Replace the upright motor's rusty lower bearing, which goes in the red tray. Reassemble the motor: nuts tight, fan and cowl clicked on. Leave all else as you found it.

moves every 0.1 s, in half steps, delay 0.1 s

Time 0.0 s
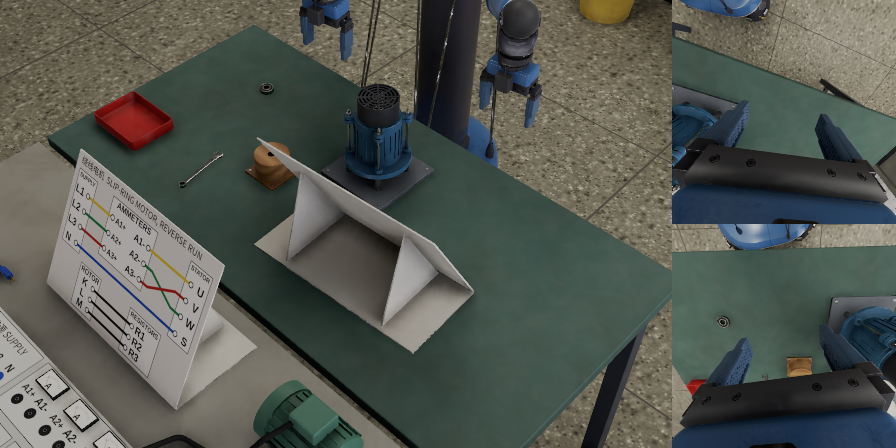C546 R486797675500600500581500441094e493761751 L580803622500600500581500441094e583766699

hold
R500494500 L500494500
R500480500e500482500 L500480500e500482500
R500464500e500464500 L500464500e500464500
R500458500e500456500 L500458500e500456500
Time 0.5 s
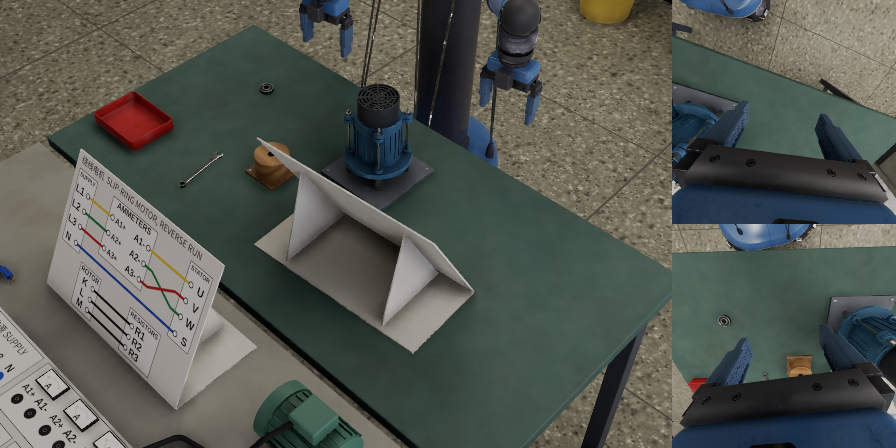C546 R486792675500600500581500441094e493757751 L580798622500600500581500441094e583762698

R500464502e500460502 L500464502e500460502
R500476502e500472502 L500476502e500472502
hold
L500498500
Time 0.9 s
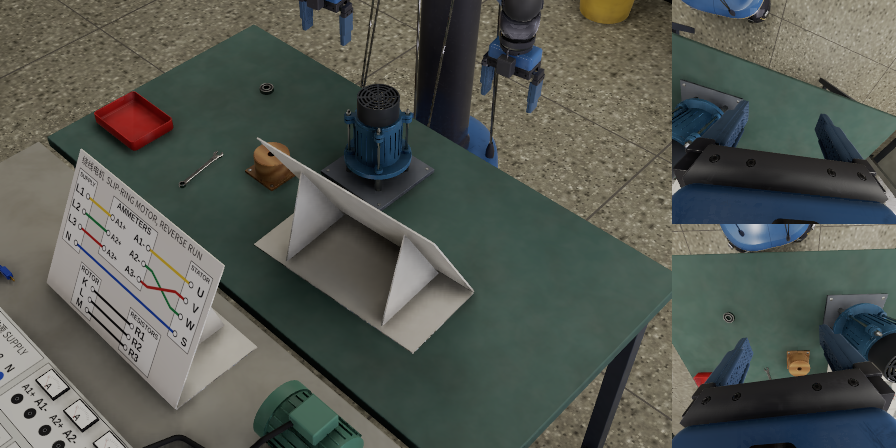C546 R486787675500600500581500441094e493751751 L580793622500600500581500441094e583756699

hold
hold
hold
R488494509496500502500 L494492502498498500500
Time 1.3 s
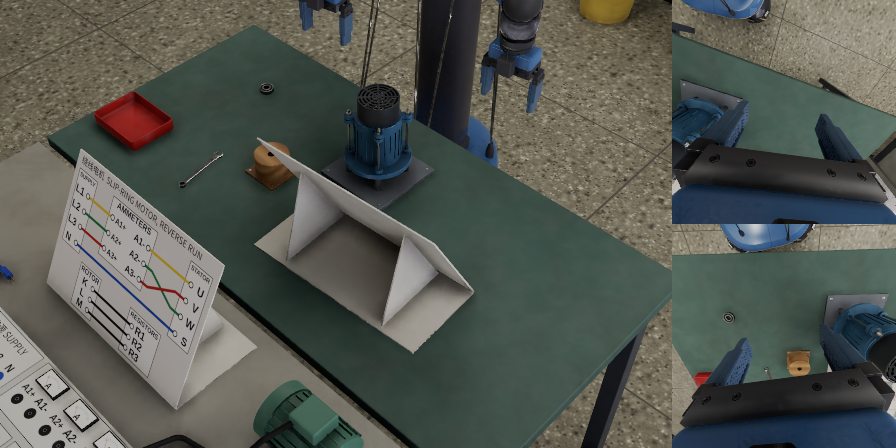C546 R486787675500600500581500441094e493751751 L580793622500600500581500441094e583756699

R473488517492498502500 L484484505494494502500
R449482530486498507500 L468470509484488505500
R430476543482496511500 L452456512474480509500
R418472552477494515500 L442446510463470516500
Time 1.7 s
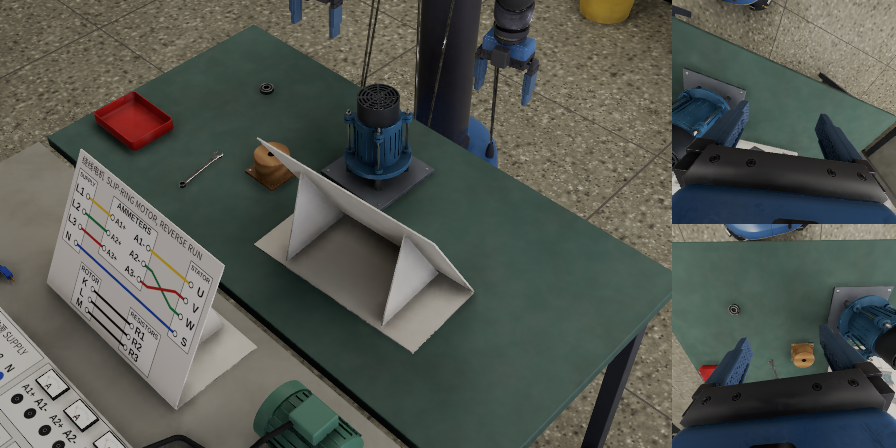C546 R476783681495599490582498443094e491755760 L574787623497599488586497450094e582758704

R412470554473494519500 L438440511455462520500
R410470554471494521500 L440442513459466522500
R412468552473492519500 L450450510469476519500
R418470548479494517500 L466466505482486511500
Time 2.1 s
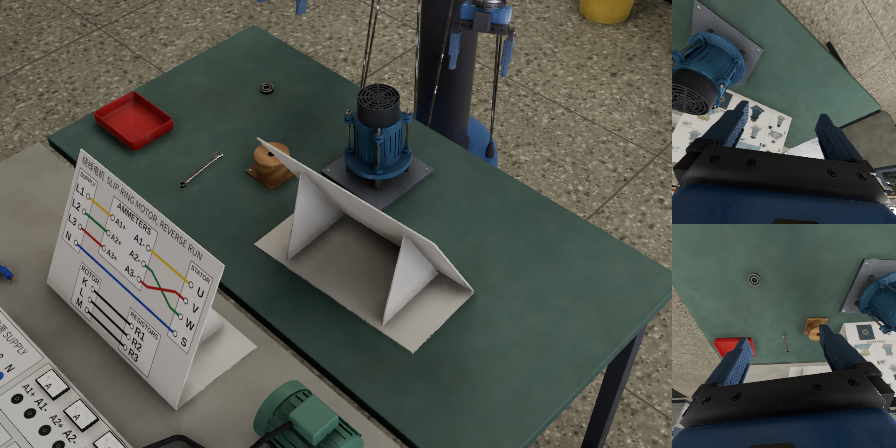C546 R454775694482592466586498449094e491760777 L560773626489589456597499474094e582761718

R424474543483496515500 L480480503492494506500
R443482532488498510500 L490492500
R465488520
R484494509498500502500 L500500500500500500500
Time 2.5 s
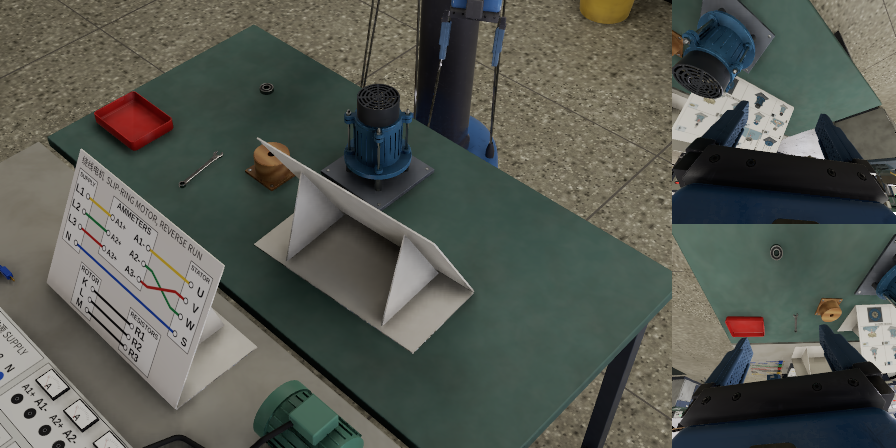C546 R443772700477588459587500450094e491761783 L558772626488588454597500476094e581761719

R496498504
L500500500
hold
B500500501
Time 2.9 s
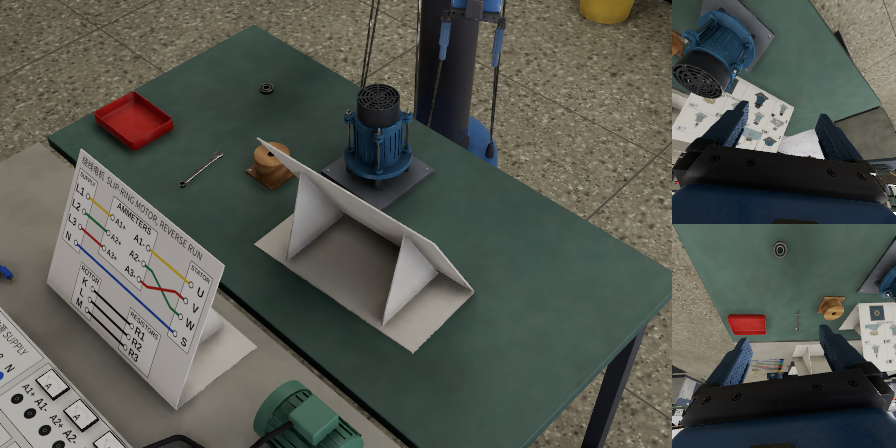C546 R443772701477588459587500450094e491761784 L558772626488588454597500476094e581761719

B504499507
B511497518
B519495531
B525494542
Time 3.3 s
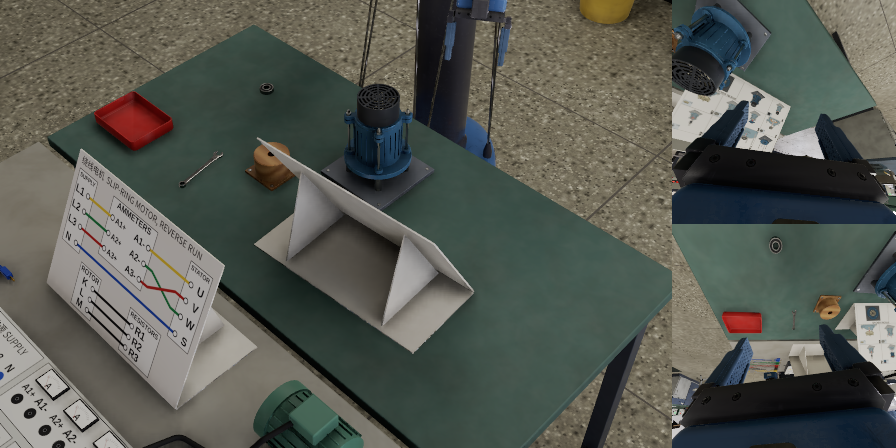C546 R444771693479588458589500455094e487761778 L564771624491588454598500481094e581761718

B530493550
B532492554
B533492555
B532493554
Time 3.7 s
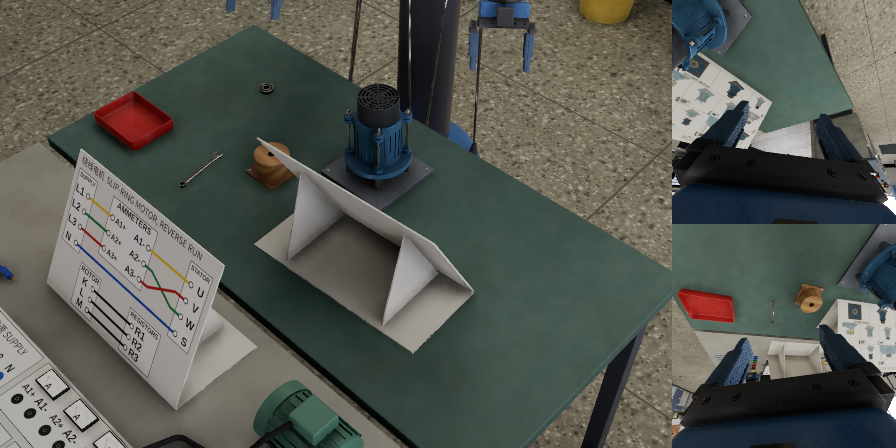C546 R448772666486588455595500470094e478761758 L577772617498588453600500497094e580761714

B528493549
B523494540
B517496530
B510498517
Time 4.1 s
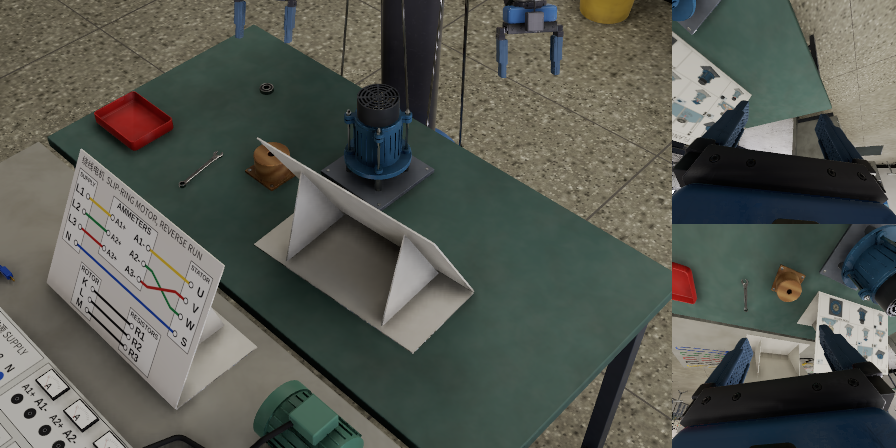C546 R455772646492588454598500482094e473761741 L589772614504588453600500510094e580761710

hold
hold
hold
hold
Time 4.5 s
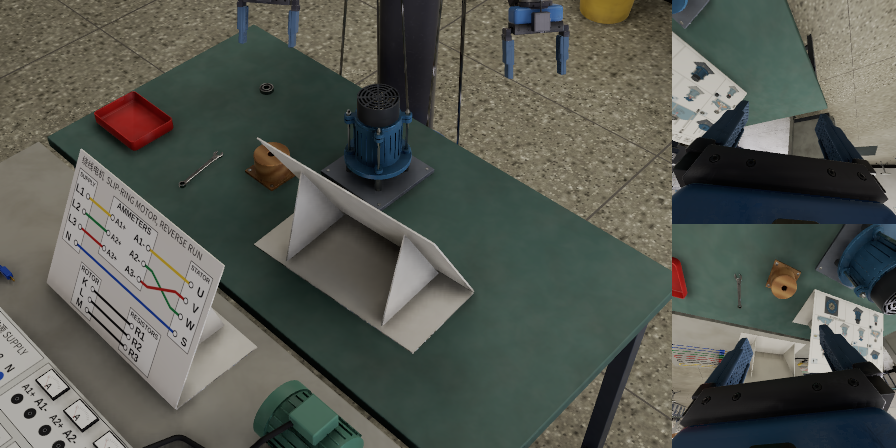C546 R456772645492588453599500483094e473761740 L590771615505588453599500511094e580761710

hold
hold
hold
hold
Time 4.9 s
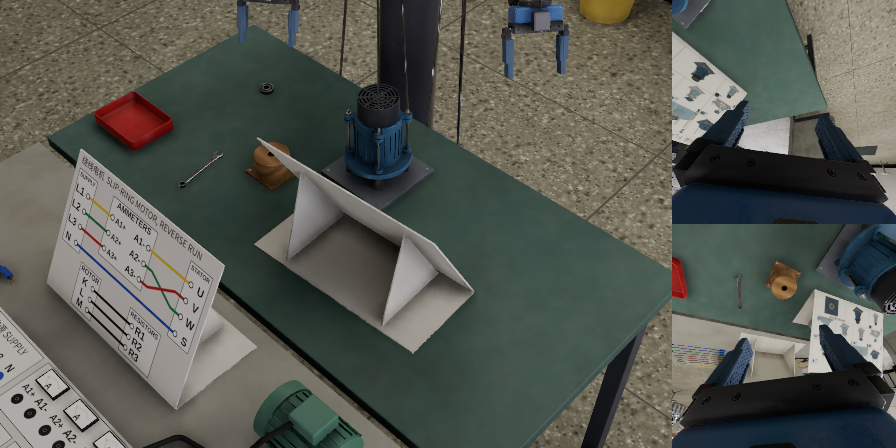C546 R456772645492588454599500483094e473761740 L590772614505588453599500510094e580761710

hold
E499500
E484499
E456497
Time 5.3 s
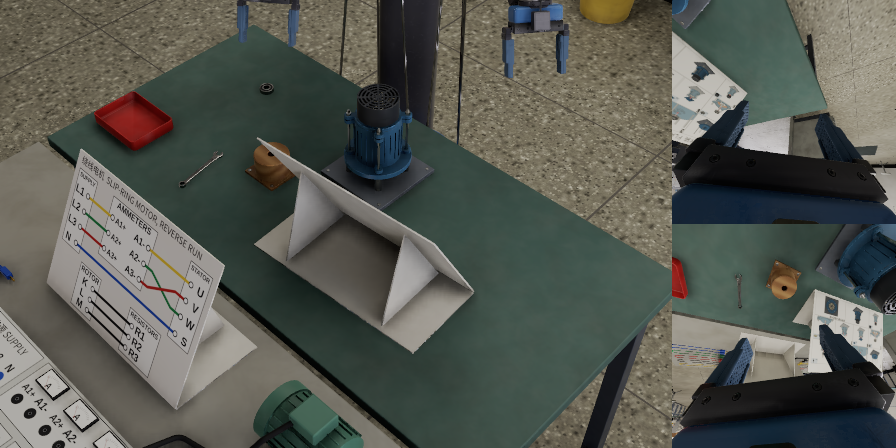C546 R456772645492588453599500483094e473761740 L590772615505588453599500510094e580761710

E427495
E412495
E419495
E445497
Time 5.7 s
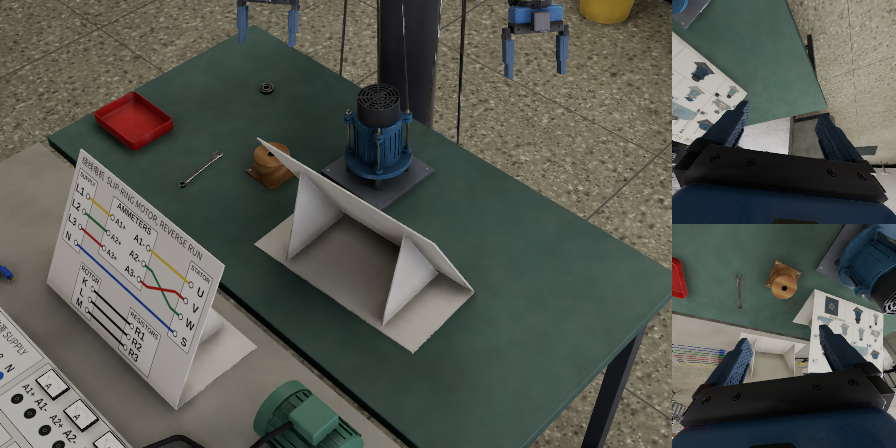C546 R456772645492588454599500483094e473761740 L590772614505588453599500510094e580761710

hold
hold
hold
hold
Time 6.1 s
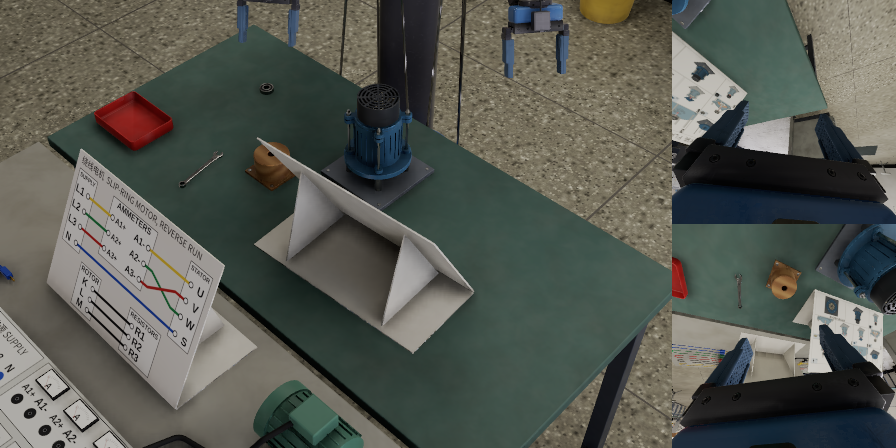C546 R456772645492588454599500483094e473761740 L590772615505588453599500510094e580761710

hold
hold
R514500496502498502500
R531502488505494503500
R554506478509486505500
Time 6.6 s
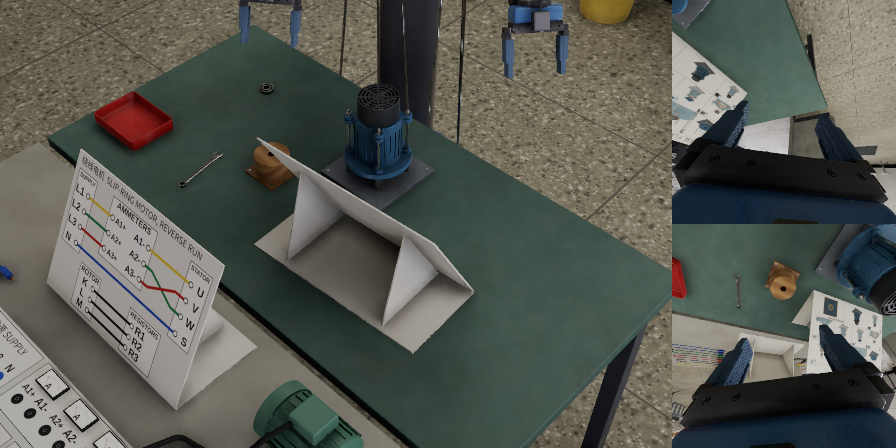C546 R459772644492589455599501485094e473761738 L590772615505588453599500510094e580761710

R573508470513480506500
R578506469515474508500
R573506474517472510500
R563506477517470508500
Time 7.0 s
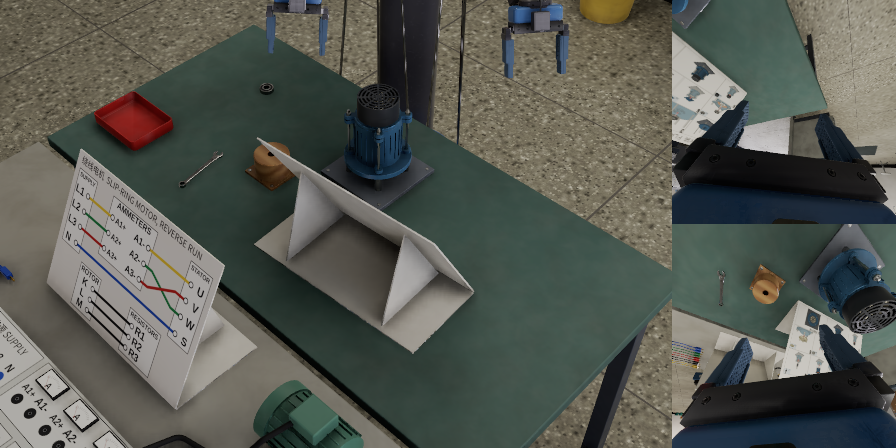C546 R476774638493593464600509504094e476759728 L590772614505588453599500511094e580761710

R558504480515468506500
R554504482515468506500
R552504483515468506500
R552504481515468504500
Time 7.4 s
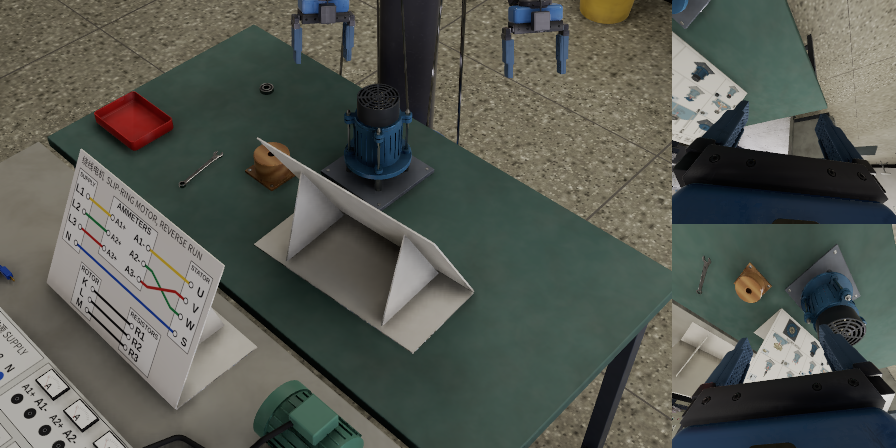C546 R488775633496597474595512529094e480756718 L590772615505588453599500510094e580761710

R552504481515468504500
R556504480517468504500
R558504480516468502500
R565506477516468500500
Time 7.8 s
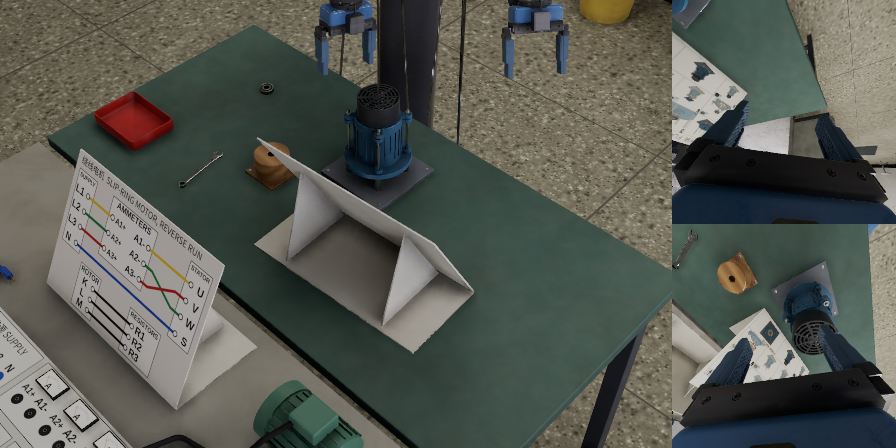C546 R500776629498599486584509553094e485750708 L590772615505588453599500511094e580761710

R569512476516470500500
R558522480516476500500
R541532486514482500500
R521534493508488499500
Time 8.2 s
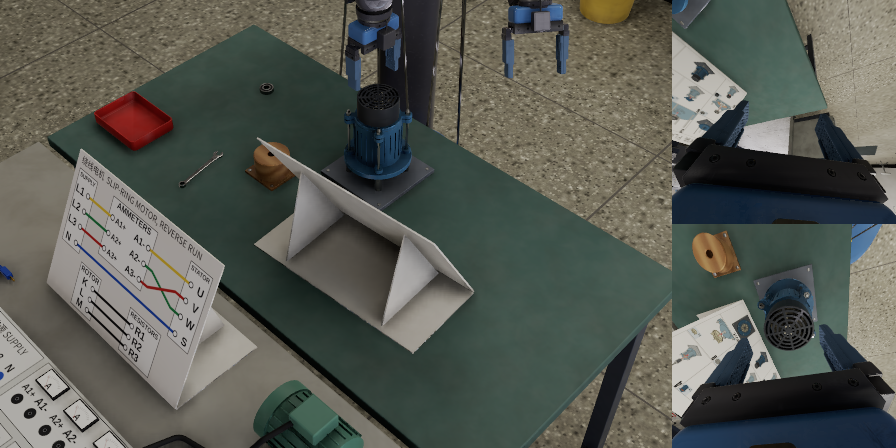C546 R513782624499600499572501570094e491744699 L590772614505588453599500511094e580761710

R508532499
R500522500500498498500
R500512500500500500500
R500504500
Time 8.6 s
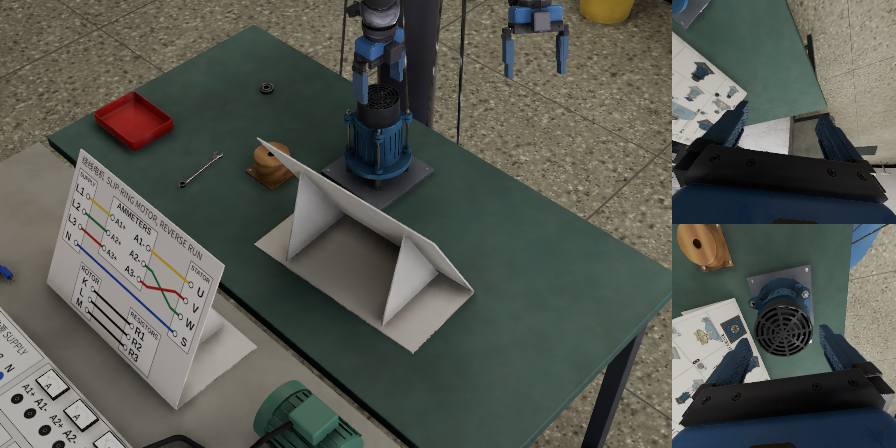C546 R514787624500600500571500571094e491743699 L590772615505588453599500510094e580761710

R500502500500500500500
R500500500
hold
hold
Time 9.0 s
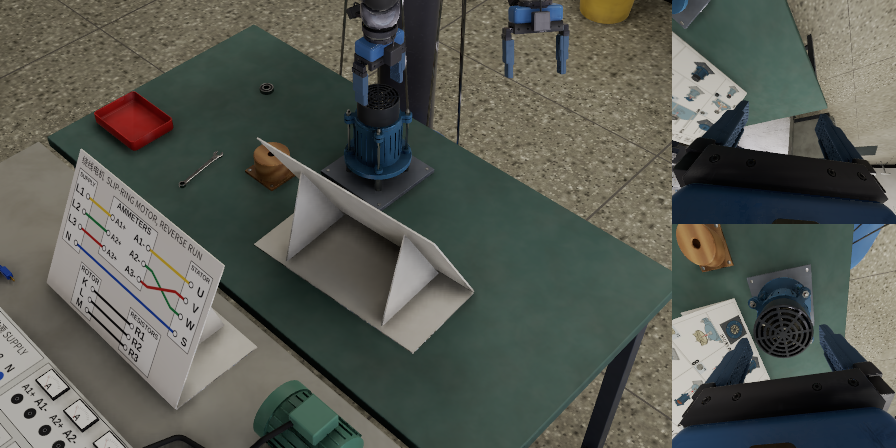C546 R514787624500600500571500571094e491743699 L590772615505588453599500510094e580761710

hold
R498508500
R498518500
R498528502
R498532500
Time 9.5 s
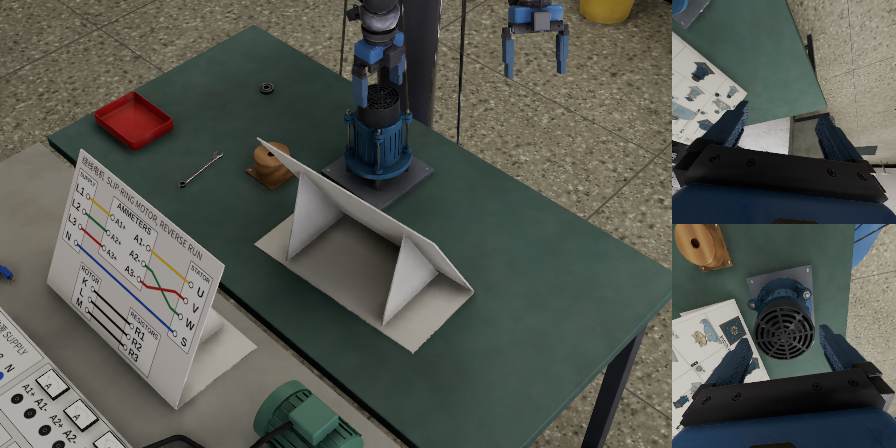C546 R514789624500600500571500571094e491744700 L590772615505588453599500510094e580761710

R498536500
R500534500
R500526502
R500518502
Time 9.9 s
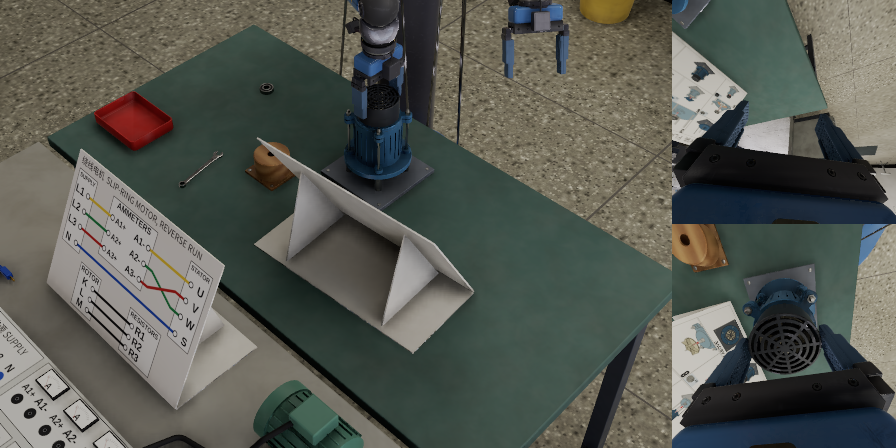C546 R513798624500600500571500571094e490745700 L590772615505588453599500510094e580761710

hold
hold
R500498500500500500460
R500500500500500500460
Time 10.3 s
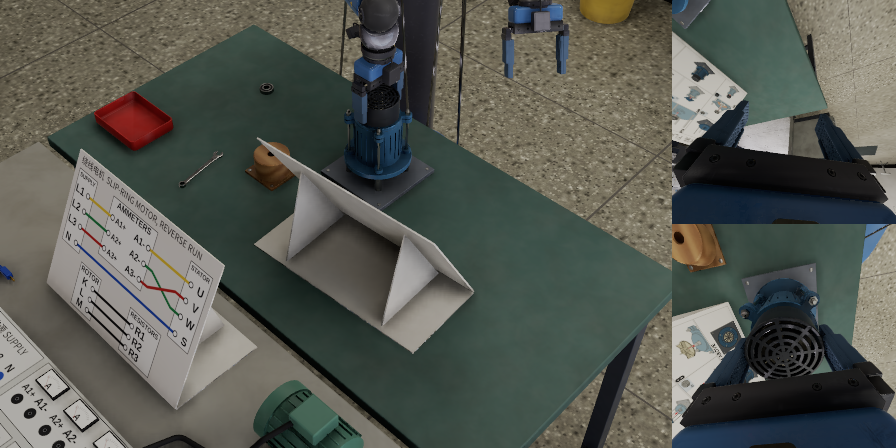C546 R513799624500600500571500571094e490745700 L590772615505588453599500510094e580761710

R500500500500500500460
hold
R500498500500500500490
R500498500500500500490
R500498500500500500490
hold
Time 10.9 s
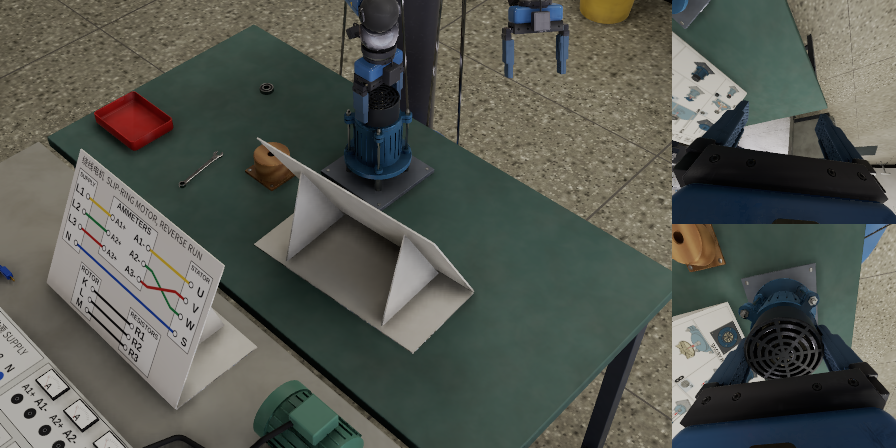C546 R513799624500600500571500571088e490745701 L590772615505588453599500510094e580761710

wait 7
R500492500
R500484500
R500470500
R498464500
R498456502
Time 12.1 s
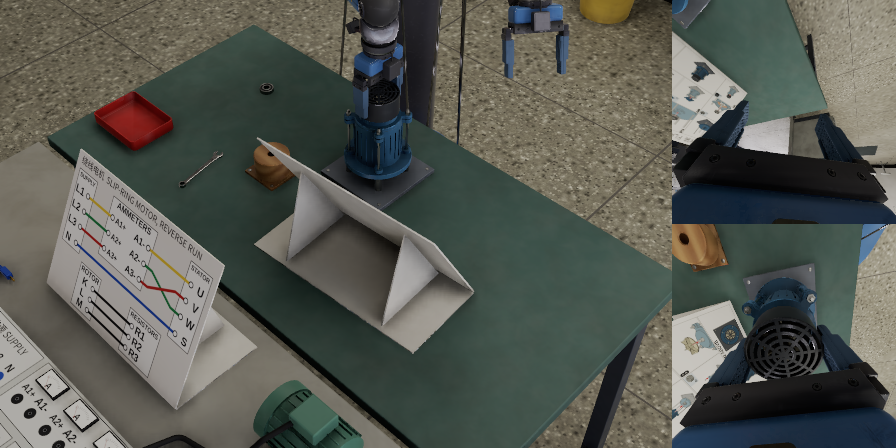C546 R513793624500600500571500571088e490744700 L590772615505588453599500510094e580761710

R496450503
R483454508500504500500
R466464517498508500500
R443486528498510498500
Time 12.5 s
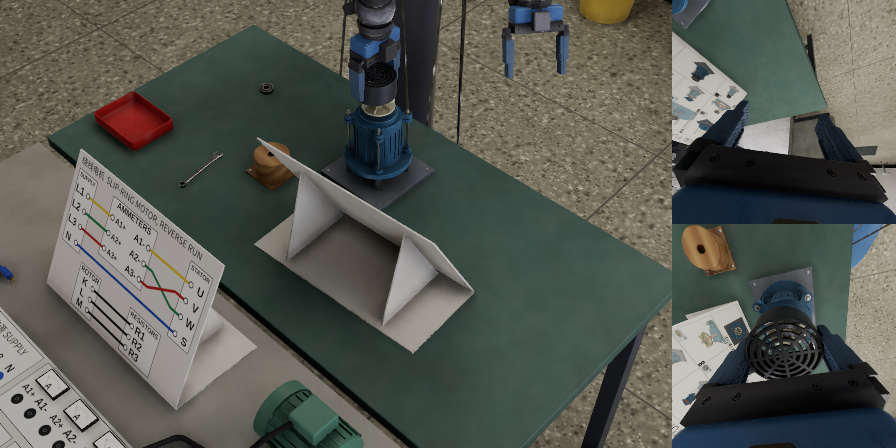C546 R510784626500600499573501568088e489745701 L590772614505588453599500510094e580761710

R420506537498512498500
R411524545500516500500
R411536545500520502500
R417550542502524502500
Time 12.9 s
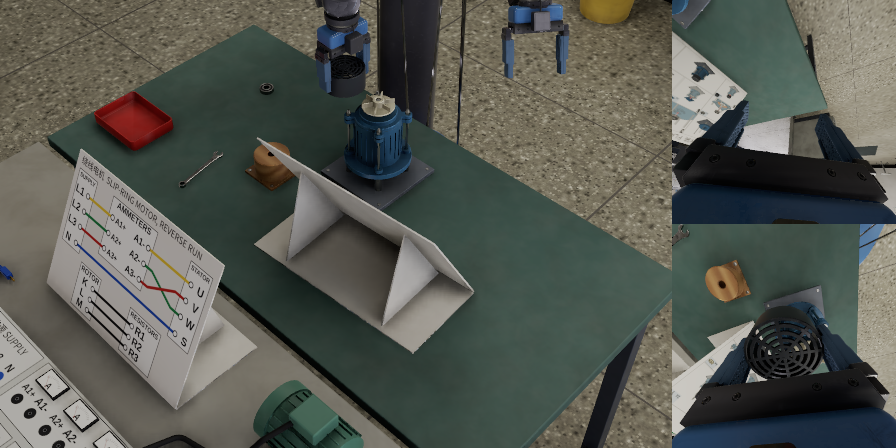C546 R491788635501600498581501559088e480753712 L590772615505588453599500510094e580761710

R423562539504526501500
R426568536502528502500
R426570536500528500500
R426570536500528500500
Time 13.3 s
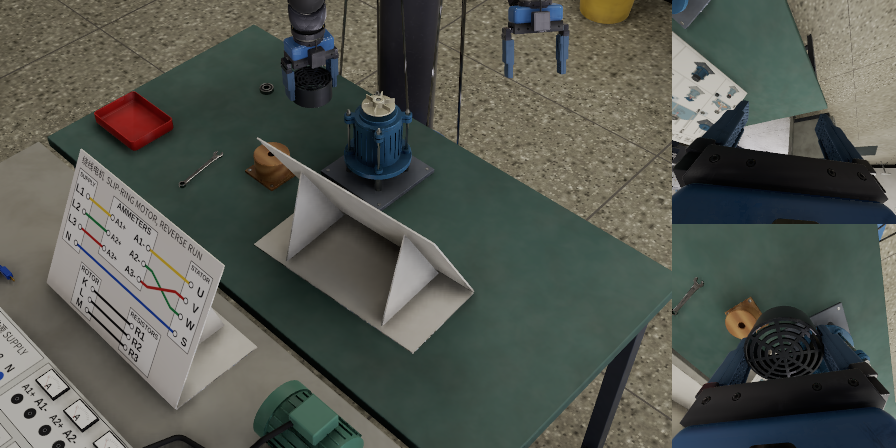C546 R474803643500600500591500541088e475757722 L590772614505588453599500510094e580761710

R426570536500526500500
R426570536500524502500
R426570536500522502500
R428570534500518500500
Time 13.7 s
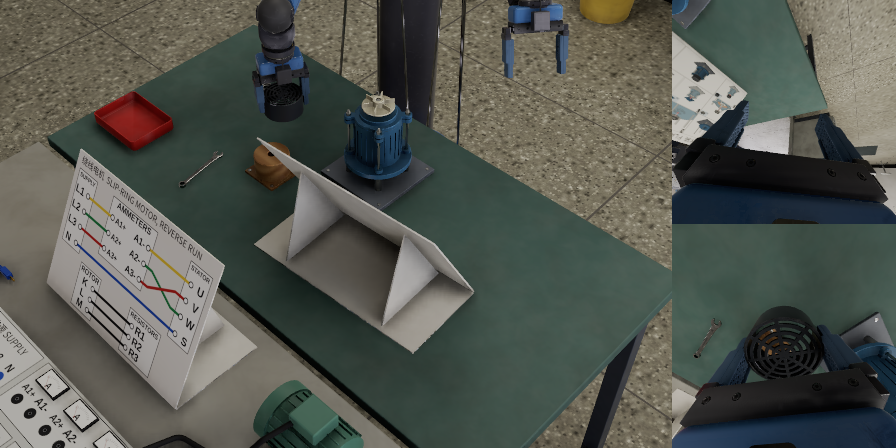C546 R458819651500600500597500523088e471759730 L590772615505588453599500510094e580761710

R432570534500514500500
R445568528498512502500
R462566519498510502500
R481554511
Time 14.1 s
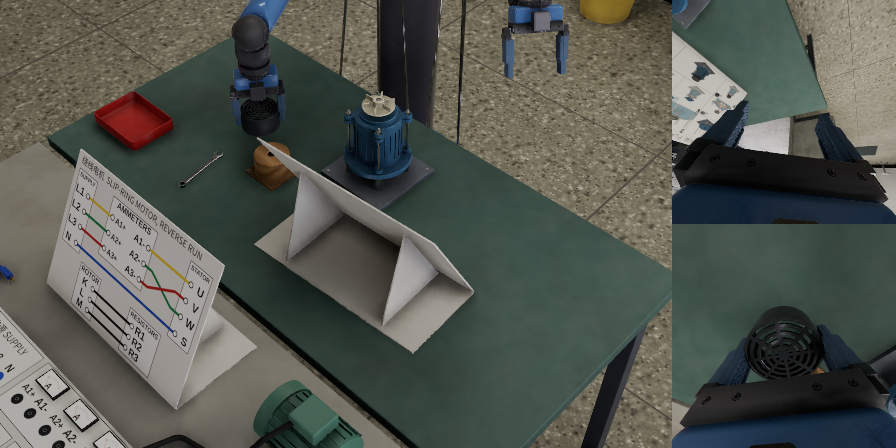C546 R445835657500600500599500513088e469760732 L590772615505588453599500510094e580761710

R492536503500502500500
R498522500
R500512498500500500510
R502504500
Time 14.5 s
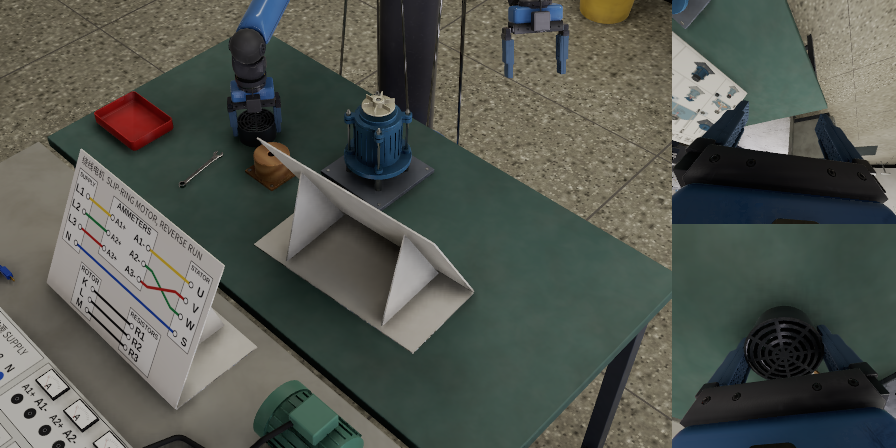C546 R444841657500600500599500512088e468759731 L590772615505588453599500510094e580761710

R502502500
hold
hold
R500500500
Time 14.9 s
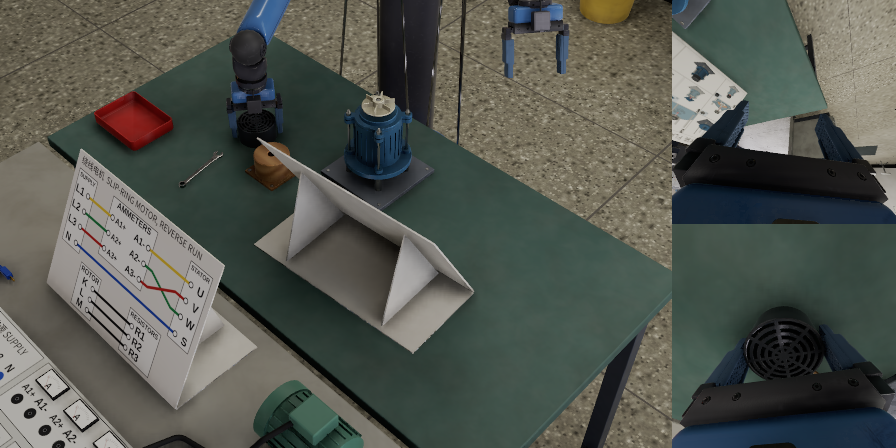C546 R445841657500600500599500512094e468759730 L590772615505588453599500510094e580761710

hold
hold
R500484500
R500464500
R506438497
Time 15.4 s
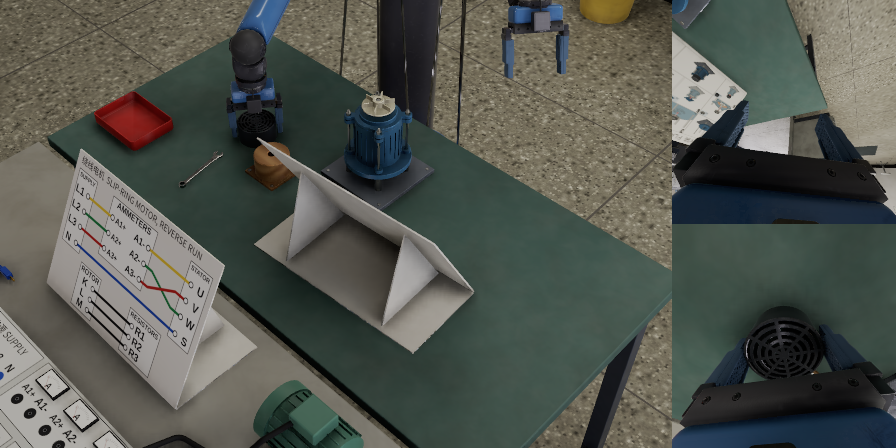C546 R445839657500600500599500512094e468760732 L590772615505588453599500510094e580761710

R513420494
R536418485500498500500
R557424474500498500487
R572430464500496500500
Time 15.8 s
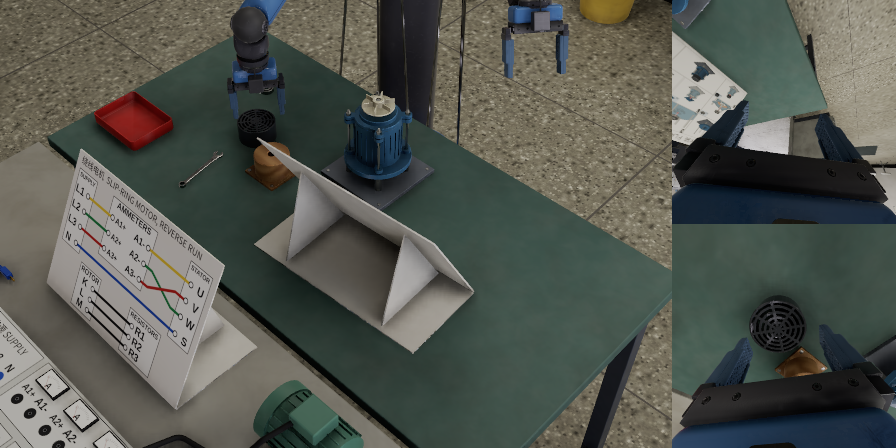C546 R450822655500600499599500513094e470760732 L590772615505588453599500510094e580761710

R577434461502496500500
R579434461502496500500
R579434461500494498500
R579434461500494498500
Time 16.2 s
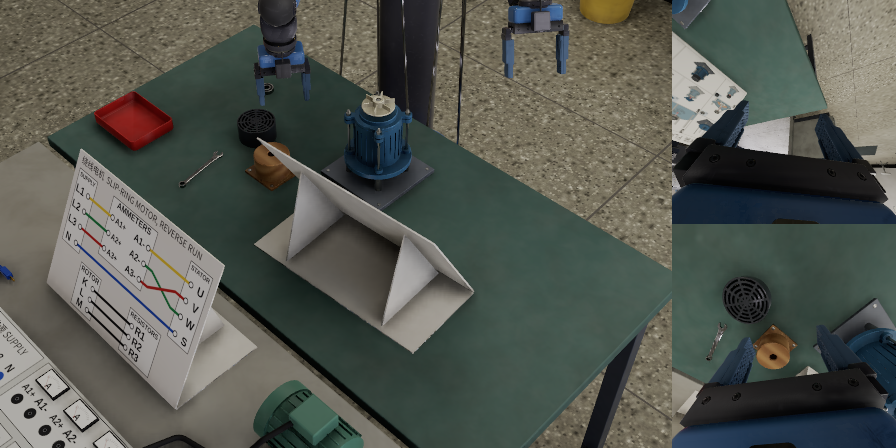C546 R467807646500600499599501516081e473758725 L590772615505588453599500511094e580761710

R580434463502494500500
R581434460500494500500
R581440460500494498500
R585448458500494498500
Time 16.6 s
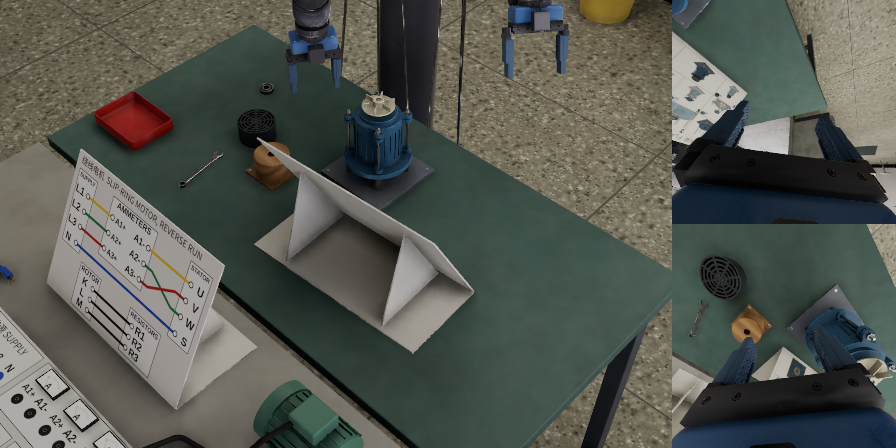C546 R485793638500600499598501521081e479754714 L590772615505588453599500510094e580761710

R589454457
R589460457500496500500
R583468458500496500500
R566488467500496498500
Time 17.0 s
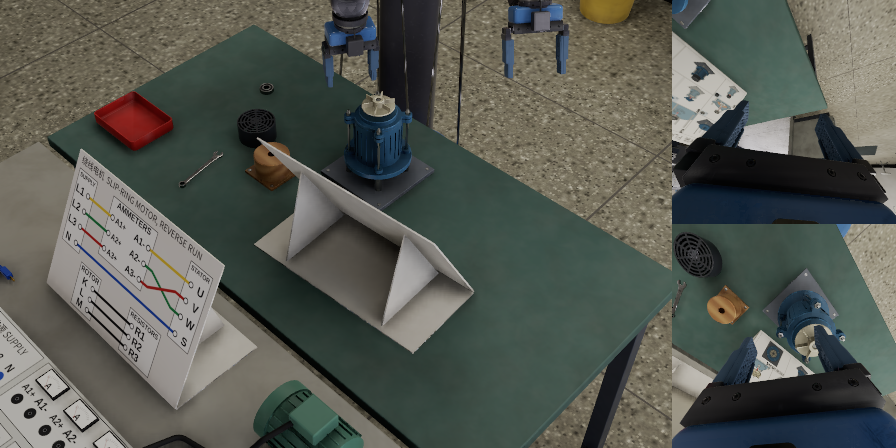C546 R506782627499600500597501525081e488746702 L590772615505588453599500511094e580761710

R548508479
R525524489
R509530495500500500500
R502524500
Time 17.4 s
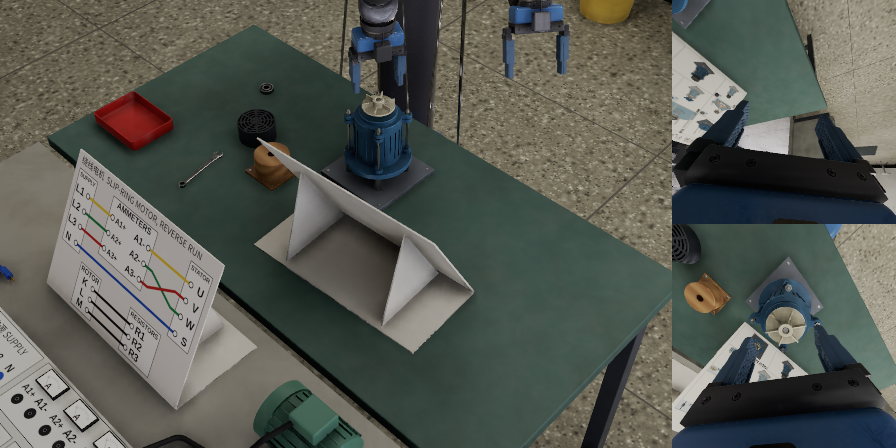C546 R513786624500600500597500525081e491743699 L590772615505588453599500510094e580761710

R500514500
R500506500
hold
hold
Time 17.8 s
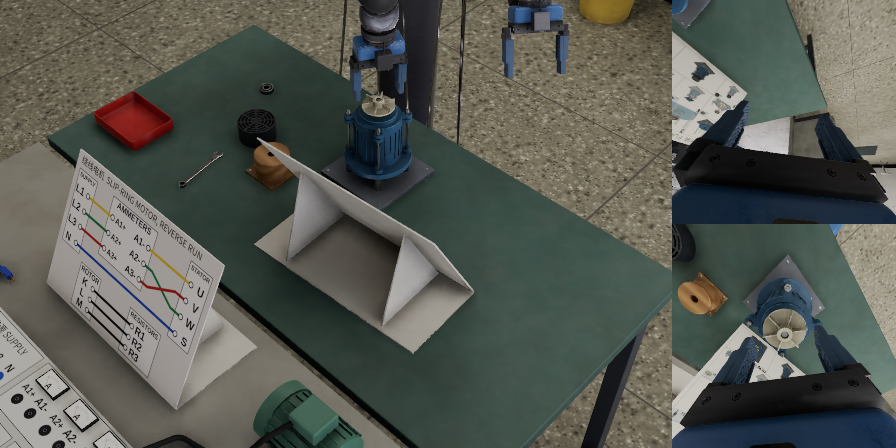C546 R513789624500600500597500526081e491744699 L590772615505588453599500510094e580761710

R500506500
R500512502500498500500
R498516502
R498520500
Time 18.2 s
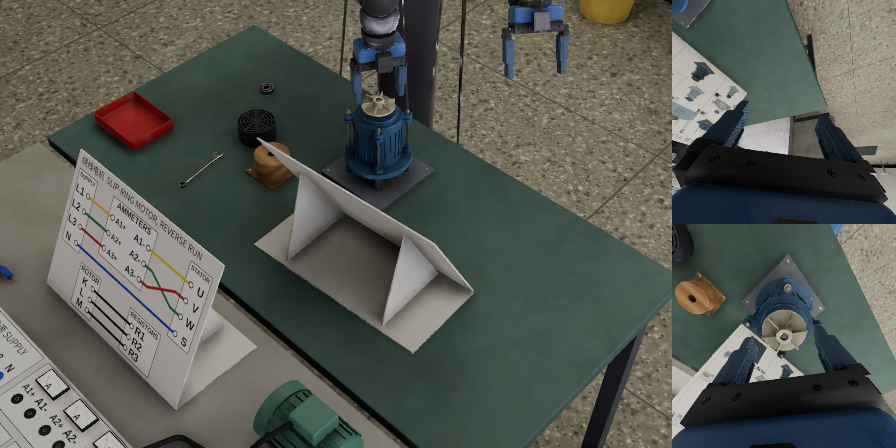C546 R513791624500600500596500526081e491744700 L590772615505588453599500510094e580761710

R500522500
R500522500
R500518502
R500512500
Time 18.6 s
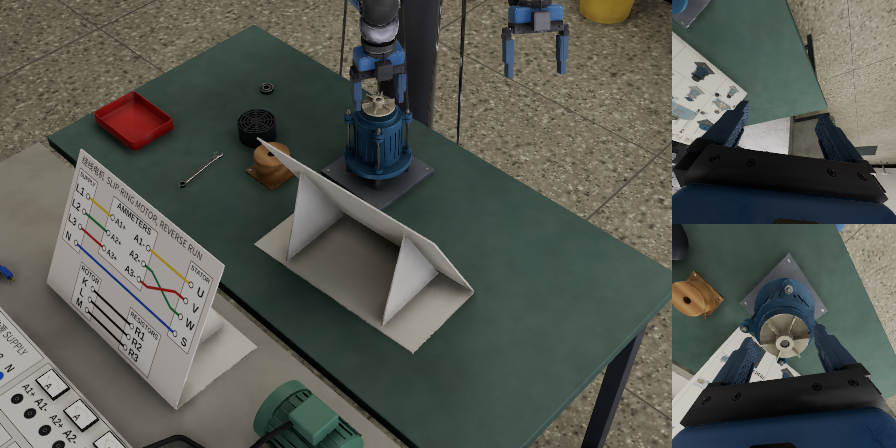C546 R513796624500600500596500526081e490744700 L590772615505588453599500510094e580761710

hold
hold
R500500502500500500460
R500500502500500500460
R500500500500500500460
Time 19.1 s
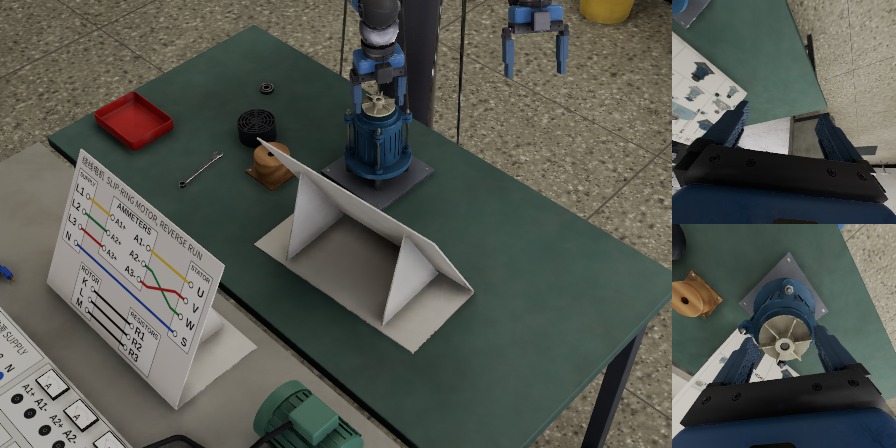C546 R513796624500600500596500526080e490745700 L590772615505588453599500510094e580761710

R500498500500500500460
R500500500500500500490
R500500500500500500490
R500500500500500500490
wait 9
R500496500
R500488500
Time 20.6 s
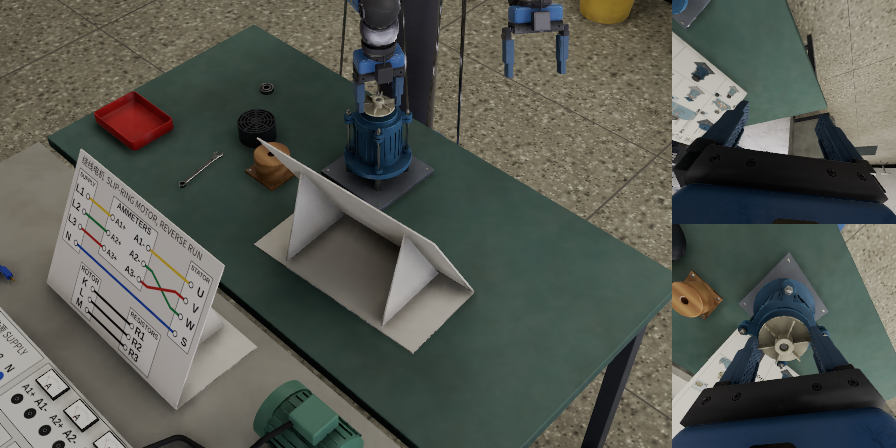C546 R513796624500600500596500526069e490744700 L590772615505588453599500510094e580761710

R498472502
R499456506
R497456521
R493470539500500500500
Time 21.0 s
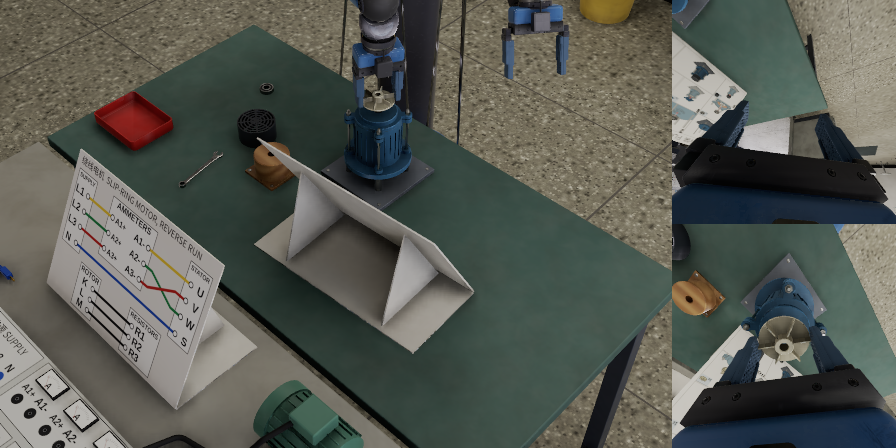C546 R513790625500600500596500526069e490745701 L590772614505588453599500510094e580761710

R488492562
R486514585
R483530597
R481538599
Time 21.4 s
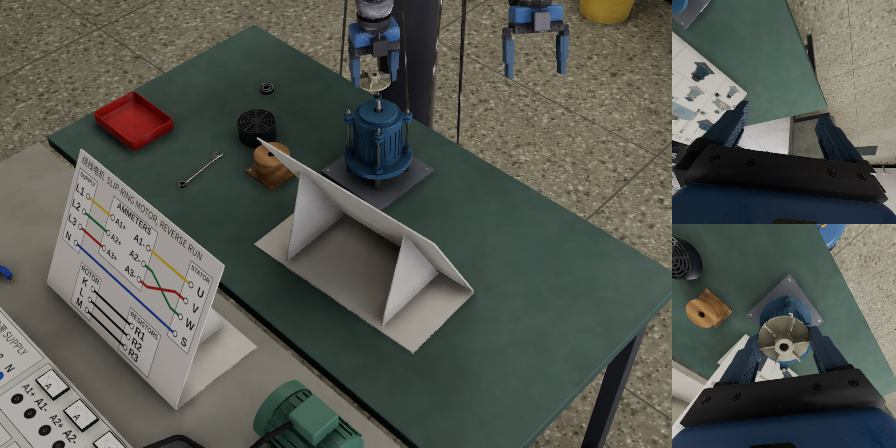C546 R511790640500600499596500526069e486754716 L590772614505588453599500510094e580761710

R483550597
R486560589
R488574576
R489584566
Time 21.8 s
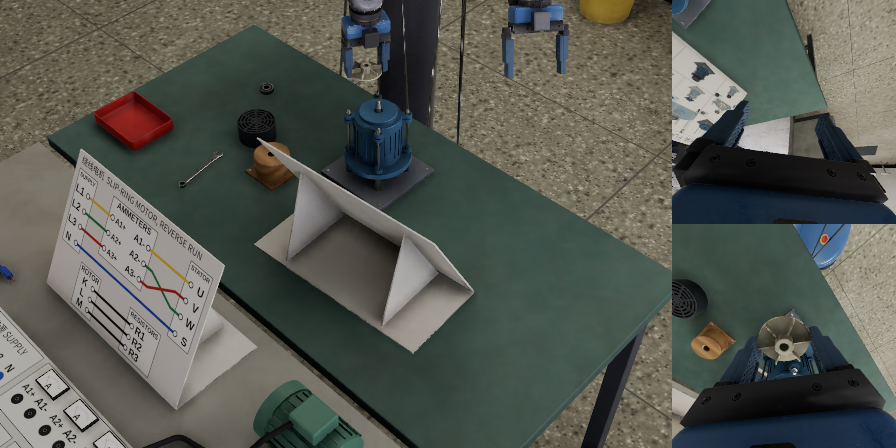C546 R507802660500600500596500526069e480761736 L590772615505588453599500510094e580761710

R489588564
R488586562
R488588562
R488586560
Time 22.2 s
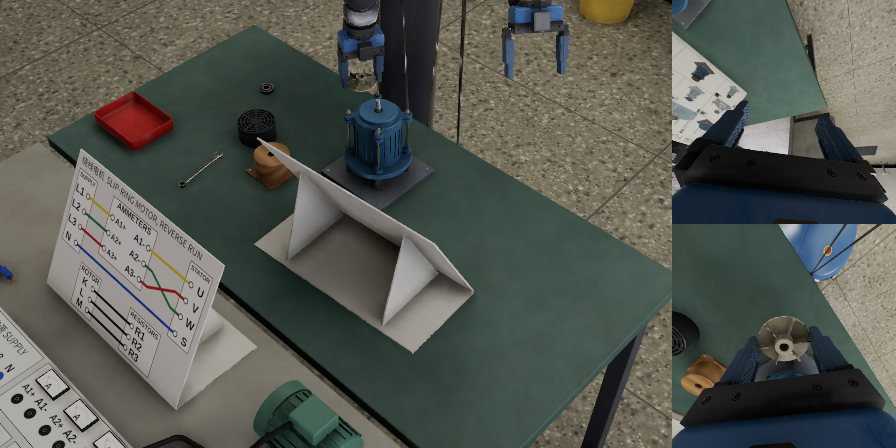C546 R505821674500600500596500526069e475762751 L590772614505588453599500510094e580761710

R492582547
R494576533
R496558517
R499538504
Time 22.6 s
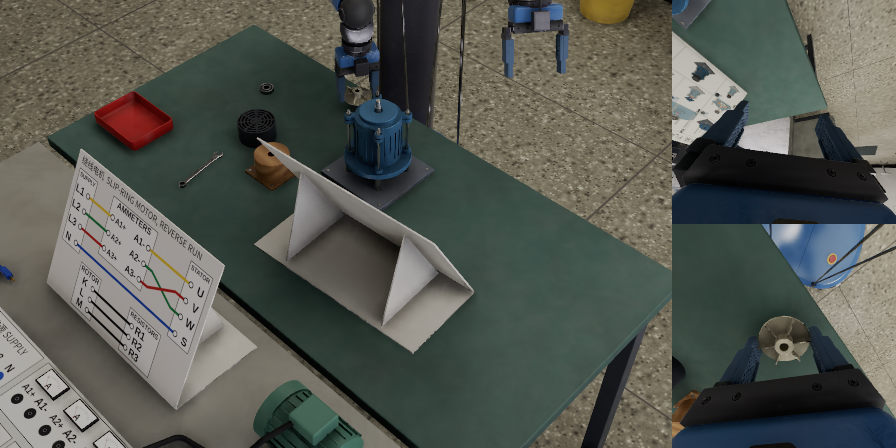C546 R503839684500600500596500526069e473762756 L590772615505588453599500510094e580761710

R500522500
R500514500500500500512
hold
hold
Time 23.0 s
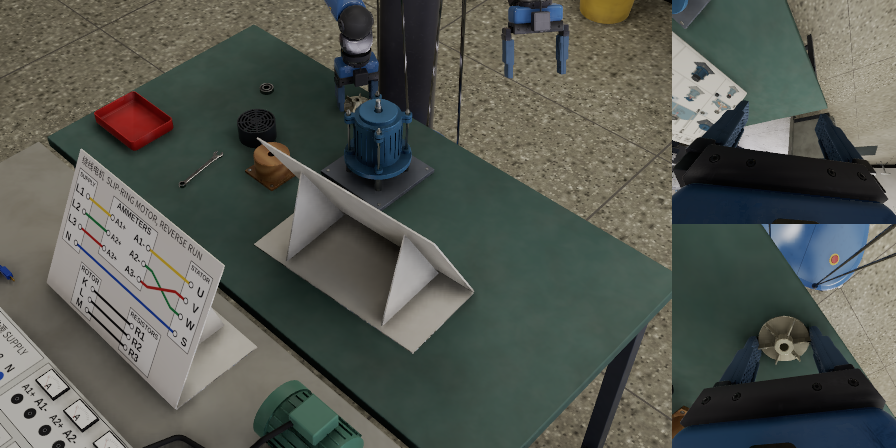C546 R503844684500600500596500526069e474762755 L590772615505588453599500510094e580761710

hold
hold
hold
R500486500
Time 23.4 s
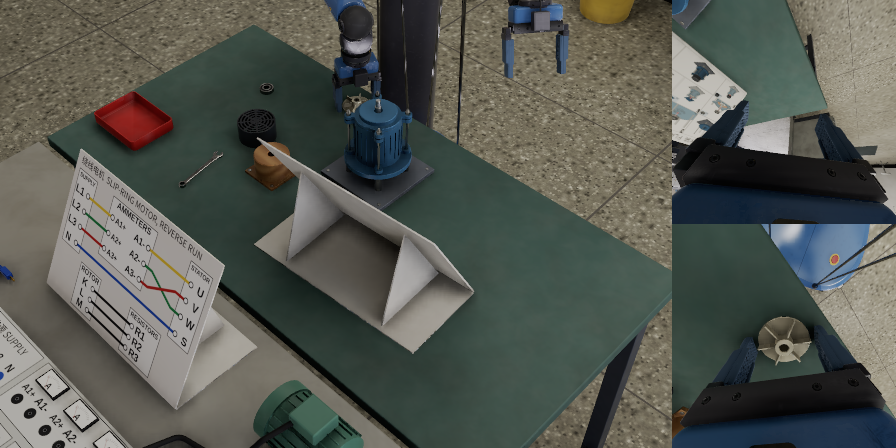C546 R503844684500600500596500526081e474762755 L590772615505588453599500510094e580761710

R502470498500504500500
R503446490500520500500
R505426479500540500460
R509418462500564500460
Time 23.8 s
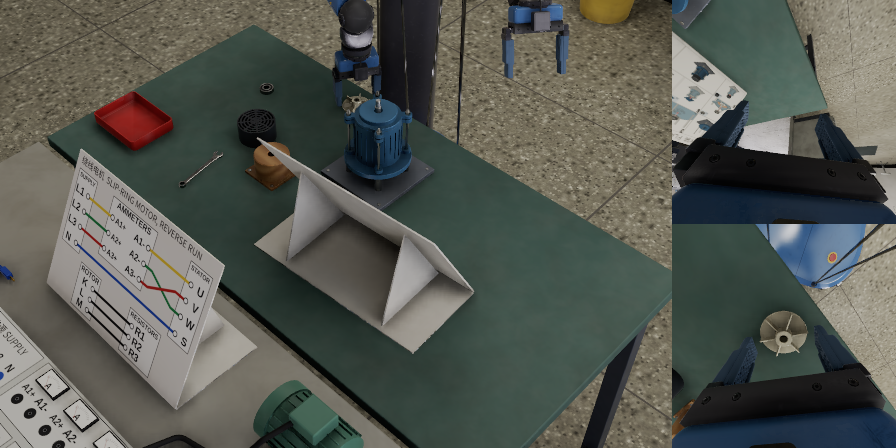C546 R503835682500600500599500516081e474762755 L590772615505588453599500510094e580761710

R512422452500582500460
R510430454502592500460
R509438460502596500460
R509444464500596500469
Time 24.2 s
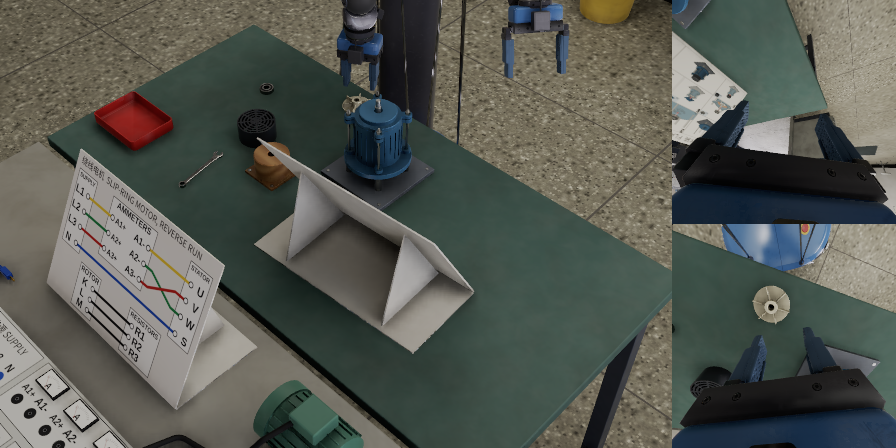C546 R505818673500600500589500454041e477762747 L590772615505588453599500510094e580761710

R507450467500596500500
R506452469500596500500
R506452469500596500500
R508452469500596500500
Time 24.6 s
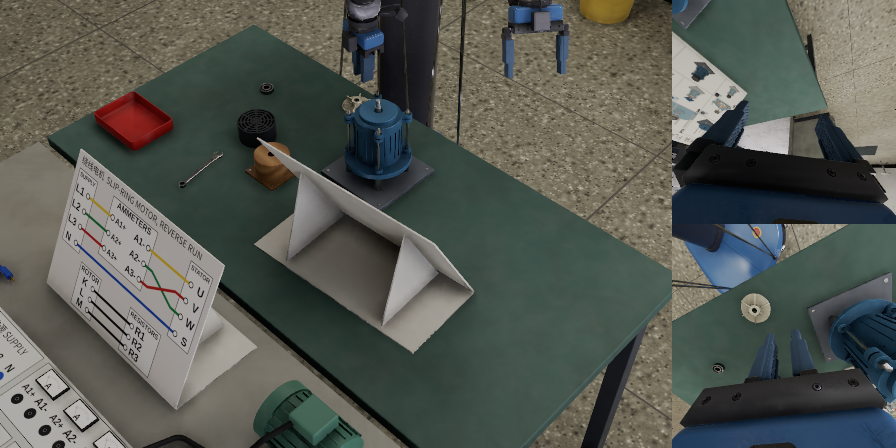C546 R507807666500600500535500406014e480761739 L590772615505588453599500510094e580761710

R509452466500596500500
R511456460500596500500
R511458450500596500500
R513462436500592500500
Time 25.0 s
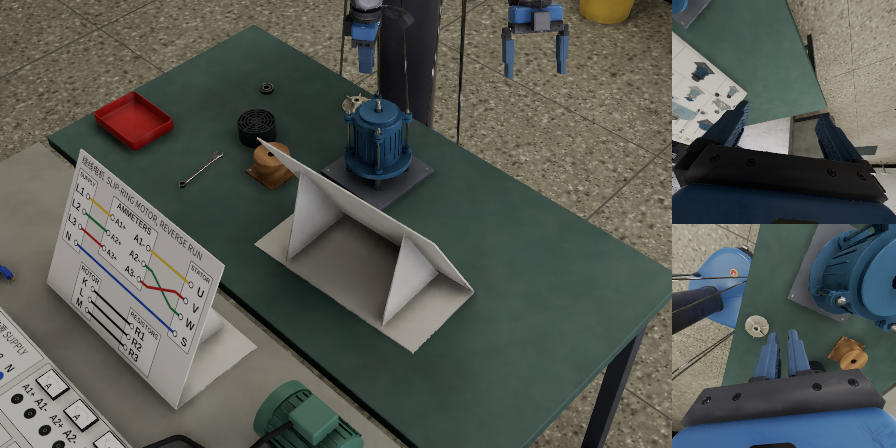C546 R509797657500600500463500407014e483759728 L590772615505588453599500510094e580761710

R516468425500586500500
R515482435500566500500
R512496454500546500500
R505514475500528500500
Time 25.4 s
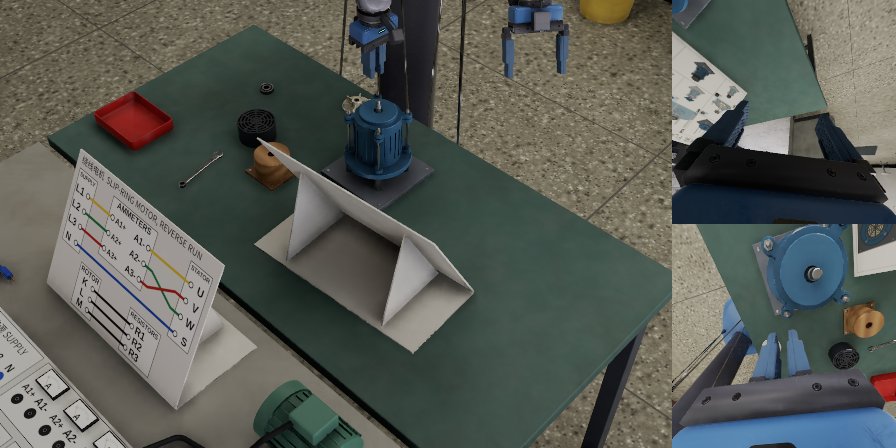C546 R512792642500600500416500445014e487753715 L590772614505588453599500510094e580761710

R501524492498514500500
R500520500
R500512502
R500506502
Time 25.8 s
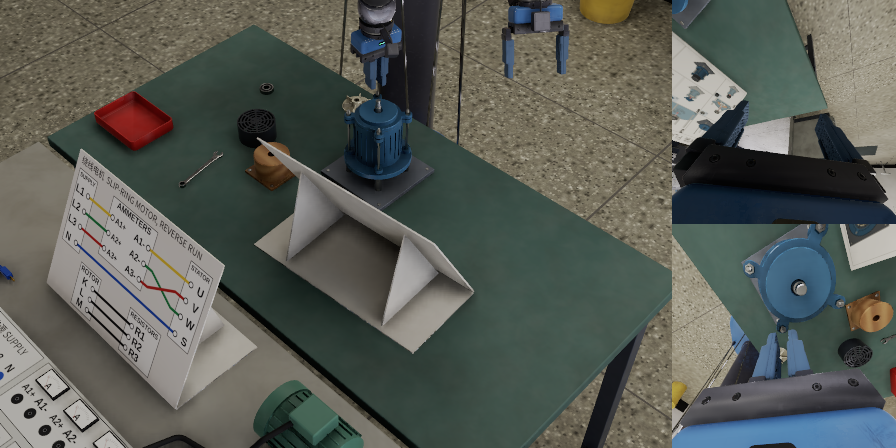C546 R513796641500600500413500451014e487753715 L590772615505588453599500510094e580761710

hold
hold
hold
R500506498
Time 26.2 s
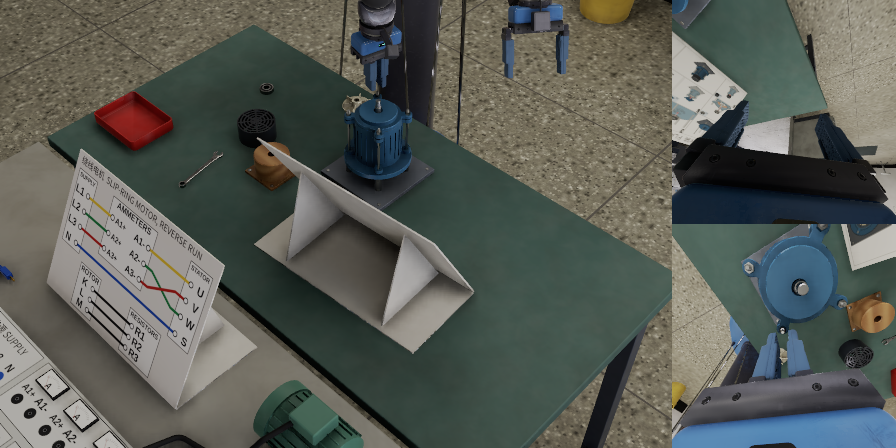C546 R513796641500600500413500451014e487753715 L590772614505588453599500510094e580761710

R502514498
R502518500
R502518500
R503516495
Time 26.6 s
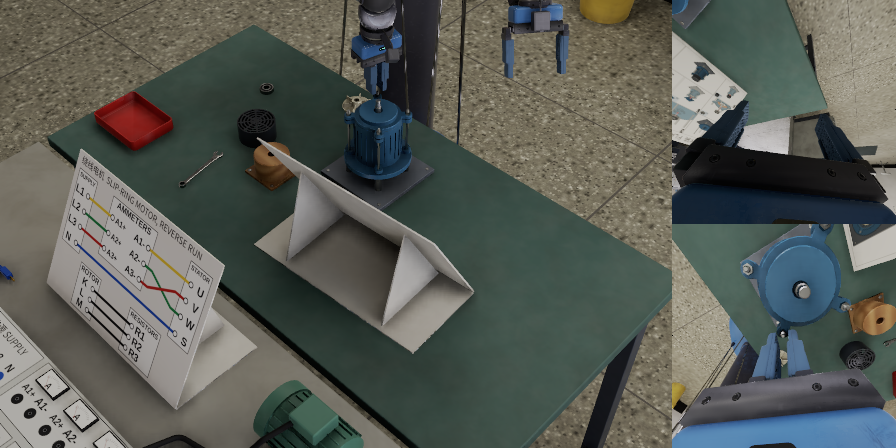C546 R513800641500600500413500451014e487754715 L590772615505588453599500510094e580761710

R505512491
R503506494
hold
R500500500
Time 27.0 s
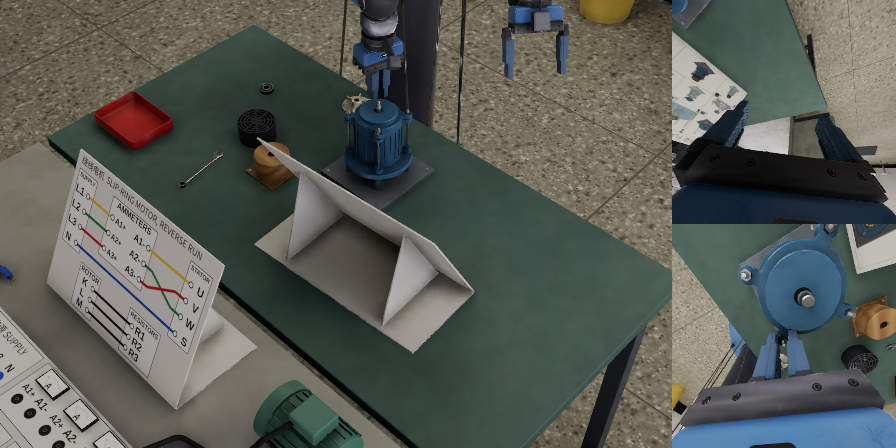C546 R514802639500600500413500451014e488753714 L590772615505588453599500510094e580761710

R500500500502500500485
hold
hold
hold
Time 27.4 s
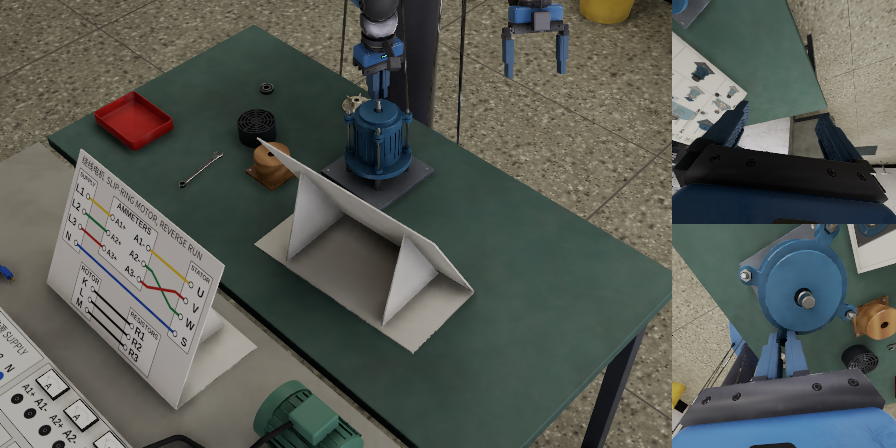C546 R514802639500600501413500451010e488753714 L590772615505588453599500510094e580761710

hold
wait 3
R500498500500452500500
R500498500500402500500
R500498500500386498500
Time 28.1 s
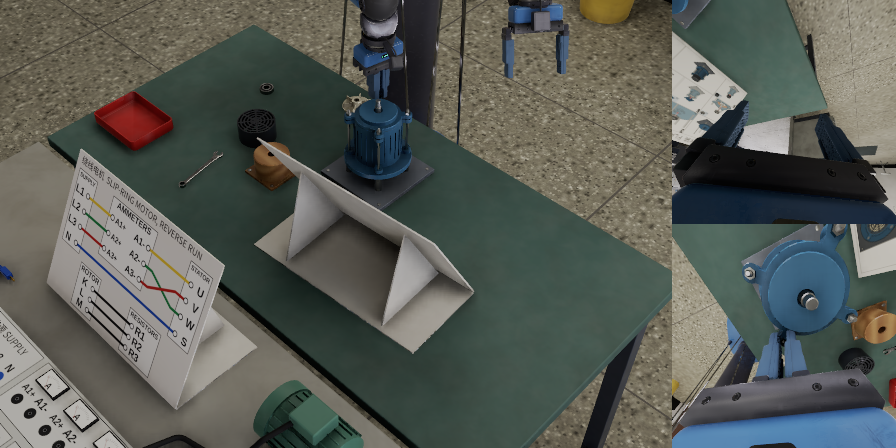C546 R514802639500600501428500430010e488753714 L590772615505588453599500510094e580761710

R498498500500384498500
R498498498498384500500
R498498498498384500500
R498498498500384500500
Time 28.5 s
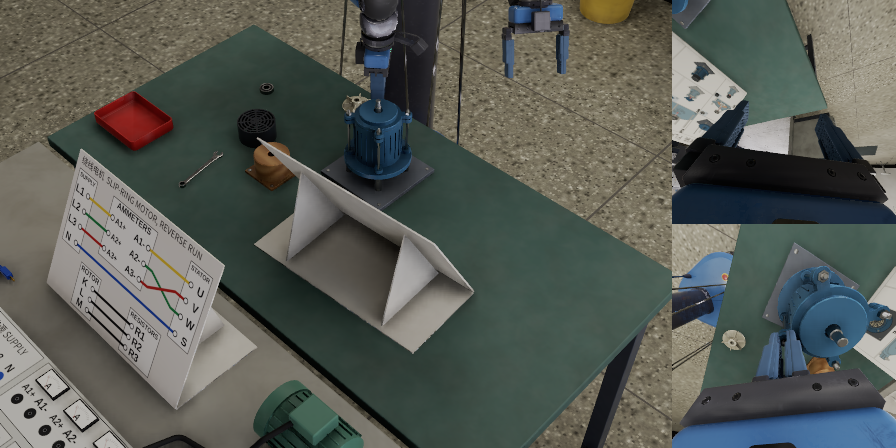C546 R514802639500600500509500400010e488753714 L590772615505588453599500510094e580761710

R498498498500386500500
R500498498500386500500
R500498498500384500500
R500500498500384500500
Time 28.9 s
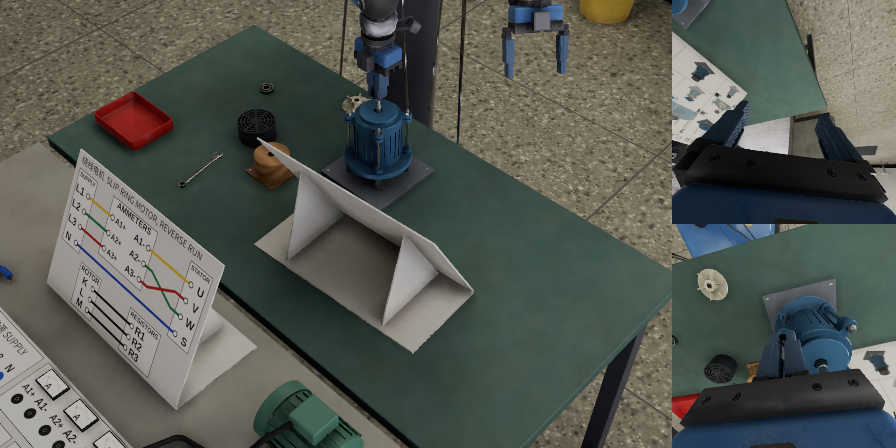C546 R514802639500600501582500443009e488753714 L590772615505588453599500510094e580761710

R500500498498384500500
R500500498498384500500
R500500498500384500500
R500500498500384500500
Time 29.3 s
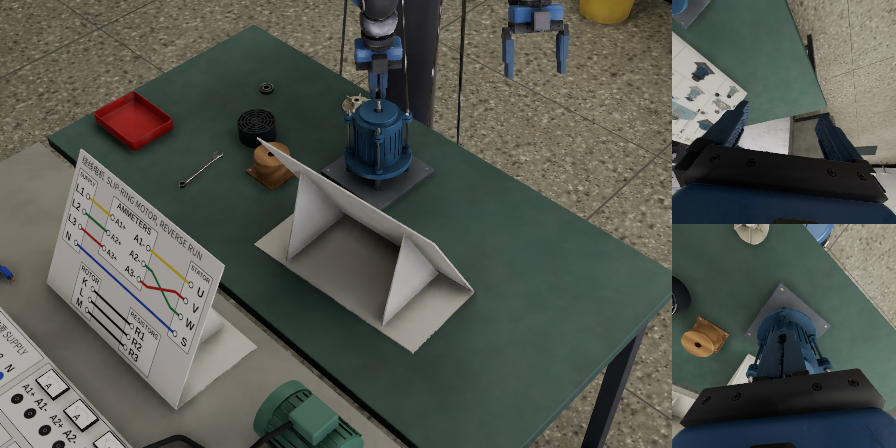C546 R514802639500600500596500528009e488753714 L590772615505588453599500510094e580761710

R500500498500384500500
R500500498500384500500
R500500498500386500500
R500500498500386500500
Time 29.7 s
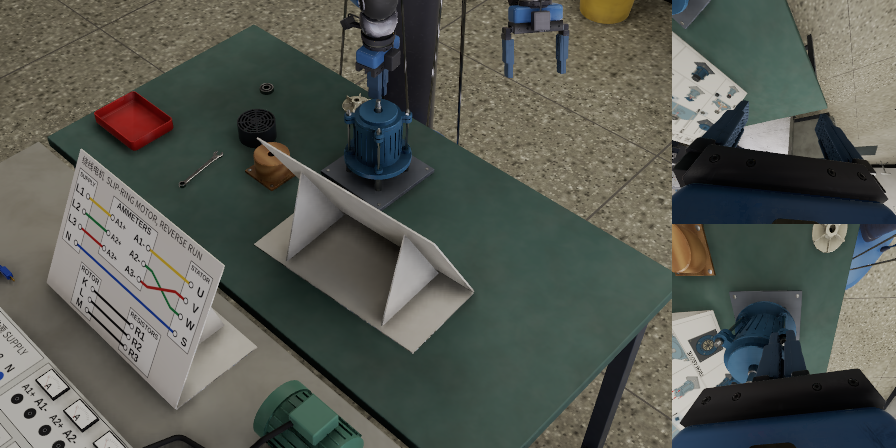C546 R514802639500600501539500592009e488753714 L590772615505588453599500510094e580761710

R500500498498384500500
R500500498498384498500
R500500498500384498500
R500500498500384500500
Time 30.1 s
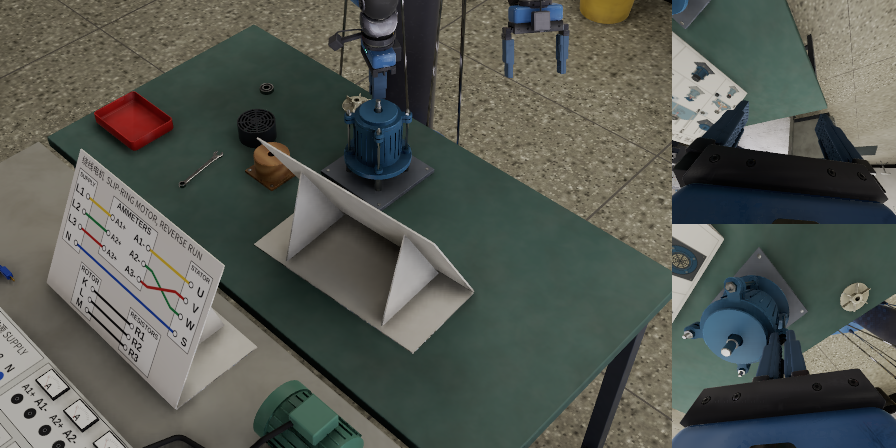C546 R514802639500600500453500588009e488753714 L590772615505588453599500510094e580761710

R500500498498384500500
R500500498498384500500
R500500498500392500510
R500500498500434500506
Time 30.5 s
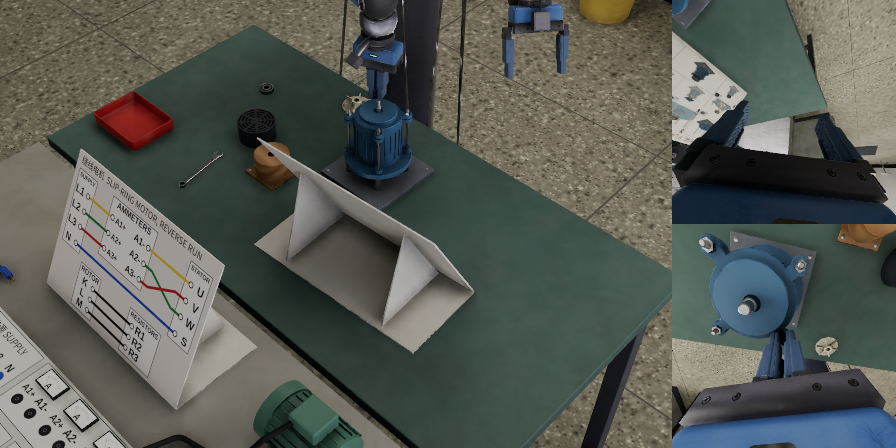C546 R514802639500600500402500520009e488753714 L590772615505588453599500510094e580761710

hold
hold
R500500502500500500500
hold
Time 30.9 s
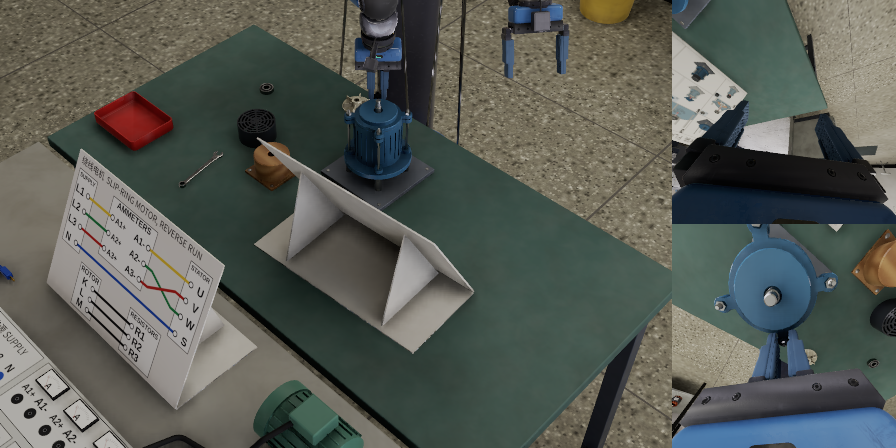C546 R514802639500600500400500501015e488753714 L590772614505588453599500510094e580761710

R500498502500508500500
R500498500500548500500
R500500500500590500500
R500500500500608500500
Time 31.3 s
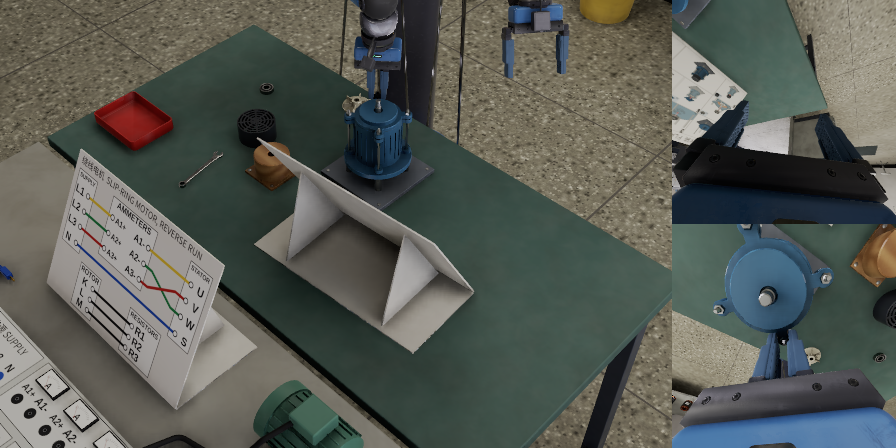C546 R514801639500600500403500526015e488753714 L590772615505588453599500510094e580761710

R500500500500610500500
R500500500500610500500
R500500500500612500500
R498500500500612500500
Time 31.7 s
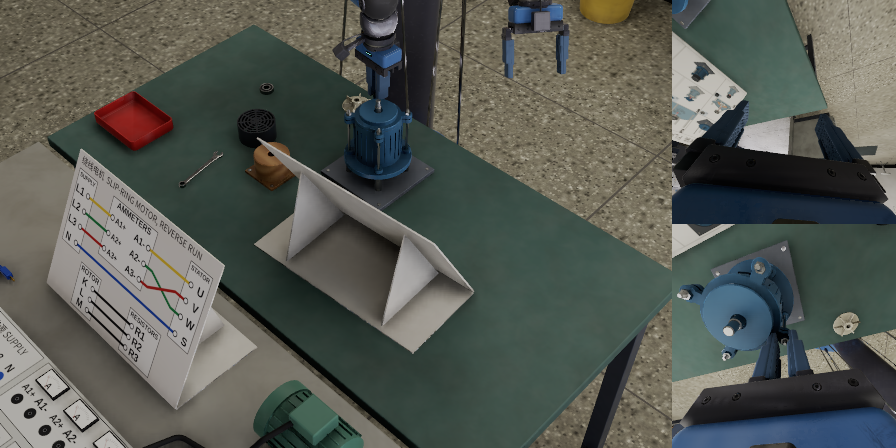C546 R514802639500600500455500589015e488753714 L590772615505588453599500510094e580761710

R498500500500612500500
R500500500500612500500
R500500500500612500500
R500498500502612500500
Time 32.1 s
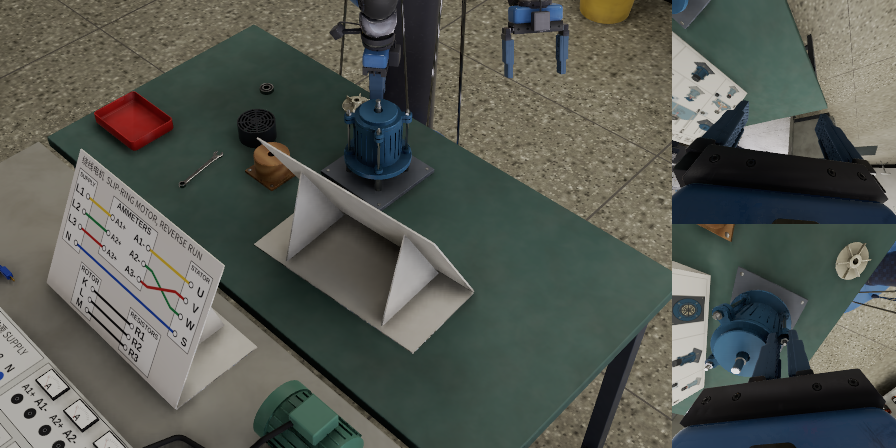C546 R514802639500600500539500592015e488753714 L590772615505588453599500510094e580761710

R500498500500612500500
R500500500500612500500
R500500500500612500500
R500500500500612500500
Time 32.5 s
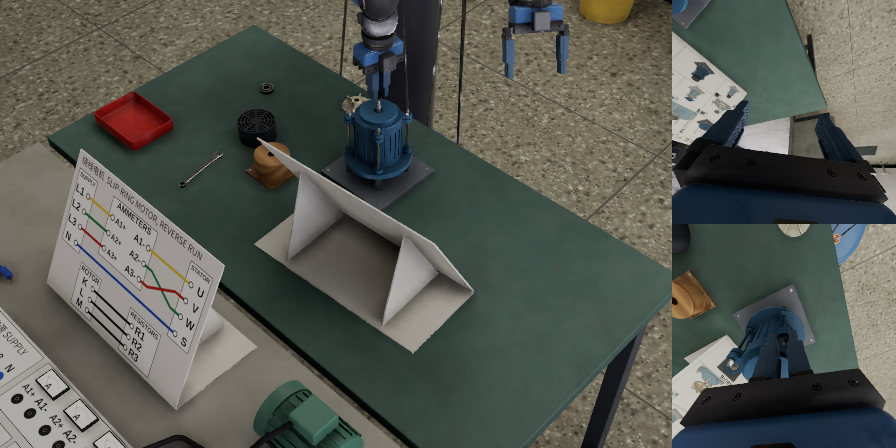C546 R514802639500600500595500531015e488753714 L590772615505588453599500510094e580761710

R500500500500610500500
R500500502500610500500
R500498500500612500500
R500498500500612500500
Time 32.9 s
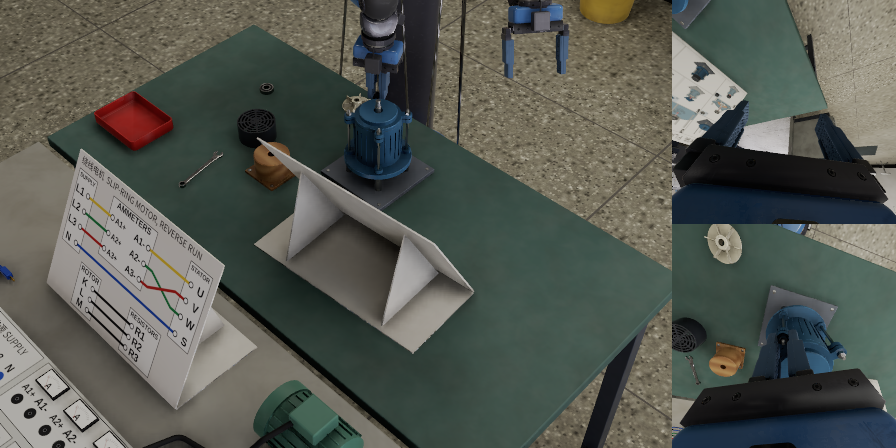C546 R514802639500600500586500449015e488753714 L590772615505588453599500510094e580761710

R500500500500612500500
R498500500500612500500
R498500500500612500500
R500500500500612500500
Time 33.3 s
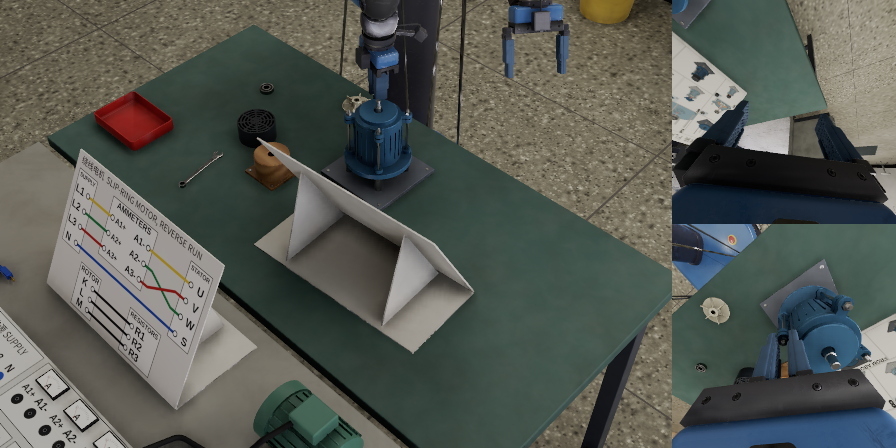C546 R514802639500600500518500402015e488753714 L590772615505588453599500510094e580761710

R500500500500606500485
R500498500498576500500
R500498500498542500500
R500498500500518500500
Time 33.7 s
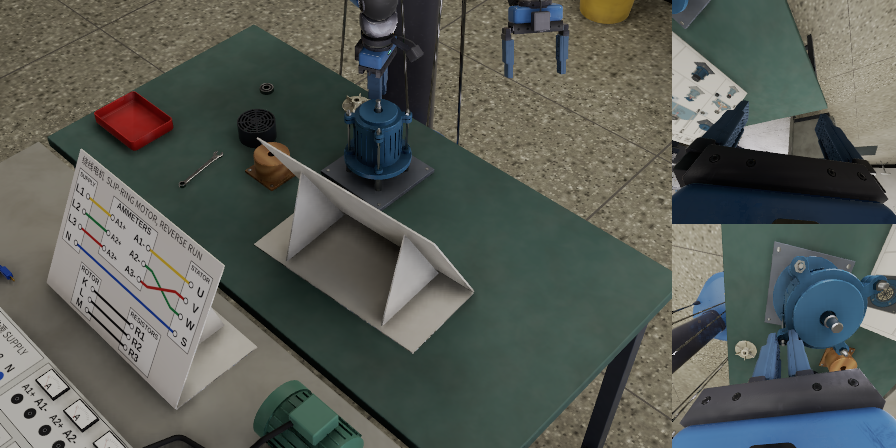C546 R514802639500600500453500412015e488753714 L590772615505588453599500510094e580761710

R500500500
hold
hold
hold
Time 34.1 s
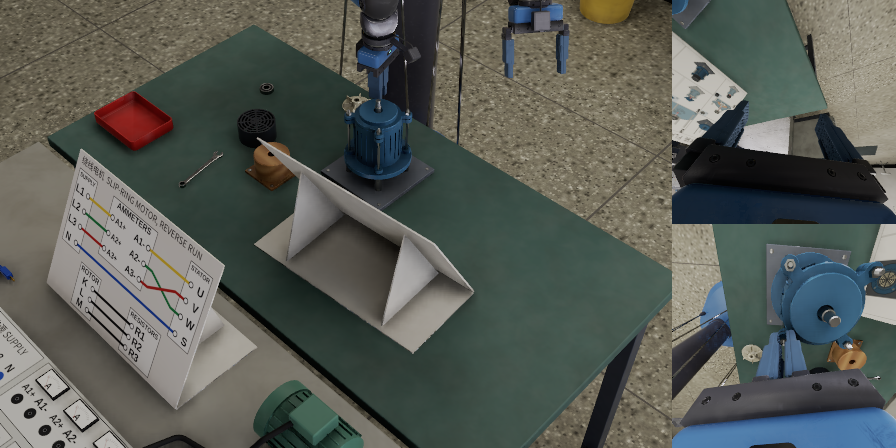C546 R514802639500600500449500414009e488753714 L590772615505588453599500510094e580761710

hold
R500500498500452500500
R500500498500402500500
R500500498500386500500
R500500498500386498500
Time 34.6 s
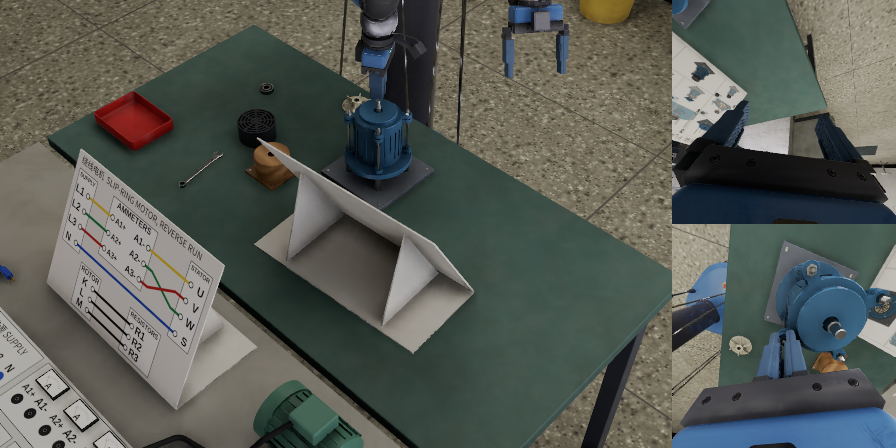C546 R514801639500600501493500400009e488753714 L590772615505588453599500510094e580761710

R500500498500386498500
R500500498498384500500
R500500498498384500500
R500500498500384500500
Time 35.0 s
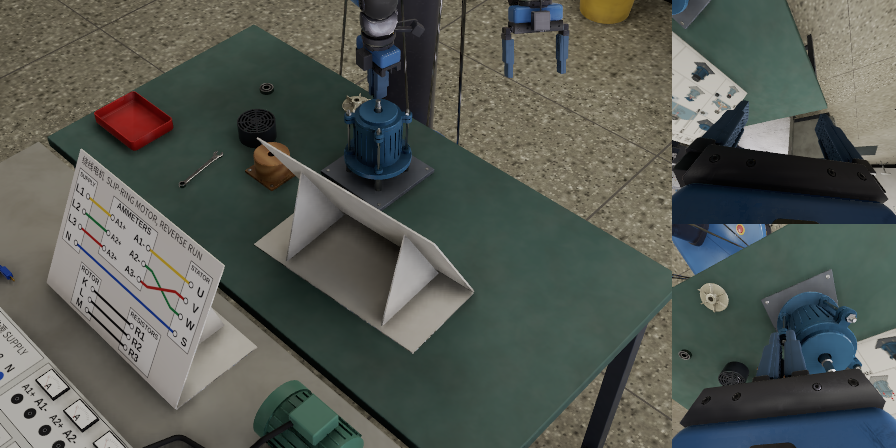C546 R514801640500600500572500431009e488753714 L590772615505588453599500510094e580761710

R500500498500384500500
R499500496500384500500
R499500496500386500500
R499500496500386498500
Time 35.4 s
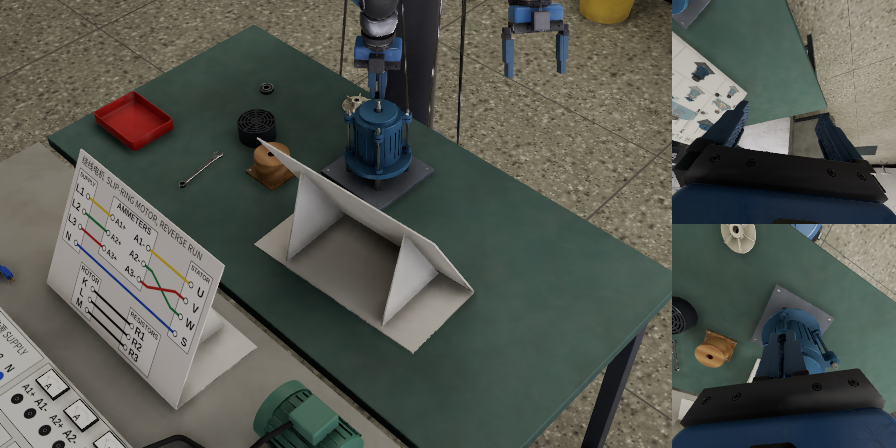C546 R514801640500600501599500511009e488753714 L590772615505588453599500510094e580761710

R501500496498384498500
R502500498498384500500
R502500498498384500500
R502500498500384500500
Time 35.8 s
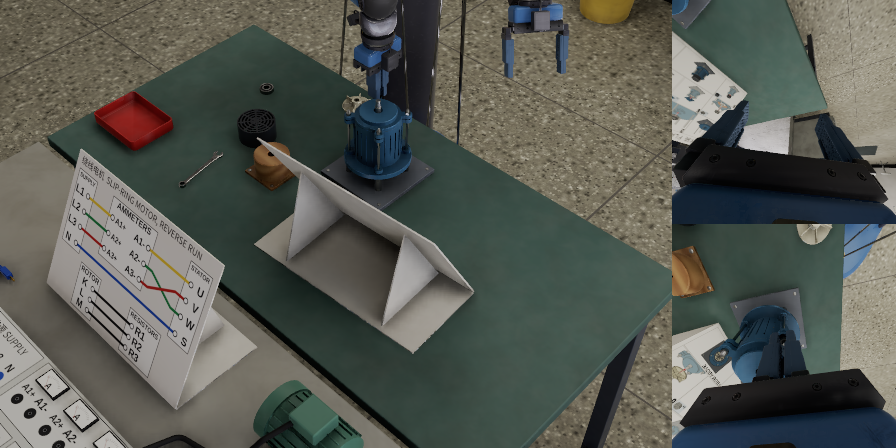C546 R513801639500600500556500583009e488753714 L590772615505588453599500510094e580761710

R502500498500384500500
R502500498500384498500
R502500498500386498500
R502500498500386500500
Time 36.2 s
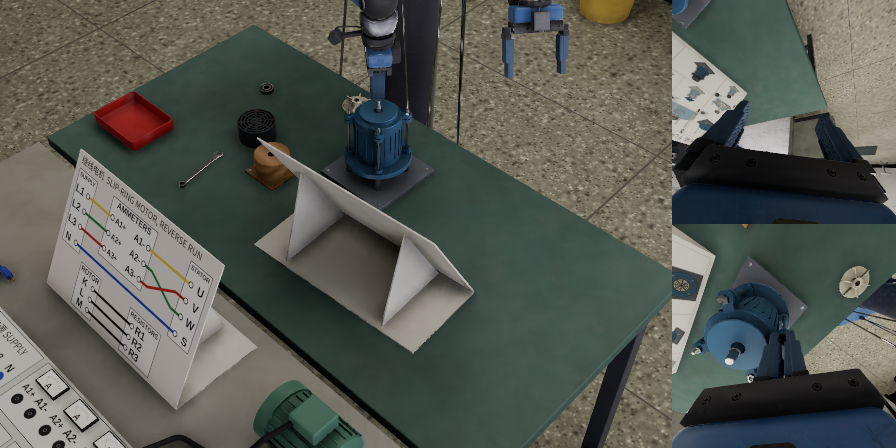C546 R513801639500600501472499596009e488753714 L590772615505588453599500510094e580761710

R502500498498384500500
R502500500500384498500
R502500500500386500500
R502500500500394500510
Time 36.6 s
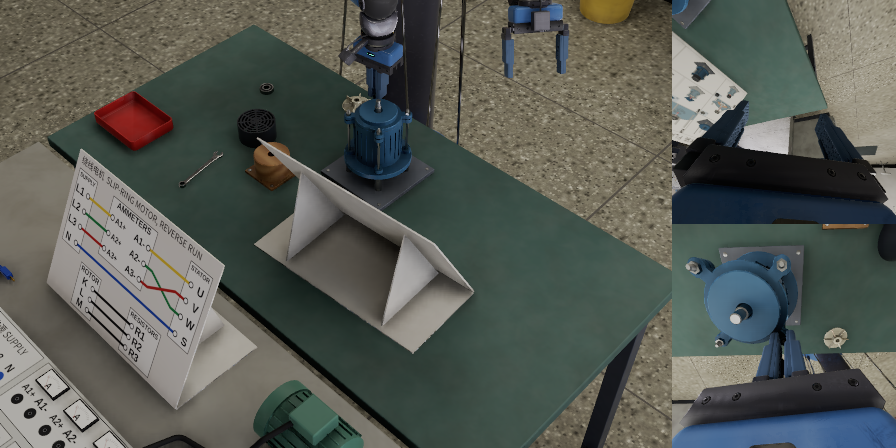C546 R514801639500600500408500540009e488753714 L590772615505588453599500510094e580761710

R500500500500434500506
hold
hold
R500500500500500498500
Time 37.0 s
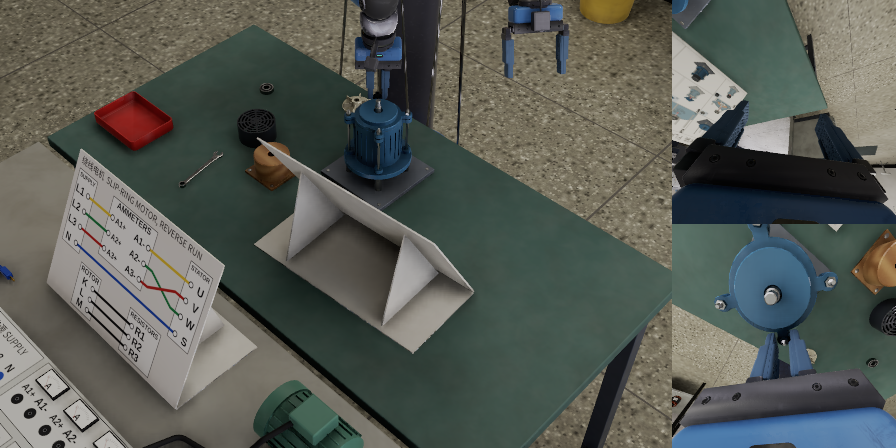C546 R514801639500600500400500501019e488753714 L590772615505588453599500510094e580761710

hold
R500500500500508500500
R500500500500548500500
R500498500500590500500
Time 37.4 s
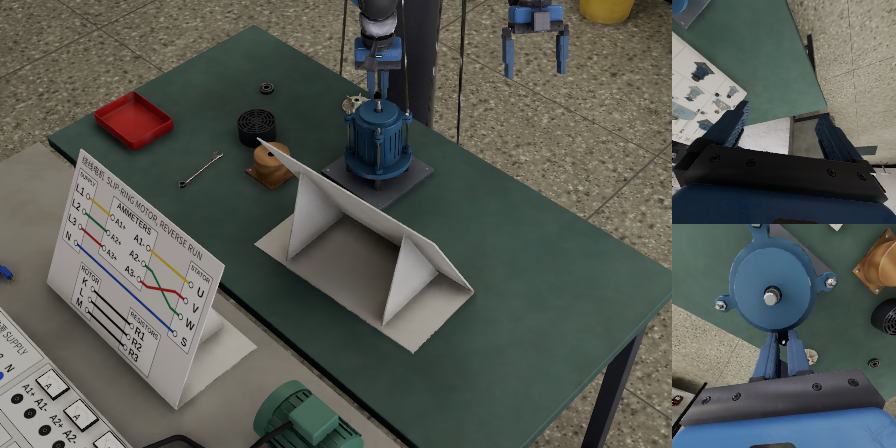C546 R514801639500600500400500508015e488753714 L590772615505588453599500510094e580761710

R500498502500608500500
R500500502500612502500
R500500500500612500500
R500500500500610500500
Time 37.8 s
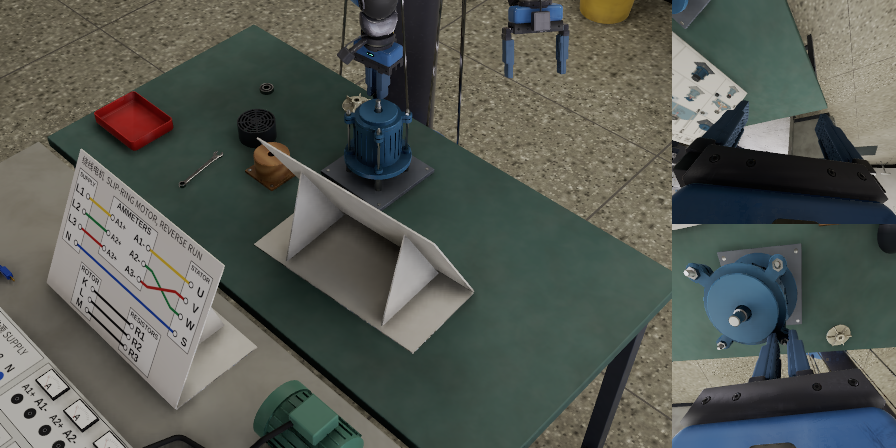C546 R514801639500600500438500578015e488753714 L590772615505588453599500510094e580761710

R498500500500612500500
R500500500500612500500
R500500500500612500500
R500498500500612500500
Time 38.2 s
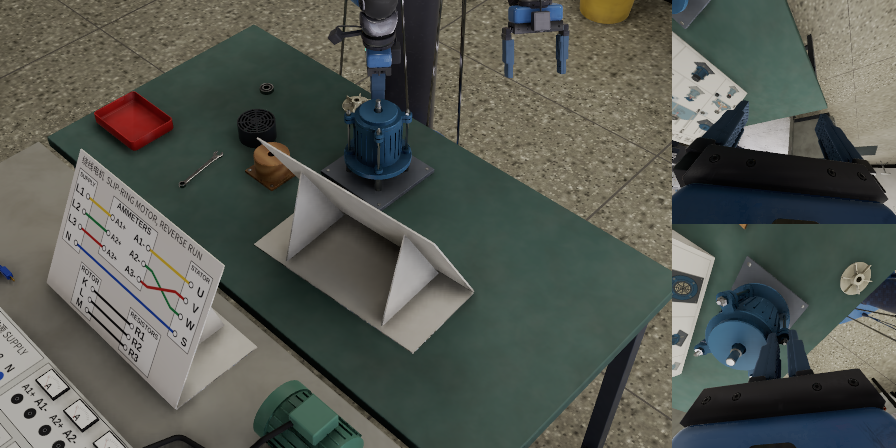C546 R514801639500600500518500598015e488753714 L590772615505588453599500510094e580761710

R500498500500612500500
R500500500500610500500
R500500500500610500500
R500500500500612500500
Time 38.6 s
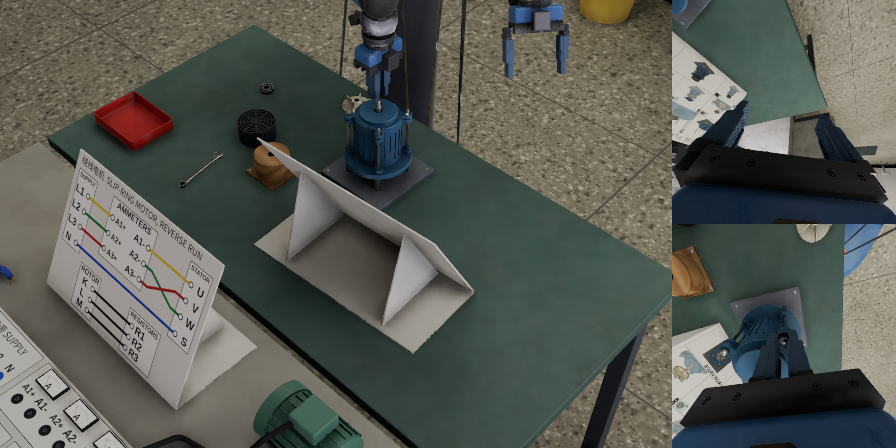C546 R514801639500600500586500551015e488753714 L590772615505588453599500510094e580761710

R500500500500612500500
R500500500500612498500
R500498500500612498500
R500498502500612500500
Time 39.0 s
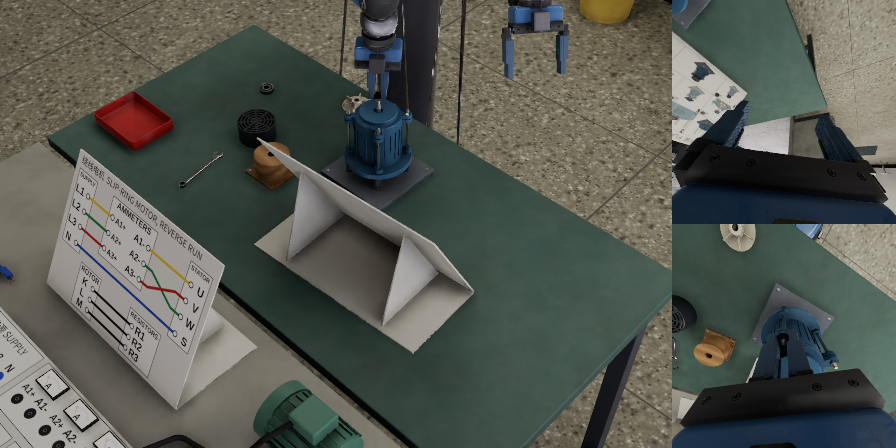C546 R514801639500600500595500468015e488753714 L590772615505588453599500510094e580761710

R500500502500612500500
R500500500500612500500
R498500500500610500500
R498500500500610500500
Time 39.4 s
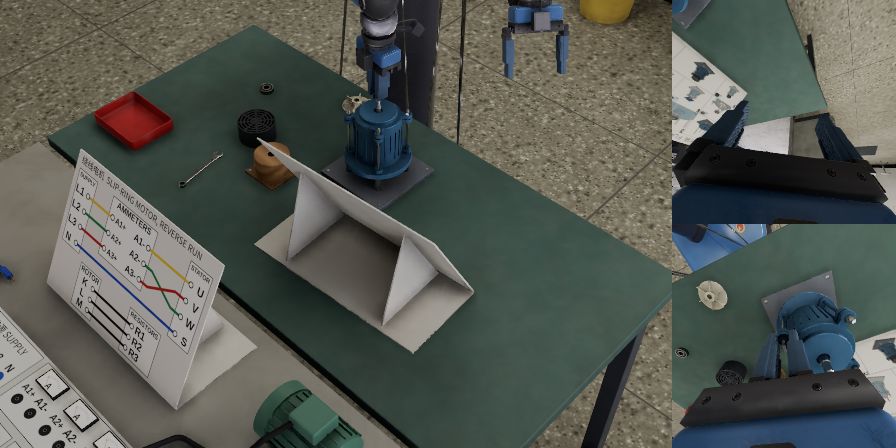C546 R514801639500600500538500408015e488753714 L590772615505588453599500510094e580761710

R500500500500612500500
R500498500500606500485
R500498500500576500500
R500500500500542500500
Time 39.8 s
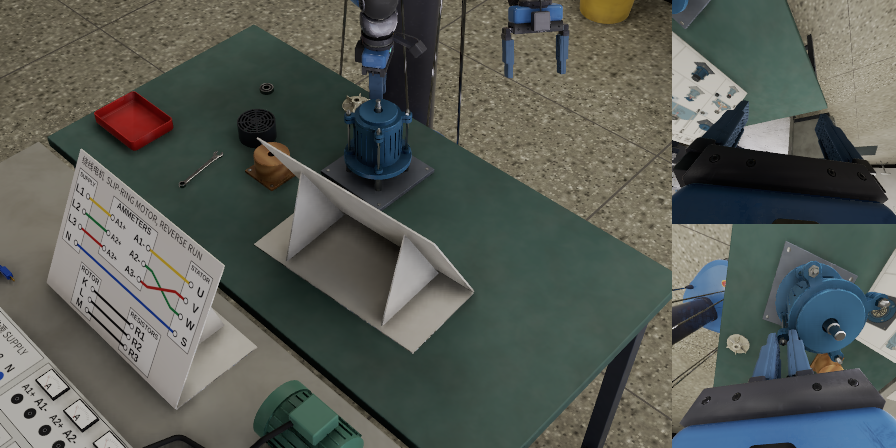C546 R514801639500600500461500408015e488753714 L590772615505588453599500510094e580761710

R500500500500518500500
hold
hold
hold
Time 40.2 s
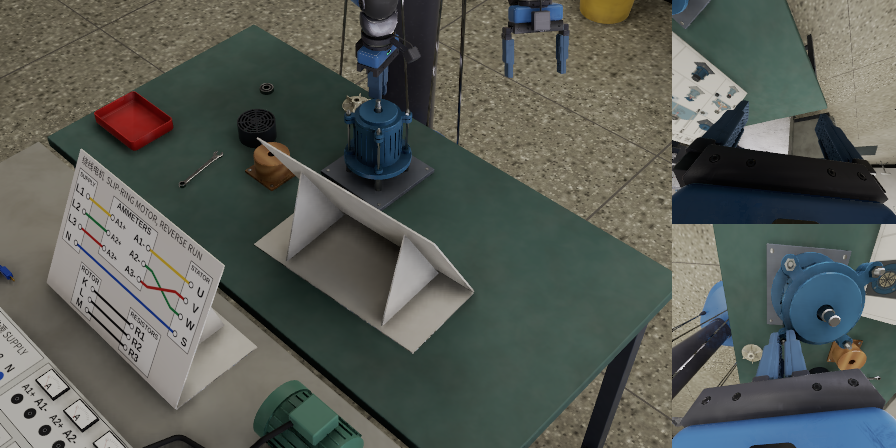C546 R514801639500600501449500414009e488753714 L590772615505588453599500510094e580761710

hold
R500500498498452500500
R500500498498404500500
R500500498500386500500
R500500498500384500500
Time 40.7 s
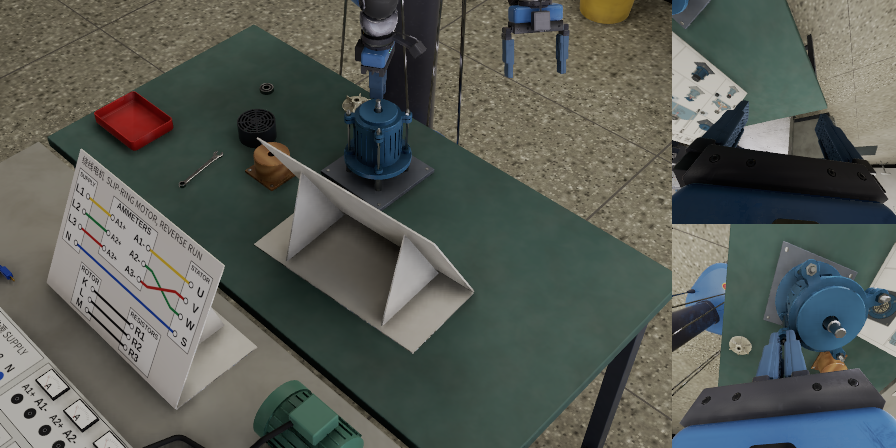C546 R514801639500600500493500400009e488753714 L590772615505588453599500510094e580761710

R500500498500384500500
R500500498500384500500
R500500498500386500500
R500500498500386498500
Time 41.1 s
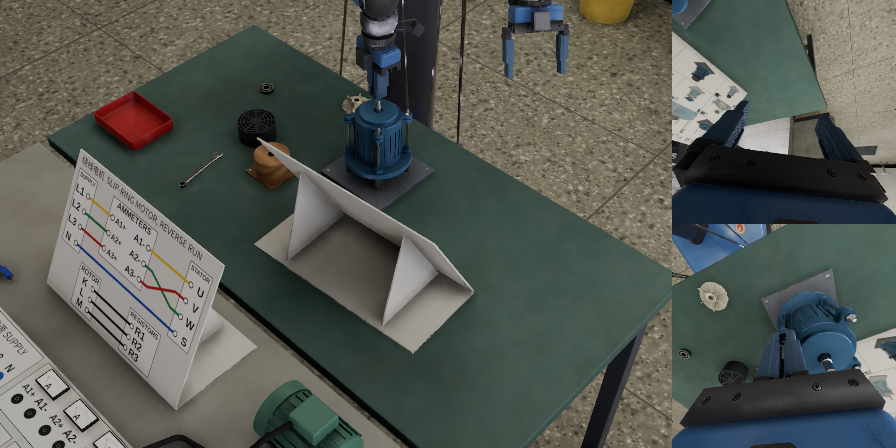C546 R514801639500600500579501439009e488753714 L590772615505588453599500510094e580761710

R500500498500384498500
R500500498500384500500
R500500498498384500500
R500500498498384500500
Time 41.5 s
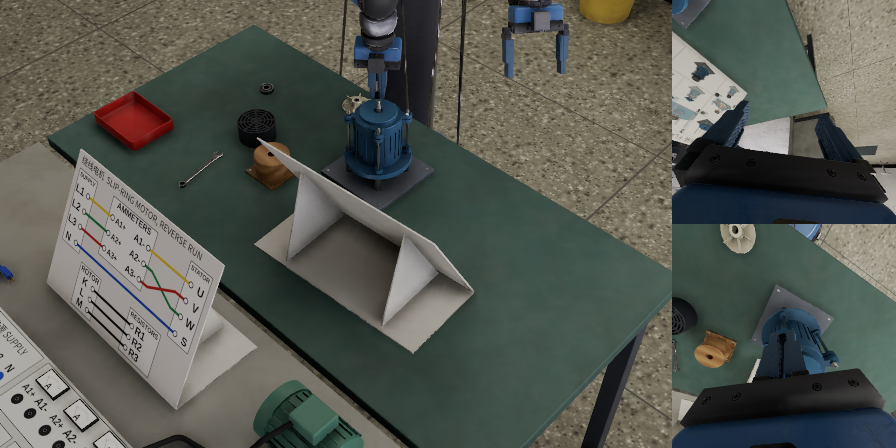C546 R514801639500600501599500511009e488753714 L590772615505588453599500510094e580761710

R500500498500384500500
R500500498500386500500
R500500498500386500500
R502500498498386500500
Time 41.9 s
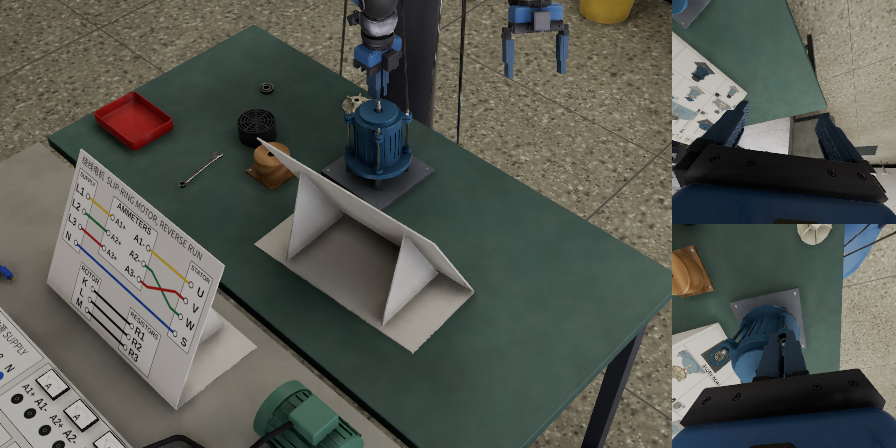C546 R514801639500600501555499583009e488753714 L590772615505588453599500510094e580761710

R502500498498386500500
R502500498500386498500
R500500498500386498500
R500500498500386500500
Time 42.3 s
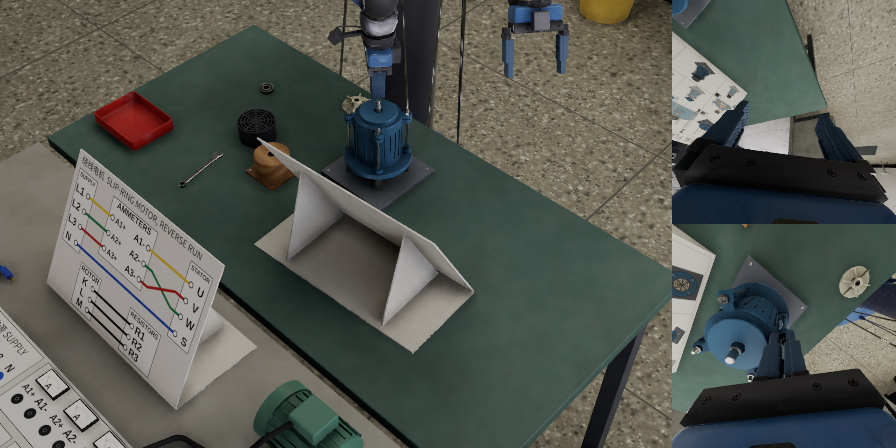C546 R514801639500600501472499596009e488753714 L590772615505588453599500510094e580761710

R500500498498386500500
R502500498498386500500
R500500498500386500500
R500500498500394498510
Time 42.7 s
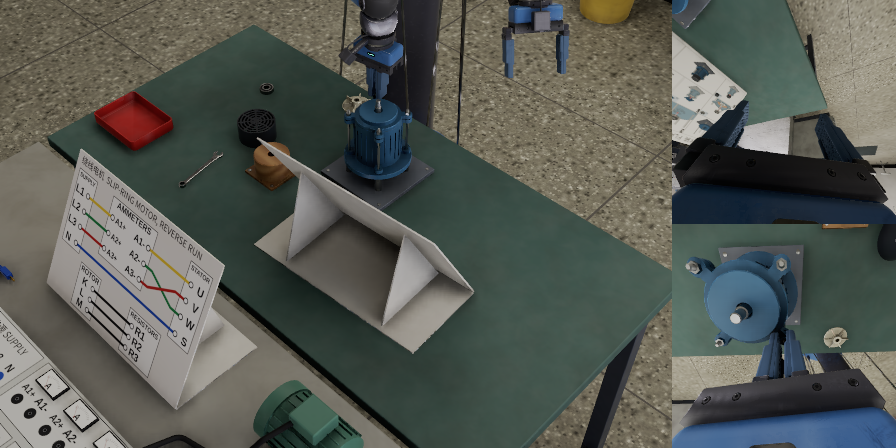C546 R514801639500600500408499540009e488753714 L590772615505588453599500510094e580761710

R500500498500434498506
hold
hold
R500500500500508500500
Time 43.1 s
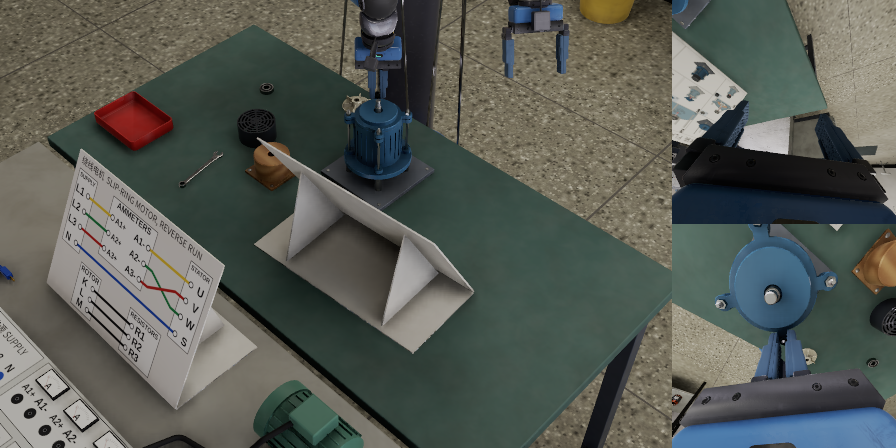C546 R514801639500600500400500501017e488753714 L590772615505588453599500510094e580761710

R500500502500548500500
R500498502500590500500
R500498502500608500500
R500500500500612500500
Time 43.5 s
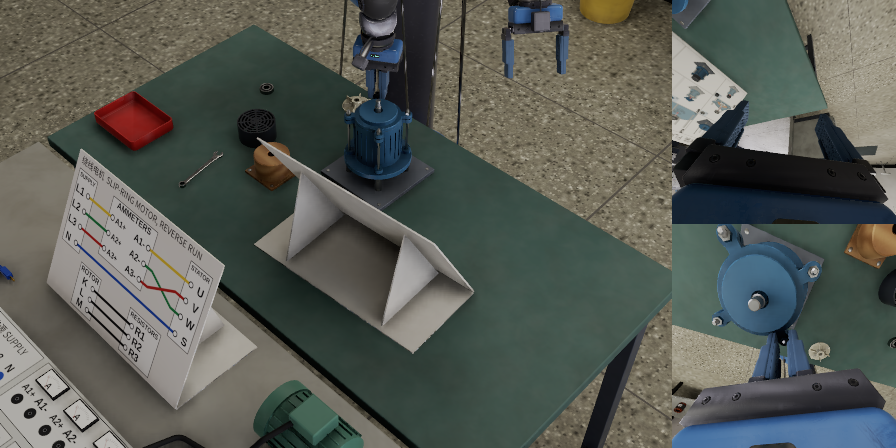C546 R514801639500600500411500545015e488753714 L590772615505588453599500510094e580761710

R500500500500612502500
R500500500500612502500
R500500500500610500500
R500500500500610500500
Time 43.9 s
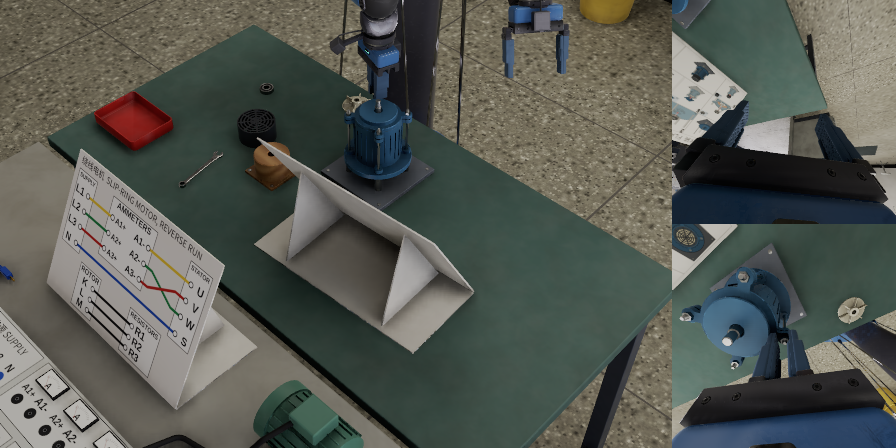C546 R514801639500600500476500597015e488753714 L590772615505588453599500510094e580761710

R500500500500612500500
R500500500500612500500
R500500502500612500500
R498498500500612500500
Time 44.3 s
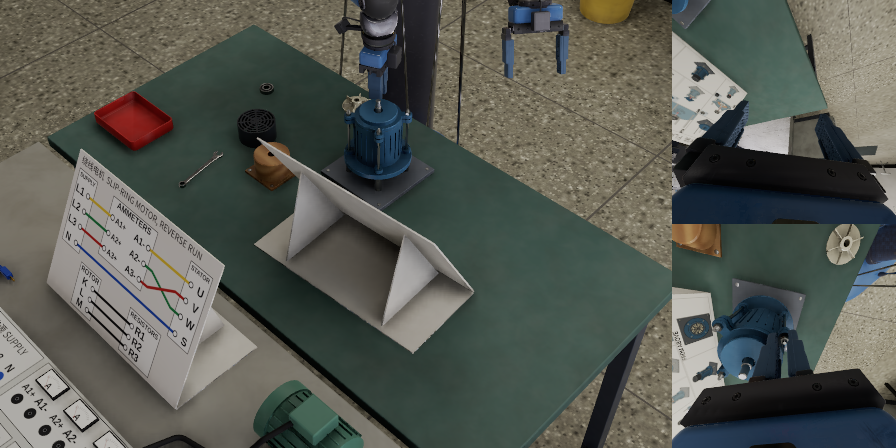C546 R514801639500600500557500582014e488753714 L590772615505588453599500510094e580761710

R498500500500612500500
R500500500500612500500
R500500500500610500500
R500498500500610500500
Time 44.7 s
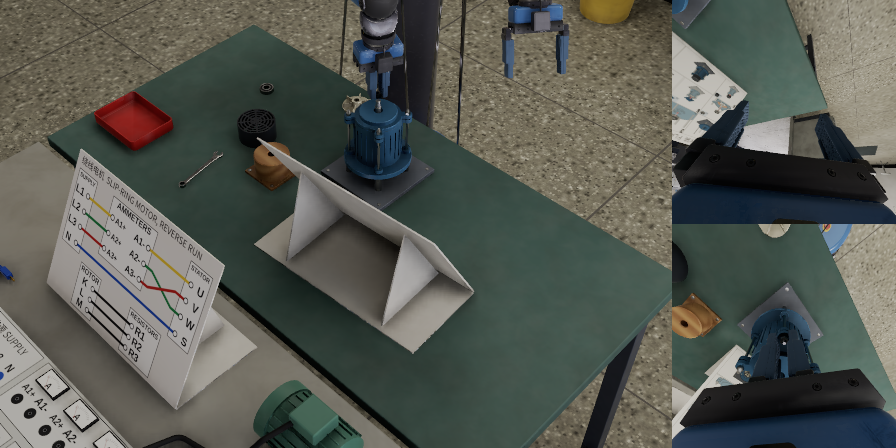C546 R514801639500600500599500510015e488753714 L590772615505588453599500510094e580761710

R500498500500612500500
R500500500500612500500
R500500500500612500500
R500500500500612498500
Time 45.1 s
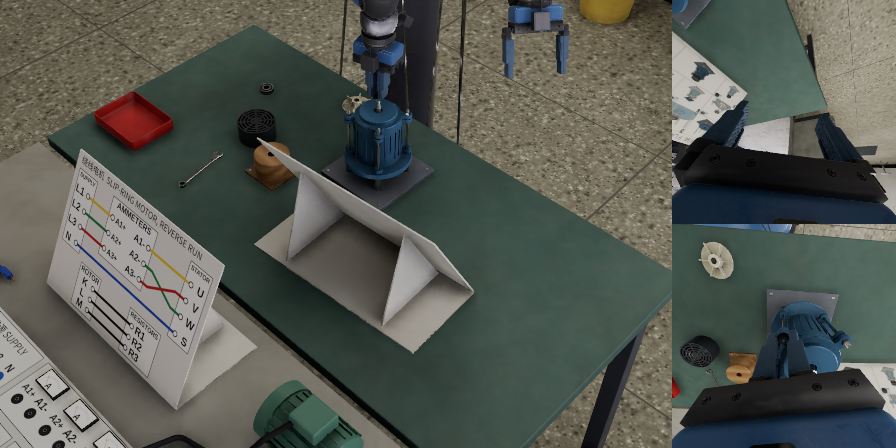C546 R514801639500600500573501432015e488753714 L590772615505588453599500510094e580761710

R500500500498612500500
R498500500500612500500
R500498500500610500500
R500498500500604500485
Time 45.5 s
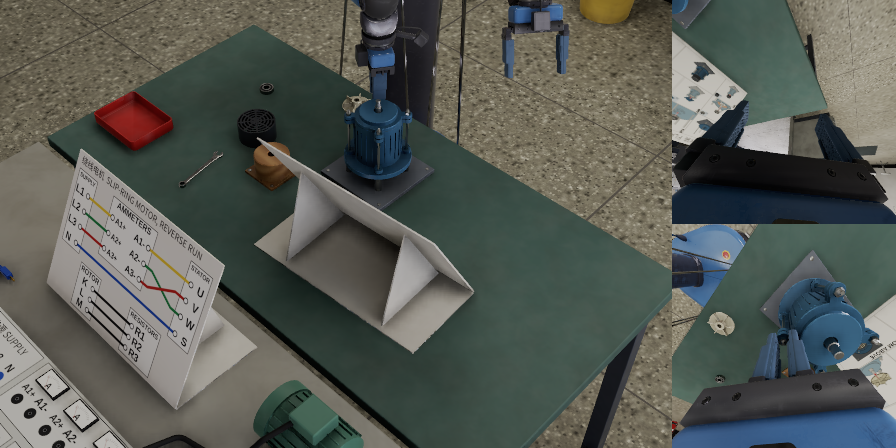C546 R514801639500600500496500400015e488753714 L590772615505588453599500510094e580761710

R500500500500576500500
R500500500500544500500
R500500500500518500500
hold
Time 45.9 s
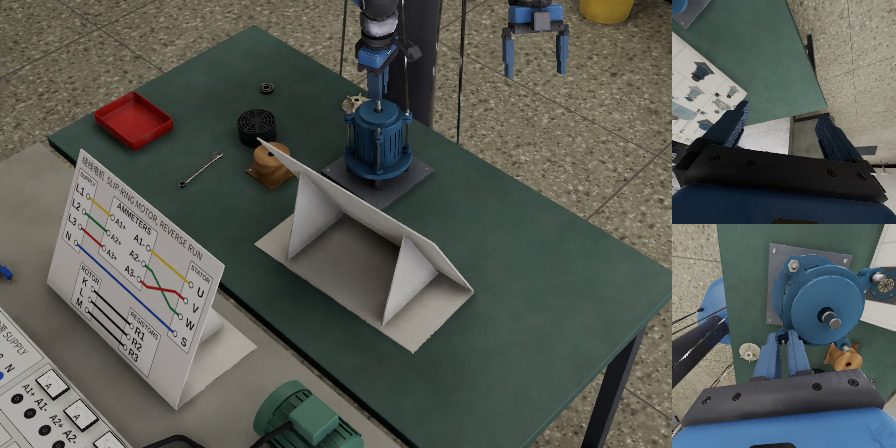C546 R514801639500600500450500414012e488753714 L590772615505588453599500510094e580761710

hold
hold
hold
R498500500500452500500
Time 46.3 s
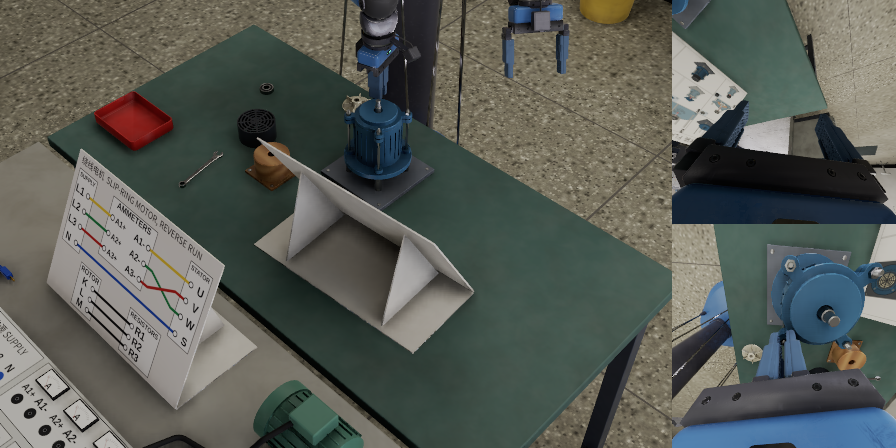C546 R514801639500600500449500414009e488753714 L590772615505588453599500510094e580761710

R498500500500404500500
R498500498500388500500
R498500498498386500500
R498500498498384500500
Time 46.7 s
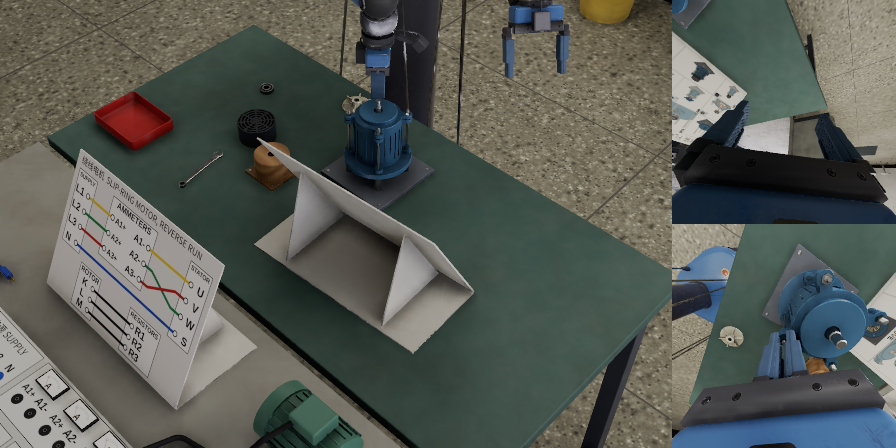C546 R514801639500600501515500401009e488753714 L590772615505588453599500510094e580761710

R498500498500384500500
R500500498500386500500
R499500496500386500500
R499500496500384500500
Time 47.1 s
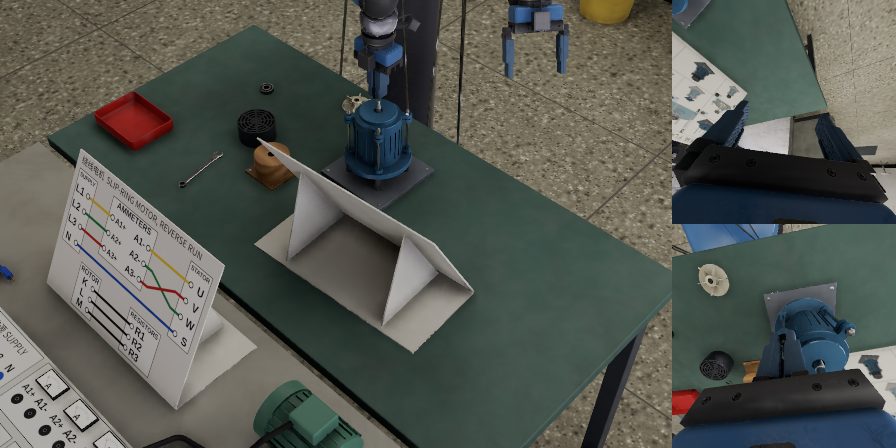C546 R514801640500600501591500458009e488753714 L590772615505588453599500510094e580761710

R499500496498386500500
R499500496498386500500
R499500496500384500500
R499500496500384498500
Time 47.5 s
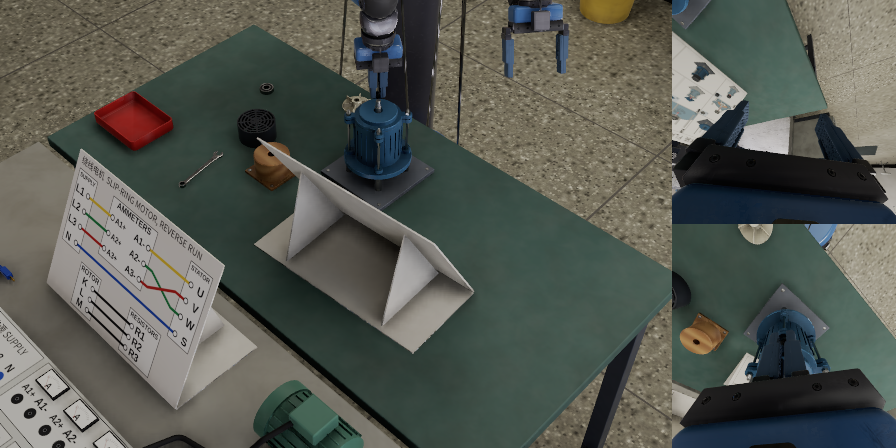C546 R514801640500600501595500532009e488753714 L590772615505588453599500510094e580761710

R501500496498386498500
R501500496498386500500
R502500498498386500500
R502500498500386498500
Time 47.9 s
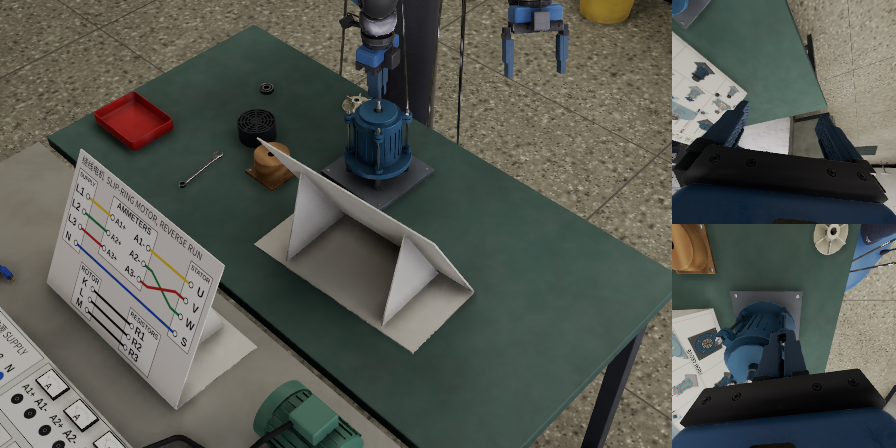C546 R513801639500600500536500593009e488753714 L590771615505588453599500510094e580761710

R502500498500384500500
R502500498498384500500
R502500498500386498500
R502500500500386498500
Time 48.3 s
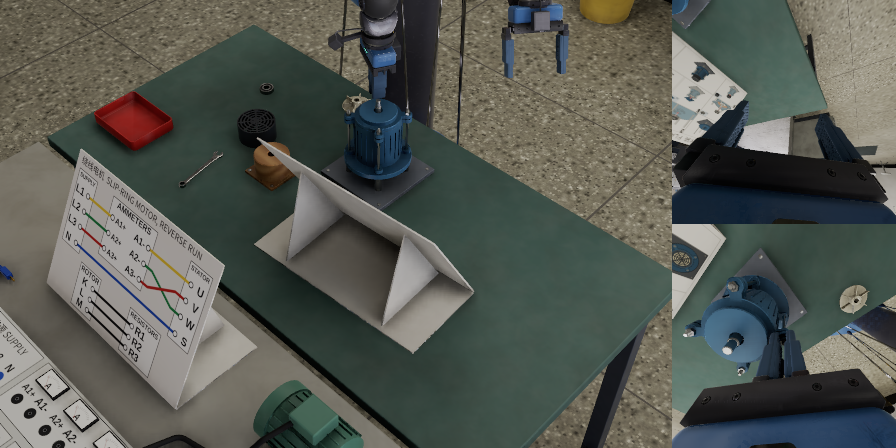C546 R513801639500600500451500587009e488753714 L590772615505588453599500510094e580761710

R502500500500386500500
R502500500500386500500
R502500500500394498510
R500500500500434498506
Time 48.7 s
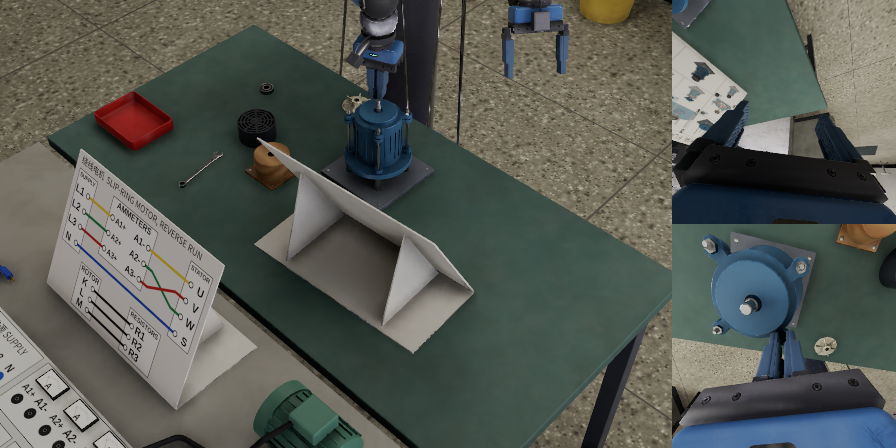C546 R514801639500600501402500520009e488753714 L590772615505588453599500510094e580761710

R500500500
hold
R500500500500508500500
R500500500500548500500
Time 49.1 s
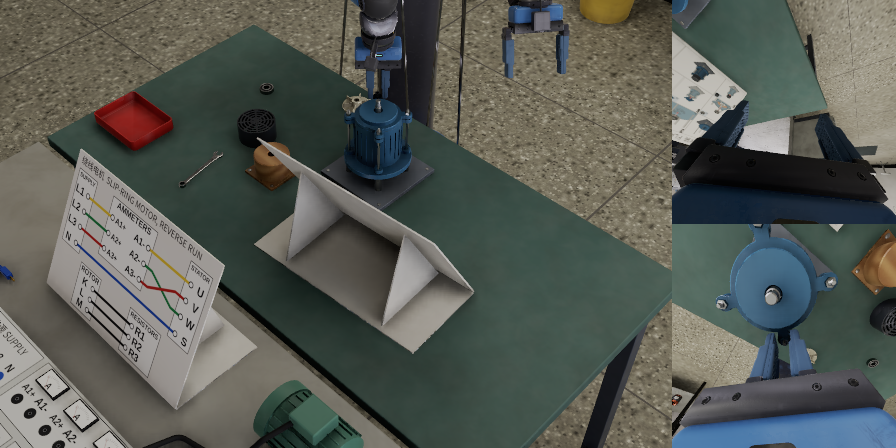C546 R514801639500600500400500502015e488753714 L590772615505588453599500510094e580761710

R500498500500590500500
R500498502500608500500
R500500502500612500500
R500500500500612502500
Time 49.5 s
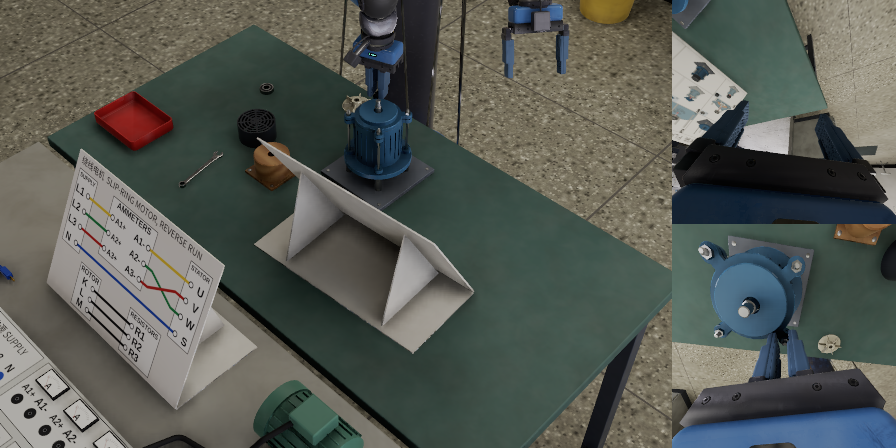C546 R514801639501600500423500563015e488753714 L590772615505588453599500510094e580761710

R500500500500612502500
R500500500500612500500
R500500500500610500500
R500498500500610500500
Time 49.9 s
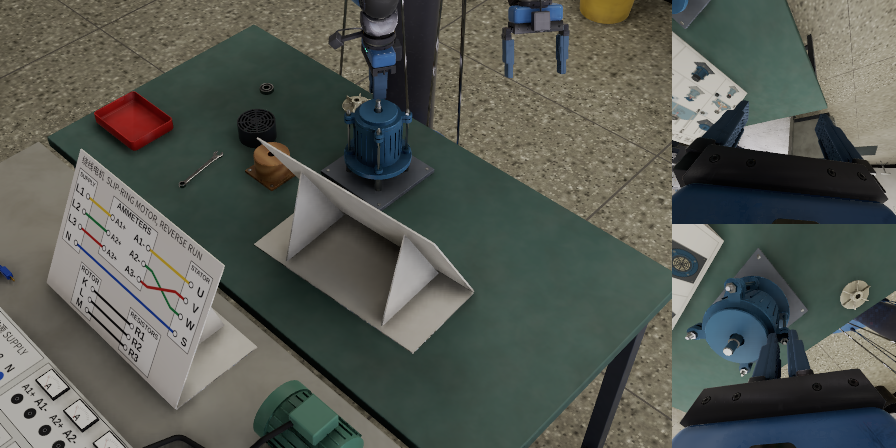C546 R514801639500600500497500600015e488753714 L590772615505588453599500510094e580761710

R500498500500612500500
R500500500500612500500
R498500500500612500500
R498500500500612500500
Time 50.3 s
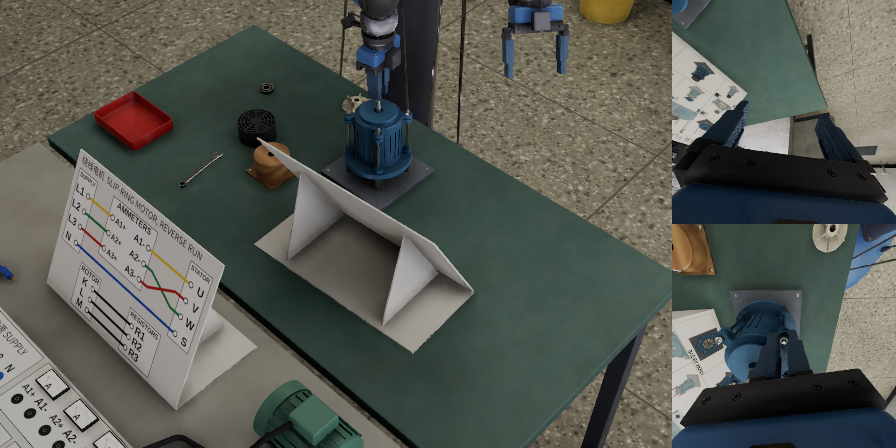C546 R514801639500600500573500568015e488753714 L590772615505588453599500510094e580761710

R500500500500612500500
R500500500500612500500
R500498500500610500500
R500498502500610500500
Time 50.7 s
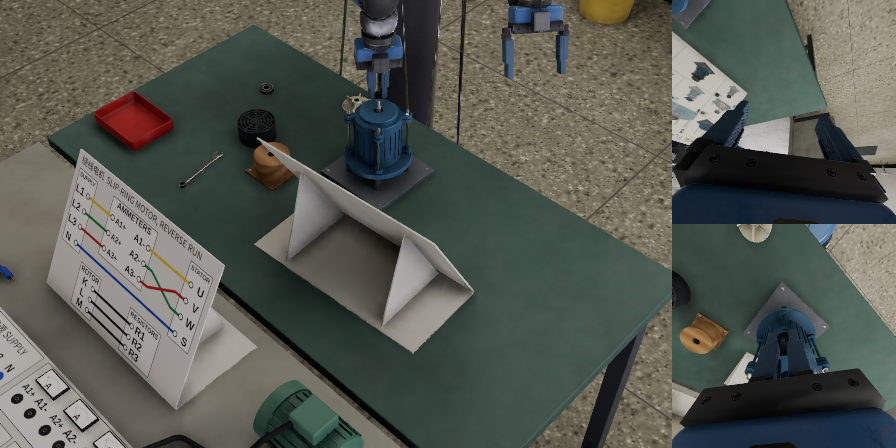C546 R514801639500600500599500489015e488753714 L590772615505588453599500510094e580761710

R500500500500612500500
R500500500500612500500
R500500500500612500500
R500500500500612500500
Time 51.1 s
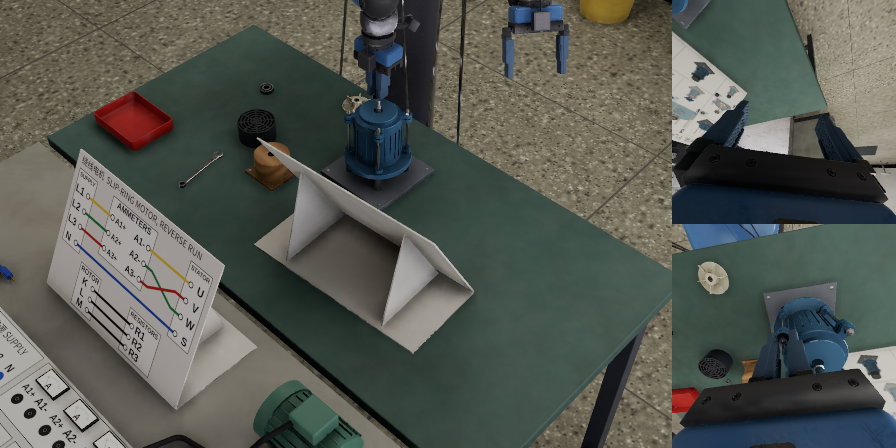C546 R514801639500600500557500418015e488753714 L590772615505588453599500510094e580761710

R500500500500612500500
R500498500498612500500
R500498500498604500485
R500500502500574500500
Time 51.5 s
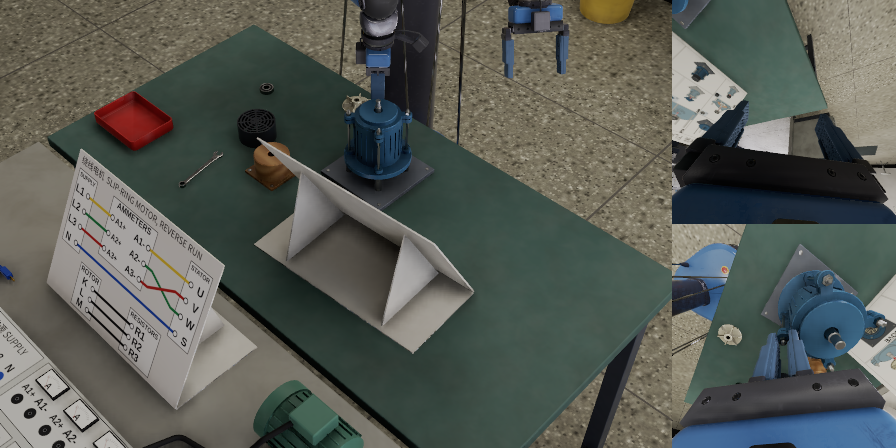C546 R514801639500600500476500403015e488753714 L590772615505588453599500510094e580761710

R500500500500542500500
R500500500500518500500
hold
R500500498500500500500
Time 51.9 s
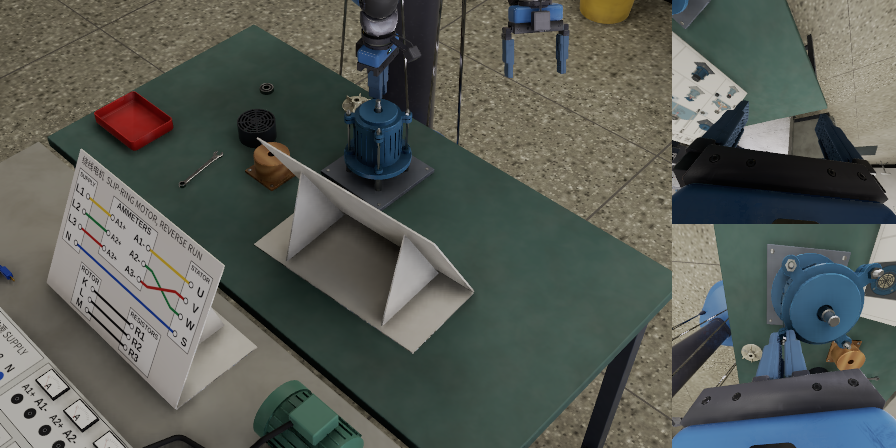C546 R514801639500600500449500414009e488753714 L590772615505588453599500510094e580761710

hold
hold
hold
R500500498500452500500
R500500498500404500500
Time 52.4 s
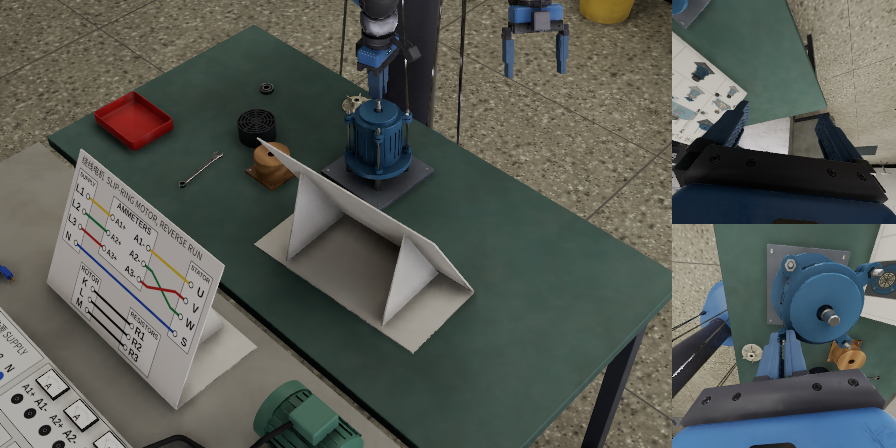C546 R514801639500600500462500407009e488753714 L590772615505588453599500510094e580761710

R500500498500386498500
R500500498500384498500
R500500498500386500500
R500500498498386500500
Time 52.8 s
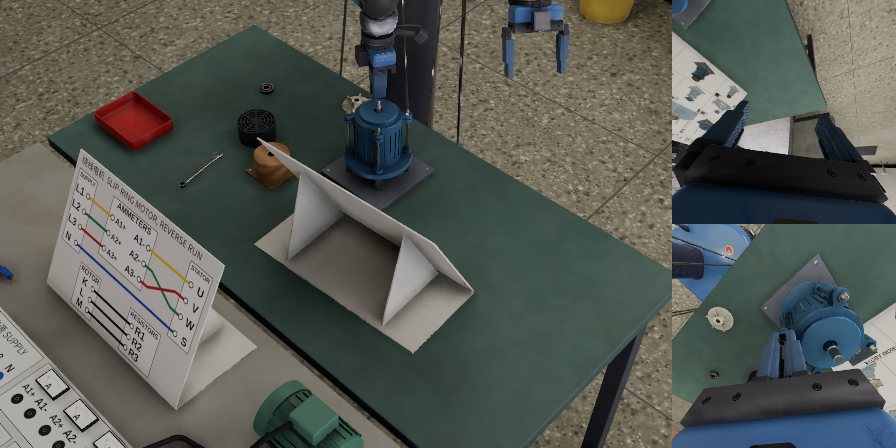C546 R514801639500600501546501411009e488753714 L590772615505588453599500510094e580761710

R500500498498384500500
R500500498500384500500
R500500498500384500500
R500500498500384500500
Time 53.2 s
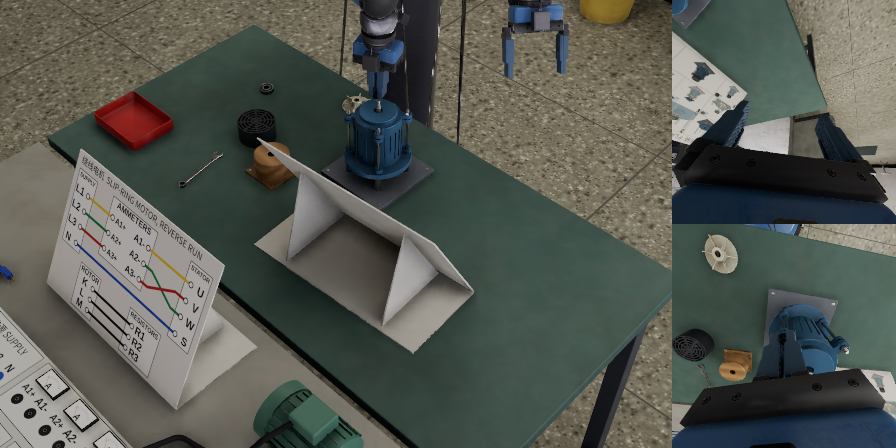C546 R514801640500600500598500478009e488753714 L590772615505588453599500510094e580761710

R499500496500384500500
R499500496500384500500
R500500498498386498500
R502500498498386498500
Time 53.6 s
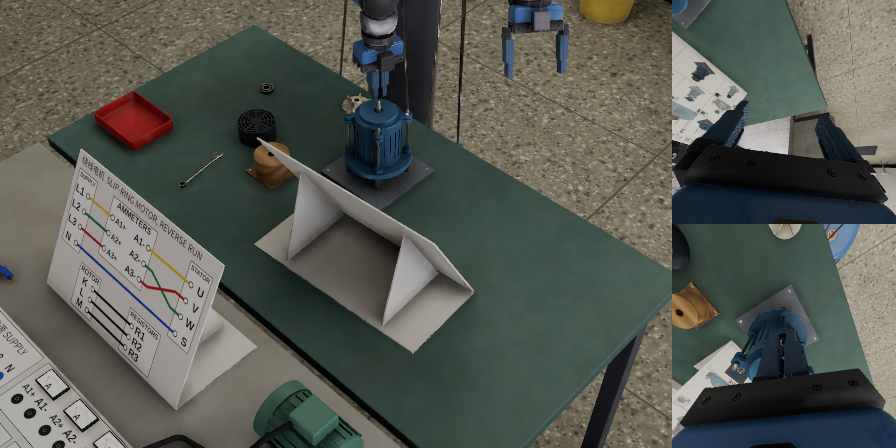C546 R514801640500600500580500561009e488753714 L590772615505588453599500510094e580761710

R502500498500384500500
R502500498500384500500
R502500498500386500500
R502500498500386500500
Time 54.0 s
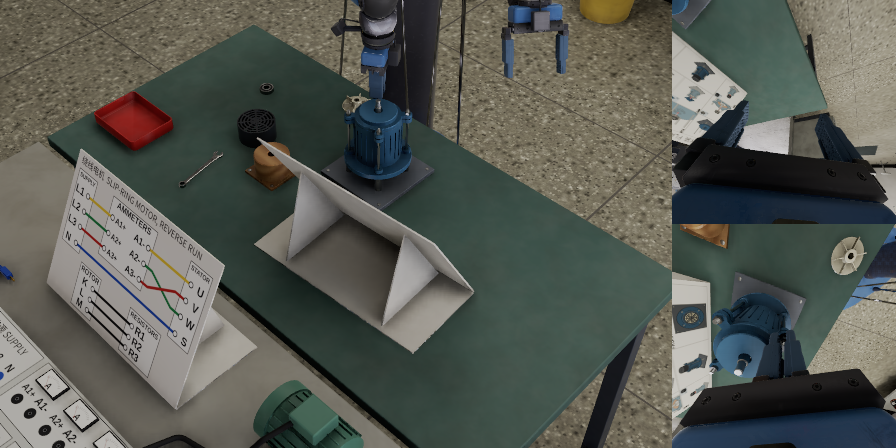C546 R513801639500600501494499600009e488753714 L590772615505588453599500510094e580761710

R502500498500386498500
R502500498500386498500
R502500498498384500500
R502500500498384500500
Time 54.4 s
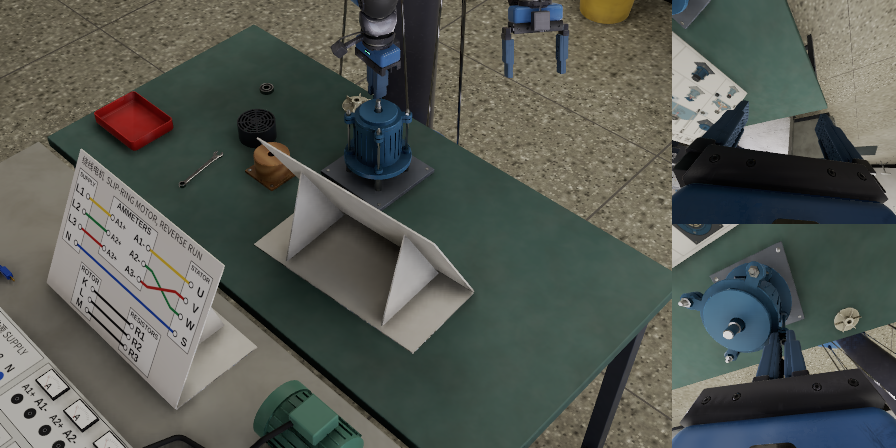C546 R514801639500600500419500559009e488753714 L590772615505588453599500510094e580761710

R502500500500386498500
R502500500500394498510
R500500500500434500506
R500500500500478500500
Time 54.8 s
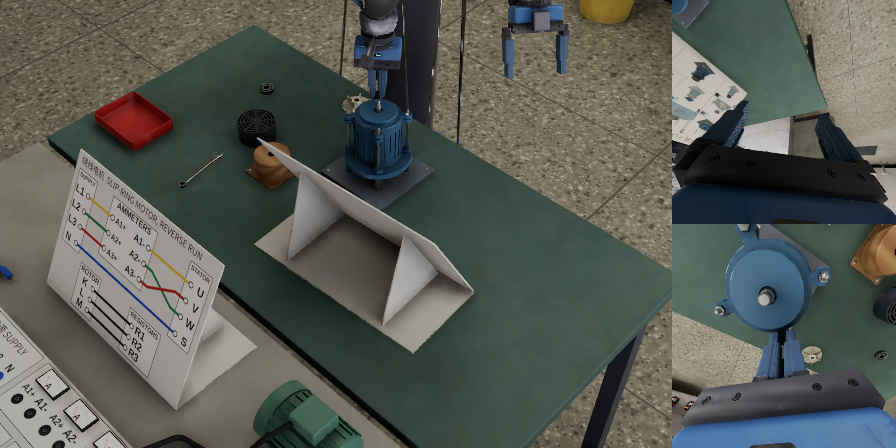C546 R514801639500600500400500502009e488753714 L590772615505588453599500510094e580761710

hold
hold
hold
R500500500500508500500
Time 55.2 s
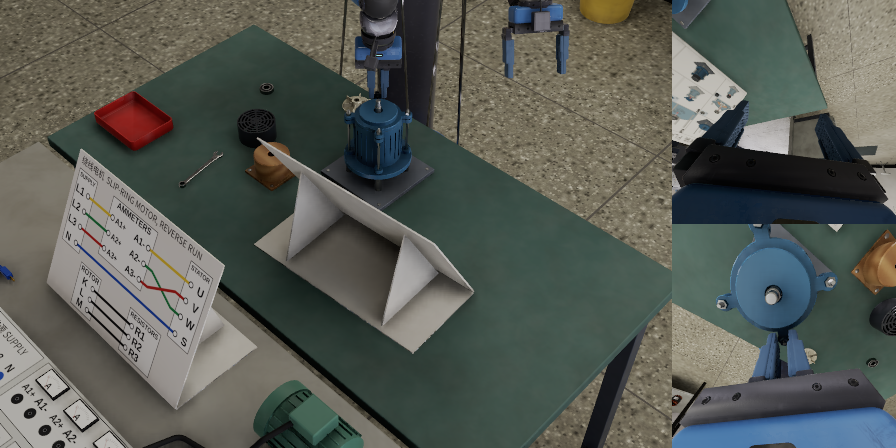C546 R514801639500600500400500501015e488753714 L590772615505588453599500510094e580761710

R500498500500548500500
R500498500500590500500
R500500500500608500500
R500500500500610500500
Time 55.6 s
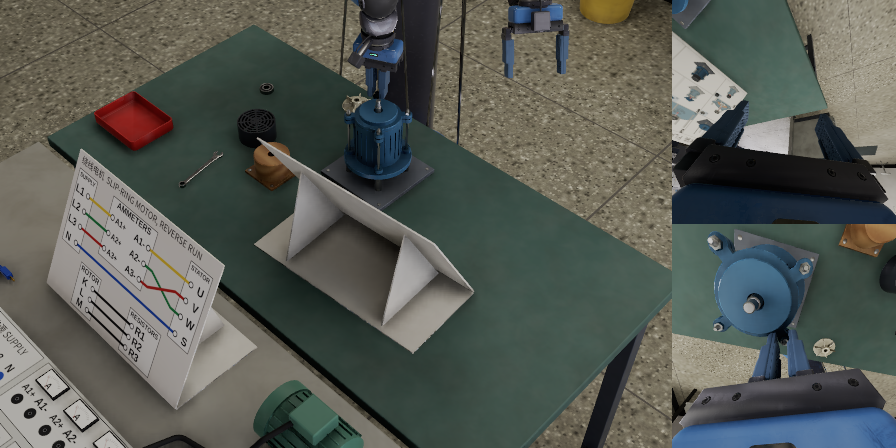C546 R514801639500600500416500555015e488753714 L590772615505588453599500510094e580761710

R500500502500612500500
R500500500500612500500
R498500500500612500500
R498498500500612502500
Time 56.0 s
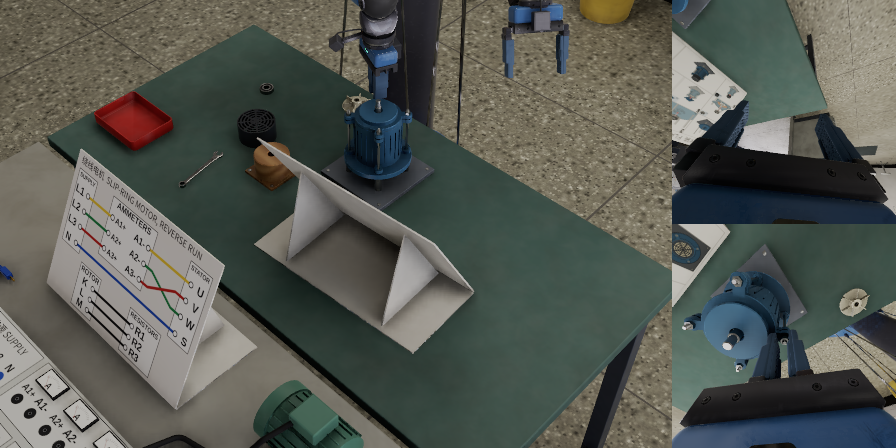C546 R514801639501600500486500599015e488753714 L590772615505588453599500510094e580761710

R500500500500612502500
R502500500500610500500
R500498500500610500500
R500498500500612500500
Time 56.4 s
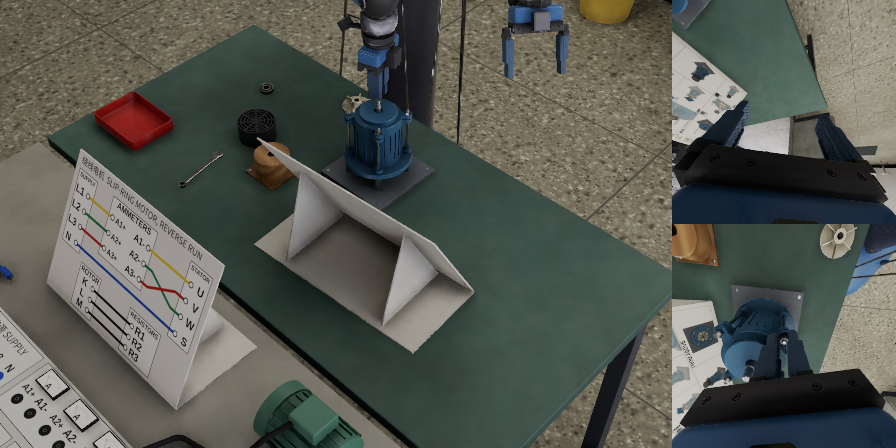C546 R514801639500600500565500576015e488753714 L590772615505588453599500510094e580761710

R500500500500612500500
R500500500500612500500
R500500500500612500500
R500500500500612500500
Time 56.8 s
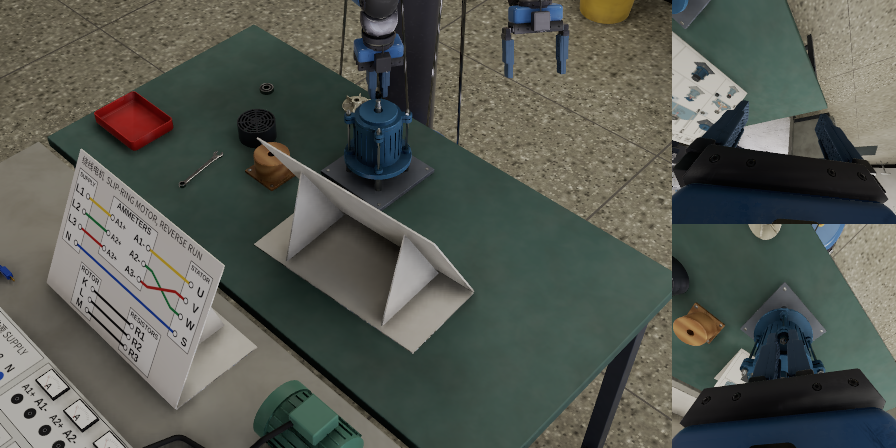C546 R514801639500600500600500500015e488753714 L590772615505588453599500510094e580761710

R500498500500610500500
R500498500500610500500
R500500500500612500500
R500500500500612500500
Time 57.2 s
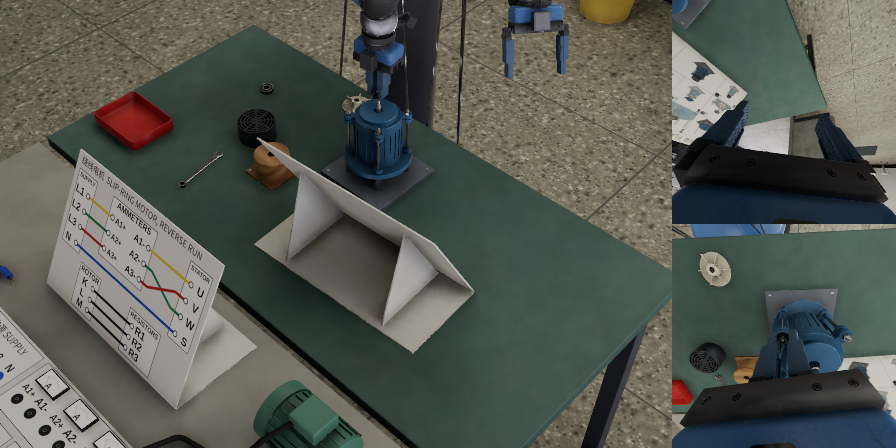C546 R514801639500600501566501425015e488753714 L590772615505588453599500510094e580761710

R498500500498612500500
R498500500498612500500
R500500500500612500500
R500500500500606500485
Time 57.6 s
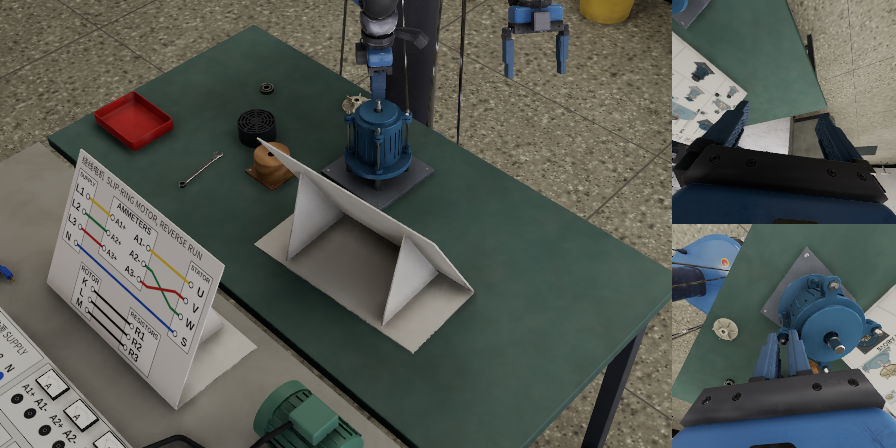C546 R514801639500600500486500401015e488753714 L590772615505588453599500510094e580761710

R500500500500576500500
R500498502500542500500
R500498500500518500500
hold
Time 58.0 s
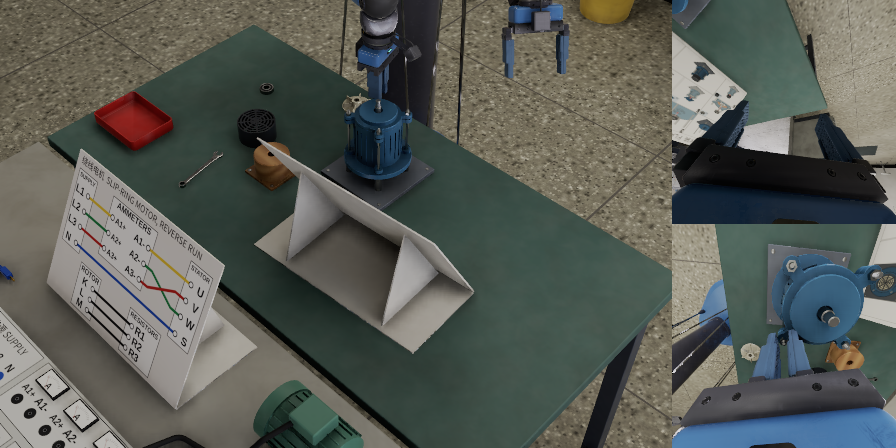C546 R514801639500600500449500414009e488753714 L590772615505588453599500510094e580761710

hold
hold
hold
R498500500500452500500
R498500500500402500500
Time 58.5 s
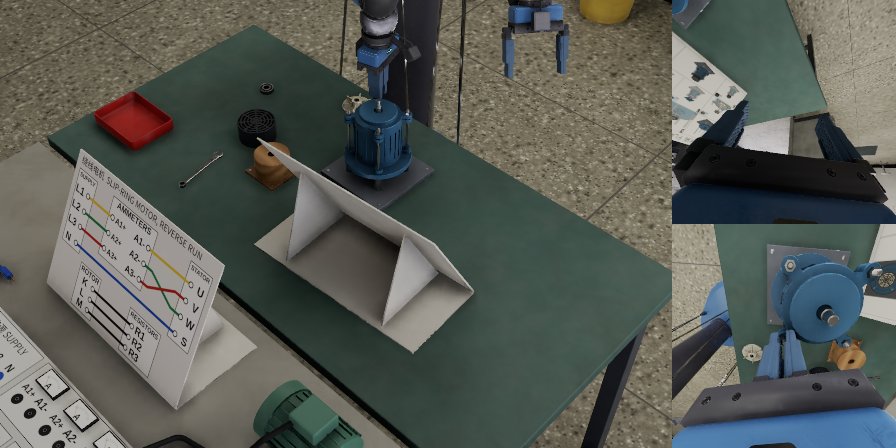C546 R514801639500600500462500407009e488753714 L590772615505588453599500510094e580761710

R498500498500388500500
R498500498498386500500
R498500498498386500500
R500500498500386500500
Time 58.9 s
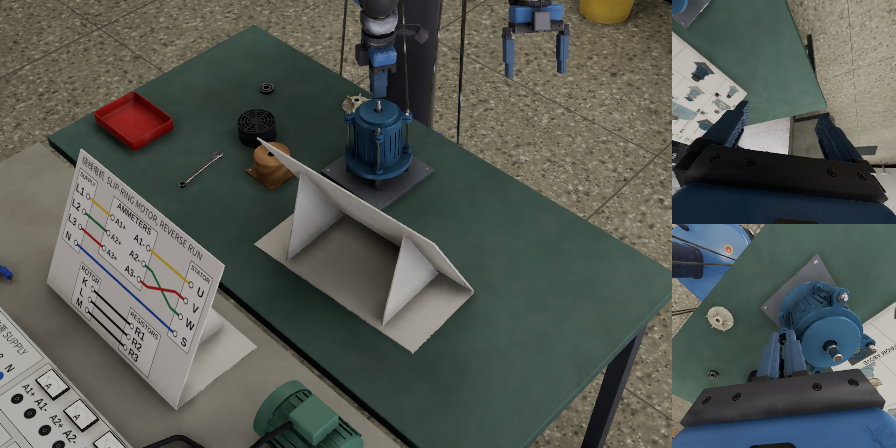C546 R514801640500600500555500417009e488753714 L590772615505588453599500510094e580761710

R500500498500386500500
R500500498500384500500
R499500496500386500500
R499500496500386500500
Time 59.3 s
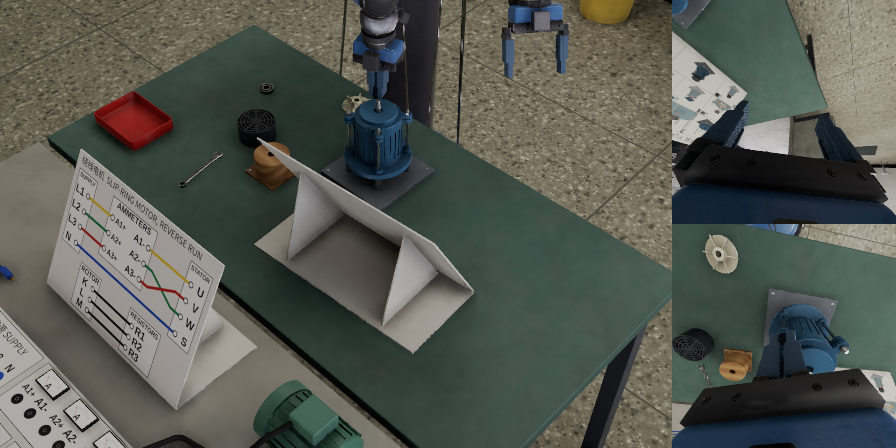C546 R514801640500600501598500478009e488753714 L590772615505588453599500510094e580761710

R499500496500386500500
R499500496498384498500
R499500496498384498500
R501500496498386500500
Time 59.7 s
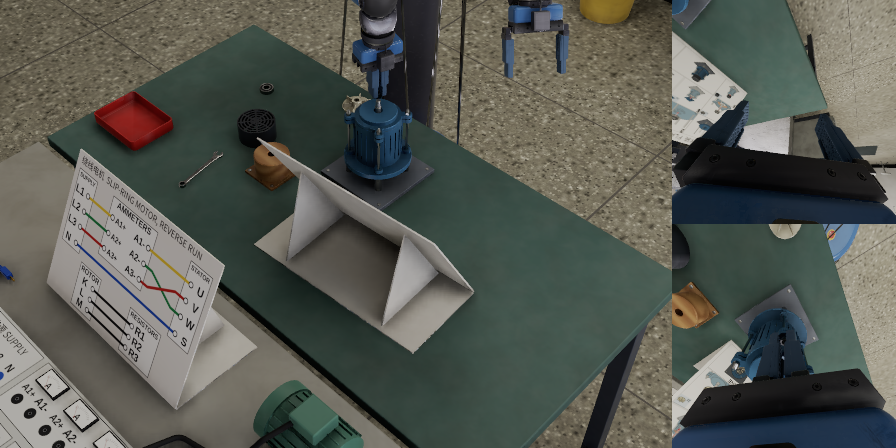C546 R513801640500600500579500561009e488753714 L590772615505588453599500510094e580761710

R502500498498386500500
R502500498500386500500
R502500498500386500500
R502500498500386500500
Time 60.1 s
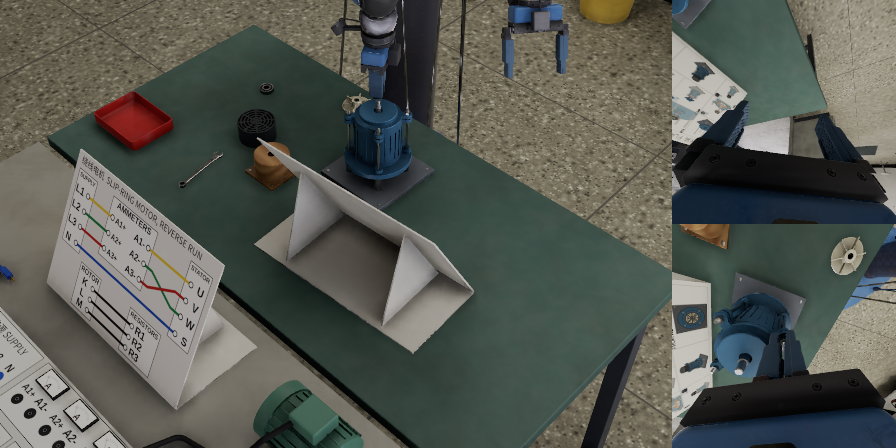C546 R513801639500600500505500600009e488753714 L590772615505588453599500510094e580761710

R502500498500384498500
R502500498500384498500
R502500500500386500500
R502500500498386500500
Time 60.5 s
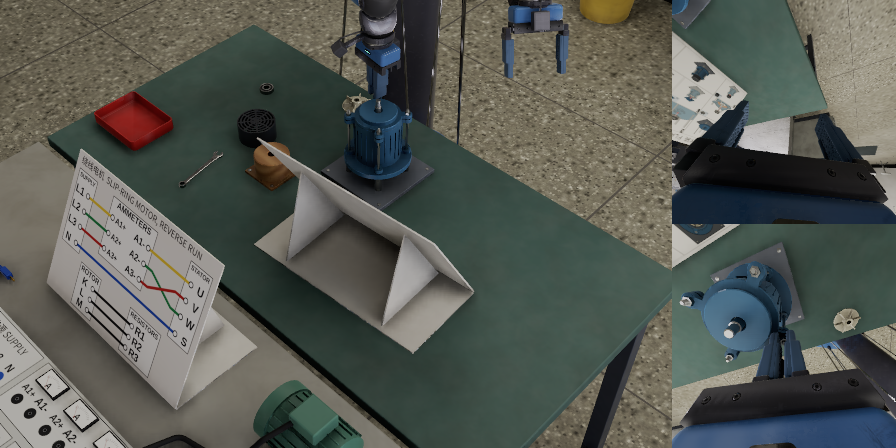C546 R513800639500600500426499567009e488753714 L590772615505588453599500510094e580761710

R502500500500386498500
R500500500500394500500
R500496500500434500500
R500492500
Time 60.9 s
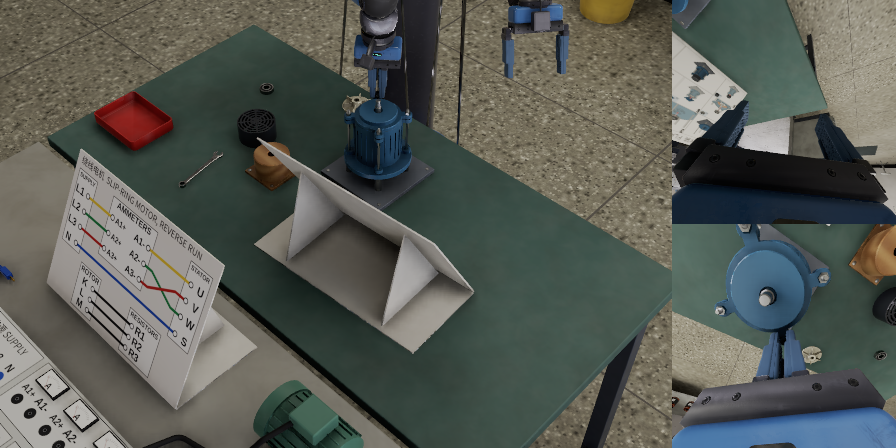C546 R514800639500600500400500502009e488753714 L590772615505588453599500510094e580761710

hold
hold
hold
R500494502
R500488502
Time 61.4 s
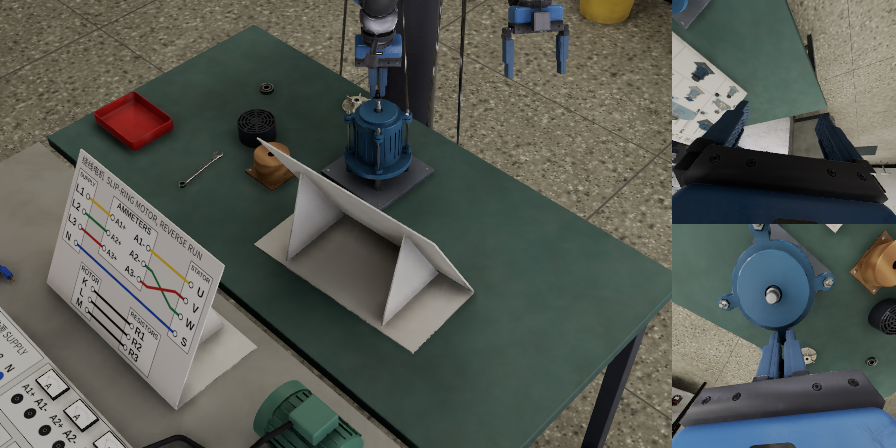C546 R514799639500600500400500501009e488753714 L590772615505588453599500510094e580761710

R503480506500510500500
R510476511500522500500
R522486527500542500500
R532502544500560500500
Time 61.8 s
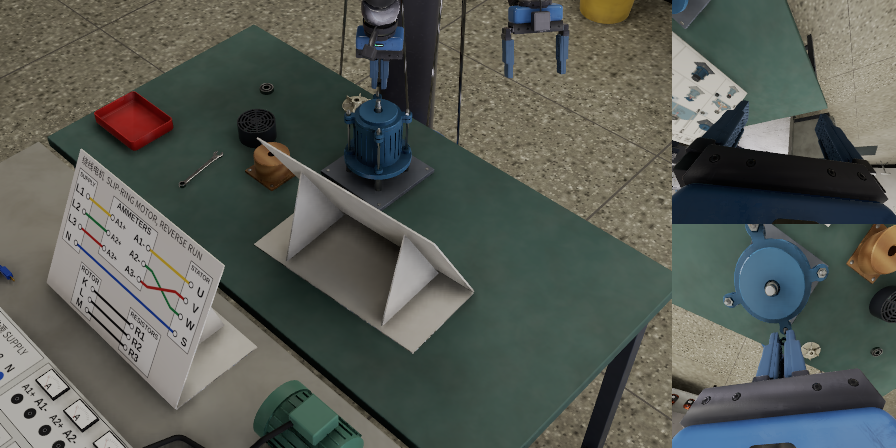C546 R516795642500600500402500519009e489753715 L590772614505588453599500510094e580761710

R533518550500578500500
R530530544500588500500
R525538535500594500500
R520542526500594500500
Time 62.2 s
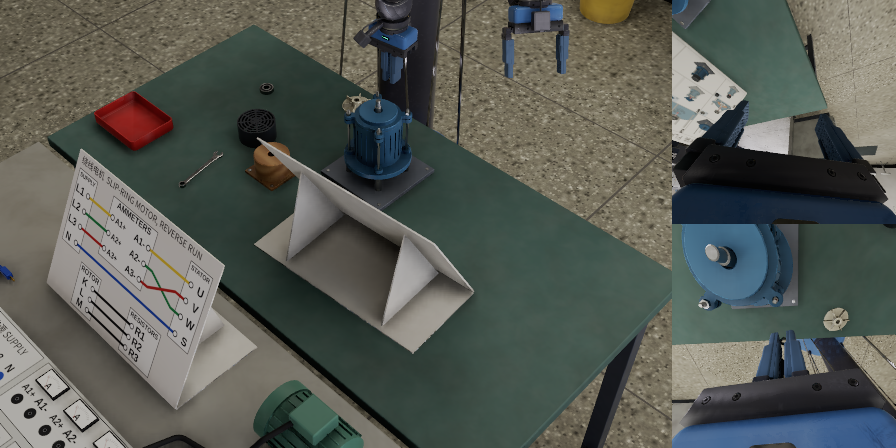C546 R523801652499600500433500575009e489756723 L590772615505588453599500510094e580761710

R517540522500594498500
R515538522500596498500
R515536522500596500500
R515536520500594500500
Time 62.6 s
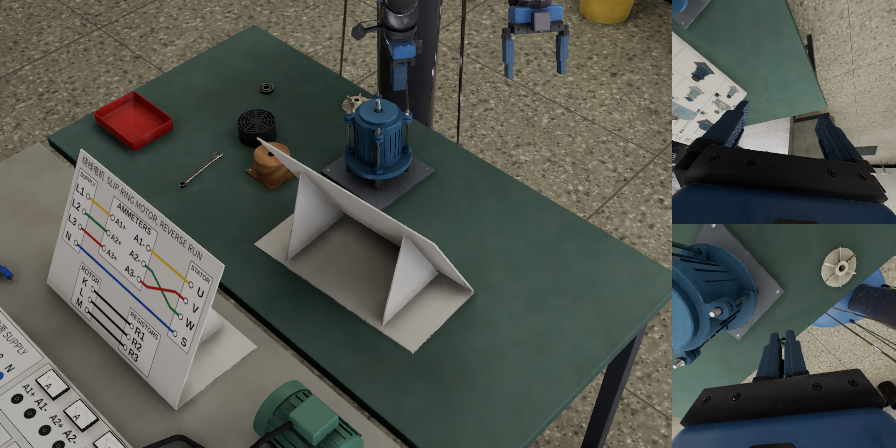C546 R526810656500600500500500600009e489757727 L590772614505588453599500510094e580761710

R515538520500594498500
R515540518500594498500
R510544513500594500500
R505552509500594500500
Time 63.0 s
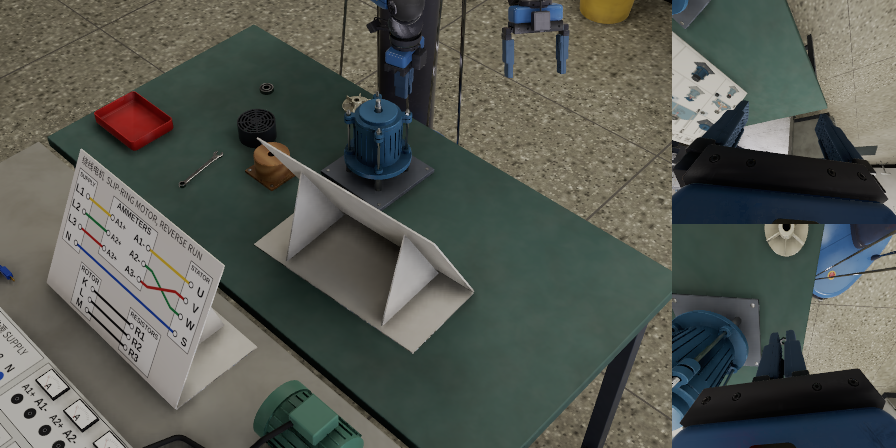C546 R529821660500600500573500569009e488758729 L590772615505588453599500510094e580761710

R503562504500594500500
R500572502500592498500
R500572500500578498500
R500566500500558500500
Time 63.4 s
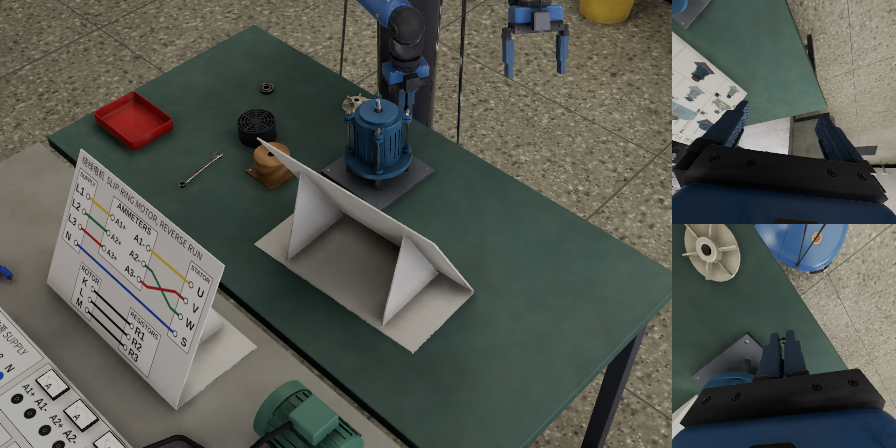C546 R530835661500600500598500518009e490758727 L590772615505588453599500510094e580761710

R500550500500534500500
R500534500498514498500
R500520500
R500512500500502500511
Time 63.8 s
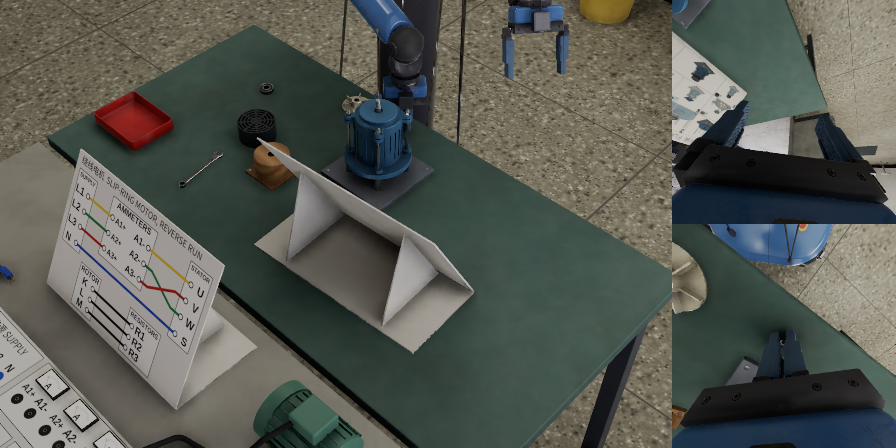C546 R530844661500600500600500502009e491757725 L590772615505588453599500510094e580761710

R500504500
hold
hold
hold
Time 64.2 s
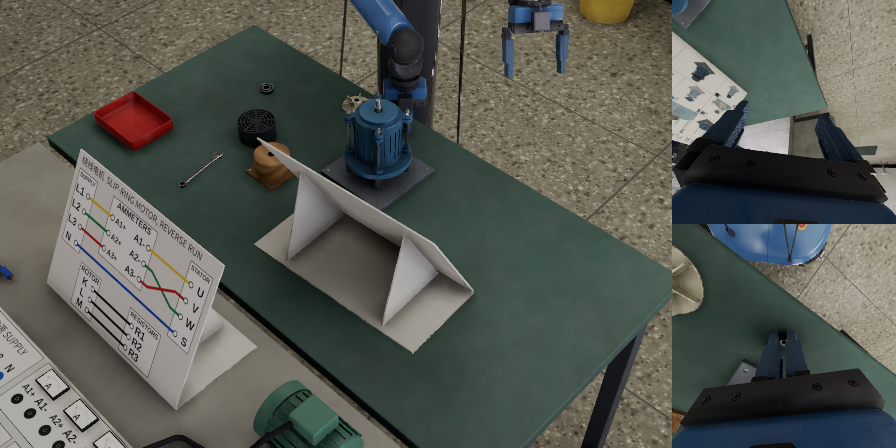C546 R530844661500600500600500501020e491756725 L590772615505588453599500510094e580761710

hold
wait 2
R500486500500502500500
R500468500500508500500
R500442500500524500500
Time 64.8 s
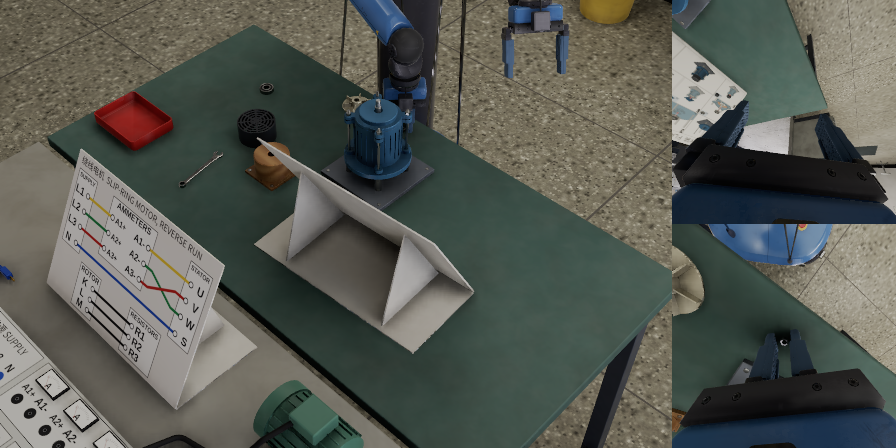C546 R530842661500600500600500500020e490757726 L590772615505588453599500510094e580761710

R500418500500542500495
R498404500500562500500
R495400497500578500500
R488408486500588500500
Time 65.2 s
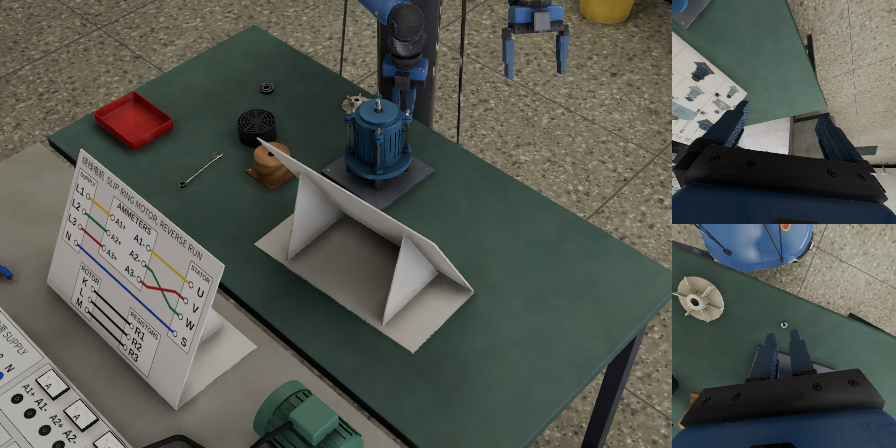C546 R529823660500600499593499463020e488758729 L590772615505588453599500510094e580761710

R479422477502594500500
R474432471502596500500
R474436469502596500500
R474440469502598500500
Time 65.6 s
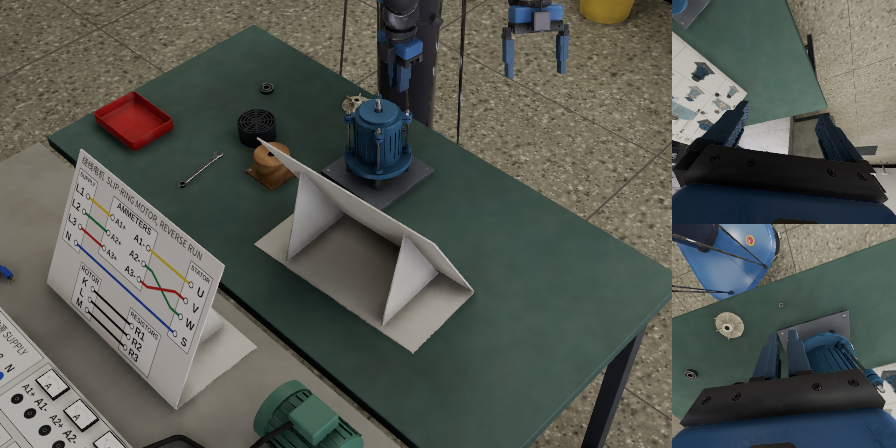C546 R525806655501600499546499411015e488757725 L590772615505588453599500510094e580761710

R471448468500598502500
R464460461500596502500
R457472451500596500500
R448478443500596500500
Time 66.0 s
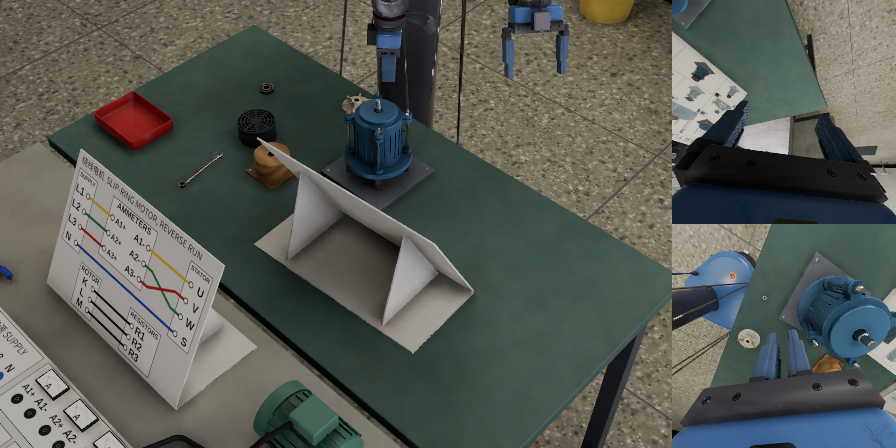C546 R517796647500600500473500404015e488755718 L590772615505588453599500510094e580761710

R440480434500594500500
R436480430500584500500
R438482432500570500500
R450492444500554500500
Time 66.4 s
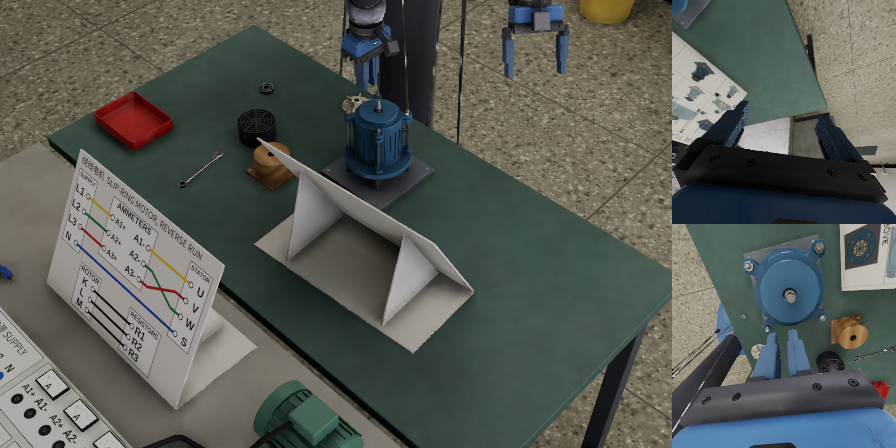C546 R504792632501600500419501442015e485750707 L590772615505588453599500510094e580761710

R466504462500538502500
R481516480498520502500
R493524493498510500500
R500522498
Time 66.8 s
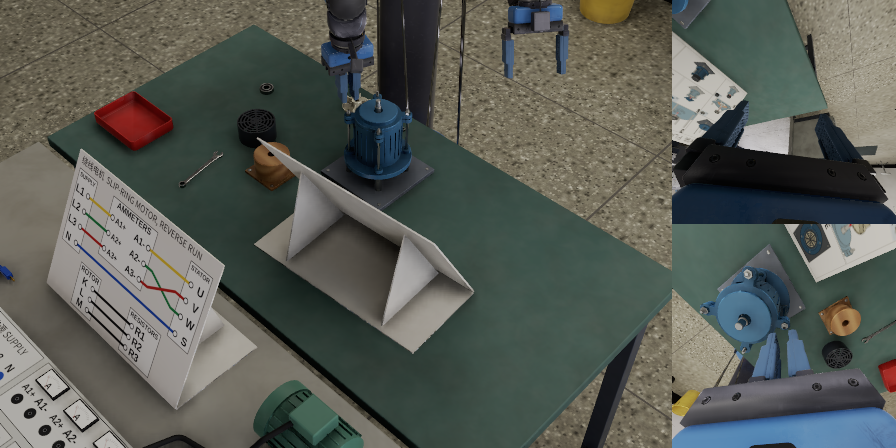C546 R498794625500600500407500464015e484747703 L590772614505588453599500510094e580761710

R500514500
R500506502
R500502502
hold
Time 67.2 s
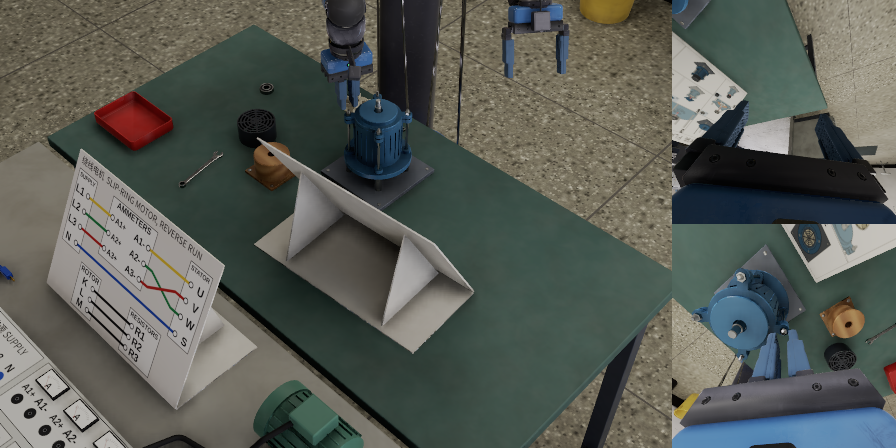C546 R498796625500600500406500465015e484748703 L590772615505588453599500510094e580761710

hold
R500506500
R500512502
R500518502
R500520500
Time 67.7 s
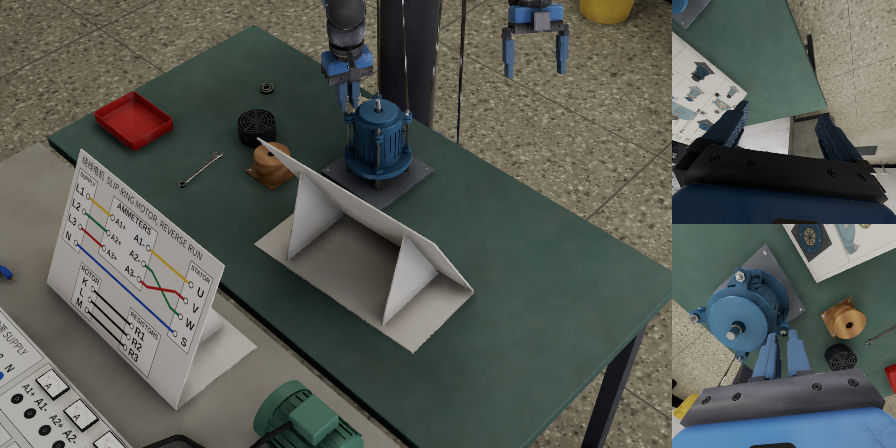C546 R498798625500600500406500465015e484748704 L590772615505588453599500510094e580761710

R501516496
R503512492
R503504492
hold
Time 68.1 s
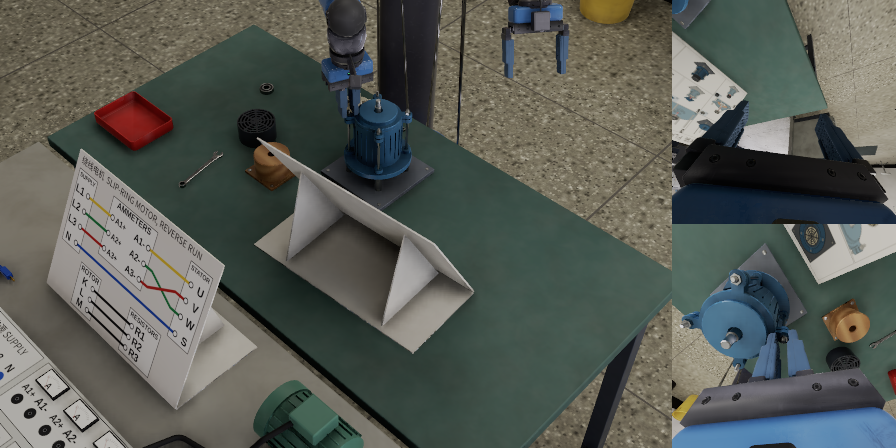C546 R498802624500600500406500465015e484747702 L590772615505588453599500510094e580761710

hold
R500500500500500500485
hold
hold
hold
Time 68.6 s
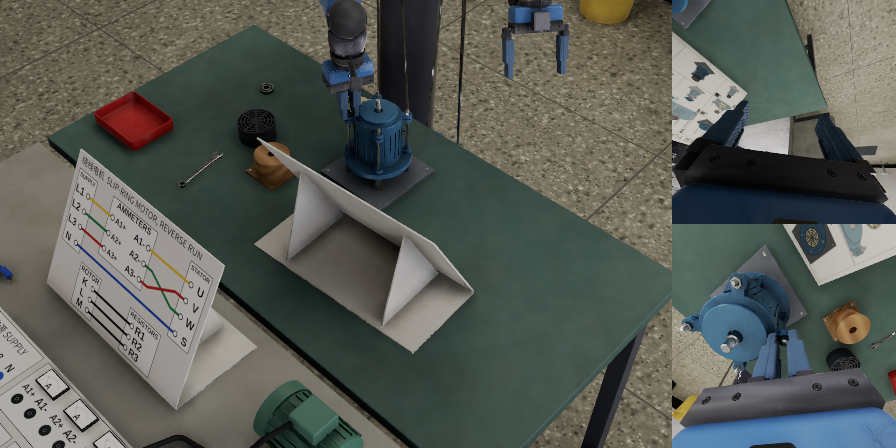C546 R498802624500600500406500465010e484747702 L590772615505588453599500510094e580761710

hold
hold
hold
hold
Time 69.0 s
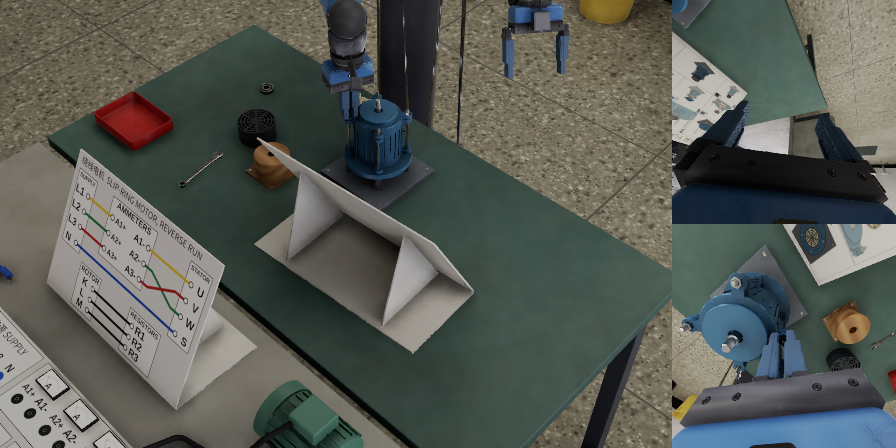C546 R498802624500600500406500465009e484747702 L590772615505588453599500510094e580761710

R500498500500450500500
R500498500500400500500
R500498500500386500500
R500498500500386500500
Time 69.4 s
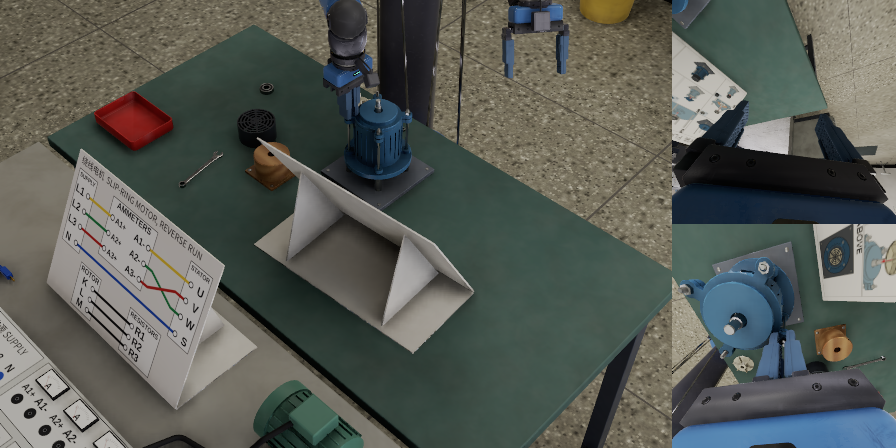C546 R498802624500600500442500418009e484747702 L590772615505588453599500510094e580761710

R500498500500384500500
R500498500500384500500
R498498498500384500500
R498498498500384500500
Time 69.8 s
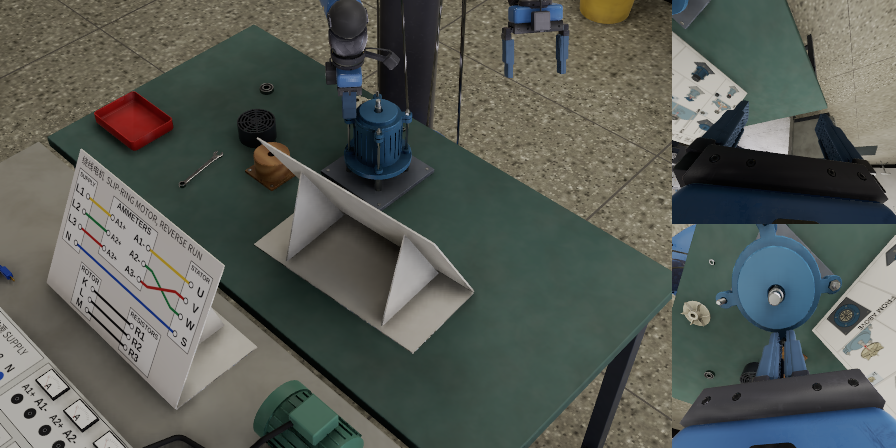C546 R498802624500600500527500404009e484747702 L590772615505588453599500510094e580761710

R500498498500386500500
R500498498498386500500
R500498498498384500500
R500498498500384500500
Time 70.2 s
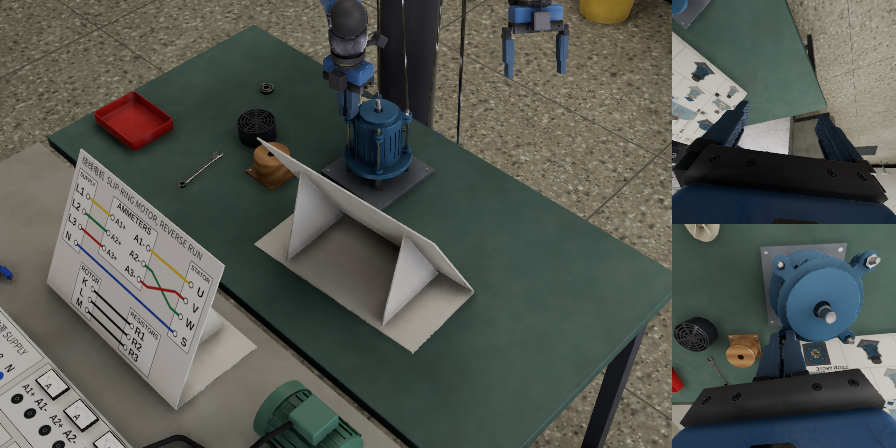C546 R498802624500600500591500460009e484747703 L590772615505588453599500510094e580761710

R500498498500384500500
R500498498500384500500
R500498498500384500500
R502498498500384500500
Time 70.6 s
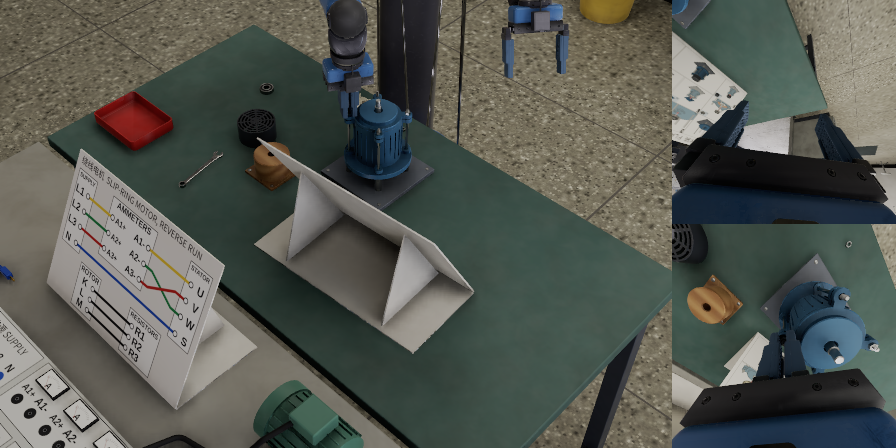C546 R498802624500600500584500555009e484747702 L590772615505588453599500510094e580761710

R502498498500384500500
R502498498500384500500
R502498498500386498500
R502498498500386498500
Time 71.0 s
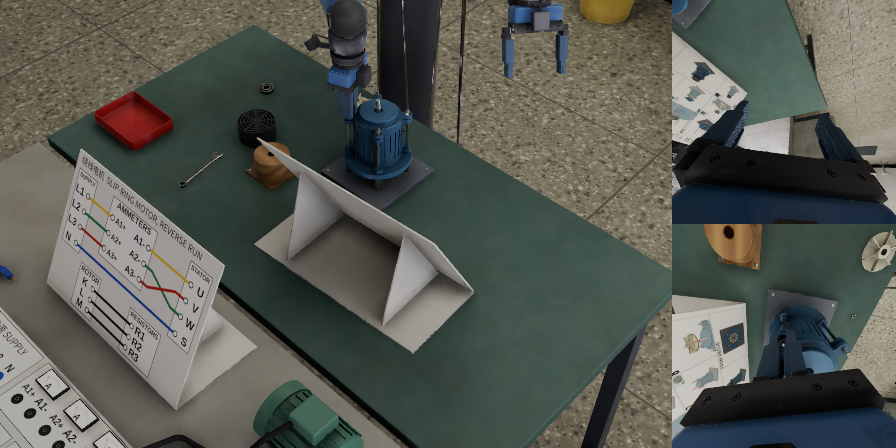C546 R498802624500600501522500598009e484747702 L590772615505588453599500510094e580761710

R502498498500384500500
R502498498498384500500
R502498500500384500500
R502498500500384500500
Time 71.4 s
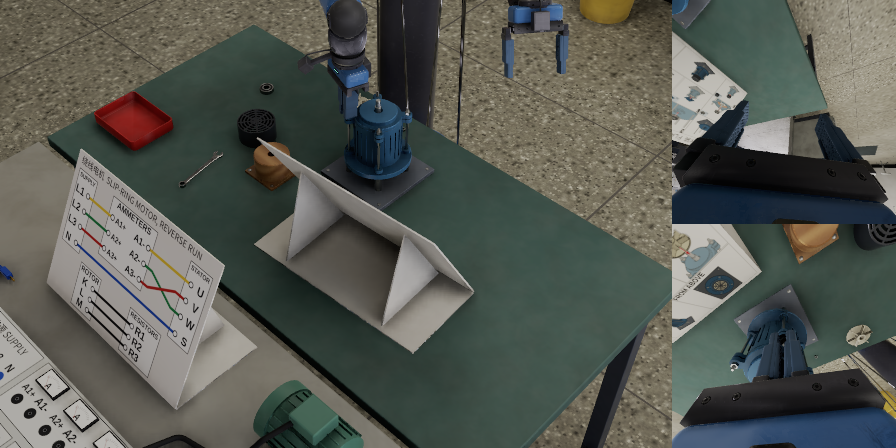C546 R498802624499600500438499578009e484747702 L590772615505588453599500510094e580761710

R502498500500384498500
R502498500500392498510
R502500500500434500506
R502500500500478500500
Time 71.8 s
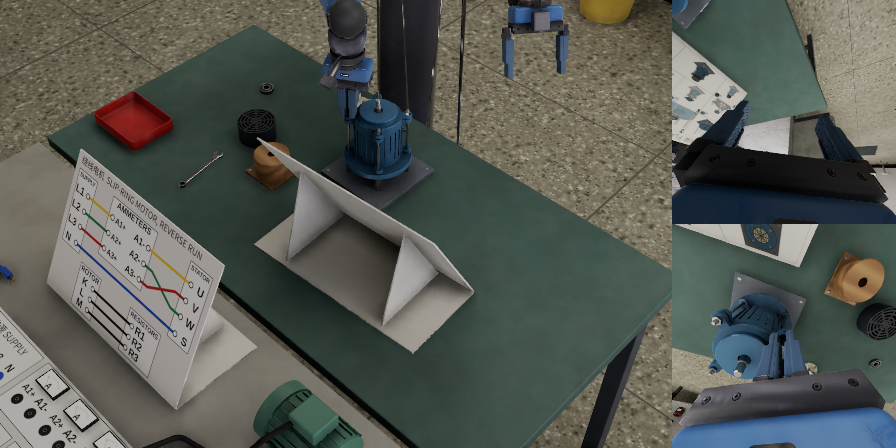C546 R498802624500600500402500517012e484747702 L590772615505588453599500510094e580761710

hold
R498500500500500500500
hold
R500500502500508500500
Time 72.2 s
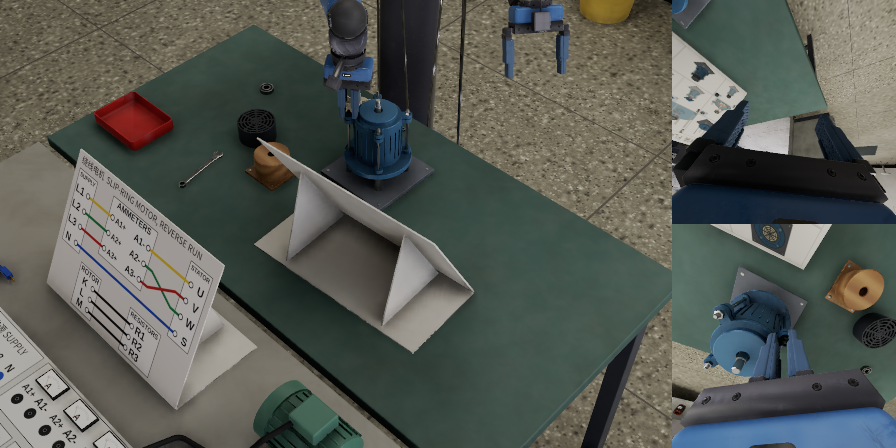C546 R498802624500600500401500516015e484747702 L590772615505588453599500510094e580761710

R500498502500548500500
R500498502500590500500
R500500500500608500500
R500500500500610500500
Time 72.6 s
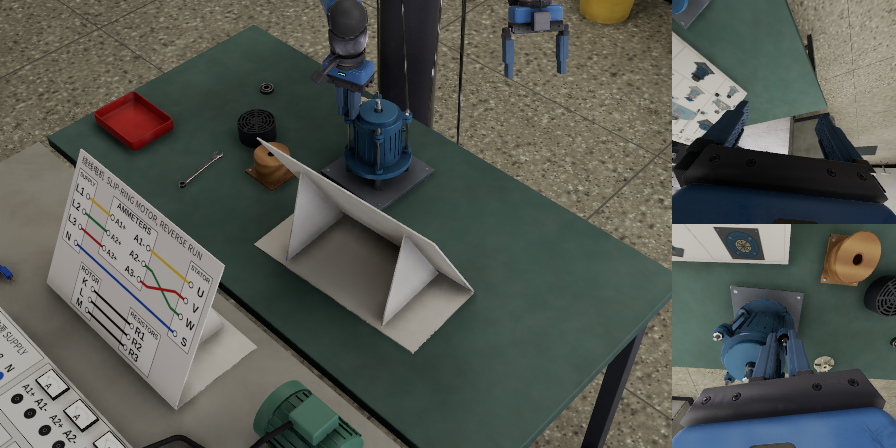C546 R498802624500600500425500566015e484747702 L590772615505588453599500510094e580761710

R500500500500612500500
R500500500500612500500
R500500500500612500500
R500498500500612500500
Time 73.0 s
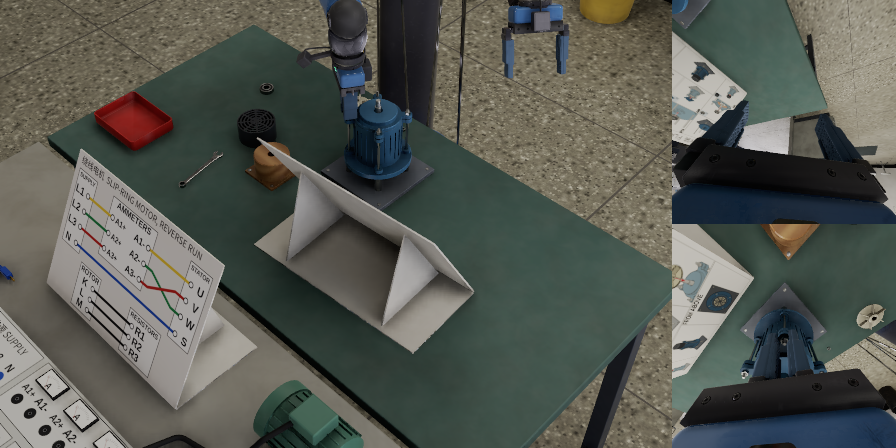C546 R498802624500600500501500600015e484747702 L590772615505588453599500510094e580761710

R500498500500612500500
R500498500500612500500
R500500500500610500500
R500500502500610500500
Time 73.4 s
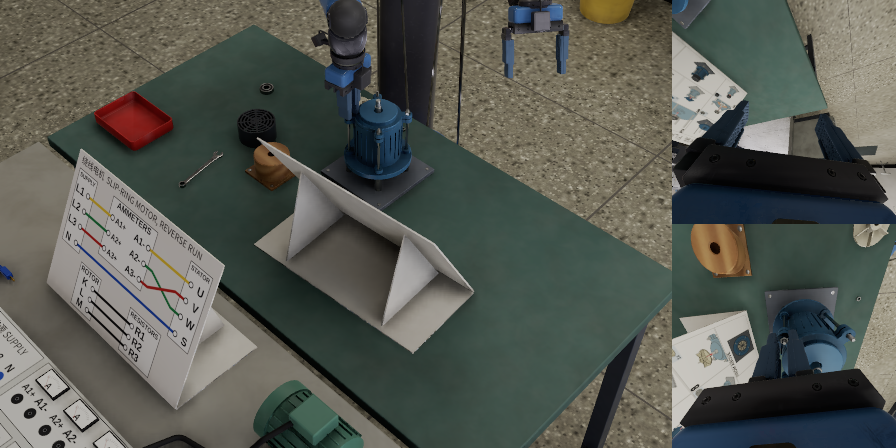C546 R498801624500600500576500565015e484747702 L590772615505588453599500510094e580761710

R500500502500612500500
R500500500500612500500
R500500500500612500500
R500498500500612500500
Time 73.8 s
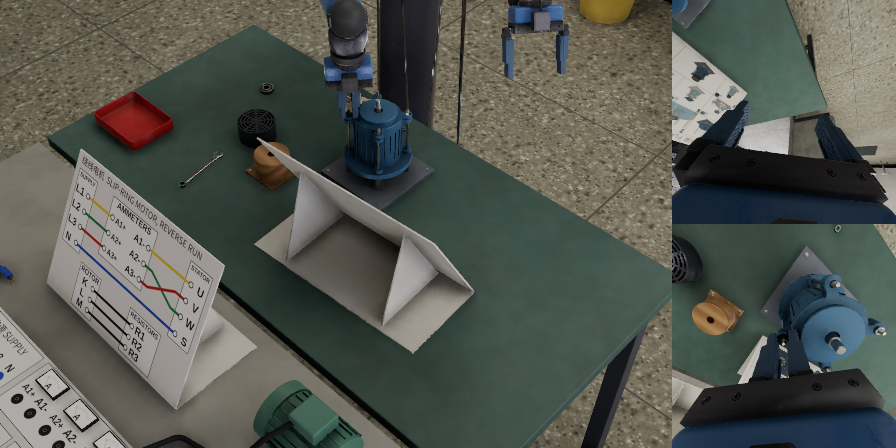C546 R498802624500600500599500485015e484747702 L590772615505588453599500510094e580761710

R500498500500612500500
R500498500500612500500
R500500500500612500500
R500500500500610500500
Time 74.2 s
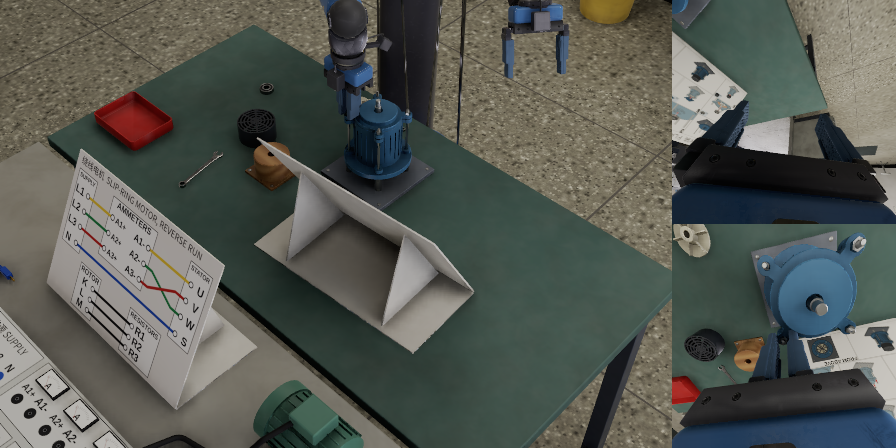C546 R498801624500600500553500415015e484747702 L590772615505588453599500510094e580761710

R500500502500610500500
R500500502500612500500
R500500500500612500500
R500498500498606500485
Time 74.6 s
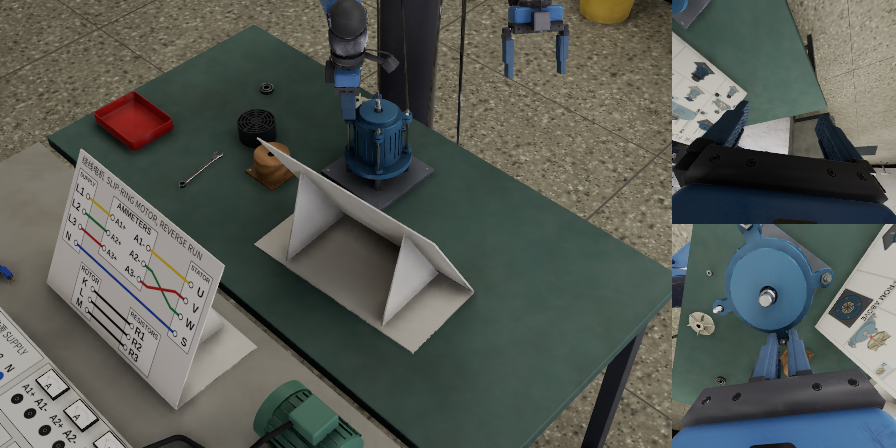C546 R498802624500600500471500404015e484747702 L590772615505588453599500510094e580761710

R500498500498576500500
R500500500500542500500
R500500500500518500500
hold
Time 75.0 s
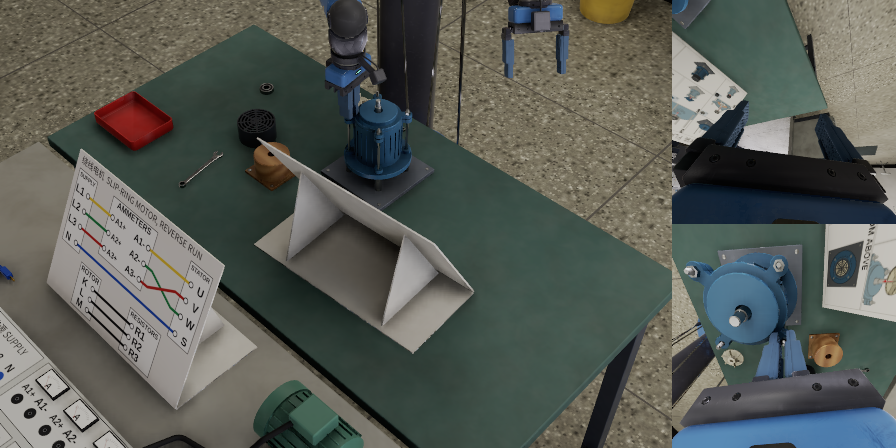C546 R498801624500600500437500423009e484747702 L590772615505588453599500510094e580761710

hold
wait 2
R498500500500452500500
R498500500500402500500
R498500500500388500500
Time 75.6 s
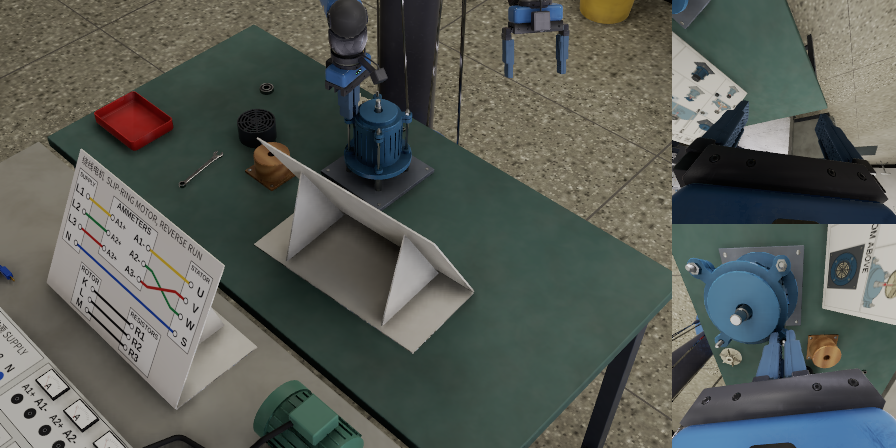C546 R498801624500600500459500409009e484747702 L590772615505588453599500510094e580761710

R498500500500388500500
R498500498500386500500
R498500498500386502500
R498500498500386502500
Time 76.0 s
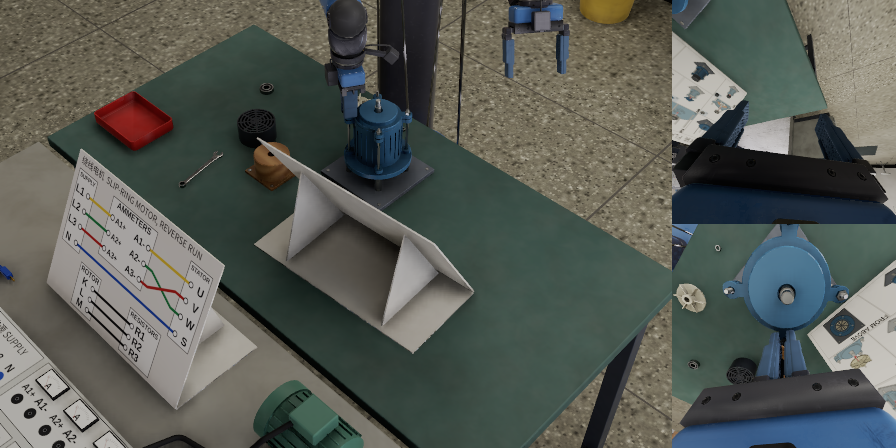C546 R498801624500600500543500410009e484747702 L590772615505588453599500510094e580761710

R500500498500386500500
R500500498500386500500
R499500496500386500500
R499500496500386500500
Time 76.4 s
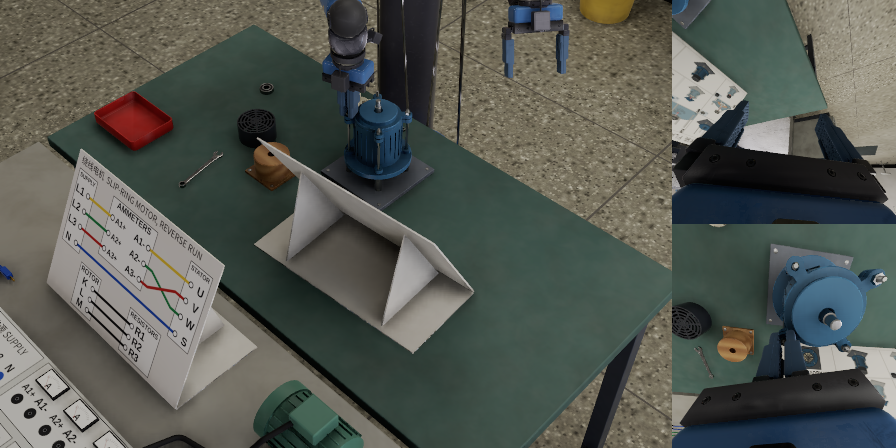C546 R498801624500600501599500485009e484747702 L590772615505588453599500510094e580761710

R499500496500386500500
R499500496498386500500
R502500498498386500500
R502500498500386500500
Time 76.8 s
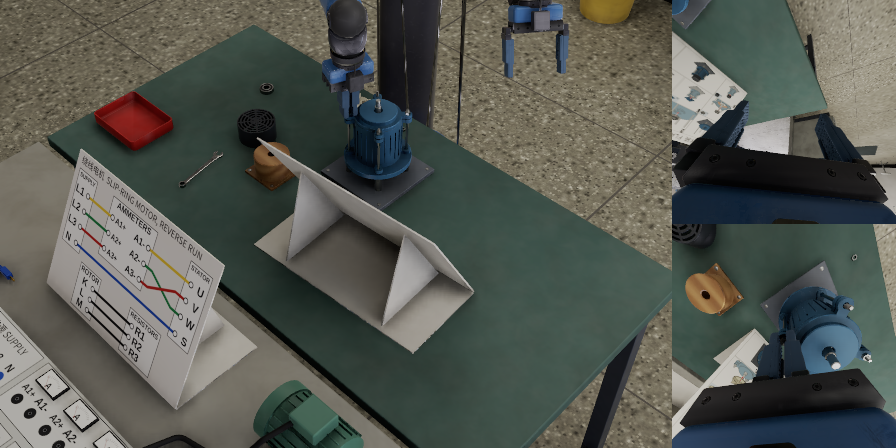C546 R498801624500600500582500558009e484747702 L590772615505588453599500510094e580761710

R502500498500386500500
R502500498500386498500
R502500498500386498500
R502500498500386500500
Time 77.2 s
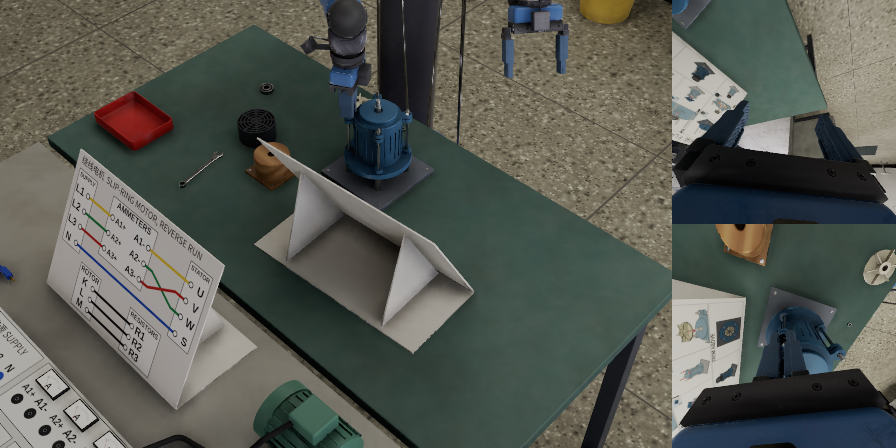C546 R498801624500600500508500600009e484747702 L590772615505588453599500510094e580761710

R502500498500386500500
R502500500500386500500
R502500500500386500500
R502500500500386500500
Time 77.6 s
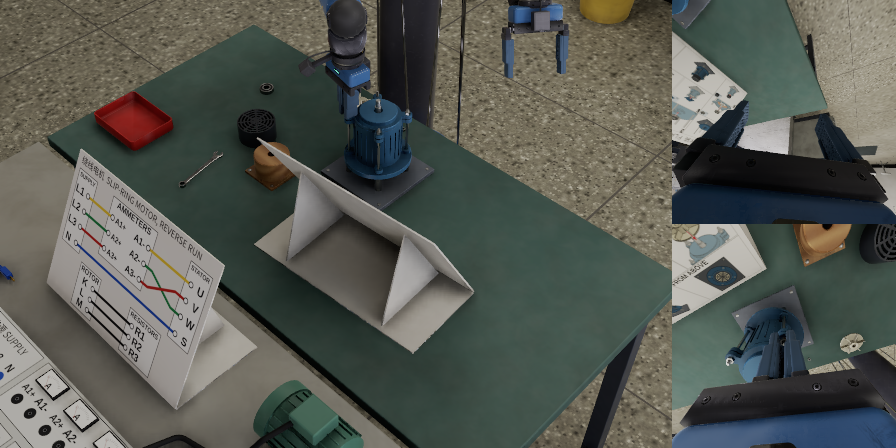C546 R498801624499600500422499562009e484747702 L590772615505588453599500510094e580761710

R502500500500394500510
R502500500500436500506
R502500500500478498500
hold
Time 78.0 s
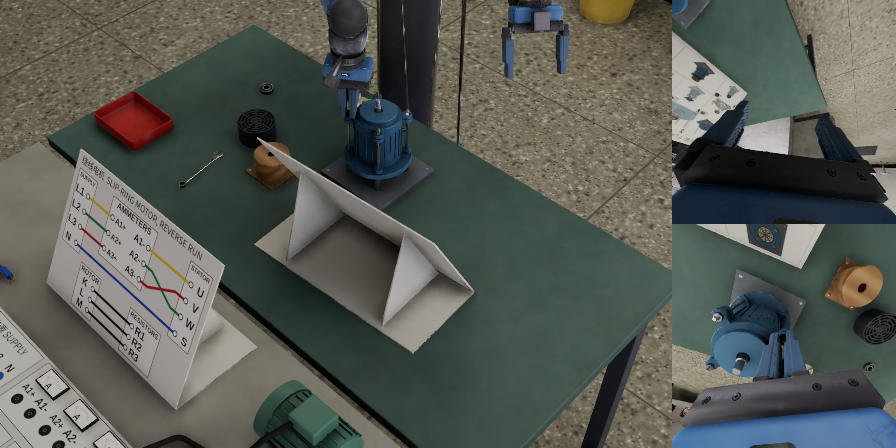C546 R498801624499600500401499516009e484747702 L590772615505588453599500510094e580761710

R500500500500500500500
hold
R500498502500508500500
R500498502500548500500
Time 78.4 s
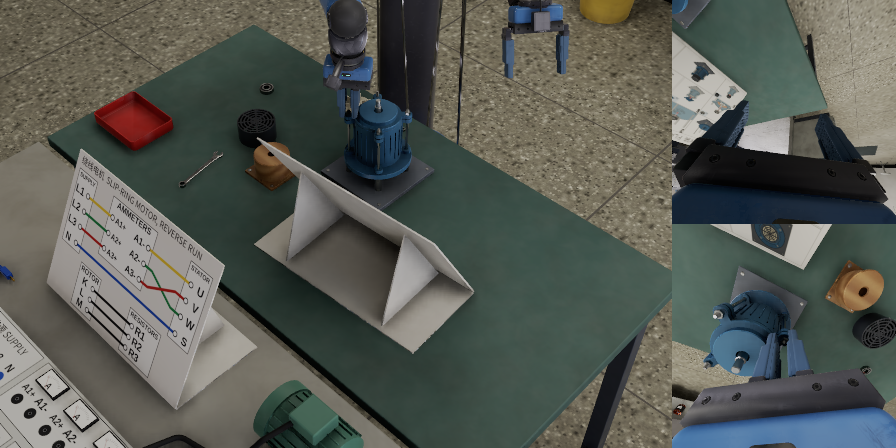C546 R498801624500600500401500516015e484747702 L590772615505588453599500510094e580761710

R500500500500590500500
R500500500500608500500
R500500500500612500500
R500500500500612500500
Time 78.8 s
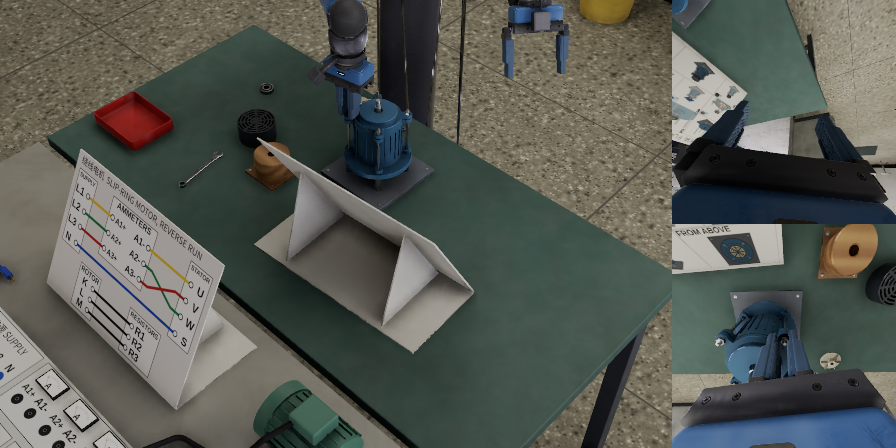C546 R498801624500600500441500581015e484747702 L590772615505588453599500510094e580761710

R500498500500612500500
R500498500500612500500
R500500500500612500500
R500500502500612500500
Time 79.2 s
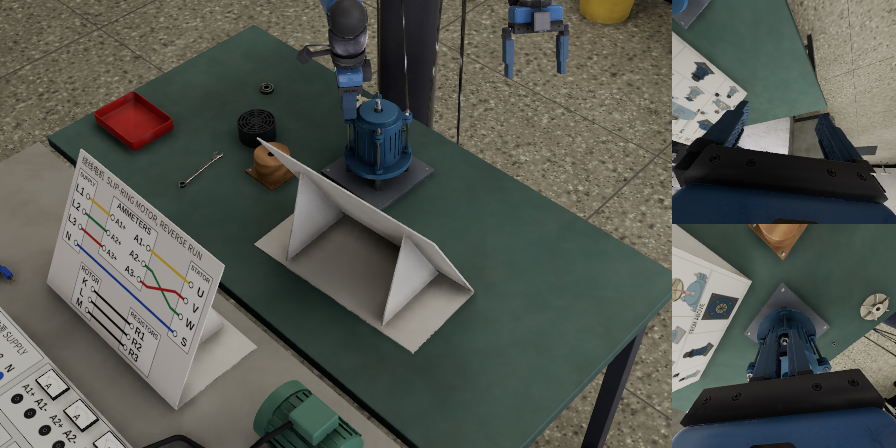C546 R498801624500600500512500599015e484747702 L590772615505588453599500510094e580761710

R500500502500612500500
R500500500500610500500
R500500500500610500500
R500498500500612500500
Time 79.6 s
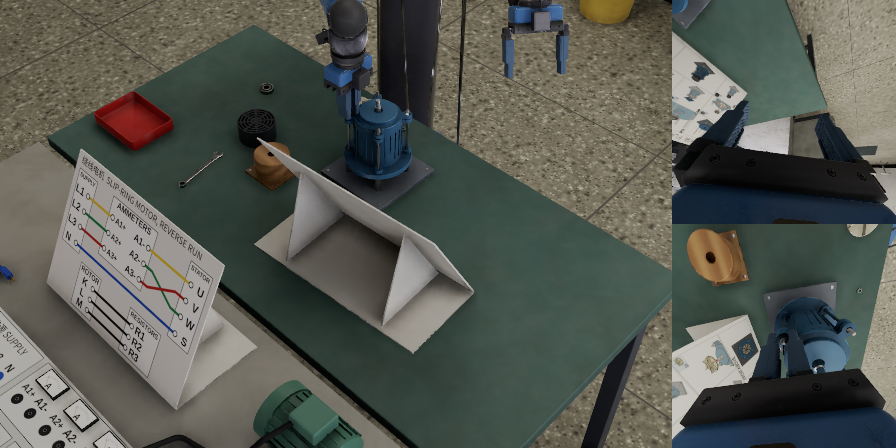C546 R498801624500600500583500556015e484747702 L590772615505588453599500510094e580761710

R500498500500612500500
R500498500500612500500
R500500500500612500500
R500500500500612500500
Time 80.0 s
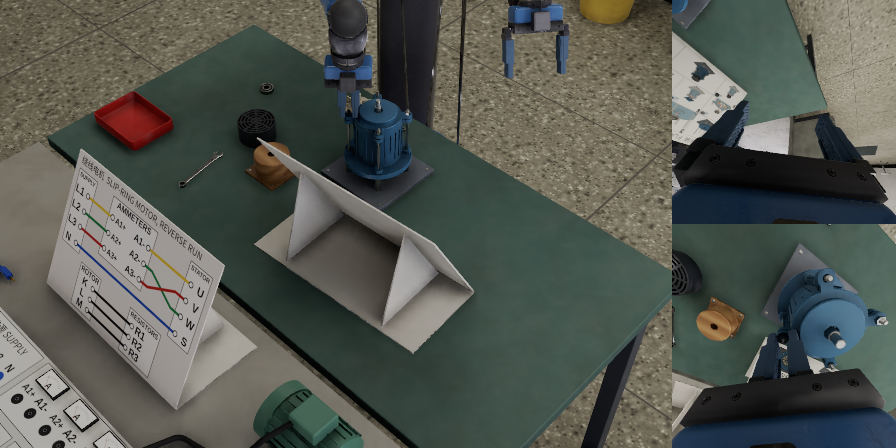C546 R498801624500600500597500474015e484747702 L590772615505588453599500510094e580761710

R500500500500612500500
R500500502500612500500
R500500502500610500500
R500500500500610500500
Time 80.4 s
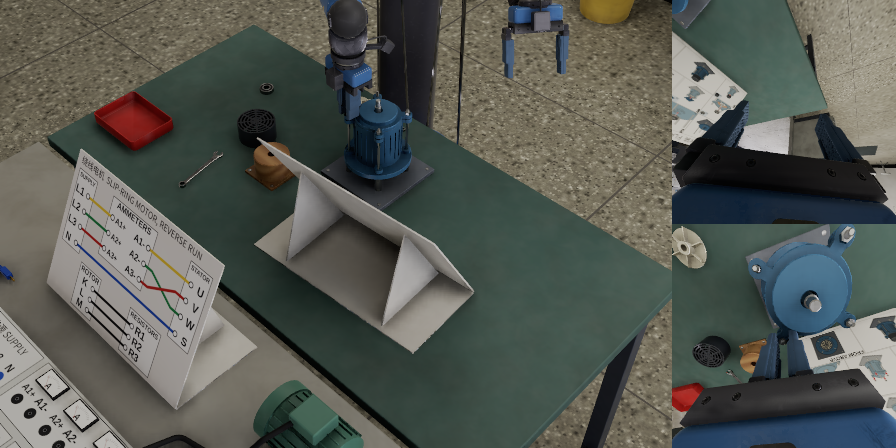C546 R498801624500600500544500410015e484747702 L590772615505588453599500510094e580761710

R498498500498612500500
R498498500498612500500
R500500500500606500485
R500500500500576500500
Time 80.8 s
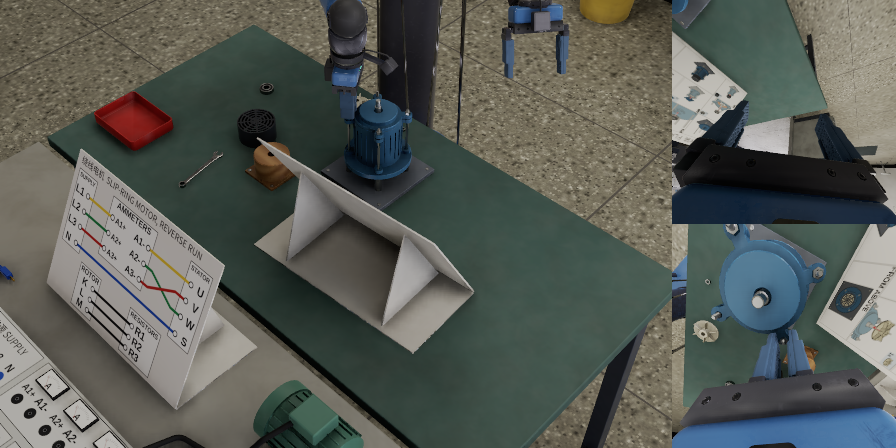C546 R498801624500600500453500412015e484747702 L590772615505588453599500510094e580761710

R500500500500542500500
R500500502500518500500
hold
R500498500
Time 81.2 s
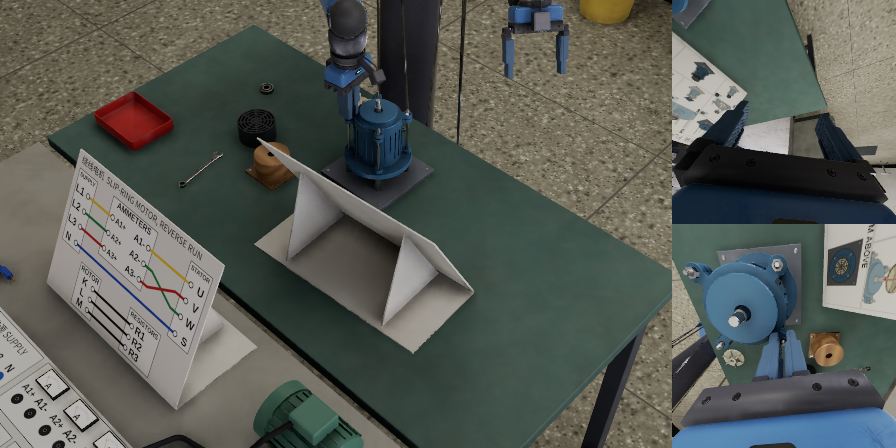C546 R498801624500600500437500423009e484747702 L590772615505588453599500510094e580761710

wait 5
R500496500
hold
hold
R500496500500452500500
R500496500500404500500
R500496500500388500500
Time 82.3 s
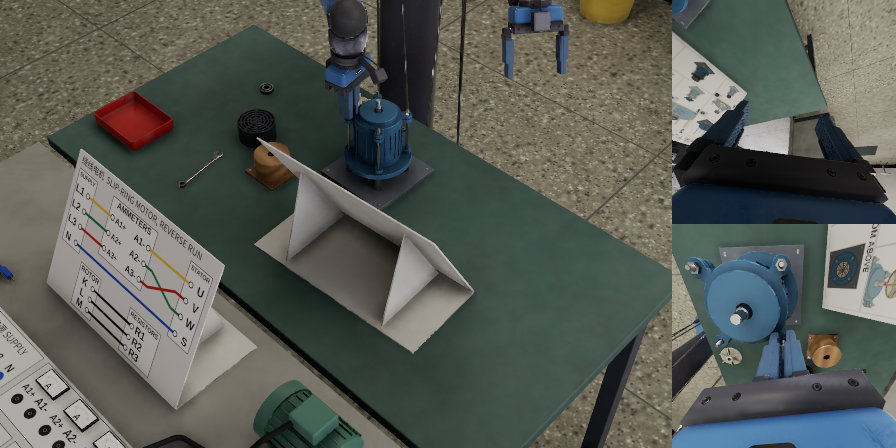C546 R498801624500600500459500409009e484747702 L590772615505588453599500510094e580761710

R500496500500386500500
R500496498500386500500
R500496498500386500500
R500496498500386500500
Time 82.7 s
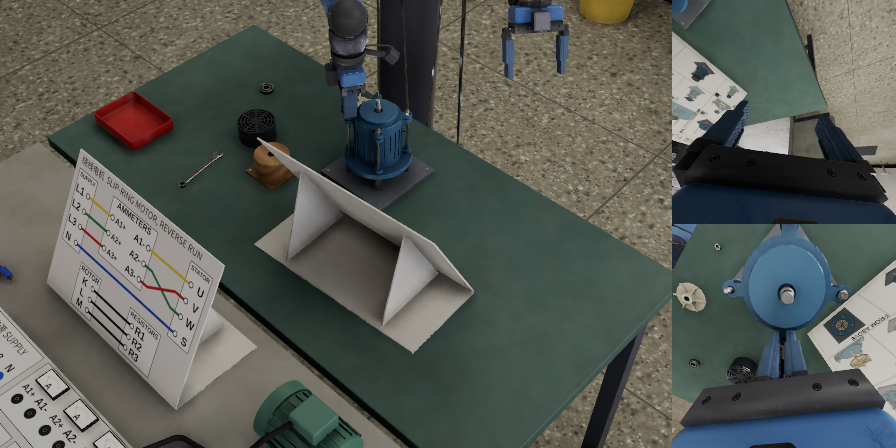C546 R498801624500600500543500410009e484747702 L590772615505588453599500510094e580761710

R500496498500386500500
R500496498500386500500
R500496498500386500500
R500496498500386500500
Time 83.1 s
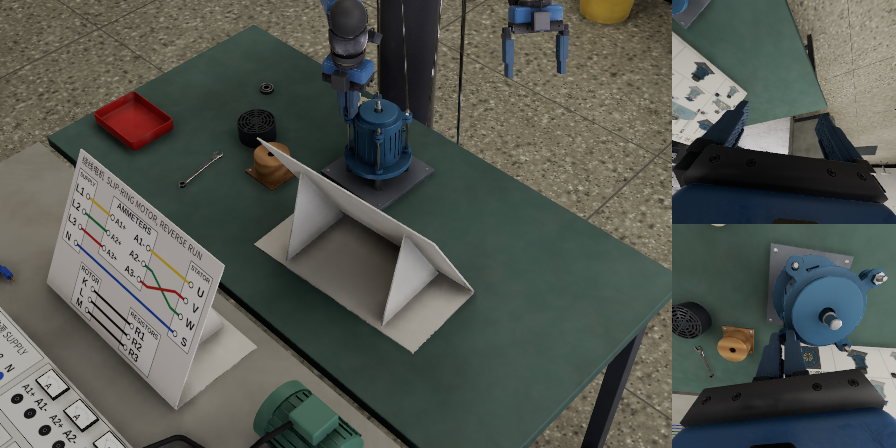C546 R498801624500600500597501475009e484747702 L590772615505588453599500510094e580761710

R500496498500386500500
R502496498500386498500
R502496498500386498500
R502496498500386500500
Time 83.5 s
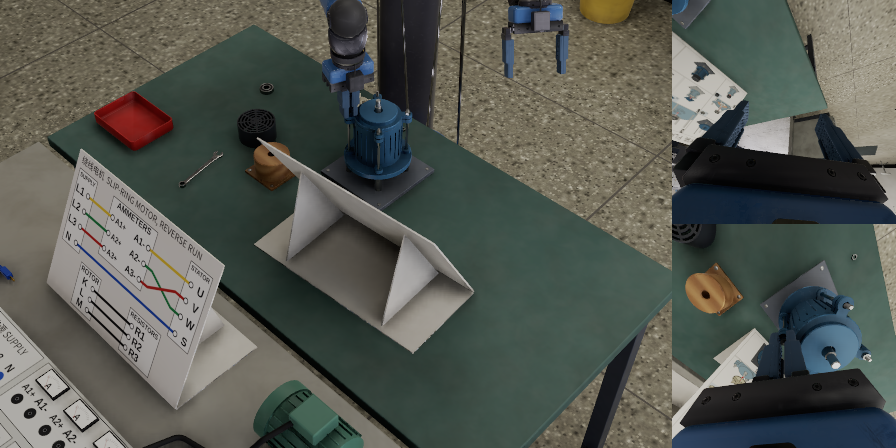C546 R498801624500600501582500558009e484747702 L590772615505588453599500510094e580761710

R502496498498386500500
R502496498498386500500
R502496498500386500500
R502496498500386500500
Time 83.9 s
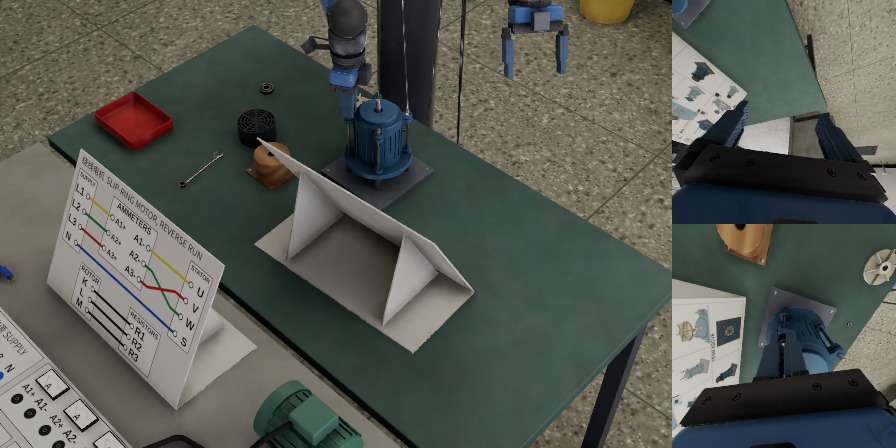C546 R498801624499600500508500600009e484747702 L590772615505588453599500510094e580761710

R502496498500386498500
R502496500500386498500
R502496500500386500500
R502496500500386500500
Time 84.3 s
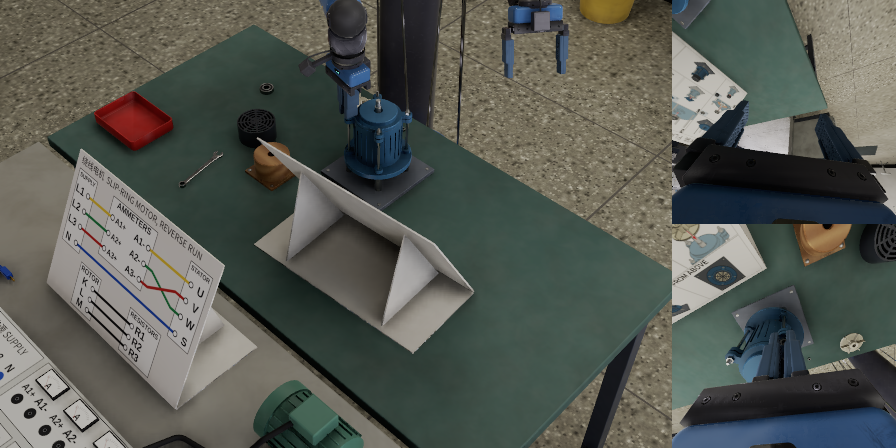C546 R498801624500600500429500570009e484747702 L590772615505588453599500510094e580761710

R502496500500394500510
R502496500500436500506
R502496500500478498500
hold
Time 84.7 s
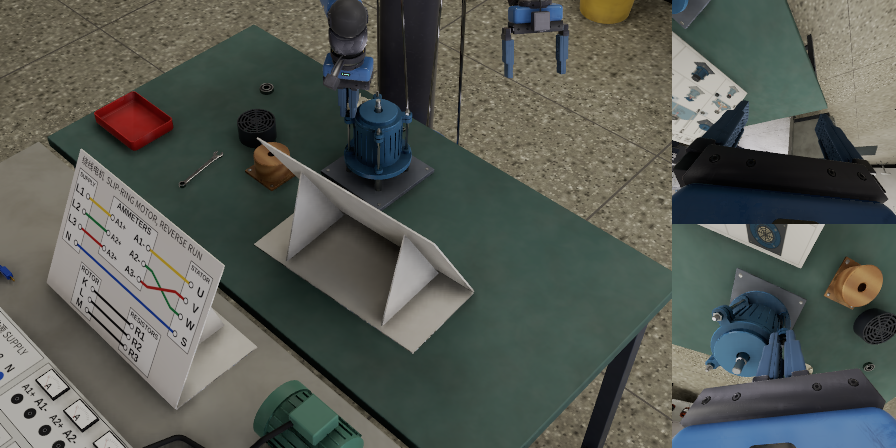C546 R498801624499600500401499516009e484747702 L590772615505588453599500510094e580761710

hold
hold
R498502502500508500500
R498502502500548500500
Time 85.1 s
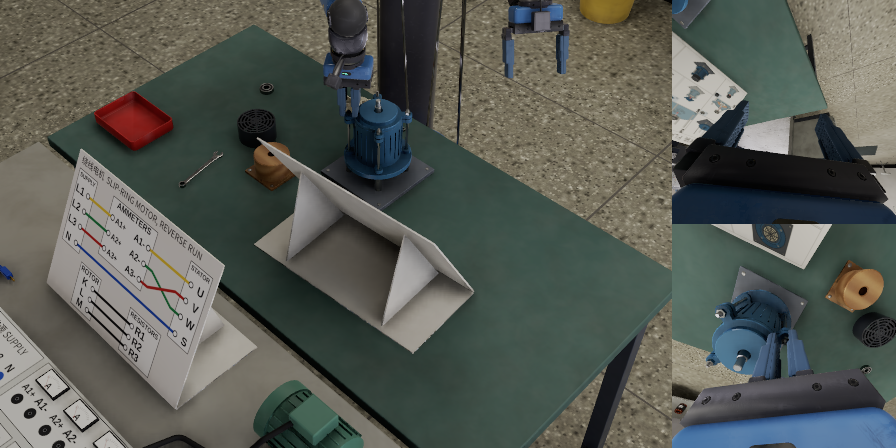C546 R498801624500600500401500516015e484747702 L590772615505588453599500510094e580761710

R498500500500590500500
R500500500500608500500
R500500500500612500500
R500498502500612500500
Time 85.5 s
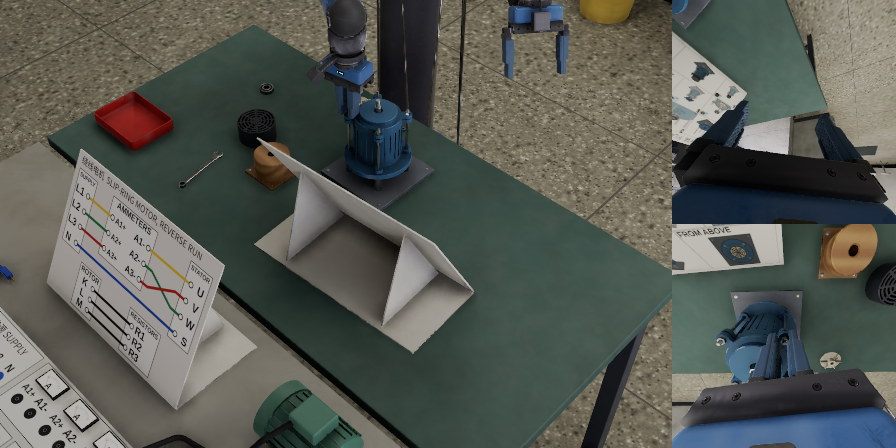C546 R498801624500600500441500581015e484747702 L590772615505588453599500510094e580761710

R500498500500610500500
R500500500500612500500
R500500500500612500500
R500500502500610500500
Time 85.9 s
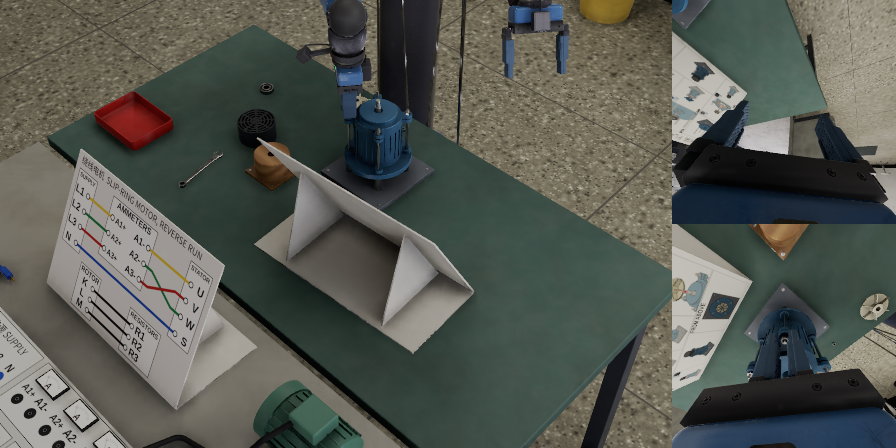C546 R498801624500600500512500599015e484747702 L590772615505588453599500510094e580761710

R500500500500612500500
R500500500502612500500
R500498500500610500500
R500498500500612500500
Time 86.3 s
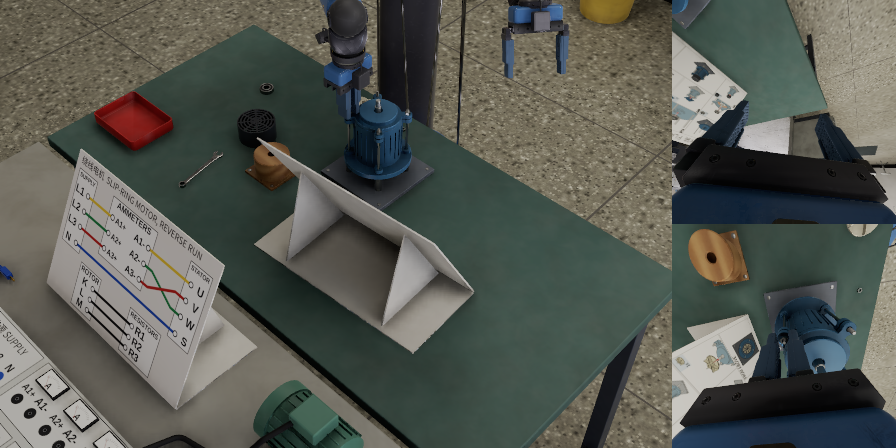C546 R498801624500600500588500547015e484747702 L590772615505588453599500510094e580761710

R500500502500612500500
R500500500500612500500
R500498500500612500500
R500498500500610500500
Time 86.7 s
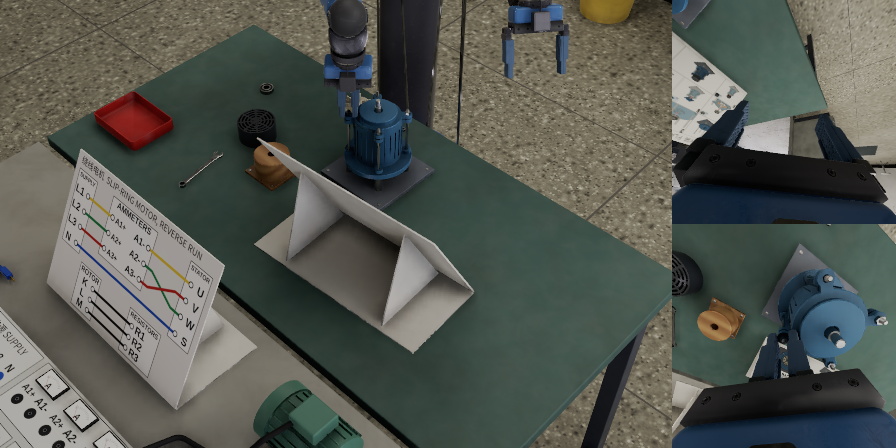C546 R498801624500600500597500474015e484747702 L590772615505588453599500510094e580761710

R500500500500610500500
R500500500498612500500
R500498500498612500500
R500500502500612500500
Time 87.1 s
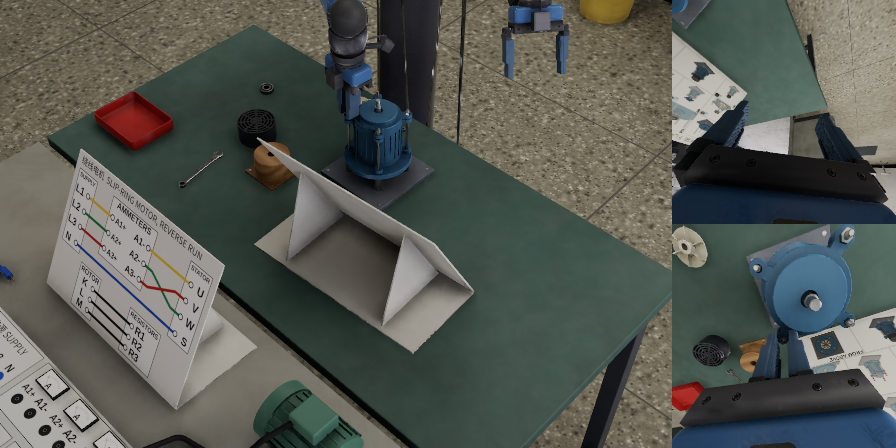C546 R498801624499600500544500410015e484747702 L590772615505588453599500510094e580761710

R500500502500612500500
R500498500500612500500
R500498500500606500485
R500500500500576500500
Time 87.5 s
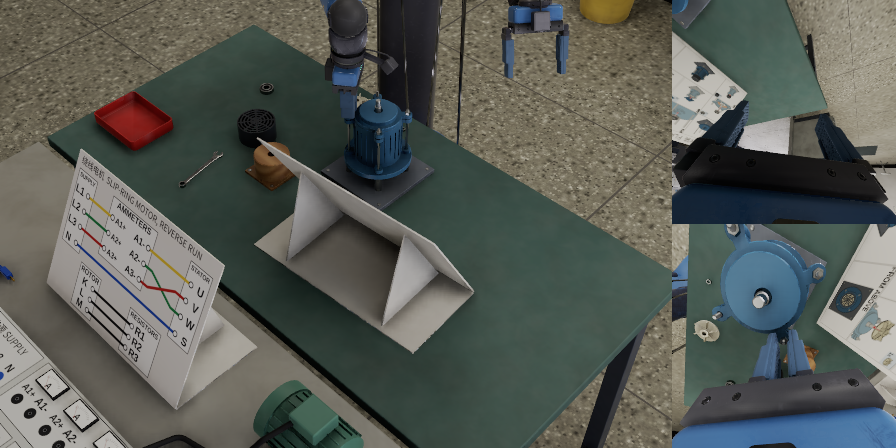C546 R498801624500600500462500408015e484747702 L590772615505588453599500510094e580761710

R500500500500542500500
R500500500498518500500
hold
hold
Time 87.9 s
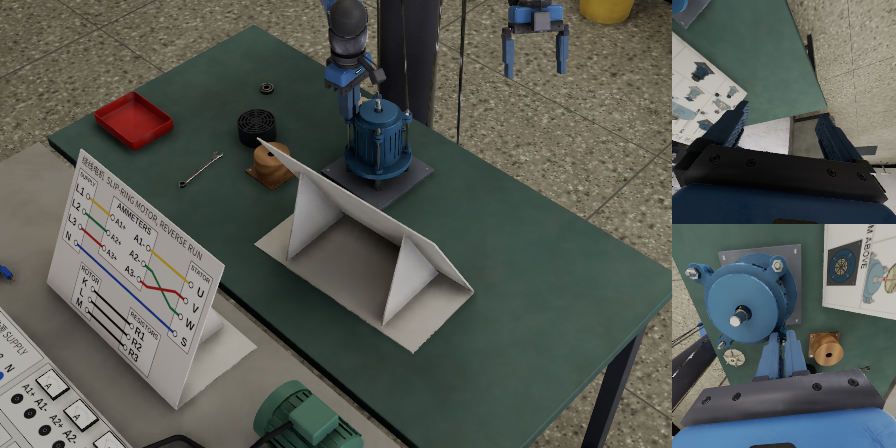C546 R498801624500600500437500423009e484747702 L590772615505588453599500510094e580761710

hold
hold
hold
R500500500500452500500
R500500500500402500500
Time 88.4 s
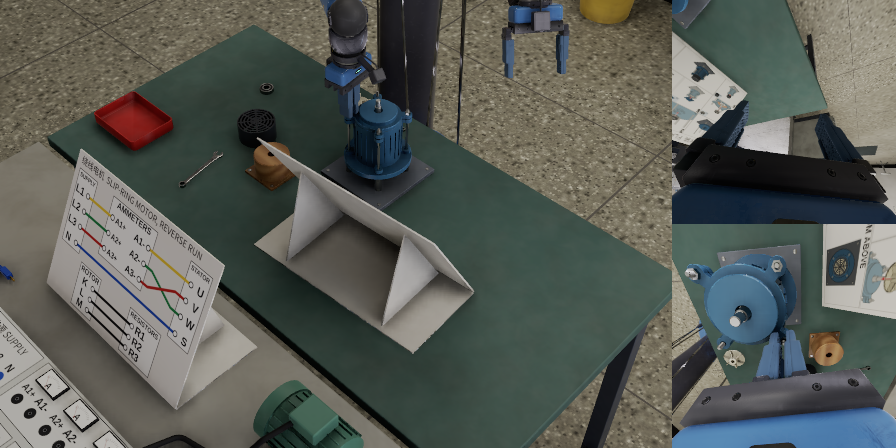C546 R498801624500600500441500419009e484747702 L590772615505588453599500510094e580761710

R498500500500386500500
R498500500500386500500
R498500498500388500500
R498500498500388500500
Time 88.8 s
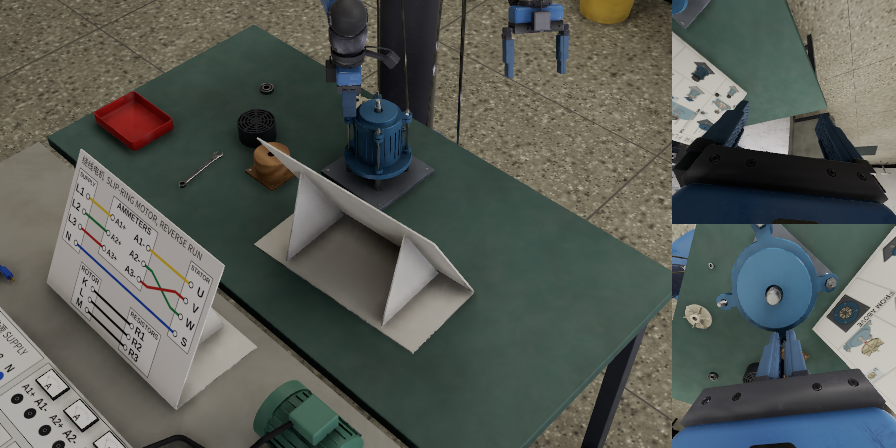C546 R498801624500600500522500403009e484747702 L590772615505588453599500510094e580761710

R498500498500386500500
R500500498500386500500
R500500498500386500500
R499500496500386500500
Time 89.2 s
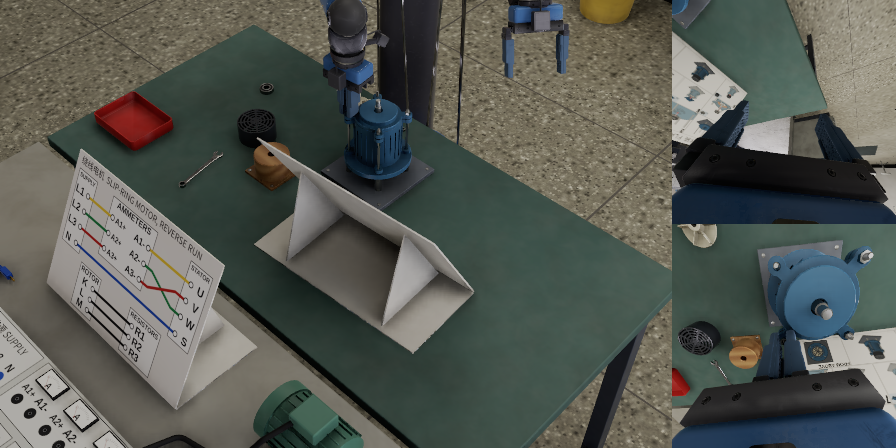C546 R498801624500600500589500454009e484747702 L590772615505588453599500510094e580761710

R499500496500386500500
R499500496498386500500
R499500496498386500500
R501500496498386500500
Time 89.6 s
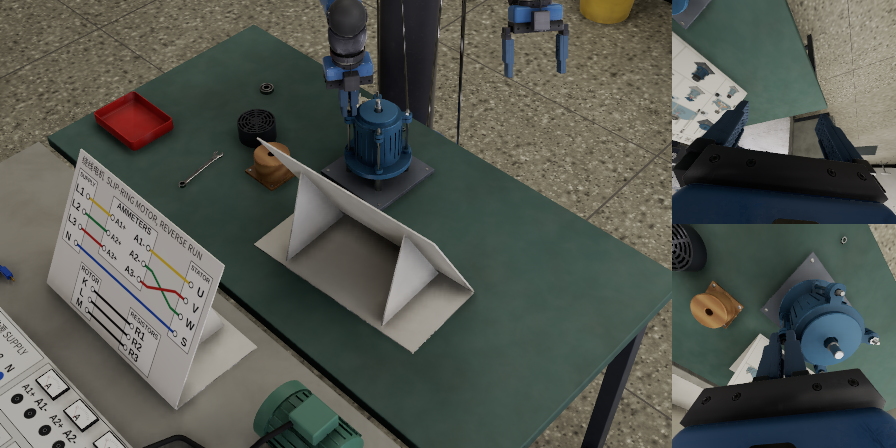C546 R498801624500600500587500549009e484747702 L590772615505588453599500510094e580761710

R502500498500386500500
R502500498500386500500
R502500498500386498500
R502500498500386498500
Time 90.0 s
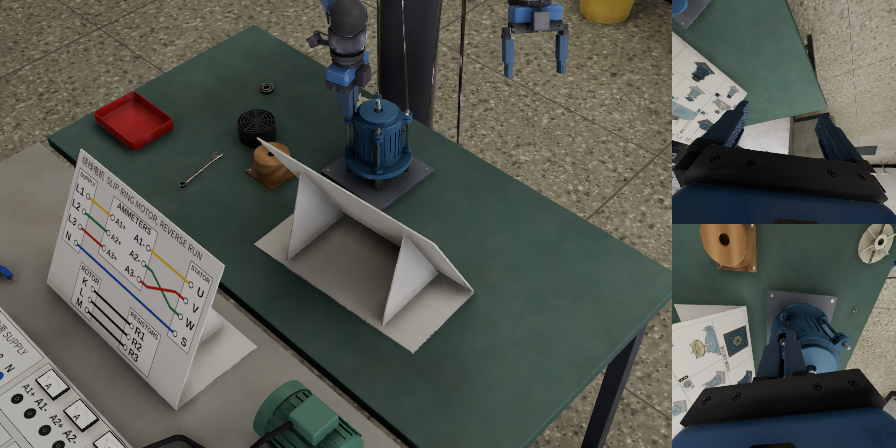C546 R498801624499600500530500596009e484747702 L590772615505588453599500510094e580761710

R502500498500386500500
R504500499500386500500
R504500499500386500500
R502500500500386498500
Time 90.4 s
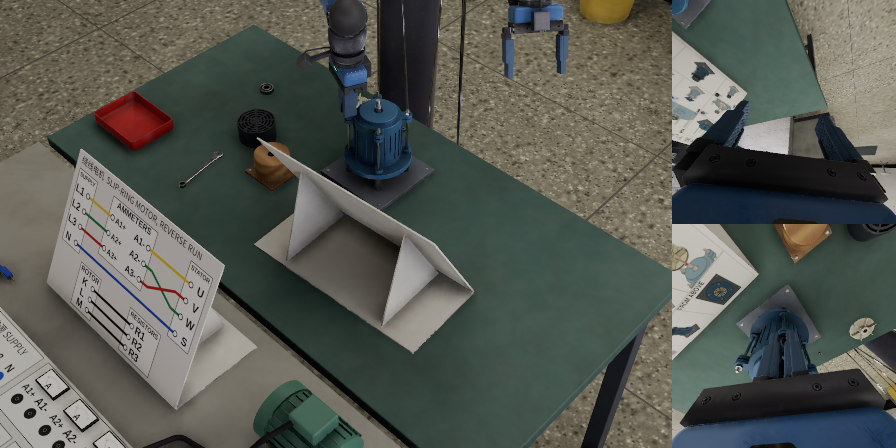C546 R498801624499600500446499584009e484747702 L590772615505588453599500510094e580761710

R502500500500386498500
R502500500500394500510
R502500500500434500506
hold
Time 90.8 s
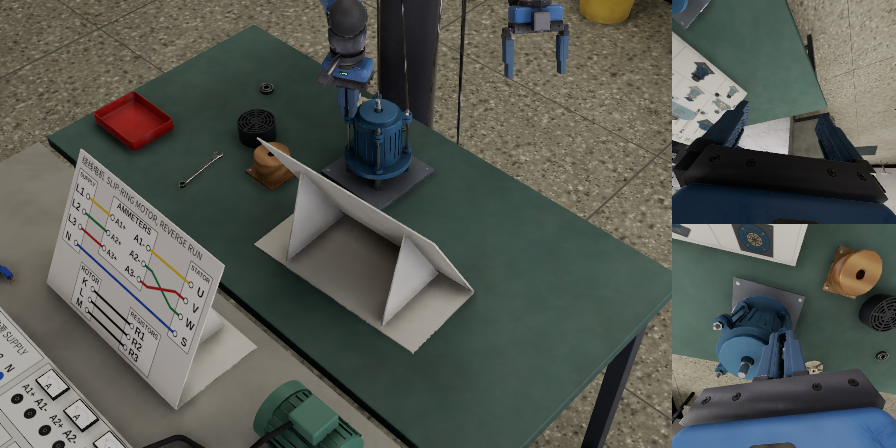C546 R498801624499600500402499520009e484747702 L590772615505588453599500510094e580761710

hold
R500500502500500500500
R500498502
R500498500500508500500
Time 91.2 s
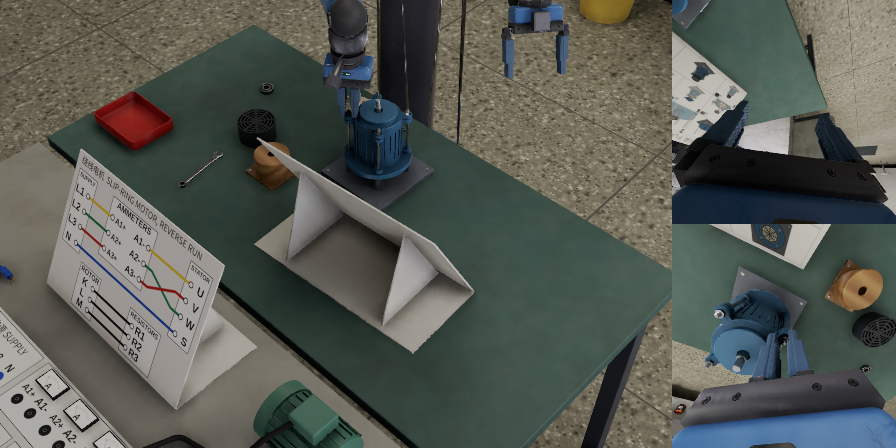C546 R498801624500600500401500515015e484747702 L590772615505588453599500510094e580761710

R500500500500548500500
R500500500500590500500
R500500500500608500500
R500498500500612500500
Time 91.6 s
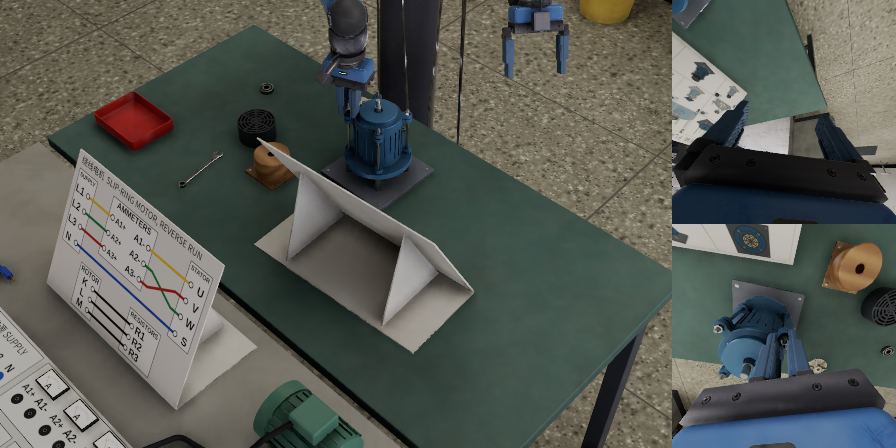C546 R498801624500600500419500558015e484747702 L590772615505588453599500510094e580761710

R500498500500612500500
R500500500500612500500
R500500500500612500500
R500500502500612500500
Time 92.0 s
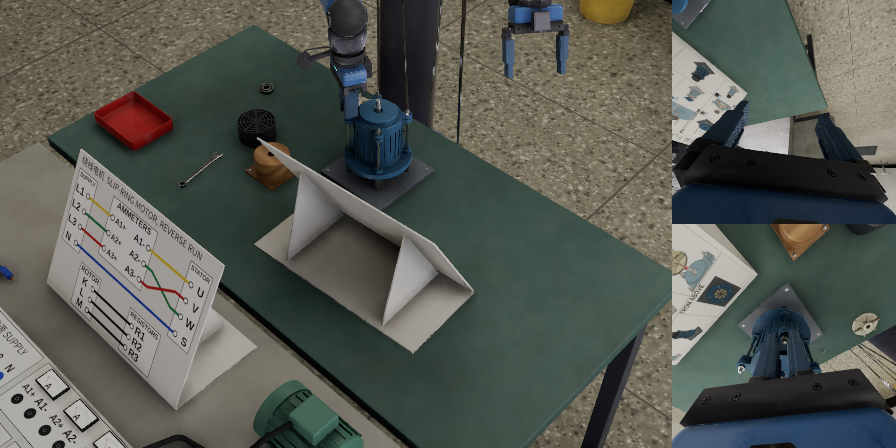C546 R498801624500600500491500600015e484747702 L590772615505588453599500510094e580761710

R500500502500610500500
R500500500500610502500
R500498500500612502500
R500498500500612500500
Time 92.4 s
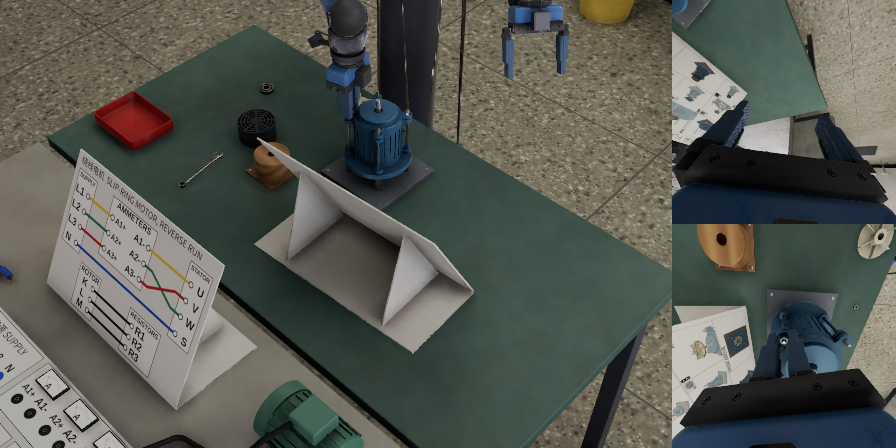C546 R498801624499600500569500573015e484747702 L590772615505588453599500510094e580761710

R500500500500612500500
R500500500500612500500
R500498500498612500500
R500498500498612500500
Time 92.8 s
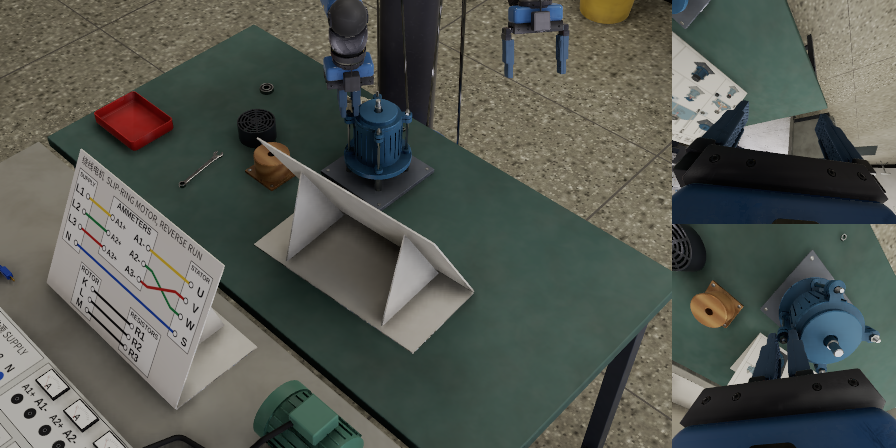C546 R498801624500600500600500495015e484747702 L590772615505588453599500510094e580761710

R500500502500610500500
R500500502500610498500
R500500500500612498500
R500500500500612500500
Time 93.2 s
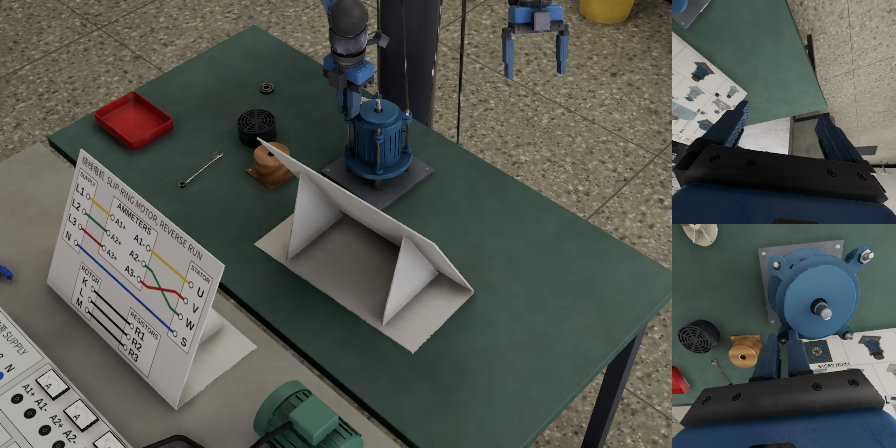C546 R498801624500600500553500415015e484747702 L590772615505588453599500510094e580761710

R500500500500612500500
R500498500500612500500
R498498500500610500500
R500500500500606500485
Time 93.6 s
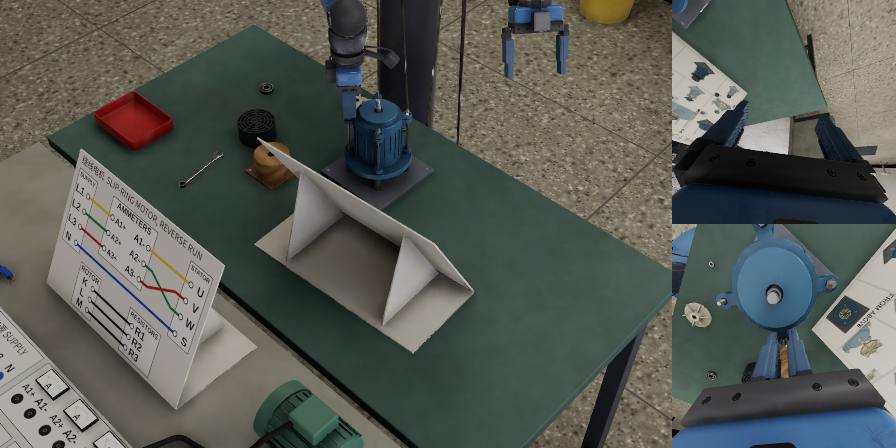C546 R498801624500600500472500404015e484747702 L590772615505588453599500510094e580761710

R500500500500576500500
R500498500500542500500
R500498500500518500500
hold
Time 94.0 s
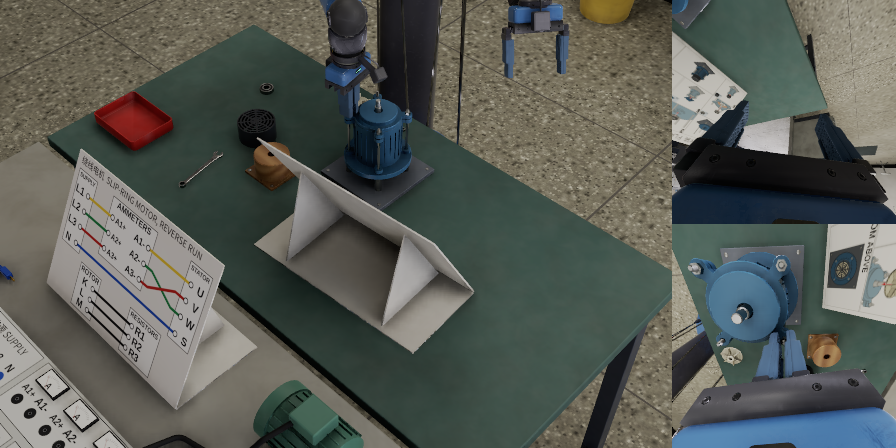C546 R498801624500600500437500422009e484747702 L590772615505588453599500510094e580761710

hold
hold
hold
R500500500498452500500
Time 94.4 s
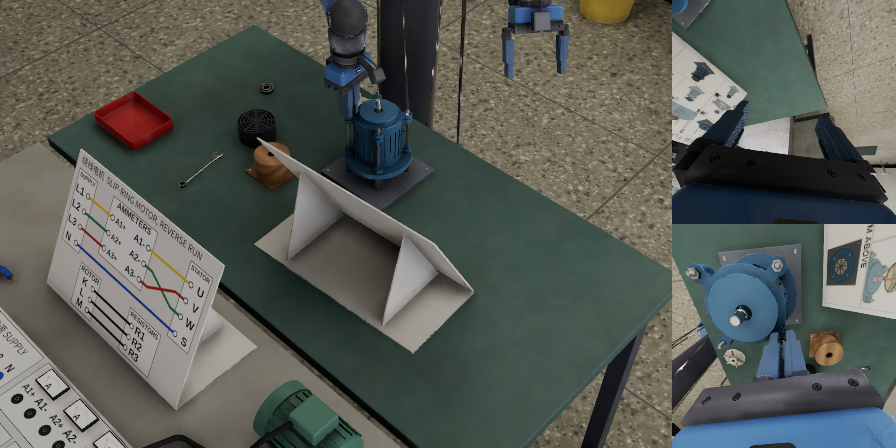C546 R498801624500600500437500422009e484747702 L590772615505588453599500510094e580761710

R500498500498404500500
R500498500500388500500
R500500500500386500500
R500500498500386500500
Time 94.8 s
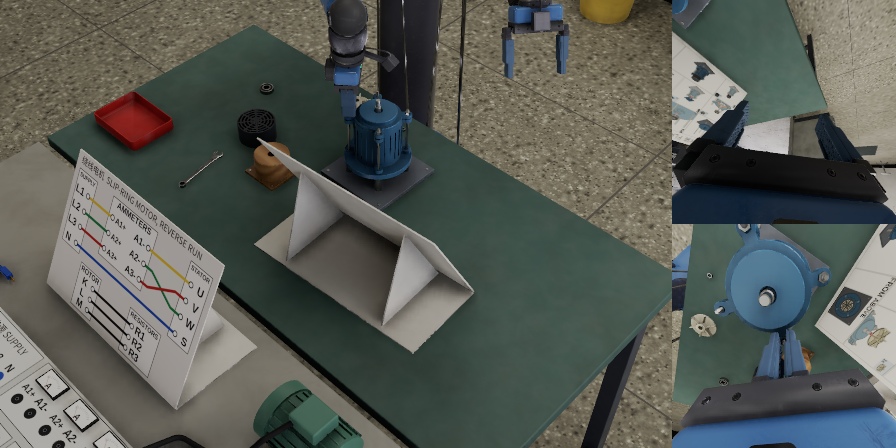C546 R498801624500600500511500401009e484747702 L590772615505588453599500510094e580761710

R500498498500386500500
R500498498500386500500
R500498498500386500500
R500498498500386500500
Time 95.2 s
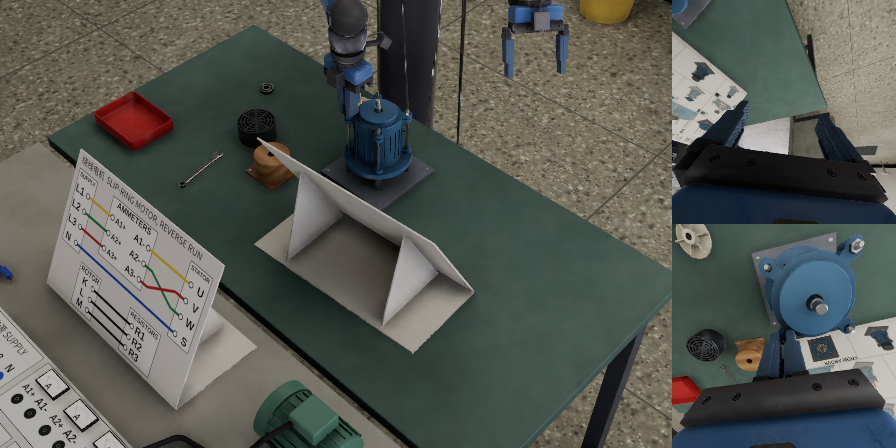C546 R498801624500600500583500445009e484747702 L590772615505588453599500510094e580761710

R500500498500386500500
R500500498500386500500
R500498498498386500500
R502498498498386500500
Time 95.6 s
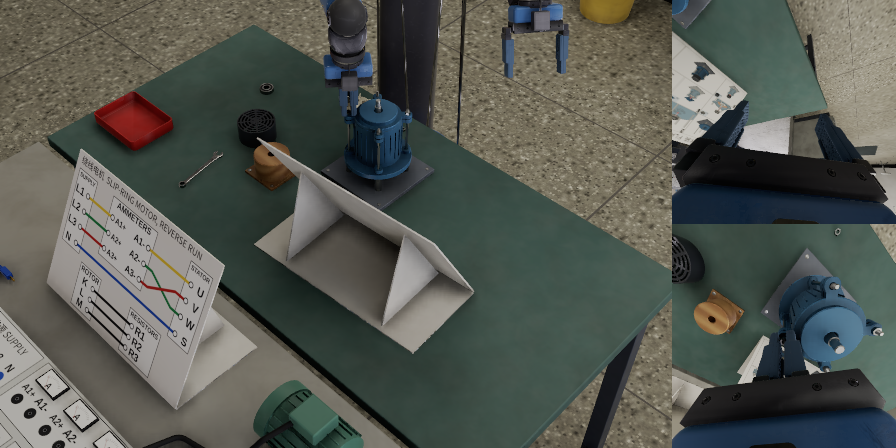C546 R498801624500600500596500529009e484747702 L590772615505588453599500510094e580761710

R502498498500386500500
R502498498500386500500
R502498498500386500500
R502498498500386500500
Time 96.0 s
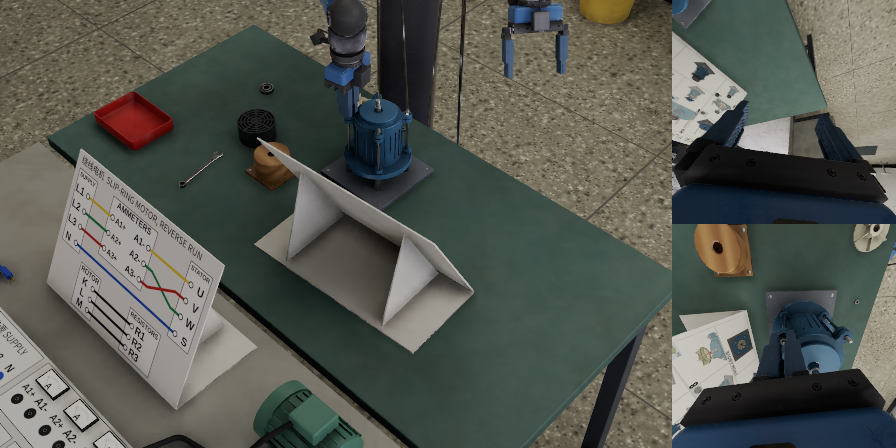C546 R498801624500600500540500592009e484747702 L590772615505588453599500510094e580761710

R502500498500386500500
R502498498500386498500
R502498500500386498500
R502498500500386500500
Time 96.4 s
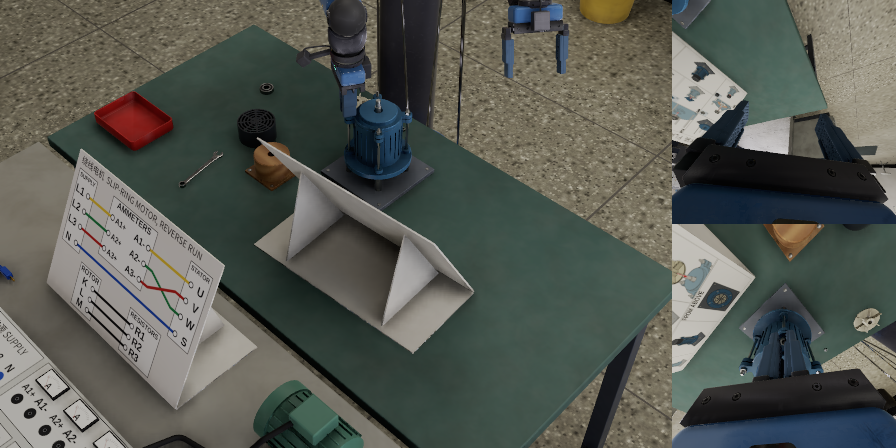C546 R498801624500600500455500589009e484747702 L590772615505588453599500510094e580761710

R502498500500386500500
R502498500500386500500
R502500500500394500510
R502500500500434498506
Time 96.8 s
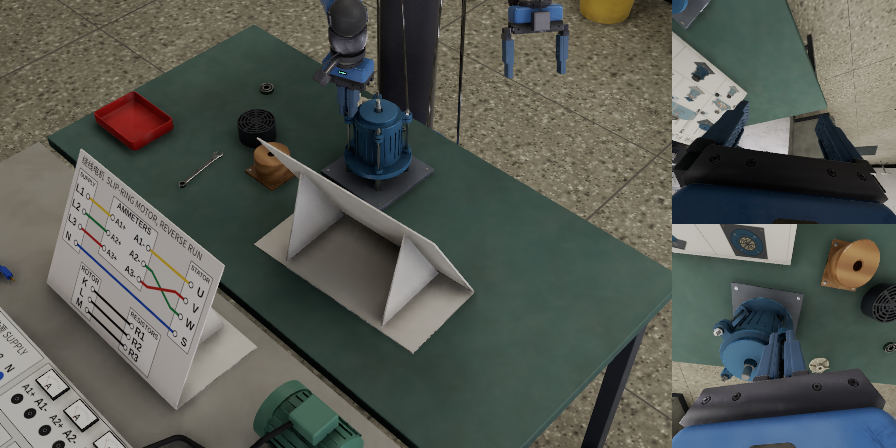C546 R498800624499600500403499526009e484747702 L590772615505588453599500510094e580761710

hold
R500500500500498500500
R498500500500508500500
R500500502500548500500
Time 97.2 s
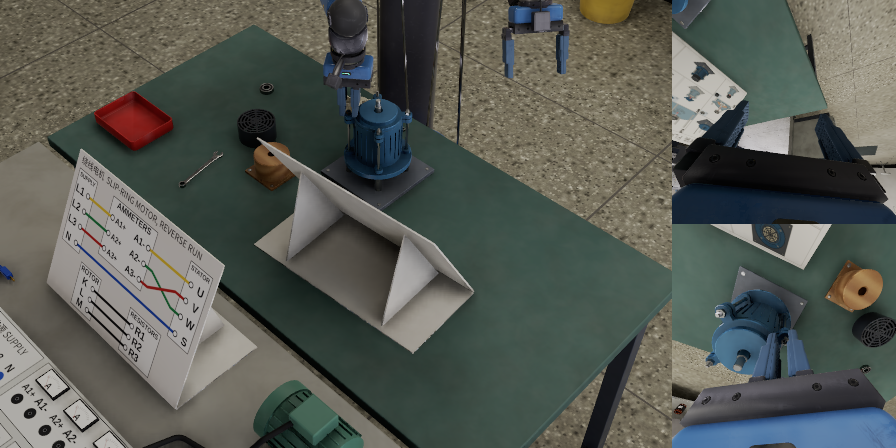C546 R498801623500600500402500518015e484747702 L590772615505588453599500510094e580761710

R500498502500590500500
R500498502500608500500
R500500500500612500500
R500500500500612500500
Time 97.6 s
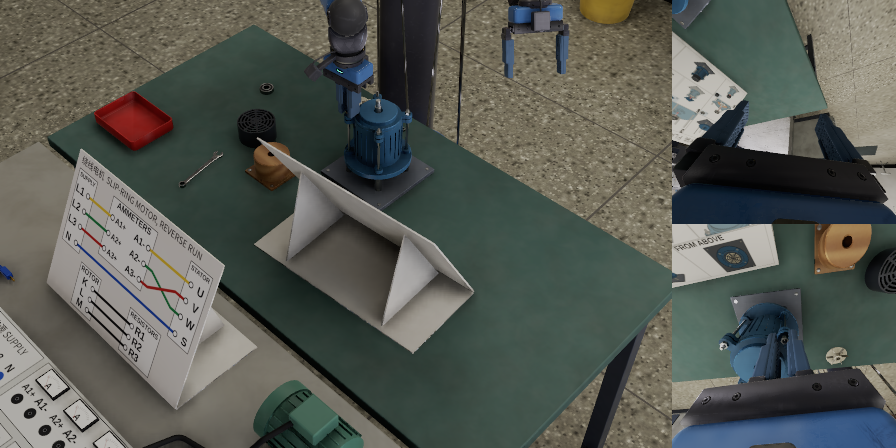C546 R498800624500600500441500581015e484747702 L590772615505588453599500510094e580761710

R500500500500612500500
R500500500500612500500
R500500500500612500500
R500498500500612500500
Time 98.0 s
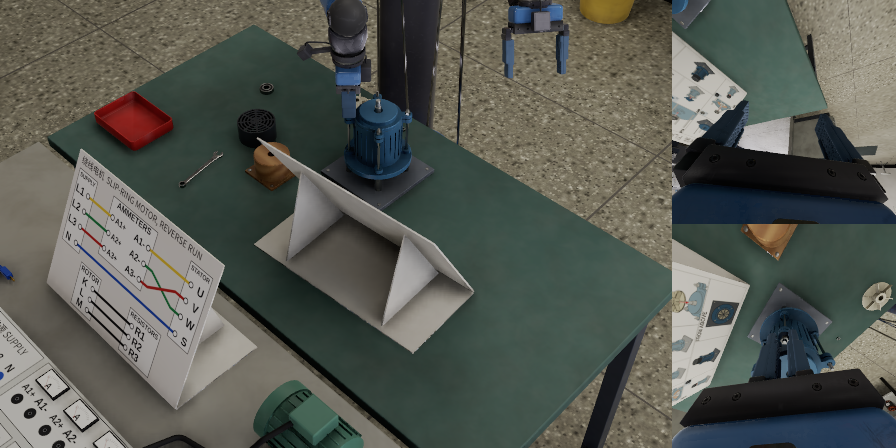C546 R498801624500600500523500597015e484747702 L590772615505588453599500510094e580761710

R500498502500610500500
R500500500500610500500
R500500500500612500500
R500498500500612500500
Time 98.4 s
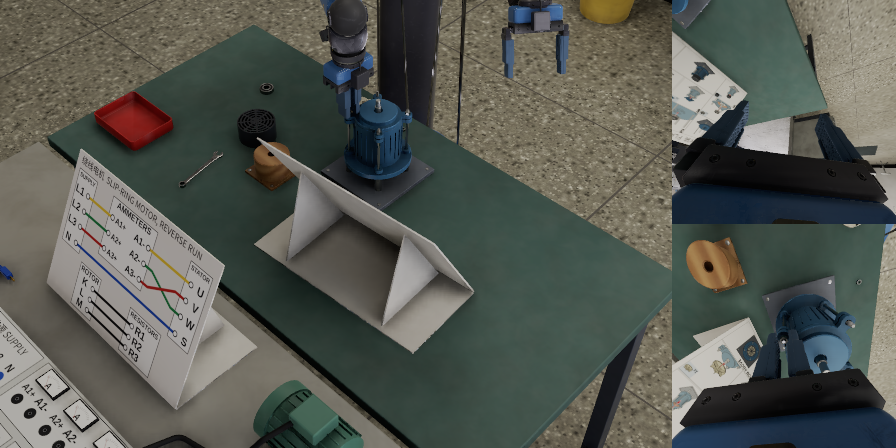C546 R498800624500600500588500547015e484747702 L590772615505588453599500510094e580761710

R500500500500612500500
R500500500500612500500
R500498502500612500500
R500498502500612500500
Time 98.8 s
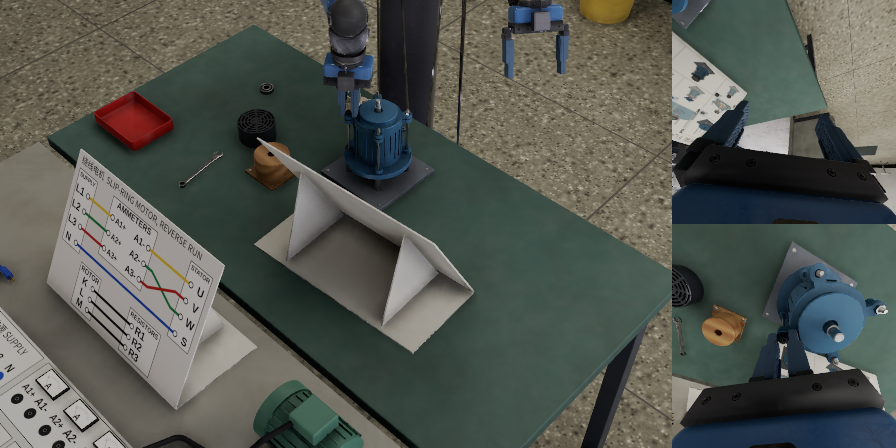C546 R498800624500600500593500464015e484747702 L590772615505588453599500510094e580761710

R500500500500610500500
R500500500500610500500
R500500500500612500500
R500500500498612500500
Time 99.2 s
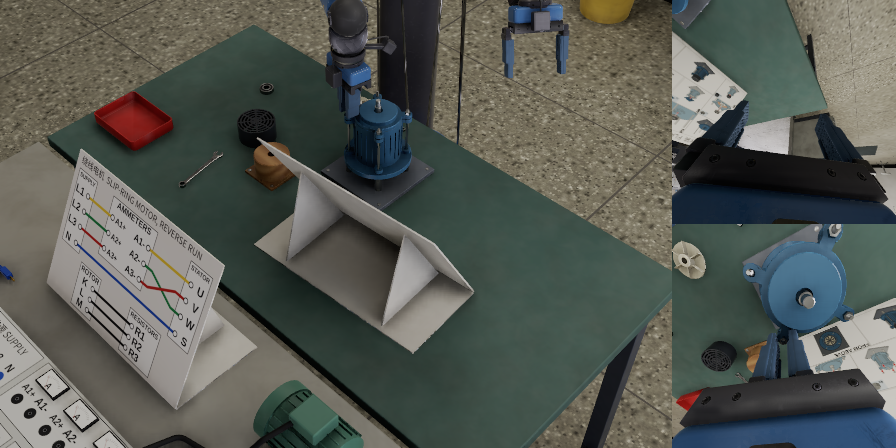C546 R498801624500600501534501406015e484747702 L590772615505588453599500510094e580761710

R500498500498612500500
R500498502500612500500
R498500500500606500485
R498500500500576500500
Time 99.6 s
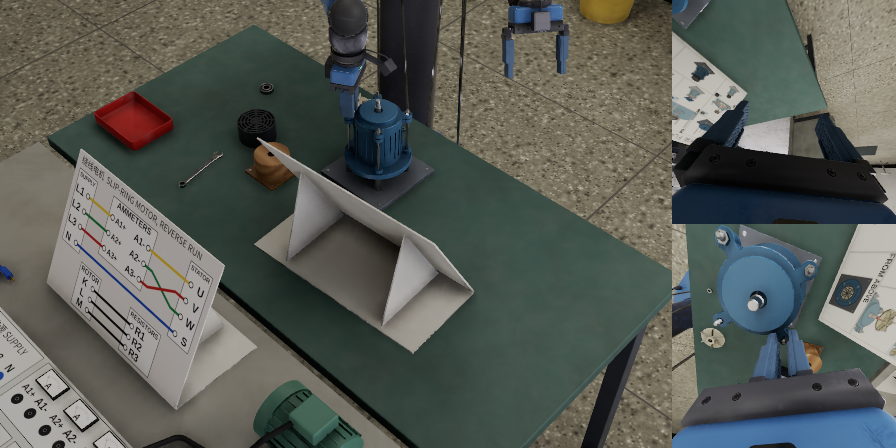C546 R498800624500600500453500412015e484747702 L590772615505588453599500510094e580761710

R500500500500542500500
hold
R500500498498504500500
hold
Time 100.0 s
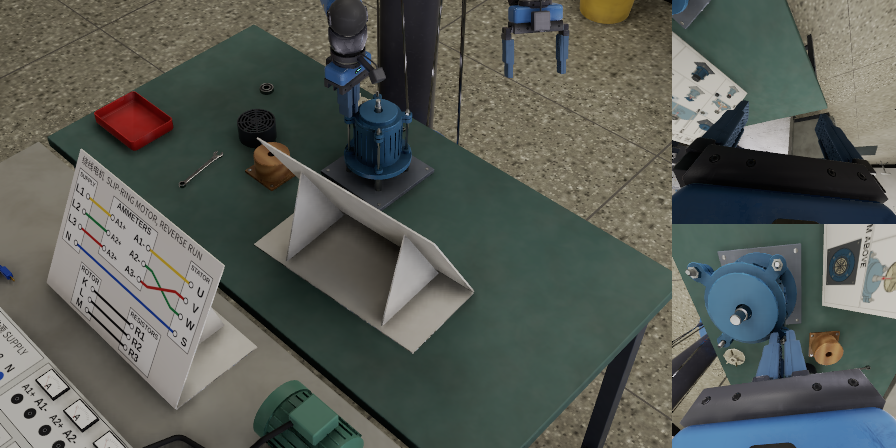C546 R498800624500600500437500423009e484747702 L590772615505588453599500510094e580761710

hold
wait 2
R500500500500452500500
R500498500500402500500
R500498500500386500500
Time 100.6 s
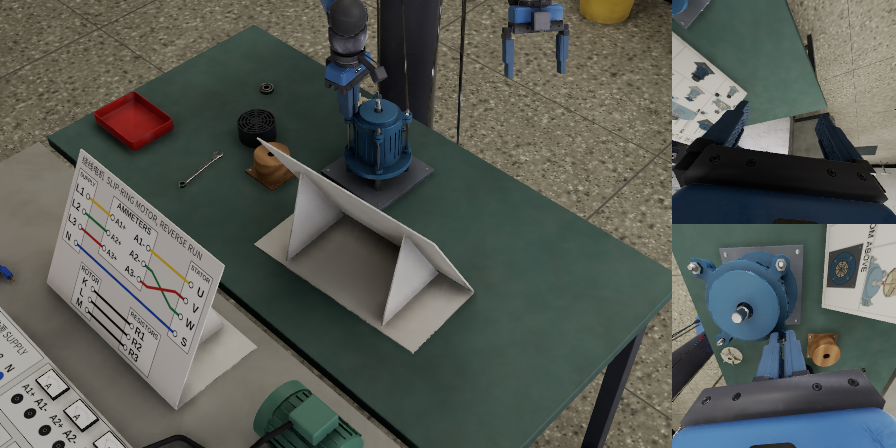C546 R498800624500600500458500409009e484747702 L590772615505588453599500510094e580761710

R500500500500386500500
R500500498500386500500
R500500498500388500500
R500498498500388500500
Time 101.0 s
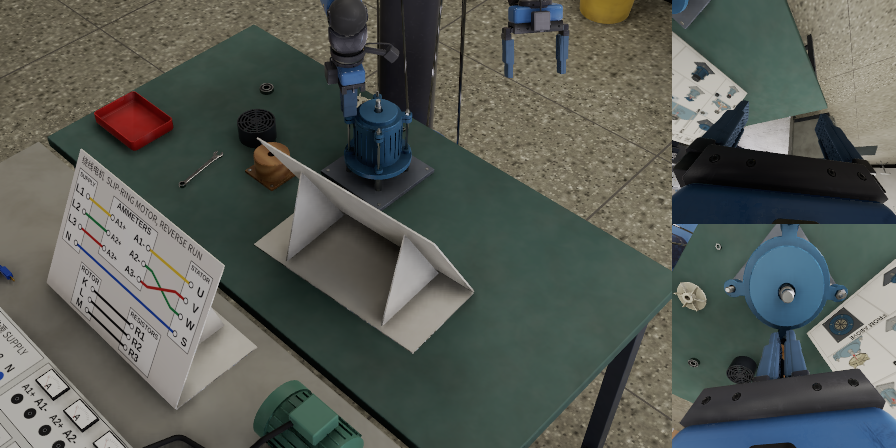C546 R498800624500600500543500410009e484747702 L590772615505588453599500510094e580761710

R500498498500386500500
R500500498500386500500
R500500498500386500500
R500500498500386500500
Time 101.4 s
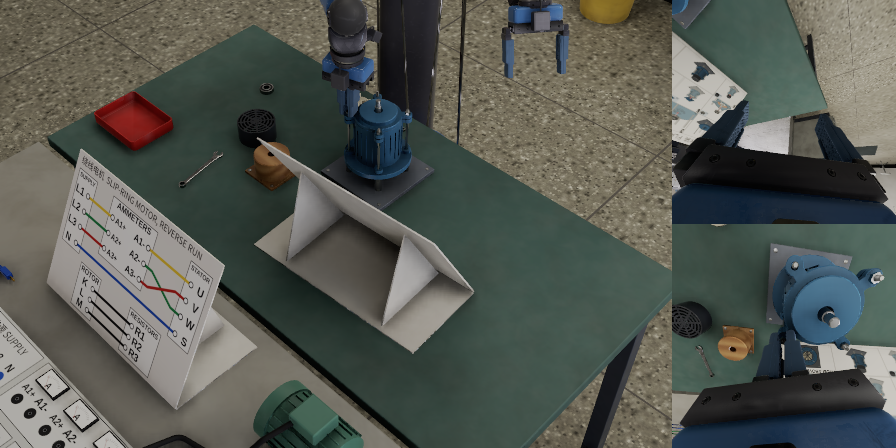C546 R498800624500600500599500485009e484747702 L590772615505588453599500510094e580761710

R500500498500386500500
R502500498500386500500
R502498498500386500500
R502498498500386500500
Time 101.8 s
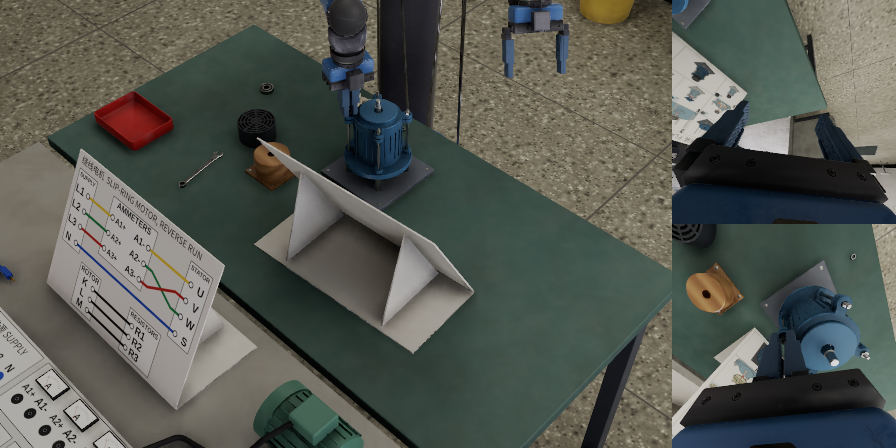C546 R498800624500600500582500558009e484747702 L590772615505588453599500510094e580761710

R500498498500386500500
R502500498500386500500
R502500498498386498500
R502500498500386498500
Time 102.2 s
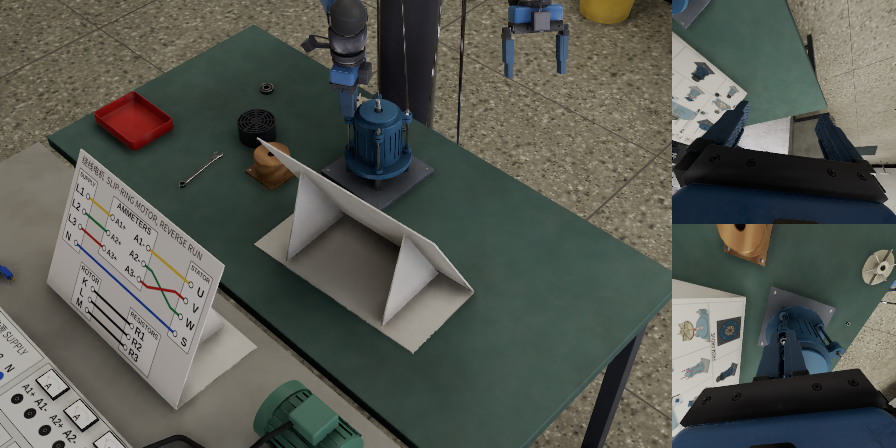C546 R498800624499600501508500600009e484747702 L590772615505588453599500510094e580761710

R502498498500386500500
R502498498500386500500
R502498498500386500500
R502500500500386498500
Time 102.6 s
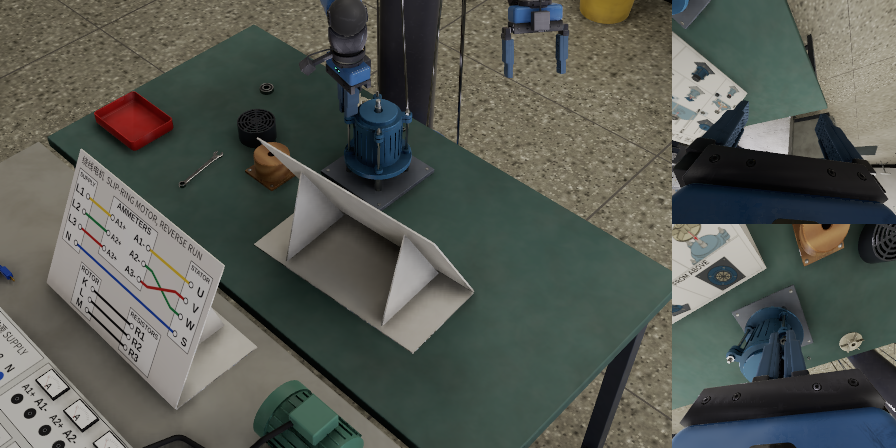C546 R498800624499600501429499570009e484747702 L590772615505588453599500510094e580761710

R500498500500394498500
R500494500498434500500
R500492500
R500496500500496500500
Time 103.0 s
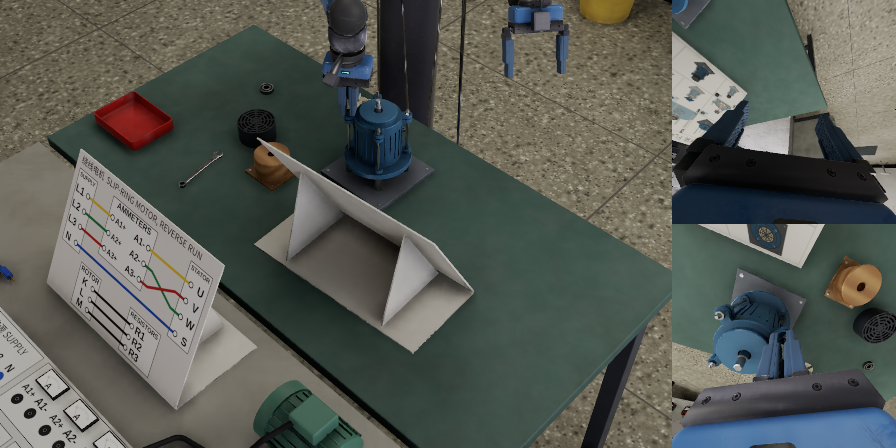C546 R498799624500600500401500516009e484747702 L590772615505588453599500510094e580761710

R500498500
hold
hold
R500494500
R500486502500502500500
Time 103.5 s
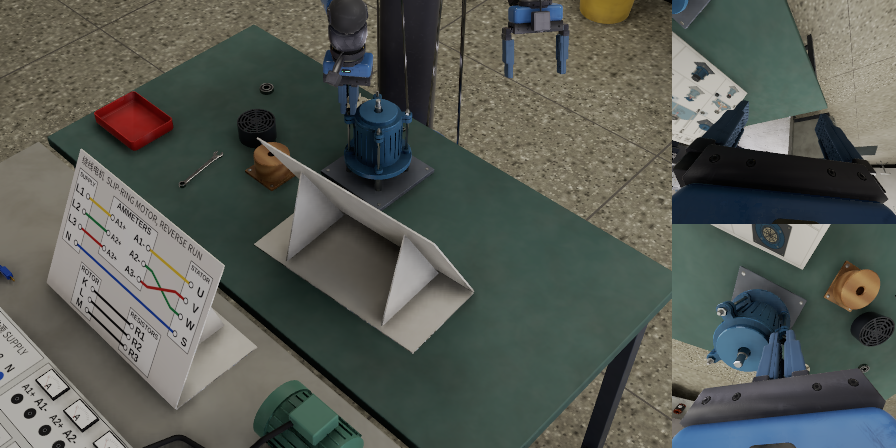C546 R498799624500600500401500515009e484747702 L590772615505588453599500510094e580761710

R503478508500510500500
R509474519500520500500
R520484544500536500500
R532498568500552500500
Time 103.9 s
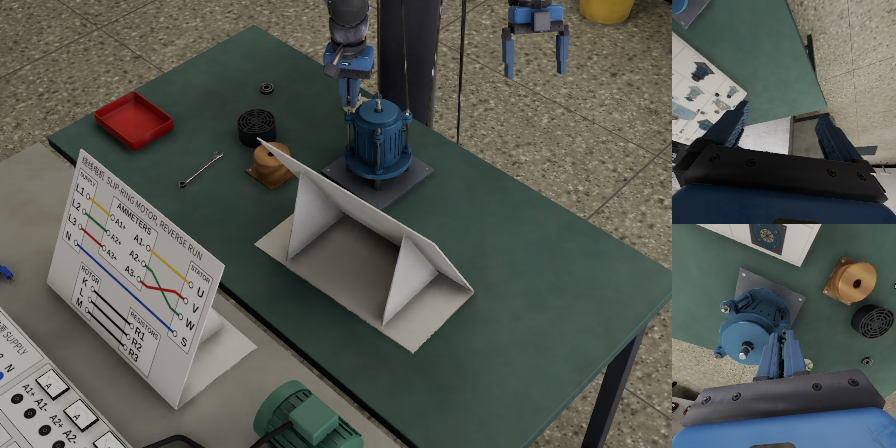C546 R500794627500600499404500527009e484749706 L590772614505588453599500510094e580761710

R538504584500572500500
R539508590502590500500
R535516580502598500500
R529524567502600500500
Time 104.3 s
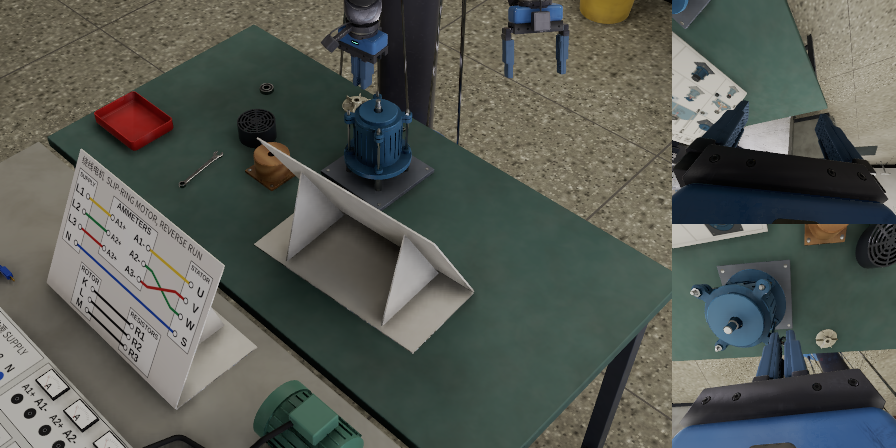C546 R509796647499600499443500582009e485756721 L590772615505588453599500510094e580761710

R523536551502602498500
R518550540500602498500
R517556536500602500500
R517558538500602500500
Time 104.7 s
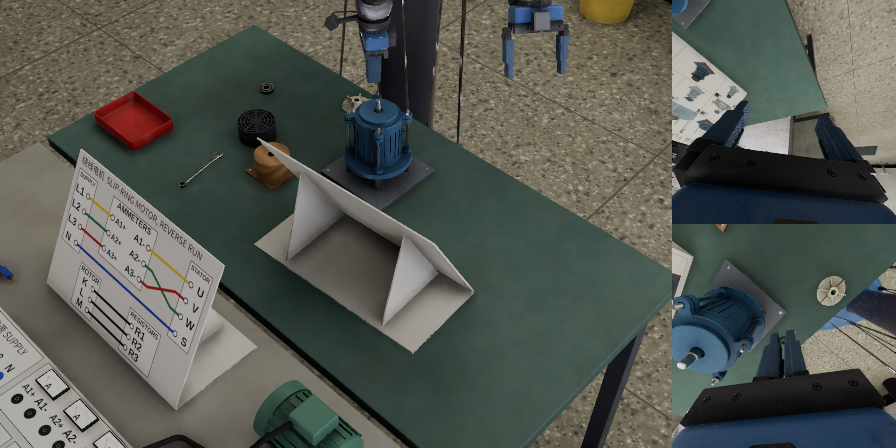C546 R513805656500600500507500600009e484759730 L590772615505588453599500510094e580761710

R518562540500602500500
R518568540500602498500
R515580532500596498500
R509590521500588500500
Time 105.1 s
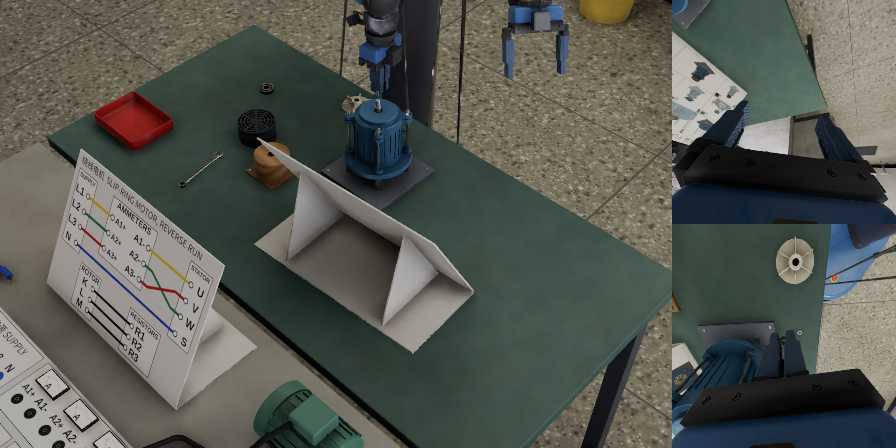C546 R516819664500600500575500566009e482761737 L590772615505588453599500510094e580761710

R504590512500572500500
R500582502500554498500
R500560500498532498500
R500540500498514500500
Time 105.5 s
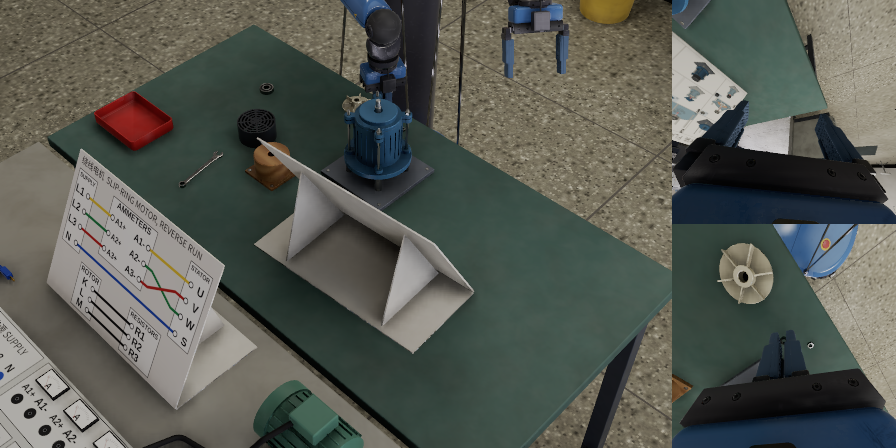C546 R517839666500600501597500523009e483760735 L590772615505588453599500510094e580761710

R500524500
R500512500500500500511
R500506500
hold
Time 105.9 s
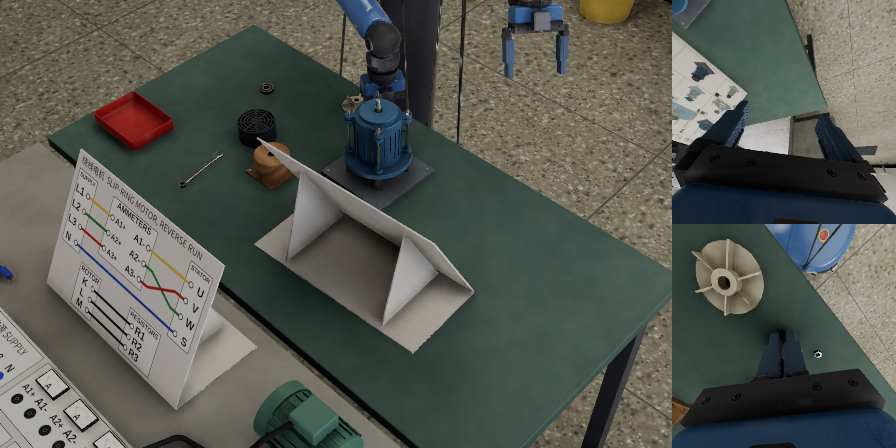C546 R517843666500600500598500519009e484760734 L590772615505588453599500510094e580761710

hold
hold
hold
hold
hold
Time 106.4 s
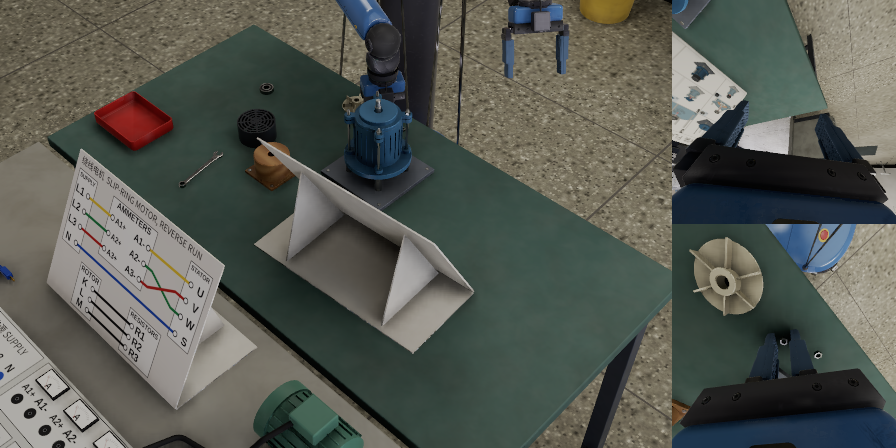C546 R517844666500600500598500520020e484760734 L590772615505588453599500510094e580761710

R500486500500502500500
R500468500500506500500
R500444500500520500500
R500422500500536500495
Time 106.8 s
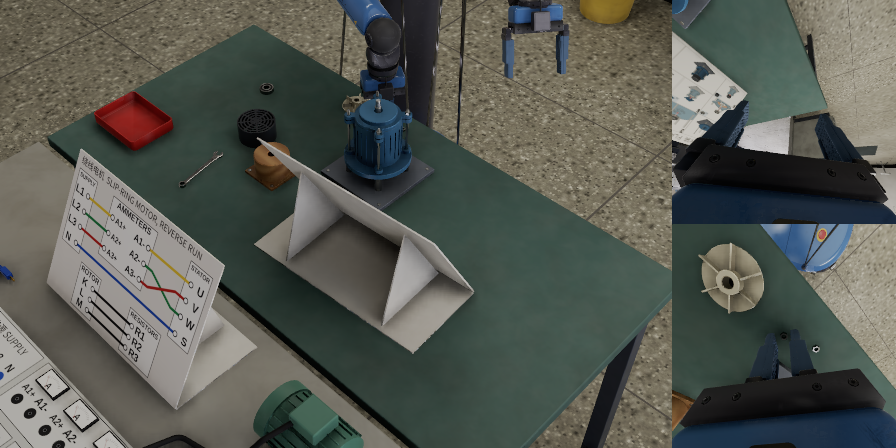C546 R517837666500600500599500512020e483760736 L590772615505588453599500510094e580761710

R499410496500552500500
R498406488500564500500
R498408472502576500500
R498414458502586500500
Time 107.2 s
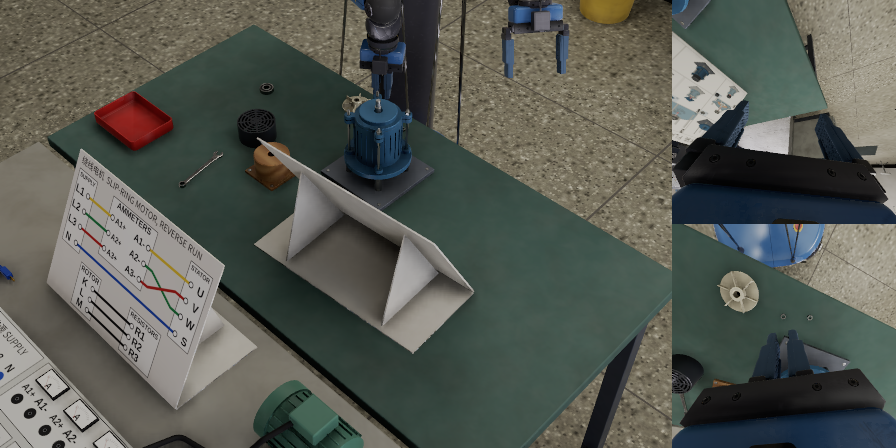C546 R517816663500600500594500466015e483760735 L590772615505588453599500510094e580761710

R500422454500592500500
R498428456500594500500
R498434458502594500500
R498440456502594500500
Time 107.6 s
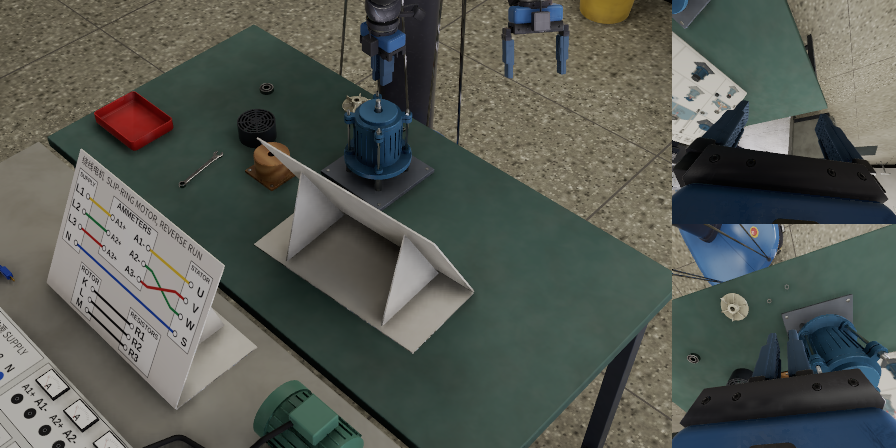C546 R517800653500600500548500413015e486757725 L590772614505588453599500510094e580761710

R497454448500594500500
R497464438500594502500
R496470428500594502500
R495474420500592500500
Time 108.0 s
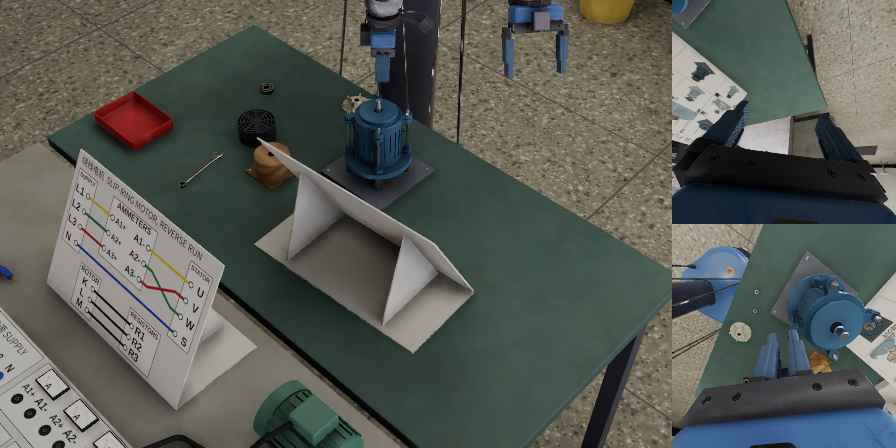C546 R516791640500600500478500402015e489752712 L590772615505588453599500510094e580761710

R496484410500590500500
R497492404498586500500
R495496404498572500500
R495498408498558500500
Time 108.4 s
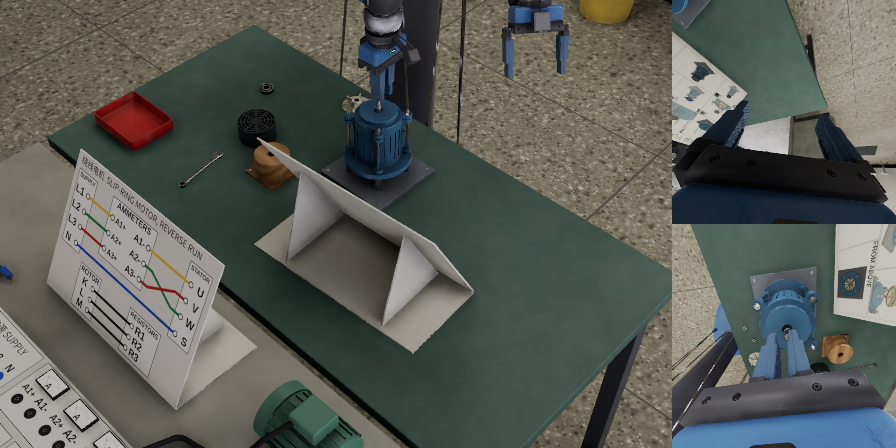C546 R515789616500600501421500438015e492740695 L590772615505588453599500510094e580761710

R496508426498544500500
R497516450498532500500
R499524476498518500500
R501526492498508498500
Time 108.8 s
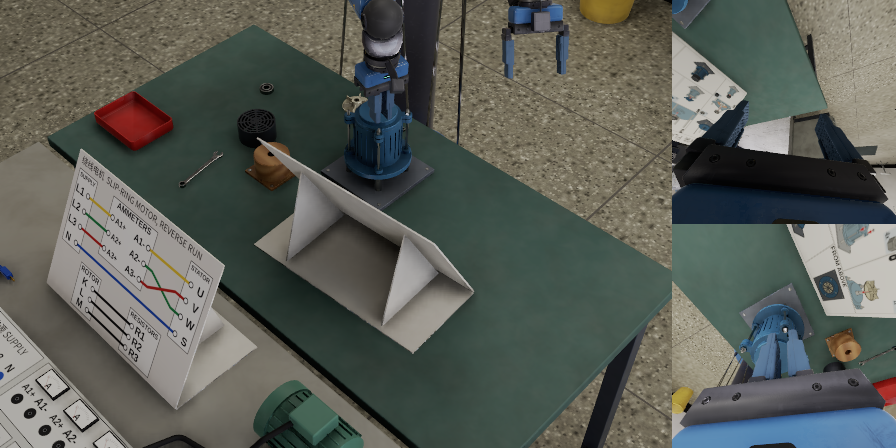C546 R514793607500600501410500456015e493728684 L590772614505588453599500510094e580761710

R500522500
R500512500
R500506500
hold
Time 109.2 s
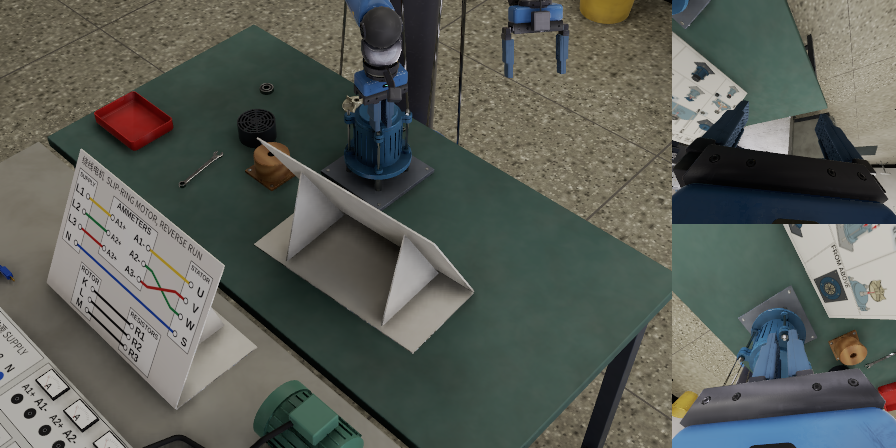C546 R514796607500600500410500457015e493728683 L590772615505588453599500510094e580761710

hold
R500506502
R502514502
R502518502500500502500
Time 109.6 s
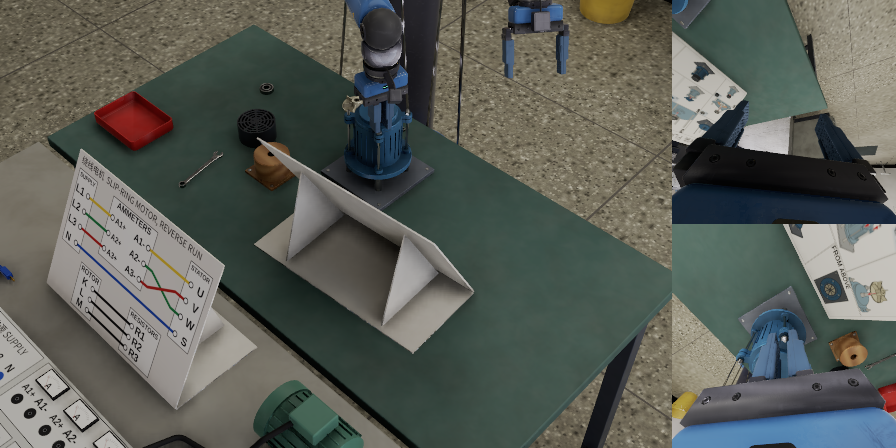C546 R514798607500600500410500457015e493728683 L590772615505588453599500510094e580761710

R500518502
R497516505
R495514509
hold
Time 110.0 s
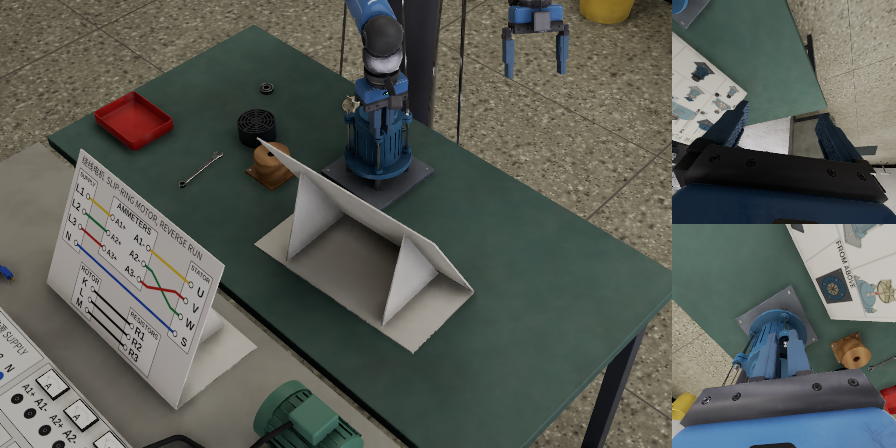C546 R514802608500600500410500457015e493729684 L590772614505588453599500510094e580761710

hold
hold
R500500500500500500485
hold
hold
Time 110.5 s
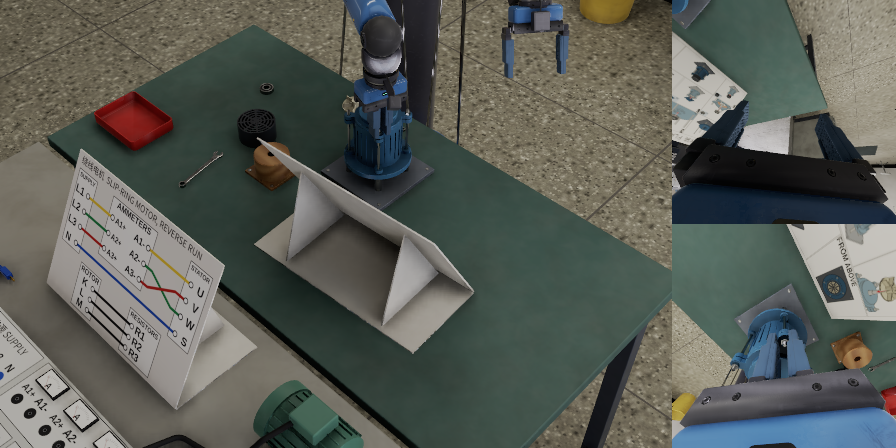C546 R514802608500600500410500457014e493729684 L590772615505588453599500510094e580761710

hold
hold
hold
hold
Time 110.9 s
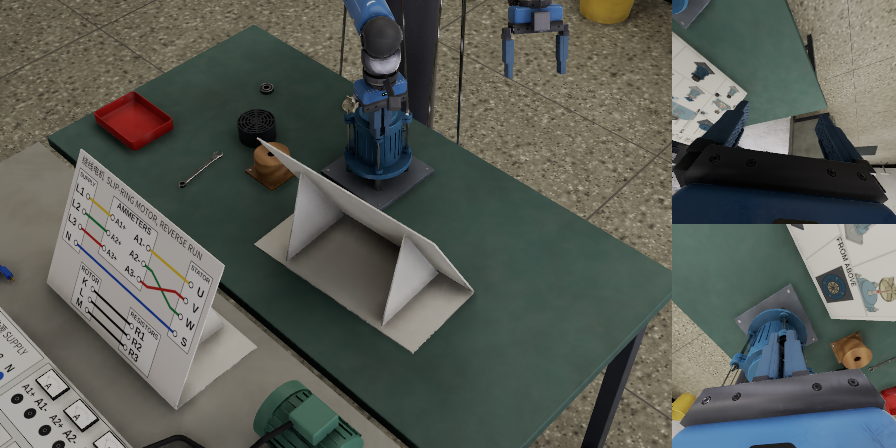C546 R514802608500600500410500457009e493729684 L590772615505588453599500510094e580761710

hold
R500498502500450500500
R500498502500402500500
R500498500500386500500
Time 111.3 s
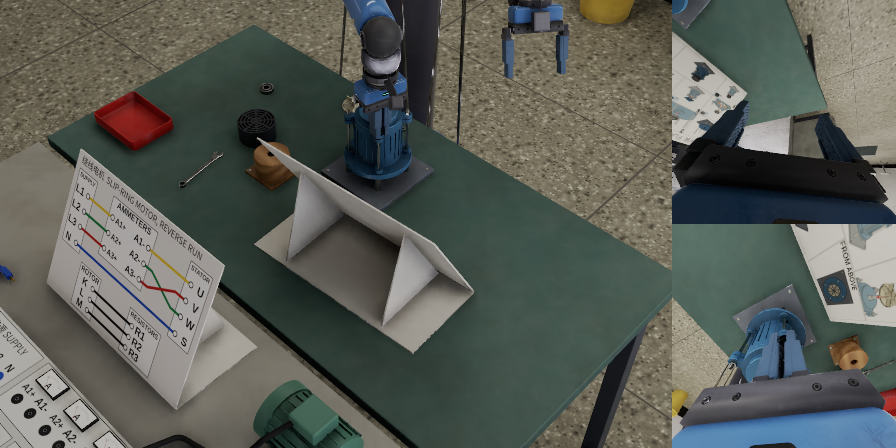C546 R514802608500600500424500435009e493729684 L590772614505588453599500510094e580761710

R500498500500384500500
R500498500500384500500
R500498500500384500500
R500498498500386500500
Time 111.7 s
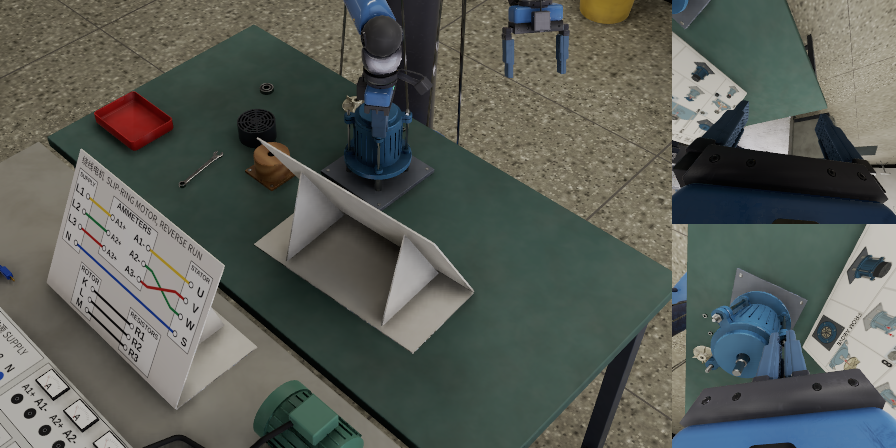C546 R514802608499600500502500400009e493729684 L590772615505588453599500510094e580761710

R500498498500386500500
R499498496500384500500
R499498496500384500500
R499498496500384500500
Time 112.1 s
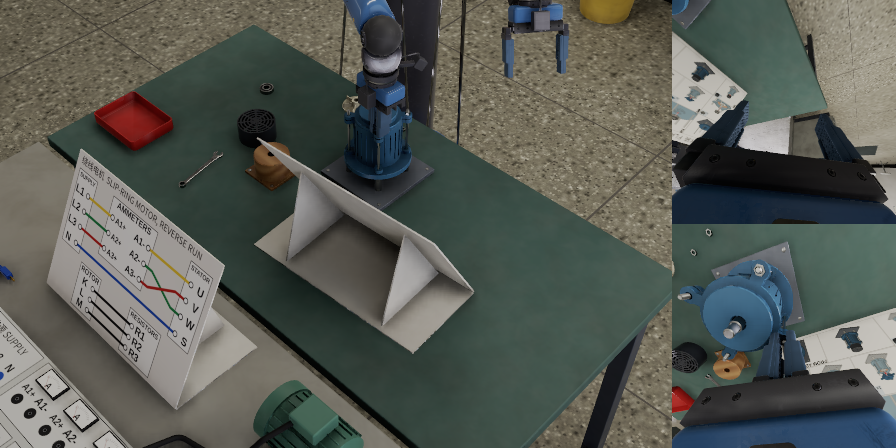C546 R514802609499600500579501438009e493729684 L590771615505588453599500510094e580761710

R501498496500384500500
R501498496500384500500
R501498496500384498500
R503498495500384498500
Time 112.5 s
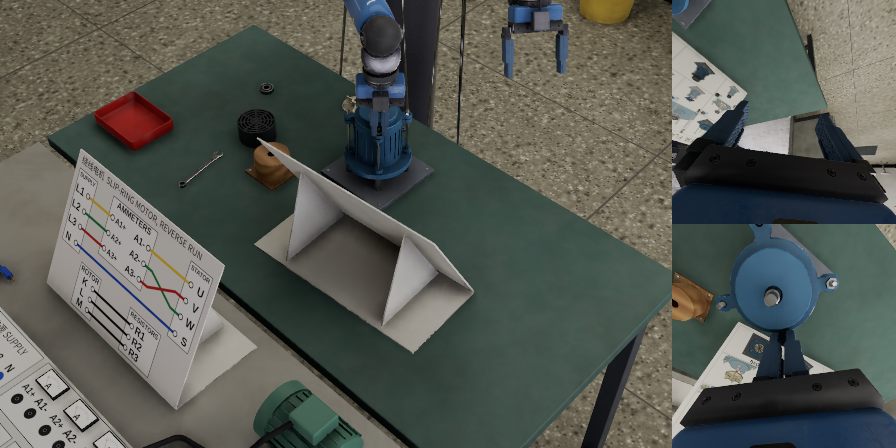C546 R513802609499600501598501522009e493729684 L590771615505588453599500510094e580761710

R503498495500384500500
R503498495498384500500
R503500495500384498500
R505498495500386498500
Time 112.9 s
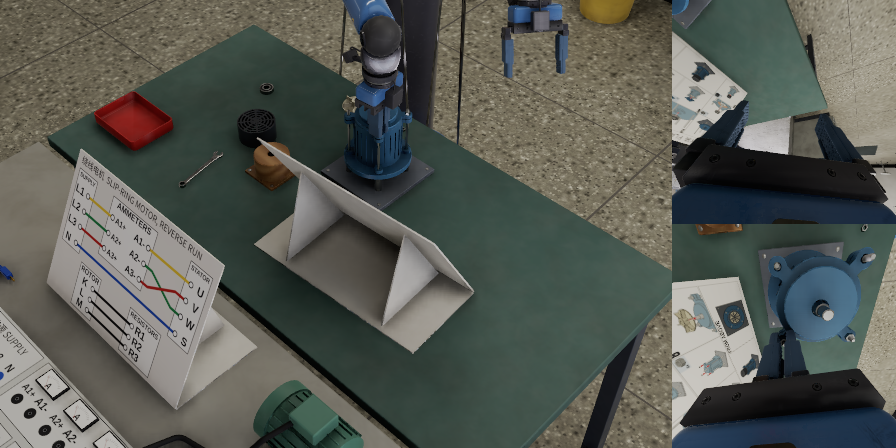C546 R513801609499600501534500594009e493729684 L590771615505588453599500510094e580761710

R506498497500386498500
R506498497500384498500
R506498497500384498500
R506498499500384498500
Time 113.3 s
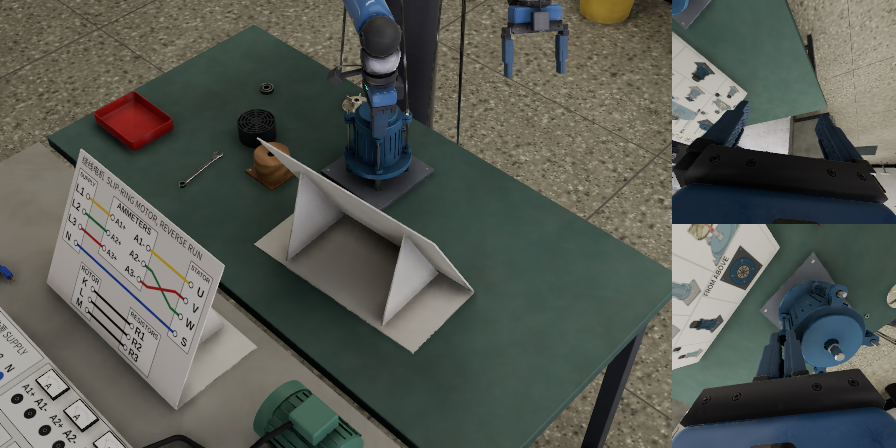C546 R513801608499600501459499591009e493729684 L590772615505588453599500510094e580761710

R506498499500384498500
R504498499500384498500
R504498499500392498510
R504500501500434500506
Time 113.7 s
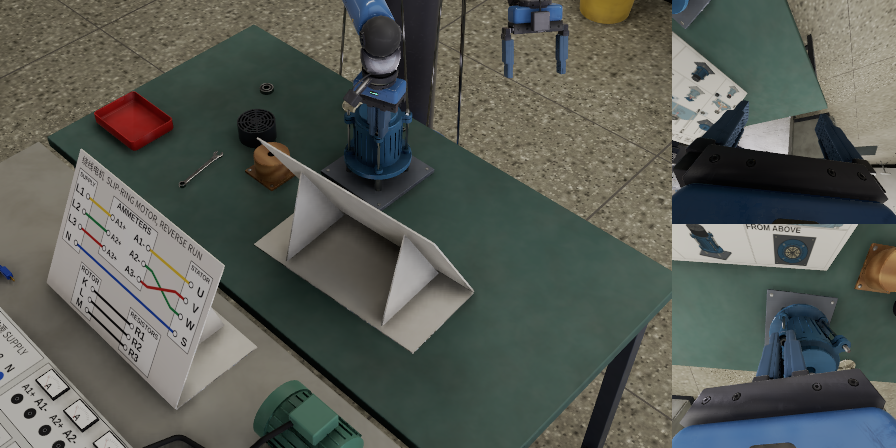C546 R513801608500600500404500527009e493729684 L590772615505588453599500510094e580761710

R504500501500478500500
hold
R500498500500508500500
R498500500500548500500
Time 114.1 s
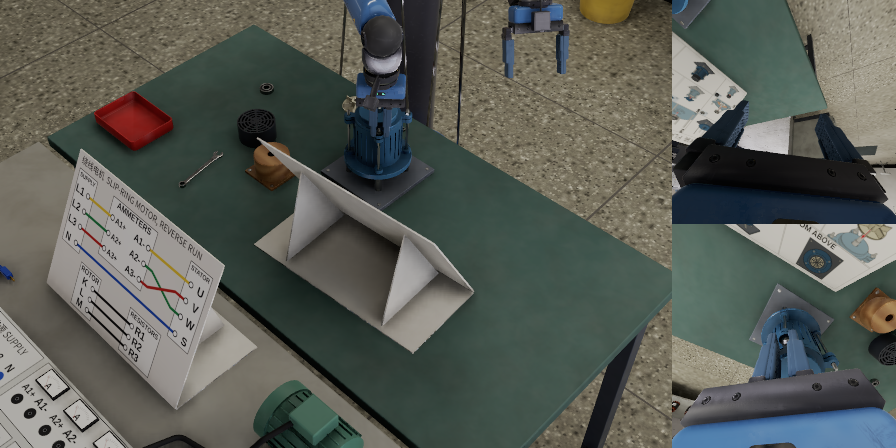C546 R514801608499600500400499508015e494729684 L590772615505588453599500511094e580761710

R498500500500590500500
R500500500500608500500
R500498500498612500500
R500498502498612500500
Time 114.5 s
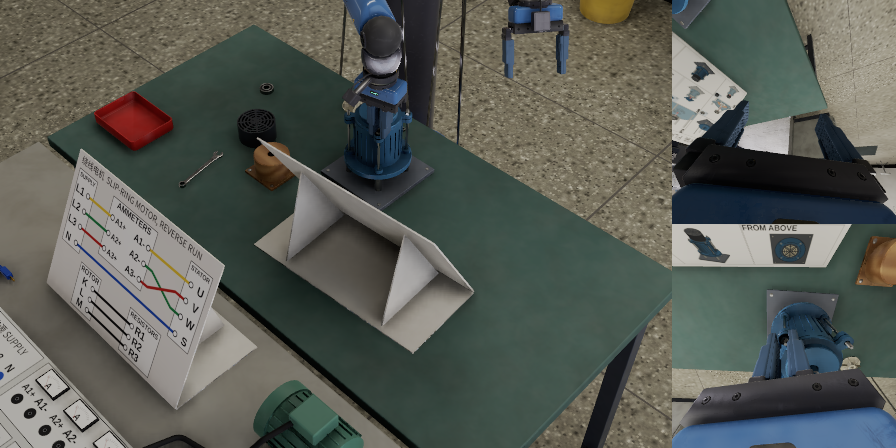C546 R514801608500600500427500568015e493729684 L590772615505588453599500510094e580761710

R500500502500610500500
R500500500500610500500
R500498500500612500500
R500500500500612500500
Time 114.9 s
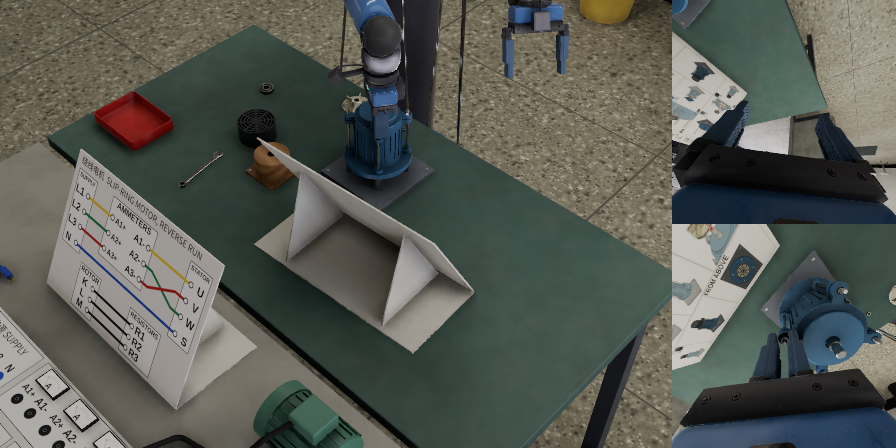C546 R514801608500600500503500600015e493729684 L590772615505588453599500510094e580761710

R500500500500612500500
R500500500500612500500
R500498502500612500500
R500498502500612500500
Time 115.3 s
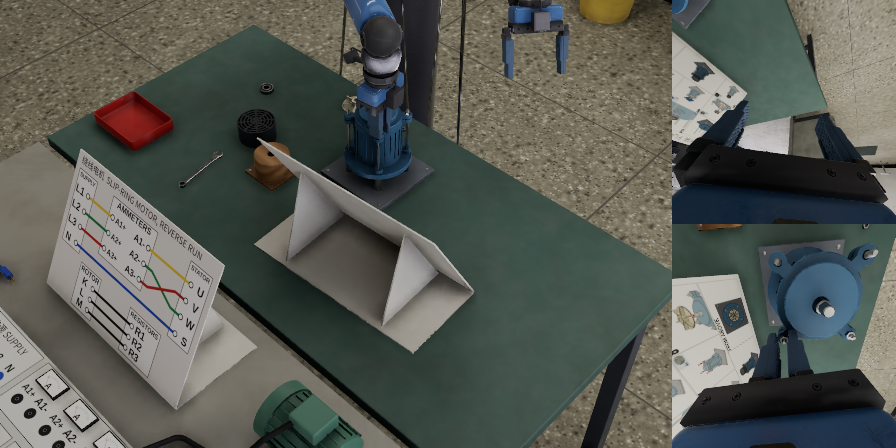C546 R514801608500600500578500563015e493729684 L590772615505588453599500510094e580761710

R500500500500610500500
R500500500500612500500
R500500500498612500500
R500500500498612500500
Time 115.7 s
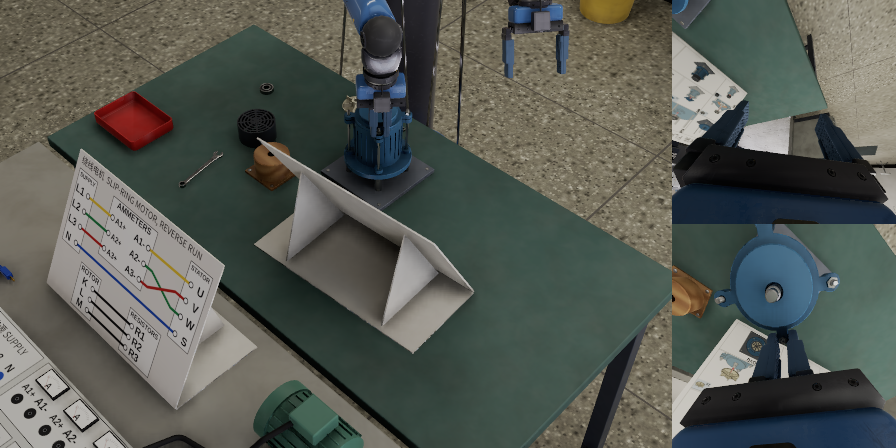C546 R514801608500600500598500482015e493729684 L590772615505588453599500510094e580761710

R500500500500612500500
R500498500500612500500
R500498502500610500500
R500500502500610500500
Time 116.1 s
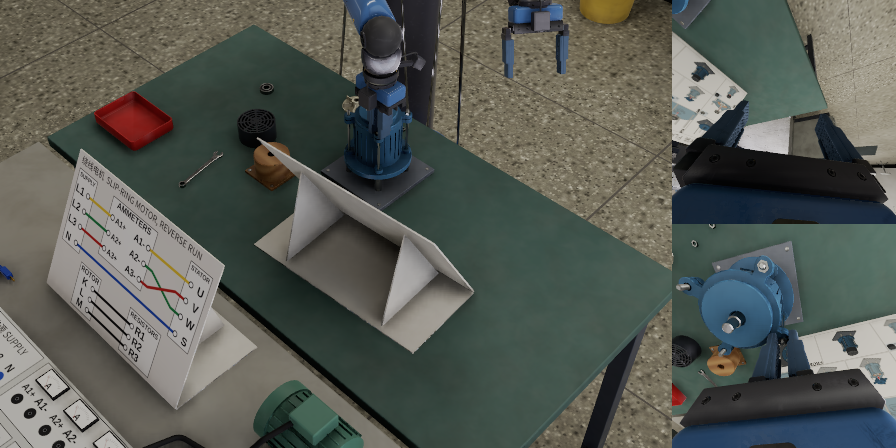C546 R514801608499600500551500414015e493729684 L590772615505588453599500510094e580761710

R500500500498612500500
R500498500498612500500
R500500500500606500485
R500500500500576500500
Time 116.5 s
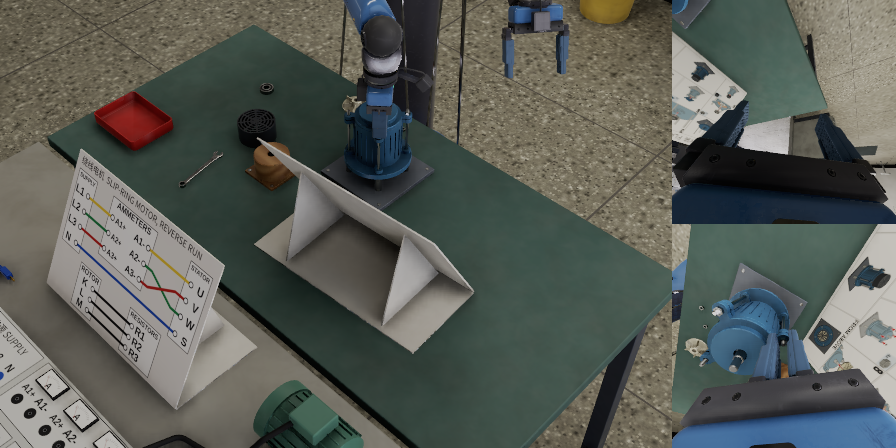C546 R514801608499600500470500405015e493729684 L590772615505588453599500510094e580761710

R500498500500542500500
R500498500498518500500
hold
hold
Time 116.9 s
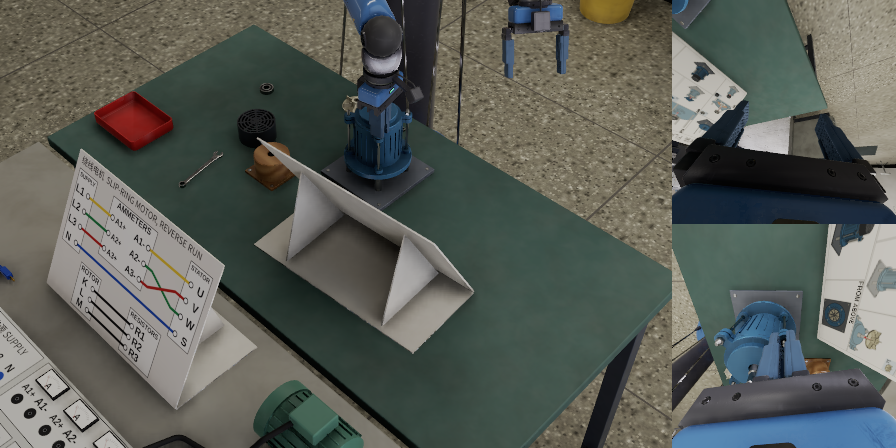C546 R514801608499600500443500418009e493729684 L590772615505588453599500510094e580761710

hold
hold
R500498500500452500500
R500498500500404500500
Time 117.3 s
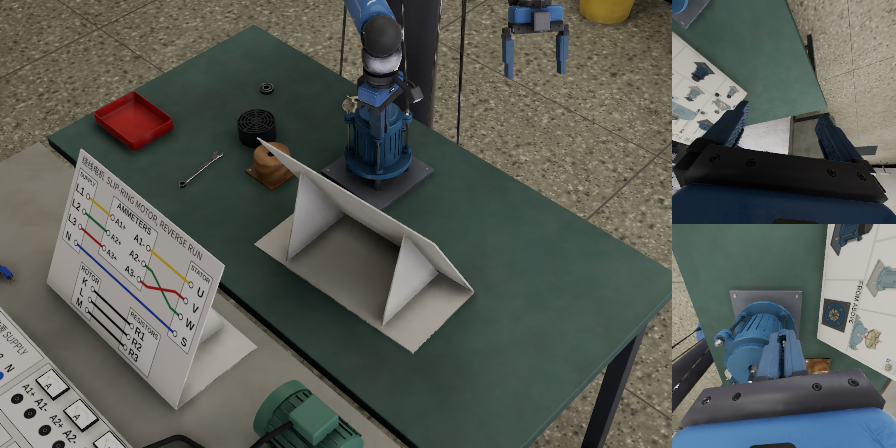C546 R514801608499600500456500410009e493729684 L590772615505588453599500510094e580761710

R500498500500388500500
R500498498500386500500
R500498498500386500500
R500498498500386500500
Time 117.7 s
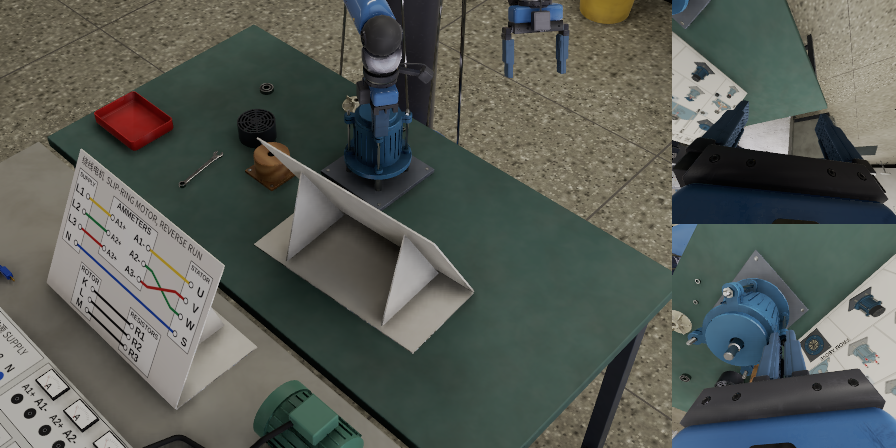C546 R514801609500600500550500413009e493729685 L590772615505588453599500510094e580761710

R499498496500386500500
R499498496500386500500
R499498496500386500500
R501498496500386500500
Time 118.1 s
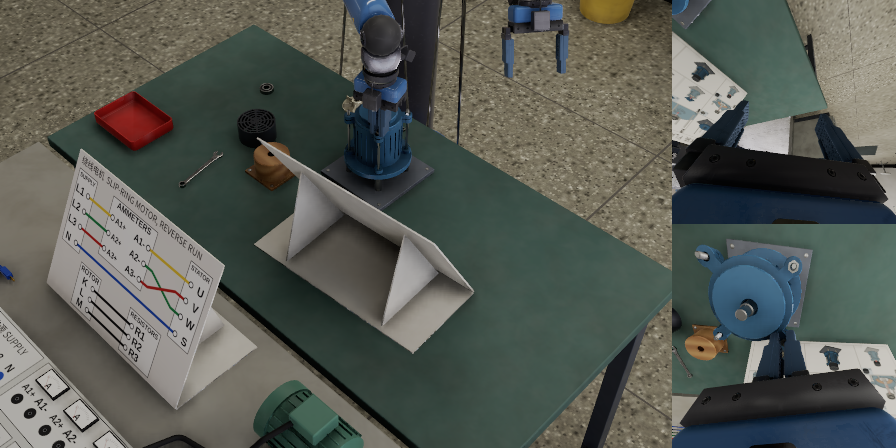C546 R514801609500600500596500472009e493729684 L590771615505588453599500510094e580761710

R501498496500386500500
R501498494500386500500
R503498495500386498500
R503498495498386498500
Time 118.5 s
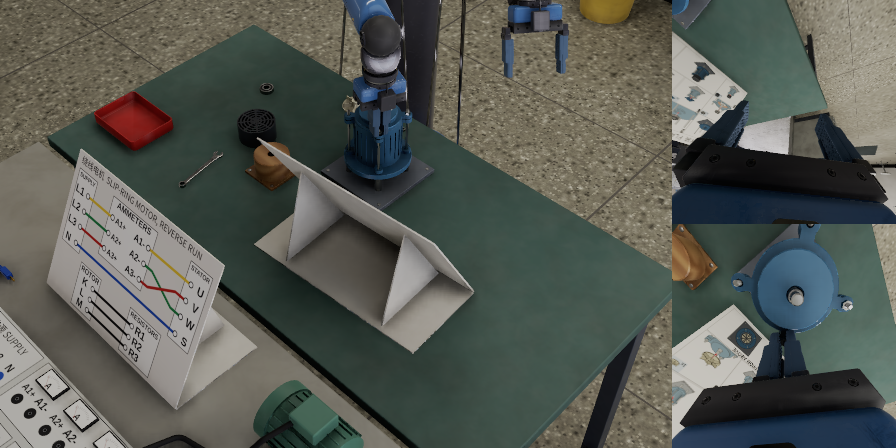C546 R513801609499600501583500556009e493729684 L590771615505588453599500510094e580761710

R503498495498386498500
R503498495500386500500
R505498495500386500500
R506498497500386498500
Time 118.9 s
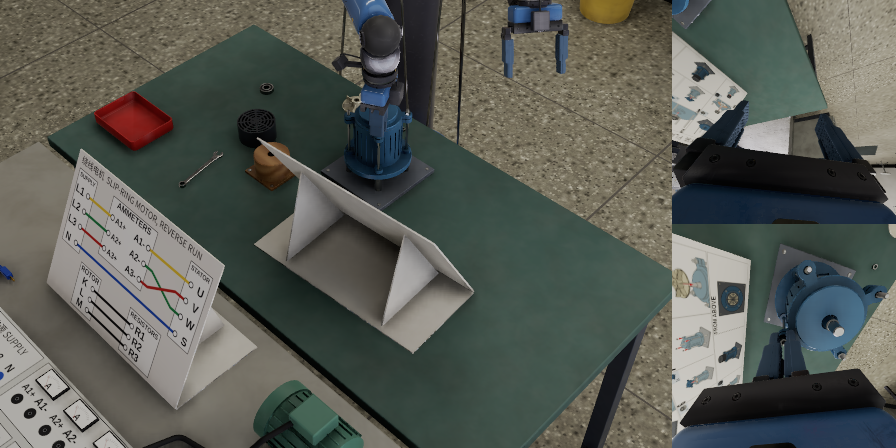C546 R513801608499600501511499599009e493729684 L590771615505588453599500510094e580761710

R506498497500386498500
R506498497500386498500
R506498499500386498500
R506498499500386498500
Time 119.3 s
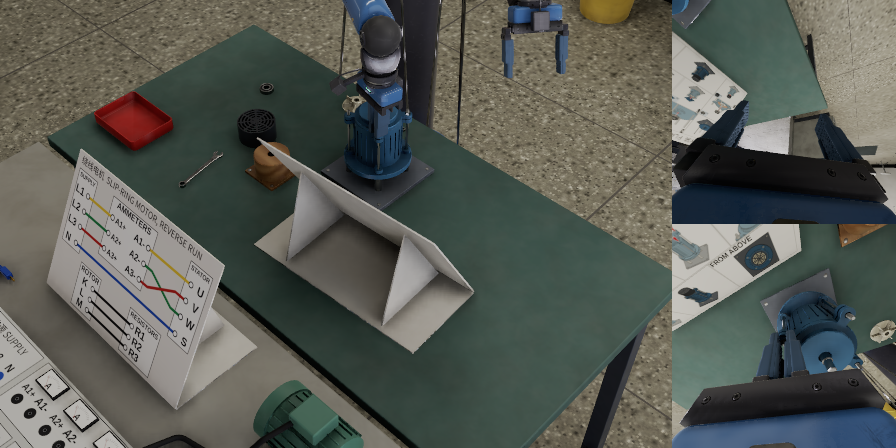C546 R513801608499600500431499572009e493729684 L590772615505588453599500510094e580761710

R504498499500386498500
R504498501500394498510
R504500501500434500506
R504500501500478500500
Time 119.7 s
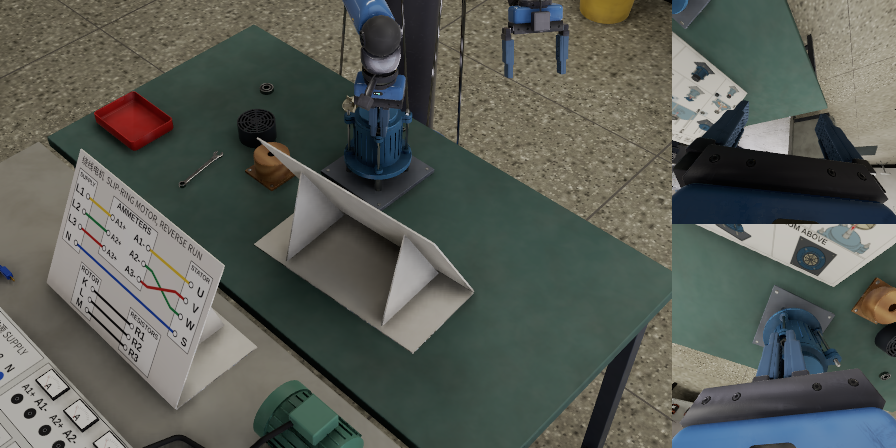C546 R513801608499600500400499509009e493729684 L590772614505588453599500510094e580761710

hold
hold
hold
R500500500500508500500
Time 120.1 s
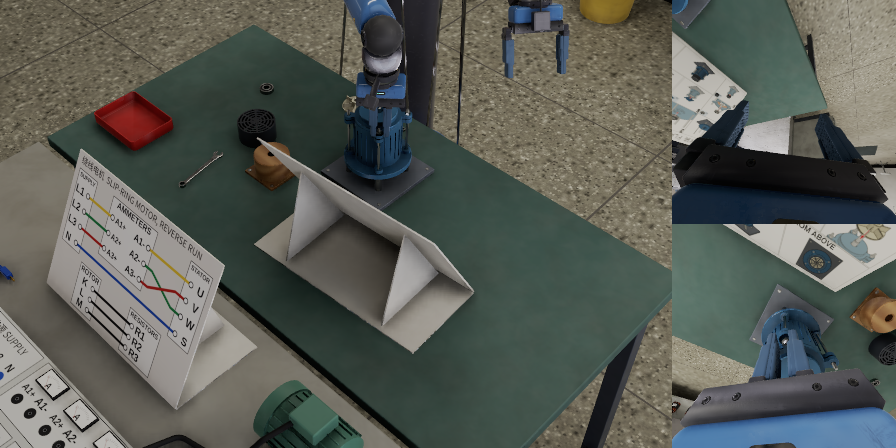C546 R514801608499600500400499508015e493729684 L590772615505588453599500511094e580761710

R498500500500546500500
R498498500500590500500
R500498502500608500500
R500500502500610500500
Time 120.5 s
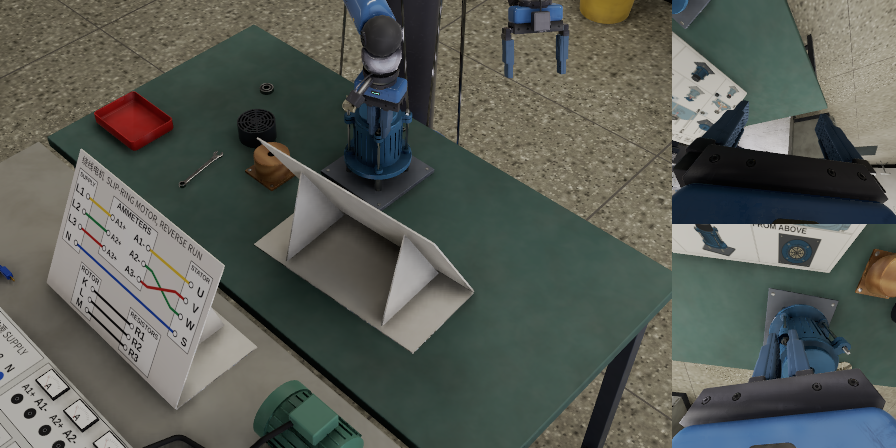C546 R514801608499600500420500560015e493729684 L590772615505588453599500510094e580761710

R500500502500612500500
R500500500500612500500
R500500500500612500500
R500498500498612500500
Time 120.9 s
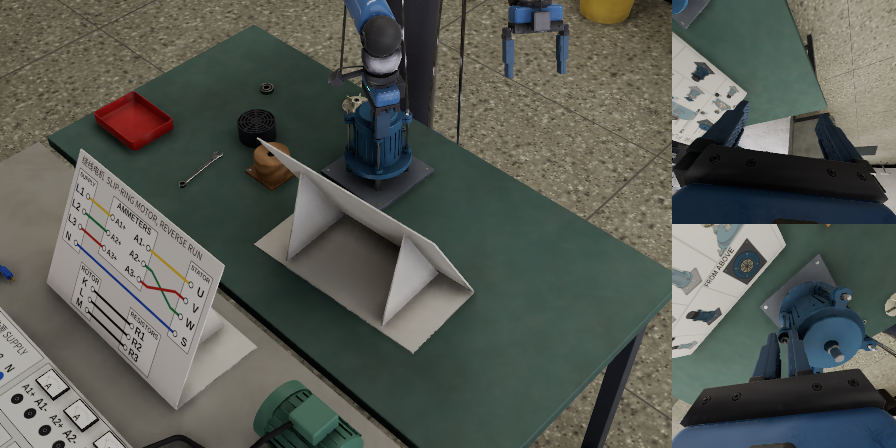C546 R514801608500600500493500600015e493729684 L590772615505588453599500510094e580761710

R500498500498612500500
R500500500500610500500
R500500500500610500500
R500500500500612500500
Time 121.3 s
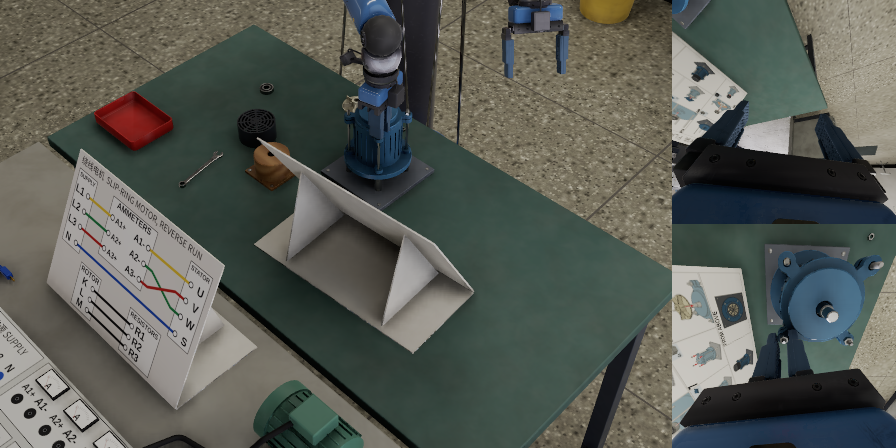C546 R514801608499600500570501571015e493729684 L590772615505588453599500510094e580761710

R500500502500612500500
R500498500500612500500
R500498500500612500500
R500498500500612500500
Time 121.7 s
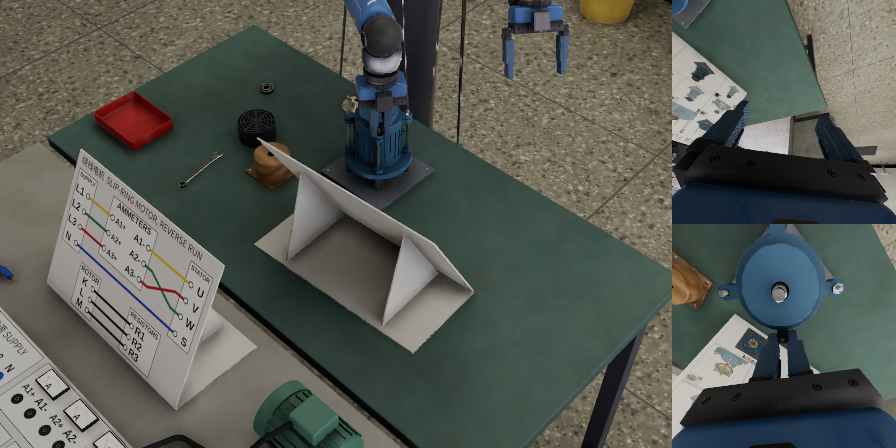C546 R514801608499600500600501493015e493729684 L590772615505588453599500510094e580761710

R500500502498610500500
R500500500498610500500
R500500502500612498500
R500498500500612498500
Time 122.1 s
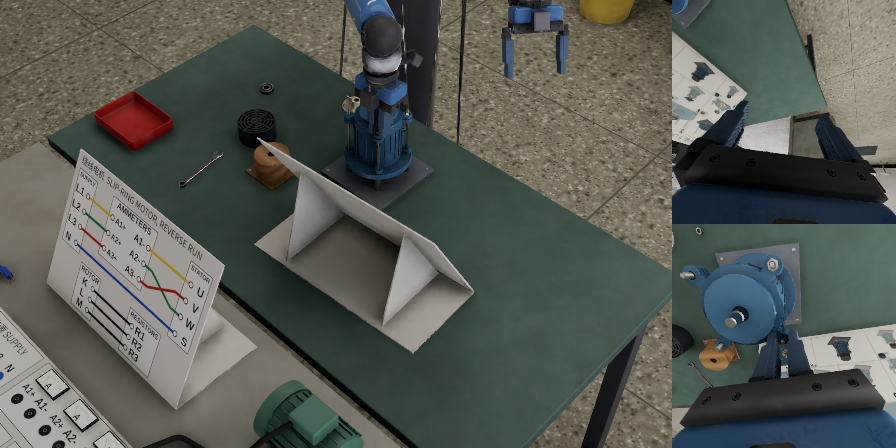C546 R514801608500600500560500420015e493729684 L590772615505588453599500510094e580761710

R500500500500612500500
R500500500500612500500
R500500500500612500500
R500498500500606500485
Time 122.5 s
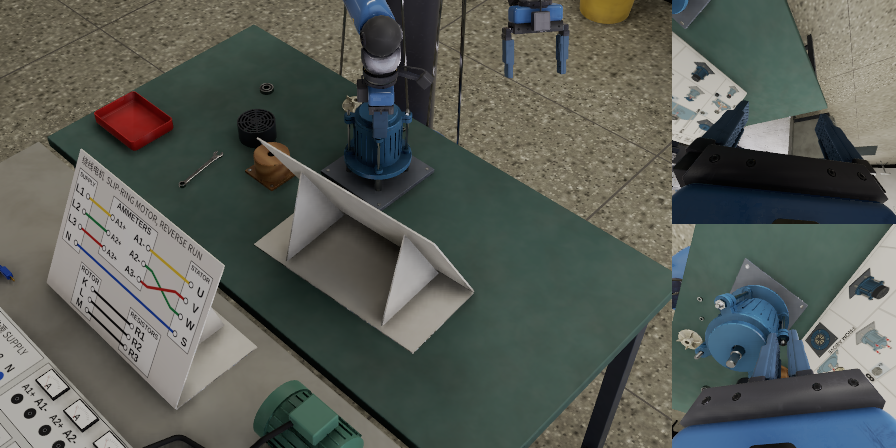C546 R514801608500600500469500405015e493729684 L590772615505588453599500510094e580761710

R500498500500574500500
R500500502500542500500
R500500502500518500500
hold
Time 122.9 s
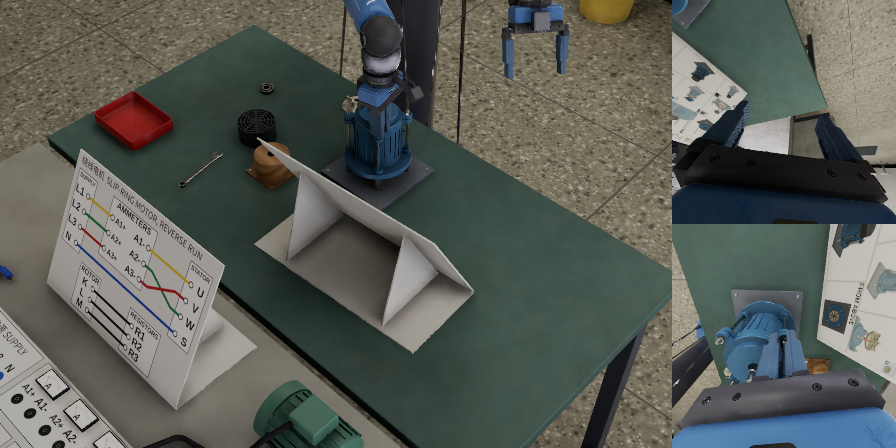C546 R514801608500600500444500417009e493729684 L590772615505588453599500510094e580761710

hold
hold
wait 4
R500502500
hold
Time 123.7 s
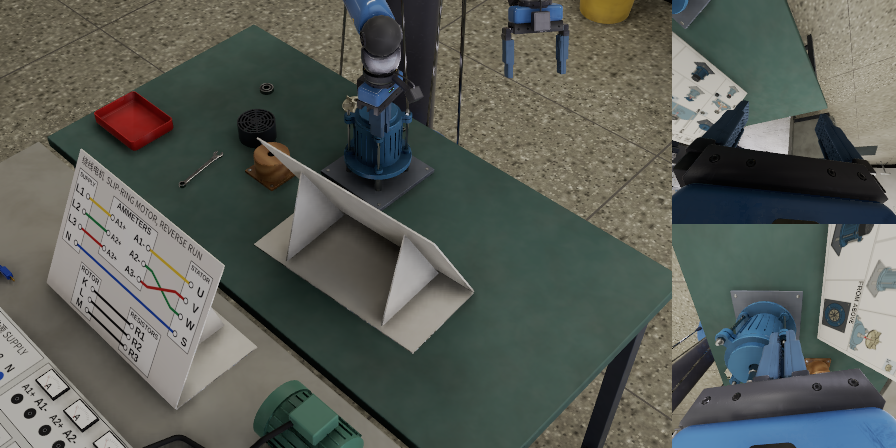C546 R514801608500600500444500417009e493729684 L590772615505588453599500510094e580761710

hold
hold
R500502500500452500500
R500502500500404500500
R498502500500388500500
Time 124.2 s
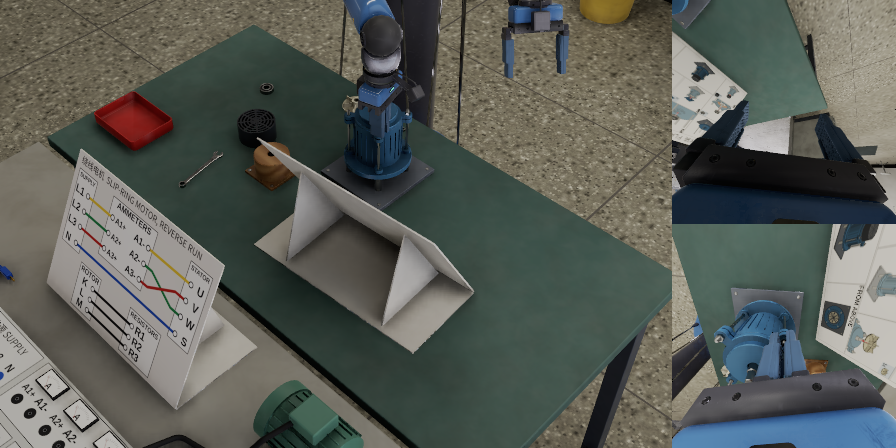C546 R514801608500600500466500406009e493729684 L590772615505588453599500510094e580761710

R498502500500386500500
R498502498500386500500
R500502498500384500500
R499502496500384500500
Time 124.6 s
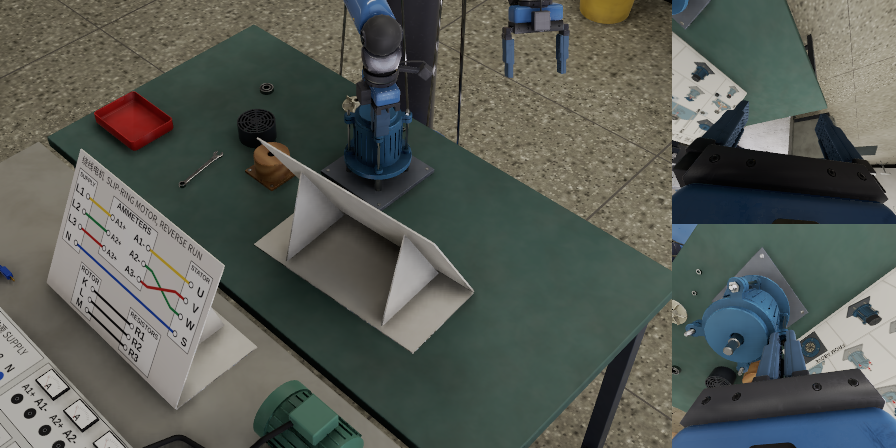C546 R514801609500600500549500413009e493729684 L590772615505588453599500510094e580761710

R499502496500384500500
R499502496500386500500
R501502496500386500500
R501502496500384500500
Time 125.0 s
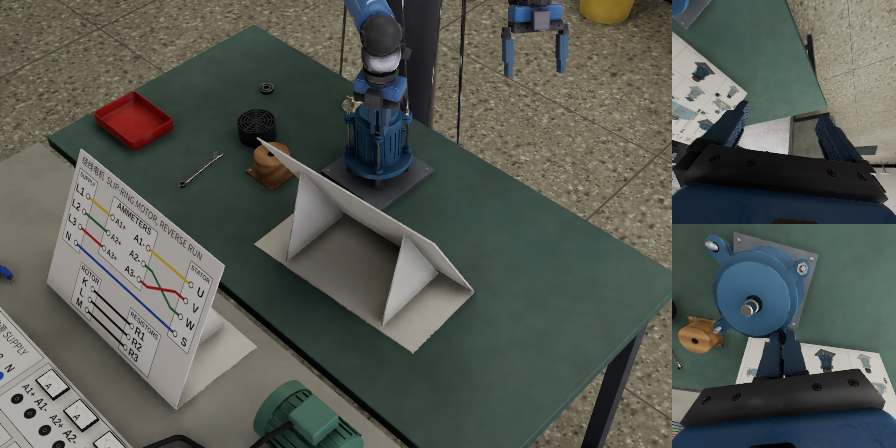C546 R514801609499600501598501482009e493729684 L590771615505588453599500510094e580761710

R501502496500384498500
R503502495500386498500
R503502495500386498500
R503502495498384498500
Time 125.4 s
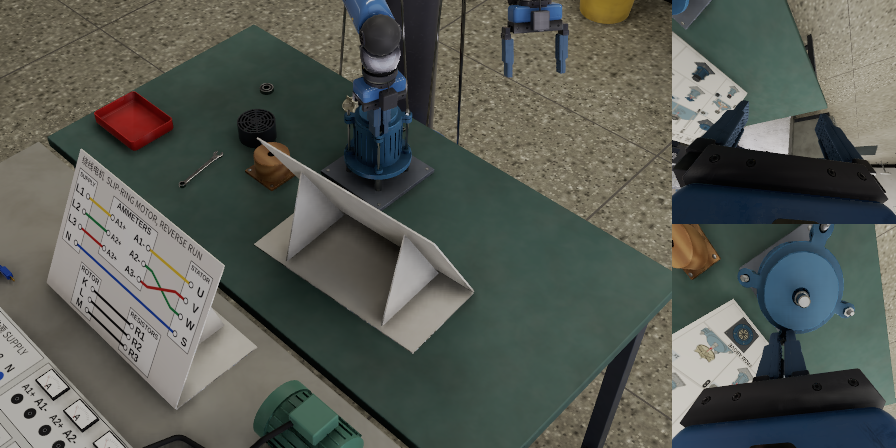C546 R513801609499600501577500564009e493729684 L590771615505588453599500510094e580761710

R505500495498384498500
R506500497500384500500
R506502497500386500500
R506502497500386498500
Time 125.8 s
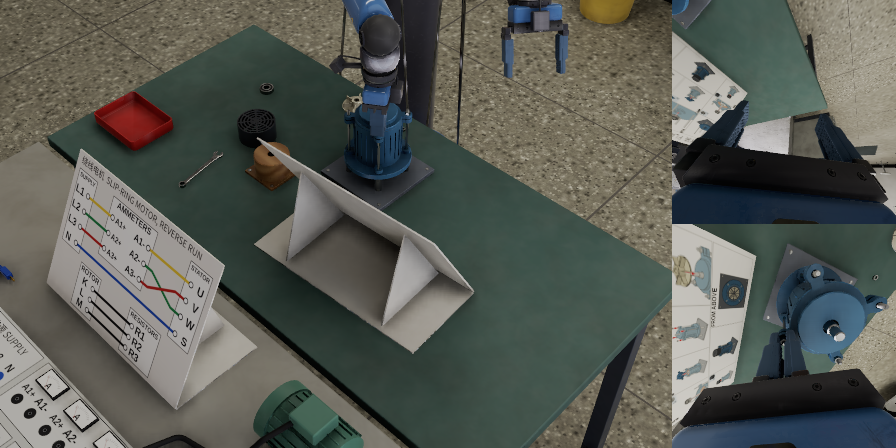C546 R513801608499600500500500600009e493729684 L590772615505588453599500510094e580761710

R506500499500384498500
R506500499500384498500
R506500501500384500500
R506500501500384500500
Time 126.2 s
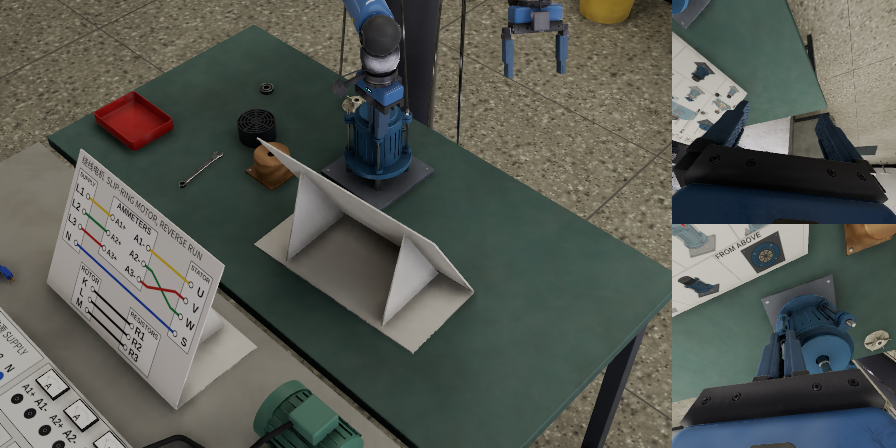C546 R513801608499600500424500564009e493730684 L590772615505588453599500510094e580761710

R504500501502394500510
R504502501502434498506
R504502501500476498500
hold
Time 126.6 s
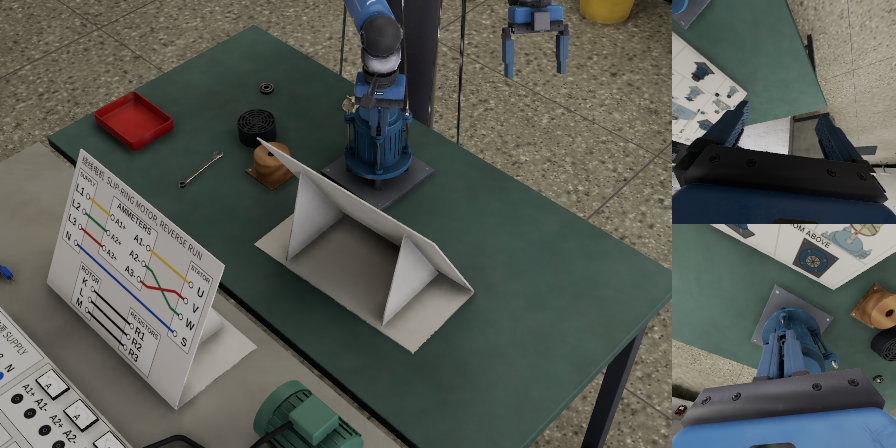C546 R513801608500600500400500508009e493729684 L590772615505588453599500510094e580761710

hold
hold
R500498500500508500500
R498498500500548500500
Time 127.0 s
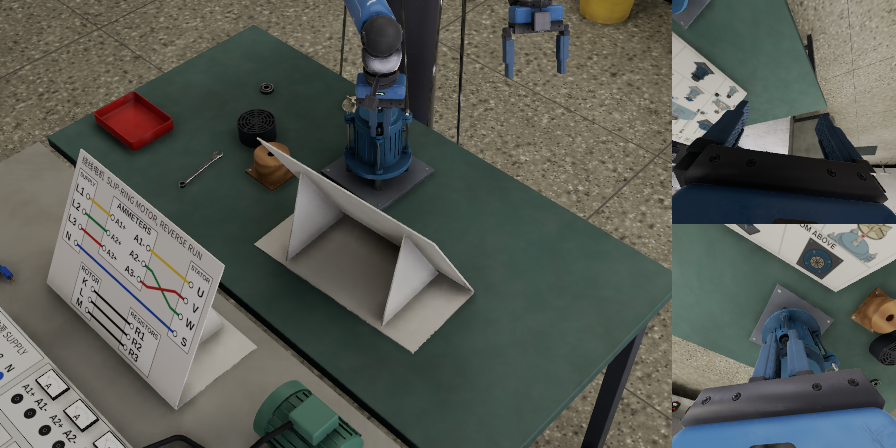C546 R514801608500600500400500508015e493729684 L590772615505588453599500511094e580761710

R500498500500590500500
R500498500500608500500
R500500500500610500500
R500500502500612500500
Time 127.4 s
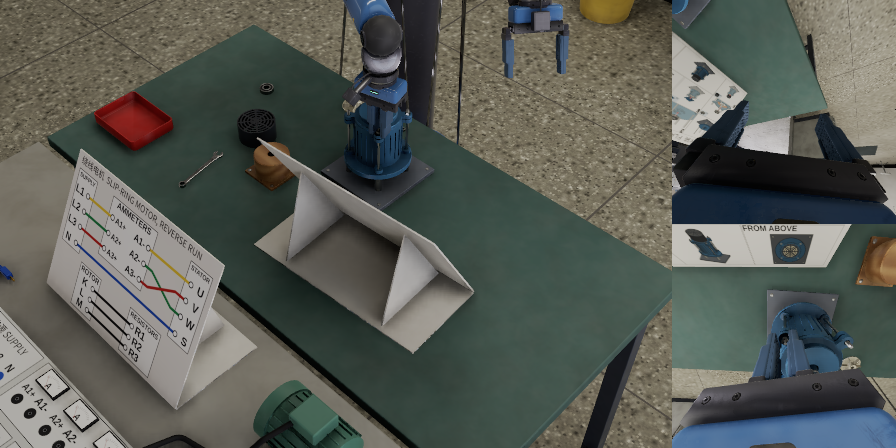C546 R514801608500600500427500568015e493729684 L590772615505588453599500510094e580761710

R500500502500612500500
R500500500500612500500
R500498500500612500500
R500498500500612500500
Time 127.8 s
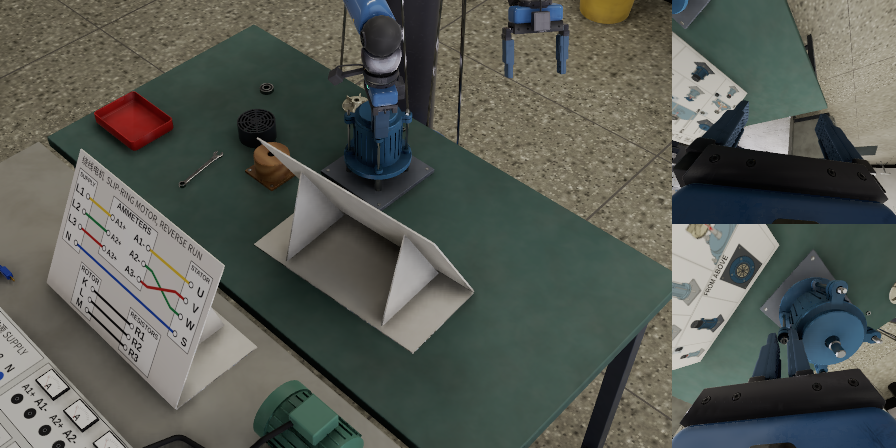C546 R514801608500600500504500600015e493729684 L590772615505588453599500510094e580761710

R500500502500612500500
R500500500500610500500
R500500500500610500500
R500498500500612500500
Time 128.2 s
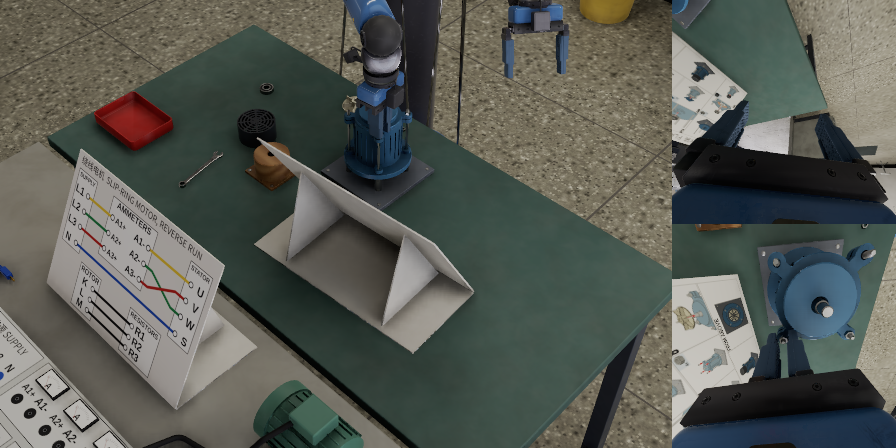C546 R514801608500600500578500563015e493729684 L590772615505588453599500510094e580761710

R500500502500612500500
R500500502500612500500
R500500500500612500500
R500498500500612500500
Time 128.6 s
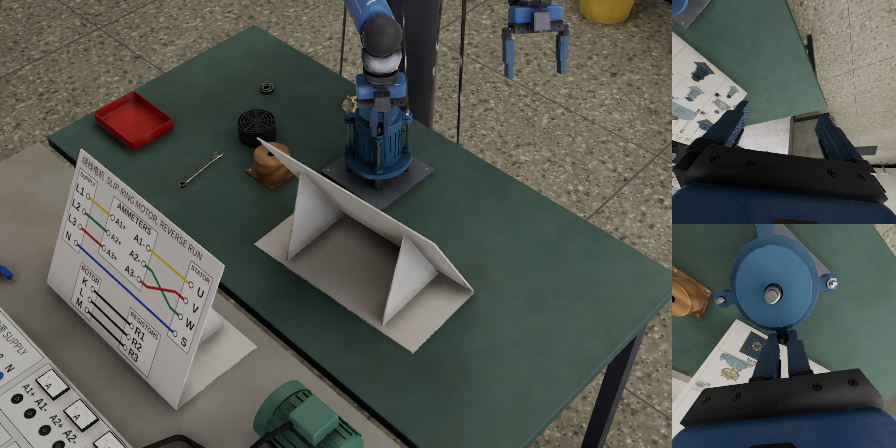C546 R514801608500600500598500482015e493729684 L590772615505588453599500510094e580761710

R498498500500610500500
R500500500498612500500
R500500500498612500500
R500500502500612500500
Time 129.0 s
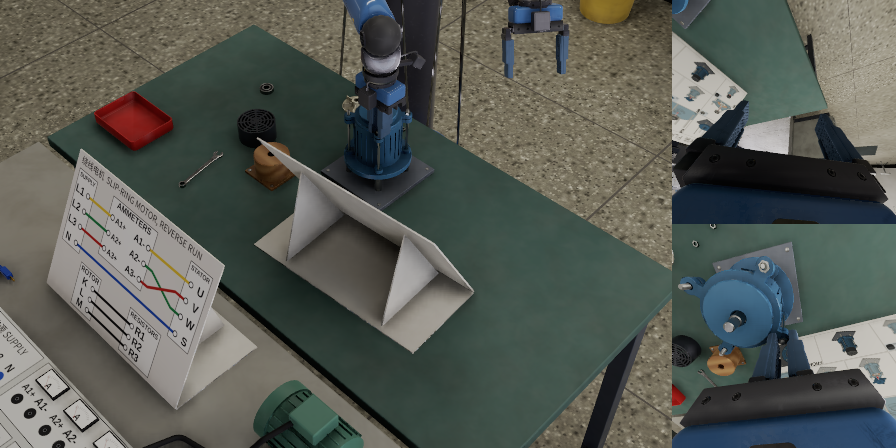C546 R514801608500600500551500414015e493729684 L590772615505588453599500510094e580761710

R500498500500610500500
R500498500500612500500
R500500500500606500485
R500500500500576500500
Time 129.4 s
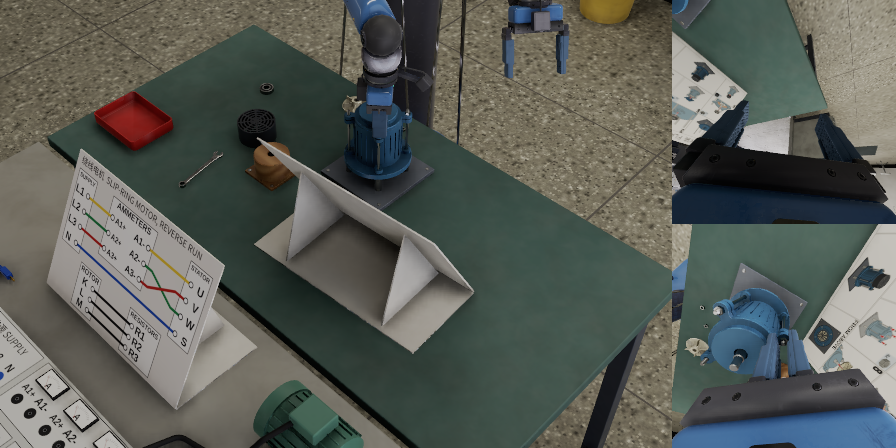C546 R514801608500600500461500408015e493729684 L590772615505588453599500510094e580761710

R500500500500542500500
R500500500498518500500
hold
R500500500500500500500
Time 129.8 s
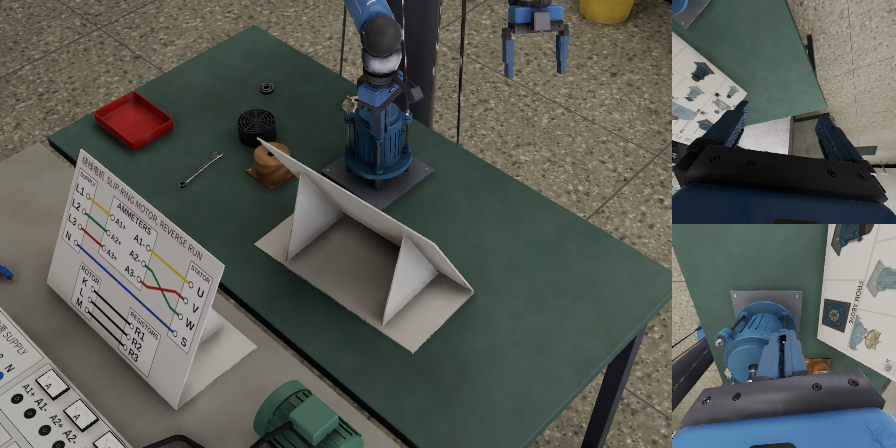C546 R514801608500600500443500418009e493729684 L590772615505588453599500510094e580761710

hold
hold
hold
R500500500500452500500
R500500500500402500500
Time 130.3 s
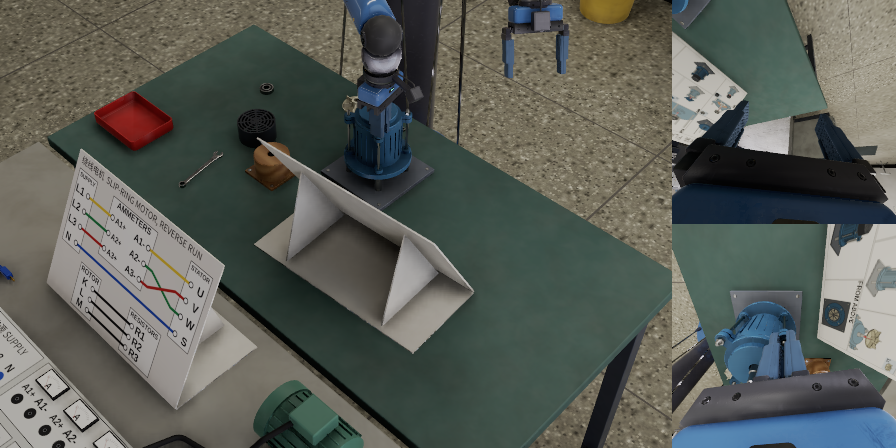C546 R514801608500600500448500415009e493729684 L590772615505588453599500510094e580761710

R500500500500388500500
R500500500500388500500
R500500498500386500500
R500500498500386500500
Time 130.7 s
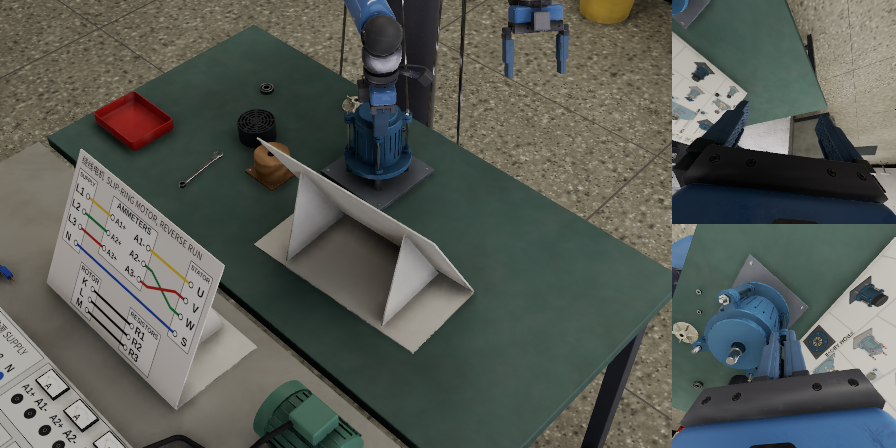C546 R514801609499600500530500405009e493729684 L590772615505588453599500510094e580761710

R500500498500386500500
R499500496500386500500
R499500496500386500500
R501500496500386500500
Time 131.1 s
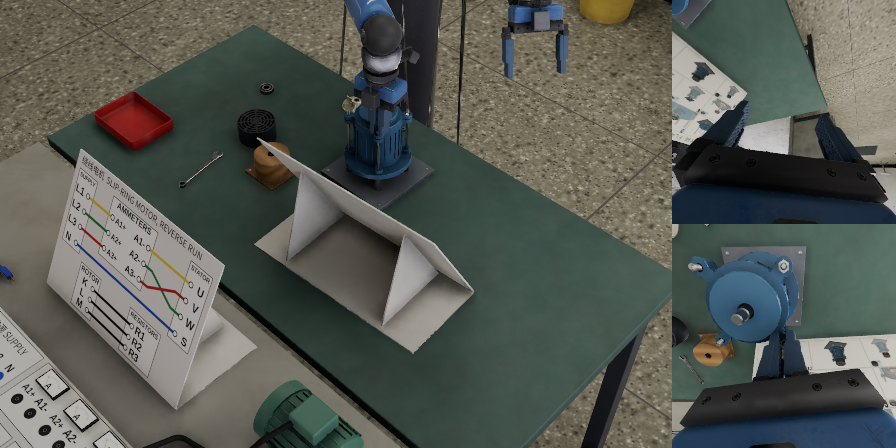C546 R514801609499600500592501462009e493730685 L590771615505588453599500510094e580761710

R501500496500386500500
R501500496500386500500
R503500495500386498500
R503500495500386498500
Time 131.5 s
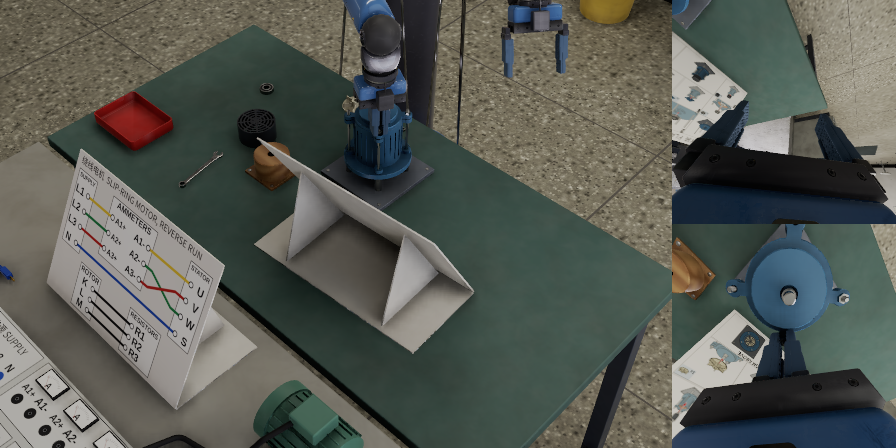C546 R513801609499600500589500546009e493729684 L590771615505588453599500510094e580761710

R503500495500386500500
R505500495500386500500
R506500497500386498500
R506500497500386498500
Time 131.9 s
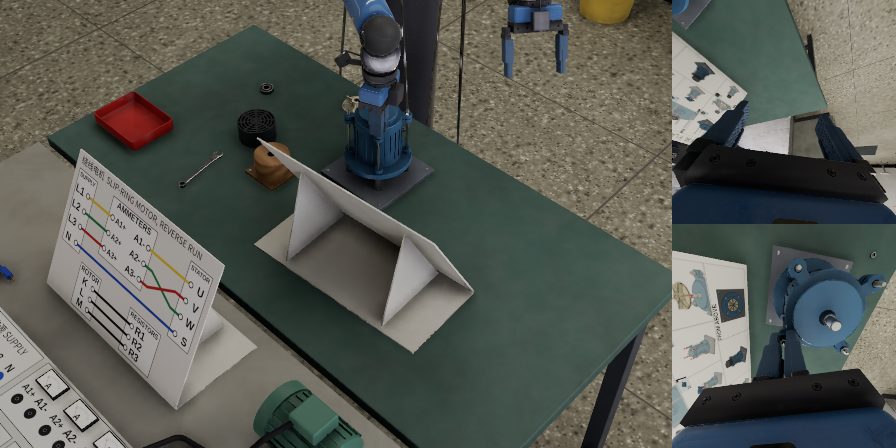C546 R513801608499600501522500598009e493729684 L590771615505588453599500510094e580761710

R506500497500386498500
R506500499500386498500
R506500499500386498500
R506498501500384498500
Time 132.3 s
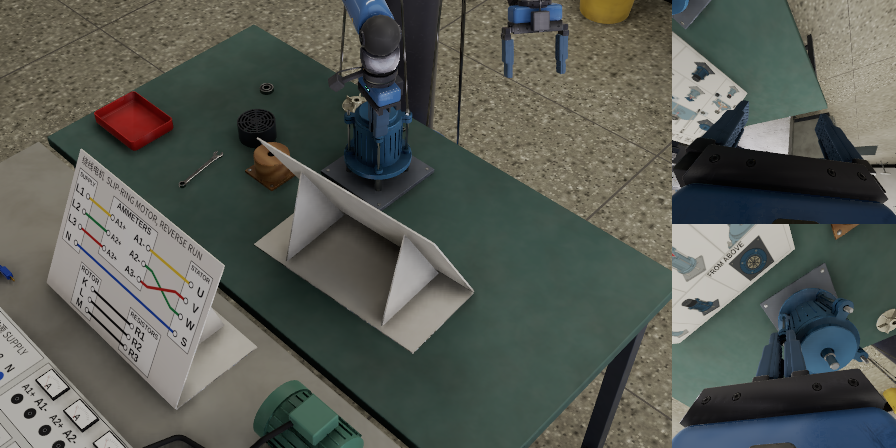C546 R513801608499600500439500580009e493729684 L590772615505588453599500510094e580761710

R506500501500386500500
R504500501500394500510
R504500501502434498506
R504500501502478500500
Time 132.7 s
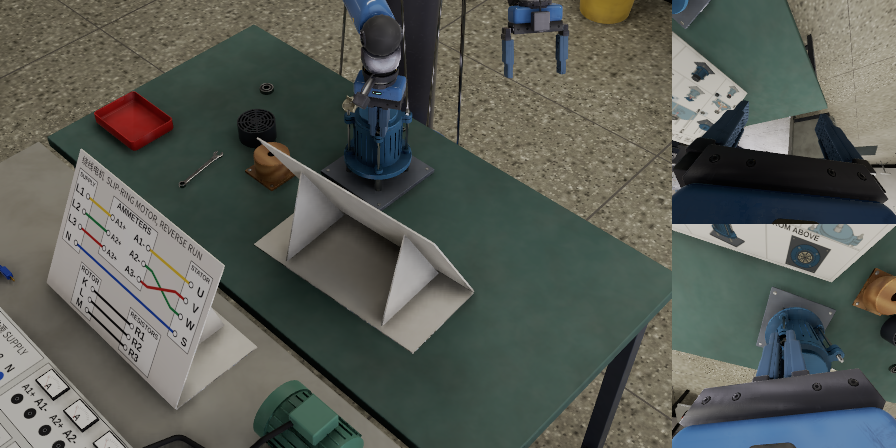C546 R513801608500600500400500509009e493729684 L590772615505588453599500511094e580761710

R504500501500496500500
hold
hold
R498498502500510500500
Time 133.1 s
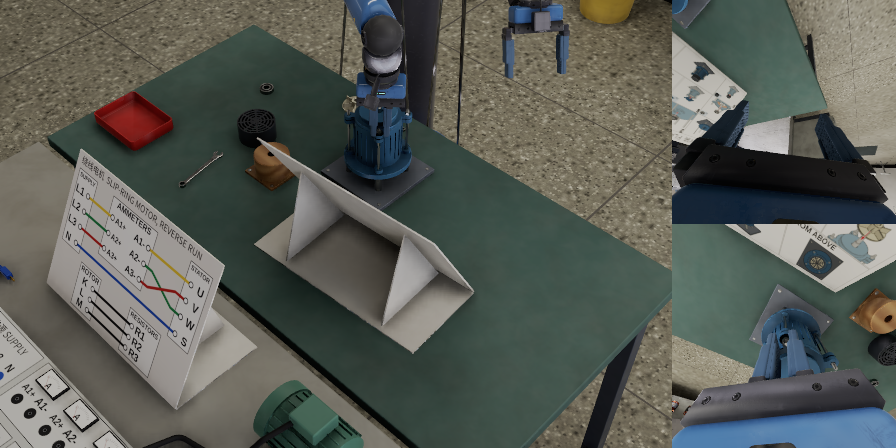C546 R514801608499600500400499507015e493729684 L590772615505588453599500511094e580761710

R498498502500548500500
R500500500500590500500
R500500500500608500500
R500498500500610500500
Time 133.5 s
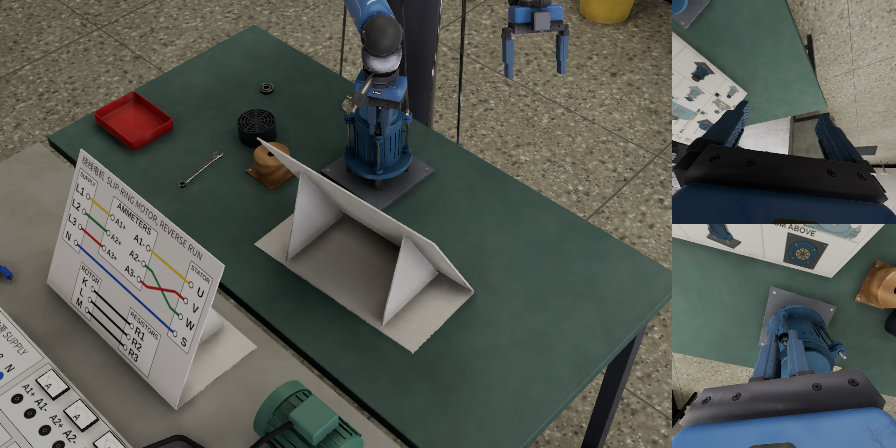C546 R514801608499600500414499551015e493729684 L590772615505588453599500510094e580761710

R500500500500612500500
R500500500498612500500
R500500502498612500500
R500500502500612500500
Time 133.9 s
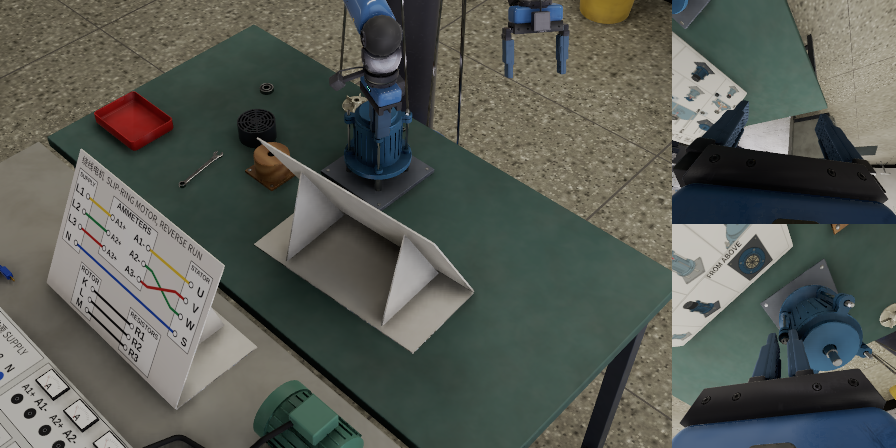C546 R514801608499600500482500598015e493730685 L590772615505588453599500510094e580761710

R500498500500612500500
R500498500500612500500
R500500500500610500500
R500500500500610500500
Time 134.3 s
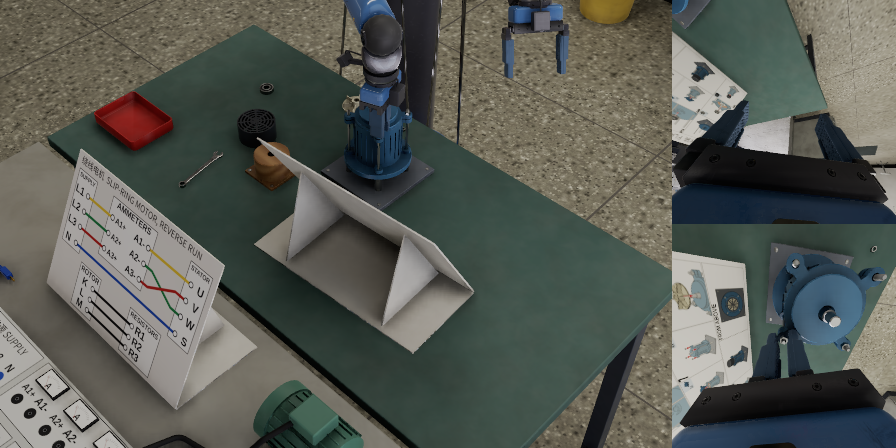C546 R514801608499600500563500578015e493729684 L590772615505588453599500510094e580761710

R500498500500612500500
R500498500500612500500
R500500500498612500500
R500500502498612500500
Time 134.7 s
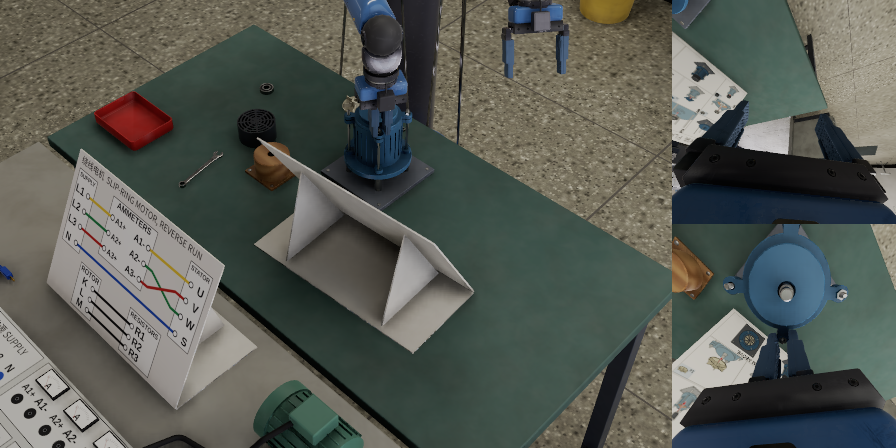C546 R514801608499600500600501493015e493729684 L590772615505588453599500510094e580761710

R500500502500612500500
R500498500500612498500
R500498500500612498500
R500500500500610500500
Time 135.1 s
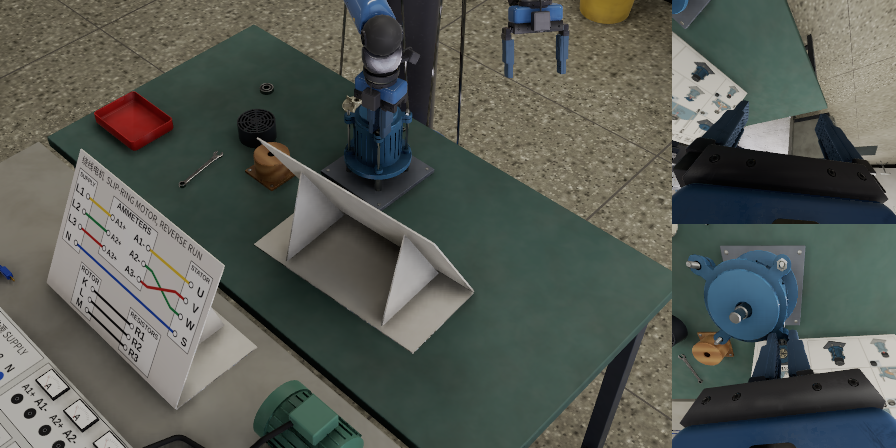C546 R514801608500600500568500427015e493729684 L590772615505588453599500510094e580761710

R500500500500610500500
R500500502500612500500
R498500502500612500500
R500498500498606500485
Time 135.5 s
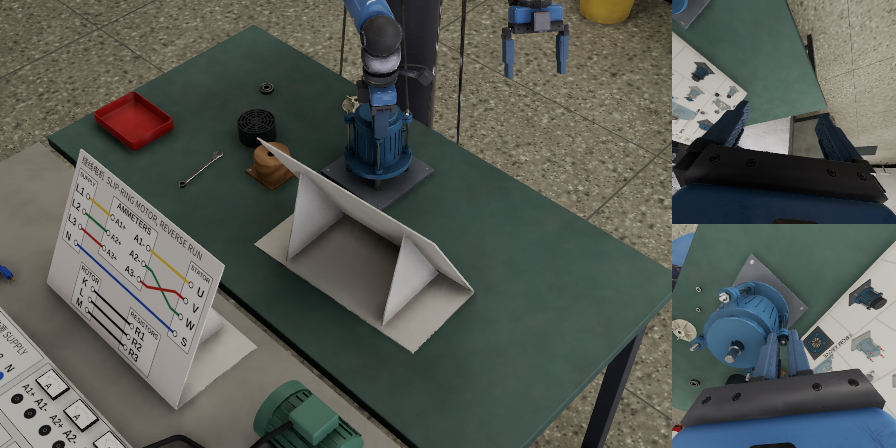C546 R514801608500600500490500401015e493729684 L590772615505588453599500510094e580761710

R500500500500576500500
R500500500500542500500
R500498500500518500500
hold
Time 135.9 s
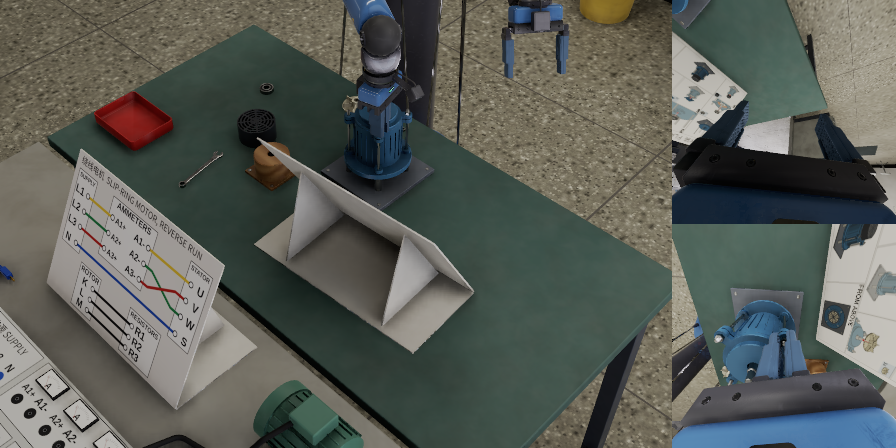C546 R514801608500600500444500417009e493729684 L590772615505588453599500510094e580761710

hold
R500498500
hold
hold
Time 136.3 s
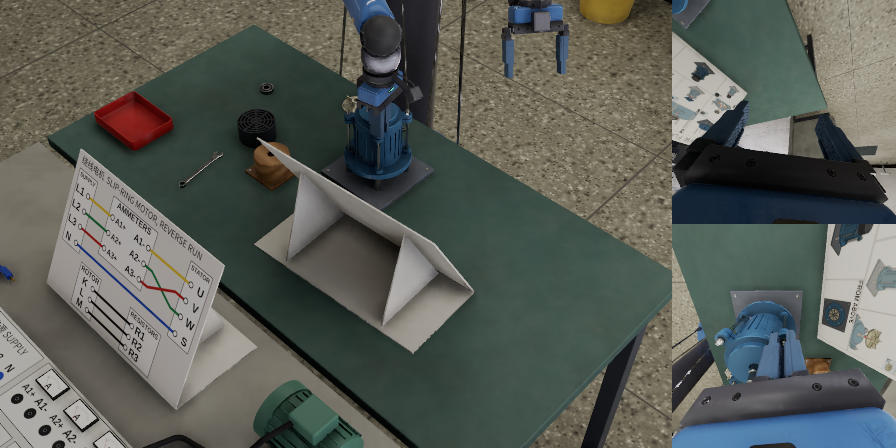C546 R514801608500600500444500417009e493729684 L590772615505588453599500510094e580761710

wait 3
R500496500
hold
hold
R500496500500452500500
R500496500500404500500
R500496500500388500500
R500496498500386500500
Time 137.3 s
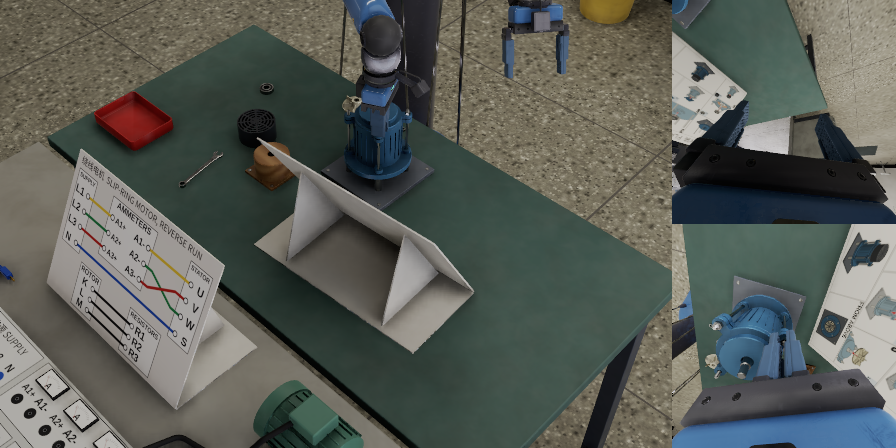C546 R514801608500600500487500401009e493729684 L590772615505588453599500510094e580761710

R500496498500386500500
R500496498500386500500
R500496498500386500500
R501496496500386500500
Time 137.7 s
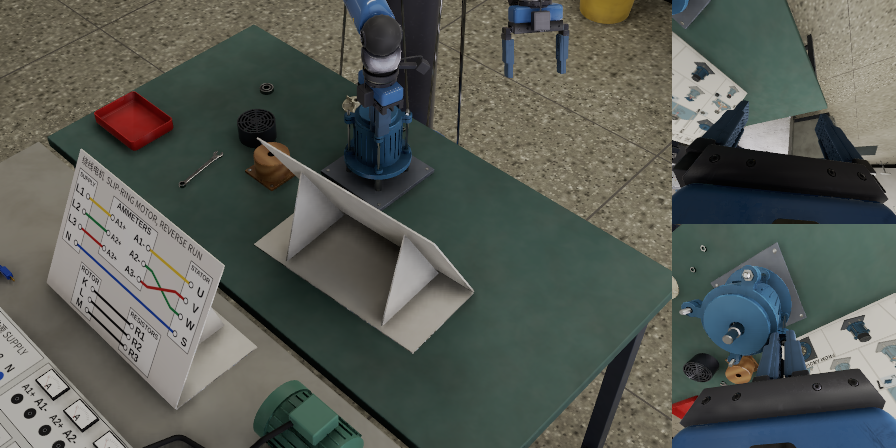C546 R514801609500600501568501427009e493729684 L590772615505588453599500510094e580761710

R501496496500386500500
R501496496498386498500
R501496496498386498500
R501496496500386500500
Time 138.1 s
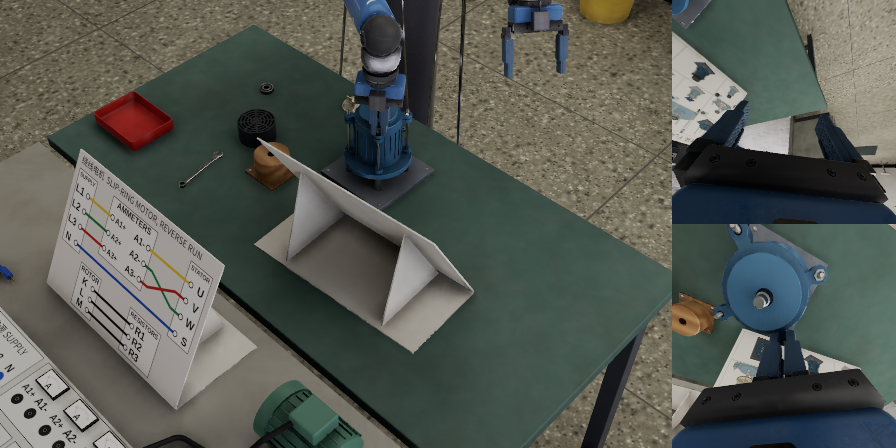C546 R514801609500600500600500505009e493730685 L590772615505588453599500510094e580761710

R503496495500386500500
R503496495498386500500
R503496495498386498500
R503496495500386498500
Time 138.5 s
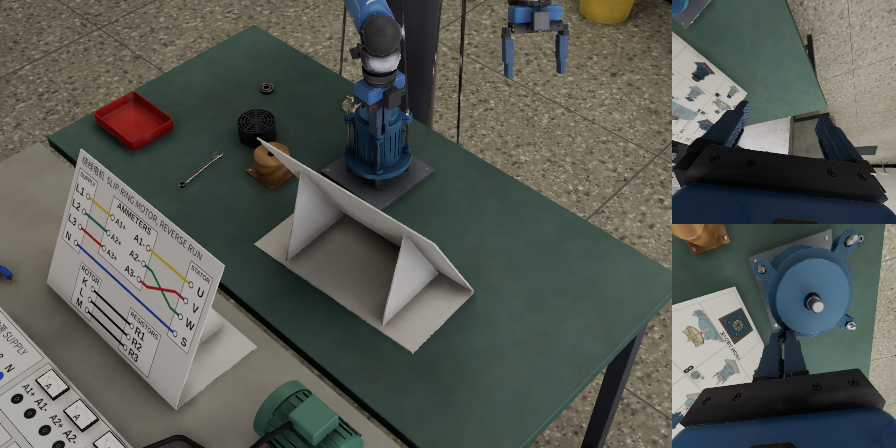C546 R513801609499600500561500580009e493729684 L590772615505588453599500510094e580761710

R504496497500386498500
R506496497498386498500
R506496497498386498500
R506496497500386500500
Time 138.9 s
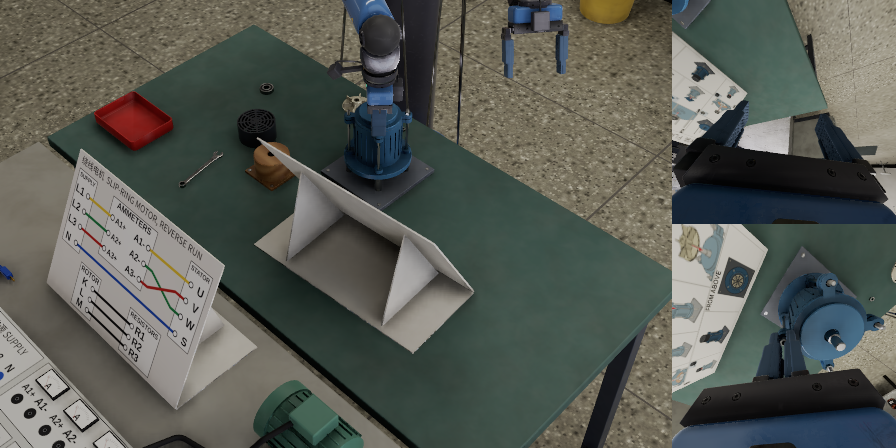C546 R513801608499600500478500598009e493730685 L590772615505588453599500510094e580761710

R506496499500386500500
R504496499500386498500
R504496499500386498500
R504496499500394500510
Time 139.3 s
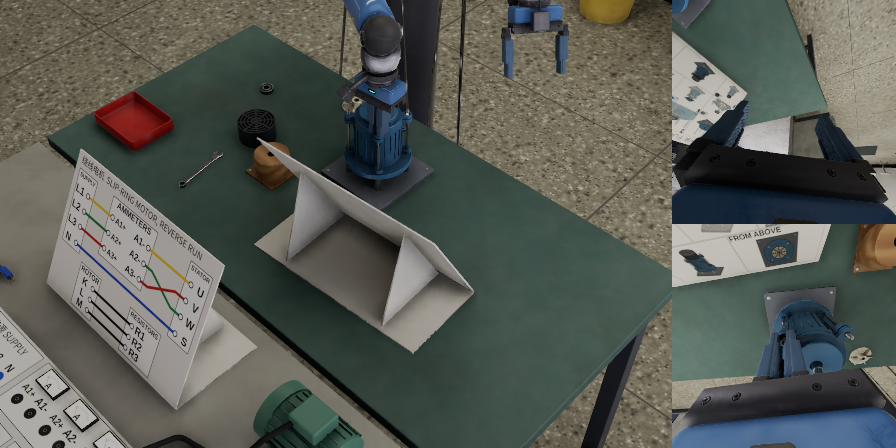C546 R513801608500600500407499536009e493729684 L590772614505588453599500510094e580761710

R504496499500434500506
hold
hold
R500502502500508500500
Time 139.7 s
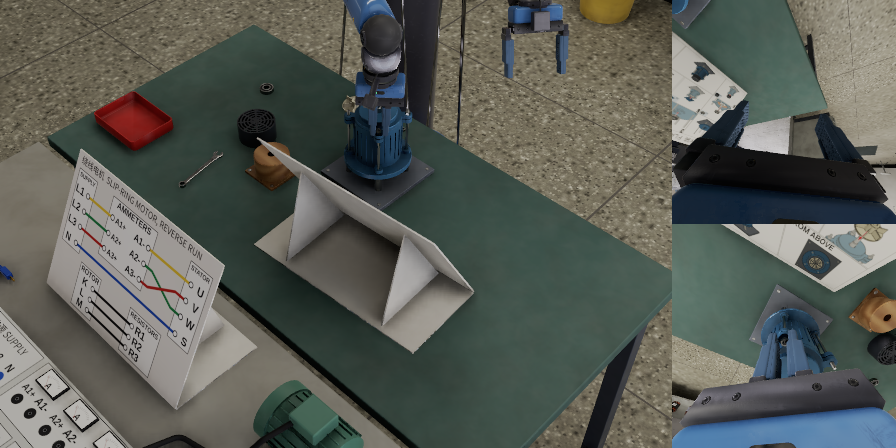C546 R514800608499600500400499507015e493729684 L590772615505588453599500511094e580761710

R500502502500548500500
R498500502500590500500
R500500502500608500500
R500500502500612500500
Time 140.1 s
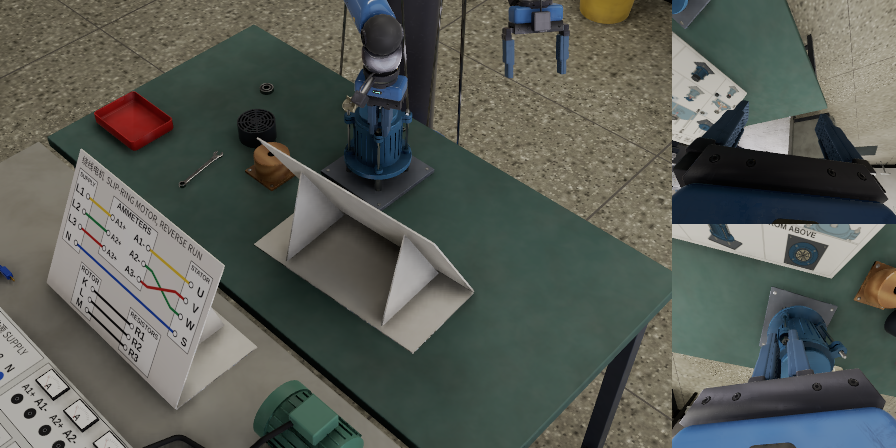C546 R514801608499600500414499551015e493729684 L590772615505588453599500510094e580761710

R500498500500612500500
R500500500500612500500
R500500500498612500500
R500500502500610500500
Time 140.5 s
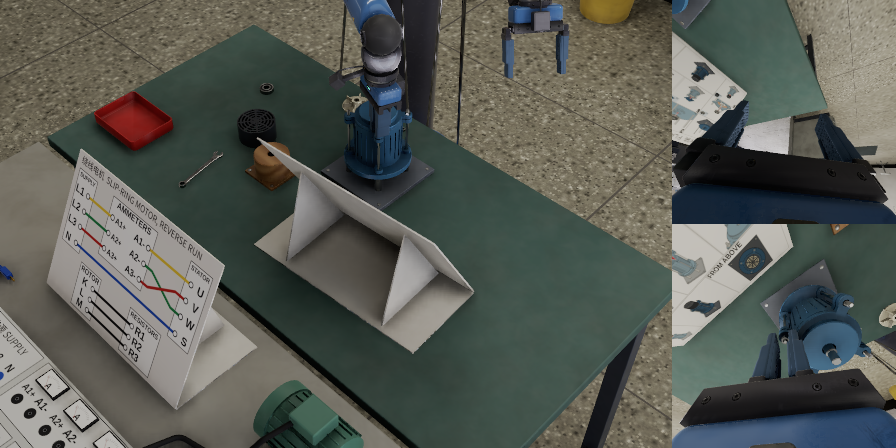C546 R514801608500600500483500598015e493729684 L590772615505588453599500510094e580761710

R500500502500610500500
R500498500500612500500
R500498500500612500500
R500498500500612500500
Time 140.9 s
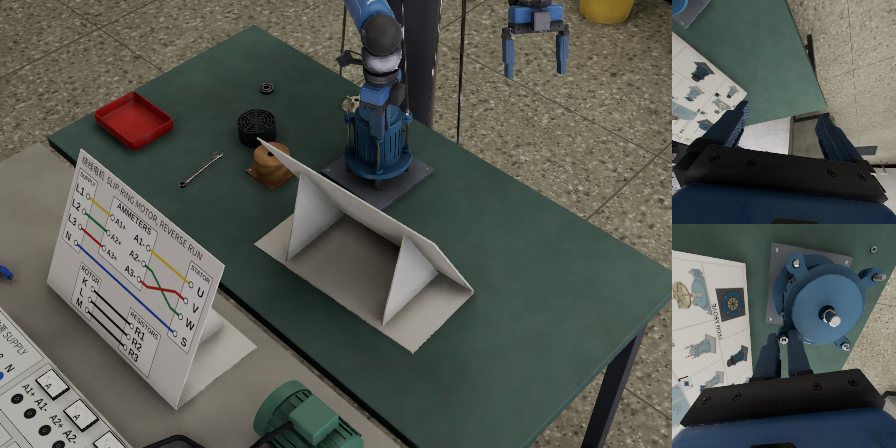C546 R514801608500600500563500578015e493729684 L590772615505588453599500510094e580761710

R500500500500612500500
R500500500500612500500
R500498500500612500500
R500500502500612500500
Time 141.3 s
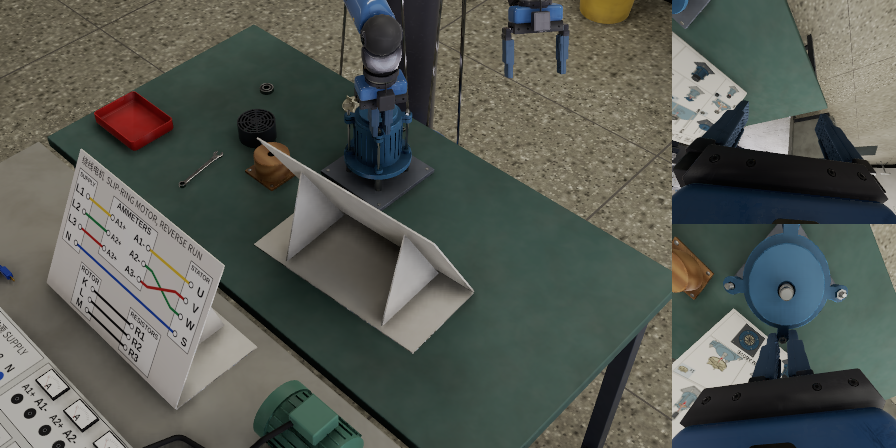C546 R514801608500600500600500504015e493729684 L590772615505588453599500510094e580761710

R500500502498610500500
R500500500498610500500
R500498500500612500500
R500498500500612500500
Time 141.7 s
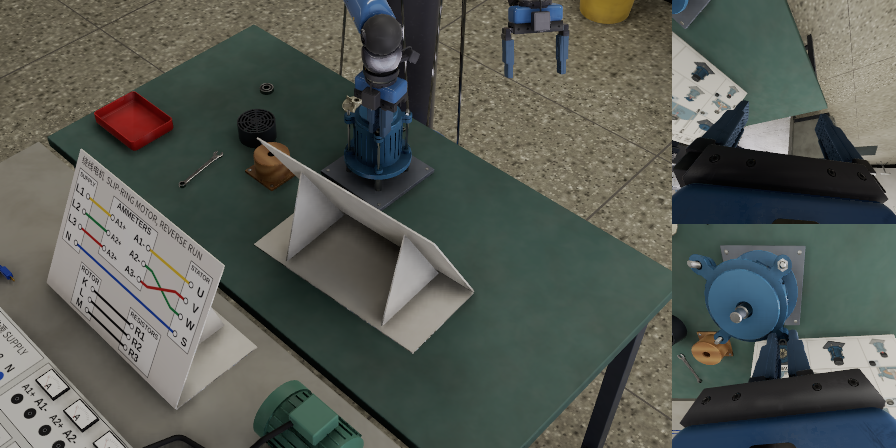C546 R514801608500600500569500427015e493729684 L590772615505588453599500510094e580761710

R500500500500612500500
R500500500500612500500
R500498500500612500500
R500500502498606500485
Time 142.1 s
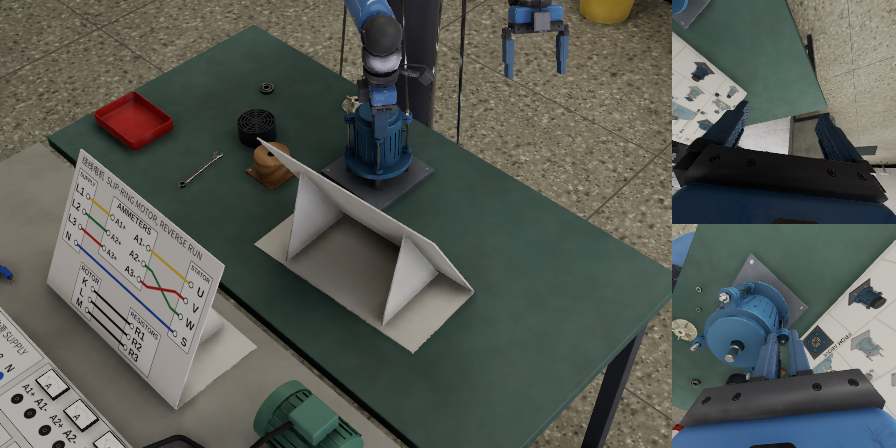C546 R514801608500600500490500401015e493729684 L590772615505588453599500510094e580761710

R498500502498576500500
R500500500500542500500
R500498498500518500500
hold
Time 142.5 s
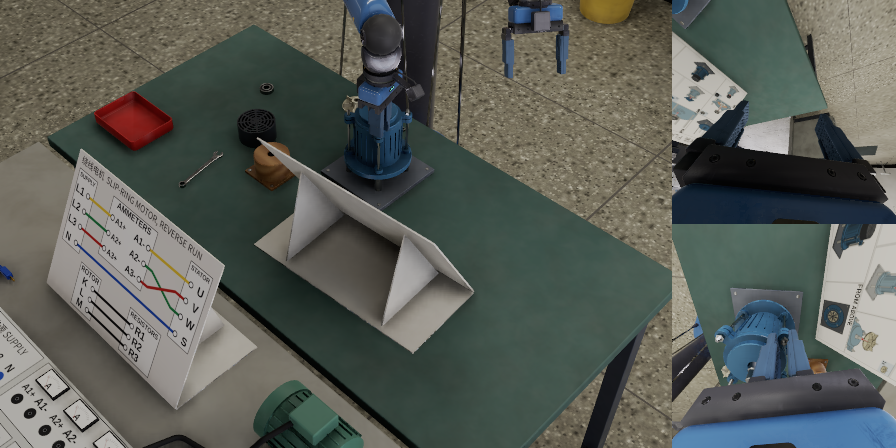C546 R514801608500600500444500417010e493729684 L590772615505588453599500510094e580761710

hold
hold
hold
R500498500500452500500
R500498500500402500500
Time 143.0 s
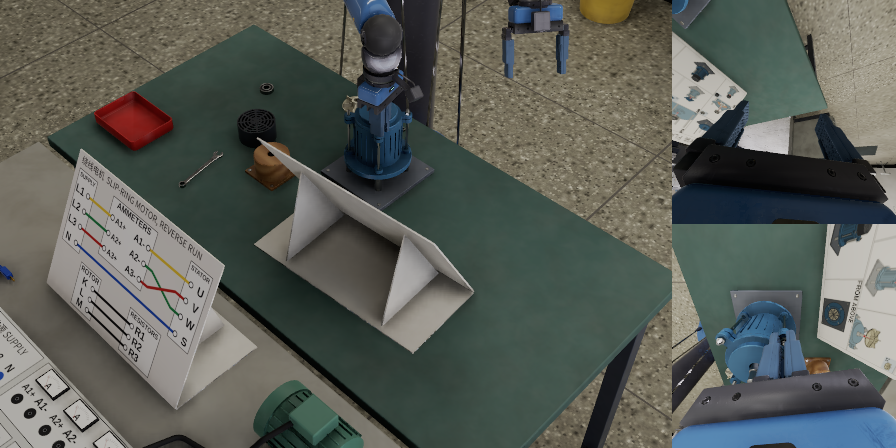C546 R514801608500600500448500415009e493729684 L590772615505588453599500510094e580761710

R500498500500386500500
R500498498500386500500
R500498498500388500500
R500498498500388500500
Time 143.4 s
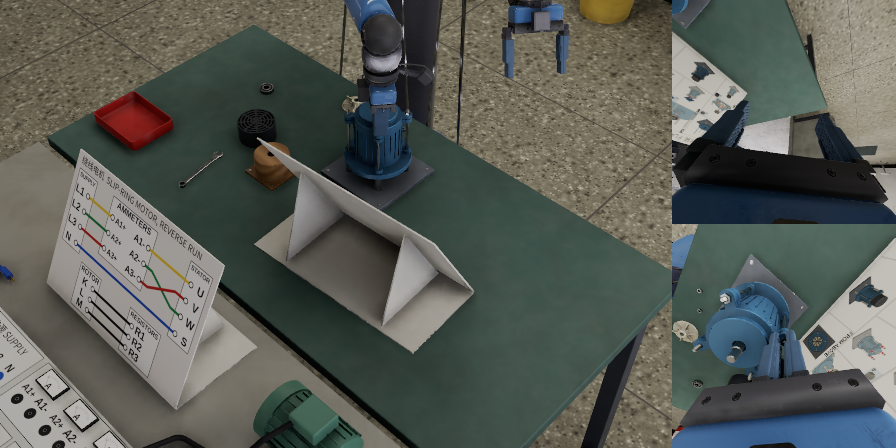C546 R514801609500600500530500405009e493729684 L590772615505588453599500510094e580761710

R499498496500386500500
R499498496500386500500
R499498496500386498500
R501498496500386498500
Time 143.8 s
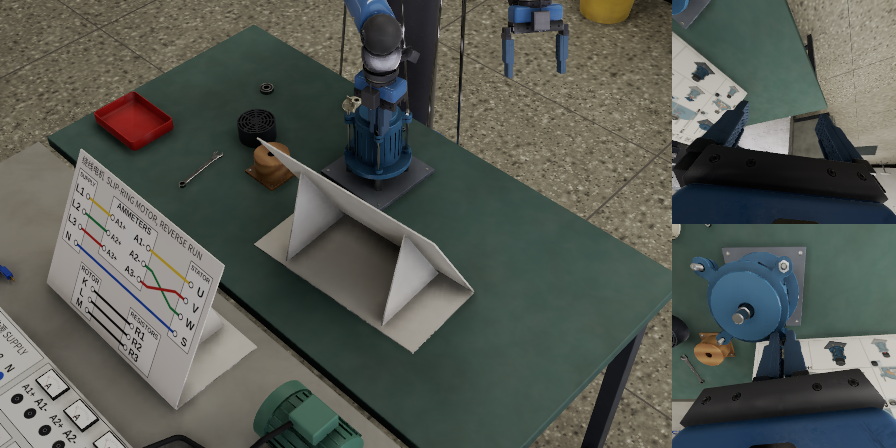C546 R514801609500600501592501462009e493729684 L590771615505588453599500510094e580761710

R501498494498386500500
R503498494498386500500
R503498494498386500500
R503498495498386498500
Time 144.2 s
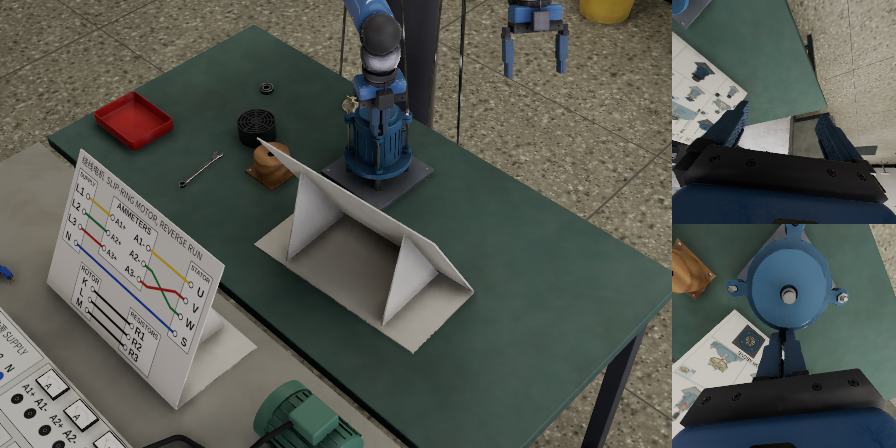C546 R513801609499600501589500546009e493729684 L590771615505588453599500510094e580761710

R503498495500386498500
R505498495500386500500
R505498495498386500500
R506498497500386498500
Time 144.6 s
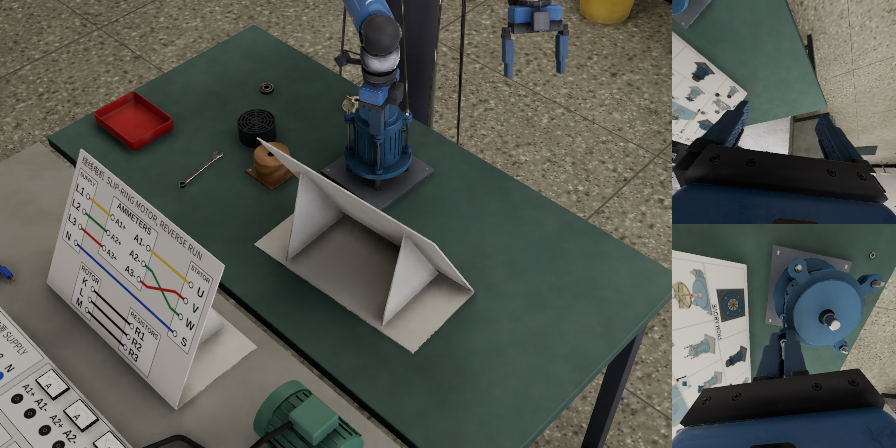C546 R513801608499600501522500598009e493729684 L590772615505588453599500510094e580761710

R506498497500386498500
R506498497500386498500
R506498499500386498500
R506498499500386498500
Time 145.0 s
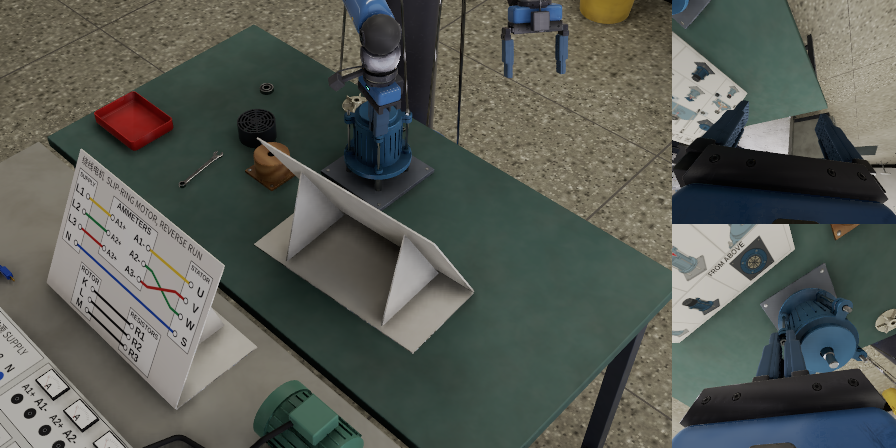C546 R513801608499600500439499579009e493729684 L590772615505588453599500510094e580761710

R506498499500386498500
R504498501500394500500
R504494501500434500500
R502492502
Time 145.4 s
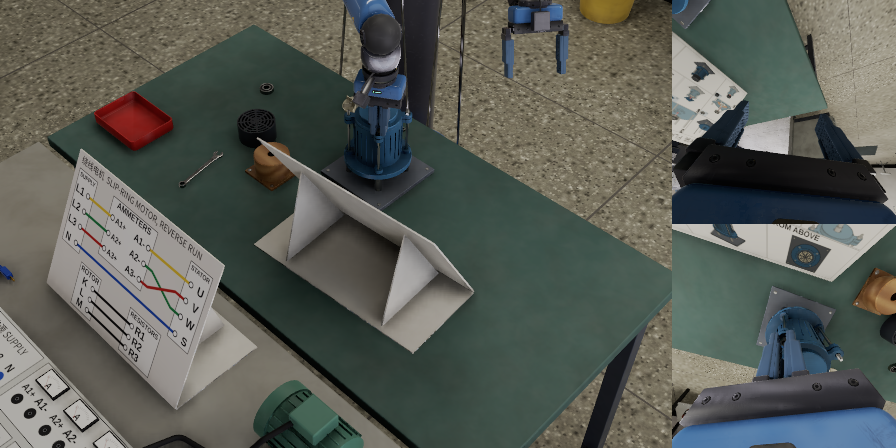C546 R514800608499600500400499509009e493729684 L590772615505588453599500510094e580761710

R502494502
hold
hold
R502494502
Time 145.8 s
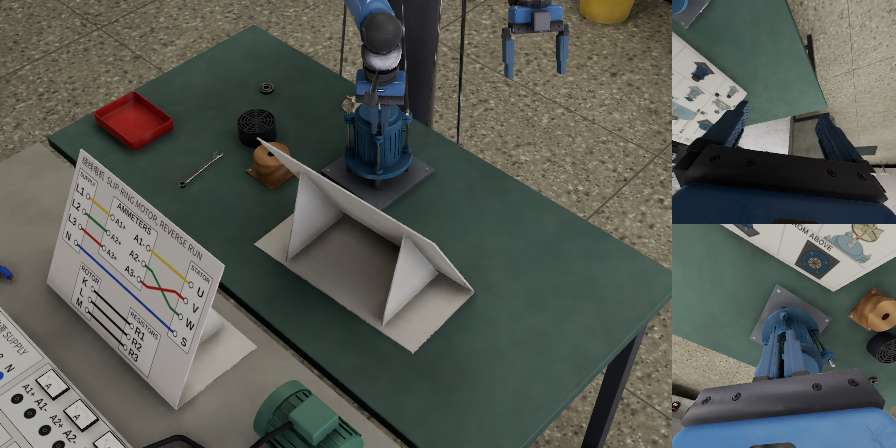C546 R514799608499600500400499508009e493730685 L590772615505588453599500510094e580761710

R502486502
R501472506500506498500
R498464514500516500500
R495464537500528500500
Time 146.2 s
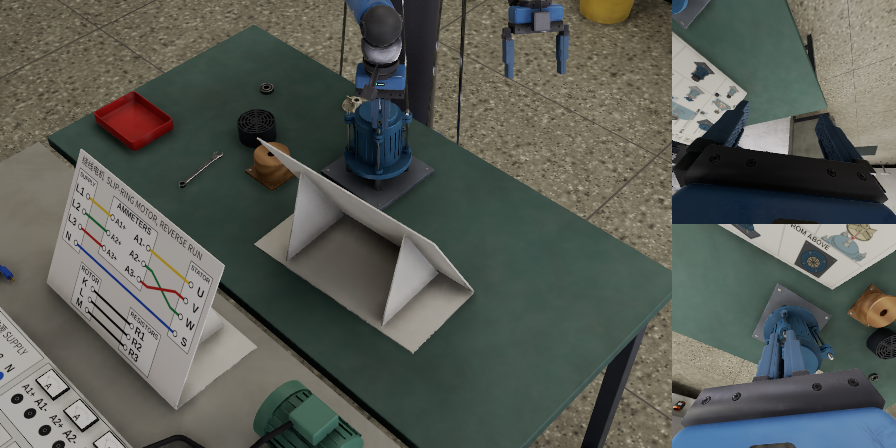C546 R514793610500600499401500516009e493732687 L590772615505588453599500510094e580761710

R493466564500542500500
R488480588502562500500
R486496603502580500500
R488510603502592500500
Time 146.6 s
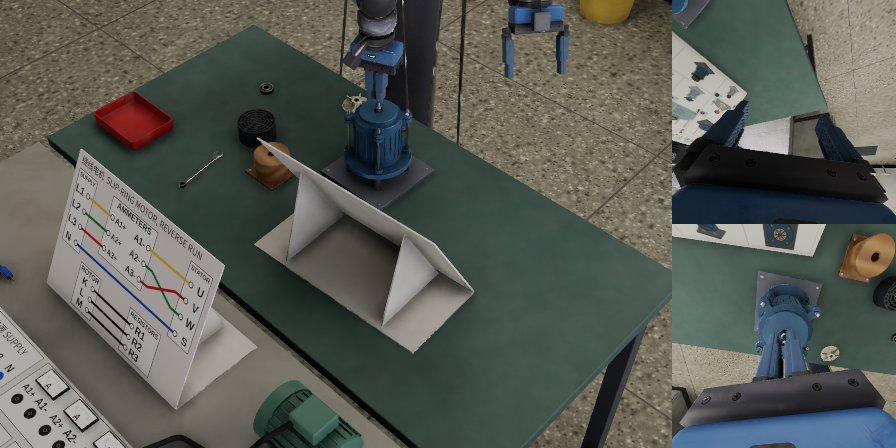C546 R511789627500600499417501556010e489746703 L590772615505588453599500510094e580761710

R489520594502598500500
R489528584502602500500
R490534574502602500500
R493542564502602500500
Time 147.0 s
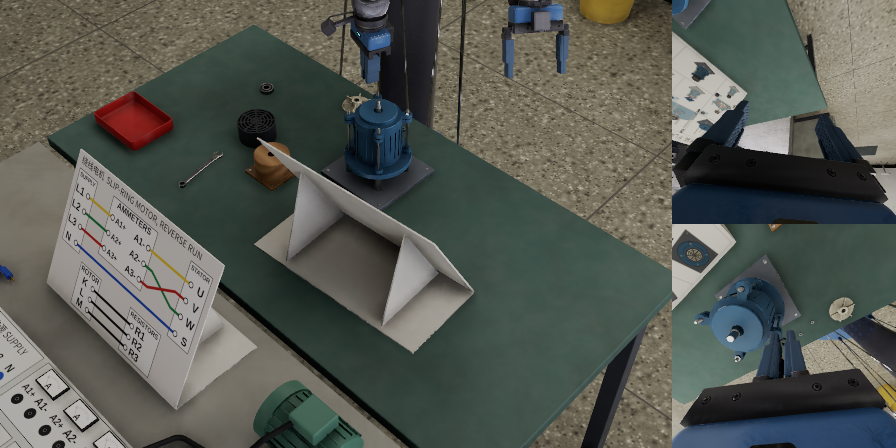C546 R509795646500600499479501598009e485756720 L590772615505588453599500510094e580761710

R494550555502600500500
R495558549502600500500
R494566545500602500500
R494574547500602500500
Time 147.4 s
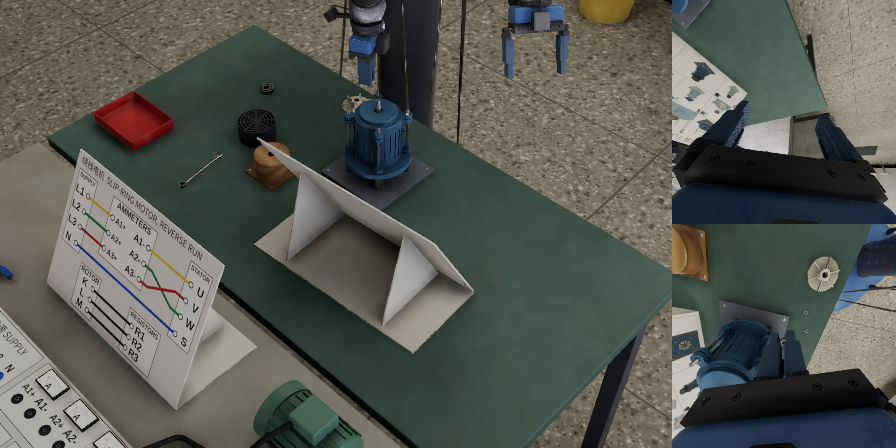C546 R508807657500600500553500585009e482760732 L590772615505588453599500510094e580761710

R493582549500598500500
R495590539500588500500
R498596527500578500500
R498592514500562500500
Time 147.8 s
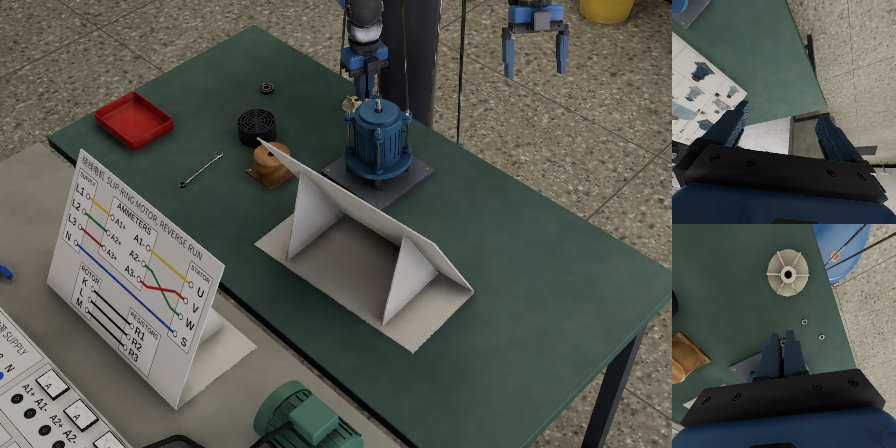C546 R507827665500600501595500532009e479761740 L590772615505588453599500510094e580761710

R499582504498544498500
R500560498498526498500
R500540498500512500500
R500524500500504500500
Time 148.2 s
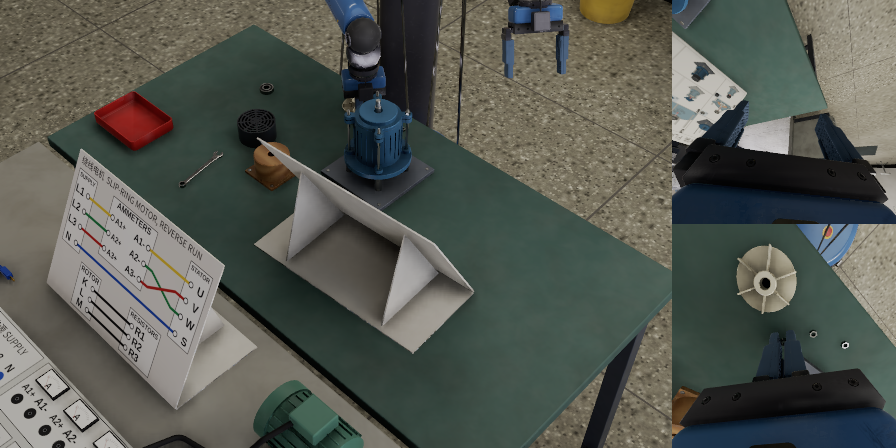C546 R507842666500600501600500510009e480761738 L590772615505588453599500510094e580761710

R500514502500502500511
hold
hold
R500500500
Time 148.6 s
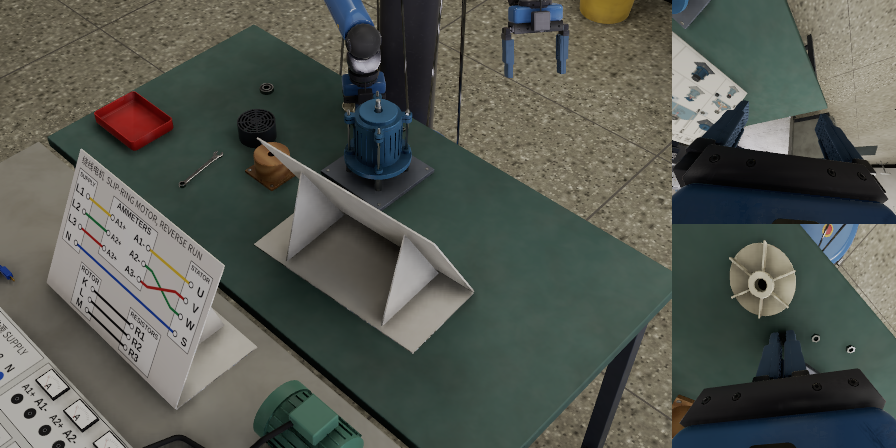C546 R507844666500600501600500509012e480761737 L590772615505588453599500510094e580761710

hold
hold
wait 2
R500486500500502500500
R500468500500506500500
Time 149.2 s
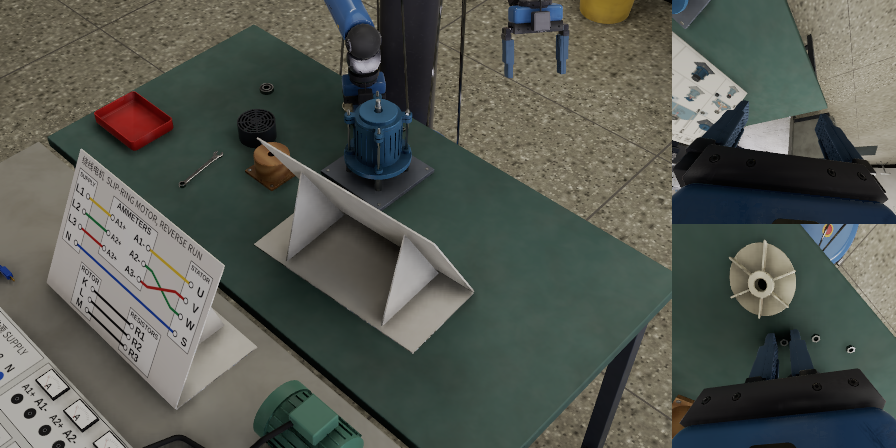C546 R507843666500600500600500508020e480761737 L590772615505588453599500510094e580761710

R500444500500522500500
R500422500500540500495
R503408495500556500500
R507406489500570500500
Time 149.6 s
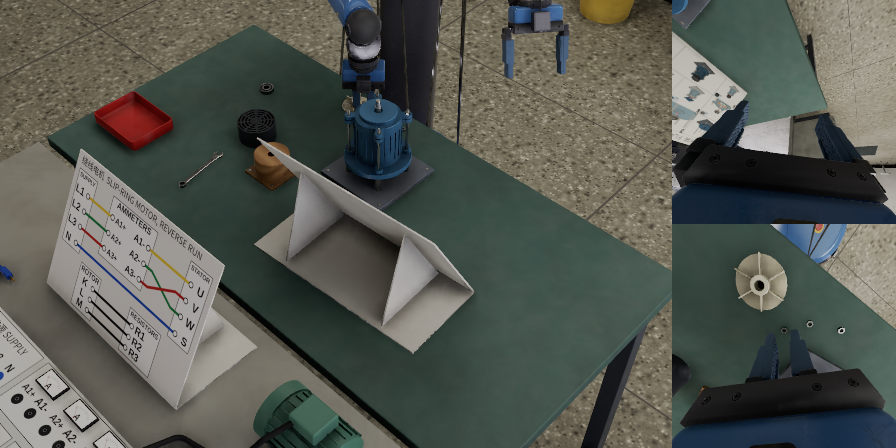C546 R507829666500600500599500487020e479761740 L590772615505588453599500510094e580761710

R513412476500582500500
R519420463502590500500
R523428460502594500500
R521434463500596502500
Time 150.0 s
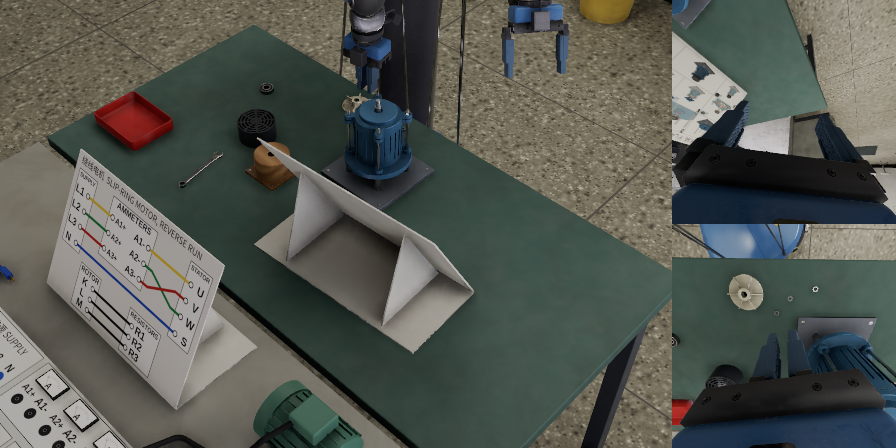C546 R511809659500600500565500424015e482760733 L590772615505588453599500510094e580761710

R519438463500596502500
R521442461500594500500
R526456454500594498500
R532470443500594500500
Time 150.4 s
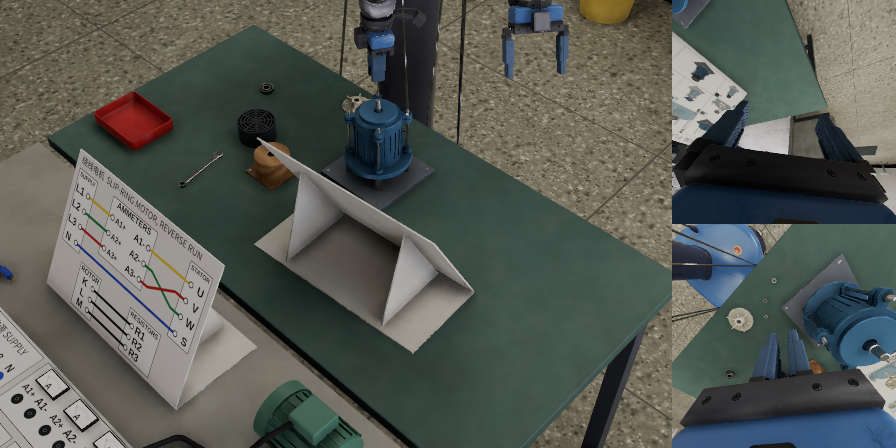C546 R515797651500600500507500400015e487756722 L590772615505588453599500510094e580761710

R538476428500594500500
R543478419500590500500
R545480417500580500500
R544482421498566500500
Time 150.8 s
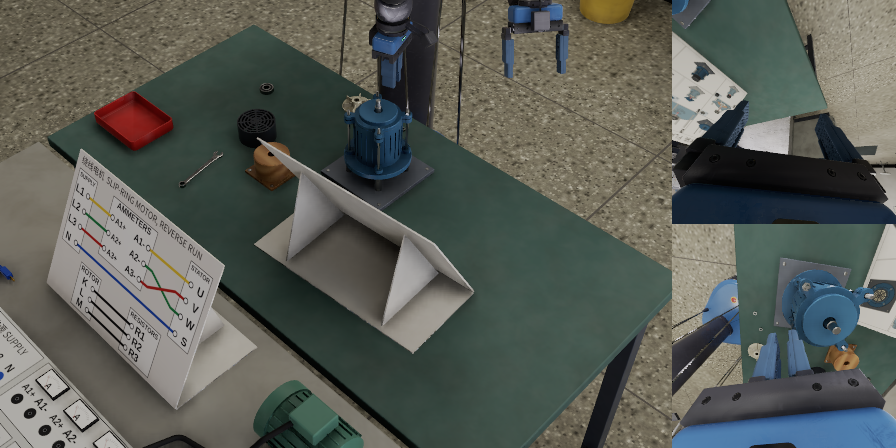C546 R523792635500600501441500419015e494747705 L590772615505588453599500511094e580761710

R532492439498548500500
R521504459498532498500
R511518478498518498500
R503524494500510500500
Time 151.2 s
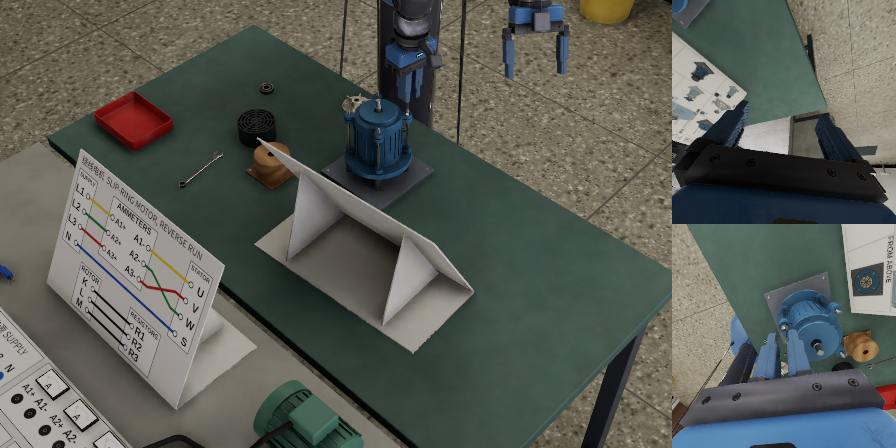C546 R530793622500600500418500443015e499739696 L590772615505588453599500510094e580761710

R500522500500504500500
R500514500
R500506500
hold
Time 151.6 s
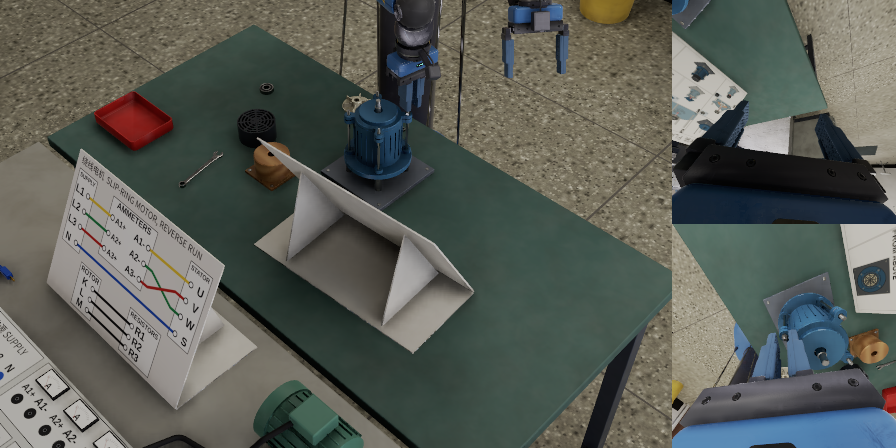C546 R530796622500600500416500445015e499739696 L590772615505588453599500510094e580761710

hold
hold
R500506500
R500514500
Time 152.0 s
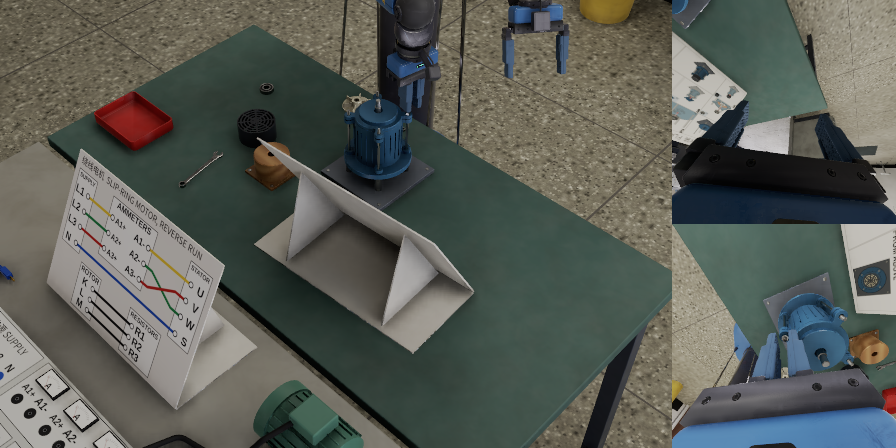C546 R530797622500600500417500445015e499739696 L590772615505588453599500510094e580761710

R500518500
R500518502
R497516506
R495512511
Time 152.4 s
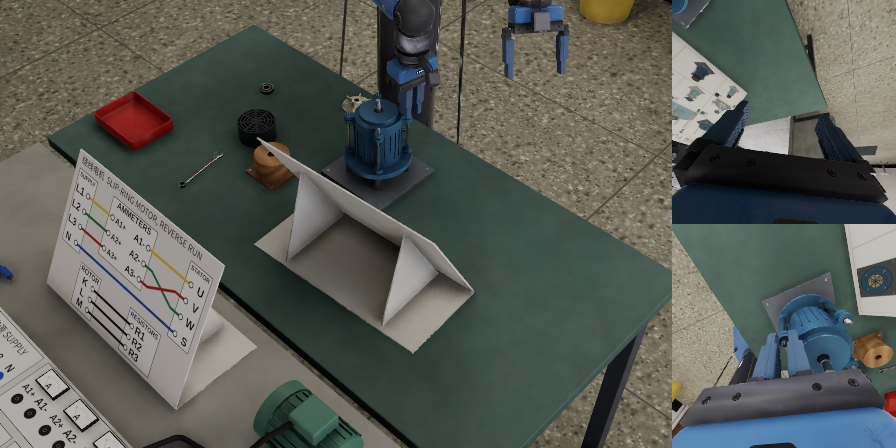C546 R530801623500600500417500445015e499739696 L590772614505588453599500510094e580761710

R495506507
hold
hold
R500500500498500500485
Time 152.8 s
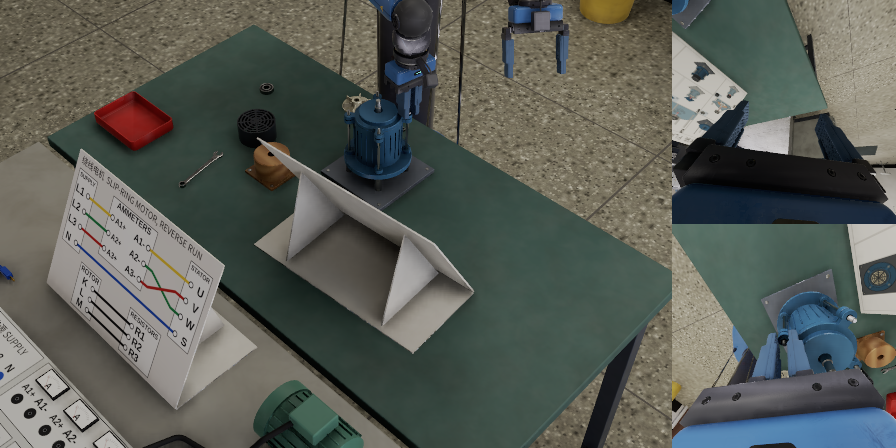C546 R529802624500600500417500445015e498740697 L590772615505588453599500510094e580761710

hold
hold
hold
hold
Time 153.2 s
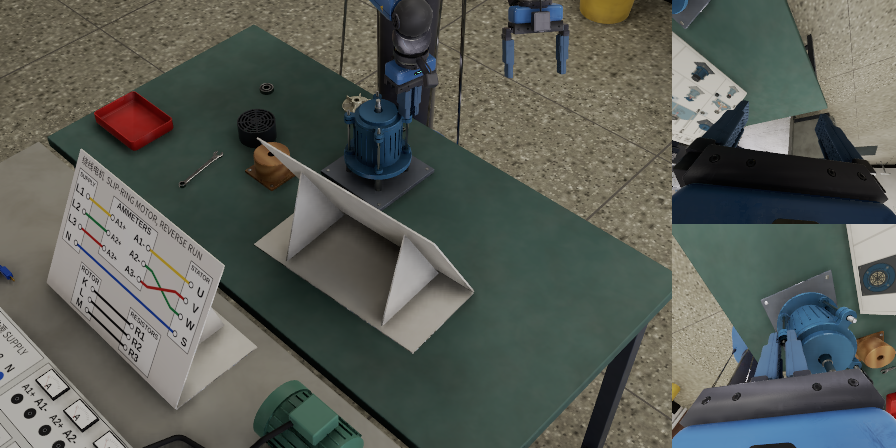C546 R529802623500600499417499445010e498740697 L590772615505588453599500510094e580761710

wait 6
R500500502
hold
hold
R500500502502450500500
R500500502502400500500
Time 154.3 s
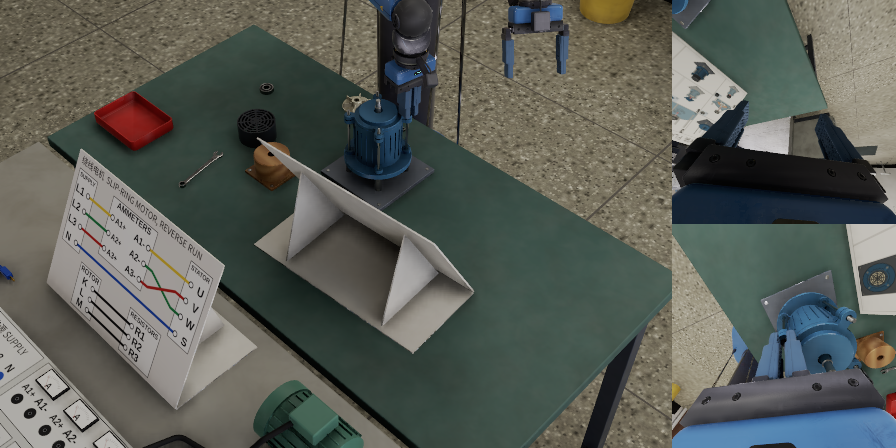C546 R529802623500600499420500441010e498740697 L590772615505588453599500510094e580761710

R500500502500386500500
R500500500500386500500
R500500500500384500500
R500500500500384500500
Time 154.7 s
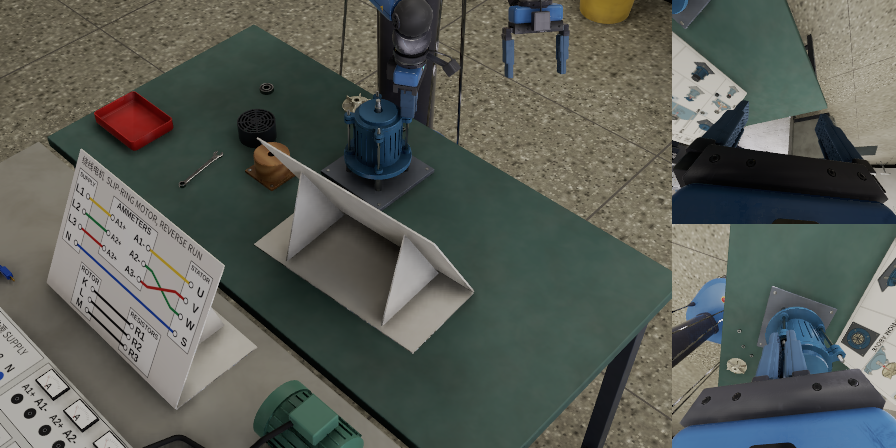C546 R529802624500600500494500400010e498740697 L590772615505588453599500510094e580761710

R500500498500384500500
R500500498500384500500
R500500498500386500500
R499500496500384500500
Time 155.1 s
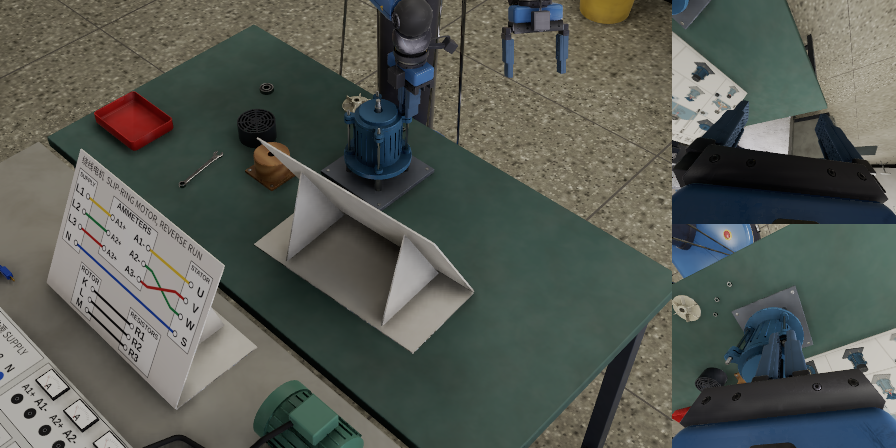C546 R529802624500600500573500432010e498740697 L590772615505588453599500510094e580761710

R499500496500384500500
R501500496498384500500
R501500496498384500500
R501500496500384498500
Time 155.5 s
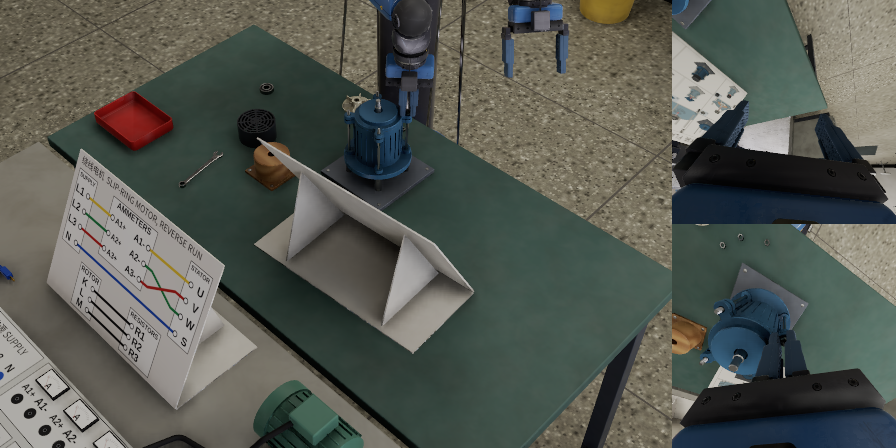C546 R529801624500600500597500525010e498740697 L590771615505588453599500510094e580761710

R503500495500384498500
R503500495498384500500
R504500497498384500500
R502500498500384500500
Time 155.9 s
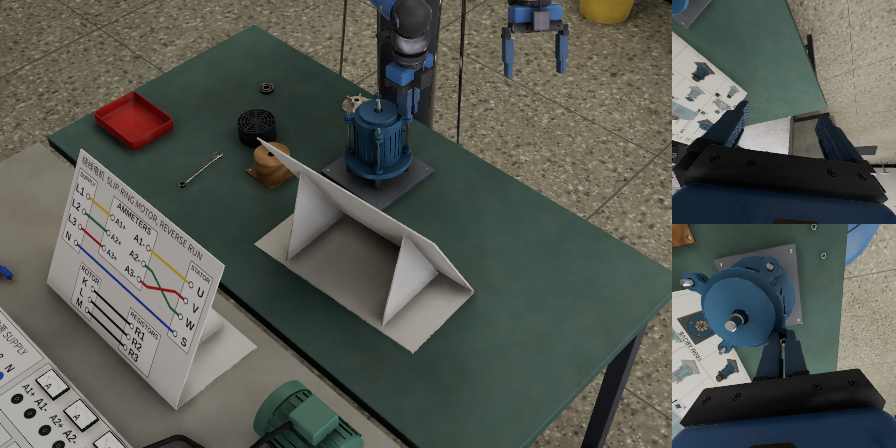C546 R529801624500600500552500586009e498740697 L590772615505588453599500510094e580761710

R504500497500386500500
R504500497500386498500
R504500497500384498500
R504500499500384500500
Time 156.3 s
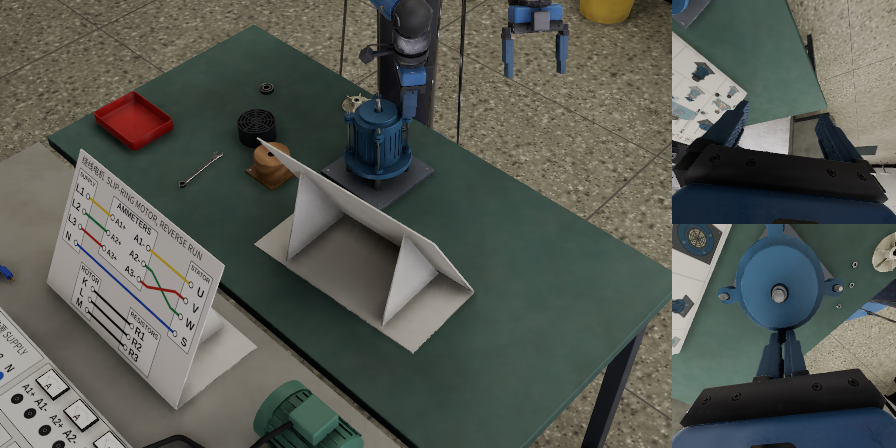C546 R529801624500600500467500594009e498740697 L590771615505588453599500510094e580761710

R504500499498384500500
R504500499500384498500
R502500500500384498500
R502500500500392500510
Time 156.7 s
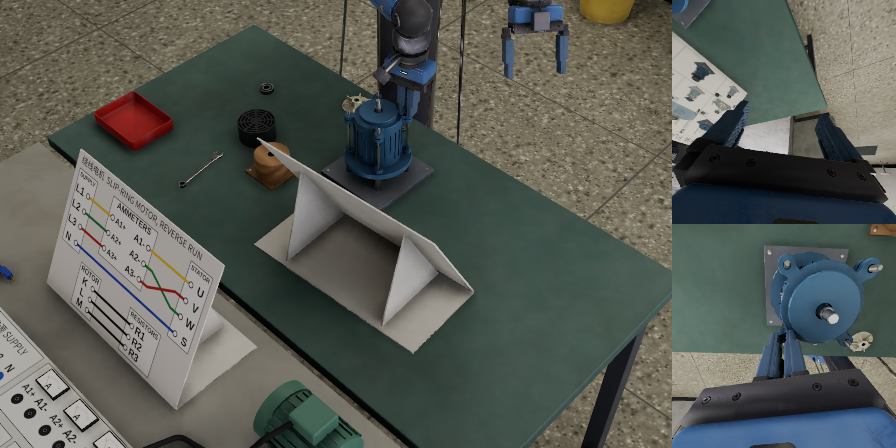C546 R529801624500600500406500534009e498740697 L590772615505588453599500510094e580761710

R502500500500434500506
R502500500500478498500
hold
R502500500500500500500
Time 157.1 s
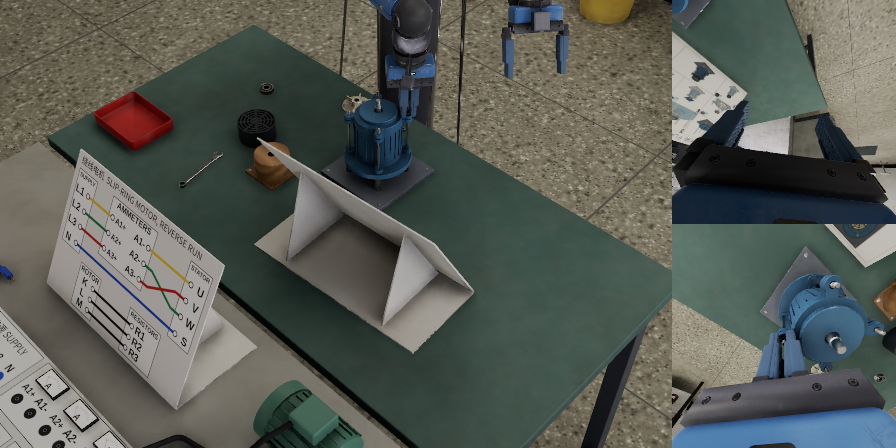C546 R529801624500600500400500493017e498740697 L590772615505588453599500510094e580761710

hold
R500498500500508500500
R500498500500548500500
R500500500500590500500
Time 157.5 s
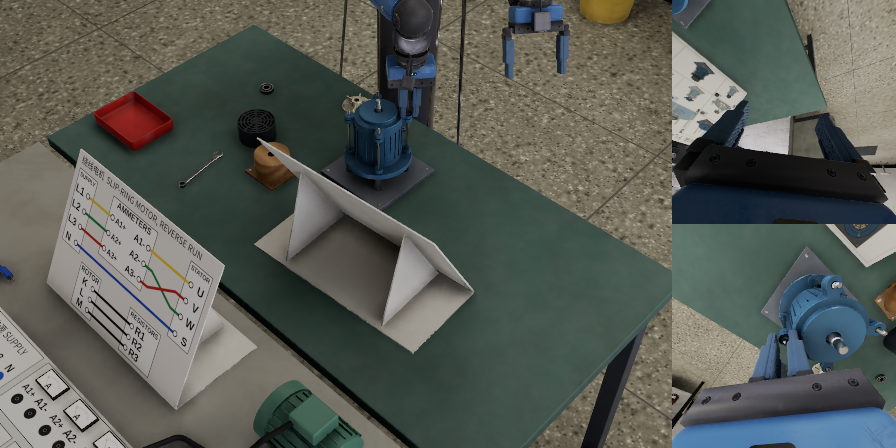C546 R529801624500600500400500509015e498740697 L590772615505588453599500510094e580761710

R500500500500608500500
R500500500500612500500
R500498500500612500500
R500498500500612500500
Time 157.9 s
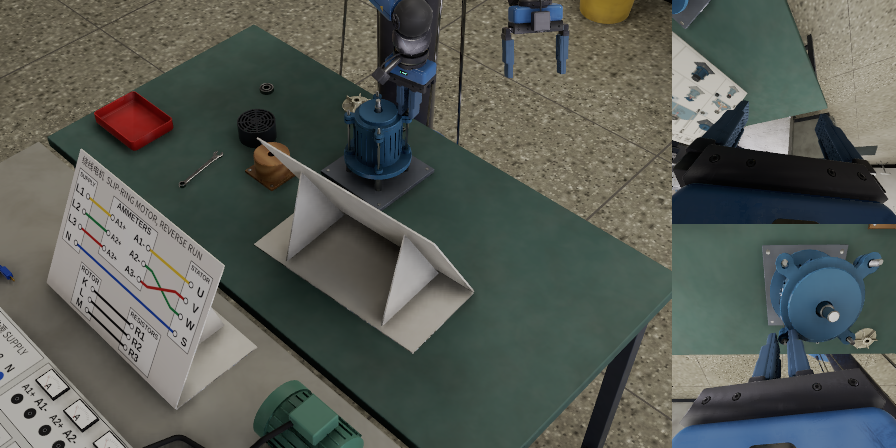C546 R529802624500600500432500574015e498740697 L590772615505588453599500510094e580761710

R500500500500612500500
R500500502500612500500
R500500502500612500500
R500500500500610500500
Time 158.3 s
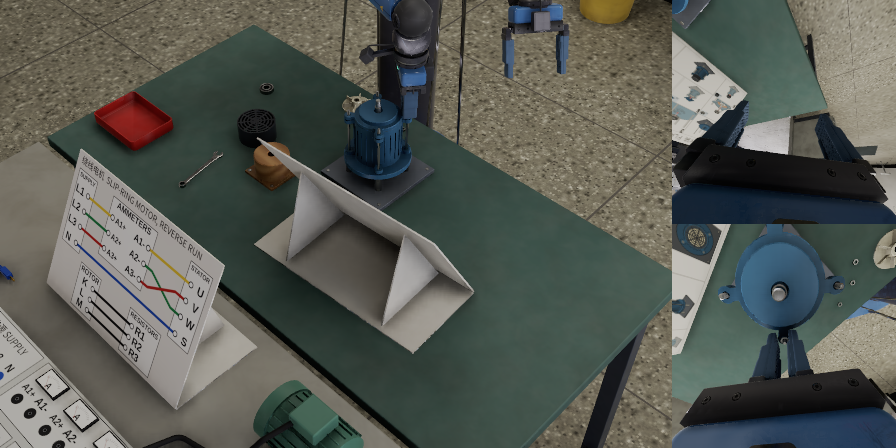C546 R529801624500600500511500599015e498740697 L590772615505588453599500510094e580761710

R500500500500610500500
R500498500500612500500
R500498500500612500500
R500500500500612500500
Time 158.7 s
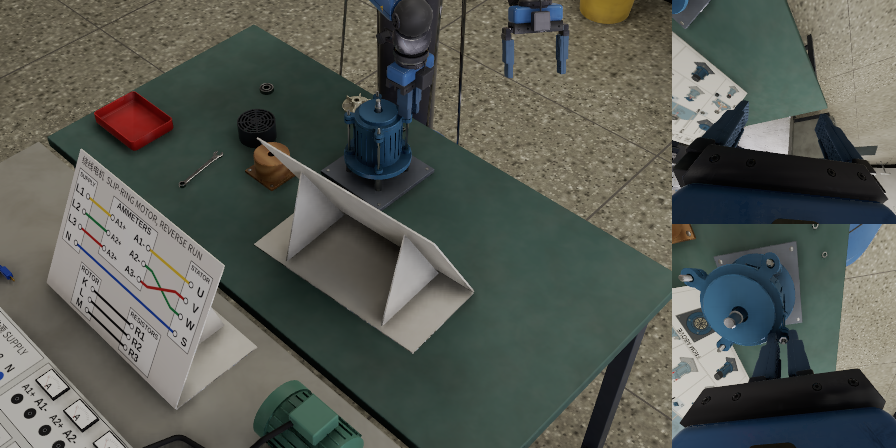C546 R529801624500600500582500557015e498740697 L590772615505588453599500510094e580761710

R500500500500612500500
R500500500500612500500
R500498502500610500500
R500498502500610498500
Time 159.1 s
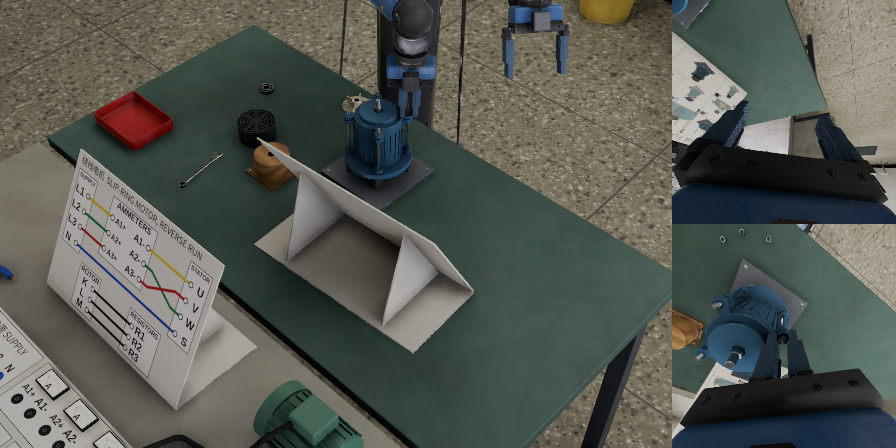C546 R529802624500600500597500475015e498740697 L590772615505588453599500510094e580761710

R500500500500612498500
R498500500500612500500
R498500500500612500500
R500500500500612500500
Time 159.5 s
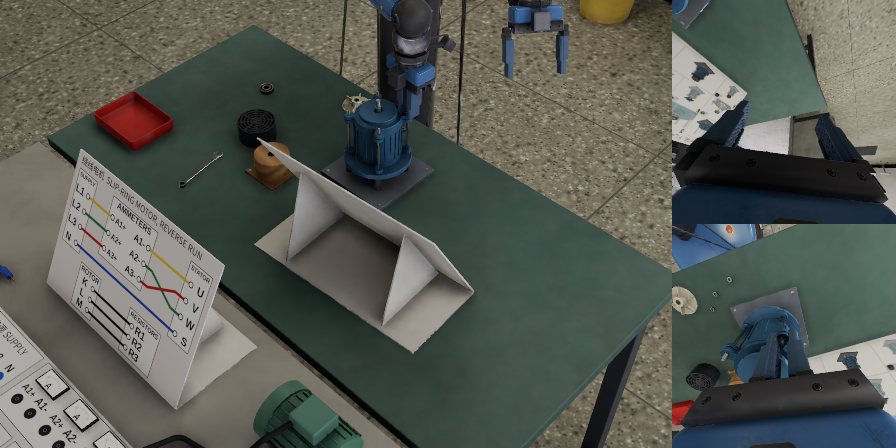C546 R529801624500600500545500411015e498740697 L590772615505588453599500510094e580761710

R500500500500612500500
R500498500500604500485
R500498502500576500500
R500500500500542500500
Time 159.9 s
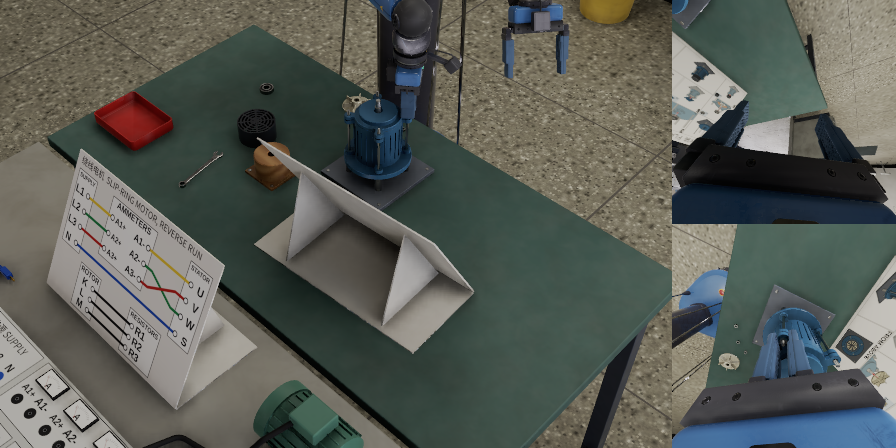C546 R529801624500600500467500405015e498740697 L590772615505588453599500510094e580761710

R500500500500518500500
R500500500
hold
hold
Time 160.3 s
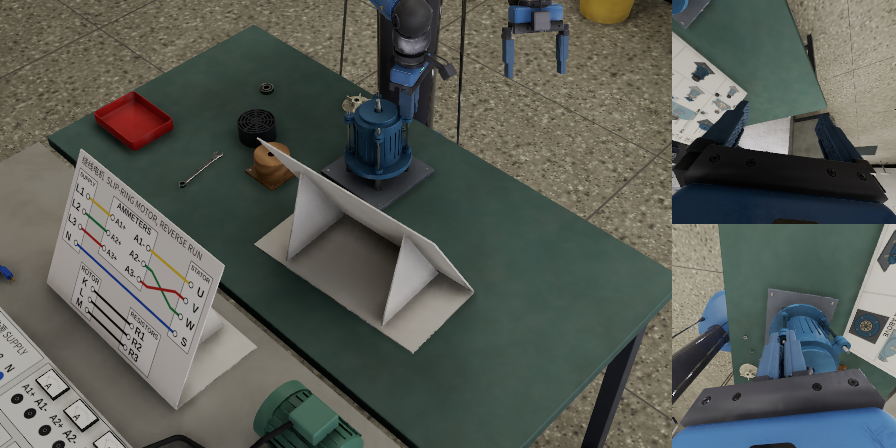C546 R529801624500600500455500411009e498740697 L590772615505588453599500510094e580761710

hold
hold
R500500500500452500500
R500500500500402500500
R500500500500388500500
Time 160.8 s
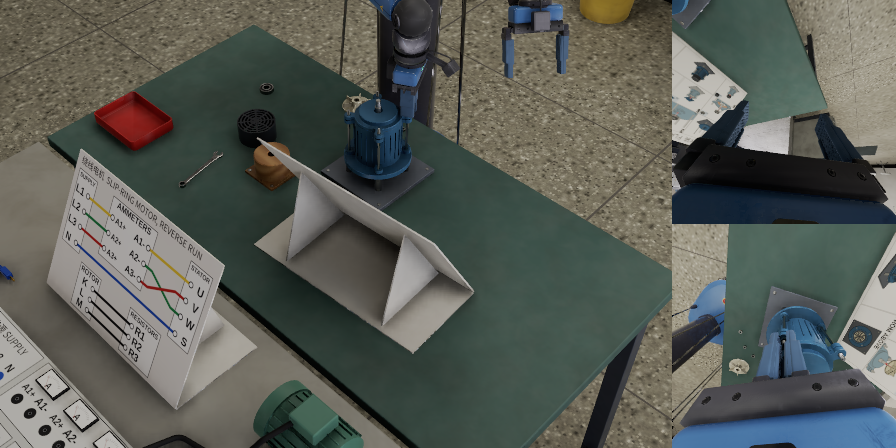C546 R529801624500600500491500400009e498740697 L590772615505588453599500510094e580761710

R500500498500388500500
R500500498500386500500
R500500498500386500500
R500500498500386500500
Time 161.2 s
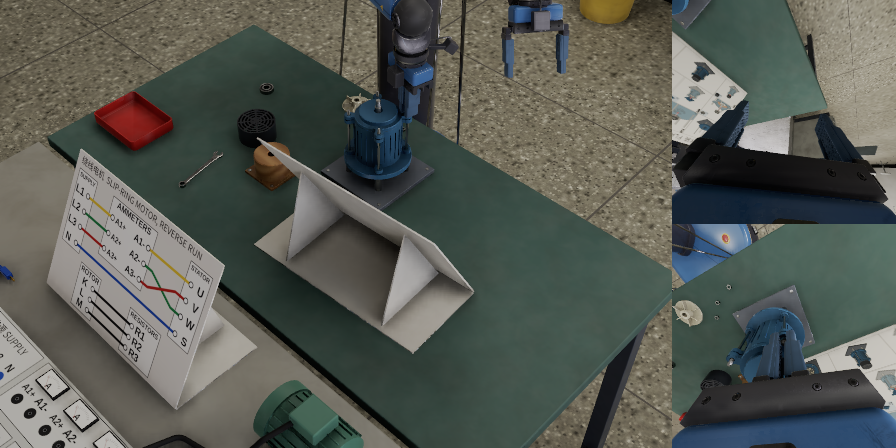C546 R529801624500600500570500428009e498740697 L590772615505588453599500510094e580761710

R502500498500386500500
R502500498498386500500
R501500496498386498500
R501500496500386500500
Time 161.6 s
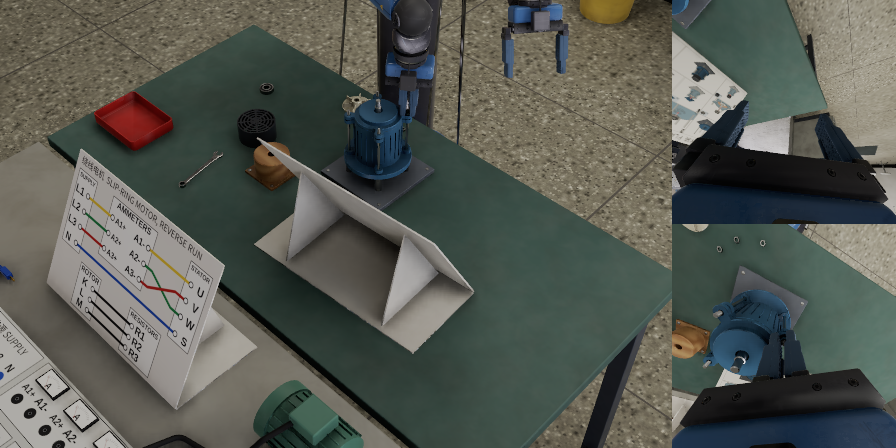C546 R529801624500600500600500507009e498740698 L590772615505588453599500510094e580761710

R501500496500386500500
R503500495500386500500
R504500497500386500500
R504500497500386498500
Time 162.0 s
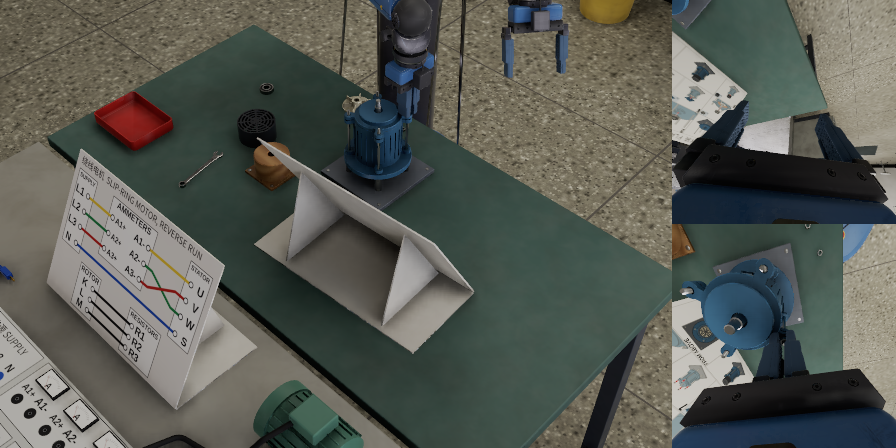C546 R529801624499600500559500581009e498740697 L590771615505588453599500510094e580761710

R504500497500386498500
R504500497498386498500
R504500497498386498500
R504500499500386500500
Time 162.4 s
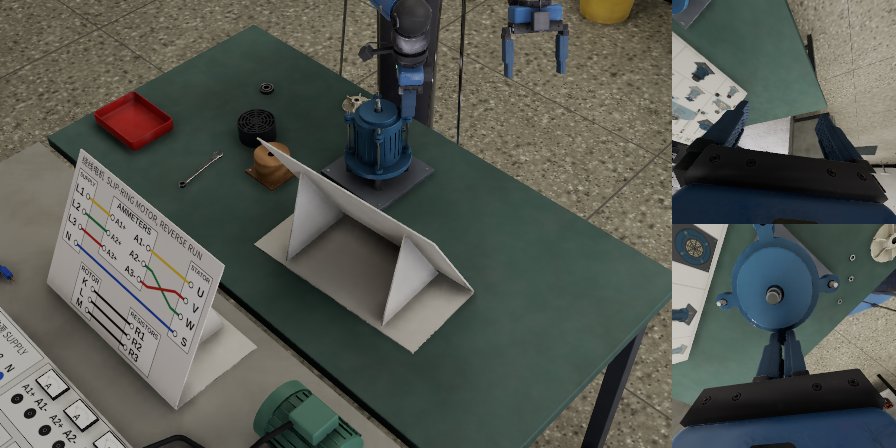C546 R529801624500600500476500597009e498740697 L590772615505588453599500510094e580761710

R504500499500386500500
R504500499500386500500
R504500499500386500500
R504500499500386500500
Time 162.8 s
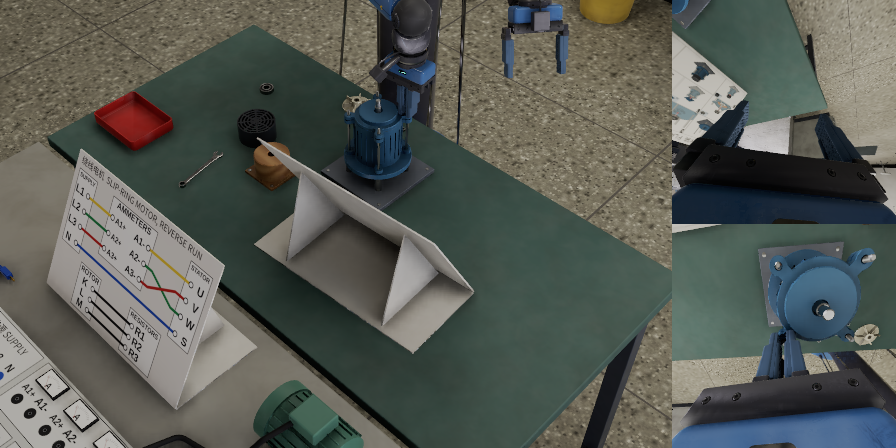C546 R529801624499600500410499544009e498740697 L590772615505588453599500510094e580761710

R504500501500394498510
R504500501500434498506
R502500502500476500500
hold
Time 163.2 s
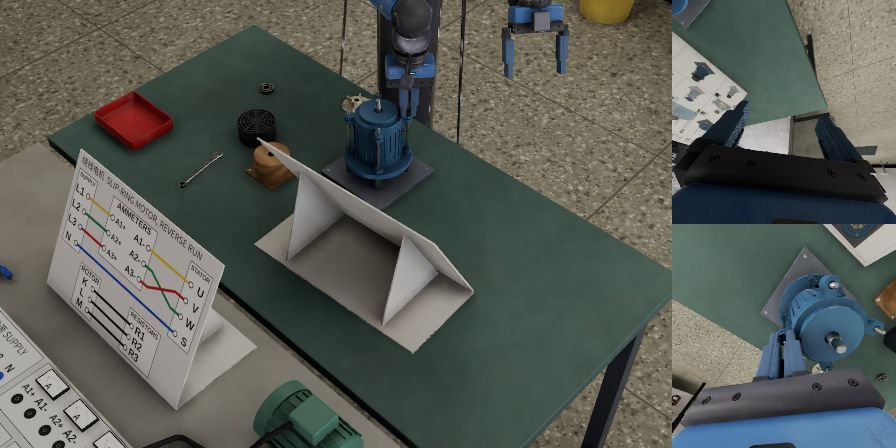C546 R529801624500600500400500493015e498740697 L590772615505588453599500510094e580761710

hold
hold
R500500500500510500500
R500500500500548500500
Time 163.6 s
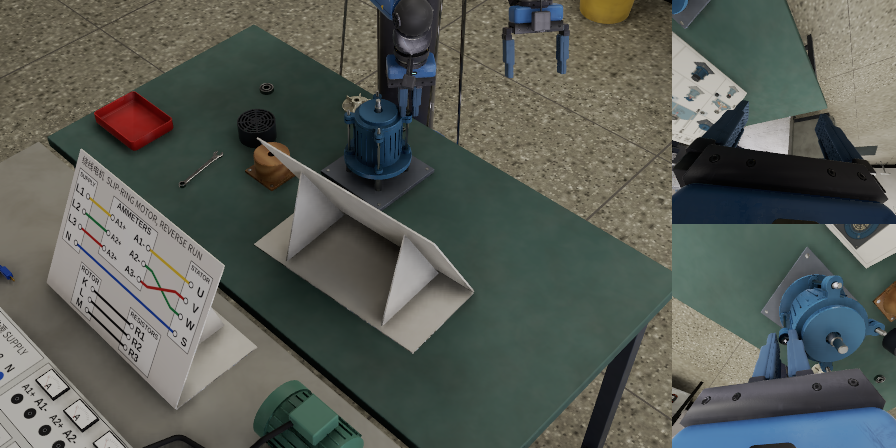C546 R529801624500600500400500496015e498740697 L590772615505588453599500511094e580761710

R500500500500590498500
R500498500500608498500
R500498500500610500500
R500500500500612500500
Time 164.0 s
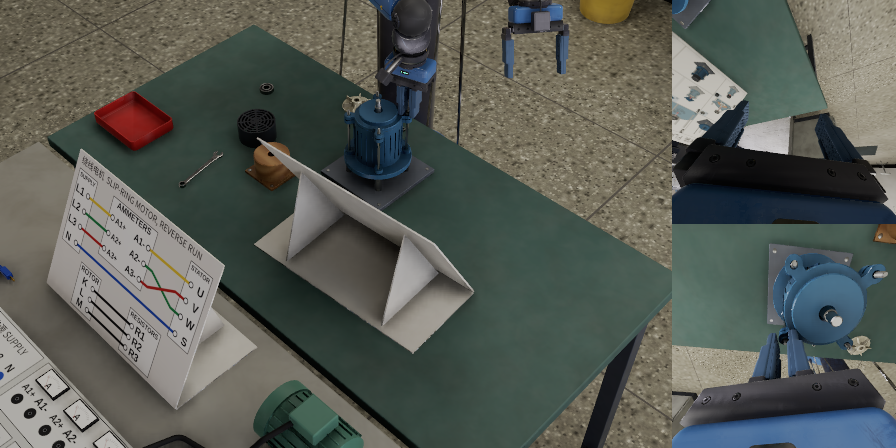C546 R529801624500600499425500566015e498740697 L590772615505588453599500510094e580761710

R500500502500612500500
R500500502502612500500
R500500500500612500500
R498500500500612500500
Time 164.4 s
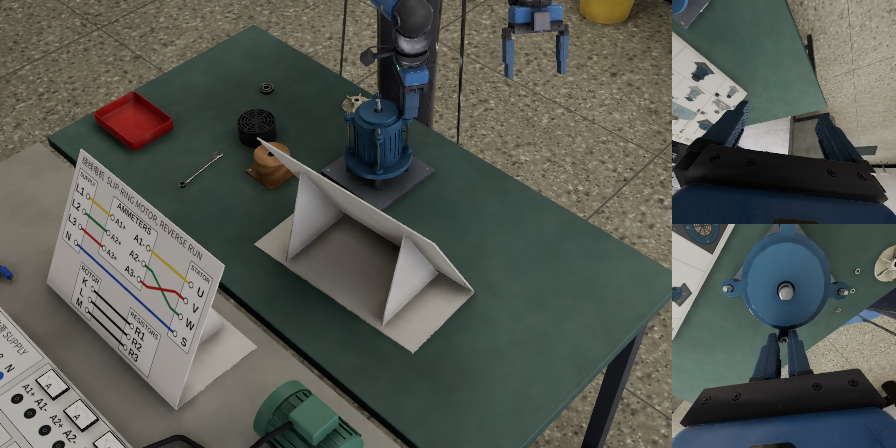C546 R529801624500600500501500600015e498740697 L590772615505588453599500510094e580761710

R500498500500610500500
R500498500500610500500
R500500500500612500500
R500500500500612500500
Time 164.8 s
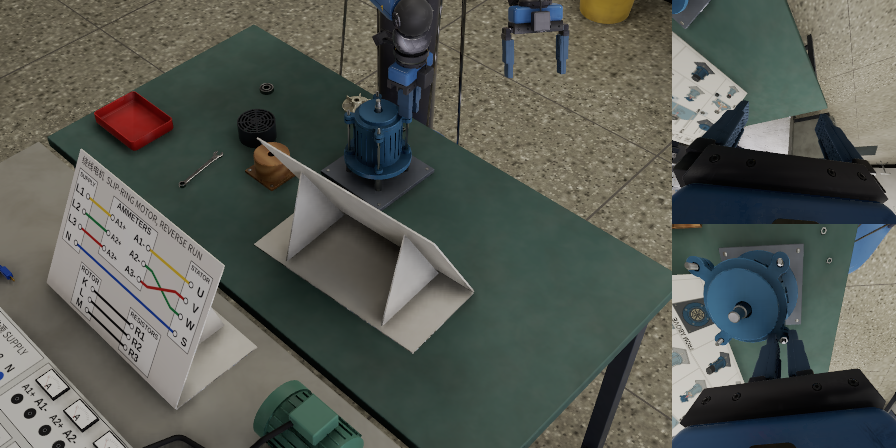C546 R529801624500600500576500565015e498740697 L590772615505588453599500510094e580761710

R500498500500612498500
R500498500500612498500
R500500502500612500500
R500500502500612500500
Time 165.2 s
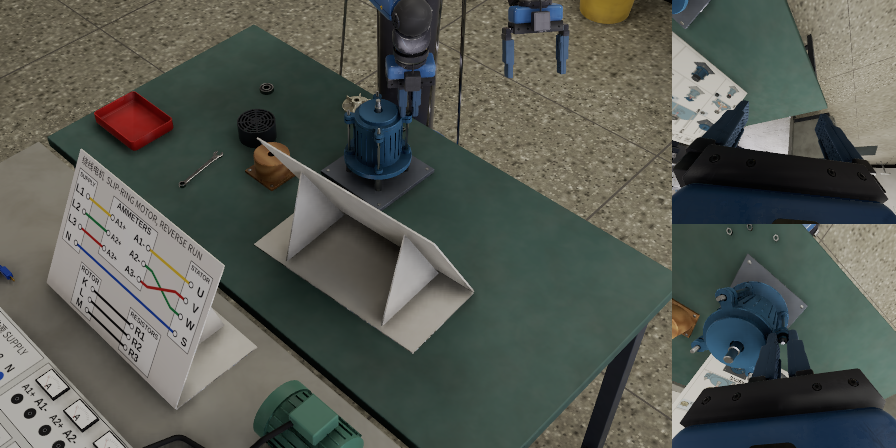C546 R529801624500600500599500485015e498740697 L590772615505588453599500510094e580761710

R500500500500610500500
R500500500500612500500
R500500500500612500500
R500500500500612500500
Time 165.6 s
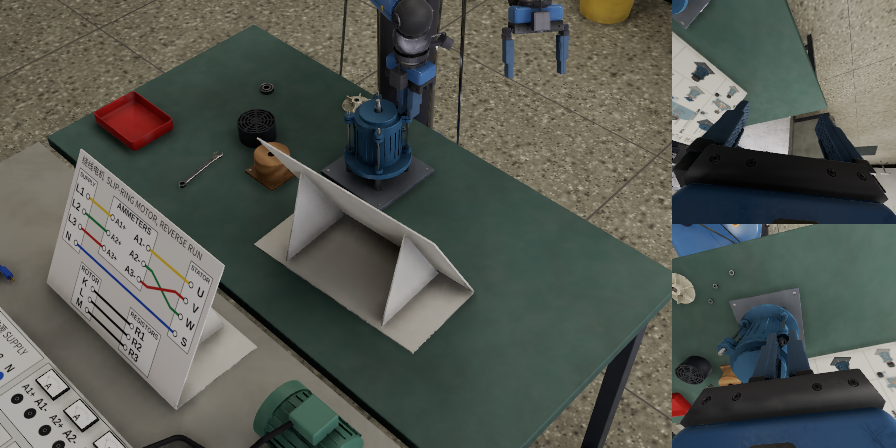C546 R529801624500600500554500416015e498740697 L590772615505588453599500510094e580761710

R500498500500612500500
R500498500500610498500
R500498500498606498485
R500500500500576500500
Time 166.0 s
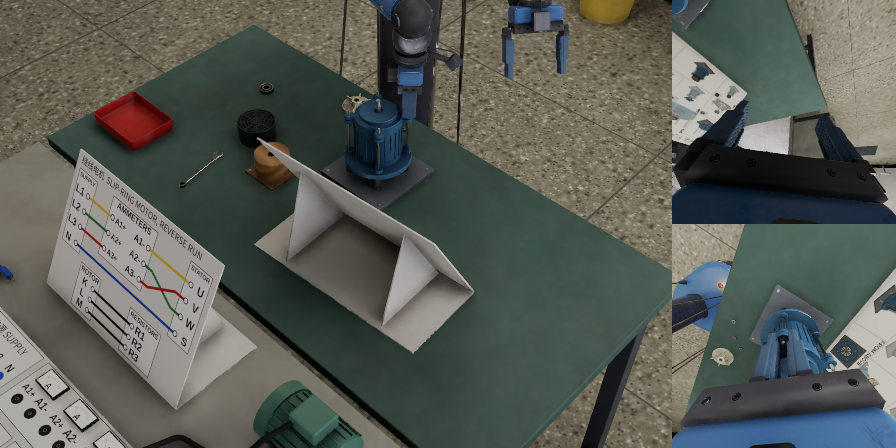C546 R529801623500600500474500404015e498740697 L590772615505588453599500510094e580761710

R500500502500542500500
R500500500500518500500
hold
R500500500
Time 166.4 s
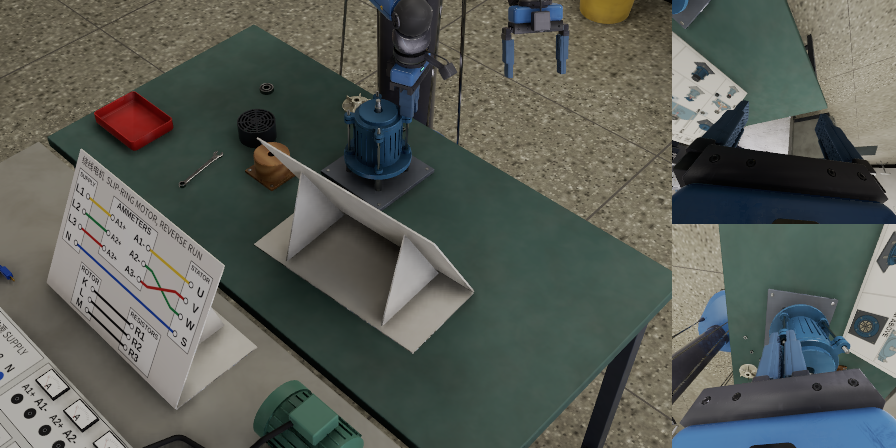C546 R529801624500600500455500410009e498740697 L590772615505588453599500510094e580761710

hold
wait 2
R500500500500452500500
R500500500500404500500
R500500500500388500500
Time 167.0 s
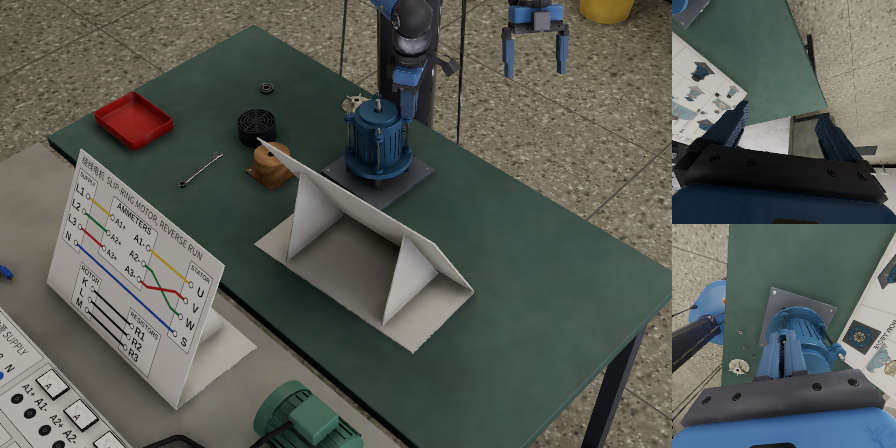C546 R530801624500600500490500401009e498740697 L590772615505588453599500510094e580761710

R498500500500386500500
R500500498500386500500
R500500498498386500500
R499500496498386500500
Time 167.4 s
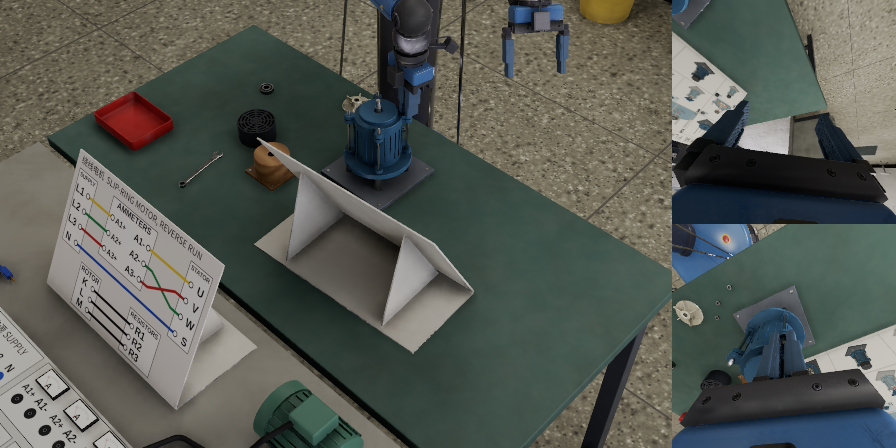C546 R529801624500600500570500428009e498740698 L590772615505588453599500510094e580761710

R499500496500386500500
R499500496500386500500
R501500496498386500500
R501500496498386500500
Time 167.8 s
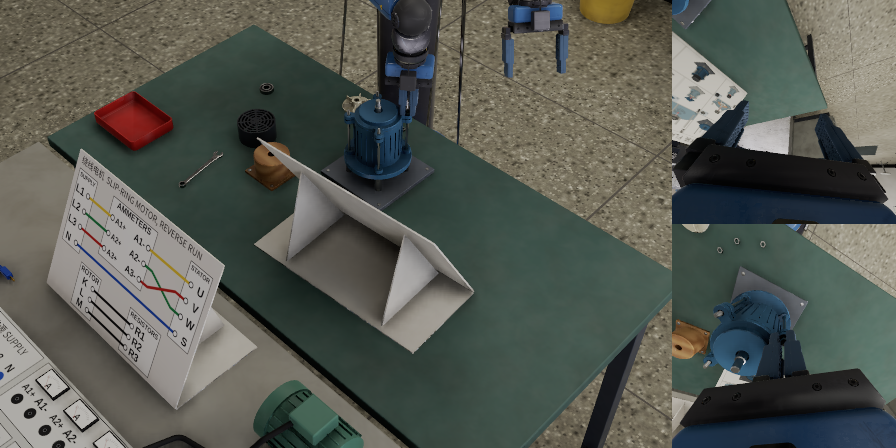C546 R529801624500600500600500507009e498740697 L590772615505588453599500510094e580761710

R501500496498386500500
R503500495500386500500
R503500495500386500500
R503500495498386498500
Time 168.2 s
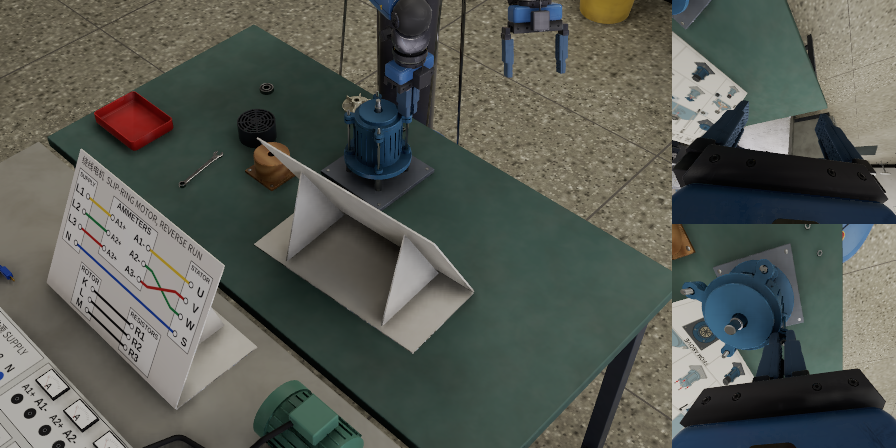C546 R529801624499600500559500581009e498740697 L590771615505588453599500510094e580761710

R506500497498386498500
R506500497500386500500
R506500497500386500500
R506500499500386498500
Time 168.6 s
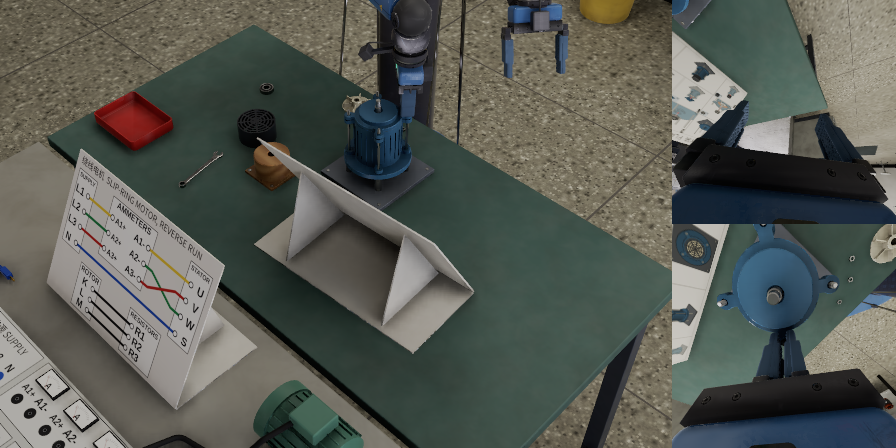C546 R529801624499600500465500594009e498740697 L590772615505588453599500510094e580761710

R506500499500386498500
R506500499500386498500
R504500501500386498500
R504500501500386500500
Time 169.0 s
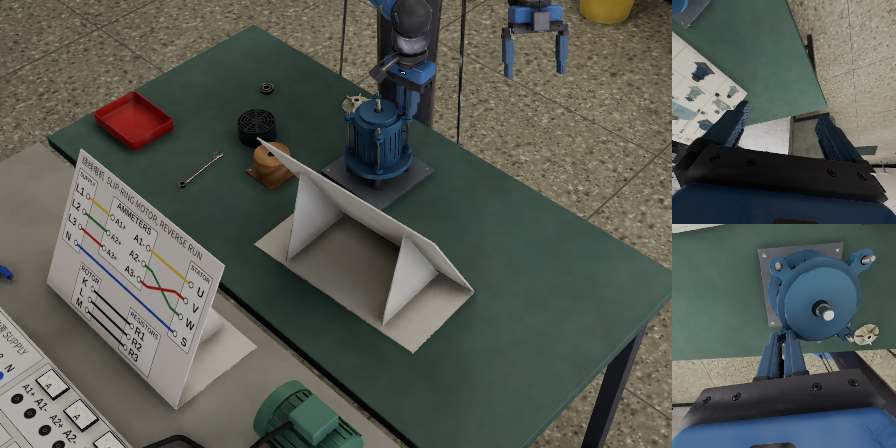C546 R529801623500600500410500544009e498740697 L590772615505588453599500510094e580761710

R504500501500392500510
R504500501500434500506
R502500502500478500500
hold
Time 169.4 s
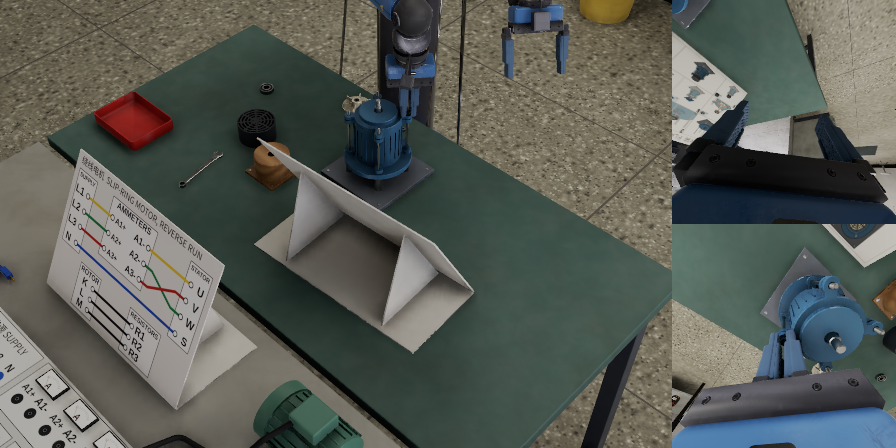C546 R529801623499600500400499494019e498740697 L590772615505588453599500511094e580761710

R502500502500508498500
R500500502500548498500
R498500500500590500500
R500500500500608500500
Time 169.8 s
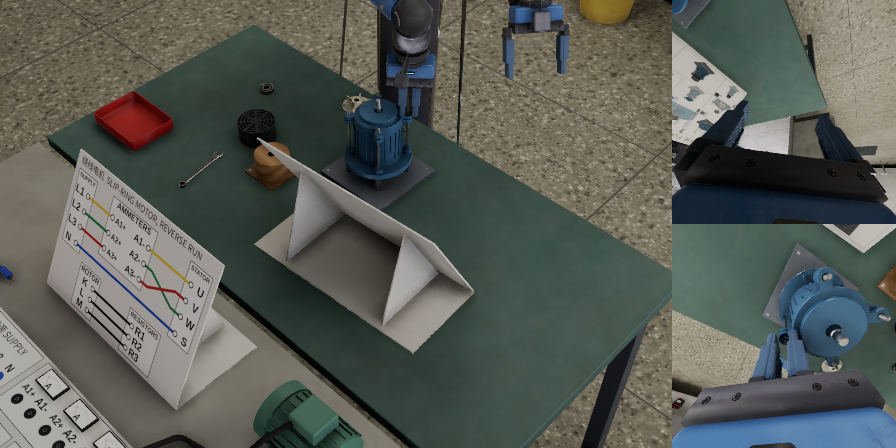C546 R529801624500600499404500529015e498740698 L590772615505588453599500510094e580761710

R500498500500612500500
R500498500500612500500
R500500500500610500500
R500500502500612500500
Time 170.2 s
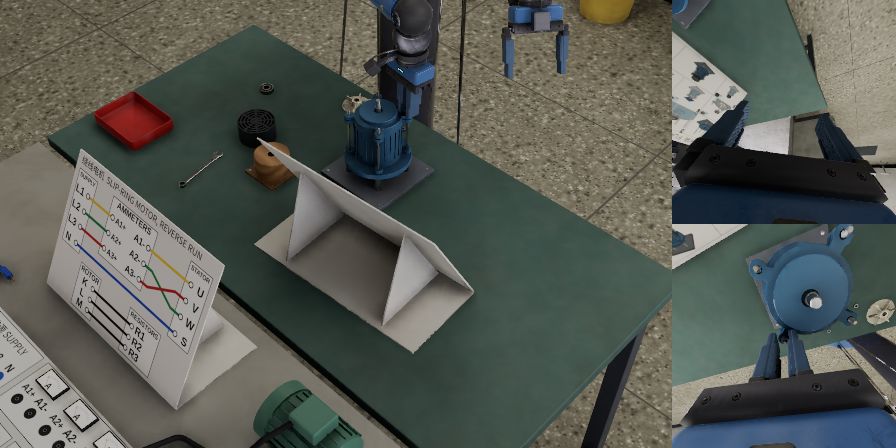C546 R529801624500600500469500595015e498740697 L590772615505588453599500510094e580761710

R500498500500612498500
R500500500500612498500
R500500500500612500500
R500500502502610500500
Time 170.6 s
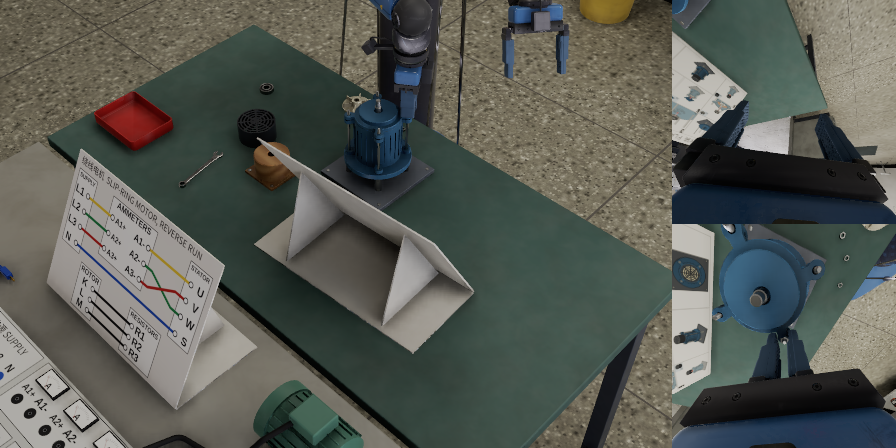C546 R529801624500600499542501591015e498740697 L590772615505588453599500510094e580761710

R500498502500610500500
R500500500500612500500
R500500500500612500500
R500498500500612500500
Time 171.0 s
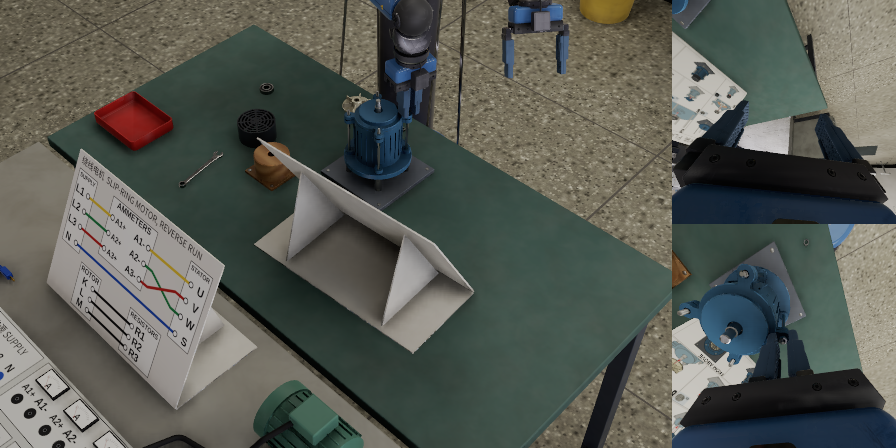C546 R529801624500600500596500528015e498740697 L590772615505588453599500510094e580761710

R500498500500612498500
R500500500500612498500
R500500500500612500500
R500500500500612500500
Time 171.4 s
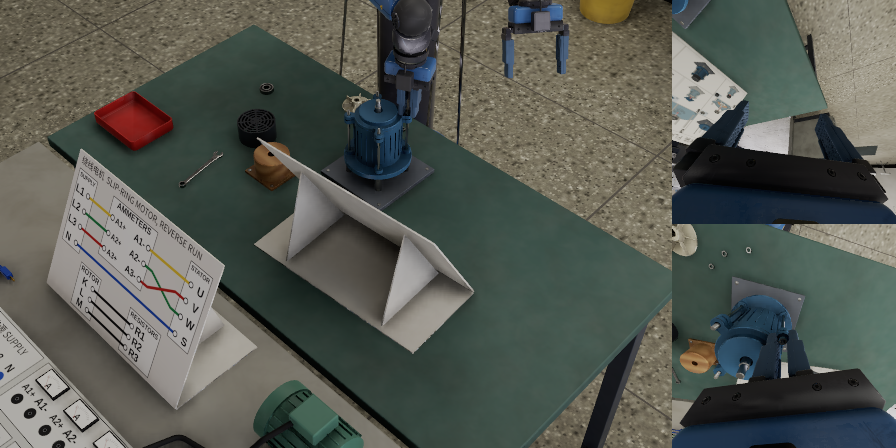C546 R529801624500600500584500446015e498740697 L590772615505588453599500510094e580761710

R500500500500610500500
R500500502500610500500
R500498500500612500500
R500498500500612500500
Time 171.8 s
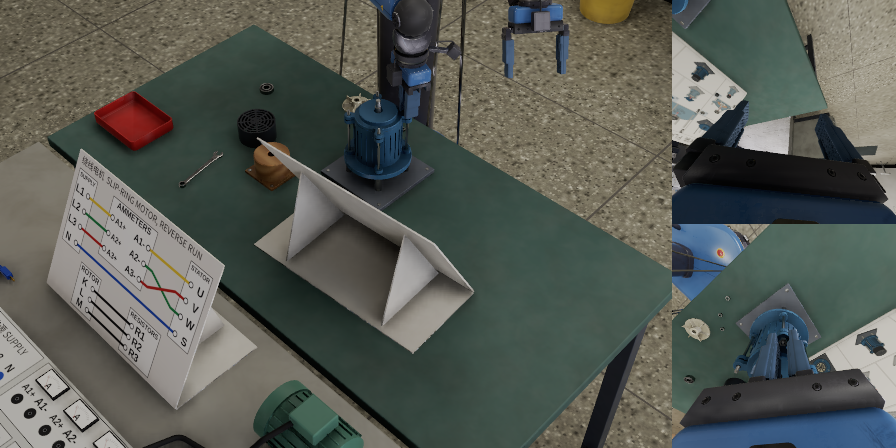C546 R529801624500600500514500401015e498740697 L590772615505588453599500510094e580761710

R500498500500606500485
R500500500500576500500
R500500500500542500500
R500500500498518500500
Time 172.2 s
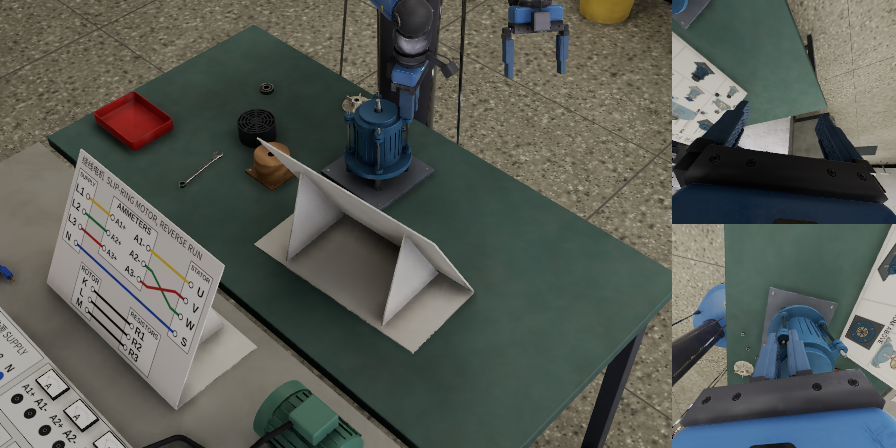C546 R529801624500600500457500409013e498740697 L590772615505588453599500510094e580761710

hold
hold
hold
hold
R500498500500452500500
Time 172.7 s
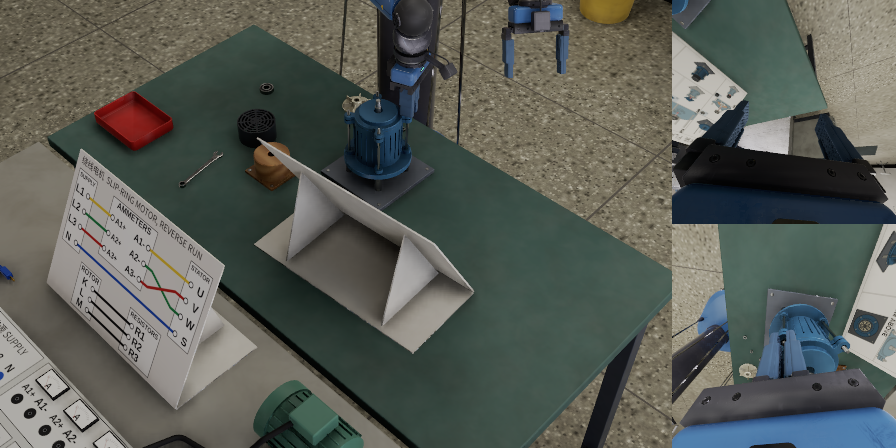C546 R529801624500600500460500408009e498740697 L590772615505588453599500510094e580761710

R500498500500404500500
R500498500500388500500
R500498500500386500500
R500498498500386500500
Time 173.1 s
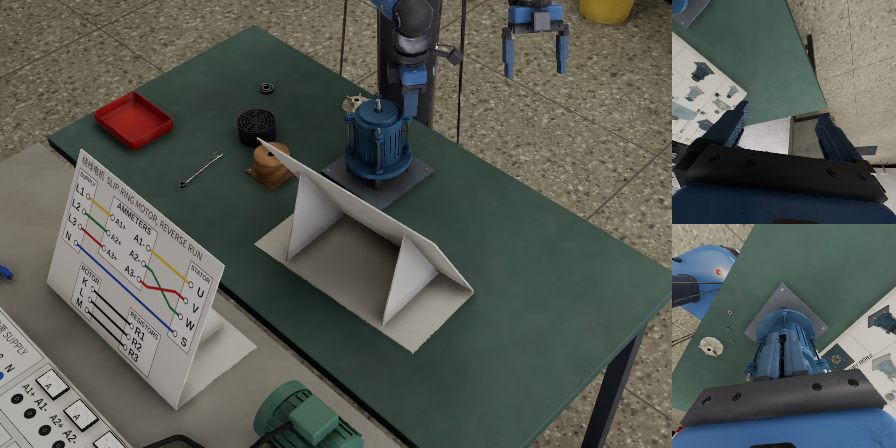C546 R529801624500600500533500406009e498740698 L590772615505588453599500510094e580761710

R500498498500386500500
R500498498500386500500
R499498496500386500500
R499498496500386500500
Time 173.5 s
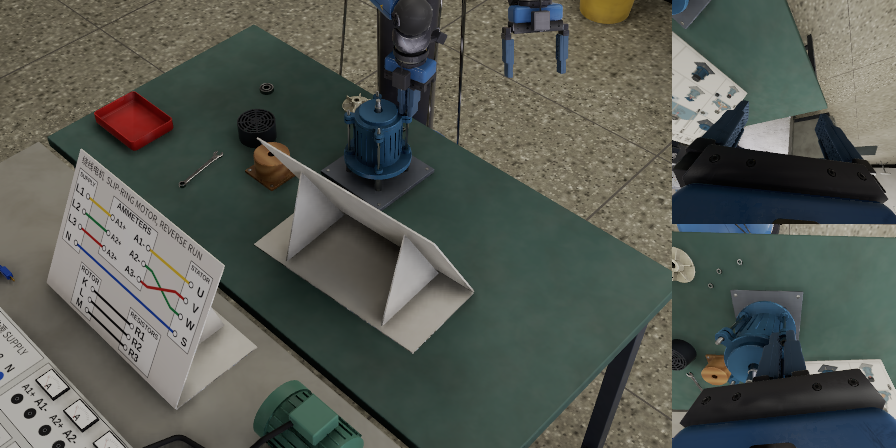C546 R529801624500600500593500464009e498740697 L590772615505588453599500510094e580761710

R501498496498386500500
R501498496498386500500
R503498495500386500500
R503498495500386498500
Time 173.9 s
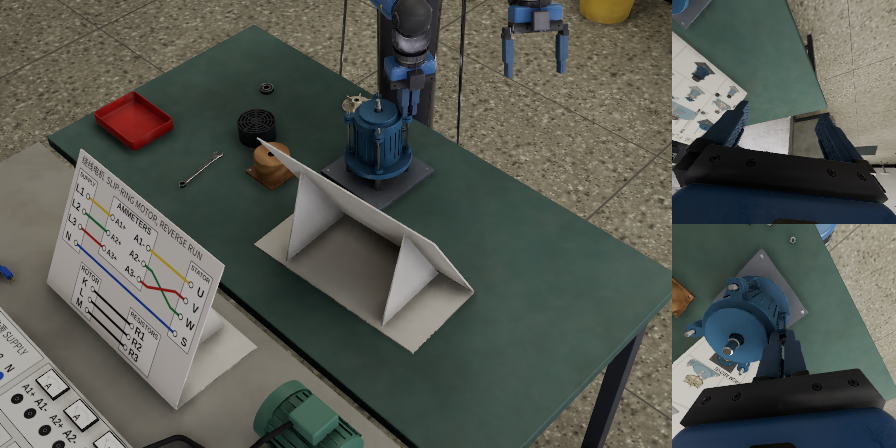C546 R529801624499600500587500549009e498740697 L590771615505588453599500510094e580761710

R503498495500386498500
R503498495498386498500
R506498497498386498500
R506498497498386500500
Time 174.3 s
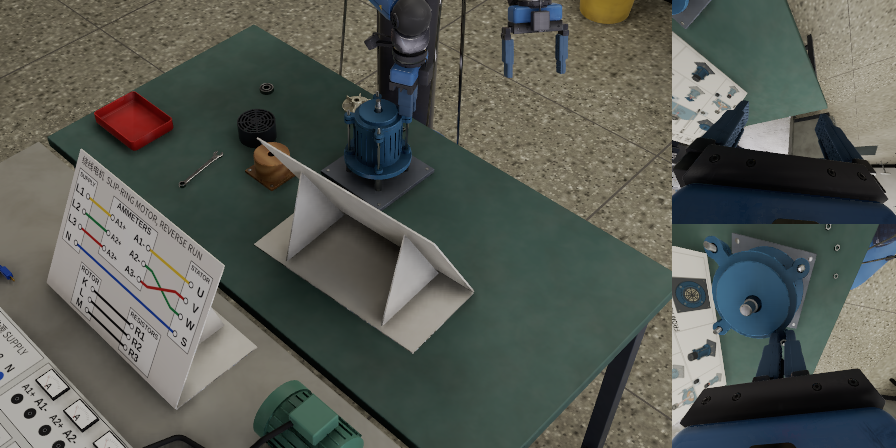C546 R529801624500600500508500600009e498740697 L590772615505588453599500510094e580761710

R506498497500386500500
R506498499500386498500
R506498499500386498500
R506498499500386498500
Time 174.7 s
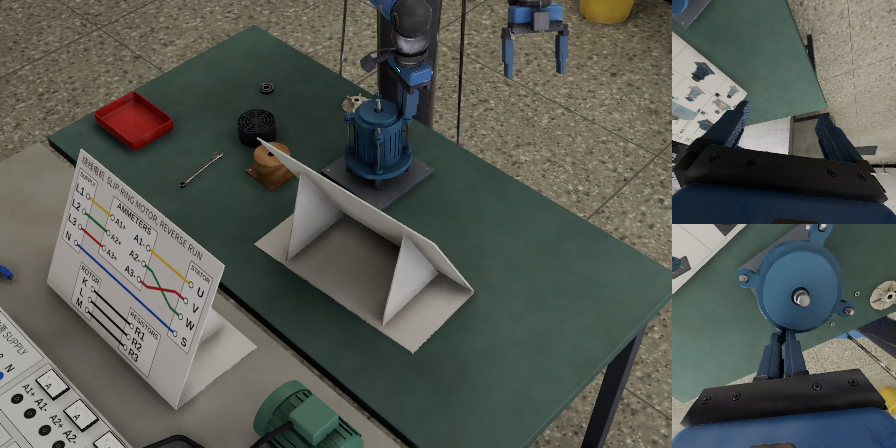C546 R529801624499600500437500578009e498740697 L590772615505588453599500510094e580761710

R504498501500386498500
R504498501500386500500
R504498501500394500510
R504498501500434498506
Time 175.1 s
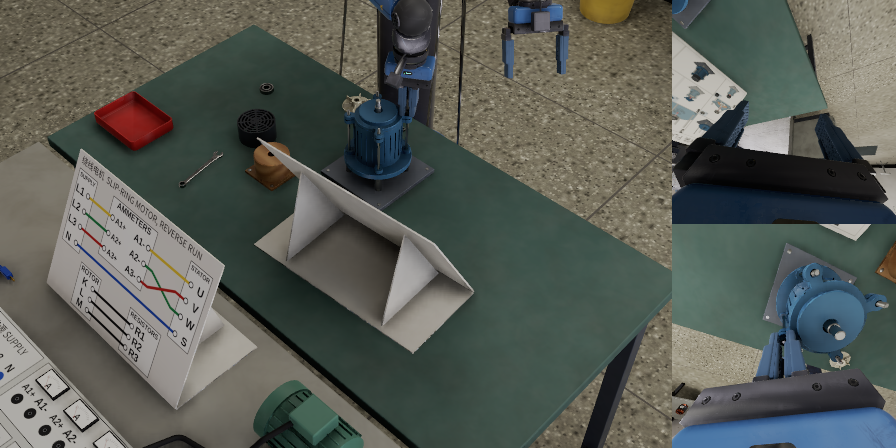C546 R529801623500600500400500498009e498740697 L590772614505588453599500510094e580761710

R502498502500476498500
hold
hold
hold
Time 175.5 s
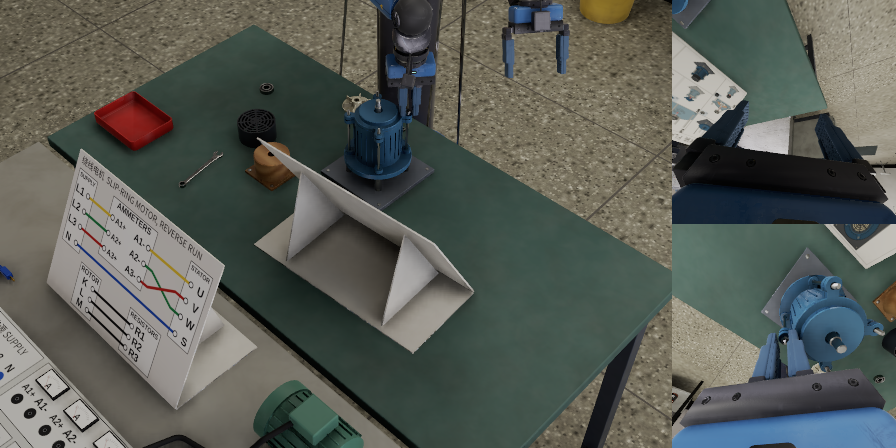C546 R529801624500600500400500493015e498740697 L590772615505588453599500511094e580761710

R500500500500510500500
R500500500500548500500
R500500502500590500500
R500500502500608500500
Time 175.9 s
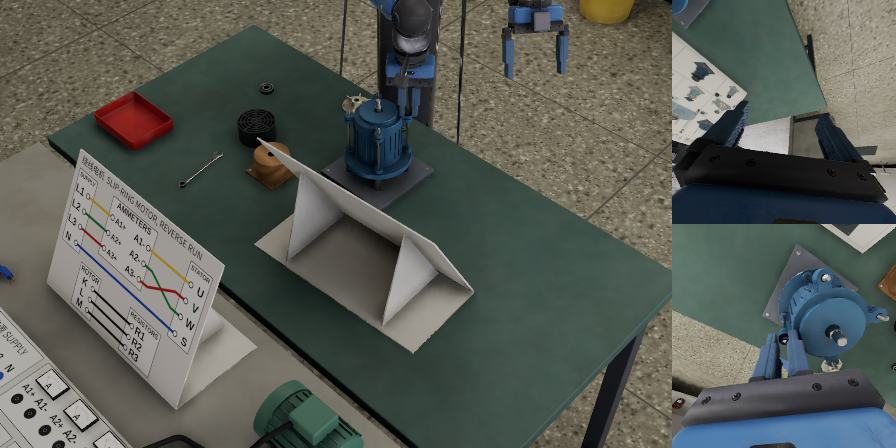C546 R529801624500600500408500539015e498740698 L590772615505588453599500510094e580761710

R500500500500610500500
R500500500500612500500
R500500500500612500500
R500500500500612500500
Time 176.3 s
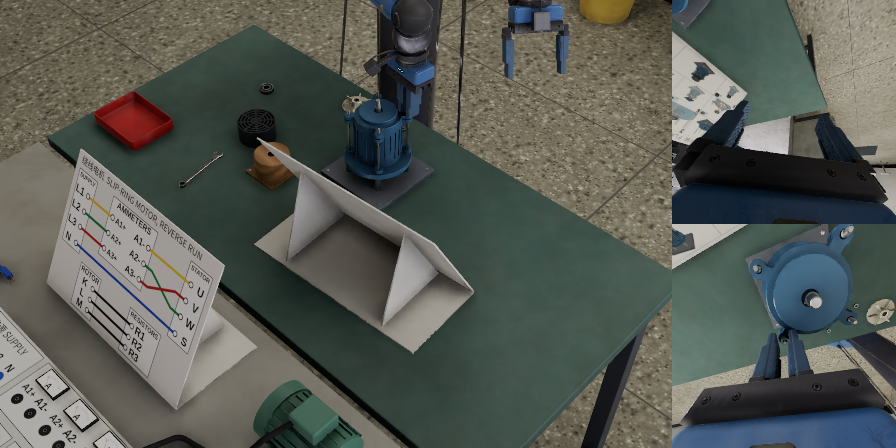C546 R529801624500600499459500591015e498740697 L590772615505588453599500510094e580761710

R500498500500612500500
R500498502500612500500
R500498502500610498500
R500500500500610498500
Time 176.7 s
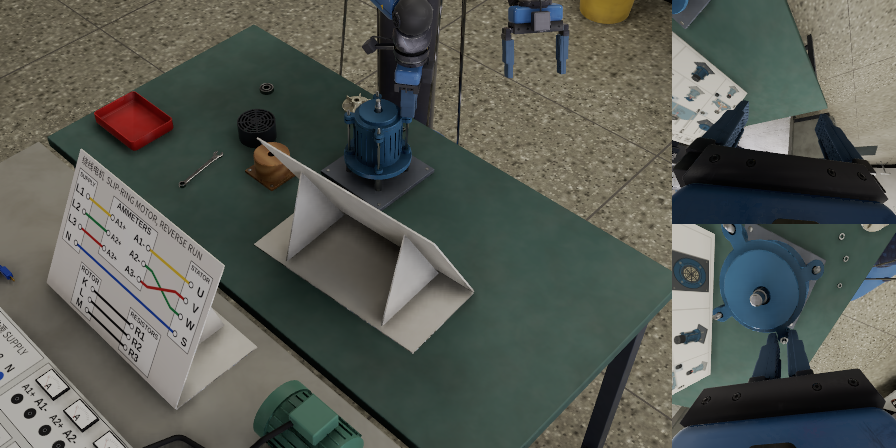C546 R529801624500600499542501591015e498740698 L590772615505588453599500510094e580761710

R500500500500612500500
R500500500500612500500
R500500500500612500500
R500500500500612500500
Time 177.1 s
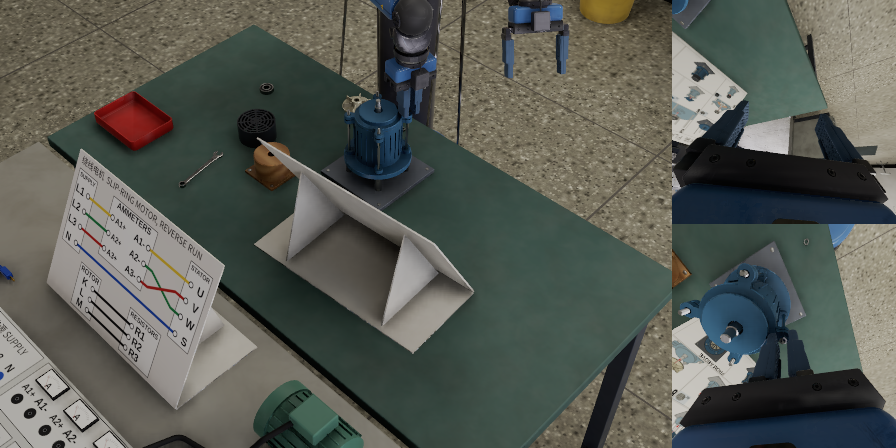C546 R529801624500600499596501528015e498740697 L590772615505588453599500510094e580761710

R500498500500612498500
R500498502500612498500
R498500502500610500500
R500500500500610500500
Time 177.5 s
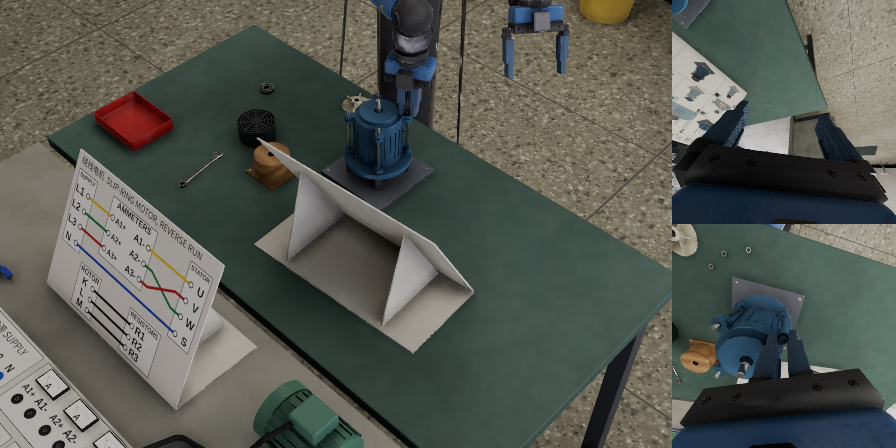C546 R529801624500600500584500446015e498740698 L590772615505588453599500510094e580761710

R500500500500612500500
R500498500500612498500
R500498500500612498500
R500500500500612500500
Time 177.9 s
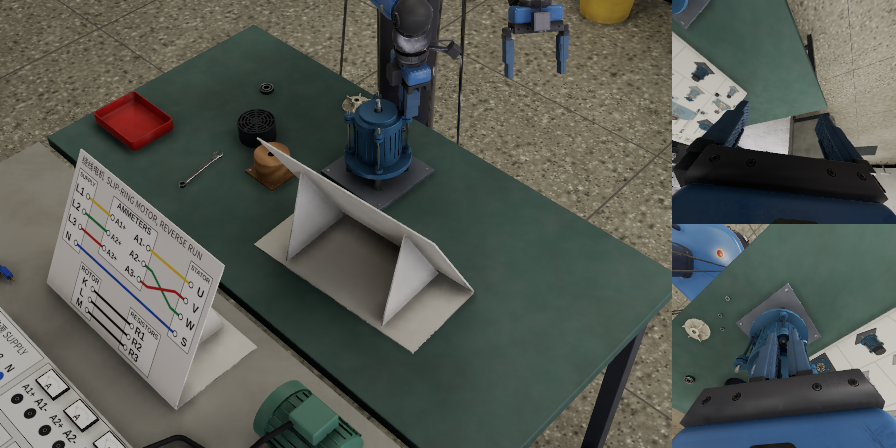C546 R529801624500600500514500401015e498740697 L590772615505588453599500510094e580761710

R500500500500606500485
R500500500500576500500
R500500500500542500500
R500498500500518500500
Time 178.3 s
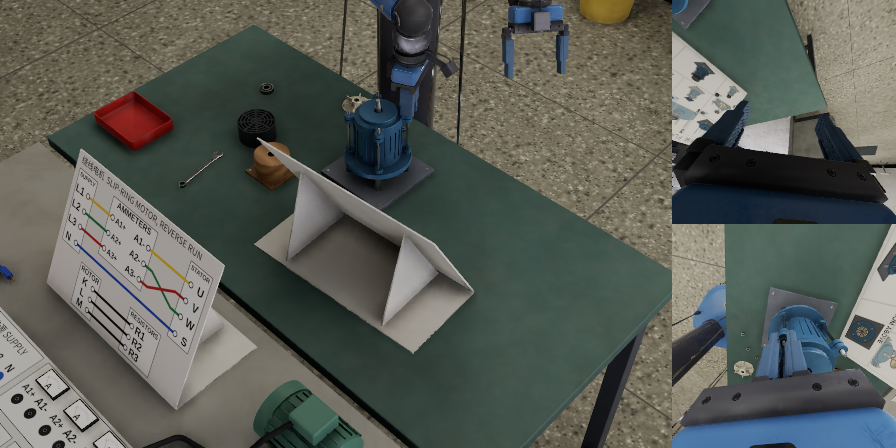C546 R529801624500600500457500410009e498740697 L590772615505588453599500510094e580761710

hold
hold
hold
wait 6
R500498500500452500500
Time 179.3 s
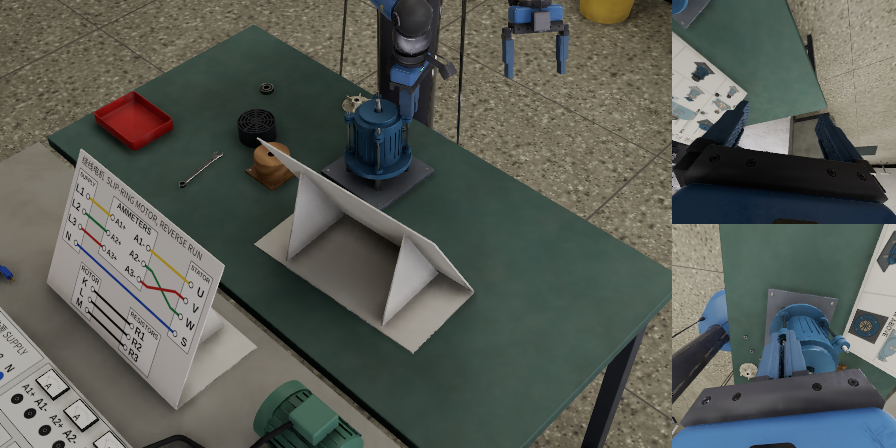C546 R529801624500600500455500410009e498740697 L590772615505588453599500510094e580761710

R500498500500404500500
R500498500500388500500
R500498498500386500500
R500498498500386500500
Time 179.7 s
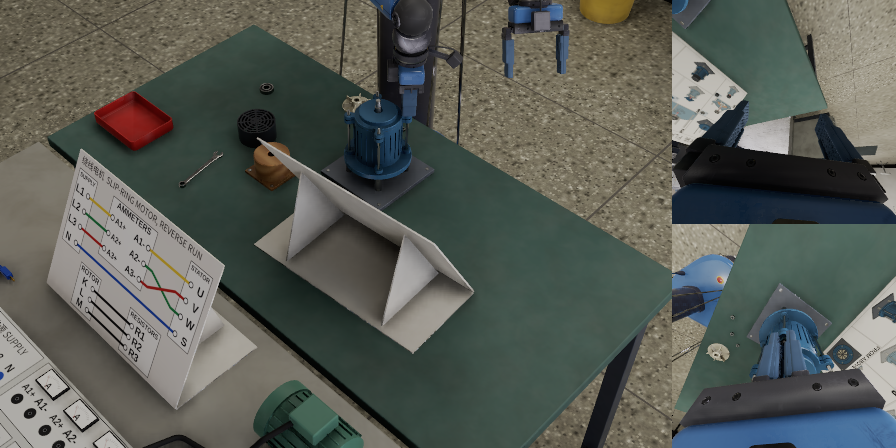C546 R529801624500600500533500406009e498740697 L590772615505588453599500510094e580761710

R500498498498386500500
R500498498498386500500
R501498496500386500500
R501498496500386500500
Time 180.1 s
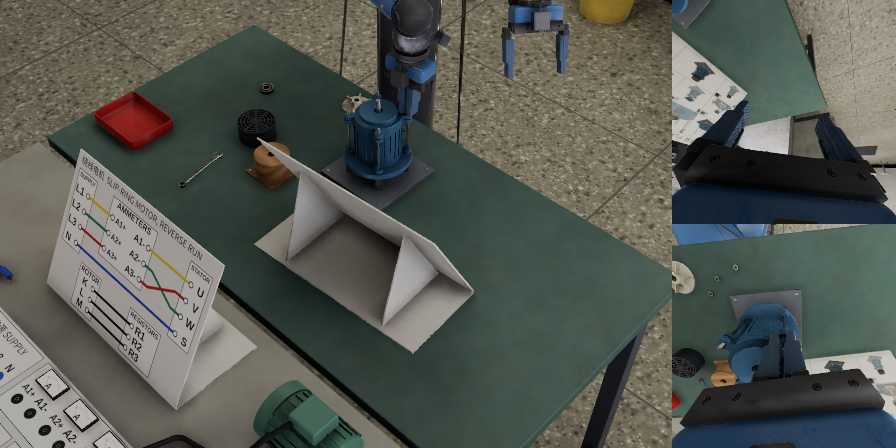C546 R529801624500600500589500455009e498740697 L590772615505588453599500510094e580761710

R501498496500386498500
R501498496500386500500
R501498496498386500500
R503498495498386498500
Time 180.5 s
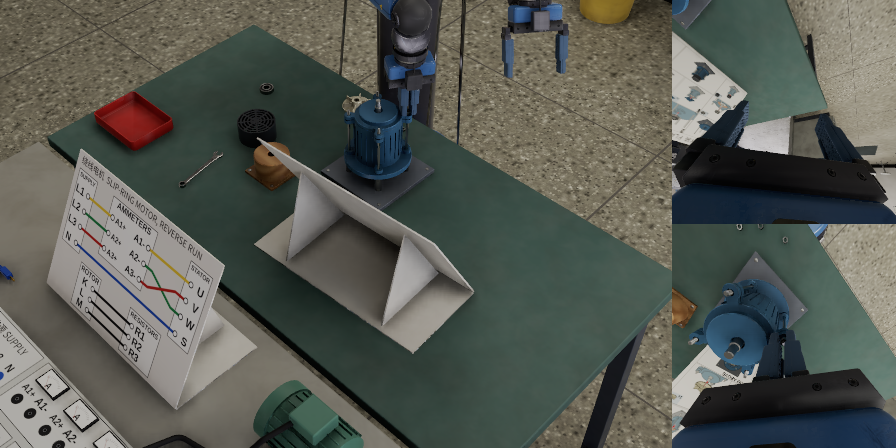C546 R529801624499600501592500539009e498740697 L590772615505588453599500510094e580761710

R503498495500386498500
R503498495500386500500
R504498497498386498500
R506498497498386498500
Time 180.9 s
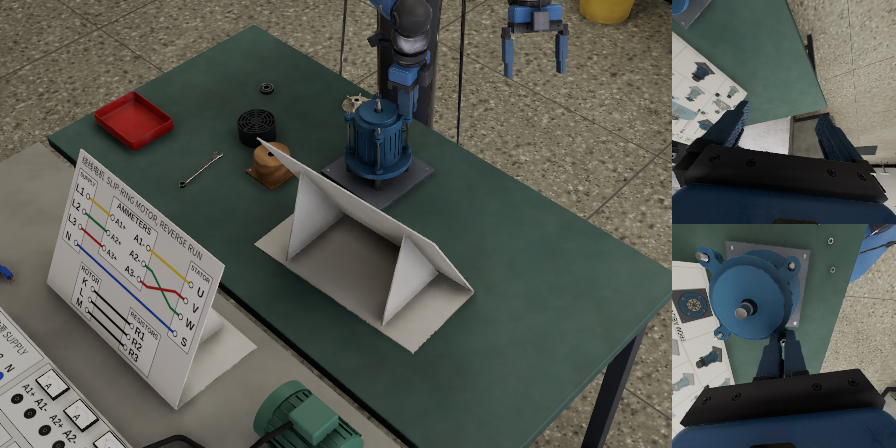C546 R529801624499600501529500596009e498740697 L590772615505588453599500510094e580761710

R506498497500386500500
R506498499500386500500
R504498499500386498500
R504498499500386498500
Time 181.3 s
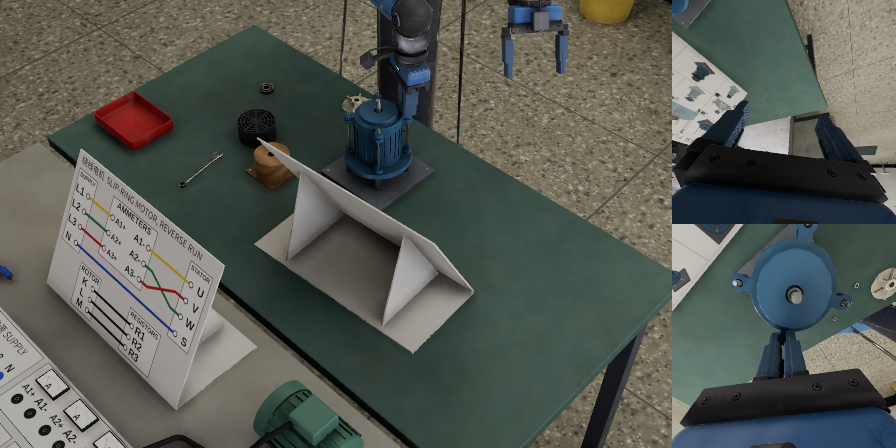C546 R529801624499600500445499584009e498740697 L590772615505588453599500510094e580761710

R504498499500386498500
R504498499500386498500
R504498501500394498510
R504498501500434500506
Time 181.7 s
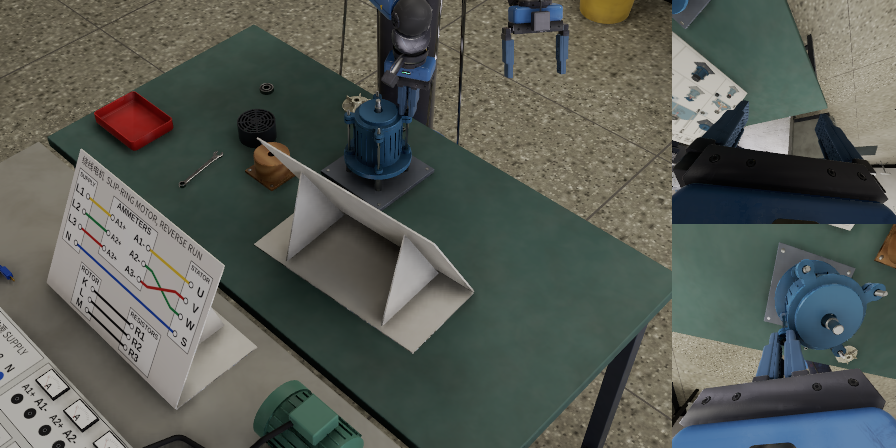C546 R529801624500600500401500513009e498740697 L590772615505588453599500510094e580761710

R502498502500478500500
hold
R502498502
hold
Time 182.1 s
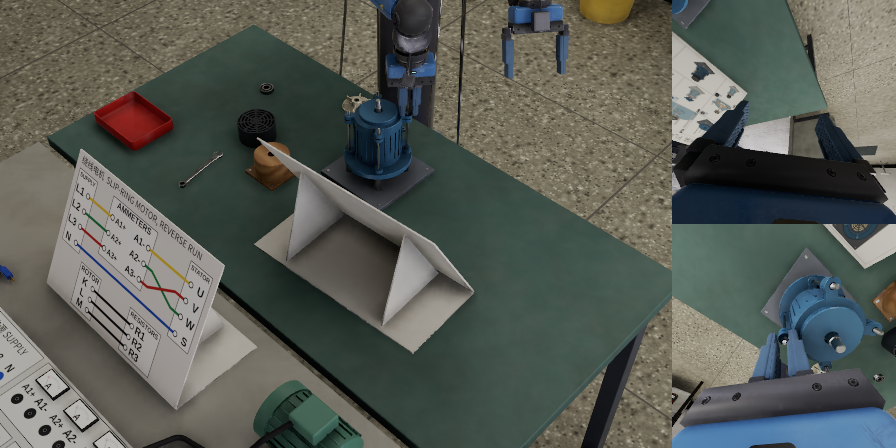C546 R529800624500600500400500494015e498740697 L590772615505588453599500511094e580761710

R500500500500508500500
R498500500500548500500
R500500500500590500500
R500500500500608500500
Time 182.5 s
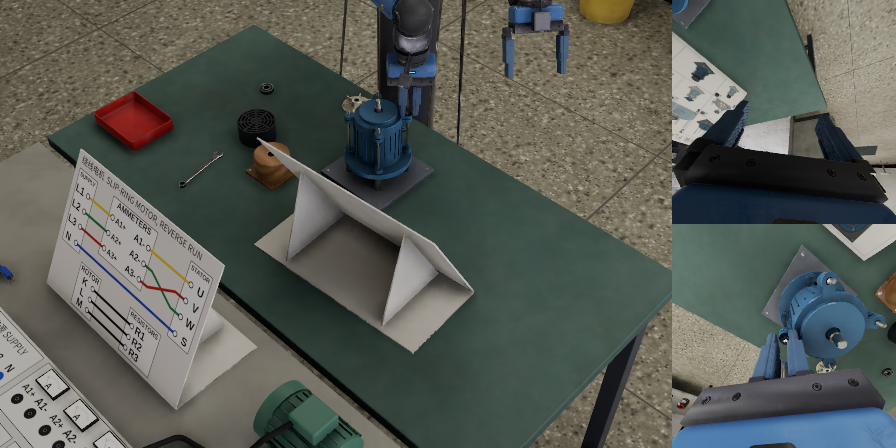C546 R529800624500600500402500519015e498740697 L590772615505588453599500510094e580761710

R500498500500610500500
R500498500500612500500
R500500500500612500500
R500500502500612500500
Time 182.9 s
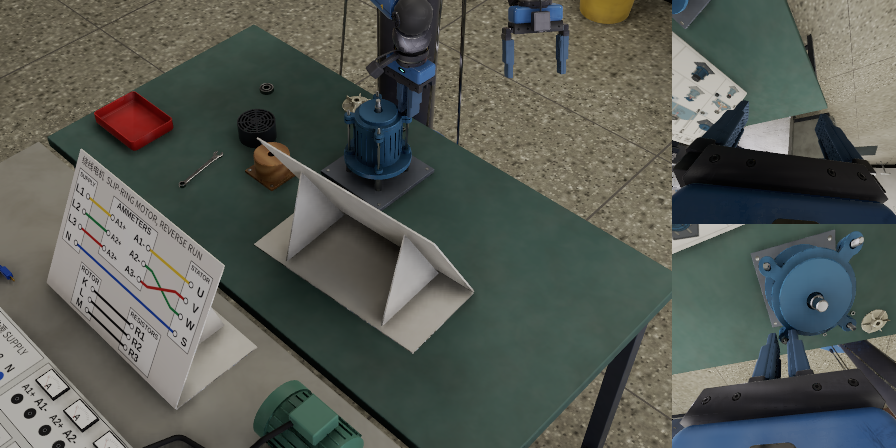C546 R529800623500600500450500586015e498740697 L590772615505588453599500510094e580761710

R500500502500612500500
R500500500500612500500
R500500500500610500500
R500498500500610500500
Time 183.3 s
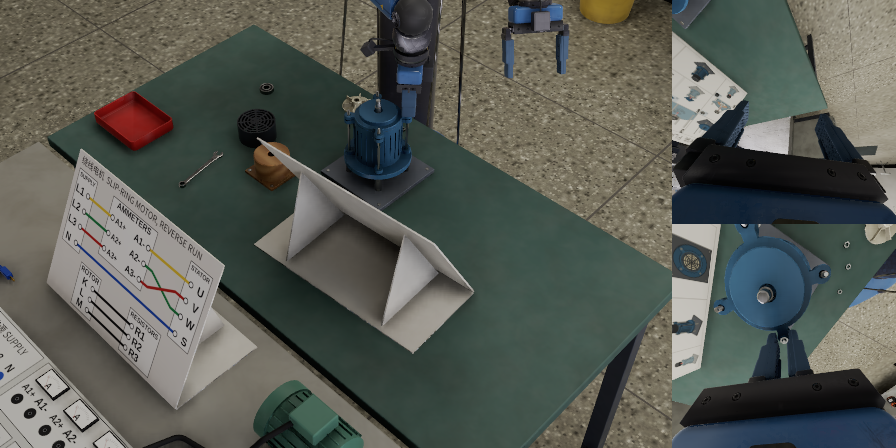C546 R529801624500600500532500595015e498740697 L590772615505588453599500510094e580761710

R500498500500612500500
R500500500500612500500
R500500500500612500500
R500498500500612500500
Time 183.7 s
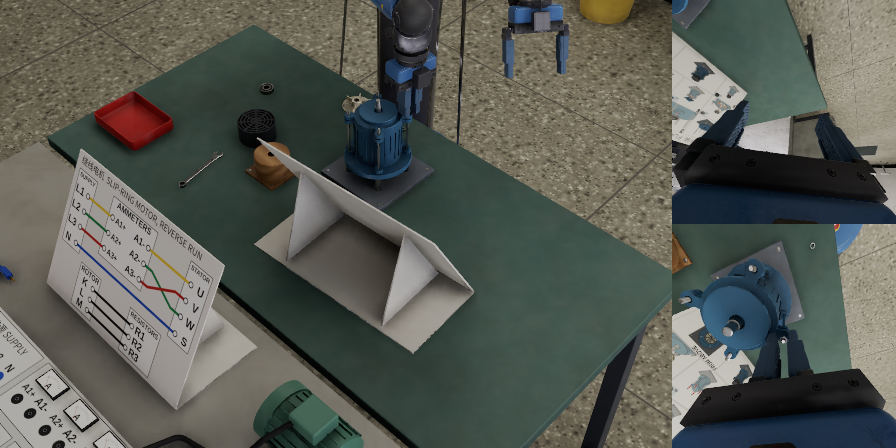C546 R529801624500600500592500538015e498740697 L590772615505588453599500510094e580761710

R500498502500612500500
R500500502500612500500
R500500500500610500500
R500500500500610500500
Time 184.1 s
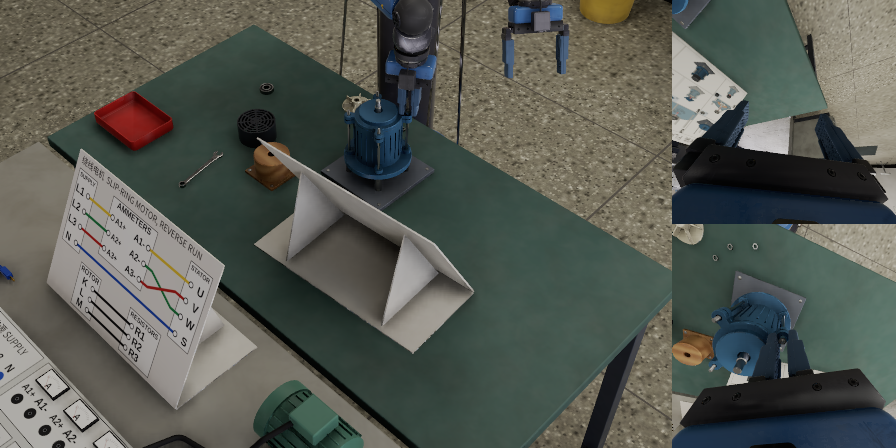C546 R530801624500600500589500455015e498740697 L590772615505588453599500510094e580761710

R500500500498612500500
R500500500498612500500
R500498500500612498500
R498498500500612498500
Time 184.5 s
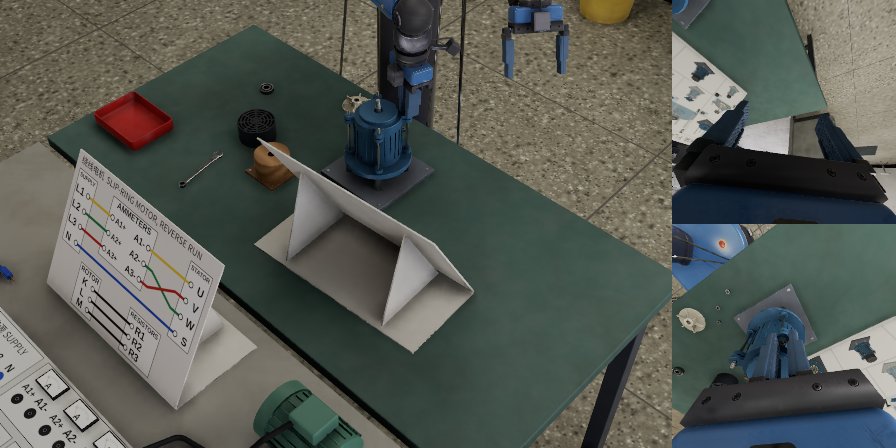C546 R530801623500600500525500403015e498740697 L590772615505588453599500510094e580761710

R498500502500606500485
R500500502500576500500
R500500500500542500500
R500500500500518500500
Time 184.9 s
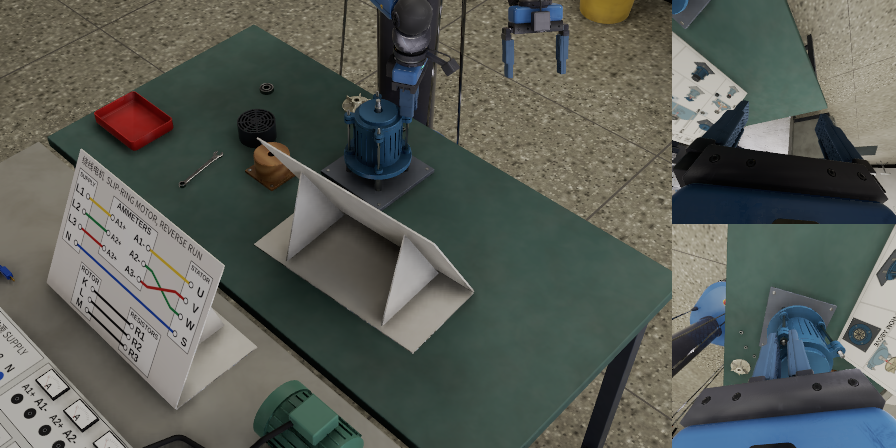C546 R529800624500600500460500409009e498740697 L590772615505588453599500510094e580761710

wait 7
R500502500
hold
hold
R500502500500452500500
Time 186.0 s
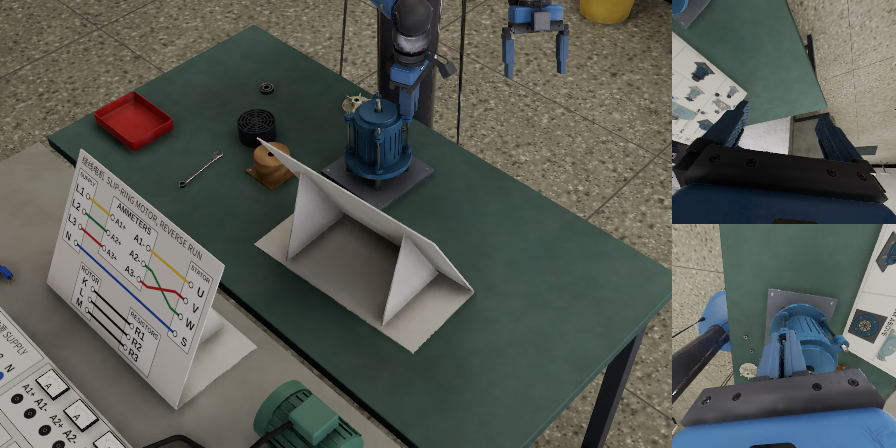C546 R529800624500600500455500410009e498740697 L590772615505588453599500510094e580761710

R500502500500404500500
R500502500500386500500
R500502498500384500500
R500502498500386500500
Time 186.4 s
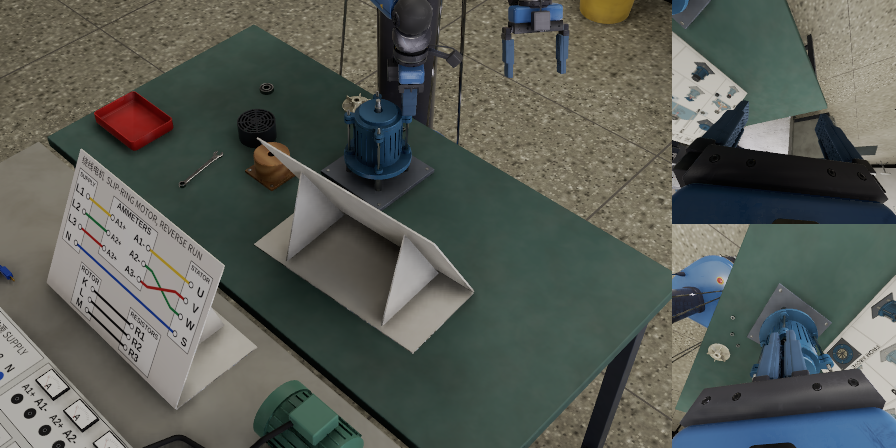C546 R529800624500600500522500402009e498740697 L590772615505588453599500510094e580761710

R500502498500386500500
R499502496500384500500
R499500496498384500500
R501502496498384500500
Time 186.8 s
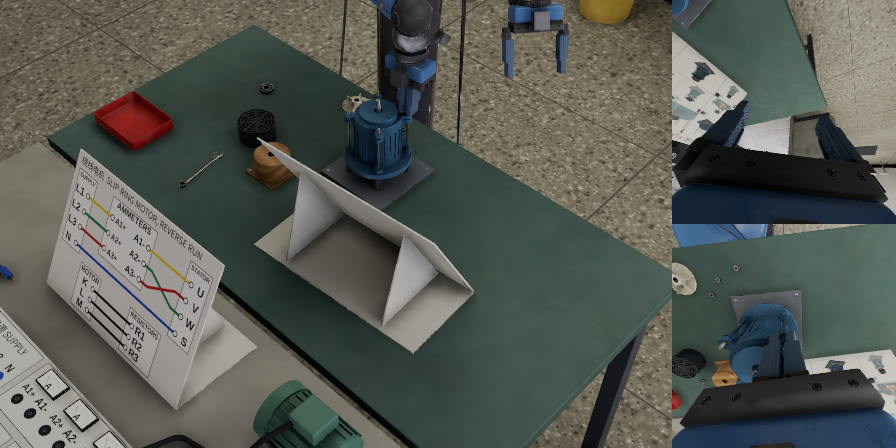C546 R529800624500600500589500454009e498740697 L590771615505588453599500510094e580761710

R501502496500384500500
R501502496500386500500
R501500496498386498500
R503500495498384498500
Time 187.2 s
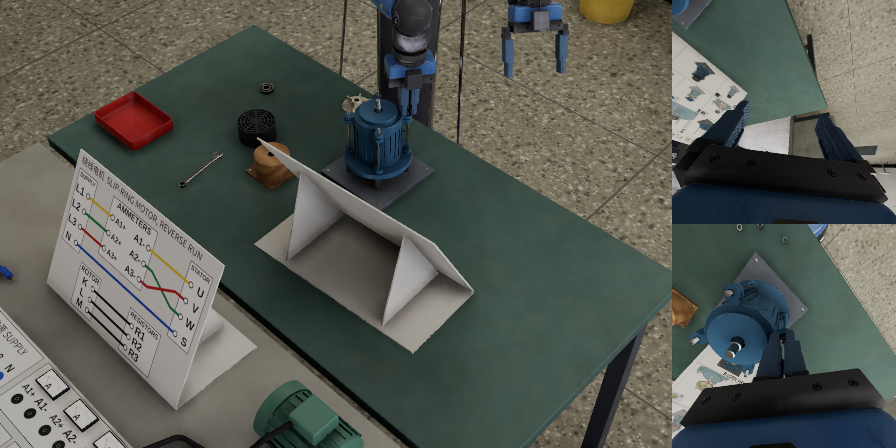C546 R529800624500600500592500538009e498740697 L590771615505588453599500510094e580761710

R503500495500384500500
R503500495500384500500
R504500497498384500500
R504500497498384498500
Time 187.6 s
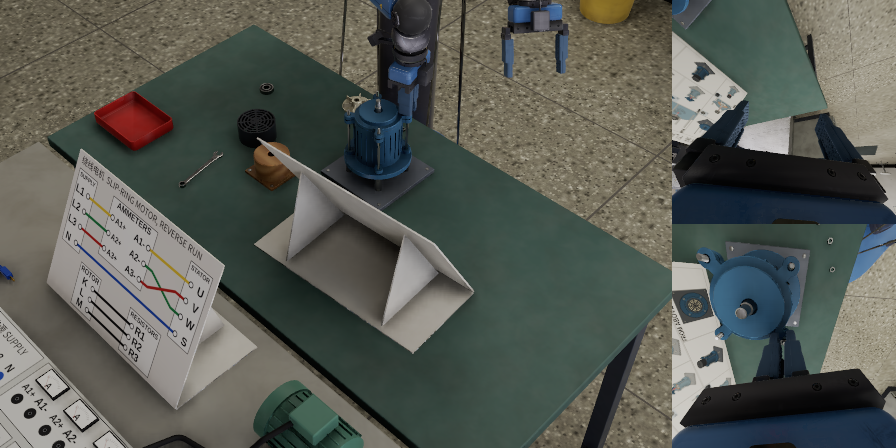C546 R529800624499600500530500595009e498740697 L590771615505588453599500510094e580761710

R504500497500386498500
R504500497500386500500
R504500499500384500500
R504500499500384498500
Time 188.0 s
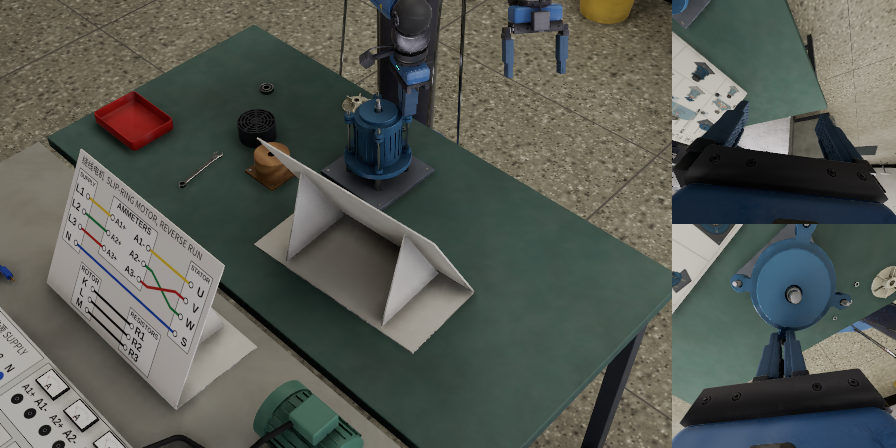C546 R529800624499600500446500584009e498740697 L590772615505588453599500510094e580761710

R504500499500384498500
R504500499500384500500
R502500500500394500500
R502496500500436500500
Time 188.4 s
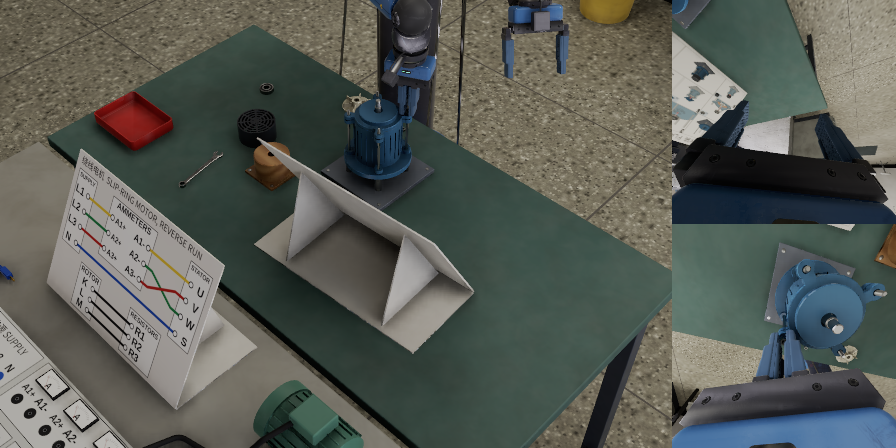C546 R529800624499600500401499513009e498740697 L590772615505588453599500510094e580761710

R502492500500478498500
hold
R500498502500500500500
hold
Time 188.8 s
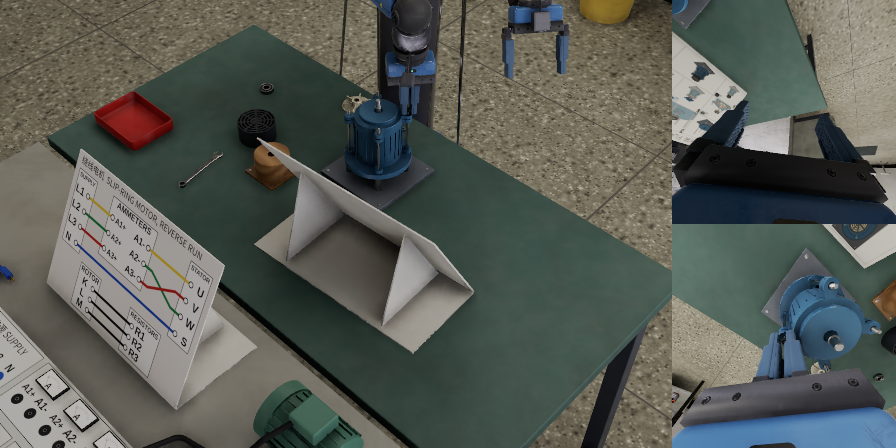C546 R529799623500600500400500494009e498740697 L590772615505588453599500510094e580761710

hold
R502494500
R500486502500502500500
R501476508500512500500
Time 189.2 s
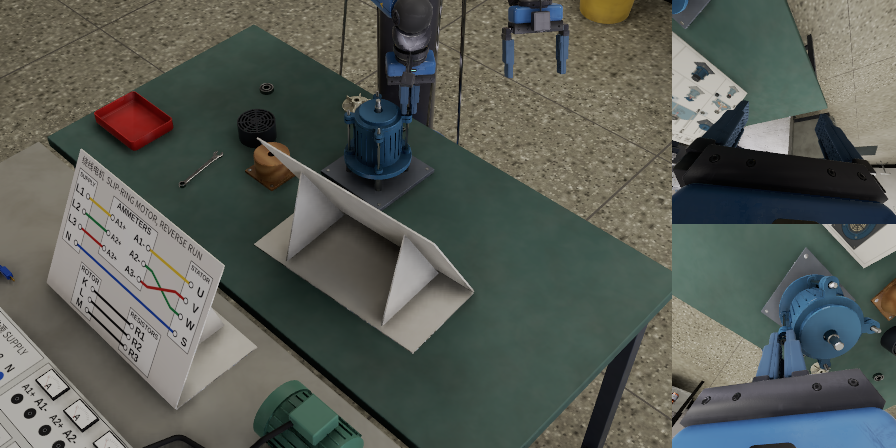C546 R529799624500600500400500494009e498740697 L590772615505588453599500510094e580761710

R499474518500524500500
R498484543500544500500
R495498569500564500500
R493506580500582500500
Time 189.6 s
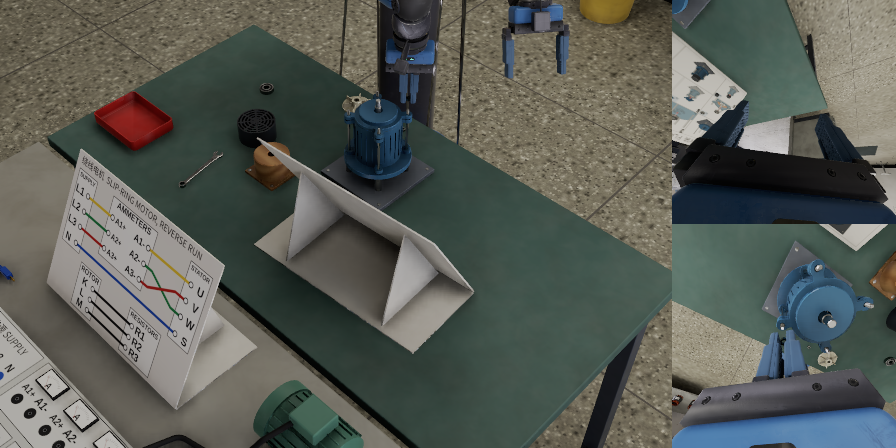C546 R529795630500600499402500520009e496746705 L590772614505588453599500510094e580761710

R493510580502594500500
R495516569502598500500
R498524557502600500500
R498532545502600500500
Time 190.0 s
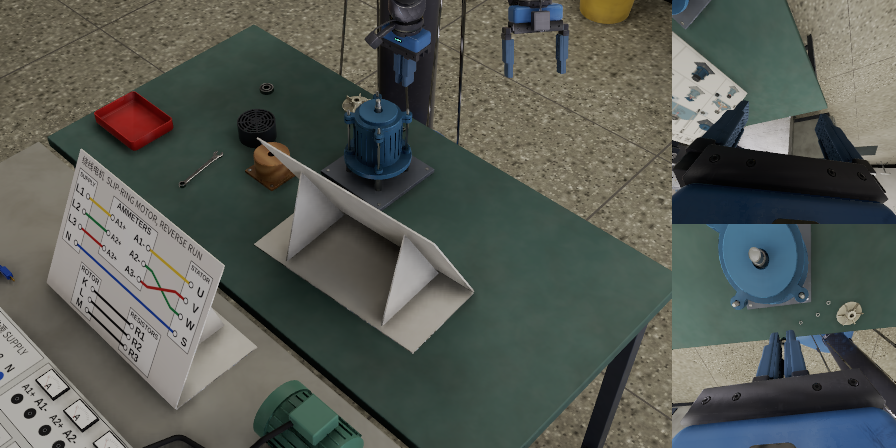C546 R528797646500600499439501579009e492754718 L590772615505588453599500510094e580761710

R497536539500600500500
R497538535500600500500
R497536535502600500500
R497536535500598500500
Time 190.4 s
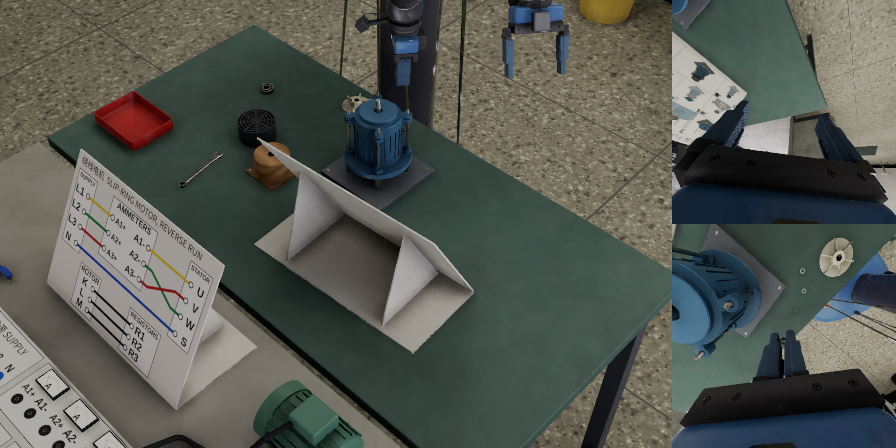C546 R527806656500600500521500598009e489757725 L590772615505588453599500510094e580761710

R497536535500598500500
R499538536500600498500
R499538536500600500500
R497542539500600500500
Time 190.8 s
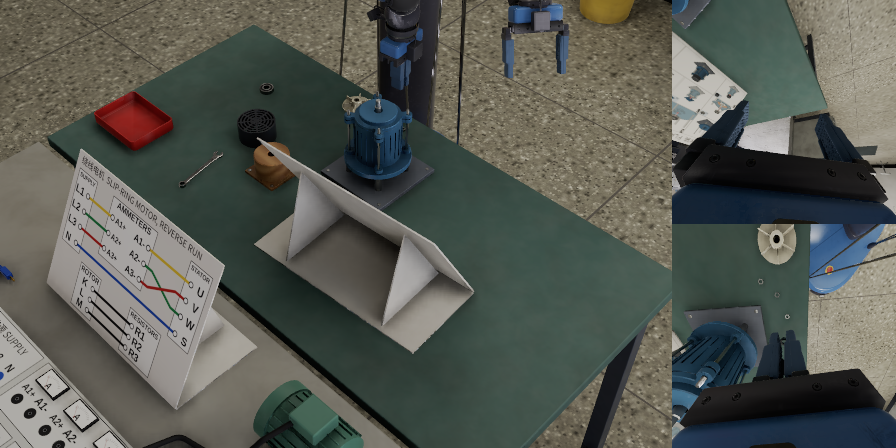C546 R527815664500600500582500557009e486759733 L590772615505588453599500510094e580761710

R498548541500598500500
R497562535500598498500
R497576523500596498500
R499580510500582500500
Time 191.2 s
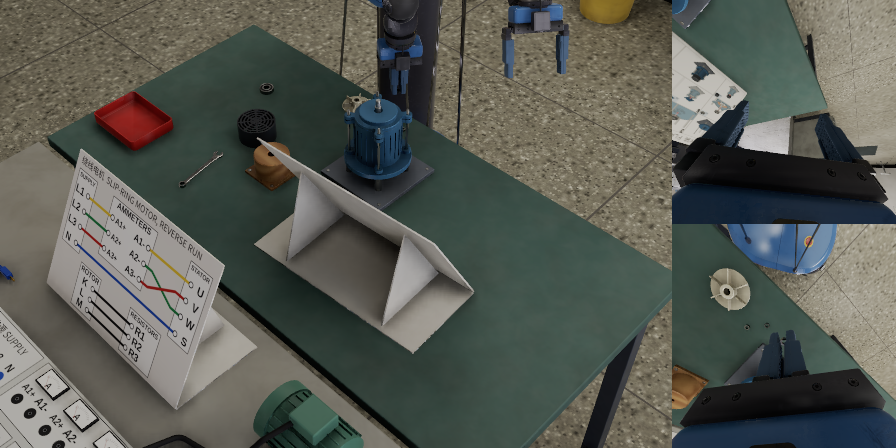C546 R526826671500600500600500495009e484761738 L590772615505588453599500510094e580761710

R500574502500564500500
R500558500500540500500
R500540500500518500500
R500522500
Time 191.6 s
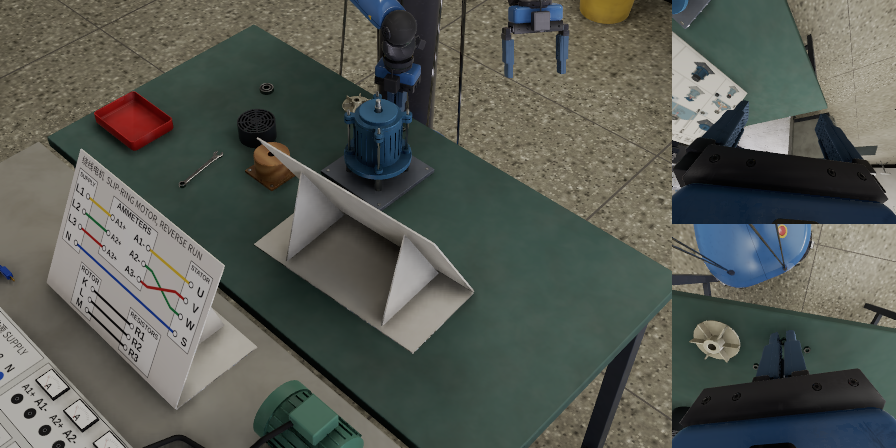C546 R526841671500600501589501455009e485760736 L590772614505588453599500510094e580761710

R500512500498500498511
R500506500
R500502502500500500500
hold
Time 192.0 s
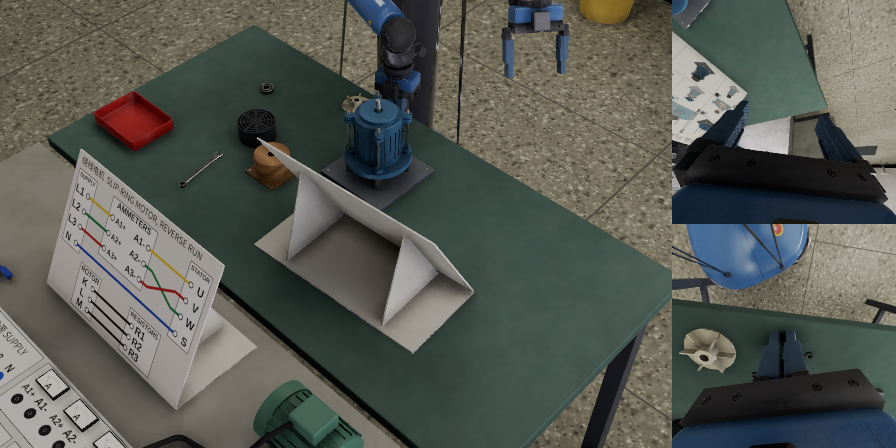C546 R526844671500600500589500454011e485760735 L590772615505588453599500510094e580761710

hold
hold
hold
hold
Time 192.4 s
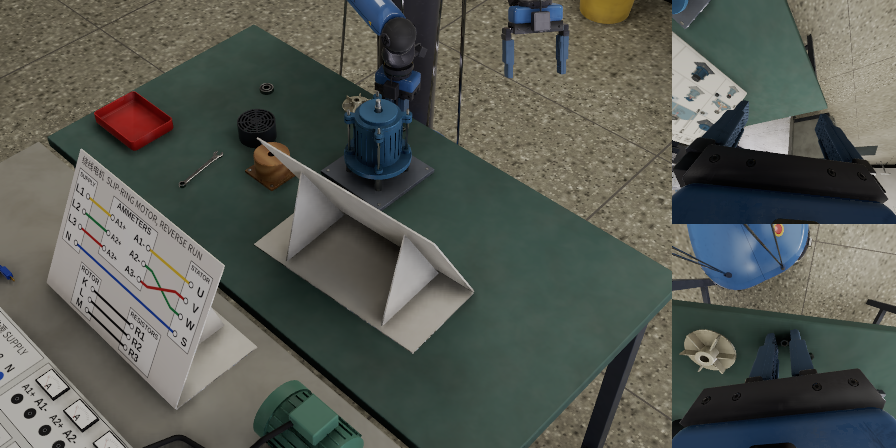C546 R526844671500600500589500454020e485760735 L590772615505588453599500510094e580761710

R498488500 L486502502502502500500
R494472503500502500500 L468506502504504497500
R485454508500504500500 L440510506505510495500
R470440518500506500500 L417514510507516495500
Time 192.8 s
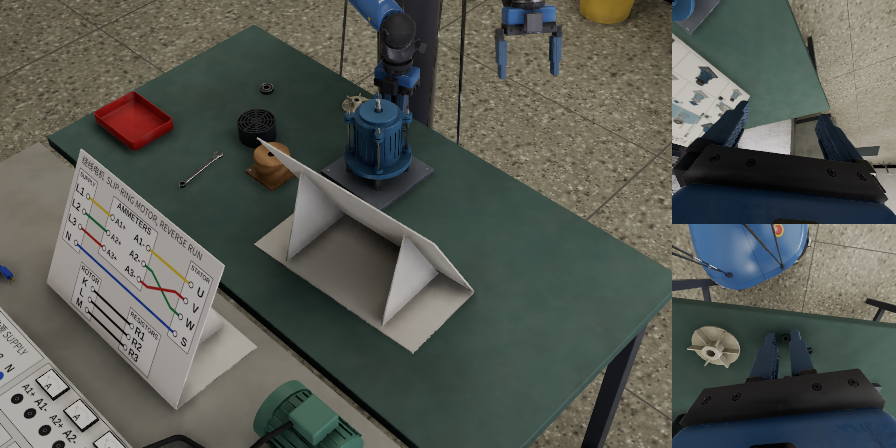C546 R525838672500600500588500453020e483761738 L583773615505589455600498506094e579761710

R453436529500512500500 L403516511511522494500
R438440537500514500500 L401518512515526492500
R437444539500512500500 L407516511517530492500
R442450534502510502500 L417514512517532494500
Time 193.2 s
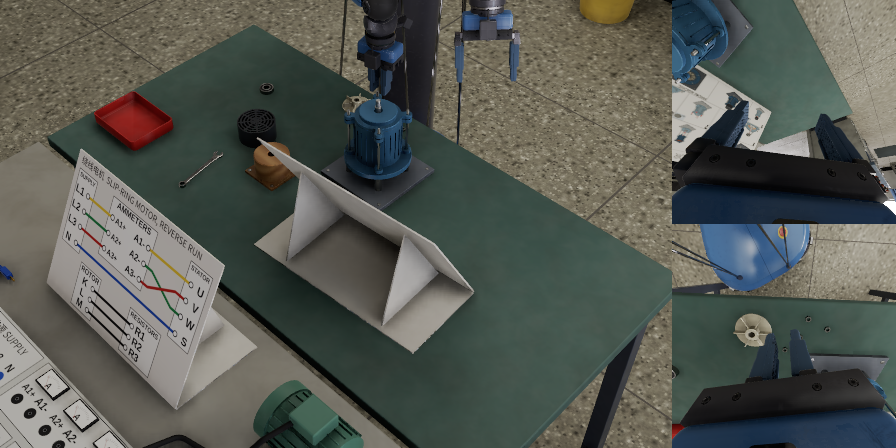C546 R513824679501600499584499445020e476762751 L562777618502593464599492487094e575761707

R459466524502508502500 L425514510517532494500
R476480515 L428514508518532496500
R487490508 L430514508516534496500
L429514510516534498500
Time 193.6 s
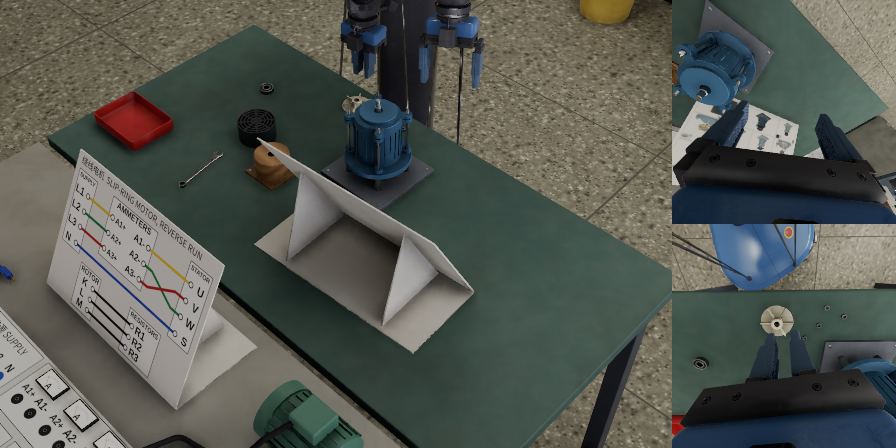C546 R507819683500600500582500442020e473762756 L543781620499597478591491458094e571759701

L421514511516532498500
L415514510516532498500
L409516511514532500500
L407520511512528502500
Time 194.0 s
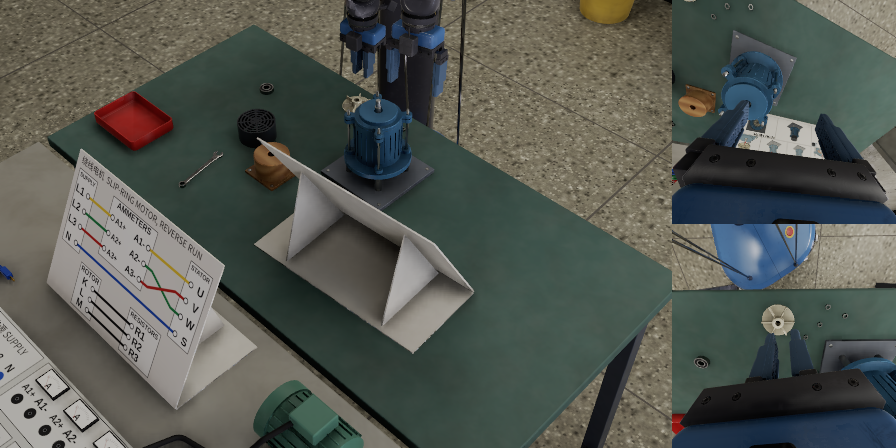C546 R506819683500600500582500442020e473762756 L526784622497599488579495439094e563756694

L425530510510522503500
L448538507506516501500
L474538504502508502500
L490532501502504502500
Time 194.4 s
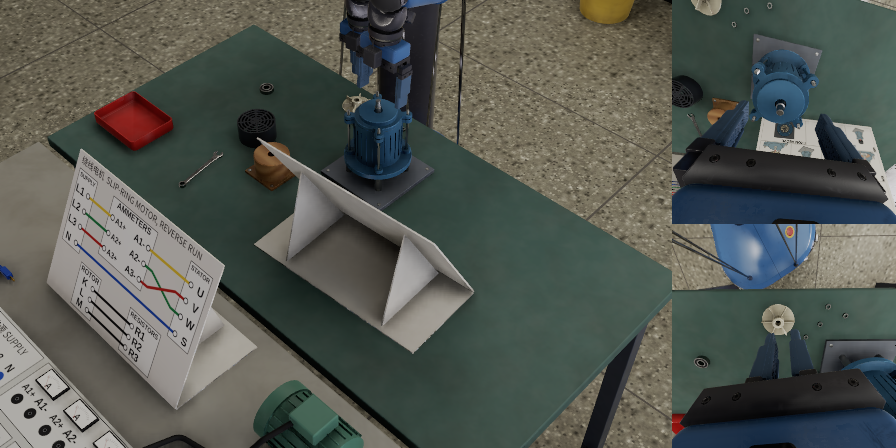C546 R506819683500600500582500442020e473762756 L514791624495600494571499430094e559754692

L498524500
L500514500
L502506500
hold
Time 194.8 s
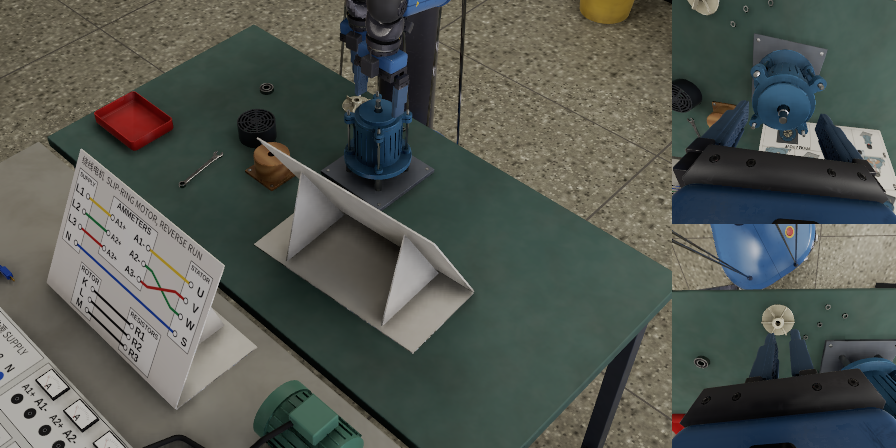C546 R506819683500600500582500442020e473762756 L514795624495600495571500429094e559755692

hold
hold
L500508500
L498516500
L498520502
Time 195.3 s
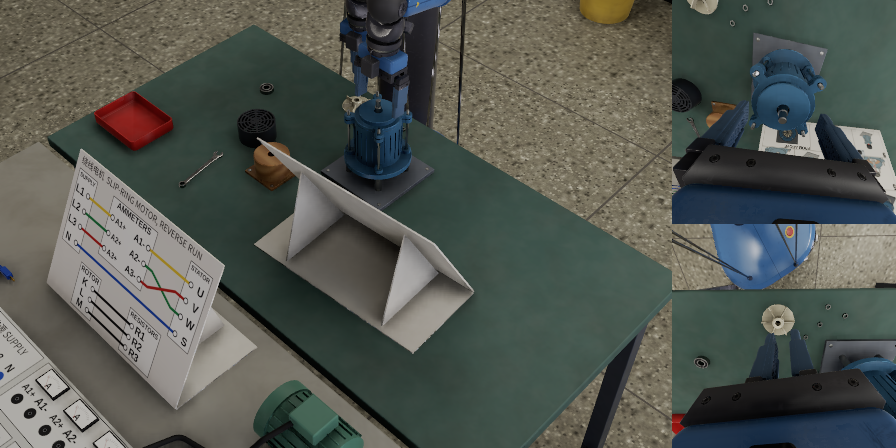C546 R506819683500600500582500442020e473762756 L514797624495600495571500429094e559755692

L500520500
L500518500
L500514500
hold
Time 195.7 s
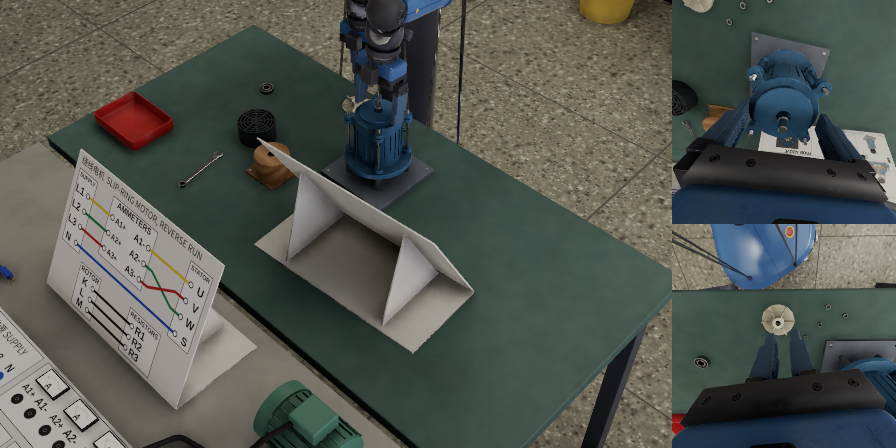C546 R506819683500600500582500442020e473762756 L514801624495600495571500429094e559755693

hold
L500500500500500500460
L500500502500500500460
L500498500500500500460
L500500500500500500460
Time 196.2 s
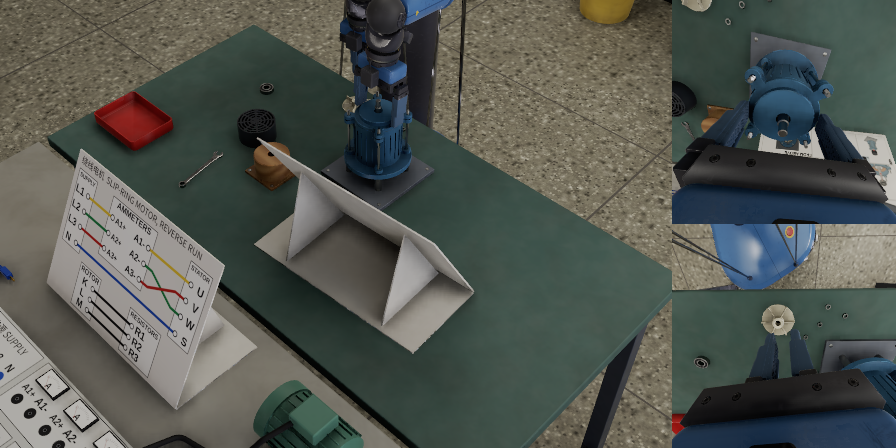C546 R506819683500600500582500442020e473762756 L514801624495600495571500429084e560755693

L500500500498500500460
L500500500500500500490
L500500500500500500490
L500500500500500500490
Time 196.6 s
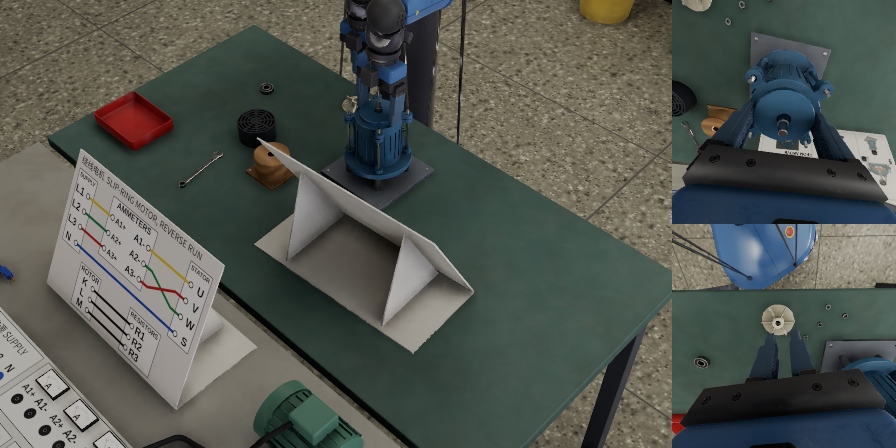C546 R506819683500600500582500442020e473762756 L514801624495600495571500429081e560755693

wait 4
L500494500
L500486500
L500474500
L500462500
L500452500
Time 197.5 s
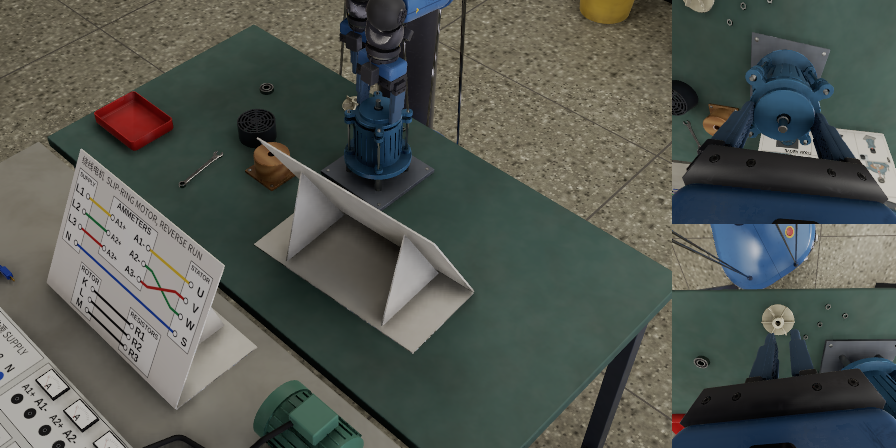C546 R506819683500600500582500442020e473762756 L514798624495600495571500429081e559755692

L504448499
L514448496500502500500
L527454488500504500500
L551476477500506500500
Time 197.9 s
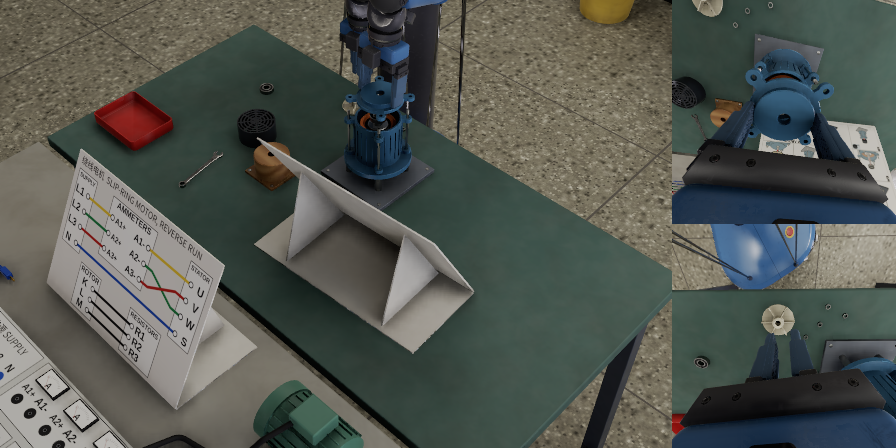C546 R506819683500600500582500442020e473762756 L516787623495600495570500428081e559754690

L574498467500508500500
L590512461500510500500
L593520459500512498500
L592534461500514498500
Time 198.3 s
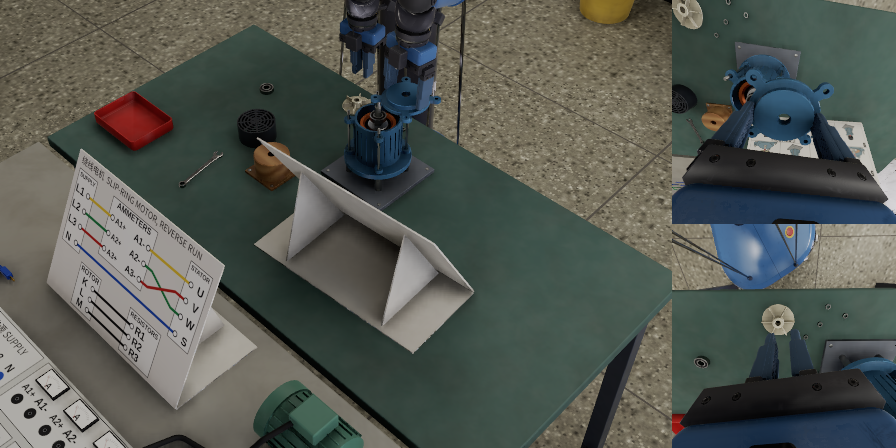C546 R506819683500600500582500442020e473762756 L533787615494600496565501424081e565754688

L584546464498516500500
L567566473498518500500
L550584479500518498500
L534596485500516498500
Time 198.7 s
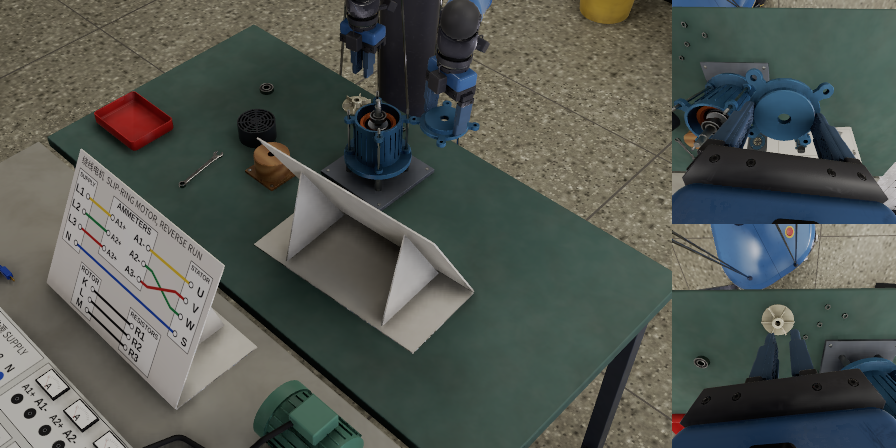C546 R507819683500600500582500442020e473762756 L549800608494600496554500416081e571755687

L527600488498514500500
L523602491498512500500
L521600491498510500500
L515592494498506500500
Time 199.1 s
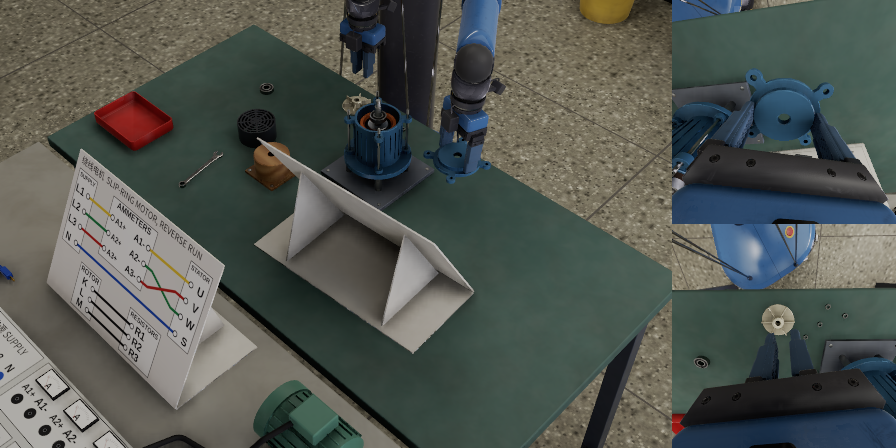C546 R506819683500600500582500442020e473762756 L556823605494600497545500411081e573754684

L510578497498504500500
L504558497
L500538498500502500500
L498522500
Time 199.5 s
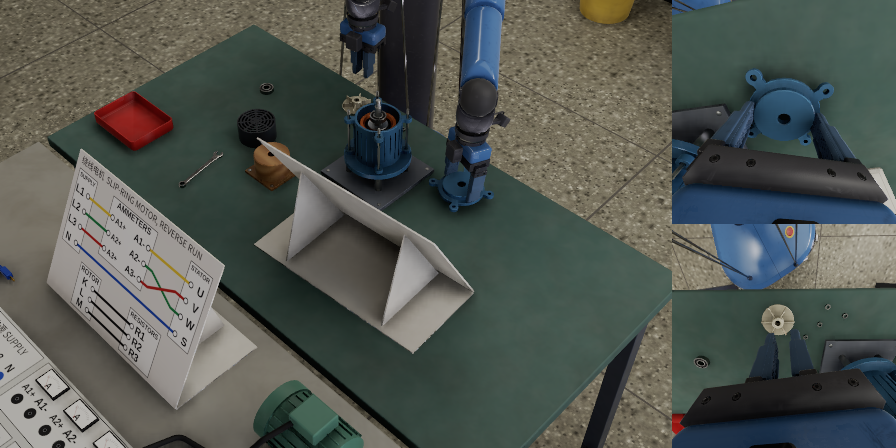C546 R507819683500600500582500442020e473762756 L558839604493600497543500410081e572751679

L498512500500500500511
L498504502
L500502502
hold
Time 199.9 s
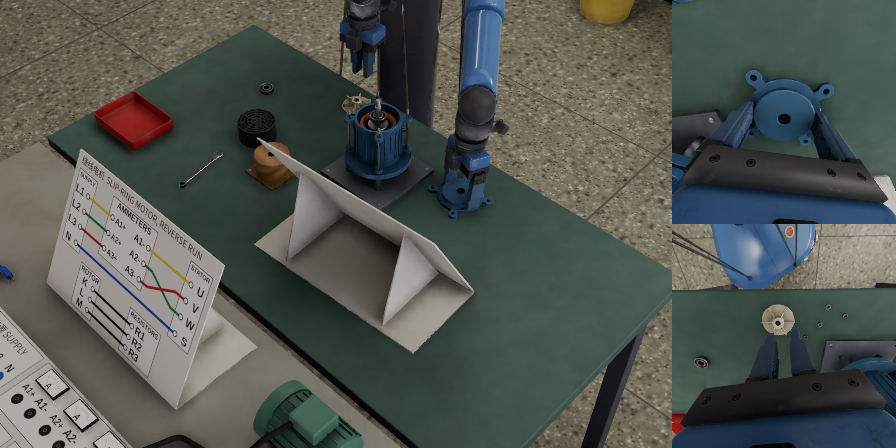C546 R506819683500600500582500442020e473762756 L558841604493600497542500409092e572750678

L500500500
hold
hold
L500486502
L500468500
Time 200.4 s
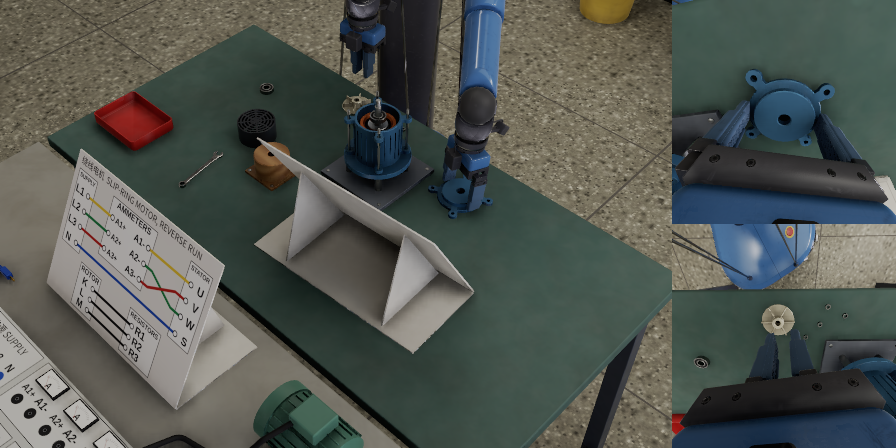C546 R506819683500600500582500442020e473762756 L558841604493600497542500409092e572751679

L498442500498496500500
L496418501494492503460
L489406506495488505460
L479402509495486505460
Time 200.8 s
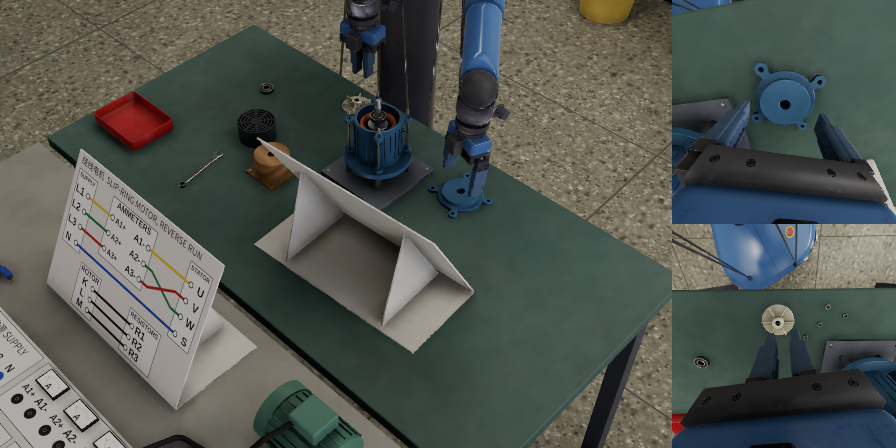C546 R506819683500600500582500442020e473762756 L557824604492599493548498412091e573755687

L467402513491482507500
L460406516489480510460
L452408517489476512468
L446412520490474514500
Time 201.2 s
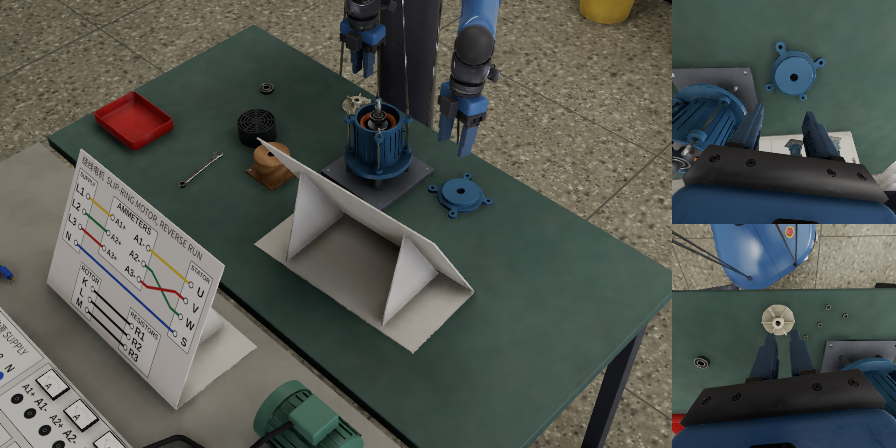C546 R506819683500600500582500442020e473762756 L550805607488598485559495419052e573758695

L435426527490474514500
L424440531490474516500
L414448536490476516500
L412454536490480514500
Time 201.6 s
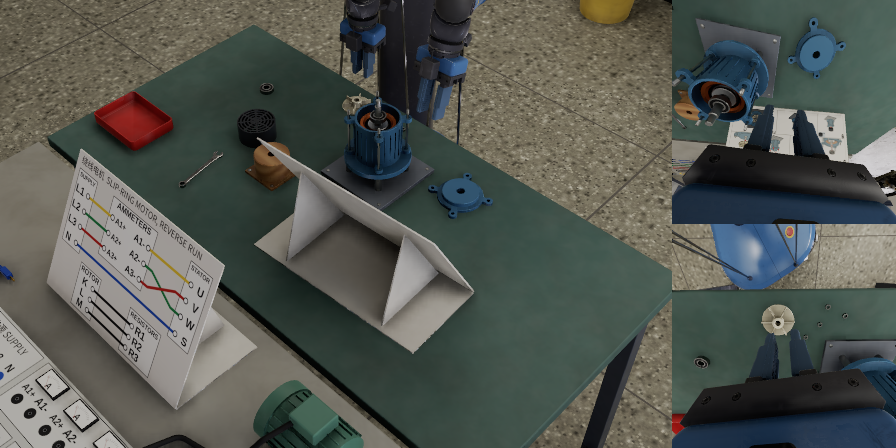C546 R506819683500600500582500442020e473762756 L535790613481595473574496433030e570759701

L416460536493484511500
L424466533495486511500
L443488524497490508500
L462512517499494506500
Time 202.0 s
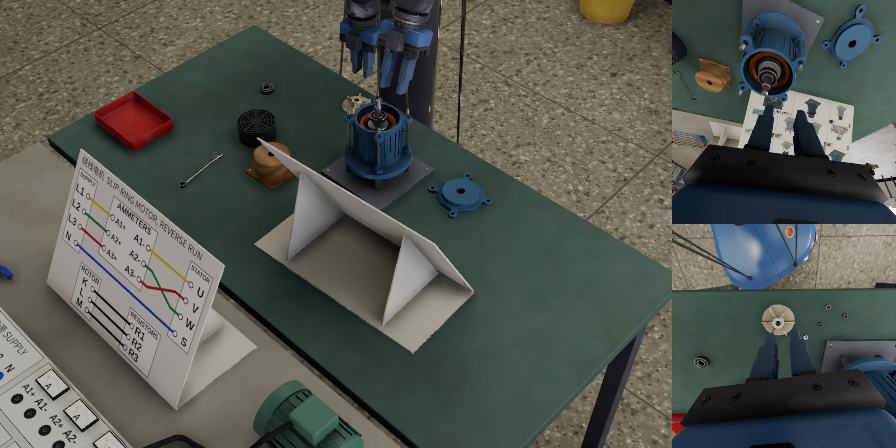C546 R506819683500600500582500442020e473762756 L516782621478591466582499443030e567760704

L479524509499496504500
L493526505
L498522502
L498514500
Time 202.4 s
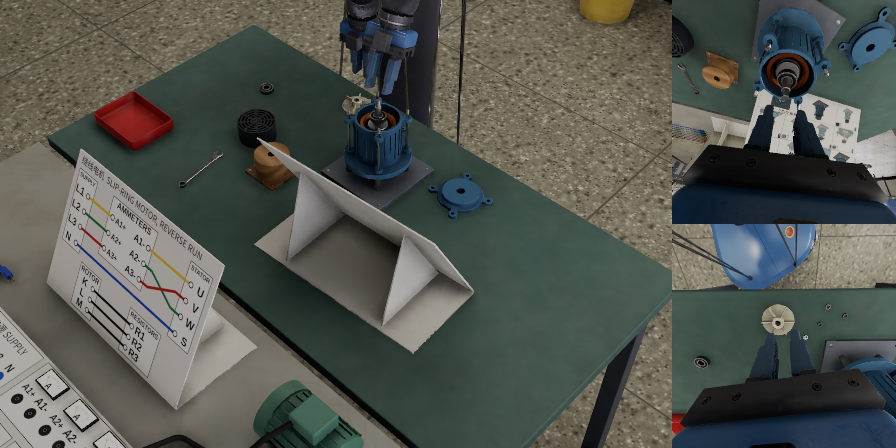C546 R506819683500600500582500442020e473762756 L513787623477591465584500445030e568760706

hold
hold
hold
L500506500
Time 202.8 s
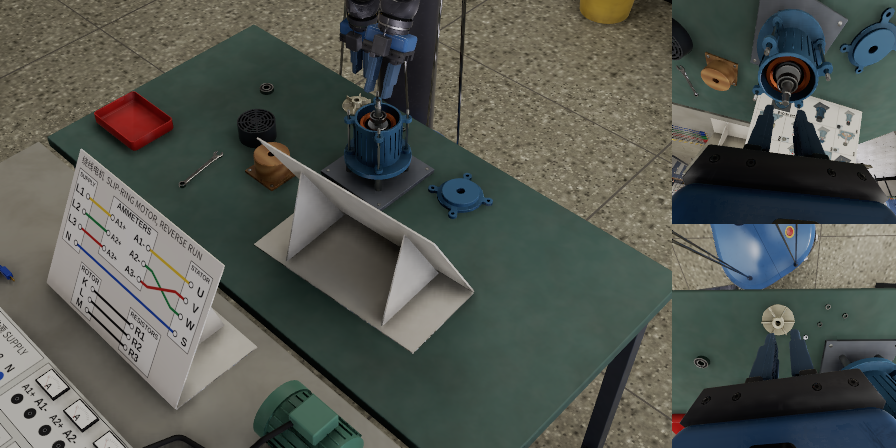C546 R506819683500600500582500442020e473762756 L513788623477591465583500445030e568760707

L500516500
L502526500
L502534502
L500540502
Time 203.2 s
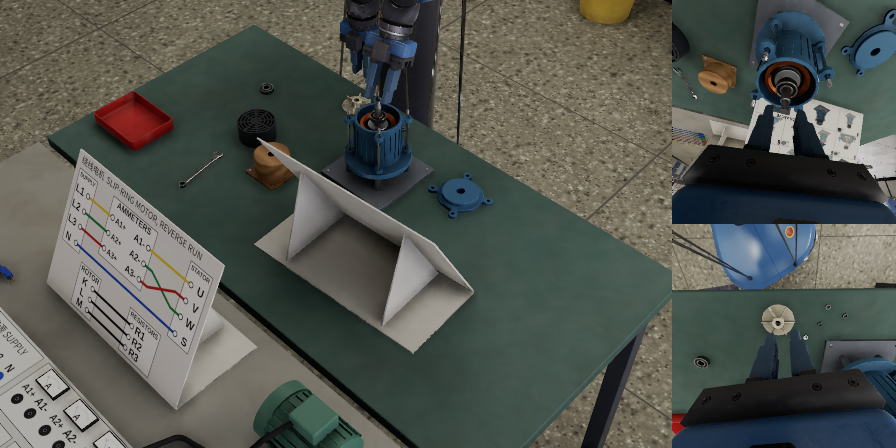C546 R506819683500600500582500442020e473762756 L513794623477591465583500445030e569760708

L500538500
L500528500
L500516500
L500508500
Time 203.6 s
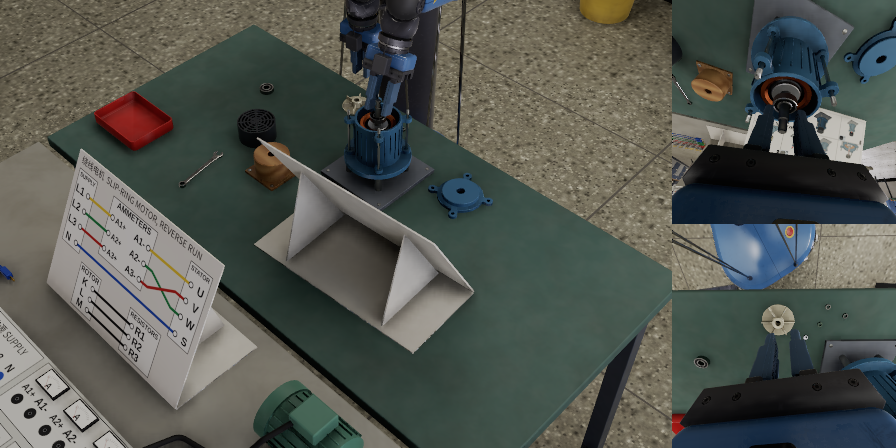C546 R506819683500600500582500442020e473762756 L513800622476591465583500445030e570761709

hold
hold
L500498500500500500470
hold
hold
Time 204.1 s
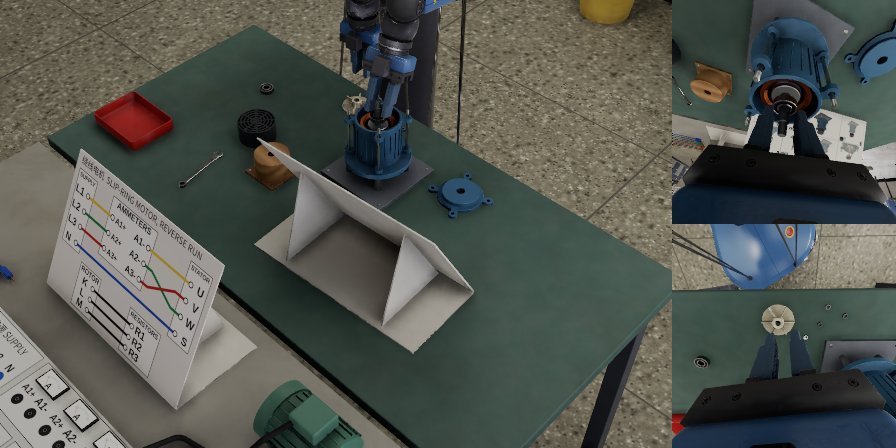C546 R506819683500600500582500442020e473762756 L513800623477591465583500445020e570761709

hold
hold
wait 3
L500494500
L500488500
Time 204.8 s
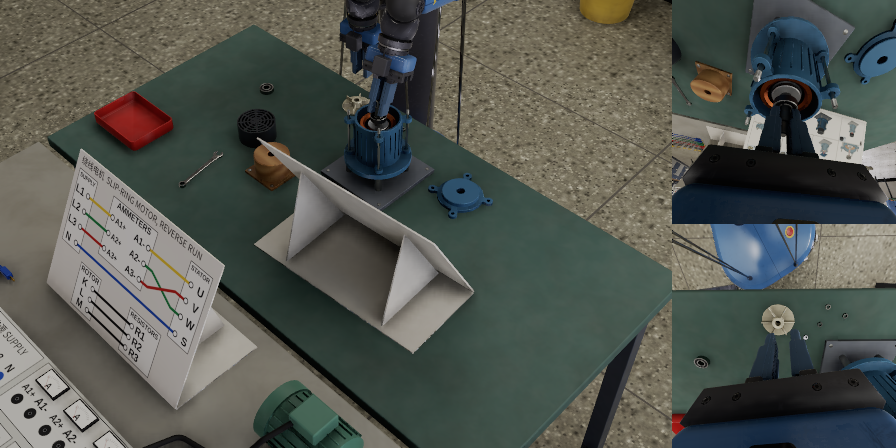C546 R506819683500600500582500442020e473762756 L513800623477591465583500445014e570761709

L500474500
L498458500
L498446502
L501436504
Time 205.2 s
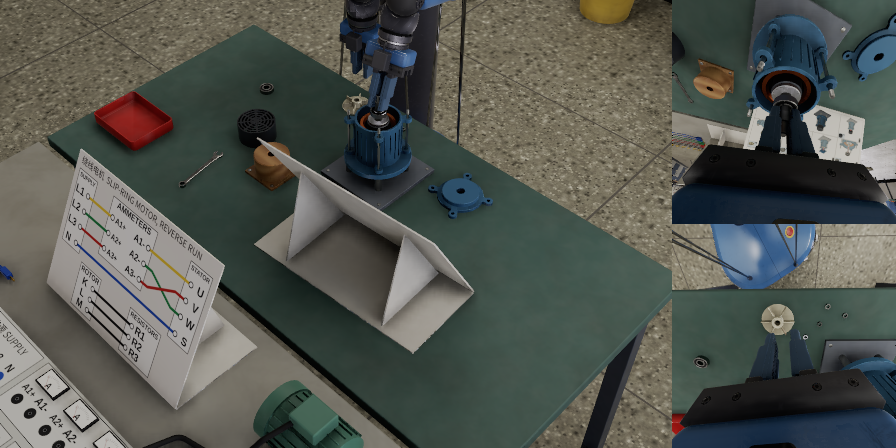C546 R506819683500600500582500442020e473762756 L513794622477591465583500445014e569760708

L500436502
L500440500
L500442500
L500442500
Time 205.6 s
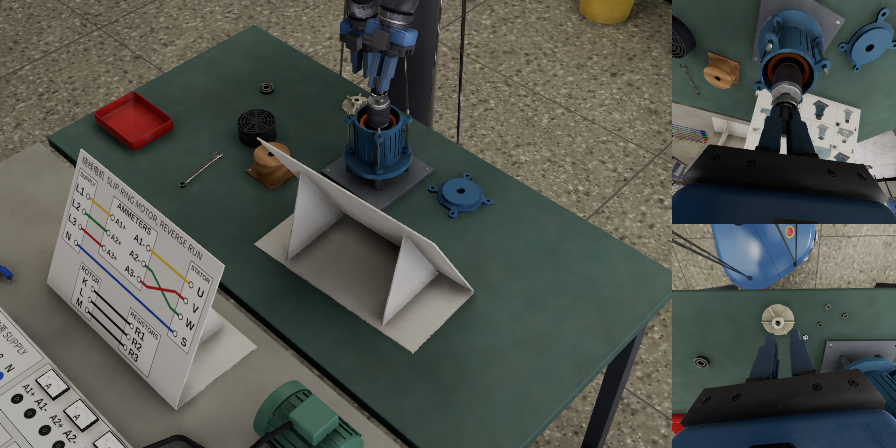C546 R506819683500600500582500442020e473762756 L513781623477591465583500445014e567760705

L500442502
L500442502
L500442502
R500498500500500500492 L500442502
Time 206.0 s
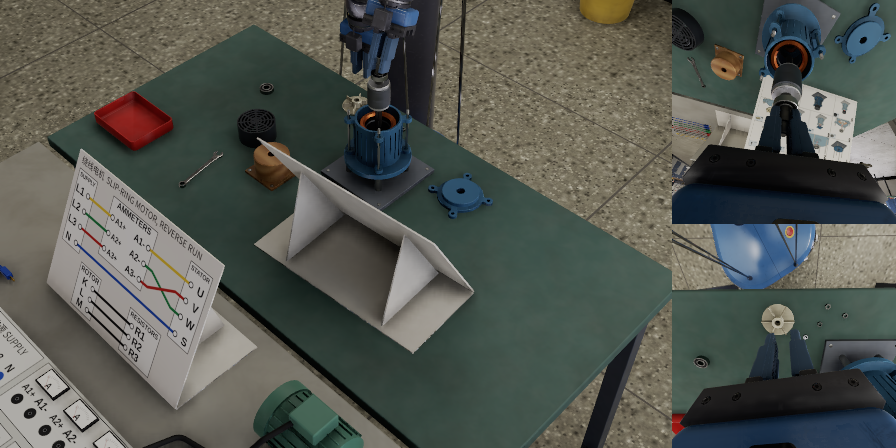C546 R506819683500600500582500442020e473762756 L513770623477591465583500445014e564758700

R503490490500498500500 L500442502
R505480475500494500500 L502444500498498500500
R507464451500486500500 L513448492498496500500
R508452430500478500500 L528452484496494503500
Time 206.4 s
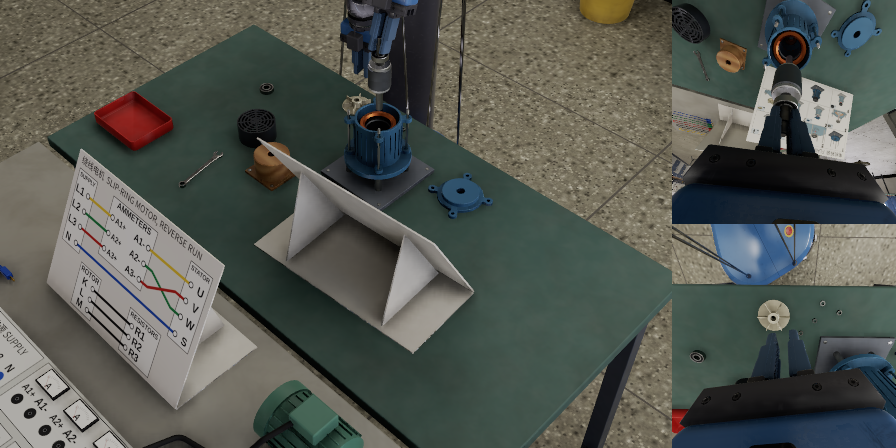C546 R507815677500600500585500447012e476762750 L514759622478591465584500446014e561756695

R509446422500472500500 L552470469498488502500
R509446422500466500500 L573486456500484500500
R510450430498462502500 L586498450502480498500
R510456438498462502500 L592502447502476498500
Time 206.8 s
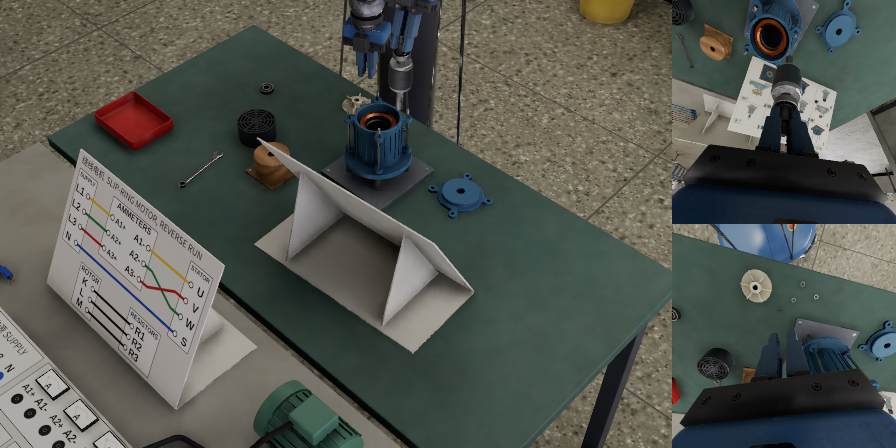C546 R509803660500600500595500470012e482760733 L528756612482591463590500456014e564755690

R508460442500464500500 L592500447500470500500
R506464441500464500500 L592500447500468500500
R507472436500462500500 L592500447500468500500
R508478430500462500500 L592500447500470500500
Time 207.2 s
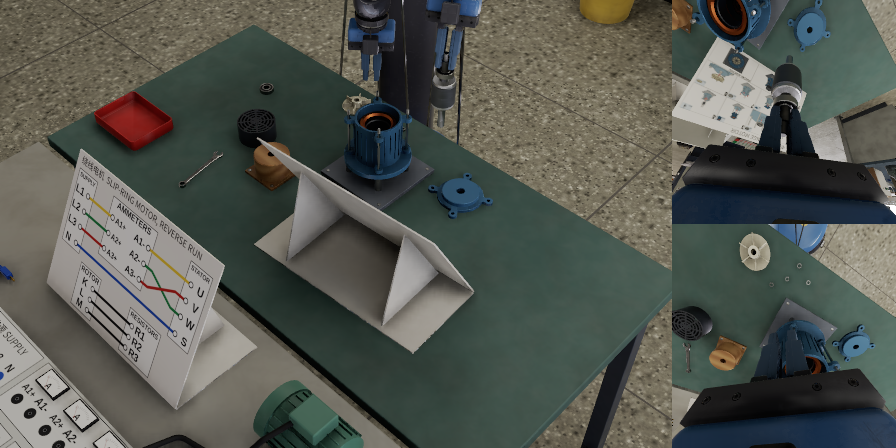C546 R511796646500600501600500499012e486755719 L549758600491591460598500478014e569753685

R509480418498464500500 L591500445498474498500
R510484412498468500500 L589500445498478498500
R510500428500474500500 L586498450498482500500
R507516451500480500500 L579498455498486500500
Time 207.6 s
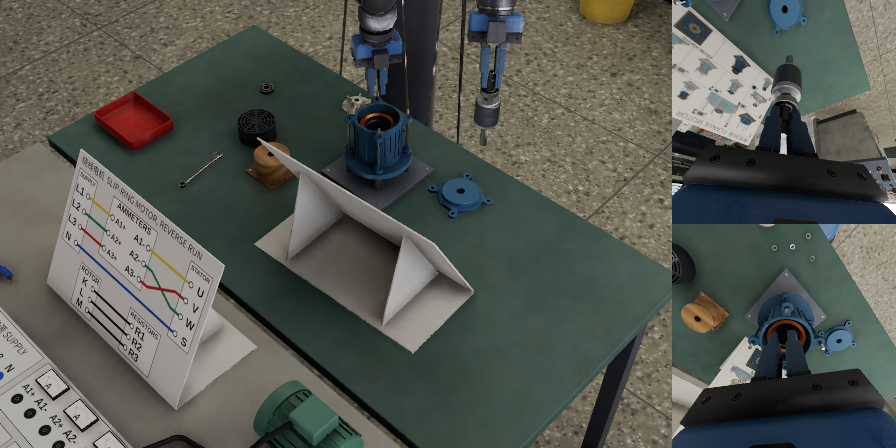C546 R513794628500600501597500523012e490746703 L569760587498591459600500495014e575751678

R503526475498488498500 L556496468498492500500
R499528492498494498500 L532492483498496500500
R498522502 L514490496
R499512504
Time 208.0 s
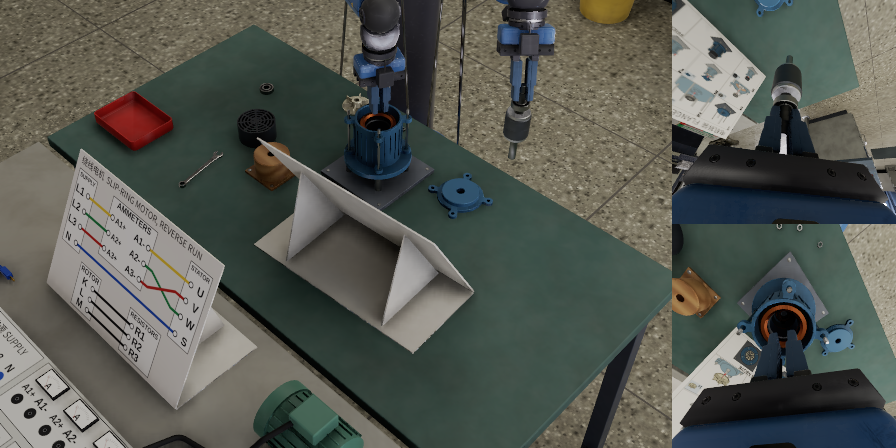C546 R514800624500600501596500529012e490744700 L578761582500591458600500499014e578749675

R499506504
hold
L498492502
hold
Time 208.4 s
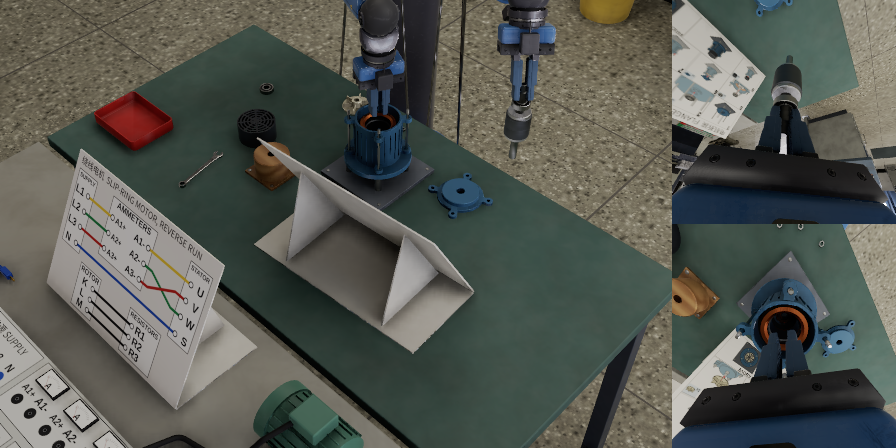C546 R514800624500600500596500529012e490745700 L578761582500591458600500499014e578749675

hold
hold
L499490506
R499496506 L499488506
L499490506
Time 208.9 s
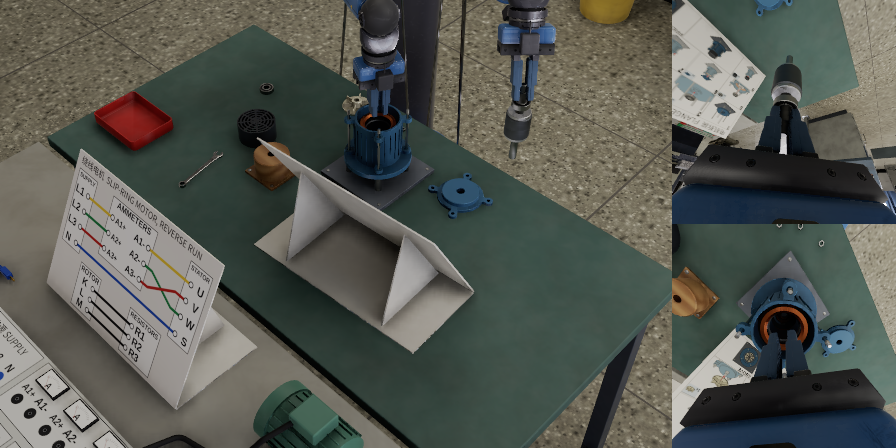C546 R514800624500600500596500529012e490745701 L578760582500591458600500499014e578749675

hold
hold
hold
R500504502
R500512502
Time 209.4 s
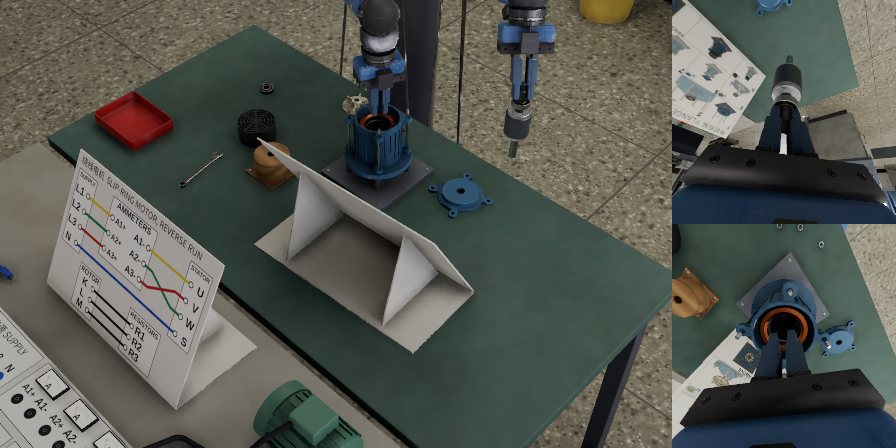C546 R514801624500600500596500529012e490745701 L578760582500591458600500499014e578749675

R498522502
R498530502
R498540502
R500546502
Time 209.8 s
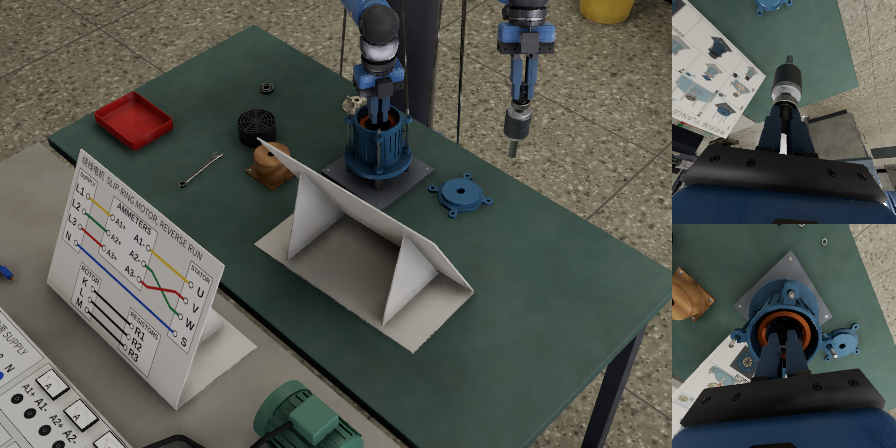C546 R513808624500600501596500529012e490745700 L578760582500591458600500499014e578749675

R500542502
R500532502
R498520502
R499512504498500500520
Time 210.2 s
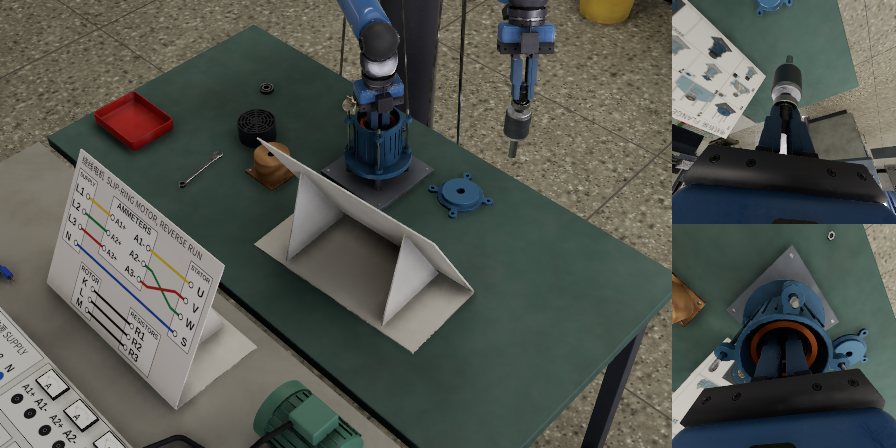C546 R514816624500600501596500529012e491744700 L578760582500591458600500499014e578749675

R501506504
R500504502
hold
R498500502
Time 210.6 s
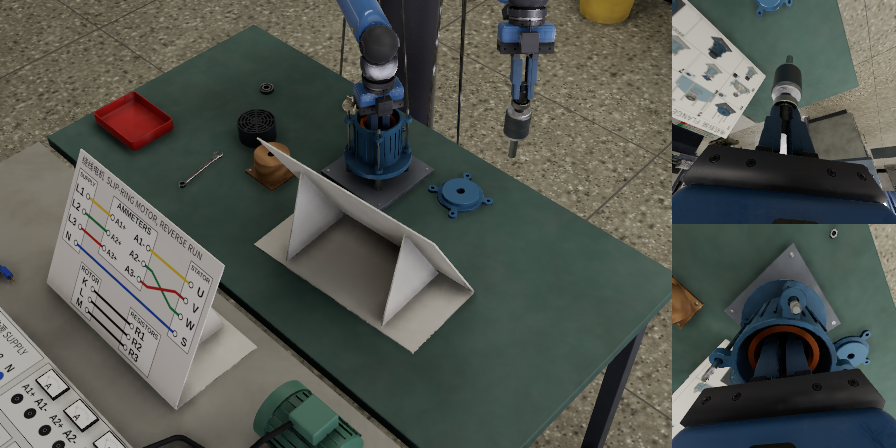C546 R514817624500600500596500529019e491744700 L578760582500591458600500499014e578749675

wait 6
R500494502
R500486502
R500472502
R500454502
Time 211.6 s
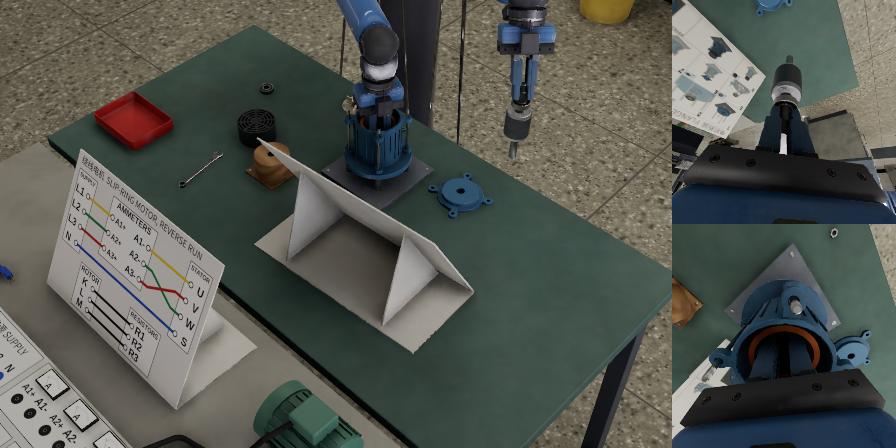C546 R513817624500600500596500529019e490745701 L578761582500591458600500499014e578749675

R500434502 L499488508
R500426502
R501428504
R500430502
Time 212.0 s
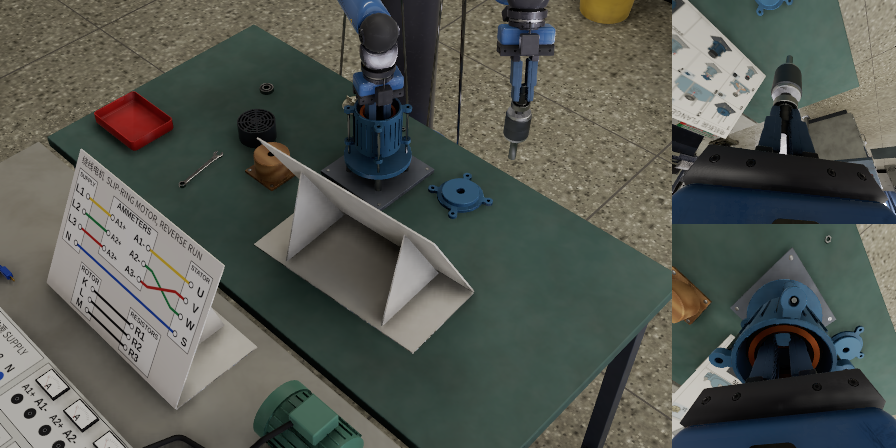C546 R513807624500600500596500529019e490745701 L578760582500591458600500499014e578749675

R500432502
R500432502
R502432502
R503430504
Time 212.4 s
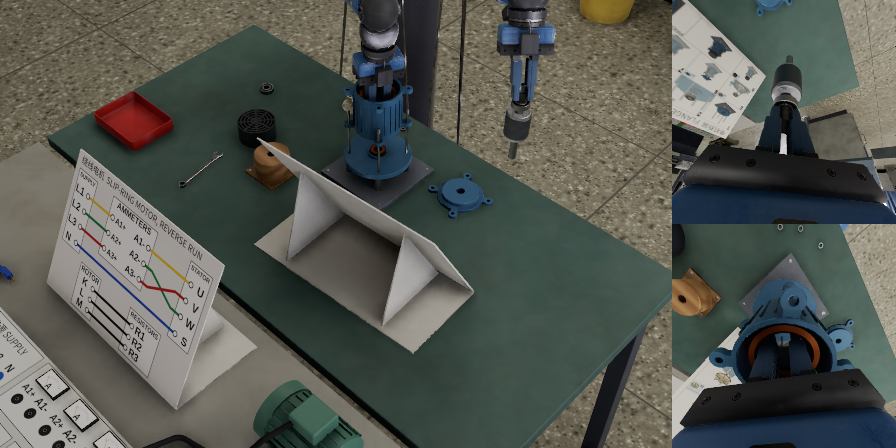C546 R513795624500600500596500529019e490745700 L578761581500591458600500499014e578749675

R499430506
R497432506496500499500
R491442511487500496500
R481452521481500495500
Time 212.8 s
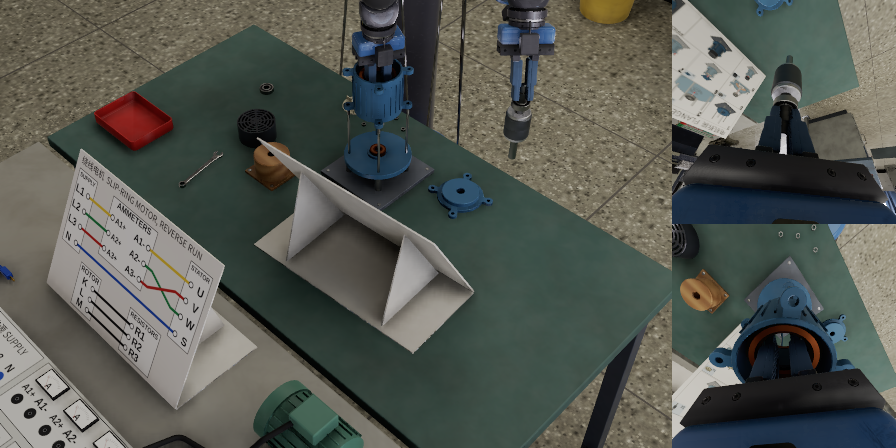C546 R513783624501600498596500529019e490745701 L578760582500591458600500499014e578749675

R459472542483500496500
R442488561488500498500
R430500576492500501500
R426504579
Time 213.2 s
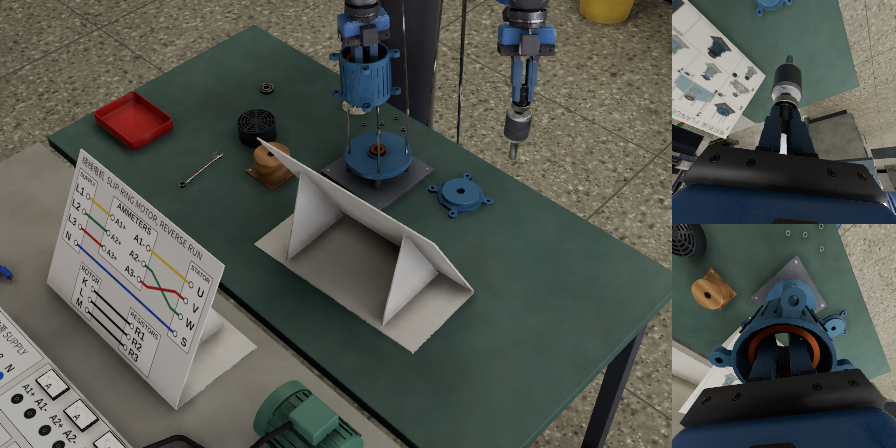C546 R503782633503599488596501529019e483754716 L578761581500591458600500499014e578749675

R430510576
R437518569
R451540553500500502500
R465564539505500503500
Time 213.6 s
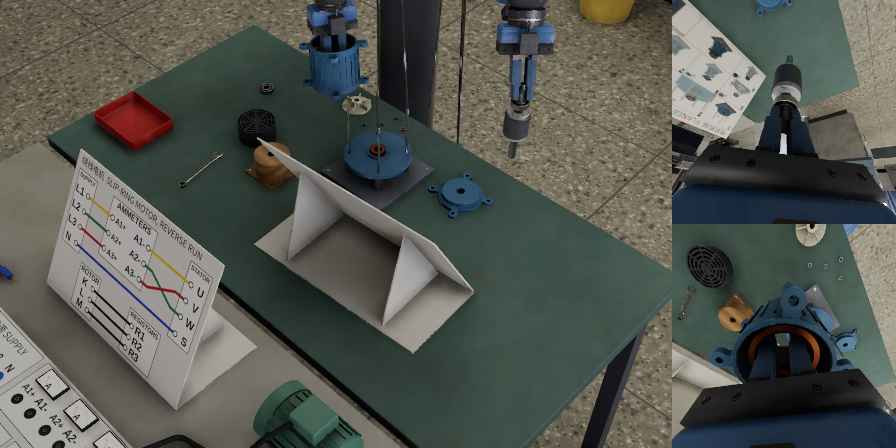C546 R488788648503599487596501529019e477760732 L577760582500591458600500499014e578749675

R476582534515500504500
R480586529519500503500
R482588527514500502500
R483586525508502501500
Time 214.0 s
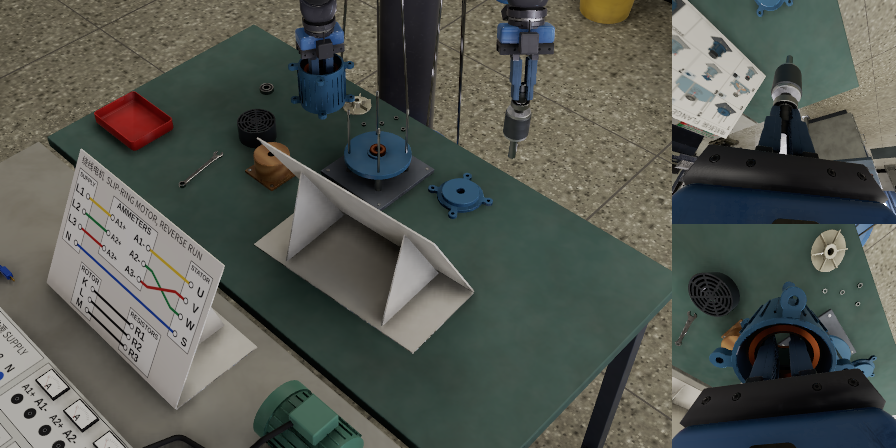C546 R482813655500600499596500529019e476761736 L578760582500591458600500499014e578749675

R489578520
R494564513
R497542506
R500522502
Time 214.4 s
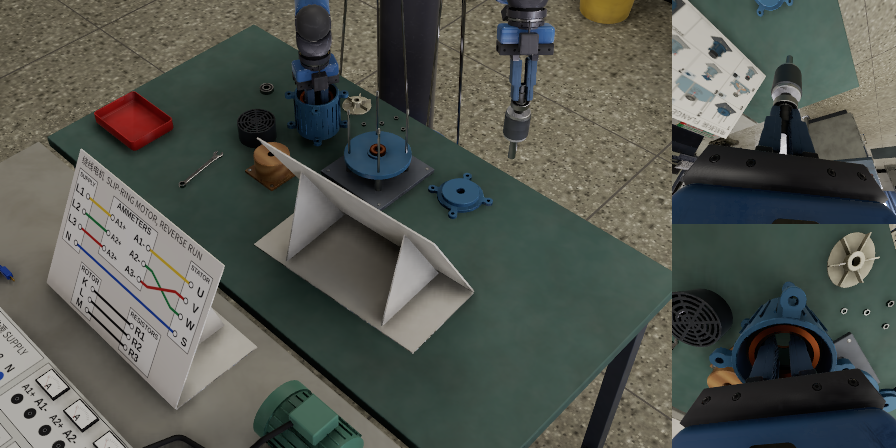C546 R480829658500600501596500529019e476761737 L577760582500591458600500499014e578749675

R502506502
R503500504500500500492
R501502504500500500500
hold
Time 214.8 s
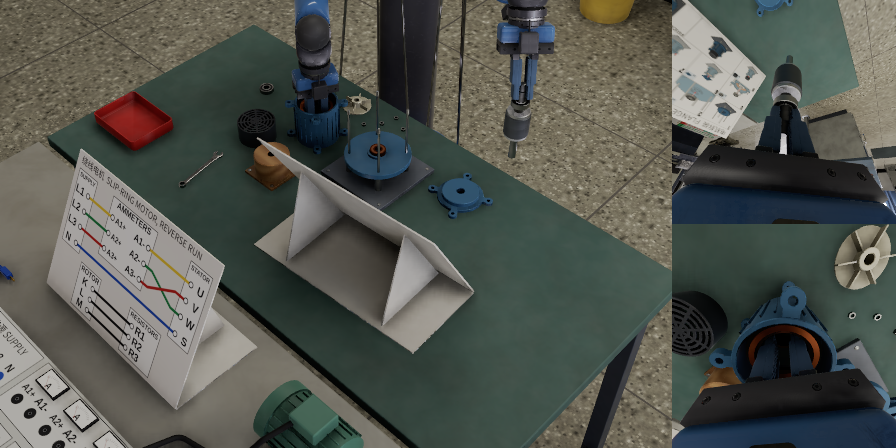C546 R480832657500600500596500528019e476761736 L578760582500591458600500499014e578749675

hold
R501502504500500500504
R501500506
hold
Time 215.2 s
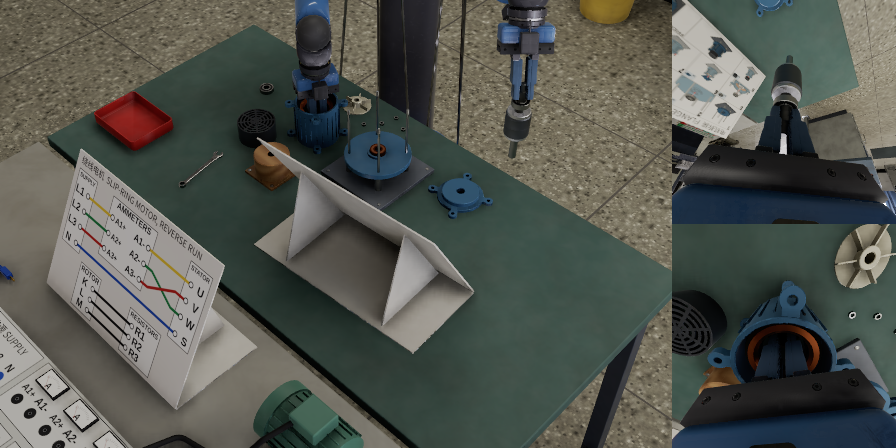C546 R480832657500600500596500529012e476761737 L578760582500591458600500499014e578749675

hold
hold
hold
hold
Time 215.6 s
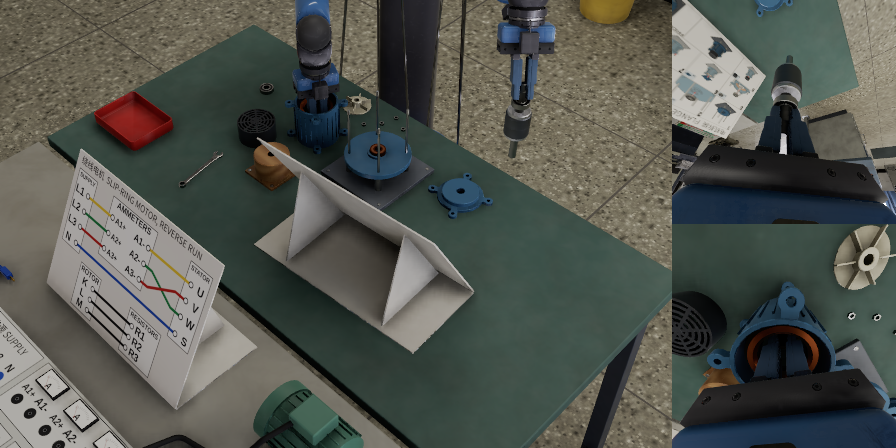C546 R480832658500600500596500529012e476761737 L578760582500591458600500499014e578749675

hold
hold
R500486502
R500468502
R500440502
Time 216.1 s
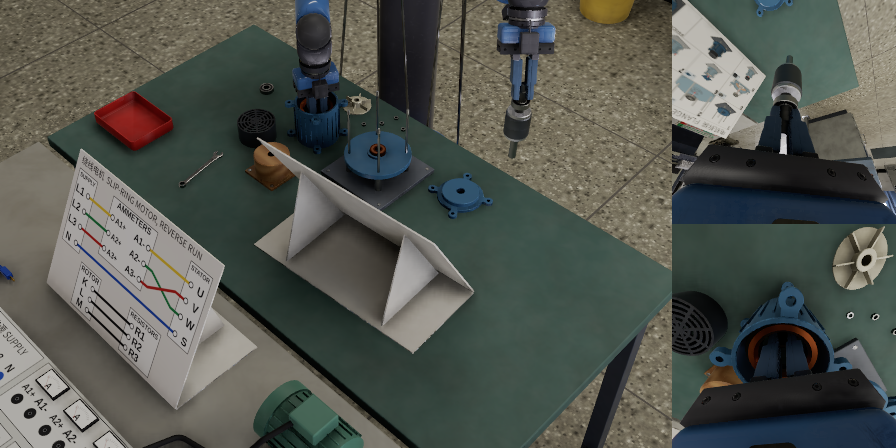C546 R480828658500600500596500528012e476761737 L578760582500591458600500499014e578749675

R502418500
R513410490500510500500
R525412478500520500534
R537420465500528500500
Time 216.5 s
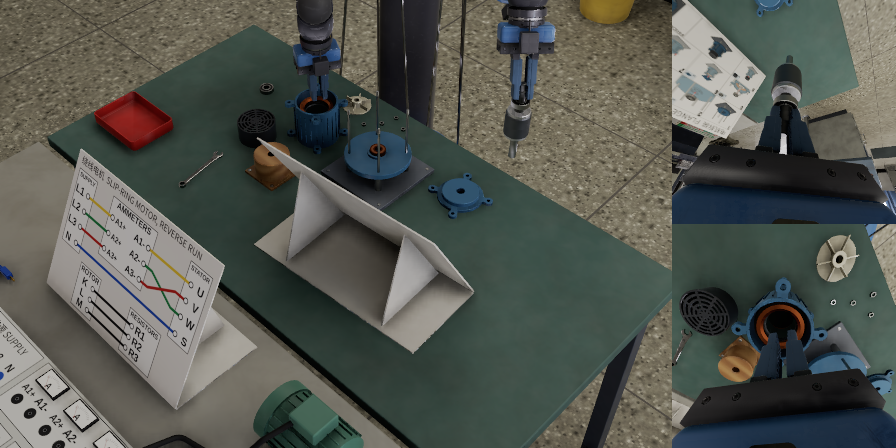C546 R483811655500600500598500521012e476761735 L578760582500591458600500499014e578749675

R544430455500532500500
R547444457500534500500
R543458462500536500500
R539470464500536498500
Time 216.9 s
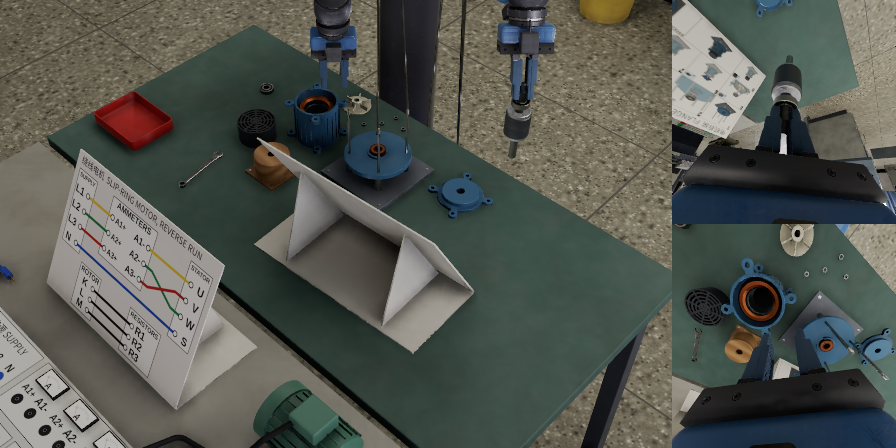C546 R493798645499600500600501495046e480757723 L578760582500591458600500499014e578749675

R539480464500534498500
R541488462500534500500
R541494462500536500500
R543498460500536498500
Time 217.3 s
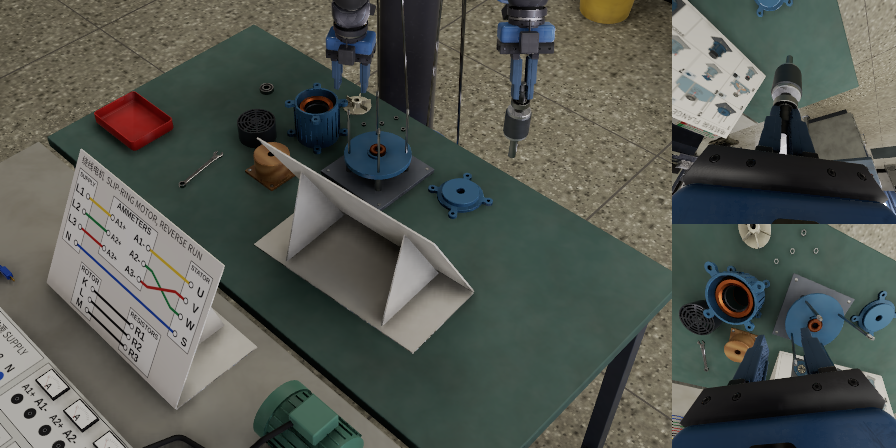C546 R502796637499600500595501468046e484753713 L578760582500591458600500499014e578749675

R545500459498534498500
R545504459498534500500
R543512462500534500500
R531536474500532498500
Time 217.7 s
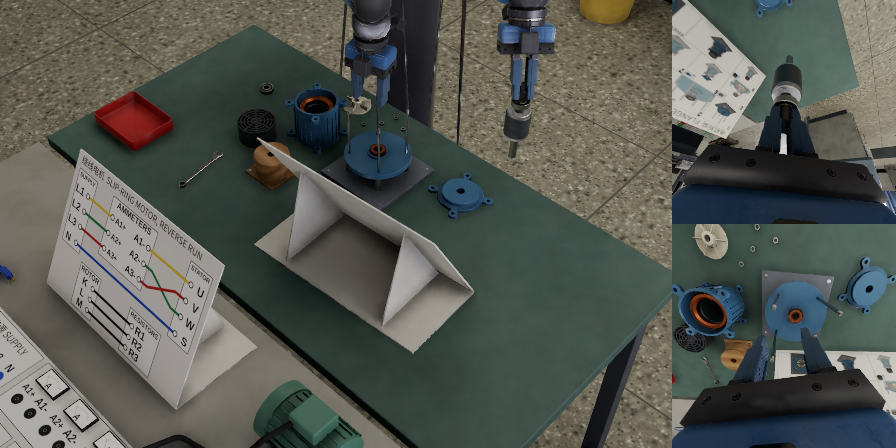C546 R512798627499600501583501444046e489747703 L578760582500591458600500499014e578749675

R518558485498528498500
R507568495498522500500
R500566500498516500500
R498552502498510498500
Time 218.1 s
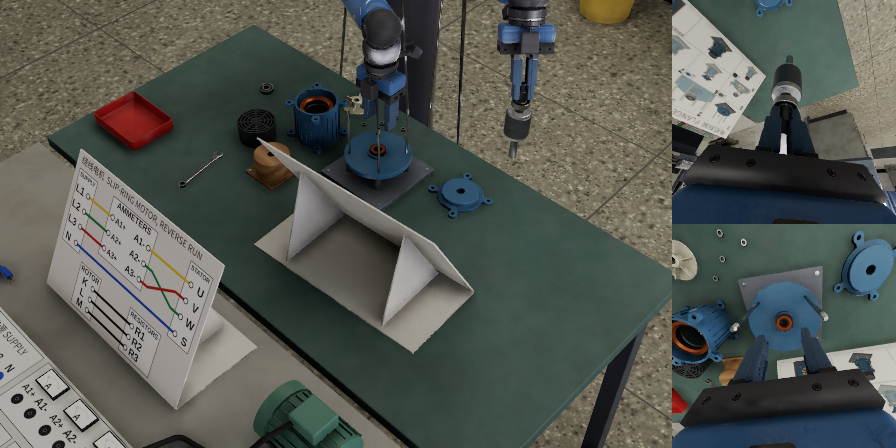C546 R515812625499600501572501430046e491745701 L578760582500591458600500499014e578749675

R499534504
R499520504
R498512502500500500500
hold
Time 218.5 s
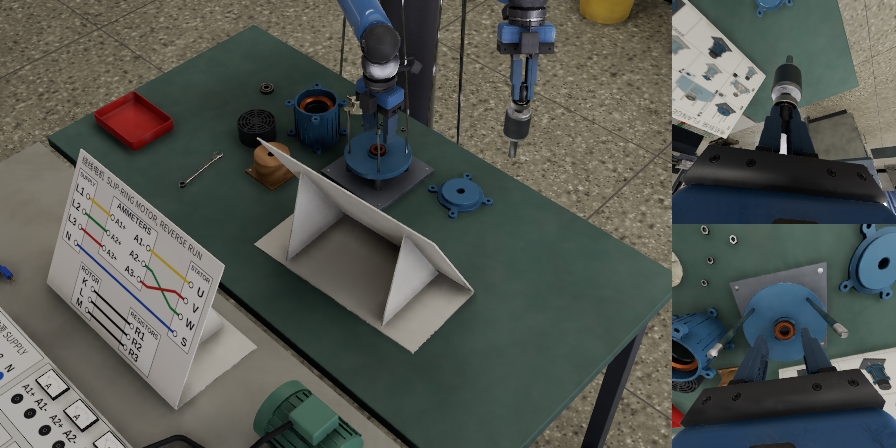C546 R514818625500600500571500429046e491744700 L578760582500591458600500499014e578749675

hold
hold
R499512504
R501528504
R500534502
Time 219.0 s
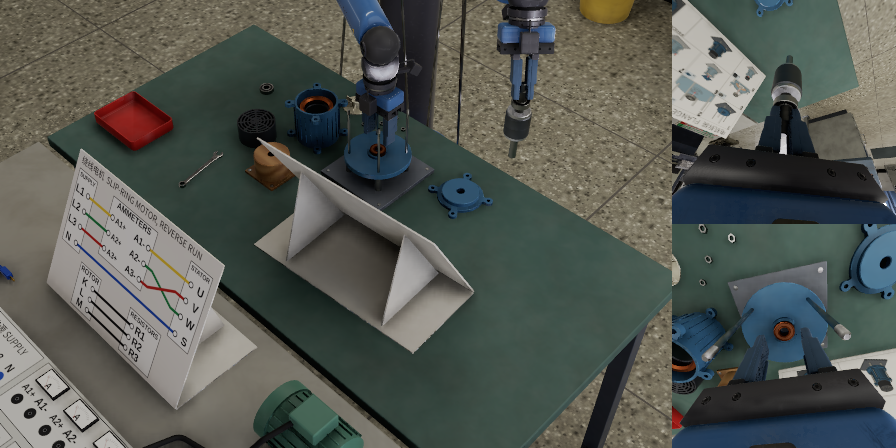C546 R514820625500600500570500429046e491744699 L578760582500591458600500499014e578749675

R500532502
R500524502
R500516502
hold
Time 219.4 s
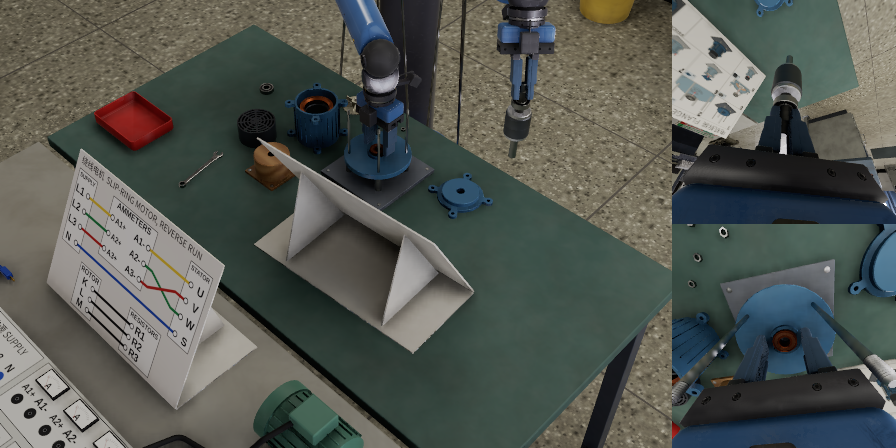C546 R514827625500600500571500429046e492742697 L578760582500591458600500499014e578749675

hold
hold
R498498502498500500460
R498498502500500500460
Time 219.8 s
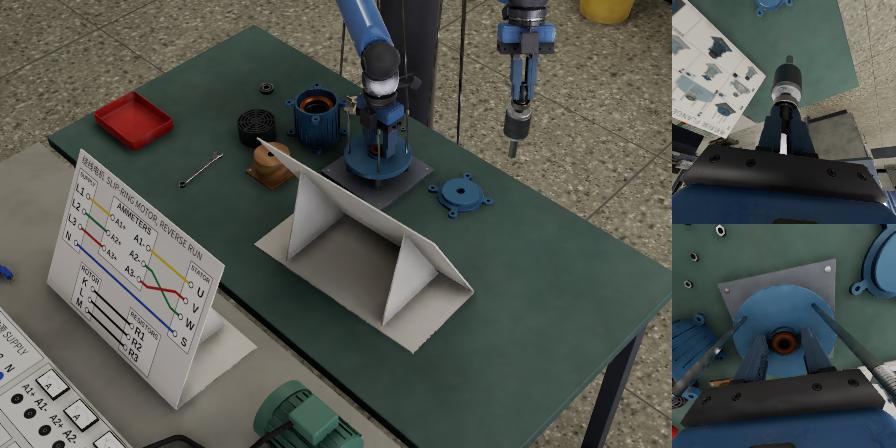C546 R514827625500600500571500429046e492742697 L578760582500591458600500499014e578749675

R500498502500500500460
R500498502
R498498502500500500460
R498498502500500500490
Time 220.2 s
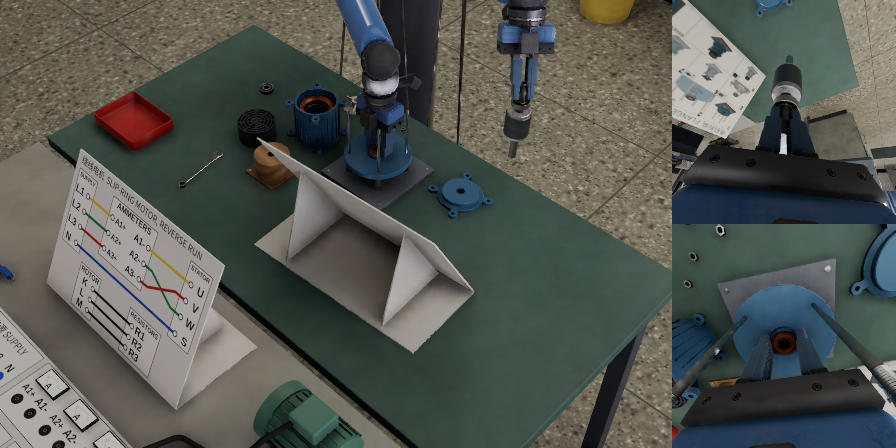C546 R514827625500600500571500429034e492742697 L578760582500591458600500499014e578749675

R500498502500500500490
R500498502500500500490
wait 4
R498494502
R498486502
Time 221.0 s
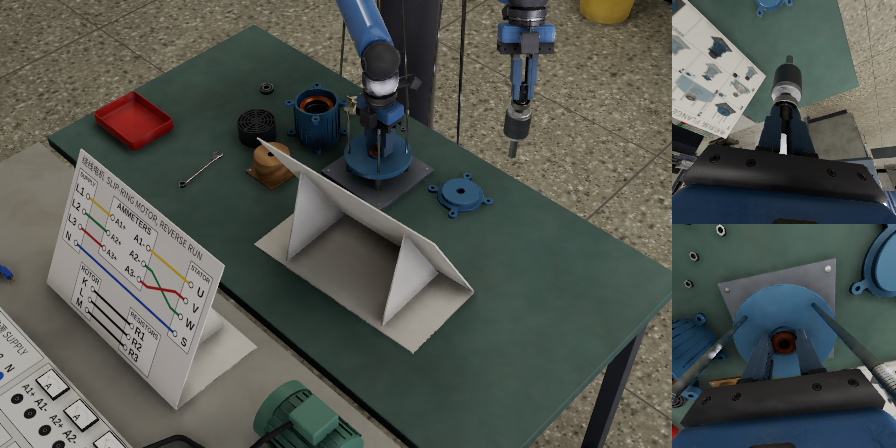C546 R514827625500600500571500429033e492742697 L578760582500591458600500499014e578749675

R501476504
R501464504
R501454504
R498446502
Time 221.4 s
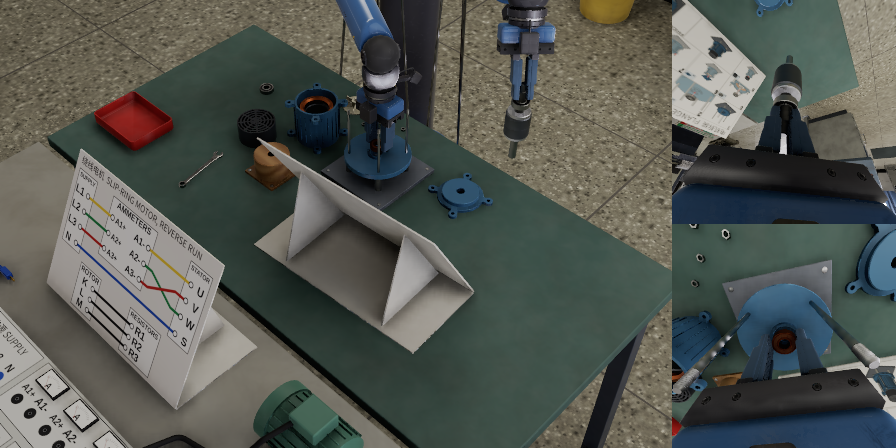C546 R514821625500600500571500429033e491744700 L578760582500591458600500499014e578749675

R498434502
R498422502
R496414503
R489416506
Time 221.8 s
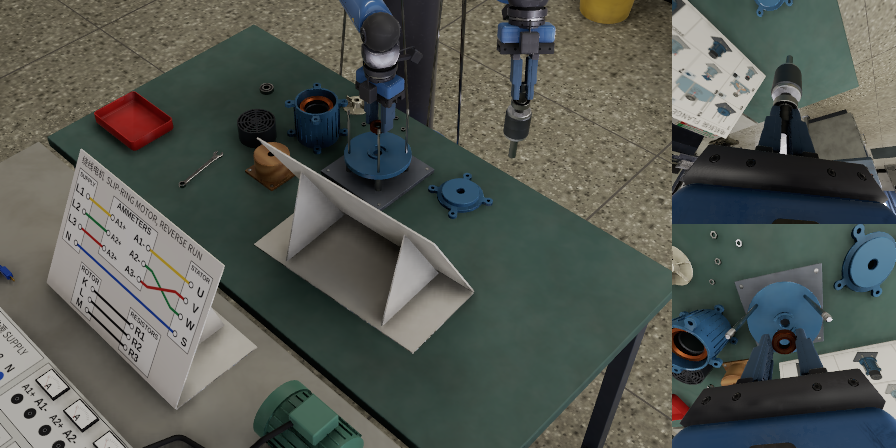C546 R514806625500600500571500429033e490746702 L578760582500591458600500499014e578749675

R467438513
R444464520
R421484527
R405496531
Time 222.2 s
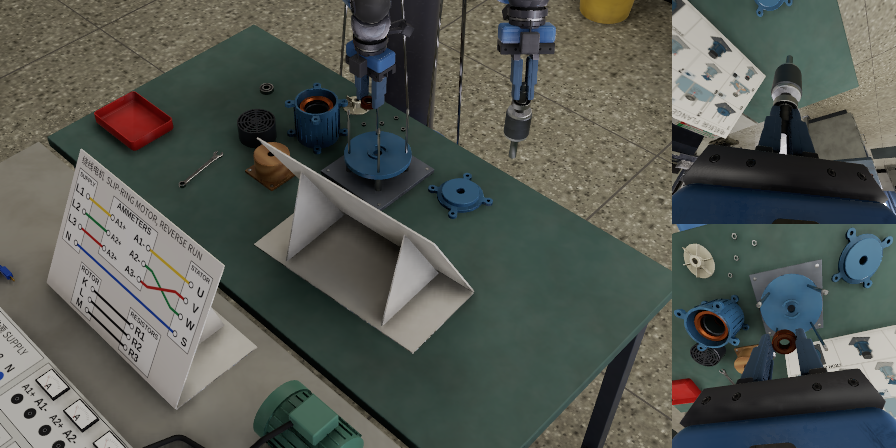C546 R505794627500600500571500429033e485749706 L578760582499591458600500499014e578749675

R398506534
R398512534
R400516534
R402518534
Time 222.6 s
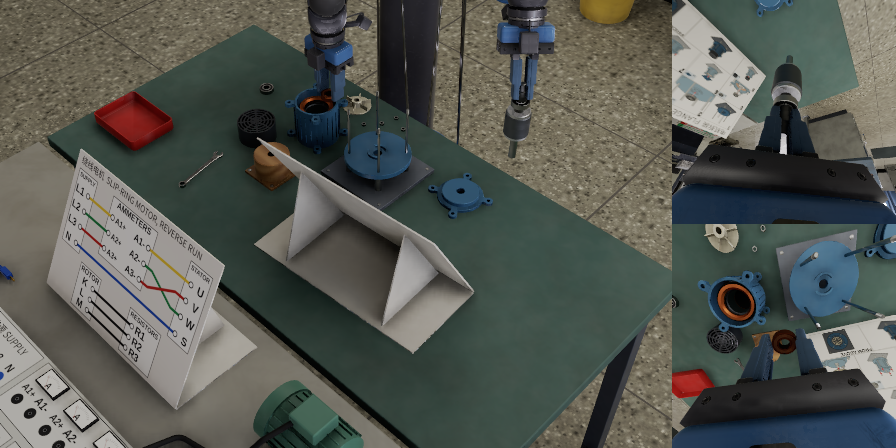C546 R483796635500600500571500429033e477754714 L578760582500591458600500499014e578749675

R402520534
R402522534
R400522534
R400520534
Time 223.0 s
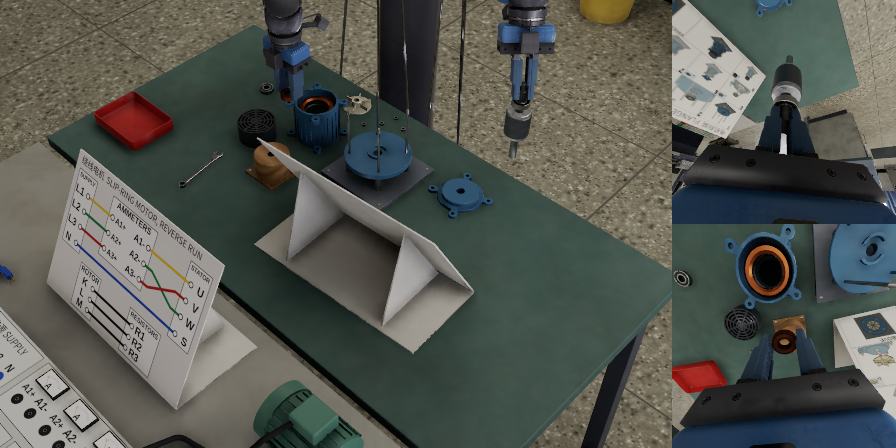C546 R461801642500600500571500429033e470756721 L578760582500591458600500499014e578749675

R402520534
R402520534
R399520532
R401520532
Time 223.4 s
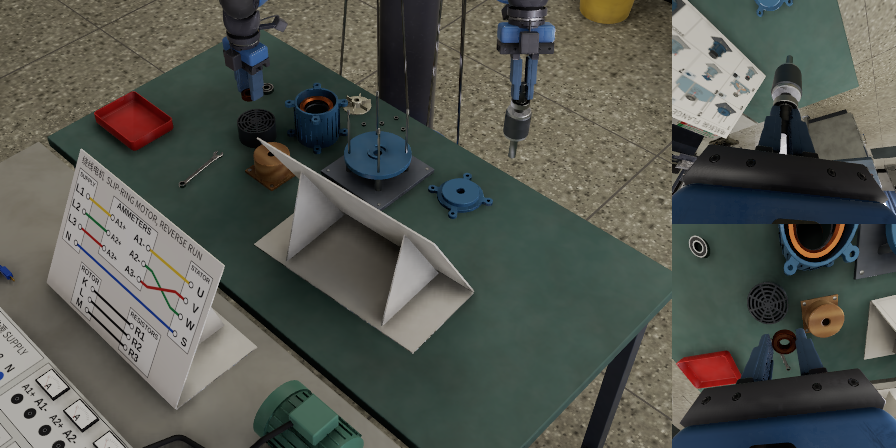C546 R439806649500600500571500429033e464757724 L578760582500591458600500499014e578749675

R402520534
R400520534
R399520532
R401520532
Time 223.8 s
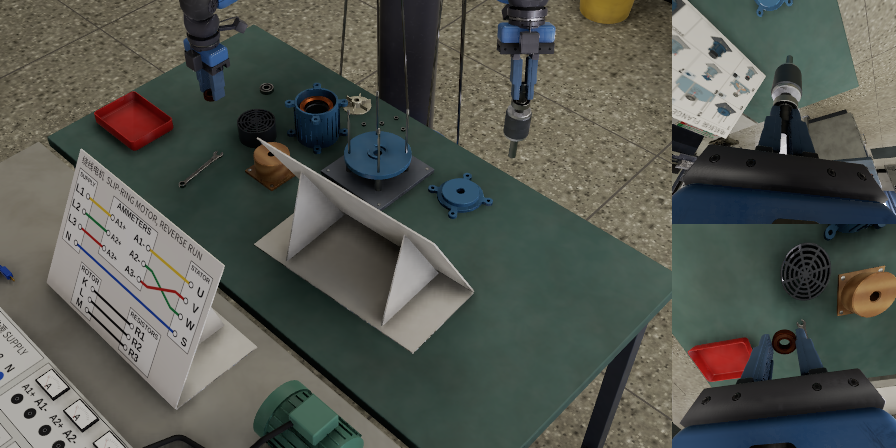C546 R417811656500600500571500429033e457756724 L578760582500591458600500499014e578749675

R401520532
R400520534
R400518534
R401518532
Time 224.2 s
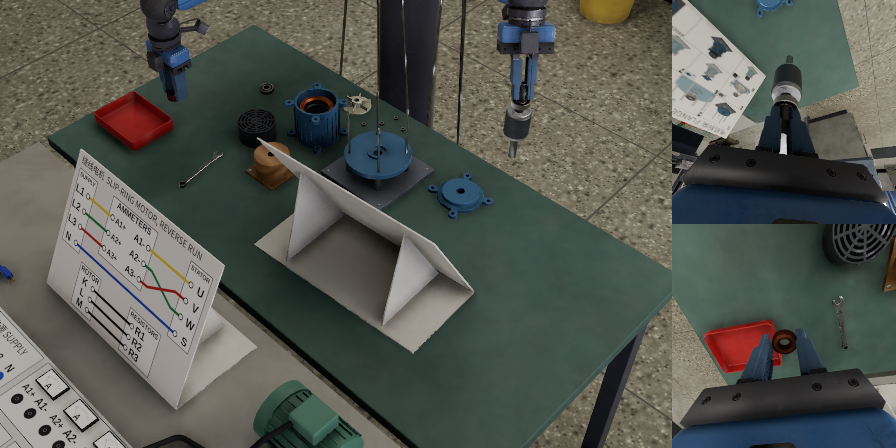C546 R395816662500600500571500429033e446752722 L578760582500591458600500499014e578749675

R405518531
R413516528
R436512521
R461506513
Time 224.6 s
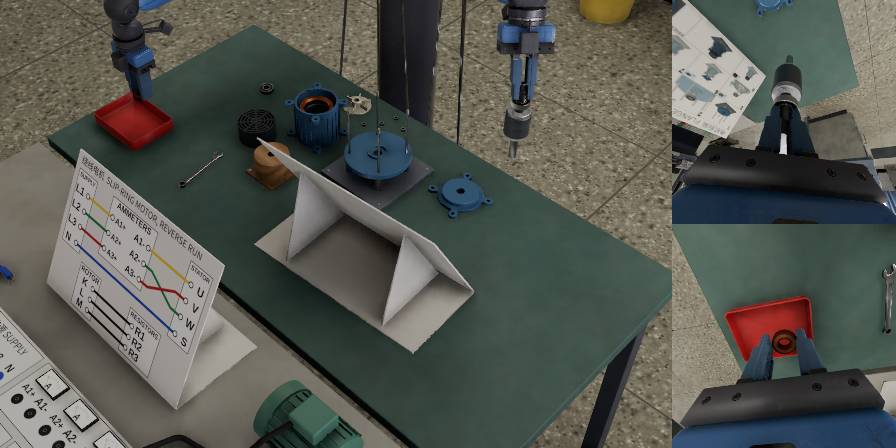C546 R375820669500600500570500429033e434746719 L578760582500591458600500499014e578749675

R483502506
hold
hold
hold
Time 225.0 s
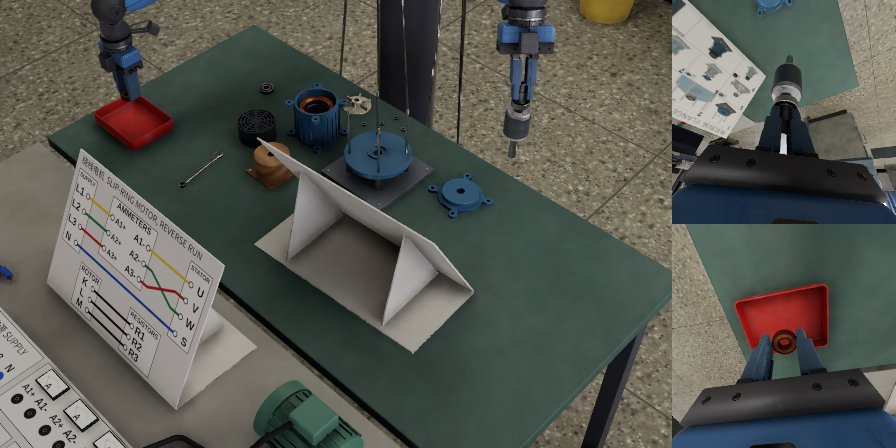C546 R371821670500600500571500429033e433744718 L578760582500591458600500499014e578749675

hold
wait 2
R500500502
hold
hold
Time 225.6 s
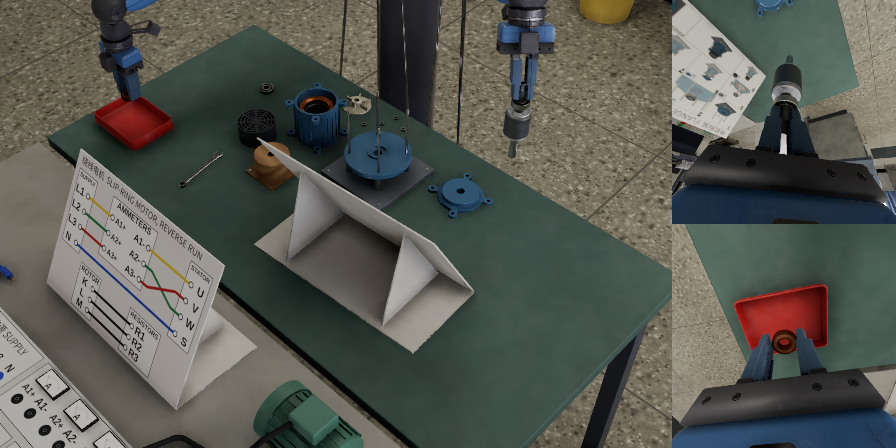C546 R372821670500600500571500429033e433744718 L578760582500591458600500499014e578749675

hold
R500508502e500510500 L499502504e500510500
R500524502e500526500 L499518504e500526500
R500534502e500538500 L499528504e500536500
R498532500e500536500 L500526502e500534498
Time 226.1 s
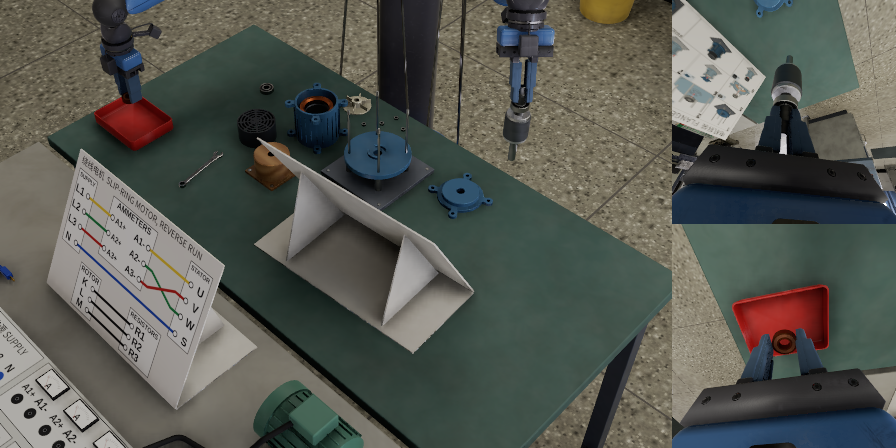C546 R372825670500600500571500429033e433749718 L578764582500591458600500499014e578754675

R498520502e500522500 L500512502e500522500
hold
R501498504
hold
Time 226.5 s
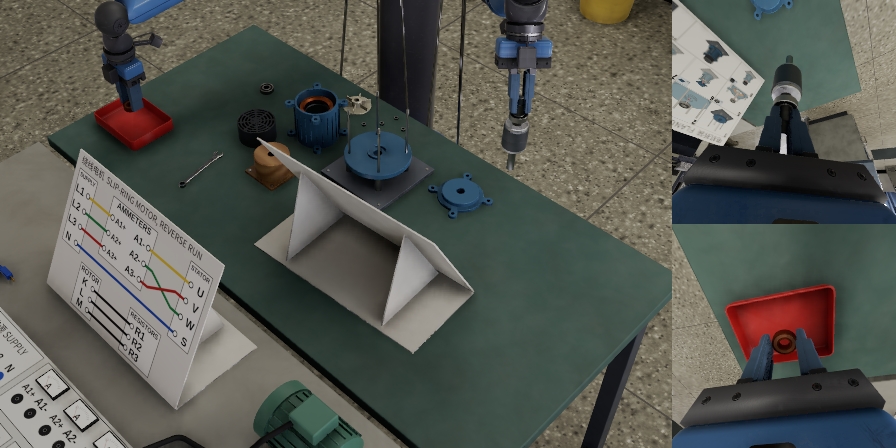C546 R372829669500600500571500429033e433752718 L578768582500591458600500499014e578756675

hold
hold
R500510500
R500522500
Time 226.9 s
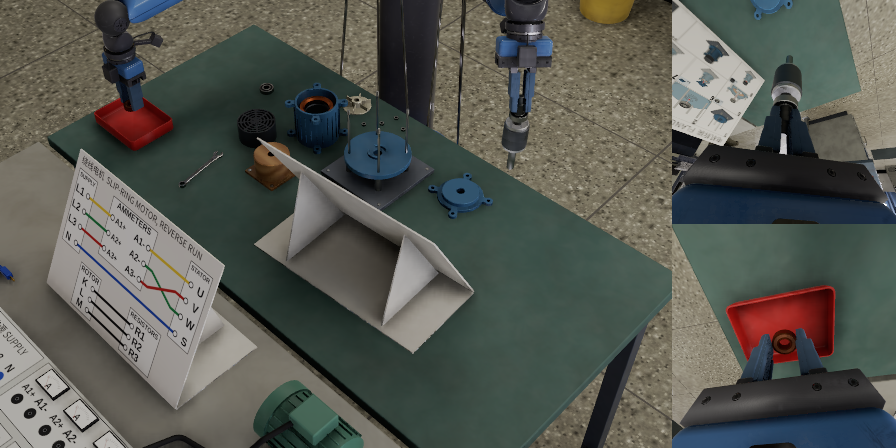C546 R372829670500600500571500429033e432752718 L578768582500591458600500499014e578756675

R500530502
R498536502
R498536502
R498530502
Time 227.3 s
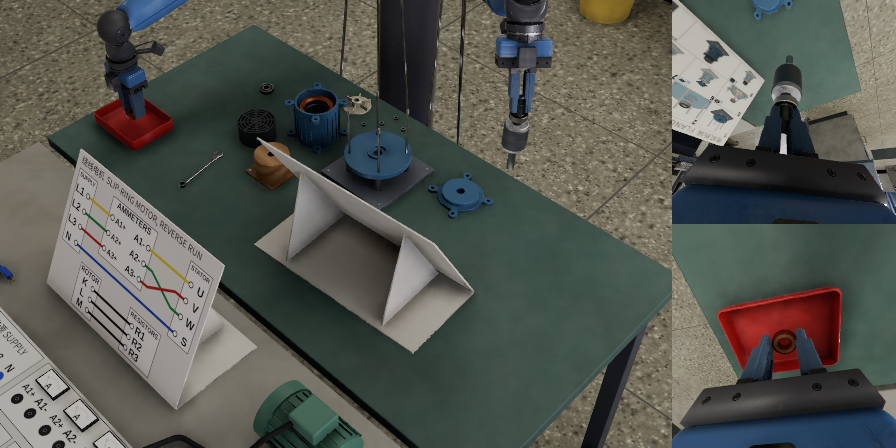C546 R372837669500600501571500429033e430749716 L578768582500591458600500499014e578756675

R500522502
R500514502500500500513
R500506502
hold
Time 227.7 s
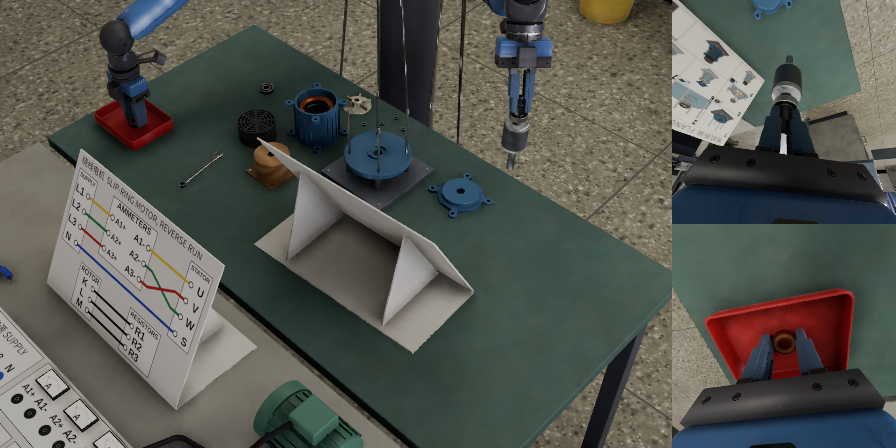C546 R372841669500600501571500429033e427746714 L578768582500591458600500499014e578756675

hold
hold
hold
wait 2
R500484502
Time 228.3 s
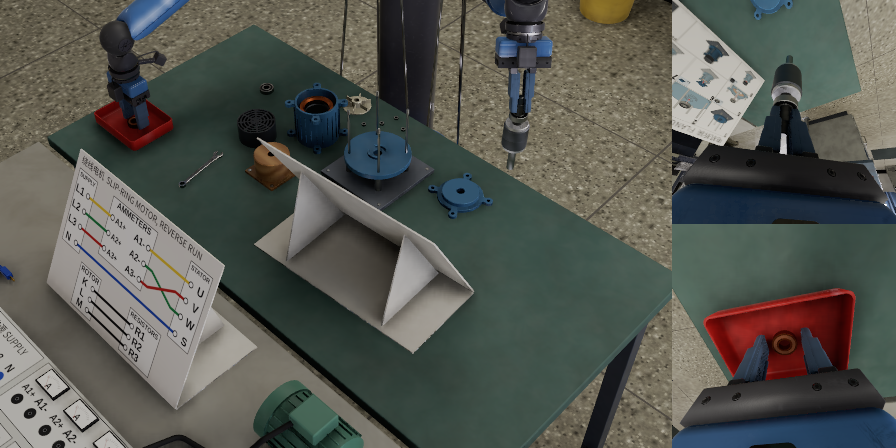C546 R372841670500600501571500429046e428747714 L578768582500591458600500499014e578756675

R505468505
R522460511498498500500
R541460519
R569468531500498498500
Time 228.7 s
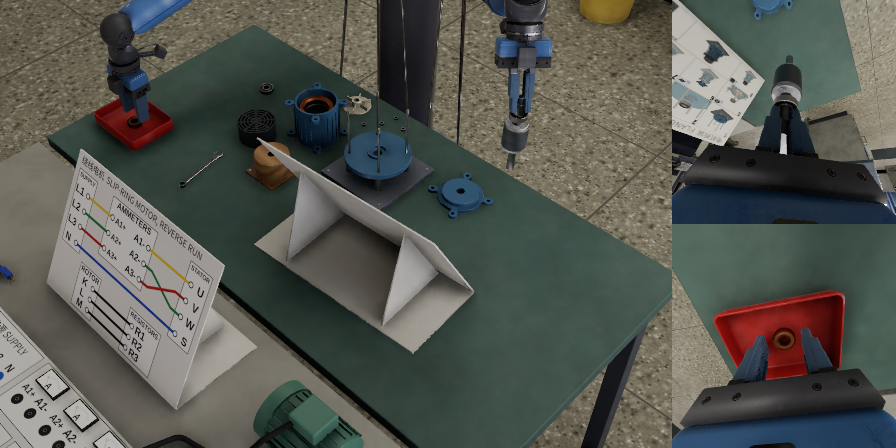C546 R375835671500600500571500430046e437755721 L578768582500591458600500499014e578756675

R590478540500496498500
R599486543500494500500
R599488545502494500500
R601490545502494500500
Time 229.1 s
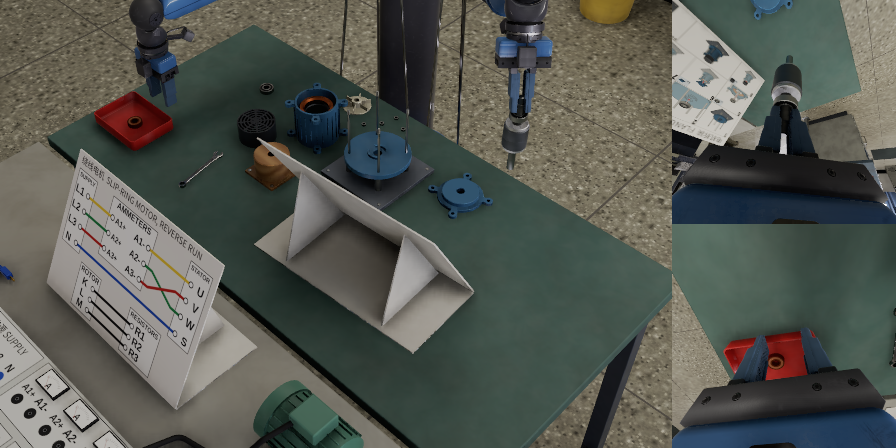C546 R394830679499600500573500432046e456766734 L578768582500591458600500499014e578756675

R601490545500494498500
R599488545500494498500
R599488543500492500500
R601488545500492498500
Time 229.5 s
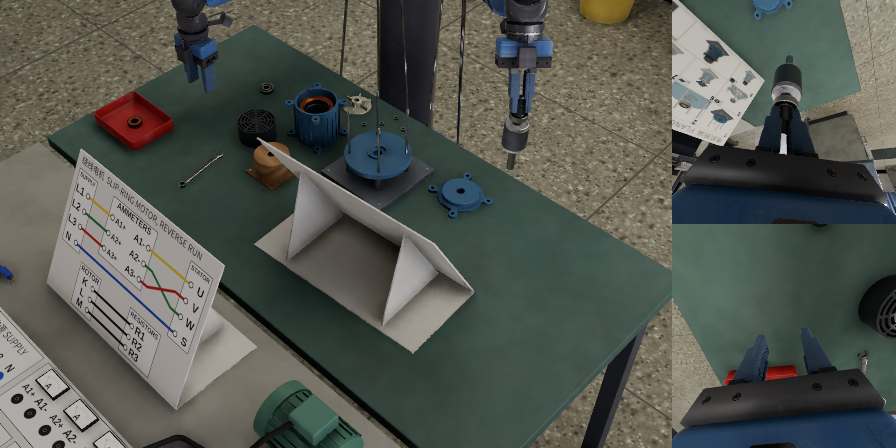C546 R416827688499600500576500435046e472770749 L578768582500591458600500499014e578756675

R601488545500494498500
R599490543
R593494542500496500500
R571508533500496498500
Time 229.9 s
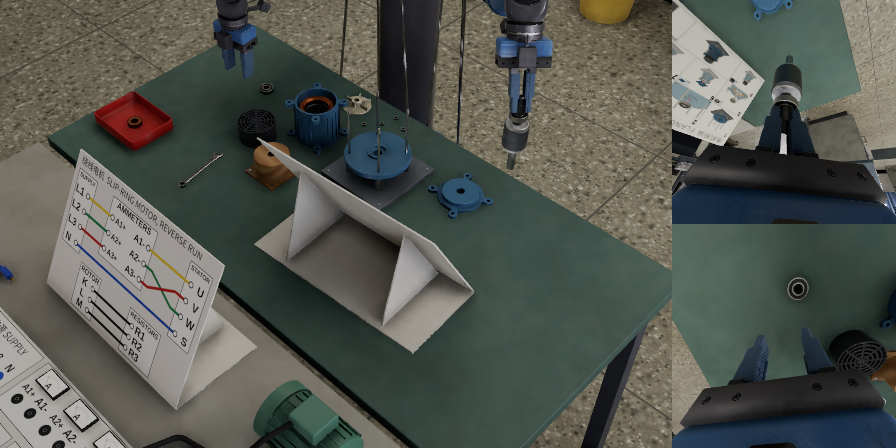C546 R438825697499600500579501438046e484768766 L578768582500591458600500499014e578756675

R550524523500498498500
R526532513
R511532505
R505524503
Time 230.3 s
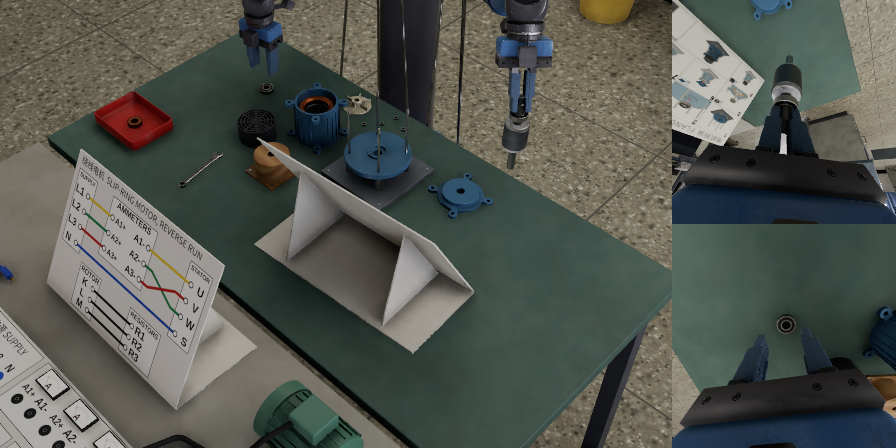C546 R447830701499600500580500440046e486767772 L578768582500591458600500499014e578756675

R501514504
hold
R500500502
hold
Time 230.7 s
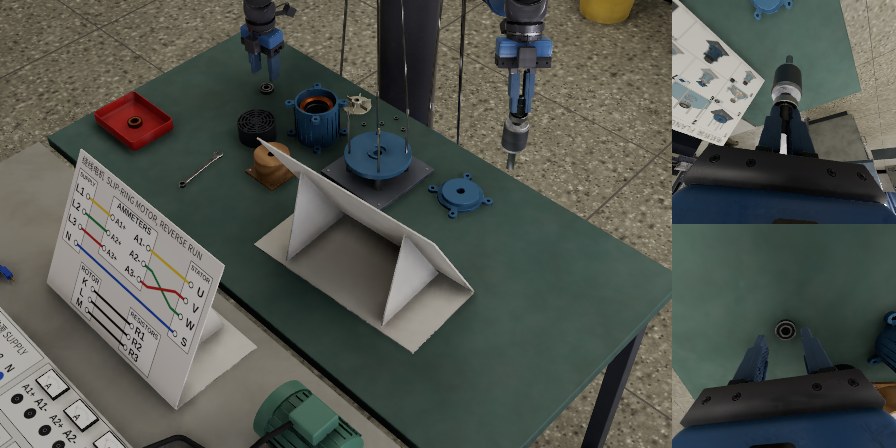C546 R447833701500600500580500440046e486767772 L578768582500591458600500499014e578756675

hold
R500514502500498500500
R502528502
R502534502
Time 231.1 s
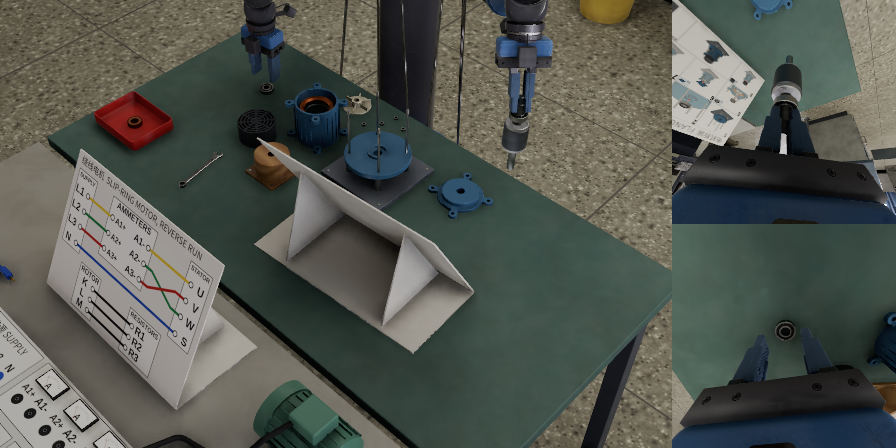C546 R448835701500600500580500440046e485767771 L578768582500591458600500499014e578756675

R502534502
R500528502
R500518502
hold
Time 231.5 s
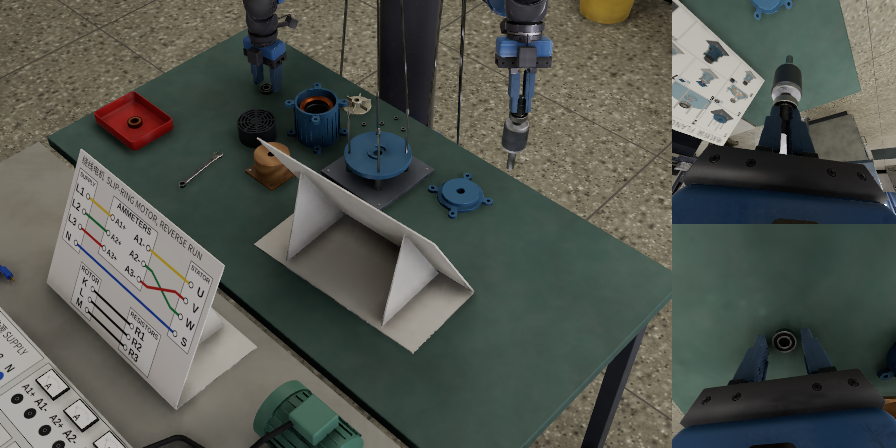C546 R448842701500600500580500440046e485767771 L578768582500591458600500499014e578756675

R498500502
R498498502500500500460
R500500502500500498460
R500500502500500500460
R498498502500500500500
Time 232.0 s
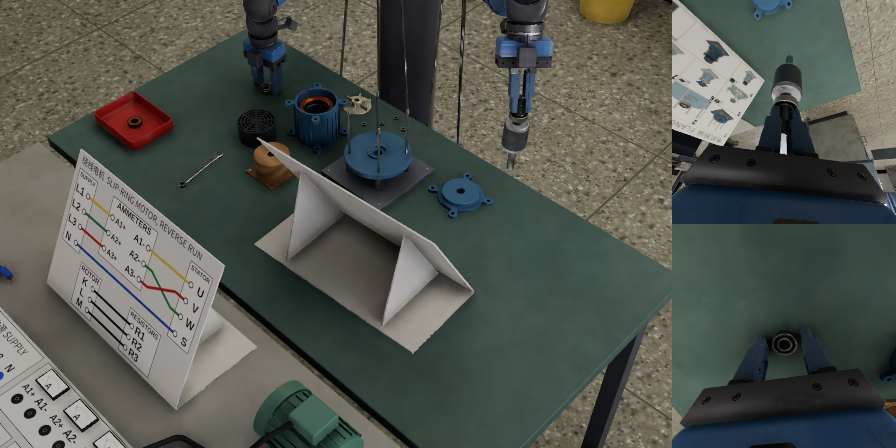C546 R448842701500600500580500440038e485767771 L578768582500591458600500499014e578756675

R500498502500500500466
hold
hold
hold
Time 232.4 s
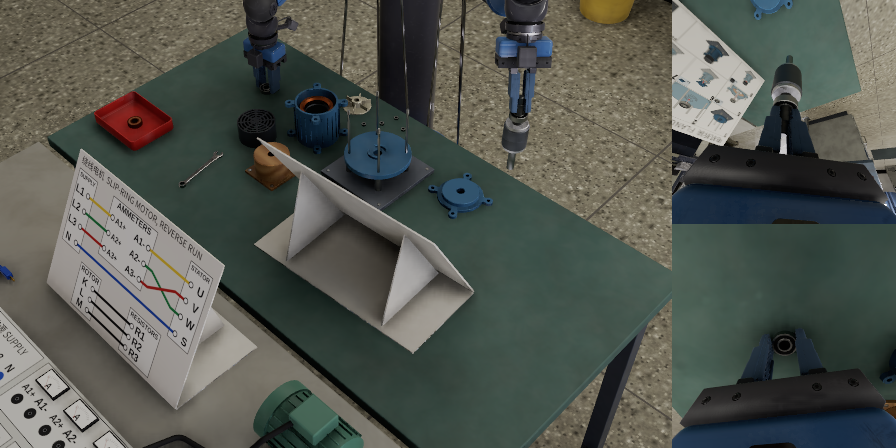C546 R448842701500600500580500440033e485767771 L578768582500591458600500499014e578756675

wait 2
R498494502 L499488504
R498482502e500484500 L501474504e500484500
R500468502e500466500 L501460504e500468500
R500464502e500462500 L500456502e500462502
R500472502e500470500 L499466504e500472502
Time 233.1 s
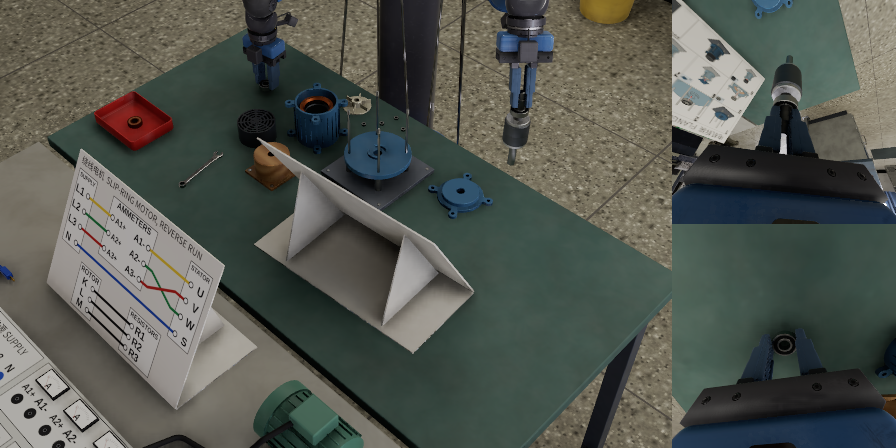C546 R448837701500600500580500440033e485762771 L578763582500591458600500499014e578751675

hold
hold
hold
hold
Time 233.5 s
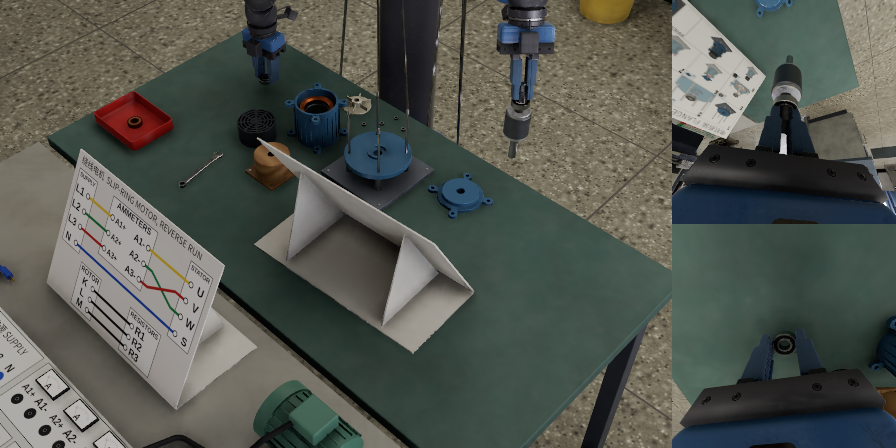C546 R448835701500600500580500440033e485760771 L578761582500591458600500499014e578749675

hold
R507488495
R518476483
R531460463
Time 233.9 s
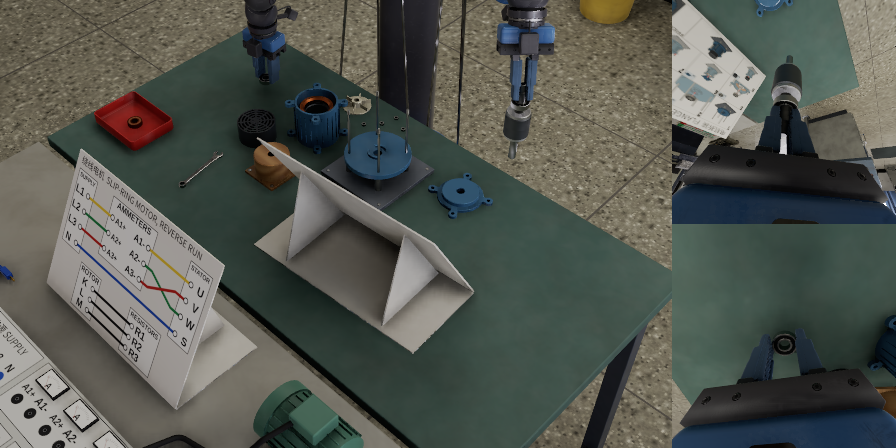C546 R449833700500600500580500440033e484760771 L578760582500591458600500499014e578749675

R543446448
R552438440500502498500
R556436438500504498500
R559440433500504498500
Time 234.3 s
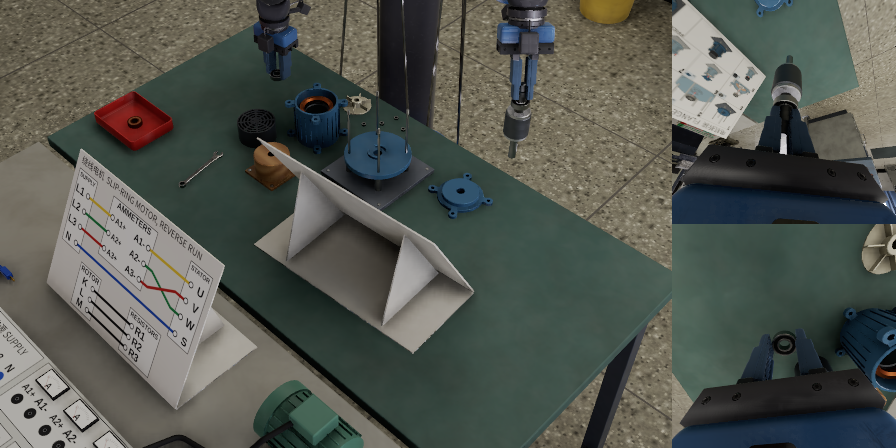C546 R459822688500600500580501439033e478761765 L578760582500591458600500499014e578749675

R563444431500504498500
R565450428500506498500
R566454424500506498500
R566456424500506500500
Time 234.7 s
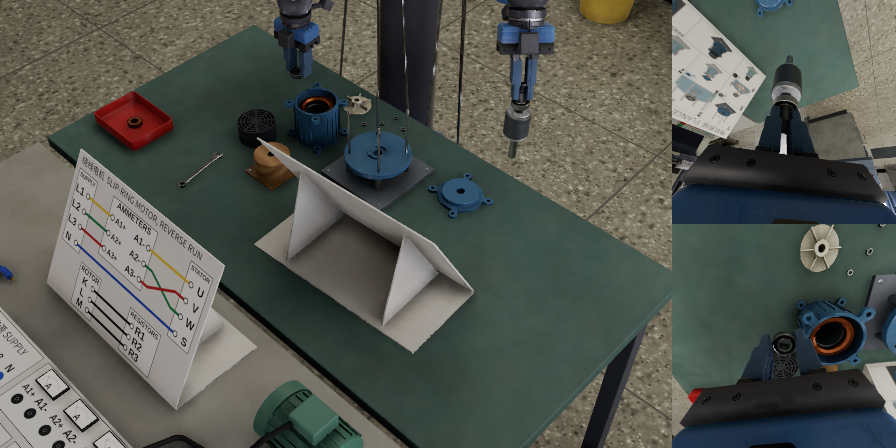C546 R473810672500600500577500436033e475762749 L578760582500591458600500499014e578749675

R566456424500506500500
R566458426500504498500
R565458426498504498500
R565458426498506498500
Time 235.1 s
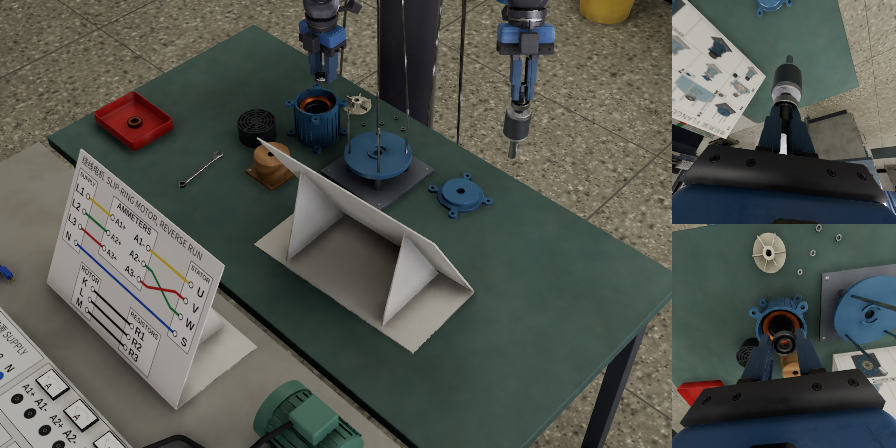C546 R488801655500600501575501434033e478760730 L578760582500591458600500499014e578749675

R566462424500506498500
R568476424500504500500
R570488424500504500500
R565500426
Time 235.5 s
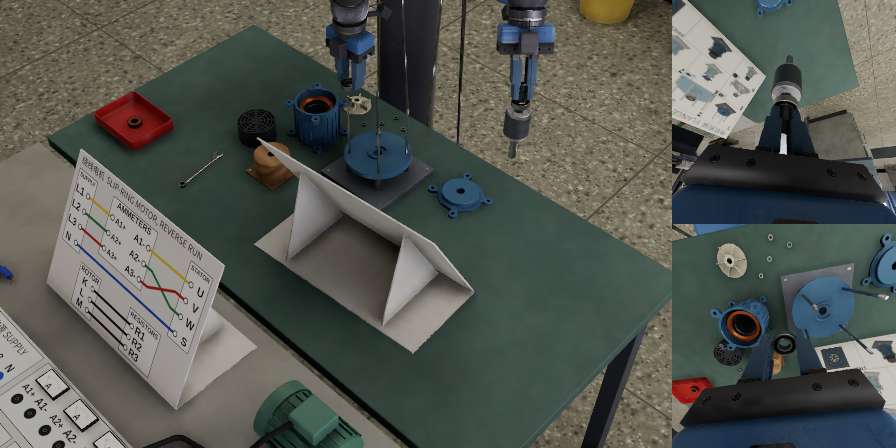C546 R503795638500600501572501431033e486752711 L578760582500591458600500499014e578749675

R556510436498502498500
R539534458
R519558479
R505574495
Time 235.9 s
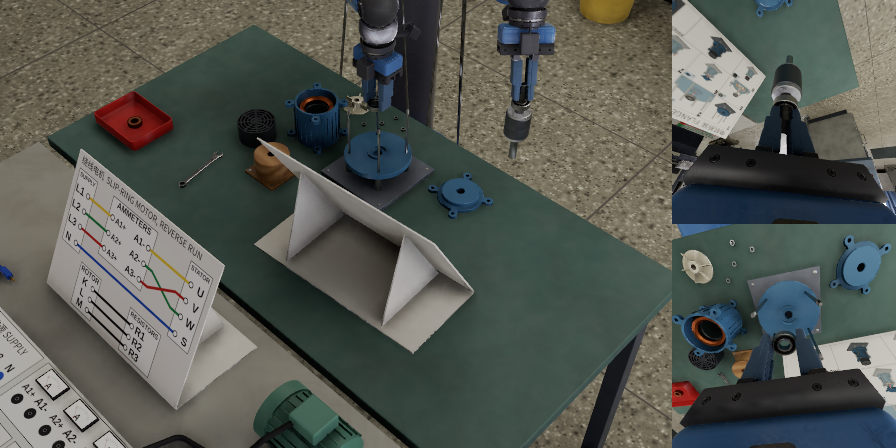C546 R514801625500600501571501430033e491745701 L578761582500591458600500499014e578749675

R500576500
R496562503
R496542503498502500500
R499524504
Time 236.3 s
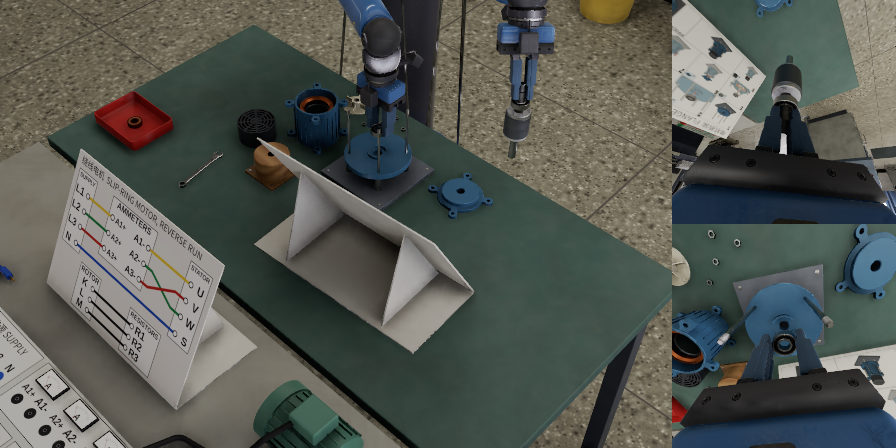C546 R515815625500600501571500429033e491744700 L578760582500591458600500499014e578749675

R499512504
R499504504
hold
hold
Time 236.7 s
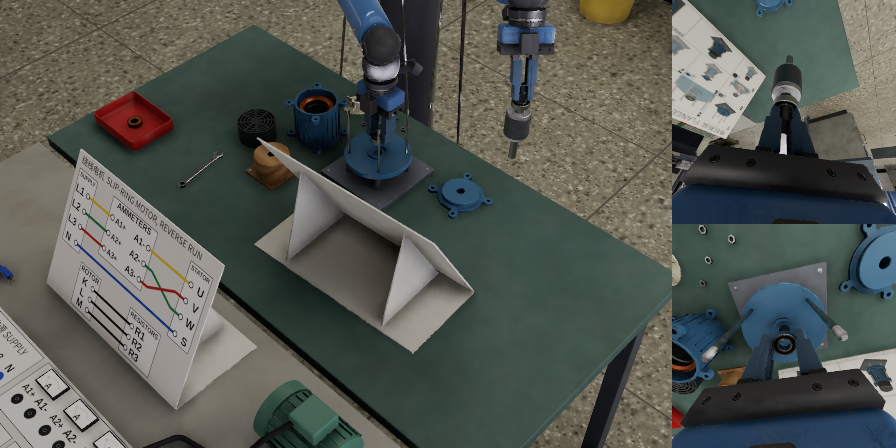C546 R515818625500600500570500429033e491744700 L578760582500591458600500499014e578749675

hold
R498506502
R498516502
R498524502
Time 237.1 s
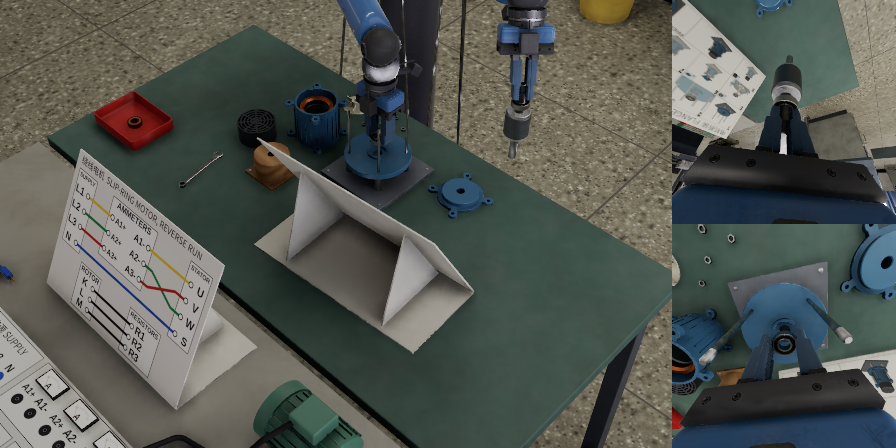C546 R514820625500600500570500429033e491744700 L578760582500591458600500499014e578749675

R500526502
R500526502
R500522502
R498518502
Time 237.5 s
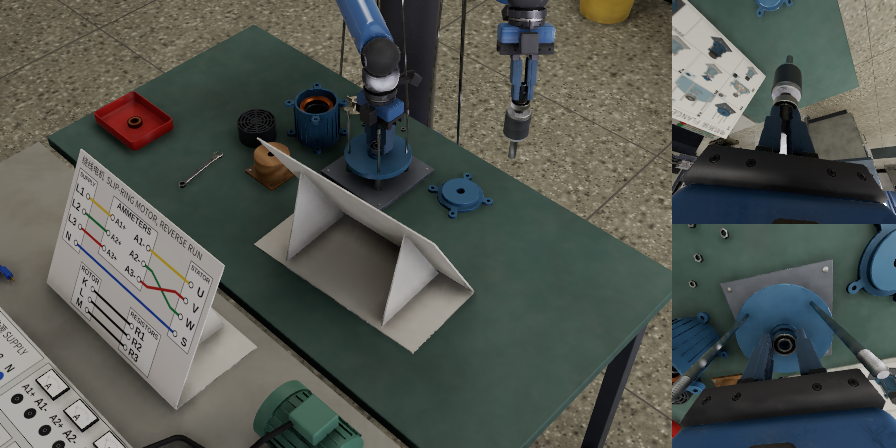C546 R514827625500600500570500429033e492742698 L578760582500591458600500499014e578749675

R498512502
R500504502
hold
hold
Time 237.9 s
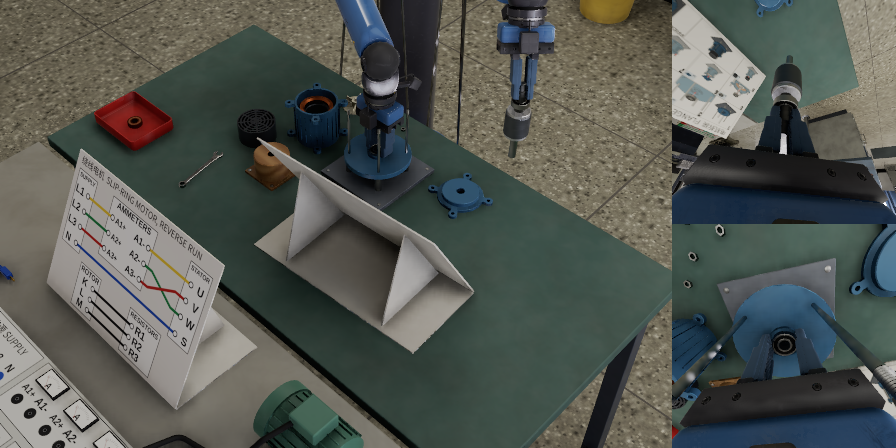C546 R514827625500600500570500429033e492742697 L578760582500591458600500499014e578749675

hold
R498504502500500500514
hold
hold
hold
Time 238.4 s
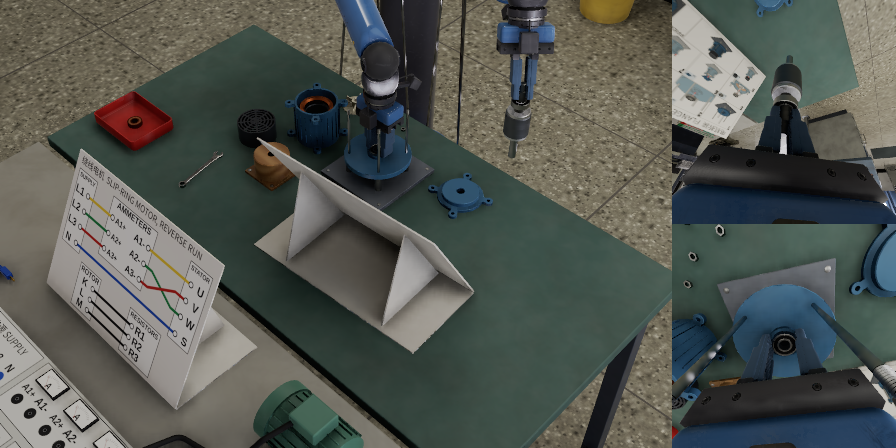C546 R514827625500600500570500429036e492742697 L578760582500591458600500499014e578749675

hold
hold
R501488504
R501474504
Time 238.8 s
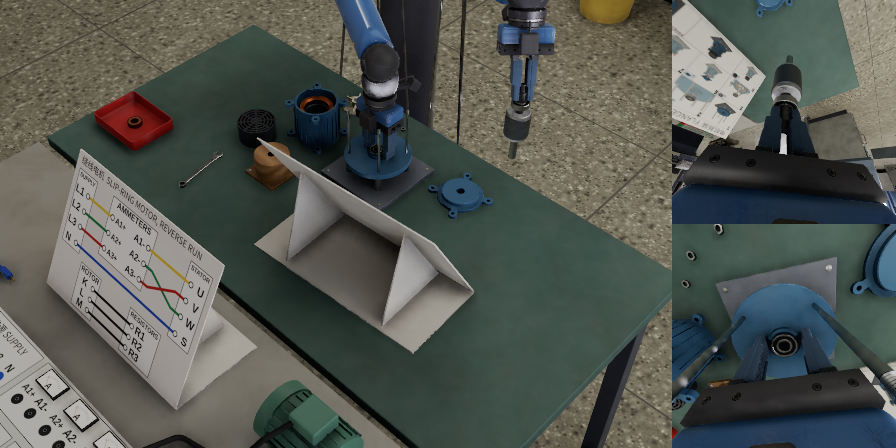C546 R514828625500600500570500429047e492742697 L578761582500591458600500499014e578749675

R501452504500498500500
R498424502500496500500
R498404502500488500500
R499396504500478500500
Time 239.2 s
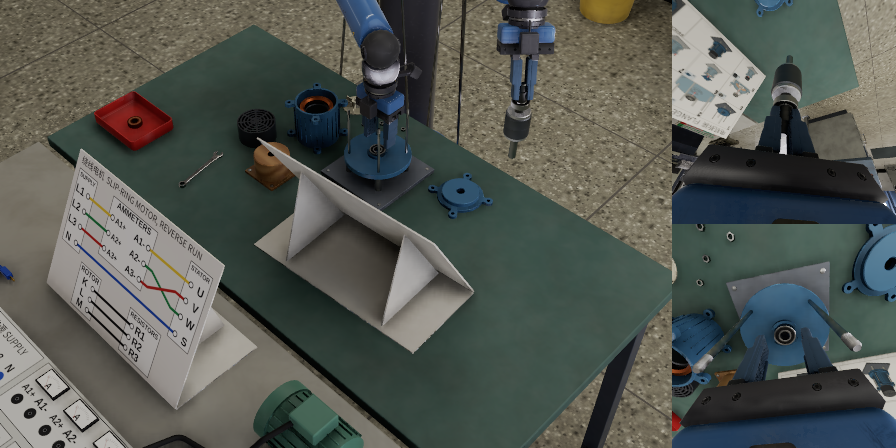C546 R514815625500600500572500431047e491745701 L578760582500591458600500499014e578749675

R491406511500470500465
R481430521500466500500
R468458531502464500500
R459480540502464500500
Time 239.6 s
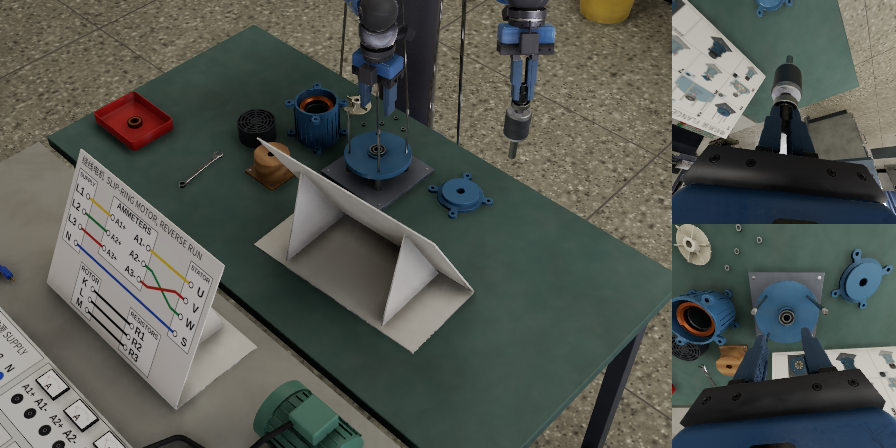C546 R512797627500600499586499449047e488748705 L578761582500591458600500499014e578749675

R454494547500462502500
R452498547500462502500
R454500545500462500500
R456500545500464500500
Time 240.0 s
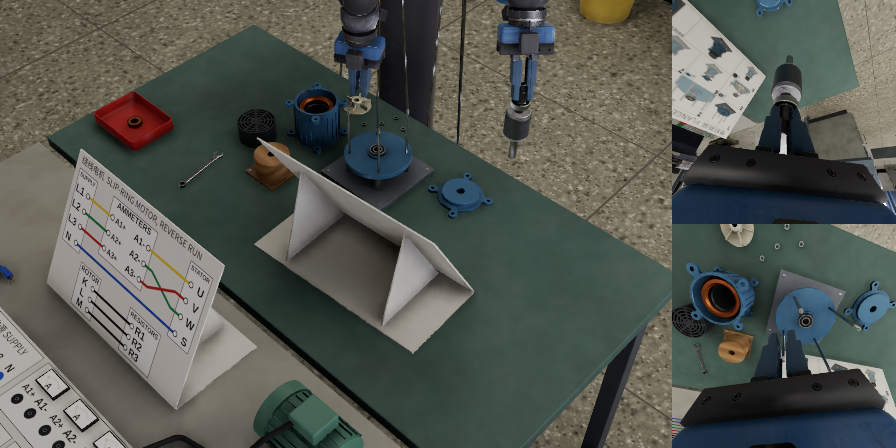C546 R502796637500600500597500476012e483754715 L578760582500591458600500499014e578749675

R454504547500464502500
R452512547502462502500
R449522552502462500500
R441534557500464500500
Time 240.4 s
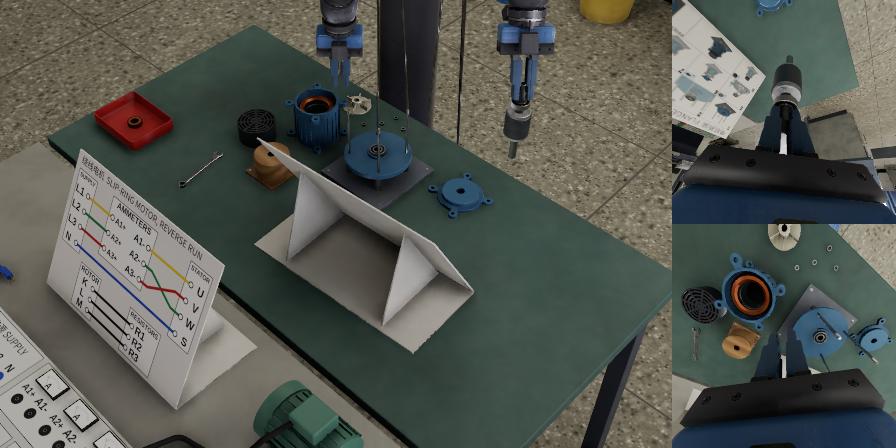C546 R491798647500600500600500505012e479758725 L578760582500591458600500499014e578749675

R445546554500468500500
R458556544500474500500
R474554528500482500500
R486542514500490502500
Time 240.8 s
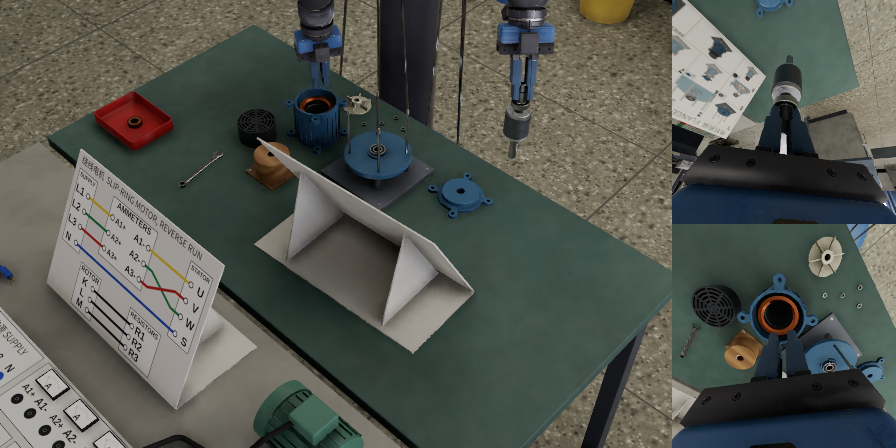C546 R481809657501600500596499527012e476761736 L578760582500591458600500499014e578749675

R495528505
R498518502
R500510502
hold
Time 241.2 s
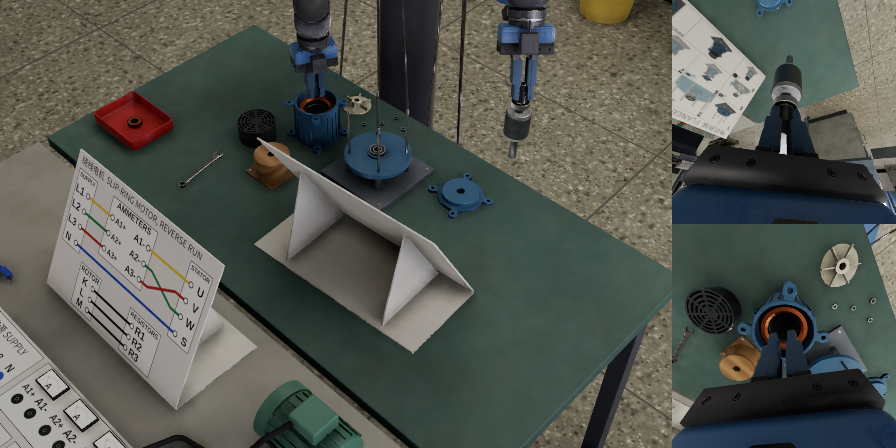C546 R480815657500600501596500530012e476761737 L578761582500591458600500499014e578749675

hold
hold
hold
R498506502
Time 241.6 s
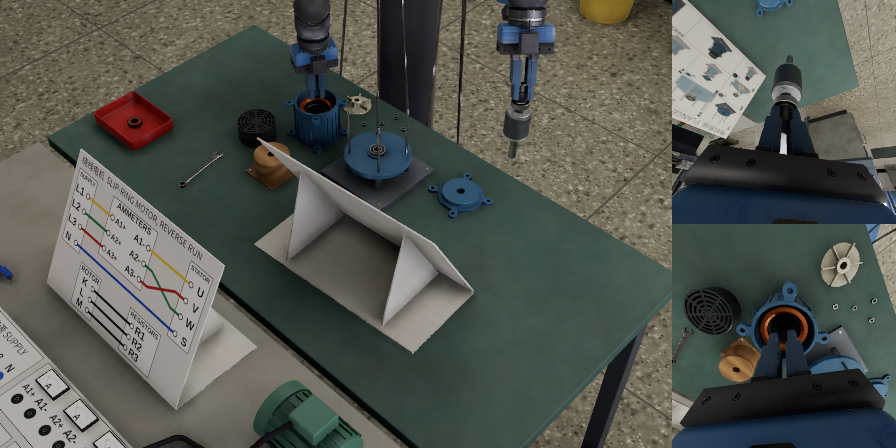C546 R480815658500600500596500529012e476761737 L578760582500591458600500499014e578749675

R498514502
R501522504
R500530502498500498500
R498540502
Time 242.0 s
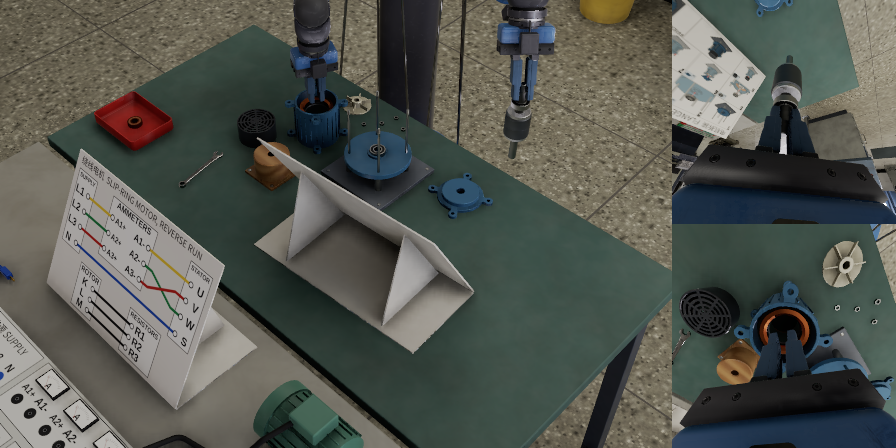C546 R480819658500600500596500529012e476761738 L578760582500591458600500499014e578749675

R498546502
R500542502
R500532502
R500522502
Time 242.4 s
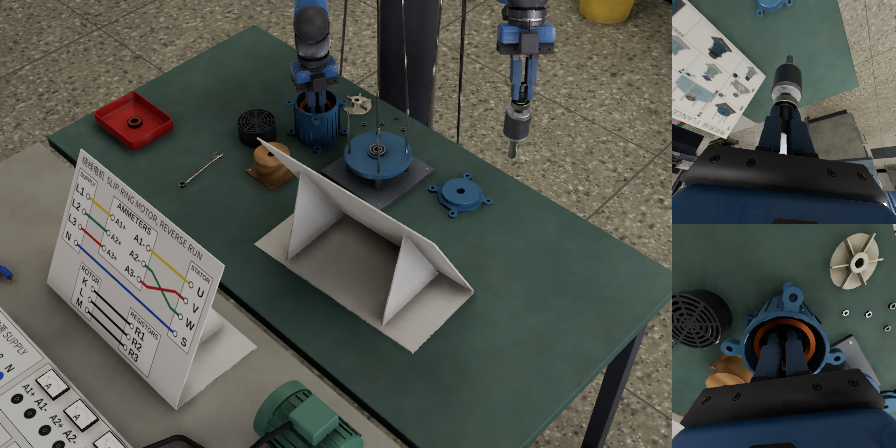C546 R480829658500600500596500529012e476761737 L578760582500591458600500499014e578749675

R498514502500500500520
R499506504
R500502502
hold
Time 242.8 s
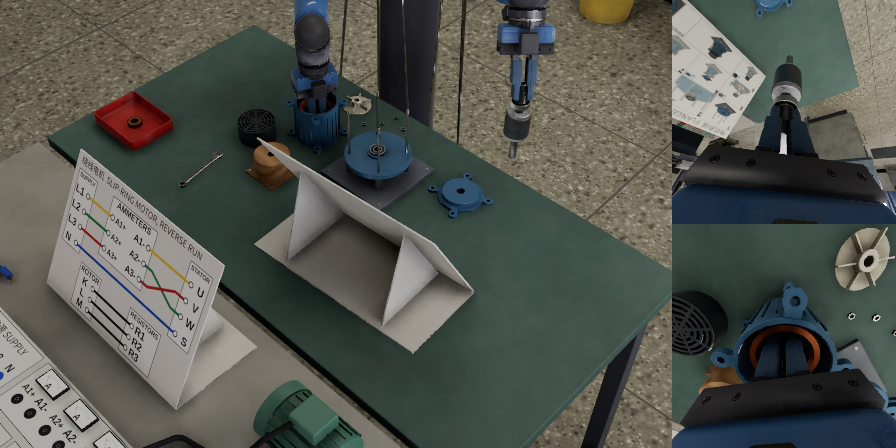C546 R480832658500600500596500529017e476761737 L578760582500591458600500499014e578749675

R498502502
hold
hold
hold
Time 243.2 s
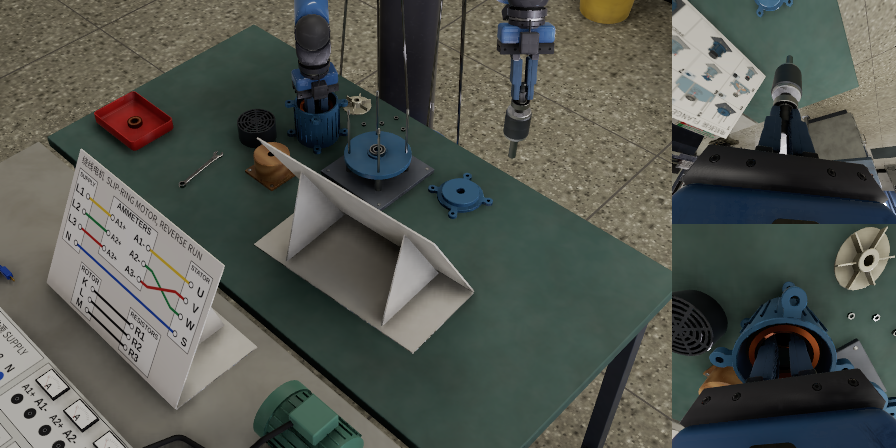C546 R480832657500600500596500529019e476761737 L578760582500591458600500499014e578749675

hold
R498496502
R498490502
R498474502
R500454502
R505420493
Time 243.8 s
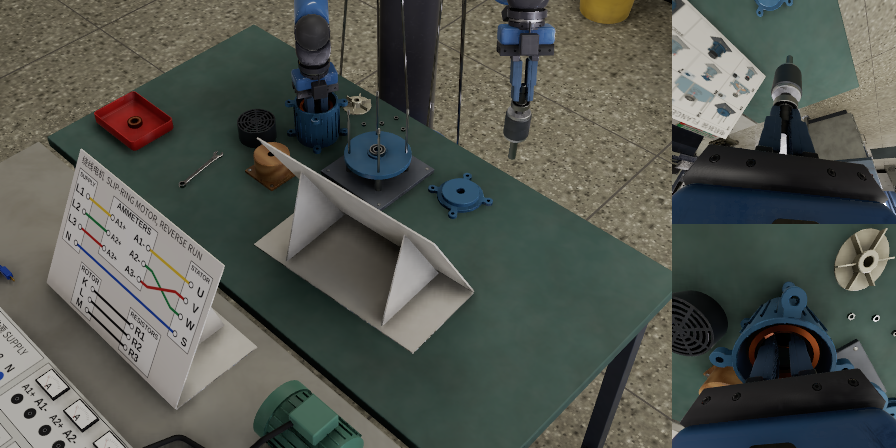C546 R479831658500600501596499529019e476761738 L577761581500591458600500499014e578749675

R511398490496500501500
R516384486492500501500
R520380481490500499500
R523378475484500498500
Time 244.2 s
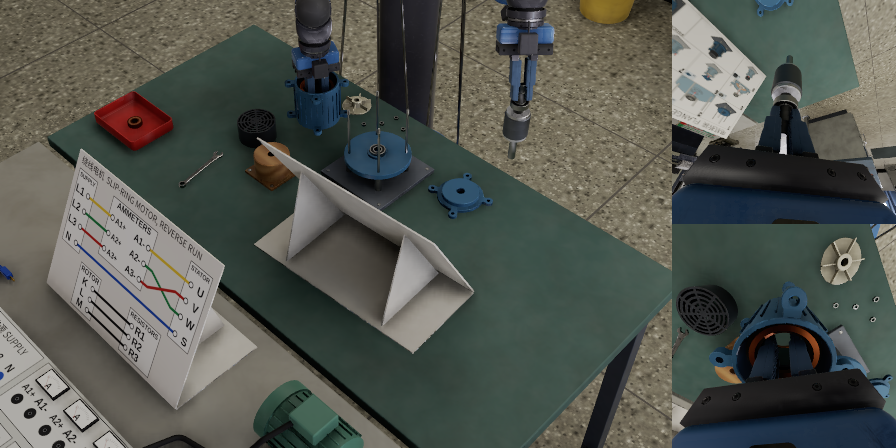C546 R482811656500600498596501529019e476761736 L577760582500591458600500499014e578749675

R522380473480500499500
R524392472484500498500
R532408469490500497500
R548432455
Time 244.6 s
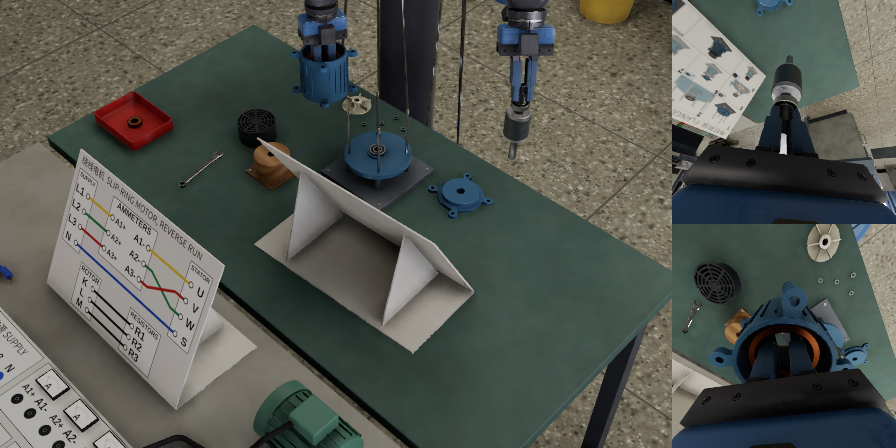C546 R487791650501599488596502529019e478760730 L577761582500591458600500499014e578749675

R566454438498500498500
R575470431502500498500
R575476431504500497500
R568478440506498501500
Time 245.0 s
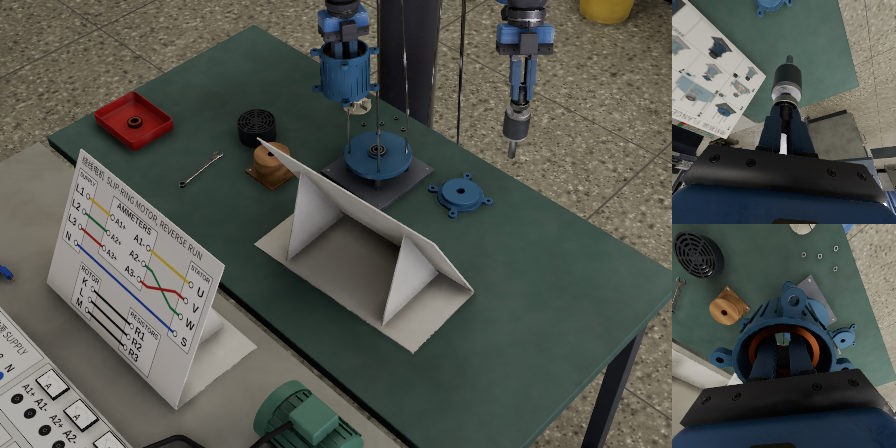C546 R501785636502599490596501529019e484753713 L578761582500591458600500499014e578749675

R556476454510498503500
R538476468510500503500
R526476480508500501500
R517478490504500501500
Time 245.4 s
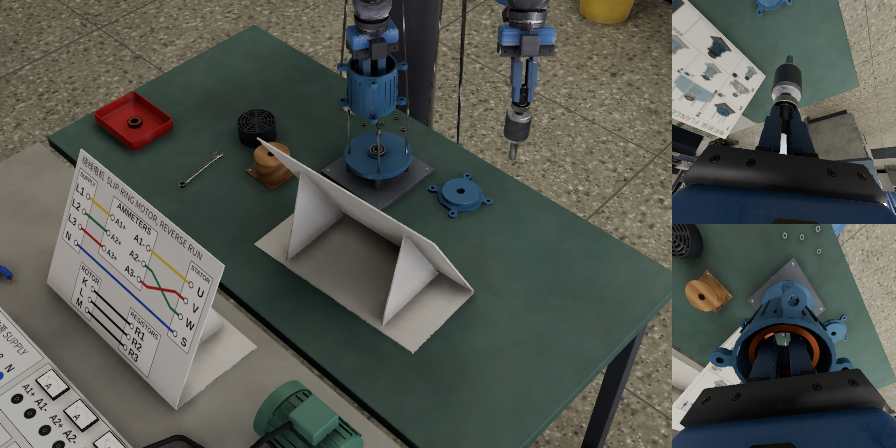C546 R512785625500600499596500529019e490745700 L578761581500591458600500499014e578749675

R509478495
R504482501
hold
hold
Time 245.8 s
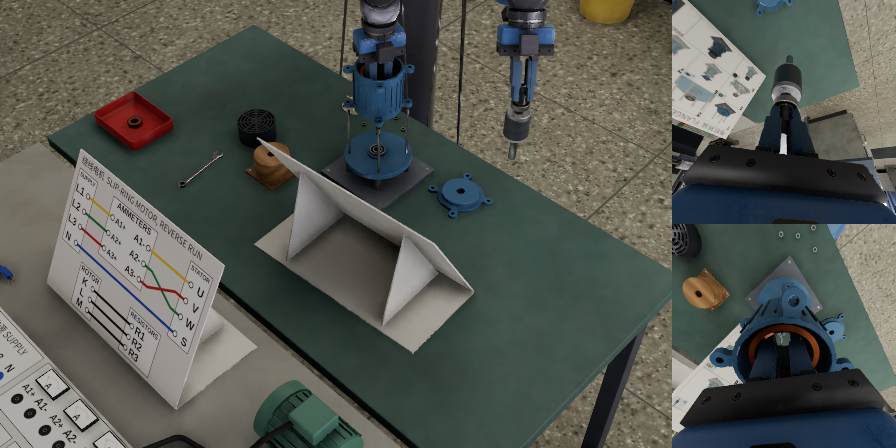C546 R514784624500600500596500529019e491744699 L578761582500591458600500499014e578749675

R499482504500500500500
hold
hold
R501484506
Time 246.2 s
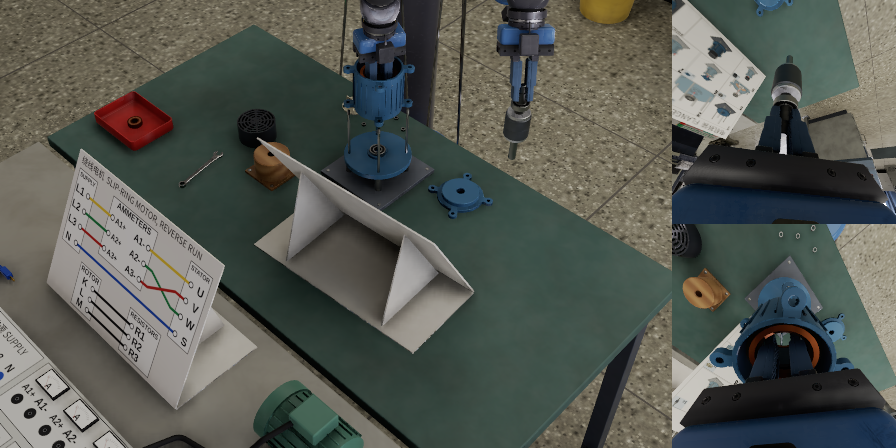C546 R513784623500600500596500529019e491743698 L578761582500591458600500499014e578749675

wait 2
R501488508
R499494508500500498500
R499500508
R499500506
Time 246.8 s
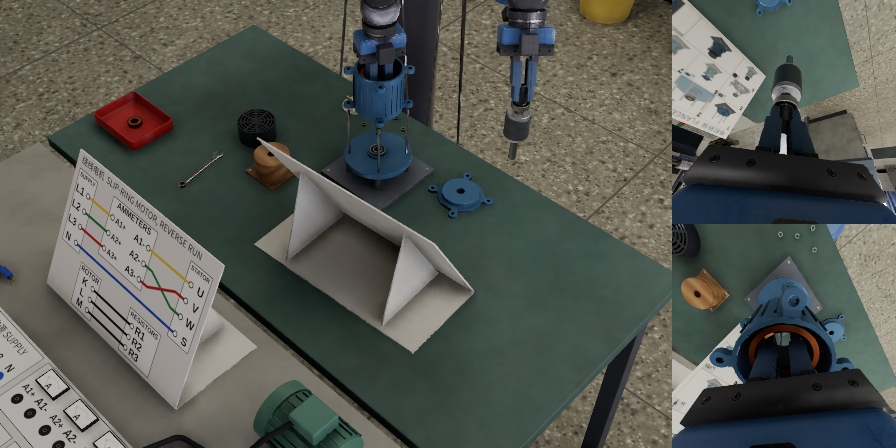C546 R514785624500600501596499529019e491744699 L578761582500591458600500499014e578749675

R499498506
R501496504
R501492506
R499488506
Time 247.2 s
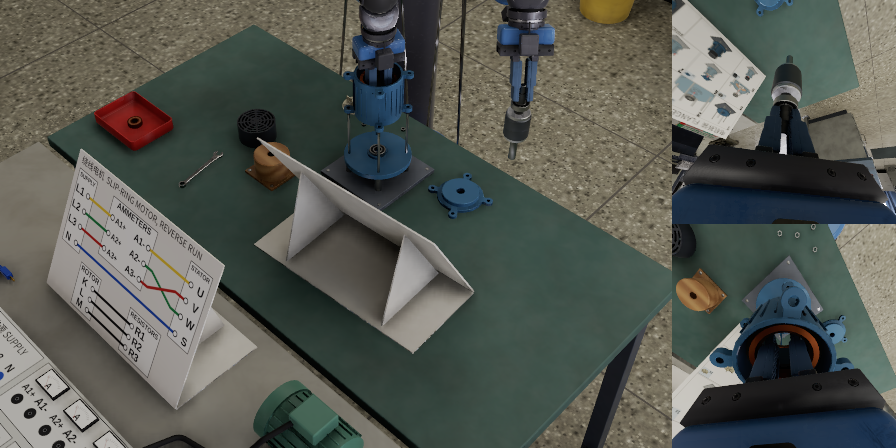C546 R514789624501600501596499529019e491744700 L578761582500591458600500499014e578749675

R499484506498500500500
hold
hold
R501490504
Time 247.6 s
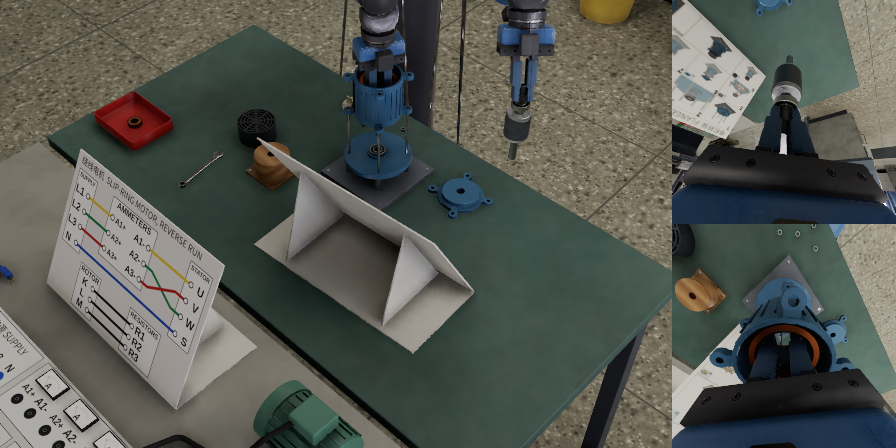C546 R514789624501600500596499529019e490744700 L578761582500591458600500499014e578749675

R501498504
R499506506
R499512506
R499520506
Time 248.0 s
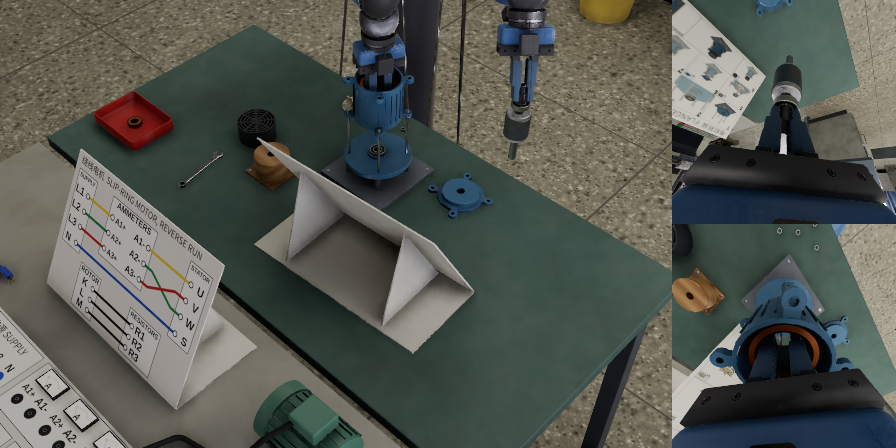C546 R514792624500600500596499529019e490745700 L578761582500591458600500499014e578749675

R499526504
R499530504
R499530506
R499530506
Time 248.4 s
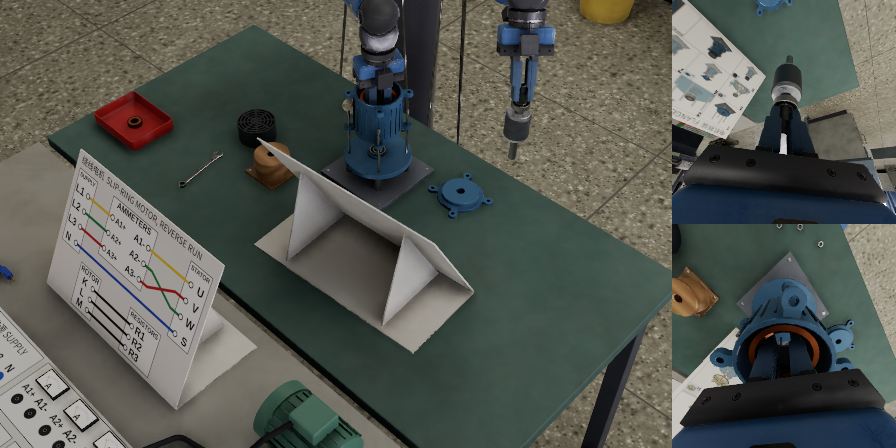C546 R513802624501600500596499529019e490745701 L578761582500591458600500499014e578749675

R501530504
R501530504
R501526504
R501520504
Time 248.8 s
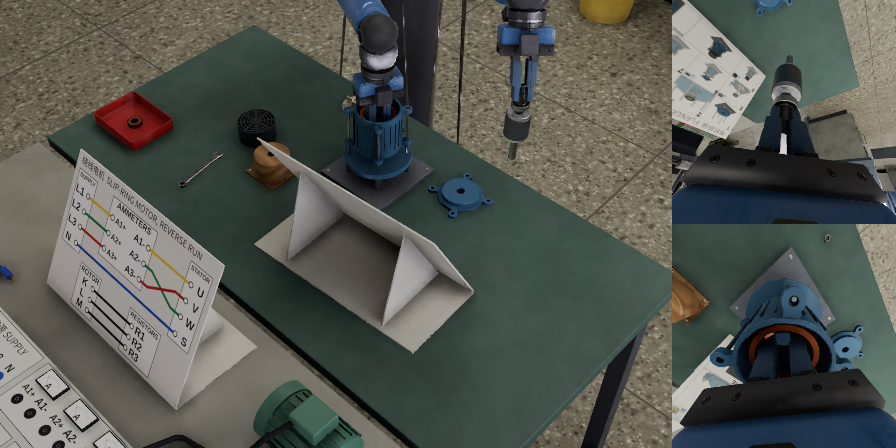C546 R513813624501600500596499529019e490745700 L578761582500591458600500499014e578749675

R501512504
R501504504
R499502506
hold
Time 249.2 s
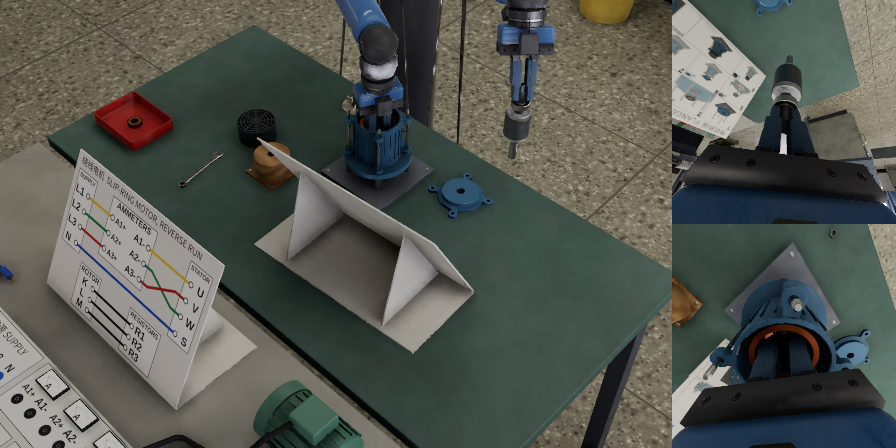C546 R513817624500600500596500529019e491744699 L578760582500591458600500499014e578749675

hold
hold
R499504506500500500492
hold
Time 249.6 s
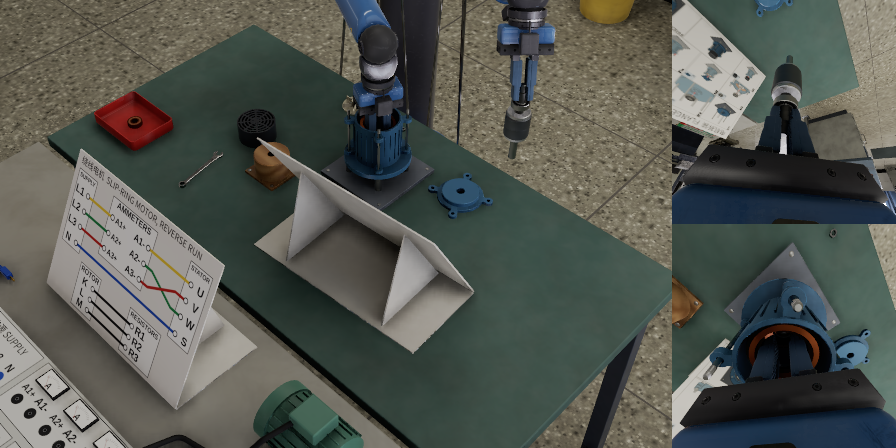C546 R513817624501600500596499529019e491744700 L578761582500591458600500499014e578749675

hold
hold
hold
R501498504
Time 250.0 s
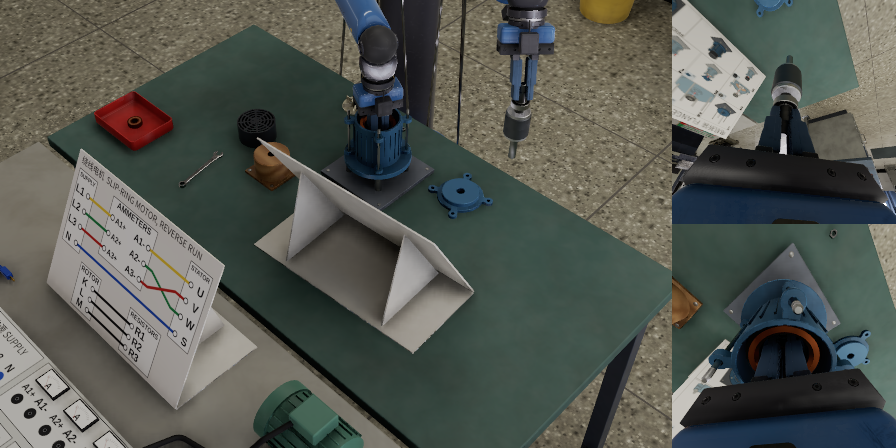C546 R514817624501600500596499529011e490744700 L578761582500591458600500499014e578749675

R501494504 L497490506
R499482504 L486490514
R499466504 L469490522498504500500
R498440502 L445488538500508500500
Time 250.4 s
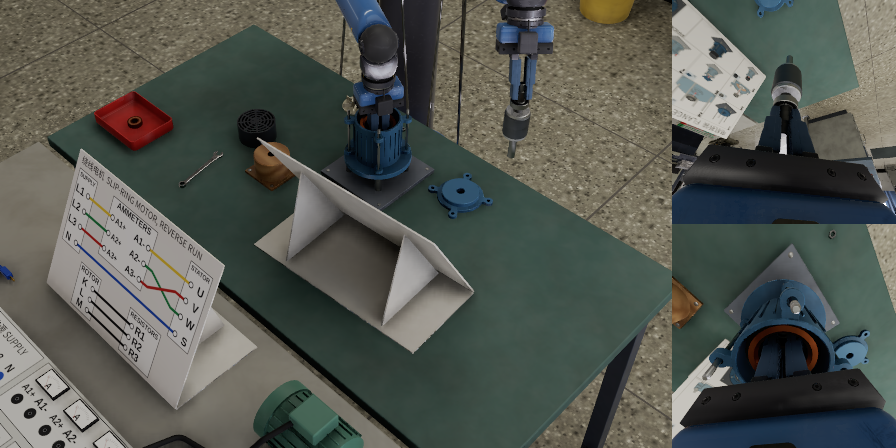C546 R514815624500600500596500529011e490745701 L576760583499591458600500499014e577750677

R497420505 L424488551500514500500
R492422513500502500500 L413488558500520500500
R484438529500504500500 L408488561500524500500
R471462551500506500500 L406488562502528500500
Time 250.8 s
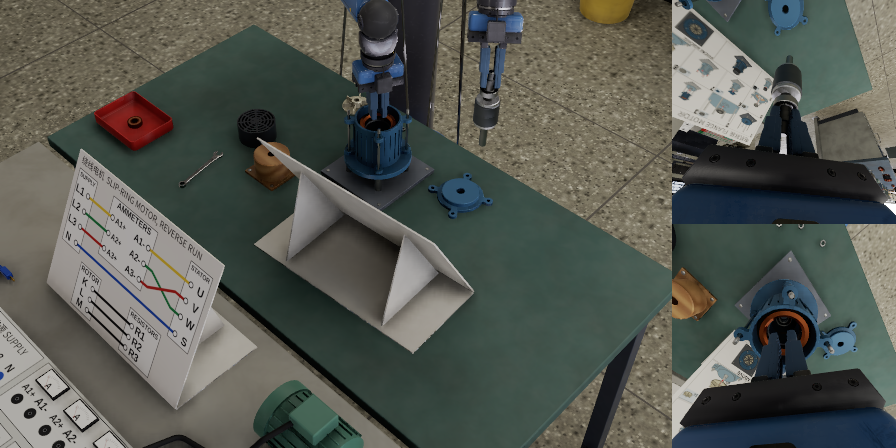C546 R513799626501600500596500528011e489747704 L559759594494591459599500487014e572753683

R459482570502506500500 L406488562500532500500
R451496584502508502500 L406490562498534500500
R446502590500510502500 L406490562498534500500
R446510592500512500500 L408490561498530500500
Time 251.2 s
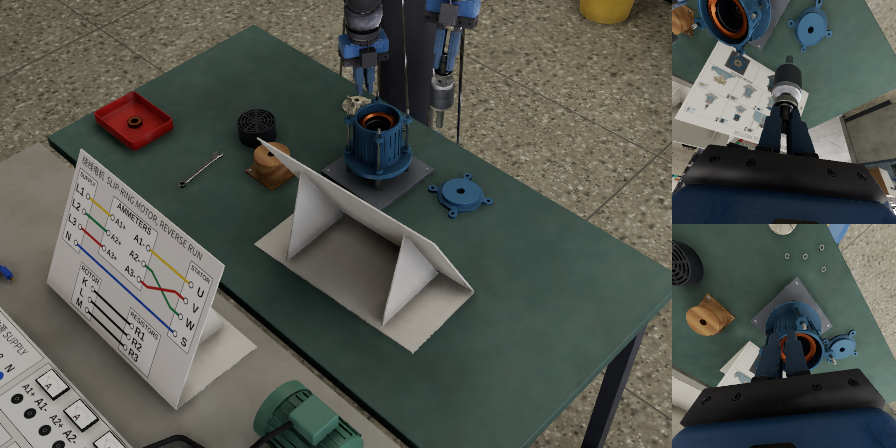C546 R503796641500600500597500523011e483756719 L538759607485591462593500463014e566755689

R446516592502512500500 L411492559498526502500
R446520590502512500500 L421494553498518502500
R448522588500510500500 L433494544498512500500
R451522584500508502500 L452492533498508500500
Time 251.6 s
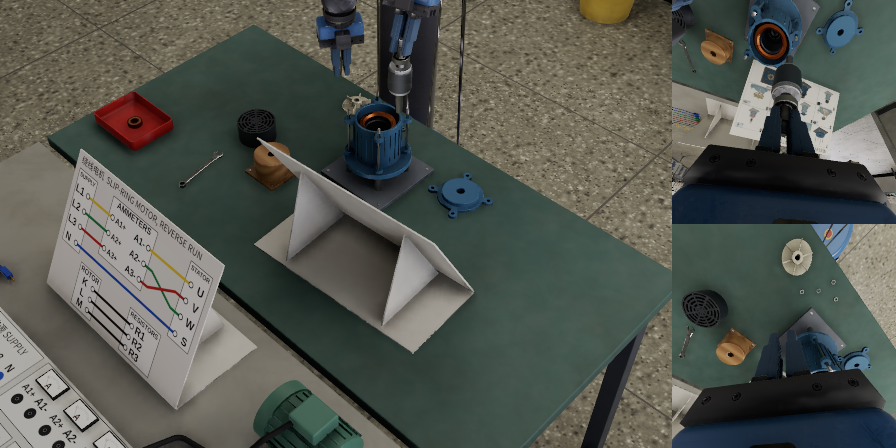C546 R491800660501600500599499514011e477762740 L519759619478591464586500448014e562756694

R458518575502506502500 L469492523500506500500
R471512554 L484494514
R482508533 L491494507
R492502515 L497494505
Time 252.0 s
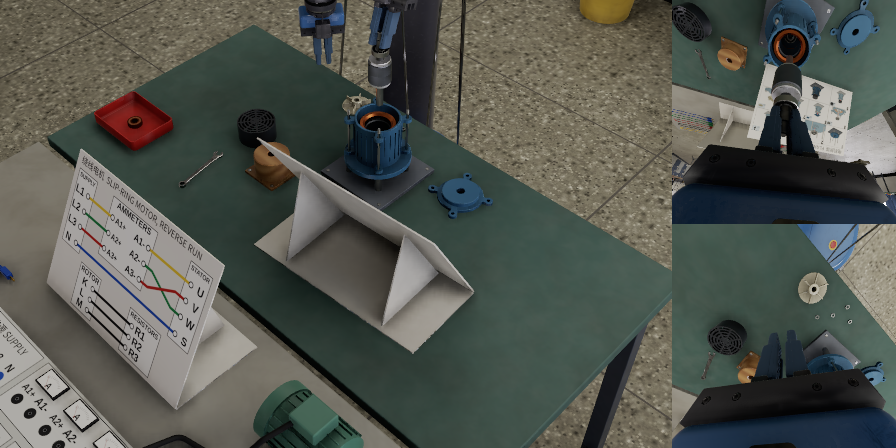C546 R483803675501600500599499511011e475762753 L513759623477591465584500445014e560756695

hold
R500500502
hold
hold
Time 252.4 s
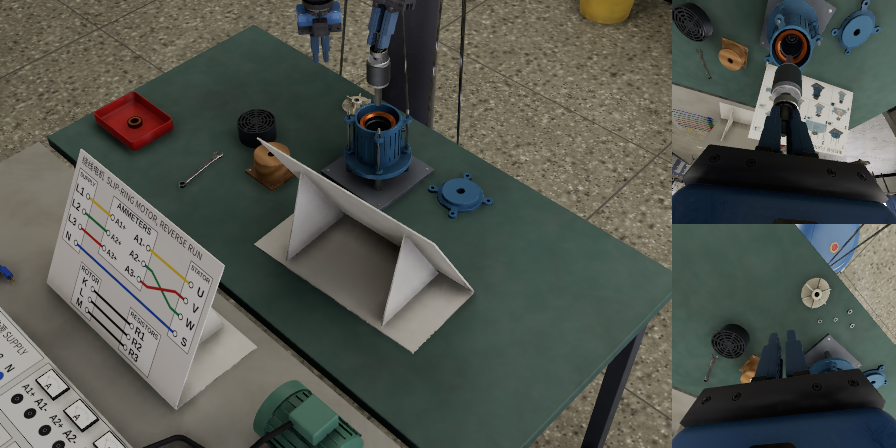C546 R483804675500600500599500511011e475762753 L512759623477591465584500445014e560756695

R500498502
hold
L502494502
hold
hold
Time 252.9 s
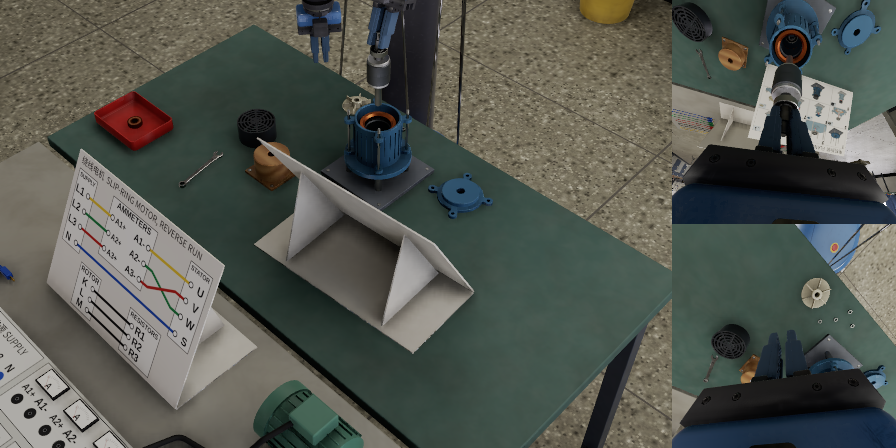C546 R482803675500600500599500511011e475762753 L513759623477591465584500445014e560756695

hold
L500500502
L500510502500502502500
L503520504
L503528504500500500500
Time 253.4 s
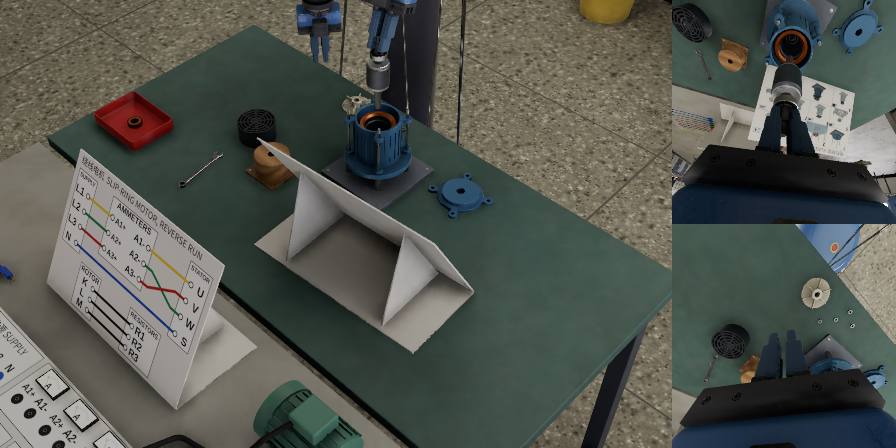C546 R482803675500600500599500511011e475762753 L513762623476591465583501444014e562757697

L503538504
L501542504
L501546504
L501546504
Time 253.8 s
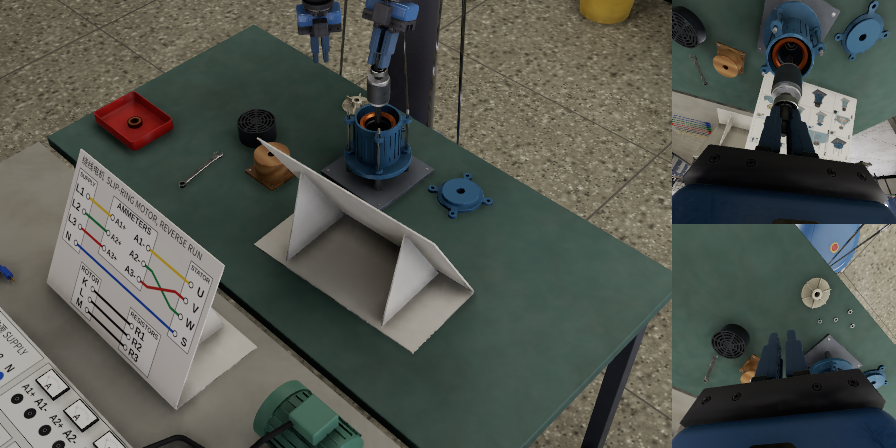C546 R483803675500600500599500511011e475762753 L513773623476591465583500445014e565759702

L501546504
L501544504
L503540504
L503536504
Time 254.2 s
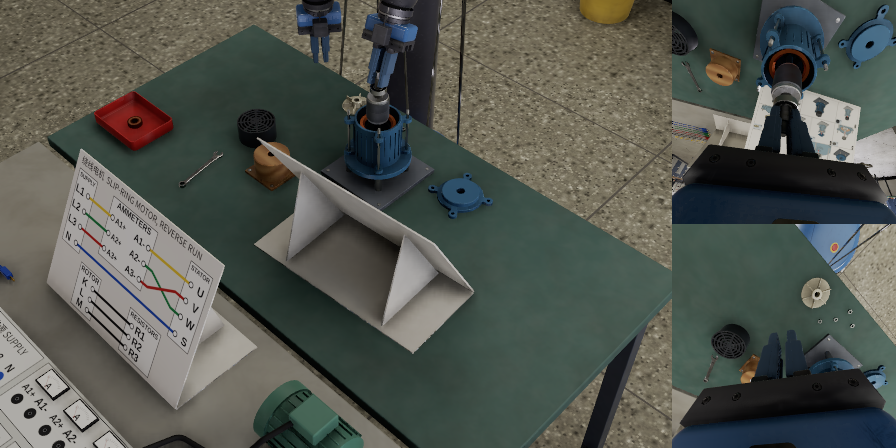C546 R482803675500600500599500511011e475762753 L513786623476591465583500445014e568760706

L500524502
L500514502
L501510504
L501506504
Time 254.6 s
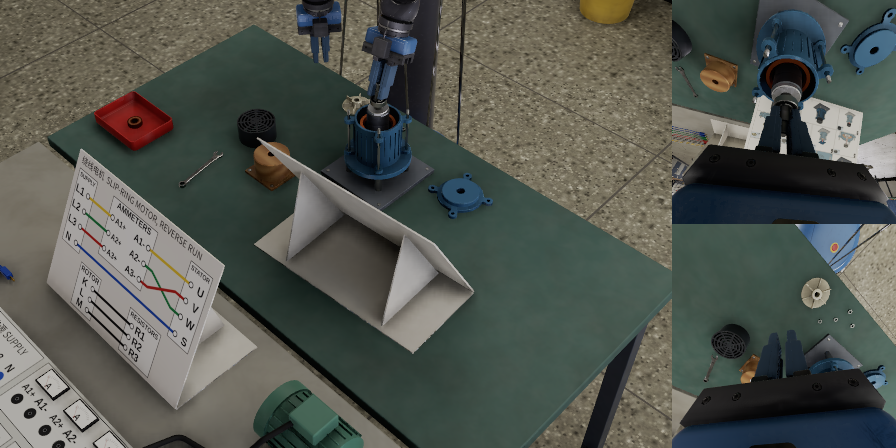C546 R482803675500600500599500511011e475762753 L513790623476591465583500445014e569761707

L501500504
hold
hold
hold
L500500502
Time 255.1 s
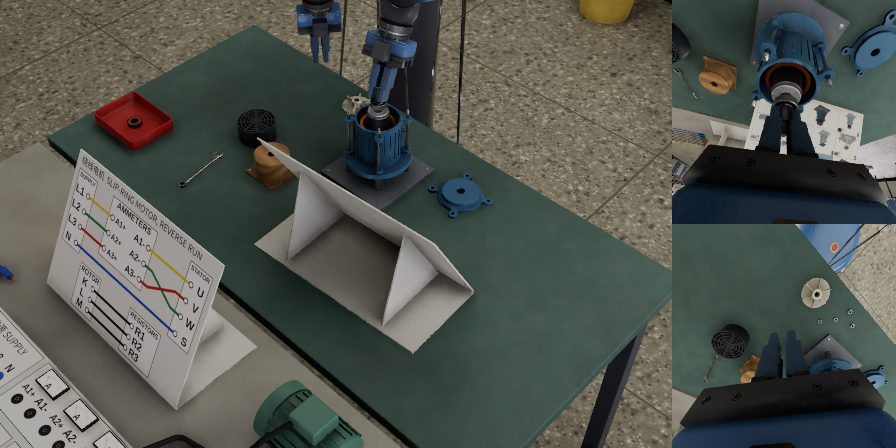C546 R482803675500600500599500511011e475762753 L513791623476591465583500445014e569761708

L500508502
L502514502
L503518504
L500522502
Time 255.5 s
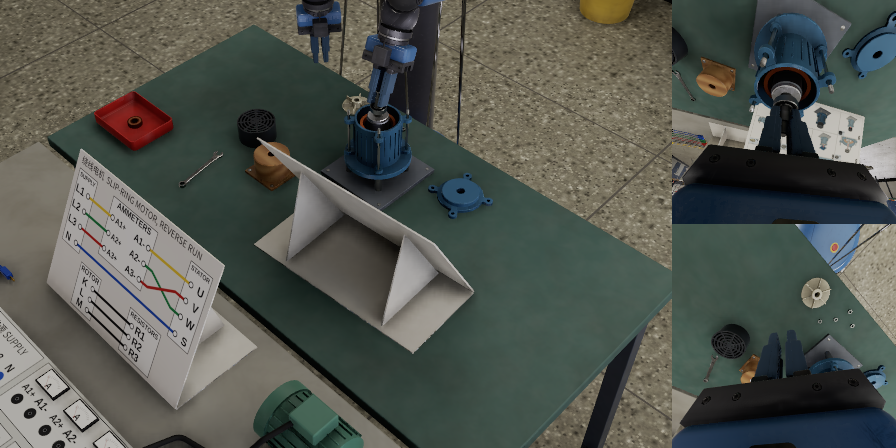C546 R482803675500600500599500511011e475762753 L513796623476591465583500445014e569761708

L500522502
L500514502
L501506504
L501498504
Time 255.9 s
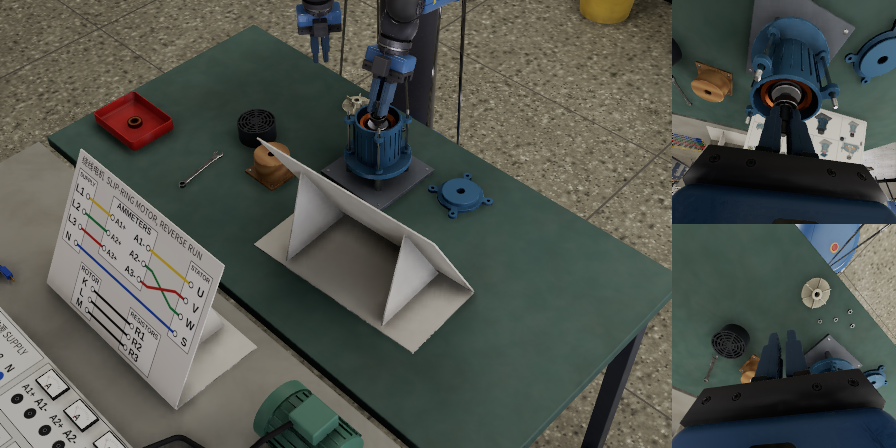C546 R483803675500600500599500511011e475762753 L513800622476591465583500445014e570761709

hold
hold
L500504502502500500516
hold
hold
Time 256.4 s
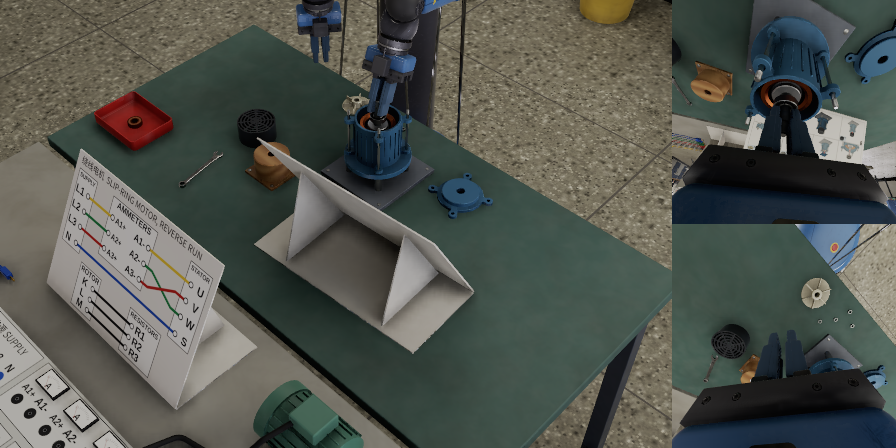C546 R483803676500600500599500511011e475762753 L513800623477591465583500445014e570761709

hold
hold
hold
L500496500
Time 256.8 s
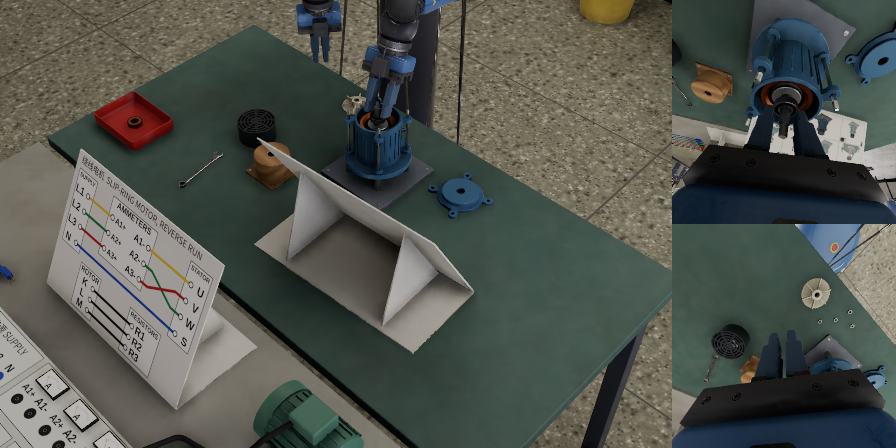C546 R482803676500600500599500511011e475762753 L513801623477591465583500445030e570761709

L500484500
L502468500
L504448499
L510434497502502498500
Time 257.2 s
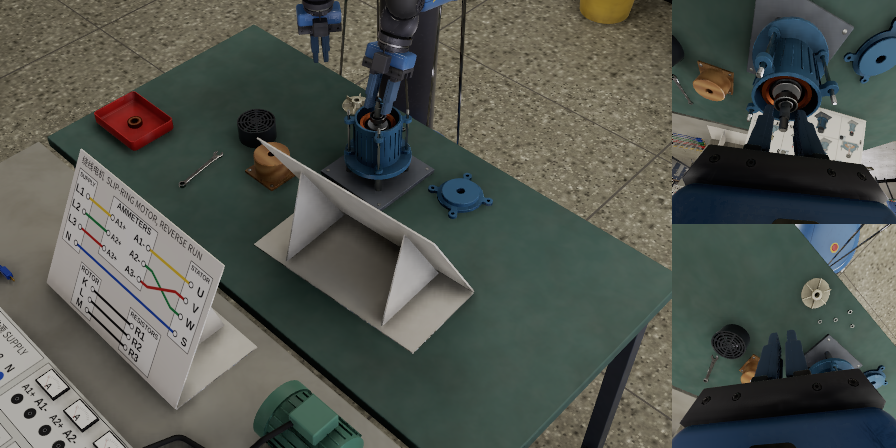C546 R483803676500600500599500511011e475762753 L513796623477591465583500445030e569761708

L525448489501506496500
L546472480503510494540
L568496468507514491540
L586512462509516489540
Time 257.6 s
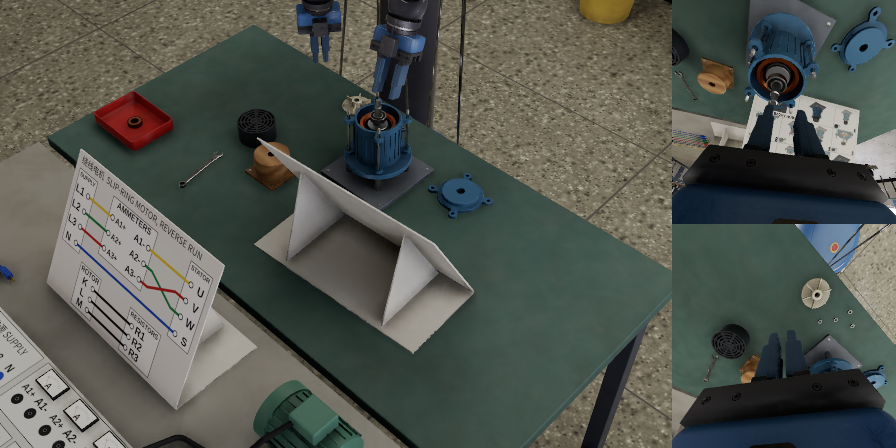C546 R482803676500600500599500511011e475762753 L520787619478592468580498440030e569760703

L594526461508520487540
L592536461510524484540
L582550466512528482529
L571564470512530484500
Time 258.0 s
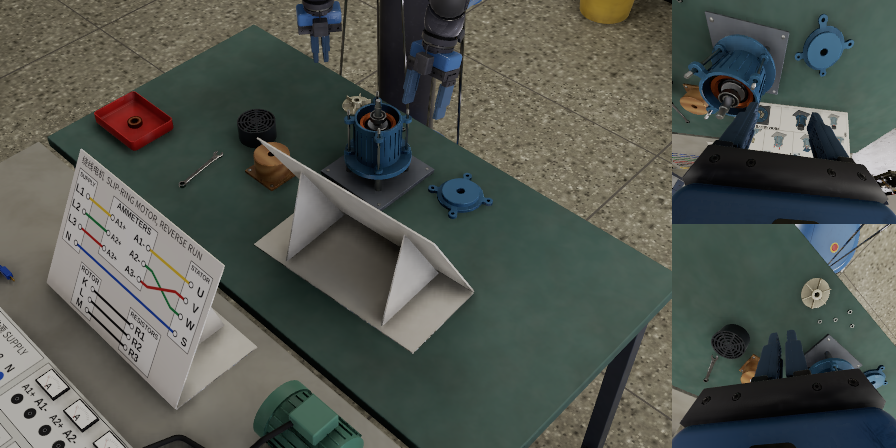C546 R483803676500600500599500511011e475762753 L540794611483596479568496427084e572758696

L558580478512528486500
L548590481512526486500
L542594484511522488500
L539594487507518491500
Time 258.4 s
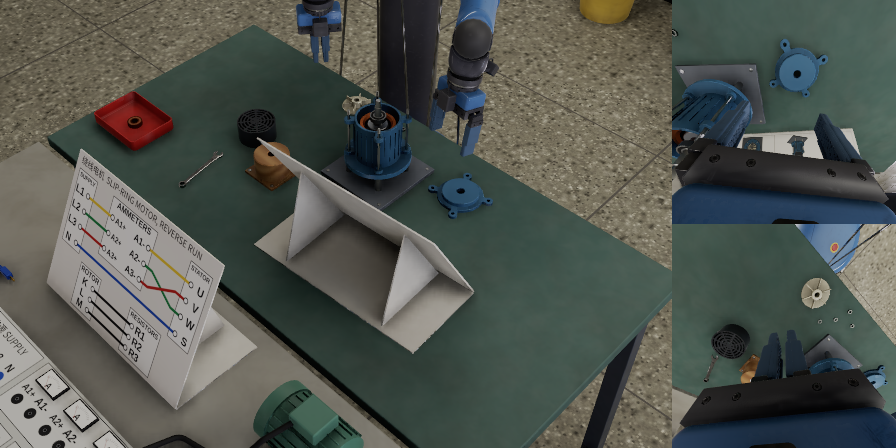C546 R483803676500600500599500511011e475762753 L553812606490599492551498414092e573756688

L525586490505512493500
L513574494503508495500
L506556499502506498500
L502538500
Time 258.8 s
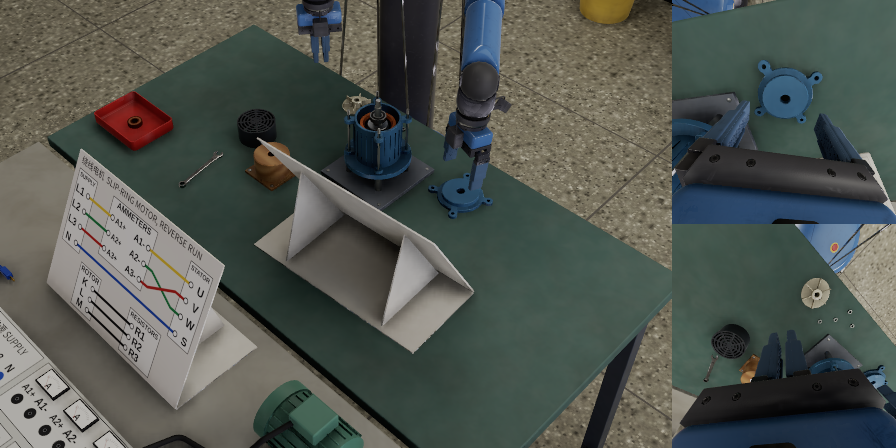C546 R483803676500600500599500511011e475762753 L558830604493600497543500410092e573753682

L498522500
L498512500
hold
hold
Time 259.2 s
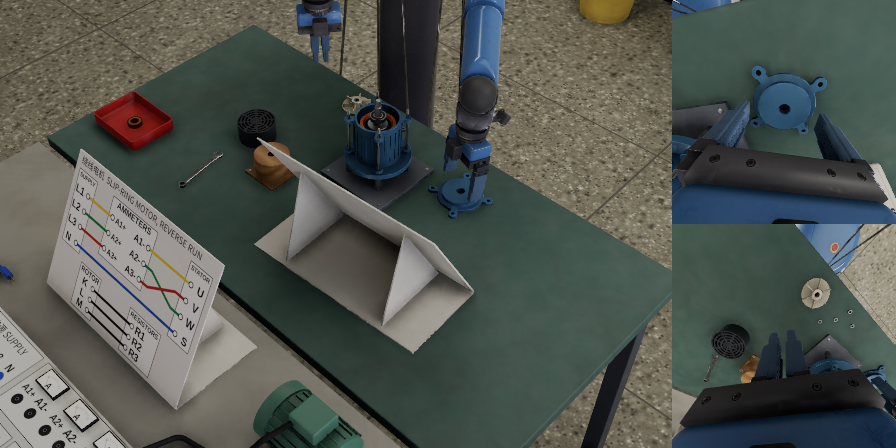C546 R483803676500600500599500511011e475762753 L558835604494600497542500409092e573752681

L500500500
hold
L500500500
L500506500
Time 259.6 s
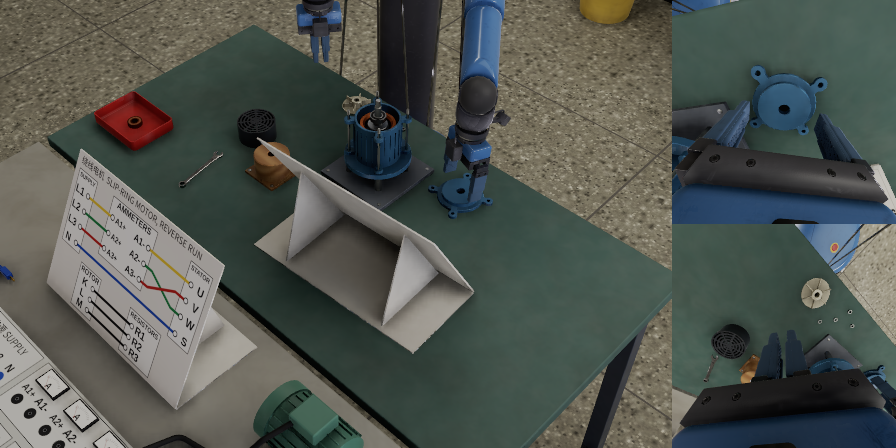C546 R483803676500600500599500511011e475762753 L558835604494600497542500409092e573752681

L500514500
L500522500
L500522500
L500518500
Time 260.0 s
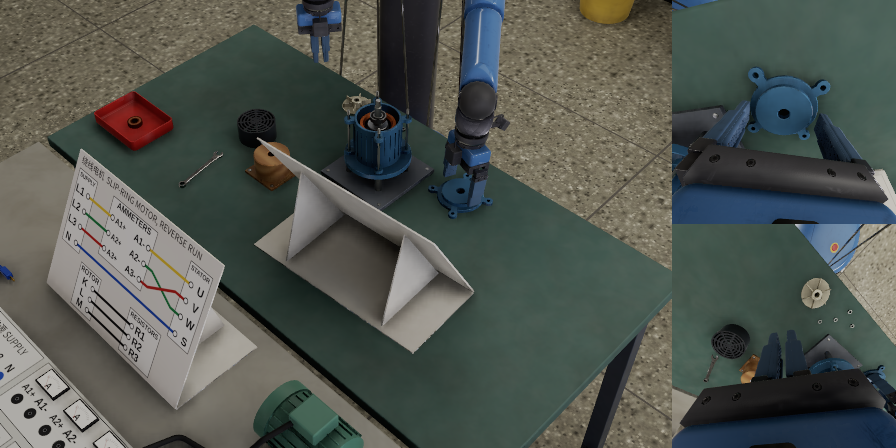C546 R483803676500600500599500511011e475762753 L558840604494600497542500409092e572751679

L500514500
hold
hold
L500500500500500500460
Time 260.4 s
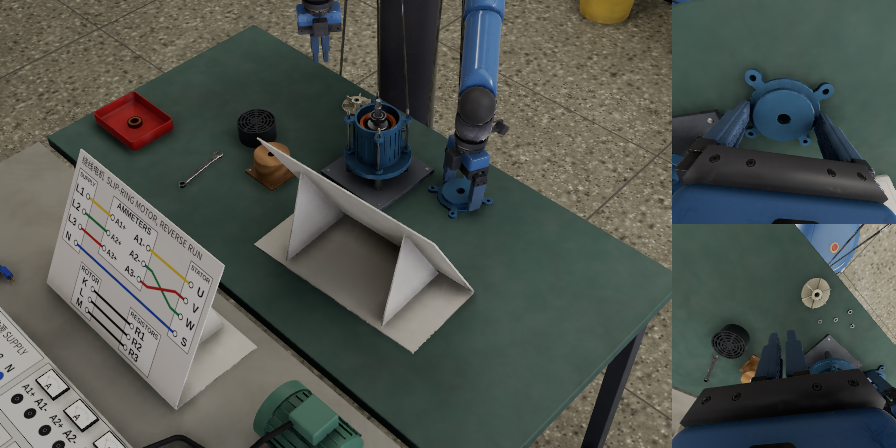C546 R483803676500600500599500511011e475762753 L558841604494600497542500409092e572751678

L500500500500500500460
L500498500500500500460
hold
hold
L500500500500500500460
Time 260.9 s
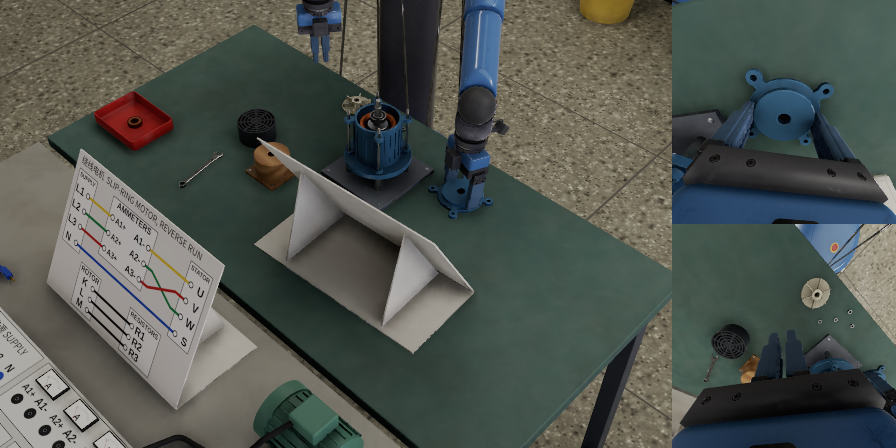C546 R483803676500600500599500511011e475762753 L558841604494600497542500409081e572751678

L500500500500500500490
L500500500500500500490
L500500500500500500490
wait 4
L500496500
L500488502
L500474500500498500500
L498460500
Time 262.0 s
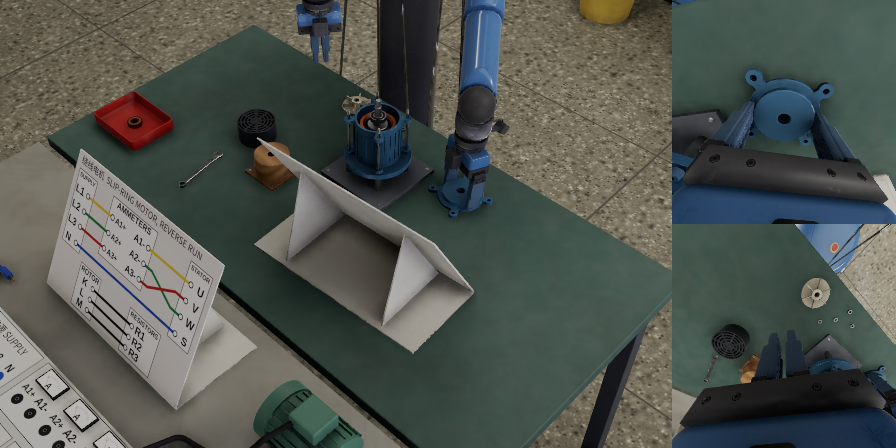C546 R483803675500600500599500511011e475762753 L558840604494600497542500409081e572752680

L492436503500496500500
L487416508500494500500
L481404509500492500500
L477398511500490500500
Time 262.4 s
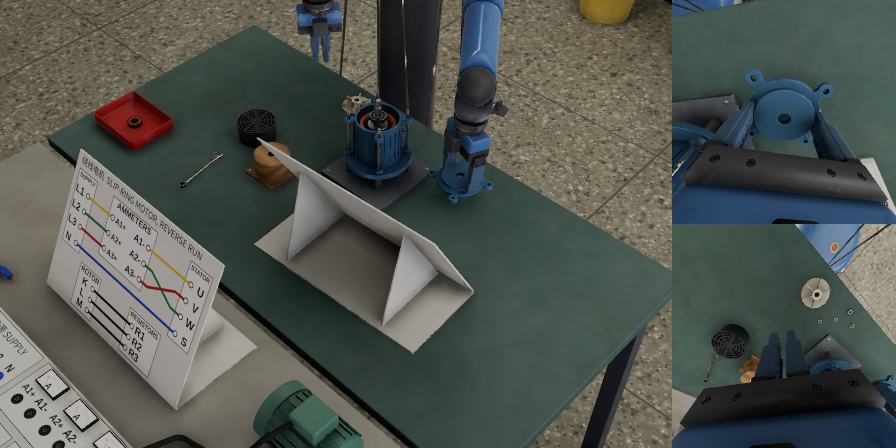C546 R483803676500600500599500511011e475762753 L555822605494600496547500412081e572754686

L473396512500488500500
L471398512502486500500
L467402513502484500500
L460408518500482500500
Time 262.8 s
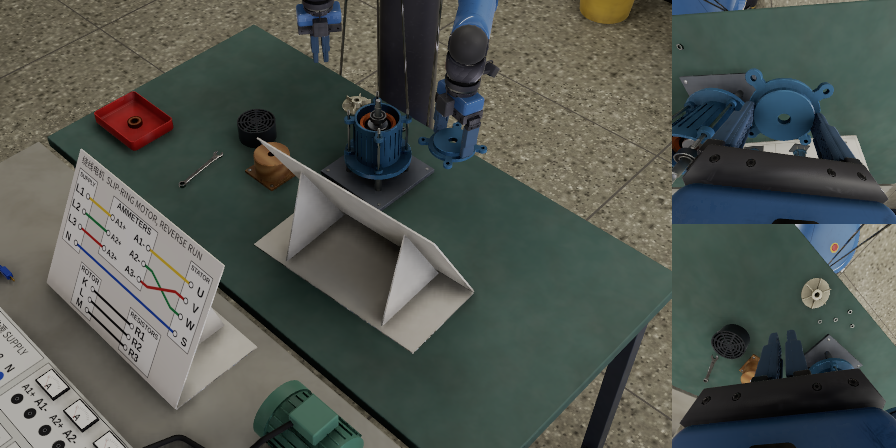C546 R483803676500600500599500511011e475762753 L550803607494600496554500416081e570755687

L441426526500482500500
L422446535500484502500
L409466541500486502500
L407482543500488500500
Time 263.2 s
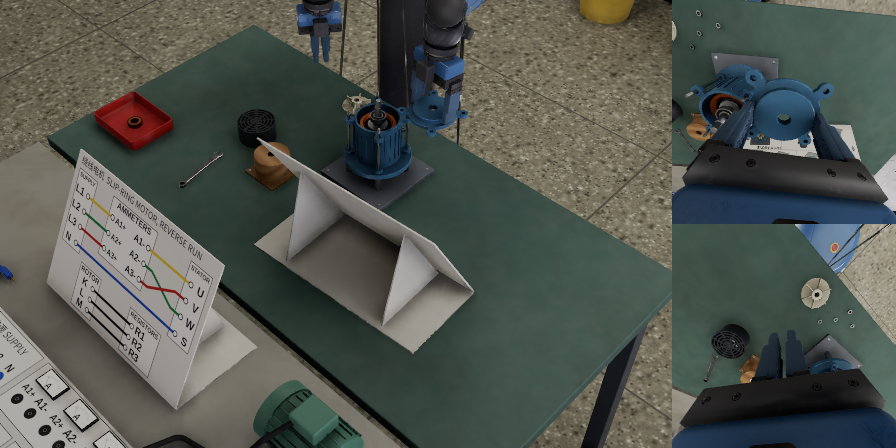C546 R483803676500600500599500511011e475762753 L536788614494600495565500424081e565755688

L414492538500492500500
L428496532500494502500
L447498524500496502500
L464500515500496500500
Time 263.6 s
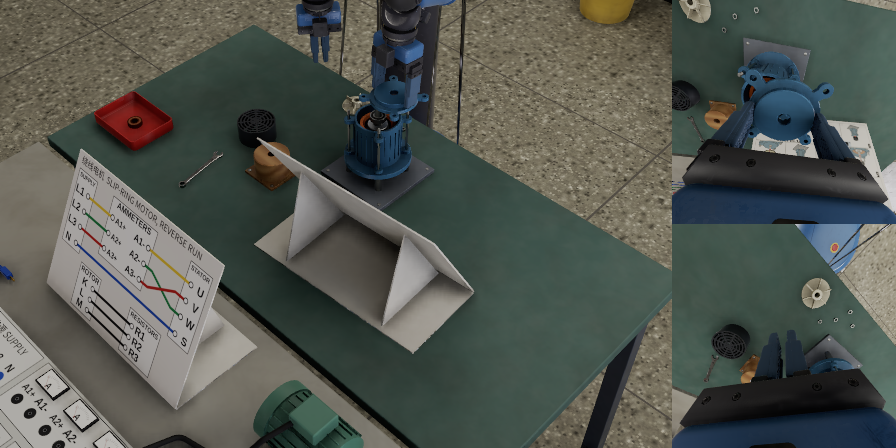C546 R482803676500600500599500511011e475762753 L518787622495600495569500428081e559754690

L479500509
L489498508
L494496503
hold
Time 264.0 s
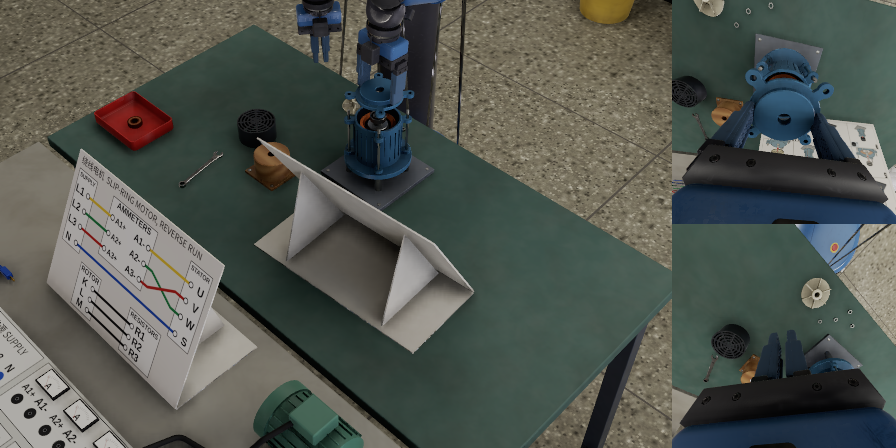C546 R483803676500600500599500511011e475762753 L514787624495600495570500429081e558754691

L500498500
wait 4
L500498500
hold
hold
L500504500
L502512500500500502500
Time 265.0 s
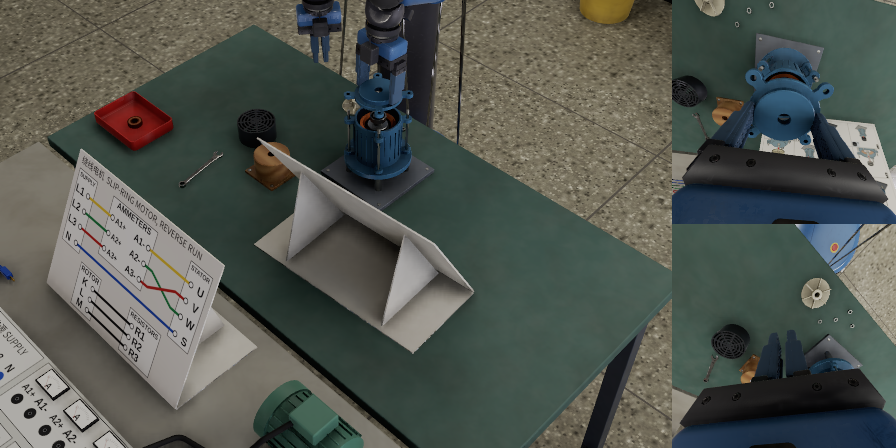C546 R482803676500600500599500511011e475762753 L513788624495600494570500429081e558754691

L502520502
L500524500
L500526502
L500526502498500500500
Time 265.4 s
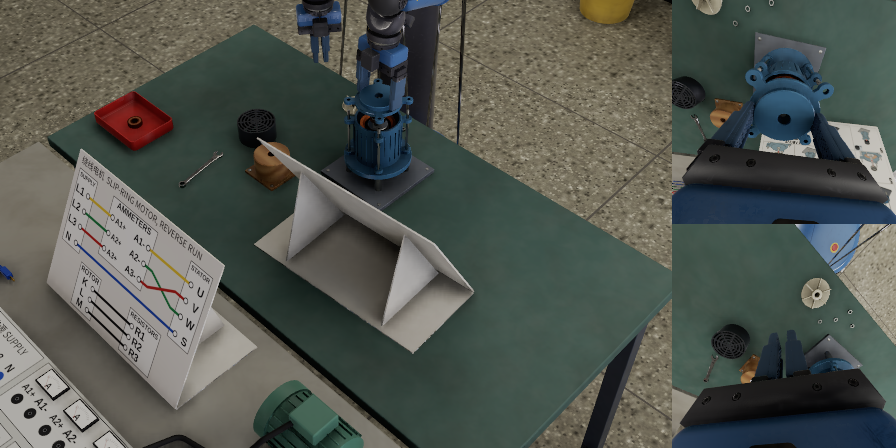C546 R483803676500600500599500511011e475762753 L514793623494600495570500429081e559755692

L500522502
L500518500
L500516500
L500518500
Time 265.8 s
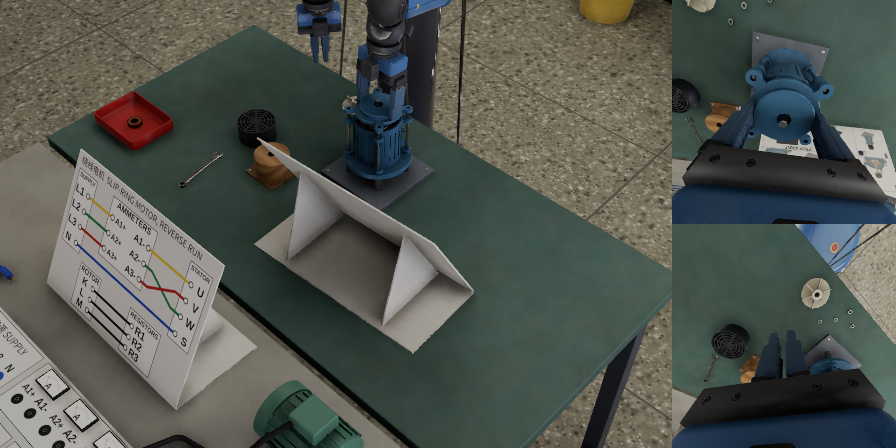C546 R482803676500600500599500511011e475762753 L513798624494600494570500429081e560755693

L500518500
L500512500
hold
L502502500
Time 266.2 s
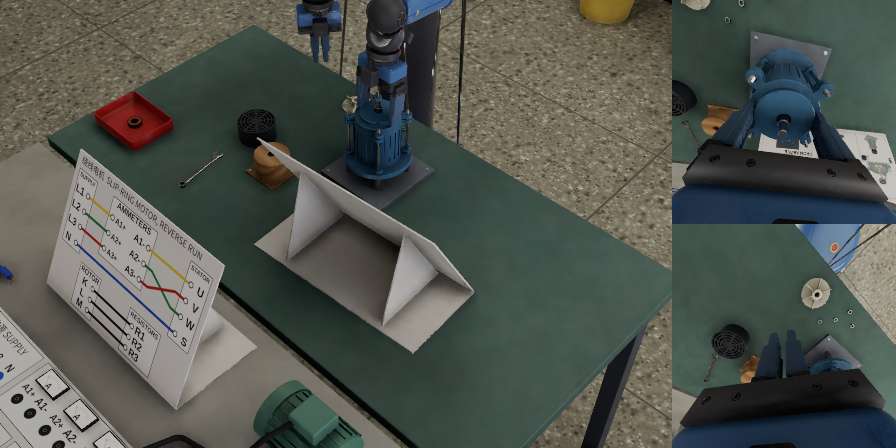C546 R483803676500600500599500511011e475762753 L513801624494600494570500429081e560756693

hold
hold
L500504500500500500511
hold
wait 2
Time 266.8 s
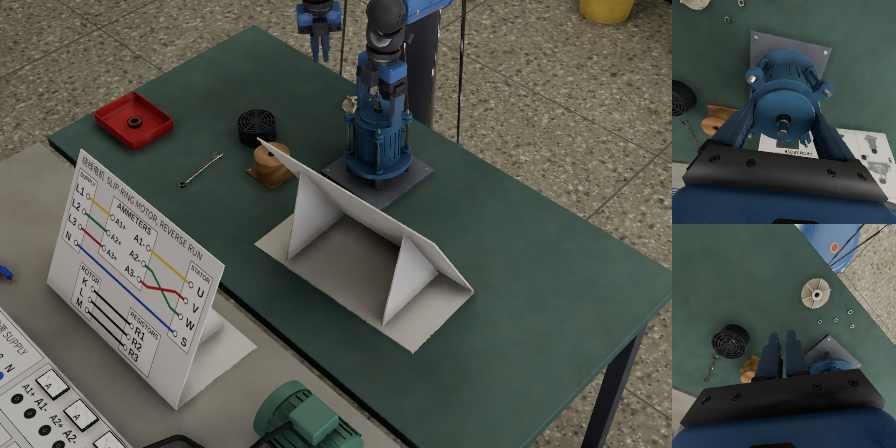C546 R483803676500600500599500511011e475762753 L513801624494600494570500429081e560756693

hold
hold
R506504499500500500509 L502492500
R516510498500498500500 L502478500
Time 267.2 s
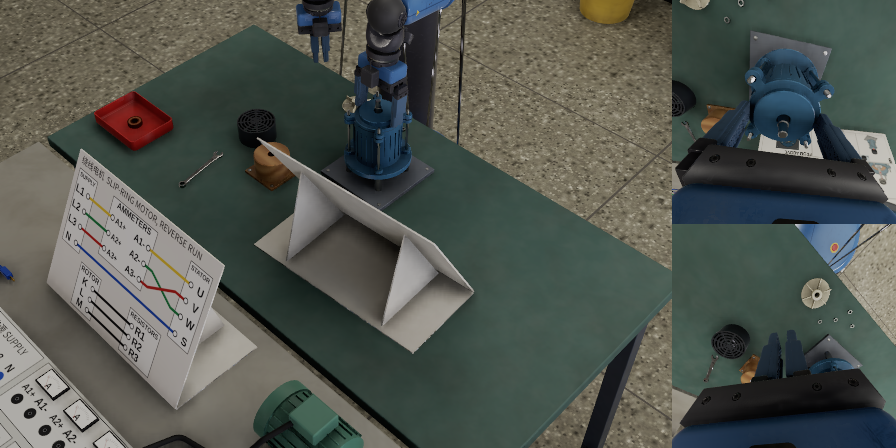C546 R483804676500600500599500511011e475762753 L514801624494600494570500429092e560756693

R536520497500494500500 L504460497500498500500
R558534494500490500500 L511444492500494500500
R572546494498482500500 L532450481500490500500
R580550493498474500500 L556468466502486500500
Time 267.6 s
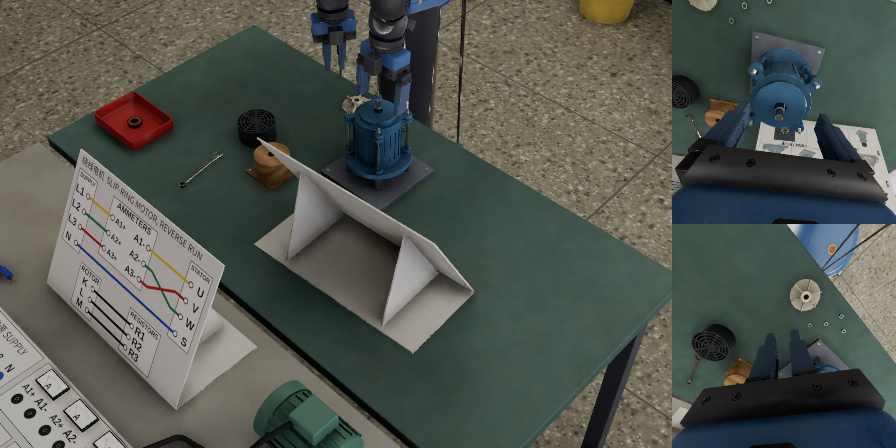C546 R494811675500600500598500519020e475762751 L517791622494600493573500432092e560755691

R584552492500470500500 L574488453502482500500
R586552492500466498500 L587502445500478500500
R586552492500468498500 L593510445500474500500
R584552492500472498500 L593512445500470498500
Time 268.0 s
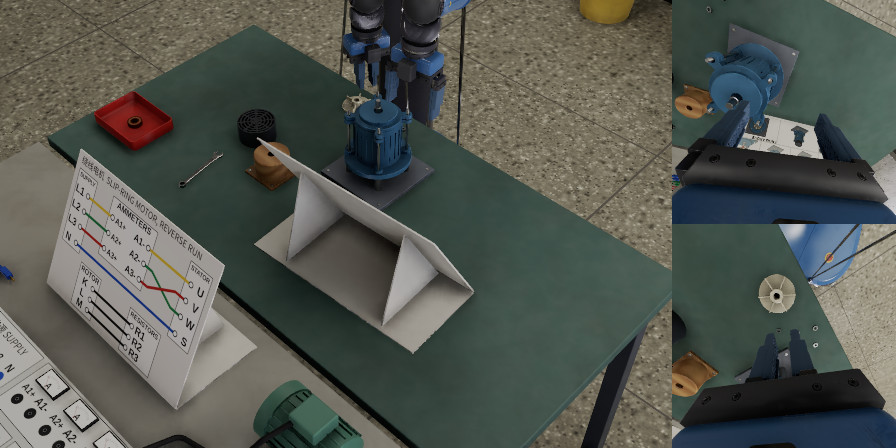C546 R513823673499600500591501542020e478762745 L536791610495600494584501445092e565754686

R574552494500476498500 L591514443500470498500
R556550494500484498500 L591516445500470500500
R534542497500490498500 L591518445498472500500
R516534498 L591518445498476498500
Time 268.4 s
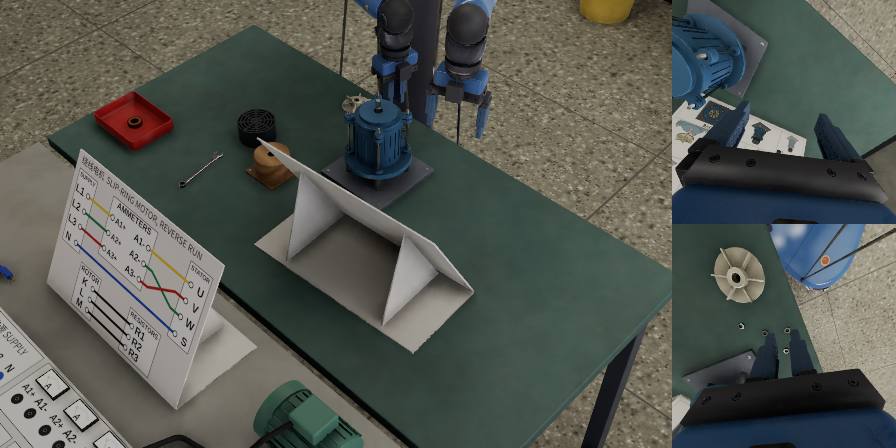C546 R526834672500600500585500553020e484761738 L556794598497600493594501466092e571751679

R504526499 L589516445500480498500
R500516500 L586516448500484500500
R500508500 L571512456498490500500
L548508471498494498500
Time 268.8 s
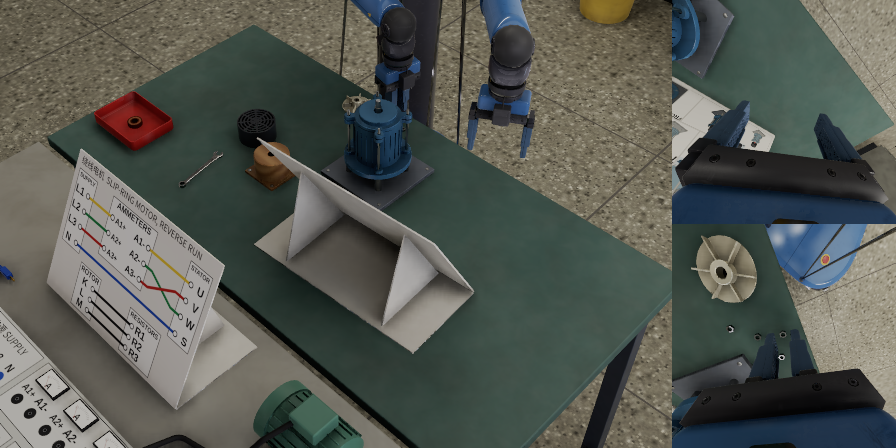C546 R526838671500600500584500554020e484761737 L574798586497600493597501477092e578746670

L526504484
L509500495
R498500502
hold
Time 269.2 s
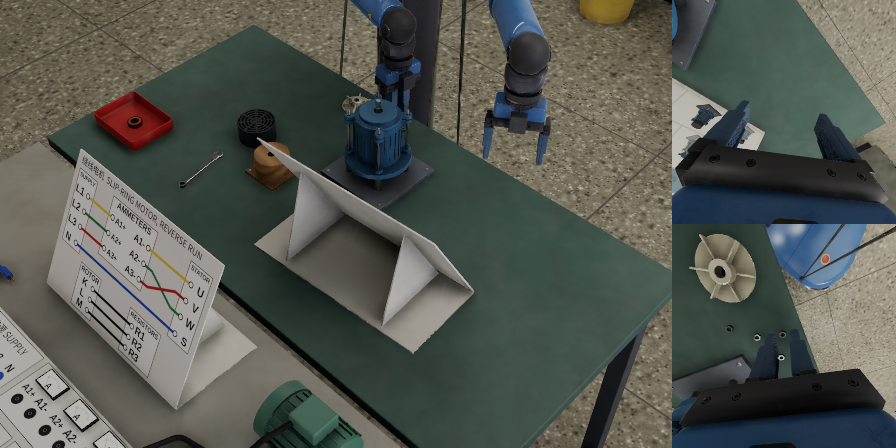C546 R526838672500600500584500554020e484761737 L578799584498600492598500479092e579745669

hold
hold
hold
R502498498
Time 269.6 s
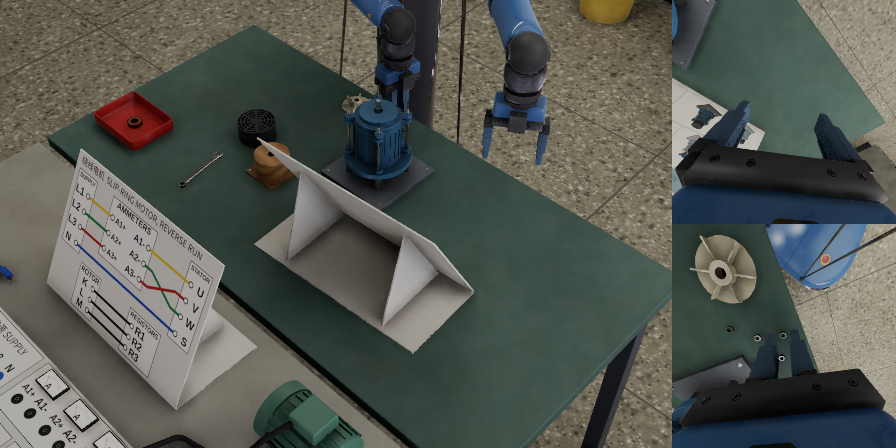C546 R526838672500600500584500554020e484761737 L578799584498600492598500478092e579745669

hold
R500500500
hold
hold
R500506500
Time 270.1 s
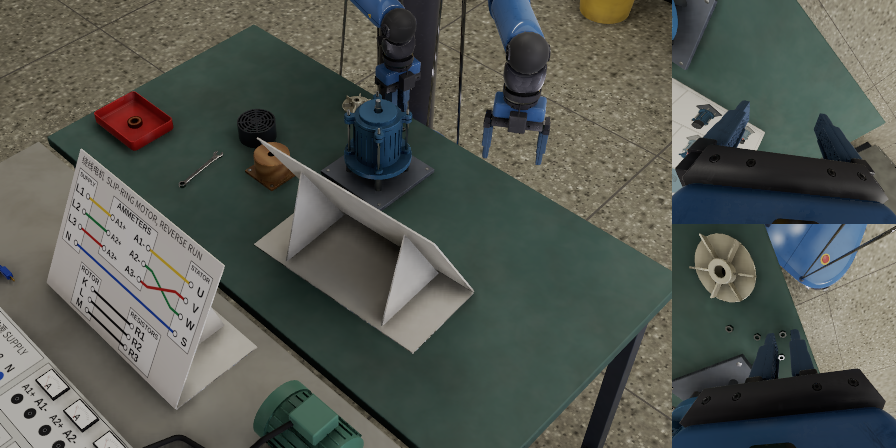C546 R526838671500600500584500554020e484761737 L578799584498600492598500478092e579745669

R498512498500500502500
R498516498
R498520498
R500518498
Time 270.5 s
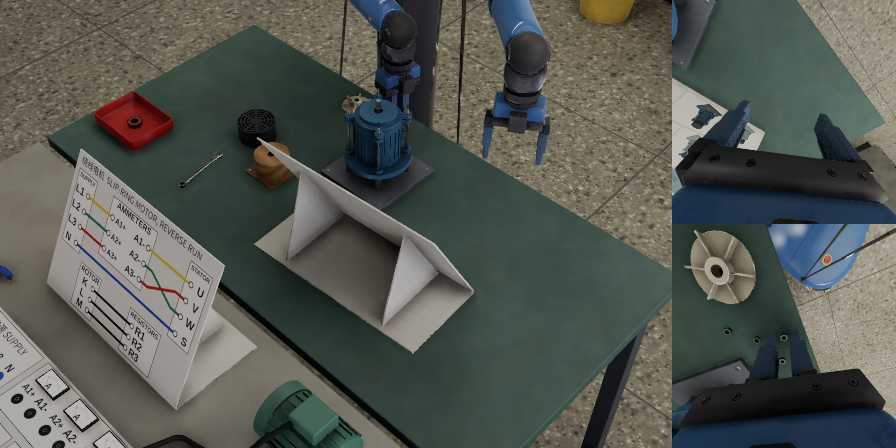C546 R526842671499600500584500554020e485760736 L578799584498600492598500478092e579745669

R500512500
hold
hold
R500500500500500500480
hold
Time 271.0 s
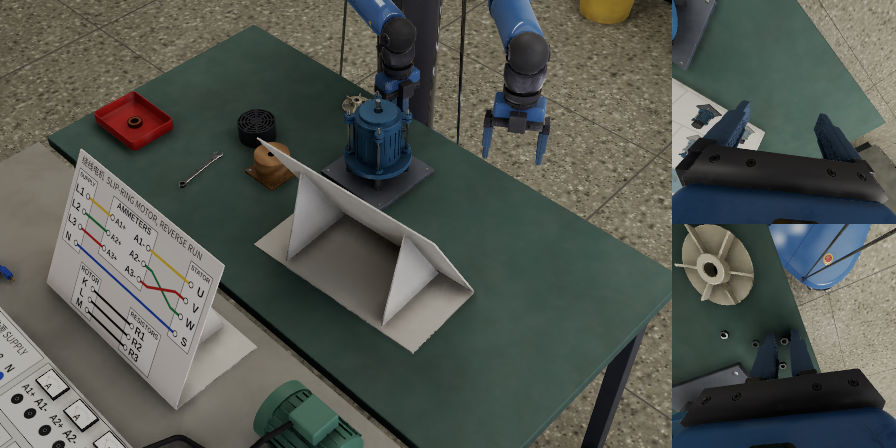C546 R526843671500600500584500554020e485760735 L578799584498600492598500478092e579745669

hold
hold
hold
hold
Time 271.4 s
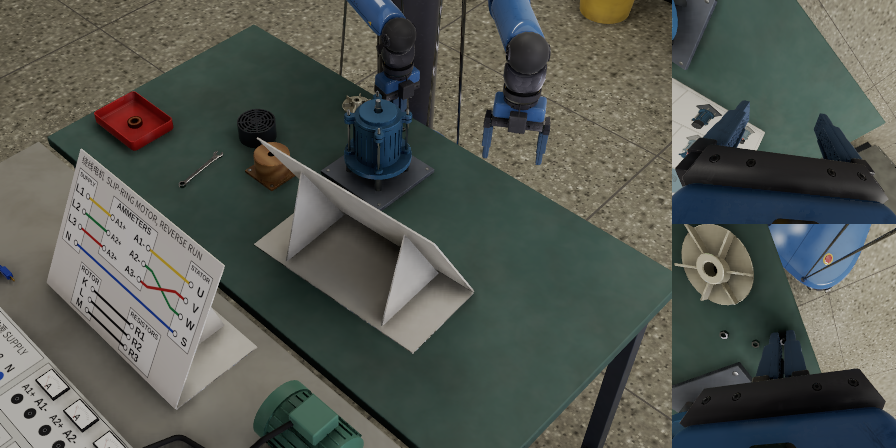C546 R526844671500600500584500554009e485760735 L578799584498600492598500478092e579745669

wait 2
R500494502
R500488500500498500500
R500478500500494500500
R500468500500490500500
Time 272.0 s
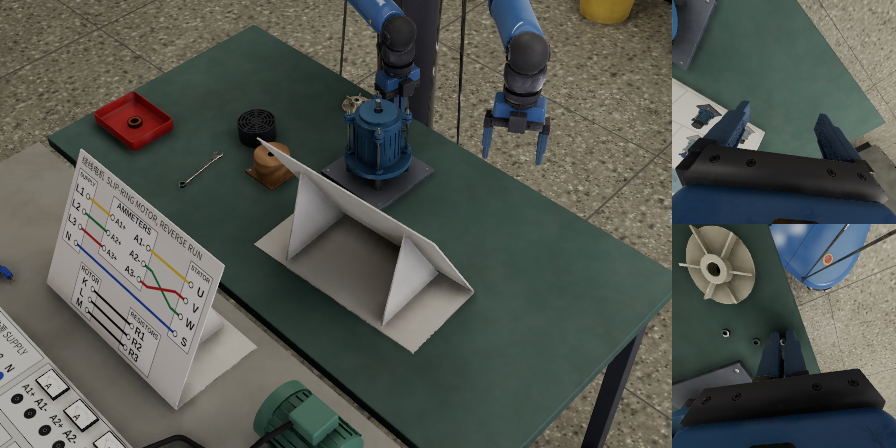C546 R526840671500600500583500556009e485760736 L578799584498600492598500478092e579745669

R500448500500478500500
R500430500500464500500
R501420496500448500500
R502420486500434500500
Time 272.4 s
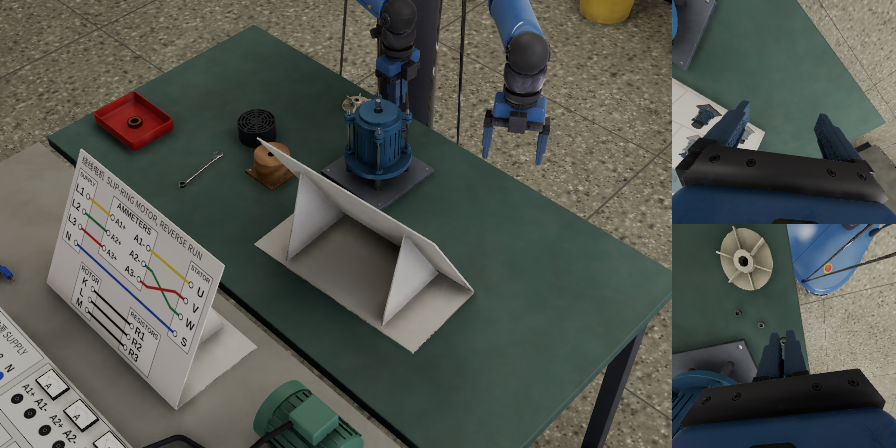C546 R526827670500600499565500576009e483761738 L578799584498600492598500478092e579745669

R502428467502422502500
R503436451502414502500
R504442445500410500500
R505448449500408500500
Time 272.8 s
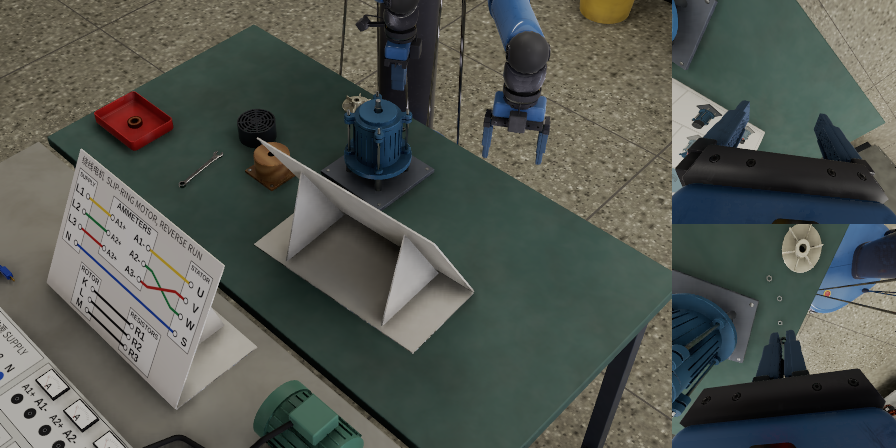C546 R527812661500600500507500600009e487759730 L578799584498600492598500478092e579745669

R503450451500406500500
R503448451500406500500
R503448449500408500500
R502452443498410500500
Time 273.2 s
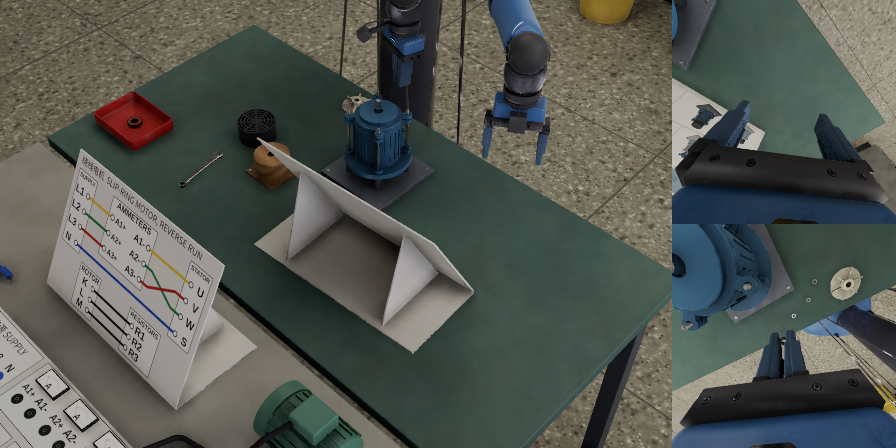C546 R527800650500600500440500580009e491755720 L578799584498600492598500478092e579745669

R504466429498414500500
R507482418500420500500
R507492418500436500500
R504496429498454500500
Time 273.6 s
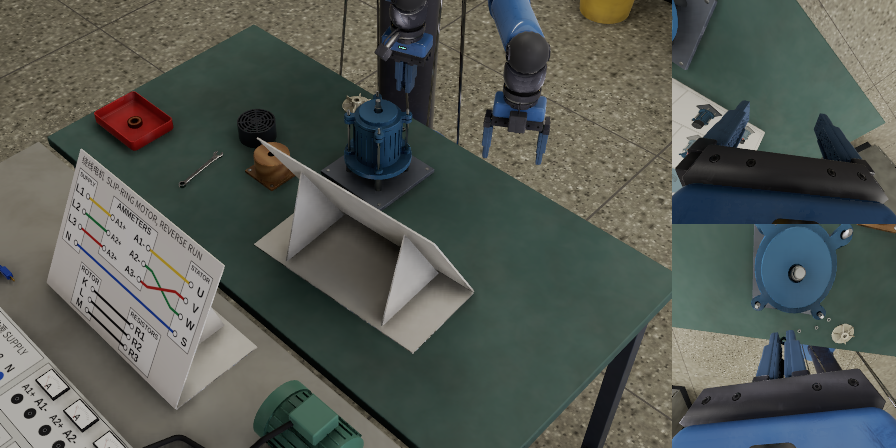C546 R529796633500600501406500533009e496747705 L578799584498600492598500478092e579745669

R503502449498470500500
R504504467498480500500
R501504482498486498500
R501504490500492498500
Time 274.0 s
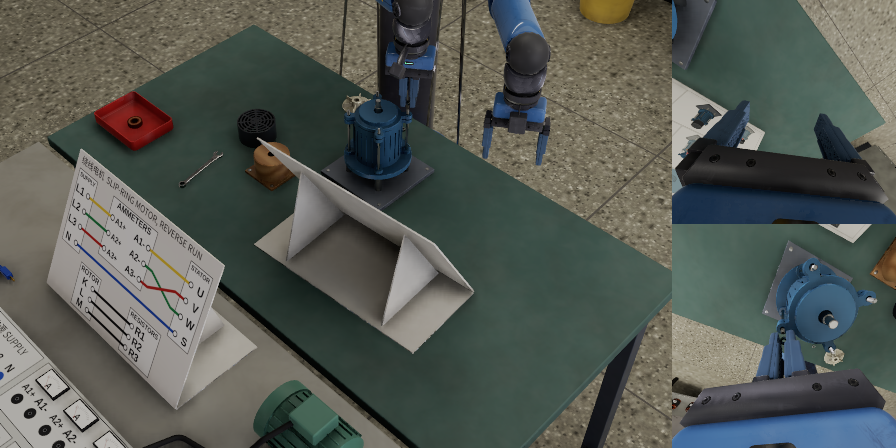C546 R529796624500600500401500516009e498741698 L578799584498600492598500478092e579745669

R501504494500496500500
R500500498
hold
hold
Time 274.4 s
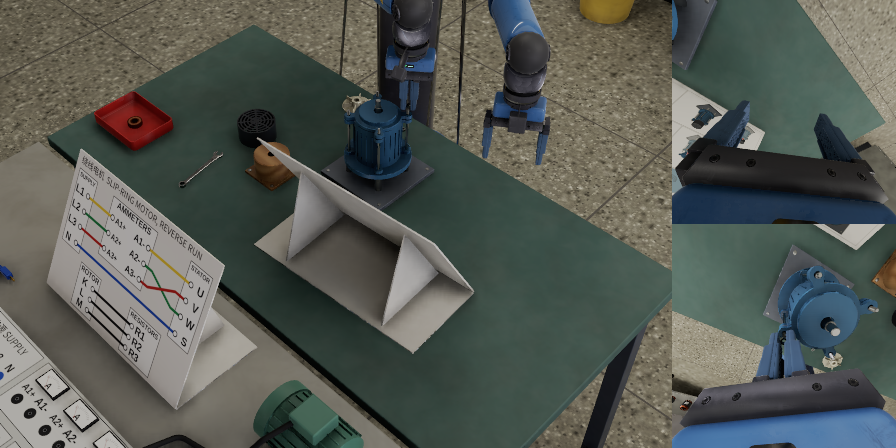C546 R529797624500600500401500514009e498741697 L578799584498600492598500478092e579745669

hold
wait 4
R500504500
R500508500
R500512500
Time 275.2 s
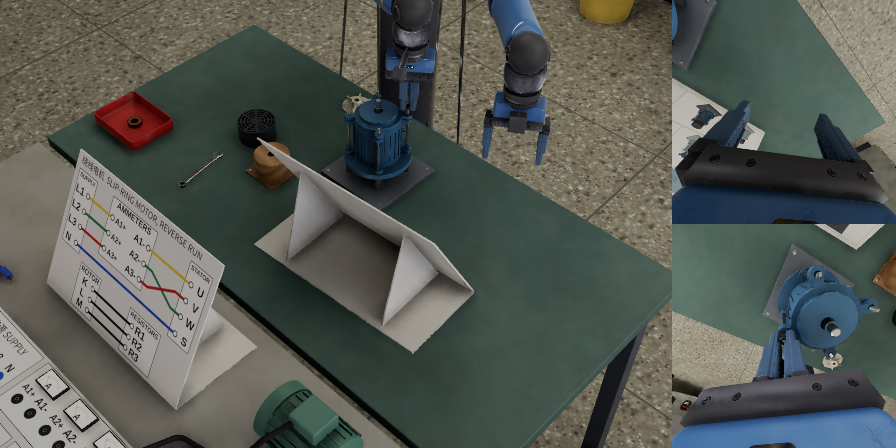C546 R529798624500600500401500514009e498741697 L578799584498600492598500478092e579745669

R500514500
R500514500
R500512500
hold
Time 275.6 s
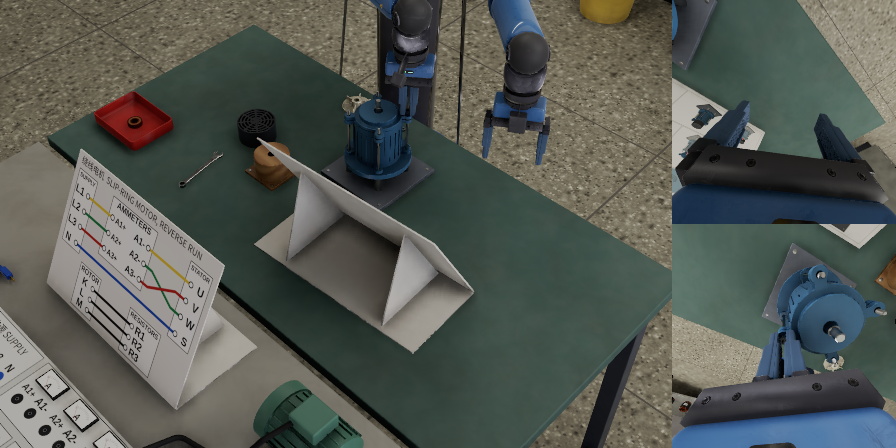C546 R529800624500600500401500514009e498740697 L578798584498600492598500478092e579745669

hold
hold
R502506500500548500500
R502504500500596500500
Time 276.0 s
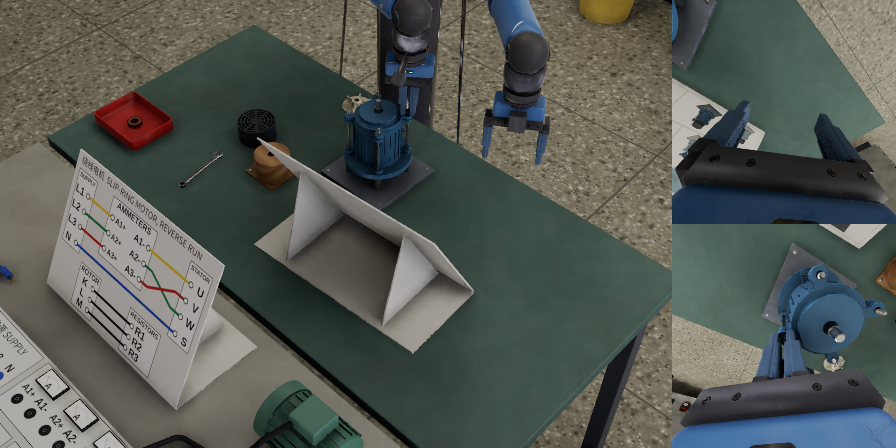C546 R529800624500600500404500528009e498740697 L578798584498600492598500478092e579745669

R502504500500614500500
R502504500500616498500
R502504500500614498500
R502504500500614500500
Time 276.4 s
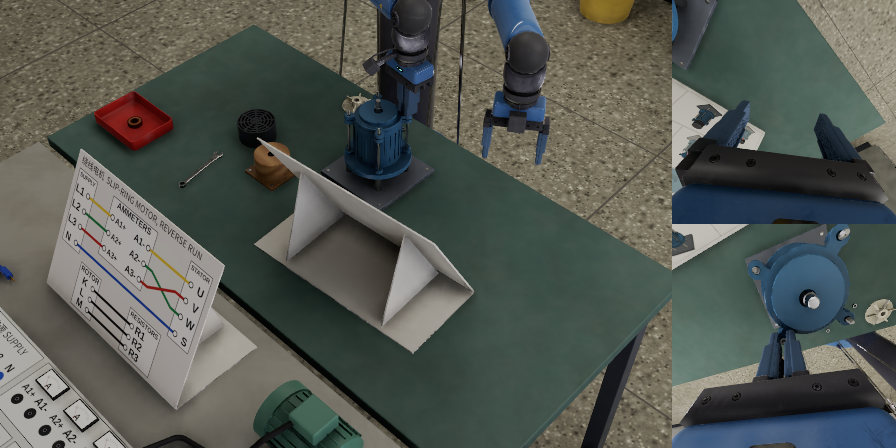C546 R529800624500600500459500591009e498741697 L578798584498600492598500478092e579745669

R502504500500616500500
R502504500500616500500
R502504500500616500500
R502504500500614498500
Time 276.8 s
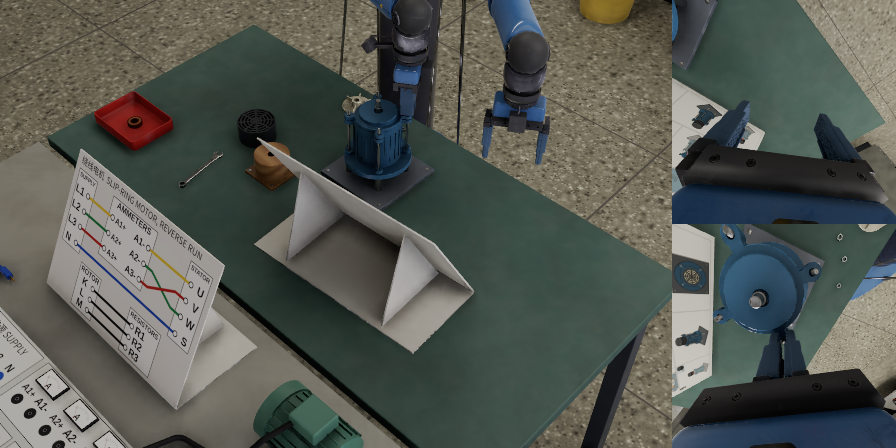C546 R529800624499600500544500590009e498740697 L578798584498600492598500478092e579745669

R502504500498614498500
R502502500500616500500
R502502498500616500500
R502502498500616500500
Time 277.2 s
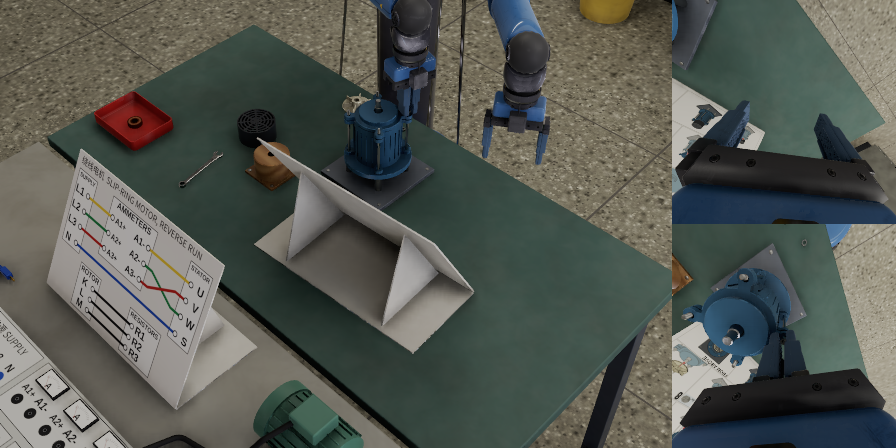C546 R529800624500600500597500524009e498741697 L578798584498600492598500478092e579745669

R502502498498614498500
R502502498498614498500
R502502498500614500500
R502502498500614500500
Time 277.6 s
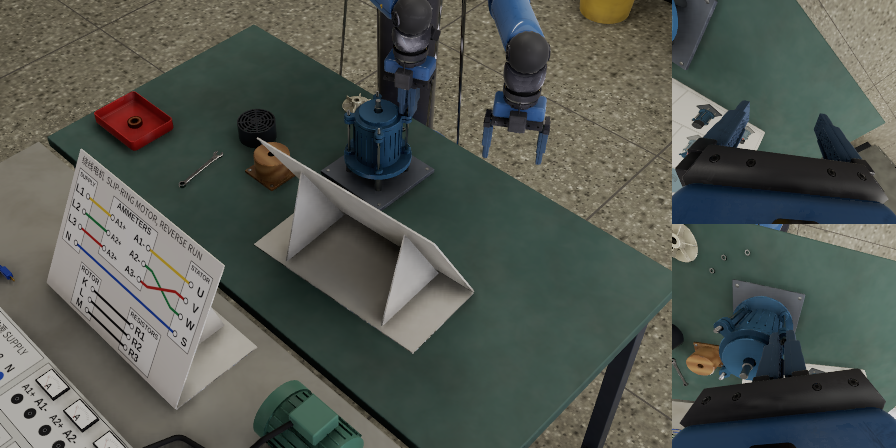C546 R529801624500600500581500441009e498740697 L578798584498600492598500478092e579745669

R502502498498614498500
R500502498498616498500
R500502498500616500500
R500500500500614500500
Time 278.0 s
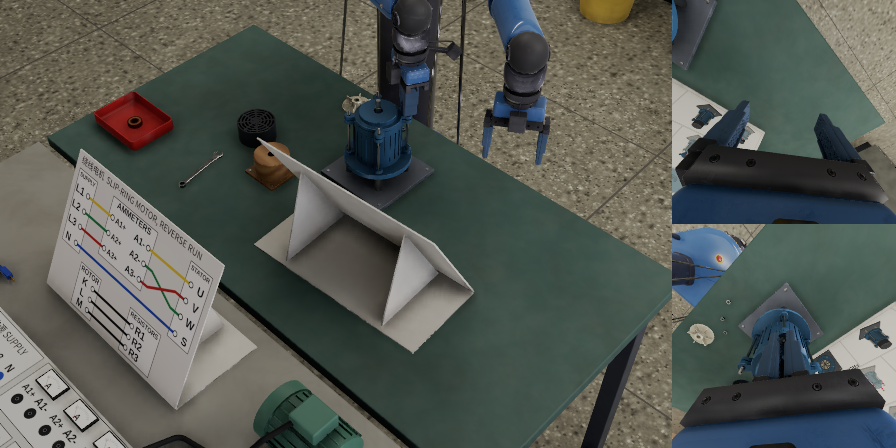C546 R529801624500600500507500400009e498740697 L578799584498600492598500478092e579745669

R500500500498614500500
R500500500500606500510
R500500500500566500506
hold
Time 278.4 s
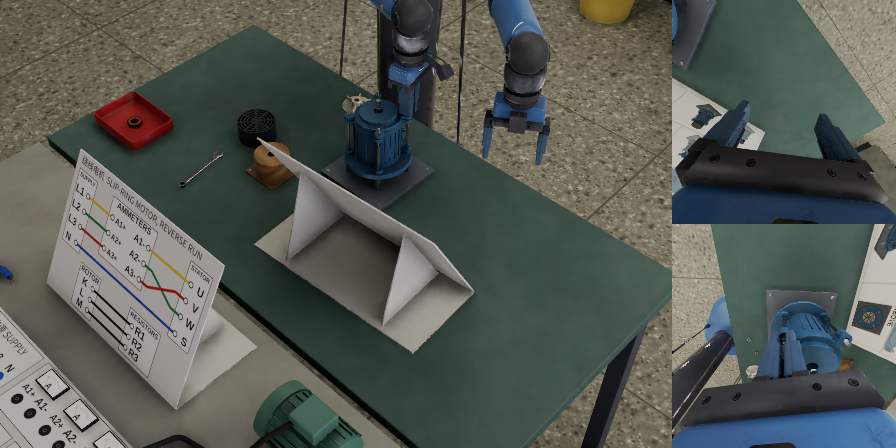C546 R529801624500600500439500420017e498740697 L578799584498600492598500478092e579745669

hold
R500500500500500500500
hold
R500500500500492500500
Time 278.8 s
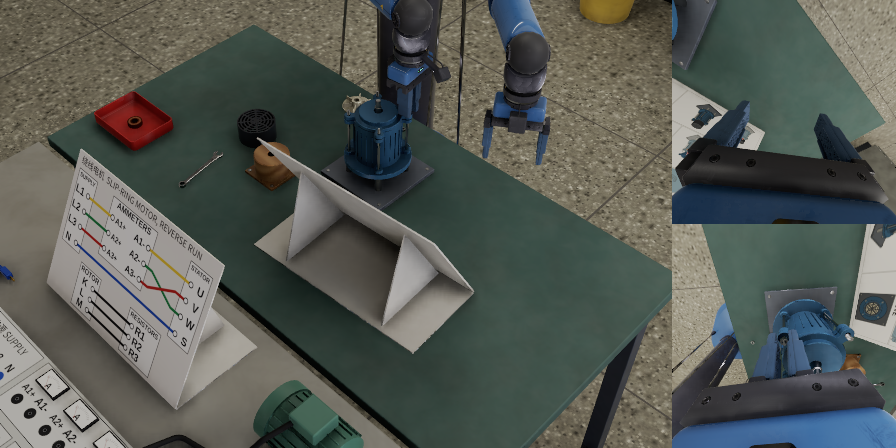C546 R529801624500600500438500421015e498740697 L578799584498600492598500478092e579745669

R500498500500452500500
R500498500500410500500
R500500500500392500500
R500500502500390500500
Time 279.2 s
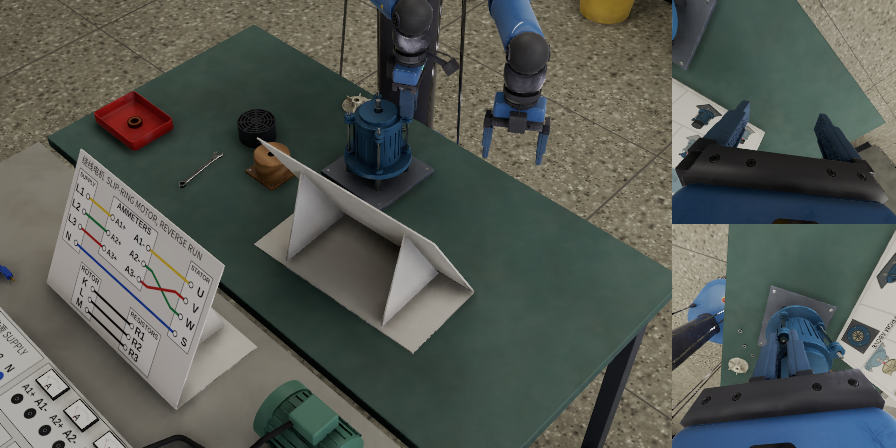C546 R529801624499600500491500400015e498740697 L578799584498600492598500478092e579745669

R500500502500390500500
R500500500500388500500
R500500500500388500500
R500498500500388500500
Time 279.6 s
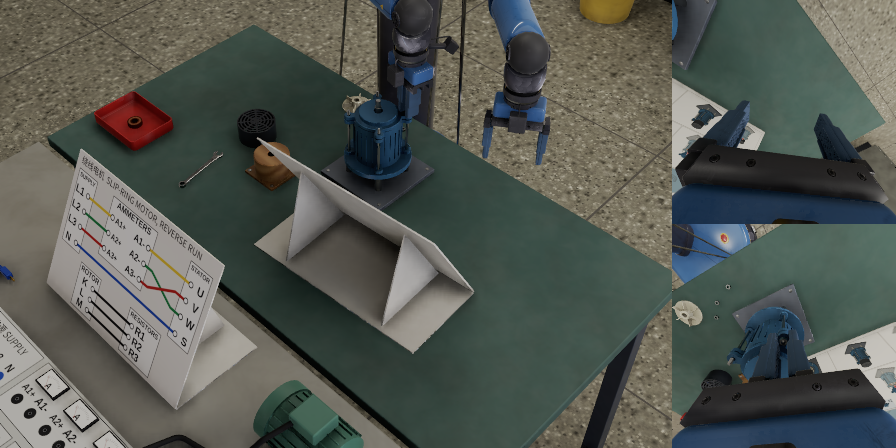C546 R529801624500600499569500427015e498741698 L578799584498600492598500478092e579745669

R500498500500388500500
R500500500500388500500
R500500502500390500500
R500500502500388502500
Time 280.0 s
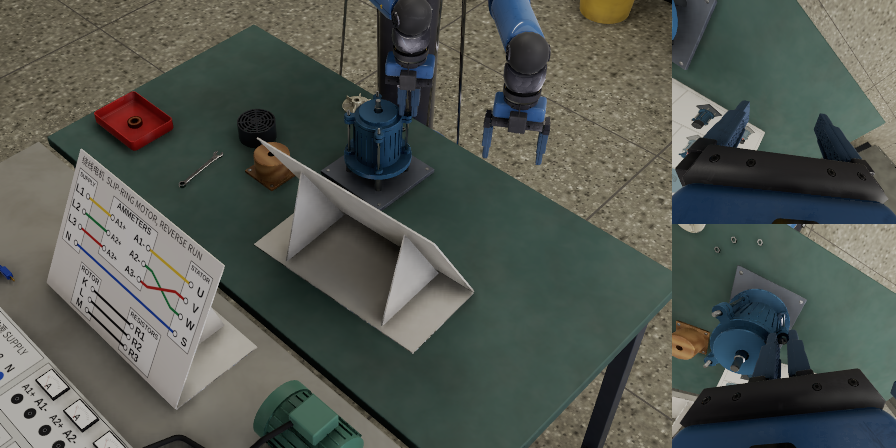C546 R529801624500600499599500515015e498741698 L578799584498600492598500478092e579745669

R500500500500388502500
R500498500500388500500
R500498500500388500500
R500500500500390502500
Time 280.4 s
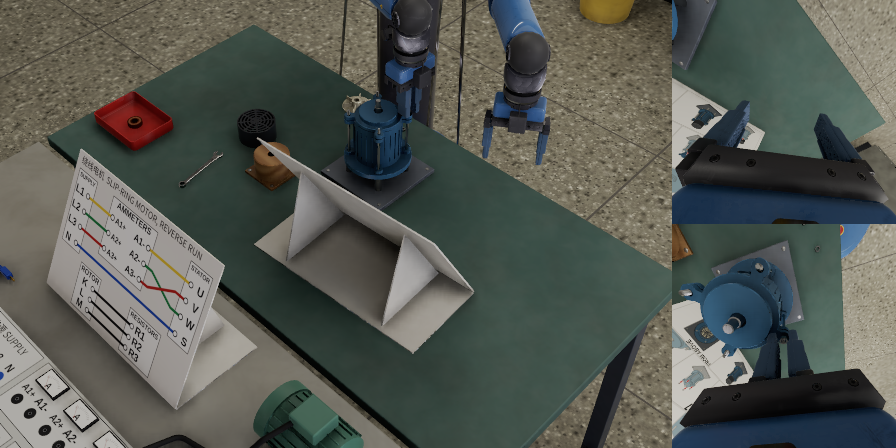C546 R529801624500600499562500579015e498741698 L578799584498600492598500478092e579745669

R500500500500390502500
R500500502500388500500
R500498502500388500500
R498498500500388500500
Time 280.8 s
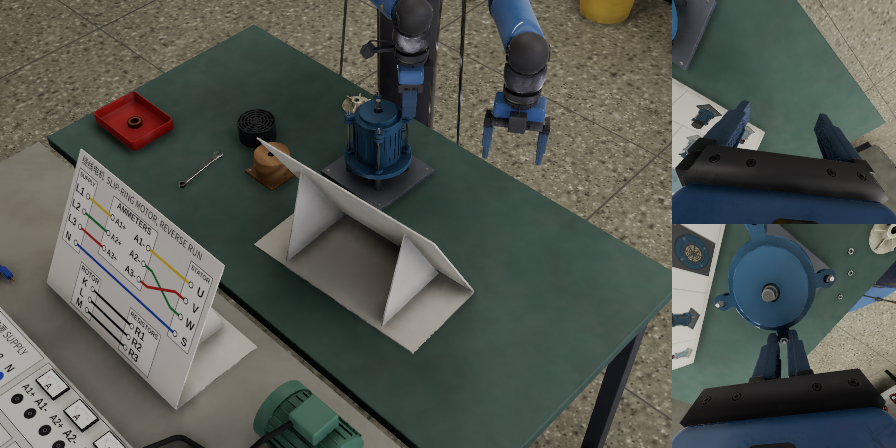C546 R529801624500600500482500598015e498741698 L578799584498600492598500478092e579745669

R500500500500388500500
R500500500500388500500
R500500500500388500500
R500500500500394500485
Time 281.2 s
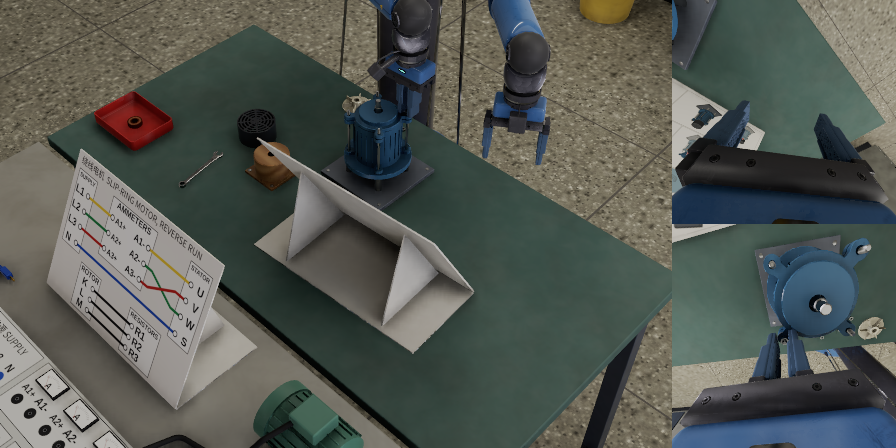C546 R529801624500600500414500550015e498741697 L578799584498600492598500478092e579745669

R500498500500426500500
R500498500500458500500
R500500502500482500500
hold
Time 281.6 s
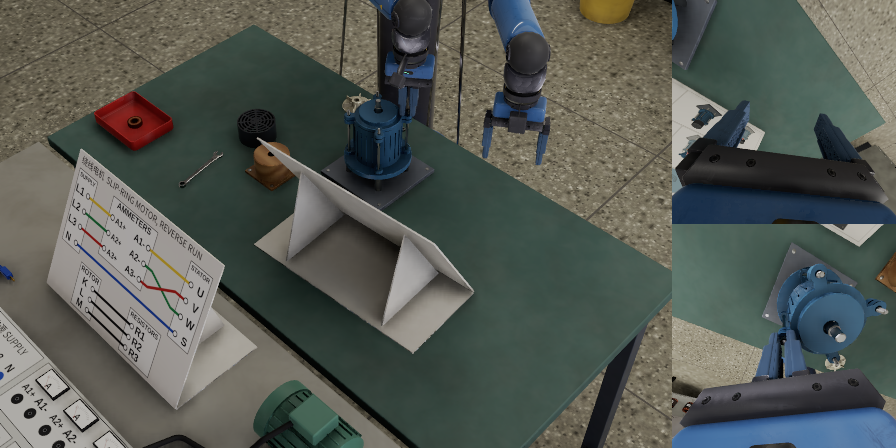C546 R529801624500600500401500514009e498741697 L578799584498600492598500478092e579745669

hold
hold
hold
R500500502500548500500
R502500502500596500500
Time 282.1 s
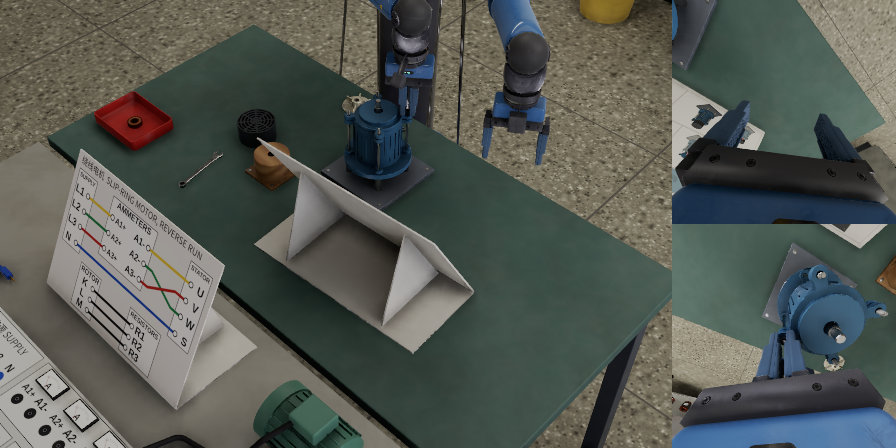C546 R529801624500600500404500528009e498741697 L578799584498600492598500478092e579745669

R502500502500614500500
R502500502500614500500
R502500500500614500500
R502500500500614500500
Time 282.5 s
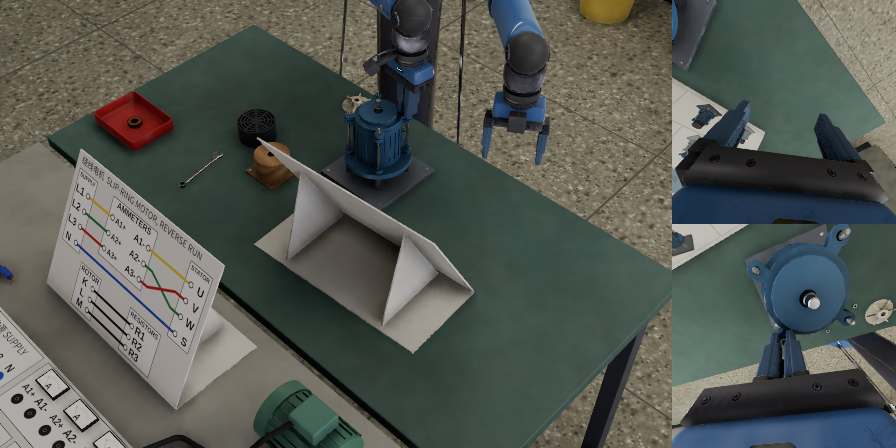C546 R529801624500600500459500591009e498741697 L578799584498600492598500478092e579745669

R502500500500614498500
R502500500500616498500
R502500500500616500500
R502500500500614500500
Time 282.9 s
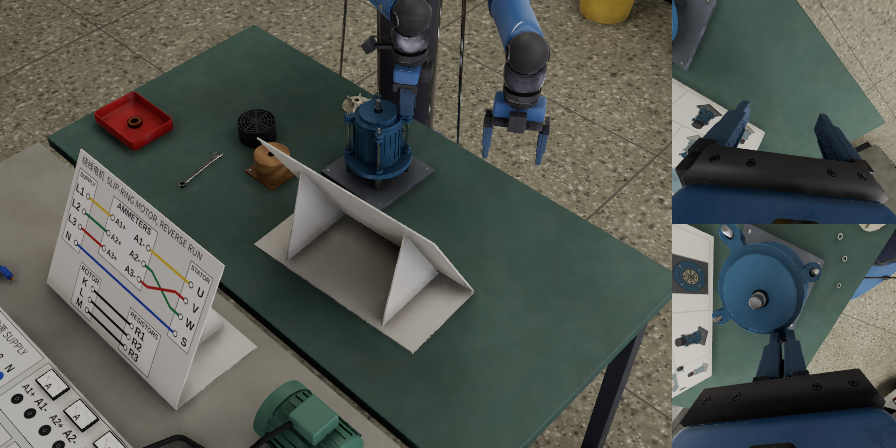C546 R529801624500600500544500590009e498741697 L578799584498600492598500478092e579745669

R502500500498614500500
R502500498498614500500
R502500498500614498500
R502500498500614498500
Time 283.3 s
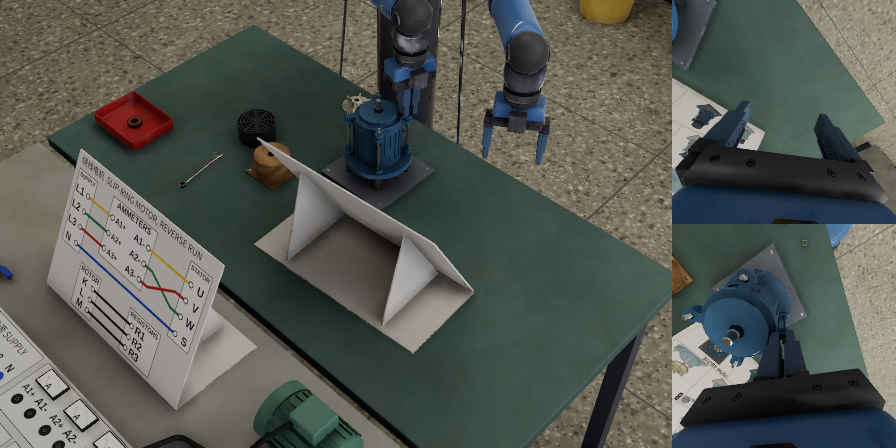C546 R529801624500600500597500524009e498741697 L578798584498600492598500478092e579745669

R502500498498614500500
R502500498498614500500
R502500498500614498500
R502500498500614498500
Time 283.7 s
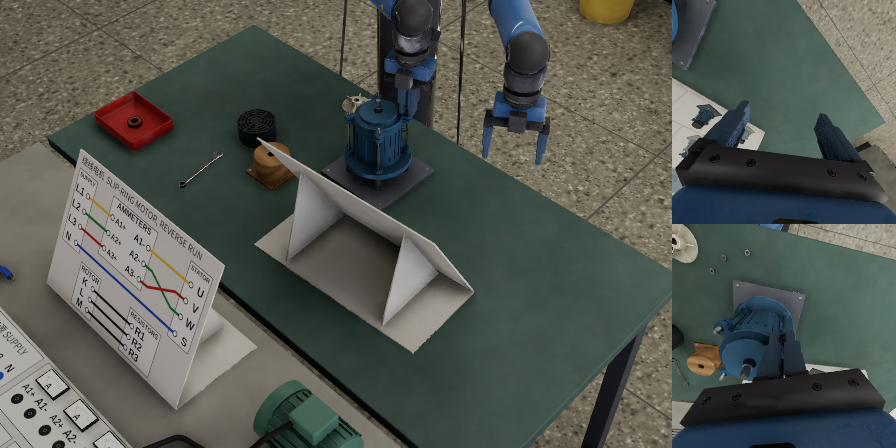C546 R529801624500600500581500441009e498741697 L578799584498600492598500478092e579745669

R500500498498614500500
R500500498498614500500
R500500498500614500500
R500500498500614500500
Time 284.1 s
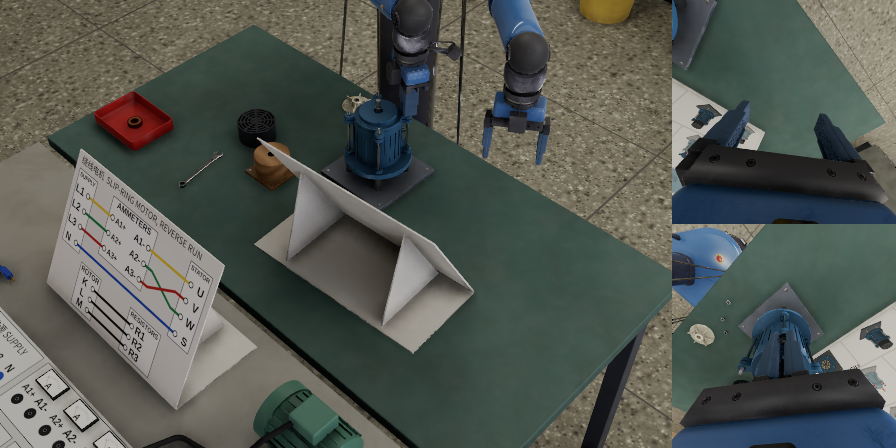C546 R529801624500600500506500400009e498740697 L578799584498600492598500478092e579745669

R500500500498614500500
R500500500498606500510
R500500500500566500506
hold
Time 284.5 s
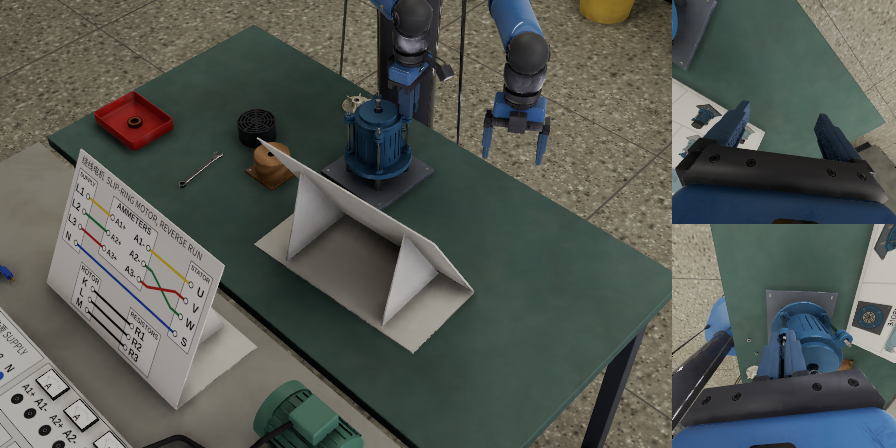C546 R529801624500600500439500421015e498741697 L578799584498600492598500478092e579745669

hold
hold
hold
R500500500500492500500
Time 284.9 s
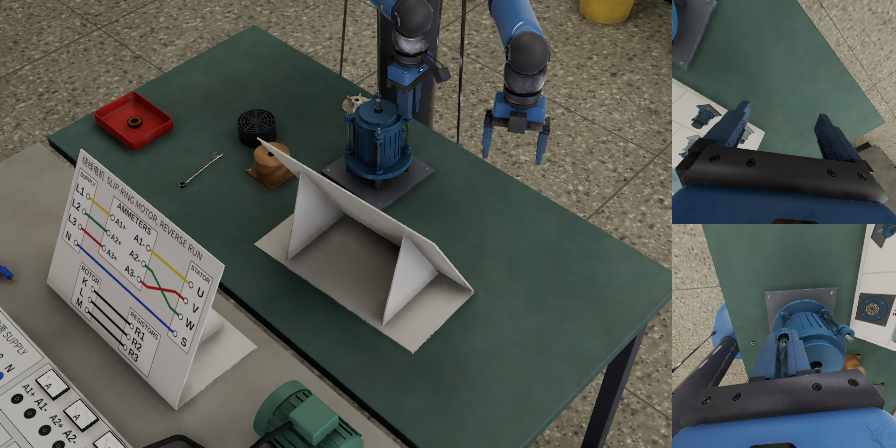C546 R529801624500600500438500421015e498740697 L578799584498600492598500478092e579745669

R500500500500452500500
R500498500500410500500
R500498502500392500500
R500500502500390500500
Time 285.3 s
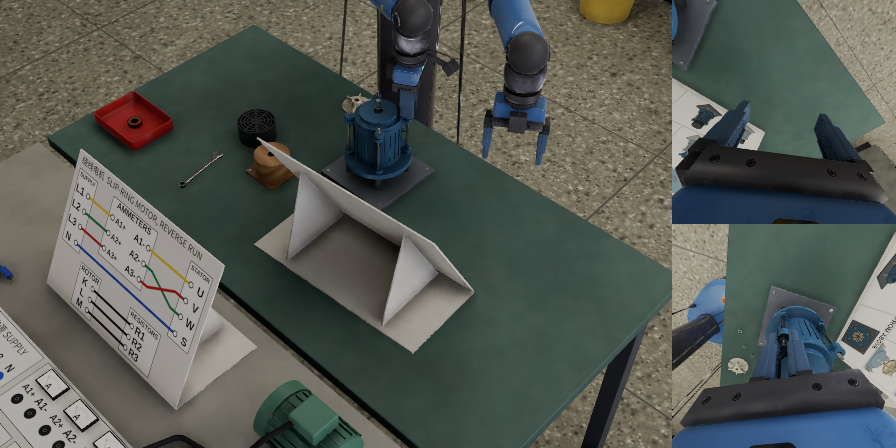C546 R529801624500600500501500400015e498741697 L578799584498600492598500478092e579745669

R500500500500390500500
R500500500500388500500
R500498500500388500500
R500498500500388500500
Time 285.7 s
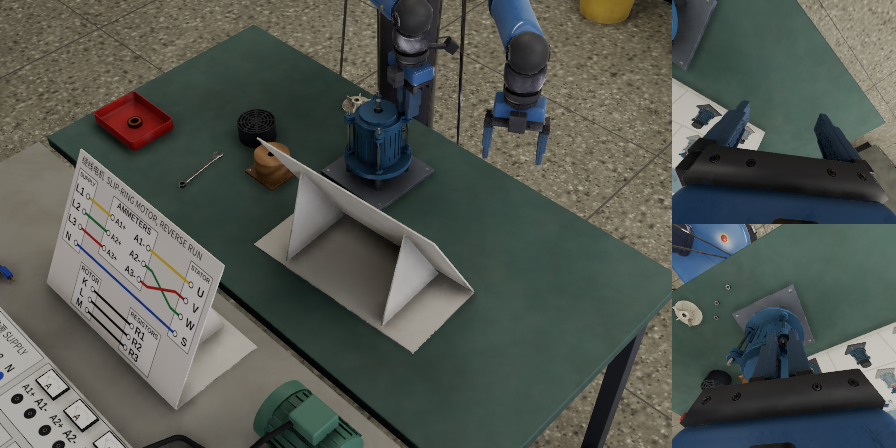C546 R529801624500600500576500435015e498741698 L578799584498600492598500478092e579745669

R500500500500388500500
R498500502500388500500
R498500502500388502500
R500500500500390502500
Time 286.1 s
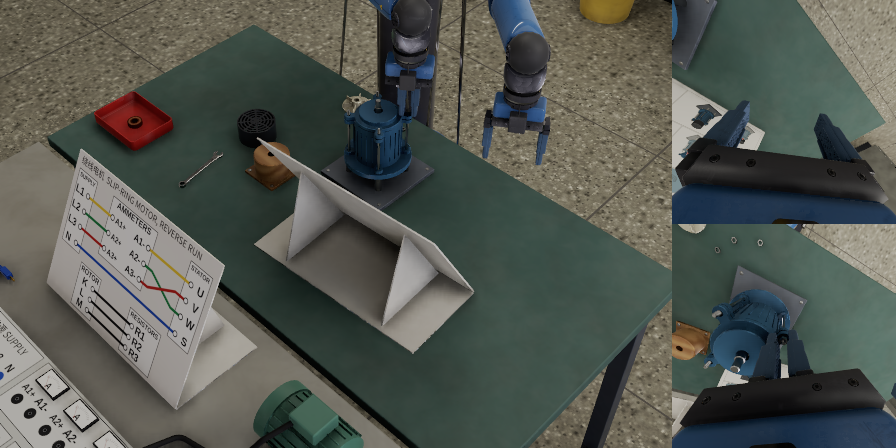C546 R529801624500600500599500515015e498741698 L578799584498600492598500478092e579745669

R502498500500390500500
R500498500500388500500
R500500500500388500500
R500500500500388500500
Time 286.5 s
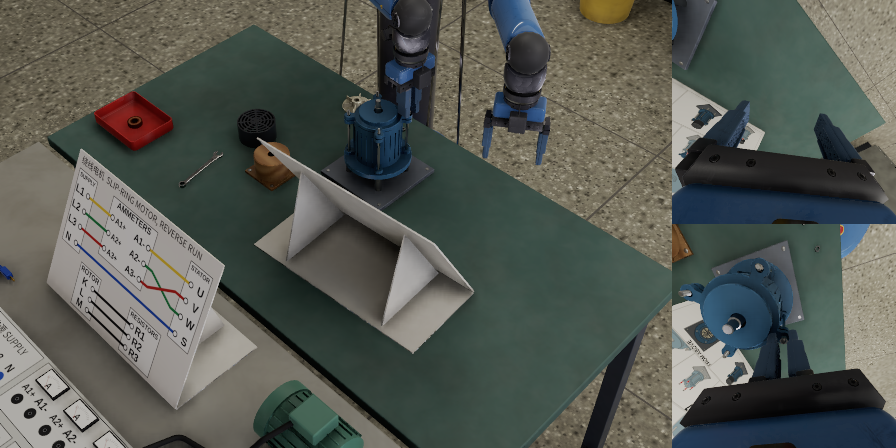C546 R529801624500600500562500578015e498741698 L578799584498600492598500478092e579745669

R500498500500388500500
R500498502500388502500
R500500502500388502500
R500500500500390500500
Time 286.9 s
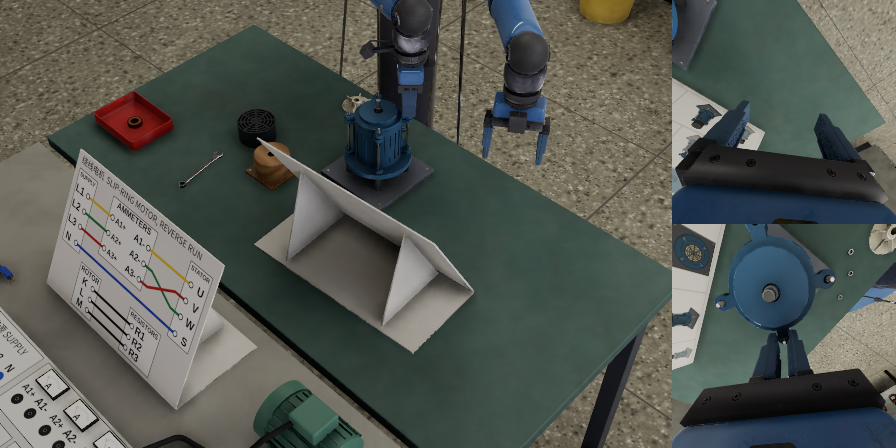C546 R529801624500600500482500598015e498741697 L578799584498600492598500478092e579745669

R500500500500388500500
R500500500500388500500
R500500500500388500500
R500498500500396500485
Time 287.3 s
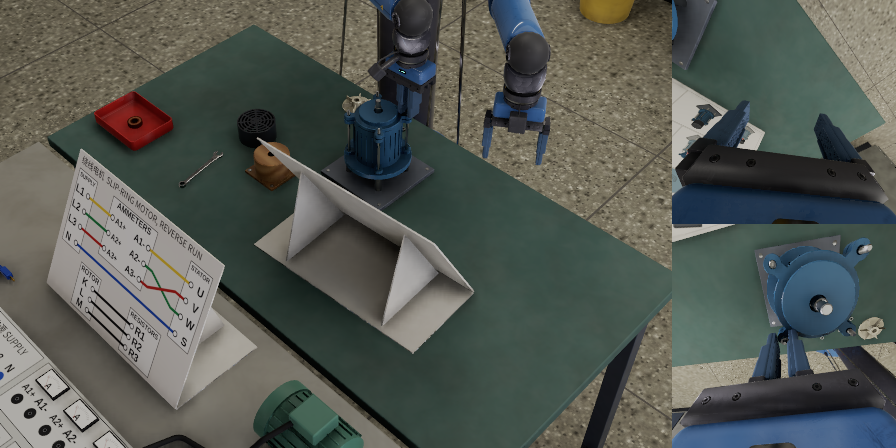C546 R529801624500600500414500551015e498740697 L578799584498600492598500478092e579745669

R500498502500424500500
R500498502500458500500
R500500500500482500500
hold
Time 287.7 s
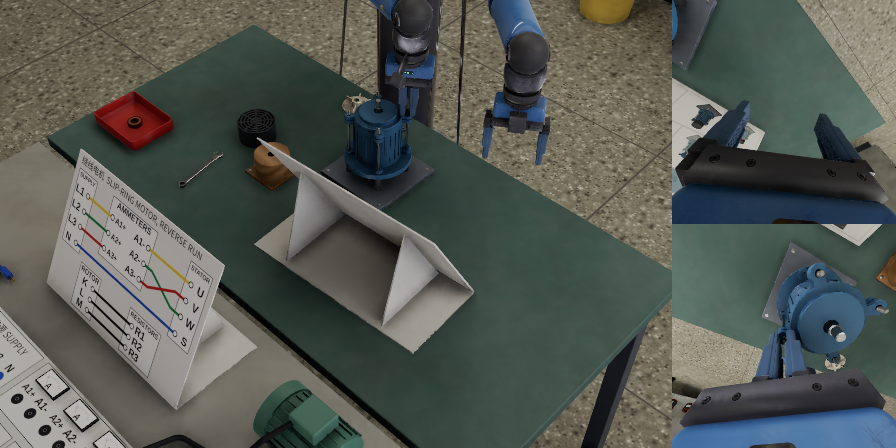C546 R529801624500600500401500514009e498740697 L578799584498600492598500478092e579745669

hold
hold
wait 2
R502500500498548500500
R502500500498598500500
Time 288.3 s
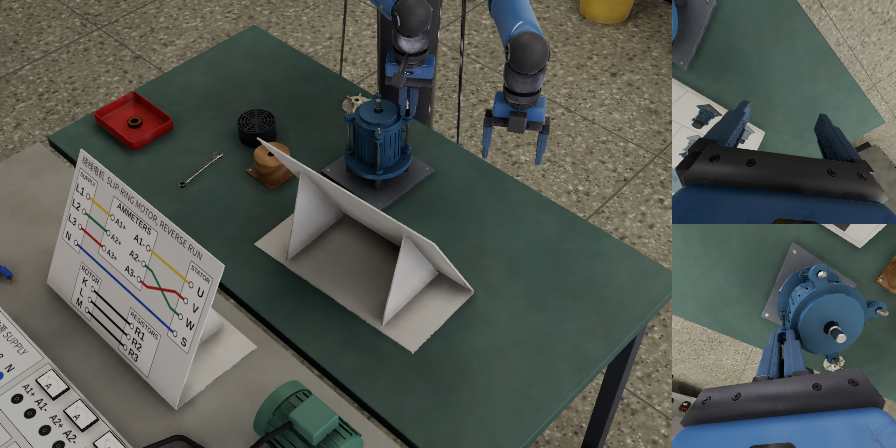C546 R529801624500600500402500519009e498741697 L578799584498600492598500478092e579745669

R502500500500614498500
R502500500500614498500
R502500500500614500500
R502500500500614500500
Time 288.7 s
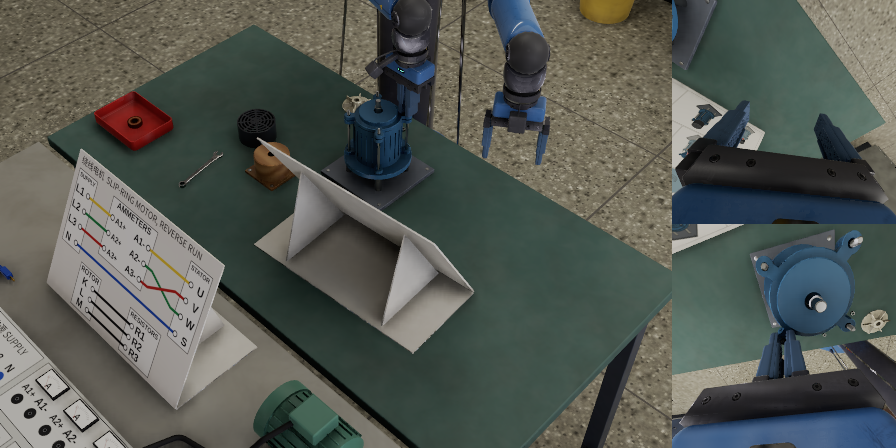C546 R529801624500600500459500591009e498741697 L578799584498600492598500478092e579745669

R502500500500614500500
R502500500500616498500
R502500500498616498500
R502500500500614500500
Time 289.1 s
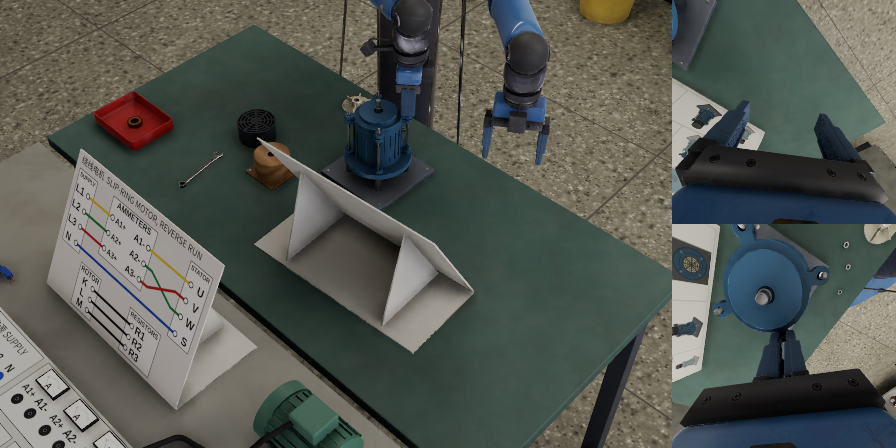C546 R529801624500600500534500594009e498741698 L578799584498600492598500478092e579745669

R502500500500614500500
R502500500500614500500
R502500500500614500500
R502500500500614498500
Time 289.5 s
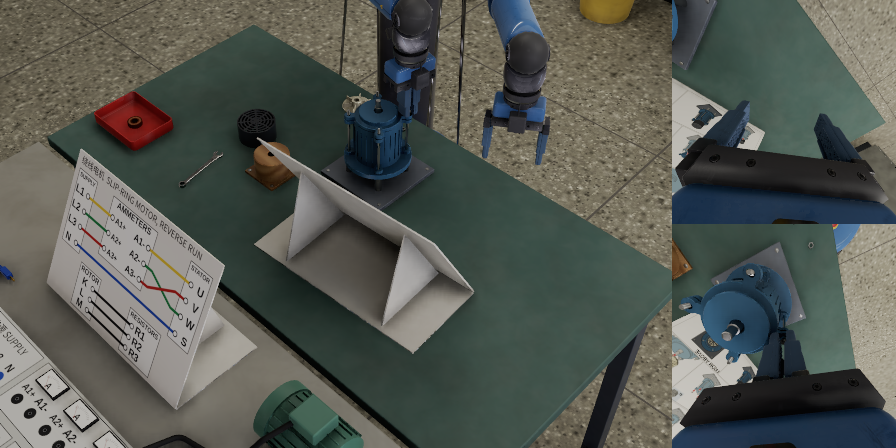C546 R529801624499600500594501534009e498740697 L578799584498600492598500478092e579745669

R502500500498614498500
R502500500498614500500
R502500500500614500500
R502500500500614498500
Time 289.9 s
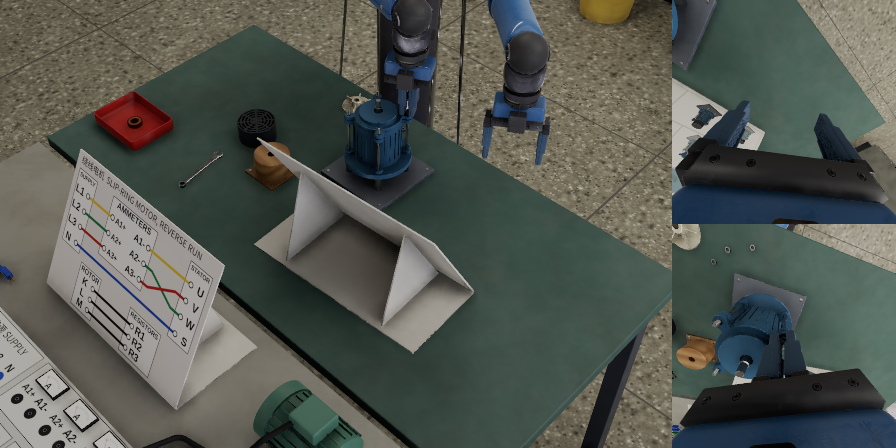C546 R529801624499600500580500441009e498741697 L578799584498600492598500478092e579745669

R502500500500614498500
R502500500500612500500
R502500500500614500500
R502500500498614500500
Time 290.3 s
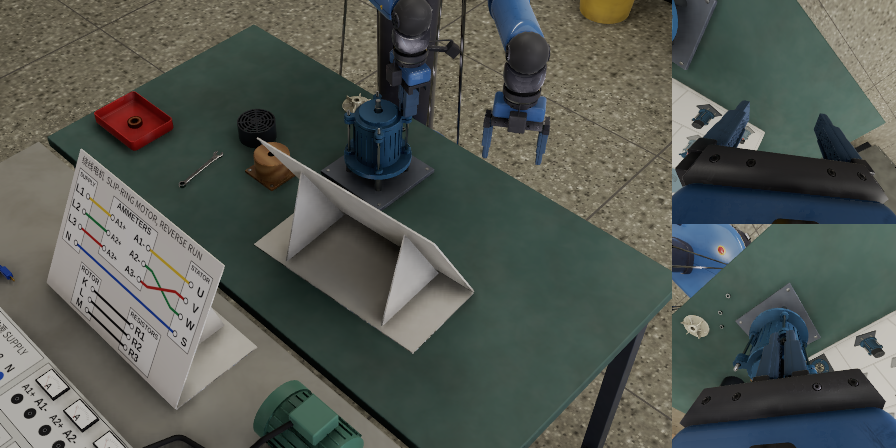C546 R529801624499600500518500402009e498740697 L578799584498600492598500478092e579745669

R502500500498614498500
R502500500500606498510
R502500500500566500506
hold
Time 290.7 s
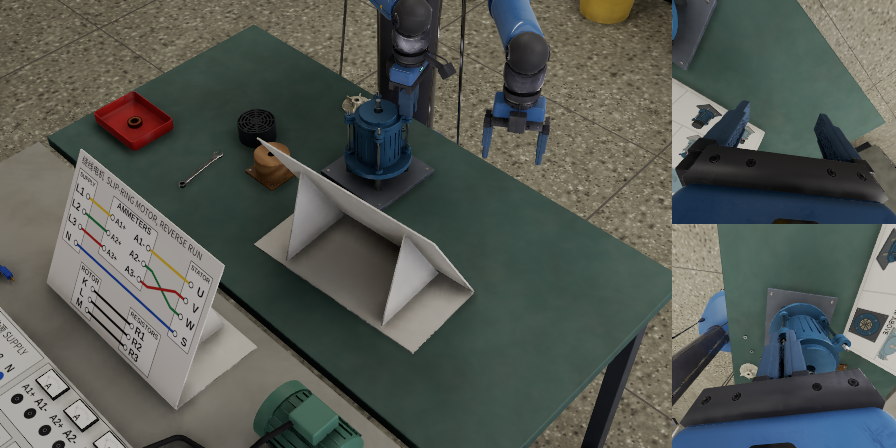C546 R529801624500600500442500419009e498741697 L578799584498600492598500478092e579745669

hold
R500500500500492500500
R498500500500452500500
R498500500500410500500
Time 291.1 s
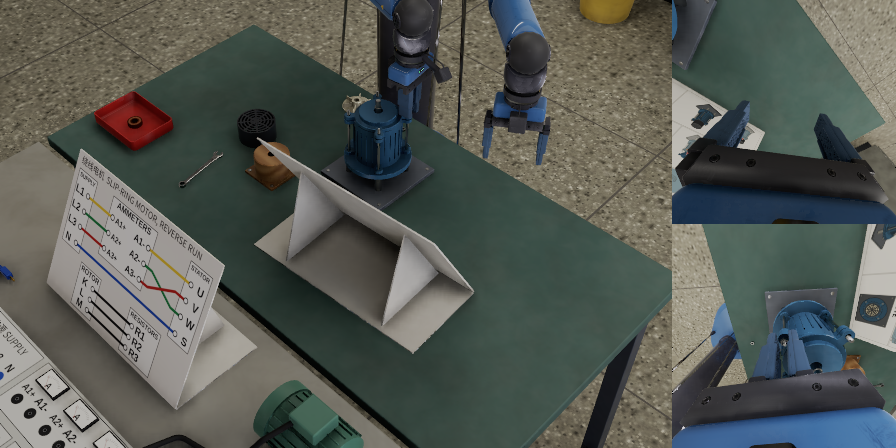C546 R529801624499600500444500417015e498741697 L578799584498600492598500478092e579745669

R500498500500392500500
R500498502500388500500
R500500502500388500500
R500500500500388500500
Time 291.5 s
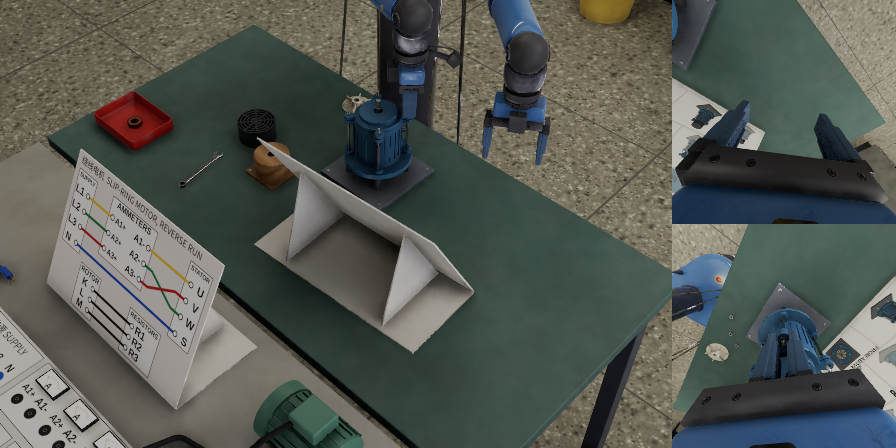C546 R529801624500600499522500403015e498741698 L578799584498600492598500478092e579745669

R500500500500388500500
R500500500500390500500
R498500502500390502500
R498498500500388502500
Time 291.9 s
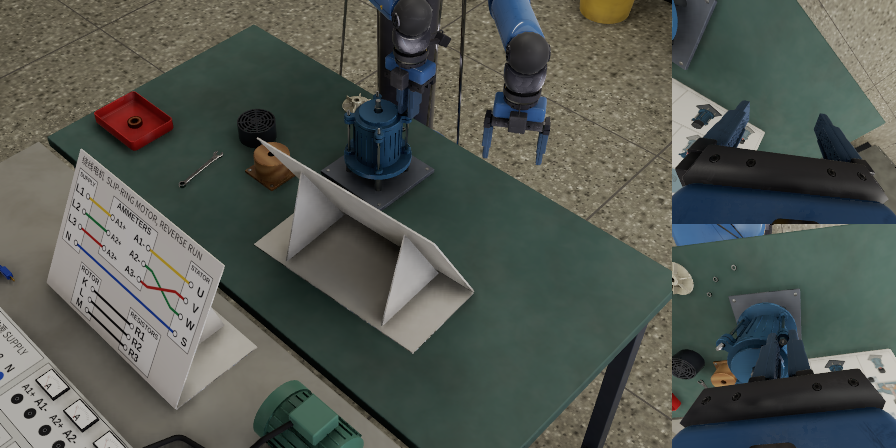C546 R529801624500600499588500453015e498741698 L578799584498600492598500478092e579745669

R500498500500388500500
R500500500500388500500
R500500502500388502500
R500500502500390502500
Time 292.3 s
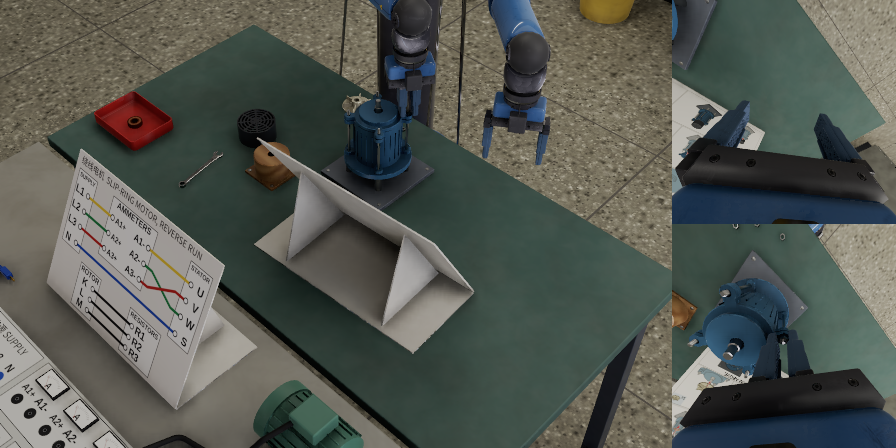C546 R529801624500600499593500536015e498741698 L578799584498600492598500478092e579745669

R500498500500388500500
R500498500502388500500
R500500500500388500500
R500500500500390500500
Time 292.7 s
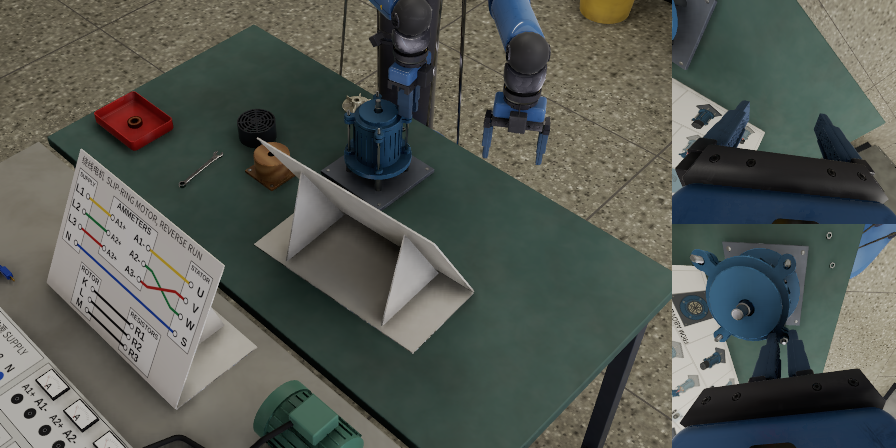C546 R529801624500600500534500594015e498741697 L578799584498600492598500478092e579745669

R500500500500388502500
R500498500500388500500
R500500502500388500500
R500500502500390500500
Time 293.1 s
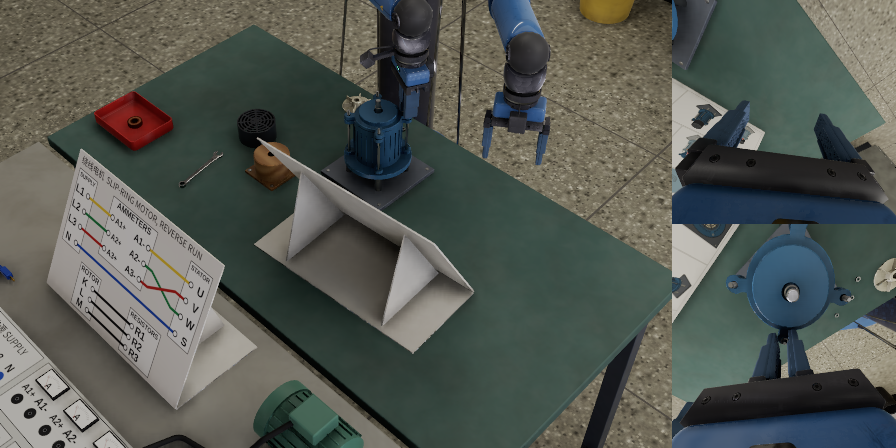C546 R529801624500600500451500587015e498741697 L578799584498600492598500478092e579745669

R500500500500390500500
R500498500500394500485
R500498500500424500500
R500500500500458500500
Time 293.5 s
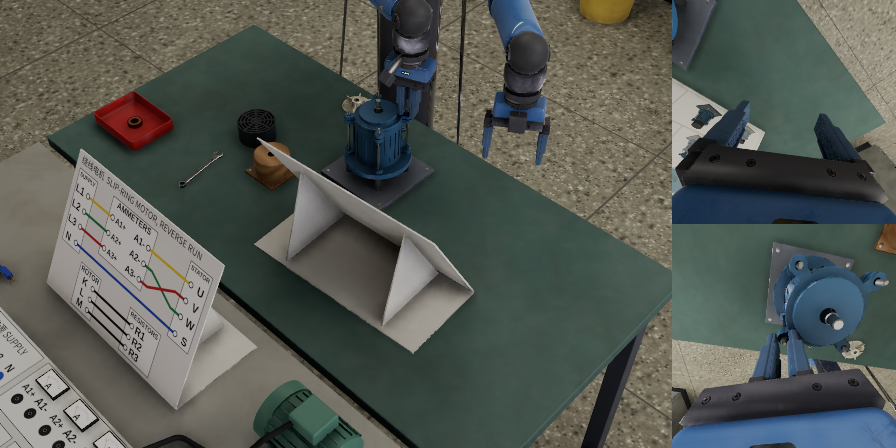C546 R529801624500600500404500526015e498740697 L578799584498600492598500478092e579745669

R500500500498482500500
hold
R502500500500500500500
hold
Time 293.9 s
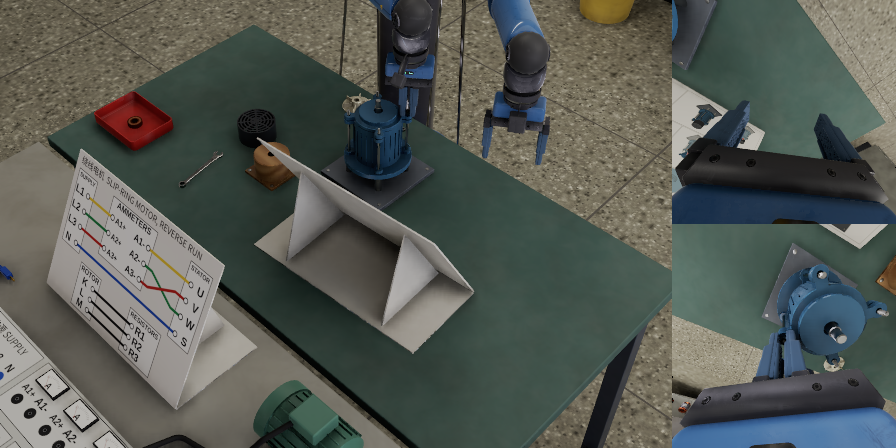C546 R529801624499600500401500514009e498741697 L578799584498600492598500478092e579745669

hold
hold
R502500500500548500500
R502500500500596498500
R502500500500614498500
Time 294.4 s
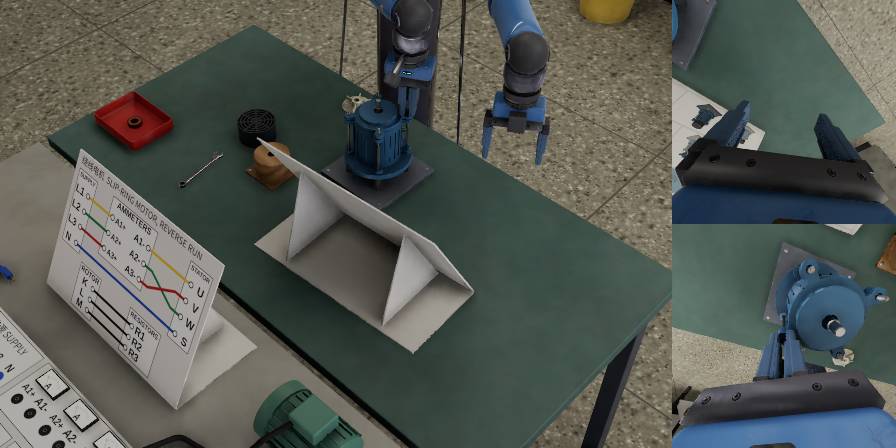C546 R529801624500600500412500547009e498741697 L578799584498600492598500478092e579745669

R502500500500616500500
R502500500500616500500
R502500500500616500500
R502500500500616500500
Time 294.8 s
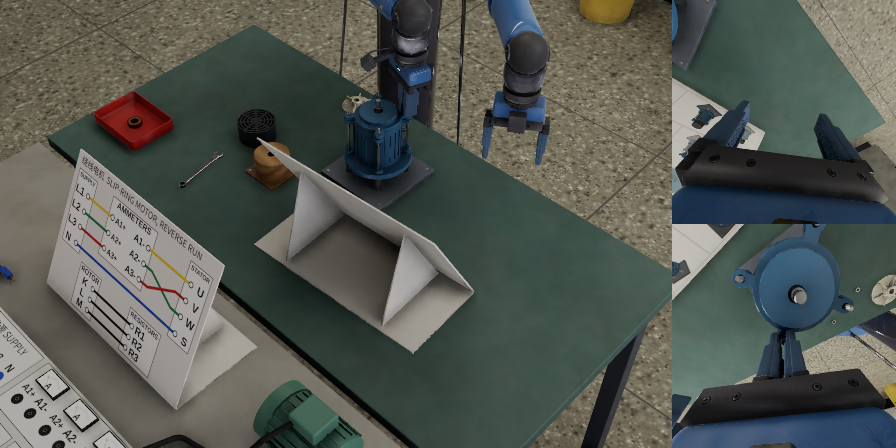C546 R529801624500600500480500598009e498741697 L578799584498600492598500478092e579745669

R502500500500614498500
R502500500498614498500
R502500500500616500500
R502500500500616500500
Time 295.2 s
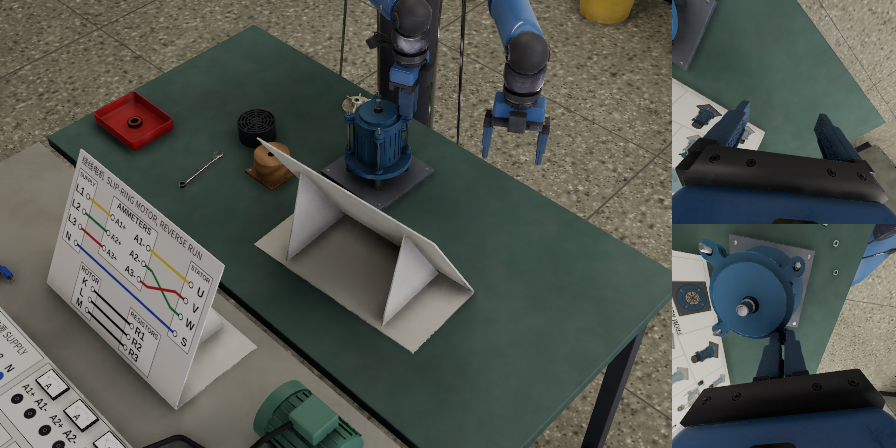C546 R529801624500600500562500578009e498741697 L578799584498600492598500478092e579745669

R502500500500616500500
R502500500500614498500
R502500500498614498500
R502500498498614500500
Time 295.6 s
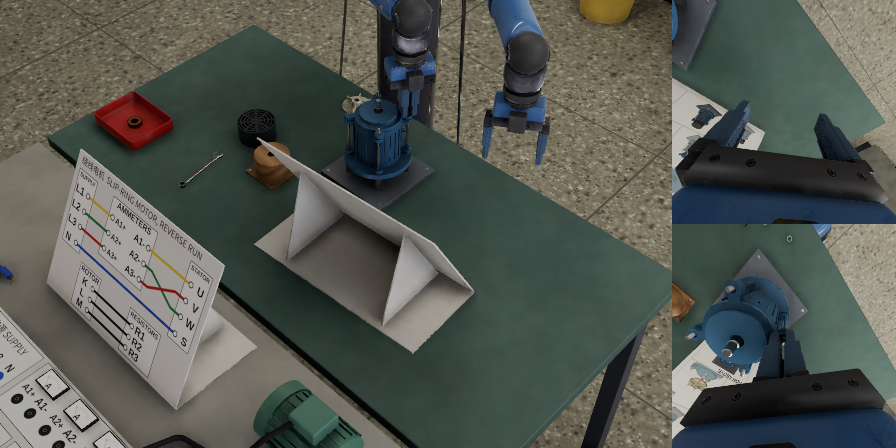C546 R529801624500600500600500502009e498741698 L578799584498600492598500478092e579745669

R502500498500614500500
R502500498500614498500
R502500500500614498500
R502500500500614500500
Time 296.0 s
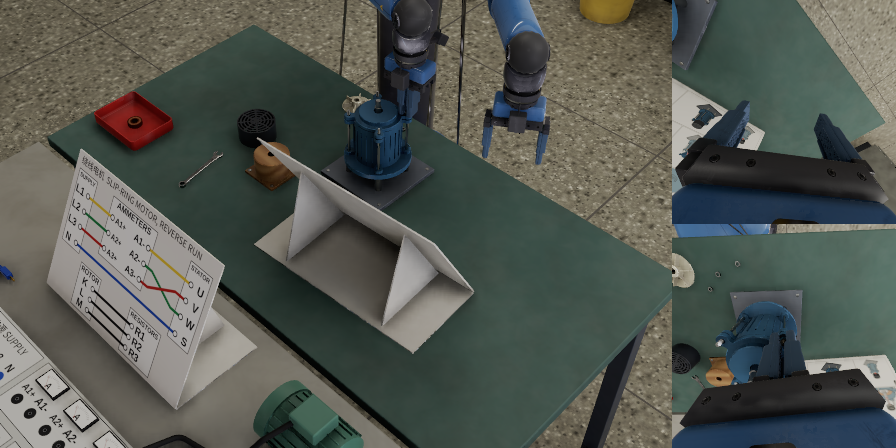C546 R529801624500600500566500425009e498741697 L578799584498600492598500478092e579745669

R500500500500614500500
R500500500498614500500
R500500500498614500500
R500500500500614500500
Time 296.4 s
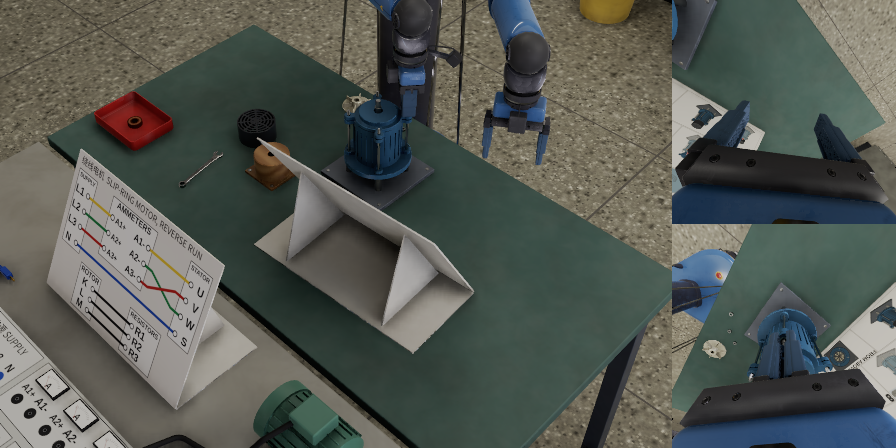C546 R529801624500600500484500401009e498741698 L578799584498600492598500478092e579745669

R500500500500606500510
R500500500500564500506
R502500500498522500500
hold
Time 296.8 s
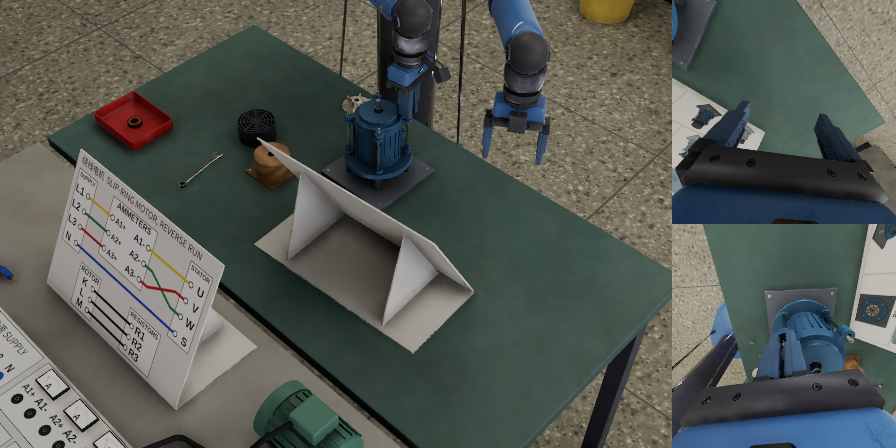C546 R529801624500600500438500421009e498741697 L578799584498600492598500478092e579745669

hold
hold
R498500500500492500500
R498500500500452500500
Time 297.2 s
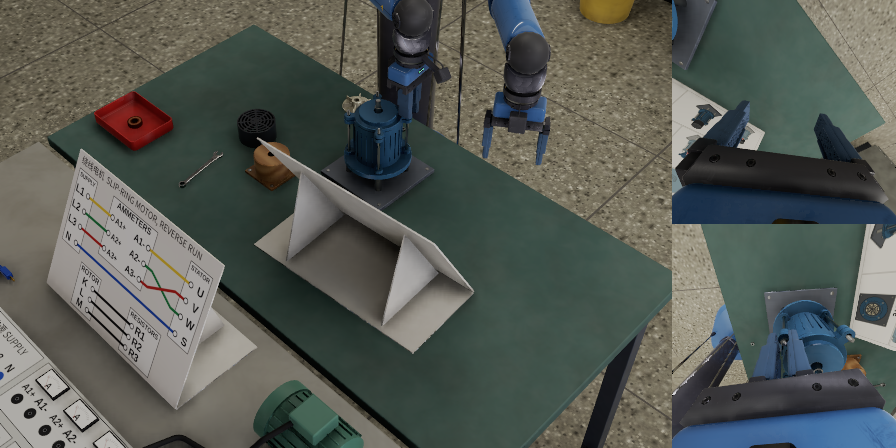C546 R529801624500600499440499420015e498741698 L578799584498600492598500478092e579745669

R500498500500410500500
R500498502500392500500
R500500502500388500500
R500500500500388500500
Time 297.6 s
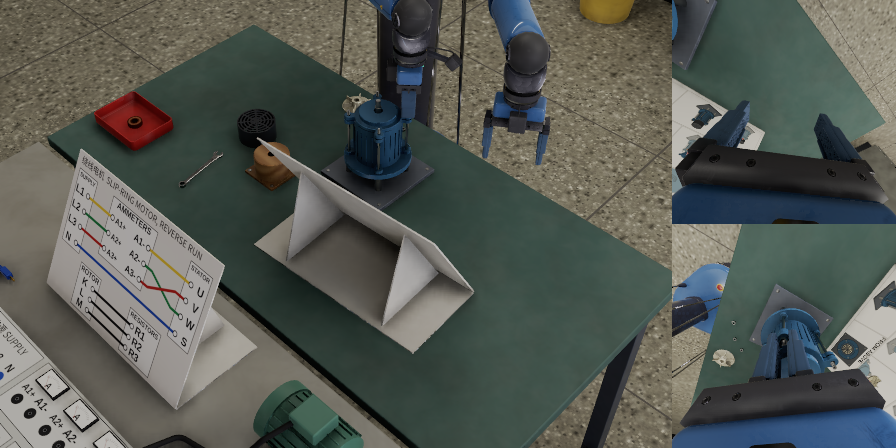C546 R529801624500600499512499401015e498741698 L578799584498600492598500478092e579745669

R500500500500388502500
R500498500500390502500
R500498500502390500500
R500500500500388500500
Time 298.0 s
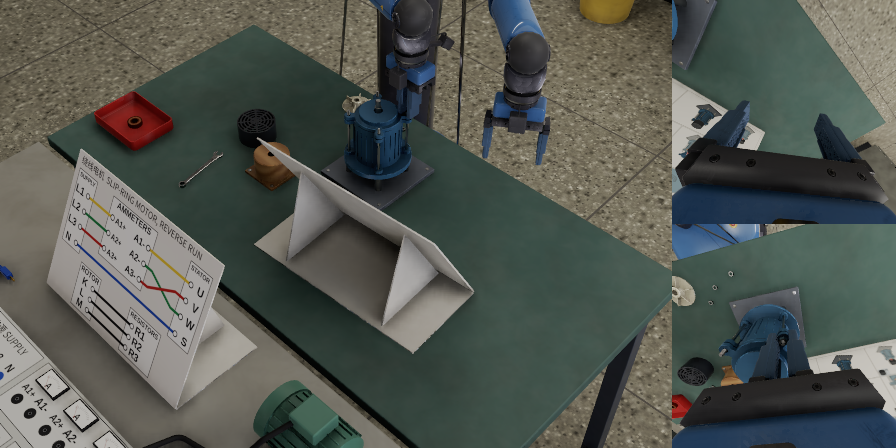C546 R529801624500600500588500453015e498741697 L578799584498600492598500478092e579745669

R500500502500388500500
R500500502500388500500
R500498500500388500500
R498500500500388502500
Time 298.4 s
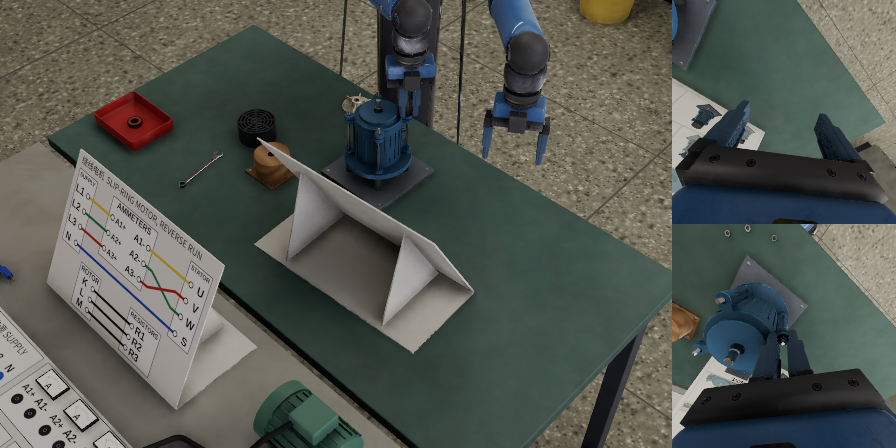C546 R529801624500600500597500526015e498741698 L578799584498600492598500478092e579745669

R500500500500390502500
R500500500500390500500
R500498500500388500500
R500498502500388500500
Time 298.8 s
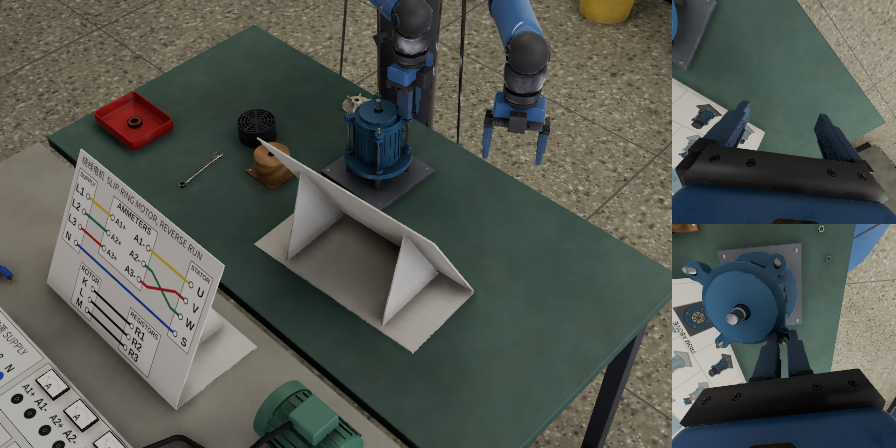C546 R529801624500600500544500590015e498741697 L578799584498600492598500478092e579745669

R500498502500388500500
R500500500500388500500
R500500500500388500500
R500500500500388500500
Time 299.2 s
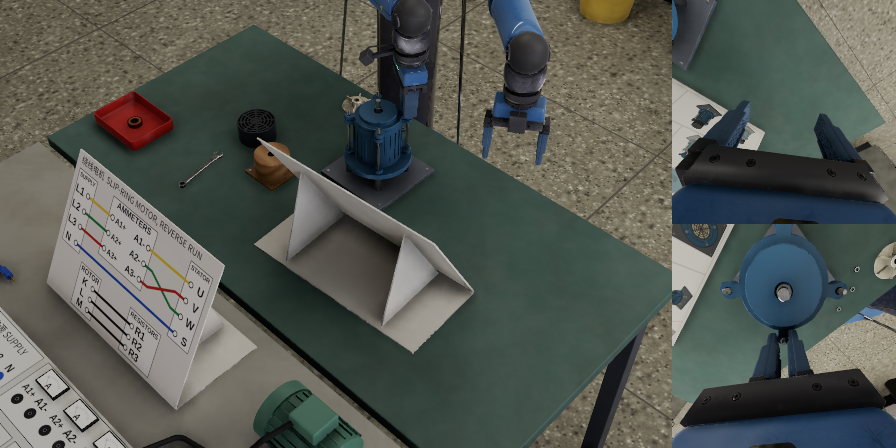C546 R529801624500600500461500592015e498741697 L578799584498600492598500478092e579745669

R500500500500390500500
R500498500498390500500
R500498500498394500485
R500500502500424500500
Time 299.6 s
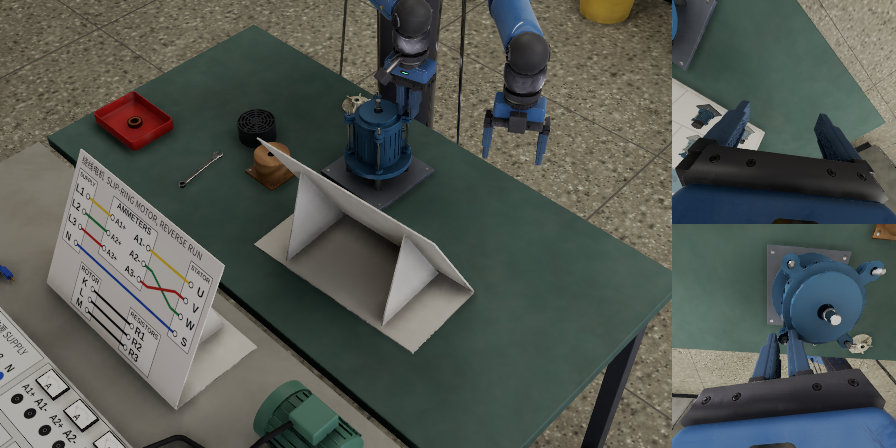C546 R529801624500600499406500533015e498741698 L578799584498600492598500478092e579745669

R500500502500458500500
R498500500500482500500
hold
hold
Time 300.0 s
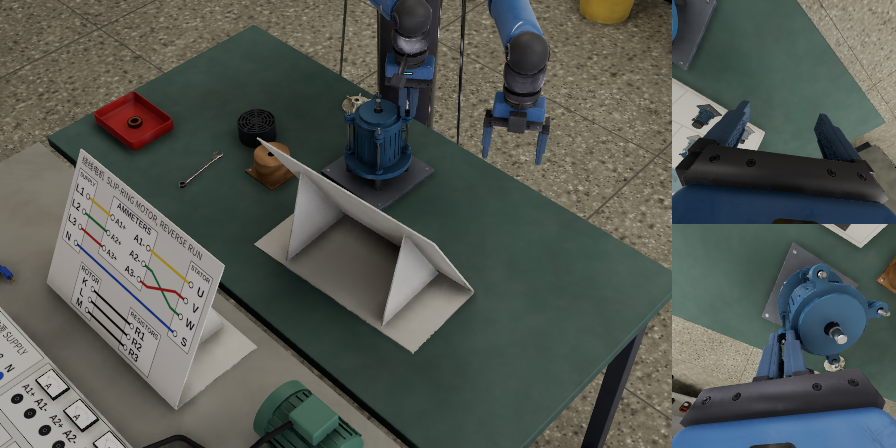C546 R529801624500600500401500514009e498741698 L578799584498600492598500478092e579745669

hold
R502500500500500500500
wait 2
R502500500500548500500
R502500500500596500500
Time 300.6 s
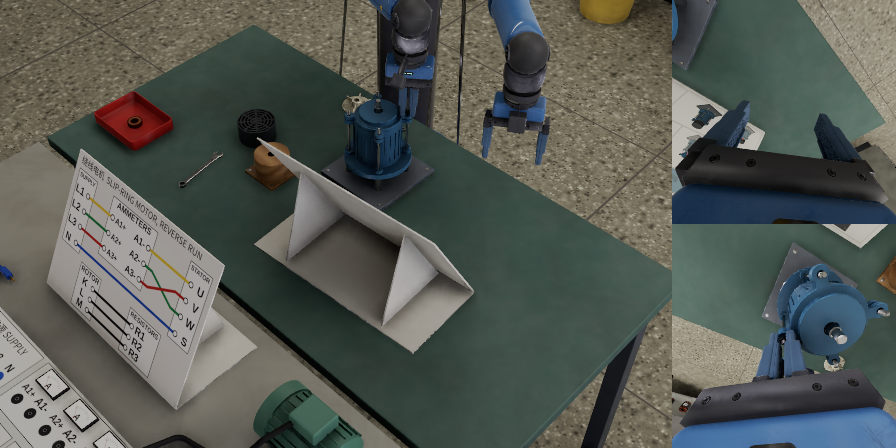C546 R529801624500600500404500528009e498741697 L578799584498600492598500478092e579745669

R502500500500612500500
R502500500500616500500
R502500500500616500500
R502500500498614500500
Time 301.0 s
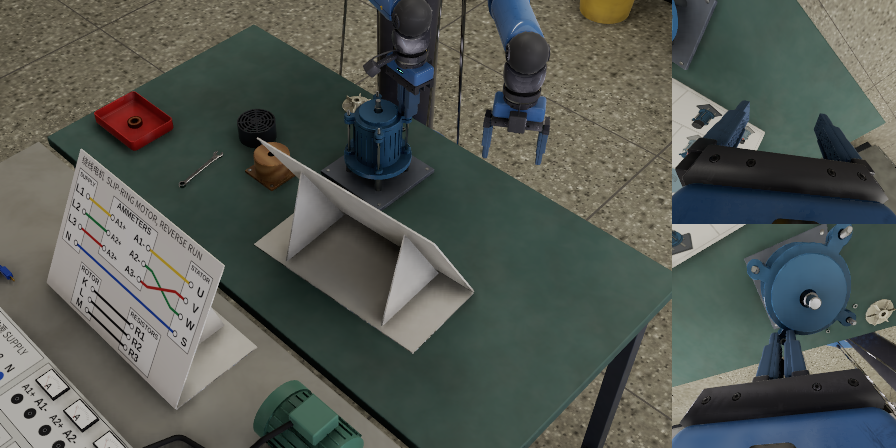C546 R529801624500600500459500591009e498740697 L578799584498600492598500478092e579745669

R502500500498614500500
R502500500500616498500
R502500500500616498500
R502500500500614498500
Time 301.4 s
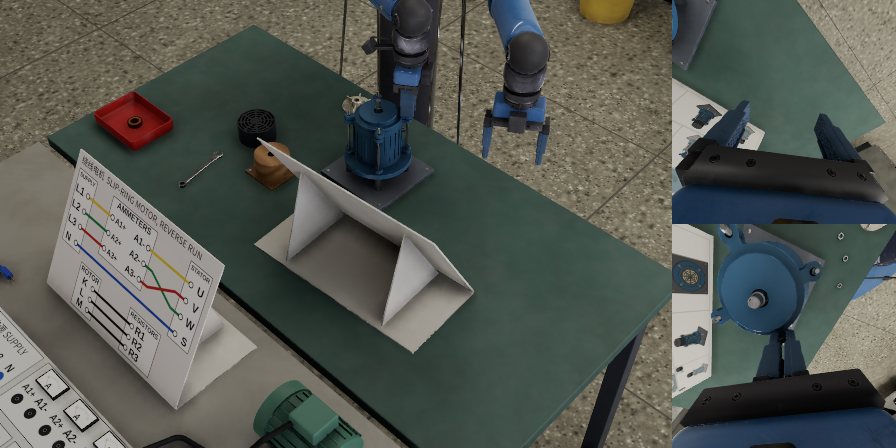C546 R529801624500600500544500590009e498741697 L578799584498600492598500478092e579745669

R502500500500614500500
R502500500500614500500
R502500500500614500500
R502500500498616500500
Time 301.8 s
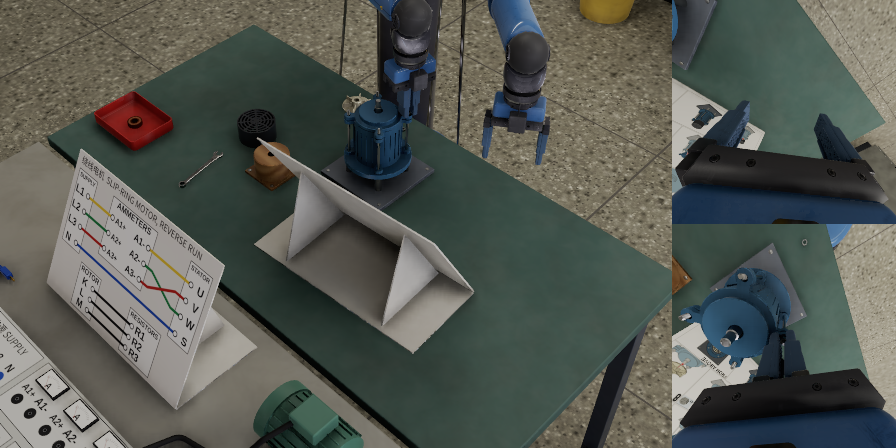C546 R529801624500600500597500524009e498740697 L578799584498600492598500478092e579745669

R502500500498614500500
R502500500500614498500
R502500500500614498500
R502500500500614500500
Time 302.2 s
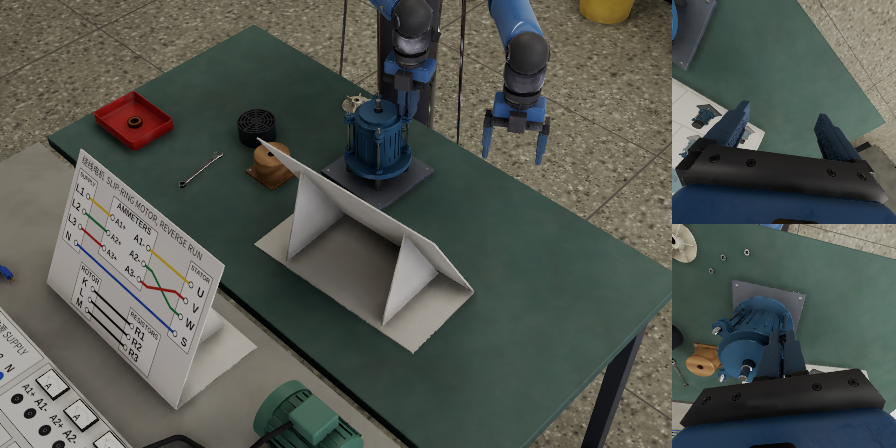C546 R529801624500600500581500441009e498741697 L578799584498600492598500478092e579745669

R502500500498614500500
R502500500498614500500
R502500500500614498500
R502500500500614498500
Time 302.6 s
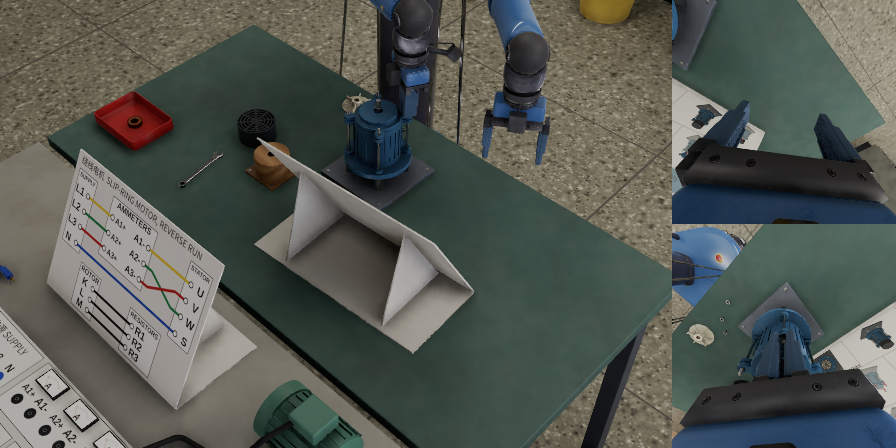C546 R529802624500600500506500400009e498741697 L578799584498600492598500478092e579745669

R500500500500614500500
R500500500500606500510
R502500500498564500506
R502500500498522500500
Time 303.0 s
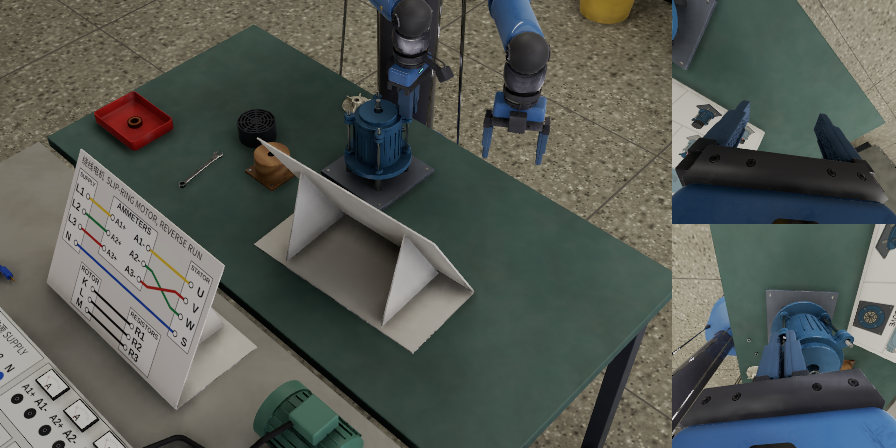C546 R529802624500600499439499421016e498741698 L578799584498600492598500478092e579745669

R500500500
R498500500500492500500
R498500500500452500500
R500498502500410500500
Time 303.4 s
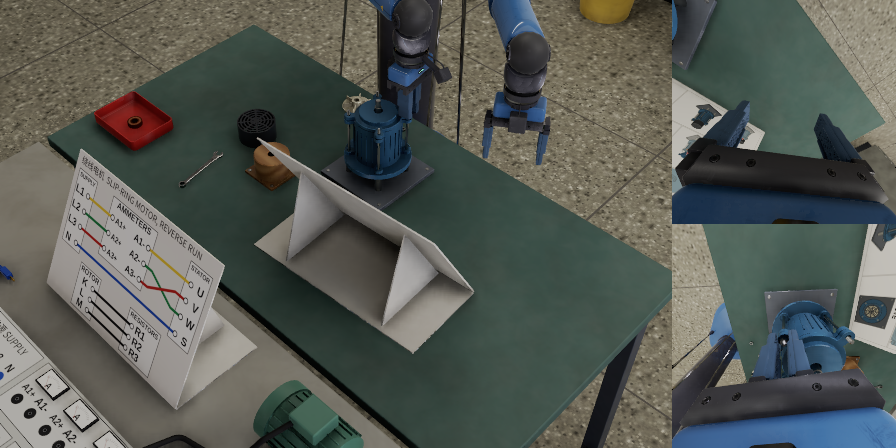C546 R529802624500600499451499413015e498741698 L578799584498600492598500478092e579745669

R500498502500392500500
R500500500500388500500
R500500500500388500500
R500500500500388502500
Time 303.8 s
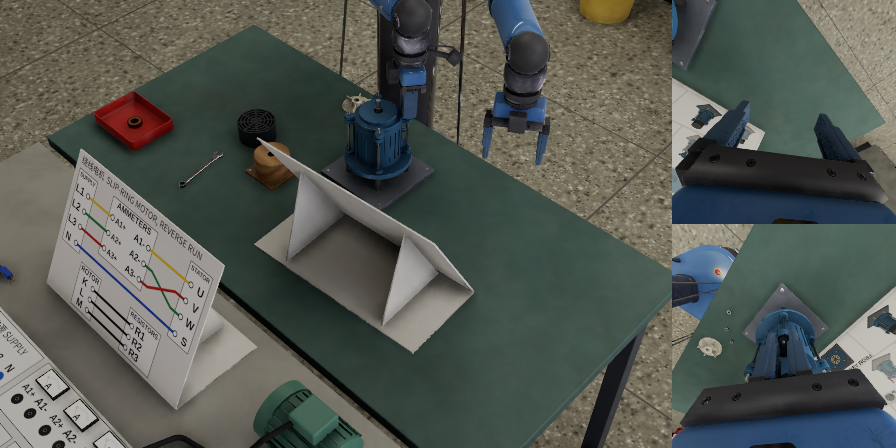C546 R529802624500600499533499405015e498741698 L578799584498600492598500478092e579745669

R500500500500388502500
R500498500500388500500
R500498502502388500500
R498500502500390502500
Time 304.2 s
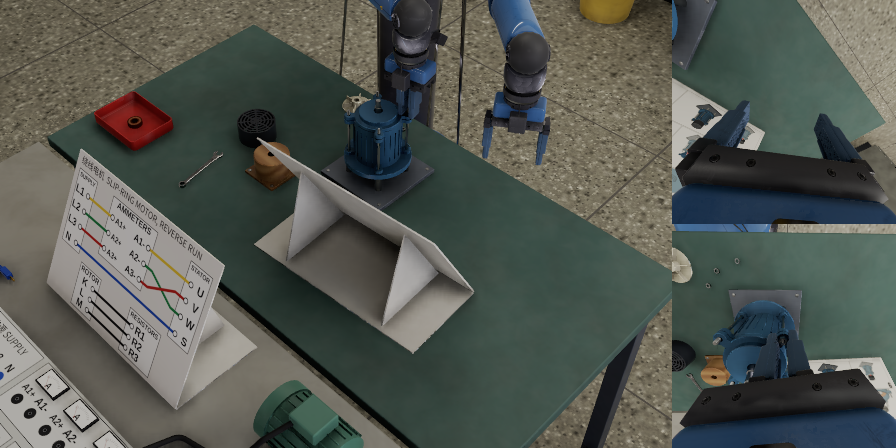C546 R529801624500600500596500473015e498741697 L578799584498600492598500478092e579745669

R500500500500390500500
R500500500500388500500
R500498500500388500500
R500500502500388502500
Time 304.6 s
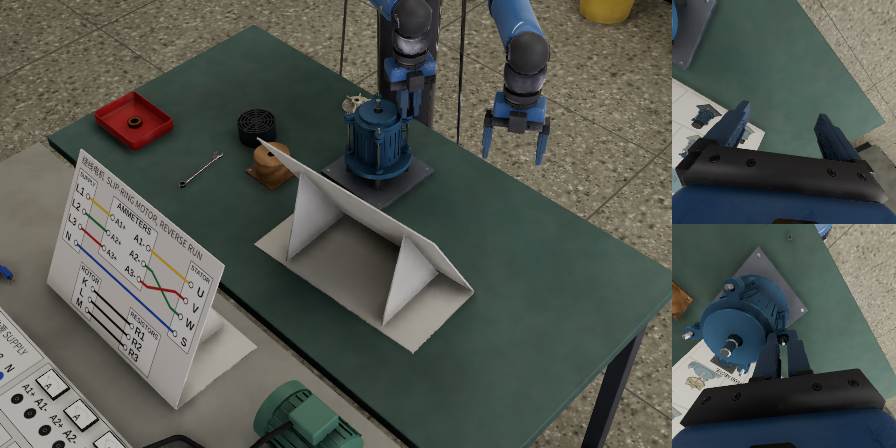C546 R529802624500600500589500545015e498741698 L578799584498600492598500478092e579745669

R500500500500388502500
R500498500500388500500
R500498500500390500500
R500500502500390500500
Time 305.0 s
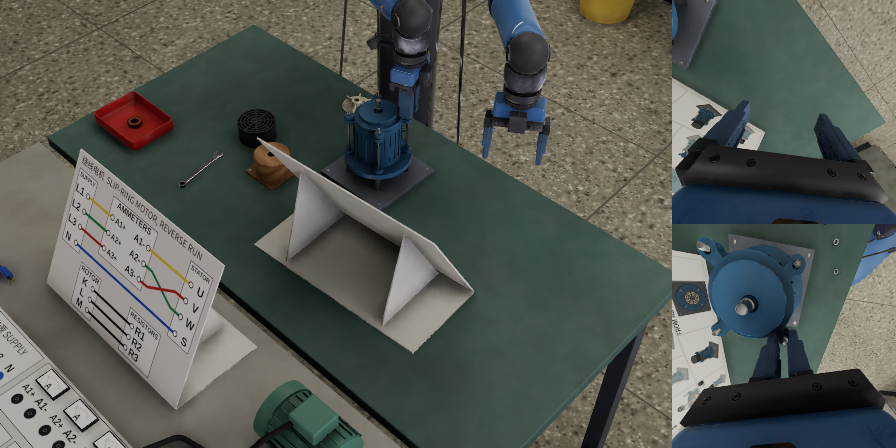C546 R529801624500600500524500597015e498741697 L578799584498600492598500478092e579745669

R500500500500388500500
R500500500500388500500
R500498500500388500500
R500498500500388500500
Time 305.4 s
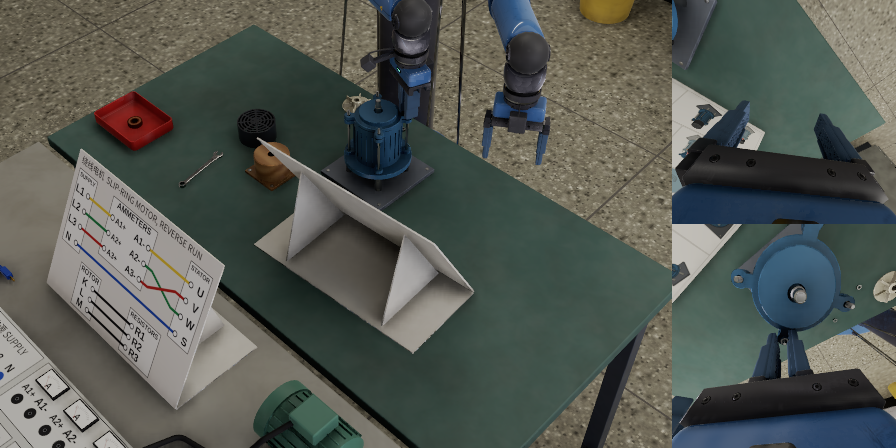C546 R529802624500600500443500582015e498741697 L578799584498600492598500478092e579745669

R500500500500388500500
R500500502500394500485
R500498500498424500500
R500498500498458500500
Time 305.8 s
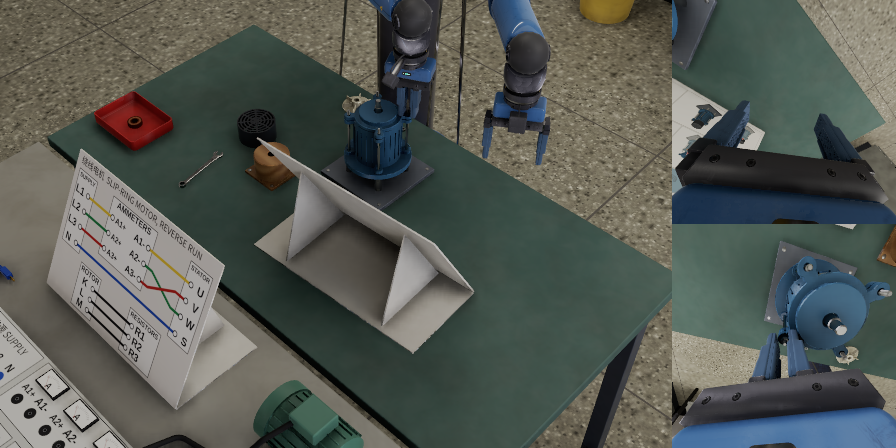C546 R529801624500600500402500522015e498741697 L578799584498600492598500478092e579745669

R500500502500482500500
hold
hold
hold
hold
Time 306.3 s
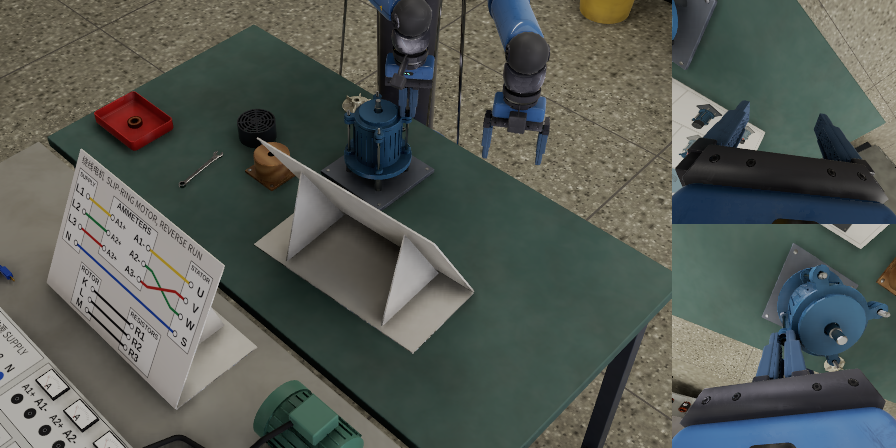C546 R529801624500600499401500514009e498741698 L578799584498600492598500478092e579745669

R500500502500548500500
R500500502500598500500
R502500502500614500500
R502500502500614498500
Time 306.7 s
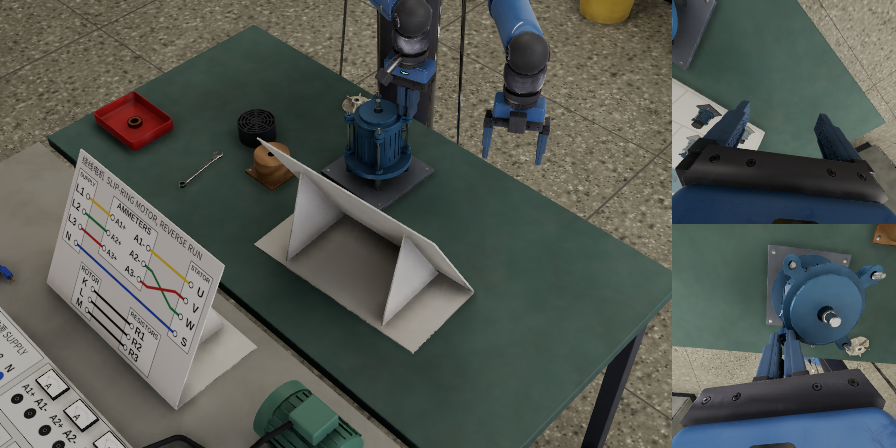C546 R529801624499600500425500566009e498741698 L578799584498600492598500478092e579745669

R502500500500614498500
R502500500500614500500
R502500500500614500500
R502500500500614498500
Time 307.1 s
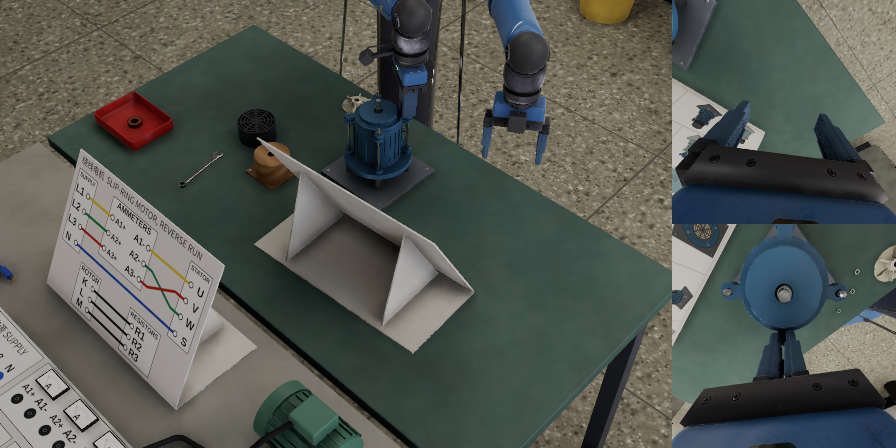C546 R529801624499600500502500600009e498741697 L578799584498600492598500478092e579745669

R502500500500614498500
R502500500500614498500
R502500500500614500500
R502500498500614500500
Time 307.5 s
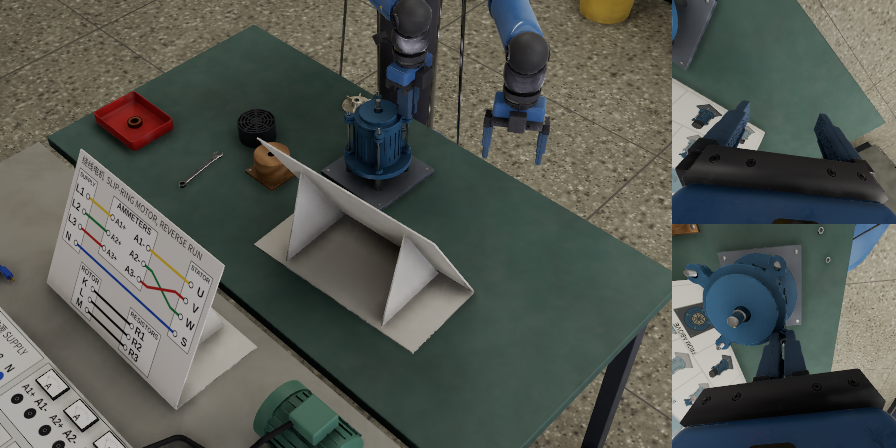C546 R529802624500600500578500562009e498741697 L578799584498600492598500478092e579745669

R502500498498614500500
R502500498498614500500
R502500498498614498500
R502500498500612498500
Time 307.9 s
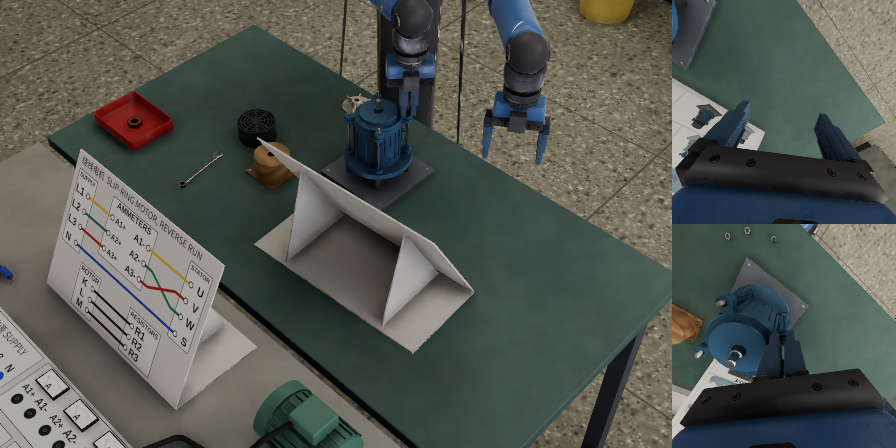C546 R529802624500600500598500480009e498741698 L578799584498600492598500478092e579745669

R502500498500614498500
R502500498498614500500
R500500498498614500500
R500500498500614500500
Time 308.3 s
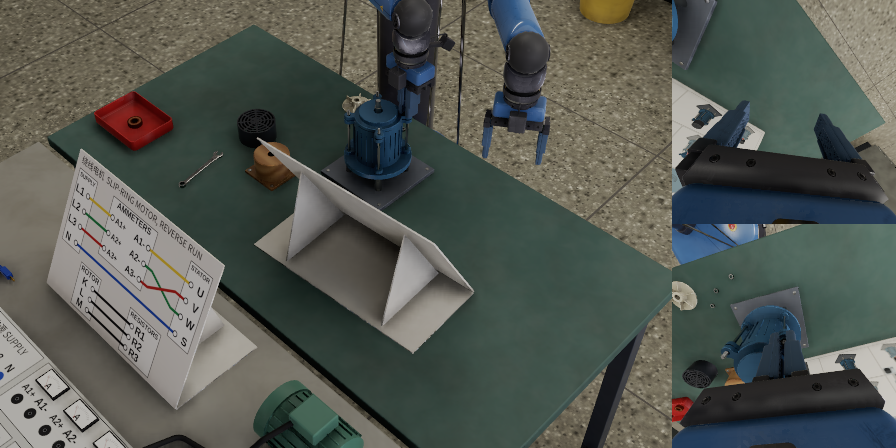C546 R529802624500600500548500412009e498741698 L578799584498600492598500478092e579745669

R500500498500614500500
R500500498498614500500
R500500500498614500500
R500500500498606498500
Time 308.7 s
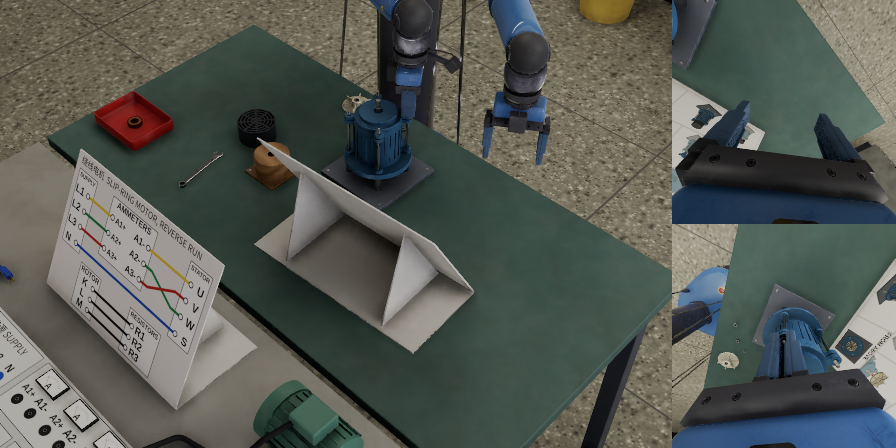C546 R529802624500600500464500407009e498740697 L578799584498600492598500478092e579745669

R500500500500566500500
R500500500500522500500
hold
hold
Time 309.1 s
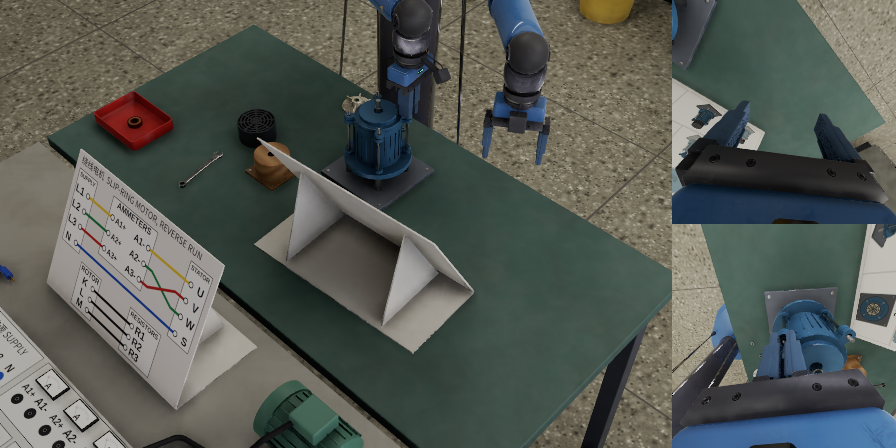C546 R529802624500600500438500421009e498741697 L578799584498600492598500478092e579745669

R500500500500500500510
R500500500500500500506
hold
hold
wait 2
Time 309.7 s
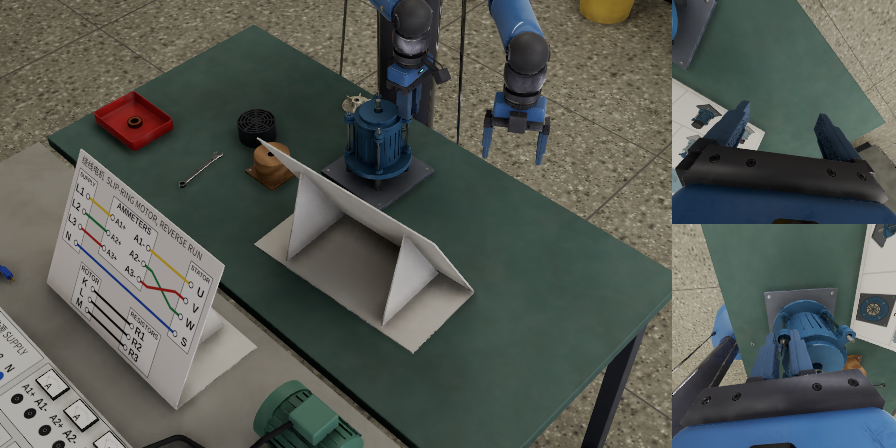C546 R529802624500600500438500421015e498741697 L578799584498600492598500478092e579745669

hold
hold
R500492502
R500478502
R497470510500488500500
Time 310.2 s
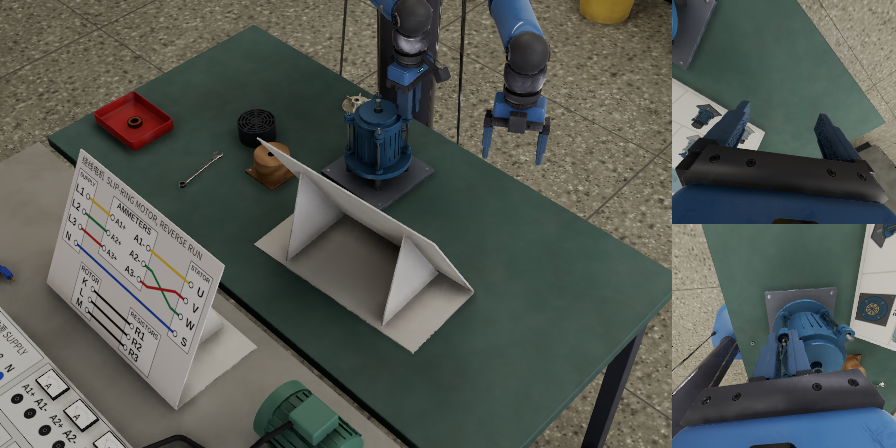C546 R529800624500600500438500421015e498741698 L578799584498600492598500478092e579745669

R491470525500466500500
R487480548500444500505
R481492569500424500500
R478502578500410502500
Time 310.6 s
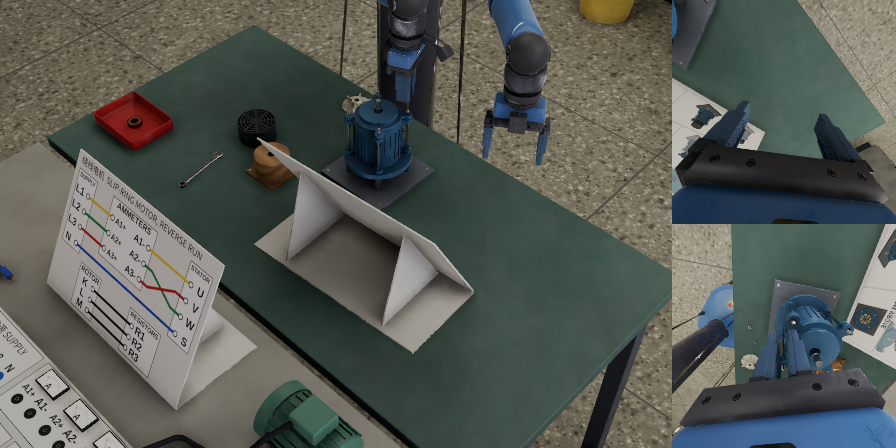C546 R526795636500600499483499402015e495748707 L578799584498600492598500478092e579745669

R480504571500402502500
R482506561502400500500
R485512553502402502500
R488520544502402502500
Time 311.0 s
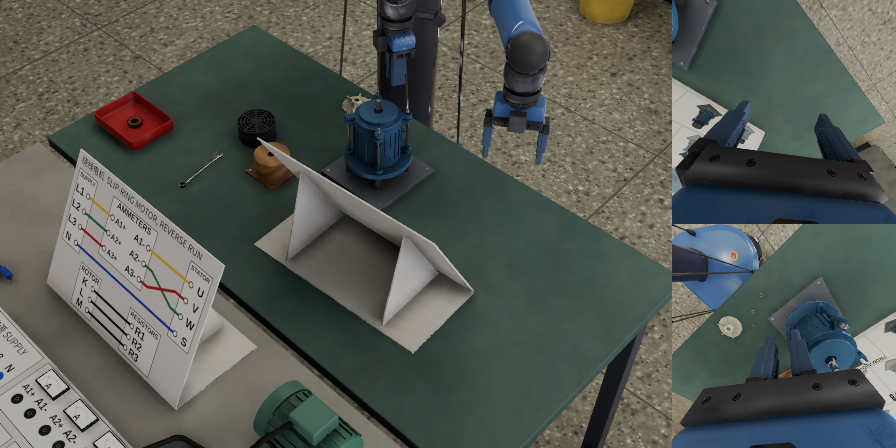C546 R522797648500600499547499412020e490755719 L578799584498600492598500478092e579745669

R491528536502402500500
R492534529500400500500
R492538527500400500500
R492540527500402500500
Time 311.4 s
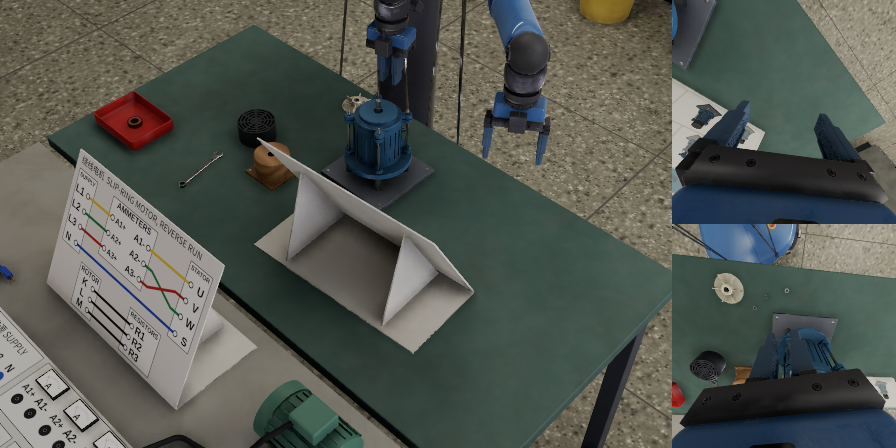C546 R520804654500600500595500469020e487758726 L578799584498600492598500478092e579745669

R492542529500402500500
R492544529500400500500
R492546531500400502500
R493554533500402502500
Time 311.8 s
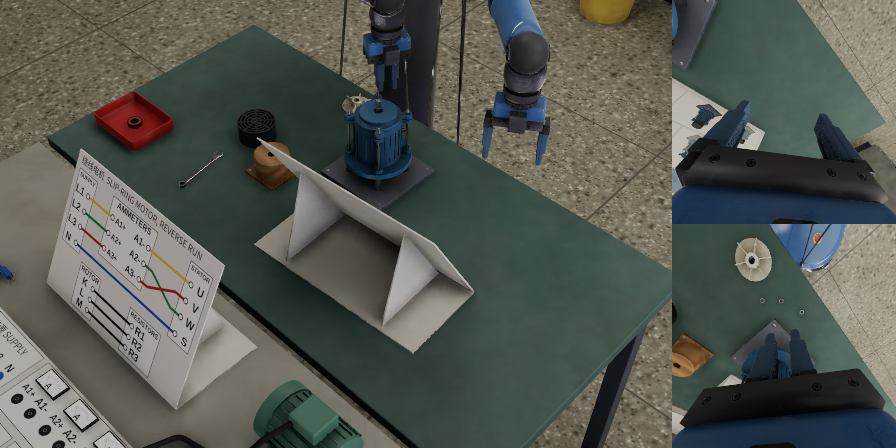C546 R519814661500600500590500543020e484760733 L578799584498600492598500478092e579745669

R490566532500402500500
R491574523500410500500
R496576513500424500500
R501566504500446500500
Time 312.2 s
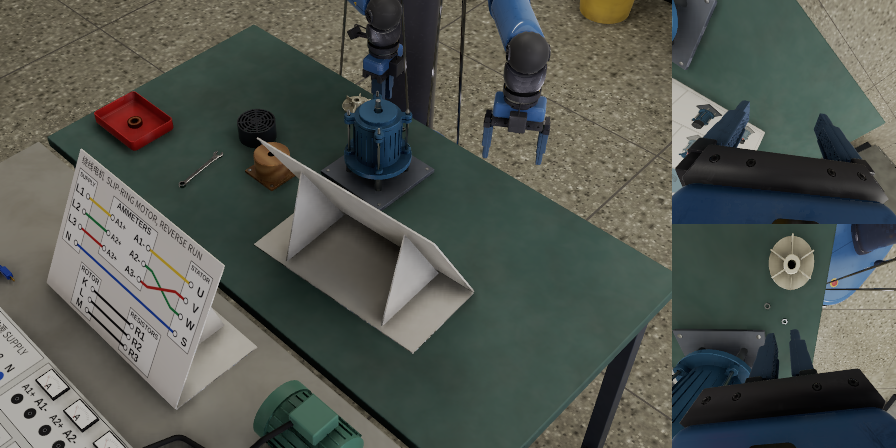C546 R517830666500600500544500590020e482761737 L578798584498600492598500478092e579745669

R500548500500472500500
R500530500
R500518500
R500508500
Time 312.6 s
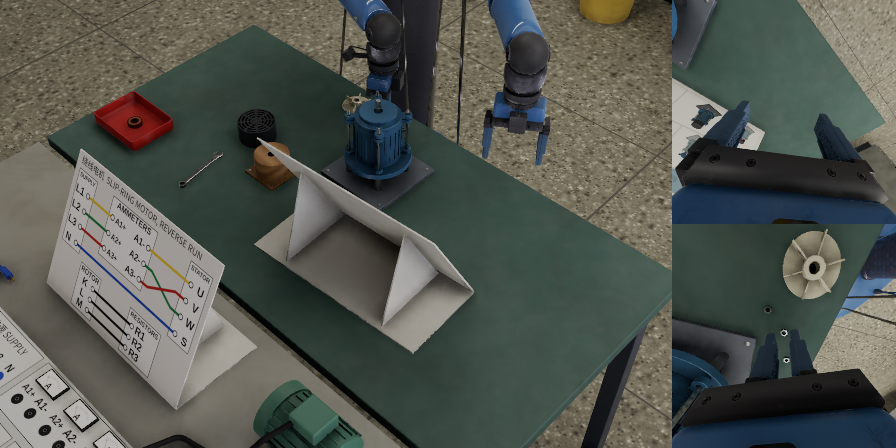C546 R517838666500600500532500595020e483761736 L578799584498600492598500478092e579745669

hold
hold
hold
R500506500500498498500
R500514500
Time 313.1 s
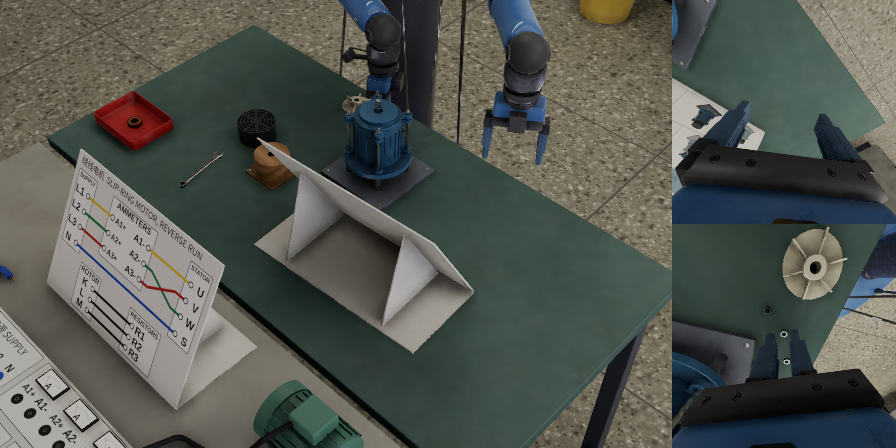C546 R517838666500600500532500595020e483761736 L578799584498600492598500478092e579745669

R498518500
R498520500
R500516500
R500512500
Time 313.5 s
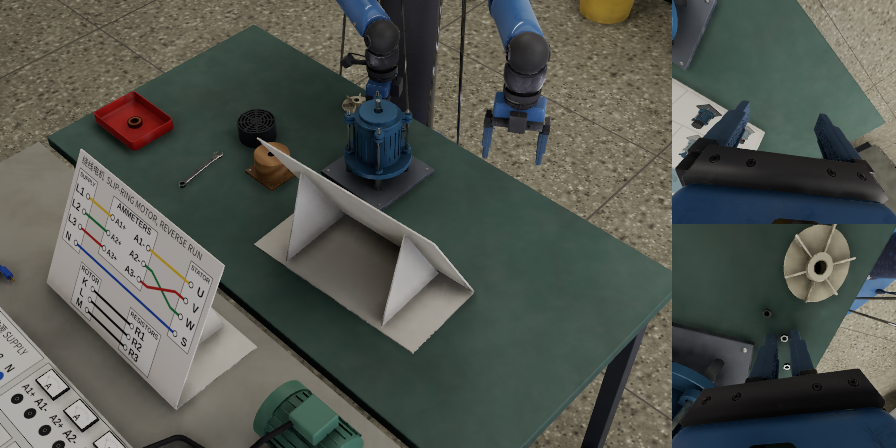C546 R517843666500600500532500595020e483760735 L578799584498600492598500478092e579745669

hold
R500502500
R500500500500500500480
hold
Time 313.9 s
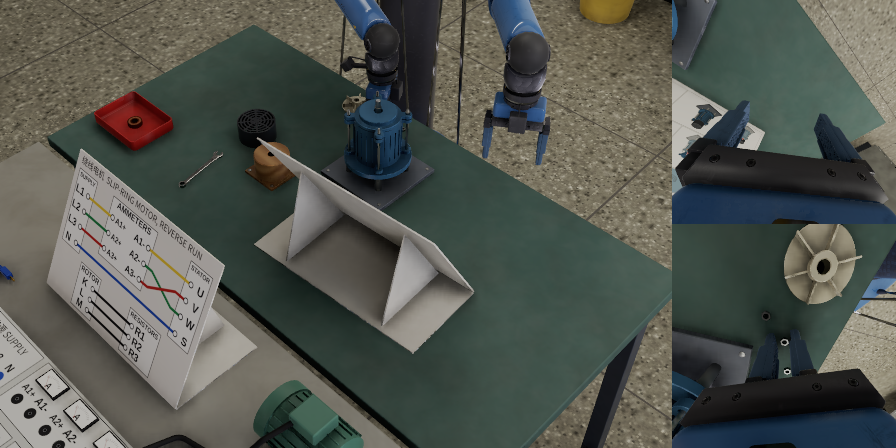C546 R517844666500600500532500595020e483760734 L578799584498600492598500478092e579745669

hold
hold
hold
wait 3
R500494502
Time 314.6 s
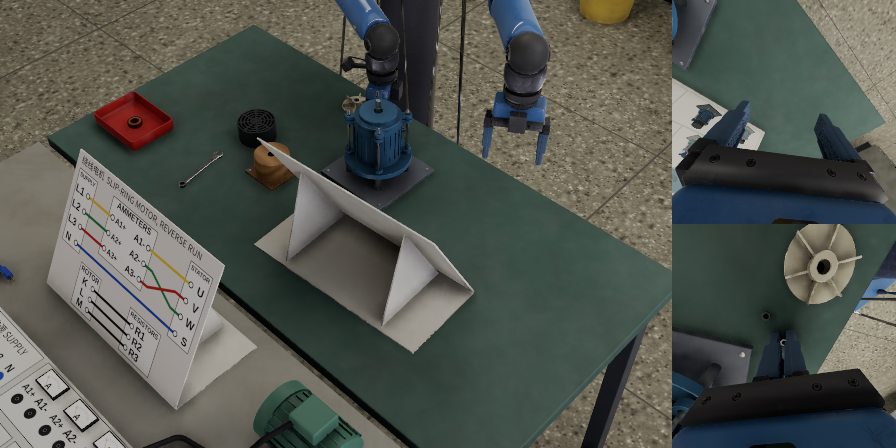C546 R517844666500600500532500595009e483760734 L578799584498600492598500478092e579745669

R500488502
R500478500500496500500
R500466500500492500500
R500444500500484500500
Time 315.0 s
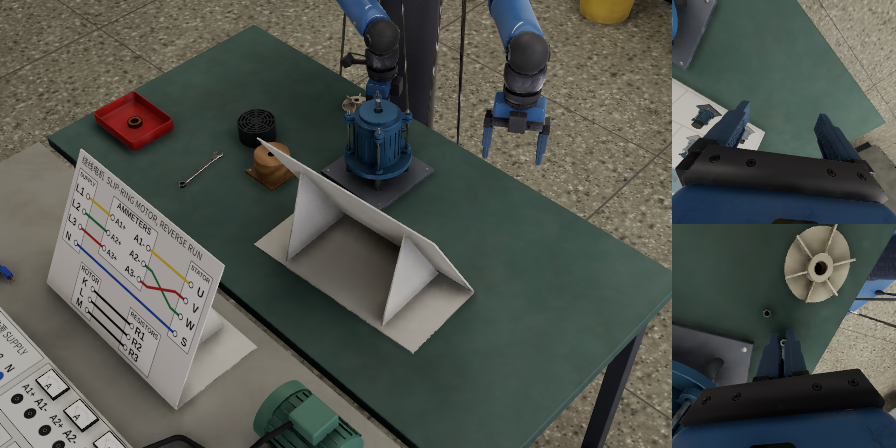C546 R517839666501600500529500596009e483761736 L578799584498600492598500478092e579745669

R500424500500476502500
R497412494500464502500
R494408485500452500500
R485410468500442500500
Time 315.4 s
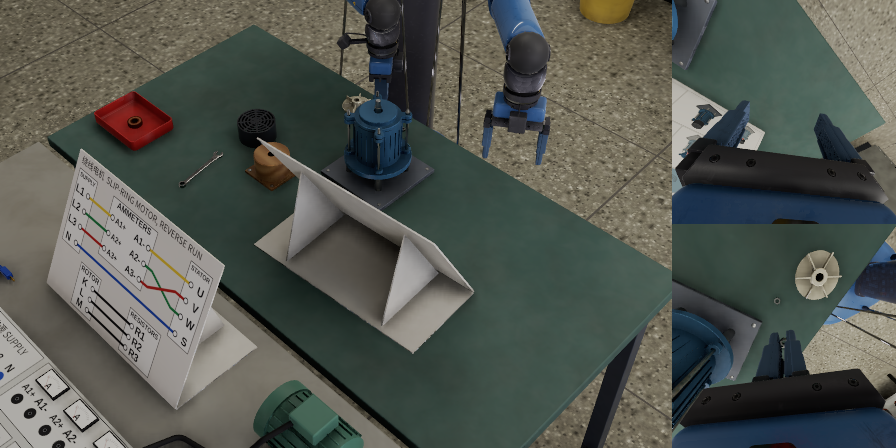C546 R516818664500600499497501600009e482761737 L578799584498600492598500478092e579745669

R479412452500430500500
R476414445502422502500
R476420445502420502500
R476438443500428500500
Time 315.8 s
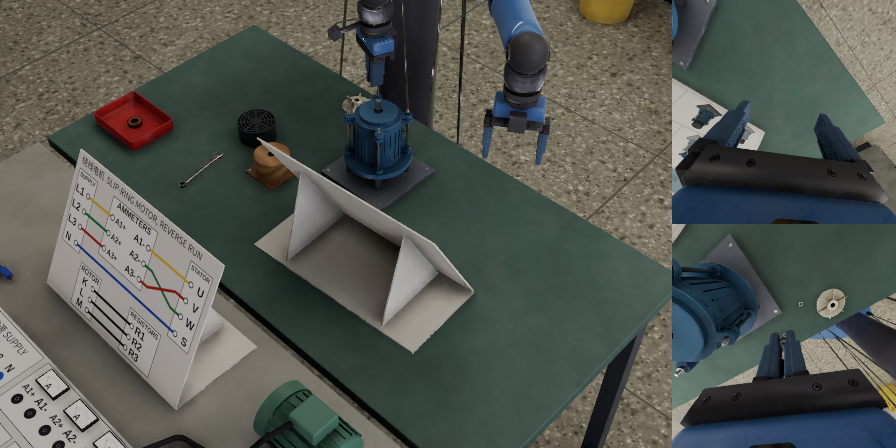C546 R511802653500600500448500585009e484758727 L578799584498600492598500478092e579745669

R471458439498436500500
R466478426498440502500
R462492414500446502500
R464498418500458500500
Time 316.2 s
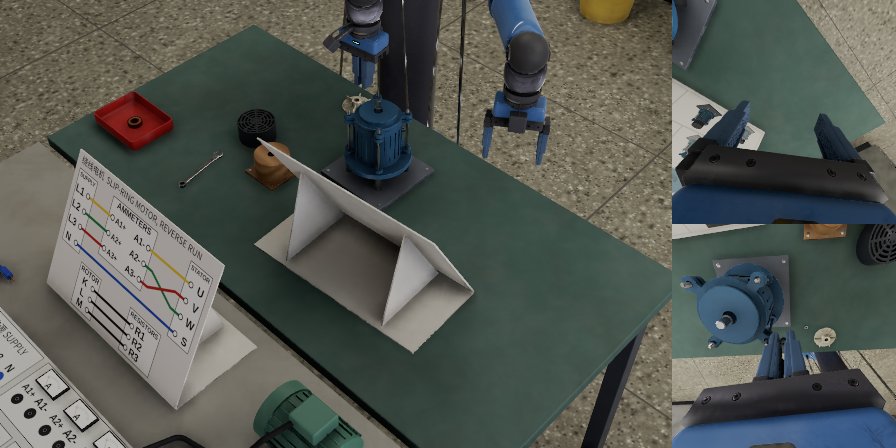C546 R504796637500600501415499553009e485753713 L578798584498600492598500478092e579745669

R468500430498470500500
R477504449498480500500
R485504466498486500500
R491504481498492500500
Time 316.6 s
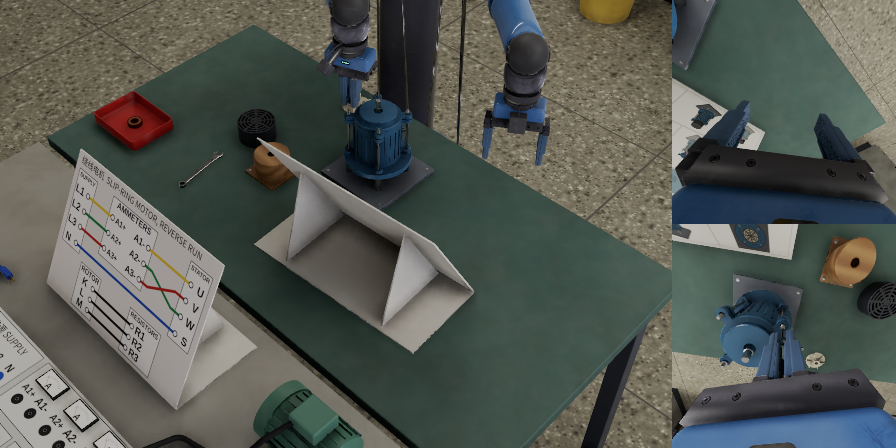C546 R499796625500600500407500538009e484748703 L578799584498600492598500478092e579745669

R495504491500496500500
R497502496500498500500
hold
hold
hold
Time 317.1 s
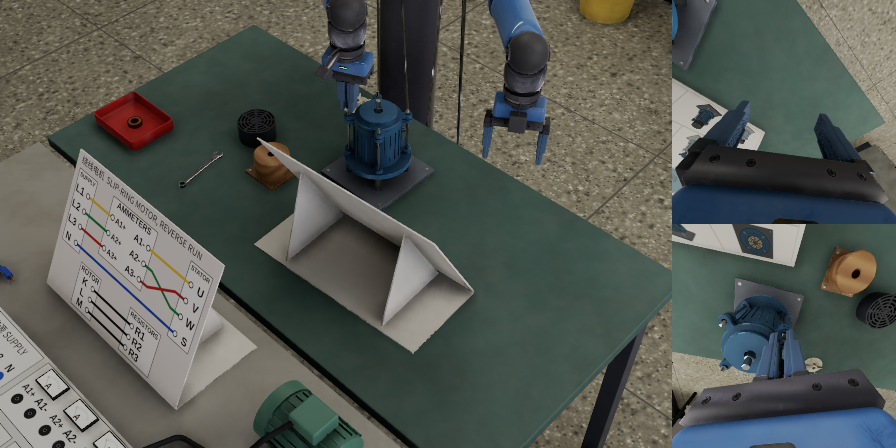C546 R498797623500600500407500536009e484747702 L578799584498600492598500478092e579745669

R502504500
R502508502
R500512502500500498500
R498514502
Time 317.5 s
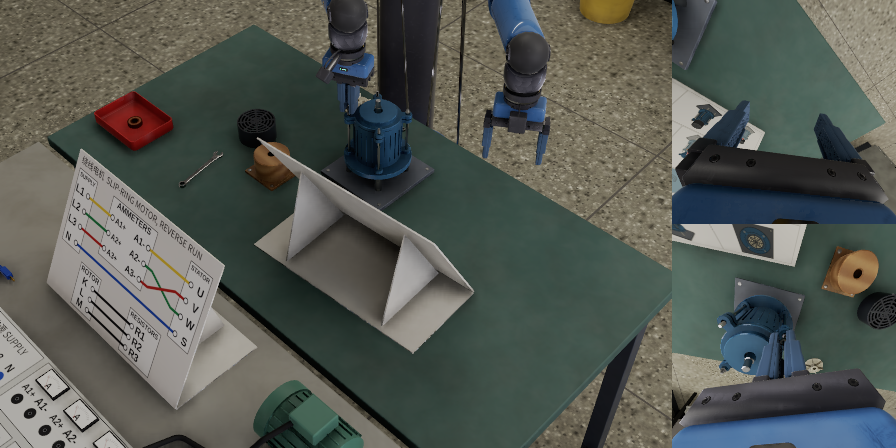C546 R498799624500600500407500536009e484747702 L578799584498600492598500478092e579745669

R500512500
R500510500
hold
hold
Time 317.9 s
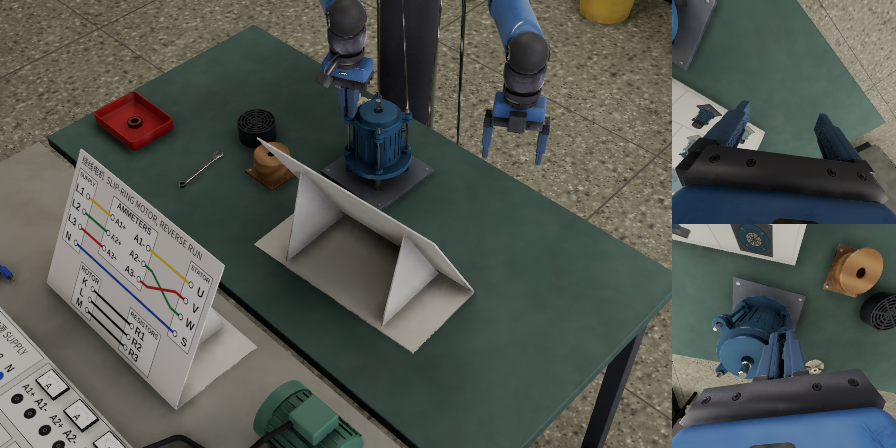C546 R498801624500600500407500536009e484747702 L578798584498600492598500478092e579745669

hold
R500504500500548500500
R500504500500596500500
R500504500500612500500
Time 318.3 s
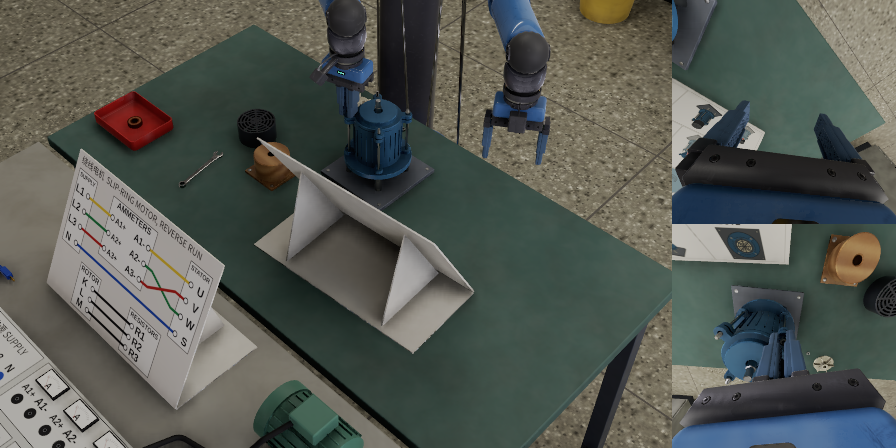C546 R498801624500600500432500573009e484747702 L578798584498600492598500478092e579745669

R502502500500614500500
R502502498502616500500
R502502498502616500500
R502502498500616500500
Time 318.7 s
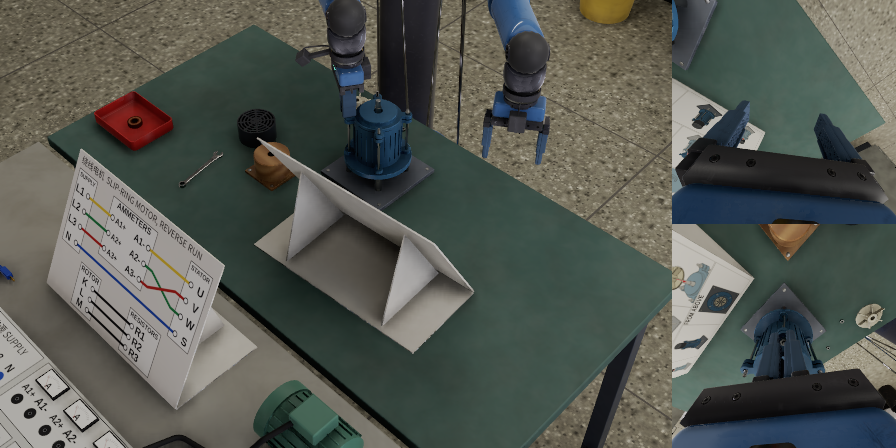C546 R498801624500600501502499600009e484747702 L578798585498600492598500478092e579745669

R502502498500616500500
R502502498500614500500
R501502496500614500500
R501502496500616500500
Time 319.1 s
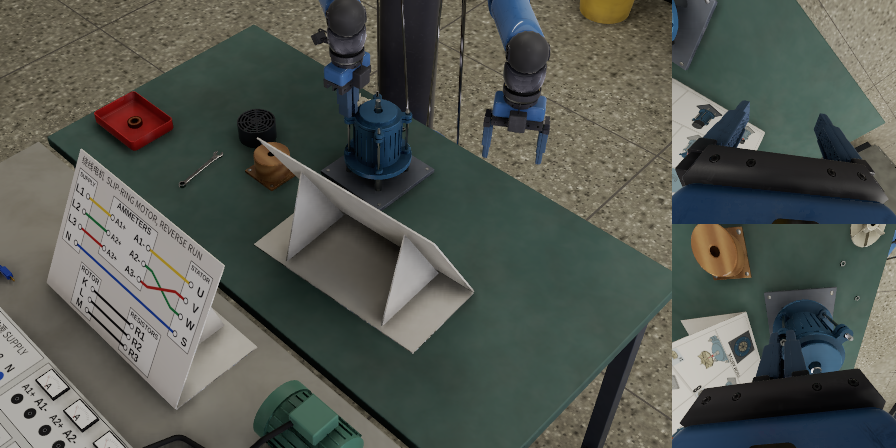C546 R498801624500600501578499563009e484747702 L578798585498600492598500478092e579745669

R501502496500616500500
R501500496500616500500
R501500496498616500500
R499500496498614500500
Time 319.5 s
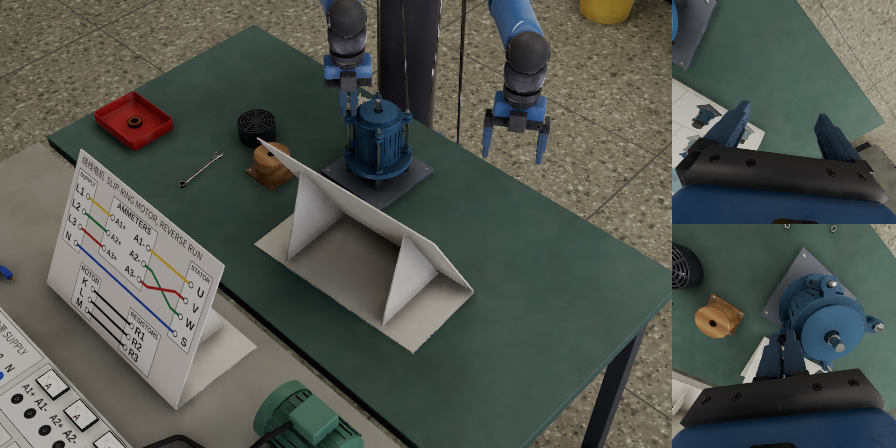C546 R498801624500600501598500480009e484747702 L578798584498600492598500478092e579745669

R499500496500614500500
R499500496500616500500
R499500496498616502500
R499500496498616502500
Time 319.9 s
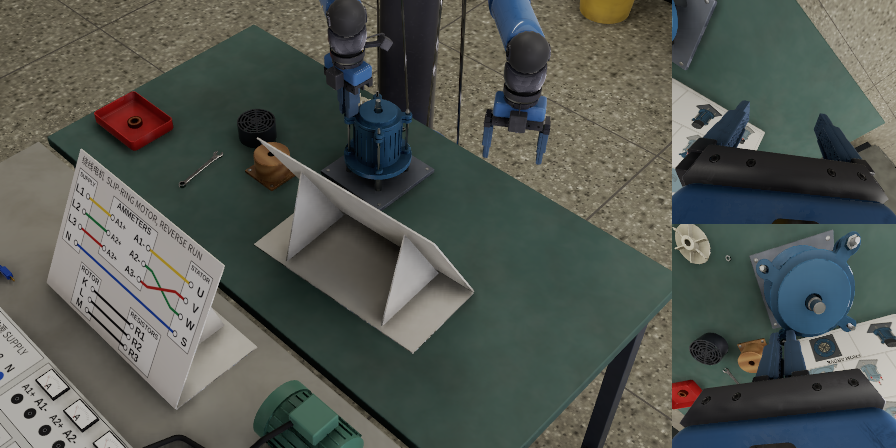C546 R498801624500600501548500412009e484747702 L578798584498600492598500478092e579745669

R499500496500616500500
R497500496500616500500
R497500496498614500500
R498498498498614500500
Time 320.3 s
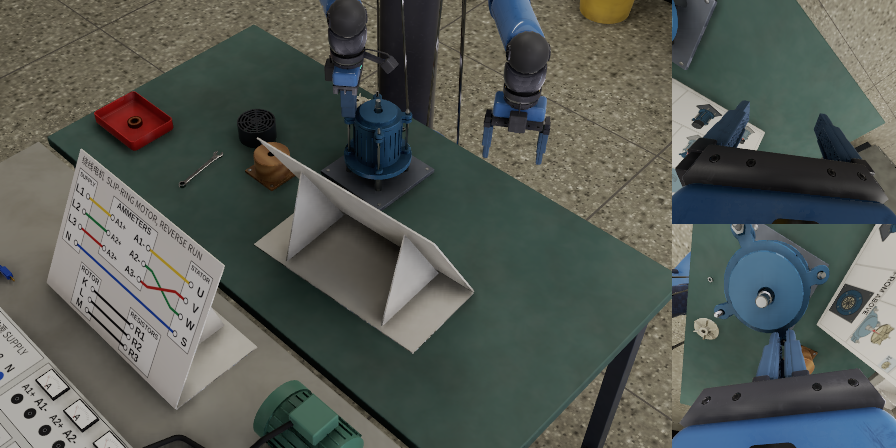C546 R498801624500600500464501407009e484747702 L578799584498600492598500478092e579745669

R498498498500608500510
R498498498500568500506
hold
hold
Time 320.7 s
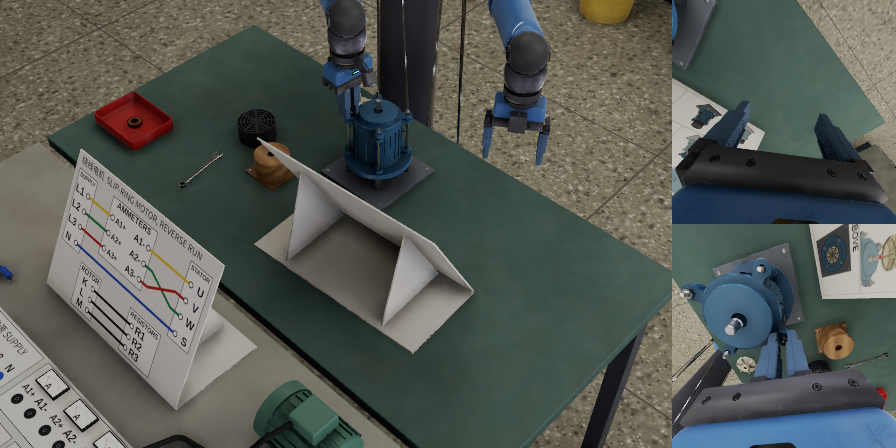C546 R498801623500600500422500437019e484747702 L578799584498600492598500478092e579745669

hold
hold
R502500500500492500500
R502500500500454500500
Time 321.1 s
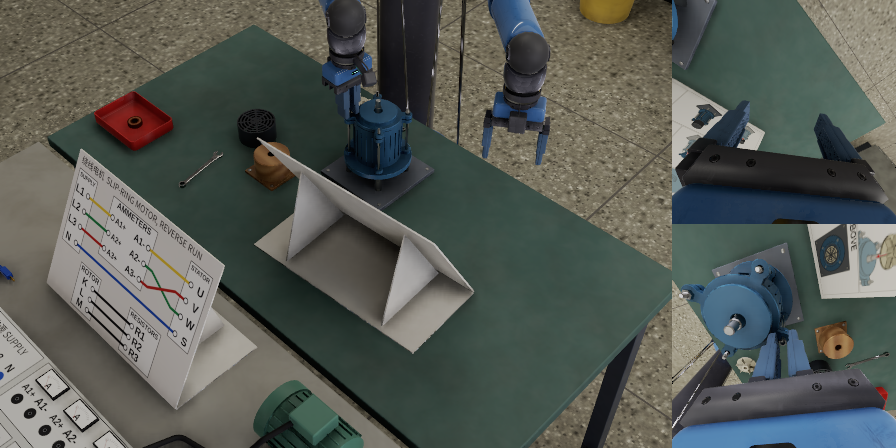C546 R498801623500600500424500435015e484747702 L578799584498600492598500478092e579745669

R500500502500410500500
R498500502500392500500
R500500500500388500500
R500498500500388500500
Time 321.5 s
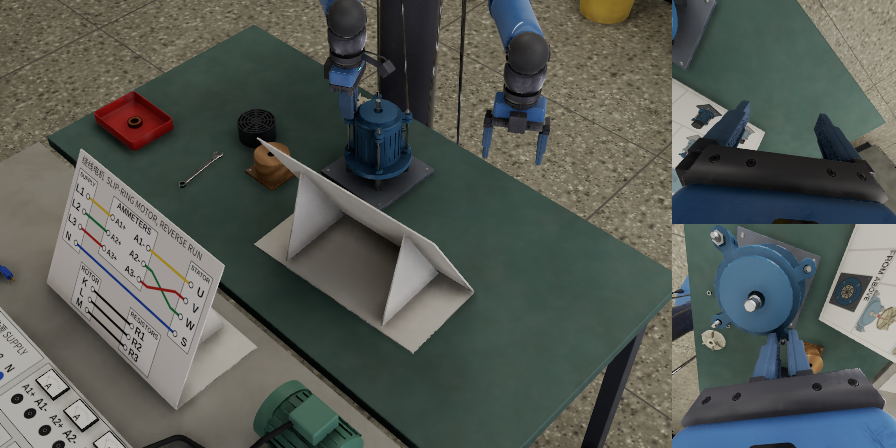C546 R498801624500600500490500401015e484747702 L578799584498600492598500478092e579745669

R500498500500388500500
R500500500500388500500
R500500500500390500500
R500500502500388500500
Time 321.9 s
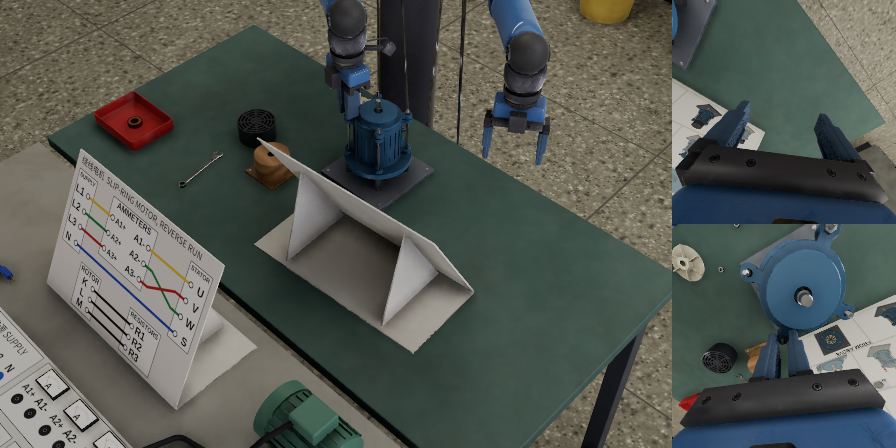C546 R498801623500600500568500427015e484747702 L578799584498600492598500478092e579745669

R500498502500388500500
R500498500500388500500
R500500500500390500500
R500500500500390500500
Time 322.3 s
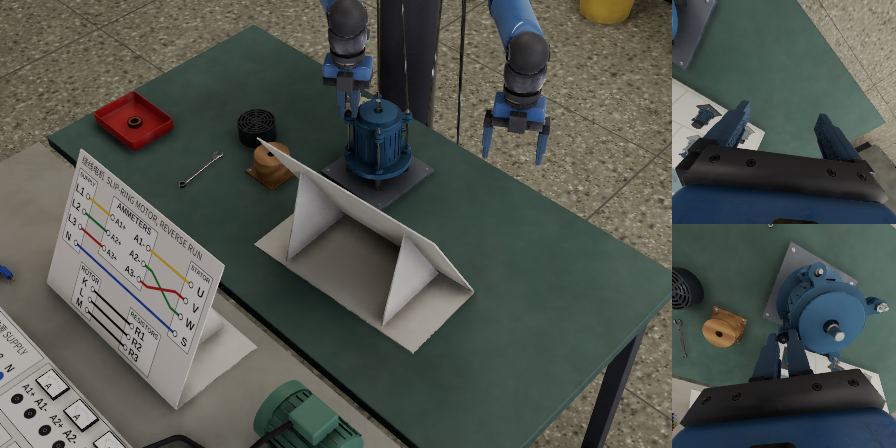C546 R498801623500600500600500503015e484747702 L578799584498600492598500478092e579745669

R500500502500388500500
R500500500500388498500
R500500500500388500500
R500498500500388500500
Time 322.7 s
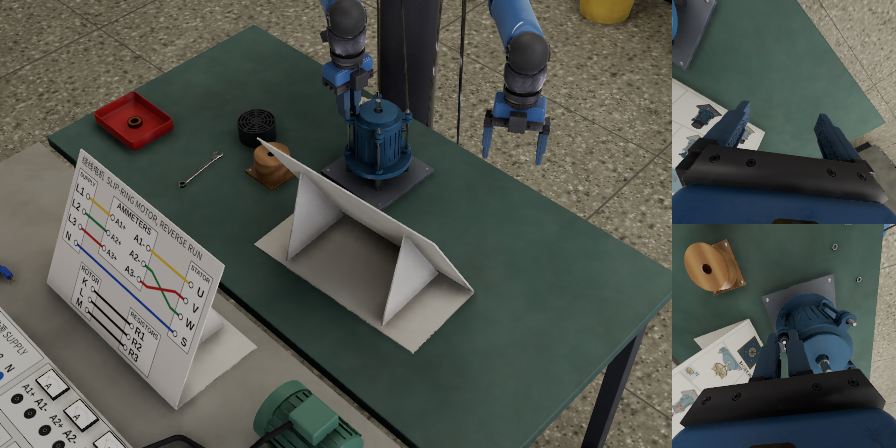C546 R498801623500600500563500578015e484747702 L578799584498600492598500478092e579745669

R500498502500388500500
R500498500500390500500
R500500500500390500500
R500500500500388500500
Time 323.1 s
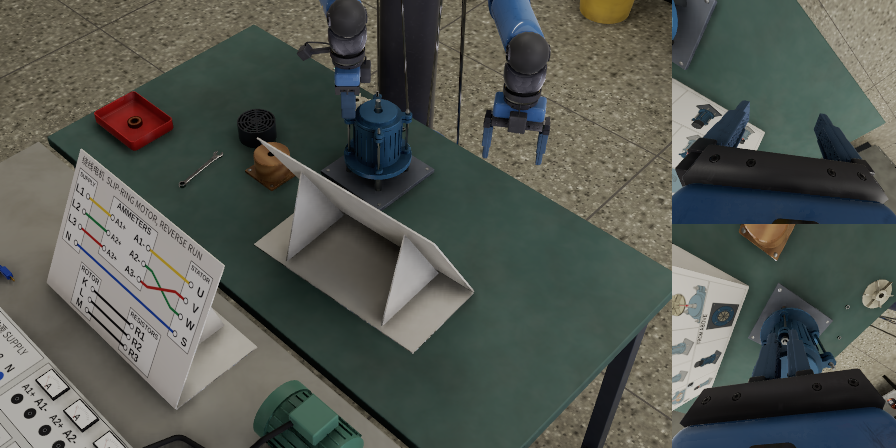C546 R498801623500600500483500599015e484747702 L578799584498600492598500478092e579745669

R500500502500388500500
R500500502500388498500
R500500500500394498485
R498498500498424500500
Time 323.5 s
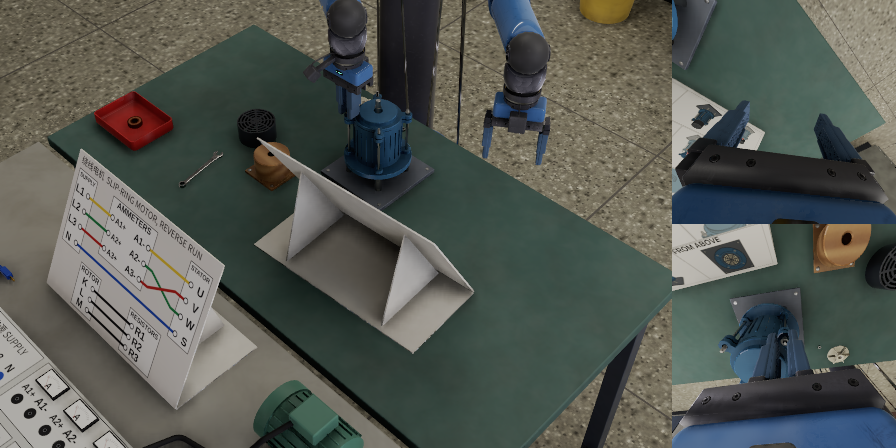C546 R498801623500600500412500547015e484747702 L578799584498600492598500478092e579745669

R500498500498458500500
R500500502500482500500
hold
hold
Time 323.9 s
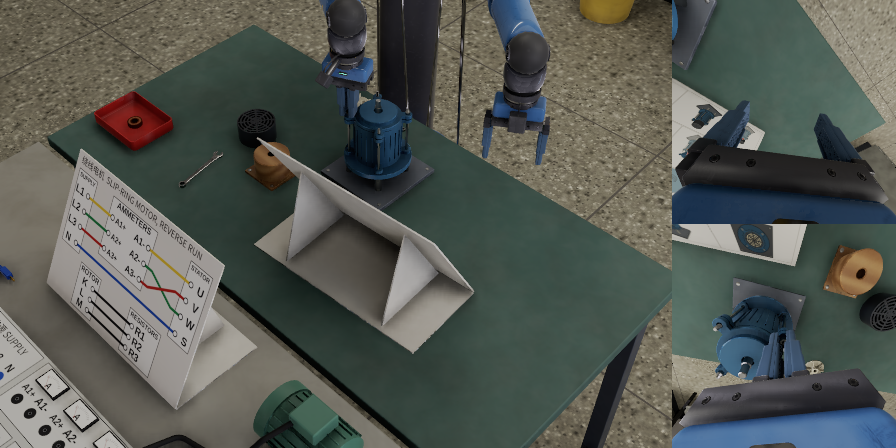C546 R498801624500600500406500535009e484747702 L578799584498600492598500478092e579745669

hold
hold
R500500500500548500500
R500500500500596500500
R502500500500612500500
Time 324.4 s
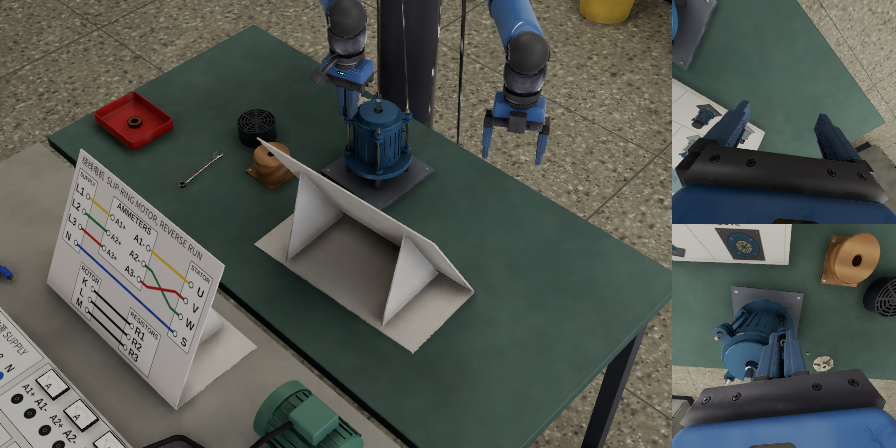C546 R498801624500600500425500566009e484747702 L578799584498600492598500478092e579745669

R502500500500614500500
R502500500500614500500
R502500500500614500500
R502500498500614500500
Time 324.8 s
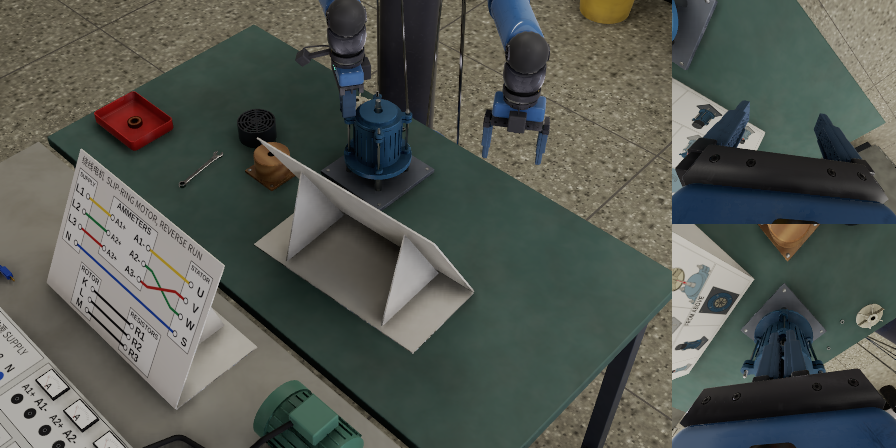C546 R498801624500600500503500600009e484747702 L578799584498600492598500478092e579745669

R504500497500614500500
R504500497500614500500
R503500495500614500500
R501500496498614500500
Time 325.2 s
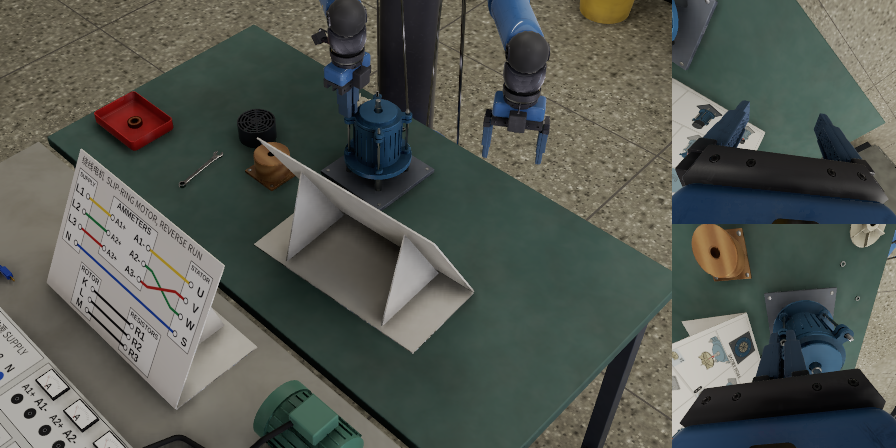C546 R498801624500600501578500562009e484747702 L578798584498600492598500478092e579745669

R501500496498614500500
R501500494498614500500
R501500494498614500500
R501500494498614500500
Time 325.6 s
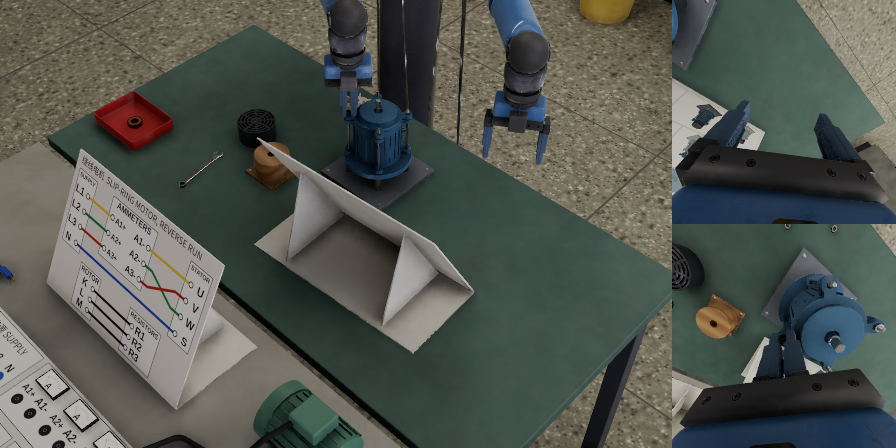C546 R498801624500600501598500480009e484747702 L578798585498600492598500478092e579745669

R499500494498614500500
R499500494498614500500
R499500494498614500500
R497500496498614500500
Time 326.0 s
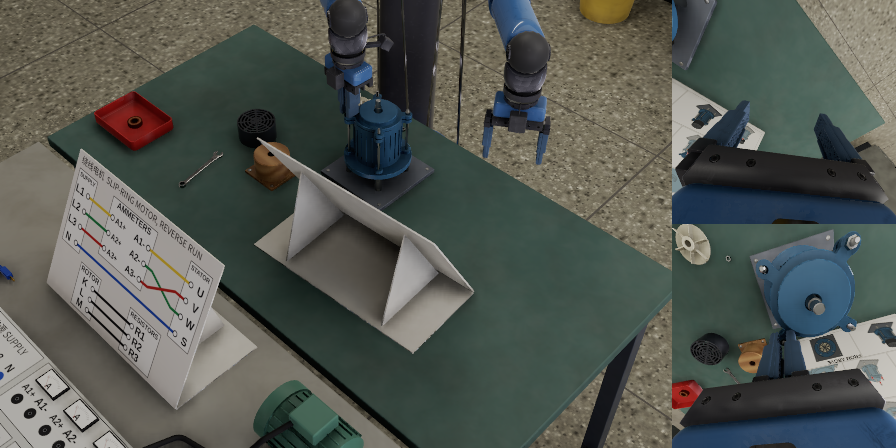C546 R498801624500600501548501412009e484747702 L578799584498600492598500478092e579745669

R497500496498614500500
R497500496500614502500
R497500496500614502500
R498500498498614502500
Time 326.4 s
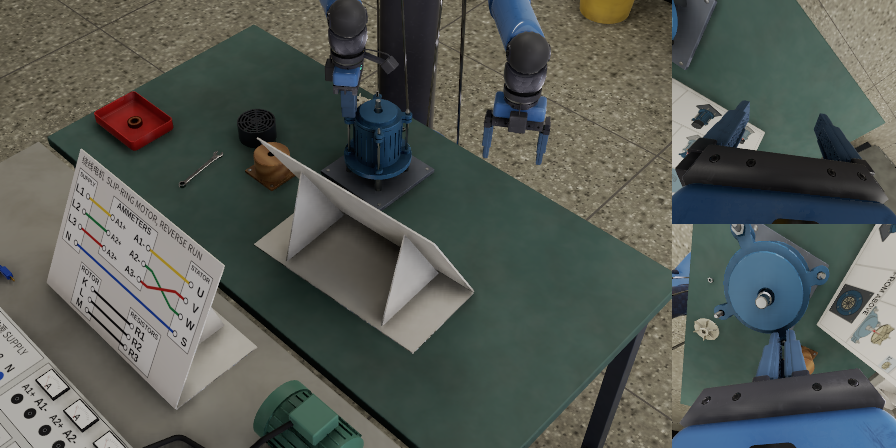C546 R498801624500600501464501407009e484747702 L578799584498600492598500478092e579745669

R498500498498606500510
R498500498500566500506
hold
hold
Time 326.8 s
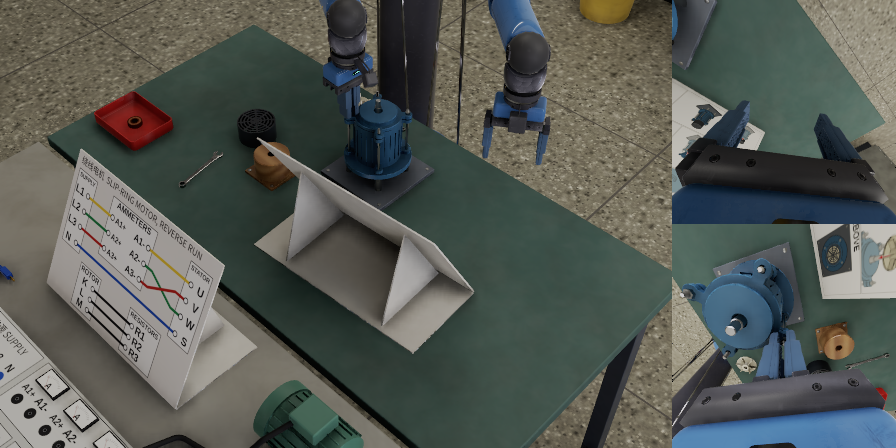C546 R498801624501600501423501437009e484747702 L578799584498600492598500478092e579745669

hold
hold
R500500502500492500500
R500498502500454500500
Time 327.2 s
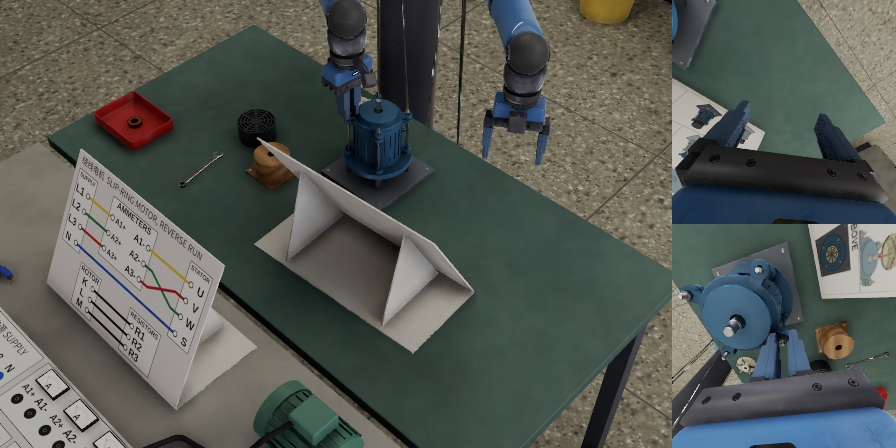C546 R498801623500600501424501435015e484747702 L578799584498600492598500478092e579745669

R500498502498410500500
R500498500498392500500
R500500500500388500500
R500500500500388500500
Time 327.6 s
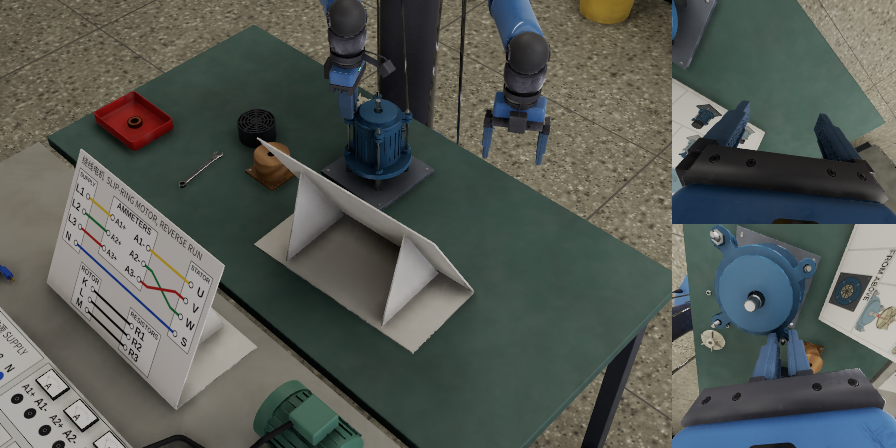C546 R498801624500600500490500401015e484747702 L578799584498600492598500478092e579745669

R500500500500390500500
R500500500500388500500
R500498500500388500500
R500498502500388500500
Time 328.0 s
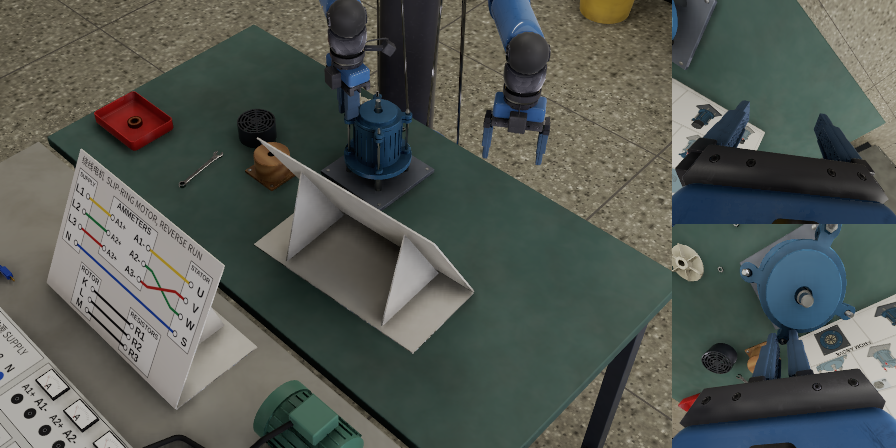C546 R498801623500600500568500427015e484747702 L578799584498600492598500478092e579745669

R500500500500390500500
R500500500500390500500
R500498500500388500500
R500500502500388500500
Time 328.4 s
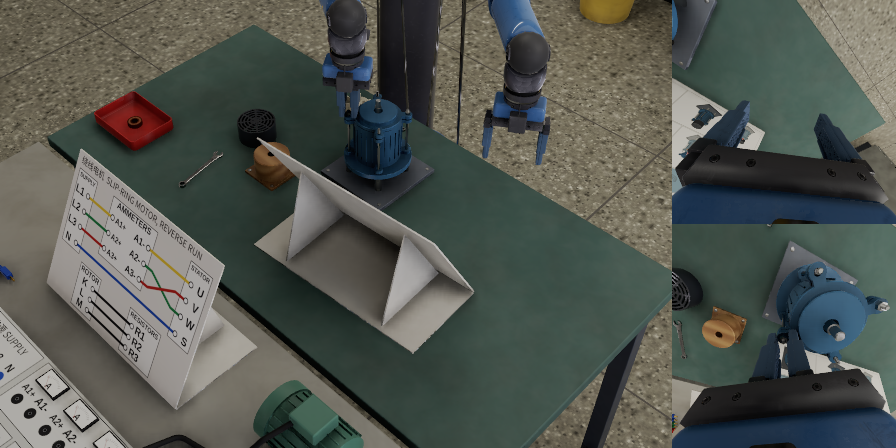C546 R498801623500600500600500503015e484747702 L578799584498600492598500478092e579745669

R500500502500388500500
R500500500500388500500
R500498500500388500500
R500498500500388500500
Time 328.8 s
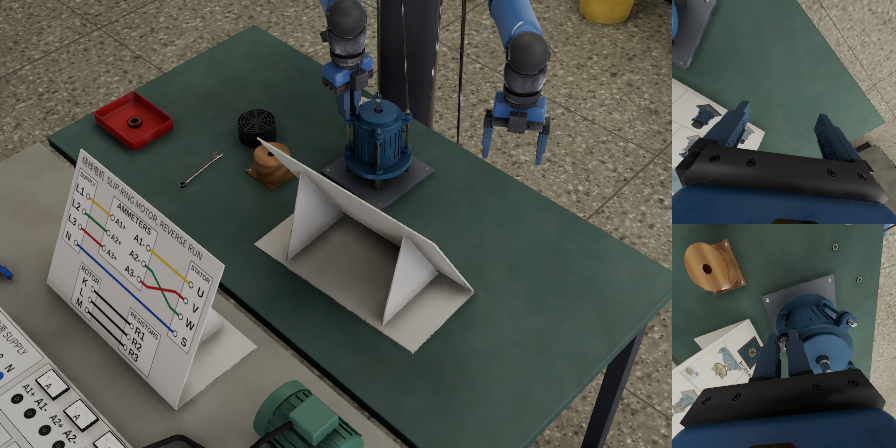C546 R498801624500600500563500578015e484747702 L578799584498600492598500478092e579745669

R500500500500388500500
R500500500500390500500
R500500500500390500500
R500500502500388500500
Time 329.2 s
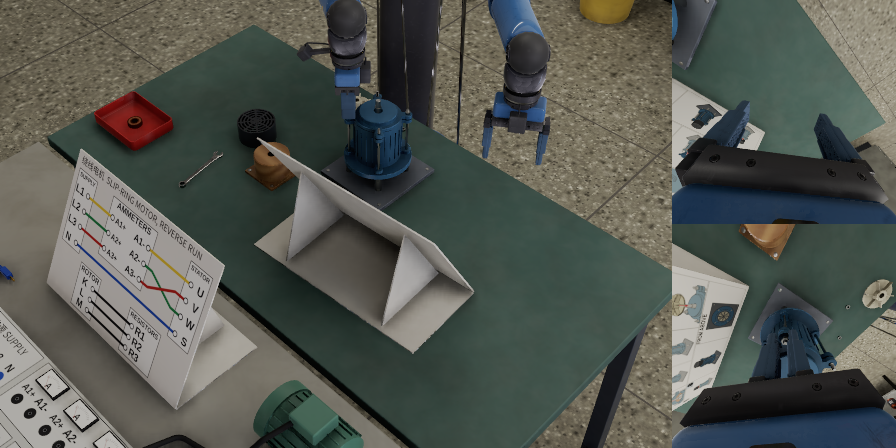C546 R498801623500600501483499599015e484747702 L578799584498600492598500478092e579745669

R500498502498388500500
R500498500500388500500
R500500500500394500485
R500500500500424498500
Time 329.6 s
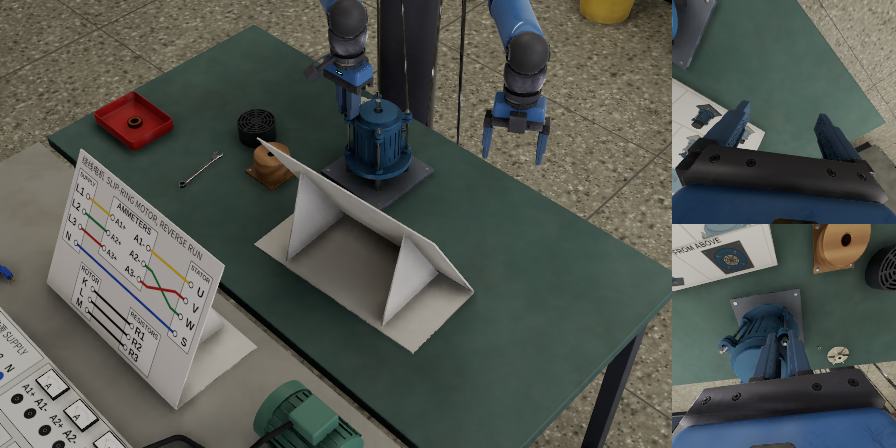C546 R498801623500600500415500553015e484747702 L578799584498600492598500478092e579745669

R500500502500458498500
R500498500500482500500
hold
hold
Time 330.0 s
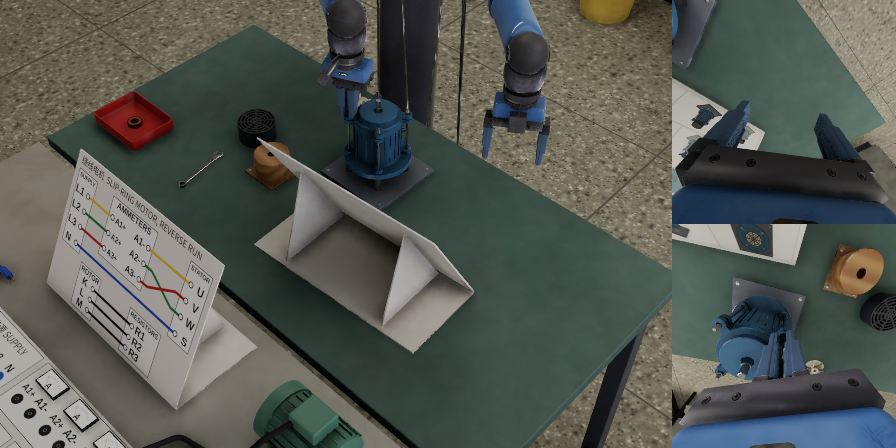C546 R498801624500600501406500535009e484747702 L578799584498600492598500478092e579745669

hold
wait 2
R500500500500548500500
R500500500500598500500
R502500500500614500500
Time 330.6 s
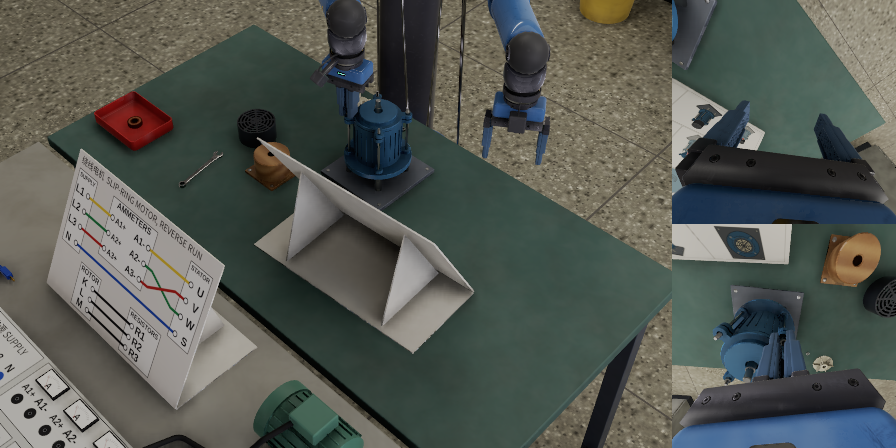C546 R498801624500600501425500566009e484747702 L578799584498600492598500478092e579745669

R502500500500614500500
R502500500500614500500
R502500498500614500500
R502500498500614500500
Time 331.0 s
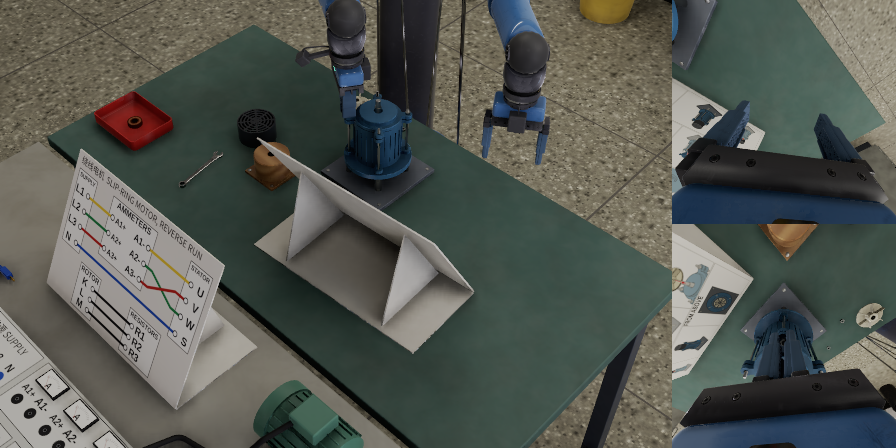C546 R498801624500600501503499600009e484747702 L578798584498600492598500478092e579745669

R502500498500614500500
R502500498500612500500
R501500496500612500500
R501500496500614500500
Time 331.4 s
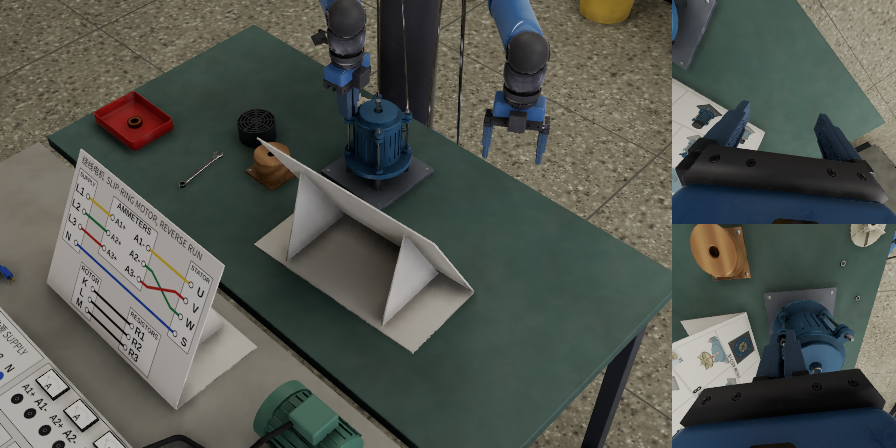C546 R498801624500600501578499563009e484747702 L578798584498600492598500478092e579745669

R501500496498616500500
R501500496498614500500
R501500496500614500500
R499500496500614500500
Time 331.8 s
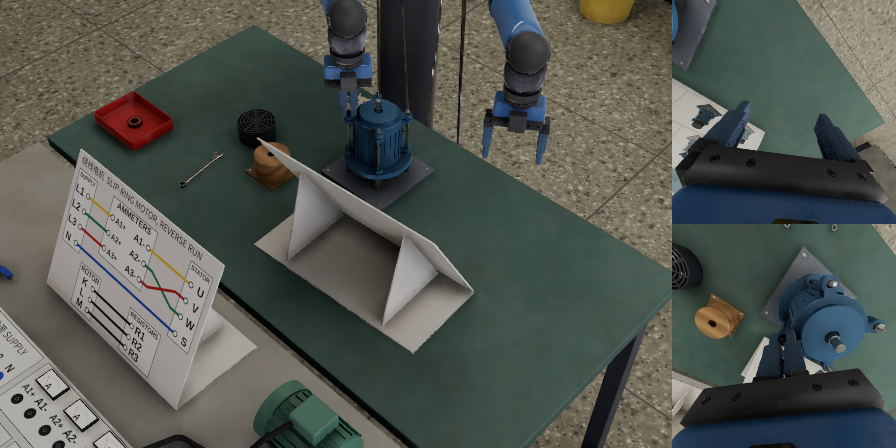C546 R498801624500600501598500480009e484747702 L578798584498600492598500478092e579745669

R499500496498614500500
R499500496498614502500
R499500496500614502500
R499500496500614500500
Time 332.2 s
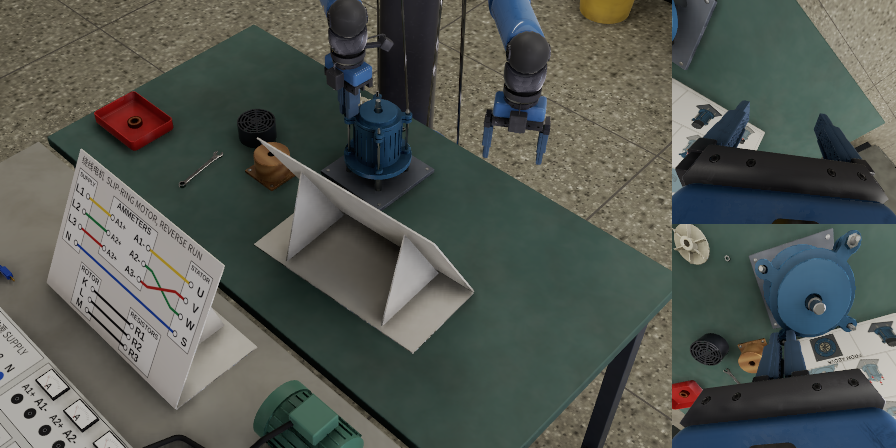C546 R498801624500600501548501412009e484747702 L578798584498600492598500478092e579745669

R497500496498614500500
R497500496498614500500
R497500496500614500500
R498500498500614502500
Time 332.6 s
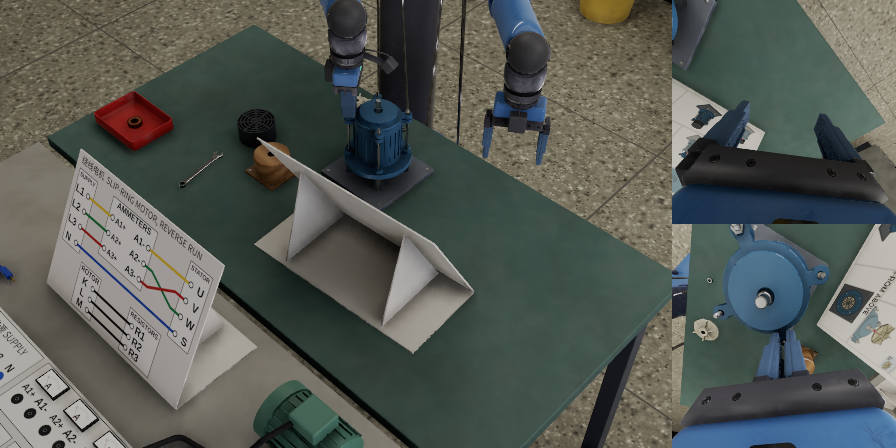C546 R498801624501600501463501407009e484747702 L578799584498600492598500478092e579745669

R498500498500606502510
R498500498500566500506
hold
hold
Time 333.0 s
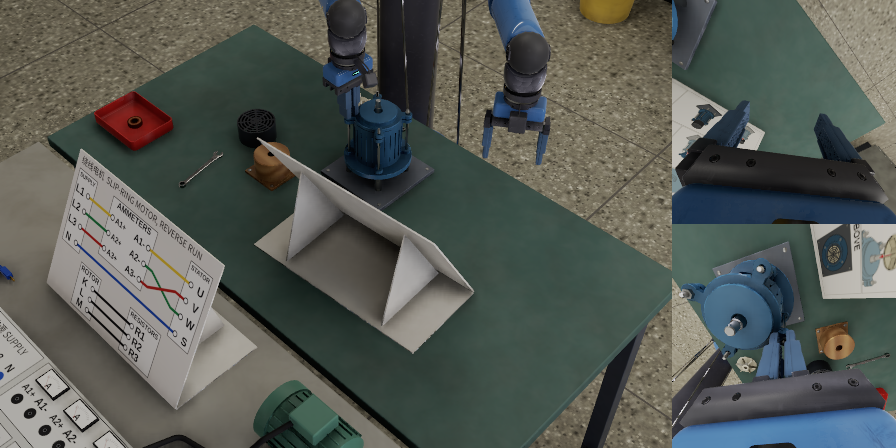C546 R498801623501600500422501437019e484747702 L578799584498600492598500478092e579745669

R500500500500492500500
R500498502500452500500
R500498502498410500500
R500500502498392500500
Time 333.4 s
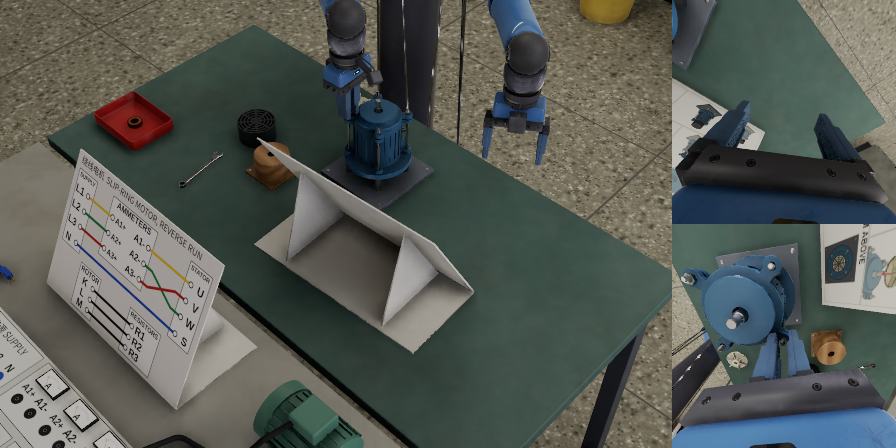C546 R498801624500600500449500414015e484747702 L578799584498600492598500478092e579745669

R500500500500388500500
R500500500500388500500
R500500500500388500500
R500500500500388500500
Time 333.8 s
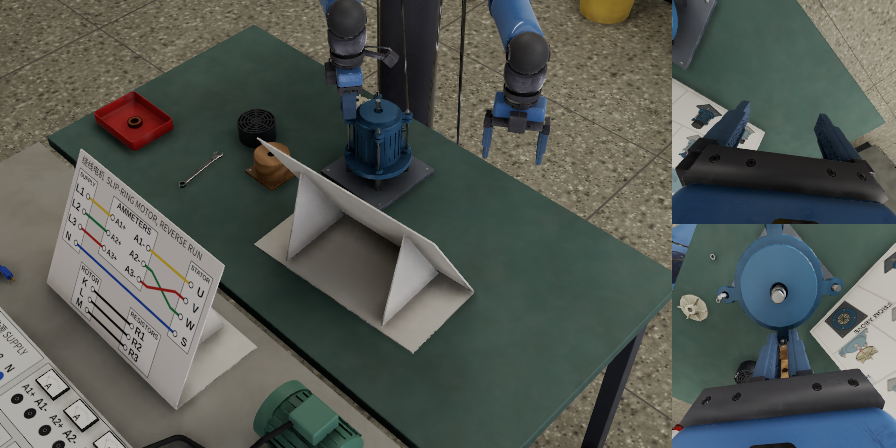C546 R498801624500600500542500409015e484747702 L578799584498600492598500478092e579745669

R500498500500388500500
R500498500500388500500
R500498502500390500500
R500500502500390500500
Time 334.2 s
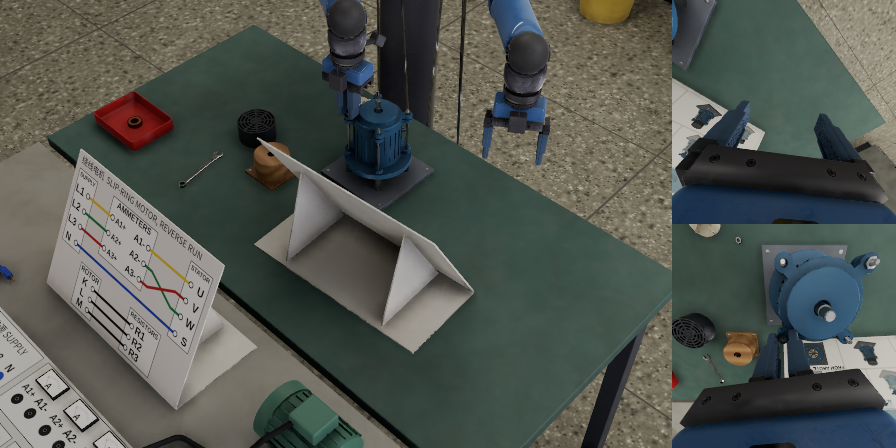C546 R498801624500600500596500472015e484747702 L578799584498600492598500478092e579745669

R500500500500388500500
R500500500500388500500
R500500500500388500500
R500500500500388500500
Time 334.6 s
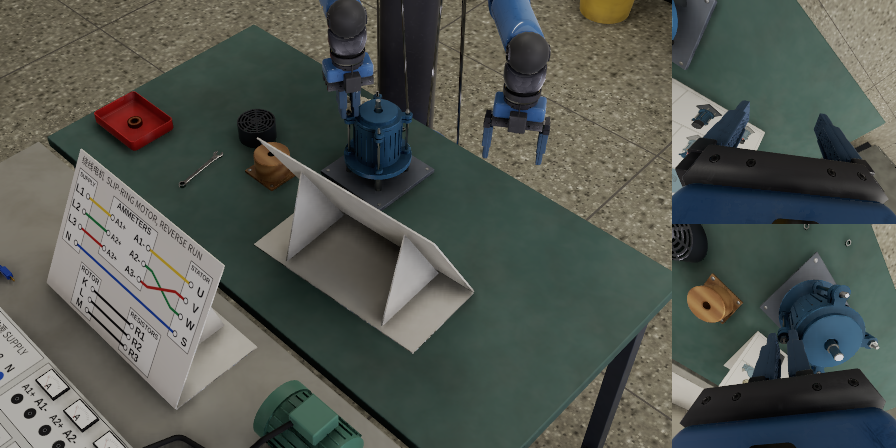C546 R498801624500600500589500545015e484747702 L578799584498600492598500478092e579745669

R500498500500388500500
R500498502500388500500
R500500502500390500500
R500500500500390500500
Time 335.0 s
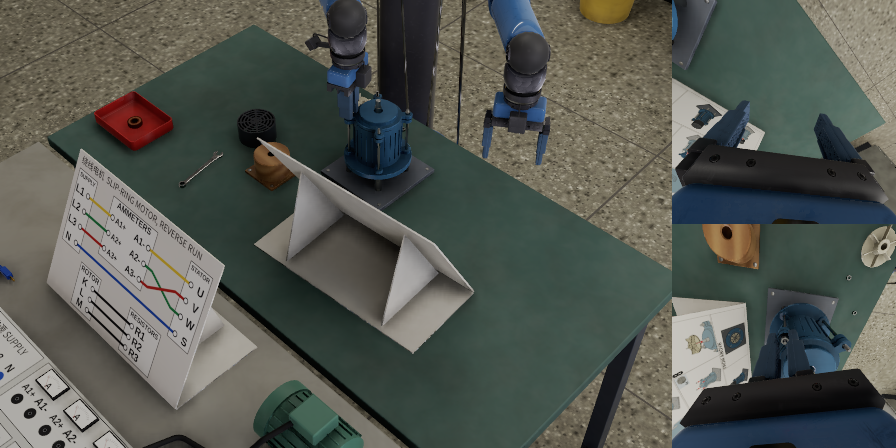C546 R498801624500600500525500597015e484747702 L578799584498600492598500478092e579745669

R500498500500388500500
R500498500500388500500
R500500500500388498500
R500500500500388498500
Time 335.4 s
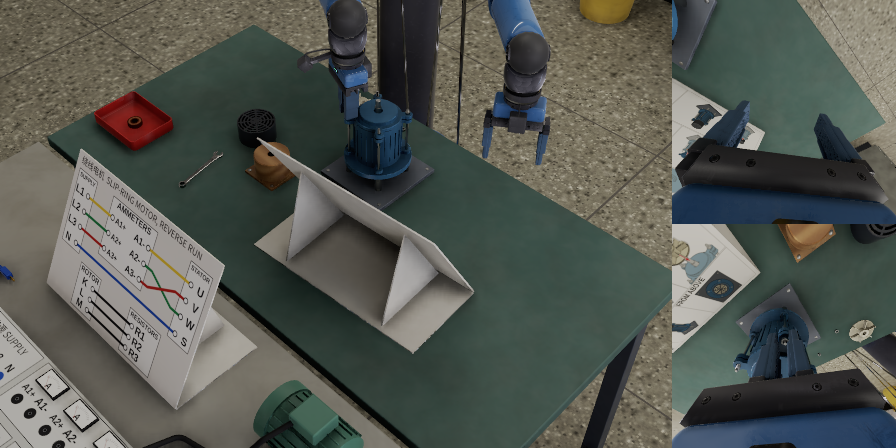C546 R498801623500600500435500576015e484747702 L578799584498600492598500478092e579745669

R500500502500394500485
R500500502498424500500
R500500500500458500500
R500498500500482500500
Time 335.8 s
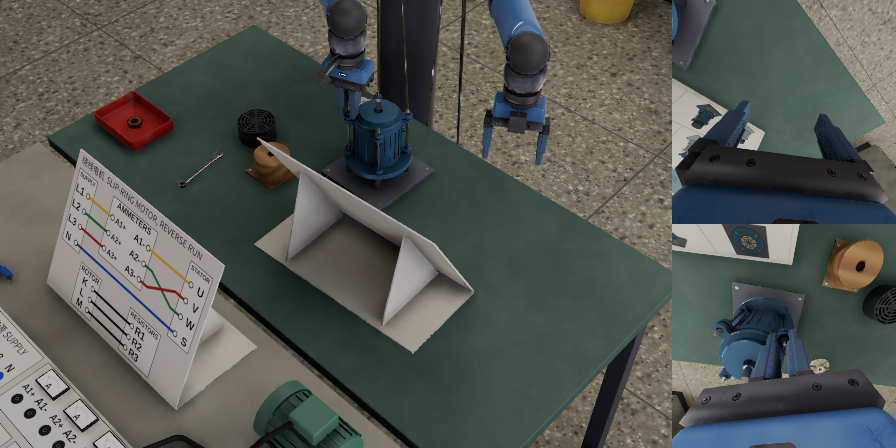C546 R498801624500600500407500537015e484747702 L578799584498600492598500478092e579745669

R500498500
hold
hold
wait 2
R500500500500550500500
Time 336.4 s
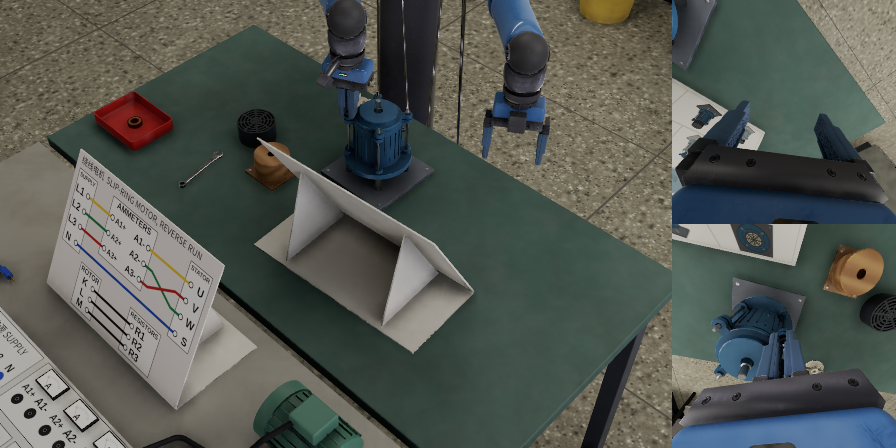C546 R498801624500600500406500535009e484747702 L578799584498600492598500478092e579745669

R500500500500598500500
R502500500500612500500
R502500500500612500500
R502500500500614500500
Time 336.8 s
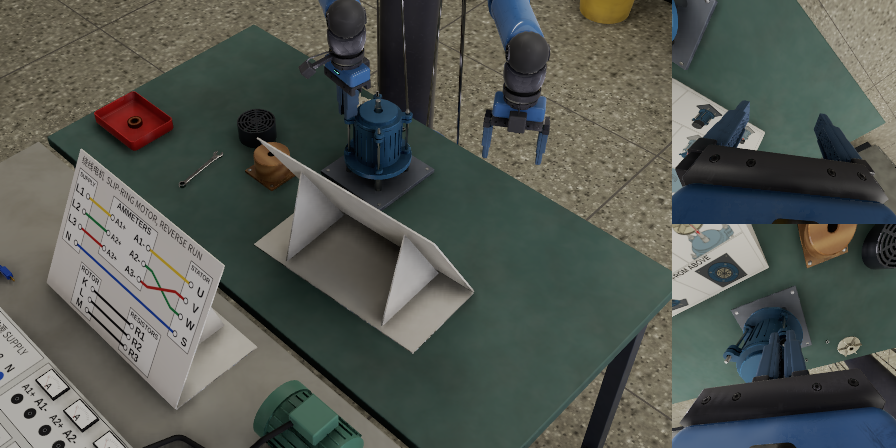C546 R498801624500600500460500592009e484747702 L578799584498600492598500478092e579745669

R502500500500614500500
R504500497500614500500
R504500497500614500500
R504500497500614500500
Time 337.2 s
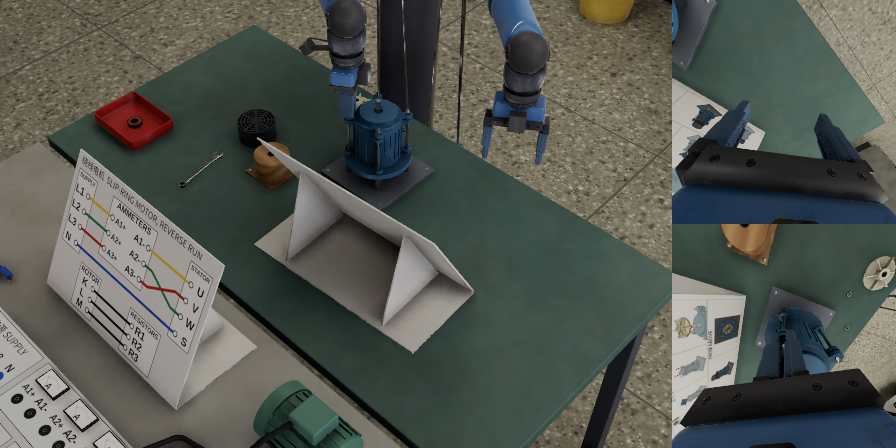C546 R498801624500600501545500589009e484747702 L578798585498600492598500478092e579745669

R503500495500614500500
R501500496500614500500
R501500496498614500500
R501500494498614500500
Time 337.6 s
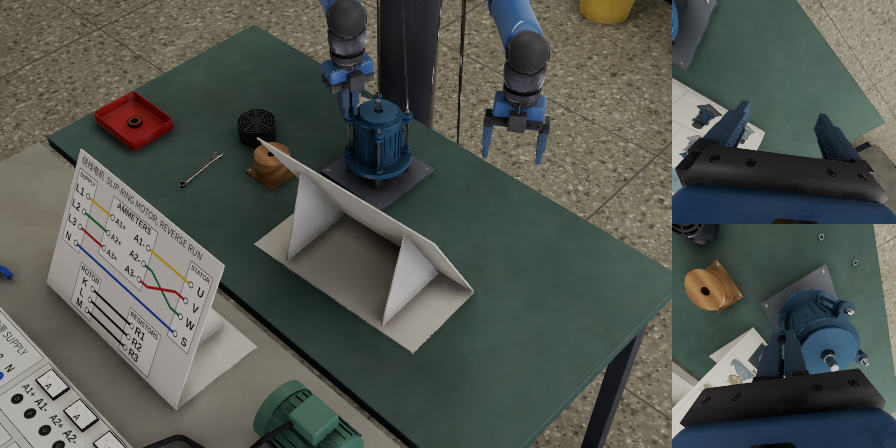C546 R498801624500600501599500512009e484747702 L578798585498600492598500478092e579745669

R501500494498614500500
R501500494498614500500
R499500494498612500500
R499500494498612500500
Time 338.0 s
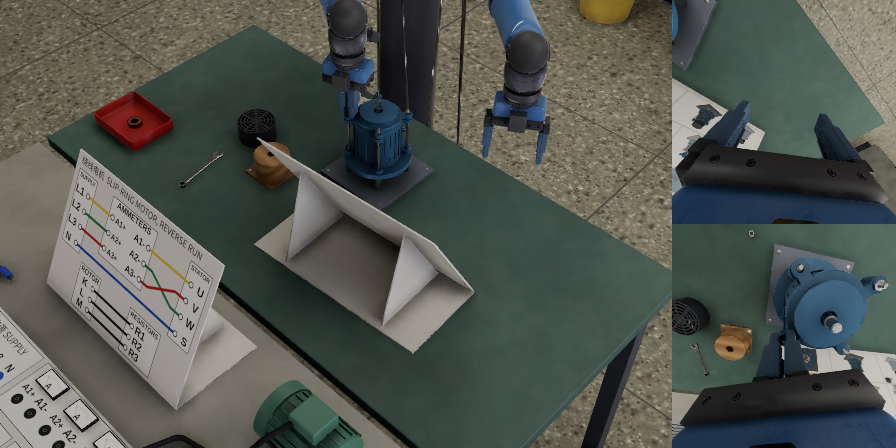C546 R498801624500600501581500441009e484747702 L578798585498600492598500478092e579745669

R499500494498614500500
R497500494498614500500
R497500496500614500500
R497500496500614502500
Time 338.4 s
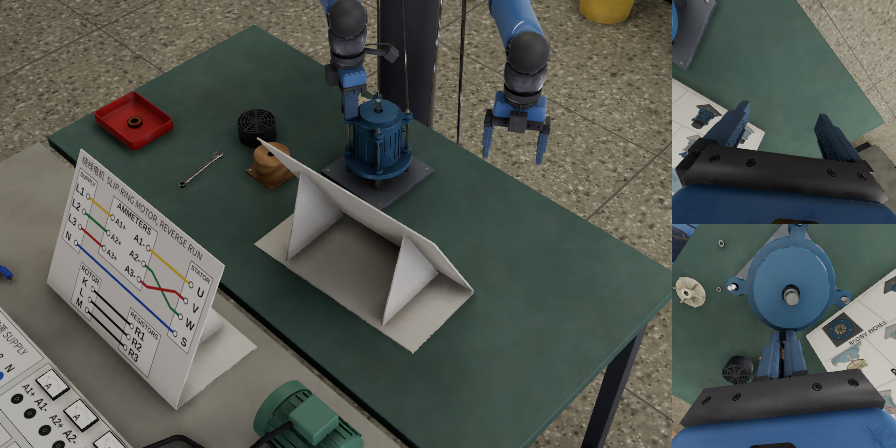C546 R498801624501600501507501400009e484747702 L578799584498600492598500478092e579745669

R497500496500616502500
R498500498500616502500
R498498498500606500510
R498498498498564500506
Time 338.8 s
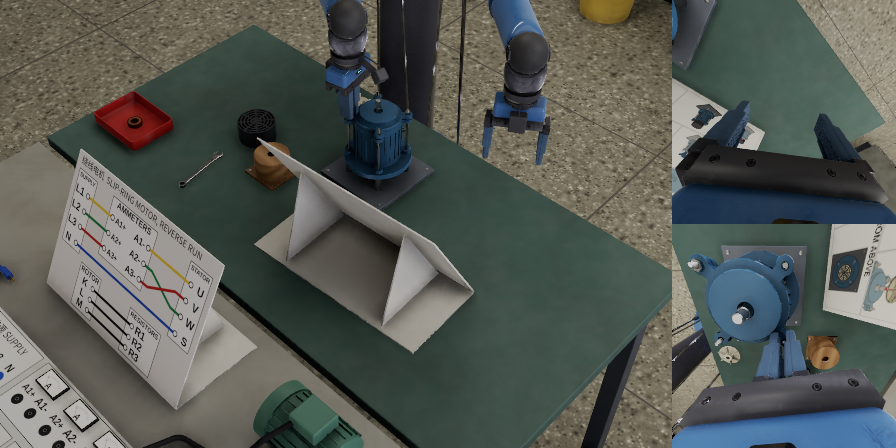C546 R498801624501600501429501429009e484747702 L578799584498600492598500478092e579745669

R498498500498522502500
hold
hold
R500500500
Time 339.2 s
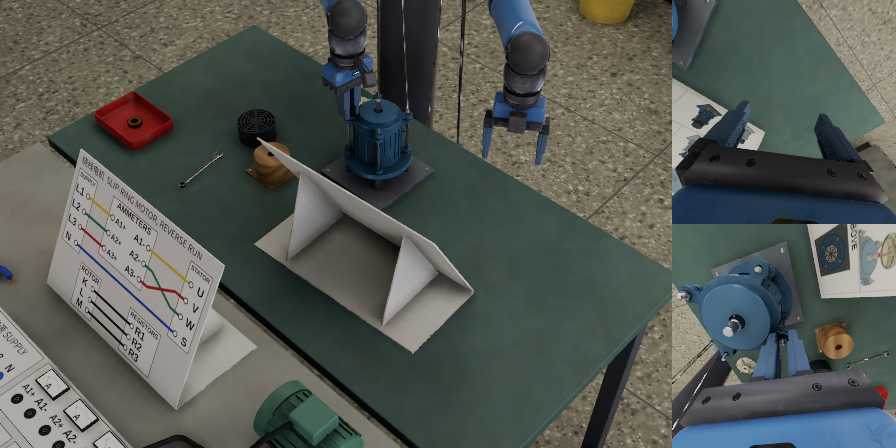C546 R498801624500600500423500437015e484747702 L578799584498600492598500478092e579745669

R500500500500492500500
R500500500500452500500
R500500500500410500500
R500500500500392500500
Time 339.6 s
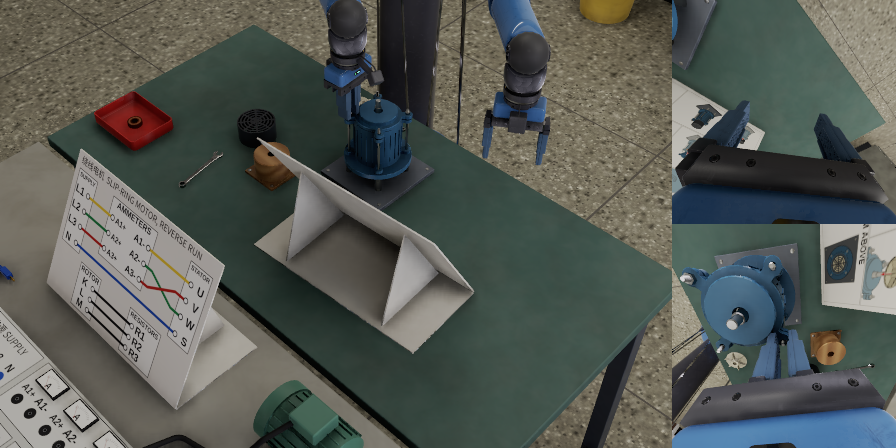C546 R498801623500600500450500414015e484747702 L578799584498600492598500478092e579745669

R500498500500390500500
R500498500500388500500
R500500500502388500500
R500500502502388500500
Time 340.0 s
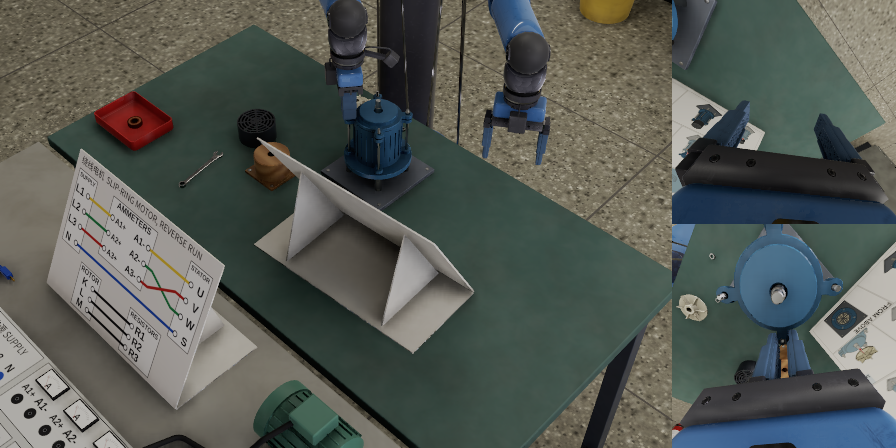C546 R498801623500600500532500405015e484747702 L578799584498600492598500478092e579745669

R500500502500390498500
R500500502500388498500
R500498500500388500500
R500498500500388500500
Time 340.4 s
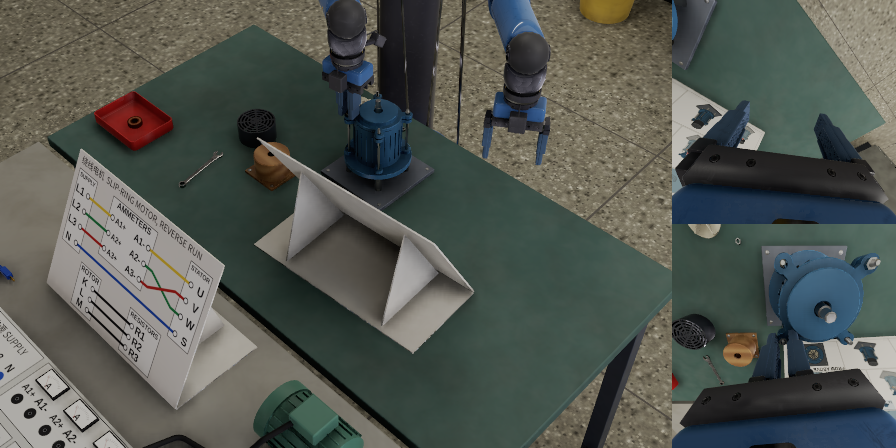C546 R498801624500600500592500462015e484747702 L578799584498600492598500478092e579745669

R500500500500388500500
R500500500500388500500
R500500500500390500500
R500500500500390500500
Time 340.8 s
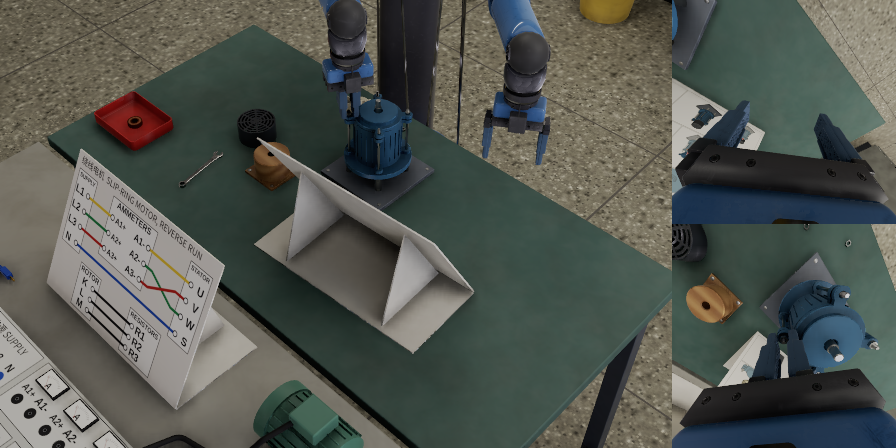C546 R498801623500600501590500545015e484747702 L578799584498600492598500478092e579745669

R500498502498388500500
R500498502498388500500
R500500500500388500500
R500500500500388500500
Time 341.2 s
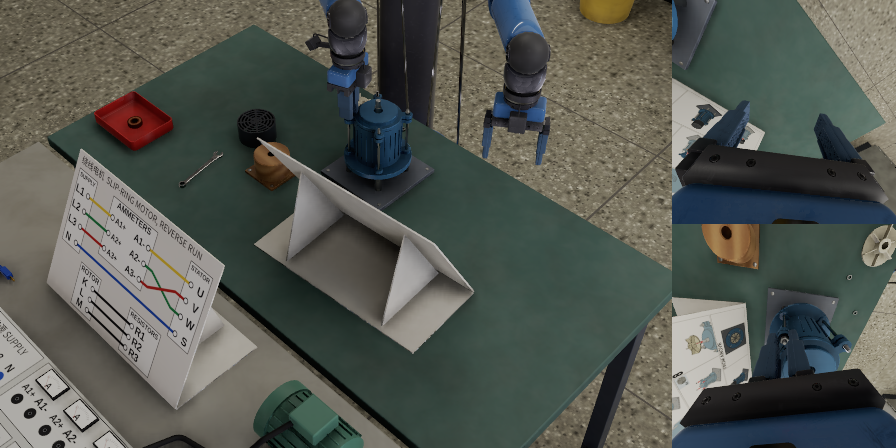C546 R498801624500600500525500597015e484747702 L578799584498600492598500478092e579745669

R500500500500388500500
R500500500500388500500
R500498500500390500500
R498498502500390500500
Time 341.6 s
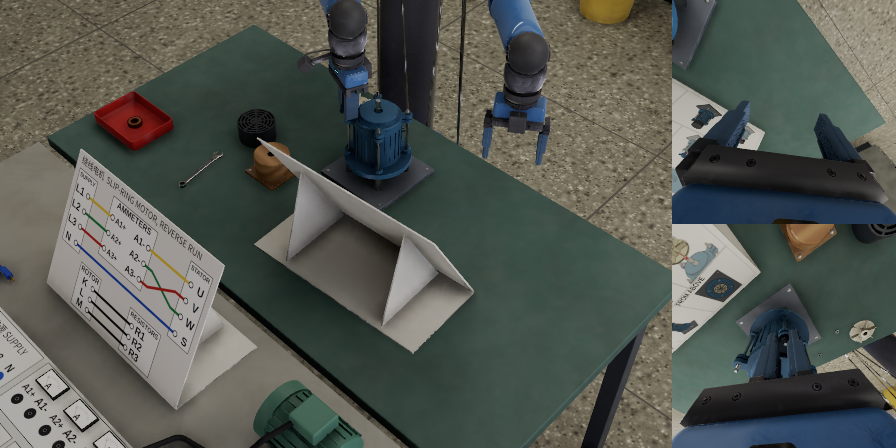C546 R498802623500600500443500582015e484747702 L578799584498600492598500478092e579745669

R500498500500394500485
R500500500500424500500
R500500500500458500500
R502500500500482498500
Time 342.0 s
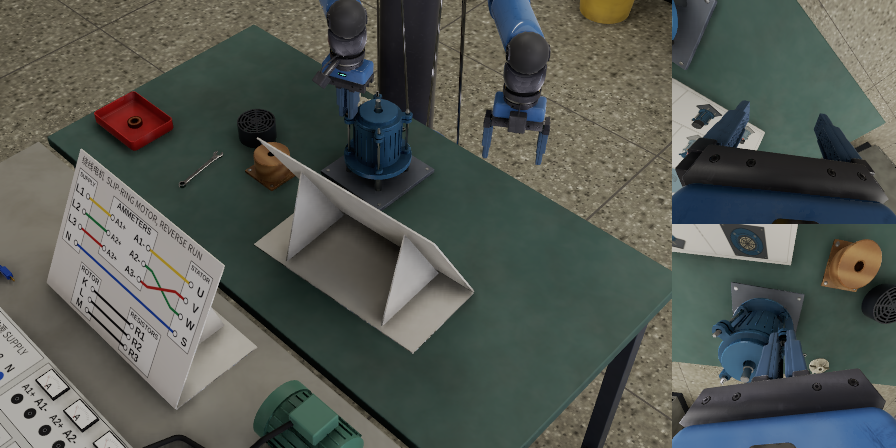C546 R498801624500600500407500536009e484747702 L578799584498600492598500478092e579745669

hold
R500500500500500500500
hold
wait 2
R502500500500548500500
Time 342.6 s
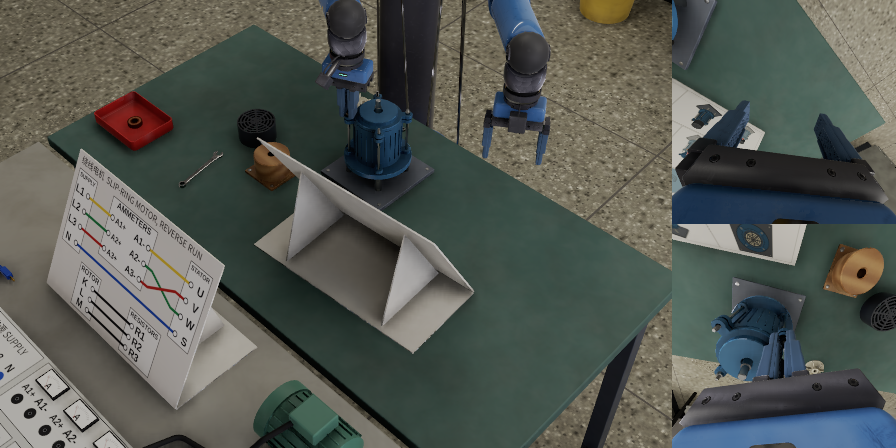C546 R498801624500600501407500536009e484747702 L578799584498600492598500478092e579745669

R502500500500596500500
R502500500500612500500
R502500500500614500500
R502500500500616500500
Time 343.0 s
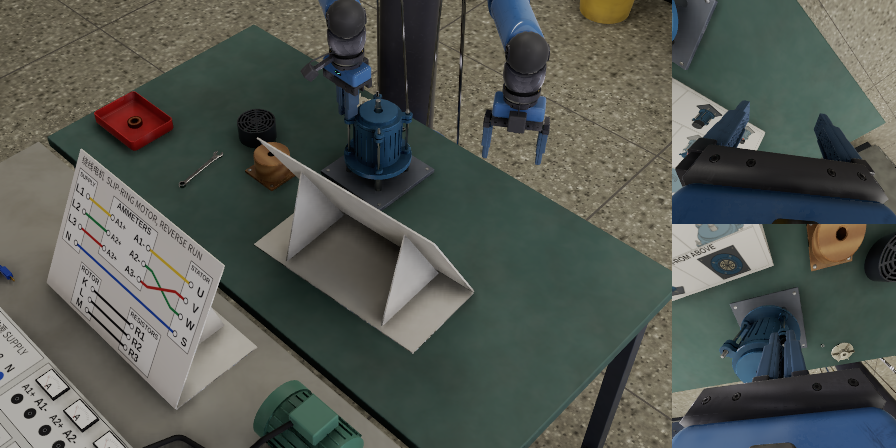C546 R498801624500600501450500587009e484747702 L578798584498600492598500478092e579745669

R502500500500614500500
R502500498500614500500
R504500497500616500500
R504500497500614500500
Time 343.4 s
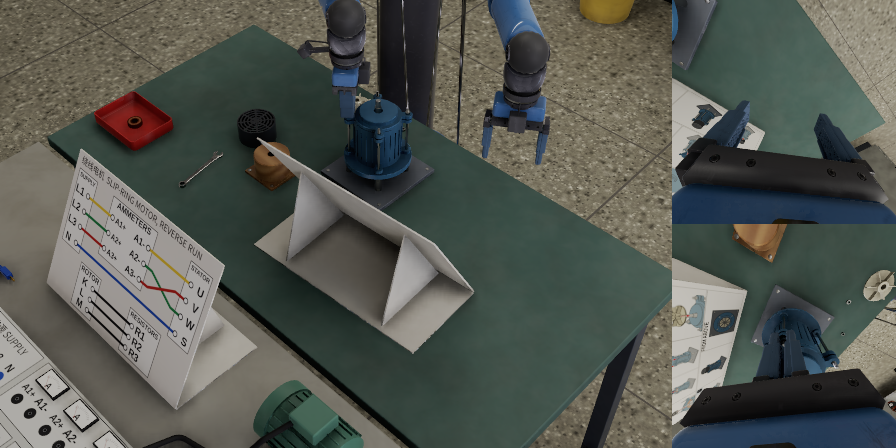C546 R498801624500600500534500594009e484747702 L578798584498600492598500478092e579745669

R503500495500614500500
R501500496500616500500
R501500496498614500500
R501500494498614500500
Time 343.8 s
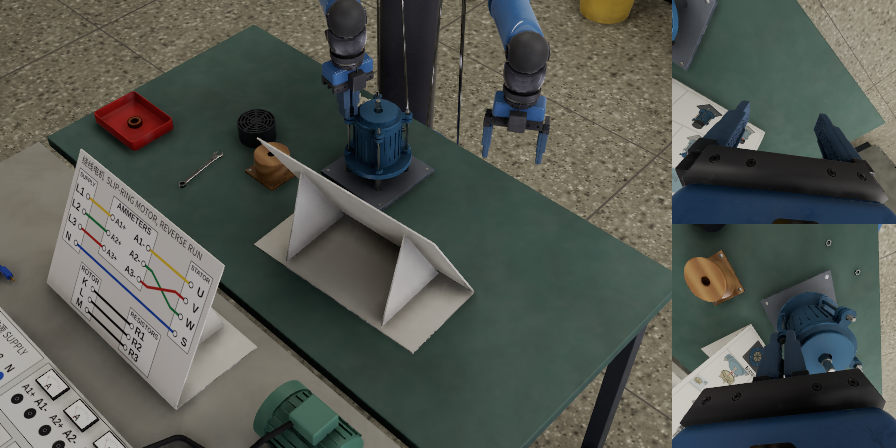C546 R498801624500600501594500534009e484747702 L578798585498600492598500478092e579745669

R501500494498614500500
R501500494498616500500
R499500494498616500500
R499500494498614500500
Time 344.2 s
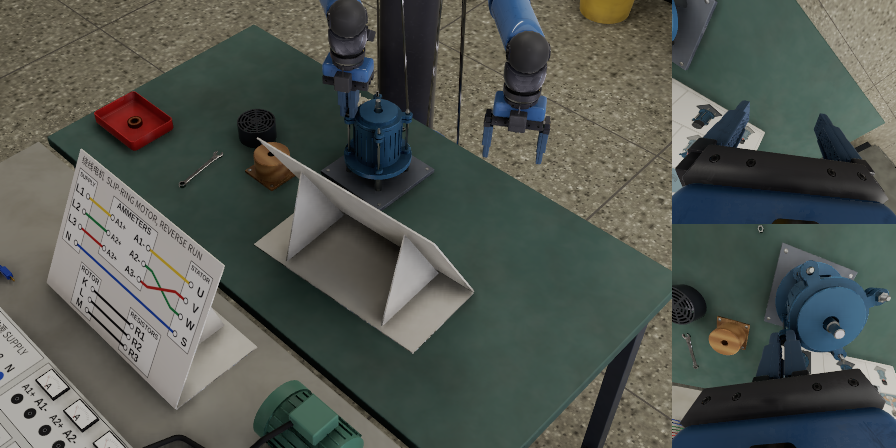C546 R498801624500600501586500450009e484747702 L578798585498600492598500478092e579745669

R499500494498614500500
R497500496500616500500
R497500496500616500500
R497500496500614502500
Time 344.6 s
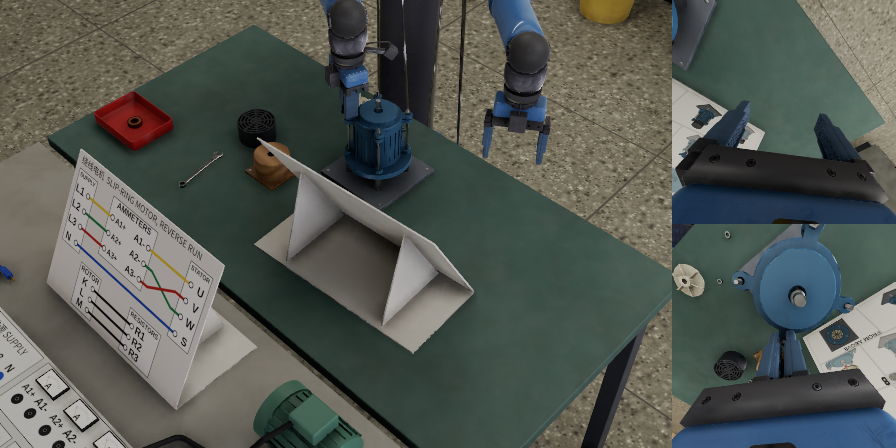C546 R498802624501600501517501402009e484747702 L578799584498600492598500478092e579745669

R497500496498614502500
R498500498498616502500
R498500498500608500510
R498500498500566500506
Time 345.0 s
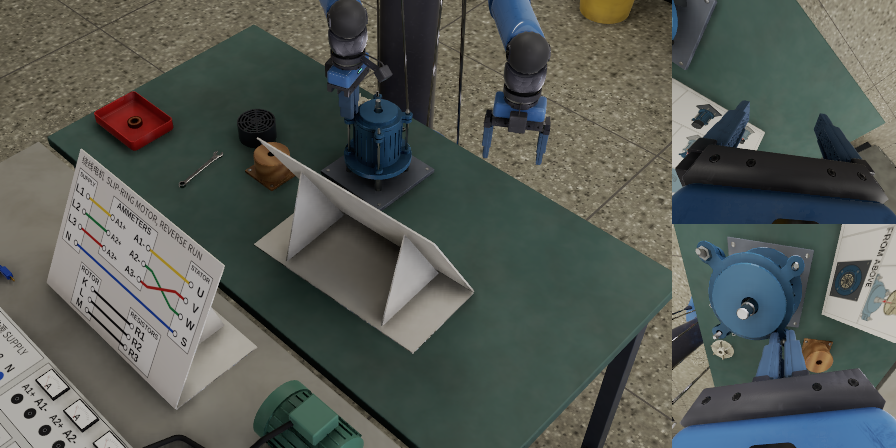C546 R498802624500600500436501423009e484747702 L578799584498600492598500478092e579745669

hold
hold
R498500500500492500500
R500500500500452500500
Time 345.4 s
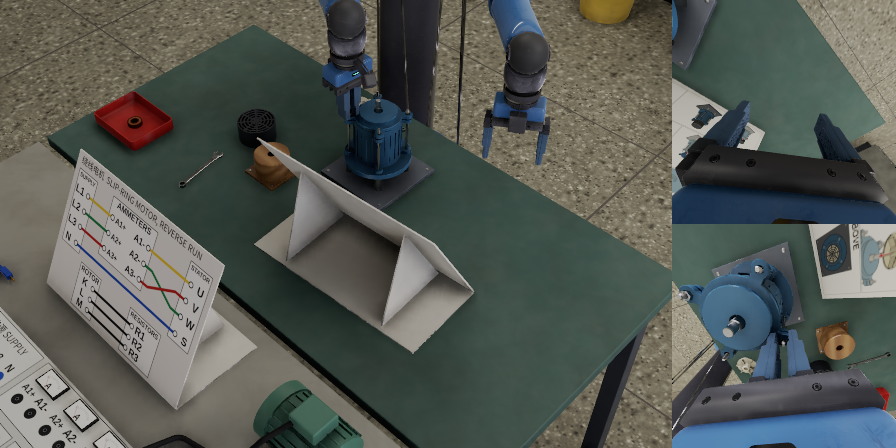C546 R498802623501600500424501435015e484747702 L578799584498600492598500478092e579745669

R500500502500410500500
R500498502498392500500
R500498500498388500500
R500500500500388500500
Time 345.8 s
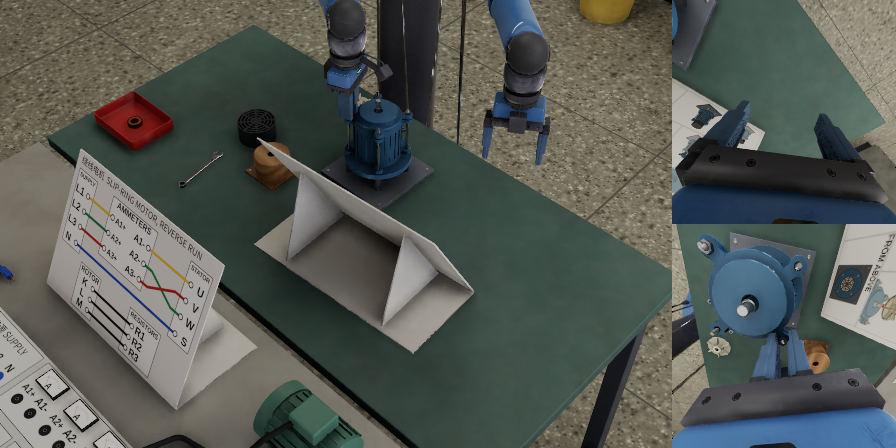C546 R498802624500600500479500402015e484747702 L578799584498600492598500478092e579745669

R500500500500388500500
R500500500500388500500
R500500500500390500500
R500498500500388500500
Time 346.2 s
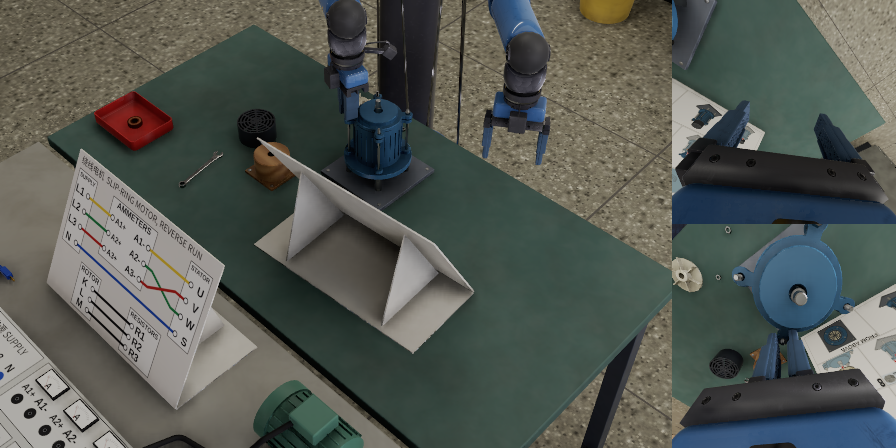C546 R498802623500600500560500420015e484747702 L578799584498600492598500478092e579745669

R500498502500388500500
R500500502500388500500
R500500500500388500500
R500498500500390500500
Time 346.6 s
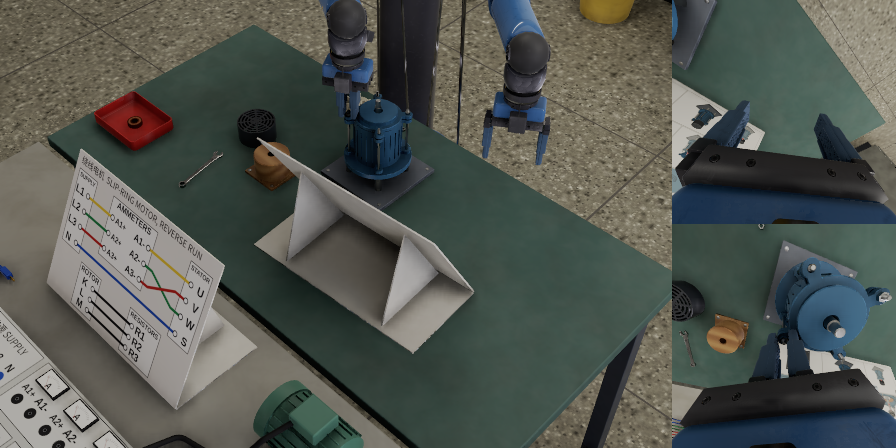C546 R498802624500600500600500504015e484747702 L578799584498600492598500478092e579745669

R500498500500390500500
R500500500500388500500
R500500500500388500500
R500500502500388500500
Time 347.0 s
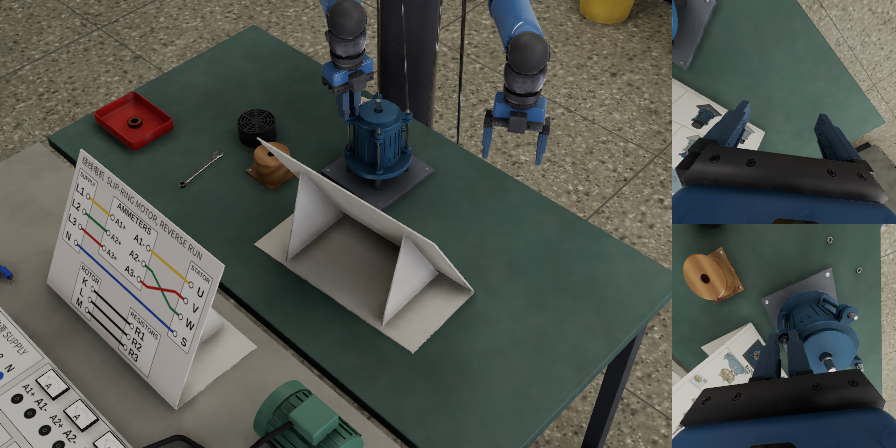C546 R498802623500600500571500571015e484747702 L578799584498600492598500478092e579745669

R500500502500388500500
R500500500500388500500
R500498500500390500500
R500498500500390500500
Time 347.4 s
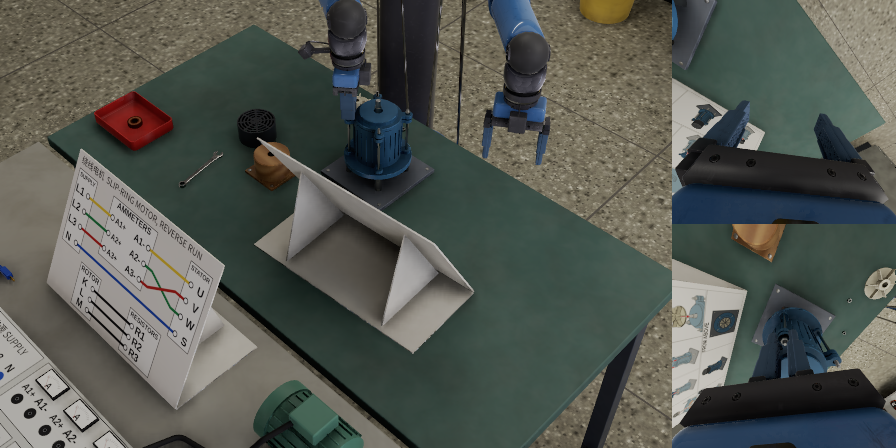C546 R498802623500600500493500600015e484747702 L578799584498600492598500478092e579745669

R500500500500388500500
R500500500500388498500
R500500502500394498485
R500500502498424500500
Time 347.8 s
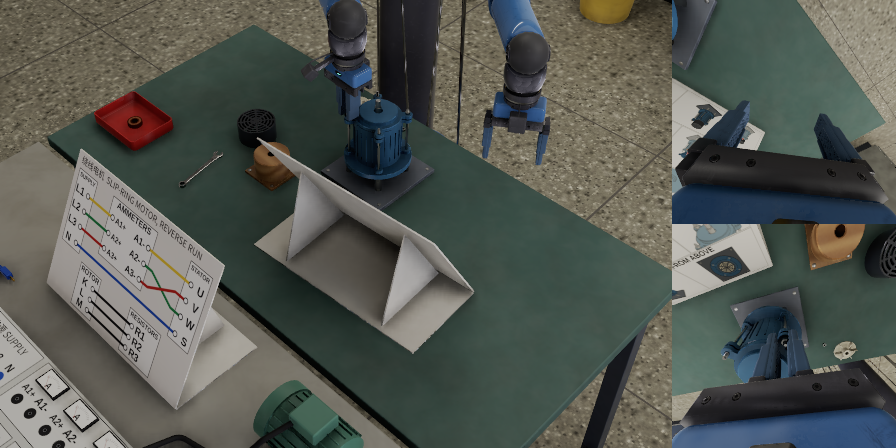C546 R498802623501600501415500553015e484747702 L578799584498600492598500478092e579745669

R500500500498458500500
R500498500500482500500
hold
hold
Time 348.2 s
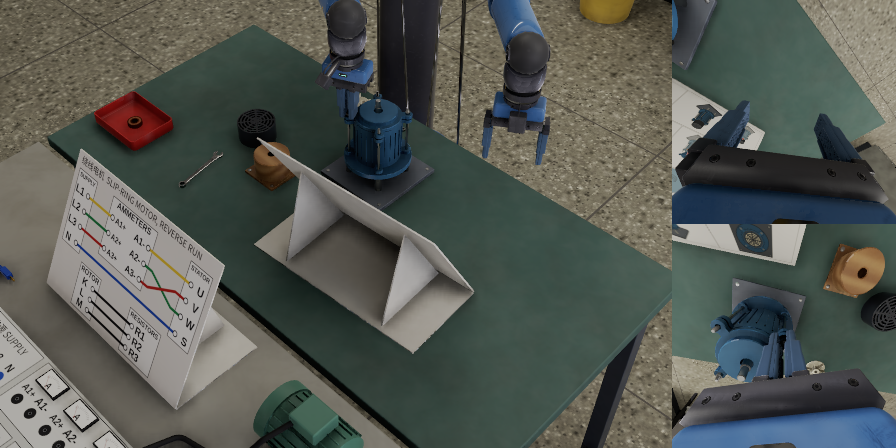C546 R498802624500600500406500535009e484747702 L578799584498600492598500478092e579745669

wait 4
R502496498
hold
hold
R502496498500548500500
R502496498500596500500
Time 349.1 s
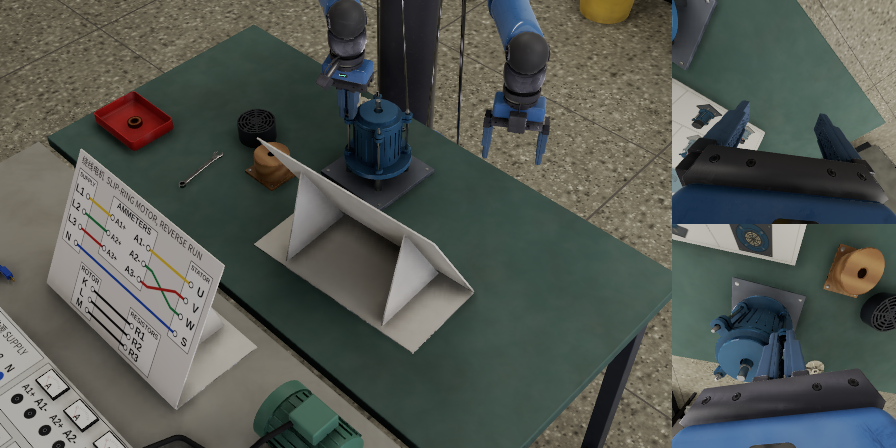C546 R498802624500600501408500540009e484747702 L578799584498600492598500478092e579745669

R502496498498614500500
R502496498498616500500
R504496497500614500500
R504496497500614500500
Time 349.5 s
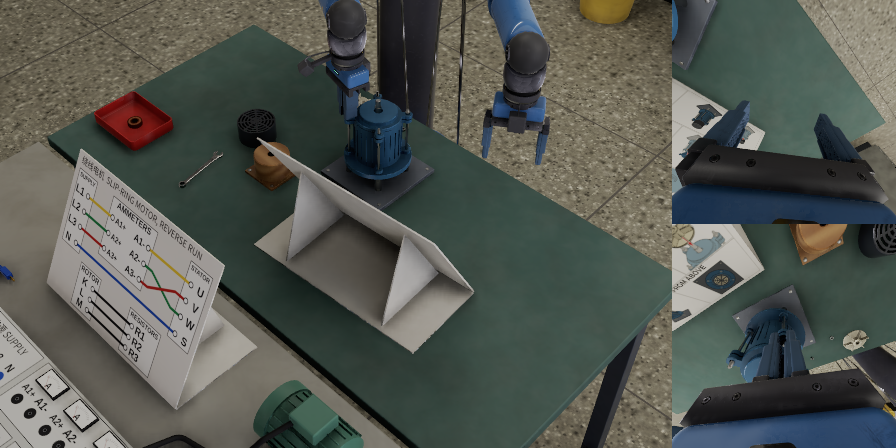C546 R498802624500600500470500595009e484747702 L578799584498600492598500478092e579745669

R504496497500616500500
R503496495498616500500
R503496495498614500500
R503496495498616500500
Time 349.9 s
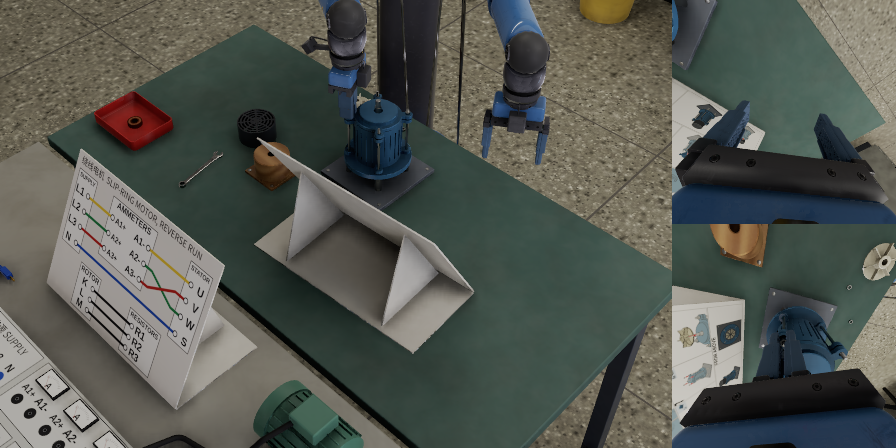C546 R498802624500600501562500578009e484747702 L578798584498600492598500478092e579745669

R503496494498616500500
R503496494498614500500
R503496494498616498500
R501496494498616498500
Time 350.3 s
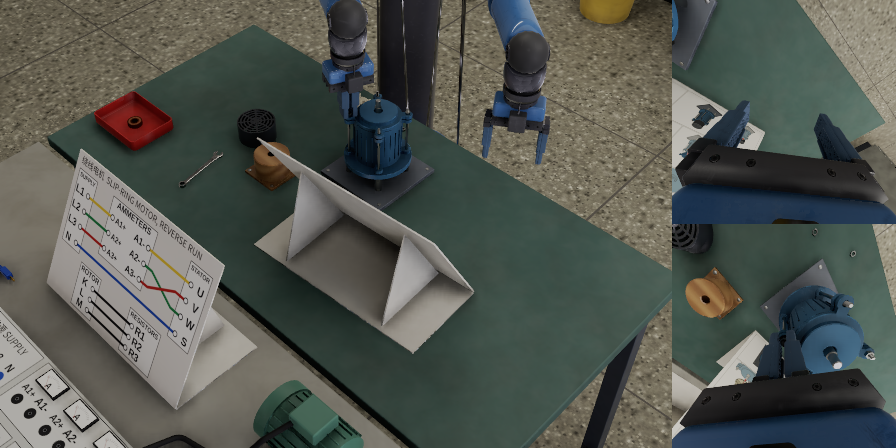C546 R498802624500600501599500514009e484747702 L578798584498600492598500478092e579745669

R501496494498616500500
R501496494498616500500
R501496494498614500500
R501496494498614500500
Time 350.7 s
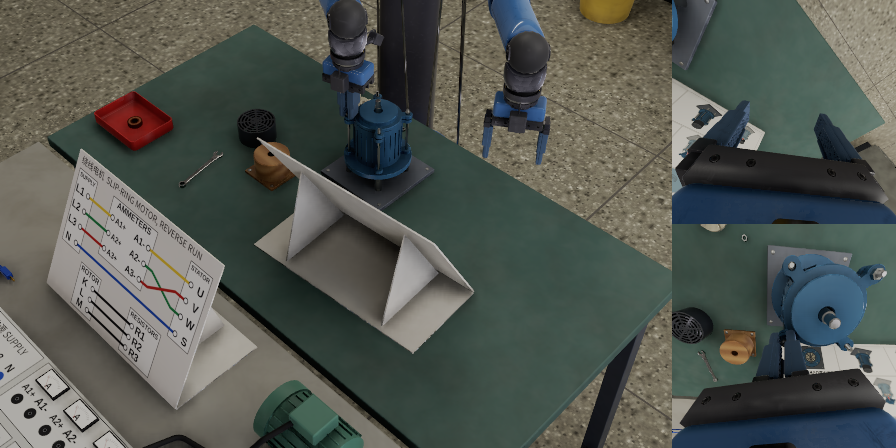C546 R498802624500600501574500433009e484747702 L578798584498600492598500478092e579745669

R499496494498616500500
R499496494498616500500
R499496496500616500500
R499498496500616500500
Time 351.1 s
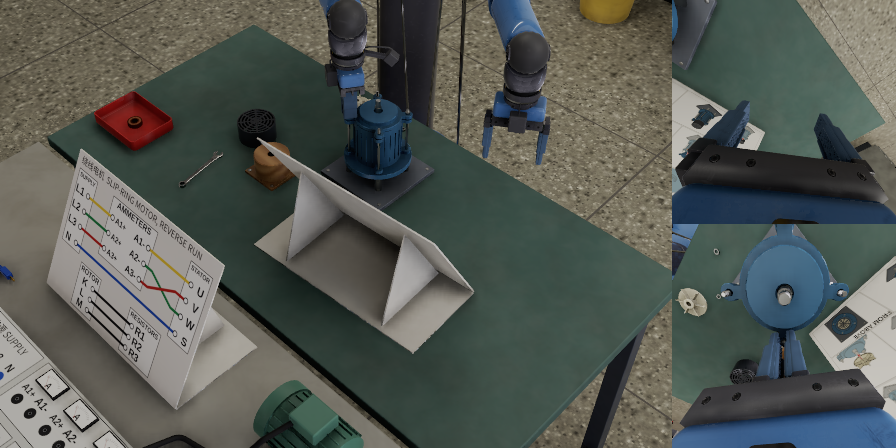C546 R498802624500600501496501400009e484747702 L578799584498600492598500478092e579745669

R499498496500616502500
R499498496498608502500
R500498498498566500500
R500498498498524500500
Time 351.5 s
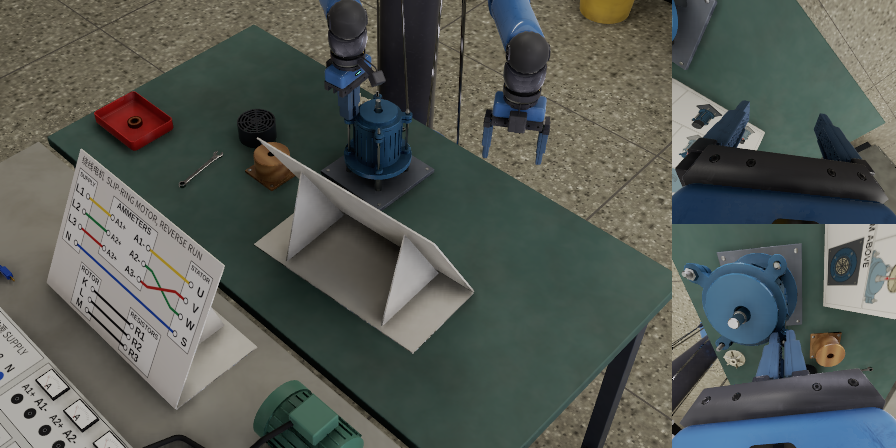C546 R498802624500600500426500433009e484747702 L578799584498600492598500478092e579745669

hold
hold
R500498498500500500510
R500498498500500500506
hold
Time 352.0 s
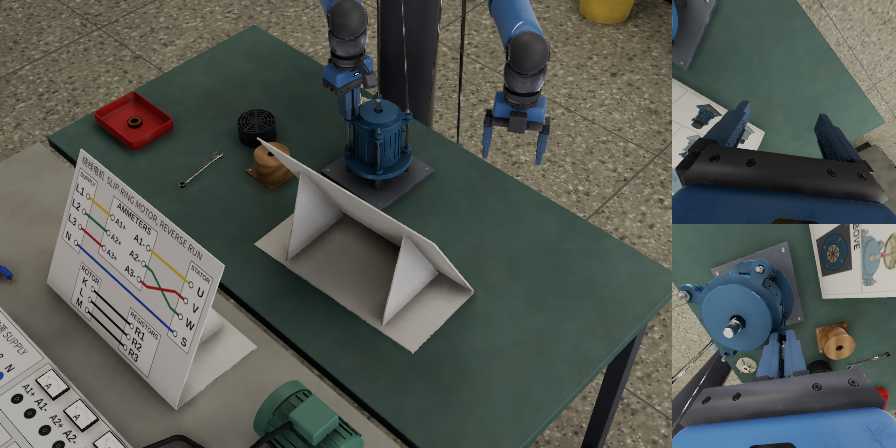C546 R498802624500600501423500437009e484747702 L578799584498600492598500478092e579745669

hold
R500496502
R500484502
R501472506500494500500
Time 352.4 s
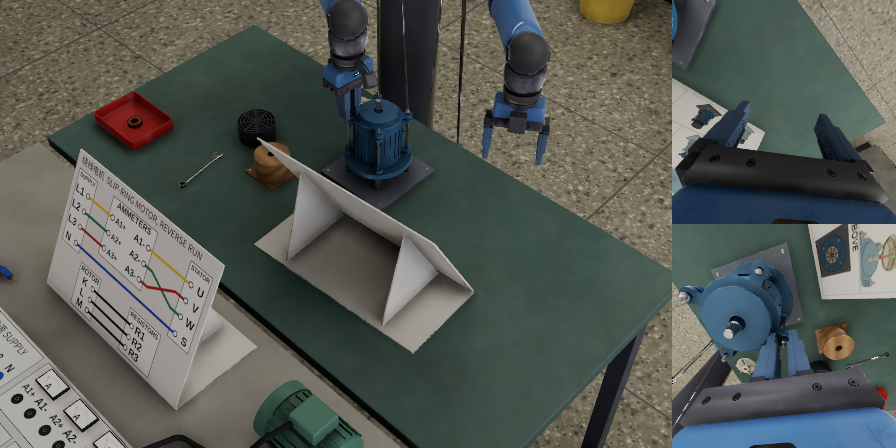C546 R498801623500600500423500437015e484747702 L578799584498600492598500478092e579745669

R505468520500476500500
R507476539500454500505
R512488561500428500500
R515498577500410500500
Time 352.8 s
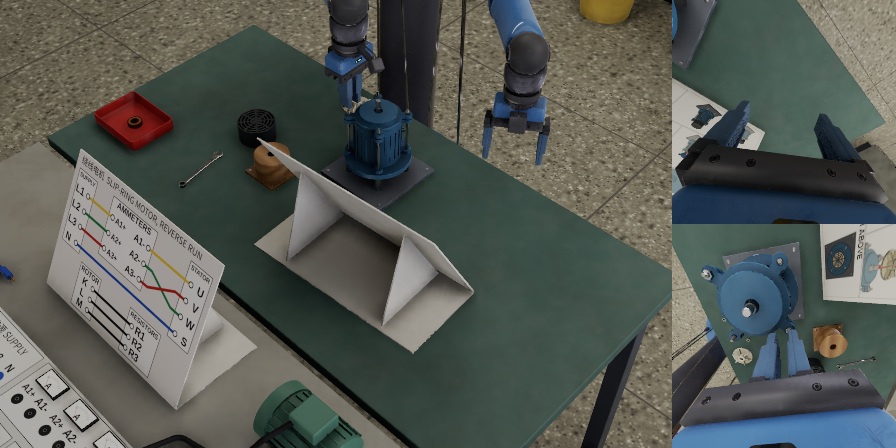C546 R499795629500600500442500419015e484751709 L578799584498600492598500478092e579745669

R514502575500404500500
R513506567502400500500
R512510555502400500500
R508516545500400500500
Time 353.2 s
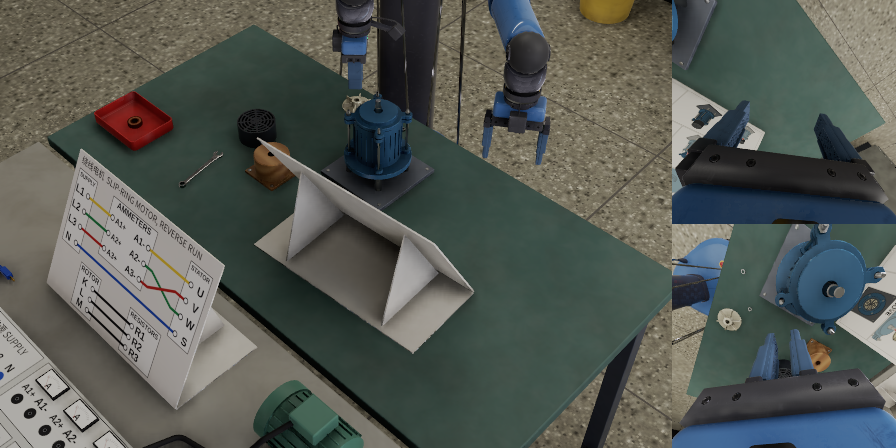C546 R503796645500600500512500401020e483757721 L578798584498600492598500478092e579745669

R507526537500400500500
R506534531502400500500
R506536527502398500500
R506536527500398500500
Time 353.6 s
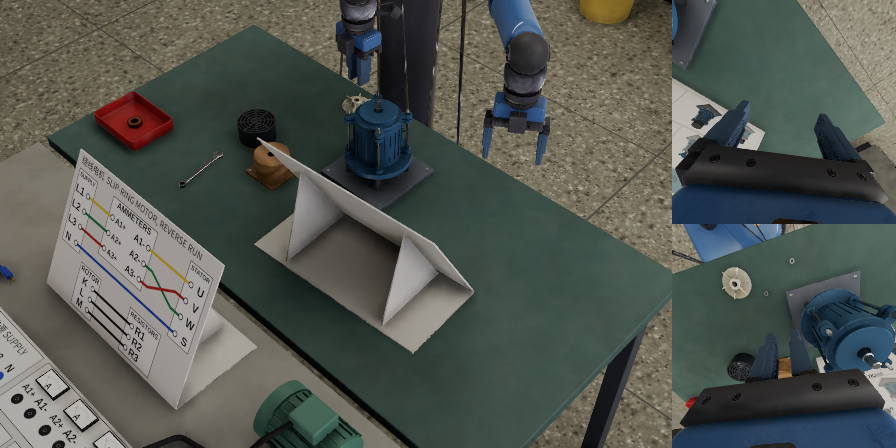C546 R504802653500600500578500437020e482759729 L578799584498600492598500478092e579745669

R506538527498400500500
R506542527498400500500
R506544529500400500500
R507548533500400500500
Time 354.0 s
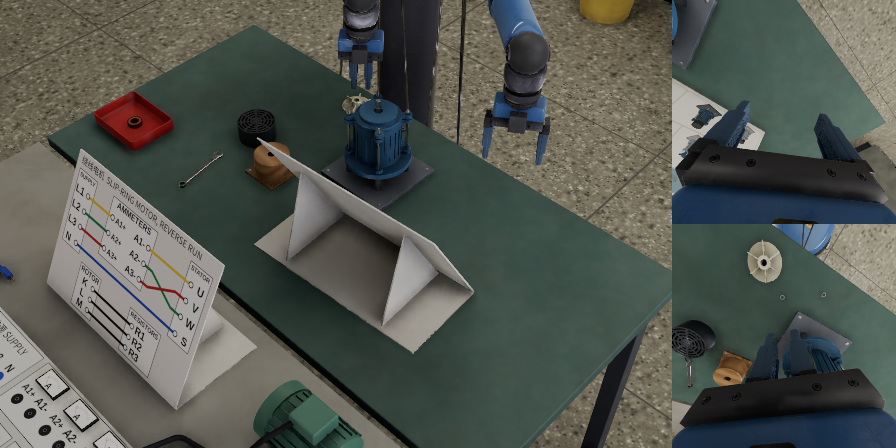C546 R506812660500600500598500519020e480761735 L578799584498600492598500478092e579745669

R507556533500400500500
R504566530500402500500
R503574520500412500500
R501574508500430500500
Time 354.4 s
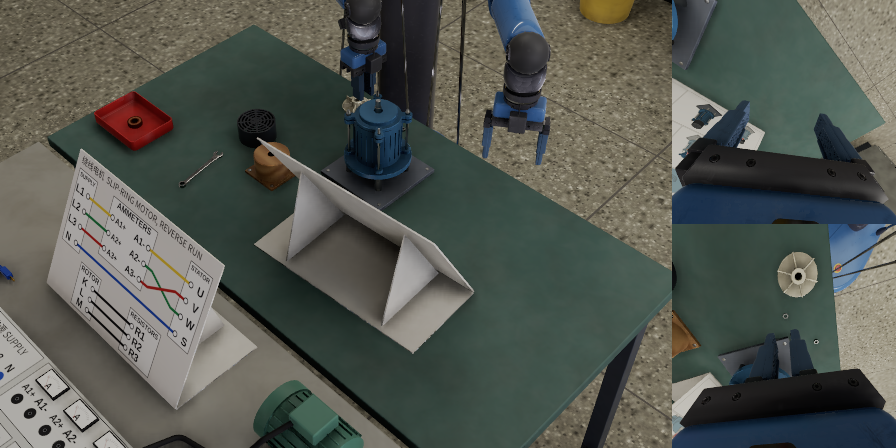C546 R507825665500600500566500575020e479762740 L578799584498600492598500478092e579745669

R500560502500456500500
R500540500500480500500
R500524500
R500514500
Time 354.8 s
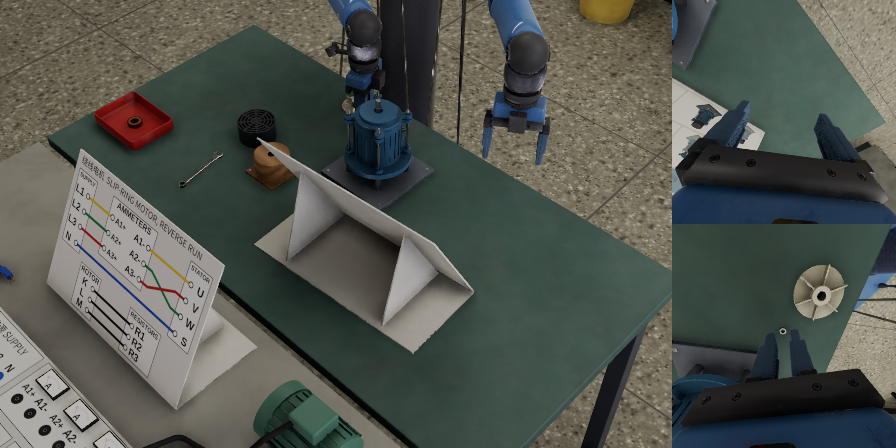C546 R507837666500600501542500591020e480761739 L578799584498600492598500478092e579745669

R500506500498500500500
R500500500
hold
hold
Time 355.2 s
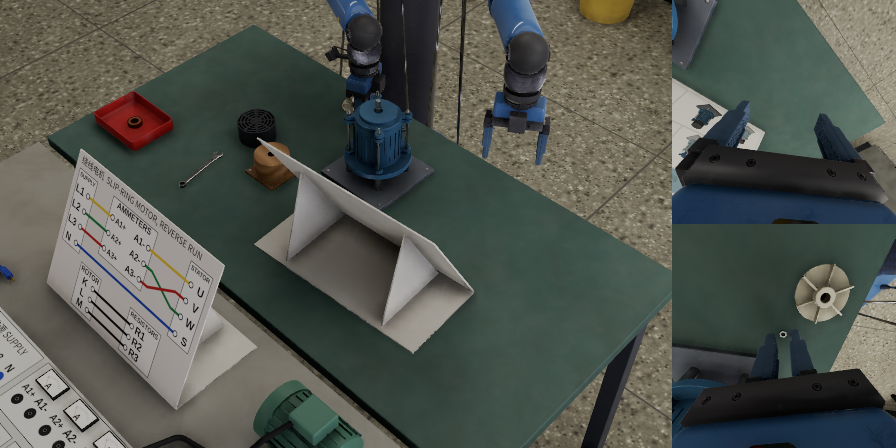C546 R507838666500600500542500591020e480761739 L578799584498600492598500478092e579745669

hold
hold
hold
R498500500
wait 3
R500506500
R502514498
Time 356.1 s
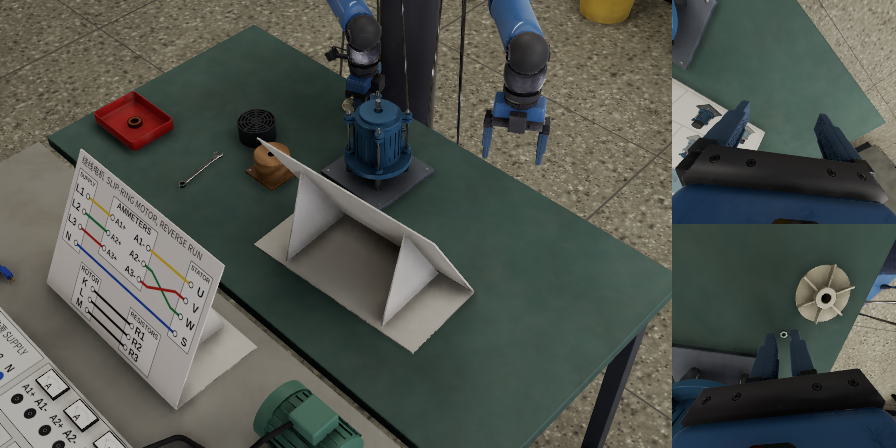C546 R507839666500600500542500591020e480761739 L578799584498600492598500478092e579745669

R502518498
R500518500
R500518502
R500514500500500498500
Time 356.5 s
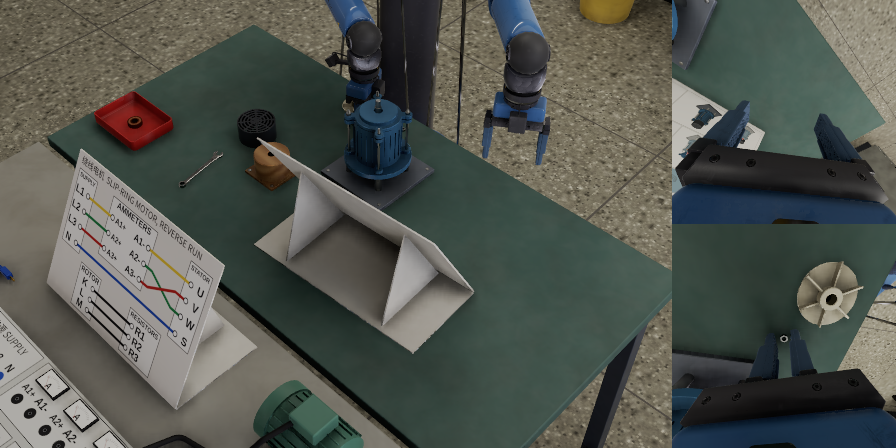C546 R507843666500600500542500591020e480761737 L578799584498600492598500478092e579745669

hold
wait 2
R500500502500500500480
hold
hold
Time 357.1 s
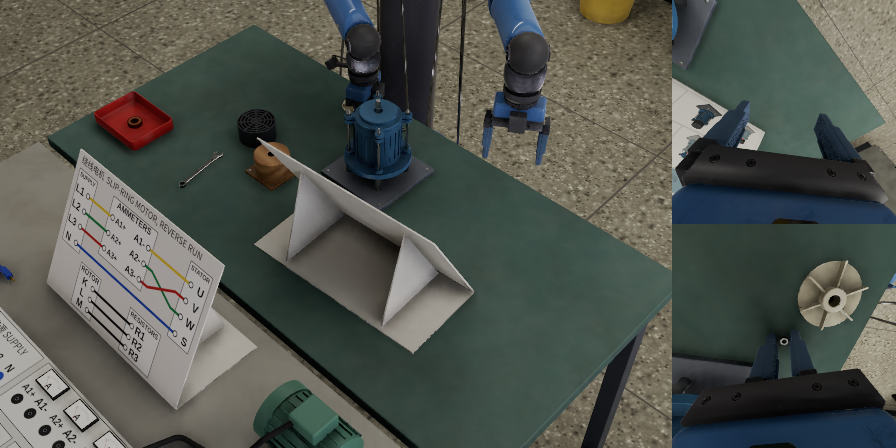C546 R507844666500600500542500591020e480761737 L578799584498600492598500478092e579745669

hold
hold
hold
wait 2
R500494500
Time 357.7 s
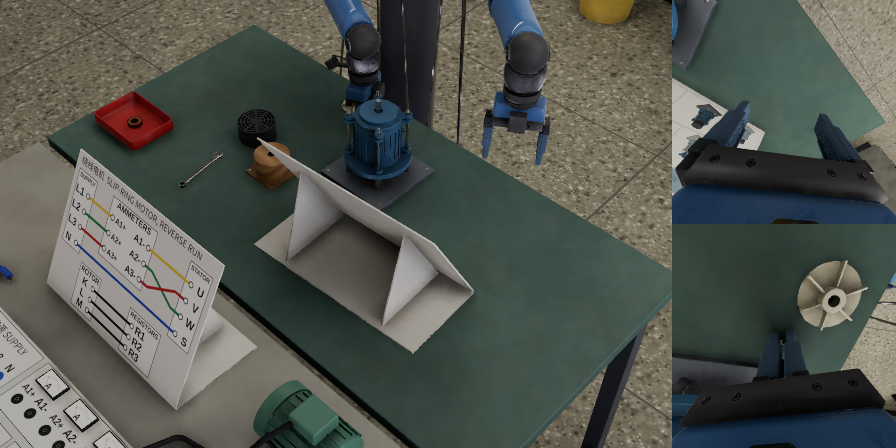C546 R507844666500600500542500591009e480761737 L578799584498600492598500478092e579745669

R500488500
R500476500500496500500
R500462500500492500500
R500440500500486500500
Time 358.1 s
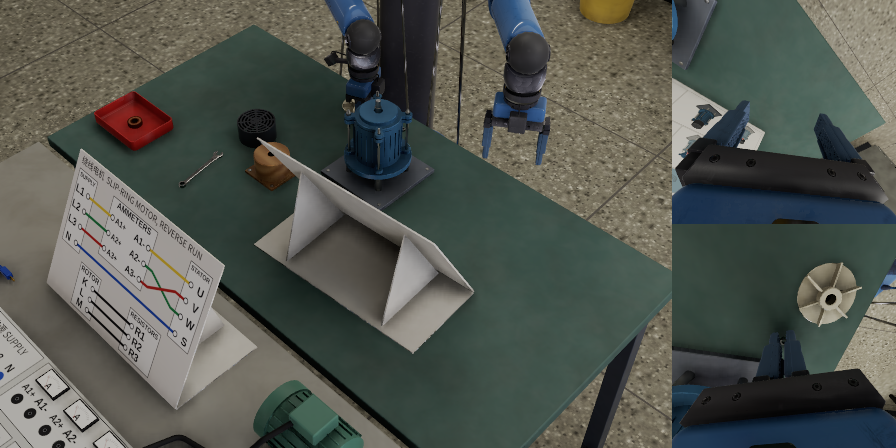C546 R507838665501600500539500592009e480761739 L578799584498600492598500478092e579745669

R500420498500476500500
R501408490500466502500
R503406479502458502500
R505406463502446500500
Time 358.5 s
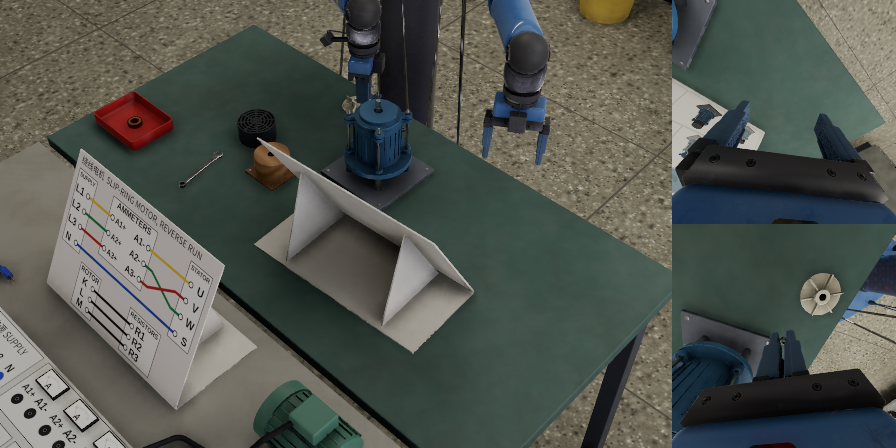C546 R507819663500600500516500599009e480761739 L578799584498600492598500478092e579745669

R507408447500436500500
R508412440500430502500
R508416438500426502500
R508430430500422500500
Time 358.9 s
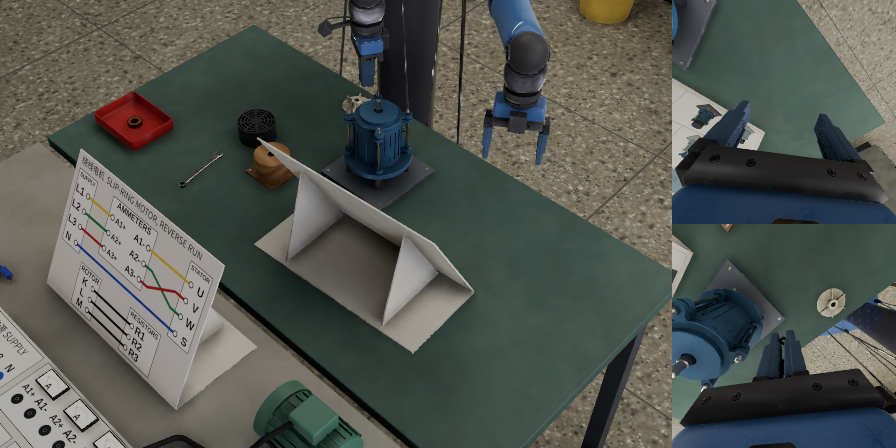C546 R509800651500600500464500593009e484758725 L578799584498600492598500478092e579745669

R509446418500424500500
R511460408500428500500
R513470401500432500500
R512484397498442500500
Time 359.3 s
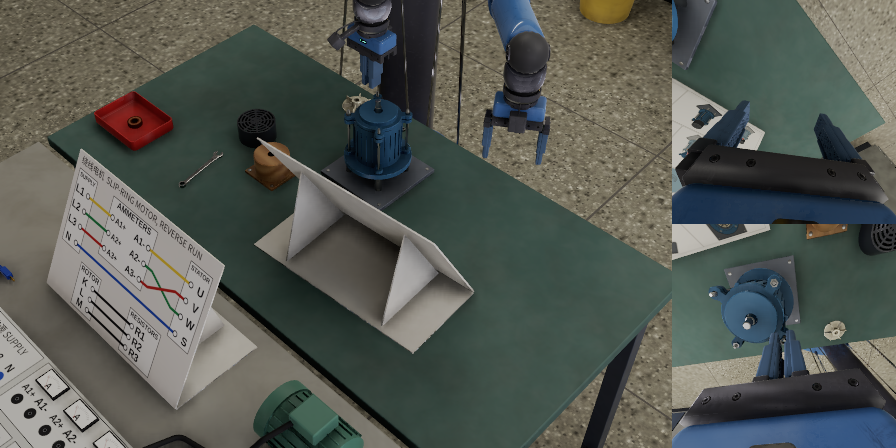C546 R511790631500600501420499560009e489748705 L578799584498600492598500478092e579745669

R512496397498452500500
R510512414498462498500
R509522432498472498500
R504528457498484500500
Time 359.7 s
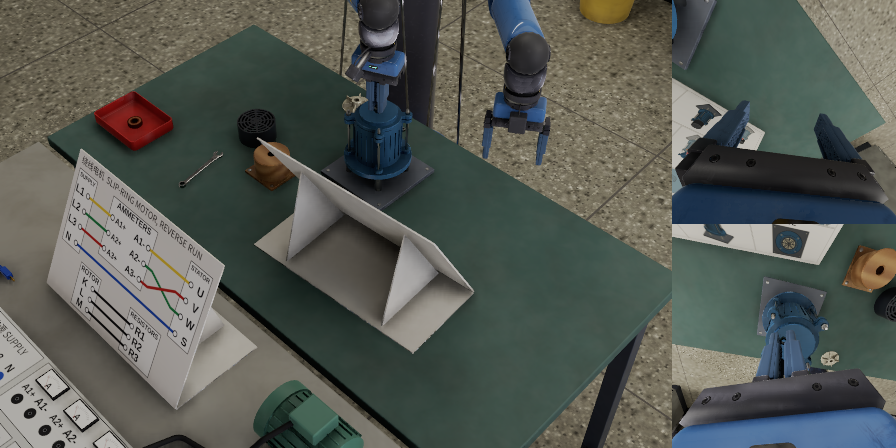C546 R513792612500600501406500533009e492734688 L578799584498600492598500478092e579745669

R503526477498490500500
R503522490498494498500
R501514494498496498500
hold
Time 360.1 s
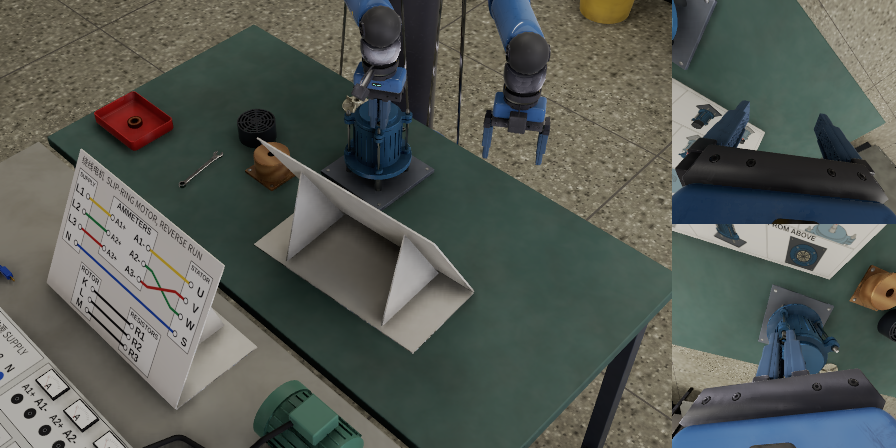C546 R514797608500600500404500527009e493730685 L578799584498600492598500478092e579745669

hold
hold
R500504502
R500510502
R500512502500500502500
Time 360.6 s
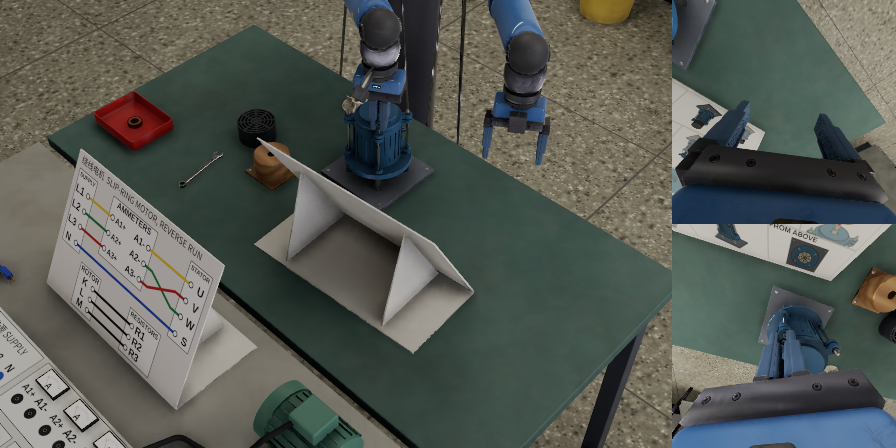C546 R514798608500600500404500527009e493730685 L578799584498600492598500478092e579745669

R500512500
R500512500
R500514500
R500512498
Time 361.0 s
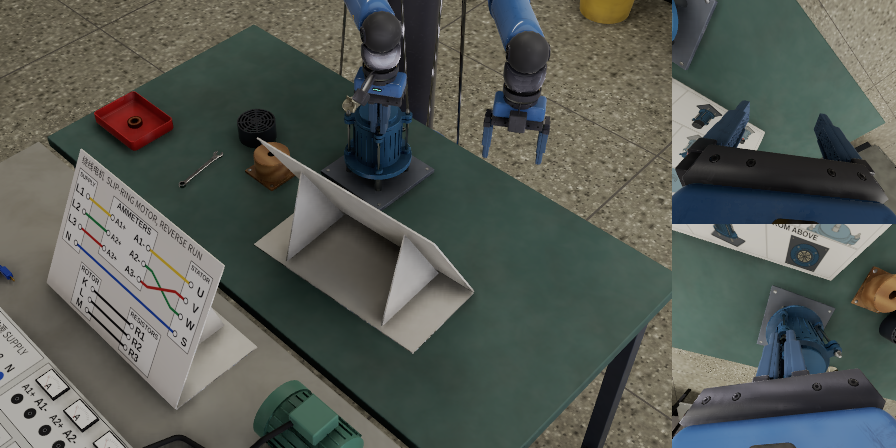C546 R514800608499600500404499527009e493730684 L578798585498600492598500478092e579745669

hold
hold
R500502498500550500500
R500502498500598500500
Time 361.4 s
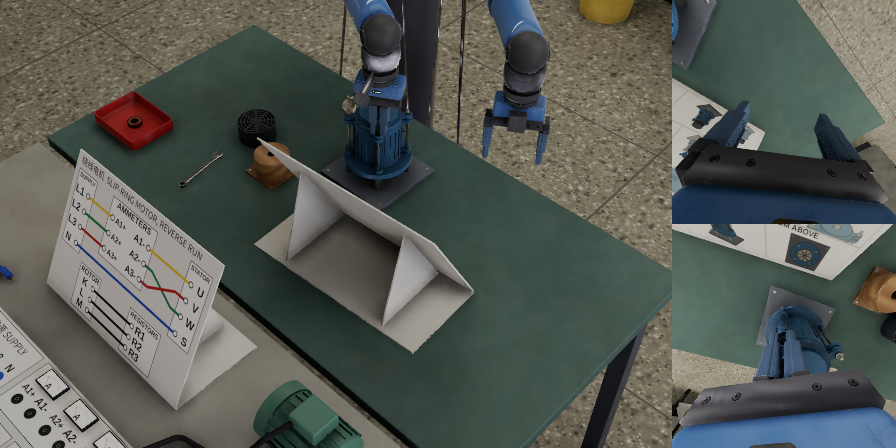C546 R514801608499600501409499542009e493729684 L578798585498600492598500478092e579745669

R500502498500612500500
R500502498500614500500
R500502498498616500500
R500502498498616502500
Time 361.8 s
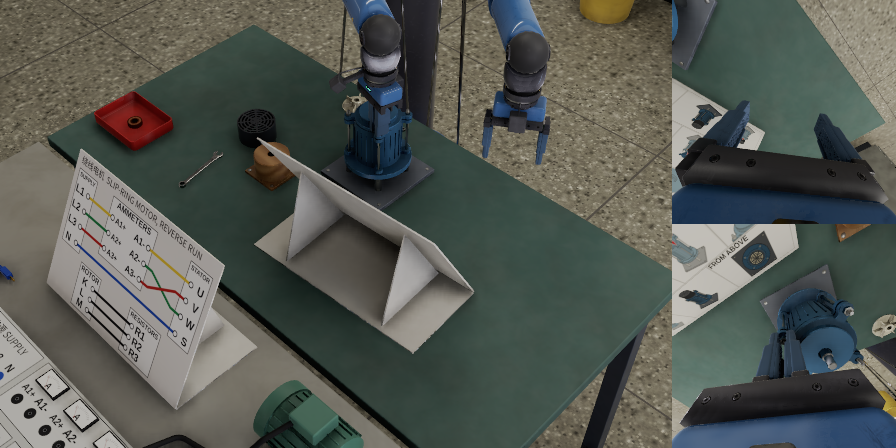C546 R514801608500600500472500596009e493730684 L578798584498600492598500478092e579745669

R500502498500614500500
R500502498500616500500
R500502498500616500500
R500502498500614500500
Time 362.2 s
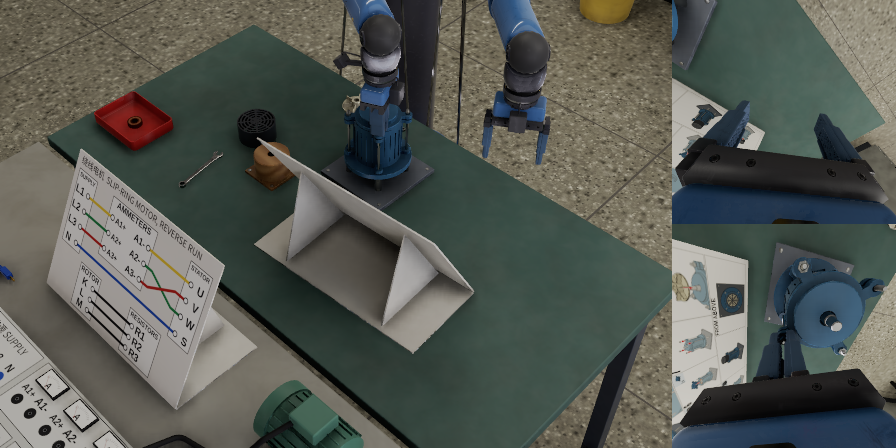C546 R514801608500600501556500583009e493729684 L578798584498600492598500478092e579745669

R500500498500616500500
R500500498500616502500
R500500498500614502500
R500500498498614500500
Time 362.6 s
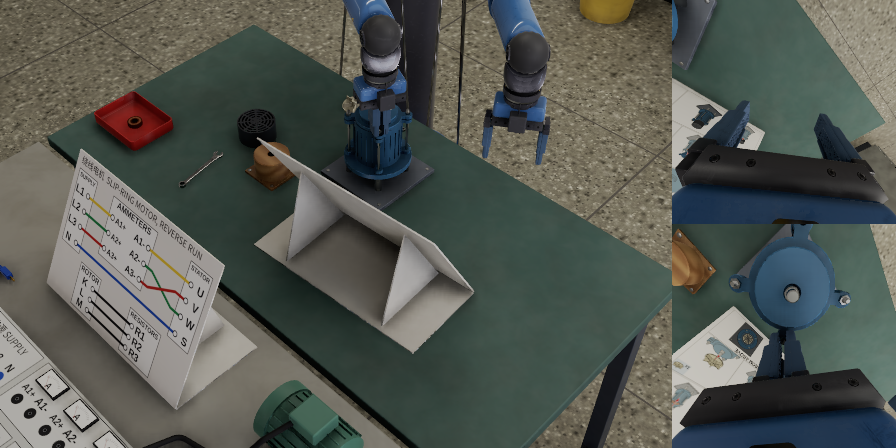C546 R514801608500600501599500511009e493729684 L578799584498600492598500478092e579745669

R500500498498616500500
R500500498498616500500
R500500498500614500500
R500500498500612500500
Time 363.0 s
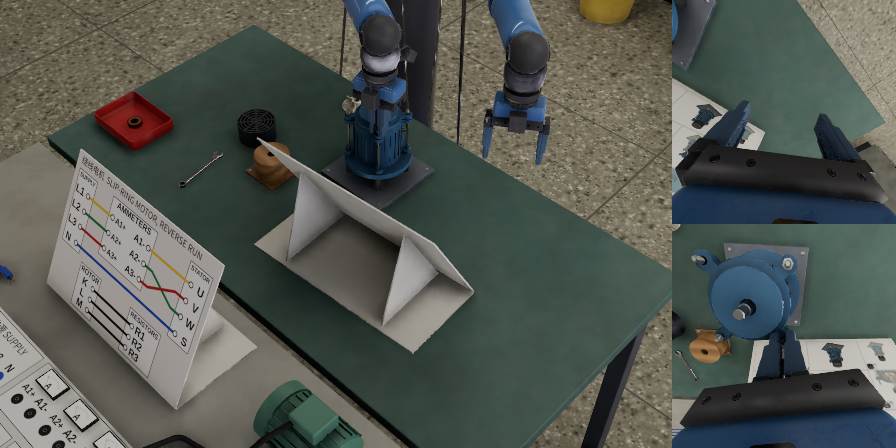C546 R513801608500600501571500430009e493729684 L578798584498600492598500478092e579745669

R500500498500614502500
R500500498498614502500
R500500498498614502500
R500498498498614500500
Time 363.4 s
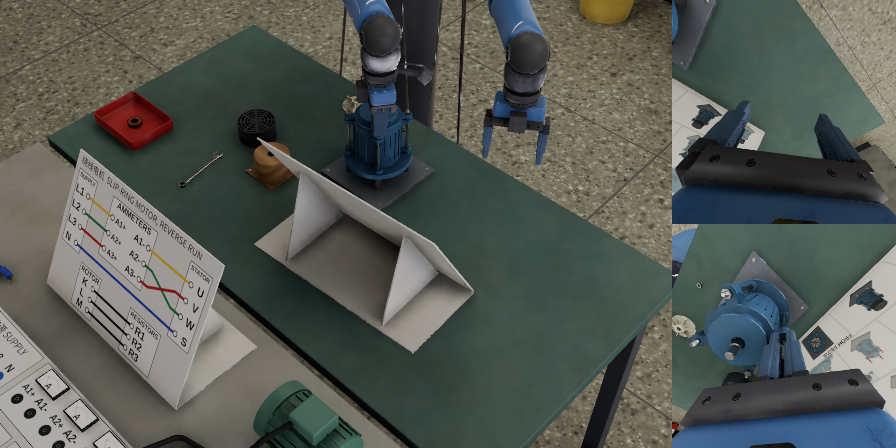C546 R513801608500600501492501400009e493729684 L578799584498600492598500478092e579745669

R500498498498614500500
R500498498500606500510
R500498498500564500506
R500498498498522500500
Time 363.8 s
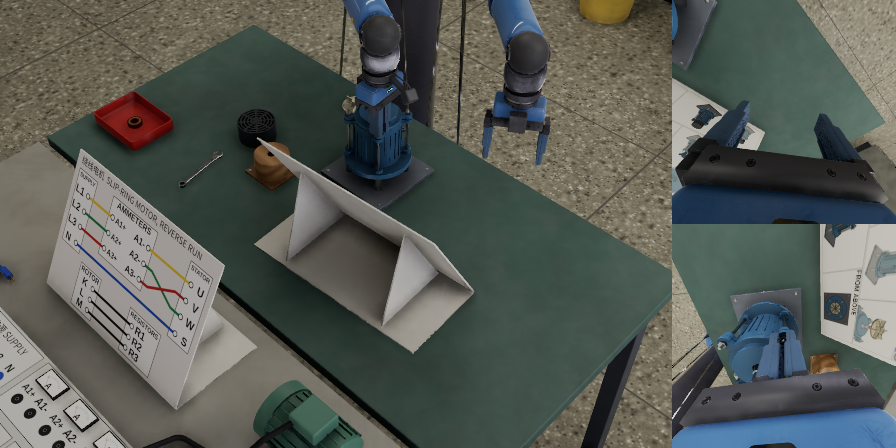C546 R513801608500600501429501430009e493729684 L578799584498600492598500478092e579745669

hold
hold
hold
R500500500500492500500
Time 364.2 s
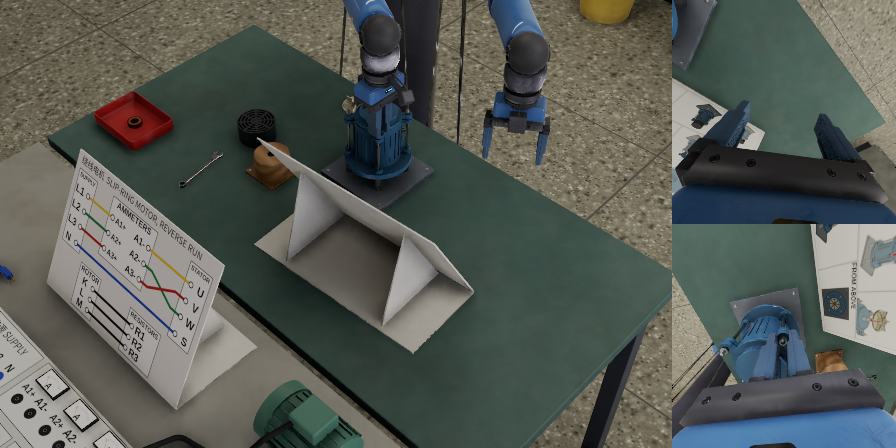C546 R513801608500600500428500431015e493730684 L578799584498600492598500478092e579745669

R500500502500452500500
R500498502500410500500
R500500502502392500500
R500500500502388500500
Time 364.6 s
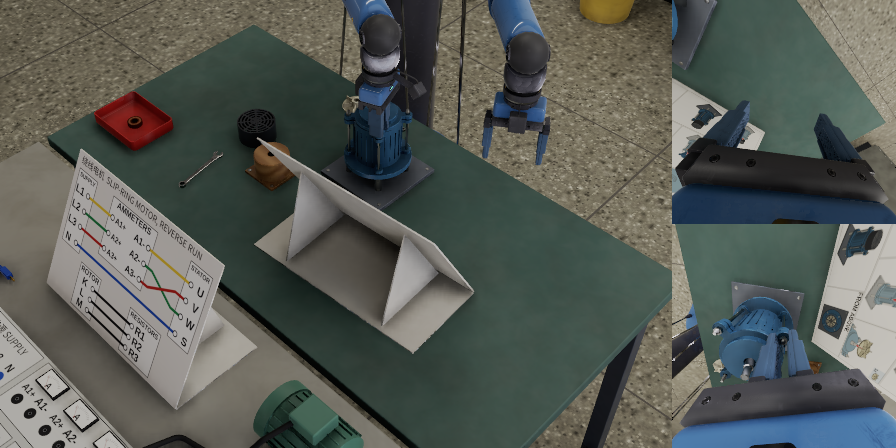C546 R513801608500600501476501403015e493729684 L578799584498600492598500478092e579745669

R500498500500388500500
R500500500500388500500
R500500502500388498500
R500498500500388498500
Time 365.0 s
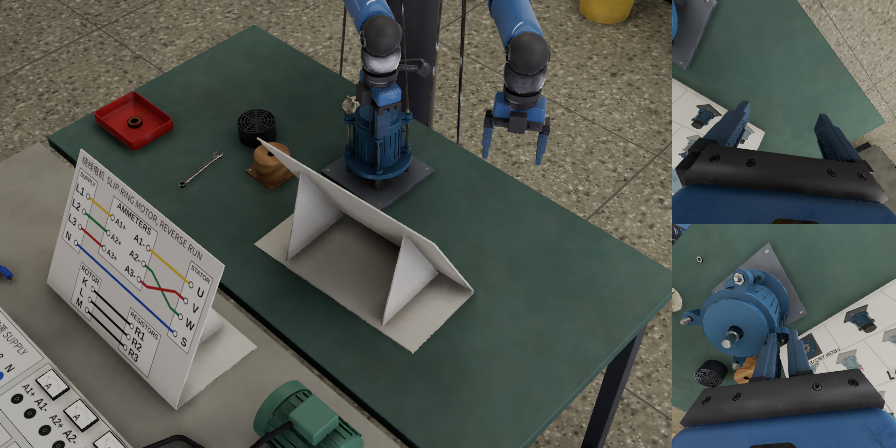C546 R514801608500600500558500419015e493730684 L578799584498600492598500478092e579745669

R500500502500388500500
R500498500500390500500
R500500500500390500500
R500500500500388500500
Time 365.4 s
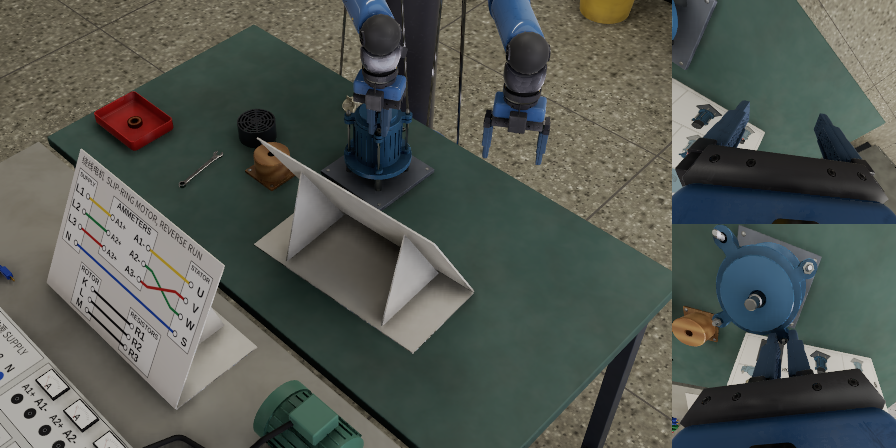C546 R514801608500600500600500490015e493730684 L578799584498600492598500478092e579745669

R500500500500388500500
R500498500502388500500
R500498500500388500500
R500500502500388500500
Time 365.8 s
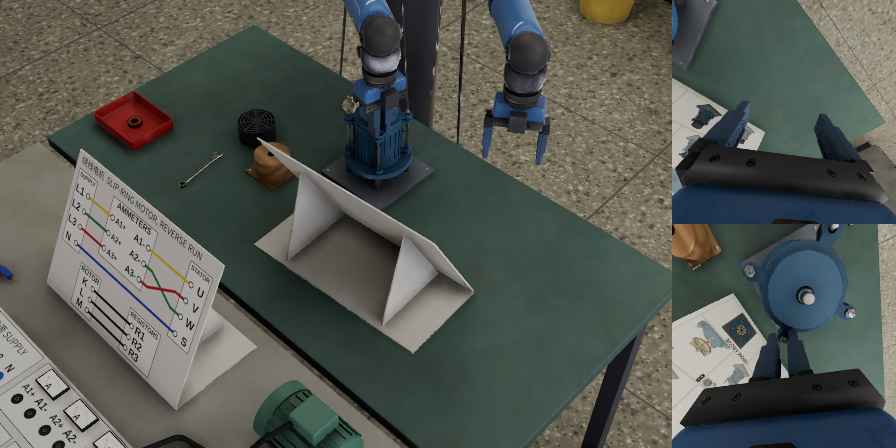C546 R514801608500600500573500569015e493729684 L578799584498600492598500478092e579745669

R500502502500388500500
R500498500500390500500
R498498502500390500500
R500500502500388500500
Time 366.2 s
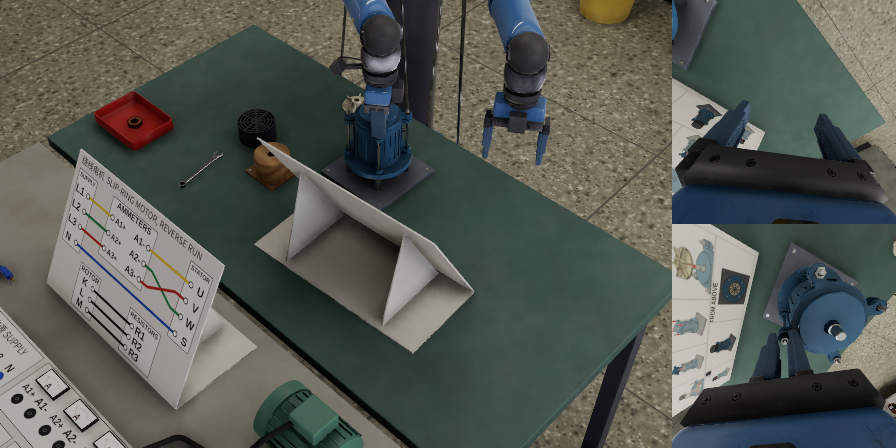C546 R514801608500600500496500600015e493730684 L578799584498600492598500478092e579745669

R500500500500388500500
R500498500500388500500
R500498500500388500500
R500500500502394500485
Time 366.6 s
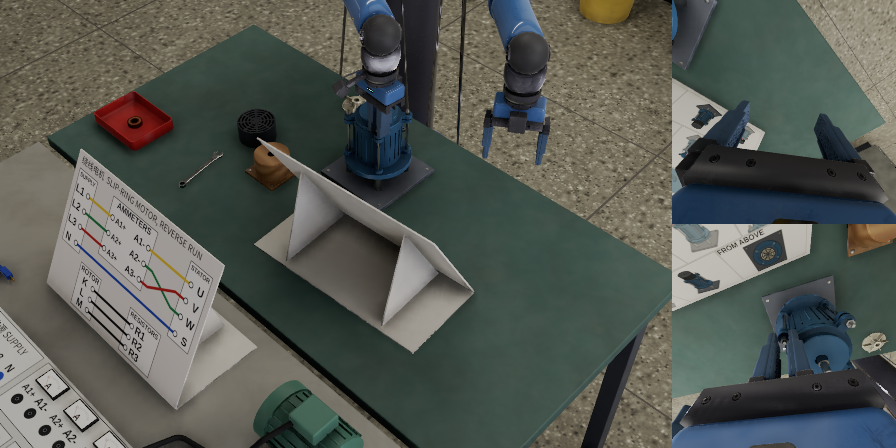C546 R514801608499600500422499562015e493730684 L578799584498600492598500478092e579745669

R500500500502424500500
R500498500500458498500
R500500502500482498500
R500500502500496500500
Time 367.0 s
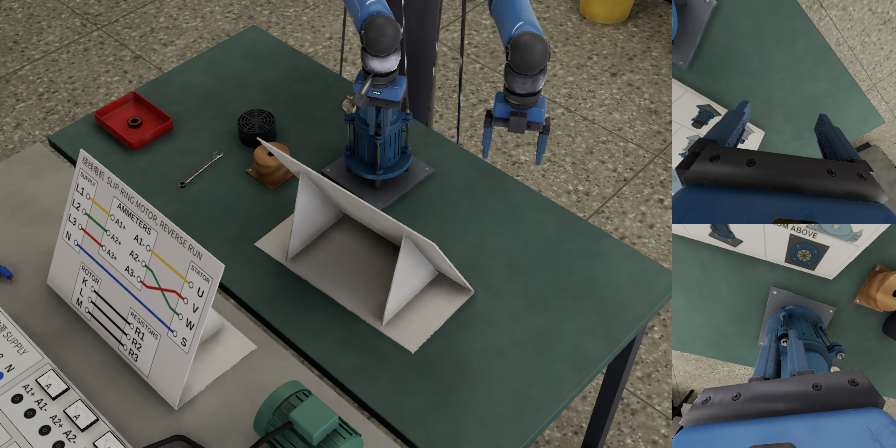C546 R513801608500600501404500528009e493729684 L578799584498600492598500478092e579745669

hold
hold
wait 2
R500500500500548500500
R500500500500596500500
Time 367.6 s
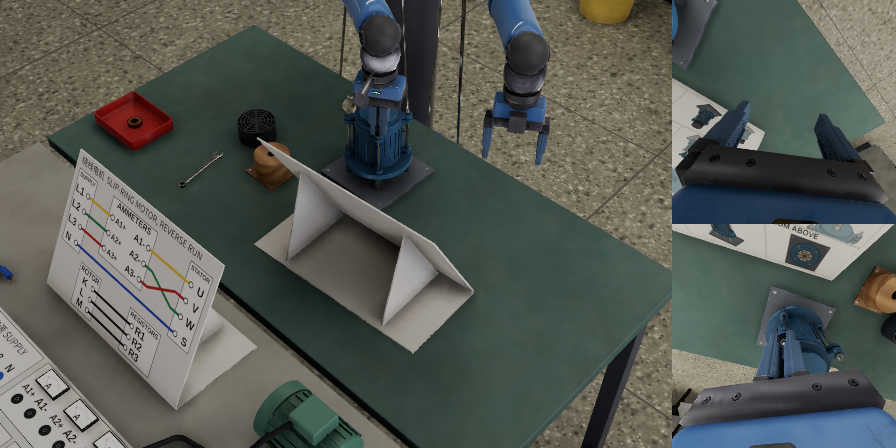C546 R513801608500600501405500532009e493729684 L578799584498600492598500478092e579745669

R500500500500612500500
R502500500500614502500
R502500500500614502500
R502500500498614500500
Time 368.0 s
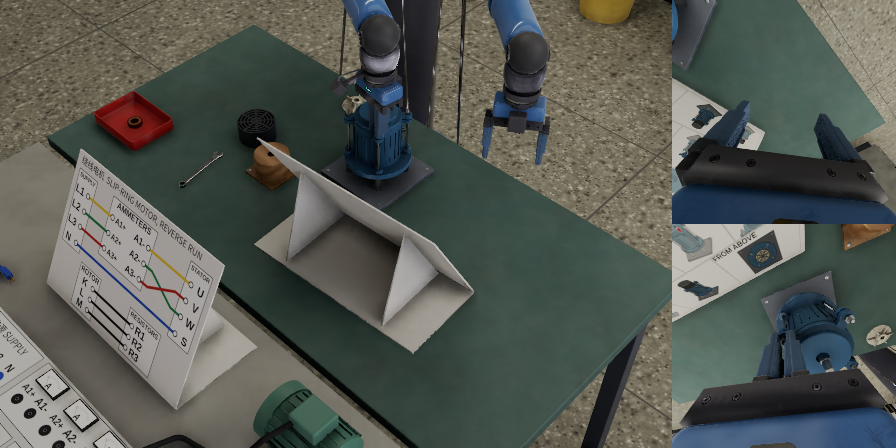C546 R513801608500600501462499593009e493729684 L578798584498600492598500478092e579745669

R502500500498614500500
R502500498500614500500
R502500498500614500500
R502500498500614500500
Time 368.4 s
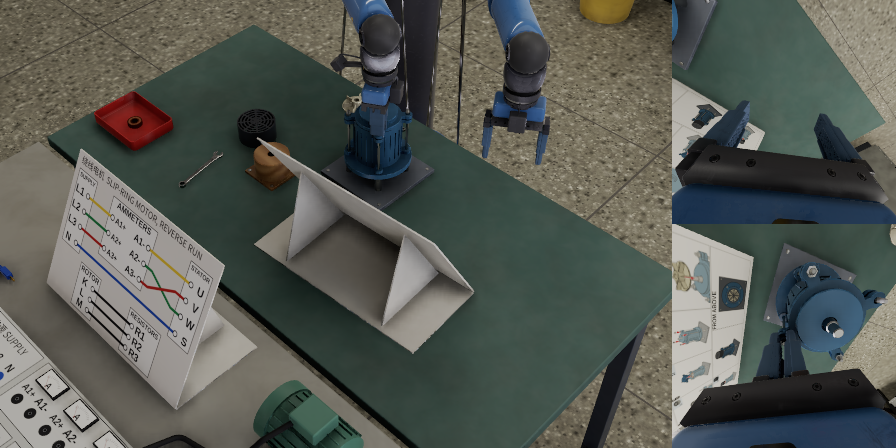C546 R513801609500600501547499588009e493730684 L578798584498600492598500478092e579745669

R502500498498614500500
R501500496498614500500
R501500496500614500500
R501500496500614500500
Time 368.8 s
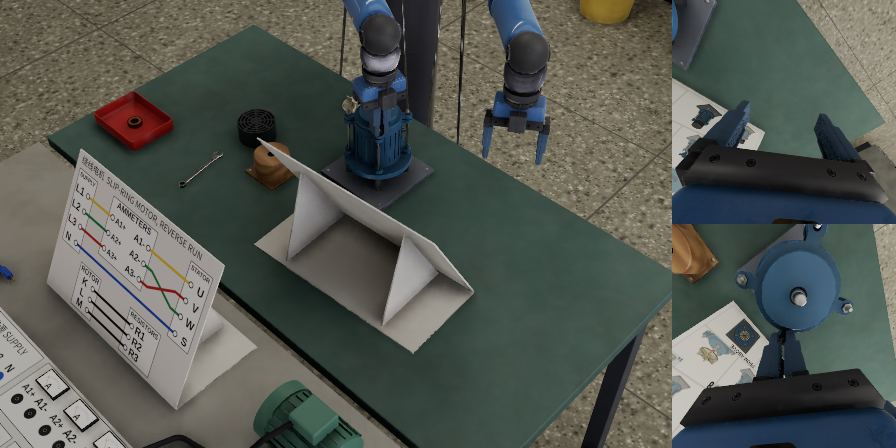C546 R513801609500600501598500521009e493729684 L578798584498600492598500478092e579745669

R499500496498614500500
R499500496498614502500
R499500496498614502500
R499500496498614500500
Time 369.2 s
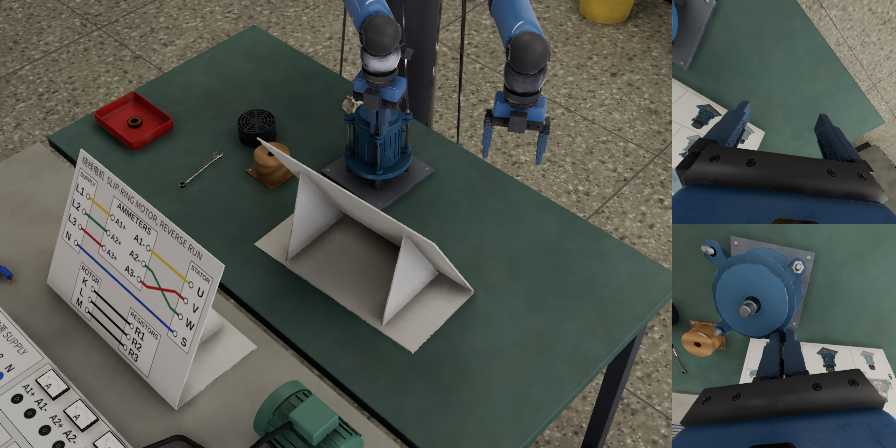C546 R514801609500600501579501438009e493730684 L578799584498600492598500478092e579745669

R499500496498614500500
R497500496500614500500
R497500496500614502500
R498500498500614502500
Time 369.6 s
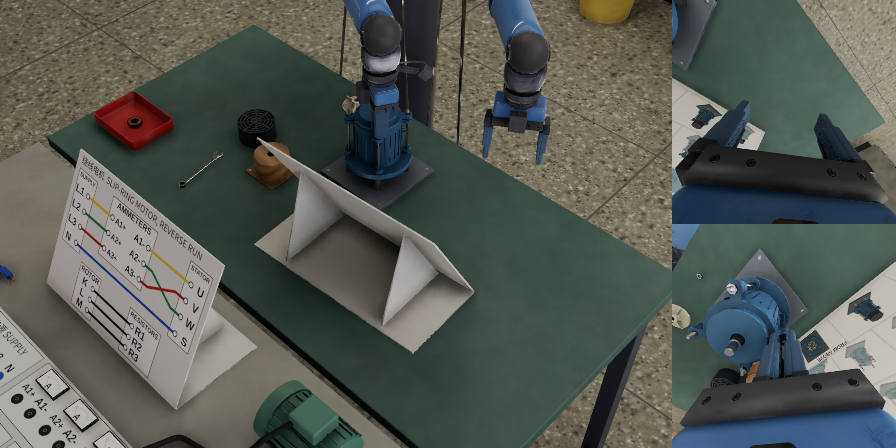C546 R514801608500600501504501400009e493729684 L578799584498600492598500478092e579745669

R498500498498614502500
R498500498498606502510
R498500500498566500506
R498500500500522500500
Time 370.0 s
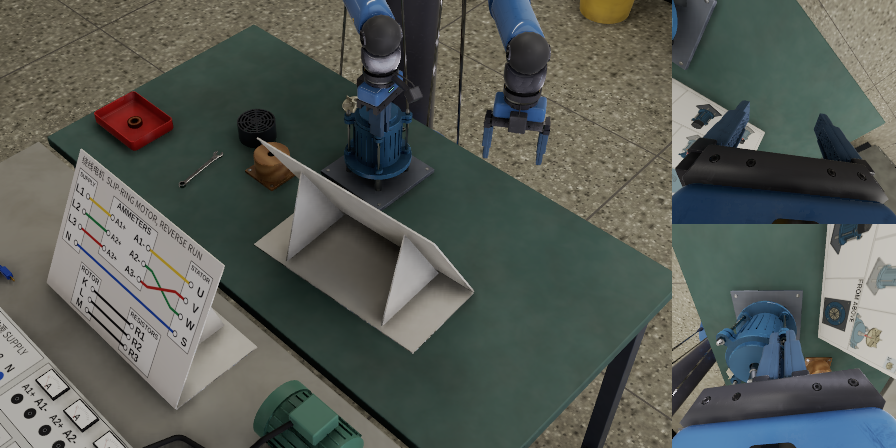C546 R514801608500600501431500428009e493730684 L578799584498600492598500478092e579745669

hold
hold
hold
R500500500500492500500
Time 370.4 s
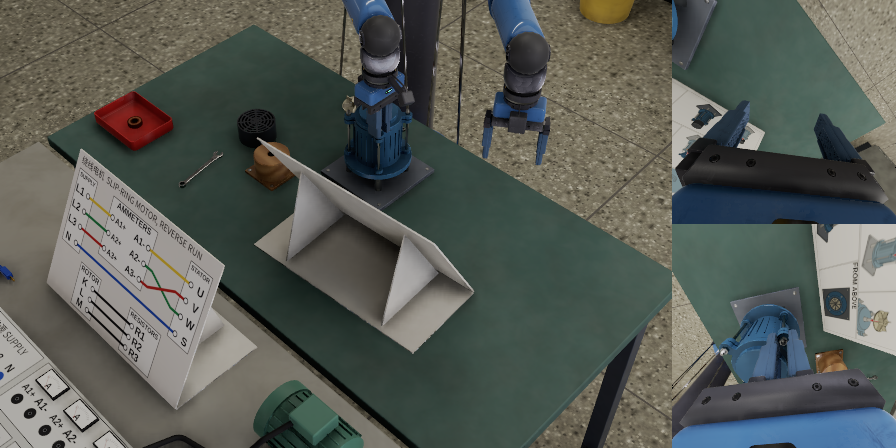C546 R513801608500600501428501431015e493729684 L578799584498600492598500478092e579745669

R500500500500452500500
R500498502500410500500
R500498502500392500500
R500500500500388500500
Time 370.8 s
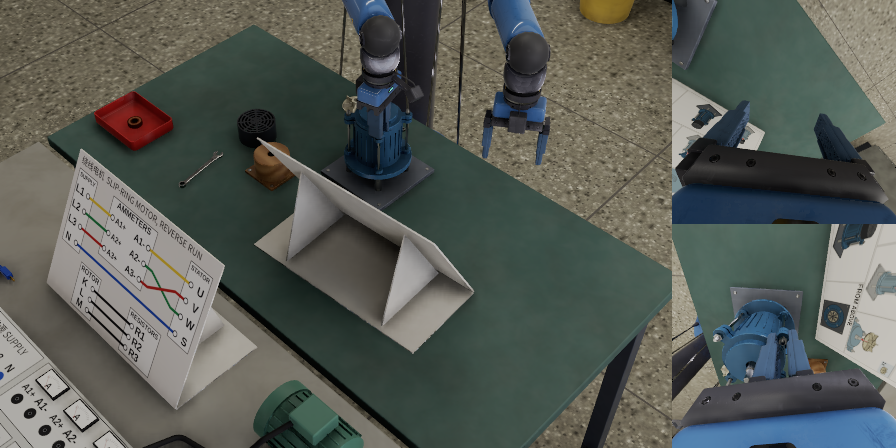C546 R513801608500600501477501403015e493729684 L578799584498600492598500478092e579745669

R500500500500388498500
R500498500500388498500
R500500500500390500500
R500500500500390500500
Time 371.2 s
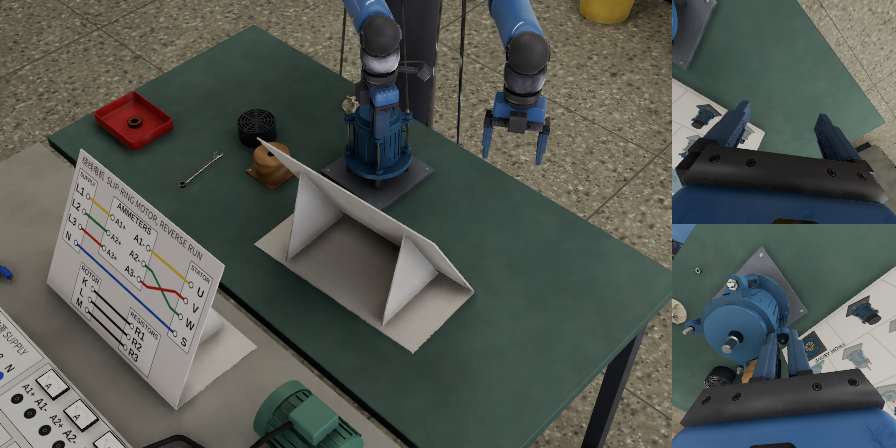C546 R513801608500600500558500418015e493729684 L578799584498600492598500478092e579745669

R500498502500388500500
R500498502500388500500
R500500500500388500500
R500500500502388500500
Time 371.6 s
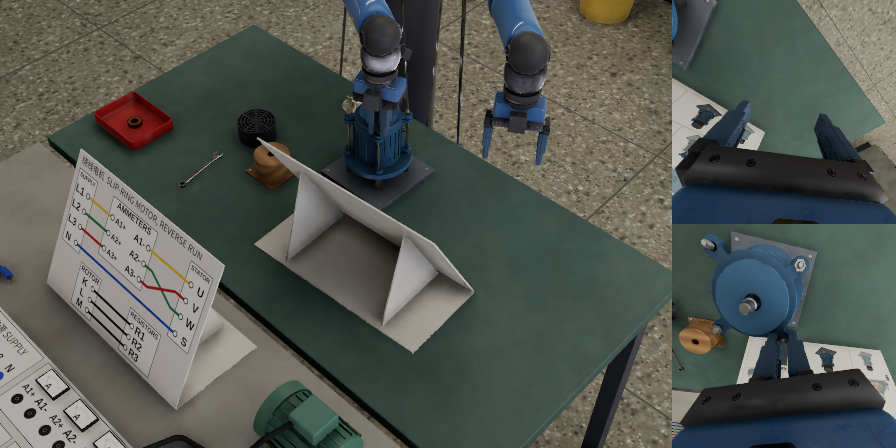C546 R514801608500600500598500480015e493730684 L578799584498600492598500478092e579745669

R500498500502388500500
R500498500500388500500
R500500502500388500500
R500500502500388500500
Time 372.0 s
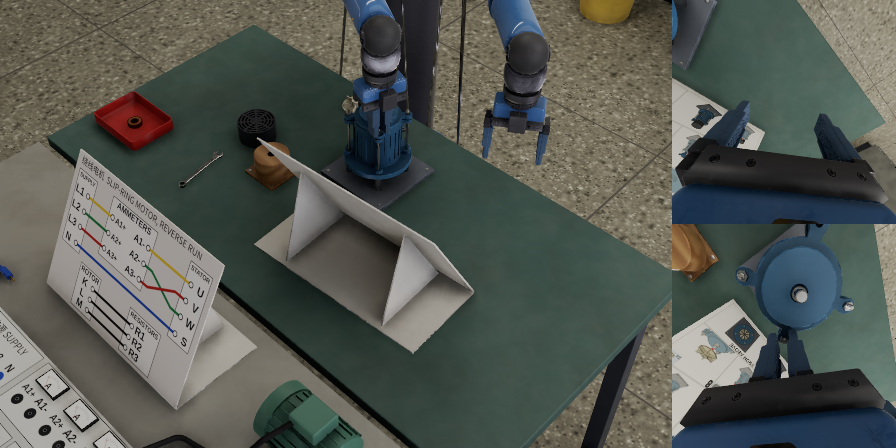C546 R514801608500600500579500561015e493729684 L578799584498600492598500478092e579745669

R500500500500390498500
R500500500500390498500
R500498500500388500500
R500498500500388500500
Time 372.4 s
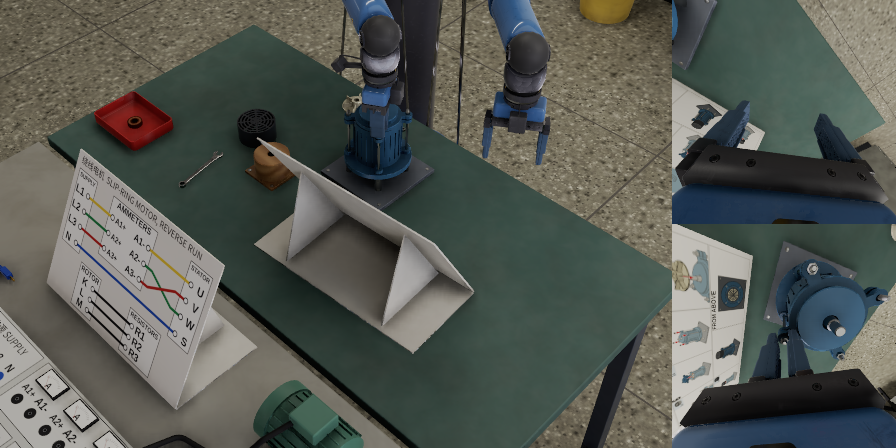C546 R514801608500600500506500600015e493729684 L578799584498600492598500478092e579745669

R500500500500388500500
R500500502500388500500
R500498502500390500500
R500500500500396500485
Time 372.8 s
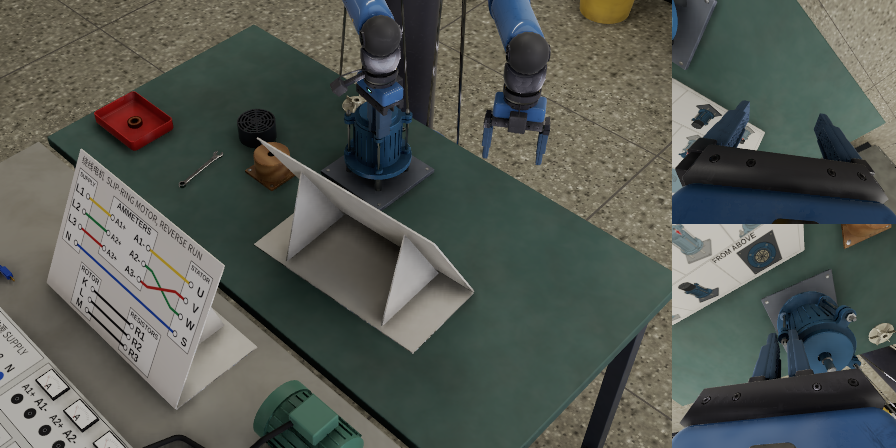C546 R514801608500600501429499570015e493729684 L578799584498600492598500478092e579745669

R500500500500424500500
R500498500500458500500
R498500502500482500500
hold
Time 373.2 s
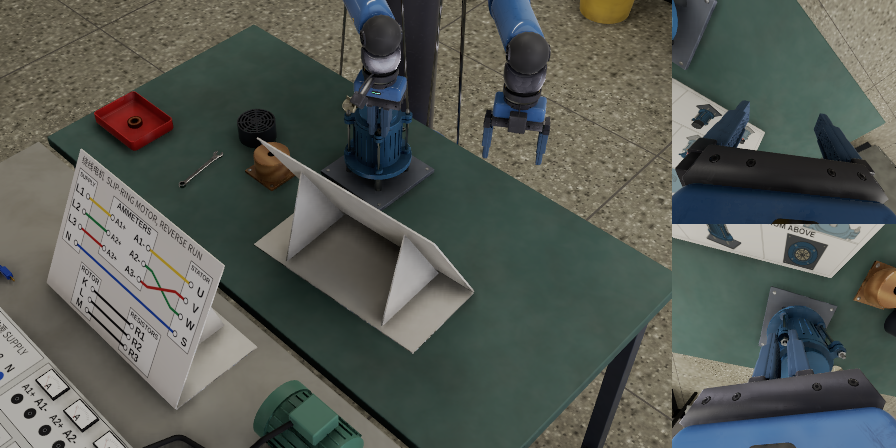C546 R514801608499600500404499529010e493730684 L578799584498600492598500478092e579745669

R500500500
hold
hold
hold
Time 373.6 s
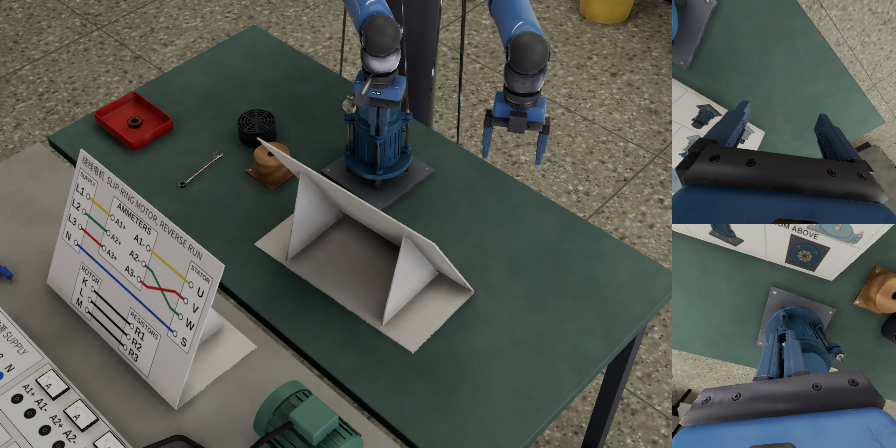C546 R513801608500600500404499528009e493729684 L578799584498600492598500478092e579745669

R500500500500548500500
R500500500500596500500
R500500500500612500500
R502500500500614500500
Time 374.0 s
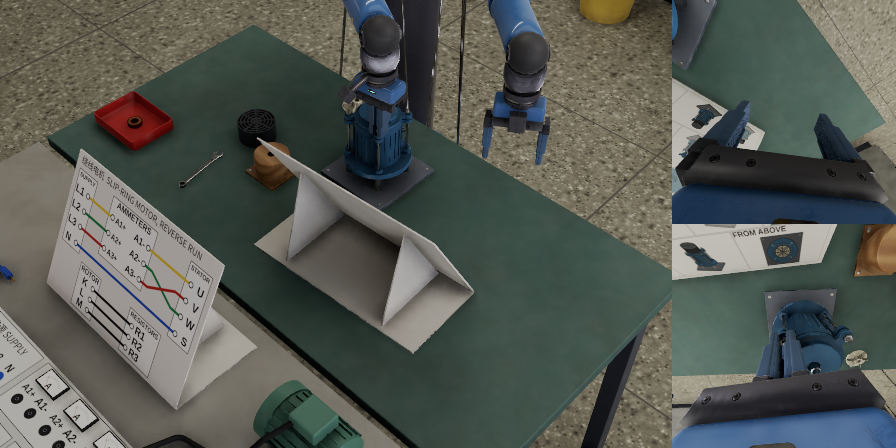C546 R513801608500600501435499576009e493729684 L578799584498600492598500478092e579745669

R502500500500614500500
R502500500500614502500
R502500500500614502500
R502500498500614500500
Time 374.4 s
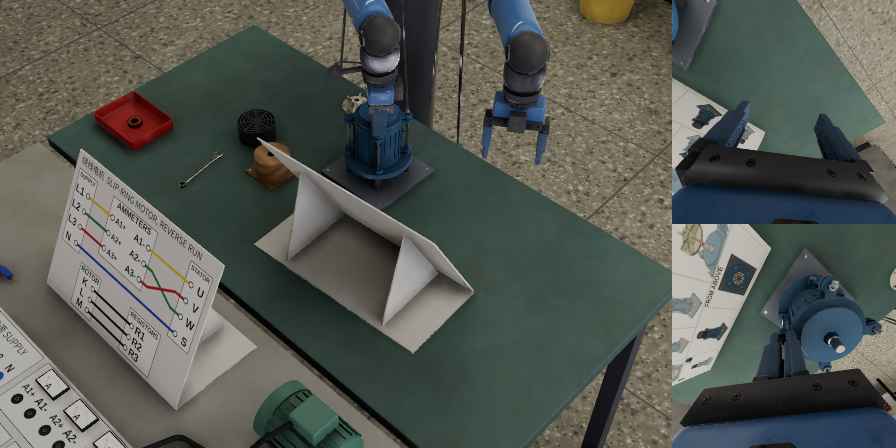C546 R513801608499600501516499599009e493729684 L578799584498600492598500478092e579745669

R502500498498614500500
R502500498498614500500
R502500498500614500500
R501500496500614500500
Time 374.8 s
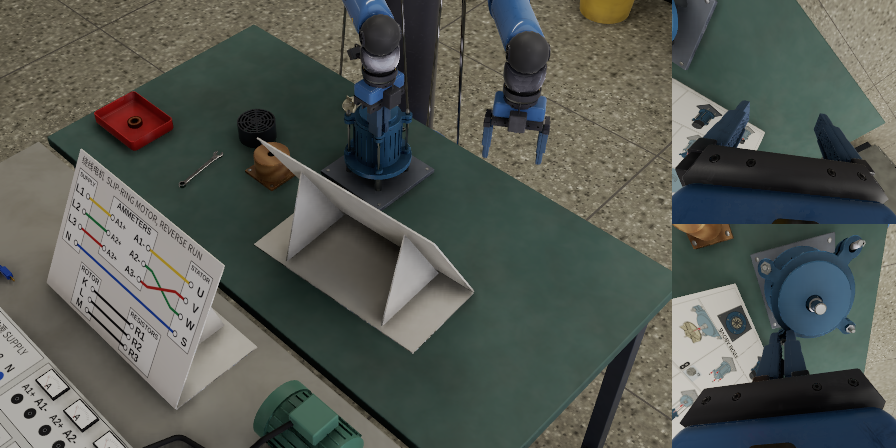C546 R513801609500600501586500551009e493730684 L578798584498600492598500478092e579745669

R501500496498614500500
R501500496498614500500
R499500496498614500500
R499500496498614502500
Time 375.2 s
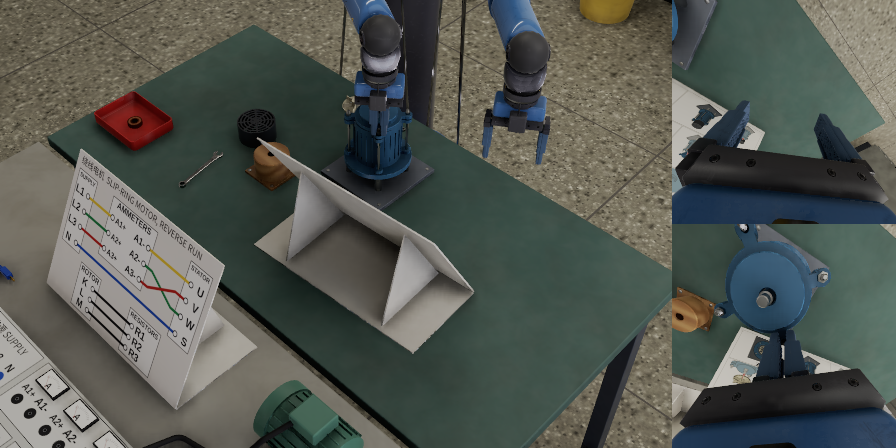C546 R514801609500600501590500457009e493730684 L578799584498600492598500478092e579745669

R499500496500614502500
R499500496498614500500
R499500496498612500500
R497500496498614500500
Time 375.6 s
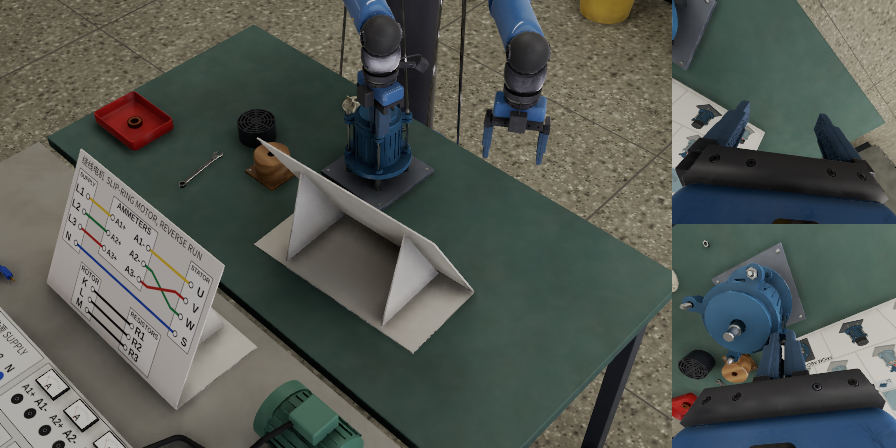C546 R514801608500600501525501403009e493729684 L578799584498600492598500478092e579745669

R497500496500614502500
R498500498500614502500
R498500498498614502500
R498500498498606500510
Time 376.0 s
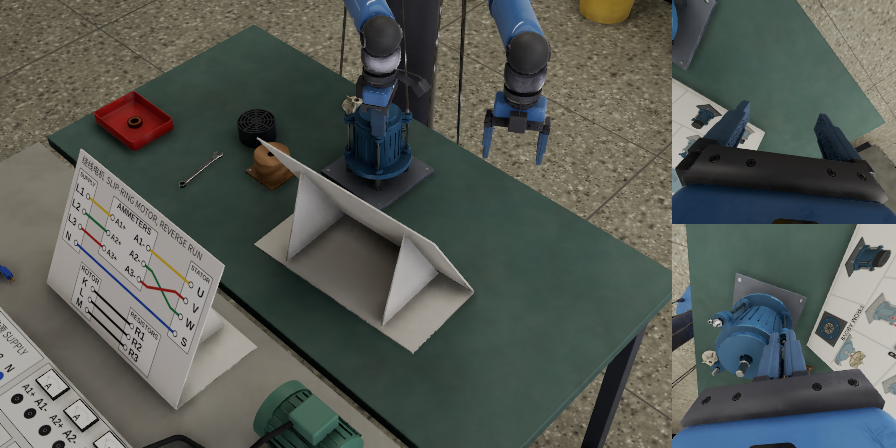C546 R514801608500600501443500418009e493729684 L578799584498600492598500478092e579745669

R498500500500566500506
hold
R498500500
R500500500500492500500
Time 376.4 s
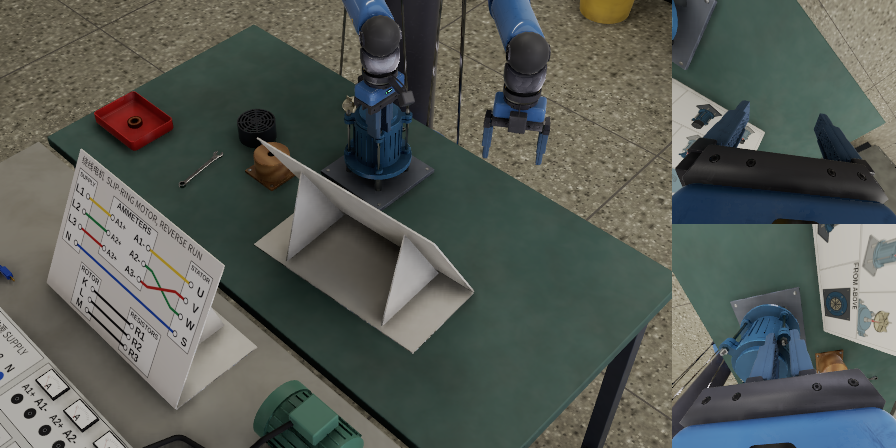C546 R513801608500600501428501430019e493729684 L578799584498600492598500478092e579745669

R500500500500454500500
R500498500500410500500
R500498502500392500500
R500500502500388500500
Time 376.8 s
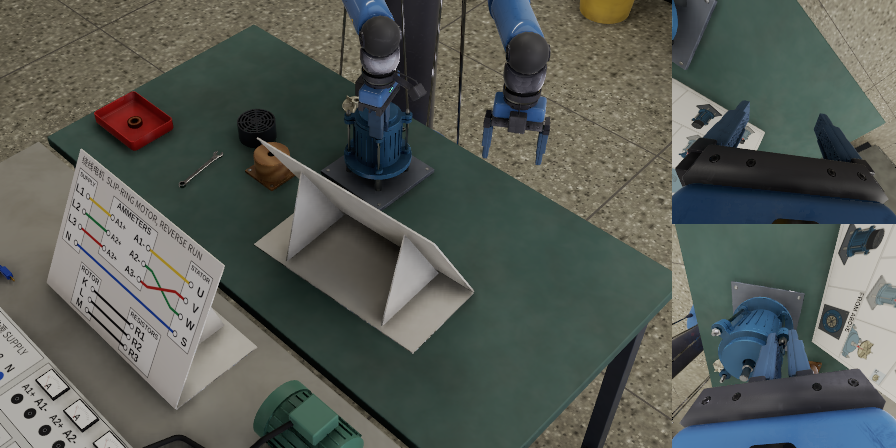C546 R513801608500600501477501403015e493729684 L578799584498600492598500478092e579745669

R500500502500388498500
R500500500500388498500
R500500500500388500500
R500498500500388500500
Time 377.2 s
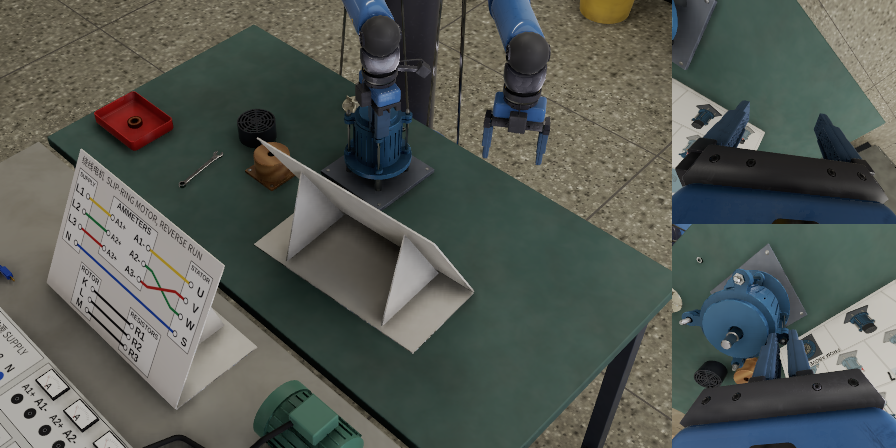C546 R513801608500600500558500419015e493729684 L578799584498600492598500478092e579745669

R500498500500388500500
R500500500500390500500
R500500502500390500500
R500498502500388500500
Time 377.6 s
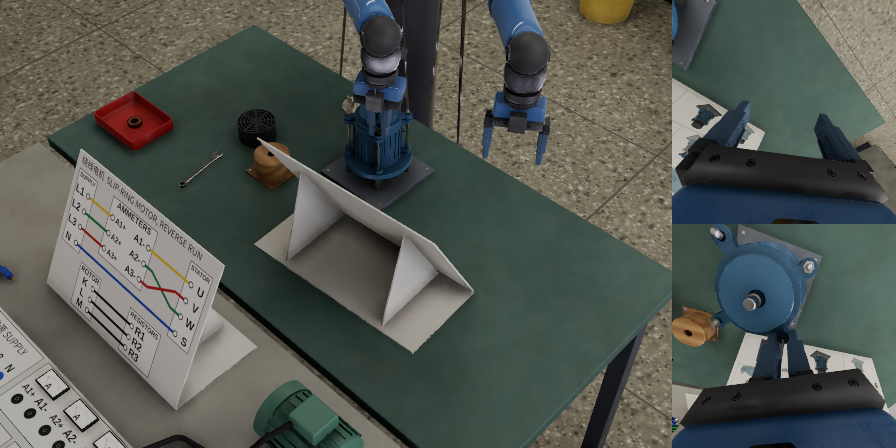C546 R514801608500600500600500490015e493730684 L578799584498600492598500478092e579745669

R500498500502388500500
R500498500502388500500
R500500500500388498500
R500502502500390498500
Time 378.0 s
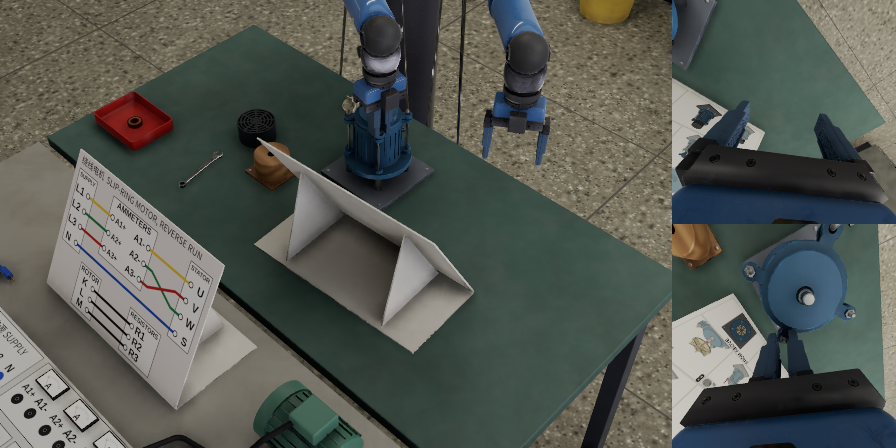C546 R514801608500600501572500569015e493729684 L578799584498600492598500478092e579745669

R500500500500390500500
R500498500500388500500
R500498500500388500500
R498500502500388500500
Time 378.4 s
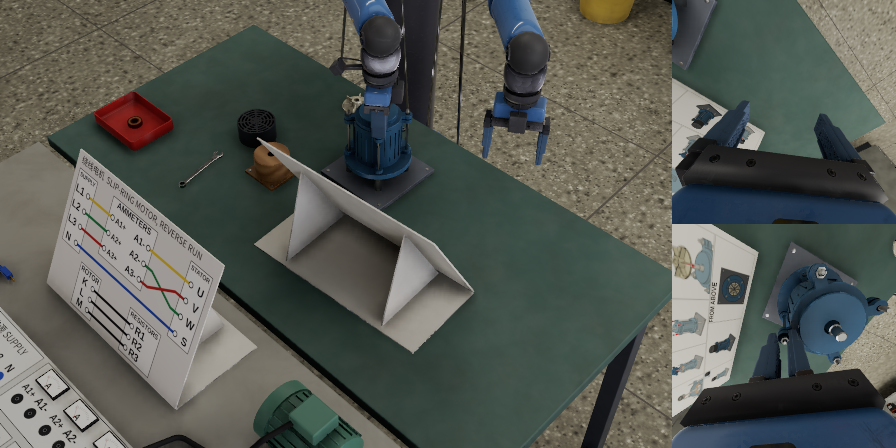C546 R514801608500600501496499600015e493729684 L578799584498600492598500478092e579745669

R500500502500388500500
R500500500500388500500
R500498500500388498500
R500498500500396498485
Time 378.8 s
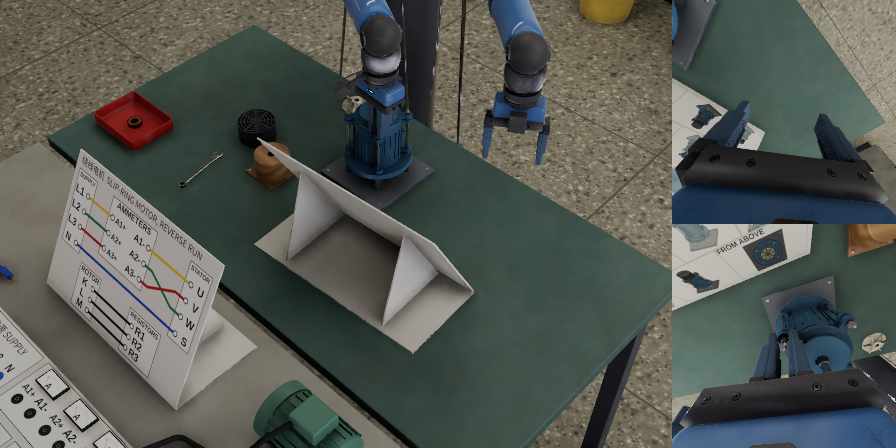C546 R514801608500600501416500554015e493729684 L578799584498600492598500478092e579745669

R500500500500426500500
R500500500500458500500
R500500500500482500500
R500500500500494500500
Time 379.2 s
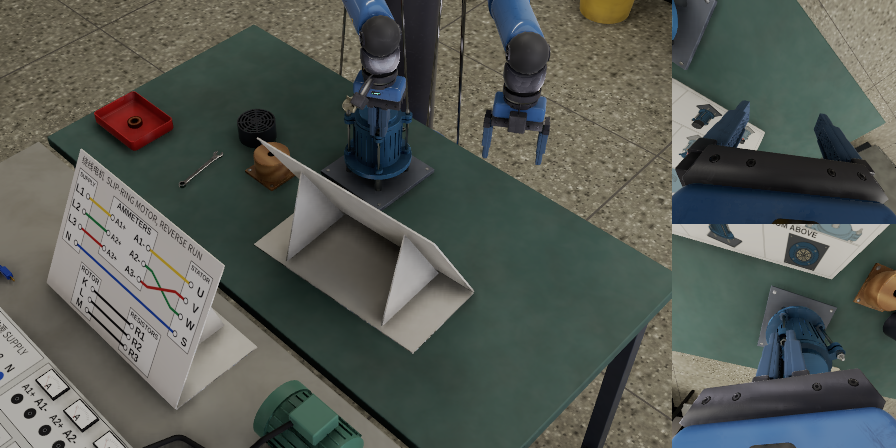C546 R513801608500600501404500528009e493729684 L578799584498600492598500478092e579745669

hold
hold
hold
hold
R500500500500550500500
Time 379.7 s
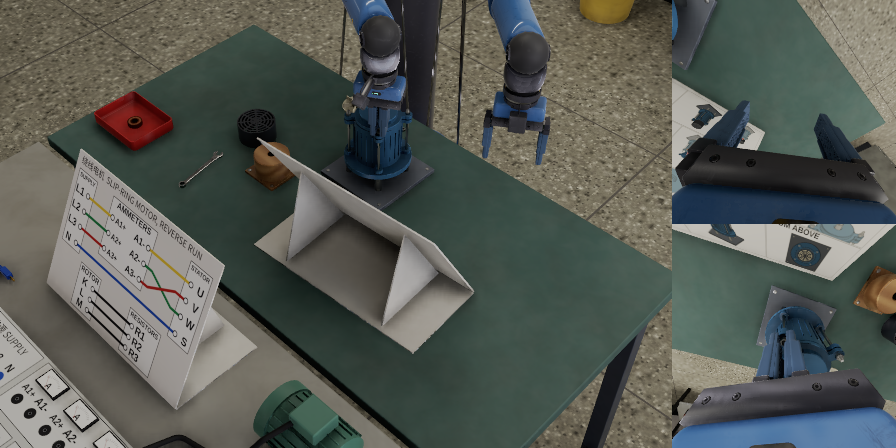C546 R513801608500600501404500527009e493729684 L578799584498600492598500478092e579745669

R500500500500598500500
R500500500500612502500
R502500500500612502500
R502500500500614502500
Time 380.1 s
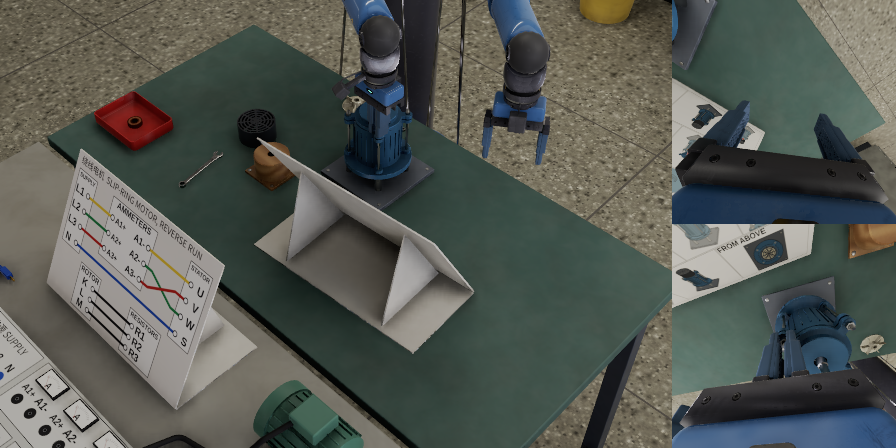C546 R513801608500600501462499593009e493729684 L578798584498600492598500478092e579745669

R502500500500614500500
R502500500498614500500
R502500498498614500500
R502500498500614500500
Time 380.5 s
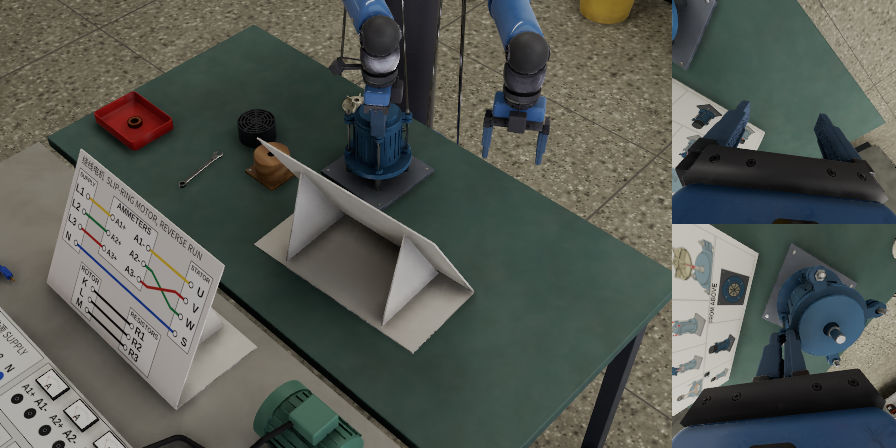C546 R513801608500600500537500593009e493730684 L578799584498600492598500478092e579745669

R502500498500614500500
R502500498500614500500
R501500496498614500500
R501500496498614500500
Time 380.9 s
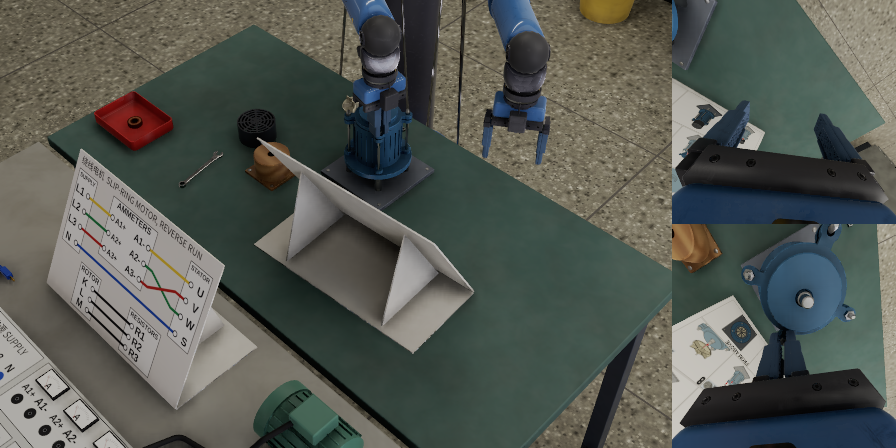C546 R513801609500600501595500531009e493730684 L578798584498600492598500478092e579745669

R501500496498614500500
R499500496498614500500
R499500496500614500500
R499500496500614500500
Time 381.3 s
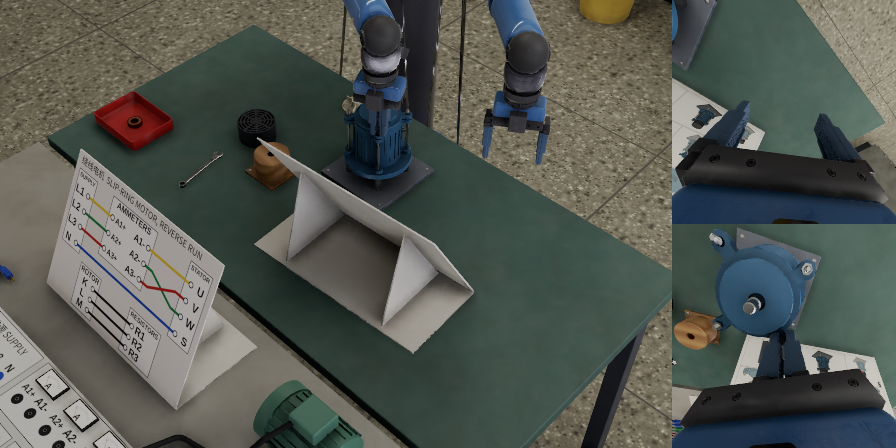C546 R514801609500600501585501447009e493729684 L578798584498600492598500478092e579745669

R499500496498614502500
R499500496498614502500
R497500496498614500500
R498500498498614500500
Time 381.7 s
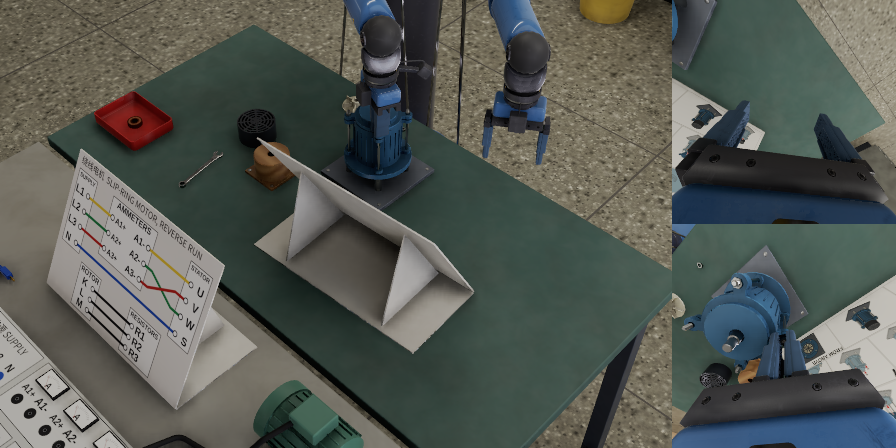C546 R514801608500600501514501401009e493729684 L578799584498600492598500478092e579745669

R498500498500614502500
R498500498500614502500
R498500498498606500510
R498500498498566500506
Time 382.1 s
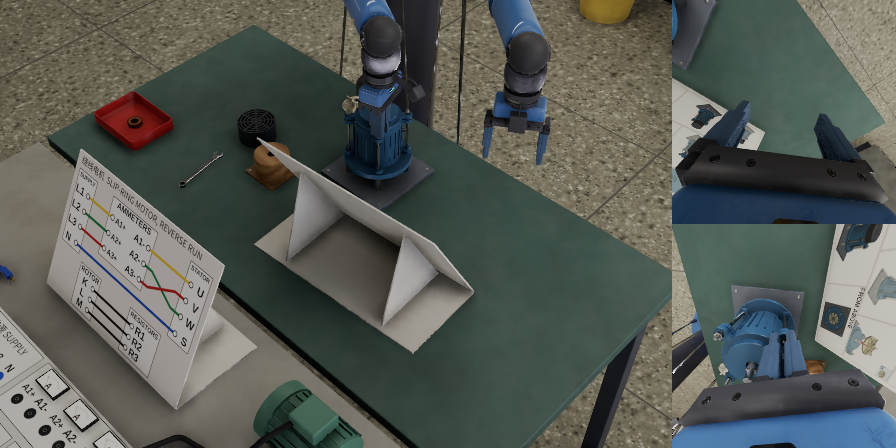C546 R514801608500600500435500424009e493729684 L578799584498600492598500478092e579745669

hold
hold
hold
hold
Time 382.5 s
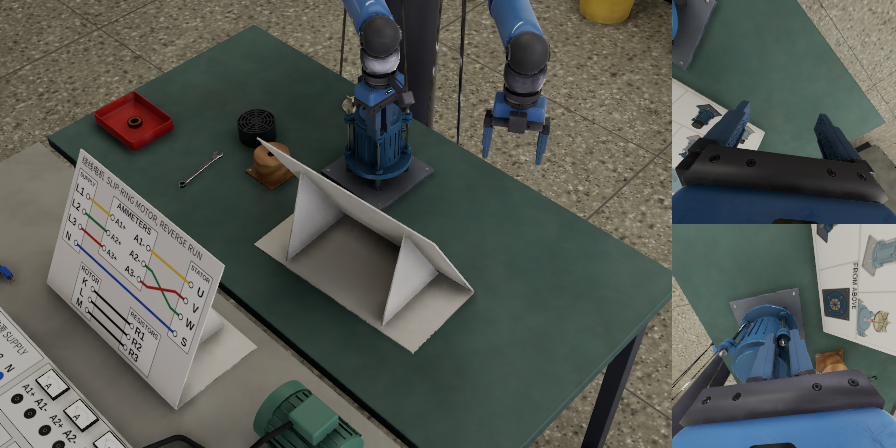C546 R513801608500600500428500431015e493729684 L578799584498600492598500478092e579745669

R500498502500492500500
R500498502500454500500
R500500502500410500500
R500500500500392500500
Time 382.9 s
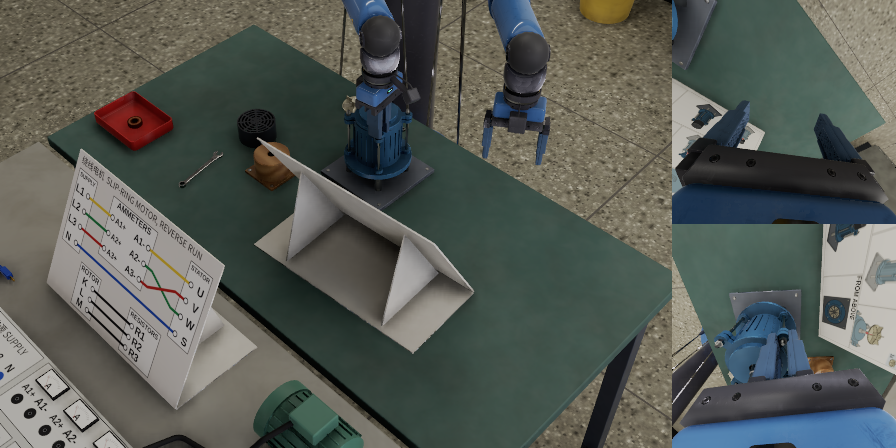C546 R513801608500600500457500410015e493730684 L578799584498600492598500478092e579745669

R500498500502388500500
R500498500502388500500
R500500500500388500500
R500500502500388498500
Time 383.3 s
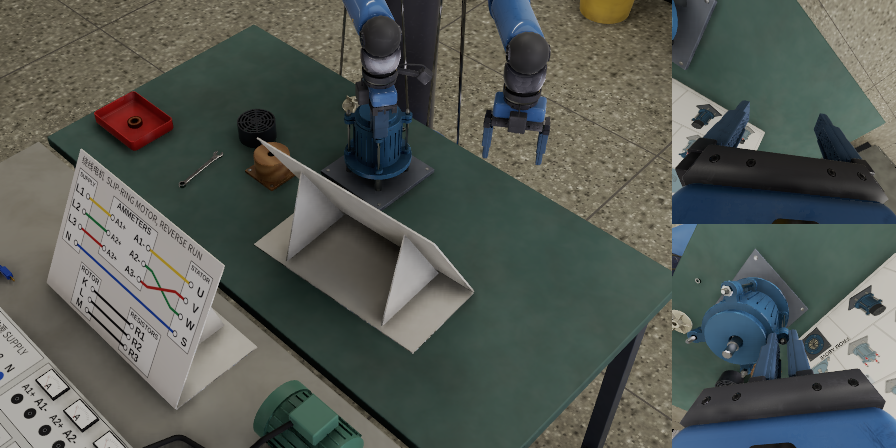C546 R513801608499600500540501408015e493729684 L578799584498600492598500478092e579745669

R500500502500390498500
R500500502500390500500
R500498500500388500500
R500498500500388500500
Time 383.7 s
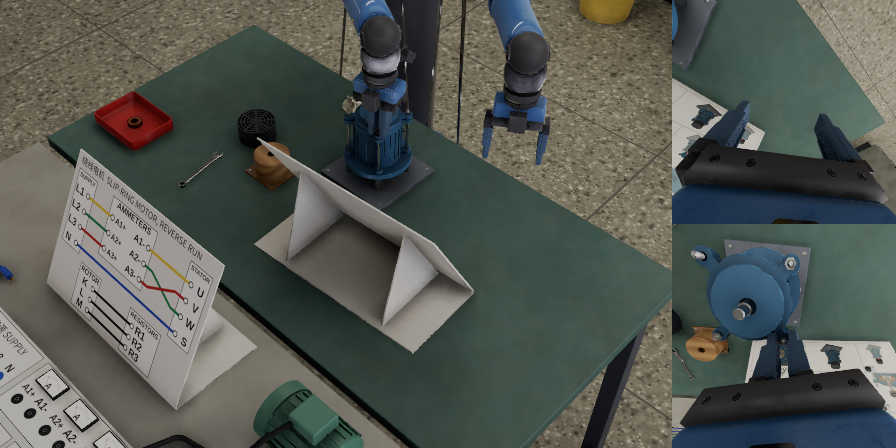C546 R514801608500600500595500469015e493730684 L578799584498600492598500478092e579745669

R500500500500388500500
R500500500500388500500
R500498500500388500500
R500498502500388500500
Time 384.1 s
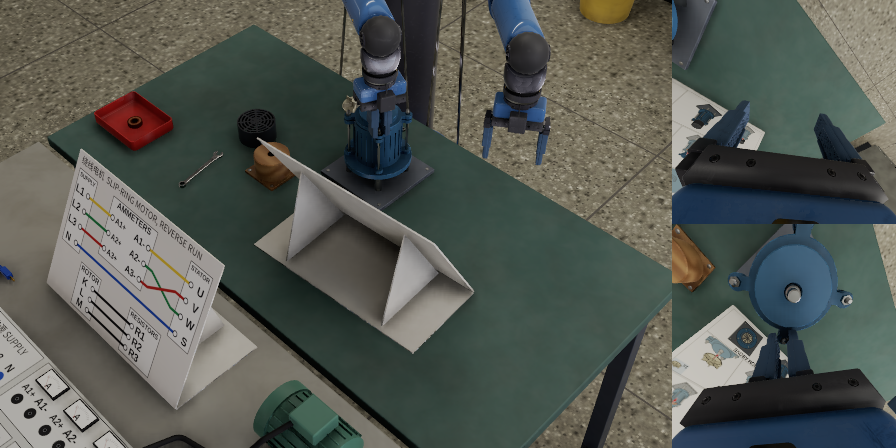C546 R514801608500600500585500552015e493730684 L578799584498600492598500478092e579745669

R500500502502390500500
R500500500502390500500
R500498500500388500500
R500500500500388500500
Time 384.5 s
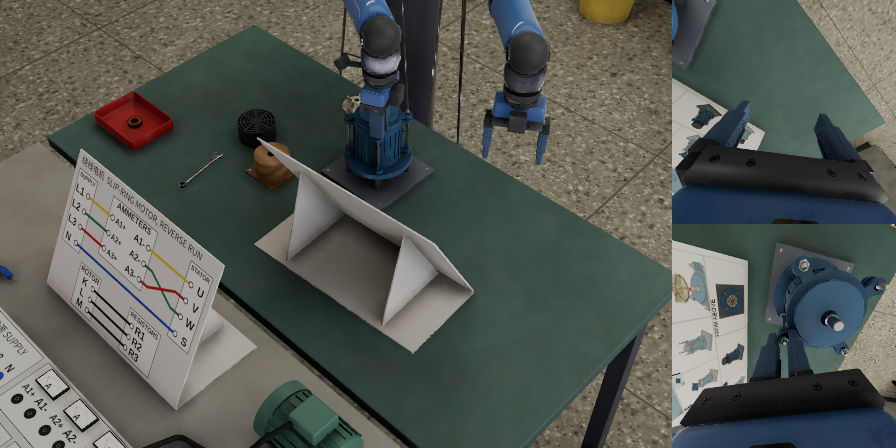C546 R514801608500600501517499599015e493729684 L578799584498600492598500478092e579745669

R500500500500388498500
R500498500500388498500
R498500502500388500500
R500500502500388500500
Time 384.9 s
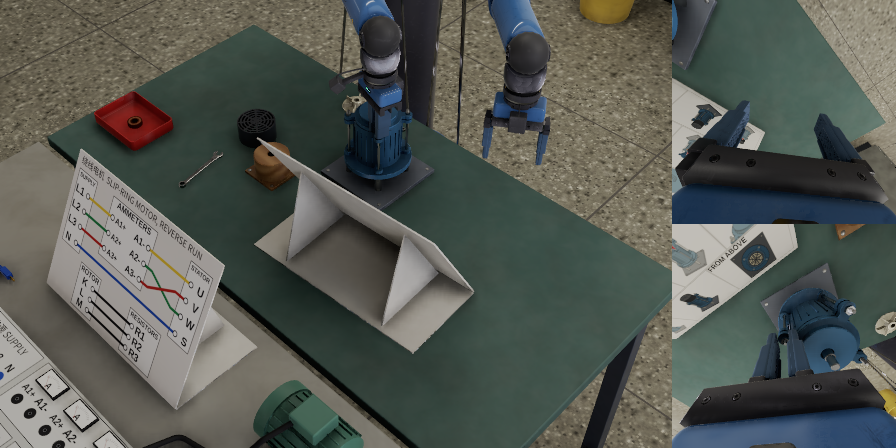C546 R513801608500600501437499577015e493729684 L578799584498600492598500478092e579745669

R500500500500394500485
R500498500500424500500
R500498500500458500500
R500500502500482500500
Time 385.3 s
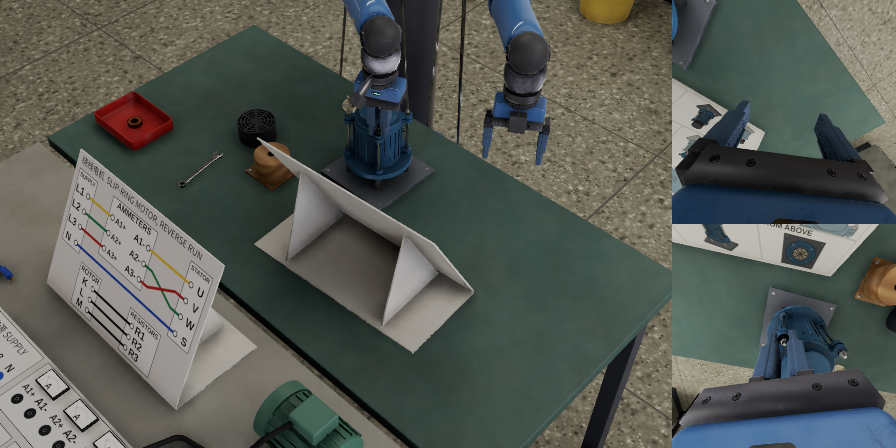C546 R514801608499600501404499530013e493729684 L578799584498600492598500478092e579745669

hold
hold
hold
hold
R500500500500548500500
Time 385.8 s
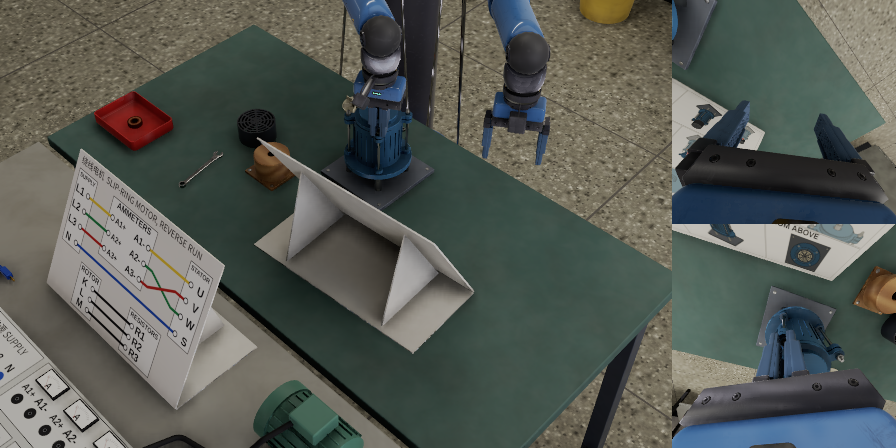C546 R513801608499600501405499532009e493729684 L578799584498600492598500478092e579745669

R500500500500598500500
R500500500500614500500
R502500500500614500500
R502500500500614500500
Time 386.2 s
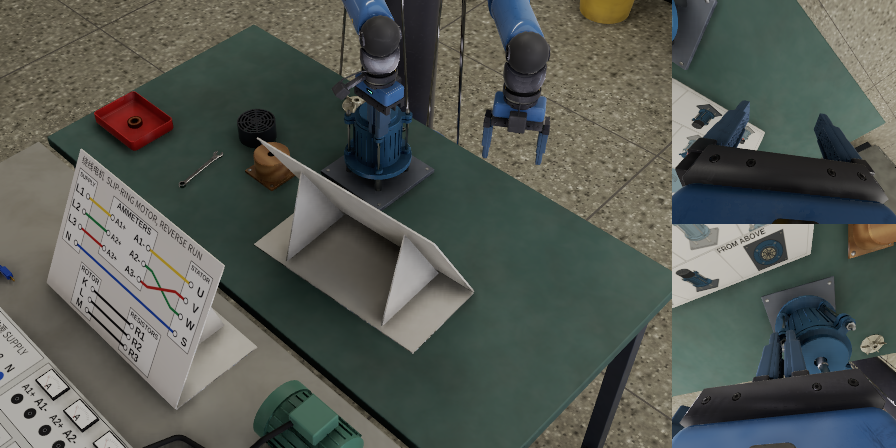C546 R513801608500600501453499588009e493729684 L578799584498600492598500478092e579745669

R502500500498614500500
R502500500498612500500
R502500498500612500500
R502500498500614500500
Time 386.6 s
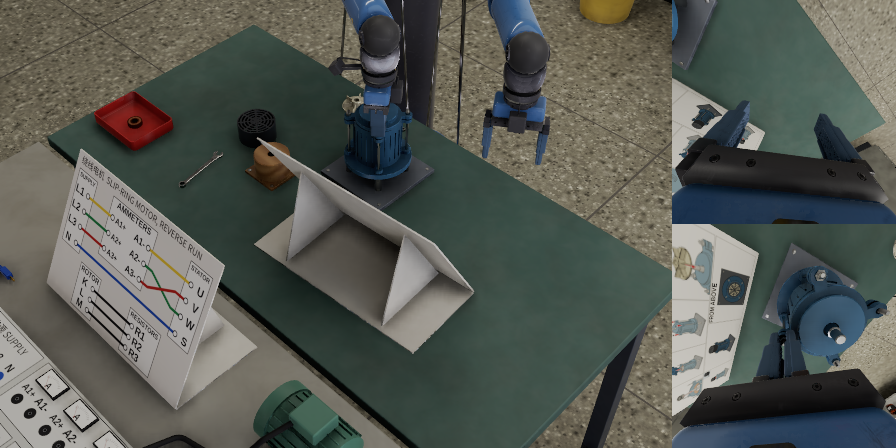C546 R513801609500600501537500593009e493730684 L578798584498600492598500478092e579745669

R502500498500614500500
R502500498500614500500
R501500496500614500500
R501500496498614500500
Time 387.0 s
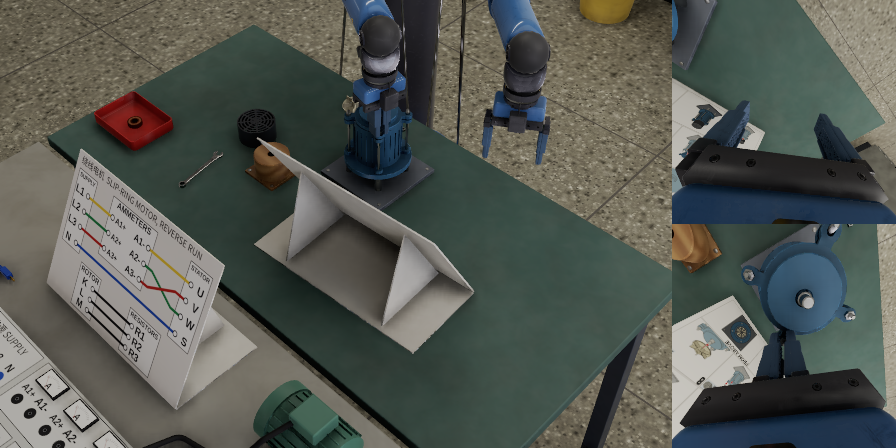C546 R513801609500600501595500531009e493729684 L578798584498600492598500478092e579745669

R501500496498614502500
R499500496498614500500
R499500496498614500500
R499500496498614500500
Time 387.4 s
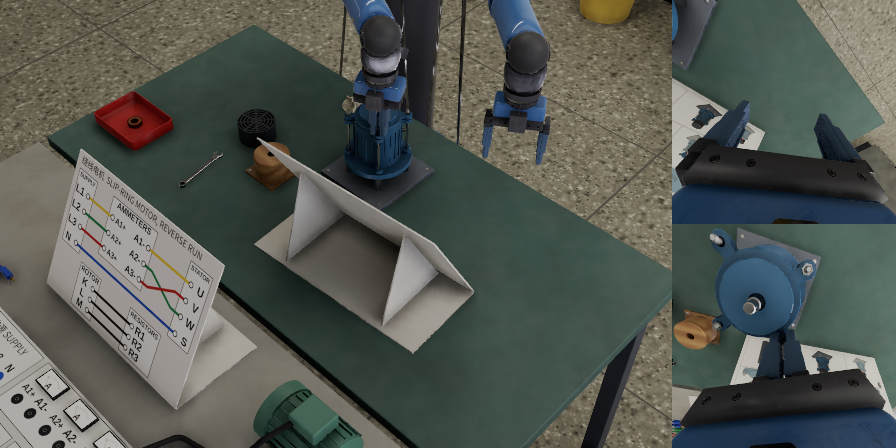C546 R514801609500600501585500447009e493730684 L578799584498600492598500478092e579745669

R499500496498614502500
R499500496500614502500
R497500496500614500500
R497500496498614500500
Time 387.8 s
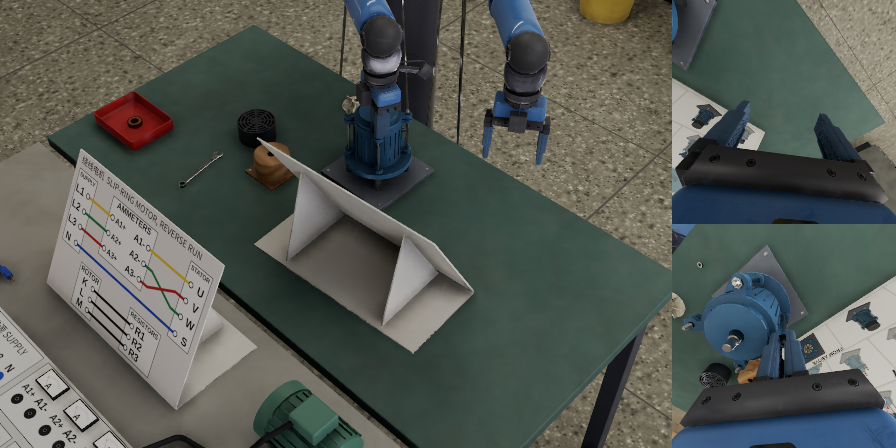C546 R514801608500600501514501401009e493729684 L578799584498600492598500478092e579745669

R498500498498614502500
R498500498498614502500
R498500498498606502510
R498500500500566500506
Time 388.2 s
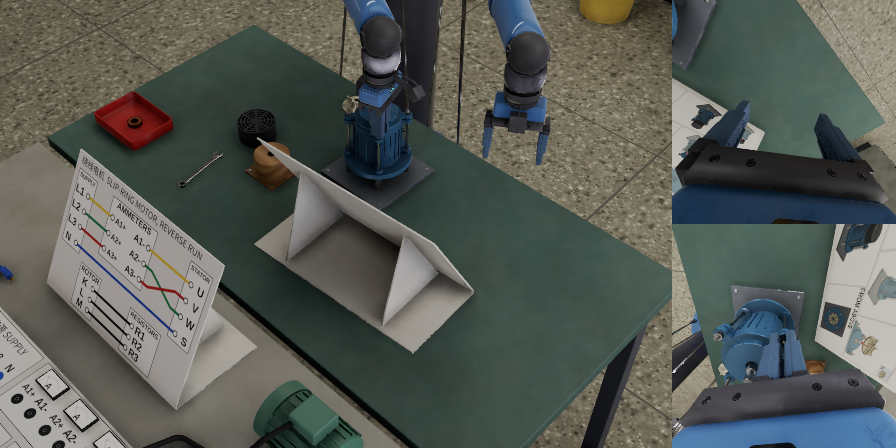C546 R514801608500600501435500424009e493729684 L578799584498600492598500478092e579745669

R498500500500522500500
hold
R500500500500492500500
R500498500500452500500
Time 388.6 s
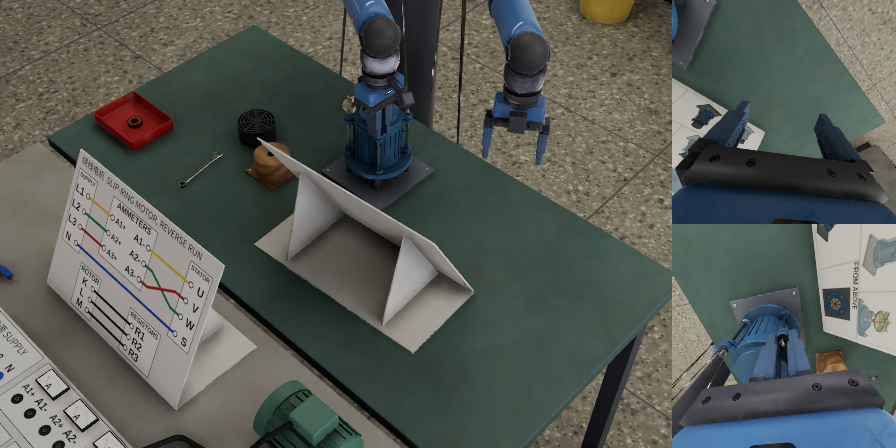C546 R513802608500600501429501429015e493729684 L578799584498600492598500478092e579745669

R500498500500410500500
R500500502500392500500
R500500502500388498500
R500500500500388498500
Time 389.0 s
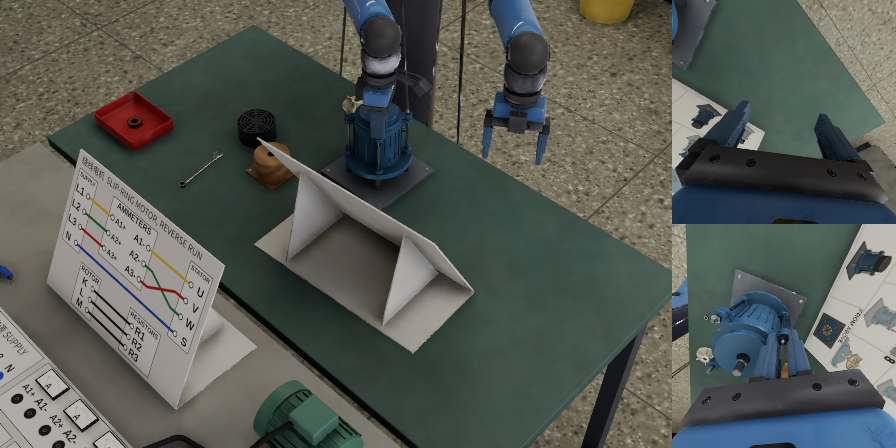C546 R513802608500600500509500400015e493729684 L578799584498600492598500478092e579745669

R500498500500388500500
R500498500500388500500
R500500500500388500500
R500500500500390500500
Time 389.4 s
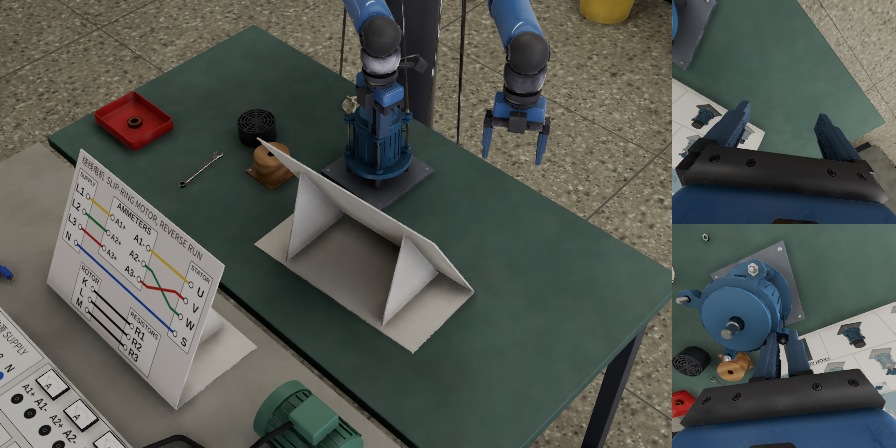C546 R513802608500600500581500441015e493729684 L578799584498600492598500478092e579745669

R500498502500390500500
R500498502502388500500
R500500500502388500500
R500500500500388498500
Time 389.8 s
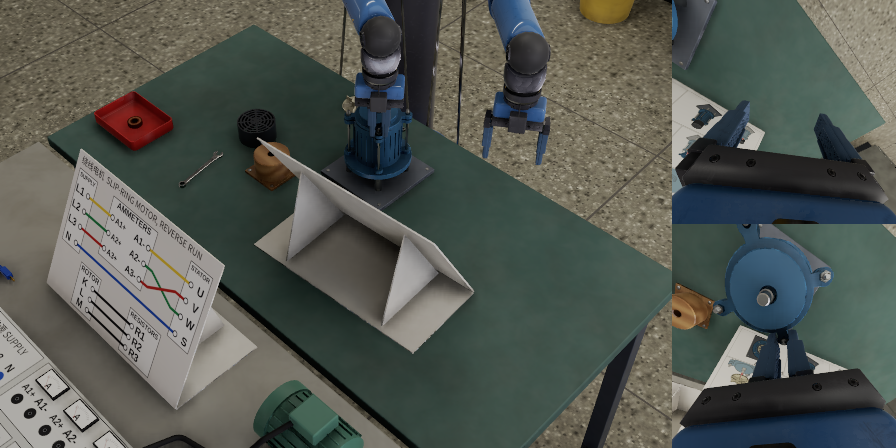C546 R514801608500600501599500512015e493729684 L578799584498600492598500478092e579745669

R500500500500388498500
R500500500500388500500
R500498500500388500500
R500498502500390500500
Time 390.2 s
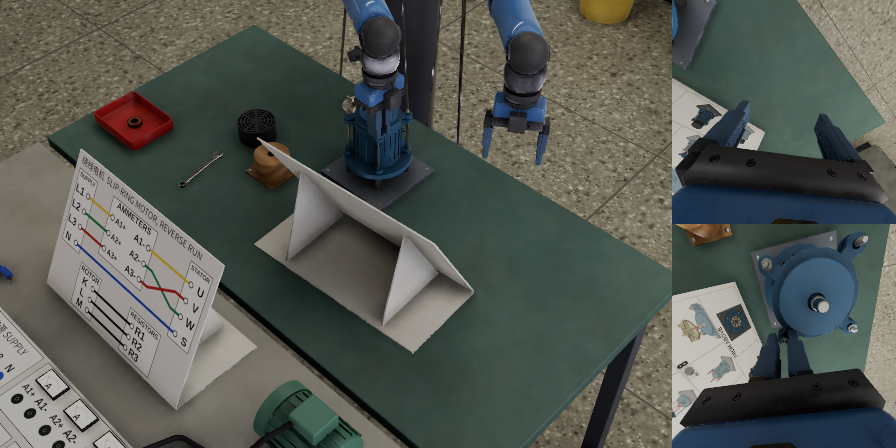C546 R514802608500600501556499583015e493729684 L578799584498600492598500478092e579745669

R500498500500388500500
R500500502500388500500
R500500500500388500500
R500500500500388500500
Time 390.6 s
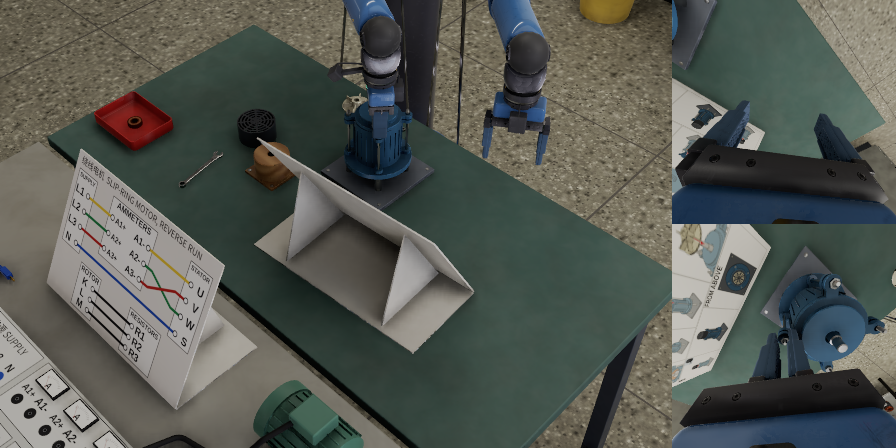C546 R514802608499600501474499597015e493729684 L578799584498600492598500478092e579745669

R500498500500388498500
R500500502500390498500
R498500502500396500485
R500500500500424500500
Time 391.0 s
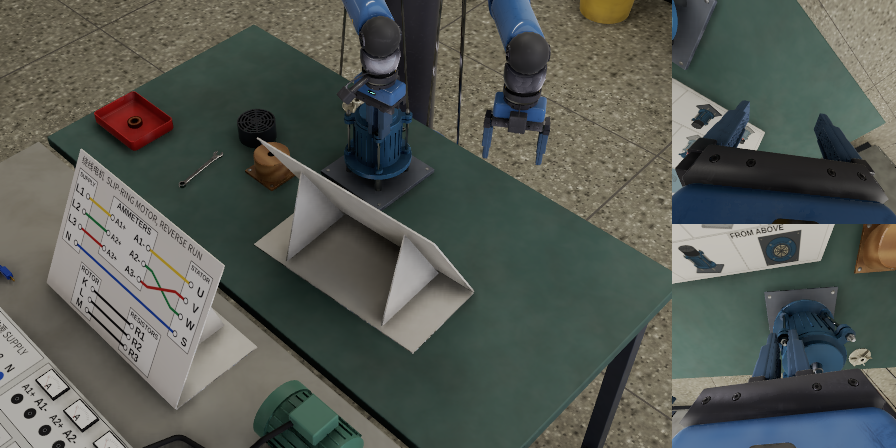C546 R513802608500600500411500546015e493729684 L578799584498600492598500478092e579745669

R500498500500458500500
R500498500500482500500
hold
hold
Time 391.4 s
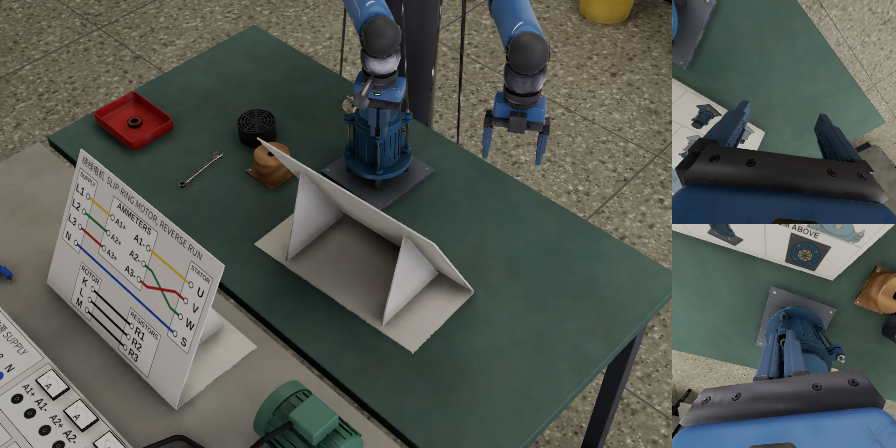C546 R513802608500600501404500528009e493729684 L578799584498600492598500478092e579745669

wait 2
R500498500500548500500
R500498500500596500500
R500498500498612500500
R500498500498614502500
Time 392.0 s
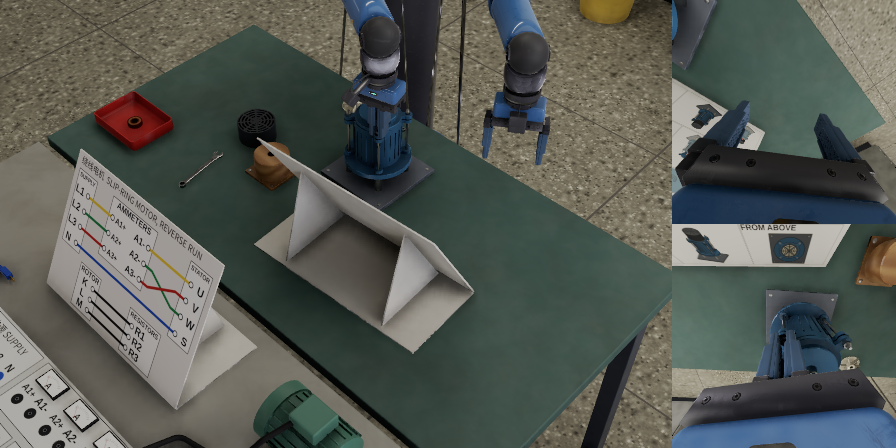C546 R513802608500600501427500568009e493730684 L578799584498600492598500478092e579745669

R502498500500614502500
R502498500500614500500
R502498500500614500500
R502498498500614500500
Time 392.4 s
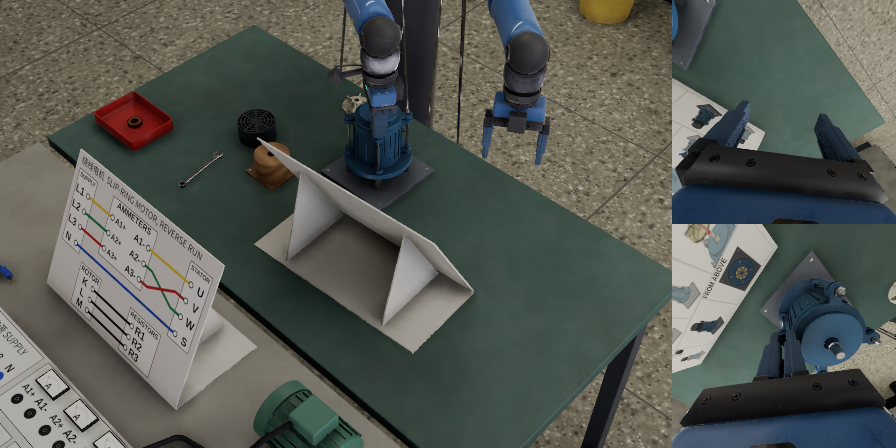C546 R513802608500600500506500600009e493729684 L578799584498600492598500478092e579745669

R502498498500614500500
R502498498498614500500
R502498498498614500500
R502498498500612500500
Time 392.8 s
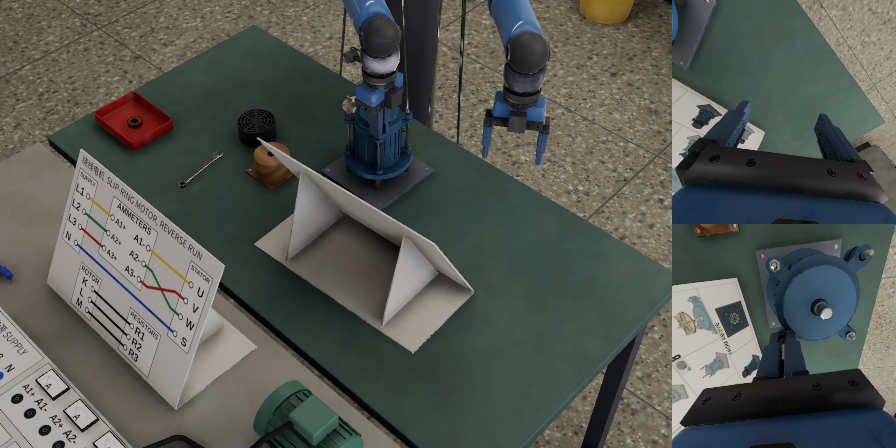C546 R513802609500600501580500560009e493730684 L578799584498600492598500478092e579745669

R501500496500612500500
R501500496498614500500
R499500496498616500500
R499500496498614500500
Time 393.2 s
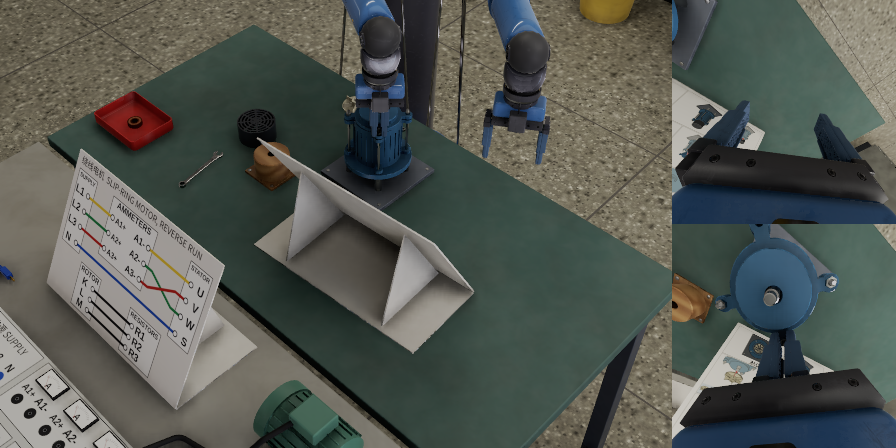C546 R514802609500600501597500477009e493729684 L578798585498600492598500478092e579745669

R499500496498614502500
R499498496498614502500
R499498496498614500500
R500500498498614500500
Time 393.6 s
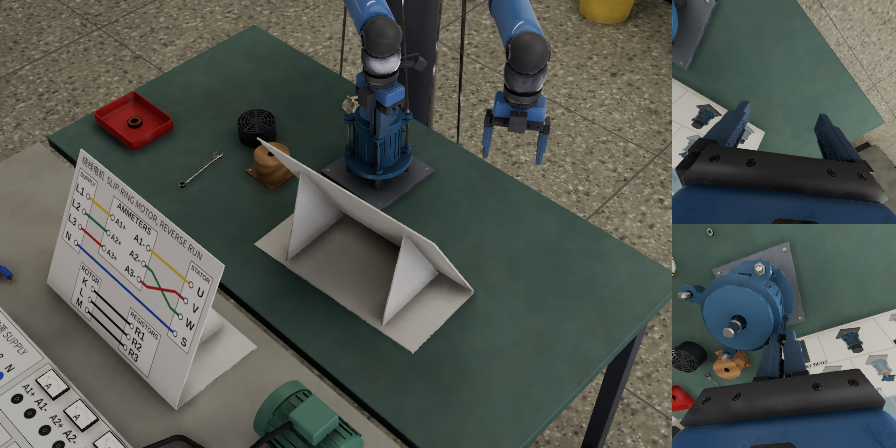C546 R514802608500600501545501411009e493729684 L578799584498600492598500478092e579745669

R498500498498614500500
R498500498500614500500
R498498498500614500500
R498498498500606502500
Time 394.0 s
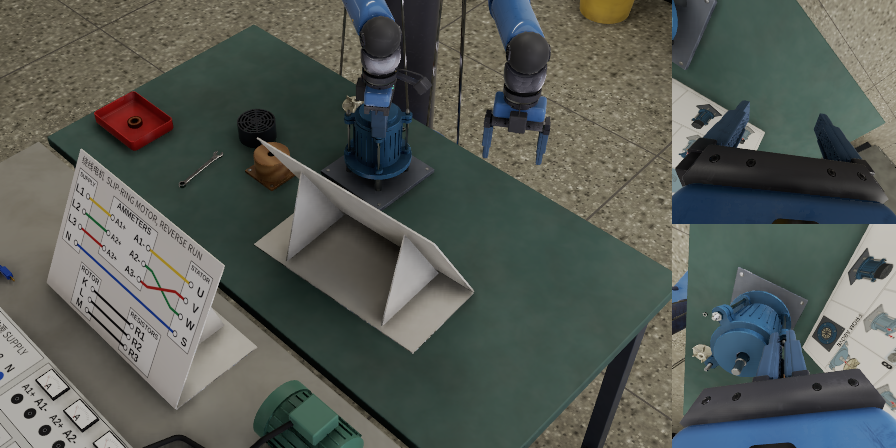C546 R514802608500600501461501408009e493729684 L578799584498600492598500478092e579745669

R498498498500566502500
hold
hold
hold
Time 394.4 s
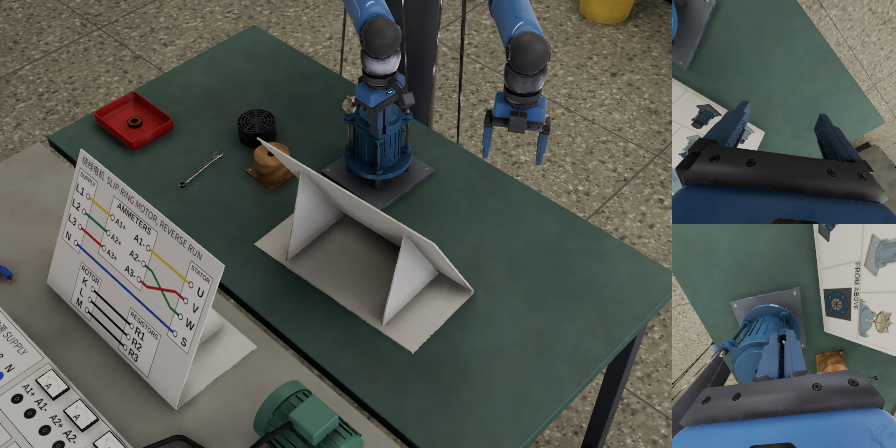C546 R514802608500600501428501431009e493729684 L578799584498600492598500478092e579745669

R498498500498500500510
R498498500498500500506
hold
hold
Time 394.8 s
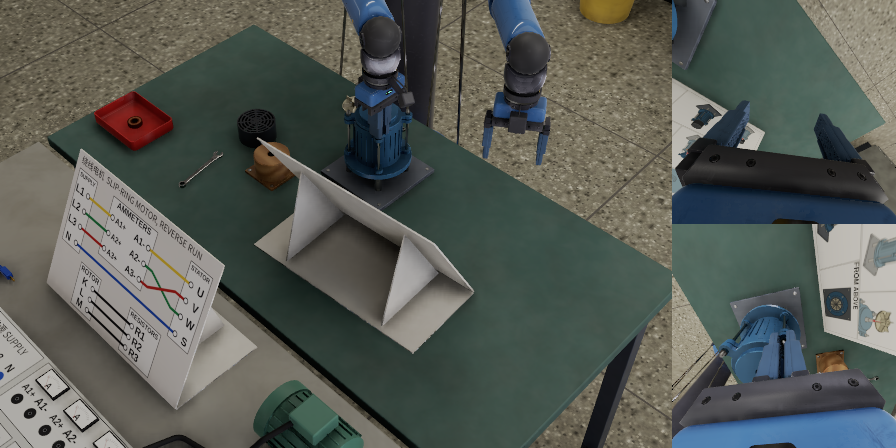C546 R514802608500600500428500431016e493730684 L578799584498600492598500478092e579745669

R500494502
R502480502
R503462508500492500500
R507446519500480500500
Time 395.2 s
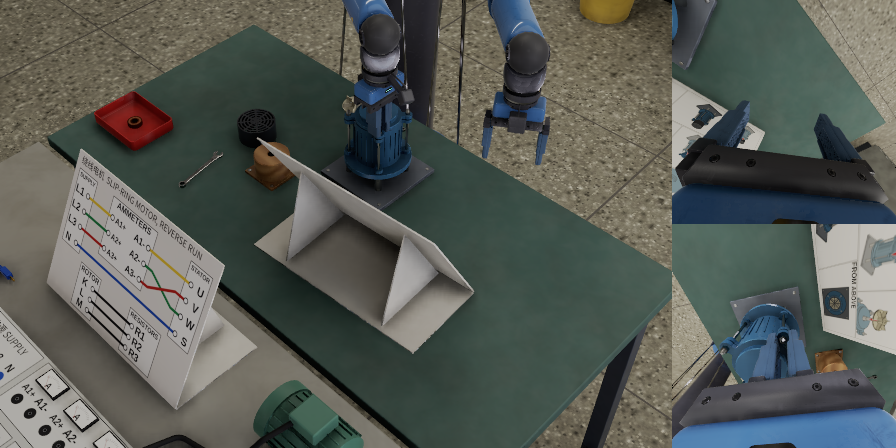C546 R514798608500600500428500430015e493731686 L578799584498600492598500478092e579745669

R511452539502468500505
R516470560502460500500
R523488580500448500500
R529498595500430500500
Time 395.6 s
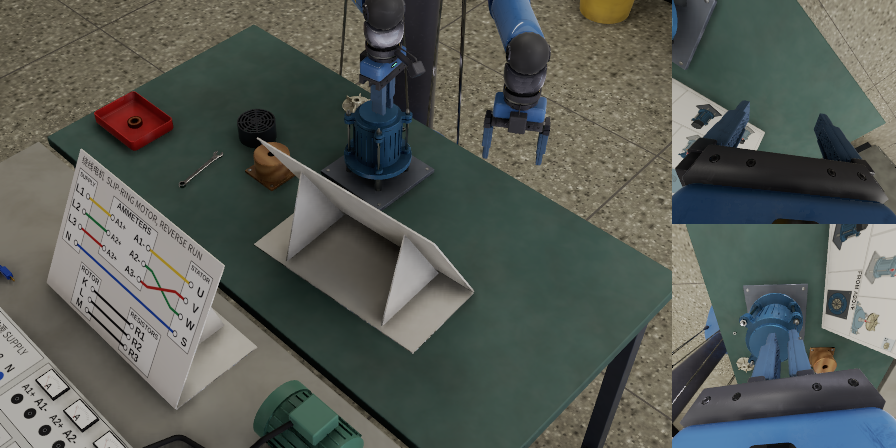C546 R517790618500600500449500414020e493741696 L578799584498600492598500478092e579745669

R530508599502416500500
R529520591502408500500
R526530583502404500500
R523534578500404500500
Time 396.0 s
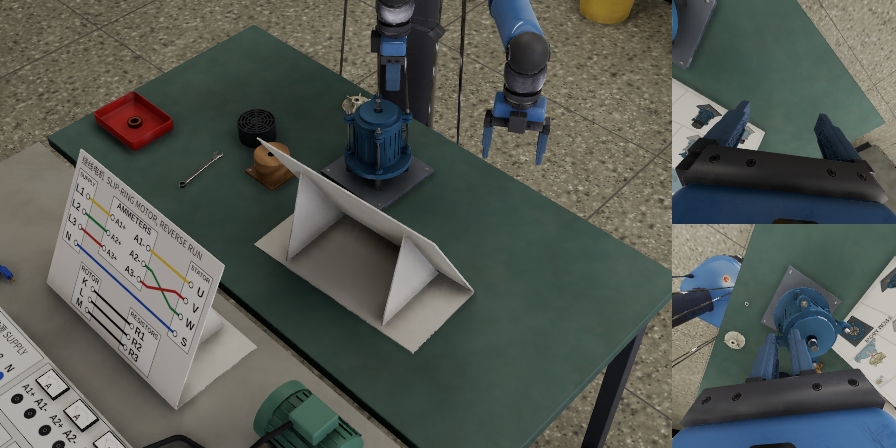C546 R523792638500600500511500401020e492751712 L578799584498600492598500478092e579745669

R520544568500404500500
R518558558502404500500
R515572552502408500500
R515584548500412500500
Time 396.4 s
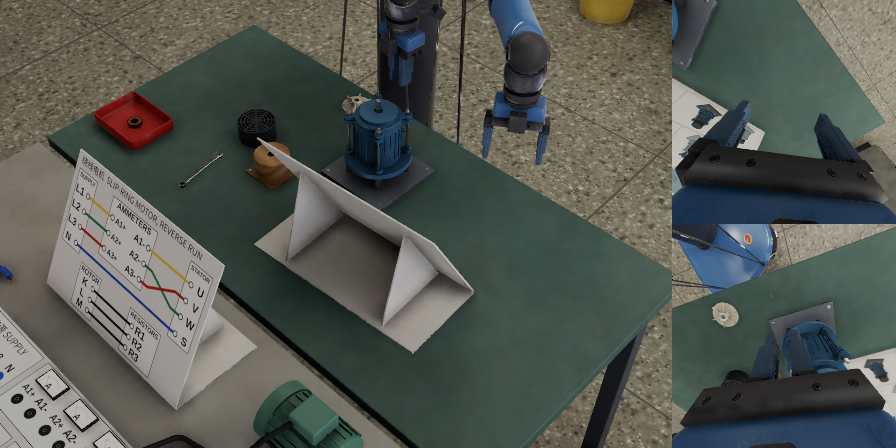C546 R527804653500600500575500434020e490757724 L578799584498600492598500478092e579745669

R512590541500420500500
R508592529500432500500
R504588516500446500500
R503578506500460498500
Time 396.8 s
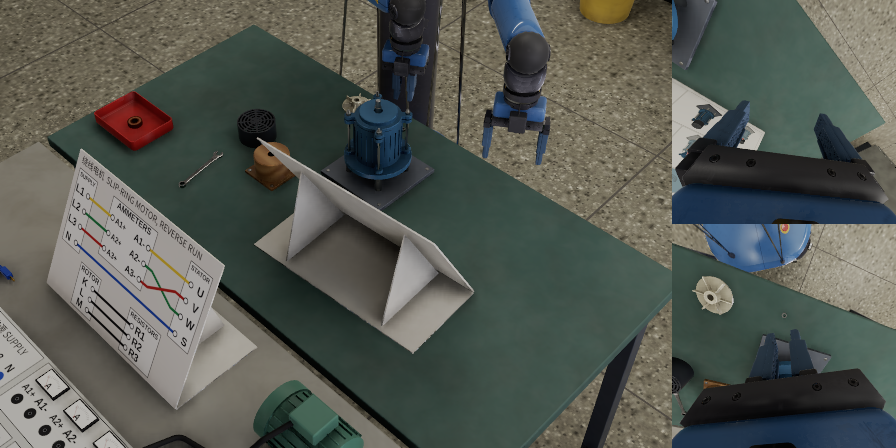C546 R529824661499600500599501485020e489758729 L578799584498600492598500478092e579745669

R500562500500476498500
R500544498500490500500
R500528500498496500500
R500516502
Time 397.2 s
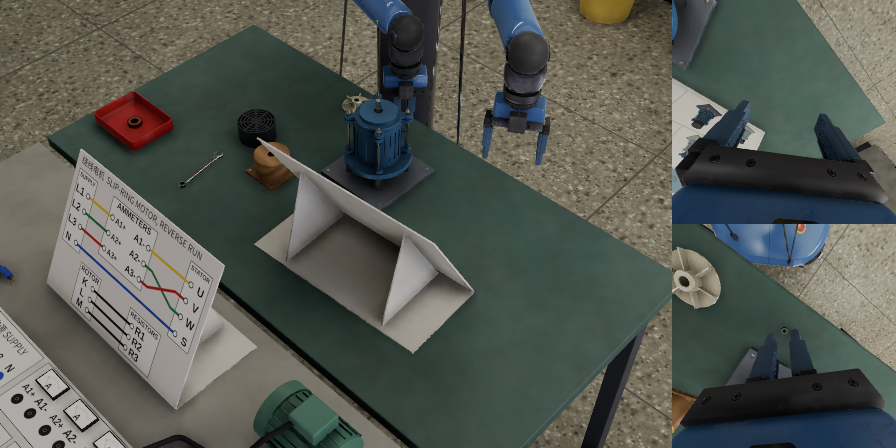C546 R530836660500600501600500501020e490758727 L578799584498600492598500478092e579745669

R500508502
hold
hold
R500506498500504500500
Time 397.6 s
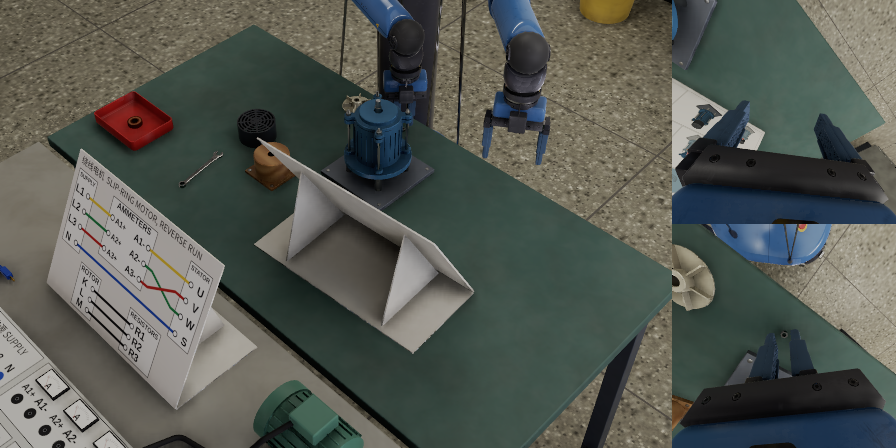C546 R530838661500600500600500501020e490758727 L578799584498600492598500478092e579745669

R500512498502506500500
R500516500502506500500
R500518500
R500516500
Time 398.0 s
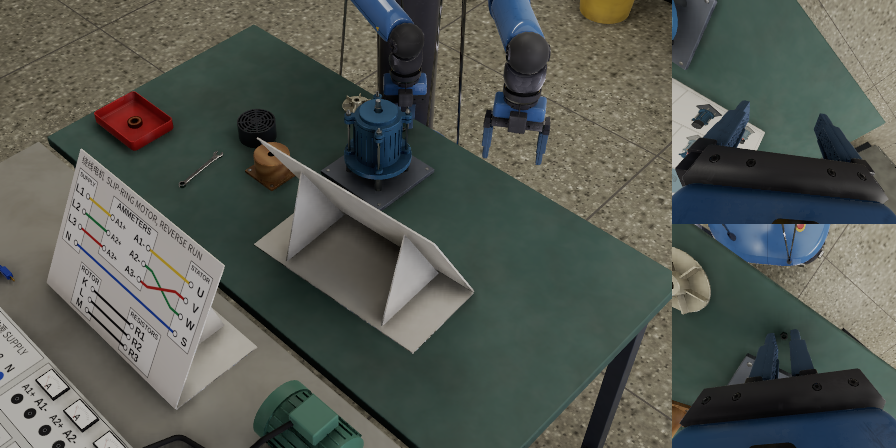C546 R530841660500600501600500497020e491757725 L578799584498600492598500478092e579745669

R500512500
R500508500
hold
hold
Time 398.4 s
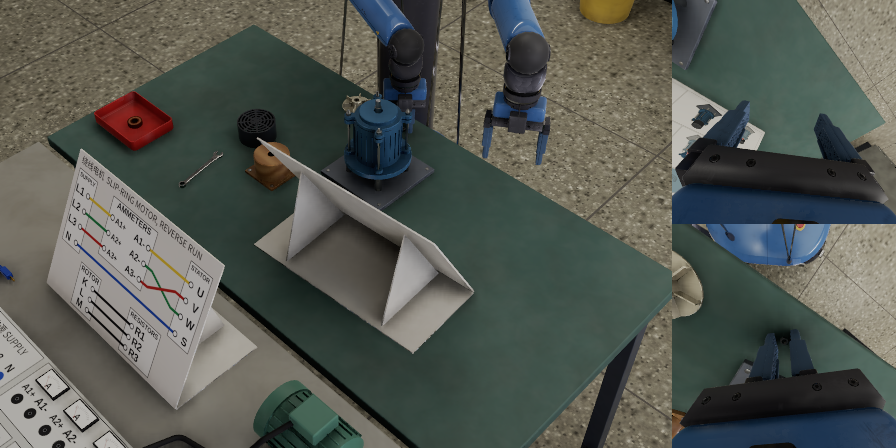C546 R530844660500600501600500497020e491757724 L578799584498600492598500478092e579745669

R500498500498500500480
hold
hold
hold
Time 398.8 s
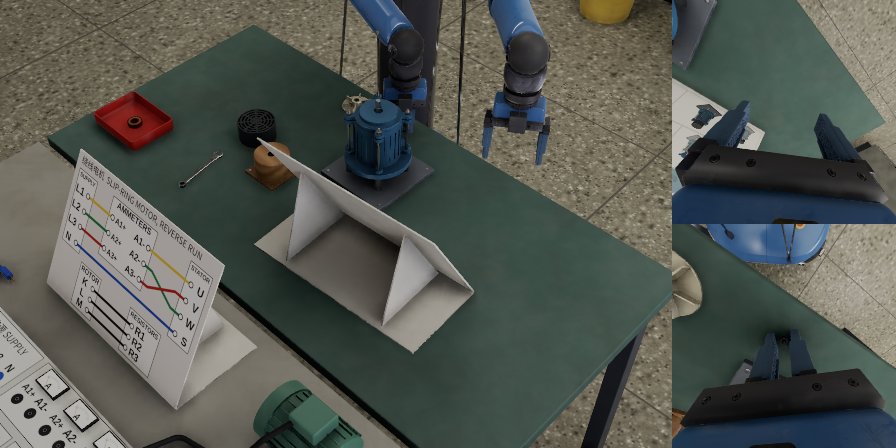C546 R530844660500600500600500497010e491757725 L578799584498600492598500478092e579745669

hold
hold
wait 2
R500494502
R500488502500498500500
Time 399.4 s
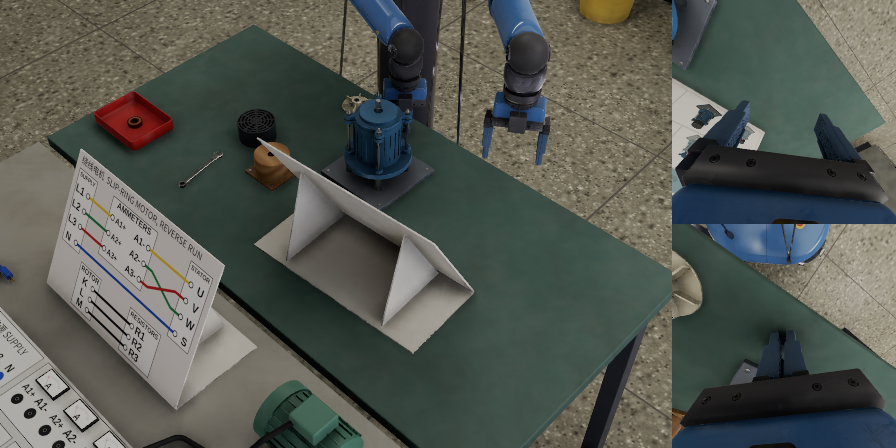C546 R530843660500600500600500498009e491757725 L578799584498600492598500478092e579745669

R498476500502492500500
R498464500502480500500
R500444500500456500500
R502426500500434500500
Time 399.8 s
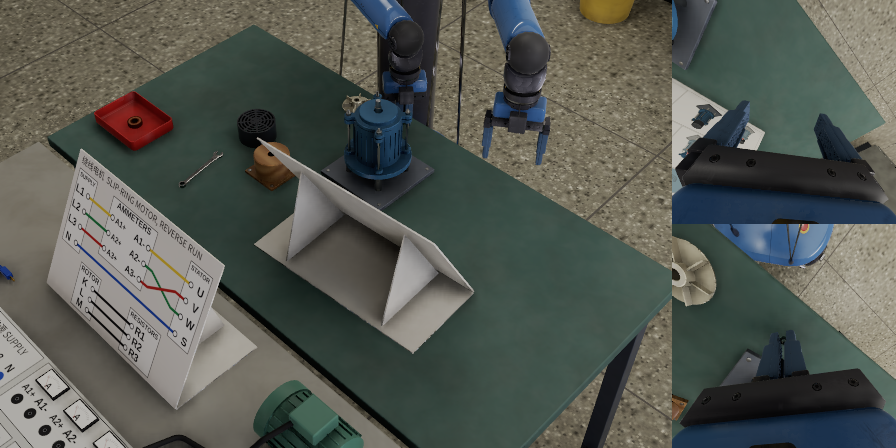C546 R530835660500600500599500516009e490758727 L578799584498600492598500478092e579745669

R500424500500416500500
R498430500500406500500
R497440496500402500500
R495450491500402502500
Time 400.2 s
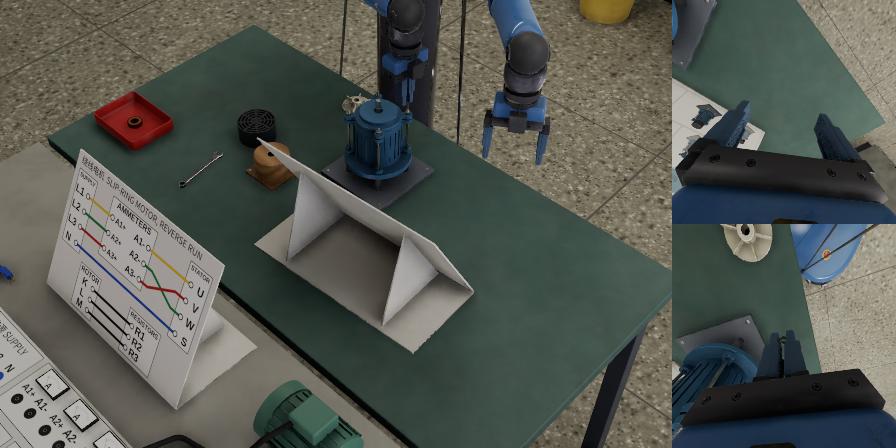C546 R529819660501600500566500575009e488758729 L578799584498600492598500478092e579745669

R490456485500402502500
R485458482500402500500
R485460480500402500500
R485462478500402500500
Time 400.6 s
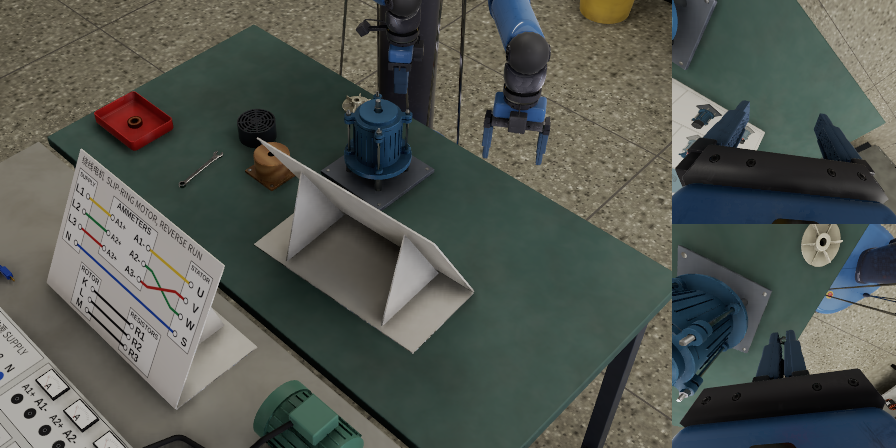C546 R527810656500600500497500600009e488758727 L578799584498600492598500478092e579745669

R483460478500402500500
R483458478500402502500
R480456472500402502500
R476456469500404500500
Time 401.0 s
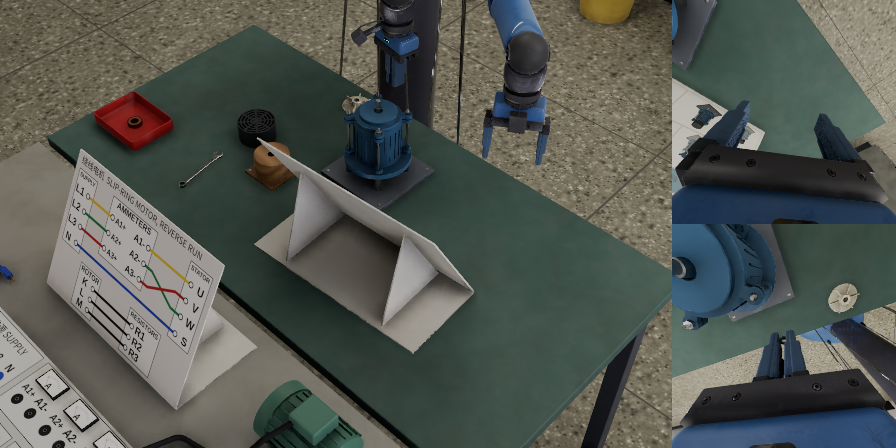C546 R522801651500600500430500571009e489756722 L578799584498600492598500478092e579745669

R470466462500414500500
R465482454500426500500
R470494460500446500500
R478502471498464500500
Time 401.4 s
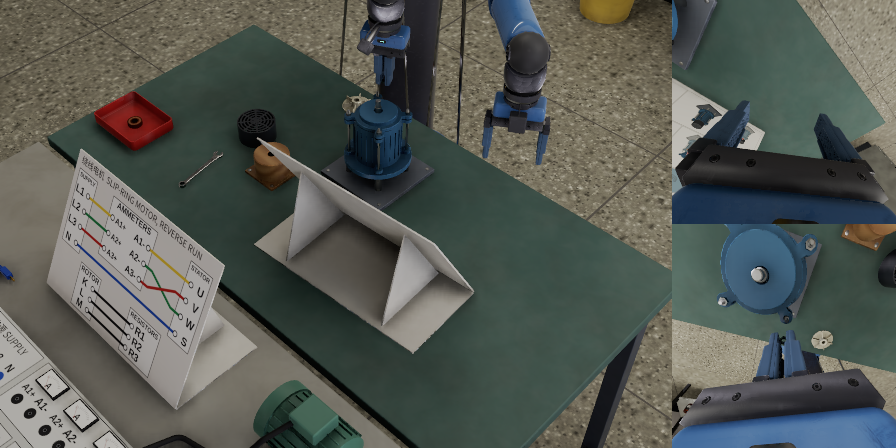C546 R516796642500600501403500523009e489753715 L578799584498600492598500478092e579745669

R485506482498476500500
R493504491500486500500
R497502496500494500500
hold
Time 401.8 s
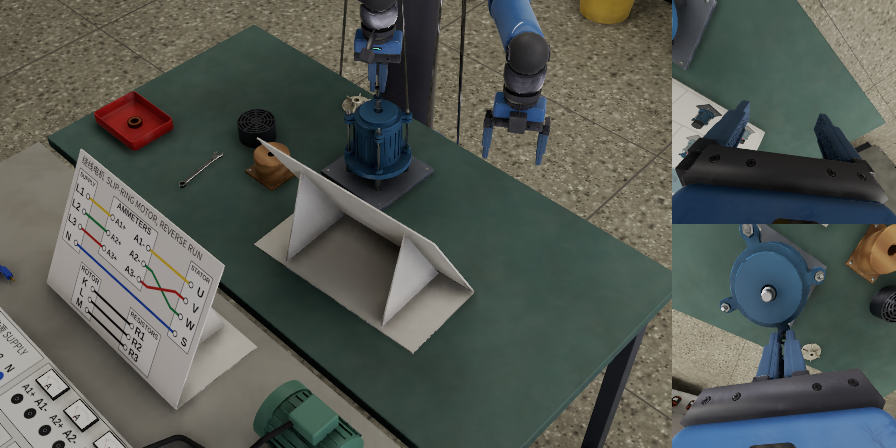C546 R514797639500600500401500511009e488753713 L578799584498600492598500478092e579745669

hold
R500502502
R500508502
R500512502
R500514500
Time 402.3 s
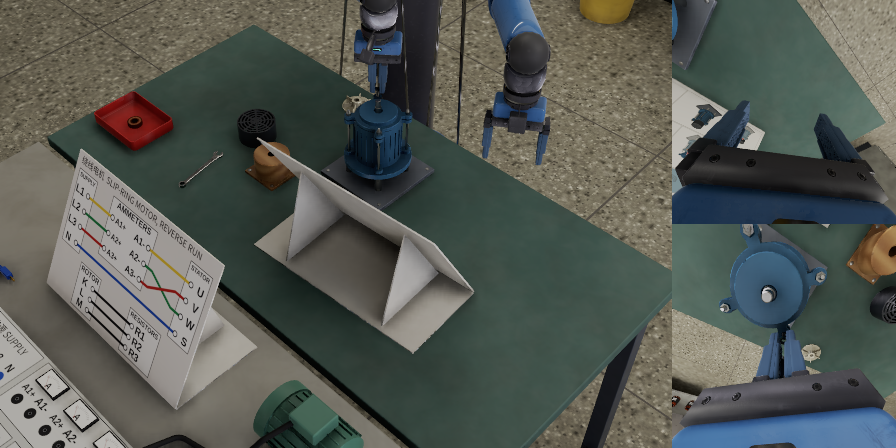C546 R514799639500600500401500511009e488753714 L578799584498600492598500478092e579745669

R500514500
R500510500
R500506500
hold
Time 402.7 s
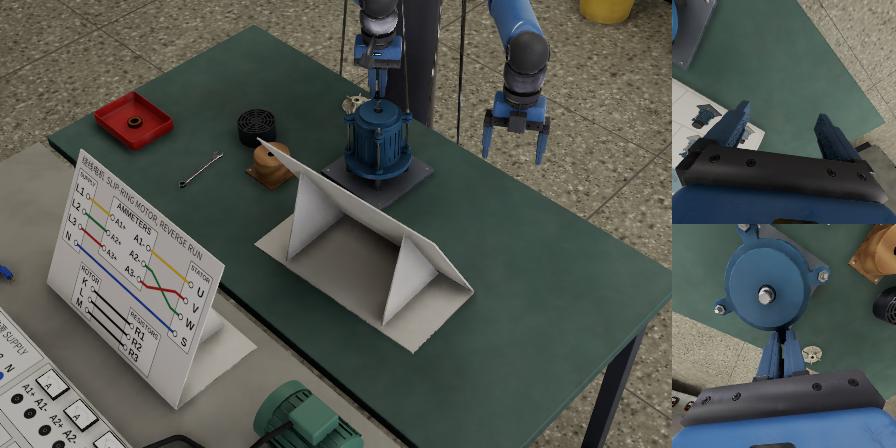C546 R514800639500600500401500511009e488753714 L578798584498600492598500478092e579745669

hold
R500504498500548500500
R500504498500596500500
R500504498500612500500
R500504498500616500500
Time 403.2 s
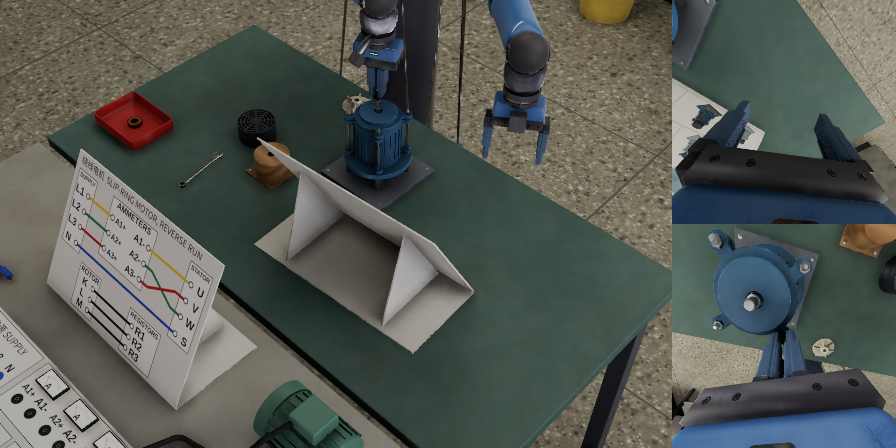C546 R514800639500600500416500554009e488753714 L578799584498600492598500478092e579745669

R500504498500616500500
R500504498500616500500
R500502498500616500500
R500502498500614500500
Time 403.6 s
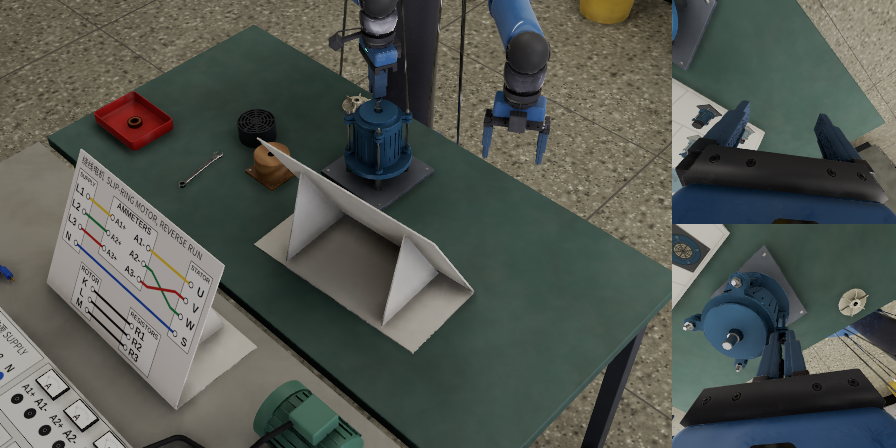C546 R514800639500600500488500599009e488753714 L578798584498600492598500478092e579745669

R500502498500614500500
R500502498500616500500
R500502498500616500500
R500502498500616500500
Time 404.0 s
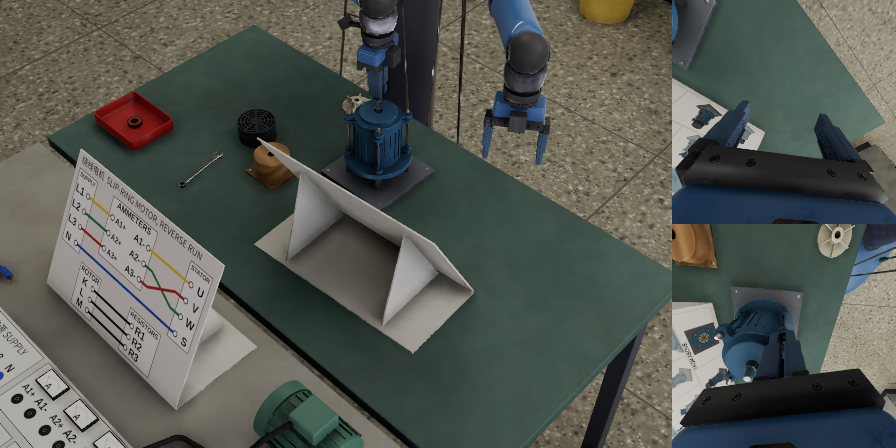C546 R514801639500600500568500573009e488753714 L578798584498600492598500478092e579745669

R500502498500616500500
R500502500500614500500
R500502500500614500500
R500502500500614500500
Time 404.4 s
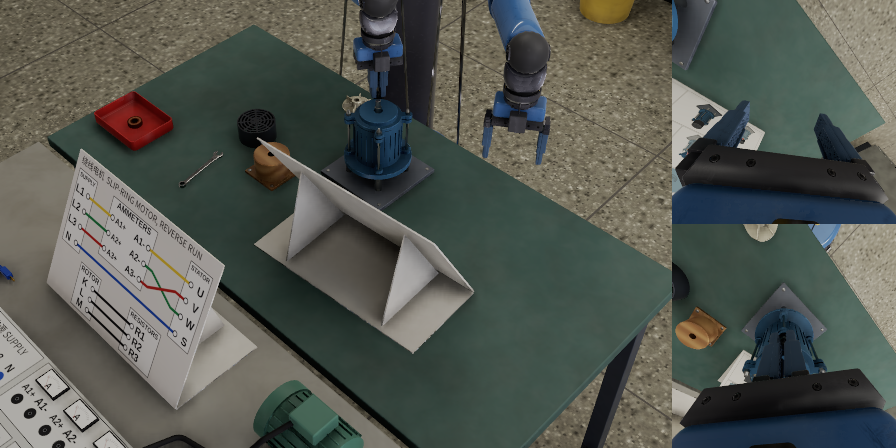C546 R514801639500600500600500495009e488753714 L578799584498600492598500478092e579745669

R500502500500616500500
R500500500500616500500
R500500500500616500500
R500500500500614500500
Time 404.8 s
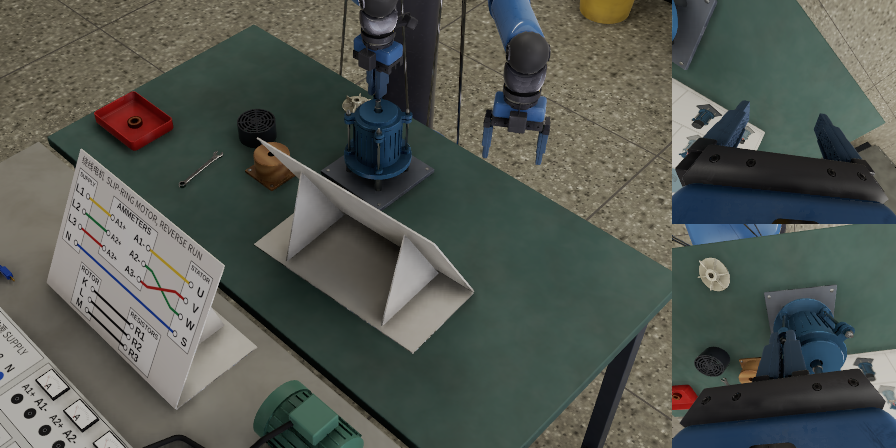C546 R514801639500600500560500420009e488753714 L578799584498600492598500478092e579745669

R500500500500614500500
R500500498500614500500
R500500498500614500500
R500500498500606500510
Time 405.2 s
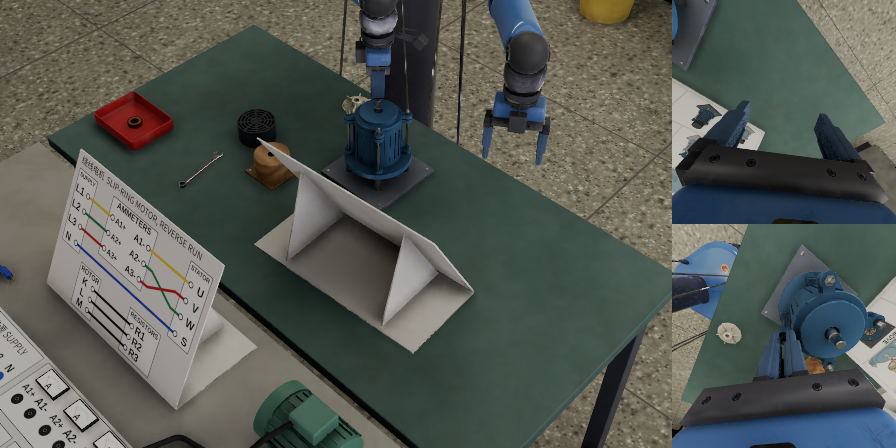C546 R514801639500600500478500403009e488753714 L578799584498600492598500478092e579745669

R500500498500566500506
hold
hold
R500500500500492500500
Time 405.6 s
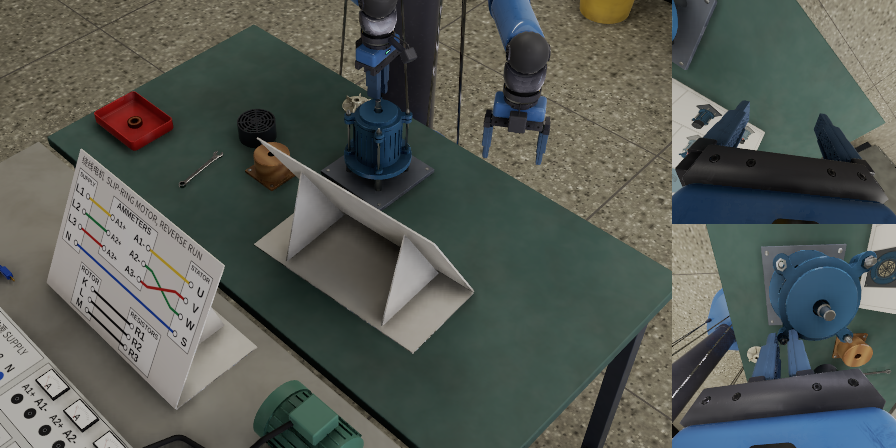C546 R514801639500600500441501419015e488753714 L578799584498600492598500478092e579745669

R500498502500452500500
R502498502500410500500
R500500500500392500500
R500500500500390500500
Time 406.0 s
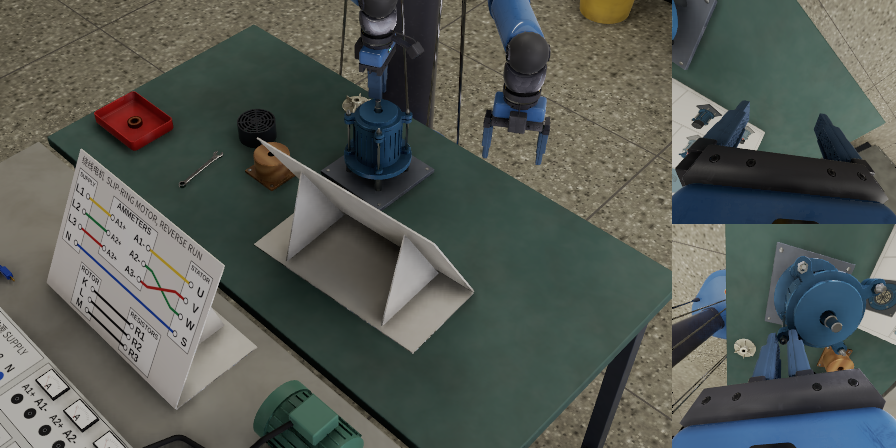C546 R514801639500600501483501401015e488753714 L578799584498600492598500478092e579745669

R500500500500388500500
R500500500500388500500
R500500502500388500500
R500498502500388498500
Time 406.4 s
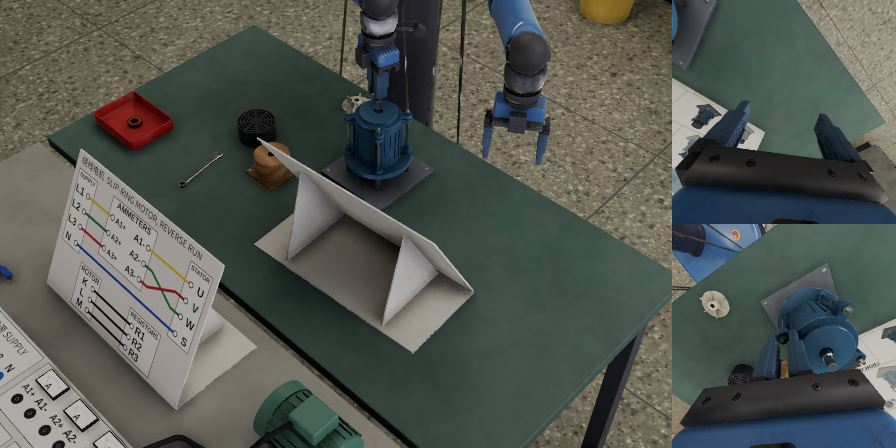C546 R514801639500600500563501423015e488753714 L578799584498600492598500478092e579745669

R500498500500388498500
R500500500500388500500
R500500500500390500500
R500500500500390500500
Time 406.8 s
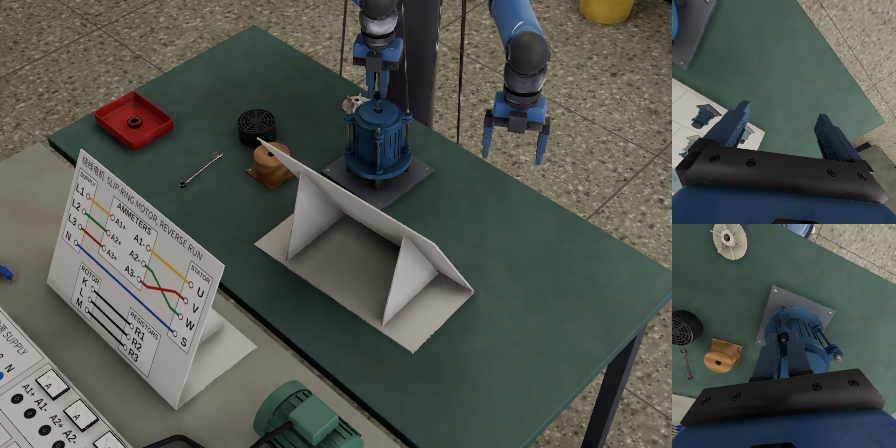C546 R514801639500600500600500497015e488753714 L578799584498600492598500478092e579745669

R500500500500388500500
R500500500500388500500
R500498502500388500500
R500498502500388500500
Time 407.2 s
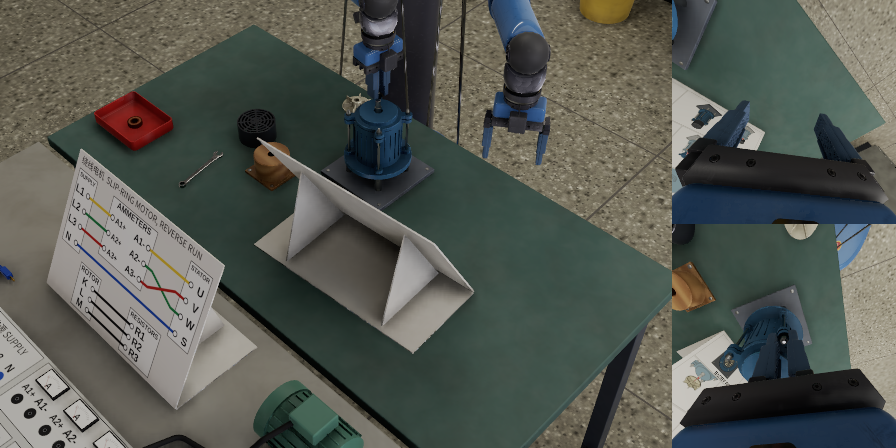C546 R514801639500600500568500574015e488753714 L578799584498600492598500478092e579745669

R500500500500388500500
R500500500500390500500
R500500500500390500500
R500500500500388500500
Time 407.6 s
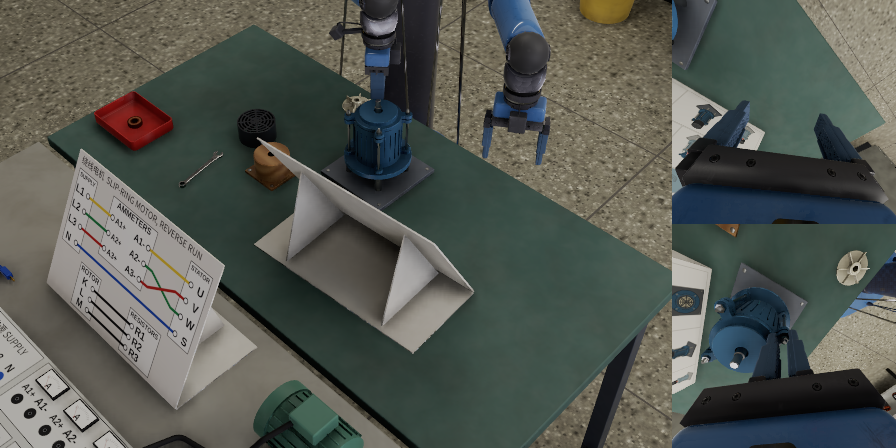C546 R514801639500600501489499599015e488753714 L578799584498600492598500478092e579745669

R500500500500388498500
R500498502500388498500
R498498502500388500500
R498500500498394500485
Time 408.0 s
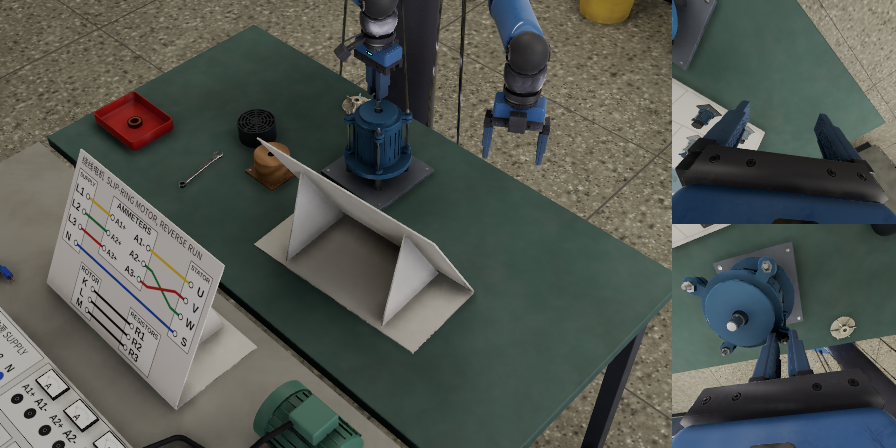C546 R514801639500600501418500557015e488753714 L578799584498600492598500478092e579745669

R500500500500424500500
R500500500500458500500
R500498500500482500500
hold
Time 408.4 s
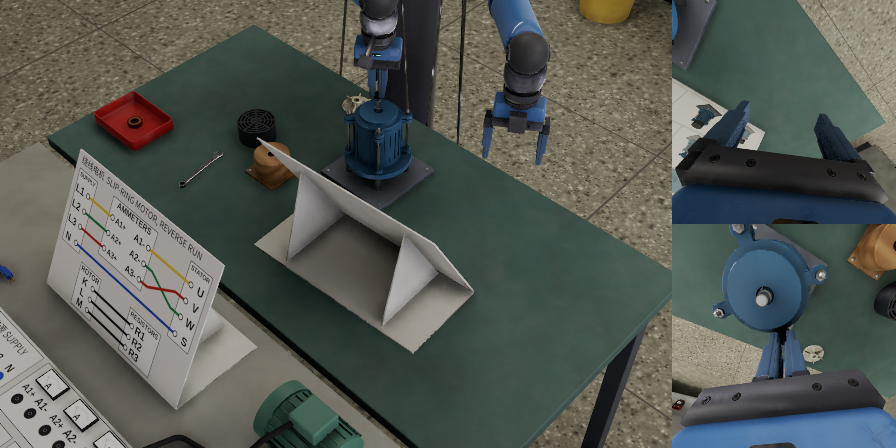C546 R514801639500600500401500510009e488753714 L578799584498600492598500478092e579745669

hold
hold
hold
R500498500500550500500
R500500500500598500500
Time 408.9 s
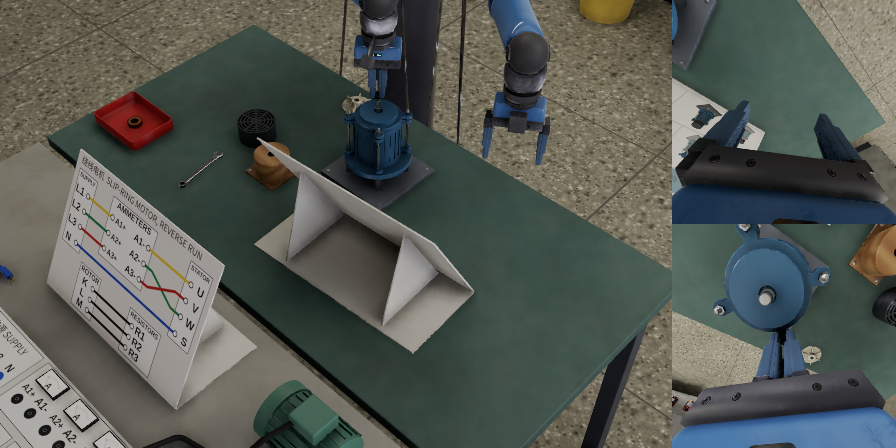C546 R514801639500600501407500536009e488753714 L578799584498600492598500478092e579745669

R500500500500612500500
R500498500500614500500
R500498500500614500500
R502500500500614500500
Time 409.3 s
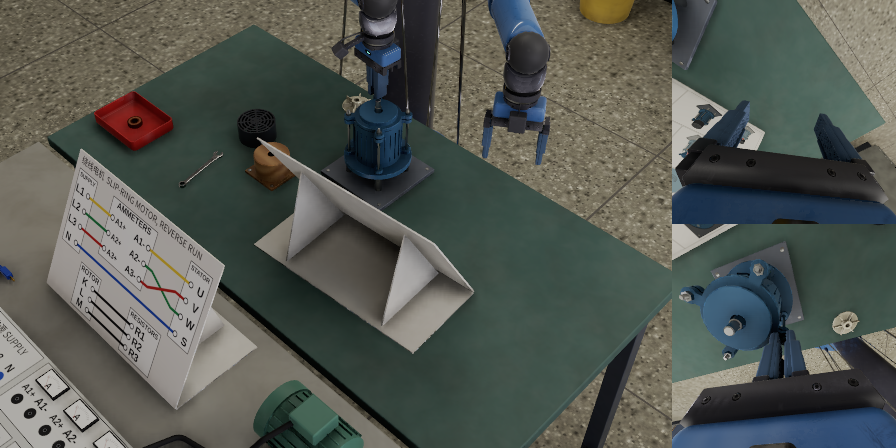C546 R513801639500600500457500590009e488753714 L578799584498600492598500478092e579745669

R502500500500614502500
R502500500500614502500
R502500500500614500500
R502498498500614500500
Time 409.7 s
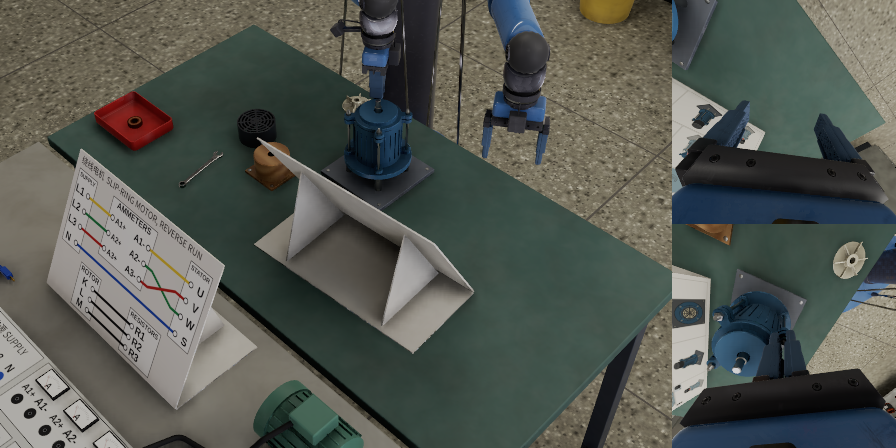C546 R513801639500600500541500591009e488753714 L578799584498600492598500478092e579745669

R502498498500614500500
R502500498498614500500
R502500498498612500500
R500500498500612500500
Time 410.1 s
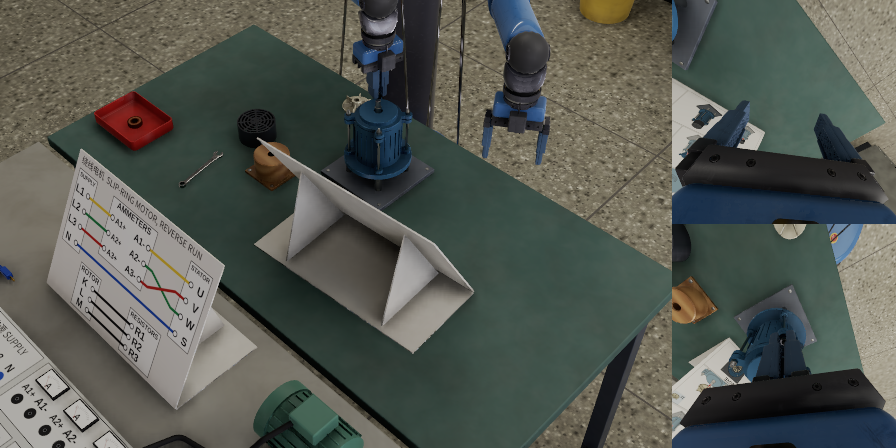C546 R514801640500600500596500527009e488753714 L578798584498600492598500478092e579745669

R500500498500614500500
R500500498500614500500
R500500498498614500500
R500500498498614500500
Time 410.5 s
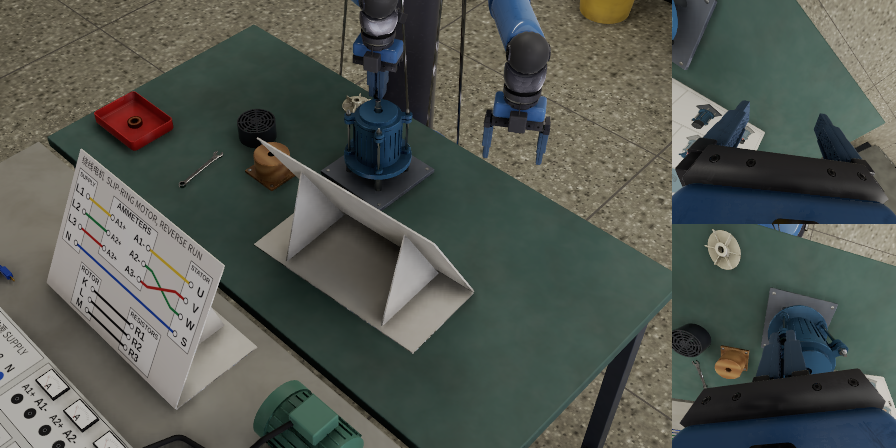C546 R514801640500600501583500444009e488753714 L578799584498600492598500478092e579745669

R500500498500614500500
R500500498500614500500
R500500498500614502500
R500500498500614502500
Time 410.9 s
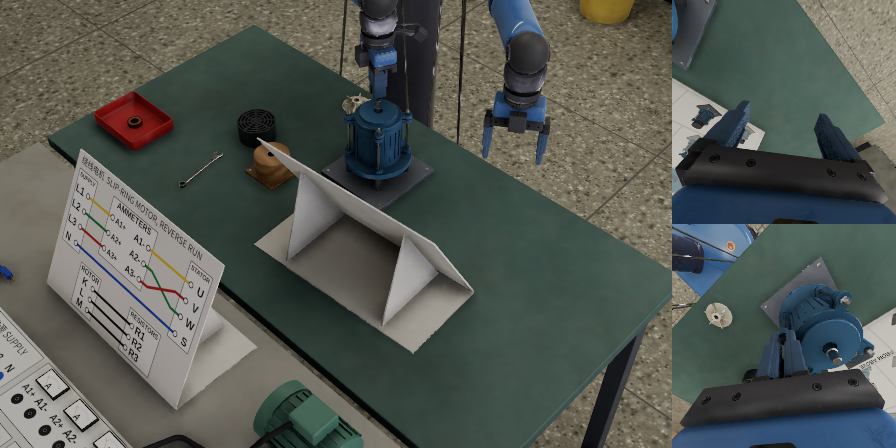C546 R514801639500600501510501401009e488753714 L578799584498600492598500478092e579745669

R500500498498614500500
R500498498498606500510
R500498500500566500506
R500498500500522500500
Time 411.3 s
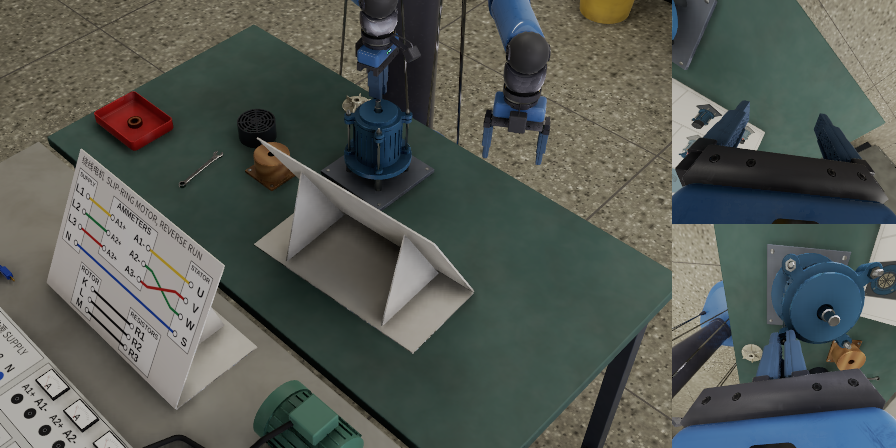C546 R514801639500600500442500418009e488753714 L578799584498600492598500478092e579745669

hold
hold
R498500500500500500500
R498500500500492500500
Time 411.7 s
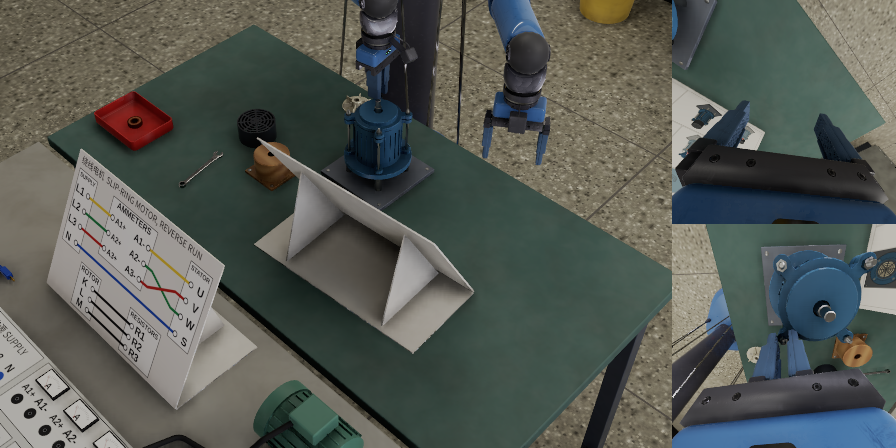C546 R514801639500600500441500419015e488753714 L578799584498600492598500478092e579745669

R500500500500452500500
R500500502500410500500
R500500502500392500500
R500500500500390500500
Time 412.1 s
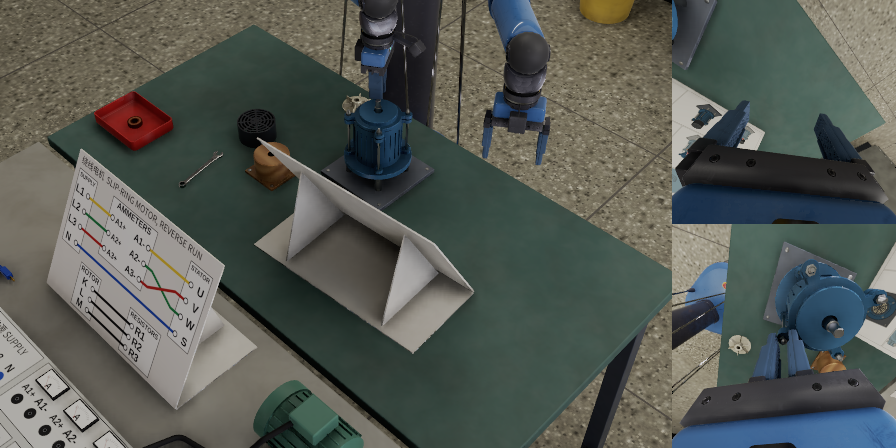C546 R514801639500600500494500400015e488753714 L578799584498600492598500478092e579745669

R500500500500390500500
R500500500500388500500
R500500502500388500500
R500498500500388500500
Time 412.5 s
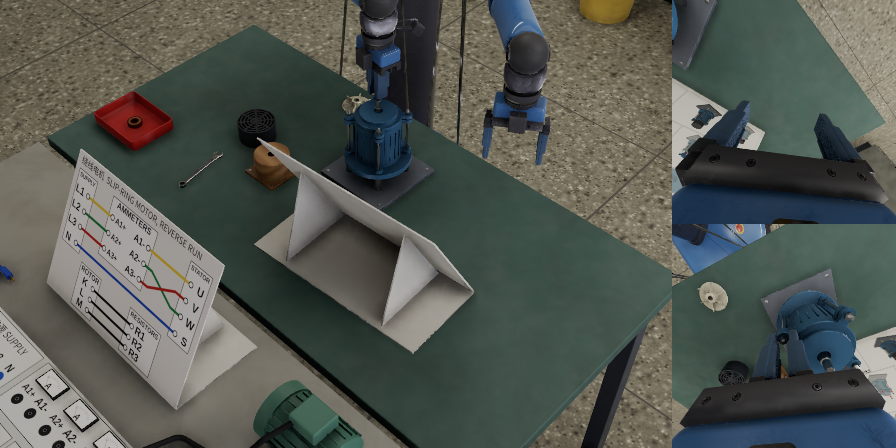C546 R514801639500600500571500430015e488753714 L578799584498600492598500478092e579745669

R500498500500388500500
R500500500500388500500
R500500502500390500500
R500500502500390500500
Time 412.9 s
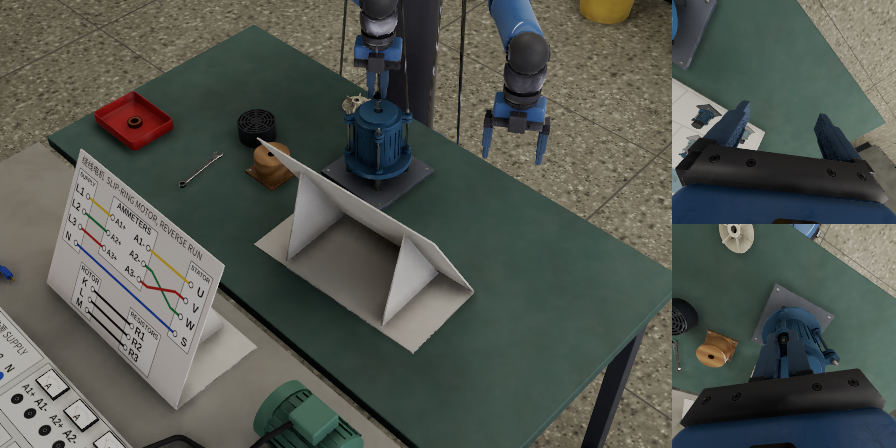C546 R514801639500600500598500518015e488753714 L578799584498600492598500478092e579745669

R500500500500388500500
R500500500500388500500
R500498500500388500500
R500498500500388500500
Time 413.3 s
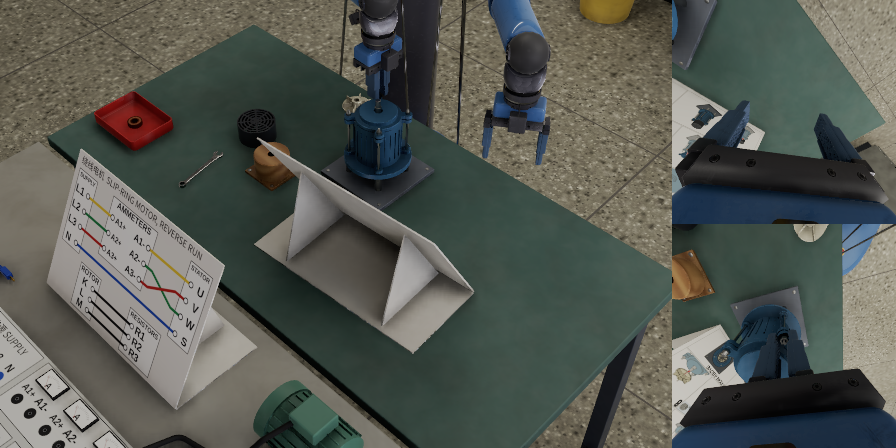C546 R514801639500600500559500580015e488753714 L578799584498600492598500478092e579745669

R500498500500388500500
R500500500500388500500
R500500500500388500500
R500500500500390500500
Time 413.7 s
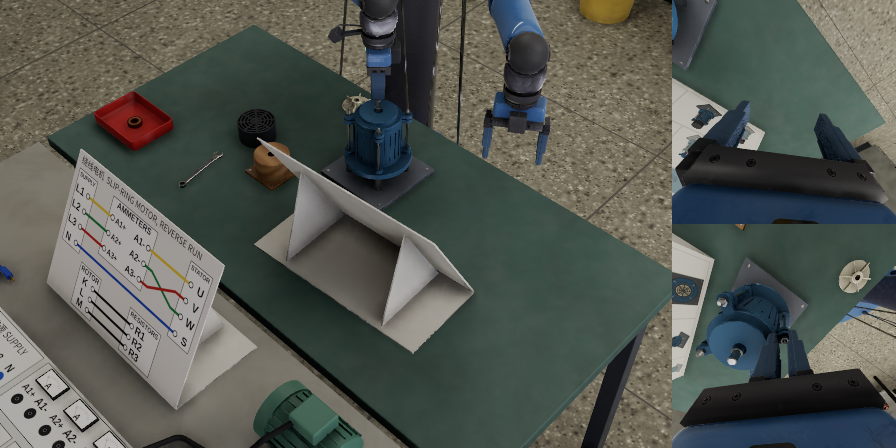C546 R514801639500600500478500598015e488753714 L578799584498600492598500478092e579745669

R500500502500390500500
R500498502500388500500
R500498500500388500500
R500500500500394500485
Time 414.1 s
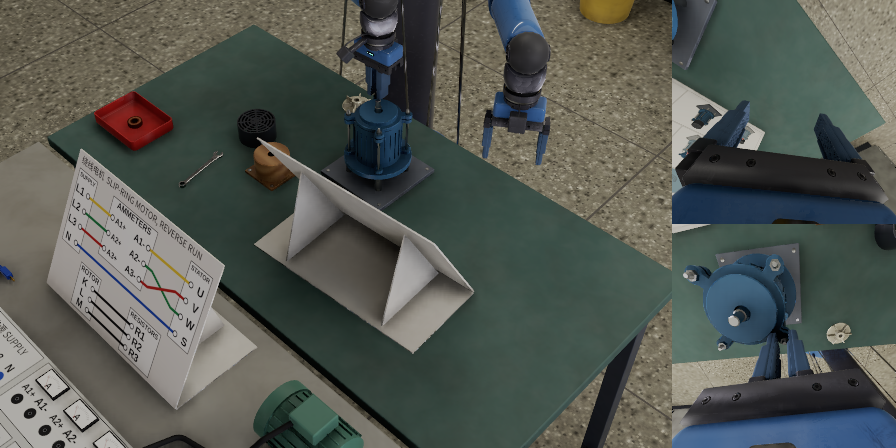C546 R514801639500600501412500548015e488753714 L578799584498600492598500478092e579745669

R500500500500424500500
R500500500500458498500
R500500500500482498500
hold
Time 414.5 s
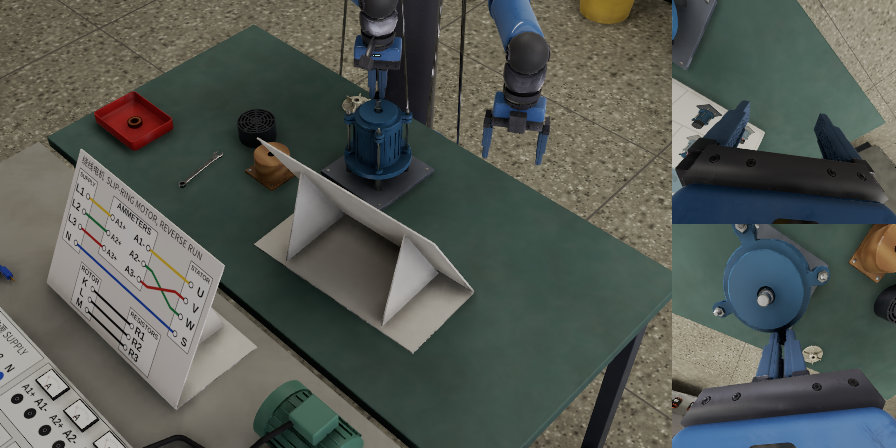C546 R514801639500600500401500510009e488753714 L578799584498600492598500478092e579745669

hold
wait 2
R500500500500548500500
R500500500500598500500
R500500500500612502500
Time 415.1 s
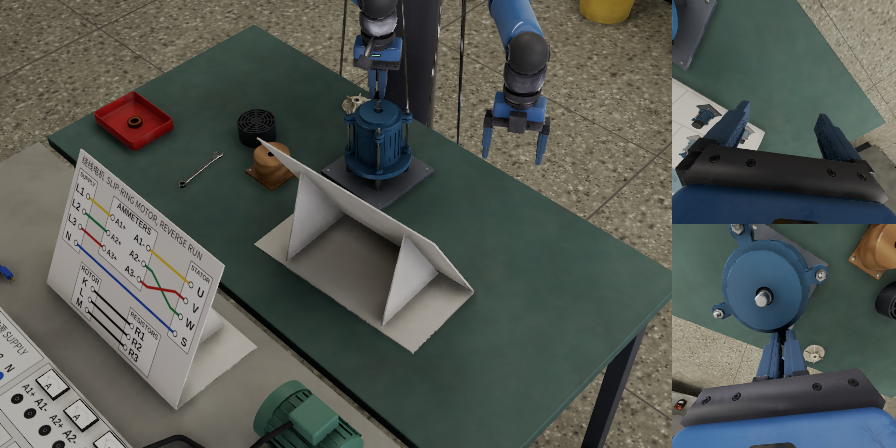C546 R514801639500600500406500535009e488753714 L578799584498600492598500478092e579745669

R500500500500612502500
R502500500500614500500
R502500500500614500500
R502500500500614500500
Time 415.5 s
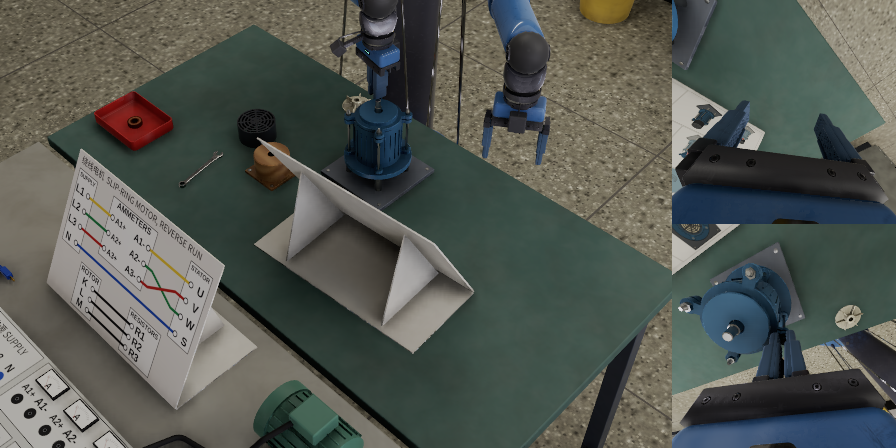C546 R513801639500600500467500594009e488753714 L578799584498600492598500478092e579745669

R502500500500614500500
R502500500500614500500
R502500498500614500500
R502500498500614500500
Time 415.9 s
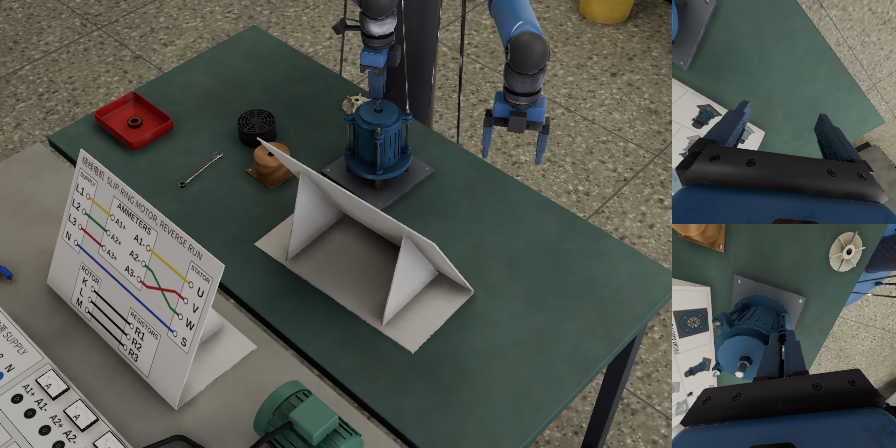C546 R513801639500600500551500586009e488753714 L578799584498600492598500478092e579745669

R502500498500614500500
R502500498500614500500
R502500498500614500500
R502500498498614500500
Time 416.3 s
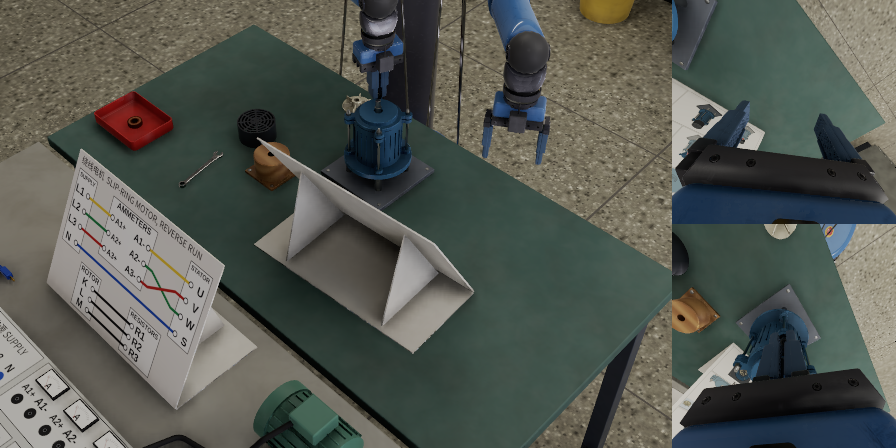C546 R514801640500600501600500506009e488753714 L578799584498600492598500478092e579745669

R500500498498614500500
R500500498500614500500
R500500498500614500500
R500500498500614500500
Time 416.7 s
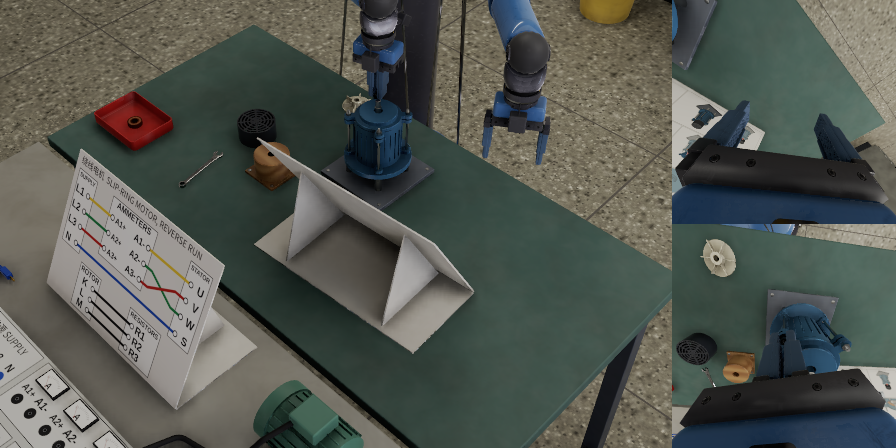C546 R514801640500600501576500435009e488753714 L578799584498600492598500478092e579745669

R500500498500614500500
R500500498498614502500
R500500498498614502500
R498500498500614500500
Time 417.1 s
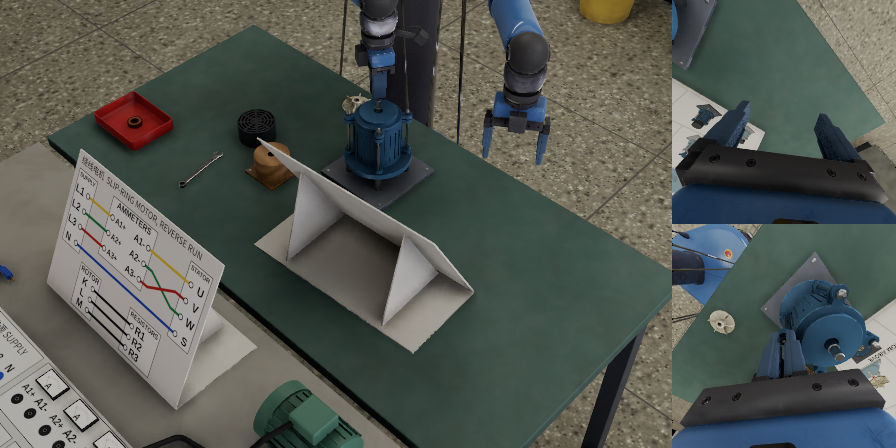C546 R514801639500600500488500401009e488753714 L578799584498600492598500478092e579745669

R498500498500606500510
R498498500500566500506
hold
hold
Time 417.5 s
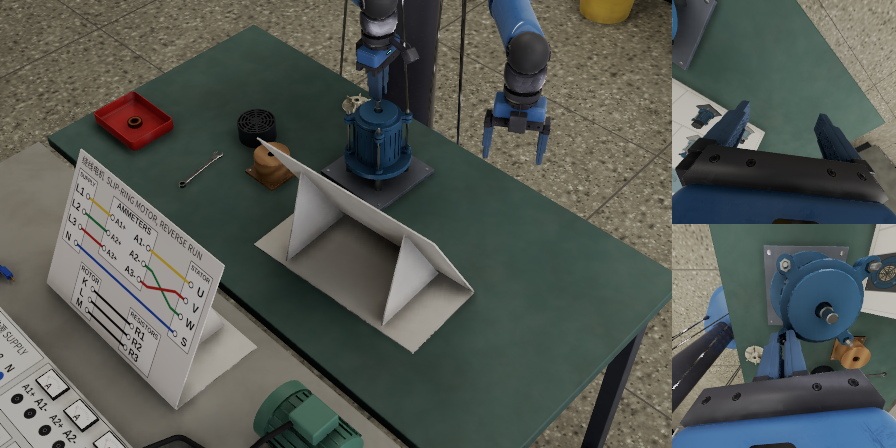C546 R514801639500600500441501419009e488753714 L578799584498600492598500478092e579745669

R500500500
hold
R500500502500492500500
R500498500500452500500
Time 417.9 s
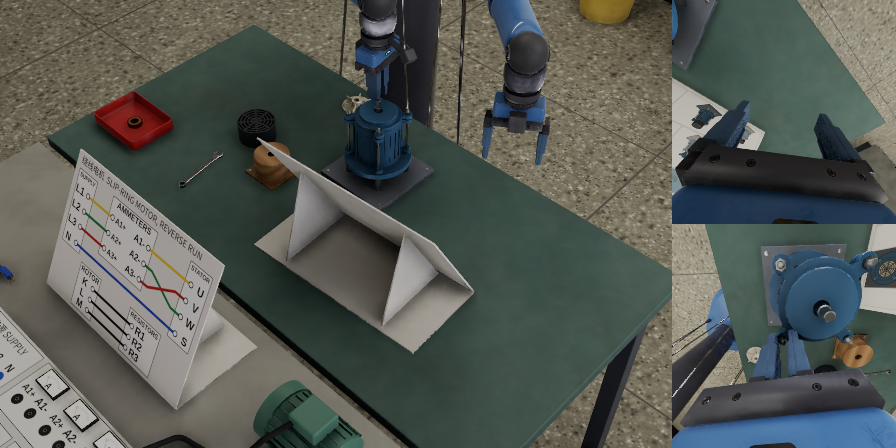C546 R514801639500600500442500419015e488753714 L578799584498600492598500478092e579745669

R500500500500410500500
R500500500500394500500
R500500502500390500500
R500498502500388500500
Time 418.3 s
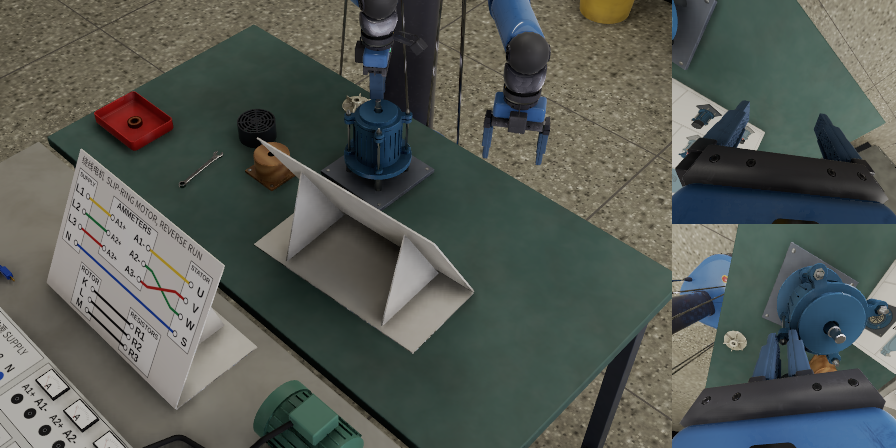C546 R514801639500600500504500400015e488753714 L578799584498600492598500478092e579745669

R500498500500388500500
R500500500500388500500
R500500500500388500500
R500500500500388500500
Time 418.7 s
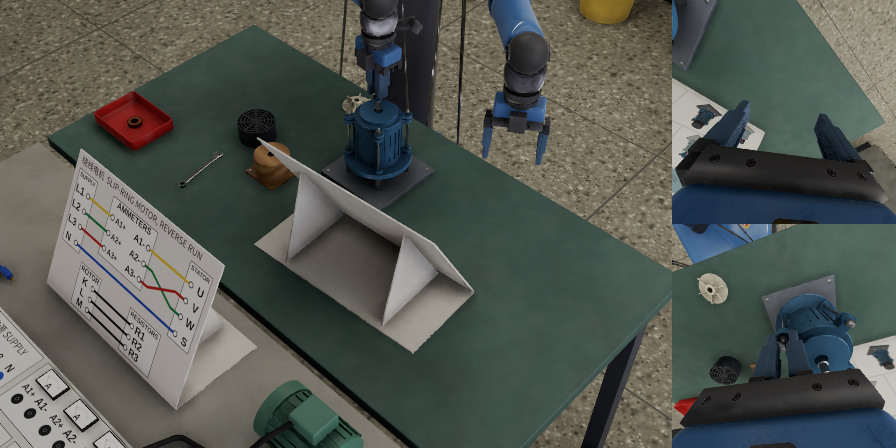C546 R514801639500600500578500438015e488753714 L578799584498600492598500478092e579745669

R500500500500388498500
R500500502500390500500
R500498502500390500500
R500498500500388500500
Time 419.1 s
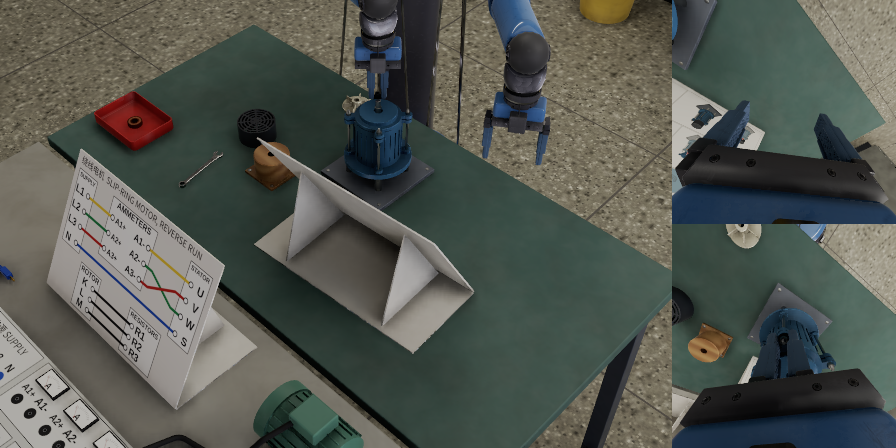C546 R514801639500600500598500518015e488753714 L578799584498600492598500478092e579745669

R500500500500388500500
R500500500500388500500
R500500500500388500500
R500500500500388500500
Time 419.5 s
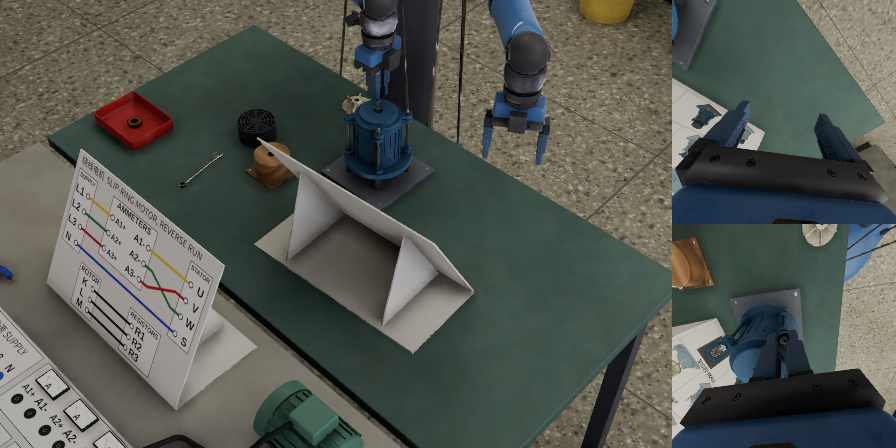C546 R514801639500600500551500586015e488753714 L578799584498600492598500478092e579745669

R500498500500388500500
R500498500500388500500
R500500500500390500500
R500500502500390500500
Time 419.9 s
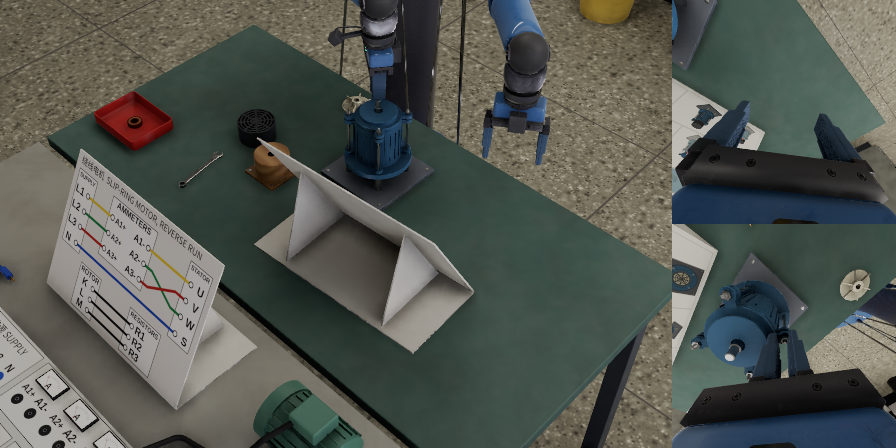C546 R514801639500600500468500595015e488753714 L578799584498600492598500478092e579745669

R500498502500388500500
R500500500500388500500
R500500500500394498485
R500500500500424498500
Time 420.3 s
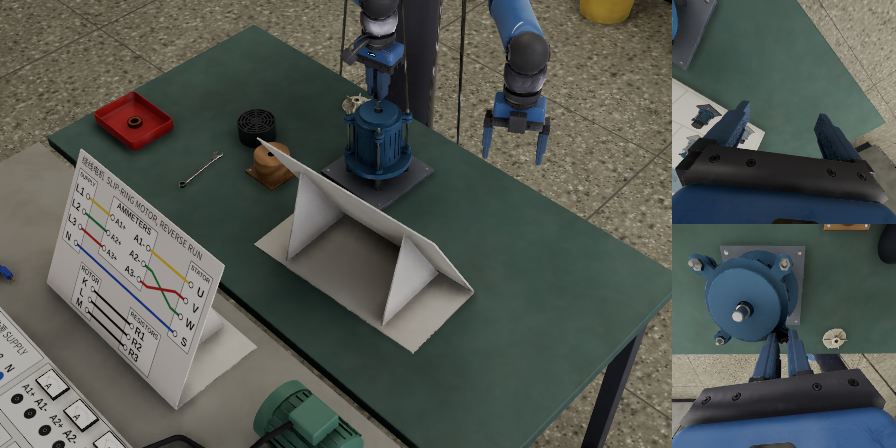C546 R514801639500600500408500539015e488753714 L578799584498600492598500478092e579745669

R498500500500458500500
R498498500500482500500
R500498500
hold
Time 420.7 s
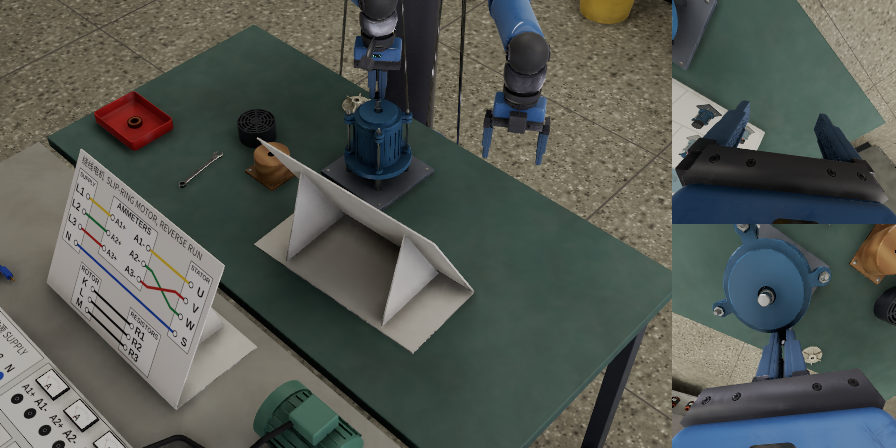C546 R514801639500600501401500510009e488753714 L578799584498600492598500478092e579745669

hold
hold
hold
R500498500500548500500
R500498500500596500500
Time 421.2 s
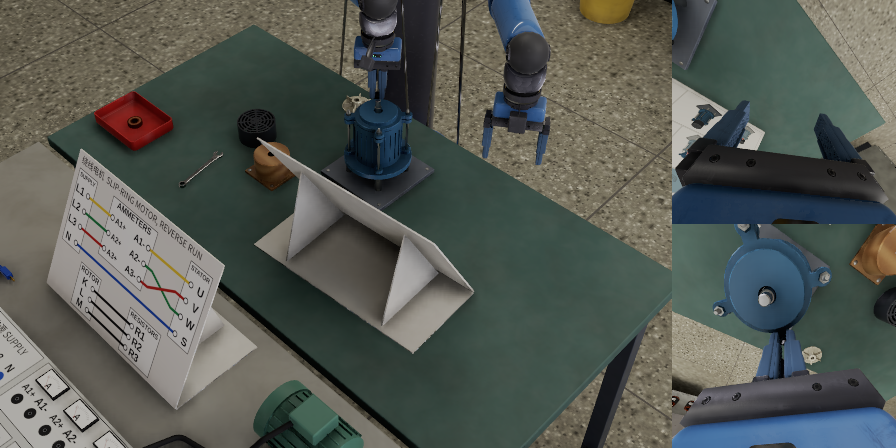C546 R514801639500600500403500525009e488753714 L578799584498600492598500478092e579745669

R500498500500612502500
R500498500500614502500
R502498500500614500500
R502498500500614500500
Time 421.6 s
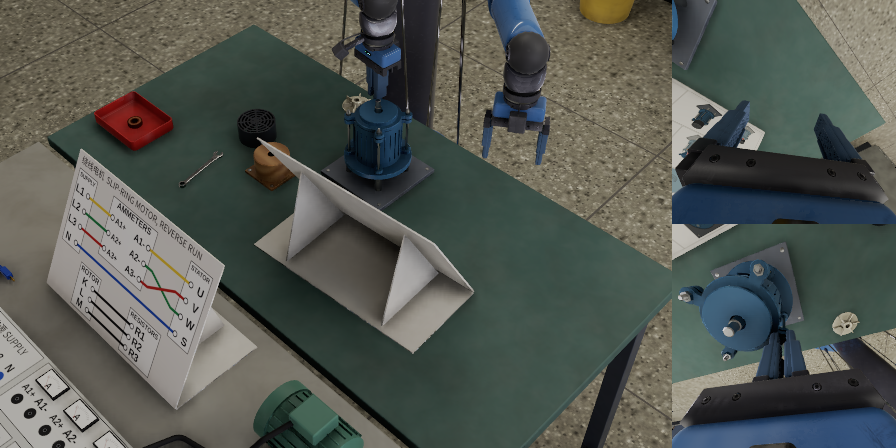C546 R513801639500600500456500590009e488753714 L578799584498600492598500478092e579745669

R502498500500614500500
R502498500500614500500
R502498500500614500500
R502498498500614500500
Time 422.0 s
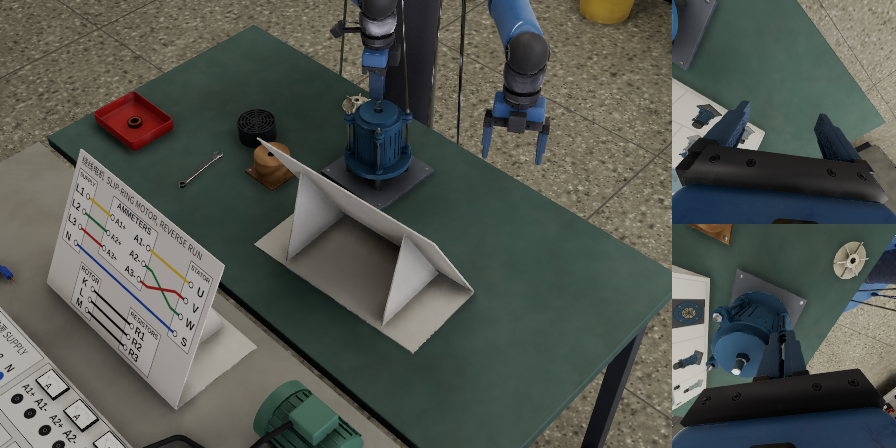C546 R513801639500600501541500591009e488753714 L578799584498600492598500478092e579745669

R502498498500614500500
R502498498498614500500
R502498498498614500500
R502498498500614500500
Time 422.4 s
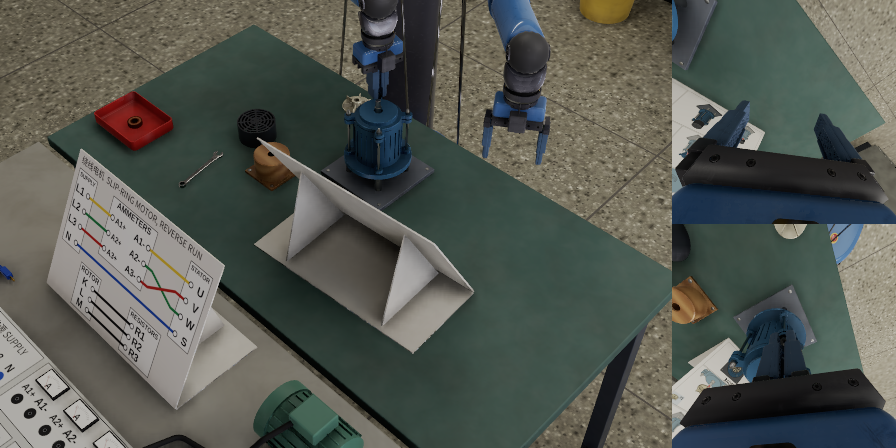C546 R514801640500600500596500527009e488753714 L578799584498600492598500478092e579745669

R502498498500614500500
R500498498498614500500
R499498496498614500500
R499498496500614500500
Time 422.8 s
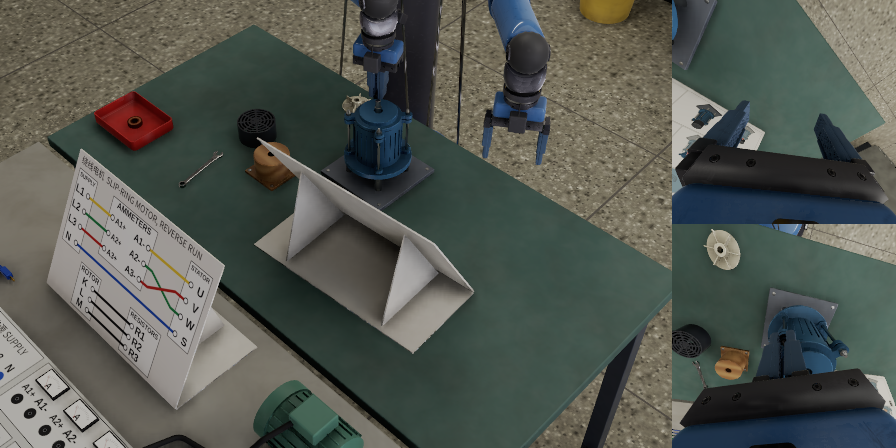C546 R514801640500600501583500444009e488753714 L578799584498600492598500478092e579745669

R500498498500614500500
R500498498498614500500
R500498498498614502500
R498498498500614500500
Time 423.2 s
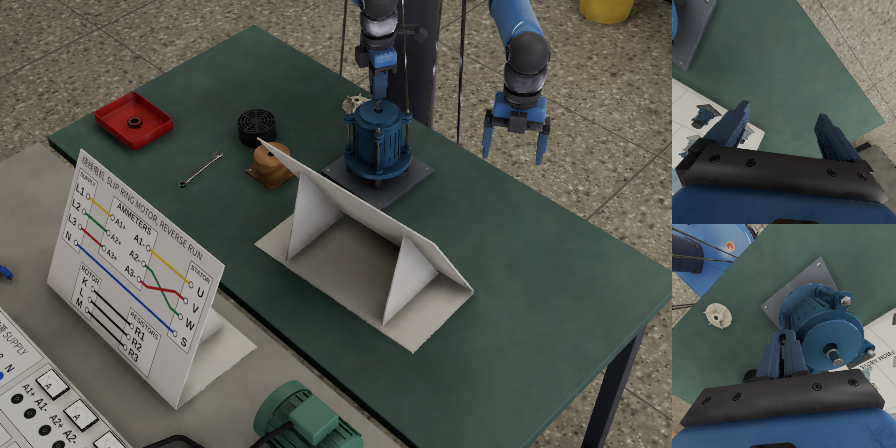C546 R514801639500600500510500400009e488753714 L578799584498600492598500478092e579745669

R498498498500614500500
R498498498500606502510
R498498500500566502506
hold
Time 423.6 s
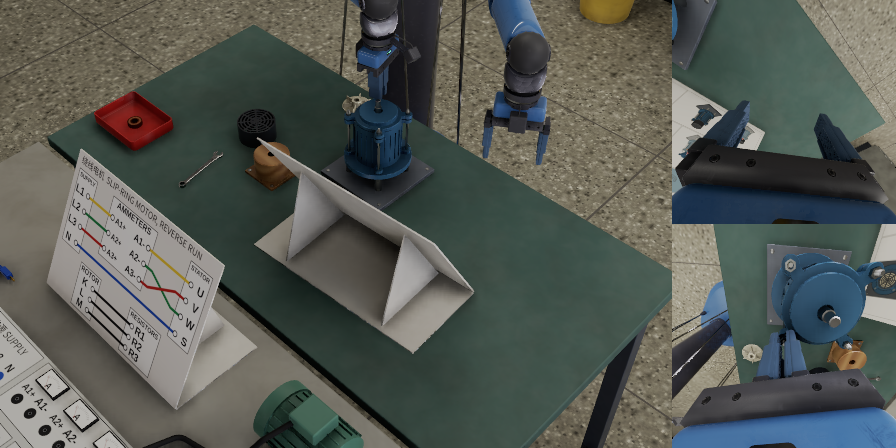C546 R514801639500600501442501419009e488753714 L578799584498600492598500478092e579745669

hold
hold
R500500500
R500500500500492500500
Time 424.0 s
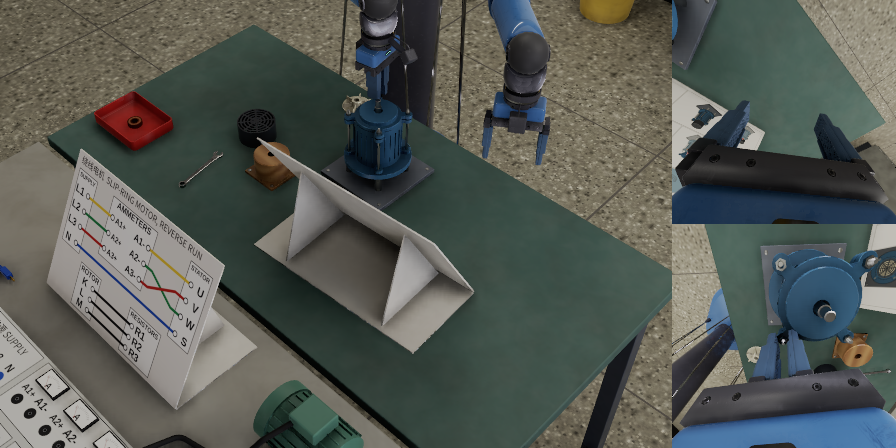C546 R514801639500600500441500419015e488753714 L578799584498600492598500478092e579745669

R500500500500452500500
R500500502500410500500
R500500502500392500500
R500500500500390498500
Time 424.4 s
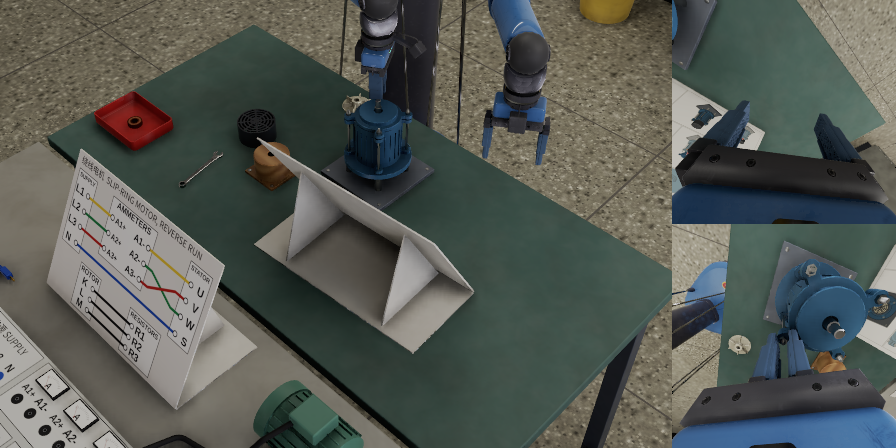C546 R514801639500600500494500400015e488753714 L578799584498600492598500478092e579745669

R500500500500388498500
R500500502500388500500
R500498502500388500500
R500498500500388500500
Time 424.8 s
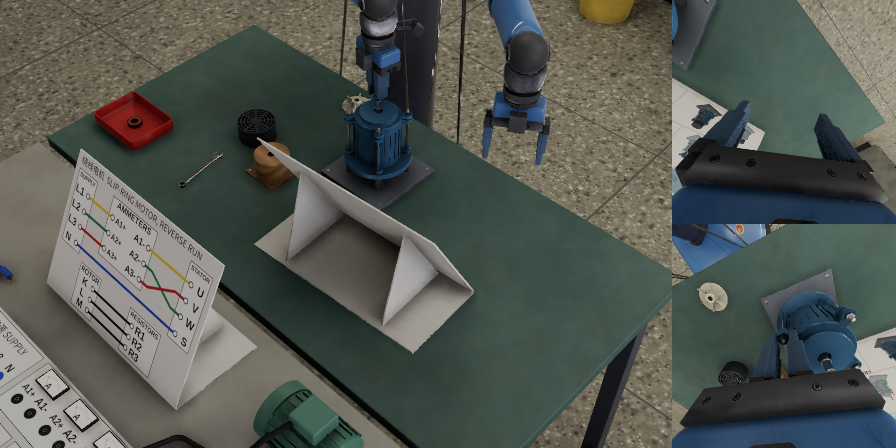C546 R514801639500600500579500438015e488753714 L578799584498600492598500478092e579745669

R500500500500390500500
R500500500500390500500
R500500500500388500500
R500498500500388500500
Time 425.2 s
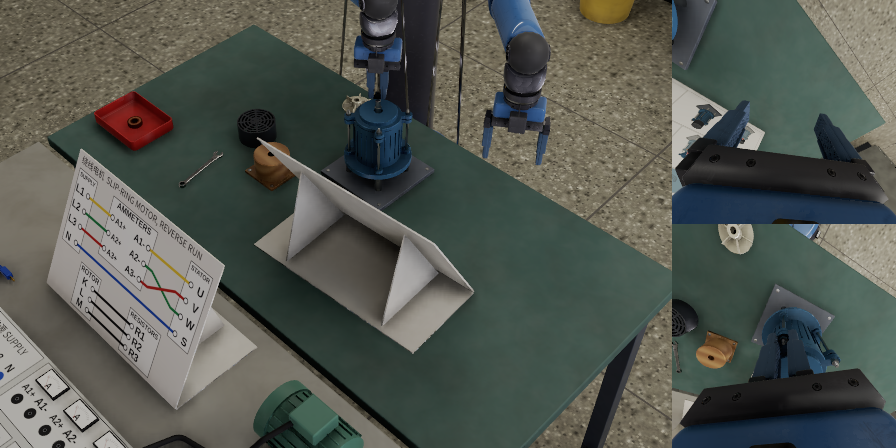C546 R514801639500600500600500508015e488753714 L578799584498600492598500478092e579745669

R500498500500388500500
R500500500500388500500
R500500500500388500500
R500500500500390500500
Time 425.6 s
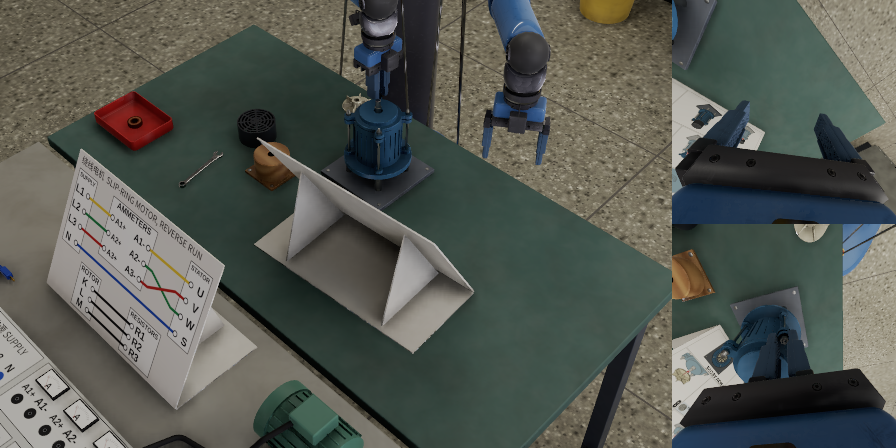C546 R514801639500600500559500581015e488753714 L578799584498600492598500478092e579745669

R500498502500390500500
R500498502500388500500
R500500500500388500500
R500500500500388500500
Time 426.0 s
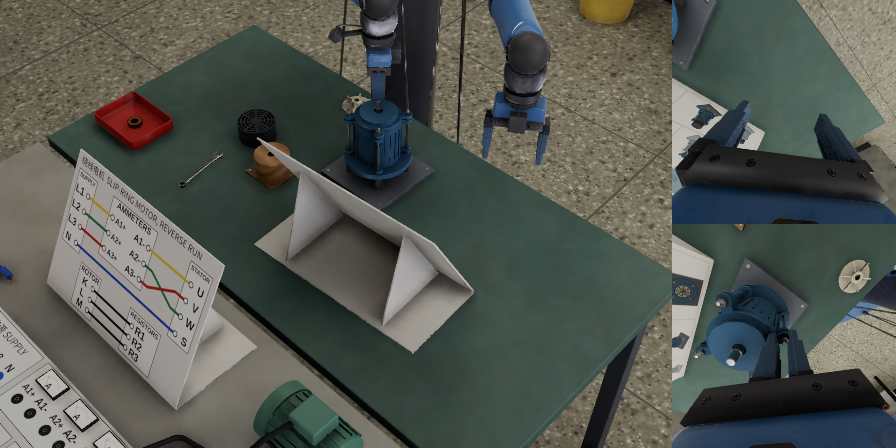C546 R514801639500600500478500598015e488753714 L578799584498600492598500478092e579745669

R500500500500388500500
R500500500500388500500
R500500500500388498500
R500498502500396498485
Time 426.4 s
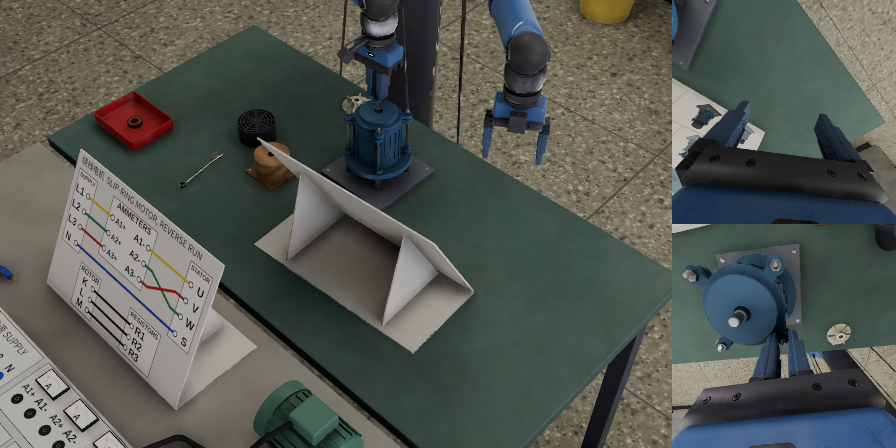C546 R514801639500600500412500547015e488753714 L578799584498600492598500478092e579745669

R498498502500426500500
R500500500500458500500
R500500500500480500500
hold
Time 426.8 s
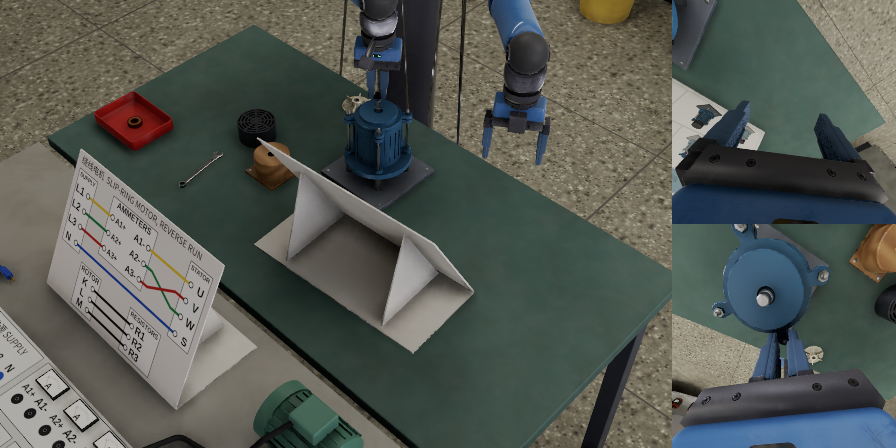C546 R514801639500600500401500510009e488753714 L578799584498600492598500478092e579745669

hold
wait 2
R500498500500550500500
R500500500500598500500
R500498500500612500500
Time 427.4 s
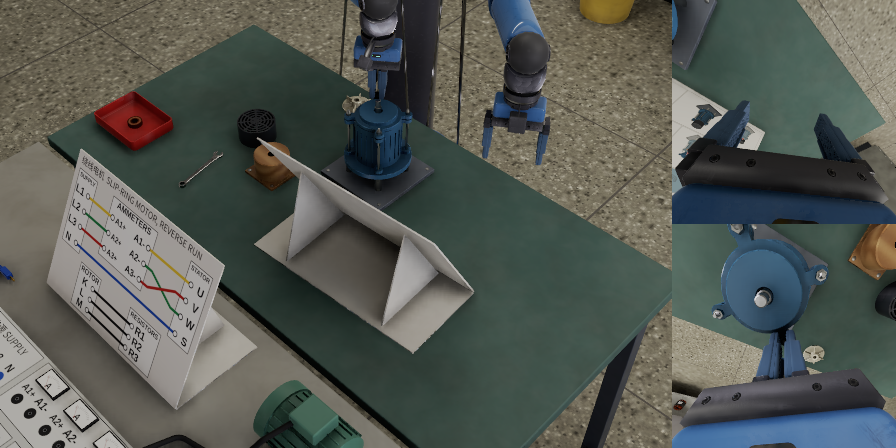C546 R514801639500600500407500536009e488753714 L578799584498600492598500478092e579745669

R500498500500614500500
R502498500500614502500
R502498500500614502500
R502500500500614500500
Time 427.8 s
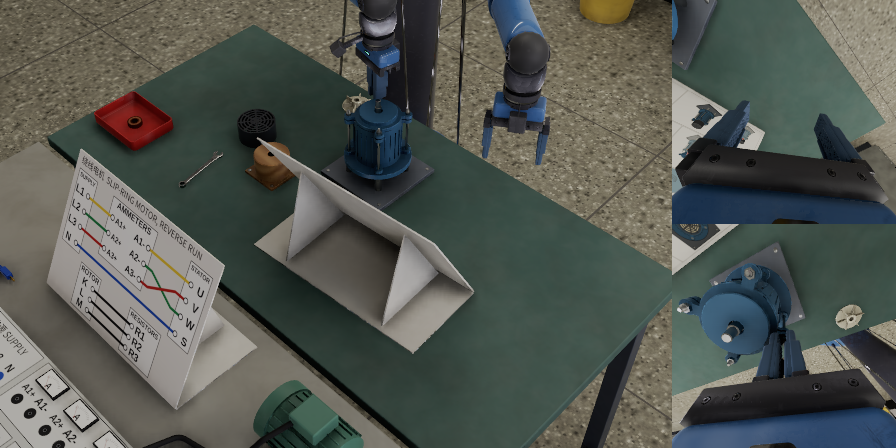C546 R513801639500600500467499594009e488753714 L578799584498600492598500478092e579745669

R502500500500614500500
R502500500500614500500
R502498498500614500500
R502498498500614500500
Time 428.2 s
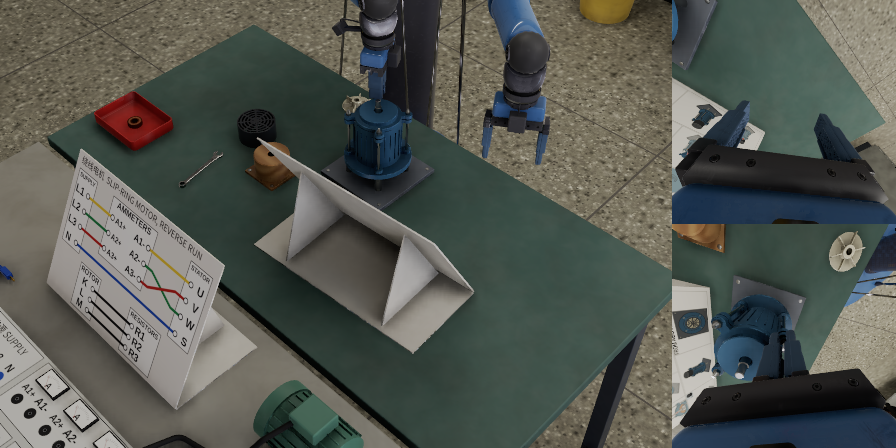C546 R513801639500600501551500586009e488753714 L578799584498600492598500478092e579745669

R502498498498614500500
R502500498498614500500
R502500498500612500500
R502500498500614500500
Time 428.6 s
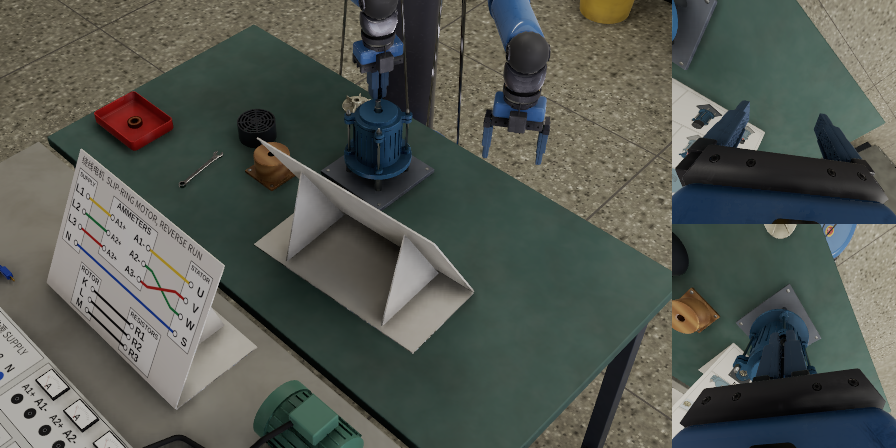C546 R514801640500600500599500516009e488753714 L578798584498600492598500478092e579745669

R500500498498614500500
R500500498498614500500
R500498498500614500500
R500498498500614500500
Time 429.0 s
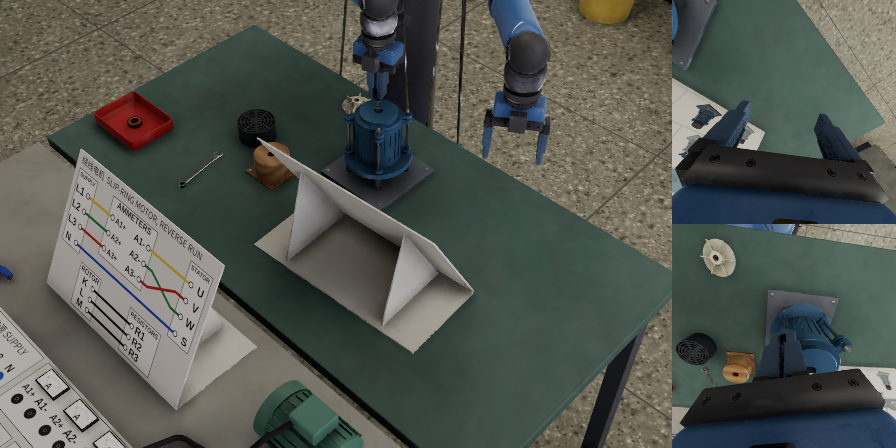C546 R514801640500600500576500435009e488753714 L578799584498600492598500478092e579745669

R500500498498614500500
R500500498498614500500
R500500498500614500500
R498500498500614500500
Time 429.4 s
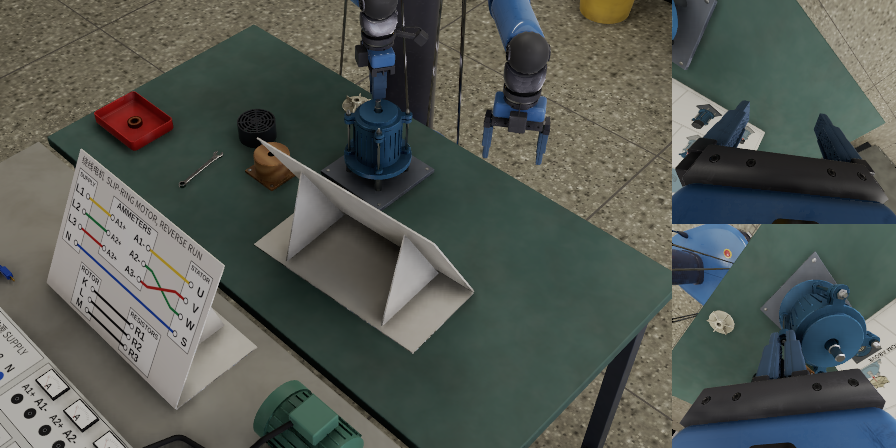C546 R514801639500600500499500400009e488753714 L578799584498600492598500478092e579745669

R498498498500606502510
R498498500500566502506
hold
hold
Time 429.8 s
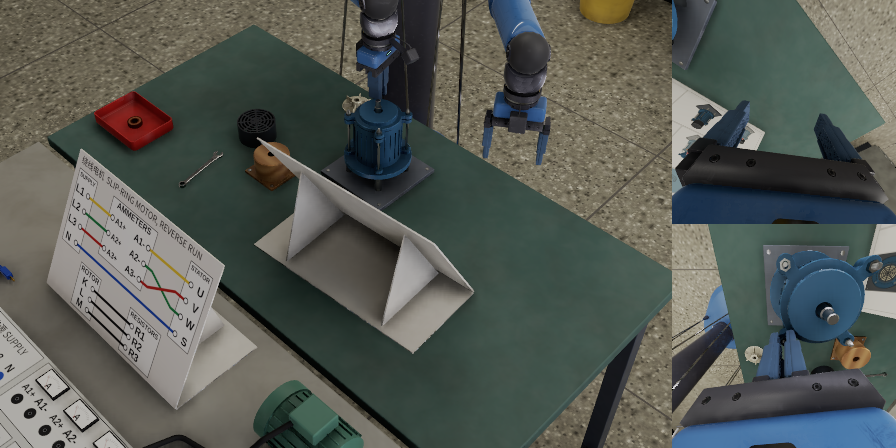C546 R514802639500600500441500419010e488753714 L578799584498600492598500478092e579745669

R500500500500492500500
R500500500500452500500
R500500500500410500500
R500500502500392500500
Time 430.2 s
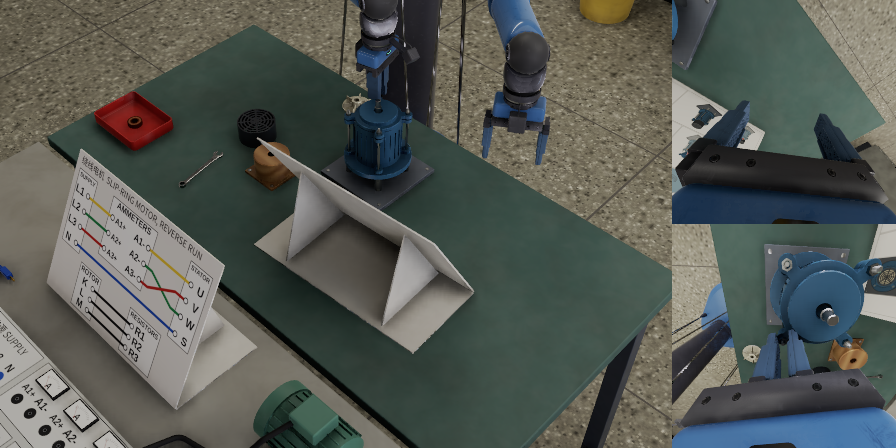C546 R513801639500600500463500407015e488753714 L578799584498600492598500478092e579745669

R500500502500388500500
R500500500500388500500
R500500500500388500500
R500498500500388500500
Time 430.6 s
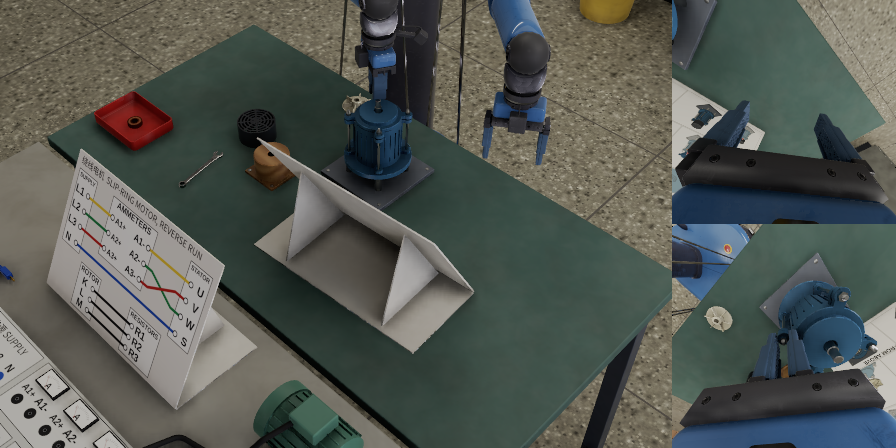C546 R514802639500600500546500411015e488753714 L578799584498600492598500478092e579745669

R500498502502388500500
R500500502502390500500
R500500500500390500500
R500500500500388500500
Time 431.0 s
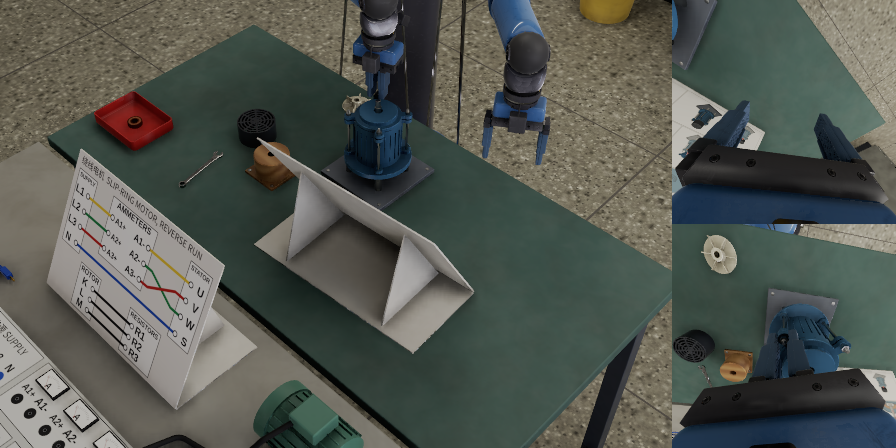C546 R514801639500600500597500476015e488753714 L578799584498600492598500478092e579745669

R500500500500388500500
R500498500500388500500
R500498500500388500500
R500500500500388500500
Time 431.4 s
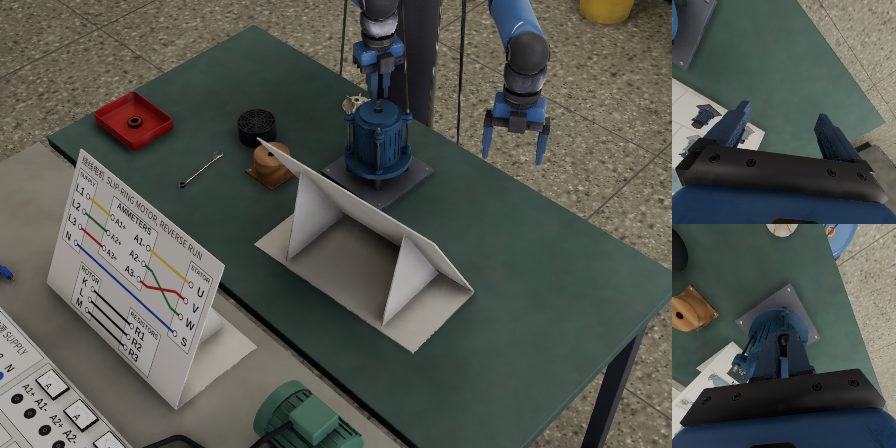C546 R514801639500600500582500558015e488753714 L578799584498600492598500478092e579745669

R500500500500390500500
R500500502500390500500
R500500502500388500500
R500500500500388500500
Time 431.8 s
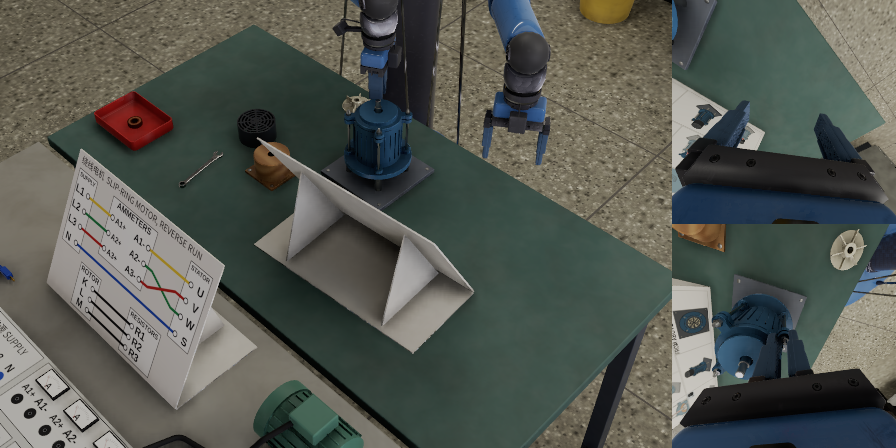C546 R514802639500600500511500599015e488753714 L578799584498600492598500478092e579745669

R500498500500388500500
R500498500500388500500
R500500500500388500500
R500500500500388500500
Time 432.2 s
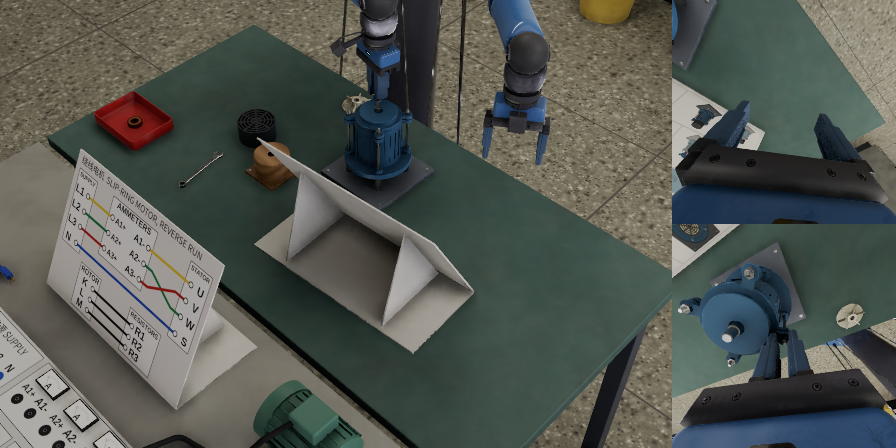C546 R514801639500600500431500573015e488753714 L578799584498600492598500478092e579745669

R500498500500396500485
R500498502500426500500
R500500502500458500500
R500500500500482500500
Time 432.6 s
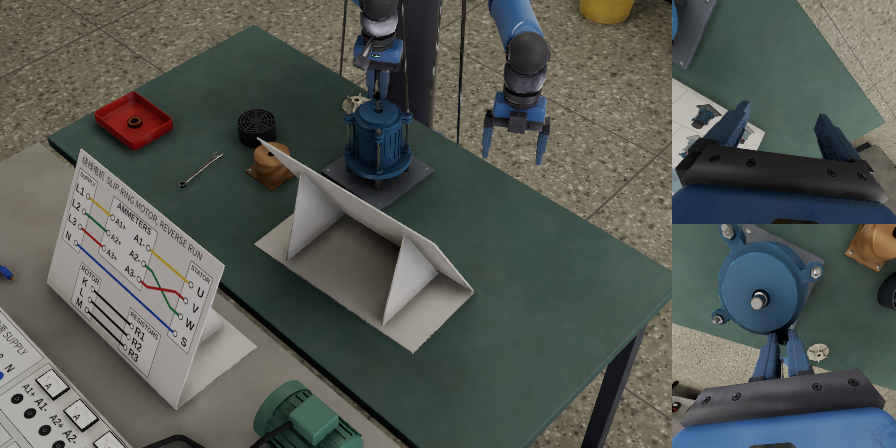C546 R514801639500600500401500515015e488753714 L578799584498600492598500478092e579745669

R500500500500494500500
hold
hold
hold
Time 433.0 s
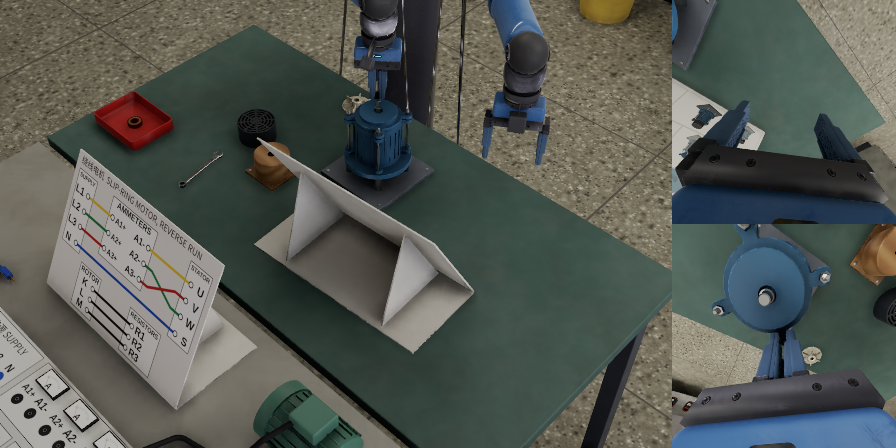C546 R514801639500600500401500510009e488753714 L578799584498600492598500478092e579745669

hold
R500500500500550500500
R500500500500598500500
R500500500500612500500
R500500500500612500500
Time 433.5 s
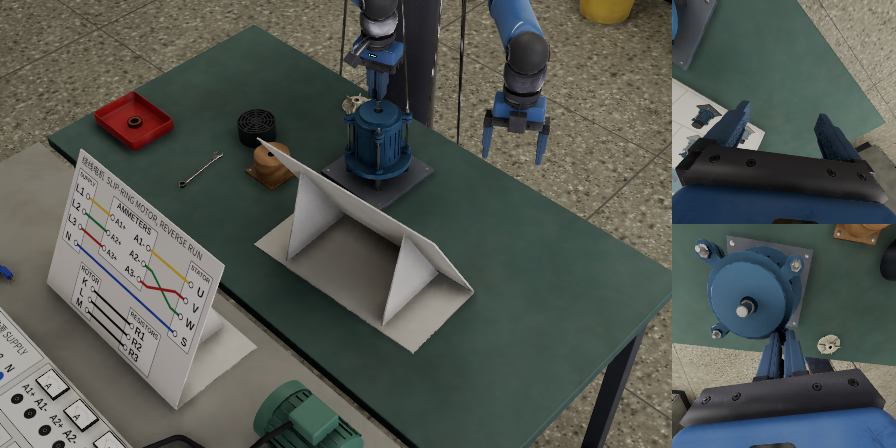C546 R514802639500600500423500563009e488753714 L578799584498600492598500478092e579745669

R500500500500614500500
R502500500500614500500
R502500500500614500500
R502500500500614500500
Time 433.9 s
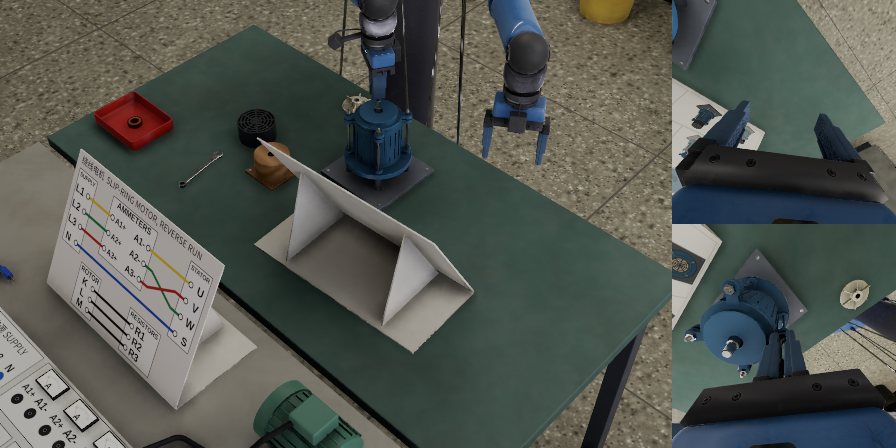C546 R514802639500600500510500600009e488753714 L578799584498600492598500478092e579745669

R502500498500614500500
R502500498500614500500
R500500498500614500500
R500500498500614500500
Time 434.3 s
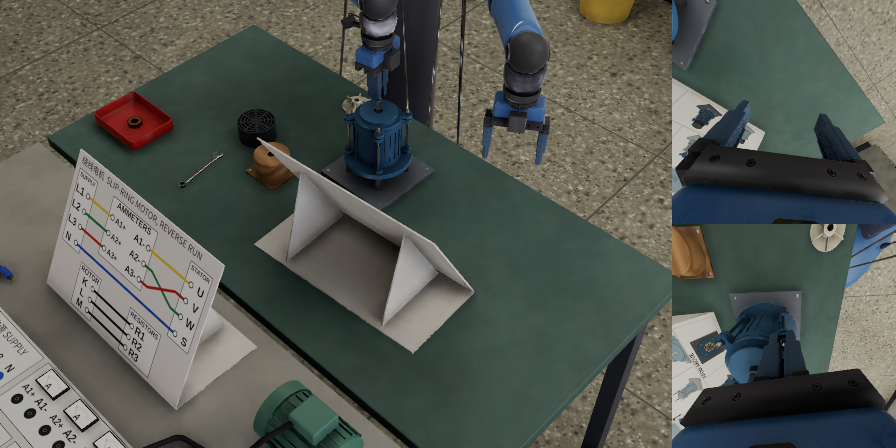C546 R514802639500600500576500565009e488753714 L578798584498600492598500478092e579745669

R500500498500614500500
R500500498500614500500
R500500498500614500500
R500500498500614502500
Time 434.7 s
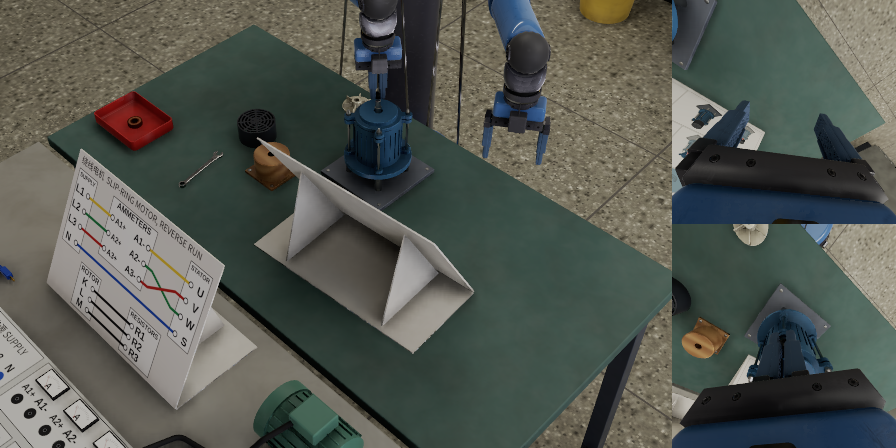C546 R514802639500600501599500484009e488753714 L578799584498600492598500478092e579745669

R500500498500614502500
R500500498498614500500
R500500498498614500500
R500500498500614500500
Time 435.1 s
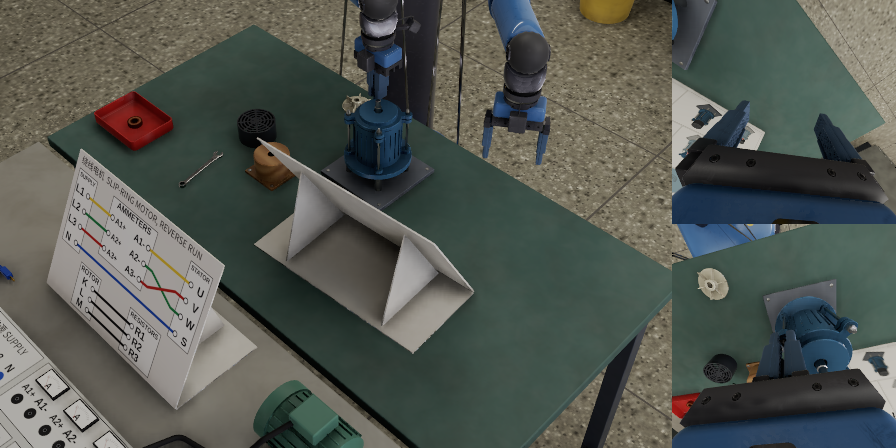C546 R514802639500600500541500409009e488753714 L578799584498600492598500478092e579745669

R500500498500614500500
R500500498500614502500
R500500498500614502500
R500500498500606500500
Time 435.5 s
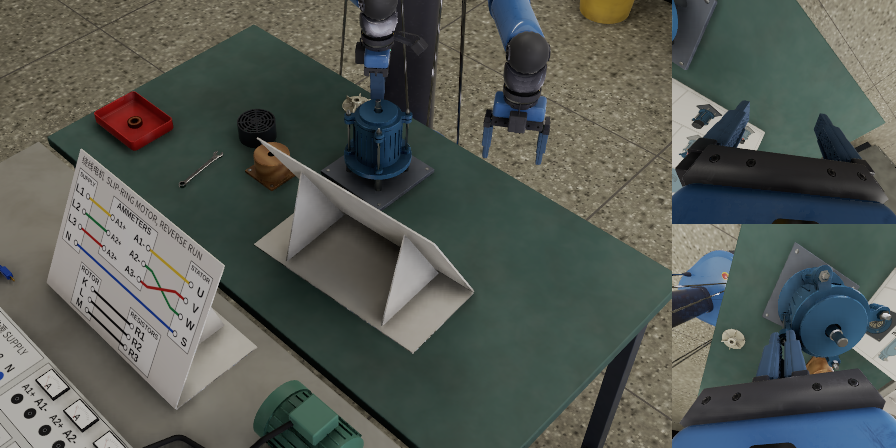C546 R514802639500600501467501406009e488753714 L578799584498600492598500478092e579745669

R500498500498566500500
hold
hold
R500498500500500500500
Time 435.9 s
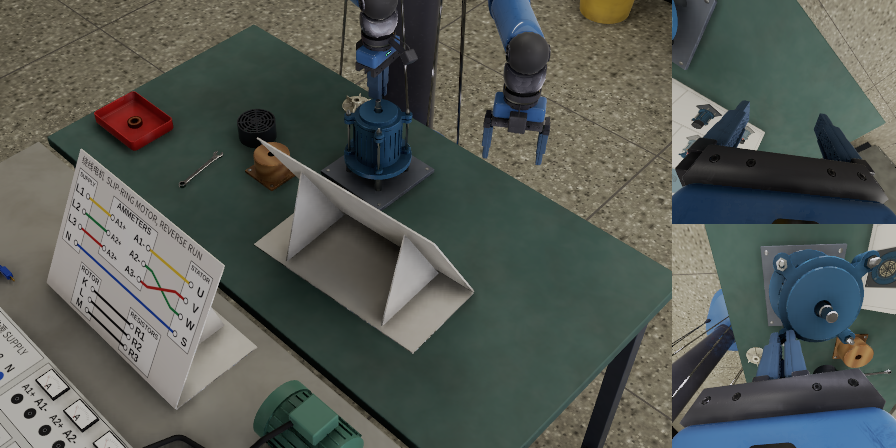C546 R514802639500600500441500419009e488753714 L578799584498600492598500478092e579745669

R500498500500500500510
R500498500500500500506
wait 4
R500498500
R498486500
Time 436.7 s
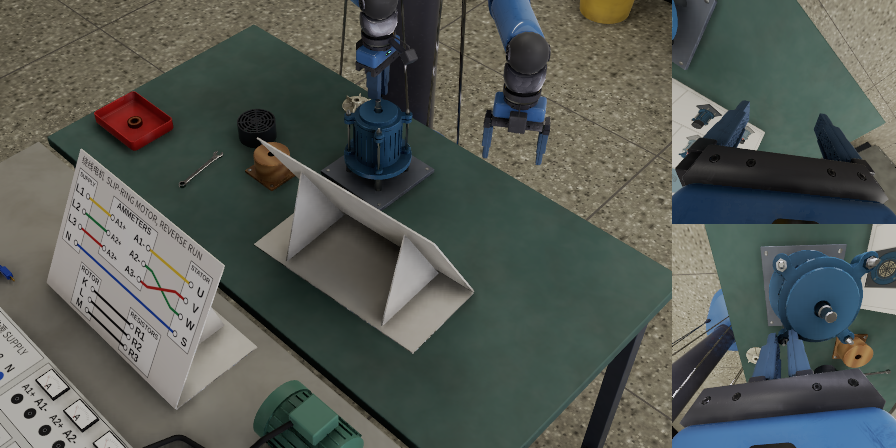C546 R514801639500600500441500419015e488753714 L578799584498600492598500478092e579745669

R496472501500498500500
R482470499500494500500
R464476499500488500515
R435488497500480500500
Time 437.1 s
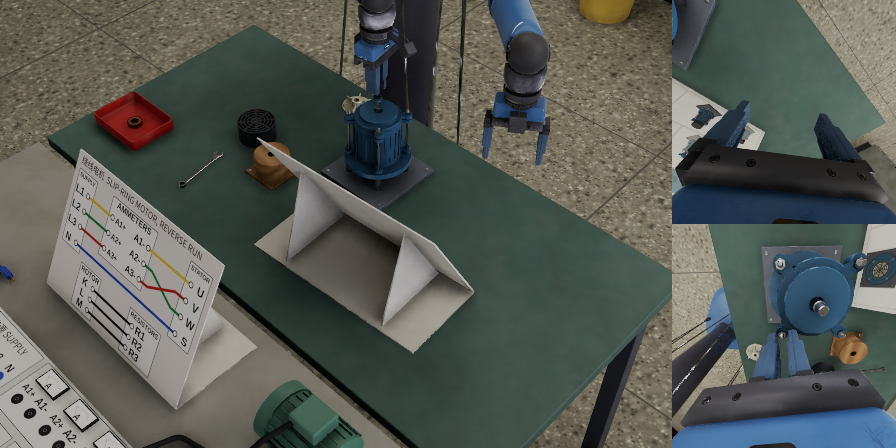C546 R511796639500600500444500417015e486753714 L578799584498600492598500478092e579745669

R410500494500474500500
R402508495502468500500
R406512495500464500500
R419518495500464502500
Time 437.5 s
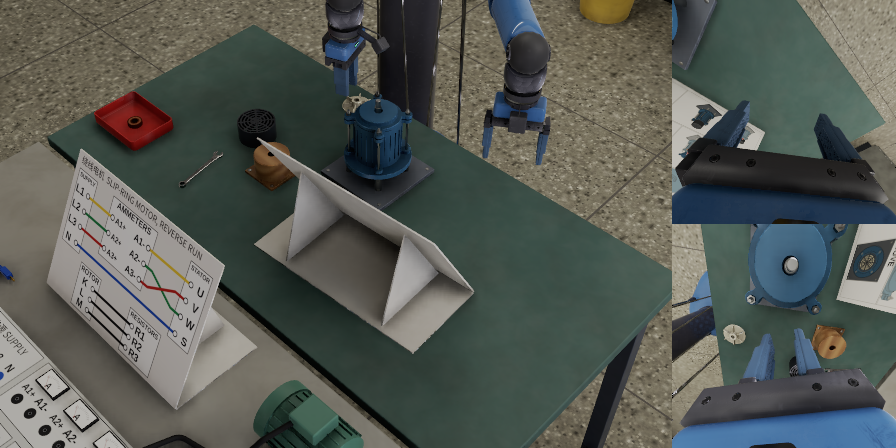C546 R492796638501600500463501407030e479755715 L578799584498600492598500478092e579745669

R429524496500462502500
R437526497500462500500
R441524498500464500500
R443522498498464502500
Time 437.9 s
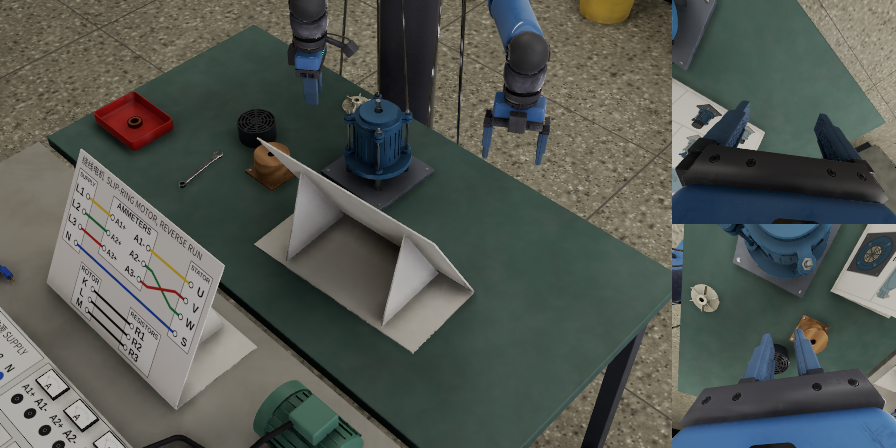C546 R476802637501600501491501400030e475755716 L578799584498600492598500478092e579745669

R445522498498462502500
R447522497500462500500
R447522495500464500500
R445522496500464500500
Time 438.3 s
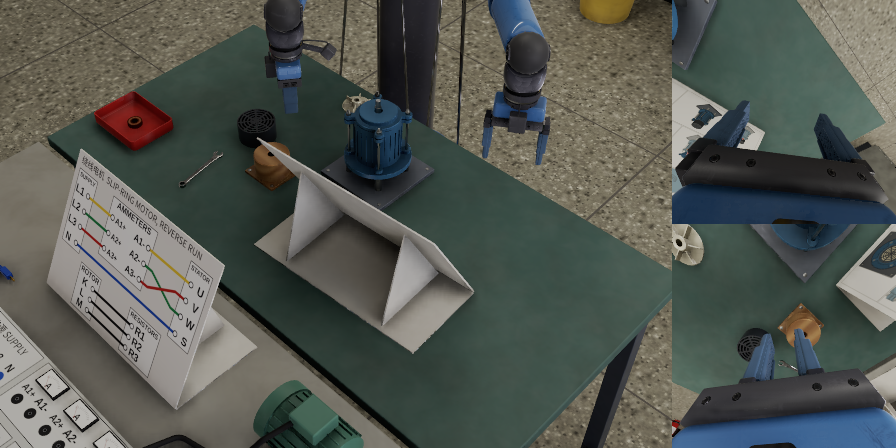C546 R464807636500600500520500402030e471755715 L578799584498600492598500478092e579745669

R445522498500462500500
R443524498498462500500
R439524496498464500500
R433526495500464502500
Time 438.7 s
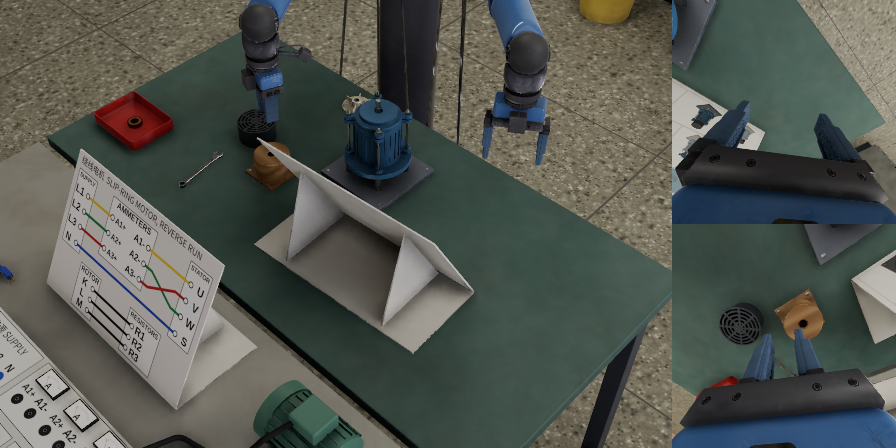C546 R451812635501600500547500412030e466753713 L578799584498600492598500478092e579745669

R429530496500462502500
R419534495500464500500
R411536496500466500500
R408536495498470500500
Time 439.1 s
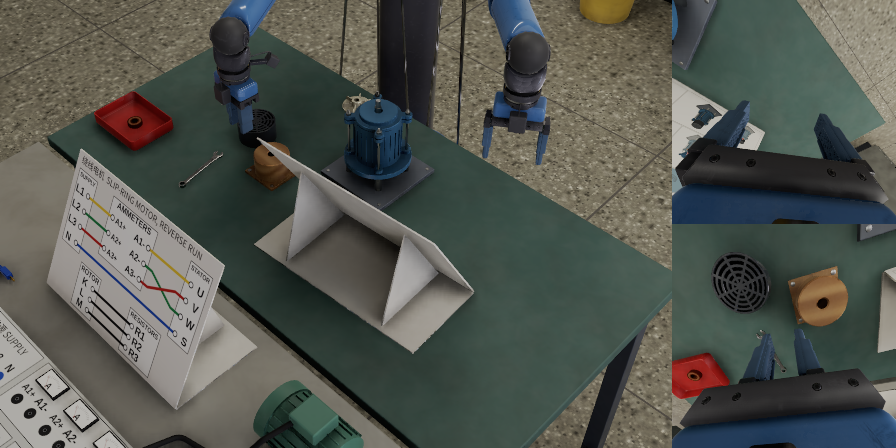C546 R434820634501600501569500428030e459749708 L578799584498600492598500478092e579745669

R414534494498474500500
R435524497500482502500
R459514498500490502500
R484506498
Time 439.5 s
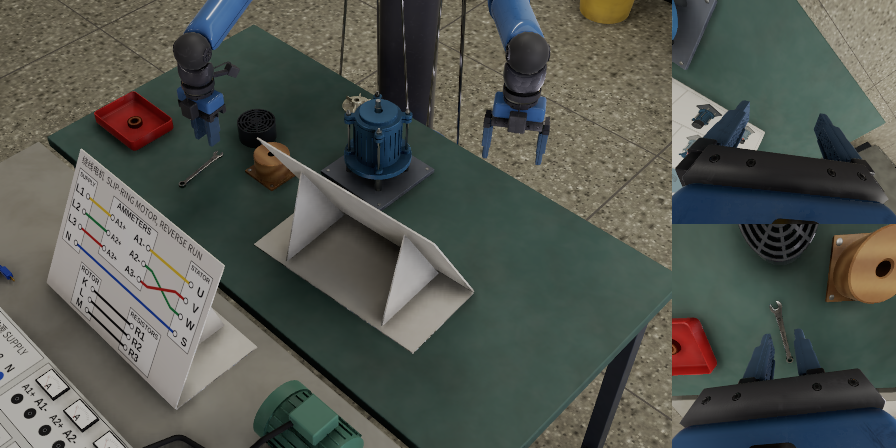C546 R418827633501600501580500441030e450743701 L578799584498600492598500478092e579745669

R496500501
hold
hold
R500500500 L500500500
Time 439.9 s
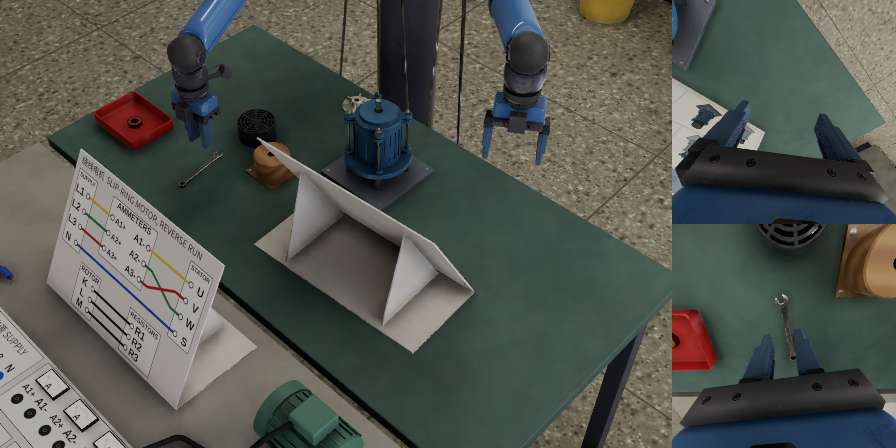C546 R416827633500600500581500441030e450743701 L578799584498600492598500478092e579745669

R500510500e500510500 L500510500e500510500
R500526500e500526502 L500526500e500526500
R500538500e500540502 L500538500e500538500
R500540500e500544502 L500540500e500542500
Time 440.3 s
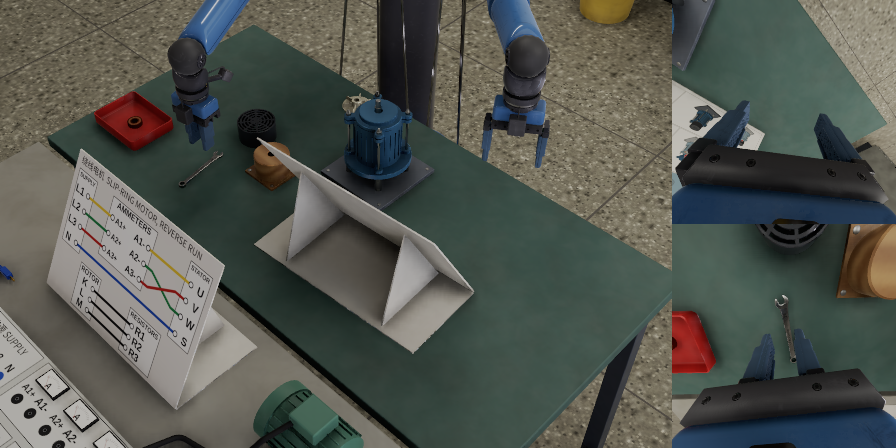C546 R416831633500600500581500441030e450748701 L578803584498600492598500478092e579750669

R500532500e500536502 L500532500e500534500
R500516500e500520502 L500516500e500518500
hold
L500498502
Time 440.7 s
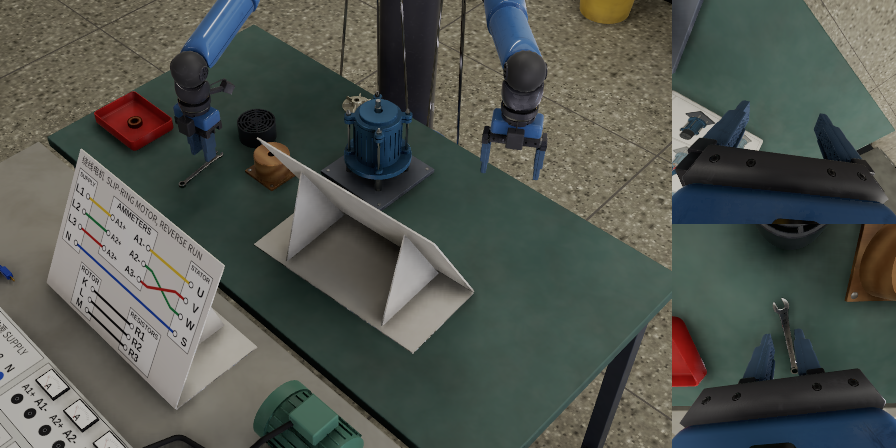C546 R416837633500600500581500441030e450753701 L578808584498600492598500478092e579755669

hold
hold
R501510494500498500500
R501518490500496500500
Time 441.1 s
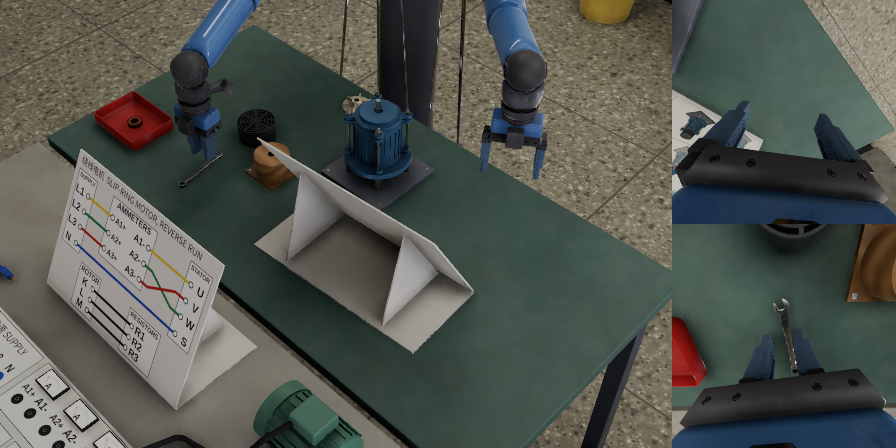C546 R416837633500600500581500441030e449752700 L578808584498600492598500478092e579755669

R501522492
R501526496498498500500
R500520498
R500514502500500500500
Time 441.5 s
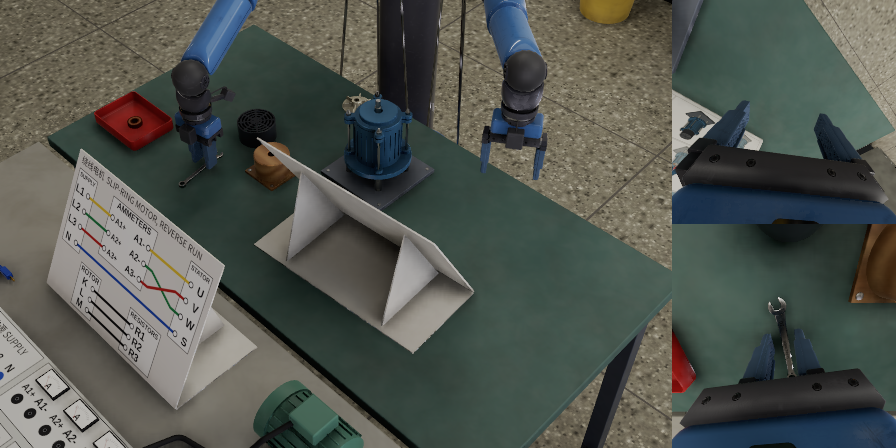C546 R417842632500600500582500443030e448748696 L578808584498600492598500478092e579755669

hold
hold
R500500500
R500500500500500500470
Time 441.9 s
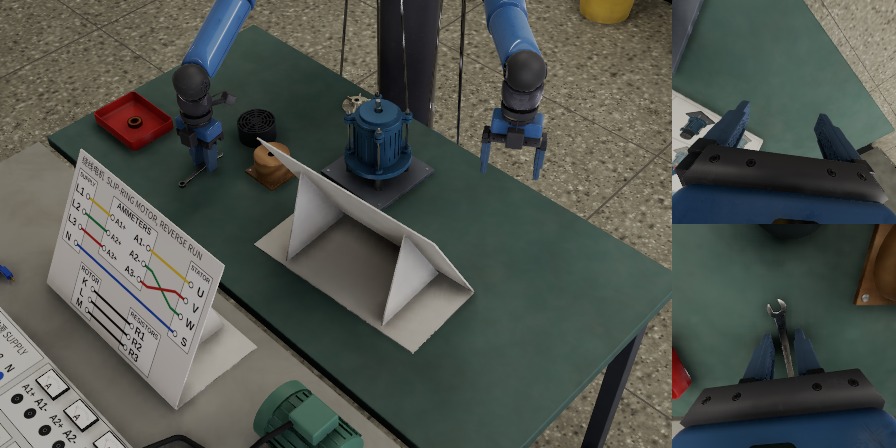C546 R417844632500600500582500443030e447746695 L578808584498600492598500478092e579755669

hold
hold
hold
hold
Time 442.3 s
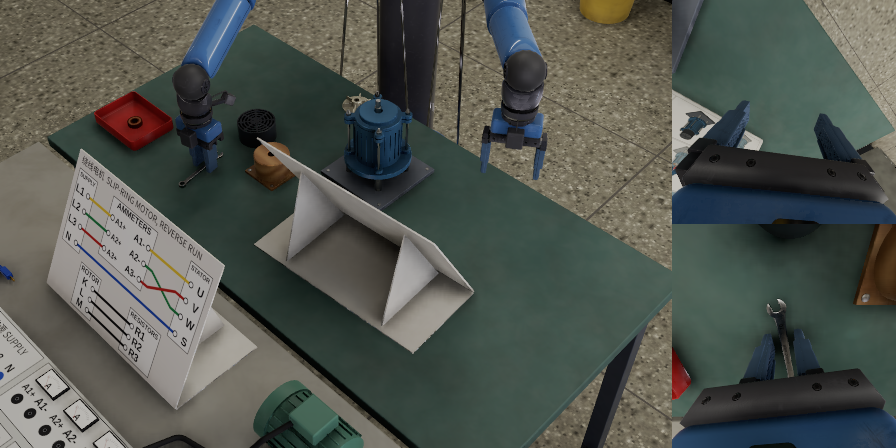C546 R417844632500600500582500443015e447746695 L578808584498600492598500478092e579755669

hold
hold
hold
R500494500
R500488500
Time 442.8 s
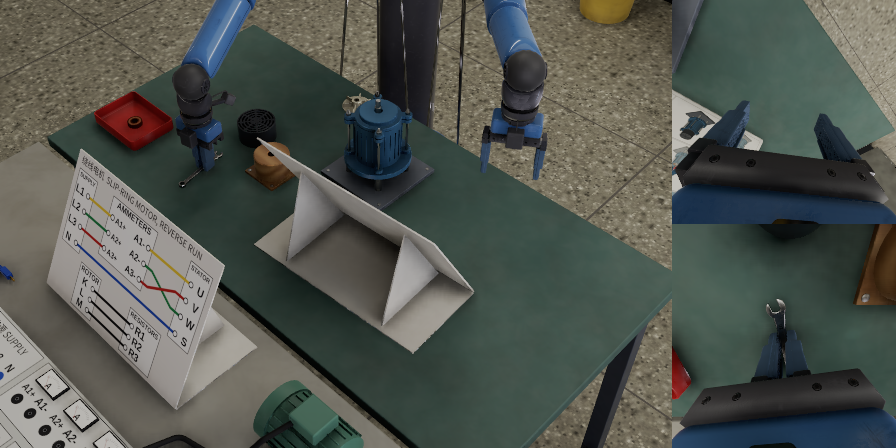C546 R417843631500600500582500443011e447747695 L578808584498600492598500478092e579755669

R504478499500498500500
R510464499500496500500
R525446492500494500500
R544434486500490500500
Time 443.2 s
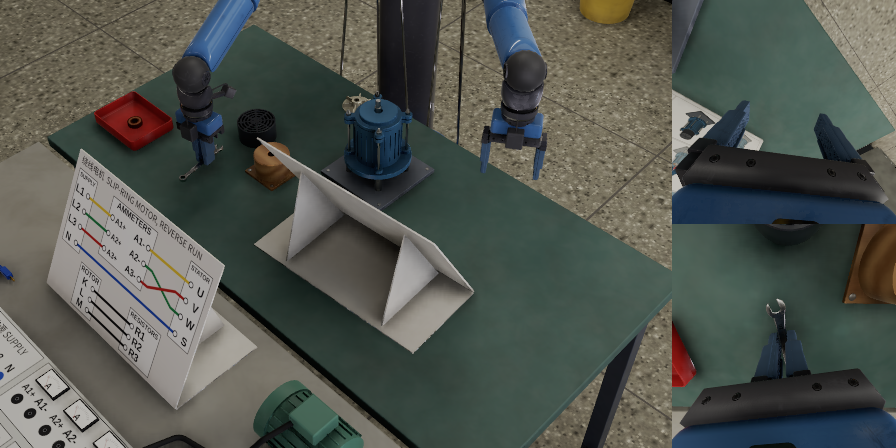C546 R419835631500600500584500445011e451752700 L578808584498600492598500478092e579755669

R558426480500486500500
R566422479502484500500
R568420479502482500500
R567420477500480500500
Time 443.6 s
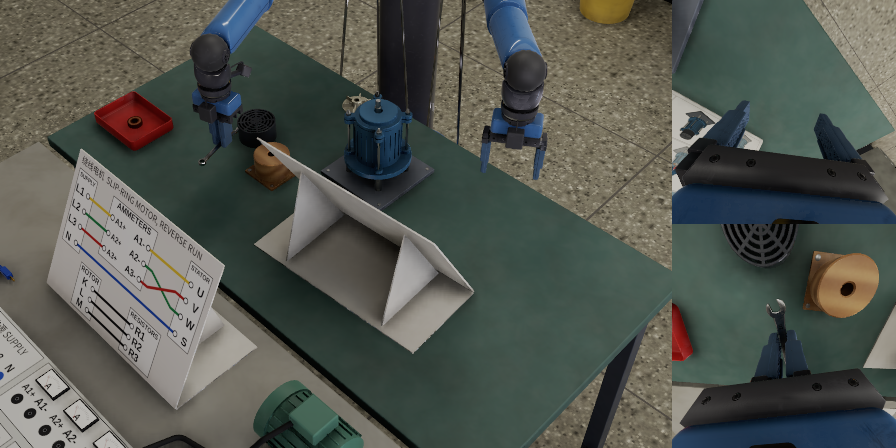C546 R433818626499600500590500456011e458756702 L578808584498600492598500478092e579755669

R565420477500476498500
R565420477500474498500
R567420475500470500500
R567420475496468503500
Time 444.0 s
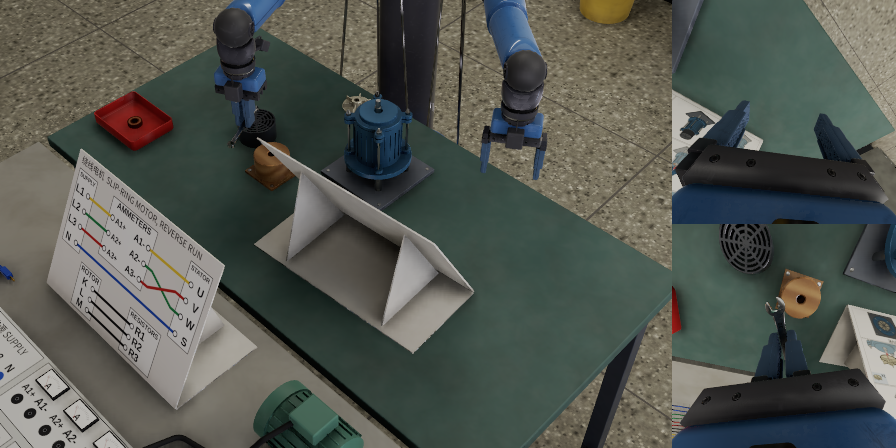C546 R447801621500600499597500474011e464754699 L578808584498600492598500478092e579755669

R563422475490468501500
R561424475486468502500
R563428475490468501500
R565434477494468503500
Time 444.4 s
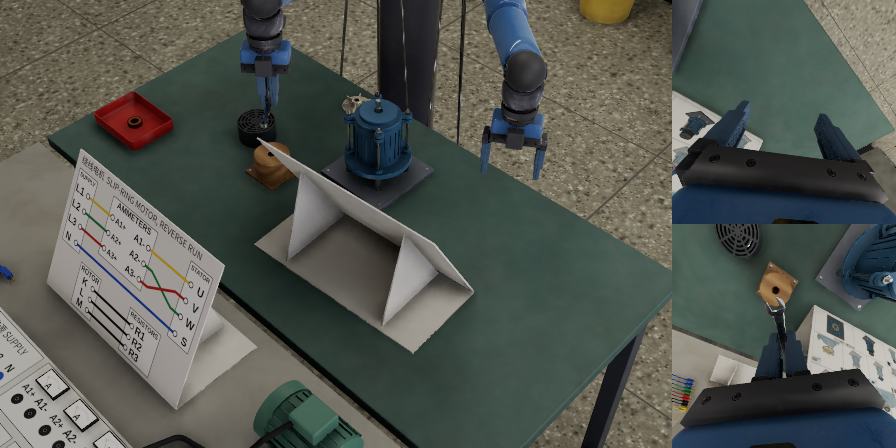C546 R463782615499600490600501502011e469752696 L578808584498600492598500478092e579755669

R573454474498470502500
R585476470500470500500
R593490469504472499500
R597492468506474501500
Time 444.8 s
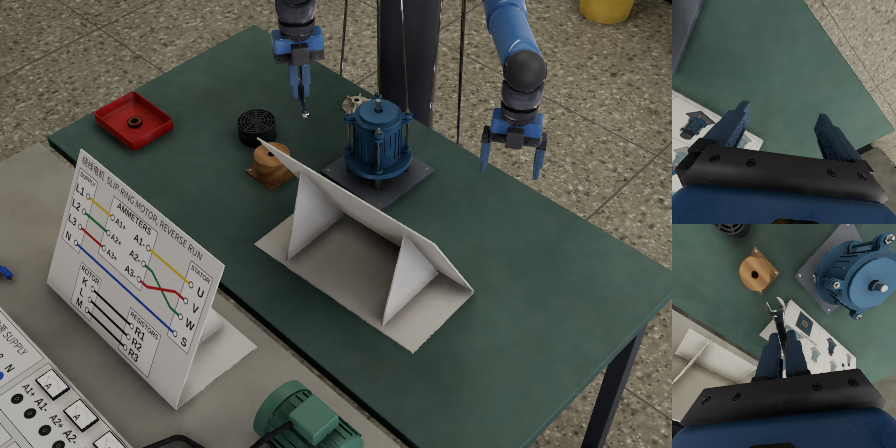C546 R480777609500600491598502522011e477747689 L578808584498600492598500478092e579755669

R601492468508474501500
R601492468510478501500
R599492468510480501500
R599492468506482499500
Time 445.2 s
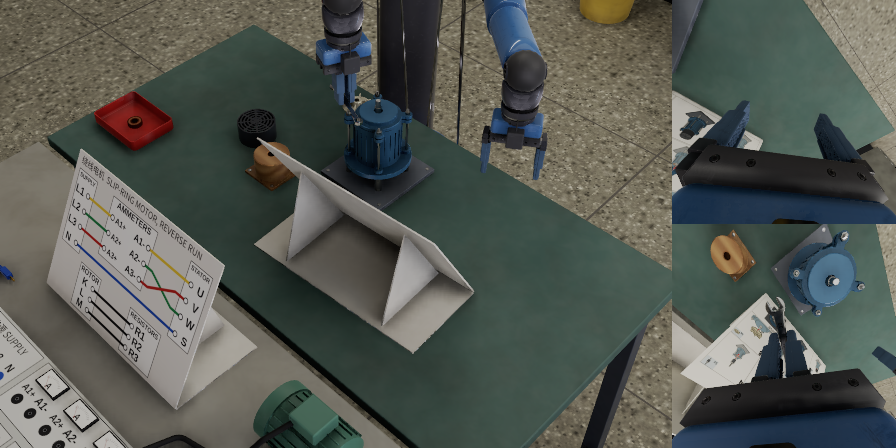C546 R502776602500600499592501539011e488734679 L578808584498600492598500478092e579755669

R595492469502486500500
R585492472500490500500
R564494479498492498500
R539496487
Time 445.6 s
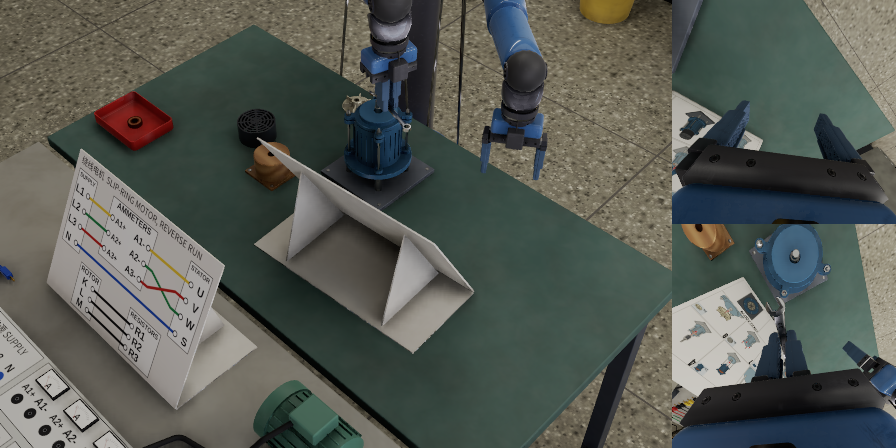C546 R520775596500600501588500547011e498719672 L578808584498600492598500478092e579755669

R515496494
R504496497
R498500500500500500500
hold
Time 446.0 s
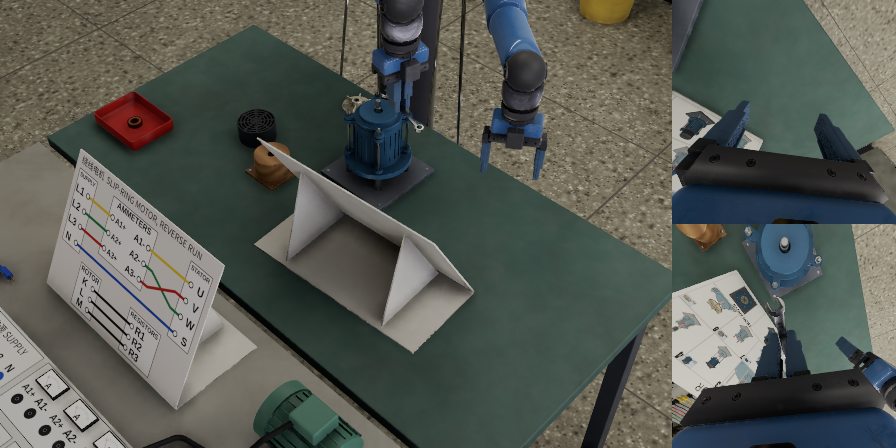C546 R522774595500600500588500547011e499716671 L578808584498600492598500478092e579755669

R500500500
R500508500e500506500 L500508502e500508500
R500522500e500522500 L500522502e500522500
R500536502e500536500 L500536500e500536500
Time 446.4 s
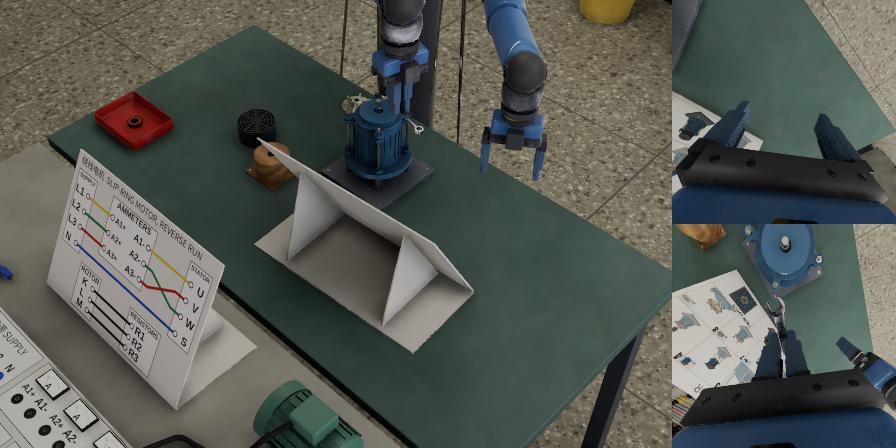C546 R522777595500600500588500547011e499718671 L578811584498600492598500478092e579757669

R500546500e500542500 L500548498e500540500
R500550500e500542500 L500550500e500542500
R500546500e500540500 L500544500e500540500
R500538500e500540500 L500538500e500540500
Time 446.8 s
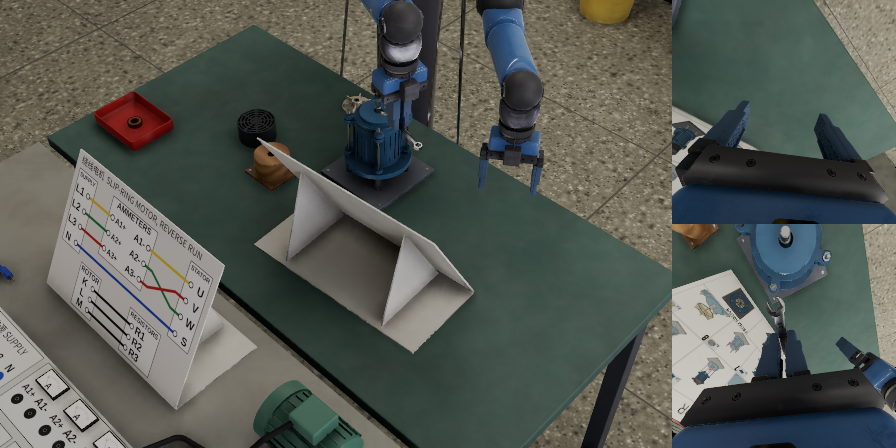C546 R522789595500600500588500547011e499727671 L578823584498600492598500478092e579766669

R500534500e500540500 L500536502e500540500
R500538500e500540500 L500538502e500540500
R500538500e500540500 L500538500e500540500
R500534500e500542500 L500534500e500540500
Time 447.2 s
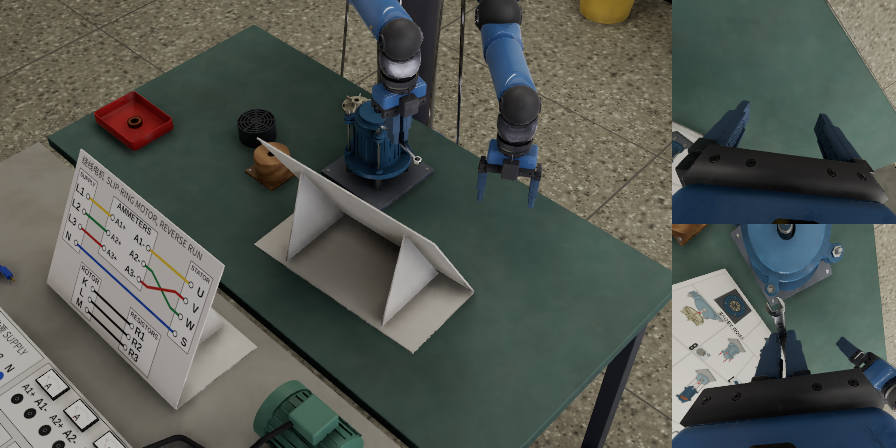C546 R522796595500600500588500547011e499736671 L578830584498600492598500478092e579775669

R500524500e500540500 L500524500e500538500
hold
hold
hold
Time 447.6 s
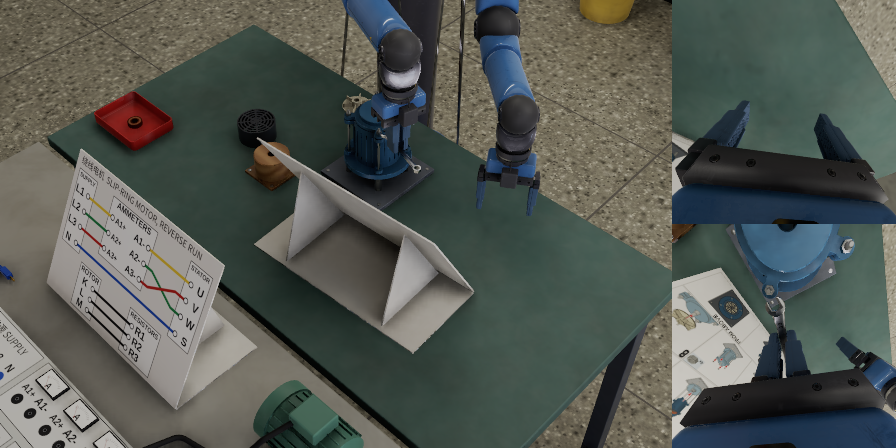C546 R522799594500600500588500547011e499741671 L578833584498600492598500478092e579780669

hold
hold
R498506502500502500500
R498510502
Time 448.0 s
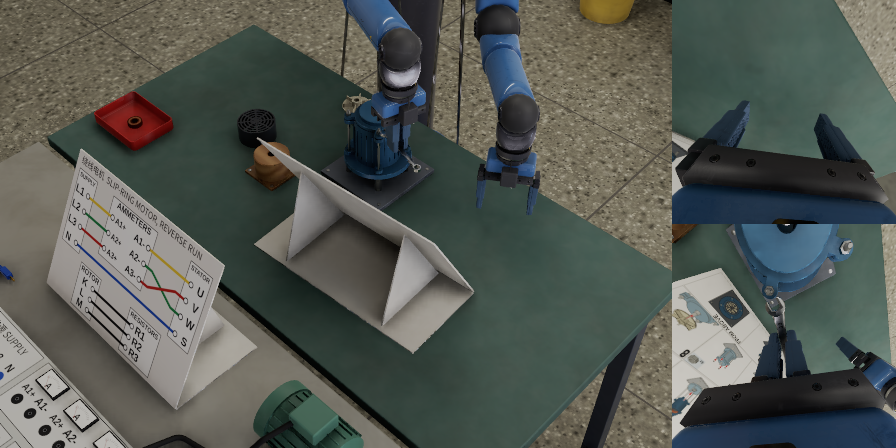C546 R522800595500600500588500547011e499742672 L578833584498600492598500478092e579780669

R495510505500502500500
R493506509
R491504511
R489500512
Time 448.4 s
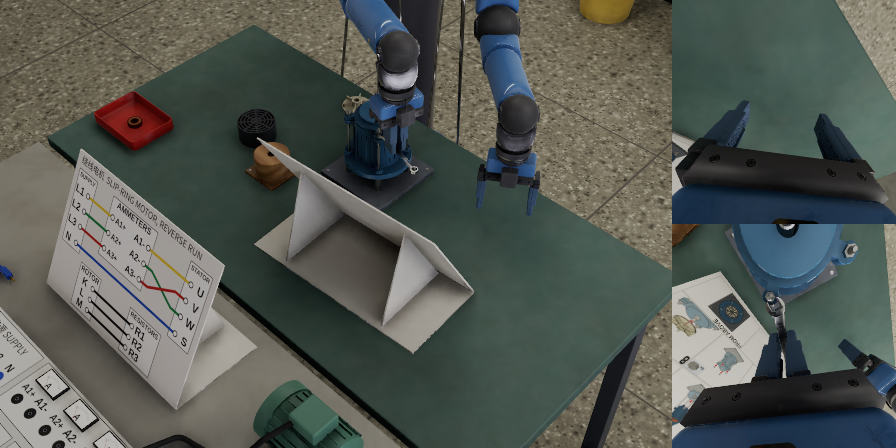C546 R521802597500600500589500546011e498746673 L578833584498600492598500478092e579780669

R491500509
R493500505500502500500
R492500501500512500500
R490498497500522500500
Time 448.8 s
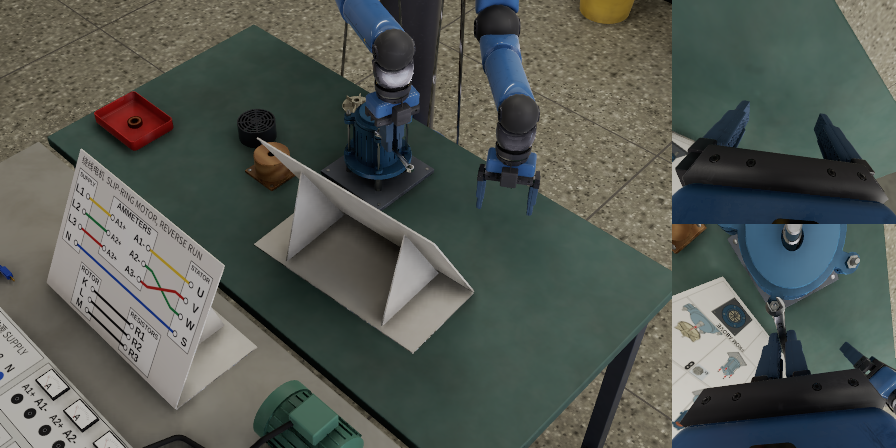C546 R519802597500600500591500542011e497749674 L578833584498600492598500478092e579780669

R485498496500530502500
R483498496500536502500
R483498496500538500500
R484498498500538500500
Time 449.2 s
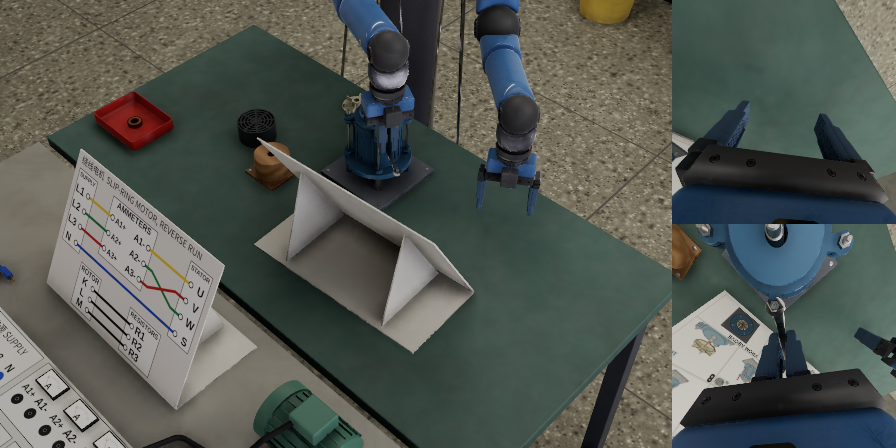C546 R516802596500600500599500514011e495748674 L578833584498600492598500478092e579780669

R482498499500538502500
R482498500500538502500
R482498502500536500500
R482498502500536500500
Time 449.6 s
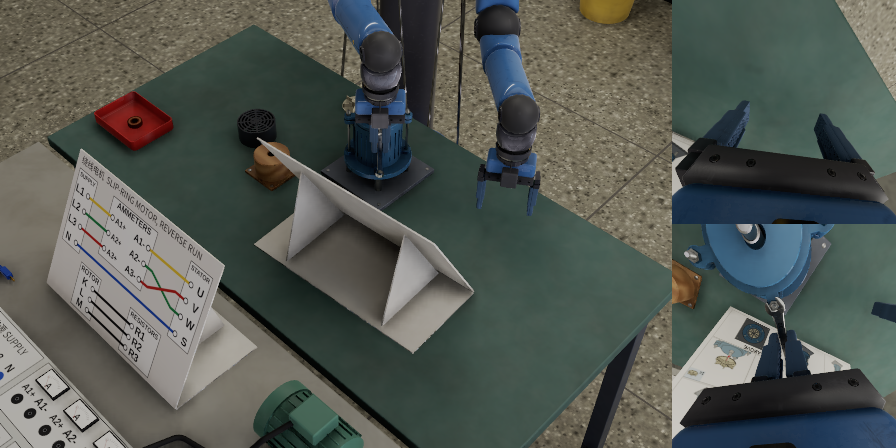C546 R513802596500600500599500489011e494749674 L578834584498600492598500478092e579780669

R480498505500538502500
R481498507500540502500
R481498507500540502500
R483498508500538502500
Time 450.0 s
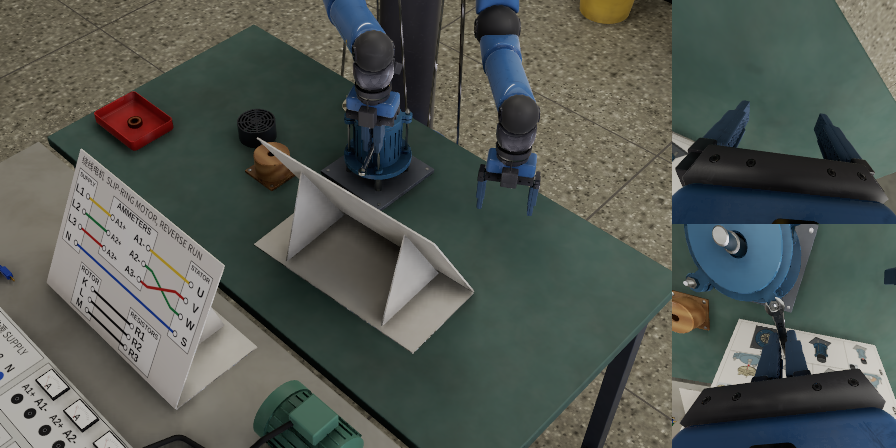C546 R509802597500600500592500461011e492752675 L578834584498600492598500478092e579780669

R483498510500538500500
R483498510500540500500
R484498512502540502500
R484498512502540502500
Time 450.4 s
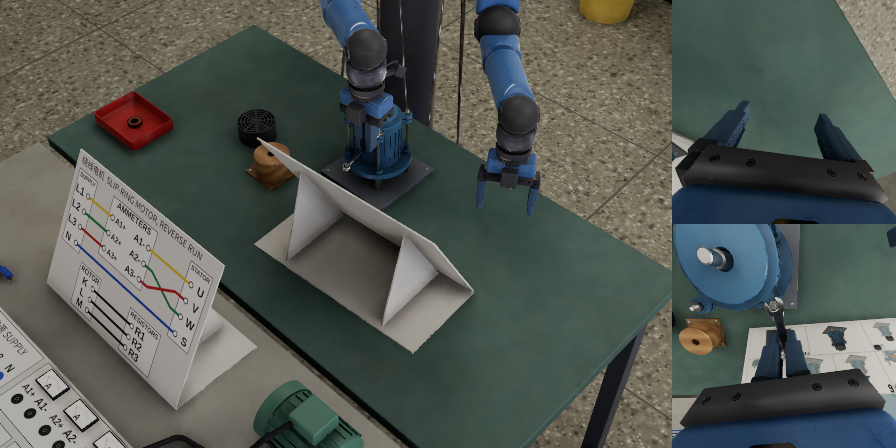C546 R506802598500600500577499436011e490755676 L578834584498600492598500478092e579780669

R486498514500540502500
R486498516500540500500
R486498516502540500500
R488498518502540502500
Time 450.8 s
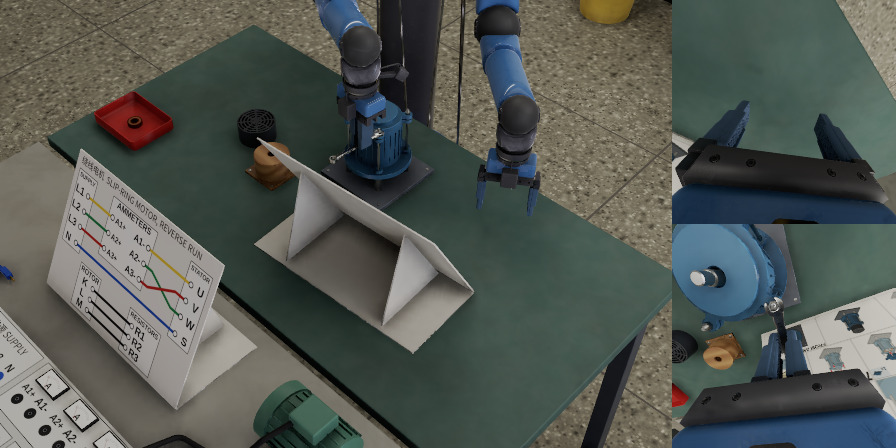C546 R504802601501600499556499417011e489758679 L578834584498600492598500478092e579780669

R490498517502538502500
R492498515502532500500
R493500511502520500500
hold
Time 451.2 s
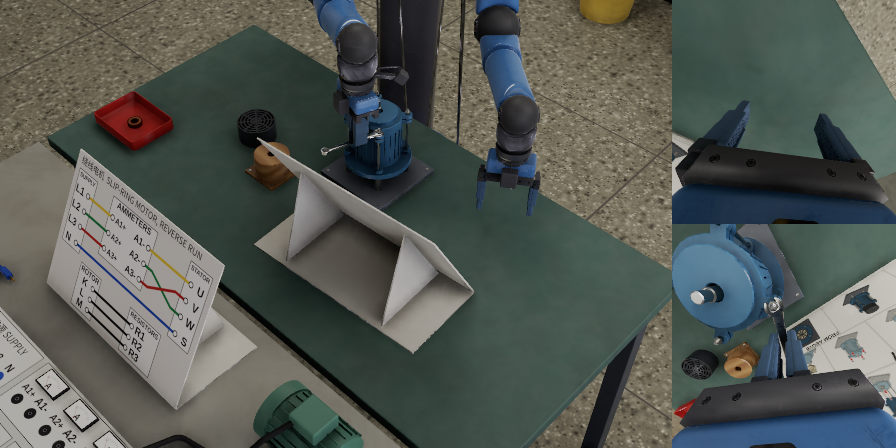C546 R503802603500600499539499408011e488761680 L578834584498600492598500478092e579780669

R497500506
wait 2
R500498502502494502500
R500498498500484502500
R497498492500484500500
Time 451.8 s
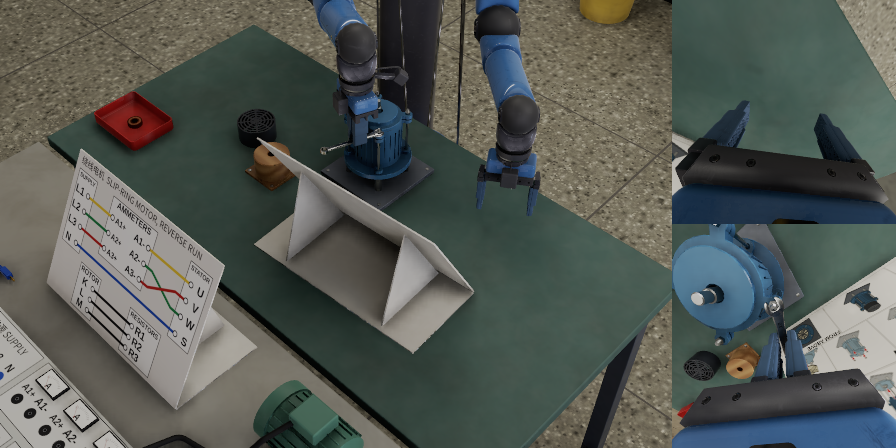C546 R503802603500600500541500409011e488760680 L578834584498600492598500478092e579780669

R492498489500488500500
R488492488
R488484489
R493476495
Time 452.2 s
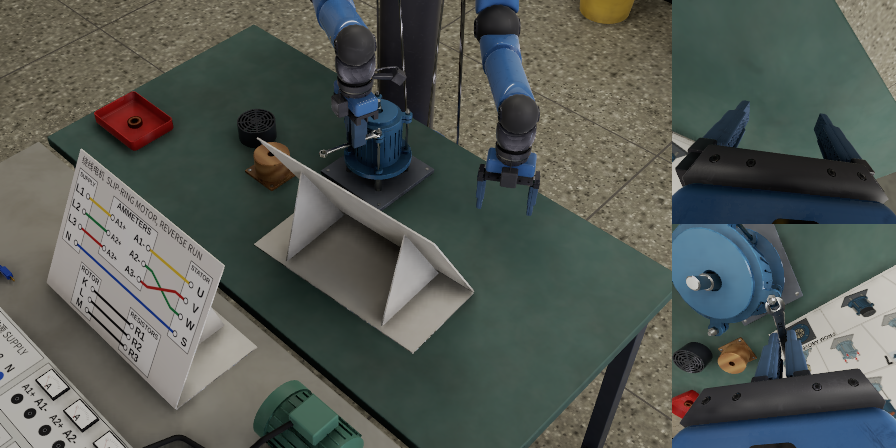C546 R501801600500600500547500412011e487757677 L578834584498600492598500478092e579780669

R498476498
hold
R500496500
hold
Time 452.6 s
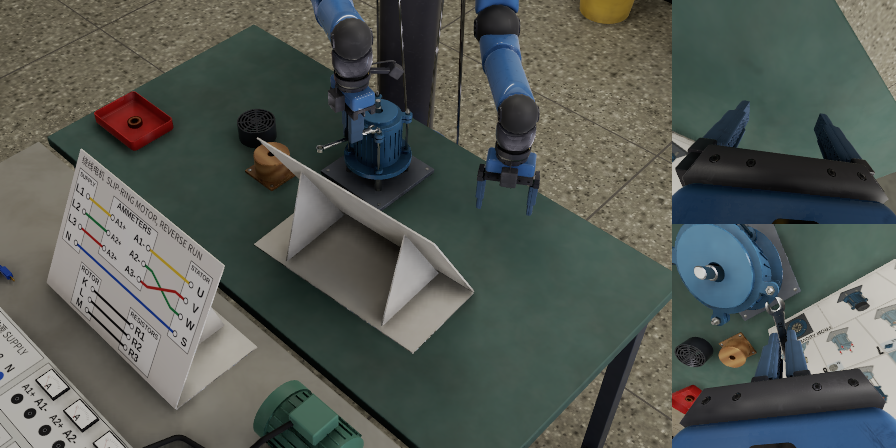C546 R500797600500600500548500412011e487756677 L578833584498600492598500478092e579780669

R500498500
hold
R500492502e500492500 L500492502e500492500
R500480502e500480500 L500480502e500480500
R500466500e500466500 L500466500e500466500
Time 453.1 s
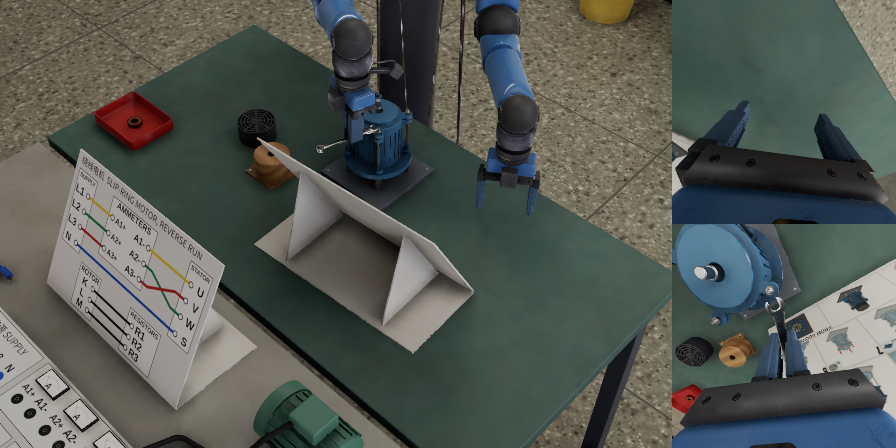C546 R500796600500600500548500412011e487754677 L578832584498600492598500478092e579778669

R500456500e500458498 L500456500e500460500
R500446502e500454498 L500446502e500458498
R500448502e500456498 L500448502e500458500
R500456500e500458498 L500456500e500458500
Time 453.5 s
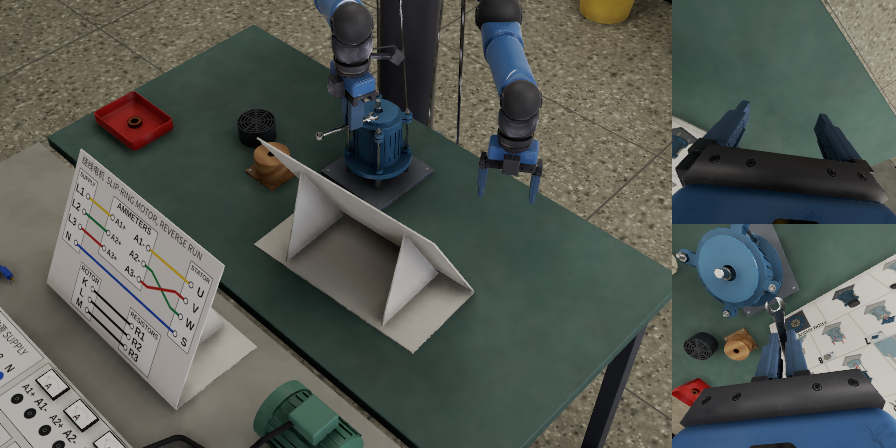C546 R500785600500600500548500412011e487744676 L578822584498600492598500478092e579769669

R500460500e500458500 L500460500e500460500
R500460500e500460500 L500462500e500460500
R500460500e500460500 L500462500e500460500
R500458502e500460500 L500458502e500460500
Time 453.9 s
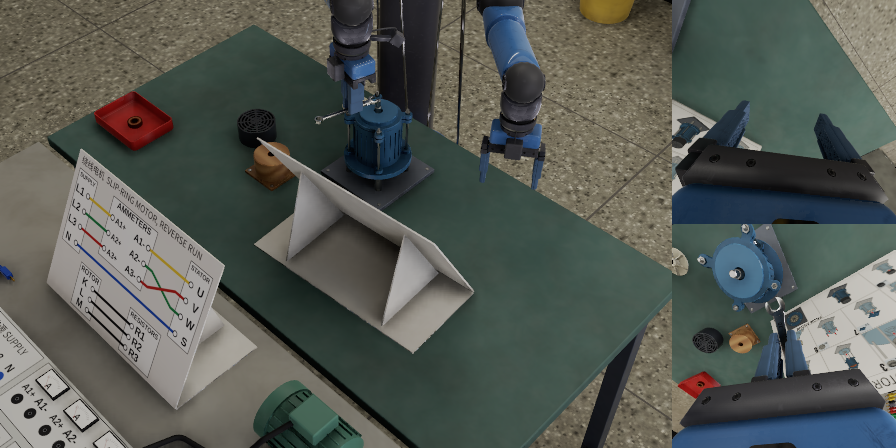C546 R500776600500600500548500412011e487735676 L578813584498600492598500478092e579760669

R500456502e500458500 L500456502e500458500
R500458502e500458500 L500456502e500458500
R500458500e500458500 L500458500e500458500
R500462500e500458500 L500462500e500458500
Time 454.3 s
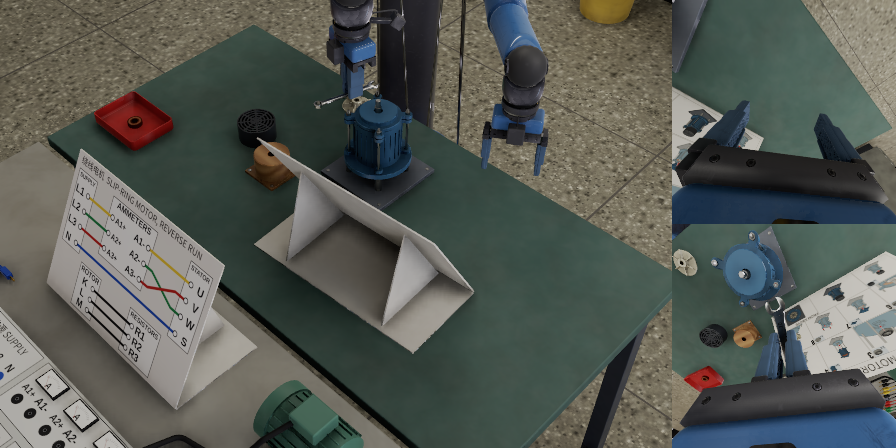C546 R500767600500600500548500412011e488726676 L578803584498600492598500478092e579750669

R500470500e500460502 L500472500e500458500
R500484500e500476502 L500484500e500474500
hold
hold
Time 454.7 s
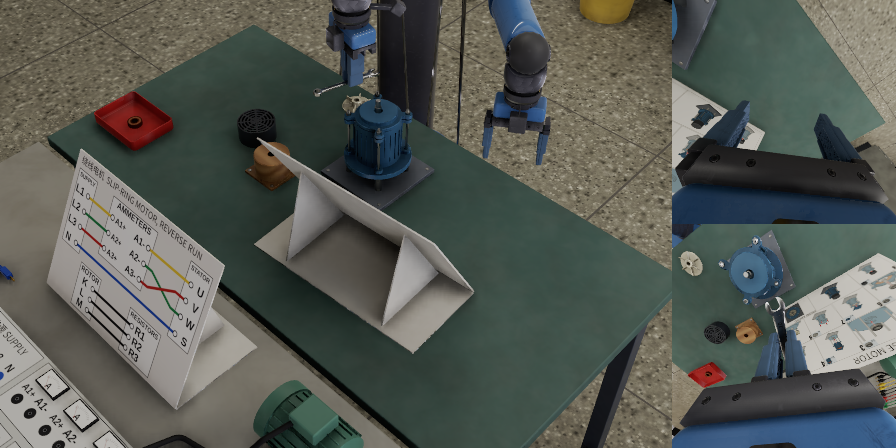C546 R500762600500600500548500412011e487721677 L578799584498600492598500478092e579745669

hold
hold
hold
R504504514500488500500
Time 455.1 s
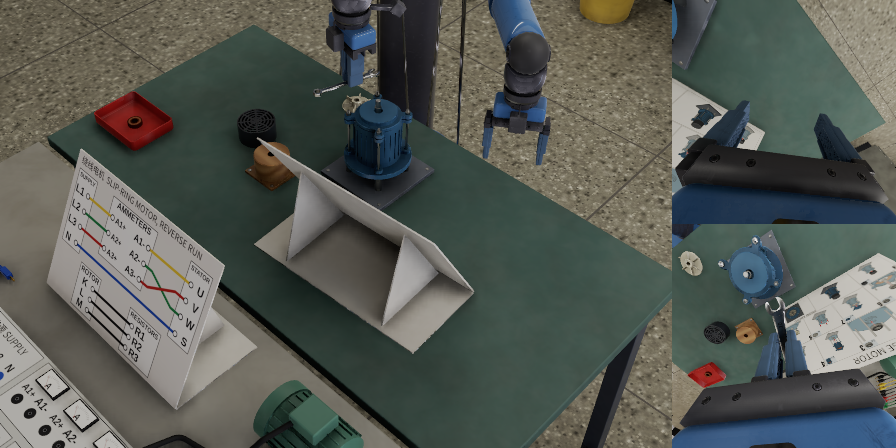C546 R500762599500600500548500412011e487721677 L578799584498600492598500478092e579745669

R508514527498474500500
R515528546496450501500
R520536560494428499500
R521538564494414501500
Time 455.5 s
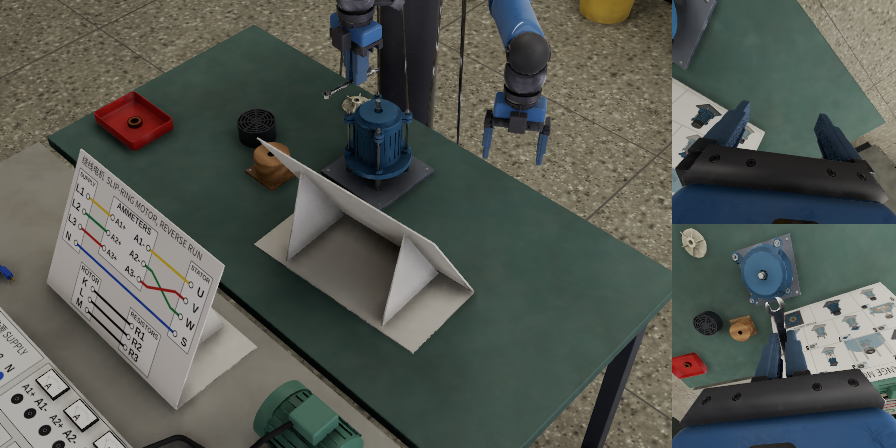C546 R503768609501600497576497435011e488732686 L578799584498600492598500478092e579745669

R518534558496406503500
R515528548499404504500
R514526542501404504500
R514524541501402504500
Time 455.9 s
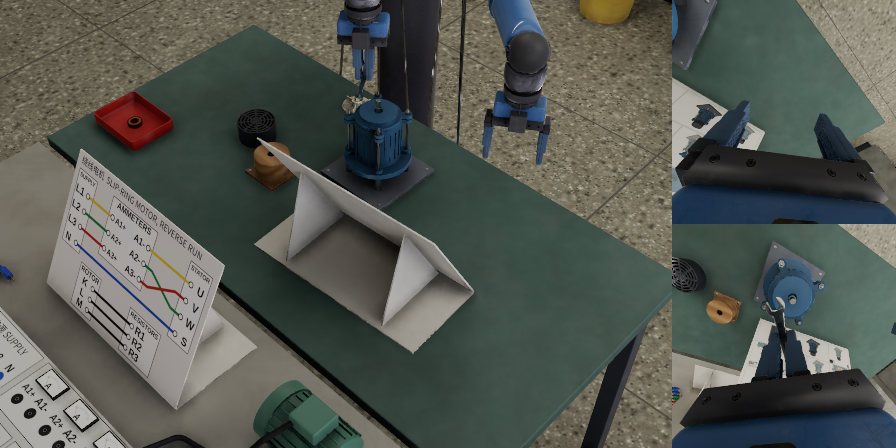C546 R507774620501600495600499503011e488742696 L578798584498600492598500478092e579745669

R513522539499402504500
R511522537499404506500
R511520535499404506500
R511518535499404504500
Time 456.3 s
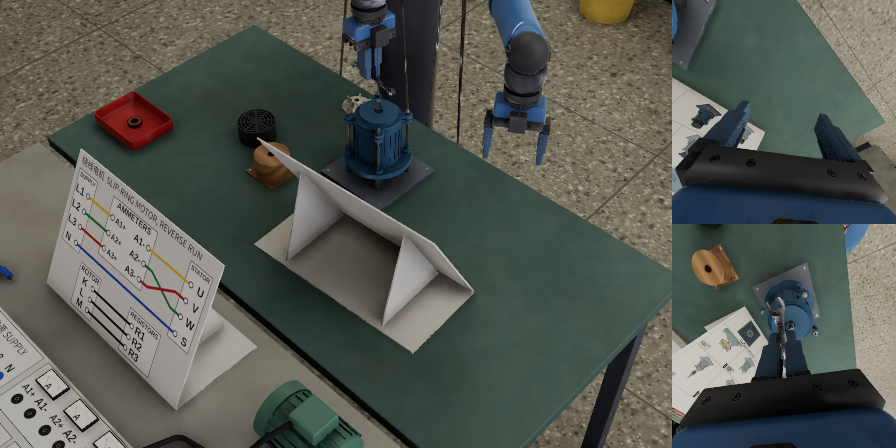C546 R510779628501600495571503570011e489747704 L578798584498600492598500478092e579745669

R511520535499404504500
R513522537501402504500
R513522537501402504500
R511524539501404504500
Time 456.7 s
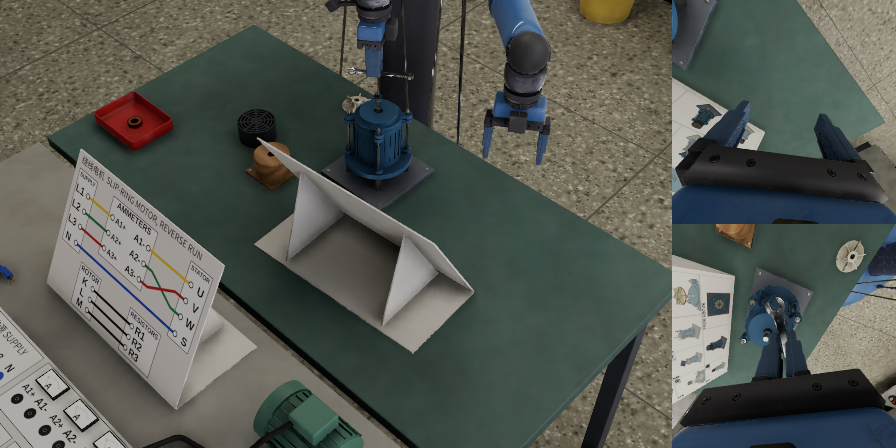C546 R513785637501600496496504600011e488751711 L578798584498600492598500478092e579745669

R512524543499404504500
R515528550501402504500
R518532554503406504500
R518532554503416504500
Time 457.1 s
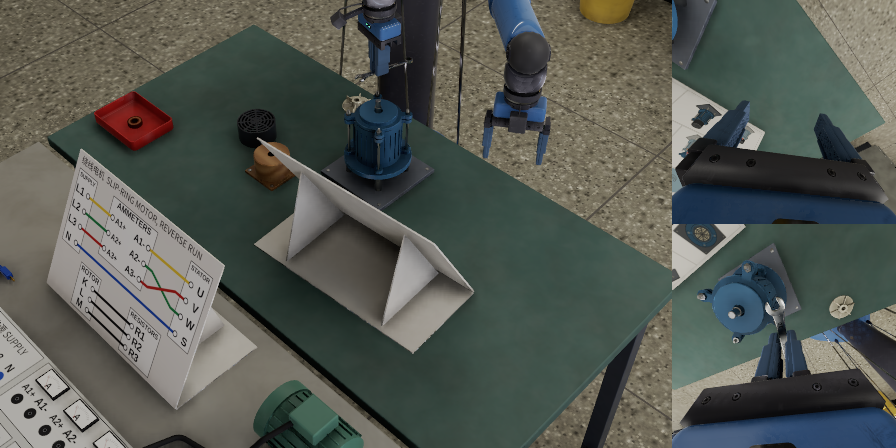C546 R516791647501600497437503577011e487755720 L578798584498600492598500478092e579745669

R515534550504428501500
R511532535504446501500
R505528520502464502500
R503520510502480500500
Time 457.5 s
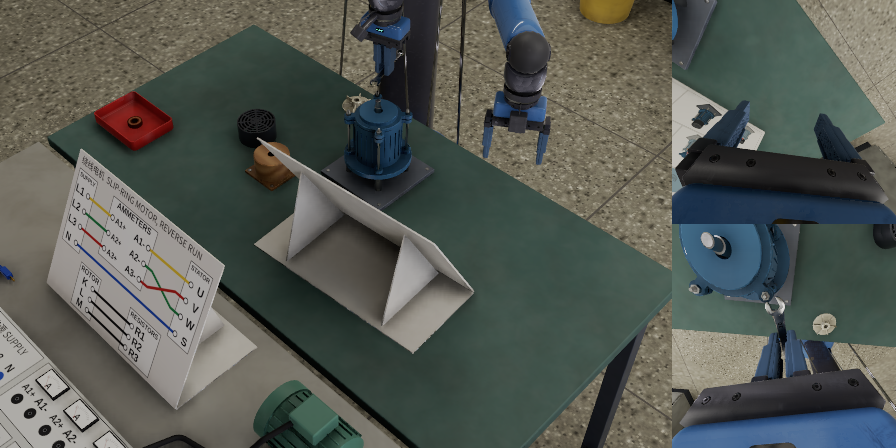C546 R518798654500600500410500544011e486757726 L578798584498600492598500478092e579745669

R501512504500488500500
R500506502
hold
R500498500
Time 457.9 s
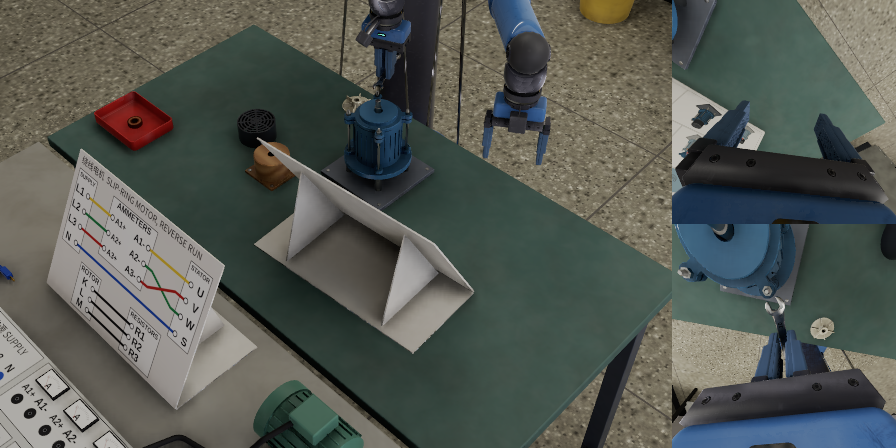C546 R518800655500600500408500539011e486758727 L578798584498600492598500478092e579745669

hold
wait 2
R500504498
R500506498500498500500
R499508494
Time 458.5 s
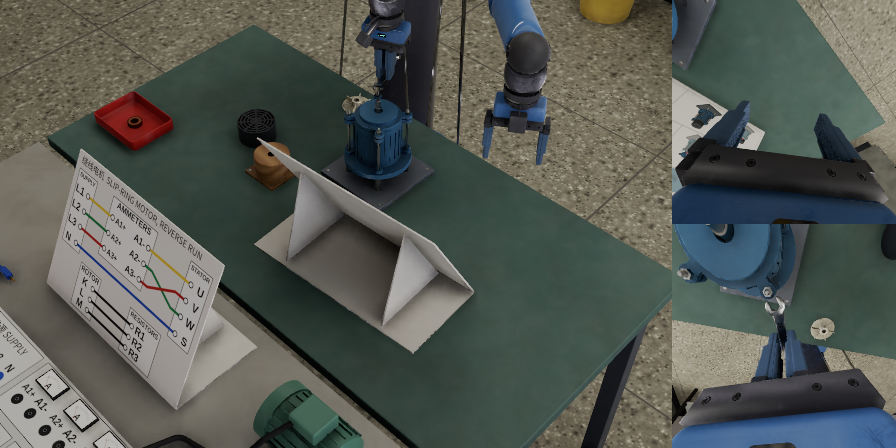C546 R518800655500600500408500538011e486758726 L578798584498600492598500478092e579745669

R499506490
R498504486
R498500486
R498498488
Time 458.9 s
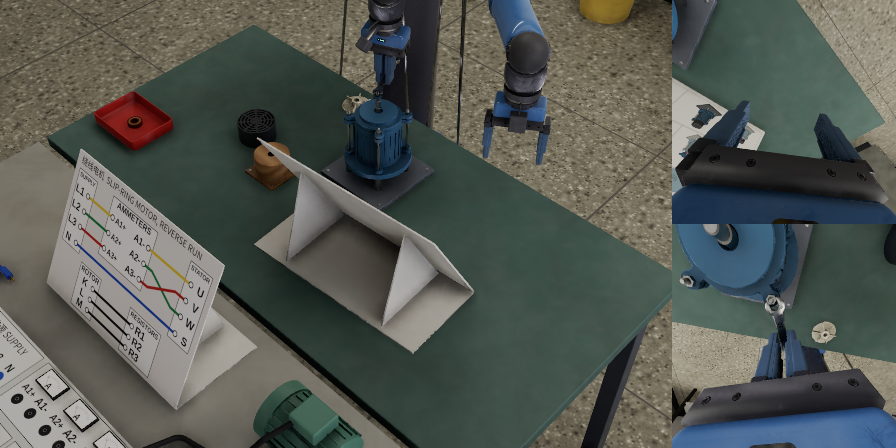C546 R518802652500600500407500538011e487757724 L578798584498600492598500478092e579745669

R501498490500502500500
R503500494500512500500
R507500495500522500500
R511500492500530500500
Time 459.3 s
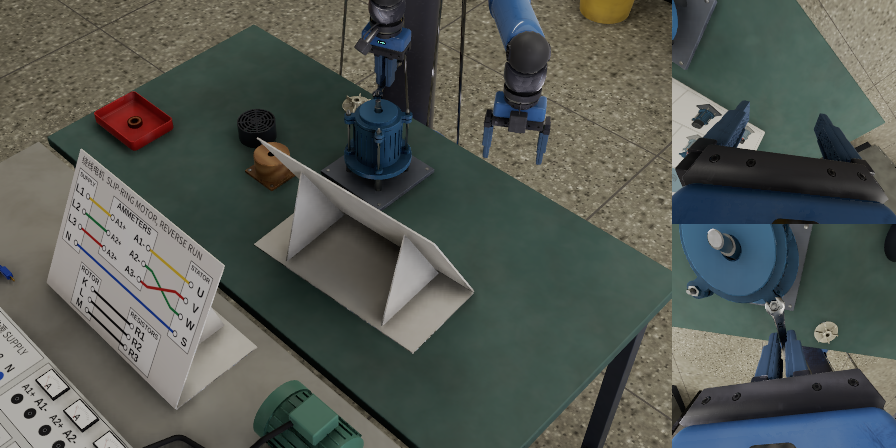C546 R519802651500600500411500546011e488756722 L578798584498600492598500478092e579745669

R513500490498534500500
R513500490498536500500
R512498488500538500500
R512498488500538500500
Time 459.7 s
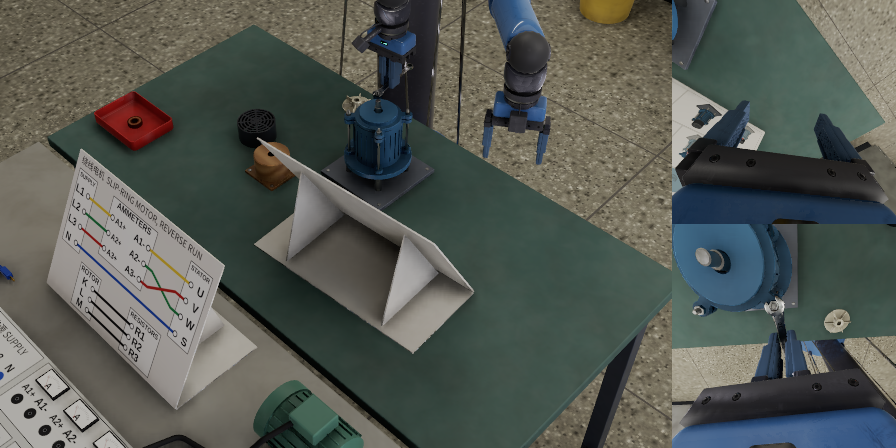C546 R521802649500600501426499568011e489755720 L578798584498600492598500478092e579745669

R512498486498536500500
R510498486498536500500
R510498484498538498500
R510498484498538500500 L500500500
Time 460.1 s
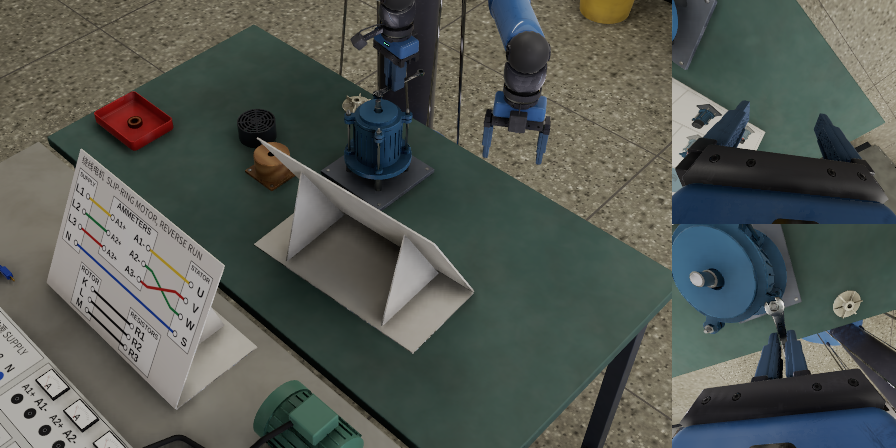C546 R524802646500600501447499585011e491754718 L578798584498600492598500478092e579745669

R508498483498538500500
R508498483500538500500
R505498481498538500500
R505498481498538500500
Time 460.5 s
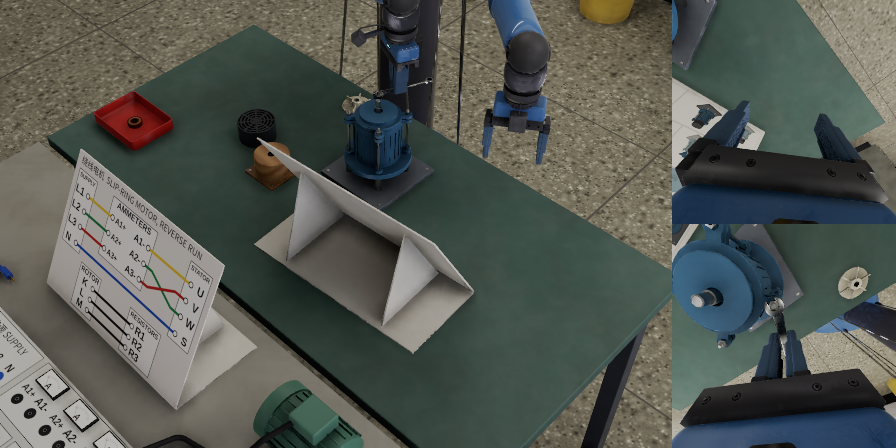C546 R525802644499600501472499596011e492752715 L578798584498600492598500478092e579745669

R503498481498538498500
R503498479498538498500
R501498480498538500500
R501498482498536500500
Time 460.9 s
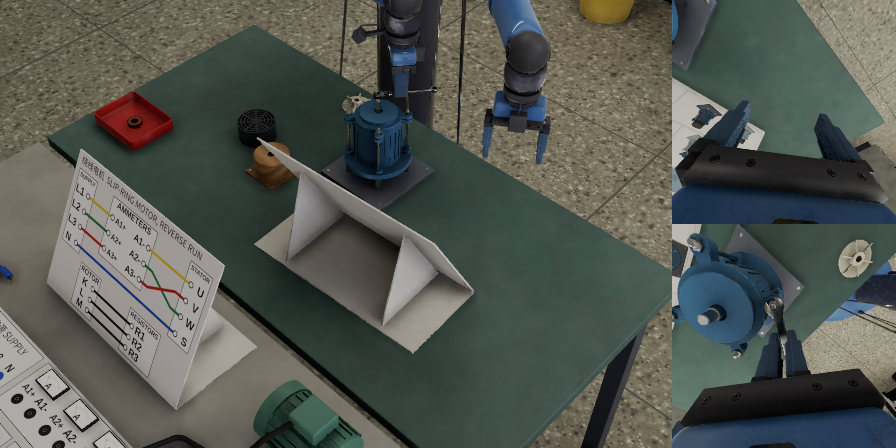C546 R526802640500600501499499600011e493751712 L578798584498600492598500478092e579745669

R500498484498530500500
R500498488498518500500
hold
R499498494
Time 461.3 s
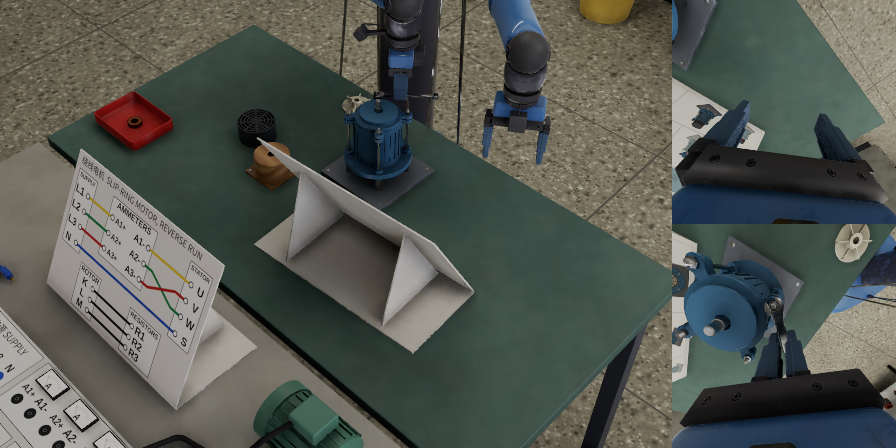C546 R526802639500600501511499599011e493750711 L578798584498600492598500478092e579745669

hold
hold
R500498498498494500500
R501498504498484500500
R507500507498482500500
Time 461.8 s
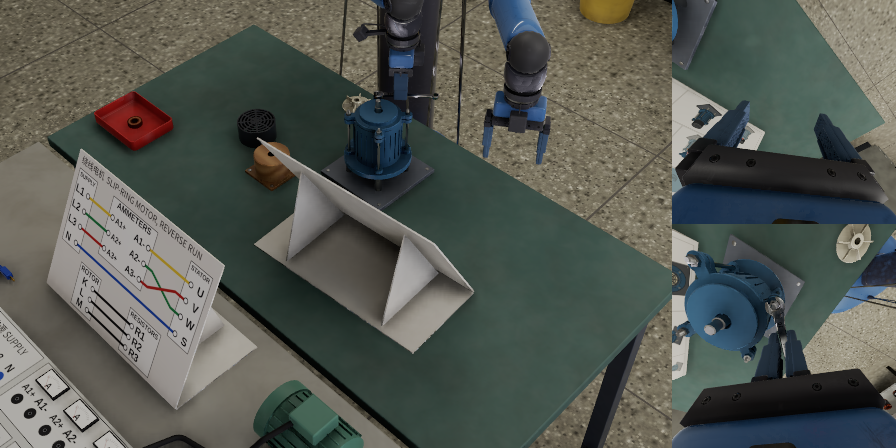C546 R526802639500600500506500600011e493751711 L578798584498600492598500478092e579745669

R513498508500488500500
R515490506
R513482504
R508478503
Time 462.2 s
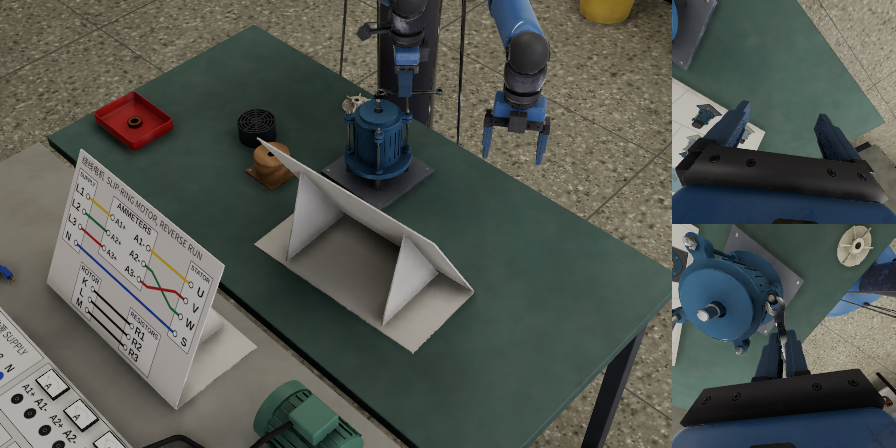C546 R529800640500600500501500600011e494750712 L578798584498600492598500478092e579745669

R506478503500498500500
R506484501500488500500
R508490499500474500500
R512494496500452500500
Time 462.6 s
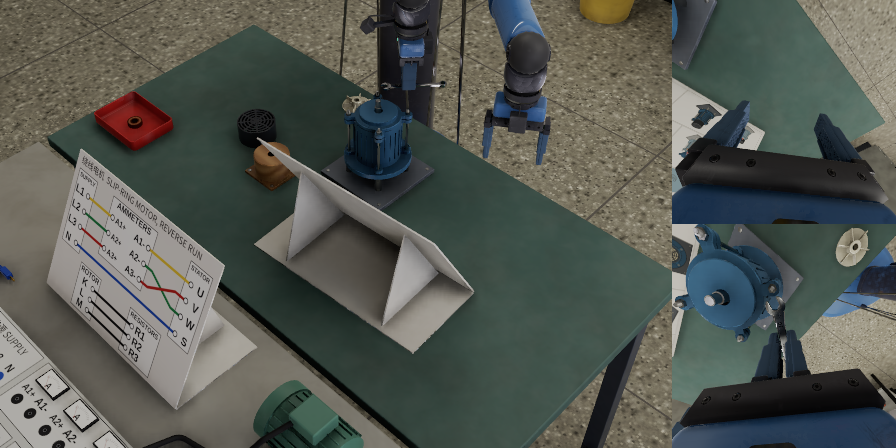C546 R530796640500600500491500600011e495750711 L578798584498600492598500478092e579745669

R516496496500432500500
R516500496500420500500
R514504496500414500500
R510506497500422500500
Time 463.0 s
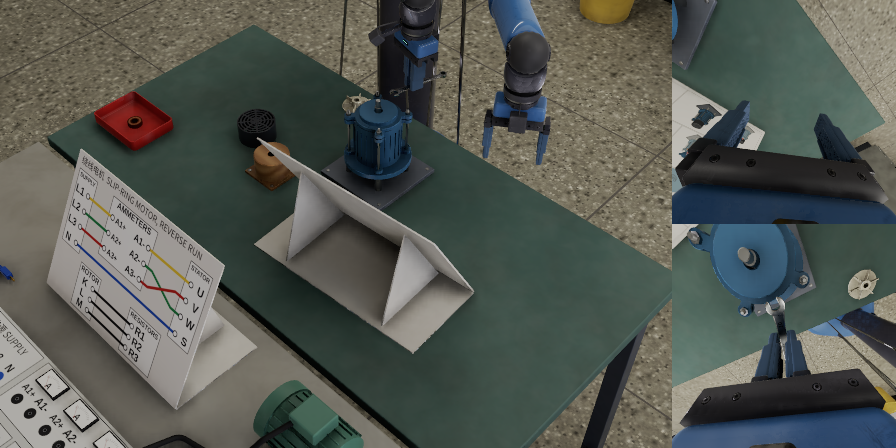C546 R534796639499600500437500578011e497749710 L578798584498600492598500478092e579745669

R506508497500436498500
R502510500500452498500
R500510500500468500500
R500508500500480500500
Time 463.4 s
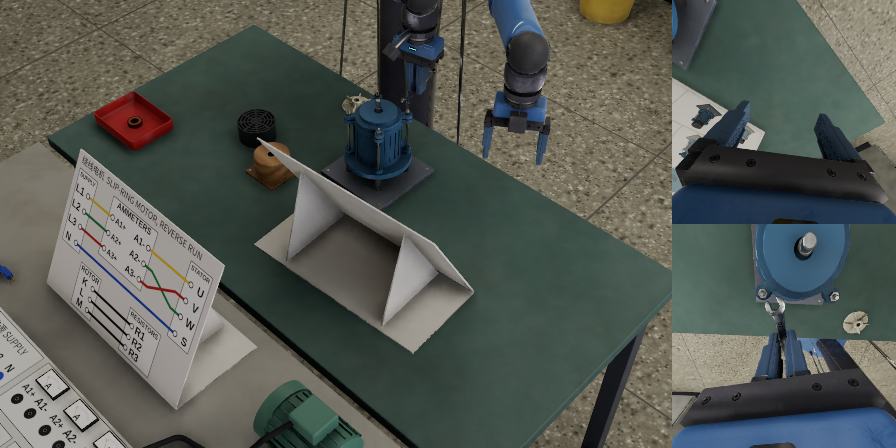C546 R534799639500600500413500549011e497748709 L578798584498600492598500478092e579745669

R502506500500488500500
R500504502500494500500
hold
hold
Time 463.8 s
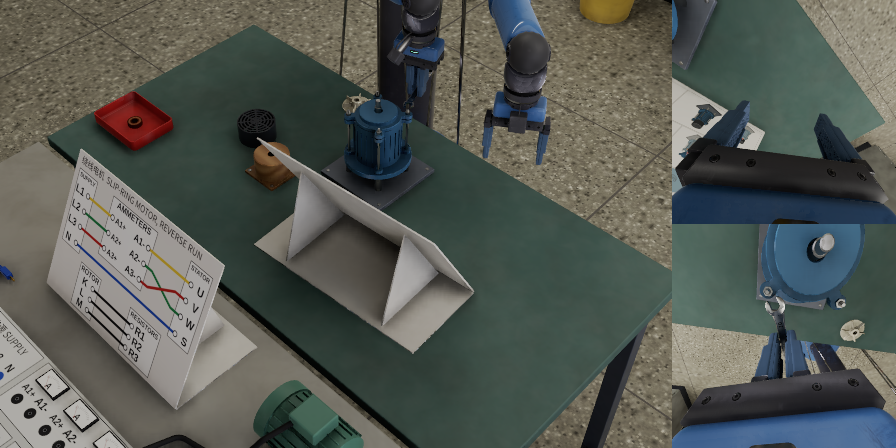C546 R534800639500600500410500543011e497748709 L578798584498600492598500478092e579745669

R500498500
hold
R498500500500496500500
R498502500500494500500
R497508496500496500500
R499512492
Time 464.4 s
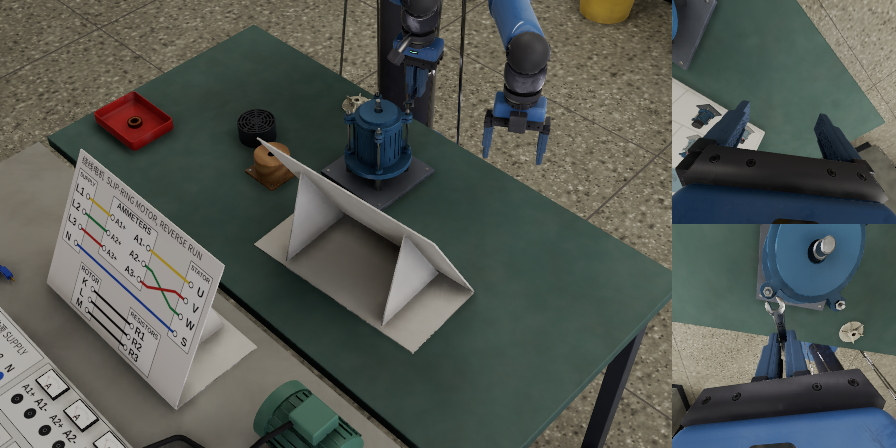C546 R534800639500600500409500541011e497748709 L578798584498600492598500478092e579745669

R498508488
R498502484
R498498486
R499498490498502500500
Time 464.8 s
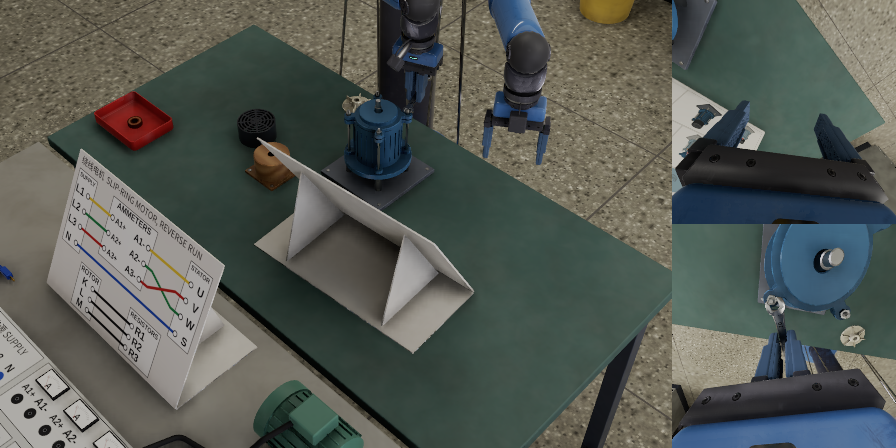C546 R534802636500600500409500540011e498747707 L578798584498600492598500478092e579745669

R503498492498512500500
R509500493500524500500
R513500490500532500500
R513500490498536500500
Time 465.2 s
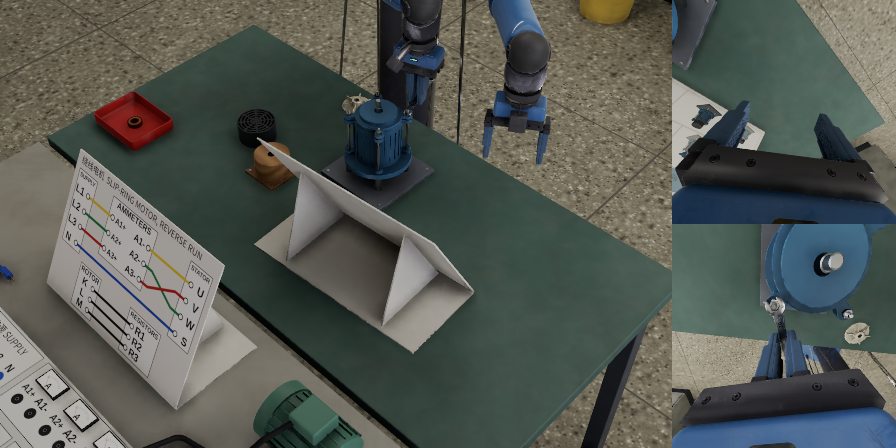C546 R535802635500600500414500552011e499745705 L578798585498600492598500478092e579745669

R512500488498536500500
R512498488500538500500
R512498486500538498500
R510498486498538498500
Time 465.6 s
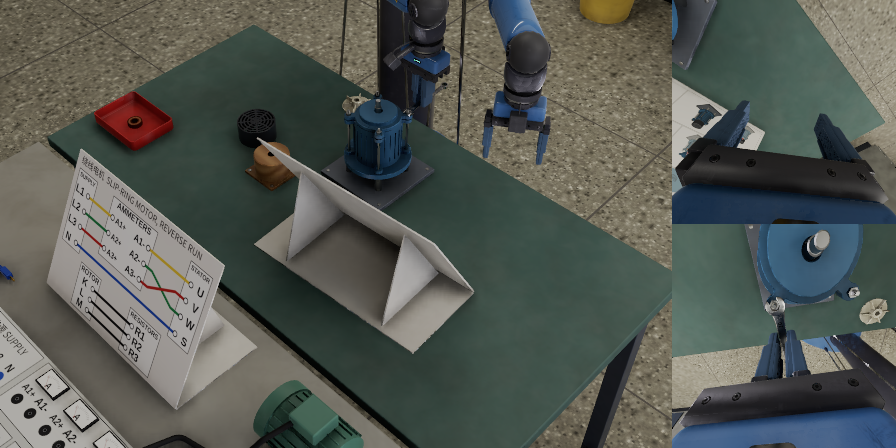C546 R538802632500600501435499576011e501743702 L578798584498600492598500478092e579745669

R510498484498536500500
R508498485498536500500
R508498483498538500500
R507498481498538500500
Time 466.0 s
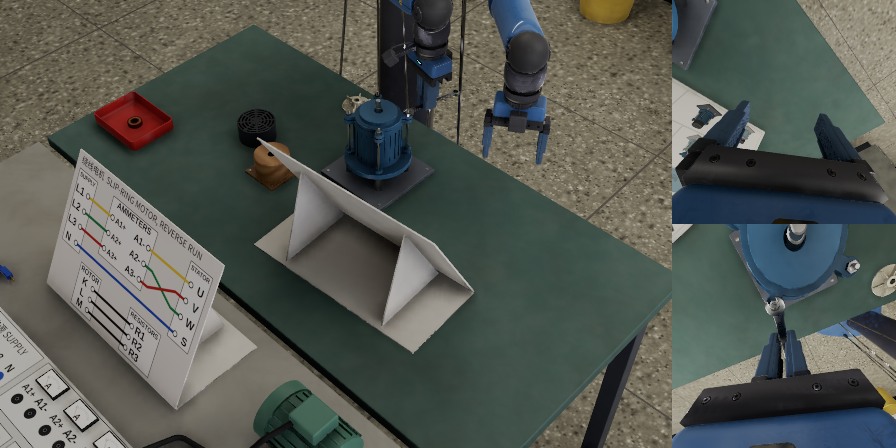C546 R540802630500600500456500590011e503740700 L578798584498600492598500478092e579745669

R505498481500538500500
R505498481500538500500
R503498479498538500500
R503498479498540500500
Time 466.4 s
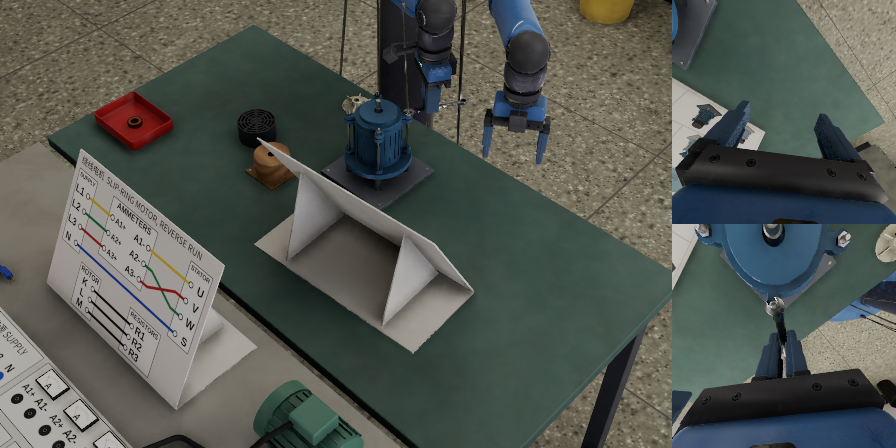C546 R541802626500600501487499599011e504737696 L578798584498600492598500478092e579745669

R501498480498540500500
R499498480498538500500
R499498478498540500500
R497498478496540501500
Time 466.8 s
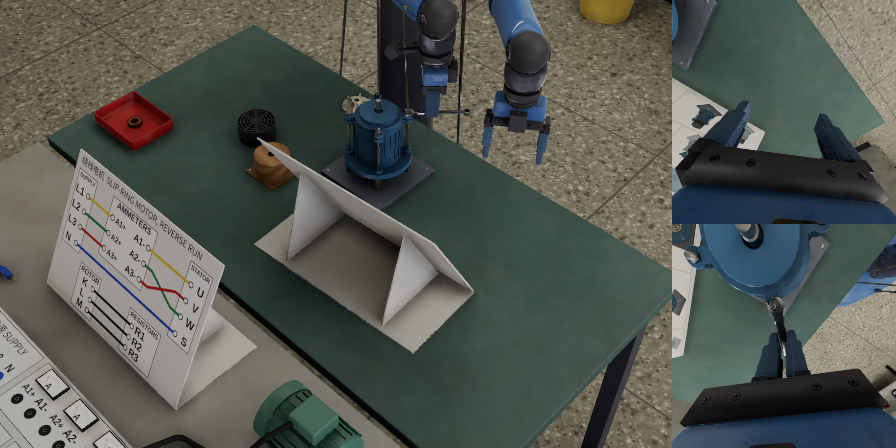C546 R541802623500600501512499599011e505733692 L578798584498600492598500478092e579745669

R495498478496540501500
R495498478498540500500
R493498481498538500500
R494498483498532500500
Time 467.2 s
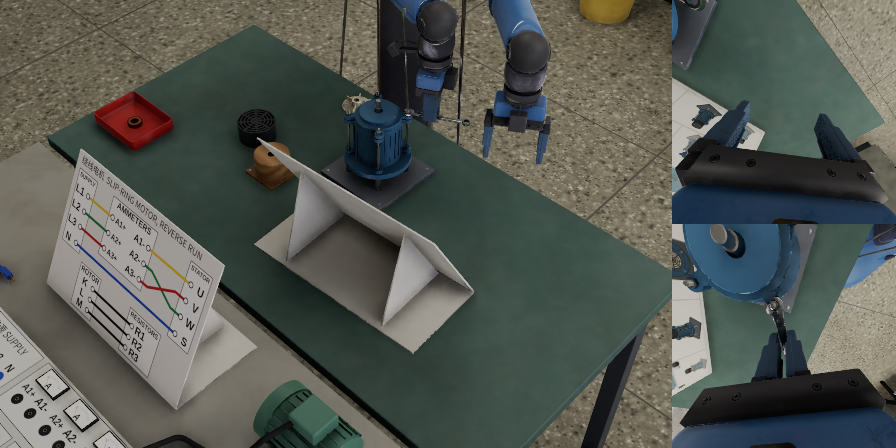C546 R541802620500600501539499592011e506730689 L578798584498600492598500478092e579745669

R496498486498520500500
hold
hold
R500498498498492500500
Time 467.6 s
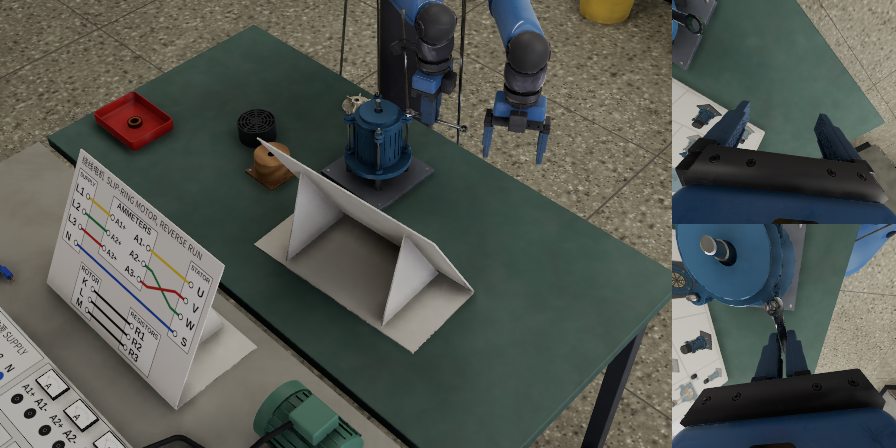C546 R540802619500600501548499587011e506729689 L578798584498600492598500478092e579745669

R502498502498484500500
R508498503498484500500
R514498502498488500500
R516490500
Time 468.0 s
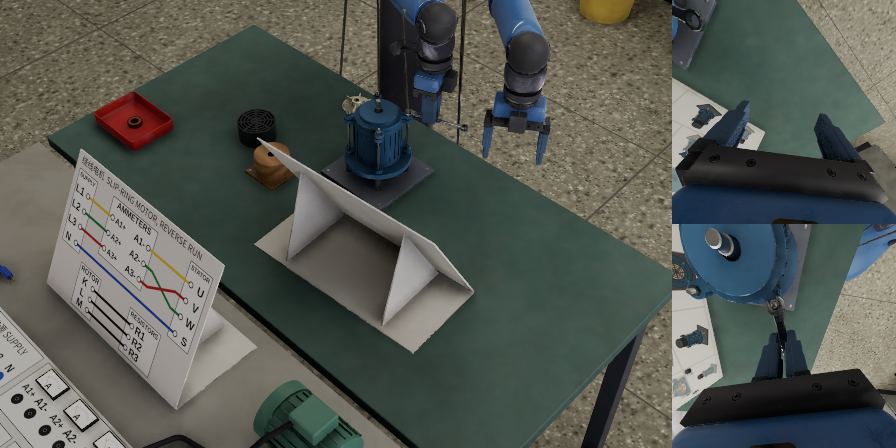C546 R542802619500600500540500592011e506730690 L578798584498600492598500478092e579745669

R516482498
R510478499500498500500
R502478502
R492480499500506500500
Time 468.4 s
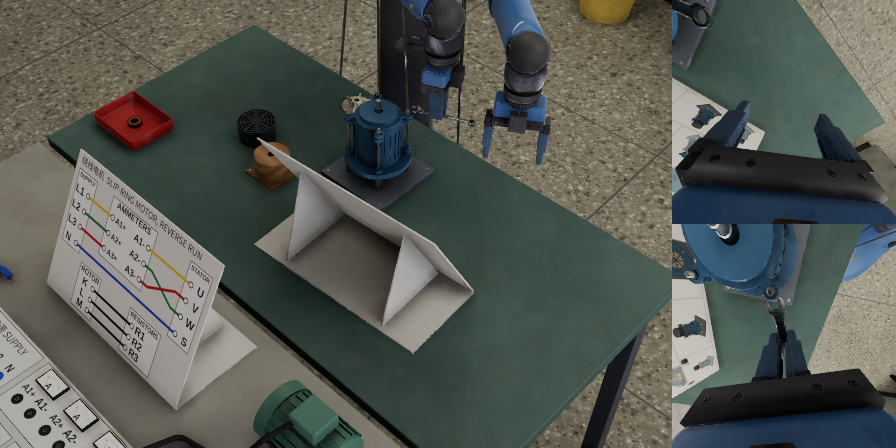C546 R544798619500600500539500592011e507729689 L578798584498600492598500478092e579745669

R475478497502514500500
R451472493502530500500
R430466490500546500500
R413476488500566500500
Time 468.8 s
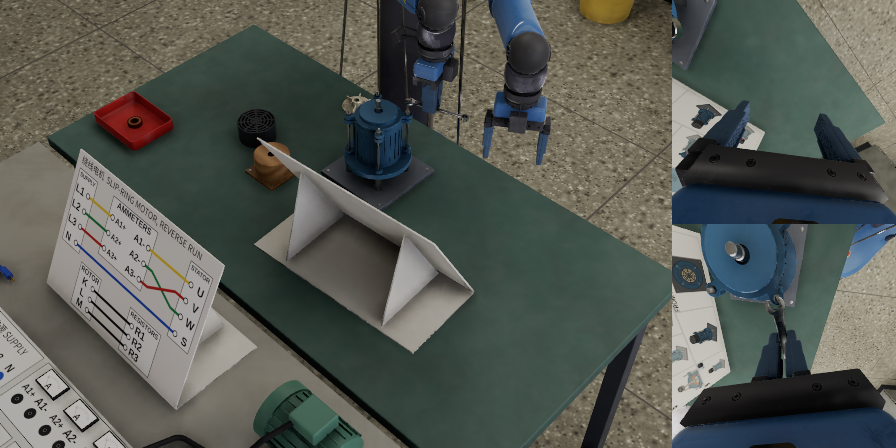C546 R537792617500600500554500584011e502733690 L578798584498600492598500478092e579745669

R407486485500582500500
R411494486500590500500
R417498485500592500500
R419500487500594502500
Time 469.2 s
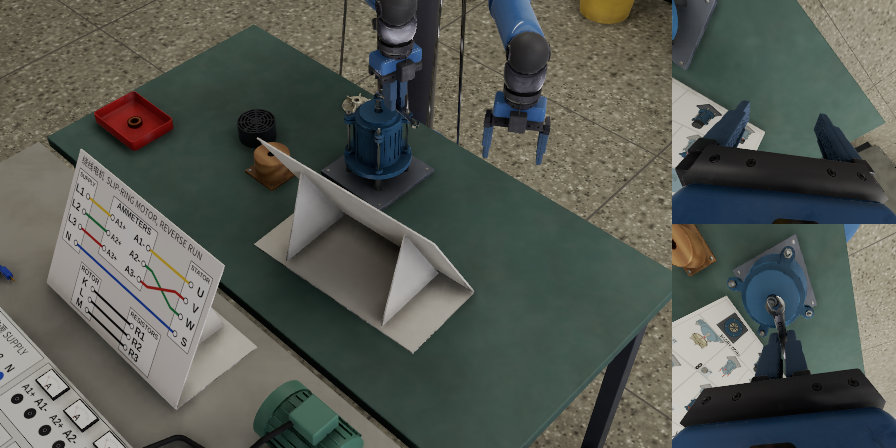C546 R517789614501600500593500536011e492736691 L578798584498600492598500478092e579745669

R417500487500594502500
R413506486500588500500
R413514486500580500500
R430524490500562500500
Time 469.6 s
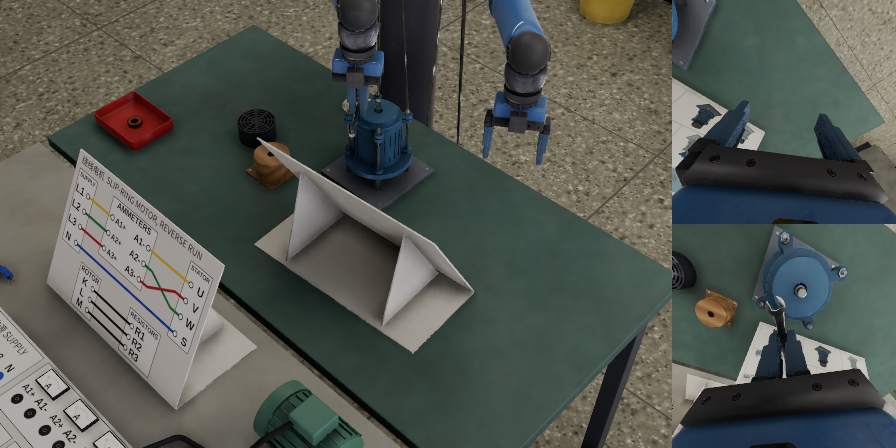C546 R498790611500600500595500468011e484737690 L578798584498600492598500478092e579745669

R455530494500542500500
R479530497500526500500
R494528499498516500500
R500520500498508500500
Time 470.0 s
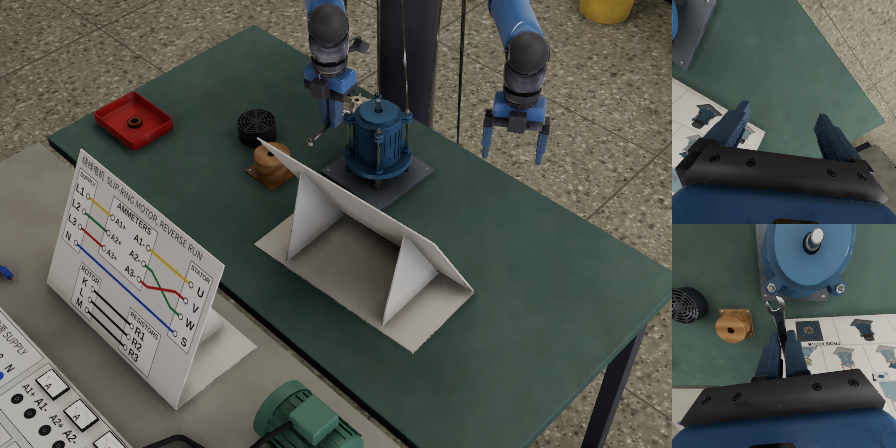C546 R489798609500600500580500440011e481737689 L578798584498600492598500478092e579745669

R500512502500504500500
hold
R500500500
hold
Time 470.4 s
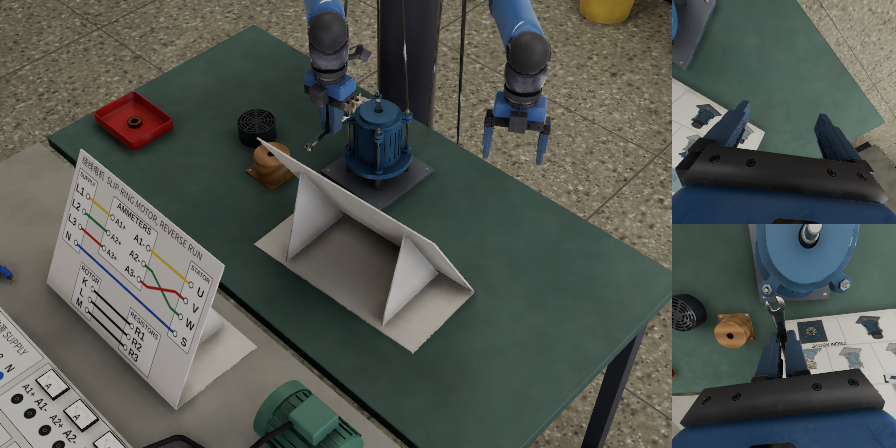C546 R489799610500600500579500439011e481737689 L578798584498600492598500478092e579745669

hold
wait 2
R500500502500498500500
R502504502500496502500
R503508506
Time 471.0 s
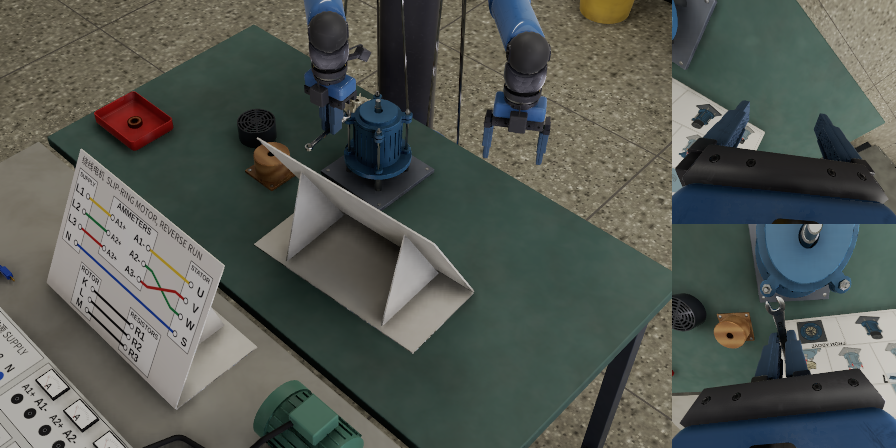C546 R489800610500600500580500440011e481737689 L578798584498600492598500478092e579745669

R503510510
R504506514
R506500515
R506498515
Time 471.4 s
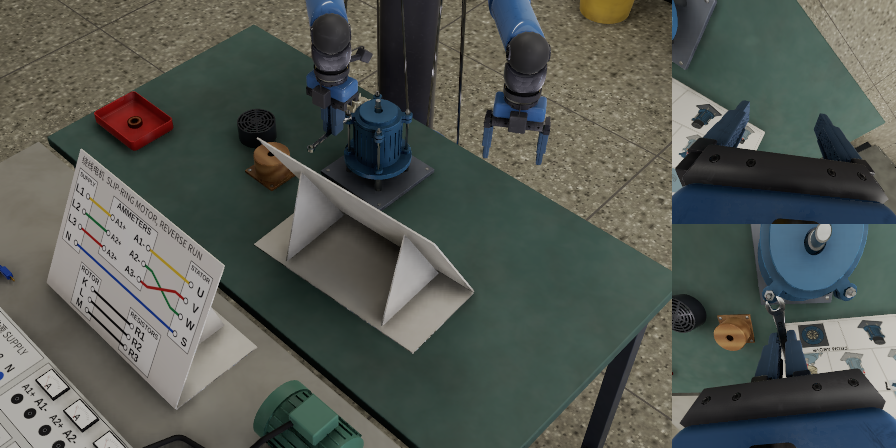C546 R490801612499600500580501440011e482739692 L578798584498600492598500478092e579745669

R504500512500502498500
R497500508500512500500
R493498507500524500500
R489500510500532500500
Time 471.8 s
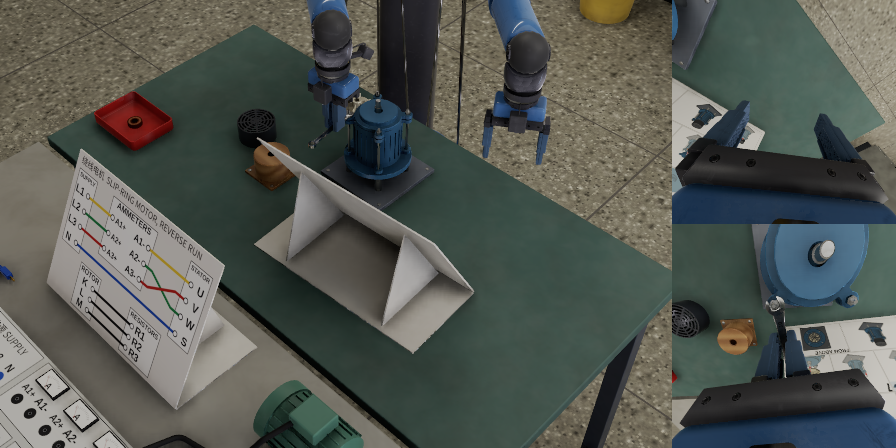C546 R490801614500600500576500435011e481741694 L578798584498600492598500478092e579745669

R489500512500536500500
R490500514500536500500
R490500514500536500500
R492500515500538502500
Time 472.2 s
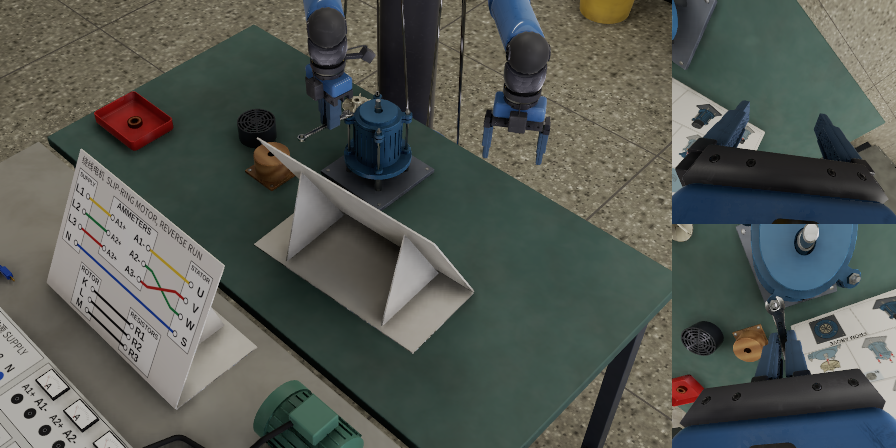C546 R488801616500600500556500417011e480743697 L578798584498600492598500478092e579745669

R492498517500538502500
R494500517500538500500
R494500517502538500500
R497500519502538500500
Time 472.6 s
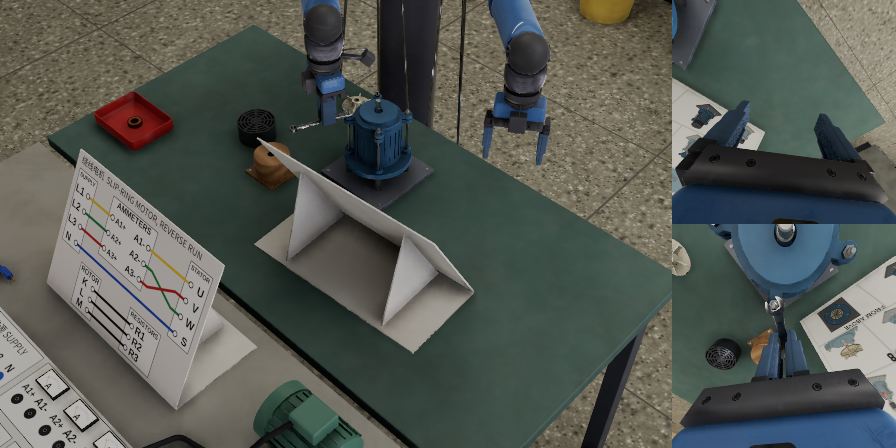C546 R486801620500600500527500404011e479746700 L578798584498600492598500478092e579745669

R497500519500538500500
R499500518500538500500
R499498520502538500500
R501498520502538500500
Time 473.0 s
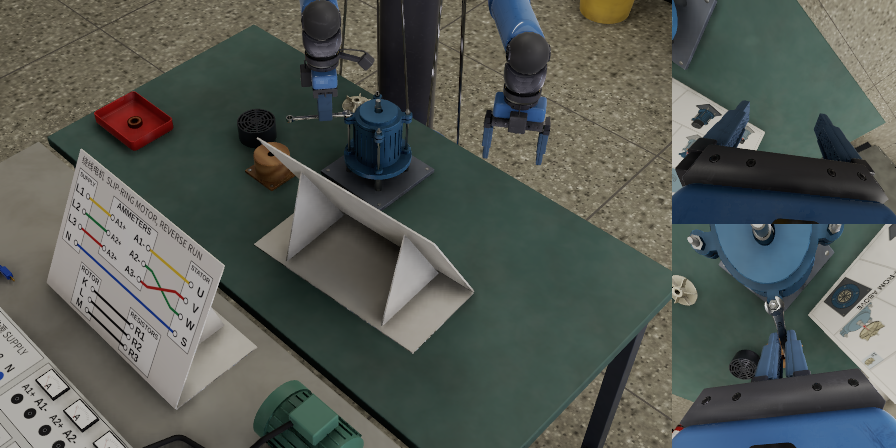C546 R486801623500600499502499400011e479748703 L578799584498600492598500478092e579745669

R503498520502540500500
R503498520500540500500
R505498520500540500500
R507498519502540500500
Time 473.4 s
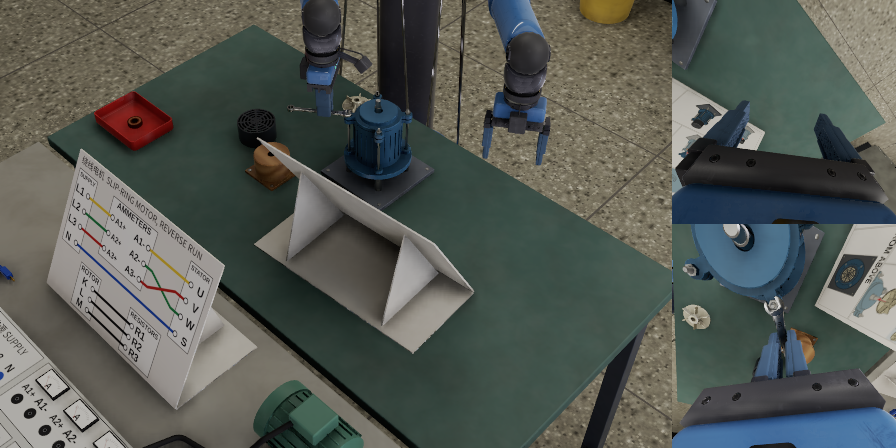C546 R486801626500600499473499404011e479750707 L578799584498600492598500478092e579745669

R509498519502540500500
R509498519502540500500
R511498519502540500500
R510500517502536500500
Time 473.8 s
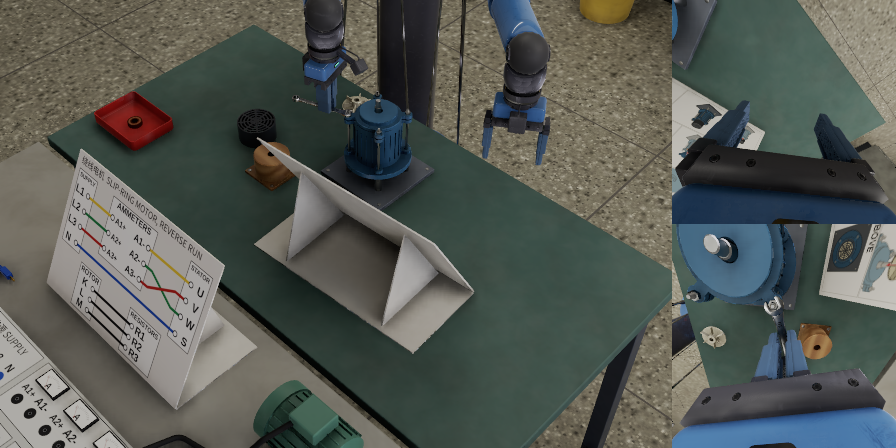C546 R487801630500600500447499415011e479752710 L578799584498600492598500478092e579745669

R510500515500530500500
R508500511500520500500
hold
hold
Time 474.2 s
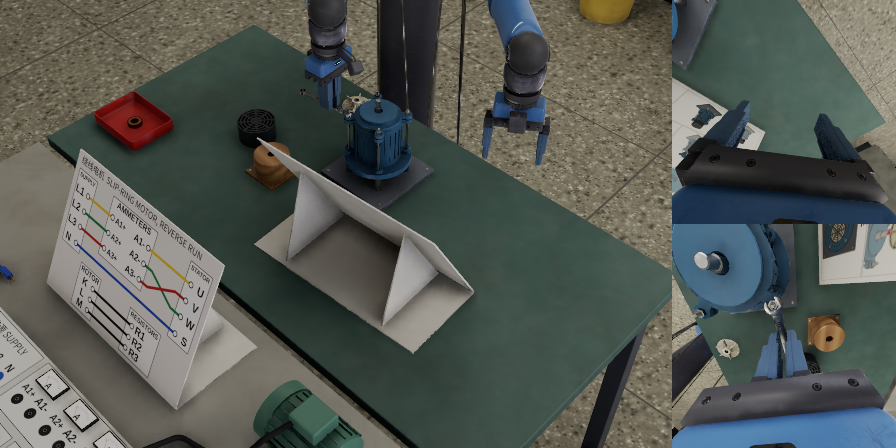C546 R488801632499600499434499425011e480752711 L578799584498600492598500478092e579745669

R500498502502492500500
R498498498502482500500
R492498499502484500500
R486498502500488500500
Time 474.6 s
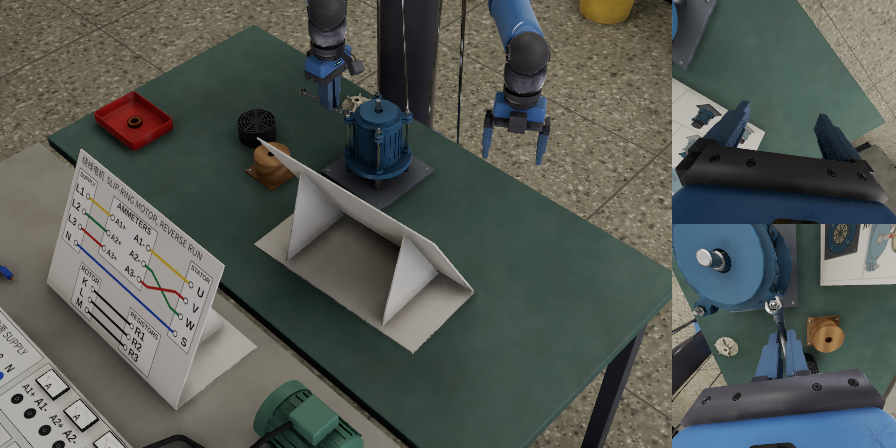C546 R487801631500600500440500420011e479752710 L578798584498600492598500478092e579745669

R484492504500494500500
R487484506
R491478505
R492476501500498500500
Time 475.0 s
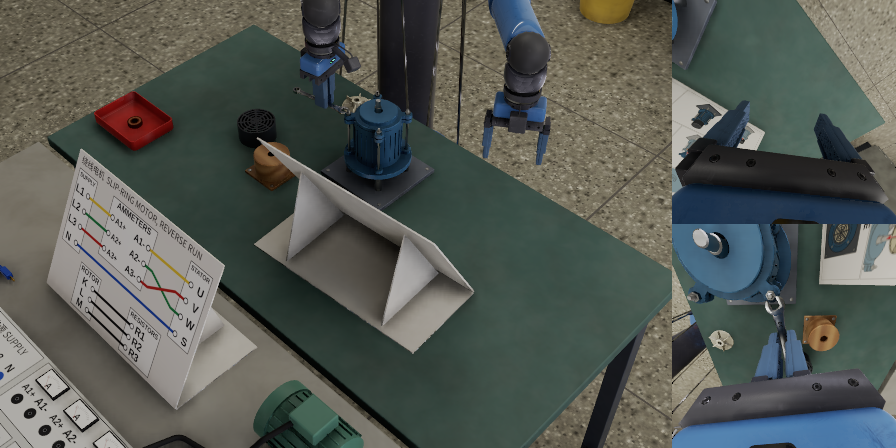C546 R485799632500600500442500419011e478752711 L578798584498600492598500478092e579745669

R484482500500494500500
R469492498500488500500
R445510499500476500500
R421528499500464500500
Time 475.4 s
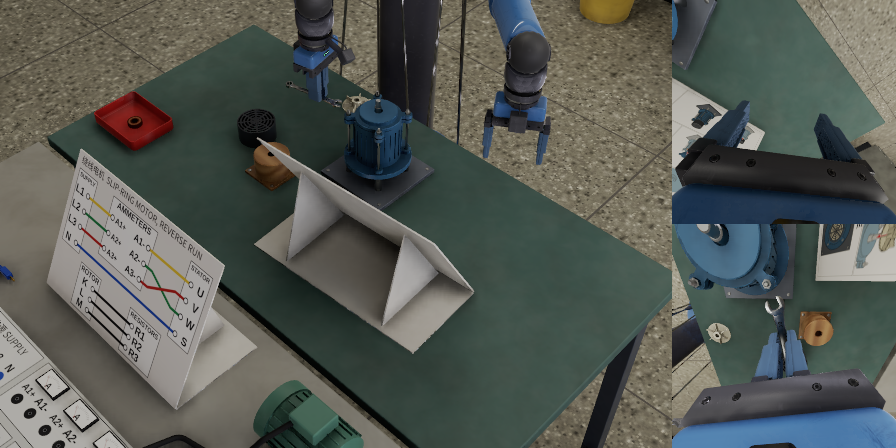C546 R480797632500600500448500415011e476752711 L578798584498600492598500478092e579745669

R409542498500450500500
R407546499500438500500
R405546499500424502500
R405548499498414502500
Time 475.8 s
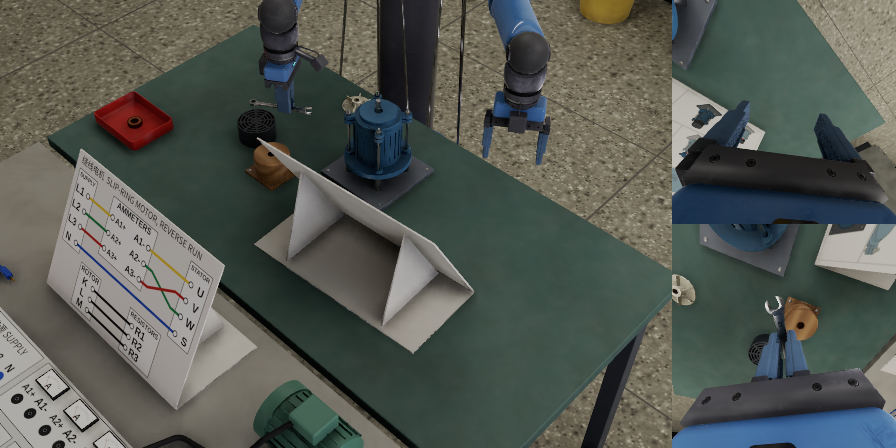C546 R457807632500600501496501400011e469752710 L578798584498600492598500478092e579745669

R407548499498412500500
R407548497500412500500
R405546497500420502500
R405546499498432502500
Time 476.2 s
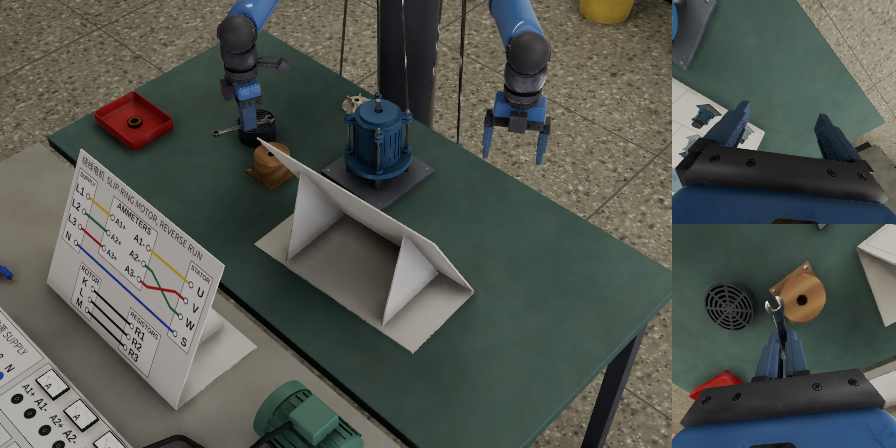C546 R438817631500600500551500414011e460748706 L578798584498600492598500478092e579745669

R411546498498448500500
R419542499500460500500
R439528500500474502500
R462516499498486502500
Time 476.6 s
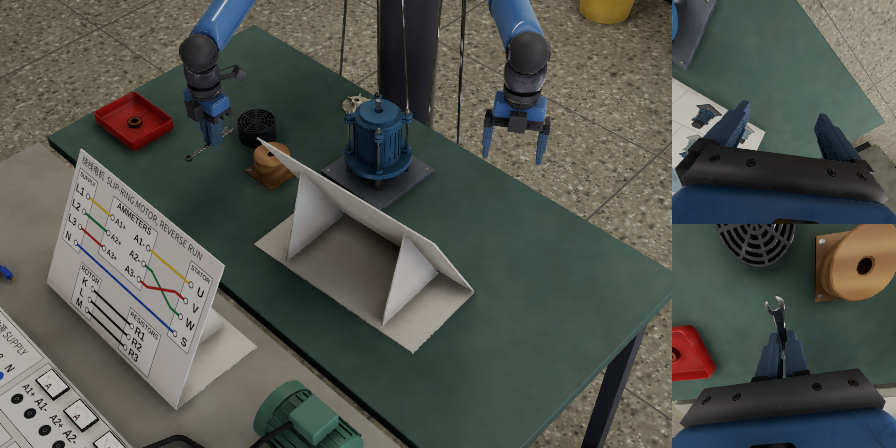C546 R419827631501600500579500438011e450741699 L578798584498600492598500478092e579745669

R484506498
R496500501500498500500
hold
hold
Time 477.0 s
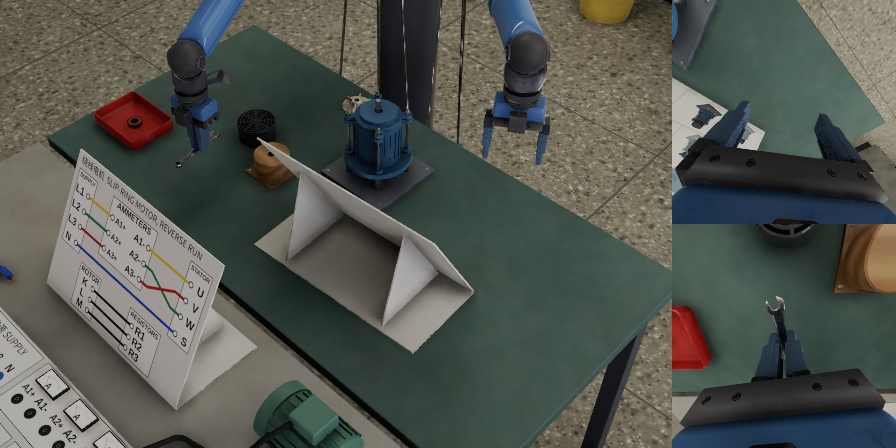C546 R416829631500600500581500442011e448739698 L578798584498600492598500478092e579745669

R502500500
R500510500e500510500 L500510500e500510500
R500526500e500528500 L500526500e500528500
R500540500e500540500 L500540502e500540500
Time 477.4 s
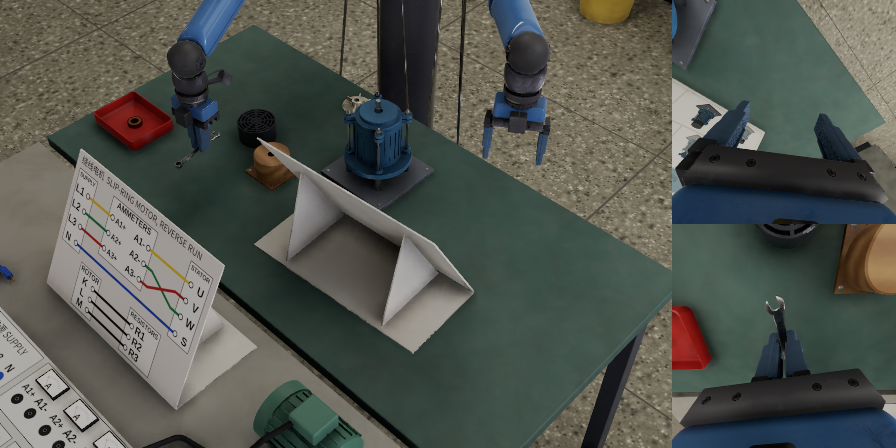C546 R416830631500600500581500442011e448742697 L578800584498600492598500478092e579747669

R500544500e500540498 L500546500e500542500
R500542498e500538498 L500544500e500540500
R500532500e503542504 L500532500e500538500
R500516500e503528504 L500514502e500522500
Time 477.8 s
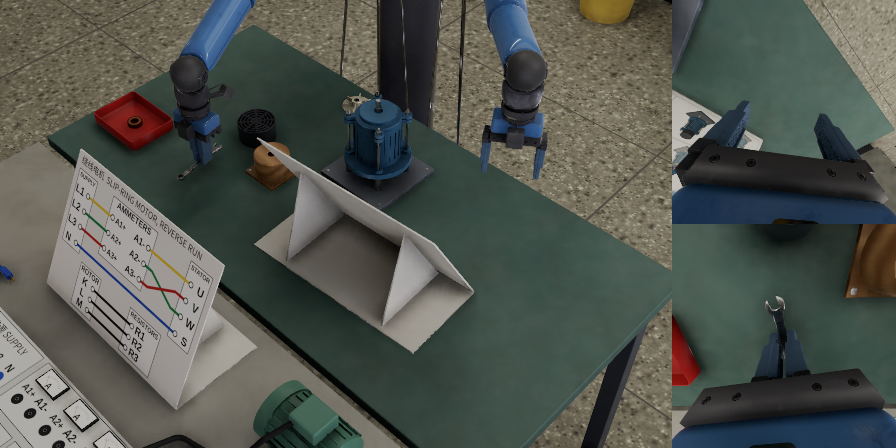C546 R416840631500600500581500442011e448751697 L578810584498600492598500478092e579757669

R500502502
hold
hold
L500500500
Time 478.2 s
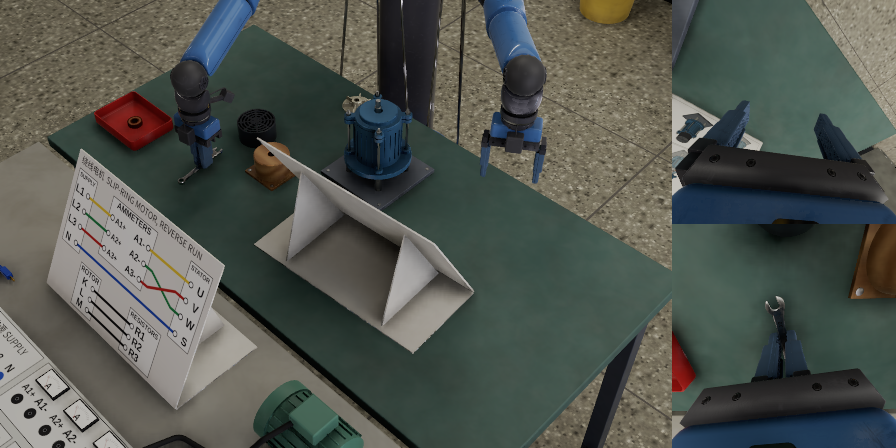C546 R416841631500600500581500442011e448752698 L578811584498600492598500478092e579757669

hold
R500504500
R500510500
R500510500
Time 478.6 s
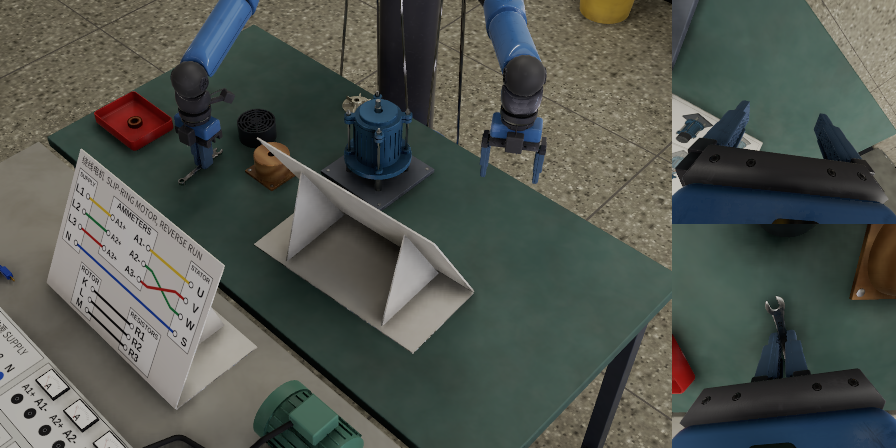C546 R416842631500600500581500442011e448751697 L578811584498600492598500478092e579757669

R502510500500500500519
hold
hold
hold
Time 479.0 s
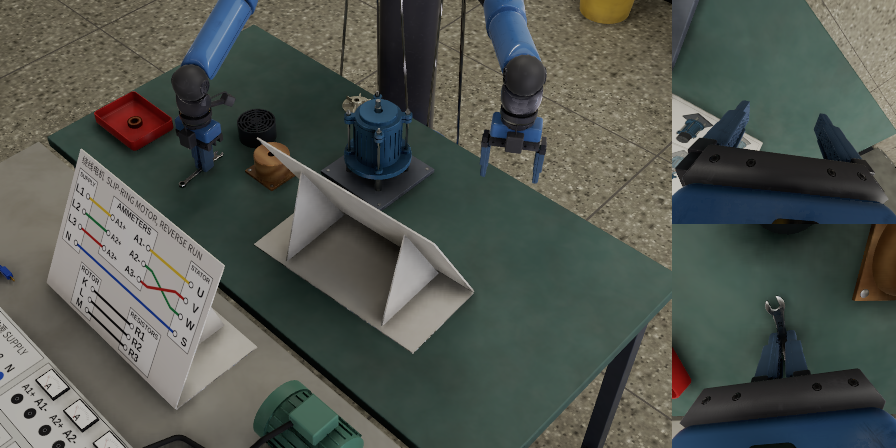C546 R416844631500600500581500442011e448750696 L578811584498600492598500478092e579757669

hold
hold
hold
hold
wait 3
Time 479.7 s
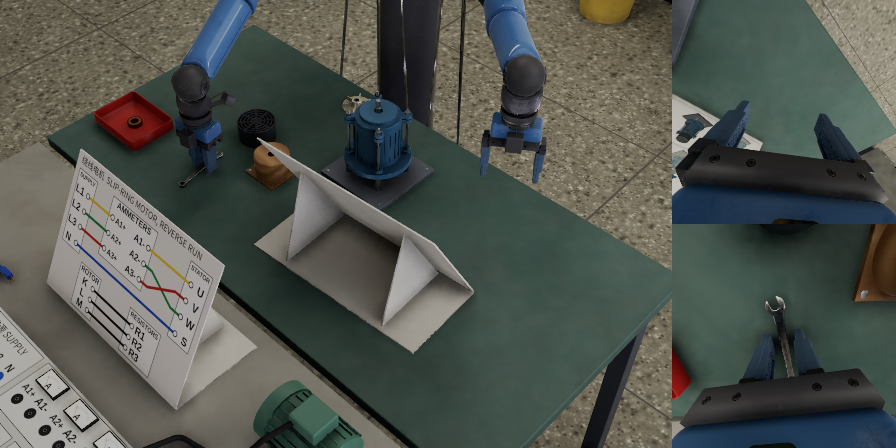C546 R416844631500600500581500442030e448750696 L578811584498600492598500478092e579757669

hold
R500486502
R505470503500498500500
R518454512500494500500
R535442521500490500540
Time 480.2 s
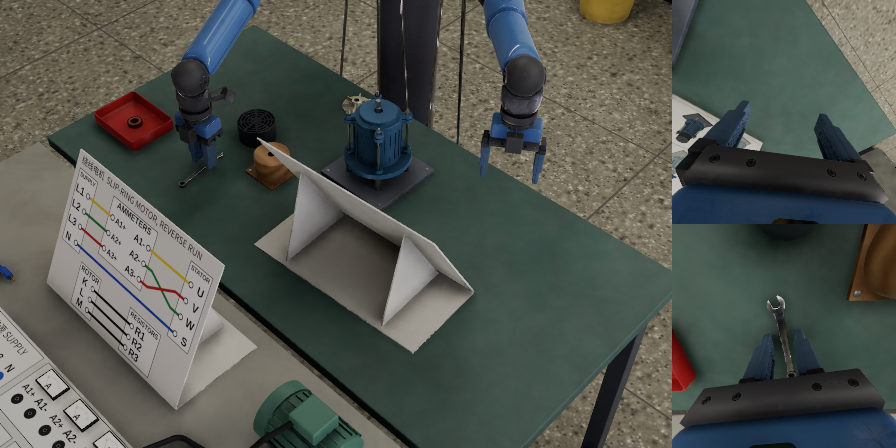C546 R418838632500600500583500444030e451755701 L578811584498600492598500478092e579757669

R558444536500486500540
R575454548500484500540
R586472553502480500540
R590484554502476500540
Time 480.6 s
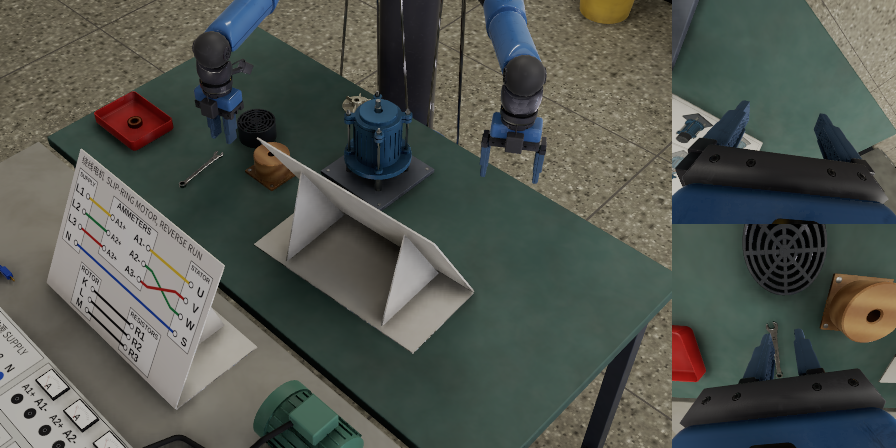C546 R436827643499600500590500456049e461766716 L578811584498600492598500478092e579757669

R590494554500472500538
R591500556500470498500
R591502556502468498500
R591500556502466500500
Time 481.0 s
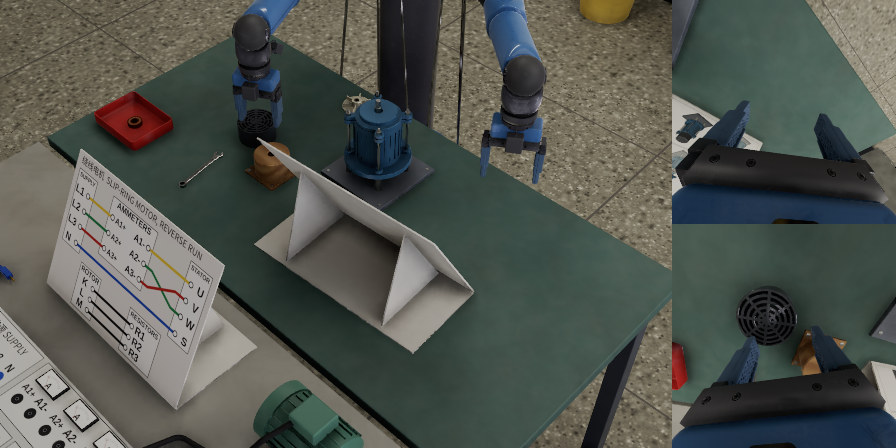C546 R453827653500600500597500475080e470772732 L578811584498600492598500478092e579757669

R591500556500466500500
R591500556502466498500
R588500554502468498500
R590502554500470500500
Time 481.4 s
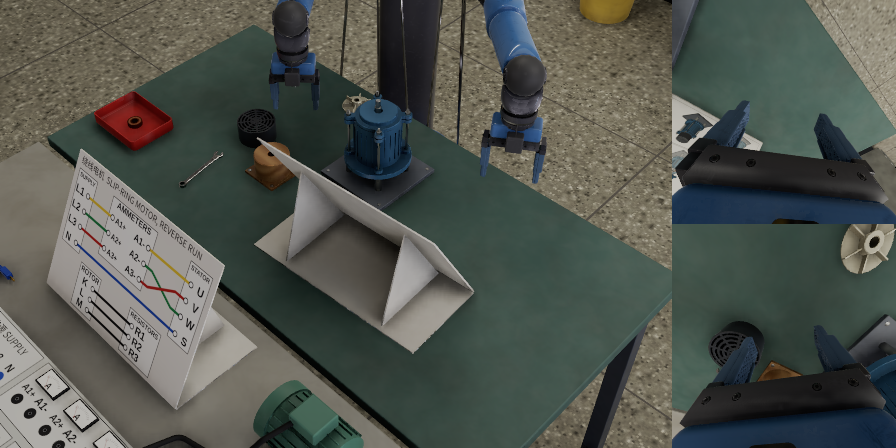C546 R473826666500600500600500500080e475775745 L578811584498600492598500478092e579757669

R591502556500472500500
R590500554500476498500
R588502552502480498500
R582506549502484498500
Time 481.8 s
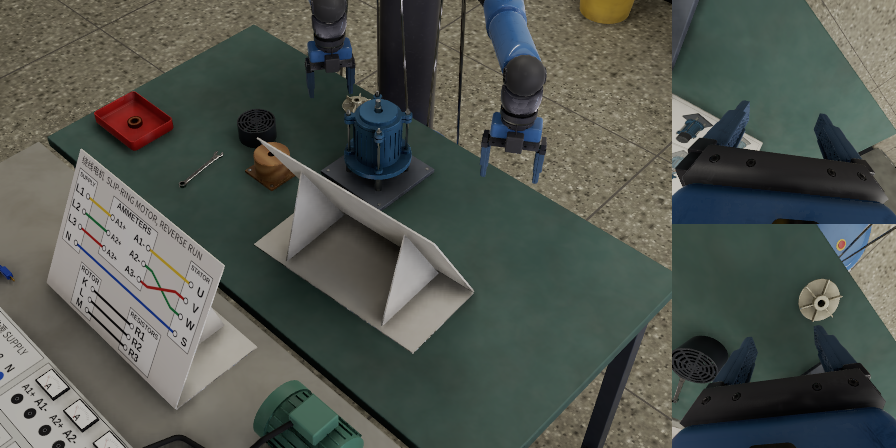C546 R492827678499600500598501519080e474775755 L578811584498600492598500478092e579757669

R562518540500488498500
R542532524500490498500
R522536513
R511532505500496500500
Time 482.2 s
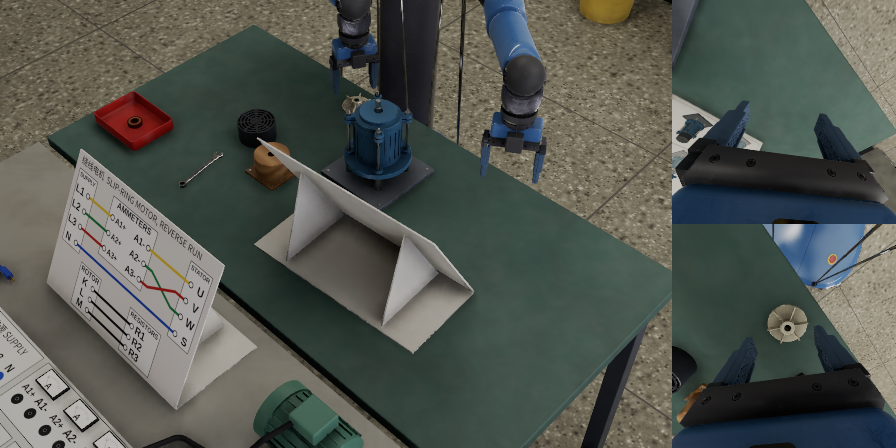C546 R502833684500600500596500526080e472775758 L578811584498600492598500478092e579757669

R504522501500498500500
R502512500
R500506500
hold
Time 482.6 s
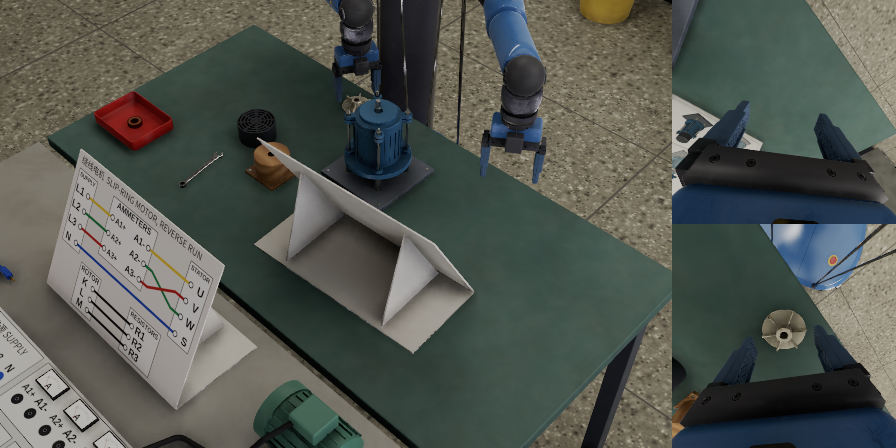C546 R503836684500600500596501527080e472775758 L578811584498600492598500478092e579757669

hold
hold
R500504500500504500500
R500508500500508498500
R500512500500508498500
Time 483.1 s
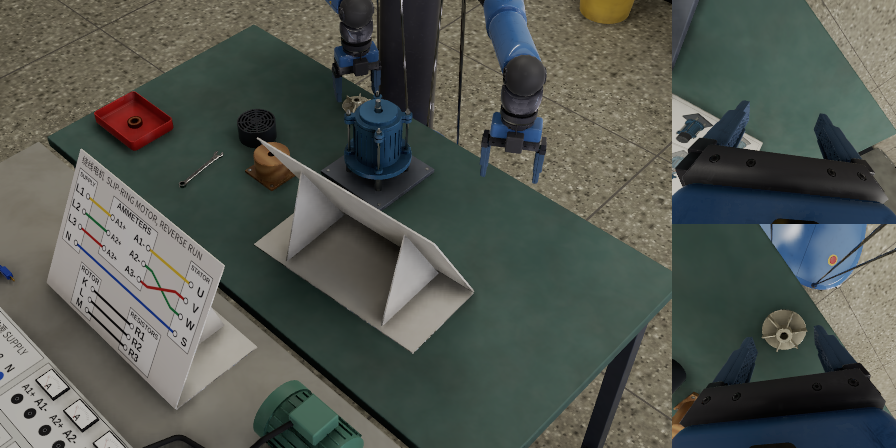C546 R503837684500600500597500525080e472775758 L578811584498600492598500478092e579757669

R500518500500506500500
R500522500
R500522500
R500518500
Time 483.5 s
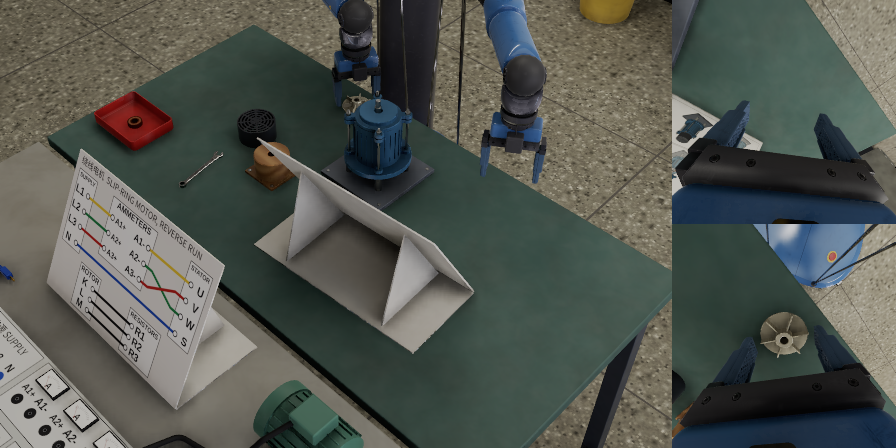C546 R503841684500600500598500522080e472775758 L578811584498600492598500478092e579757669

R500512500
R500506500
R500502500
hold
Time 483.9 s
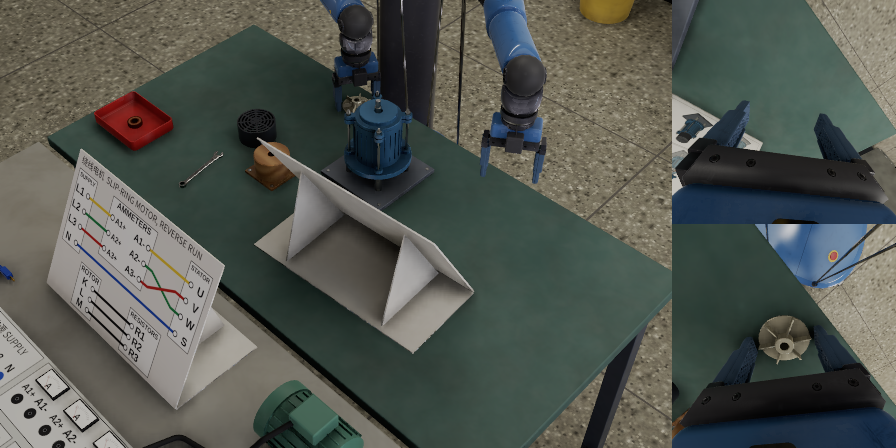C546 R503843684500600500598500522080e473775757 L578811584498600492598500478092e579757669

R500500500500500500460
R500500500500500500460
R500500502500500500460
R500498502500500500460
R500498500500500500490
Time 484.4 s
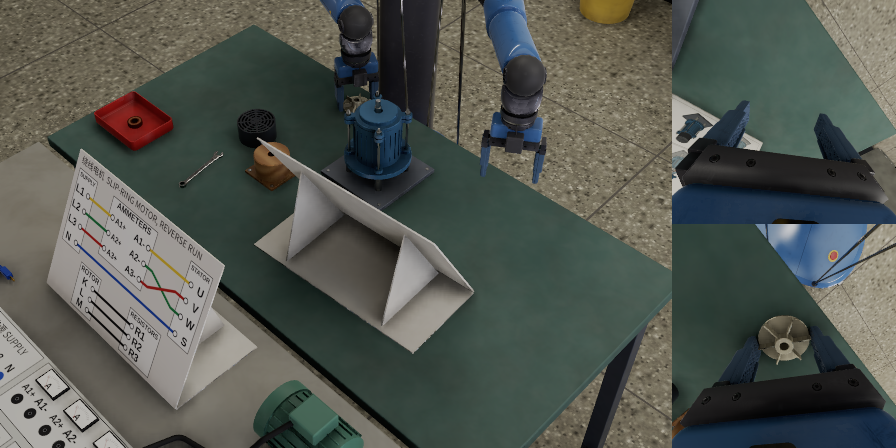C546 R503844684500600500598500522069e473775757 L578811584498600492598500478092e579757669

R500500500500500500490
R500500500500500500490
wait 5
R500494500 L500494500
R500482500e500482500 L500482500e500482500
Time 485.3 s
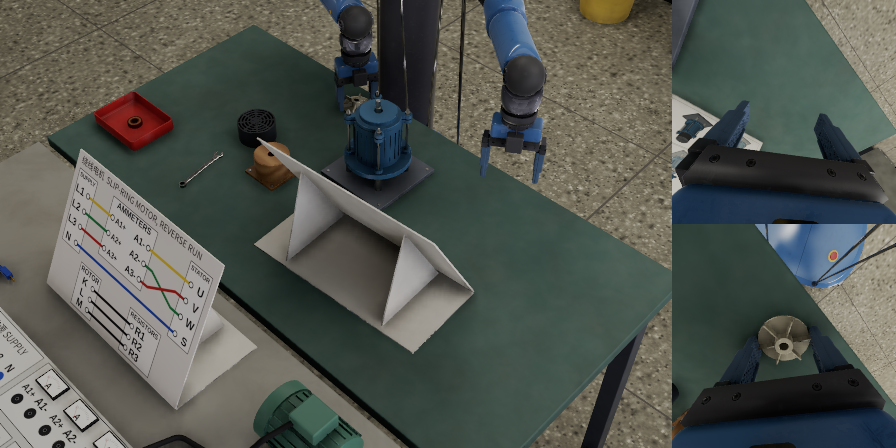C546 R503843684500600500598500522069e473775757 L578811584498600492598500478092e579757669

R500466500e500464500 L500466500e500464500
R500456500e500456500 L500454500e500456500
R500454502e500458500 L500454502e500458500
R500460502e500458500 L500460502e500458500
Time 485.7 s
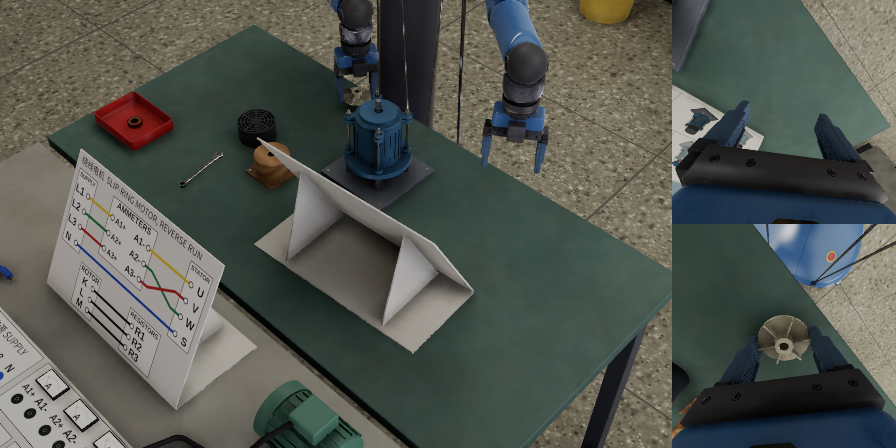C546 R503834684500600500598500522069e473766757 L578802584498600492598500478092e579749669

R500474500e500468500 L500476500e500468500
L500492500
hold
hold
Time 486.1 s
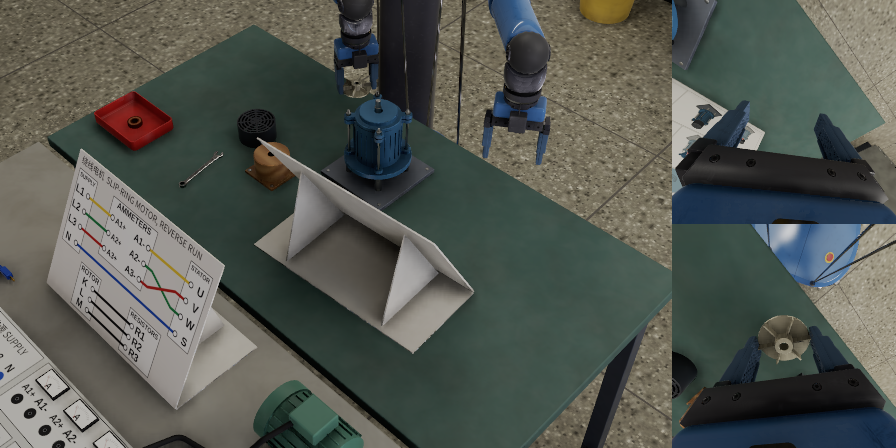C546 R503831684500600500598500522069e473762757 L578799584498600492598500478092e579745669

hold
R501486492
R503472481
R507450463
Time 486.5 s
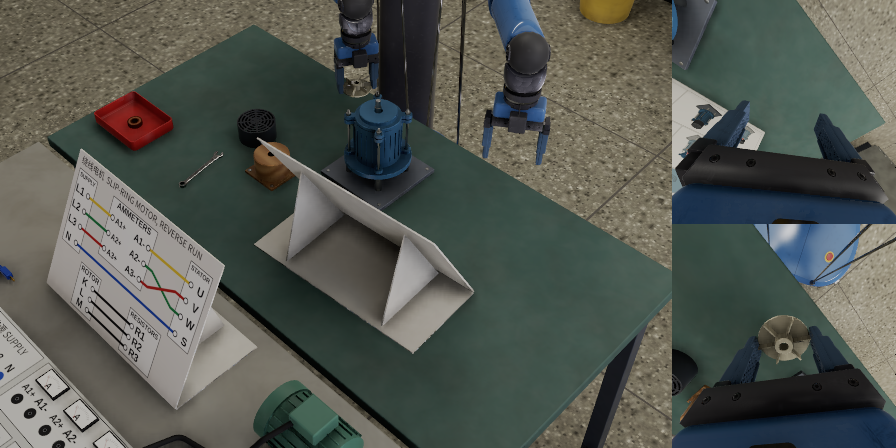C546 R503828682500600500598500522069e473762756 L578798584498600492598500478092e579745669

R511430446
R513418436502498500500
R513416434
R511414432500498500500
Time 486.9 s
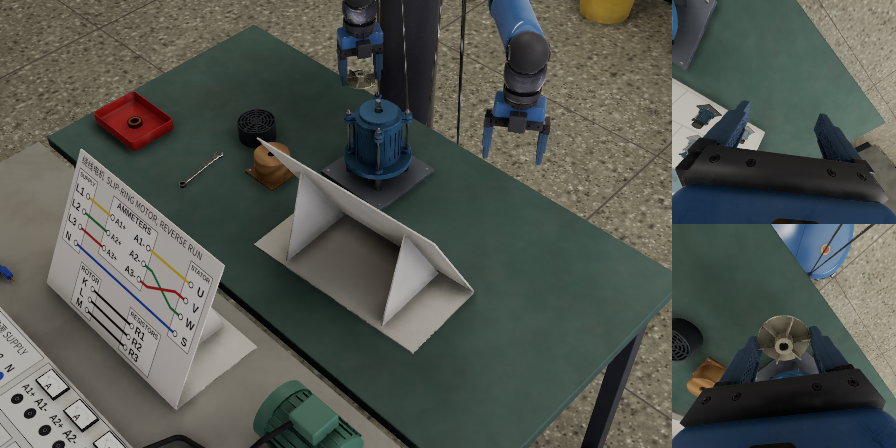C546 R506811668501600500597499522069e478762743 L578799584498600492598500478092e579745669

R510416430498496502500
R514426423500496502500
R516436415
R517450405500498500500
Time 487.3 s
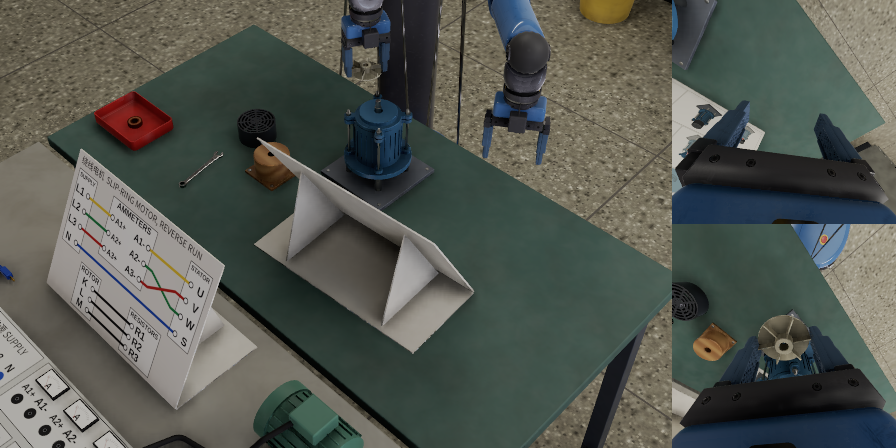C546 R509794651500600500597500525069e484757724 L578798584498600492598500478092e579745669

R519464401
R517478407498498500500
R515490417
R510496438
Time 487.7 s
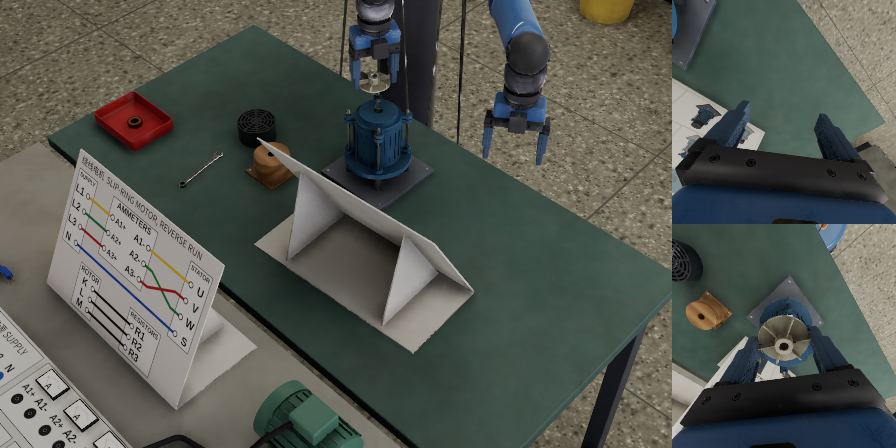C546 R512789631499600501597500526069e489748705 L578799584498600492598500478092e579745669

R507498461
R505500477
R502500488
R499500494
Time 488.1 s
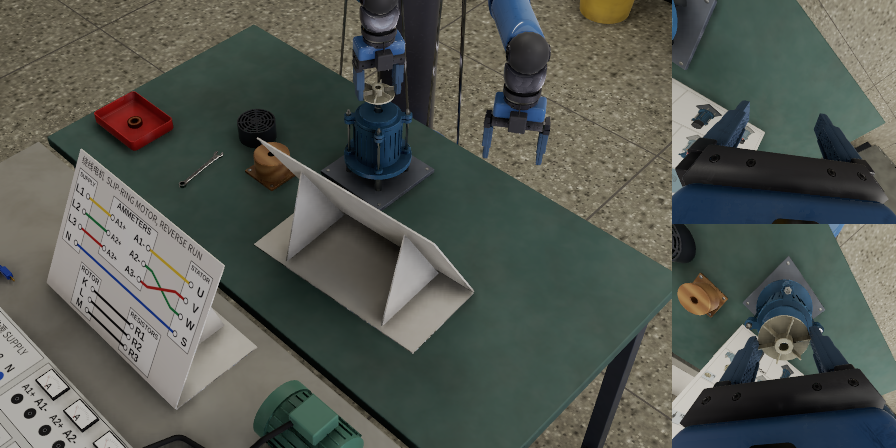C546 R513789624500600500597500526069e491744700 L578799584498600492598500478092e579745669

hold
hold
hold
R500504500500504500500
R500508500500508500500
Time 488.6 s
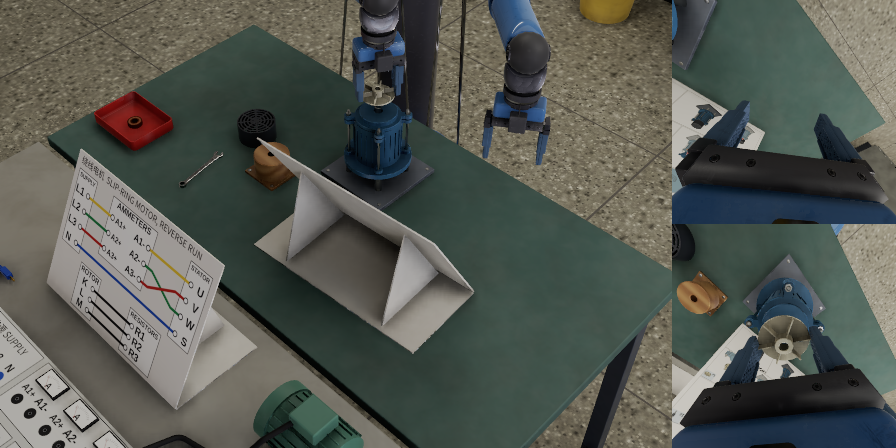C546 R513789624500600500597500526069e491744700 L578799584498600492598500478092e579745669

R500512500500510498500
R500518500500508498500
R500520500
R500518502
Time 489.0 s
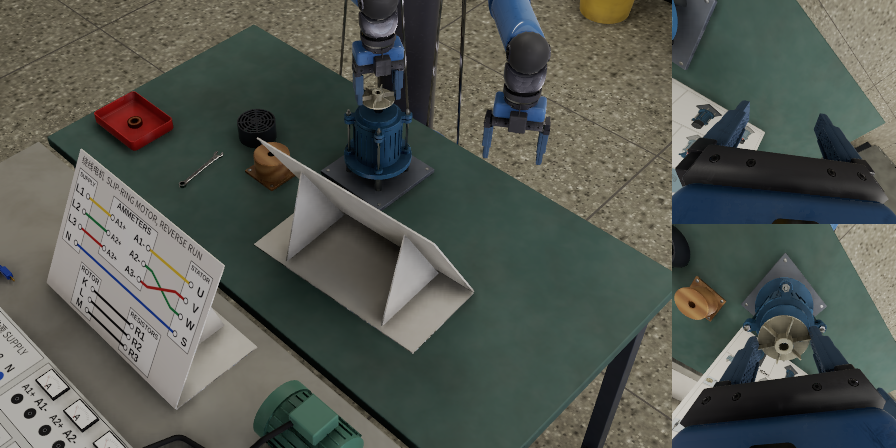C546 R513793624501600500598500520069e490744700 L578799584498600492598500478092e579745669

R498518502
R500514500
hold
hold
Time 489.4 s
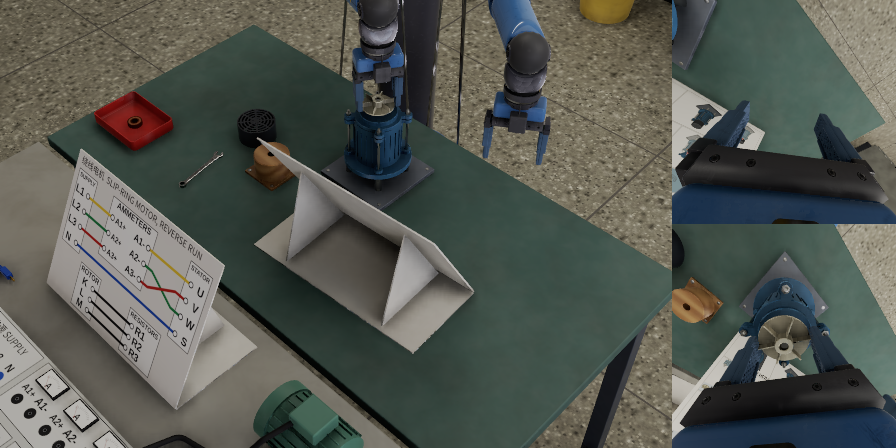C546 R513796624501600500598500520069e490745700 L578799584498600492598500478092e579745669

R498506500
R498512500
R498516502
R498522502
R498526500
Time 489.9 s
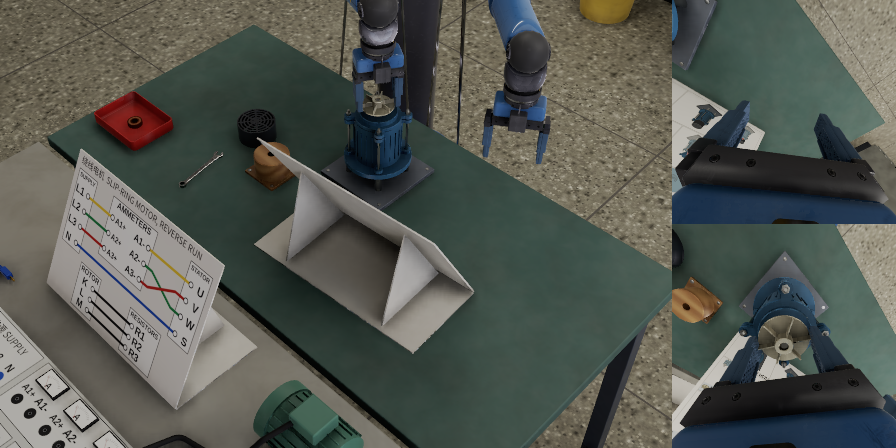C546 R513796624501600499598500520069e490744700 L578798585498600492598500478092e579745669

R498530502
hold
R498528502
R498520502
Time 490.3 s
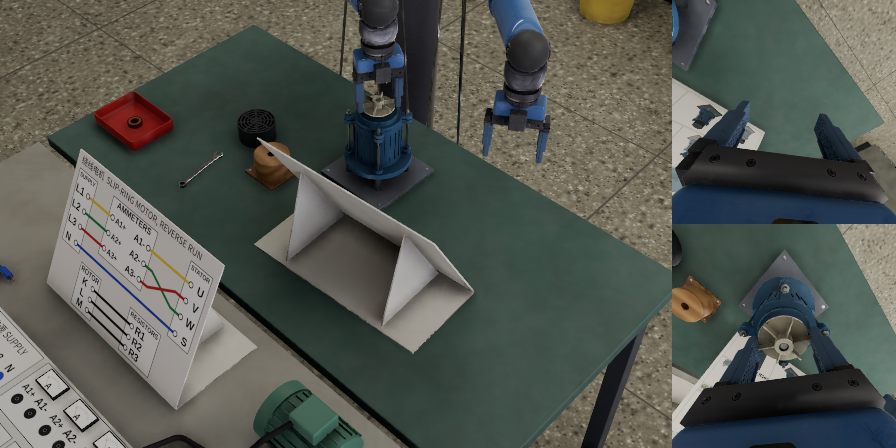C546 R513796624501600498598500520069e490744700 L578798585498600492598500478092e579745669

R496512503
R498504502
R498496502
R498494502502500502500
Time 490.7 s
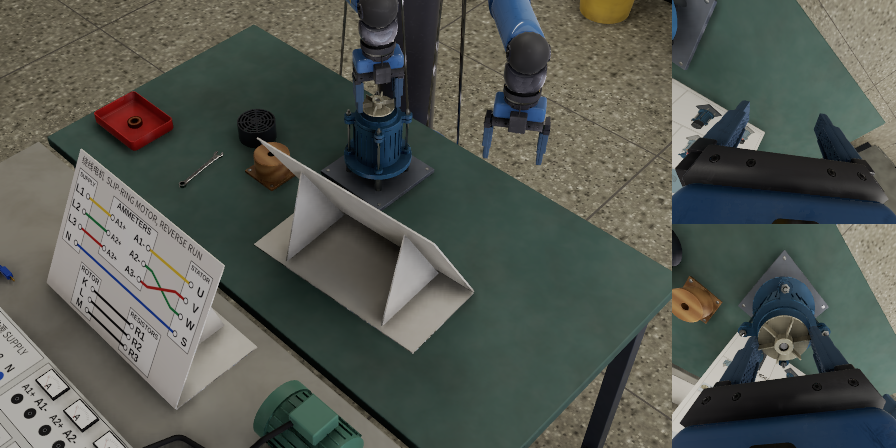C546 R513796624501600499598499520069e490745701 L578799584498600492598500478092e579745669

hold
hold
R498494502500500502512
hold
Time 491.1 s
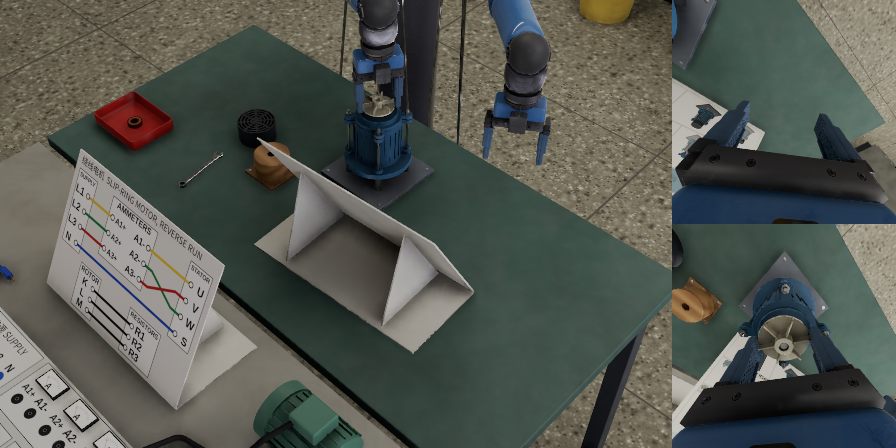C546 R513796624500600500598500520069e490745700 L578799584498600492598500478092e579745669

hold
hold
R500492502
R500480500
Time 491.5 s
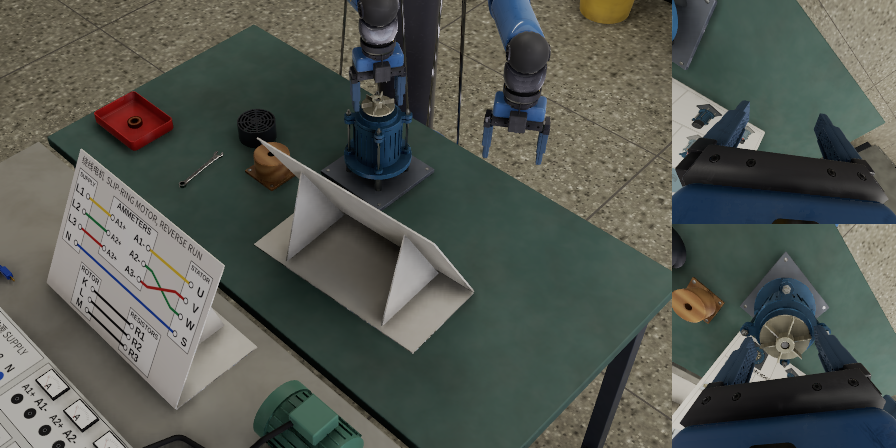C546 R513795624500600500598500520081e490745700 L578798584498600492598500478092e579745669

R496466501
R487456506
R468464517500502500513
R446484530
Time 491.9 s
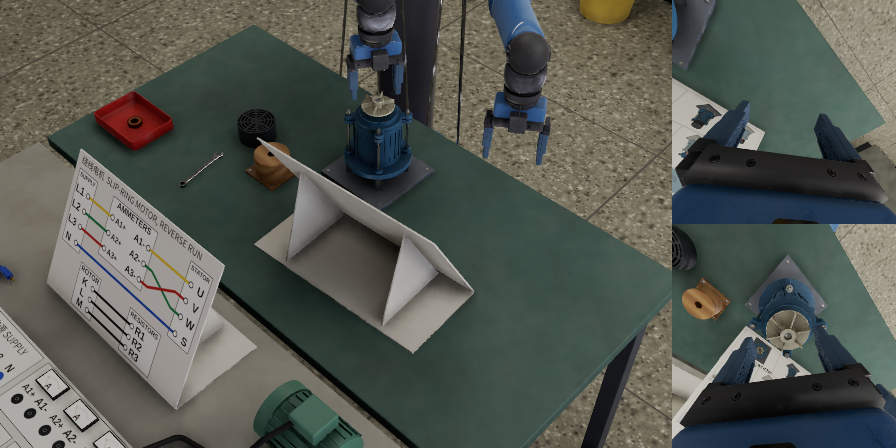C546 R510787625500600500598500519081e489745701 L578799584498600492598500478092e579745669

R425500539
R413512542500502500500
R411522543
R413532542502502500500
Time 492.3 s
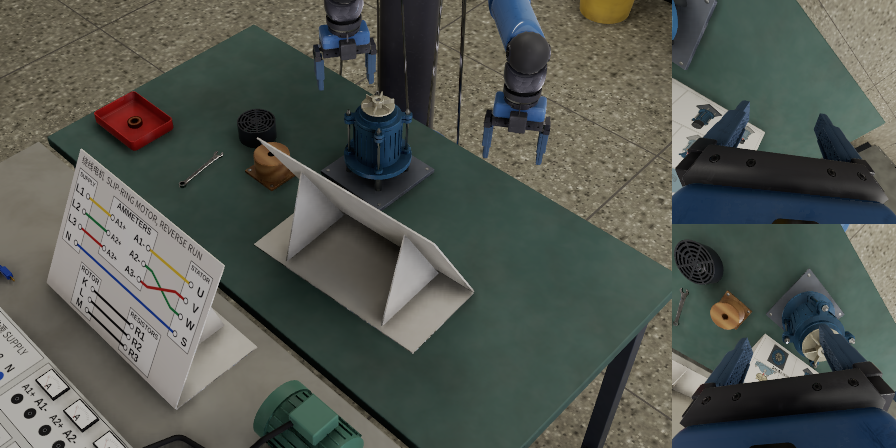C546 R492789634500600499598500518094e481752711 L578798584498600492598500478092e579745669

R417542542502504500500
R419550542
R421552539500504502500
R421554539
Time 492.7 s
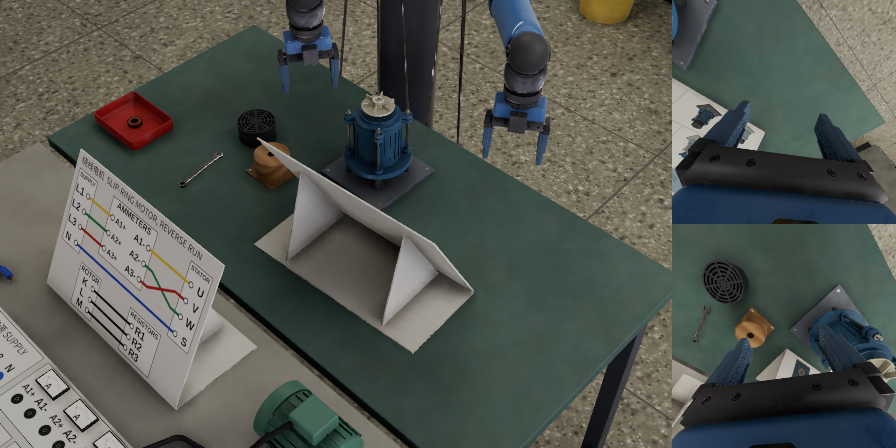C546 R473800643501600500599499516094e474757722 L578799584498600492598500478092e579745669

R421554539500502502500
R421554539500504502500
R423554539
R425554539
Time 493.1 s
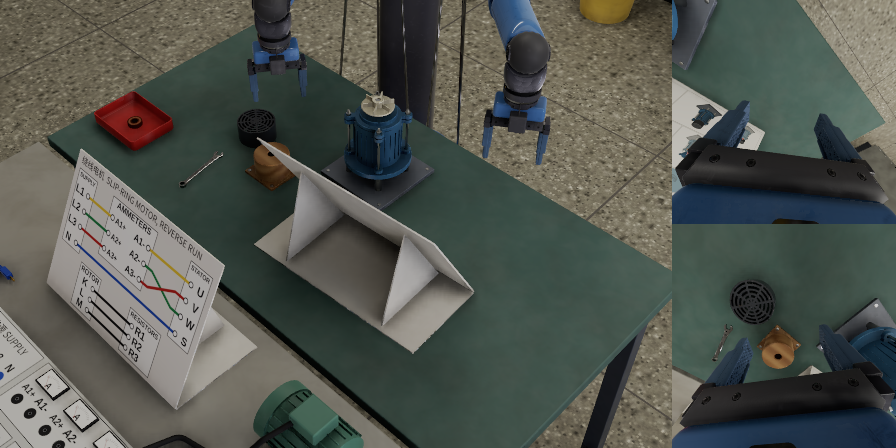C546 R456812652500600500599500513094e471759730 L578799584498600492598500478092e579745669

R436556533500502500500
R455558522
R474552514
R489540506
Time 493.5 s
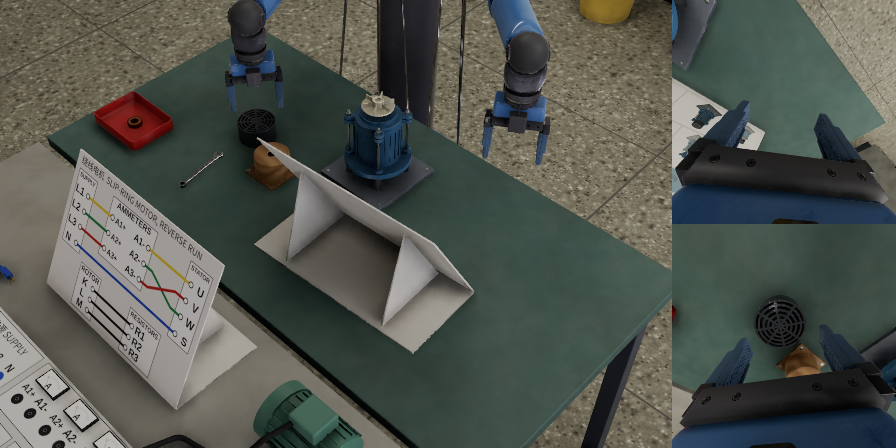C546 R445824657501600500599499513094e469760733 L578798584498600492598500478092e579745669

R498526500
R500516500
R500508500
hold
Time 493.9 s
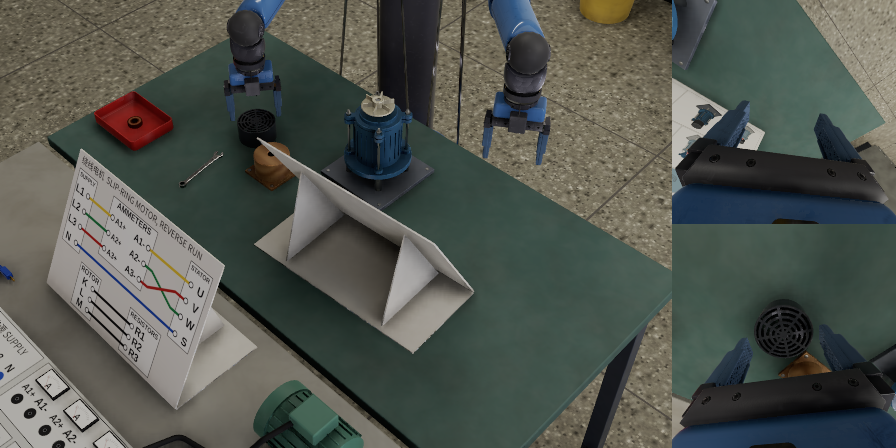C546 R445829657500600500599500513094e469760733 L578799584498600492598500478092e579745669

hold
hold
R500508502
R500518502
R500528500
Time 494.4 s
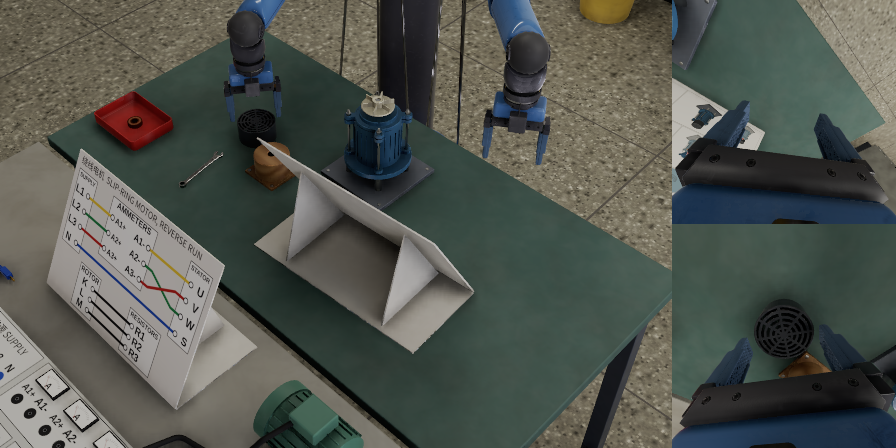C546 R445830658500600500599500513094e469760733 L578799584498600492598500478092e579745669

R500532498
R500534500
R500534502
R500526500
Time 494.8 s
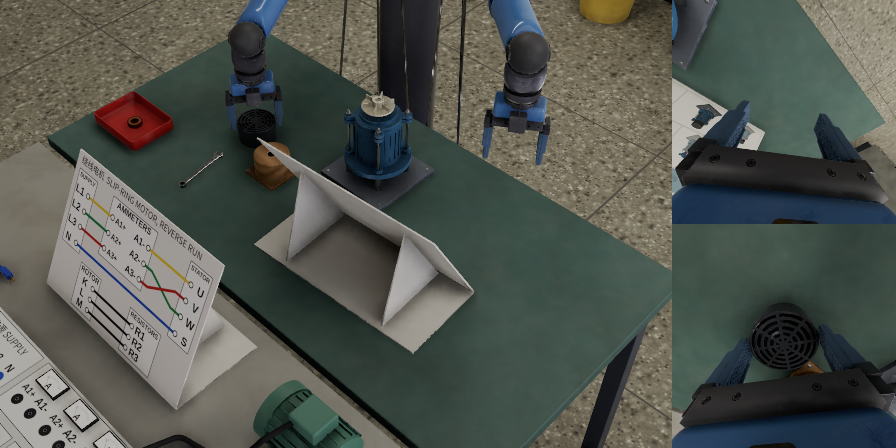C546 R445837657500600500599500513094e468760731 L578799584498600492598500478092e579745669

R500516500
hold
R500502500
R500500500500500500460
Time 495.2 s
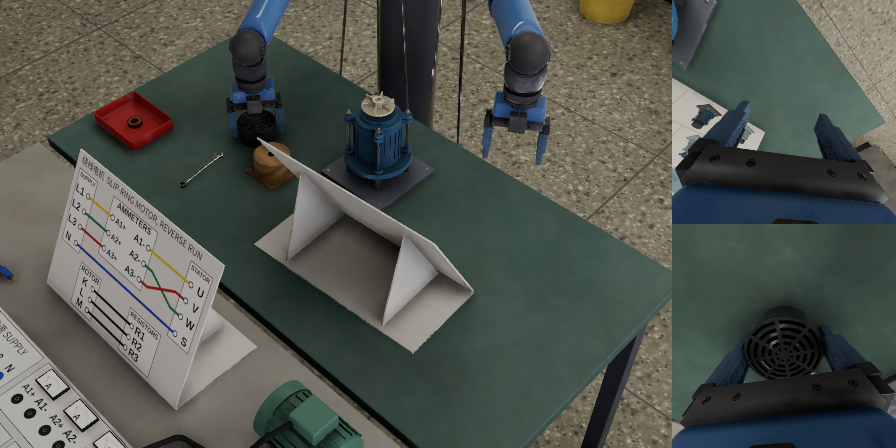C546 R444841657500600500599500513094e468759730 L578799584498600492598500478092e579745669

R500500500500500500460
R500500502500500500460
hold
R500498500500500500460
R500498500500500500490
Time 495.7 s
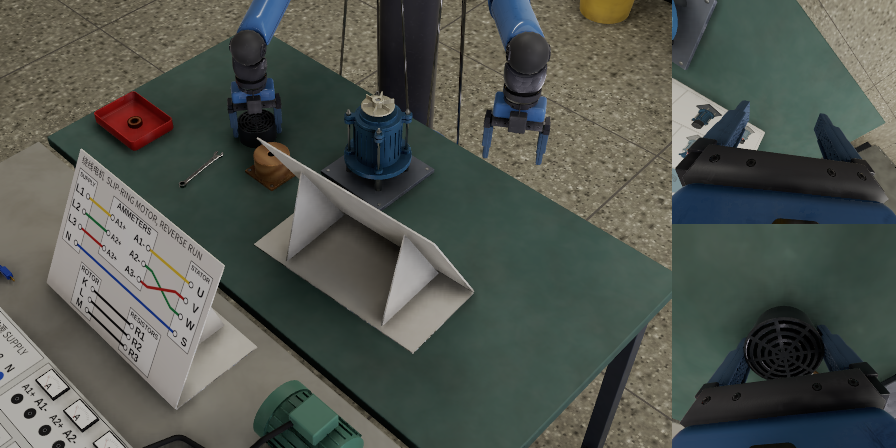C546 R444841657500600500599500513088e468759730 L578799584498600492598500478092e579745669

R500498500500500500490
R500500500500500500490
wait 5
R500494502
R502486500
R504474499
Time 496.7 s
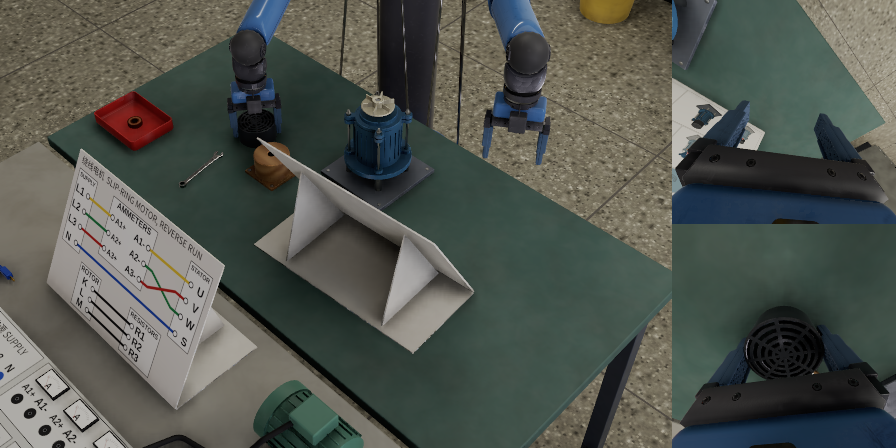C546 R445840657500600500599500513088e468760731 L578799584498600492598500478092e579745669

R508462497500496500500
R525444489500492500500
R542432480500490500500
R557428472500488500500
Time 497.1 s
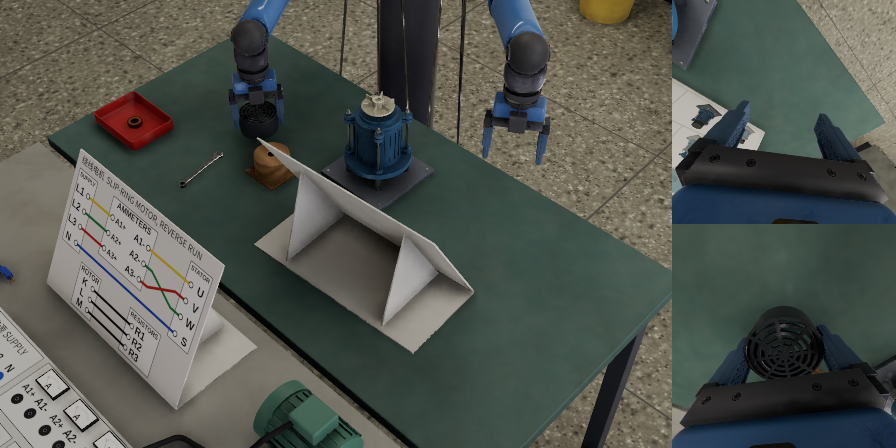C546 R450828655500600500598500518088e470760732 L578799584498600492598500478092e579745669

R568430468500484500500
R572430466500480500500
R572428464502476498500
R572428464502472498500
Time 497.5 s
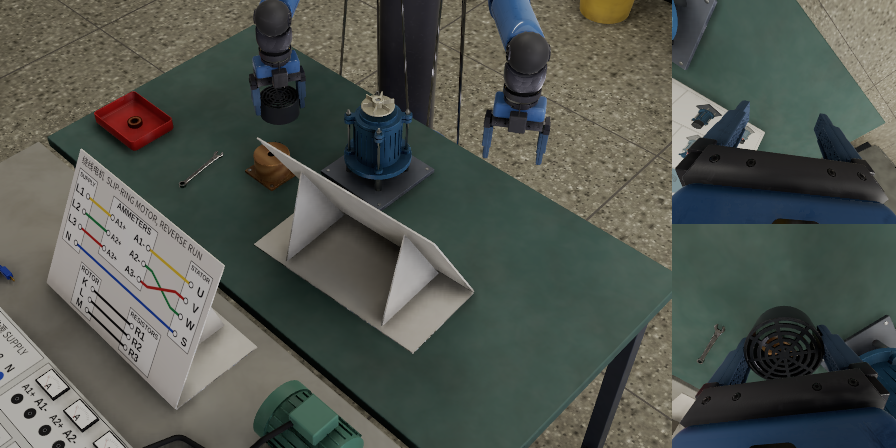C546 R463814648499600500596501530088e473759727 L578799584498600492598500478092e579745669

R572430464500472500500
R572430466500470500500
R572430466500470498500
R574432464500472498500
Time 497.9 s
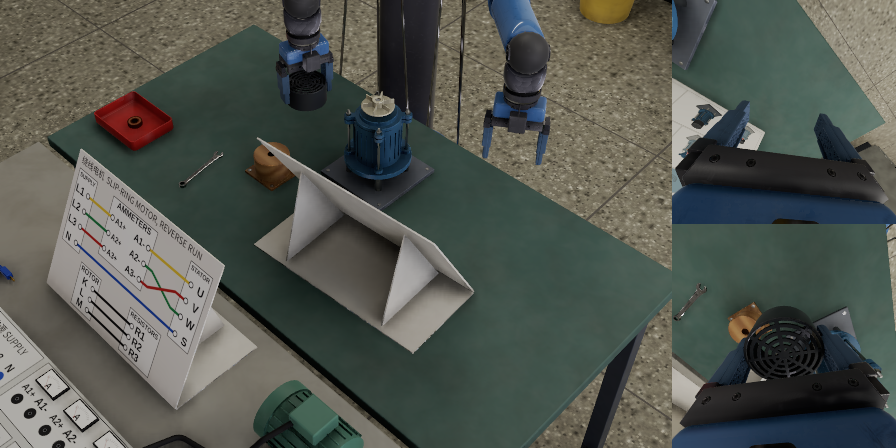C546 R481797640500600500585500553088e477756718 L578799584498600492598500478092e579745669

R577438461500476500500
R583456460500480500500
R587474458500482500500
R581488460500486500500
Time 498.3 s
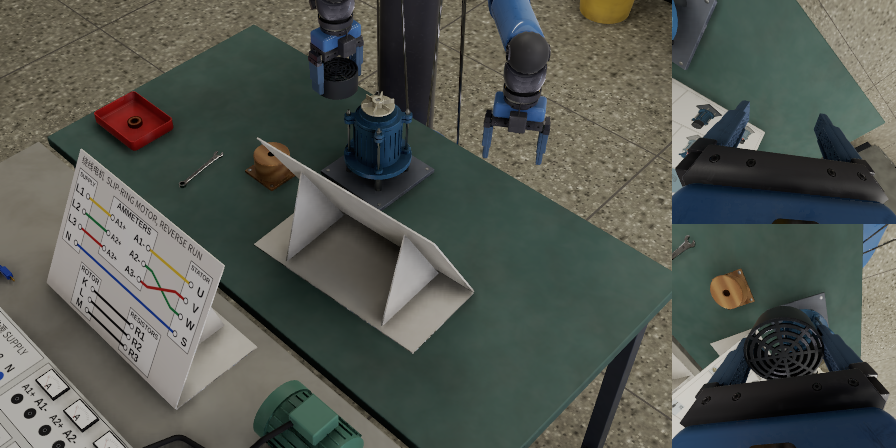C546 R497787632500600500576500565088e484749706 L578799584498600492598500478092e579745669

R572496466500490498500
R553498474500494498500
R534498483500496500500
R519500491
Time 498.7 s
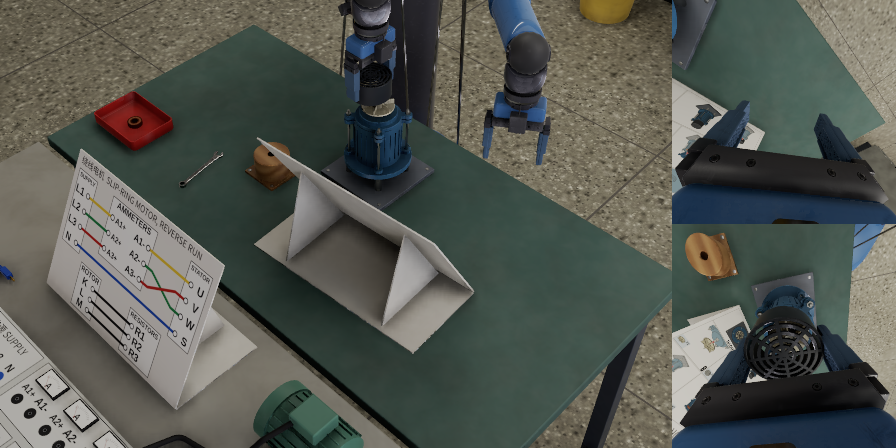C546 R511786625500600501571500570088e490744699 L578799584498600492598500478092e579745669

R512500496
hold
R502498500500498498500
hold
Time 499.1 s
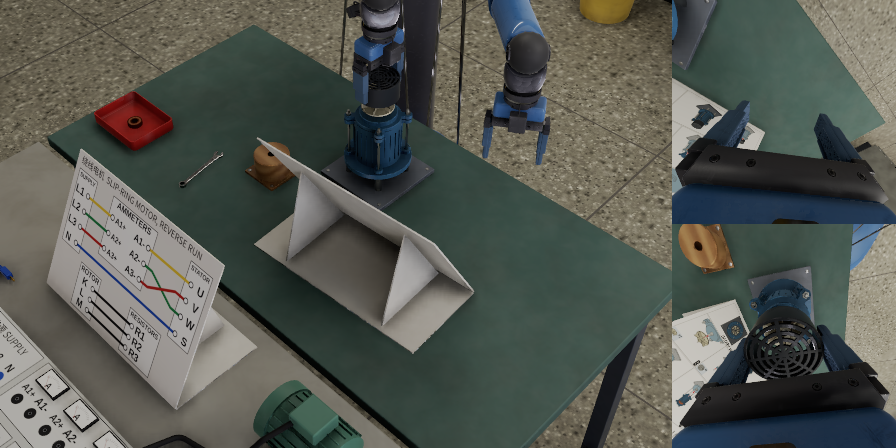C546 R513786624500600500571500571088e491743699 L578799584498600492598500478092e579745669

R500500500500500500500
hold
R498506500
R498514500
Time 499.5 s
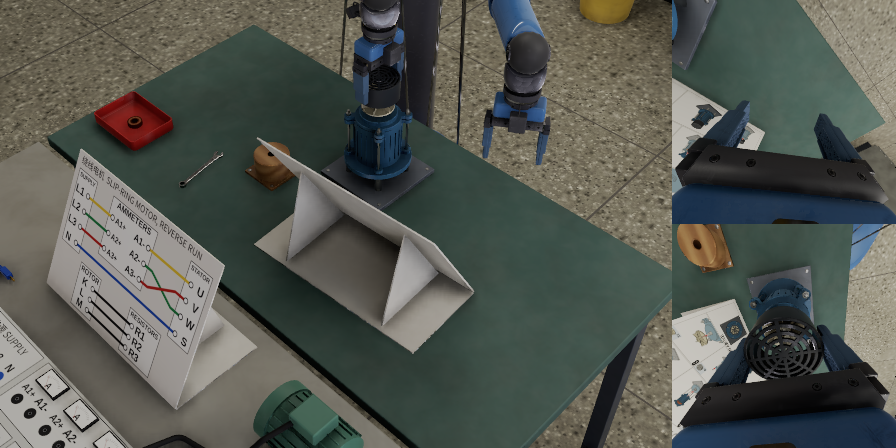C546 R514787624500600500571500571088e491743699 L578799584498600492598500478092e579745669

R498522502
R500528502
R500534500
R500534500
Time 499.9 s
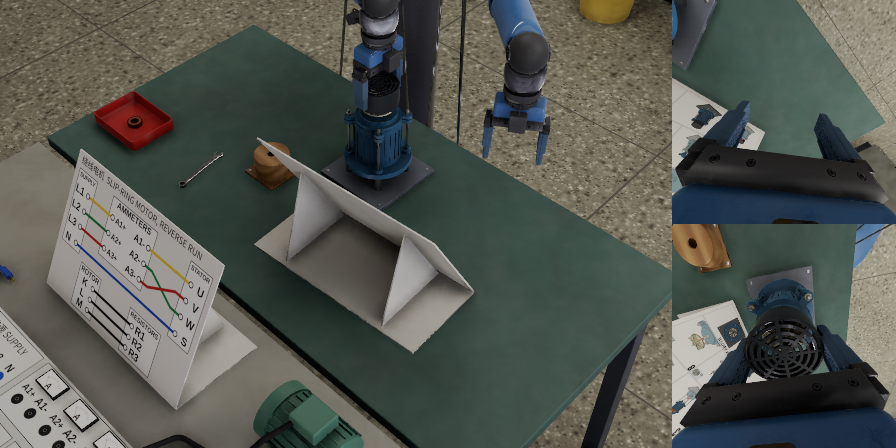C546 R513793624500600501571500571088e491744700 L578799584498600492598500478092e579745669

R500528502
R500522502
R500516500
R498512500
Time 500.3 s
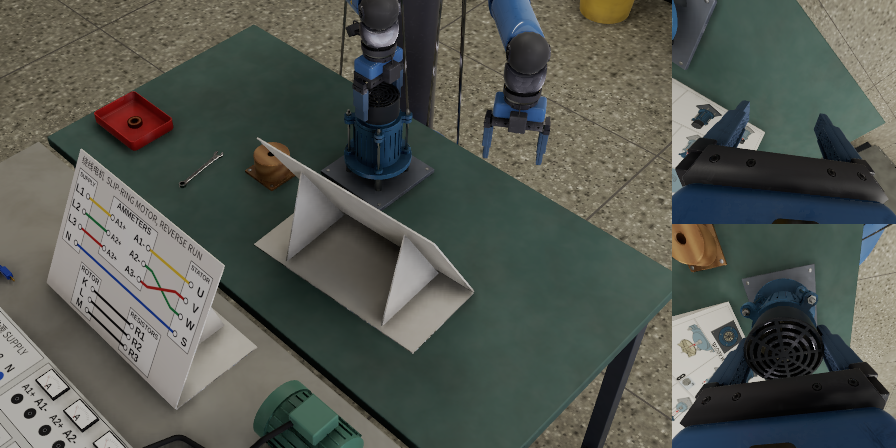C546 R514798624500600500571500571088e490744700 L578799584498600492598500478092e579745669

R498514502
R498518502
R498524502
R498528502
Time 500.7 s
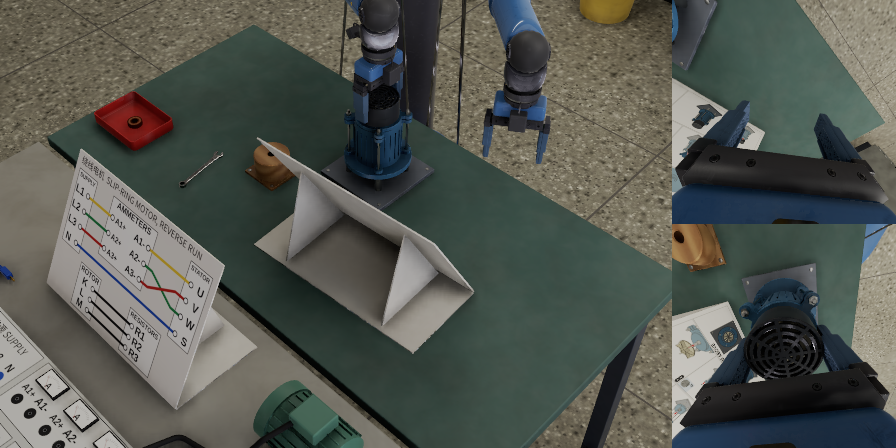C546 R513799624500600500571500571088e490744700 L578798585498600492598500478092e579745669

R498528502
hold
R498520502
R496512503
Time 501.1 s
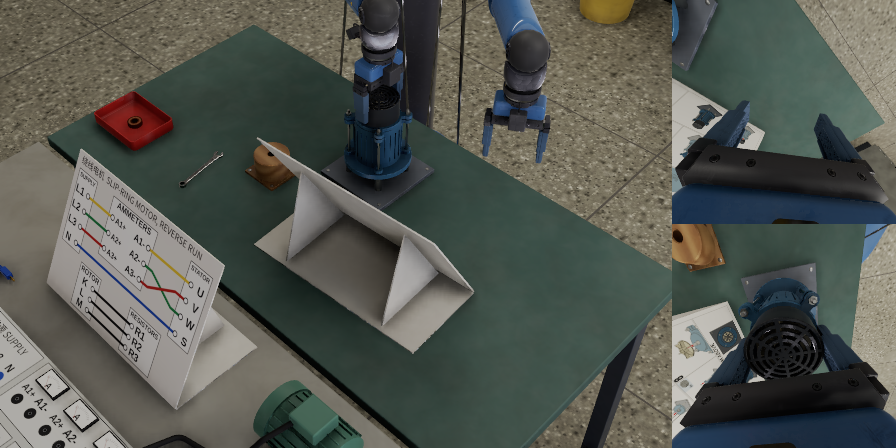C546 R514799624500600500571500571088e490744700 L578798585498600492598500478092e579745669

R498502502
R498496502
R498494502
hold
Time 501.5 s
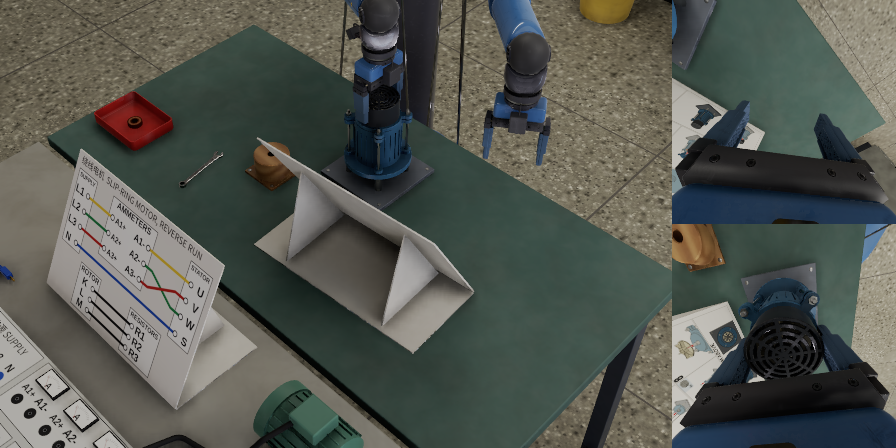C546 R514799624500600500571500571088e490745701 L578799584498600492598500478092e579745669

hold
R498494502500500502510
hold
hold
hold
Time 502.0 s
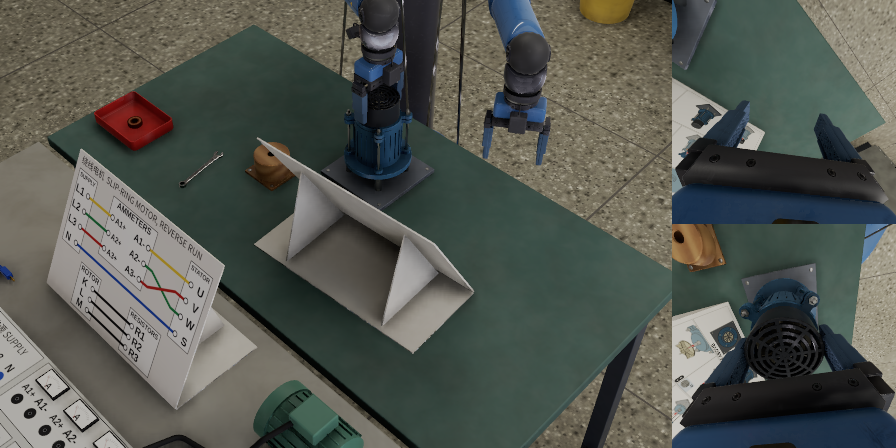C546 R513798624500600500571500571094e490745700 L578799584498600492598500478092e579745669

R500490500
R500476500
R498458498500502500500
R492440501
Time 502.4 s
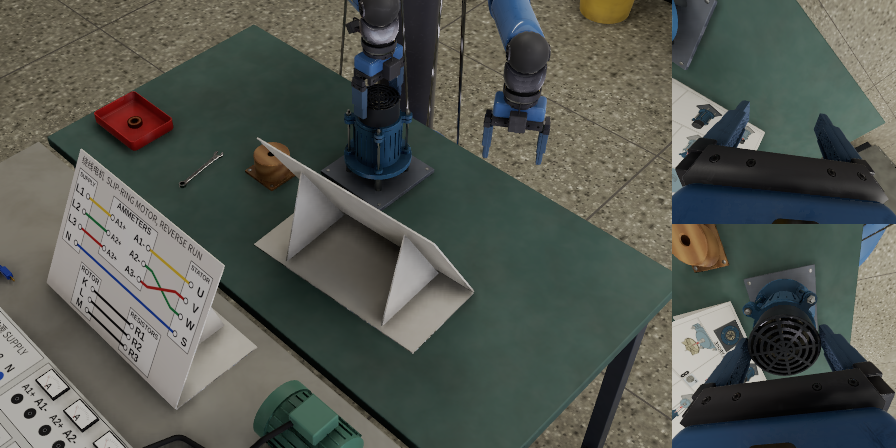C546 R513793624499600500571500570094e490744700 L578799584498600492598500478092e579745669

R474440502500506500500
R452462505500510500500
R426486506502516500500
R404502505502522500500
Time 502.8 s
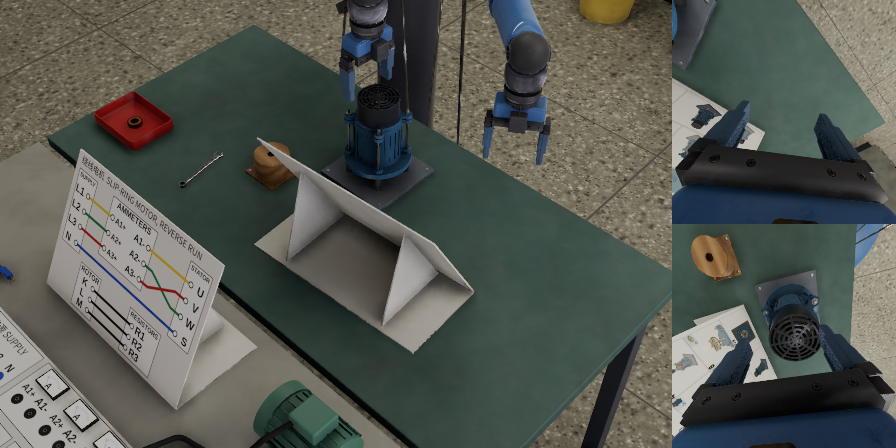C546 R503784625500600500576500565094e486745700 L578799584498600492598500478092e579745669

R394508505500526500500
R392510505500530500500
R392510507500530500500
R392510507500528502500
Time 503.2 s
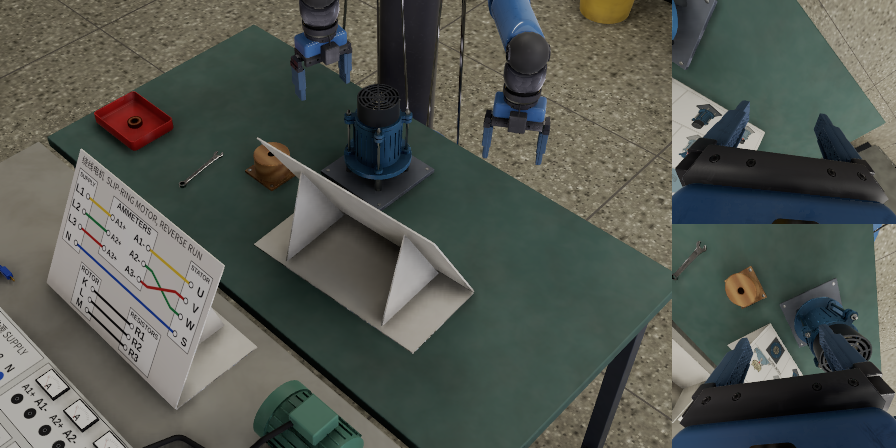C546 R479786626500600500588499547094e476748703 L578799584498600492598500478092e579745669

R396510506500524502500
R400510506500518500500
R416508506500512500500
R442504504500508502500
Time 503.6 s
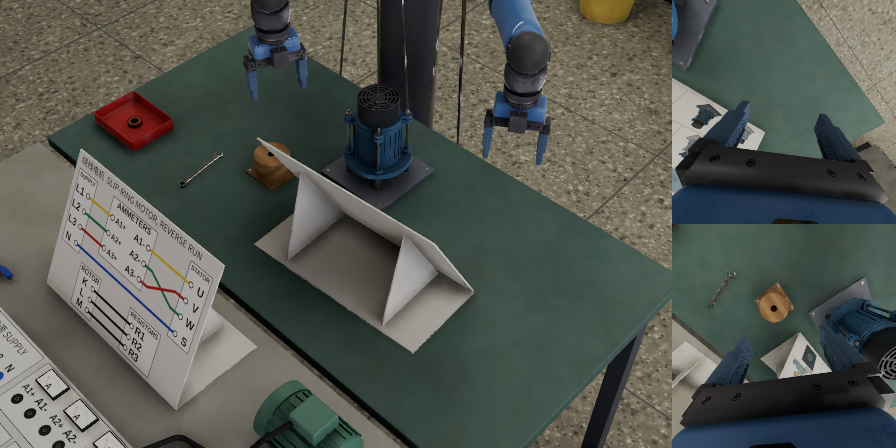C546 R458789627501600500594499533094e468748704 L578799584498600492598500478092e579745669

R470502500
R490500499
hold
hold
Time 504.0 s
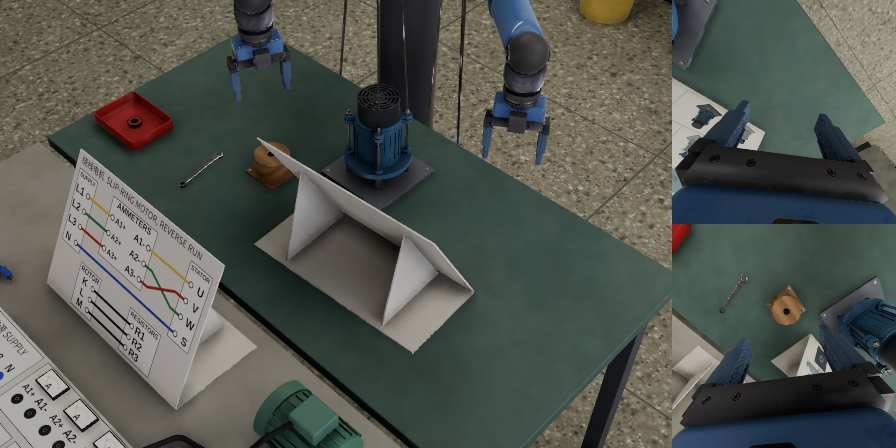C546 R453789627500600501595500532094e467748704 L578799584498600492598500478092e579745669

hold
hold
hold
hold
hold
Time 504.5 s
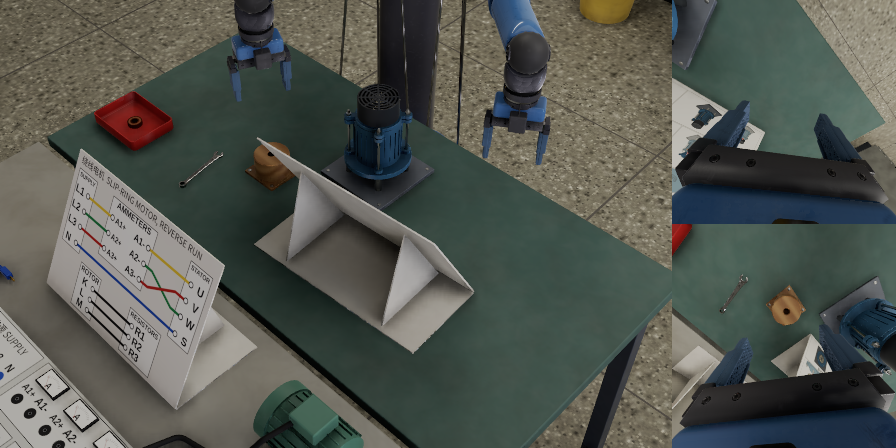C546 R453789627500600501595500532094e467748704 L578799584498600492598500478092e579745669

hold
hold
hold
hold
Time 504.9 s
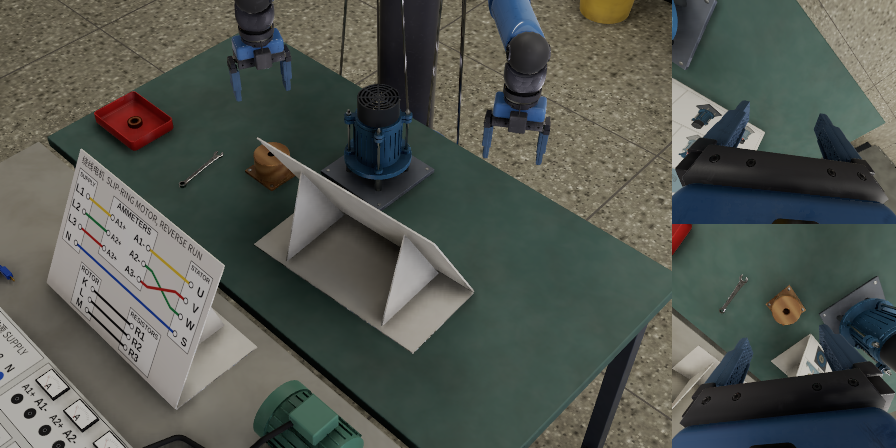C546 R454789627500600501595500532094e467748704 L578799584498600492598500478092e579745669

hold
hold
hold
hold
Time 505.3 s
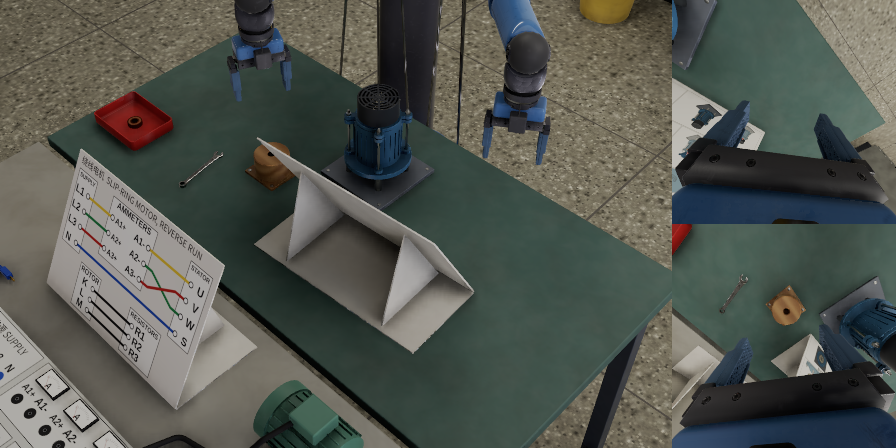C546 R454789627500600501595500532094e467748704 L578799584498600492598500478092e579745669

done
